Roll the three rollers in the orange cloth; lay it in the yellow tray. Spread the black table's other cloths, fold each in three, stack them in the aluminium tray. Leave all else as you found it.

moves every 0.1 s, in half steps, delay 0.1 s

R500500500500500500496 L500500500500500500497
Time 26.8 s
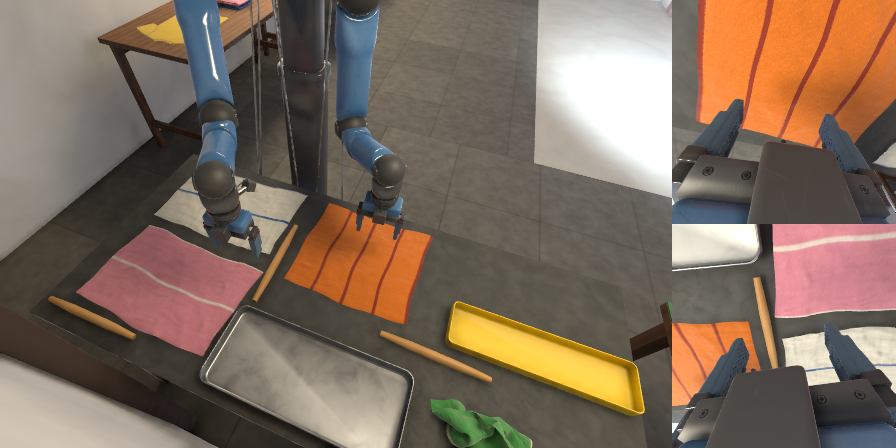C552 R446671368500600500404500527094e428630444 L537686394500600500404500527094e518651468

R484502497499492502500 L506500487500508500500
R457506491499482502492 L514500469500522500493
R441510488499476504500 L517500457500530500500
R438510485499472504488 L519500453500532500495
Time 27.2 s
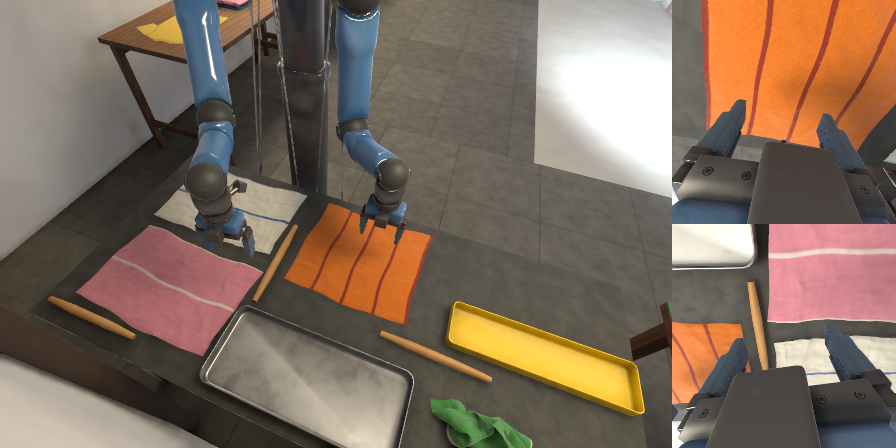C552 R439672366498600499401498516086e425630443 L539686388500600500409500541087e520651462

R438510485497472503500 L519498453500532500500
R440508486497474503496 L519498453500530500497
R439508487499474504500 L520500454498530499500
R439508487498474506496 L520500456498532499496
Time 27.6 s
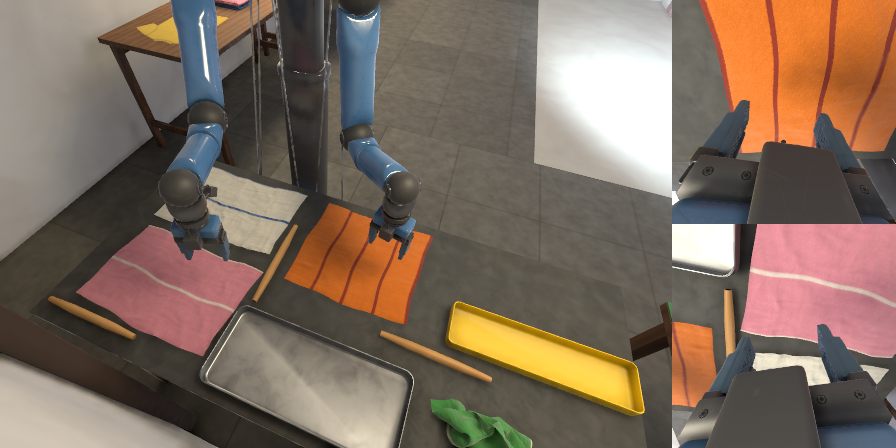C552 R425675363496600497400496495078e419631443 L544686378500600500421500561080e523649452

R439510487496474505500 L520498456500532500500
R439510487497472503496 L519498453500530500497
R440508486499472504500 L519500453500530500500
R440508486498474506496 L520500456500532500496
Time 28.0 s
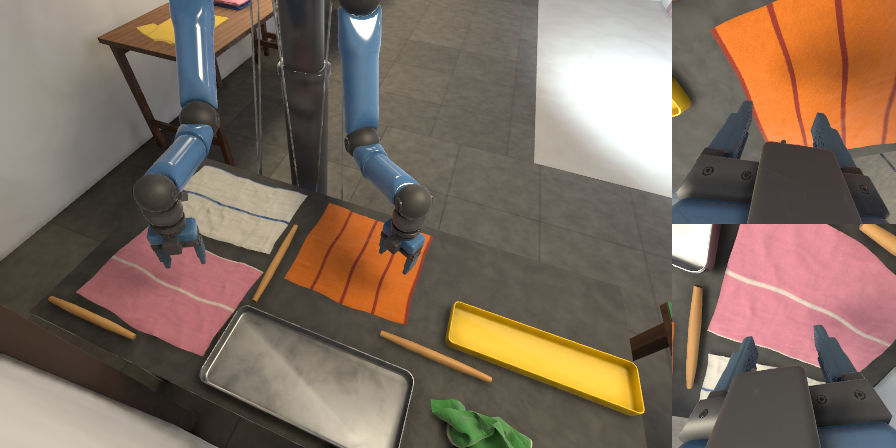C552 R411677360494600495404493474070e414630442 L548686367500600500438499579073e526646442

R440510486498474506500 L520500456498532499500
R440510486497474503496 L518500455498530499497
R439508487497474503500 L518500455500530500500
R439508487499472504496 L520498454500532500496
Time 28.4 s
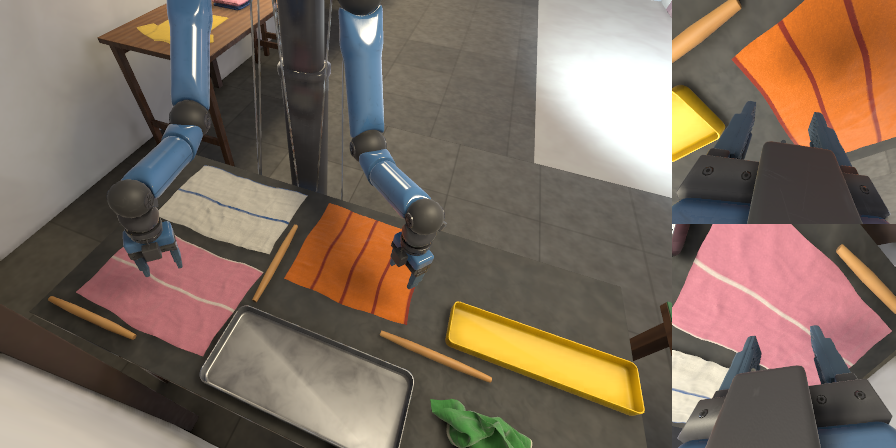C552 R398679357493599492411490455062e409629441 L553687357500600500459500591066e529642432

R440508486499472504500 L520498454498532499500
R440508486497474503496 L519500453498530499497
R440510486496474505500 L518500455500530500500
R440508486496474505496 L520498456500532500496
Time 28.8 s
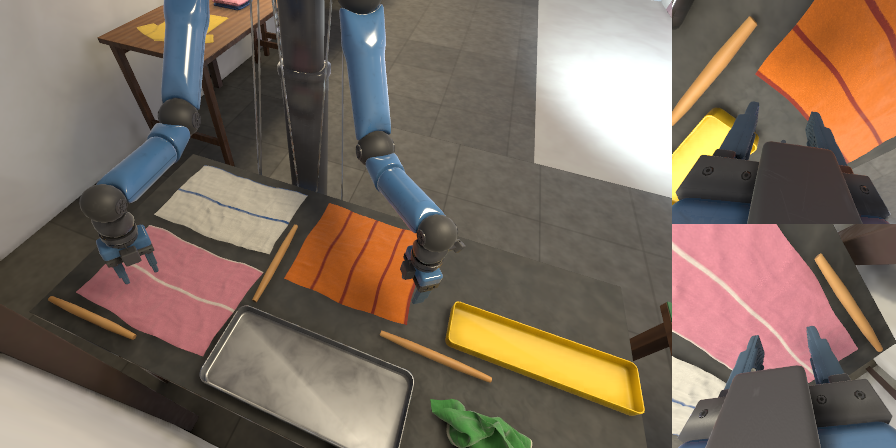C552 R384681353492599488423486438054e403626439 L557687347500600500482500598059e533636423

R439508487499474504500 L520498456498532499500
R441510488499472504496 L520500456498530499497
R441508486496472505500 L520500454501530498500
R440508486496474505496 L520500454501532498496
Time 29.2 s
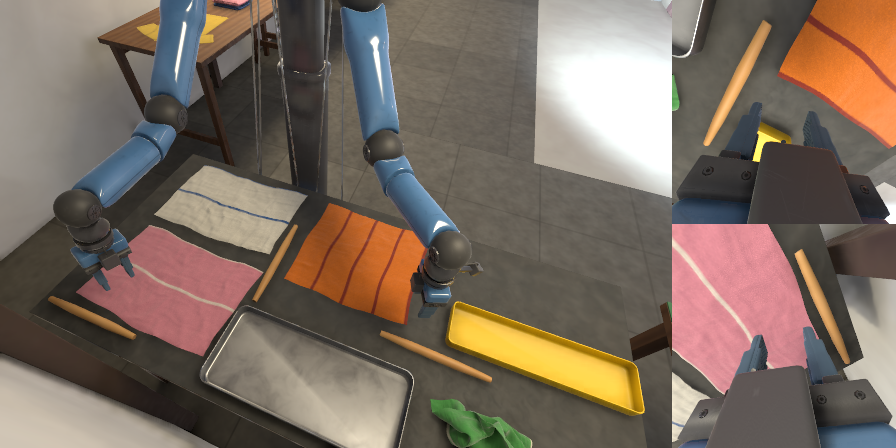C552 R371684350492599485438483423046e397622436 L561687337500600500506500600052e537628413

R440508486499474504500 L519498453500532500500
R440508486499474504496 L519498453498530499497
R447506488497476503500 L517498459498526499500
R459506491497482503500 L513500471500522500500
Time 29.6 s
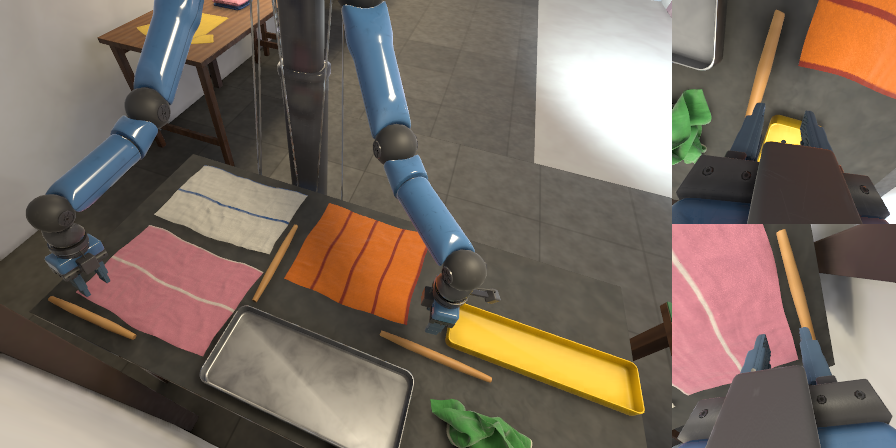C552 R358685347492598482455481413038e389615432 L565687327500600500529500596045e541615402

R466504494499486504500 L513500473500518500500
R471502493499486502500 L511500476498516499500
R480502496 L506498487
L501500498500502500500
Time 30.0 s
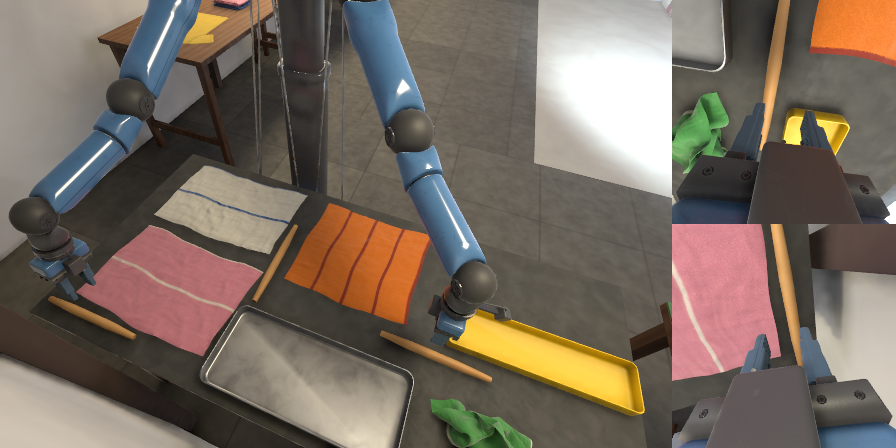C552 R351687345493598481464480409038e385608428 L568687322500600500540500592045e544600393

hold
hold
hold
hold
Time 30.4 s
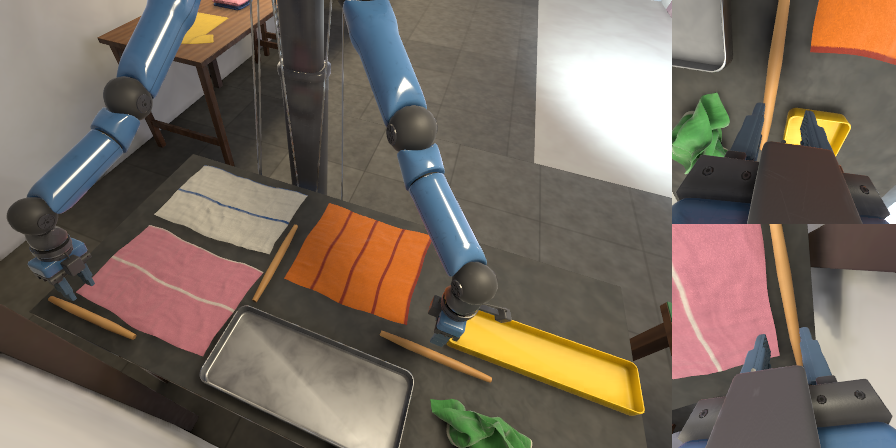C552 R351687346493598481464479409038e385608428 L568687322500600500540500592045e544599393

hold
R500498500 L500498500e499510502
Re503518505 Le497526510
Re502526507 Le496538511
Re503528505 Le496542511
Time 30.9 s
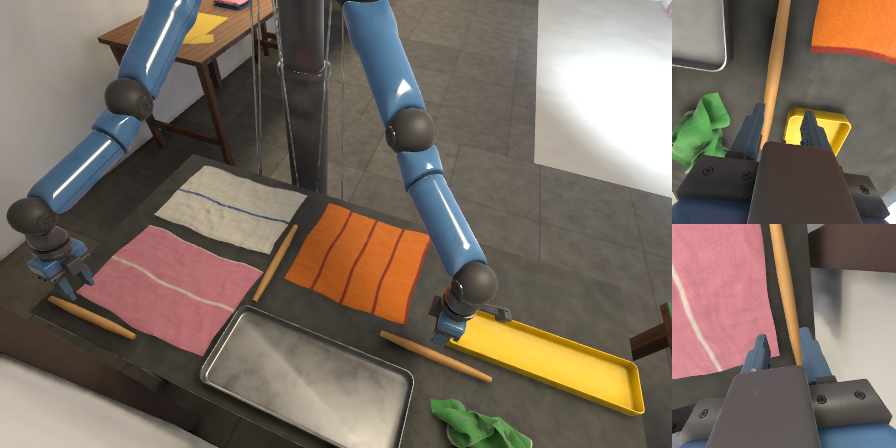C552 R351686346492598481464479409038e385611429 L568687322500600500540500592045e543605395

R500498500e503530505 Le496542511
Re503534505 Le497544510
Re503538505 Le498544508
Re503540505 L499498502e498544508
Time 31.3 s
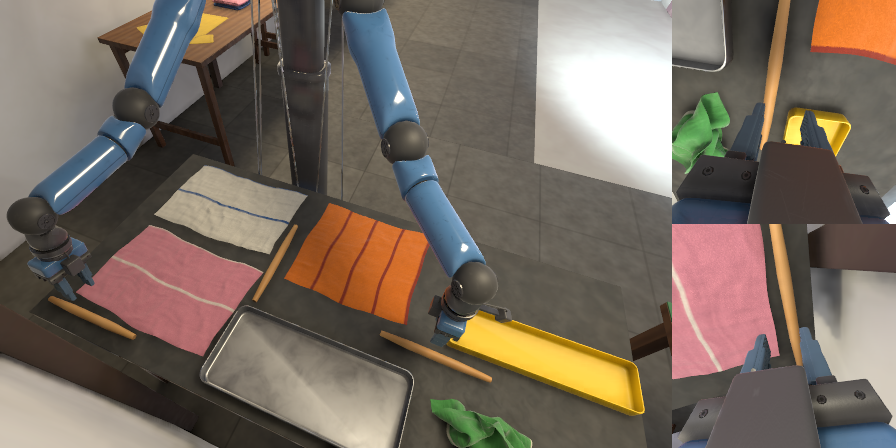C552 R351686345492598481464479409038e386619430 L568687322500600500540500592045e542614397

R500498500e501540503 Le498544506
Re499542502 Le499544504
Re502542501 Le499544502
Re500542500 Le499542502
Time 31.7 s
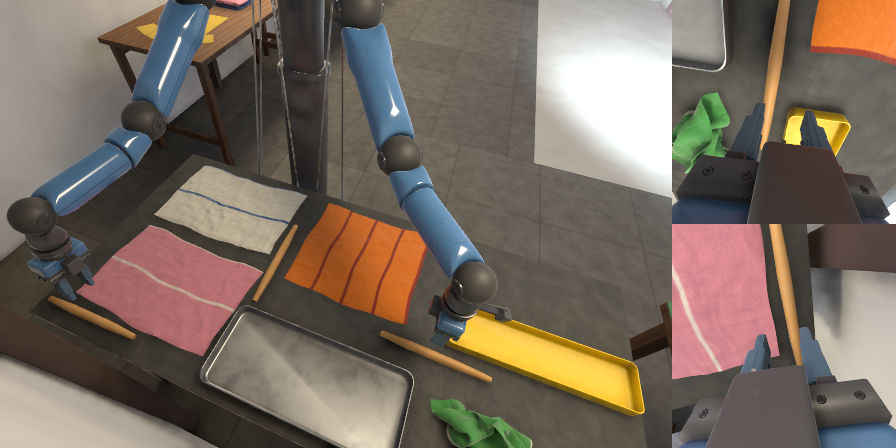C552 R351686346492598481464479409038e386628431 L568687322500600500540500592045e542625398

Re500540500 Le501540498
Re501538498 Le501538498
Re499536497 Le501534496
Re499534497 Le501534496
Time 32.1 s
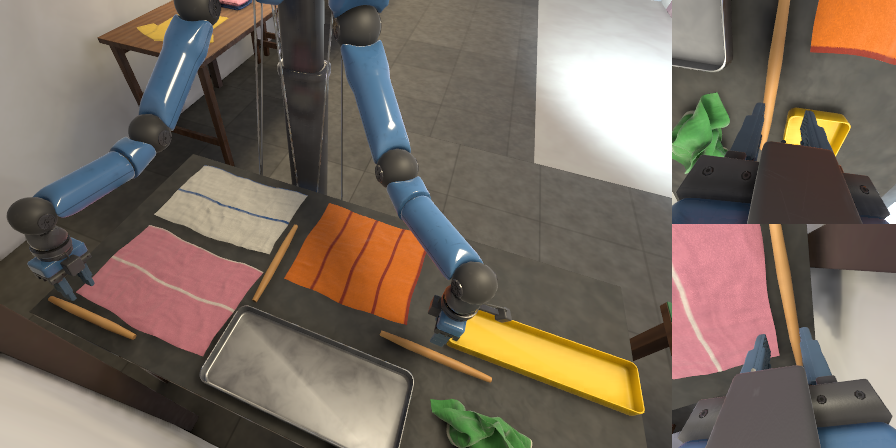C552 R351686345492598481464479409038e386636431 L568687322500600500540500592045e542634398

Re499534496 Le501532496
Re499534496 Le502532494
Re497534495 Le502532494
Re497532495 Le502532494
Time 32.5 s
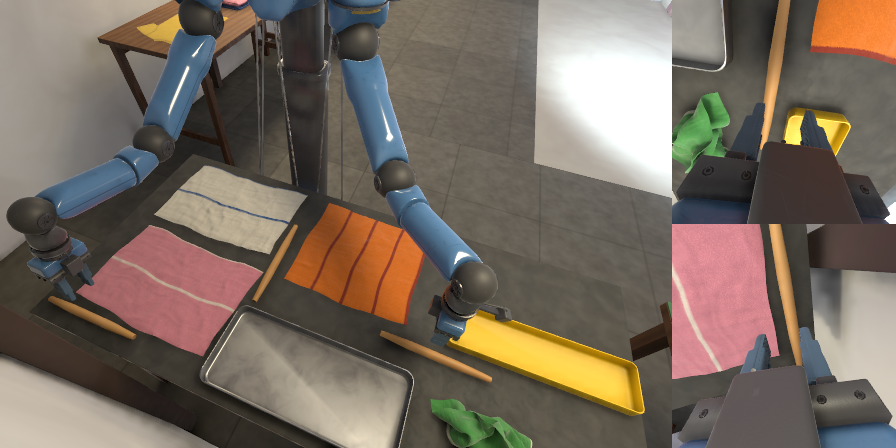C552 R351686345492598481464479409038e385644430 L568687322500600500540500592045e542641397

Re498530493 Le502528494
R500500500e497526495 L500500500e502524494
Re497522495 Le502520494
Re499520496 Le501518496
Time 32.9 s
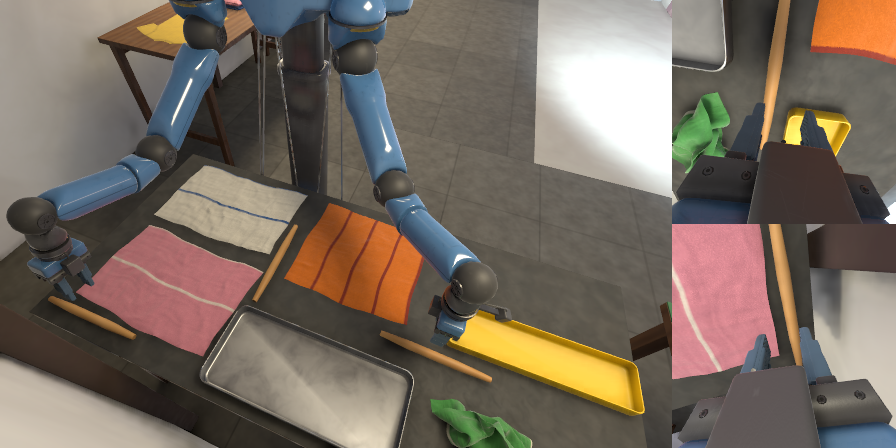C552 R351686345492598481464479409038e385650428 L568687322500600500540500592045e543647396

Re499516497 Le501514496
Re499512497 Le501510496
R500500500
Re500506500 L499502502e501506498
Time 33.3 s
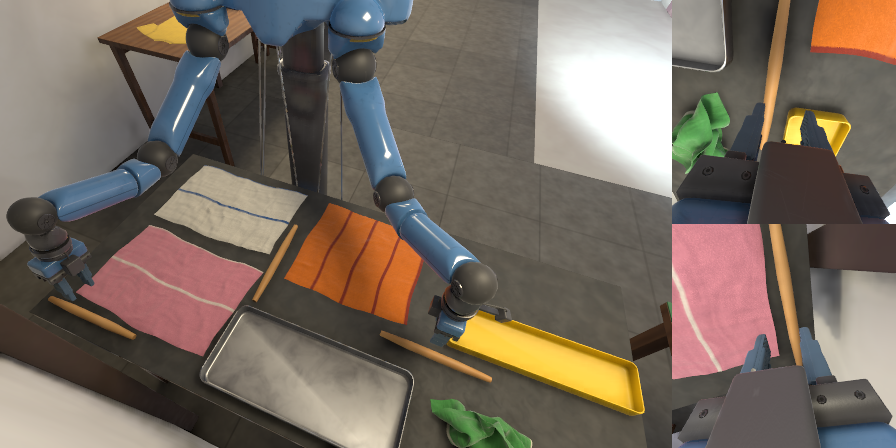C552 R351686345492598481464479409038e384652427 L568687322500600500540500592045e543650395

hold
hold
hold
hold
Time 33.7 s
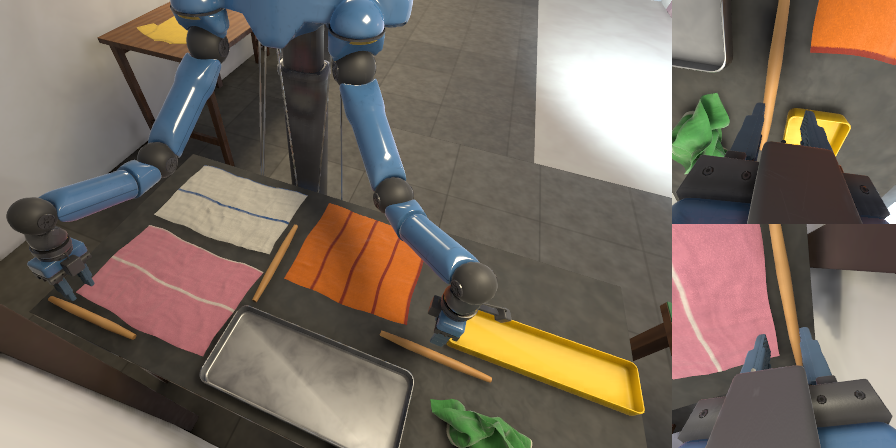C552 R351686345492598481464479409038e384653427 L567687322500600500540500592045e543650395

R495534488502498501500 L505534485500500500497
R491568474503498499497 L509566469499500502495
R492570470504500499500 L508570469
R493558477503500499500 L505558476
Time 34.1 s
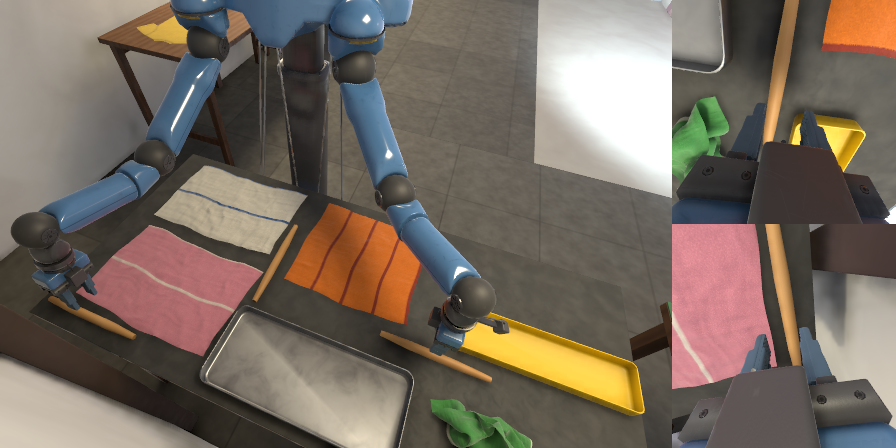C552 R350697341493598483464482408038e384648425 L569698317499600500540500592040e544646393

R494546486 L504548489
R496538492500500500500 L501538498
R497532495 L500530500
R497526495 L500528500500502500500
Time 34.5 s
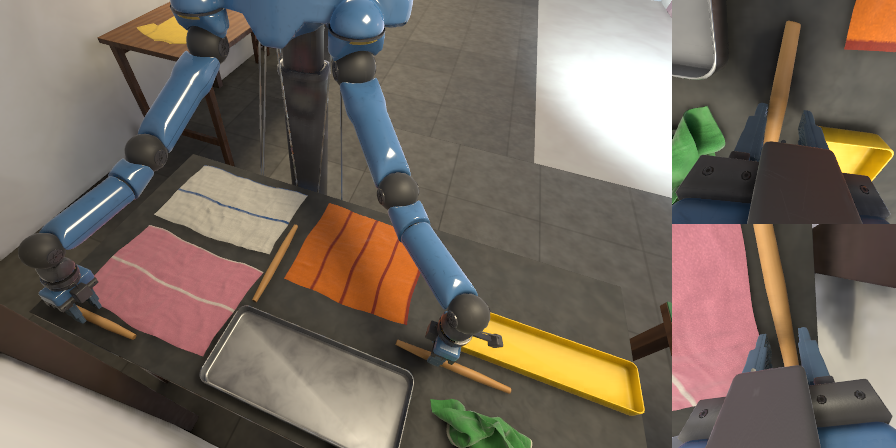C552 R349707339494599484464483408035e382641422 L569707316499600500540500592040e544643392

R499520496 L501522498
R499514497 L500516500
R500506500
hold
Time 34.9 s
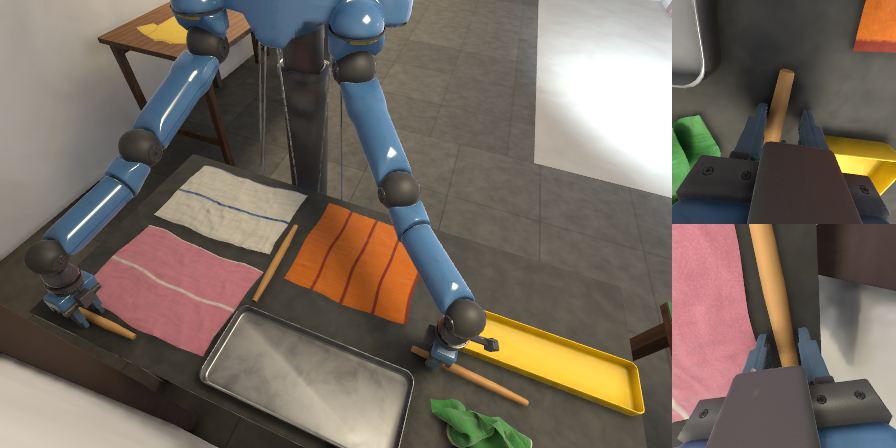C552 R349710338494599484464483408035e382637421 L569711316499600500541500591040e544641391

hold
hold
L501500496499500496500
L502498492496502492500
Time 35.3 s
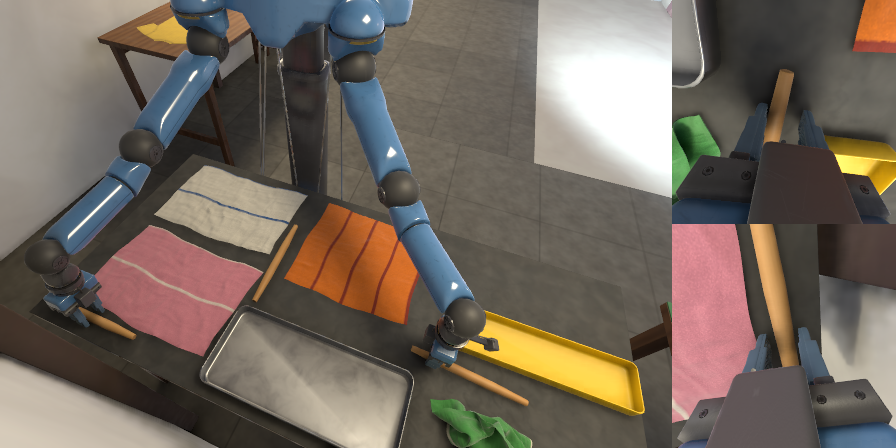C552 R349710338494598484464483408035e382638421 L569711315501600500541500591040e544641391

L503496490496502492500
L507498492497502491500
L509498490495502488500
L513500491492502485500
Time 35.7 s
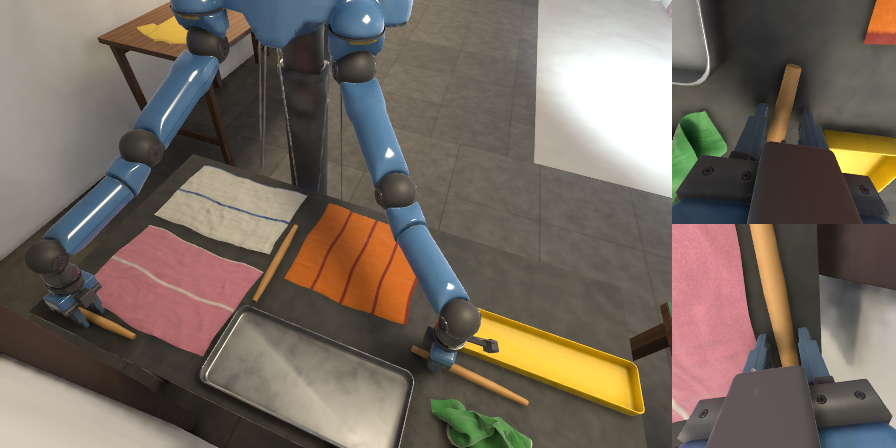C552 R349710338494598484464483408035e382638421 L571710313508600497542500591040e542644391

L518498489493502483500
L523500488493502483500
L528496485490502484500
L532498485492502485500
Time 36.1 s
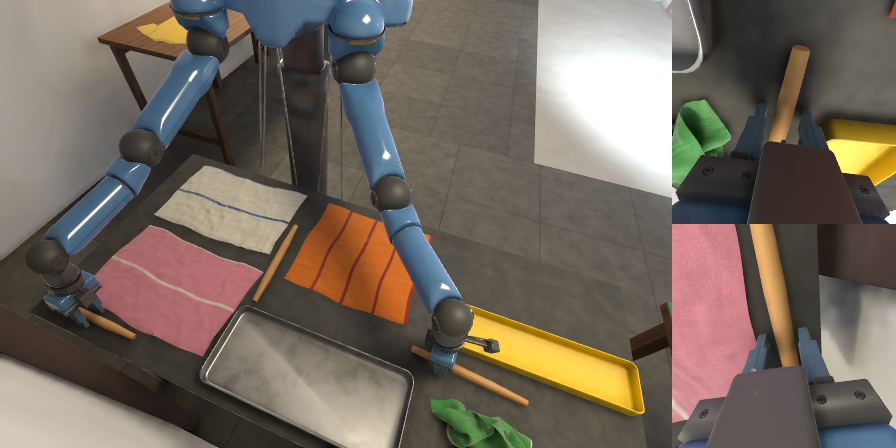C552 R349710338494598484464483408035e382638421 L575710310520597490544500590040e541648393

L534498483493502483500
L534498485492502485500
L521500492495500490500
hold
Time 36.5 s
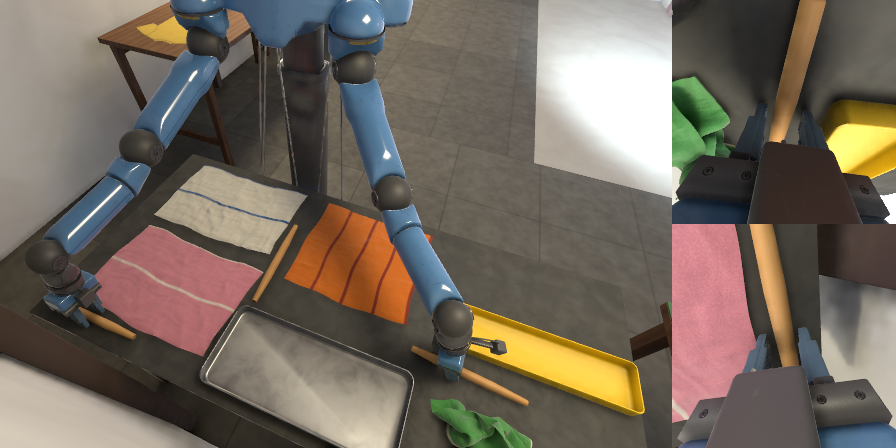C552 R349710338494598484464483408035e382638421 L582710308530594485544500590040e541647392

hold
hold
R500500500500500500493 L500500500500502500493
hold
hold
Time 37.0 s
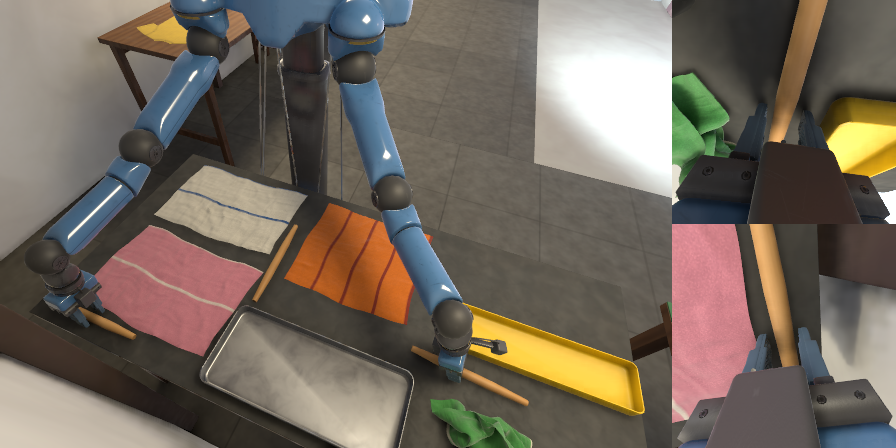C552 R349710338494598484464483408035e382637421 L582710307530594485545500589040e541647393

hold
R500500500500500500493 L500498500500498500493
hold
R499498502500500500493 L500498500500500500493
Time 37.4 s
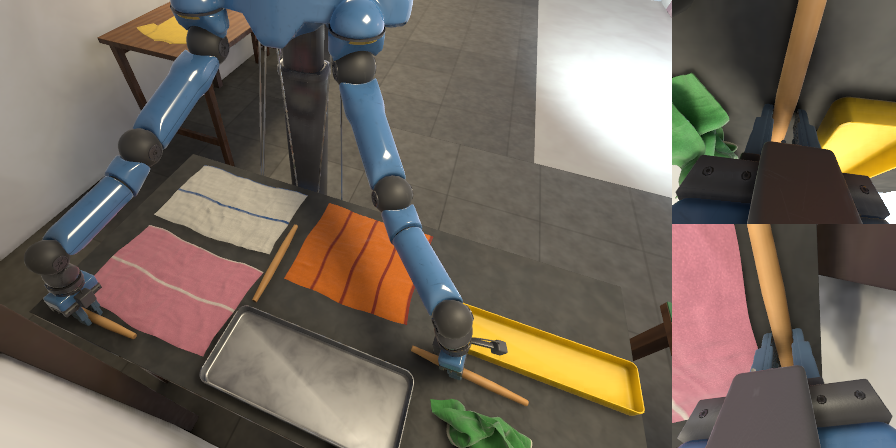C552 R349710338494599484464483408022e382636420 L582710307530594485544500590026e541646392

hold
R500500500500500500493 L499500502500500500493
R500498500500500500504
L500500500500500500493
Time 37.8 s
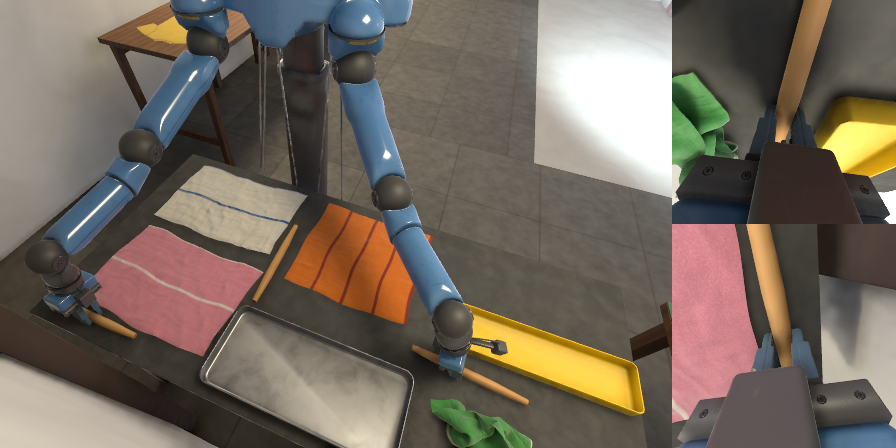C552 R349710338494599484464483408021e382637420 L582710307530594485544500590021e541647392

R500500500 L500500500500500500504
hold
hold
hold
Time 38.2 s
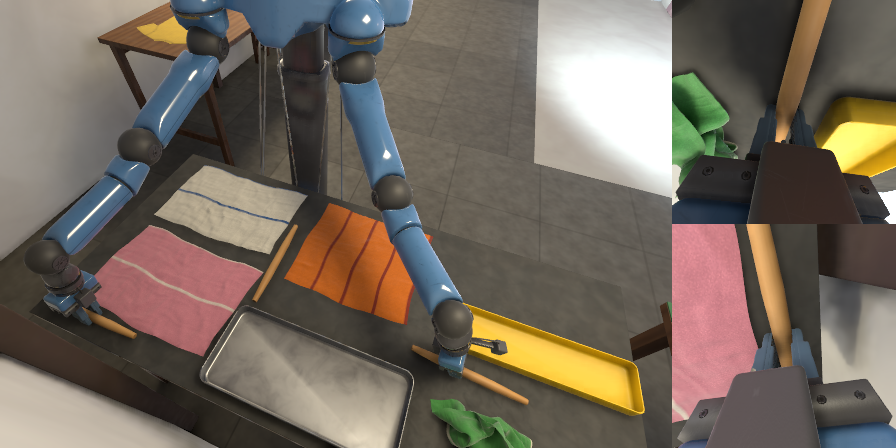C552 R349710338494599484464483408021e382637420 L582710307530594485544500590021e541646392

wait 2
R500496500 L500496500
R500488500e501502503 L500488500e499494502
R500476500e501486503 L500476500e499480502
R499466502e501474503 L499466502e499468502
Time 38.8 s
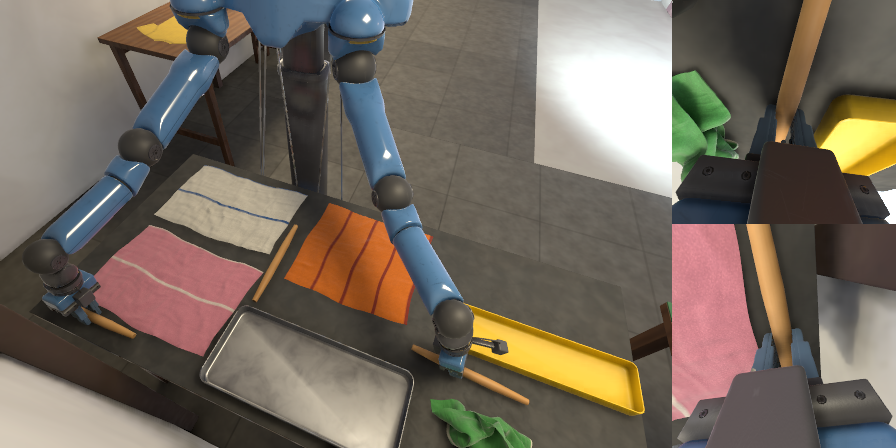C552 R349708338494599484464483408021e382636421 L582707307530594485544500590021e541645392

R501456503e501472504 L501456503e499466502
R501454503e501472504 L501454503e499466502
R500458500e501468503 L499458502e499464502
R500462500e500464500 L500462500e499464502
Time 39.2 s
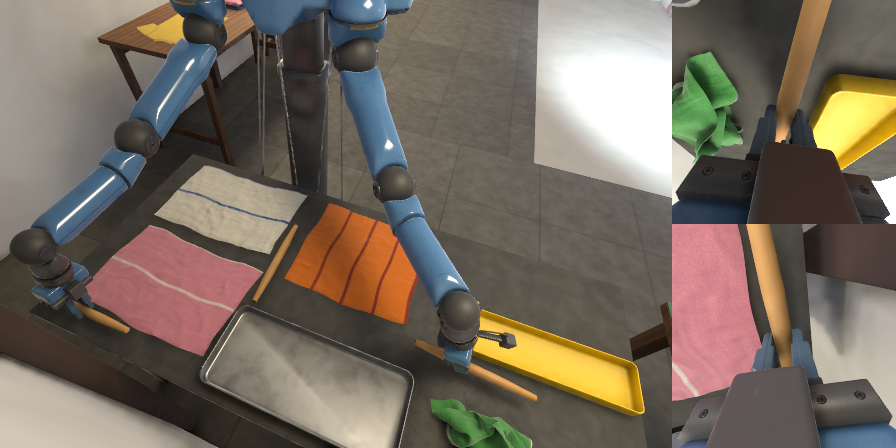C552 R349698338494598484464483408021e382629421 L582698308530594485544500590021e541637393

R500464500e500466500 L500464500e500464500
R500464500e500466500 L500464500e500464500
R499466502e499466502 L500464500e499466502
R499464502e499466502 L500464500e499466502
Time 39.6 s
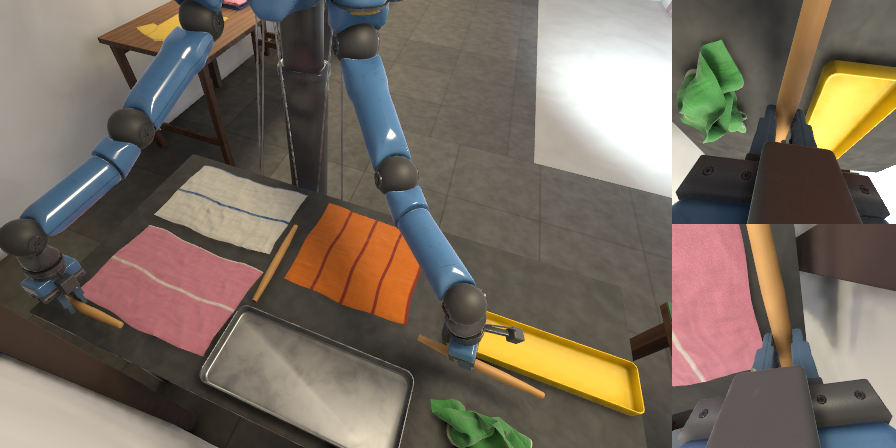C552 R349690338494599484464483408021e382621421 L582690307530594485544500590021e541629393

R500464500e499466502 L499466502e499466502
R500464500e500466500 L499464502e499466502
R500464500e500466500 L500464500e499464502
R499464502e500466500 L500464500e500464500
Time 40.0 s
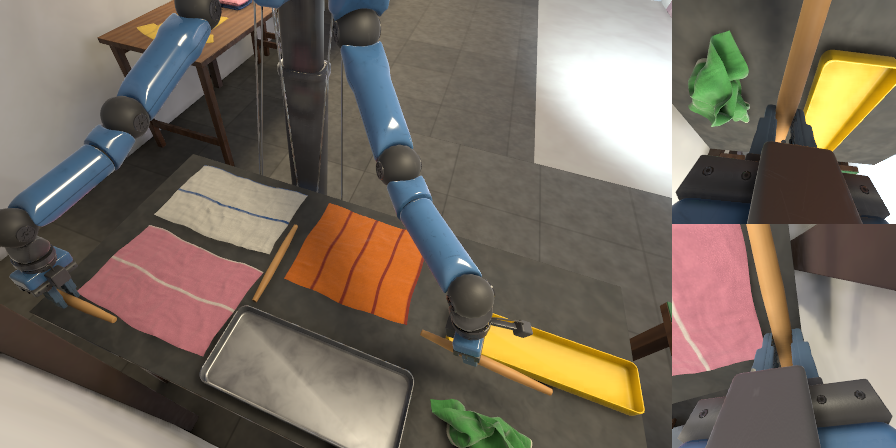C552 R349682338494599484464483408021e382613421 L582682307530594485544500590021e541621393

R500466500e500466500 L499466502e499466502
R500466500e500466500 L499466502e499466502
R500464500e502466501 L500464500e500466500
R499466502e500468500 L502466501e500466500
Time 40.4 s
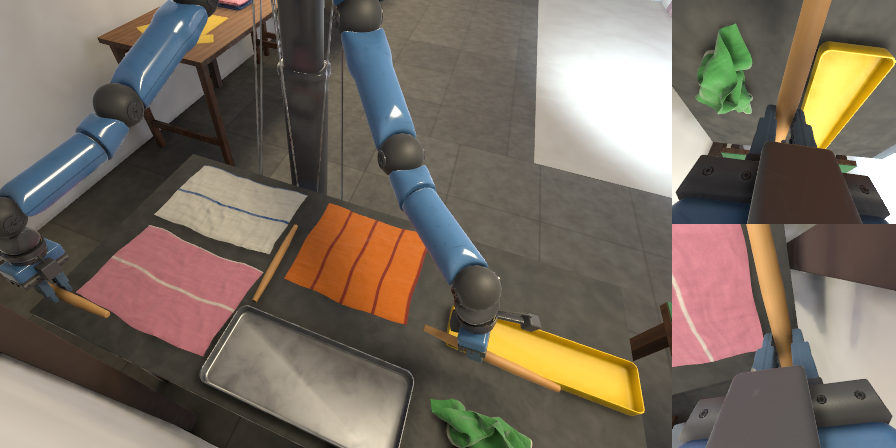C552 R349675338494598484464483408021e382606421 L582675307530594485544500590021e541614393

R499468502e499468502 L501468503e499466502
R500464500e501466503 L499464502e499464502
R502464501e500464500 L500462500e500462500
R502466501e500462500 L500466500e500462500
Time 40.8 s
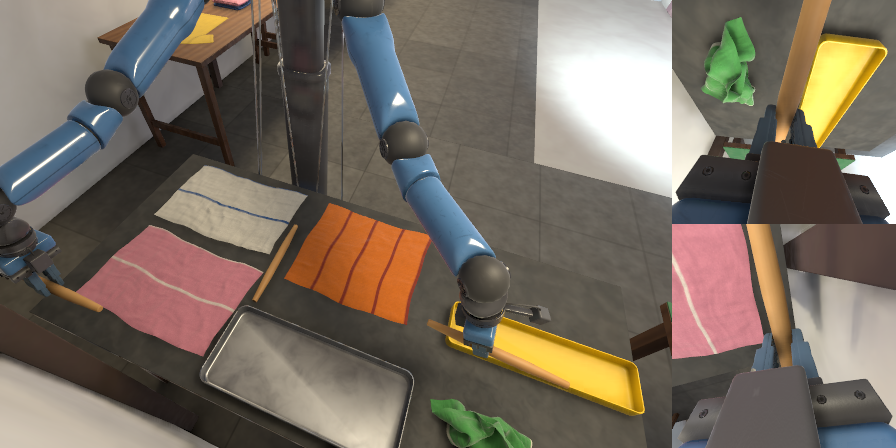C552 R349667338494599484464483408021e382598421 L582667307530594485544500590021e541606393

R500472500e501458498 L500472500e500464500
R500482500e499464497 L500482500e500470500
Re500480500 Le500486500
R499498502
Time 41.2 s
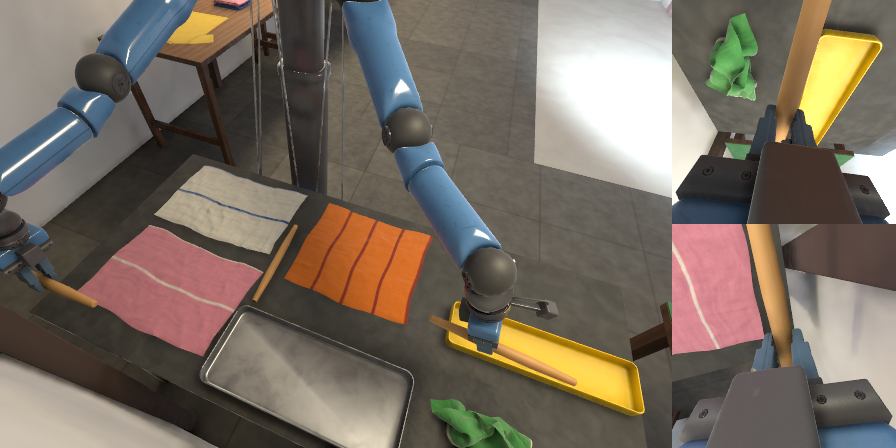C552 R349664338494599484464483408021e382591421 L582663307530594485544500590021e541600392

hold
L500496500
hold
hold
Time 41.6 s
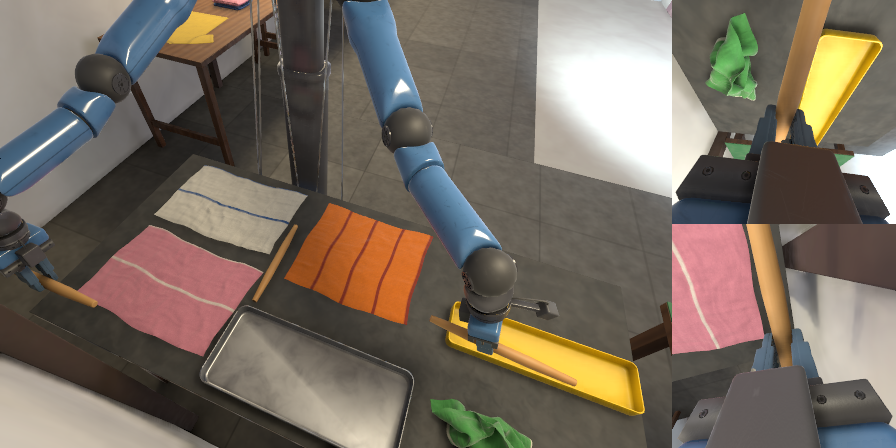C552 R349664338494599484464483408021e382592421 L582663307530594485544500590021e541600392

L499498502
R500498500 L497498501 B500501500
L497498501 B500502500
L497498501 B499503500
L495500503 B499503499
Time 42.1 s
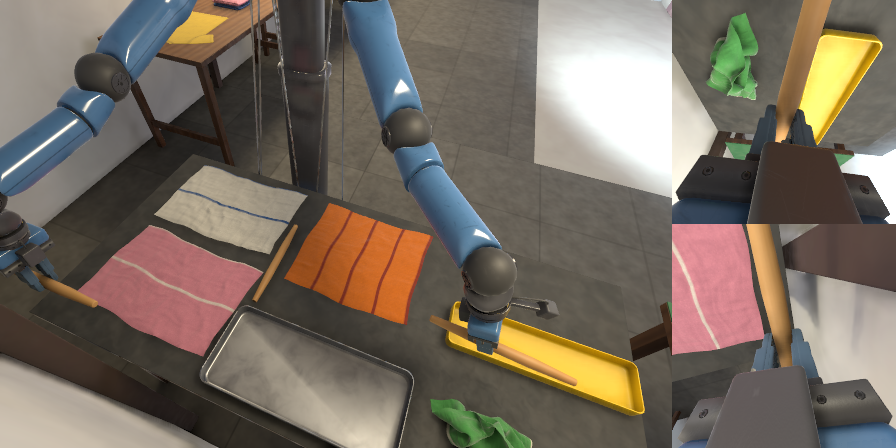C552 R350664338494599484464483408021e383591421 L582663307530594485544500590021e542601393

L494500505 B499504499
L492498504 B499504499
L491496501 B499505500
L491498501 B499505499
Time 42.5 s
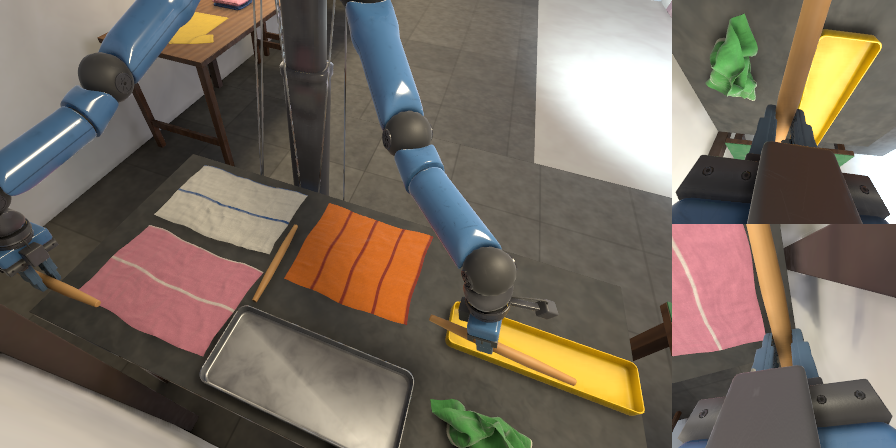C552 R351663338494599484464483408021e384591421 L582663307530594485545500589021e542603393

L491500503 B499506499
L490500505 B499507499
L489498503 B498508499
L487498502 B498508499
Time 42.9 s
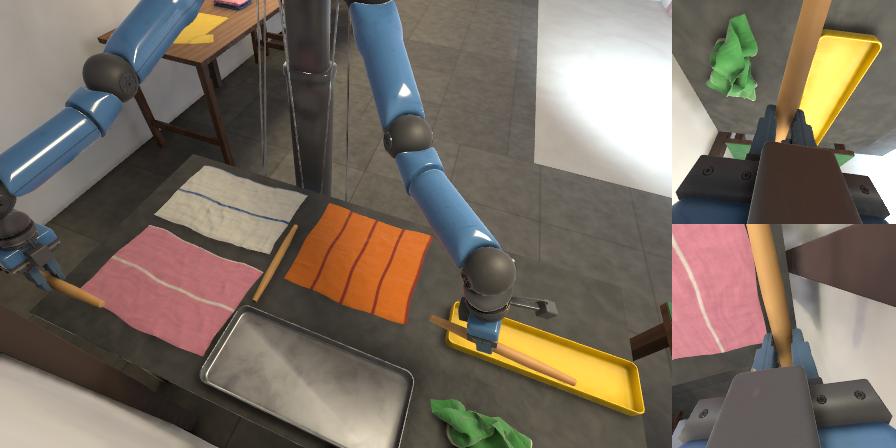C552 R354664338494599484464483408021e387591421 L582663307530594485545500589021e544605394

L486498504500498500500 B498508499
L486498506 B498509499
L484498505 B498510498
L484498505 B498510498
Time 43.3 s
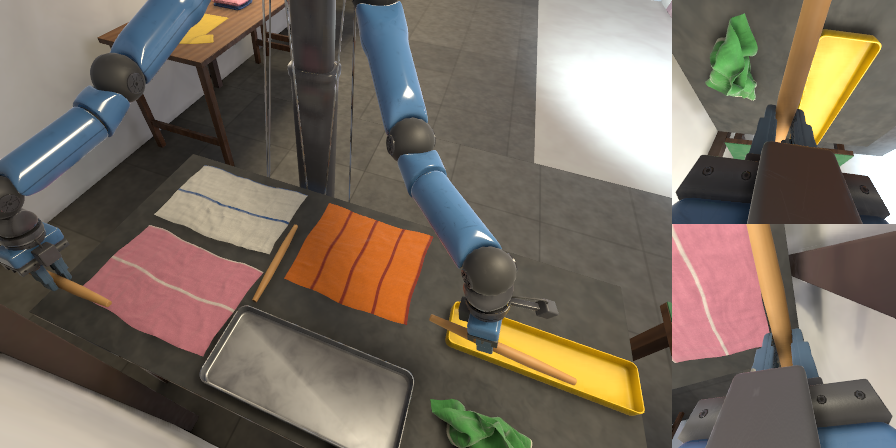C552 R357664339493599484463483408021e391591421 L582663308530594485545500590021e545608394

L484500504 B498510499
L482500505 B498511499
L482498505 B498512498
L480498504 B498512498
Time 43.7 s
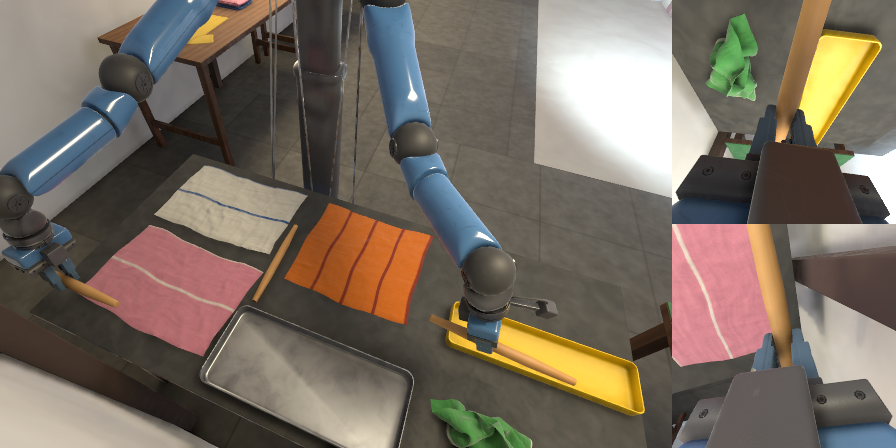C552 R361664339493599484463483409021e396591421 L582663307530594485545500589021e548611395

L479498506500498500500 B497513498
L479500506 B497513498
L479500506 B497513498
L477498506 B497514498
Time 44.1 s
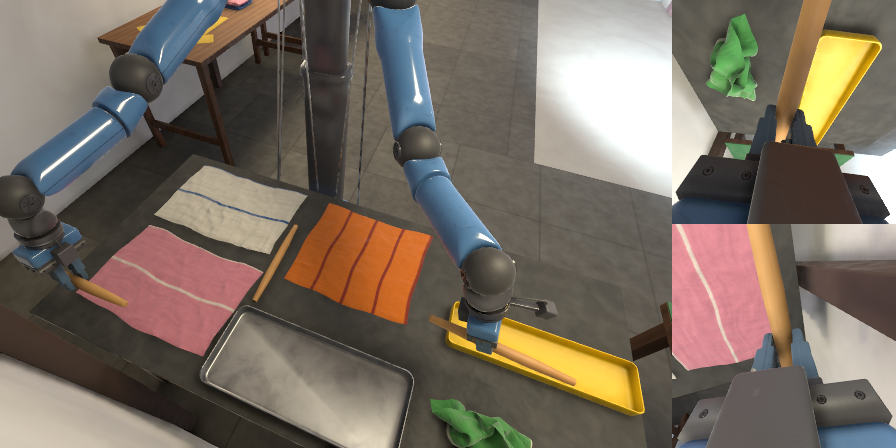C552 R366663339493599484462483409021e401591421 L582663307530594485545500589021e550613395

L475498507 B497514498
L477500507500498500500 B497514498
L477498506 B497515498
L475498505 B497516498
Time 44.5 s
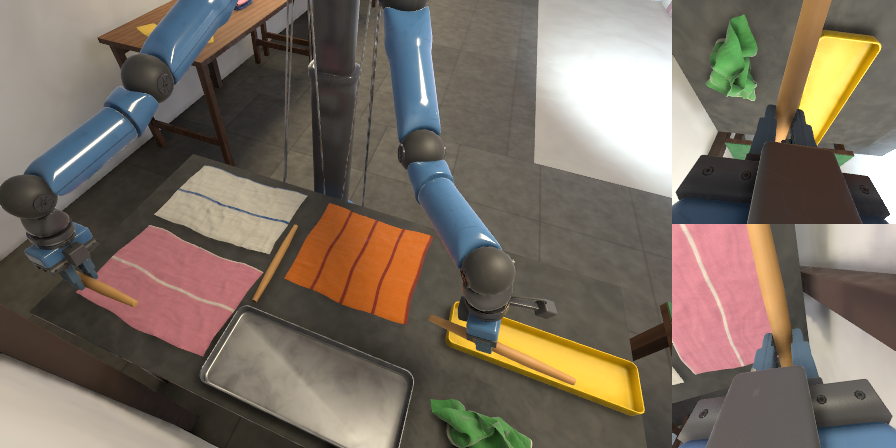C552 R372664339493599484462483409021e407591421 L582663307530594485544500590021e553615395

L475500507 B497515498
L475500507 B497515498
L473498506500498500500 B497516498
L472498508 B497516497
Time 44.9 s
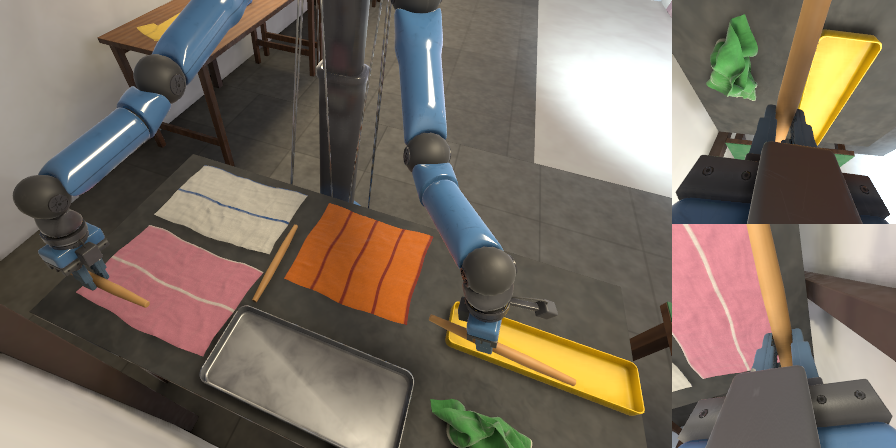C552 R378663339493599484461483409021e414591421 L582663307530594485544500590021e557617395

L475498507 B497516497
L475498507 B497517498
L473498506 B496517498
L475500507500498500500 B496517498
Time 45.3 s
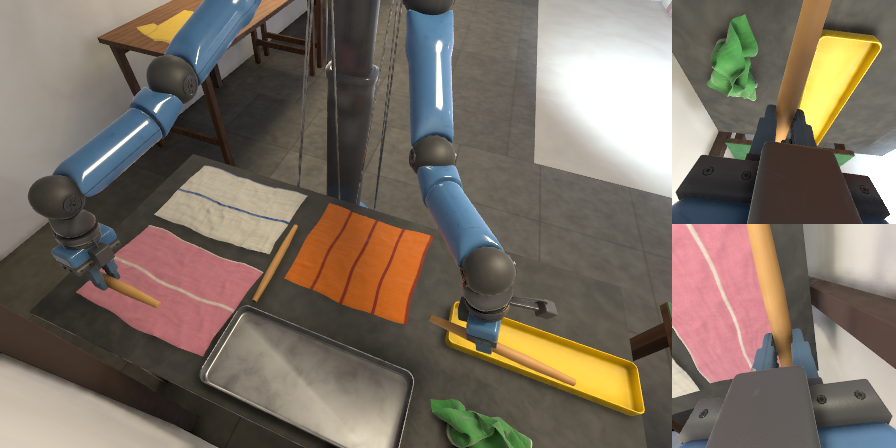C552 R384664339493599484461483410021e420591420 L582663307530594485545500589021e561619395

L472500508 B496516498
L472498508 B497516497
L472498508 B497517497
L470498508500498500500 B497517498
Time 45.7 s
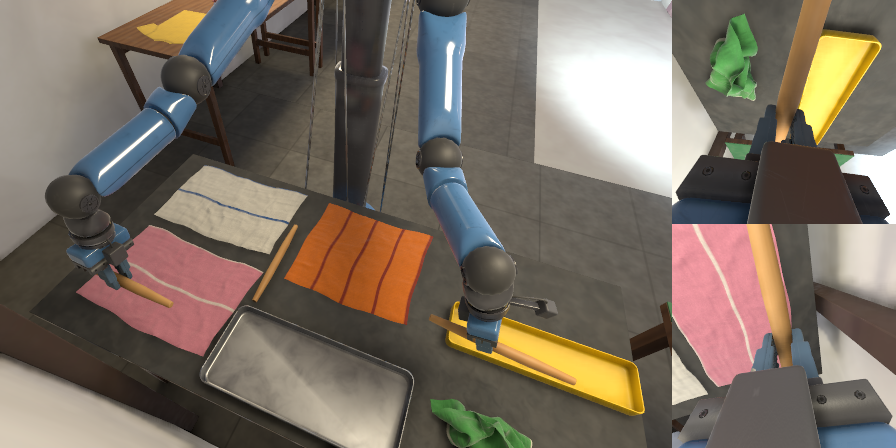C552 R390663340493599484460483410021e427591420 L582663308531594485545500589021e565621395

L473500506 B496517498
L475500505 B496517497
L473498506 B497517497
L472496508 B497516498
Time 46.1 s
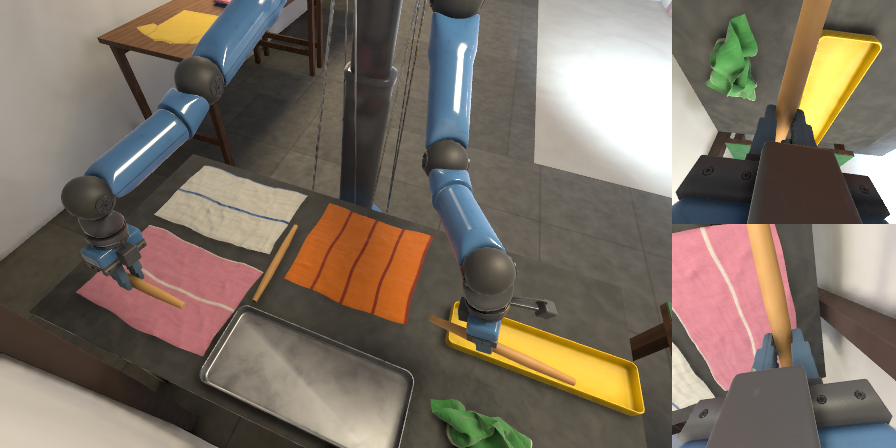C552 R397663340493599485459483410021e434591420 L582663307530594485545500589021e568621395

L472498508500498500500 B497516498
L473500506 B496516498
L473500506 B497517498
L475498507 B497516498
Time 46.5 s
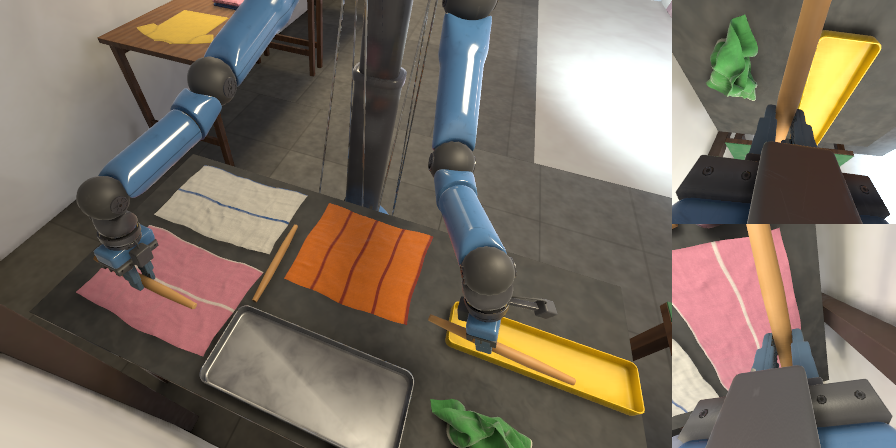C552 R403664339493599485459483411021e441591420 L582663308531594485544500590021e572622395

L475498507 B497516497
L475500507500498500500 B496515497
L475498507 B497515498
L475498507 B497515498
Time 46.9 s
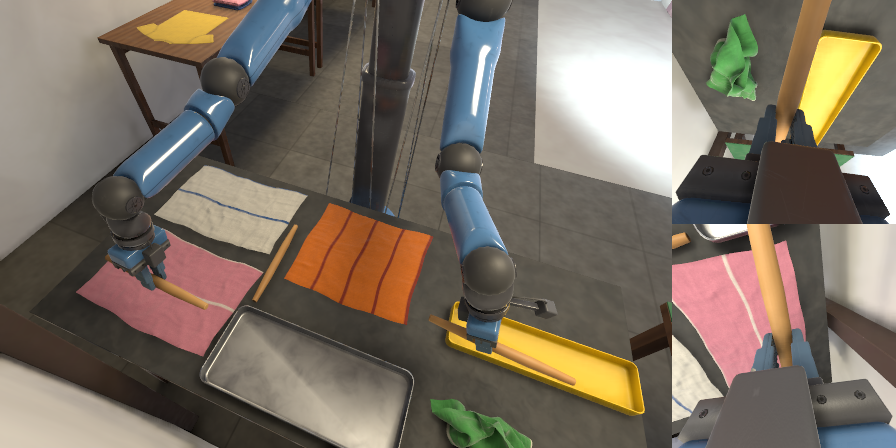C552 R409663340492599485458483411021e448591419 L582663308531594485544500590021e576623394

L475498507 B497515498
L477500506 B497515498
L477500506 B497514498
L477498506500498500500 B497514498
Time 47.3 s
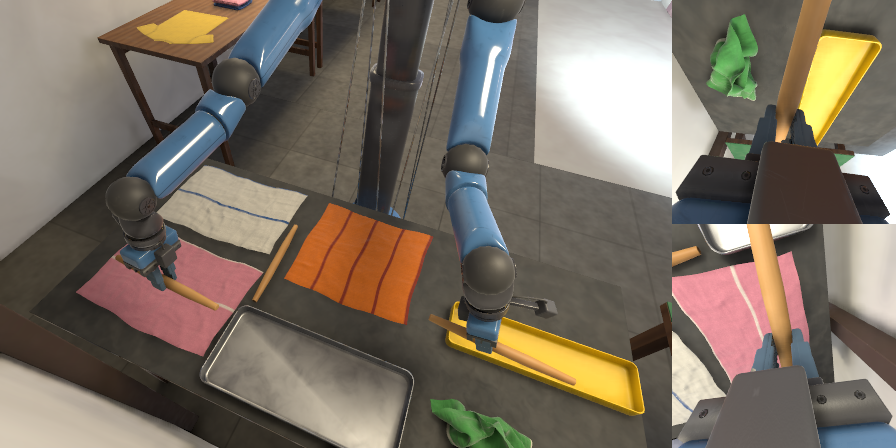C552 R415663339492599485457483411021e454591419 L582663308530594485545500589021e580623394

L479498506 B497513498
L479498506 B498513498
L479500506 B498512498
L480498504 B498512498
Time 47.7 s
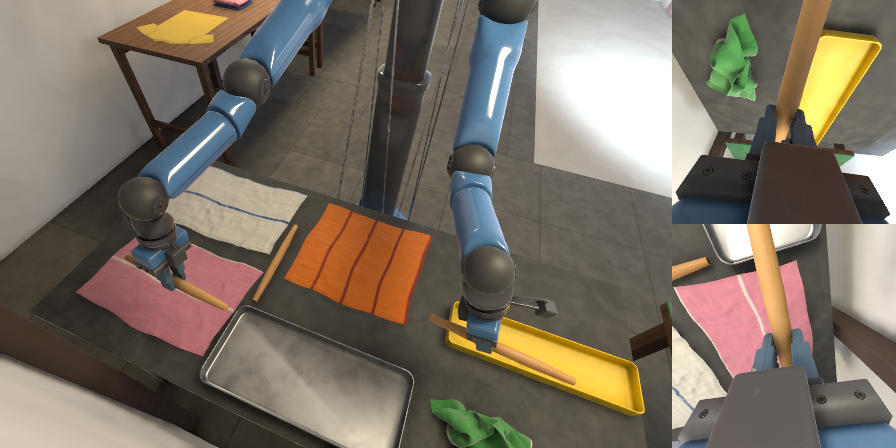C552 R419663339492599485457483411021e459591419 L582663308530594485545500589021e583623393

L482498505 B497511499
L482498505500498500500 B497511499
L484498505 B498510499
L484498505 B498510498
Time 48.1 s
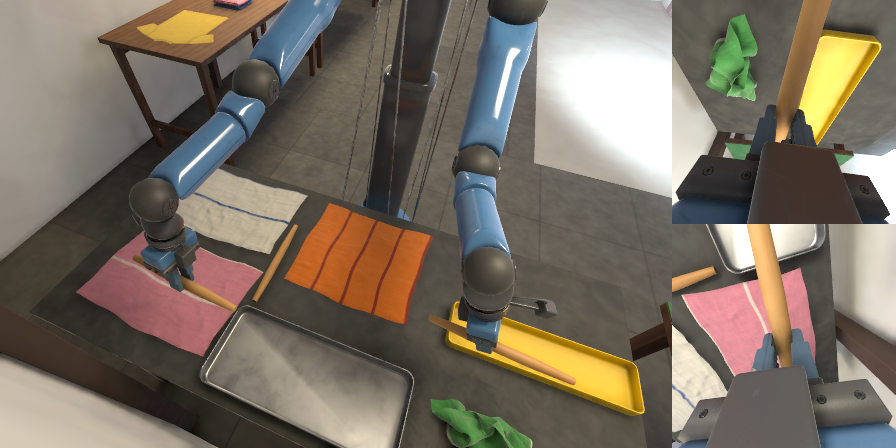C552 R424663339492599485457483412021e464591418 L582663308531594485544500590021e585622392

L484500504 B498510498
L484500504 B498509499
L486498504 B499508499
L488498505 B499508499
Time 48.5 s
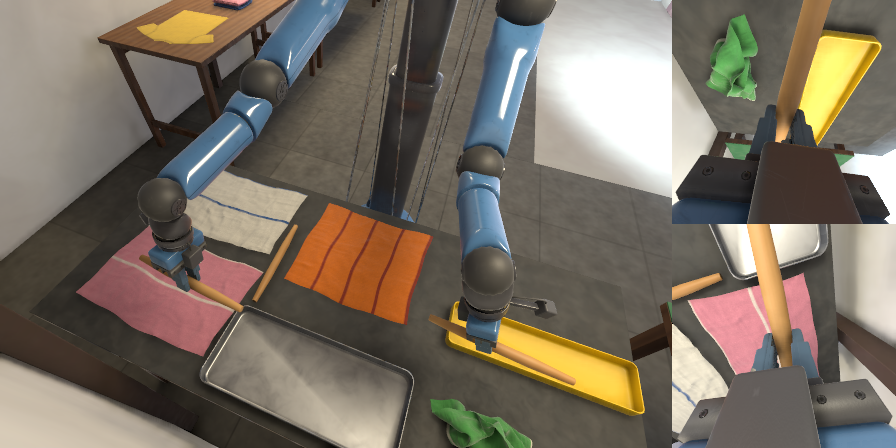C552 R427663339492599485456483412021e467591418 L582663308531594485545500589021e587622392

L489498503 B498507499
L491498503 B498506499
L491498503 B499506499
L491498503500498500500 B499506499
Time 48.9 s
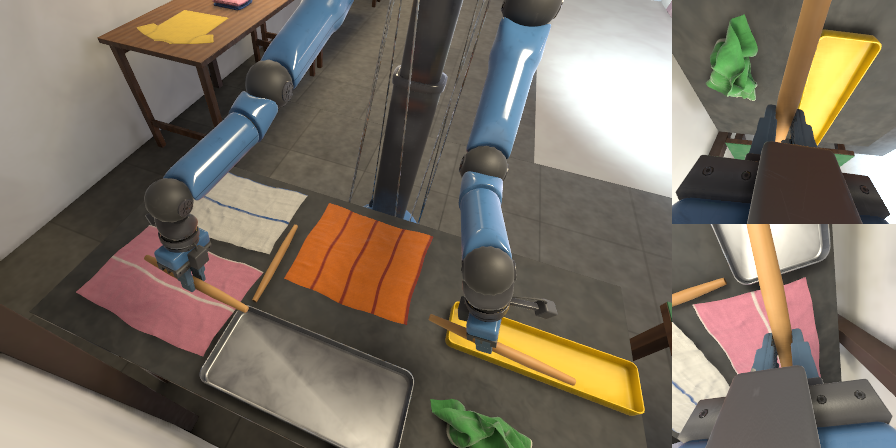C552 R430663339492599485456483412021e470591418 L582663308530594485545500589021e589622391

L493498502 B499505499
L495500503 B499504500
L495498503 B499503500
L495498503 B499502500
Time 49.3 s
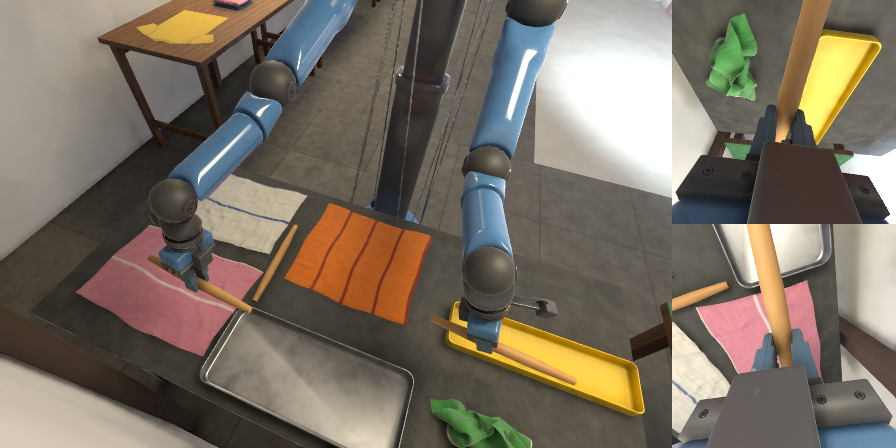C552 R431664339492599485456483412021e472591418 L582663308530594485544500590021e590622391

L495498503 B500502499
hold
hold
hold
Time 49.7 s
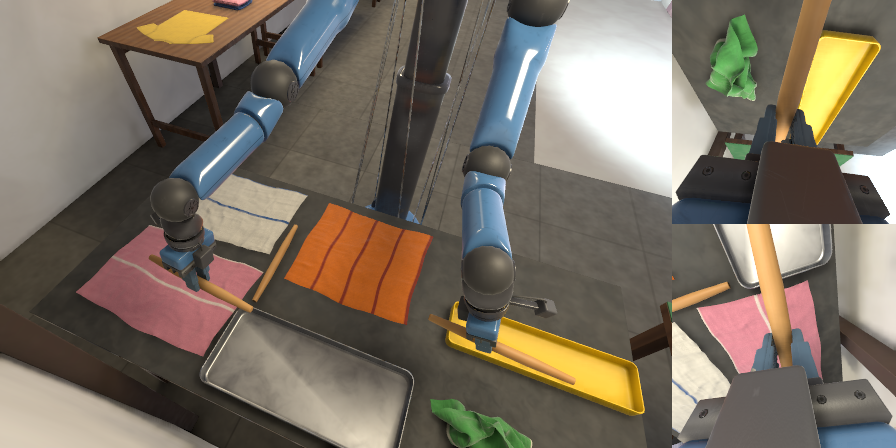C552 R431663339492599485456483412021e472591418 L582663308530594485544500590021e590622391

L500498500
hold
L499498502
hold
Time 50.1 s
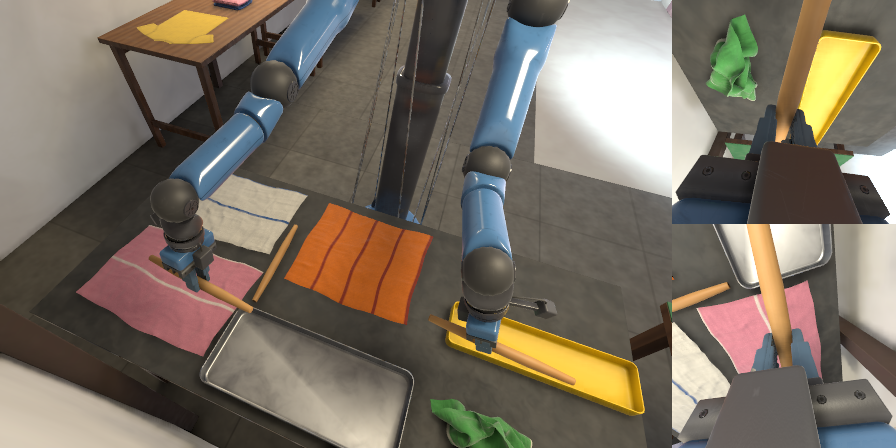C552 R431663339492599485456483412021e472591418 L581663308530594485544500590021e590621391

hold
R517500507 L500502506
R535500517 L501504511
R541502523503498499500 L500504513
R541498523 L502504515500498500500
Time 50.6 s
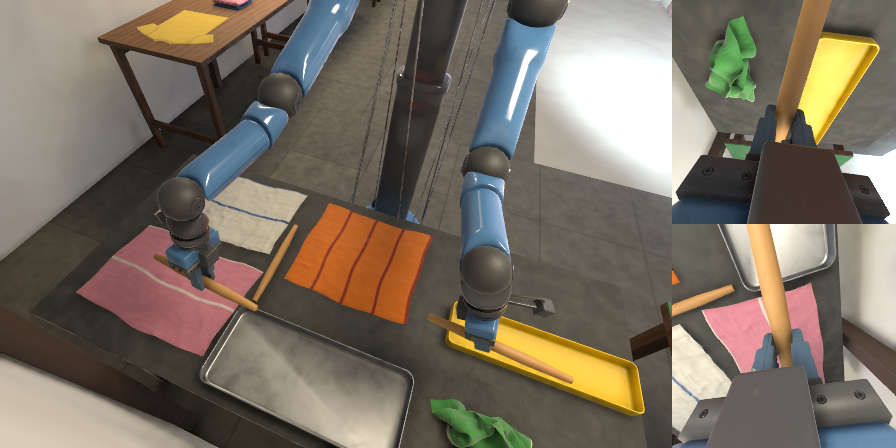C552 R436664341492599485456483412021e477605422 L581664309531594485544500590021e590623392

R545500524 L502506515
R563506532503500499500 L500510519
R583508542504498499500 L500512527500498500500
R588510546504498499500 L501514530
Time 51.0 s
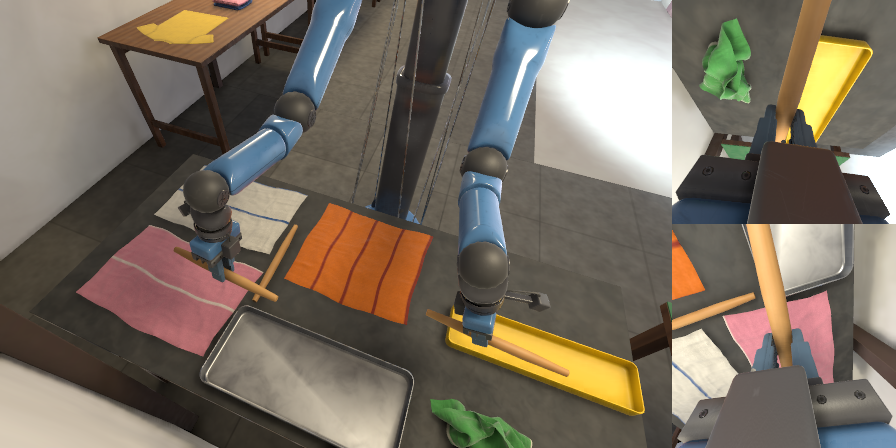C552 R448664348493599486456485411021e485619430 L581666313531594486544500590021e591627396

R587510544505498497500 L501514530500498500500
R583514542 L501512530
R579518541503498497500 L499512529500498500500
R576520538505498497500 L499514529
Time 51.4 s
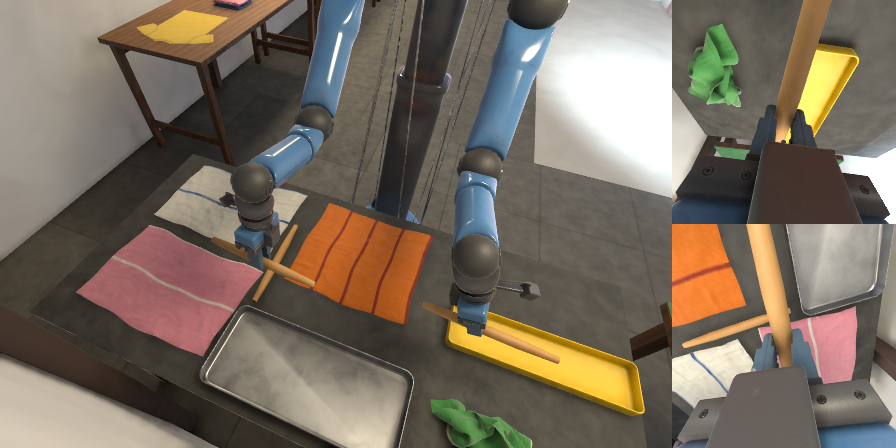C552 R467667357494599489457487410021e495631439 L582669319531594486542500591021e592631401

R572520537505498497500 L499514529500498500500
R570522536505498497500 L500514527
R569524534 L500512527500498500500
R567524533503498499500 L500512527
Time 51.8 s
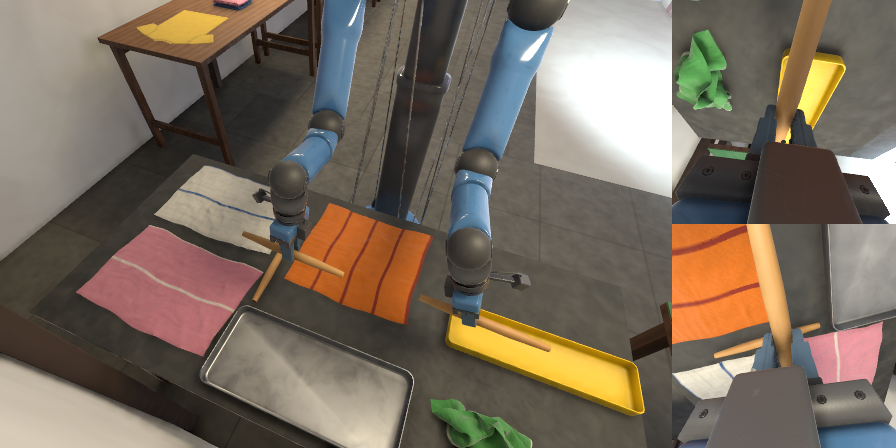C552 R483672365496600492459491409021e503637446 L581672326531594486541500591021e593635407

R563526532503496497500 L499512529501498498500
R560528529505496497500 L498510527
R558528528 L498512527500498500500
R556528528503498499500 L498512527
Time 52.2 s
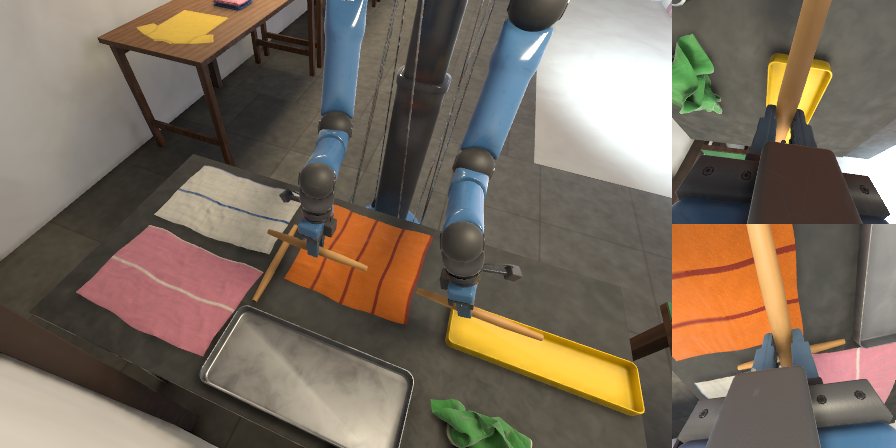C552 R498678372497600495461494408021e508642453 L581675332532594487540500592021e594639412

R554530527503498497500 L499512529500498500500
R551532526503498497500 L500512527
R549532524503498499500 L500512527500498500500
R547532523504498499500 L498512527500498500500
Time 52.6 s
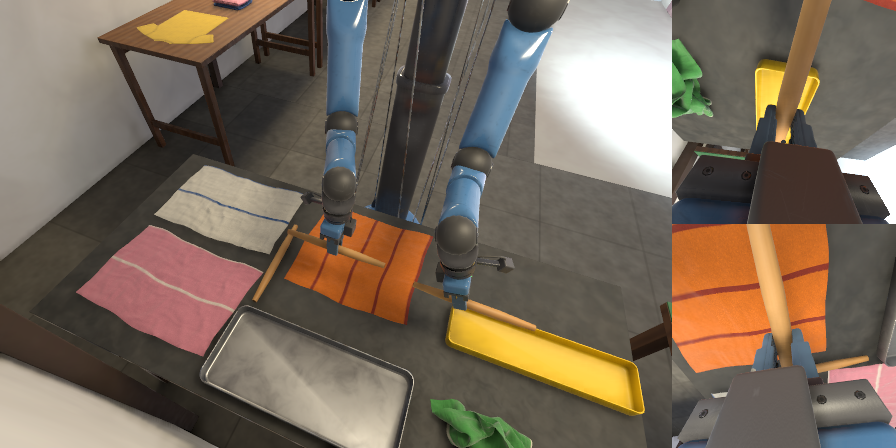C552 R509685378499600497462496408021e512645459 L581678338532594487539500592021e595642417

R544534522505498497500 L498512527500498500500
R542534519 L498510527500498500500
R540536519503498499500 L498512527500498500500
R538544518 L497512529
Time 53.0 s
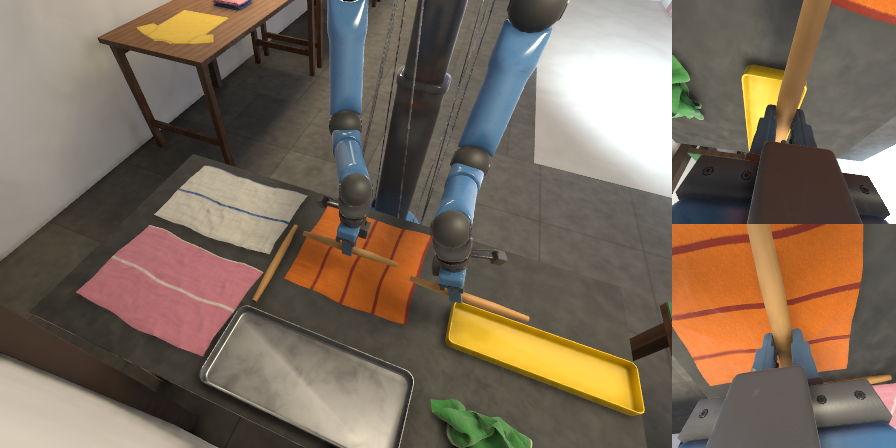C552 R519693383499600499463499407021e514646462 L580681344532594487537500593021e596644422

R536552518 L497512530
R529552513 L499510525
R520546508 L500508519
R511534505 L499502510
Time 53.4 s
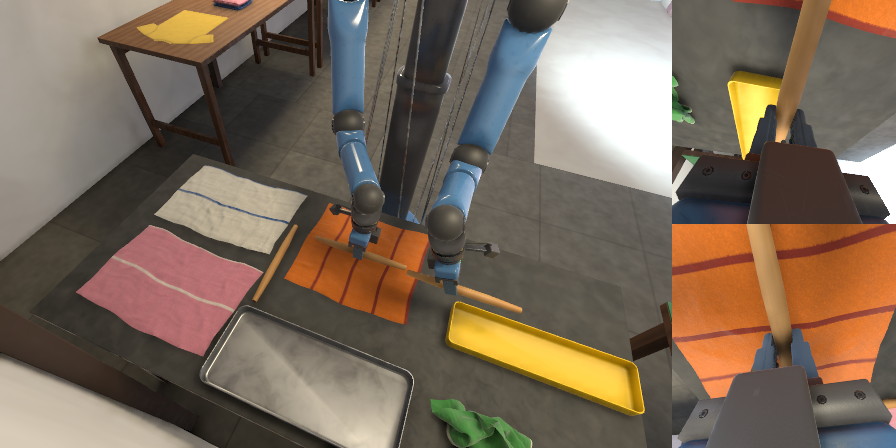C552 R526704386499600500463500407021e516647465 L580684349532594487537500593021e598646426

R502522501
R500512500 L500500500
R500506500
R499504502
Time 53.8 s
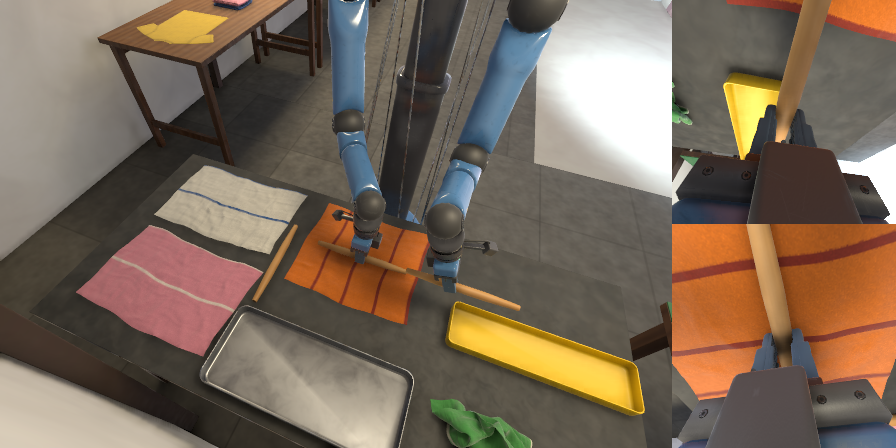C552 R527709386500600500464500407021e516647465 L580684350532594487537500593021e598646427

R500500500
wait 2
R500500500500500500510
R500500500500500500508
hold
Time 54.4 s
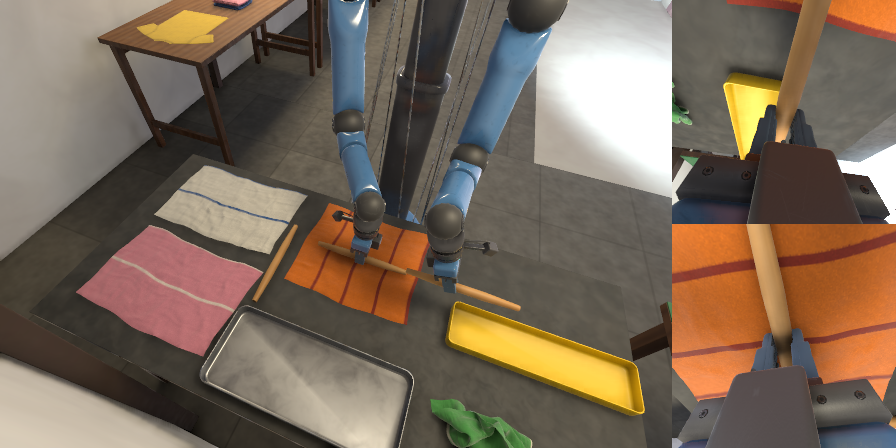C552 R527710386500600500464500407021e516647465 L580684350532594487537500593021e598646427

hold
hold
hold
hold
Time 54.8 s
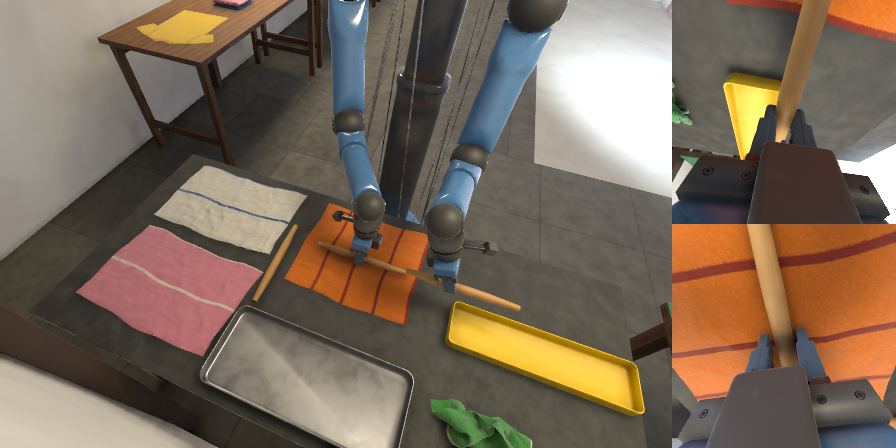C552 R527709386500600500464500407029e516647465 L580684350532594487537500593021e598646427

hold
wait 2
R499480502
R499460502
R500458500
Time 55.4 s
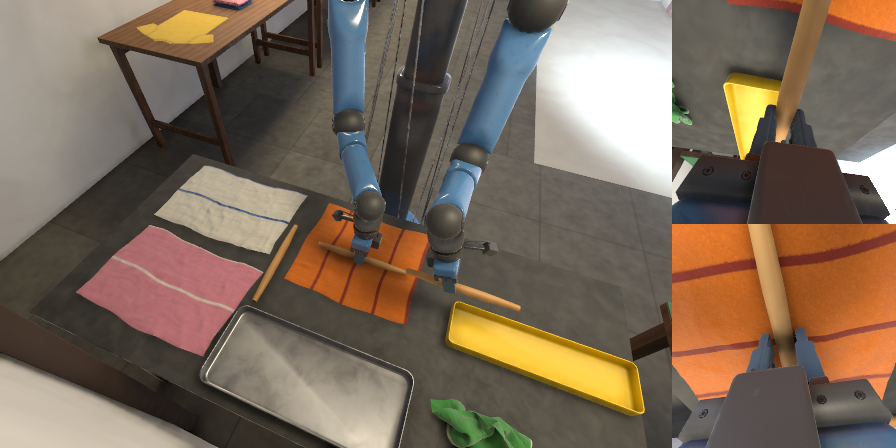C552 R527706386500600500464500407029e516647466 L580684350532594487537500593021e598646427

R498466499500502500500
R493472502500514500500 L497500501
R485476502500524500503 L493502502
R470480501500528500500 L488502505
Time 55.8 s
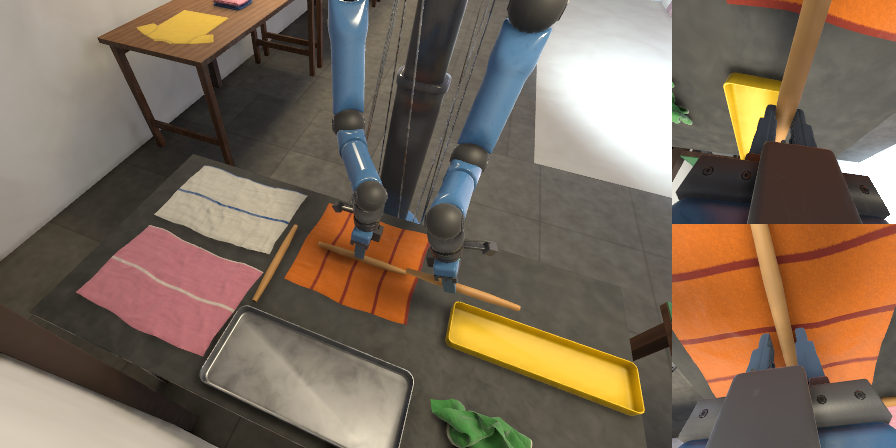C552 R526699386500600500457500410029e516647466 L580684350532594487537500593021e597646427

R458482502500530500504 L485502508
R447482502501530498500 L480504511
R441484501500530500500 L477508512
R435486501502530501500 L473508513
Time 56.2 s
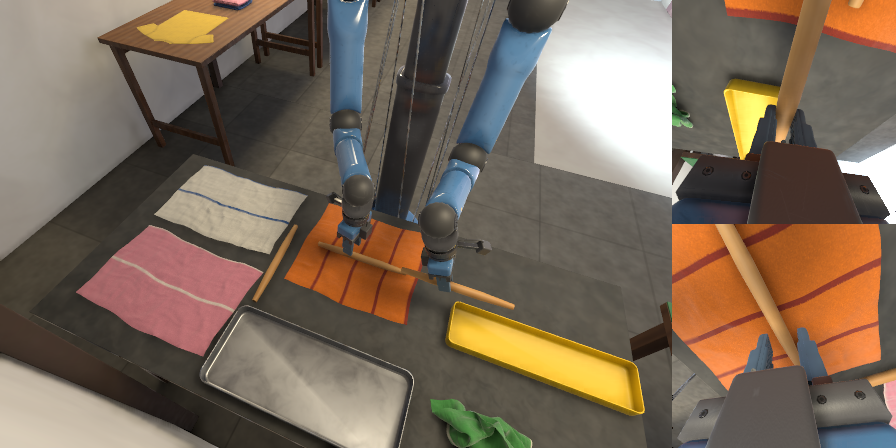C552 R516695387501600500438500422033e513647466 L576685352532594487537500593021e596646427

R432486502500530500500 L471508514
R433488500500530500500 L470508516
R435492501502530501503 L467510517
R441494501499530502500 L467510517
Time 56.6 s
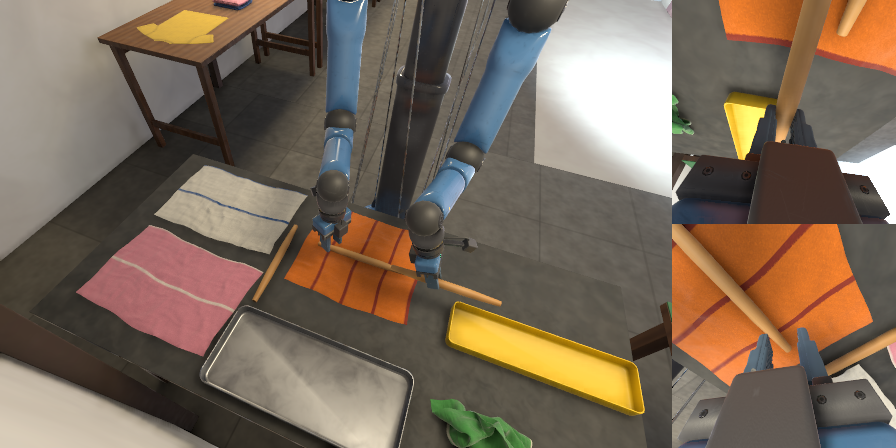C552 R501692387501600500421501439033e508647465 L569687355532594487537500593021e594646428

R446496500499530502504 L467508517
R453498498500530500500 L466508517
R459500498500530500500 L463508518
R461500498499530502500 L458510521
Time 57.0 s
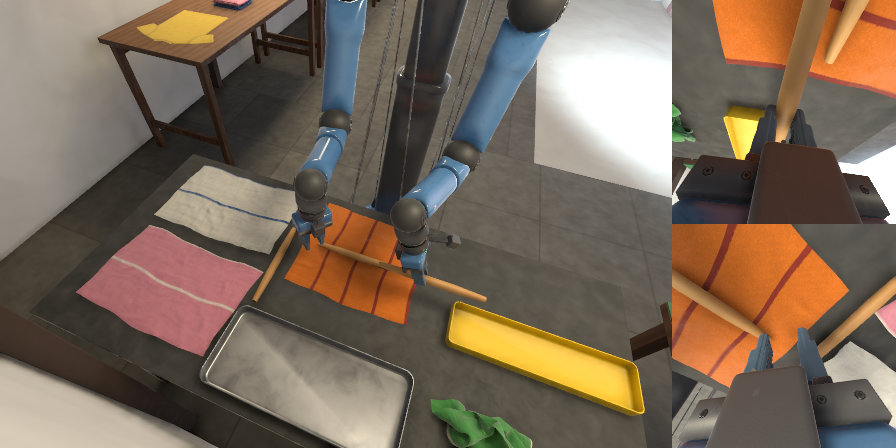C552 R490692386501600500409501459033e505646463 L562690359532594487537500593021e591645429

R459502498499530502500 L456510522
R461502498500532500500 L451510525
R463502499500532500500 L448510526
R463504497500530500500 L445512529
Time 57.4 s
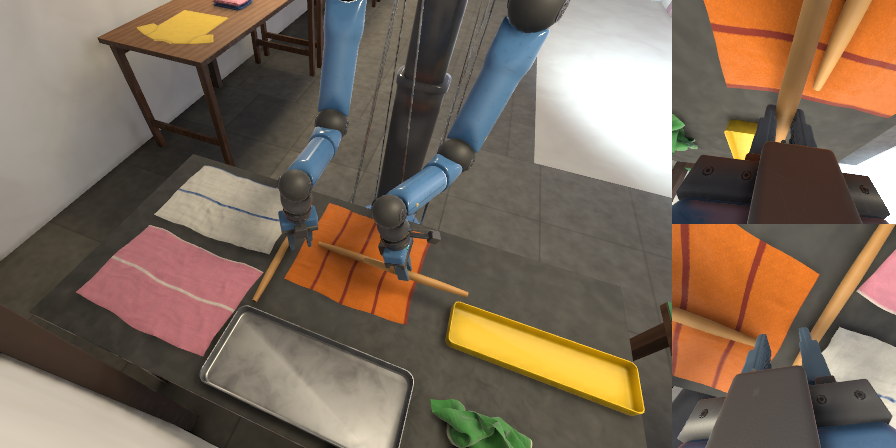C552 R481692386500600500402500482037e502645462 L551692364532594487537500593021e587644429

R465506498500530500500 L441512530
R465506498500530500503 L438512531
R467508498500530500500 L434512532
R468510496500530500500 L431514533
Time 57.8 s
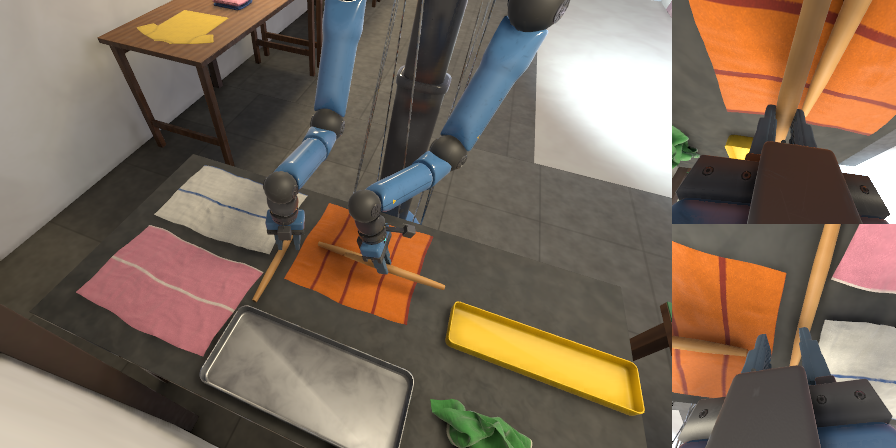C552 R473694385500600500400500505037e499644460 L538695371532594487537500593021e580641429

R470512497500530500500 L431514535
R471514497499532502500 L428514536
R475512494499528502500 L431512535
R484508497500518500500 L457508522
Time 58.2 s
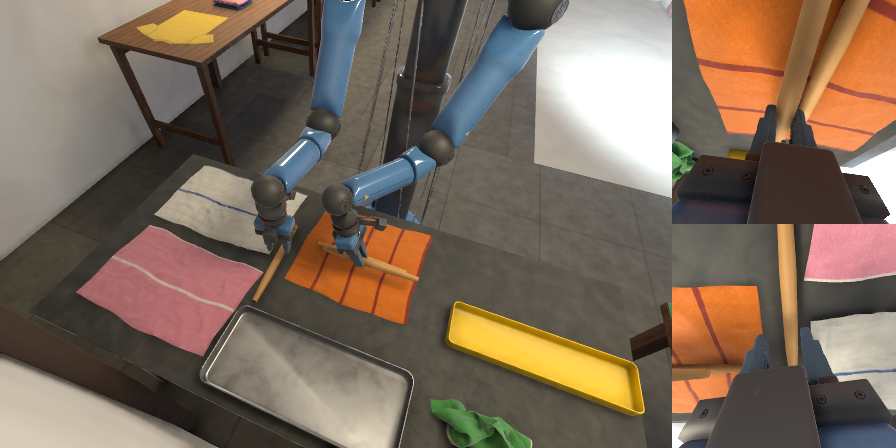C552 R466697384500600500404500529040e497643458 L522698378532594487537500593021e569636428

L487502507
hold
hold
hold
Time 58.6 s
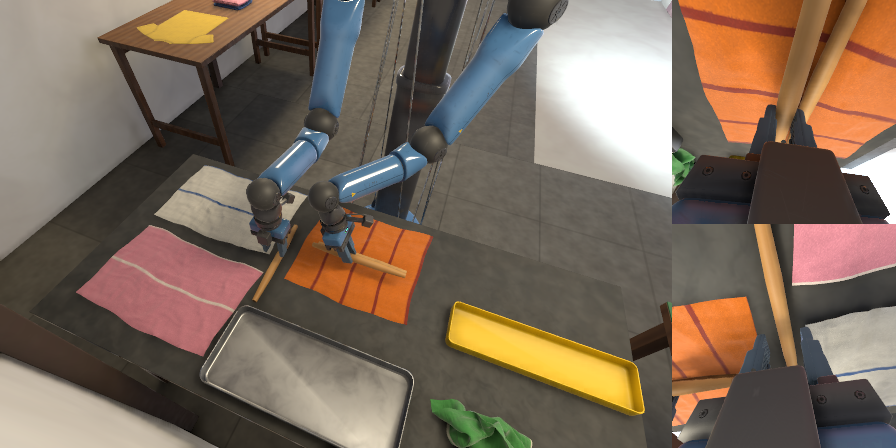C552 R465698384500600500406500534040e496642458 L518699380532594487537500593021e568636428

hold
R500514500500500500497 L499516504
R503530499500500500496 L499530504
R503534499 L501530504
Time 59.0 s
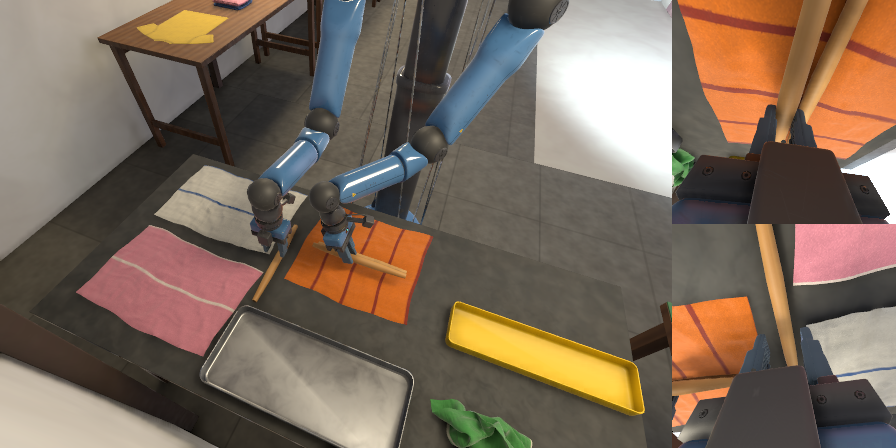C552 R465700384500600500406500534040e496642457 L518702381532594487537500593021e568635428

R501528498 L501526503
R500524500 L500522500
R501524503 L500516500
R501522503 L500512500
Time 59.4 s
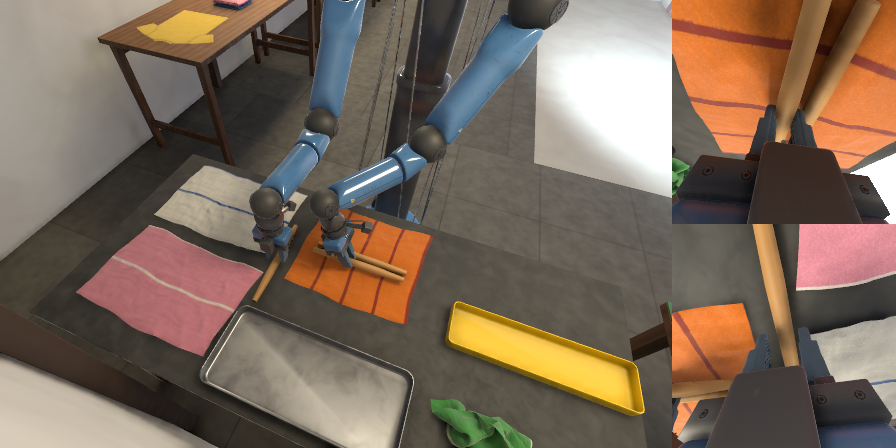C552 R465706384500600500406500534036e496642457 L518707381532594487537500593021e567635428

R500518500 L500508500
R500510500 L500504500
hold
R500500500
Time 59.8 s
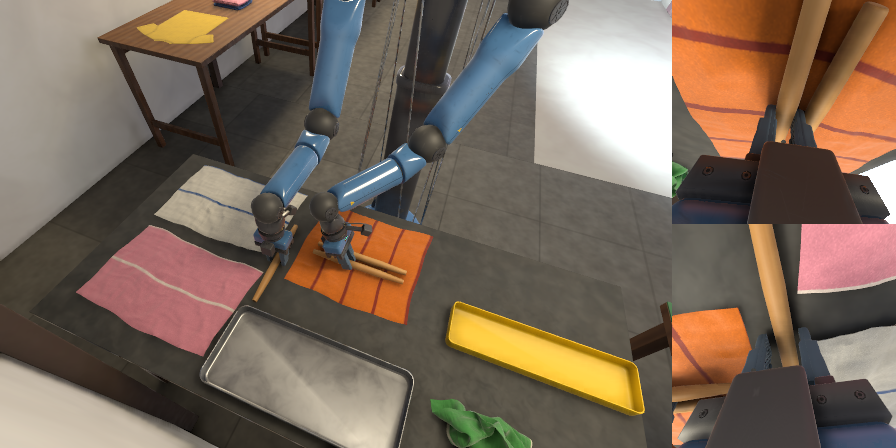C552 R465710384500600500406500534036e496642457 L518709381532594487537500593021e566634428

hold
R500498500500500500493 L499498502500500500510
L499500502500500500505
L500500500
hold
R500500500500500500493
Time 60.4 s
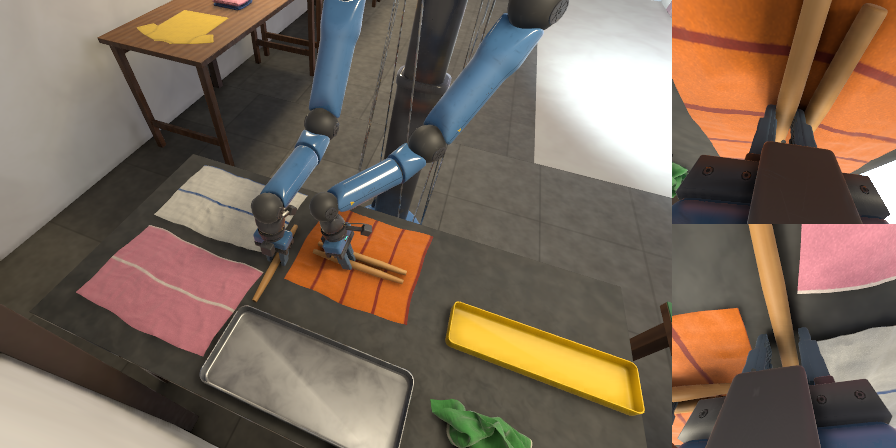C552 R465710384500600500406500534029e496642457 L518709381532594487537500593023e566634428

hold
R500500500500500500493
hold
hold
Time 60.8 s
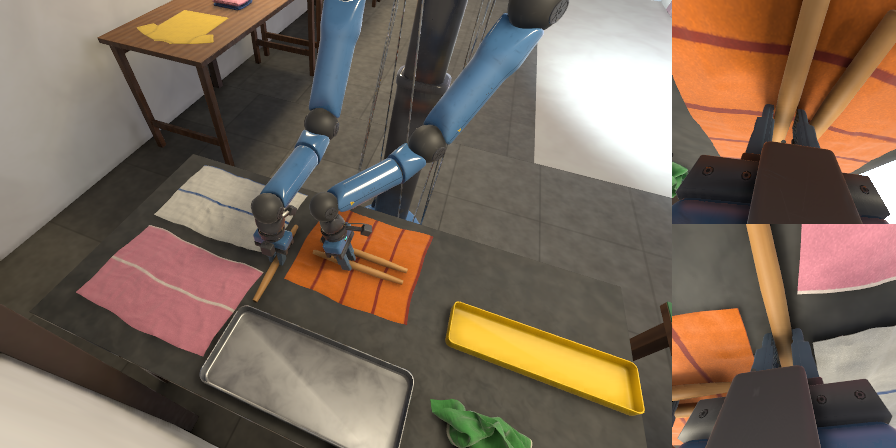C552 R465710384500600500406500534021e496642457 L518709381532594487537500593026e566634428

hold
R500480500500500500493 L500486500501500503500
R500460500500500500504 L500472500502500507500
R502454501 L502470501502500507500
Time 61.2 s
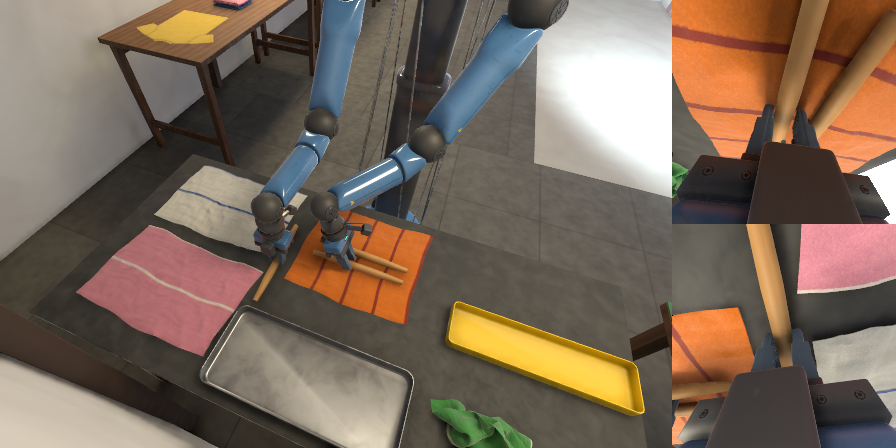C552 R465707384500600500406500534021e496642457 L518707381530595488537500593026e568636428

R501456503 L503474503502500507500
R501464503 L502478501504500508500
R500474500500498500500 L502486501504500508507
R500480500500488500500 L500494500502500507500
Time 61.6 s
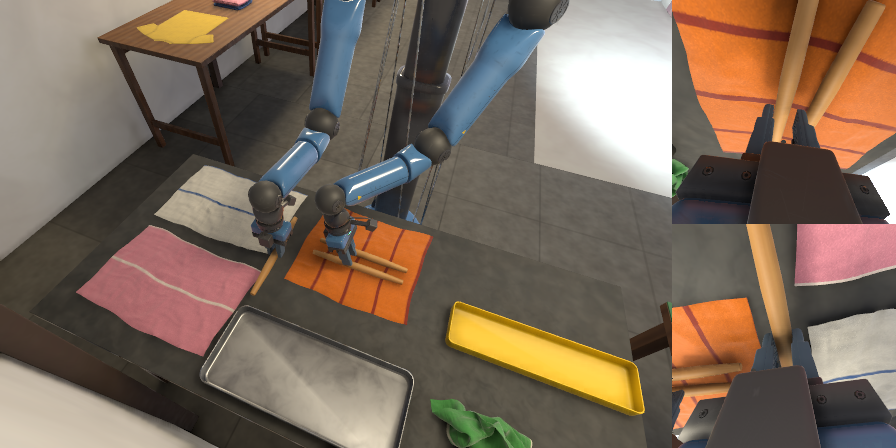C552 R465698384500600500406500534021e496643458 L518702381525596490537500593026e572638429

R500484500500476500500 L502498501504500508514
R501486503500472500500 L504500499504500508500
R503486505500474500500 L506500502503500509513
R503488505500474500500 L506500502503500509500
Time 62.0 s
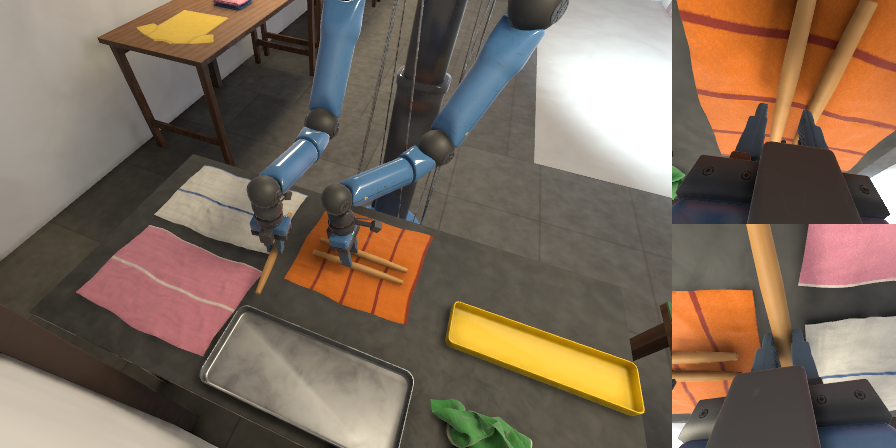C552 R465695384500600500401500517021e497643458 L519701381519598493537500593046e575640430

R502490507500472500500 L508500502503500509507
R504490508500472500500 L510502503503500509500
R504490508500472500500 L510502503504500508507
R503492509500472500500 L511500504504500508500
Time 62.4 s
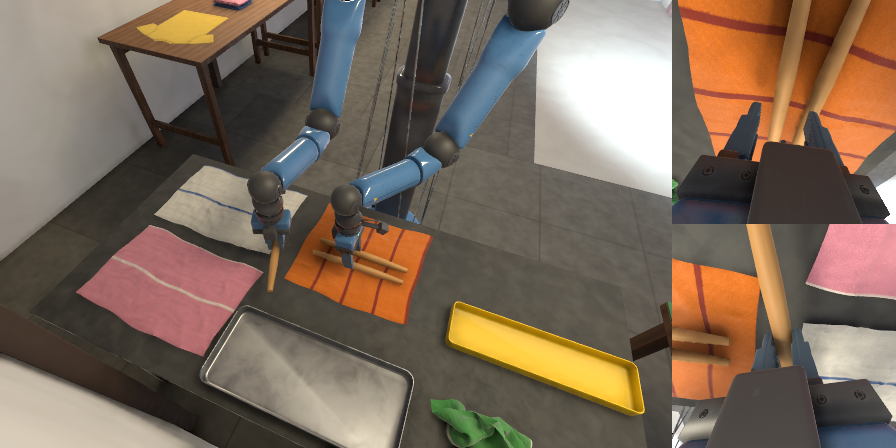C552 R466693386500600500400500496021e497643459 L521702381512599495537500593060e579642431

R503492509500472500500 L512500502503500509507
R503494509500474500500 L513502504503500509500
R505496512500474500500 L513502504503500509507
R505496512500472500500 L515502505503500509500
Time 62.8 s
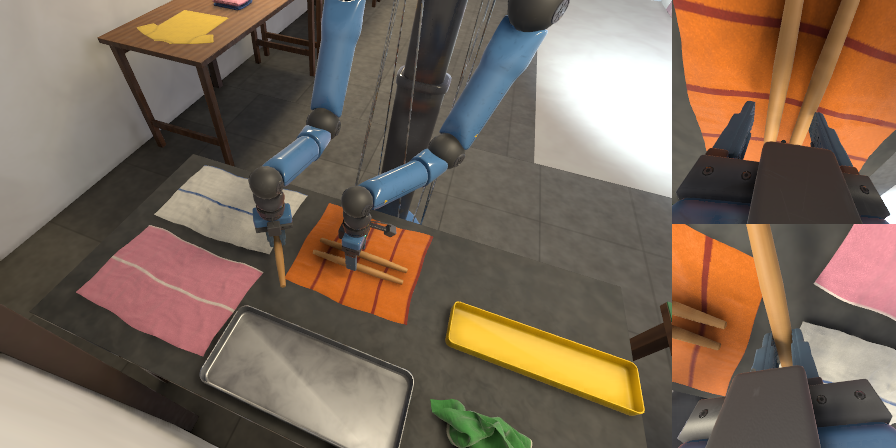C552 R467692388500600500403500475021e498644461 L523702382505600498537500593074e584644433

R505496512500474500500 L515500505504500508500
R504498508500484500500 L510500503503500505500
hold
R500500500
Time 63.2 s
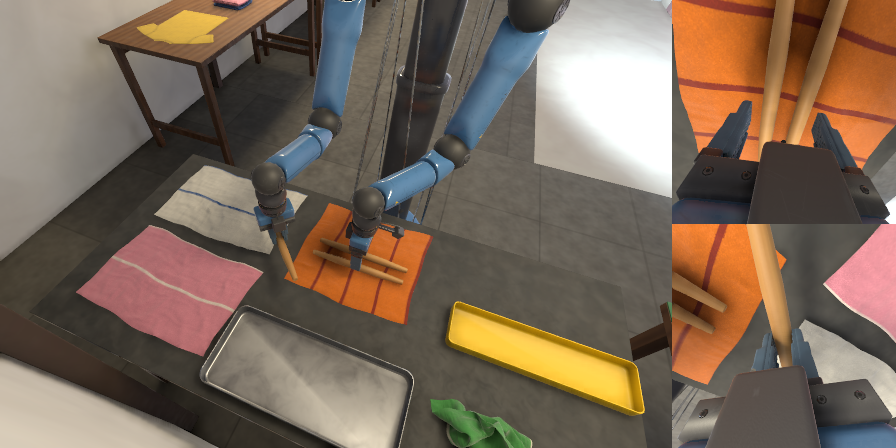C552 R467691390500600500408500460021e498645462 L526702383500600500537500593075e587646434

hold
R500500500500498500500 L499500502500500500503
R503498503500488500500 L501500503
R506498506500478500500 L503502505500500500504
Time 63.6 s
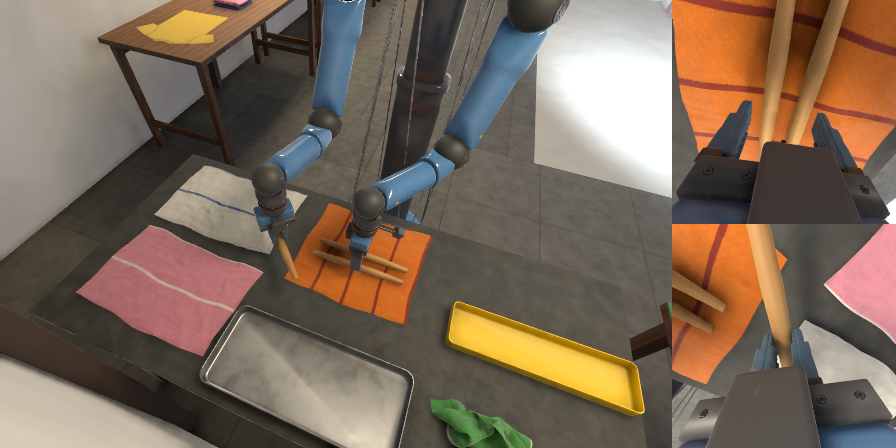C552 R467691390500600500409500458021e499645463 L526702383500600500537500593075e588646434

R508498509500474500500 L505504506
R508498509500472500500 L503504505500500500507
R506498508500472500500 L503504505
R506500508500472500500 L503506505
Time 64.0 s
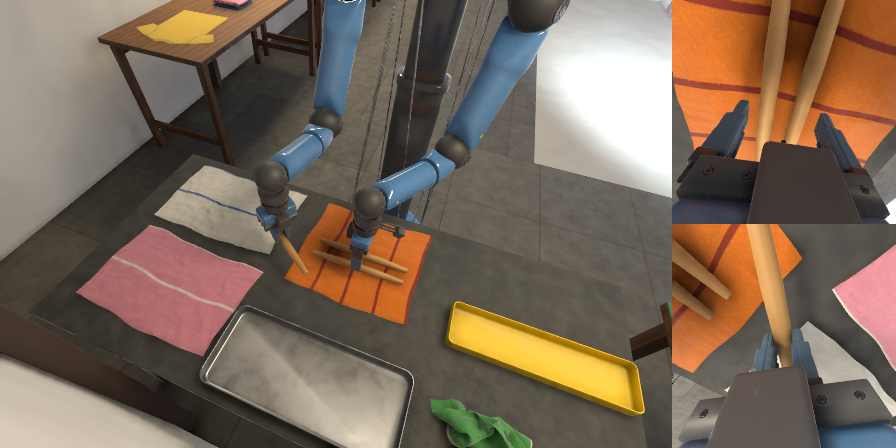C552 R469691392500600500420500440021e500646464 L526703384500600500537500593082e588646435

R508500509500472500500 L501508503
R508498509500472500500 L500508500
R508498509500472500500 L500512500
R510500509500472500500 L500514500
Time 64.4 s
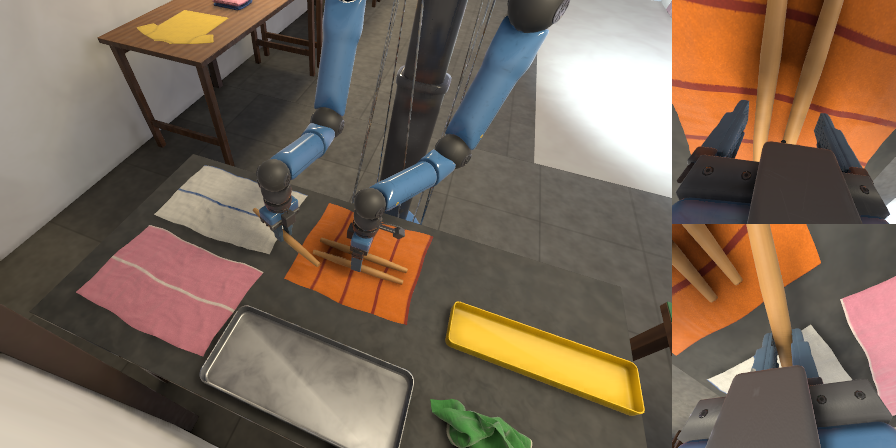C552 R471691393500600500435500424021e501647466 L526705384500600500537500593082e588646435

R509500511500470500500 L502518501
R509498511500470500500 L500520500
R508498509500472500500 L500516500
R506500506500474500500 L500512500
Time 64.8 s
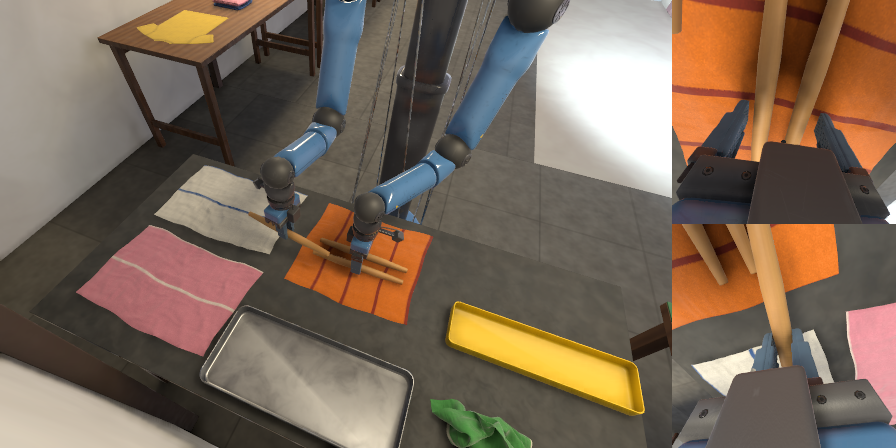C552 R473691396500600500453500412021e502647469 L527709384500600500537500593082e588646435

R503500503500484500500
R499498502500494500500
R500498500
L500500500500502500493
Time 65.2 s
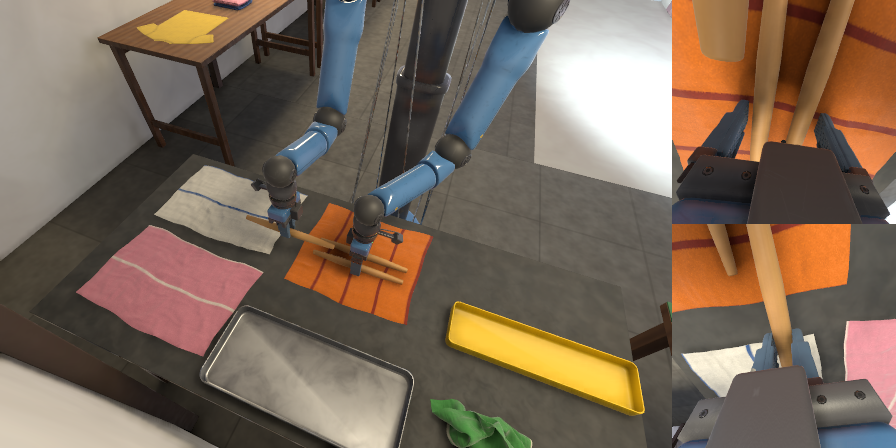C552 R473691396500600500463500407021e502648469 L527710384500600500537500593082e588646435

hold
hold
hold
L501498503500498500493
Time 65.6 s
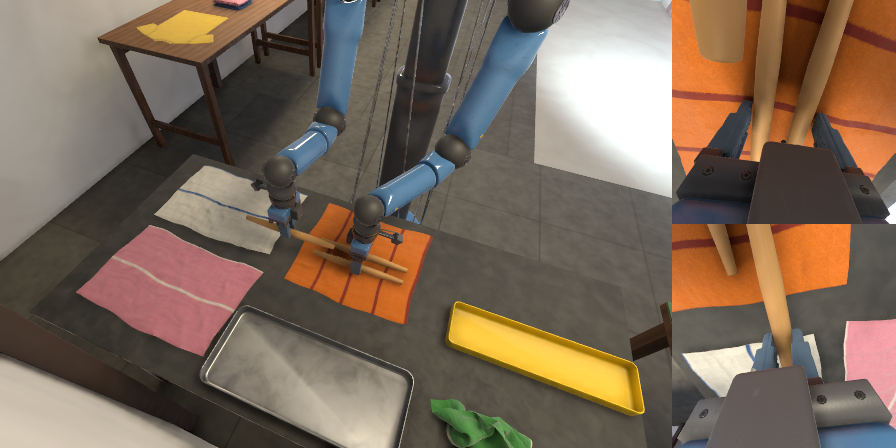C552 R473691396500600500463500407021e502648469 L527710384500600500538500593075e588646435

hold
L500500500
L500500500500500500494
hold
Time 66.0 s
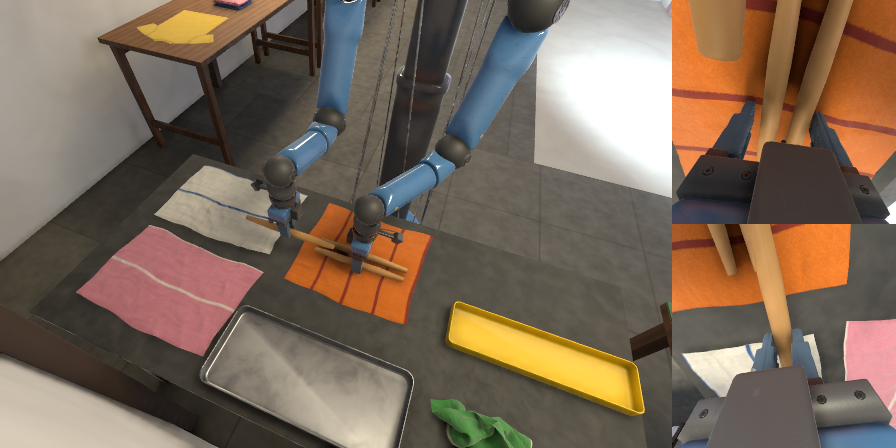C552 R473691396500600500463500407021e502648469 L527710384500600500537500593062e588646435

L500500500500500500496
L500498500
L500498500500502500496
L500498500
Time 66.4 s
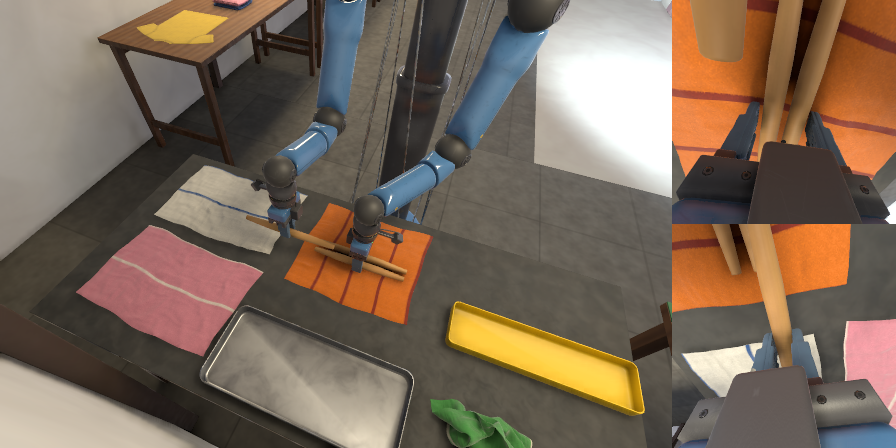C552 R473691396500600500463500407021e502648469 L527710384500600500537500593054e588646435

L499496497500500500496
hold
L501496498500500500496
hold
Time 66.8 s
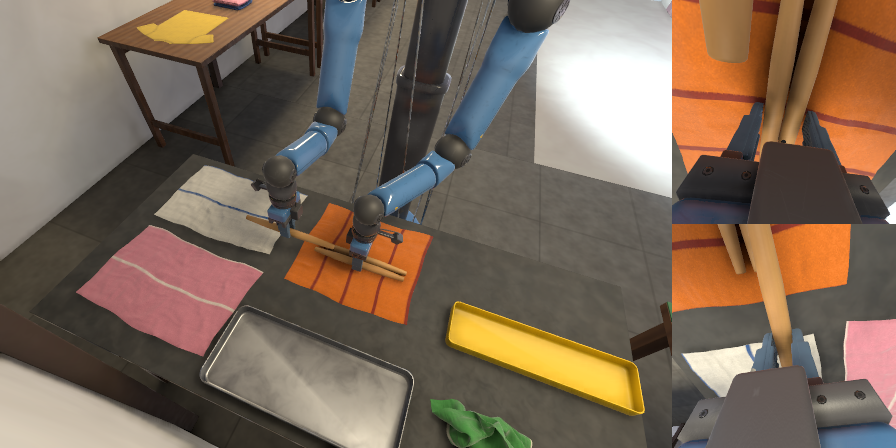C552 R473691396500600500463500407021e502648469 L526710384500600500537500593046e588646435

L500496500500500500496
L499494497
hold
hold
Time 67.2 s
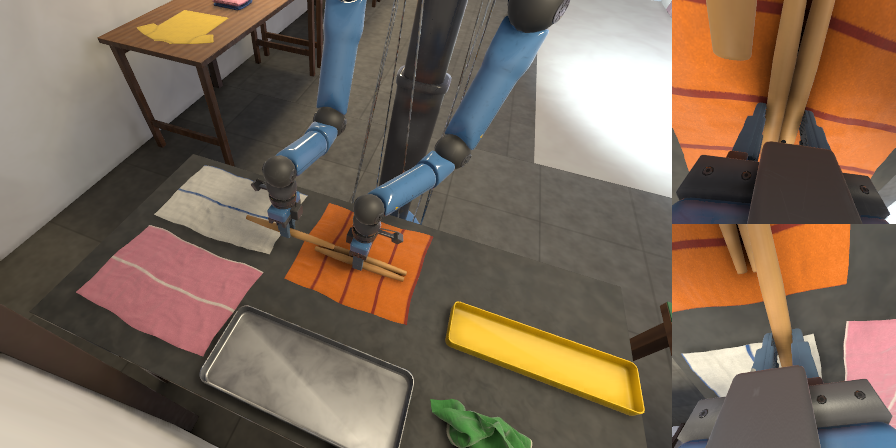C552 R473691396500600500463500407021e502648469 L526709383500600500538500593043e588646434

L500498500
hold
hold
hold
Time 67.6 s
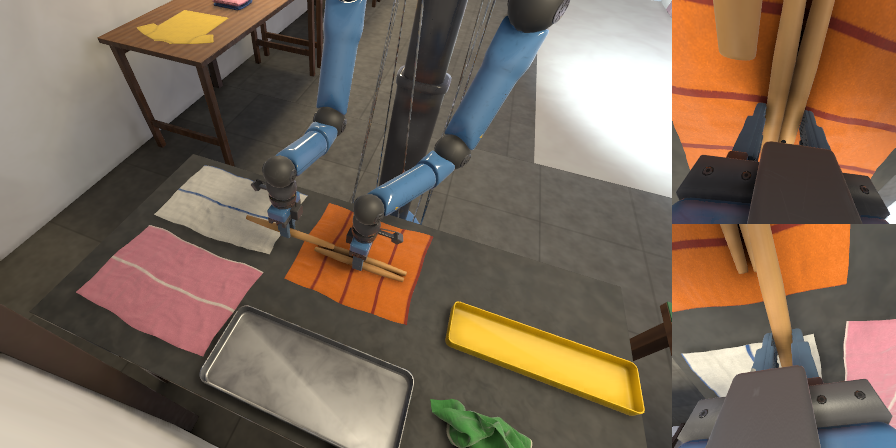C552 R473691396500600500463500407021e502647469 L526709383500600500538500593043e588646434

hold
hold
hold
hold
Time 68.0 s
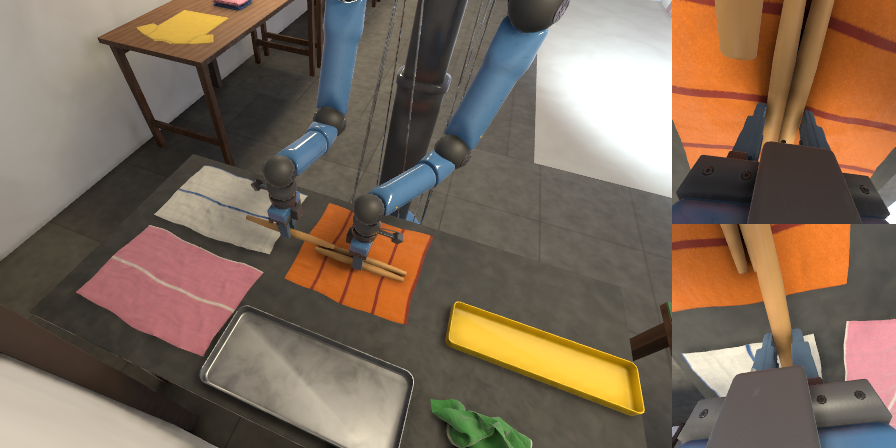C552 R473691396500600500463500407021e502647469 L526708383500600500538500593043e588646434

L500502500500500500507
hold
hold
hold
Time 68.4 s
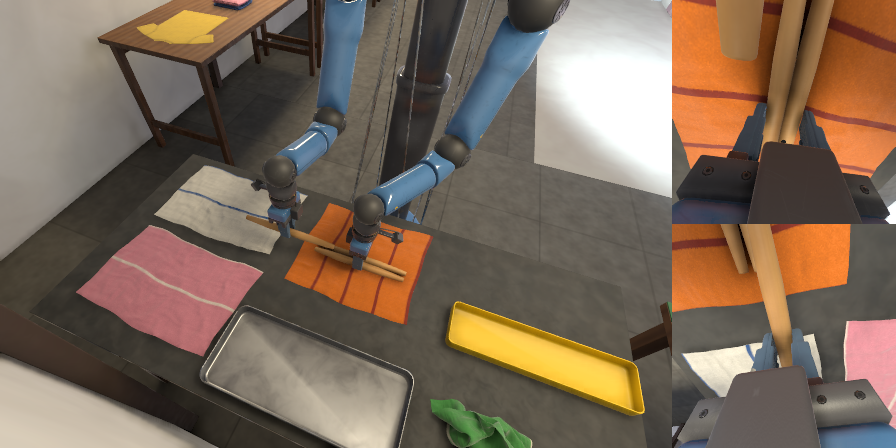C552 R473691396500600500463500407021e502648469 L526709383500600500538500593050e588646434

hold
hold
R518504501 L519500493
R535510502 L538500487
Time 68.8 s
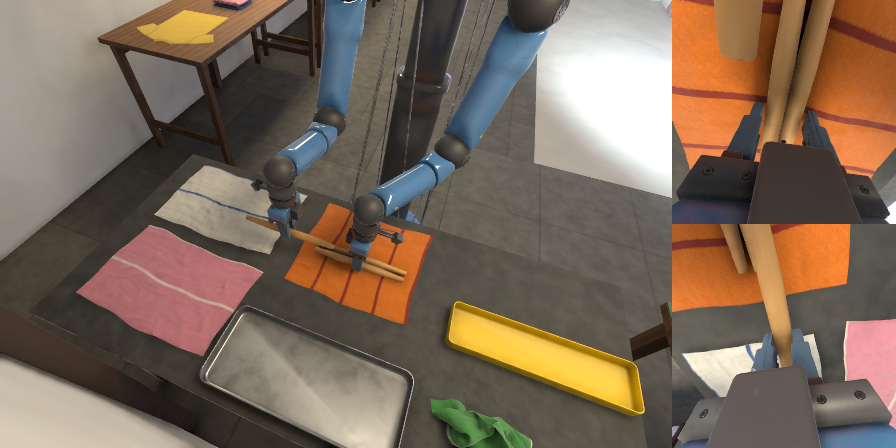C552 R474691396500600500463500407021e503648469 L528709383500600500537500593050e589646434

R543514503 L547500483
R546512500 L545500483
R545512497 L545502484
R545514495 L543502482
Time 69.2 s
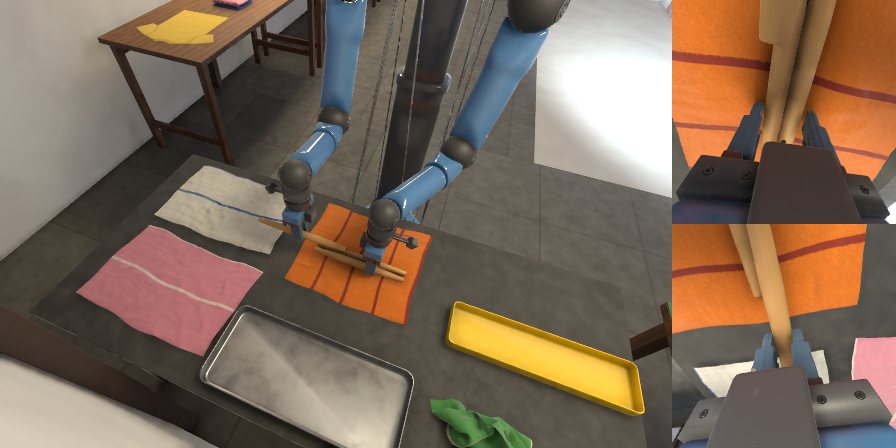C552 R484694396500600500463500407021e506649472 L538709379499600500538500593050e594648436

R547514496 L548502481
R548514494 L550502480
R551514491 L552500480
R552514489 L550502482
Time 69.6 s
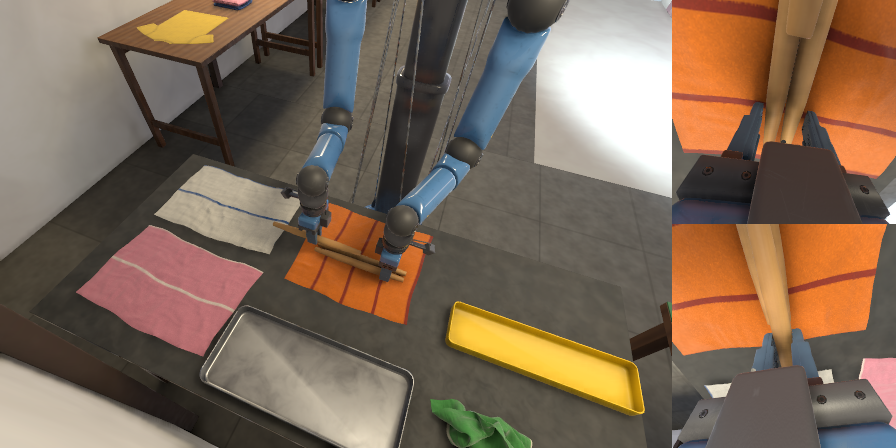C552 R495698395500600500463500407021e508649473 L549710375500600500538500593050e599649437

R552512487 L538500485
R555510484 L526500489
R561508477 L514500494
R569504473
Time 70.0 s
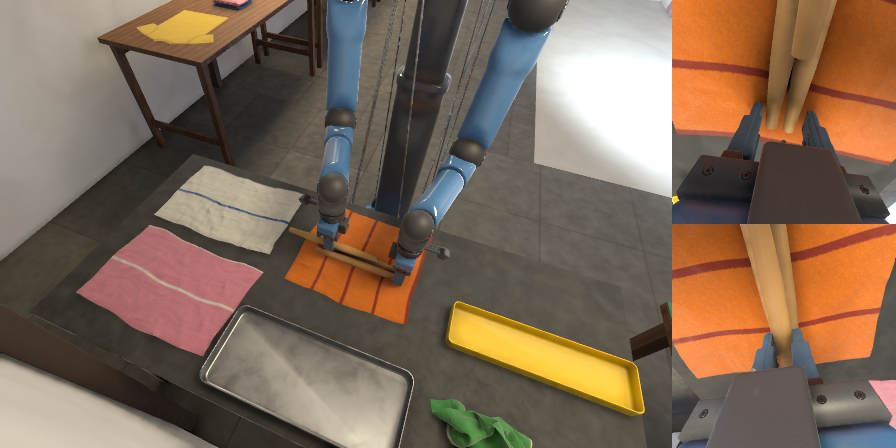C552 R508700391500600500463500407021e511648470 L555710372500600500538500593050e601649438

R576502471 L500500500
R576502471
R561504477
R541504483
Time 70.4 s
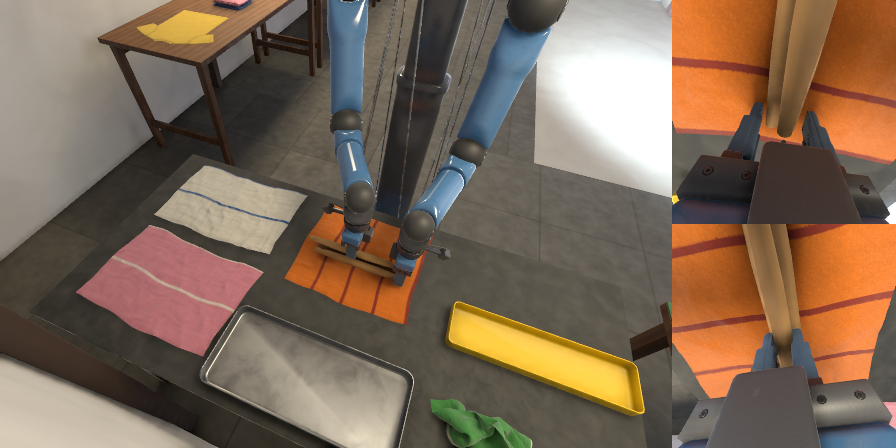C552 R524701385500600500463500407021e515646464 L555710372500600500538500593050e601649438

R519504491
R505504497
R499506502
R499508502
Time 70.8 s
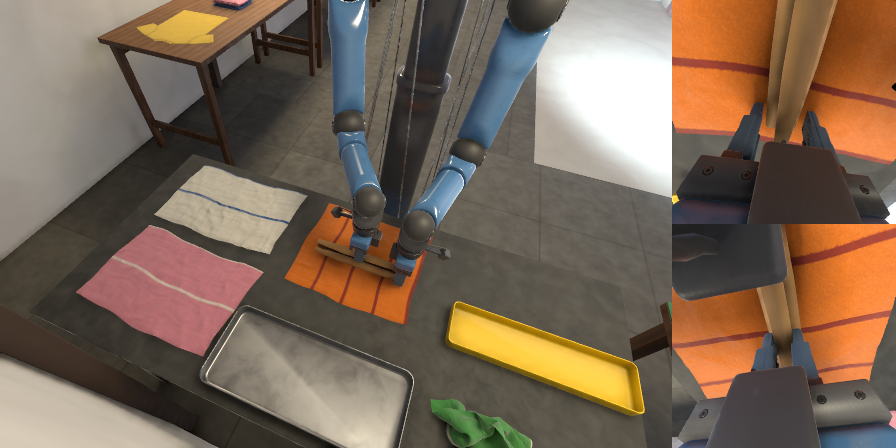C552 R526703384500600500463500407021e516646463 L555710372500600500538500593050e601649438

R500510500
R500508500
R500504500
hold
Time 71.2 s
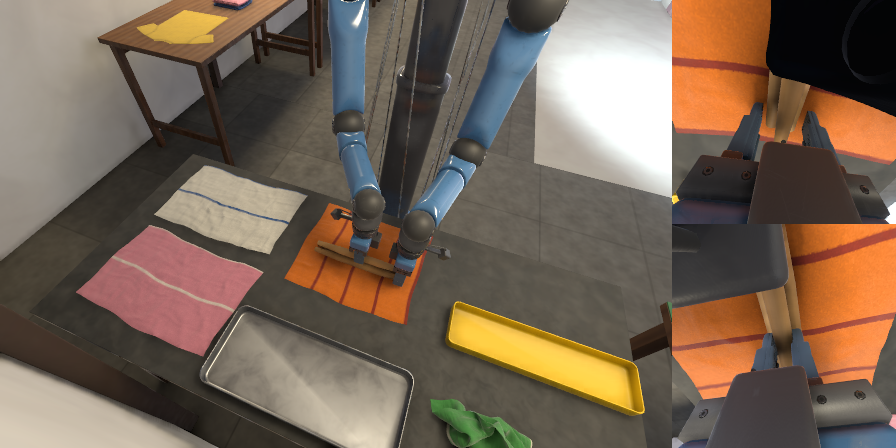C552 R526705383500600500463500407021e516646463 L555710372500600500538500593050e601649438

hold
hold
R500500500500500500511
hold
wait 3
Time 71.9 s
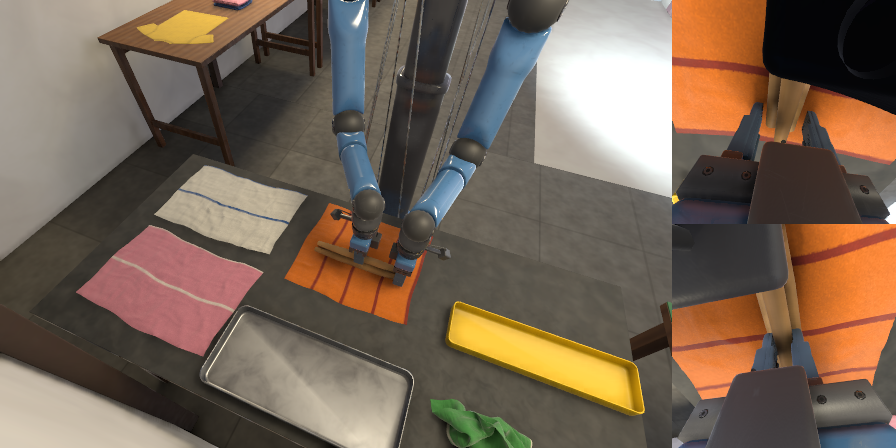C552 R526705383500600500463500407032e516646463 L555710372500600500538500593050e601649438

hold
hold
hold
hold
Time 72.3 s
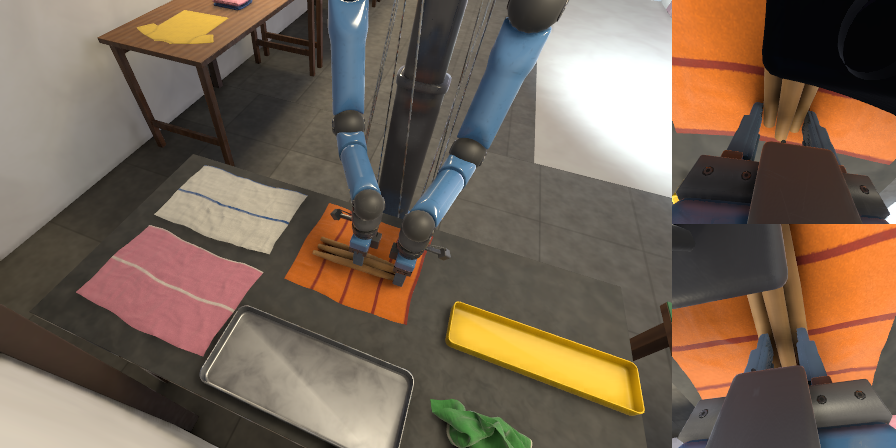C552 R526705383500600500463500407032e516646463 L555710372500600500538500593050e601649438

hold
hold
hold
hold
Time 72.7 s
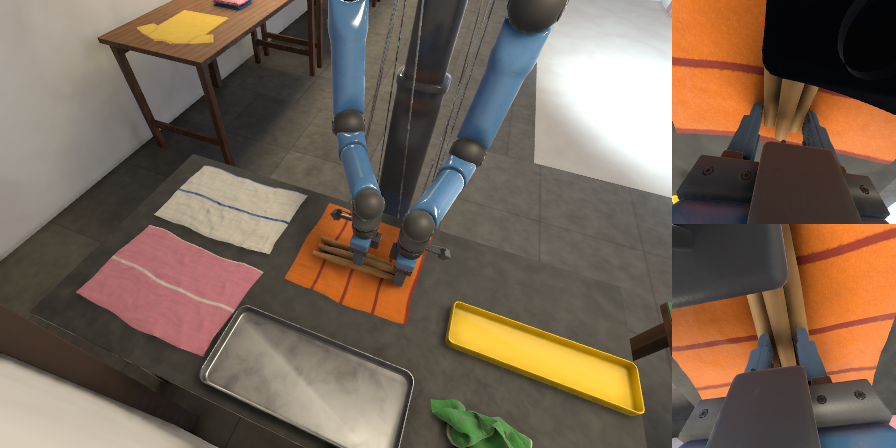C552 R526705383500600500463500407032e516646463 L555710372500600500538500593050e601649438

hold
hold
R499496502 L500500500500500500503
R499492502 L500500500500500500506
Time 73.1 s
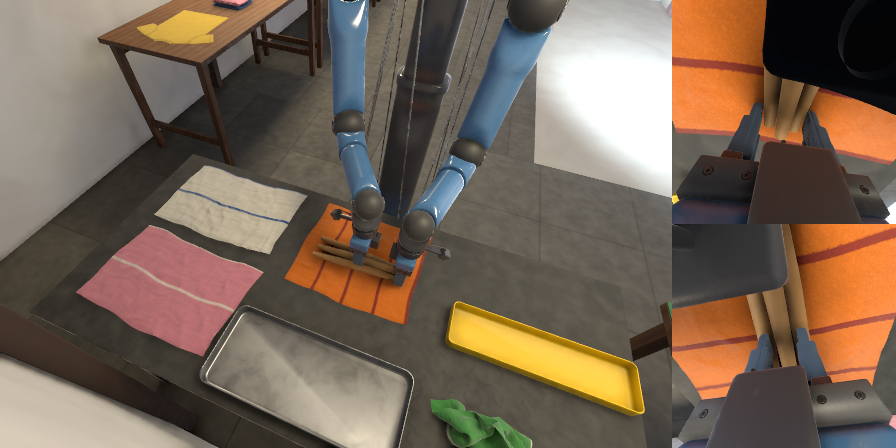C552 R526704384500600500463500407032e516646463 L555710372500600500538500593050e601649438

R500490500
R501488498 L499498502500500500508
R500488500
R502490501 L502500501500500500503
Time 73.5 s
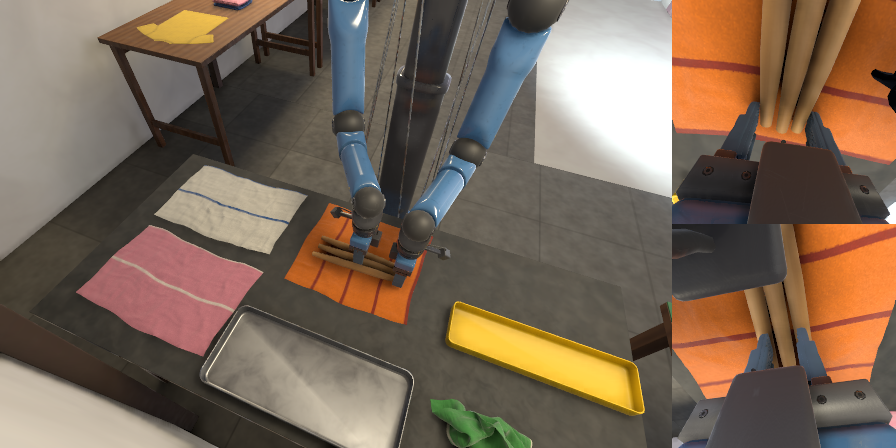C552 R526702384500600500463500407032e516646463 L555710372500600500538500593058e601649438

R502492501 L502500501
R500490500
R500490500
R500490500500500500503 L499500502500500500505
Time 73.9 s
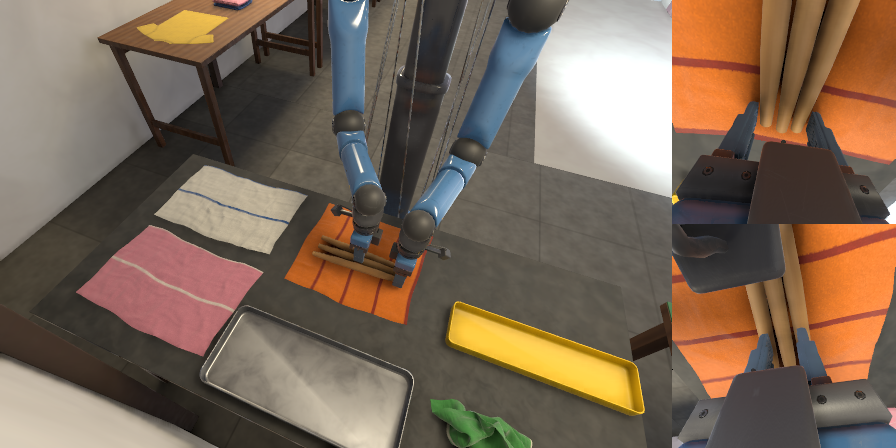C552 R526700384500600500463500407032e516646463 L555710372500600500538500593061e601649438

R500490500
R499492502
R500494500
R500498500
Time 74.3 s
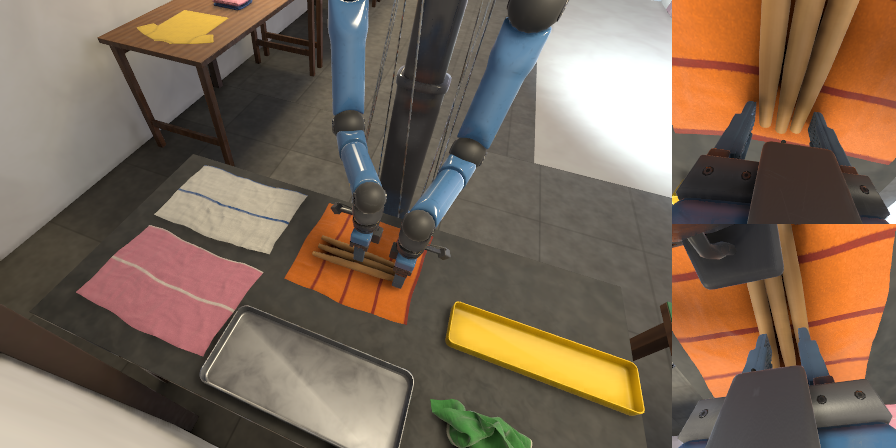C552 R526698384500600500463500407035e516646463 L555710372500600500538500593066e601649438

hold
hold
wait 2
R489496501500510500500 L500486500
R477492499500518500500 L500474500
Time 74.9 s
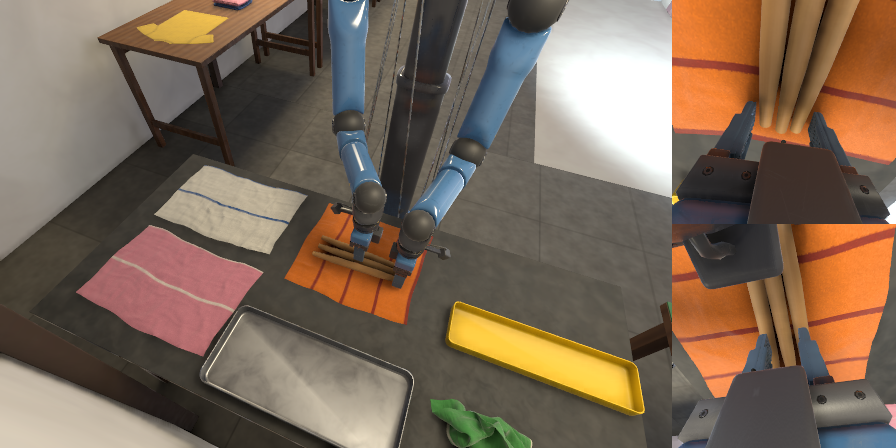C552 R525698384500600500460500408035e516646463 L555709372500600500538500593066e601649438

R473490498500522500500 L501470503
R473492498500522500500 L501474503500500500503
R473494498500522500500 L500478500
R474496496500522500500 L501482498500498500500
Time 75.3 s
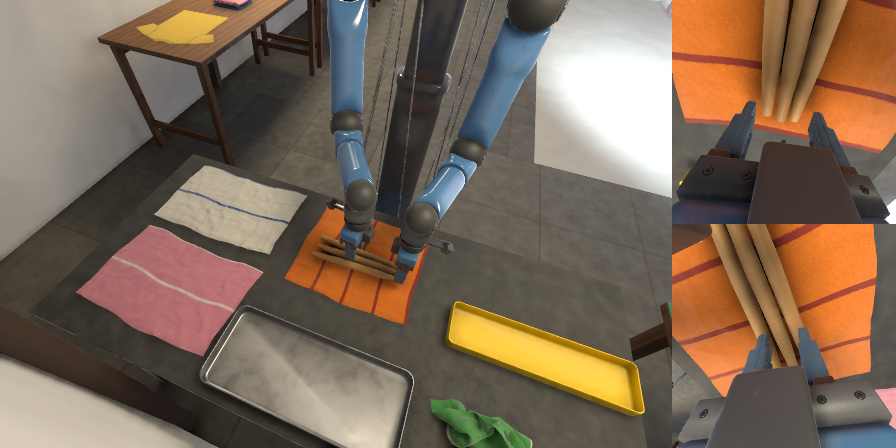C552 R519697383500600500445500416035e514646462 L555703373500600500538500593066e601649438

R475498494500522500500 L499488497500486500500
R473498494499524502503 L499490496500476500500
R473498494499524502500 L499492489500472500495
R473500492500524500500 L498492485500470500494
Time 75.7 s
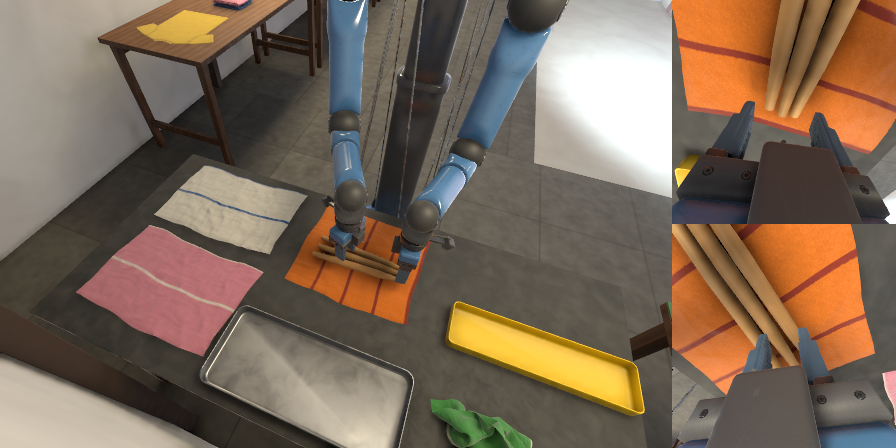C552 R513696382500600500431500428035e512646461 L555701371499600500523500597069e600649437

R471500491500524500500 L497492482501470498500
R471500491500522500500 L496494478500472500500
R470500489500522500500 L495494475500472500500
R472500489500524500500 L495494475500470500496
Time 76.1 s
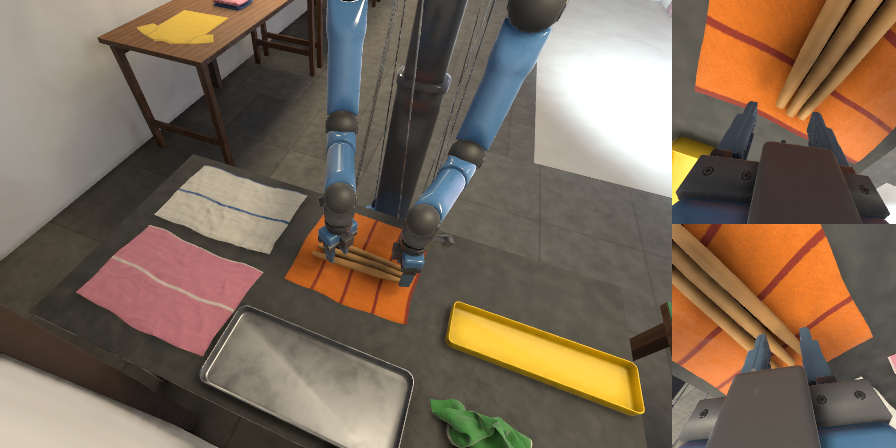C552 R507696379500600500419500441038e510645459 L554699366500600500500500600063e598648433

R472500489500524500500 L496494474500470500500
R472500489500524500500 L496496472500472500500
R472500489500524500500 L496496472500472500500
R472500489500524500503 L496498474500472500496
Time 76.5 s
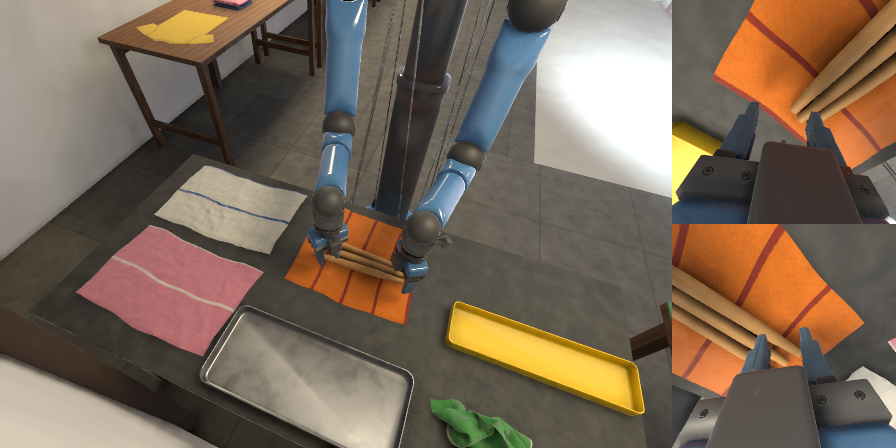C552 R500697377500600500409500458038e508643456 L553698360500600500478500597059e596646428

R474500490500524500500 L493498475500472500500
R474500490499524502500 L495498475498470499500
R475502492499522502500 L494498477498470499500
R477502493500524500500 L496500480500472500496
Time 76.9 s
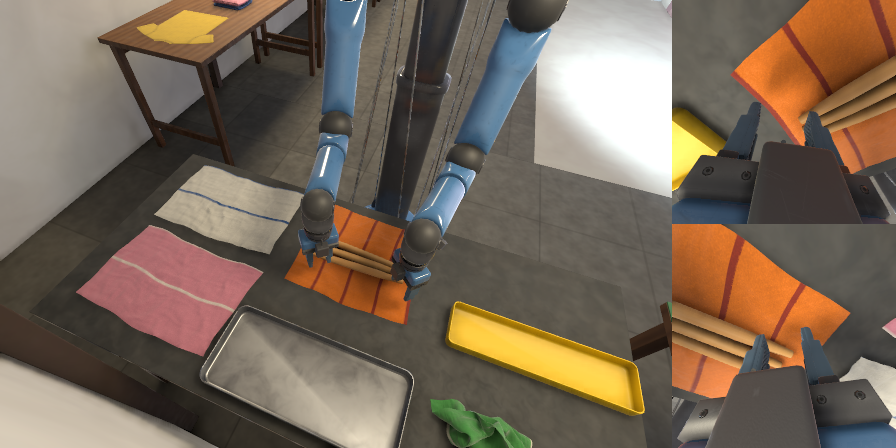C552 R495697375500600500403500475041e506642454 L552698355500600500456500590055e593644423

R476502490500524500500 L496502480500472500500
R476504490500524500500 L496504480500472500500
R478508491500524500500 L494504479500472500500
R478508491500524500500 L493504481500470500496
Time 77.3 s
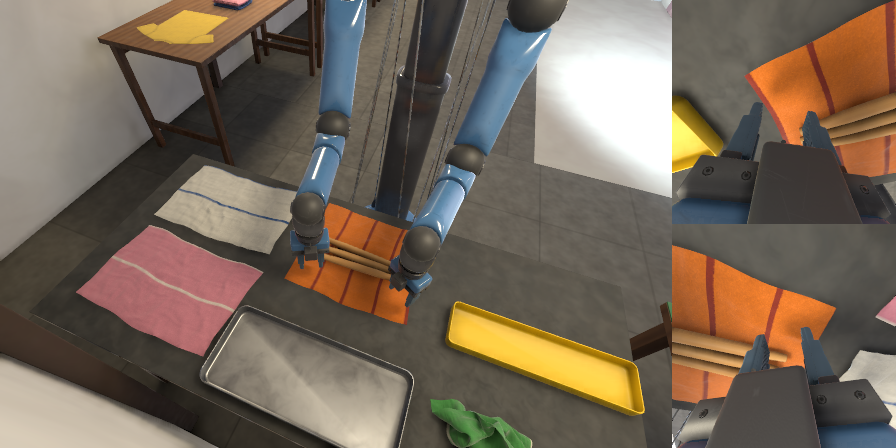C552 R489698373500600500400500493041e504641451 L551699350500600500438500578051e591642419

R478508491500524500500 L496506480499470502500
R477510493500524500500 L496508480499472502500
R477510493500524500500 L493508481500472500500
R478510491500524500500 L493508481500472500495
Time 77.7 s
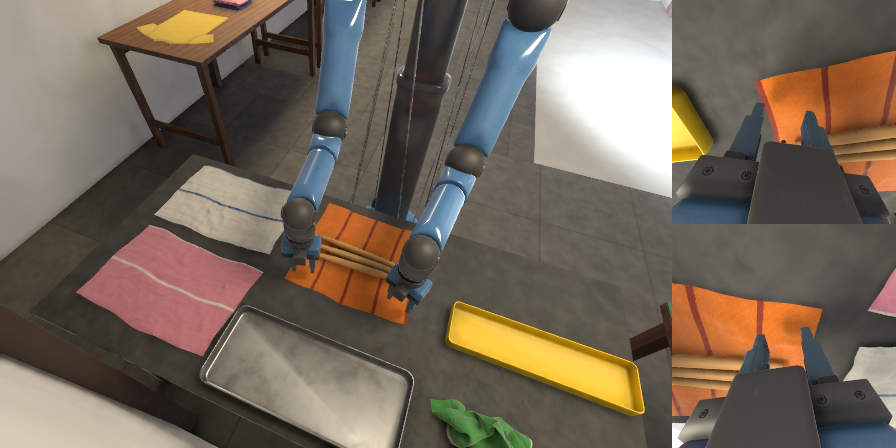C552 R484700371500600500401500512041e502639449 L550701346500600500422500562047e590639415

R480512492500524500500 L495510482500472500500
R480512492499524502500 L494512479498472499500
R480512492499524502500 L493512481498472499500
R481512492498522499500 L495510484500474500500
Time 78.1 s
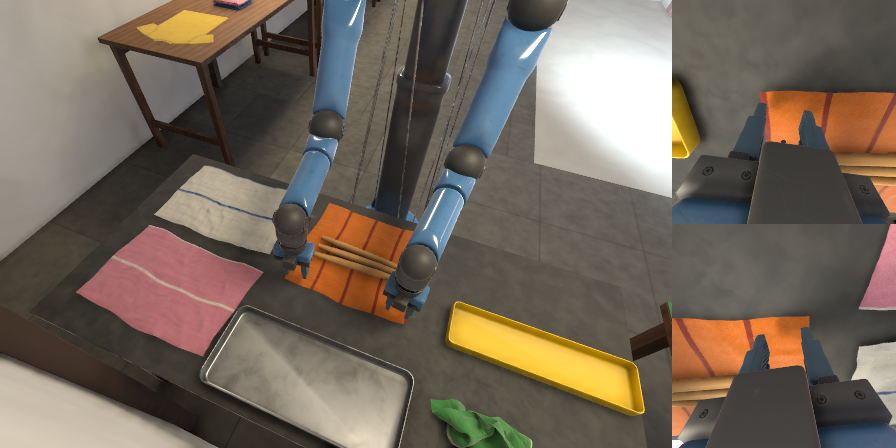C552 R480703369500600500405500531041e500637446 L548703341500600500410500543042e587636411

R489508496500514500500 L497506489500484500500
hold
hold
L501500503500500500500
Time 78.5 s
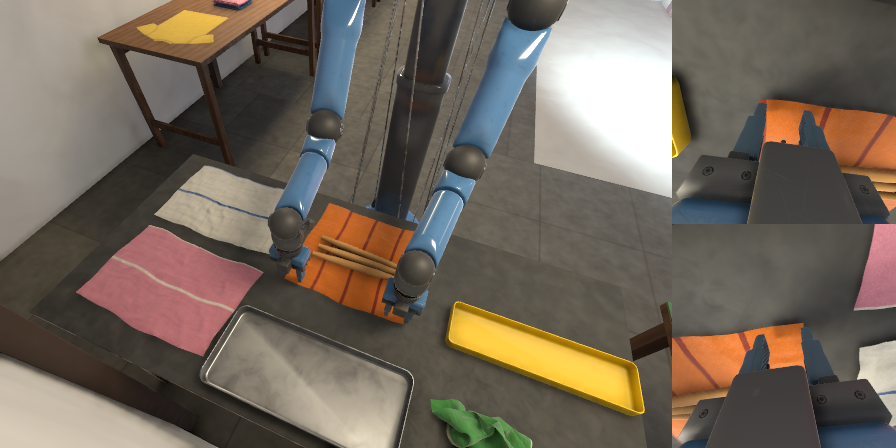C552 R478704368500600500407500537041e499636445 L548704340500600500407500537042e587635409

hold
hold
R500512500 L500512500
R500524500 L503524499
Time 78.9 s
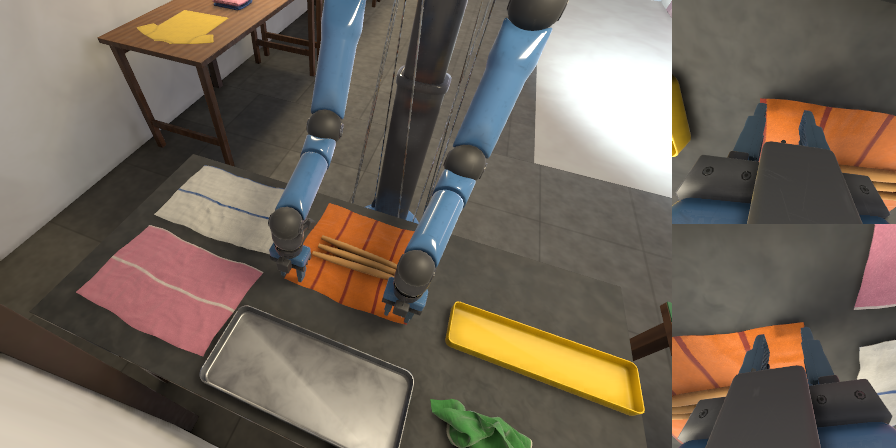C552 R478706368500600500407500536041e499636445 L548706340500600500407500537042e587635409

R502524501 L503524499
R502520501 L503520499
R499516502 L502514501
R499512502 L500512500
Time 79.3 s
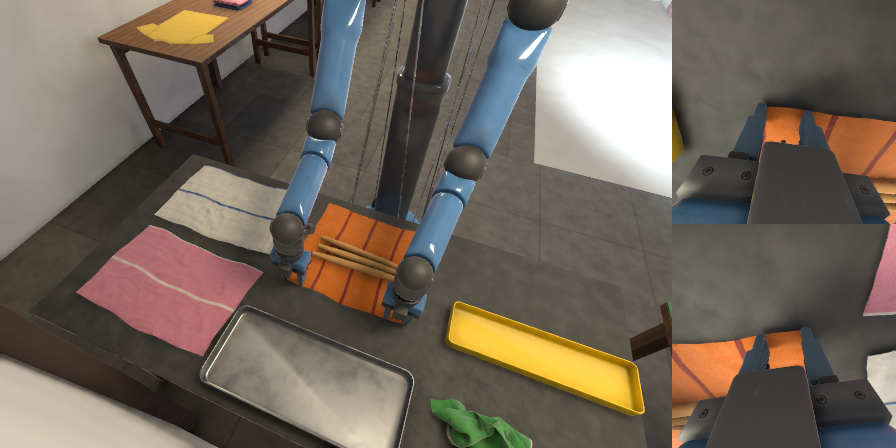C552 R478710368500600501407500536041e499635444 L549710340500600500407500537042e586634408

R500508500 L500508500
R500506500 L500504500
L500504500500500500497
R499502502500500500497
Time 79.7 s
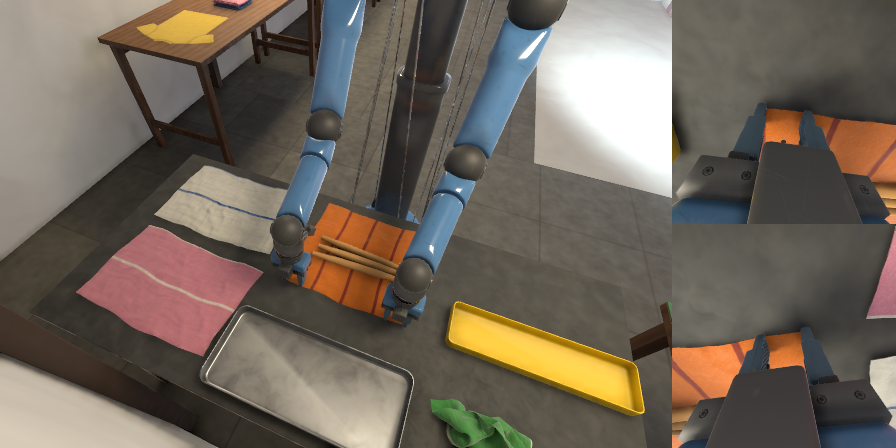C552 R478711368500600500407500536041e498635443 L549711340500600500407500537042e586634407

hold
R500502500
R500502500500500500509
hold
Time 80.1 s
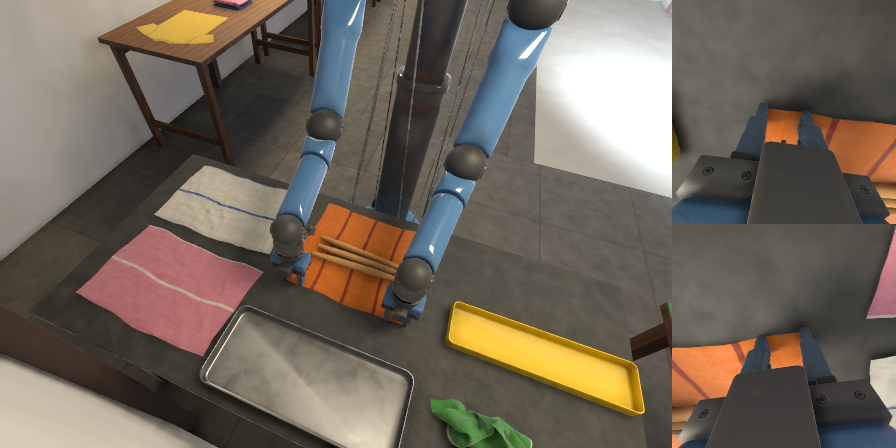C552 R478711368500600500407500536038e498635444 L548711340500600500407500537039e586634407

hold
hold
hold
hold
hold
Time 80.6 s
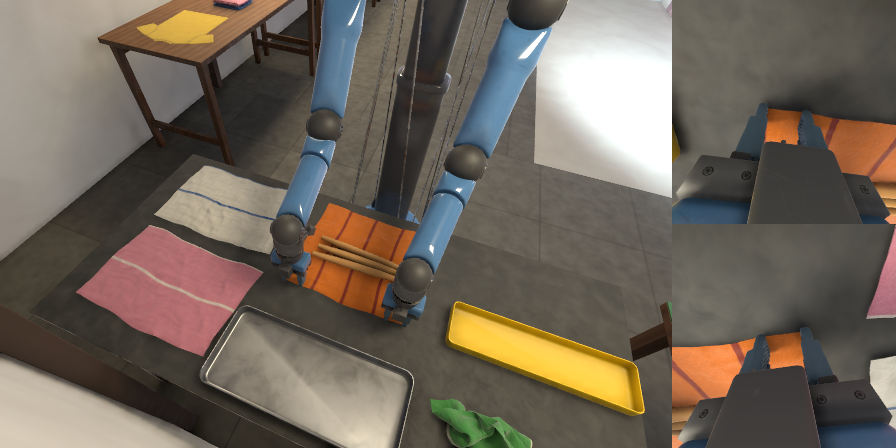C552 R478711368500600500407500536040e498635444 L548711340500600500407500537039e586634407

R500502500500500500492 L500502500500500500494
hold
hold
hold
hold
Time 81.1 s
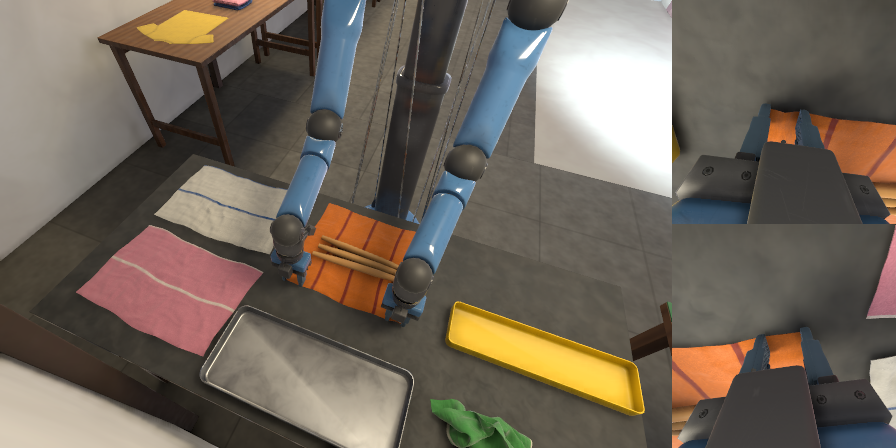C552 R478711368500600500407500536032e498635444 L548711340500600500407500537033e586634407

hold
R502502501500500500495 L499502502500500500494
R504502499 L497502501
R504502499500500500494 L495502503500500500494
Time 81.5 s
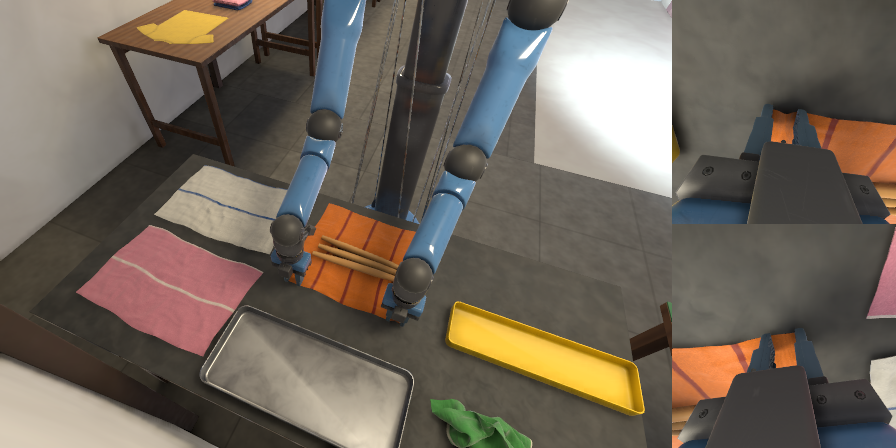C552 R478711368500600500407500536027e499635444 L548711340500600500407500537027e586634407

R507502498 L495502503
R507502498500500500494 L495502503500500500494
R507502498 L492502504
R507502498500500500495 L493502502500500500495
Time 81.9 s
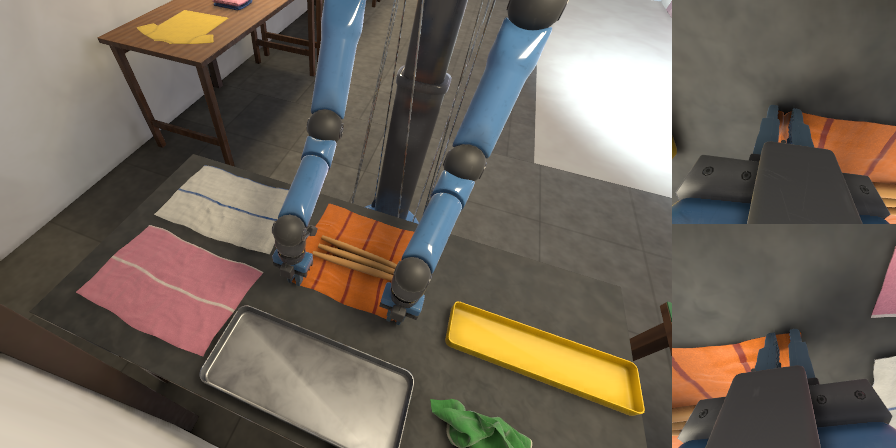C552 R479711368500600500407500536016e499635444 L547711340500600500407500537015e586634408

R507502498 L493502502
R507502498500500500496 L493502502500500500497
R508502496 L494502505
R508502496501500498495 L494502505500500500495
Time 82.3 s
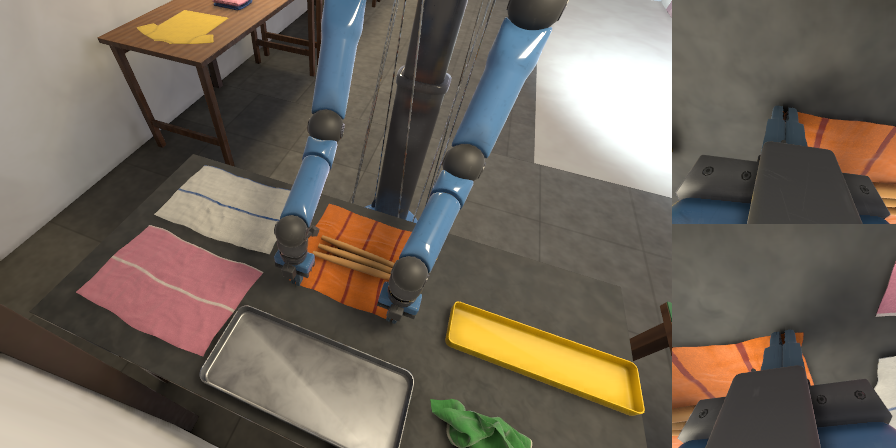C552 R481711367500600500407500537004e500635443 L546711341500600500407500537005e585634408

R507502498 L493502502
R505502497500500500500 L493502502
R504502499
R503502499
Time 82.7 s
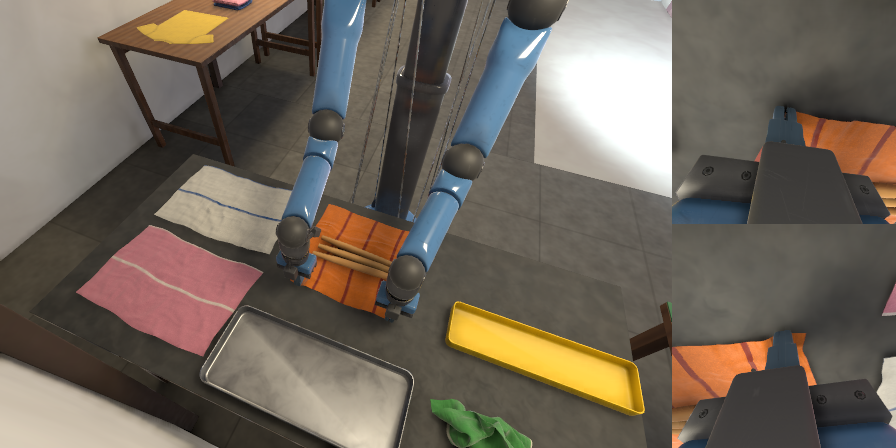C552 R482711367500600500407500537000e500635443 L544711341500600500407500537002e584633408

hold
hold
hold
R493502502
R486502506
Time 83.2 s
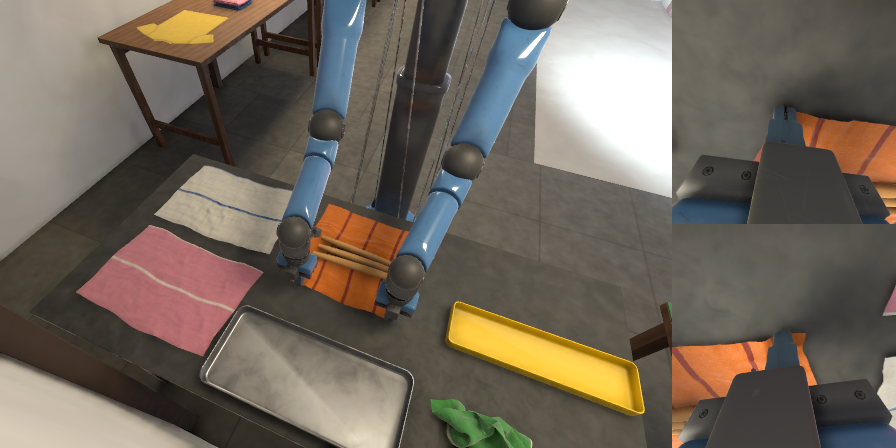C552 R482711367500600500407500537000e500635443 L544711341500600500407500537002e584633408

R486502506
R490500505
R495490503
R503480499500500500519
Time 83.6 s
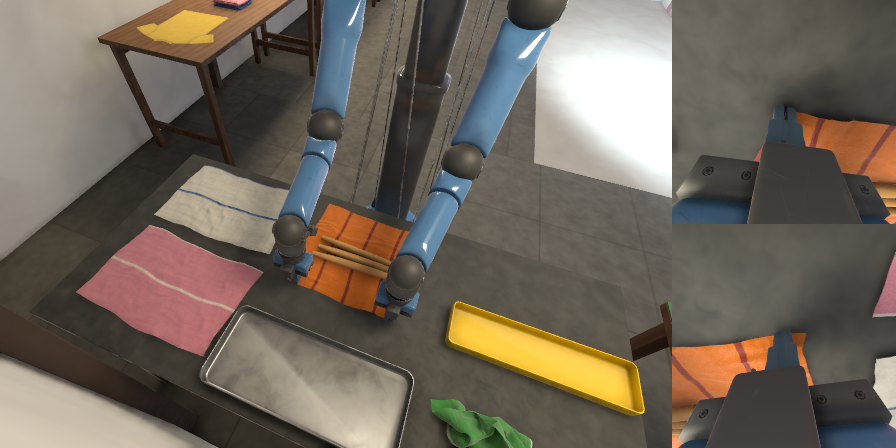C552 R479711368500600500407500537000e499635444 L544711341500600500407500537002e584634408

R508484496
R509494497502500501539
R510498495
R513498493500500500540
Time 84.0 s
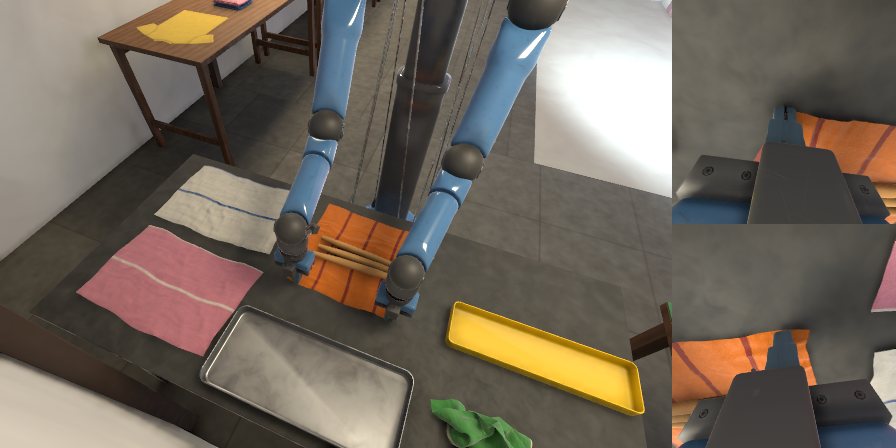C552 R481708367500600500407500537009e500635443 L544711341500600500407500537002e584633408

R509500497498500499540
R507500498500500500535
hold
R503500499500500500500
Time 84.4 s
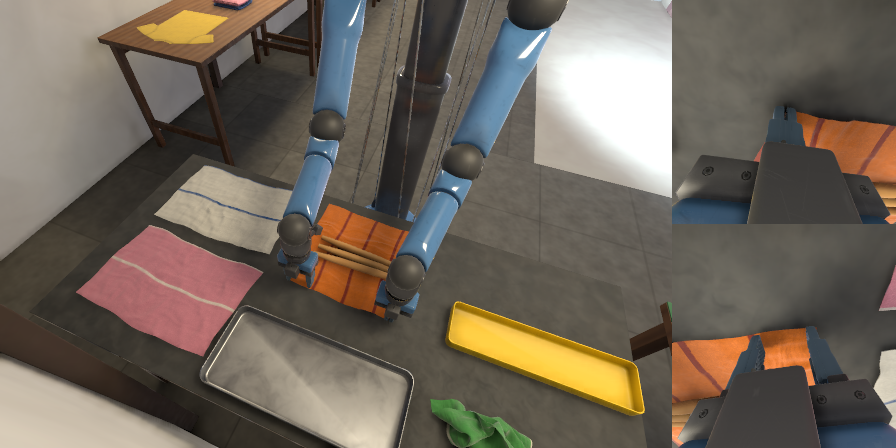C552 R483708367500600500407500537058e500635443 L544711341500600500407500537002e584633408

R500504500
R500506500
R500506500
R500508500
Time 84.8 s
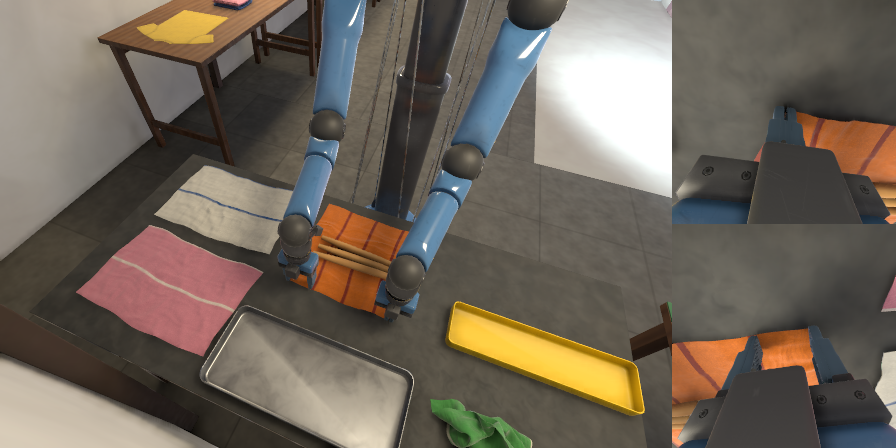C552 R483710367500600500407500537058e500635443 L544711341500600500407500537002e584633408

R500512500
R500514500
hold
R500506500
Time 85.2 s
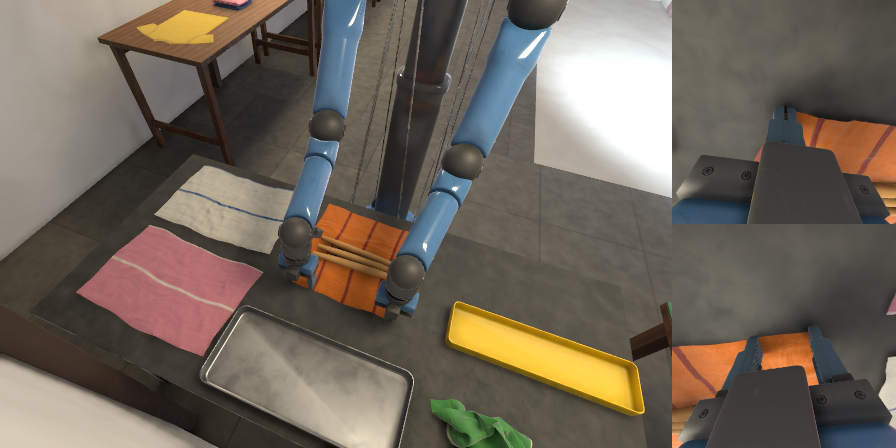C552 R483711367500600500407500537058e500635442 L544711341500600500407500537002e584633408

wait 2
R500506500500500500490
R500506500500500500490
R500506500500500500490
hold
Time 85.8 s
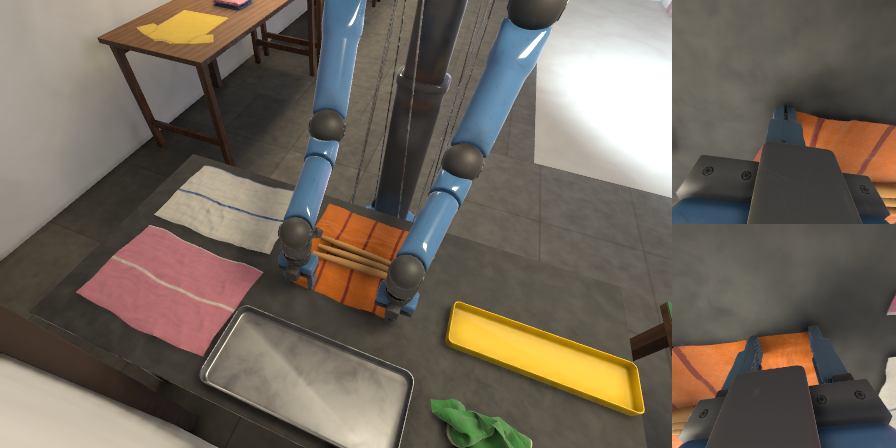C552 R483711366500600500407500537052e500634442 L545711341500600500407500537002e584633408

R499506502500500500490
R499506502500500500503
R499506502500500500495
R502506501
R502506501500500500490
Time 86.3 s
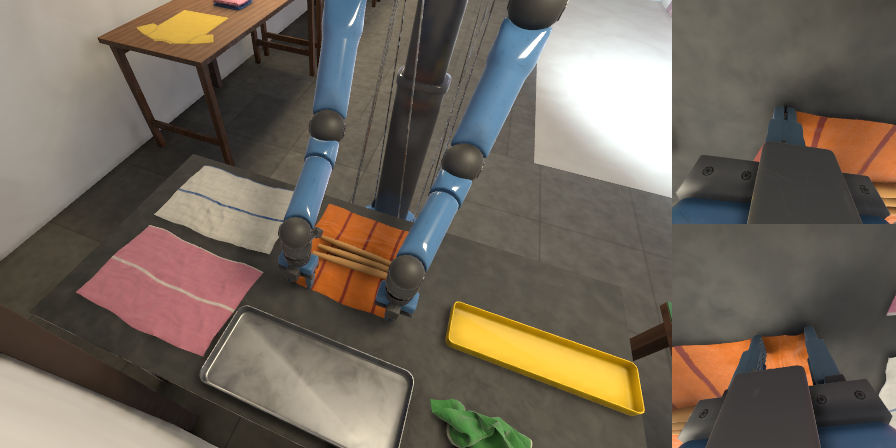C552 R483711366500600500407500536042e500635442 L544711341500600500407500537002e584633408

R502506501
R502506501502500501494
R504506499
R504506501500500500493
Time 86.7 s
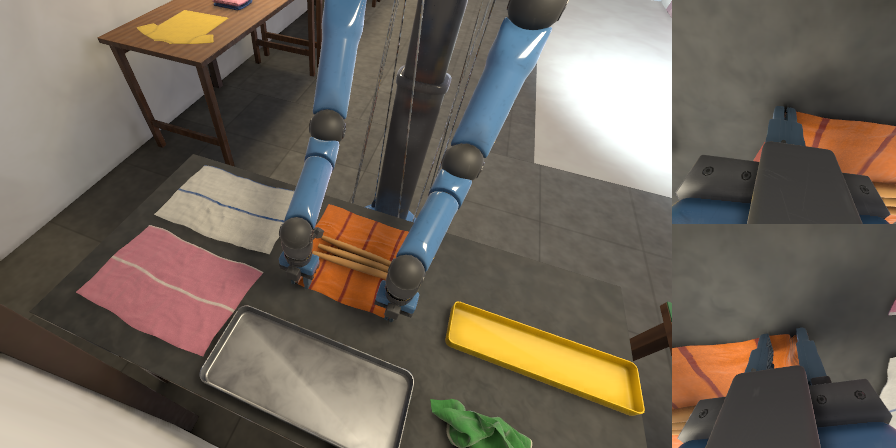C552 R484711366500600500407500537031e501634442 L544711341500600500407500537002e584633408

R502506501
R502506501500500500494
hold
R504506501500500500492
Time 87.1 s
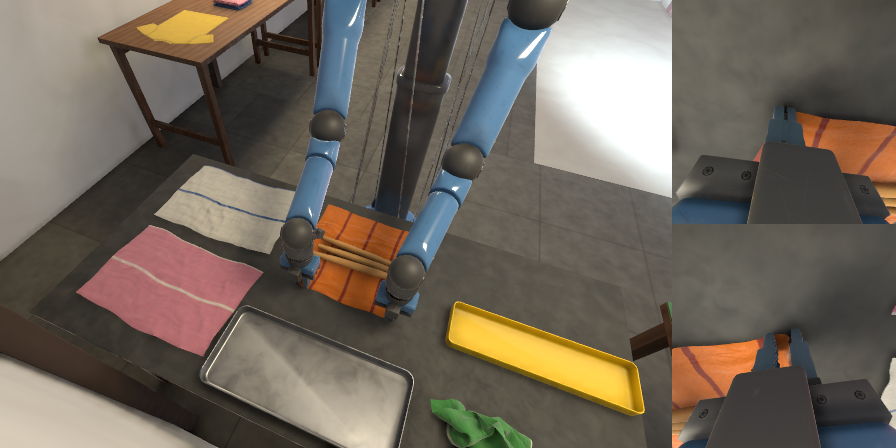C552 R484711366500600499407500537019e501634442 L544711341500600500407500537002e584633408

hold
R504506499503500499496
hold
R504506499500500500495
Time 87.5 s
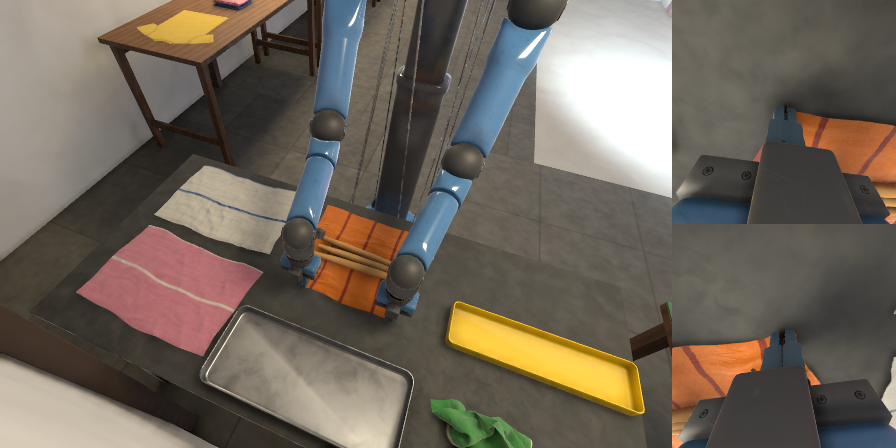C552 R485711365500600500407500537004e501634441 L544711341500600500407500537002e584633408

hold
R504506501
hold
hold
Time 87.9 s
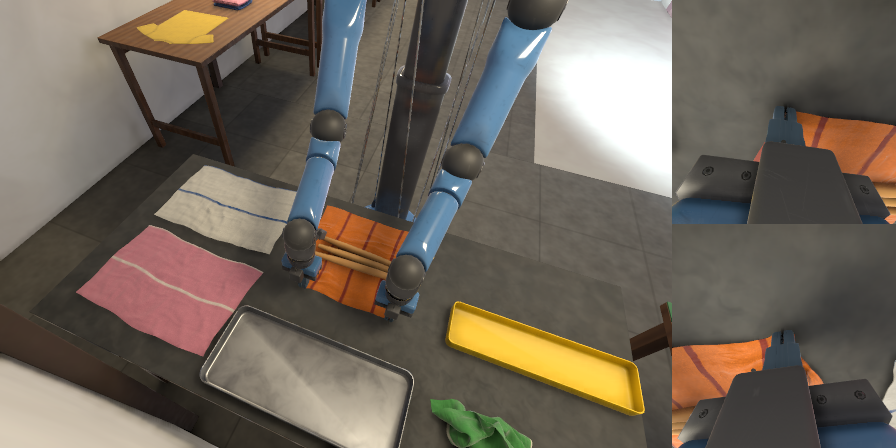C552 R486711365500600500407500537002e501634441 L544711341500600500407500537002e584633408

R502506501
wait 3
R501496503496500501500 L500492500495500503500
R501484503491500503500 L499480502491500503500
R501474503488500505500 L501470504488500505500
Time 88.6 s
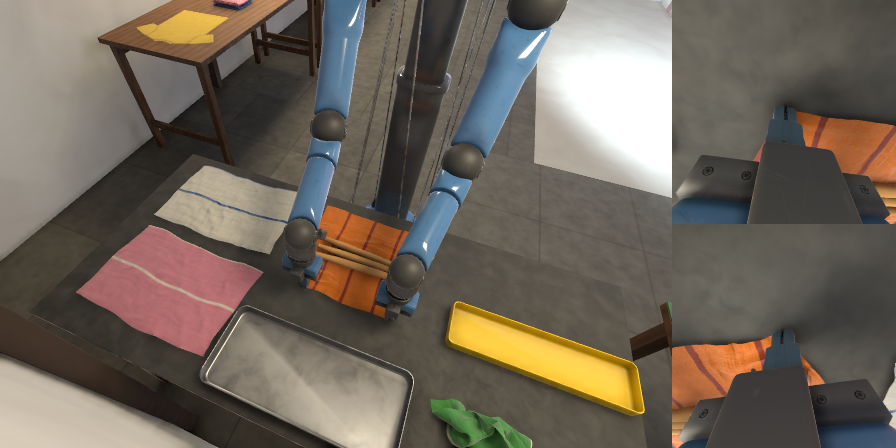C552 R486711365499600498407500537002e502637445 L545710341499600498407500537002e586636411

R502468507486500506500 L504466508486500506500
R503468511483500507500 L505464512484500505500
R505468512483500507500 L505464516484500505500
R507466517483500507500 L507464519483500507500
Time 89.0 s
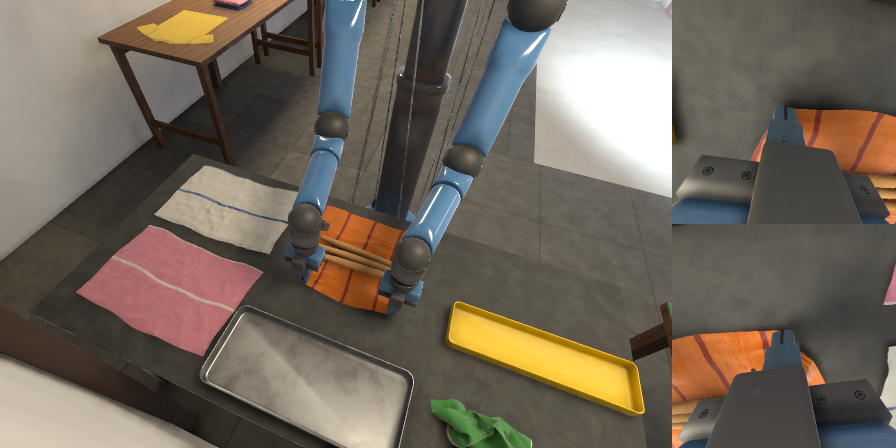C552 R486704367494599486407500537002e505643455 L545703343495599486407500537002e591642421

R509466519481500507500 L508464521481500509500
R509468524481500507500 L511464526481500509500
R512470529481500509500 L513466531481500509500
R513472533478500510500 L514470536479500508500
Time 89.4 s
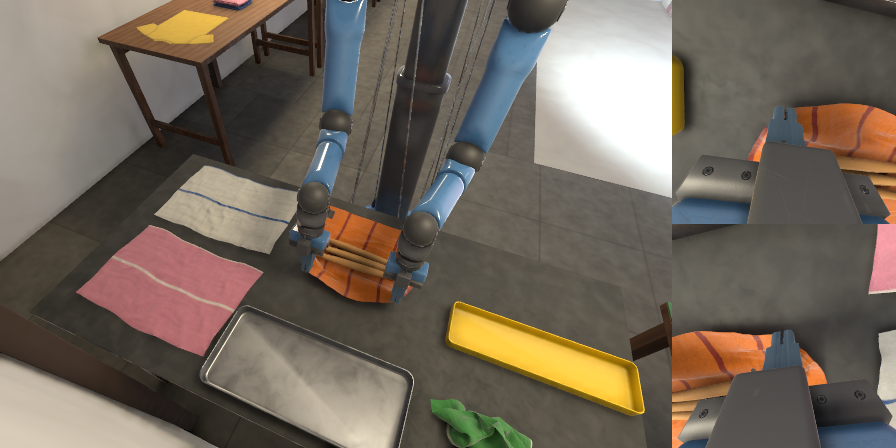C552 R488696372489595472407500537002e508648469 L547695349489595472407500537002e599648434

R514476536479500508500 L515474540479500508500
R515480538479500508500 L516480543479500508500
R517484541478500510500 L517484545478500510500
R516490543478500510500 L517490545478500510500
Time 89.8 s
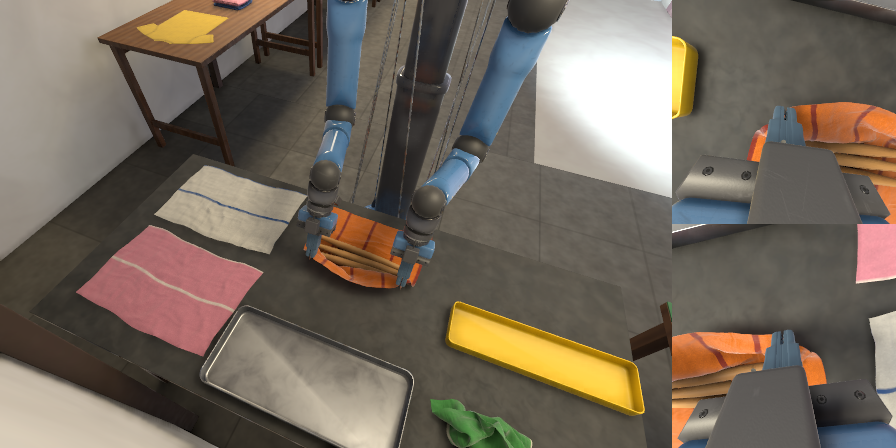C552 R492691380483588456407500537002e511651486 L551689358483588457407500537002e609651449

R516496543479500508500 L517496545479500508500
R517504541479500508500 L518504543479500508500
R515510538479500508500 L519512541479500508500
R514514536479498508500 L515516538479500508500
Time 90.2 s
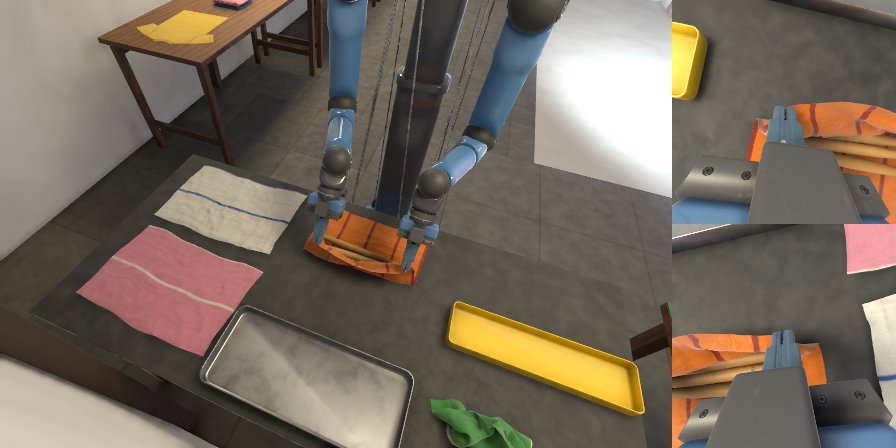C552 R495691389477579443407500537002e512651505 L555689368477579443407500537002e621651464

R511518531481500509500 L514520536481500509500
R509524526481500507500 L511524531481500509500
R508526521483500507500 L509528526483500507500
R507526519486500506500 L509528519486500506500
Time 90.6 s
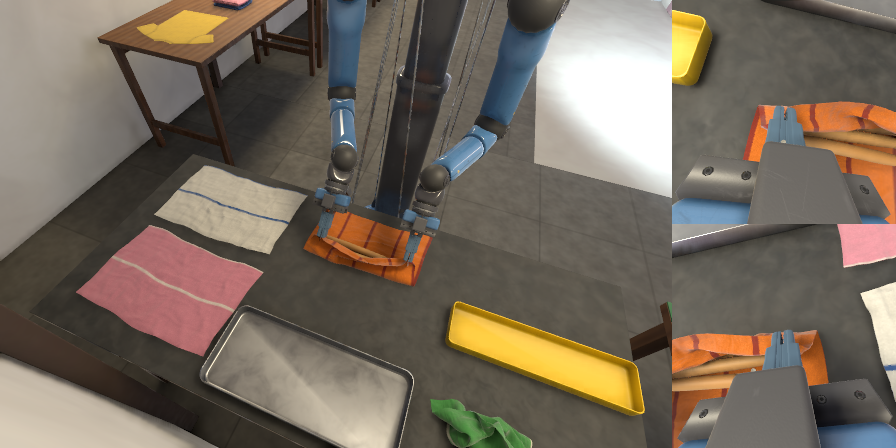C552 R498696396473568432407500537002e511649516 L558694375473567431407500537002e631648473

R508524515486500506500 L507528513486500506500
R506520514486500504500 L503526509486500504500
R506516514489498503500 L502522507491500503500
R503508509 L501512504495500503500
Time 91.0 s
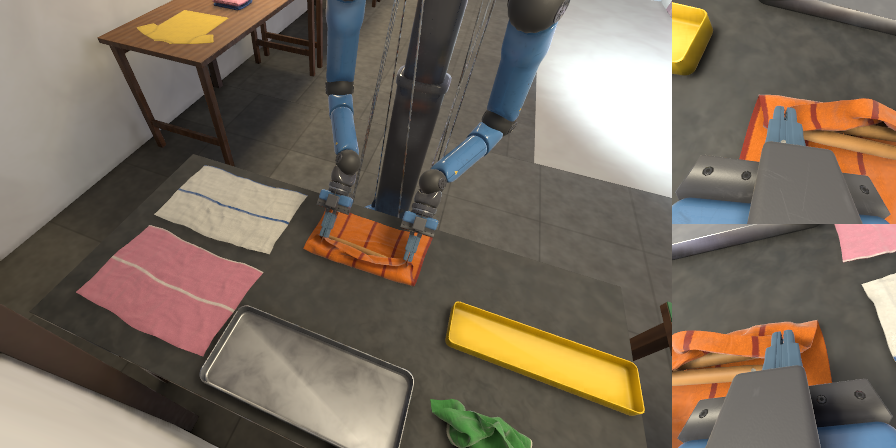C552 R499700399470559425407500537002e509647521 L559700378471559425407500537002e634647474

hold
hold
L501500498
hold
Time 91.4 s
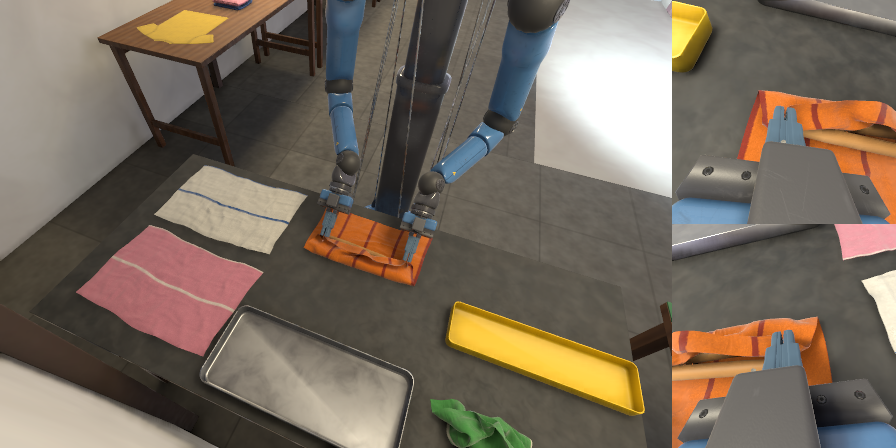C552 R499701400471558424407500536002e509647522 L559701378470557424407500537002e635647474

L500500500
R500498500499500502510 L500500500500500500510
R497500501 L502500501500500500508
R495500503500500500521 L504500499500500500518
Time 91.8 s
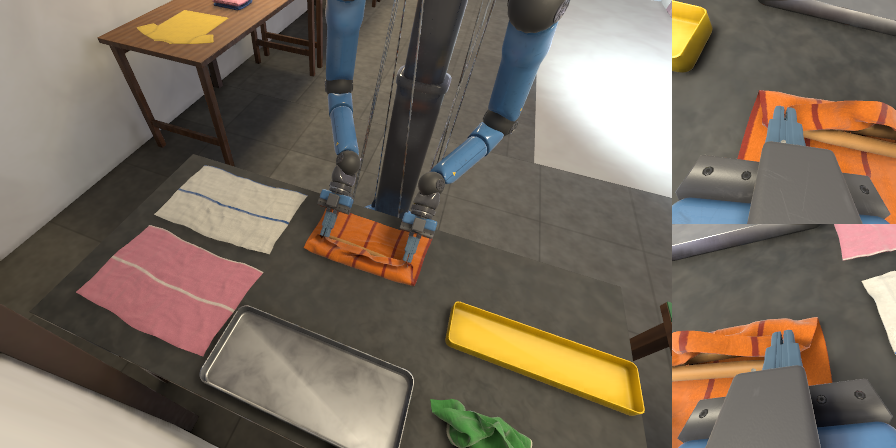C552 R499701400470557424407500536002e509647522 L559701378470557424407500537002e635647474

R495500503 L504498499
R497500503500500500521 L504498499500500500519
R496500505 L504500499
R496498507500500500505 L506500502500500500514
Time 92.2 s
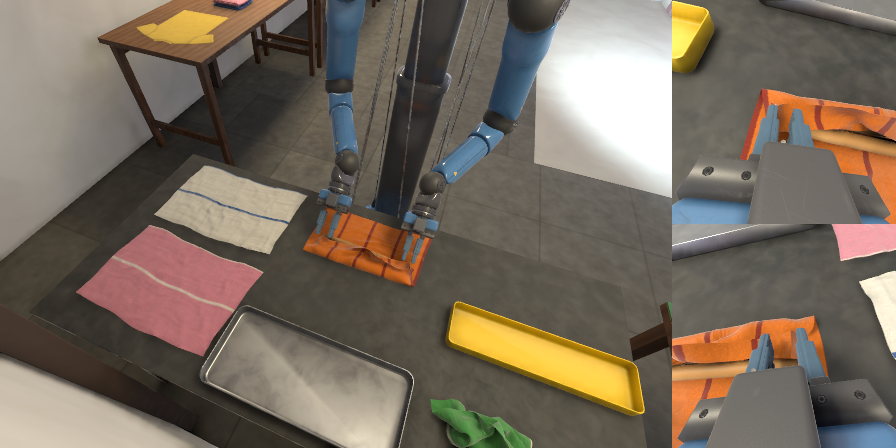C552 R498701401470557424407500536034e510647523 L560701378470558424407500536030e635646475

R498498512507500498500 L509500511505500497500
R504498522512500495506 L511498520512500495507
R509496532514500494500 L514496529514500494500
R511494539516500495500 L516494536516500495500
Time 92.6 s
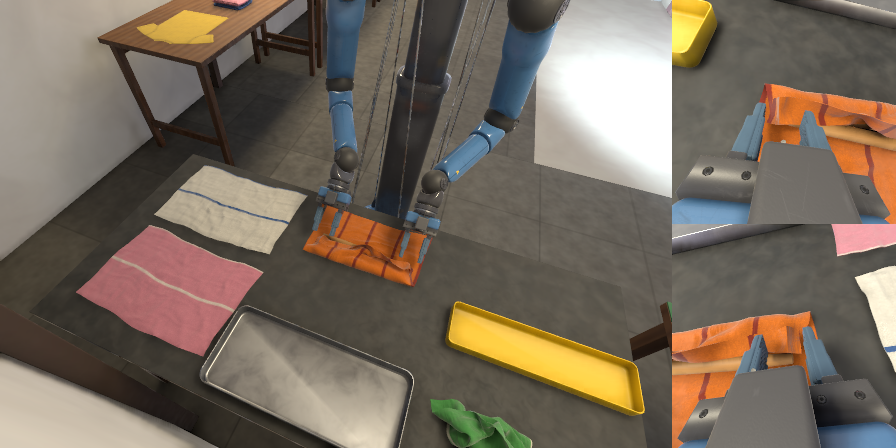C552 R499701405472562427407500536045e510646526 L562701381472562427407500536045e637645477

R510494541519500491500 L517494539519500493500
R512496543524500491503 L518494537524500491504
R512494543524500491500 L520494538526500489500
R514492544524500489500 L520492538526500489500
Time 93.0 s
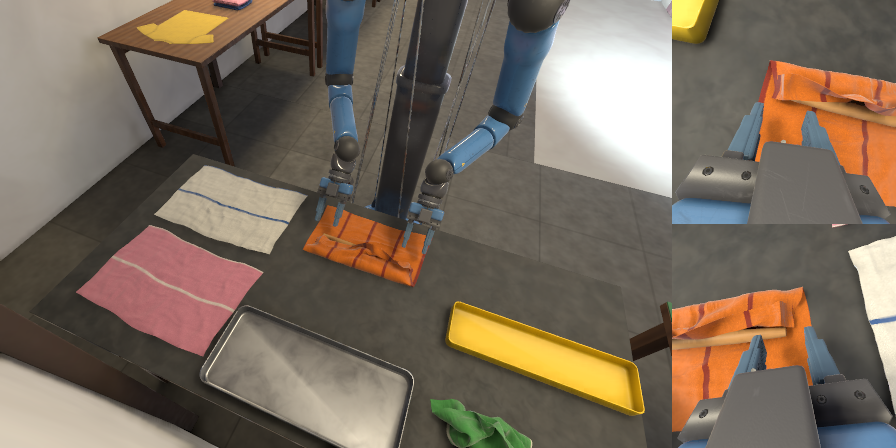C552 R501699414476575438407500536048e509644530 L566699390476575438407500537049e639644479

R514490548526500489500 L519490539524500491500
R515488546526500491500 L520488538524500491500
R510492528 L514492523514500494500
R503498509505500497500
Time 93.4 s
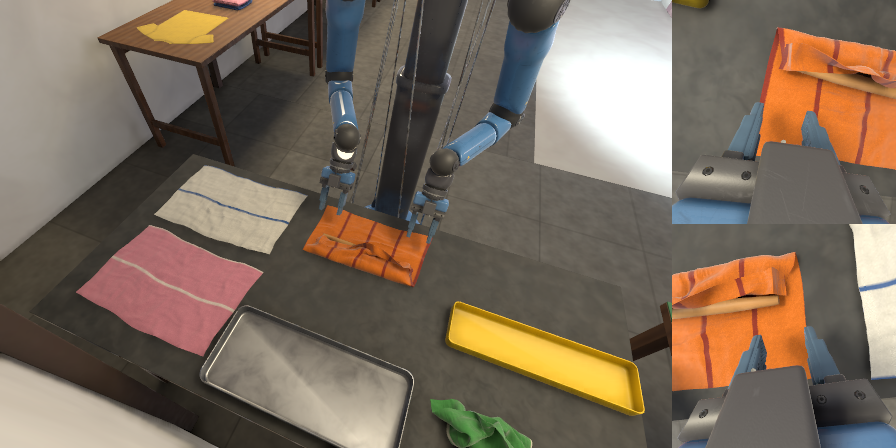C552 R504697424482586453407500536048e509643532 L570697398481586453407500537049e640643480

hold
hold
L500500500
hold
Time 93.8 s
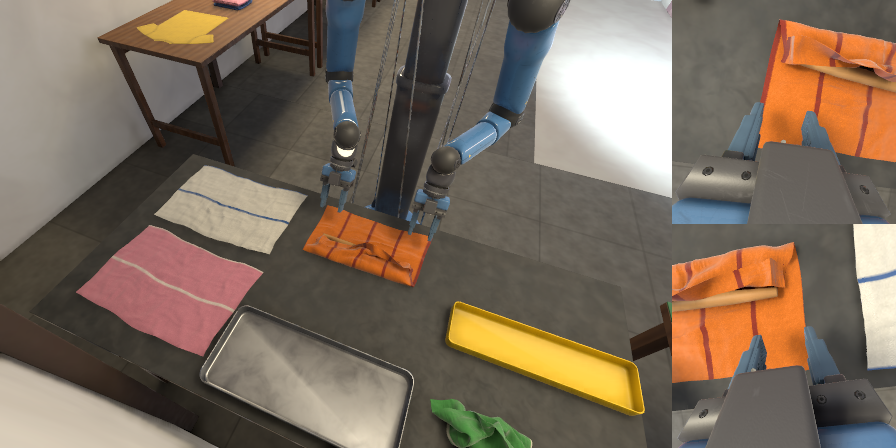C552 R504697424482587454407500536048e510644531 L570697398482586453407500537049e640643480

R498494487504500499505 L492494491507500498505
R496484465514500496500 L477484474514500494500
R494480450521500492508 L466480460521500492508
R493484441524500491500 L462486455524500491500
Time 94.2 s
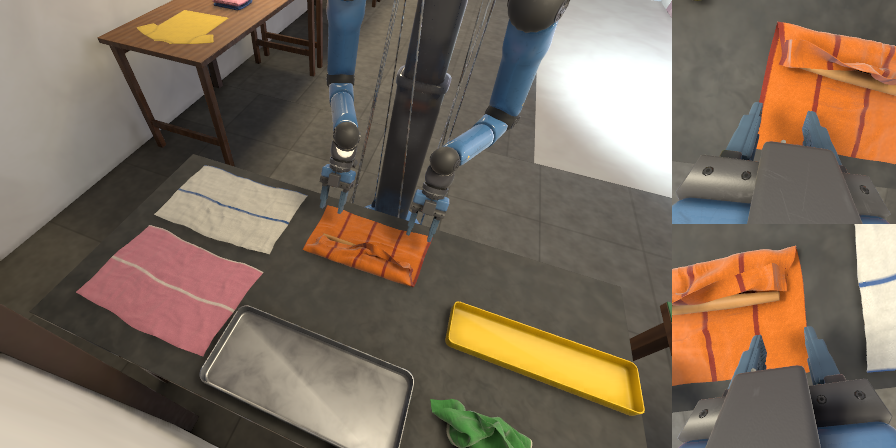C552 R504695420484590460407500536054e512648520 L567695395484590459407500537057e630648473

R494490439522500490504 L460492452522500490503
R495494440522500490500 L462494455522500490500
R498500439524500491500 L460498454524500491500
R498504430528502490500 L454504446526500489500
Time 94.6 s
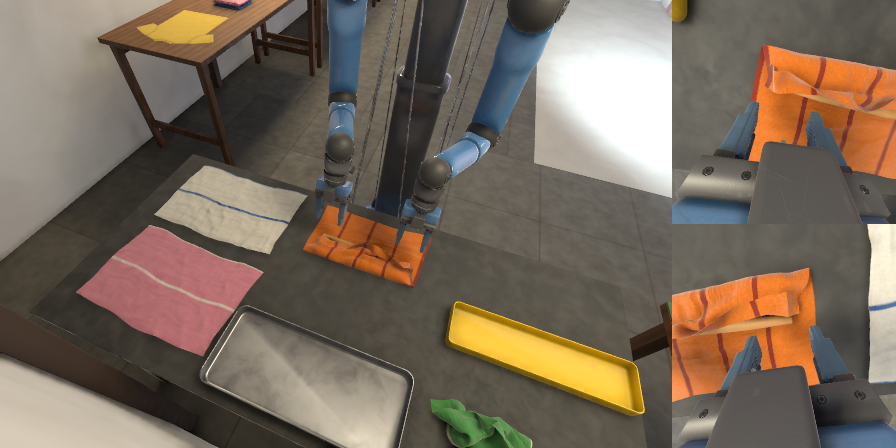C552 R503693406491597476407501536060e512652495 L559693384491597476407500537060e613652455

R497510428528500490504 L454512446529500488504
R497516436529500488500 L460518452531500489500
R498524458524500491500 L473524465523500493500
R498532479 L487530481
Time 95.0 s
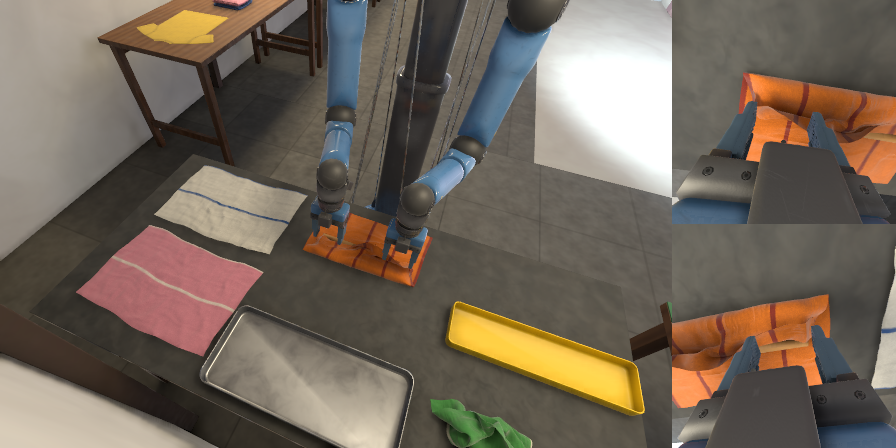C552 R502696391499600498407500537064e510648470 L549696373499600498407500537064e598648436

R500536494 L497534495
R501532498 L500532500
R501524503 L501524503
R503514509 L503514509
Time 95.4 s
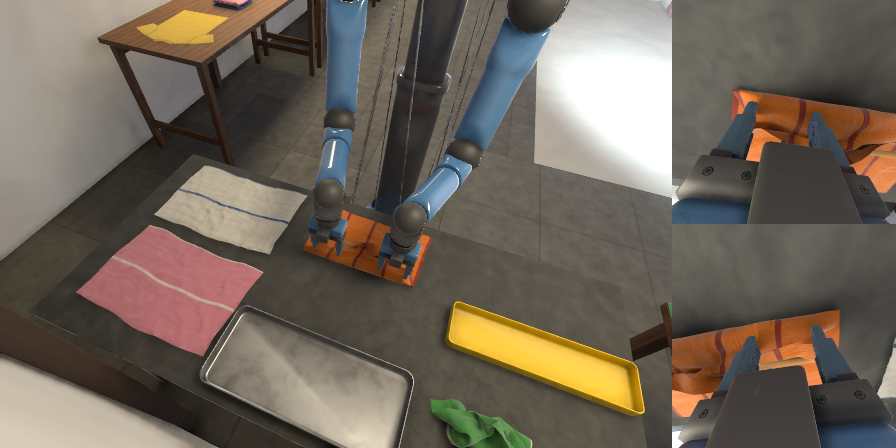C552 R502704390500600500407500536064e510648469 L549704372500600500407500537064e597648435

R509506519 L507506519
R513500531 L512502529
R514500542 L516500536
R516500543 L515498540
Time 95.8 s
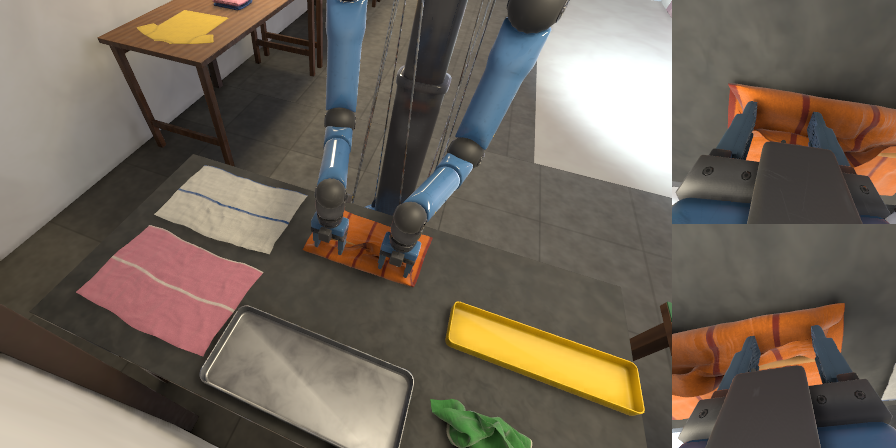C552 R504705395500600500407500536064e511650476 L550705376500600500407500537064e601650440

R517500541 L513500538
R517502541 L514502536
R515504538 L513502531
R513504533 L511502526
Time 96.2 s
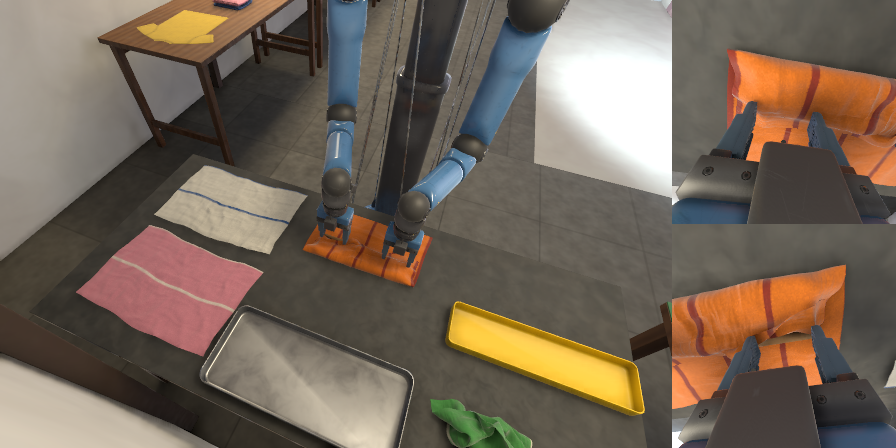C552 R508705404500600500407500536064e512651485 L554705385499600500407500537064e606651447

R509504524 L507504519
R506506514 L505508512
R502510507 L503512505
R499514502 L501516503
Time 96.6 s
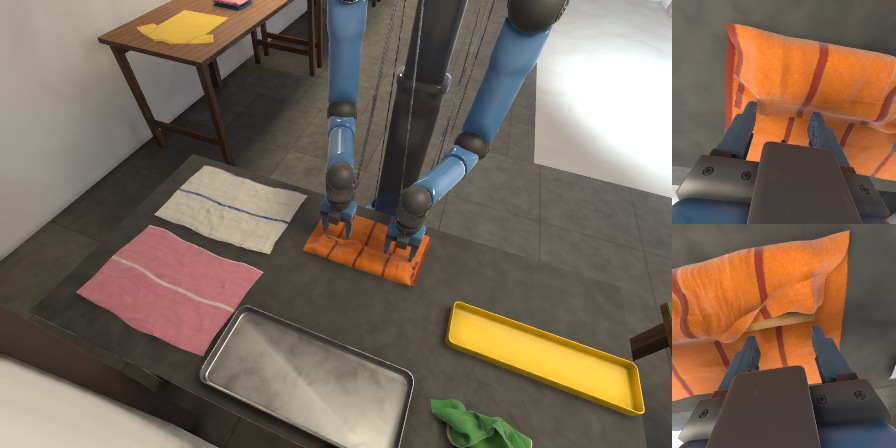C552 R509707409500600500407500536064e512651489 L555707388499600500407500537064e608651449

R500512500 L499512502
R500506500
L500500500
hold
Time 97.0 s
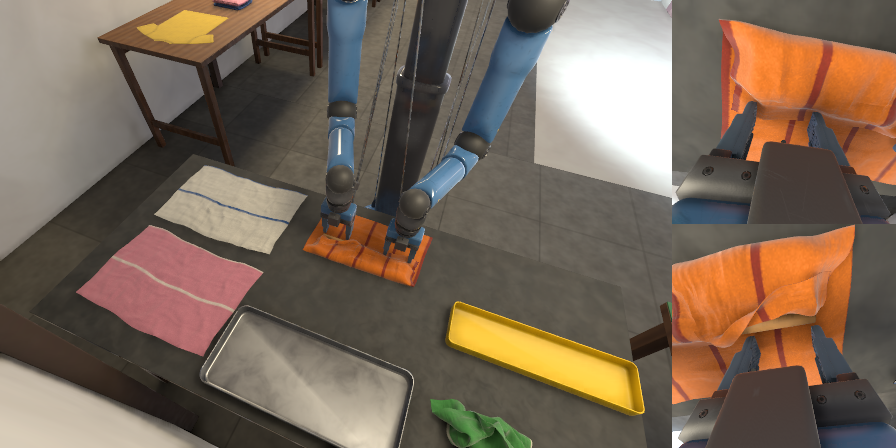C552 R509709409500600500407500536064e512651489 L555709388500600500407500537064e608651449

hold
hold
R502486507500500500497 L505486506501500498497
R504474514500500500496 L509474511501500498505
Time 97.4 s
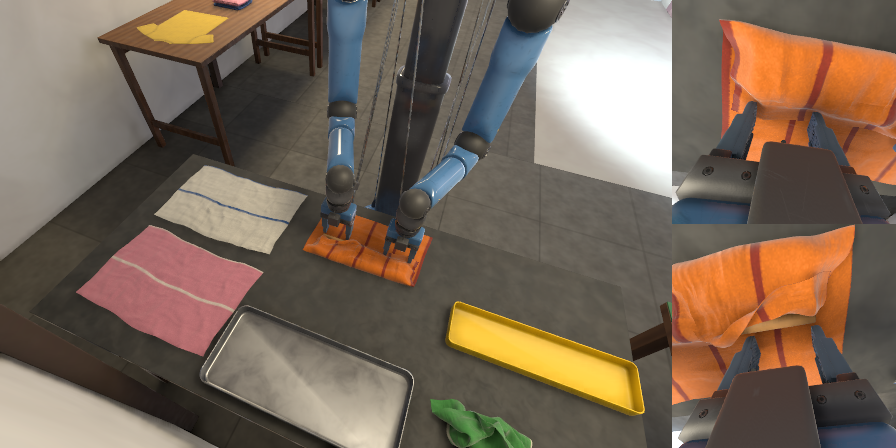C552 R509708409500600500407500536064e512651490 L555708389500600500407500537064e608651449

R504476522 L513476519
R504484528 L518484524500500500490
R505492533500500500496 L521492527
R505498539500500500493 L526498531
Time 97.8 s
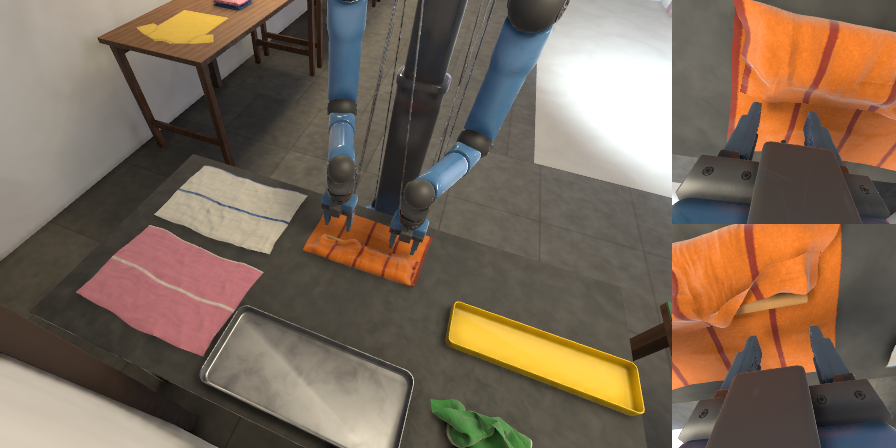C552 R510704415500600500407500536056e512652495 L559704394500600500407500537054e612652454

R502500547 L535500536
R500502554500500500496 L543502543500500500496
R501504563 L550504549
R501504571500500500497 L556506555500500500496
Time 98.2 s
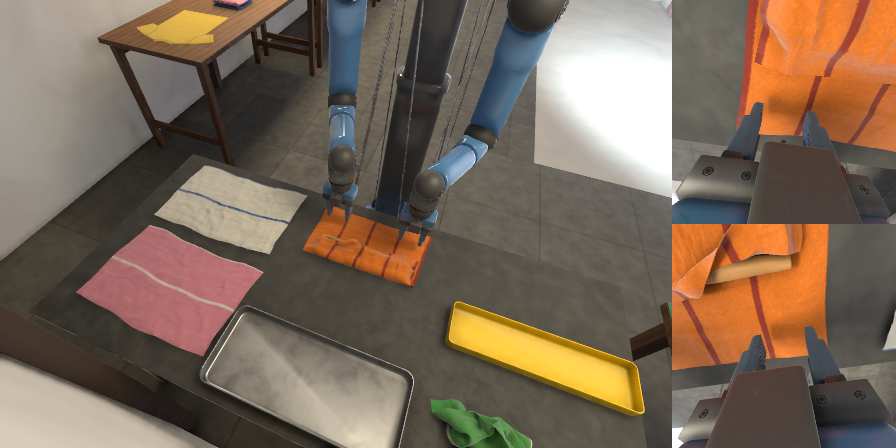C552 R511704427500600500407500536049e512651507 L568704403500600500407500537050e620651464

R499508579 L563508559
R499510579 L561508559
R500506548 L539506537
R500502515
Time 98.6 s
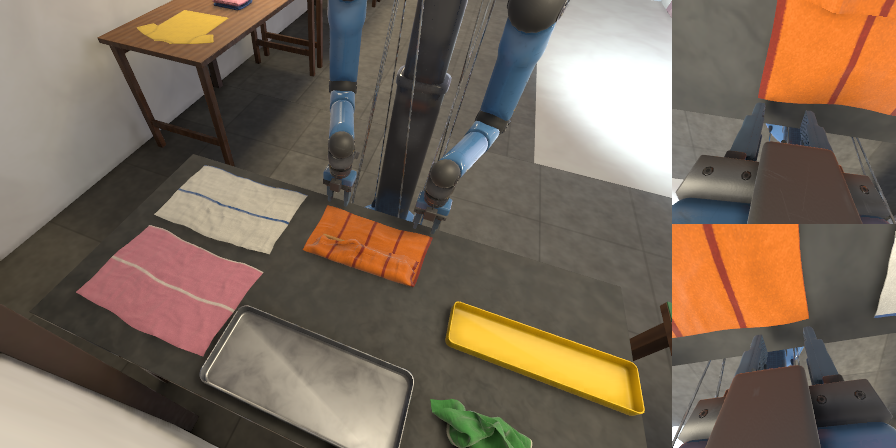C552 R511706442500600499407500536046e513647522 L580706415500600500407500537046e630647477

hold
hold
hold
hold
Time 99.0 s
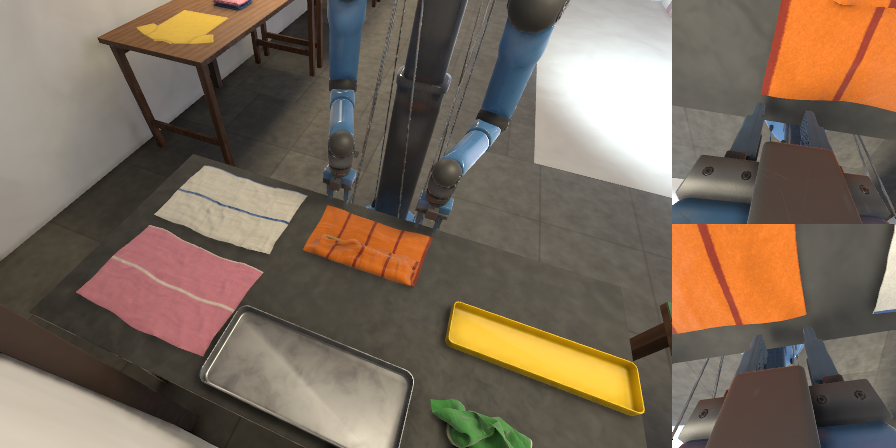C552 R510706442500600500407500536046e513647522 L580706414500600500407500537046e630647477

R496508492 L497506495
R493516483 L495516488
R493518483 L493520487
R494516486 L495516490
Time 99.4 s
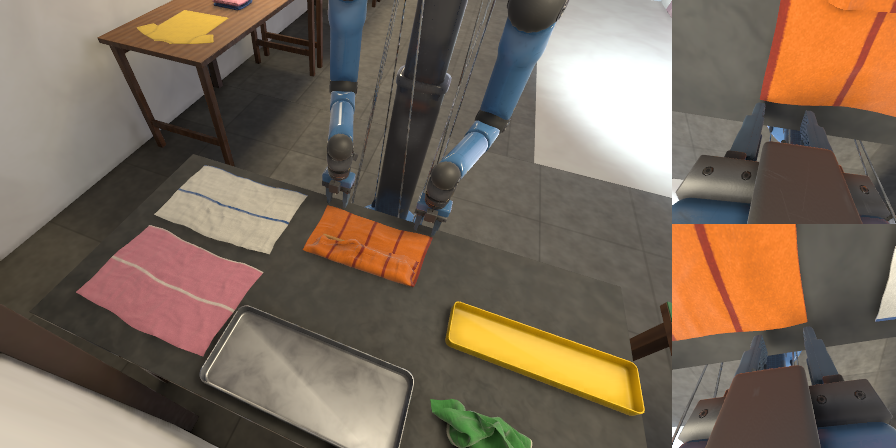C552 R509709440500600500407500536046e513648519 L579709412500600500407500537046e629648475

R496514492 L497512495
R500512500 L500512500
R501508503 L501510503
R499506502 L499506502
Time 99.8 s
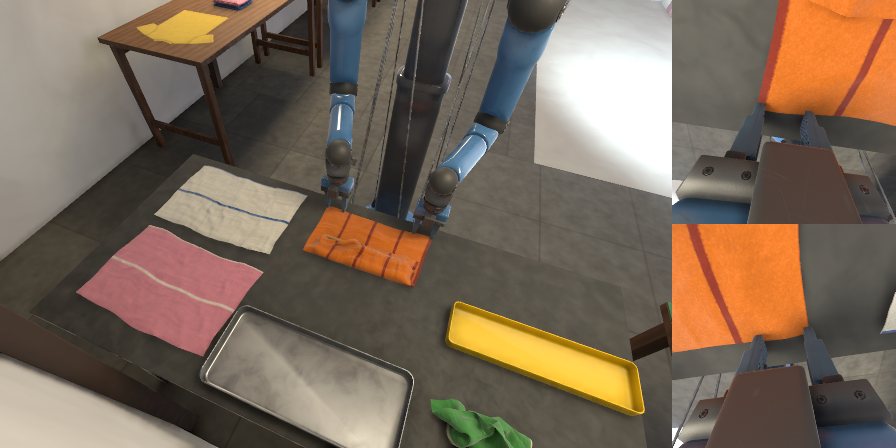C552 R509711439500600500407500536046e513648518 L579712412500600500407500537046e628648475

R500506500 L500504500
hold
hold
R499504502503500499492 L500504500500500500493
hold
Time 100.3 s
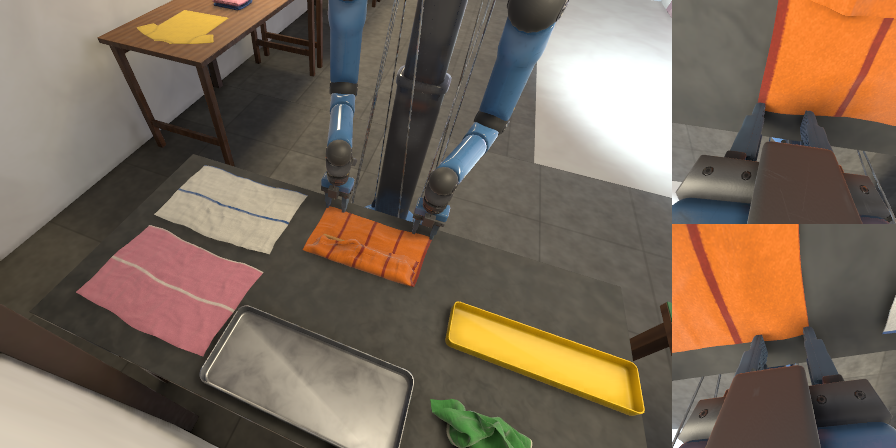C552 R509712439500600500407500536046e513648518 L579712412500600499407500537046e628648475

R500504500500500500492
hold
hold
R499504502
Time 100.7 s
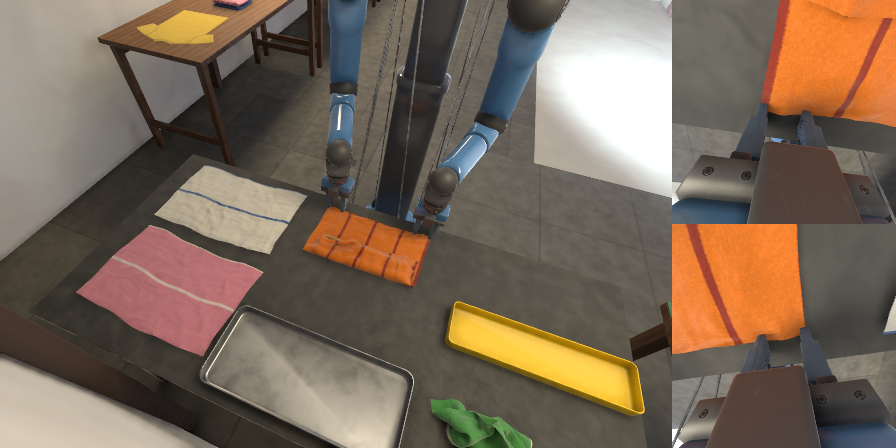C552 R509712438500600499407500536039e513648518 L579712412500600499407500537039e628648475

R499504502502500501494 L502504501503500499494
L500504500
R502504501503500499494 L499504502500500500494
L497504501
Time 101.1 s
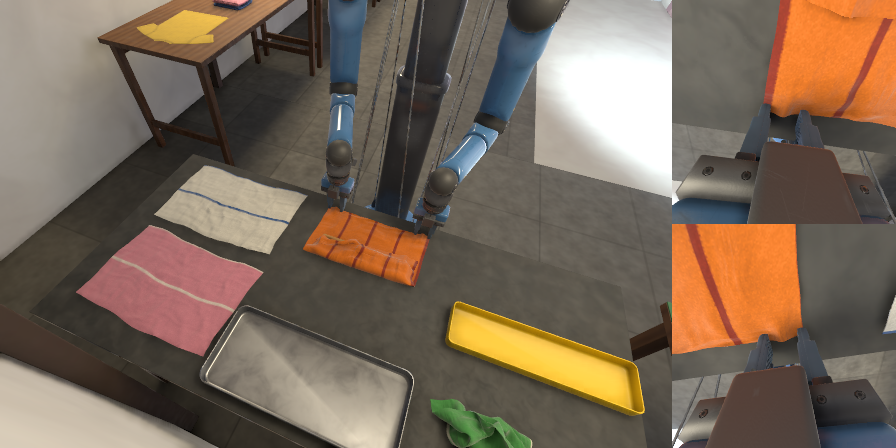C552 R509712438500600500407500536027e513648518 L578712412500600499407500537027e628648475

R502504501500500500494 L497504501501500498494
R504506499 L497504503
R504504499502500501495 L499504504502500501494
L499504502
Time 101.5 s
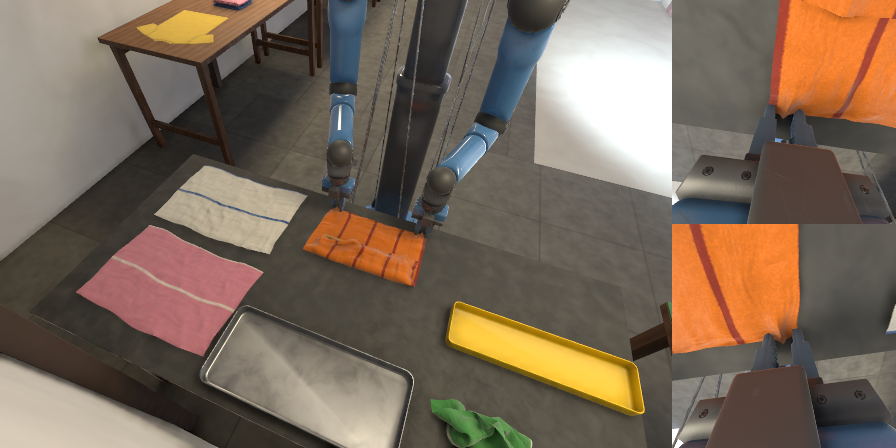C552 R510712438500600500407500536017e513648518 L578712412499600500407500537016e628648474

R502504501500500500493 L499504502501498498494
R504504499 L497504503
R502504501502500501497 L499504502500500500497
R502504501 L499504502
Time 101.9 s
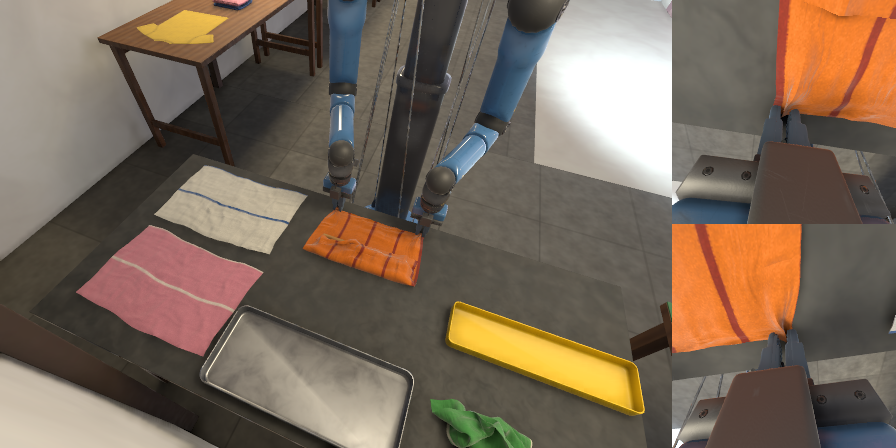C552 R511712438500600499407500536004e513648518 L577712412499600499407500537005e629648474

L499504502503500499495
R502504501502502501495 L499504502
L499504502
hold
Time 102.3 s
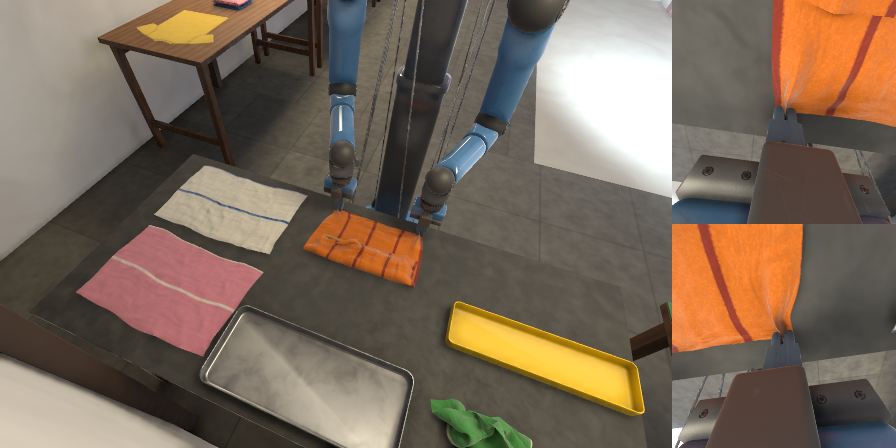C552 R511712438500600500407500537002e512648517 L576712413499600500407499537002e628648473

R500504500
hold
R499504502500500500500
hold
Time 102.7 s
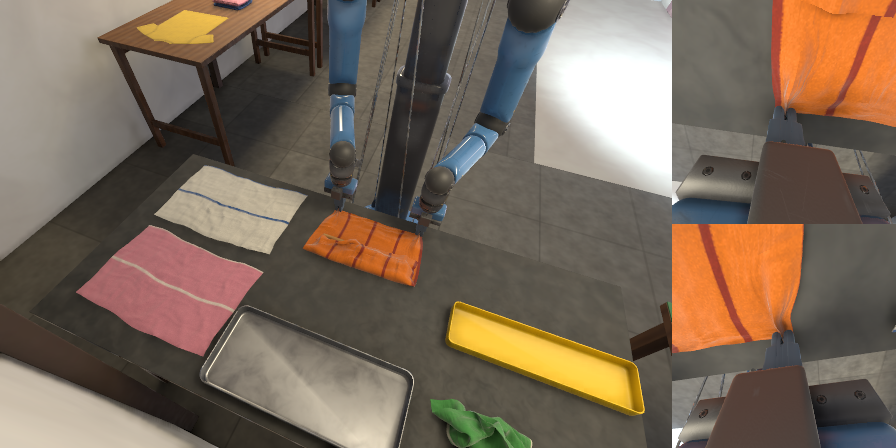C552 R511712438500600499407500537002e512648518 L576712413500600500407500537002e628648473

hold
R500494500 L499492502
R500482500 L500478500498500499500
R499470497 L499468497
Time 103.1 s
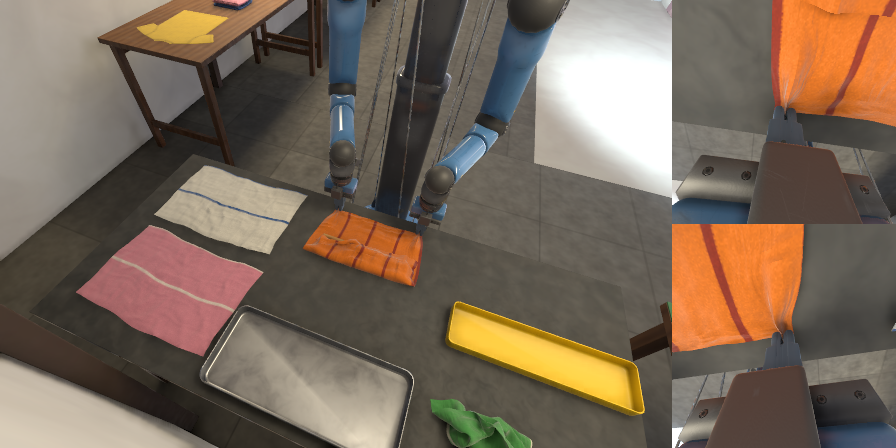C552 R512710437500600500407500536002e512649518 L576709413500600499407500537002e629648473

R499466496497500501500 L499464497
R498464493 L496460492497500501500
R497462491497500501500 L495460488
R495460484 L495458484498500499500
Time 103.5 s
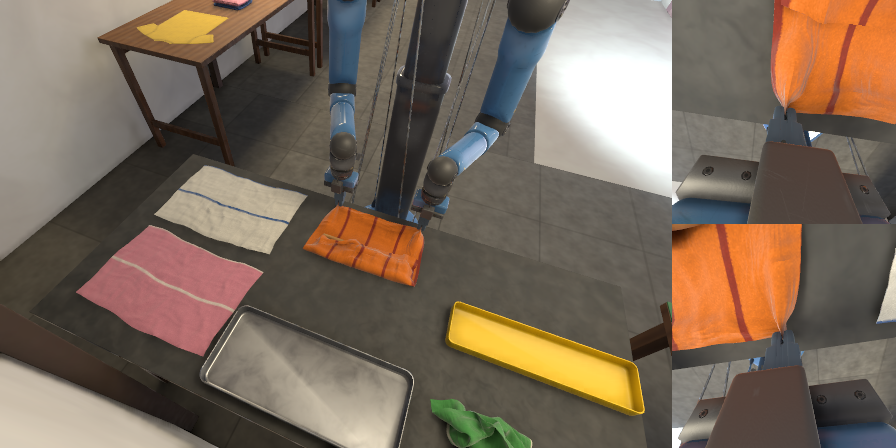C552 R511702436499600498407500536002e512649517 L575701411499600498407500537002e628648473

R493460481497500501500 L491456481497500501500
R490460478497500501500 L489456476496500501500
R489462474495500503500 L488458471496500501500
R487462469493500502500 L486460464495500503500
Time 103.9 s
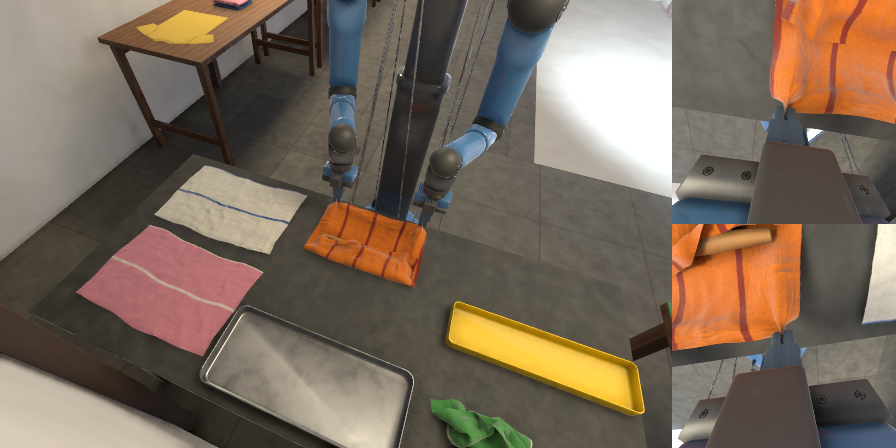C552 R509693431498600495407500536002e512650512 L573691406498600495407500537002e624650469

R486464464493500502500 L485462460493498502500
R483470459495500503500 L483466455493500502500
R483474455494500505500 L481470452493500502500
R481478452495500503500 L480476448495500503500
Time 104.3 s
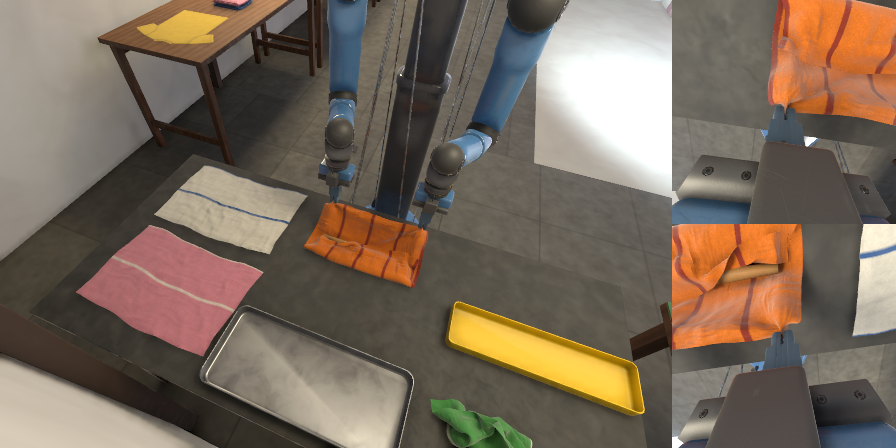C552 R506686422496599490407500536002e513651504 L569683396496599490407500537002e618651461

R480482450 L479482445
R480490450 L477488445
R480496448503502499500 L478494443503500499500
R479502447507500498500 L478500443508500496500
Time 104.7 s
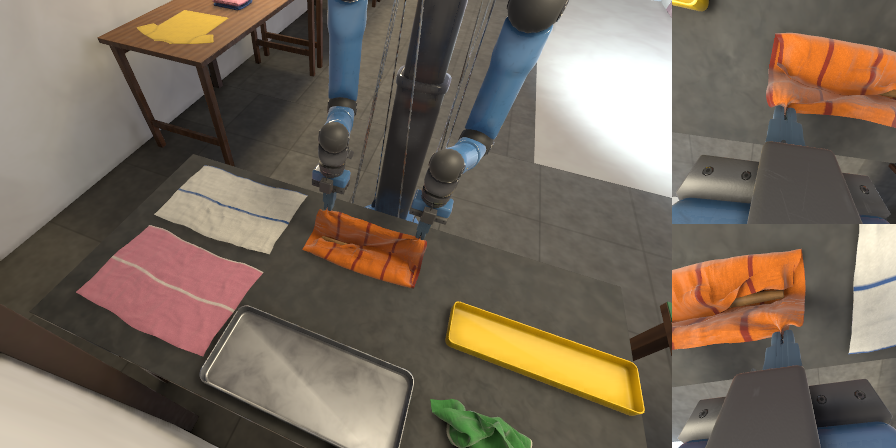C552 R501683411496599490407500537002e512652491 L564681384496599490407500537002e609651450

R478506449511500497500 L477506445510500495500
R481514452512500495500 L479514447512498495500
R483520455514500494500 L480520450513500493500
R483524459516500495500 L483526455514500494500
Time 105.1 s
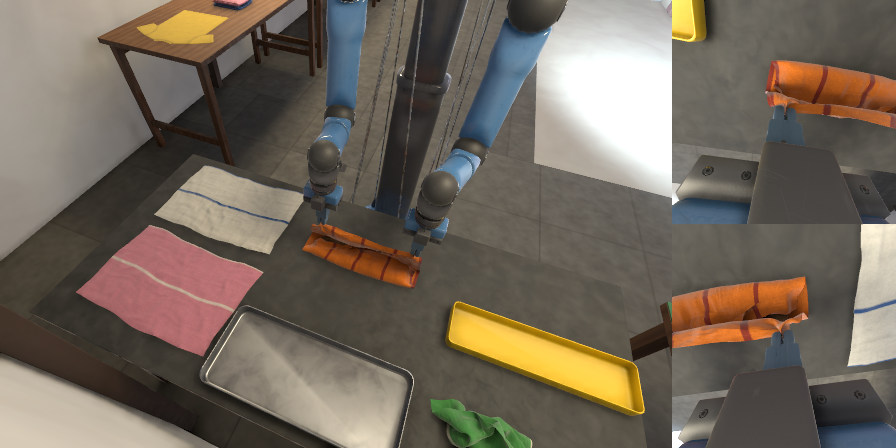C552 R497686400500600500407500536002e509650475 L559684372500600500407500537002e600649436

R486528464517500493500 L485530460519500493500
R488530471519500491500 L486532464521500492500
R489532476524500491500 L489534469522500490500
R491532476524500491500 L491536476524500491500
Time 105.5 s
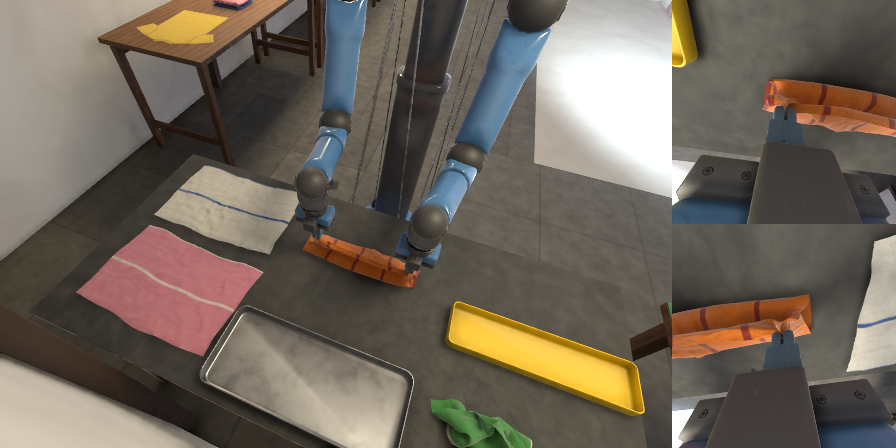C552 R494693393506598517407500536002e506645461 L556691364507598516407500537002e593643422

R492532479524500491500 L491536481524500491500
R493528481526500491500 L495534484524500491500
R493524483524500491500 L495532488524500491500
R493520483522502490500 L497528491522500490500
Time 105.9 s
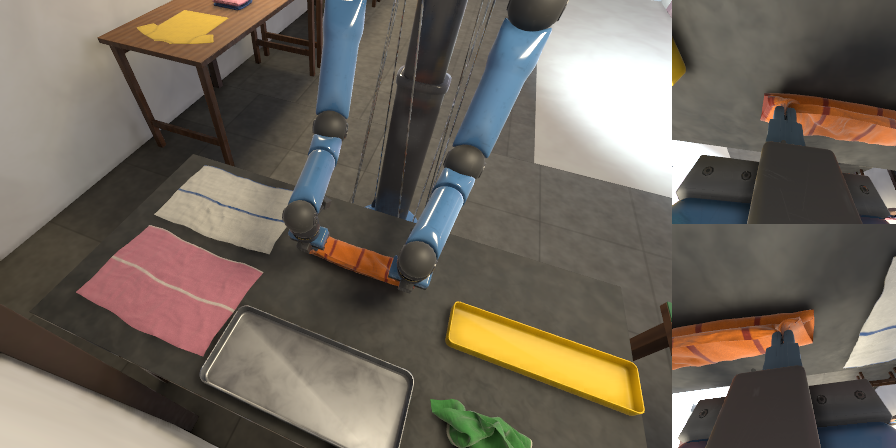C552 R492700388513593535407500536002e501637445 L555699360514593535407500537002e586634408

R494516486519502491500 L498524493519500491500
R497508491512500495500 L501514498512500495500
hold
hold
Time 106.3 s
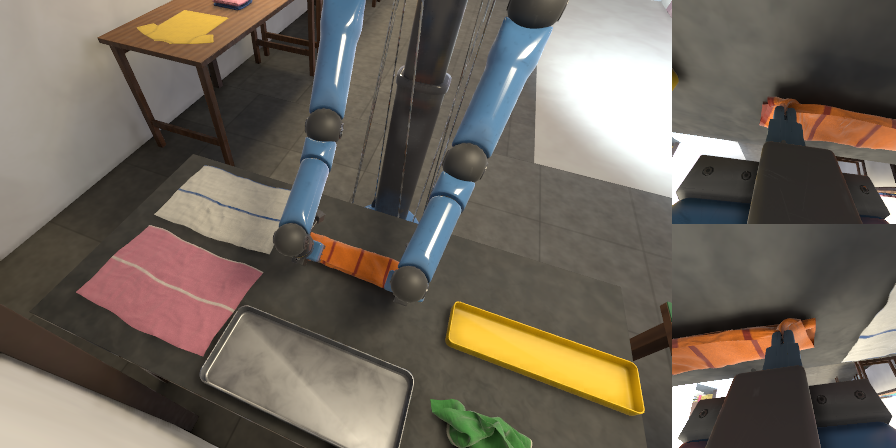C552 R491702386518588544407500537002e499629435 L554702359517588544407500537002e582627400

hold
hold
hold
R499508502 L499506502
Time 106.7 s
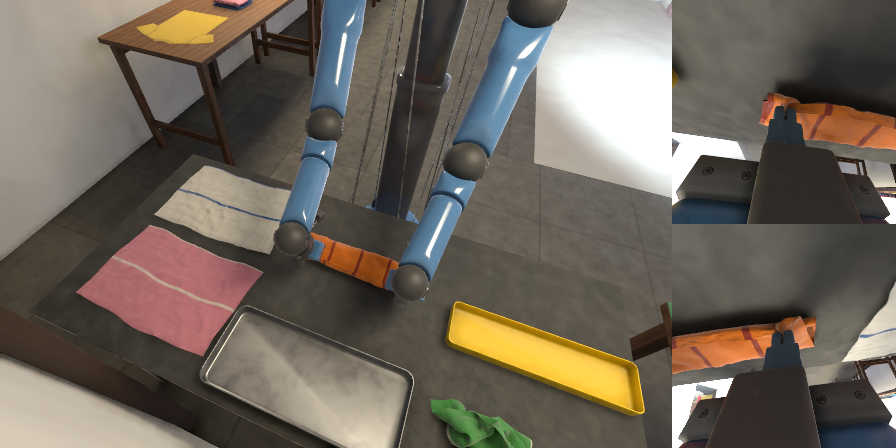C552 R492702386517588544407500537002e499629436 L555702359517588543407500537002e582627400

R499514502 L501512503
R501512503 L501512503
R501506503500500500510 L502506501500500500510
R499504504500500500509 L502504501500500500509
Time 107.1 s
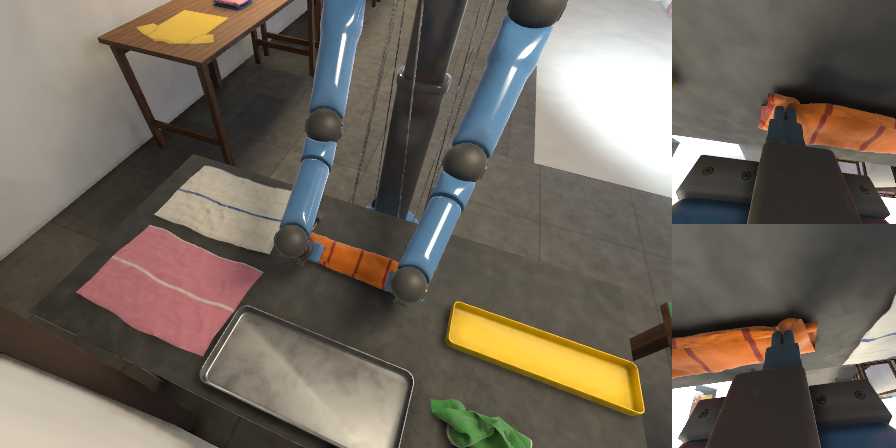C552 R492704387518588544407500537002e499629435 L555704359517588544407500537002e582626400

R496500501500500500520 L503502499500500500520
R495500503 L504500499
R495498503500500500520 L507498498500500500523
R492500504 L509500499
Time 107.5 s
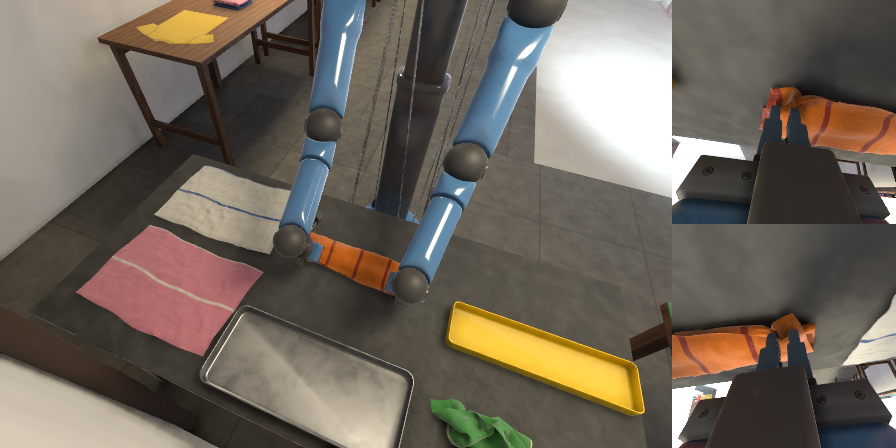C552 R491705387518588544407500537028e498629435 L556705359517588544407500537020e582626400

R493500502497500501512 L507500498497500501520
R492500498493500502500 L504500495495500503500
R492498491490500505505 L499498489491500503505
R492496485486500506500 L495494482484500505500
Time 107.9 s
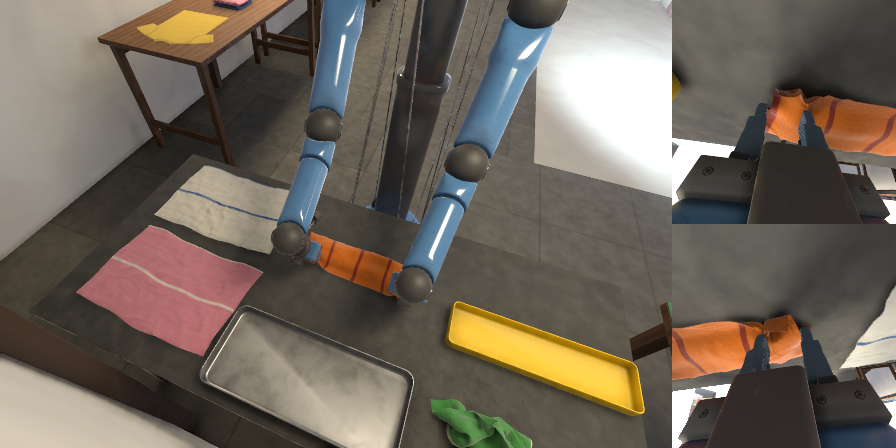C552 R489705386516590540407500537045e498631438 L557705357516590540407500537045e584629401

R492492479481500507505 L493492477479500508505
R487482469479500508500 L489484469479500508500
R485476466479500508500 L485478466481500509500
R492484479487500507500 L490484478488500505500
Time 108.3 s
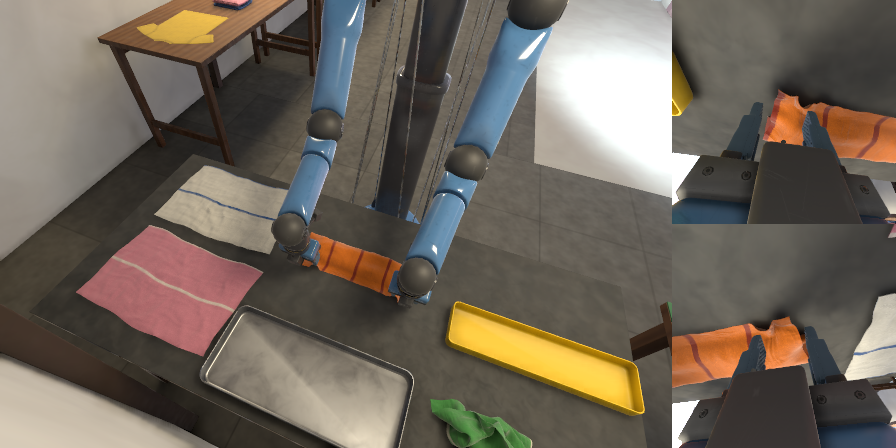C552 R486701380511596526407500537050e499634442 L554701351510596526407500537050e586632405

R498496493
hold
hold
R503492503496488499505 L499492504499512504504
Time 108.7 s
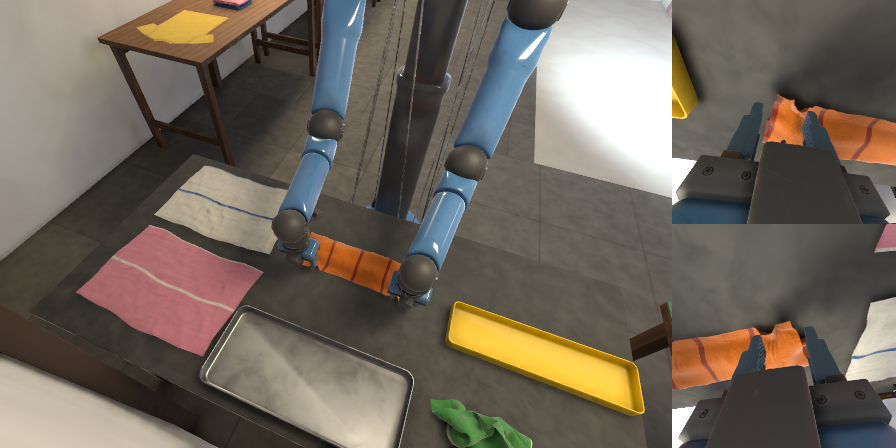C552 R486701379509597524407500537050e499634442 L554701350510597524407500537050e586633406

R505484506492476498509 L499484510496524507508
R506484508492470498500 L498482512496528507500
R508484509492470498513 L498484512496528507512
R507486504492472498500 L496486511496530507500
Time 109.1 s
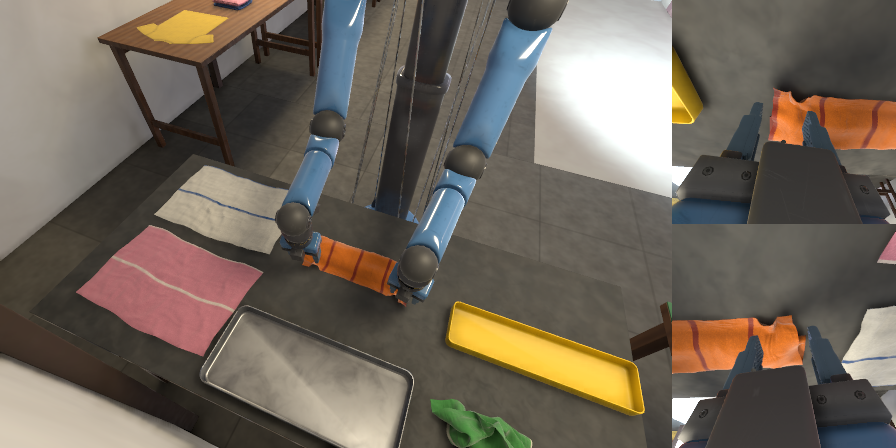C552 R487697380506598520401503517063e501637446 L553697352509598519416497554062e587636411

R507488504492472498504 L496488511496530507505
R509488505492472498500 L496488511496528507500
R510490507492472498505 L494488513496528507504
R510490507492472498500 L493490515496528505500
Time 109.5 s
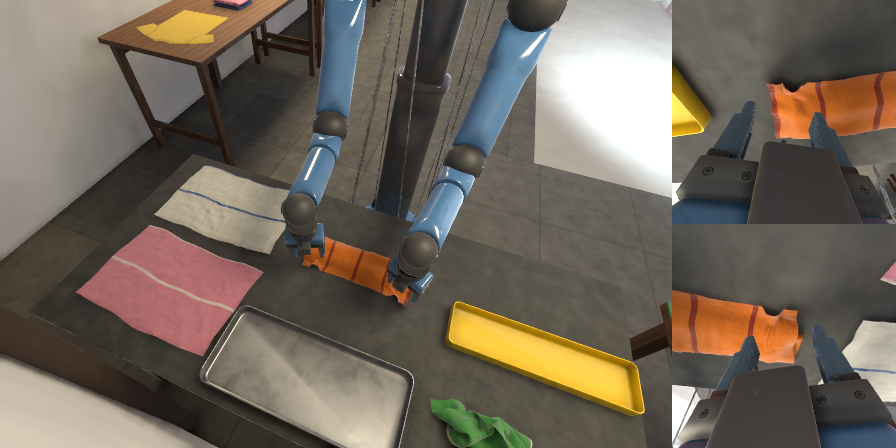C552 R489695381504599515400505495072e503640451 L552695355507599514431495572071e589639416

R510492507492472500504 L496492513496528505504
R511492505492472500500 L496494513496528507500
R513494506492470498504 L493494515496528507505
R515496507492470498500 L493496515496528507500
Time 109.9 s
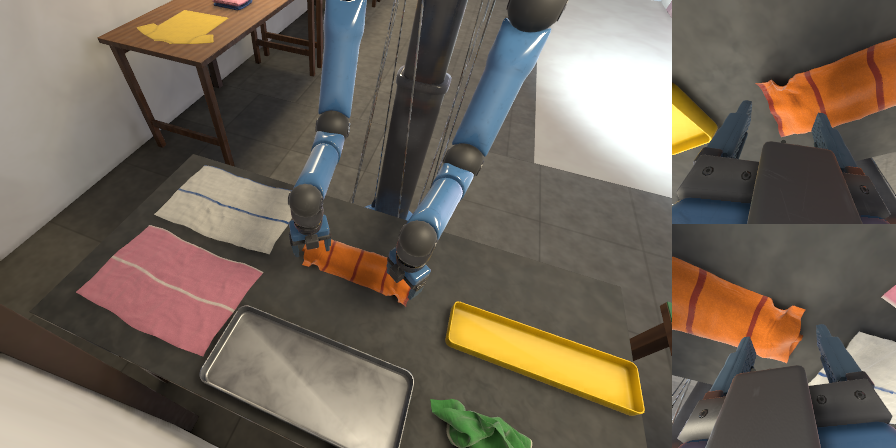C552 R492693383503600510404505472080e505643455 L551693358505599509449495586080e591642420

R515500507492472498500 L493498515496528507500
R513500506494472498500 L493500517496528505500
R514500509498472499504 L493500517497530503504
R516502509498472499500 L493502517497530501500
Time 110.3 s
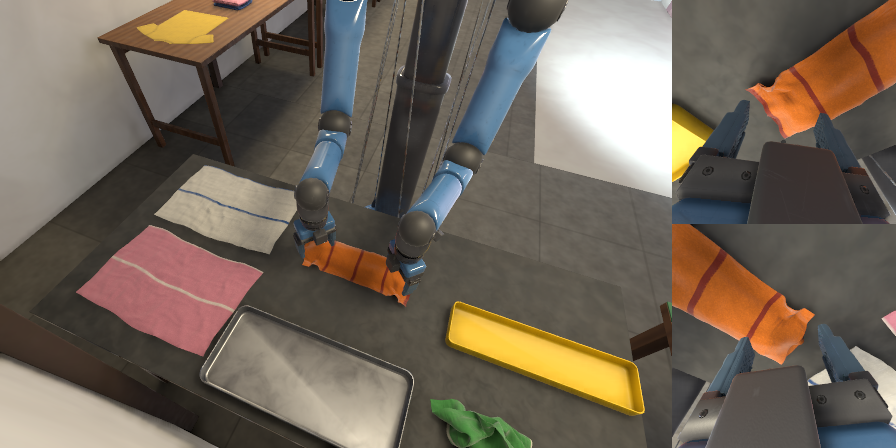C552 R495693384502600506413505452084e506644459 L549693361502600505469496595084e592644424

R517502507497472501500 L492502519499528502500
R517502507497474501500 L492502519499528502500
R519502508498472499504 L492504520497530501504
R520504508496472499500 L489506522497530501500
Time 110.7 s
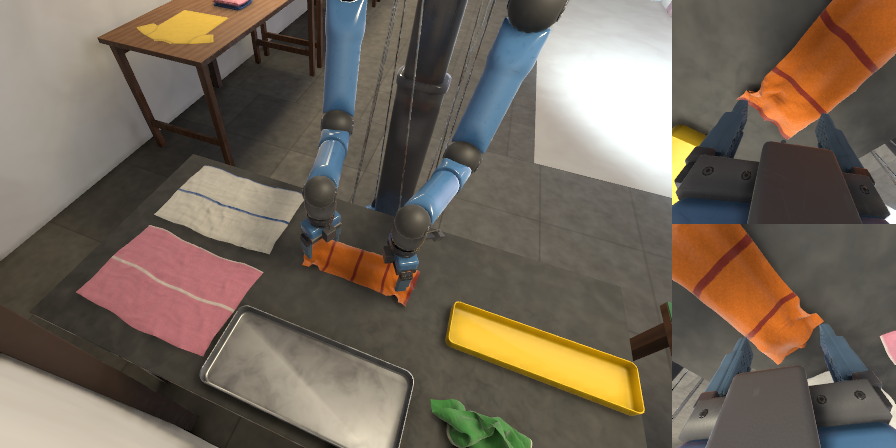C552 R499694386501600504425503434088e508646462 L548694366502600504492497600088e593645428

R520506508496472499500 L490504520499528502500
R522506509498472499500 L490506520499530502500
R523508507498472499504 L489508522497530501504
R523510507498472499500 L489510524497528501500
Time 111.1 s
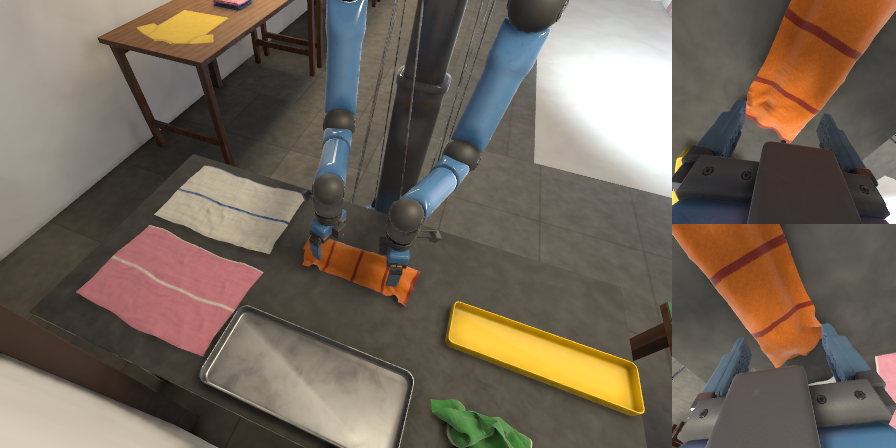C552 R504695387500600502442502419092e510647465 L545695370502600502515498599092e594647431

R524510510497472501500 L489510524499528504500
R524510510496472501500 L489510524499530504500
R522510509496474499500 L489510522497528501500
R515508507 L491508514498516499500
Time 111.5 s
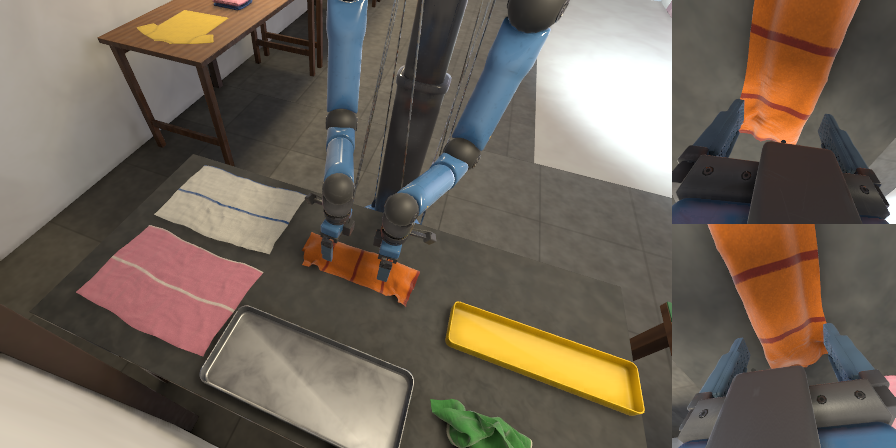C552 R509698390500600500460500408092e511648469 L542698375500600500536500593092e595648435

R506504502500496500500
hold
hold
R502514501 L499514502
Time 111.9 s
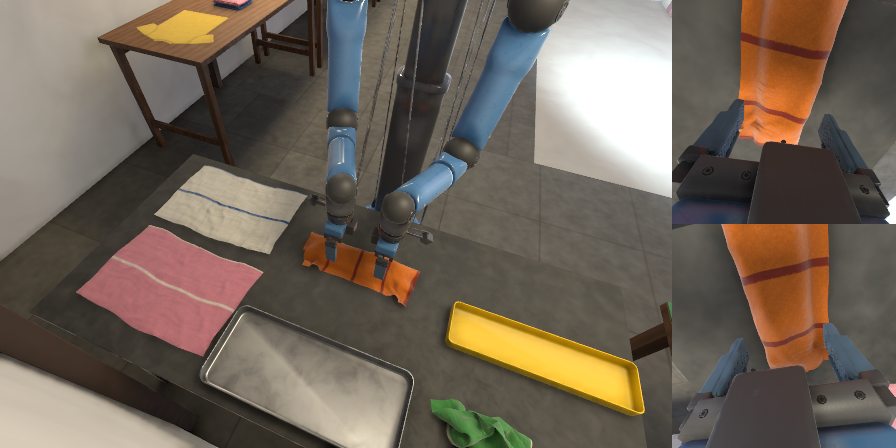C552 R509698390500600500462500408092e511648469 L542698376500600500538500592092e595648435

R504530501 L501530504
R502534501 L501534504
R502530501 L499530504
R500528500 L499528502
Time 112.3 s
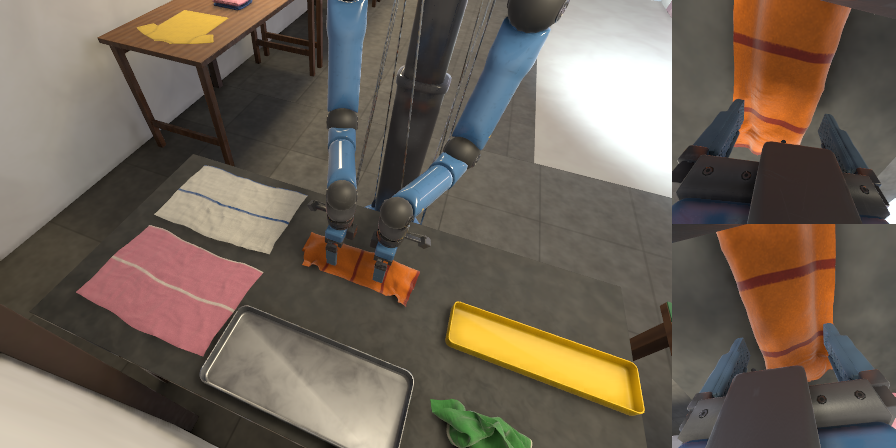C552 R510705390500600500462500408092e512648470 L542705377500600500538500593092e595648436

R500528500 L500528500
R500522500 L500522500
R500516500 L500516500
L500508500
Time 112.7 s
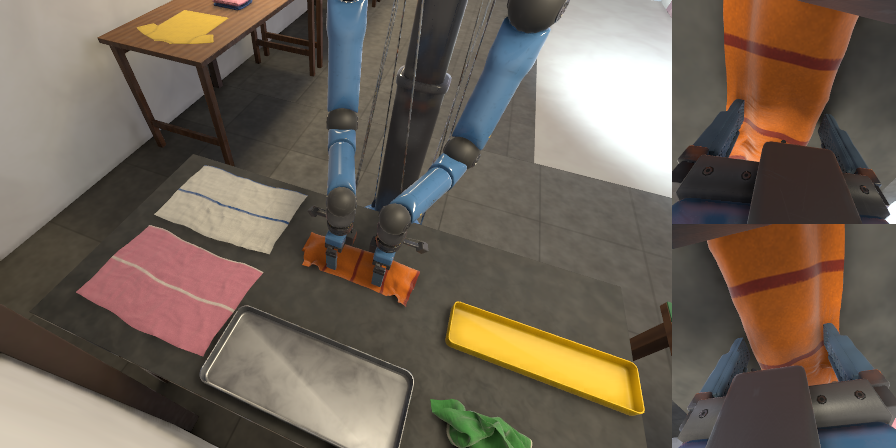C552 R510710390500600500462500408092e512648470 L542710377500600500538500593092e595648436

hold
hold
R500500500500500500495 L500500500500500500495
R501500503 L499500502
hold
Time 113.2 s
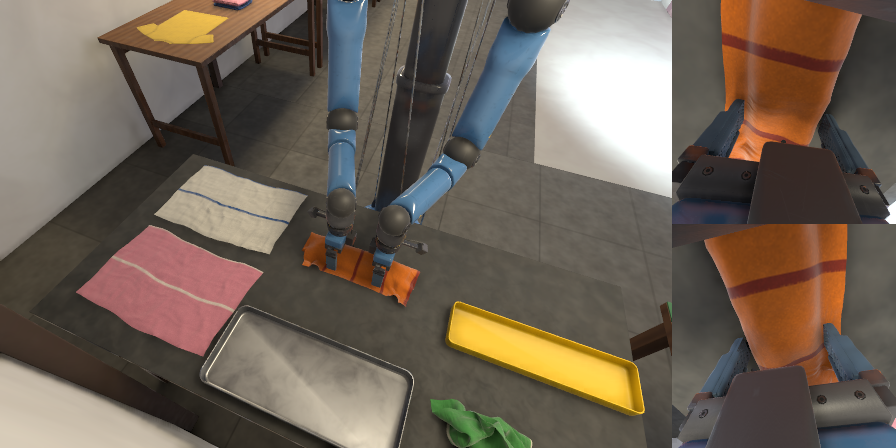C552 R510711390500600500462500408092e512648470 L542711377500600500538500593092e595648436

hold
hold
hold
R500500500500500500493 L502500501500500500493
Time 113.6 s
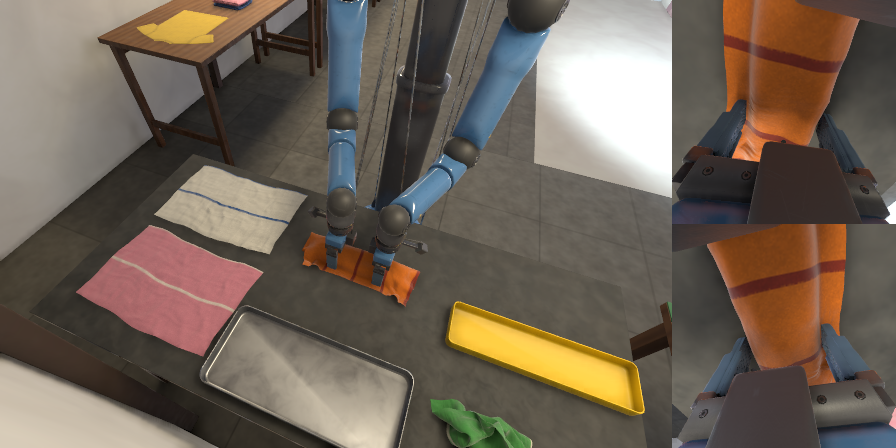C552 R510711390500600500462500408087e512648470 L542711377500600500538500593087e595648436

L501500503
R501498503500500500493 L501498504500500500493
R501498504 L503498505
R501500504
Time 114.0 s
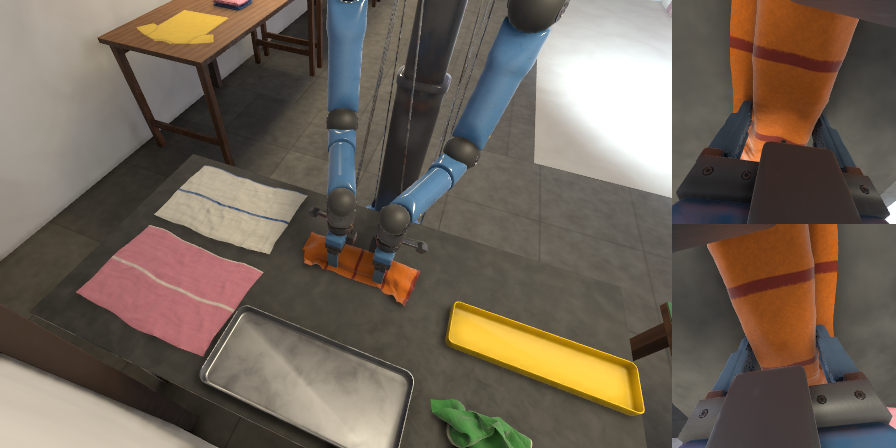C552 R510710390500600500462500408073e512648470 L542711377500600500538500593073e596648436

hold
R502500501500500500493 L500500500500500500493
hold
L499500502
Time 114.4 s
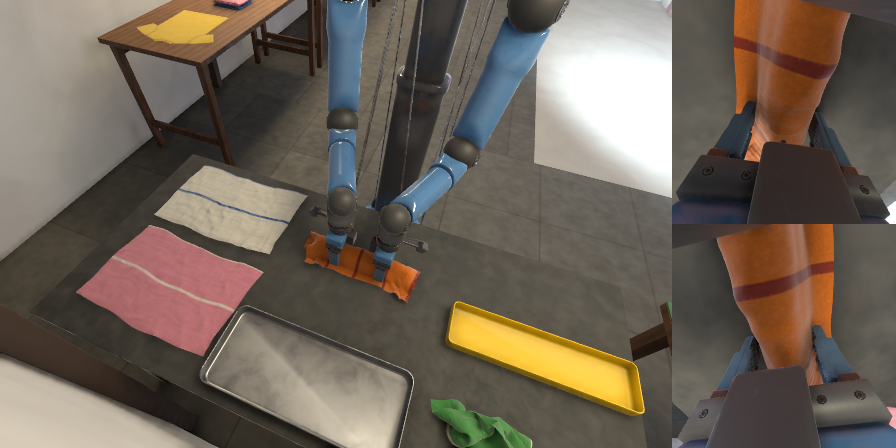C552 R510711391500600500462500408066e512649471 L542711377500600500538500593066e596648437

hold
L501500503500500500497
L502500501500500500496
L500498500
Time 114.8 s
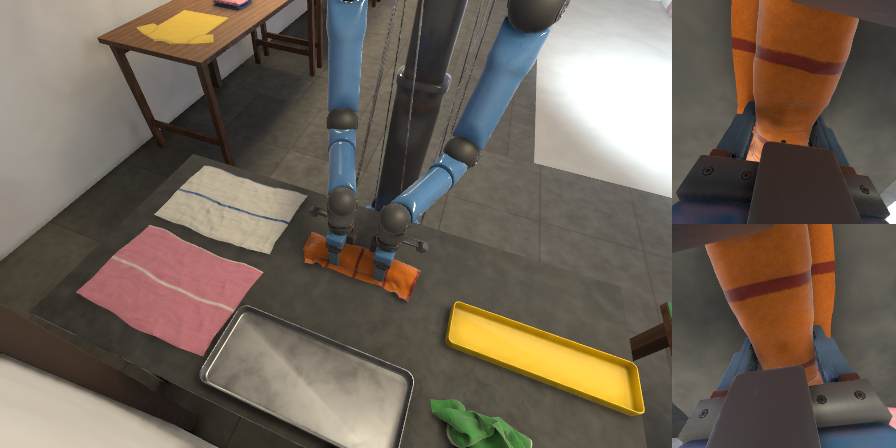C552 R510711391500600500462500408066e512649471 L542711378500600500538500593063e596648437

R499500502500500500493 L500498500500500500494
hold
hold
R500498500500500500504
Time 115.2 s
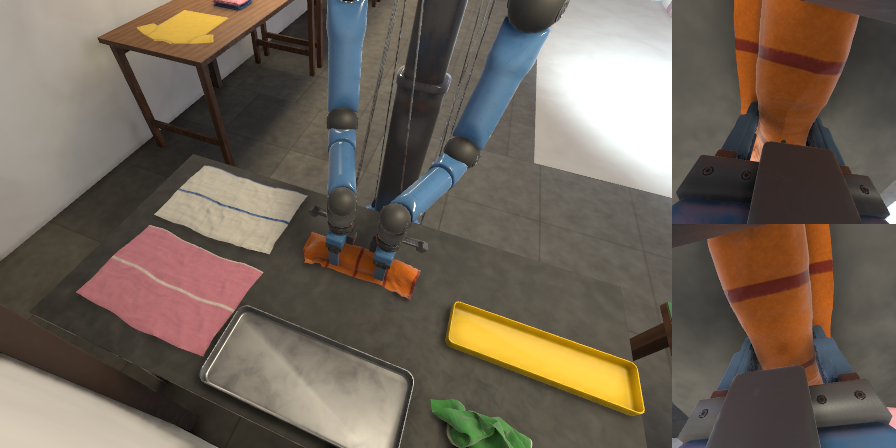C552 R510711391500600500462500408059e512649471 L542711378500600500538500593057e596648437

hold
hold
R500500500
hold
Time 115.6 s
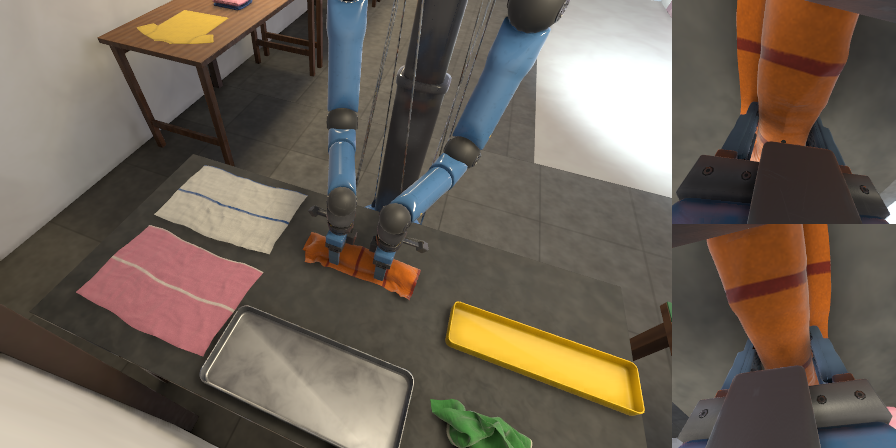C552 R510711391500600500462500408060e512649471 L542711378500600500538500593057e596648437

R500500500500500500497
R500500500500500500508
hold
R500500500500500500490
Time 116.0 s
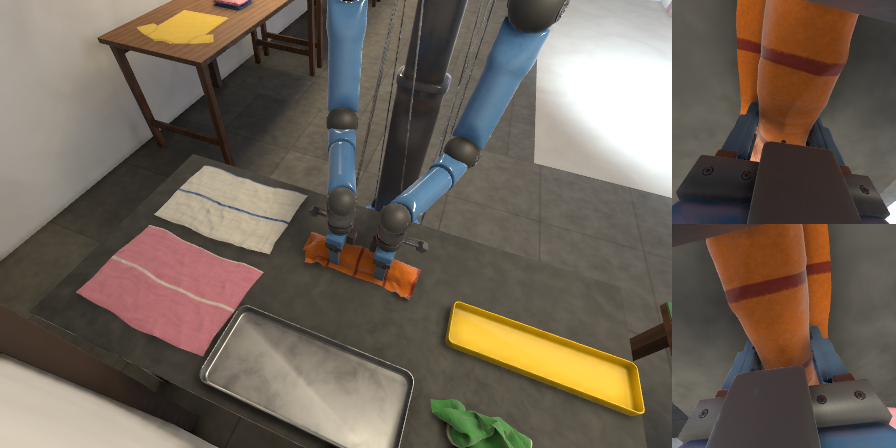C552 R510711391500600500462500408057e512649471 L542711378500600500538500593057e596648437

L500500500500500500493
R500498500500500500493
hold
hold
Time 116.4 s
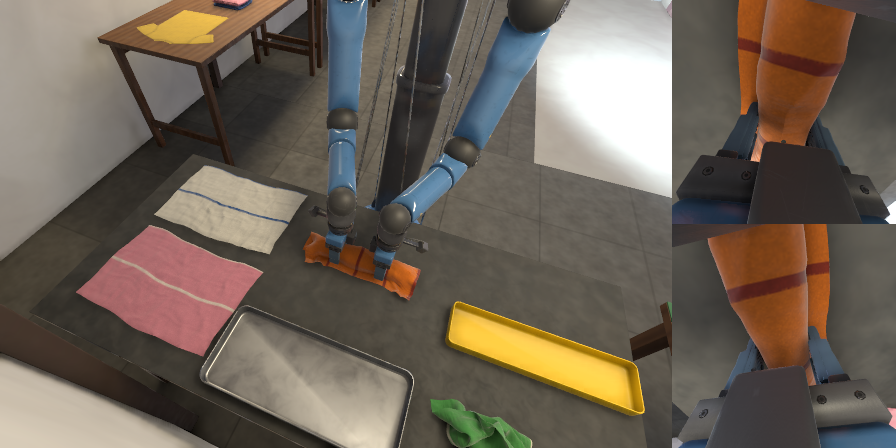C552 R510711391500600500462500408051e512649471 L542711378500600500538500593050e596648437

hold
hold
R500500500500500500493 L500500500500500500493
hold
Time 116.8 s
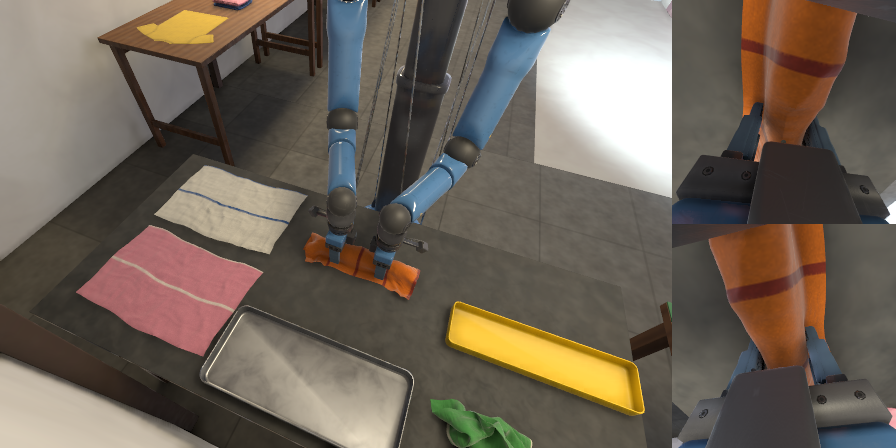C552 R510711391500600500462500408051e512649471 L542711378500600500538500593045e596648437

hold
R500500500500500500504
R501500503500500500507
hold
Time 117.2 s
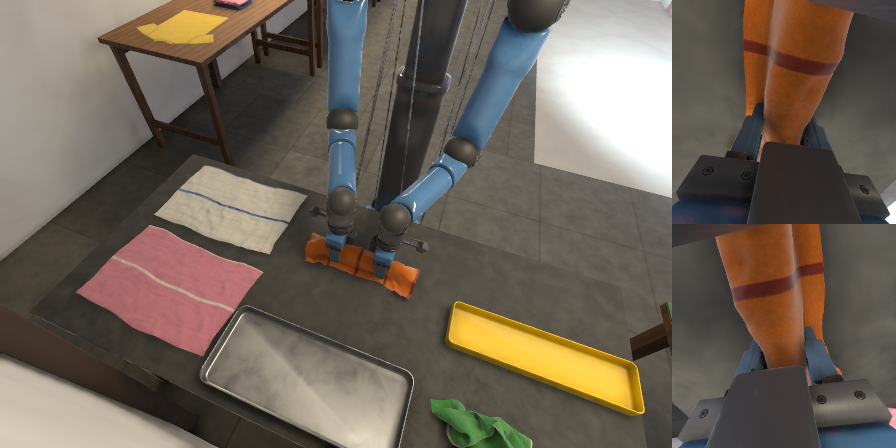C552 R510711391500600500462500408046e512649471 L542711378500600500538500593045e596648437

R500500500
R500500500
R500500500500500500504 L500500500500500500493
hold
hold
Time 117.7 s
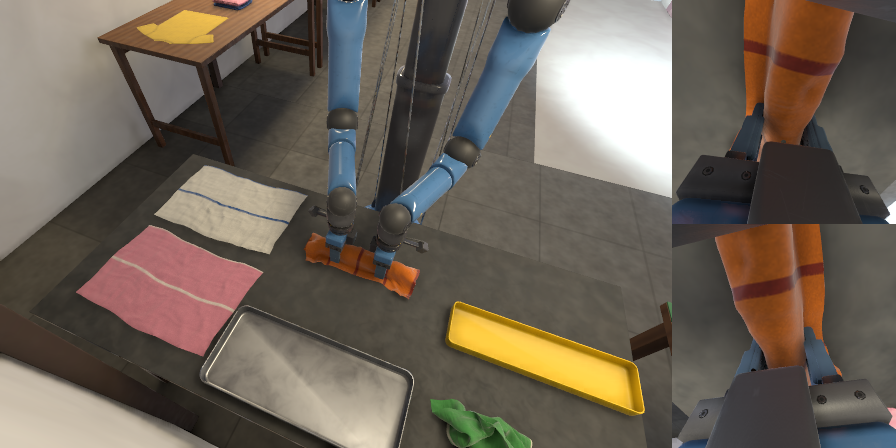C552 R510711391500600500462500408045e512649471 L542711378500600500538500592045e596648437

L499500502500500500504
hold
hold
hold
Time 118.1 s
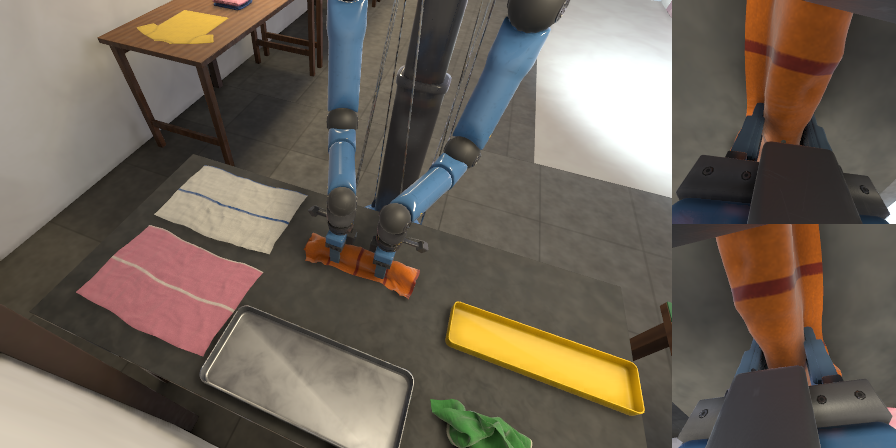C552 R510710391500600500462500408045e512649471 L542710378500600500538500593045e596648437

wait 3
R500496500 L500496500
R500492500 L500492500
R500488500 L500486500
R500484500500500500504 L500482500500500500504
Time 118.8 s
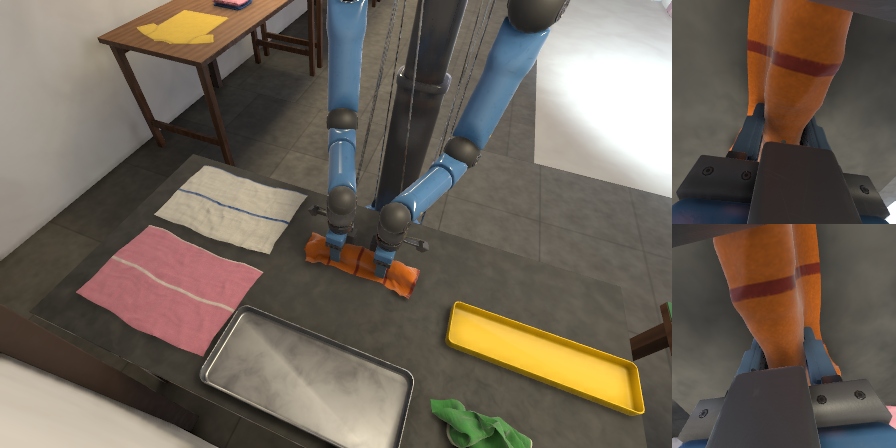C552 R510709391500600500462500408045e512649471 L542709378500600500538500593044e596648437

R503480499 L503480499
R505474497 L505476497
R510472495 L510472495500500500504
R515468492500500500504 L515468492500500500504
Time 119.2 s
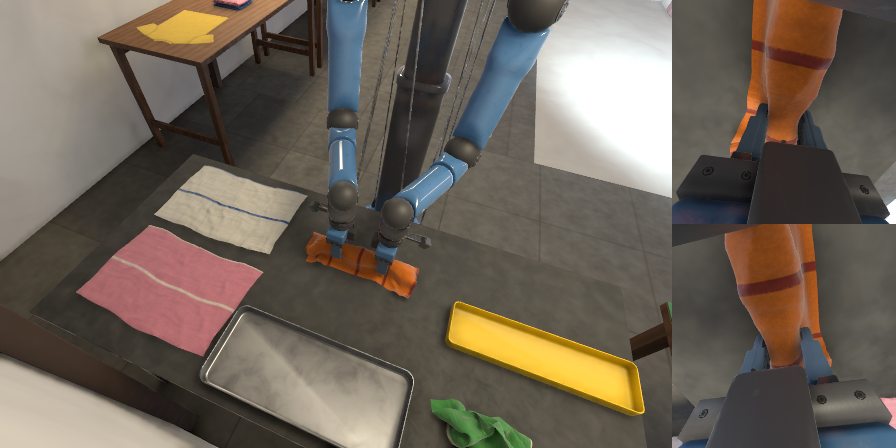C552 R511704390500600500462500408038e512648470 L543704377500600500538500592037e597648437

R518464489500500500504 L518466489500500500504
R521460488500500500505 L521462488500500500507
R523462488 L523460488
R515476492 L515476492
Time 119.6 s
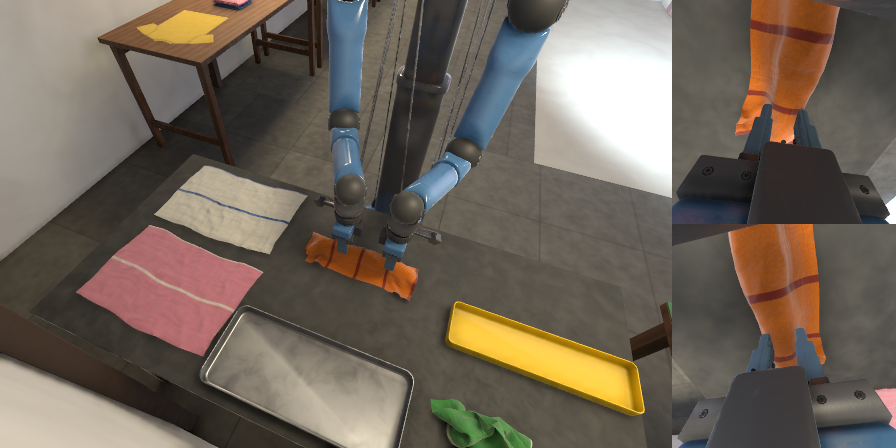C552 R516695388500600500462500408029e513647467 L548695374500600500538500593029e598649436

hold
hold
R495500509500500500517 L493500508500500500517
R491502516500500500533 L488500517500500500533
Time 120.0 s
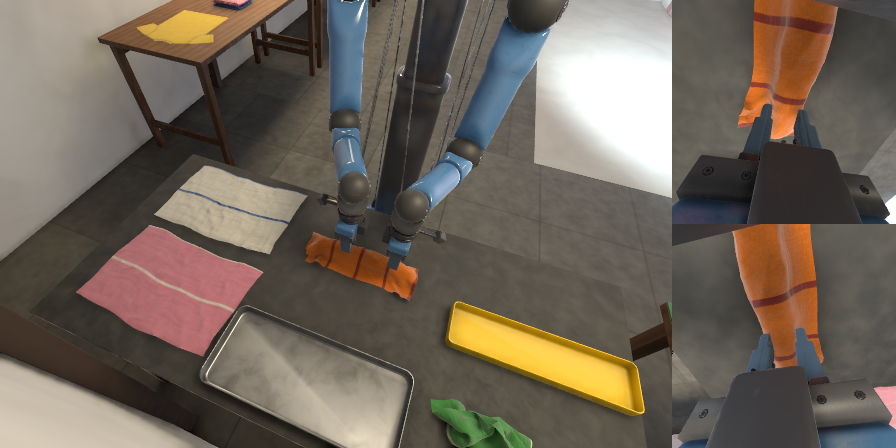C552 R516695388500600500462500408029e513648467 L548695375500600500538500593029e598649436

R490504518 L488504519
R491504516500500500540 L489506515500500500540
R490506512500500500540 L490506512500500500532
R491508508500500500530 L491506510500500500517
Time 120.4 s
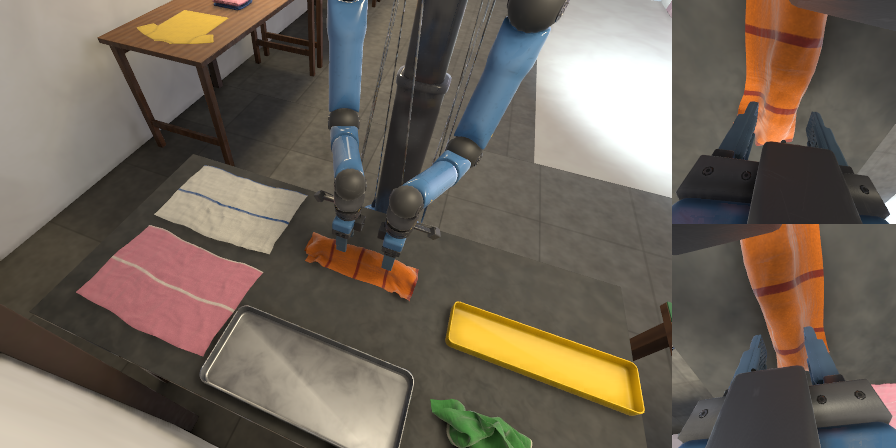C552 R514696391500600500462500408062e512648470 L546696378500600500538500592075e598649438

R492514506 L490512505
R492518504 L491518503
R493522502 L493520502
R495524503 L497524503
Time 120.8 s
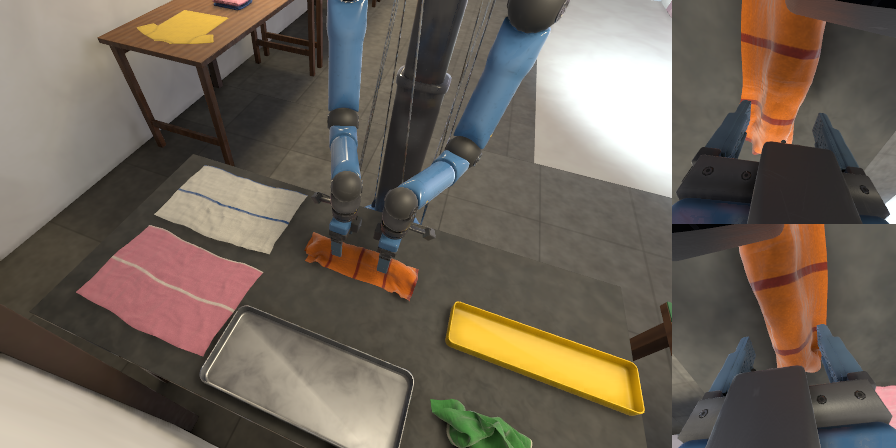C552 R512700392500600500462500408077e512649472 L544699379500600500538500593077e597649438

R497522501 L497524501
R500522500 L500522500500500500497
R500522500500500500497 L500520500
R500522500 L500522500
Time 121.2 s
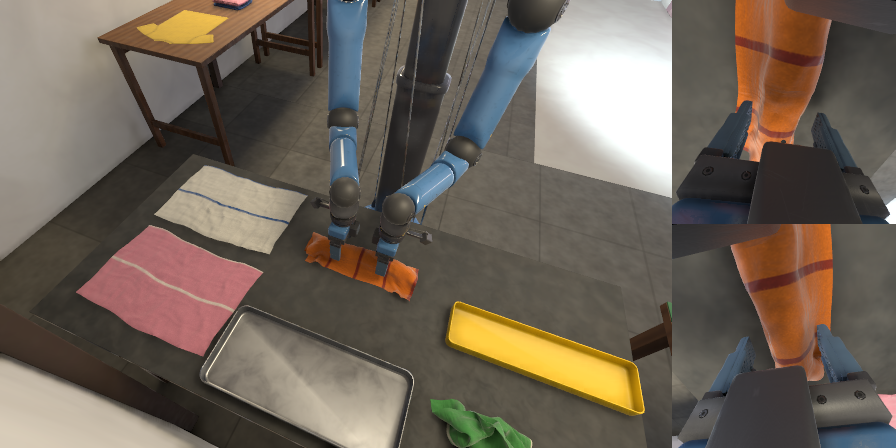C552 R512705392500600500462500408077e512649472 L543705379500600500538500593074e597649438

R500522500 L500522500
R500520500 L500520500
R502520501 L500520500
R502520501 L500520500
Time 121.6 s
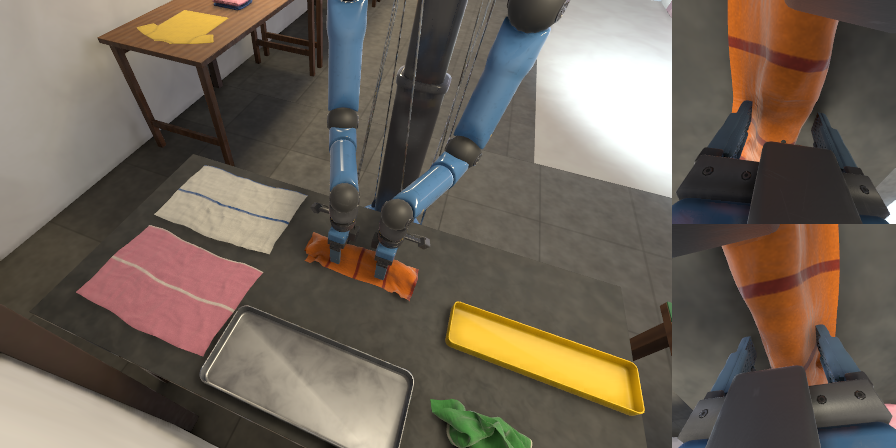C552 R512710392500600500462500408074e512649472 L543710379500600500538500593074e597649438

R500512500 L500512500
hold
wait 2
R500500500500500500494 L500500500500500500494
R499500497500500500488 L501500498500500500488
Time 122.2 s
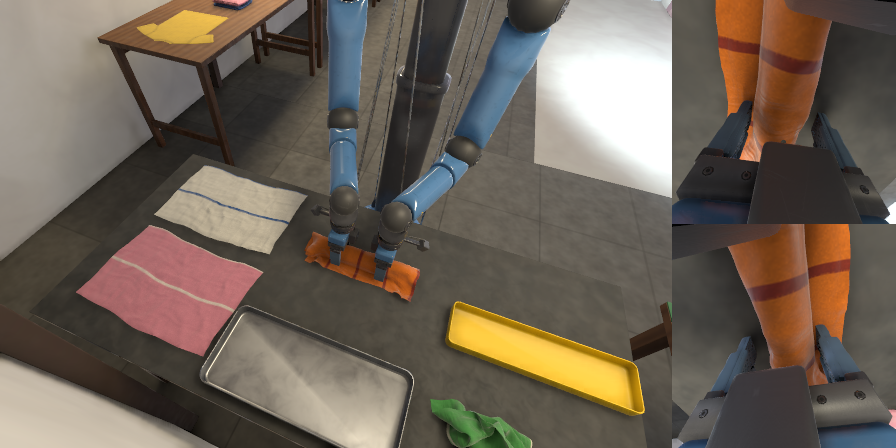C552 R512711392500600500462500408074e512649472 L543711379500600500538500593074e597649438

L499500497
hold
hold
L500500500500500500494
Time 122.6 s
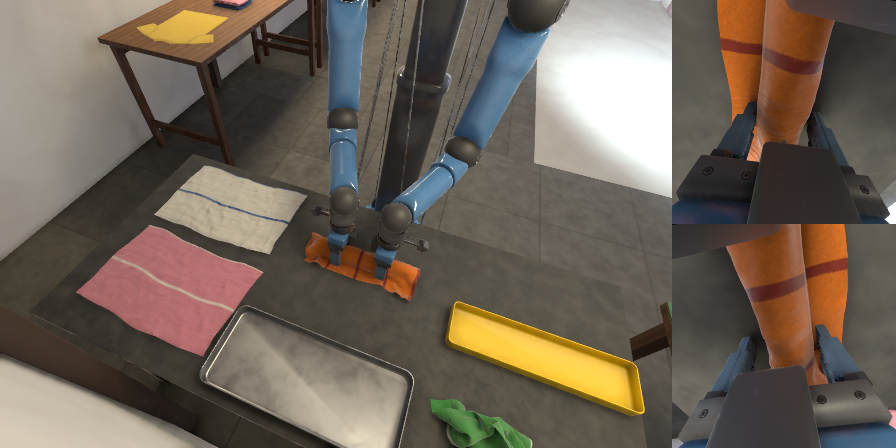C552 R512711392500600500462500408074e512649472 L543711379500600500538500593062e597649438

R501500498
R499500497500500500490 L501500498
hold
hold
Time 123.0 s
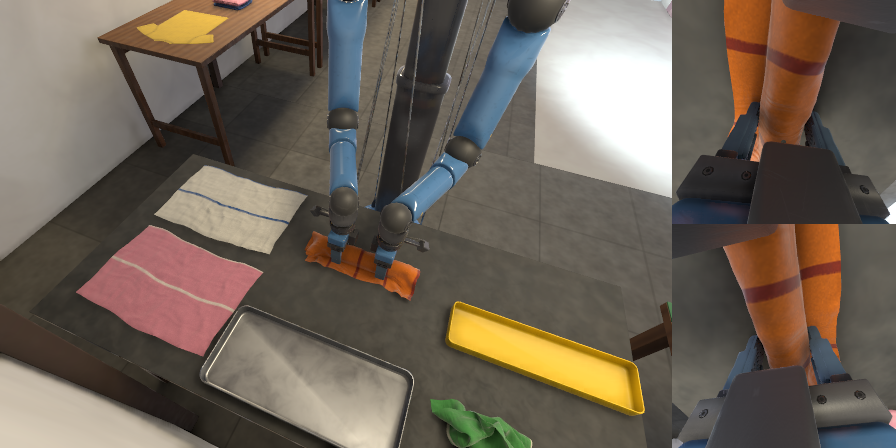C552 R512711391500600500462500408056e512649471 L543711379500600500538500593056e597649438

R502500501500500500494 L500500500500500500494
R500500500
hold
R500500500500500500492 L498500499500500500490
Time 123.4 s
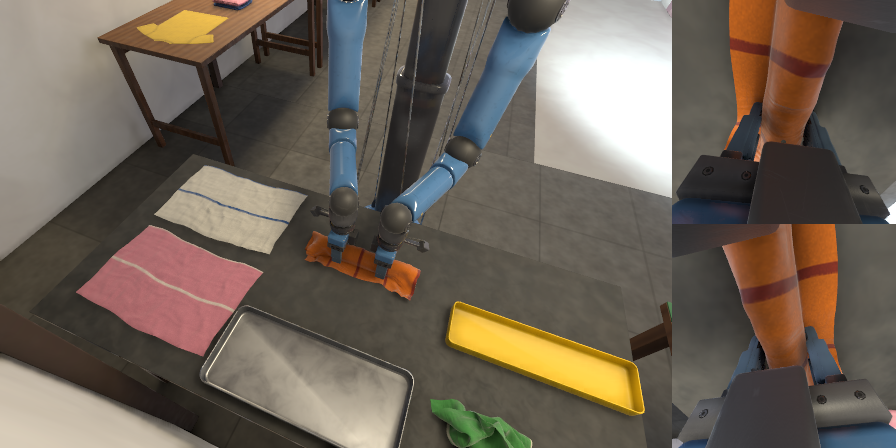C552 R512711391500600500462500408050e512649471 L543711379500600500538500593050e597649438

L498500499500500500490
L500500500
hold
R500500500500500500490 L500500500500500500490
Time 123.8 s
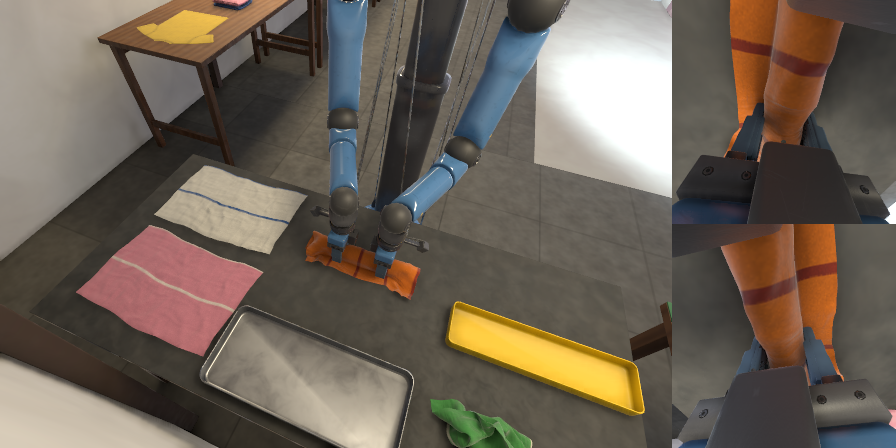C552 R512711391500600500462500408045e512649472 L543711378500600500538500592045e597649438

R500500500500500500490 L500500500500500500490
L500500500500500500490
hold
hold
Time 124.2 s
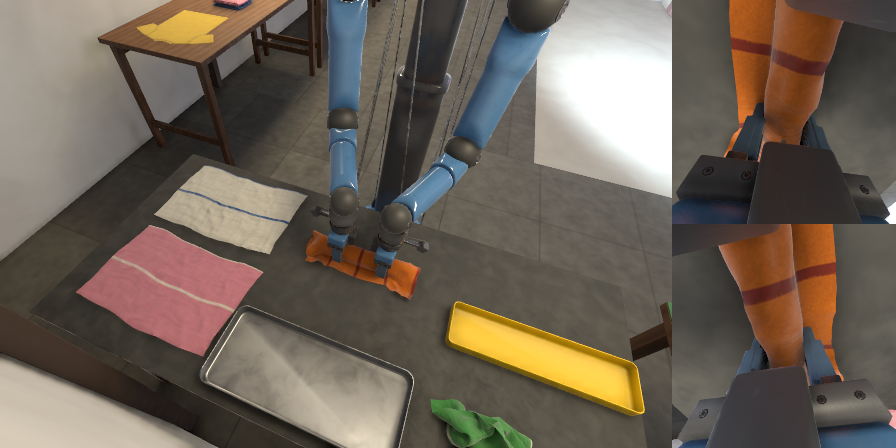C552 R511711391500600499462499408043e512649472 L543711378500600500539500592043e597649438

hold
R502500501503500499500
hold
L498502499500498500504
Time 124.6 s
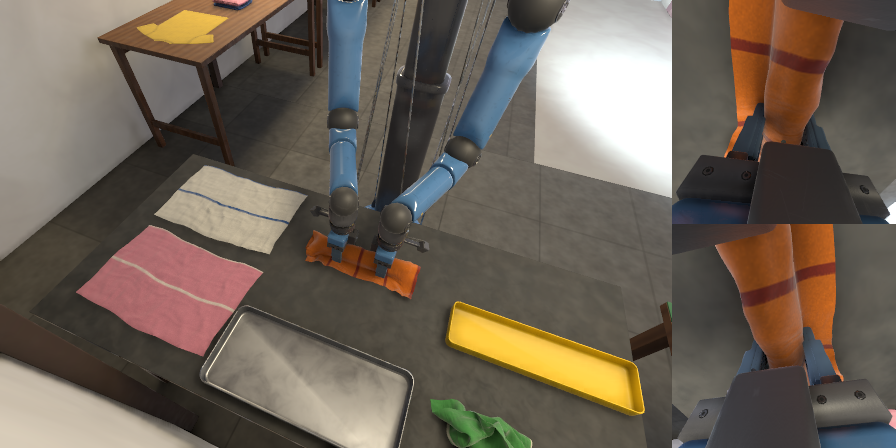C552 R511711391500600500462500408043e512649471 L543711378500600500539500592043e597649437

hold
hold
hold
hold
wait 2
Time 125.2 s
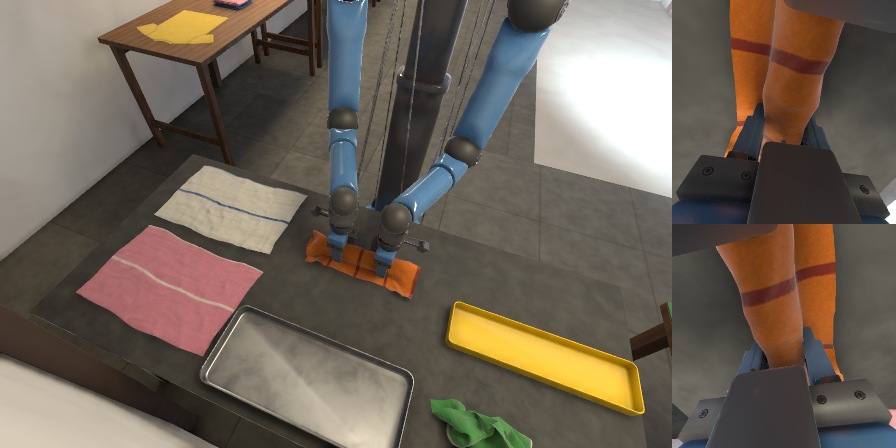C552 R511711391500600500461500408043e512649471 L543711378501600501538499592043e597648437

hold
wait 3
R500498500 L500500500
R500496500 L500498500
R502496501 L500498500
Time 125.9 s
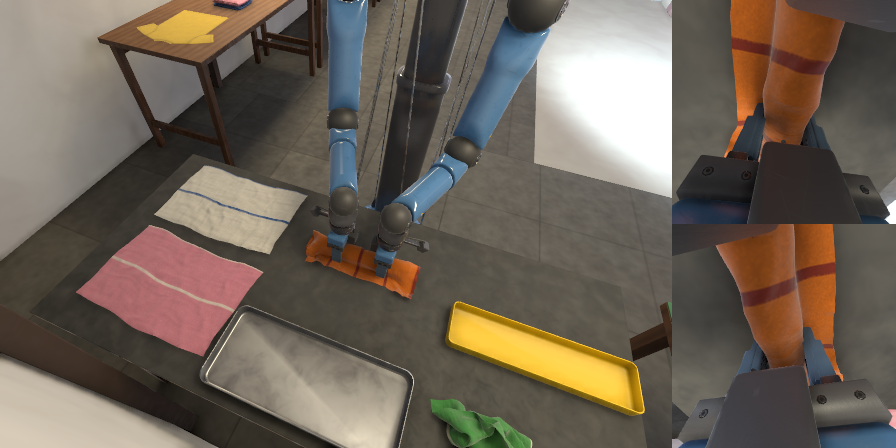C552 R511711391500600500461500408043e512649471 L543711378500600501538499592043e597649437

R501494503500500500504 L500496500
R499492502 L500494500
R500494500 L500494500
hold
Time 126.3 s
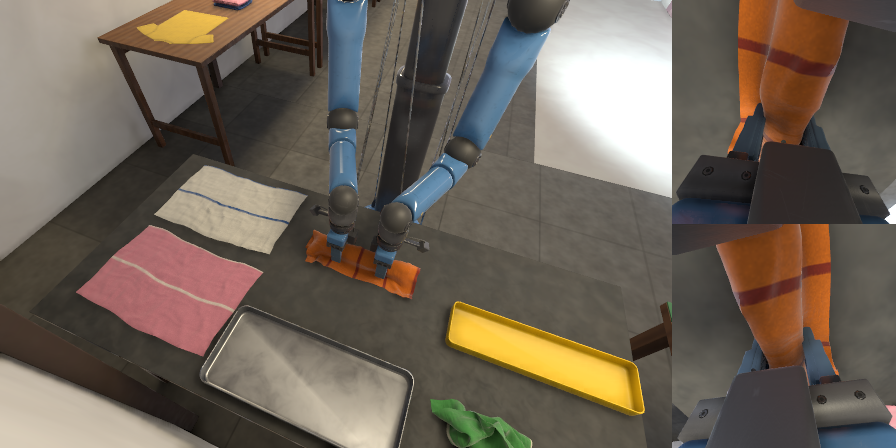C552 R511710390500600499461499408043e512649471 L542710377500600500537500593043e596648437

R505496512
hold
hold
hold
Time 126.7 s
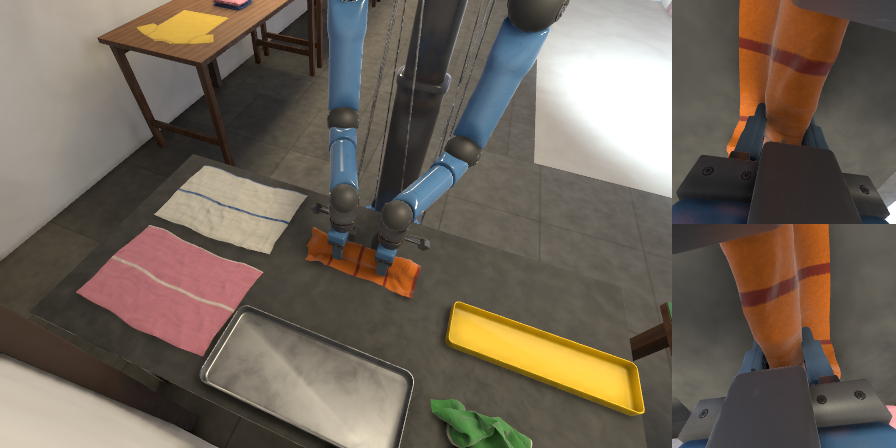C552 R512709392500600500461500408041e512649472 L543709379500600500538500592040e597649438

L499504497
hold
hold
hold
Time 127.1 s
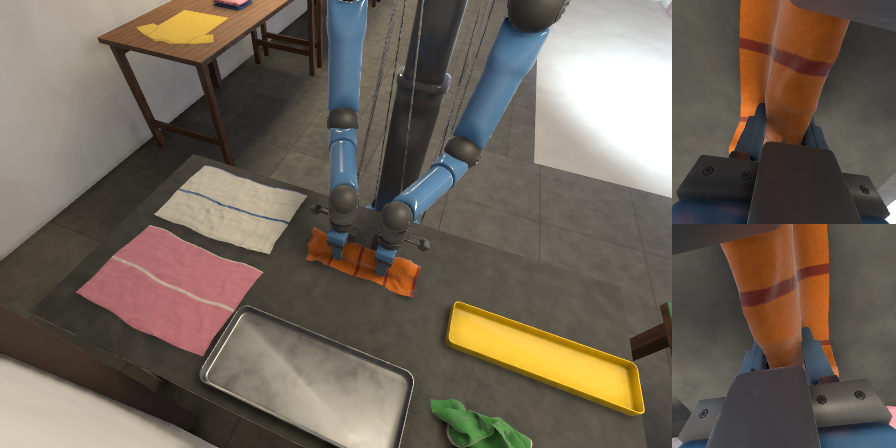C552 R512709392500600500462500408041e512649471 L543709378500600500538500593040e597649437

R498502499500500500510 L501502498500500500510
R496502499500500500517 L503502499500500500518
R496502501
R496502501499500502526 L504502499500500500525
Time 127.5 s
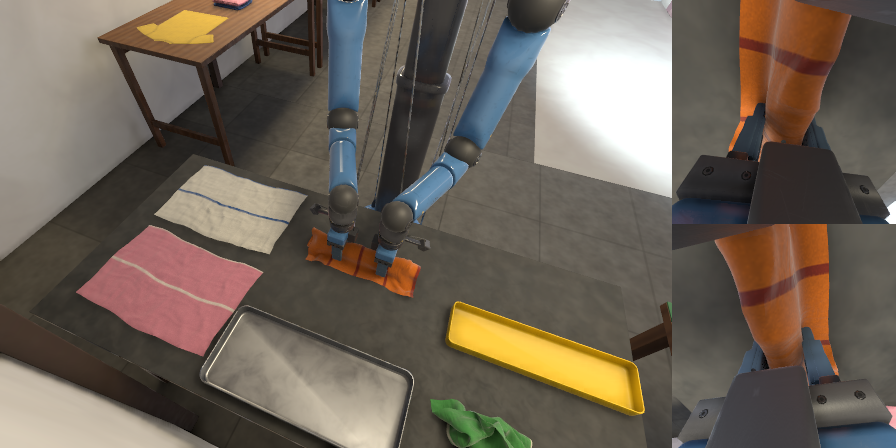C552 R511710392500600500462500408056e512649472 L543710378500600500538500592057e597649438

R496498501 L503498499
hold
R500500500
R500502500 L500502500
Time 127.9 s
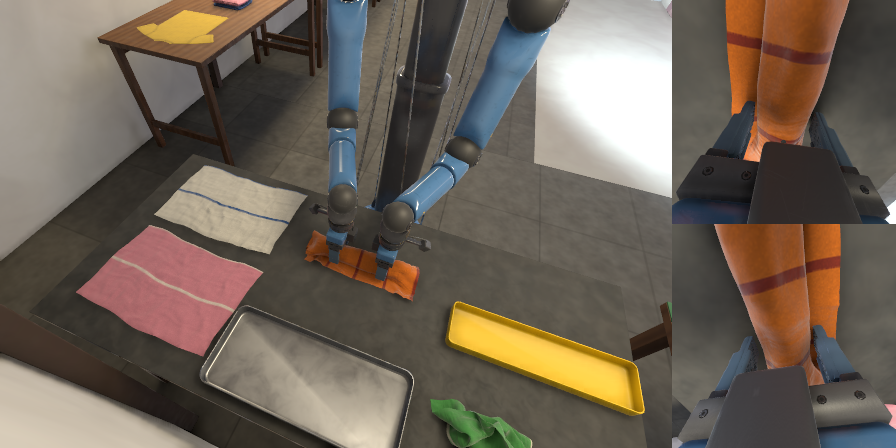C552 R511709392500600500462500408068e512649472 L544709378500600500538500592068e597649438

R500504500 L500504500
R500506500 L500506500
R500510500 L500510500
R500510500 L500512500
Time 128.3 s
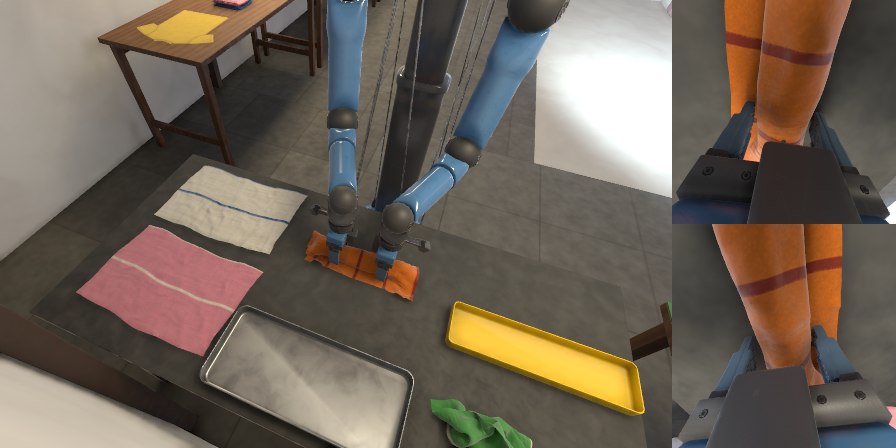C552 R511711392500600500462500408068e512649472 L544711378500600500538500592068e597649438

R500506500
hold
hold
R499502497501500498504 L501502498500500500504
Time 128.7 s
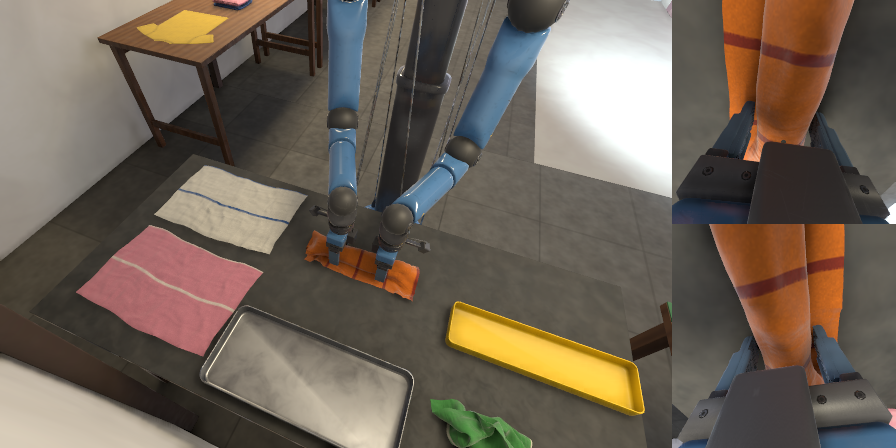C552 R511712392500600500462499408068e512649472 L544712378500600500538500592068e597649438

R499502497501500498508 L499502497500500500508
R499502496 L497502495
R497502495500500500512 L497502495500500500512
R497502495 L499502496
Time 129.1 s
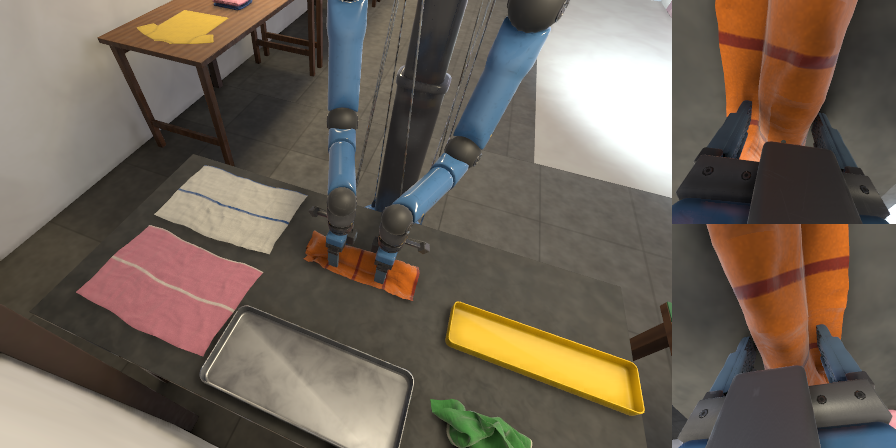C552 R510712391500600499462499408080e512649471 L543712377500600499538501592080e597649437

R497502495502500501504 L499502496501500498504
R497502495 L498502493
R499502497500500500504 L497502495502500501504
R497502497 L499502496
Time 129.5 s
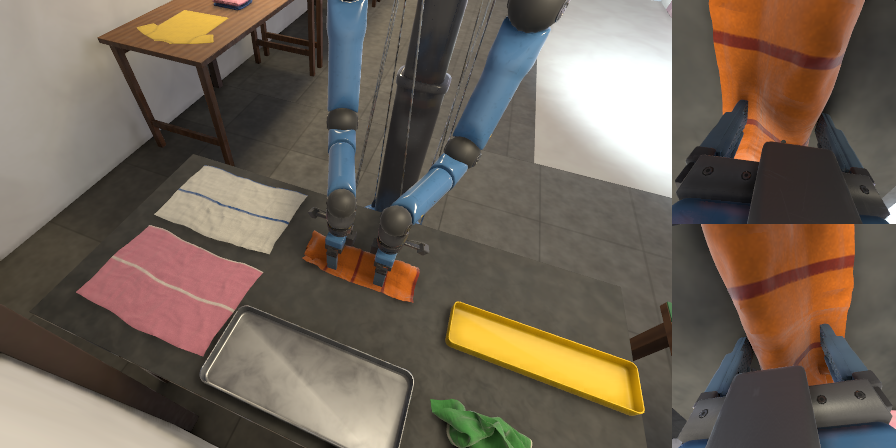C552 R510712390500600499462499408088e512648470 L543712376500600500538500592088e596648436

R497502495503500499504 L499502496500500500504
R497502495 L497502495
R499502496500500500500 L497502495
hold
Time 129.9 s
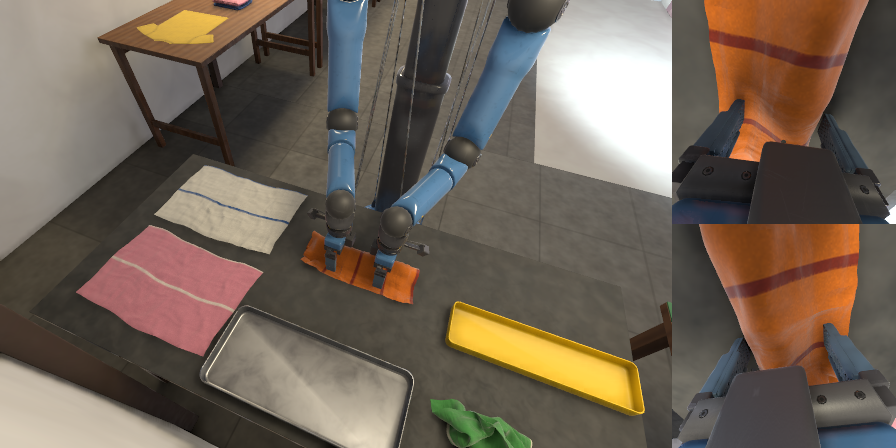C552 R509712389500600499462499408092e511648469 L543712375500600499538501592092e596648436

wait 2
L501498498
L500494500503500499489
hold
R500502500 L499498502500500500478
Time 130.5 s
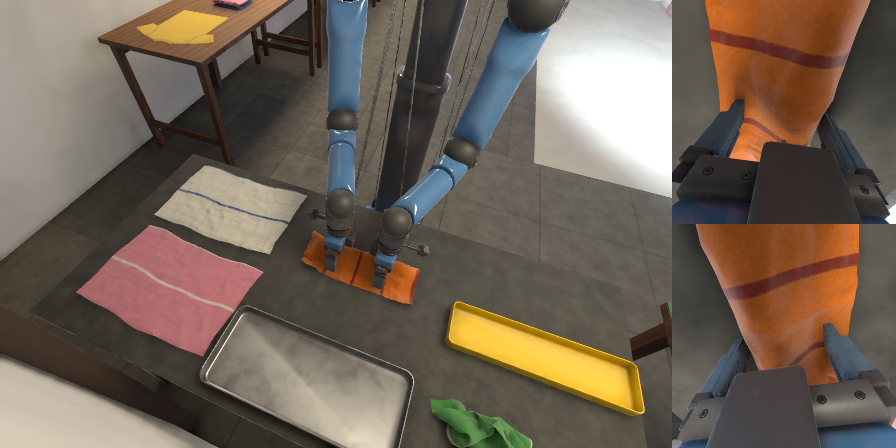C552 R510712389500600499462499408092e511648469 L543711375500600500538500592092e595648435

R500502500 L503500505
L503500505500500500471
L501498504
L501498504500500500490
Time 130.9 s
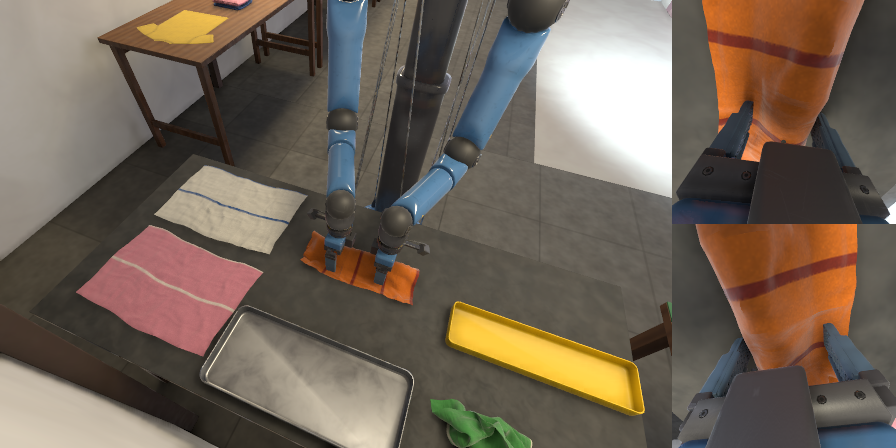C552 R509712389500600499462499408092e511648469 L543711376500600500538500592063e596648436

L503500505
L503502505500500500492
L503500505
L503500505
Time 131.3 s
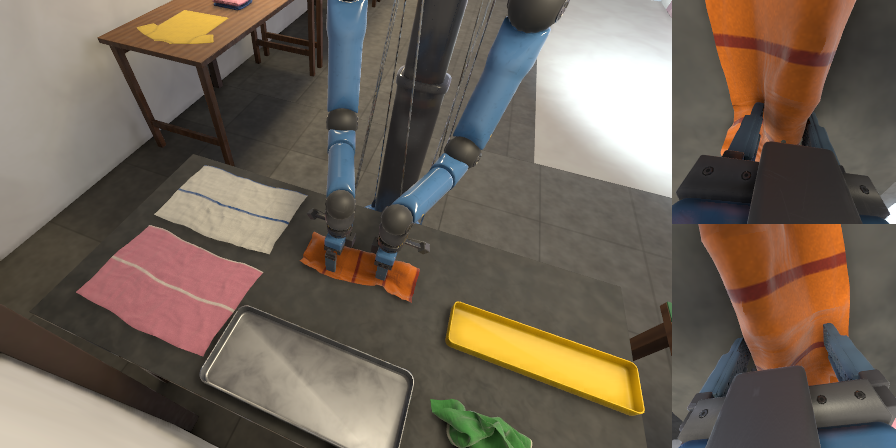C552 R509712389500600499462499408092e511648469 L543711377500600500538500592047e597649437

hold
hold
L500502500500500500493
hold
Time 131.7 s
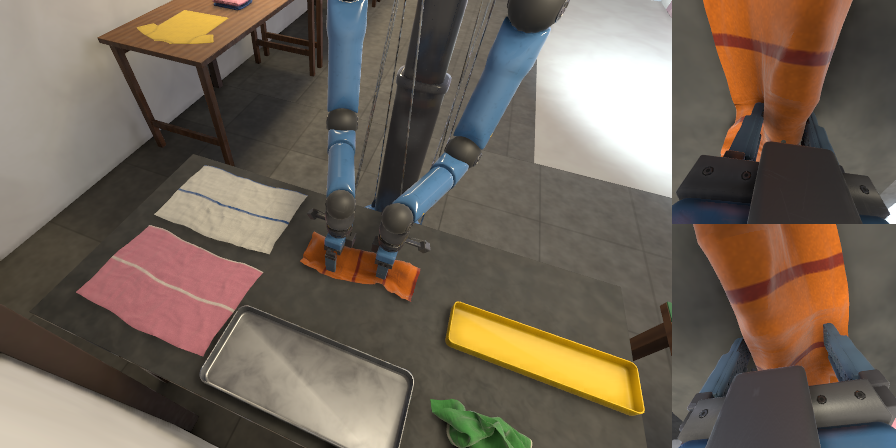C552 R509712389500600499462499408092e511648469 L544711378500600500538500592045e597649437

L501500503
hold
hold
L500502500501500498508
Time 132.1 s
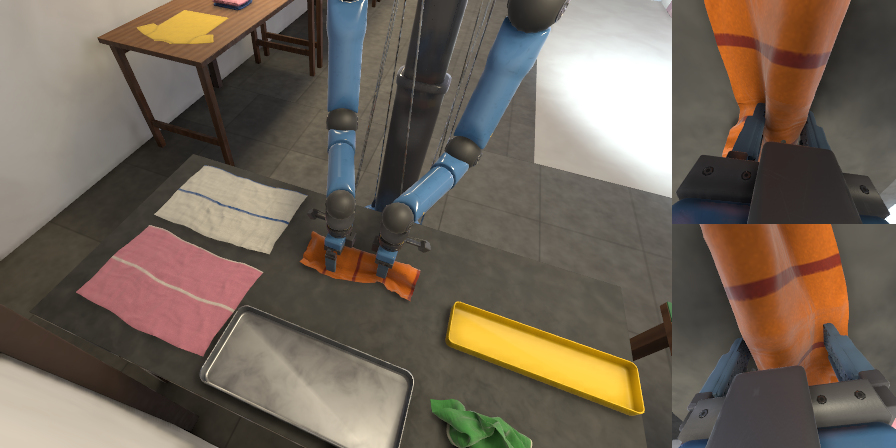C552 R509712389500600499462499408092e511648469 L544711378500600499538501592043e597649438

hold
hold
hold
hold
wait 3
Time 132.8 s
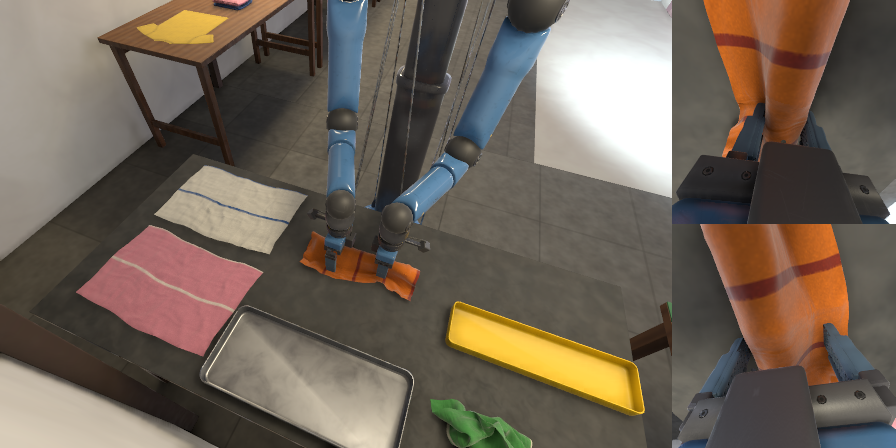C552 R509712389500600499462499408092e511648469 L544711378500600500538500593044e597649438

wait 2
R499502497
hold
R499502496
R498502493
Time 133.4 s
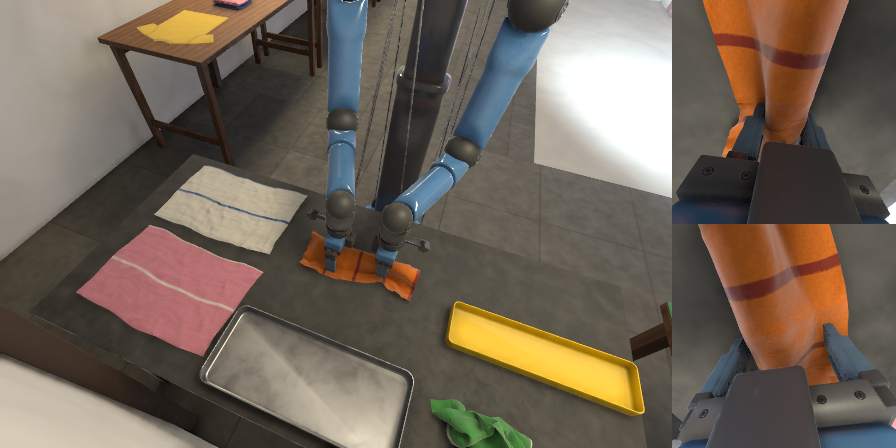C552 R509712388500600499462499408092e511648468 L544711378500600499538500593044e597649438

R496502492
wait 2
R500502500
hold
R500498500
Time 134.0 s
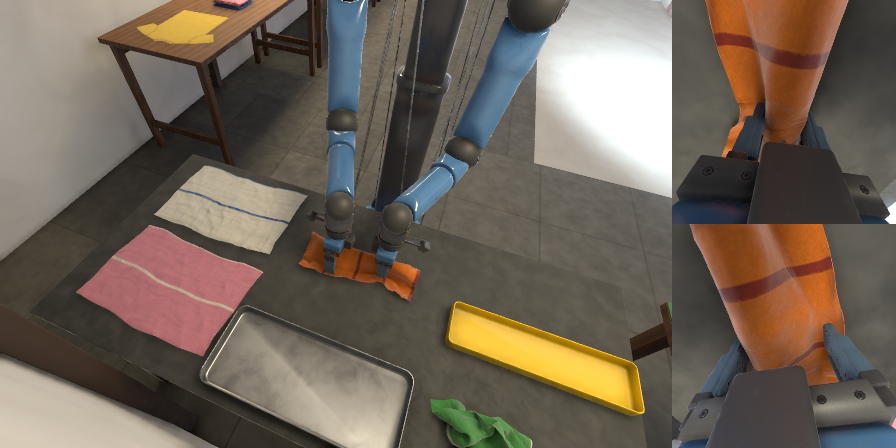C552 R509712387500600499462499408092e511648467 L544711378500600500538500593044e597649438

R501478503
R503456505502500501492
R504454508
R504464508500500500482
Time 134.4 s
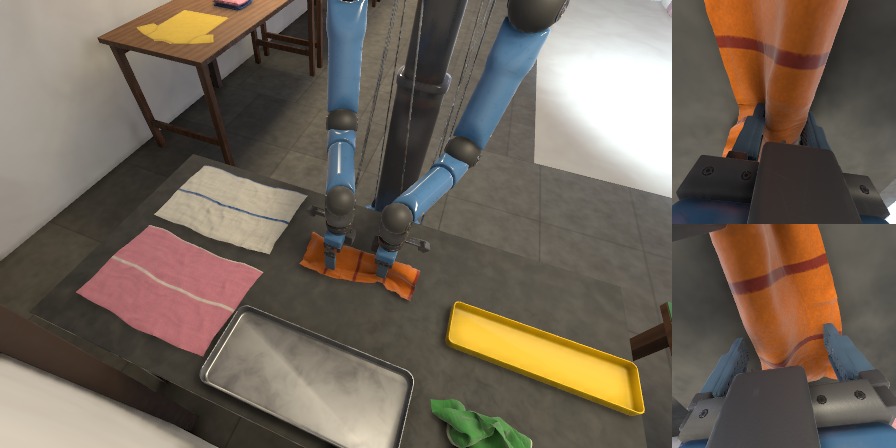C552 R509704388500600500462500408092e511648468 L544711378500600500538500592044e597649438

R503476509
R503484509501500498474
R504492508
R502498507500500500490
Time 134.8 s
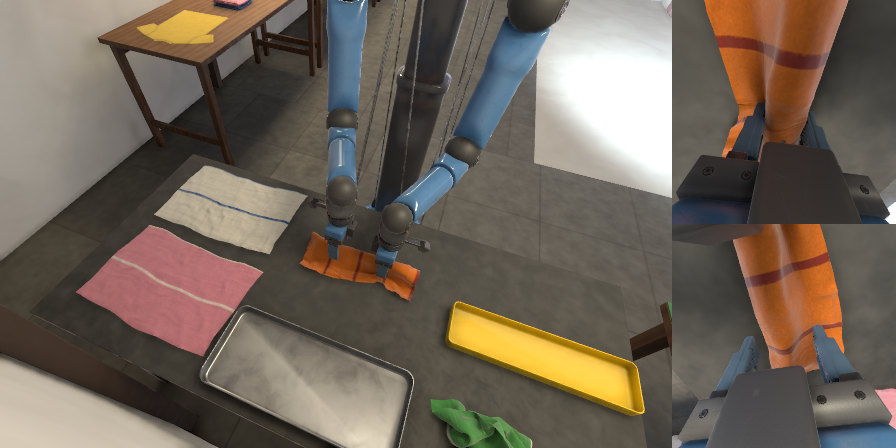C552 R510700390500600500462500408066e511648470 L544711378500600500538500593044e597649438

R502500507
R503502505
R501506503
R499514502
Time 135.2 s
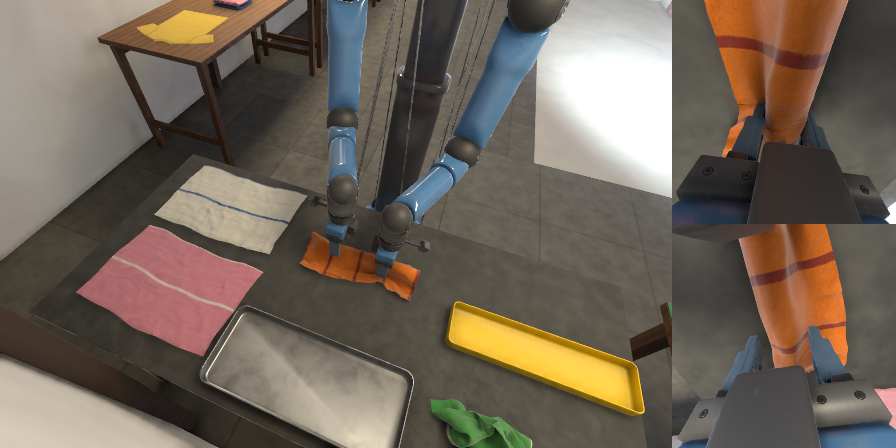C552 R510701391500600500462500408057e512649471 L544711378500600500538500593044e597649438

R500522500
R500528500
R500530500
R500530500
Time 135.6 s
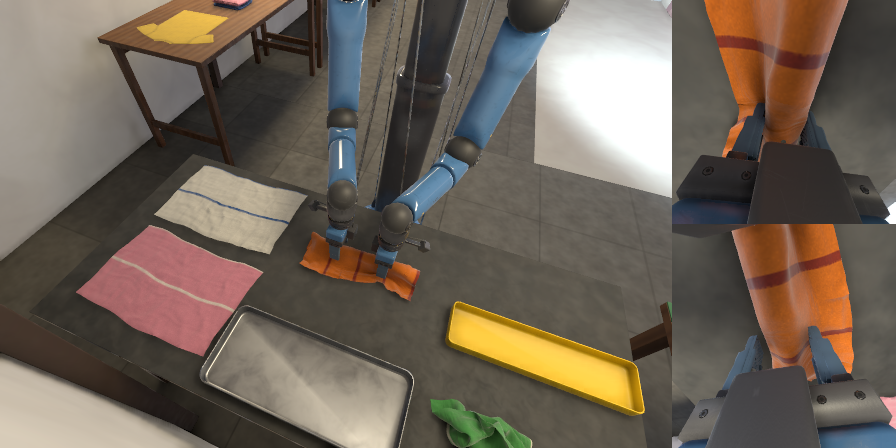C552 R510707391500600500462500408057e512649471 L544711378500600500538500593044e597649438

R500524500
R500516500
R500508500
hold
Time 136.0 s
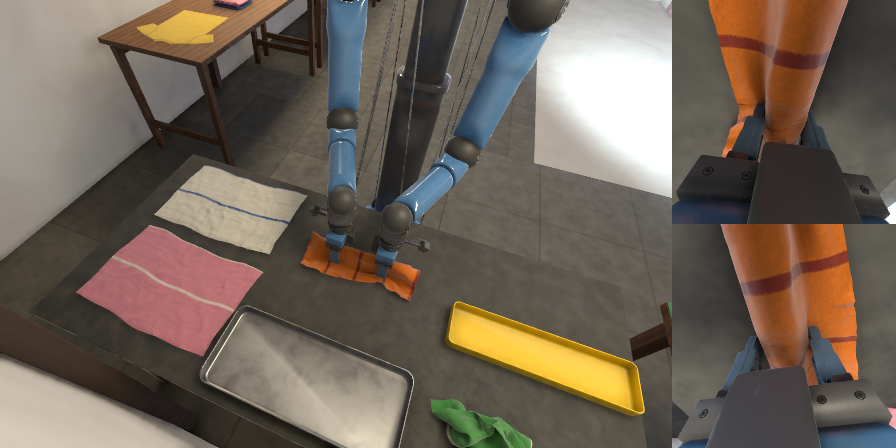C552 R510711391500600500462500408057e512649471 L544711378500600500538500593044e597649438

hold
R500500500500500500492
hold
hold
hold
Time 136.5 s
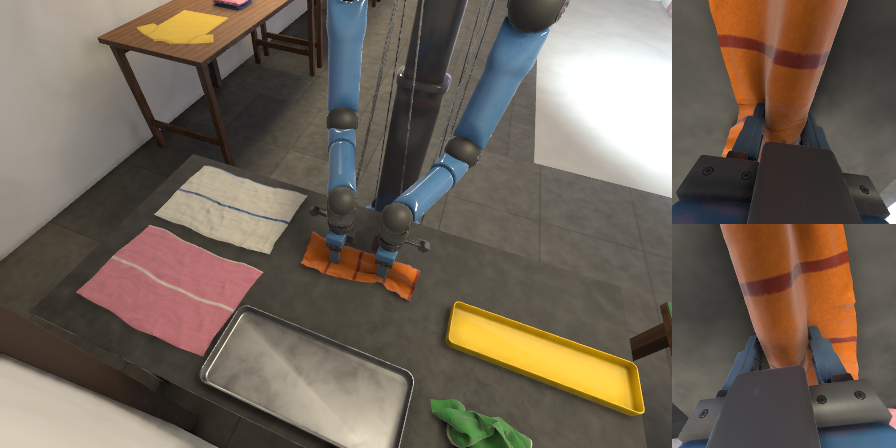C552 R510711391500600500462500408057e512649471 L544711378500600500538500593044e597649438

hold
hold
R500500500500500500490
R500500500500500500490
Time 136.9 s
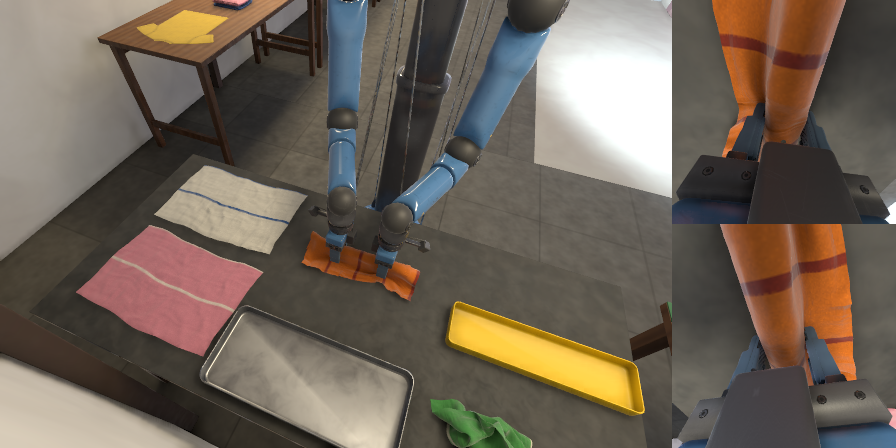C552 R510711391500600500462500408045e512649471 L544711378500600500538500593044e597649438

hold
hold
hold
R501502503500500500508
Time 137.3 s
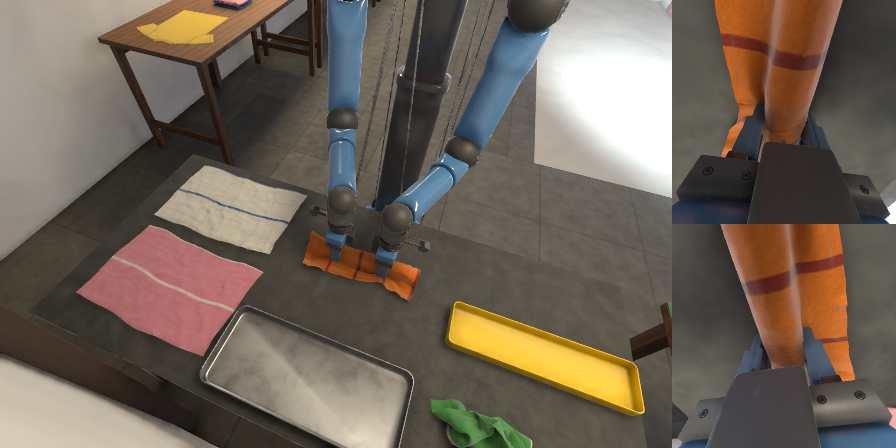C552 R510711391500600500462500408044e512649471 L544711378500600500538500592044e597649438

hold
hold
R500502500
hold
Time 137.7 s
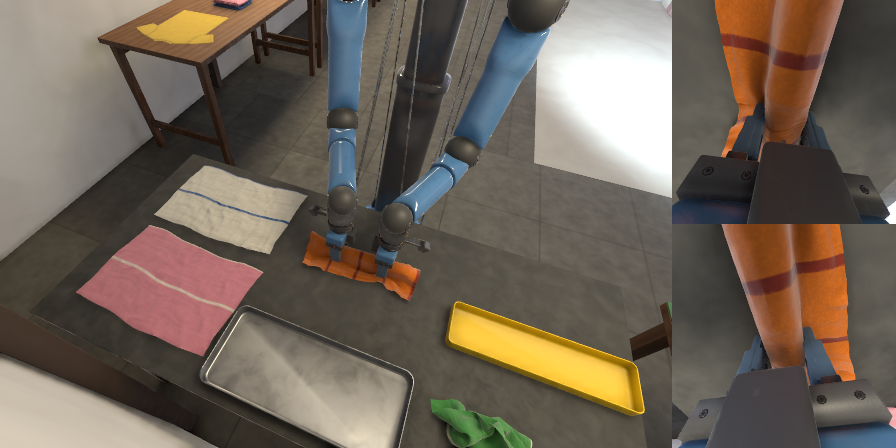C552 R510711391500600499462499408044e512649472 L544711378500600500538500592044e597649438

hold
hold
hold
hold
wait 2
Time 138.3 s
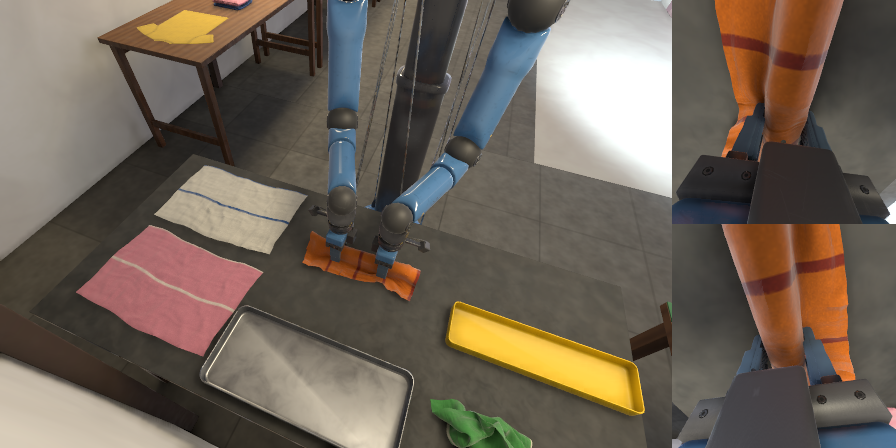C552 R510711391500600499462500408044e512649471 L544711378500600500538500592044e597649438

L500500500502500501510
L500500500502500501505
L500500500500500500500
hold
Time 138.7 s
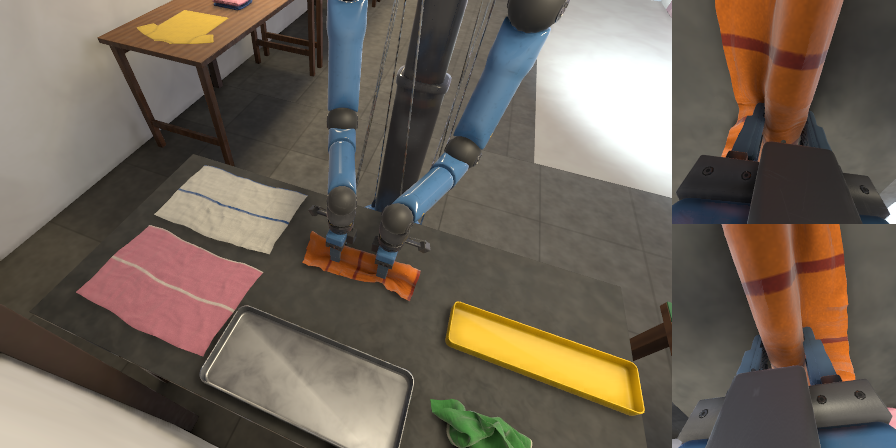C552 R510711391500600500462500408044e512649471 L544711378500600500538500592044e597649438

hold
hold
L500500500500500500507
hold
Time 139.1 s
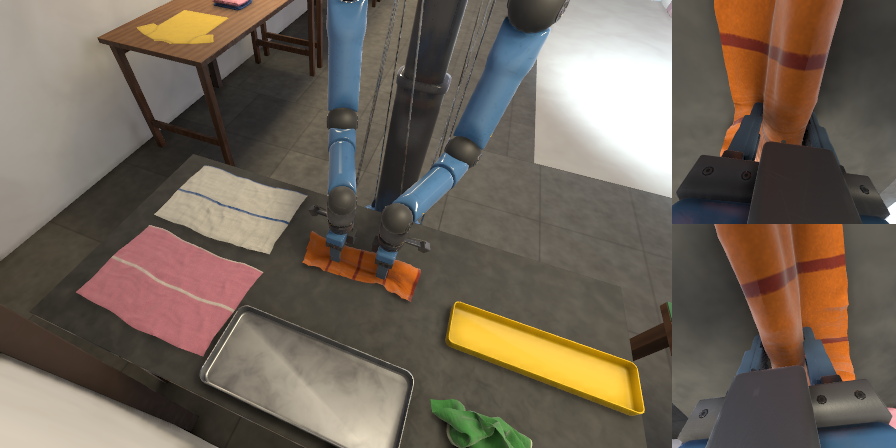C552 R510711391500600499462499408044e512649472 L544711378500600500538500592049e597649438

hold
hold
hold
hold
hold
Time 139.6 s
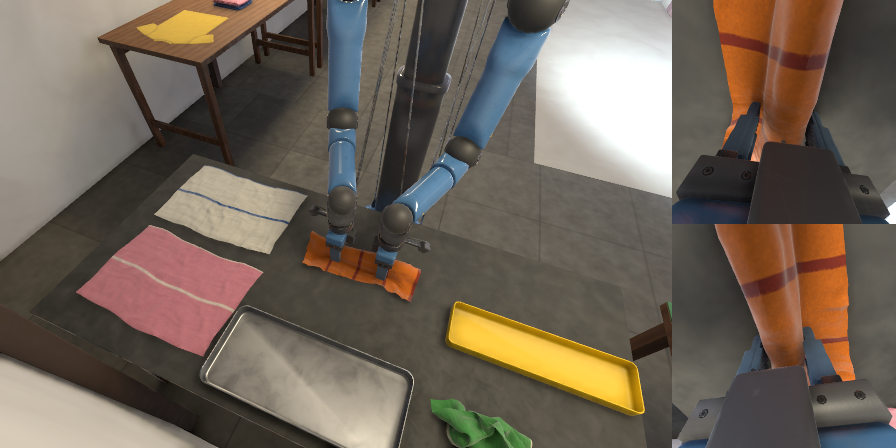C552 R510711391500600499462499408044e512649472 L544711378500600500538500592056e597649438

L500504500
L500506500500500500506
hold
L500502500
hold
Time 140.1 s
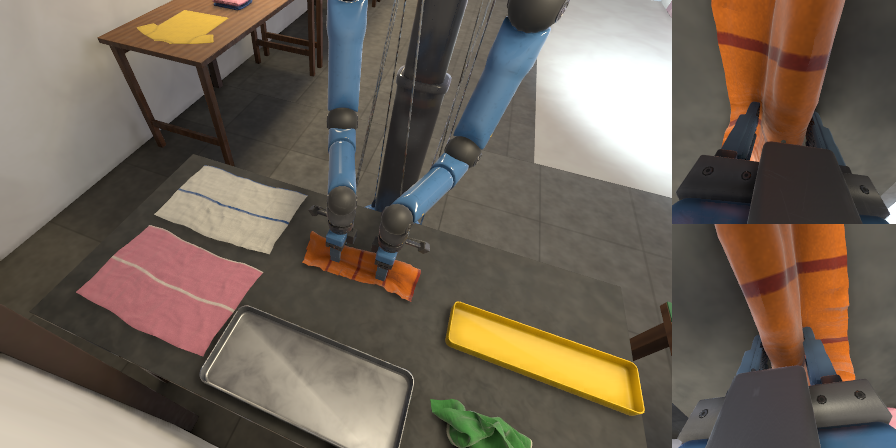C552 R510711391500600499462499408044e512649472 L544712378500600500538500592062e597649438

L500502500500500500506
L499502497
L499502496500500500506
L499502496
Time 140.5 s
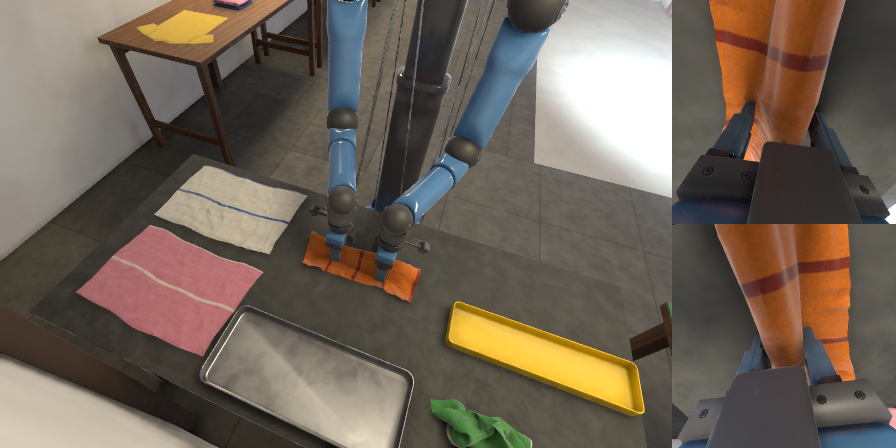C552 R510711391500600499462499408044e512649472 L543712378500600499538501592073e597649437

L497502495503500499506
L498502493
L498502493500500500507
L498502493
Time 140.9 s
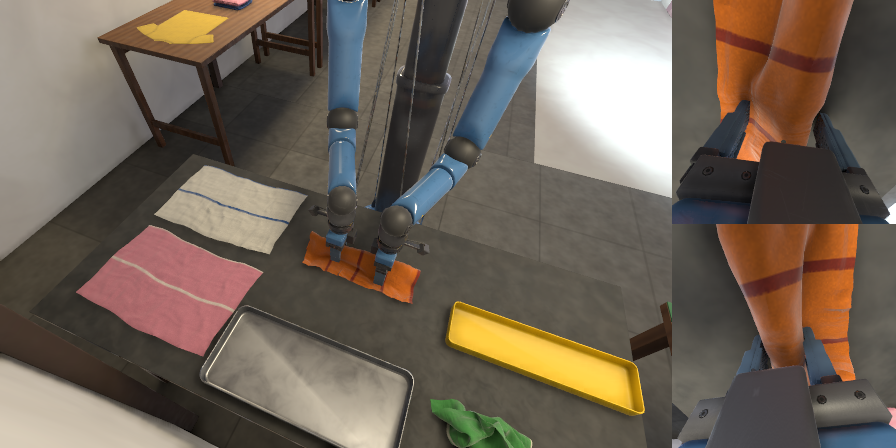C552 R510711391500600499462499408044e512649472 L543712376500600500538500592086e596648436

L497502491500500500506
L497502491
L497502491
hold
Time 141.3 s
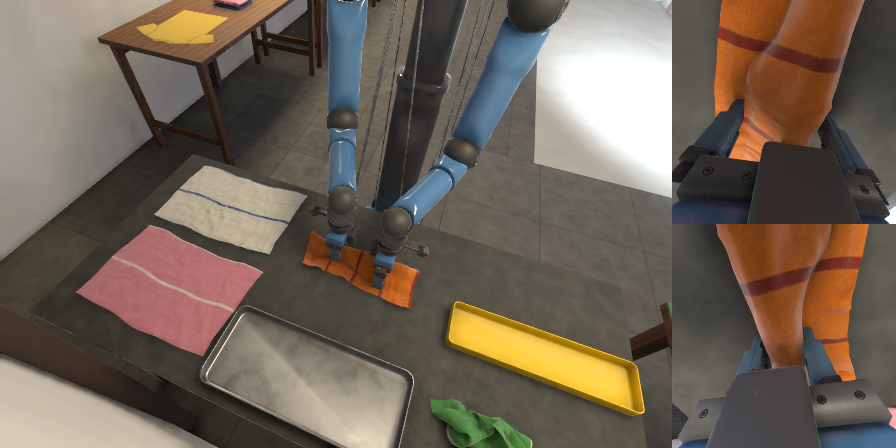C552 R510711391500600499462499408044e512649472 L542712375500600499538501592092e595648435

hold
hold
L500498500
L501476503
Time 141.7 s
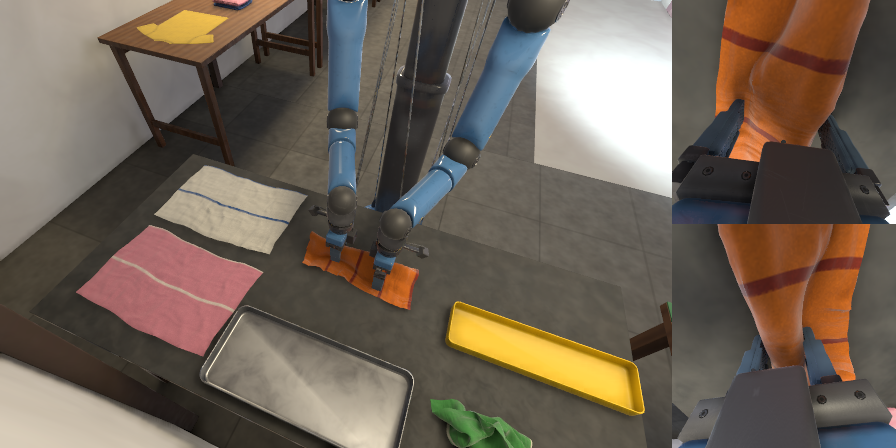C552 R510711391500600499462499408044e512649472 L542712374500600499538501592092e595648435

L501454503503500499491
L503454505
L502466507500500500482
L503478509
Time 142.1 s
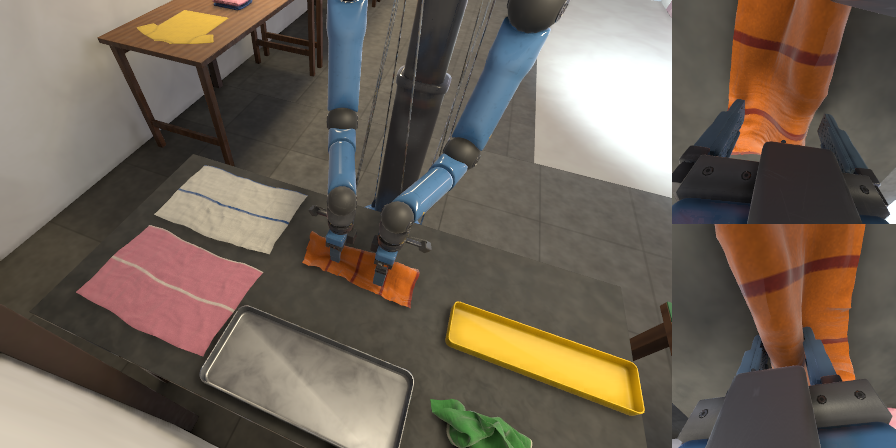C552 R510711391500600499462500408044e512649472 L543703375500600500538500592077e595648435

L503484509500500500491
L503492509
L503496509500500500492
L503500509
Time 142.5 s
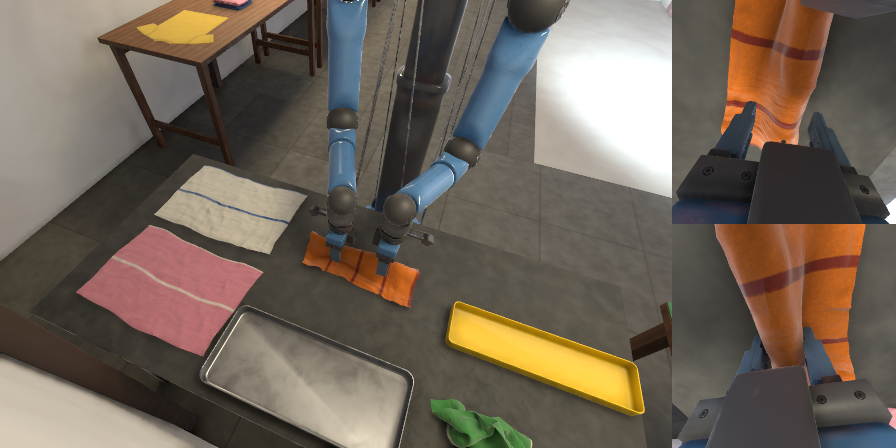C552 R510711391500600499462499408044e512649472 L543701377500600500538500592059e596648437

L504502508
L503506505
L500512500
L500522500
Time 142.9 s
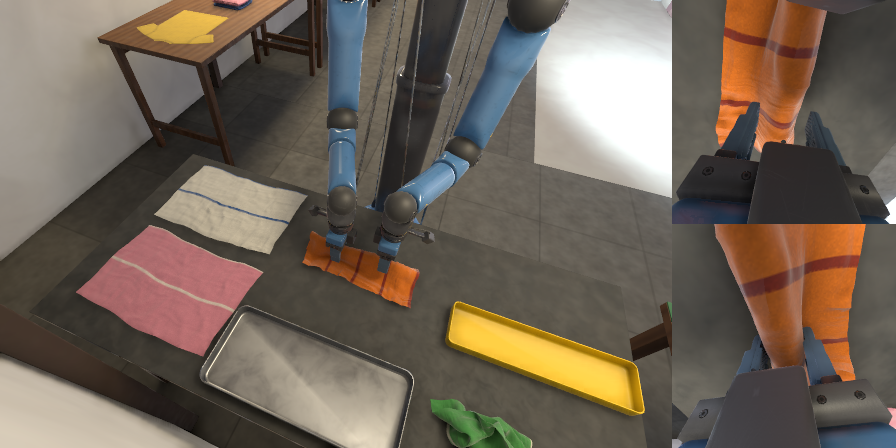C552 R510711391500600499462499408044e512649472 L544701378500600500538500592057e597649438

L500528500
L500532500
R500502500 L500530500
L500524500
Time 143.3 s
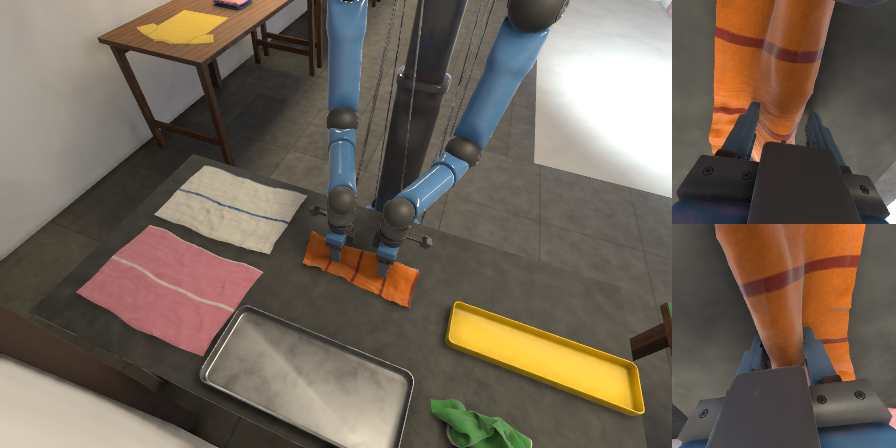C552 R510711391500600499462499408044e512649472 L544708378500600500538500592057e597649438

L500518500
hold
hold
L501504503500500500492
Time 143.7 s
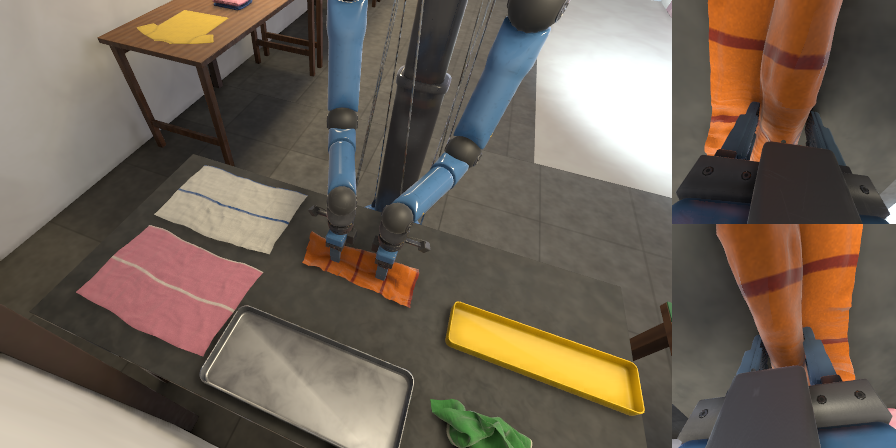C552 R510711391500600499462499407044e512649471 L544711378500600500538501592058e597649438

hold
hold
L502502501503500499500
hold
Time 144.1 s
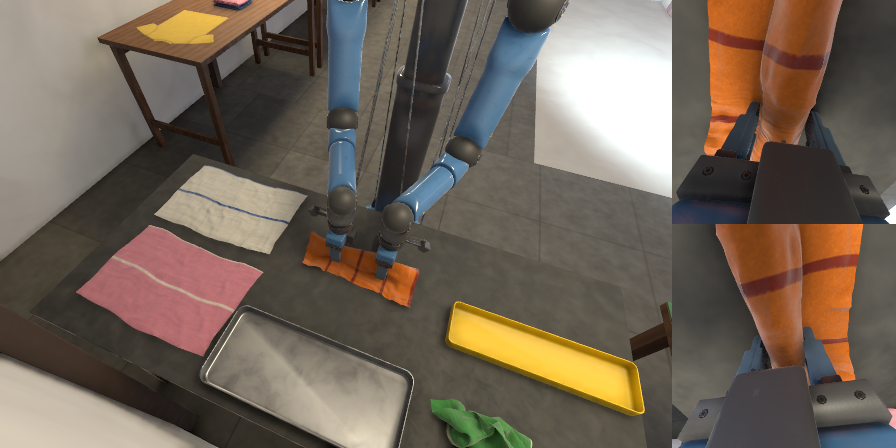C552 R510711391500600499462499407044e512649471 L544711378500600499538501592050e597649438

hold
hold
L501502503500500500490
L499502502500500500490
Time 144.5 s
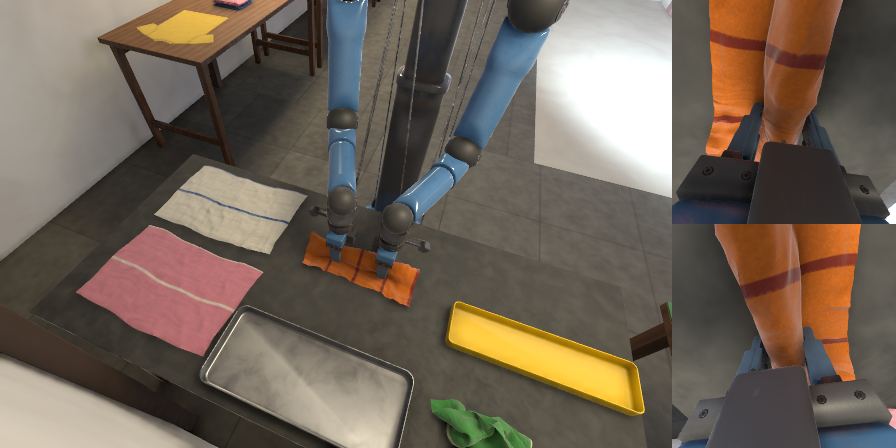C552 R510711391500600499462499407044e512649471 L544711378500600500538500592046e597649438

hold
L500502500
hold
L500504500501500498508
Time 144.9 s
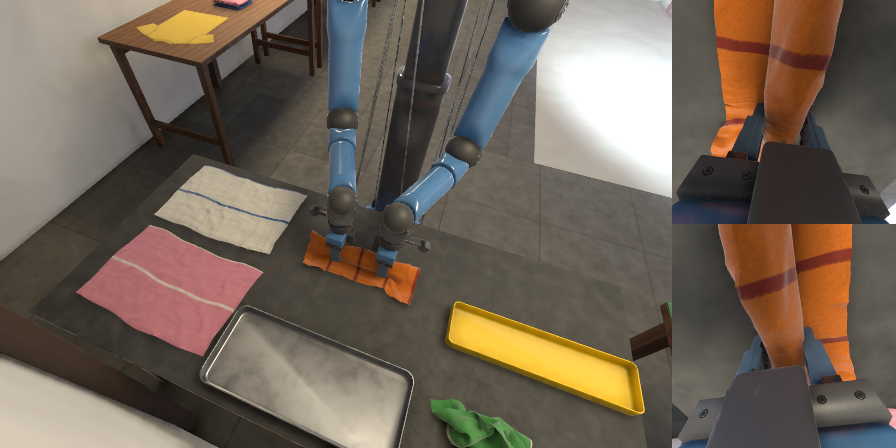C552 R510711391500600500462500407044e512649471 L544711378500600500538500592044e597649438

hold
L500504500500500500500
hold
hold
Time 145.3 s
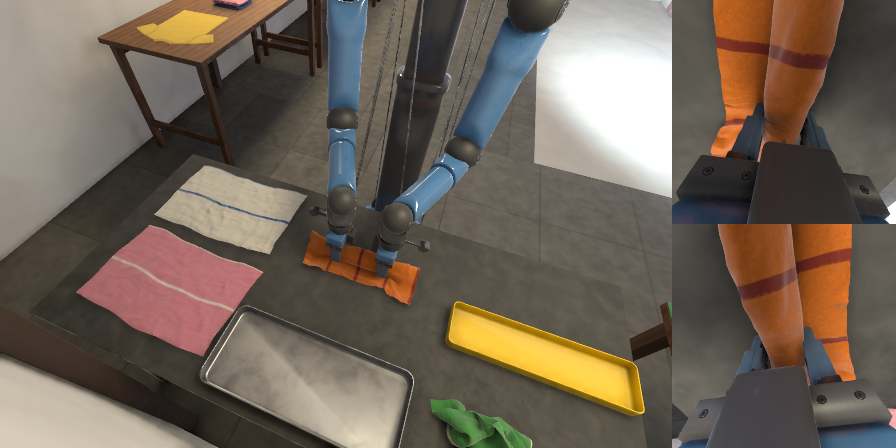C552 R510711391500600500462500407044e512649471 L544711378500600500538500592044e597649438

hold
hold
hold
hold
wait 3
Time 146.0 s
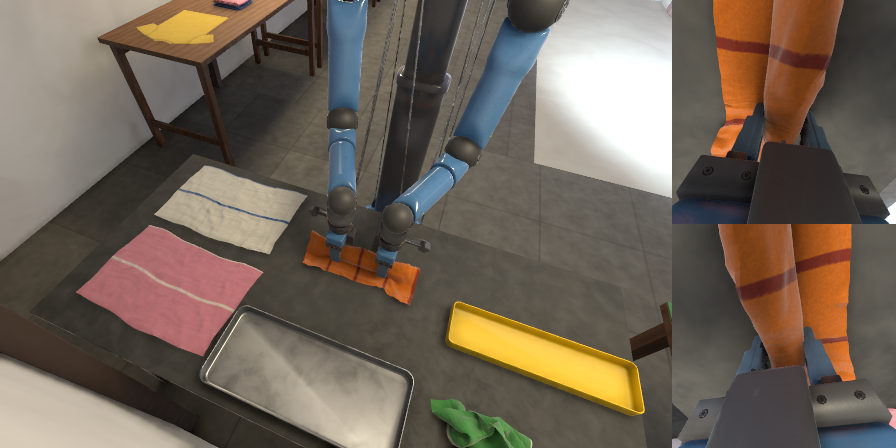C552 R510711391500600500462500407044e512649471 L544711378500600500538500592044e597649438

hold
R500498500 L500500500
R500494500 L500496500
R500492500 L500494500
R500490500 L500492500
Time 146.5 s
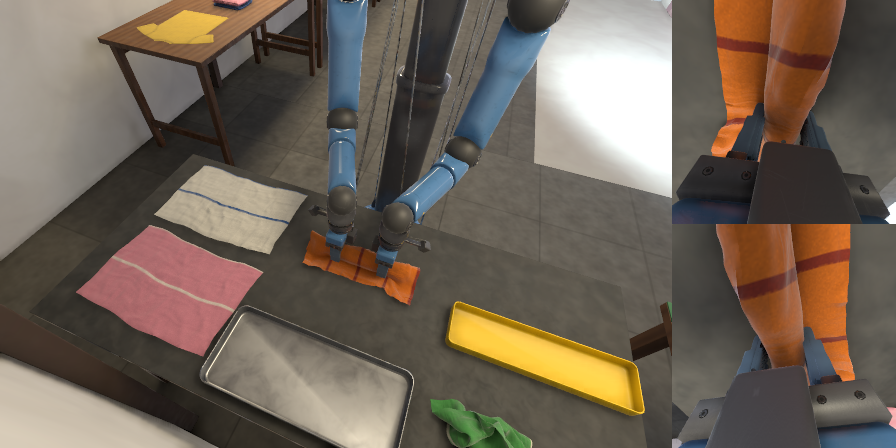C552 R510710391500600500462500407044e512649472 L544710378500600500538500592044e597649438

R502490501 L500490500
R502490501 L500490500
R500492500 L500490500
R500492500 L500492500
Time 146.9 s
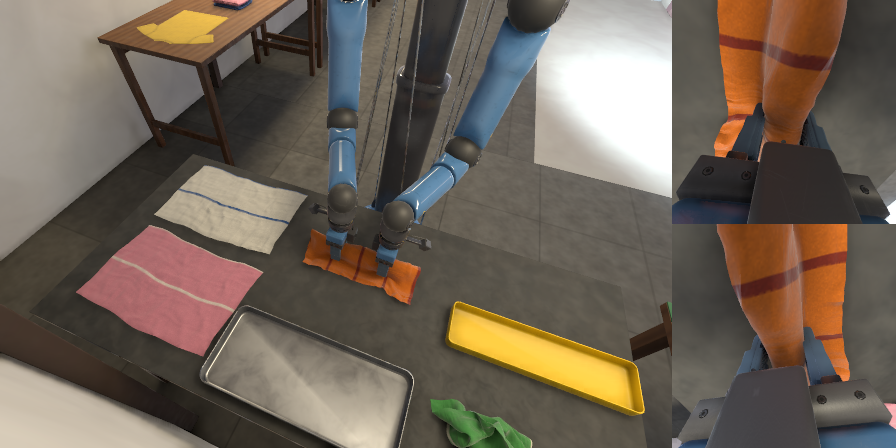C552 R511708391500600499462499407044e512649472 L544708378500600500538500592044e597649438

R500492500 L500492500
R500492500 L500492500500500500507
R500494500 L499494502
hold
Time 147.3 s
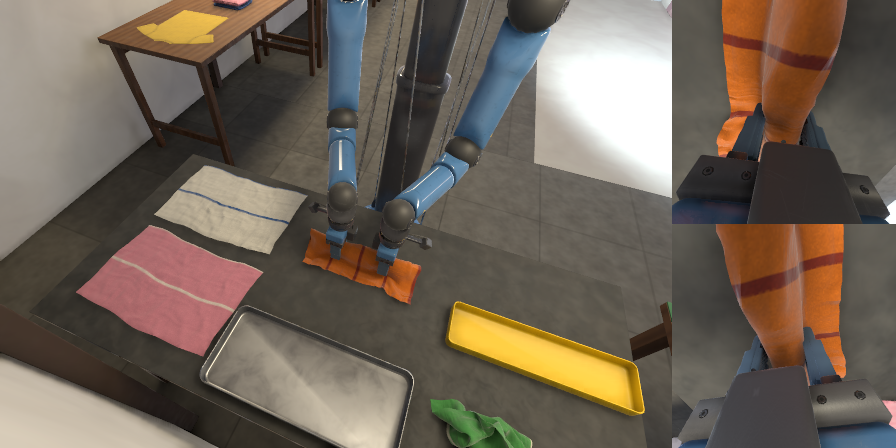C552 R510707391500600500462500407044e512649472 L544707378500600500538500592043e597649438

hold
hold
R500498500500502500507 L500500500500500500507
R499498502500502500507 L500500500500500500507
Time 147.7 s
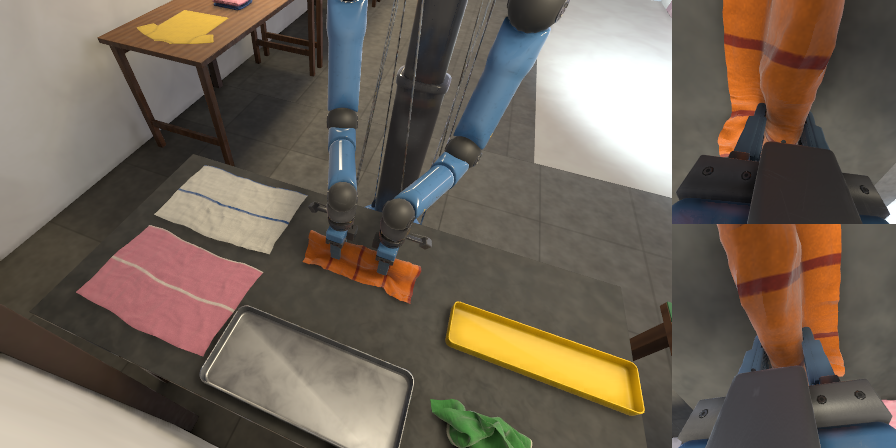C552 R510707391500600500462500408042e512649471 L544707378500600500538500592040e597649438

R500500500500500500500 L500500500500500500507
L500500500500500500507
R502500501500500500507
R501500503500500500507 L502502501500500500507
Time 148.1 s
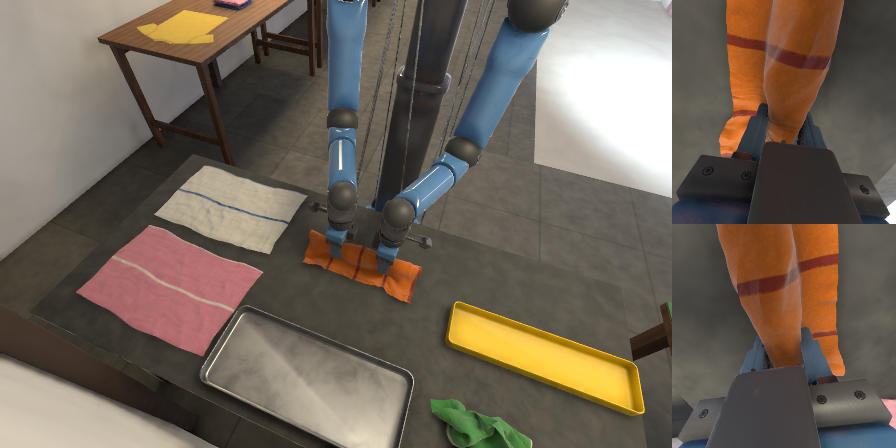C552 R510707391500600499461499408038e512649471 L544707378500600500538500592037e597649438

R499502502
R499504502502500501507 L501504503500500500507
hold
R500504500500500500507 L502504501501500498507
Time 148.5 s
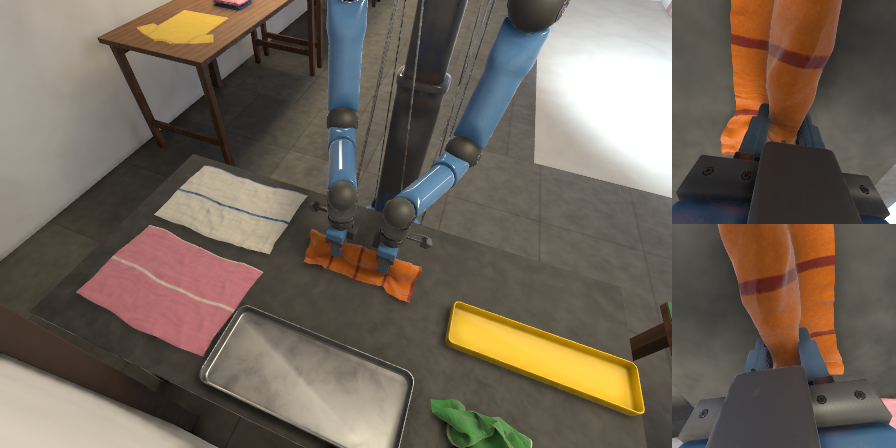C552 R510706391500600500461500408035e512649471 L544706378499600499538501592035e597649438

hold
R499506502500500500507 L499504502500500500507
hold
R501506503502500501507 L501506503501500498507
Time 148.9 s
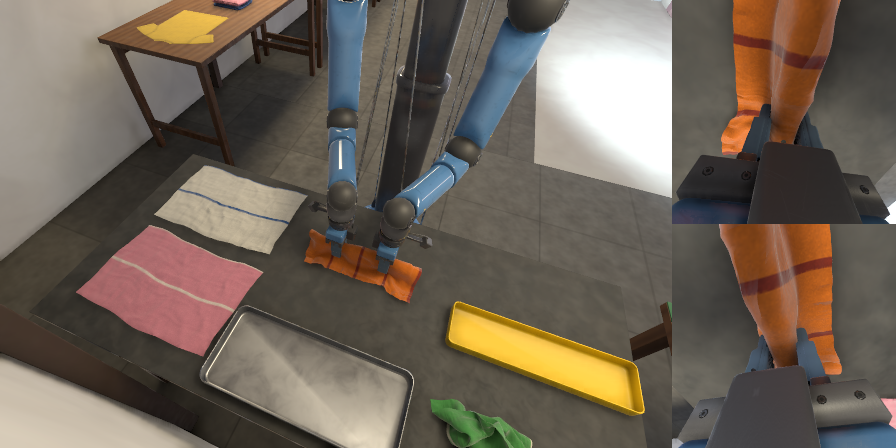C552 R510706391500600499461500408030e512649471 L544706378500600499538501593031e597649438

hold
R499506502500498500507 L500506500500500500507
hold
R499506502500500500507
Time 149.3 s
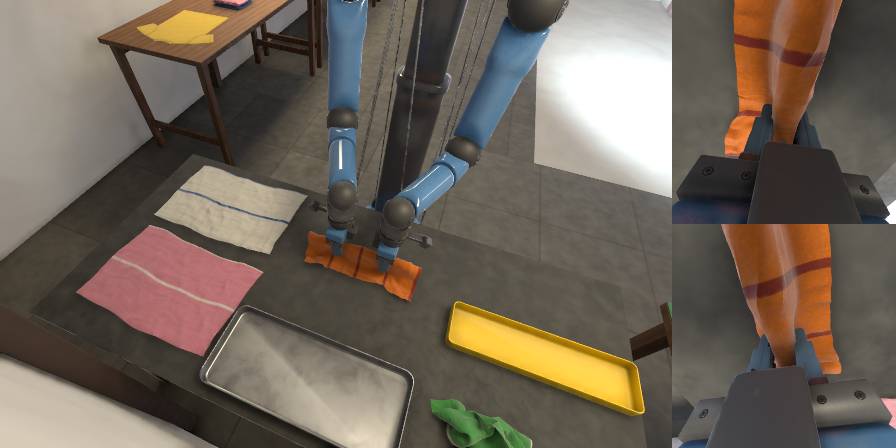C552 R510706391500600499462500408027e512649471 L544706378500600500538500593029e597649438

hold
R499506502502500501507
hold
hold
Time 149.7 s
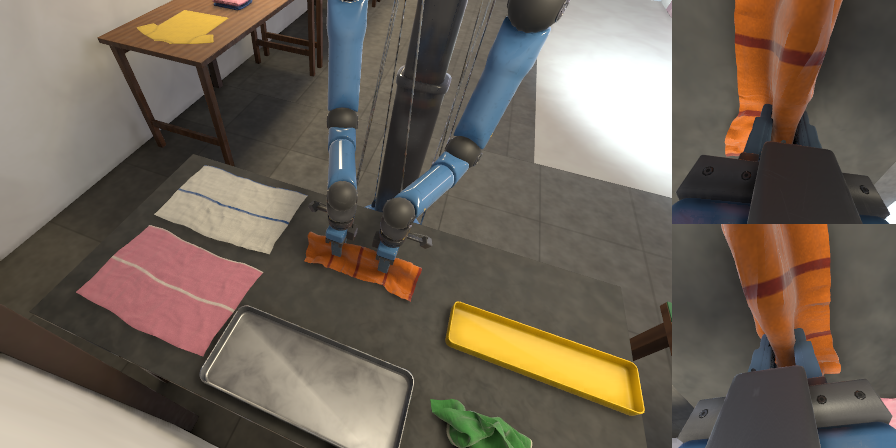C552 R510706391500600500462500408026e512649471 L544706378500600500538500593028e597649438

hold
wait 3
R501502503 L502502501
R501498503 L502498501
R500496500500500500507 L500496500
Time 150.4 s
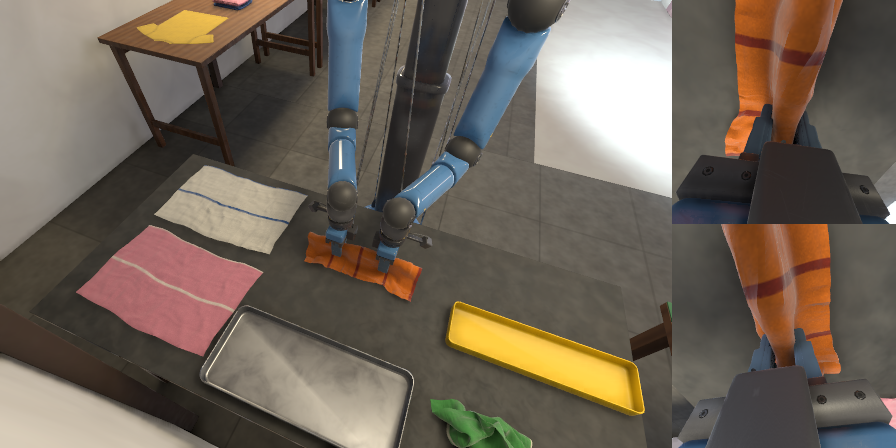C552 R511706391500600500462500408025e512649471 L544706378500600500538500593028e597649438

R500494500 L500492500500500500507
R499492502 L500490500
R499490502500500500507 L502490501
R500490500 L500490500
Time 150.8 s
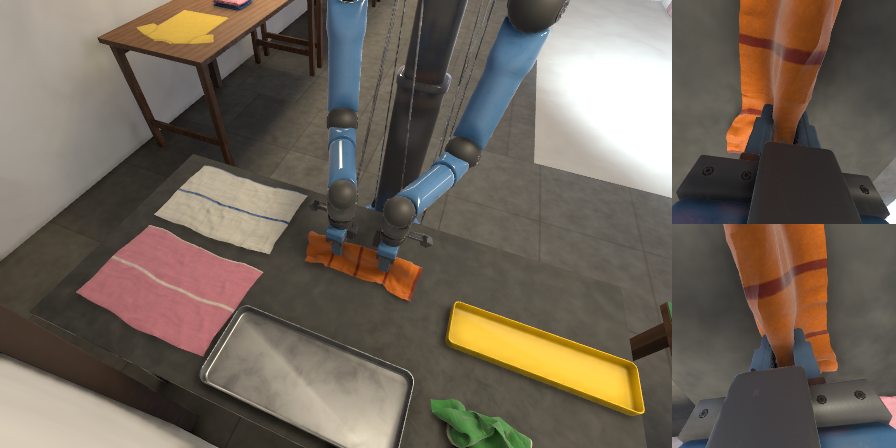C552 R510705391500600500462500408024e512649471 L544704378500600500538500593026e597649438

R501490498 L500492500500500500507
R500492500 L500492500
R500492500 L499492502
R500490500 L499490502
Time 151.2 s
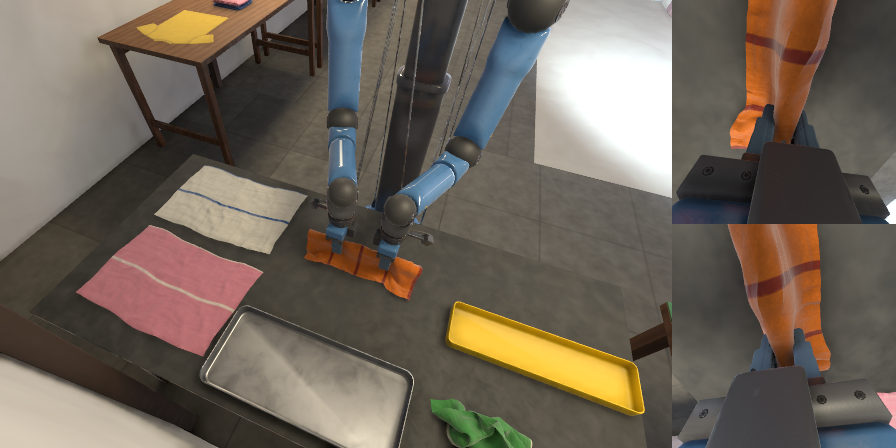C552 R510703391500600500462500408024e512649471 L544703378500600500538500593025e597649438

R500490500 L500492500
L500494500
hold
hold
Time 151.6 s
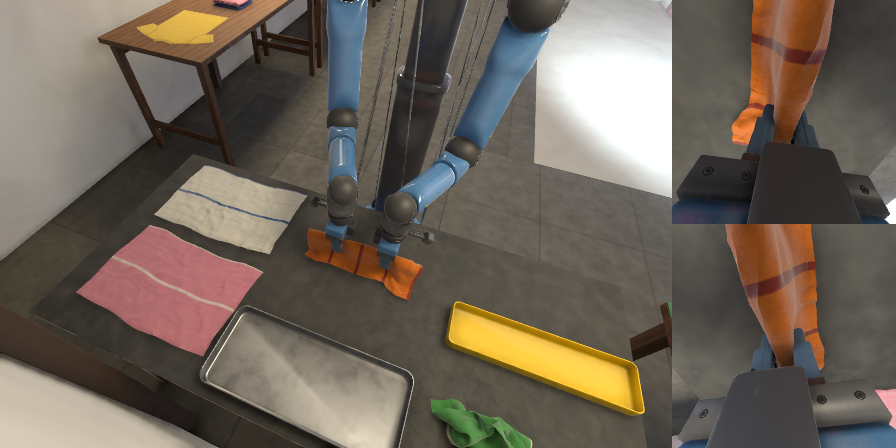C552 R510701391500600500462500408024e512649471 L544701378500600500538500593025e597649438

hold
hold
R502498501500500500504 L500500500500502500504
R502496501 L500496500
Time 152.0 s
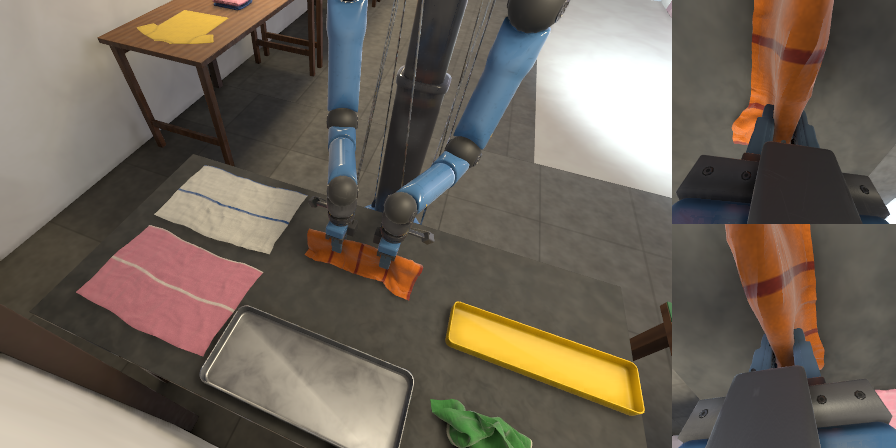C552 R510701391500600500462500408024e512649471 L544701378500600500538500592025e597649438

R500492500 L500492500500500500500
R500490500 L499490502
R500488500 L499488502
R502484501 L502486501
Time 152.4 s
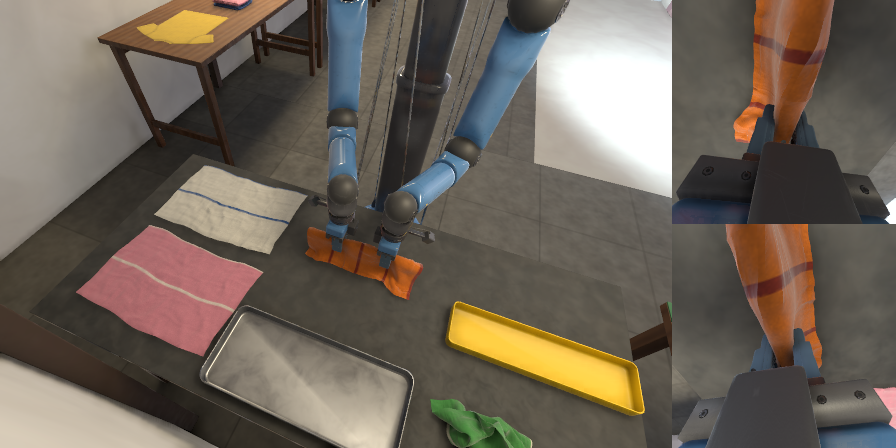C552 R510700391500600500462500408024e512649471 L544700378500600500538500592024e597649438

R504482499 L503484499
R507480498 L505478497
R509476497 L509474497
R511470493 L512472495
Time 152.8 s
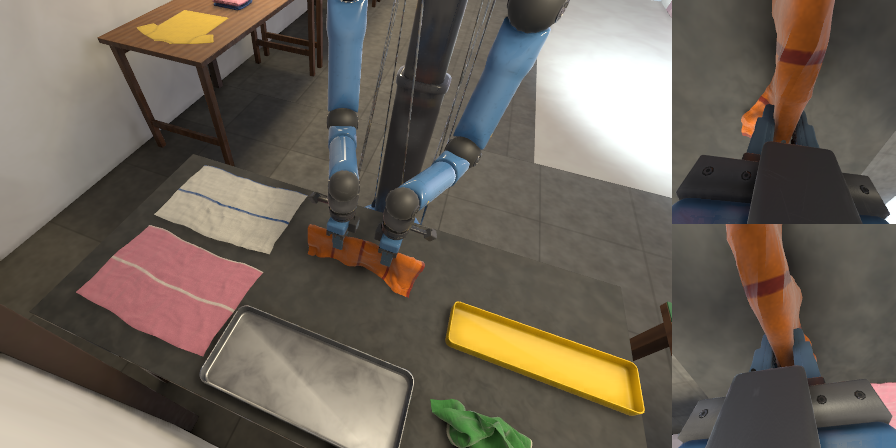C552 R511696391500600500462500408024e512648470 L545696378500600500538500592024e597649437

R513466493 L512470495
R514464494 L513464493
R515466492 L514464494
R510478495 L509478497
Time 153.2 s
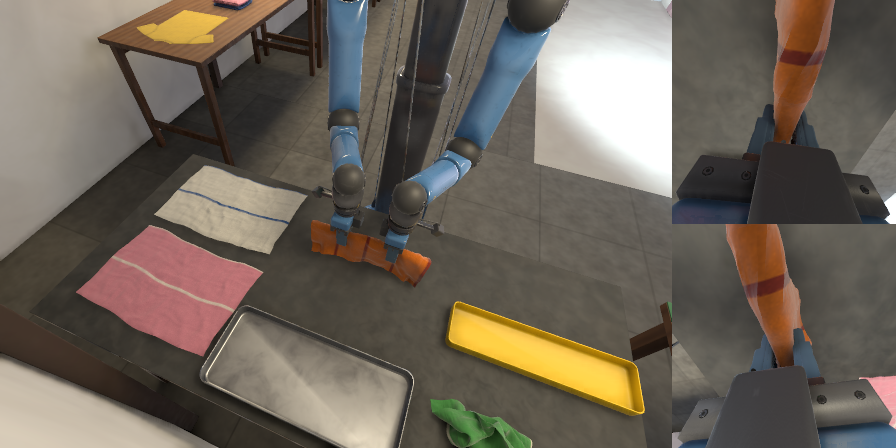C552 R514689389500600500462500408024e513648467 L548688376500600500538500592024e597648436

hold
R500498500
hold
hold
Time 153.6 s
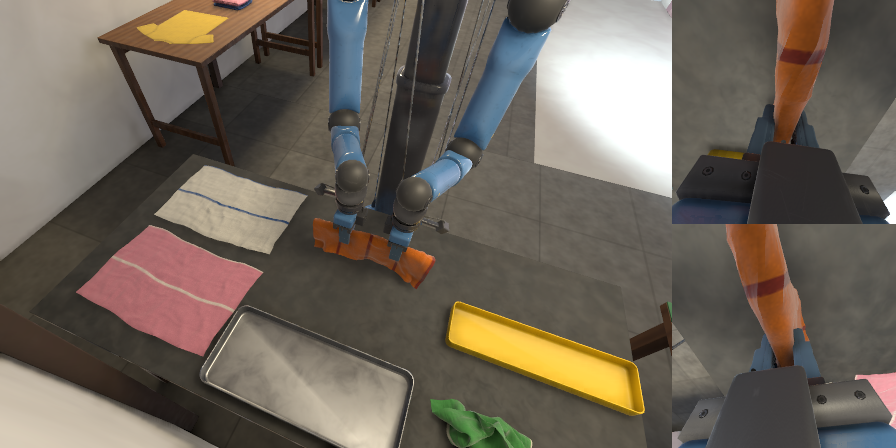C552 R515687389500600500462500408024e513647467 L548687376500600500538500592024e597648436

hold
hold
hold
hold
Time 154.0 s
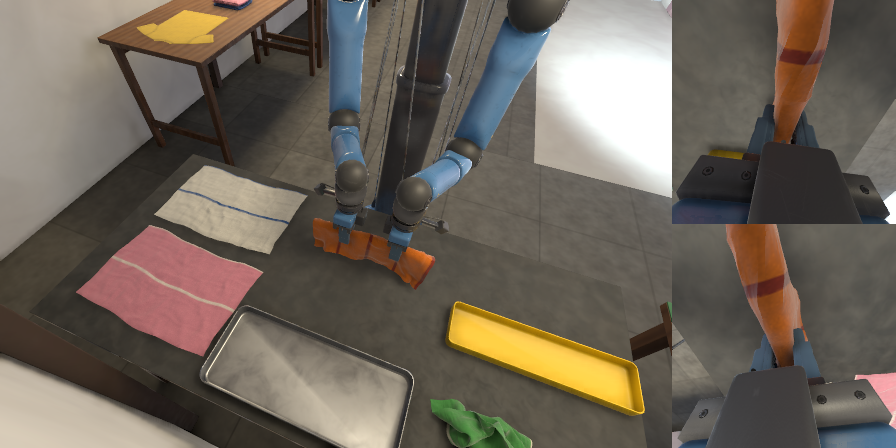C552 R515687389500600500462500408024e513647467 L548687376500600500538500592024e597648436

hold
hold
hold
hold
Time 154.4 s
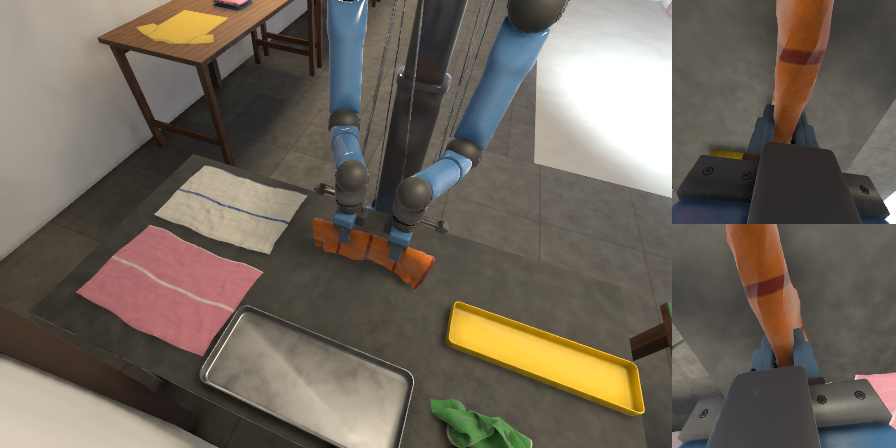C552 R515687389500600500462500408024e513647467 L548687376500600500538500592024e597648436

hold
hold
hold
hold
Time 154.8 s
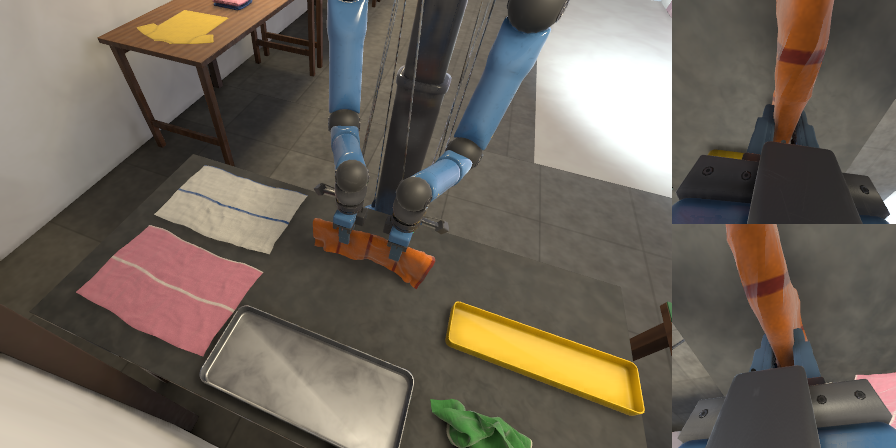C552 R515687389500600500462500408024e513647467 L548687376500600500538500592024e597648436

R524490489 L524490491
R548484479 L548484479
R560482475 L558482474
R556484475 L555484477
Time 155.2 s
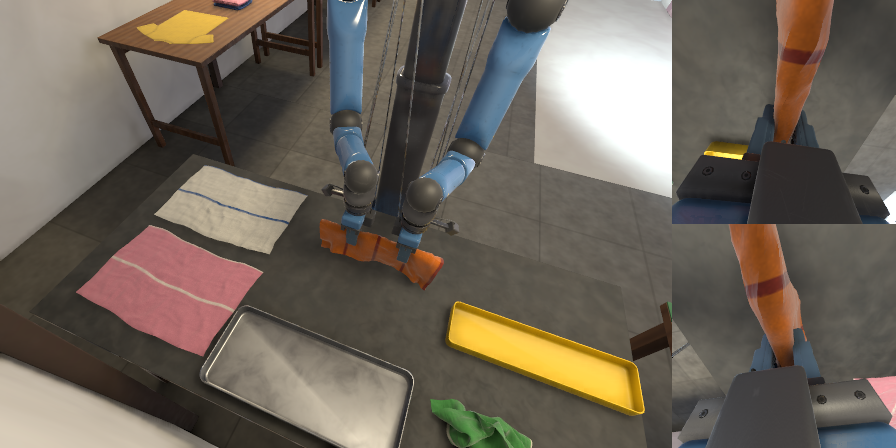C552 R523684385500600500462500408024e515646462 L557684372500600500538500592024e600649436

R534488485 L533490487
L509496497
hold
hold
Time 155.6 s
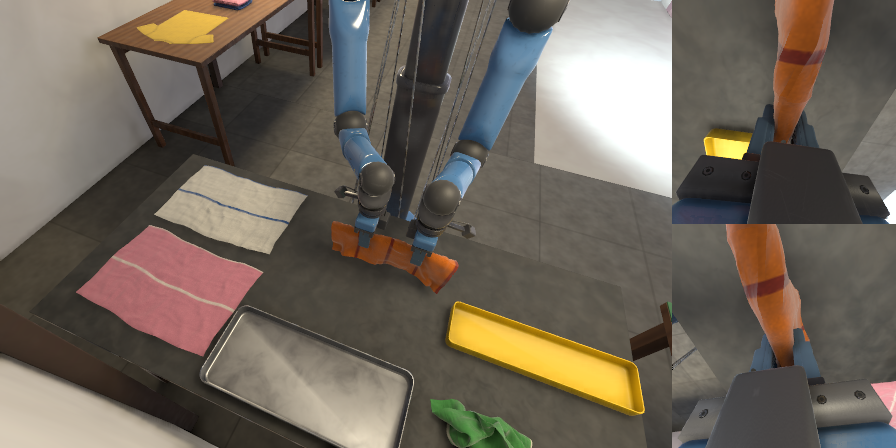C552 R528683383500600500462500408023e517645460 L561683370500600500538500592024e601649435

hold
hold
B500505500
B500512500
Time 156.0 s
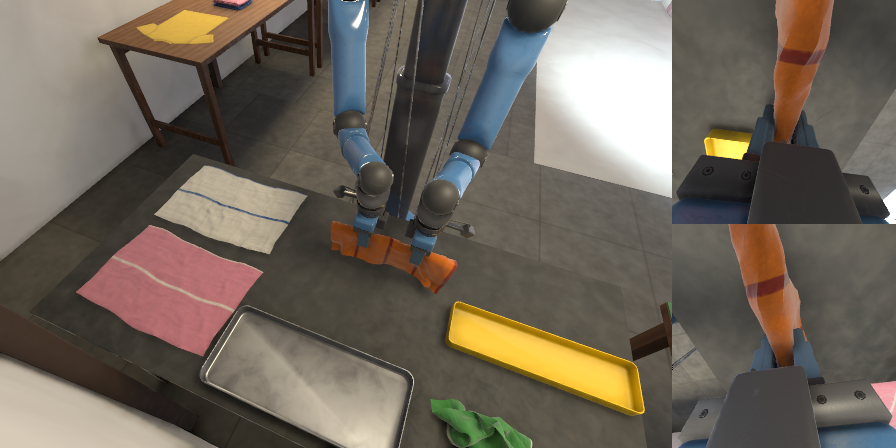C552 R528683383500600500462500408023e517645460 L561683370500600500538500592024e601649435

B500520500
B500528500
B500535500
B500541500
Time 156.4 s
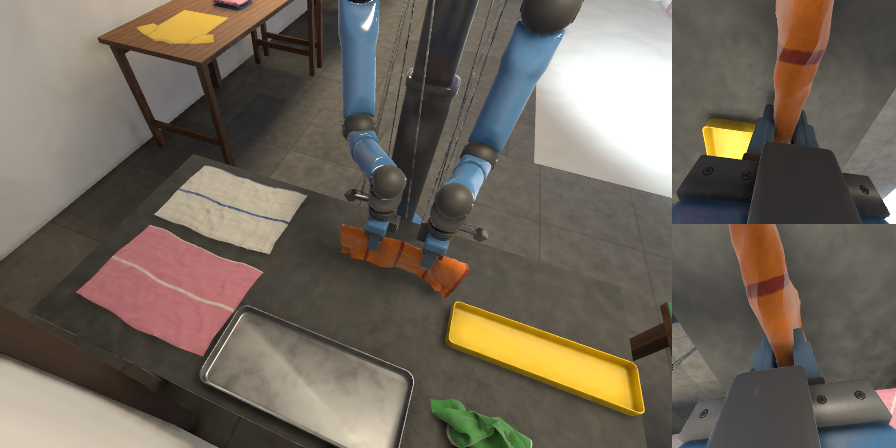C552 R538683379500600500462500408023e528645456 L572683366500600500538500592024e612649431

R504498499 B500546500
L502498501 B501550500
B501553500
B500556500
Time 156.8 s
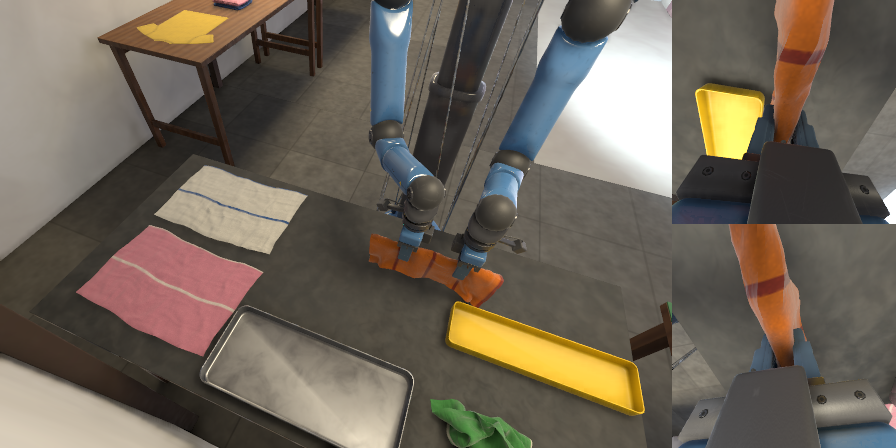C552 R559683371500600500462500408023e549645447 L593683358500600500538500592024e632649423

B500558500
B500559500
B500558500
B500557500
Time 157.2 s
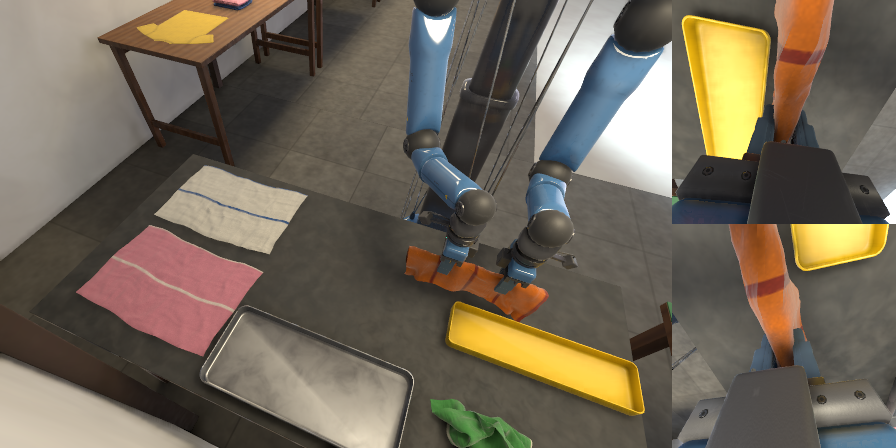C552 R584683361500600500462500408023e573645438 L617683348500600500538500592024e657649413

B500554500
B500551500
B500546500
B501541500
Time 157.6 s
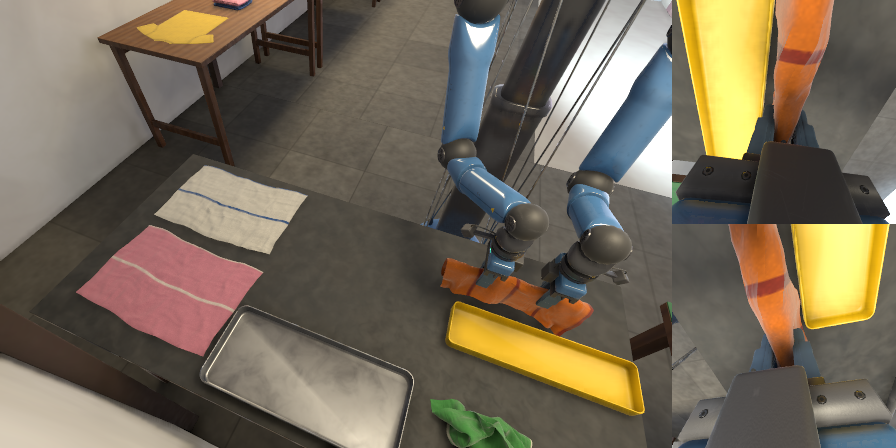C552 R605683353500600500462500408023e594645429 L639683339500600500538500592024e678649405

B501535500
B500529500
B500521500
B500514500
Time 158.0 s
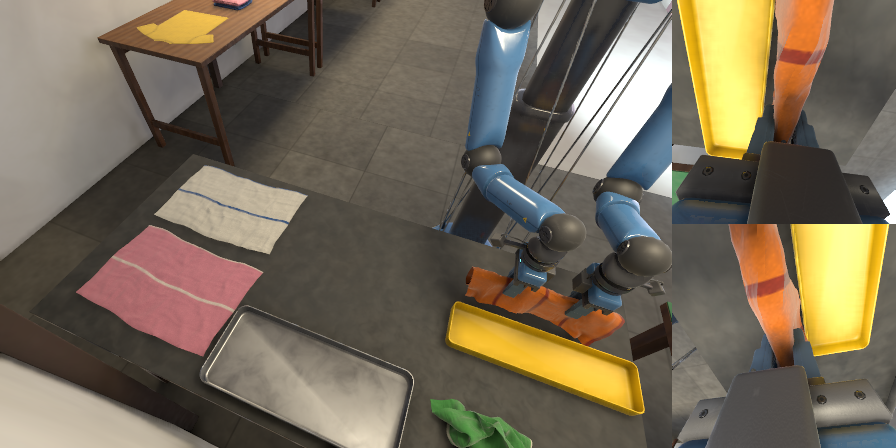C552 R618683348500600500462500408023e607645424 L651683334500600500538500592024e691649400

hold
hold
hold
hold
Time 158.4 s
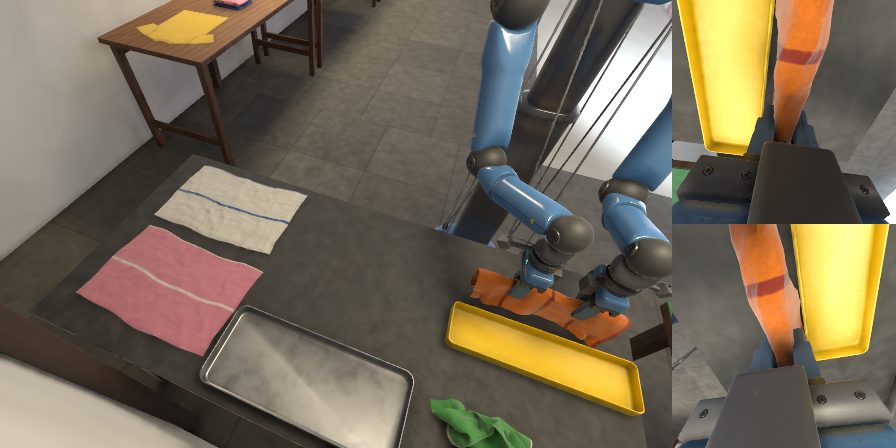C552 R619683347500600500462500408023e608645424 L652683334500600500538500592024e692649399

hold
hold
hold
hold
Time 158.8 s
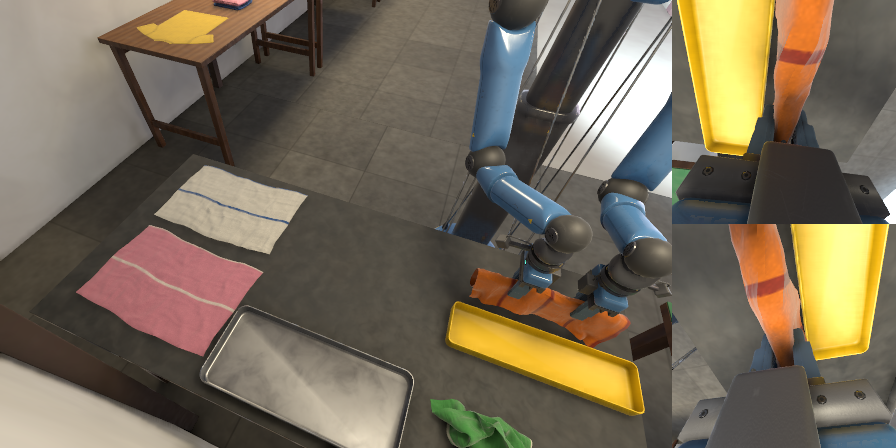C552 R619683347500600500462500408023e608645424 L652683334500600500538500592024e692649399

hold
R514516494 L514516494
R531532489 L531532489
R536534486 L534536485500500500504
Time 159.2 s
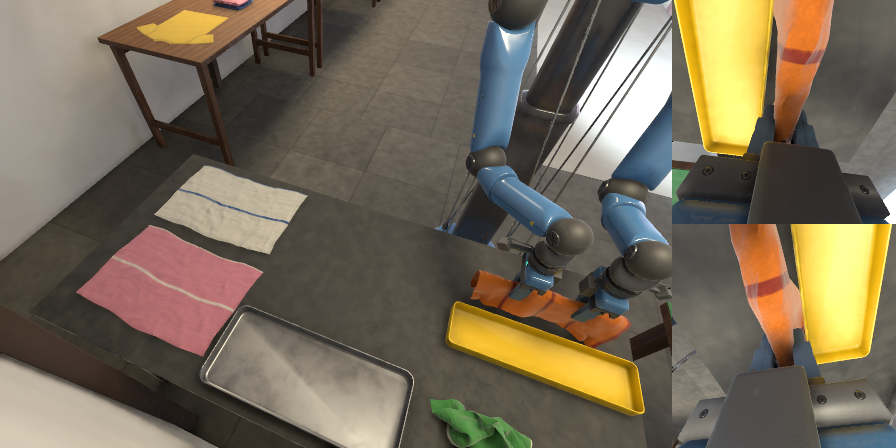C552 R622687346500600500462500408023e609645423 L655687333500600500538500592024e693649400

R529530486 L529530486
R521522488498498499500 L520524489500498500500
R511516491 L511516491
R501510490 L501510490
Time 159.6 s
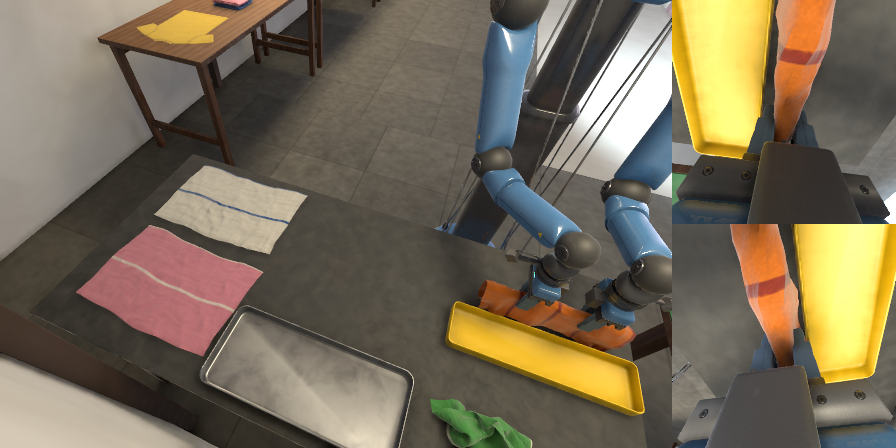C552 R627692343500600500462500407023e611644421 L660693330500600500537500593024e695649400

R496506486 L495504484
R492502479 L493502477
R490502472 L490502472
R488504471 L489504469
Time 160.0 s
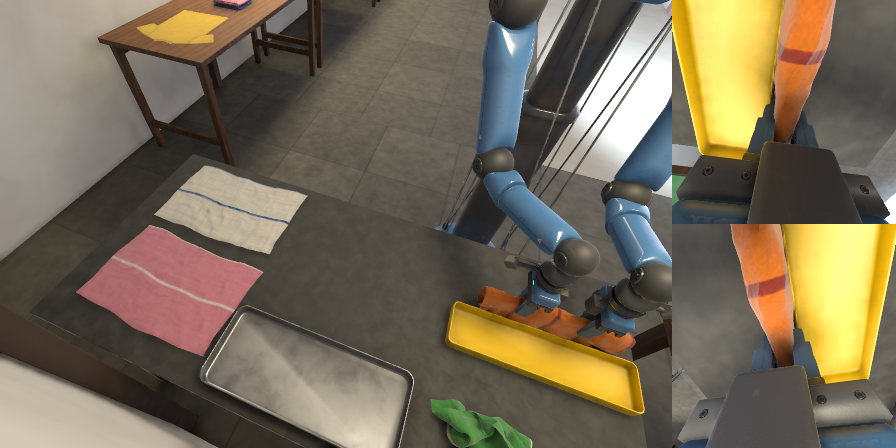C552 R625694339500600500462500407023e611642417 L658694325500600500538500593024e693648396

R489504469 L487504469
R488504471 L486504471
R488504471 L488504471
R490506472 L490508472
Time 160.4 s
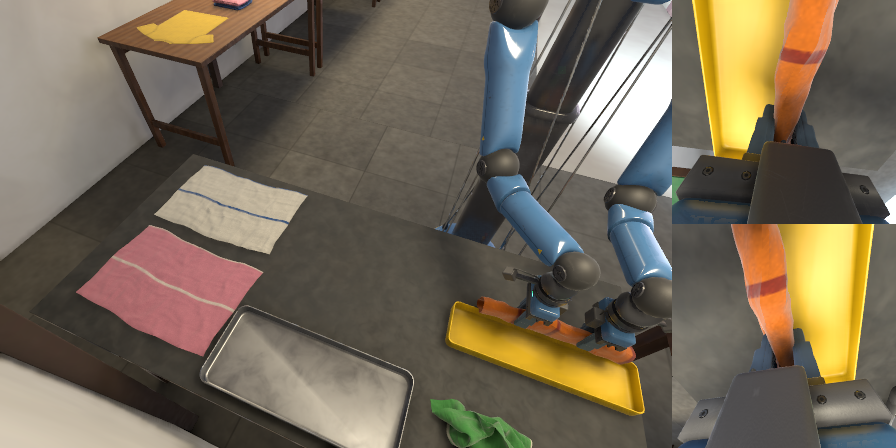C552 R622695332500600500462500407024e610638411 L656695319500600501538499593024e690646390

R489508474 L489510474
R490510478 L490510478
R493510483 L493510481
R494510486 L494510486
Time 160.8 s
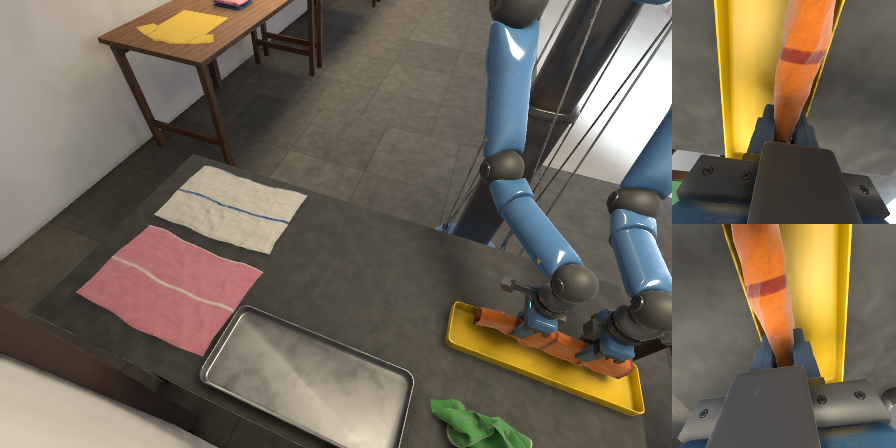C552 R620697327500600500462500407023e610635406 L654698313500600501538499593024e688644385

R495510488 L495508488
R495510488 L495510488
R497510489 L495510488
R497510491 L495510488
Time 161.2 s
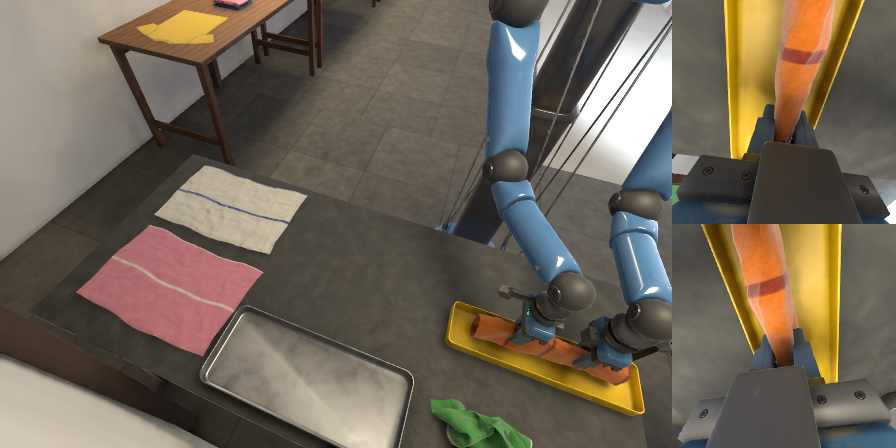C552 R619700324500600500462500407023e610633403 L653700311500600500538500593024e687643383

R497508491 L497510491
R497508491 L497508491
R497508491 L497506491
R497508491 L497508491
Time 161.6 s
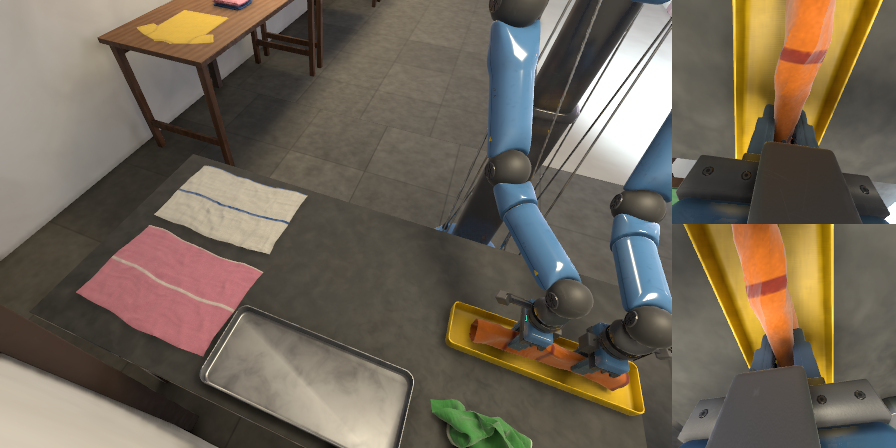C552 R619702322500600499462500407024e610631400 L652702308500600500538500593024e686641380

R496510492 L496510492
L497510495
R498508499
R500504500502500501504
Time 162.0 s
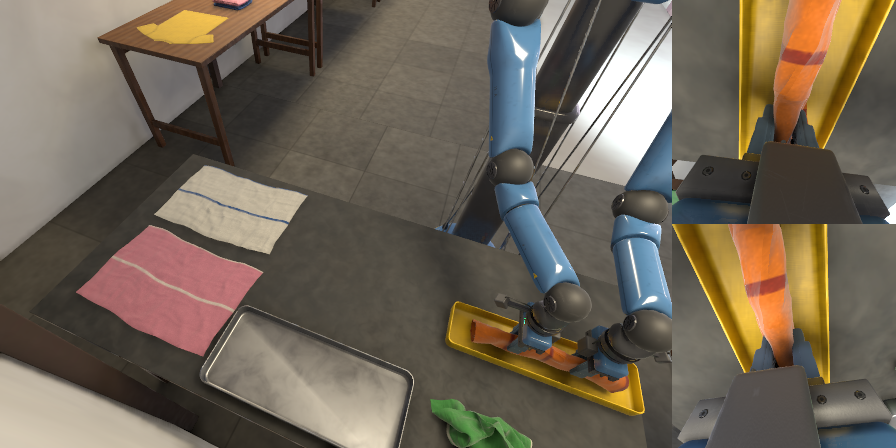C552 R618703320500600499462499407023e610630399 L651703307500600500537500593024e685641379

hold
hold
hold
hold
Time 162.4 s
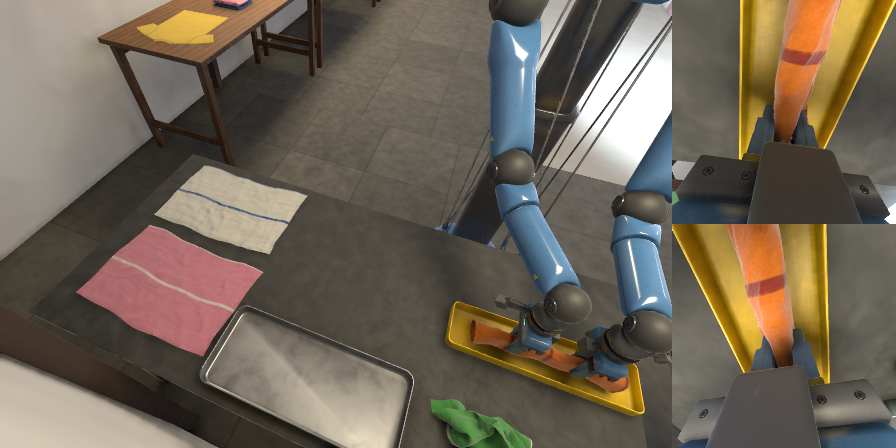C552 R618703320500600500462500407022e610629398 L651703307500600500537500593024e685641379

hold
hold
hold
hold
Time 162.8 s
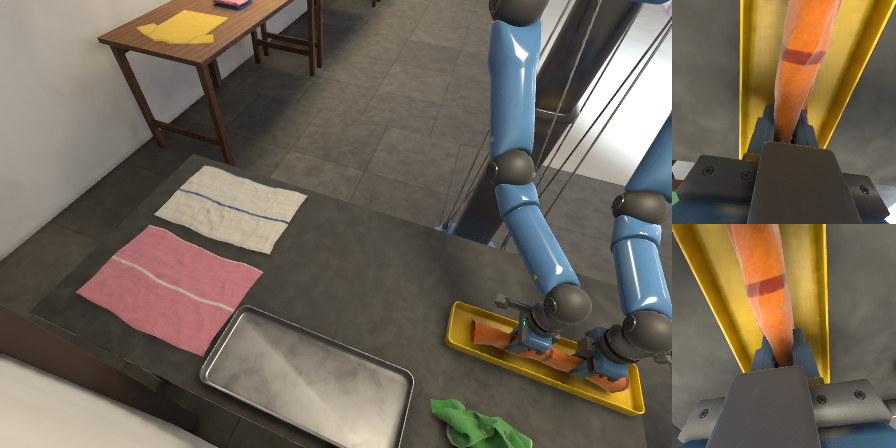C552 R618703320500600500462500407022e610629398 L651703307500600500537500593024e685641379

hold
hold
hold
hold
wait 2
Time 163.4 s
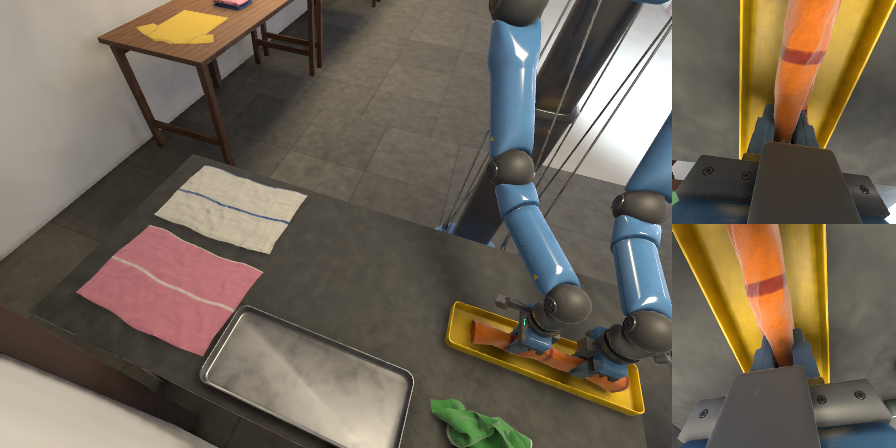C552 R618703320500600500462500408023e610629398 L651703307500600500537500593024e685641379

R499504497500498500490 L499504497500500500490
R497506495 L497504495
R497506495 L497504495
R499506497500500500510 L497506495498500499510
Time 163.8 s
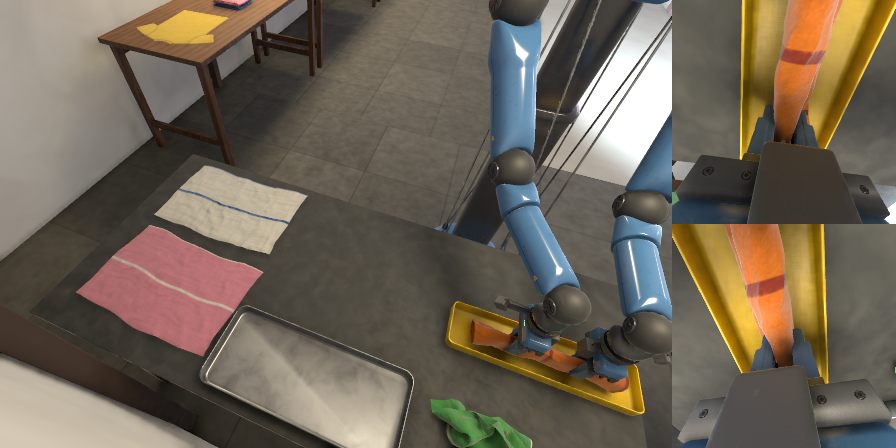C552 R618704320500600500462500407022e609628397 L651703307500600501537499593024e685640378

R499504497
R499504497500498500507 L499506497499500502505
hold
R500500500
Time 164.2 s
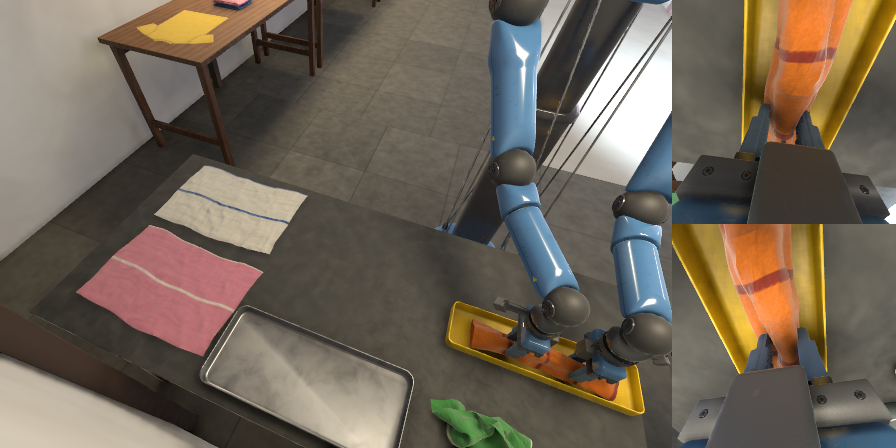C552 R618704319500600500463500407032e609628397 L651704306500600500537500593034e685640378

R501498503499500502503
L501498503500500500506
hold
hold
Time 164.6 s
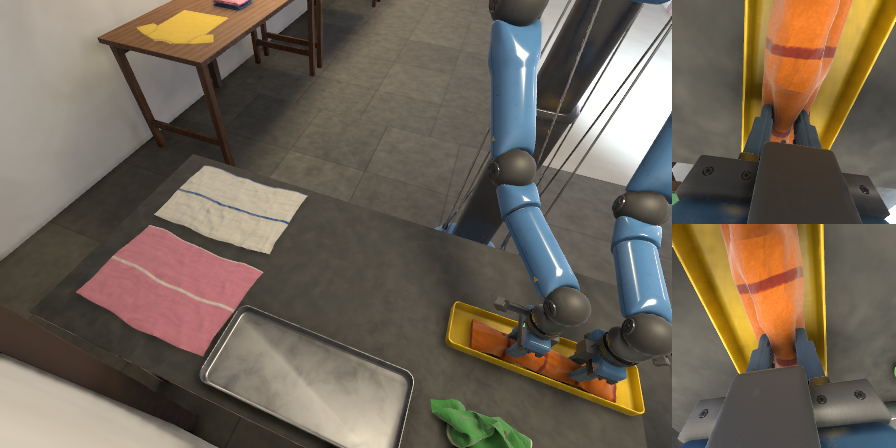C552 R618704319500600500463500407035e610628397 L651704306500600500537500593029e685640378

hold
R500500500501500498505 L500500500500500500505
hold
R499498502500500500506 L499498502500500500505
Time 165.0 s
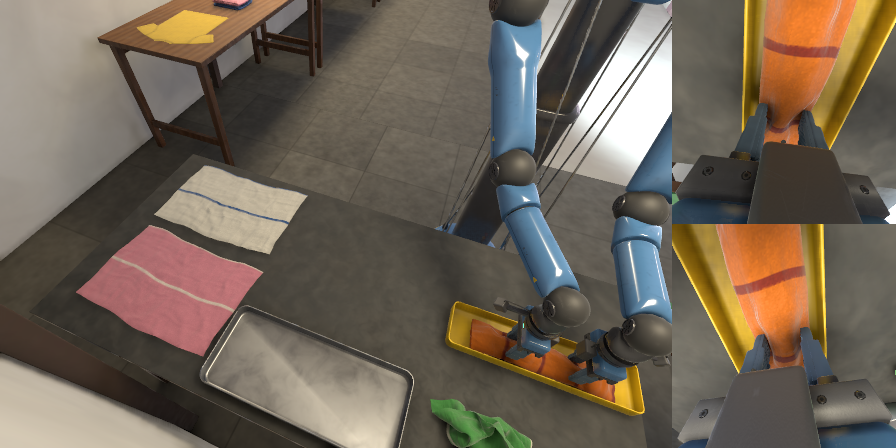C552 R618704319500600500463500407040e609628397 L651704306500600500537500593040e685640378

hold
R502500501500500500505 L499498502500500500506
R502500501
R500498500500500500505 L502500501500500500505
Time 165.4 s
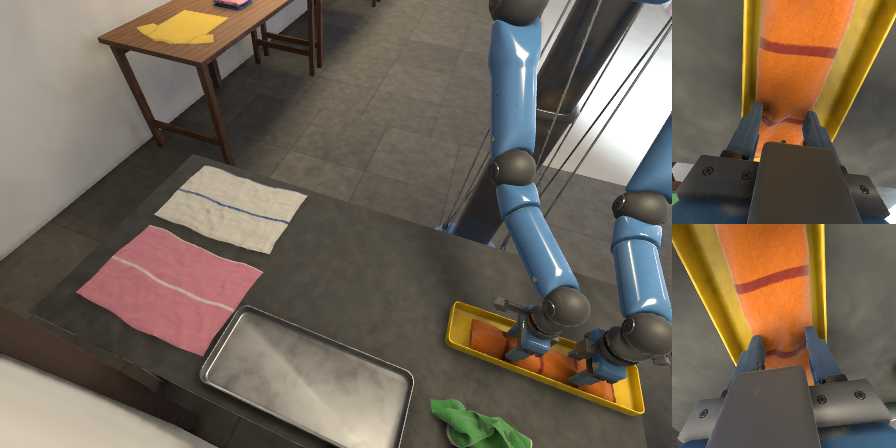C552 R618704320500600500463500407051e610628397 L651704306500600500537500593051e685640378

R499498502
L500498500
hold
R500496500 L500494500
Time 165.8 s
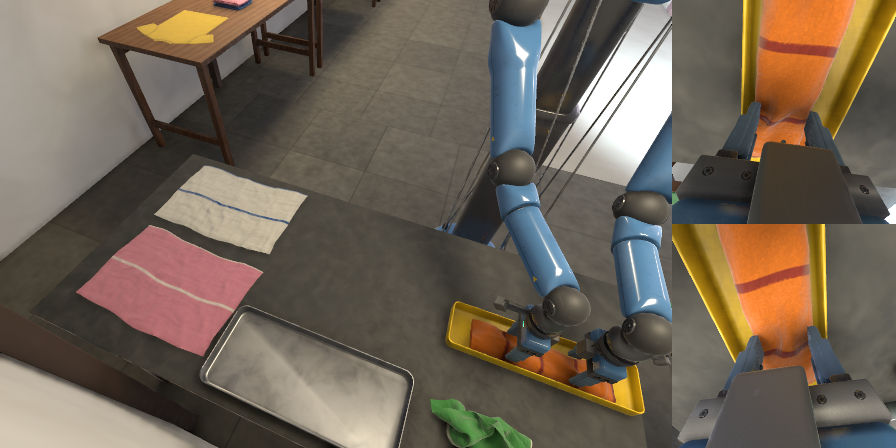C552 R618704320500600500463500407056e609628397 L651704306500600500537500593056e685640379

R500488500 L499488502
R500478500500500500503 L501480503500500500503
R501470503 L501470503
R501462503 L501462503
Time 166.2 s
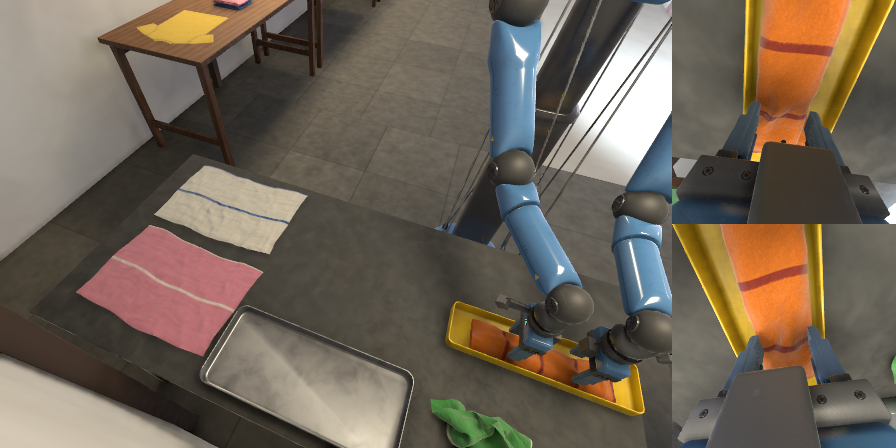C552 R618700320500600500463500407056e609629398 L651700307500600500537500593059e685641379

R501458504 L501456504
R503454505 L503454505
R504450508 L504452508
R503450509 L503452509
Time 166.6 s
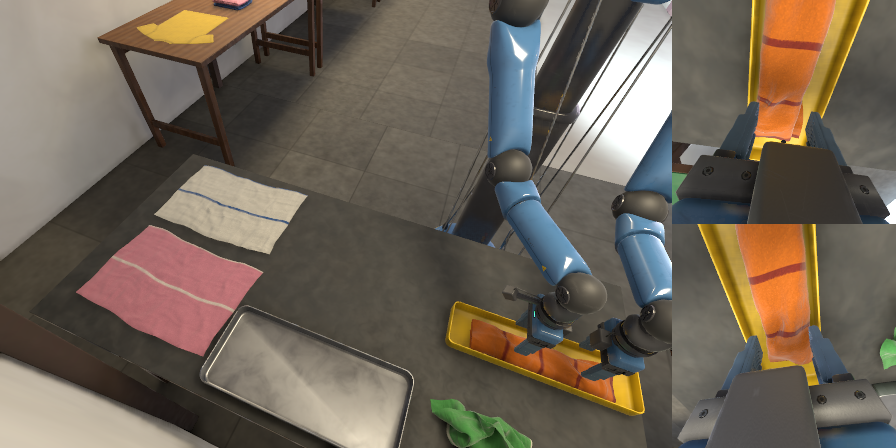C552 R618689321500600500463500407059e609631400 L652689308500600500537500593059e685641380

R502468507 L502468507
R501490503
R500500500500500500500
R500500500
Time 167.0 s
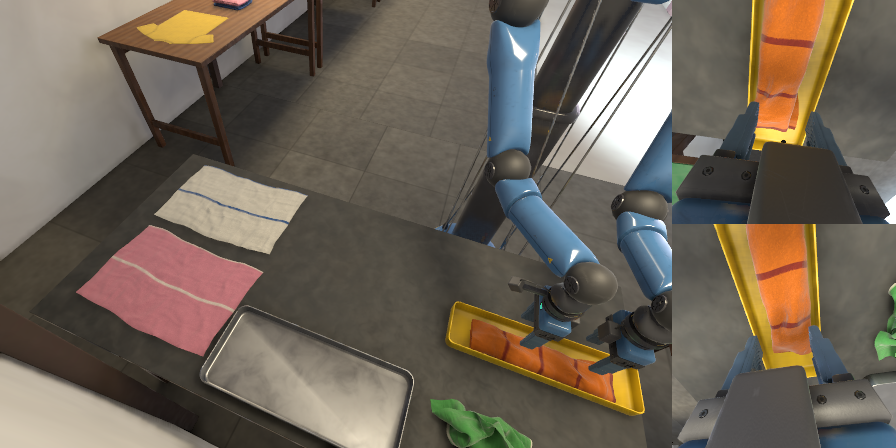C552 R619685322500600500463500407059e610632401 L652685309500600500537500593059e685641380

hold
hold
B504497500
B510492500
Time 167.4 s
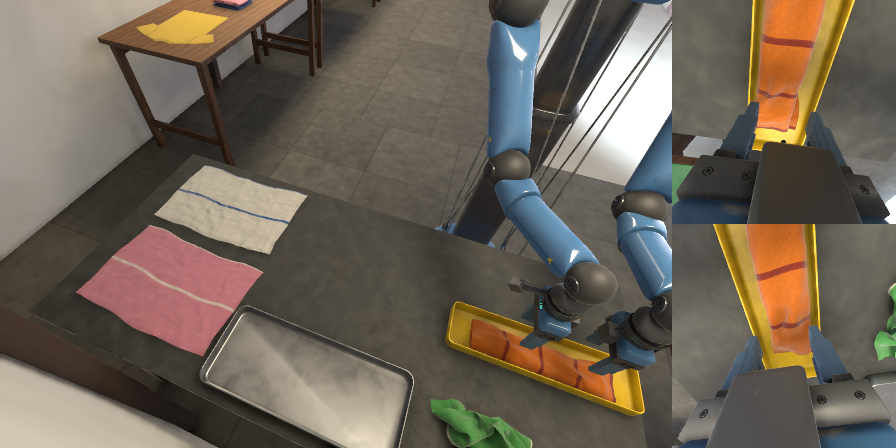C552 R618685322500600500463500407059e609632401 L652685308500600500537500593059e685641379

B518487501
B523483501
B527479500
B528478500
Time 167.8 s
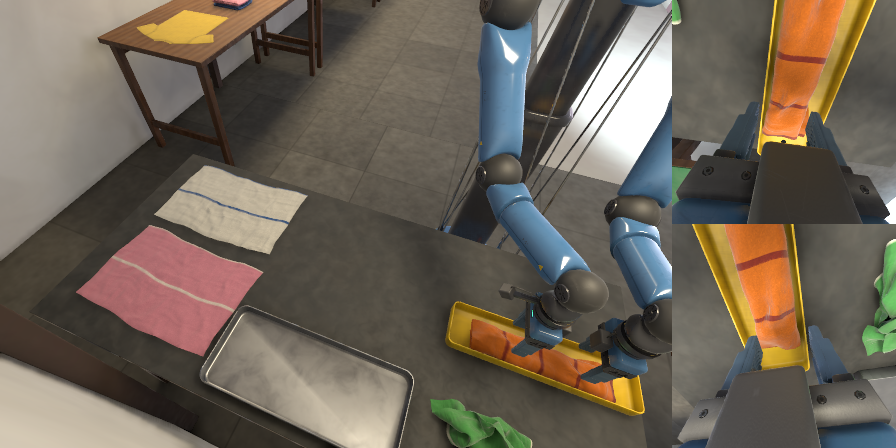C552 R608685315500600500463500407059e599632395 L642686302500600500537500593059e675641373

B528479501
B525481501
B520485500
B514489500
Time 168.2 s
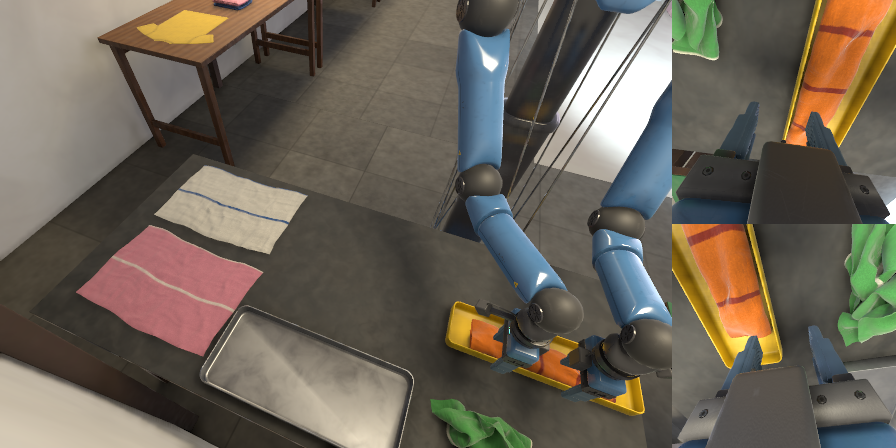C552 R596686308500600500463500407059e587632387 L629686294500600500537500593059e663641366

B508494500
hold
hold
hold
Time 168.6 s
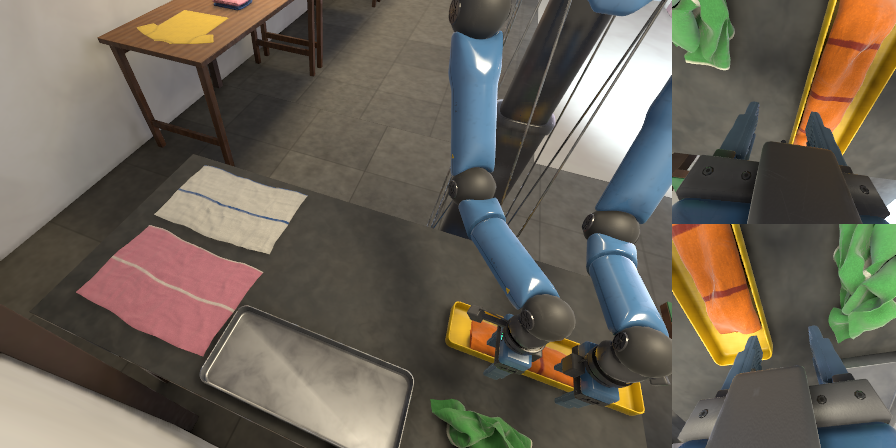C552 R594686306500600500463500407059e585632386 L627686293500600500537500593059e661641364

hold
L498500499
hold
hold
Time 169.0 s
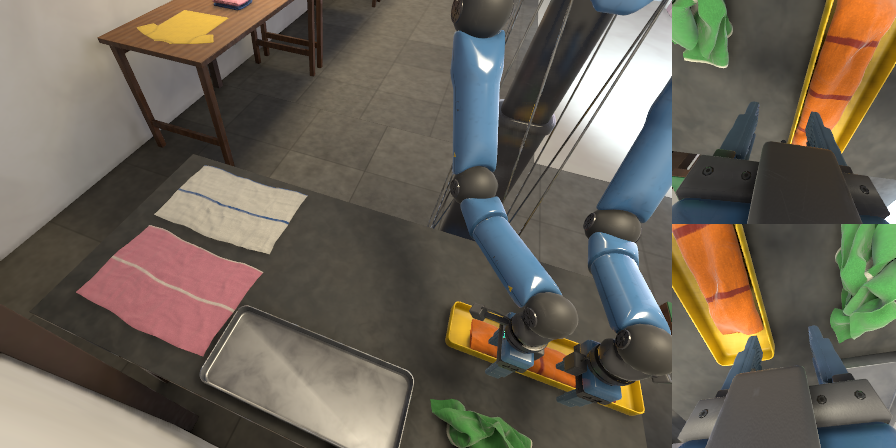C552 R594685306500600500463500407059e585632386 L627686293500600500537500593059e661641364

hold
hold
R494490498498514499500 L499490491497496501500
R485482493498526499500 L494480479497492503500
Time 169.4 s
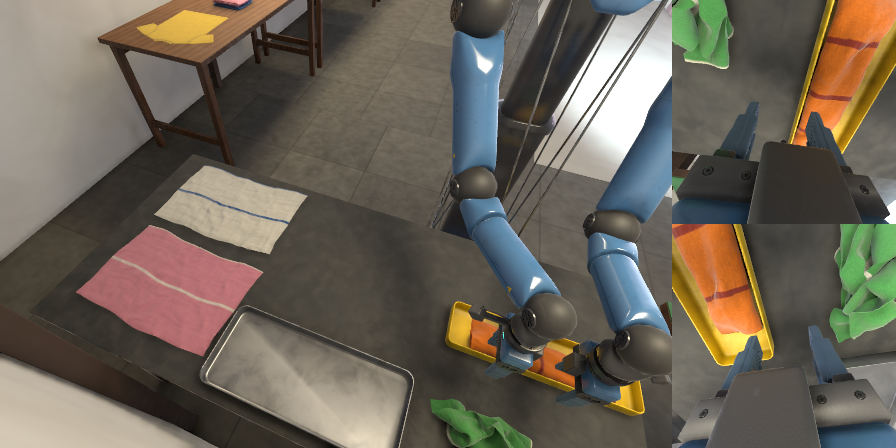C552 R594685306500600499459500409059e584632386 L627685292500600500536501593059e660641364

R482480490498530499500 L491476476497490503500
R482478490496532499497 L491476476495488503497
R484478491496532499500 L493478477495488503500
R483478493498530499500 L493476477495490503500
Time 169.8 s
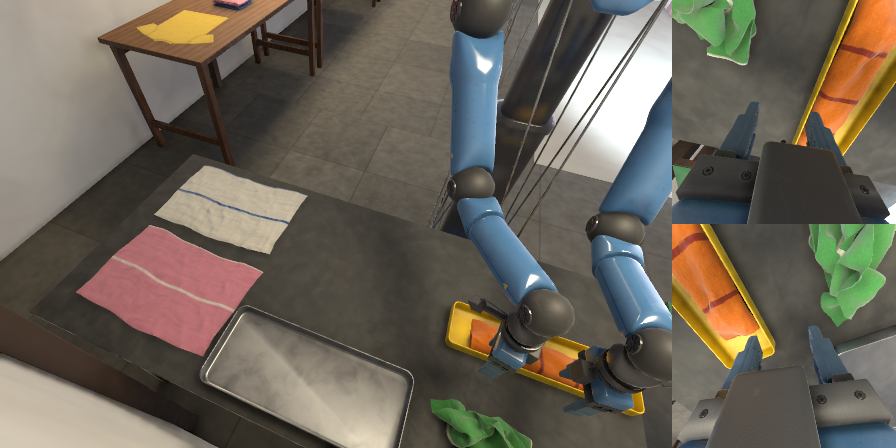C552 R590680304501600497438498421059e583631385 L625680287497600496528504596056e659638360

R483478493498530499500 L493476477495490503500
R483478493496530499500 L493476477495490503500
R484478491496530499500 L493478477496490505500
R484480491498532499500 L493478477496490505497
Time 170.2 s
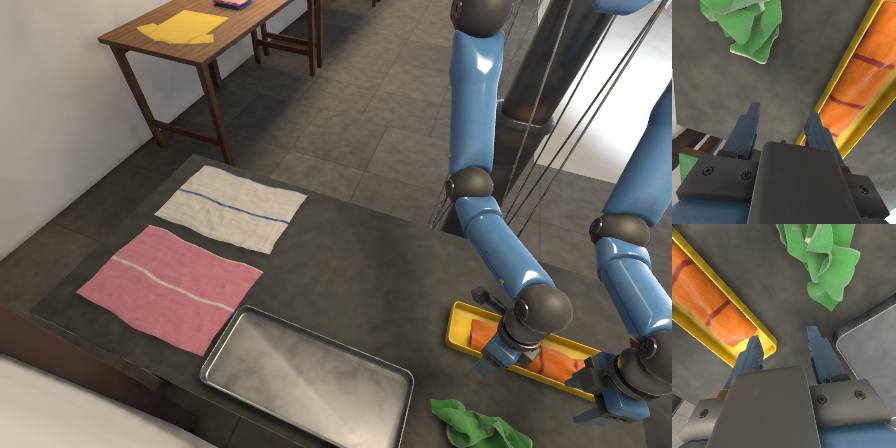C552 R586675302501600495422497438056e581631384 L624675282495600493520508598056e658636357

R481480492498532499500 L493476475495490503500
R481480492496530499497 L493476475495490503500
R483478493496530499500 L494478477495490503500
R483478493499530497496 L494476477495488503500
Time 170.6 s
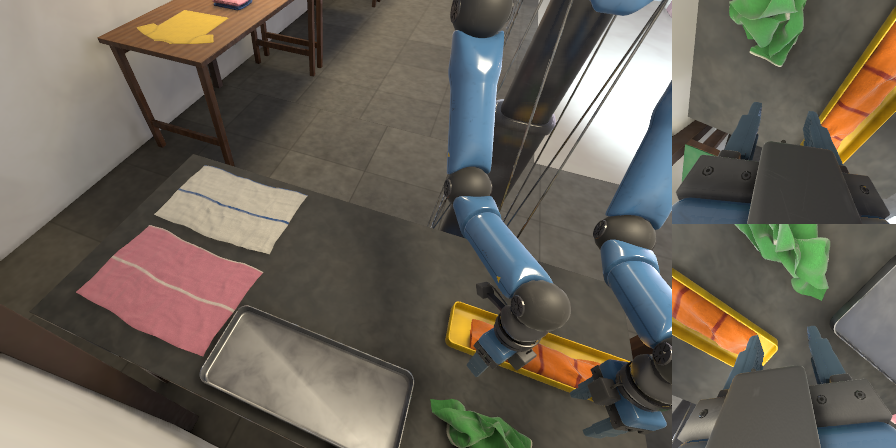C552 R582671300500600492409497459053e580630383 L622670276494599489512512599053e657633353

R484478491499530497500 L492476479497490503500
R484478491496530499500 L493476477497490503497
R483480493496530499500 L493478477495490503500
R483480495498532499500 L493478477495490503496
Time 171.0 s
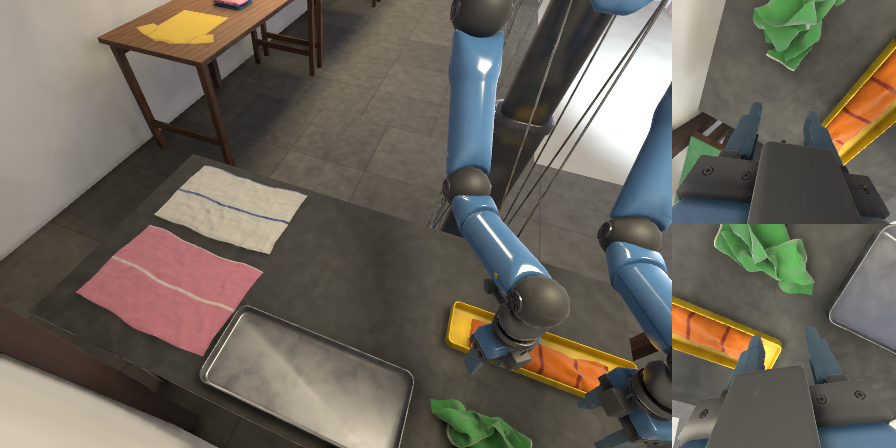C552 R578666298500600490402498481052e578628381 L621665271492599485504515599051e655630350

R481478492498532499497 L493476477495490503500
R482478490496530499500 L494476477495490503500
R483478493496530499500 L493476477494488505500
R483478493498530499500 L493478477496488505497
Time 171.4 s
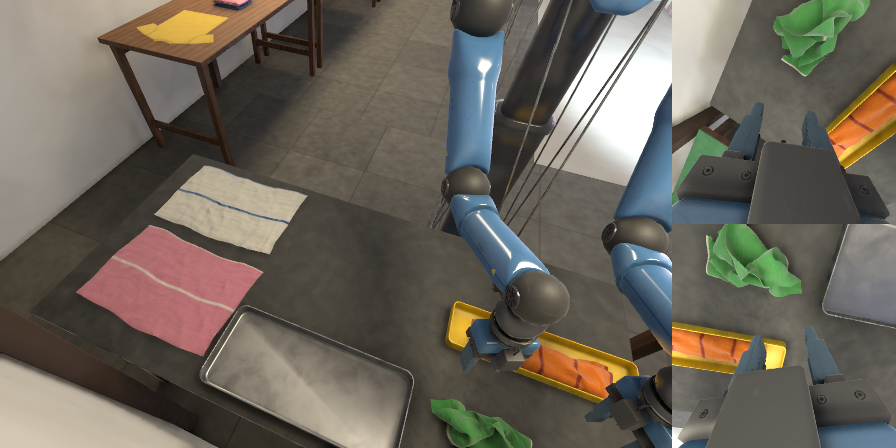C552 R574661297498599488400498505049e577627380 L619659266491598481495519598049e654627346

R481480492498530499500 L494476477497490503500
R481480492498530499497 L493476475495490503500
R483478493496530499500 L493478477495490503500
R485480493496530499500 L494478479495492503500
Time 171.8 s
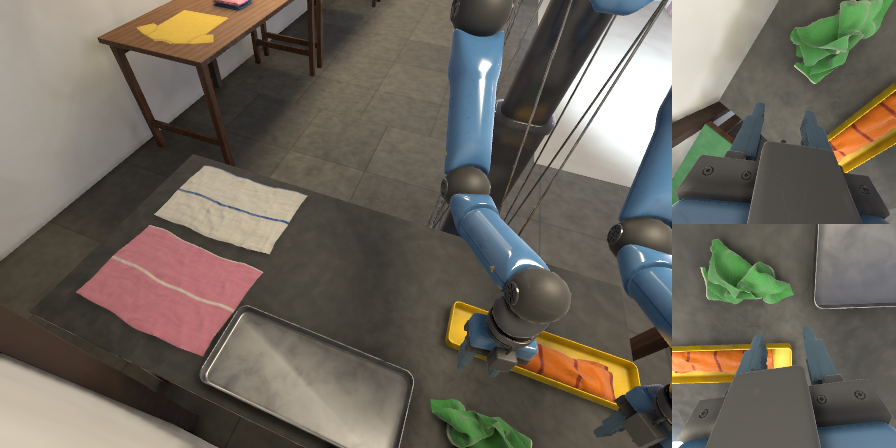C552 R570657295496599487404500529046e576625378 L617654260491597477486521597046e653624343

R490488497498518499500 L497486489497494501500
L499494496
hold
R500500500
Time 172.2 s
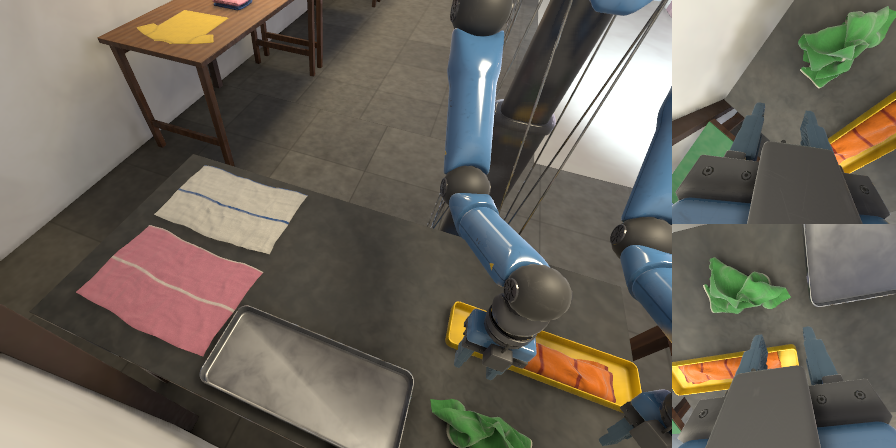C552 R569655294495599487407500536046e575624377 L617653258491597476484522596046e652622342

hold
R500506500e501506498 L499506502e500508500
R500518500e501518498 L499518502e500520500
R500532500e500532500 L500532500e500534500
R500544500e500540500 L501544498e502542501
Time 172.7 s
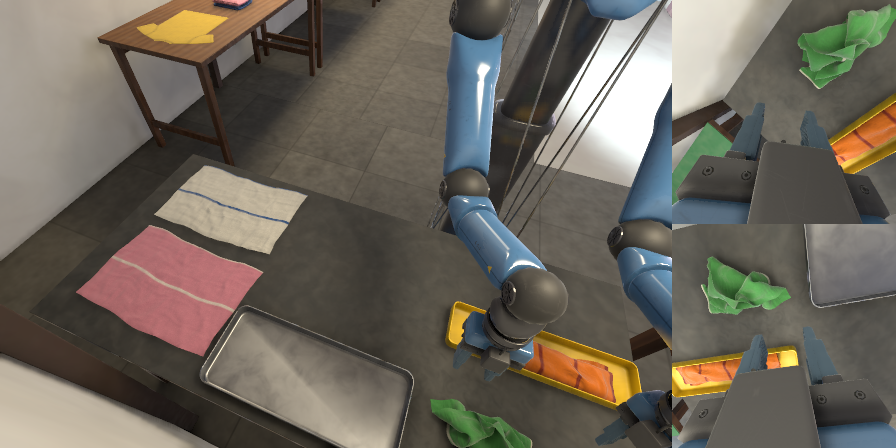C552 R569660294495599487407500536046e575628377 L617657259491597476484522596046e652627342

R500552500e501544503 L500552500e501546503
R500550500e501544503 L500550500e501544503
R499542502e500542500 L500542500e502542501
R499536502e500540500 L502536501e500540500
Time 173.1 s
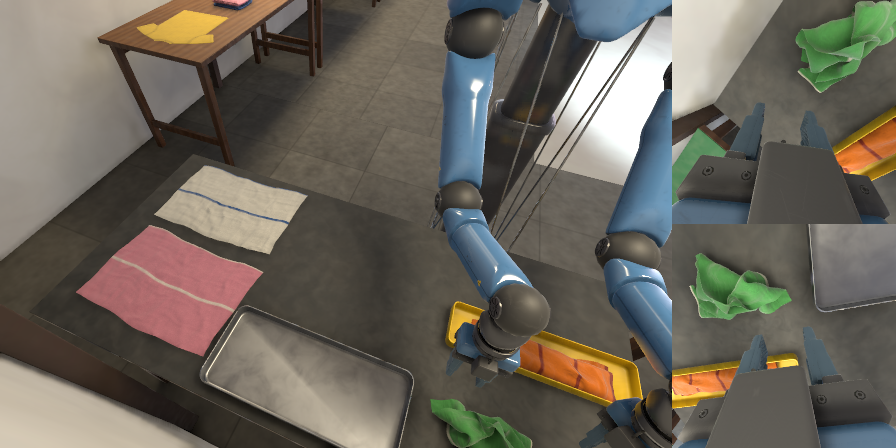C552 R569671294495599487407500536046e575638378 L617668258491597476484522596046e652636342

R501536503e501538498 L501536503e500540500
R502538501e501538498 L499536502e500540500
R500540500e501540498 L500538500e500540500
R500540500e501540498 L500540500e500540500
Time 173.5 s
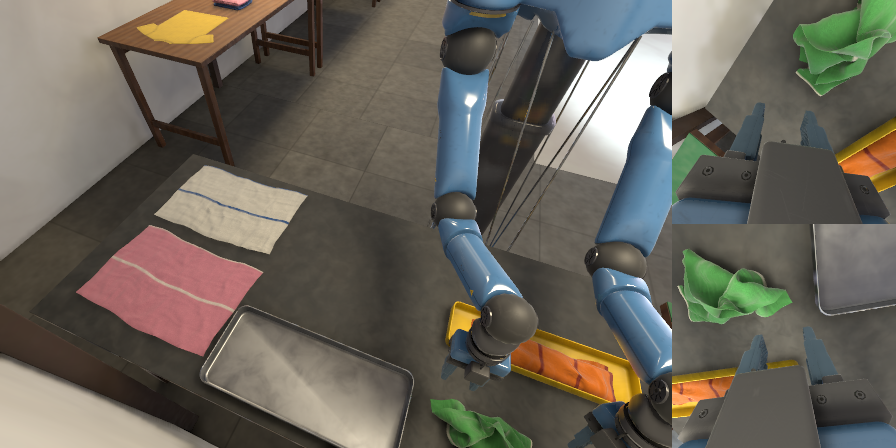C552 R569680294495599487407500536046e575647378 L617677259491597476484522596046e652645342

R500538500e501538498 L500540500e500540500
R500536500e501538498 L500536500e500540500
R499532502e501538498 L500532500e501540498
R499522502e499534496 L500522500e499534497
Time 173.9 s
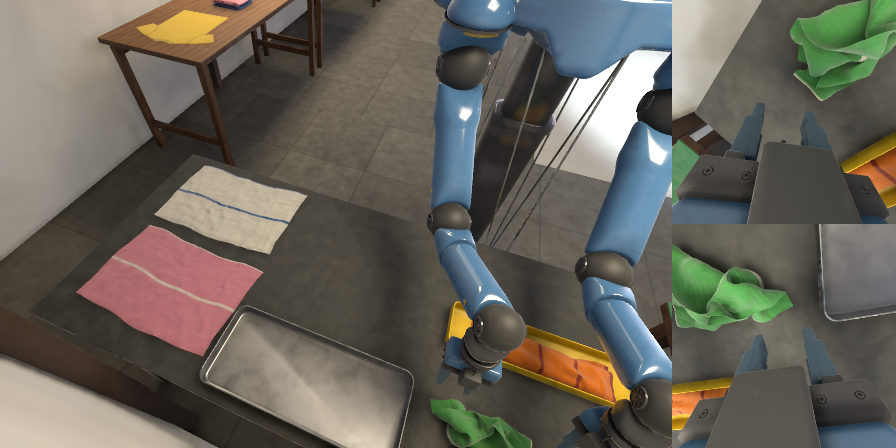C552 R569688294495599487407500536046e575656377 L617685258491597476484522596046e652654342

R500510500
hold
L501500503
hold
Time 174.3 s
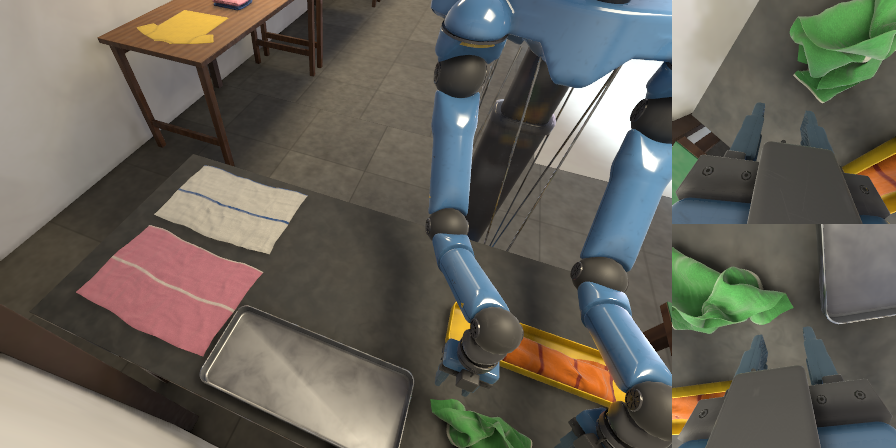C552 R569689294495599487407500536046e575658377 L617686258491597476484522596046e652656342

hold
R502522492506488500500
R505542485511478497500
R505546483511474497500
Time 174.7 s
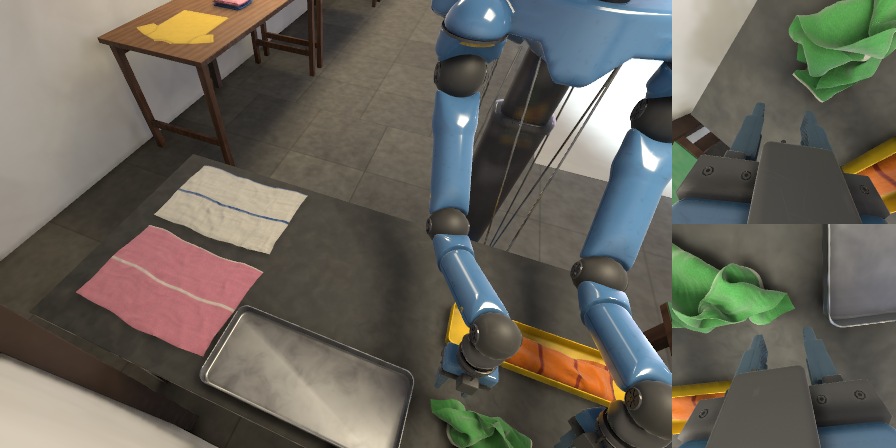C552 R570694293497600491404499528046e575656375 L617686259491597476484522596046e652656342

R506544487511472497500
R505538491511472497500
R503534497509476499500
R503532499506486500500
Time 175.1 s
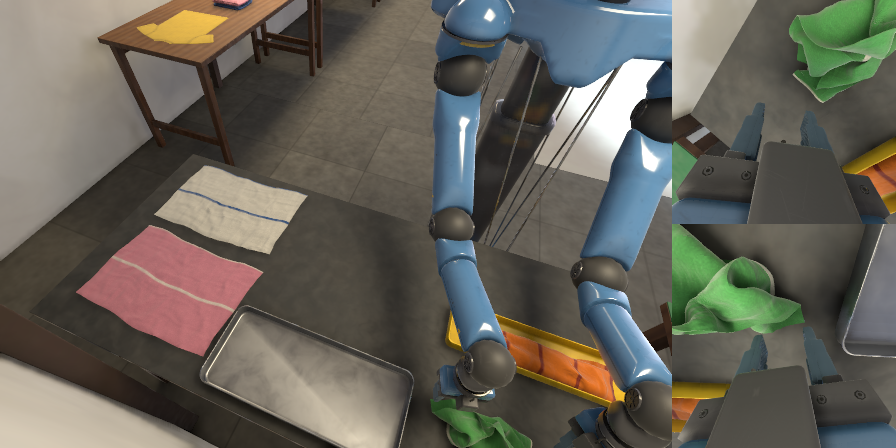C552 R571703290499600499400499508046e575650371 L617686259491597476484522596046e652656342

R500530500
R500528500
R499528502
R500524500498500499500
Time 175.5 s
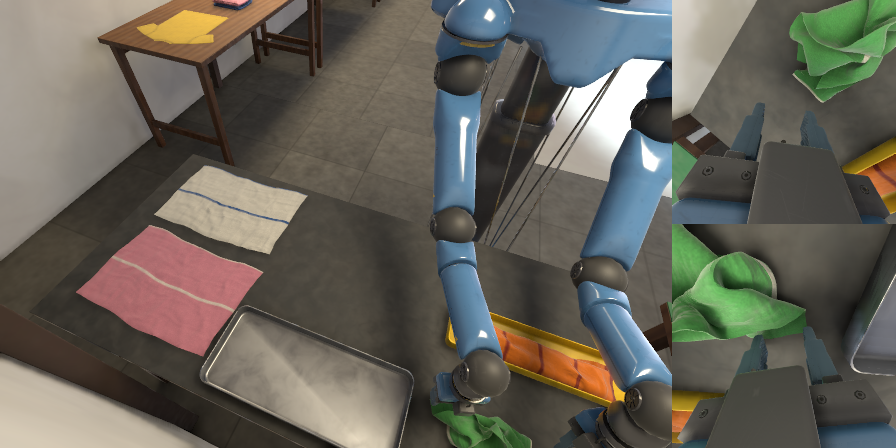C552 R571709290499600501400499506046e575649370 L617686259491597476484522596046e652656342

R500520500
R500510500
hold
hold
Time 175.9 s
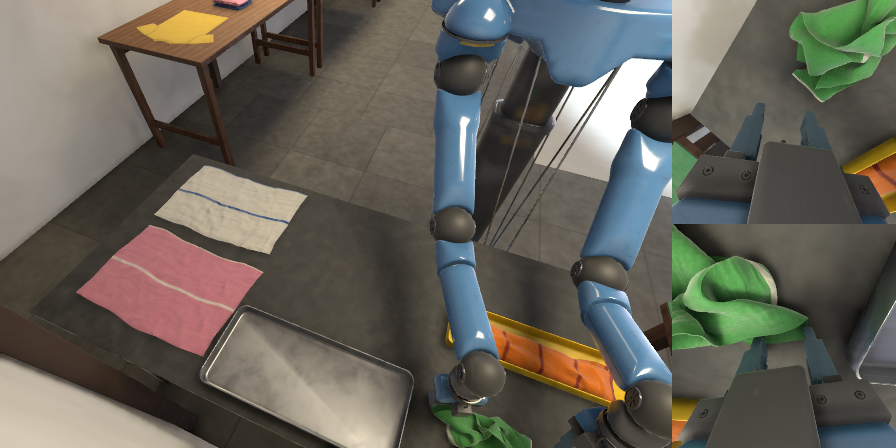C552 R571711290500600499400500506046e575650370 L617686259491597476484522596046e652656342

hold
R499508502502500501493
hold
R499506502502500501493
hold
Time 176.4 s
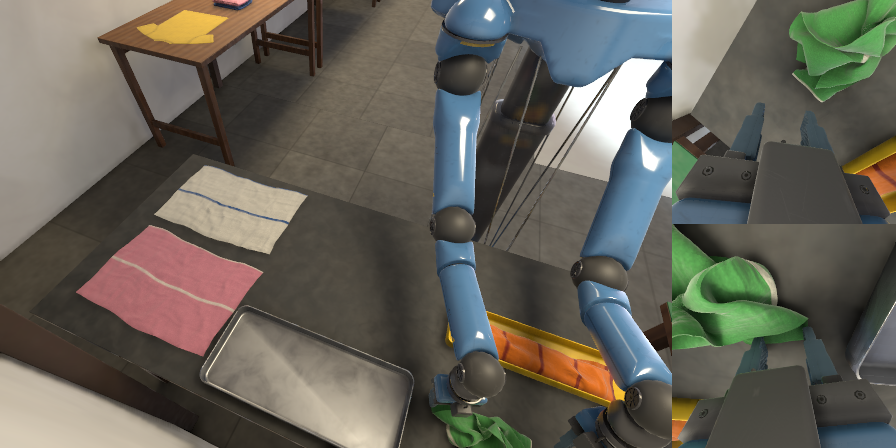C552 R571711290500600500400500506039e575649370 L617686259491597476484522596046e652656342

R499508502502500501494
hold
hold
hold
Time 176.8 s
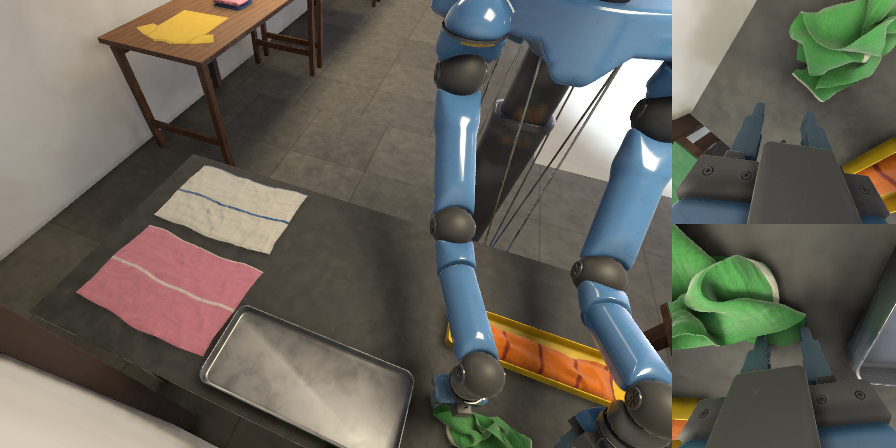C552 R571711290500600500400500506033e575649370 L617686259491597476484522596046e652656342

R499506502501500503494
R501506503
hold
hold
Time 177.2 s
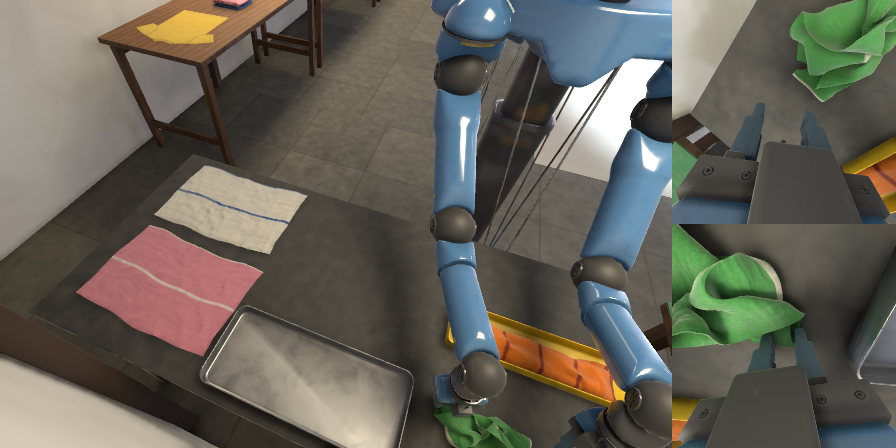C552 R571711290500600500400500506027e575649370 L617686259491597476484522596046e652656342

R501508503500500500495
hold
hold
hold
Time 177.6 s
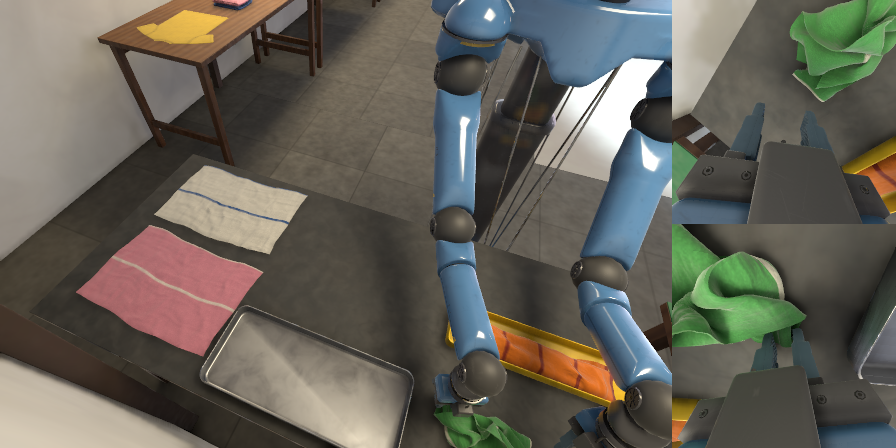C552 R571711290500600499400500506022e575650370 L617686259491597476484522596046e652656342

R501506503502500501494
hold
hold
hold
R501508503502500501494
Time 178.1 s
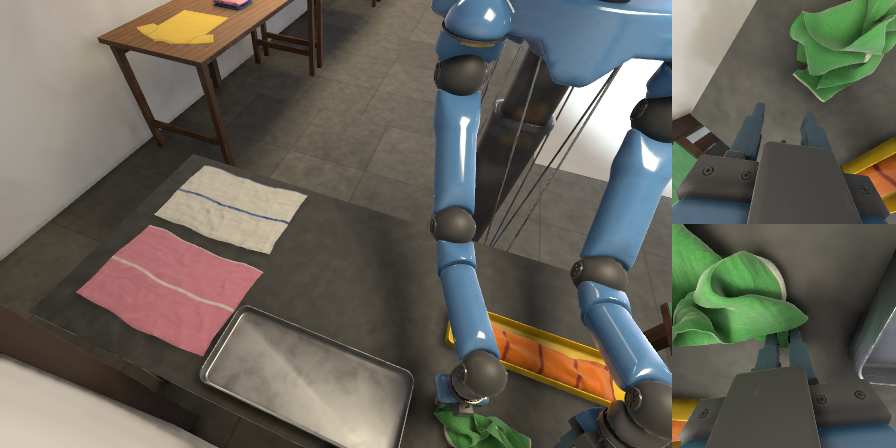C552 R571711290500600499400500506016e575650370 L617686259491597476484522596046e652656342

hold
R501506503502500501495
hold
hold
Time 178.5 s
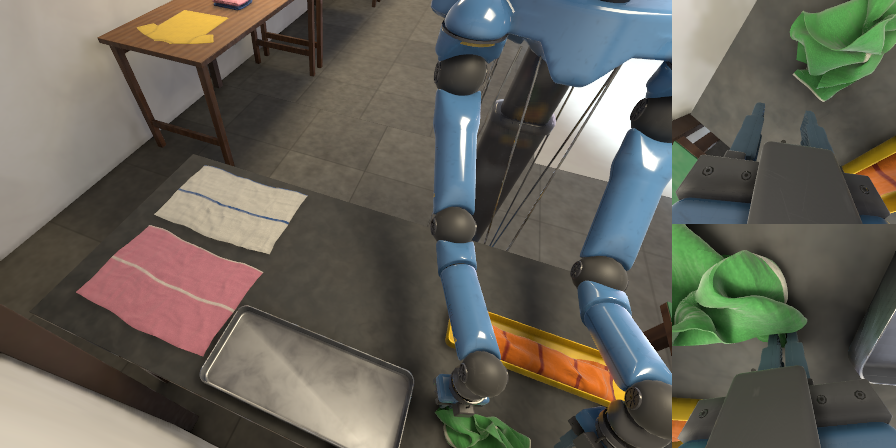C552 R572711290500600499400500506009e575650370 L617686259491597476484522596046e652656342

R501508503
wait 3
R503506503
hold
R501508503
hold
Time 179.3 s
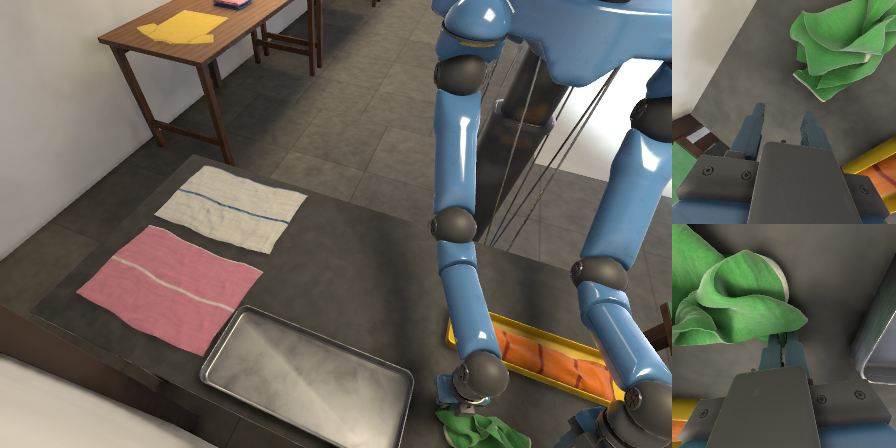C552 R572711290499600499400499506009e575650370 L617686259491597476484522596046e652656342

hold
R501504503
R501482504500504500500
R498458506496508501500
R496442505493510502500
R494440506493510502500 L499498502
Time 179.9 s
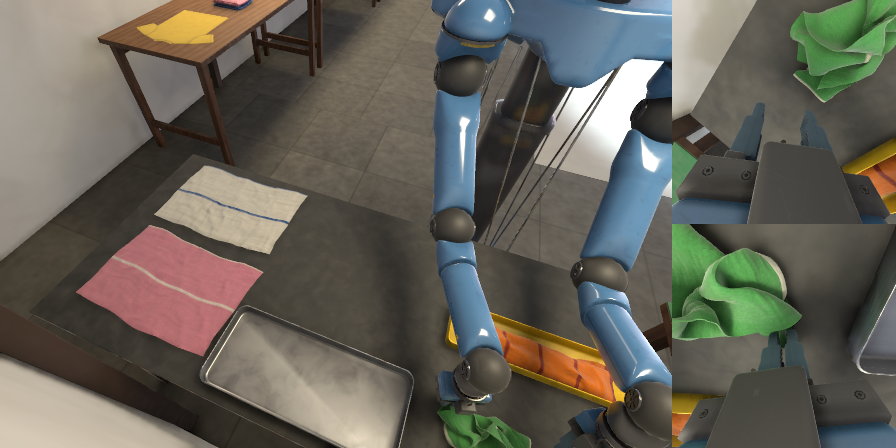C552 R572705291499600497400499509009e575653372 L617687258491597476484522596046e652656342

R490438505488510505500
R486438506482512505500
R481436507480512504500
R474434509479512506500
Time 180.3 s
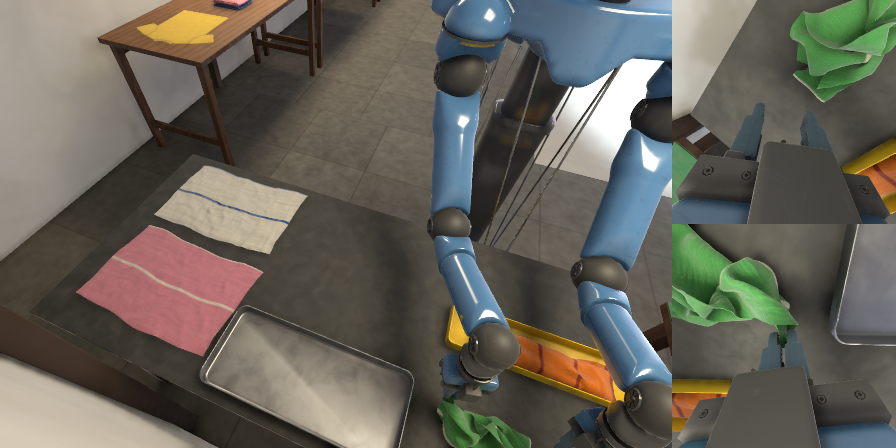C552 R569692292495599486402498518009e575658377 L617686258491597476484522596046e652656342

R469434511477512506500
R464434514478512504500
R460430515480512504500
R455430517479512506500
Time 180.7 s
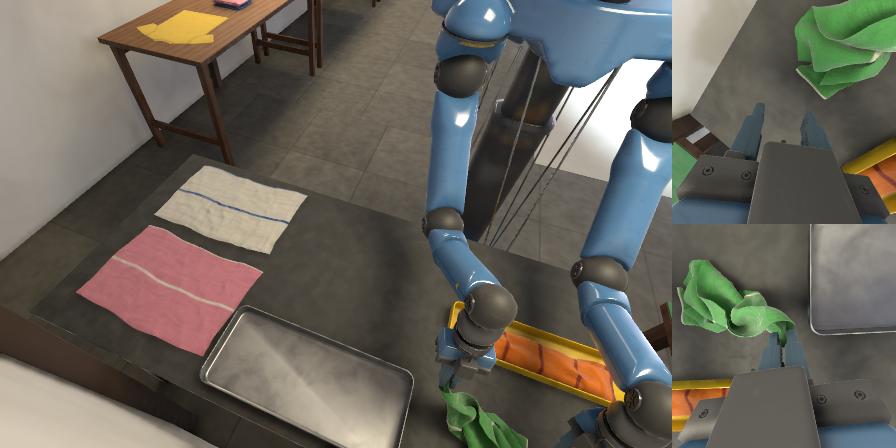C552 R562676294490595470404498528009e573661381 L617686259491597476484522596046e652656342

R450428518477512506500
R450432518480512504500
R469458513489508503500
R491486503
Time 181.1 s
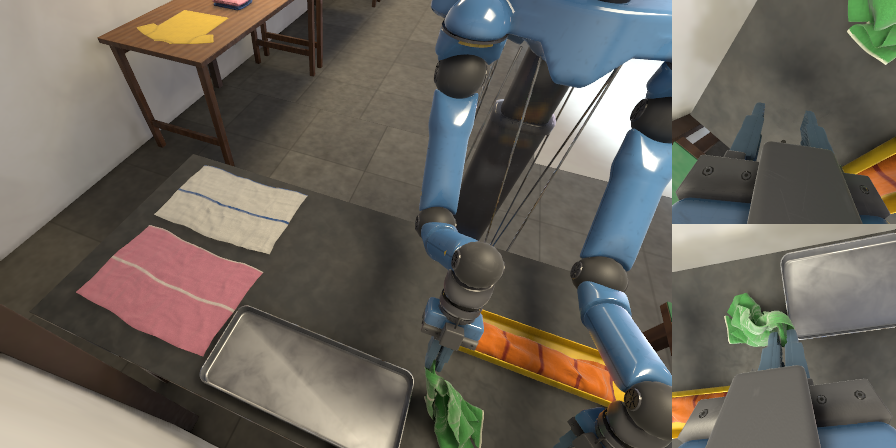C552 R551662298483589457407500536009e570663383 L617686259491597476484522596046e652656342

hold
hold
hold
hold
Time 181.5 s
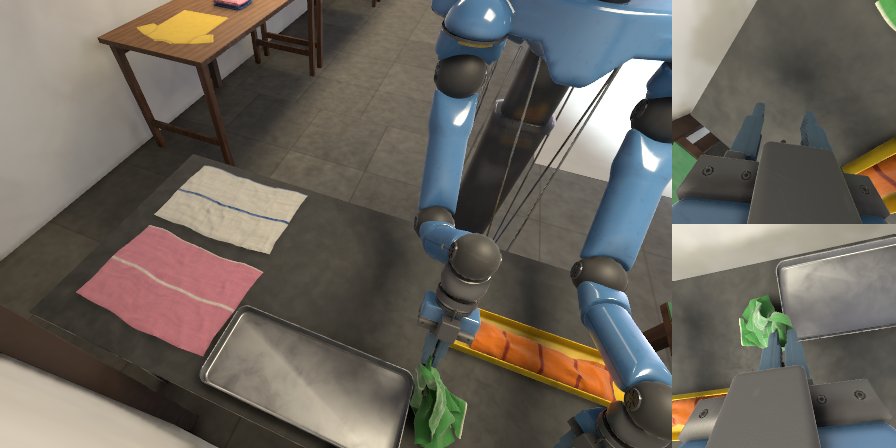C552 R551661298483589457407500537009e570662383 L617687258491597476484522596046e652656342

hold
hold
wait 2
R499496502 L500496500
R499486502e499490502 L500486500e500488500
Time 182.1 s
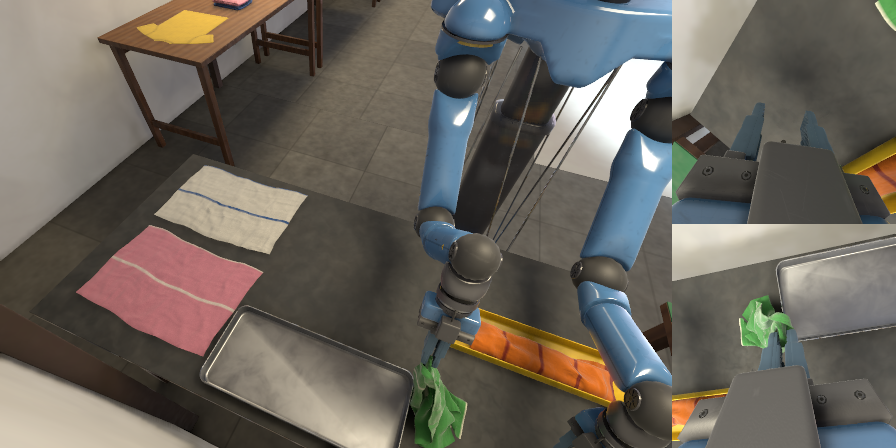C552 R551661298483589457407500537009e570662382 L617686259491597476484522596046e652656342

R500474500e501476503 L500474500e500476500
R500466500e501466503 L500466500e502466501
R501458503e500462500 L501458503e500462500
R501450503e499456496 L501450503e501458498
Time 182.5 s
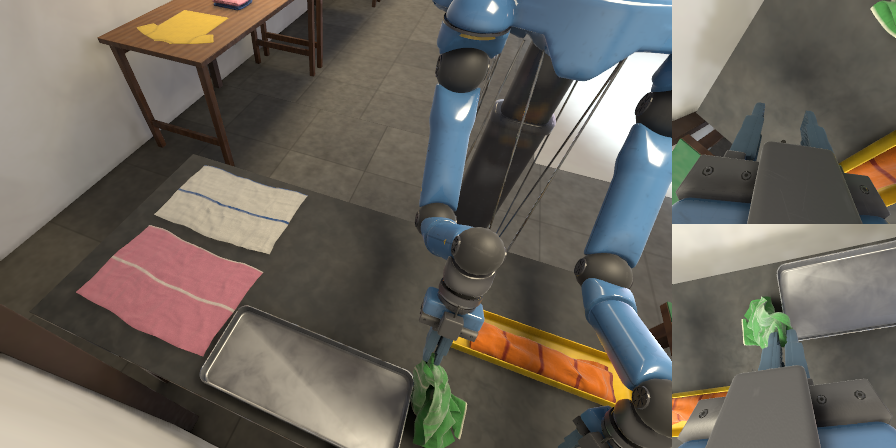C552 R551655298483589457407500537009e569655382 L617680258491597476484522596046e652649342

R500450500e501456496 L500452500e501458498
R500458500e500460500 L500458500e500460500
R500462500e499462502 L500460500e500462500
R500462500e501462503 L500462500e500462500
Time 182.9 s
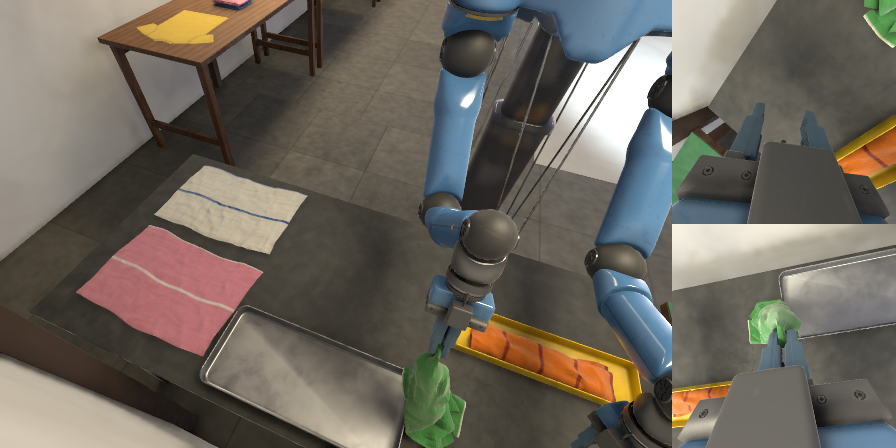C552 R551645298483589457407500537009e569646382 L617670258491597476484522596046e652640341

R500460500e499462502 L500462500e500462500
R499462502e501462503 L501462503e501462503
R499456502e500460500 L501456503e500460500
R500458500e500460500 L500458500e500460500
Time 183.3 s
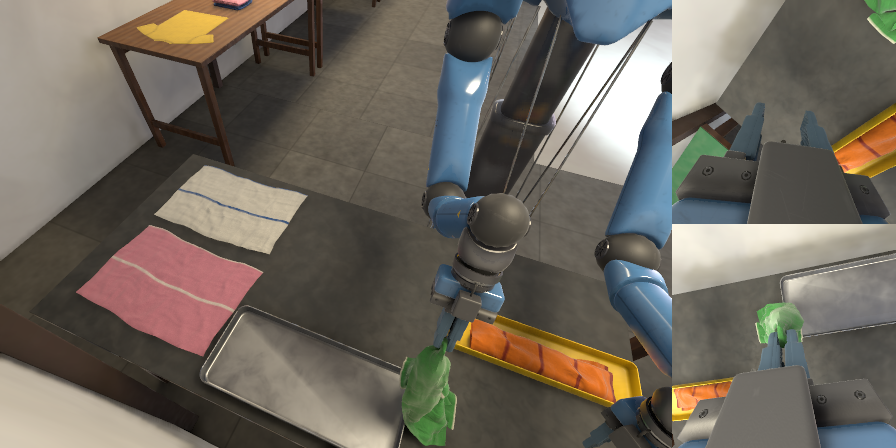C552 R551636298483589457407500537009e569637382 L617661259491597476484522596046e652631342

R500460500e502462501 L500460500e500460500
R502464501e501462503 L500462500e500462500
R502462501e501462503 L500462500e500462500
R500458500e500460500 L500460500e500460500
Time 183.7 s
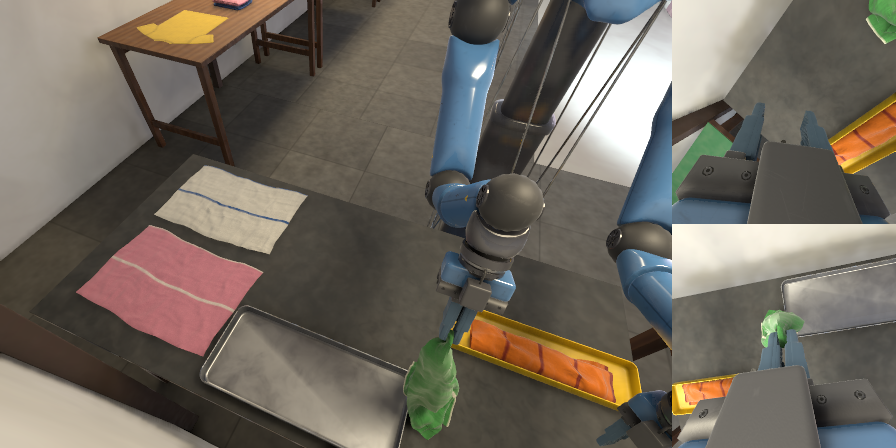C552 R551627298483589457407500537009e569628382 L617652258491597476484522596046e652622341

R500460500e499462502 L499460502e500460500
R499460502e499462502 L499460502e500462500
R499460502e500462500 L500460500e500462500
R500460500e500462500 L500462500e500462500
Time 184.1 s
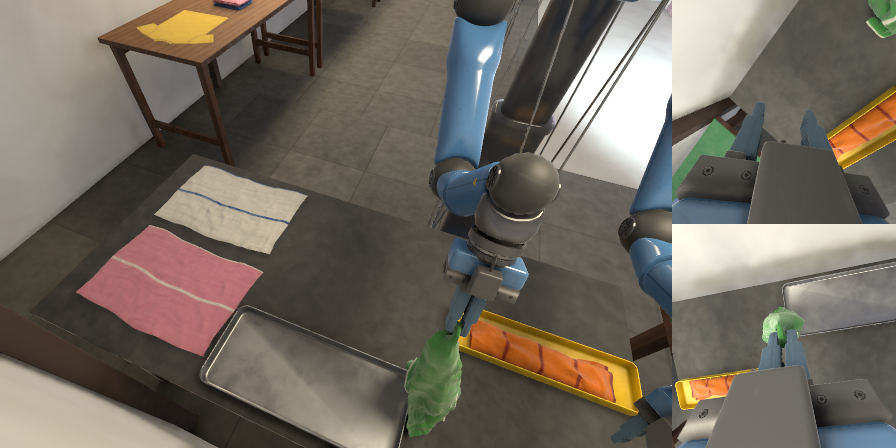C552 R551618298483589457407500537009e569619382 L617643259491597476484522596046e652613341

R500466500e501464503 L502466501e501464503
R500472500e502468507 L502474501e503466505
R502484501e502480507 L500484500e501476503
hold
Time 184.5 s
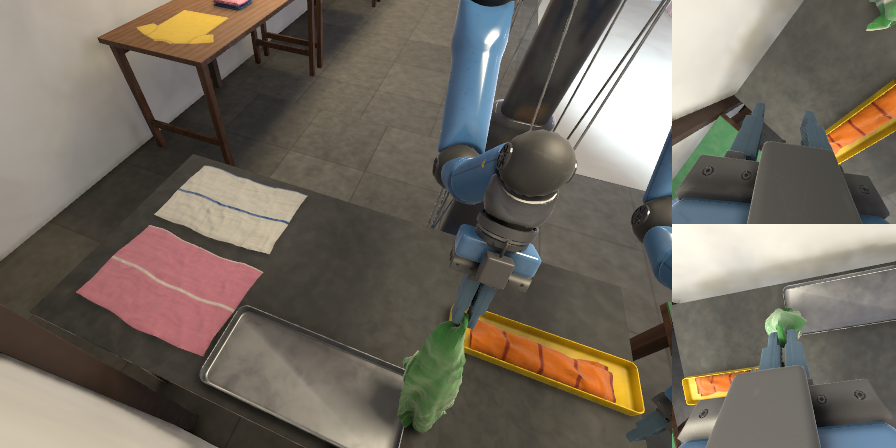C552 R551611298483589457407500537009e570613383 L617637258491597476484522596046e652606342

R500498500
hold
L500496500
R499498502
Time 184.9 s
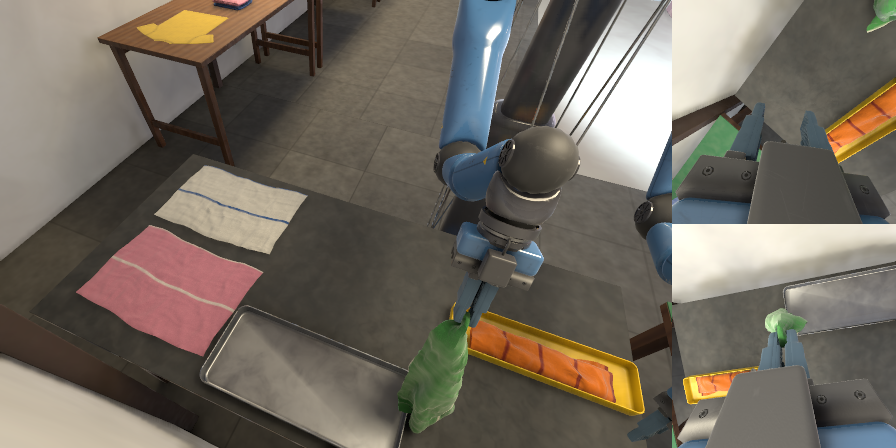C552 R551611298483589457407500537009e570613382 L617637258491597476484522596046e652606342

hold
R503496503497500501500 L502500507499498502500
R514486509492500504500 L510506528498490508500
R527474515488500505500 L518514550496480513503
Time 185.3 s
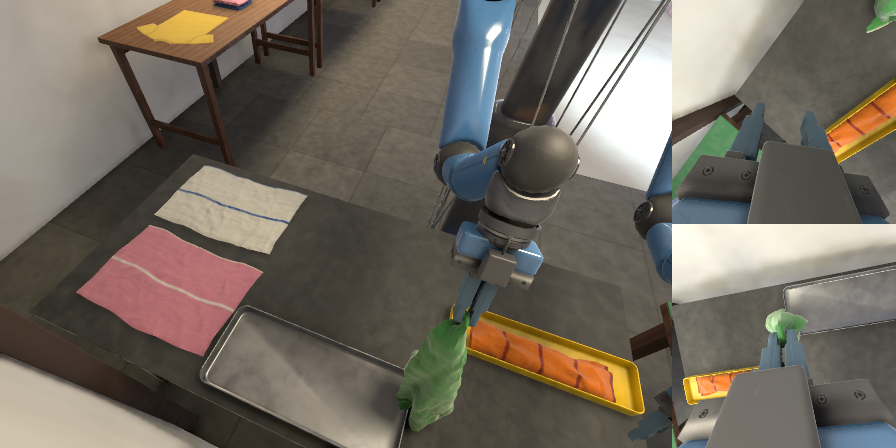C552 R551611299482588456407500537009e570614383 L617637260490596475482523596046e654609345

R534466519486500504500 L523518561495476515500
R535466521486500506500 L524518564495476515500
R533468521486500506500 L523518561495476515500
R532470518486500506500 L521518561495476515500
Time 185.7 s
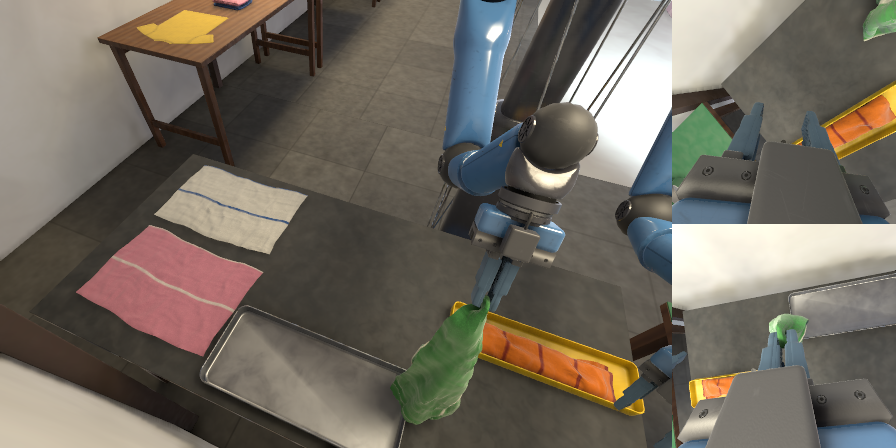C552 R559604303479582446407500537009e575617387 L622641273484594469462523590049e660622359

R531470516486500506500 L521518561495476515500
R531468516486500506500 L522518559495476515504
R532468518486500506500 L522518559495478515500
R534468519486500506500 L523518561495478515500
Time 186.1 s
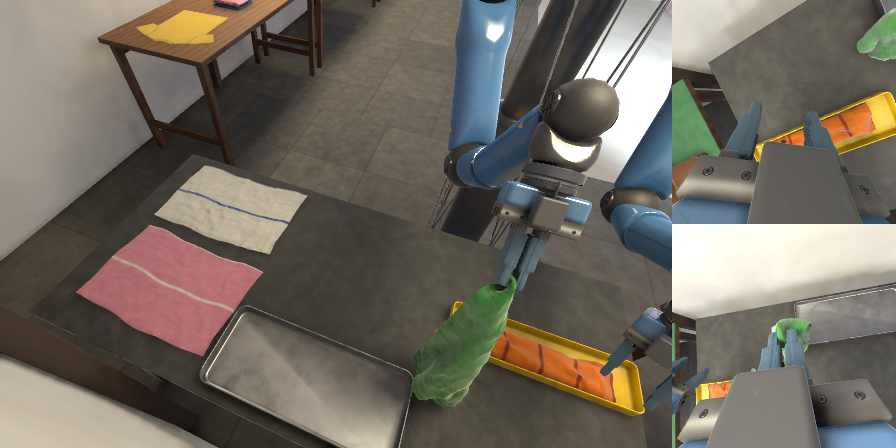C552 R566597306475574438407500537009e580619390 L627645286479590462444521580053e667631376

R534468519486500504500 L523518561495476515500
R532468518486500504500 L523518560495476515500
R532468518486500506500 L523518560495476515500
R532470518486498506500 L522518559495476515504
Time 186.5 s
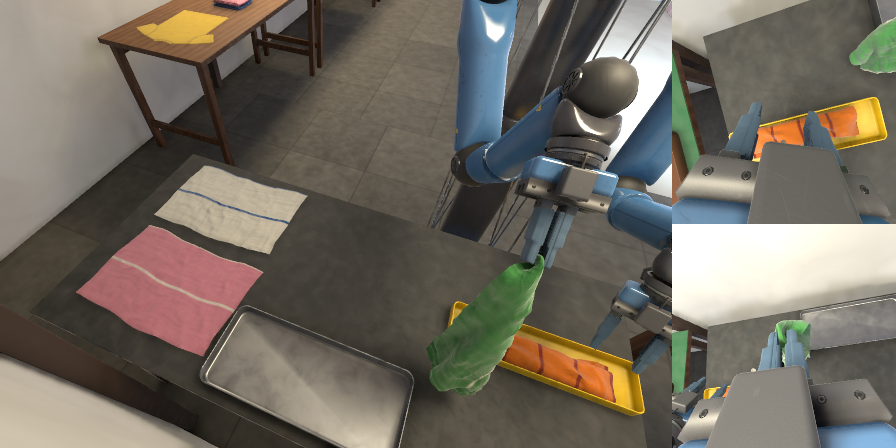C552 R573590311472566430407500537009e585620392 L632649300476586454428516567053e675635395

R532470518486498506500 L523518560495476515500
R532468518486500506500 L523518560495476515506
R532466518486500506500 L523518560495478515500
R532468518486500506500 L523518560495478515506
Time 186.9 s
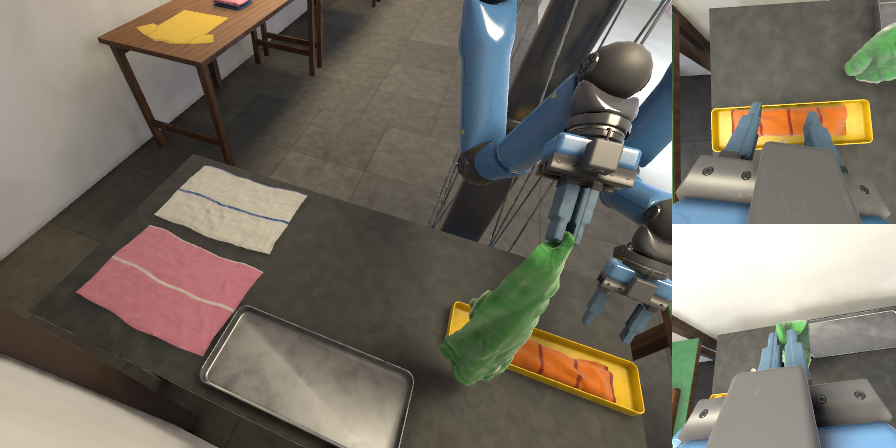C552 R580583315470556423407500536009e590622395 L637653313476581447415509552059e684635414

R532468518486500506500 L525518560495476515500
R530470518486500504500 L522516557495478515500
R519482512 L514510536497486510500
R505494504497500501500
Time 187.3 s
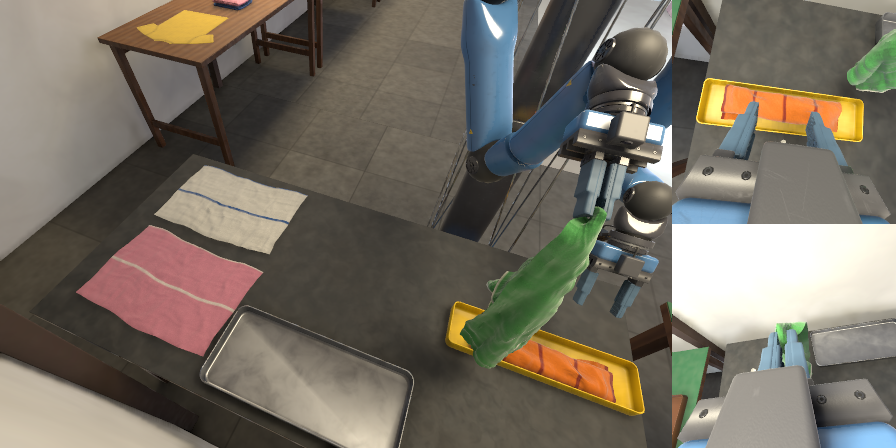C552 R587577319468547418407500536009e595622398 L642657326476576440407500537060e693630430

hold
hold
hold
hold
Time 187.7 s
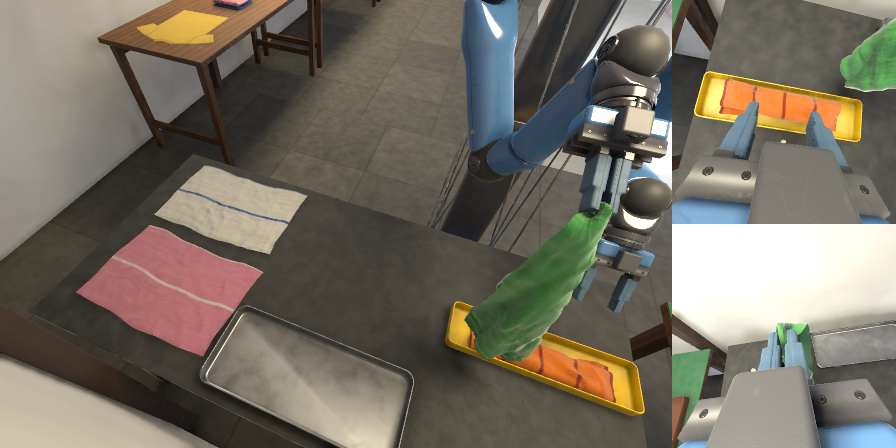C552 R587577319468547417407500536009e595622398 L642657326477576440407500536060e693630430

hold
B500495500
B499487500
B498478500
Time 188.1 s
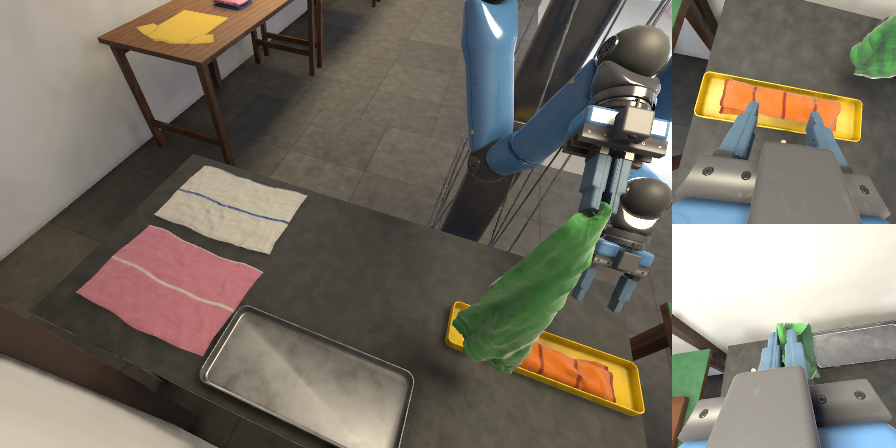C552 R587576319468547417407500536009e592622399 L642657326476576440407500536060e691630431

B497471500
B497464500
B496457500
B496452500
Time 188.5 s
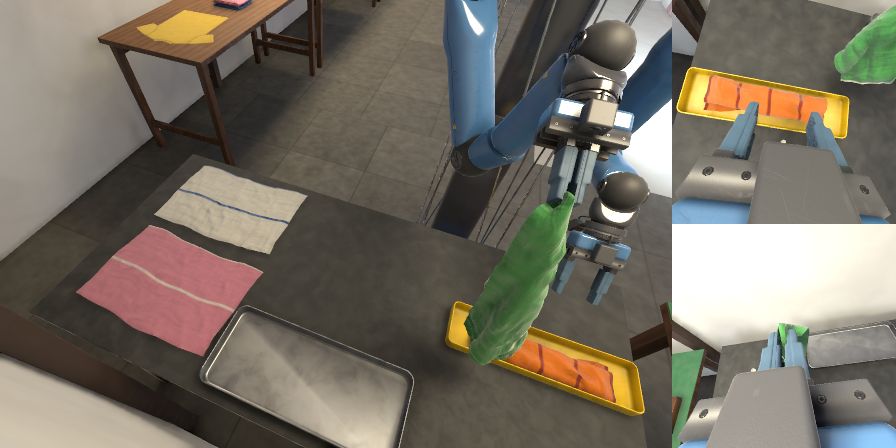C552 R573576325468547418407500536009e578622406 L629657333476576440407500536060e677630438

B495449501
B495447501
B495446500
B496445500
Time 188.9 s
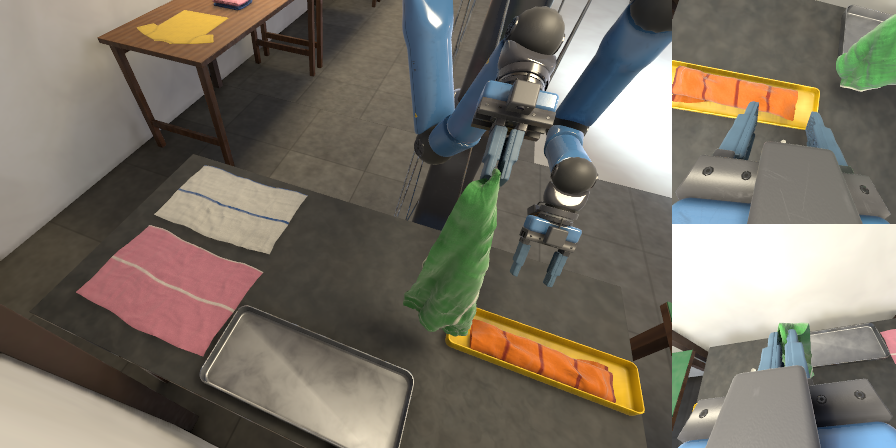C552 R553576336468547417407500536009e557622416 L608657343477576440407500536060e656630449

B496446500
B496448500
B495452500
B496457501
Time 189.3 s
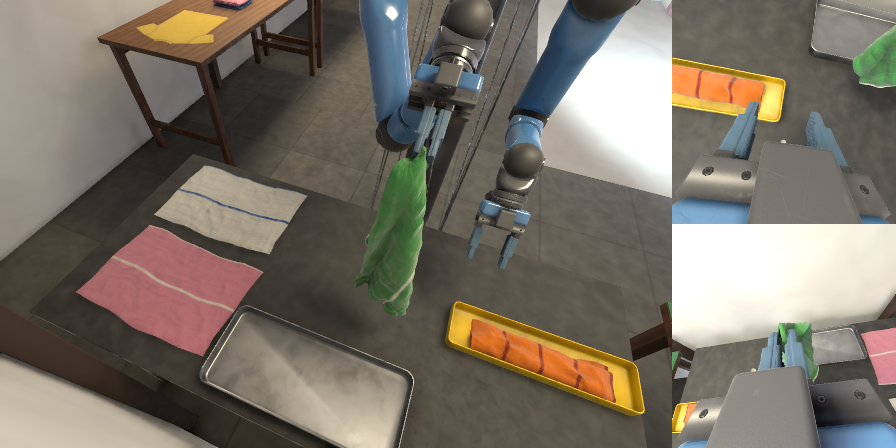C552 R530576346468547417407500536009e536622426 L586657354477576440407500536060e635630459

B497462500
B497469500
B498477500
B499485500
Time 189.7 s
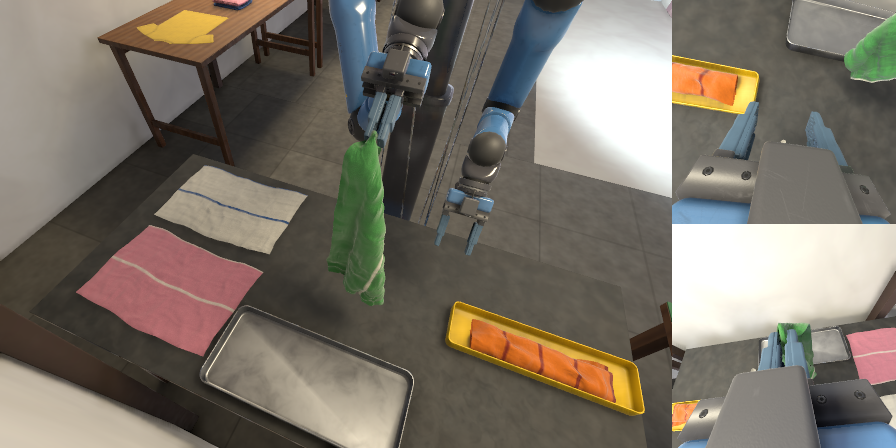C552 R516576354468547417407500536009e523622433 L572657361477576439407500536060e622630465

B500493500
hold
hold
hold
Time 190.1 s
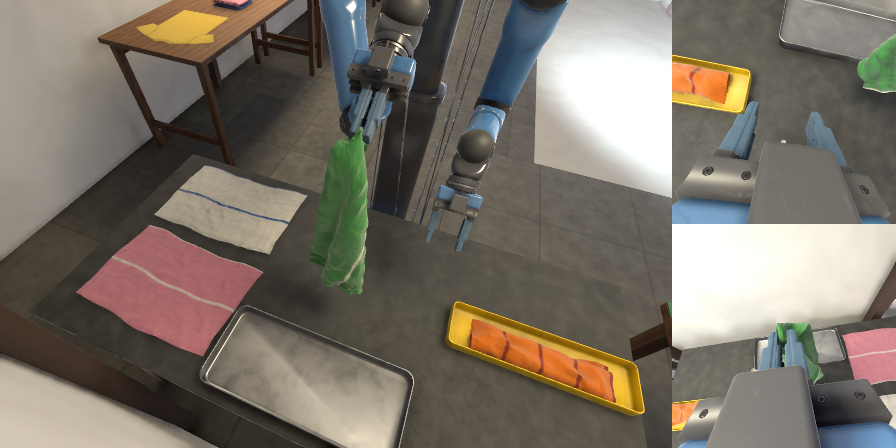C552 R514576354468547417407500536009e522622433 L569657362477576440407500536060e620630466

hold
hold
hold
hold
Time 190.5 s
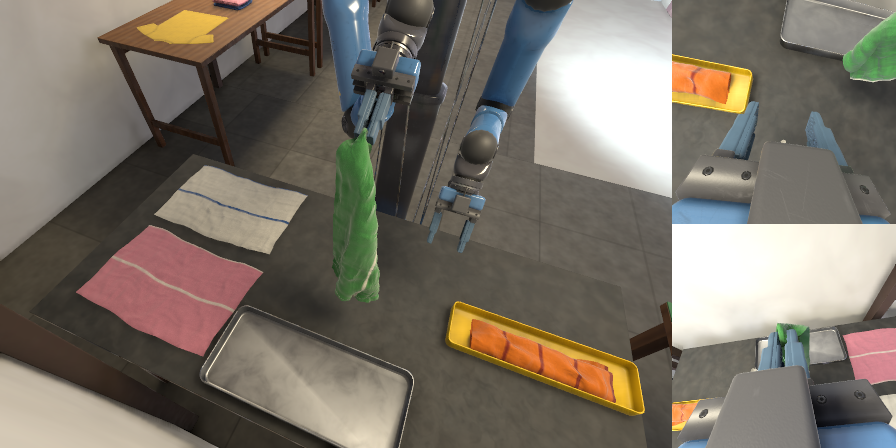C552 R514576354468547417407500536009e522622433 L570657362477576440407500536060e620630466

hold
hold
hold
hold
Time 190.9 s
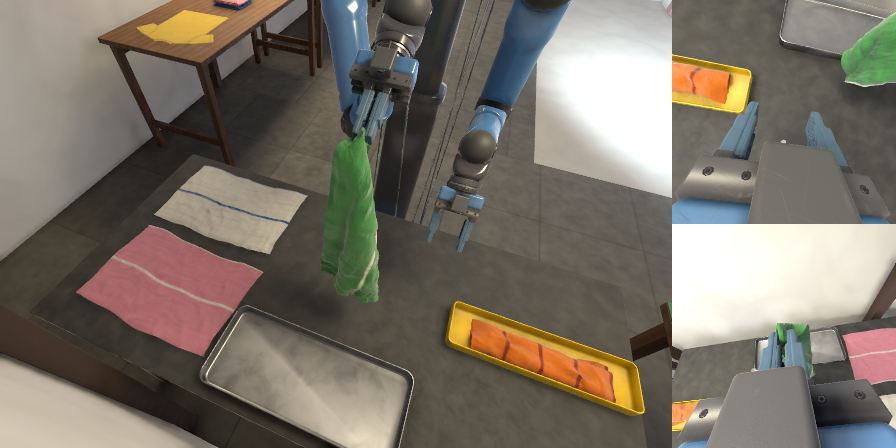C552 R514576354468547417407500536009e522622433 L570657362477576440407500536060e620630466

hold
hold
hold
hold
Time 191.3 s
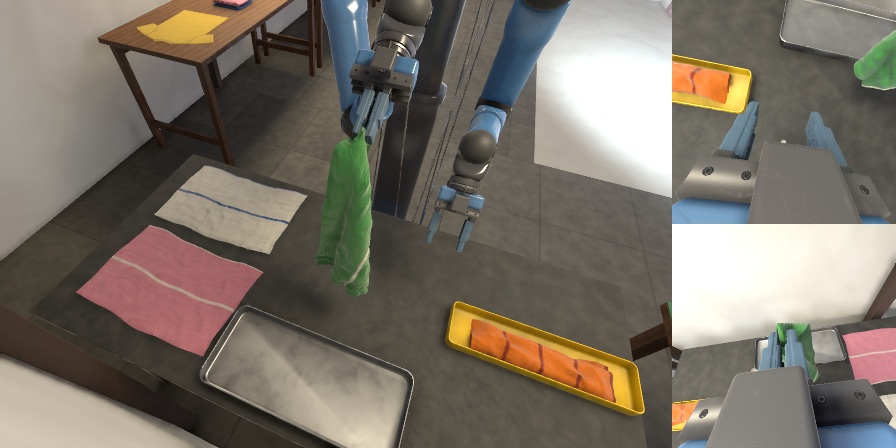C552 R514576354468547417407500536009e522622433 L570657362477576440407500536060e620630466

hold
hold
hold
hold
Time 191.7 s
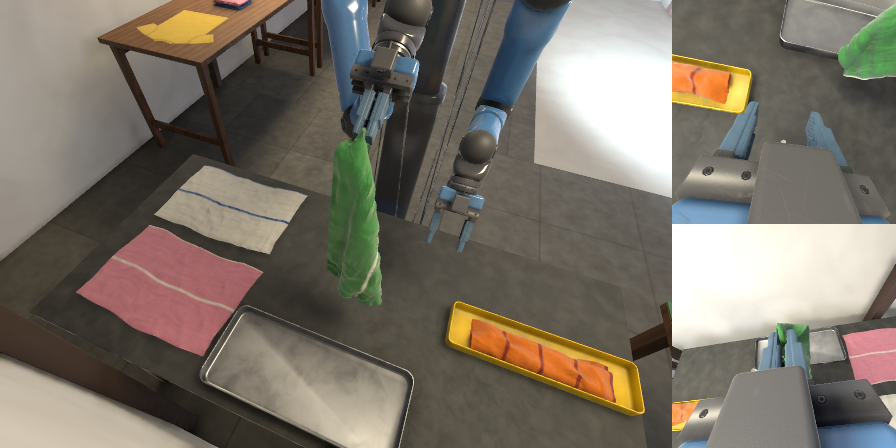C552 R514576354468547417407500536009e522622433 L570657362477576440407500536060e620630466

hold
hold
hold
hold
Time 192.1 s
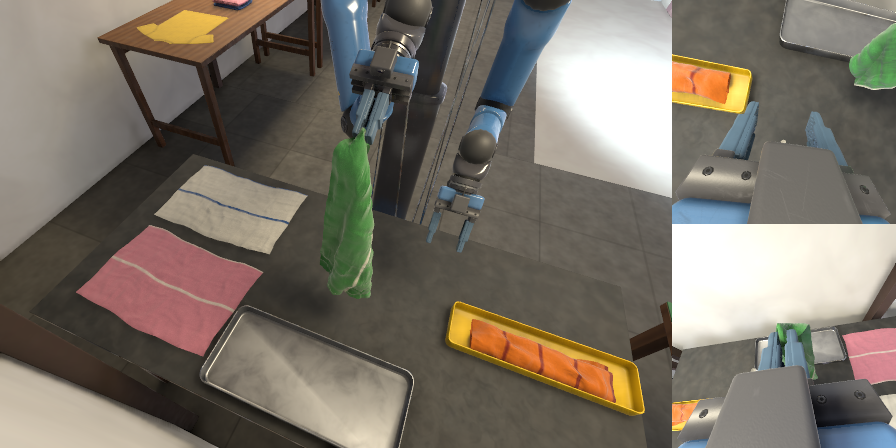C552 R514576354468547417407500536009e522622433 L570657362477576440407500536060e620630466

hold
hold
hold
hold
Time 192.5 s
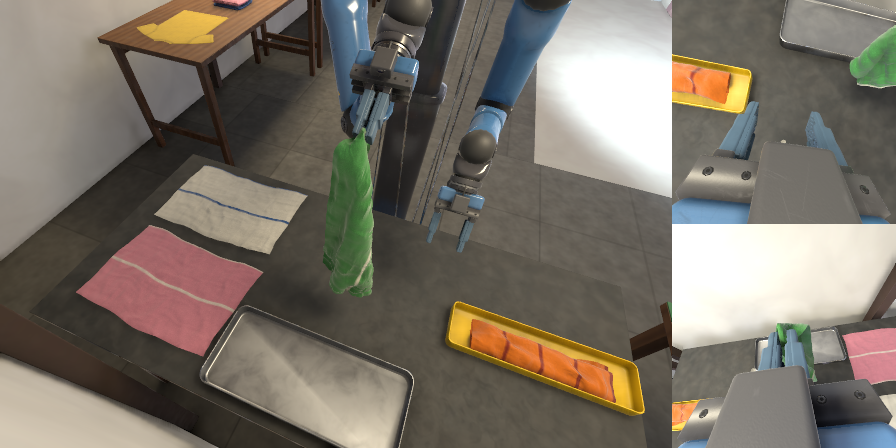C552 R514576354468547417407500536009e522622433 L570657362477576440407500536060e620630466

hold
hold
hold
hold
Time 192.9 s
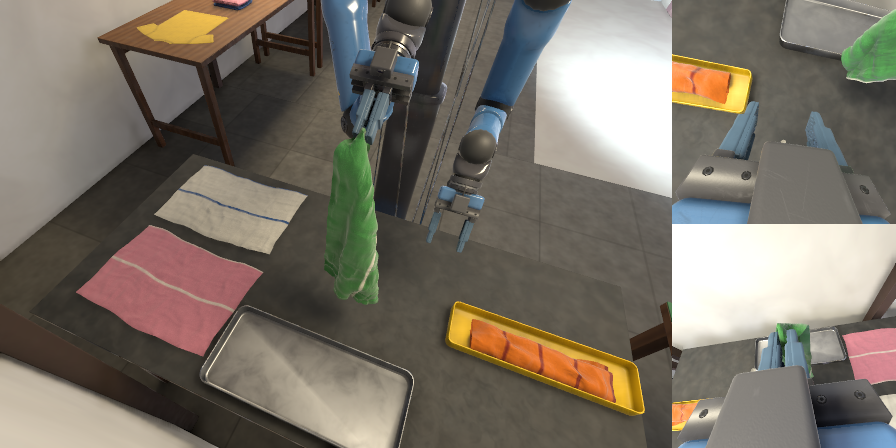C552 R514576354468547417407500536009e522622433 L570657362477576440407500536060e620630466

hold
hold
hold
hold
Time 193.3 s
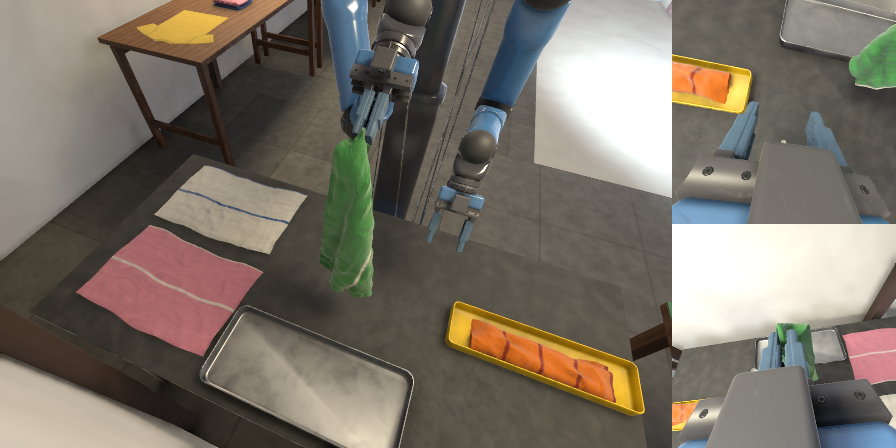C552 R514576354468547417407500536009e522622433 L570657362477576440407500536060e620630466

hold
hold
hold
hold
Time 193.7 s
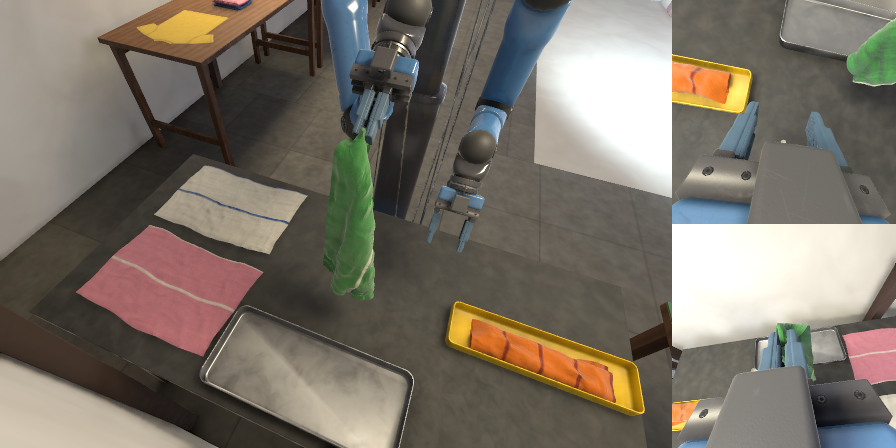C552 R514576354468547417407500536009e522622433 L570657362477576440407500536060e620630466

hold
hold
hold
hold
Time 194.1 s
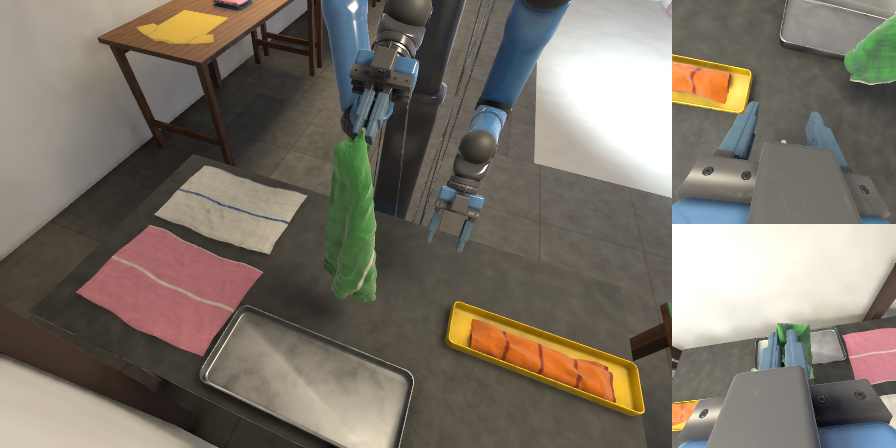C552 R514576354468547417407500536009e522622433 L570657362477576440407500536060e620630466

hold
hold
hold
hold
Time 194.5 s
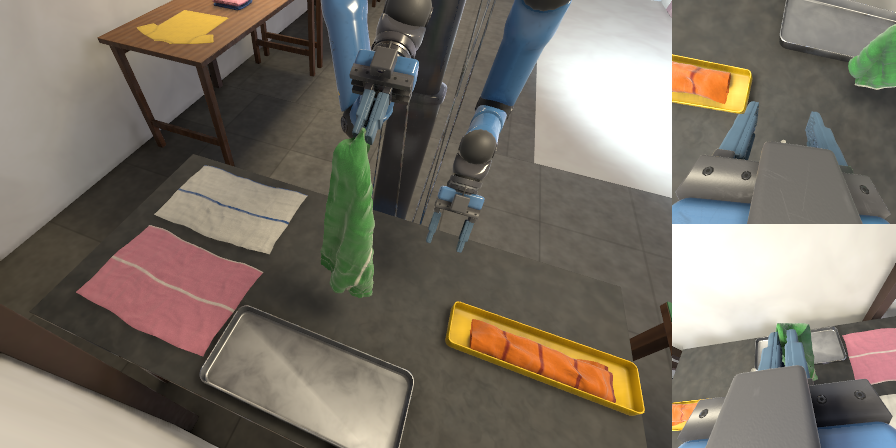C552 R514576354468547417407500536009e522622433 L570657362477576440407500536060e620630466

hold
hold
hold
hold
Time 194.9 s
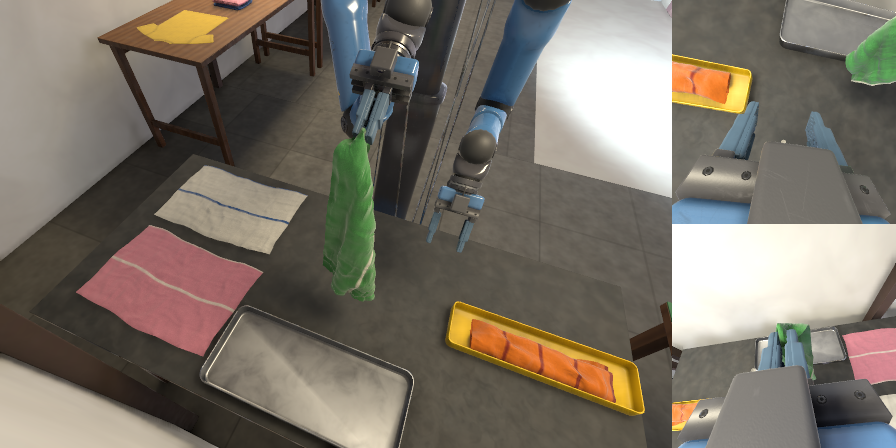C552 R514576354468547417407500536009e522622433 L570657362477576440407500536060e620630466

hold
hold
hold
hold
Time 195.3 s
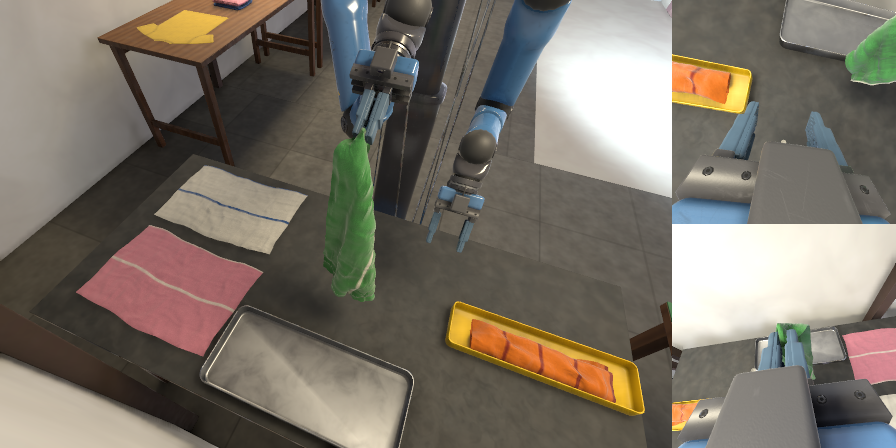C552 R514576354468547417407500536009e522622433 L570657362477576440407500536060e620630466

hold
hold
hold
hold
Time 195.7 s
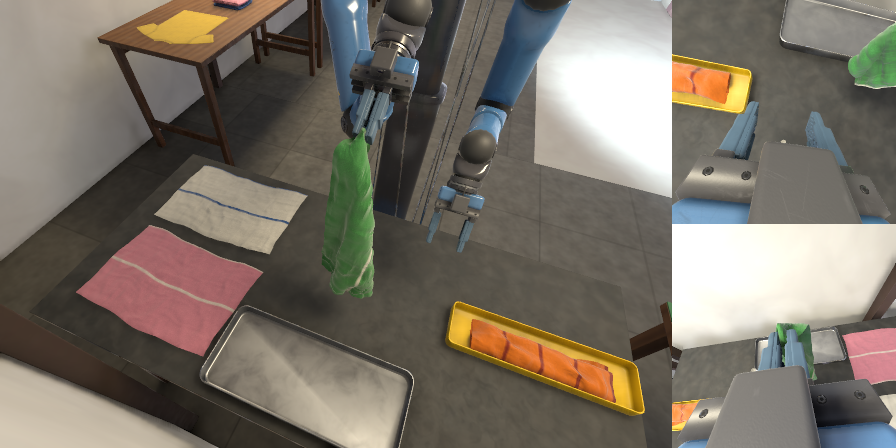C552 R514576354468547417407500536009e522622433 L570657362477576440407500536060e620630466

R499500497501490509500 L496500501497504501500
R499500496505482516500 L493502502497508501500
R499500496507480519500 L493504502497510501500
R497500495504478520500 L491502501497510503500
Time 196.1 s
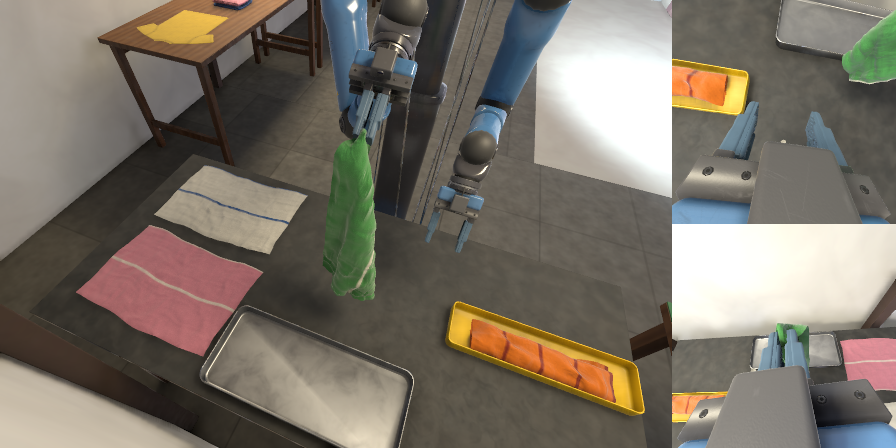C552 R514576354473546416404490525009e520623433 L568658362473575440409500541060e620630467

R497500497504478520500 L491502501497510503500
R497500497505478518500 L491504501497510501500
R497500495505480518500 L493504502497510501500
R499500496505480518500 L493502502497510501500
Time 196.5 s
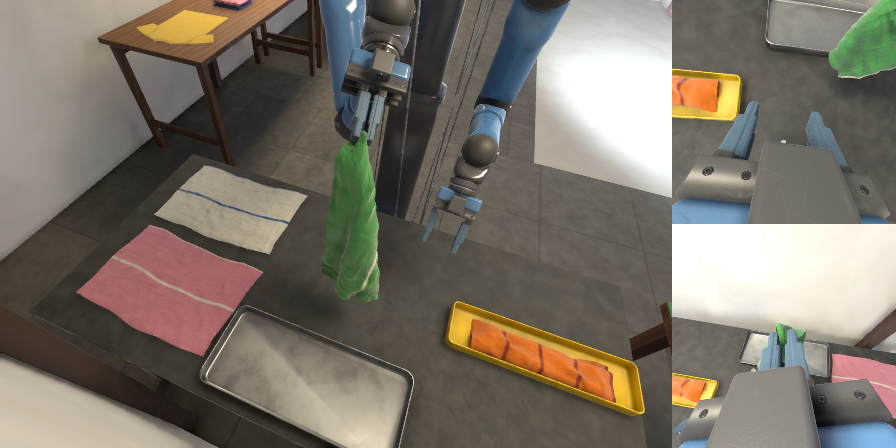C552 R514577353480546413404475509009e517623434 L567658362467573440412499548060e620629468

R499500496507478519495 L491502501497512503500
R499500496506478521500 L491504501497512503500
R499500496504480520500 L491504501496510501500
R499502496505480518500 L491504503497510501500
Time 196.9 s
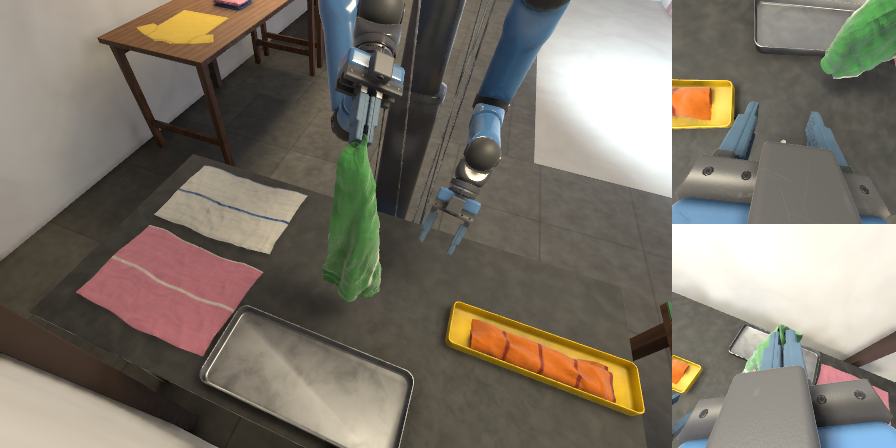C552 R513577352487547413409460492006e515623433 L565659362461571442416499555060e619629469

R497502497505478518500 L492502504497510503500
R499502497505478518500 L493502502497510503500
R499502497505480518500 L491504501497510501500
R499502496507480519500 L491502501497510501500
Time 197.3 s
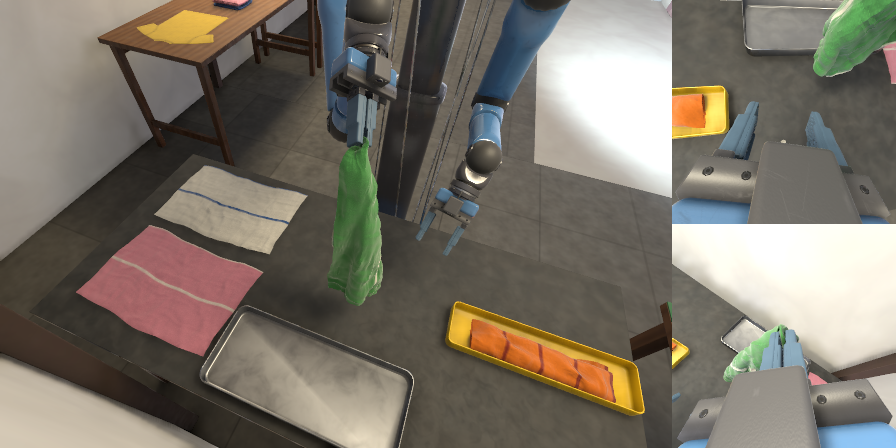C552 R513577351495549413418448476006e512623432 L563660363455569443421499561060e618629470

R499502496507478519500 L491504501497510503500
R499500497505478518500 L491504501497510503500
R496500499504480520500 L491504503497510501500
R499502497504480520500 L491502503497510501500
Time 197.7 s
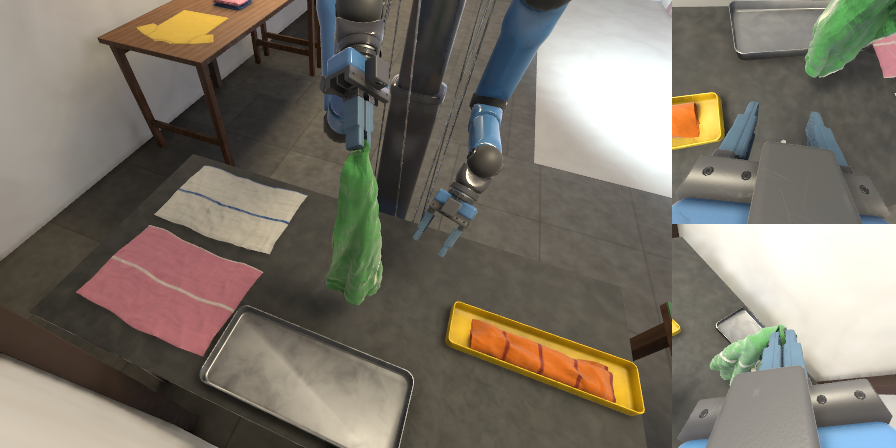C552 R513578350501553415432438461006e509621429 L561661363450567446426499567060e617629470

R499502497505478518500 L492504504497510503500
R497502497505478518500 L493504502497510503500
R499502497502478520500 L491504503497510501500
R499500496498478520500 L491504503497510501500
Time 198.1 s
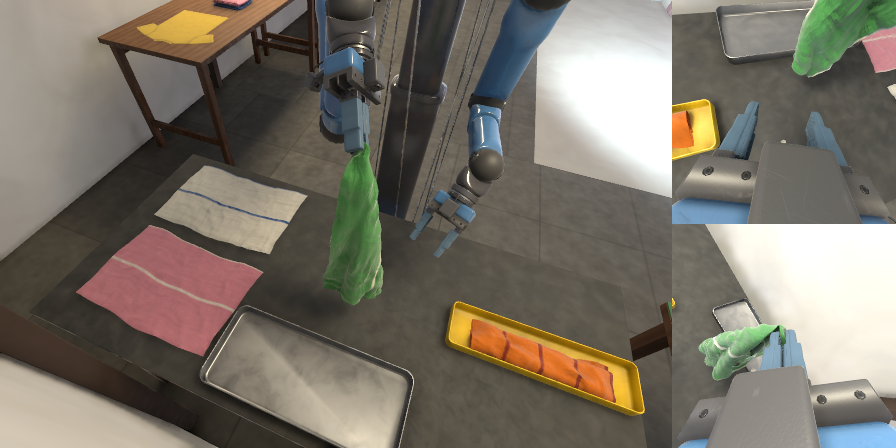C552 R512579349507556417450430449006e507620427 L559662364445565448432500573060e616629470

R499500496496478520500 L492504504497510503500
R499500497494478519500 L493504502499508504500
R499500497494478519500 L491504503499508504500
R499500497496478520500 L491504503497510501500
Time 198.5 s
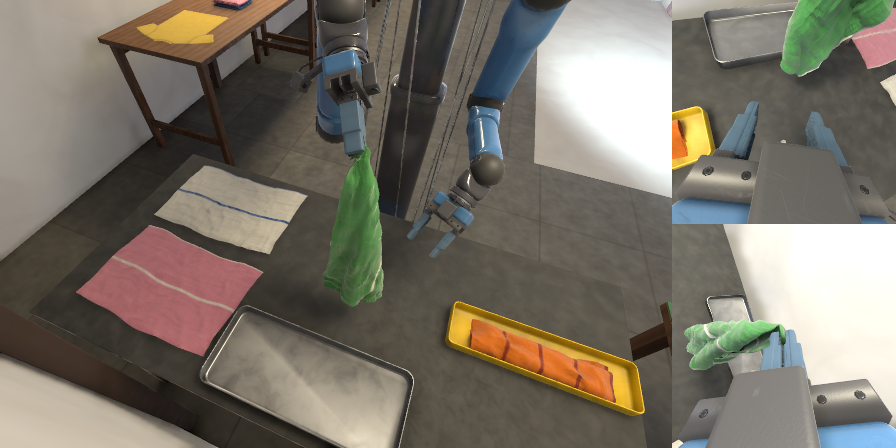C552 R512579348513554417470422445006e505621428 L557663365439563451437499577060e615630470

R497502497496478520500 L492504504497510501500
R497502497496476520500 L492504504499510504500
R499502497496476520500 L491504503499510504500
R499500497496478520500 L491504501499510504500
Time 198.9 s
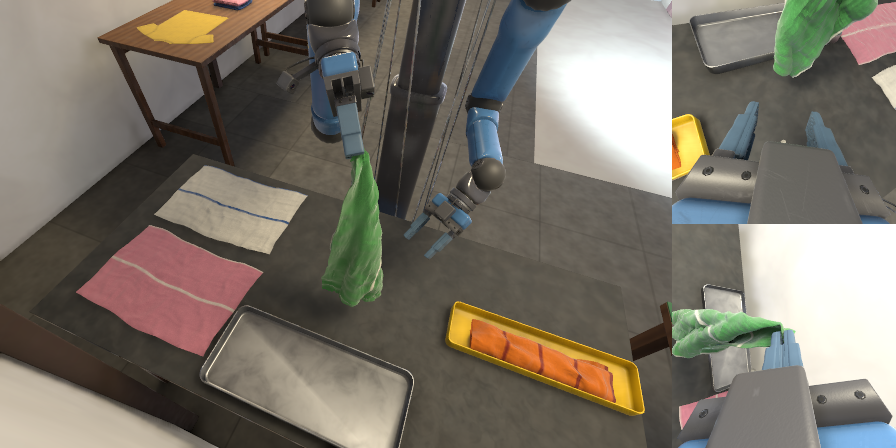C552 R511579348519554418493418444003e502621428 L555664365434561455443499582060e614630469

R501500498496478520500 L491504501497508501500
R499500497496476520500 L492504504497508501500
R499502497494476519500 L492504506499510504500
R499502497494478519500 L491504503499510504500
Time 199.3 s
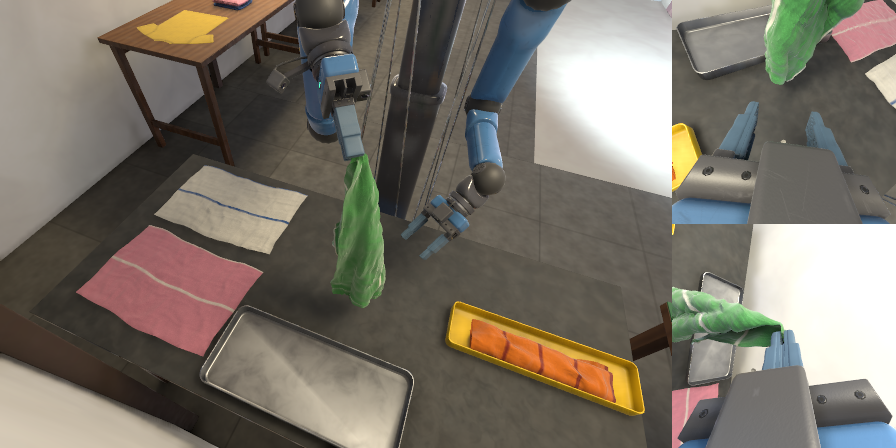C552 R511580347526555420516416448003e500620427 L553665366430559459449499586060e613630468

R499502497496478520500 L491504503499510504500
R499500497496476520500 L492504504499510504500
R499502497496476520500 L492506504497508501500
R499504497496478520500 L491506503497508501500
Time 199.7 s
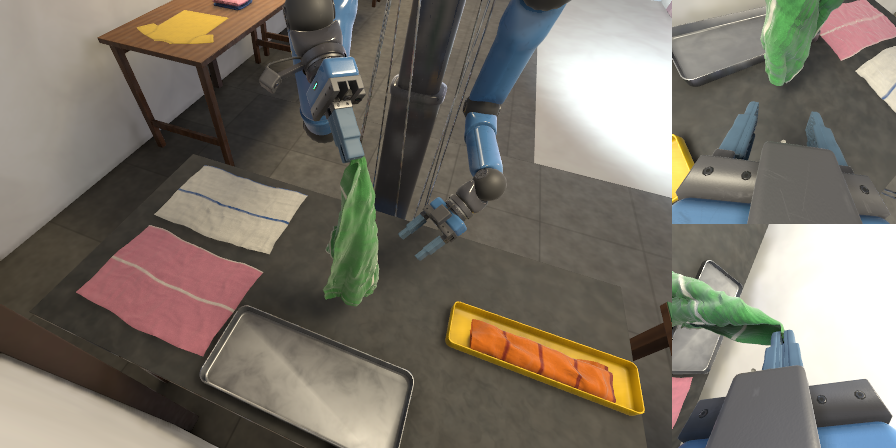C552 R511580346531556424537419455003e498619426 L551666367426557464455499589060e612631466

R498502499496478520500 L491504503499510504500
R498502499496478520500 L492504504499510504500
R497502497496478520500 L492504504497510501500
R499502497496476520500 L491504503497510501500
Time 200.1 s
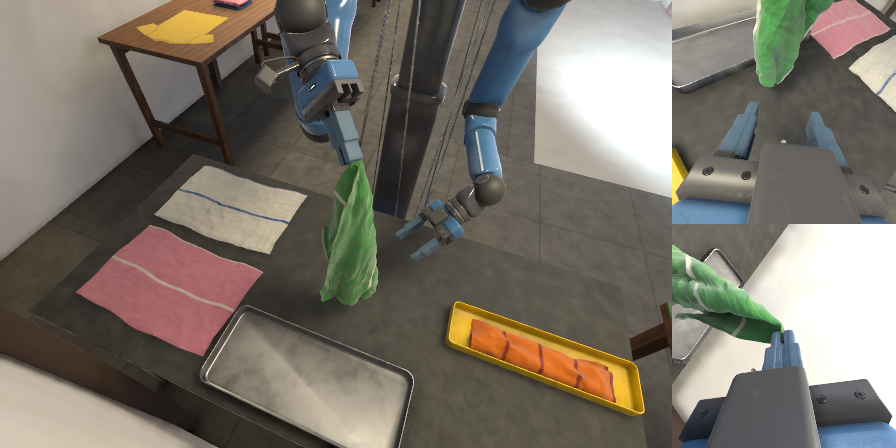C552 R511581346535559427556425466003e496617424 L549667368423555468462500593060e611632464

R498502499496476520500 L491506503499508504500
R498502499494478519500 L492504504499508504500
R498502499496488511500 L495502503499506502500
hold
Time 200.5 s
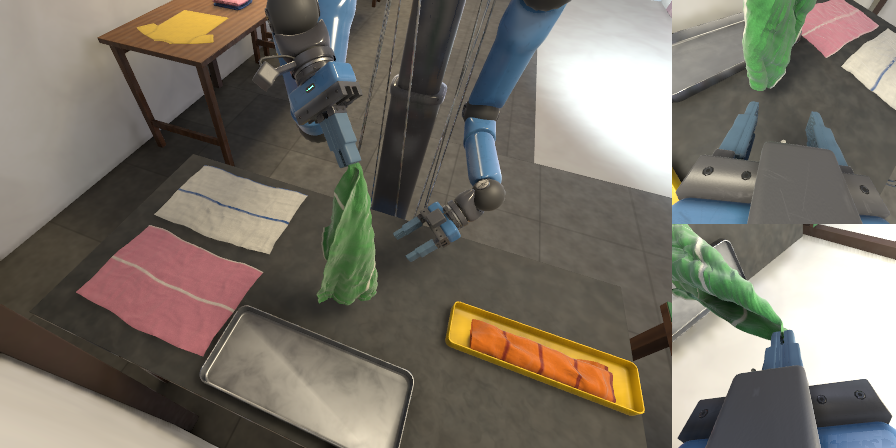C552 R510581345538561431569432477003e495616423 L548668368420553473468500595060e611632463

hold
hold
hold
hold
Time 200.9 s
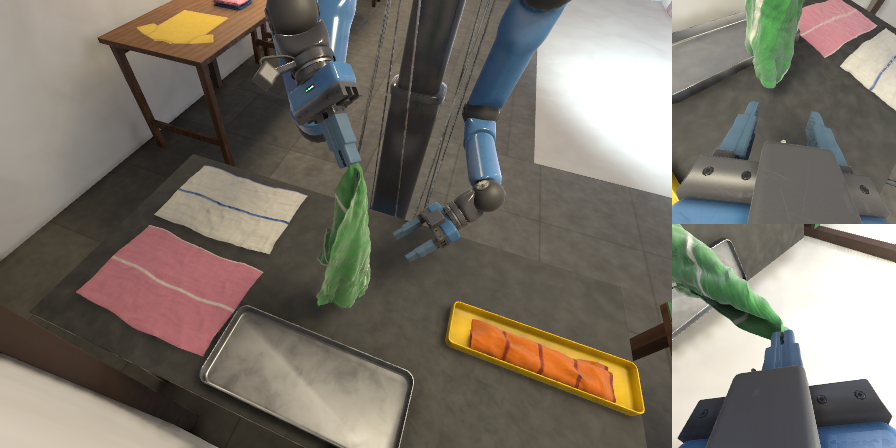C552 R510581345538562431569432477003e495616423 L548668368420553473468500595060e611632462

hold
hold
hold
hold
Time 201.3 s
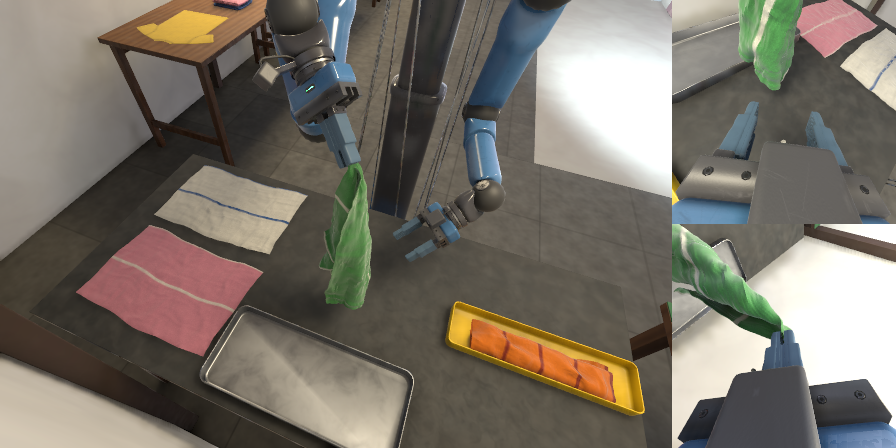C552 R510581345538562431569432477003e495616423 L548668368420553473468500595060e611632462

hold
hold
hold
hold
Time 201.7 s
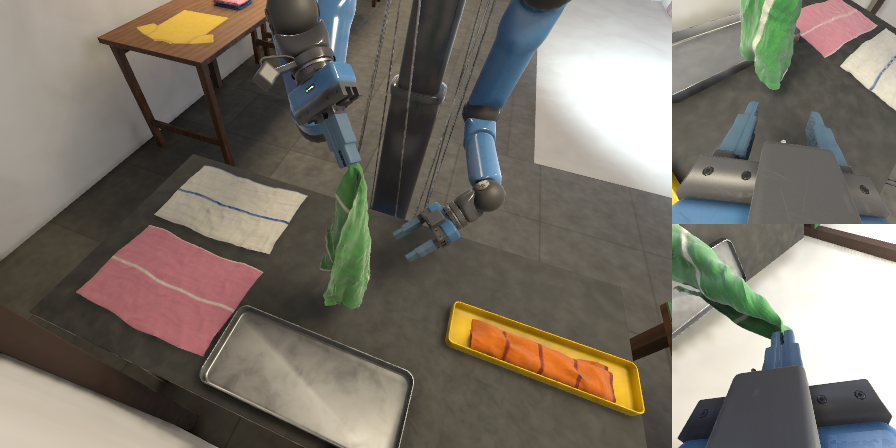C552 R510581345538562431569432477003e495616423 L548668368420553473468500595060e611632462

hold
hold
hold
hold
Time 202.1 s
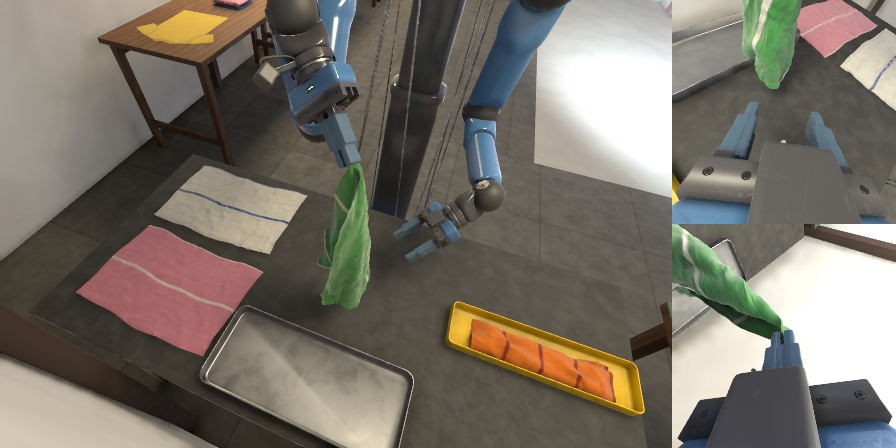C552 R510581345538562431569432477003e495616423 L548668368420553473468500595060e611632462

hold
hold
hold
hold
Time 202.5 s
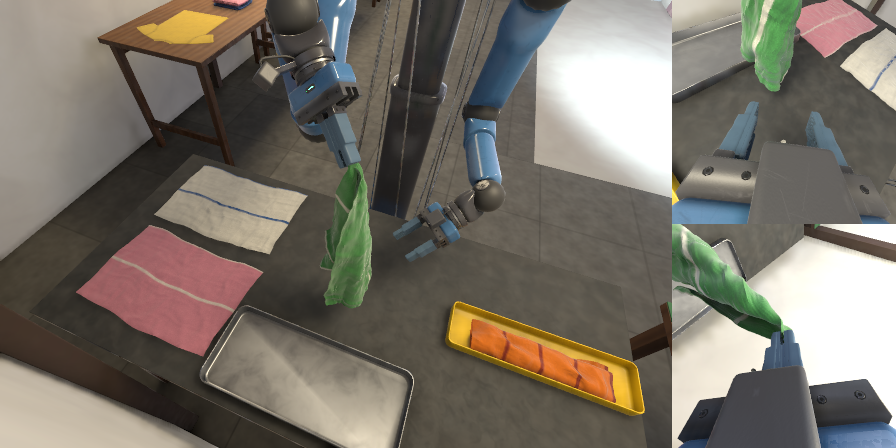C552 R510581345538562431569432477003e495616423 L548668368420553473468500595060e611632462

hold
hold
hold
hold
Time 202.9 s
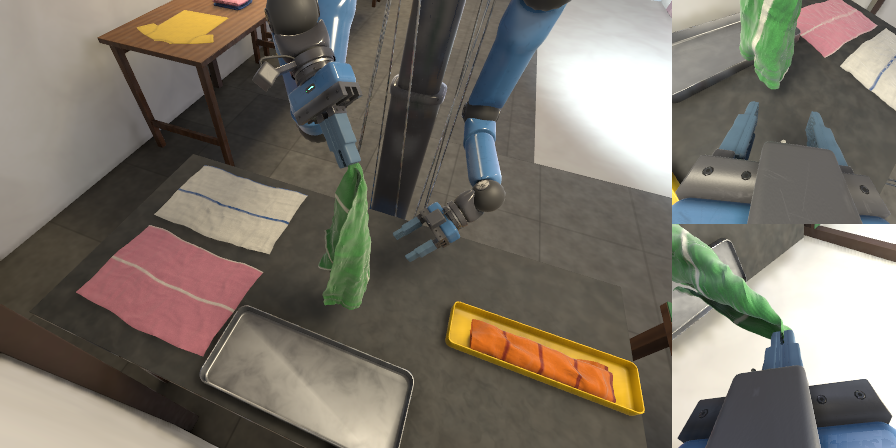C552 R510581345538562431569432477003e495616423 L548668368420553473468500595060e611632462

hold
hold
R524500489 L544492495502498492500
R546502479 L583484488504496487497
R551504476 L595484485507496485500
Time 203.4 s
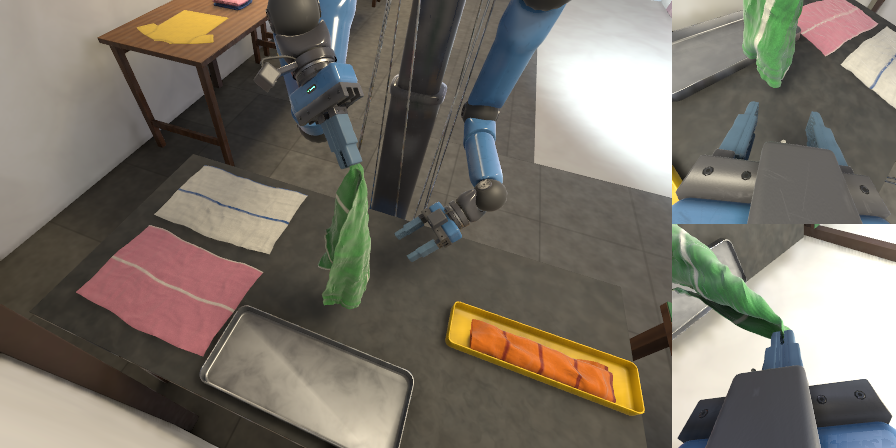C552 R513582344538562431569432477003e498616422 L554667367422556472467500594060e607632463

R549508477 L591486484507496485500
R546510479 L583486484507496483500
R541512481 L574488483507496483500
R538512485 L567490485505494483500
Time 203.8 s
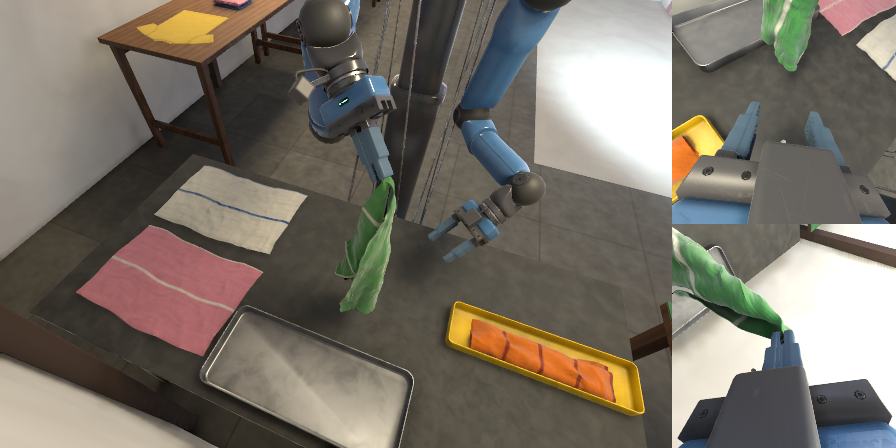C552 R524584339538562431569432477003e504616421 L573664364430566473464499593057e603633458

R535514488 L560492487505494483500
R531514489 L552496487507496485500
R528514490 L546498487507496485496
R528518492 L538500487507498485500
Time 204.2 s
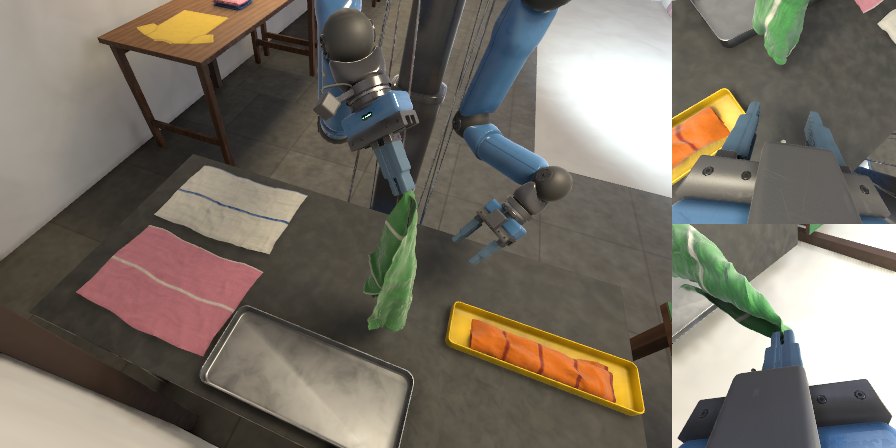C552 R532587336538562431569432477003e508616422 L586663361439575474460500592053e603635452

R525522495502504501500 L531502487507500485500
R522524496504506499500 L528502485507500485500
R521526500504504499500 L524502484507500485497
R518530503504504499500 L517502486505500485500
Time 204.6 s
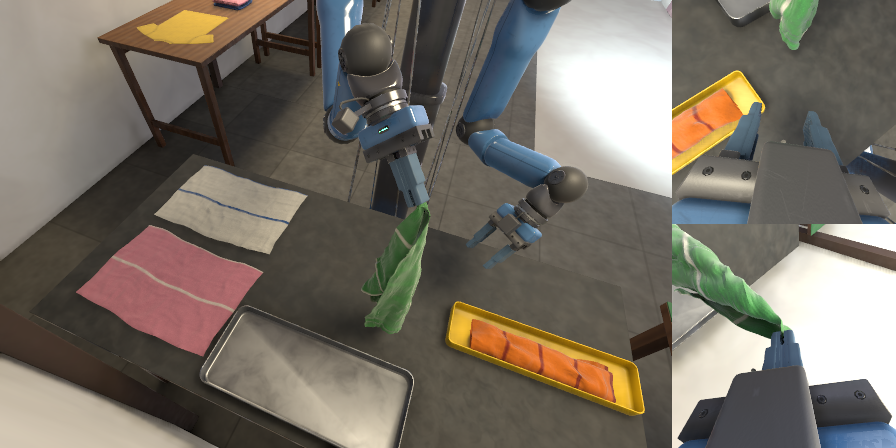C552 R537592335536563431569432474003e511618425 L593663358448582477460499591050e604635445

R512532508504506499500 L510502488504500487500
R504534514505510497500 L501500490505500489500
R498536520506514495500 L494502492505500491500
R490538526506516494500 L490502493503500490500
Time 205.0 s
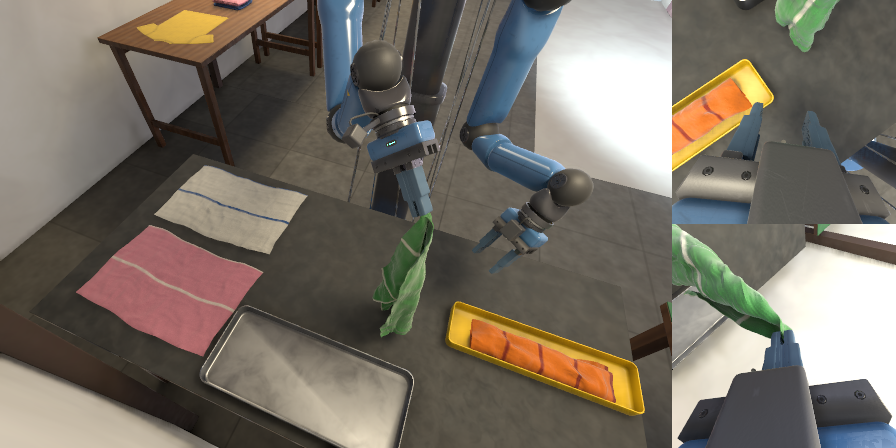C552 R539600337533565432566432467003e512622430 L594663355456588481460500591050e605635441

R485542535508516494500 L485504493503500490500
R481546542508516494500 L481504494503500490500
R478548545508516494500 L476506495505500491497
R475548549508516494500 L475506494504500493500
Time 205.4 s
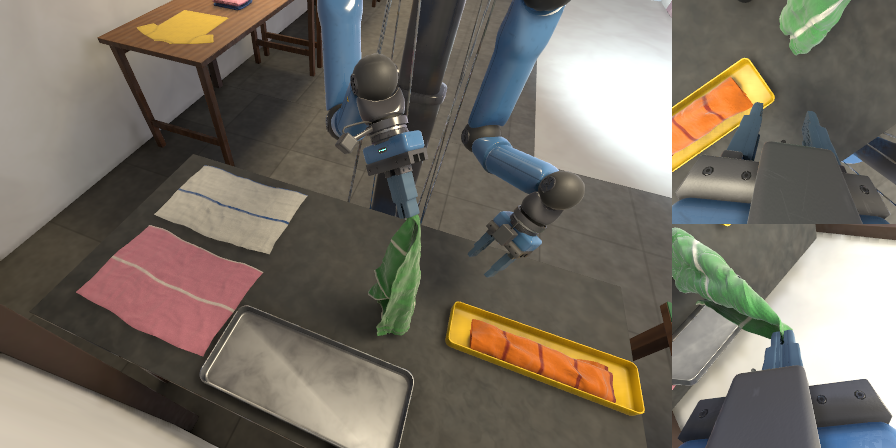C552 R536610345528568432557431455003e511628442 L591665353462591483460500591050e606635439

R471550552508516494500 L473508494502500492500
R470552556508516494500 L470508495503500490500
R470550556508518494500 L468508496505500491500
R471548554508518494500 L468508496504500493500
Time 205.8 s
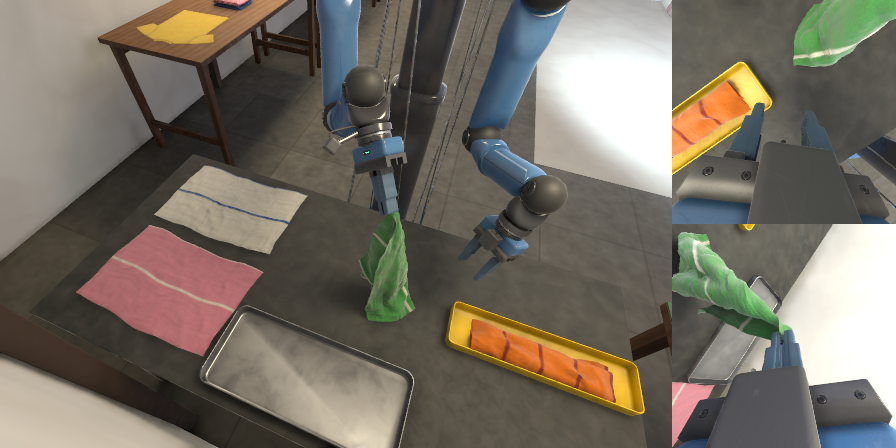C552 R529621357522571433548432444003e508633457 L584667352469594486460500591047e606635436

R471548554508516494500 L468508496502500492500
R472548550508516494500 L468508496503500490500
R473546546508516494500 L468510496505500491500
R476542545508516494500 L468510496504500493500
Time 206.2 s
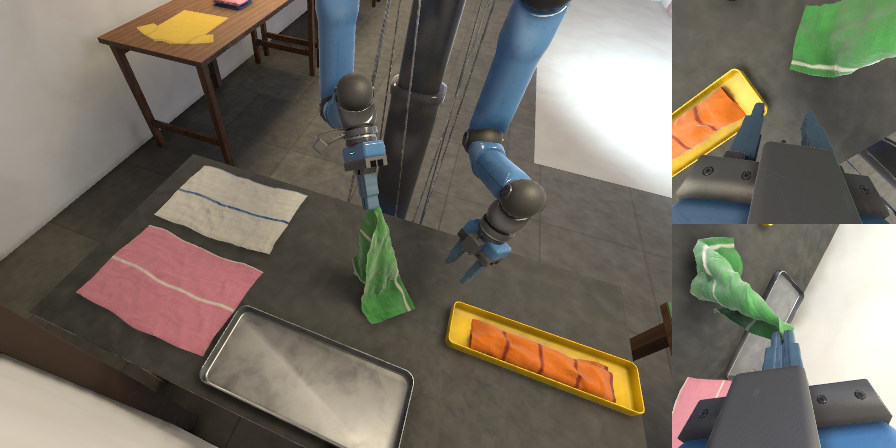C552 R523632368517574434537434435003e506635473 L577669351475596489459500591047e605635433

R478542544509518497500 L465508498502500494500
R479540542509518497500 L465510500502500494500
R477538541508518496500 L462510501504500495500
R477540541508518496500 L460510502504500493500
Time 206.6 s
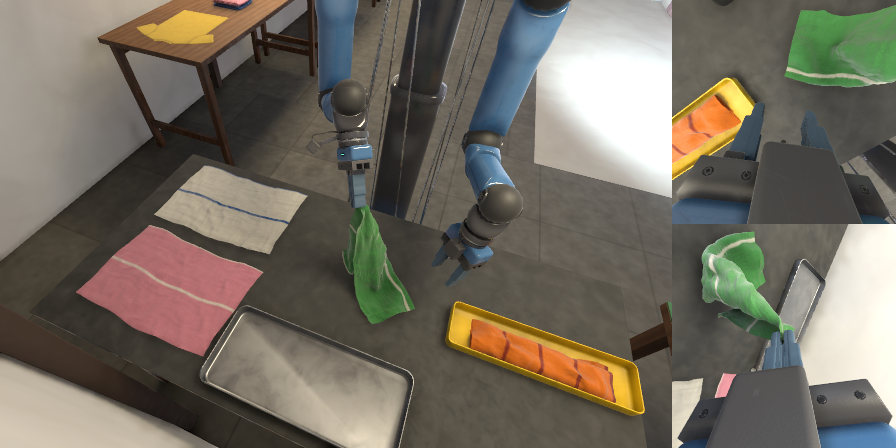C552 R518641377511577437525437427003e505635485 L569671351480598491459500591047e603635429

R477540541510518495500 L458512502502500492500
R477538541510518495500 L455512503502500494500
R477538539508518496500 L453514504504500495500
R477538539508518496500 L451514504504500495500
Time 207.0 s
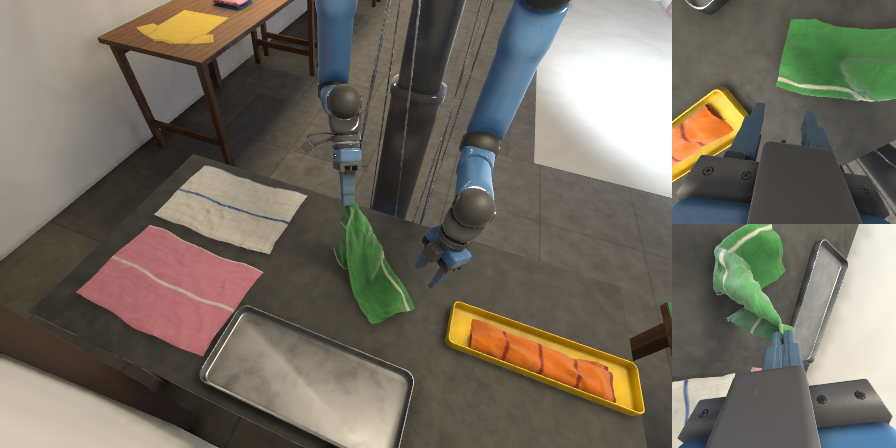C552 R513650387506581442512441420003e504634495 L559674351485599494459500591047e599634425

R477538541509518497500 L451514504502500494500
R477536541509518497500 L448514505502500494500
R477534539508518496500 L446514506502500492500
R477534539508520496500 L446514506504500493500
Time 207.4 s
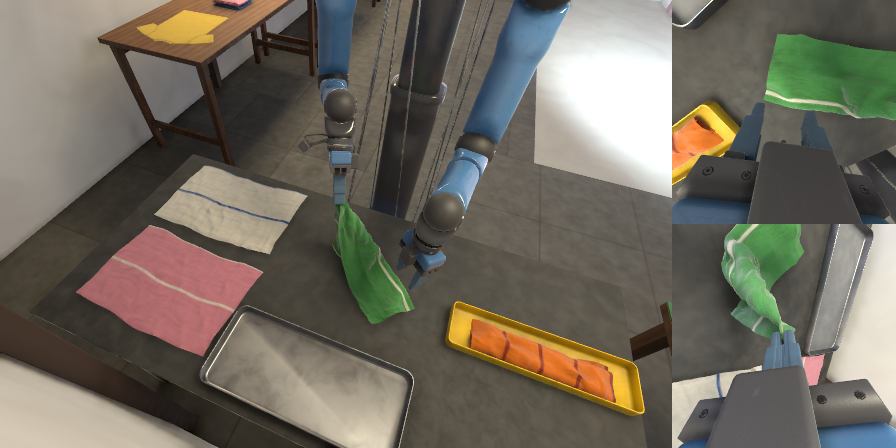C552 R507658395500584446499446416003e504631504 L548677352491599496459500591047e594633421

R478534537508518496500 L445516508504500495500
R478534537510518495500 L443516508502500494500
R479530535508518496500 L445516508502500494500
R487518521505510497500 L465510504
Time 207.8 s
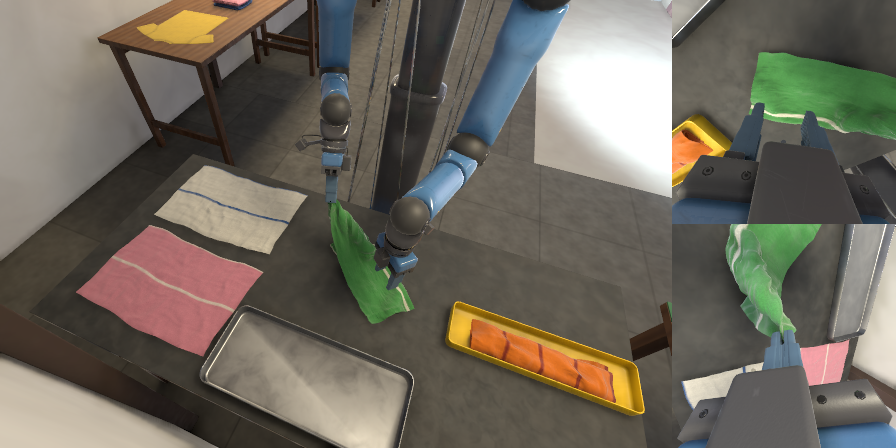C552 R502666404496588452485452414003e506629511 L535681354496600498459500591047e587631416

hold
L500498500
hold
hold
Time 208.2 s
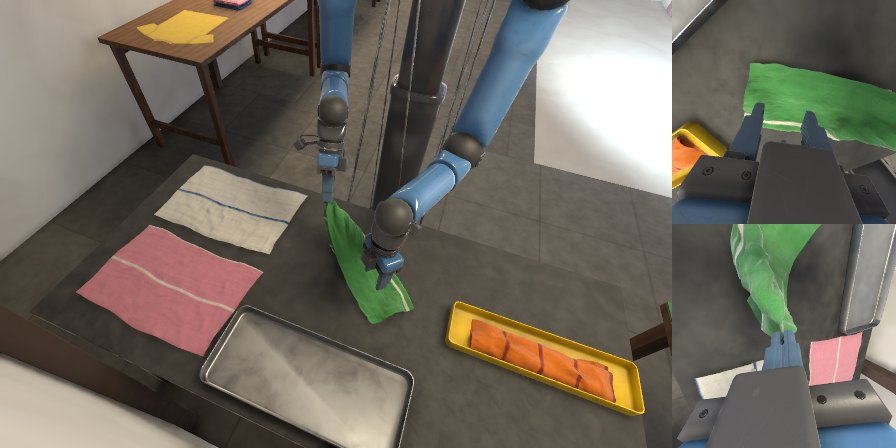C552 R501667406495588454482453413003e506629512 L532682354497600498459500591047e586630416

hold
hold
hold
L491536474501494498496
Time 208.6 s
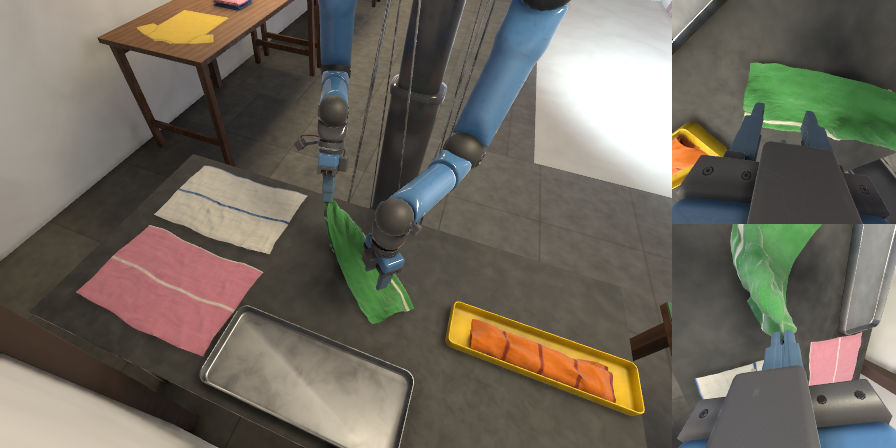C552 R501667406495588454482453413003e506629512 L532682354496600498459500591047e586630416

L484574451503488497494
L480580448503486499500
L483572453501486498496
L488560465501486498500
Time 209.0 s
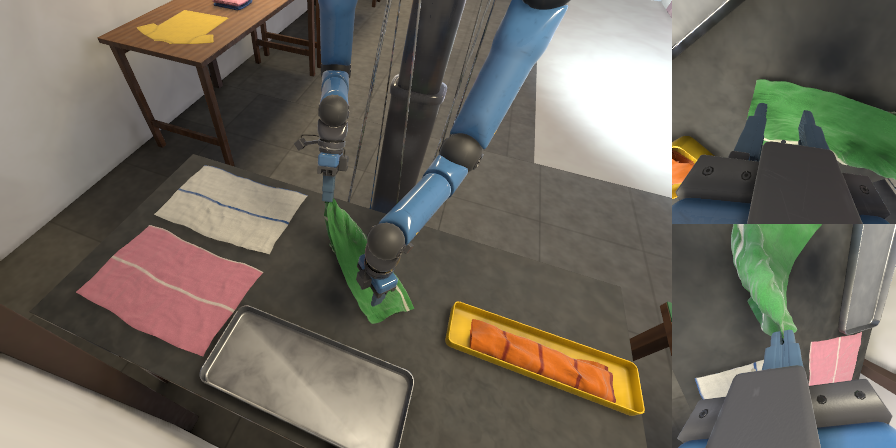C552 R501667405495588454482453413003e506629512 L529696345498600500452499587038e579624405

L492550479501486498500
L497540491
L501532498
L500528500
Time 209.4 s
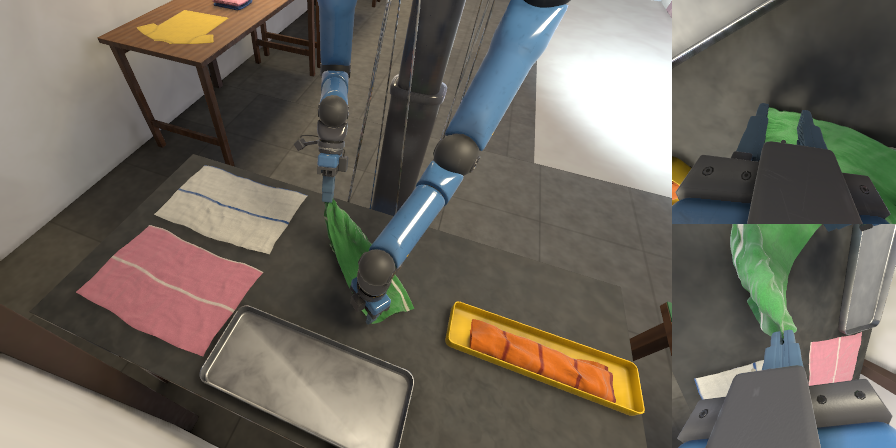C552 R501667405495588454482453413003e506629512 L528707341500600501445499584038e574620399

L498524499
L500518500
L500510500
hold
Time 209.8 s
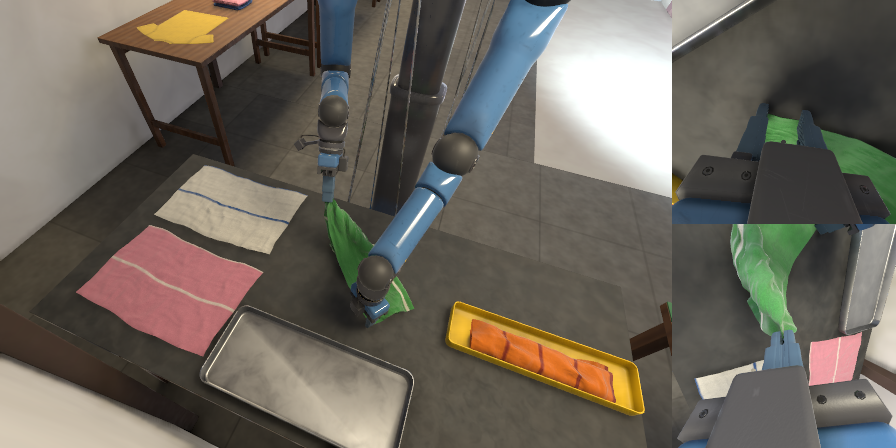C552 R501667406495588454482453413003e506629512 L528711341500600500445500584038e572618397

L501506503
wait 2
L501506503500500500495
hold
L501506503500500500493
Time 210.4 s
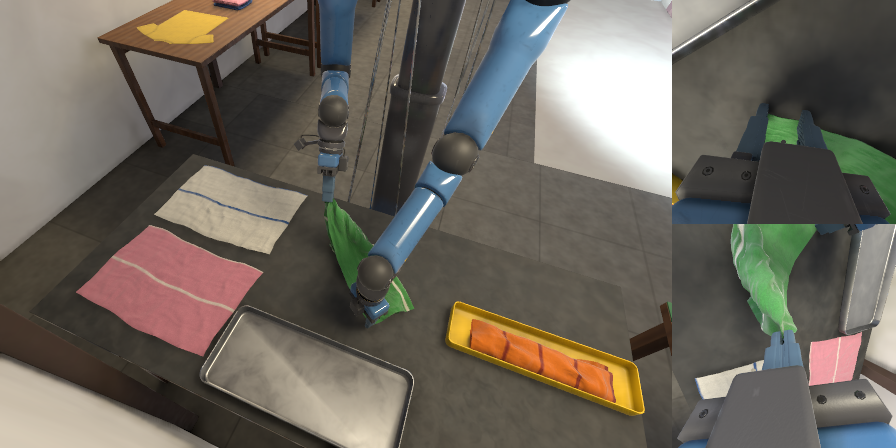C552 R501667406495588453482453413003e506629512 L527711341500600500445500584038e572618397

L501506503500500500504
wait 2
L502506501500500500496
L501506503
L501506504500500500490
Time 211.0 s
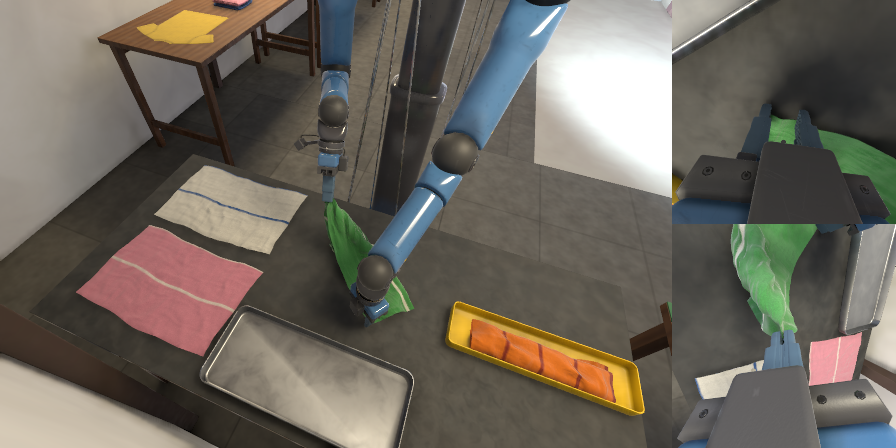C552 R501667406495588453482453413003e506629512 L527711341500600500445500584031e572618397

hold
L499506504500500500490
L498506506500500500493
L500506506500500500490
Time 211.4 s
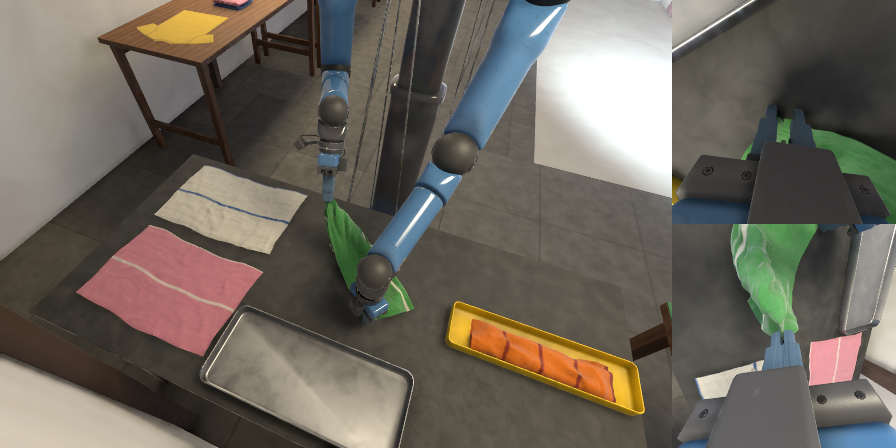C552 R501667406495588453482453413003e506629512 L527711341500600500445500584015e572618397

L501506504
L501506504
L500506506502500501497
L500506506
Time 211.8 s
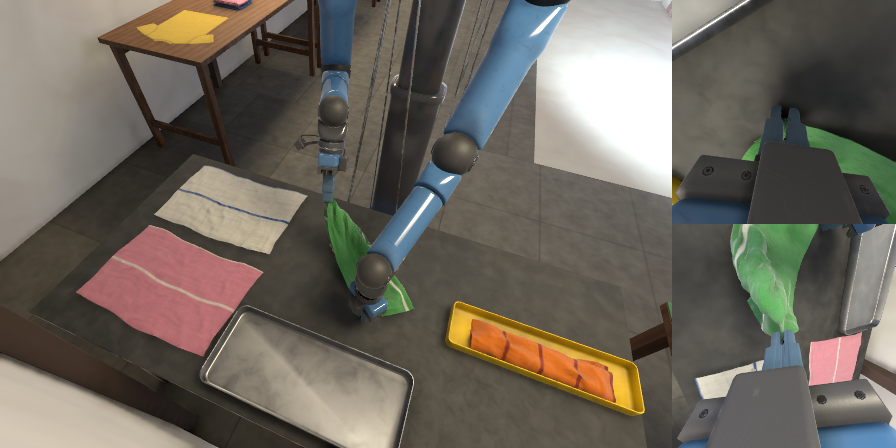C552 R501667406495588453482453413003e506629512 L527711342500600500445500584003e572618398

L500506506
hold
L500506506
hold
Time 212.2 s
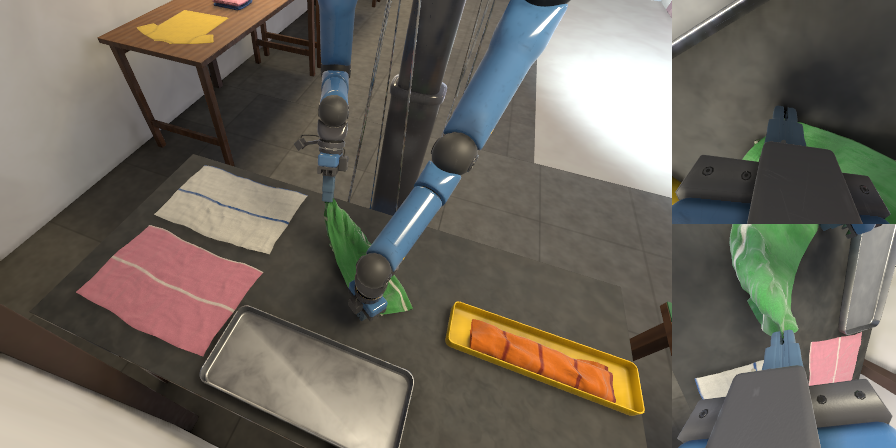C552 R501667406495588453482453413003e506629512 L526711342500600500445500584003e572619398

L501506504
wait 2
R495494496500502500500 L506474502497498501500
R492488493 L511440504495494503500
R492482493500502500500 L516424503493494502500
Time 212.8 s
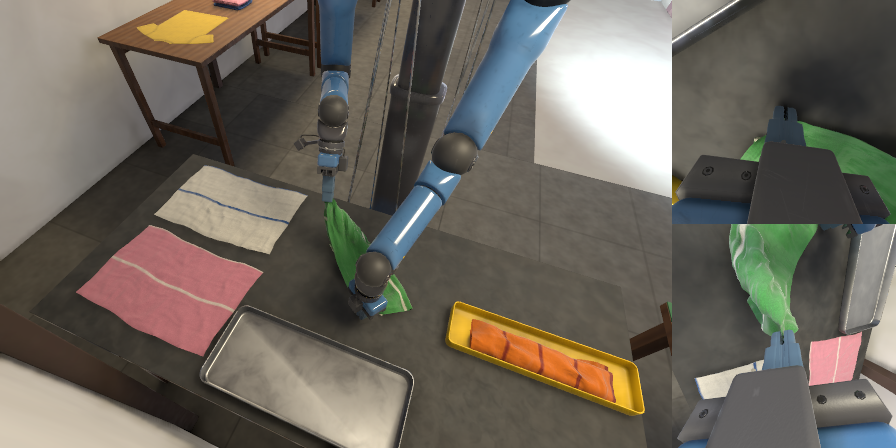C552 R501666405495588454482453413003e506629511 L527707343499600499444501583003e577623403

R490480493 L520424504493494502500
R486478490499504502500 L522428503492490504500
R485476489 L523430501492488506500
R480474490 L524432503492488506500
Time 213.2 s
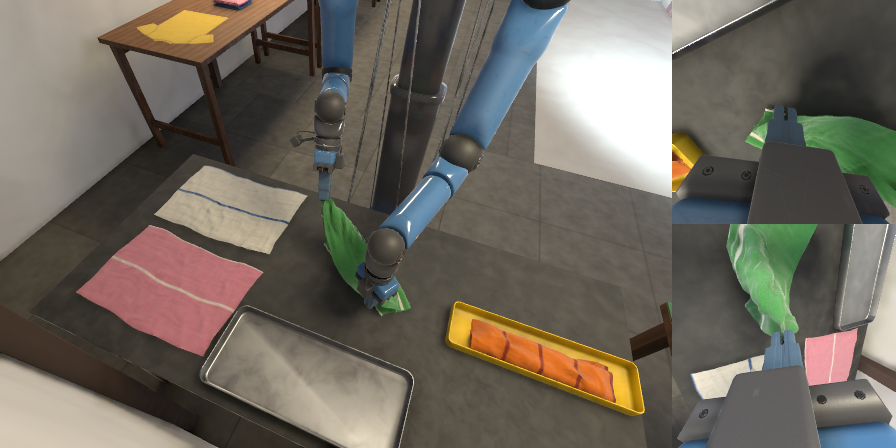C552 R498662403493588453480453414003e507631507 L531691343496600493439504579003e584628411

R478472489501504503500 L528434504492486506500
R477470487 L532434506490486505500
R475470486 L534434506490486505500
R475468486499502502500 L534436506492486506500
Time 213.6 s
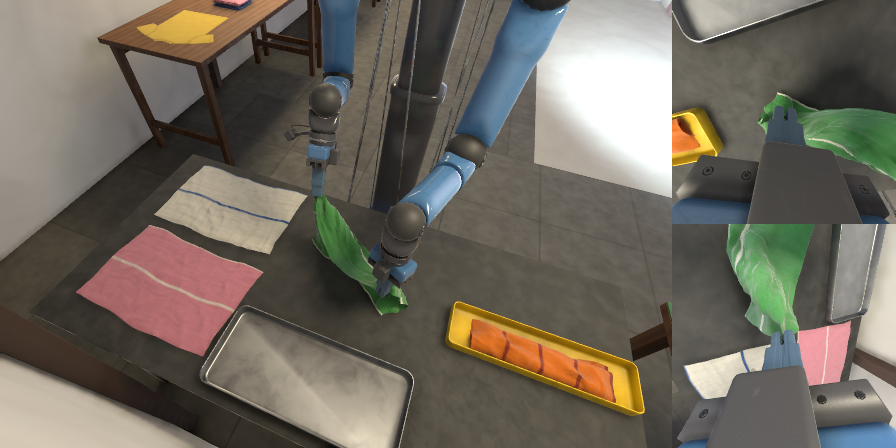C552 R493655400492588454479453414003e509633500 L537676344493599485431506572003e590631417

R477466487499504502500 L532438506492486506500
R478466485501504503500 L531440508490486505500
R480468483501504503500 L531442508490486505500
R483468482 L529444509492488506500
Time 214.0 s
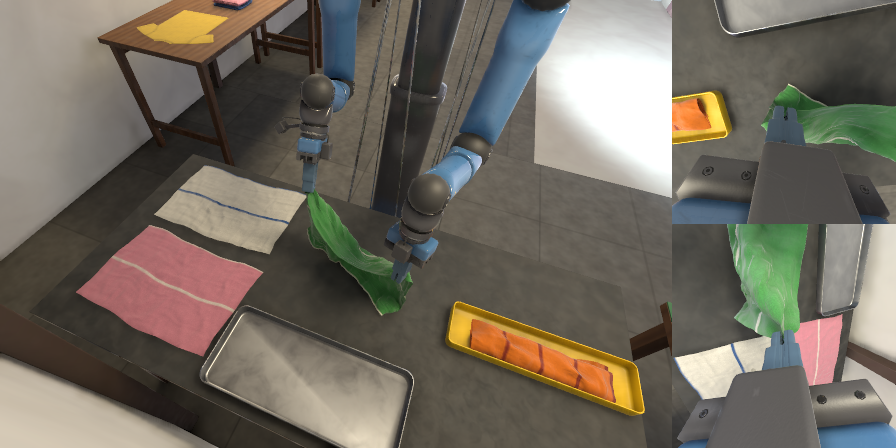C552 R488648397489588454478453414003e508634492 L544663346490597476423507564003e594633422

R484470483499502502500 L526444510492488506500
R489470482499502502500 L524448510492486506500
R491472481499502502500 L522450509491486508500
R493472481499502504500 L522450511491488508500
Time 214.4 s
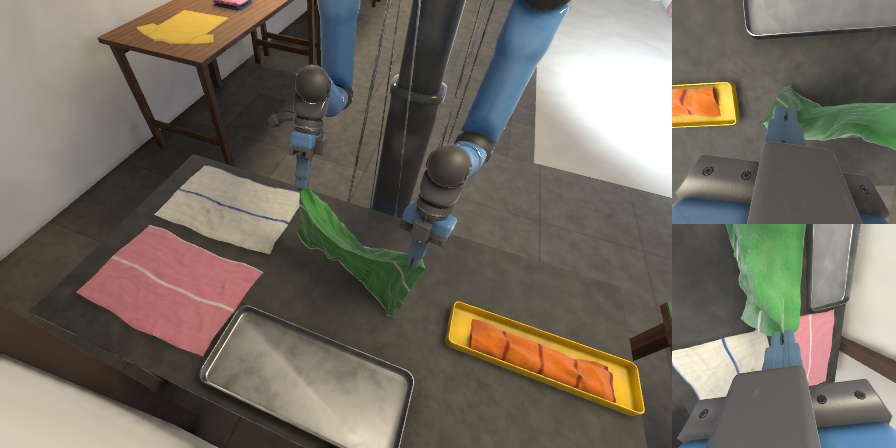C552 R485641393488588454477453415003e506635483 L550650348488594469417507555003e596634425

R493472481499502504500 L520452510493488508500
R493472481499502502500 L520454510493488510500
R491474481499502502500 L520454510491488510500
R491474481499502502500 L519456512491488508500
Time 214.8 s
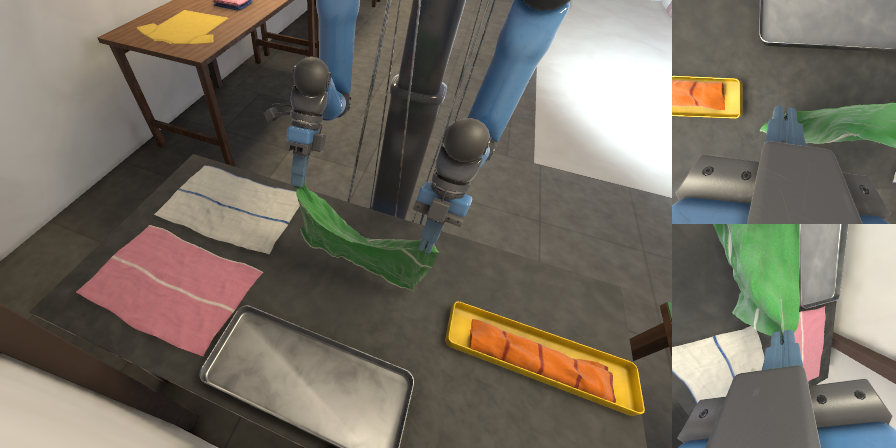C552 R483635389485587454477452416003e505635474 L555640350484591462412504547003e598634427

R491472482499502504500 L517456512493488508500
R493472483 L515458511493488508500
R493476483499502502500 L515462513493488508500
R495486488 L510478509496492505500
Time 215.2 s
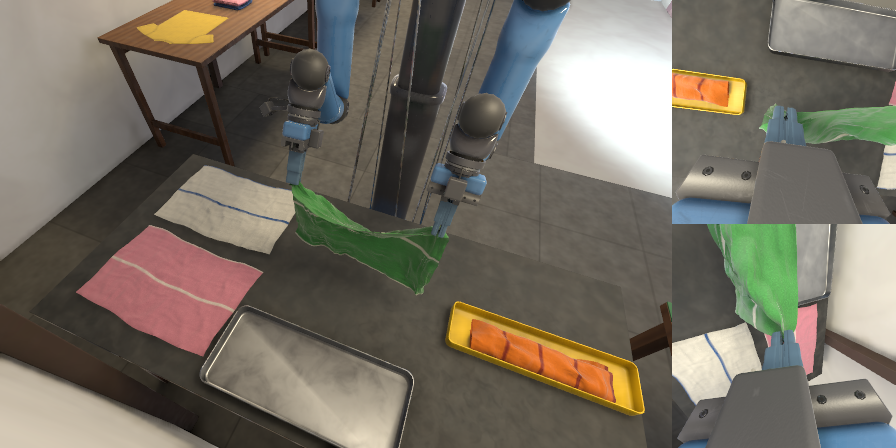C552 R482629384483587454477451416003e503635466 L558630353482587455408501538003e599635428

L503494503
hold
hold
hold
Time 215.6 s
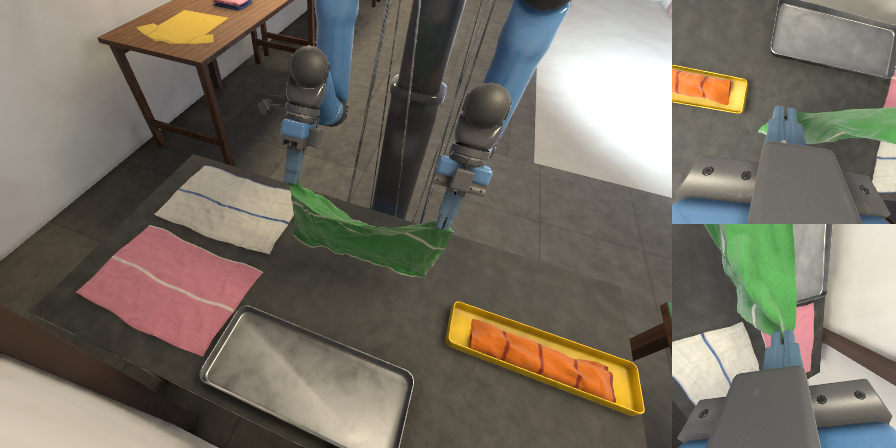C552 R481628383482587454477450416003e503635465 L559628353482587454407500536003e599635428

B496500500
B484500500
B470500499
B464500499
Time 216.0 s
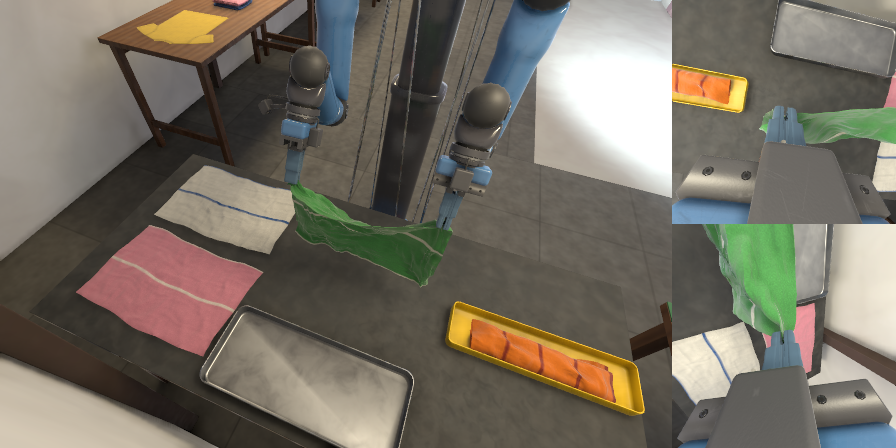C552 R482629386482587454477451416003e505635471 L560629356482587454407500536003e601635434

B470500499
R503494509 L503494509 B485500500
R496502492500500500500 L496502492500500500500
hold
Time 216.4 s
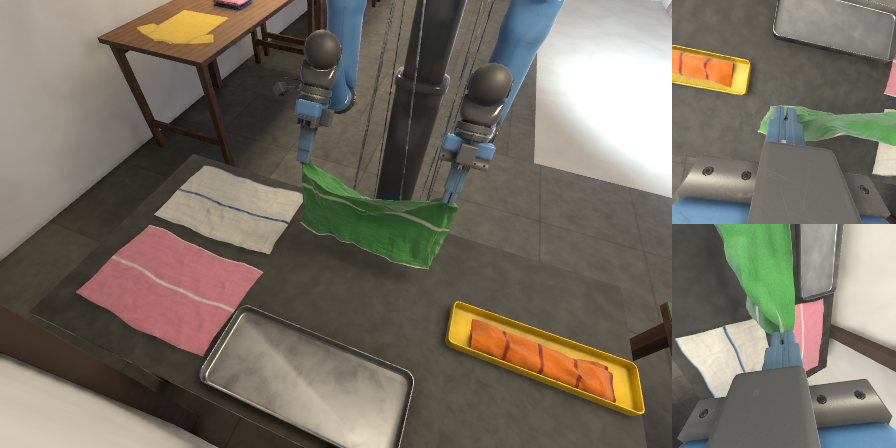C552 R488627401482586452477449417003e508635480 L566627371481586452407500536003e605635443

hold
hold
hold
hold
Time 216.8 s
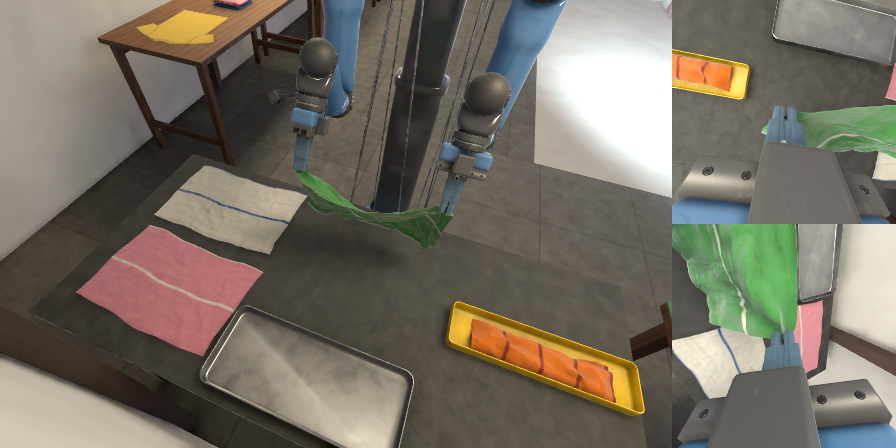C552 R485629395482587454477451416003e508635478 L563629365482587454407500536003e604635441

hold
hold
hold
B500500500
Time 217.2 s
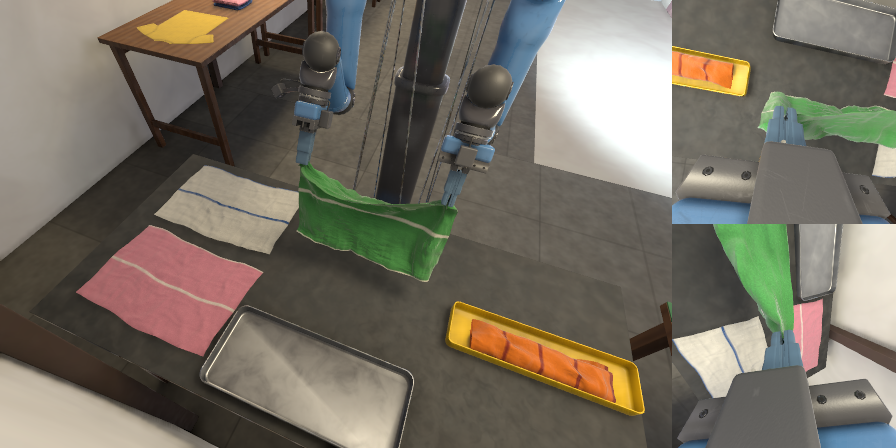C552 R486628398482586453477450417003e508635479 L564628368482586453407500536003e604635442

hold
hold
hold
hold
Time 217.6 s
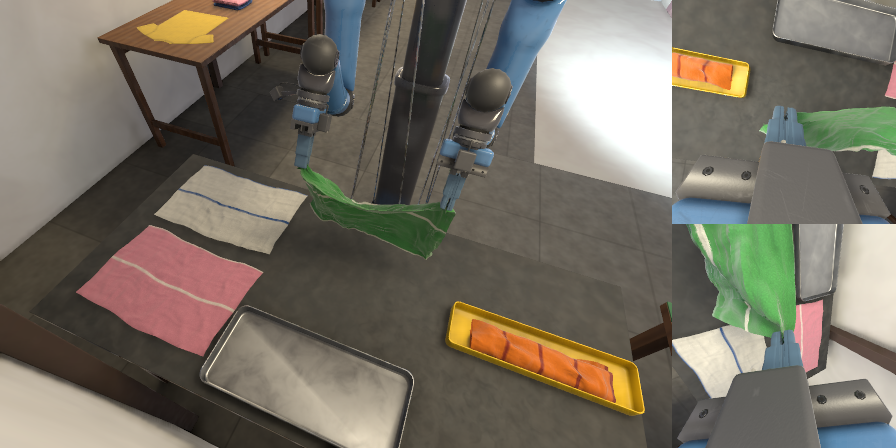C552 R486628397482587453477450416003e508635479 L564628367482587453407500536003e604635442

hold
hold
hold
hold
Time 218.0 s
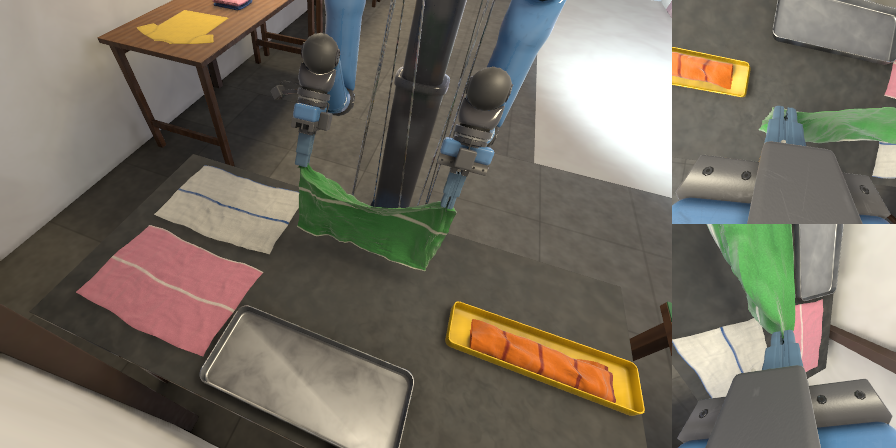C552 R486628397482587453477450416003e508635479 L564628367482587453407500536003e604635442

hold
hold
hold
hold
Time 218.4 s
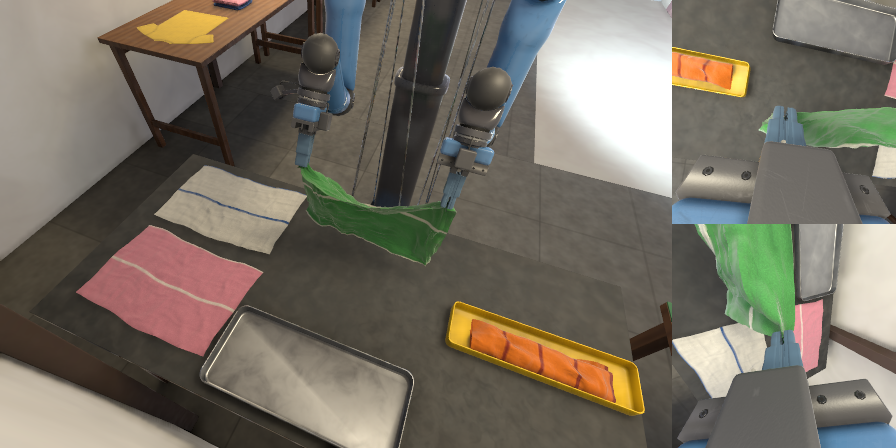C552 R486628397482587453477450416003e508635479 L564628367482587453407500536003e604635442

hold
hold
hold
hold
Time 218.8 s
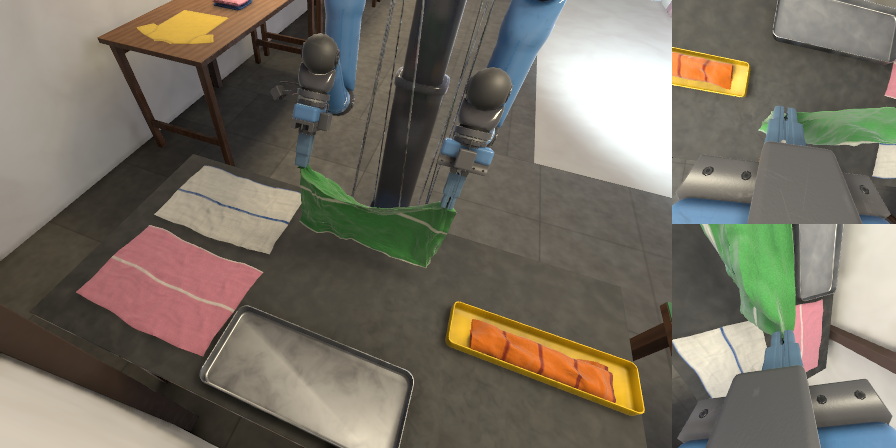C552 R486628397482587453477450416003e508635479 L564628367482587453407500536003e604635442

hold
hold
hold
hold
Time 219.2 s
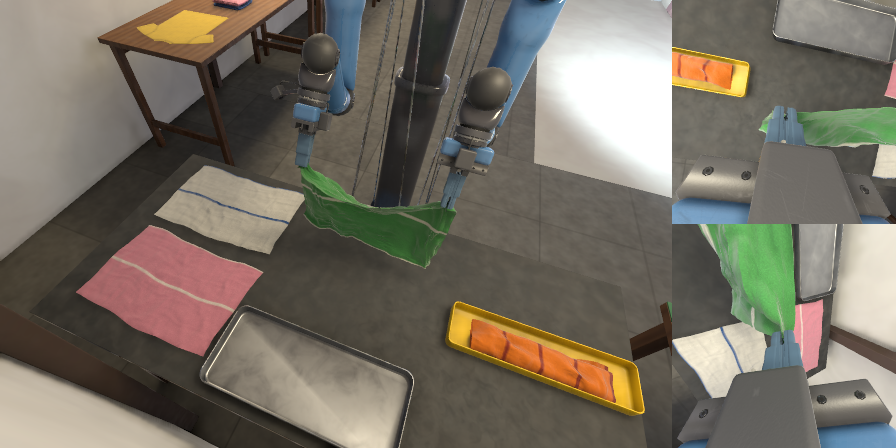C552 R486628397482587453477450416003e508635479 L564628367482587453407500536003e604635442

hold
hold
hold
hold
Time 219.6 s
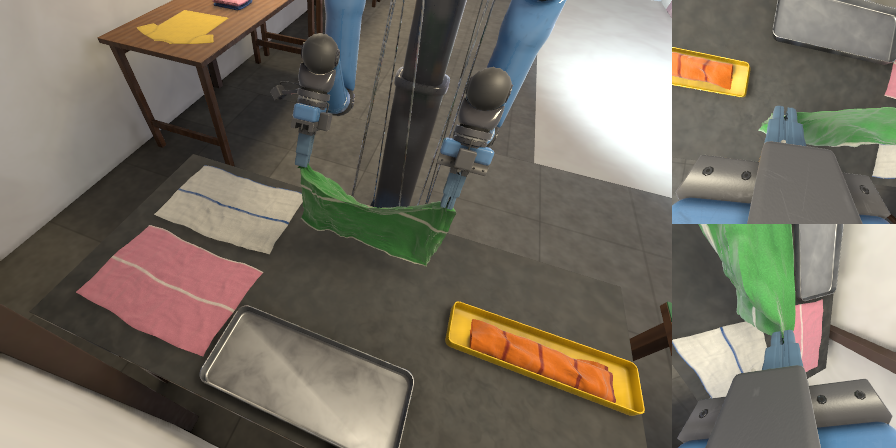C552 R486628397482587453477450416003e508635479 L564628367482587453407500536003e604635442

hold
hold
hold
hold
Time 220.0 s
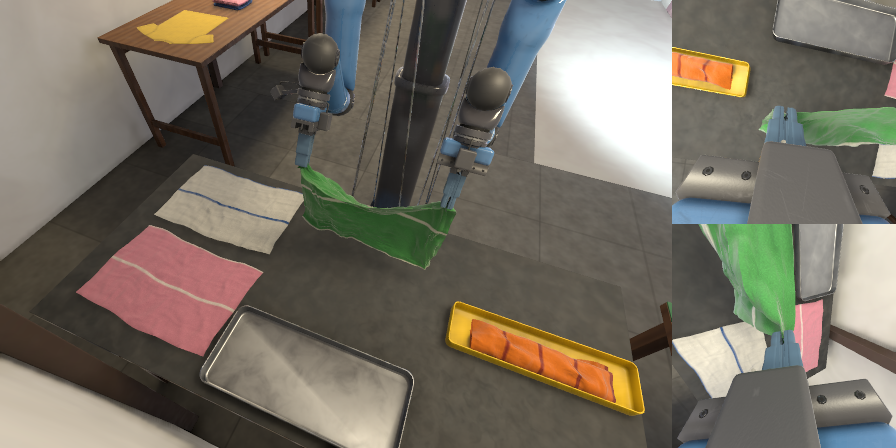C552 R486628397482587453477450416003e508635479 L564628367482587453407500536003e604635442

hold
hold
hold
hold
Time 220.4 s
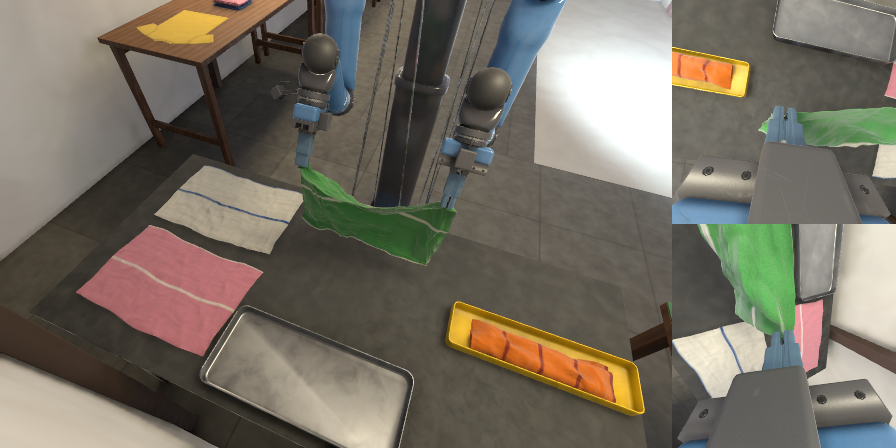C552 R486628397482587453477450416003e508635479 L564628367482587453407500536003e604635442

hold
hold
hold
hold
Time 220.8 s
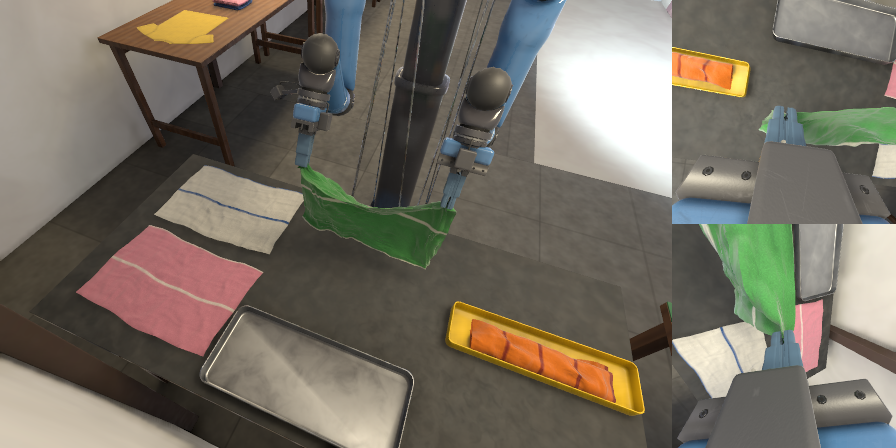C552 R486628397482587453477450416003e508635479 L564628367482587453407500536003e604635442

hold
hold
hold
hold
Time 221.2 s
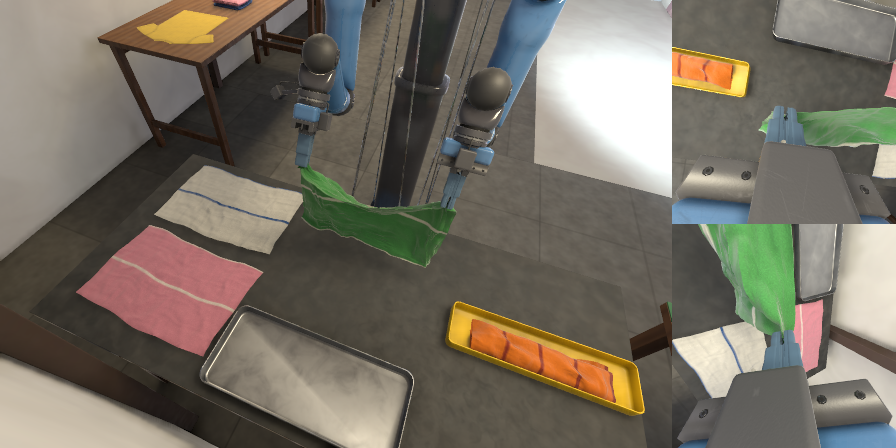C552 R486628397482587453477450416003e508635479 L564628367482587453407500536003e604635442

hold
hold
hold
hold
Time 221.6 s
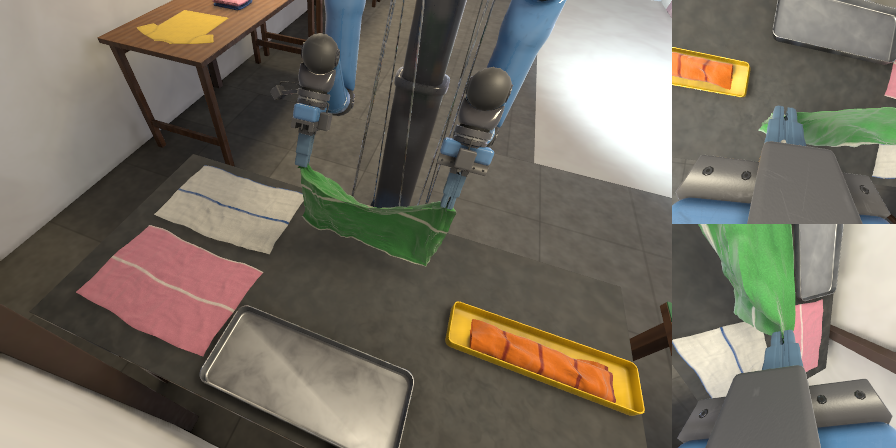C552 R486628397482587453477450416003e508635479 L564628367482587453407500536003e604635442

R507510525503492503500 L514508521503500499500
R514520548506486506500 L529520542
R517524553506484506500 L531524547503500499500
R515524546508484507500 L529524542505500497500
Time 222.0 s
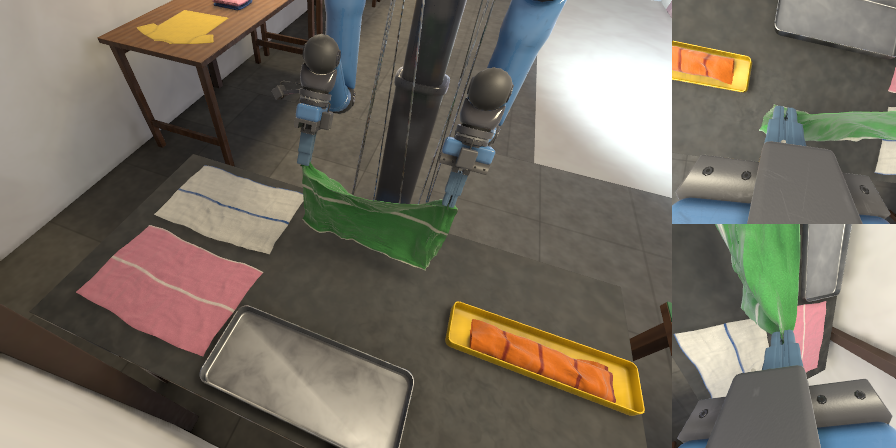C552 R488631404483588455484452414003e510635488 L568631373482587455407500536003e609635450

R512530535508482507500 L523530532505500497500
R509534526508482507500 L516534522505500497500
R504536516508484507500 L510536514505500497500
R501538509508484507500 L506538508505498497500
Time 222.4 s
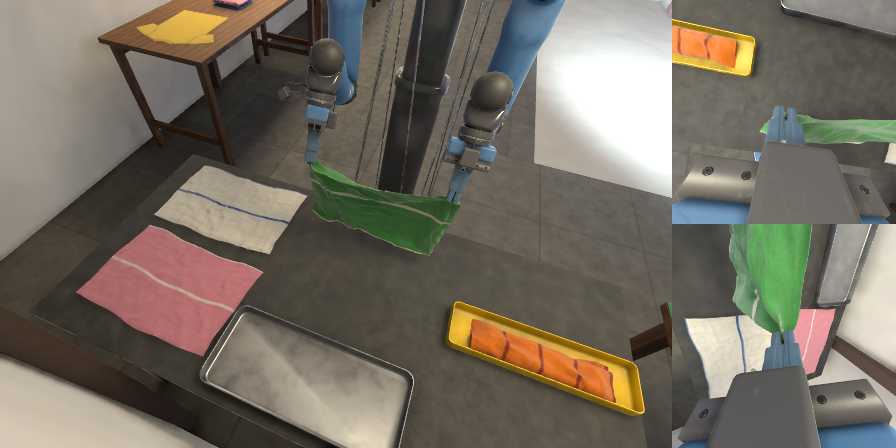C552 R490638411484589458498457410003e512635498 L573638379484589458407500536003e615635459

R501540503509482505500 L503540503507498498500
R501544498511480505500 L501542498509500499500
R497546491513478506500 L497546491507500498500
R494546486511480505500 L494546486508500496500
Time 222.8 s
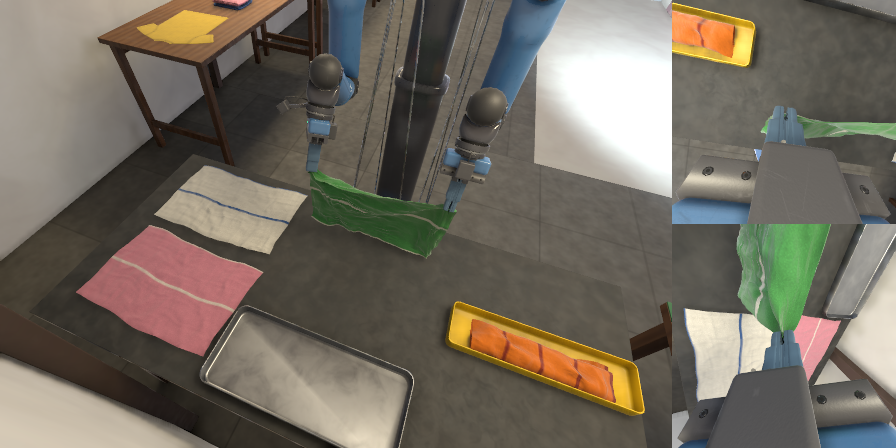C552 R490648411485592463514465407003e512635500 L573647380486592463407500536003e616635461

R491542481510484503500 L491542481508500496500
R490538478508486502500 L491538476
R490536472505486504500 L490536472504500499500
R489534469505486504500 L489534469504500499500
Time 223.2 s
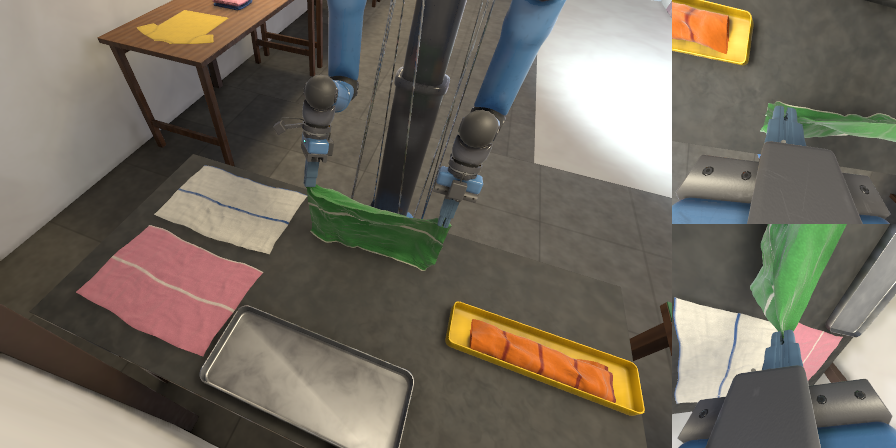C552 R488657407487594468526472408003e511635496 L571657375488594467407500536003e613635457

R486532464505486504500 L486532464504500499500
R485532462505486504500 L485534462
R485536462505486504500 L485536460503500497500
R485536462506486502500 L485536462505500497500
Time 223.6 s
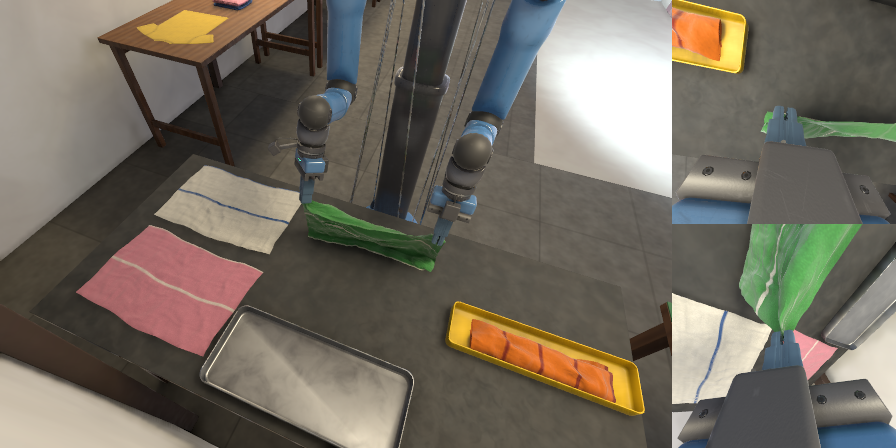C552 R485665399488595470537476410003e510635489 L568665367488595470407500536003e610635450

R483538459505486504500 L485538462
R485540460503486505500 L485540462
R485542460503486505500 L485542460
R483544459501486503500 L484544457500500500500
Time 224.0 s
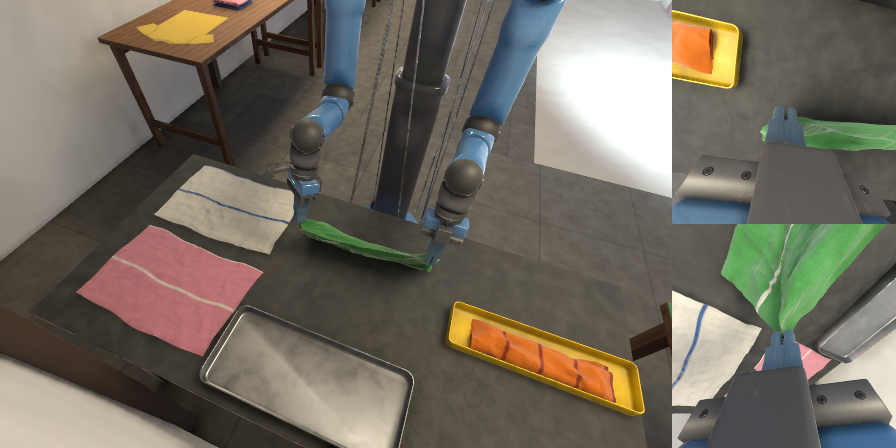C552 R482674390489595472547481414003e508635480 L564674358489595472407500536003e606635443

R484546457501486503500 L484546457
R484546457503486505500 L484544457
R483542459503486505500 L483544459500500500500
R485540462501486504500 L483542459
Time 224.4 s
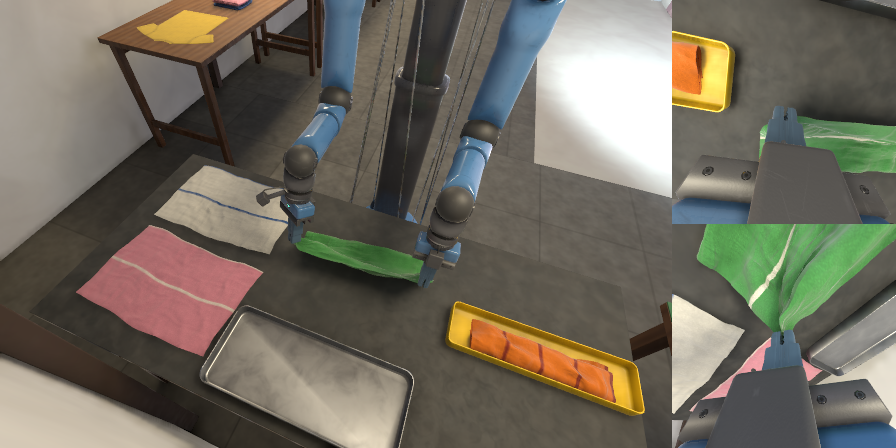C552 R478685380489596473557484419003e505633472 L561684348490596472407500536003e602633435

R485538462499488504500 L485538460
R485536462499490504500 L487536462
R485536462499490504500 L486536464497500501500
R485536462496488505500 L484536464496500501500
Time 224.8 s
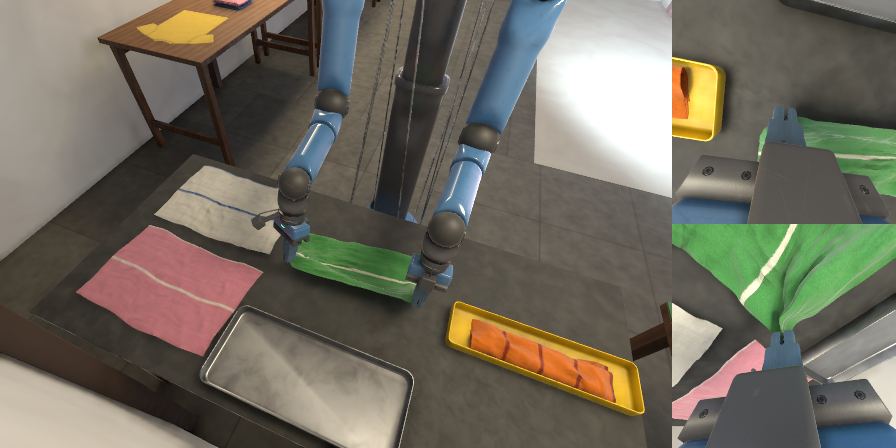C552 R475693371489595473564486425003e502630463 L558693339490596472407500536003e598631426

R487534462496488505500 L485534462496500501500
R488532465498490506500 L486530464495500503500
R487528467498490506500 L487528467
R487526469497490503500 L489526469497500501500
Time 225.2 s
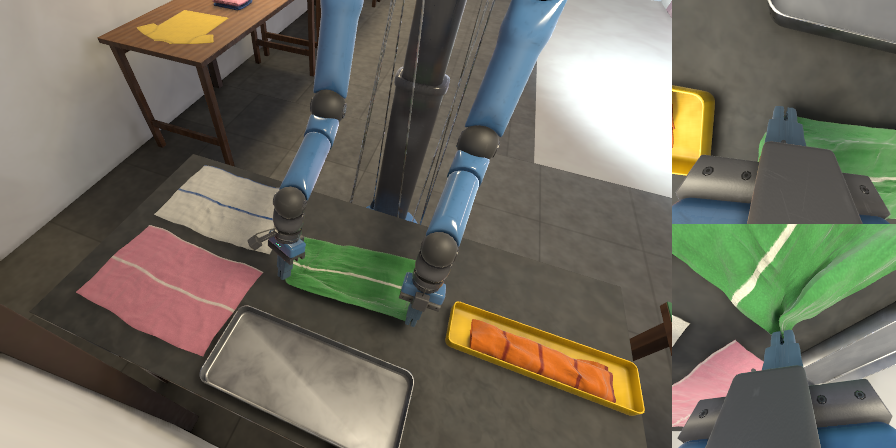C552 R472701363488595470571487430003e500627454 L554701331488595470407500536003e594627418

R488524471497492503500 L490522472497500501500
R489522474 L490522472496500501500
R491518474497496503500 L489520474
R491516476 L491518476497500501500
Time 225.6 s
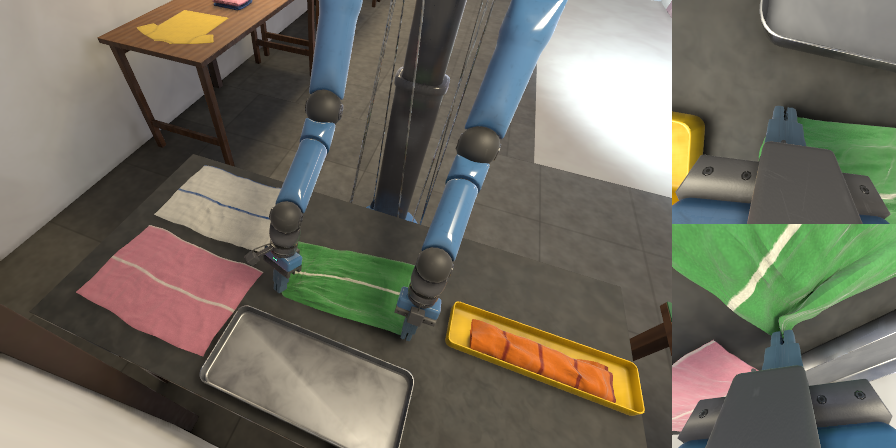C552 R469707356487594468574488434003e497622446 L552707324488594467407500536003e591622410

R492516479497498501500 L493516477497500501500
R492512479497498501500 L492512479497500501500
R495508488497498501500 L495506488497500501500
hold
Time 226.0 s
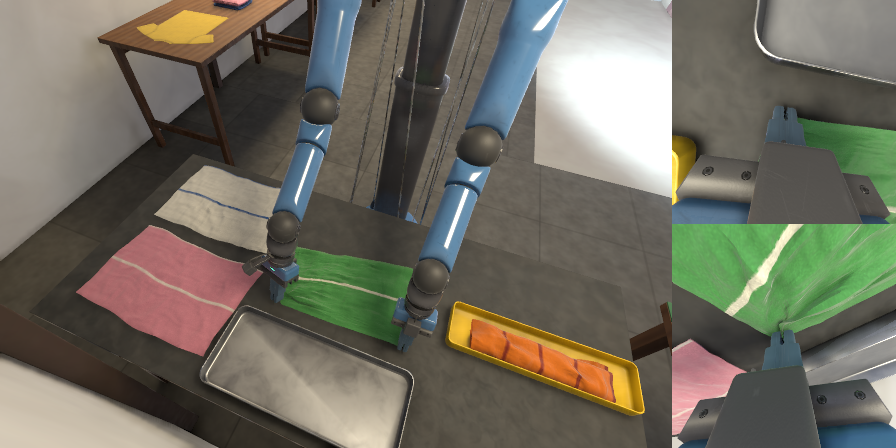C552 R467709351487593466576487436003e495617439 L550710320487593466407500536003e588617403

hold
hold
R495488494494500505500 L497486491493500502500
R491474487487500507500 L495472482486500506500
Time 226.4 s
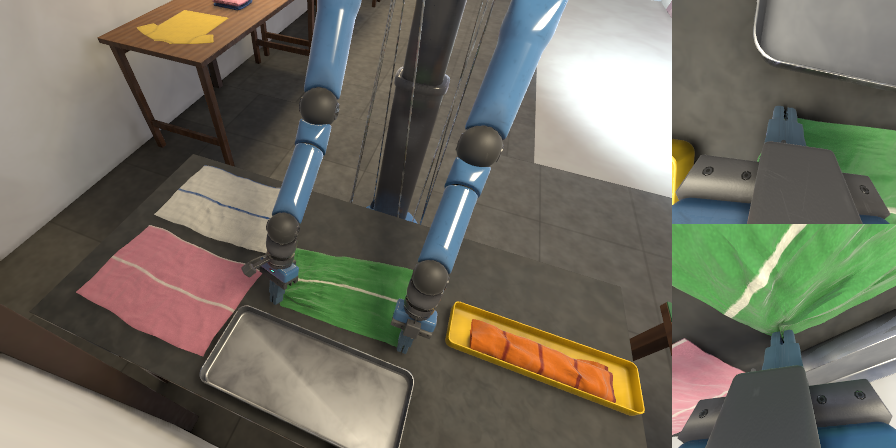C552 R467709351486592464576487436003e496618441 L550710319486593465407500536003e588619405

R489470482483500507500 L494468479483500507500
R489472480483500507500 L494472479484500505500
R490476478486500506500 L492476479484500504500
R491482476488500505500 L491480476486500504500
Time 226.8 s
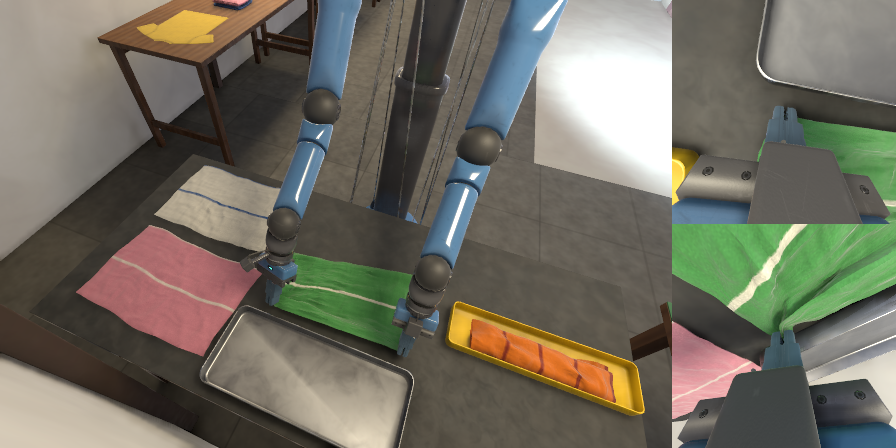C552 R465703347481587454577483438003e497621444 L548703315482587454407500536003e590621409

R489484474488500505500 L489484474488500505500
R487484473488500505500 L492486472488500505500
R488486471488500505500 L491486474488500505500
R490488472491500503500 L491488476491500503500
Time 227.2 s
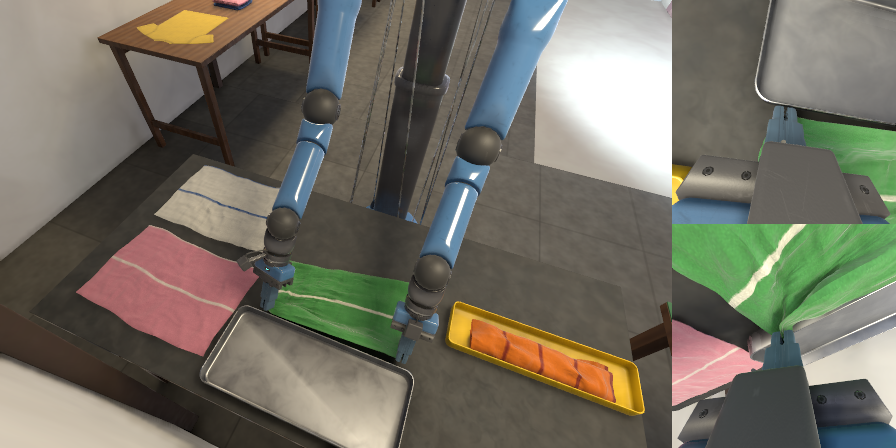C552 R463700341479581446577480440003e496620442 L546700309479582446407500536003e589620407

R493494483493500502500 L494494486493500502500
R497498495497500501500
hold
R499500502 L500498500
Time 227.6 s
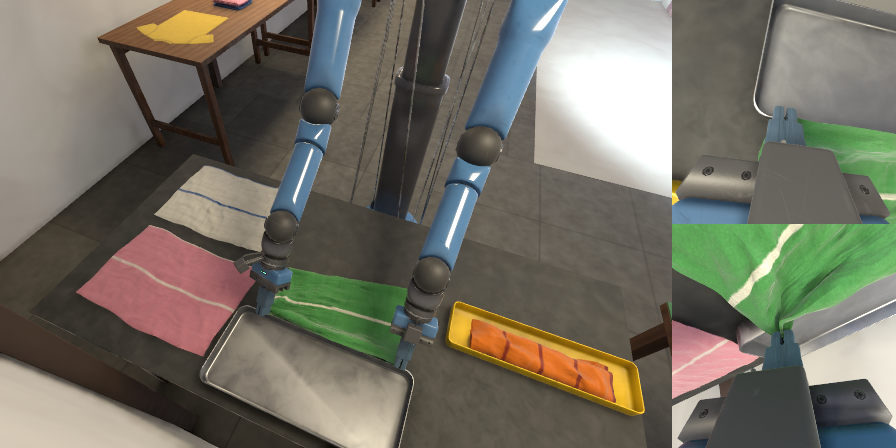C552 R462699338478579443578479441003e495618441 L545699306478579443407500536003e589619406

hold
R499494502 L502492501
R504468514504500499500 L505464510504500499500
R510442528507500498500 L509436524508500496500
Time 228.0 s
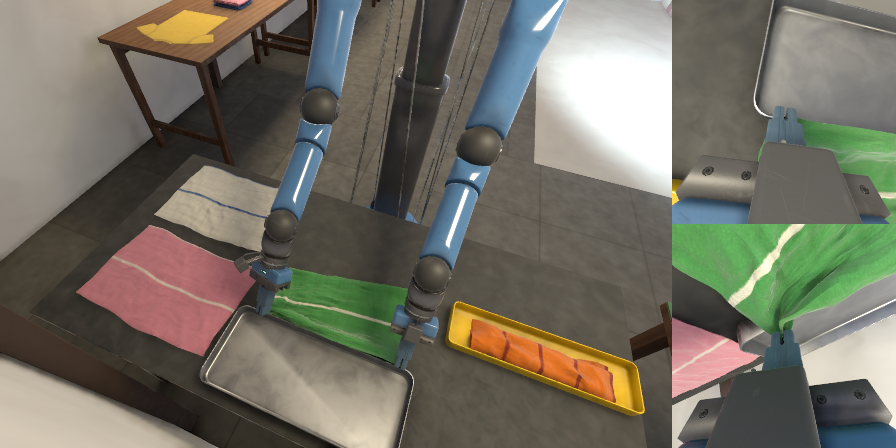C552 R462696339478580444578480440003e496620443 L545696307478580444407500536003e590621408

R515432540508500496500 L513424533508500496500
R516432543509500497500 L516424536509500497500
R516436543509500499500 L516428536509500497500
R516440543509500499500 L515432538508500496500
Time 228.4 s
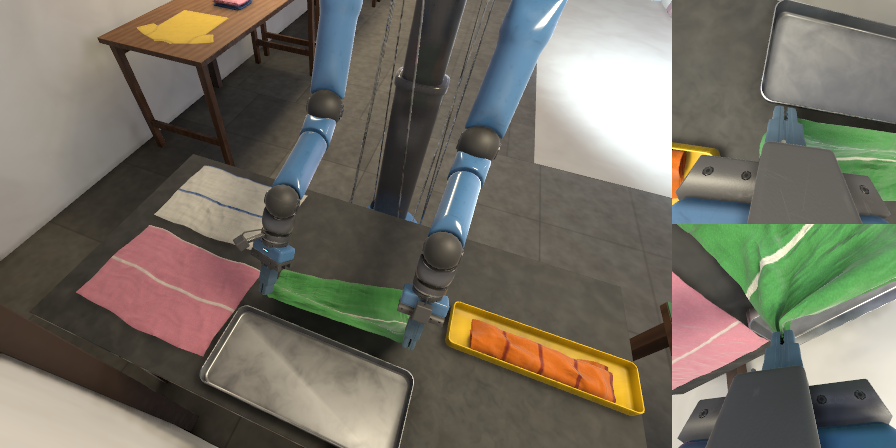C552 R465681348480584449577481439003e499627454 L548679315480584449407500536003e594626417

R517440545507500498500 L517434541508500496500
R520438550505500497500 L518430543
R523436555505500497500 L520428550505500497500
R523434560504500499500 L522426557505500497500
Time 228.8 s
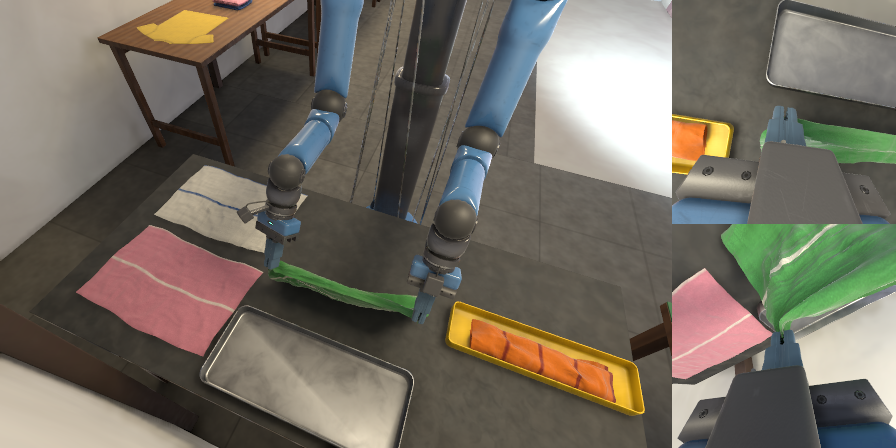C552 R469668358481586452577482438003e502630462 L552664325482586453407500536003e597629423

R523436561506498500500 L523428560505500497500
R523442561507498498500 L525434560505500497500
R525448562505500497500 L525440560505500497500
R524454564504500499500 L525448562505500497500
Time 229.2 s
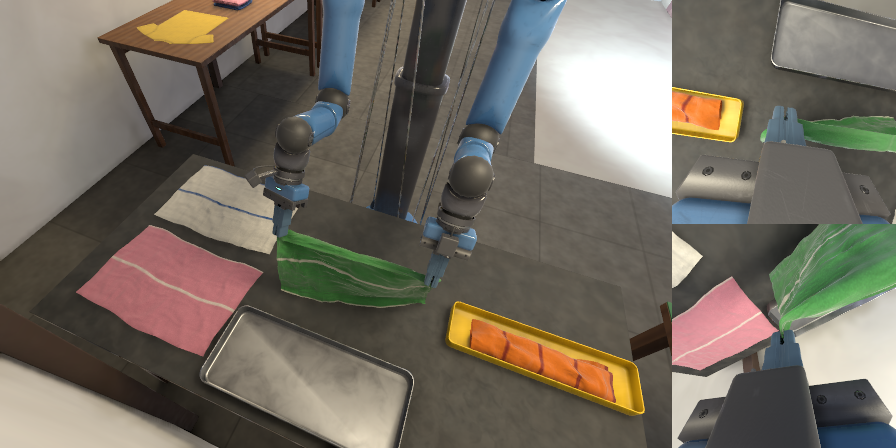C552 R475654372483588455577483438003e505633470 L557649338483588456407500536003e599632429

R522464563506500500500 L523458561505500497500
R522474563507500498500 L523468561
R522484563 L525478562505498497500
R524490564504500499500 L525484562
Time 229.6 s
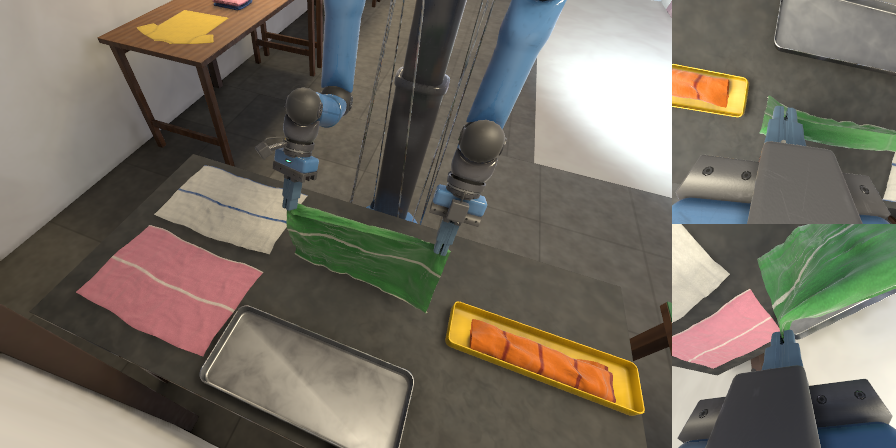C552 R480648386484589458577484438003e507634478 L562642352484589458407500536003e602633435

R526492565504500499500 L527488563503500499500
R524492564504500499500 L526490565505500497500
R524494564504500499500 L525492562
R523498560504500499500 L523494560503500499500
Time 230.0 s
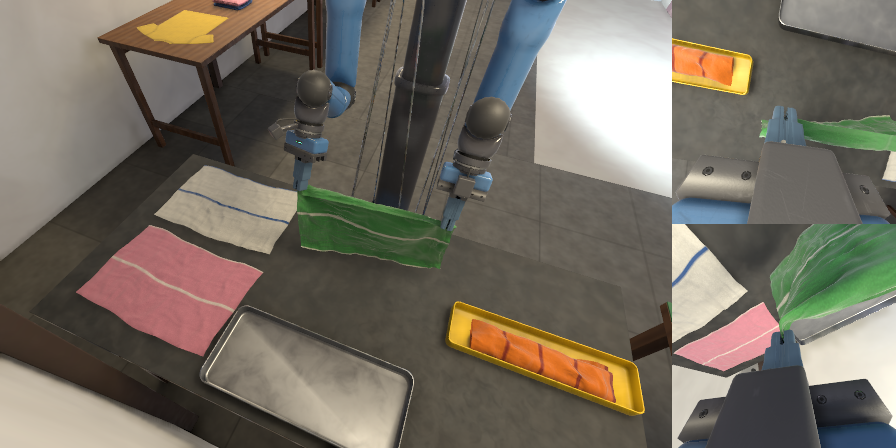C552 R485646400484590460577485437003e510635489 L568639365485591460407500536003e607635444

R520498552504500499500 L521496553504500499500
R517500547504500499500 L519496546505500497500
R513502540504500499500 L515500538
R511502533504500499500 L513502533503500497500
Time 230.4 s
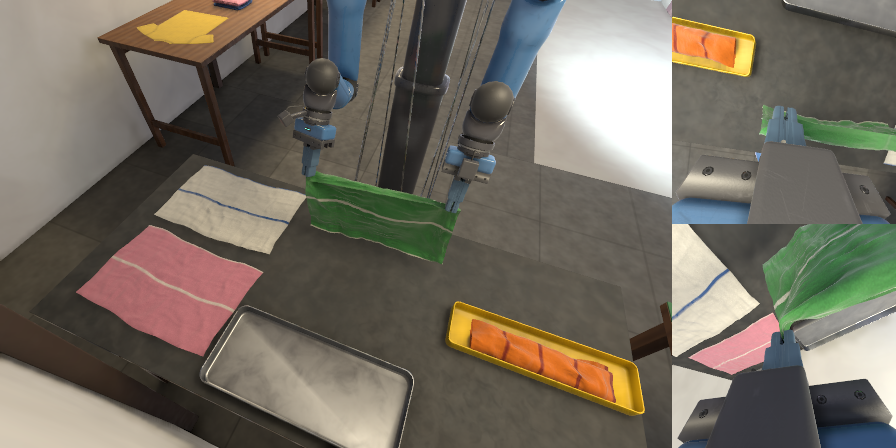C552 R489646410485591462576486437003e512635498 L572638376485592462407500536003e611635452

R510502528504500499500 L512502529
R509504526 L511504524503500499500
R508504521503500499500 L508506521504500499500
R505506516 L507506517
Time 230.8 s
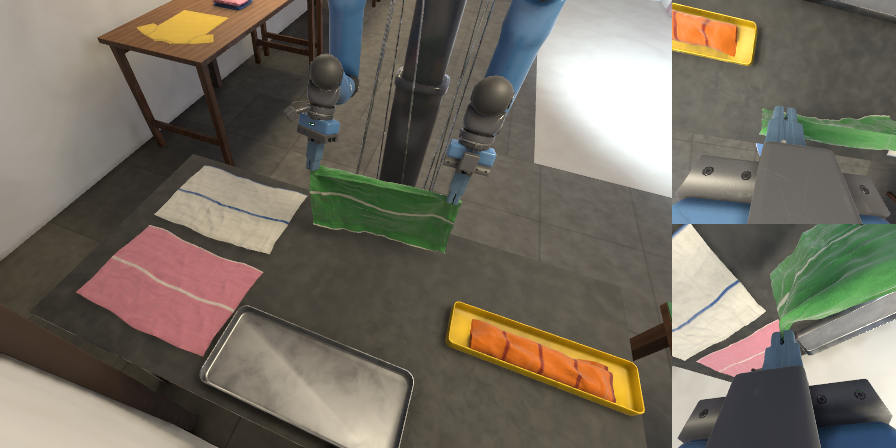C552 R492647416486592464576487436003e513635503 L574639382486593465407500536003e613635456

R501504509502500501500
R501500503502500501500 L502500501501500498500
R500500500
hold
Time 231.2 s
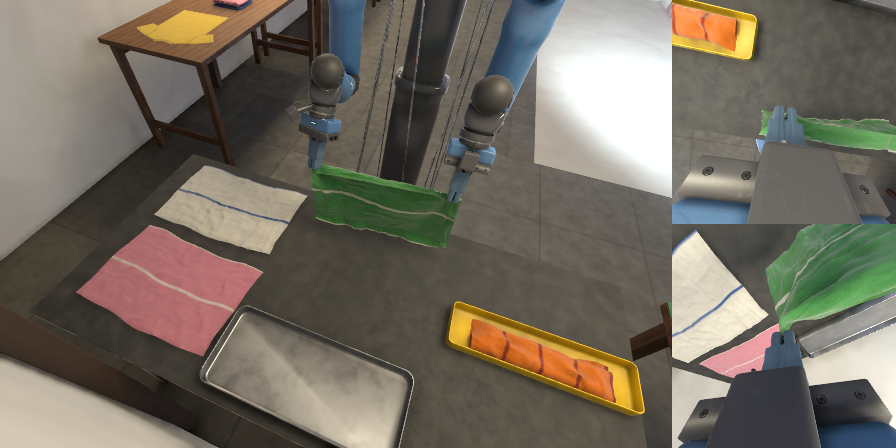C552 R492647417486593465576487436003e513635504 L574640383487593465407500536003e613635457

L500500500
hold
hold
hold
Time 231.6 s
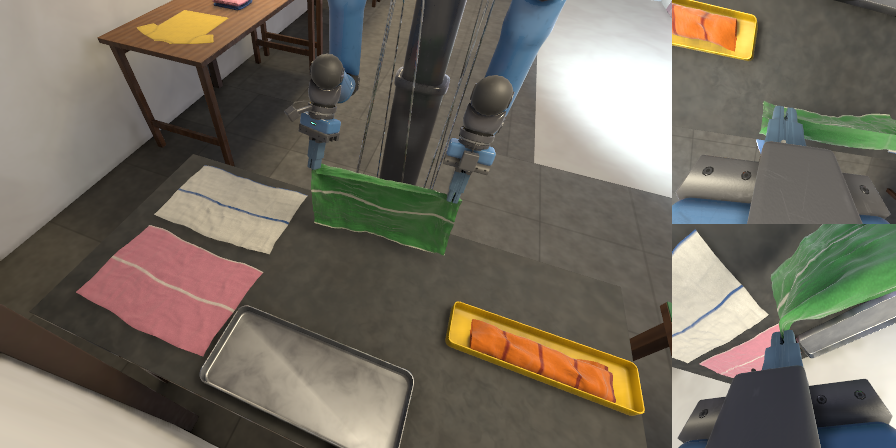C552 R492647417486593465576487436003e513635504 L574640383487593465407500536003e613635457

hold
hold
hold
hold
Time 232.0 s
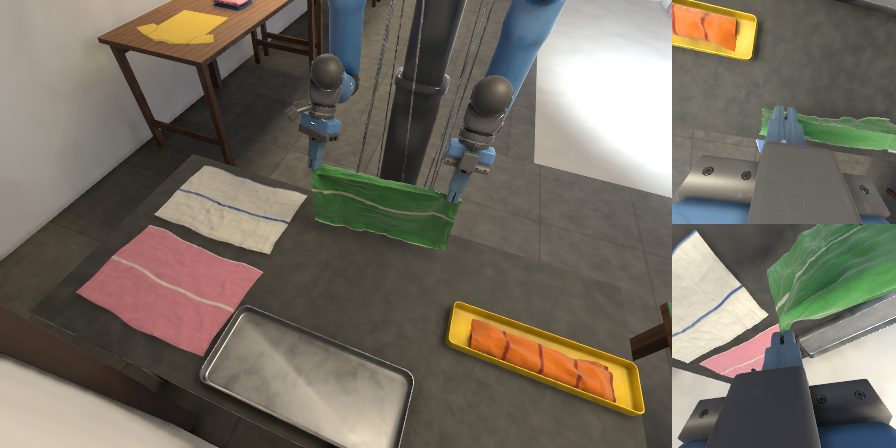C552 R492647417486593465576487436003e513635504 L574640383487593465407500536003e613635457

hold
hold
hold
hold
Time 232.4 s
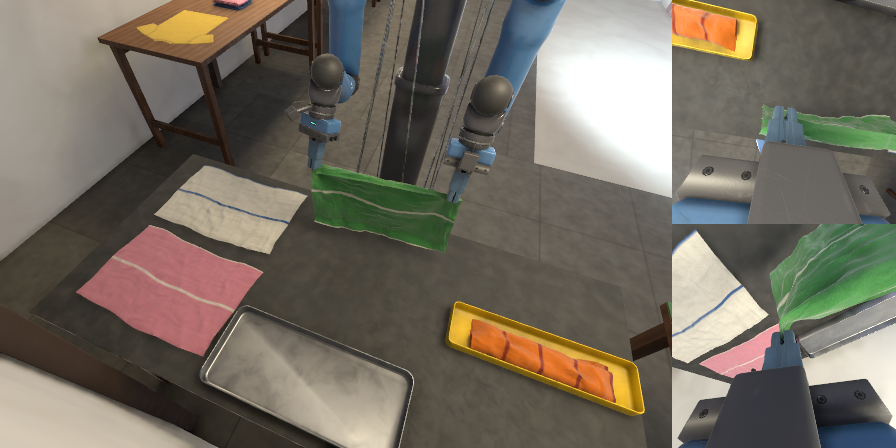C552 R492647417486593465576487436003e513635504 L574640383487593465407500536003e613635457

hold
hold
hold
hold
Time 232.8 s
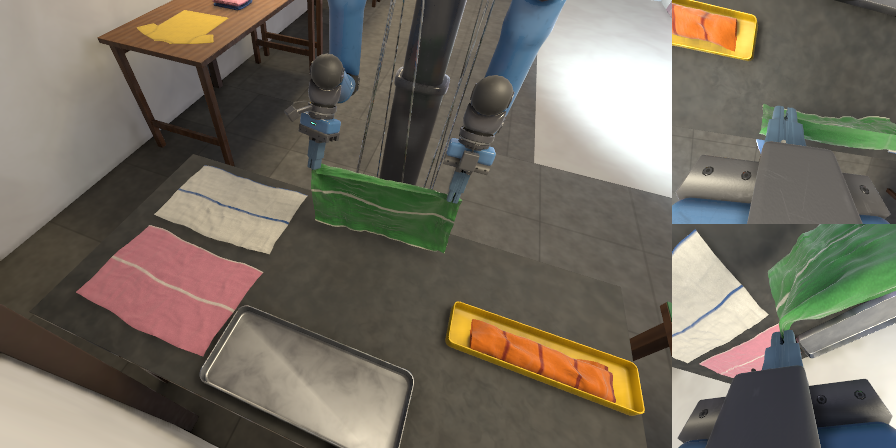C552 R492647417486593465576487436003e513635504 L574640383487593465407500536003e613635457

hold
hold
hold
hold
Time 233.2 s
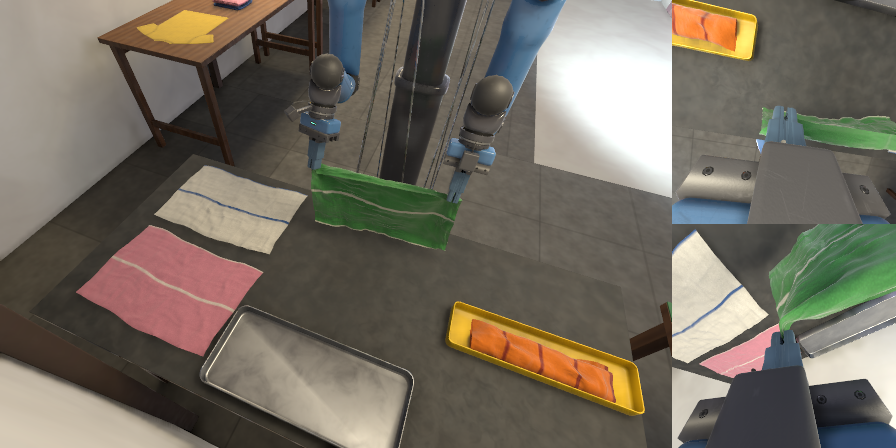C552 R492647417486593465576487436003e513635504 L574640383487593465407500536003e613635457

hold
hold
hold
hold
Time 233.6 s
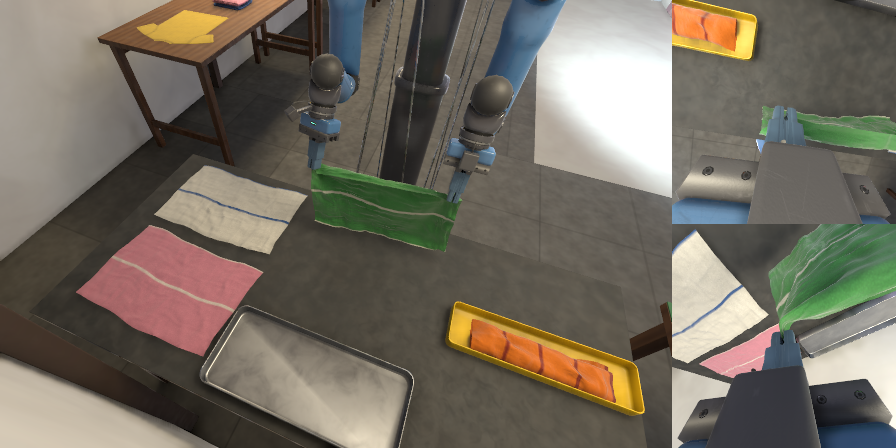C552 R492647417486593465576487436003e513635504 L574640383487593465407500536003e613635457

hold
hold
hold
hold
R479538447 L479538445
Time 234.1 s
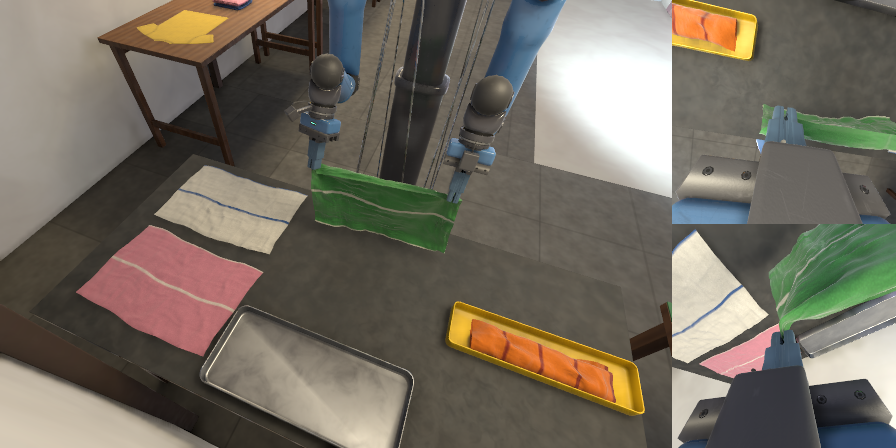C552 R492647417486593465576487436003e513635504 L574640383487593465407500536003e613635457

R457576395 L460576393
R452588383 L456588384
R459584395 L460584393
R466578414 L466578412
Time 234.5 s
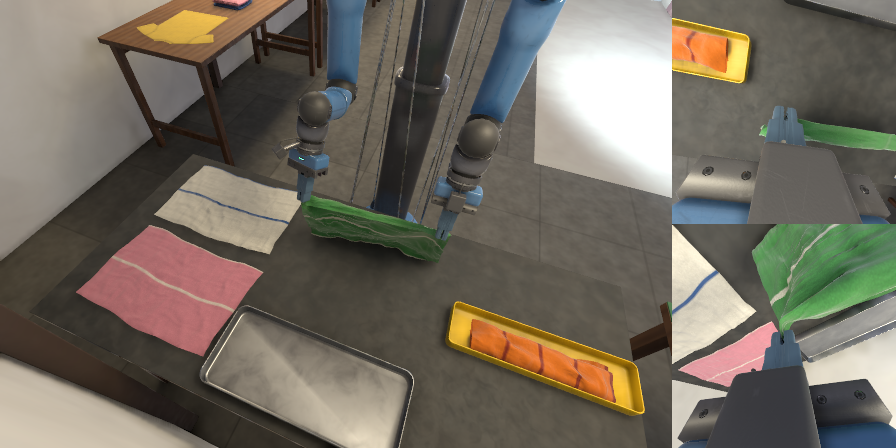C552 R483665394487593466576488436003e510635488 L565658360487593466407500536003e607635445

R470572428 L472572429
R475568438 L476568436
R477568440 L478568437
R476566442 L477570439
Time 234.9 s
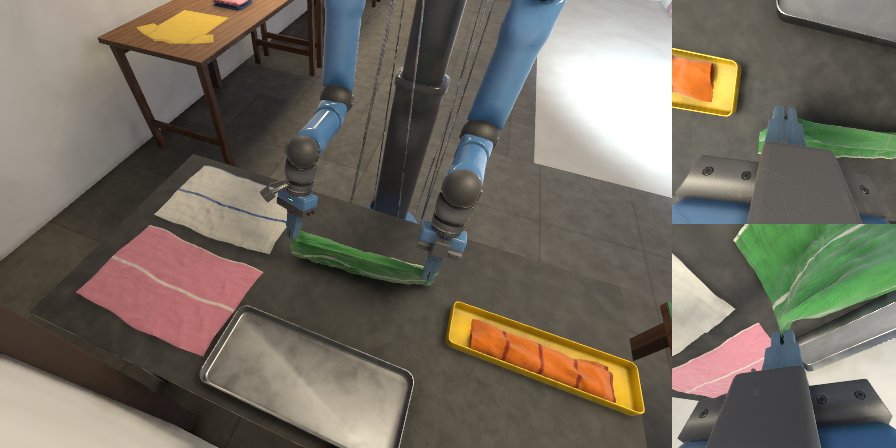C552 R478681379486593466576488436003e506634476 L560674345487593466407500536003e602633435

R477564445 L477568440
R478560449 L478566443
R481556454 L481564446
R483550461 L481560452
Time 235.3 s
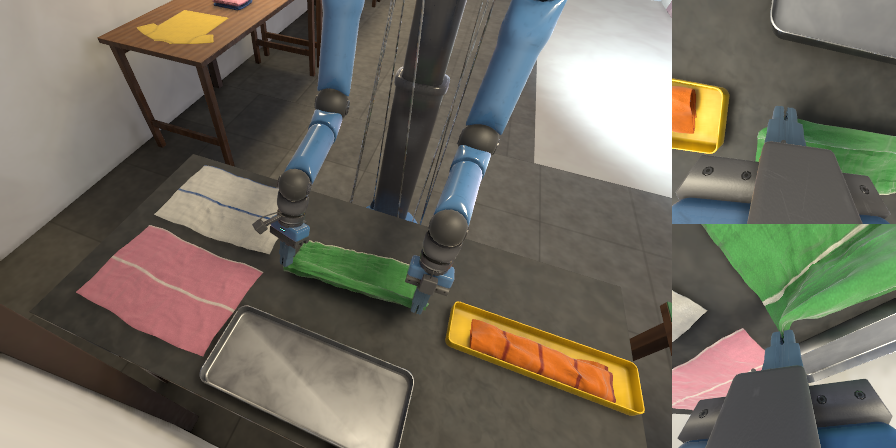C552 R473695367486593466576488436003e503631464 L555689332487593466407500536003e597630424

R485546466 L484558457
R489542469 L485554460
R489538474 L487552462
R492532479 L487546467
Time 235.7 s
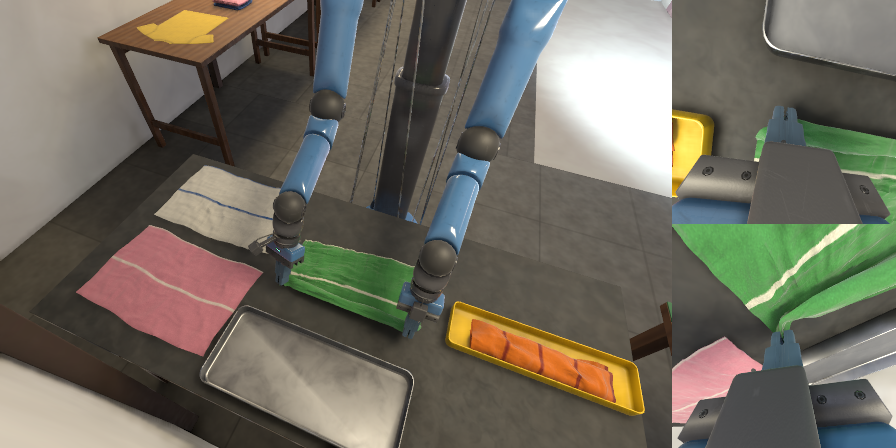C552 R470704361486593465576488436003e500627454 L551701323487593466407500536003e592624412

R492526485 L490540472
R495520490 L493530481
R497514495 L497522489
R499508497 L500514494
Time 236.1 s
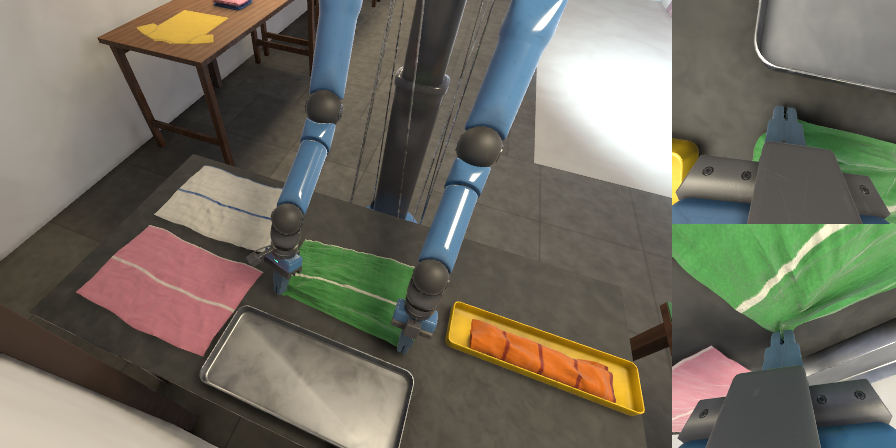C552 R469709358486593465576487436003e498624449 L549709318487593466407500536003e587617403

hold
L501502498
hold
hold
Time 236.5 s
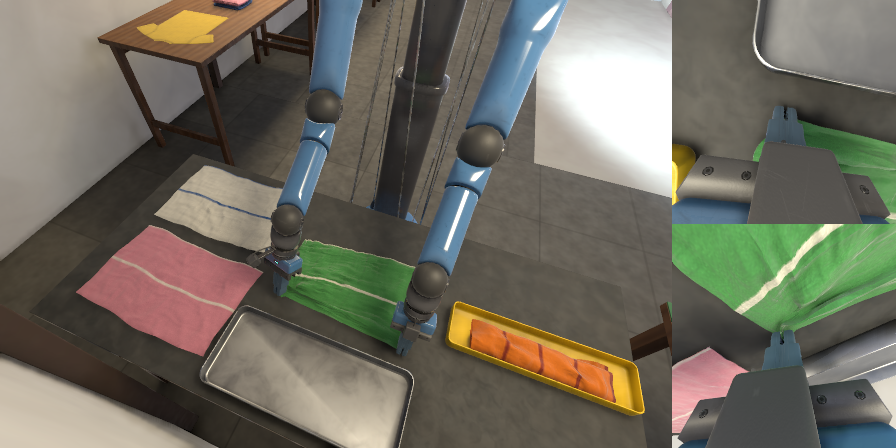C552 R469709357486593465576487436003e498624449 L549710318487593465407500536003e587615401

hold
R496504501500500500507 L504500499500500500507
R492504500500500500515 L507500498500500500515
R492502500 L508500496
R493500496502500501517 L506500495500500500524
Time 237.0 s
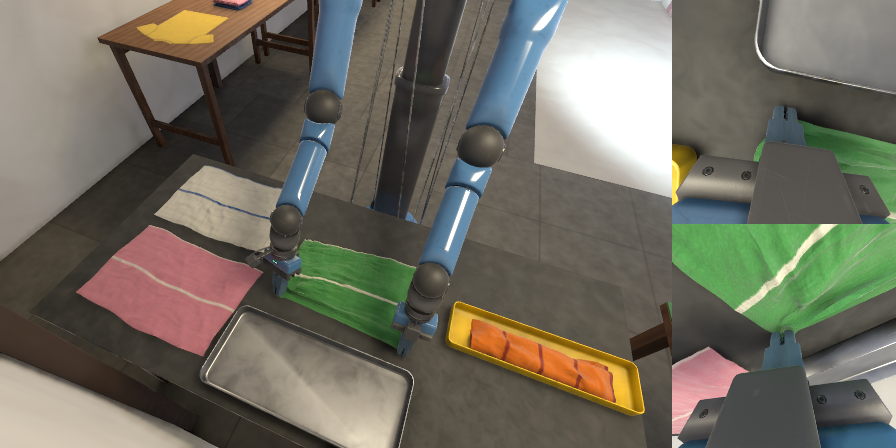C552 R468710357486593465576487436016e497623448 L550710318487593466407500536003e587616401

R493500496 L505500497
R491500495500500500509 L505498497500500500516
R494500494 L505498497
R494496494500500500505 L505496497500500500505
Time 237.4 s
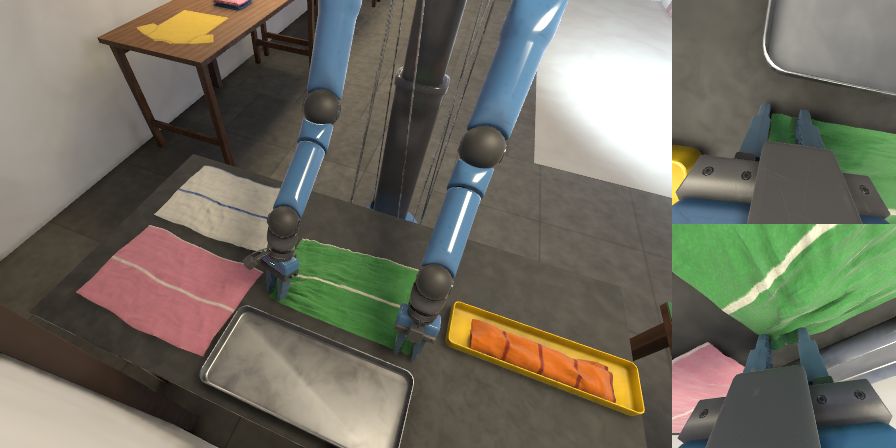C552 R467709356486593466576488436036e496622446 L552710317487593466407500536036e588616401

R492478491499504497500 L503480497
R493458489499508497505 L504462495500500500505
R495442490499510497500 L504446495
R498434493497514495500 L504438499
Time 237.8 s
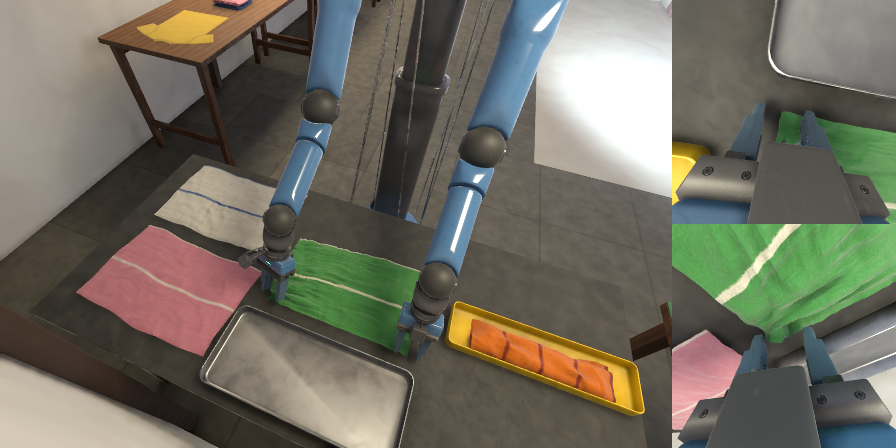C552 R465703354486593466573486433046e496622447 L552704316487593466407500536046e590619405

R499442502499528489500 L505444506503500499500
R503454509502542486500 L505454512508500496500
R507462519503550484500 L508462521509500497500
R511466526503552484500 L511464531509500497500
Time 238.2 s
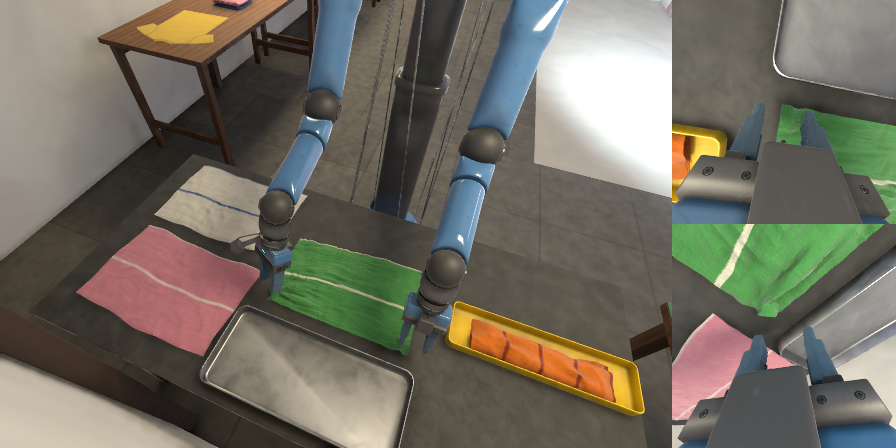C552 R465691355486594469553481417046e497624449 L554692318488594469407500536046e592622409

R512466535503550484500 L515464538508500496500
R515466540501550484500 L516464545508500496500
R517468545501550484500 L518466551509500497500
R519472548503550484500 L521468555509500497500
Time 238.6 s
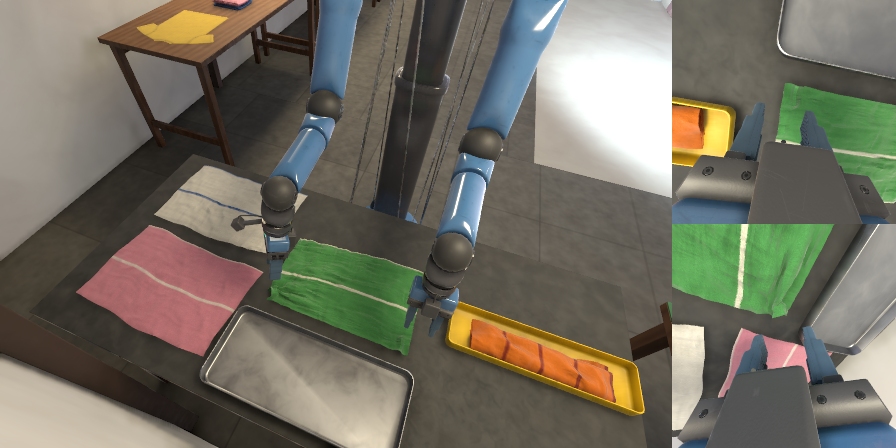C552 R468684363487596476514478404046e499627455 L557684327490596475407500536046e595626416

R519478548503550482500 L521474555509500497500
R521480546503552482500 L519478554509500497500
R519482546503552484500 L520482552509500497500
R518488543503550484500 L520488550509500497500
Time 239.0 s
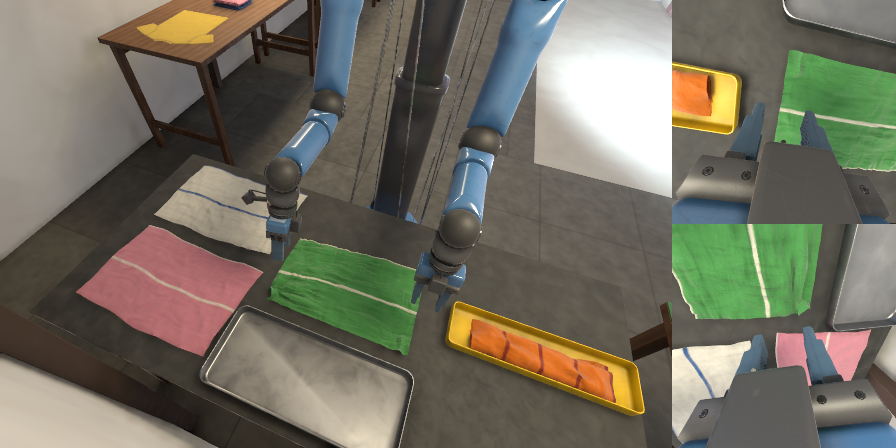C552 R473678374491598482473480406046e501630461 L561678339493598481407500536046e598630424

R517490541504552489500 L516490549508500496500
R515490540502554492500 L515490546505500497500
R515492540502554492500 L517492547507500498500
R516494543504554493500 L517494547507500498500
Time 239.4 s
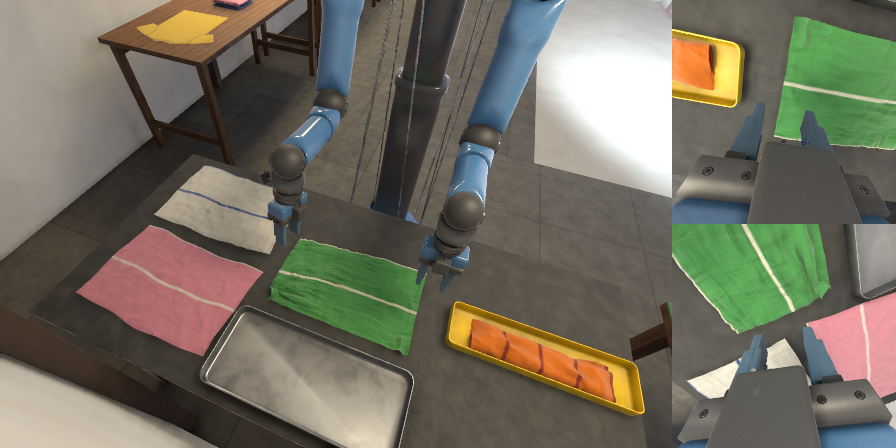C552 R476676383493599486437485424046e503632467 L565676350495599486407500536046e601632430

R516494543504554493500 L517494547507500498500
R517494541504554493500 L518494550507500498500
R516494543504554493500 L518494550507500498500
R516494543504554495500 L516496549506500495500
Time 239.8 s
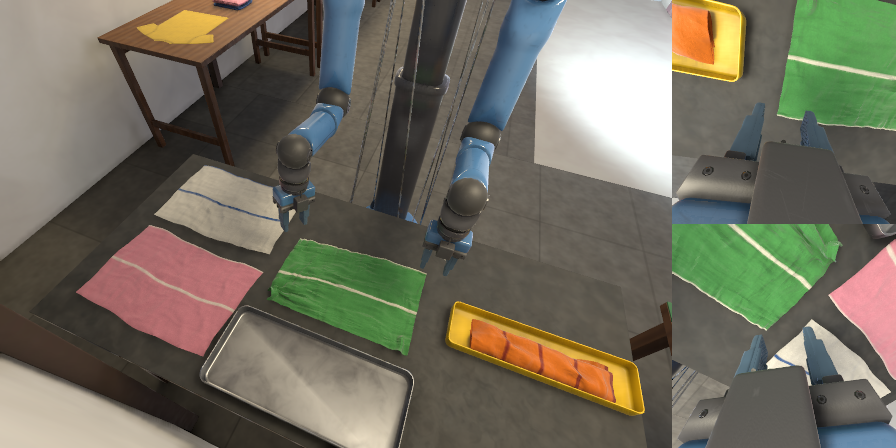C552 R480675392494600492411491456046e505633473 L569675360496600491407500536046e604634438

R517496545504554495500 L516496549506500495500
R517496545502554492500 L518496551507500498500
R518498543502554492500 L520496552507500498500
R519498546504554493500 L520498552507500498500
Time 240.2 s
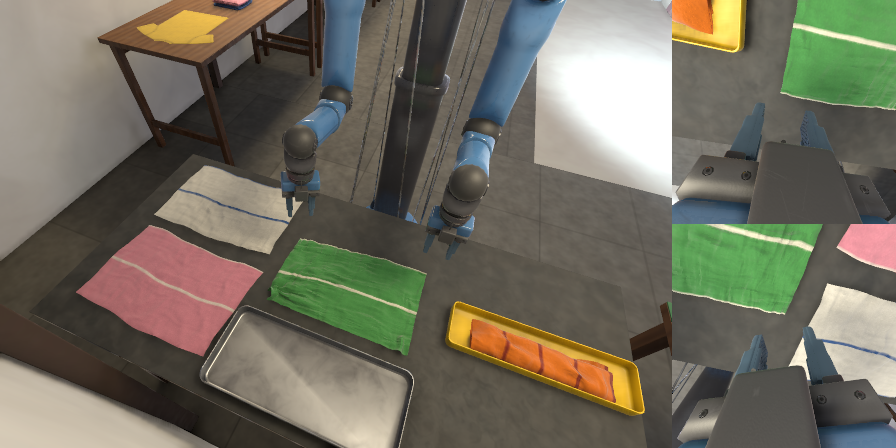C552 R484674402496600496400496497046e507635480 L573674372499600496407500536046e608635445

R519498546504554493500 L520500552507500498500
R516498543504552495500 L518500550507500498500
R511500526503532497500 L510498530
R504500508501510498500 L501498509
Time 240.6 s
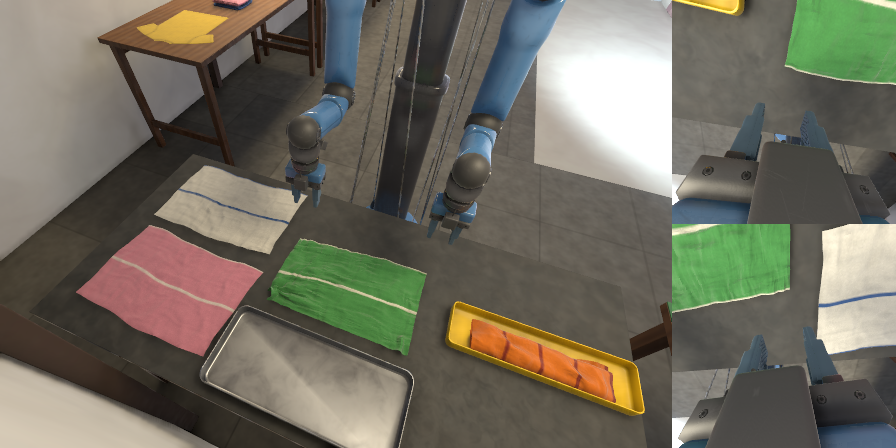C552 R487673412500600500406500535046e509635486 L577674383500600500407500536046e611635452

hold
hold
hold
hold
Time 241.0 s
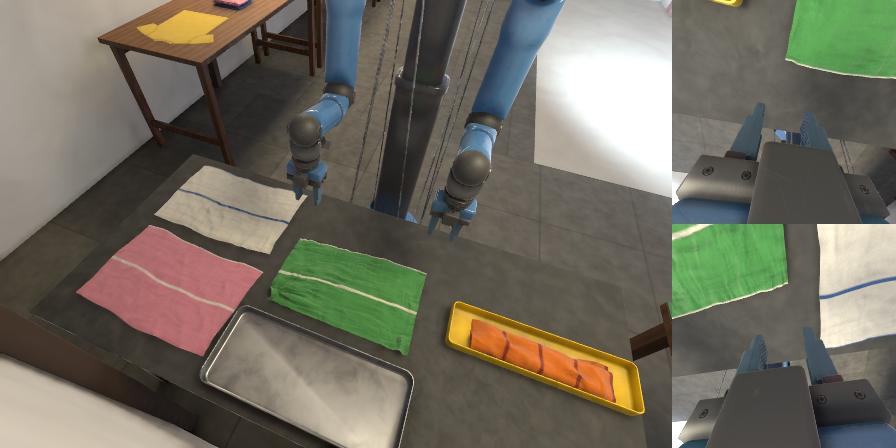C552 R488674412500600500407501536046e509635486 L577674383500600501407500536046e611635452

R501504503 L501504503
R499516502e500518500 L501518503e500518500
R500534500e499536497 L500534500e500536500
R501546498e500544500 L501544498e500544500
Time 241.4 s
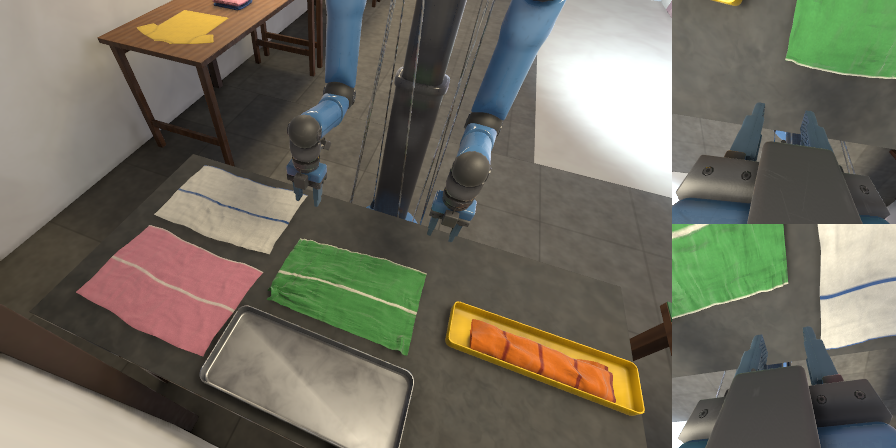C552 R488677412500600500407500536046e509639486 L577677383500600501407500536046e611639452

R501550498e500542500 L499550497e501542503
R500546500e500542500 L500548500e501540503
R499538502e500540500 L499540502e500540500
R499528502e499540497 L499528502e499540497
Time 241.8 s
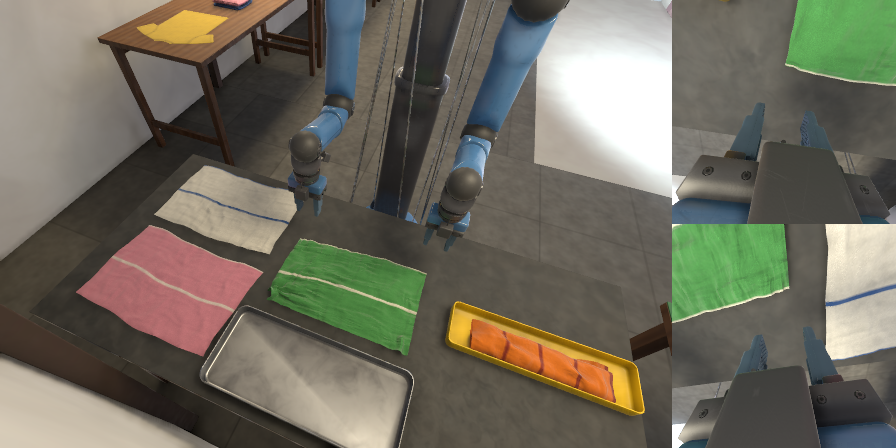C552 R488687412500600500407500536046e509648487 L577687383500600501407500536046e611649452

R500512500e499524496 Le499524497
hold
hold
hold
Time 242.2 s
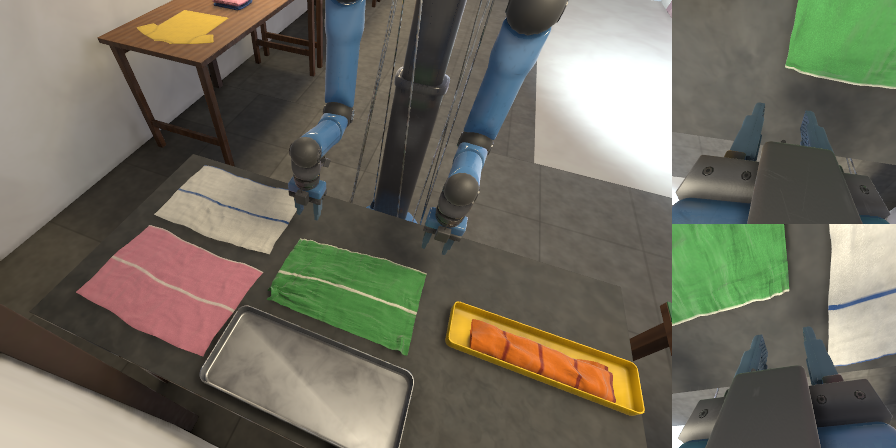C552 R488690412500600500407500536046e509651486 L577690383500600501407500536046e611652452

hold
R500536479500494500497 L481536486500504500497
R500568460500486500494 L462568474500508500500
R499570462502484501500 L462570474498510499500
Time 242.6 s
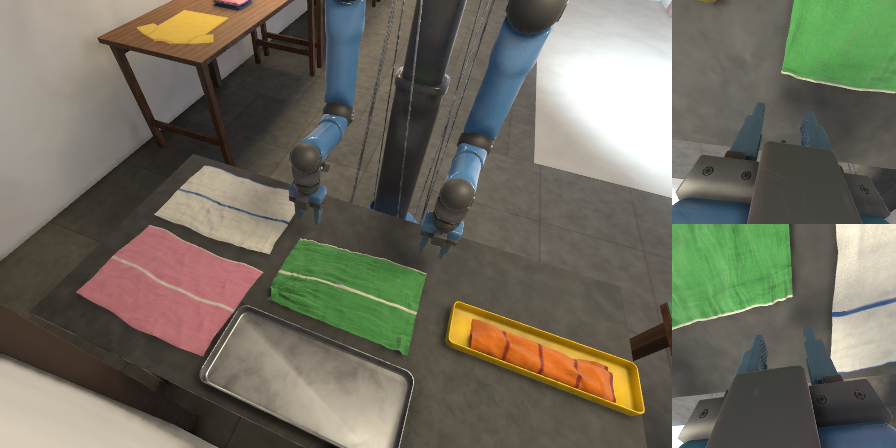C552 R488697408500600500405500531046e508651484 L573697380500600501408500539046e609652449

R499558470500486500500 L472558481497508501500
R500546485500490500500 L486546491499504502497
R501534498 L496534499
R501528503 L501528503
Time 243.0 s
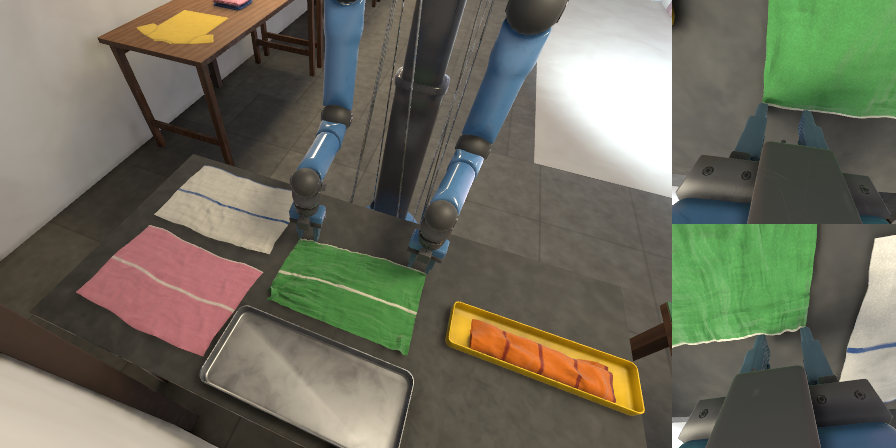C552 R487708404500600501403500524040e508651481 L569708378500600500409500542040e608651447

R499524502 L501524503
R500518500 L500518500
R500512500 L501512498
hold
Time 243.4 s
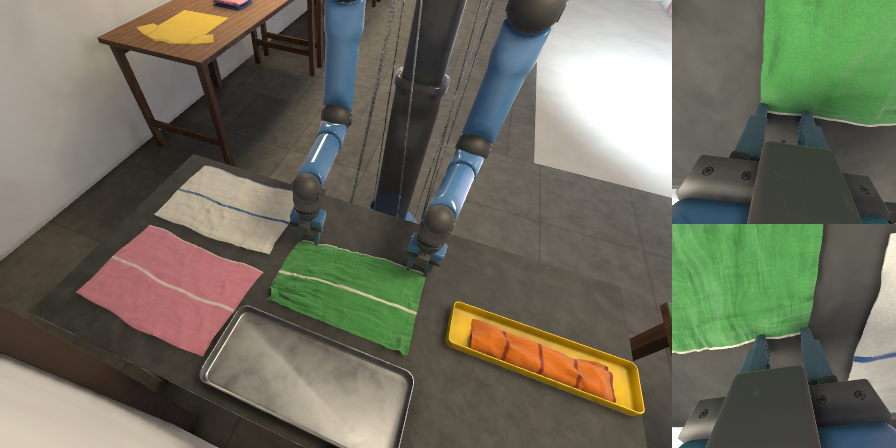C552 R488711404500600500403500524040e508651481 L569711378500600500409500542040e608651448

hold
R500508500500500500492 L500506500501500498492
hold
hold
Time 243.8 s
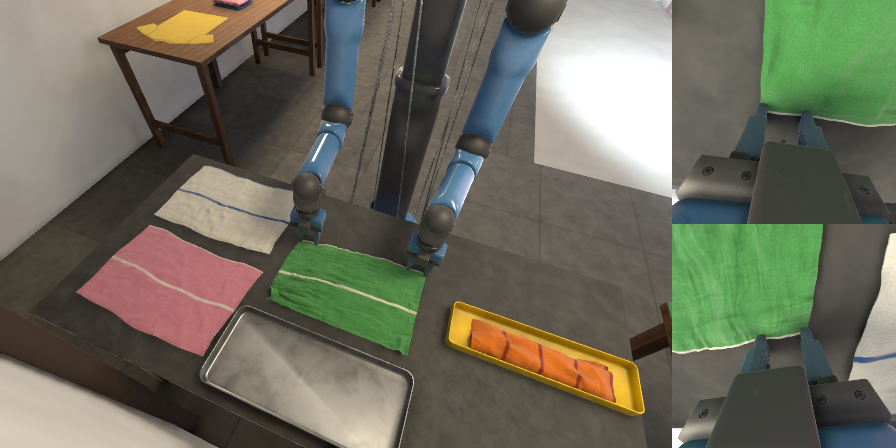C552 R488711404500600499403500524040e508651481 L569711378500600500409500542034e608651448

L501506498500500500490
hold
L500506500501500498510
hold
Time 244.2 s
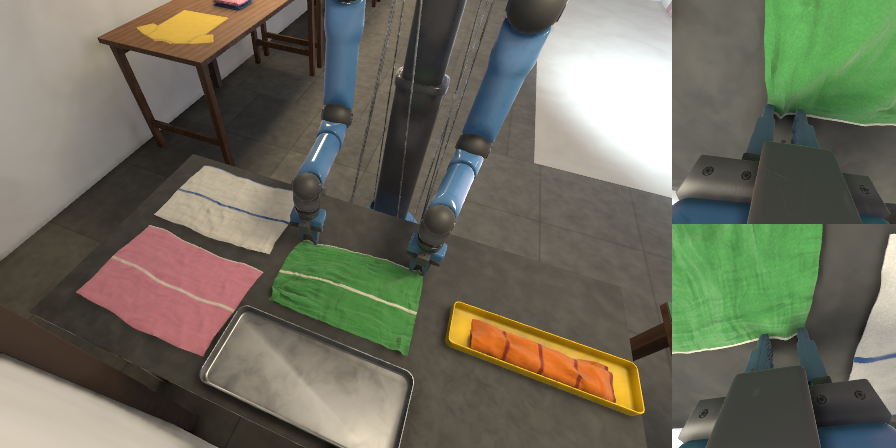C552 R488711404500600499403500524032e508651481 L569711378500600499409500542025e608651448

hold
hold
R500508500502500501503
hold
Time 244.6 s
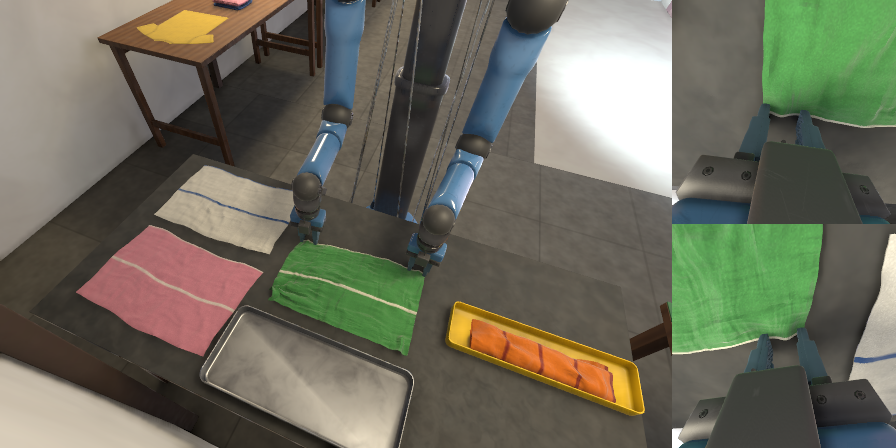C552 R488711404500600499403500524032e508651481 L569711378500600499409500542034e608651448

hold
R500508500503500499496 L500506500503500499492
R502508501
R502508501502500501490 L497506501500500500490
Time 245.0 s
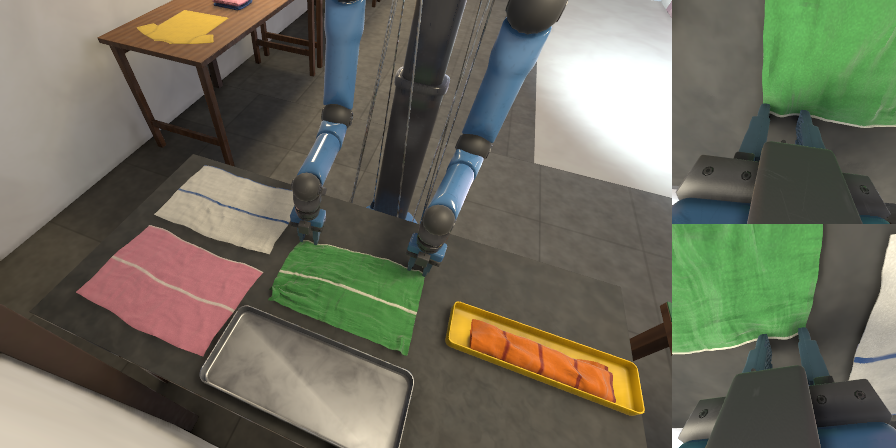C552 R488711404500600500403500524035e508651481 L569711378500600500409500542029e608651447

R504508499502500501490 L497506501500500500491
R504508501502500501490 L497506503501500498490
R504508501500500500490
R504508501501500498490 L497506501503500499496
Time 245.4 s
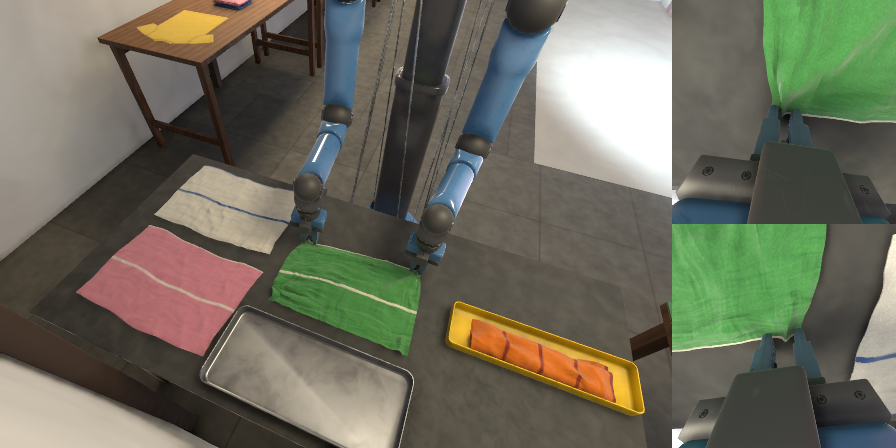C552 R488711403500600499403500524025e508651481 L568711378500600499409501542014e608651448

R506508500503500499500 L496506501
R504508499502500501492 L497506501500500500496
R504508501502500501500 L497506503
R504508501503500499493 L497506503
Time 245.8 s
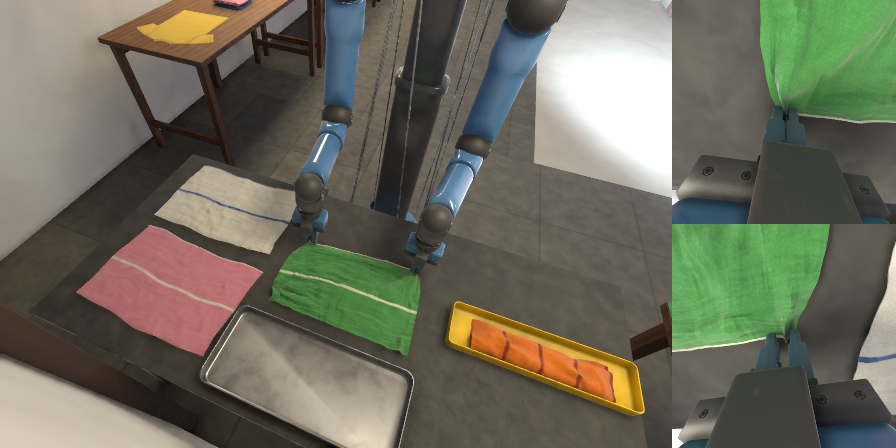C552 R489711403500600499403500524015e508651481 L568711378500600499409500542005e608651448

R504508501 L497506503
R504508501
R504508501 L497506501
hold
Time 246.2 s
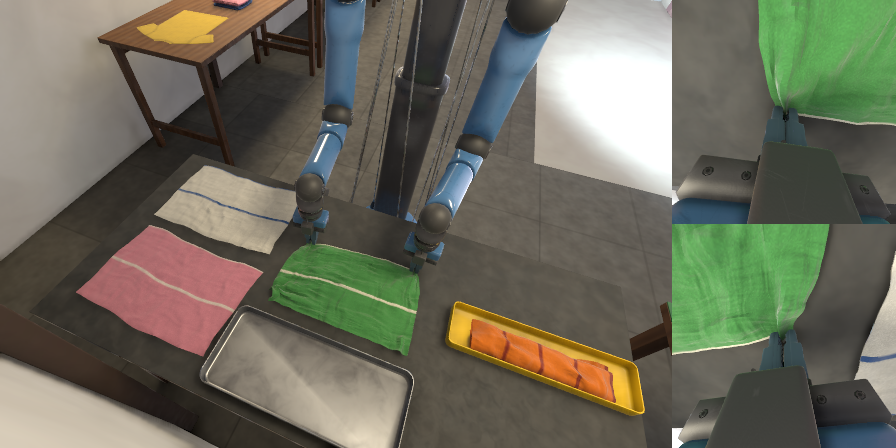C552 R490711403500600500403500524007e508651481 L567711379500600499409500542005e608651448

hold
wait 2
R506500514 L505498512
R512494529 L507492523
R515492534500504500495 L509492526500500500495
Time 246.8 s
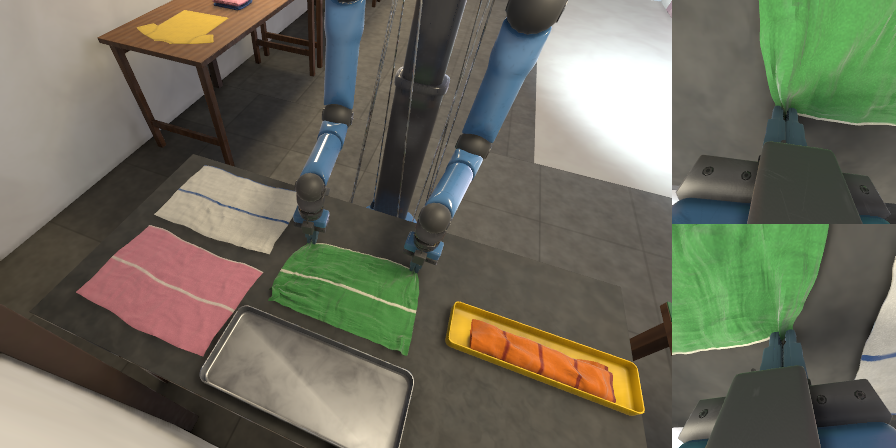C552 R491711405500600500403500524006e509651484 L568711380500600500409500542004e609652450

R514494536500506500500 L512496529500498500500
R513498538500506500500 L512498529500496500500
R514498536500506500500 L510498528
R514500536500506500500 L510498528502496501500
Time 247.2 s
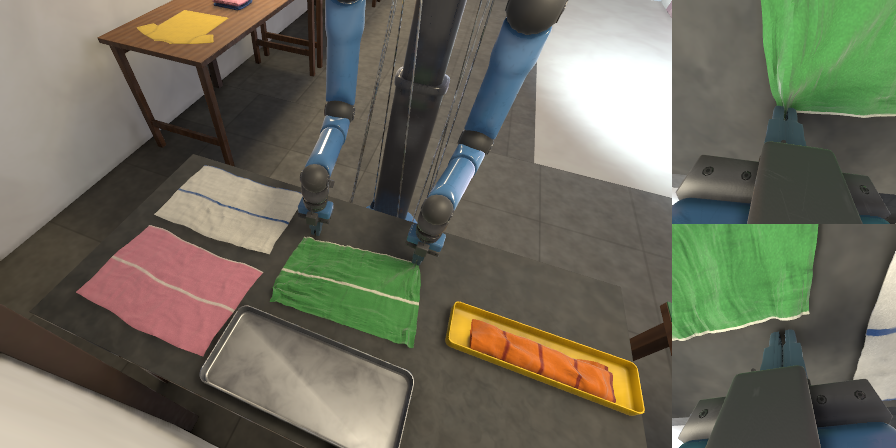C552 R494710413500600500404500528003e511652492 L570710386500600499409500541002e613652455

R513500538502508501500 L512500529
R510500530 L508500521501498498500
R504500514500502500500 L503500509
hold
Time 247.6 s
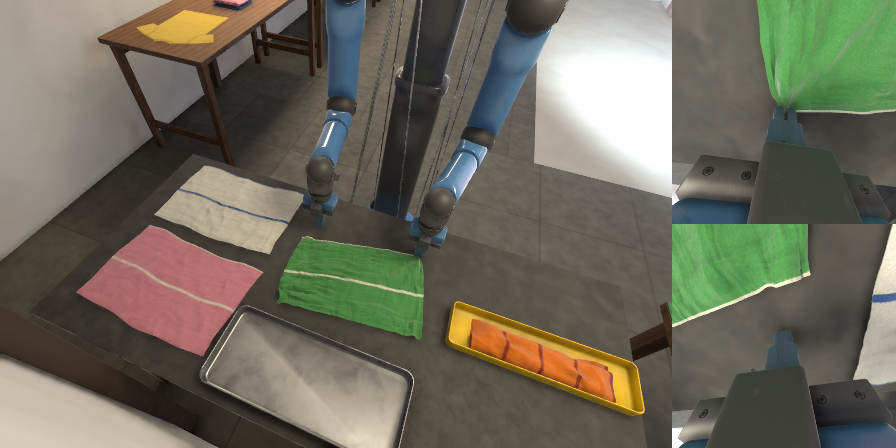C552 R496710420500600500405500532000e512651498 L572710392501600500408501539002e615651459

hold
R495488490500498500510
R489478482500496500520
R486478477500494500500
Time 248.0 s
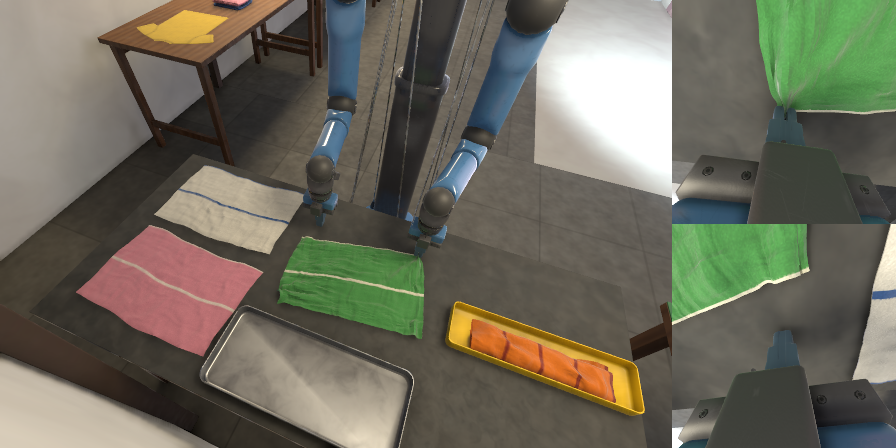C552 R495708418500600500405500531000e511651496 L572710392501600500408501539002e615651459

R486484477500494500530
R487488475500494500500
R487494473500494500525
R485500468500494500500
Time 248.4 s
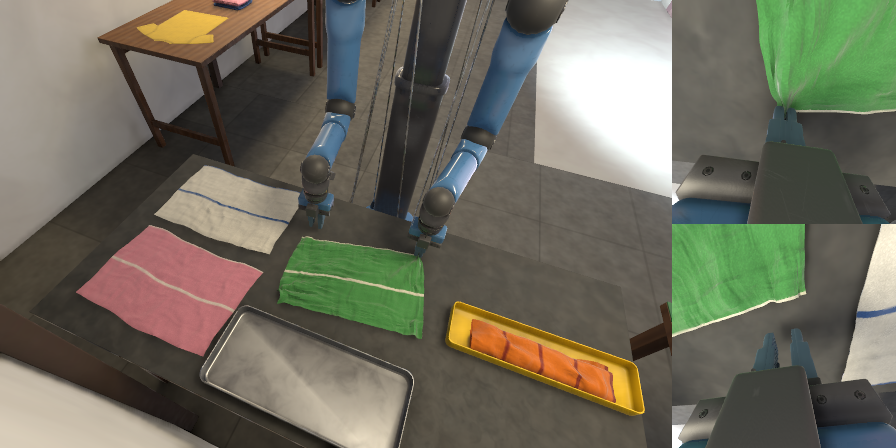C552 R492705413500600500404500527034e510652490 L572710392501600500408501539002e615651459

R483504466500494500507
R485506468500494500500
R489510476500494500500
R493512487500496500500
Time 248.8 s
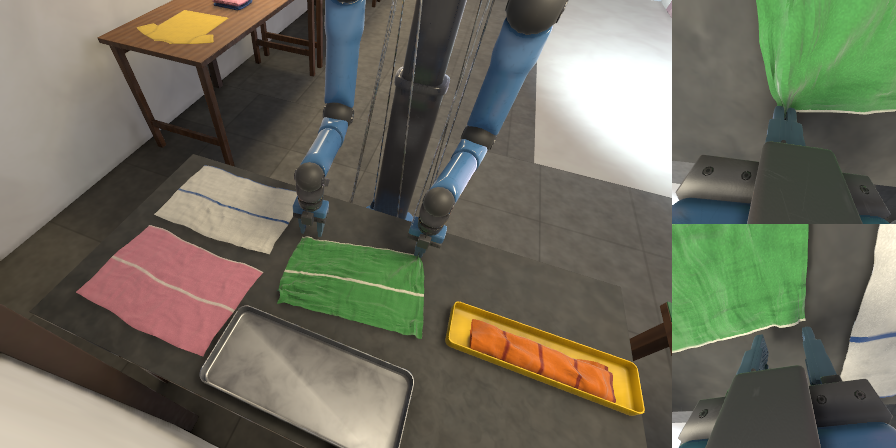C552 R489706406500600500403500522044e508651483 L572710392501600500408501539002e615651459

R499512497
R502514501
R502516501
R500518500
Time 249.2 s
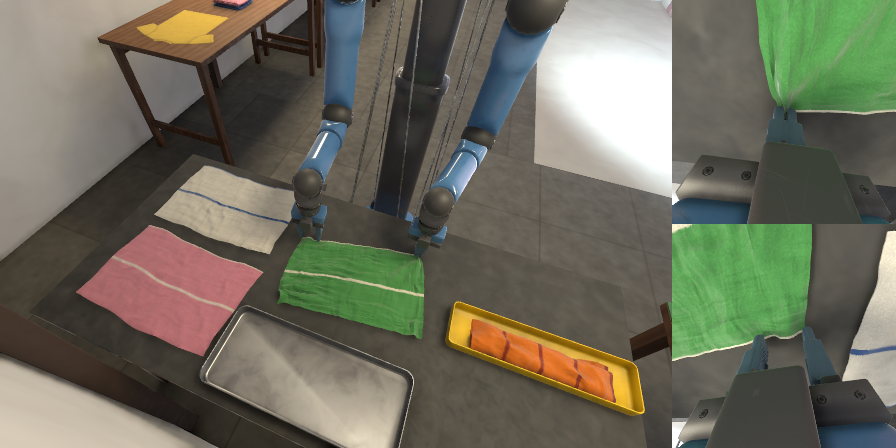C552 R489709405500600500402500521044e508651482 L572710392501600500408501539002e615651459

R500518500
R500510500
hold
hold
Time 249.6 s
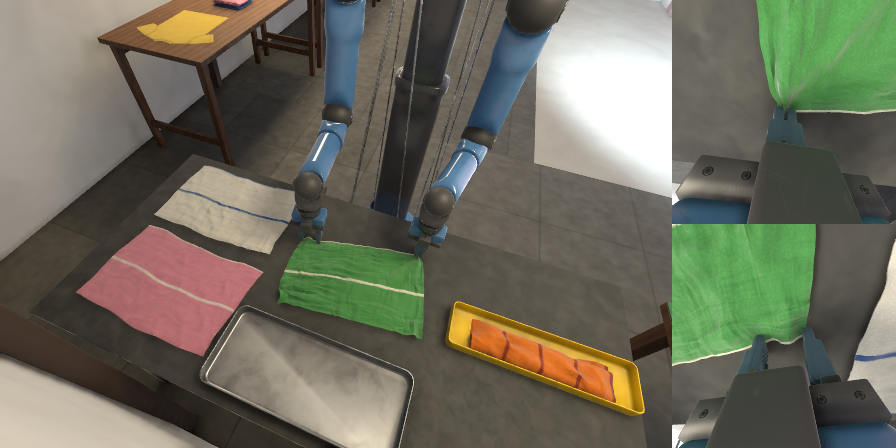C552 R488711405500600500402500521044e508651482 L572710392501600500408501539002e615651459

hold
R499506502500500500493
hold
R499506502502500501493
hold
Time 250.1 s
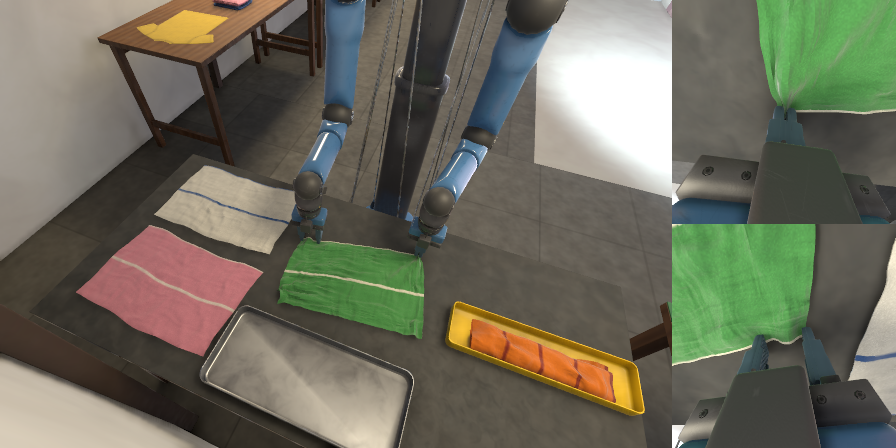C552 R488711405500600500402500521037e508651482 L572710392501600500408501539002e615651459

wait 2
R499506502500500500494
R502506501
R502506501502500501490
R504506501
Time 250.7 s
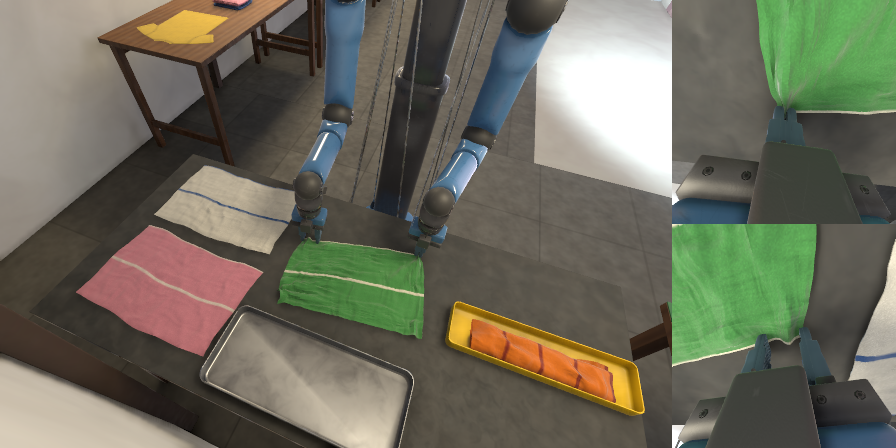C552 R489711405500600499402500521032e508651482 L572710392501600500408501539002e615651459

R504506501502500501492
hold
R501506503500500500495
R502506501
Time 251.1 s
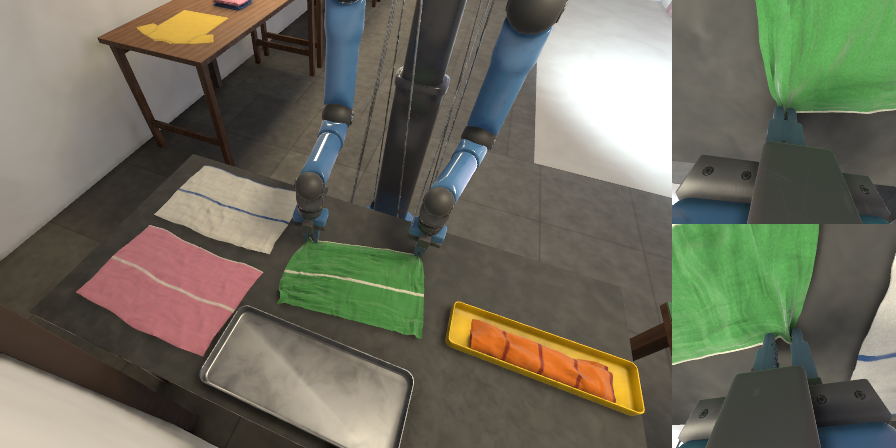C552 R489711405500600500402500521016e508651483 L572710392500600500408500539002e615651459

R502506501502500501495
hold
R501506503502500501496
R504506501
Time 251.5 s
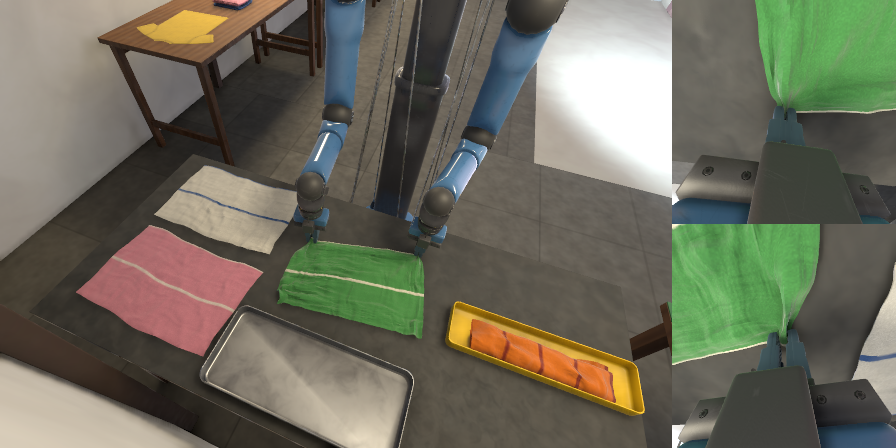C552 R490711404500600500402500521005e508651482 L572710392500600500408500539002e615651459

R504506501500500500495
hold
R501506503
R503506503
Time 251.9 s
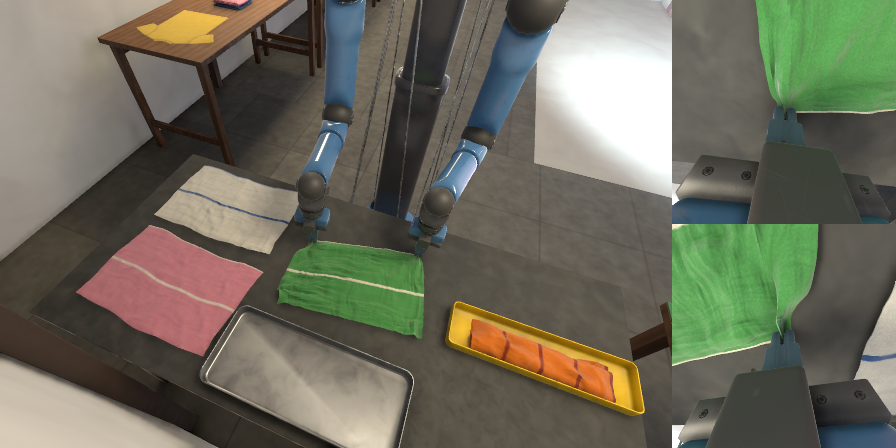C552 R490711404500600499402500521002e508651483 L572710392501600500408501539002e615651459

hold
hold
hold
hold
R503498505
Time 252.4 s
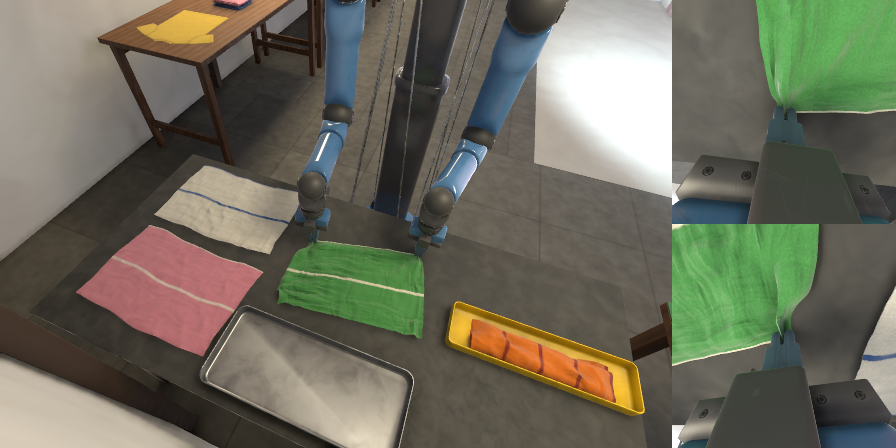C552 R491711404500600499402500521002e509651483 L572710392501600500408501539002e615651459

R503490509503502499500
R505490512502504501500 L500500500499500502500
R505496516500506500500 L499500502499498502500
R506498521500508500500
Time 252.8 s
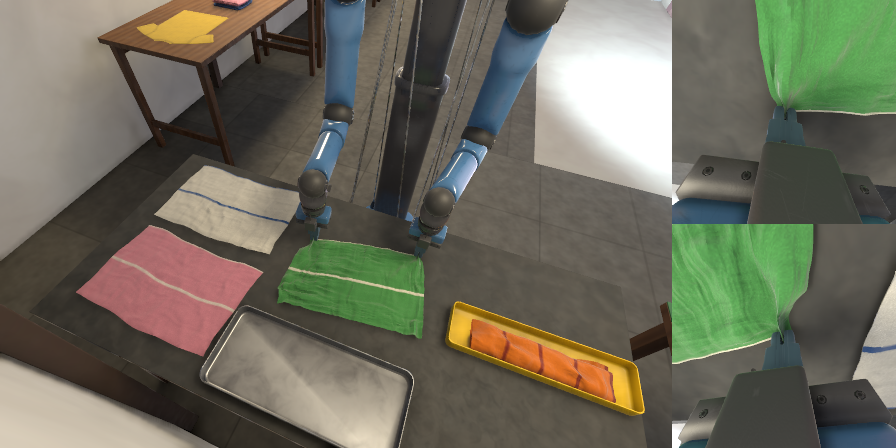C552 R492710407500600500403500523002e509651485 L572710392500600500408500538002e615651459

R507500523500510500500 L501498503
R510500528500508500500 L501498503500498500500
R511500533500508500500 L503500505
R512500537500508500500 L503500505
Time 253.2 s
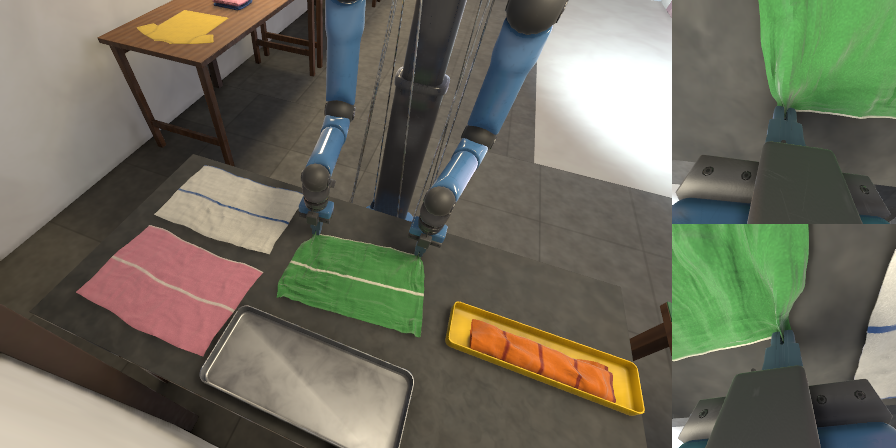C552 R494710413500600500404500529002e510652491 L572710392500600500407500537002e616651460

R513500540501508498500 L503500505500498500500
R516500545501508498500 L503500505
R514500544500508500500 L503500505
R508500528500506500500
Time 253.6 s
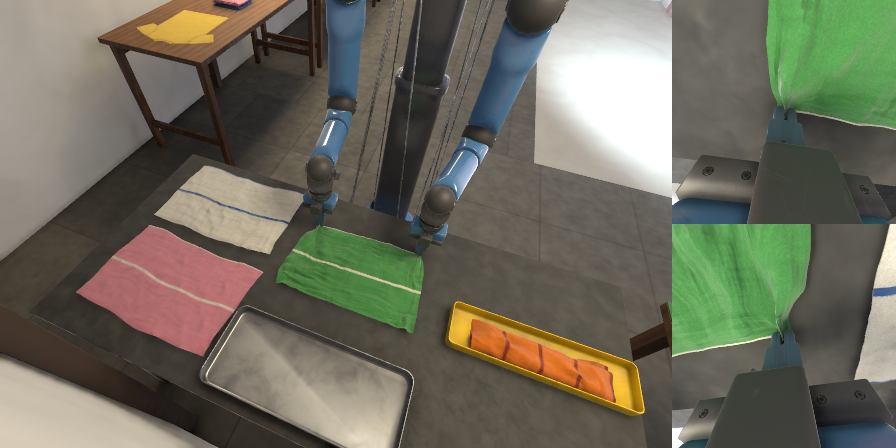C552 R497710423500600500406500535002e512651501 L573710393500600500407500536002e616651461

hold
L500500500
hold
hold
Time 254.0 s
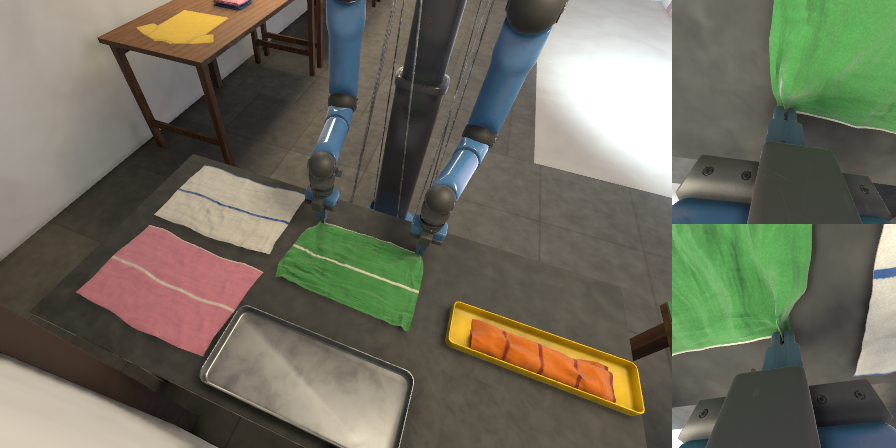C552 R497710424500600500407500536002e513651502 L573710394500600500407500536002e616651461

hold
R500488500502500501500 L498488499502498501500
R497478495503500499500 L497478497504498499500
R495474490504500499500 L497474491505500497500
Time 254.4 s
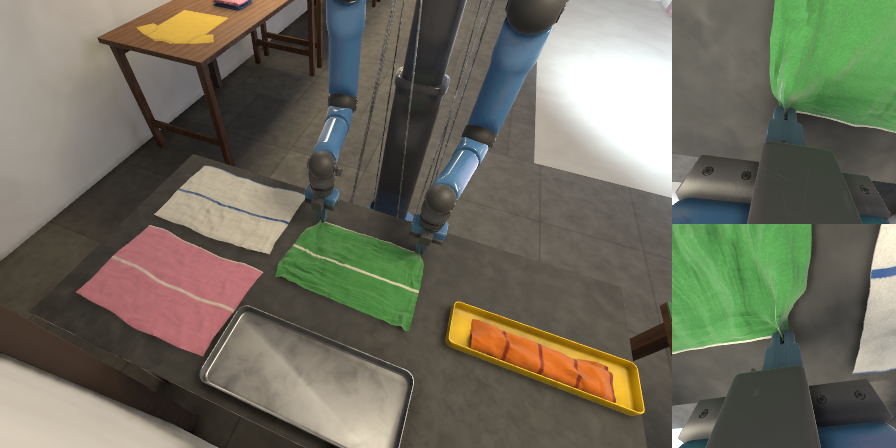C552 R497708423501600501407500536002e512651501 L572708393500600501407500536002e616651460

R493470487507500498500 L494472486505500497500
R493468483508500496500 L493468483507500498500
R490468478508500496500 L489466480509500497500
R487468475511500497500 L489468474512500495500
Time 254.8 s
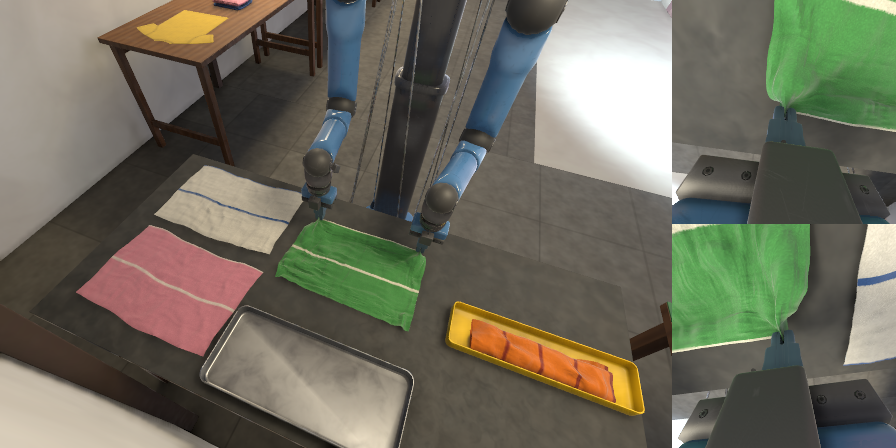C552 R495701420503600506407500536002e511652493 L571701390502600507407500536002e611652453

R486470471512502495500 L487472469512500495500
R484476464 L484476464508500496500
R483482461500500500500 L483482461
R481488459 L483488459
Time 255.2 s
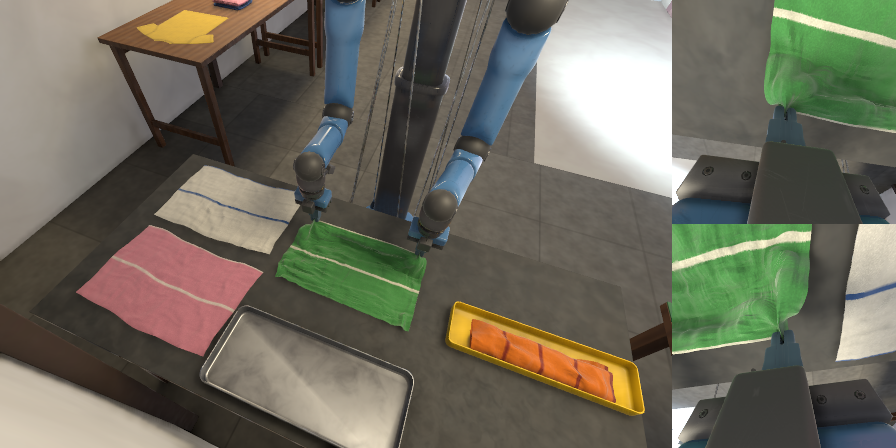C552 R492695412505599511407500536002e508651482 L567696382505599513407500536002e605651442

R482494457 L481494459500500500500
R482502457504500499500 L481502459503500499500
R481510459509500497500 L481510459507500498500
R480518462514500496500 L483518461514500496500
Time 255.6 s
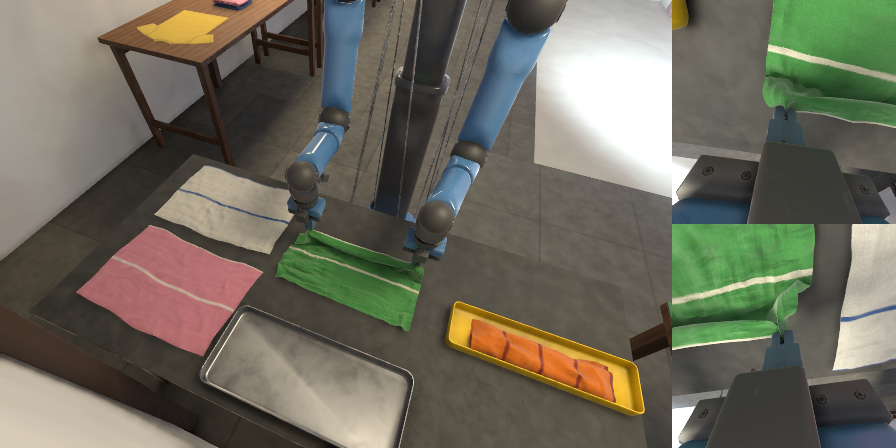C552 R488696402506599515407500536002e505649470 L563696373506599515407500536002e599649432

R483524466516502495500 L485524466519500493500
R487528473522502490500 L487526473524500491500
R489528480529500488500 L490526478529500488500
R491526482531500489500 L491526481529500488500
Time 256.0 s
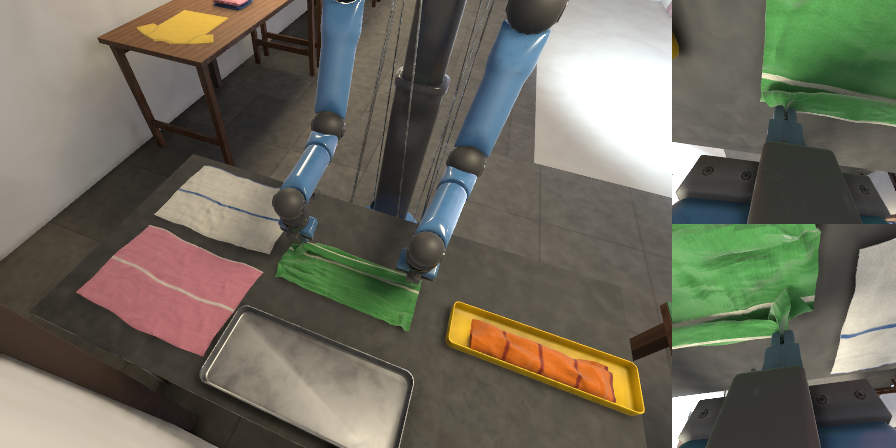C552 R484702396513594532407500536002e499643454 L560702366513593534407500536002e591642416

R493524483529500488500 L492526485526500489500
R495522488519500491500 L495524488519500493500
R496518492509500497500 L497518491
R499512497 L499510497502500501500
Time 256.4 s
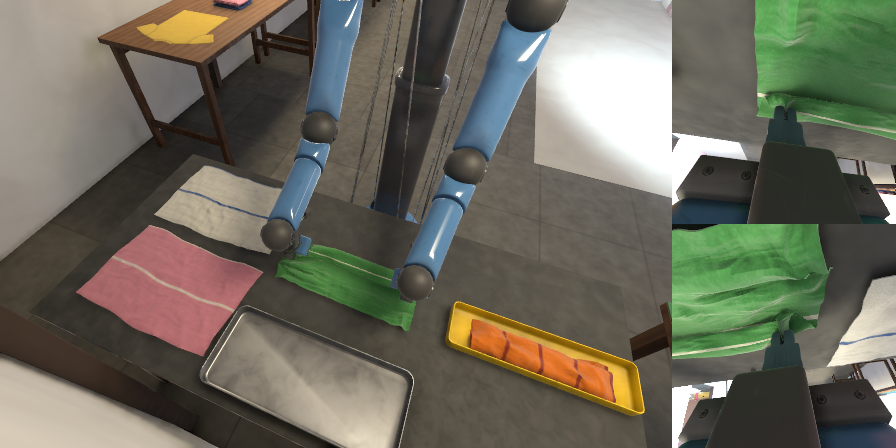C552 R483707393518587547407500536002e495633439 L559707363518587547407500536002e585633403

hold
hold
R499500502
hold
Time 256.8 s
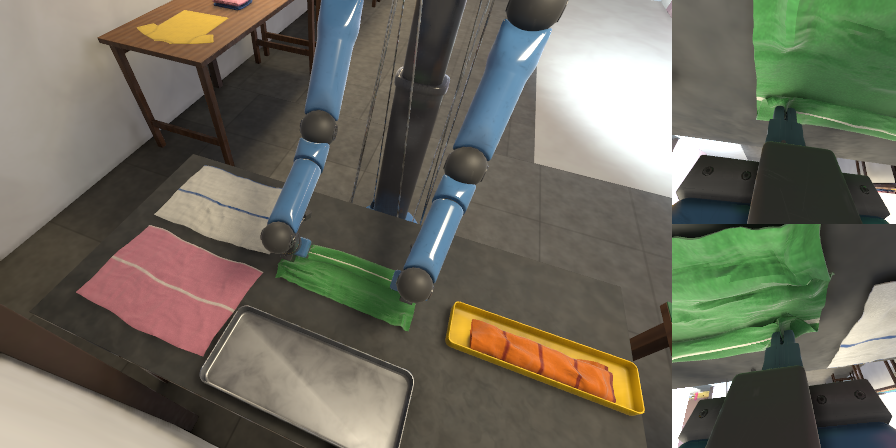C552 R483707393518587546407500536002e495633439 L559707363518587547407500536002e585632403

R500502500500500500510 L500500500500500500510
R497500501500500500507 L503500499500500500508
R495500503500500500515 L504498499500500500515
R493500502 L505498497
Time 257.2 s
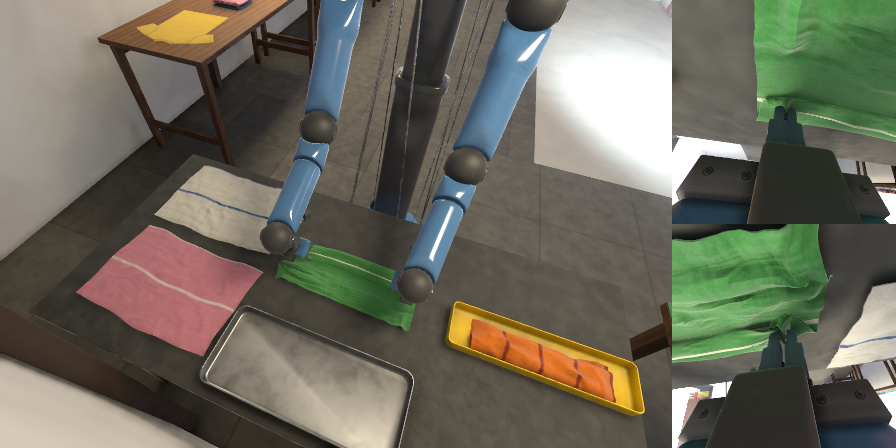C552 R482707393518587547407500536012e494633439 L560707363518587547407500536010e585632403

R493500502500500500514 L507500498500500500517
R494498500 L506500495
R494498498500500500521 L504500495500500500506
R495500496497500501500 L502498492497500501500
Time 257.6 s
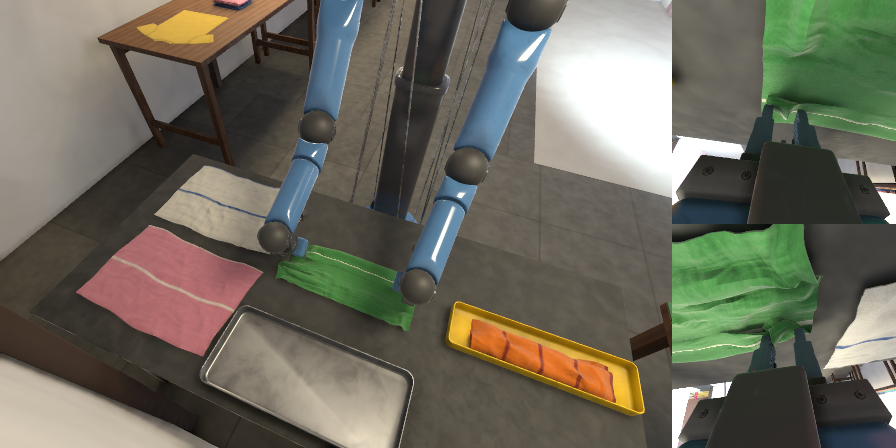C552 R481707393518587546407500536033e494633439 L561707362518587547407500536033e585632402

R493500496495500503508 L503498490494500500508
R492498491493500502500 L502498488493500502500
R490496486491500503500 L496496484492500504500
R488490479486500506500 L494492477486500506500
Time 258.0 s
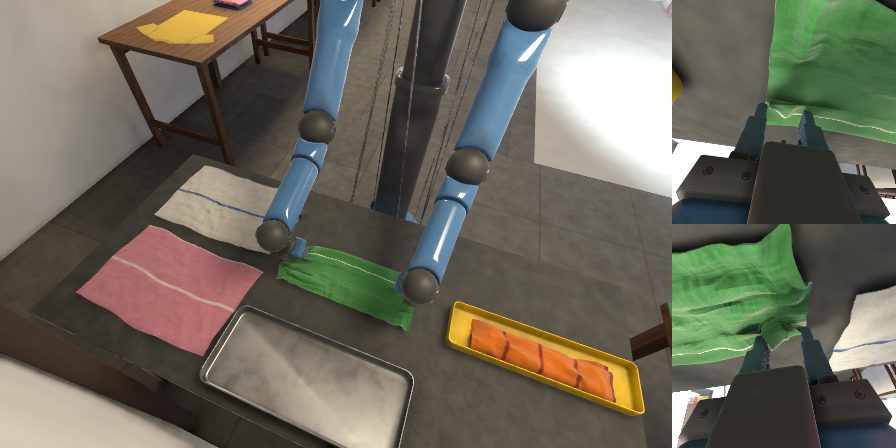C552 R479707391516589542407500536041e494633440 L561707359516589542407500536041e586633403

R485486472481500509503 L493486469479500508503
R485480466479500508500 L490480465477500507500
R486476464477500507500 L486476464477500507500
R485474466476500509500 L485474462478500510500
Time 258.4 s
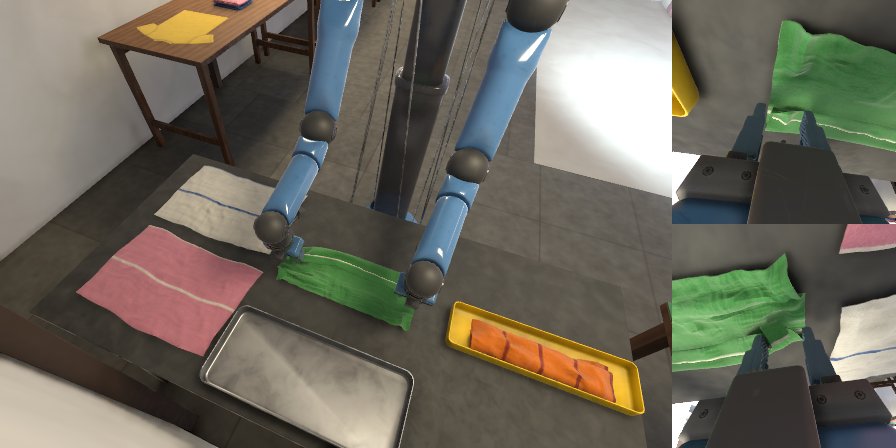C552 R476703384511596527407500536044e494636443 L558703351511596527407500536044e588636407

R485474466478500510500 L485474462478500510500
R486474464479500508500 L485472460476500509500
R485474466477500507500 L485472460477500507500
R485470466476500509500 L483472459479500508500
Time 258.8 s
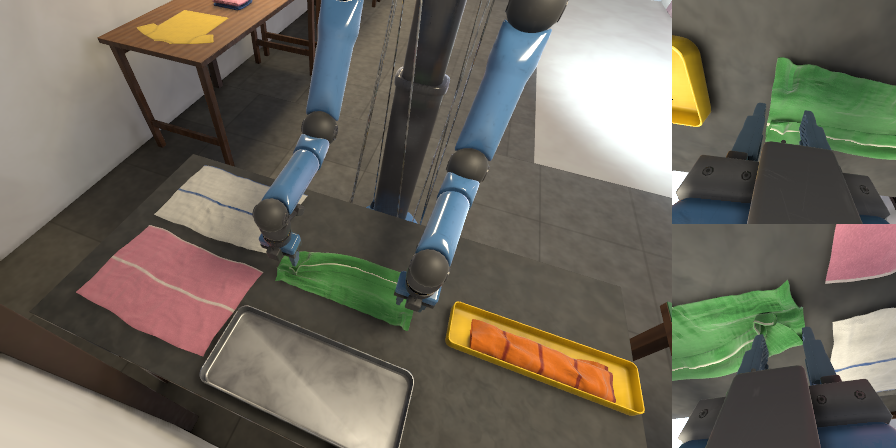C552 R473697376504599510407500536044e495638446 L555697342504599509407500536044e589637408

R487470469481500509500 L484472464481500509500
R493482481488500505500 L490482478488500505500
hold
hold
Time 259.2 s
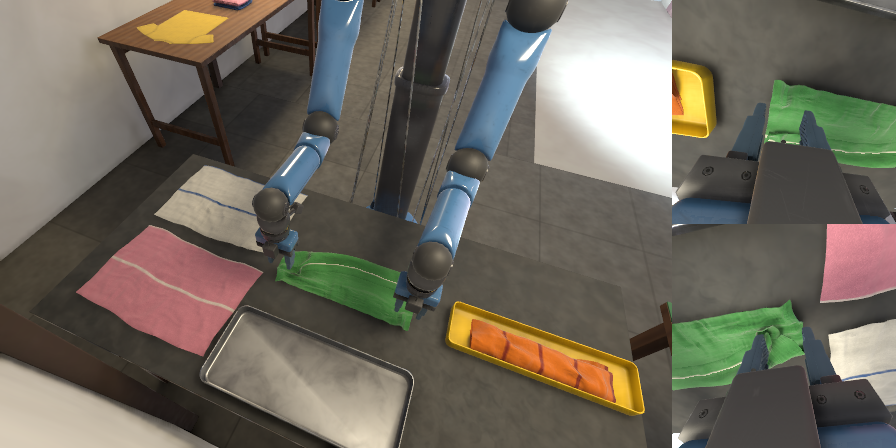C552 R471693372500600500407500536044e496639447 L553693337500600500407500536044e589637408

hold
R513502498500500500503 L503502545500500500508
R525506495 L506504588500500500516
R528508496 L509508599
R526508496500500500505 L508512590500500500524
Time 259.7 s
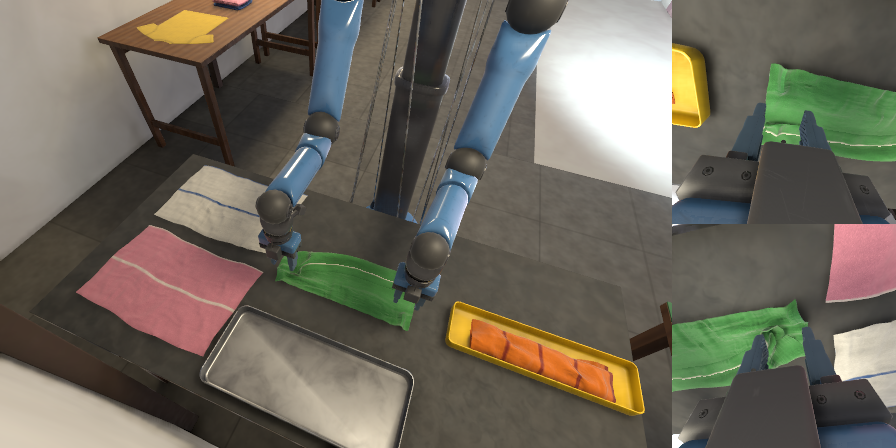C552 R474694371500600500407500536044e497639447 L553694349500600500407500536044e593644421

R521512494 L506516577
R517514493 L503520564500500500520
R512518495 L502522549
R509520497 L501524536
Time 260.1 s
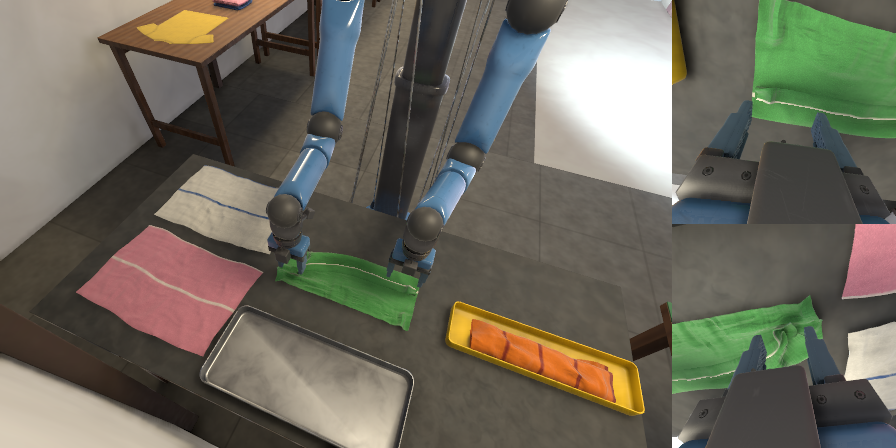C552 R479697370500600500407500536049e499639447 L554698365500600499407500536075e598649433

R507522498 L500530527
R504524499 L499536518
R502528501 L498538512
R502530501 L500534508
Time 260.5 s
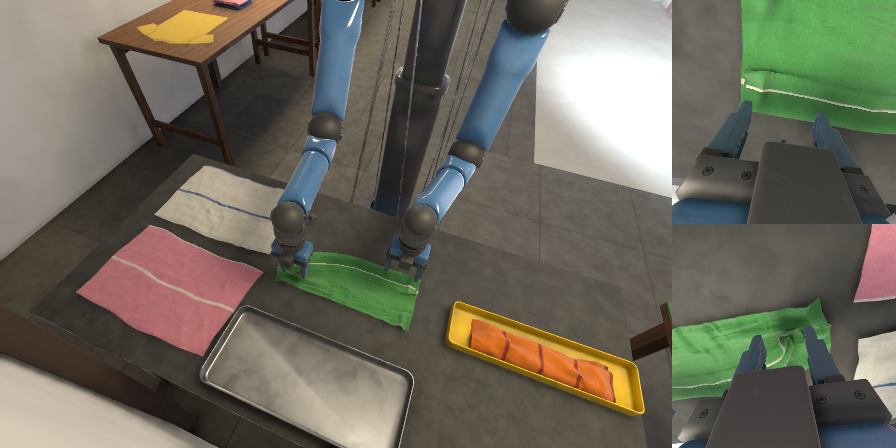C552 R480702369500600500407500536049e499639446 L554705371500600500407500536075e600649437

R502528501 L499522502
R500524500 L497512497
R500520500 L496504492
R500514500500500500494 L497502491
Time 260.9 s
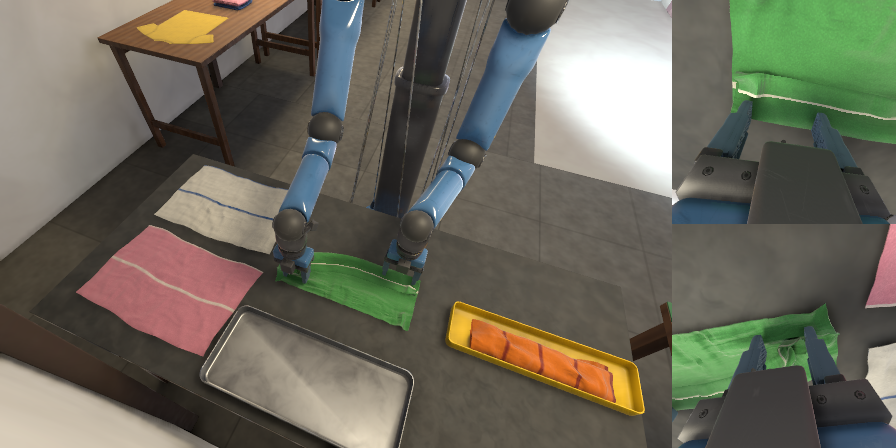C552 R480709369500600500407500536049e499638446 L554709371500600500407500536075e600649436

R500506500 L495502488
R500502500500500500490 L494500486
R500500500500500500490 L495498484
R500498500500500500490 L493498481
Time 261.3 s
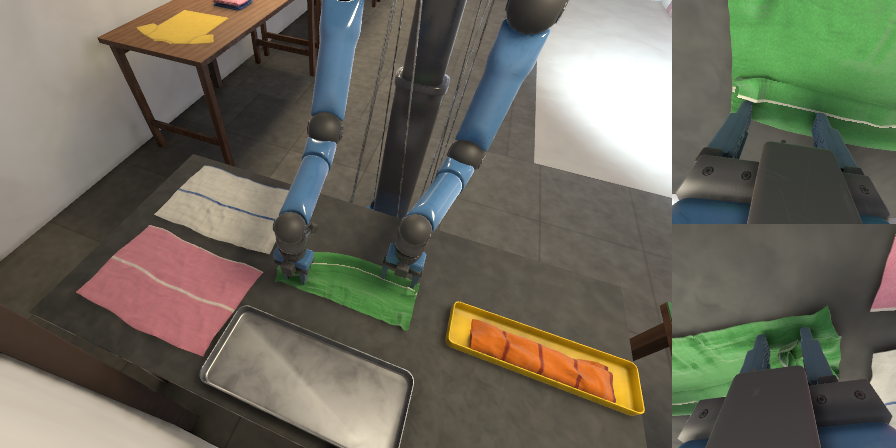C552 R480710369500600500407500536036e499638446 L553710368500600500407500536075e598649433

R502498501 L492500479
R502500501500500500490 L492498479
R502500501500500500491 L492498479
R500500500500500500491 L492498479
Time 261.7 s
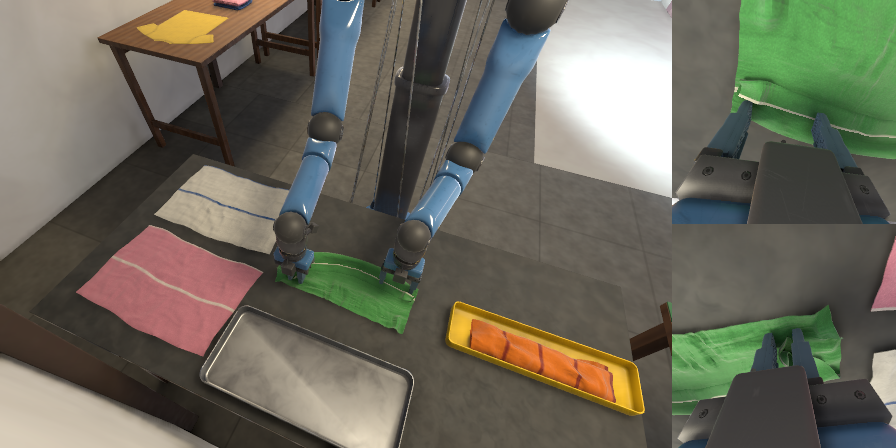C552 R480710369500600500407500536019e499638446 L551710363500600500407500536075e595647429

R500500500500500500491 L493498481
R500498500500500500491 L494496486500500500497
R502498501500500500490 L495486488
R502500501500500500490 L497476491500500500495
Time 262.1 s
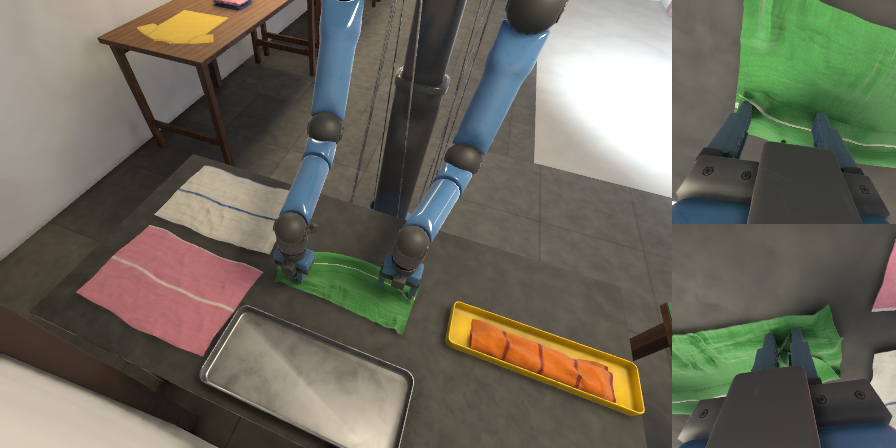C552 R480710369500600500407500536017e499638446 L550709359500600500407500536075e593646426

R502500501500500500495 L499468491
R503498499500500500495 L501462490500500500490
R500498500500500500495 L504460487
R500500500 L508460480500500500490
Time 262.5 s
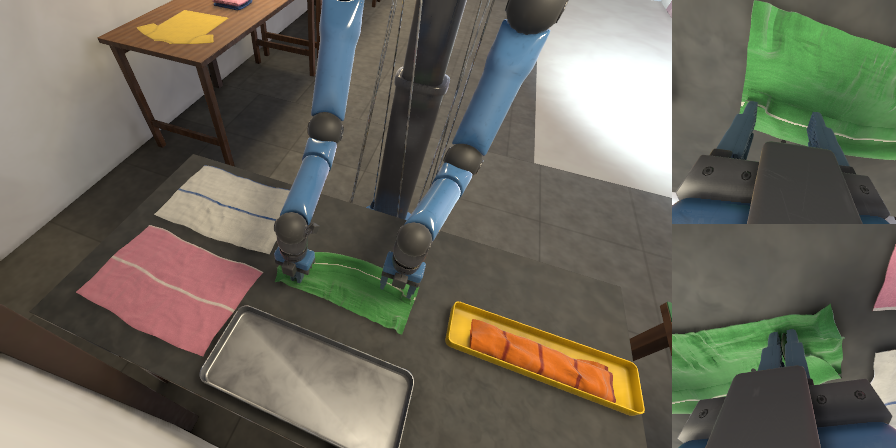C552 R481710369500600500407500536002e499638445 L549701357500600500407500536060e593645424

L515462471
L520464469
L512476481
L504492495
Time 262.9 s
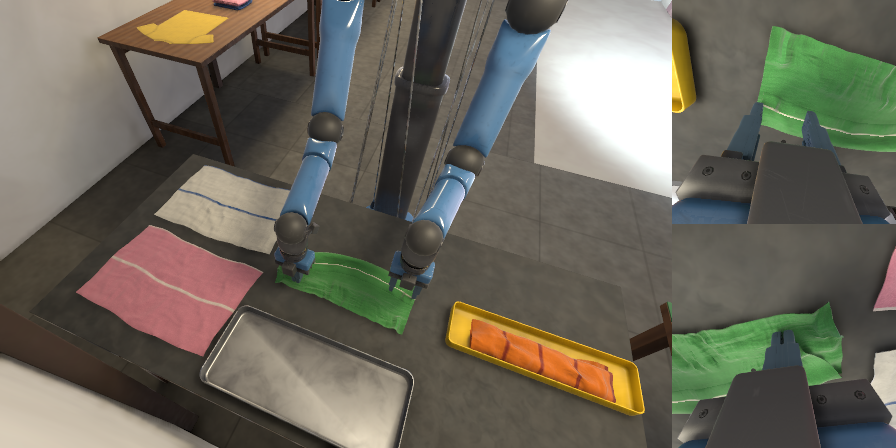C552 R481710369500600500407500536002e499638445 L553693351500600500407500536050e592643420

hold
hold
L507502504500528500500
L513506506500556500500
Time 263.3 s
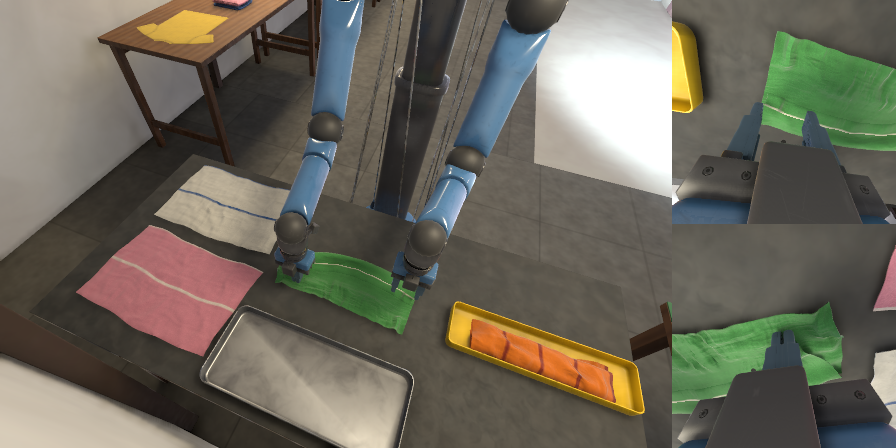C552 R481710369500600500407500536002e499638445 L553693351500600500410500544050e593644420

L515508507500564500500
L515510507500562500500
L513512504500562500500
L511512504500564500497
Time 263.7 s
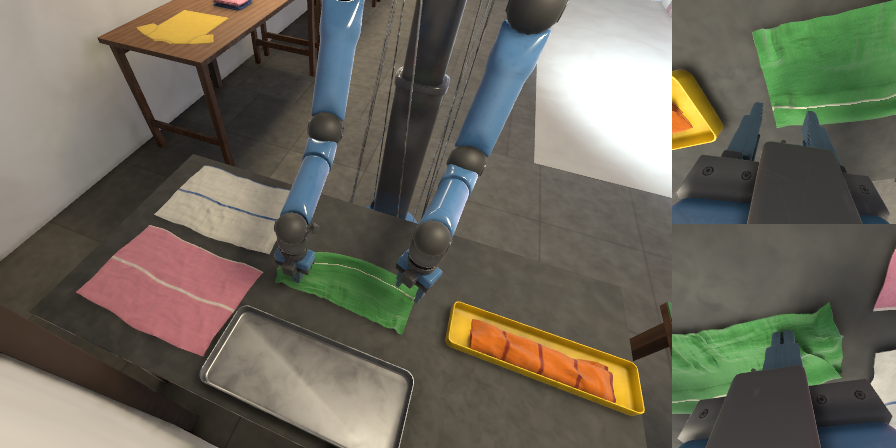C552 R481710369500600500407500536002e499638445 L557696352500600500441500581050e595645422

L509514505500564500500
L509514505500564500500
L507514504500564500500
L505514504500564500500
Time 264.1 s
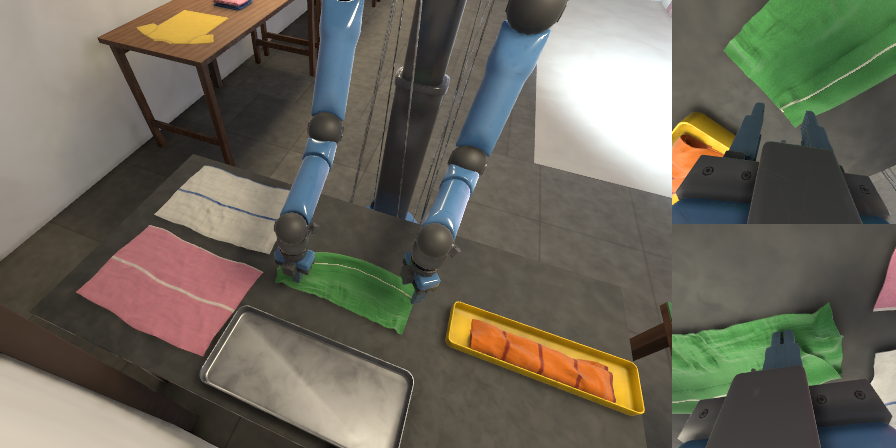C552 R481710369500600500407500536002e499638445 L558699353500600500487500599047e596646424

L504516501500564500500
L504518501500560500500
L502518501498538499500
L500520500
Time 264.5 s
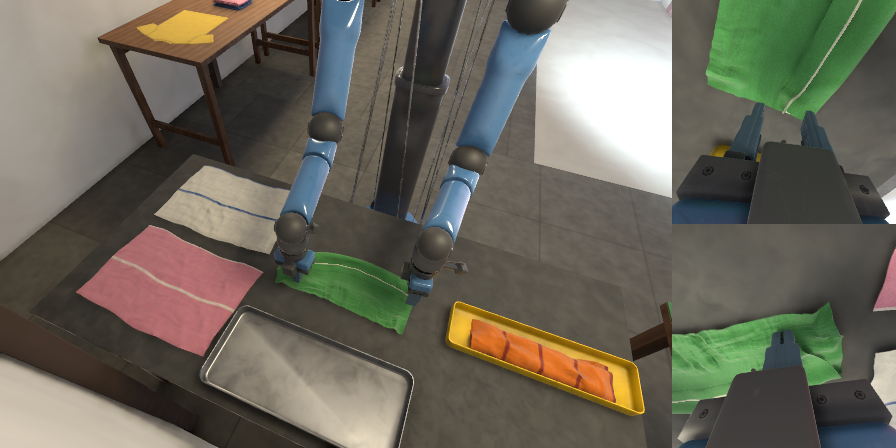C552 R481710369500600500407500536002e499638445 L559703353500600500527500596047e596646424

L499522502
L499524502
L500526500
L500524500
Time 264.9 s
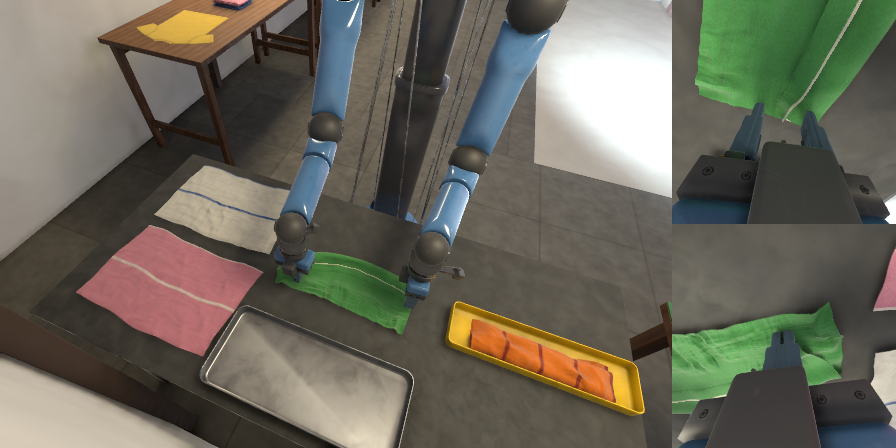C552 R481710369500600500407500536002e499638445 L559708353500600500528500596047e596646424

L500514500
hold
hold
hold
hold
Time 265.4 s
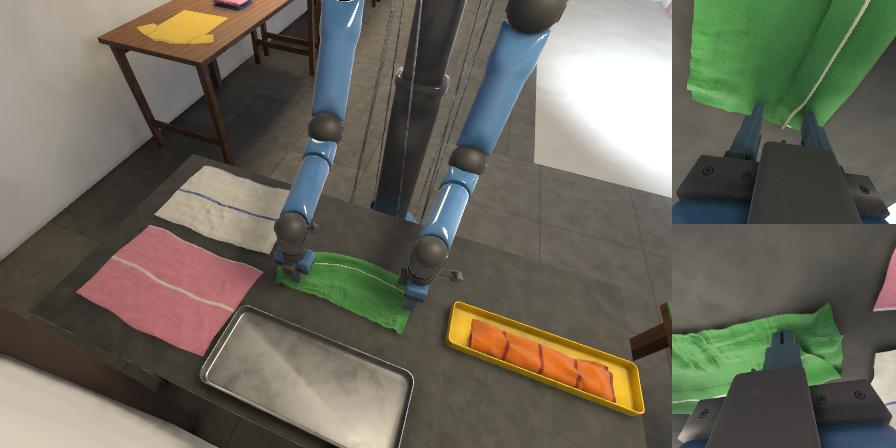C552 R481710369500600500407500536002e499638445 L559710353500600500528500596047e596646424

L500500500500500500492
hold
hold
hold
L500498500500500500492
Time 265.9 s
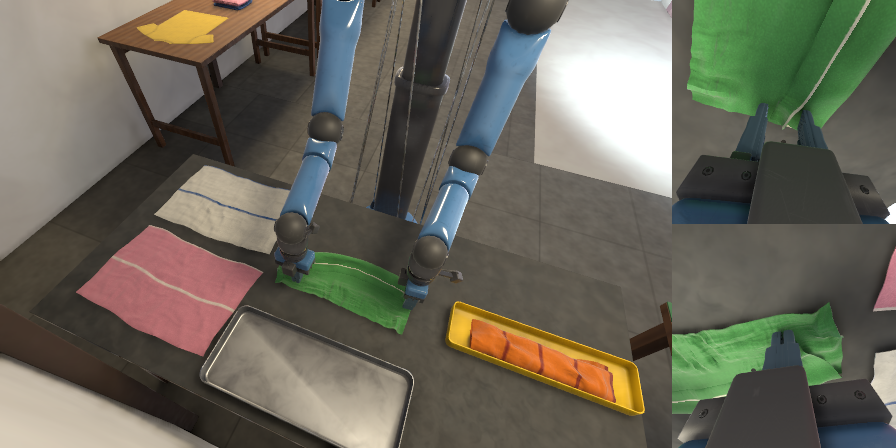C552 R481710369500600500407500536002e499638445 L559710353500600500528500596039e596646424

hold
L500500500500500500490
L501500498500500500490
hold
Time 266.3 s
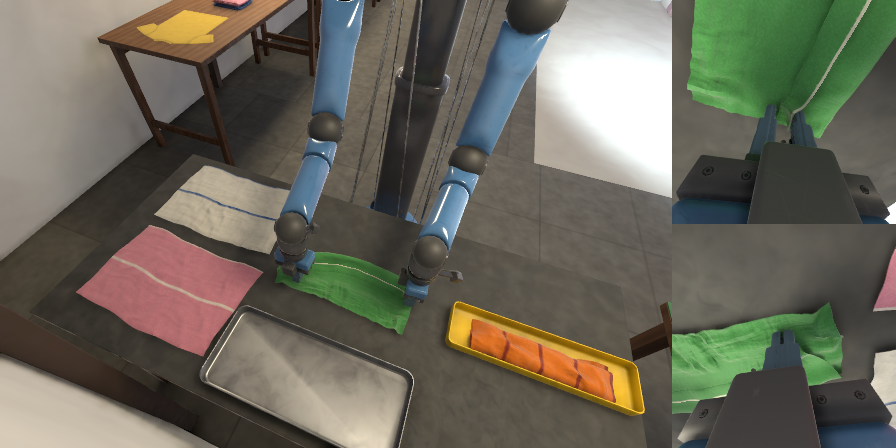C552 R481710369500600500407500536002e499638445 L559710353500600500528500596021e596646424

hold
L500500500500500500492
hold
hold
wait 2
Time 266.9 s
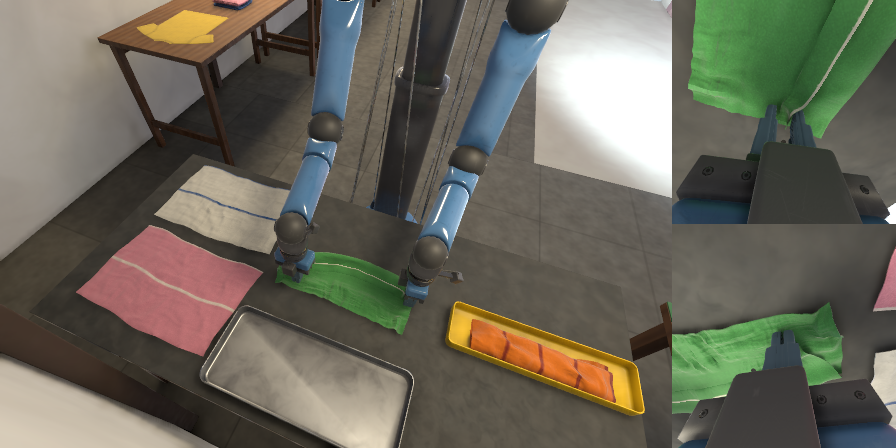C552 R481710369500600500407500536002e499638445 L559710353500600500528500596013e596646424

hold
L498498499500500500495
hold
hold
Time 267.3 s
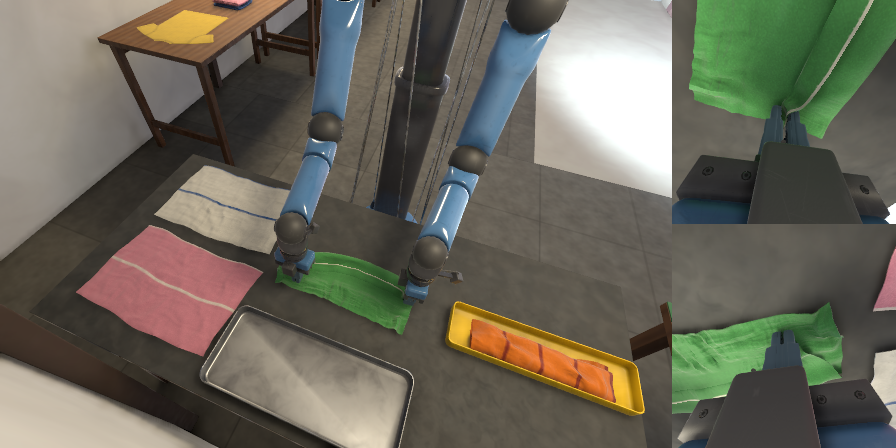C552 R481710369500600500407500536002e499638445 L559710353500600500528500596009e596646424

L501500498
hold
hold
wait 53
R499486510500512500500 L499490502
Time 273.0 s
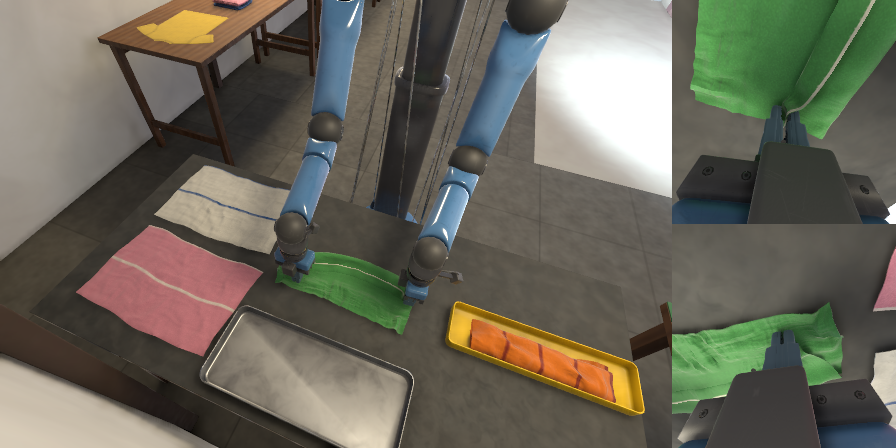C552 R481710369500600500407500536002e499638445 L559710353500600500528500596009e596645423

R500474521500524500500 L503478505
R500472527500528500500 L503474509
R499474529500528500500 L505476512
R499476531500530500500 L506476514
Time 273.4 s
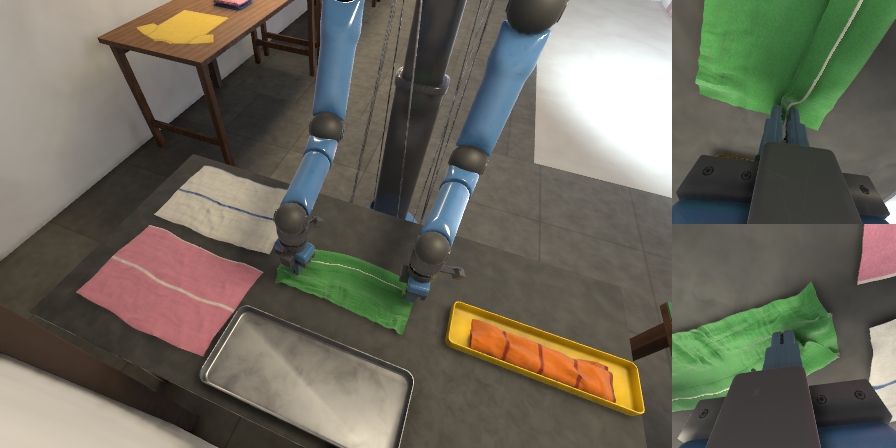C552 R480704374500600500416500554002e500642452 L559705354500600500528500596009e597646425

R500476535500532500500 L505476516500502500500
R499476537500532500500 L507476519
R500476540500534500500 L512476523502502501500
R501478544500534500500 L513476527502504501500
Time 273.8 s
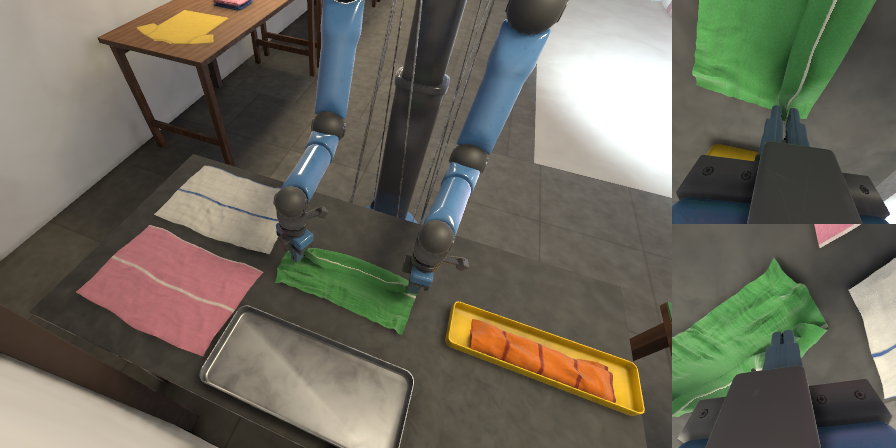C552 R480699382500600499432500573002e502645460 L561700358500600500529500596009e599648429

R500480546502534501500 L512478529
R503484545502534501500 L512482529501502498500
R505486544500532500500 L512484529501502498500
R507488546500534500500 L512488529500504500500
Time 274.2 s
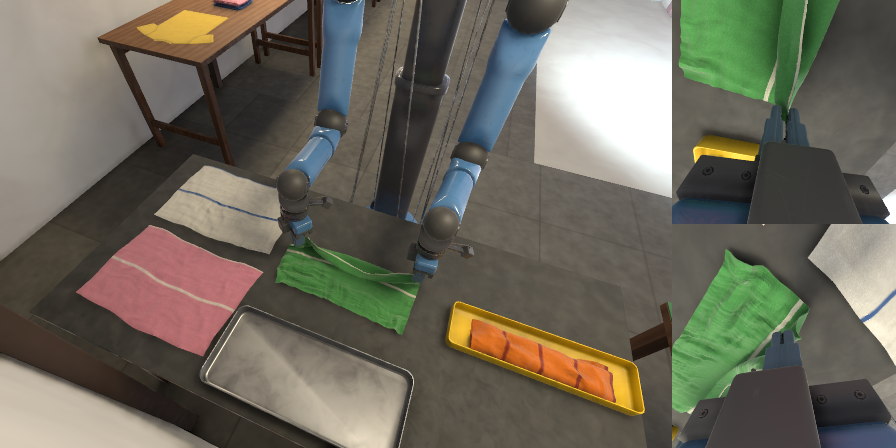C552 R481695392500600500453500588002e504648468 L564695365500600500531500595009e601649434

R506490548500534500500 L513490531500504500500
R510494549500534500500 L515490534500504500500
R512494550501534498500 L516490536500504500500
R512494548501534498500 L514492536500504500500
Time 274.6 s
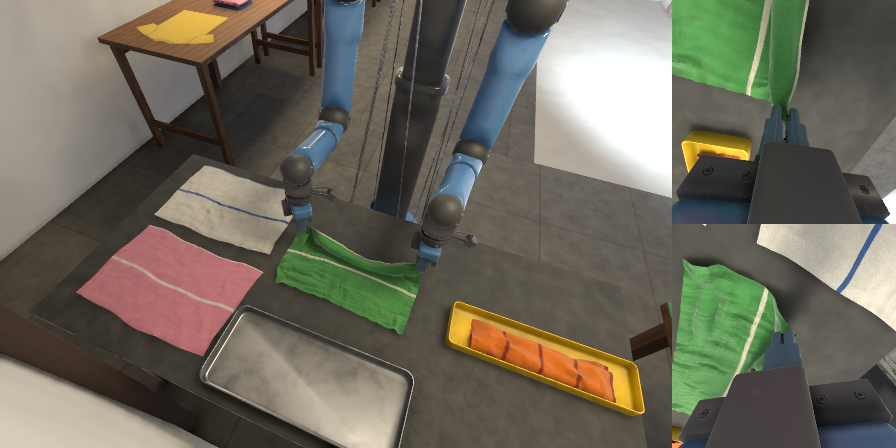C552 R483693403500600500478501598002e506651478 L567693372500600500534500594009e605651441

R511498545500534500500 L514496536500504500500
R512502543502528501500 L515502534
R512506541502522501500 L515506534
R512512537500520500500 L513512533
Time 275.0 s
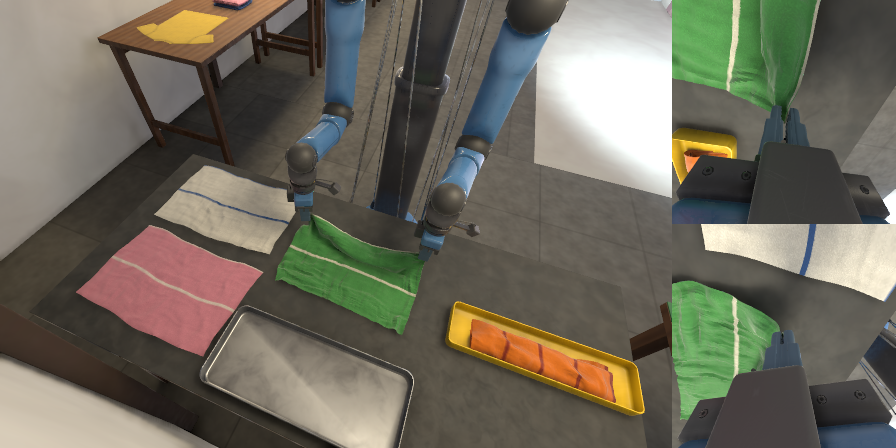C552 R486694413500600500500500600002e509651488 L570693380500600500536500593009e609651448

R512518537500518500500 L513518531
R512522535500518500500 L513522531
R511524531500518500500 L511524531
R507516519500512500500 L507516519
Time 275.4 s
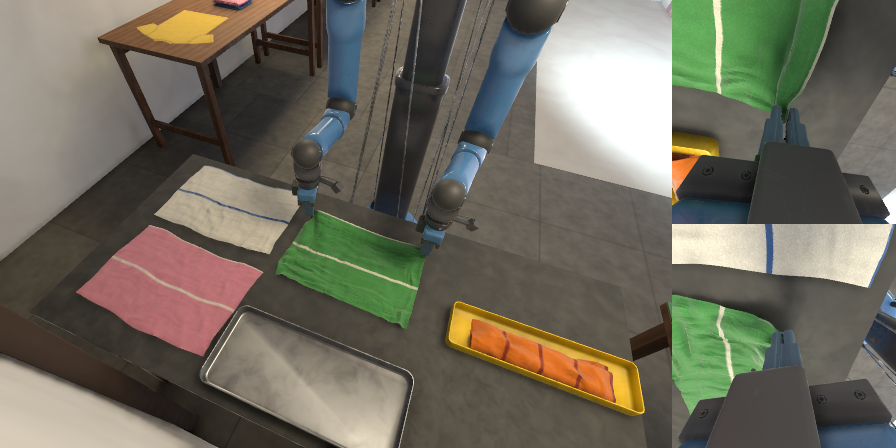C552 R488698421500600500514500599002e512651496 L573698387500600500536500593009e613652455

hold
hold
hold
hold
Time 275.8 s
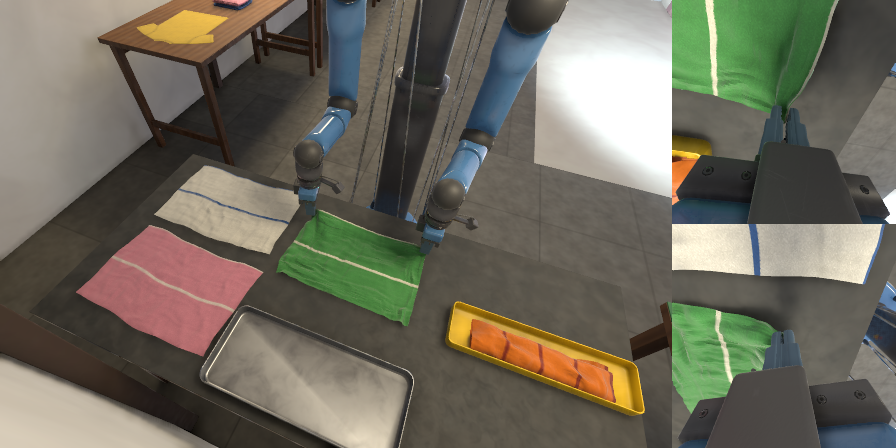C552 R488699421500600500516500599002e512651497 L573699388500600500536500593009e613651456

hold
hold
R494488492500506500500 L499490491
R486480483503512499500 L496480480503500499500
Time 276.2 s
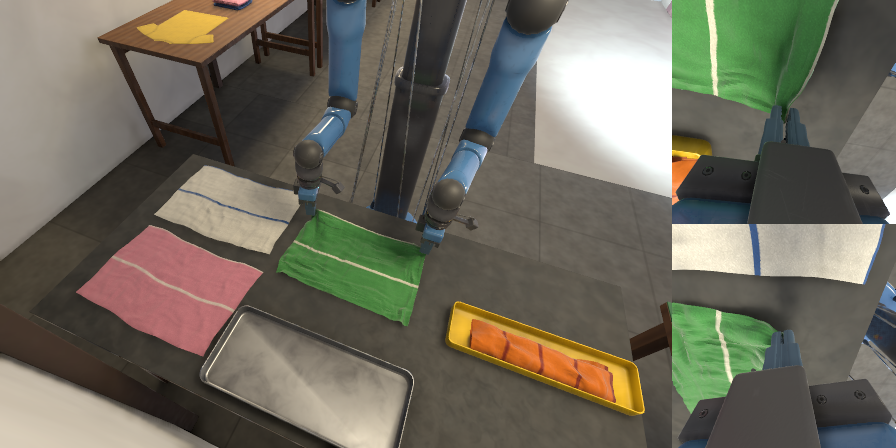C552 R488698421500600500518500598002e512651496 L573698387500600500536500593009e613652455

R484482478503514499500 L493480475
R485486474503512499500 L492486472503500499500
R487490473504508499500 L490492472504500499500
R488494471507502498500 L490494472505500497500
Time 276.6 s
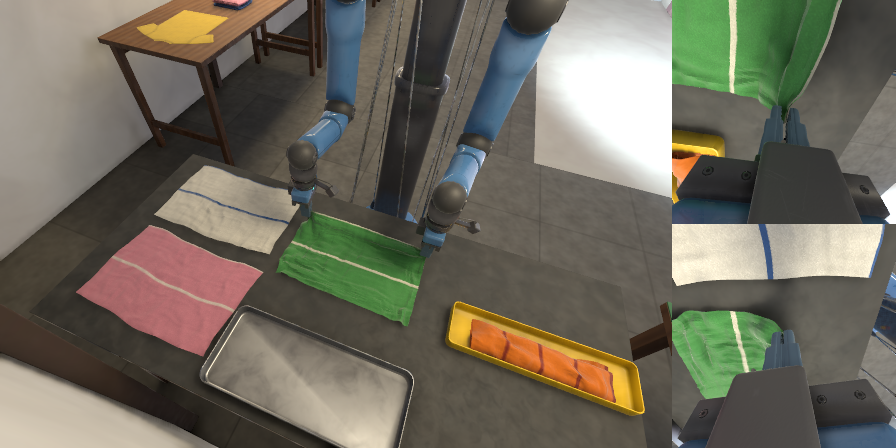C552 R485695415501600502526497596002e509652488 L571695381501600503536497593009e609651448

R489496469507500498500 L490496472505500497500
R487498467505500497500 L487498467507500498500
R487504467508500496500 L487504467509500497500
R487510469509500497500 L487510469509500497500
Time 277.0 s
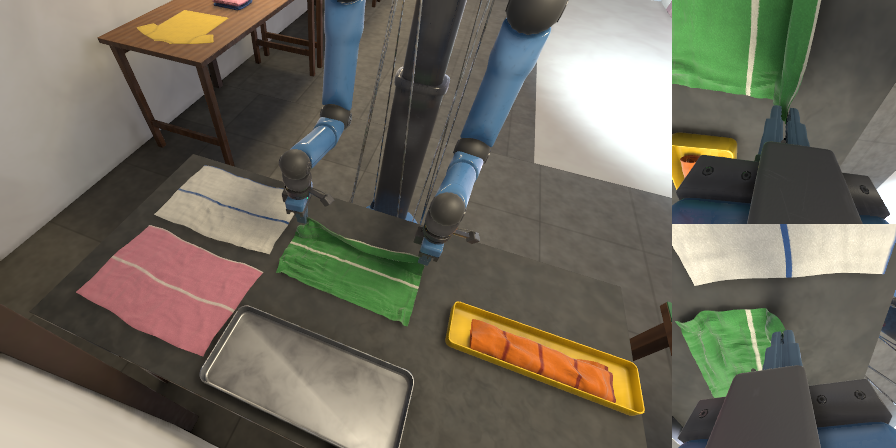C552 R482695408503600508526491596002e506650478 L569695374503600508535491593009e604650439

R489516469509500497500 L487516469509500497500
R489520469509500497500 L489520469510500495500
R490522472512500495500 L490522472512500495500
R489522474516500495500 L491524474514500494500
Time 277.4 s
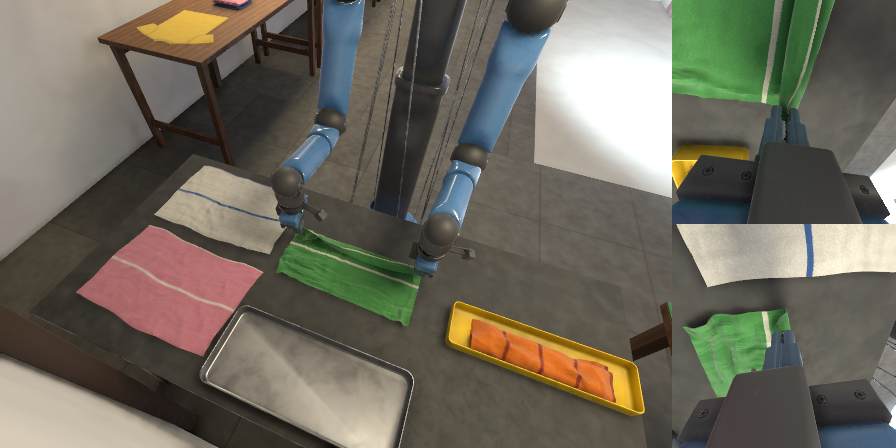C552 R479699402507598517525482595002e502648467 L566699367507598517535482592006e599647428

R491524476516500495500 L491524476516500495494
R493526477517500493500 L491524476516500495500
R493524481517500493500 L492522479517500493500
R493518483517500493500 L493520483517500493500
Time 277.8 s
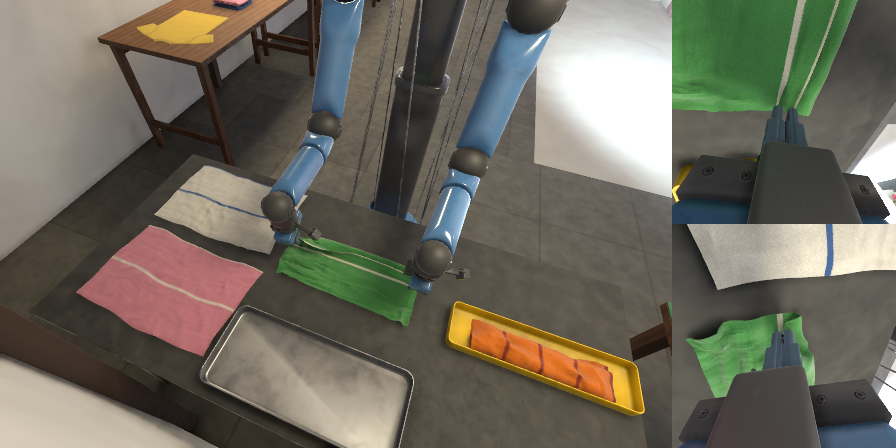C552 R477705396512595530524468592002e497642454 L564705362512595530534468588006e593642416

R494518486519500493500 L494518486519500493500
R495514488516500495500 L495514490516500495500
R498506493 L497508495509500497500
hold
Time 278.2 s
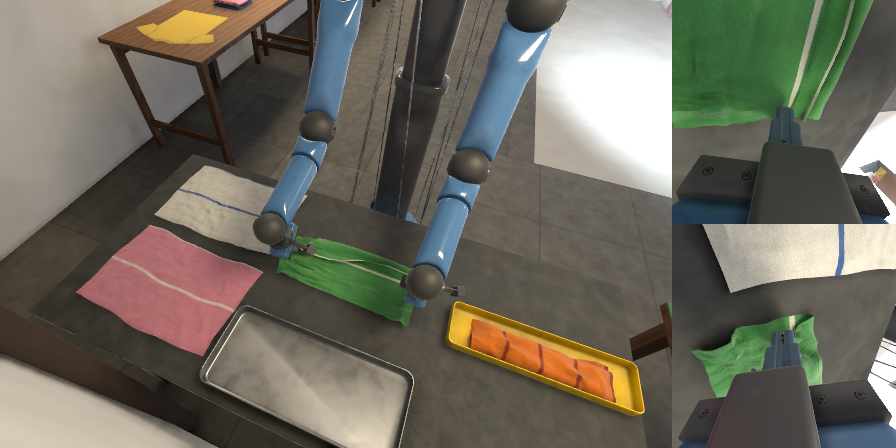C552 R476708394515590540523457587002e493636444 L563708359516590541532456584000e588635405

R501498503500500500500
hold
hold
hold
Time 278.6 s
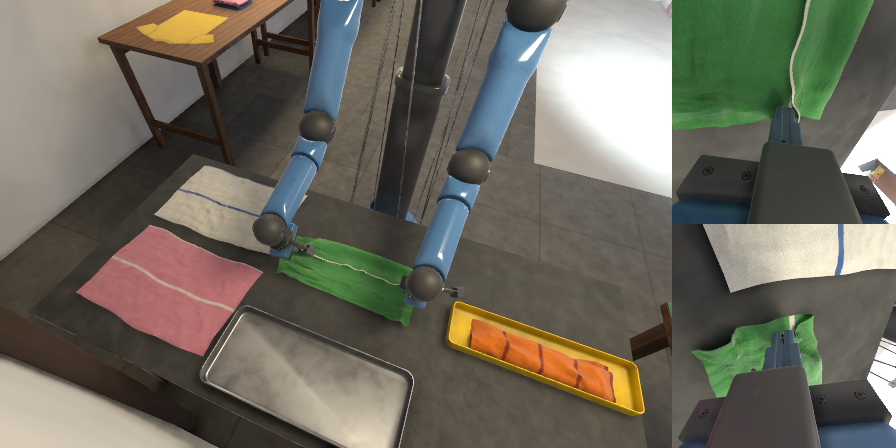C552 R477708394515590540523457587002e493636444 L563708360516590541532456584000e588635405

R498500499500500500507 L499498497
R498500499500500500513 L499496497
R497498501 L501492498
R496498501500500500515 L499490497
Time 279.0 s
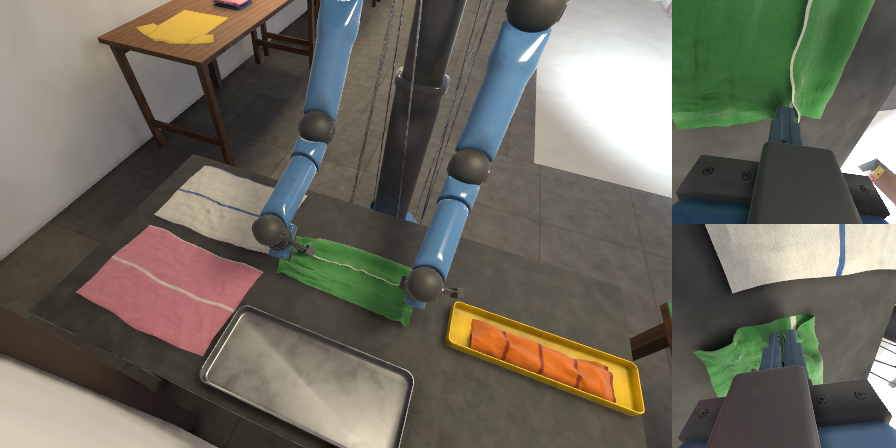C552 R476708394515590540523457587015e493636443 L563707359516590541532456584000e588635405

R494498500 L499490497
R494498500 L497488495500500500510
R491498501 L498488493494496500507
R491498503500500500506 L497486491489492501510
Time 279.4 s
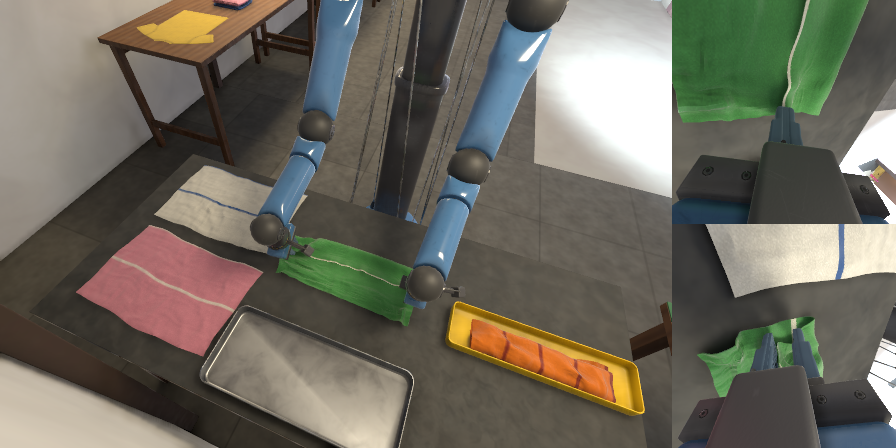C552 R474708394515590540523457587022e492635443 L562705358515591539531458585000e588635405

R491496503 L497484491487490500500
R489494503 L497480491485488500515
R487490500494496500500 L495480488485484500500
R486484498487490500503 L494482486487482500510
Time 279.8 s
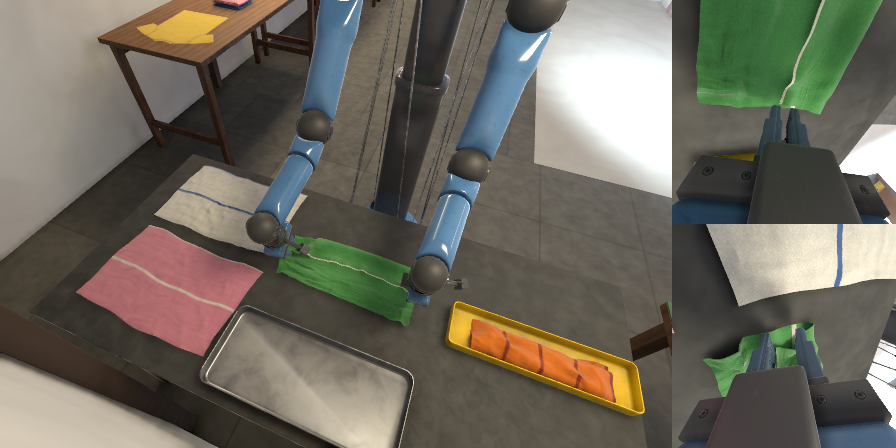C552 R472706394515591539522459589028e492636444 L562701355512595530522468592010e590638409

R488478498485488502500 L493480483488480498500
R489472496485488502500 L493480483486478498515
R487464494485488502500 L493478481486478498500
R487462494487490502500 L493480481488480498500
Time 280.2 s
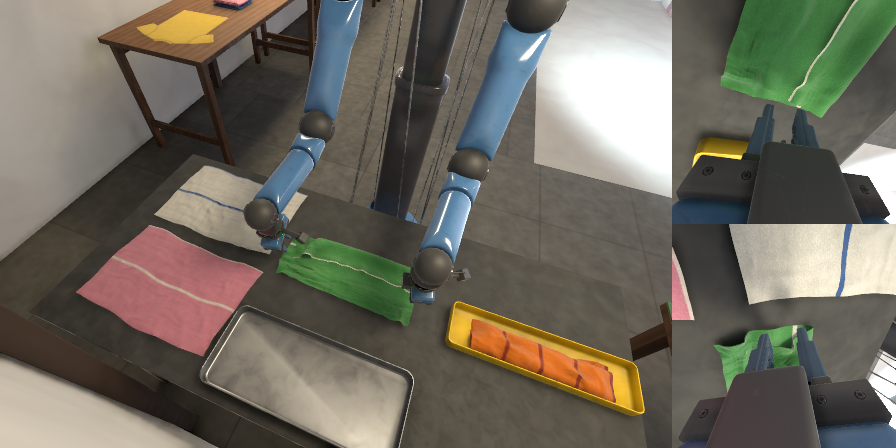C552 R469700393511595529513470594031e493640450 L560696351508597522507477597025e590638410

R492476498 L495488488494488500500
R497494501498498499503
hold
hold
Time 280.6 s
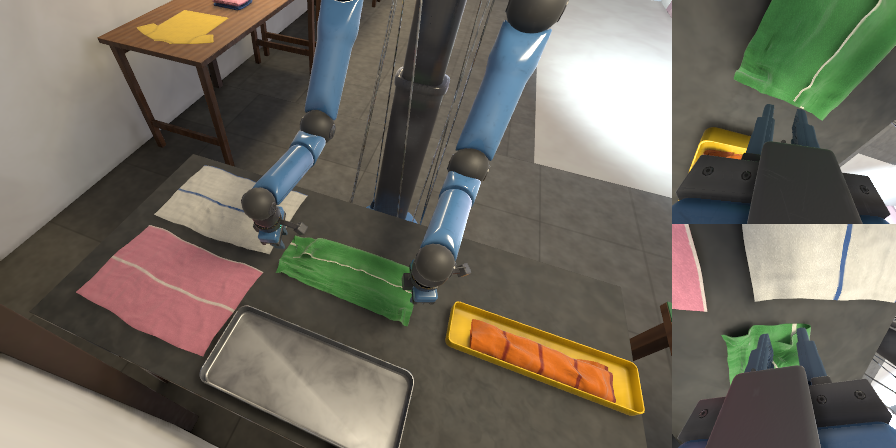C552 R468697393510596526511473596032e493641452 L559695350507598520501480598025e590638410

hold
R500498500
hold
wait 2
R511500497495500503494 L487500488494478498503
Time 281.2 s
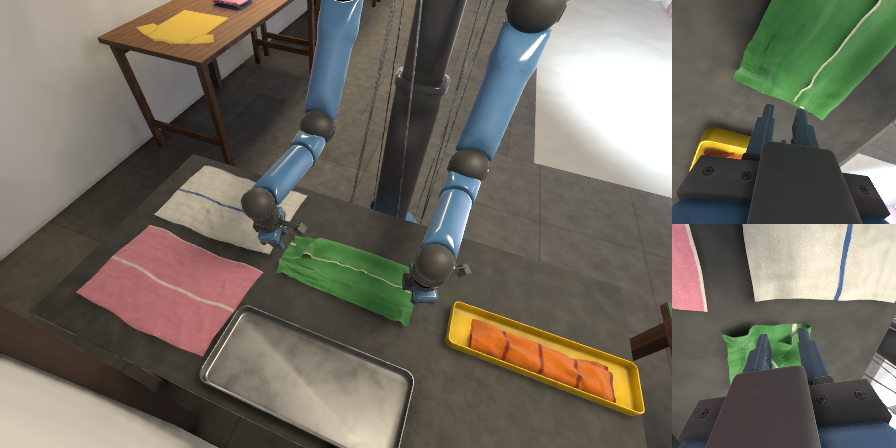C552 R468697393510596526511473596034e493640451 L559695350507598520501480598025e590638410

R523502493491500503488 L476500476490454497506
R525504493488500505500 L475502471490448497500
R523504494488500505483 L475504471490448499509
R521504494489500503500 L476506476490446499500
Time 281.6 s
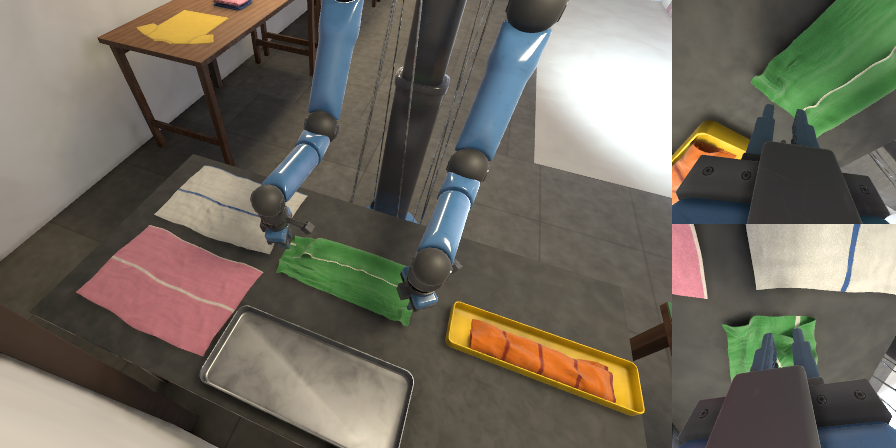C552 R473698391507598518511481598017e497643456 L554696344503599515465487593034e588636407

R519506493489500503495 L479506479490448499504
R518508495490500505500 L483508480490448499500
R516508496490500505496 L487510481490448497503
R514508496488500505500 L488512484490448497500
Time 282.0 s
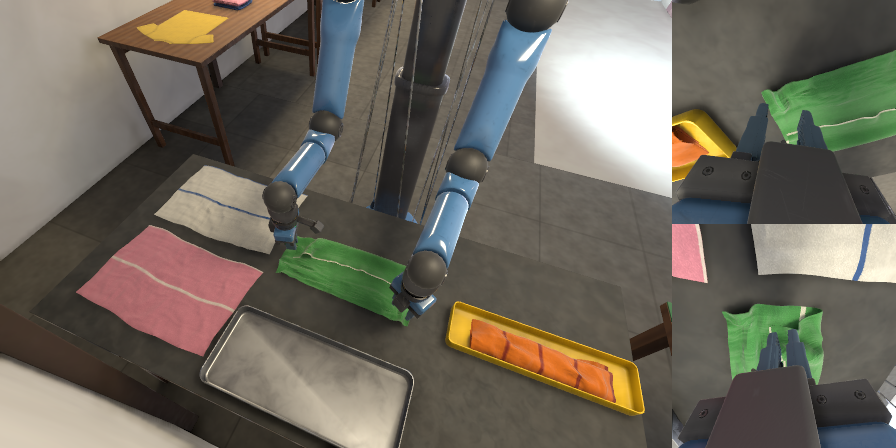C552 R477699390503599510512490599005e500645460 L550698339500600508431494572041e587635406

R512510495489500503495 L489512488490448499503
R510510495489500503500 L494512492490448499500
R508512494488500505500 L497514495492452500500
R506516495 L499522497494470498500
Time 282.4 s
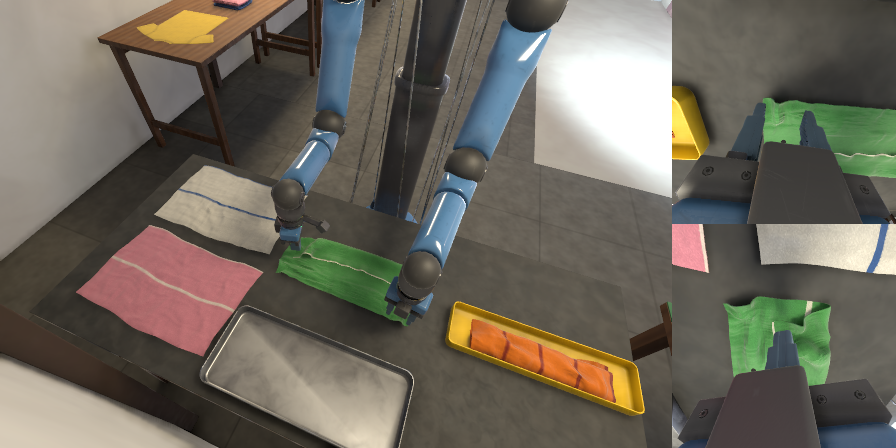C552 R479702389500600501512499599000e502647465 L549701337499600501409499540044e587636407

R507522498 L500530500498490499500
R505526497 L500532500
R503528499 L501532498
R500524500 L500528500
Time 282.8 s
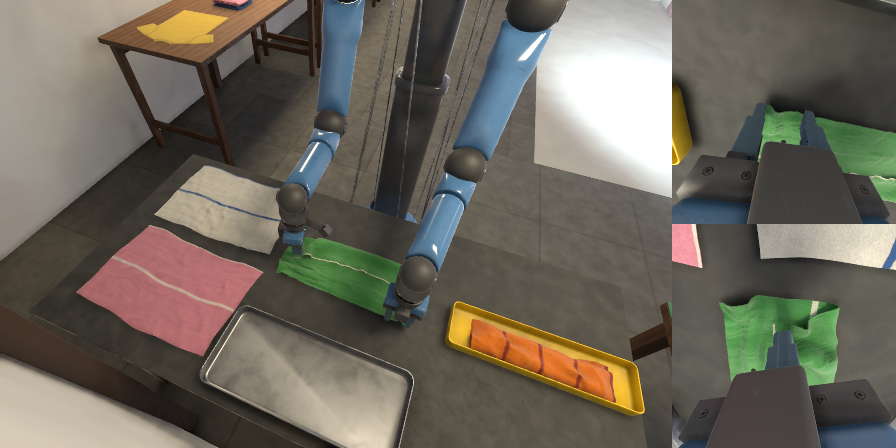C552 R480707388500600500512500599000e503647465 L549708337500600500407500536044e586635406

R500518500 L500522500
R500514500 L500516500
R502512501 L500512500
R500506500
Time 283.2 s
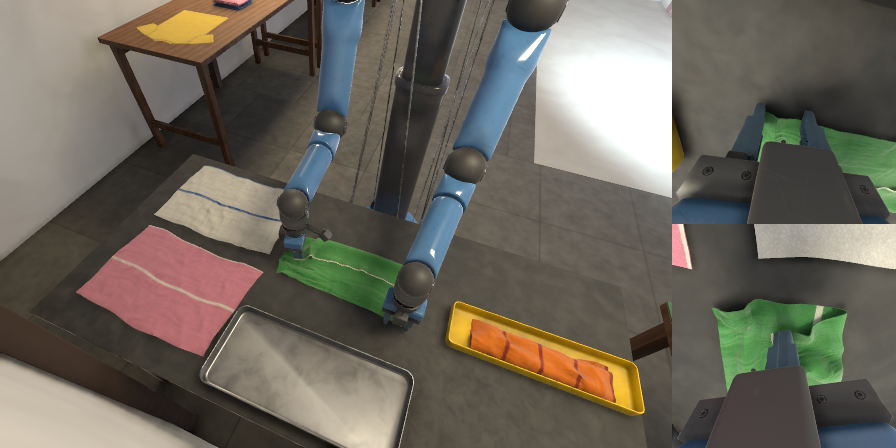C552 R480711388500600500512500599000e503647465 L548711337500600500407500536044e586634405

R500502500
R500502500
hold
L499506502500500500493
R497502503
R494502505 L499506502500500500490
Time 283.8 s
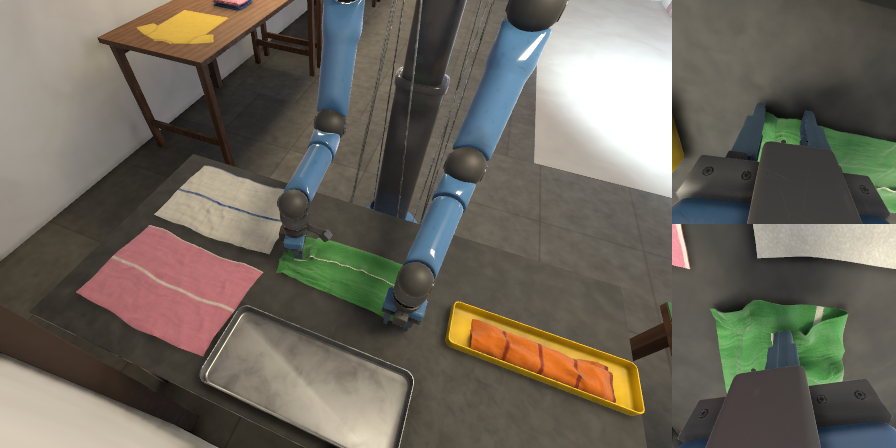C552 R480711388500600500512500599000e503647465 L548711337500600500407500536044e585634405

R492502506
R490502505 L499506502500500500490
R490502505 L497506501500500500490
R490502505 L497506503500500500497
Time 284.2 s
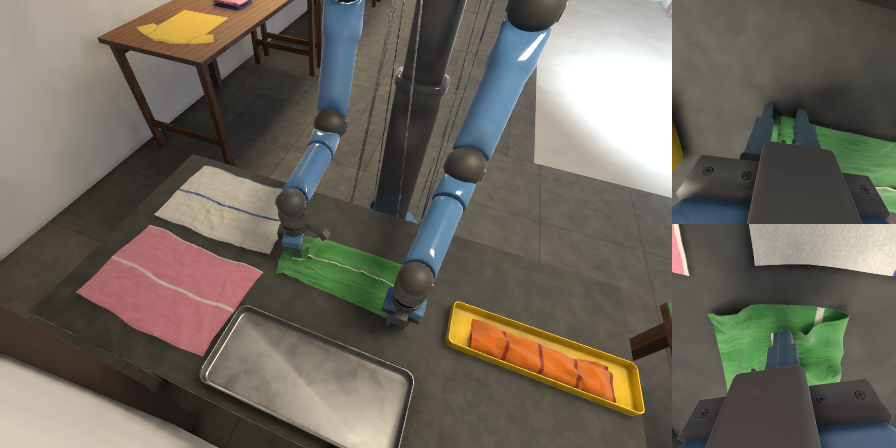C552 R478711390500600500512500599000e502647466 L548711337500600500407500536024e585634405

R492502506
R492502506 L499506504500500500493
R489502507 L497506503
R489502507 L497506503500500500495
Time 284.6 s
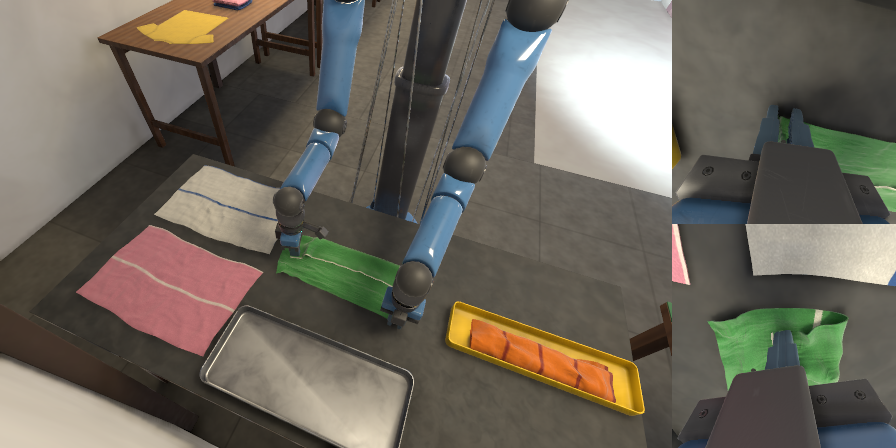C552 R477711391500600500512500599000e502648467 L548711337500600500407500536015e585634406

R492502506
R492502506 L499506502501500498497
R492502506 L497506501
R492498506 L497506503500500500495
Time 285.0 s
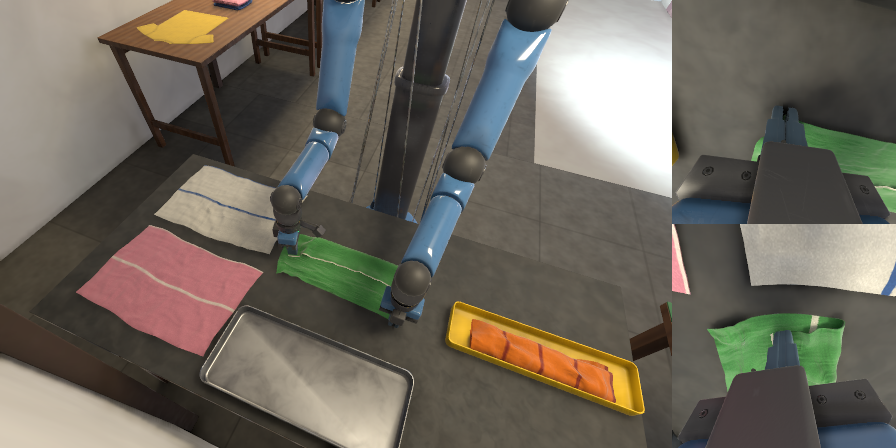C552 R475711392500600500512500599000e502648467 L547711338500600500407500536005e584634405

R494484505
R498468499 L499506504
R499460497
R499460497 L499506504
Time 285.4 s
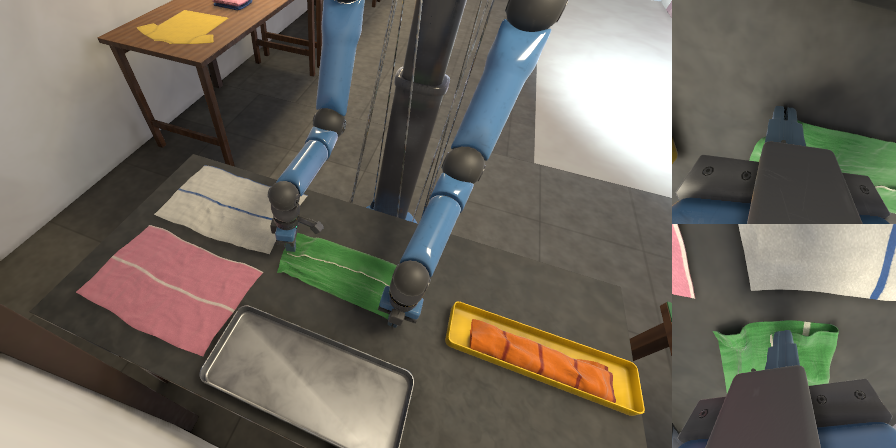C552 R474706393500600500512500599000e502648468 L546711338500600500407500536003e584634406

R500460500
R500462500 L499506502
R500478500
R501494498
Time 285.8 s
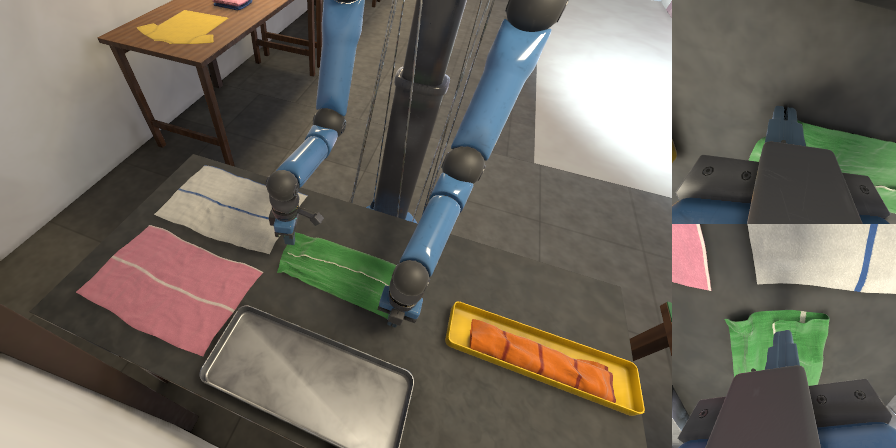C552 R474698393500600500512500599000e502648468 L546711338500600500407500536003e584634405

hold
hold
R497500476500476500510
R494500452500452500515
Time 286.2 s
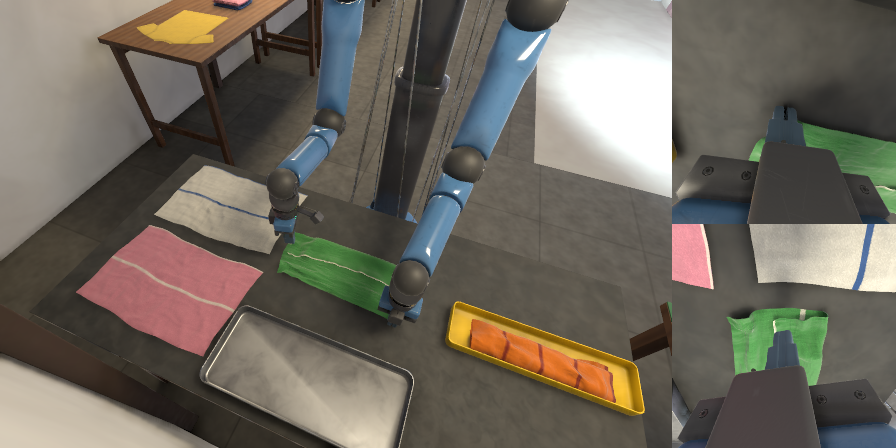C552 R474698392500600500510500600000e501647466 L546711338500600500407500536003e584634405

R494502446500444500500
R494504450500442500522
R495504455500442500500
R496506459500442500508
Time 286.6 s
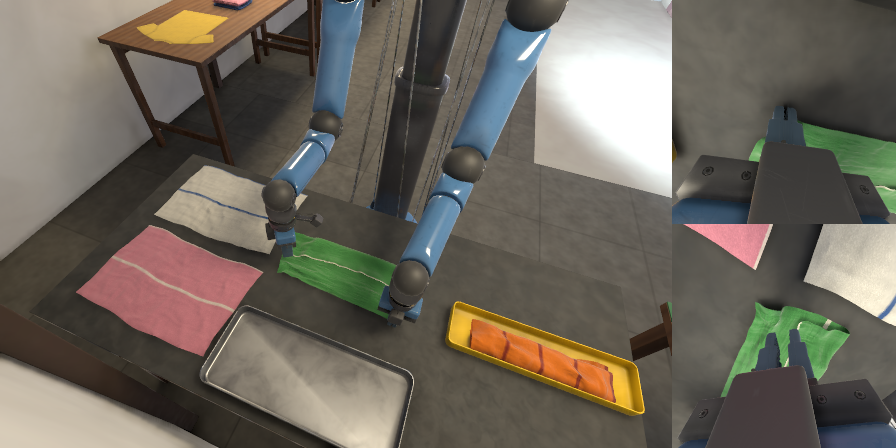C552 R473699381500600500467500594022e498643455 L546711338500600500407500536003e584634405

R497506463500442500500
R497508468500444500507
R498508474500444500500
R498508480500442500507
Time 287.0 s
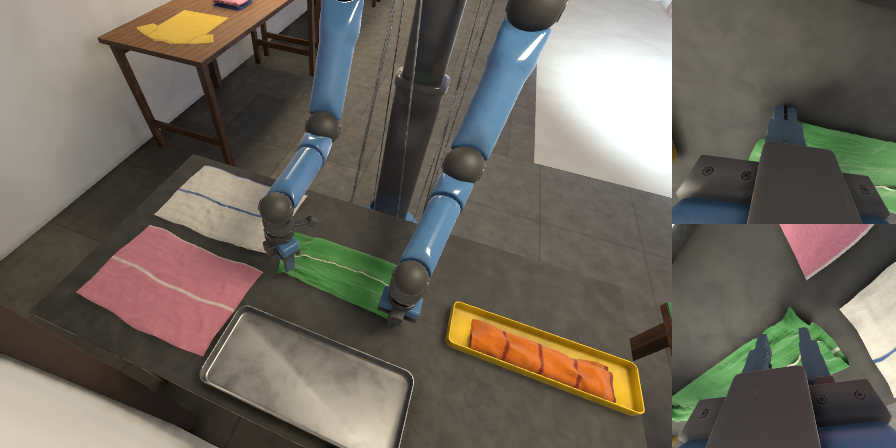C552 R472700373500600500430500571037e497640449 L546711338500600500407500536003e584634405

R498510485498442499500
R499512489498448499500
R499518496500468500500
R500524500
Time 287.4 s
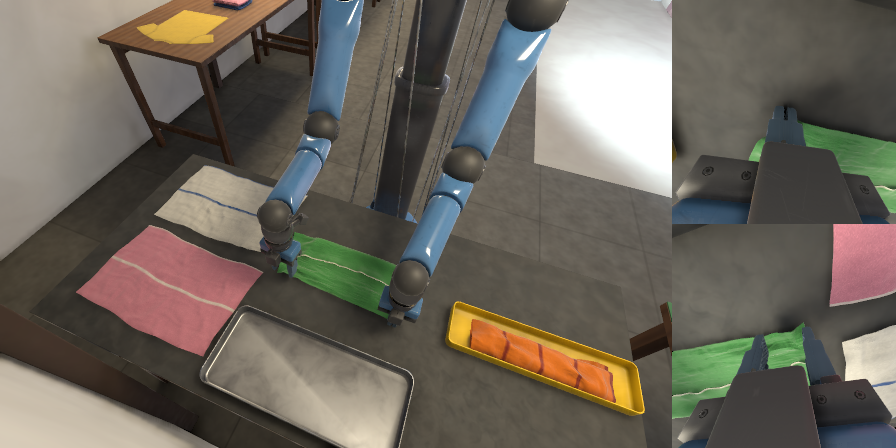C552 R472703371500600500407500538044e496638446 L546711338500600500407500536003e584634405

R500528500
R500530500
R500526500
R500520500
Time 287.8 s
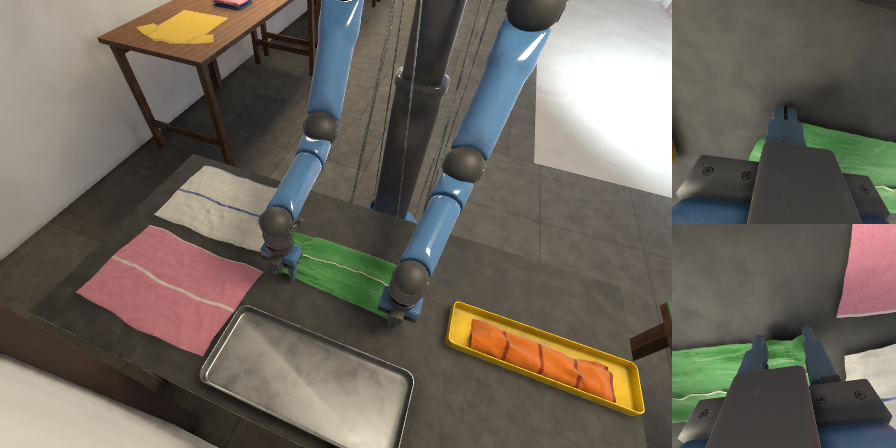C552 R472709371500600500407500536044e496638446 L546711338500600500407500536003e584634405

R501516498
R501512498
R500506500
hold
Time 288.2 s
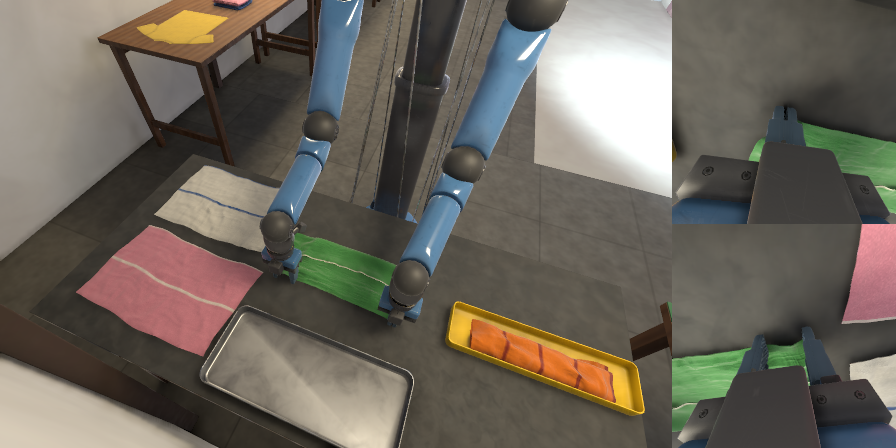C552 R472711371500600500407500536044e496638445 L546711338500600500407500536003e584634405

hold
R500508500500500500493
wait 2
R499506502500500500504
hold
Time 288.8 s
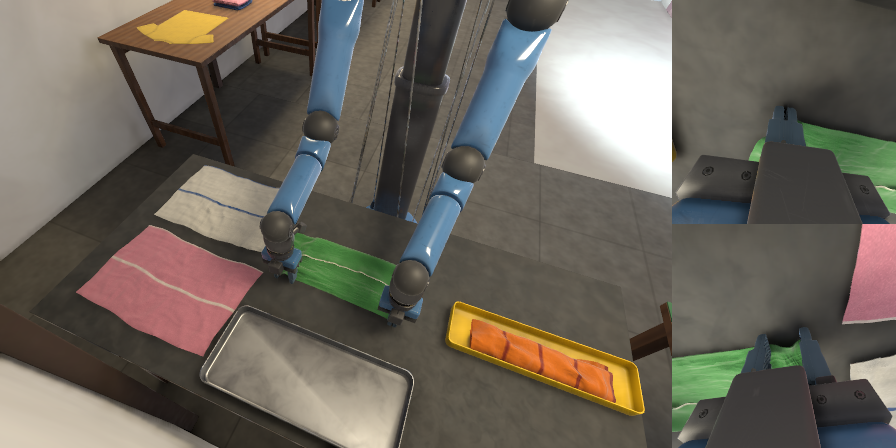C552 R472711371500600499407500536037e496638445 L546711338500600500407500536003e584634405

hold
R500508500502500501495
R502508501
R502506501500500500490
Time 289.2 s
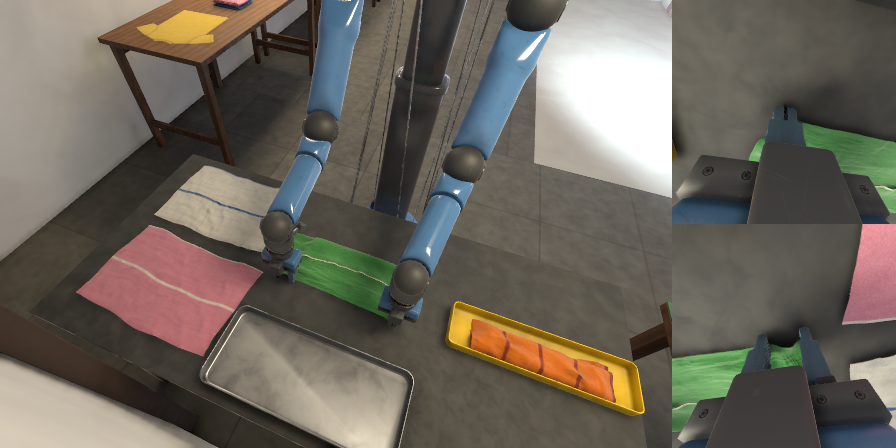C552 R472711370500600500407500536032e496637445 L546711338500600500407500536003e584634405

R502508501
R502508501500500500492
R504506501
R504508501502500501495
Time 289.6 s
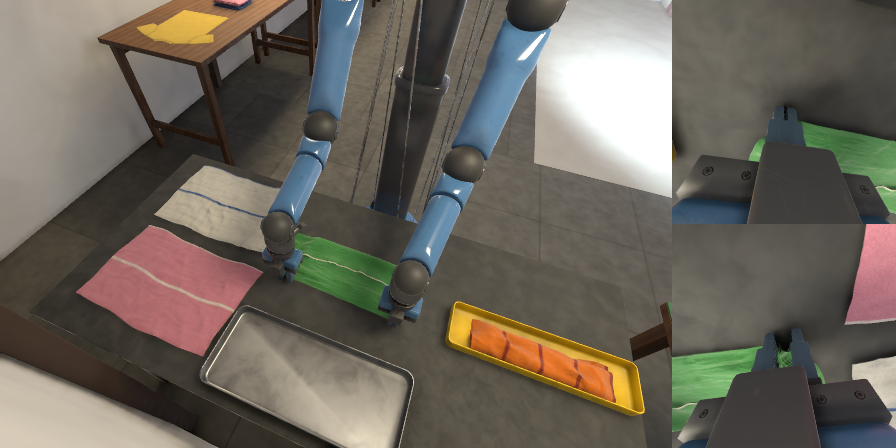C552 R473711370500600499407500536020e496638445 L546711338500600500407500536003e584634405

hold
R502506501500500500495
hold
R502508501500500500497
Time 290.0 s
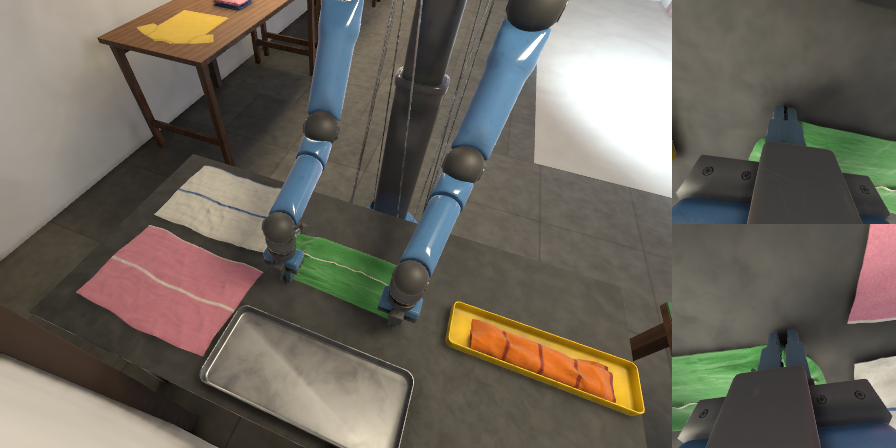C552 R473711370500600500407500536010e496637445 L546711338500600500407500536003e584634405

R504508501
R504508501502500501495
hold
hold
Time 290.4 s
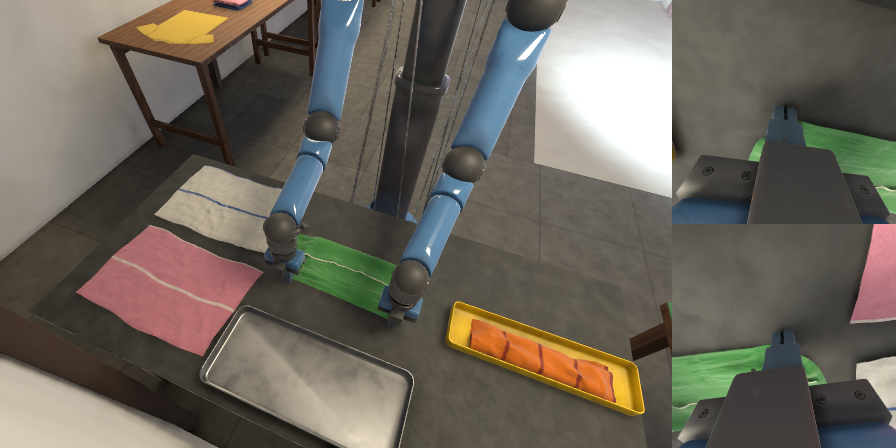C552 R474711370500600500407500536002e496637444 L546711338500600500407500536003e584634405

R501506503
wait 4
R501494503496500501500 L501492503497500501500
R501480503492500504500 L501478503492500504500
R503470505490500505500 L503468505488500505500
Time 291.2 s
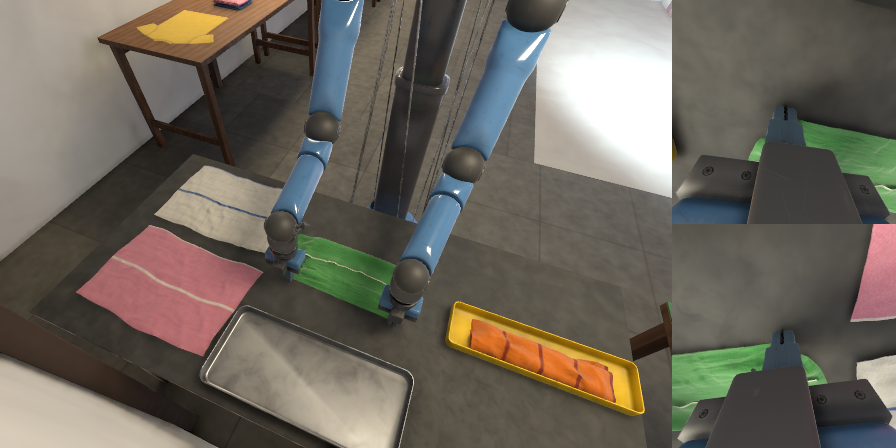C552 R474710370499600497407500536002e498639448 L546709338498600497407500536002e586636408

R504468508486500504500 L503466509486500504500
R505470512484500505500 L505468512484500505500
R504470514481500507500 L506468514481500507500
R505472516476500509500 L507470519478500510500
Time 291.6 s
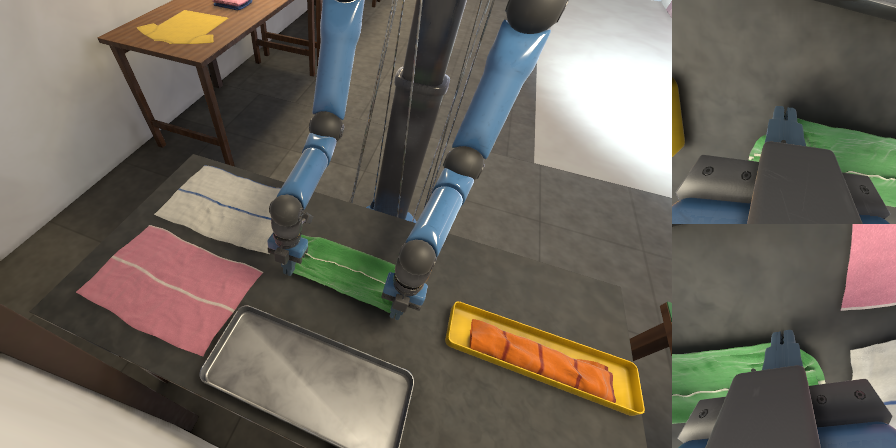C552 R475703372494599485407500536002e501644458 L547702340494599485407500536002e591643418

R506474521474502511500 L509470524474500511500
R509476526471502512500 L512472529469500511500
R512478529467500513500 L513476531467500511500
R513482533467498513500 L515482534469500511500
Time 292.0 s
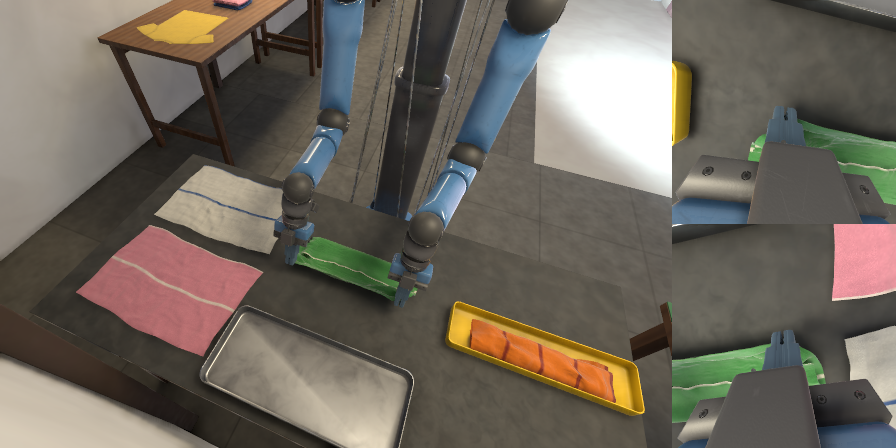C552 R477697377486592463407500536002e506650476 L549696346486592463407500536002e600649435

R512486535469500513500 L514488536469500513500
R512494535469500511500 L513494538469500513500
R513500533469500511500 L515500538469500511500
R511506533469500511500 L516508536469500511500
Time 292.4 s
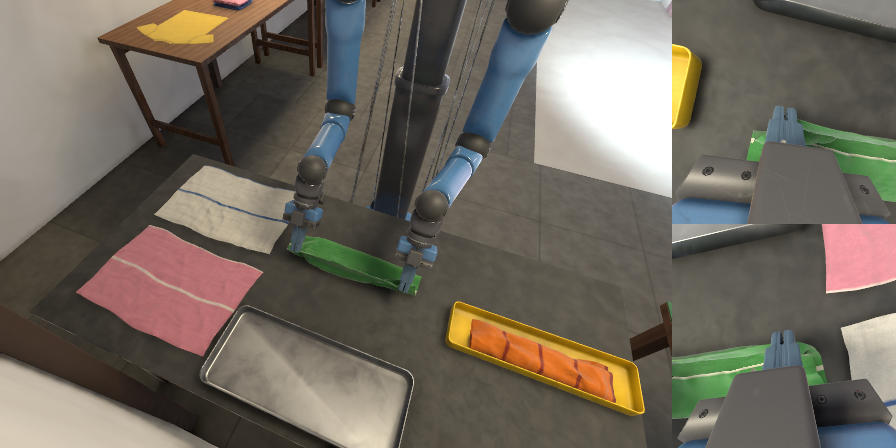C552 R480695385478579443407500536002e512651496 L553694355478579443407500536002e612652454

R511512533469500511500 L515514534469500511500
R510514530471500512500 L513516531472500510500
R510516528476500511500 L511518531474500509500
R511518526481500509500 L511520526479500508500
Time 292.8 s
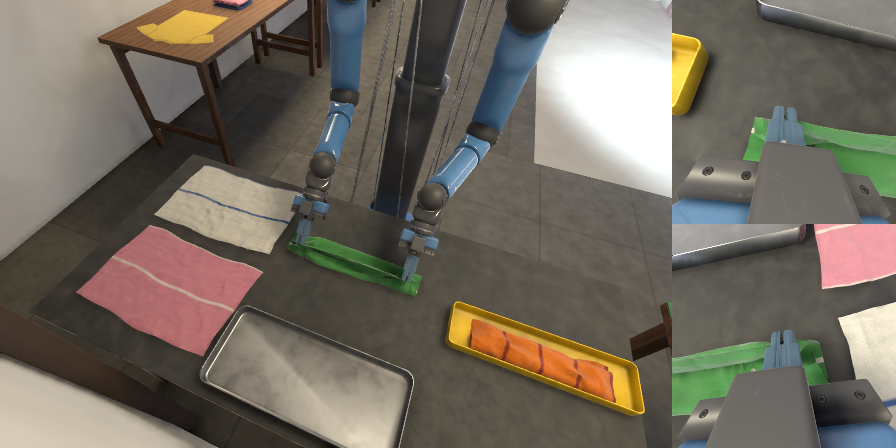C552 R482698392472563427407500536002e515649512 L556697362472563427407500536002e622650466

R509520524484500505500 L509522526486502506500
R507518523489500503500 L509520524490502505500
R507516523493500502500 L509518524492500504500
R508512521495500503500 L509516524493500502500
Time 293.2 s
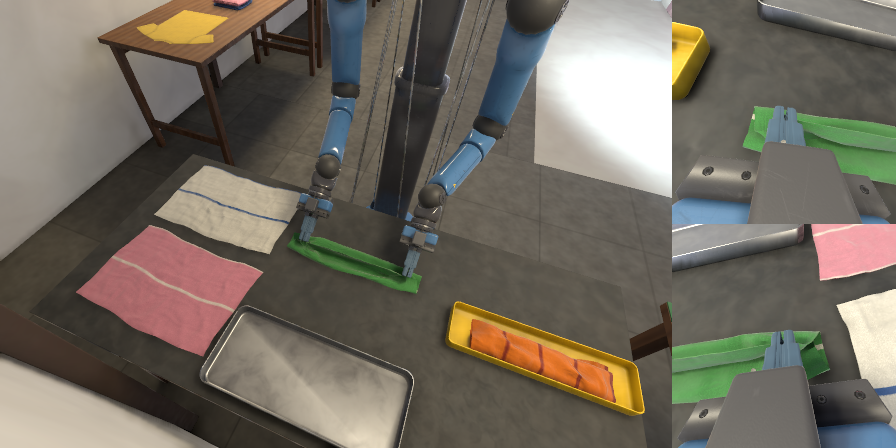C552 R484702397470555422407500536002e515647519 L558702368469555422407499536002e627648471

R507512519497500503500 L509512519
R503508511497500501500 L505508512
hold
hold
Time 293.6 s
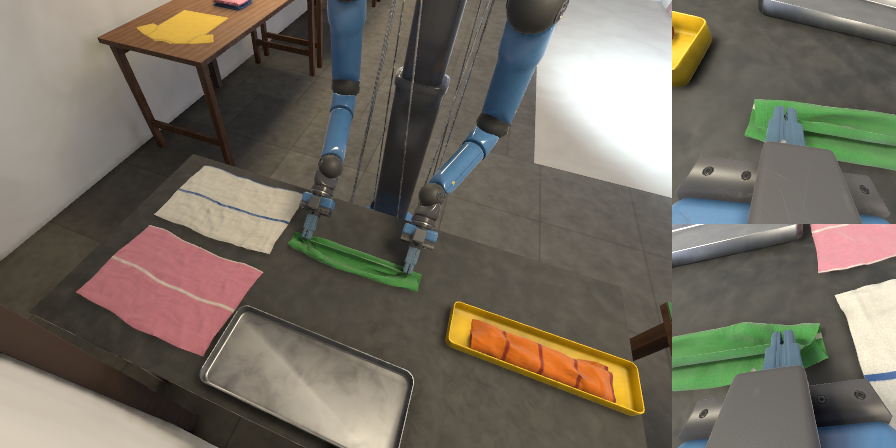C552 R485704400469553421407500536002e515647521 L559704370469553421407500537002e629648472

hold
R496498501500500500510 L505500497500500500510
R493498502500500500516 L508500496500500500515
R492500504 L509500499
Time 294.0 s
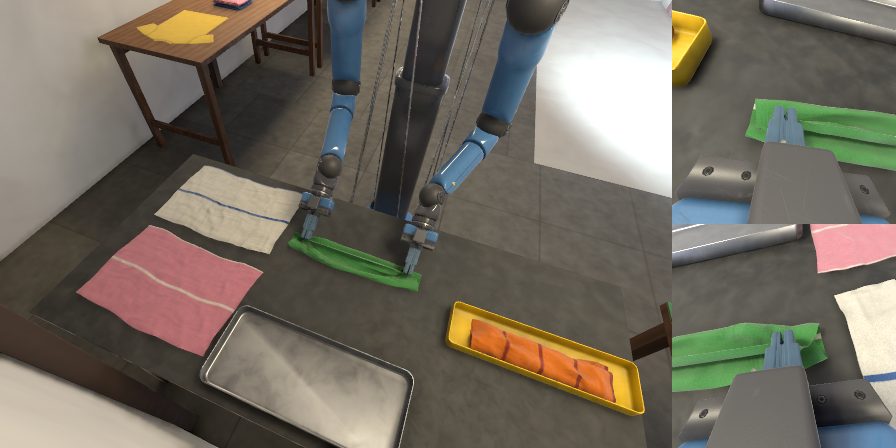C552 R484704400470553421407500536002e516647521 L559704370469553421407499537003e629648472

R492500504500500500525 L509500499500498500524
L507500498
R495500503500500500512 L505500497498500499513
R495500503 L505500497
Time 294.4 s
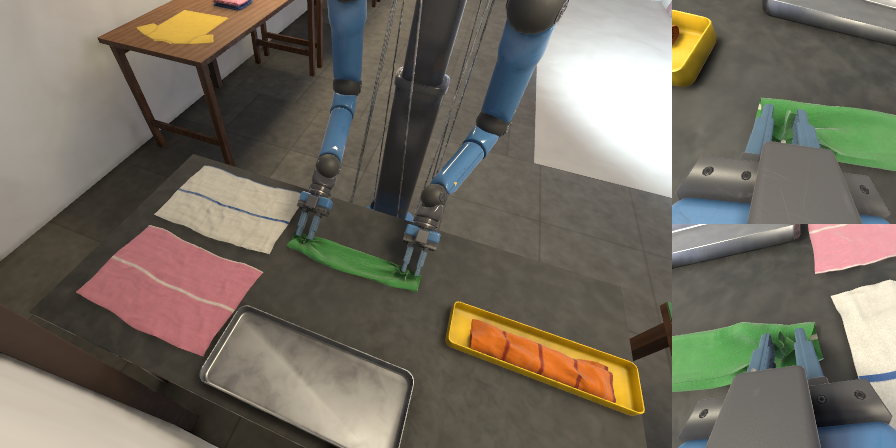C552 R483704400470553421407500536036e517646521 L561704370469553421407500536036e629647473

R495498503500502500503 L504498499500500500503
R498496506 L505494504
R501492509502500501503 L506492508500500500503
R504486514 L507488513
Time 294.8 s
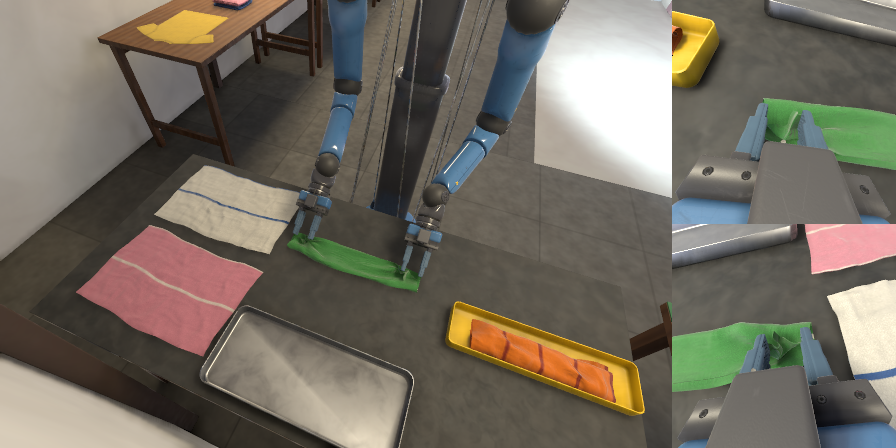C552 R483703402469553421407500536042e517646522 L562703370469553421407500536042e630647474

R505482518 L507482517
R506480521 L511480520
R507478523 L511478520
R509474526 L511472524
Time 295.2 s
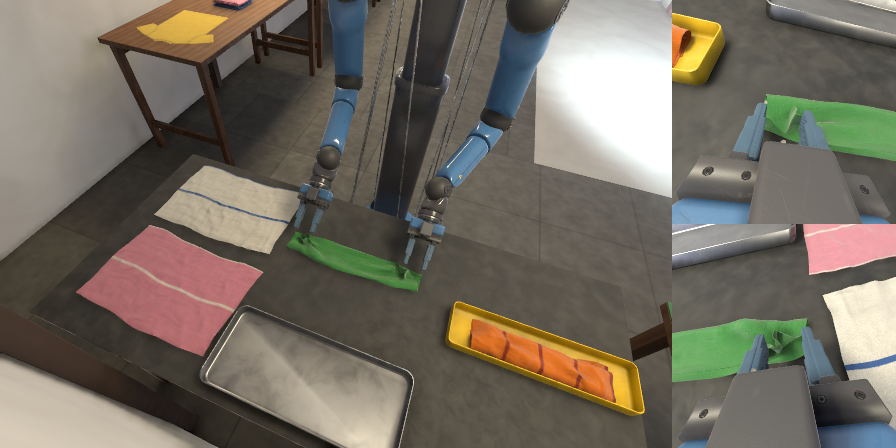C552 R484698406469553421407500536042e518644527 L564699374469553421407500536042e634645478

R508472528 L511472524500500500503
R503482518 L508482515
R501494504 L503494505
hold
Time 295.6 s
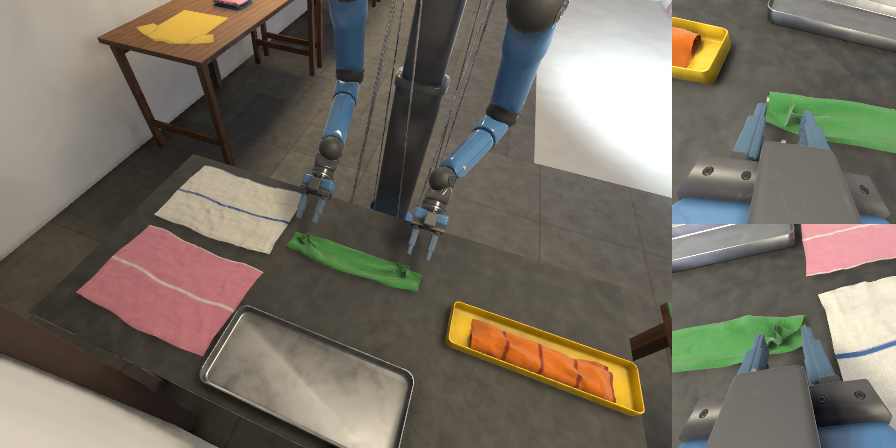C552 R485695410469553421407500536042e519642532 L566694378469553421407500536045e638643480

hold
hold
hold
hold
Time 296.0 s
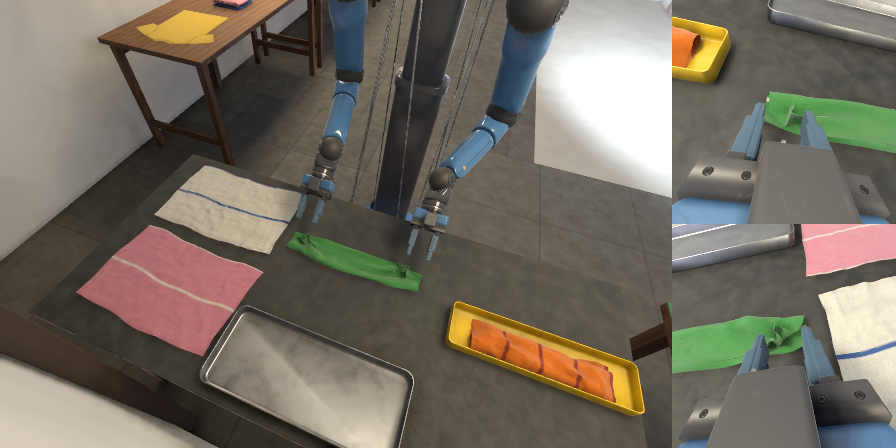C552 R485695410469553421407500536042e519642532 L565695378469553421407500536045e638643480

R504510487 L487512496
R508522473498500499503 L473522492
R506524468 L473524487
R502522473 L479522485
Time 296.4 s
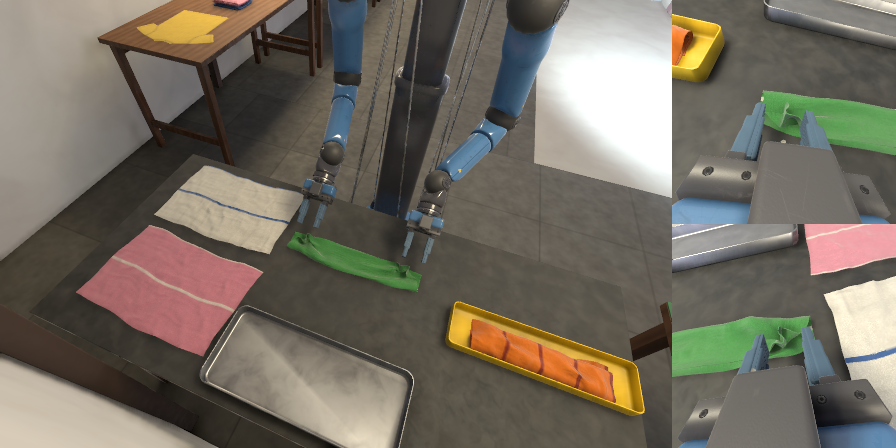C552 R486698405469553421407500536042e516644528 L561698376469553421407500536045e635645475

R499518477 L486518483
R495514482 L493516483
R493510483 L493512483
R494510486 L493510483
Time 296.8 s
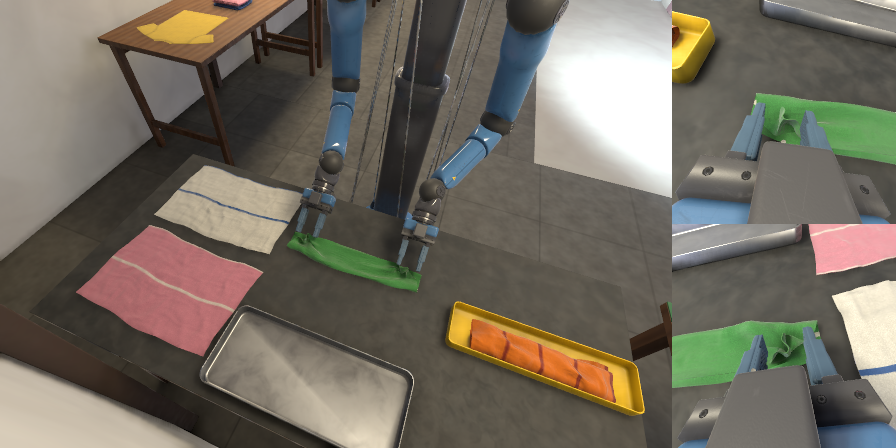C552 R485702401469553421407500536045e515646522 L559702372469553421407500536045e631647473

R497506491 L495506488
R499502497502500501500
hold
hold
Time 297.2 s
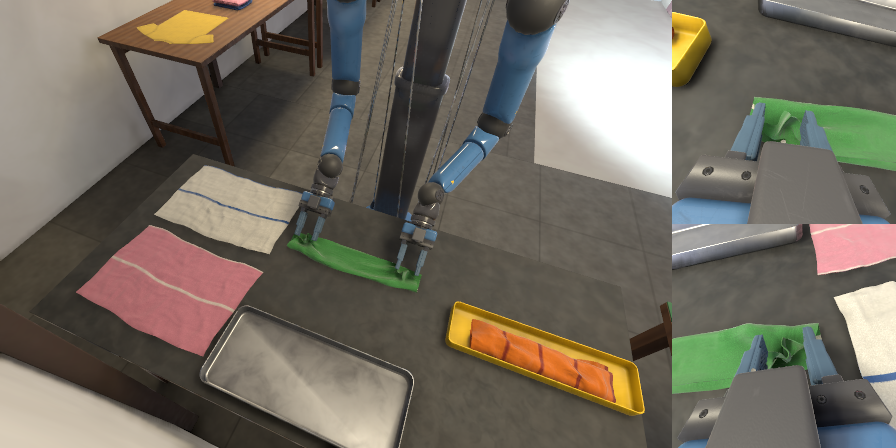C552 R485703399469553421407500536045e515647521 L558703371469553421407500536045e630648472

hold
hold
R500500500500500500488 L500500500500500500489
hold
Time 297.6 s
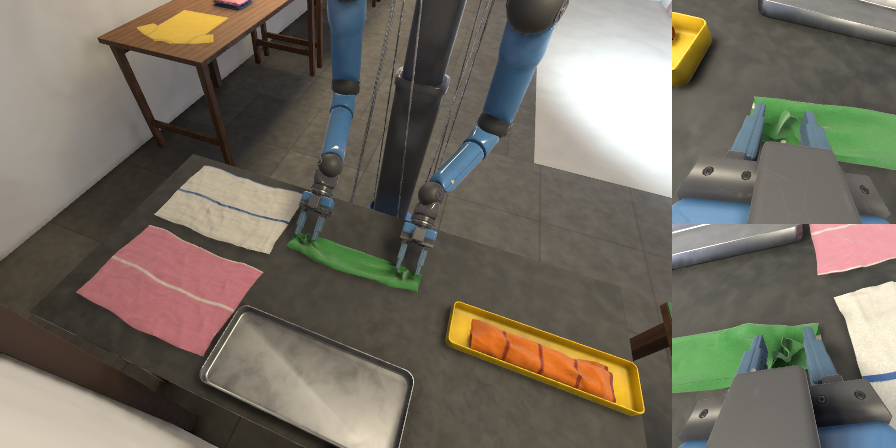C552 R485703400469553421407500536045e515647521 L558703371469553421407500536045e630648472

L502500501
hold
R500500500
hold
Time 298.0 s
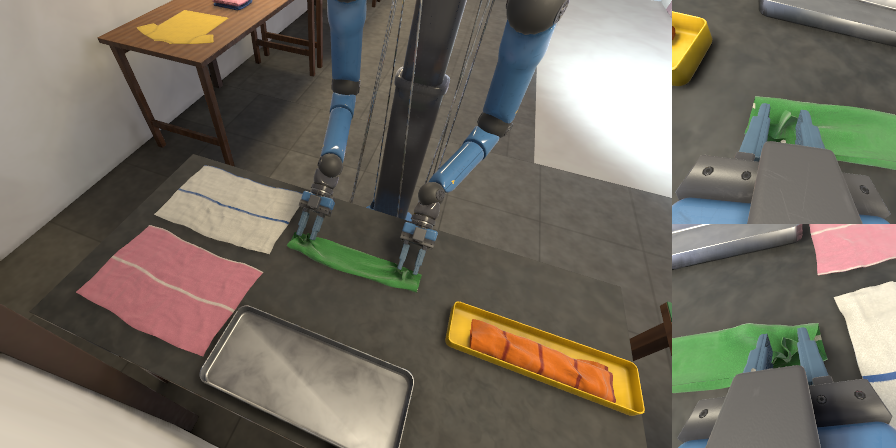C552 R485703400469553421407500536033e515647521 L559703371469553421407500536034e630647472

R500500500500500500489 L500500500500500500489
hold
hold
hold
R500500500500500500489 L500500500500500500488
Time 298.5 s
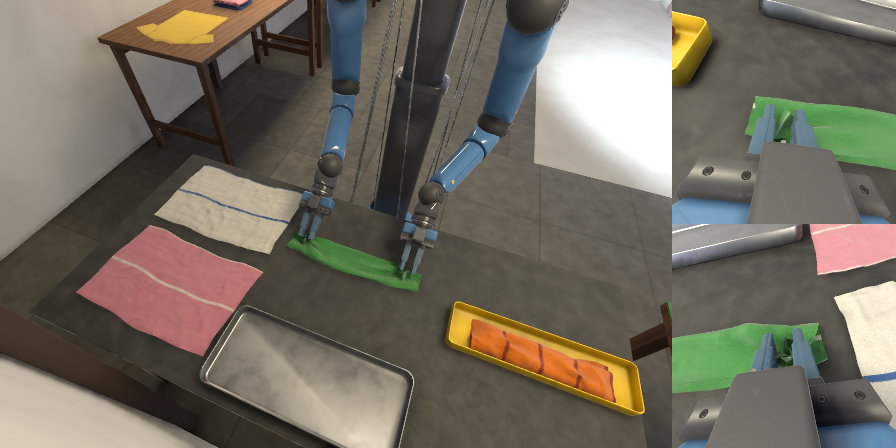C552 R485703400469553421407500536022e515647521 L559703371469553421407500536023e630647472

hold
L501498498
hold
R500498500500500500494 L500500500500500500489
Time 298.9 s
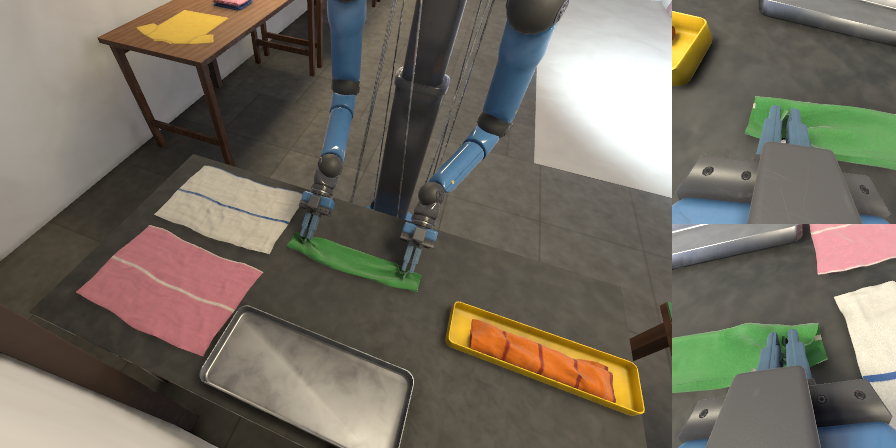C552 R485703400469553421407500536011e515647521 L559703371469553421407500536011e630647472

R500498500500500500494
R500500500
hold
hold
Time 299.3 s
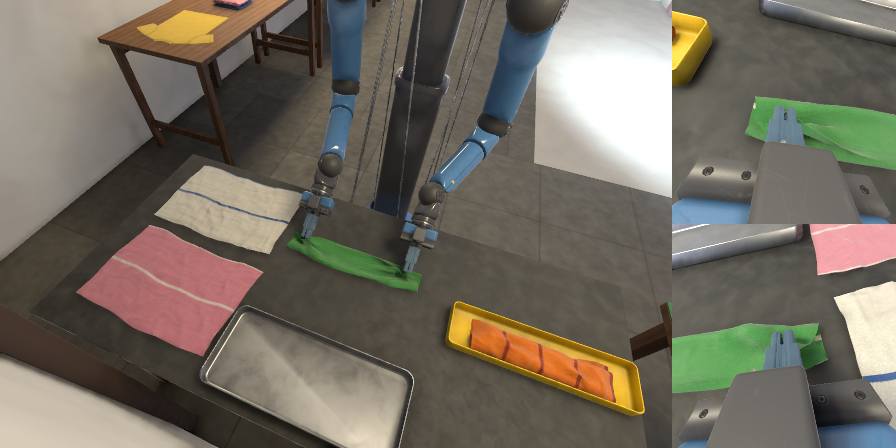C552 R485703400469553421407500536002e515647521 L559703371469553421407500536002e630647472

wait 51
R492480493 L501478490
R484462485 L503460478
R480460477 L501460469
R477468472 L499466464
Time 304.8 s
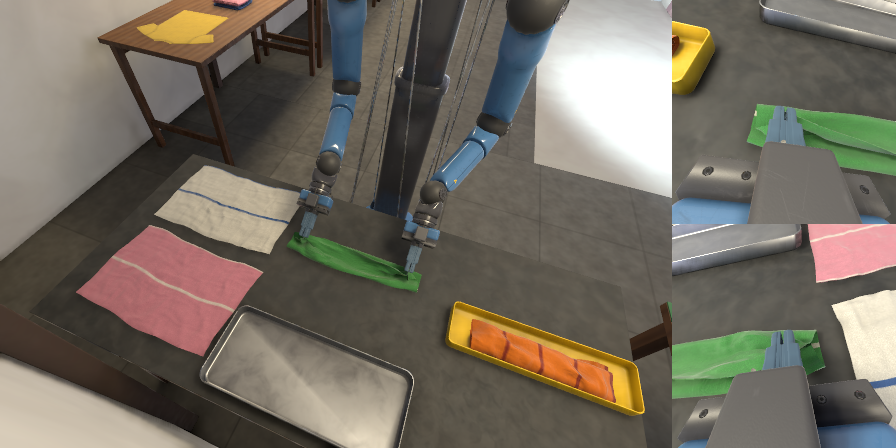C552 R483698397469553421407500536002e516647519 L559698368469553421407500536002e628648472

R473474465500504494500 L497472457505496504500
R473480460500508485500 L496478453510490509500
R471484458501510484500 L493484450511490512500
R471490458501510484500 L493490450514490510500
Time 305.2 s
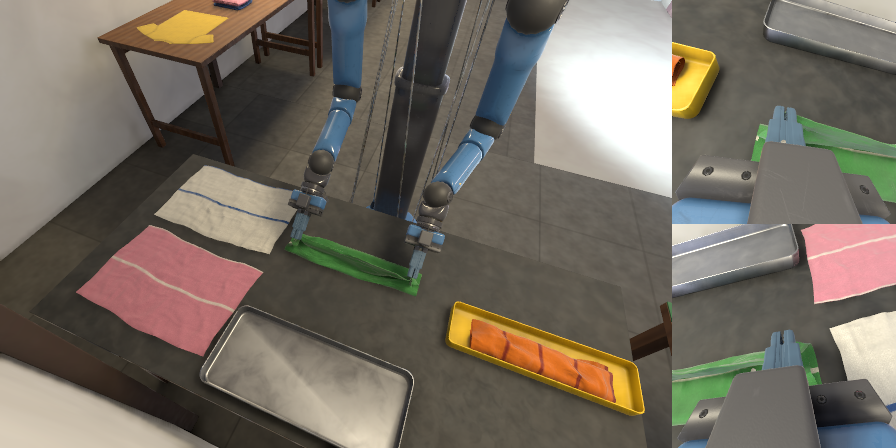C552 R477692389470555422408507540003e516650510 L558692358470555422406494532002e621650467

R476498461503510484500 L493498454514490509500
R478506468507510485500 L494506458514488509500
R482512471507510485500 L494514465515488507500
R487516475507510485500 L494516471515490507500
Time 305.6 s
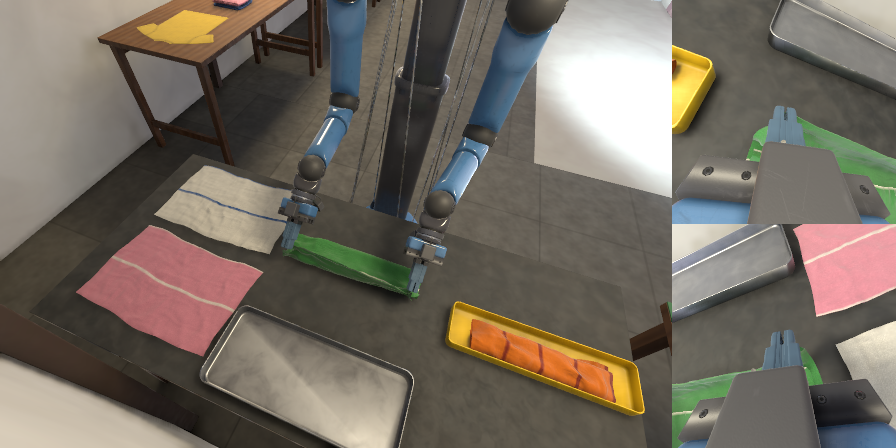C552 R472692381472561426413516547003e513651499 L556692348471561426404484523002e614651458

R491512487 L496512484
R497504497501502498500
L502498501
hold
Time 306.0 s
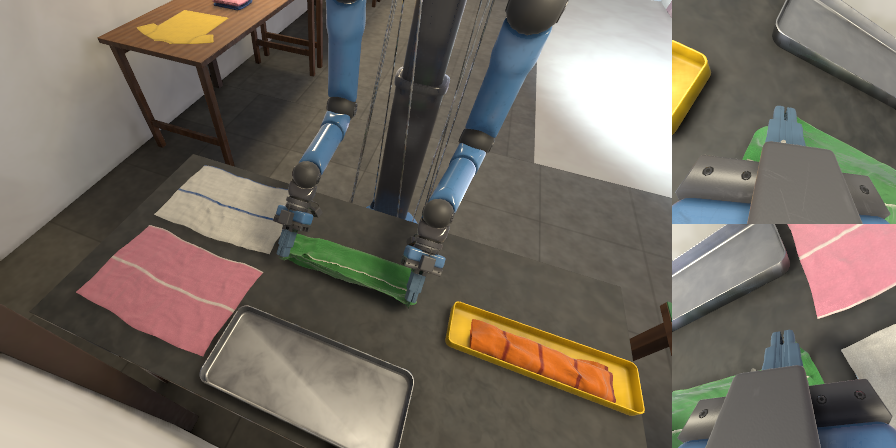C552 R470695378472564429416520550003e512651496 L555695345472564429404480520002e613652456

hold
hold
R503494511499502497500 L507494513499496504500
R506488523495504496500 L515488526500494506500
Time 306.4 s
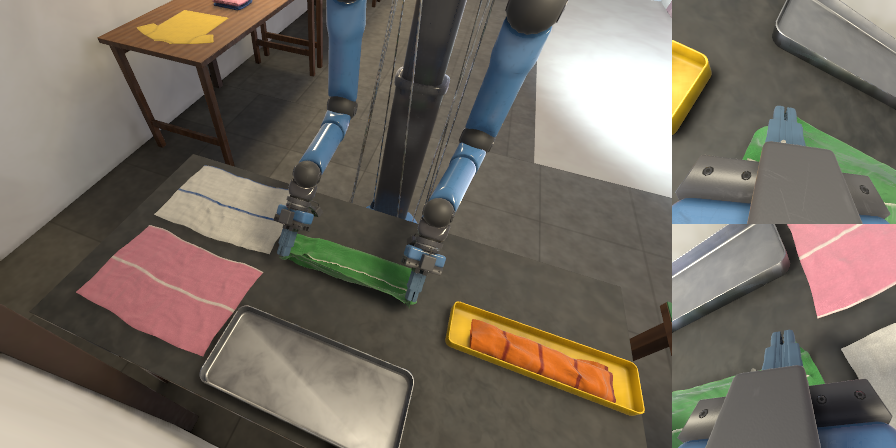C552 R471694378472564428416520551003e512651497 L556694345472564428404480519002e614651457

R508488530493506496500 L518488535498494508500
R510492530493506496500 L518492535497494510500
R511500533493506496500 L517500534497494510500
R510508535492506493500 L516510536500492508500
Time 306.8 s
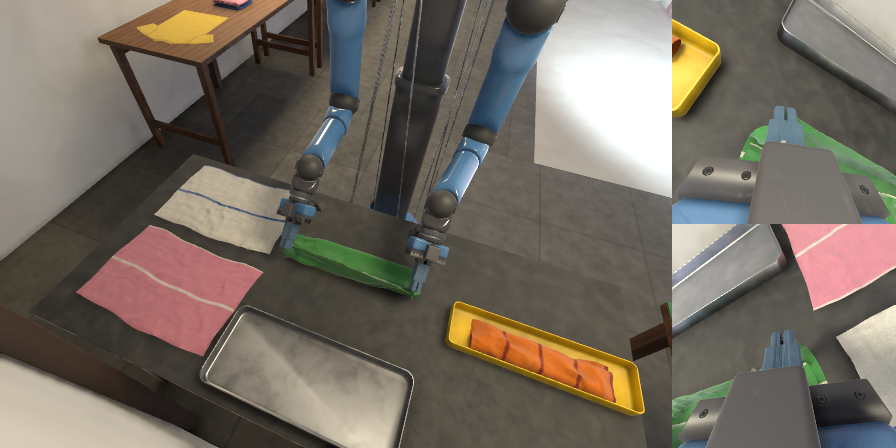C552 R473692385472562427419526553003e515651505 L559692353471561426405474515002e619650465

R510514535492508493500 L514516536499492510500
R512520535494508494500 L515520534499494510500
R513522533494506494500 L513522531501492511500
R512524529494508492500 L512524529501492511500
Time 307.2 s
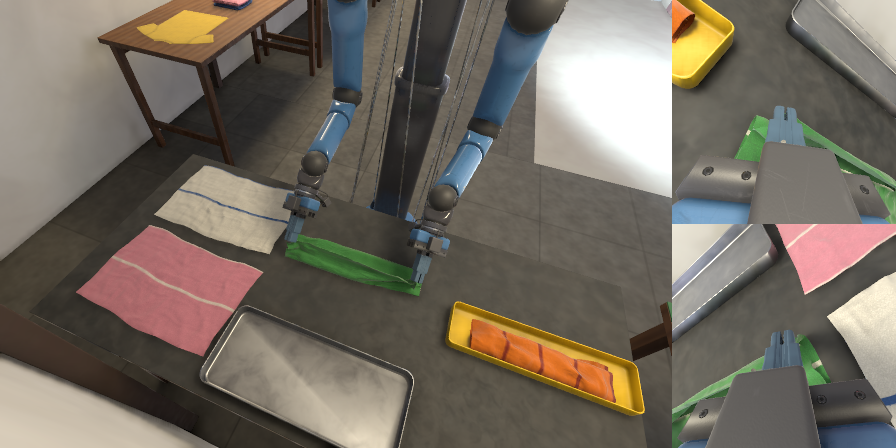C552 R475696393471559425424533556003e517649513 L562696361470559425406467511002e624649471

R509526526495508490500 L511526526501492511500
R508524521494508492500 L510524522503492511500
R507520519494506492500 L509522518503492509500
R505518516496504492500 L508518515502494507500
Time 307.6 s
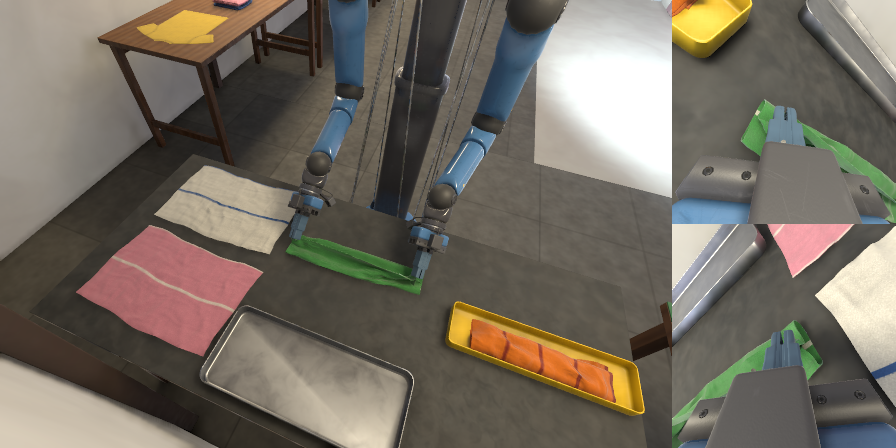C552 R477701398470557424430541558002e519648517 L564701366470557424409459504002e627648475

R504514514498506493500 L506514514502496507500
R505512512498506493500 L503512511502496507500
L503508505503496503500
R499502502
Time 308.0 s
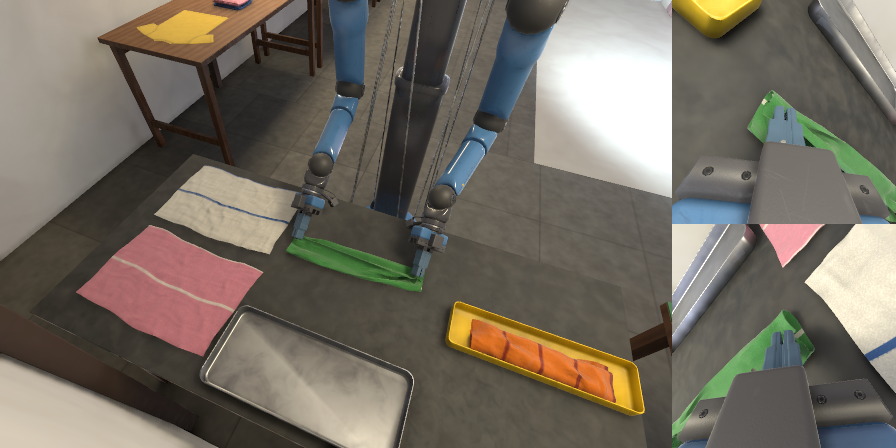C552 R478704401471557424434546560002e519647518 L565704369470557423411454501002e628647476

hold
hold
L495484484499510497500
R500500500 L489468469497520495500
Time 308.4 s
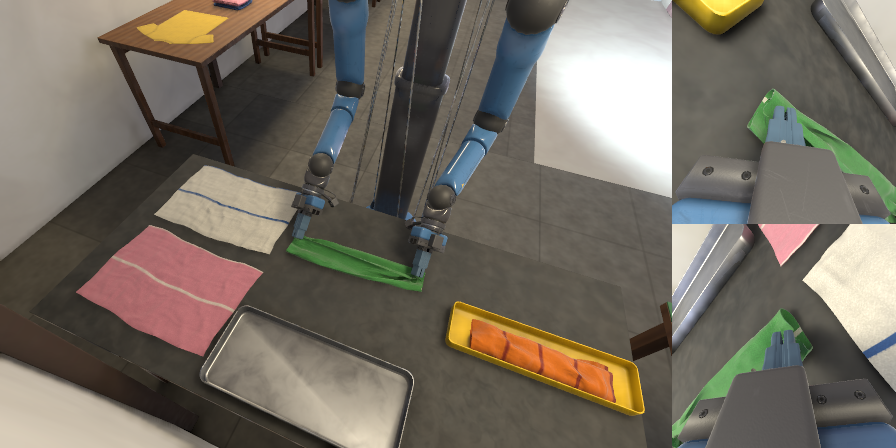C552 R478704401471557424434546560002e519647518 L565704368470558424411455501002e626647475

L486468464496522492500
L485474466496522492500
L485480466496522492500
L488486465494522492500
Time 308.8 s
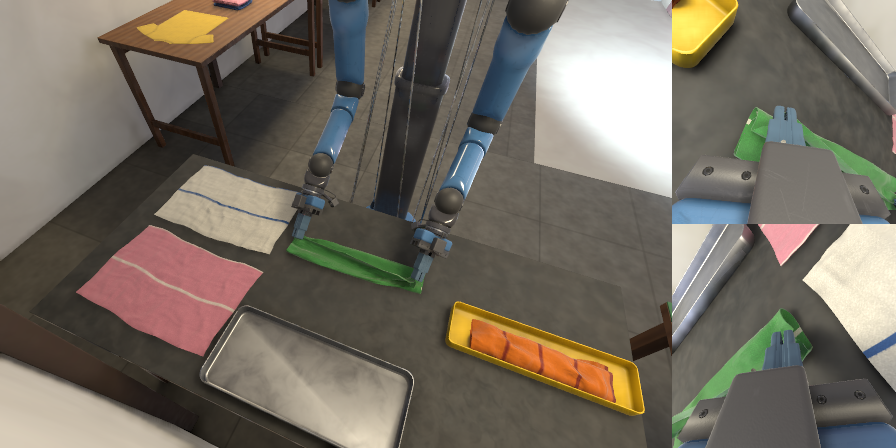C552 R478705401471557424434546560002e519647518 L562698361460558429410459517002e621649472

L488490465494522492500
L487490467494522492500
L491492476494522492500
L494496486492522491500
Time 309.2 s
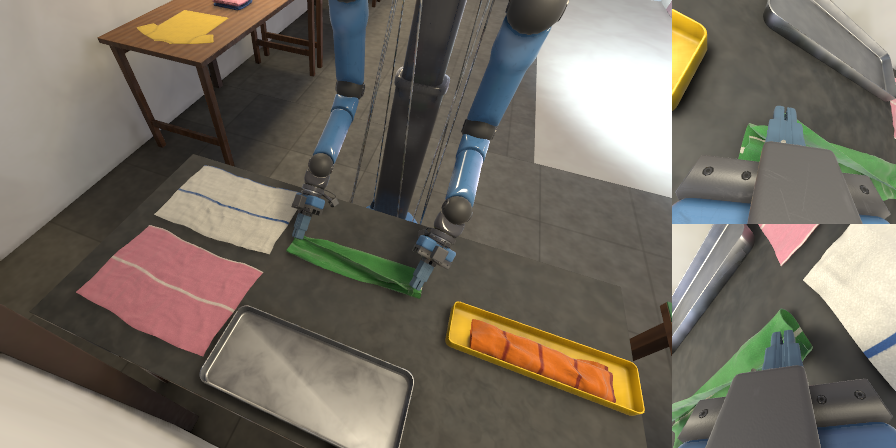C552 R478705401471557424434546560003e519647518 L559695353451557434413465534002e616651466

L499502496492522491500
L504508508494522494500
L506512514493524496500
L509516519491524495500
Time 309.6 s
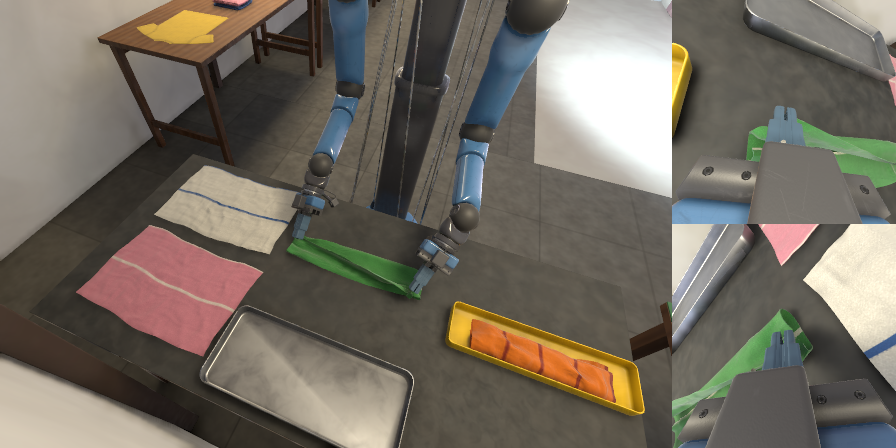C552 R478704401471557423434546560002e519647518 L559696353443556440419471551002e614651464

L508518521491522495500
L507520523493522496500
L508518521494522498500
L506514521494522498500
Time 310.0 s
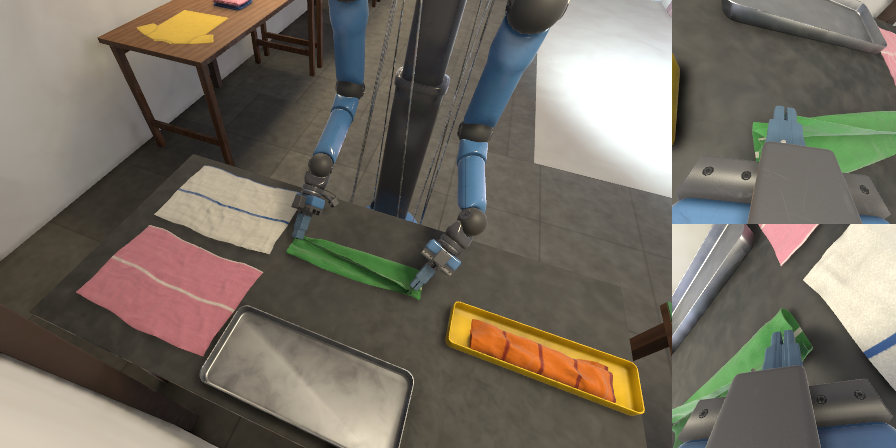C552 R478705401471557424434546560002e519647518 L560700358434554448428477566002e613651465

L507512519494522498500
L507514519494522498500
L507512519494522498500
L505510518497520497500
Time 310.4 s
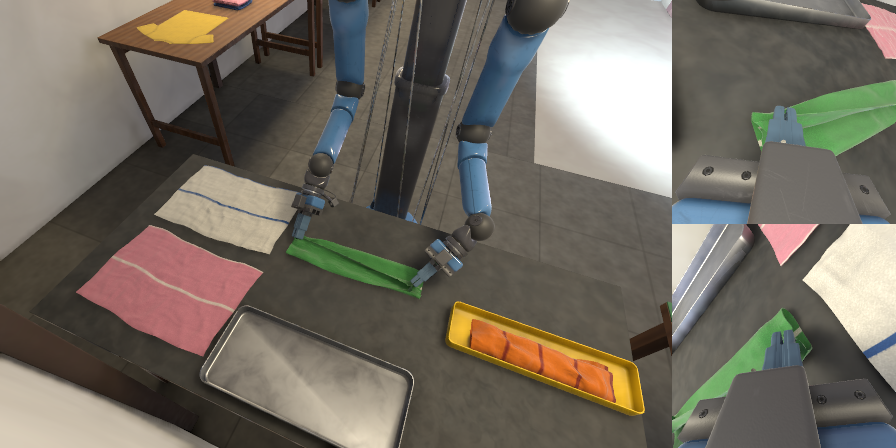C552 R478705401471557424434546560002e519647518 L562703362427553457440481578002e612651464

L503506511499512497500
L501502504498504499500
hold
hold
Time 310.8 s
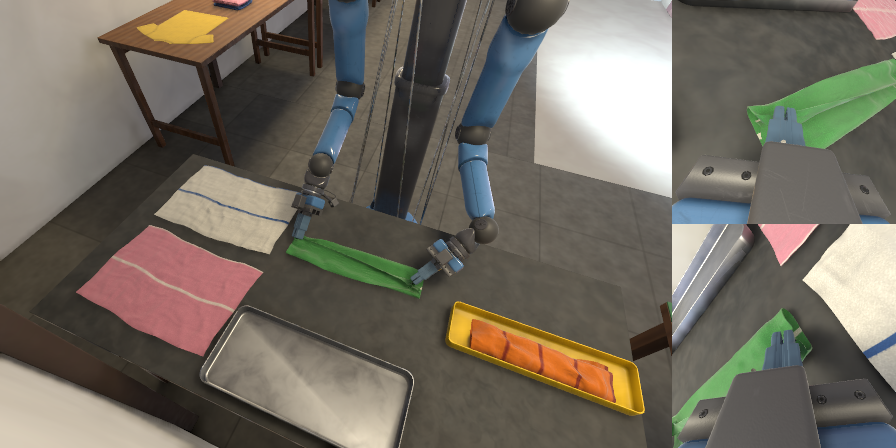C552 R478705401471557424434546560002e519647518 L562704364424553462446483582002e612651463

R499500504500500500505 L503500503500500500510
R500500508500500500508 L506500506500500500509
R500498508 L507500504
R498498506500500500515 L506500502500500500516
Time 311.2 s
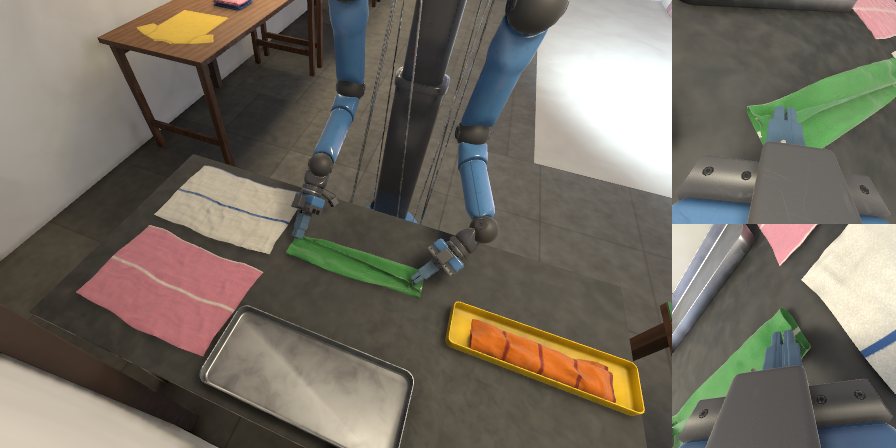C552 R478705402471557424434546560006e520647519 L563704365424553462446482582002e612651464

R497498503 L504498501
R497498503500500500507 L502498501500500500513
R497498503 L504498501
R498498506 L506496502500500500503
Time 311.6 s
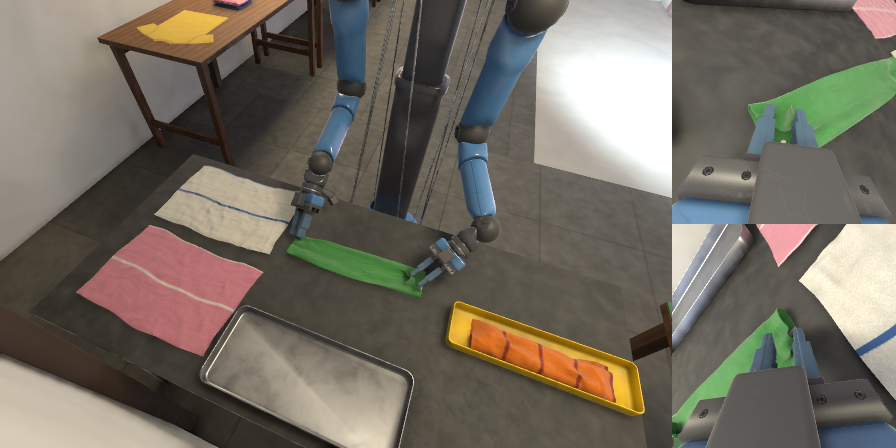C552 R478704403471557424434546560024e520647520 L564704365424553461446482582024e611651465

R501494509 L509492505
R504488514500500500505 L515488507
R506482521 L520484510
R507476525500500500503 L525478514500500500505
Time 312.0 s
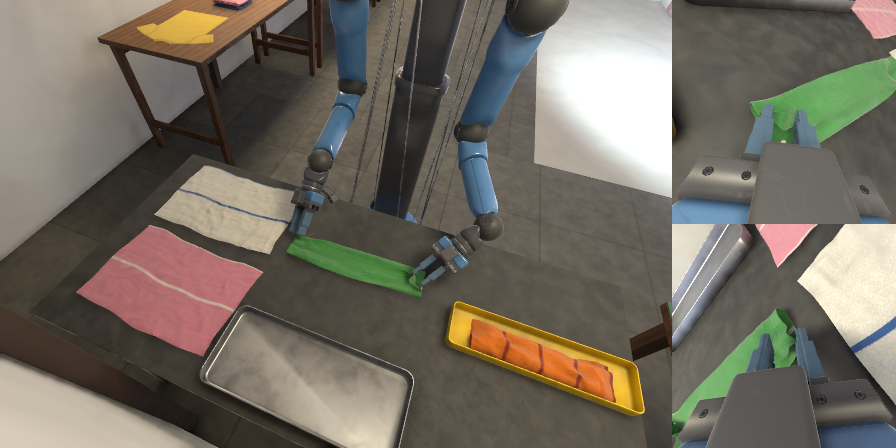C552 R478702405471558424434546560029e522645523 L567702366424553462446482582027e611650467

R508470530 L529474515
R510470530 L529472513
R507482519 L518482510
L506494502
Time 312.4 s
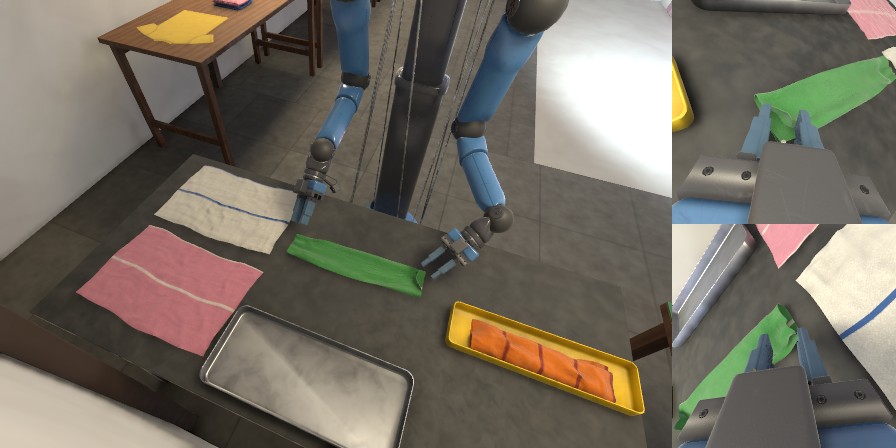C552 R480697411471558424434546560032e524642529 L573697369424553461446483582032e609650470

hold
hold
hold
hold
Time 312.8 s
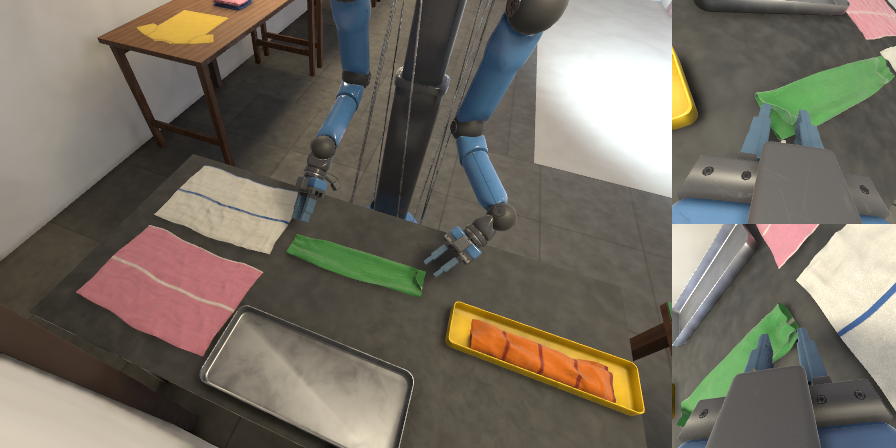C552 R480696411471558424434546560032e524642529 L573697369424553461446482582032e609650470

R503494509511502493500 L489494503516488488494
R505490516523504488500 L478490504530476476487
R507490519528506485500 L477488506532472472500
R507490517528506485500 L479494506533472475480
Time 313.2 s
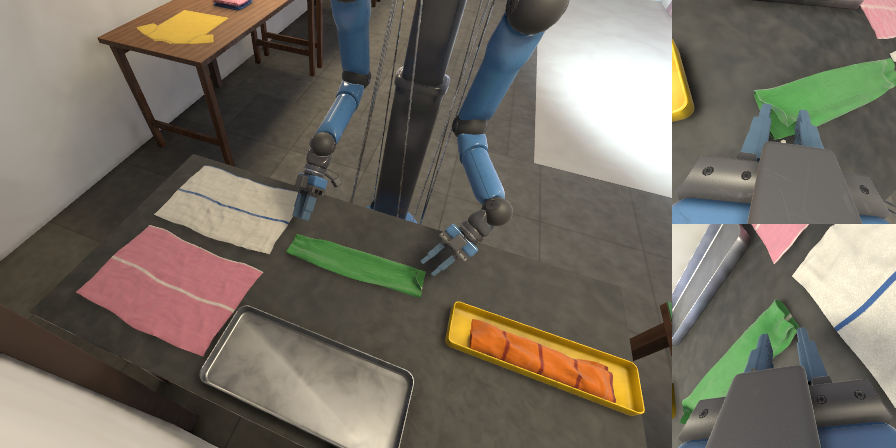C552 R481695414473567431438543566032e524643528 L570695370436567462435478573032e613650472

R509490518528506485500 L480498504533470475500
R509492519528504484500 L480500502534470473491
R510492522526504483500 L482502503534470473500
R511494524526506485500 L482504505533472475500
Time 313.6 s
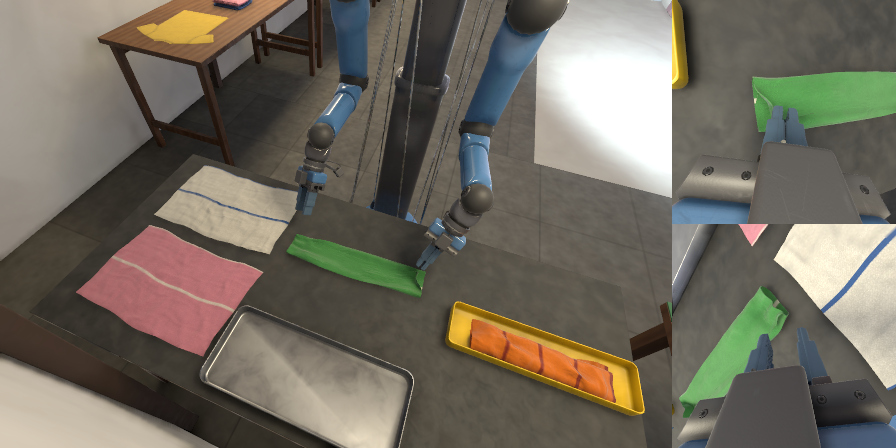C552 R483693418479583448446535576032e522645523 L565695371459586470416478550004e615651463

R509494524527506487500 L480508504527480475500
R511492524525506487500 L478514504520488477495
R513492525525506487500 L479520502517490478500
R513494527525508487500 L480526502515492478500
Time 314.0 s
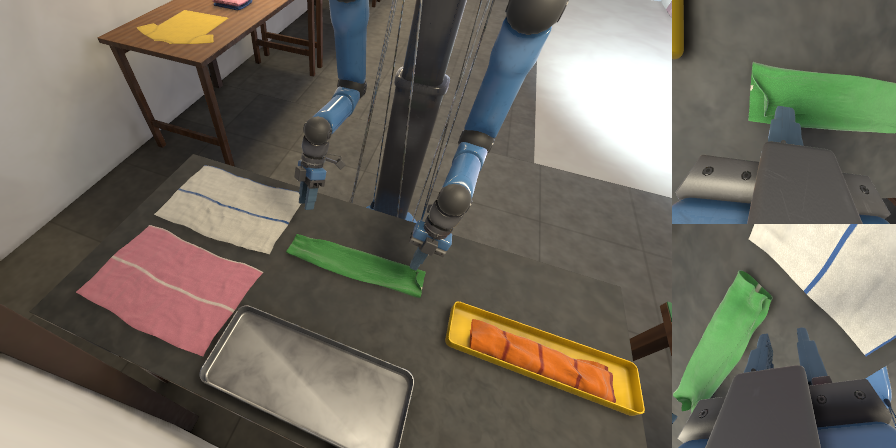C552 R485691424487593466453524585032e520647518 L561697372480596482407487534000e610652450

R513496527524508489500 L485528502515492478500
R513498527524506489500 L491528501517492480500
R513500527524504489500 L500524500515494486500
R511500526522502490500 L504522499511494493500
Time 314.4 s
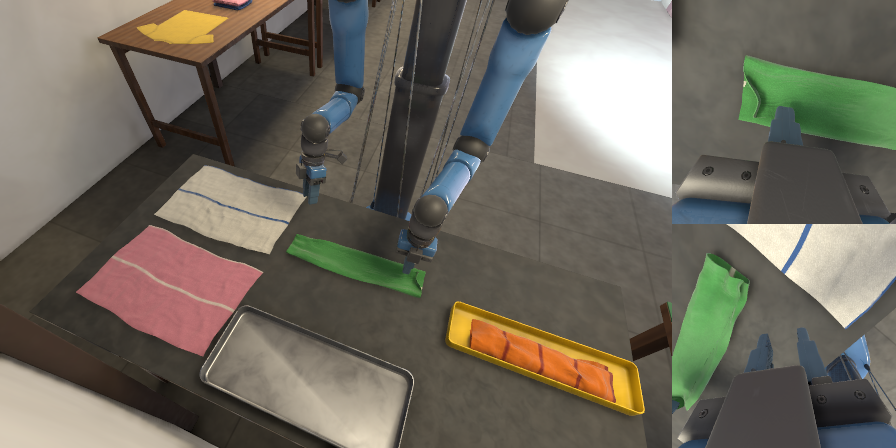C552 R488691430494599484459512590032e518649512 L558704372497600494404499527000e604651442

R509500524521500492500 L511520497508492496500
R508500521519500493500 L516516496507494498500
R505500512512500495500 L518510495504496499500
L521506494502496501500
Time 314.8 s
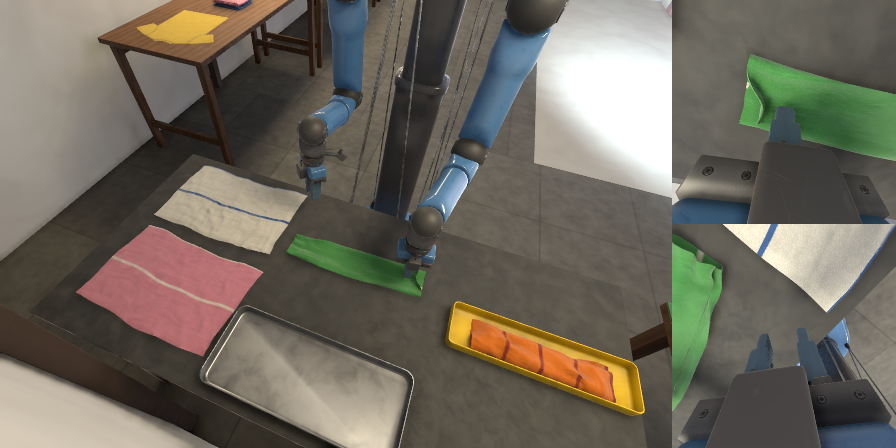C552 R490691435499600499460501591032e516650508 L561708371500600500403500523000e603650439

L525504493500494500500
L528502490
R502498501 L530502490500496500500
L532502491500494500500
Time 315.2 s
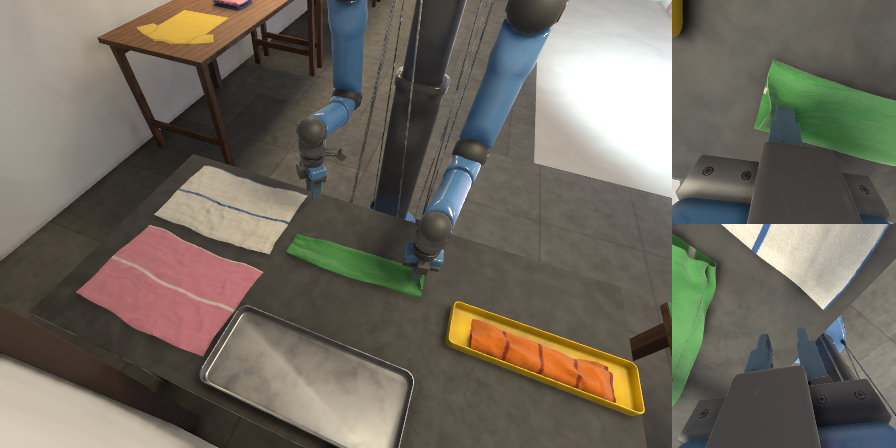C552 R490691435500600500460500591032e516650508 L566708369500600500402500519000e604650440

R500500500 L530500492
L526496496500494500510
L525484499500488500507
L524470505500482500510
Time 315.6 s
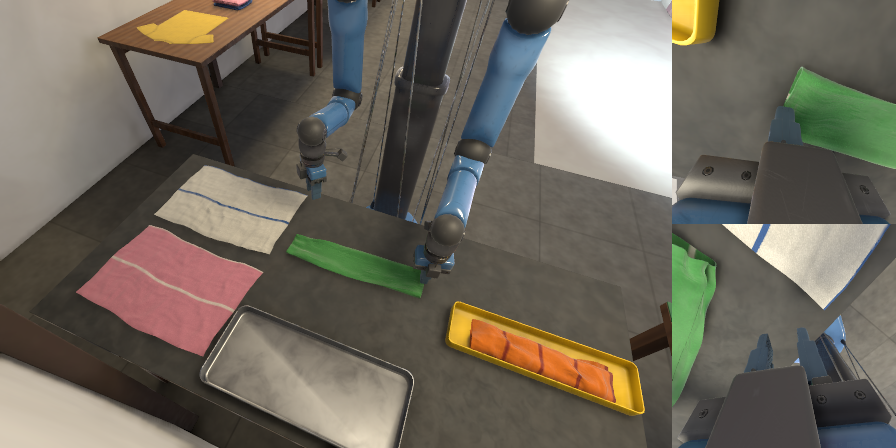C552 R490691435500600500460500591032e516650508 L573708368500600500401500514000e606651441

L521460513500478500500
L519456519500476500506
L517460526500476500500
L514470536501474498506
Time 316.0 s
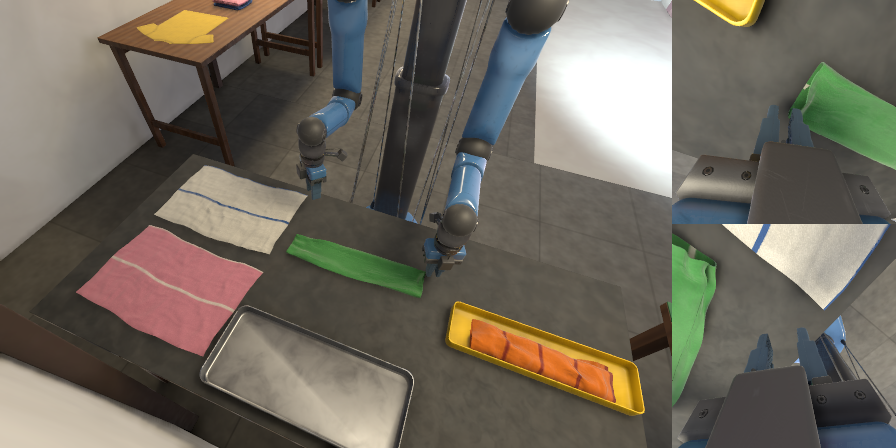C552 R490691435500600500460500591032e516650508 L577699371499600500400499497016e608651446

L511474545501474498500
L510476555500474500506
L511478566500474500500
L511482574500474500506
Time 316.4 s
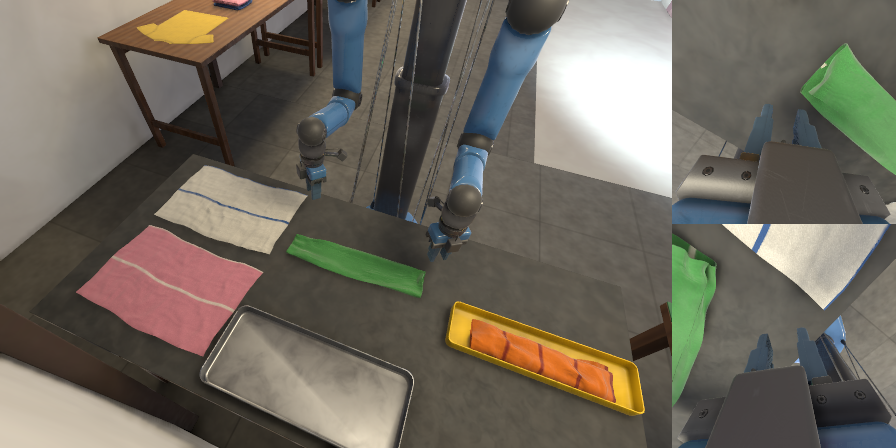C552 R490691435500600500460500591032e516650508 L580693382500600500403500477028e612652456

L509486585500476500500
L507490586502478501500
L502496553502486501500
L499500516
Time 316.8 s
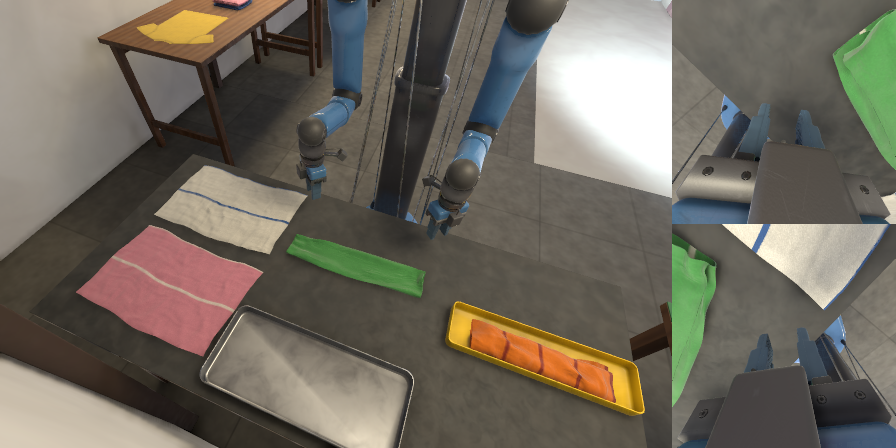C552 R490691435500600500460500591032e516650508 L582691400500600500408500461034e620650468

L500500500
hold
hold
B500497500
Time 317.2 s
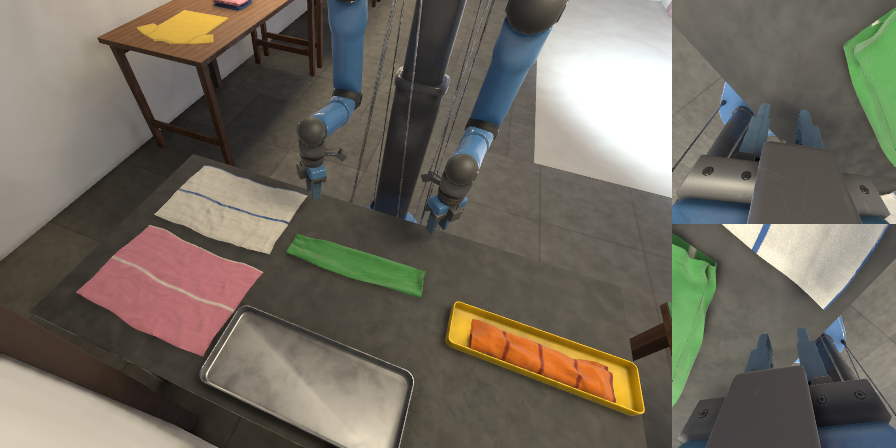C552 R490691434500600500460500591032e516650508 L582691400500600500408500460034e620650468

B499491500
B499485500
B499479500
B498473500
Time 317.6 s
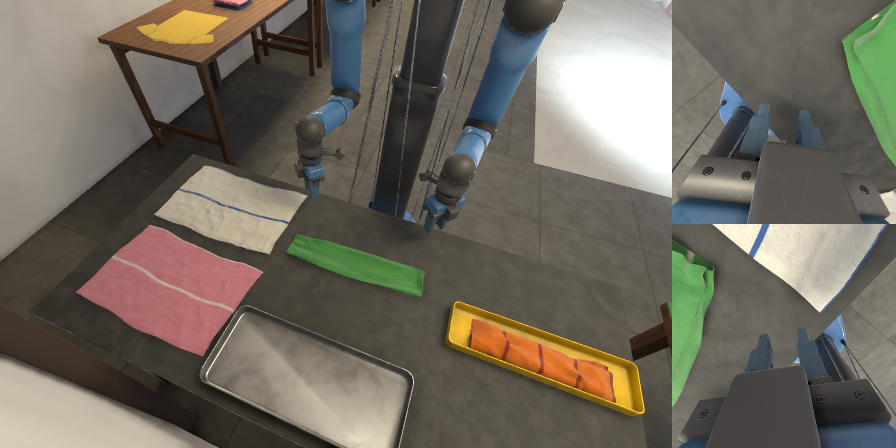C552 R486690436499600500460500591032e511650511 L578691402500600500408500460034e615650471

B498467500
B498463500
B497459500
B497455500
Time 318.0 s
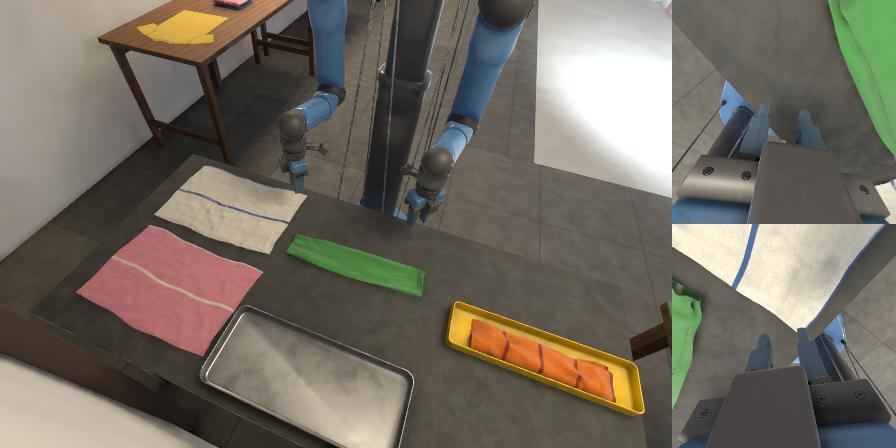C552 R472691443500600500460500591032e496650517 L564691409500600500408500460034e600650478

B497451500
B497448500
B496446500
B496445500
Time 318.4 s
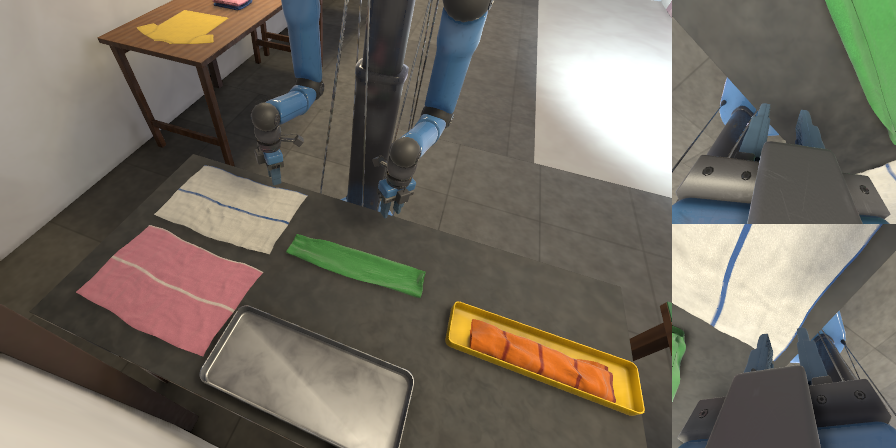C552 R452691452500600500460500591032e475650527 L544691418500600500408500460034e579650487

B496444500
B497444500
B497444500
B496445500
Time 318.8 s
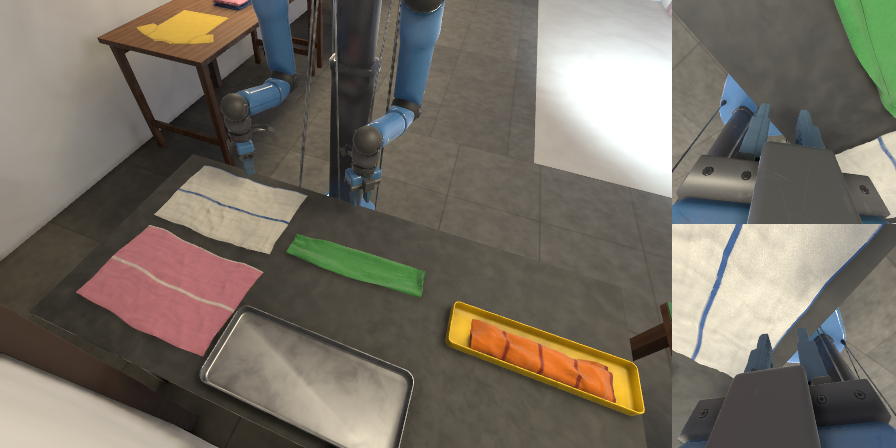C552 R429691463500600500460500591032e453650538 L521691429500600500408500460034e556650498

B496448500
B497450500
B497453500
B497456500
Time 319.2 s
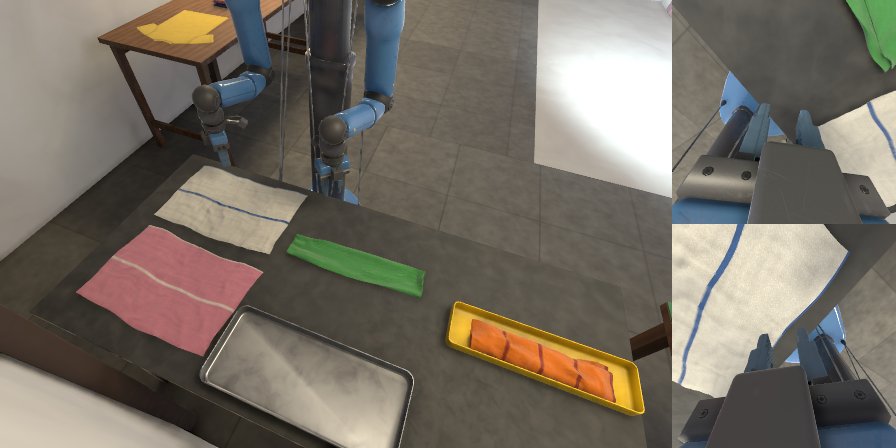C552 R408691473500600500460500591032e432650547 L499690439500600500408500460034e536650508

B497461500
B498466500
B498471500
B499476500
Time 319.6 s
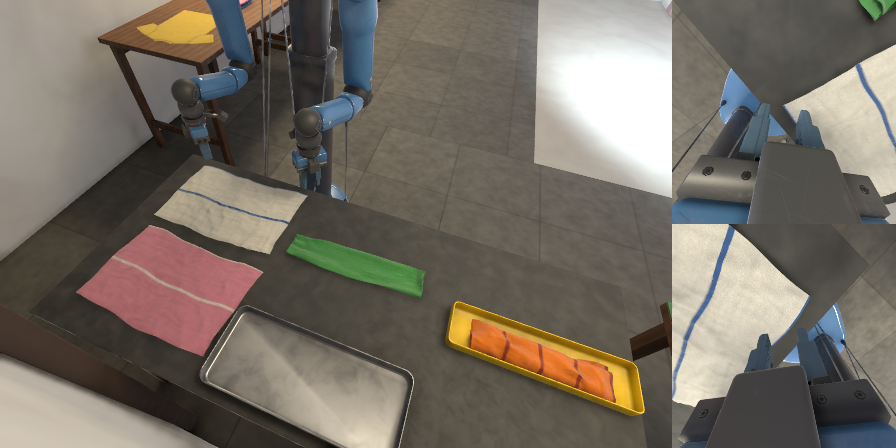C552 R392691480500600500460500591032e418650554 L484690446500600500408500460034e521650514

B499482500
B499488500
B499494500
hold
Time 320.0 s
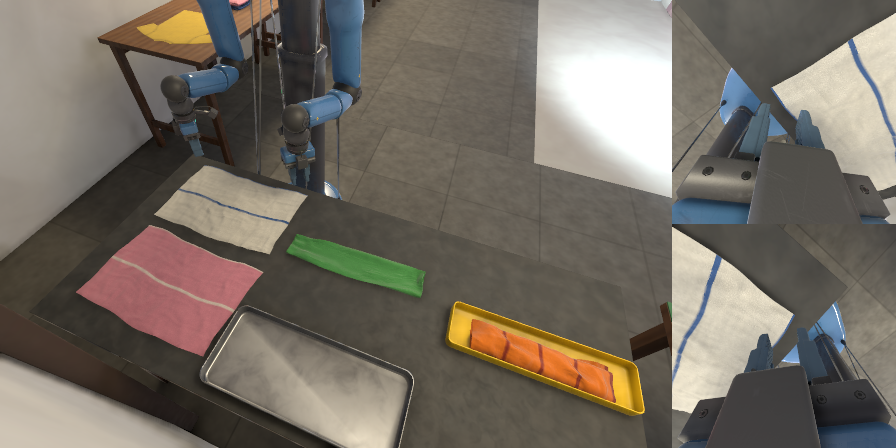C552 R386691483500600500460500591032e412650557 L477691449500600500408500460034e516650517

hold
hold
hold
hold
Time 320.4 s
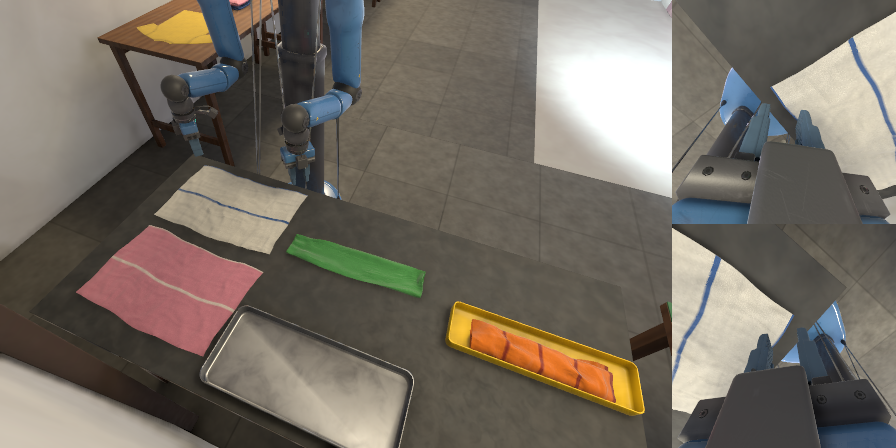C552 R387691483500600500460500591032e413650556 L478691449500600500408500460034e516650517

R500506500 L497504501500500500497
R504536499500498500500 L500536500500502500500
R507566498500498500497 L503566499
R507568498500498500500 L503568499500502500500
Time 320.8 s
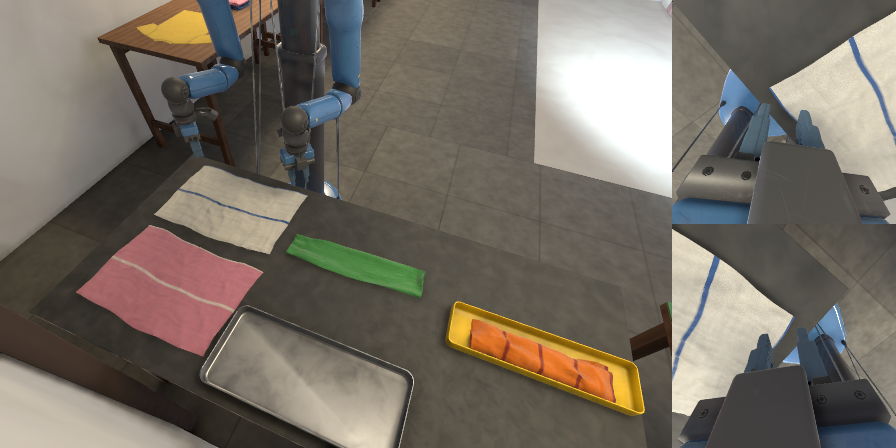C552 R387696483500600500459500591032e413650558 L478696449500600500408500461031e516650518

R505556497500496500500 L501556498498504499500
R503542499 L500542500
R500532500 L500532500
R500524500 L500524500
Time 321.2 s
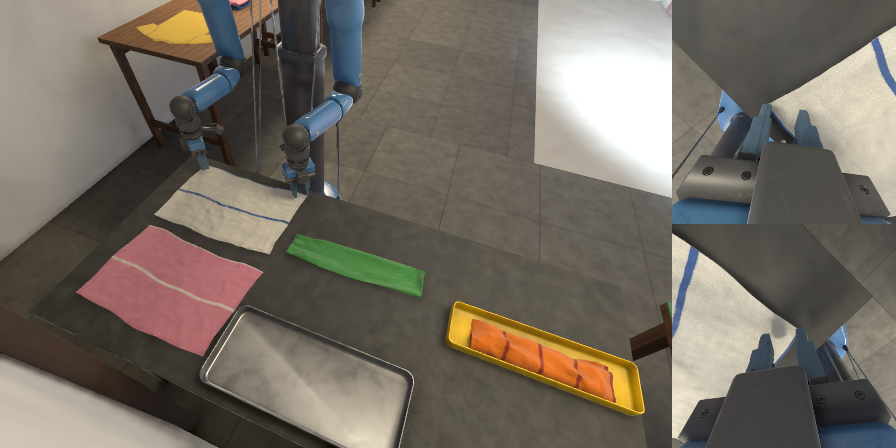C552 R388708482500600500457500590029e413650558 L478708449500600500407500462031e517649518

R501520503 L500518500
R502514501 L500514500
R500508500 L500508500
R500506500 L500504500500500500497
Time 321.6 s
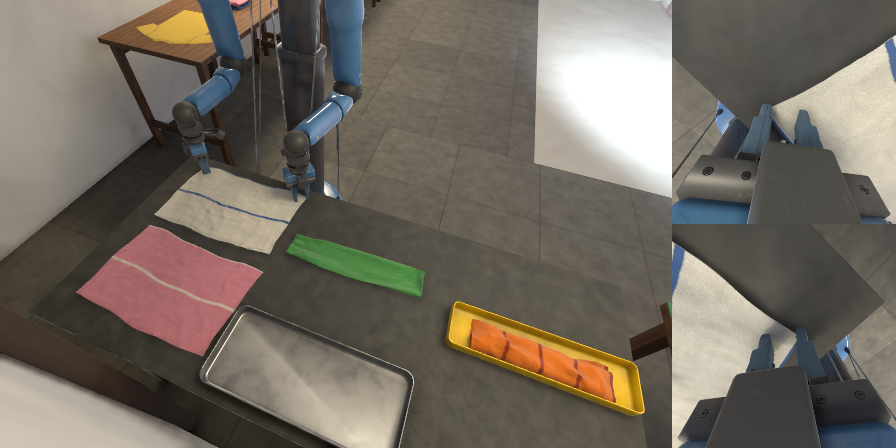C552 R388711482500600500457500590029e413649558 L478711449500600500407500462031e517649518

hold
hold
L500504500502500501509
hold
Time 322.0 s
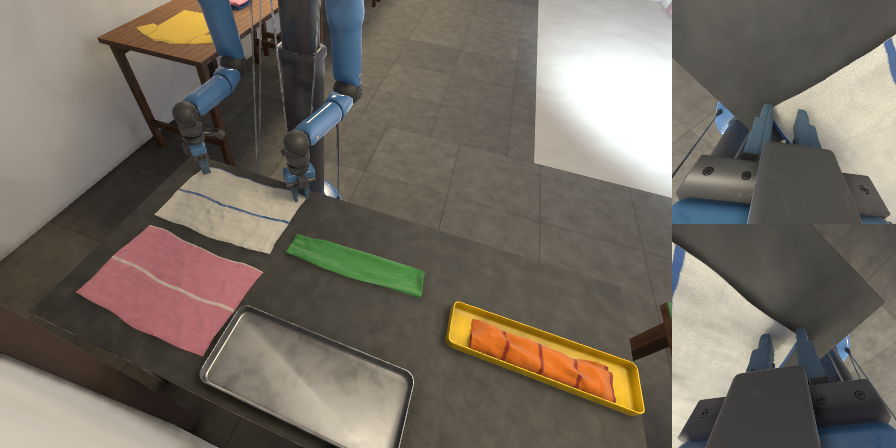C552 R388711482500600500457500590029e413650558 L478711449500600500407500462028e517649518

hold
R500506500500500500495 L500504500500500500497
hold
hold
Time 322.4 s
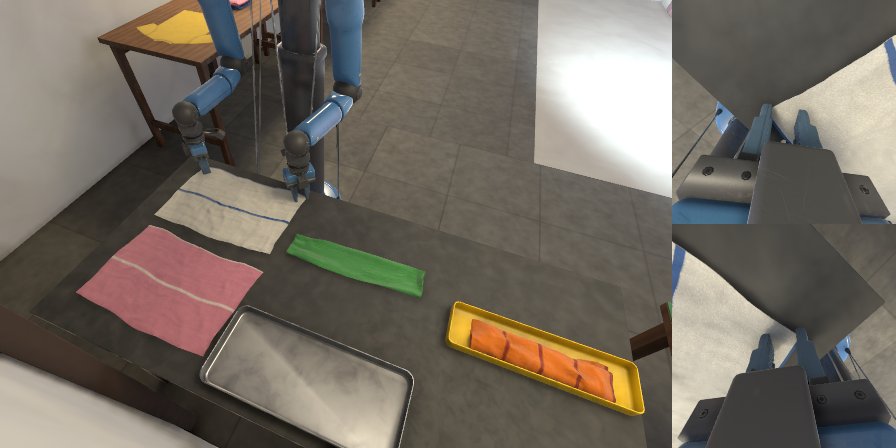C552 R388711482500600499457500590029e413650558 L478711449500600500407500462027e517649518

hold
hold
hold
R500506500500500500496 L500504500500500500494
hold
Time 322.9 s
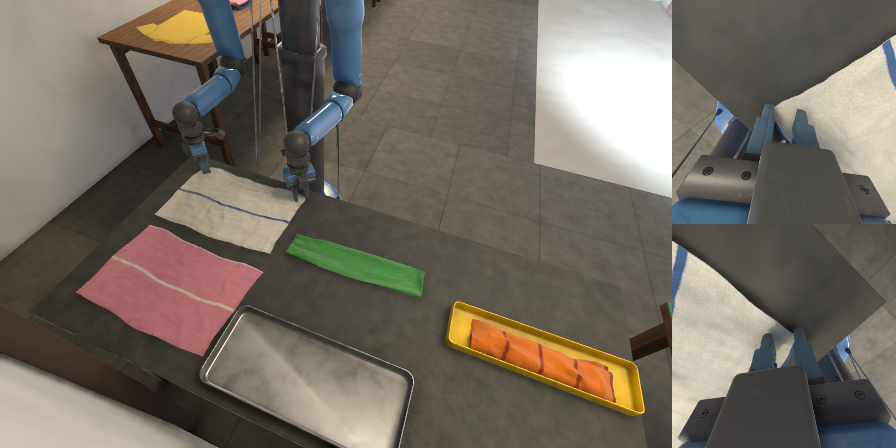C552 R388711482500600499457501590021e413650558 L478711449500600500407500462020e517649518

R500506500502500501495 L498504499501500498496
R501506498
R501506498501500498496 L498504499500500500496
R501506498 L496504499
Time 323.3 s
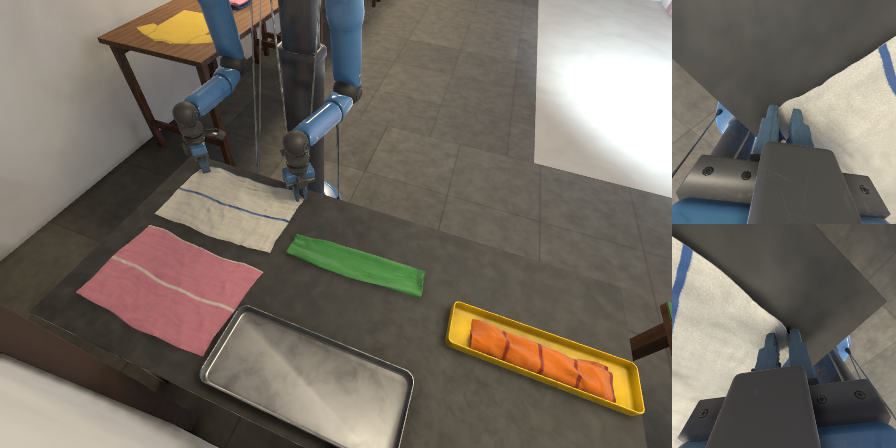C552 R388711482500600500457500590012e412650558 L477711449500600500407500462013e517649518

R501506498502500501496 L496504499500500500496
hold
R501506498500500500497 L499506497500498500497
R501506496
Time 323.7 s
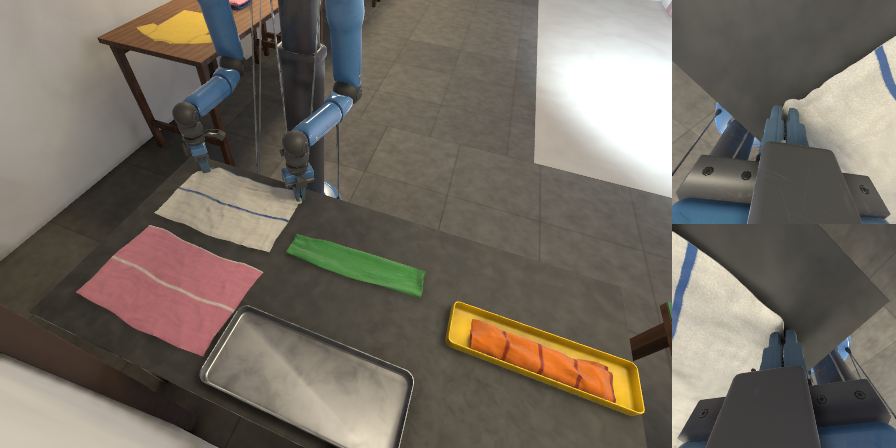C552 R388711481500600500457500590003e412650558 L477711448500600499407500462001e517650518

L498506499
R501506496 L496506499
hold
L499506497
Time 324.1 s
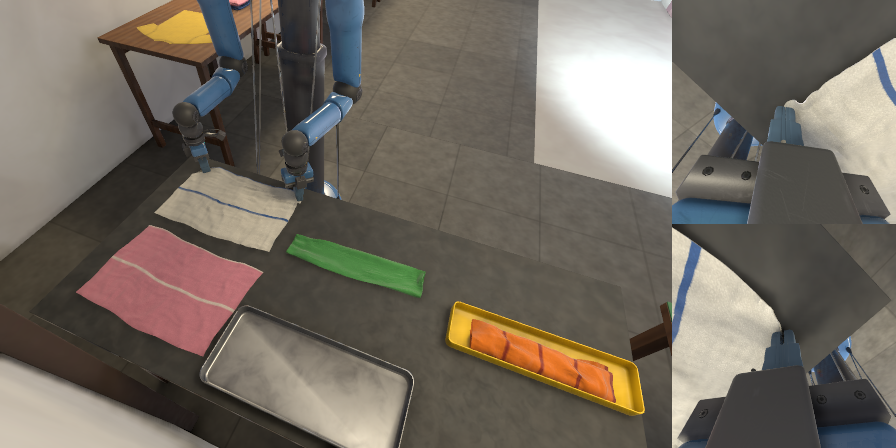C552 R389711481500600500457500590003e412650557 L476711448500600499408500462000e517650517

R499506497
hold
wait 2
L498492499501500498507
L498478499501500498515
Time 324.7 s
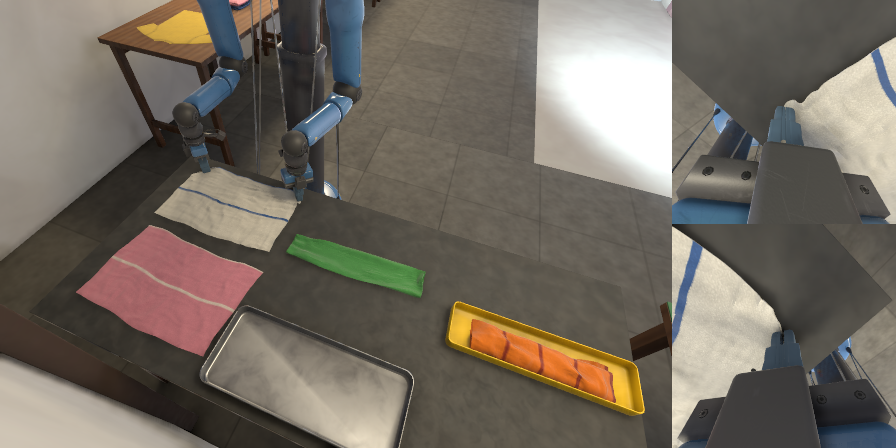C552 R389711481500600500457500590003e412650557 L476711448500600500408500462000e517650517

L501474498
L501478498500500500521
L500482500
L500486500500500500511
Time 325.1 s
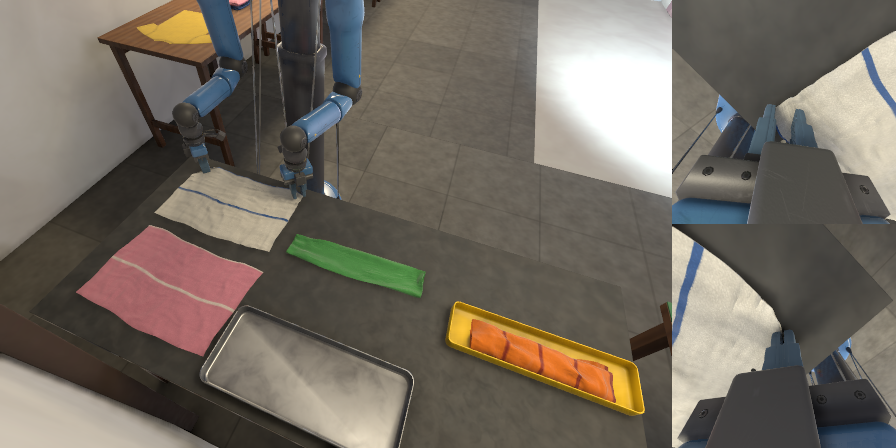C552 R389711481500600500457500590003e412650557 L476706448500600500408500462025e517650517

L500490500
L498494499
L498496499
hold
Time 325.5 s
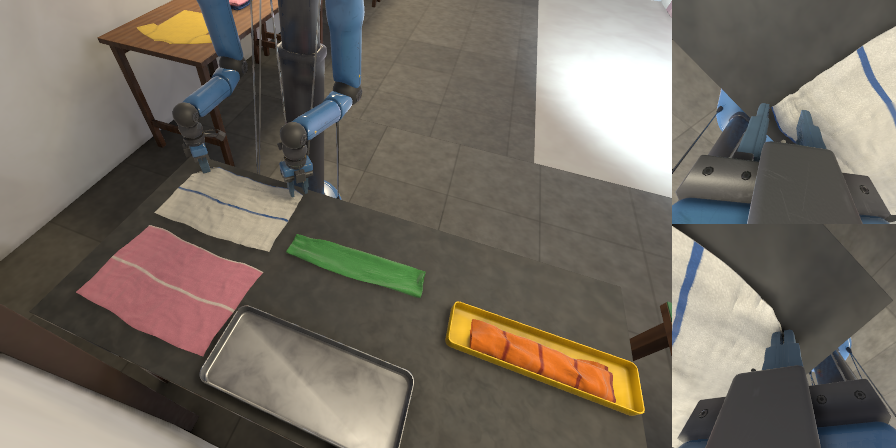C552 R389711481500600500457500590003e412650557 L476704448500600500408500462036e517650517

hold
hold
L494508498502500501503
L489514496502500501504
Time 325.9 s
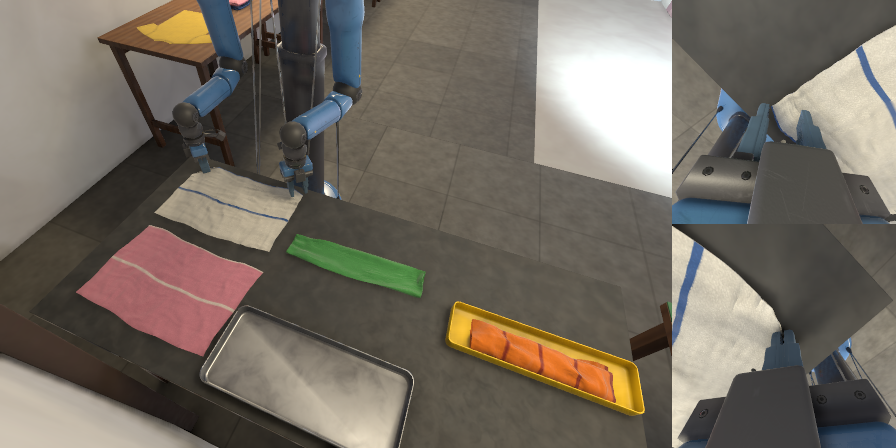C552 R389711481500600500457500590003e412650557 L476705448500600500408500462036e516650516

L489516496
L492516498
L496518499
L498518499
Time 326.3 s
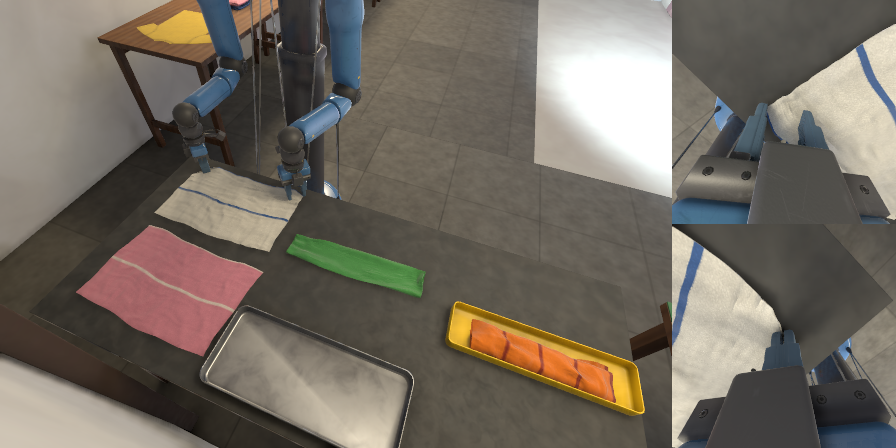C552 R389711481500600500457500590003e412650557 L474708448500600500408500462040e516650515

L500520500
L500520500
hold
hold
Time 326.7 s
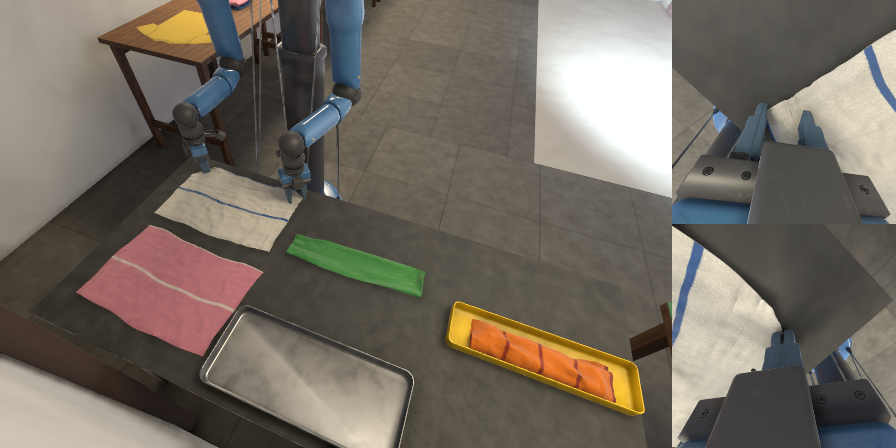C552 R389711481500600500457500590003e412650557 L474711448500600500408500462040e516650515

L500506500500500500493
hold
hold
L500506500500500500504
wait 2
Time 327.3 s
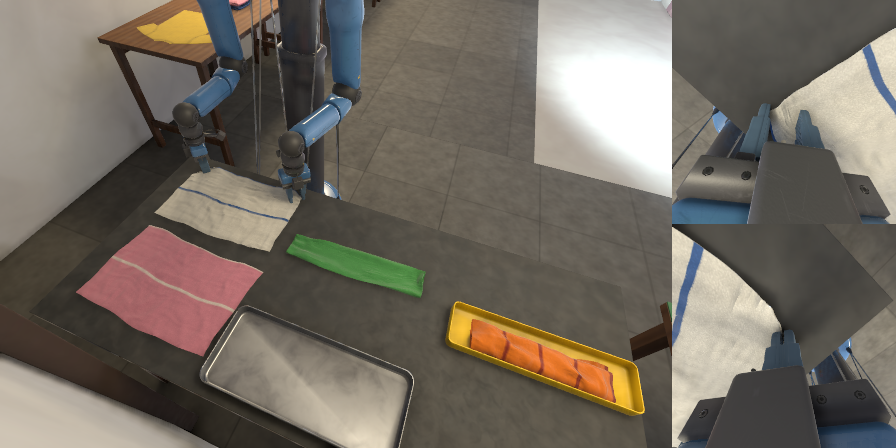C552 R389711481500600500457501590003e412650557 L474712448500600500408500462034e516650515

L500506500500500500495
hold
L498506499
hold
L500506500500500500495
hold
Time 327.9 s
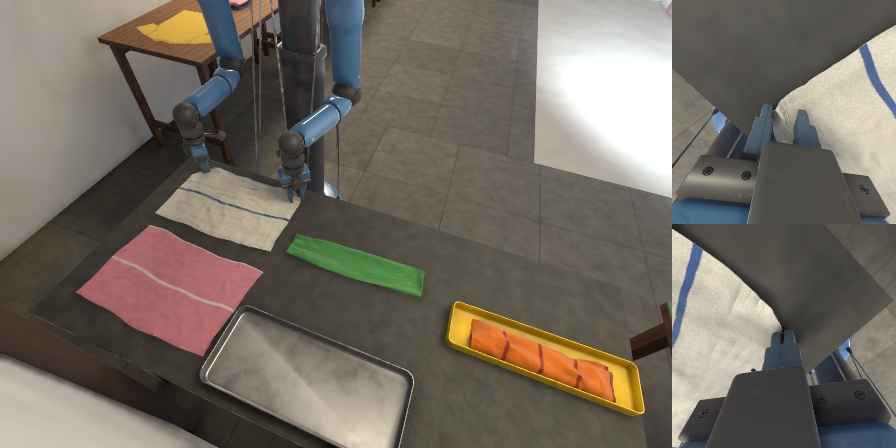C552 R389711481500600500457501590003e412650557 L474711447500600500408500462024e516650515

L500506500
L498506499500500500495
hold
hold
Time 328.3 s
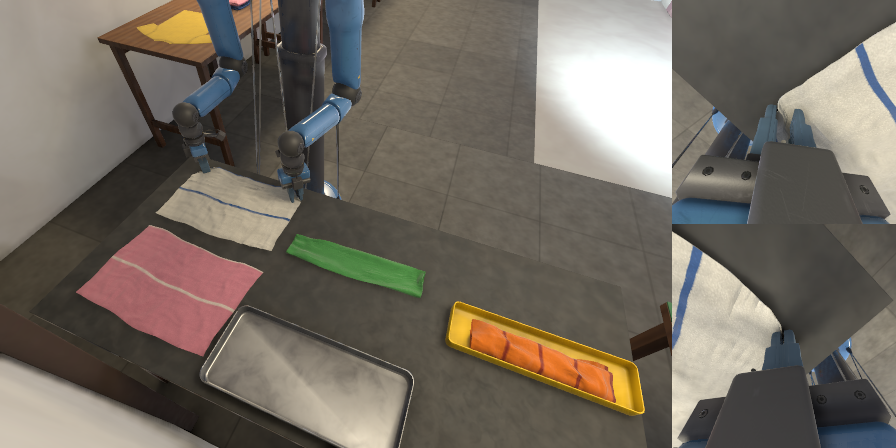C552 R389711481500600499457501590003e412650557 L474711447500600499408500462019e516650515

hold
L501506498500500500494
hold
L500506500
hold
L501506498501500498496
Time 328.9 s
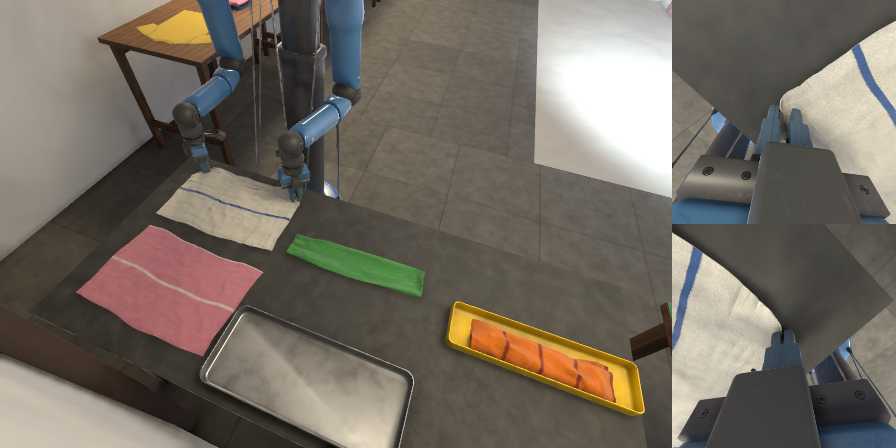C552 R389711481500600499457501590003e412650557 L473711447500600499408499462014e516650515

hold
hold
hold
L500506500500500500497
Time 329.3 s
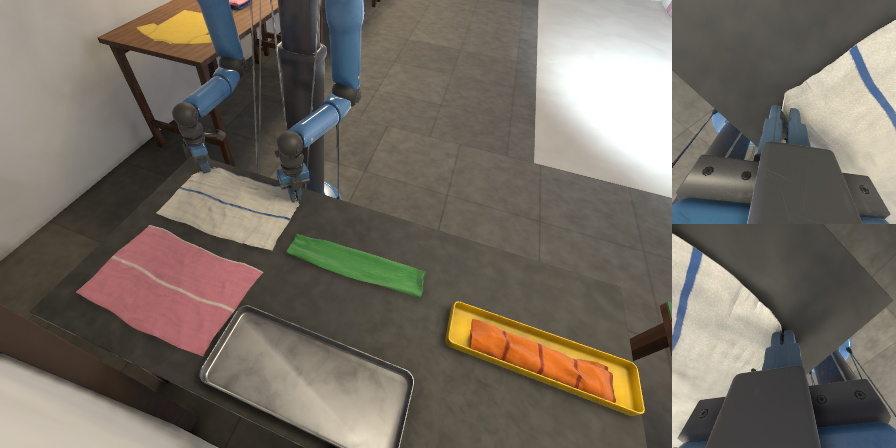C552 R389711481500600499457501590003e412650557 L473711447500600500408500462010e516650515

hold
hold
hold
L500506500501500498495
hold
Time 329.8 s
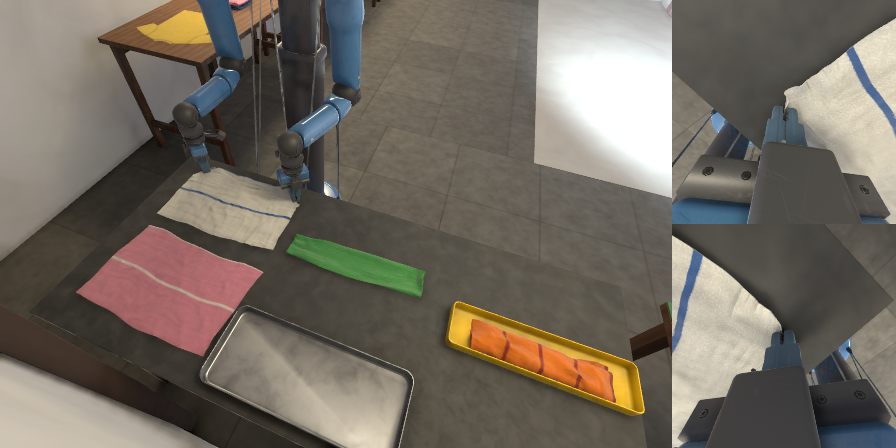C552 R389711481500600499457501590003e412650557 L473711447500600499408500462002e516650515

hold
L503506499
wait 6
R500494500501514496500 L503494499503486503500
R498484499500528492500 L503484499506474508500
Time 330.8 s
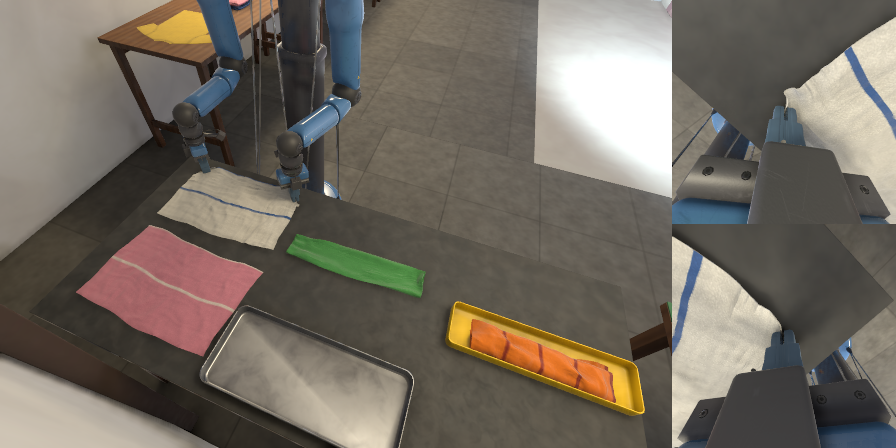C552 R389711481502600500461501592003e412650557 L473711447499600501409499458002e516650515

R495478494499532489500 L501480498508470509500
R497476495500532487500 L499480497508468507500
R496476492502532488500 L499480496511468505500
R495480490504530489500 L498480493511468505500
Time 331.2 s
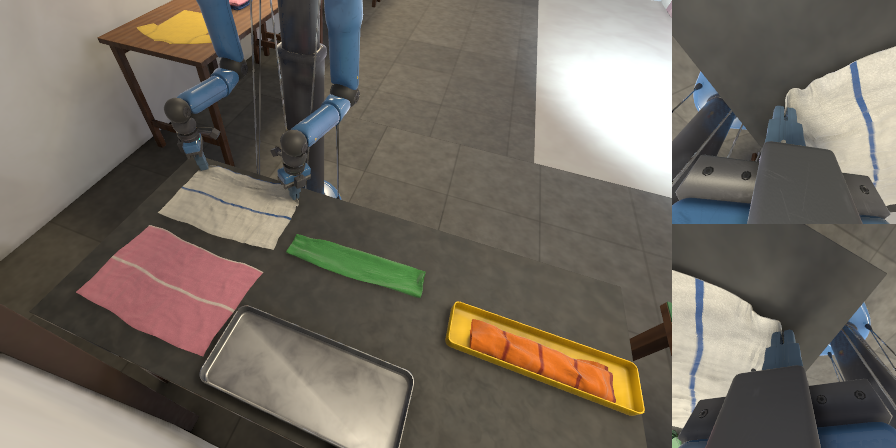C552 R388706479511599498485503599003e413650554 L473707447492599506422498438002e514650514

R494482486505530489500 L495480488511468505500
R493482481507530490500 L494482486511470504500
R491484481507532490500 L494484486512470502500
R490486478507532490500 L493486483514470502500
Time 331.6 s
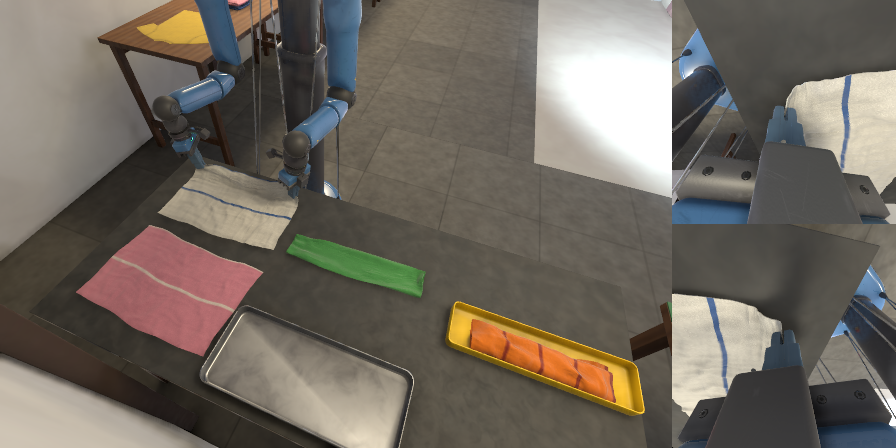C552 R387702476519598499508499600003e410651548 L471702444487598512439502421002e511651510

R490490478509530490500 L493488481514470502500
R491492476509528490500 L491490481513470500500
R489496476511530491500 L490494478513470498500
R489498474513530491500 L491498476515470498500
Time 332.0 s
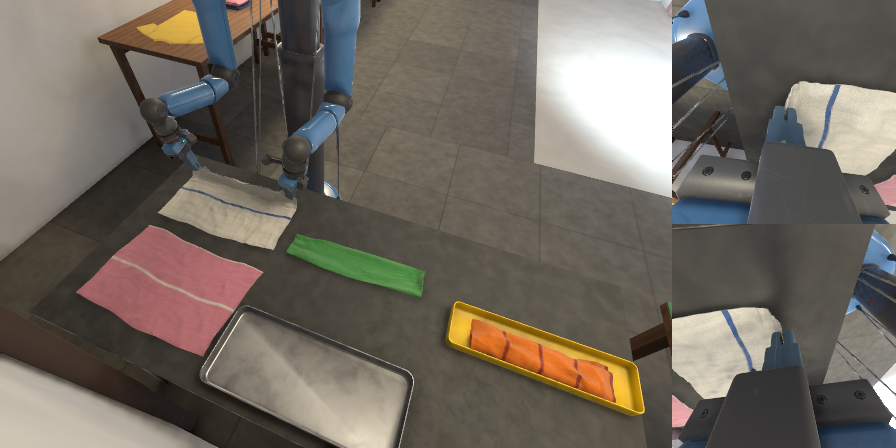C552 R385700470526596502531490595003e406652540 L469700439483597519459511410002e508652502

R489500474513530491500 L491500476515470498500
R489502476513528491500 L490502478516472496500
R491506476515528492500 L491504481516472495500
R491508476517528493500 L491506481516472495500
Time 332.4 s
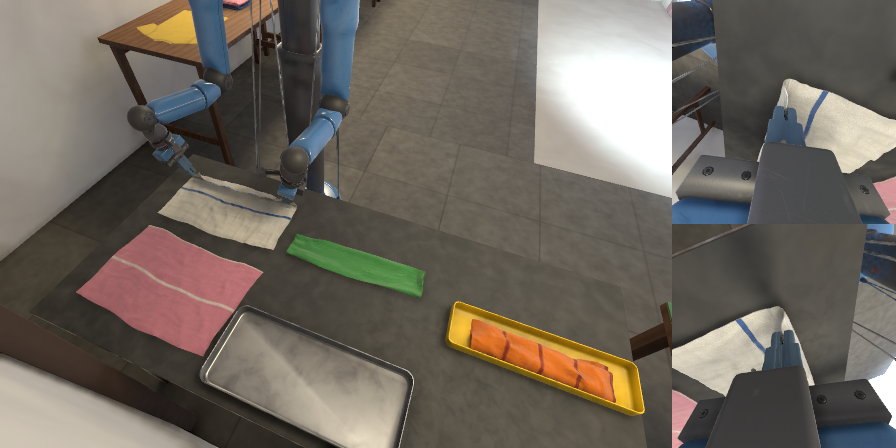C552 R382701465534594506550477584003e402651531 L467701434480594527480523405002e505651494

R490508478517528493500 L491508481517472493500
R492508479519528493500 L491510481519472491500
R492510479521528494500 L493512481519472491500
R491512481521526494500 L495512484520472489500
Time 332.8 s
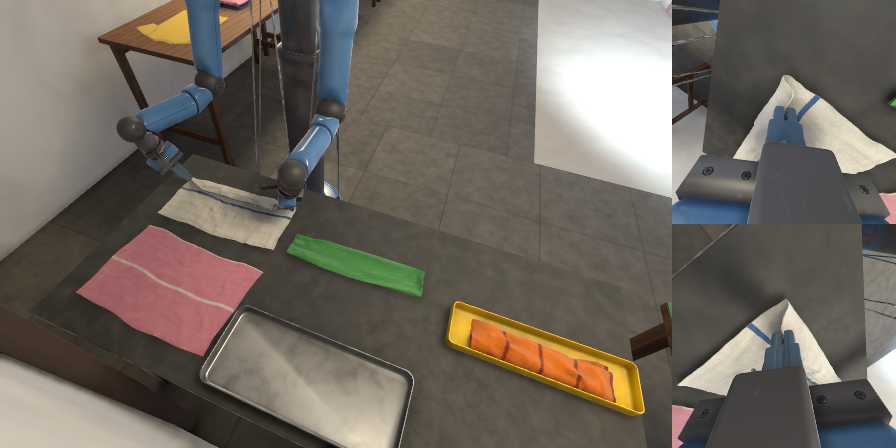C552 R380703460541591511565463567003e396649522 L465703430479591536503538407002e502650485

R491512482522526496500 L494510486520474489500
R493510483522526496500 L494510486519474487500
R495510484524526497500 L494512486519474485500
R494510486522524496500 L495510488519476487500
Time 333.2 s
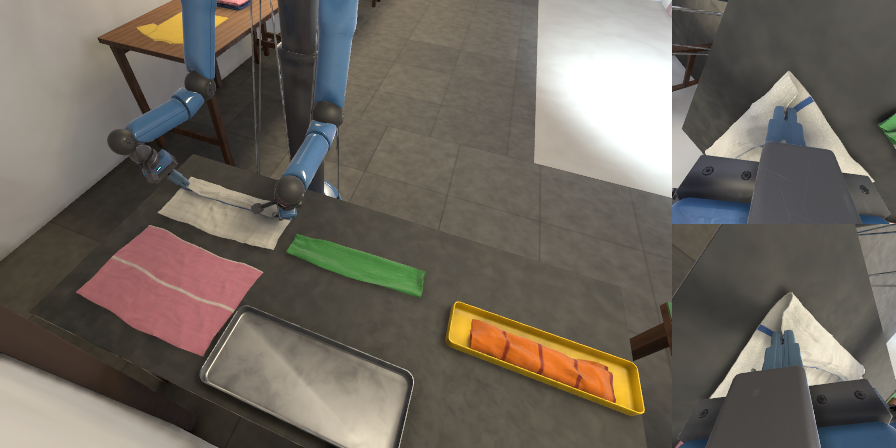C552 R379706456547586519574450544003e391646514 L464706427479586546525550417002e500648476

R497506491513514498500 L498504493511486491500
hold
L499500502
hold
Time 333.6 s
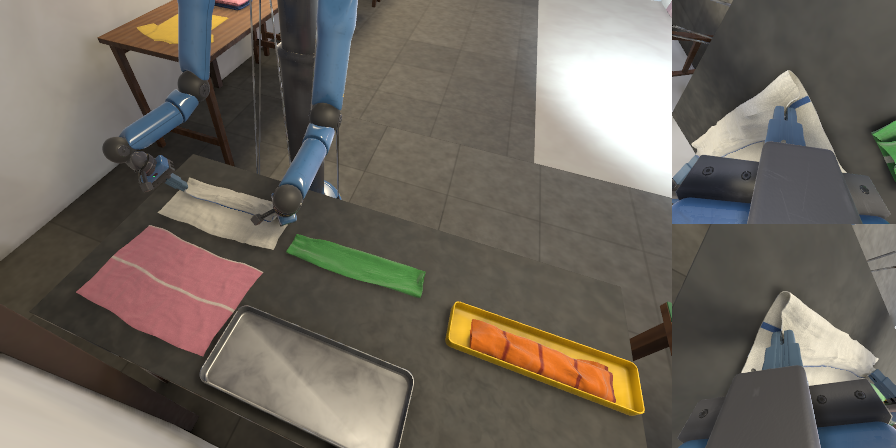C552 R378707455549585521576447537003e390645511 L464706426479585549532553421002e499647473

hold
hold
hold
R498500499499500502506 L500500500500500500510
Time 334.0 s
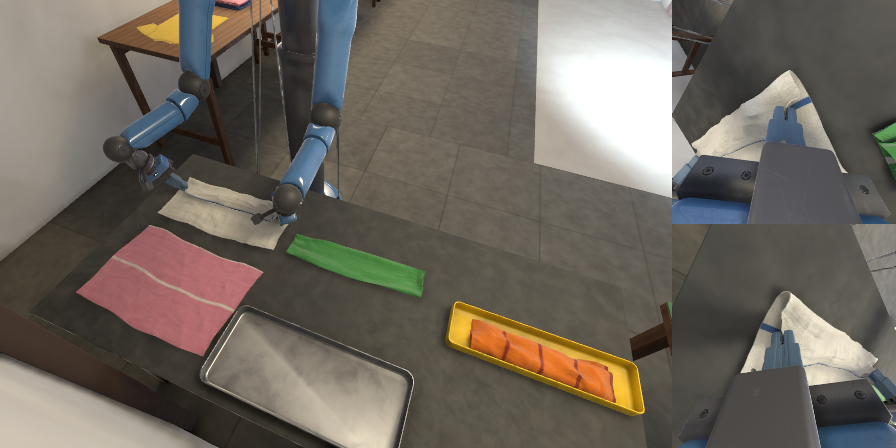C552 R378707455549585521576447537003e390645511 L464707426479585549532553421002e499647473

R498498499499500502512 L502498501498500499512
R500498500499500502500 L503498499
R498498499499500502519 L501498498498500499514
R498498499499500502500 L501498496496500499500
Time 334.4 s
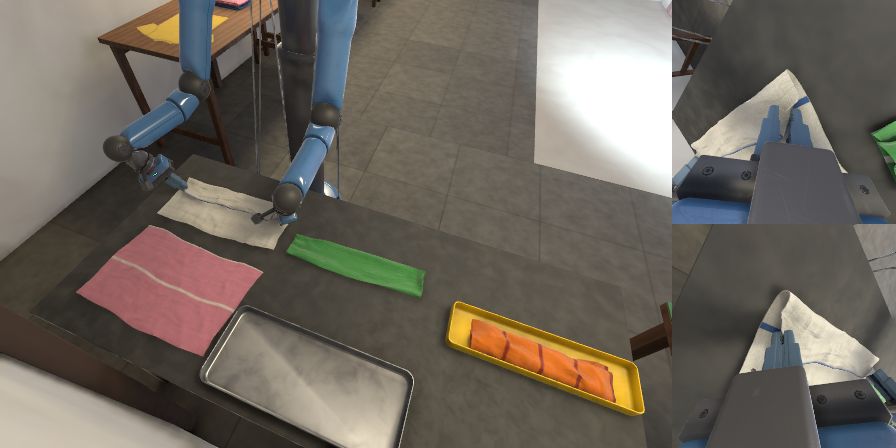C552 R378706455547586520577449537017e390645511 L464706426480586548532552421022e499647474

R496496499499500504507 L501496496496500499500
R494494498497500510500 L502494494492500498500
R490490497494500513500 L505490491487500494504
R489486496494500513500 L505484489485500493500
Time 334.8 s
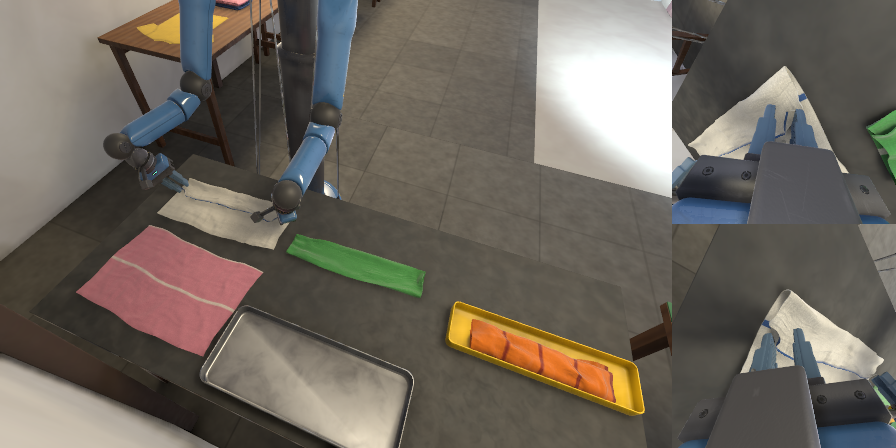C552 R377705454542589518580455539024e391646513 L464705424482589542533546418026e499648475

R487482496493500515504 L506480487485500493500
R483478493493500517500 L507480485483500493500
R481474492493500517500 L507476483483500493504
R483470493493500517500 L508470481483500493500
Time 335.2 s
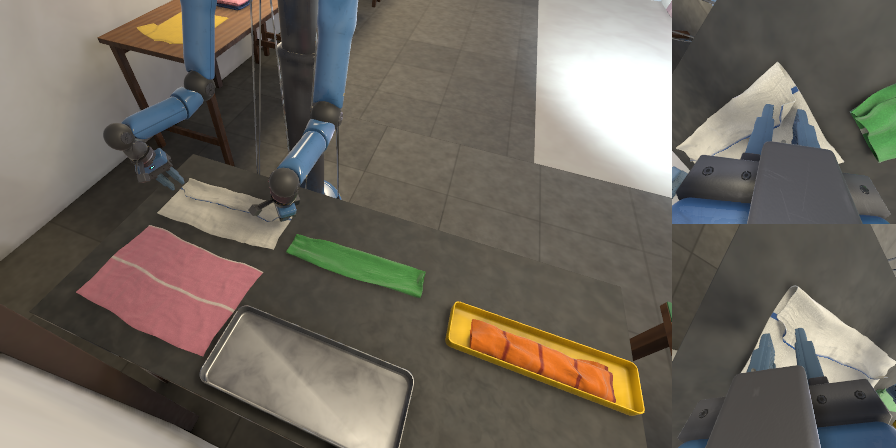C552 R373700452531594513585467541028e393647515 L466700421487594531535534413030e499648478

R483470493493500517500 L508468481483500493500
R489480496496500511500 L505480491489500495500
R496494499499500504503
R500500500 L500500500
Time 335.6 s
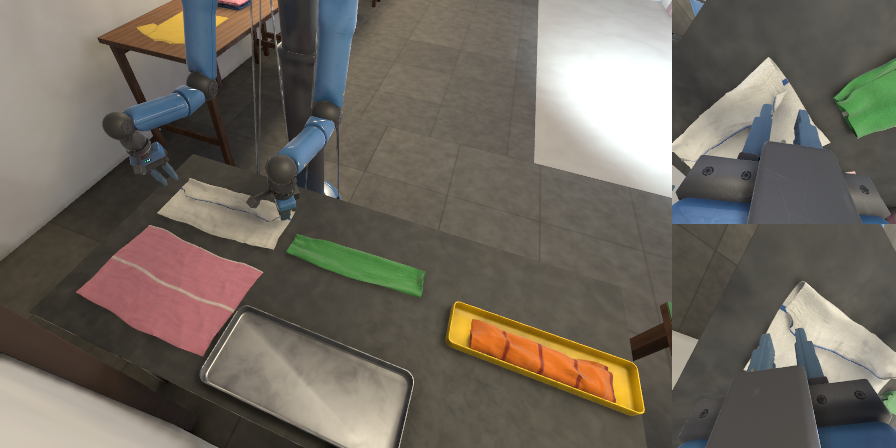C552 R371696451523597510588475542028e394648516 L467696418491597523537525410030e499649480

hold
hold
hold
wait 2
R517510505498500508492 L493510515492502498492
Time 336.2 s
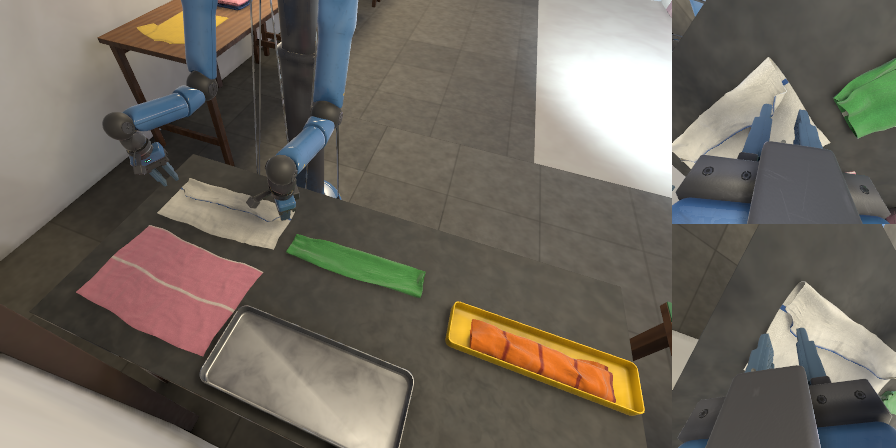C552 R371696451523597510588475542031e394648516 L467696418491597523537525410030e499649479

R534518511493500515484 L484518531485506495485
R538520514492500519500 L485520535481508494500
R534518513492500519486 L488520532481506494479
R529520509492500519500 L488520526481506494500
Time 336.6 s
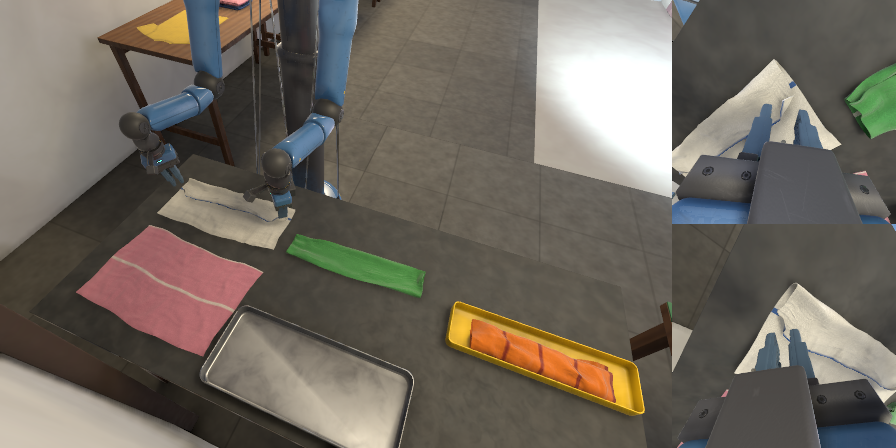C552 R377700454512599505590487542008e401650525 L464700424495599512533513407024e502651490

R521524506492500519493 L490522518481506494483
R512524502493500517500 L493524508481506494500
R506524500493500517500 L496524505483506493500
R502526501 L499524504491504495500
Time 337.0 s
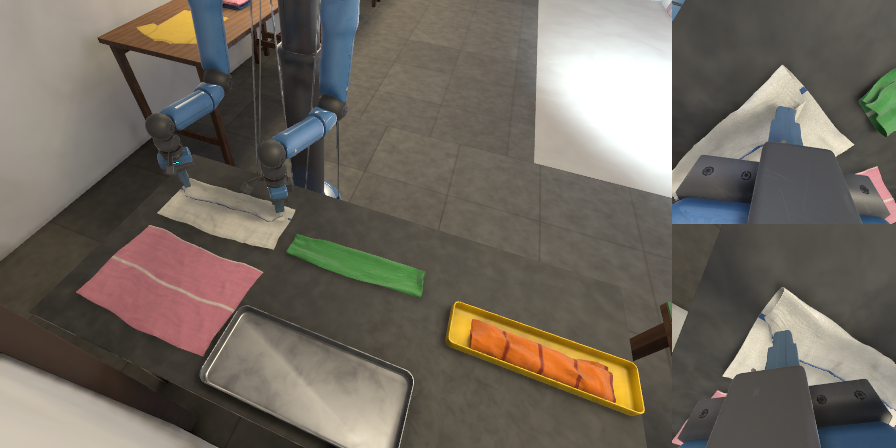C552 R381705454498600499590502543000e405651532 L462705428500600498529498404000e505651497

R501528503 L500526500
R500524500498500499500 L500526500
R500518500498500499511 L500520500499500502511
R496510499500500500500 L501510498
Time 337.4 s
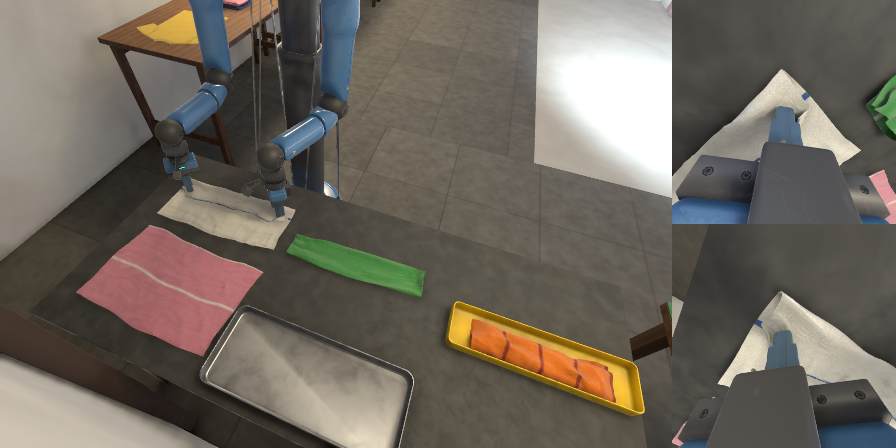C552 R381711455495600498590505543000e405651533 L462711428502600496528495404000e505652498

R494502498500500500521 L502502494500500500521
R489502495 L504500489
R485502493500500500527 L505500485500500500531
R485502493 L503500482
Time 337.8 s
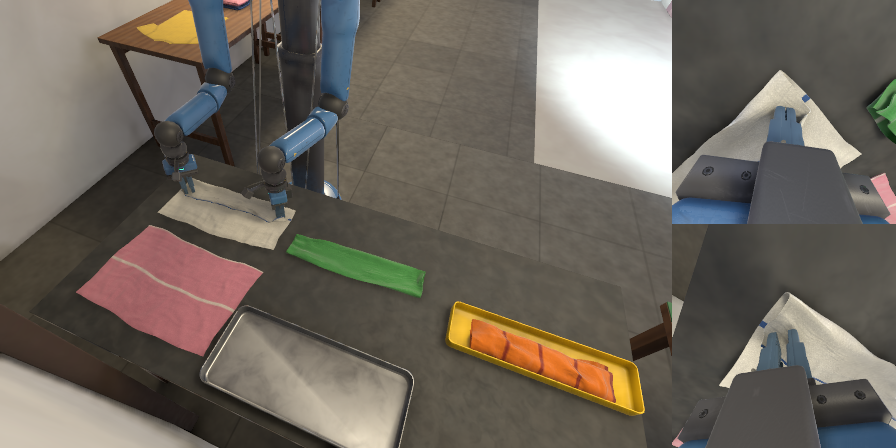C552 R379711454495600497590505543026e404651532 L463711426501600495528495404015e504651496

R487502494500500500511 L503500484500500500520
R489502495 L504500489
R492502498 L502500492
hold
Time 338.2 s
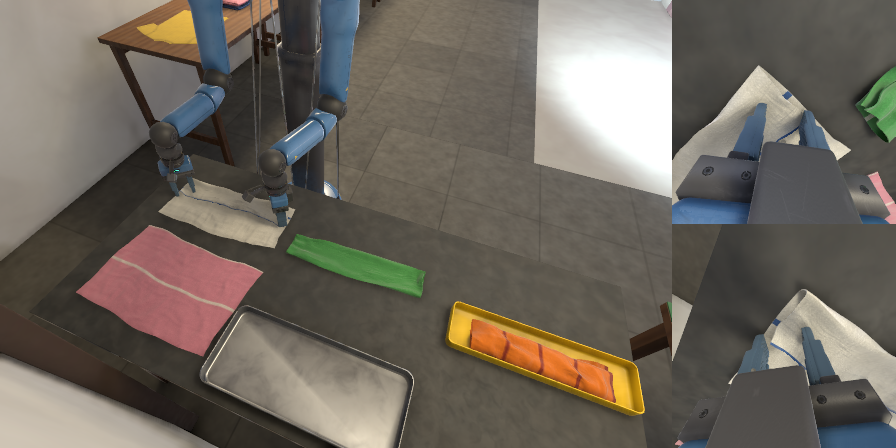C552 R377711453496600498590505543043e404651530 L464711423501600495528495404042e503651495

R498500499 L501498498
R499488497 L500486500
R499472497 L500472500
R500460500 L500462500
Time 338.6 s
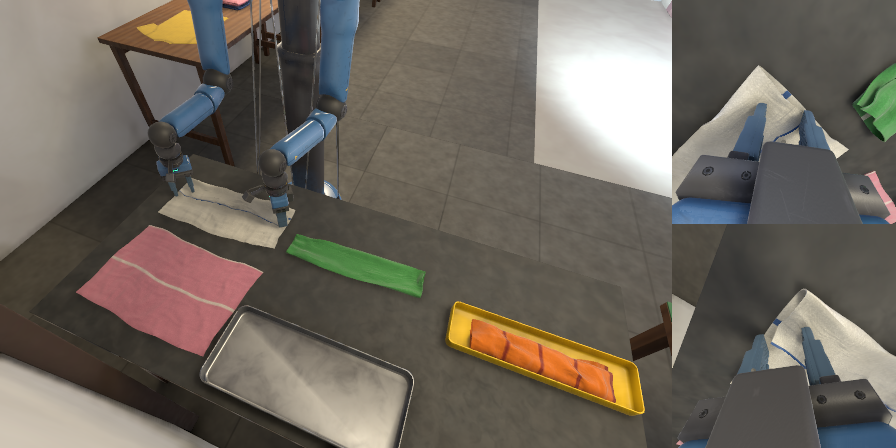C552 R376709452495600498590505543042e403651530 L464709423501600495528495404042e503651495

R500458500 L500458500
R497464495 L498464493500496500500
R494472486503502499500 L495472484502494501500
R490476472503502497500 L492476470504492501500
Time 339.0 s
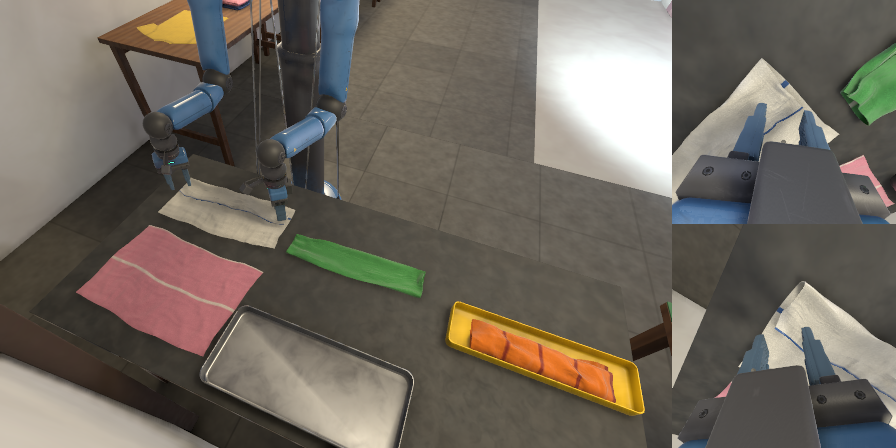C552 R376701452495600497590505542042e403651528 L463701422501600495530495405042e502651492

R483480459501502496497 L488480459504492501500
R479482447501502496497 L484482443504492501500
R475484438501502496500 L483484434504492501497
R471488430501504496500 L481488425504492501500
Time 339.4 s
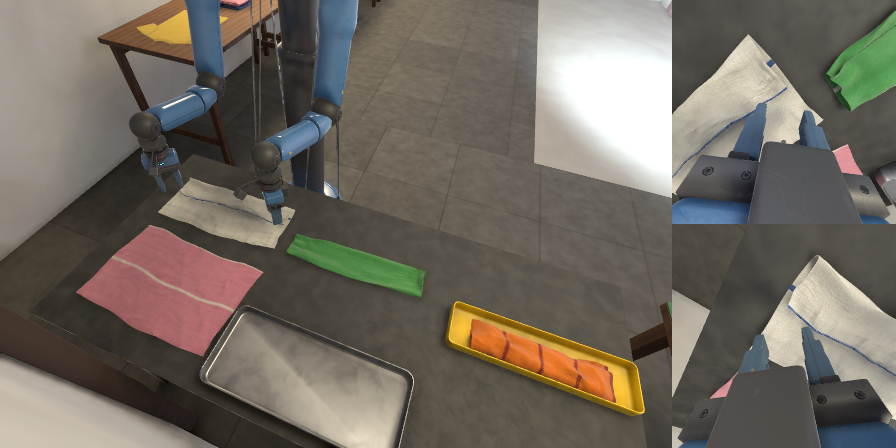C552 R372696442498600499591502541042e398648515 L461696411500600499536498407042e496649480

R469490430 L481490425502494501500
R480494456 L488494452500496500500
R496498486500500500500
R501498503
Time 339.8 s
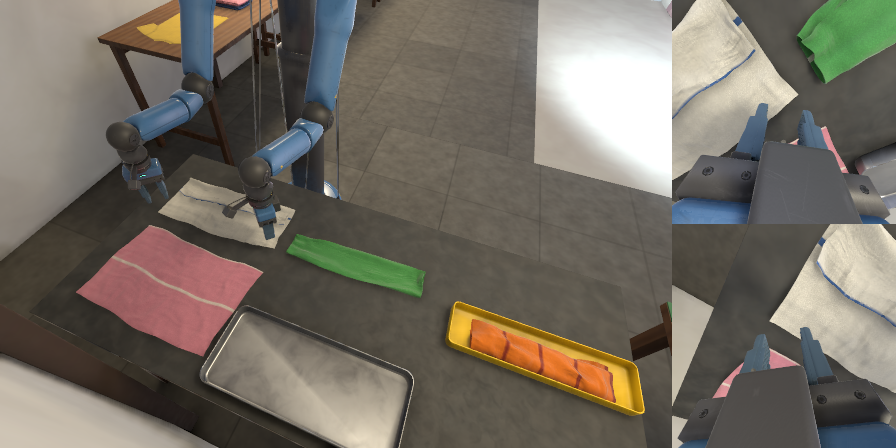C552 R367695430500600500592500539039e394644505 L457695398500600501540500408039e492645470

hold
hold
hold
hold
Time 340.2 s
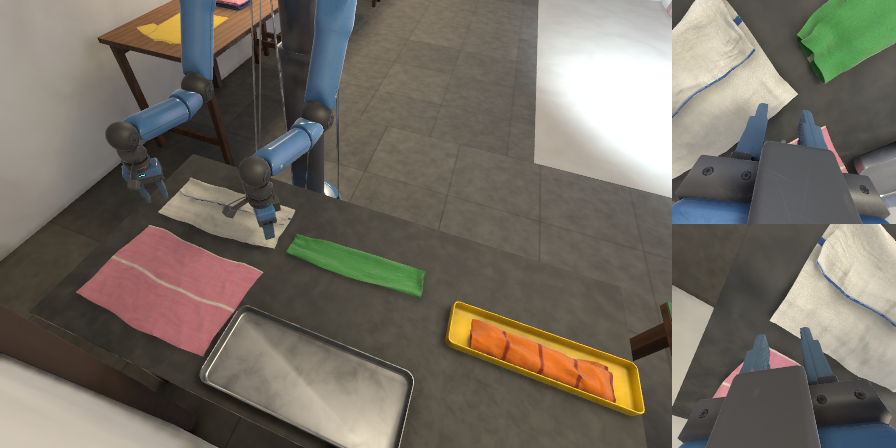C552 R367695430500600500592500539039e394644505 L458695399500600500540500408039e492645470

hold
hold
hold
hold
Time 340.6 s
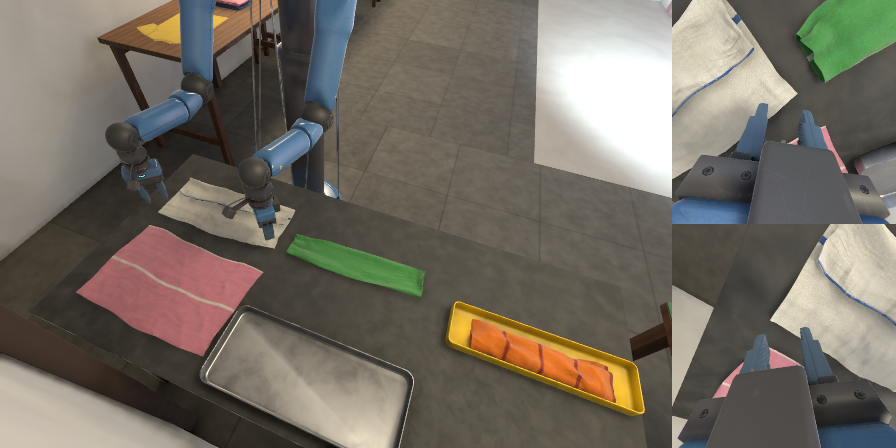C552 R367695430500600500592500539039e394644505 L457695399500600500540500408039e492645470

R502500501
R502500501
hold
L502498501
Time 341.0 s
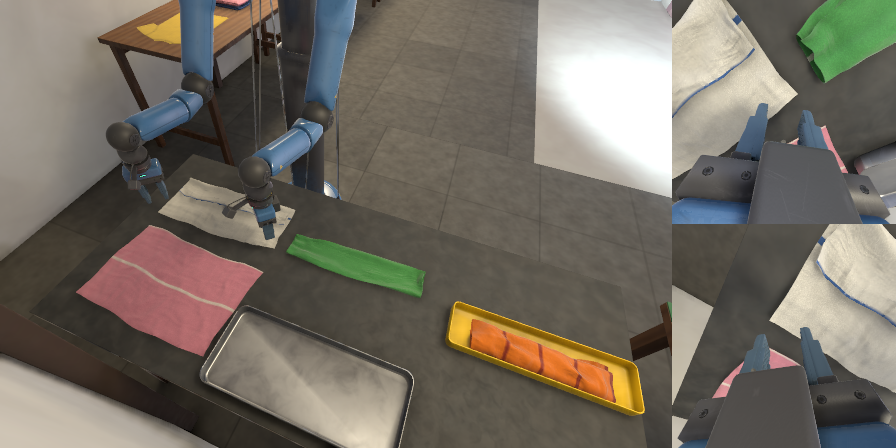C552 R367695430500600500592500539039e394644505 L457695399500600500540500408039e492645470

hold
hold
R501524504 L501526503500496500500
R500550506 L503550505500490500500
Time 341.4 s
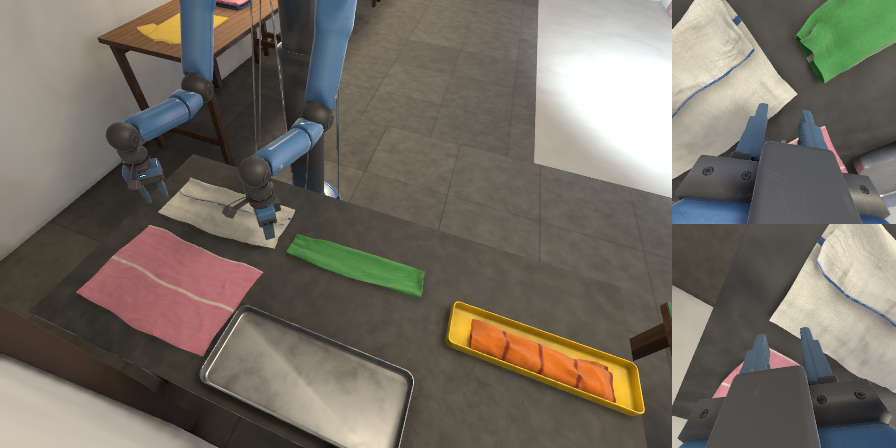C552 R367695430500600500592500539039e394644506 L458695399500600500540500408039e492645471

R498552506 L503552505500488500500
R499542504 L501542503500490500500
R499534502 L502534501500494500500
R500528500 L502528501
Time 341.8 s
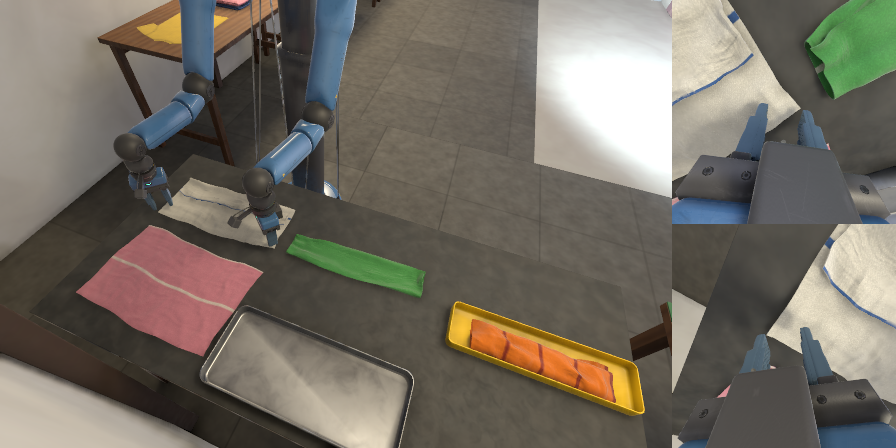C552 R367706431500600500592500539039e395644507 L458706400500600500547500412039e493646472

R500522500 L500522500
R502520501 L500520500
R500514500 L500514500
R500508500 L500508500
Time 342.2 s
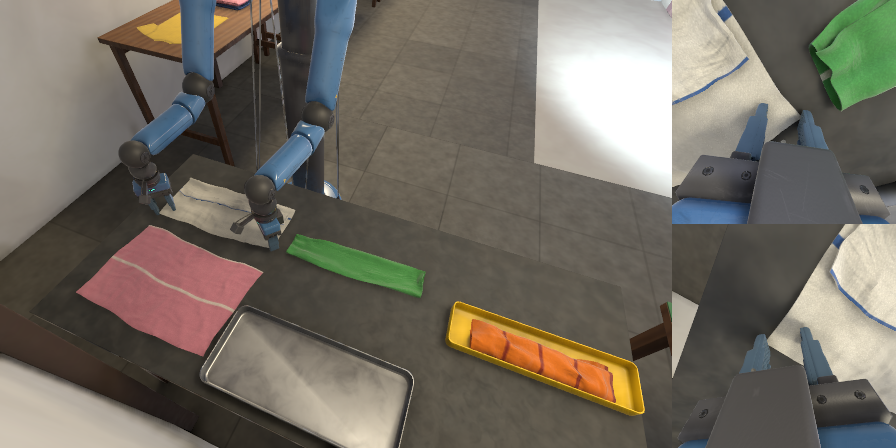C552 R367711431500600500592500539039e394644506 L458711400500600500547500412039e493645471

L500504500
R500506500
hold
hold
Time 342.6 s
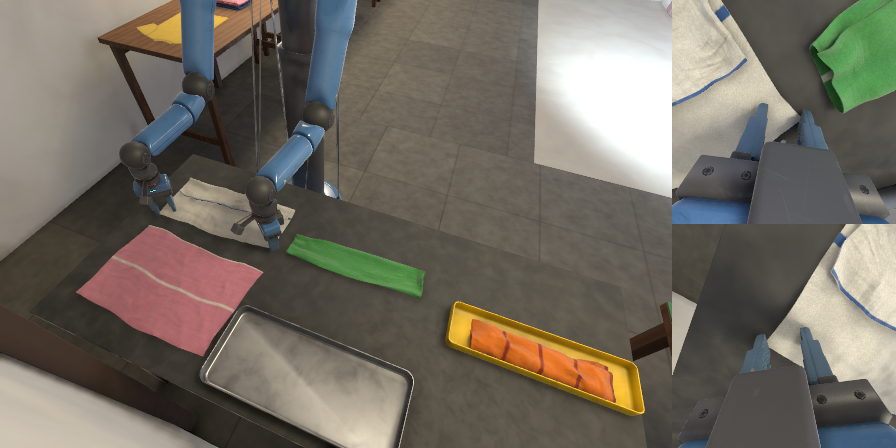C552 R367711431500600500592500539039e394644506 L458711400500600500547500412039e493645471

R500506500500500500493 L500504500500500500494
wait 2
R500506500500500500504
R500506500500500500504
hold
R499506502500500500494 L500504500500500500494
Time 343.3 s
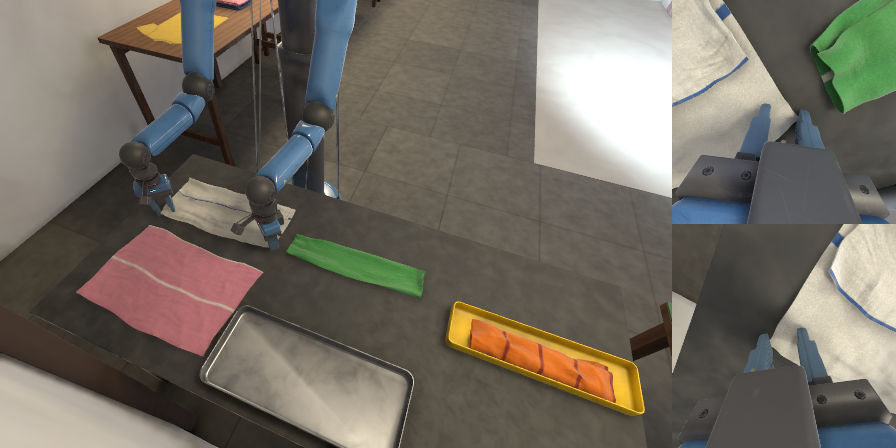C552 R368711431500600500592500539033e394644506 L458711400500600500547500412033e493645471

hold
R499506502
R499506502502500501500
R500506500502500501494 L499504502500500500494
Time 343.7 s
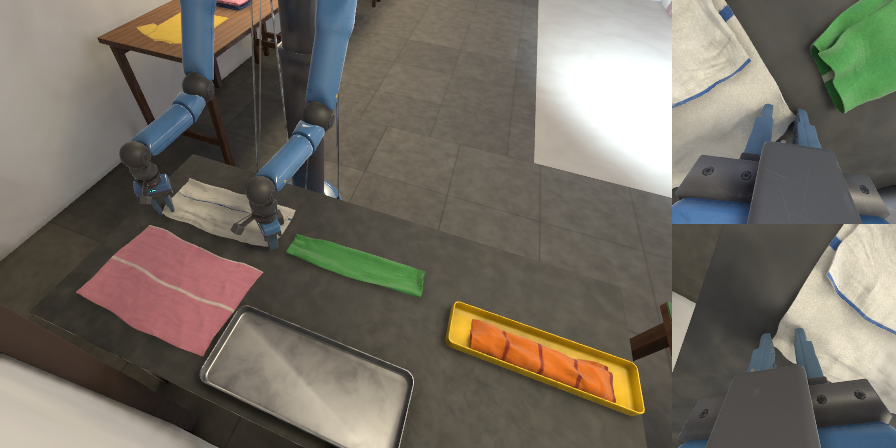C552 R368711431500600500592500539027e394644506 L458711400500600500547500412027e493645471

R502506501
R501506503
L502504501501500498500
hold
hold
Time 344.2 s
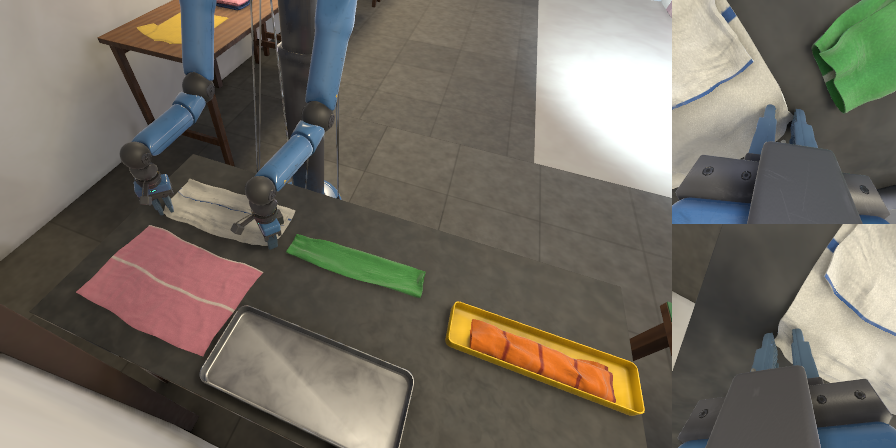C552 R368711431500600500592500539021e395644506 L458711400500600500547500412022e493645471

R499506502500500500494 L499504502500500500494
R501506503
hold
hold
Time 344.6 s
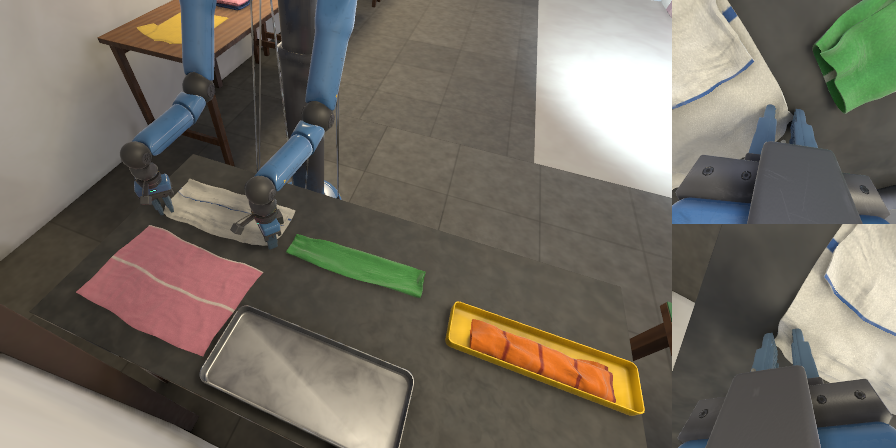C552 R368711431500600499592500539016e395644506 L458711400500600500548500412022e493646472

R499506502
hold
R499506502502500501495 L502504501500500500494
L501504503
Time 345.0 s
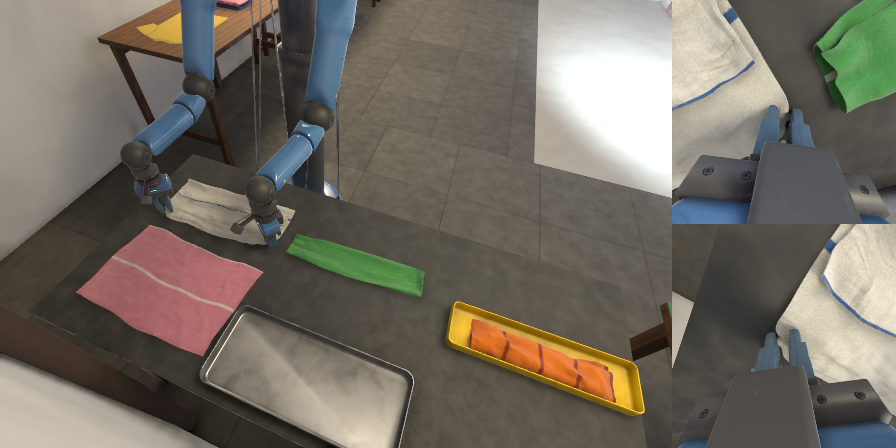C552 R368711431500600500592500539011e395644506 L458711400499600500548500412010e493646472

R499506502
hold
R501506503500500500496 L502504501501500498497
L501504503
R501506503502500501503 L501504503501502498503
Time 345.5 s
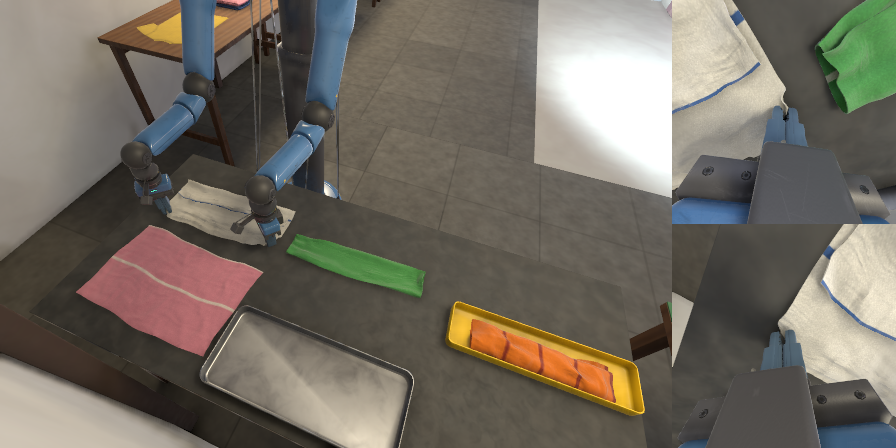C552 R368711431500600499592500539005e395644507 L458711401500600500548500412005e493646472

hold
L502504501500500500500
R499506502500500500495 L502504501500500500495
hold
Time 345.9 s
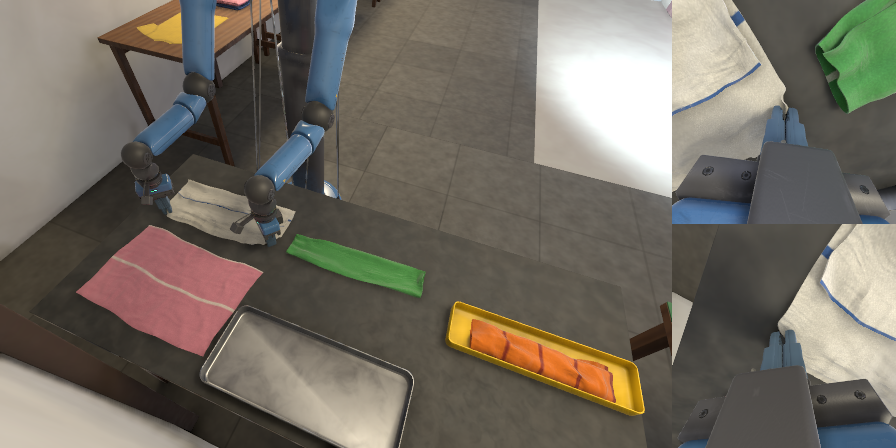C552 R369711431500600500592500539006e395644507 L458711401500600500547500412006e493646472

R501506503 L499504502
hold
hold
hold
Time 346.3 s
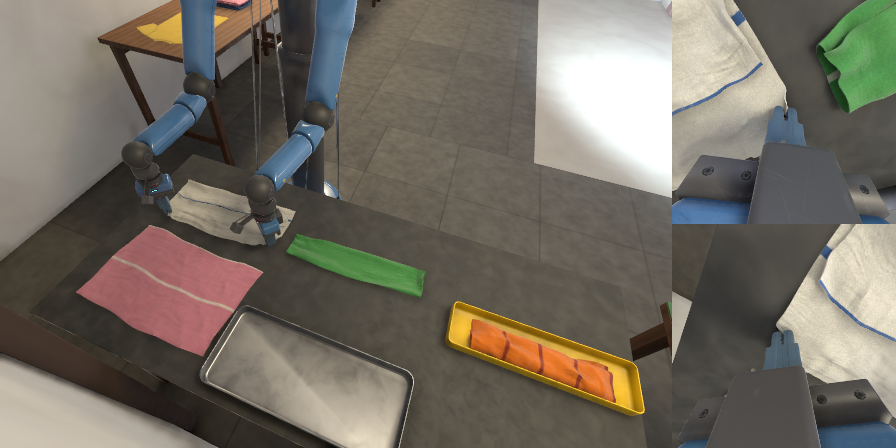C552 R369711432500600499592500539001e395645507 L457711401500600500547500412002e493646472

hold
hold
L501506503
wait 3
R499496502497486495500 L502494501501512504500
R499486502494474492500 L502484501501526511500
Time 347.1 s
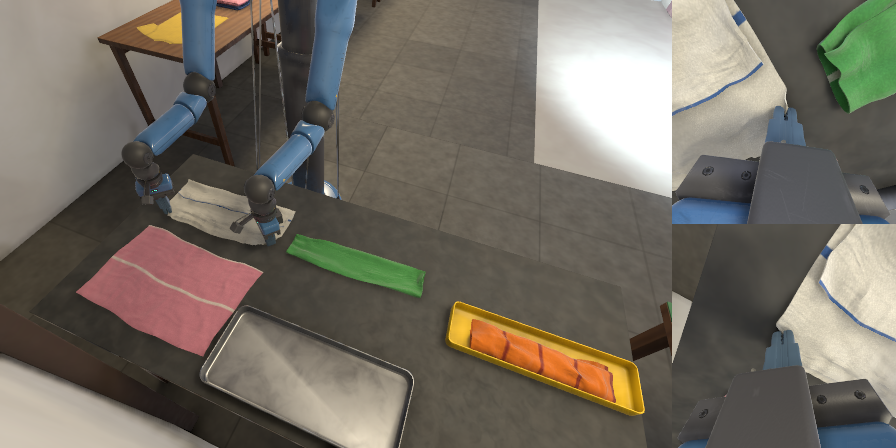C552 R369711432502600499590499543001e395645507 L457711401498600500544501410002e493646473

R499478504492470491500 L501478503500530513500
R500478506490470491500 L505478506500530513500
R501478509488470492500 L506478506498530514500
R501478509487470494500 L506478508496530513500
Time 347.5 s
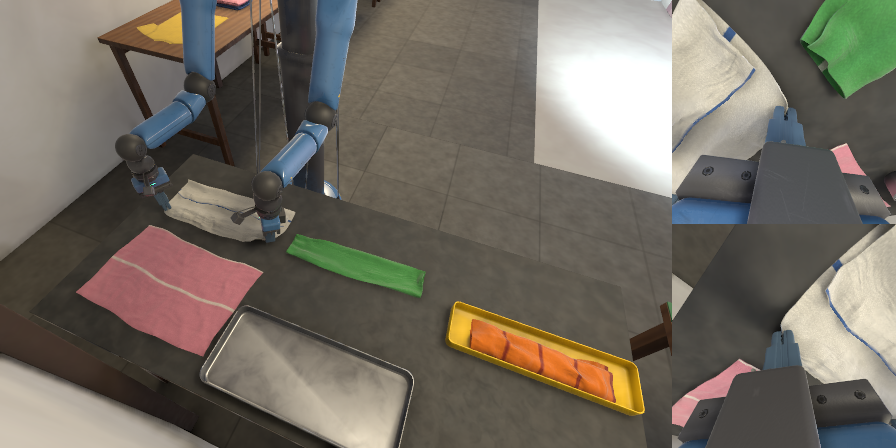C552 R369707432509599492578498563001e395646511 L457706402488599501523504403002e496647475

R500480513487470494500 L507480511494530513500
R502480515487470496500 L507480511492530512500
R504482516484472497500 L508482515492530512500
R505482518484472497500 L509482518490530514500
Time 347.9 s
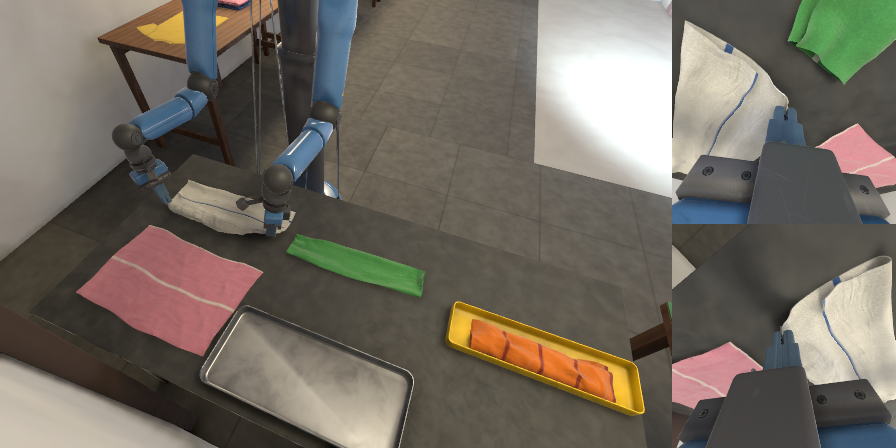C552 R371702435516597484562503578001e396648517 L458702404477597500500500400002e499649480

R504484520484470499500 L511486520488530513500
R504486522481470500500 L512488521488530511500
R505490525481472500500 L512490521486528510500
R507494525483472501500 L512492523486528512500
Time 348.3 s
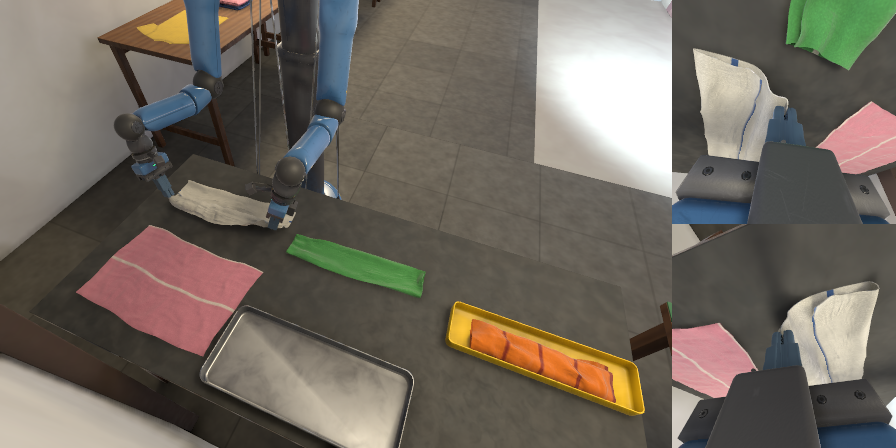C552 R372700440522594475544514589001e398650524 L460700409467594497479490403002e503650487

R507496525480472502500 L511496524484528512500
R507498525480474504500 L514498523482526511500
R507500525479474506500 L512502523480526511500
R505504525477474507500 L512504523480526511500
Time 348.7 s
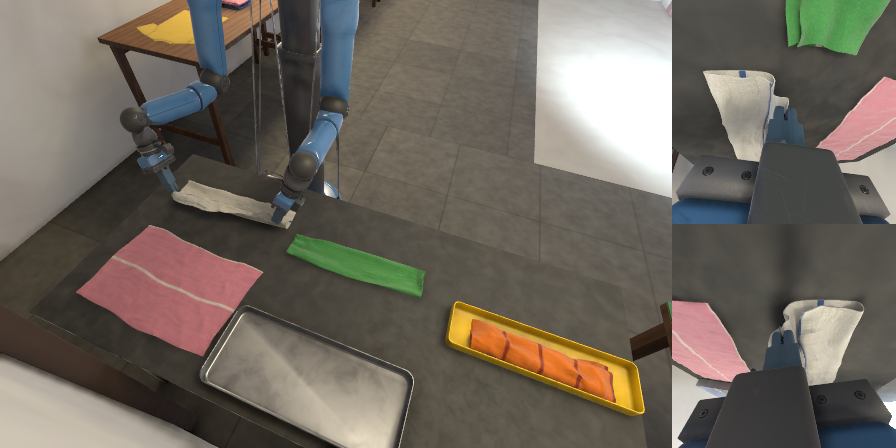C552 R374699445526590466525528593001e402651532 L462699414457590493462475411002e506651496

R506506523475474507500 L510506522478526510500
R506508523474476509500 L510508522476526511500
R506508523474476511500 L510508522474524511500
R506510521474476511500 L511508520472522510500
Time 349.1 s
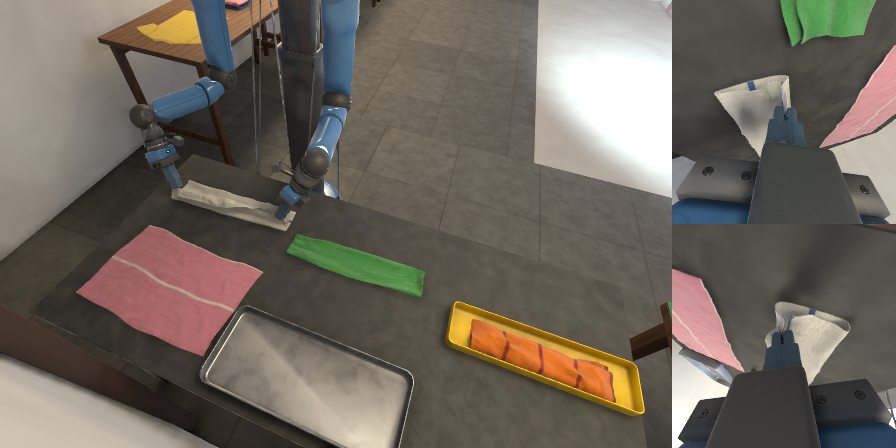C552 R376701449529584454505547588001e407652541 L464701419448584486449456426002e508651506

R506510521473478513500 L509510519472522510500
R506510521472480515500 L509512518470522510500
R505508518472480515500 L507510517470522510500
R505508516472480516500 L507510517468520509500
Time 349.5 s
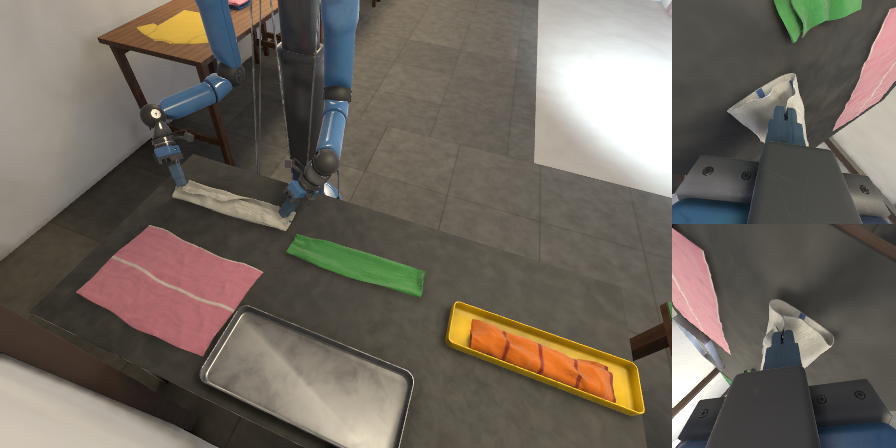C552 R378704454530576442486564576001e413651547 L465703423438576478442438447002e508650515

R506510514469480518500 L508510515467518506500
R506508514472484516500 L507506513469516507500
R501504509484492510500 L504502508482510505500
L501502504
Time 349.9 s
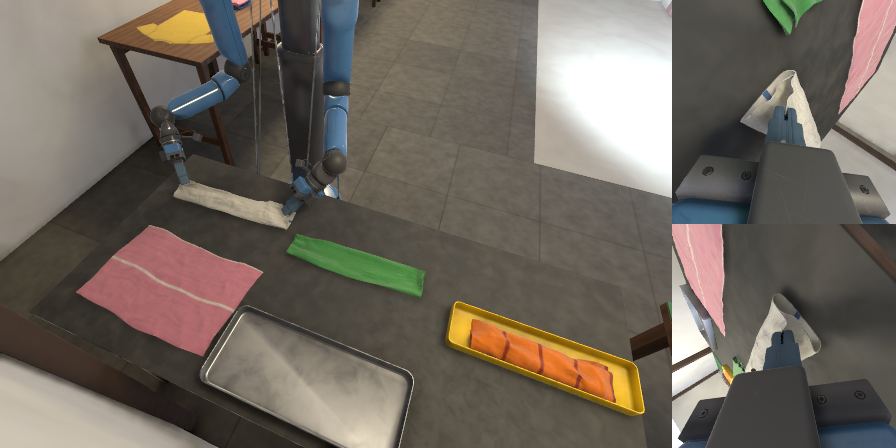C552 R379705457529567432471574561001e418650551 L467705426432567471441426468002e507649521

L500500500498500499500
R500500500500500500500
hold
L500500500
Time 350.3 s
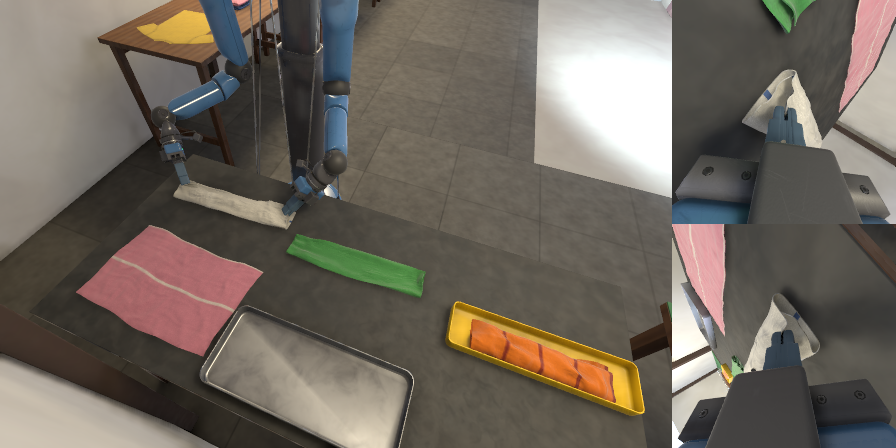C552 R379705456529567432471574560001e418650551 L467705426432567470441426469002e507649522

R500500500500500500510 L500500500500500500510
R500500500502500501507 L500500500501500498506
R500498500501500503513 L502498501501500496512
R499498502501498503500
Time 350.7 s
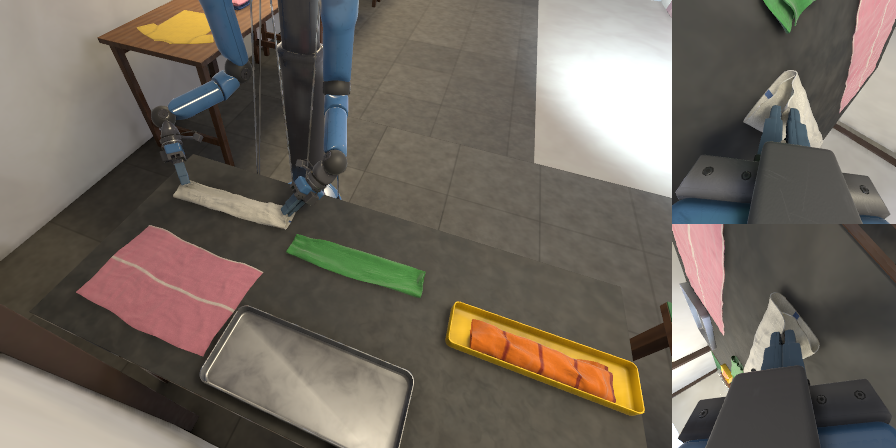C552 R379705456529568432470574561011e418650551 L467705426433568470440427468012e507649522

R499498504504498501511 L501498503501502496510
R499498504504500501500 L501498503
R499498504506502502512 L504496501504500495500
R496496507511500505500 L510496503505498489500
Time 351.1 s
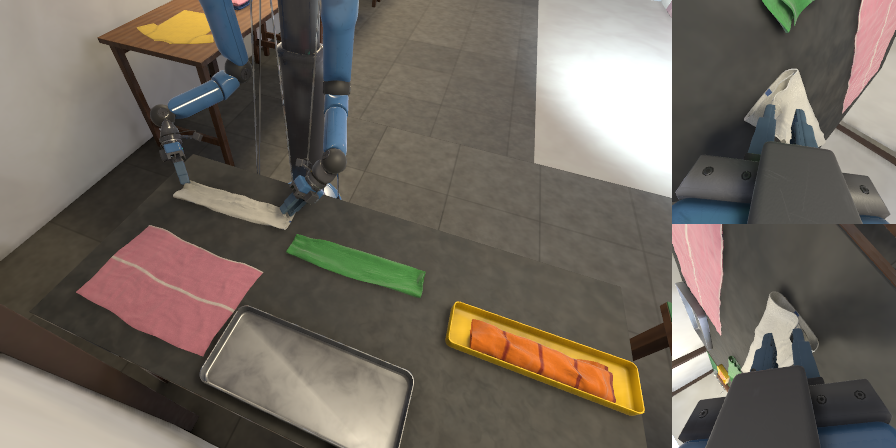C552 R378705457528570434469571563024e418650551 L467705426435570472437429467022e508649522

R495492511517500507500 L513492504507500483504
R493488515520500508500 L515488507508500480500
R492484519520500508504 L517484507508500480500
R492478520522500509500 L520480508509500478500
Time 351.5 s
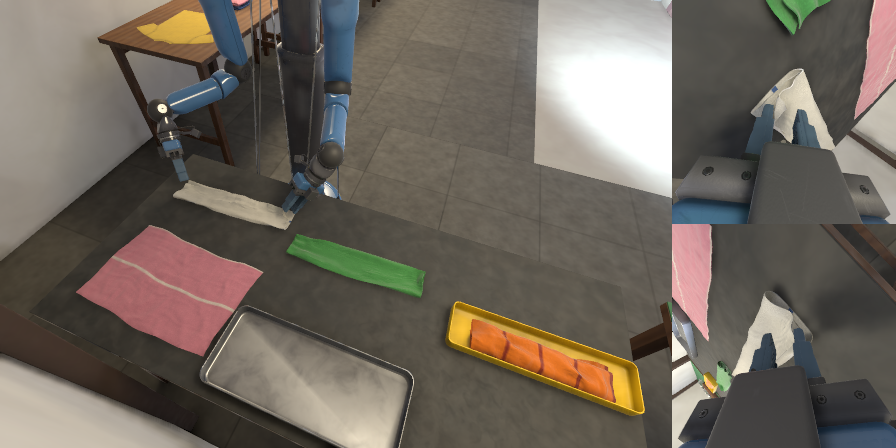C552 R377702460523580445465560572028e417650551 L471702428446580476428441463026e509649521

R491474522524500510500 L522474509510500476504
R489468524526500510500 L524468510511500476500
R491468522522500509500 L524468510511500478500
R496480513513500506500 L513480506507500485500
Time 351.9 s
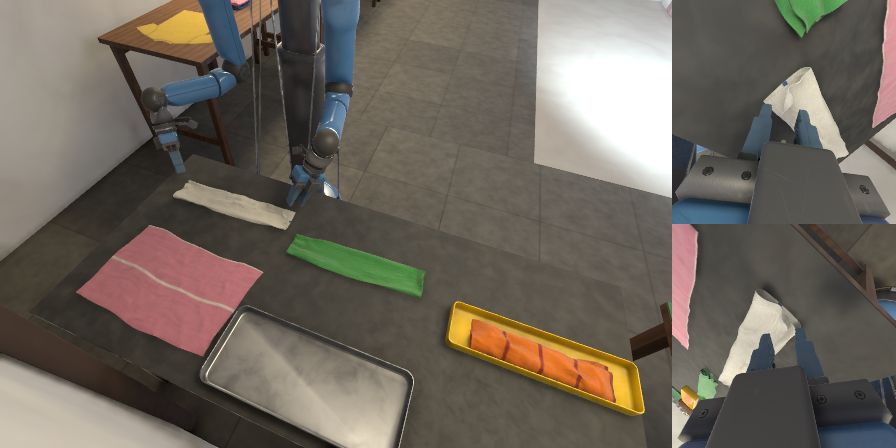C552 R375696465517590461461543582028e415651550 L476696430461590483419457459030e510650519

R499494504506500502503 L503494503
hold
L500500500
hold
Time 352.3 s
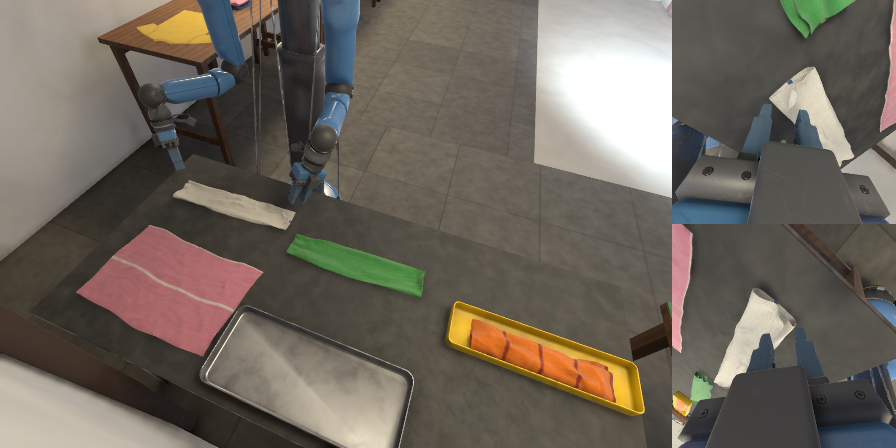C552 R374695466516591463461540583028e414651550 L476695430463592484418460459030e510650518

R500500500498500499503
hold
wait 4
R501500498 L498500499
hold
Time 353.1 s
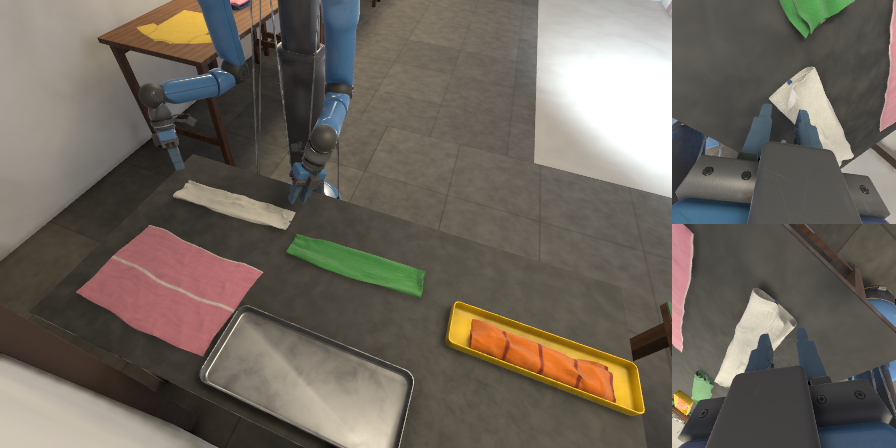C552 R374695466516591462461541583031e415651550 L476695430463592484418460459030e510650518

hold
L496502499501500498492
L476510490505500489500
L453520483511500478485
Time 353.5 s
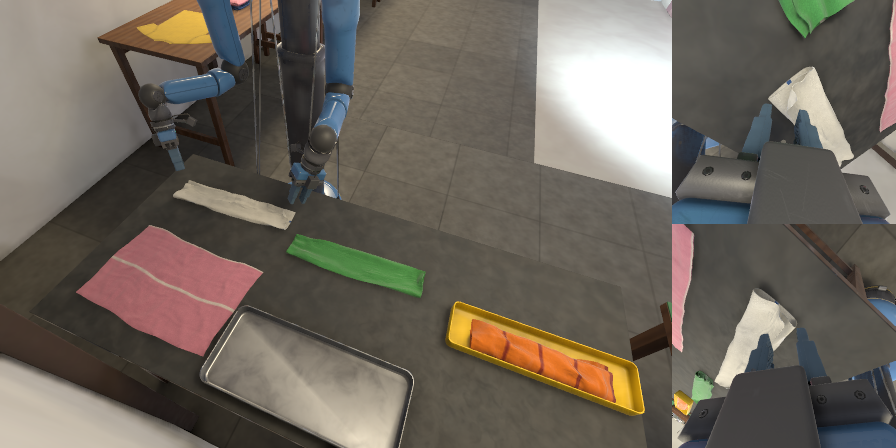C552 R375695466516591462461541583031e415651550 L475696430465592485418462458030e510650515

L447524482511500472500
L453522483511500472478
L462522486513500473500
L470522489513500473493
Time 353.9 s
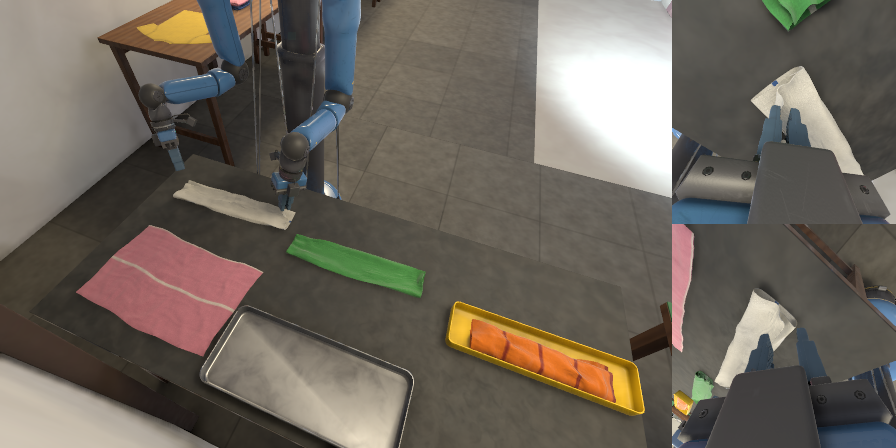C552 R374695466516591462461541583031e415651550 L464701426485599493412483456007e507652500

L481522494513500473500
L492522498512500474500
L498524499507500485500
L500526500
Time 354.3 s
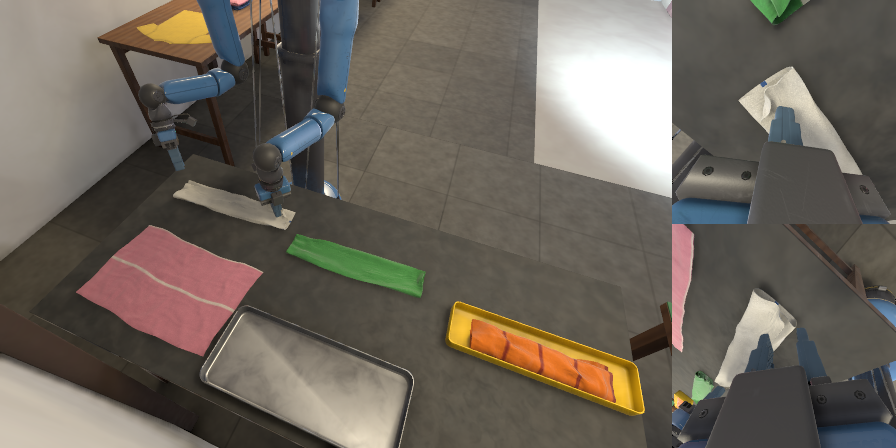C552 R374695466516591462461541583031e415651550 L461706424504600502411505455000e501651491

L501524503
L501520503500500500511
L504510501
L506502502500500500523
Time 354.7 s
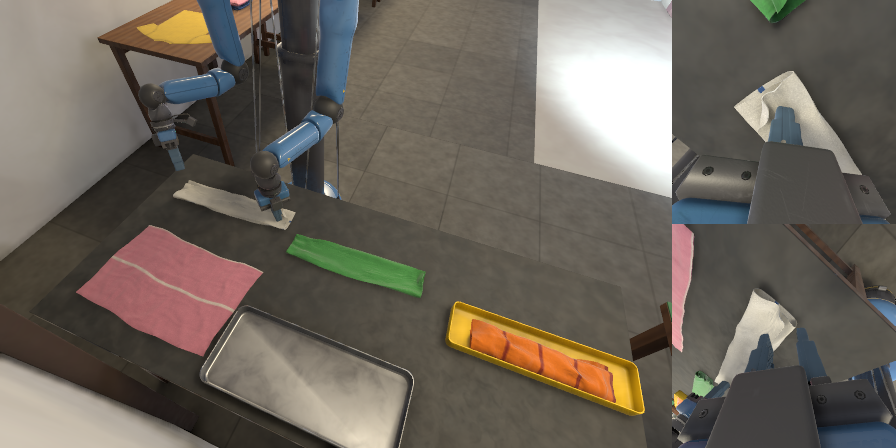C552 R375695466516591462461541583031e415651550 L461711425505600502411506456000e501651491

L511500505
L514500509499500502517
L516500509
L516500509500500500512
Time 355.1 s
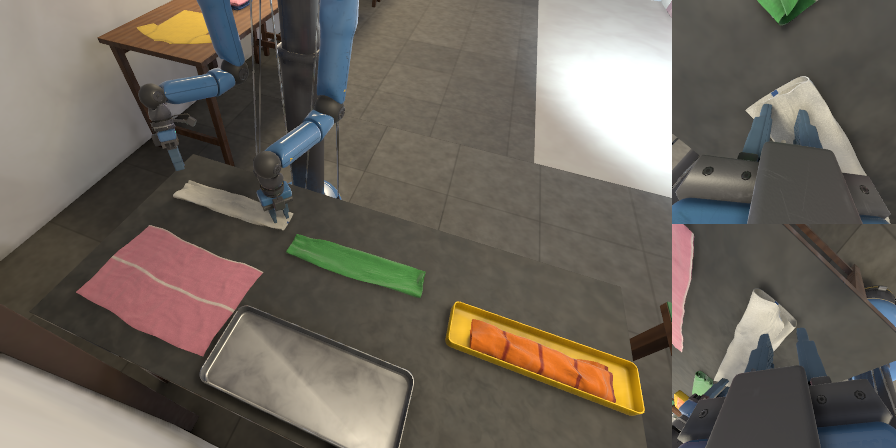C552 R374695466516591462461541583031e415651550 L463711426504600502411505455035e503651493

L513500506
L508500502
L504500501
L502498501
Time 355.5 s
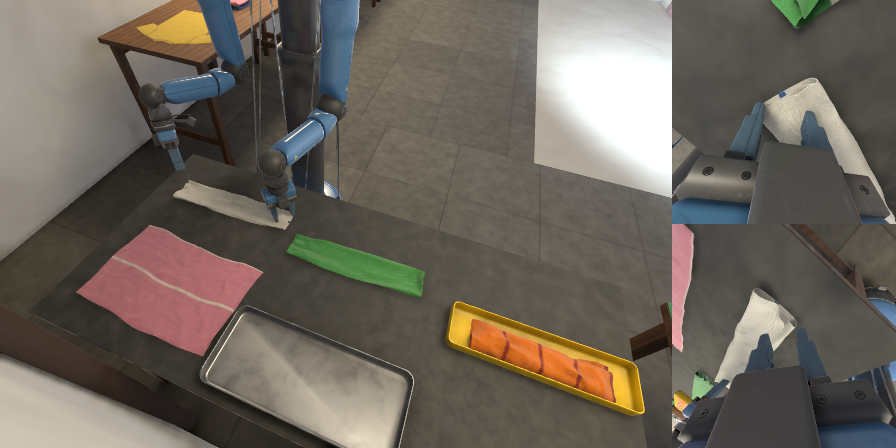C552 R374695466516591462461541583031e415651550 L466711427505600502411505455046e503651495

L502486501
L500472500
L500462500
R500500500502500501500 L500458500
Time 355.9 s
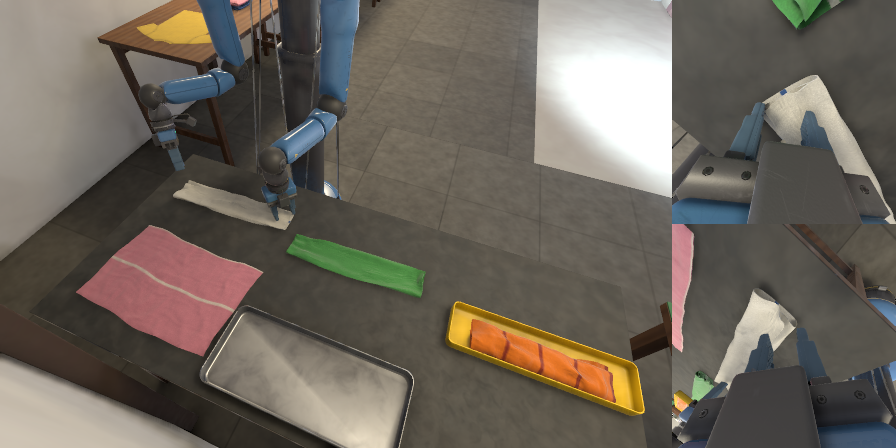C552 R375695466516591462461541583031e415651550 L466707427505600502411505455046e503651495

R497500497509500505500 L497464495500502500500
R494500492517500507503 L493472489499504502497
R489500482520502508500 L488476479
R485498472520502508505 L482478471499502502500
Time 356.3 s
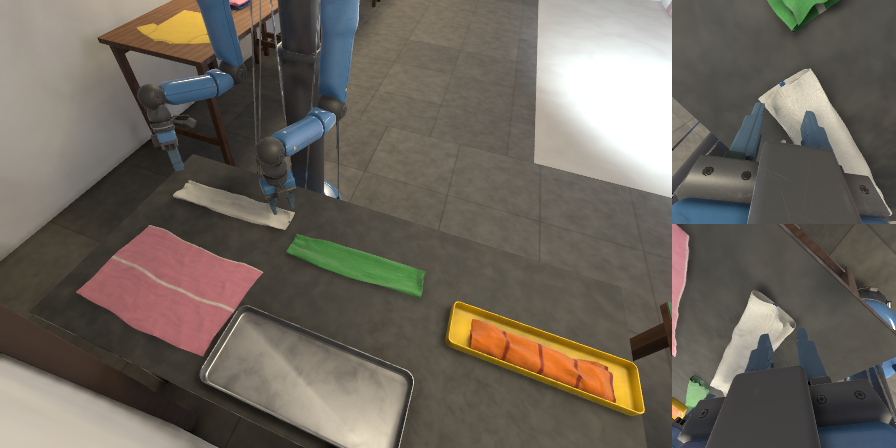C552 R374695465513595470460532586031e410651546 L465699425504600502410504457045e502651492

R480496462520502508500 L476480461499502502500
R477496453520502508503 L472482454499502502500
R475494444520502508500 L467484446499504504500
R471494437519502508500 L464486441499504504497
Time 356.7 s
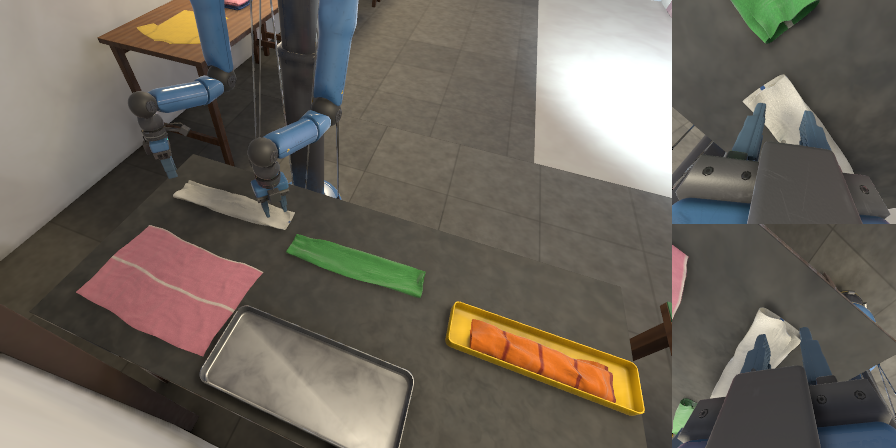C552 R369695455506599485460516590038e402651531 L459695416502600501409502458043e496649482

R467494431519502508500 L461490436
R469492432519502508500 L461494436497502501500
R482492457511500504500 L475496459
R495496488504500501503 L491498489
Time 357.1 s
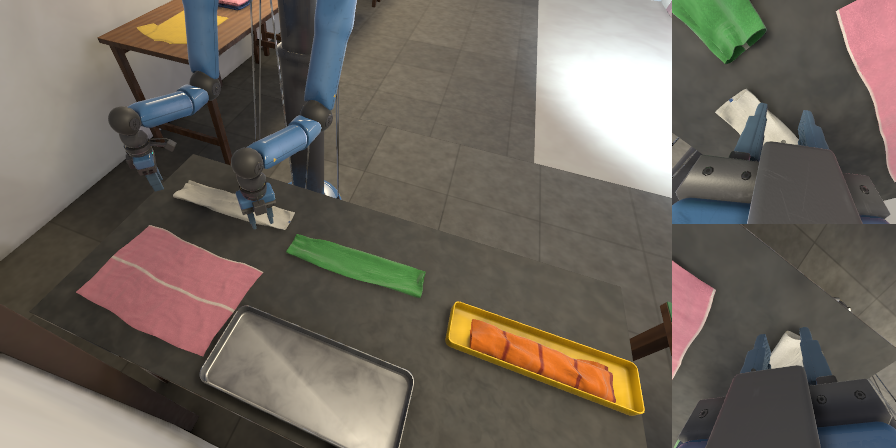C552 R362693440500600499461501592038e394647513 L451693403501600500408501460040e490645471

R501498503 L499498502499500502500
hold
hold
R500500500500500500503
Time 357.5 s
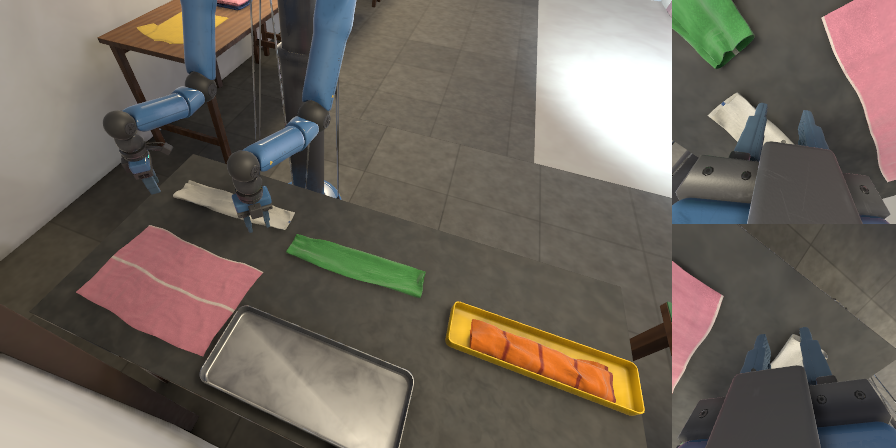C552 R363693441500600500461500592038e394646512 L451693402500600500408500460040e490645471

R498502499500500500503
R498500499500500500503
hold
hold
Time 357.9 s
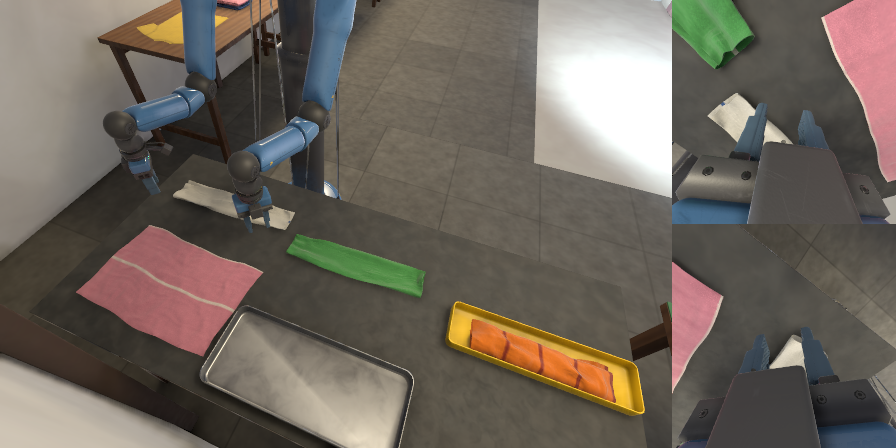C552 R362693440500600500461500592041e394646512 L451693402500600500408500460040e490645471

hold
hold
hold
hold
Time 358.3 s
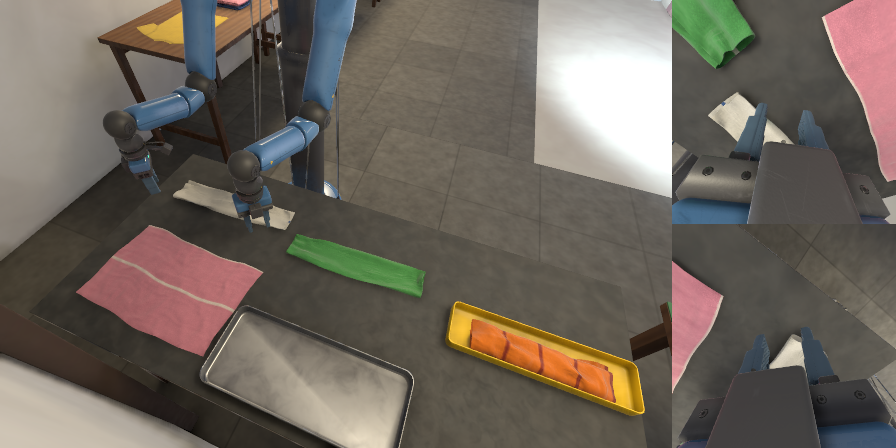C552 R362693440500600500461500592041e394646512 L451693402500600500408500460040e490645471

B501501500
B502501500
B503501500
B504501500
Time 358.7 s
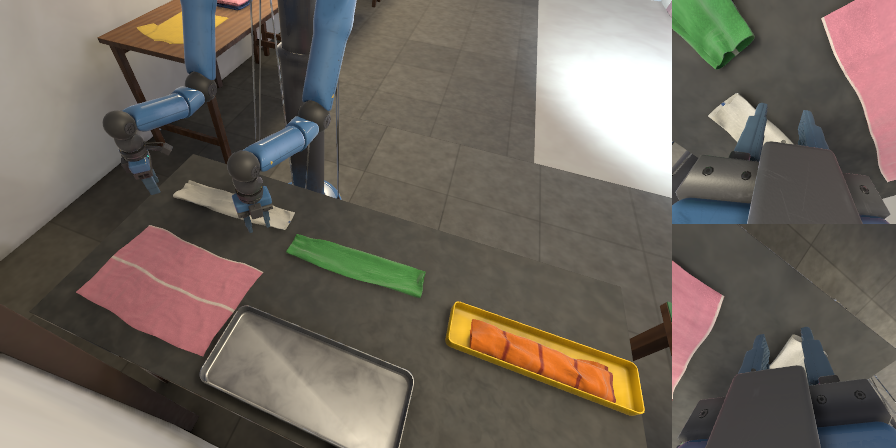C552 R362693440500600500461500592041e394646512 L451693402500600500408500460040e490645470

B505502500
B505502500
B506502500
B507502500
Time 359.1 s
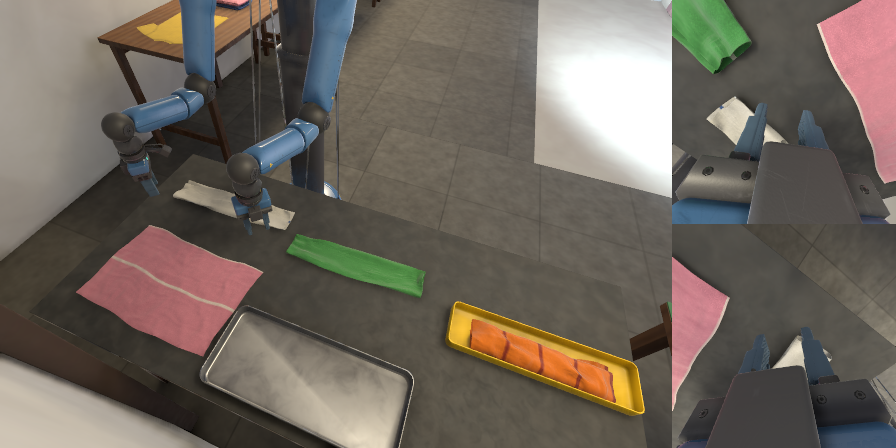C552 R362693437500600500461500592041e394646509 L451693399500600500408500460040e490645468

B507503500
L500500500 B508503500
B509503500
B509503500
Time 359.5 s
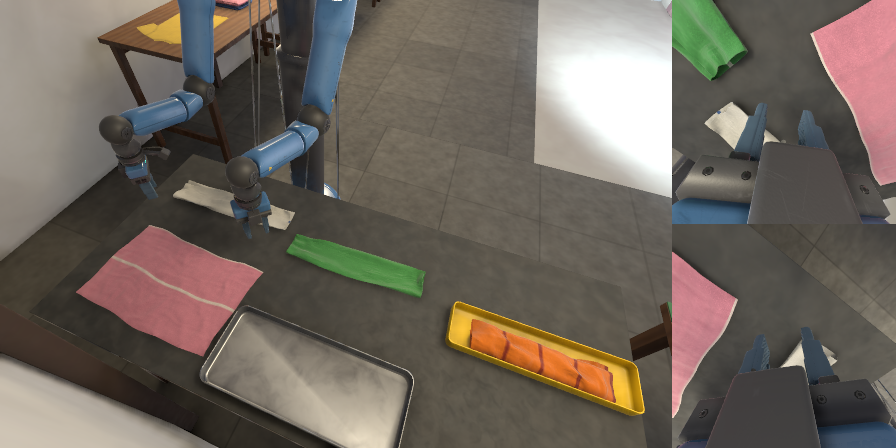C552 R362693434500600500461500592041e394646505 L451693396500600500408500460040e490645464

B509503500
B509503500
B510504500
B510504500
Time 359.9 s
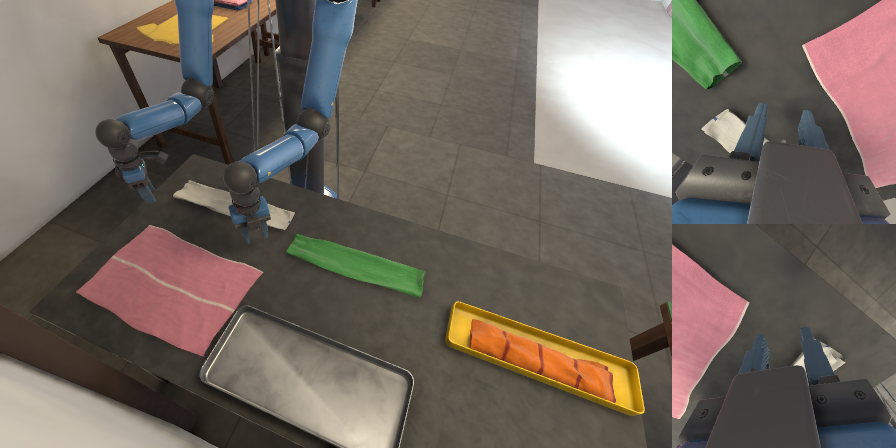C552 R362693429500600500461500592041e394646501 L450693391500600500408500460040e490645460

B510503500
B510503500
B510503500
B509503499
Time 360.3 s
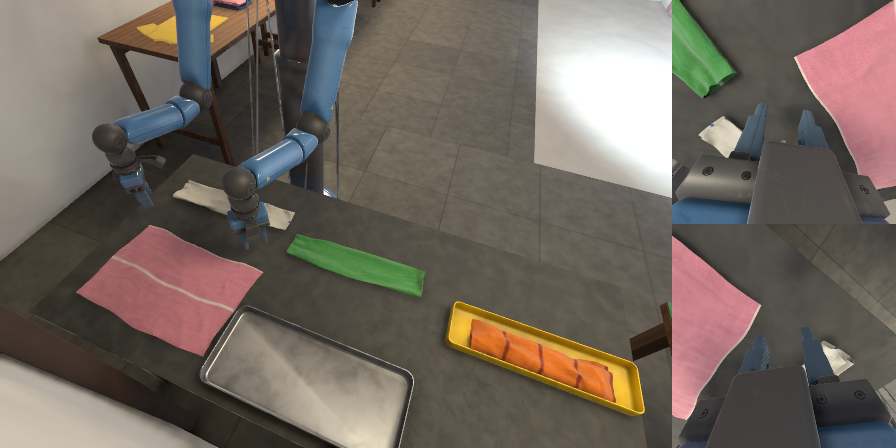C552 R362693425500600500461500592041e394646496 L450693386500600500408500460040e490645455

B509503499
B508503500
B508503501
B507503500
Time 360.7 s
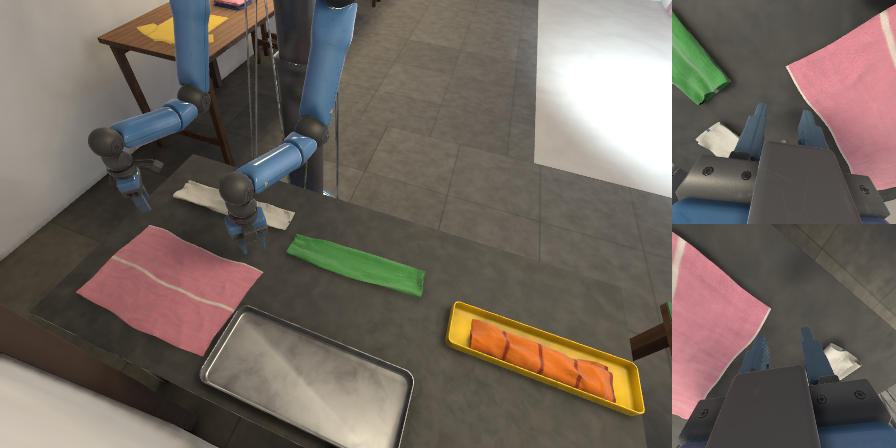C552 R361693421500600500461500592041e394646492 L450693382500600500408500460040e489645451

B507503500
B506502500
B506502500
B505501500
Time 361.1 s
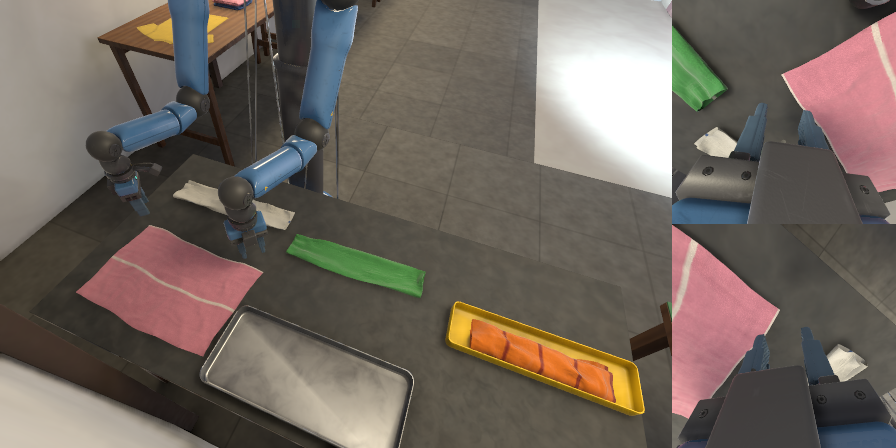C552 R362693417500600500461500592041e394646489 L450693379500600500408500460040e489645448

B504501500
hold
B501501500
hold
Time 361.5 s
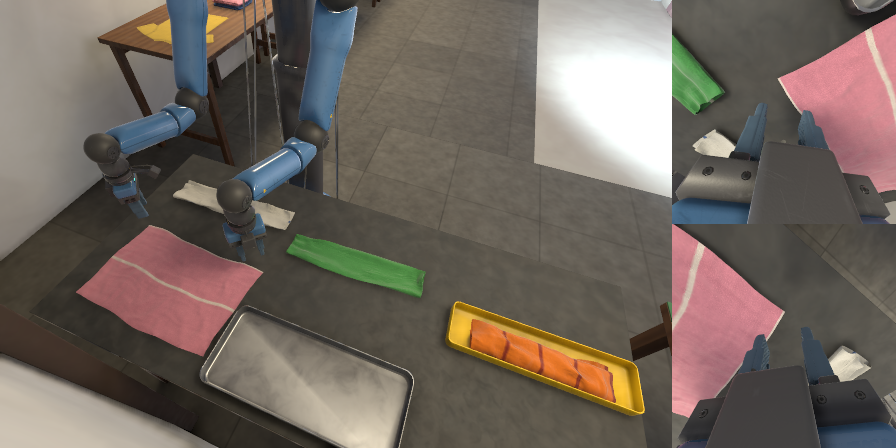C552 R361693416500600500461500592041e394646488 L450693378500600500408500460040e489645447

hold
hold
hold
hold
hold
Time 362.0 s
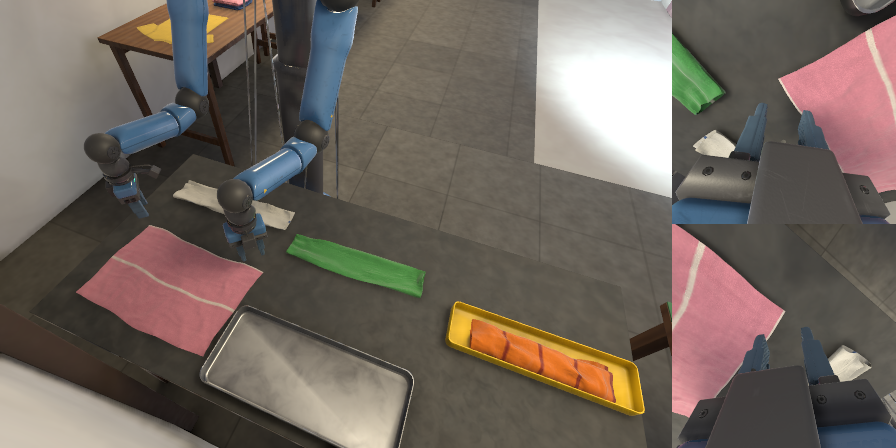C552 R361693416500600500461500592041e394646488 L450693378500600500408500460040e489645447

hold
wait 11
R501504498 L501504498
R500530485 L498530485
R502554473500502500500 L494554473500502500500
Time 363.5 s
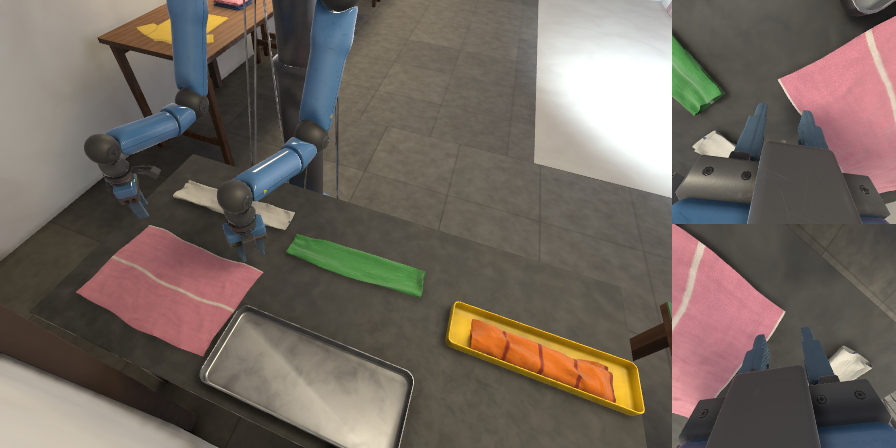C552 R361696415500600500461500592041e393646487 L450696376500600500408500460040e489644446

R502558473 L494558473
R500550479 L496550478
R501538490 L499538489
R501528498 L501528498
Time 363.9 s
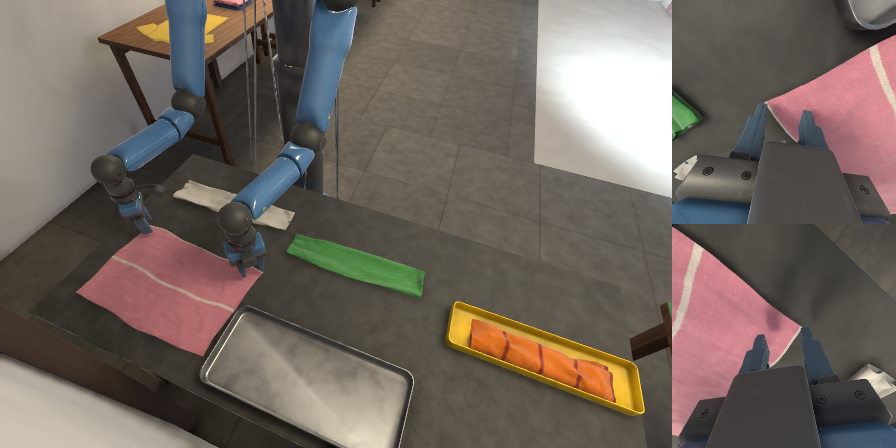C552 R362707410500600501462499592041e393645484 L449707372500600500408500461040e487642442

R501522503 L501522503
R499520502 L499518502
R500514500 L500514500
R501508498 L500510500500502500500
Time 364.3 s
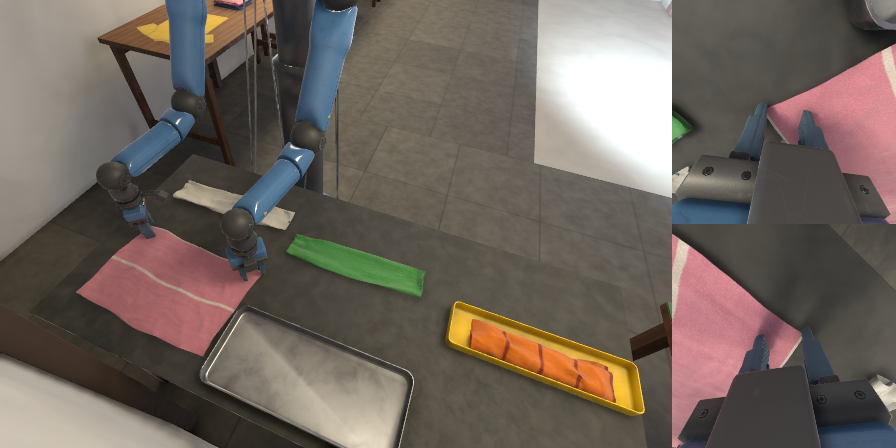C552 R362711410500600500462500592041e392645483 L449711372500600500408500461040e487642441

R500506500500502500497 L500506500
L500506500500500500500
R500506500500500500500
R500506500500500500496
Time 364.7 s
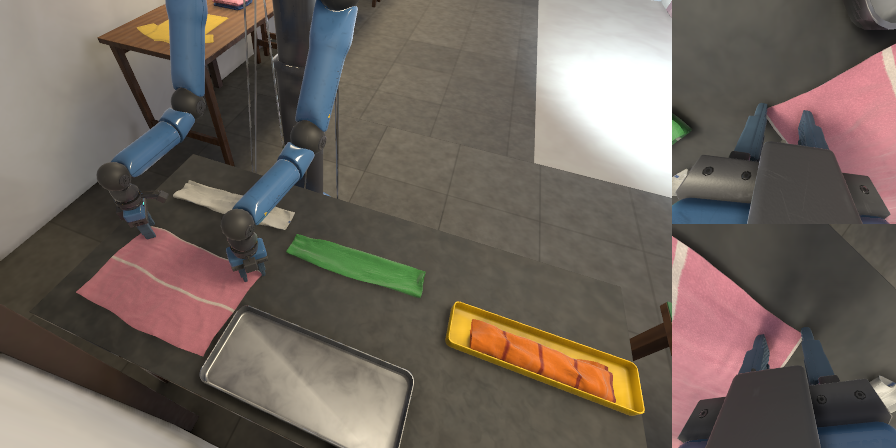C552 R362711410500600500462500593038e392645483 L449711372500600500408500462040e487642441

hold
R500506500500500500503
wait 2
R500506500503500499496 L500506500500500500492
hold
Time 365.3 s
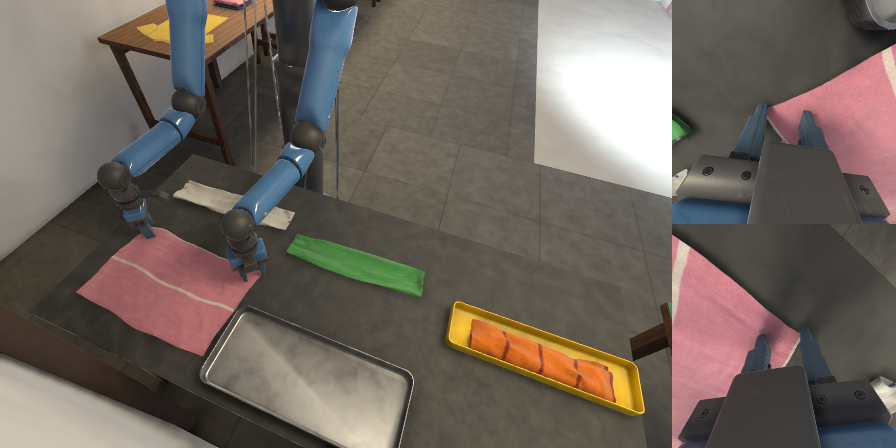C552 R362711410500600500462500593040e392645483 L449711372500600500408500462040e487642441

R499506502500500500500 L500506500500500500492
R499506502500500500492
hold
hold
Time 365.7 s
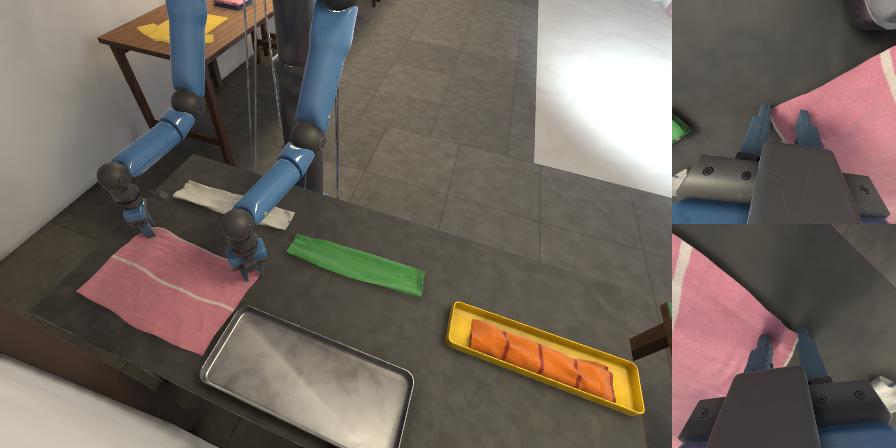C552 R362711410500600500462500593033e392645483 L449711372500600499408500462033e487642441

R500506500500500500495 L502506501502500501494
L500506500
R500506500
hold
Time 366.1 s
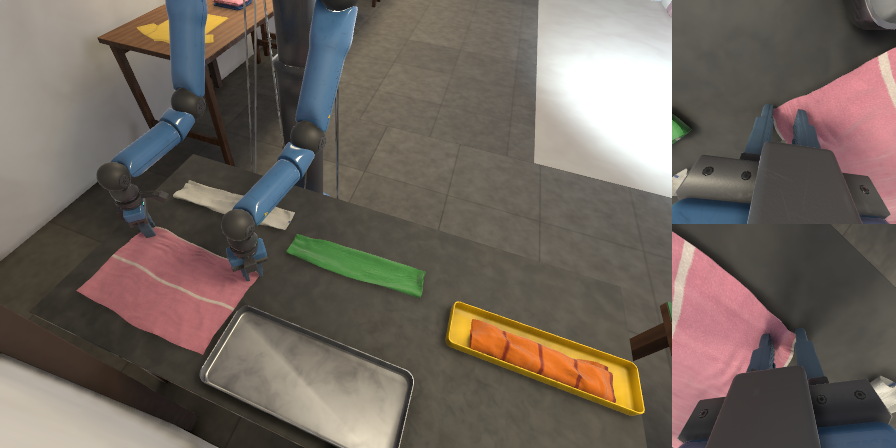C552 R362711410500600499462500593028e392645483 L449711372500600500408500462027e487642441

R500506500502500501493 L500506500500500500494
hold
R500506500 L500506500
R500506500500500500495 L500506500501500498494
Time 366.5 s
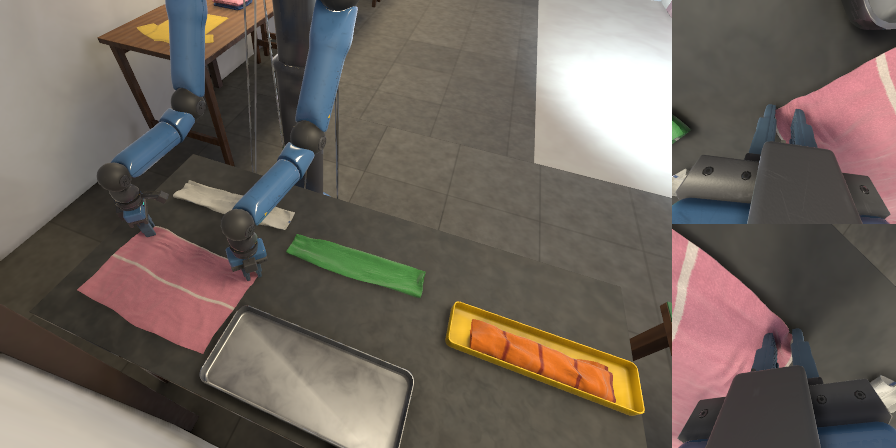C552 R362711410500600500462500593021e392645483 L448711372499600500408499462021e487642441

hold
R498506499 L500506500
R498506499500500500494 L500506500500500500494
hold
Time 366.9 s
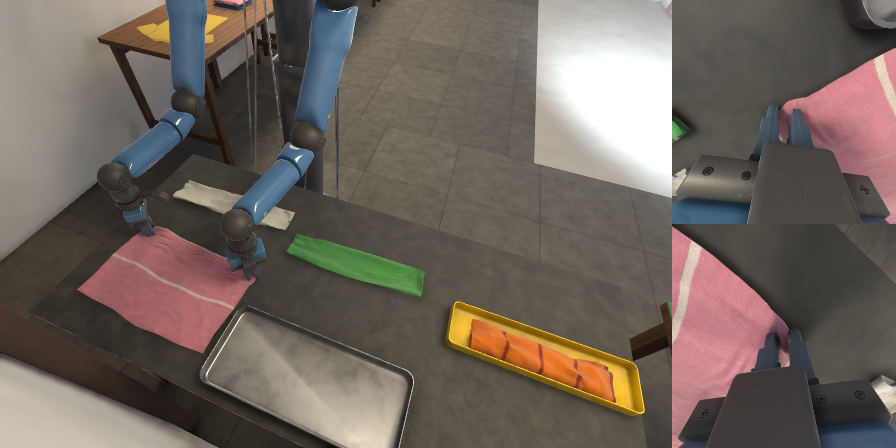C552 R362711409500600499462501593011e392645483 L448711372500600499408499462010e487642441

R500506500 L500506500
R500506500502500501496 L500506500501500498497
hold
R498506499502500501503 L500506500502500501503
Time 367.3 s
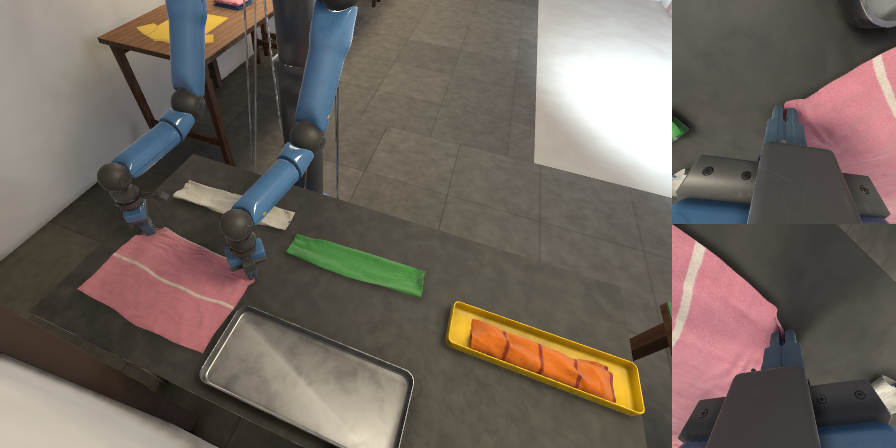C552 R362711409500600500462500593005e392644483 L448711372500600499408500462005e486642441

R498506499500500500495 L500506500502500501495
R500506500 L498506499
R500506500
hold
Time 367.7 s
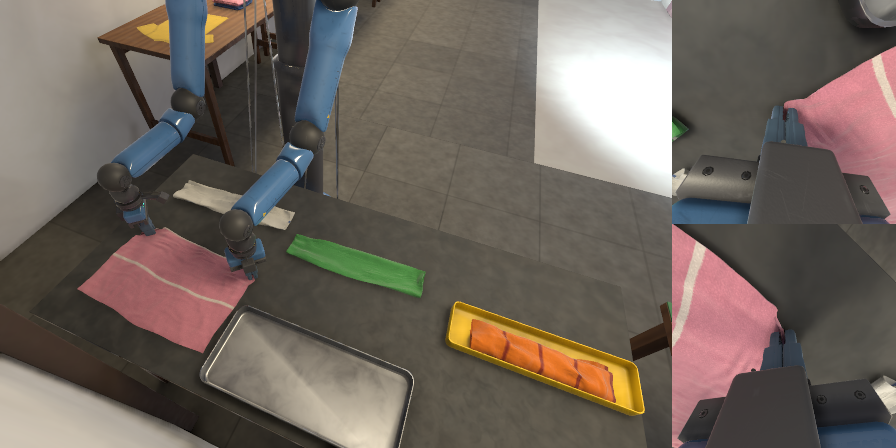C552 R362711409500600499462501593002e392644483 L448711371500600500408500462004e486642440

hold
hold
hold
R498506499
L500506500
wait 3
L500500500500500500510
L500494500
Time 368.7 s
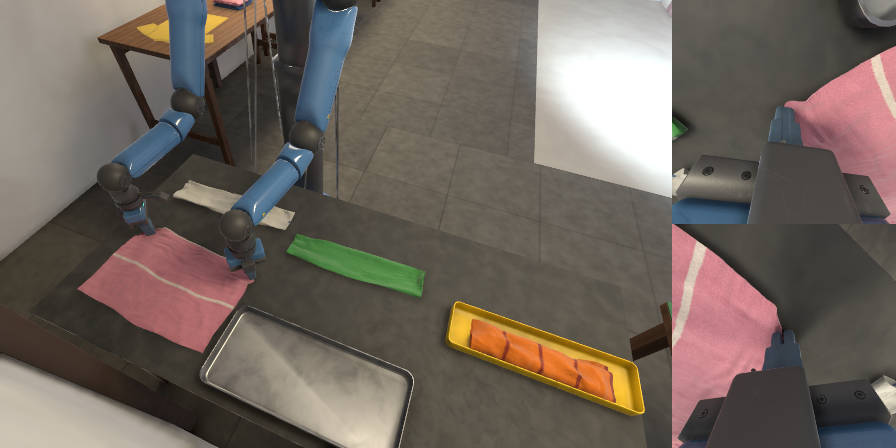C552 R362711409500600499462501593002e392644483 L448711372499600500408499462000e486642441

R500506500 L501490498
R500506500 L499486497501500498521
L498486499
L498488499500500500512
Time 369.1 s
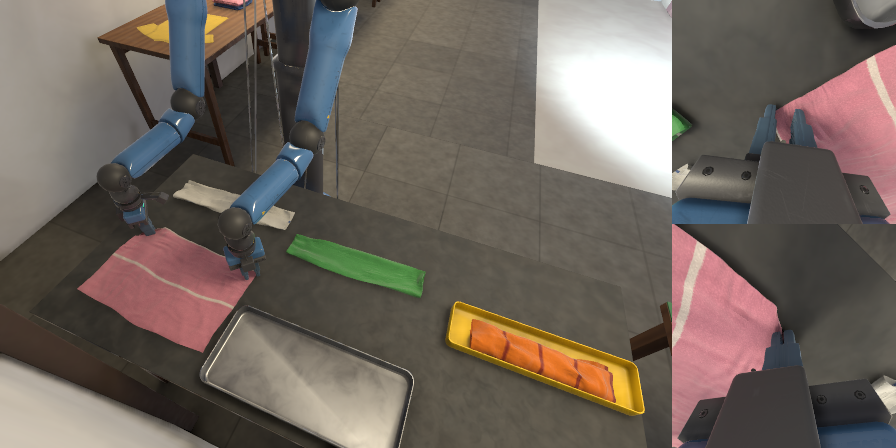C552 R362711409500600499462500593002e392644483 L448709371500600500407500462021e486642441

L500490500
L500488500500500500511
L500488500
L500490500
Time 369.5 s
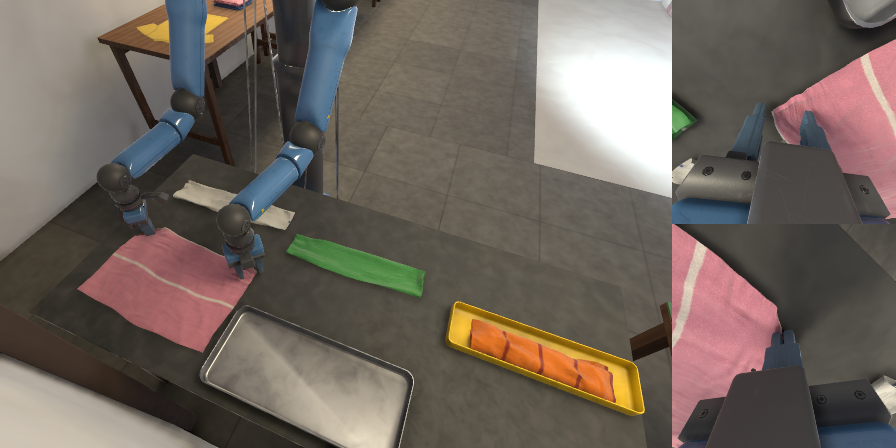C552 R362711409500600499462500593002e392644483 L448706372500600500408500462044e487642441

hold
hold
L499500497
hold
hold
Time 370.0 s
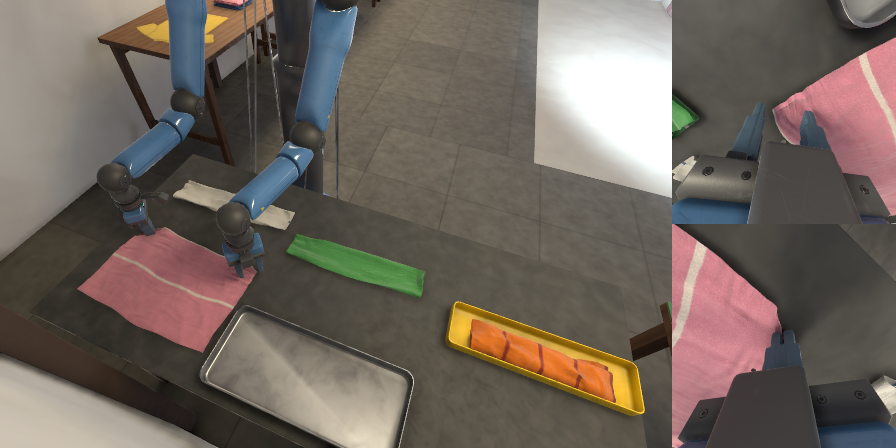C552 R362711409500600499462500593002e392644483 L448705371500600500407500462044e487642441

L500500500
L492506498500498500500
L478516495500496500500
L476520495
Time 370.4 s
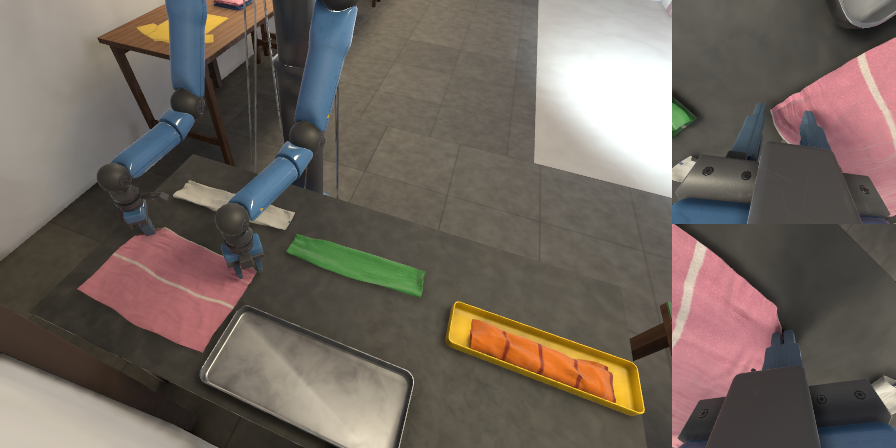C552 R362711409500600499462500593002e392644483 L446707371500600500408500461044e485641440

L487518496
L496516499
L500514500
L500514500
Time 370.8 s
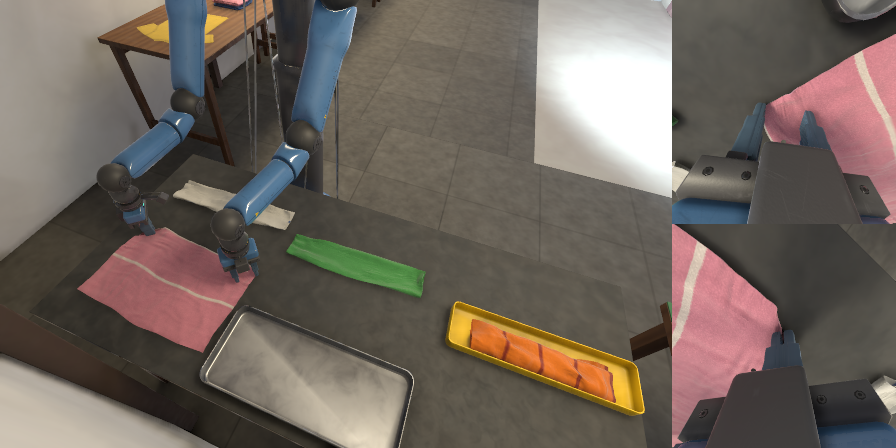C552 R362711409500600499462500593002e392644483 L444710371500600500408500460044e484640439

L501512498
L499508497
hold
hold
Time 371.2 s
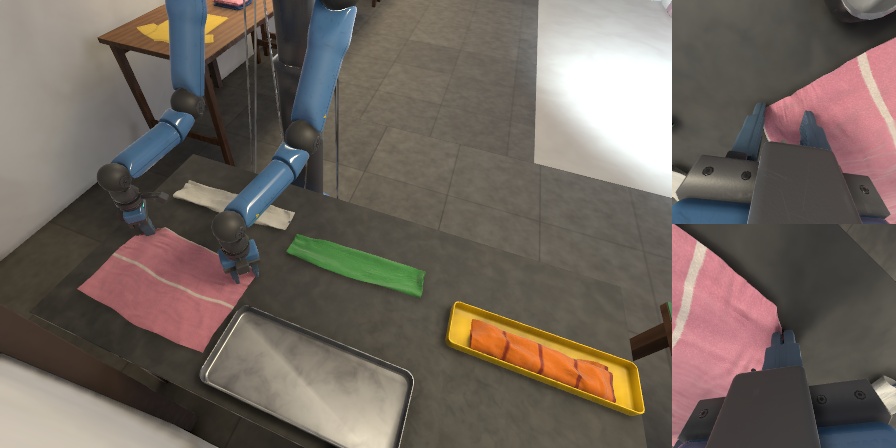C552 R362711409500600499462501593002e392644483 L444711370500600500408500460044e484640438

L500506500500500500490
L500506500500500500490
L500506500500500500490
hold
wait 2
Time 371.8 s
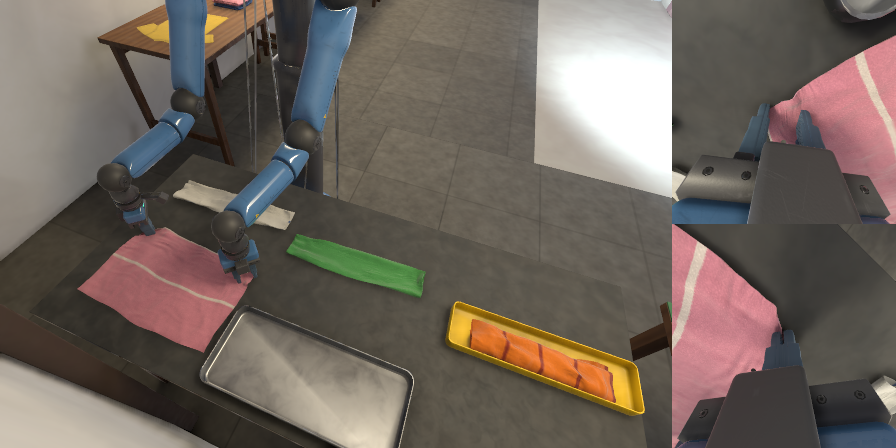C552 R362711409500600499462501593002e392644483 L444711370500600500408500460034e484640438

L501506503500500500503
hold
L500506500502500501496
hold
hold
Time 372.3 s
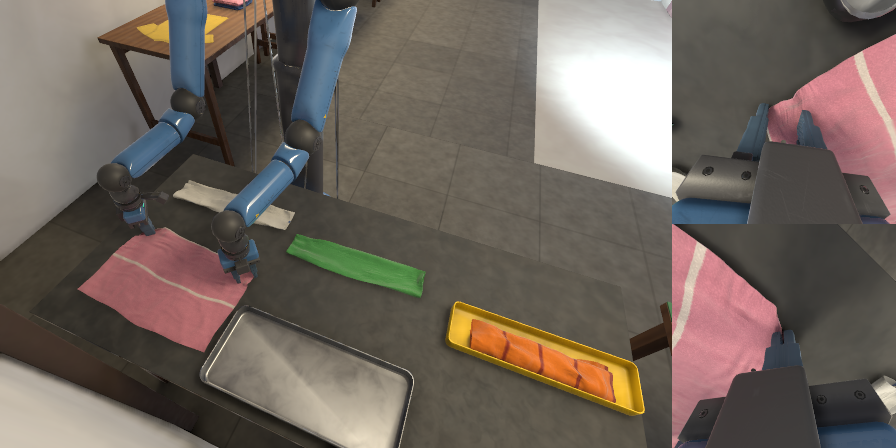C552 R362711409500600499462501593002e392644483 L444711370500600500408500460037e484640438

hold
hold
hold
L500506500500500500493
hold
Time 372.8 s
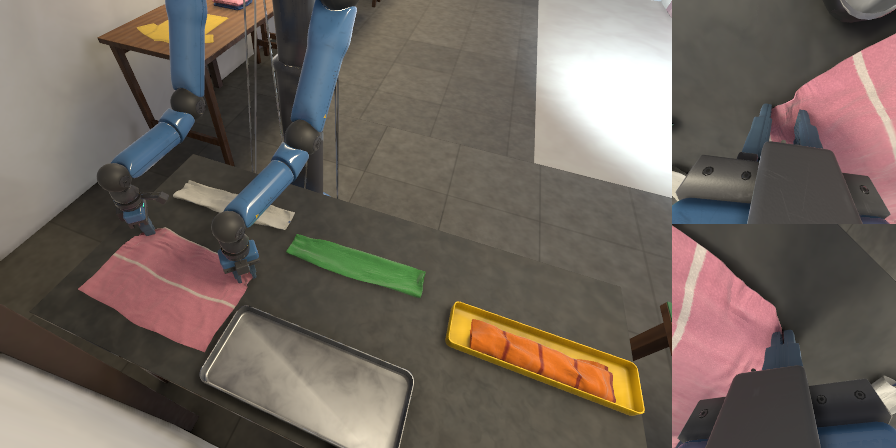C552 R362711409500600499462501593002e392644483 L444711370500600500408500460024e484640438

hold
hold
L500506500500500500493
hold
hold
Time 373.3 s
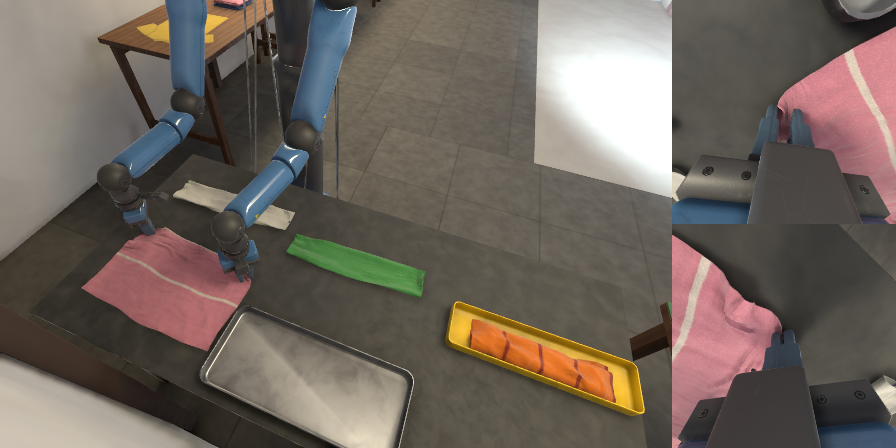C552 R362711409500600499462501593002e392644483 L443711370500600500408500460017e484640438

hold
L499506502500500500494
hold
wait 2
L500506500501500498496
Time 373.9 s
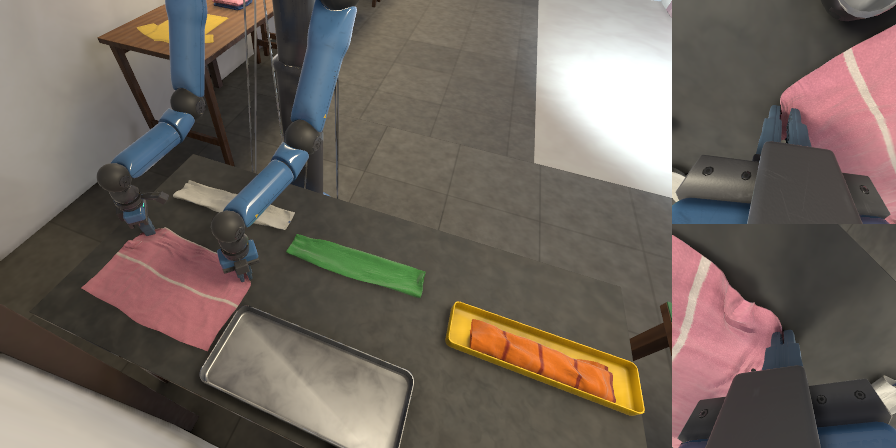C552 R362711409500600499462501593002e392644483 L443711370499600500408499461011e484640438

hold
L502506501500500500503
hold
L502506501500500500495
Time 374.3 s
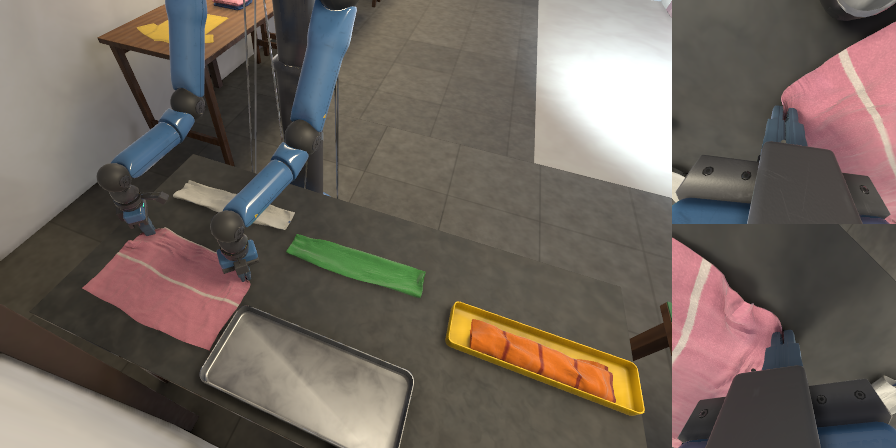C552 R362711409500600499462501593002e392644483 L443711370499600499408499461007e484640438

L500506500
hold
hold
hold
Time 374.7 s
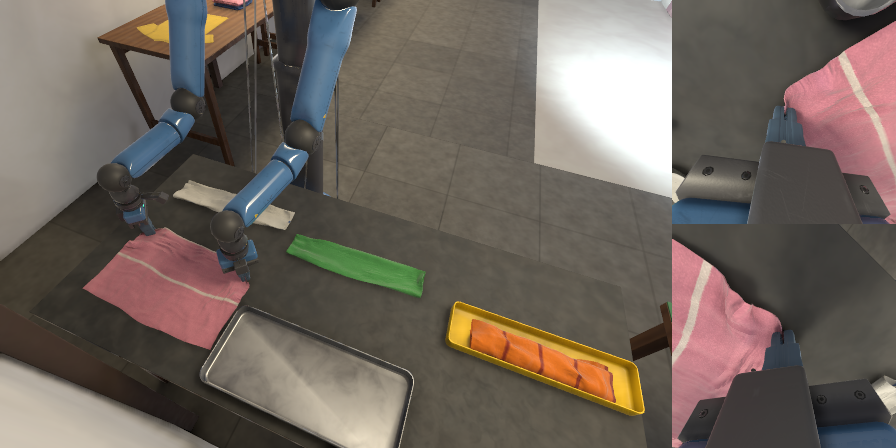C552 R362711409500600499462501593002e392644483 L443711370499600499408499461002e484640438

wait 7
R499502502 L504502501
R499496504 L503498503
R500494506 L505494506
R500492508 L505492510
R500494513502498501500 L505494516
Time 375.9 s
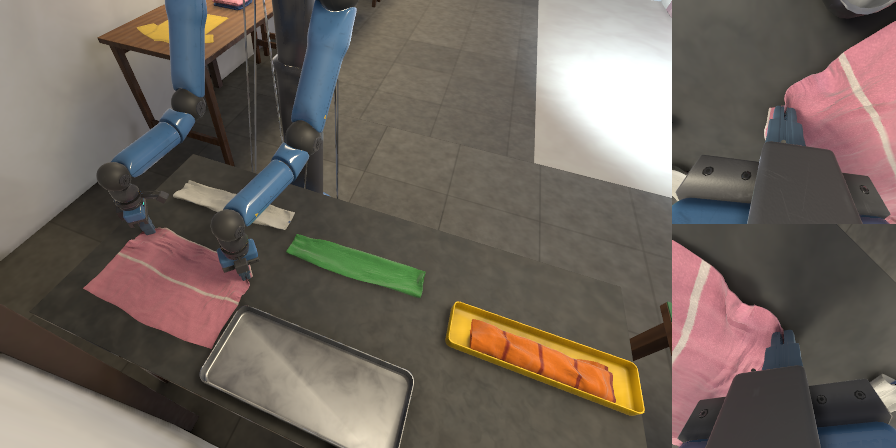C552 R362710410500600499462501593002e393645484 L443710371499600500408499461002e484641440

R499496518 L504496522
R497496524 L502498528
R496498528500500500500 L500498534
R498498533 L502498540
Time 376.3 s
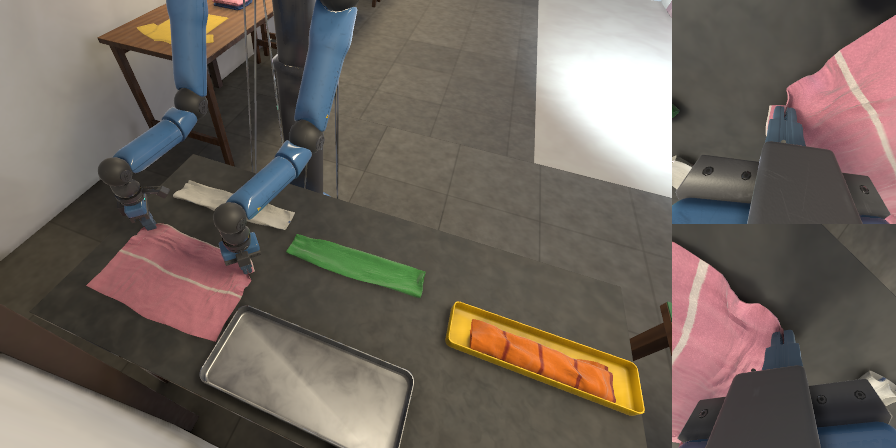C552 R362710414500600500461500592002e394646488 L444710377499600499408499461002e487644445

R499498537 L503498543
R500498535 L504498541
R501498532500498500500 L507500538
R503500530 L508502534503498499500
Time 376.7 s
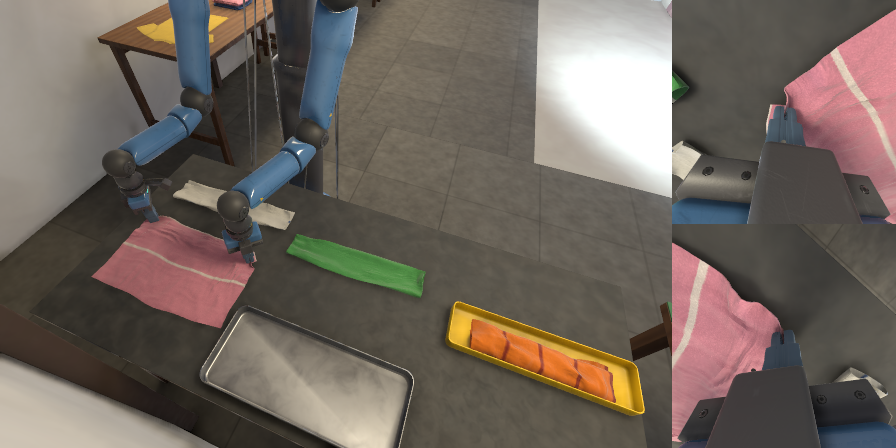C552 R362709422501600499460501592002e396649495 L444709386499600499408499461002e490647452

R506502527 L510500530
R507502525 L510500530
R506500527 L511502531
R506500527 L512502529
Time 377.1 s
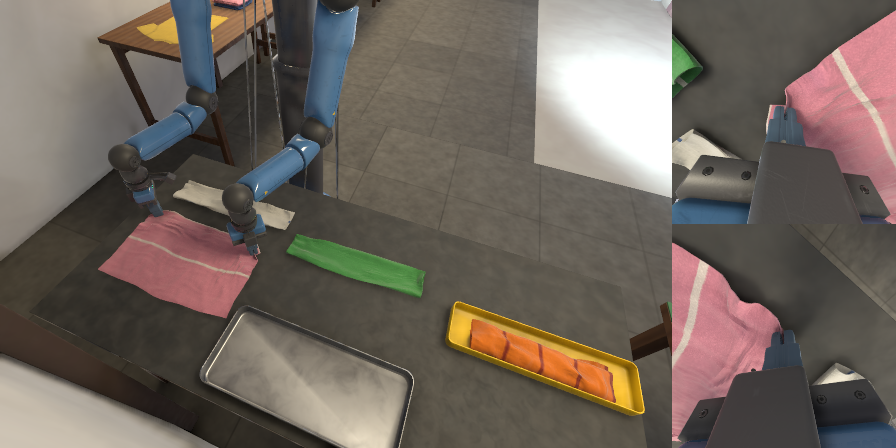C552 R364710428501600500460501592002e398650500 L446710393500600500408500460002e493649458

R508502528 L510502528
R507502525 L510502528
R507504523 L511502526
R504502514 L508502515
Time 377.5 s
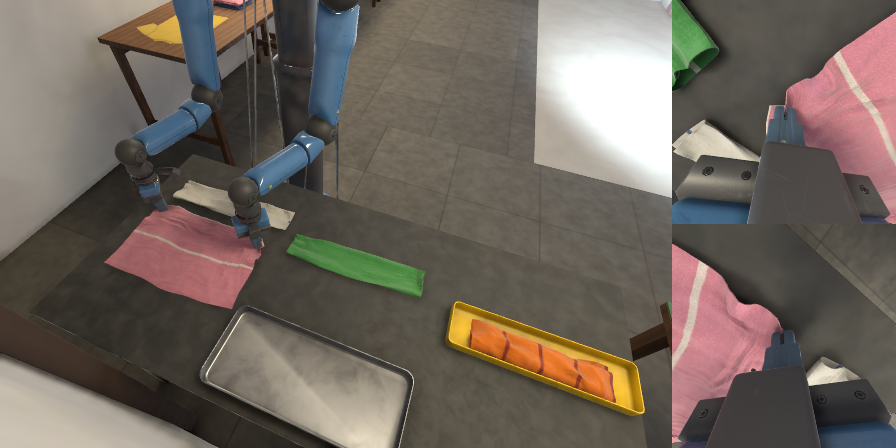C552 R366710433501600499460501592002e401651505 L448710399500600500408500460002e496650463

hold
hold
hold
R499492497501514496500 L500494500501488503500
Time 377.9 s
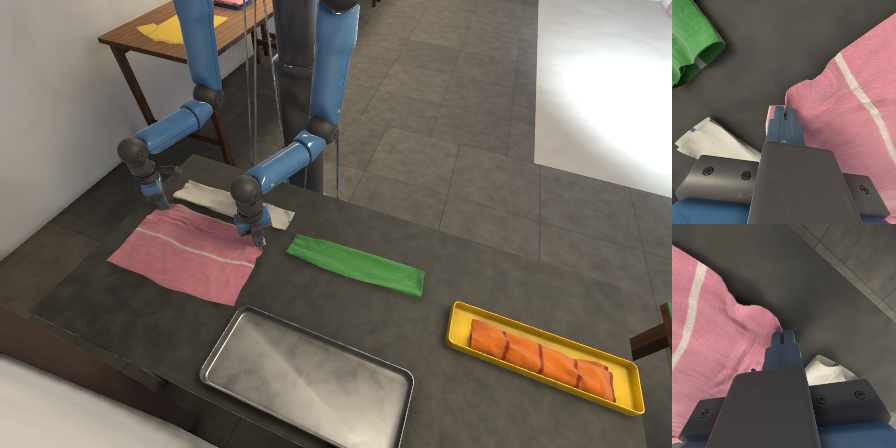C552 R366710434501600500460501592002e401651506 L449710399500600500408500460002e497650463

R499484497500528492500 L500488500504474508500
R497480495499532489500 L501484498508468509500
R496480492501532490500 L501484496510468507500
R493480489503532490500 L500484494511468505500
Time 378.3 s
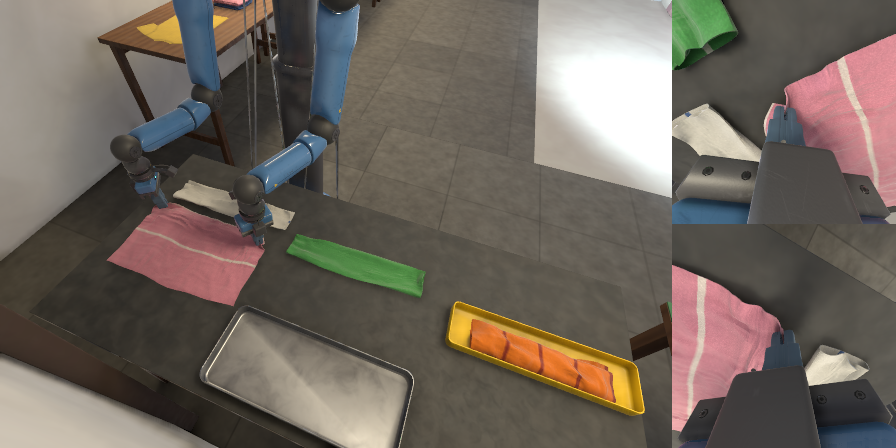C552 R366707433508600499481503598002e399651504 L448707399493600505419497441002e497650463

R493482487504532489500 L499484491509468505500
R492484485505532489500 L499482491511468505500
R491484482505532489500 L499484491511468504500
R491484481507532490500 L497486489512468502500
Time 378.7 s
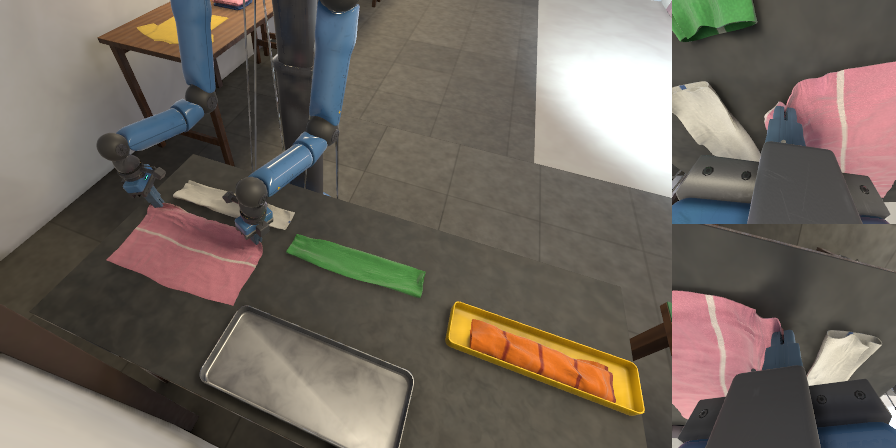C552 R364703430517599499505500600002e396649499 L448704397487599511436500423002e496649460

R489488480509532490500 L496486486514470502500
R488492477509532490500 L496488484515470500500
R489492476509532490500 L495490484513468498500
R489494476511530493500 L493492481513468498500
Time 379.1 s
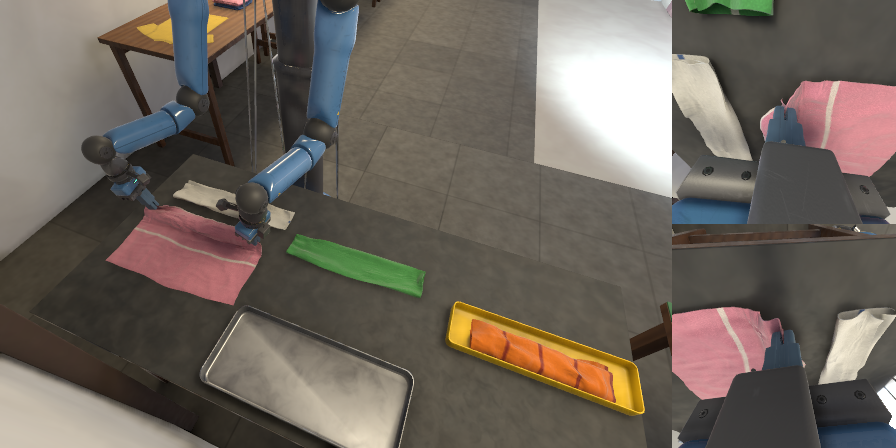C552 R363701425525597501528492596002e391647492 L446701394483597518455508411002e494648454

R489498476513530493500 L496496480515470498500
R491500476513530491500 L495498482516470496500
R491502476515530492500 L495500482516470496500
R488504477517530493500 L493504481516470495500
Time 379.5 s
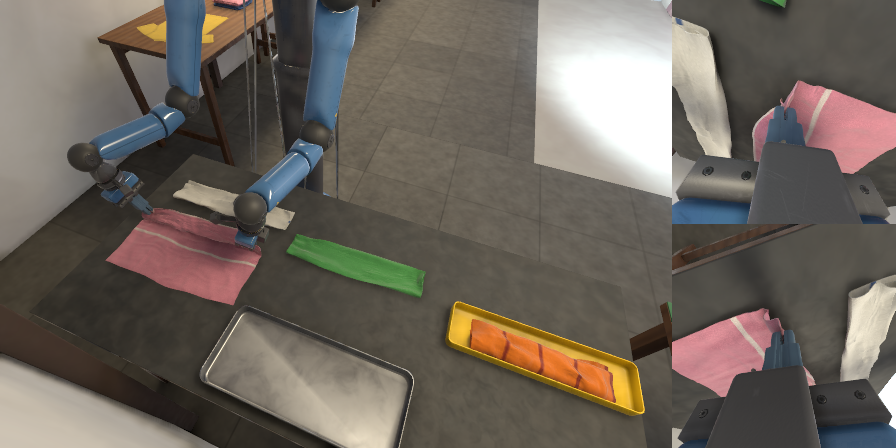C552 R361701420532595505548480586002e386644484 L445701391480595525476520405002e492646448

R488506477517530493500 L493506481517470493500
R490508478517530493500 L495508484517472493500
R492508479519528493500 L496510484519472491500
R491508481521528494500 L496510486519472491500
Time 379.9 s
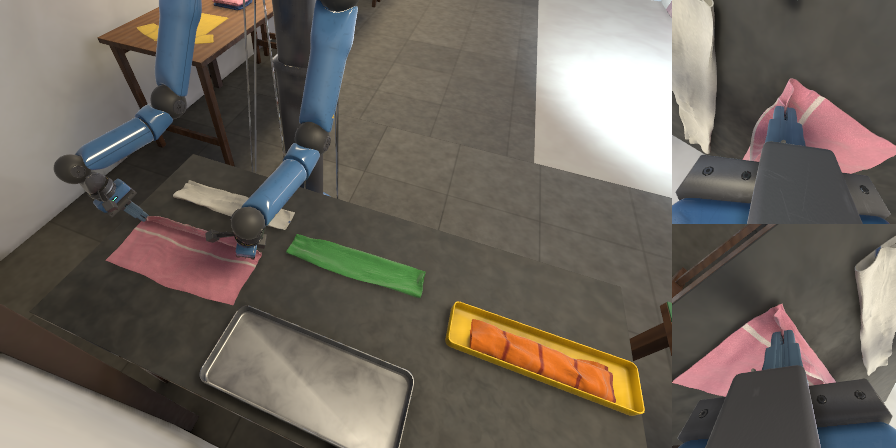C552 R359703415539592510563466569002e379638476 L444703387479592534499534406002e489642440

R491510481521528494500 L496508486520472489500
R493510483522526496500 L497510489521472488500
R493508483524526497500 L495510488519474487500
R494508486521524498500 L497508491519476487500
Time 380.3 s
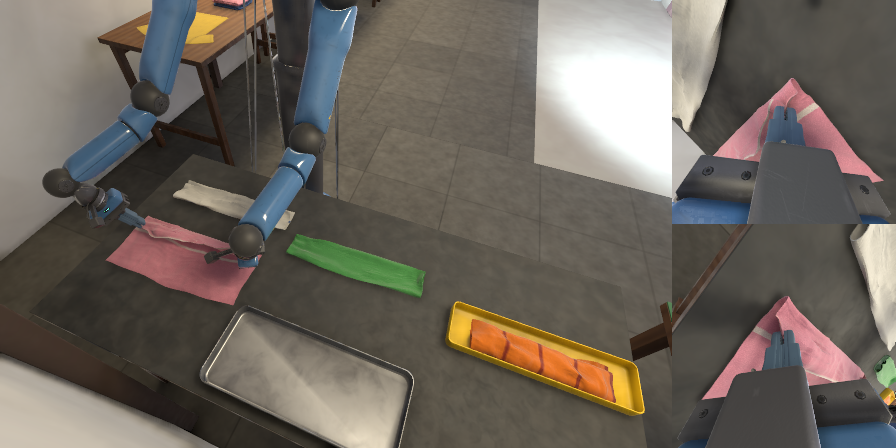C552 R357706411545588517574453548002e372628465 L443706384478588543521547415002e486637431

R493506487518522497500 L497506491519478487500
R498504493513516500500 L500504494511486491500
L501500498503494497500
hold
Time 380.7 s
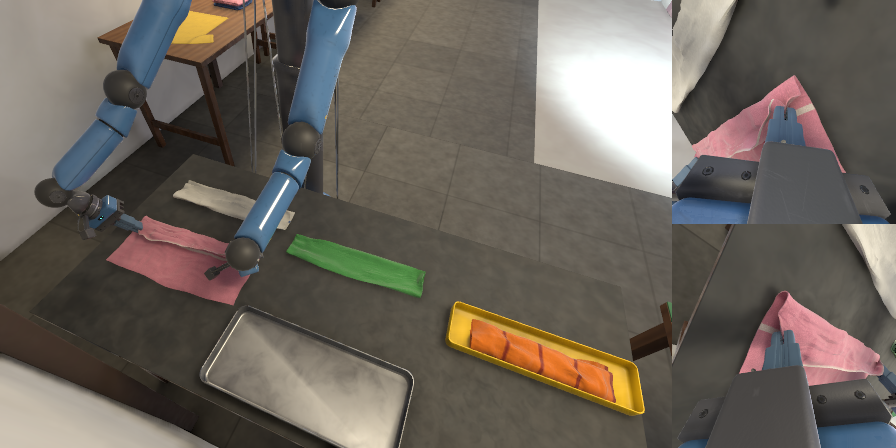C552 R356707409548586520578448534002e367619457 L442707383479585549534553422002e484632424

hold
hold
hold
R497500501
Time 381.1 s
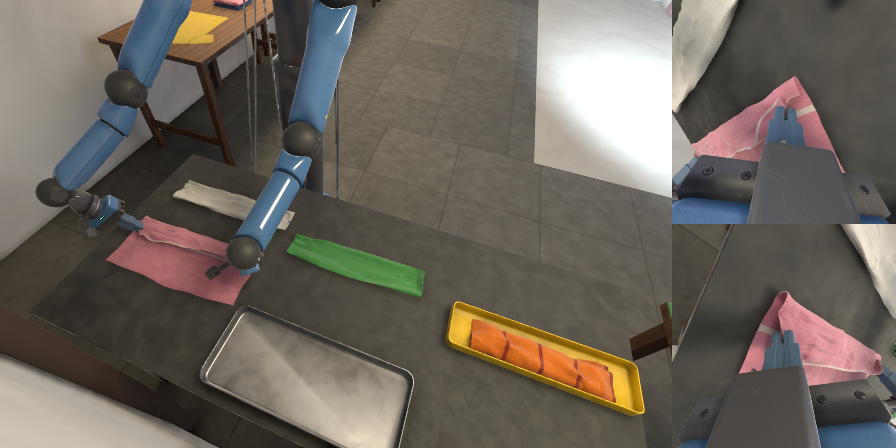C552 R356706410548586519578448534002e367619457 L442706383479585548534553422002e484632425

R496500501
hold
hold
hold
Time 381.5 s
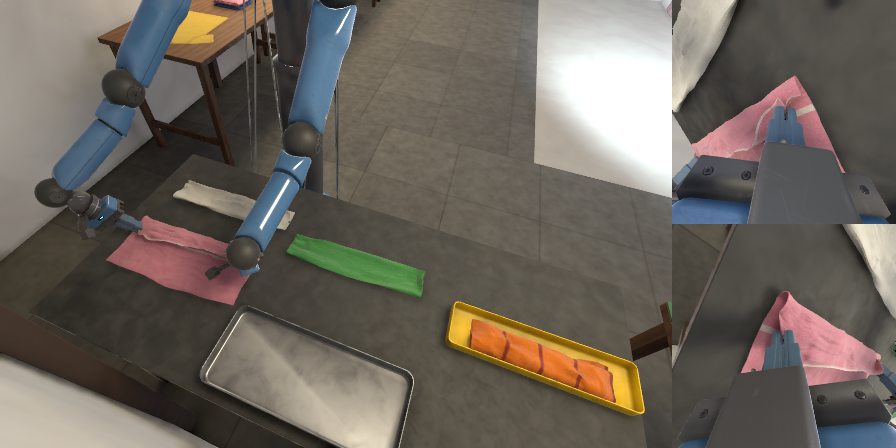C552 R356707410548586519578448535002e367618457 L442706383479585548533553422002e484632425

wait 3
R499500502500500500510 L501500498499500497510
R499498502499500502512 L501500498499500497513
R498498499 L503498499498500499500
R498498499499500502520 L503498499496500499520
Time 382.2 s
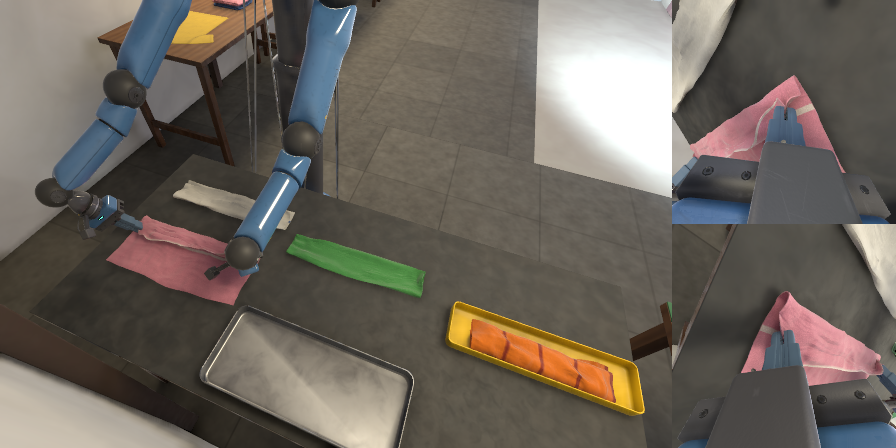C552 R356707410547586519579449535002e367619458 L442707383479585548534552422006e484632425

R496496499499500504500 L501498498
R498496499499500504503 L501496498496500499500
R495494496498500508500 L502492494491500495500
R491490495494500513500 L505490491487500494504
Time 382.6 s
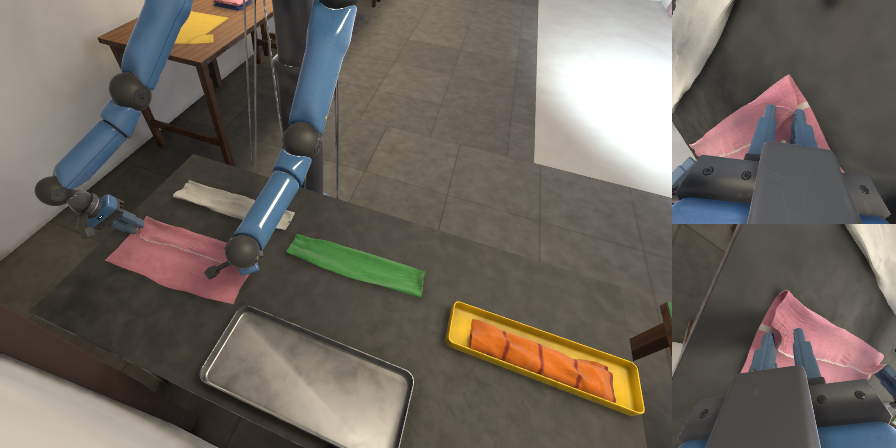C552 R355706409545587518580452535024e369623460 L443706382481587545535549420022e485634427

R489486496493500517500 L505486489485500493500
R486482498493500517504 L506480487483500493500
R485478495493500517500 L507476485481500492500
R485474493494500519500 L507474483481500492504
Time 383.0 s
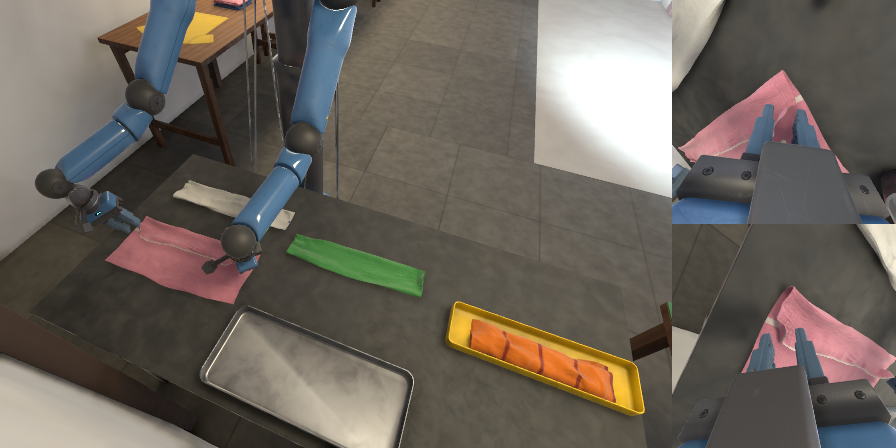C552 R352702408534593513585464537028e375631467 L444702379486593534537537415026e486637432

R483470493494500519500 L508472481481500492500
R483470493492500519500 L508470481481500492500
R489480496 L505480491489500495500
R497494501499500504503
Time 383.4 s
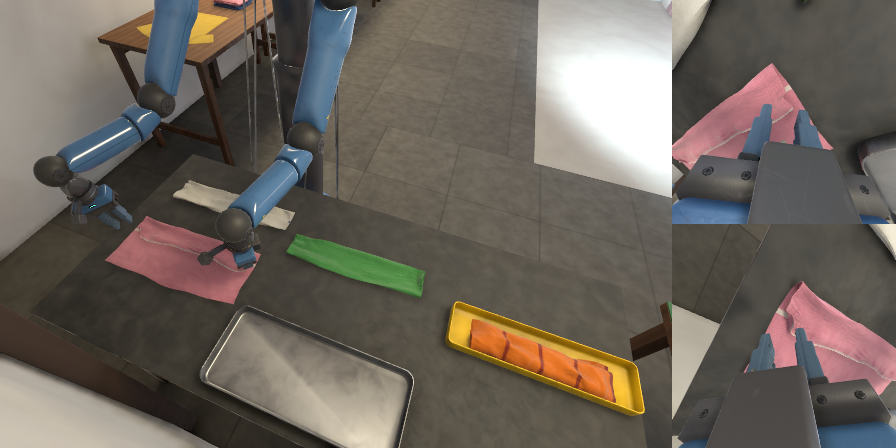C552 R348696407520598508589478539028e378634470 L445696375491597521539523411030e486639435

hold
R500500500
hold
hold
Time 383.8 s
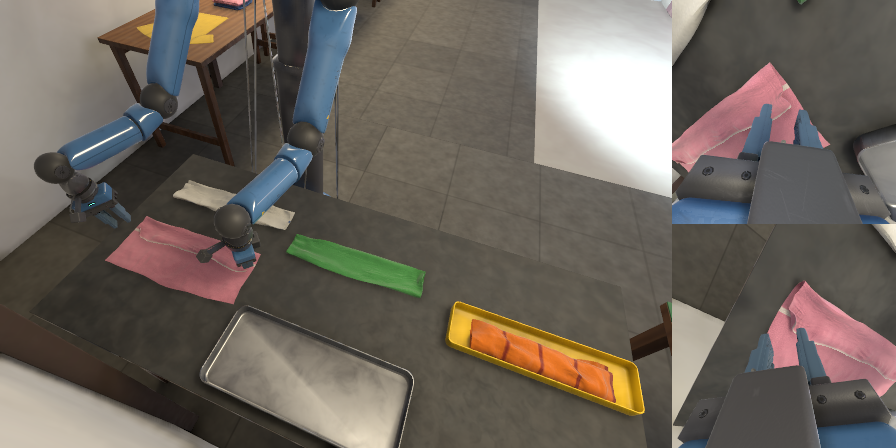C552 R348696407520598508590479539031e378635470 L445696375491597521539522411030e486639435

hold
R517510505498500506491
R532518512494500513484
R535522515493500517500
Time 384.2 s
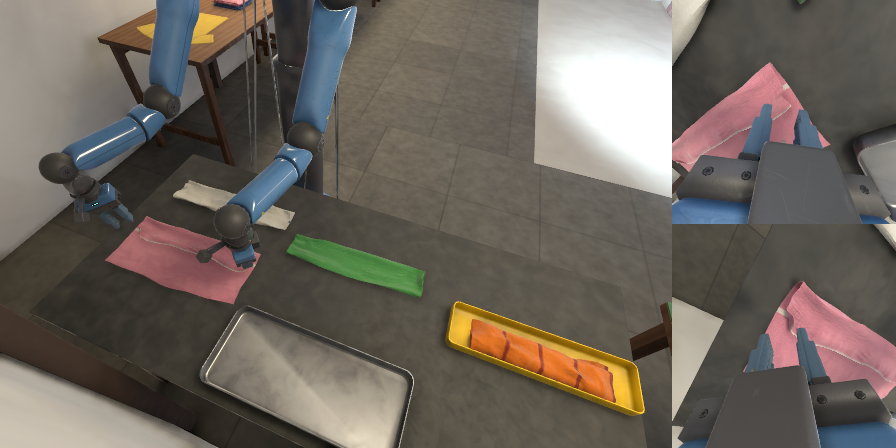C552 R352698408515599506591484539031e382638474 L445696375491597521539522411030e486639435

R529520513493500517478 L502498501
R526522510493500517500
R519522508493500517492
R511522505493500515500
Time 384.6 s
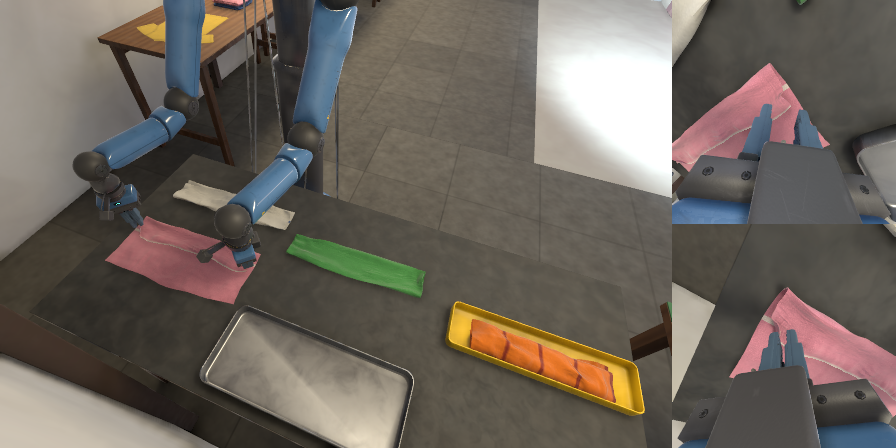C552 R357703410502600501592498540000e390644482 L446696375491597521539522411030e486639435

R506524502493500515500
R504526501497500510500
R501528503
R500524500
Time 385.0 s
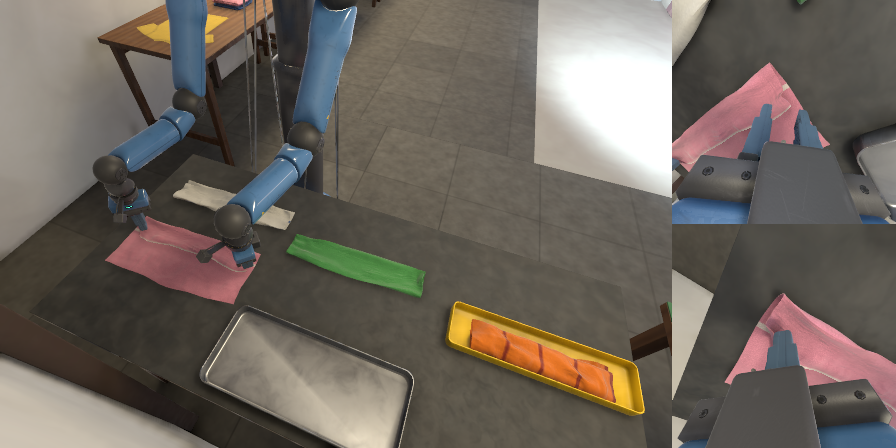C552 R358709411495600498592505540000e393645485 L445696375491597521539522411030e486639435

R500518500500500500510
R496510499
R494502498500500500520
R490502497
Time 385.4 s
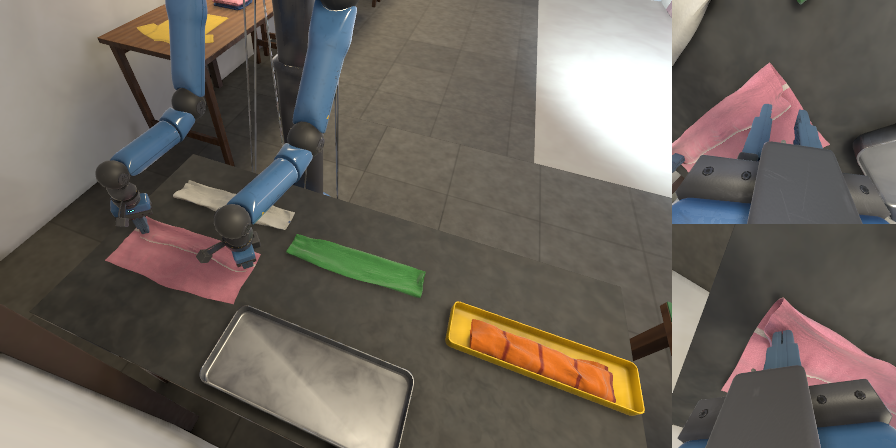C552 R357711410495600498592505540015e392645484 L445696375491597521539522411030e486639435

R489502495500500500515
R485502493
R485502495500500500510
R487502496
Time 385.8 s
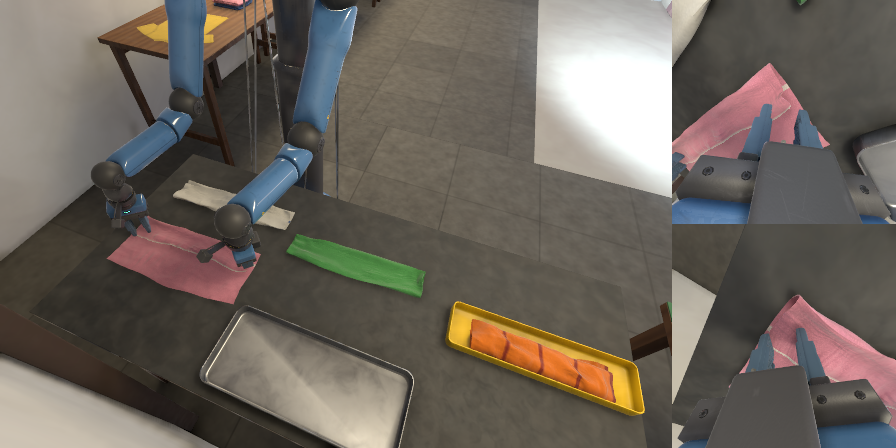C552 R355711409495600498592505540040e391644482 L446696375491597521539522411030e486639435

R492502498
hold
R498500499
R498490499
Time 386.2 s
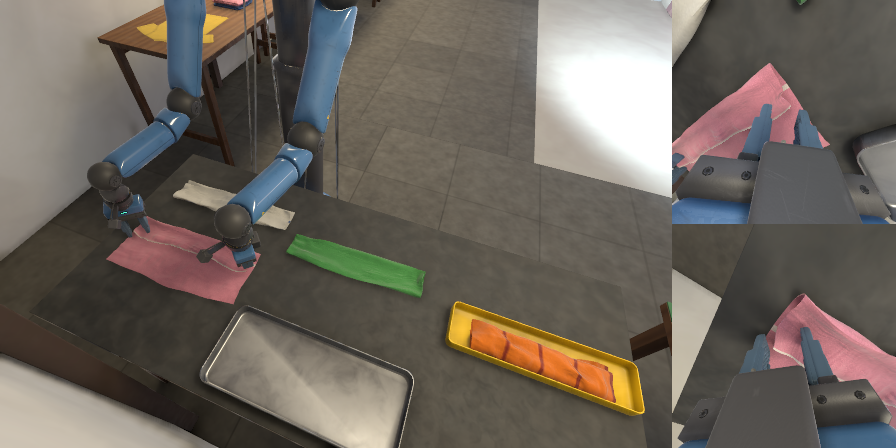C552 R354711409495600498592505540040e390644482 L446696375491597521539522411030e486639435

R500476500
R500462500
R500452500 L500498500498500499503
R497450495501500498500 L498494493494500498500
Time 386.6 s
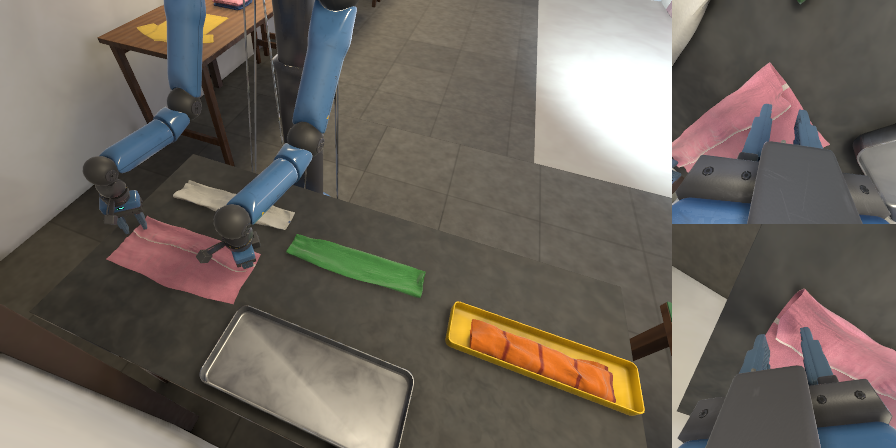C552 R353703409495600498592505540040e390644482 L445696375492598520539522411030e486639435

R496452486 L494488486489500496506
R490450470501500496500 L487478473487500494500
R486448458 L482470463487500494509
R481446446503500497500 L475458451487500494500
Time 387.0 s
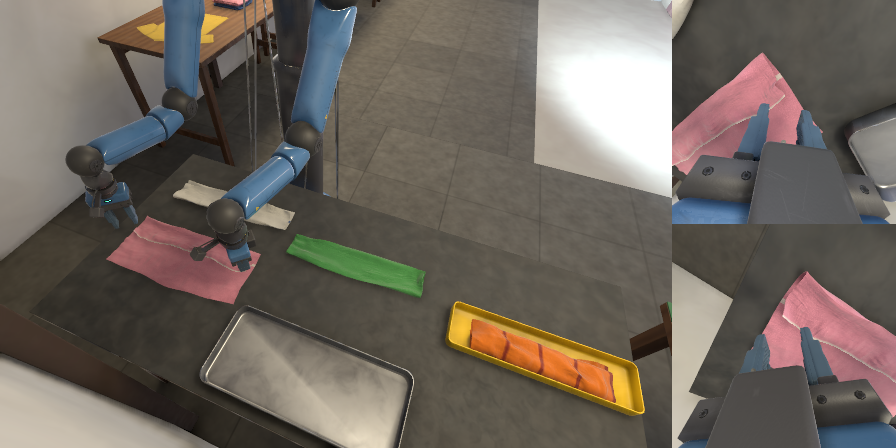C552 R351692403497600498592503540040e387640476 L443691370495599511540512409039e483637433

R478444437503500497503 L471450445487500494503
R472440427501500496500 L469444438485500495500
R474444427 L469444438487500496500
R484462455 L479462460493500496500
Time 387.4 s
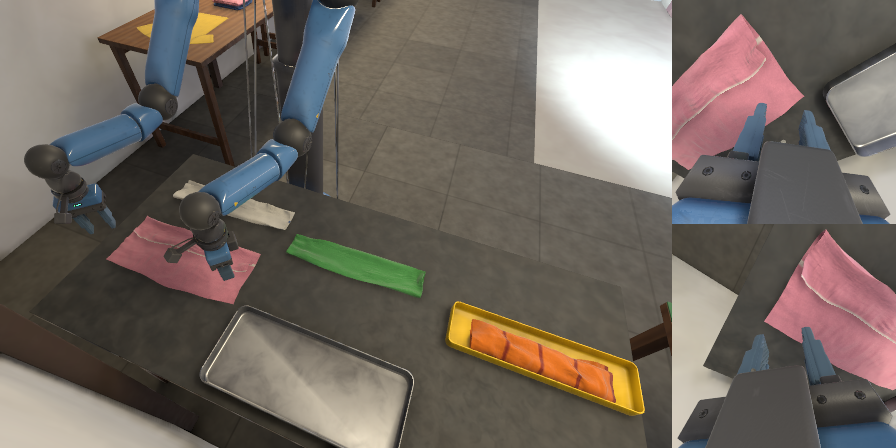C552 R346680387500600500592500540043e380627459 L436680356499600501540501408042e476629425

R496486486
hold
hold
hold
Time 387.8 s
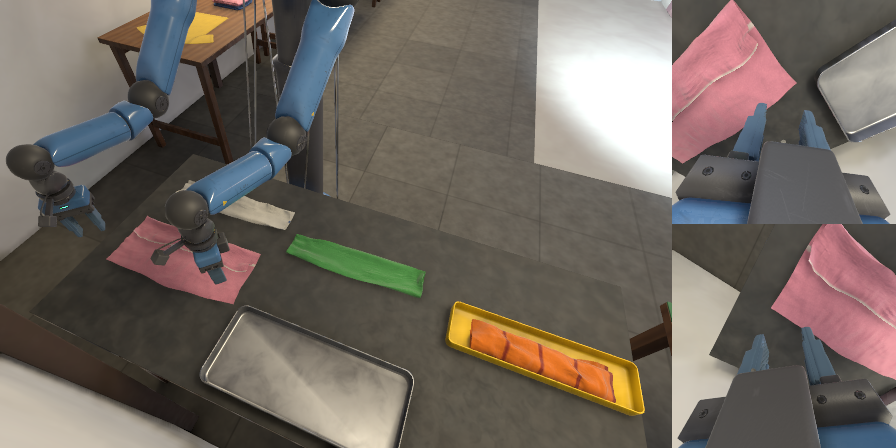C552 R345678385500600500592500540043e379626458 L435678355500600500540500408042e475628423

L500500500
hold
hold
hold
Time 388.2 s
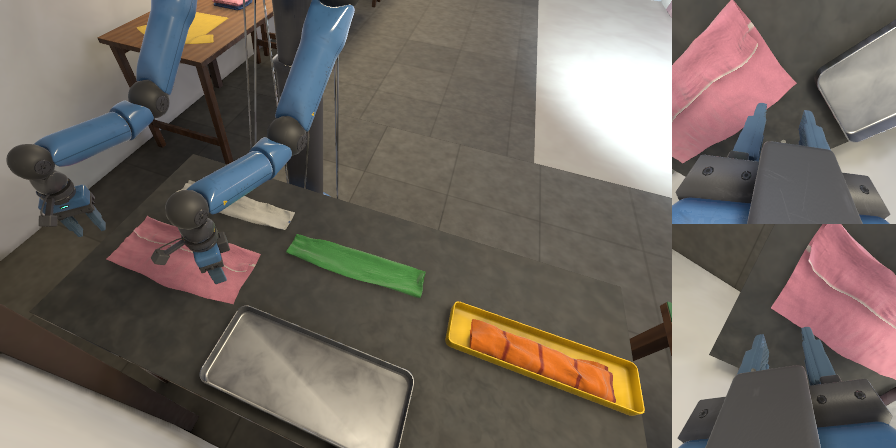C552 R345678385500600500592500540043e379626458 L435678355500600500540500408042e475628423

hold
hold
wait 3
R502504501 L499502502
R502516501e500516500 L501514503e501518503
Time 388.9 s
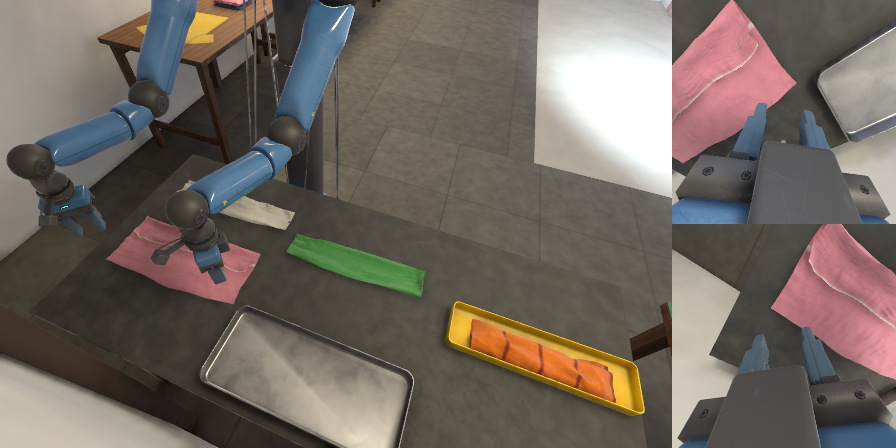C552 R345678385500600500592500540043e379626458 L435678355500600500540500408042e475628423

R500530500e498532499 L502532501e501536503
R500544500e498542499 L500546500e502544501
R500552500e500542500 L498552499e502544501
R500548500e500542500 L500546500e502542501
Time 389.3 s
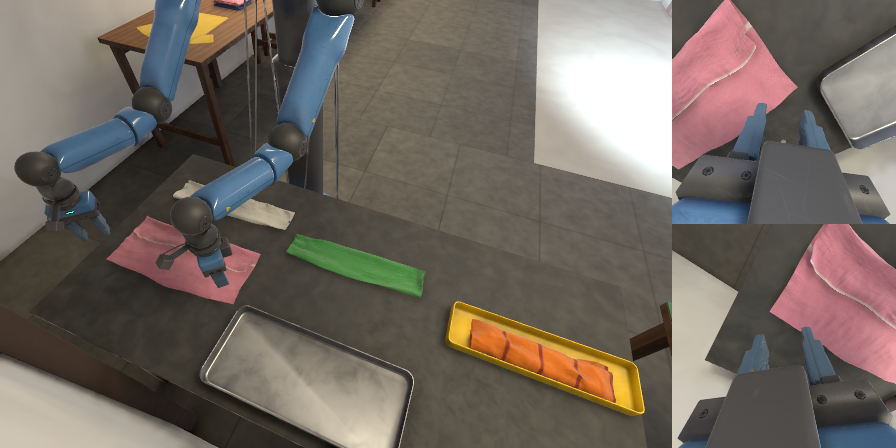C552 R346686385500600500592500540043e379634458 L435686355500600500540500408042e475636424

R500540500e500540500 L500540500e502542501
R499538502e498540499 L500538500e500542500
R501534503e500540500 L502534501e500542500
R500522500e498536499 L500522500e500538500
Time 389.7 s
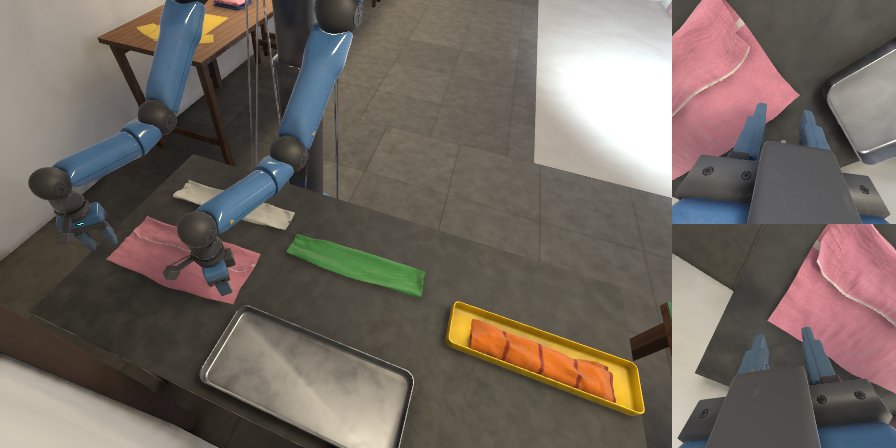C552 R345696386500600500592500540043e379643458 L435696355500600500540500408042e475645423

R500508500 L500508500
hold
hold
hold
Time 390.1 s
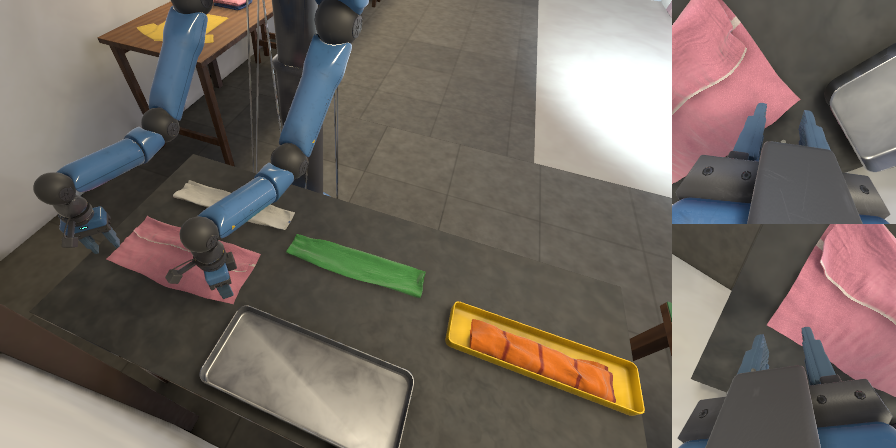C552 R345698385500600500592500540043e379646458 L435698355500600500540500408042e475648423

hold
R500534500 L500534500499494502503
R499562502501500498500 L500564500499490502500
R499556502 L500558500500494500500
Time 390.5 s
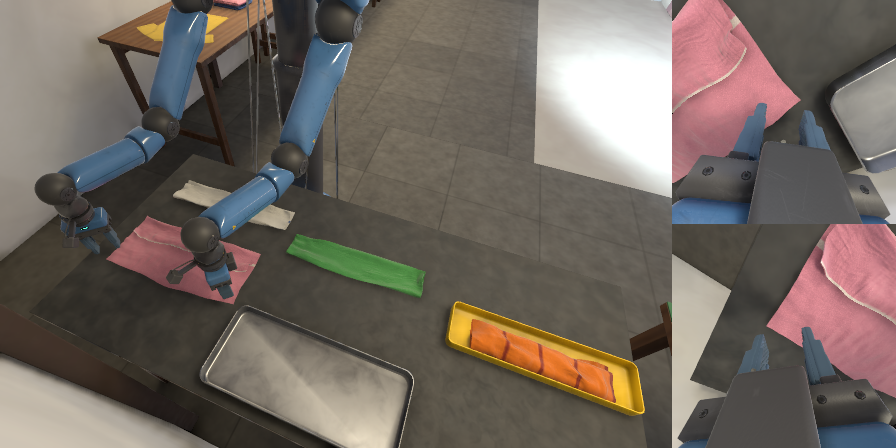C552 R345703386500600500592500540043e379646458 L435703355500600500543500410042e476648424

R498536499 L498536499
R500524500 L500524500500500500503
R501518503 L502518501
R502512501 L500512500
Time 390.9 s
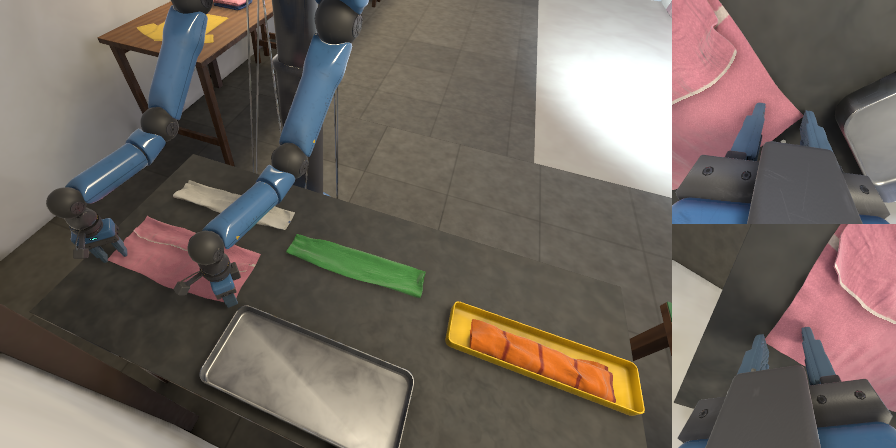C552 R345711386501600500592499540043e379646458 L435711355500600500544500410045e476648423

R500508500 L500508500
R500508500 L499508502500500500497
hold
hold
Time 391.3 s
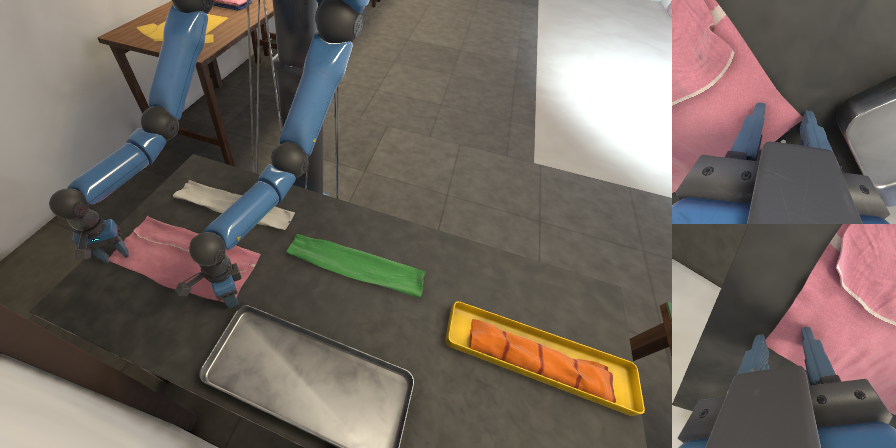C552 R345711386500600500592500540043e379645458 L435711355500600500544500410044e475648423

L500508500
hold
hold
R500508500500500500493 L500508500500500500494
hold
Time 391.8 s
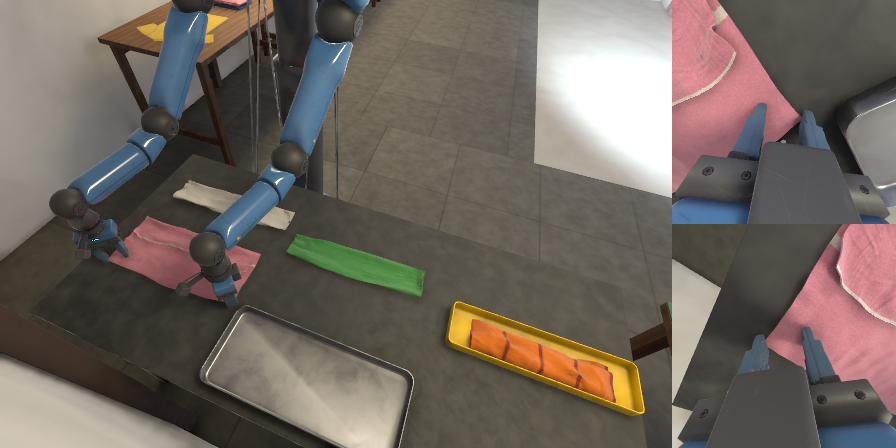C552 R345711386500600500592500540043e379646458 L435711355500600500544500410036e475648423

hold
R500508500503500499504
hold
hold
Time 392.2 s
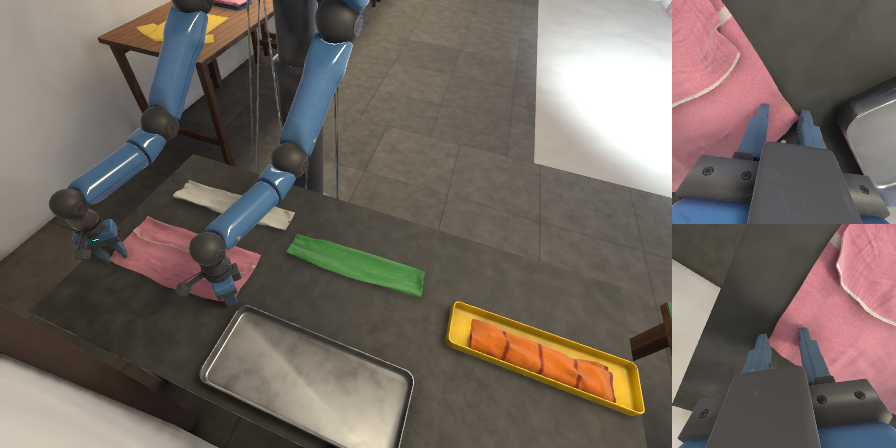C552 R345711386500600500592500540036e379645457 L435711355499600500544500410036e475648423

R500508500500500500494 L500508500500500500493
R502508501
hold
L500508500500500500504
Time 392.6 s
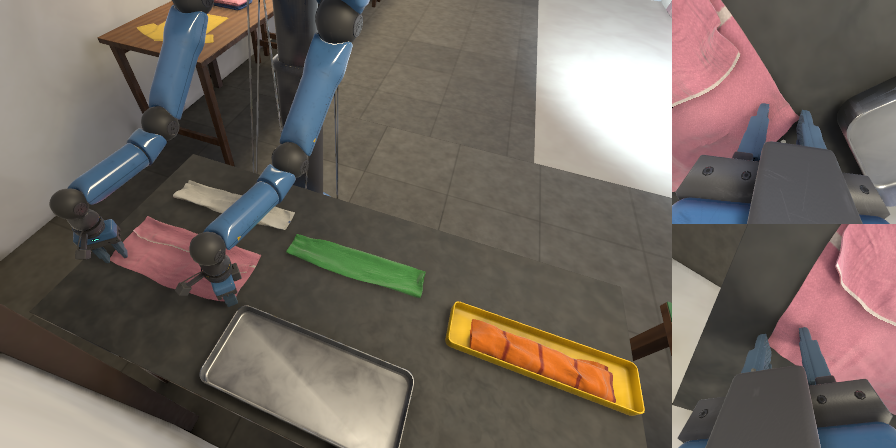C552 R346711386500600500592500540030e379646458 L435711355499600500544500410030e475648423

L502508501
hold
hold
R499508502502500501493 L502508501501500498493
hold
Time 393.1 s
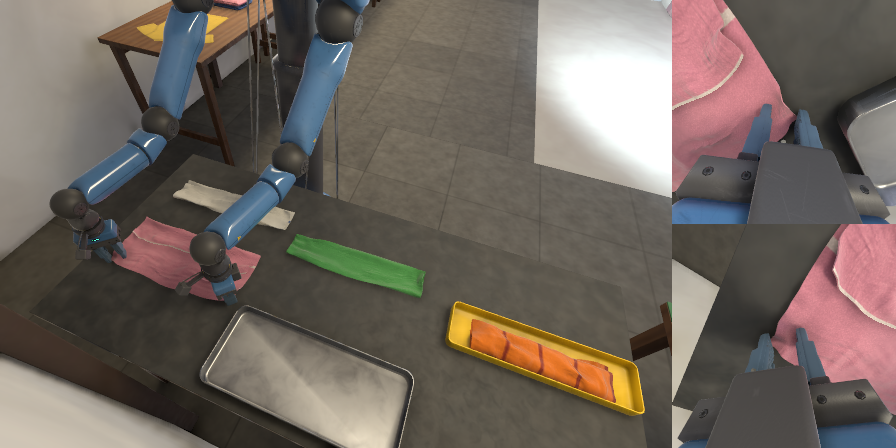C552 R346711386500600500592500540024e379646458 L435711355499600500544500410030e475648424

R501508503 L501508503
L501508503500500500504
hold
R499508502
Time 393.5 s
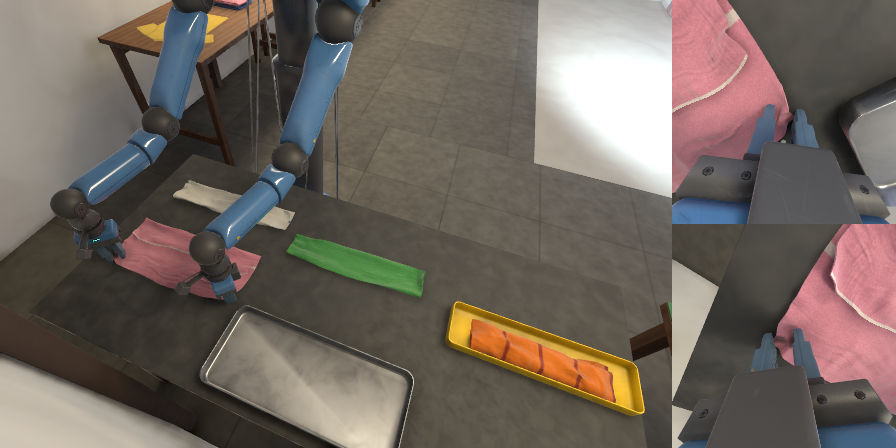C552 R346711386500600500592500539023e379646458 L435711355499600500544500410023e476648424

R499508502501500498494 L502508501501500498492
hold
R501508503
hold
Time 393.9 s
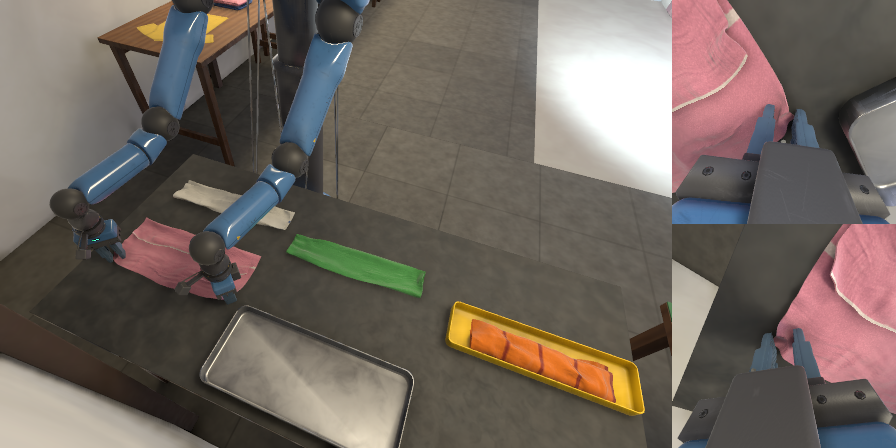C552 R346711386501600499592500539024e379646458 L435711355499600500544500410017e475648424

hold
hold
R497508501502500501493 L502508501501500498494
R499508502
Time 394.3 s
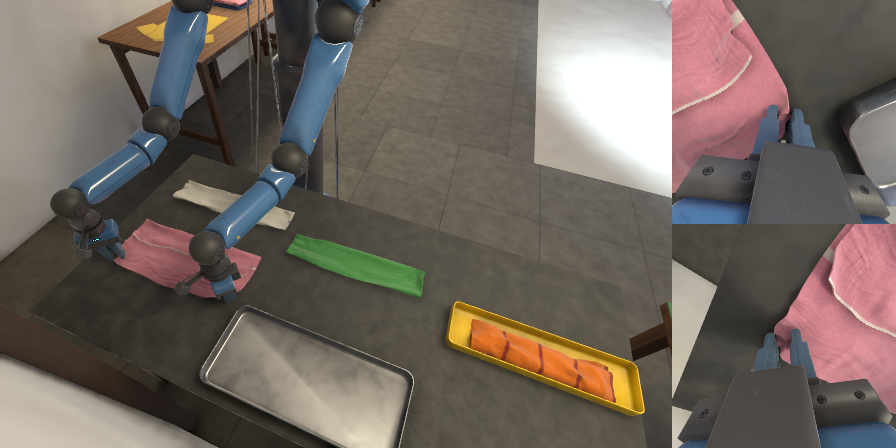C552 R346711386501600500592499539012e379646458 L435711355499600500544500410012e475648424

R499508504502500501496 L504508501500500500496
hold
R499508504 L504508501501500498495
L503508503
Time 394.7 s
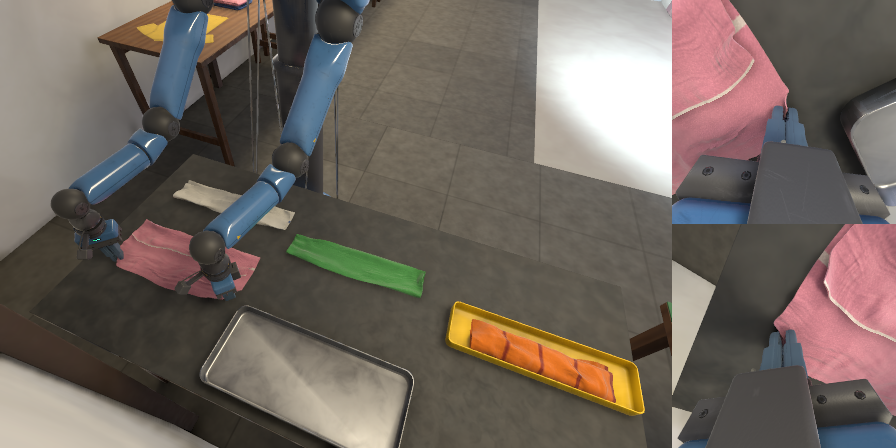C552 R347711386501600500592499540006e379646458 L434711355499600500544500410003e475648424

R499508504500500500495
hold
L504508501
hold
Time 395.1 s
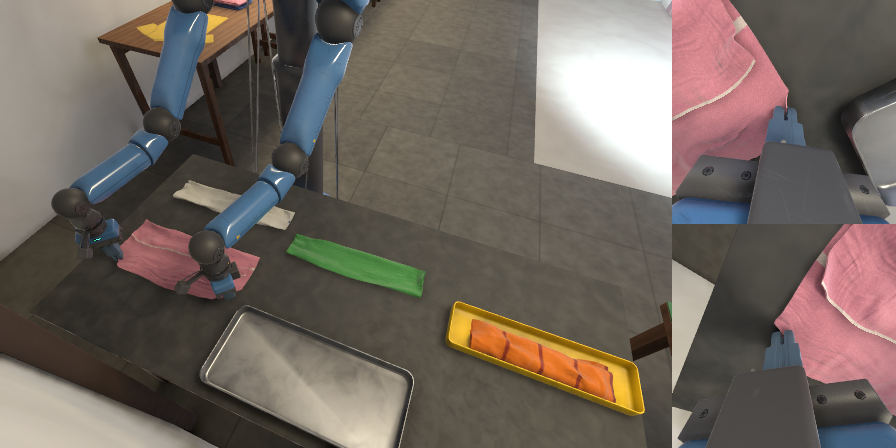C552 R347711386501600499592499540002e380646458 L434711356499600500544500410002e475648424

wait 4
R497498503499488497500 L504498501501512504500
R497488503494474492500 L504488501501526511500
R497480503492470491500 L504480501498530512500
R498476506490470493500 L505478504498530512500
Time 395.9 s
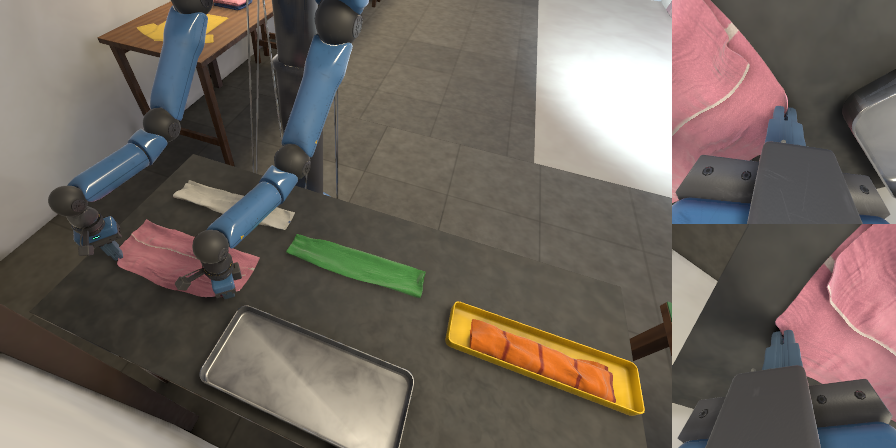C552 R347709386506600496585497553002e379648460 L434709356492600500530503405002e478651426

R500478508487470494500 L506478506498530512500
R501480509487470494500 L506478506496530513500
R501480511487470494500 L506480508494530513500
R500480513487470496500 L507480511492530512500
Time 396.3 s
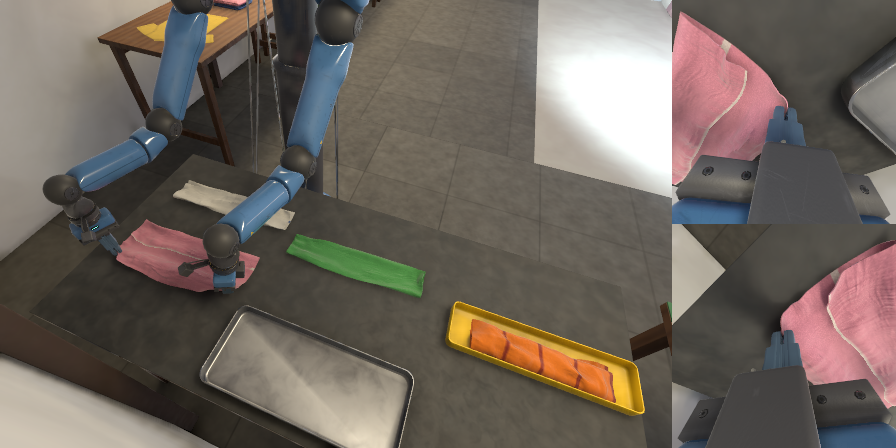C552 R348705387513598488570499571002e378651465 L435705358482598500508502400002e482654428

R502482515486472498500 L509482513492530512500
R503482518484472497500 L510482516490530514500
R504484520484470499500 L511484520488530513500
R506486521481470500500 L511486520488530513500
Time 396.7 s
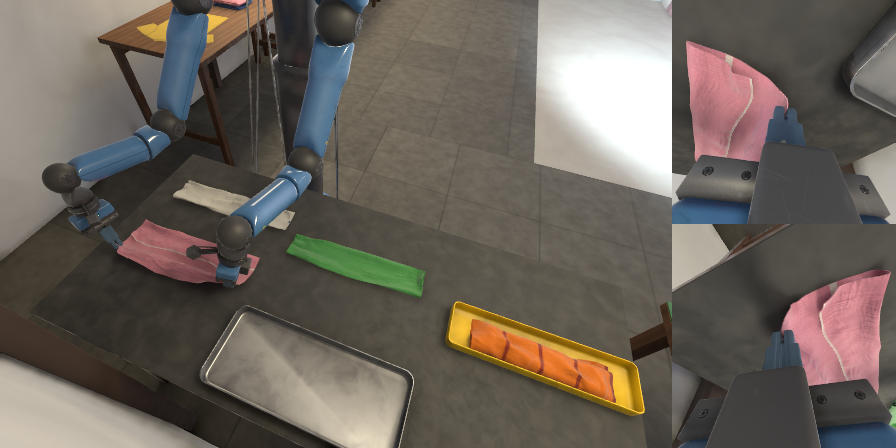C552 R349701391519596480553507584002e379655470 L436701361471596498486494401002e486658434

R506488523481472500500 L511490520486528510500
R505492525481472500500 L510492522486528510500
R507496523480472502500 L509496524484528512500
R507498523480474504500 L511498524482528511500
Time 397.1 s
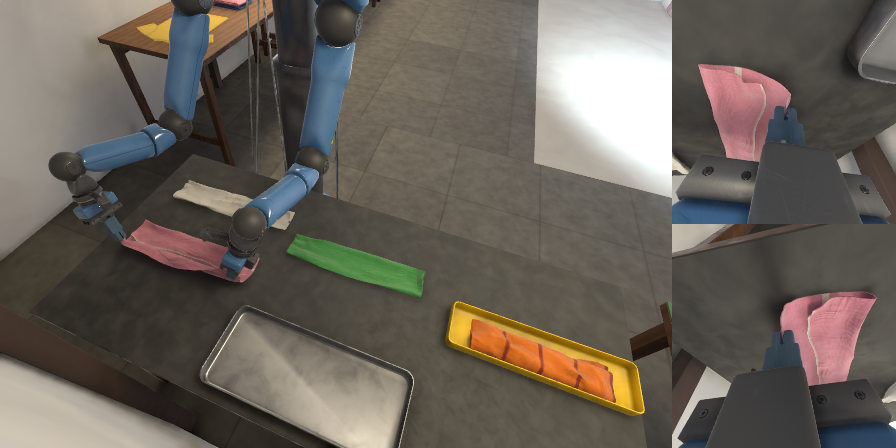C552 R351700395524592471534520592002e381660478 L437700366462592495467481408002e491663441

R507500523480474504500 L511500524482526511500
R507502523477474506500 L510504522479526512500
R507506523477474507500 L508506521477526512500
R508508521474474509500 L508508521476524511500
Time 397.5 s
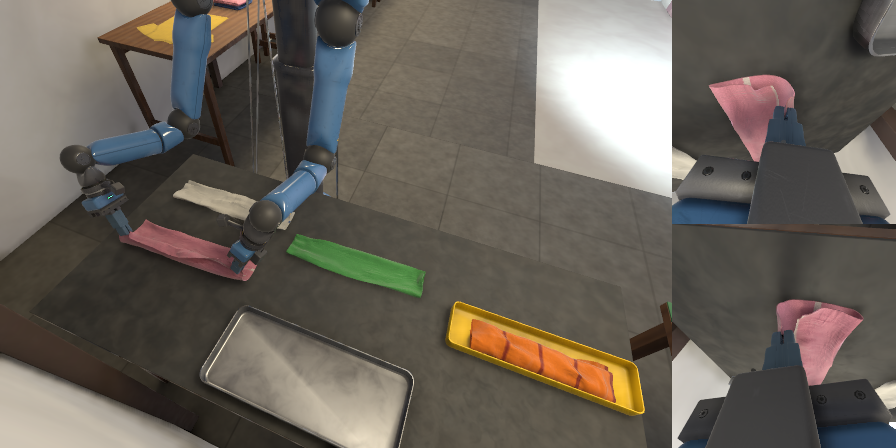C552 R353700400527588460515537592002e384664486 L439700371452587490452464420002e496667450

R507508519474476509500 L508508521474524511500
R509510519474478511500 L509510519474524511500
R509510519473478513500 L507510519472522510500
R507510517473478513500 L505510518472522510500
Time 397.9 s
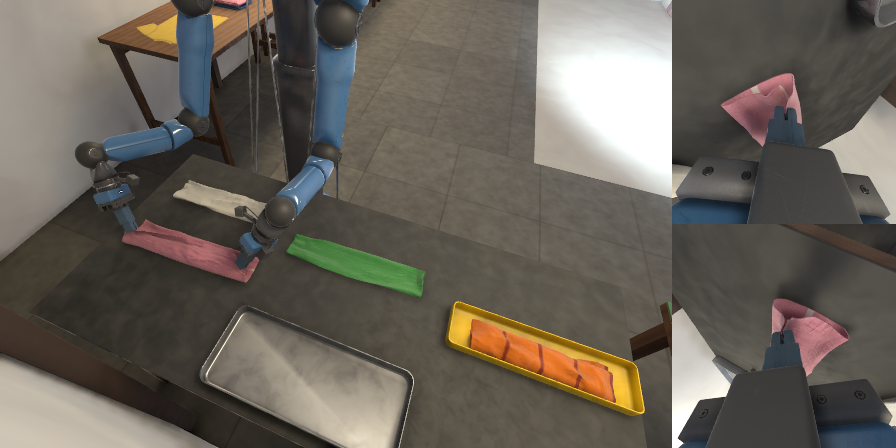C552 R355703404529581448495555583002e389668495 L441703375443580482443445439002e501670460

R506510514471480514500 L505510516470520510500
R506512514471480514500 L505510516468520509500
R508510515472480516500 L505508516468520509500
R506506514472484516500 L504508514470516508500
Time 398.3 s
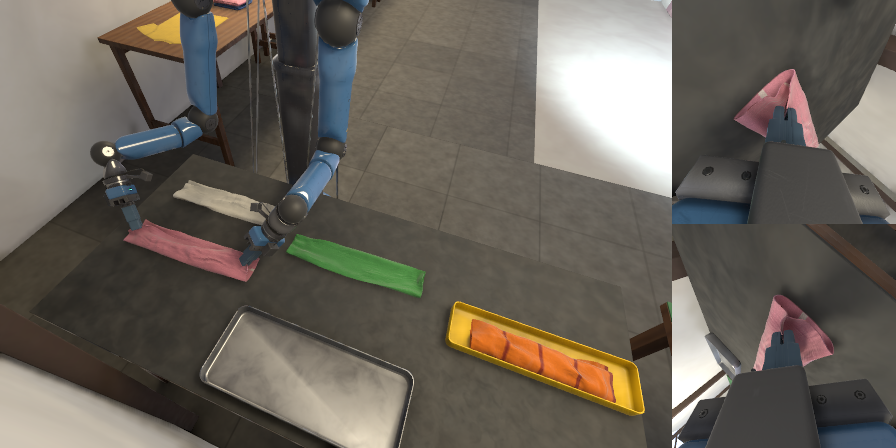C552 R356705408529571436476570567002e394670503 L442705379434570474439429463002e504671470

R504504508482490509500 L502504507480510504500
L501500503
hold
hold
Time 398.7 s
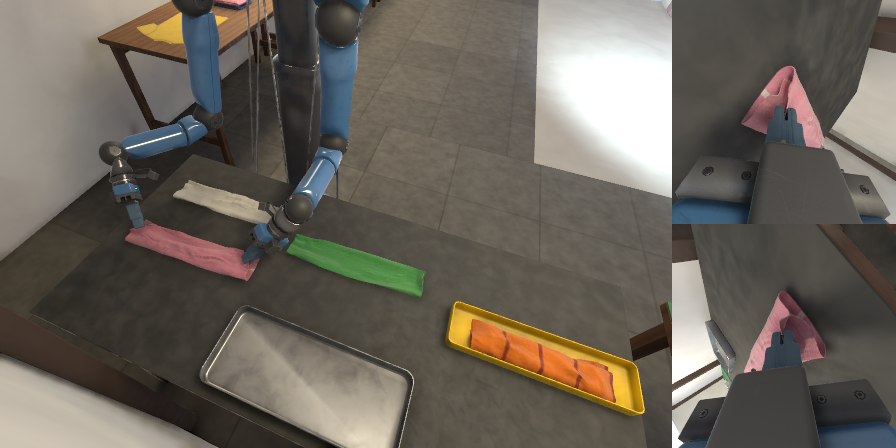C552 R357705408530567432471574560002e396670505 L442705380431567471439425472002e506672474

hold
R499498502499500502500
R499498502499500502510 L499500502501500498510
R499500502502500501506 L499500502501500498506
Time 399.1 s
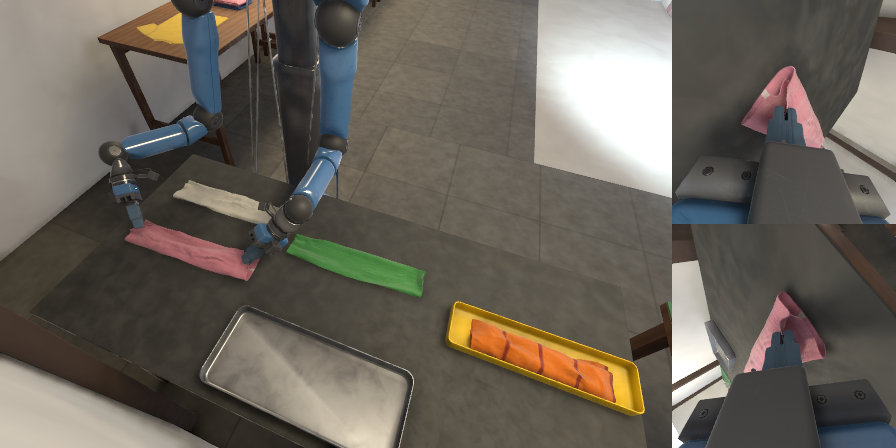C552 R357705409529567432470574560002e396670505 L442706380432567471439426472002e505672473

R499500502504500501512 L502498501501500498512
R499498502504500501500 L502498501501500496500
R499498502504500501514 L502498501501500496520
R499498502 L504498501501500496500
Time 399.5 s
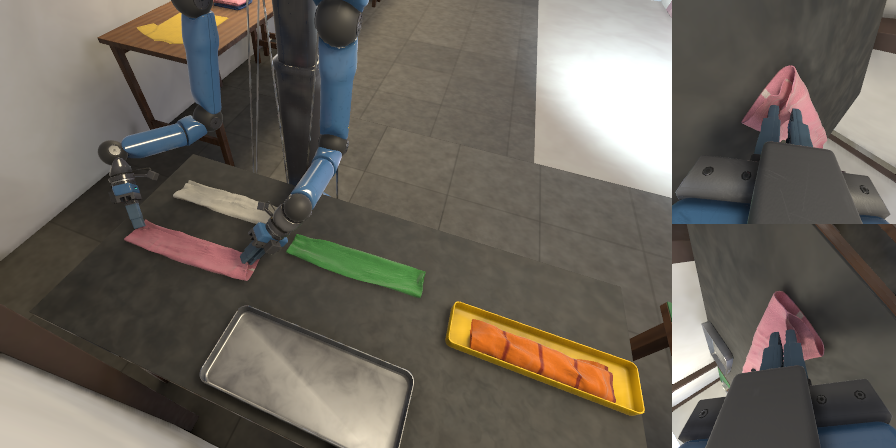C552 R356705409528569434470572563010e395670505 L442705380433569471437428471022e505672473

R498496506507500504513 L506496502502500492500
R496494511515500507500 L509494505506500487500
R494490513519500508500 L513490506508500481504
R493486517519500508500 L517486507508500480500
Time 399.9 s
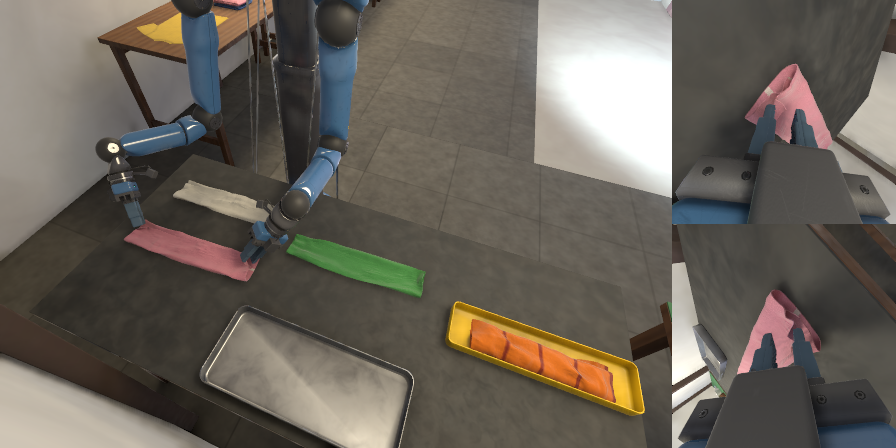C552 R356704411525576441467564569023e395670504 L444704381440576474431435469026e505671471

R492482519520500508505 L520482508511500478500
R492476520524500510500 L522478509511500476500
R491472522526500510500 L522472509510500476504
R489466524526500510500 L524466511510500476500
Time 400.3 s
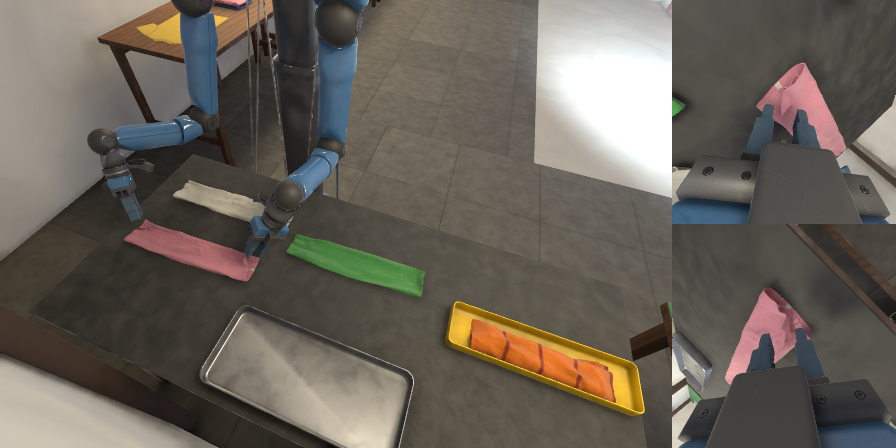C552 R354699416519587455463549579028e393669500 L449699383455587480421451464030e503671466

R492470520519500508500 L519472508508500481500
L510486503505500491500
R499498502
hold
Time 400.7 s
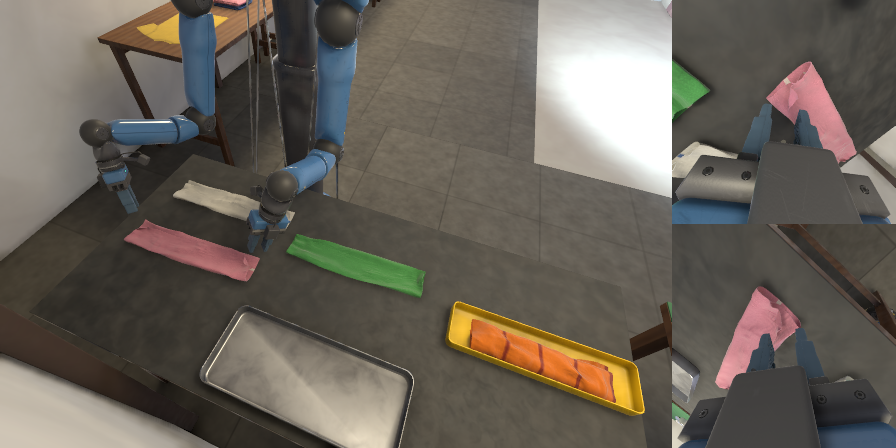C552 R352695418516591462461541583028e391669498 L452695384462591484417459462030e501671463

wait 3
L498500499
R501500498502498501500
hold
R500500500500500500500 L500500500
hold
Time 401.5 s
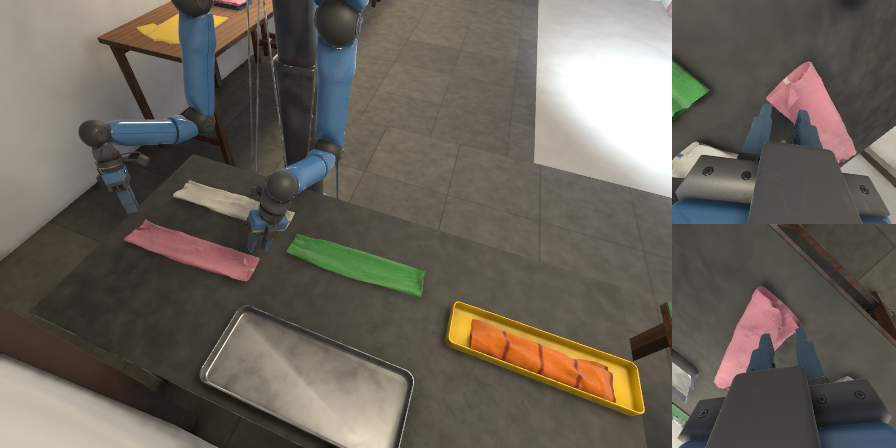C552 R353695418516592463460540583028e391669498 L452695384462591484417459462030e501670463

R503502499502500501494 L496502499501500498492
R510510480511502505500 L478510491506498487500
R518518464522502509487 L457518483511496478485
R517524457528502511500 L453524477513496473500
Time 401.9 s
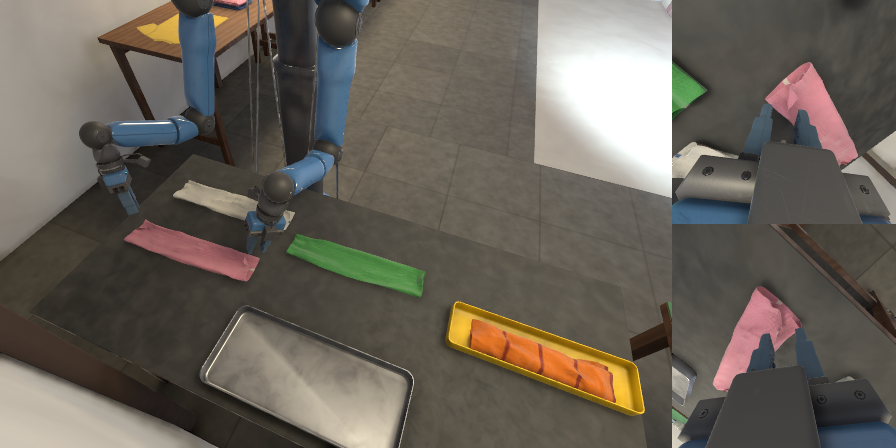C552 R354697415513594469460534585016e390667493 L448697383468594486415466460016e497669457

R514526460530502511493 L458524479513496473493
R513522471527502513500 L465522485513496473500
R513520479527502513493 L474522490513496473493
R508520488527502513500 L485520495513496473500
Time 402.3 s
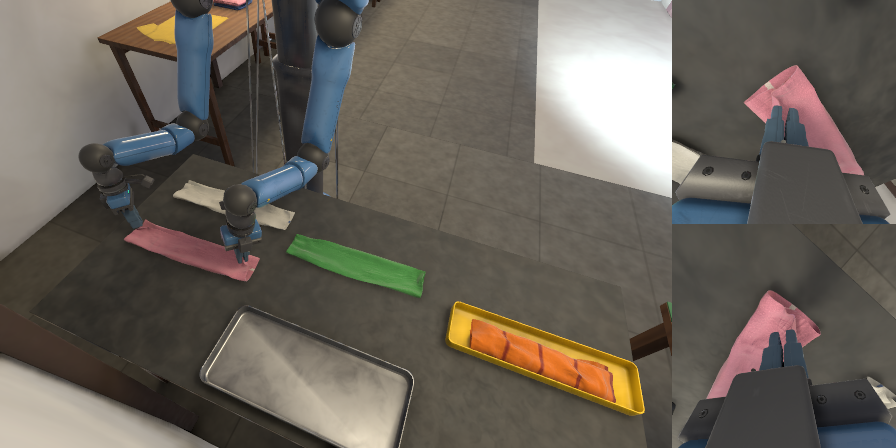C552 R357703407504599490459511591000e389663481 L439703378490599496411489455000e486664445

R504522495526502510500 L492522498511496476500
R500526500515502507500 L498524499507498485500
R500526500 L500526500
R501524503500500500500 L500524500
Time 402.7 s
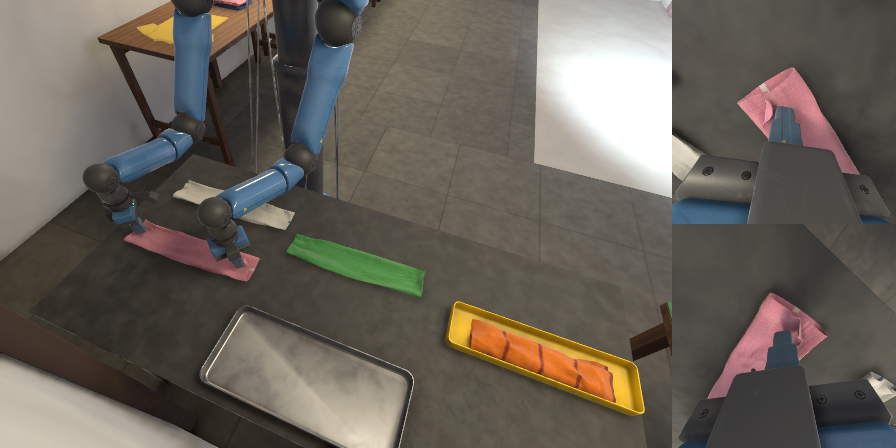C552 R358708406498600505460494592000e390661476 L438708378505600503412506453000e481661441

R501518503500500500511 L501518503500500500511
R499510504 L503508503
R496502505500500500521 L505502504500500500521
R495502511 L511502505
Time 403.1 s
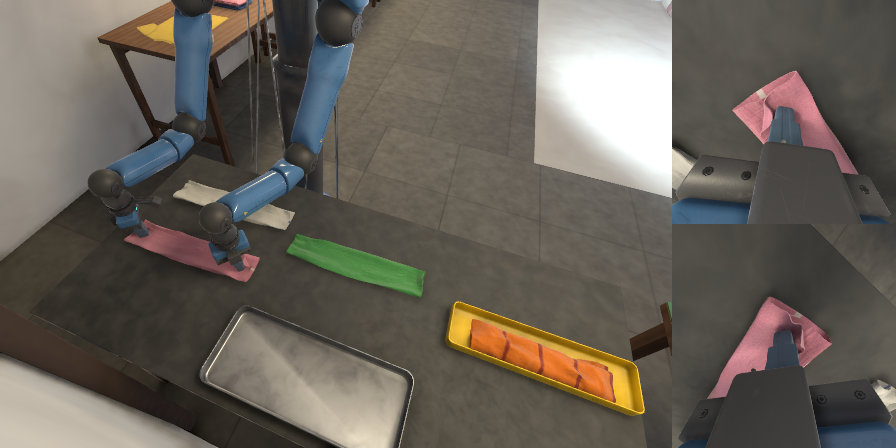C552 R358711407497600505461494592000e390661477 L438711378505600503412505453003e482661442

R493502515500500500531 L512502508500500500521
R495502517 L514502509
R495502515501500498517 L515504507502500501511
R495502511 L513502506
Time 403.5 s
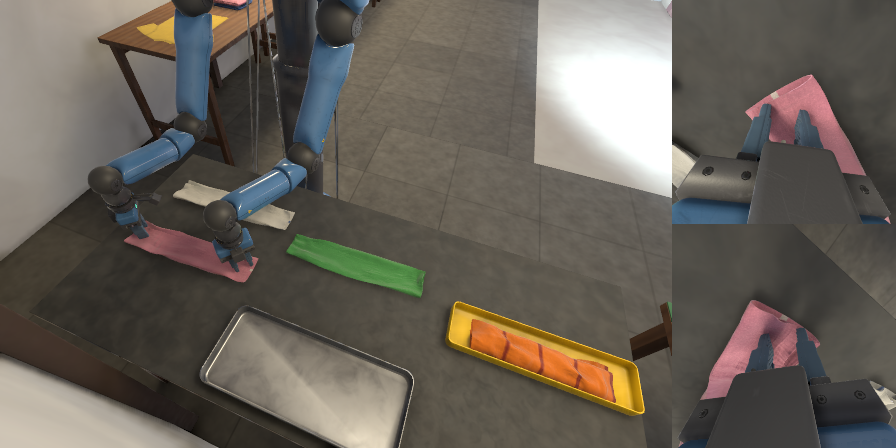C552 R357711410497600505461495592038e390663479 L441711380505600502412505453038e484662444

R496504507 L509504505
R498502506
R499500504 L504500501
R499486502 L502486501
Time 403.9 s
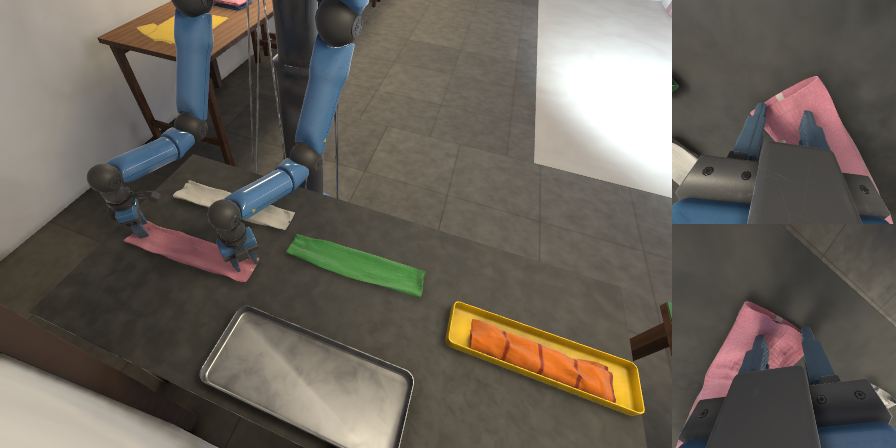C552 R356711411498600505460495592042e390663480 L442711380504600503412505453042e484663444

R499470502 L502470501
R500460500 L500460500
R500462500500498500500 L502462501500502500500
R500476500499488502500 L500476500498512499500
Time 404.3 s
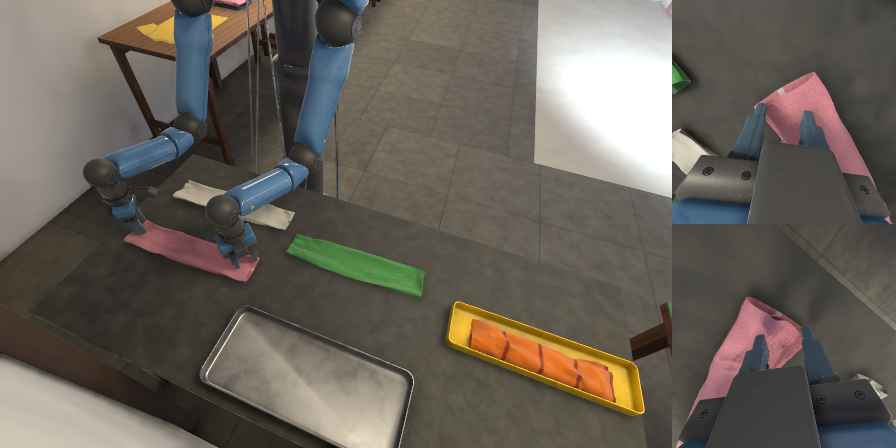C552 R356704411498600505460495592042e389662479 L442704380504600503412505453042e484662443

R500490500497480501500 L498490499497522501500
R501498498498476499500 L498498499499528502500
R501498498498474499500 L500498500499528502500
R501498496498474499500 L498498499497528501500
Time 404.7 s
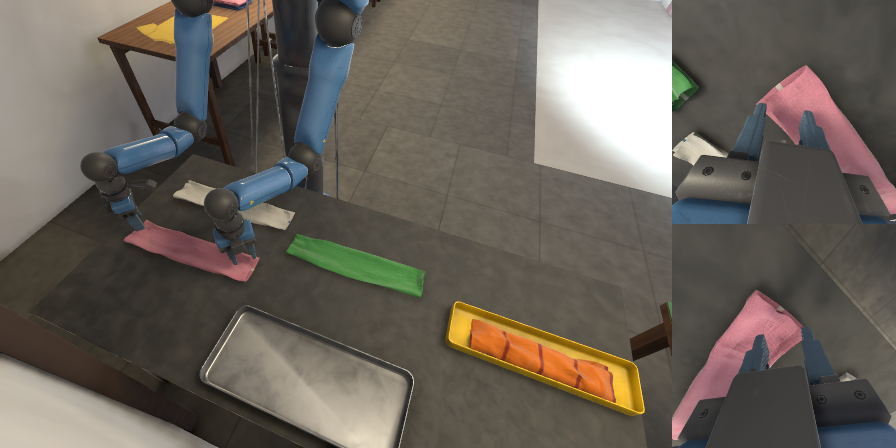C552 R356702411497600503447496584042e390663480 L442702380504600501405504469042e484663444

R503498497498476499500 L499498497497528501500
R503498497498476499500 L499500497497528501500
R502500494496474501500 L498500499497528501500
R502500494496474501500 L496498499499528502500
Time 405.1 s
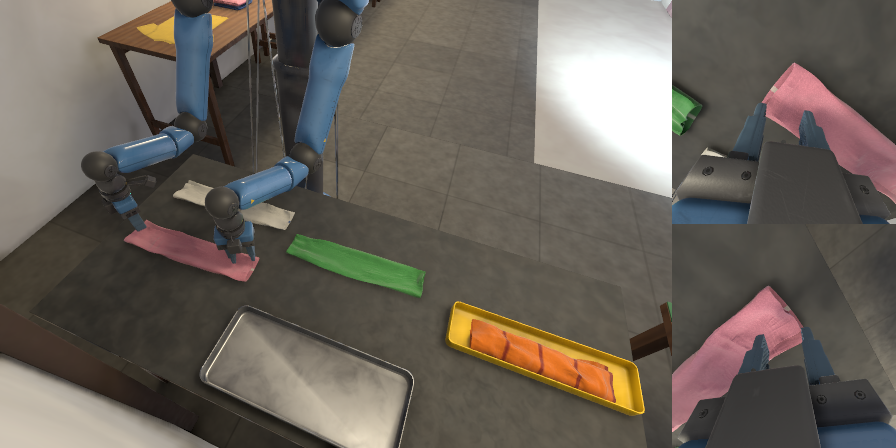C552 R356702410497600501431497573042e390663480 L442702380503600498401502490042e484663445

R504498495498474499503 L497498497499528502500
R504498493498474499500 L497498497497528501500
R504498493498476499500 L496500499497528501500
R504500493497476501500 L494500498497528501500
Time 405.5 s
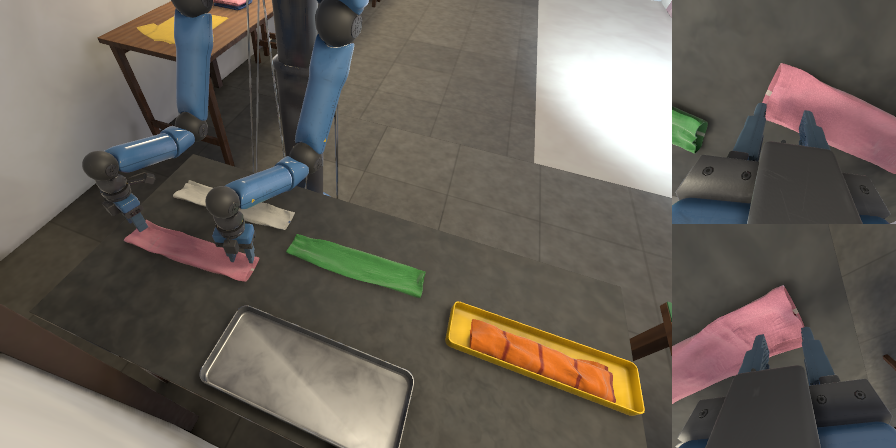C552 R357702408497600498418499557044e390663480 L441702379501600497401501512042e485663445

R503500490497474501500 L495498496499528502500
R505500491498474499500 L495498496499528502500
R505498491498478499500 L495500496497526501500
R503498497498486499500 L498500499497516501500
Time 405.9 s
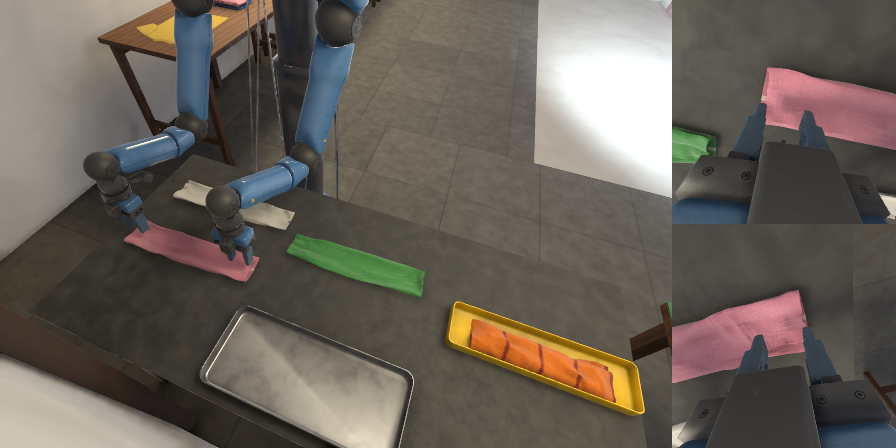C552 R358702406497600496409499540045e390663480 L440702378499600496406500533042e485663445

hold
R500500500
hold
R500504500 L500504500502498501500
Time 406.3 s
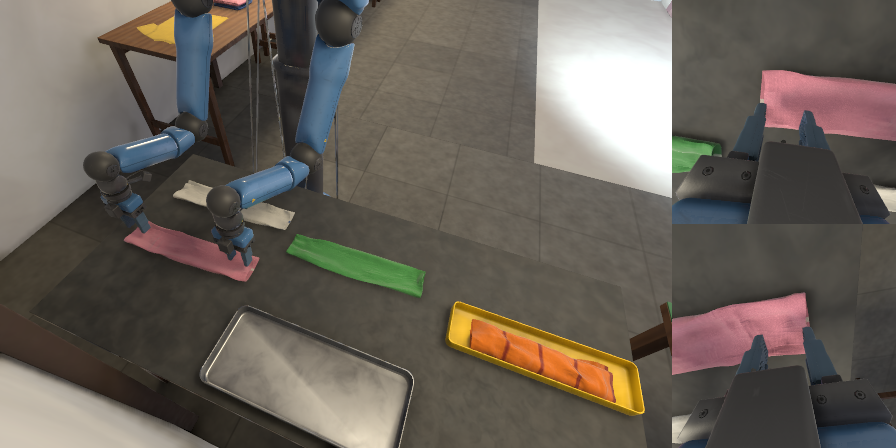C552 R358702406498600495407500537045e390663480 L440702379498600495407500537042e485663445

R499520502505496497500 L497520501507494498500
R498538506509492497500 L495536503509492497500
R497536503507494498500 L495536503507494498500
R499526502 L499526502
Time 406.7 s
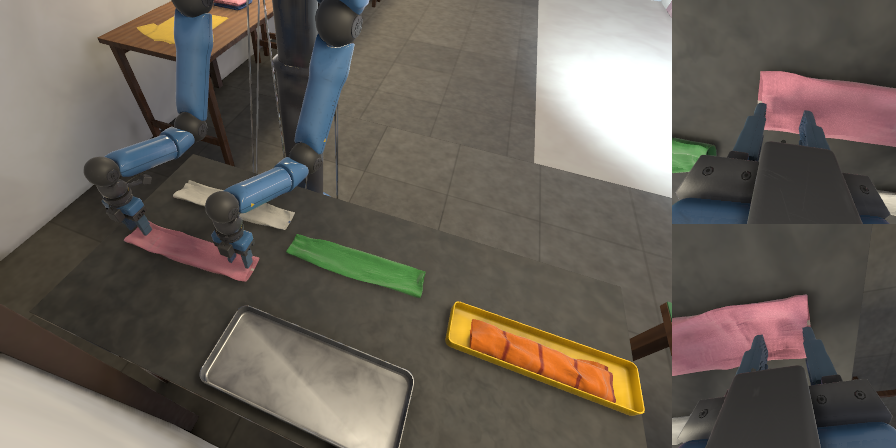C552 R358707407500600500406500533045e390662479 L439707379500600500406500533042e484663444

R500518500 L499520502
R502516501 L501516503
R500510500 L502510501
R500508500500500500497 L500508500
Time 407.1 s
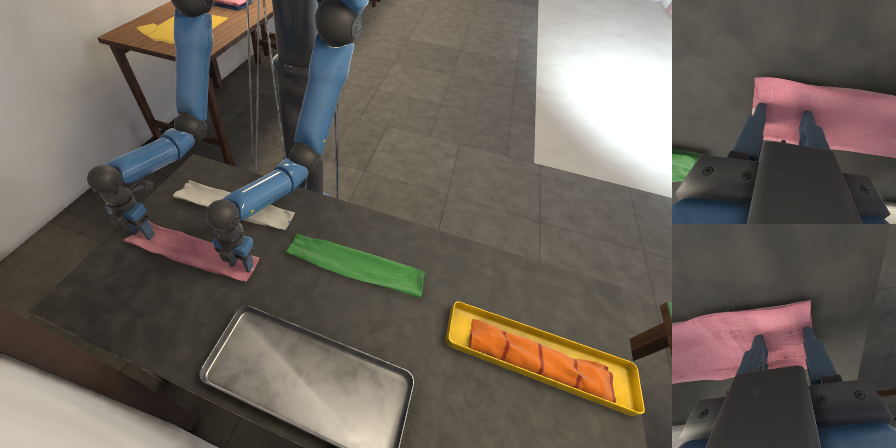C552 R358711406499600500406500533045e390662479 L439711379500600500406500533042e484663444

R500508500500500500496 L500508500501500498503
R500508500501500498509
hold
hold
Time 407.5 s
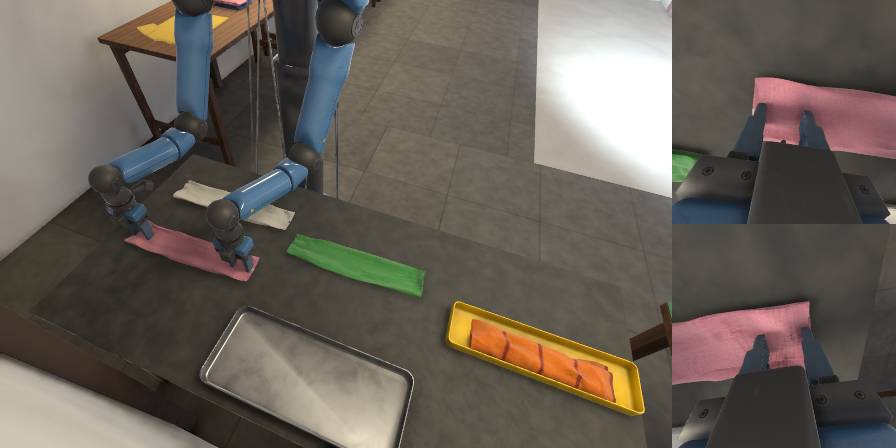C552 R358711406500600500406500533041e390662479 L439711379500600500406500533042e484662444

hold
L500508500500500500497
hold
hold
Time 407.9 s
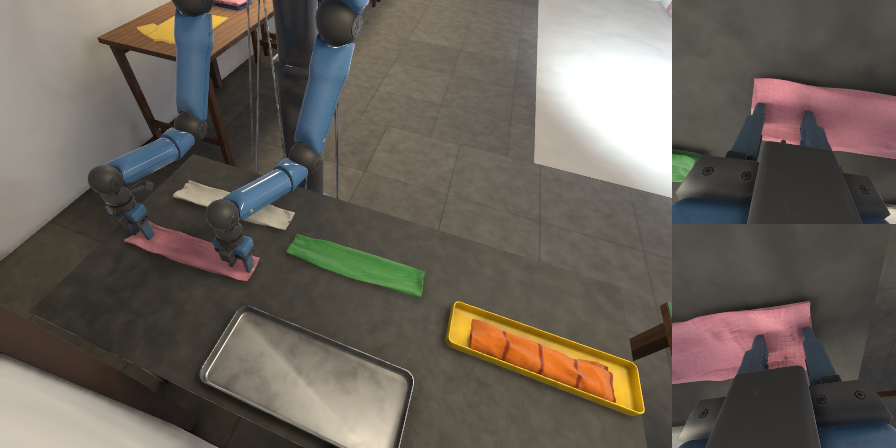C552 R358711406500600500406500533044e390662479 L439711379500600500406501533045e484663444

R502508501502500501492 L502508501502500501492
hold
hold
hold
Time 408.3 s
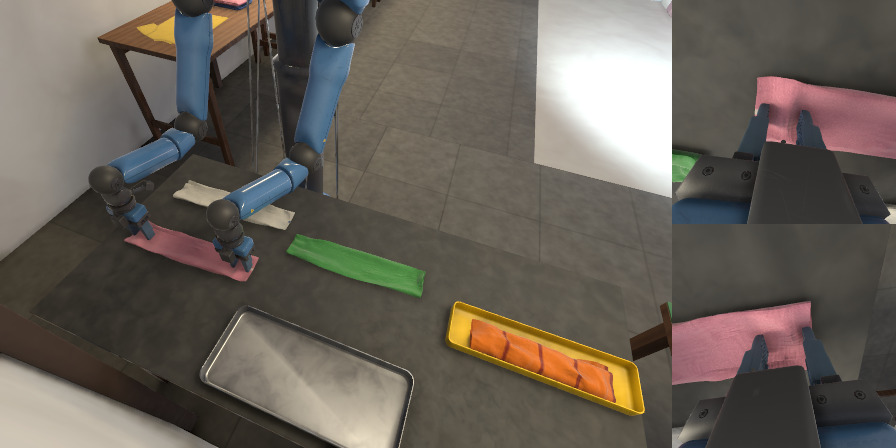C552 R358711406499600500406499533044e390662479 L439711379500600500406500533036e484663444

R499508502501500498500
hold
R502508501501500498494 L499508502502500501494
L497508501
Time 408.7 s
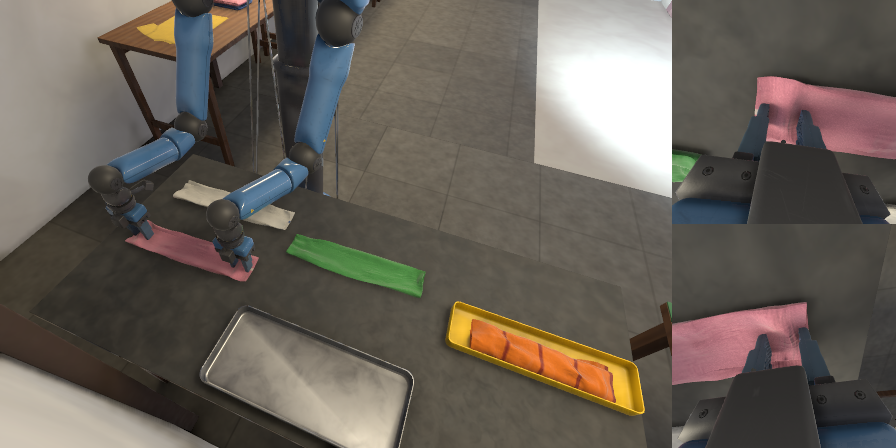C552 R358711406499600500406499533031e390662479 L439711379500600500406500533036e484663444

R504508499500500500493 L495508503500500500490
R507508498 L493508502
R507508498501500498493 L495508503502500501490
R506508500 L495508503502500501490
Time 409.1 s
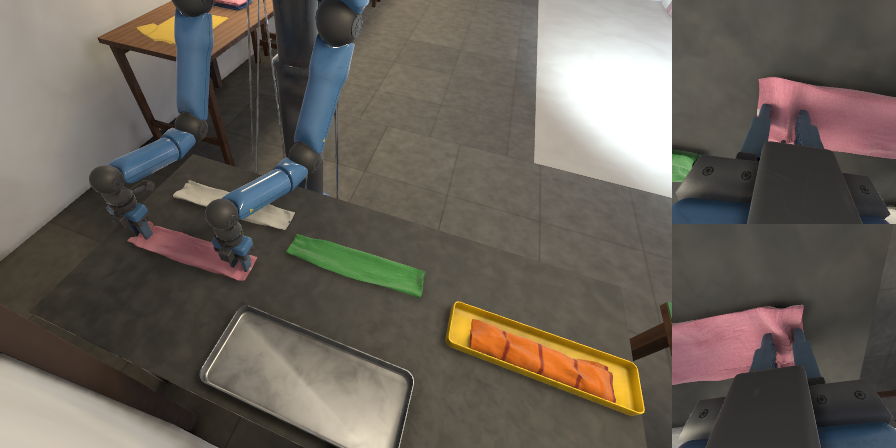C552 R359711406499600499406499533018e390663479 L438711379500600500406500533026e483662444

R506508500503500499493 L495508503502500501490
R504508499 L495508503500500500494
R504508499500500500496 L497508503500500500491
R504508499 L497508503
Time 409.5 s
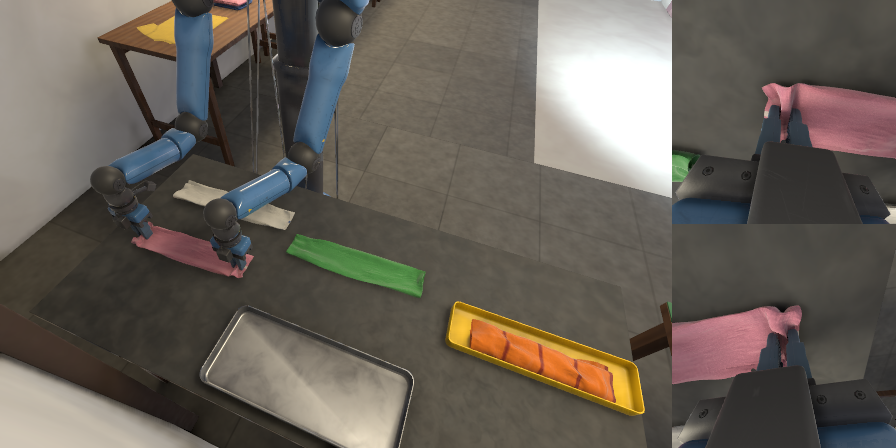C552 R360711406500600500405500533007e391663479 L437711380500600500406500533010e483662444

R504508501 L497508501503500499495
R504508499 L495508503503500499495
R504508499
L497508501500500500500
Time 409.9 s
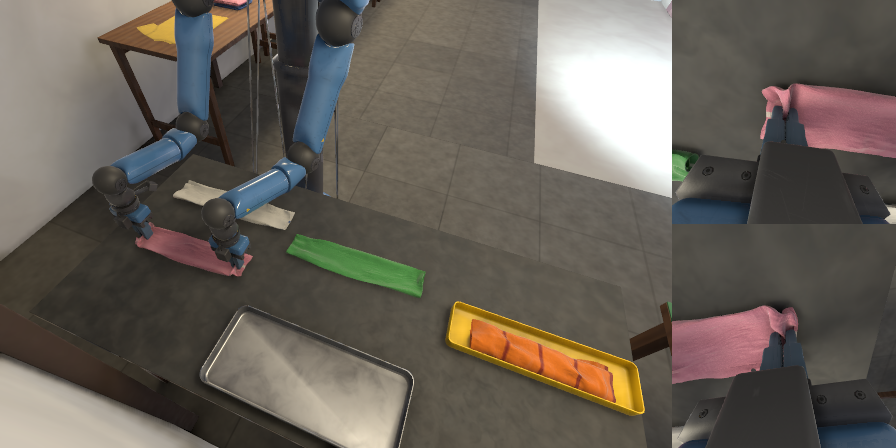C552 R361711405499600499406499533006e391663479 L436711380500600500406500533006e482662444

hold
R502508501 L497510501500500500490
hold
hold
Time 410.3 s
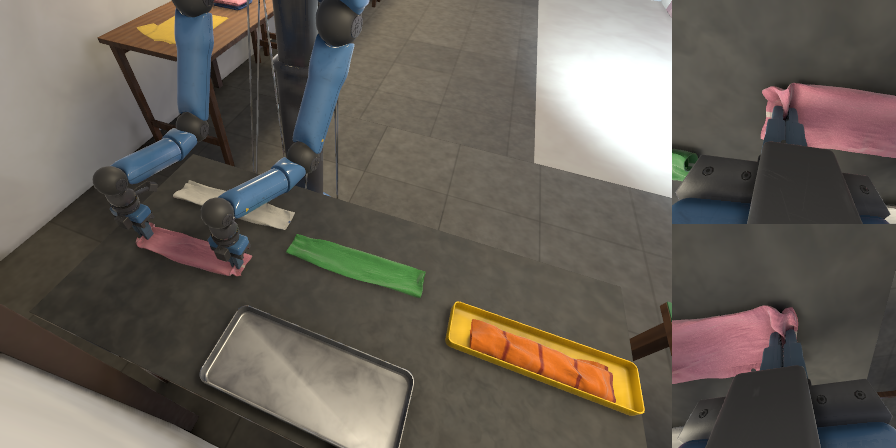C552 R361711405499600499406499533006e391663479 L436711380501600500406501533005e482662444

hold
R502502501 L500502500
R502496501 L500496500
R501488498501500498495 L498490499
R501482498 L498486499
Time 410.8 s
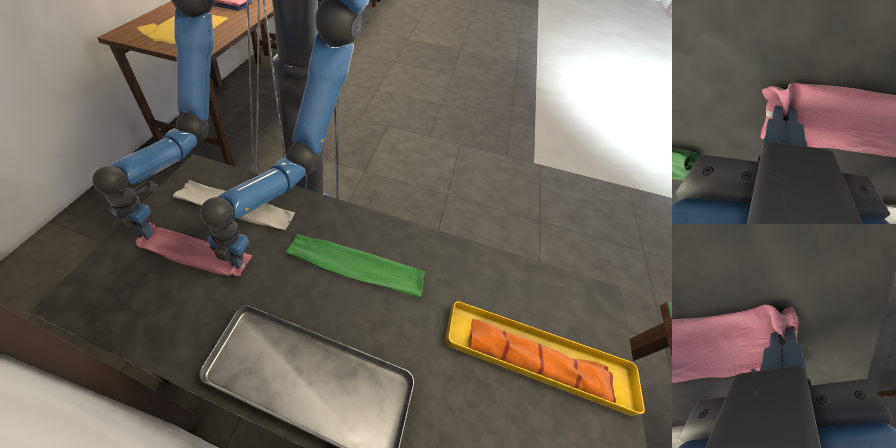C552 R361710405500600500405500533006e391663479 L436710380501600500406500533005e482662444

R500482500500500500500 L500482500
R499482497 L501482498
R496480492499500502500 L497480491497500501500
R494478486497502501500 L493478483497502501500
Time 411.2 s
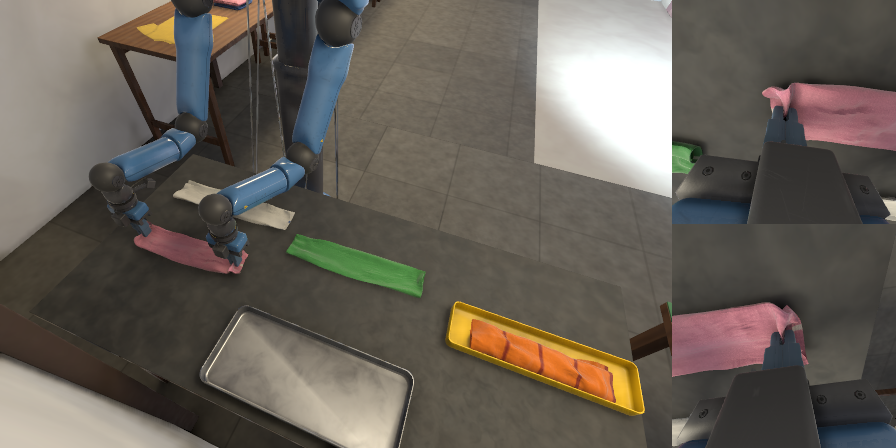C552 R361706405500600500405500533004e391662477 L435706380500600500406500533004e482662443

R491476481496502501500 L491476476497502501500
R491476476495502503500 L490476472495500503500
R488478471495502503500 L487478467495500503500
R489480469 L488480465496502501500
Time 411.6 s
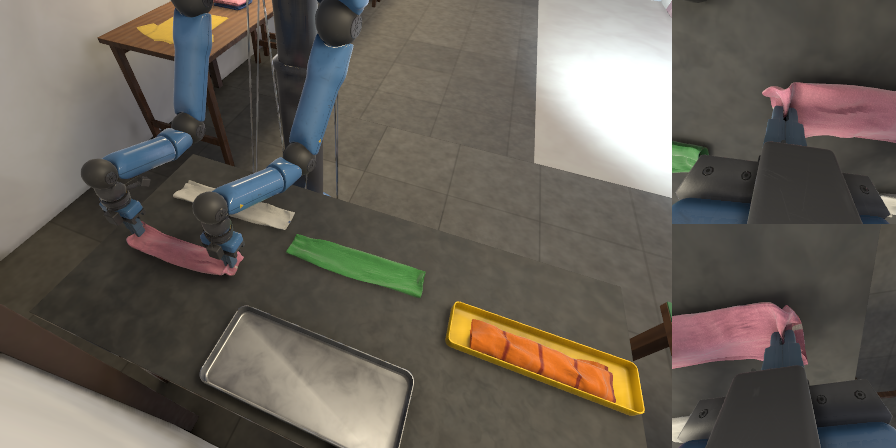C552 R359701400498600497406499534004e389660474 L433701374499600497406500534004e479659438

R489482469 L486482464
R489484469500502500500 L485486466500502500500
R487486469 L485486466503502499500
R487486469503502499500 L486486464503502499500
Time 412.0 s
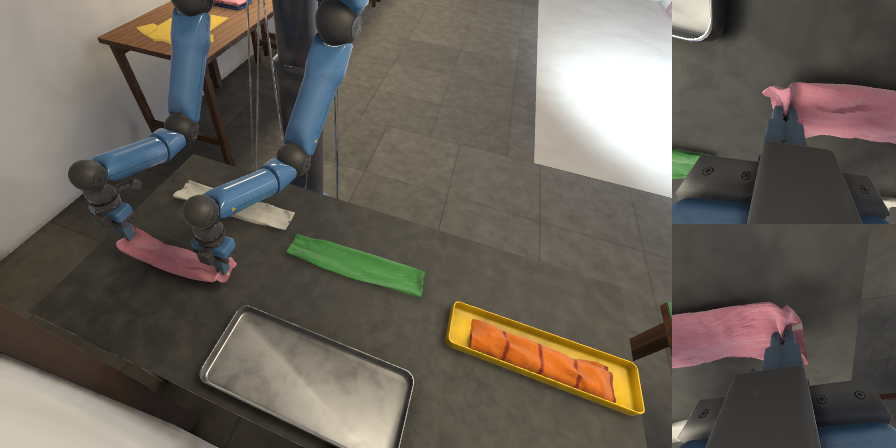C552 R357697393498600496406499535004e386655467 L430698366499600496406500535004e475653432

R485488466 L485486462
R486488464503502499500 L485488460502502501500
R486490464 L484490457503502499500
R485490460 L483490455503502499500
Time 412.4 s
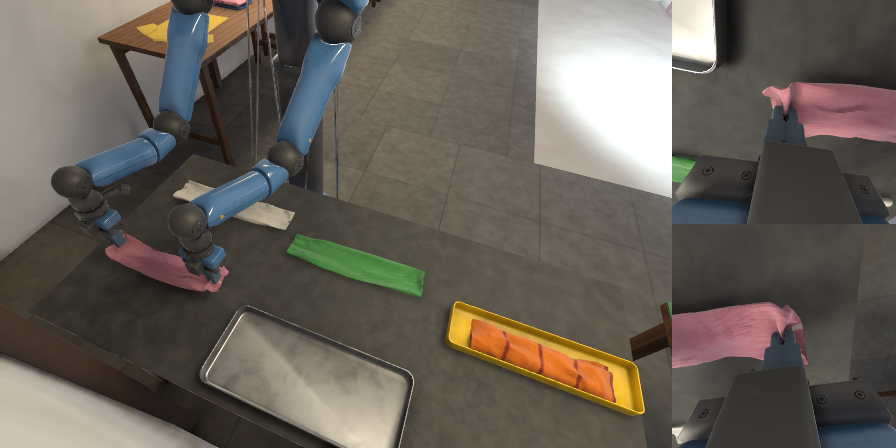C552 R353695385499600499407500536004e383648458 L427695357499600499407500536004e470645423

R484492457503502499500 L481492454
R483494459 L482494457502500501500
R491496476 L489496474
hold
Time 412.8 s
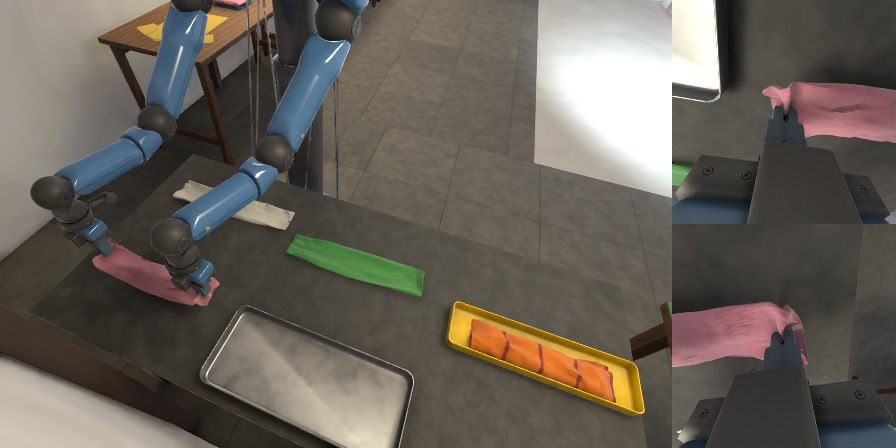C552 R350693376500600500407500537004e380639450 L423693348500600501407500536004e466634414

R499498502
hold
hold
hold
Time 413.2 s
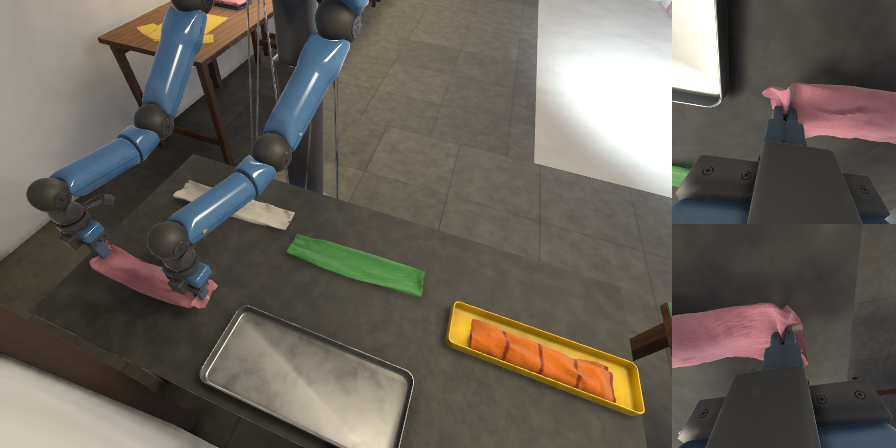C552 R350693376500600500407500537004e380639450 L423693348500600500407500537004e466634415

hold
hold
L500498500500502500500
B500503500
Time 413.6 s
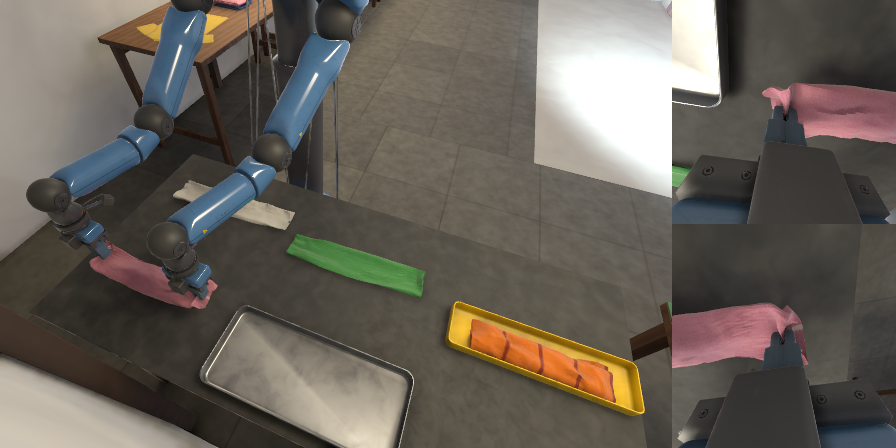C552 R350693376500600500407500537004e380639450 L423694347500600500407500537004e466634414

B501509500
L502500501 B502518500
B502528500
B502537500
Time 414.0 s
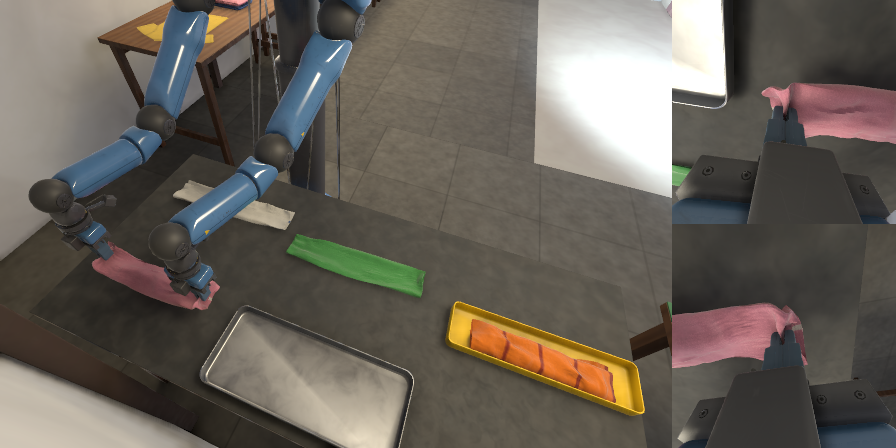C552 R354694374500600499407500537004e386639447 L426693345500600500407500537004e473634411

B503545500
B504551500
B505556499
B505560499
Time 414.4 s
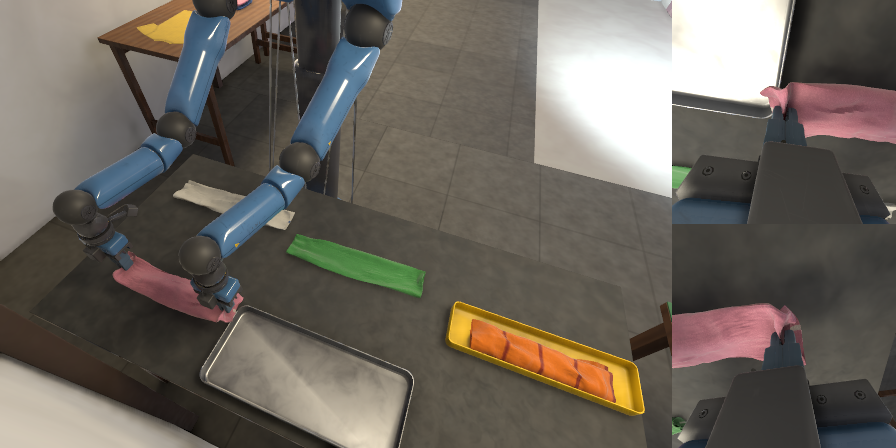C552 R373693365500600500407500537004e406639438 L446693336500600500407500537004e493634402

B505563499
B505566500
B505567500
B505567500
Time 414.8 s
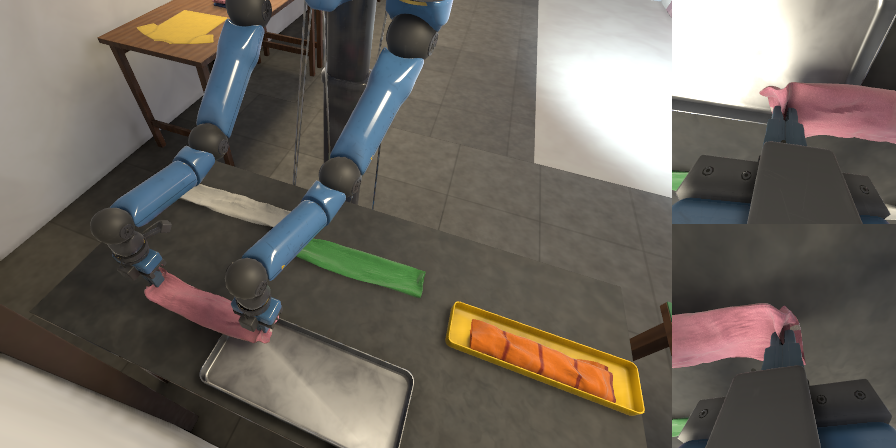C552 R399693352500600500407500537004e433639425 L472693324500600500407500537004e519634389

B505565500
B504562500
B504558499
B504552499
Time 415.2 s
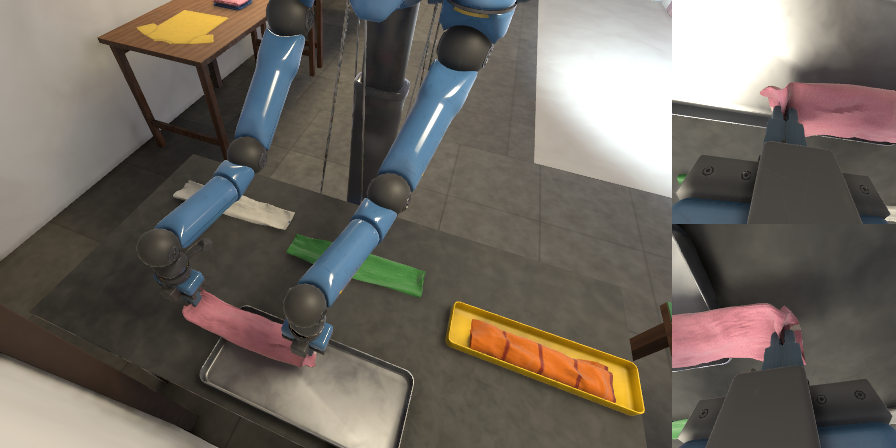C552 R425693340499600500407500537004e458639413 L498694311500600500407499537004e544634377

B504546500
B503539500
B502531500
B502522500
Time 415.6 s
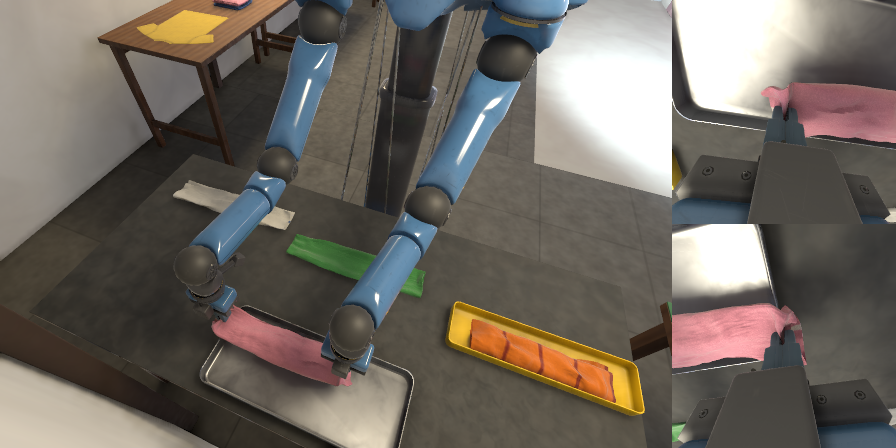C552 R443693331499600500407499537004e474639405 L516694302499600501407499538004e560634369

B501513500
hold
hold
hold
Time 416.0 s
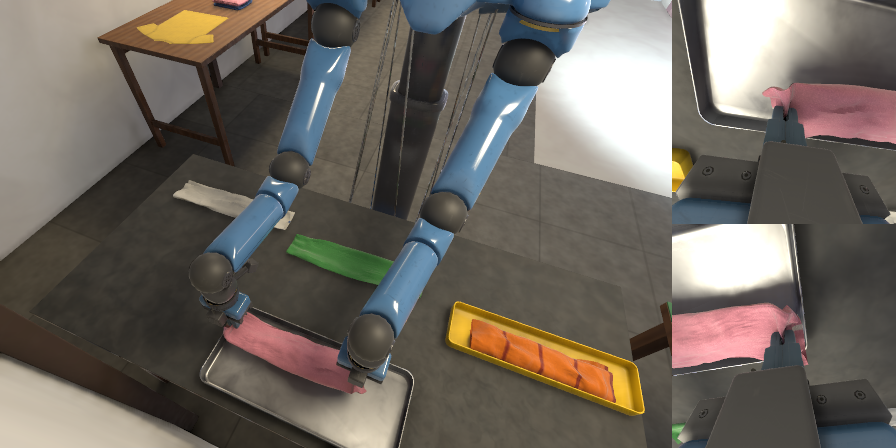C552 R447693329499600500407499537004e477639404 L520694300499600500407499538004e563634367

hold
hold
hold
hold
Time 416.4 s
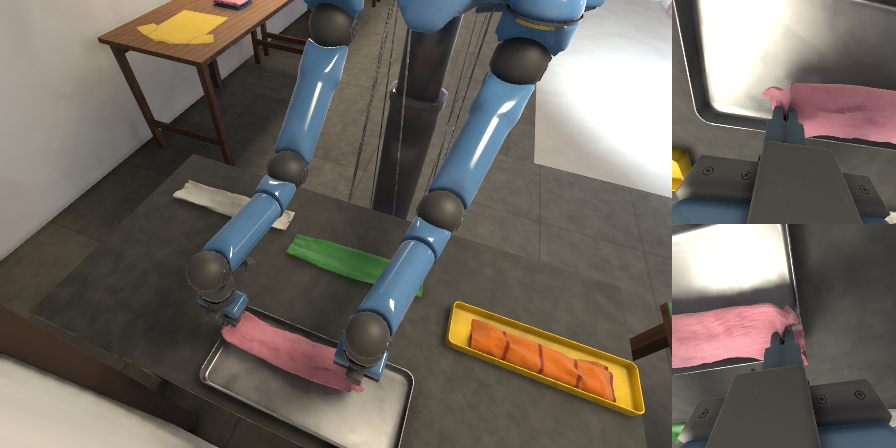C552 R447693330500600500407500537004e477639404 L519693301500600500407500538004e563634368

hold
hold
R516502490 L516500490
R532504478 L531504480
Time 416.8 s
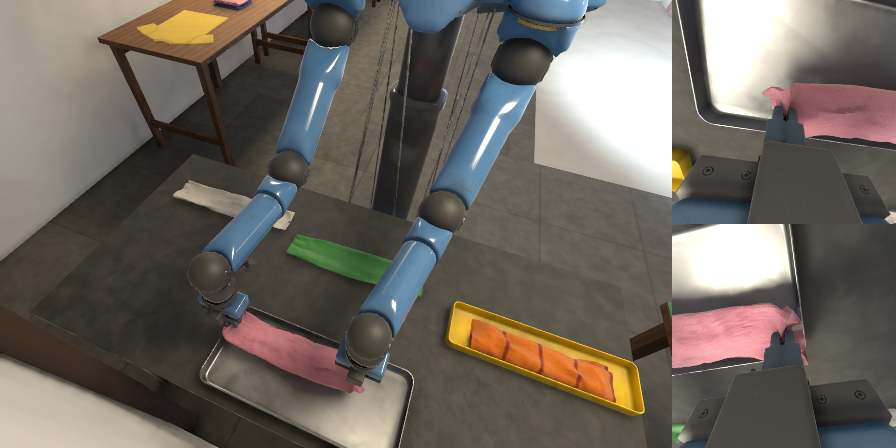C552 R447693329500600500407500537004e478638403 L520693300500600500407500538004e564634367

R535504475 L537506476
R532506478 L532508478
R527508481 L527510481
R521512486 L523510486498498499500
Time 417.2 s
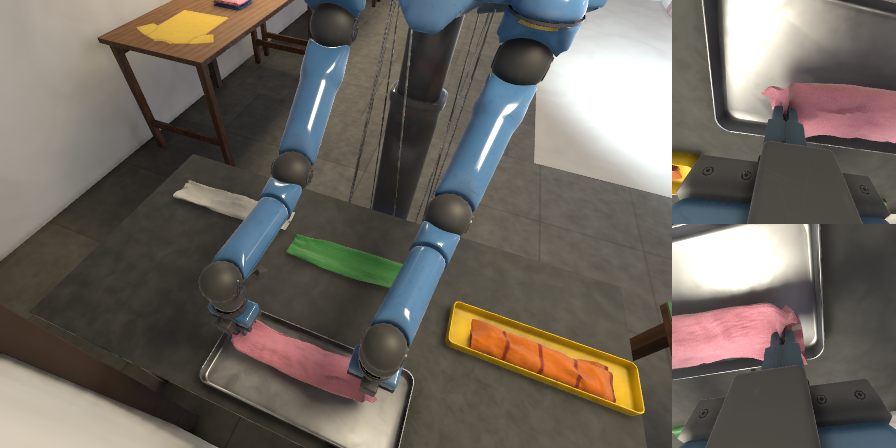C552 R455695324499600500407500537004e481635400 L527695295500600501407499538004e567633364

R518512489 L518510489
R516512490 L513512491
R509514492 L511514493
R506518495 L508518494
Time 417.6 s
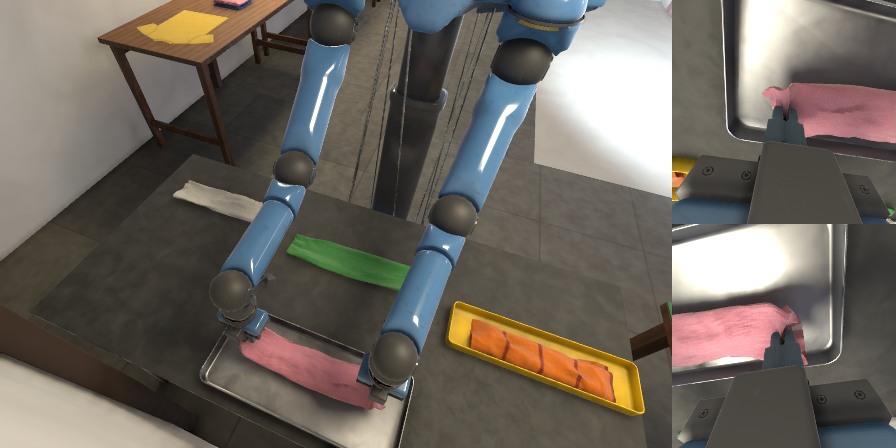C552 R458698322500600500407500537004e482633398 L531698293500600500407500537004e569633363

R505522497 L505522497
R504524499 L503522497
R503522499 L503522499
R501520498 L503520499
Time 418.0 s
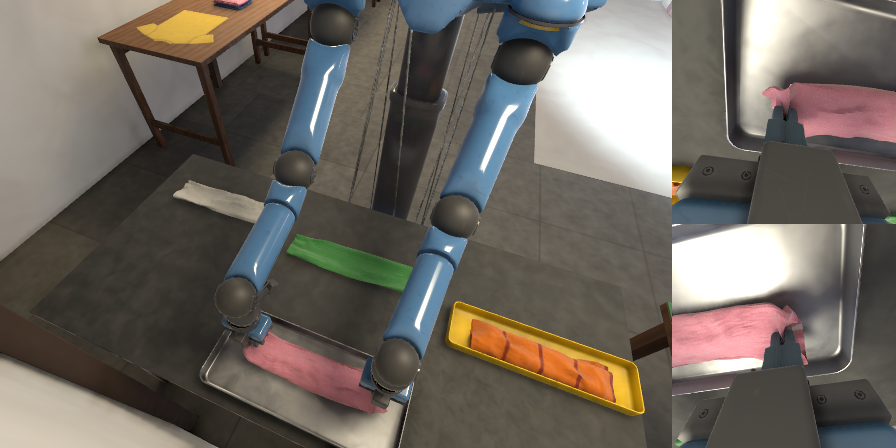C552 R459703321500600500407500537004e482632397 L532703292500600500407500537004e569631362

R501516498 L500518500
R500514500 L500514500
R500514500 L500514500
R499514502 L500512500
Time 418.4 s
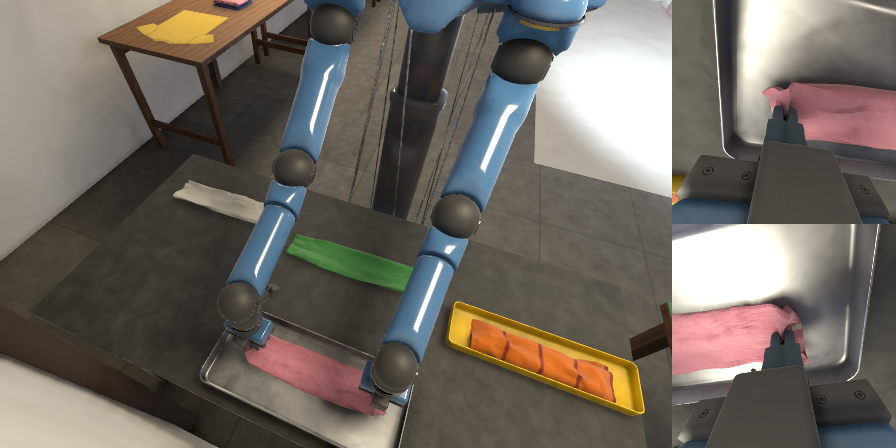C552 R459707321500600500407500537004e482630395 L532707292500600500407500537004e568629361

R500510500 L500512500
R500510500 L499512502
R499510502 L497510501
R497508501 L497512501
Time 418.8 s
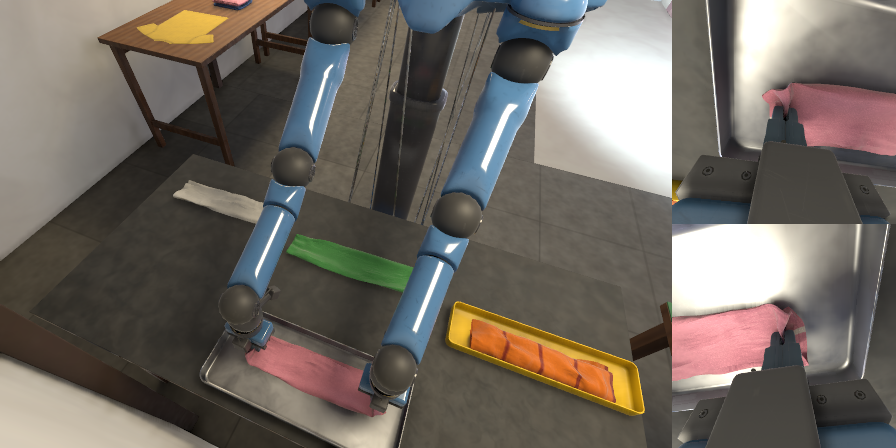C552 R459710321500600500407500537004e481628394 L532709292500600500407500537004e567626359

R497506501501500498500
L499510502
hold
hold
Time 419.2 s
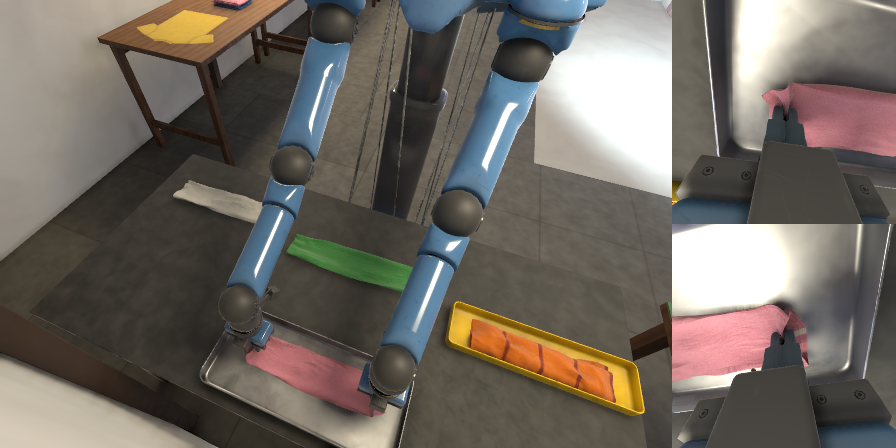C552 R459710321500600499407500537004e481627394 L532709292500600500407500537004e567625359

R496506501502500501510 L504508501500500500510
R493504502502500501514 L506506500500500500514
R492504506 L509506499
R490504505500500500521 L509508497500500500521
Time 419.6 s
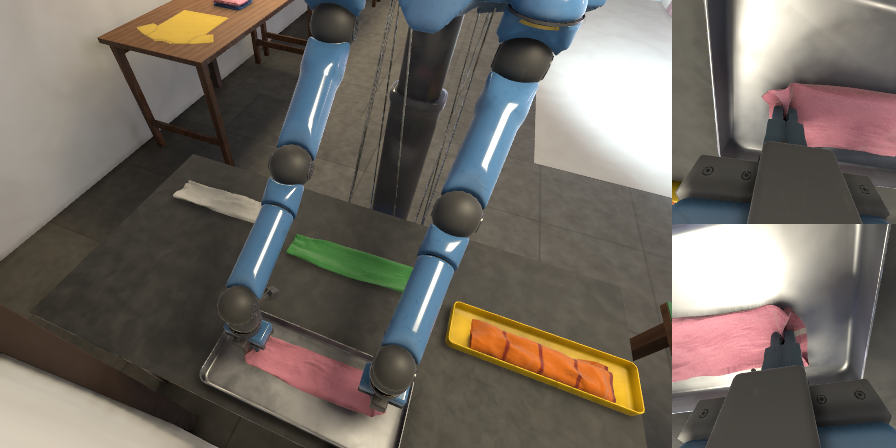C552 R458710321500600500407500537004e480627394 L532709292500600500407500537008e568627360

R490504505 L508504496500500500500
R492504506500500500518 L507502498500500500507
R492504506 L509502499
R492504504500500500507 L509502497500500500507
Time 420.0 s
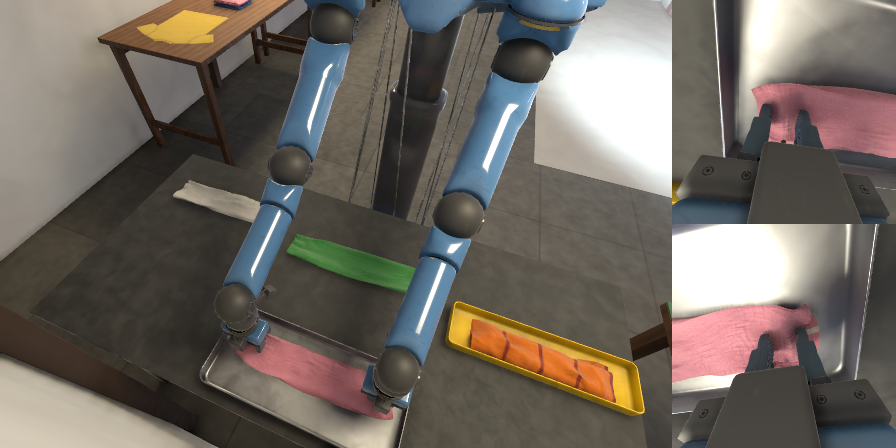C552 R456710322500600499407500537032e480628395 L534710291500600500407500537032e569627359

R492504504 L508502496
R492504504500500500507 L506502495500500500507
R492504506 L507502498
R492504506 L507502498
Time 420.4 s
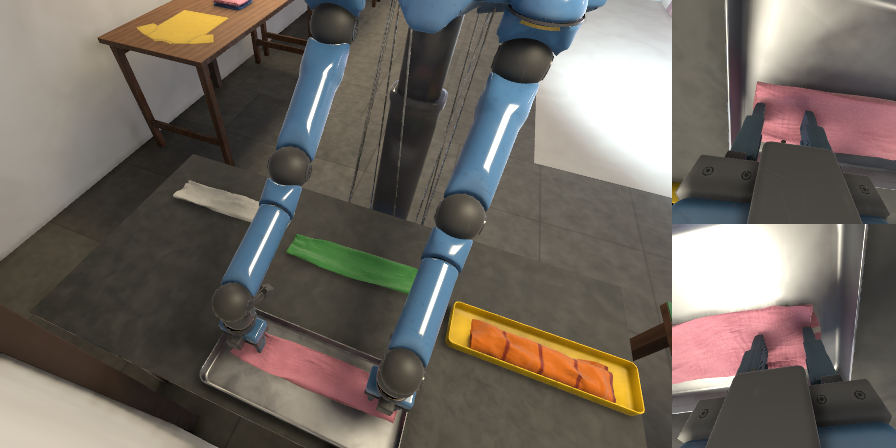C552 R455710322500600499407500537045e479629396 L535710291500600500407500537046e569628359

L505502497
R497502503 L503500499
R497490501 L503488499
R497474501 L500472500
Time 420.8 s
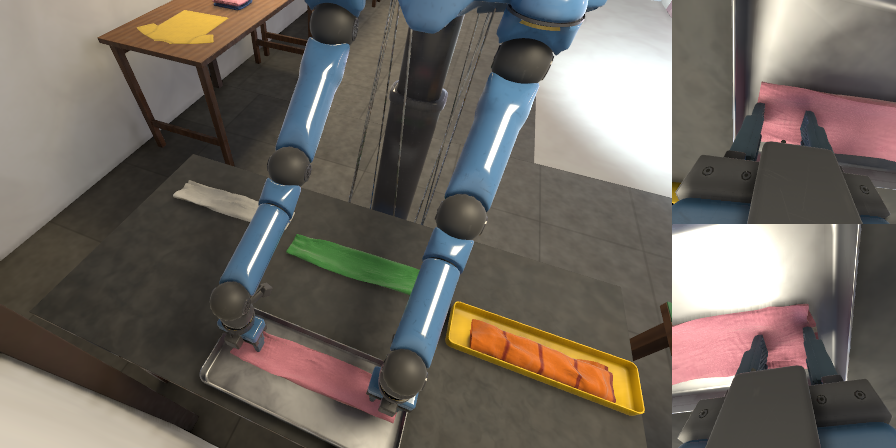C552 R454710323500600499407500537045e479630397 L536710290500600500407500537046e570629360

R498456499 L500456500
R501448503 L499448502
R501448503 L501448503
R501454503 L500454500
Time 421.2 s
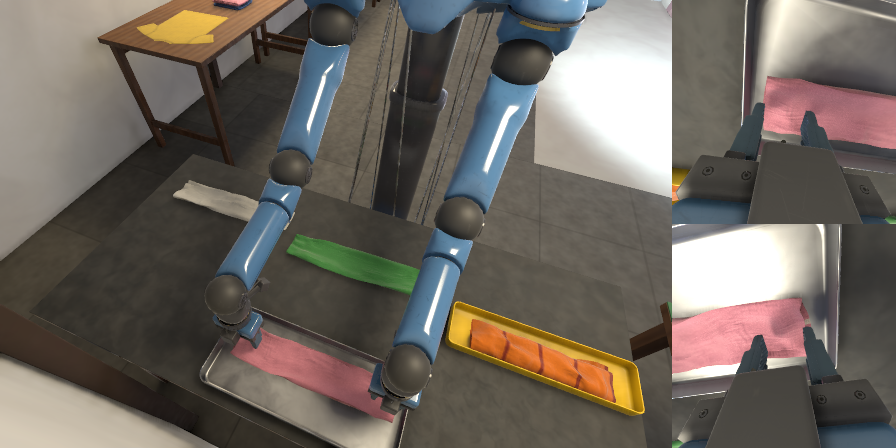C552 R454700323500600499407500537045e480634399 L536700290500600499407500537046e571633362

R500474500 L500474500
hold
hold
hold
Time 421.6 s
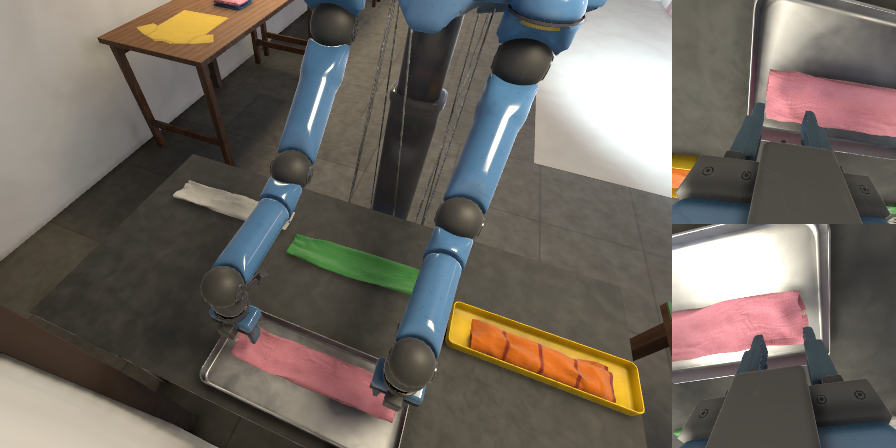C552 R454696323500600499407500537045e480634399 L536695290500600500407500537046e571633362

hold
hold
L502498501
hold
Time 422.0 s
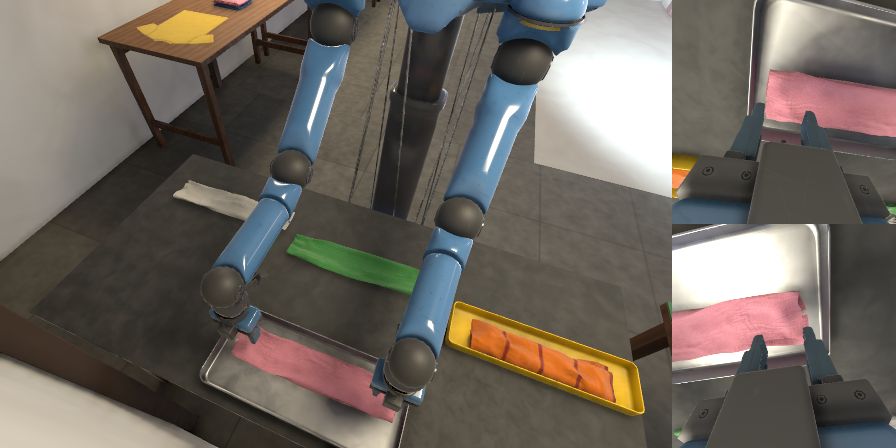C552 R454696323500600499407500537045e480634399 L536695290500600500407500537046e571633362

hold
hold
R509494524 L509494526498500499500
R520490550496500501500 L520490552496500501500
R526490565493500502500 L526492566495500503500
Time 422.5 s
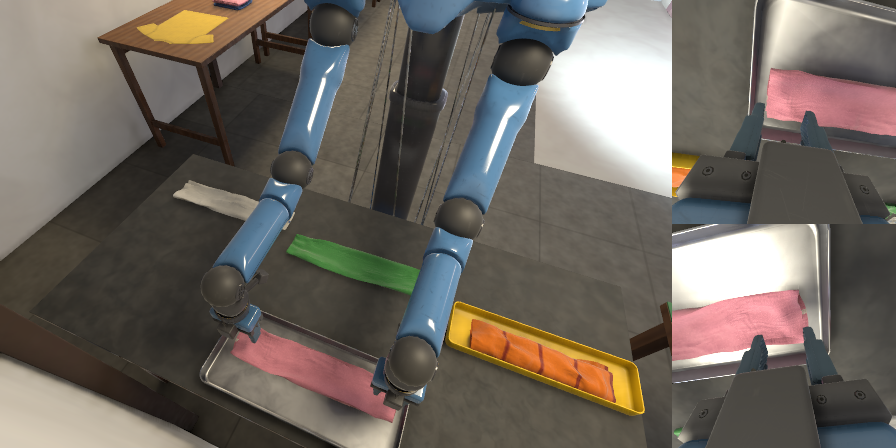C552 R455695326500600499407500537045e482642405 L538695294500600499407500537046e574642369

R527490567493500502500 L527490569493500502500
R527494567495500503500 L528494571493500502500
R528496565495500503500 L526498571495500503500
R530498566495500503500 L526500571495500503500
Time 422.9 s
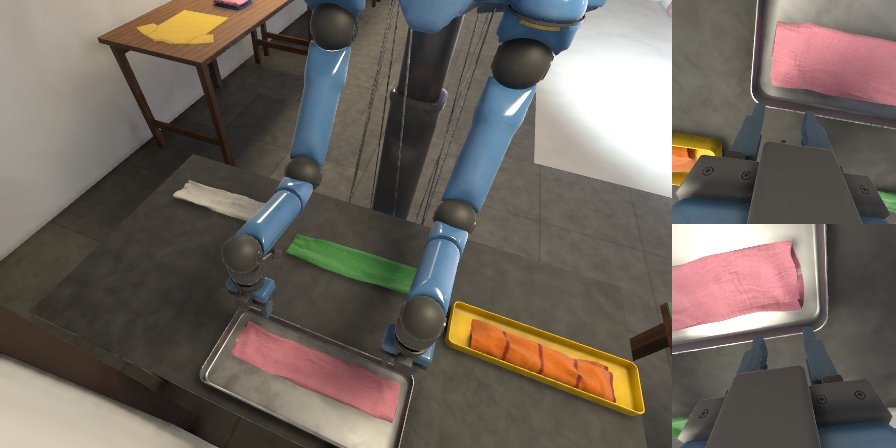C552 R461693341498600493407500537045e487656420 L544693309498600493407500537046e581656384

R529500570495500503500 L528498571495500503500
R530500572495500503500 L531500576496500501500
R530502572497498501500 L530502578497498501500
R531504575 L530504578
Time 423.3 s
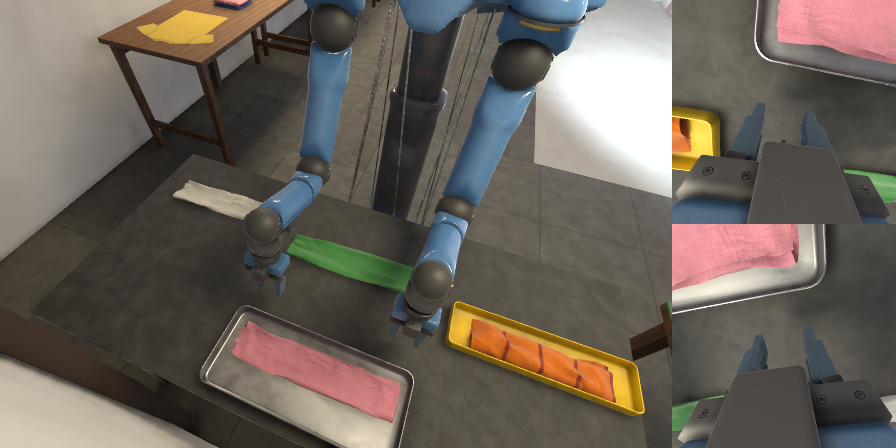C552 R468693356496599489407500536045e493665435 L550693325496599489407500537046e588665399

R531508575498498499500 L530508578499498502500
R531512575497498501500 L530512580497498501500
R533512577 L531512583
R533514581499498502500 L533514583498498499500
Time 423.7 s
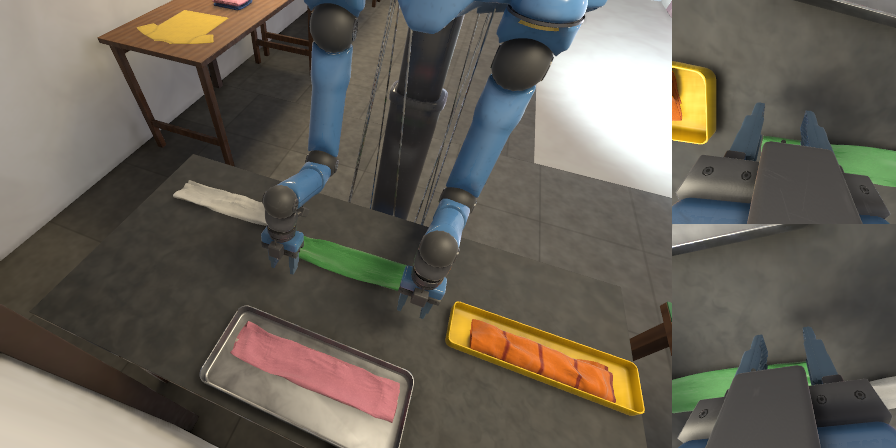C552 R474695373495599487406500535045e499670452 L557695343495599487406500535046e596670416

R533516581497498501500 L532516585
R535518582 L534518588497498501500
R535518578498498499500 L532518585
R522512551 L521512555
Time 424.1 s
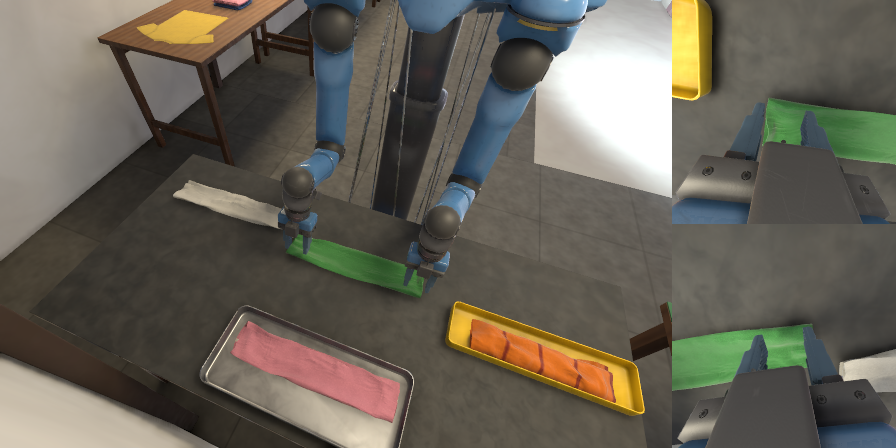C552 R482699391494599486406500534045e505672473 L564698362495599485406500534046e608671435

R507504517500500500500 L507504519
hold
hold
hold
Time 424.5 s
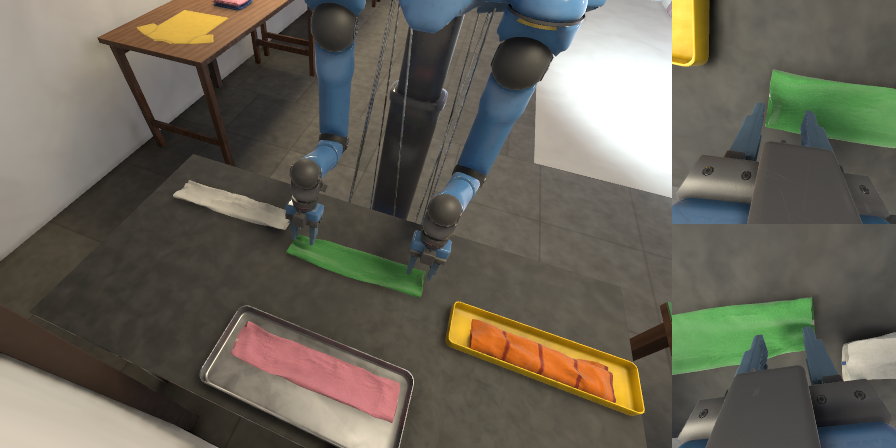C552 R484700395494599485406500533045e505671476 L566699367495599485406500534046e609671438

hold
R501498504
hold
L500500500
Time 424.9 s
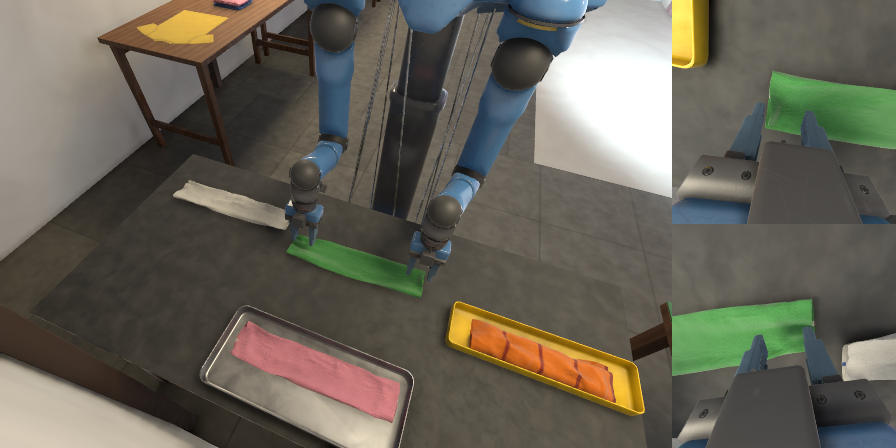C552 R484699396495599485406500534045e505671476 L566699367495599485406500534046e609671438

R500500500
hold
hold
R508510500507500498500 L492510504505500497500
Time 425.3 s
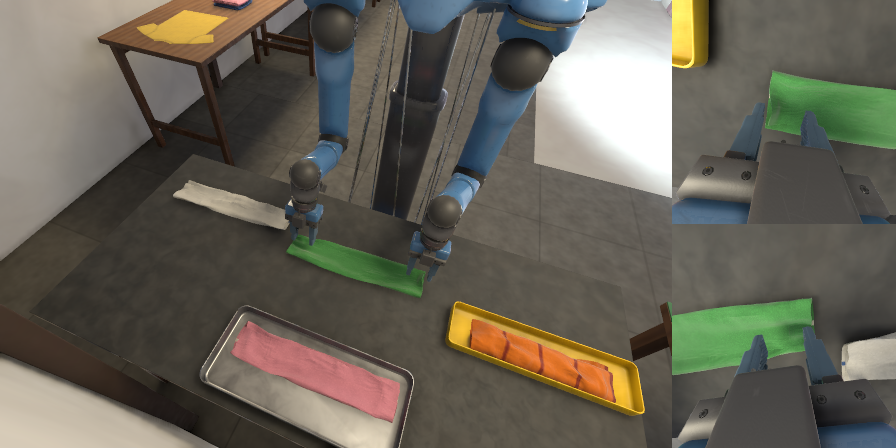C552 R484700395495599485406500534045e505671476 L566699367495599486406500534046e609671438

R513522498512500495500 L484522505512500495500
R511524497514500496500 L482526503514500496500
R509522499514500496500 L489524503514500496500
R504520499510500495500 L495520503509500497500
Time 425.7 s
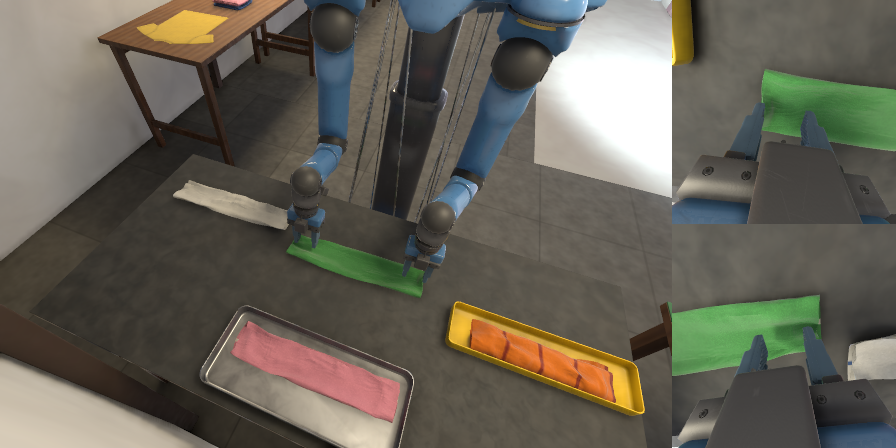C552 R486704395497600494406499534045e504672472 L563704368498600494406500534046e607672433

R502518501506500495500 L500518500507500498500
R499516504505500497500 L502516501505500497500
R497514503504500499500 L504512501505500497500
R496512501 L505510497
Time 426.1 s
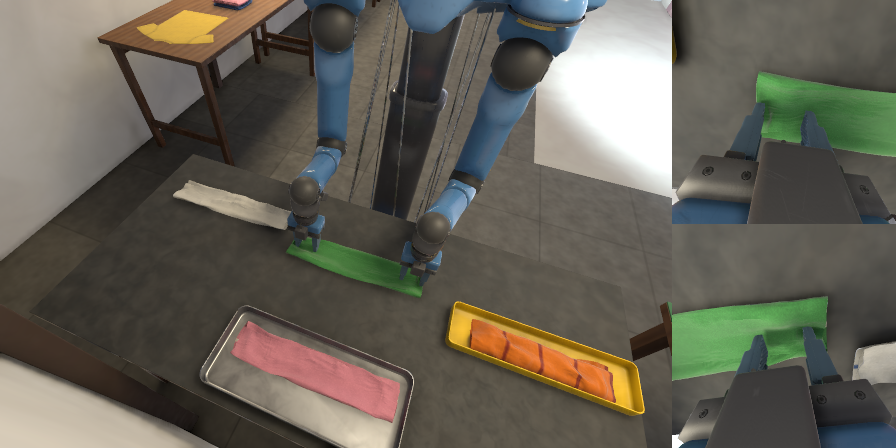C552 R486708396500600499406500534045e504672471 L563708368500600499406500534046e606672432

R493510502 L508508496
R491506503 L507508498
R492506504 L507506498
R495506503 L507504498
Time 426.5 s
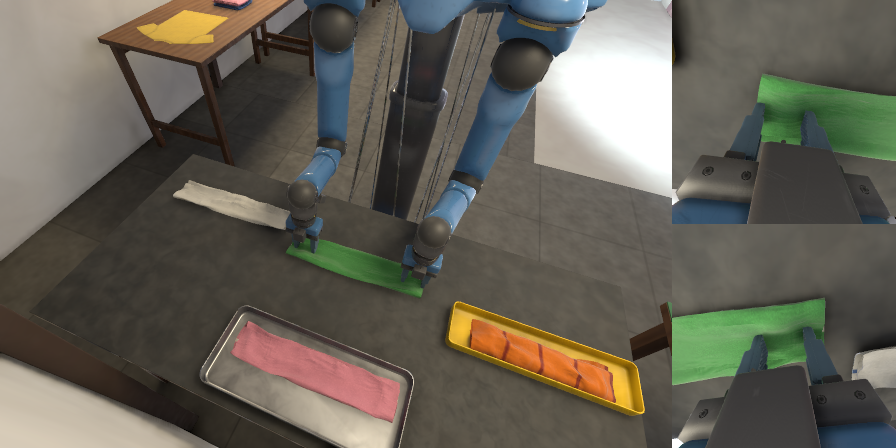C552 R485710396500600500406500534045e504672471 L564710367500600500406500534046e606672432

R497504501 L504504499
R498504499 L502506501
R498506499 L500504500
L500502500
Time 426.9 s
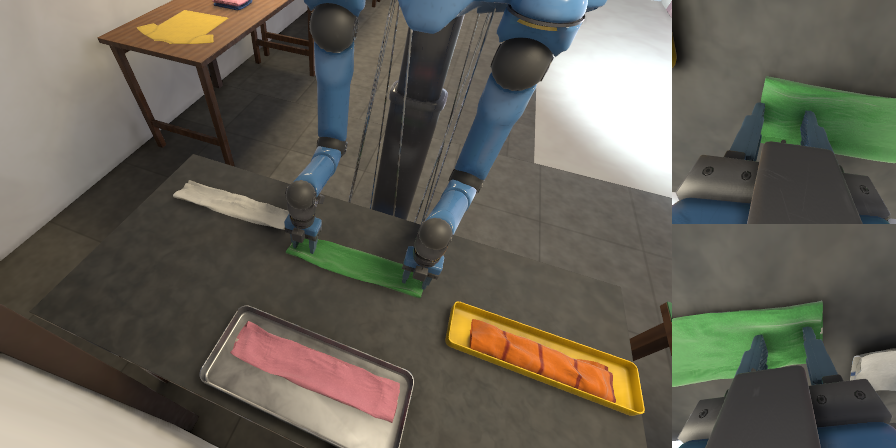C552 R484711396500600500406500534045e504672471 L565711367500600500406500534046e606671433

R499504502
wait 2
R500504500501500498492 L500502500500500500490
L500502500500500500490
L500502500500500500490
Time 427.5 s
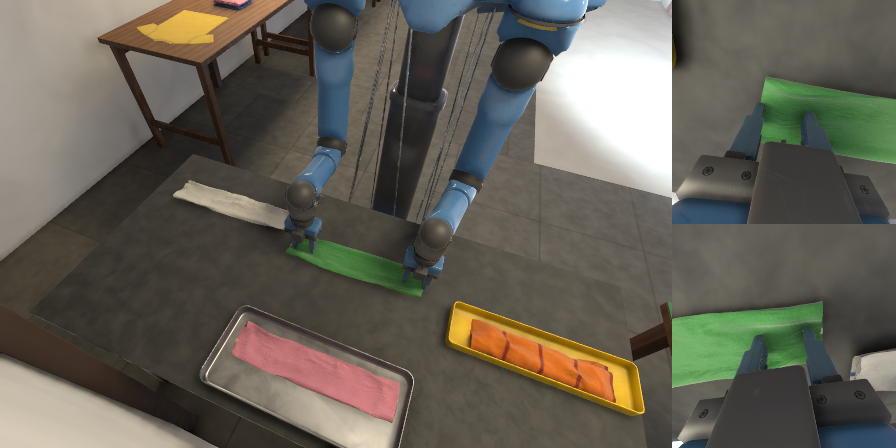C552 R484711396500600500406500533045e504672471 L565711367500600500406500534046e606672433

hold
L500502500500500500503
hold
R500504500500500500494 L500502500500500500495
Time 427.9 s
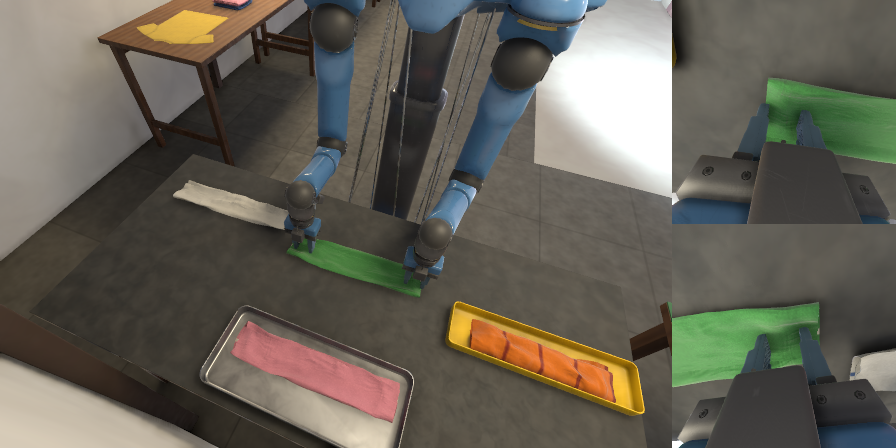C552 R484711396500600500406500534038e504672471 L565711367500600500406500534036e606672433

R503504499 L497504501
R504504499501500498492 L496502501500500500490
R507504498 L496502501
R507504498500500500494 L495504503502500501490
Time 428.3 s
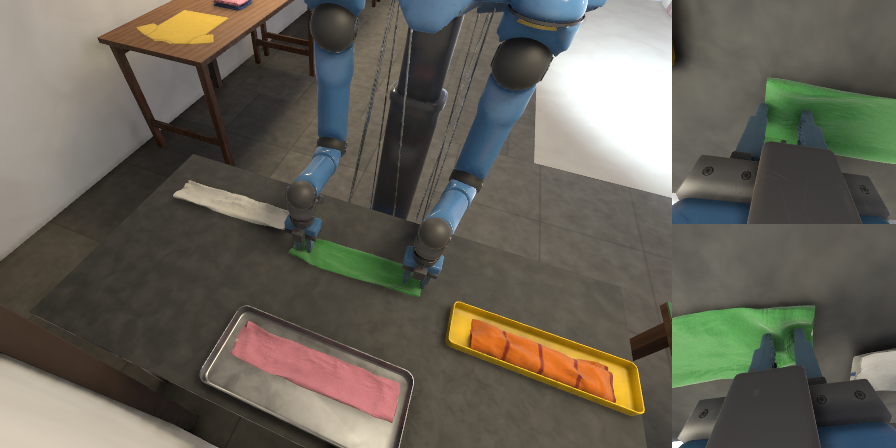C552 R484711396500600500406500534024e504672471 L564711367500600499406500534027e606672433

R507504498 L495502503502500501490
R507504498501500498493 L495502503500500500490
R505504497 L493504502
R505504497500500500496 L493504502500500500493
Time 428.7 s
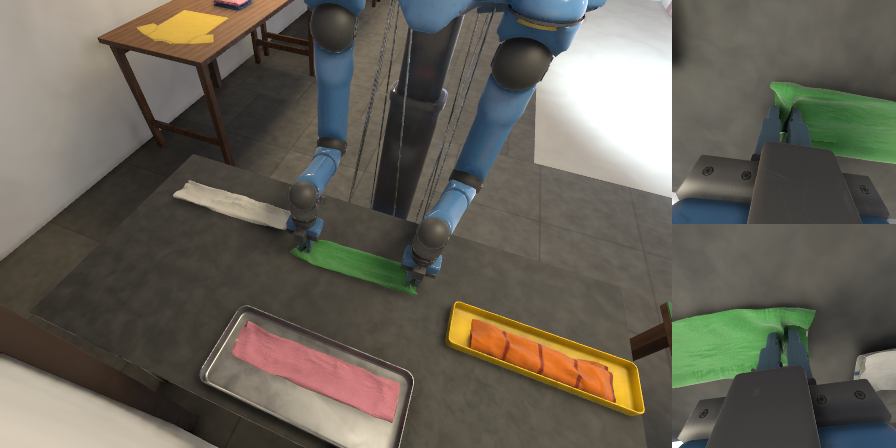C552 R486711396500600500406500534012e504672471 L563711368500600500406500534013e606672433

R507504498 L493502502500500500493
R507504498501500498495
R507504498 L496504501
L493504502
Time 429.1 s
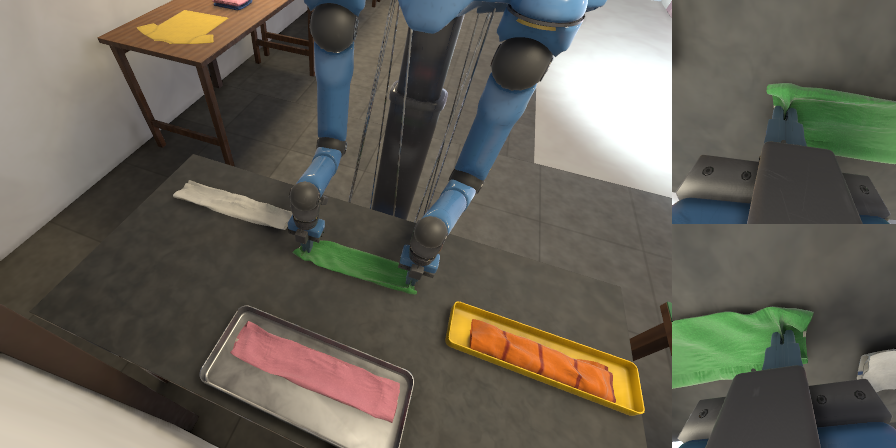C552 R487711395500600500406500534002e504672471 L562711368500600500406500534004e606672432

R504504499
R504504499
L497504501
hold
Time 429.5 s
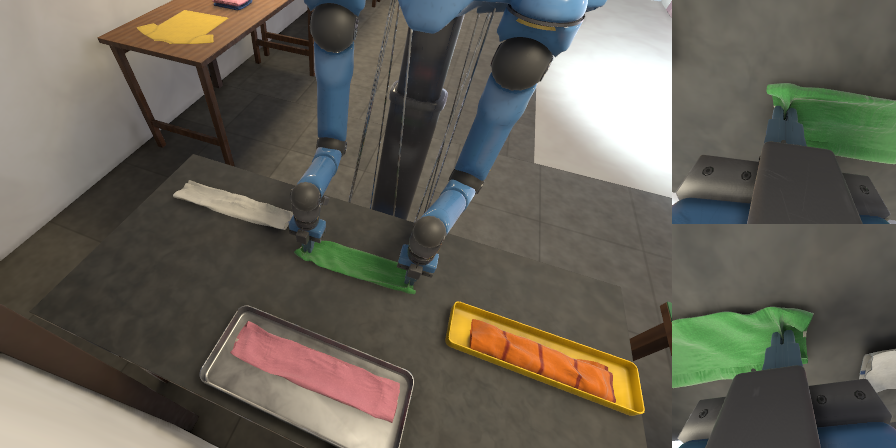C552 R488711395500600500406500534002e504672471 L562711368500600499406500534004e606672432

hold
hold
R497504501500500500510
R493502502500500500517
R491502503
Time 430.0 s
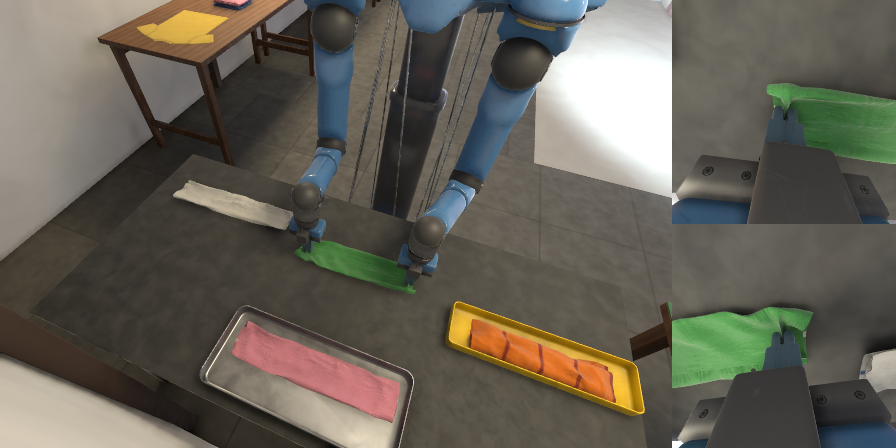C552 R487711395500600500406500534002e504672471 L561711368500600499406500534004e606672432

R491504503500500500525
R491502503
R491502503500500500511
R491504503
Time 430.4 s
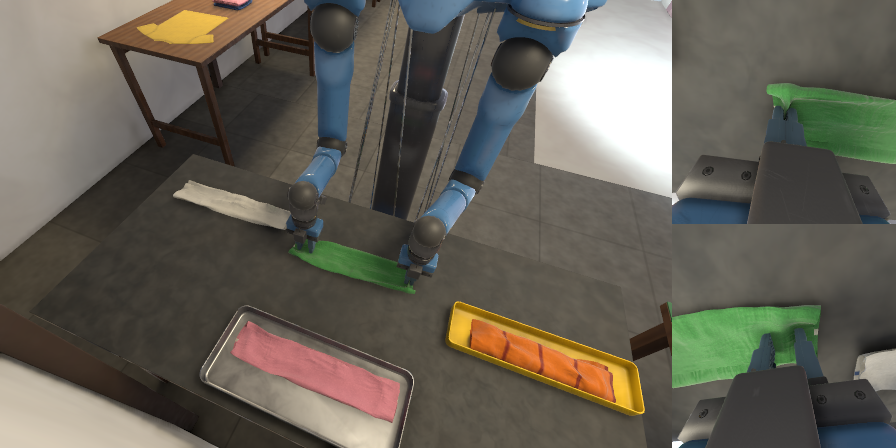C552 R485711396500600500406500534036e504672471 L561711368500600499406500534004e606672432

R491502503501500498508
R491502503
R491504503500500500500
hold
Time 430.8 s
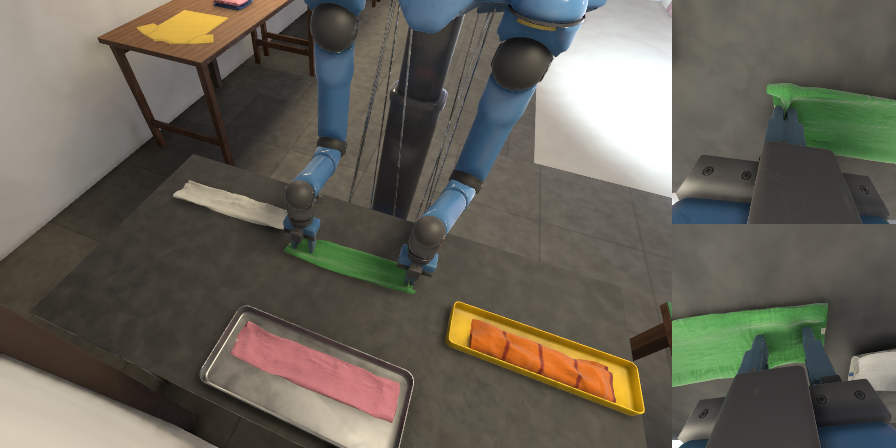C552 R483711396500600500406500534043e504672471 L561711368500600499406500534004e606672432

R497502501
R499496502
R500488500500500500510
R506478495497500501500
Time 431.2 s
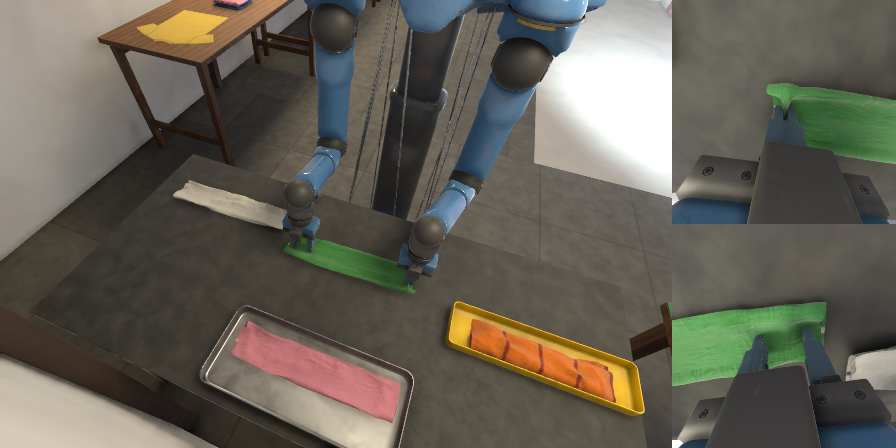C552 R483710397500600500406500534044e504672471 L561711368500600500406500534004e606672432

R513474491496500501500
R515482492496500501500
R512492495
R507498498
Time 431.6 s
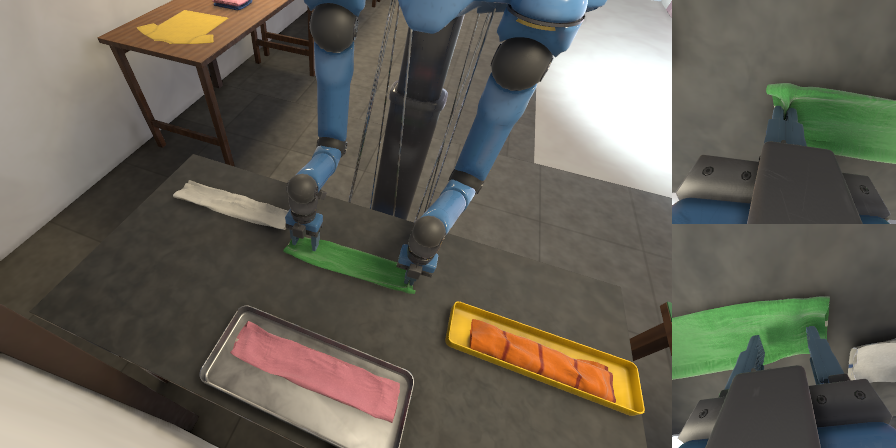C552 R486706395499600497406500534054e504672471 L561711368500600500406500534004e606672432

hold
hold
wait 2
R499500497
hold
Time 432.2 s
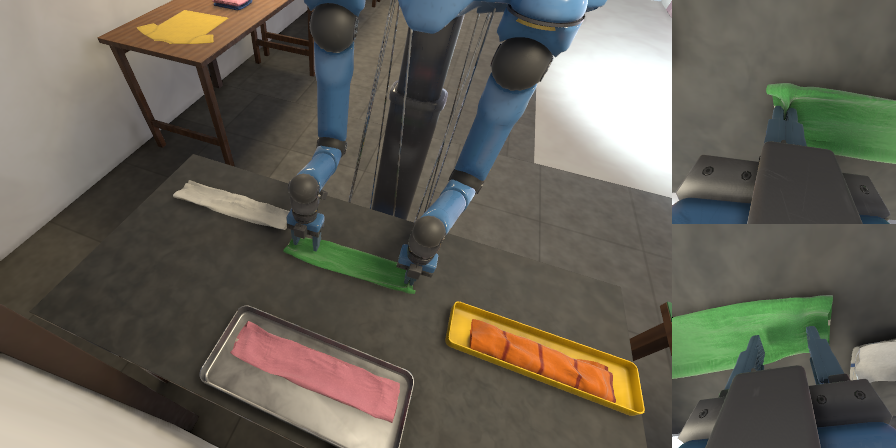C552 R486706395499600497406500534054e504672471 L561711368500600500406500534004e606672432

hold
hold
R491508501502500501500
R484516504504500501500
R484516504504500499500
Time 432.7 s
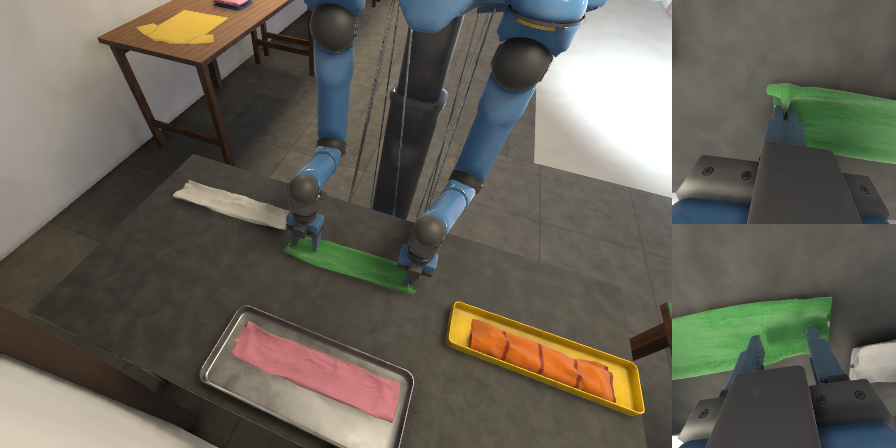C552 R485707395499600498406500534054e504672470 L561711368500600500406500534004e606672432

R487512502
R491510501502500501500
R497510501
R500508500
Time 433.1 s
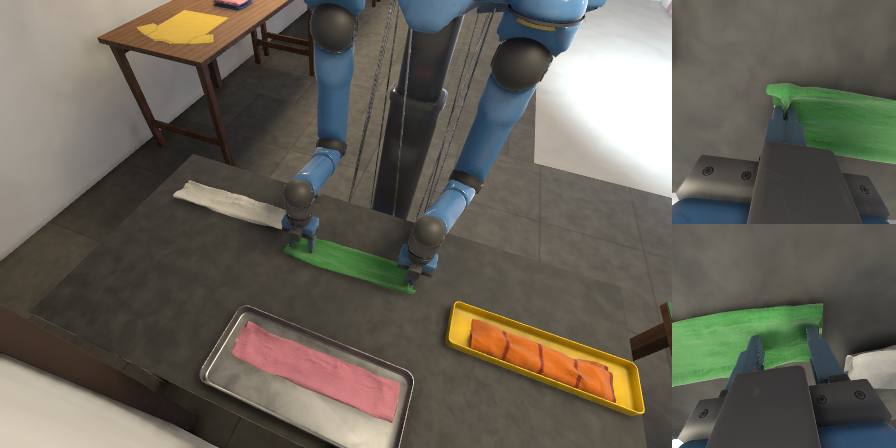C552 R482710396499600500406499534054e504672470 L561711368500600500406500534004e606672432

R500508500
R500506500
R500506500
hold
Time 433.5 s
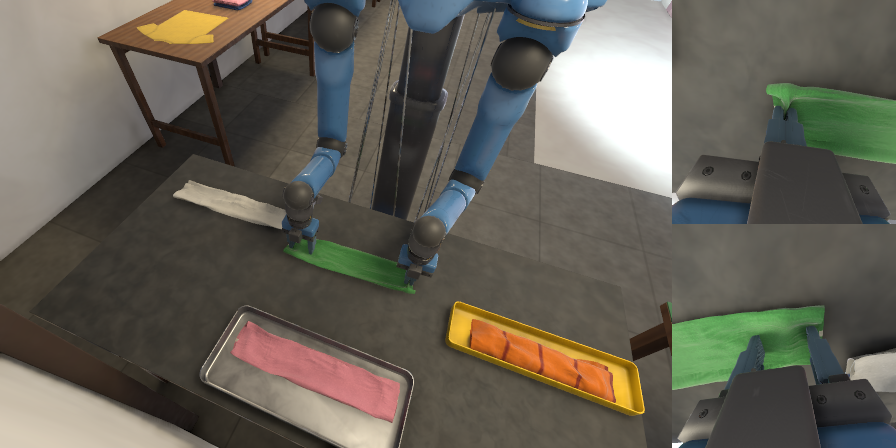C552 R482711396499600500406499534054e504672470 L561711368500600499406500534004e606672432

hold
R500506500500500500491
hold
hold
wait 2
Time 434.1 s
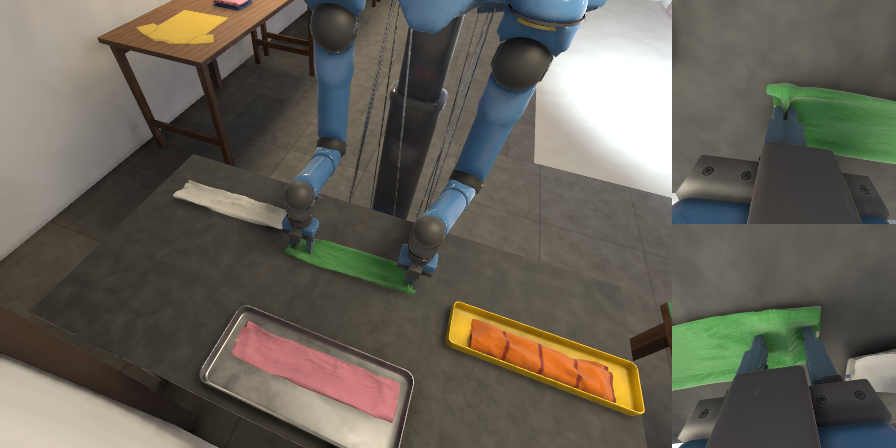C552 R482711396499600500406499534045e504672470 L561711368500600499406500534004e606672432

hold
R500506500500500500494
R502506501
R504506499500500500492
R504506499
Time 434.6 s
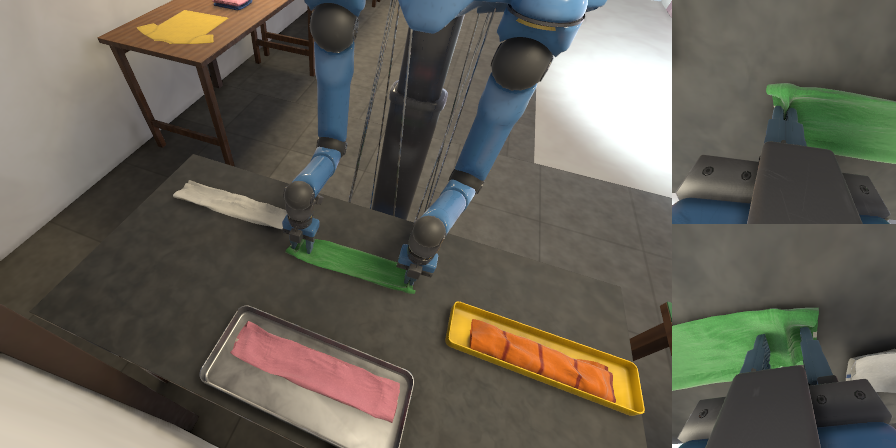C552 R483711396499600500406499534032e504672471 L561711368500600499406500534004e606672432

R504506499503500499493
R505506497
R504506499500500500493
R504506499
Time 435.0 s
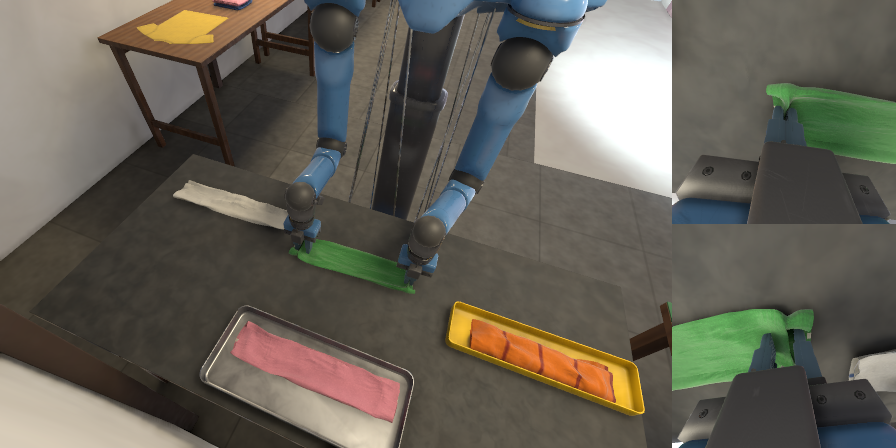C552 R484711395499600500406499533019e504672470 L561711368500600500406500534004e606672432

R504506499500500500492
R504506499
R504506499502500501495
R504506499
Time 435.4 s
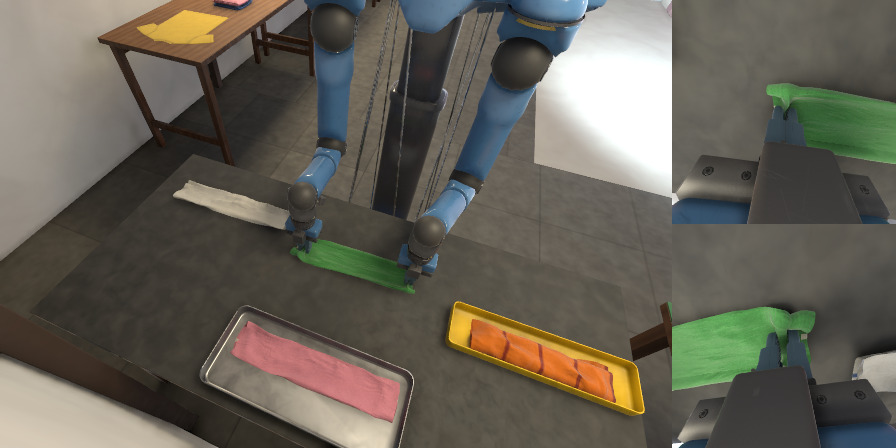C552 R485711395499600500406499533010e504672470 L561711369500600500406500534004e606672432

R503506499500500500495
R504506499500500500495
R504506499
hold
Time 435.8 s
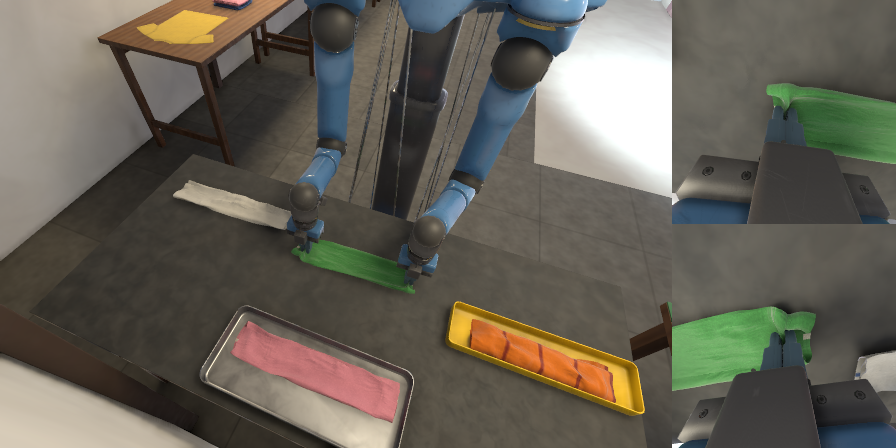C552 R486711395498600500406499533005e504672470 L561711369500600500406500534004e606672432

R502506501
hold
R502506501501500498490
hold
R500506500
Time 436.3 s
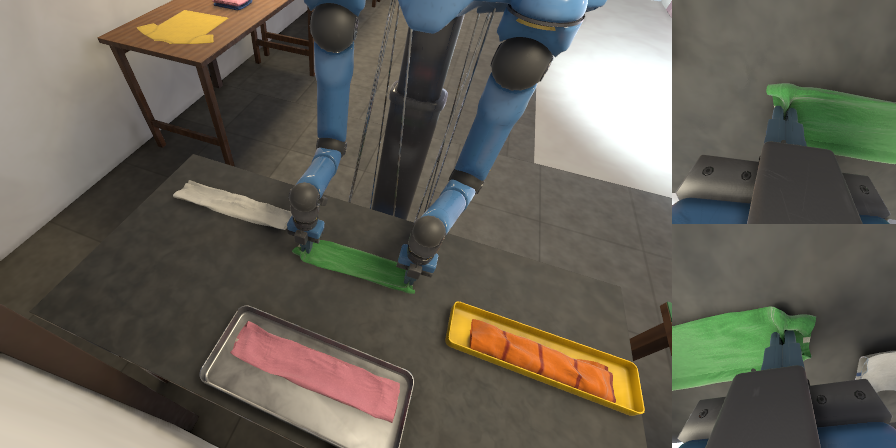C552 R486711395499600500406499533004e504672470 L561711369500600500406500534004e606672432

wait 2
R500500500 L501498498
R500494500498500499500 L501492498
R501488498 L501486498
R501484498 L500482500497500501495
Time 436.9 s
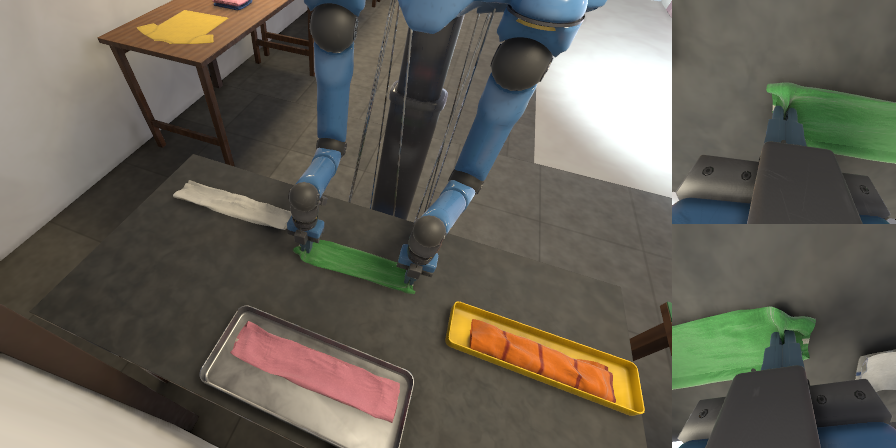C552 R486710394499600499406500533004e504672470 L561710368500600500406500534003e606672432

R500482500498500499500 L500480500
R499480497 L501482498
R496478492495500503500 L497478491496500501500
R493476483491502503500 L493476481491502503500
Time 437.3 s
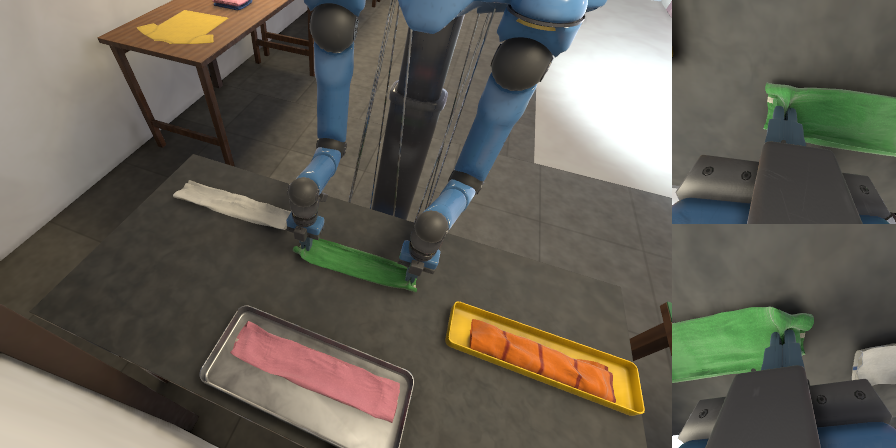C552 R486706394499600498406500534004e504672469 L561705368499600498406500534002e605672431

R491474474491502503500 L489476474491502503500
R487474469491500503500 L487474467491500503500
R484474464490500505500 L485474460489500503500
R485476462491502503500 L484476457491502503500
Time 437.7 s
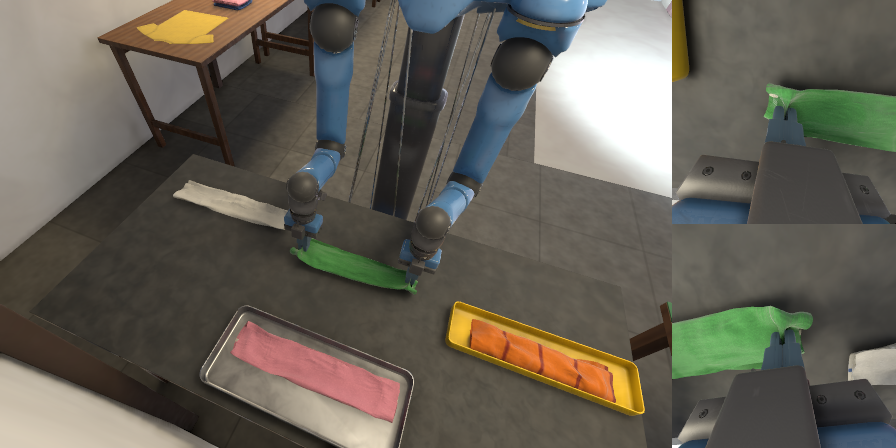C552 R484700388497599490406500534004e503672465 L559700361496600491406500534002e602672427

R486478464 L483478459495502503500
R484482464 L485482462
R485482462 L485484460
R485482462 L484484457
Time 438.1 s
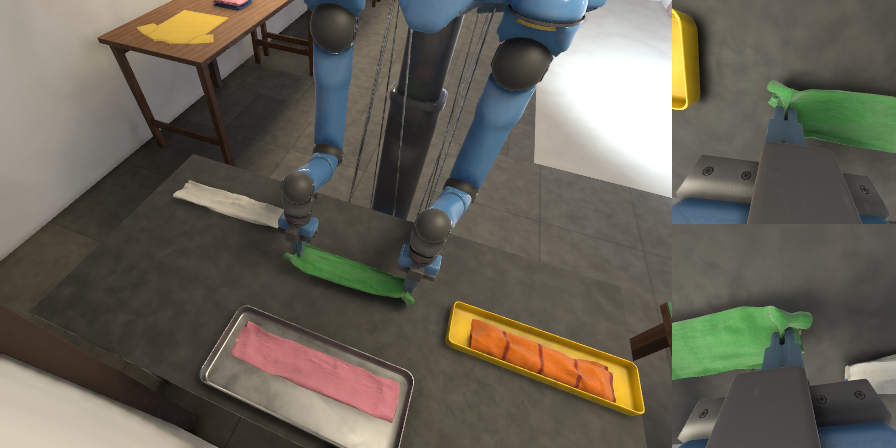C552 R480695379496599488406500535004e500671456 L555695352495599488406500535002e597671419

R483484459500502500500 L483484455501502498500
R482486457 L481486452
R481488454 L480488450
R481488454500500500500 L480486450
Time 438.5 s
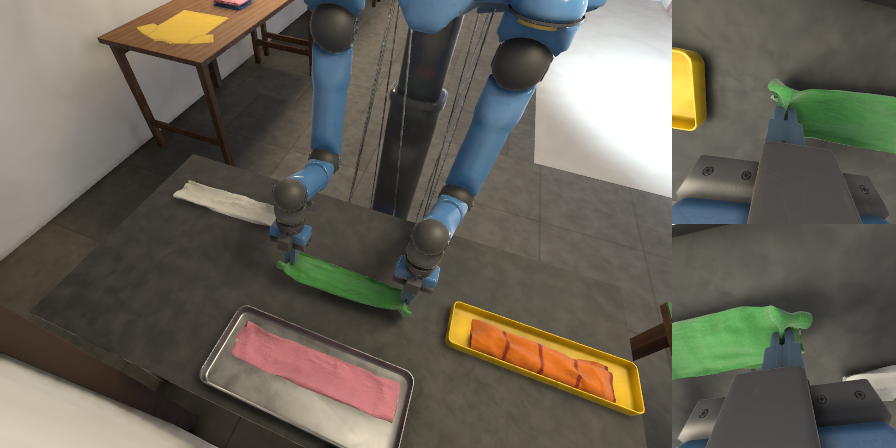C552 R477692370496599488407500536004e497668445 L551692342496599488407500536002e591668409

R481488452 L479486447500502500500
R481490452502502501500 L480490450
R488494471 L489494469
L497498489
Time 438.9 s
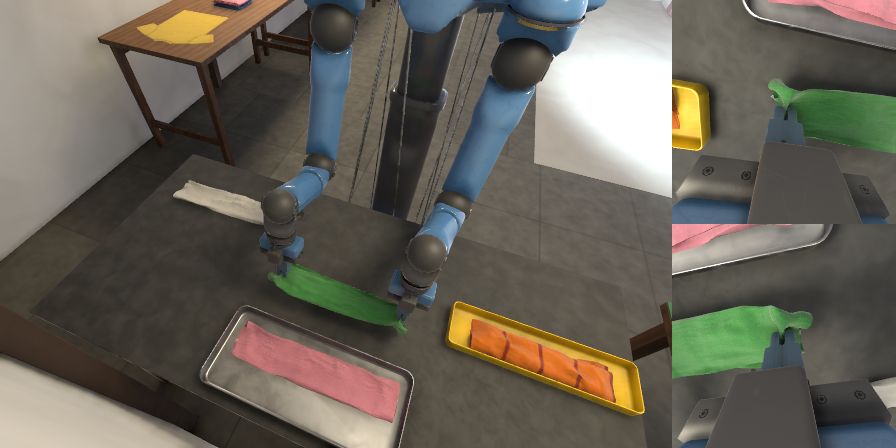C552 R473690360495599489407500537004e494665436 L546690331496599489407500537002e586665400

R499500502
hold
hold
L500500500
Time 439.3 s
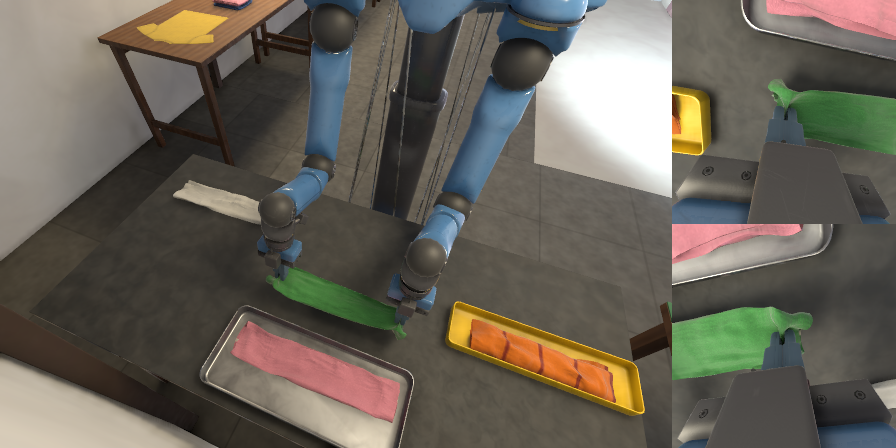C552 R472690359495599489407500537004e494665436 L546690331495599488407500537002e586665400

R500500500
hold
hold
R492486466500496500500 L494484473500498500500
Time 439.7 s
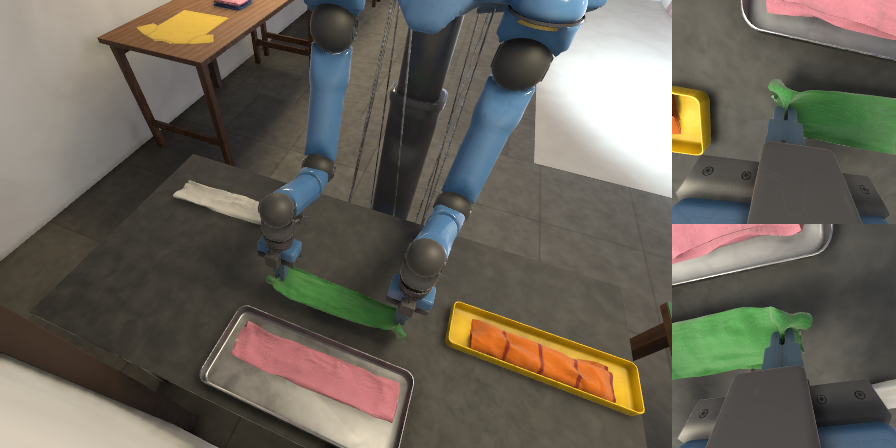C552 R472690359495599489407500537004e494665436 L546690330495599488407500537002e586665400

R481474431500494500500 L486470443499496502500
R476476421500494500500 L483472434497494501500
R477484426500496500500 L483482440498494499500
R476492434502496501500 L482488449503496499500
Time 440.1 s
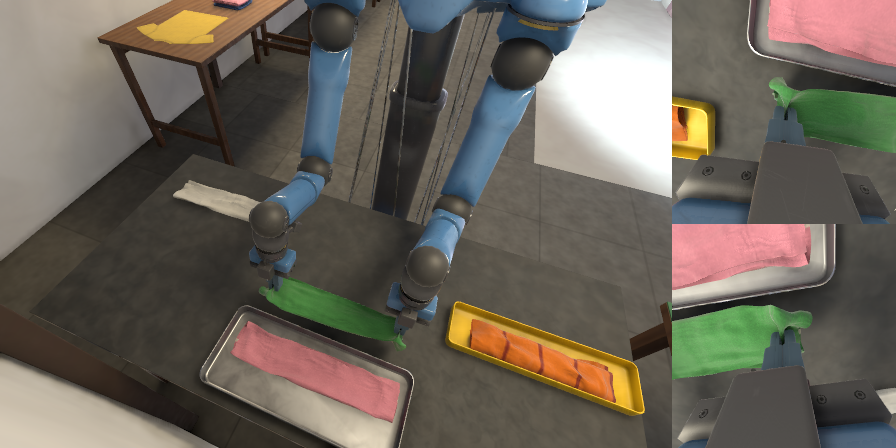C552 R469686346496599489406500534004e490657421 L543685319495599488406500533002e581659389

R478496443504494499500 L483494455504496499500
R479500447505494497500 L483498459504496499500
R480504450505496497500 L485502462505496497500
R484506457507496498500 L489502469507494498500
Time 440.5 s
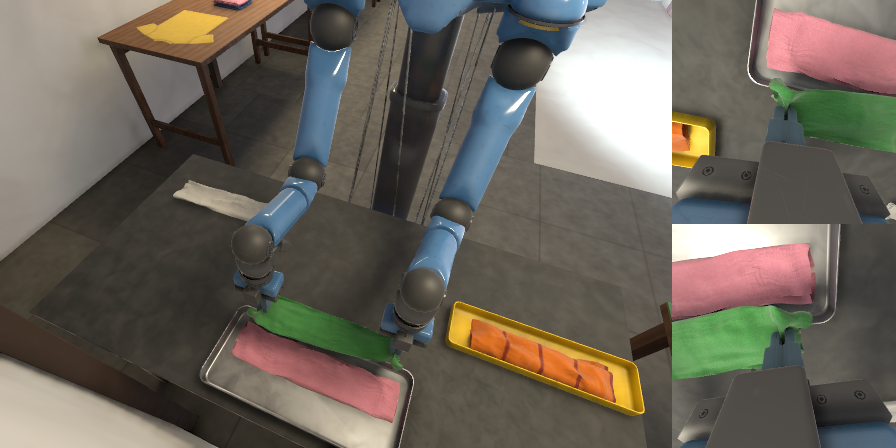C552 R464686333498600493405500530004e486647409 L539684309497600491405499530002e577652379

R487508467507496498500 L492504479507494498500
R491508481503496499500 L495508488
R495510490 L497512495
R498516493500498500500 L500518500500498500500
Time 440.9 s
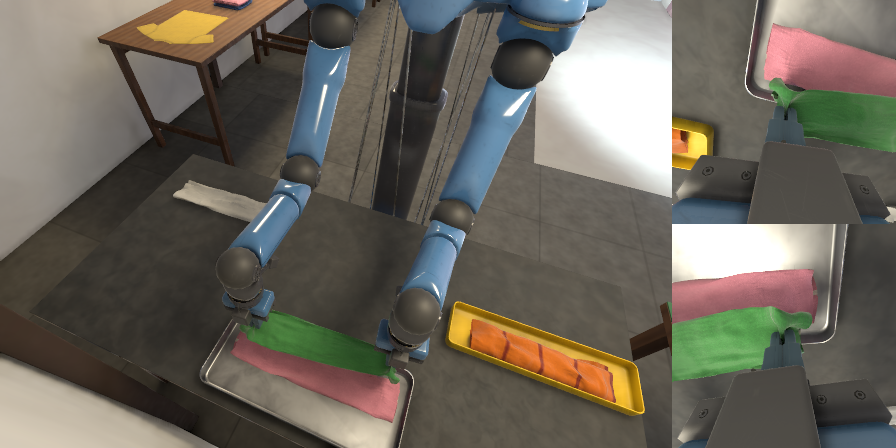C552 R461688326499600497404500528004e484641404 L538686305498600495404499528002e575649376

R497518495502498501500 L500524500503498499500
R498520493502498501500 L499528497
R498520493 L498524493
R496518492503500499500 L497518491
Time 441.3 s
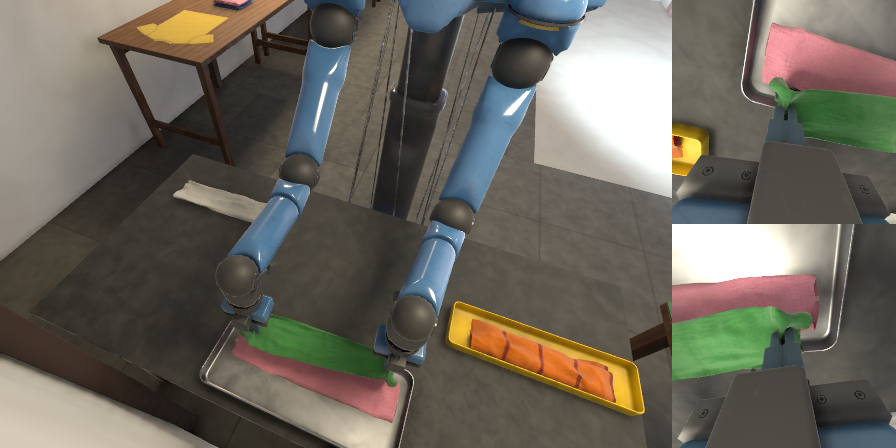C552 R461692325499600498404500527004e484639402 L537691304499600497404500527002e575648376

R496514492503502499500 L496512486503502499500
R496512492500504500500 L494512479503504499500
R496512492500504500500 L493510477503504499500
R496512492502504501500 L492510479501504498500
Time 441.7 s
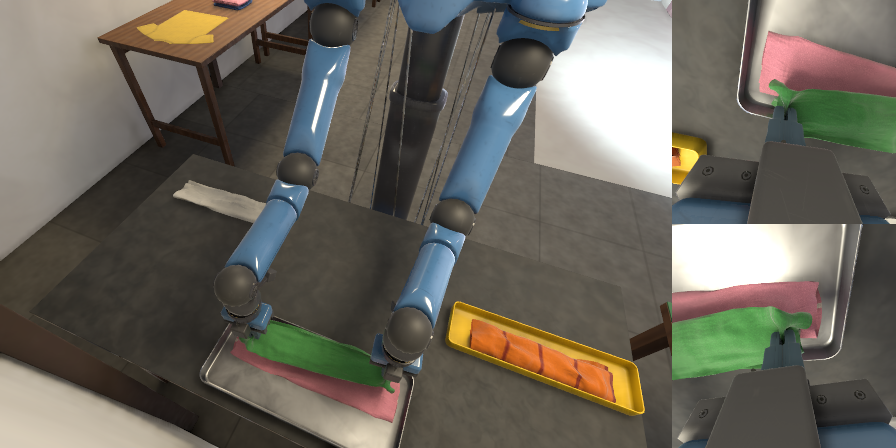C552 R460696323500600499404500529004e483636400 L536695301499600498404500529002e573644371

R497512495500504500500 L493512481500504500500
R499512497500504500500 L494514486500504500500
R499512497500504500500 L496514486500504500500
R499512497500504500500 L495512488500504500500
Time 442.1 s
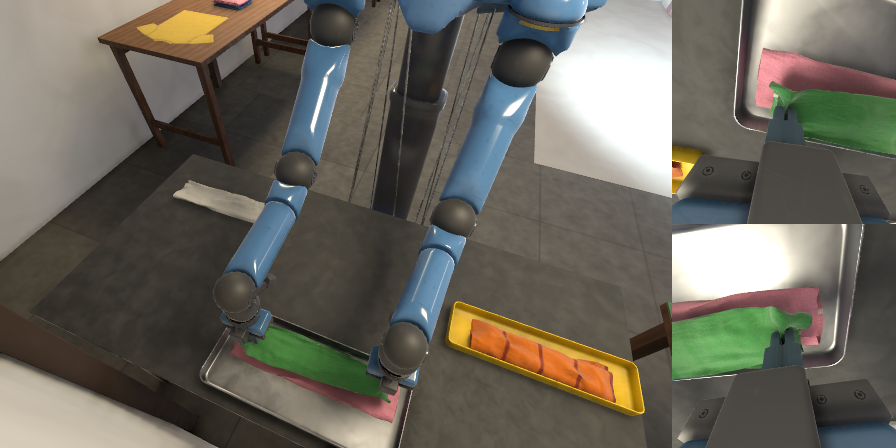C552 R459699322500600500405500532004e482634398 L534698297500600499405500531002e572639368

R499514497500504500500 L497514491503504499500
R498514499 L497514491500504500500
R498514499498502499500 L497516491
R498514499 L499518491500502500500
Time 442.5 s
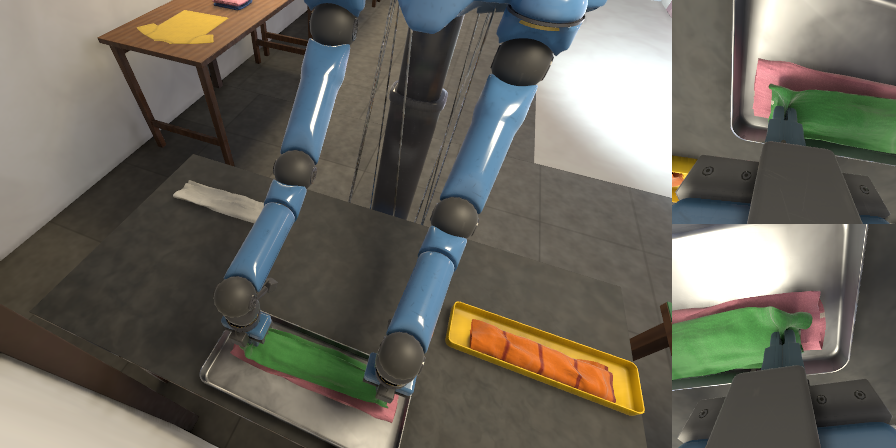C552 R459702321500600500406500534004e482633397 L534701294500600500406500534002e570636365

R499516497500502500500 L498516493
R501516498 L498518493500502500500
R500516500500502500500 L497518495500504500500
L499510497
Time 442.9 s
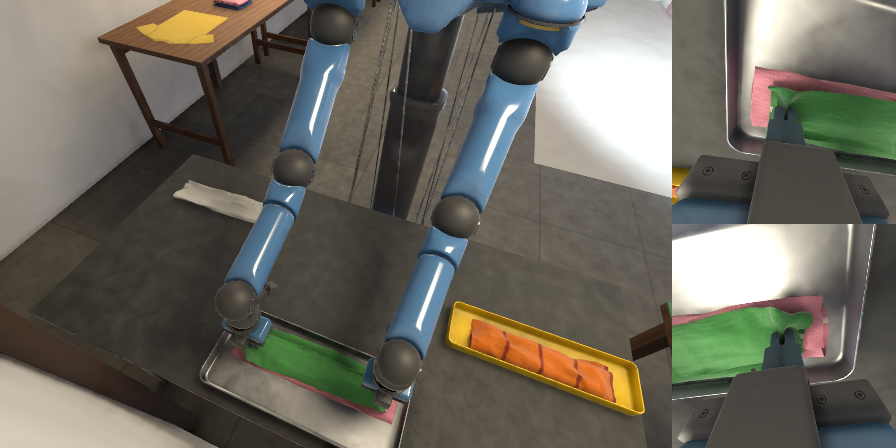C552 R459706321500600500406500535004e481630396 L533706293500600500407500536002e569631362

hold
hold
hold
hold
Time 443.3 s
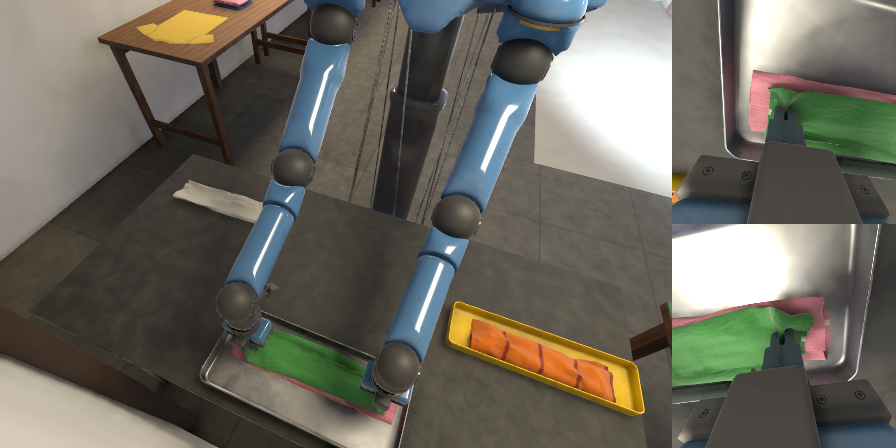C552 R459706321500600500407500536004e481630396 L533706292500600500407500536002e569631362

R500500500
hold
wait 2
R500504500 L501504498
R500508500 L501508498
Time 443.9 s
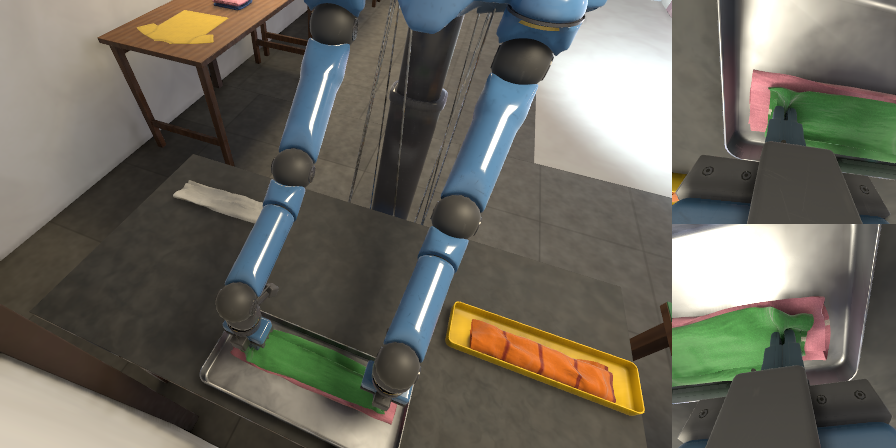C552 R459707321500600500407500536004e481630395 L533707292500600500407500536002e569630361

R500508500 L502508501
R500508500 L500508500
R499508502 L500508500
R499508502 L500506500
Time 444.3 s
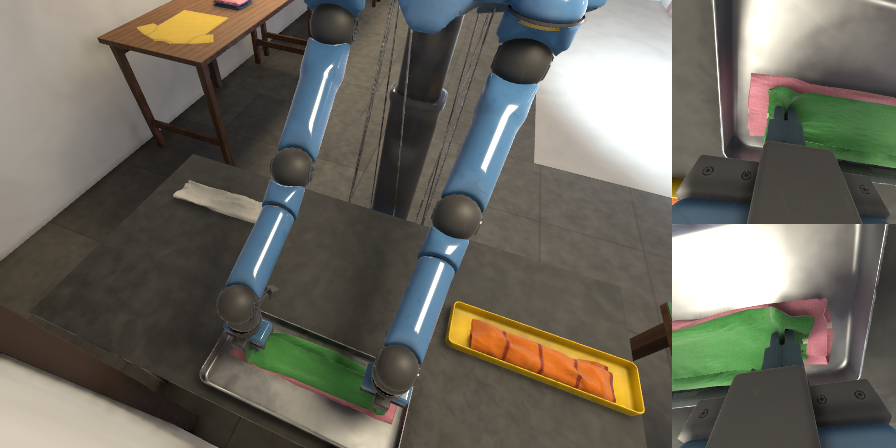C552 R459709321500600500407500536004e481628395 L533709292500600500407500536002e568629361

R499506502
hold
hold
R497504503500500500510 L504502499500500500510
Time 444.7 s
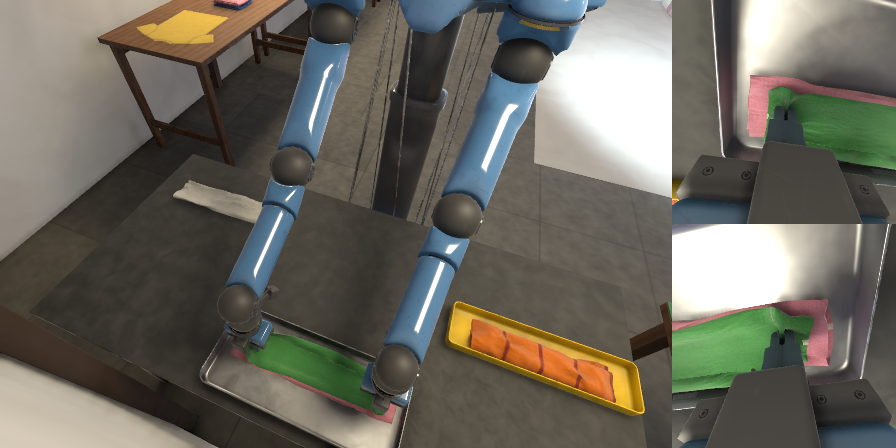C552 R459709321500600500407500536004e481628394 L533709292500600500407500536002e568628360

R492504504500500500516 L507502498500500500514
R490504505 L509504497
R488504505502500501524 L512502495501500498521
R491502503 L509502497
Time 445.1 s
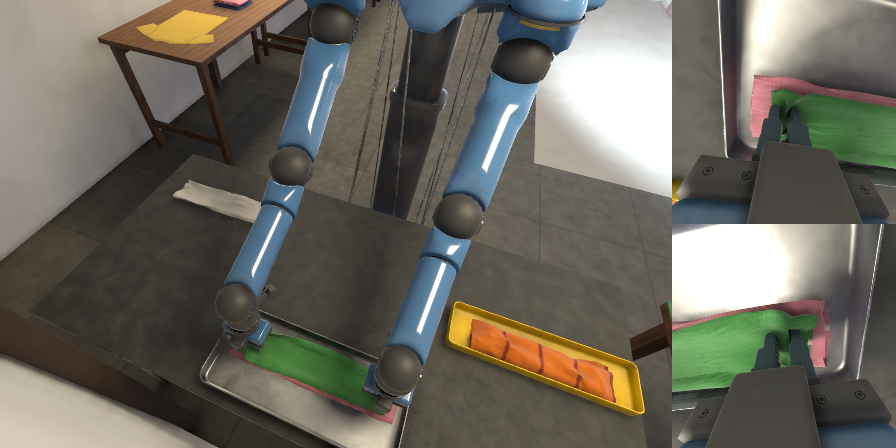C552 R457709321500600500407500536028e480627394 L535709292500600500407500536023e569629360

R491502503500500500508 L507502498500500500507
R490504505 L507502498
R492504506500500500508 L507502498500500500507
R490504505 L508500496
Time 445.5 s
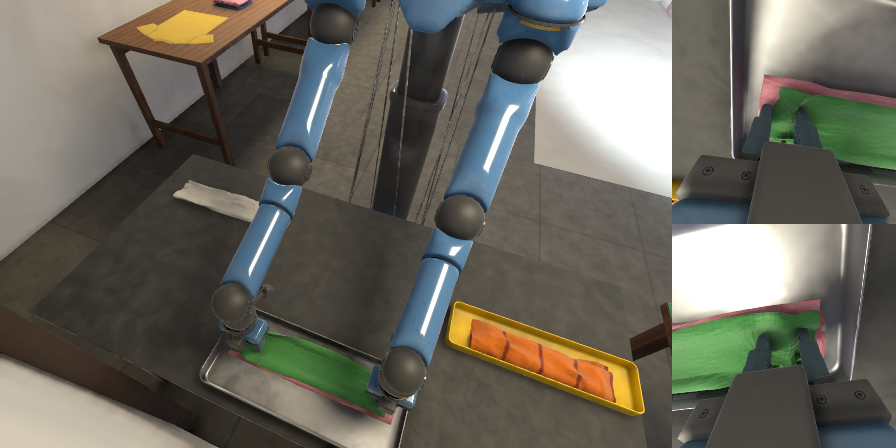C552 R456709322500600500407501536043e479628395 L536709291500600500407500536038e570629360

R490504505500500500508 L508500496498500499507
R490504505 L508502496
R492504506 L507502498
hold
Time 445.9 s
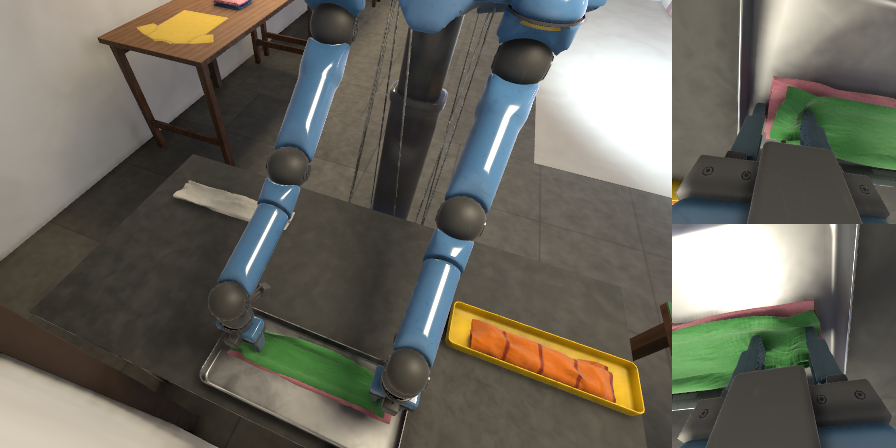C552 R454709323500600499407501536051e478629396 L538709290500600500407500536045e571631361

R497500501 L503498499
R499488502 L503486499
R499472502 L503472499
R500458500 L500458500
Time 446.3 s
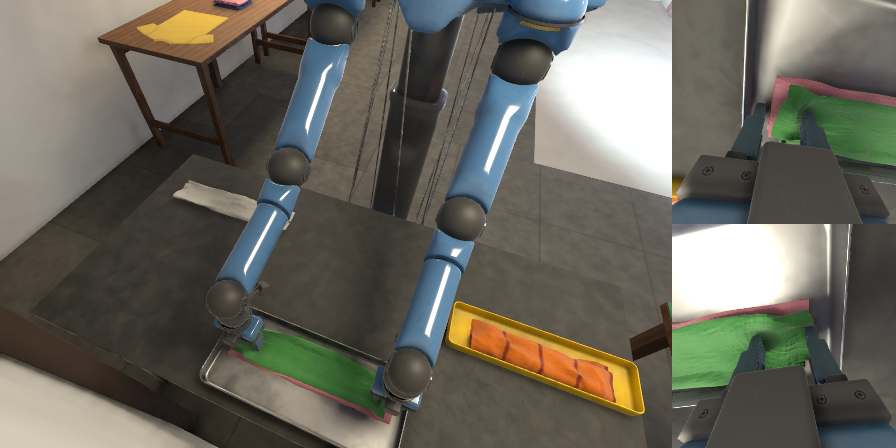C552 R453706323500600500407501536051e479632397 L538706290500600500407500536045e572632362

R500448500 L499448502
R501448503 L499448502
R501454503 L499454502
R500474500 L500472500
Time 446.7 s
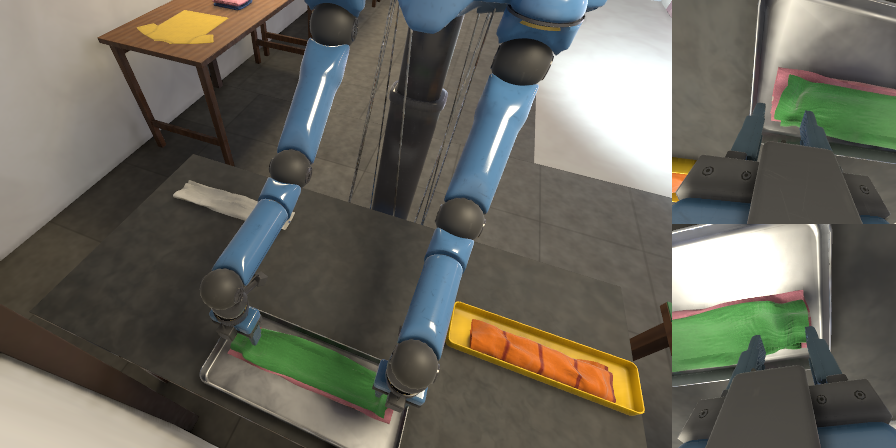C552 R453695323500600499407501536051e479634399 L538695290500600499407500536045e572634363

hold
hold
hold
R517506499501500503487 L486508510501500498489
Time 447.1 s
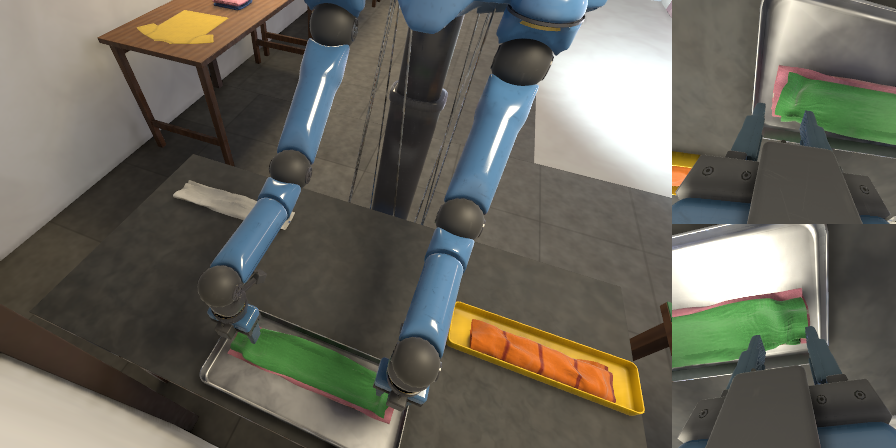C552 R453695323500600500407501536051e479634399 L538695290500600500407500536045e572634363

R532514497501500503474 L475516521501500498478
R537520497501500503500 L471518525499500497500
R532520497501502503469 L474518523499500497474
R526520498 L480520519
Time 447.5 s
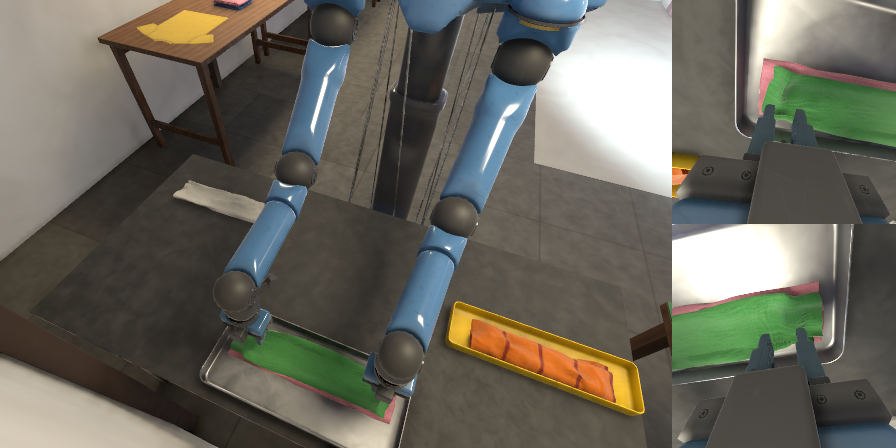C552 R460699322498600501407498536015e483635399 L532698295502600499407502536012e569636366

R521520498499500502485 L485522516499500497488
R515520500501500503500 L489522509
R510522501501500503500 L494522506
R506524500 L497524503
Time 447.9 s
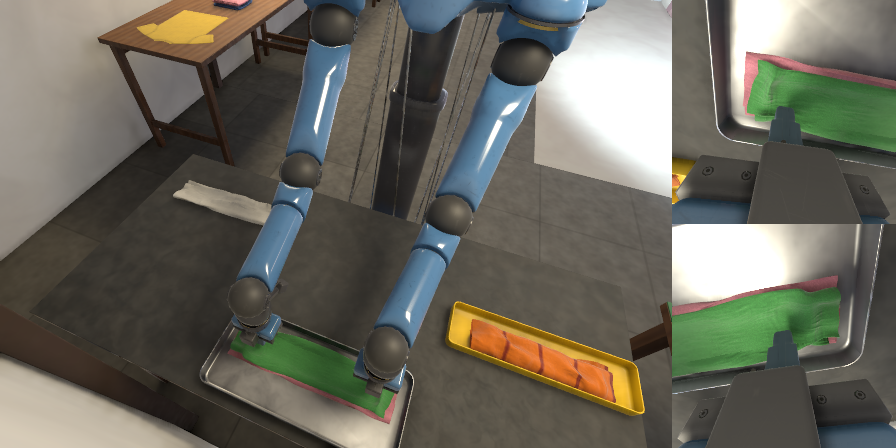C552 R464703322497600502407496537000e485635398 L530703297503600499407503536000e568636367

R503528499 L499528502
R500524500 L498524499
R497518501500500500514 L500518500498502499514
R495510503 L504508499
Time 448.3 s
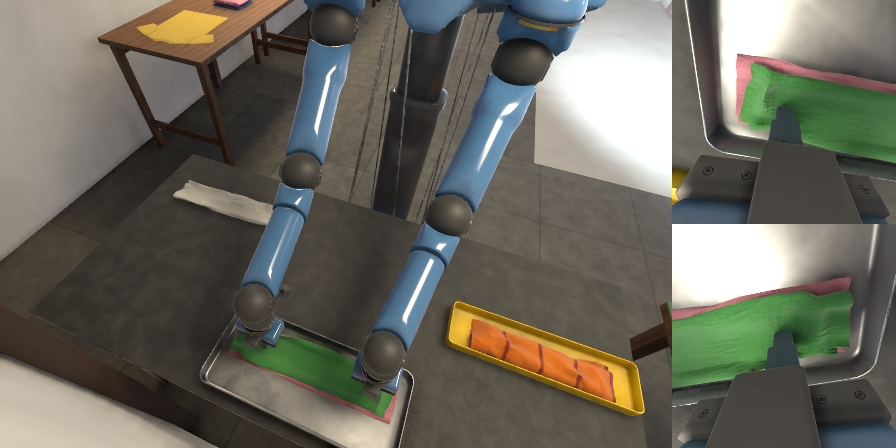C552 R464709322497600502407496537000e485634397 L529709297503600498407504537000e567635366

R492502504500500500528 L509504499500500500528
R486502506 L514500494
R481502507500500500527 L519500493500500500532
R481502509 L519500491
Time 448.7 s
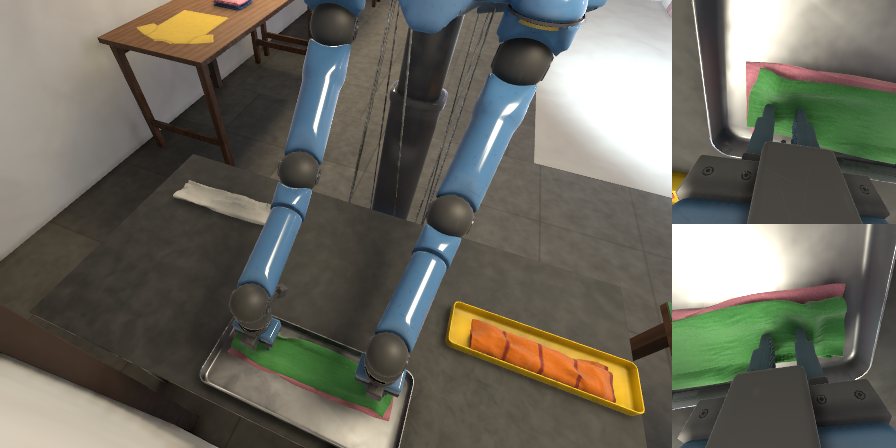C552 R461709323497600502407496537041e484634397 L532709296503600498407504537039e569636366

R481500509500500500515 L519500491501500498517
R483500507 L516500495
R490500505 L509500497500500500500
R495500503 L505500497
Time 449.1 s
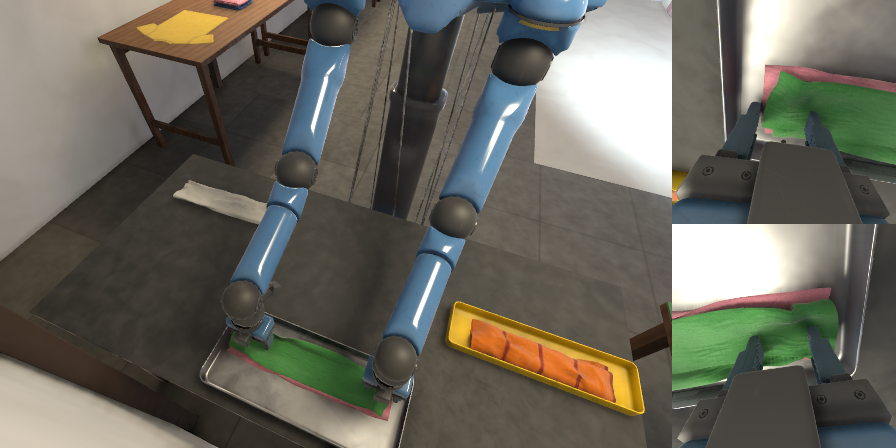C552 R458709324497600501407497536056e482635399 L536709295504600499407504537056e570636366

R497498501 L503498499
R497490501 L502488501
R499478502 L502476501
R500462500 L500462500
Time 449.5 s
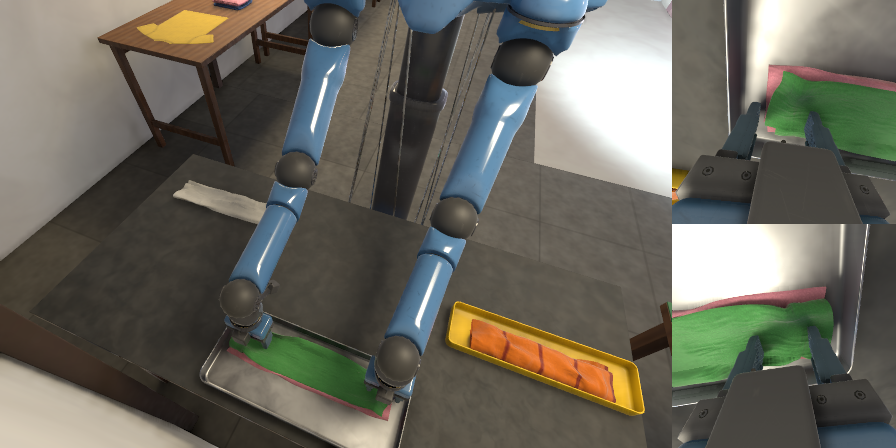C552 R458707325497600502407496537056e482636399 L536706295504600499407504537056e571637366

R501450503498500499497 L499450502500500500497
R509442511497500497500 L498442512501500504500
R514442521495500494500 L497442522500500508500
R509462518 L499462516
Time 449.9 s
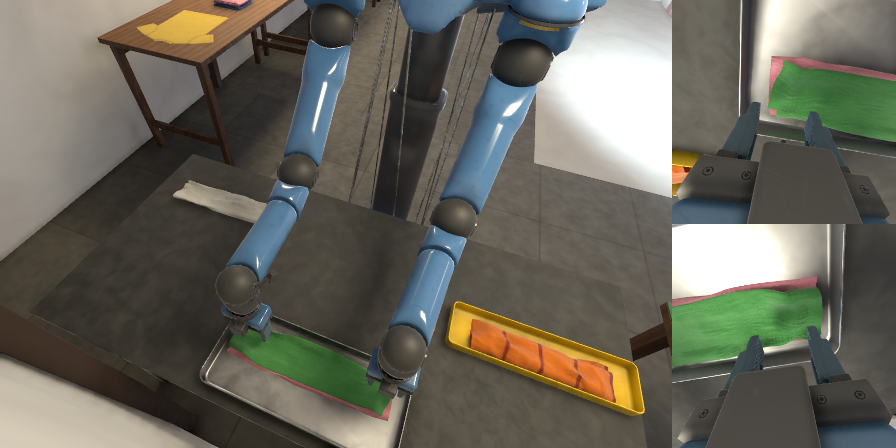C552 R459695327499600499407499537053e483641404 L536694297500600498407501537056e572641369

R504486508498500499500
hold
hold
L500500500
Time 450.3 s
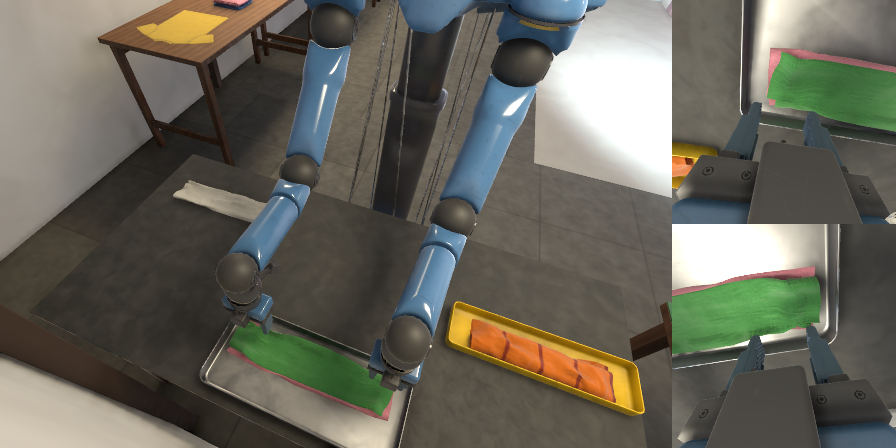C552 R460693328499600498407500537053e484642405 L536693298500600498407501537053e572642369

hold
hold
hold
R499500537497500501500 L503500537497500503500
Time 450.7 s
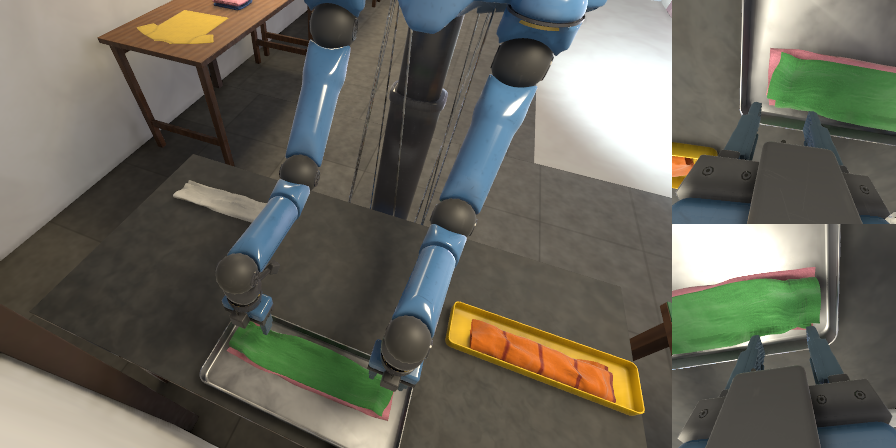C552 R460693328499600498407500537053e484642405 L536693298500600498407501537053e573642370

R500500573493500502500 L509500574492500504500
R501500590491500503500 L512500591491500503500
R503496591491500503500 L509496593492500504500
R504500589493500502500 L510498589493500502500
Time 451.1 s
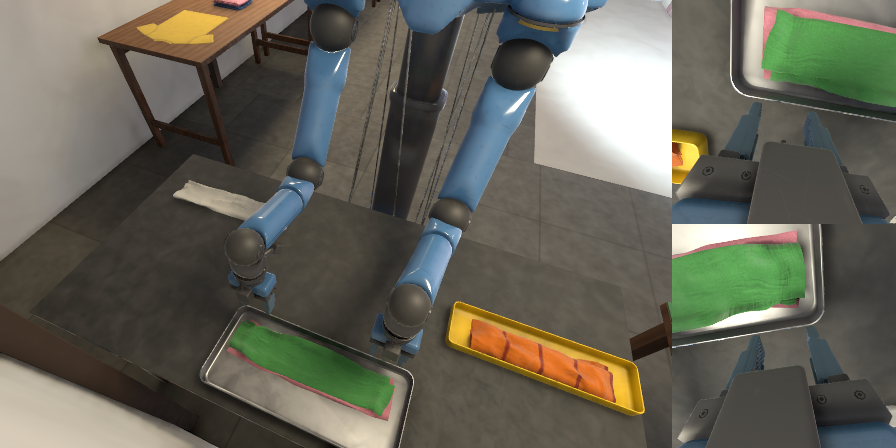C552 R460693345497600492407500537053e487657422 L537693316497600492407500537053e578657386

R503502585493500502500 L511502585493500502500
R503504585495500503500 L511504585495498503500
R503504585 L511504587
R504504587500498500500 L512504590
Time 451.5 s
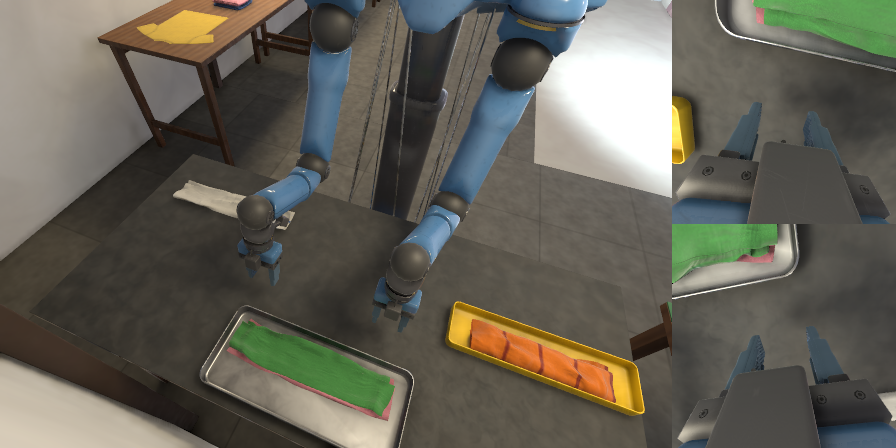C552 R460693364495599487407500536053e491666440 L540693335495599488407500536053e585666402

R505508585 L513508586500498500500
R503512585499498502500 L513512586
R504512583499498502500 L513512586499498502500
R506514583 L512514583
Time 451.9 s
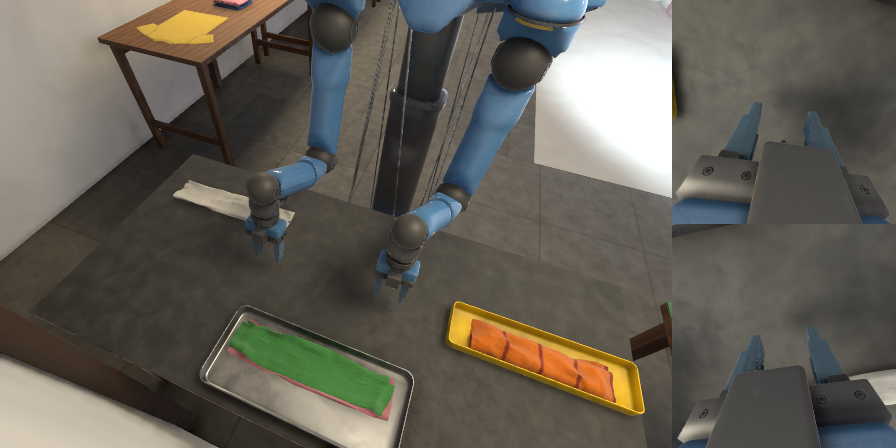C552 R461695383495599486406500535053e497671456 L543695354495599487406500535053e593670417

R506516583499498502500 L512516583498498499500
R504518583 L514518584
R504516575500498500500 L514516578499498502500
R505510545 L507510546
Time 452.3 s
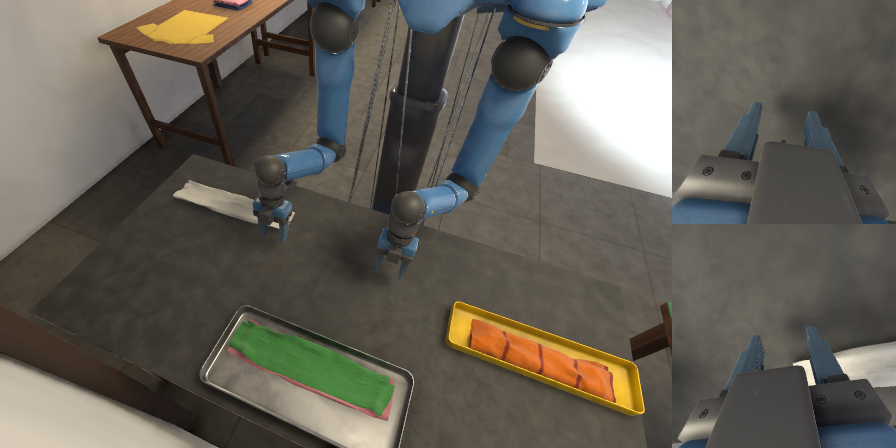C552 R462699401495599485406500534053e505672472 L545699372495599485406500533053e604672430

R502504513 L502504513
hold
hold
hold
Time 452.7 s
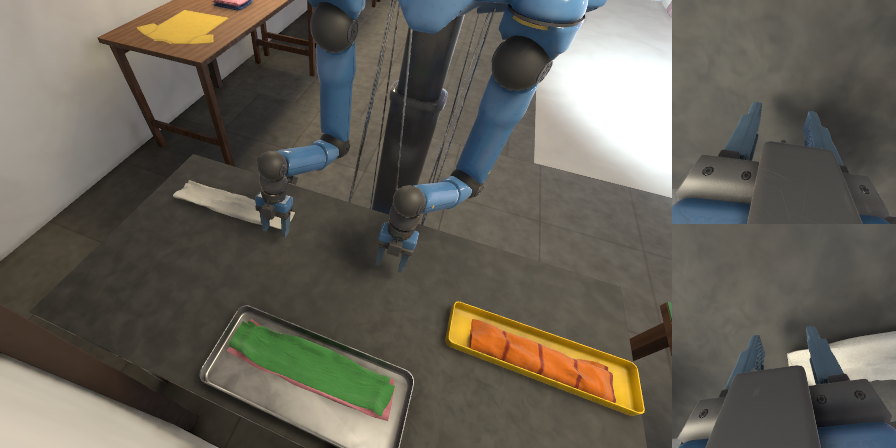C552 R462700403495599486406500533053e506671473 L546700374494599485406499533053e605672431

hold
R501498503
R501498503
R499500502
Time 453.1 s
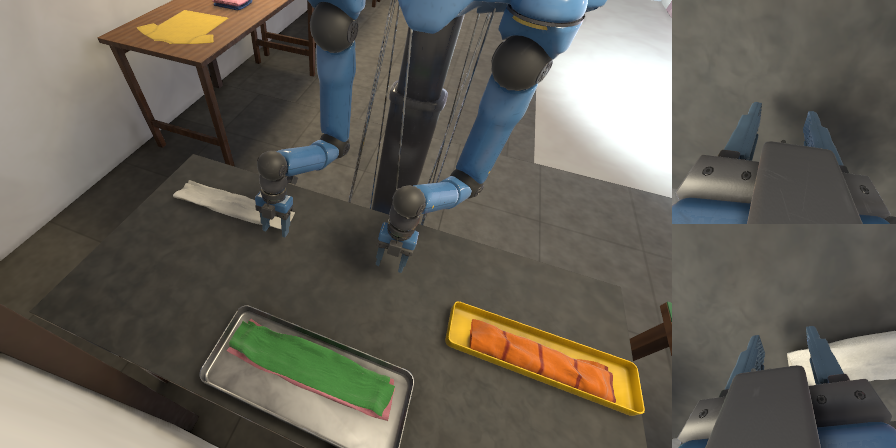C552 R463699403495599486406500533053e506671473 L546699374494599485406499533053e605672431

hold
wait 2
B500499500
B499494500
B498487500
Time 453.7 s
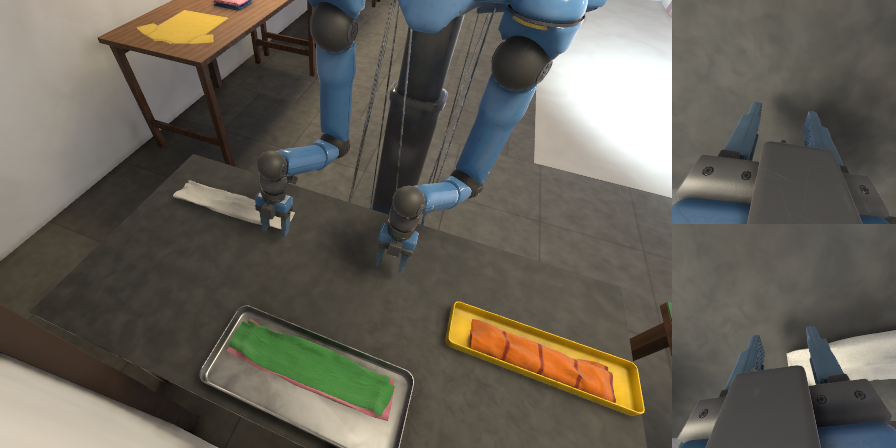C552 R462699403495599486406500533053e506671474 L546699374494599485406499533053e605672431

B496481500
R497500503498500499500 B495475500
R497500503 B494469500
B494463500
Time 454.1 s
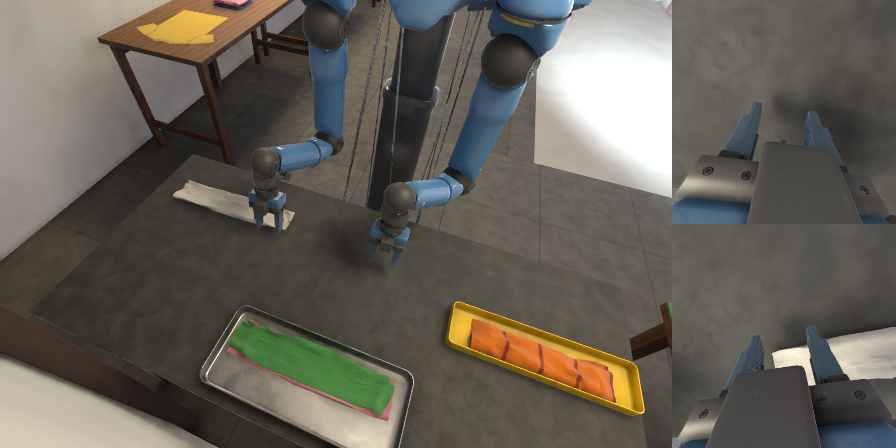C552 R455699408494599485406500533053e497671480 L538700379494599485406499533053e595672437

B493459500
B492456500
B491453500
B491450500
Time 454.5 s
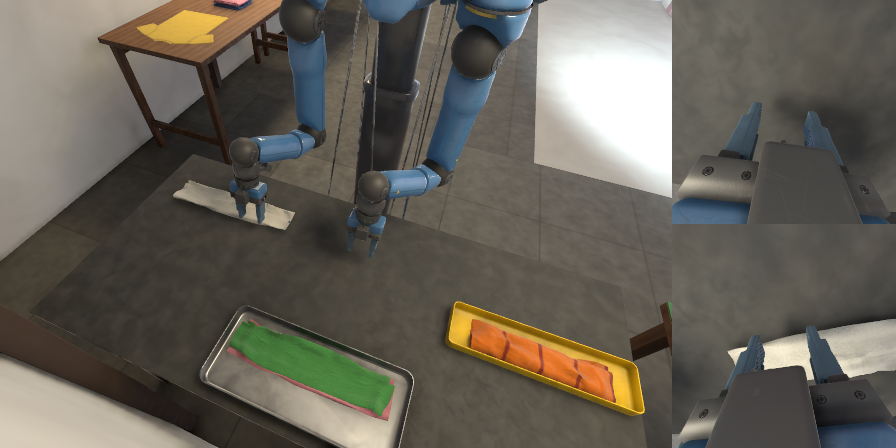C552 R438700418494599485406500533053e480671490 L521700389494599485406499533053e578672447

B491448500
B490447500
B490448500
B491449500
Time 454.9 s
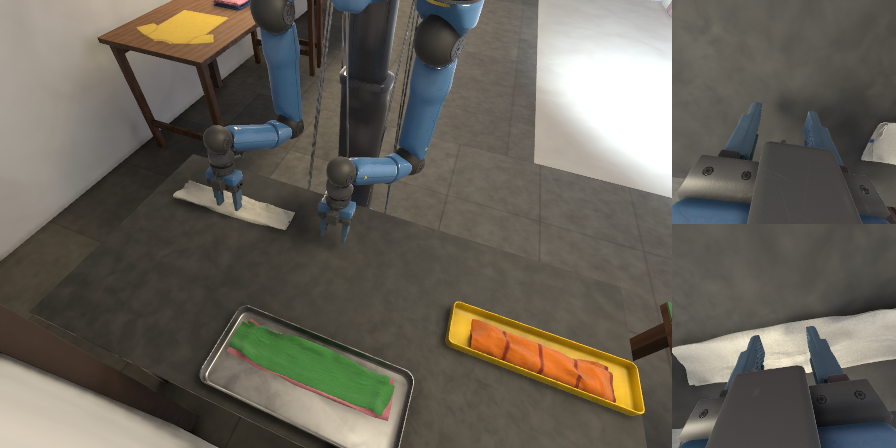C552 R418700431495599485406500533053e460671503 L501699402494599485406499533053e558672460

B491450500
B491452500
B492455500
B493459500
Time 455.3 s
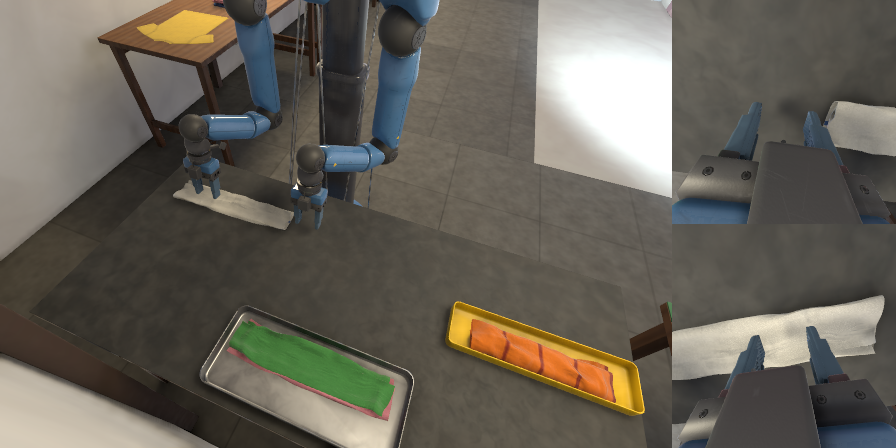C552 R399700443495599485406500533053e441671514 L482699413494599485406500533053e540672471

B493464500
B494469500
B495474500
B497480500
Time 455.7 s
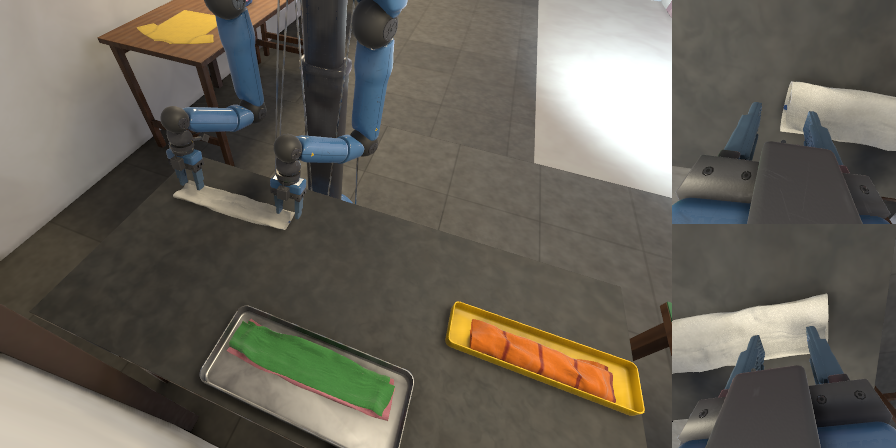C552 R385700451495599485406500533053e429671522 L468699422494599485406500533053e527672479

B498487500
B499493500
hold
hold
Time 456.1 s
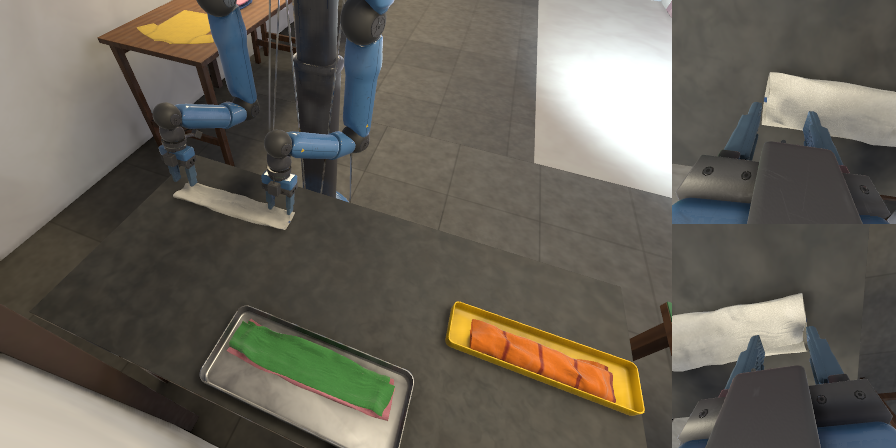C552 R381700454495599485406500533053e425671524 L464699424494599485406500533053e524672481

hold
hold
hold
R503512497507500498500 L493512502505500497500
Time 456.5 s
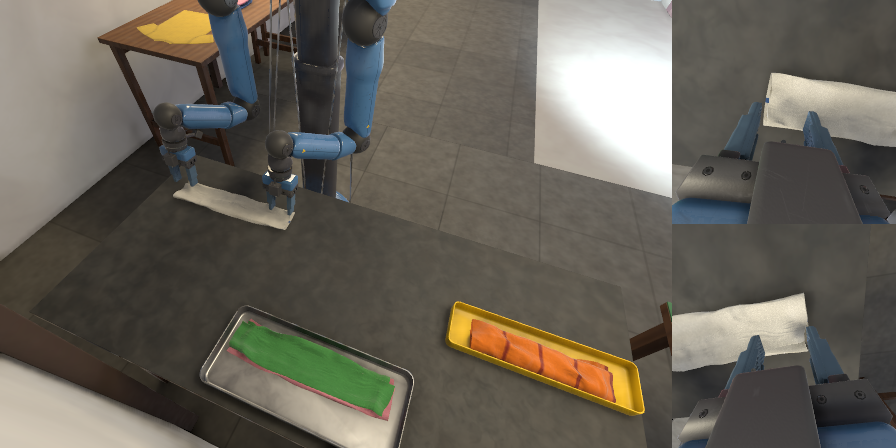C552 R381699454494599485406500533053e425671524 L464699424494599485406499533053e524672481

R507524492513500498500 L489524501513500493500
R507526492514500496500 L490526499514500494500
R504524495514500496500 L492524500513500493500
R503522499511500497500 L497522501510500495500
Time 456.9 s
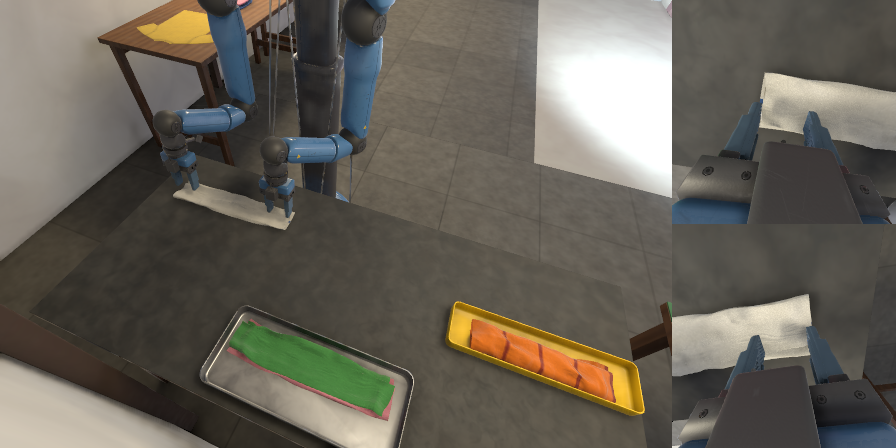C552 R382704452497600494406499533053e423672520 L462704424498600494406500533053e520672478

R500520500507500498500 L499518502507500498500
R499516502505500497500 L502516501504500499500
R499514502 L503514499503500499500
R497512501503500499500 L503512499503500499500
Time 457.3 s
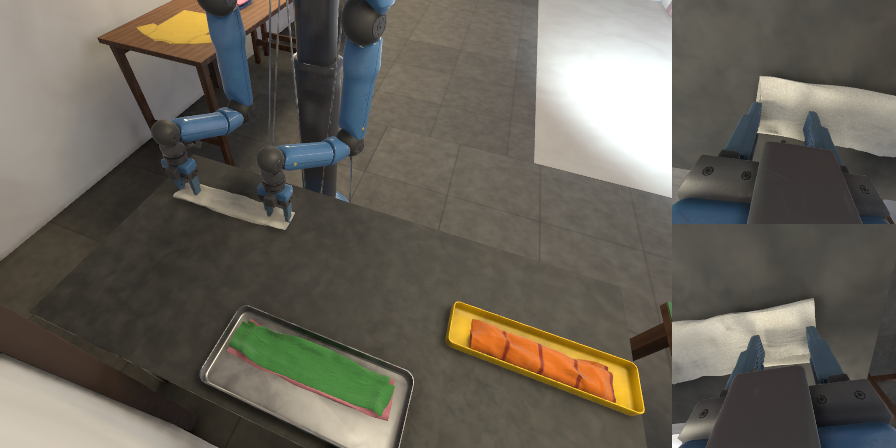C552 R382709452499600500406499533053e422672519 L462709425501600499406501533053e519672477

R497512501 L503510499
R497510501 L503510499
R497508501 L502508501
R497506501 L502506501
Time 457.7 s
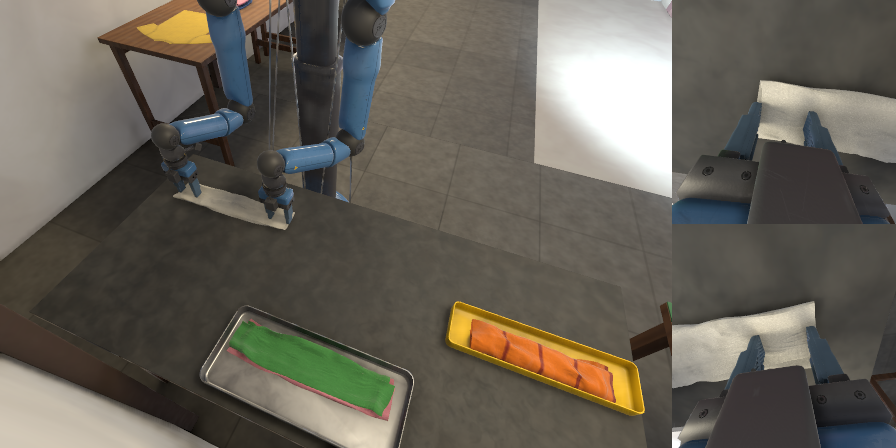C552 R382711452499600500406499533053e422672519 L463711424501600500406501533053e519672477

R497506501 L504506499
hold
hold
hold
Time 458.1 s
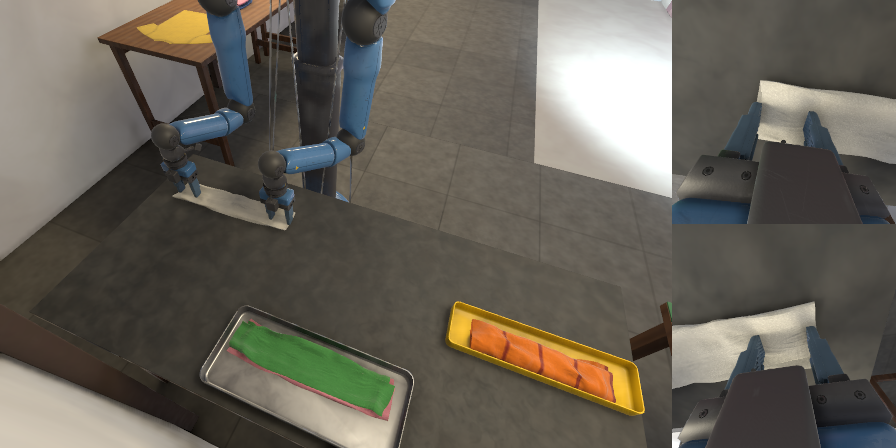C552 R381711453499600500406499533053e422672519 L463711424501600499406501533053e519672477

R499506502500500500490 L502506501500500500490
R499506502500500500490 L502506501500500500490
R500506500500500500490 L502506501501500498490
hold
R500506500501500498503
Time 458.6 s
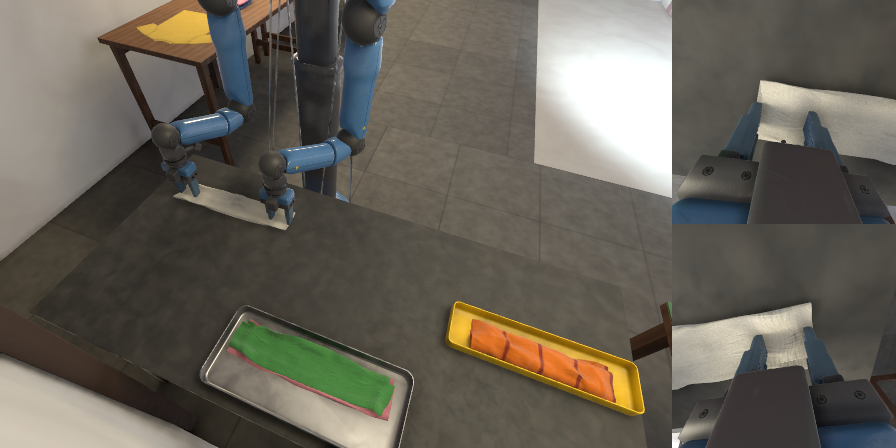C552 R381711453499600500406499533044e422672519 L463711424501600499406501533048e519672477

L502506501500500500503
R500506500502500501490 L500506500500500500495
R502506501502500501490 L497506501
R504506499500500500490 L495506503501500498490
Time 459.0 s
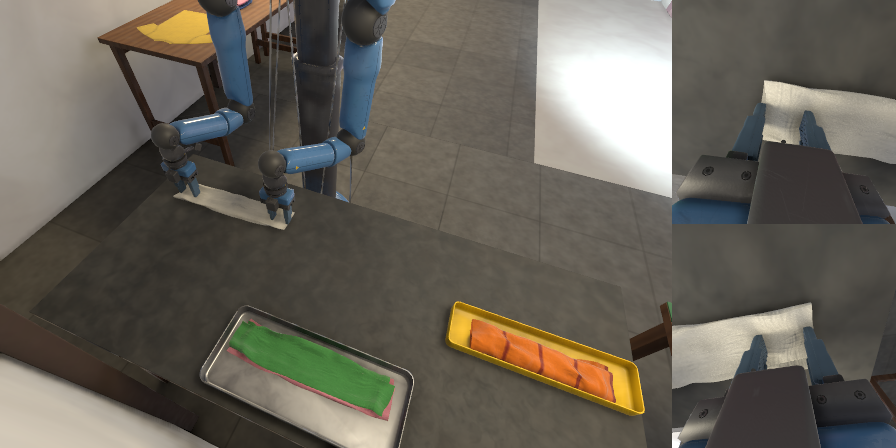C552 R381711453499600500406499533046e422672519 L463711424501600499406501533043e519672477

R505506497500500500490 L495506503
R505506497501500498490 L496506501502500501490
R507506498 L496506501502500501490
R507506498500500500490 L497506501500500500493
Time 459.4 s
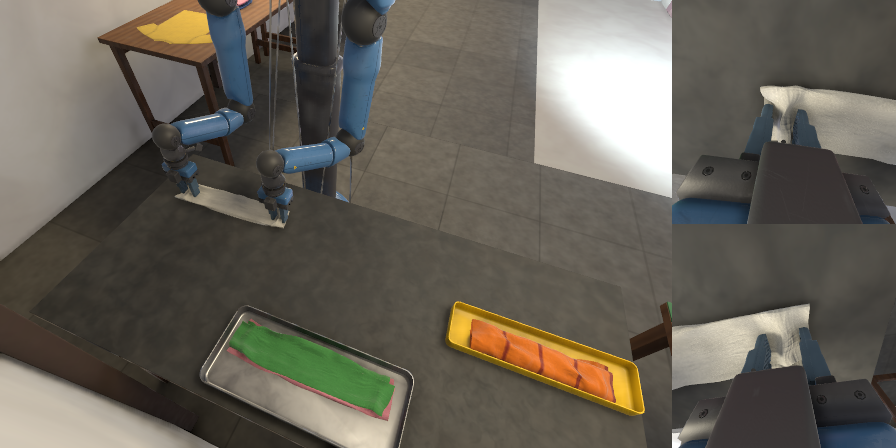C552 R382711452499600500406499533037e422672519 L462711425501600500406501533024e519672477

R506506500500498500490 L495506503
R504506499501498498490 L495506503501500498492
R505506497501500498490 L495506503
R505506497500500500491 L495506503500500500493
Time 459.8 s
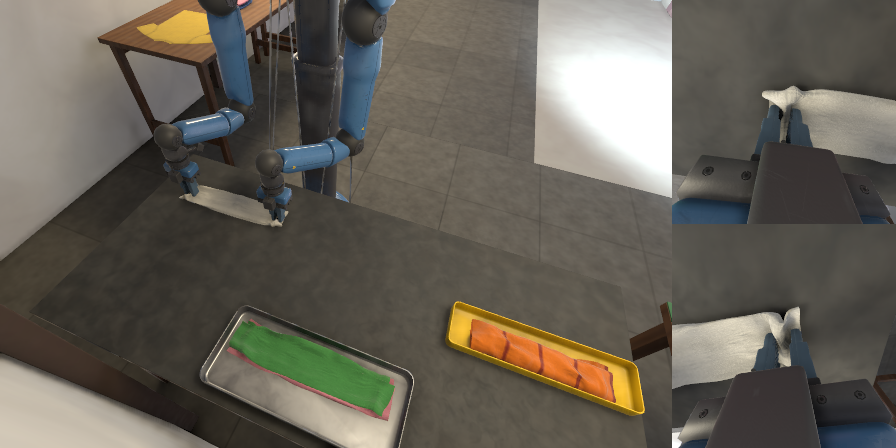C552 R384711452499600500406499533014e422672519 L461711425501600499406501533013e518671476

R505506497 L495506503502500501493
R504506499500500500495 L497508501
R507506498501500498495 L497508501
L496508501
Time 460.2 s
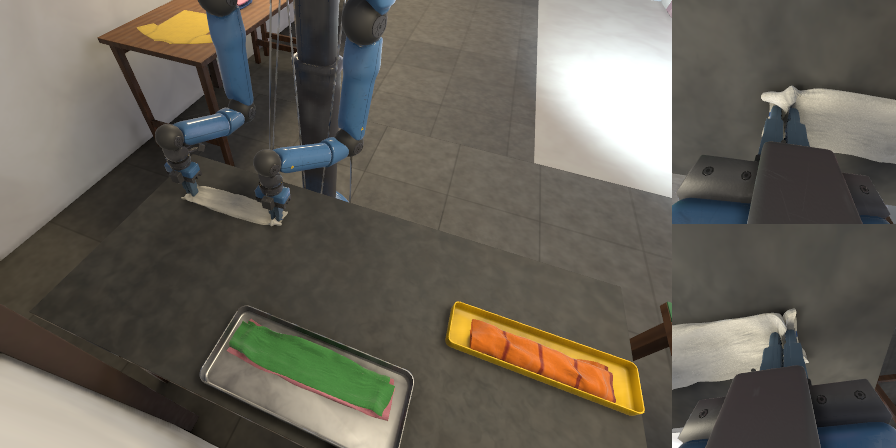C552 R385711451499600500406499533004e422672520 L460711425501600499406501533008e518671476

R503506499 L496508501
hold
L497508501500500500500
hold
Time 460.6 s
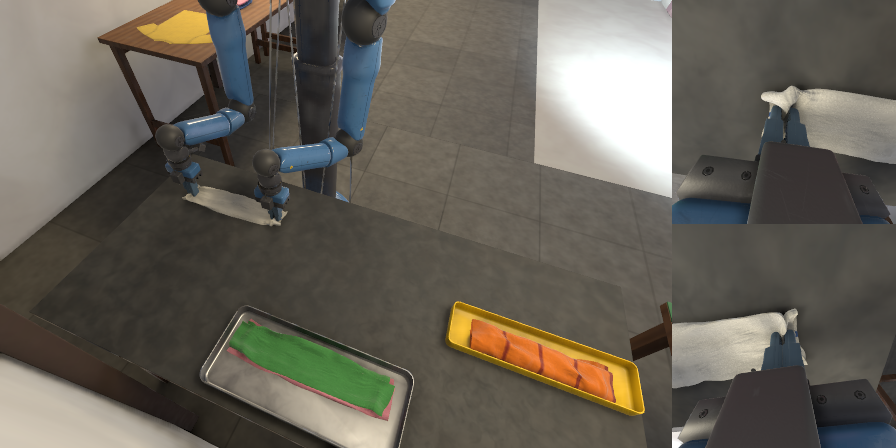C552 R385711451499600500406499533004e422672519 L459711425501600499406501533008e518671476

L499508502
hold
hold
R503500499500500500500 L499502502
R503494499 L499496502
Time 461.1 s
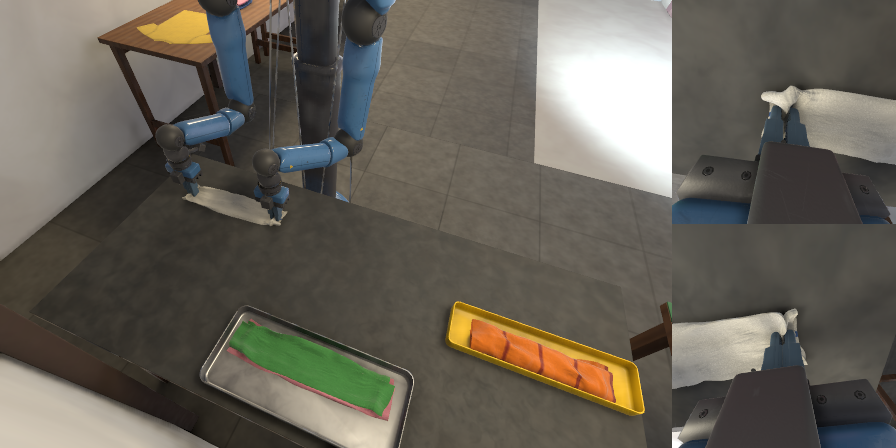C552 R385711451499600500406499533004e422672520 L459710426501600499406501533008e518671476

R501488498498500499500 L498490499499500502500
R499484497 L498486499
R500482500498500499500 L500484500499500502500
R499480497 L499480497499500502500
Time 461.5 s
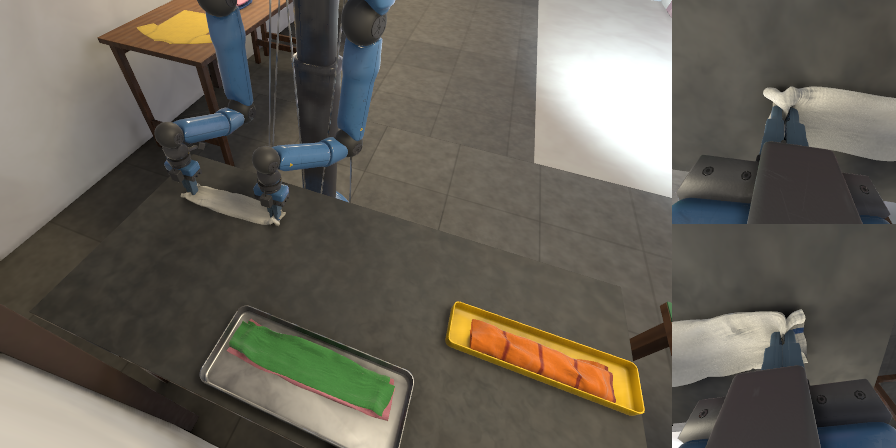C552 R385708451499600499406500533004e422672519 L459708425500600499406500533007e518672476

R497480491496502501500 L497478491495500503500
R495478484491502503500 L493478483491500503500
R489476474490500505500 L489476474491502503500
R487474467491500503500 L486474464491502503500
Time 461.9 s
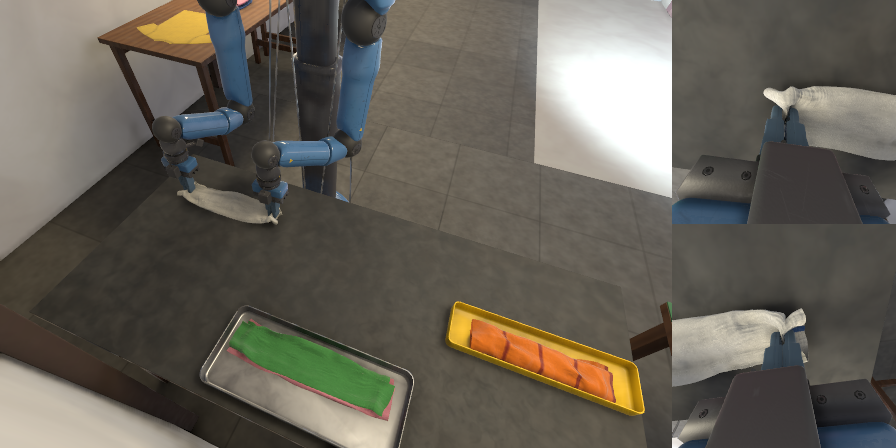C552 R384703447497600493406500533004e421672517 L457703422498600493406500534007e516671474

R485476462491502503500 L484474457491500503500
R481478459491502503500 L483478455491500503500
R481478454 L481480452
R481478452 L480480450498502499500
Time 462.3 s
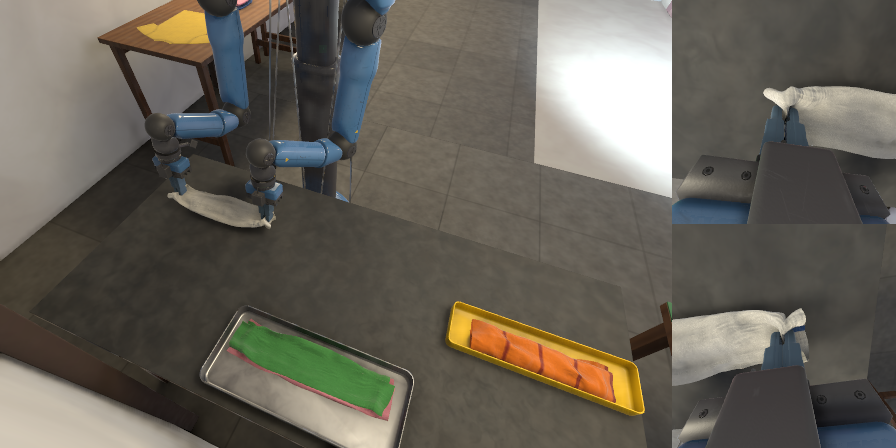C552 R380697438495599487406500534004e417671510 L454697412495599487406500534007e511670469

R479482447 L478480443
R477482440500502500500 L476482436
R475482438 L474484434502502501500
R476484436500502500500 L473484433
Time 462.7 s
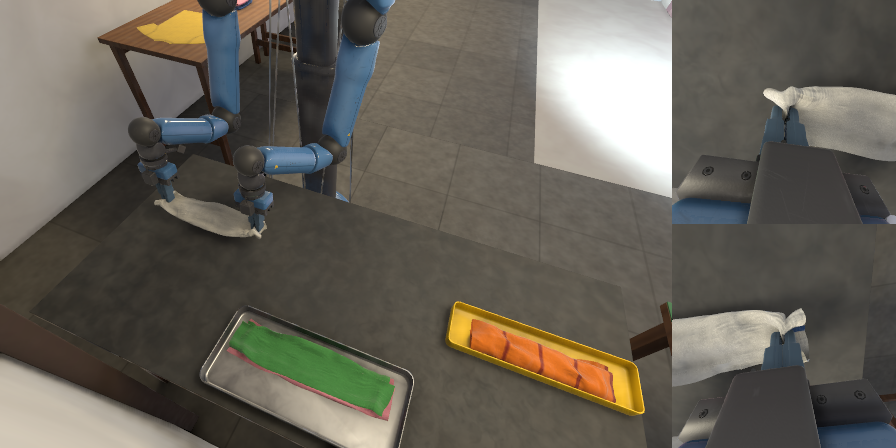C552 R375693425495599488406500535004e411668497 L448693398495599488406500535007e502667458

R475488438 L474486435
R477490440503500499500 L475488438501500498500
R478490443504500499500 L477492440503502499500
R477492445504502499500 L477494440503502499500
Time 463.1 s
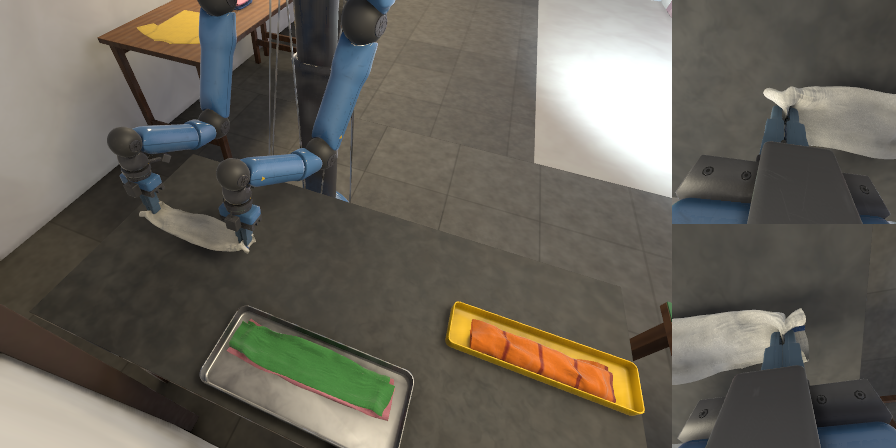C552 R370691412496599490407500536004e405663484 L443691384496599490407500536007e494660447

R479494445505502497500 L478494443505500497500
R479494445505500497500 L479492445505500497500
R479494447504500499500 L479494445505500497500
R479494447504500499500 L479496445505500497500
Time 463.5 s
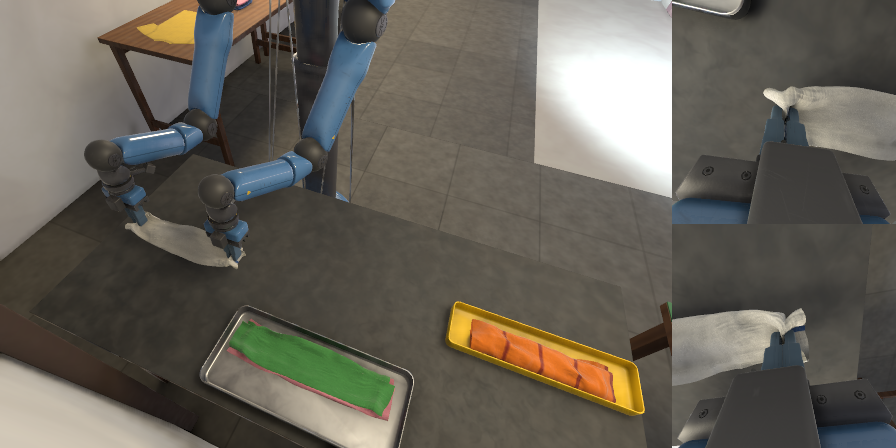C552 R365690399498600494407500536004e399655472 L438690371498600494407501536007e487652435

R480496448505500497500 L479496447504500499500
R480496448505500497500 L479496447504500499500
R480496448505502497500 L479496447505502497500
R481498452504502499500 L481496452505502497500
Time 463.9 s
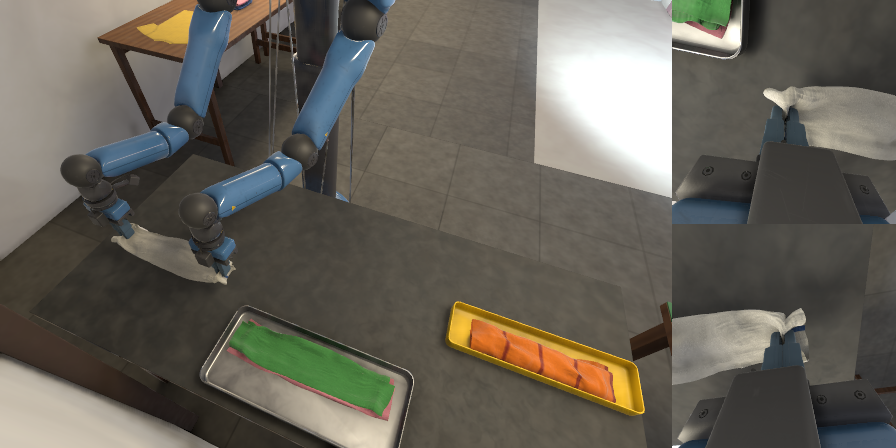C552 R360689387500600499407500537004e394643460 L433689359500600499407500537007e480639424

R489498474 L490498472
R496498492 L497498491
hold
hold
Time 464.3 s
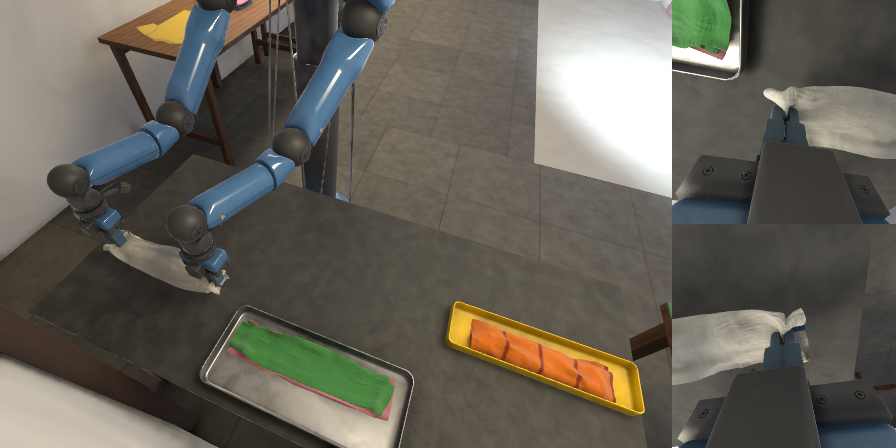C552 R359689384500600500407500537004e393639456 L431689355500600500407500537007e478633420

hold
R500500500
R501500498
R499500497
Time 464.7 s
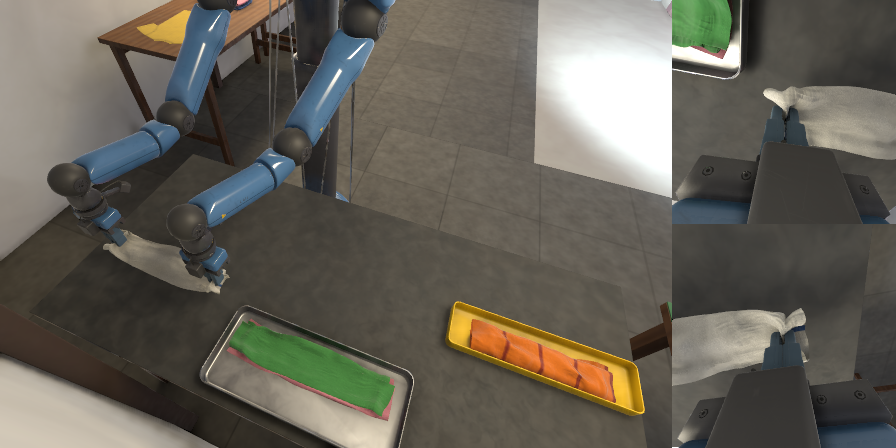C552 R359689384500600500407500537004e393639456 L431689355500600500407500537007e478633420

R501500498
hold
hold
hold
hold
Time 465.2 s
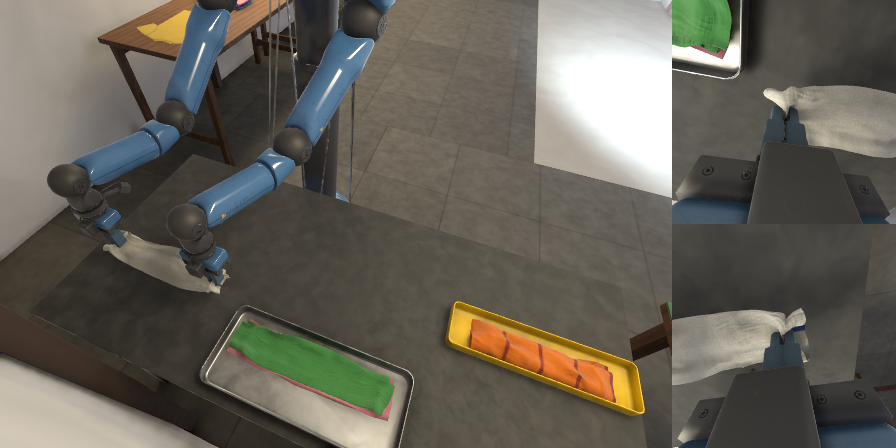C552 R359690383500600500407500537004e393639456 L431689355500600500407500537007e478634420

hold
B501503500
B502510500
B503520500
B505530500
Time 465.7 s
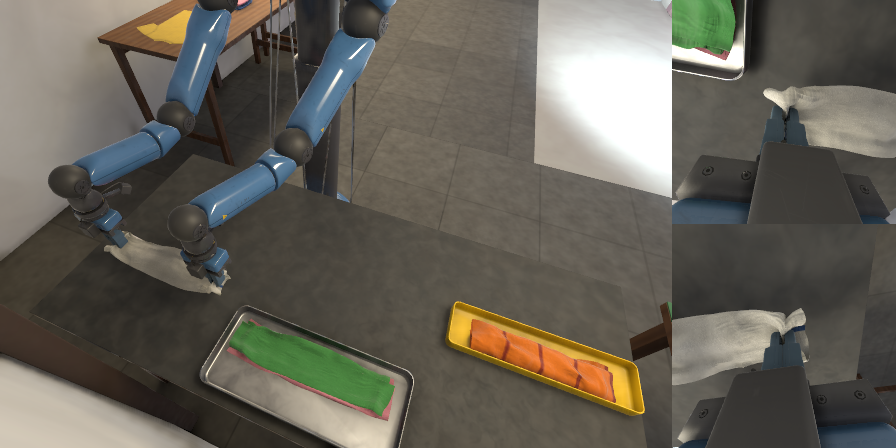C552 R362690382500600500407500537004e396639454 L434689354501600499407501537007e482634418

B507539500
B508546501
B509553501
B510558500
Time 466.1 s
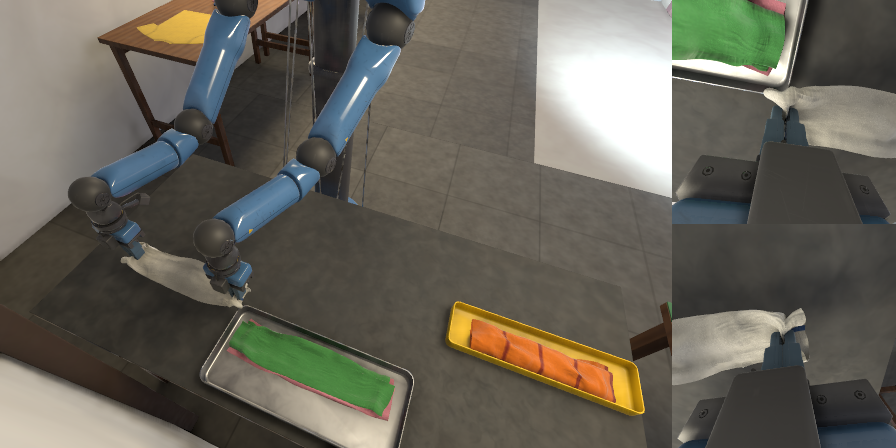C552 R380690370500600500407500537004e414639443 L453689342500600500407501537007e500634407

R500498500 L502500501 B511561500
B511564500
B511565500
B511565500
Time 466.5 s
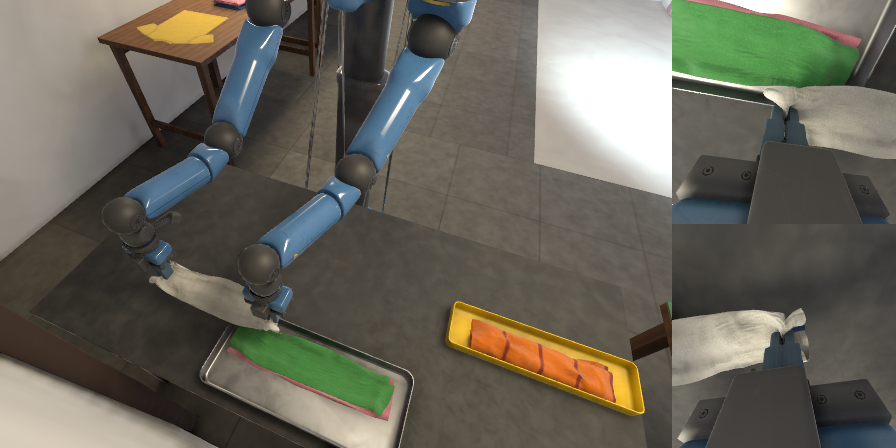C552 R405690355500600500407500537004e438639428 L477689328500600500407500537007e524634392

B511563501
B510560501
R499500502501500498500 B510556500
B509550500
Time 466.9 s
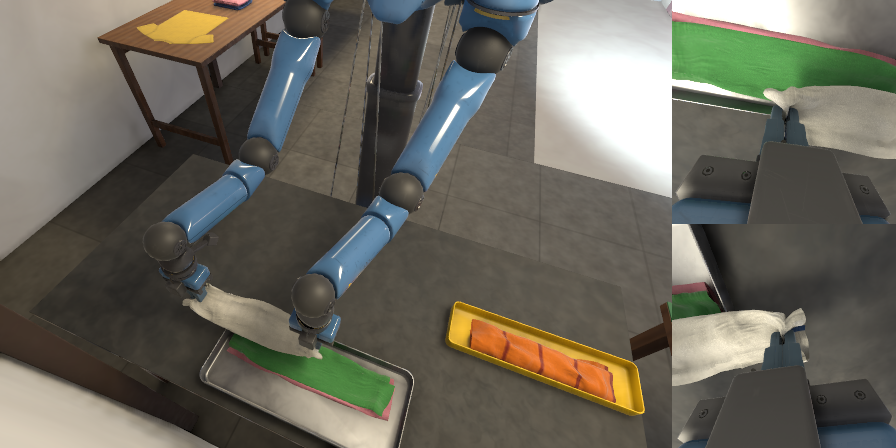C552 R429690341500600500407500537004e462639413 L501689313500600500407500537007e548634378

B507543500
B506535500
B505526500
B503517501
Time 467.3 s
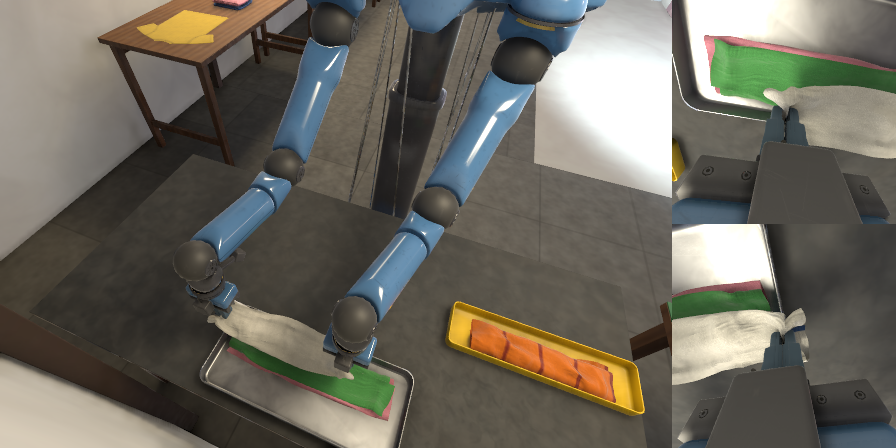C552 R443689332500600500407500537004e476639405 L516689304500600500407500537007e562634369

B501508500
hold
hold
hold
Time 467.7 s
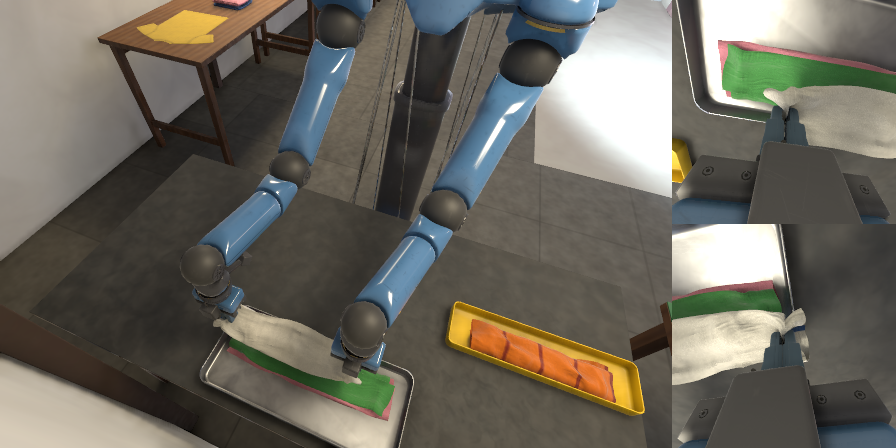C552 R444690332500600500407500537004e478639404 L517689304500600500407500537007e564634369

hold
hold
hold
hold
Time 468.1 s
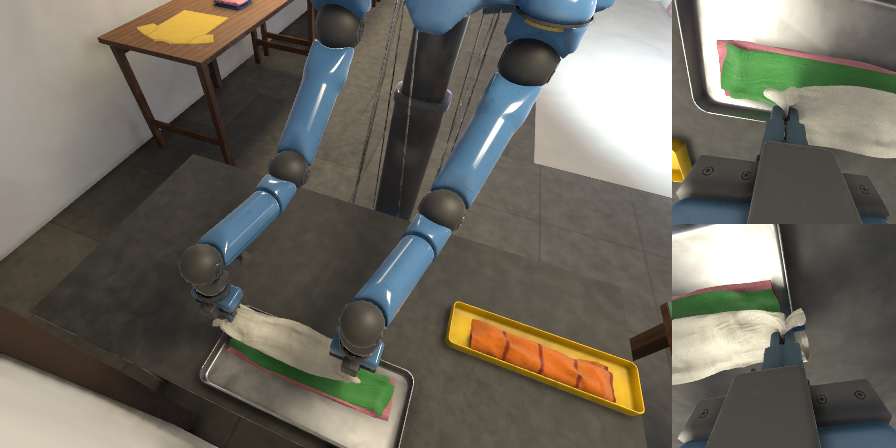C552 R445690331500600500407500536004e478639404 L517689304500600500407500536007e564634369

hold
R516502490 L516502490
R534506479 L534506479
R539508474 L539510474
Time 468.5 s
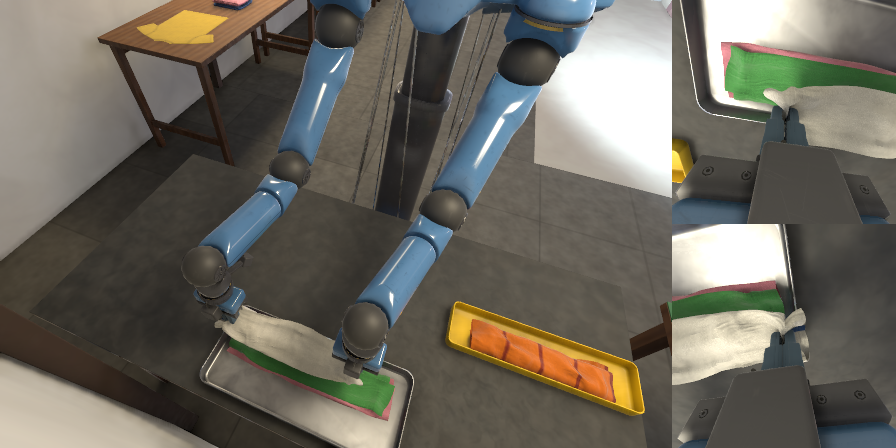C552 R448690329501600500407500537004e479638402 L520690301500600500407501536007e566634367

R537510476 L535512475
R531510480 L530510478
R526510483 L526510483
R521512486 L523514488
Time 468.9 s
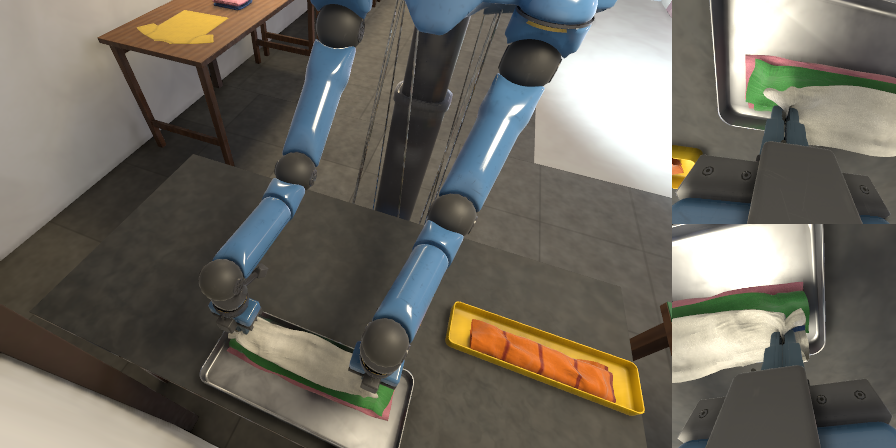C552 R455693324500600500407500536004e482636399 L528693296500600500407500536007e569633365

R518514489 L518516489
R516516490 L516516488
R513518491 L513518491
R511522493 L511522493
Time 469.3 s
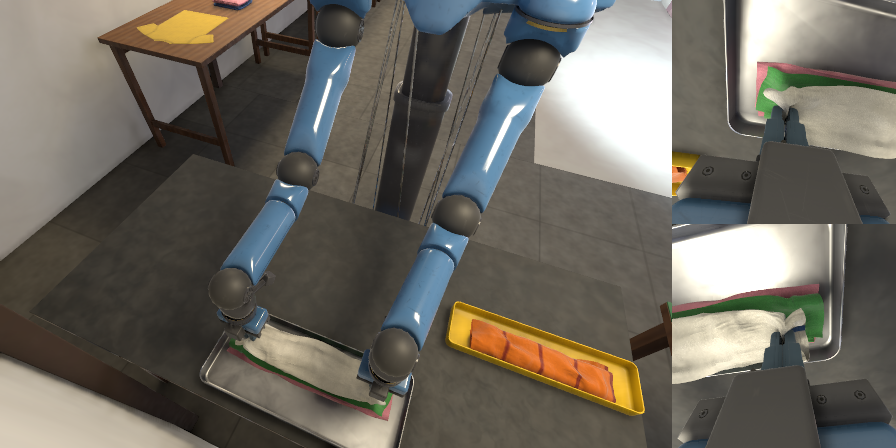C552 R459697322500600500407500536004e484634398 L531697294500600500407500537007e570633364

R508522496 L508522494
R505522497 L506520495
R505522497 L505520497
R503520499 L503518499
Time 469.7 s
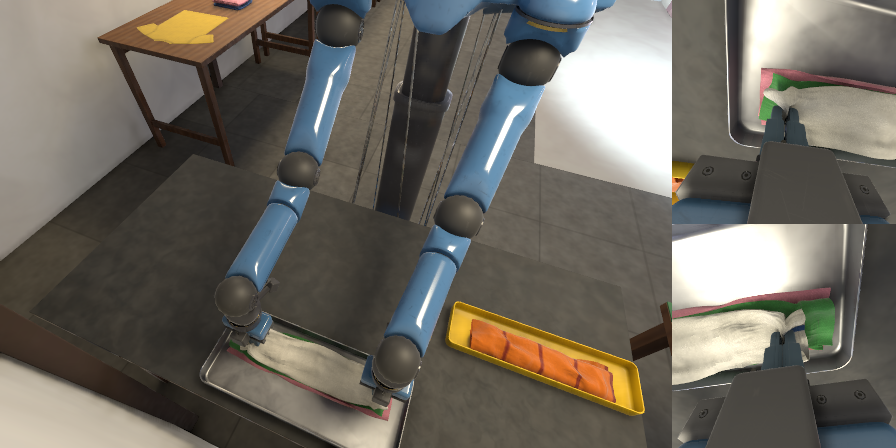C552 R460702321500600500407500537004e484633397 L532702293500600500407500537007e571631362

R500516500 L500516500
R500514500 L499516502
R500514500 L499514502
R497512501 L499512502
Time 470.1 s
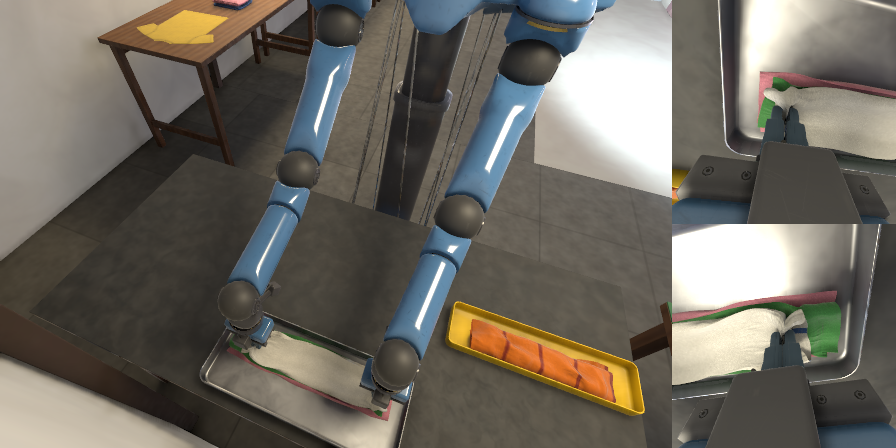C552 R460706321500600500407500537004e484632396 L532705293500600500407500536007e570630362

R497512501 L497512501
R495512503 L495512503
R495510503 L495512503
L496510501
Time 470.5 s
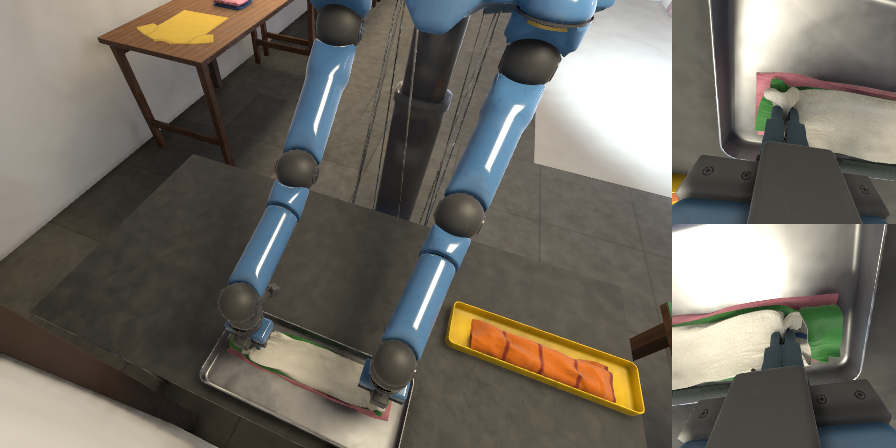C552 R459708322500600500407500536004e483631395 L532707293500600499407500537007e569629361

R498504499
hold
hold
hold
hold
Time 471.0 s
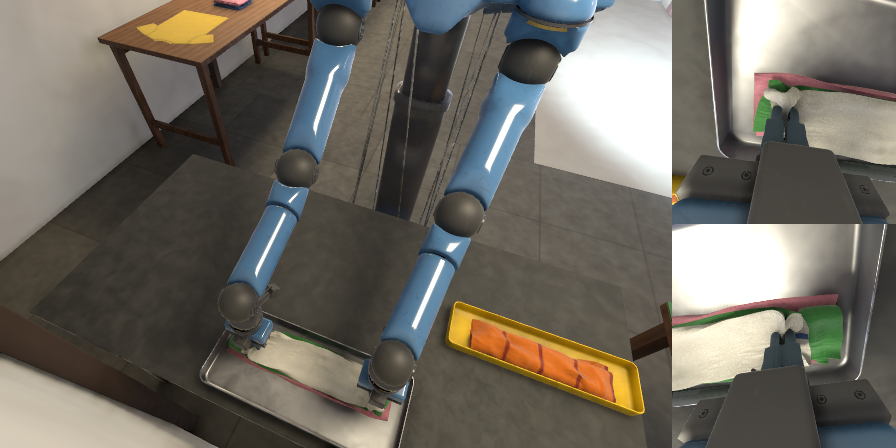C552 R459708322500600500407500537004e483630395 L531707293500600499407501537007e569628361

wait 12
R496502501500500500507 L504508499502500501507
R493504502500500500514 L507508498502500501513
R491504501 L509506499
R491502501500500500513 L507504498500500500509
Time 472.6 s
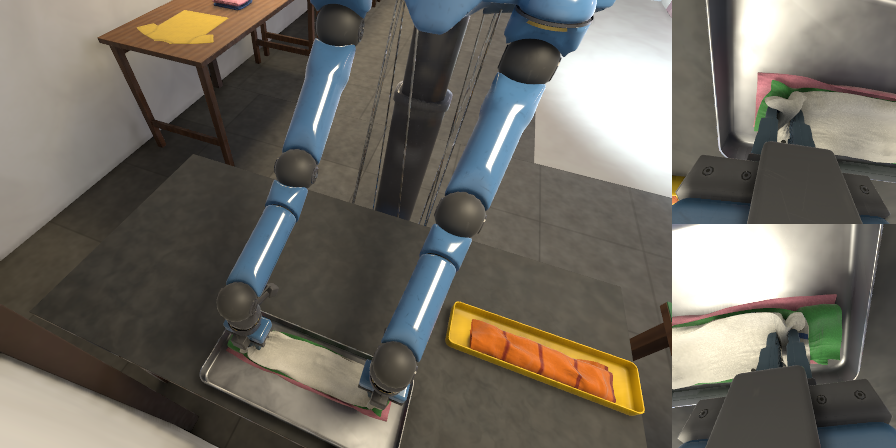C552 R458708322500600500407500536018e483631395 L532708293500600500407500537020e570628360

R492502504 L508502496
R492504506500500500507 L508500496500500500507
R490502505 L507500498
R491502503500500500507 L507502498500500500506
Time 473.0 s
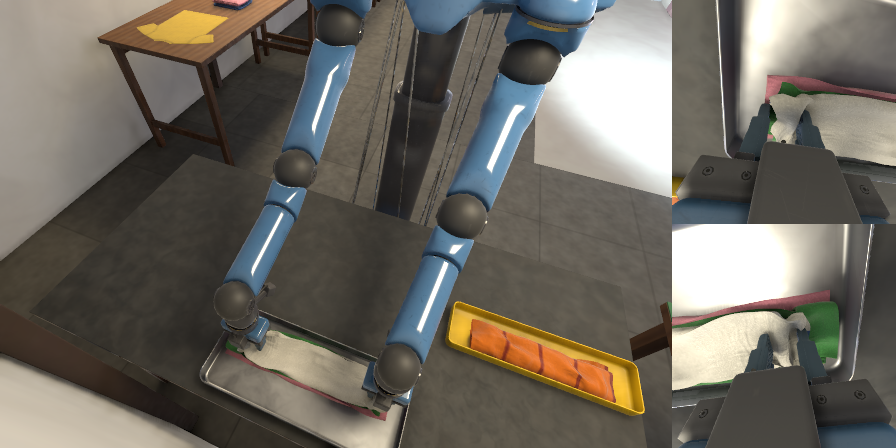C552 R457708323501600500407501536032e482631396 L534708292500600500407500537034e571628360

R491504503 L507502498
R493502502500500500507 L507500498500500500507
R492502504 L508500496
R492502504502500501508 L507500498500500500507
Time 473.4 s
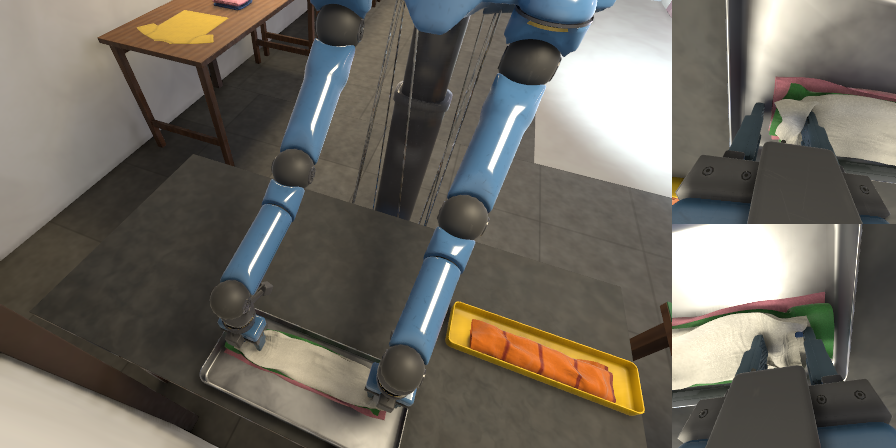C552 R455708323501600500407501536045e481631396 L536708292500600500407500537047e572629360

R491502503 L507500498
R493502502 L507502498
R495502503
R497498501 L503498499
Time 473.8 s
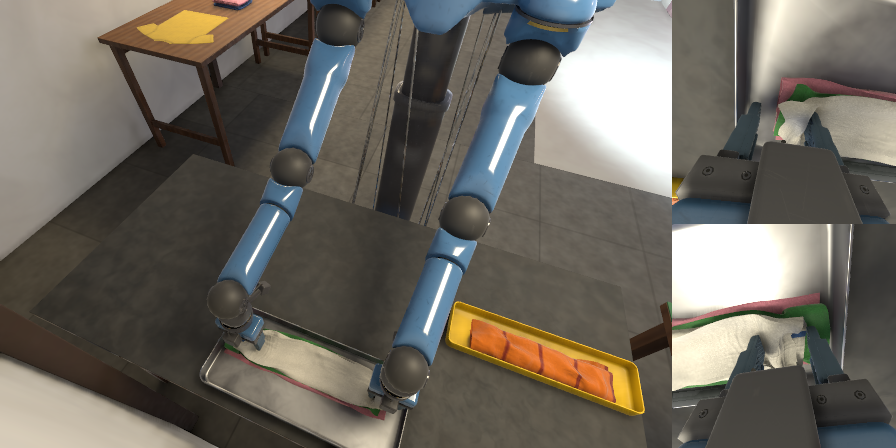C552 R454709324501600500407500536053e480630396 L537708291499600500407499537054e572630360

R497486501499500502500 L500486500
R497472501 L500472500
R500458500 L500458500
R502448501 L501448503
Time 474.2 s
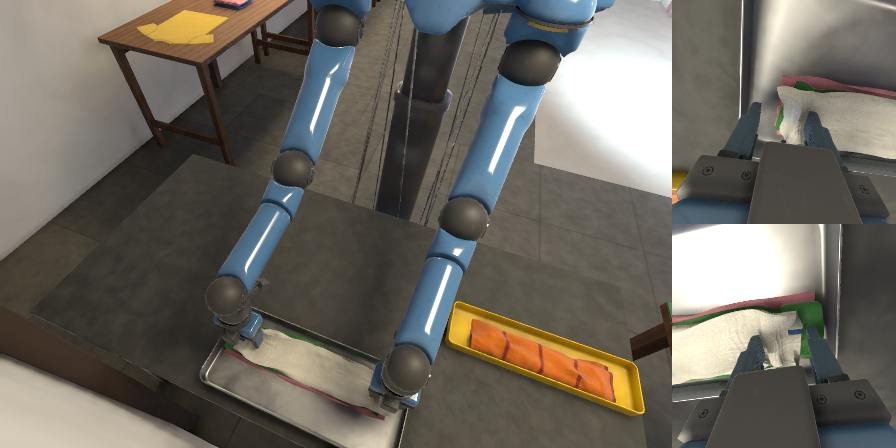C552 R453703324500600500407500536053e481633398 L537703291500600500407500537054e573632362

R502448501 L499446502
R500456500 L500456500
R500472500 L500474500
hold
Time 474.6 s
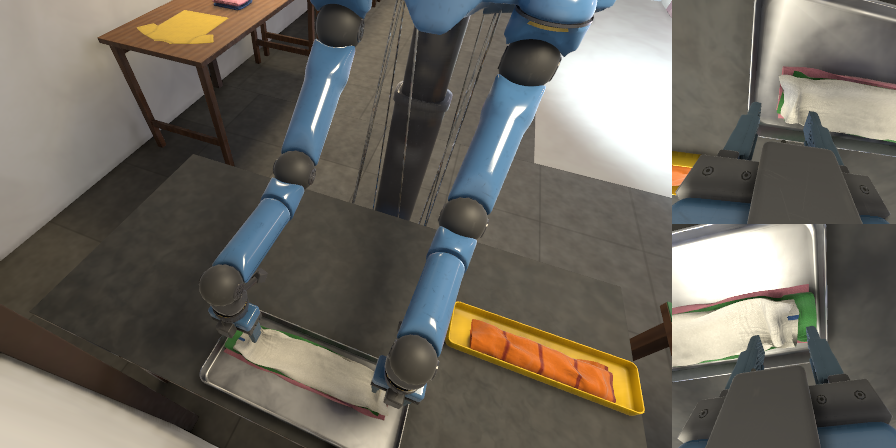C552 R453694324500600500407500536053e481634399 L537693291500600500407500537054e574634362

hold
hold
hold
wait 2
R499498502
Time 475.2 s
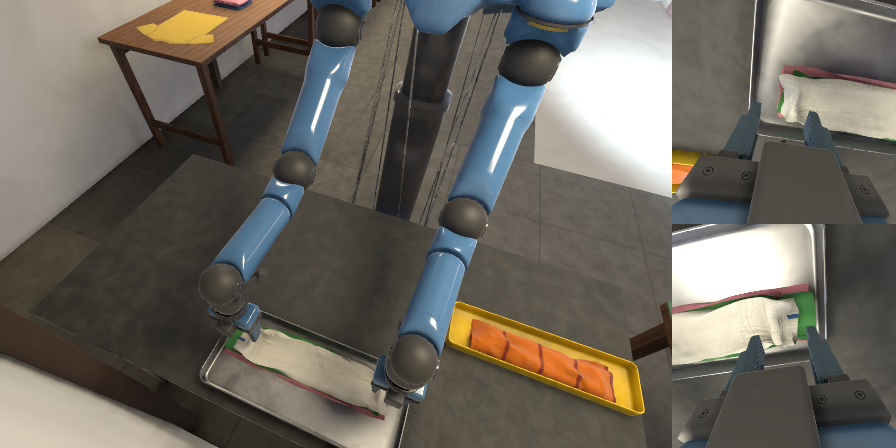C552 R453694324500600500407500536053e481634399 L537694291500600500407500537054e574633362

hold
hold
hold
R516504495500500500482 L488504505498500499482
R531510489500500500464 L478510510499500497464
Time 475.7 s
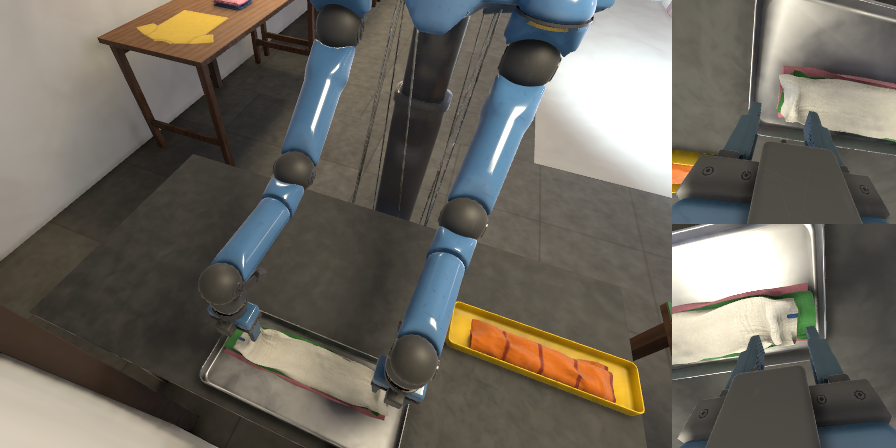C552 R454694324500600500407500537053e482635399 L537694291500600500407500537054e573633363

R533512487 L476514511
R531510489499500502460 L478512510501500498460
R526510491501500503461 L482510509498500499460
R520512496 L485510508498500499461
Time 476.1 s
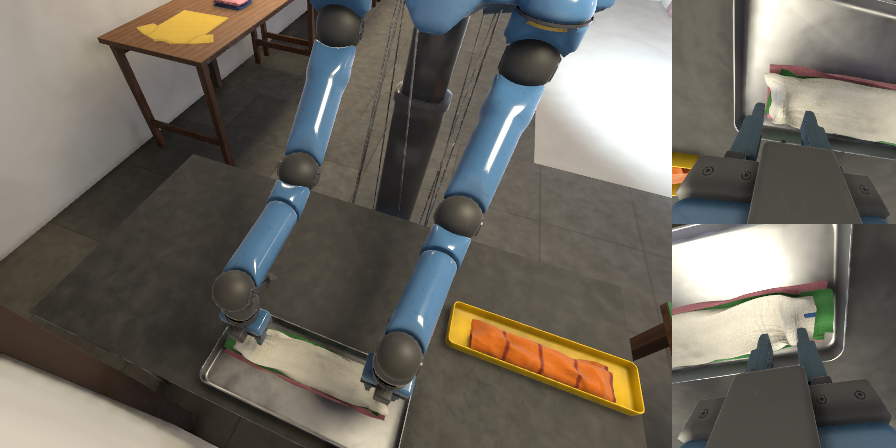C552 R461696321499600500407499537018e486634397 L531697294501600500407501537031e570632363

R514510496 L489512507
R509510497499500502500 L492510504
R509510499 L493508502501500498500
R509510499 L494508505
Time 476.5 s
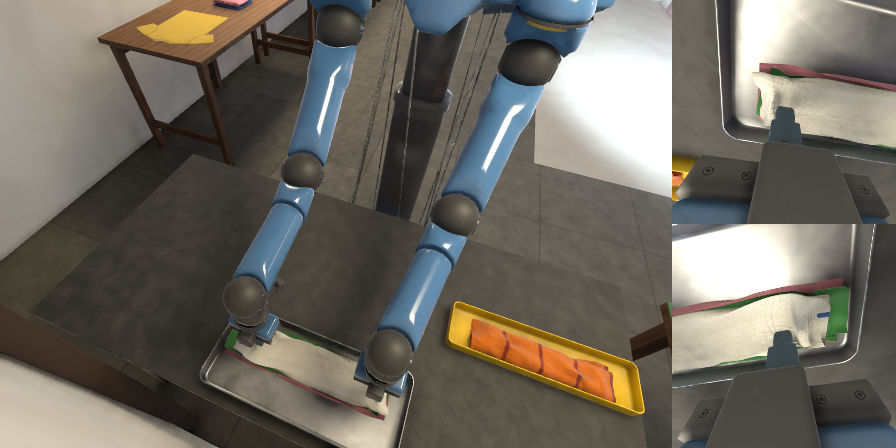C552 R464699320498600501407498536000e487634396 L529699295502600499407502537000e568631363

R507510498 L494510505498500499500
R504510499501500503500 L497512503498500499500
R504510501 L497510503
R502512501 L497512501
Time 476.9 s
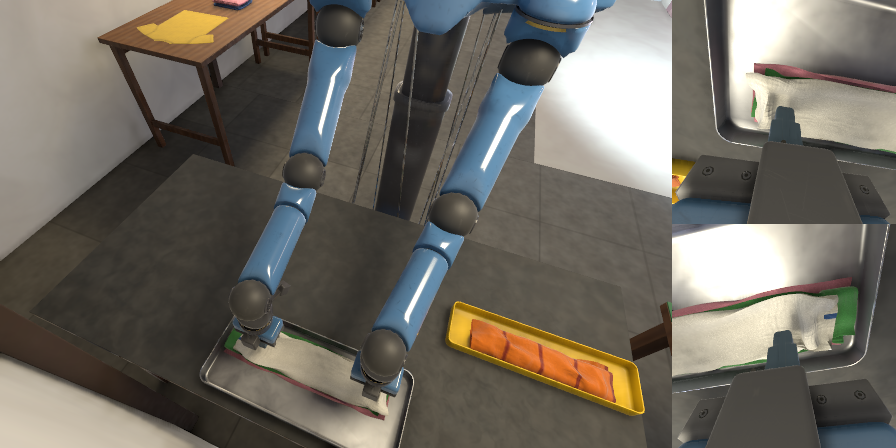C552 R465701320497600501407496536000e488633396 L528701295503600499407503537000e568631364

R500520500 L499520502501500498500
R500524500 L500524500
R500524500 L500524500
R500520500500500500515 L502520501500500500515
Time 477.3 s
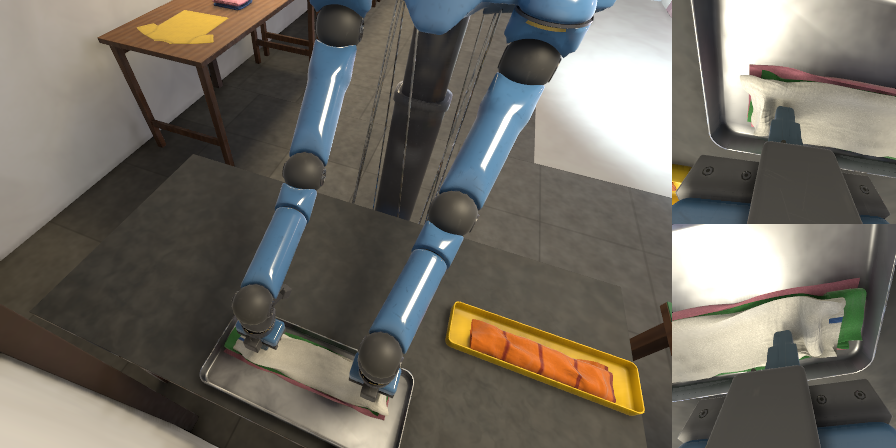C552 R465706320497600502407496536000e487632395 L528706296504600499407504537000e566627362

R495510503 L505510497
R491502503500500500530 L509502497497500501530
R486500506 L516500496
R481498509500500500537 L521500494500500500533
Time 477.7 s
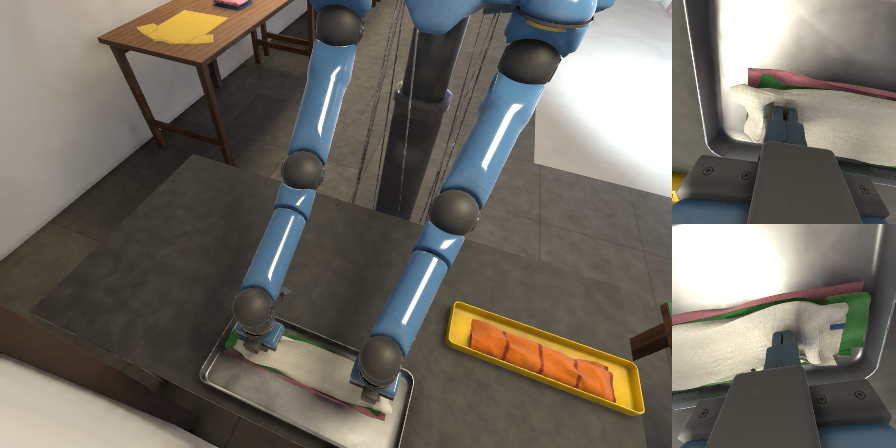C552 R464708320497600502407497536014e486631394 L529708295503600498407504537019e568629362

R476500511 L524500491
R478502510500500500524 L524502491501500498520
R483502507 L519502493
R488500505 L514500496
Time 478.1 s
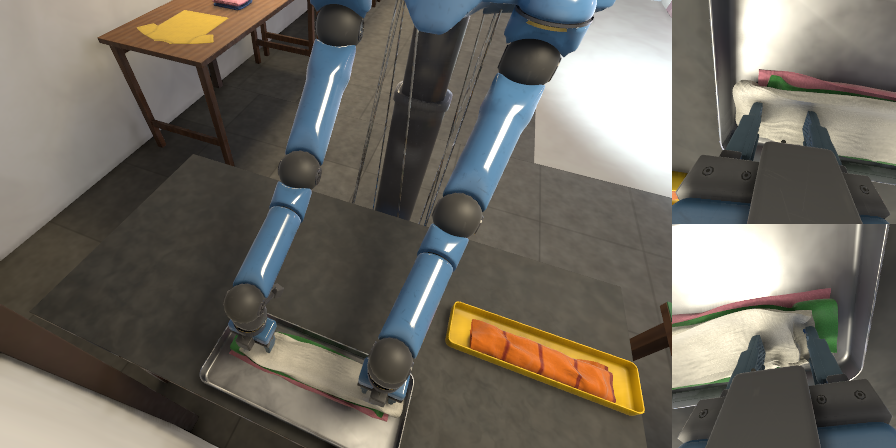C552 R459708322497600501407497537060e484632396 L534708293504600498407504537060e570630362

hold
R500496500 L503500499
R500488500 L501490498
R500476500 L500476500
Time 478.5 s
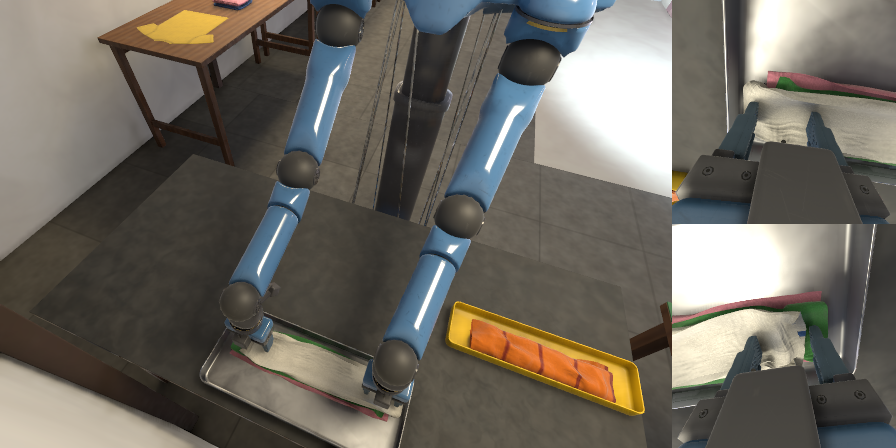C552 R458707323497600501407497536060e484633397 L535708293504600499407504537060e570631362

R500462500 L501462503
R501450503500500500497 L501450504499500502497
R509440518497500497500 L504440516500500506500
R513440531494500494500 L508440530500500508500
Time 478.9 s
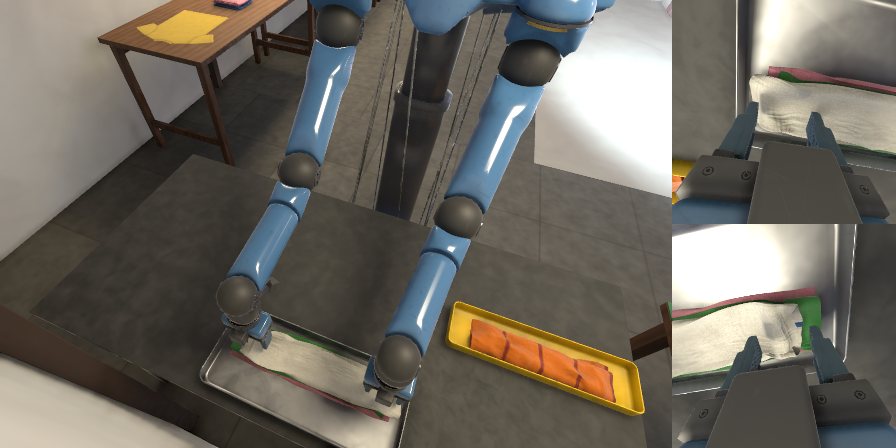C552 R458698323497600501407497536060e485638400 L535698293503600498407503537060e573637365

R511462526 L505462525
L503486511
hold
L499502497502500501500
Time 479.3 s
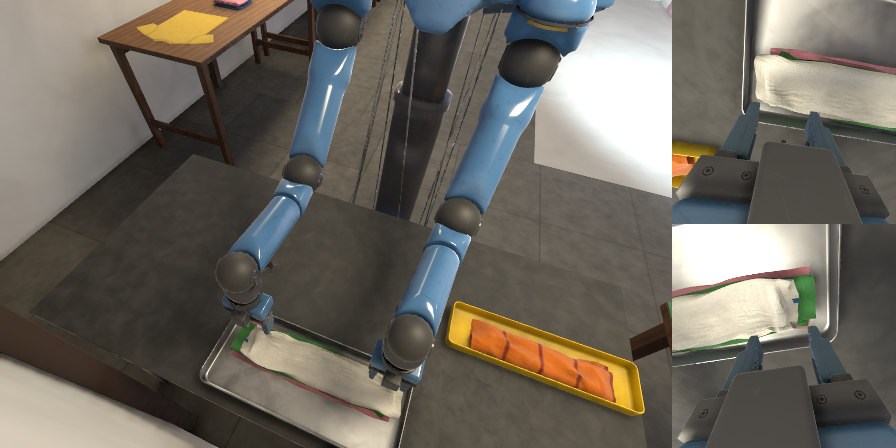C552 R460691327500600498407500536057e486642404 L536691298499600498407500537057e575641369

hold
hold
hold
hold
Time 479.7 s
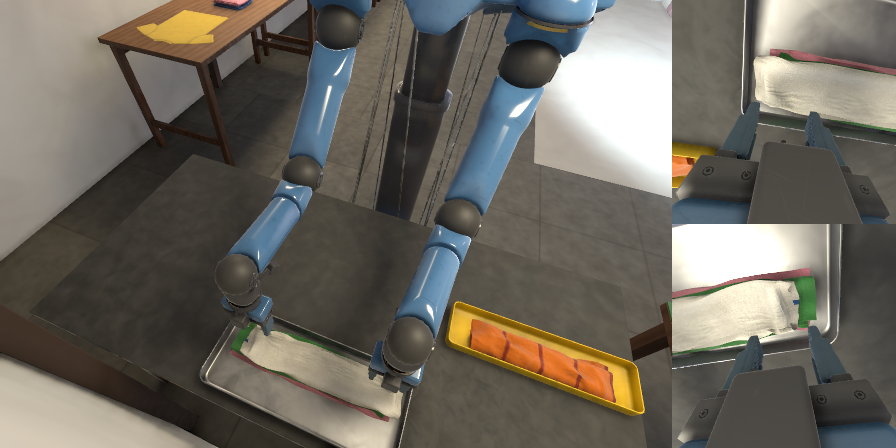C552 R460692327500600498407500536057e486642403 L536692297499600498407500537057e574640368

L500500500
R504504495500500500489 L502504494500500500489
R510512486 L505512489
R515516479502500501478 L507516485500500500477
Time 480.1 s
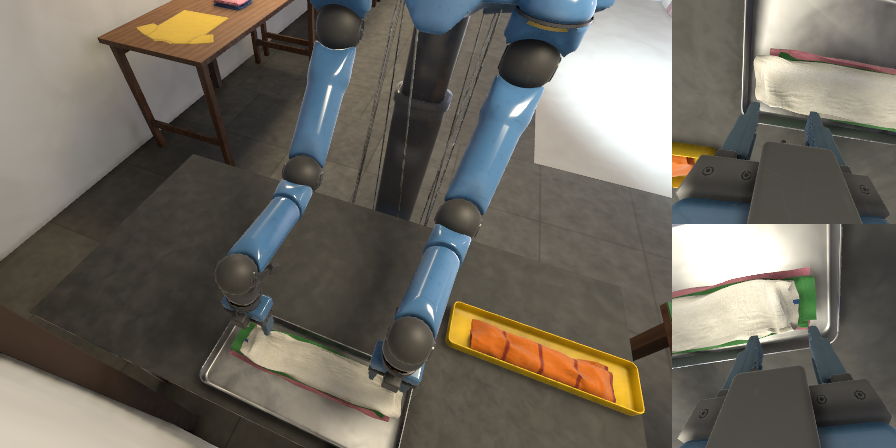C552 R461692326500600499407500537057e486641402 L536692296499600498407500537057e575640367

R517518480 L507516485
R514518481500500500472 L507516485503500499470
R511518485 L505516489
R510518486500500500488 L505516491500500500487
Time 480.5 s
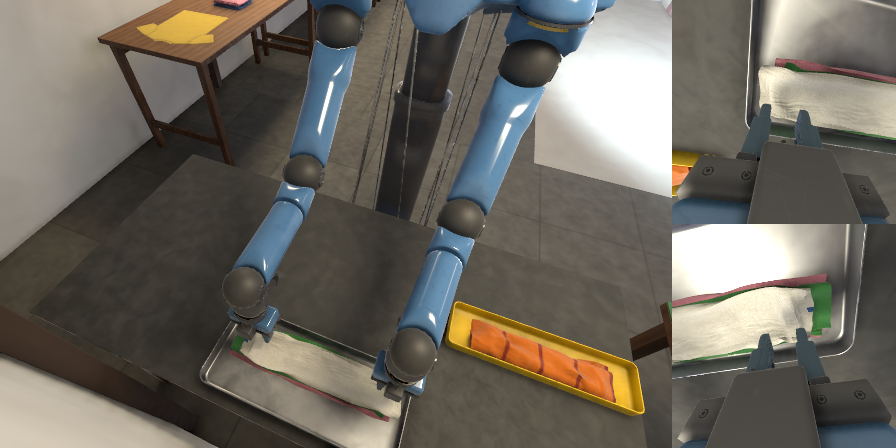C552 R464697322500600500407500537023e487637399 L538696293500600500407500537023e574636364

R510518488501500503500 L503516490
R509516492501500503488 L504516493500500500489
R506516495 L503518497
R501520498 L501518498
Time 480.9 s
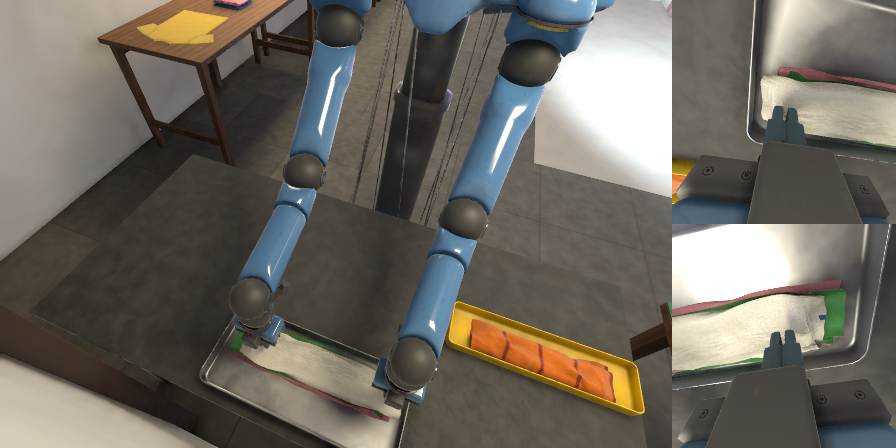C552 R466701319498600500407498537000e488633396 L538700292500600500407500537000e574634363

R500522500 L500520500
R500522500 L500522500
R500522500 L500522500
R500518500 L500520500
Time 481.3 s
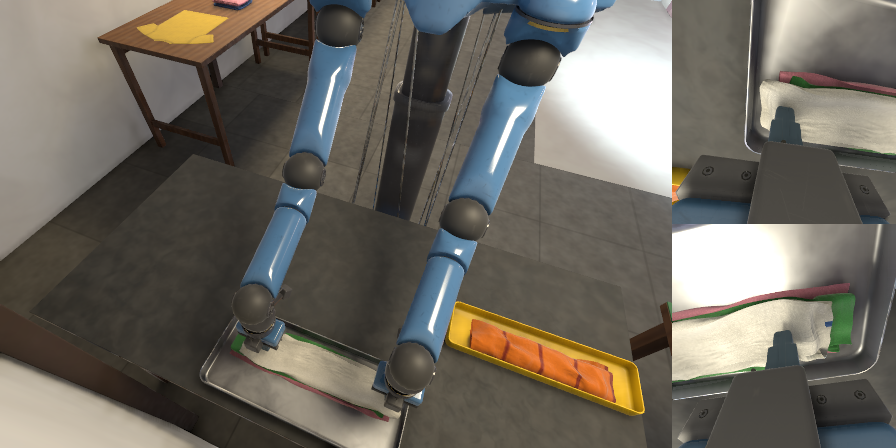C552 R466706319499600500407498537000e487632395 L538705291500600500407500537000e574633362

R500514500 L500516500
R497508501500500500510 L500508500
hold
R493502502500500500520 L499502502
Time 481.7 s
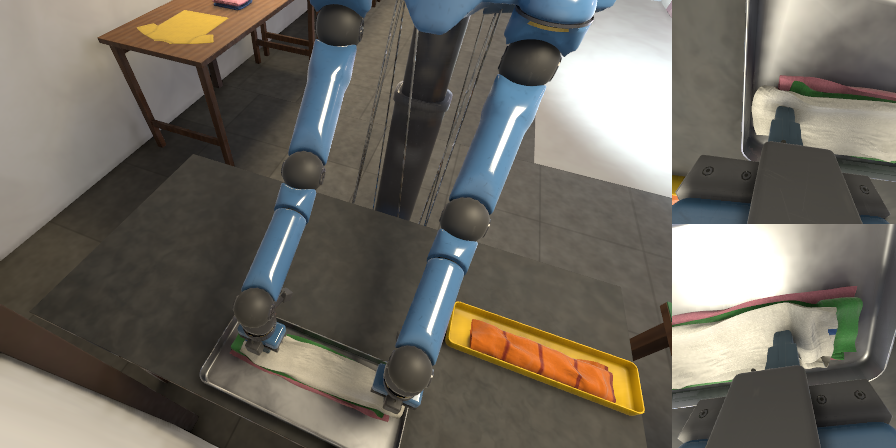C552 R466708319499600500407498537000e487631394 L538708291500600500407500537000e574632361

R491502503
R488500505500500500528
R486502506
R483504507500500500511
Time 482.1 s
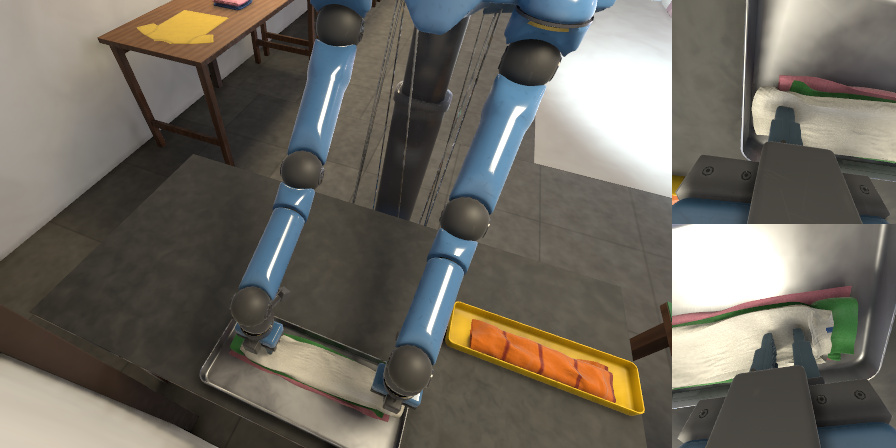C552 R464708320499600500407499537029e486631395 L538708291500600500407500537000e574632361

R481502509
R483502507502500501510
R486504506
R490502505500500500511
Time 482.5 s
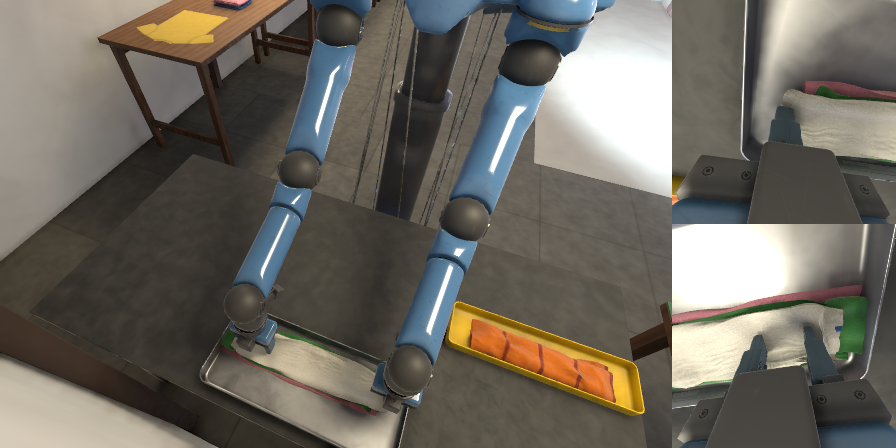C552 R460708321499600501407498537049e484631395 L538708291500600500407500537000e574632361

R492502506
hold
hold
R499496502 L500494500
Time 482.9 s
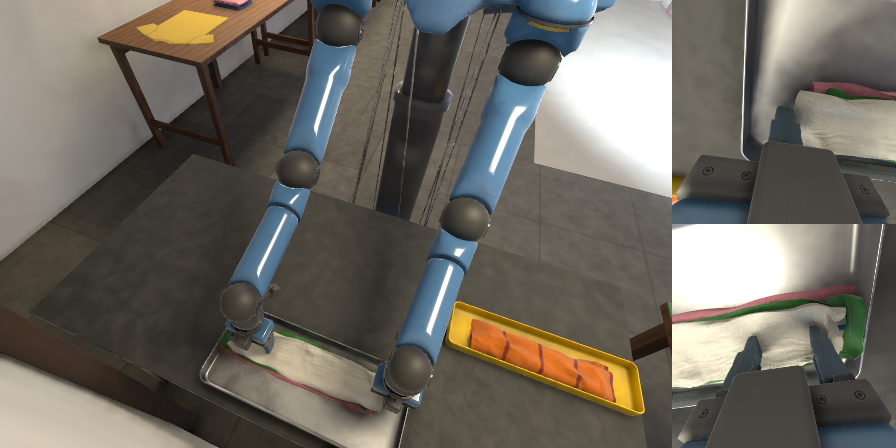C552 R459708322499600500407499537060e484632396 L538708291500600500407500537000e574632361

R499486502 L500482500
R499474502 L500472500
R500462500 L499464502
R501460503 L501462504500500500520
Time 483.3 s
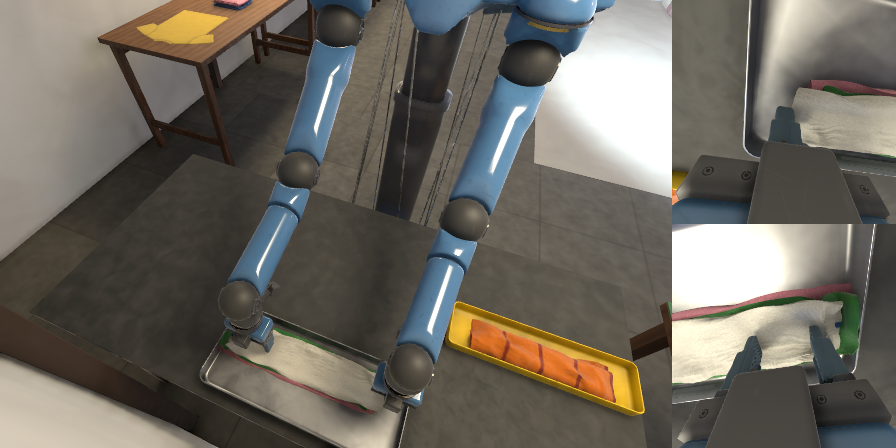C552 R459704322499600500407499537060e484634397 L538704291500600500407500537000e574634363

R502464507498500499500 L502464507
R502466513 L503468509498500499540
R502468520498500499500 L505470518497500501500
R502468526496500501500 L507470525497500501540
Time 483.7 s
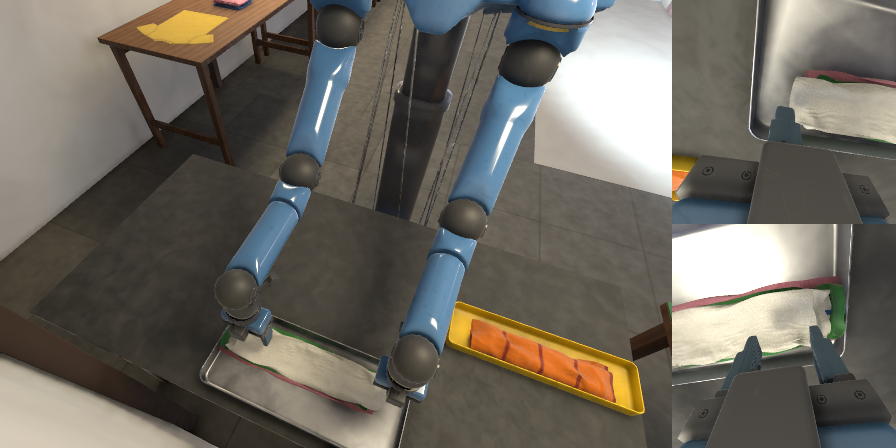C552 R459696324499600499407499537060e485639401 L539696293500600498407500537012e576639366

R505468533 L510470528497500501540
R504476528498500499500 L507476523497500501526
R502490513 L503490511
hold
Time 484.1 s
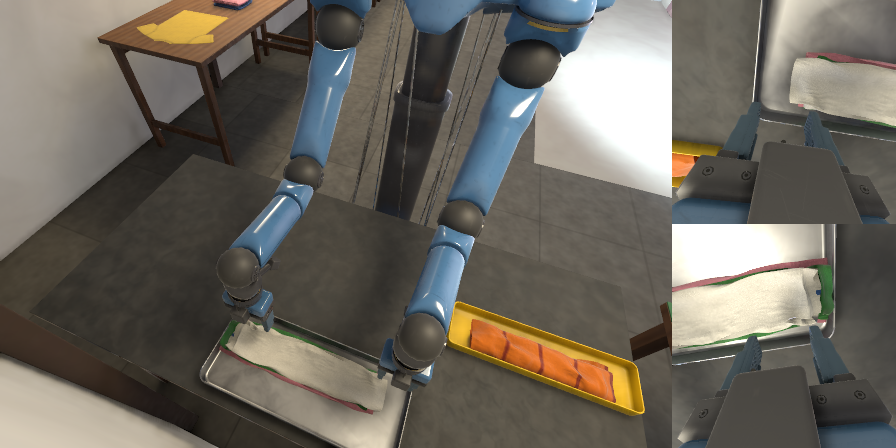C552 R460690330499600496407500537060e486645406 L540690298498600496407500537060e577644370

hold
R500500500 L500500500
hold
hold
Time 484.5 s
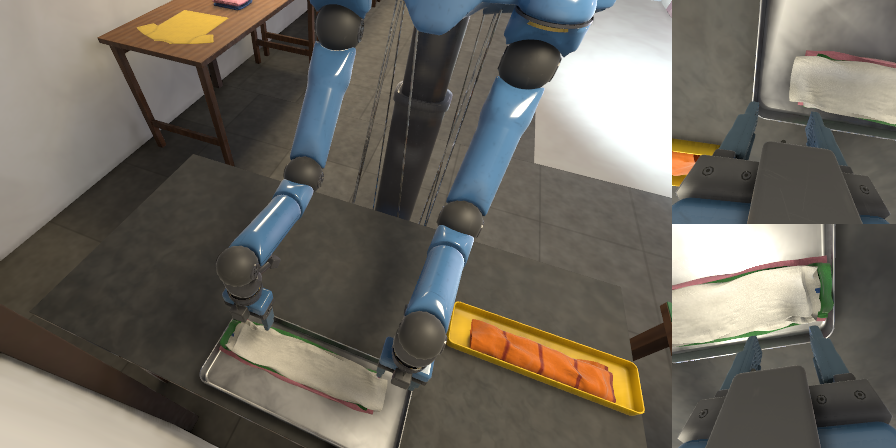C552 R460690330499600497407500537060e486645406 L540690298498600497407500537060e577644370

hold
R512516481500500500490 L465516504503500499490
R524530463503500499480 L431532506503500499481
R526534462 L425534506503500499500
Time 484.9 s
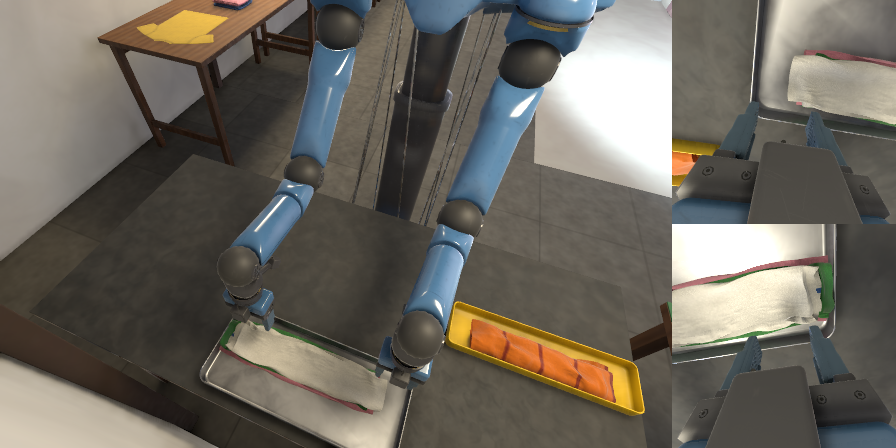C552 R462693327499600497407500537060e487642403 L535693299499600498407500537060e573641369

R523532467503500499470 L437532508503500499470
R520530477503500499500 L452528506
R515526484 L465526506502500501500
R509526490500500500500 L478526504
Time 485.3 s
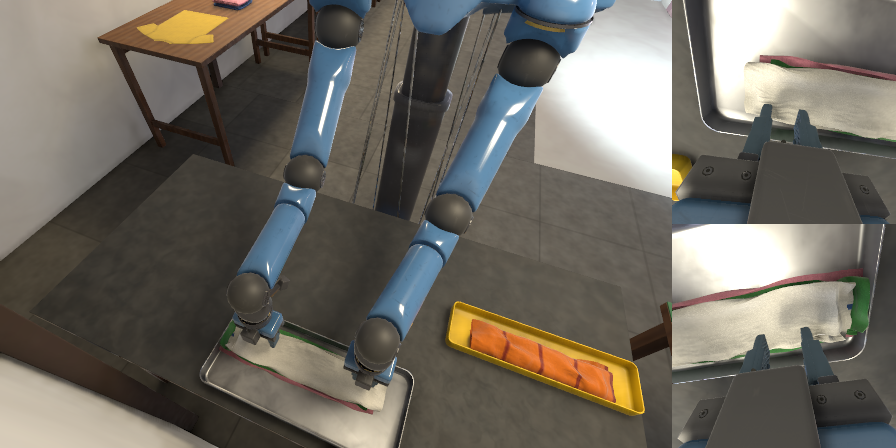C552 R466700321500600500407500537030e488635397 L522700300500600499407500537030e566633366

R504528493 L487528502
R502526494 L492528500
R503524499 L494524500
R503518499 L496518501
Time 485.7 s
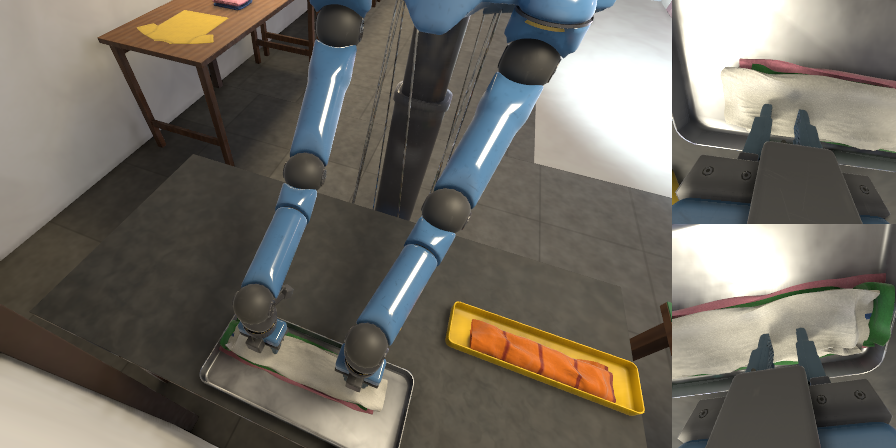C552 R468706319500600500407500537030e488632395 L519706300500600500407500537030e563627364

R502512501 L497512501
hold
R500502500
R503502499 L503502499
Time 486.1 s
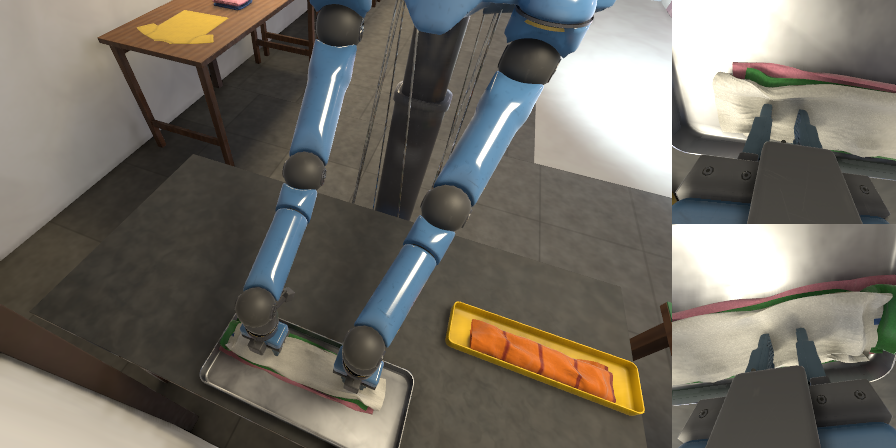C552 R468708319500600500407500537030e488631394 L519708301500600500407500537030e562625363

R507502498 L507502498
R512502495 L512502495
R516502495 L516502495
R519500491 L521502494
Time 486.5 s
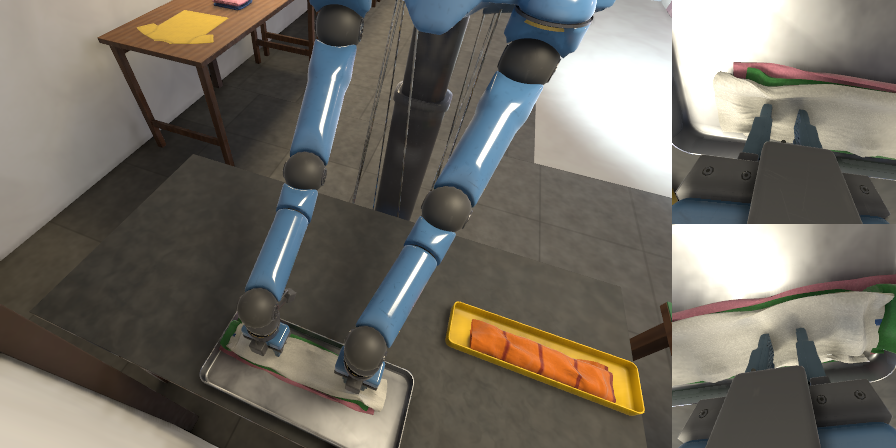C552 R469708319500600500407500537030e489631394 L520708300500600500407500537030e564627363

R519500491 L521504492
R519502493 L519502491
R517502493 L519502493
R513500493 L516502496
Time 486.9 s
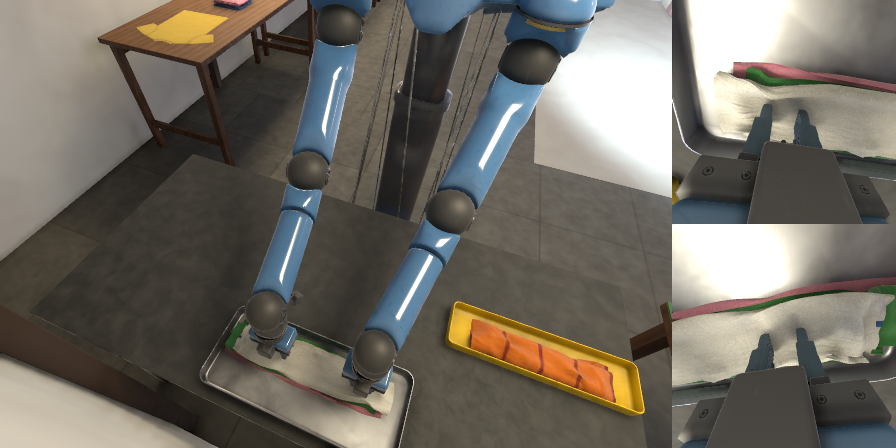C552 R474708317500600500407500537030e491629392 L524708298500600500407500537030e566630364

R509502497 L511502497
hold
R500500500 L502500501
R500490500 L500492500
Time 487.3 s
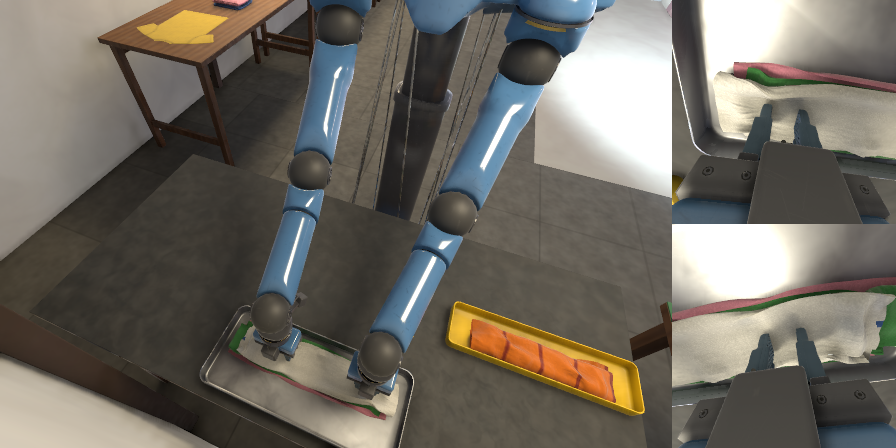C552 R475708316500600500407500537030e491629392 L526708298500600500407500537030e567631364

R500478500 L500480500
R500468500 L502468501
R499460502500500500510 L501460503500500500511
R500460508497500501500 L503460503497500501500
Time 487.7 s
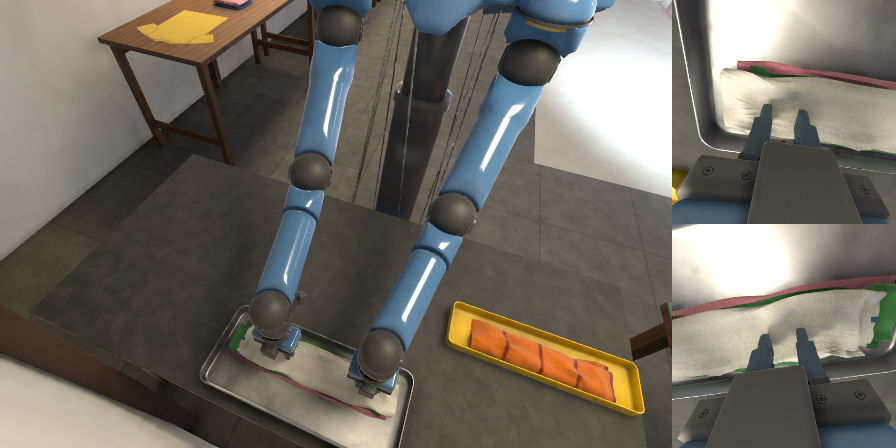C552 R475703316500600500407500537030e492632394 L526703298500600500407500537030e568633365

R498464514496500501520 L508464509496500501520
R495468524496500501500 L516468515496500501500
R493468536495500503520 L520468523495500503522
R493468548495500503500 L528468532495500503500
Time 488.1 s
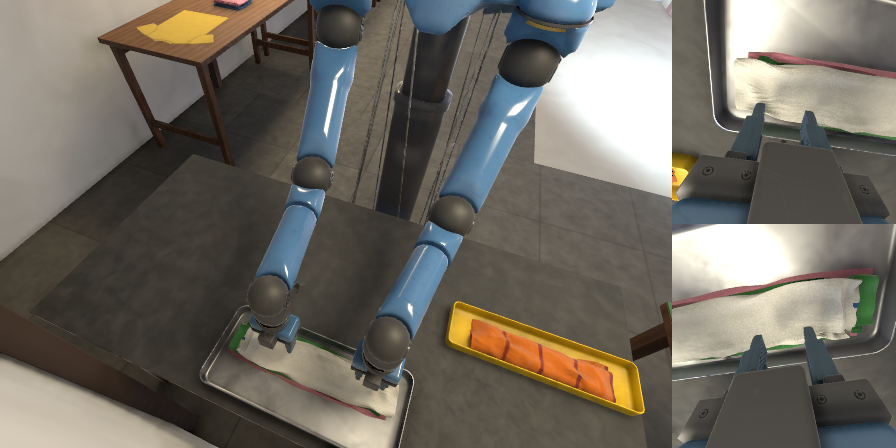C552 R474695320499600496407501537057e492642402 L529695300499600497407500537057e572642371

R492466558495500503510 L534466538496500501510
R490468566495500503500 L540468542496500501500
R490472566 L540470542496500501500
R493482542 L525482527
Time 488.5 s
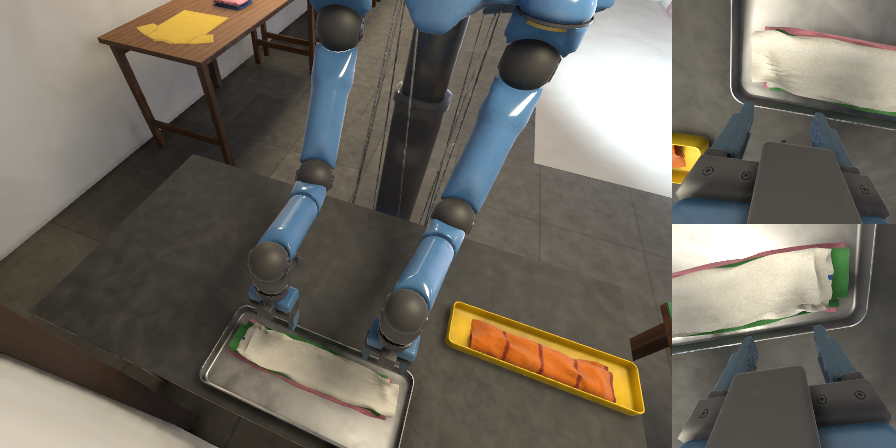C552 R473688333497600492407500536070e493653414 L536688308497600492407500537070e578652380

R498494514500500500500
hold
hold
hold
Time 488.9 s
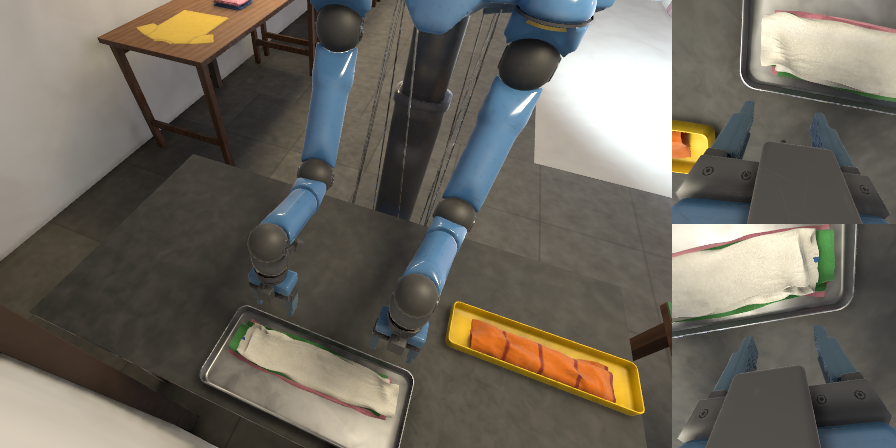C552 R472687337497600492407500536070e493654415 L538687311497600492407500537070e579653381

hold
hold
L500498500
hold
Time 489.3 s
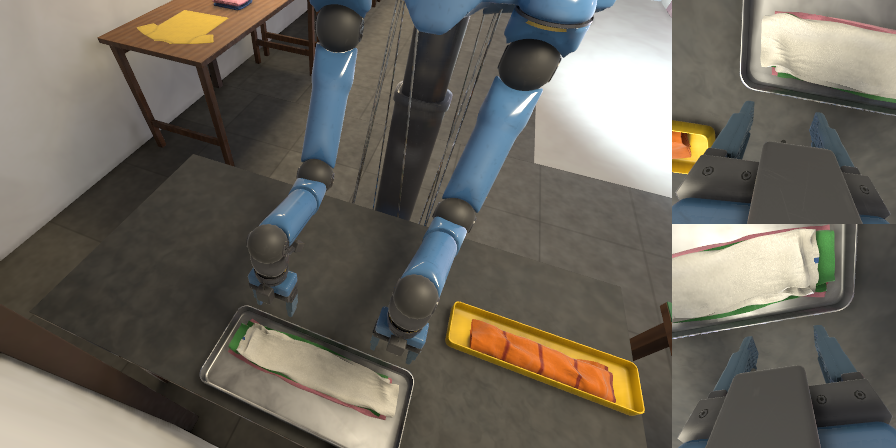C552 R472686337497600492407500536070e493653415 L538687311497600492407500537070e579653381

hold
hold
hold
R506488533492500504504 L518488529491500503504
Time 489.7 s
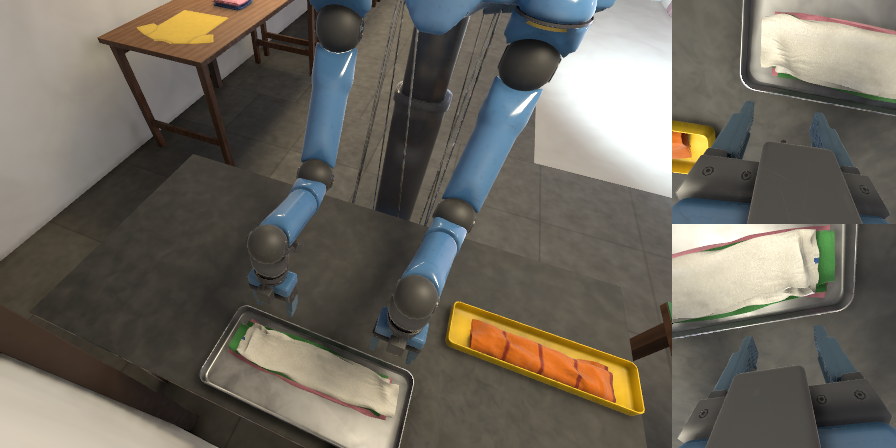C552 R472687337497600492407500536070e493653415 L538687310497600492407500537070e579653381

R511478566483500507509 L537476555483500507509
R515472580481500509500 L548472569481500509500
R515470580481500509513 L548472569481500509508
R514474578481500507500 L546474567481500507500
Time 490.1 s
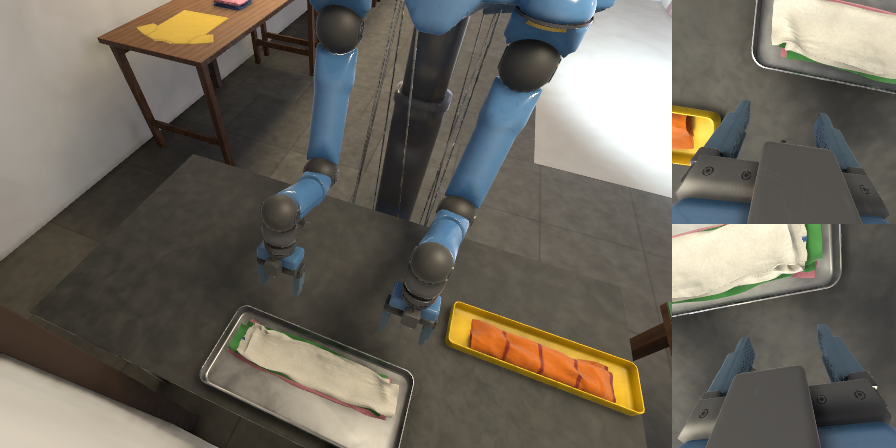C552 R475681352491597478407500536083e498664432 L547681324491597478407500537083e588663396

R512476575481500507505 L545476564481500507504
R512476575481500507500 L543476564481500507500
R514476578481500507504 L545474564481500507505
R513474579481500507500 L546472567481500507500
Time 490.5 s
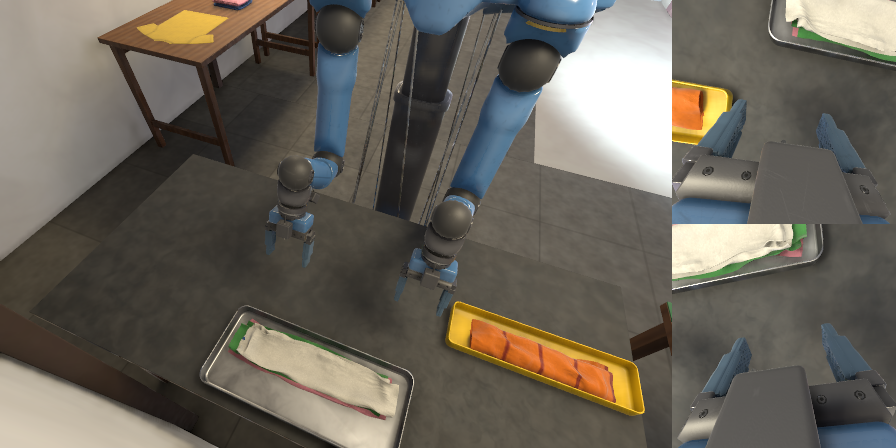C552 R477676369486592464407501536092e503670452 L557675338486592464407500537092e598670413

R513474573483500507500 L542474561483500507500
R508484542490500505500 L526484537491500503500
R503496511
hold
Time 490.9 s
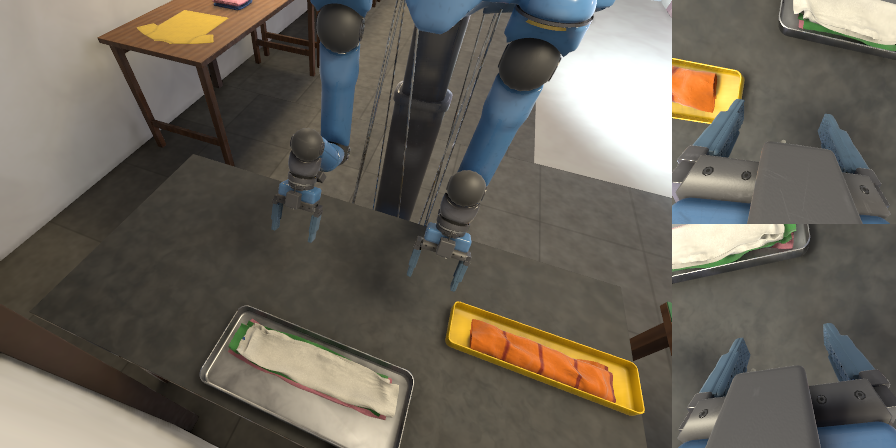C552 R480671380483588456407500536092e506672464 L563671347483588456407500537092e605671424

hold
hold
hold
L501498504
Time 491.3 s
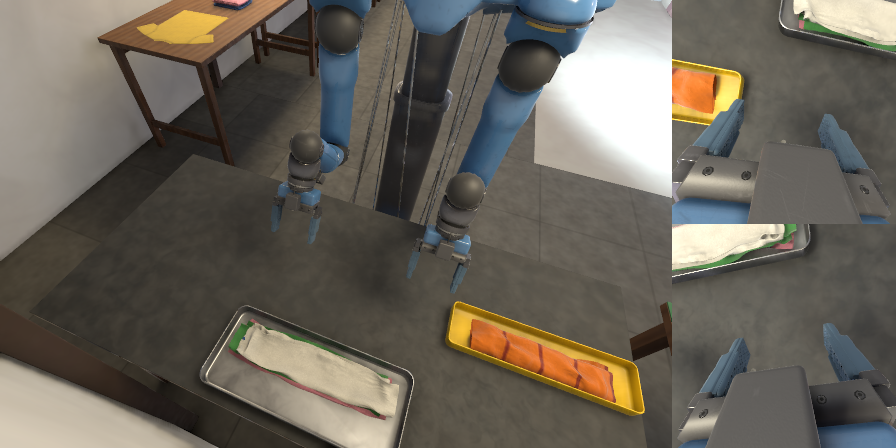C552 R479672379483588456407500536092e506672464 L563672346483588457407500537092e605671424

R499500502
L500502500
R500500500
hold
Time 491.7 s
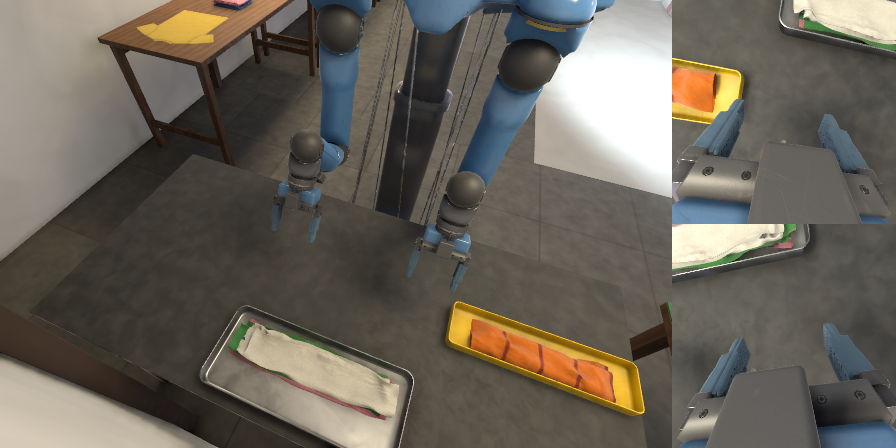C552 R479672379483588456407500536092e506672464 L563672346483588457407500537092e605672424

hold
hold
hold
hold
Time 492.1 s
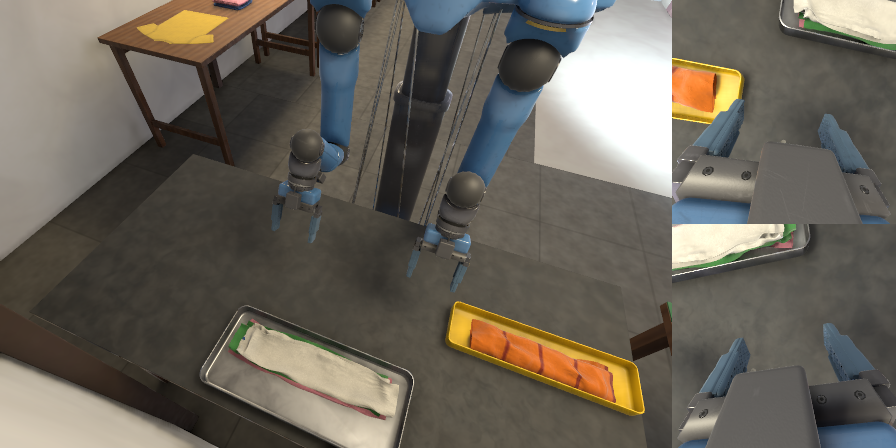C552 R479672379483588456407500536092e506672464 L563672346483588457407500537092e605672424

hold
hold
hold
hold
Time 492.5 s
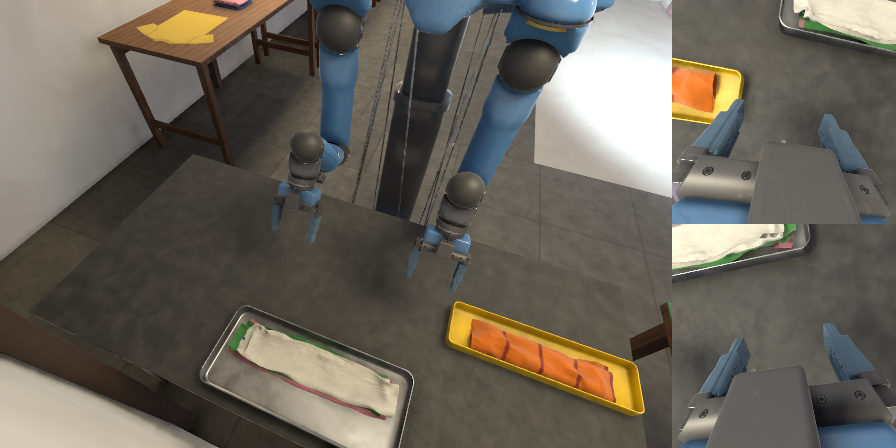C552 R479672379483588456407500536092e506672464 L563672346483588457407500537092e605672424

hold
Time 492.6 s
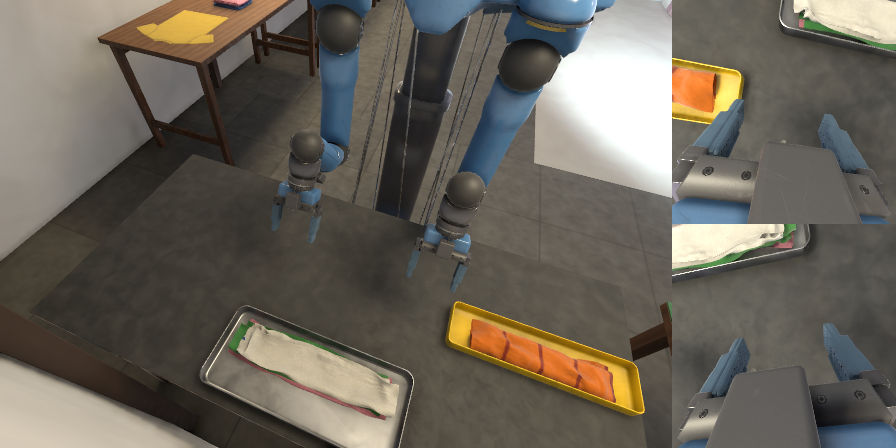C552 R479672379483588456407500536092e506672464 L563672346483588457407500537092e605672424

hold
hold
hold
hold
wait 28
done
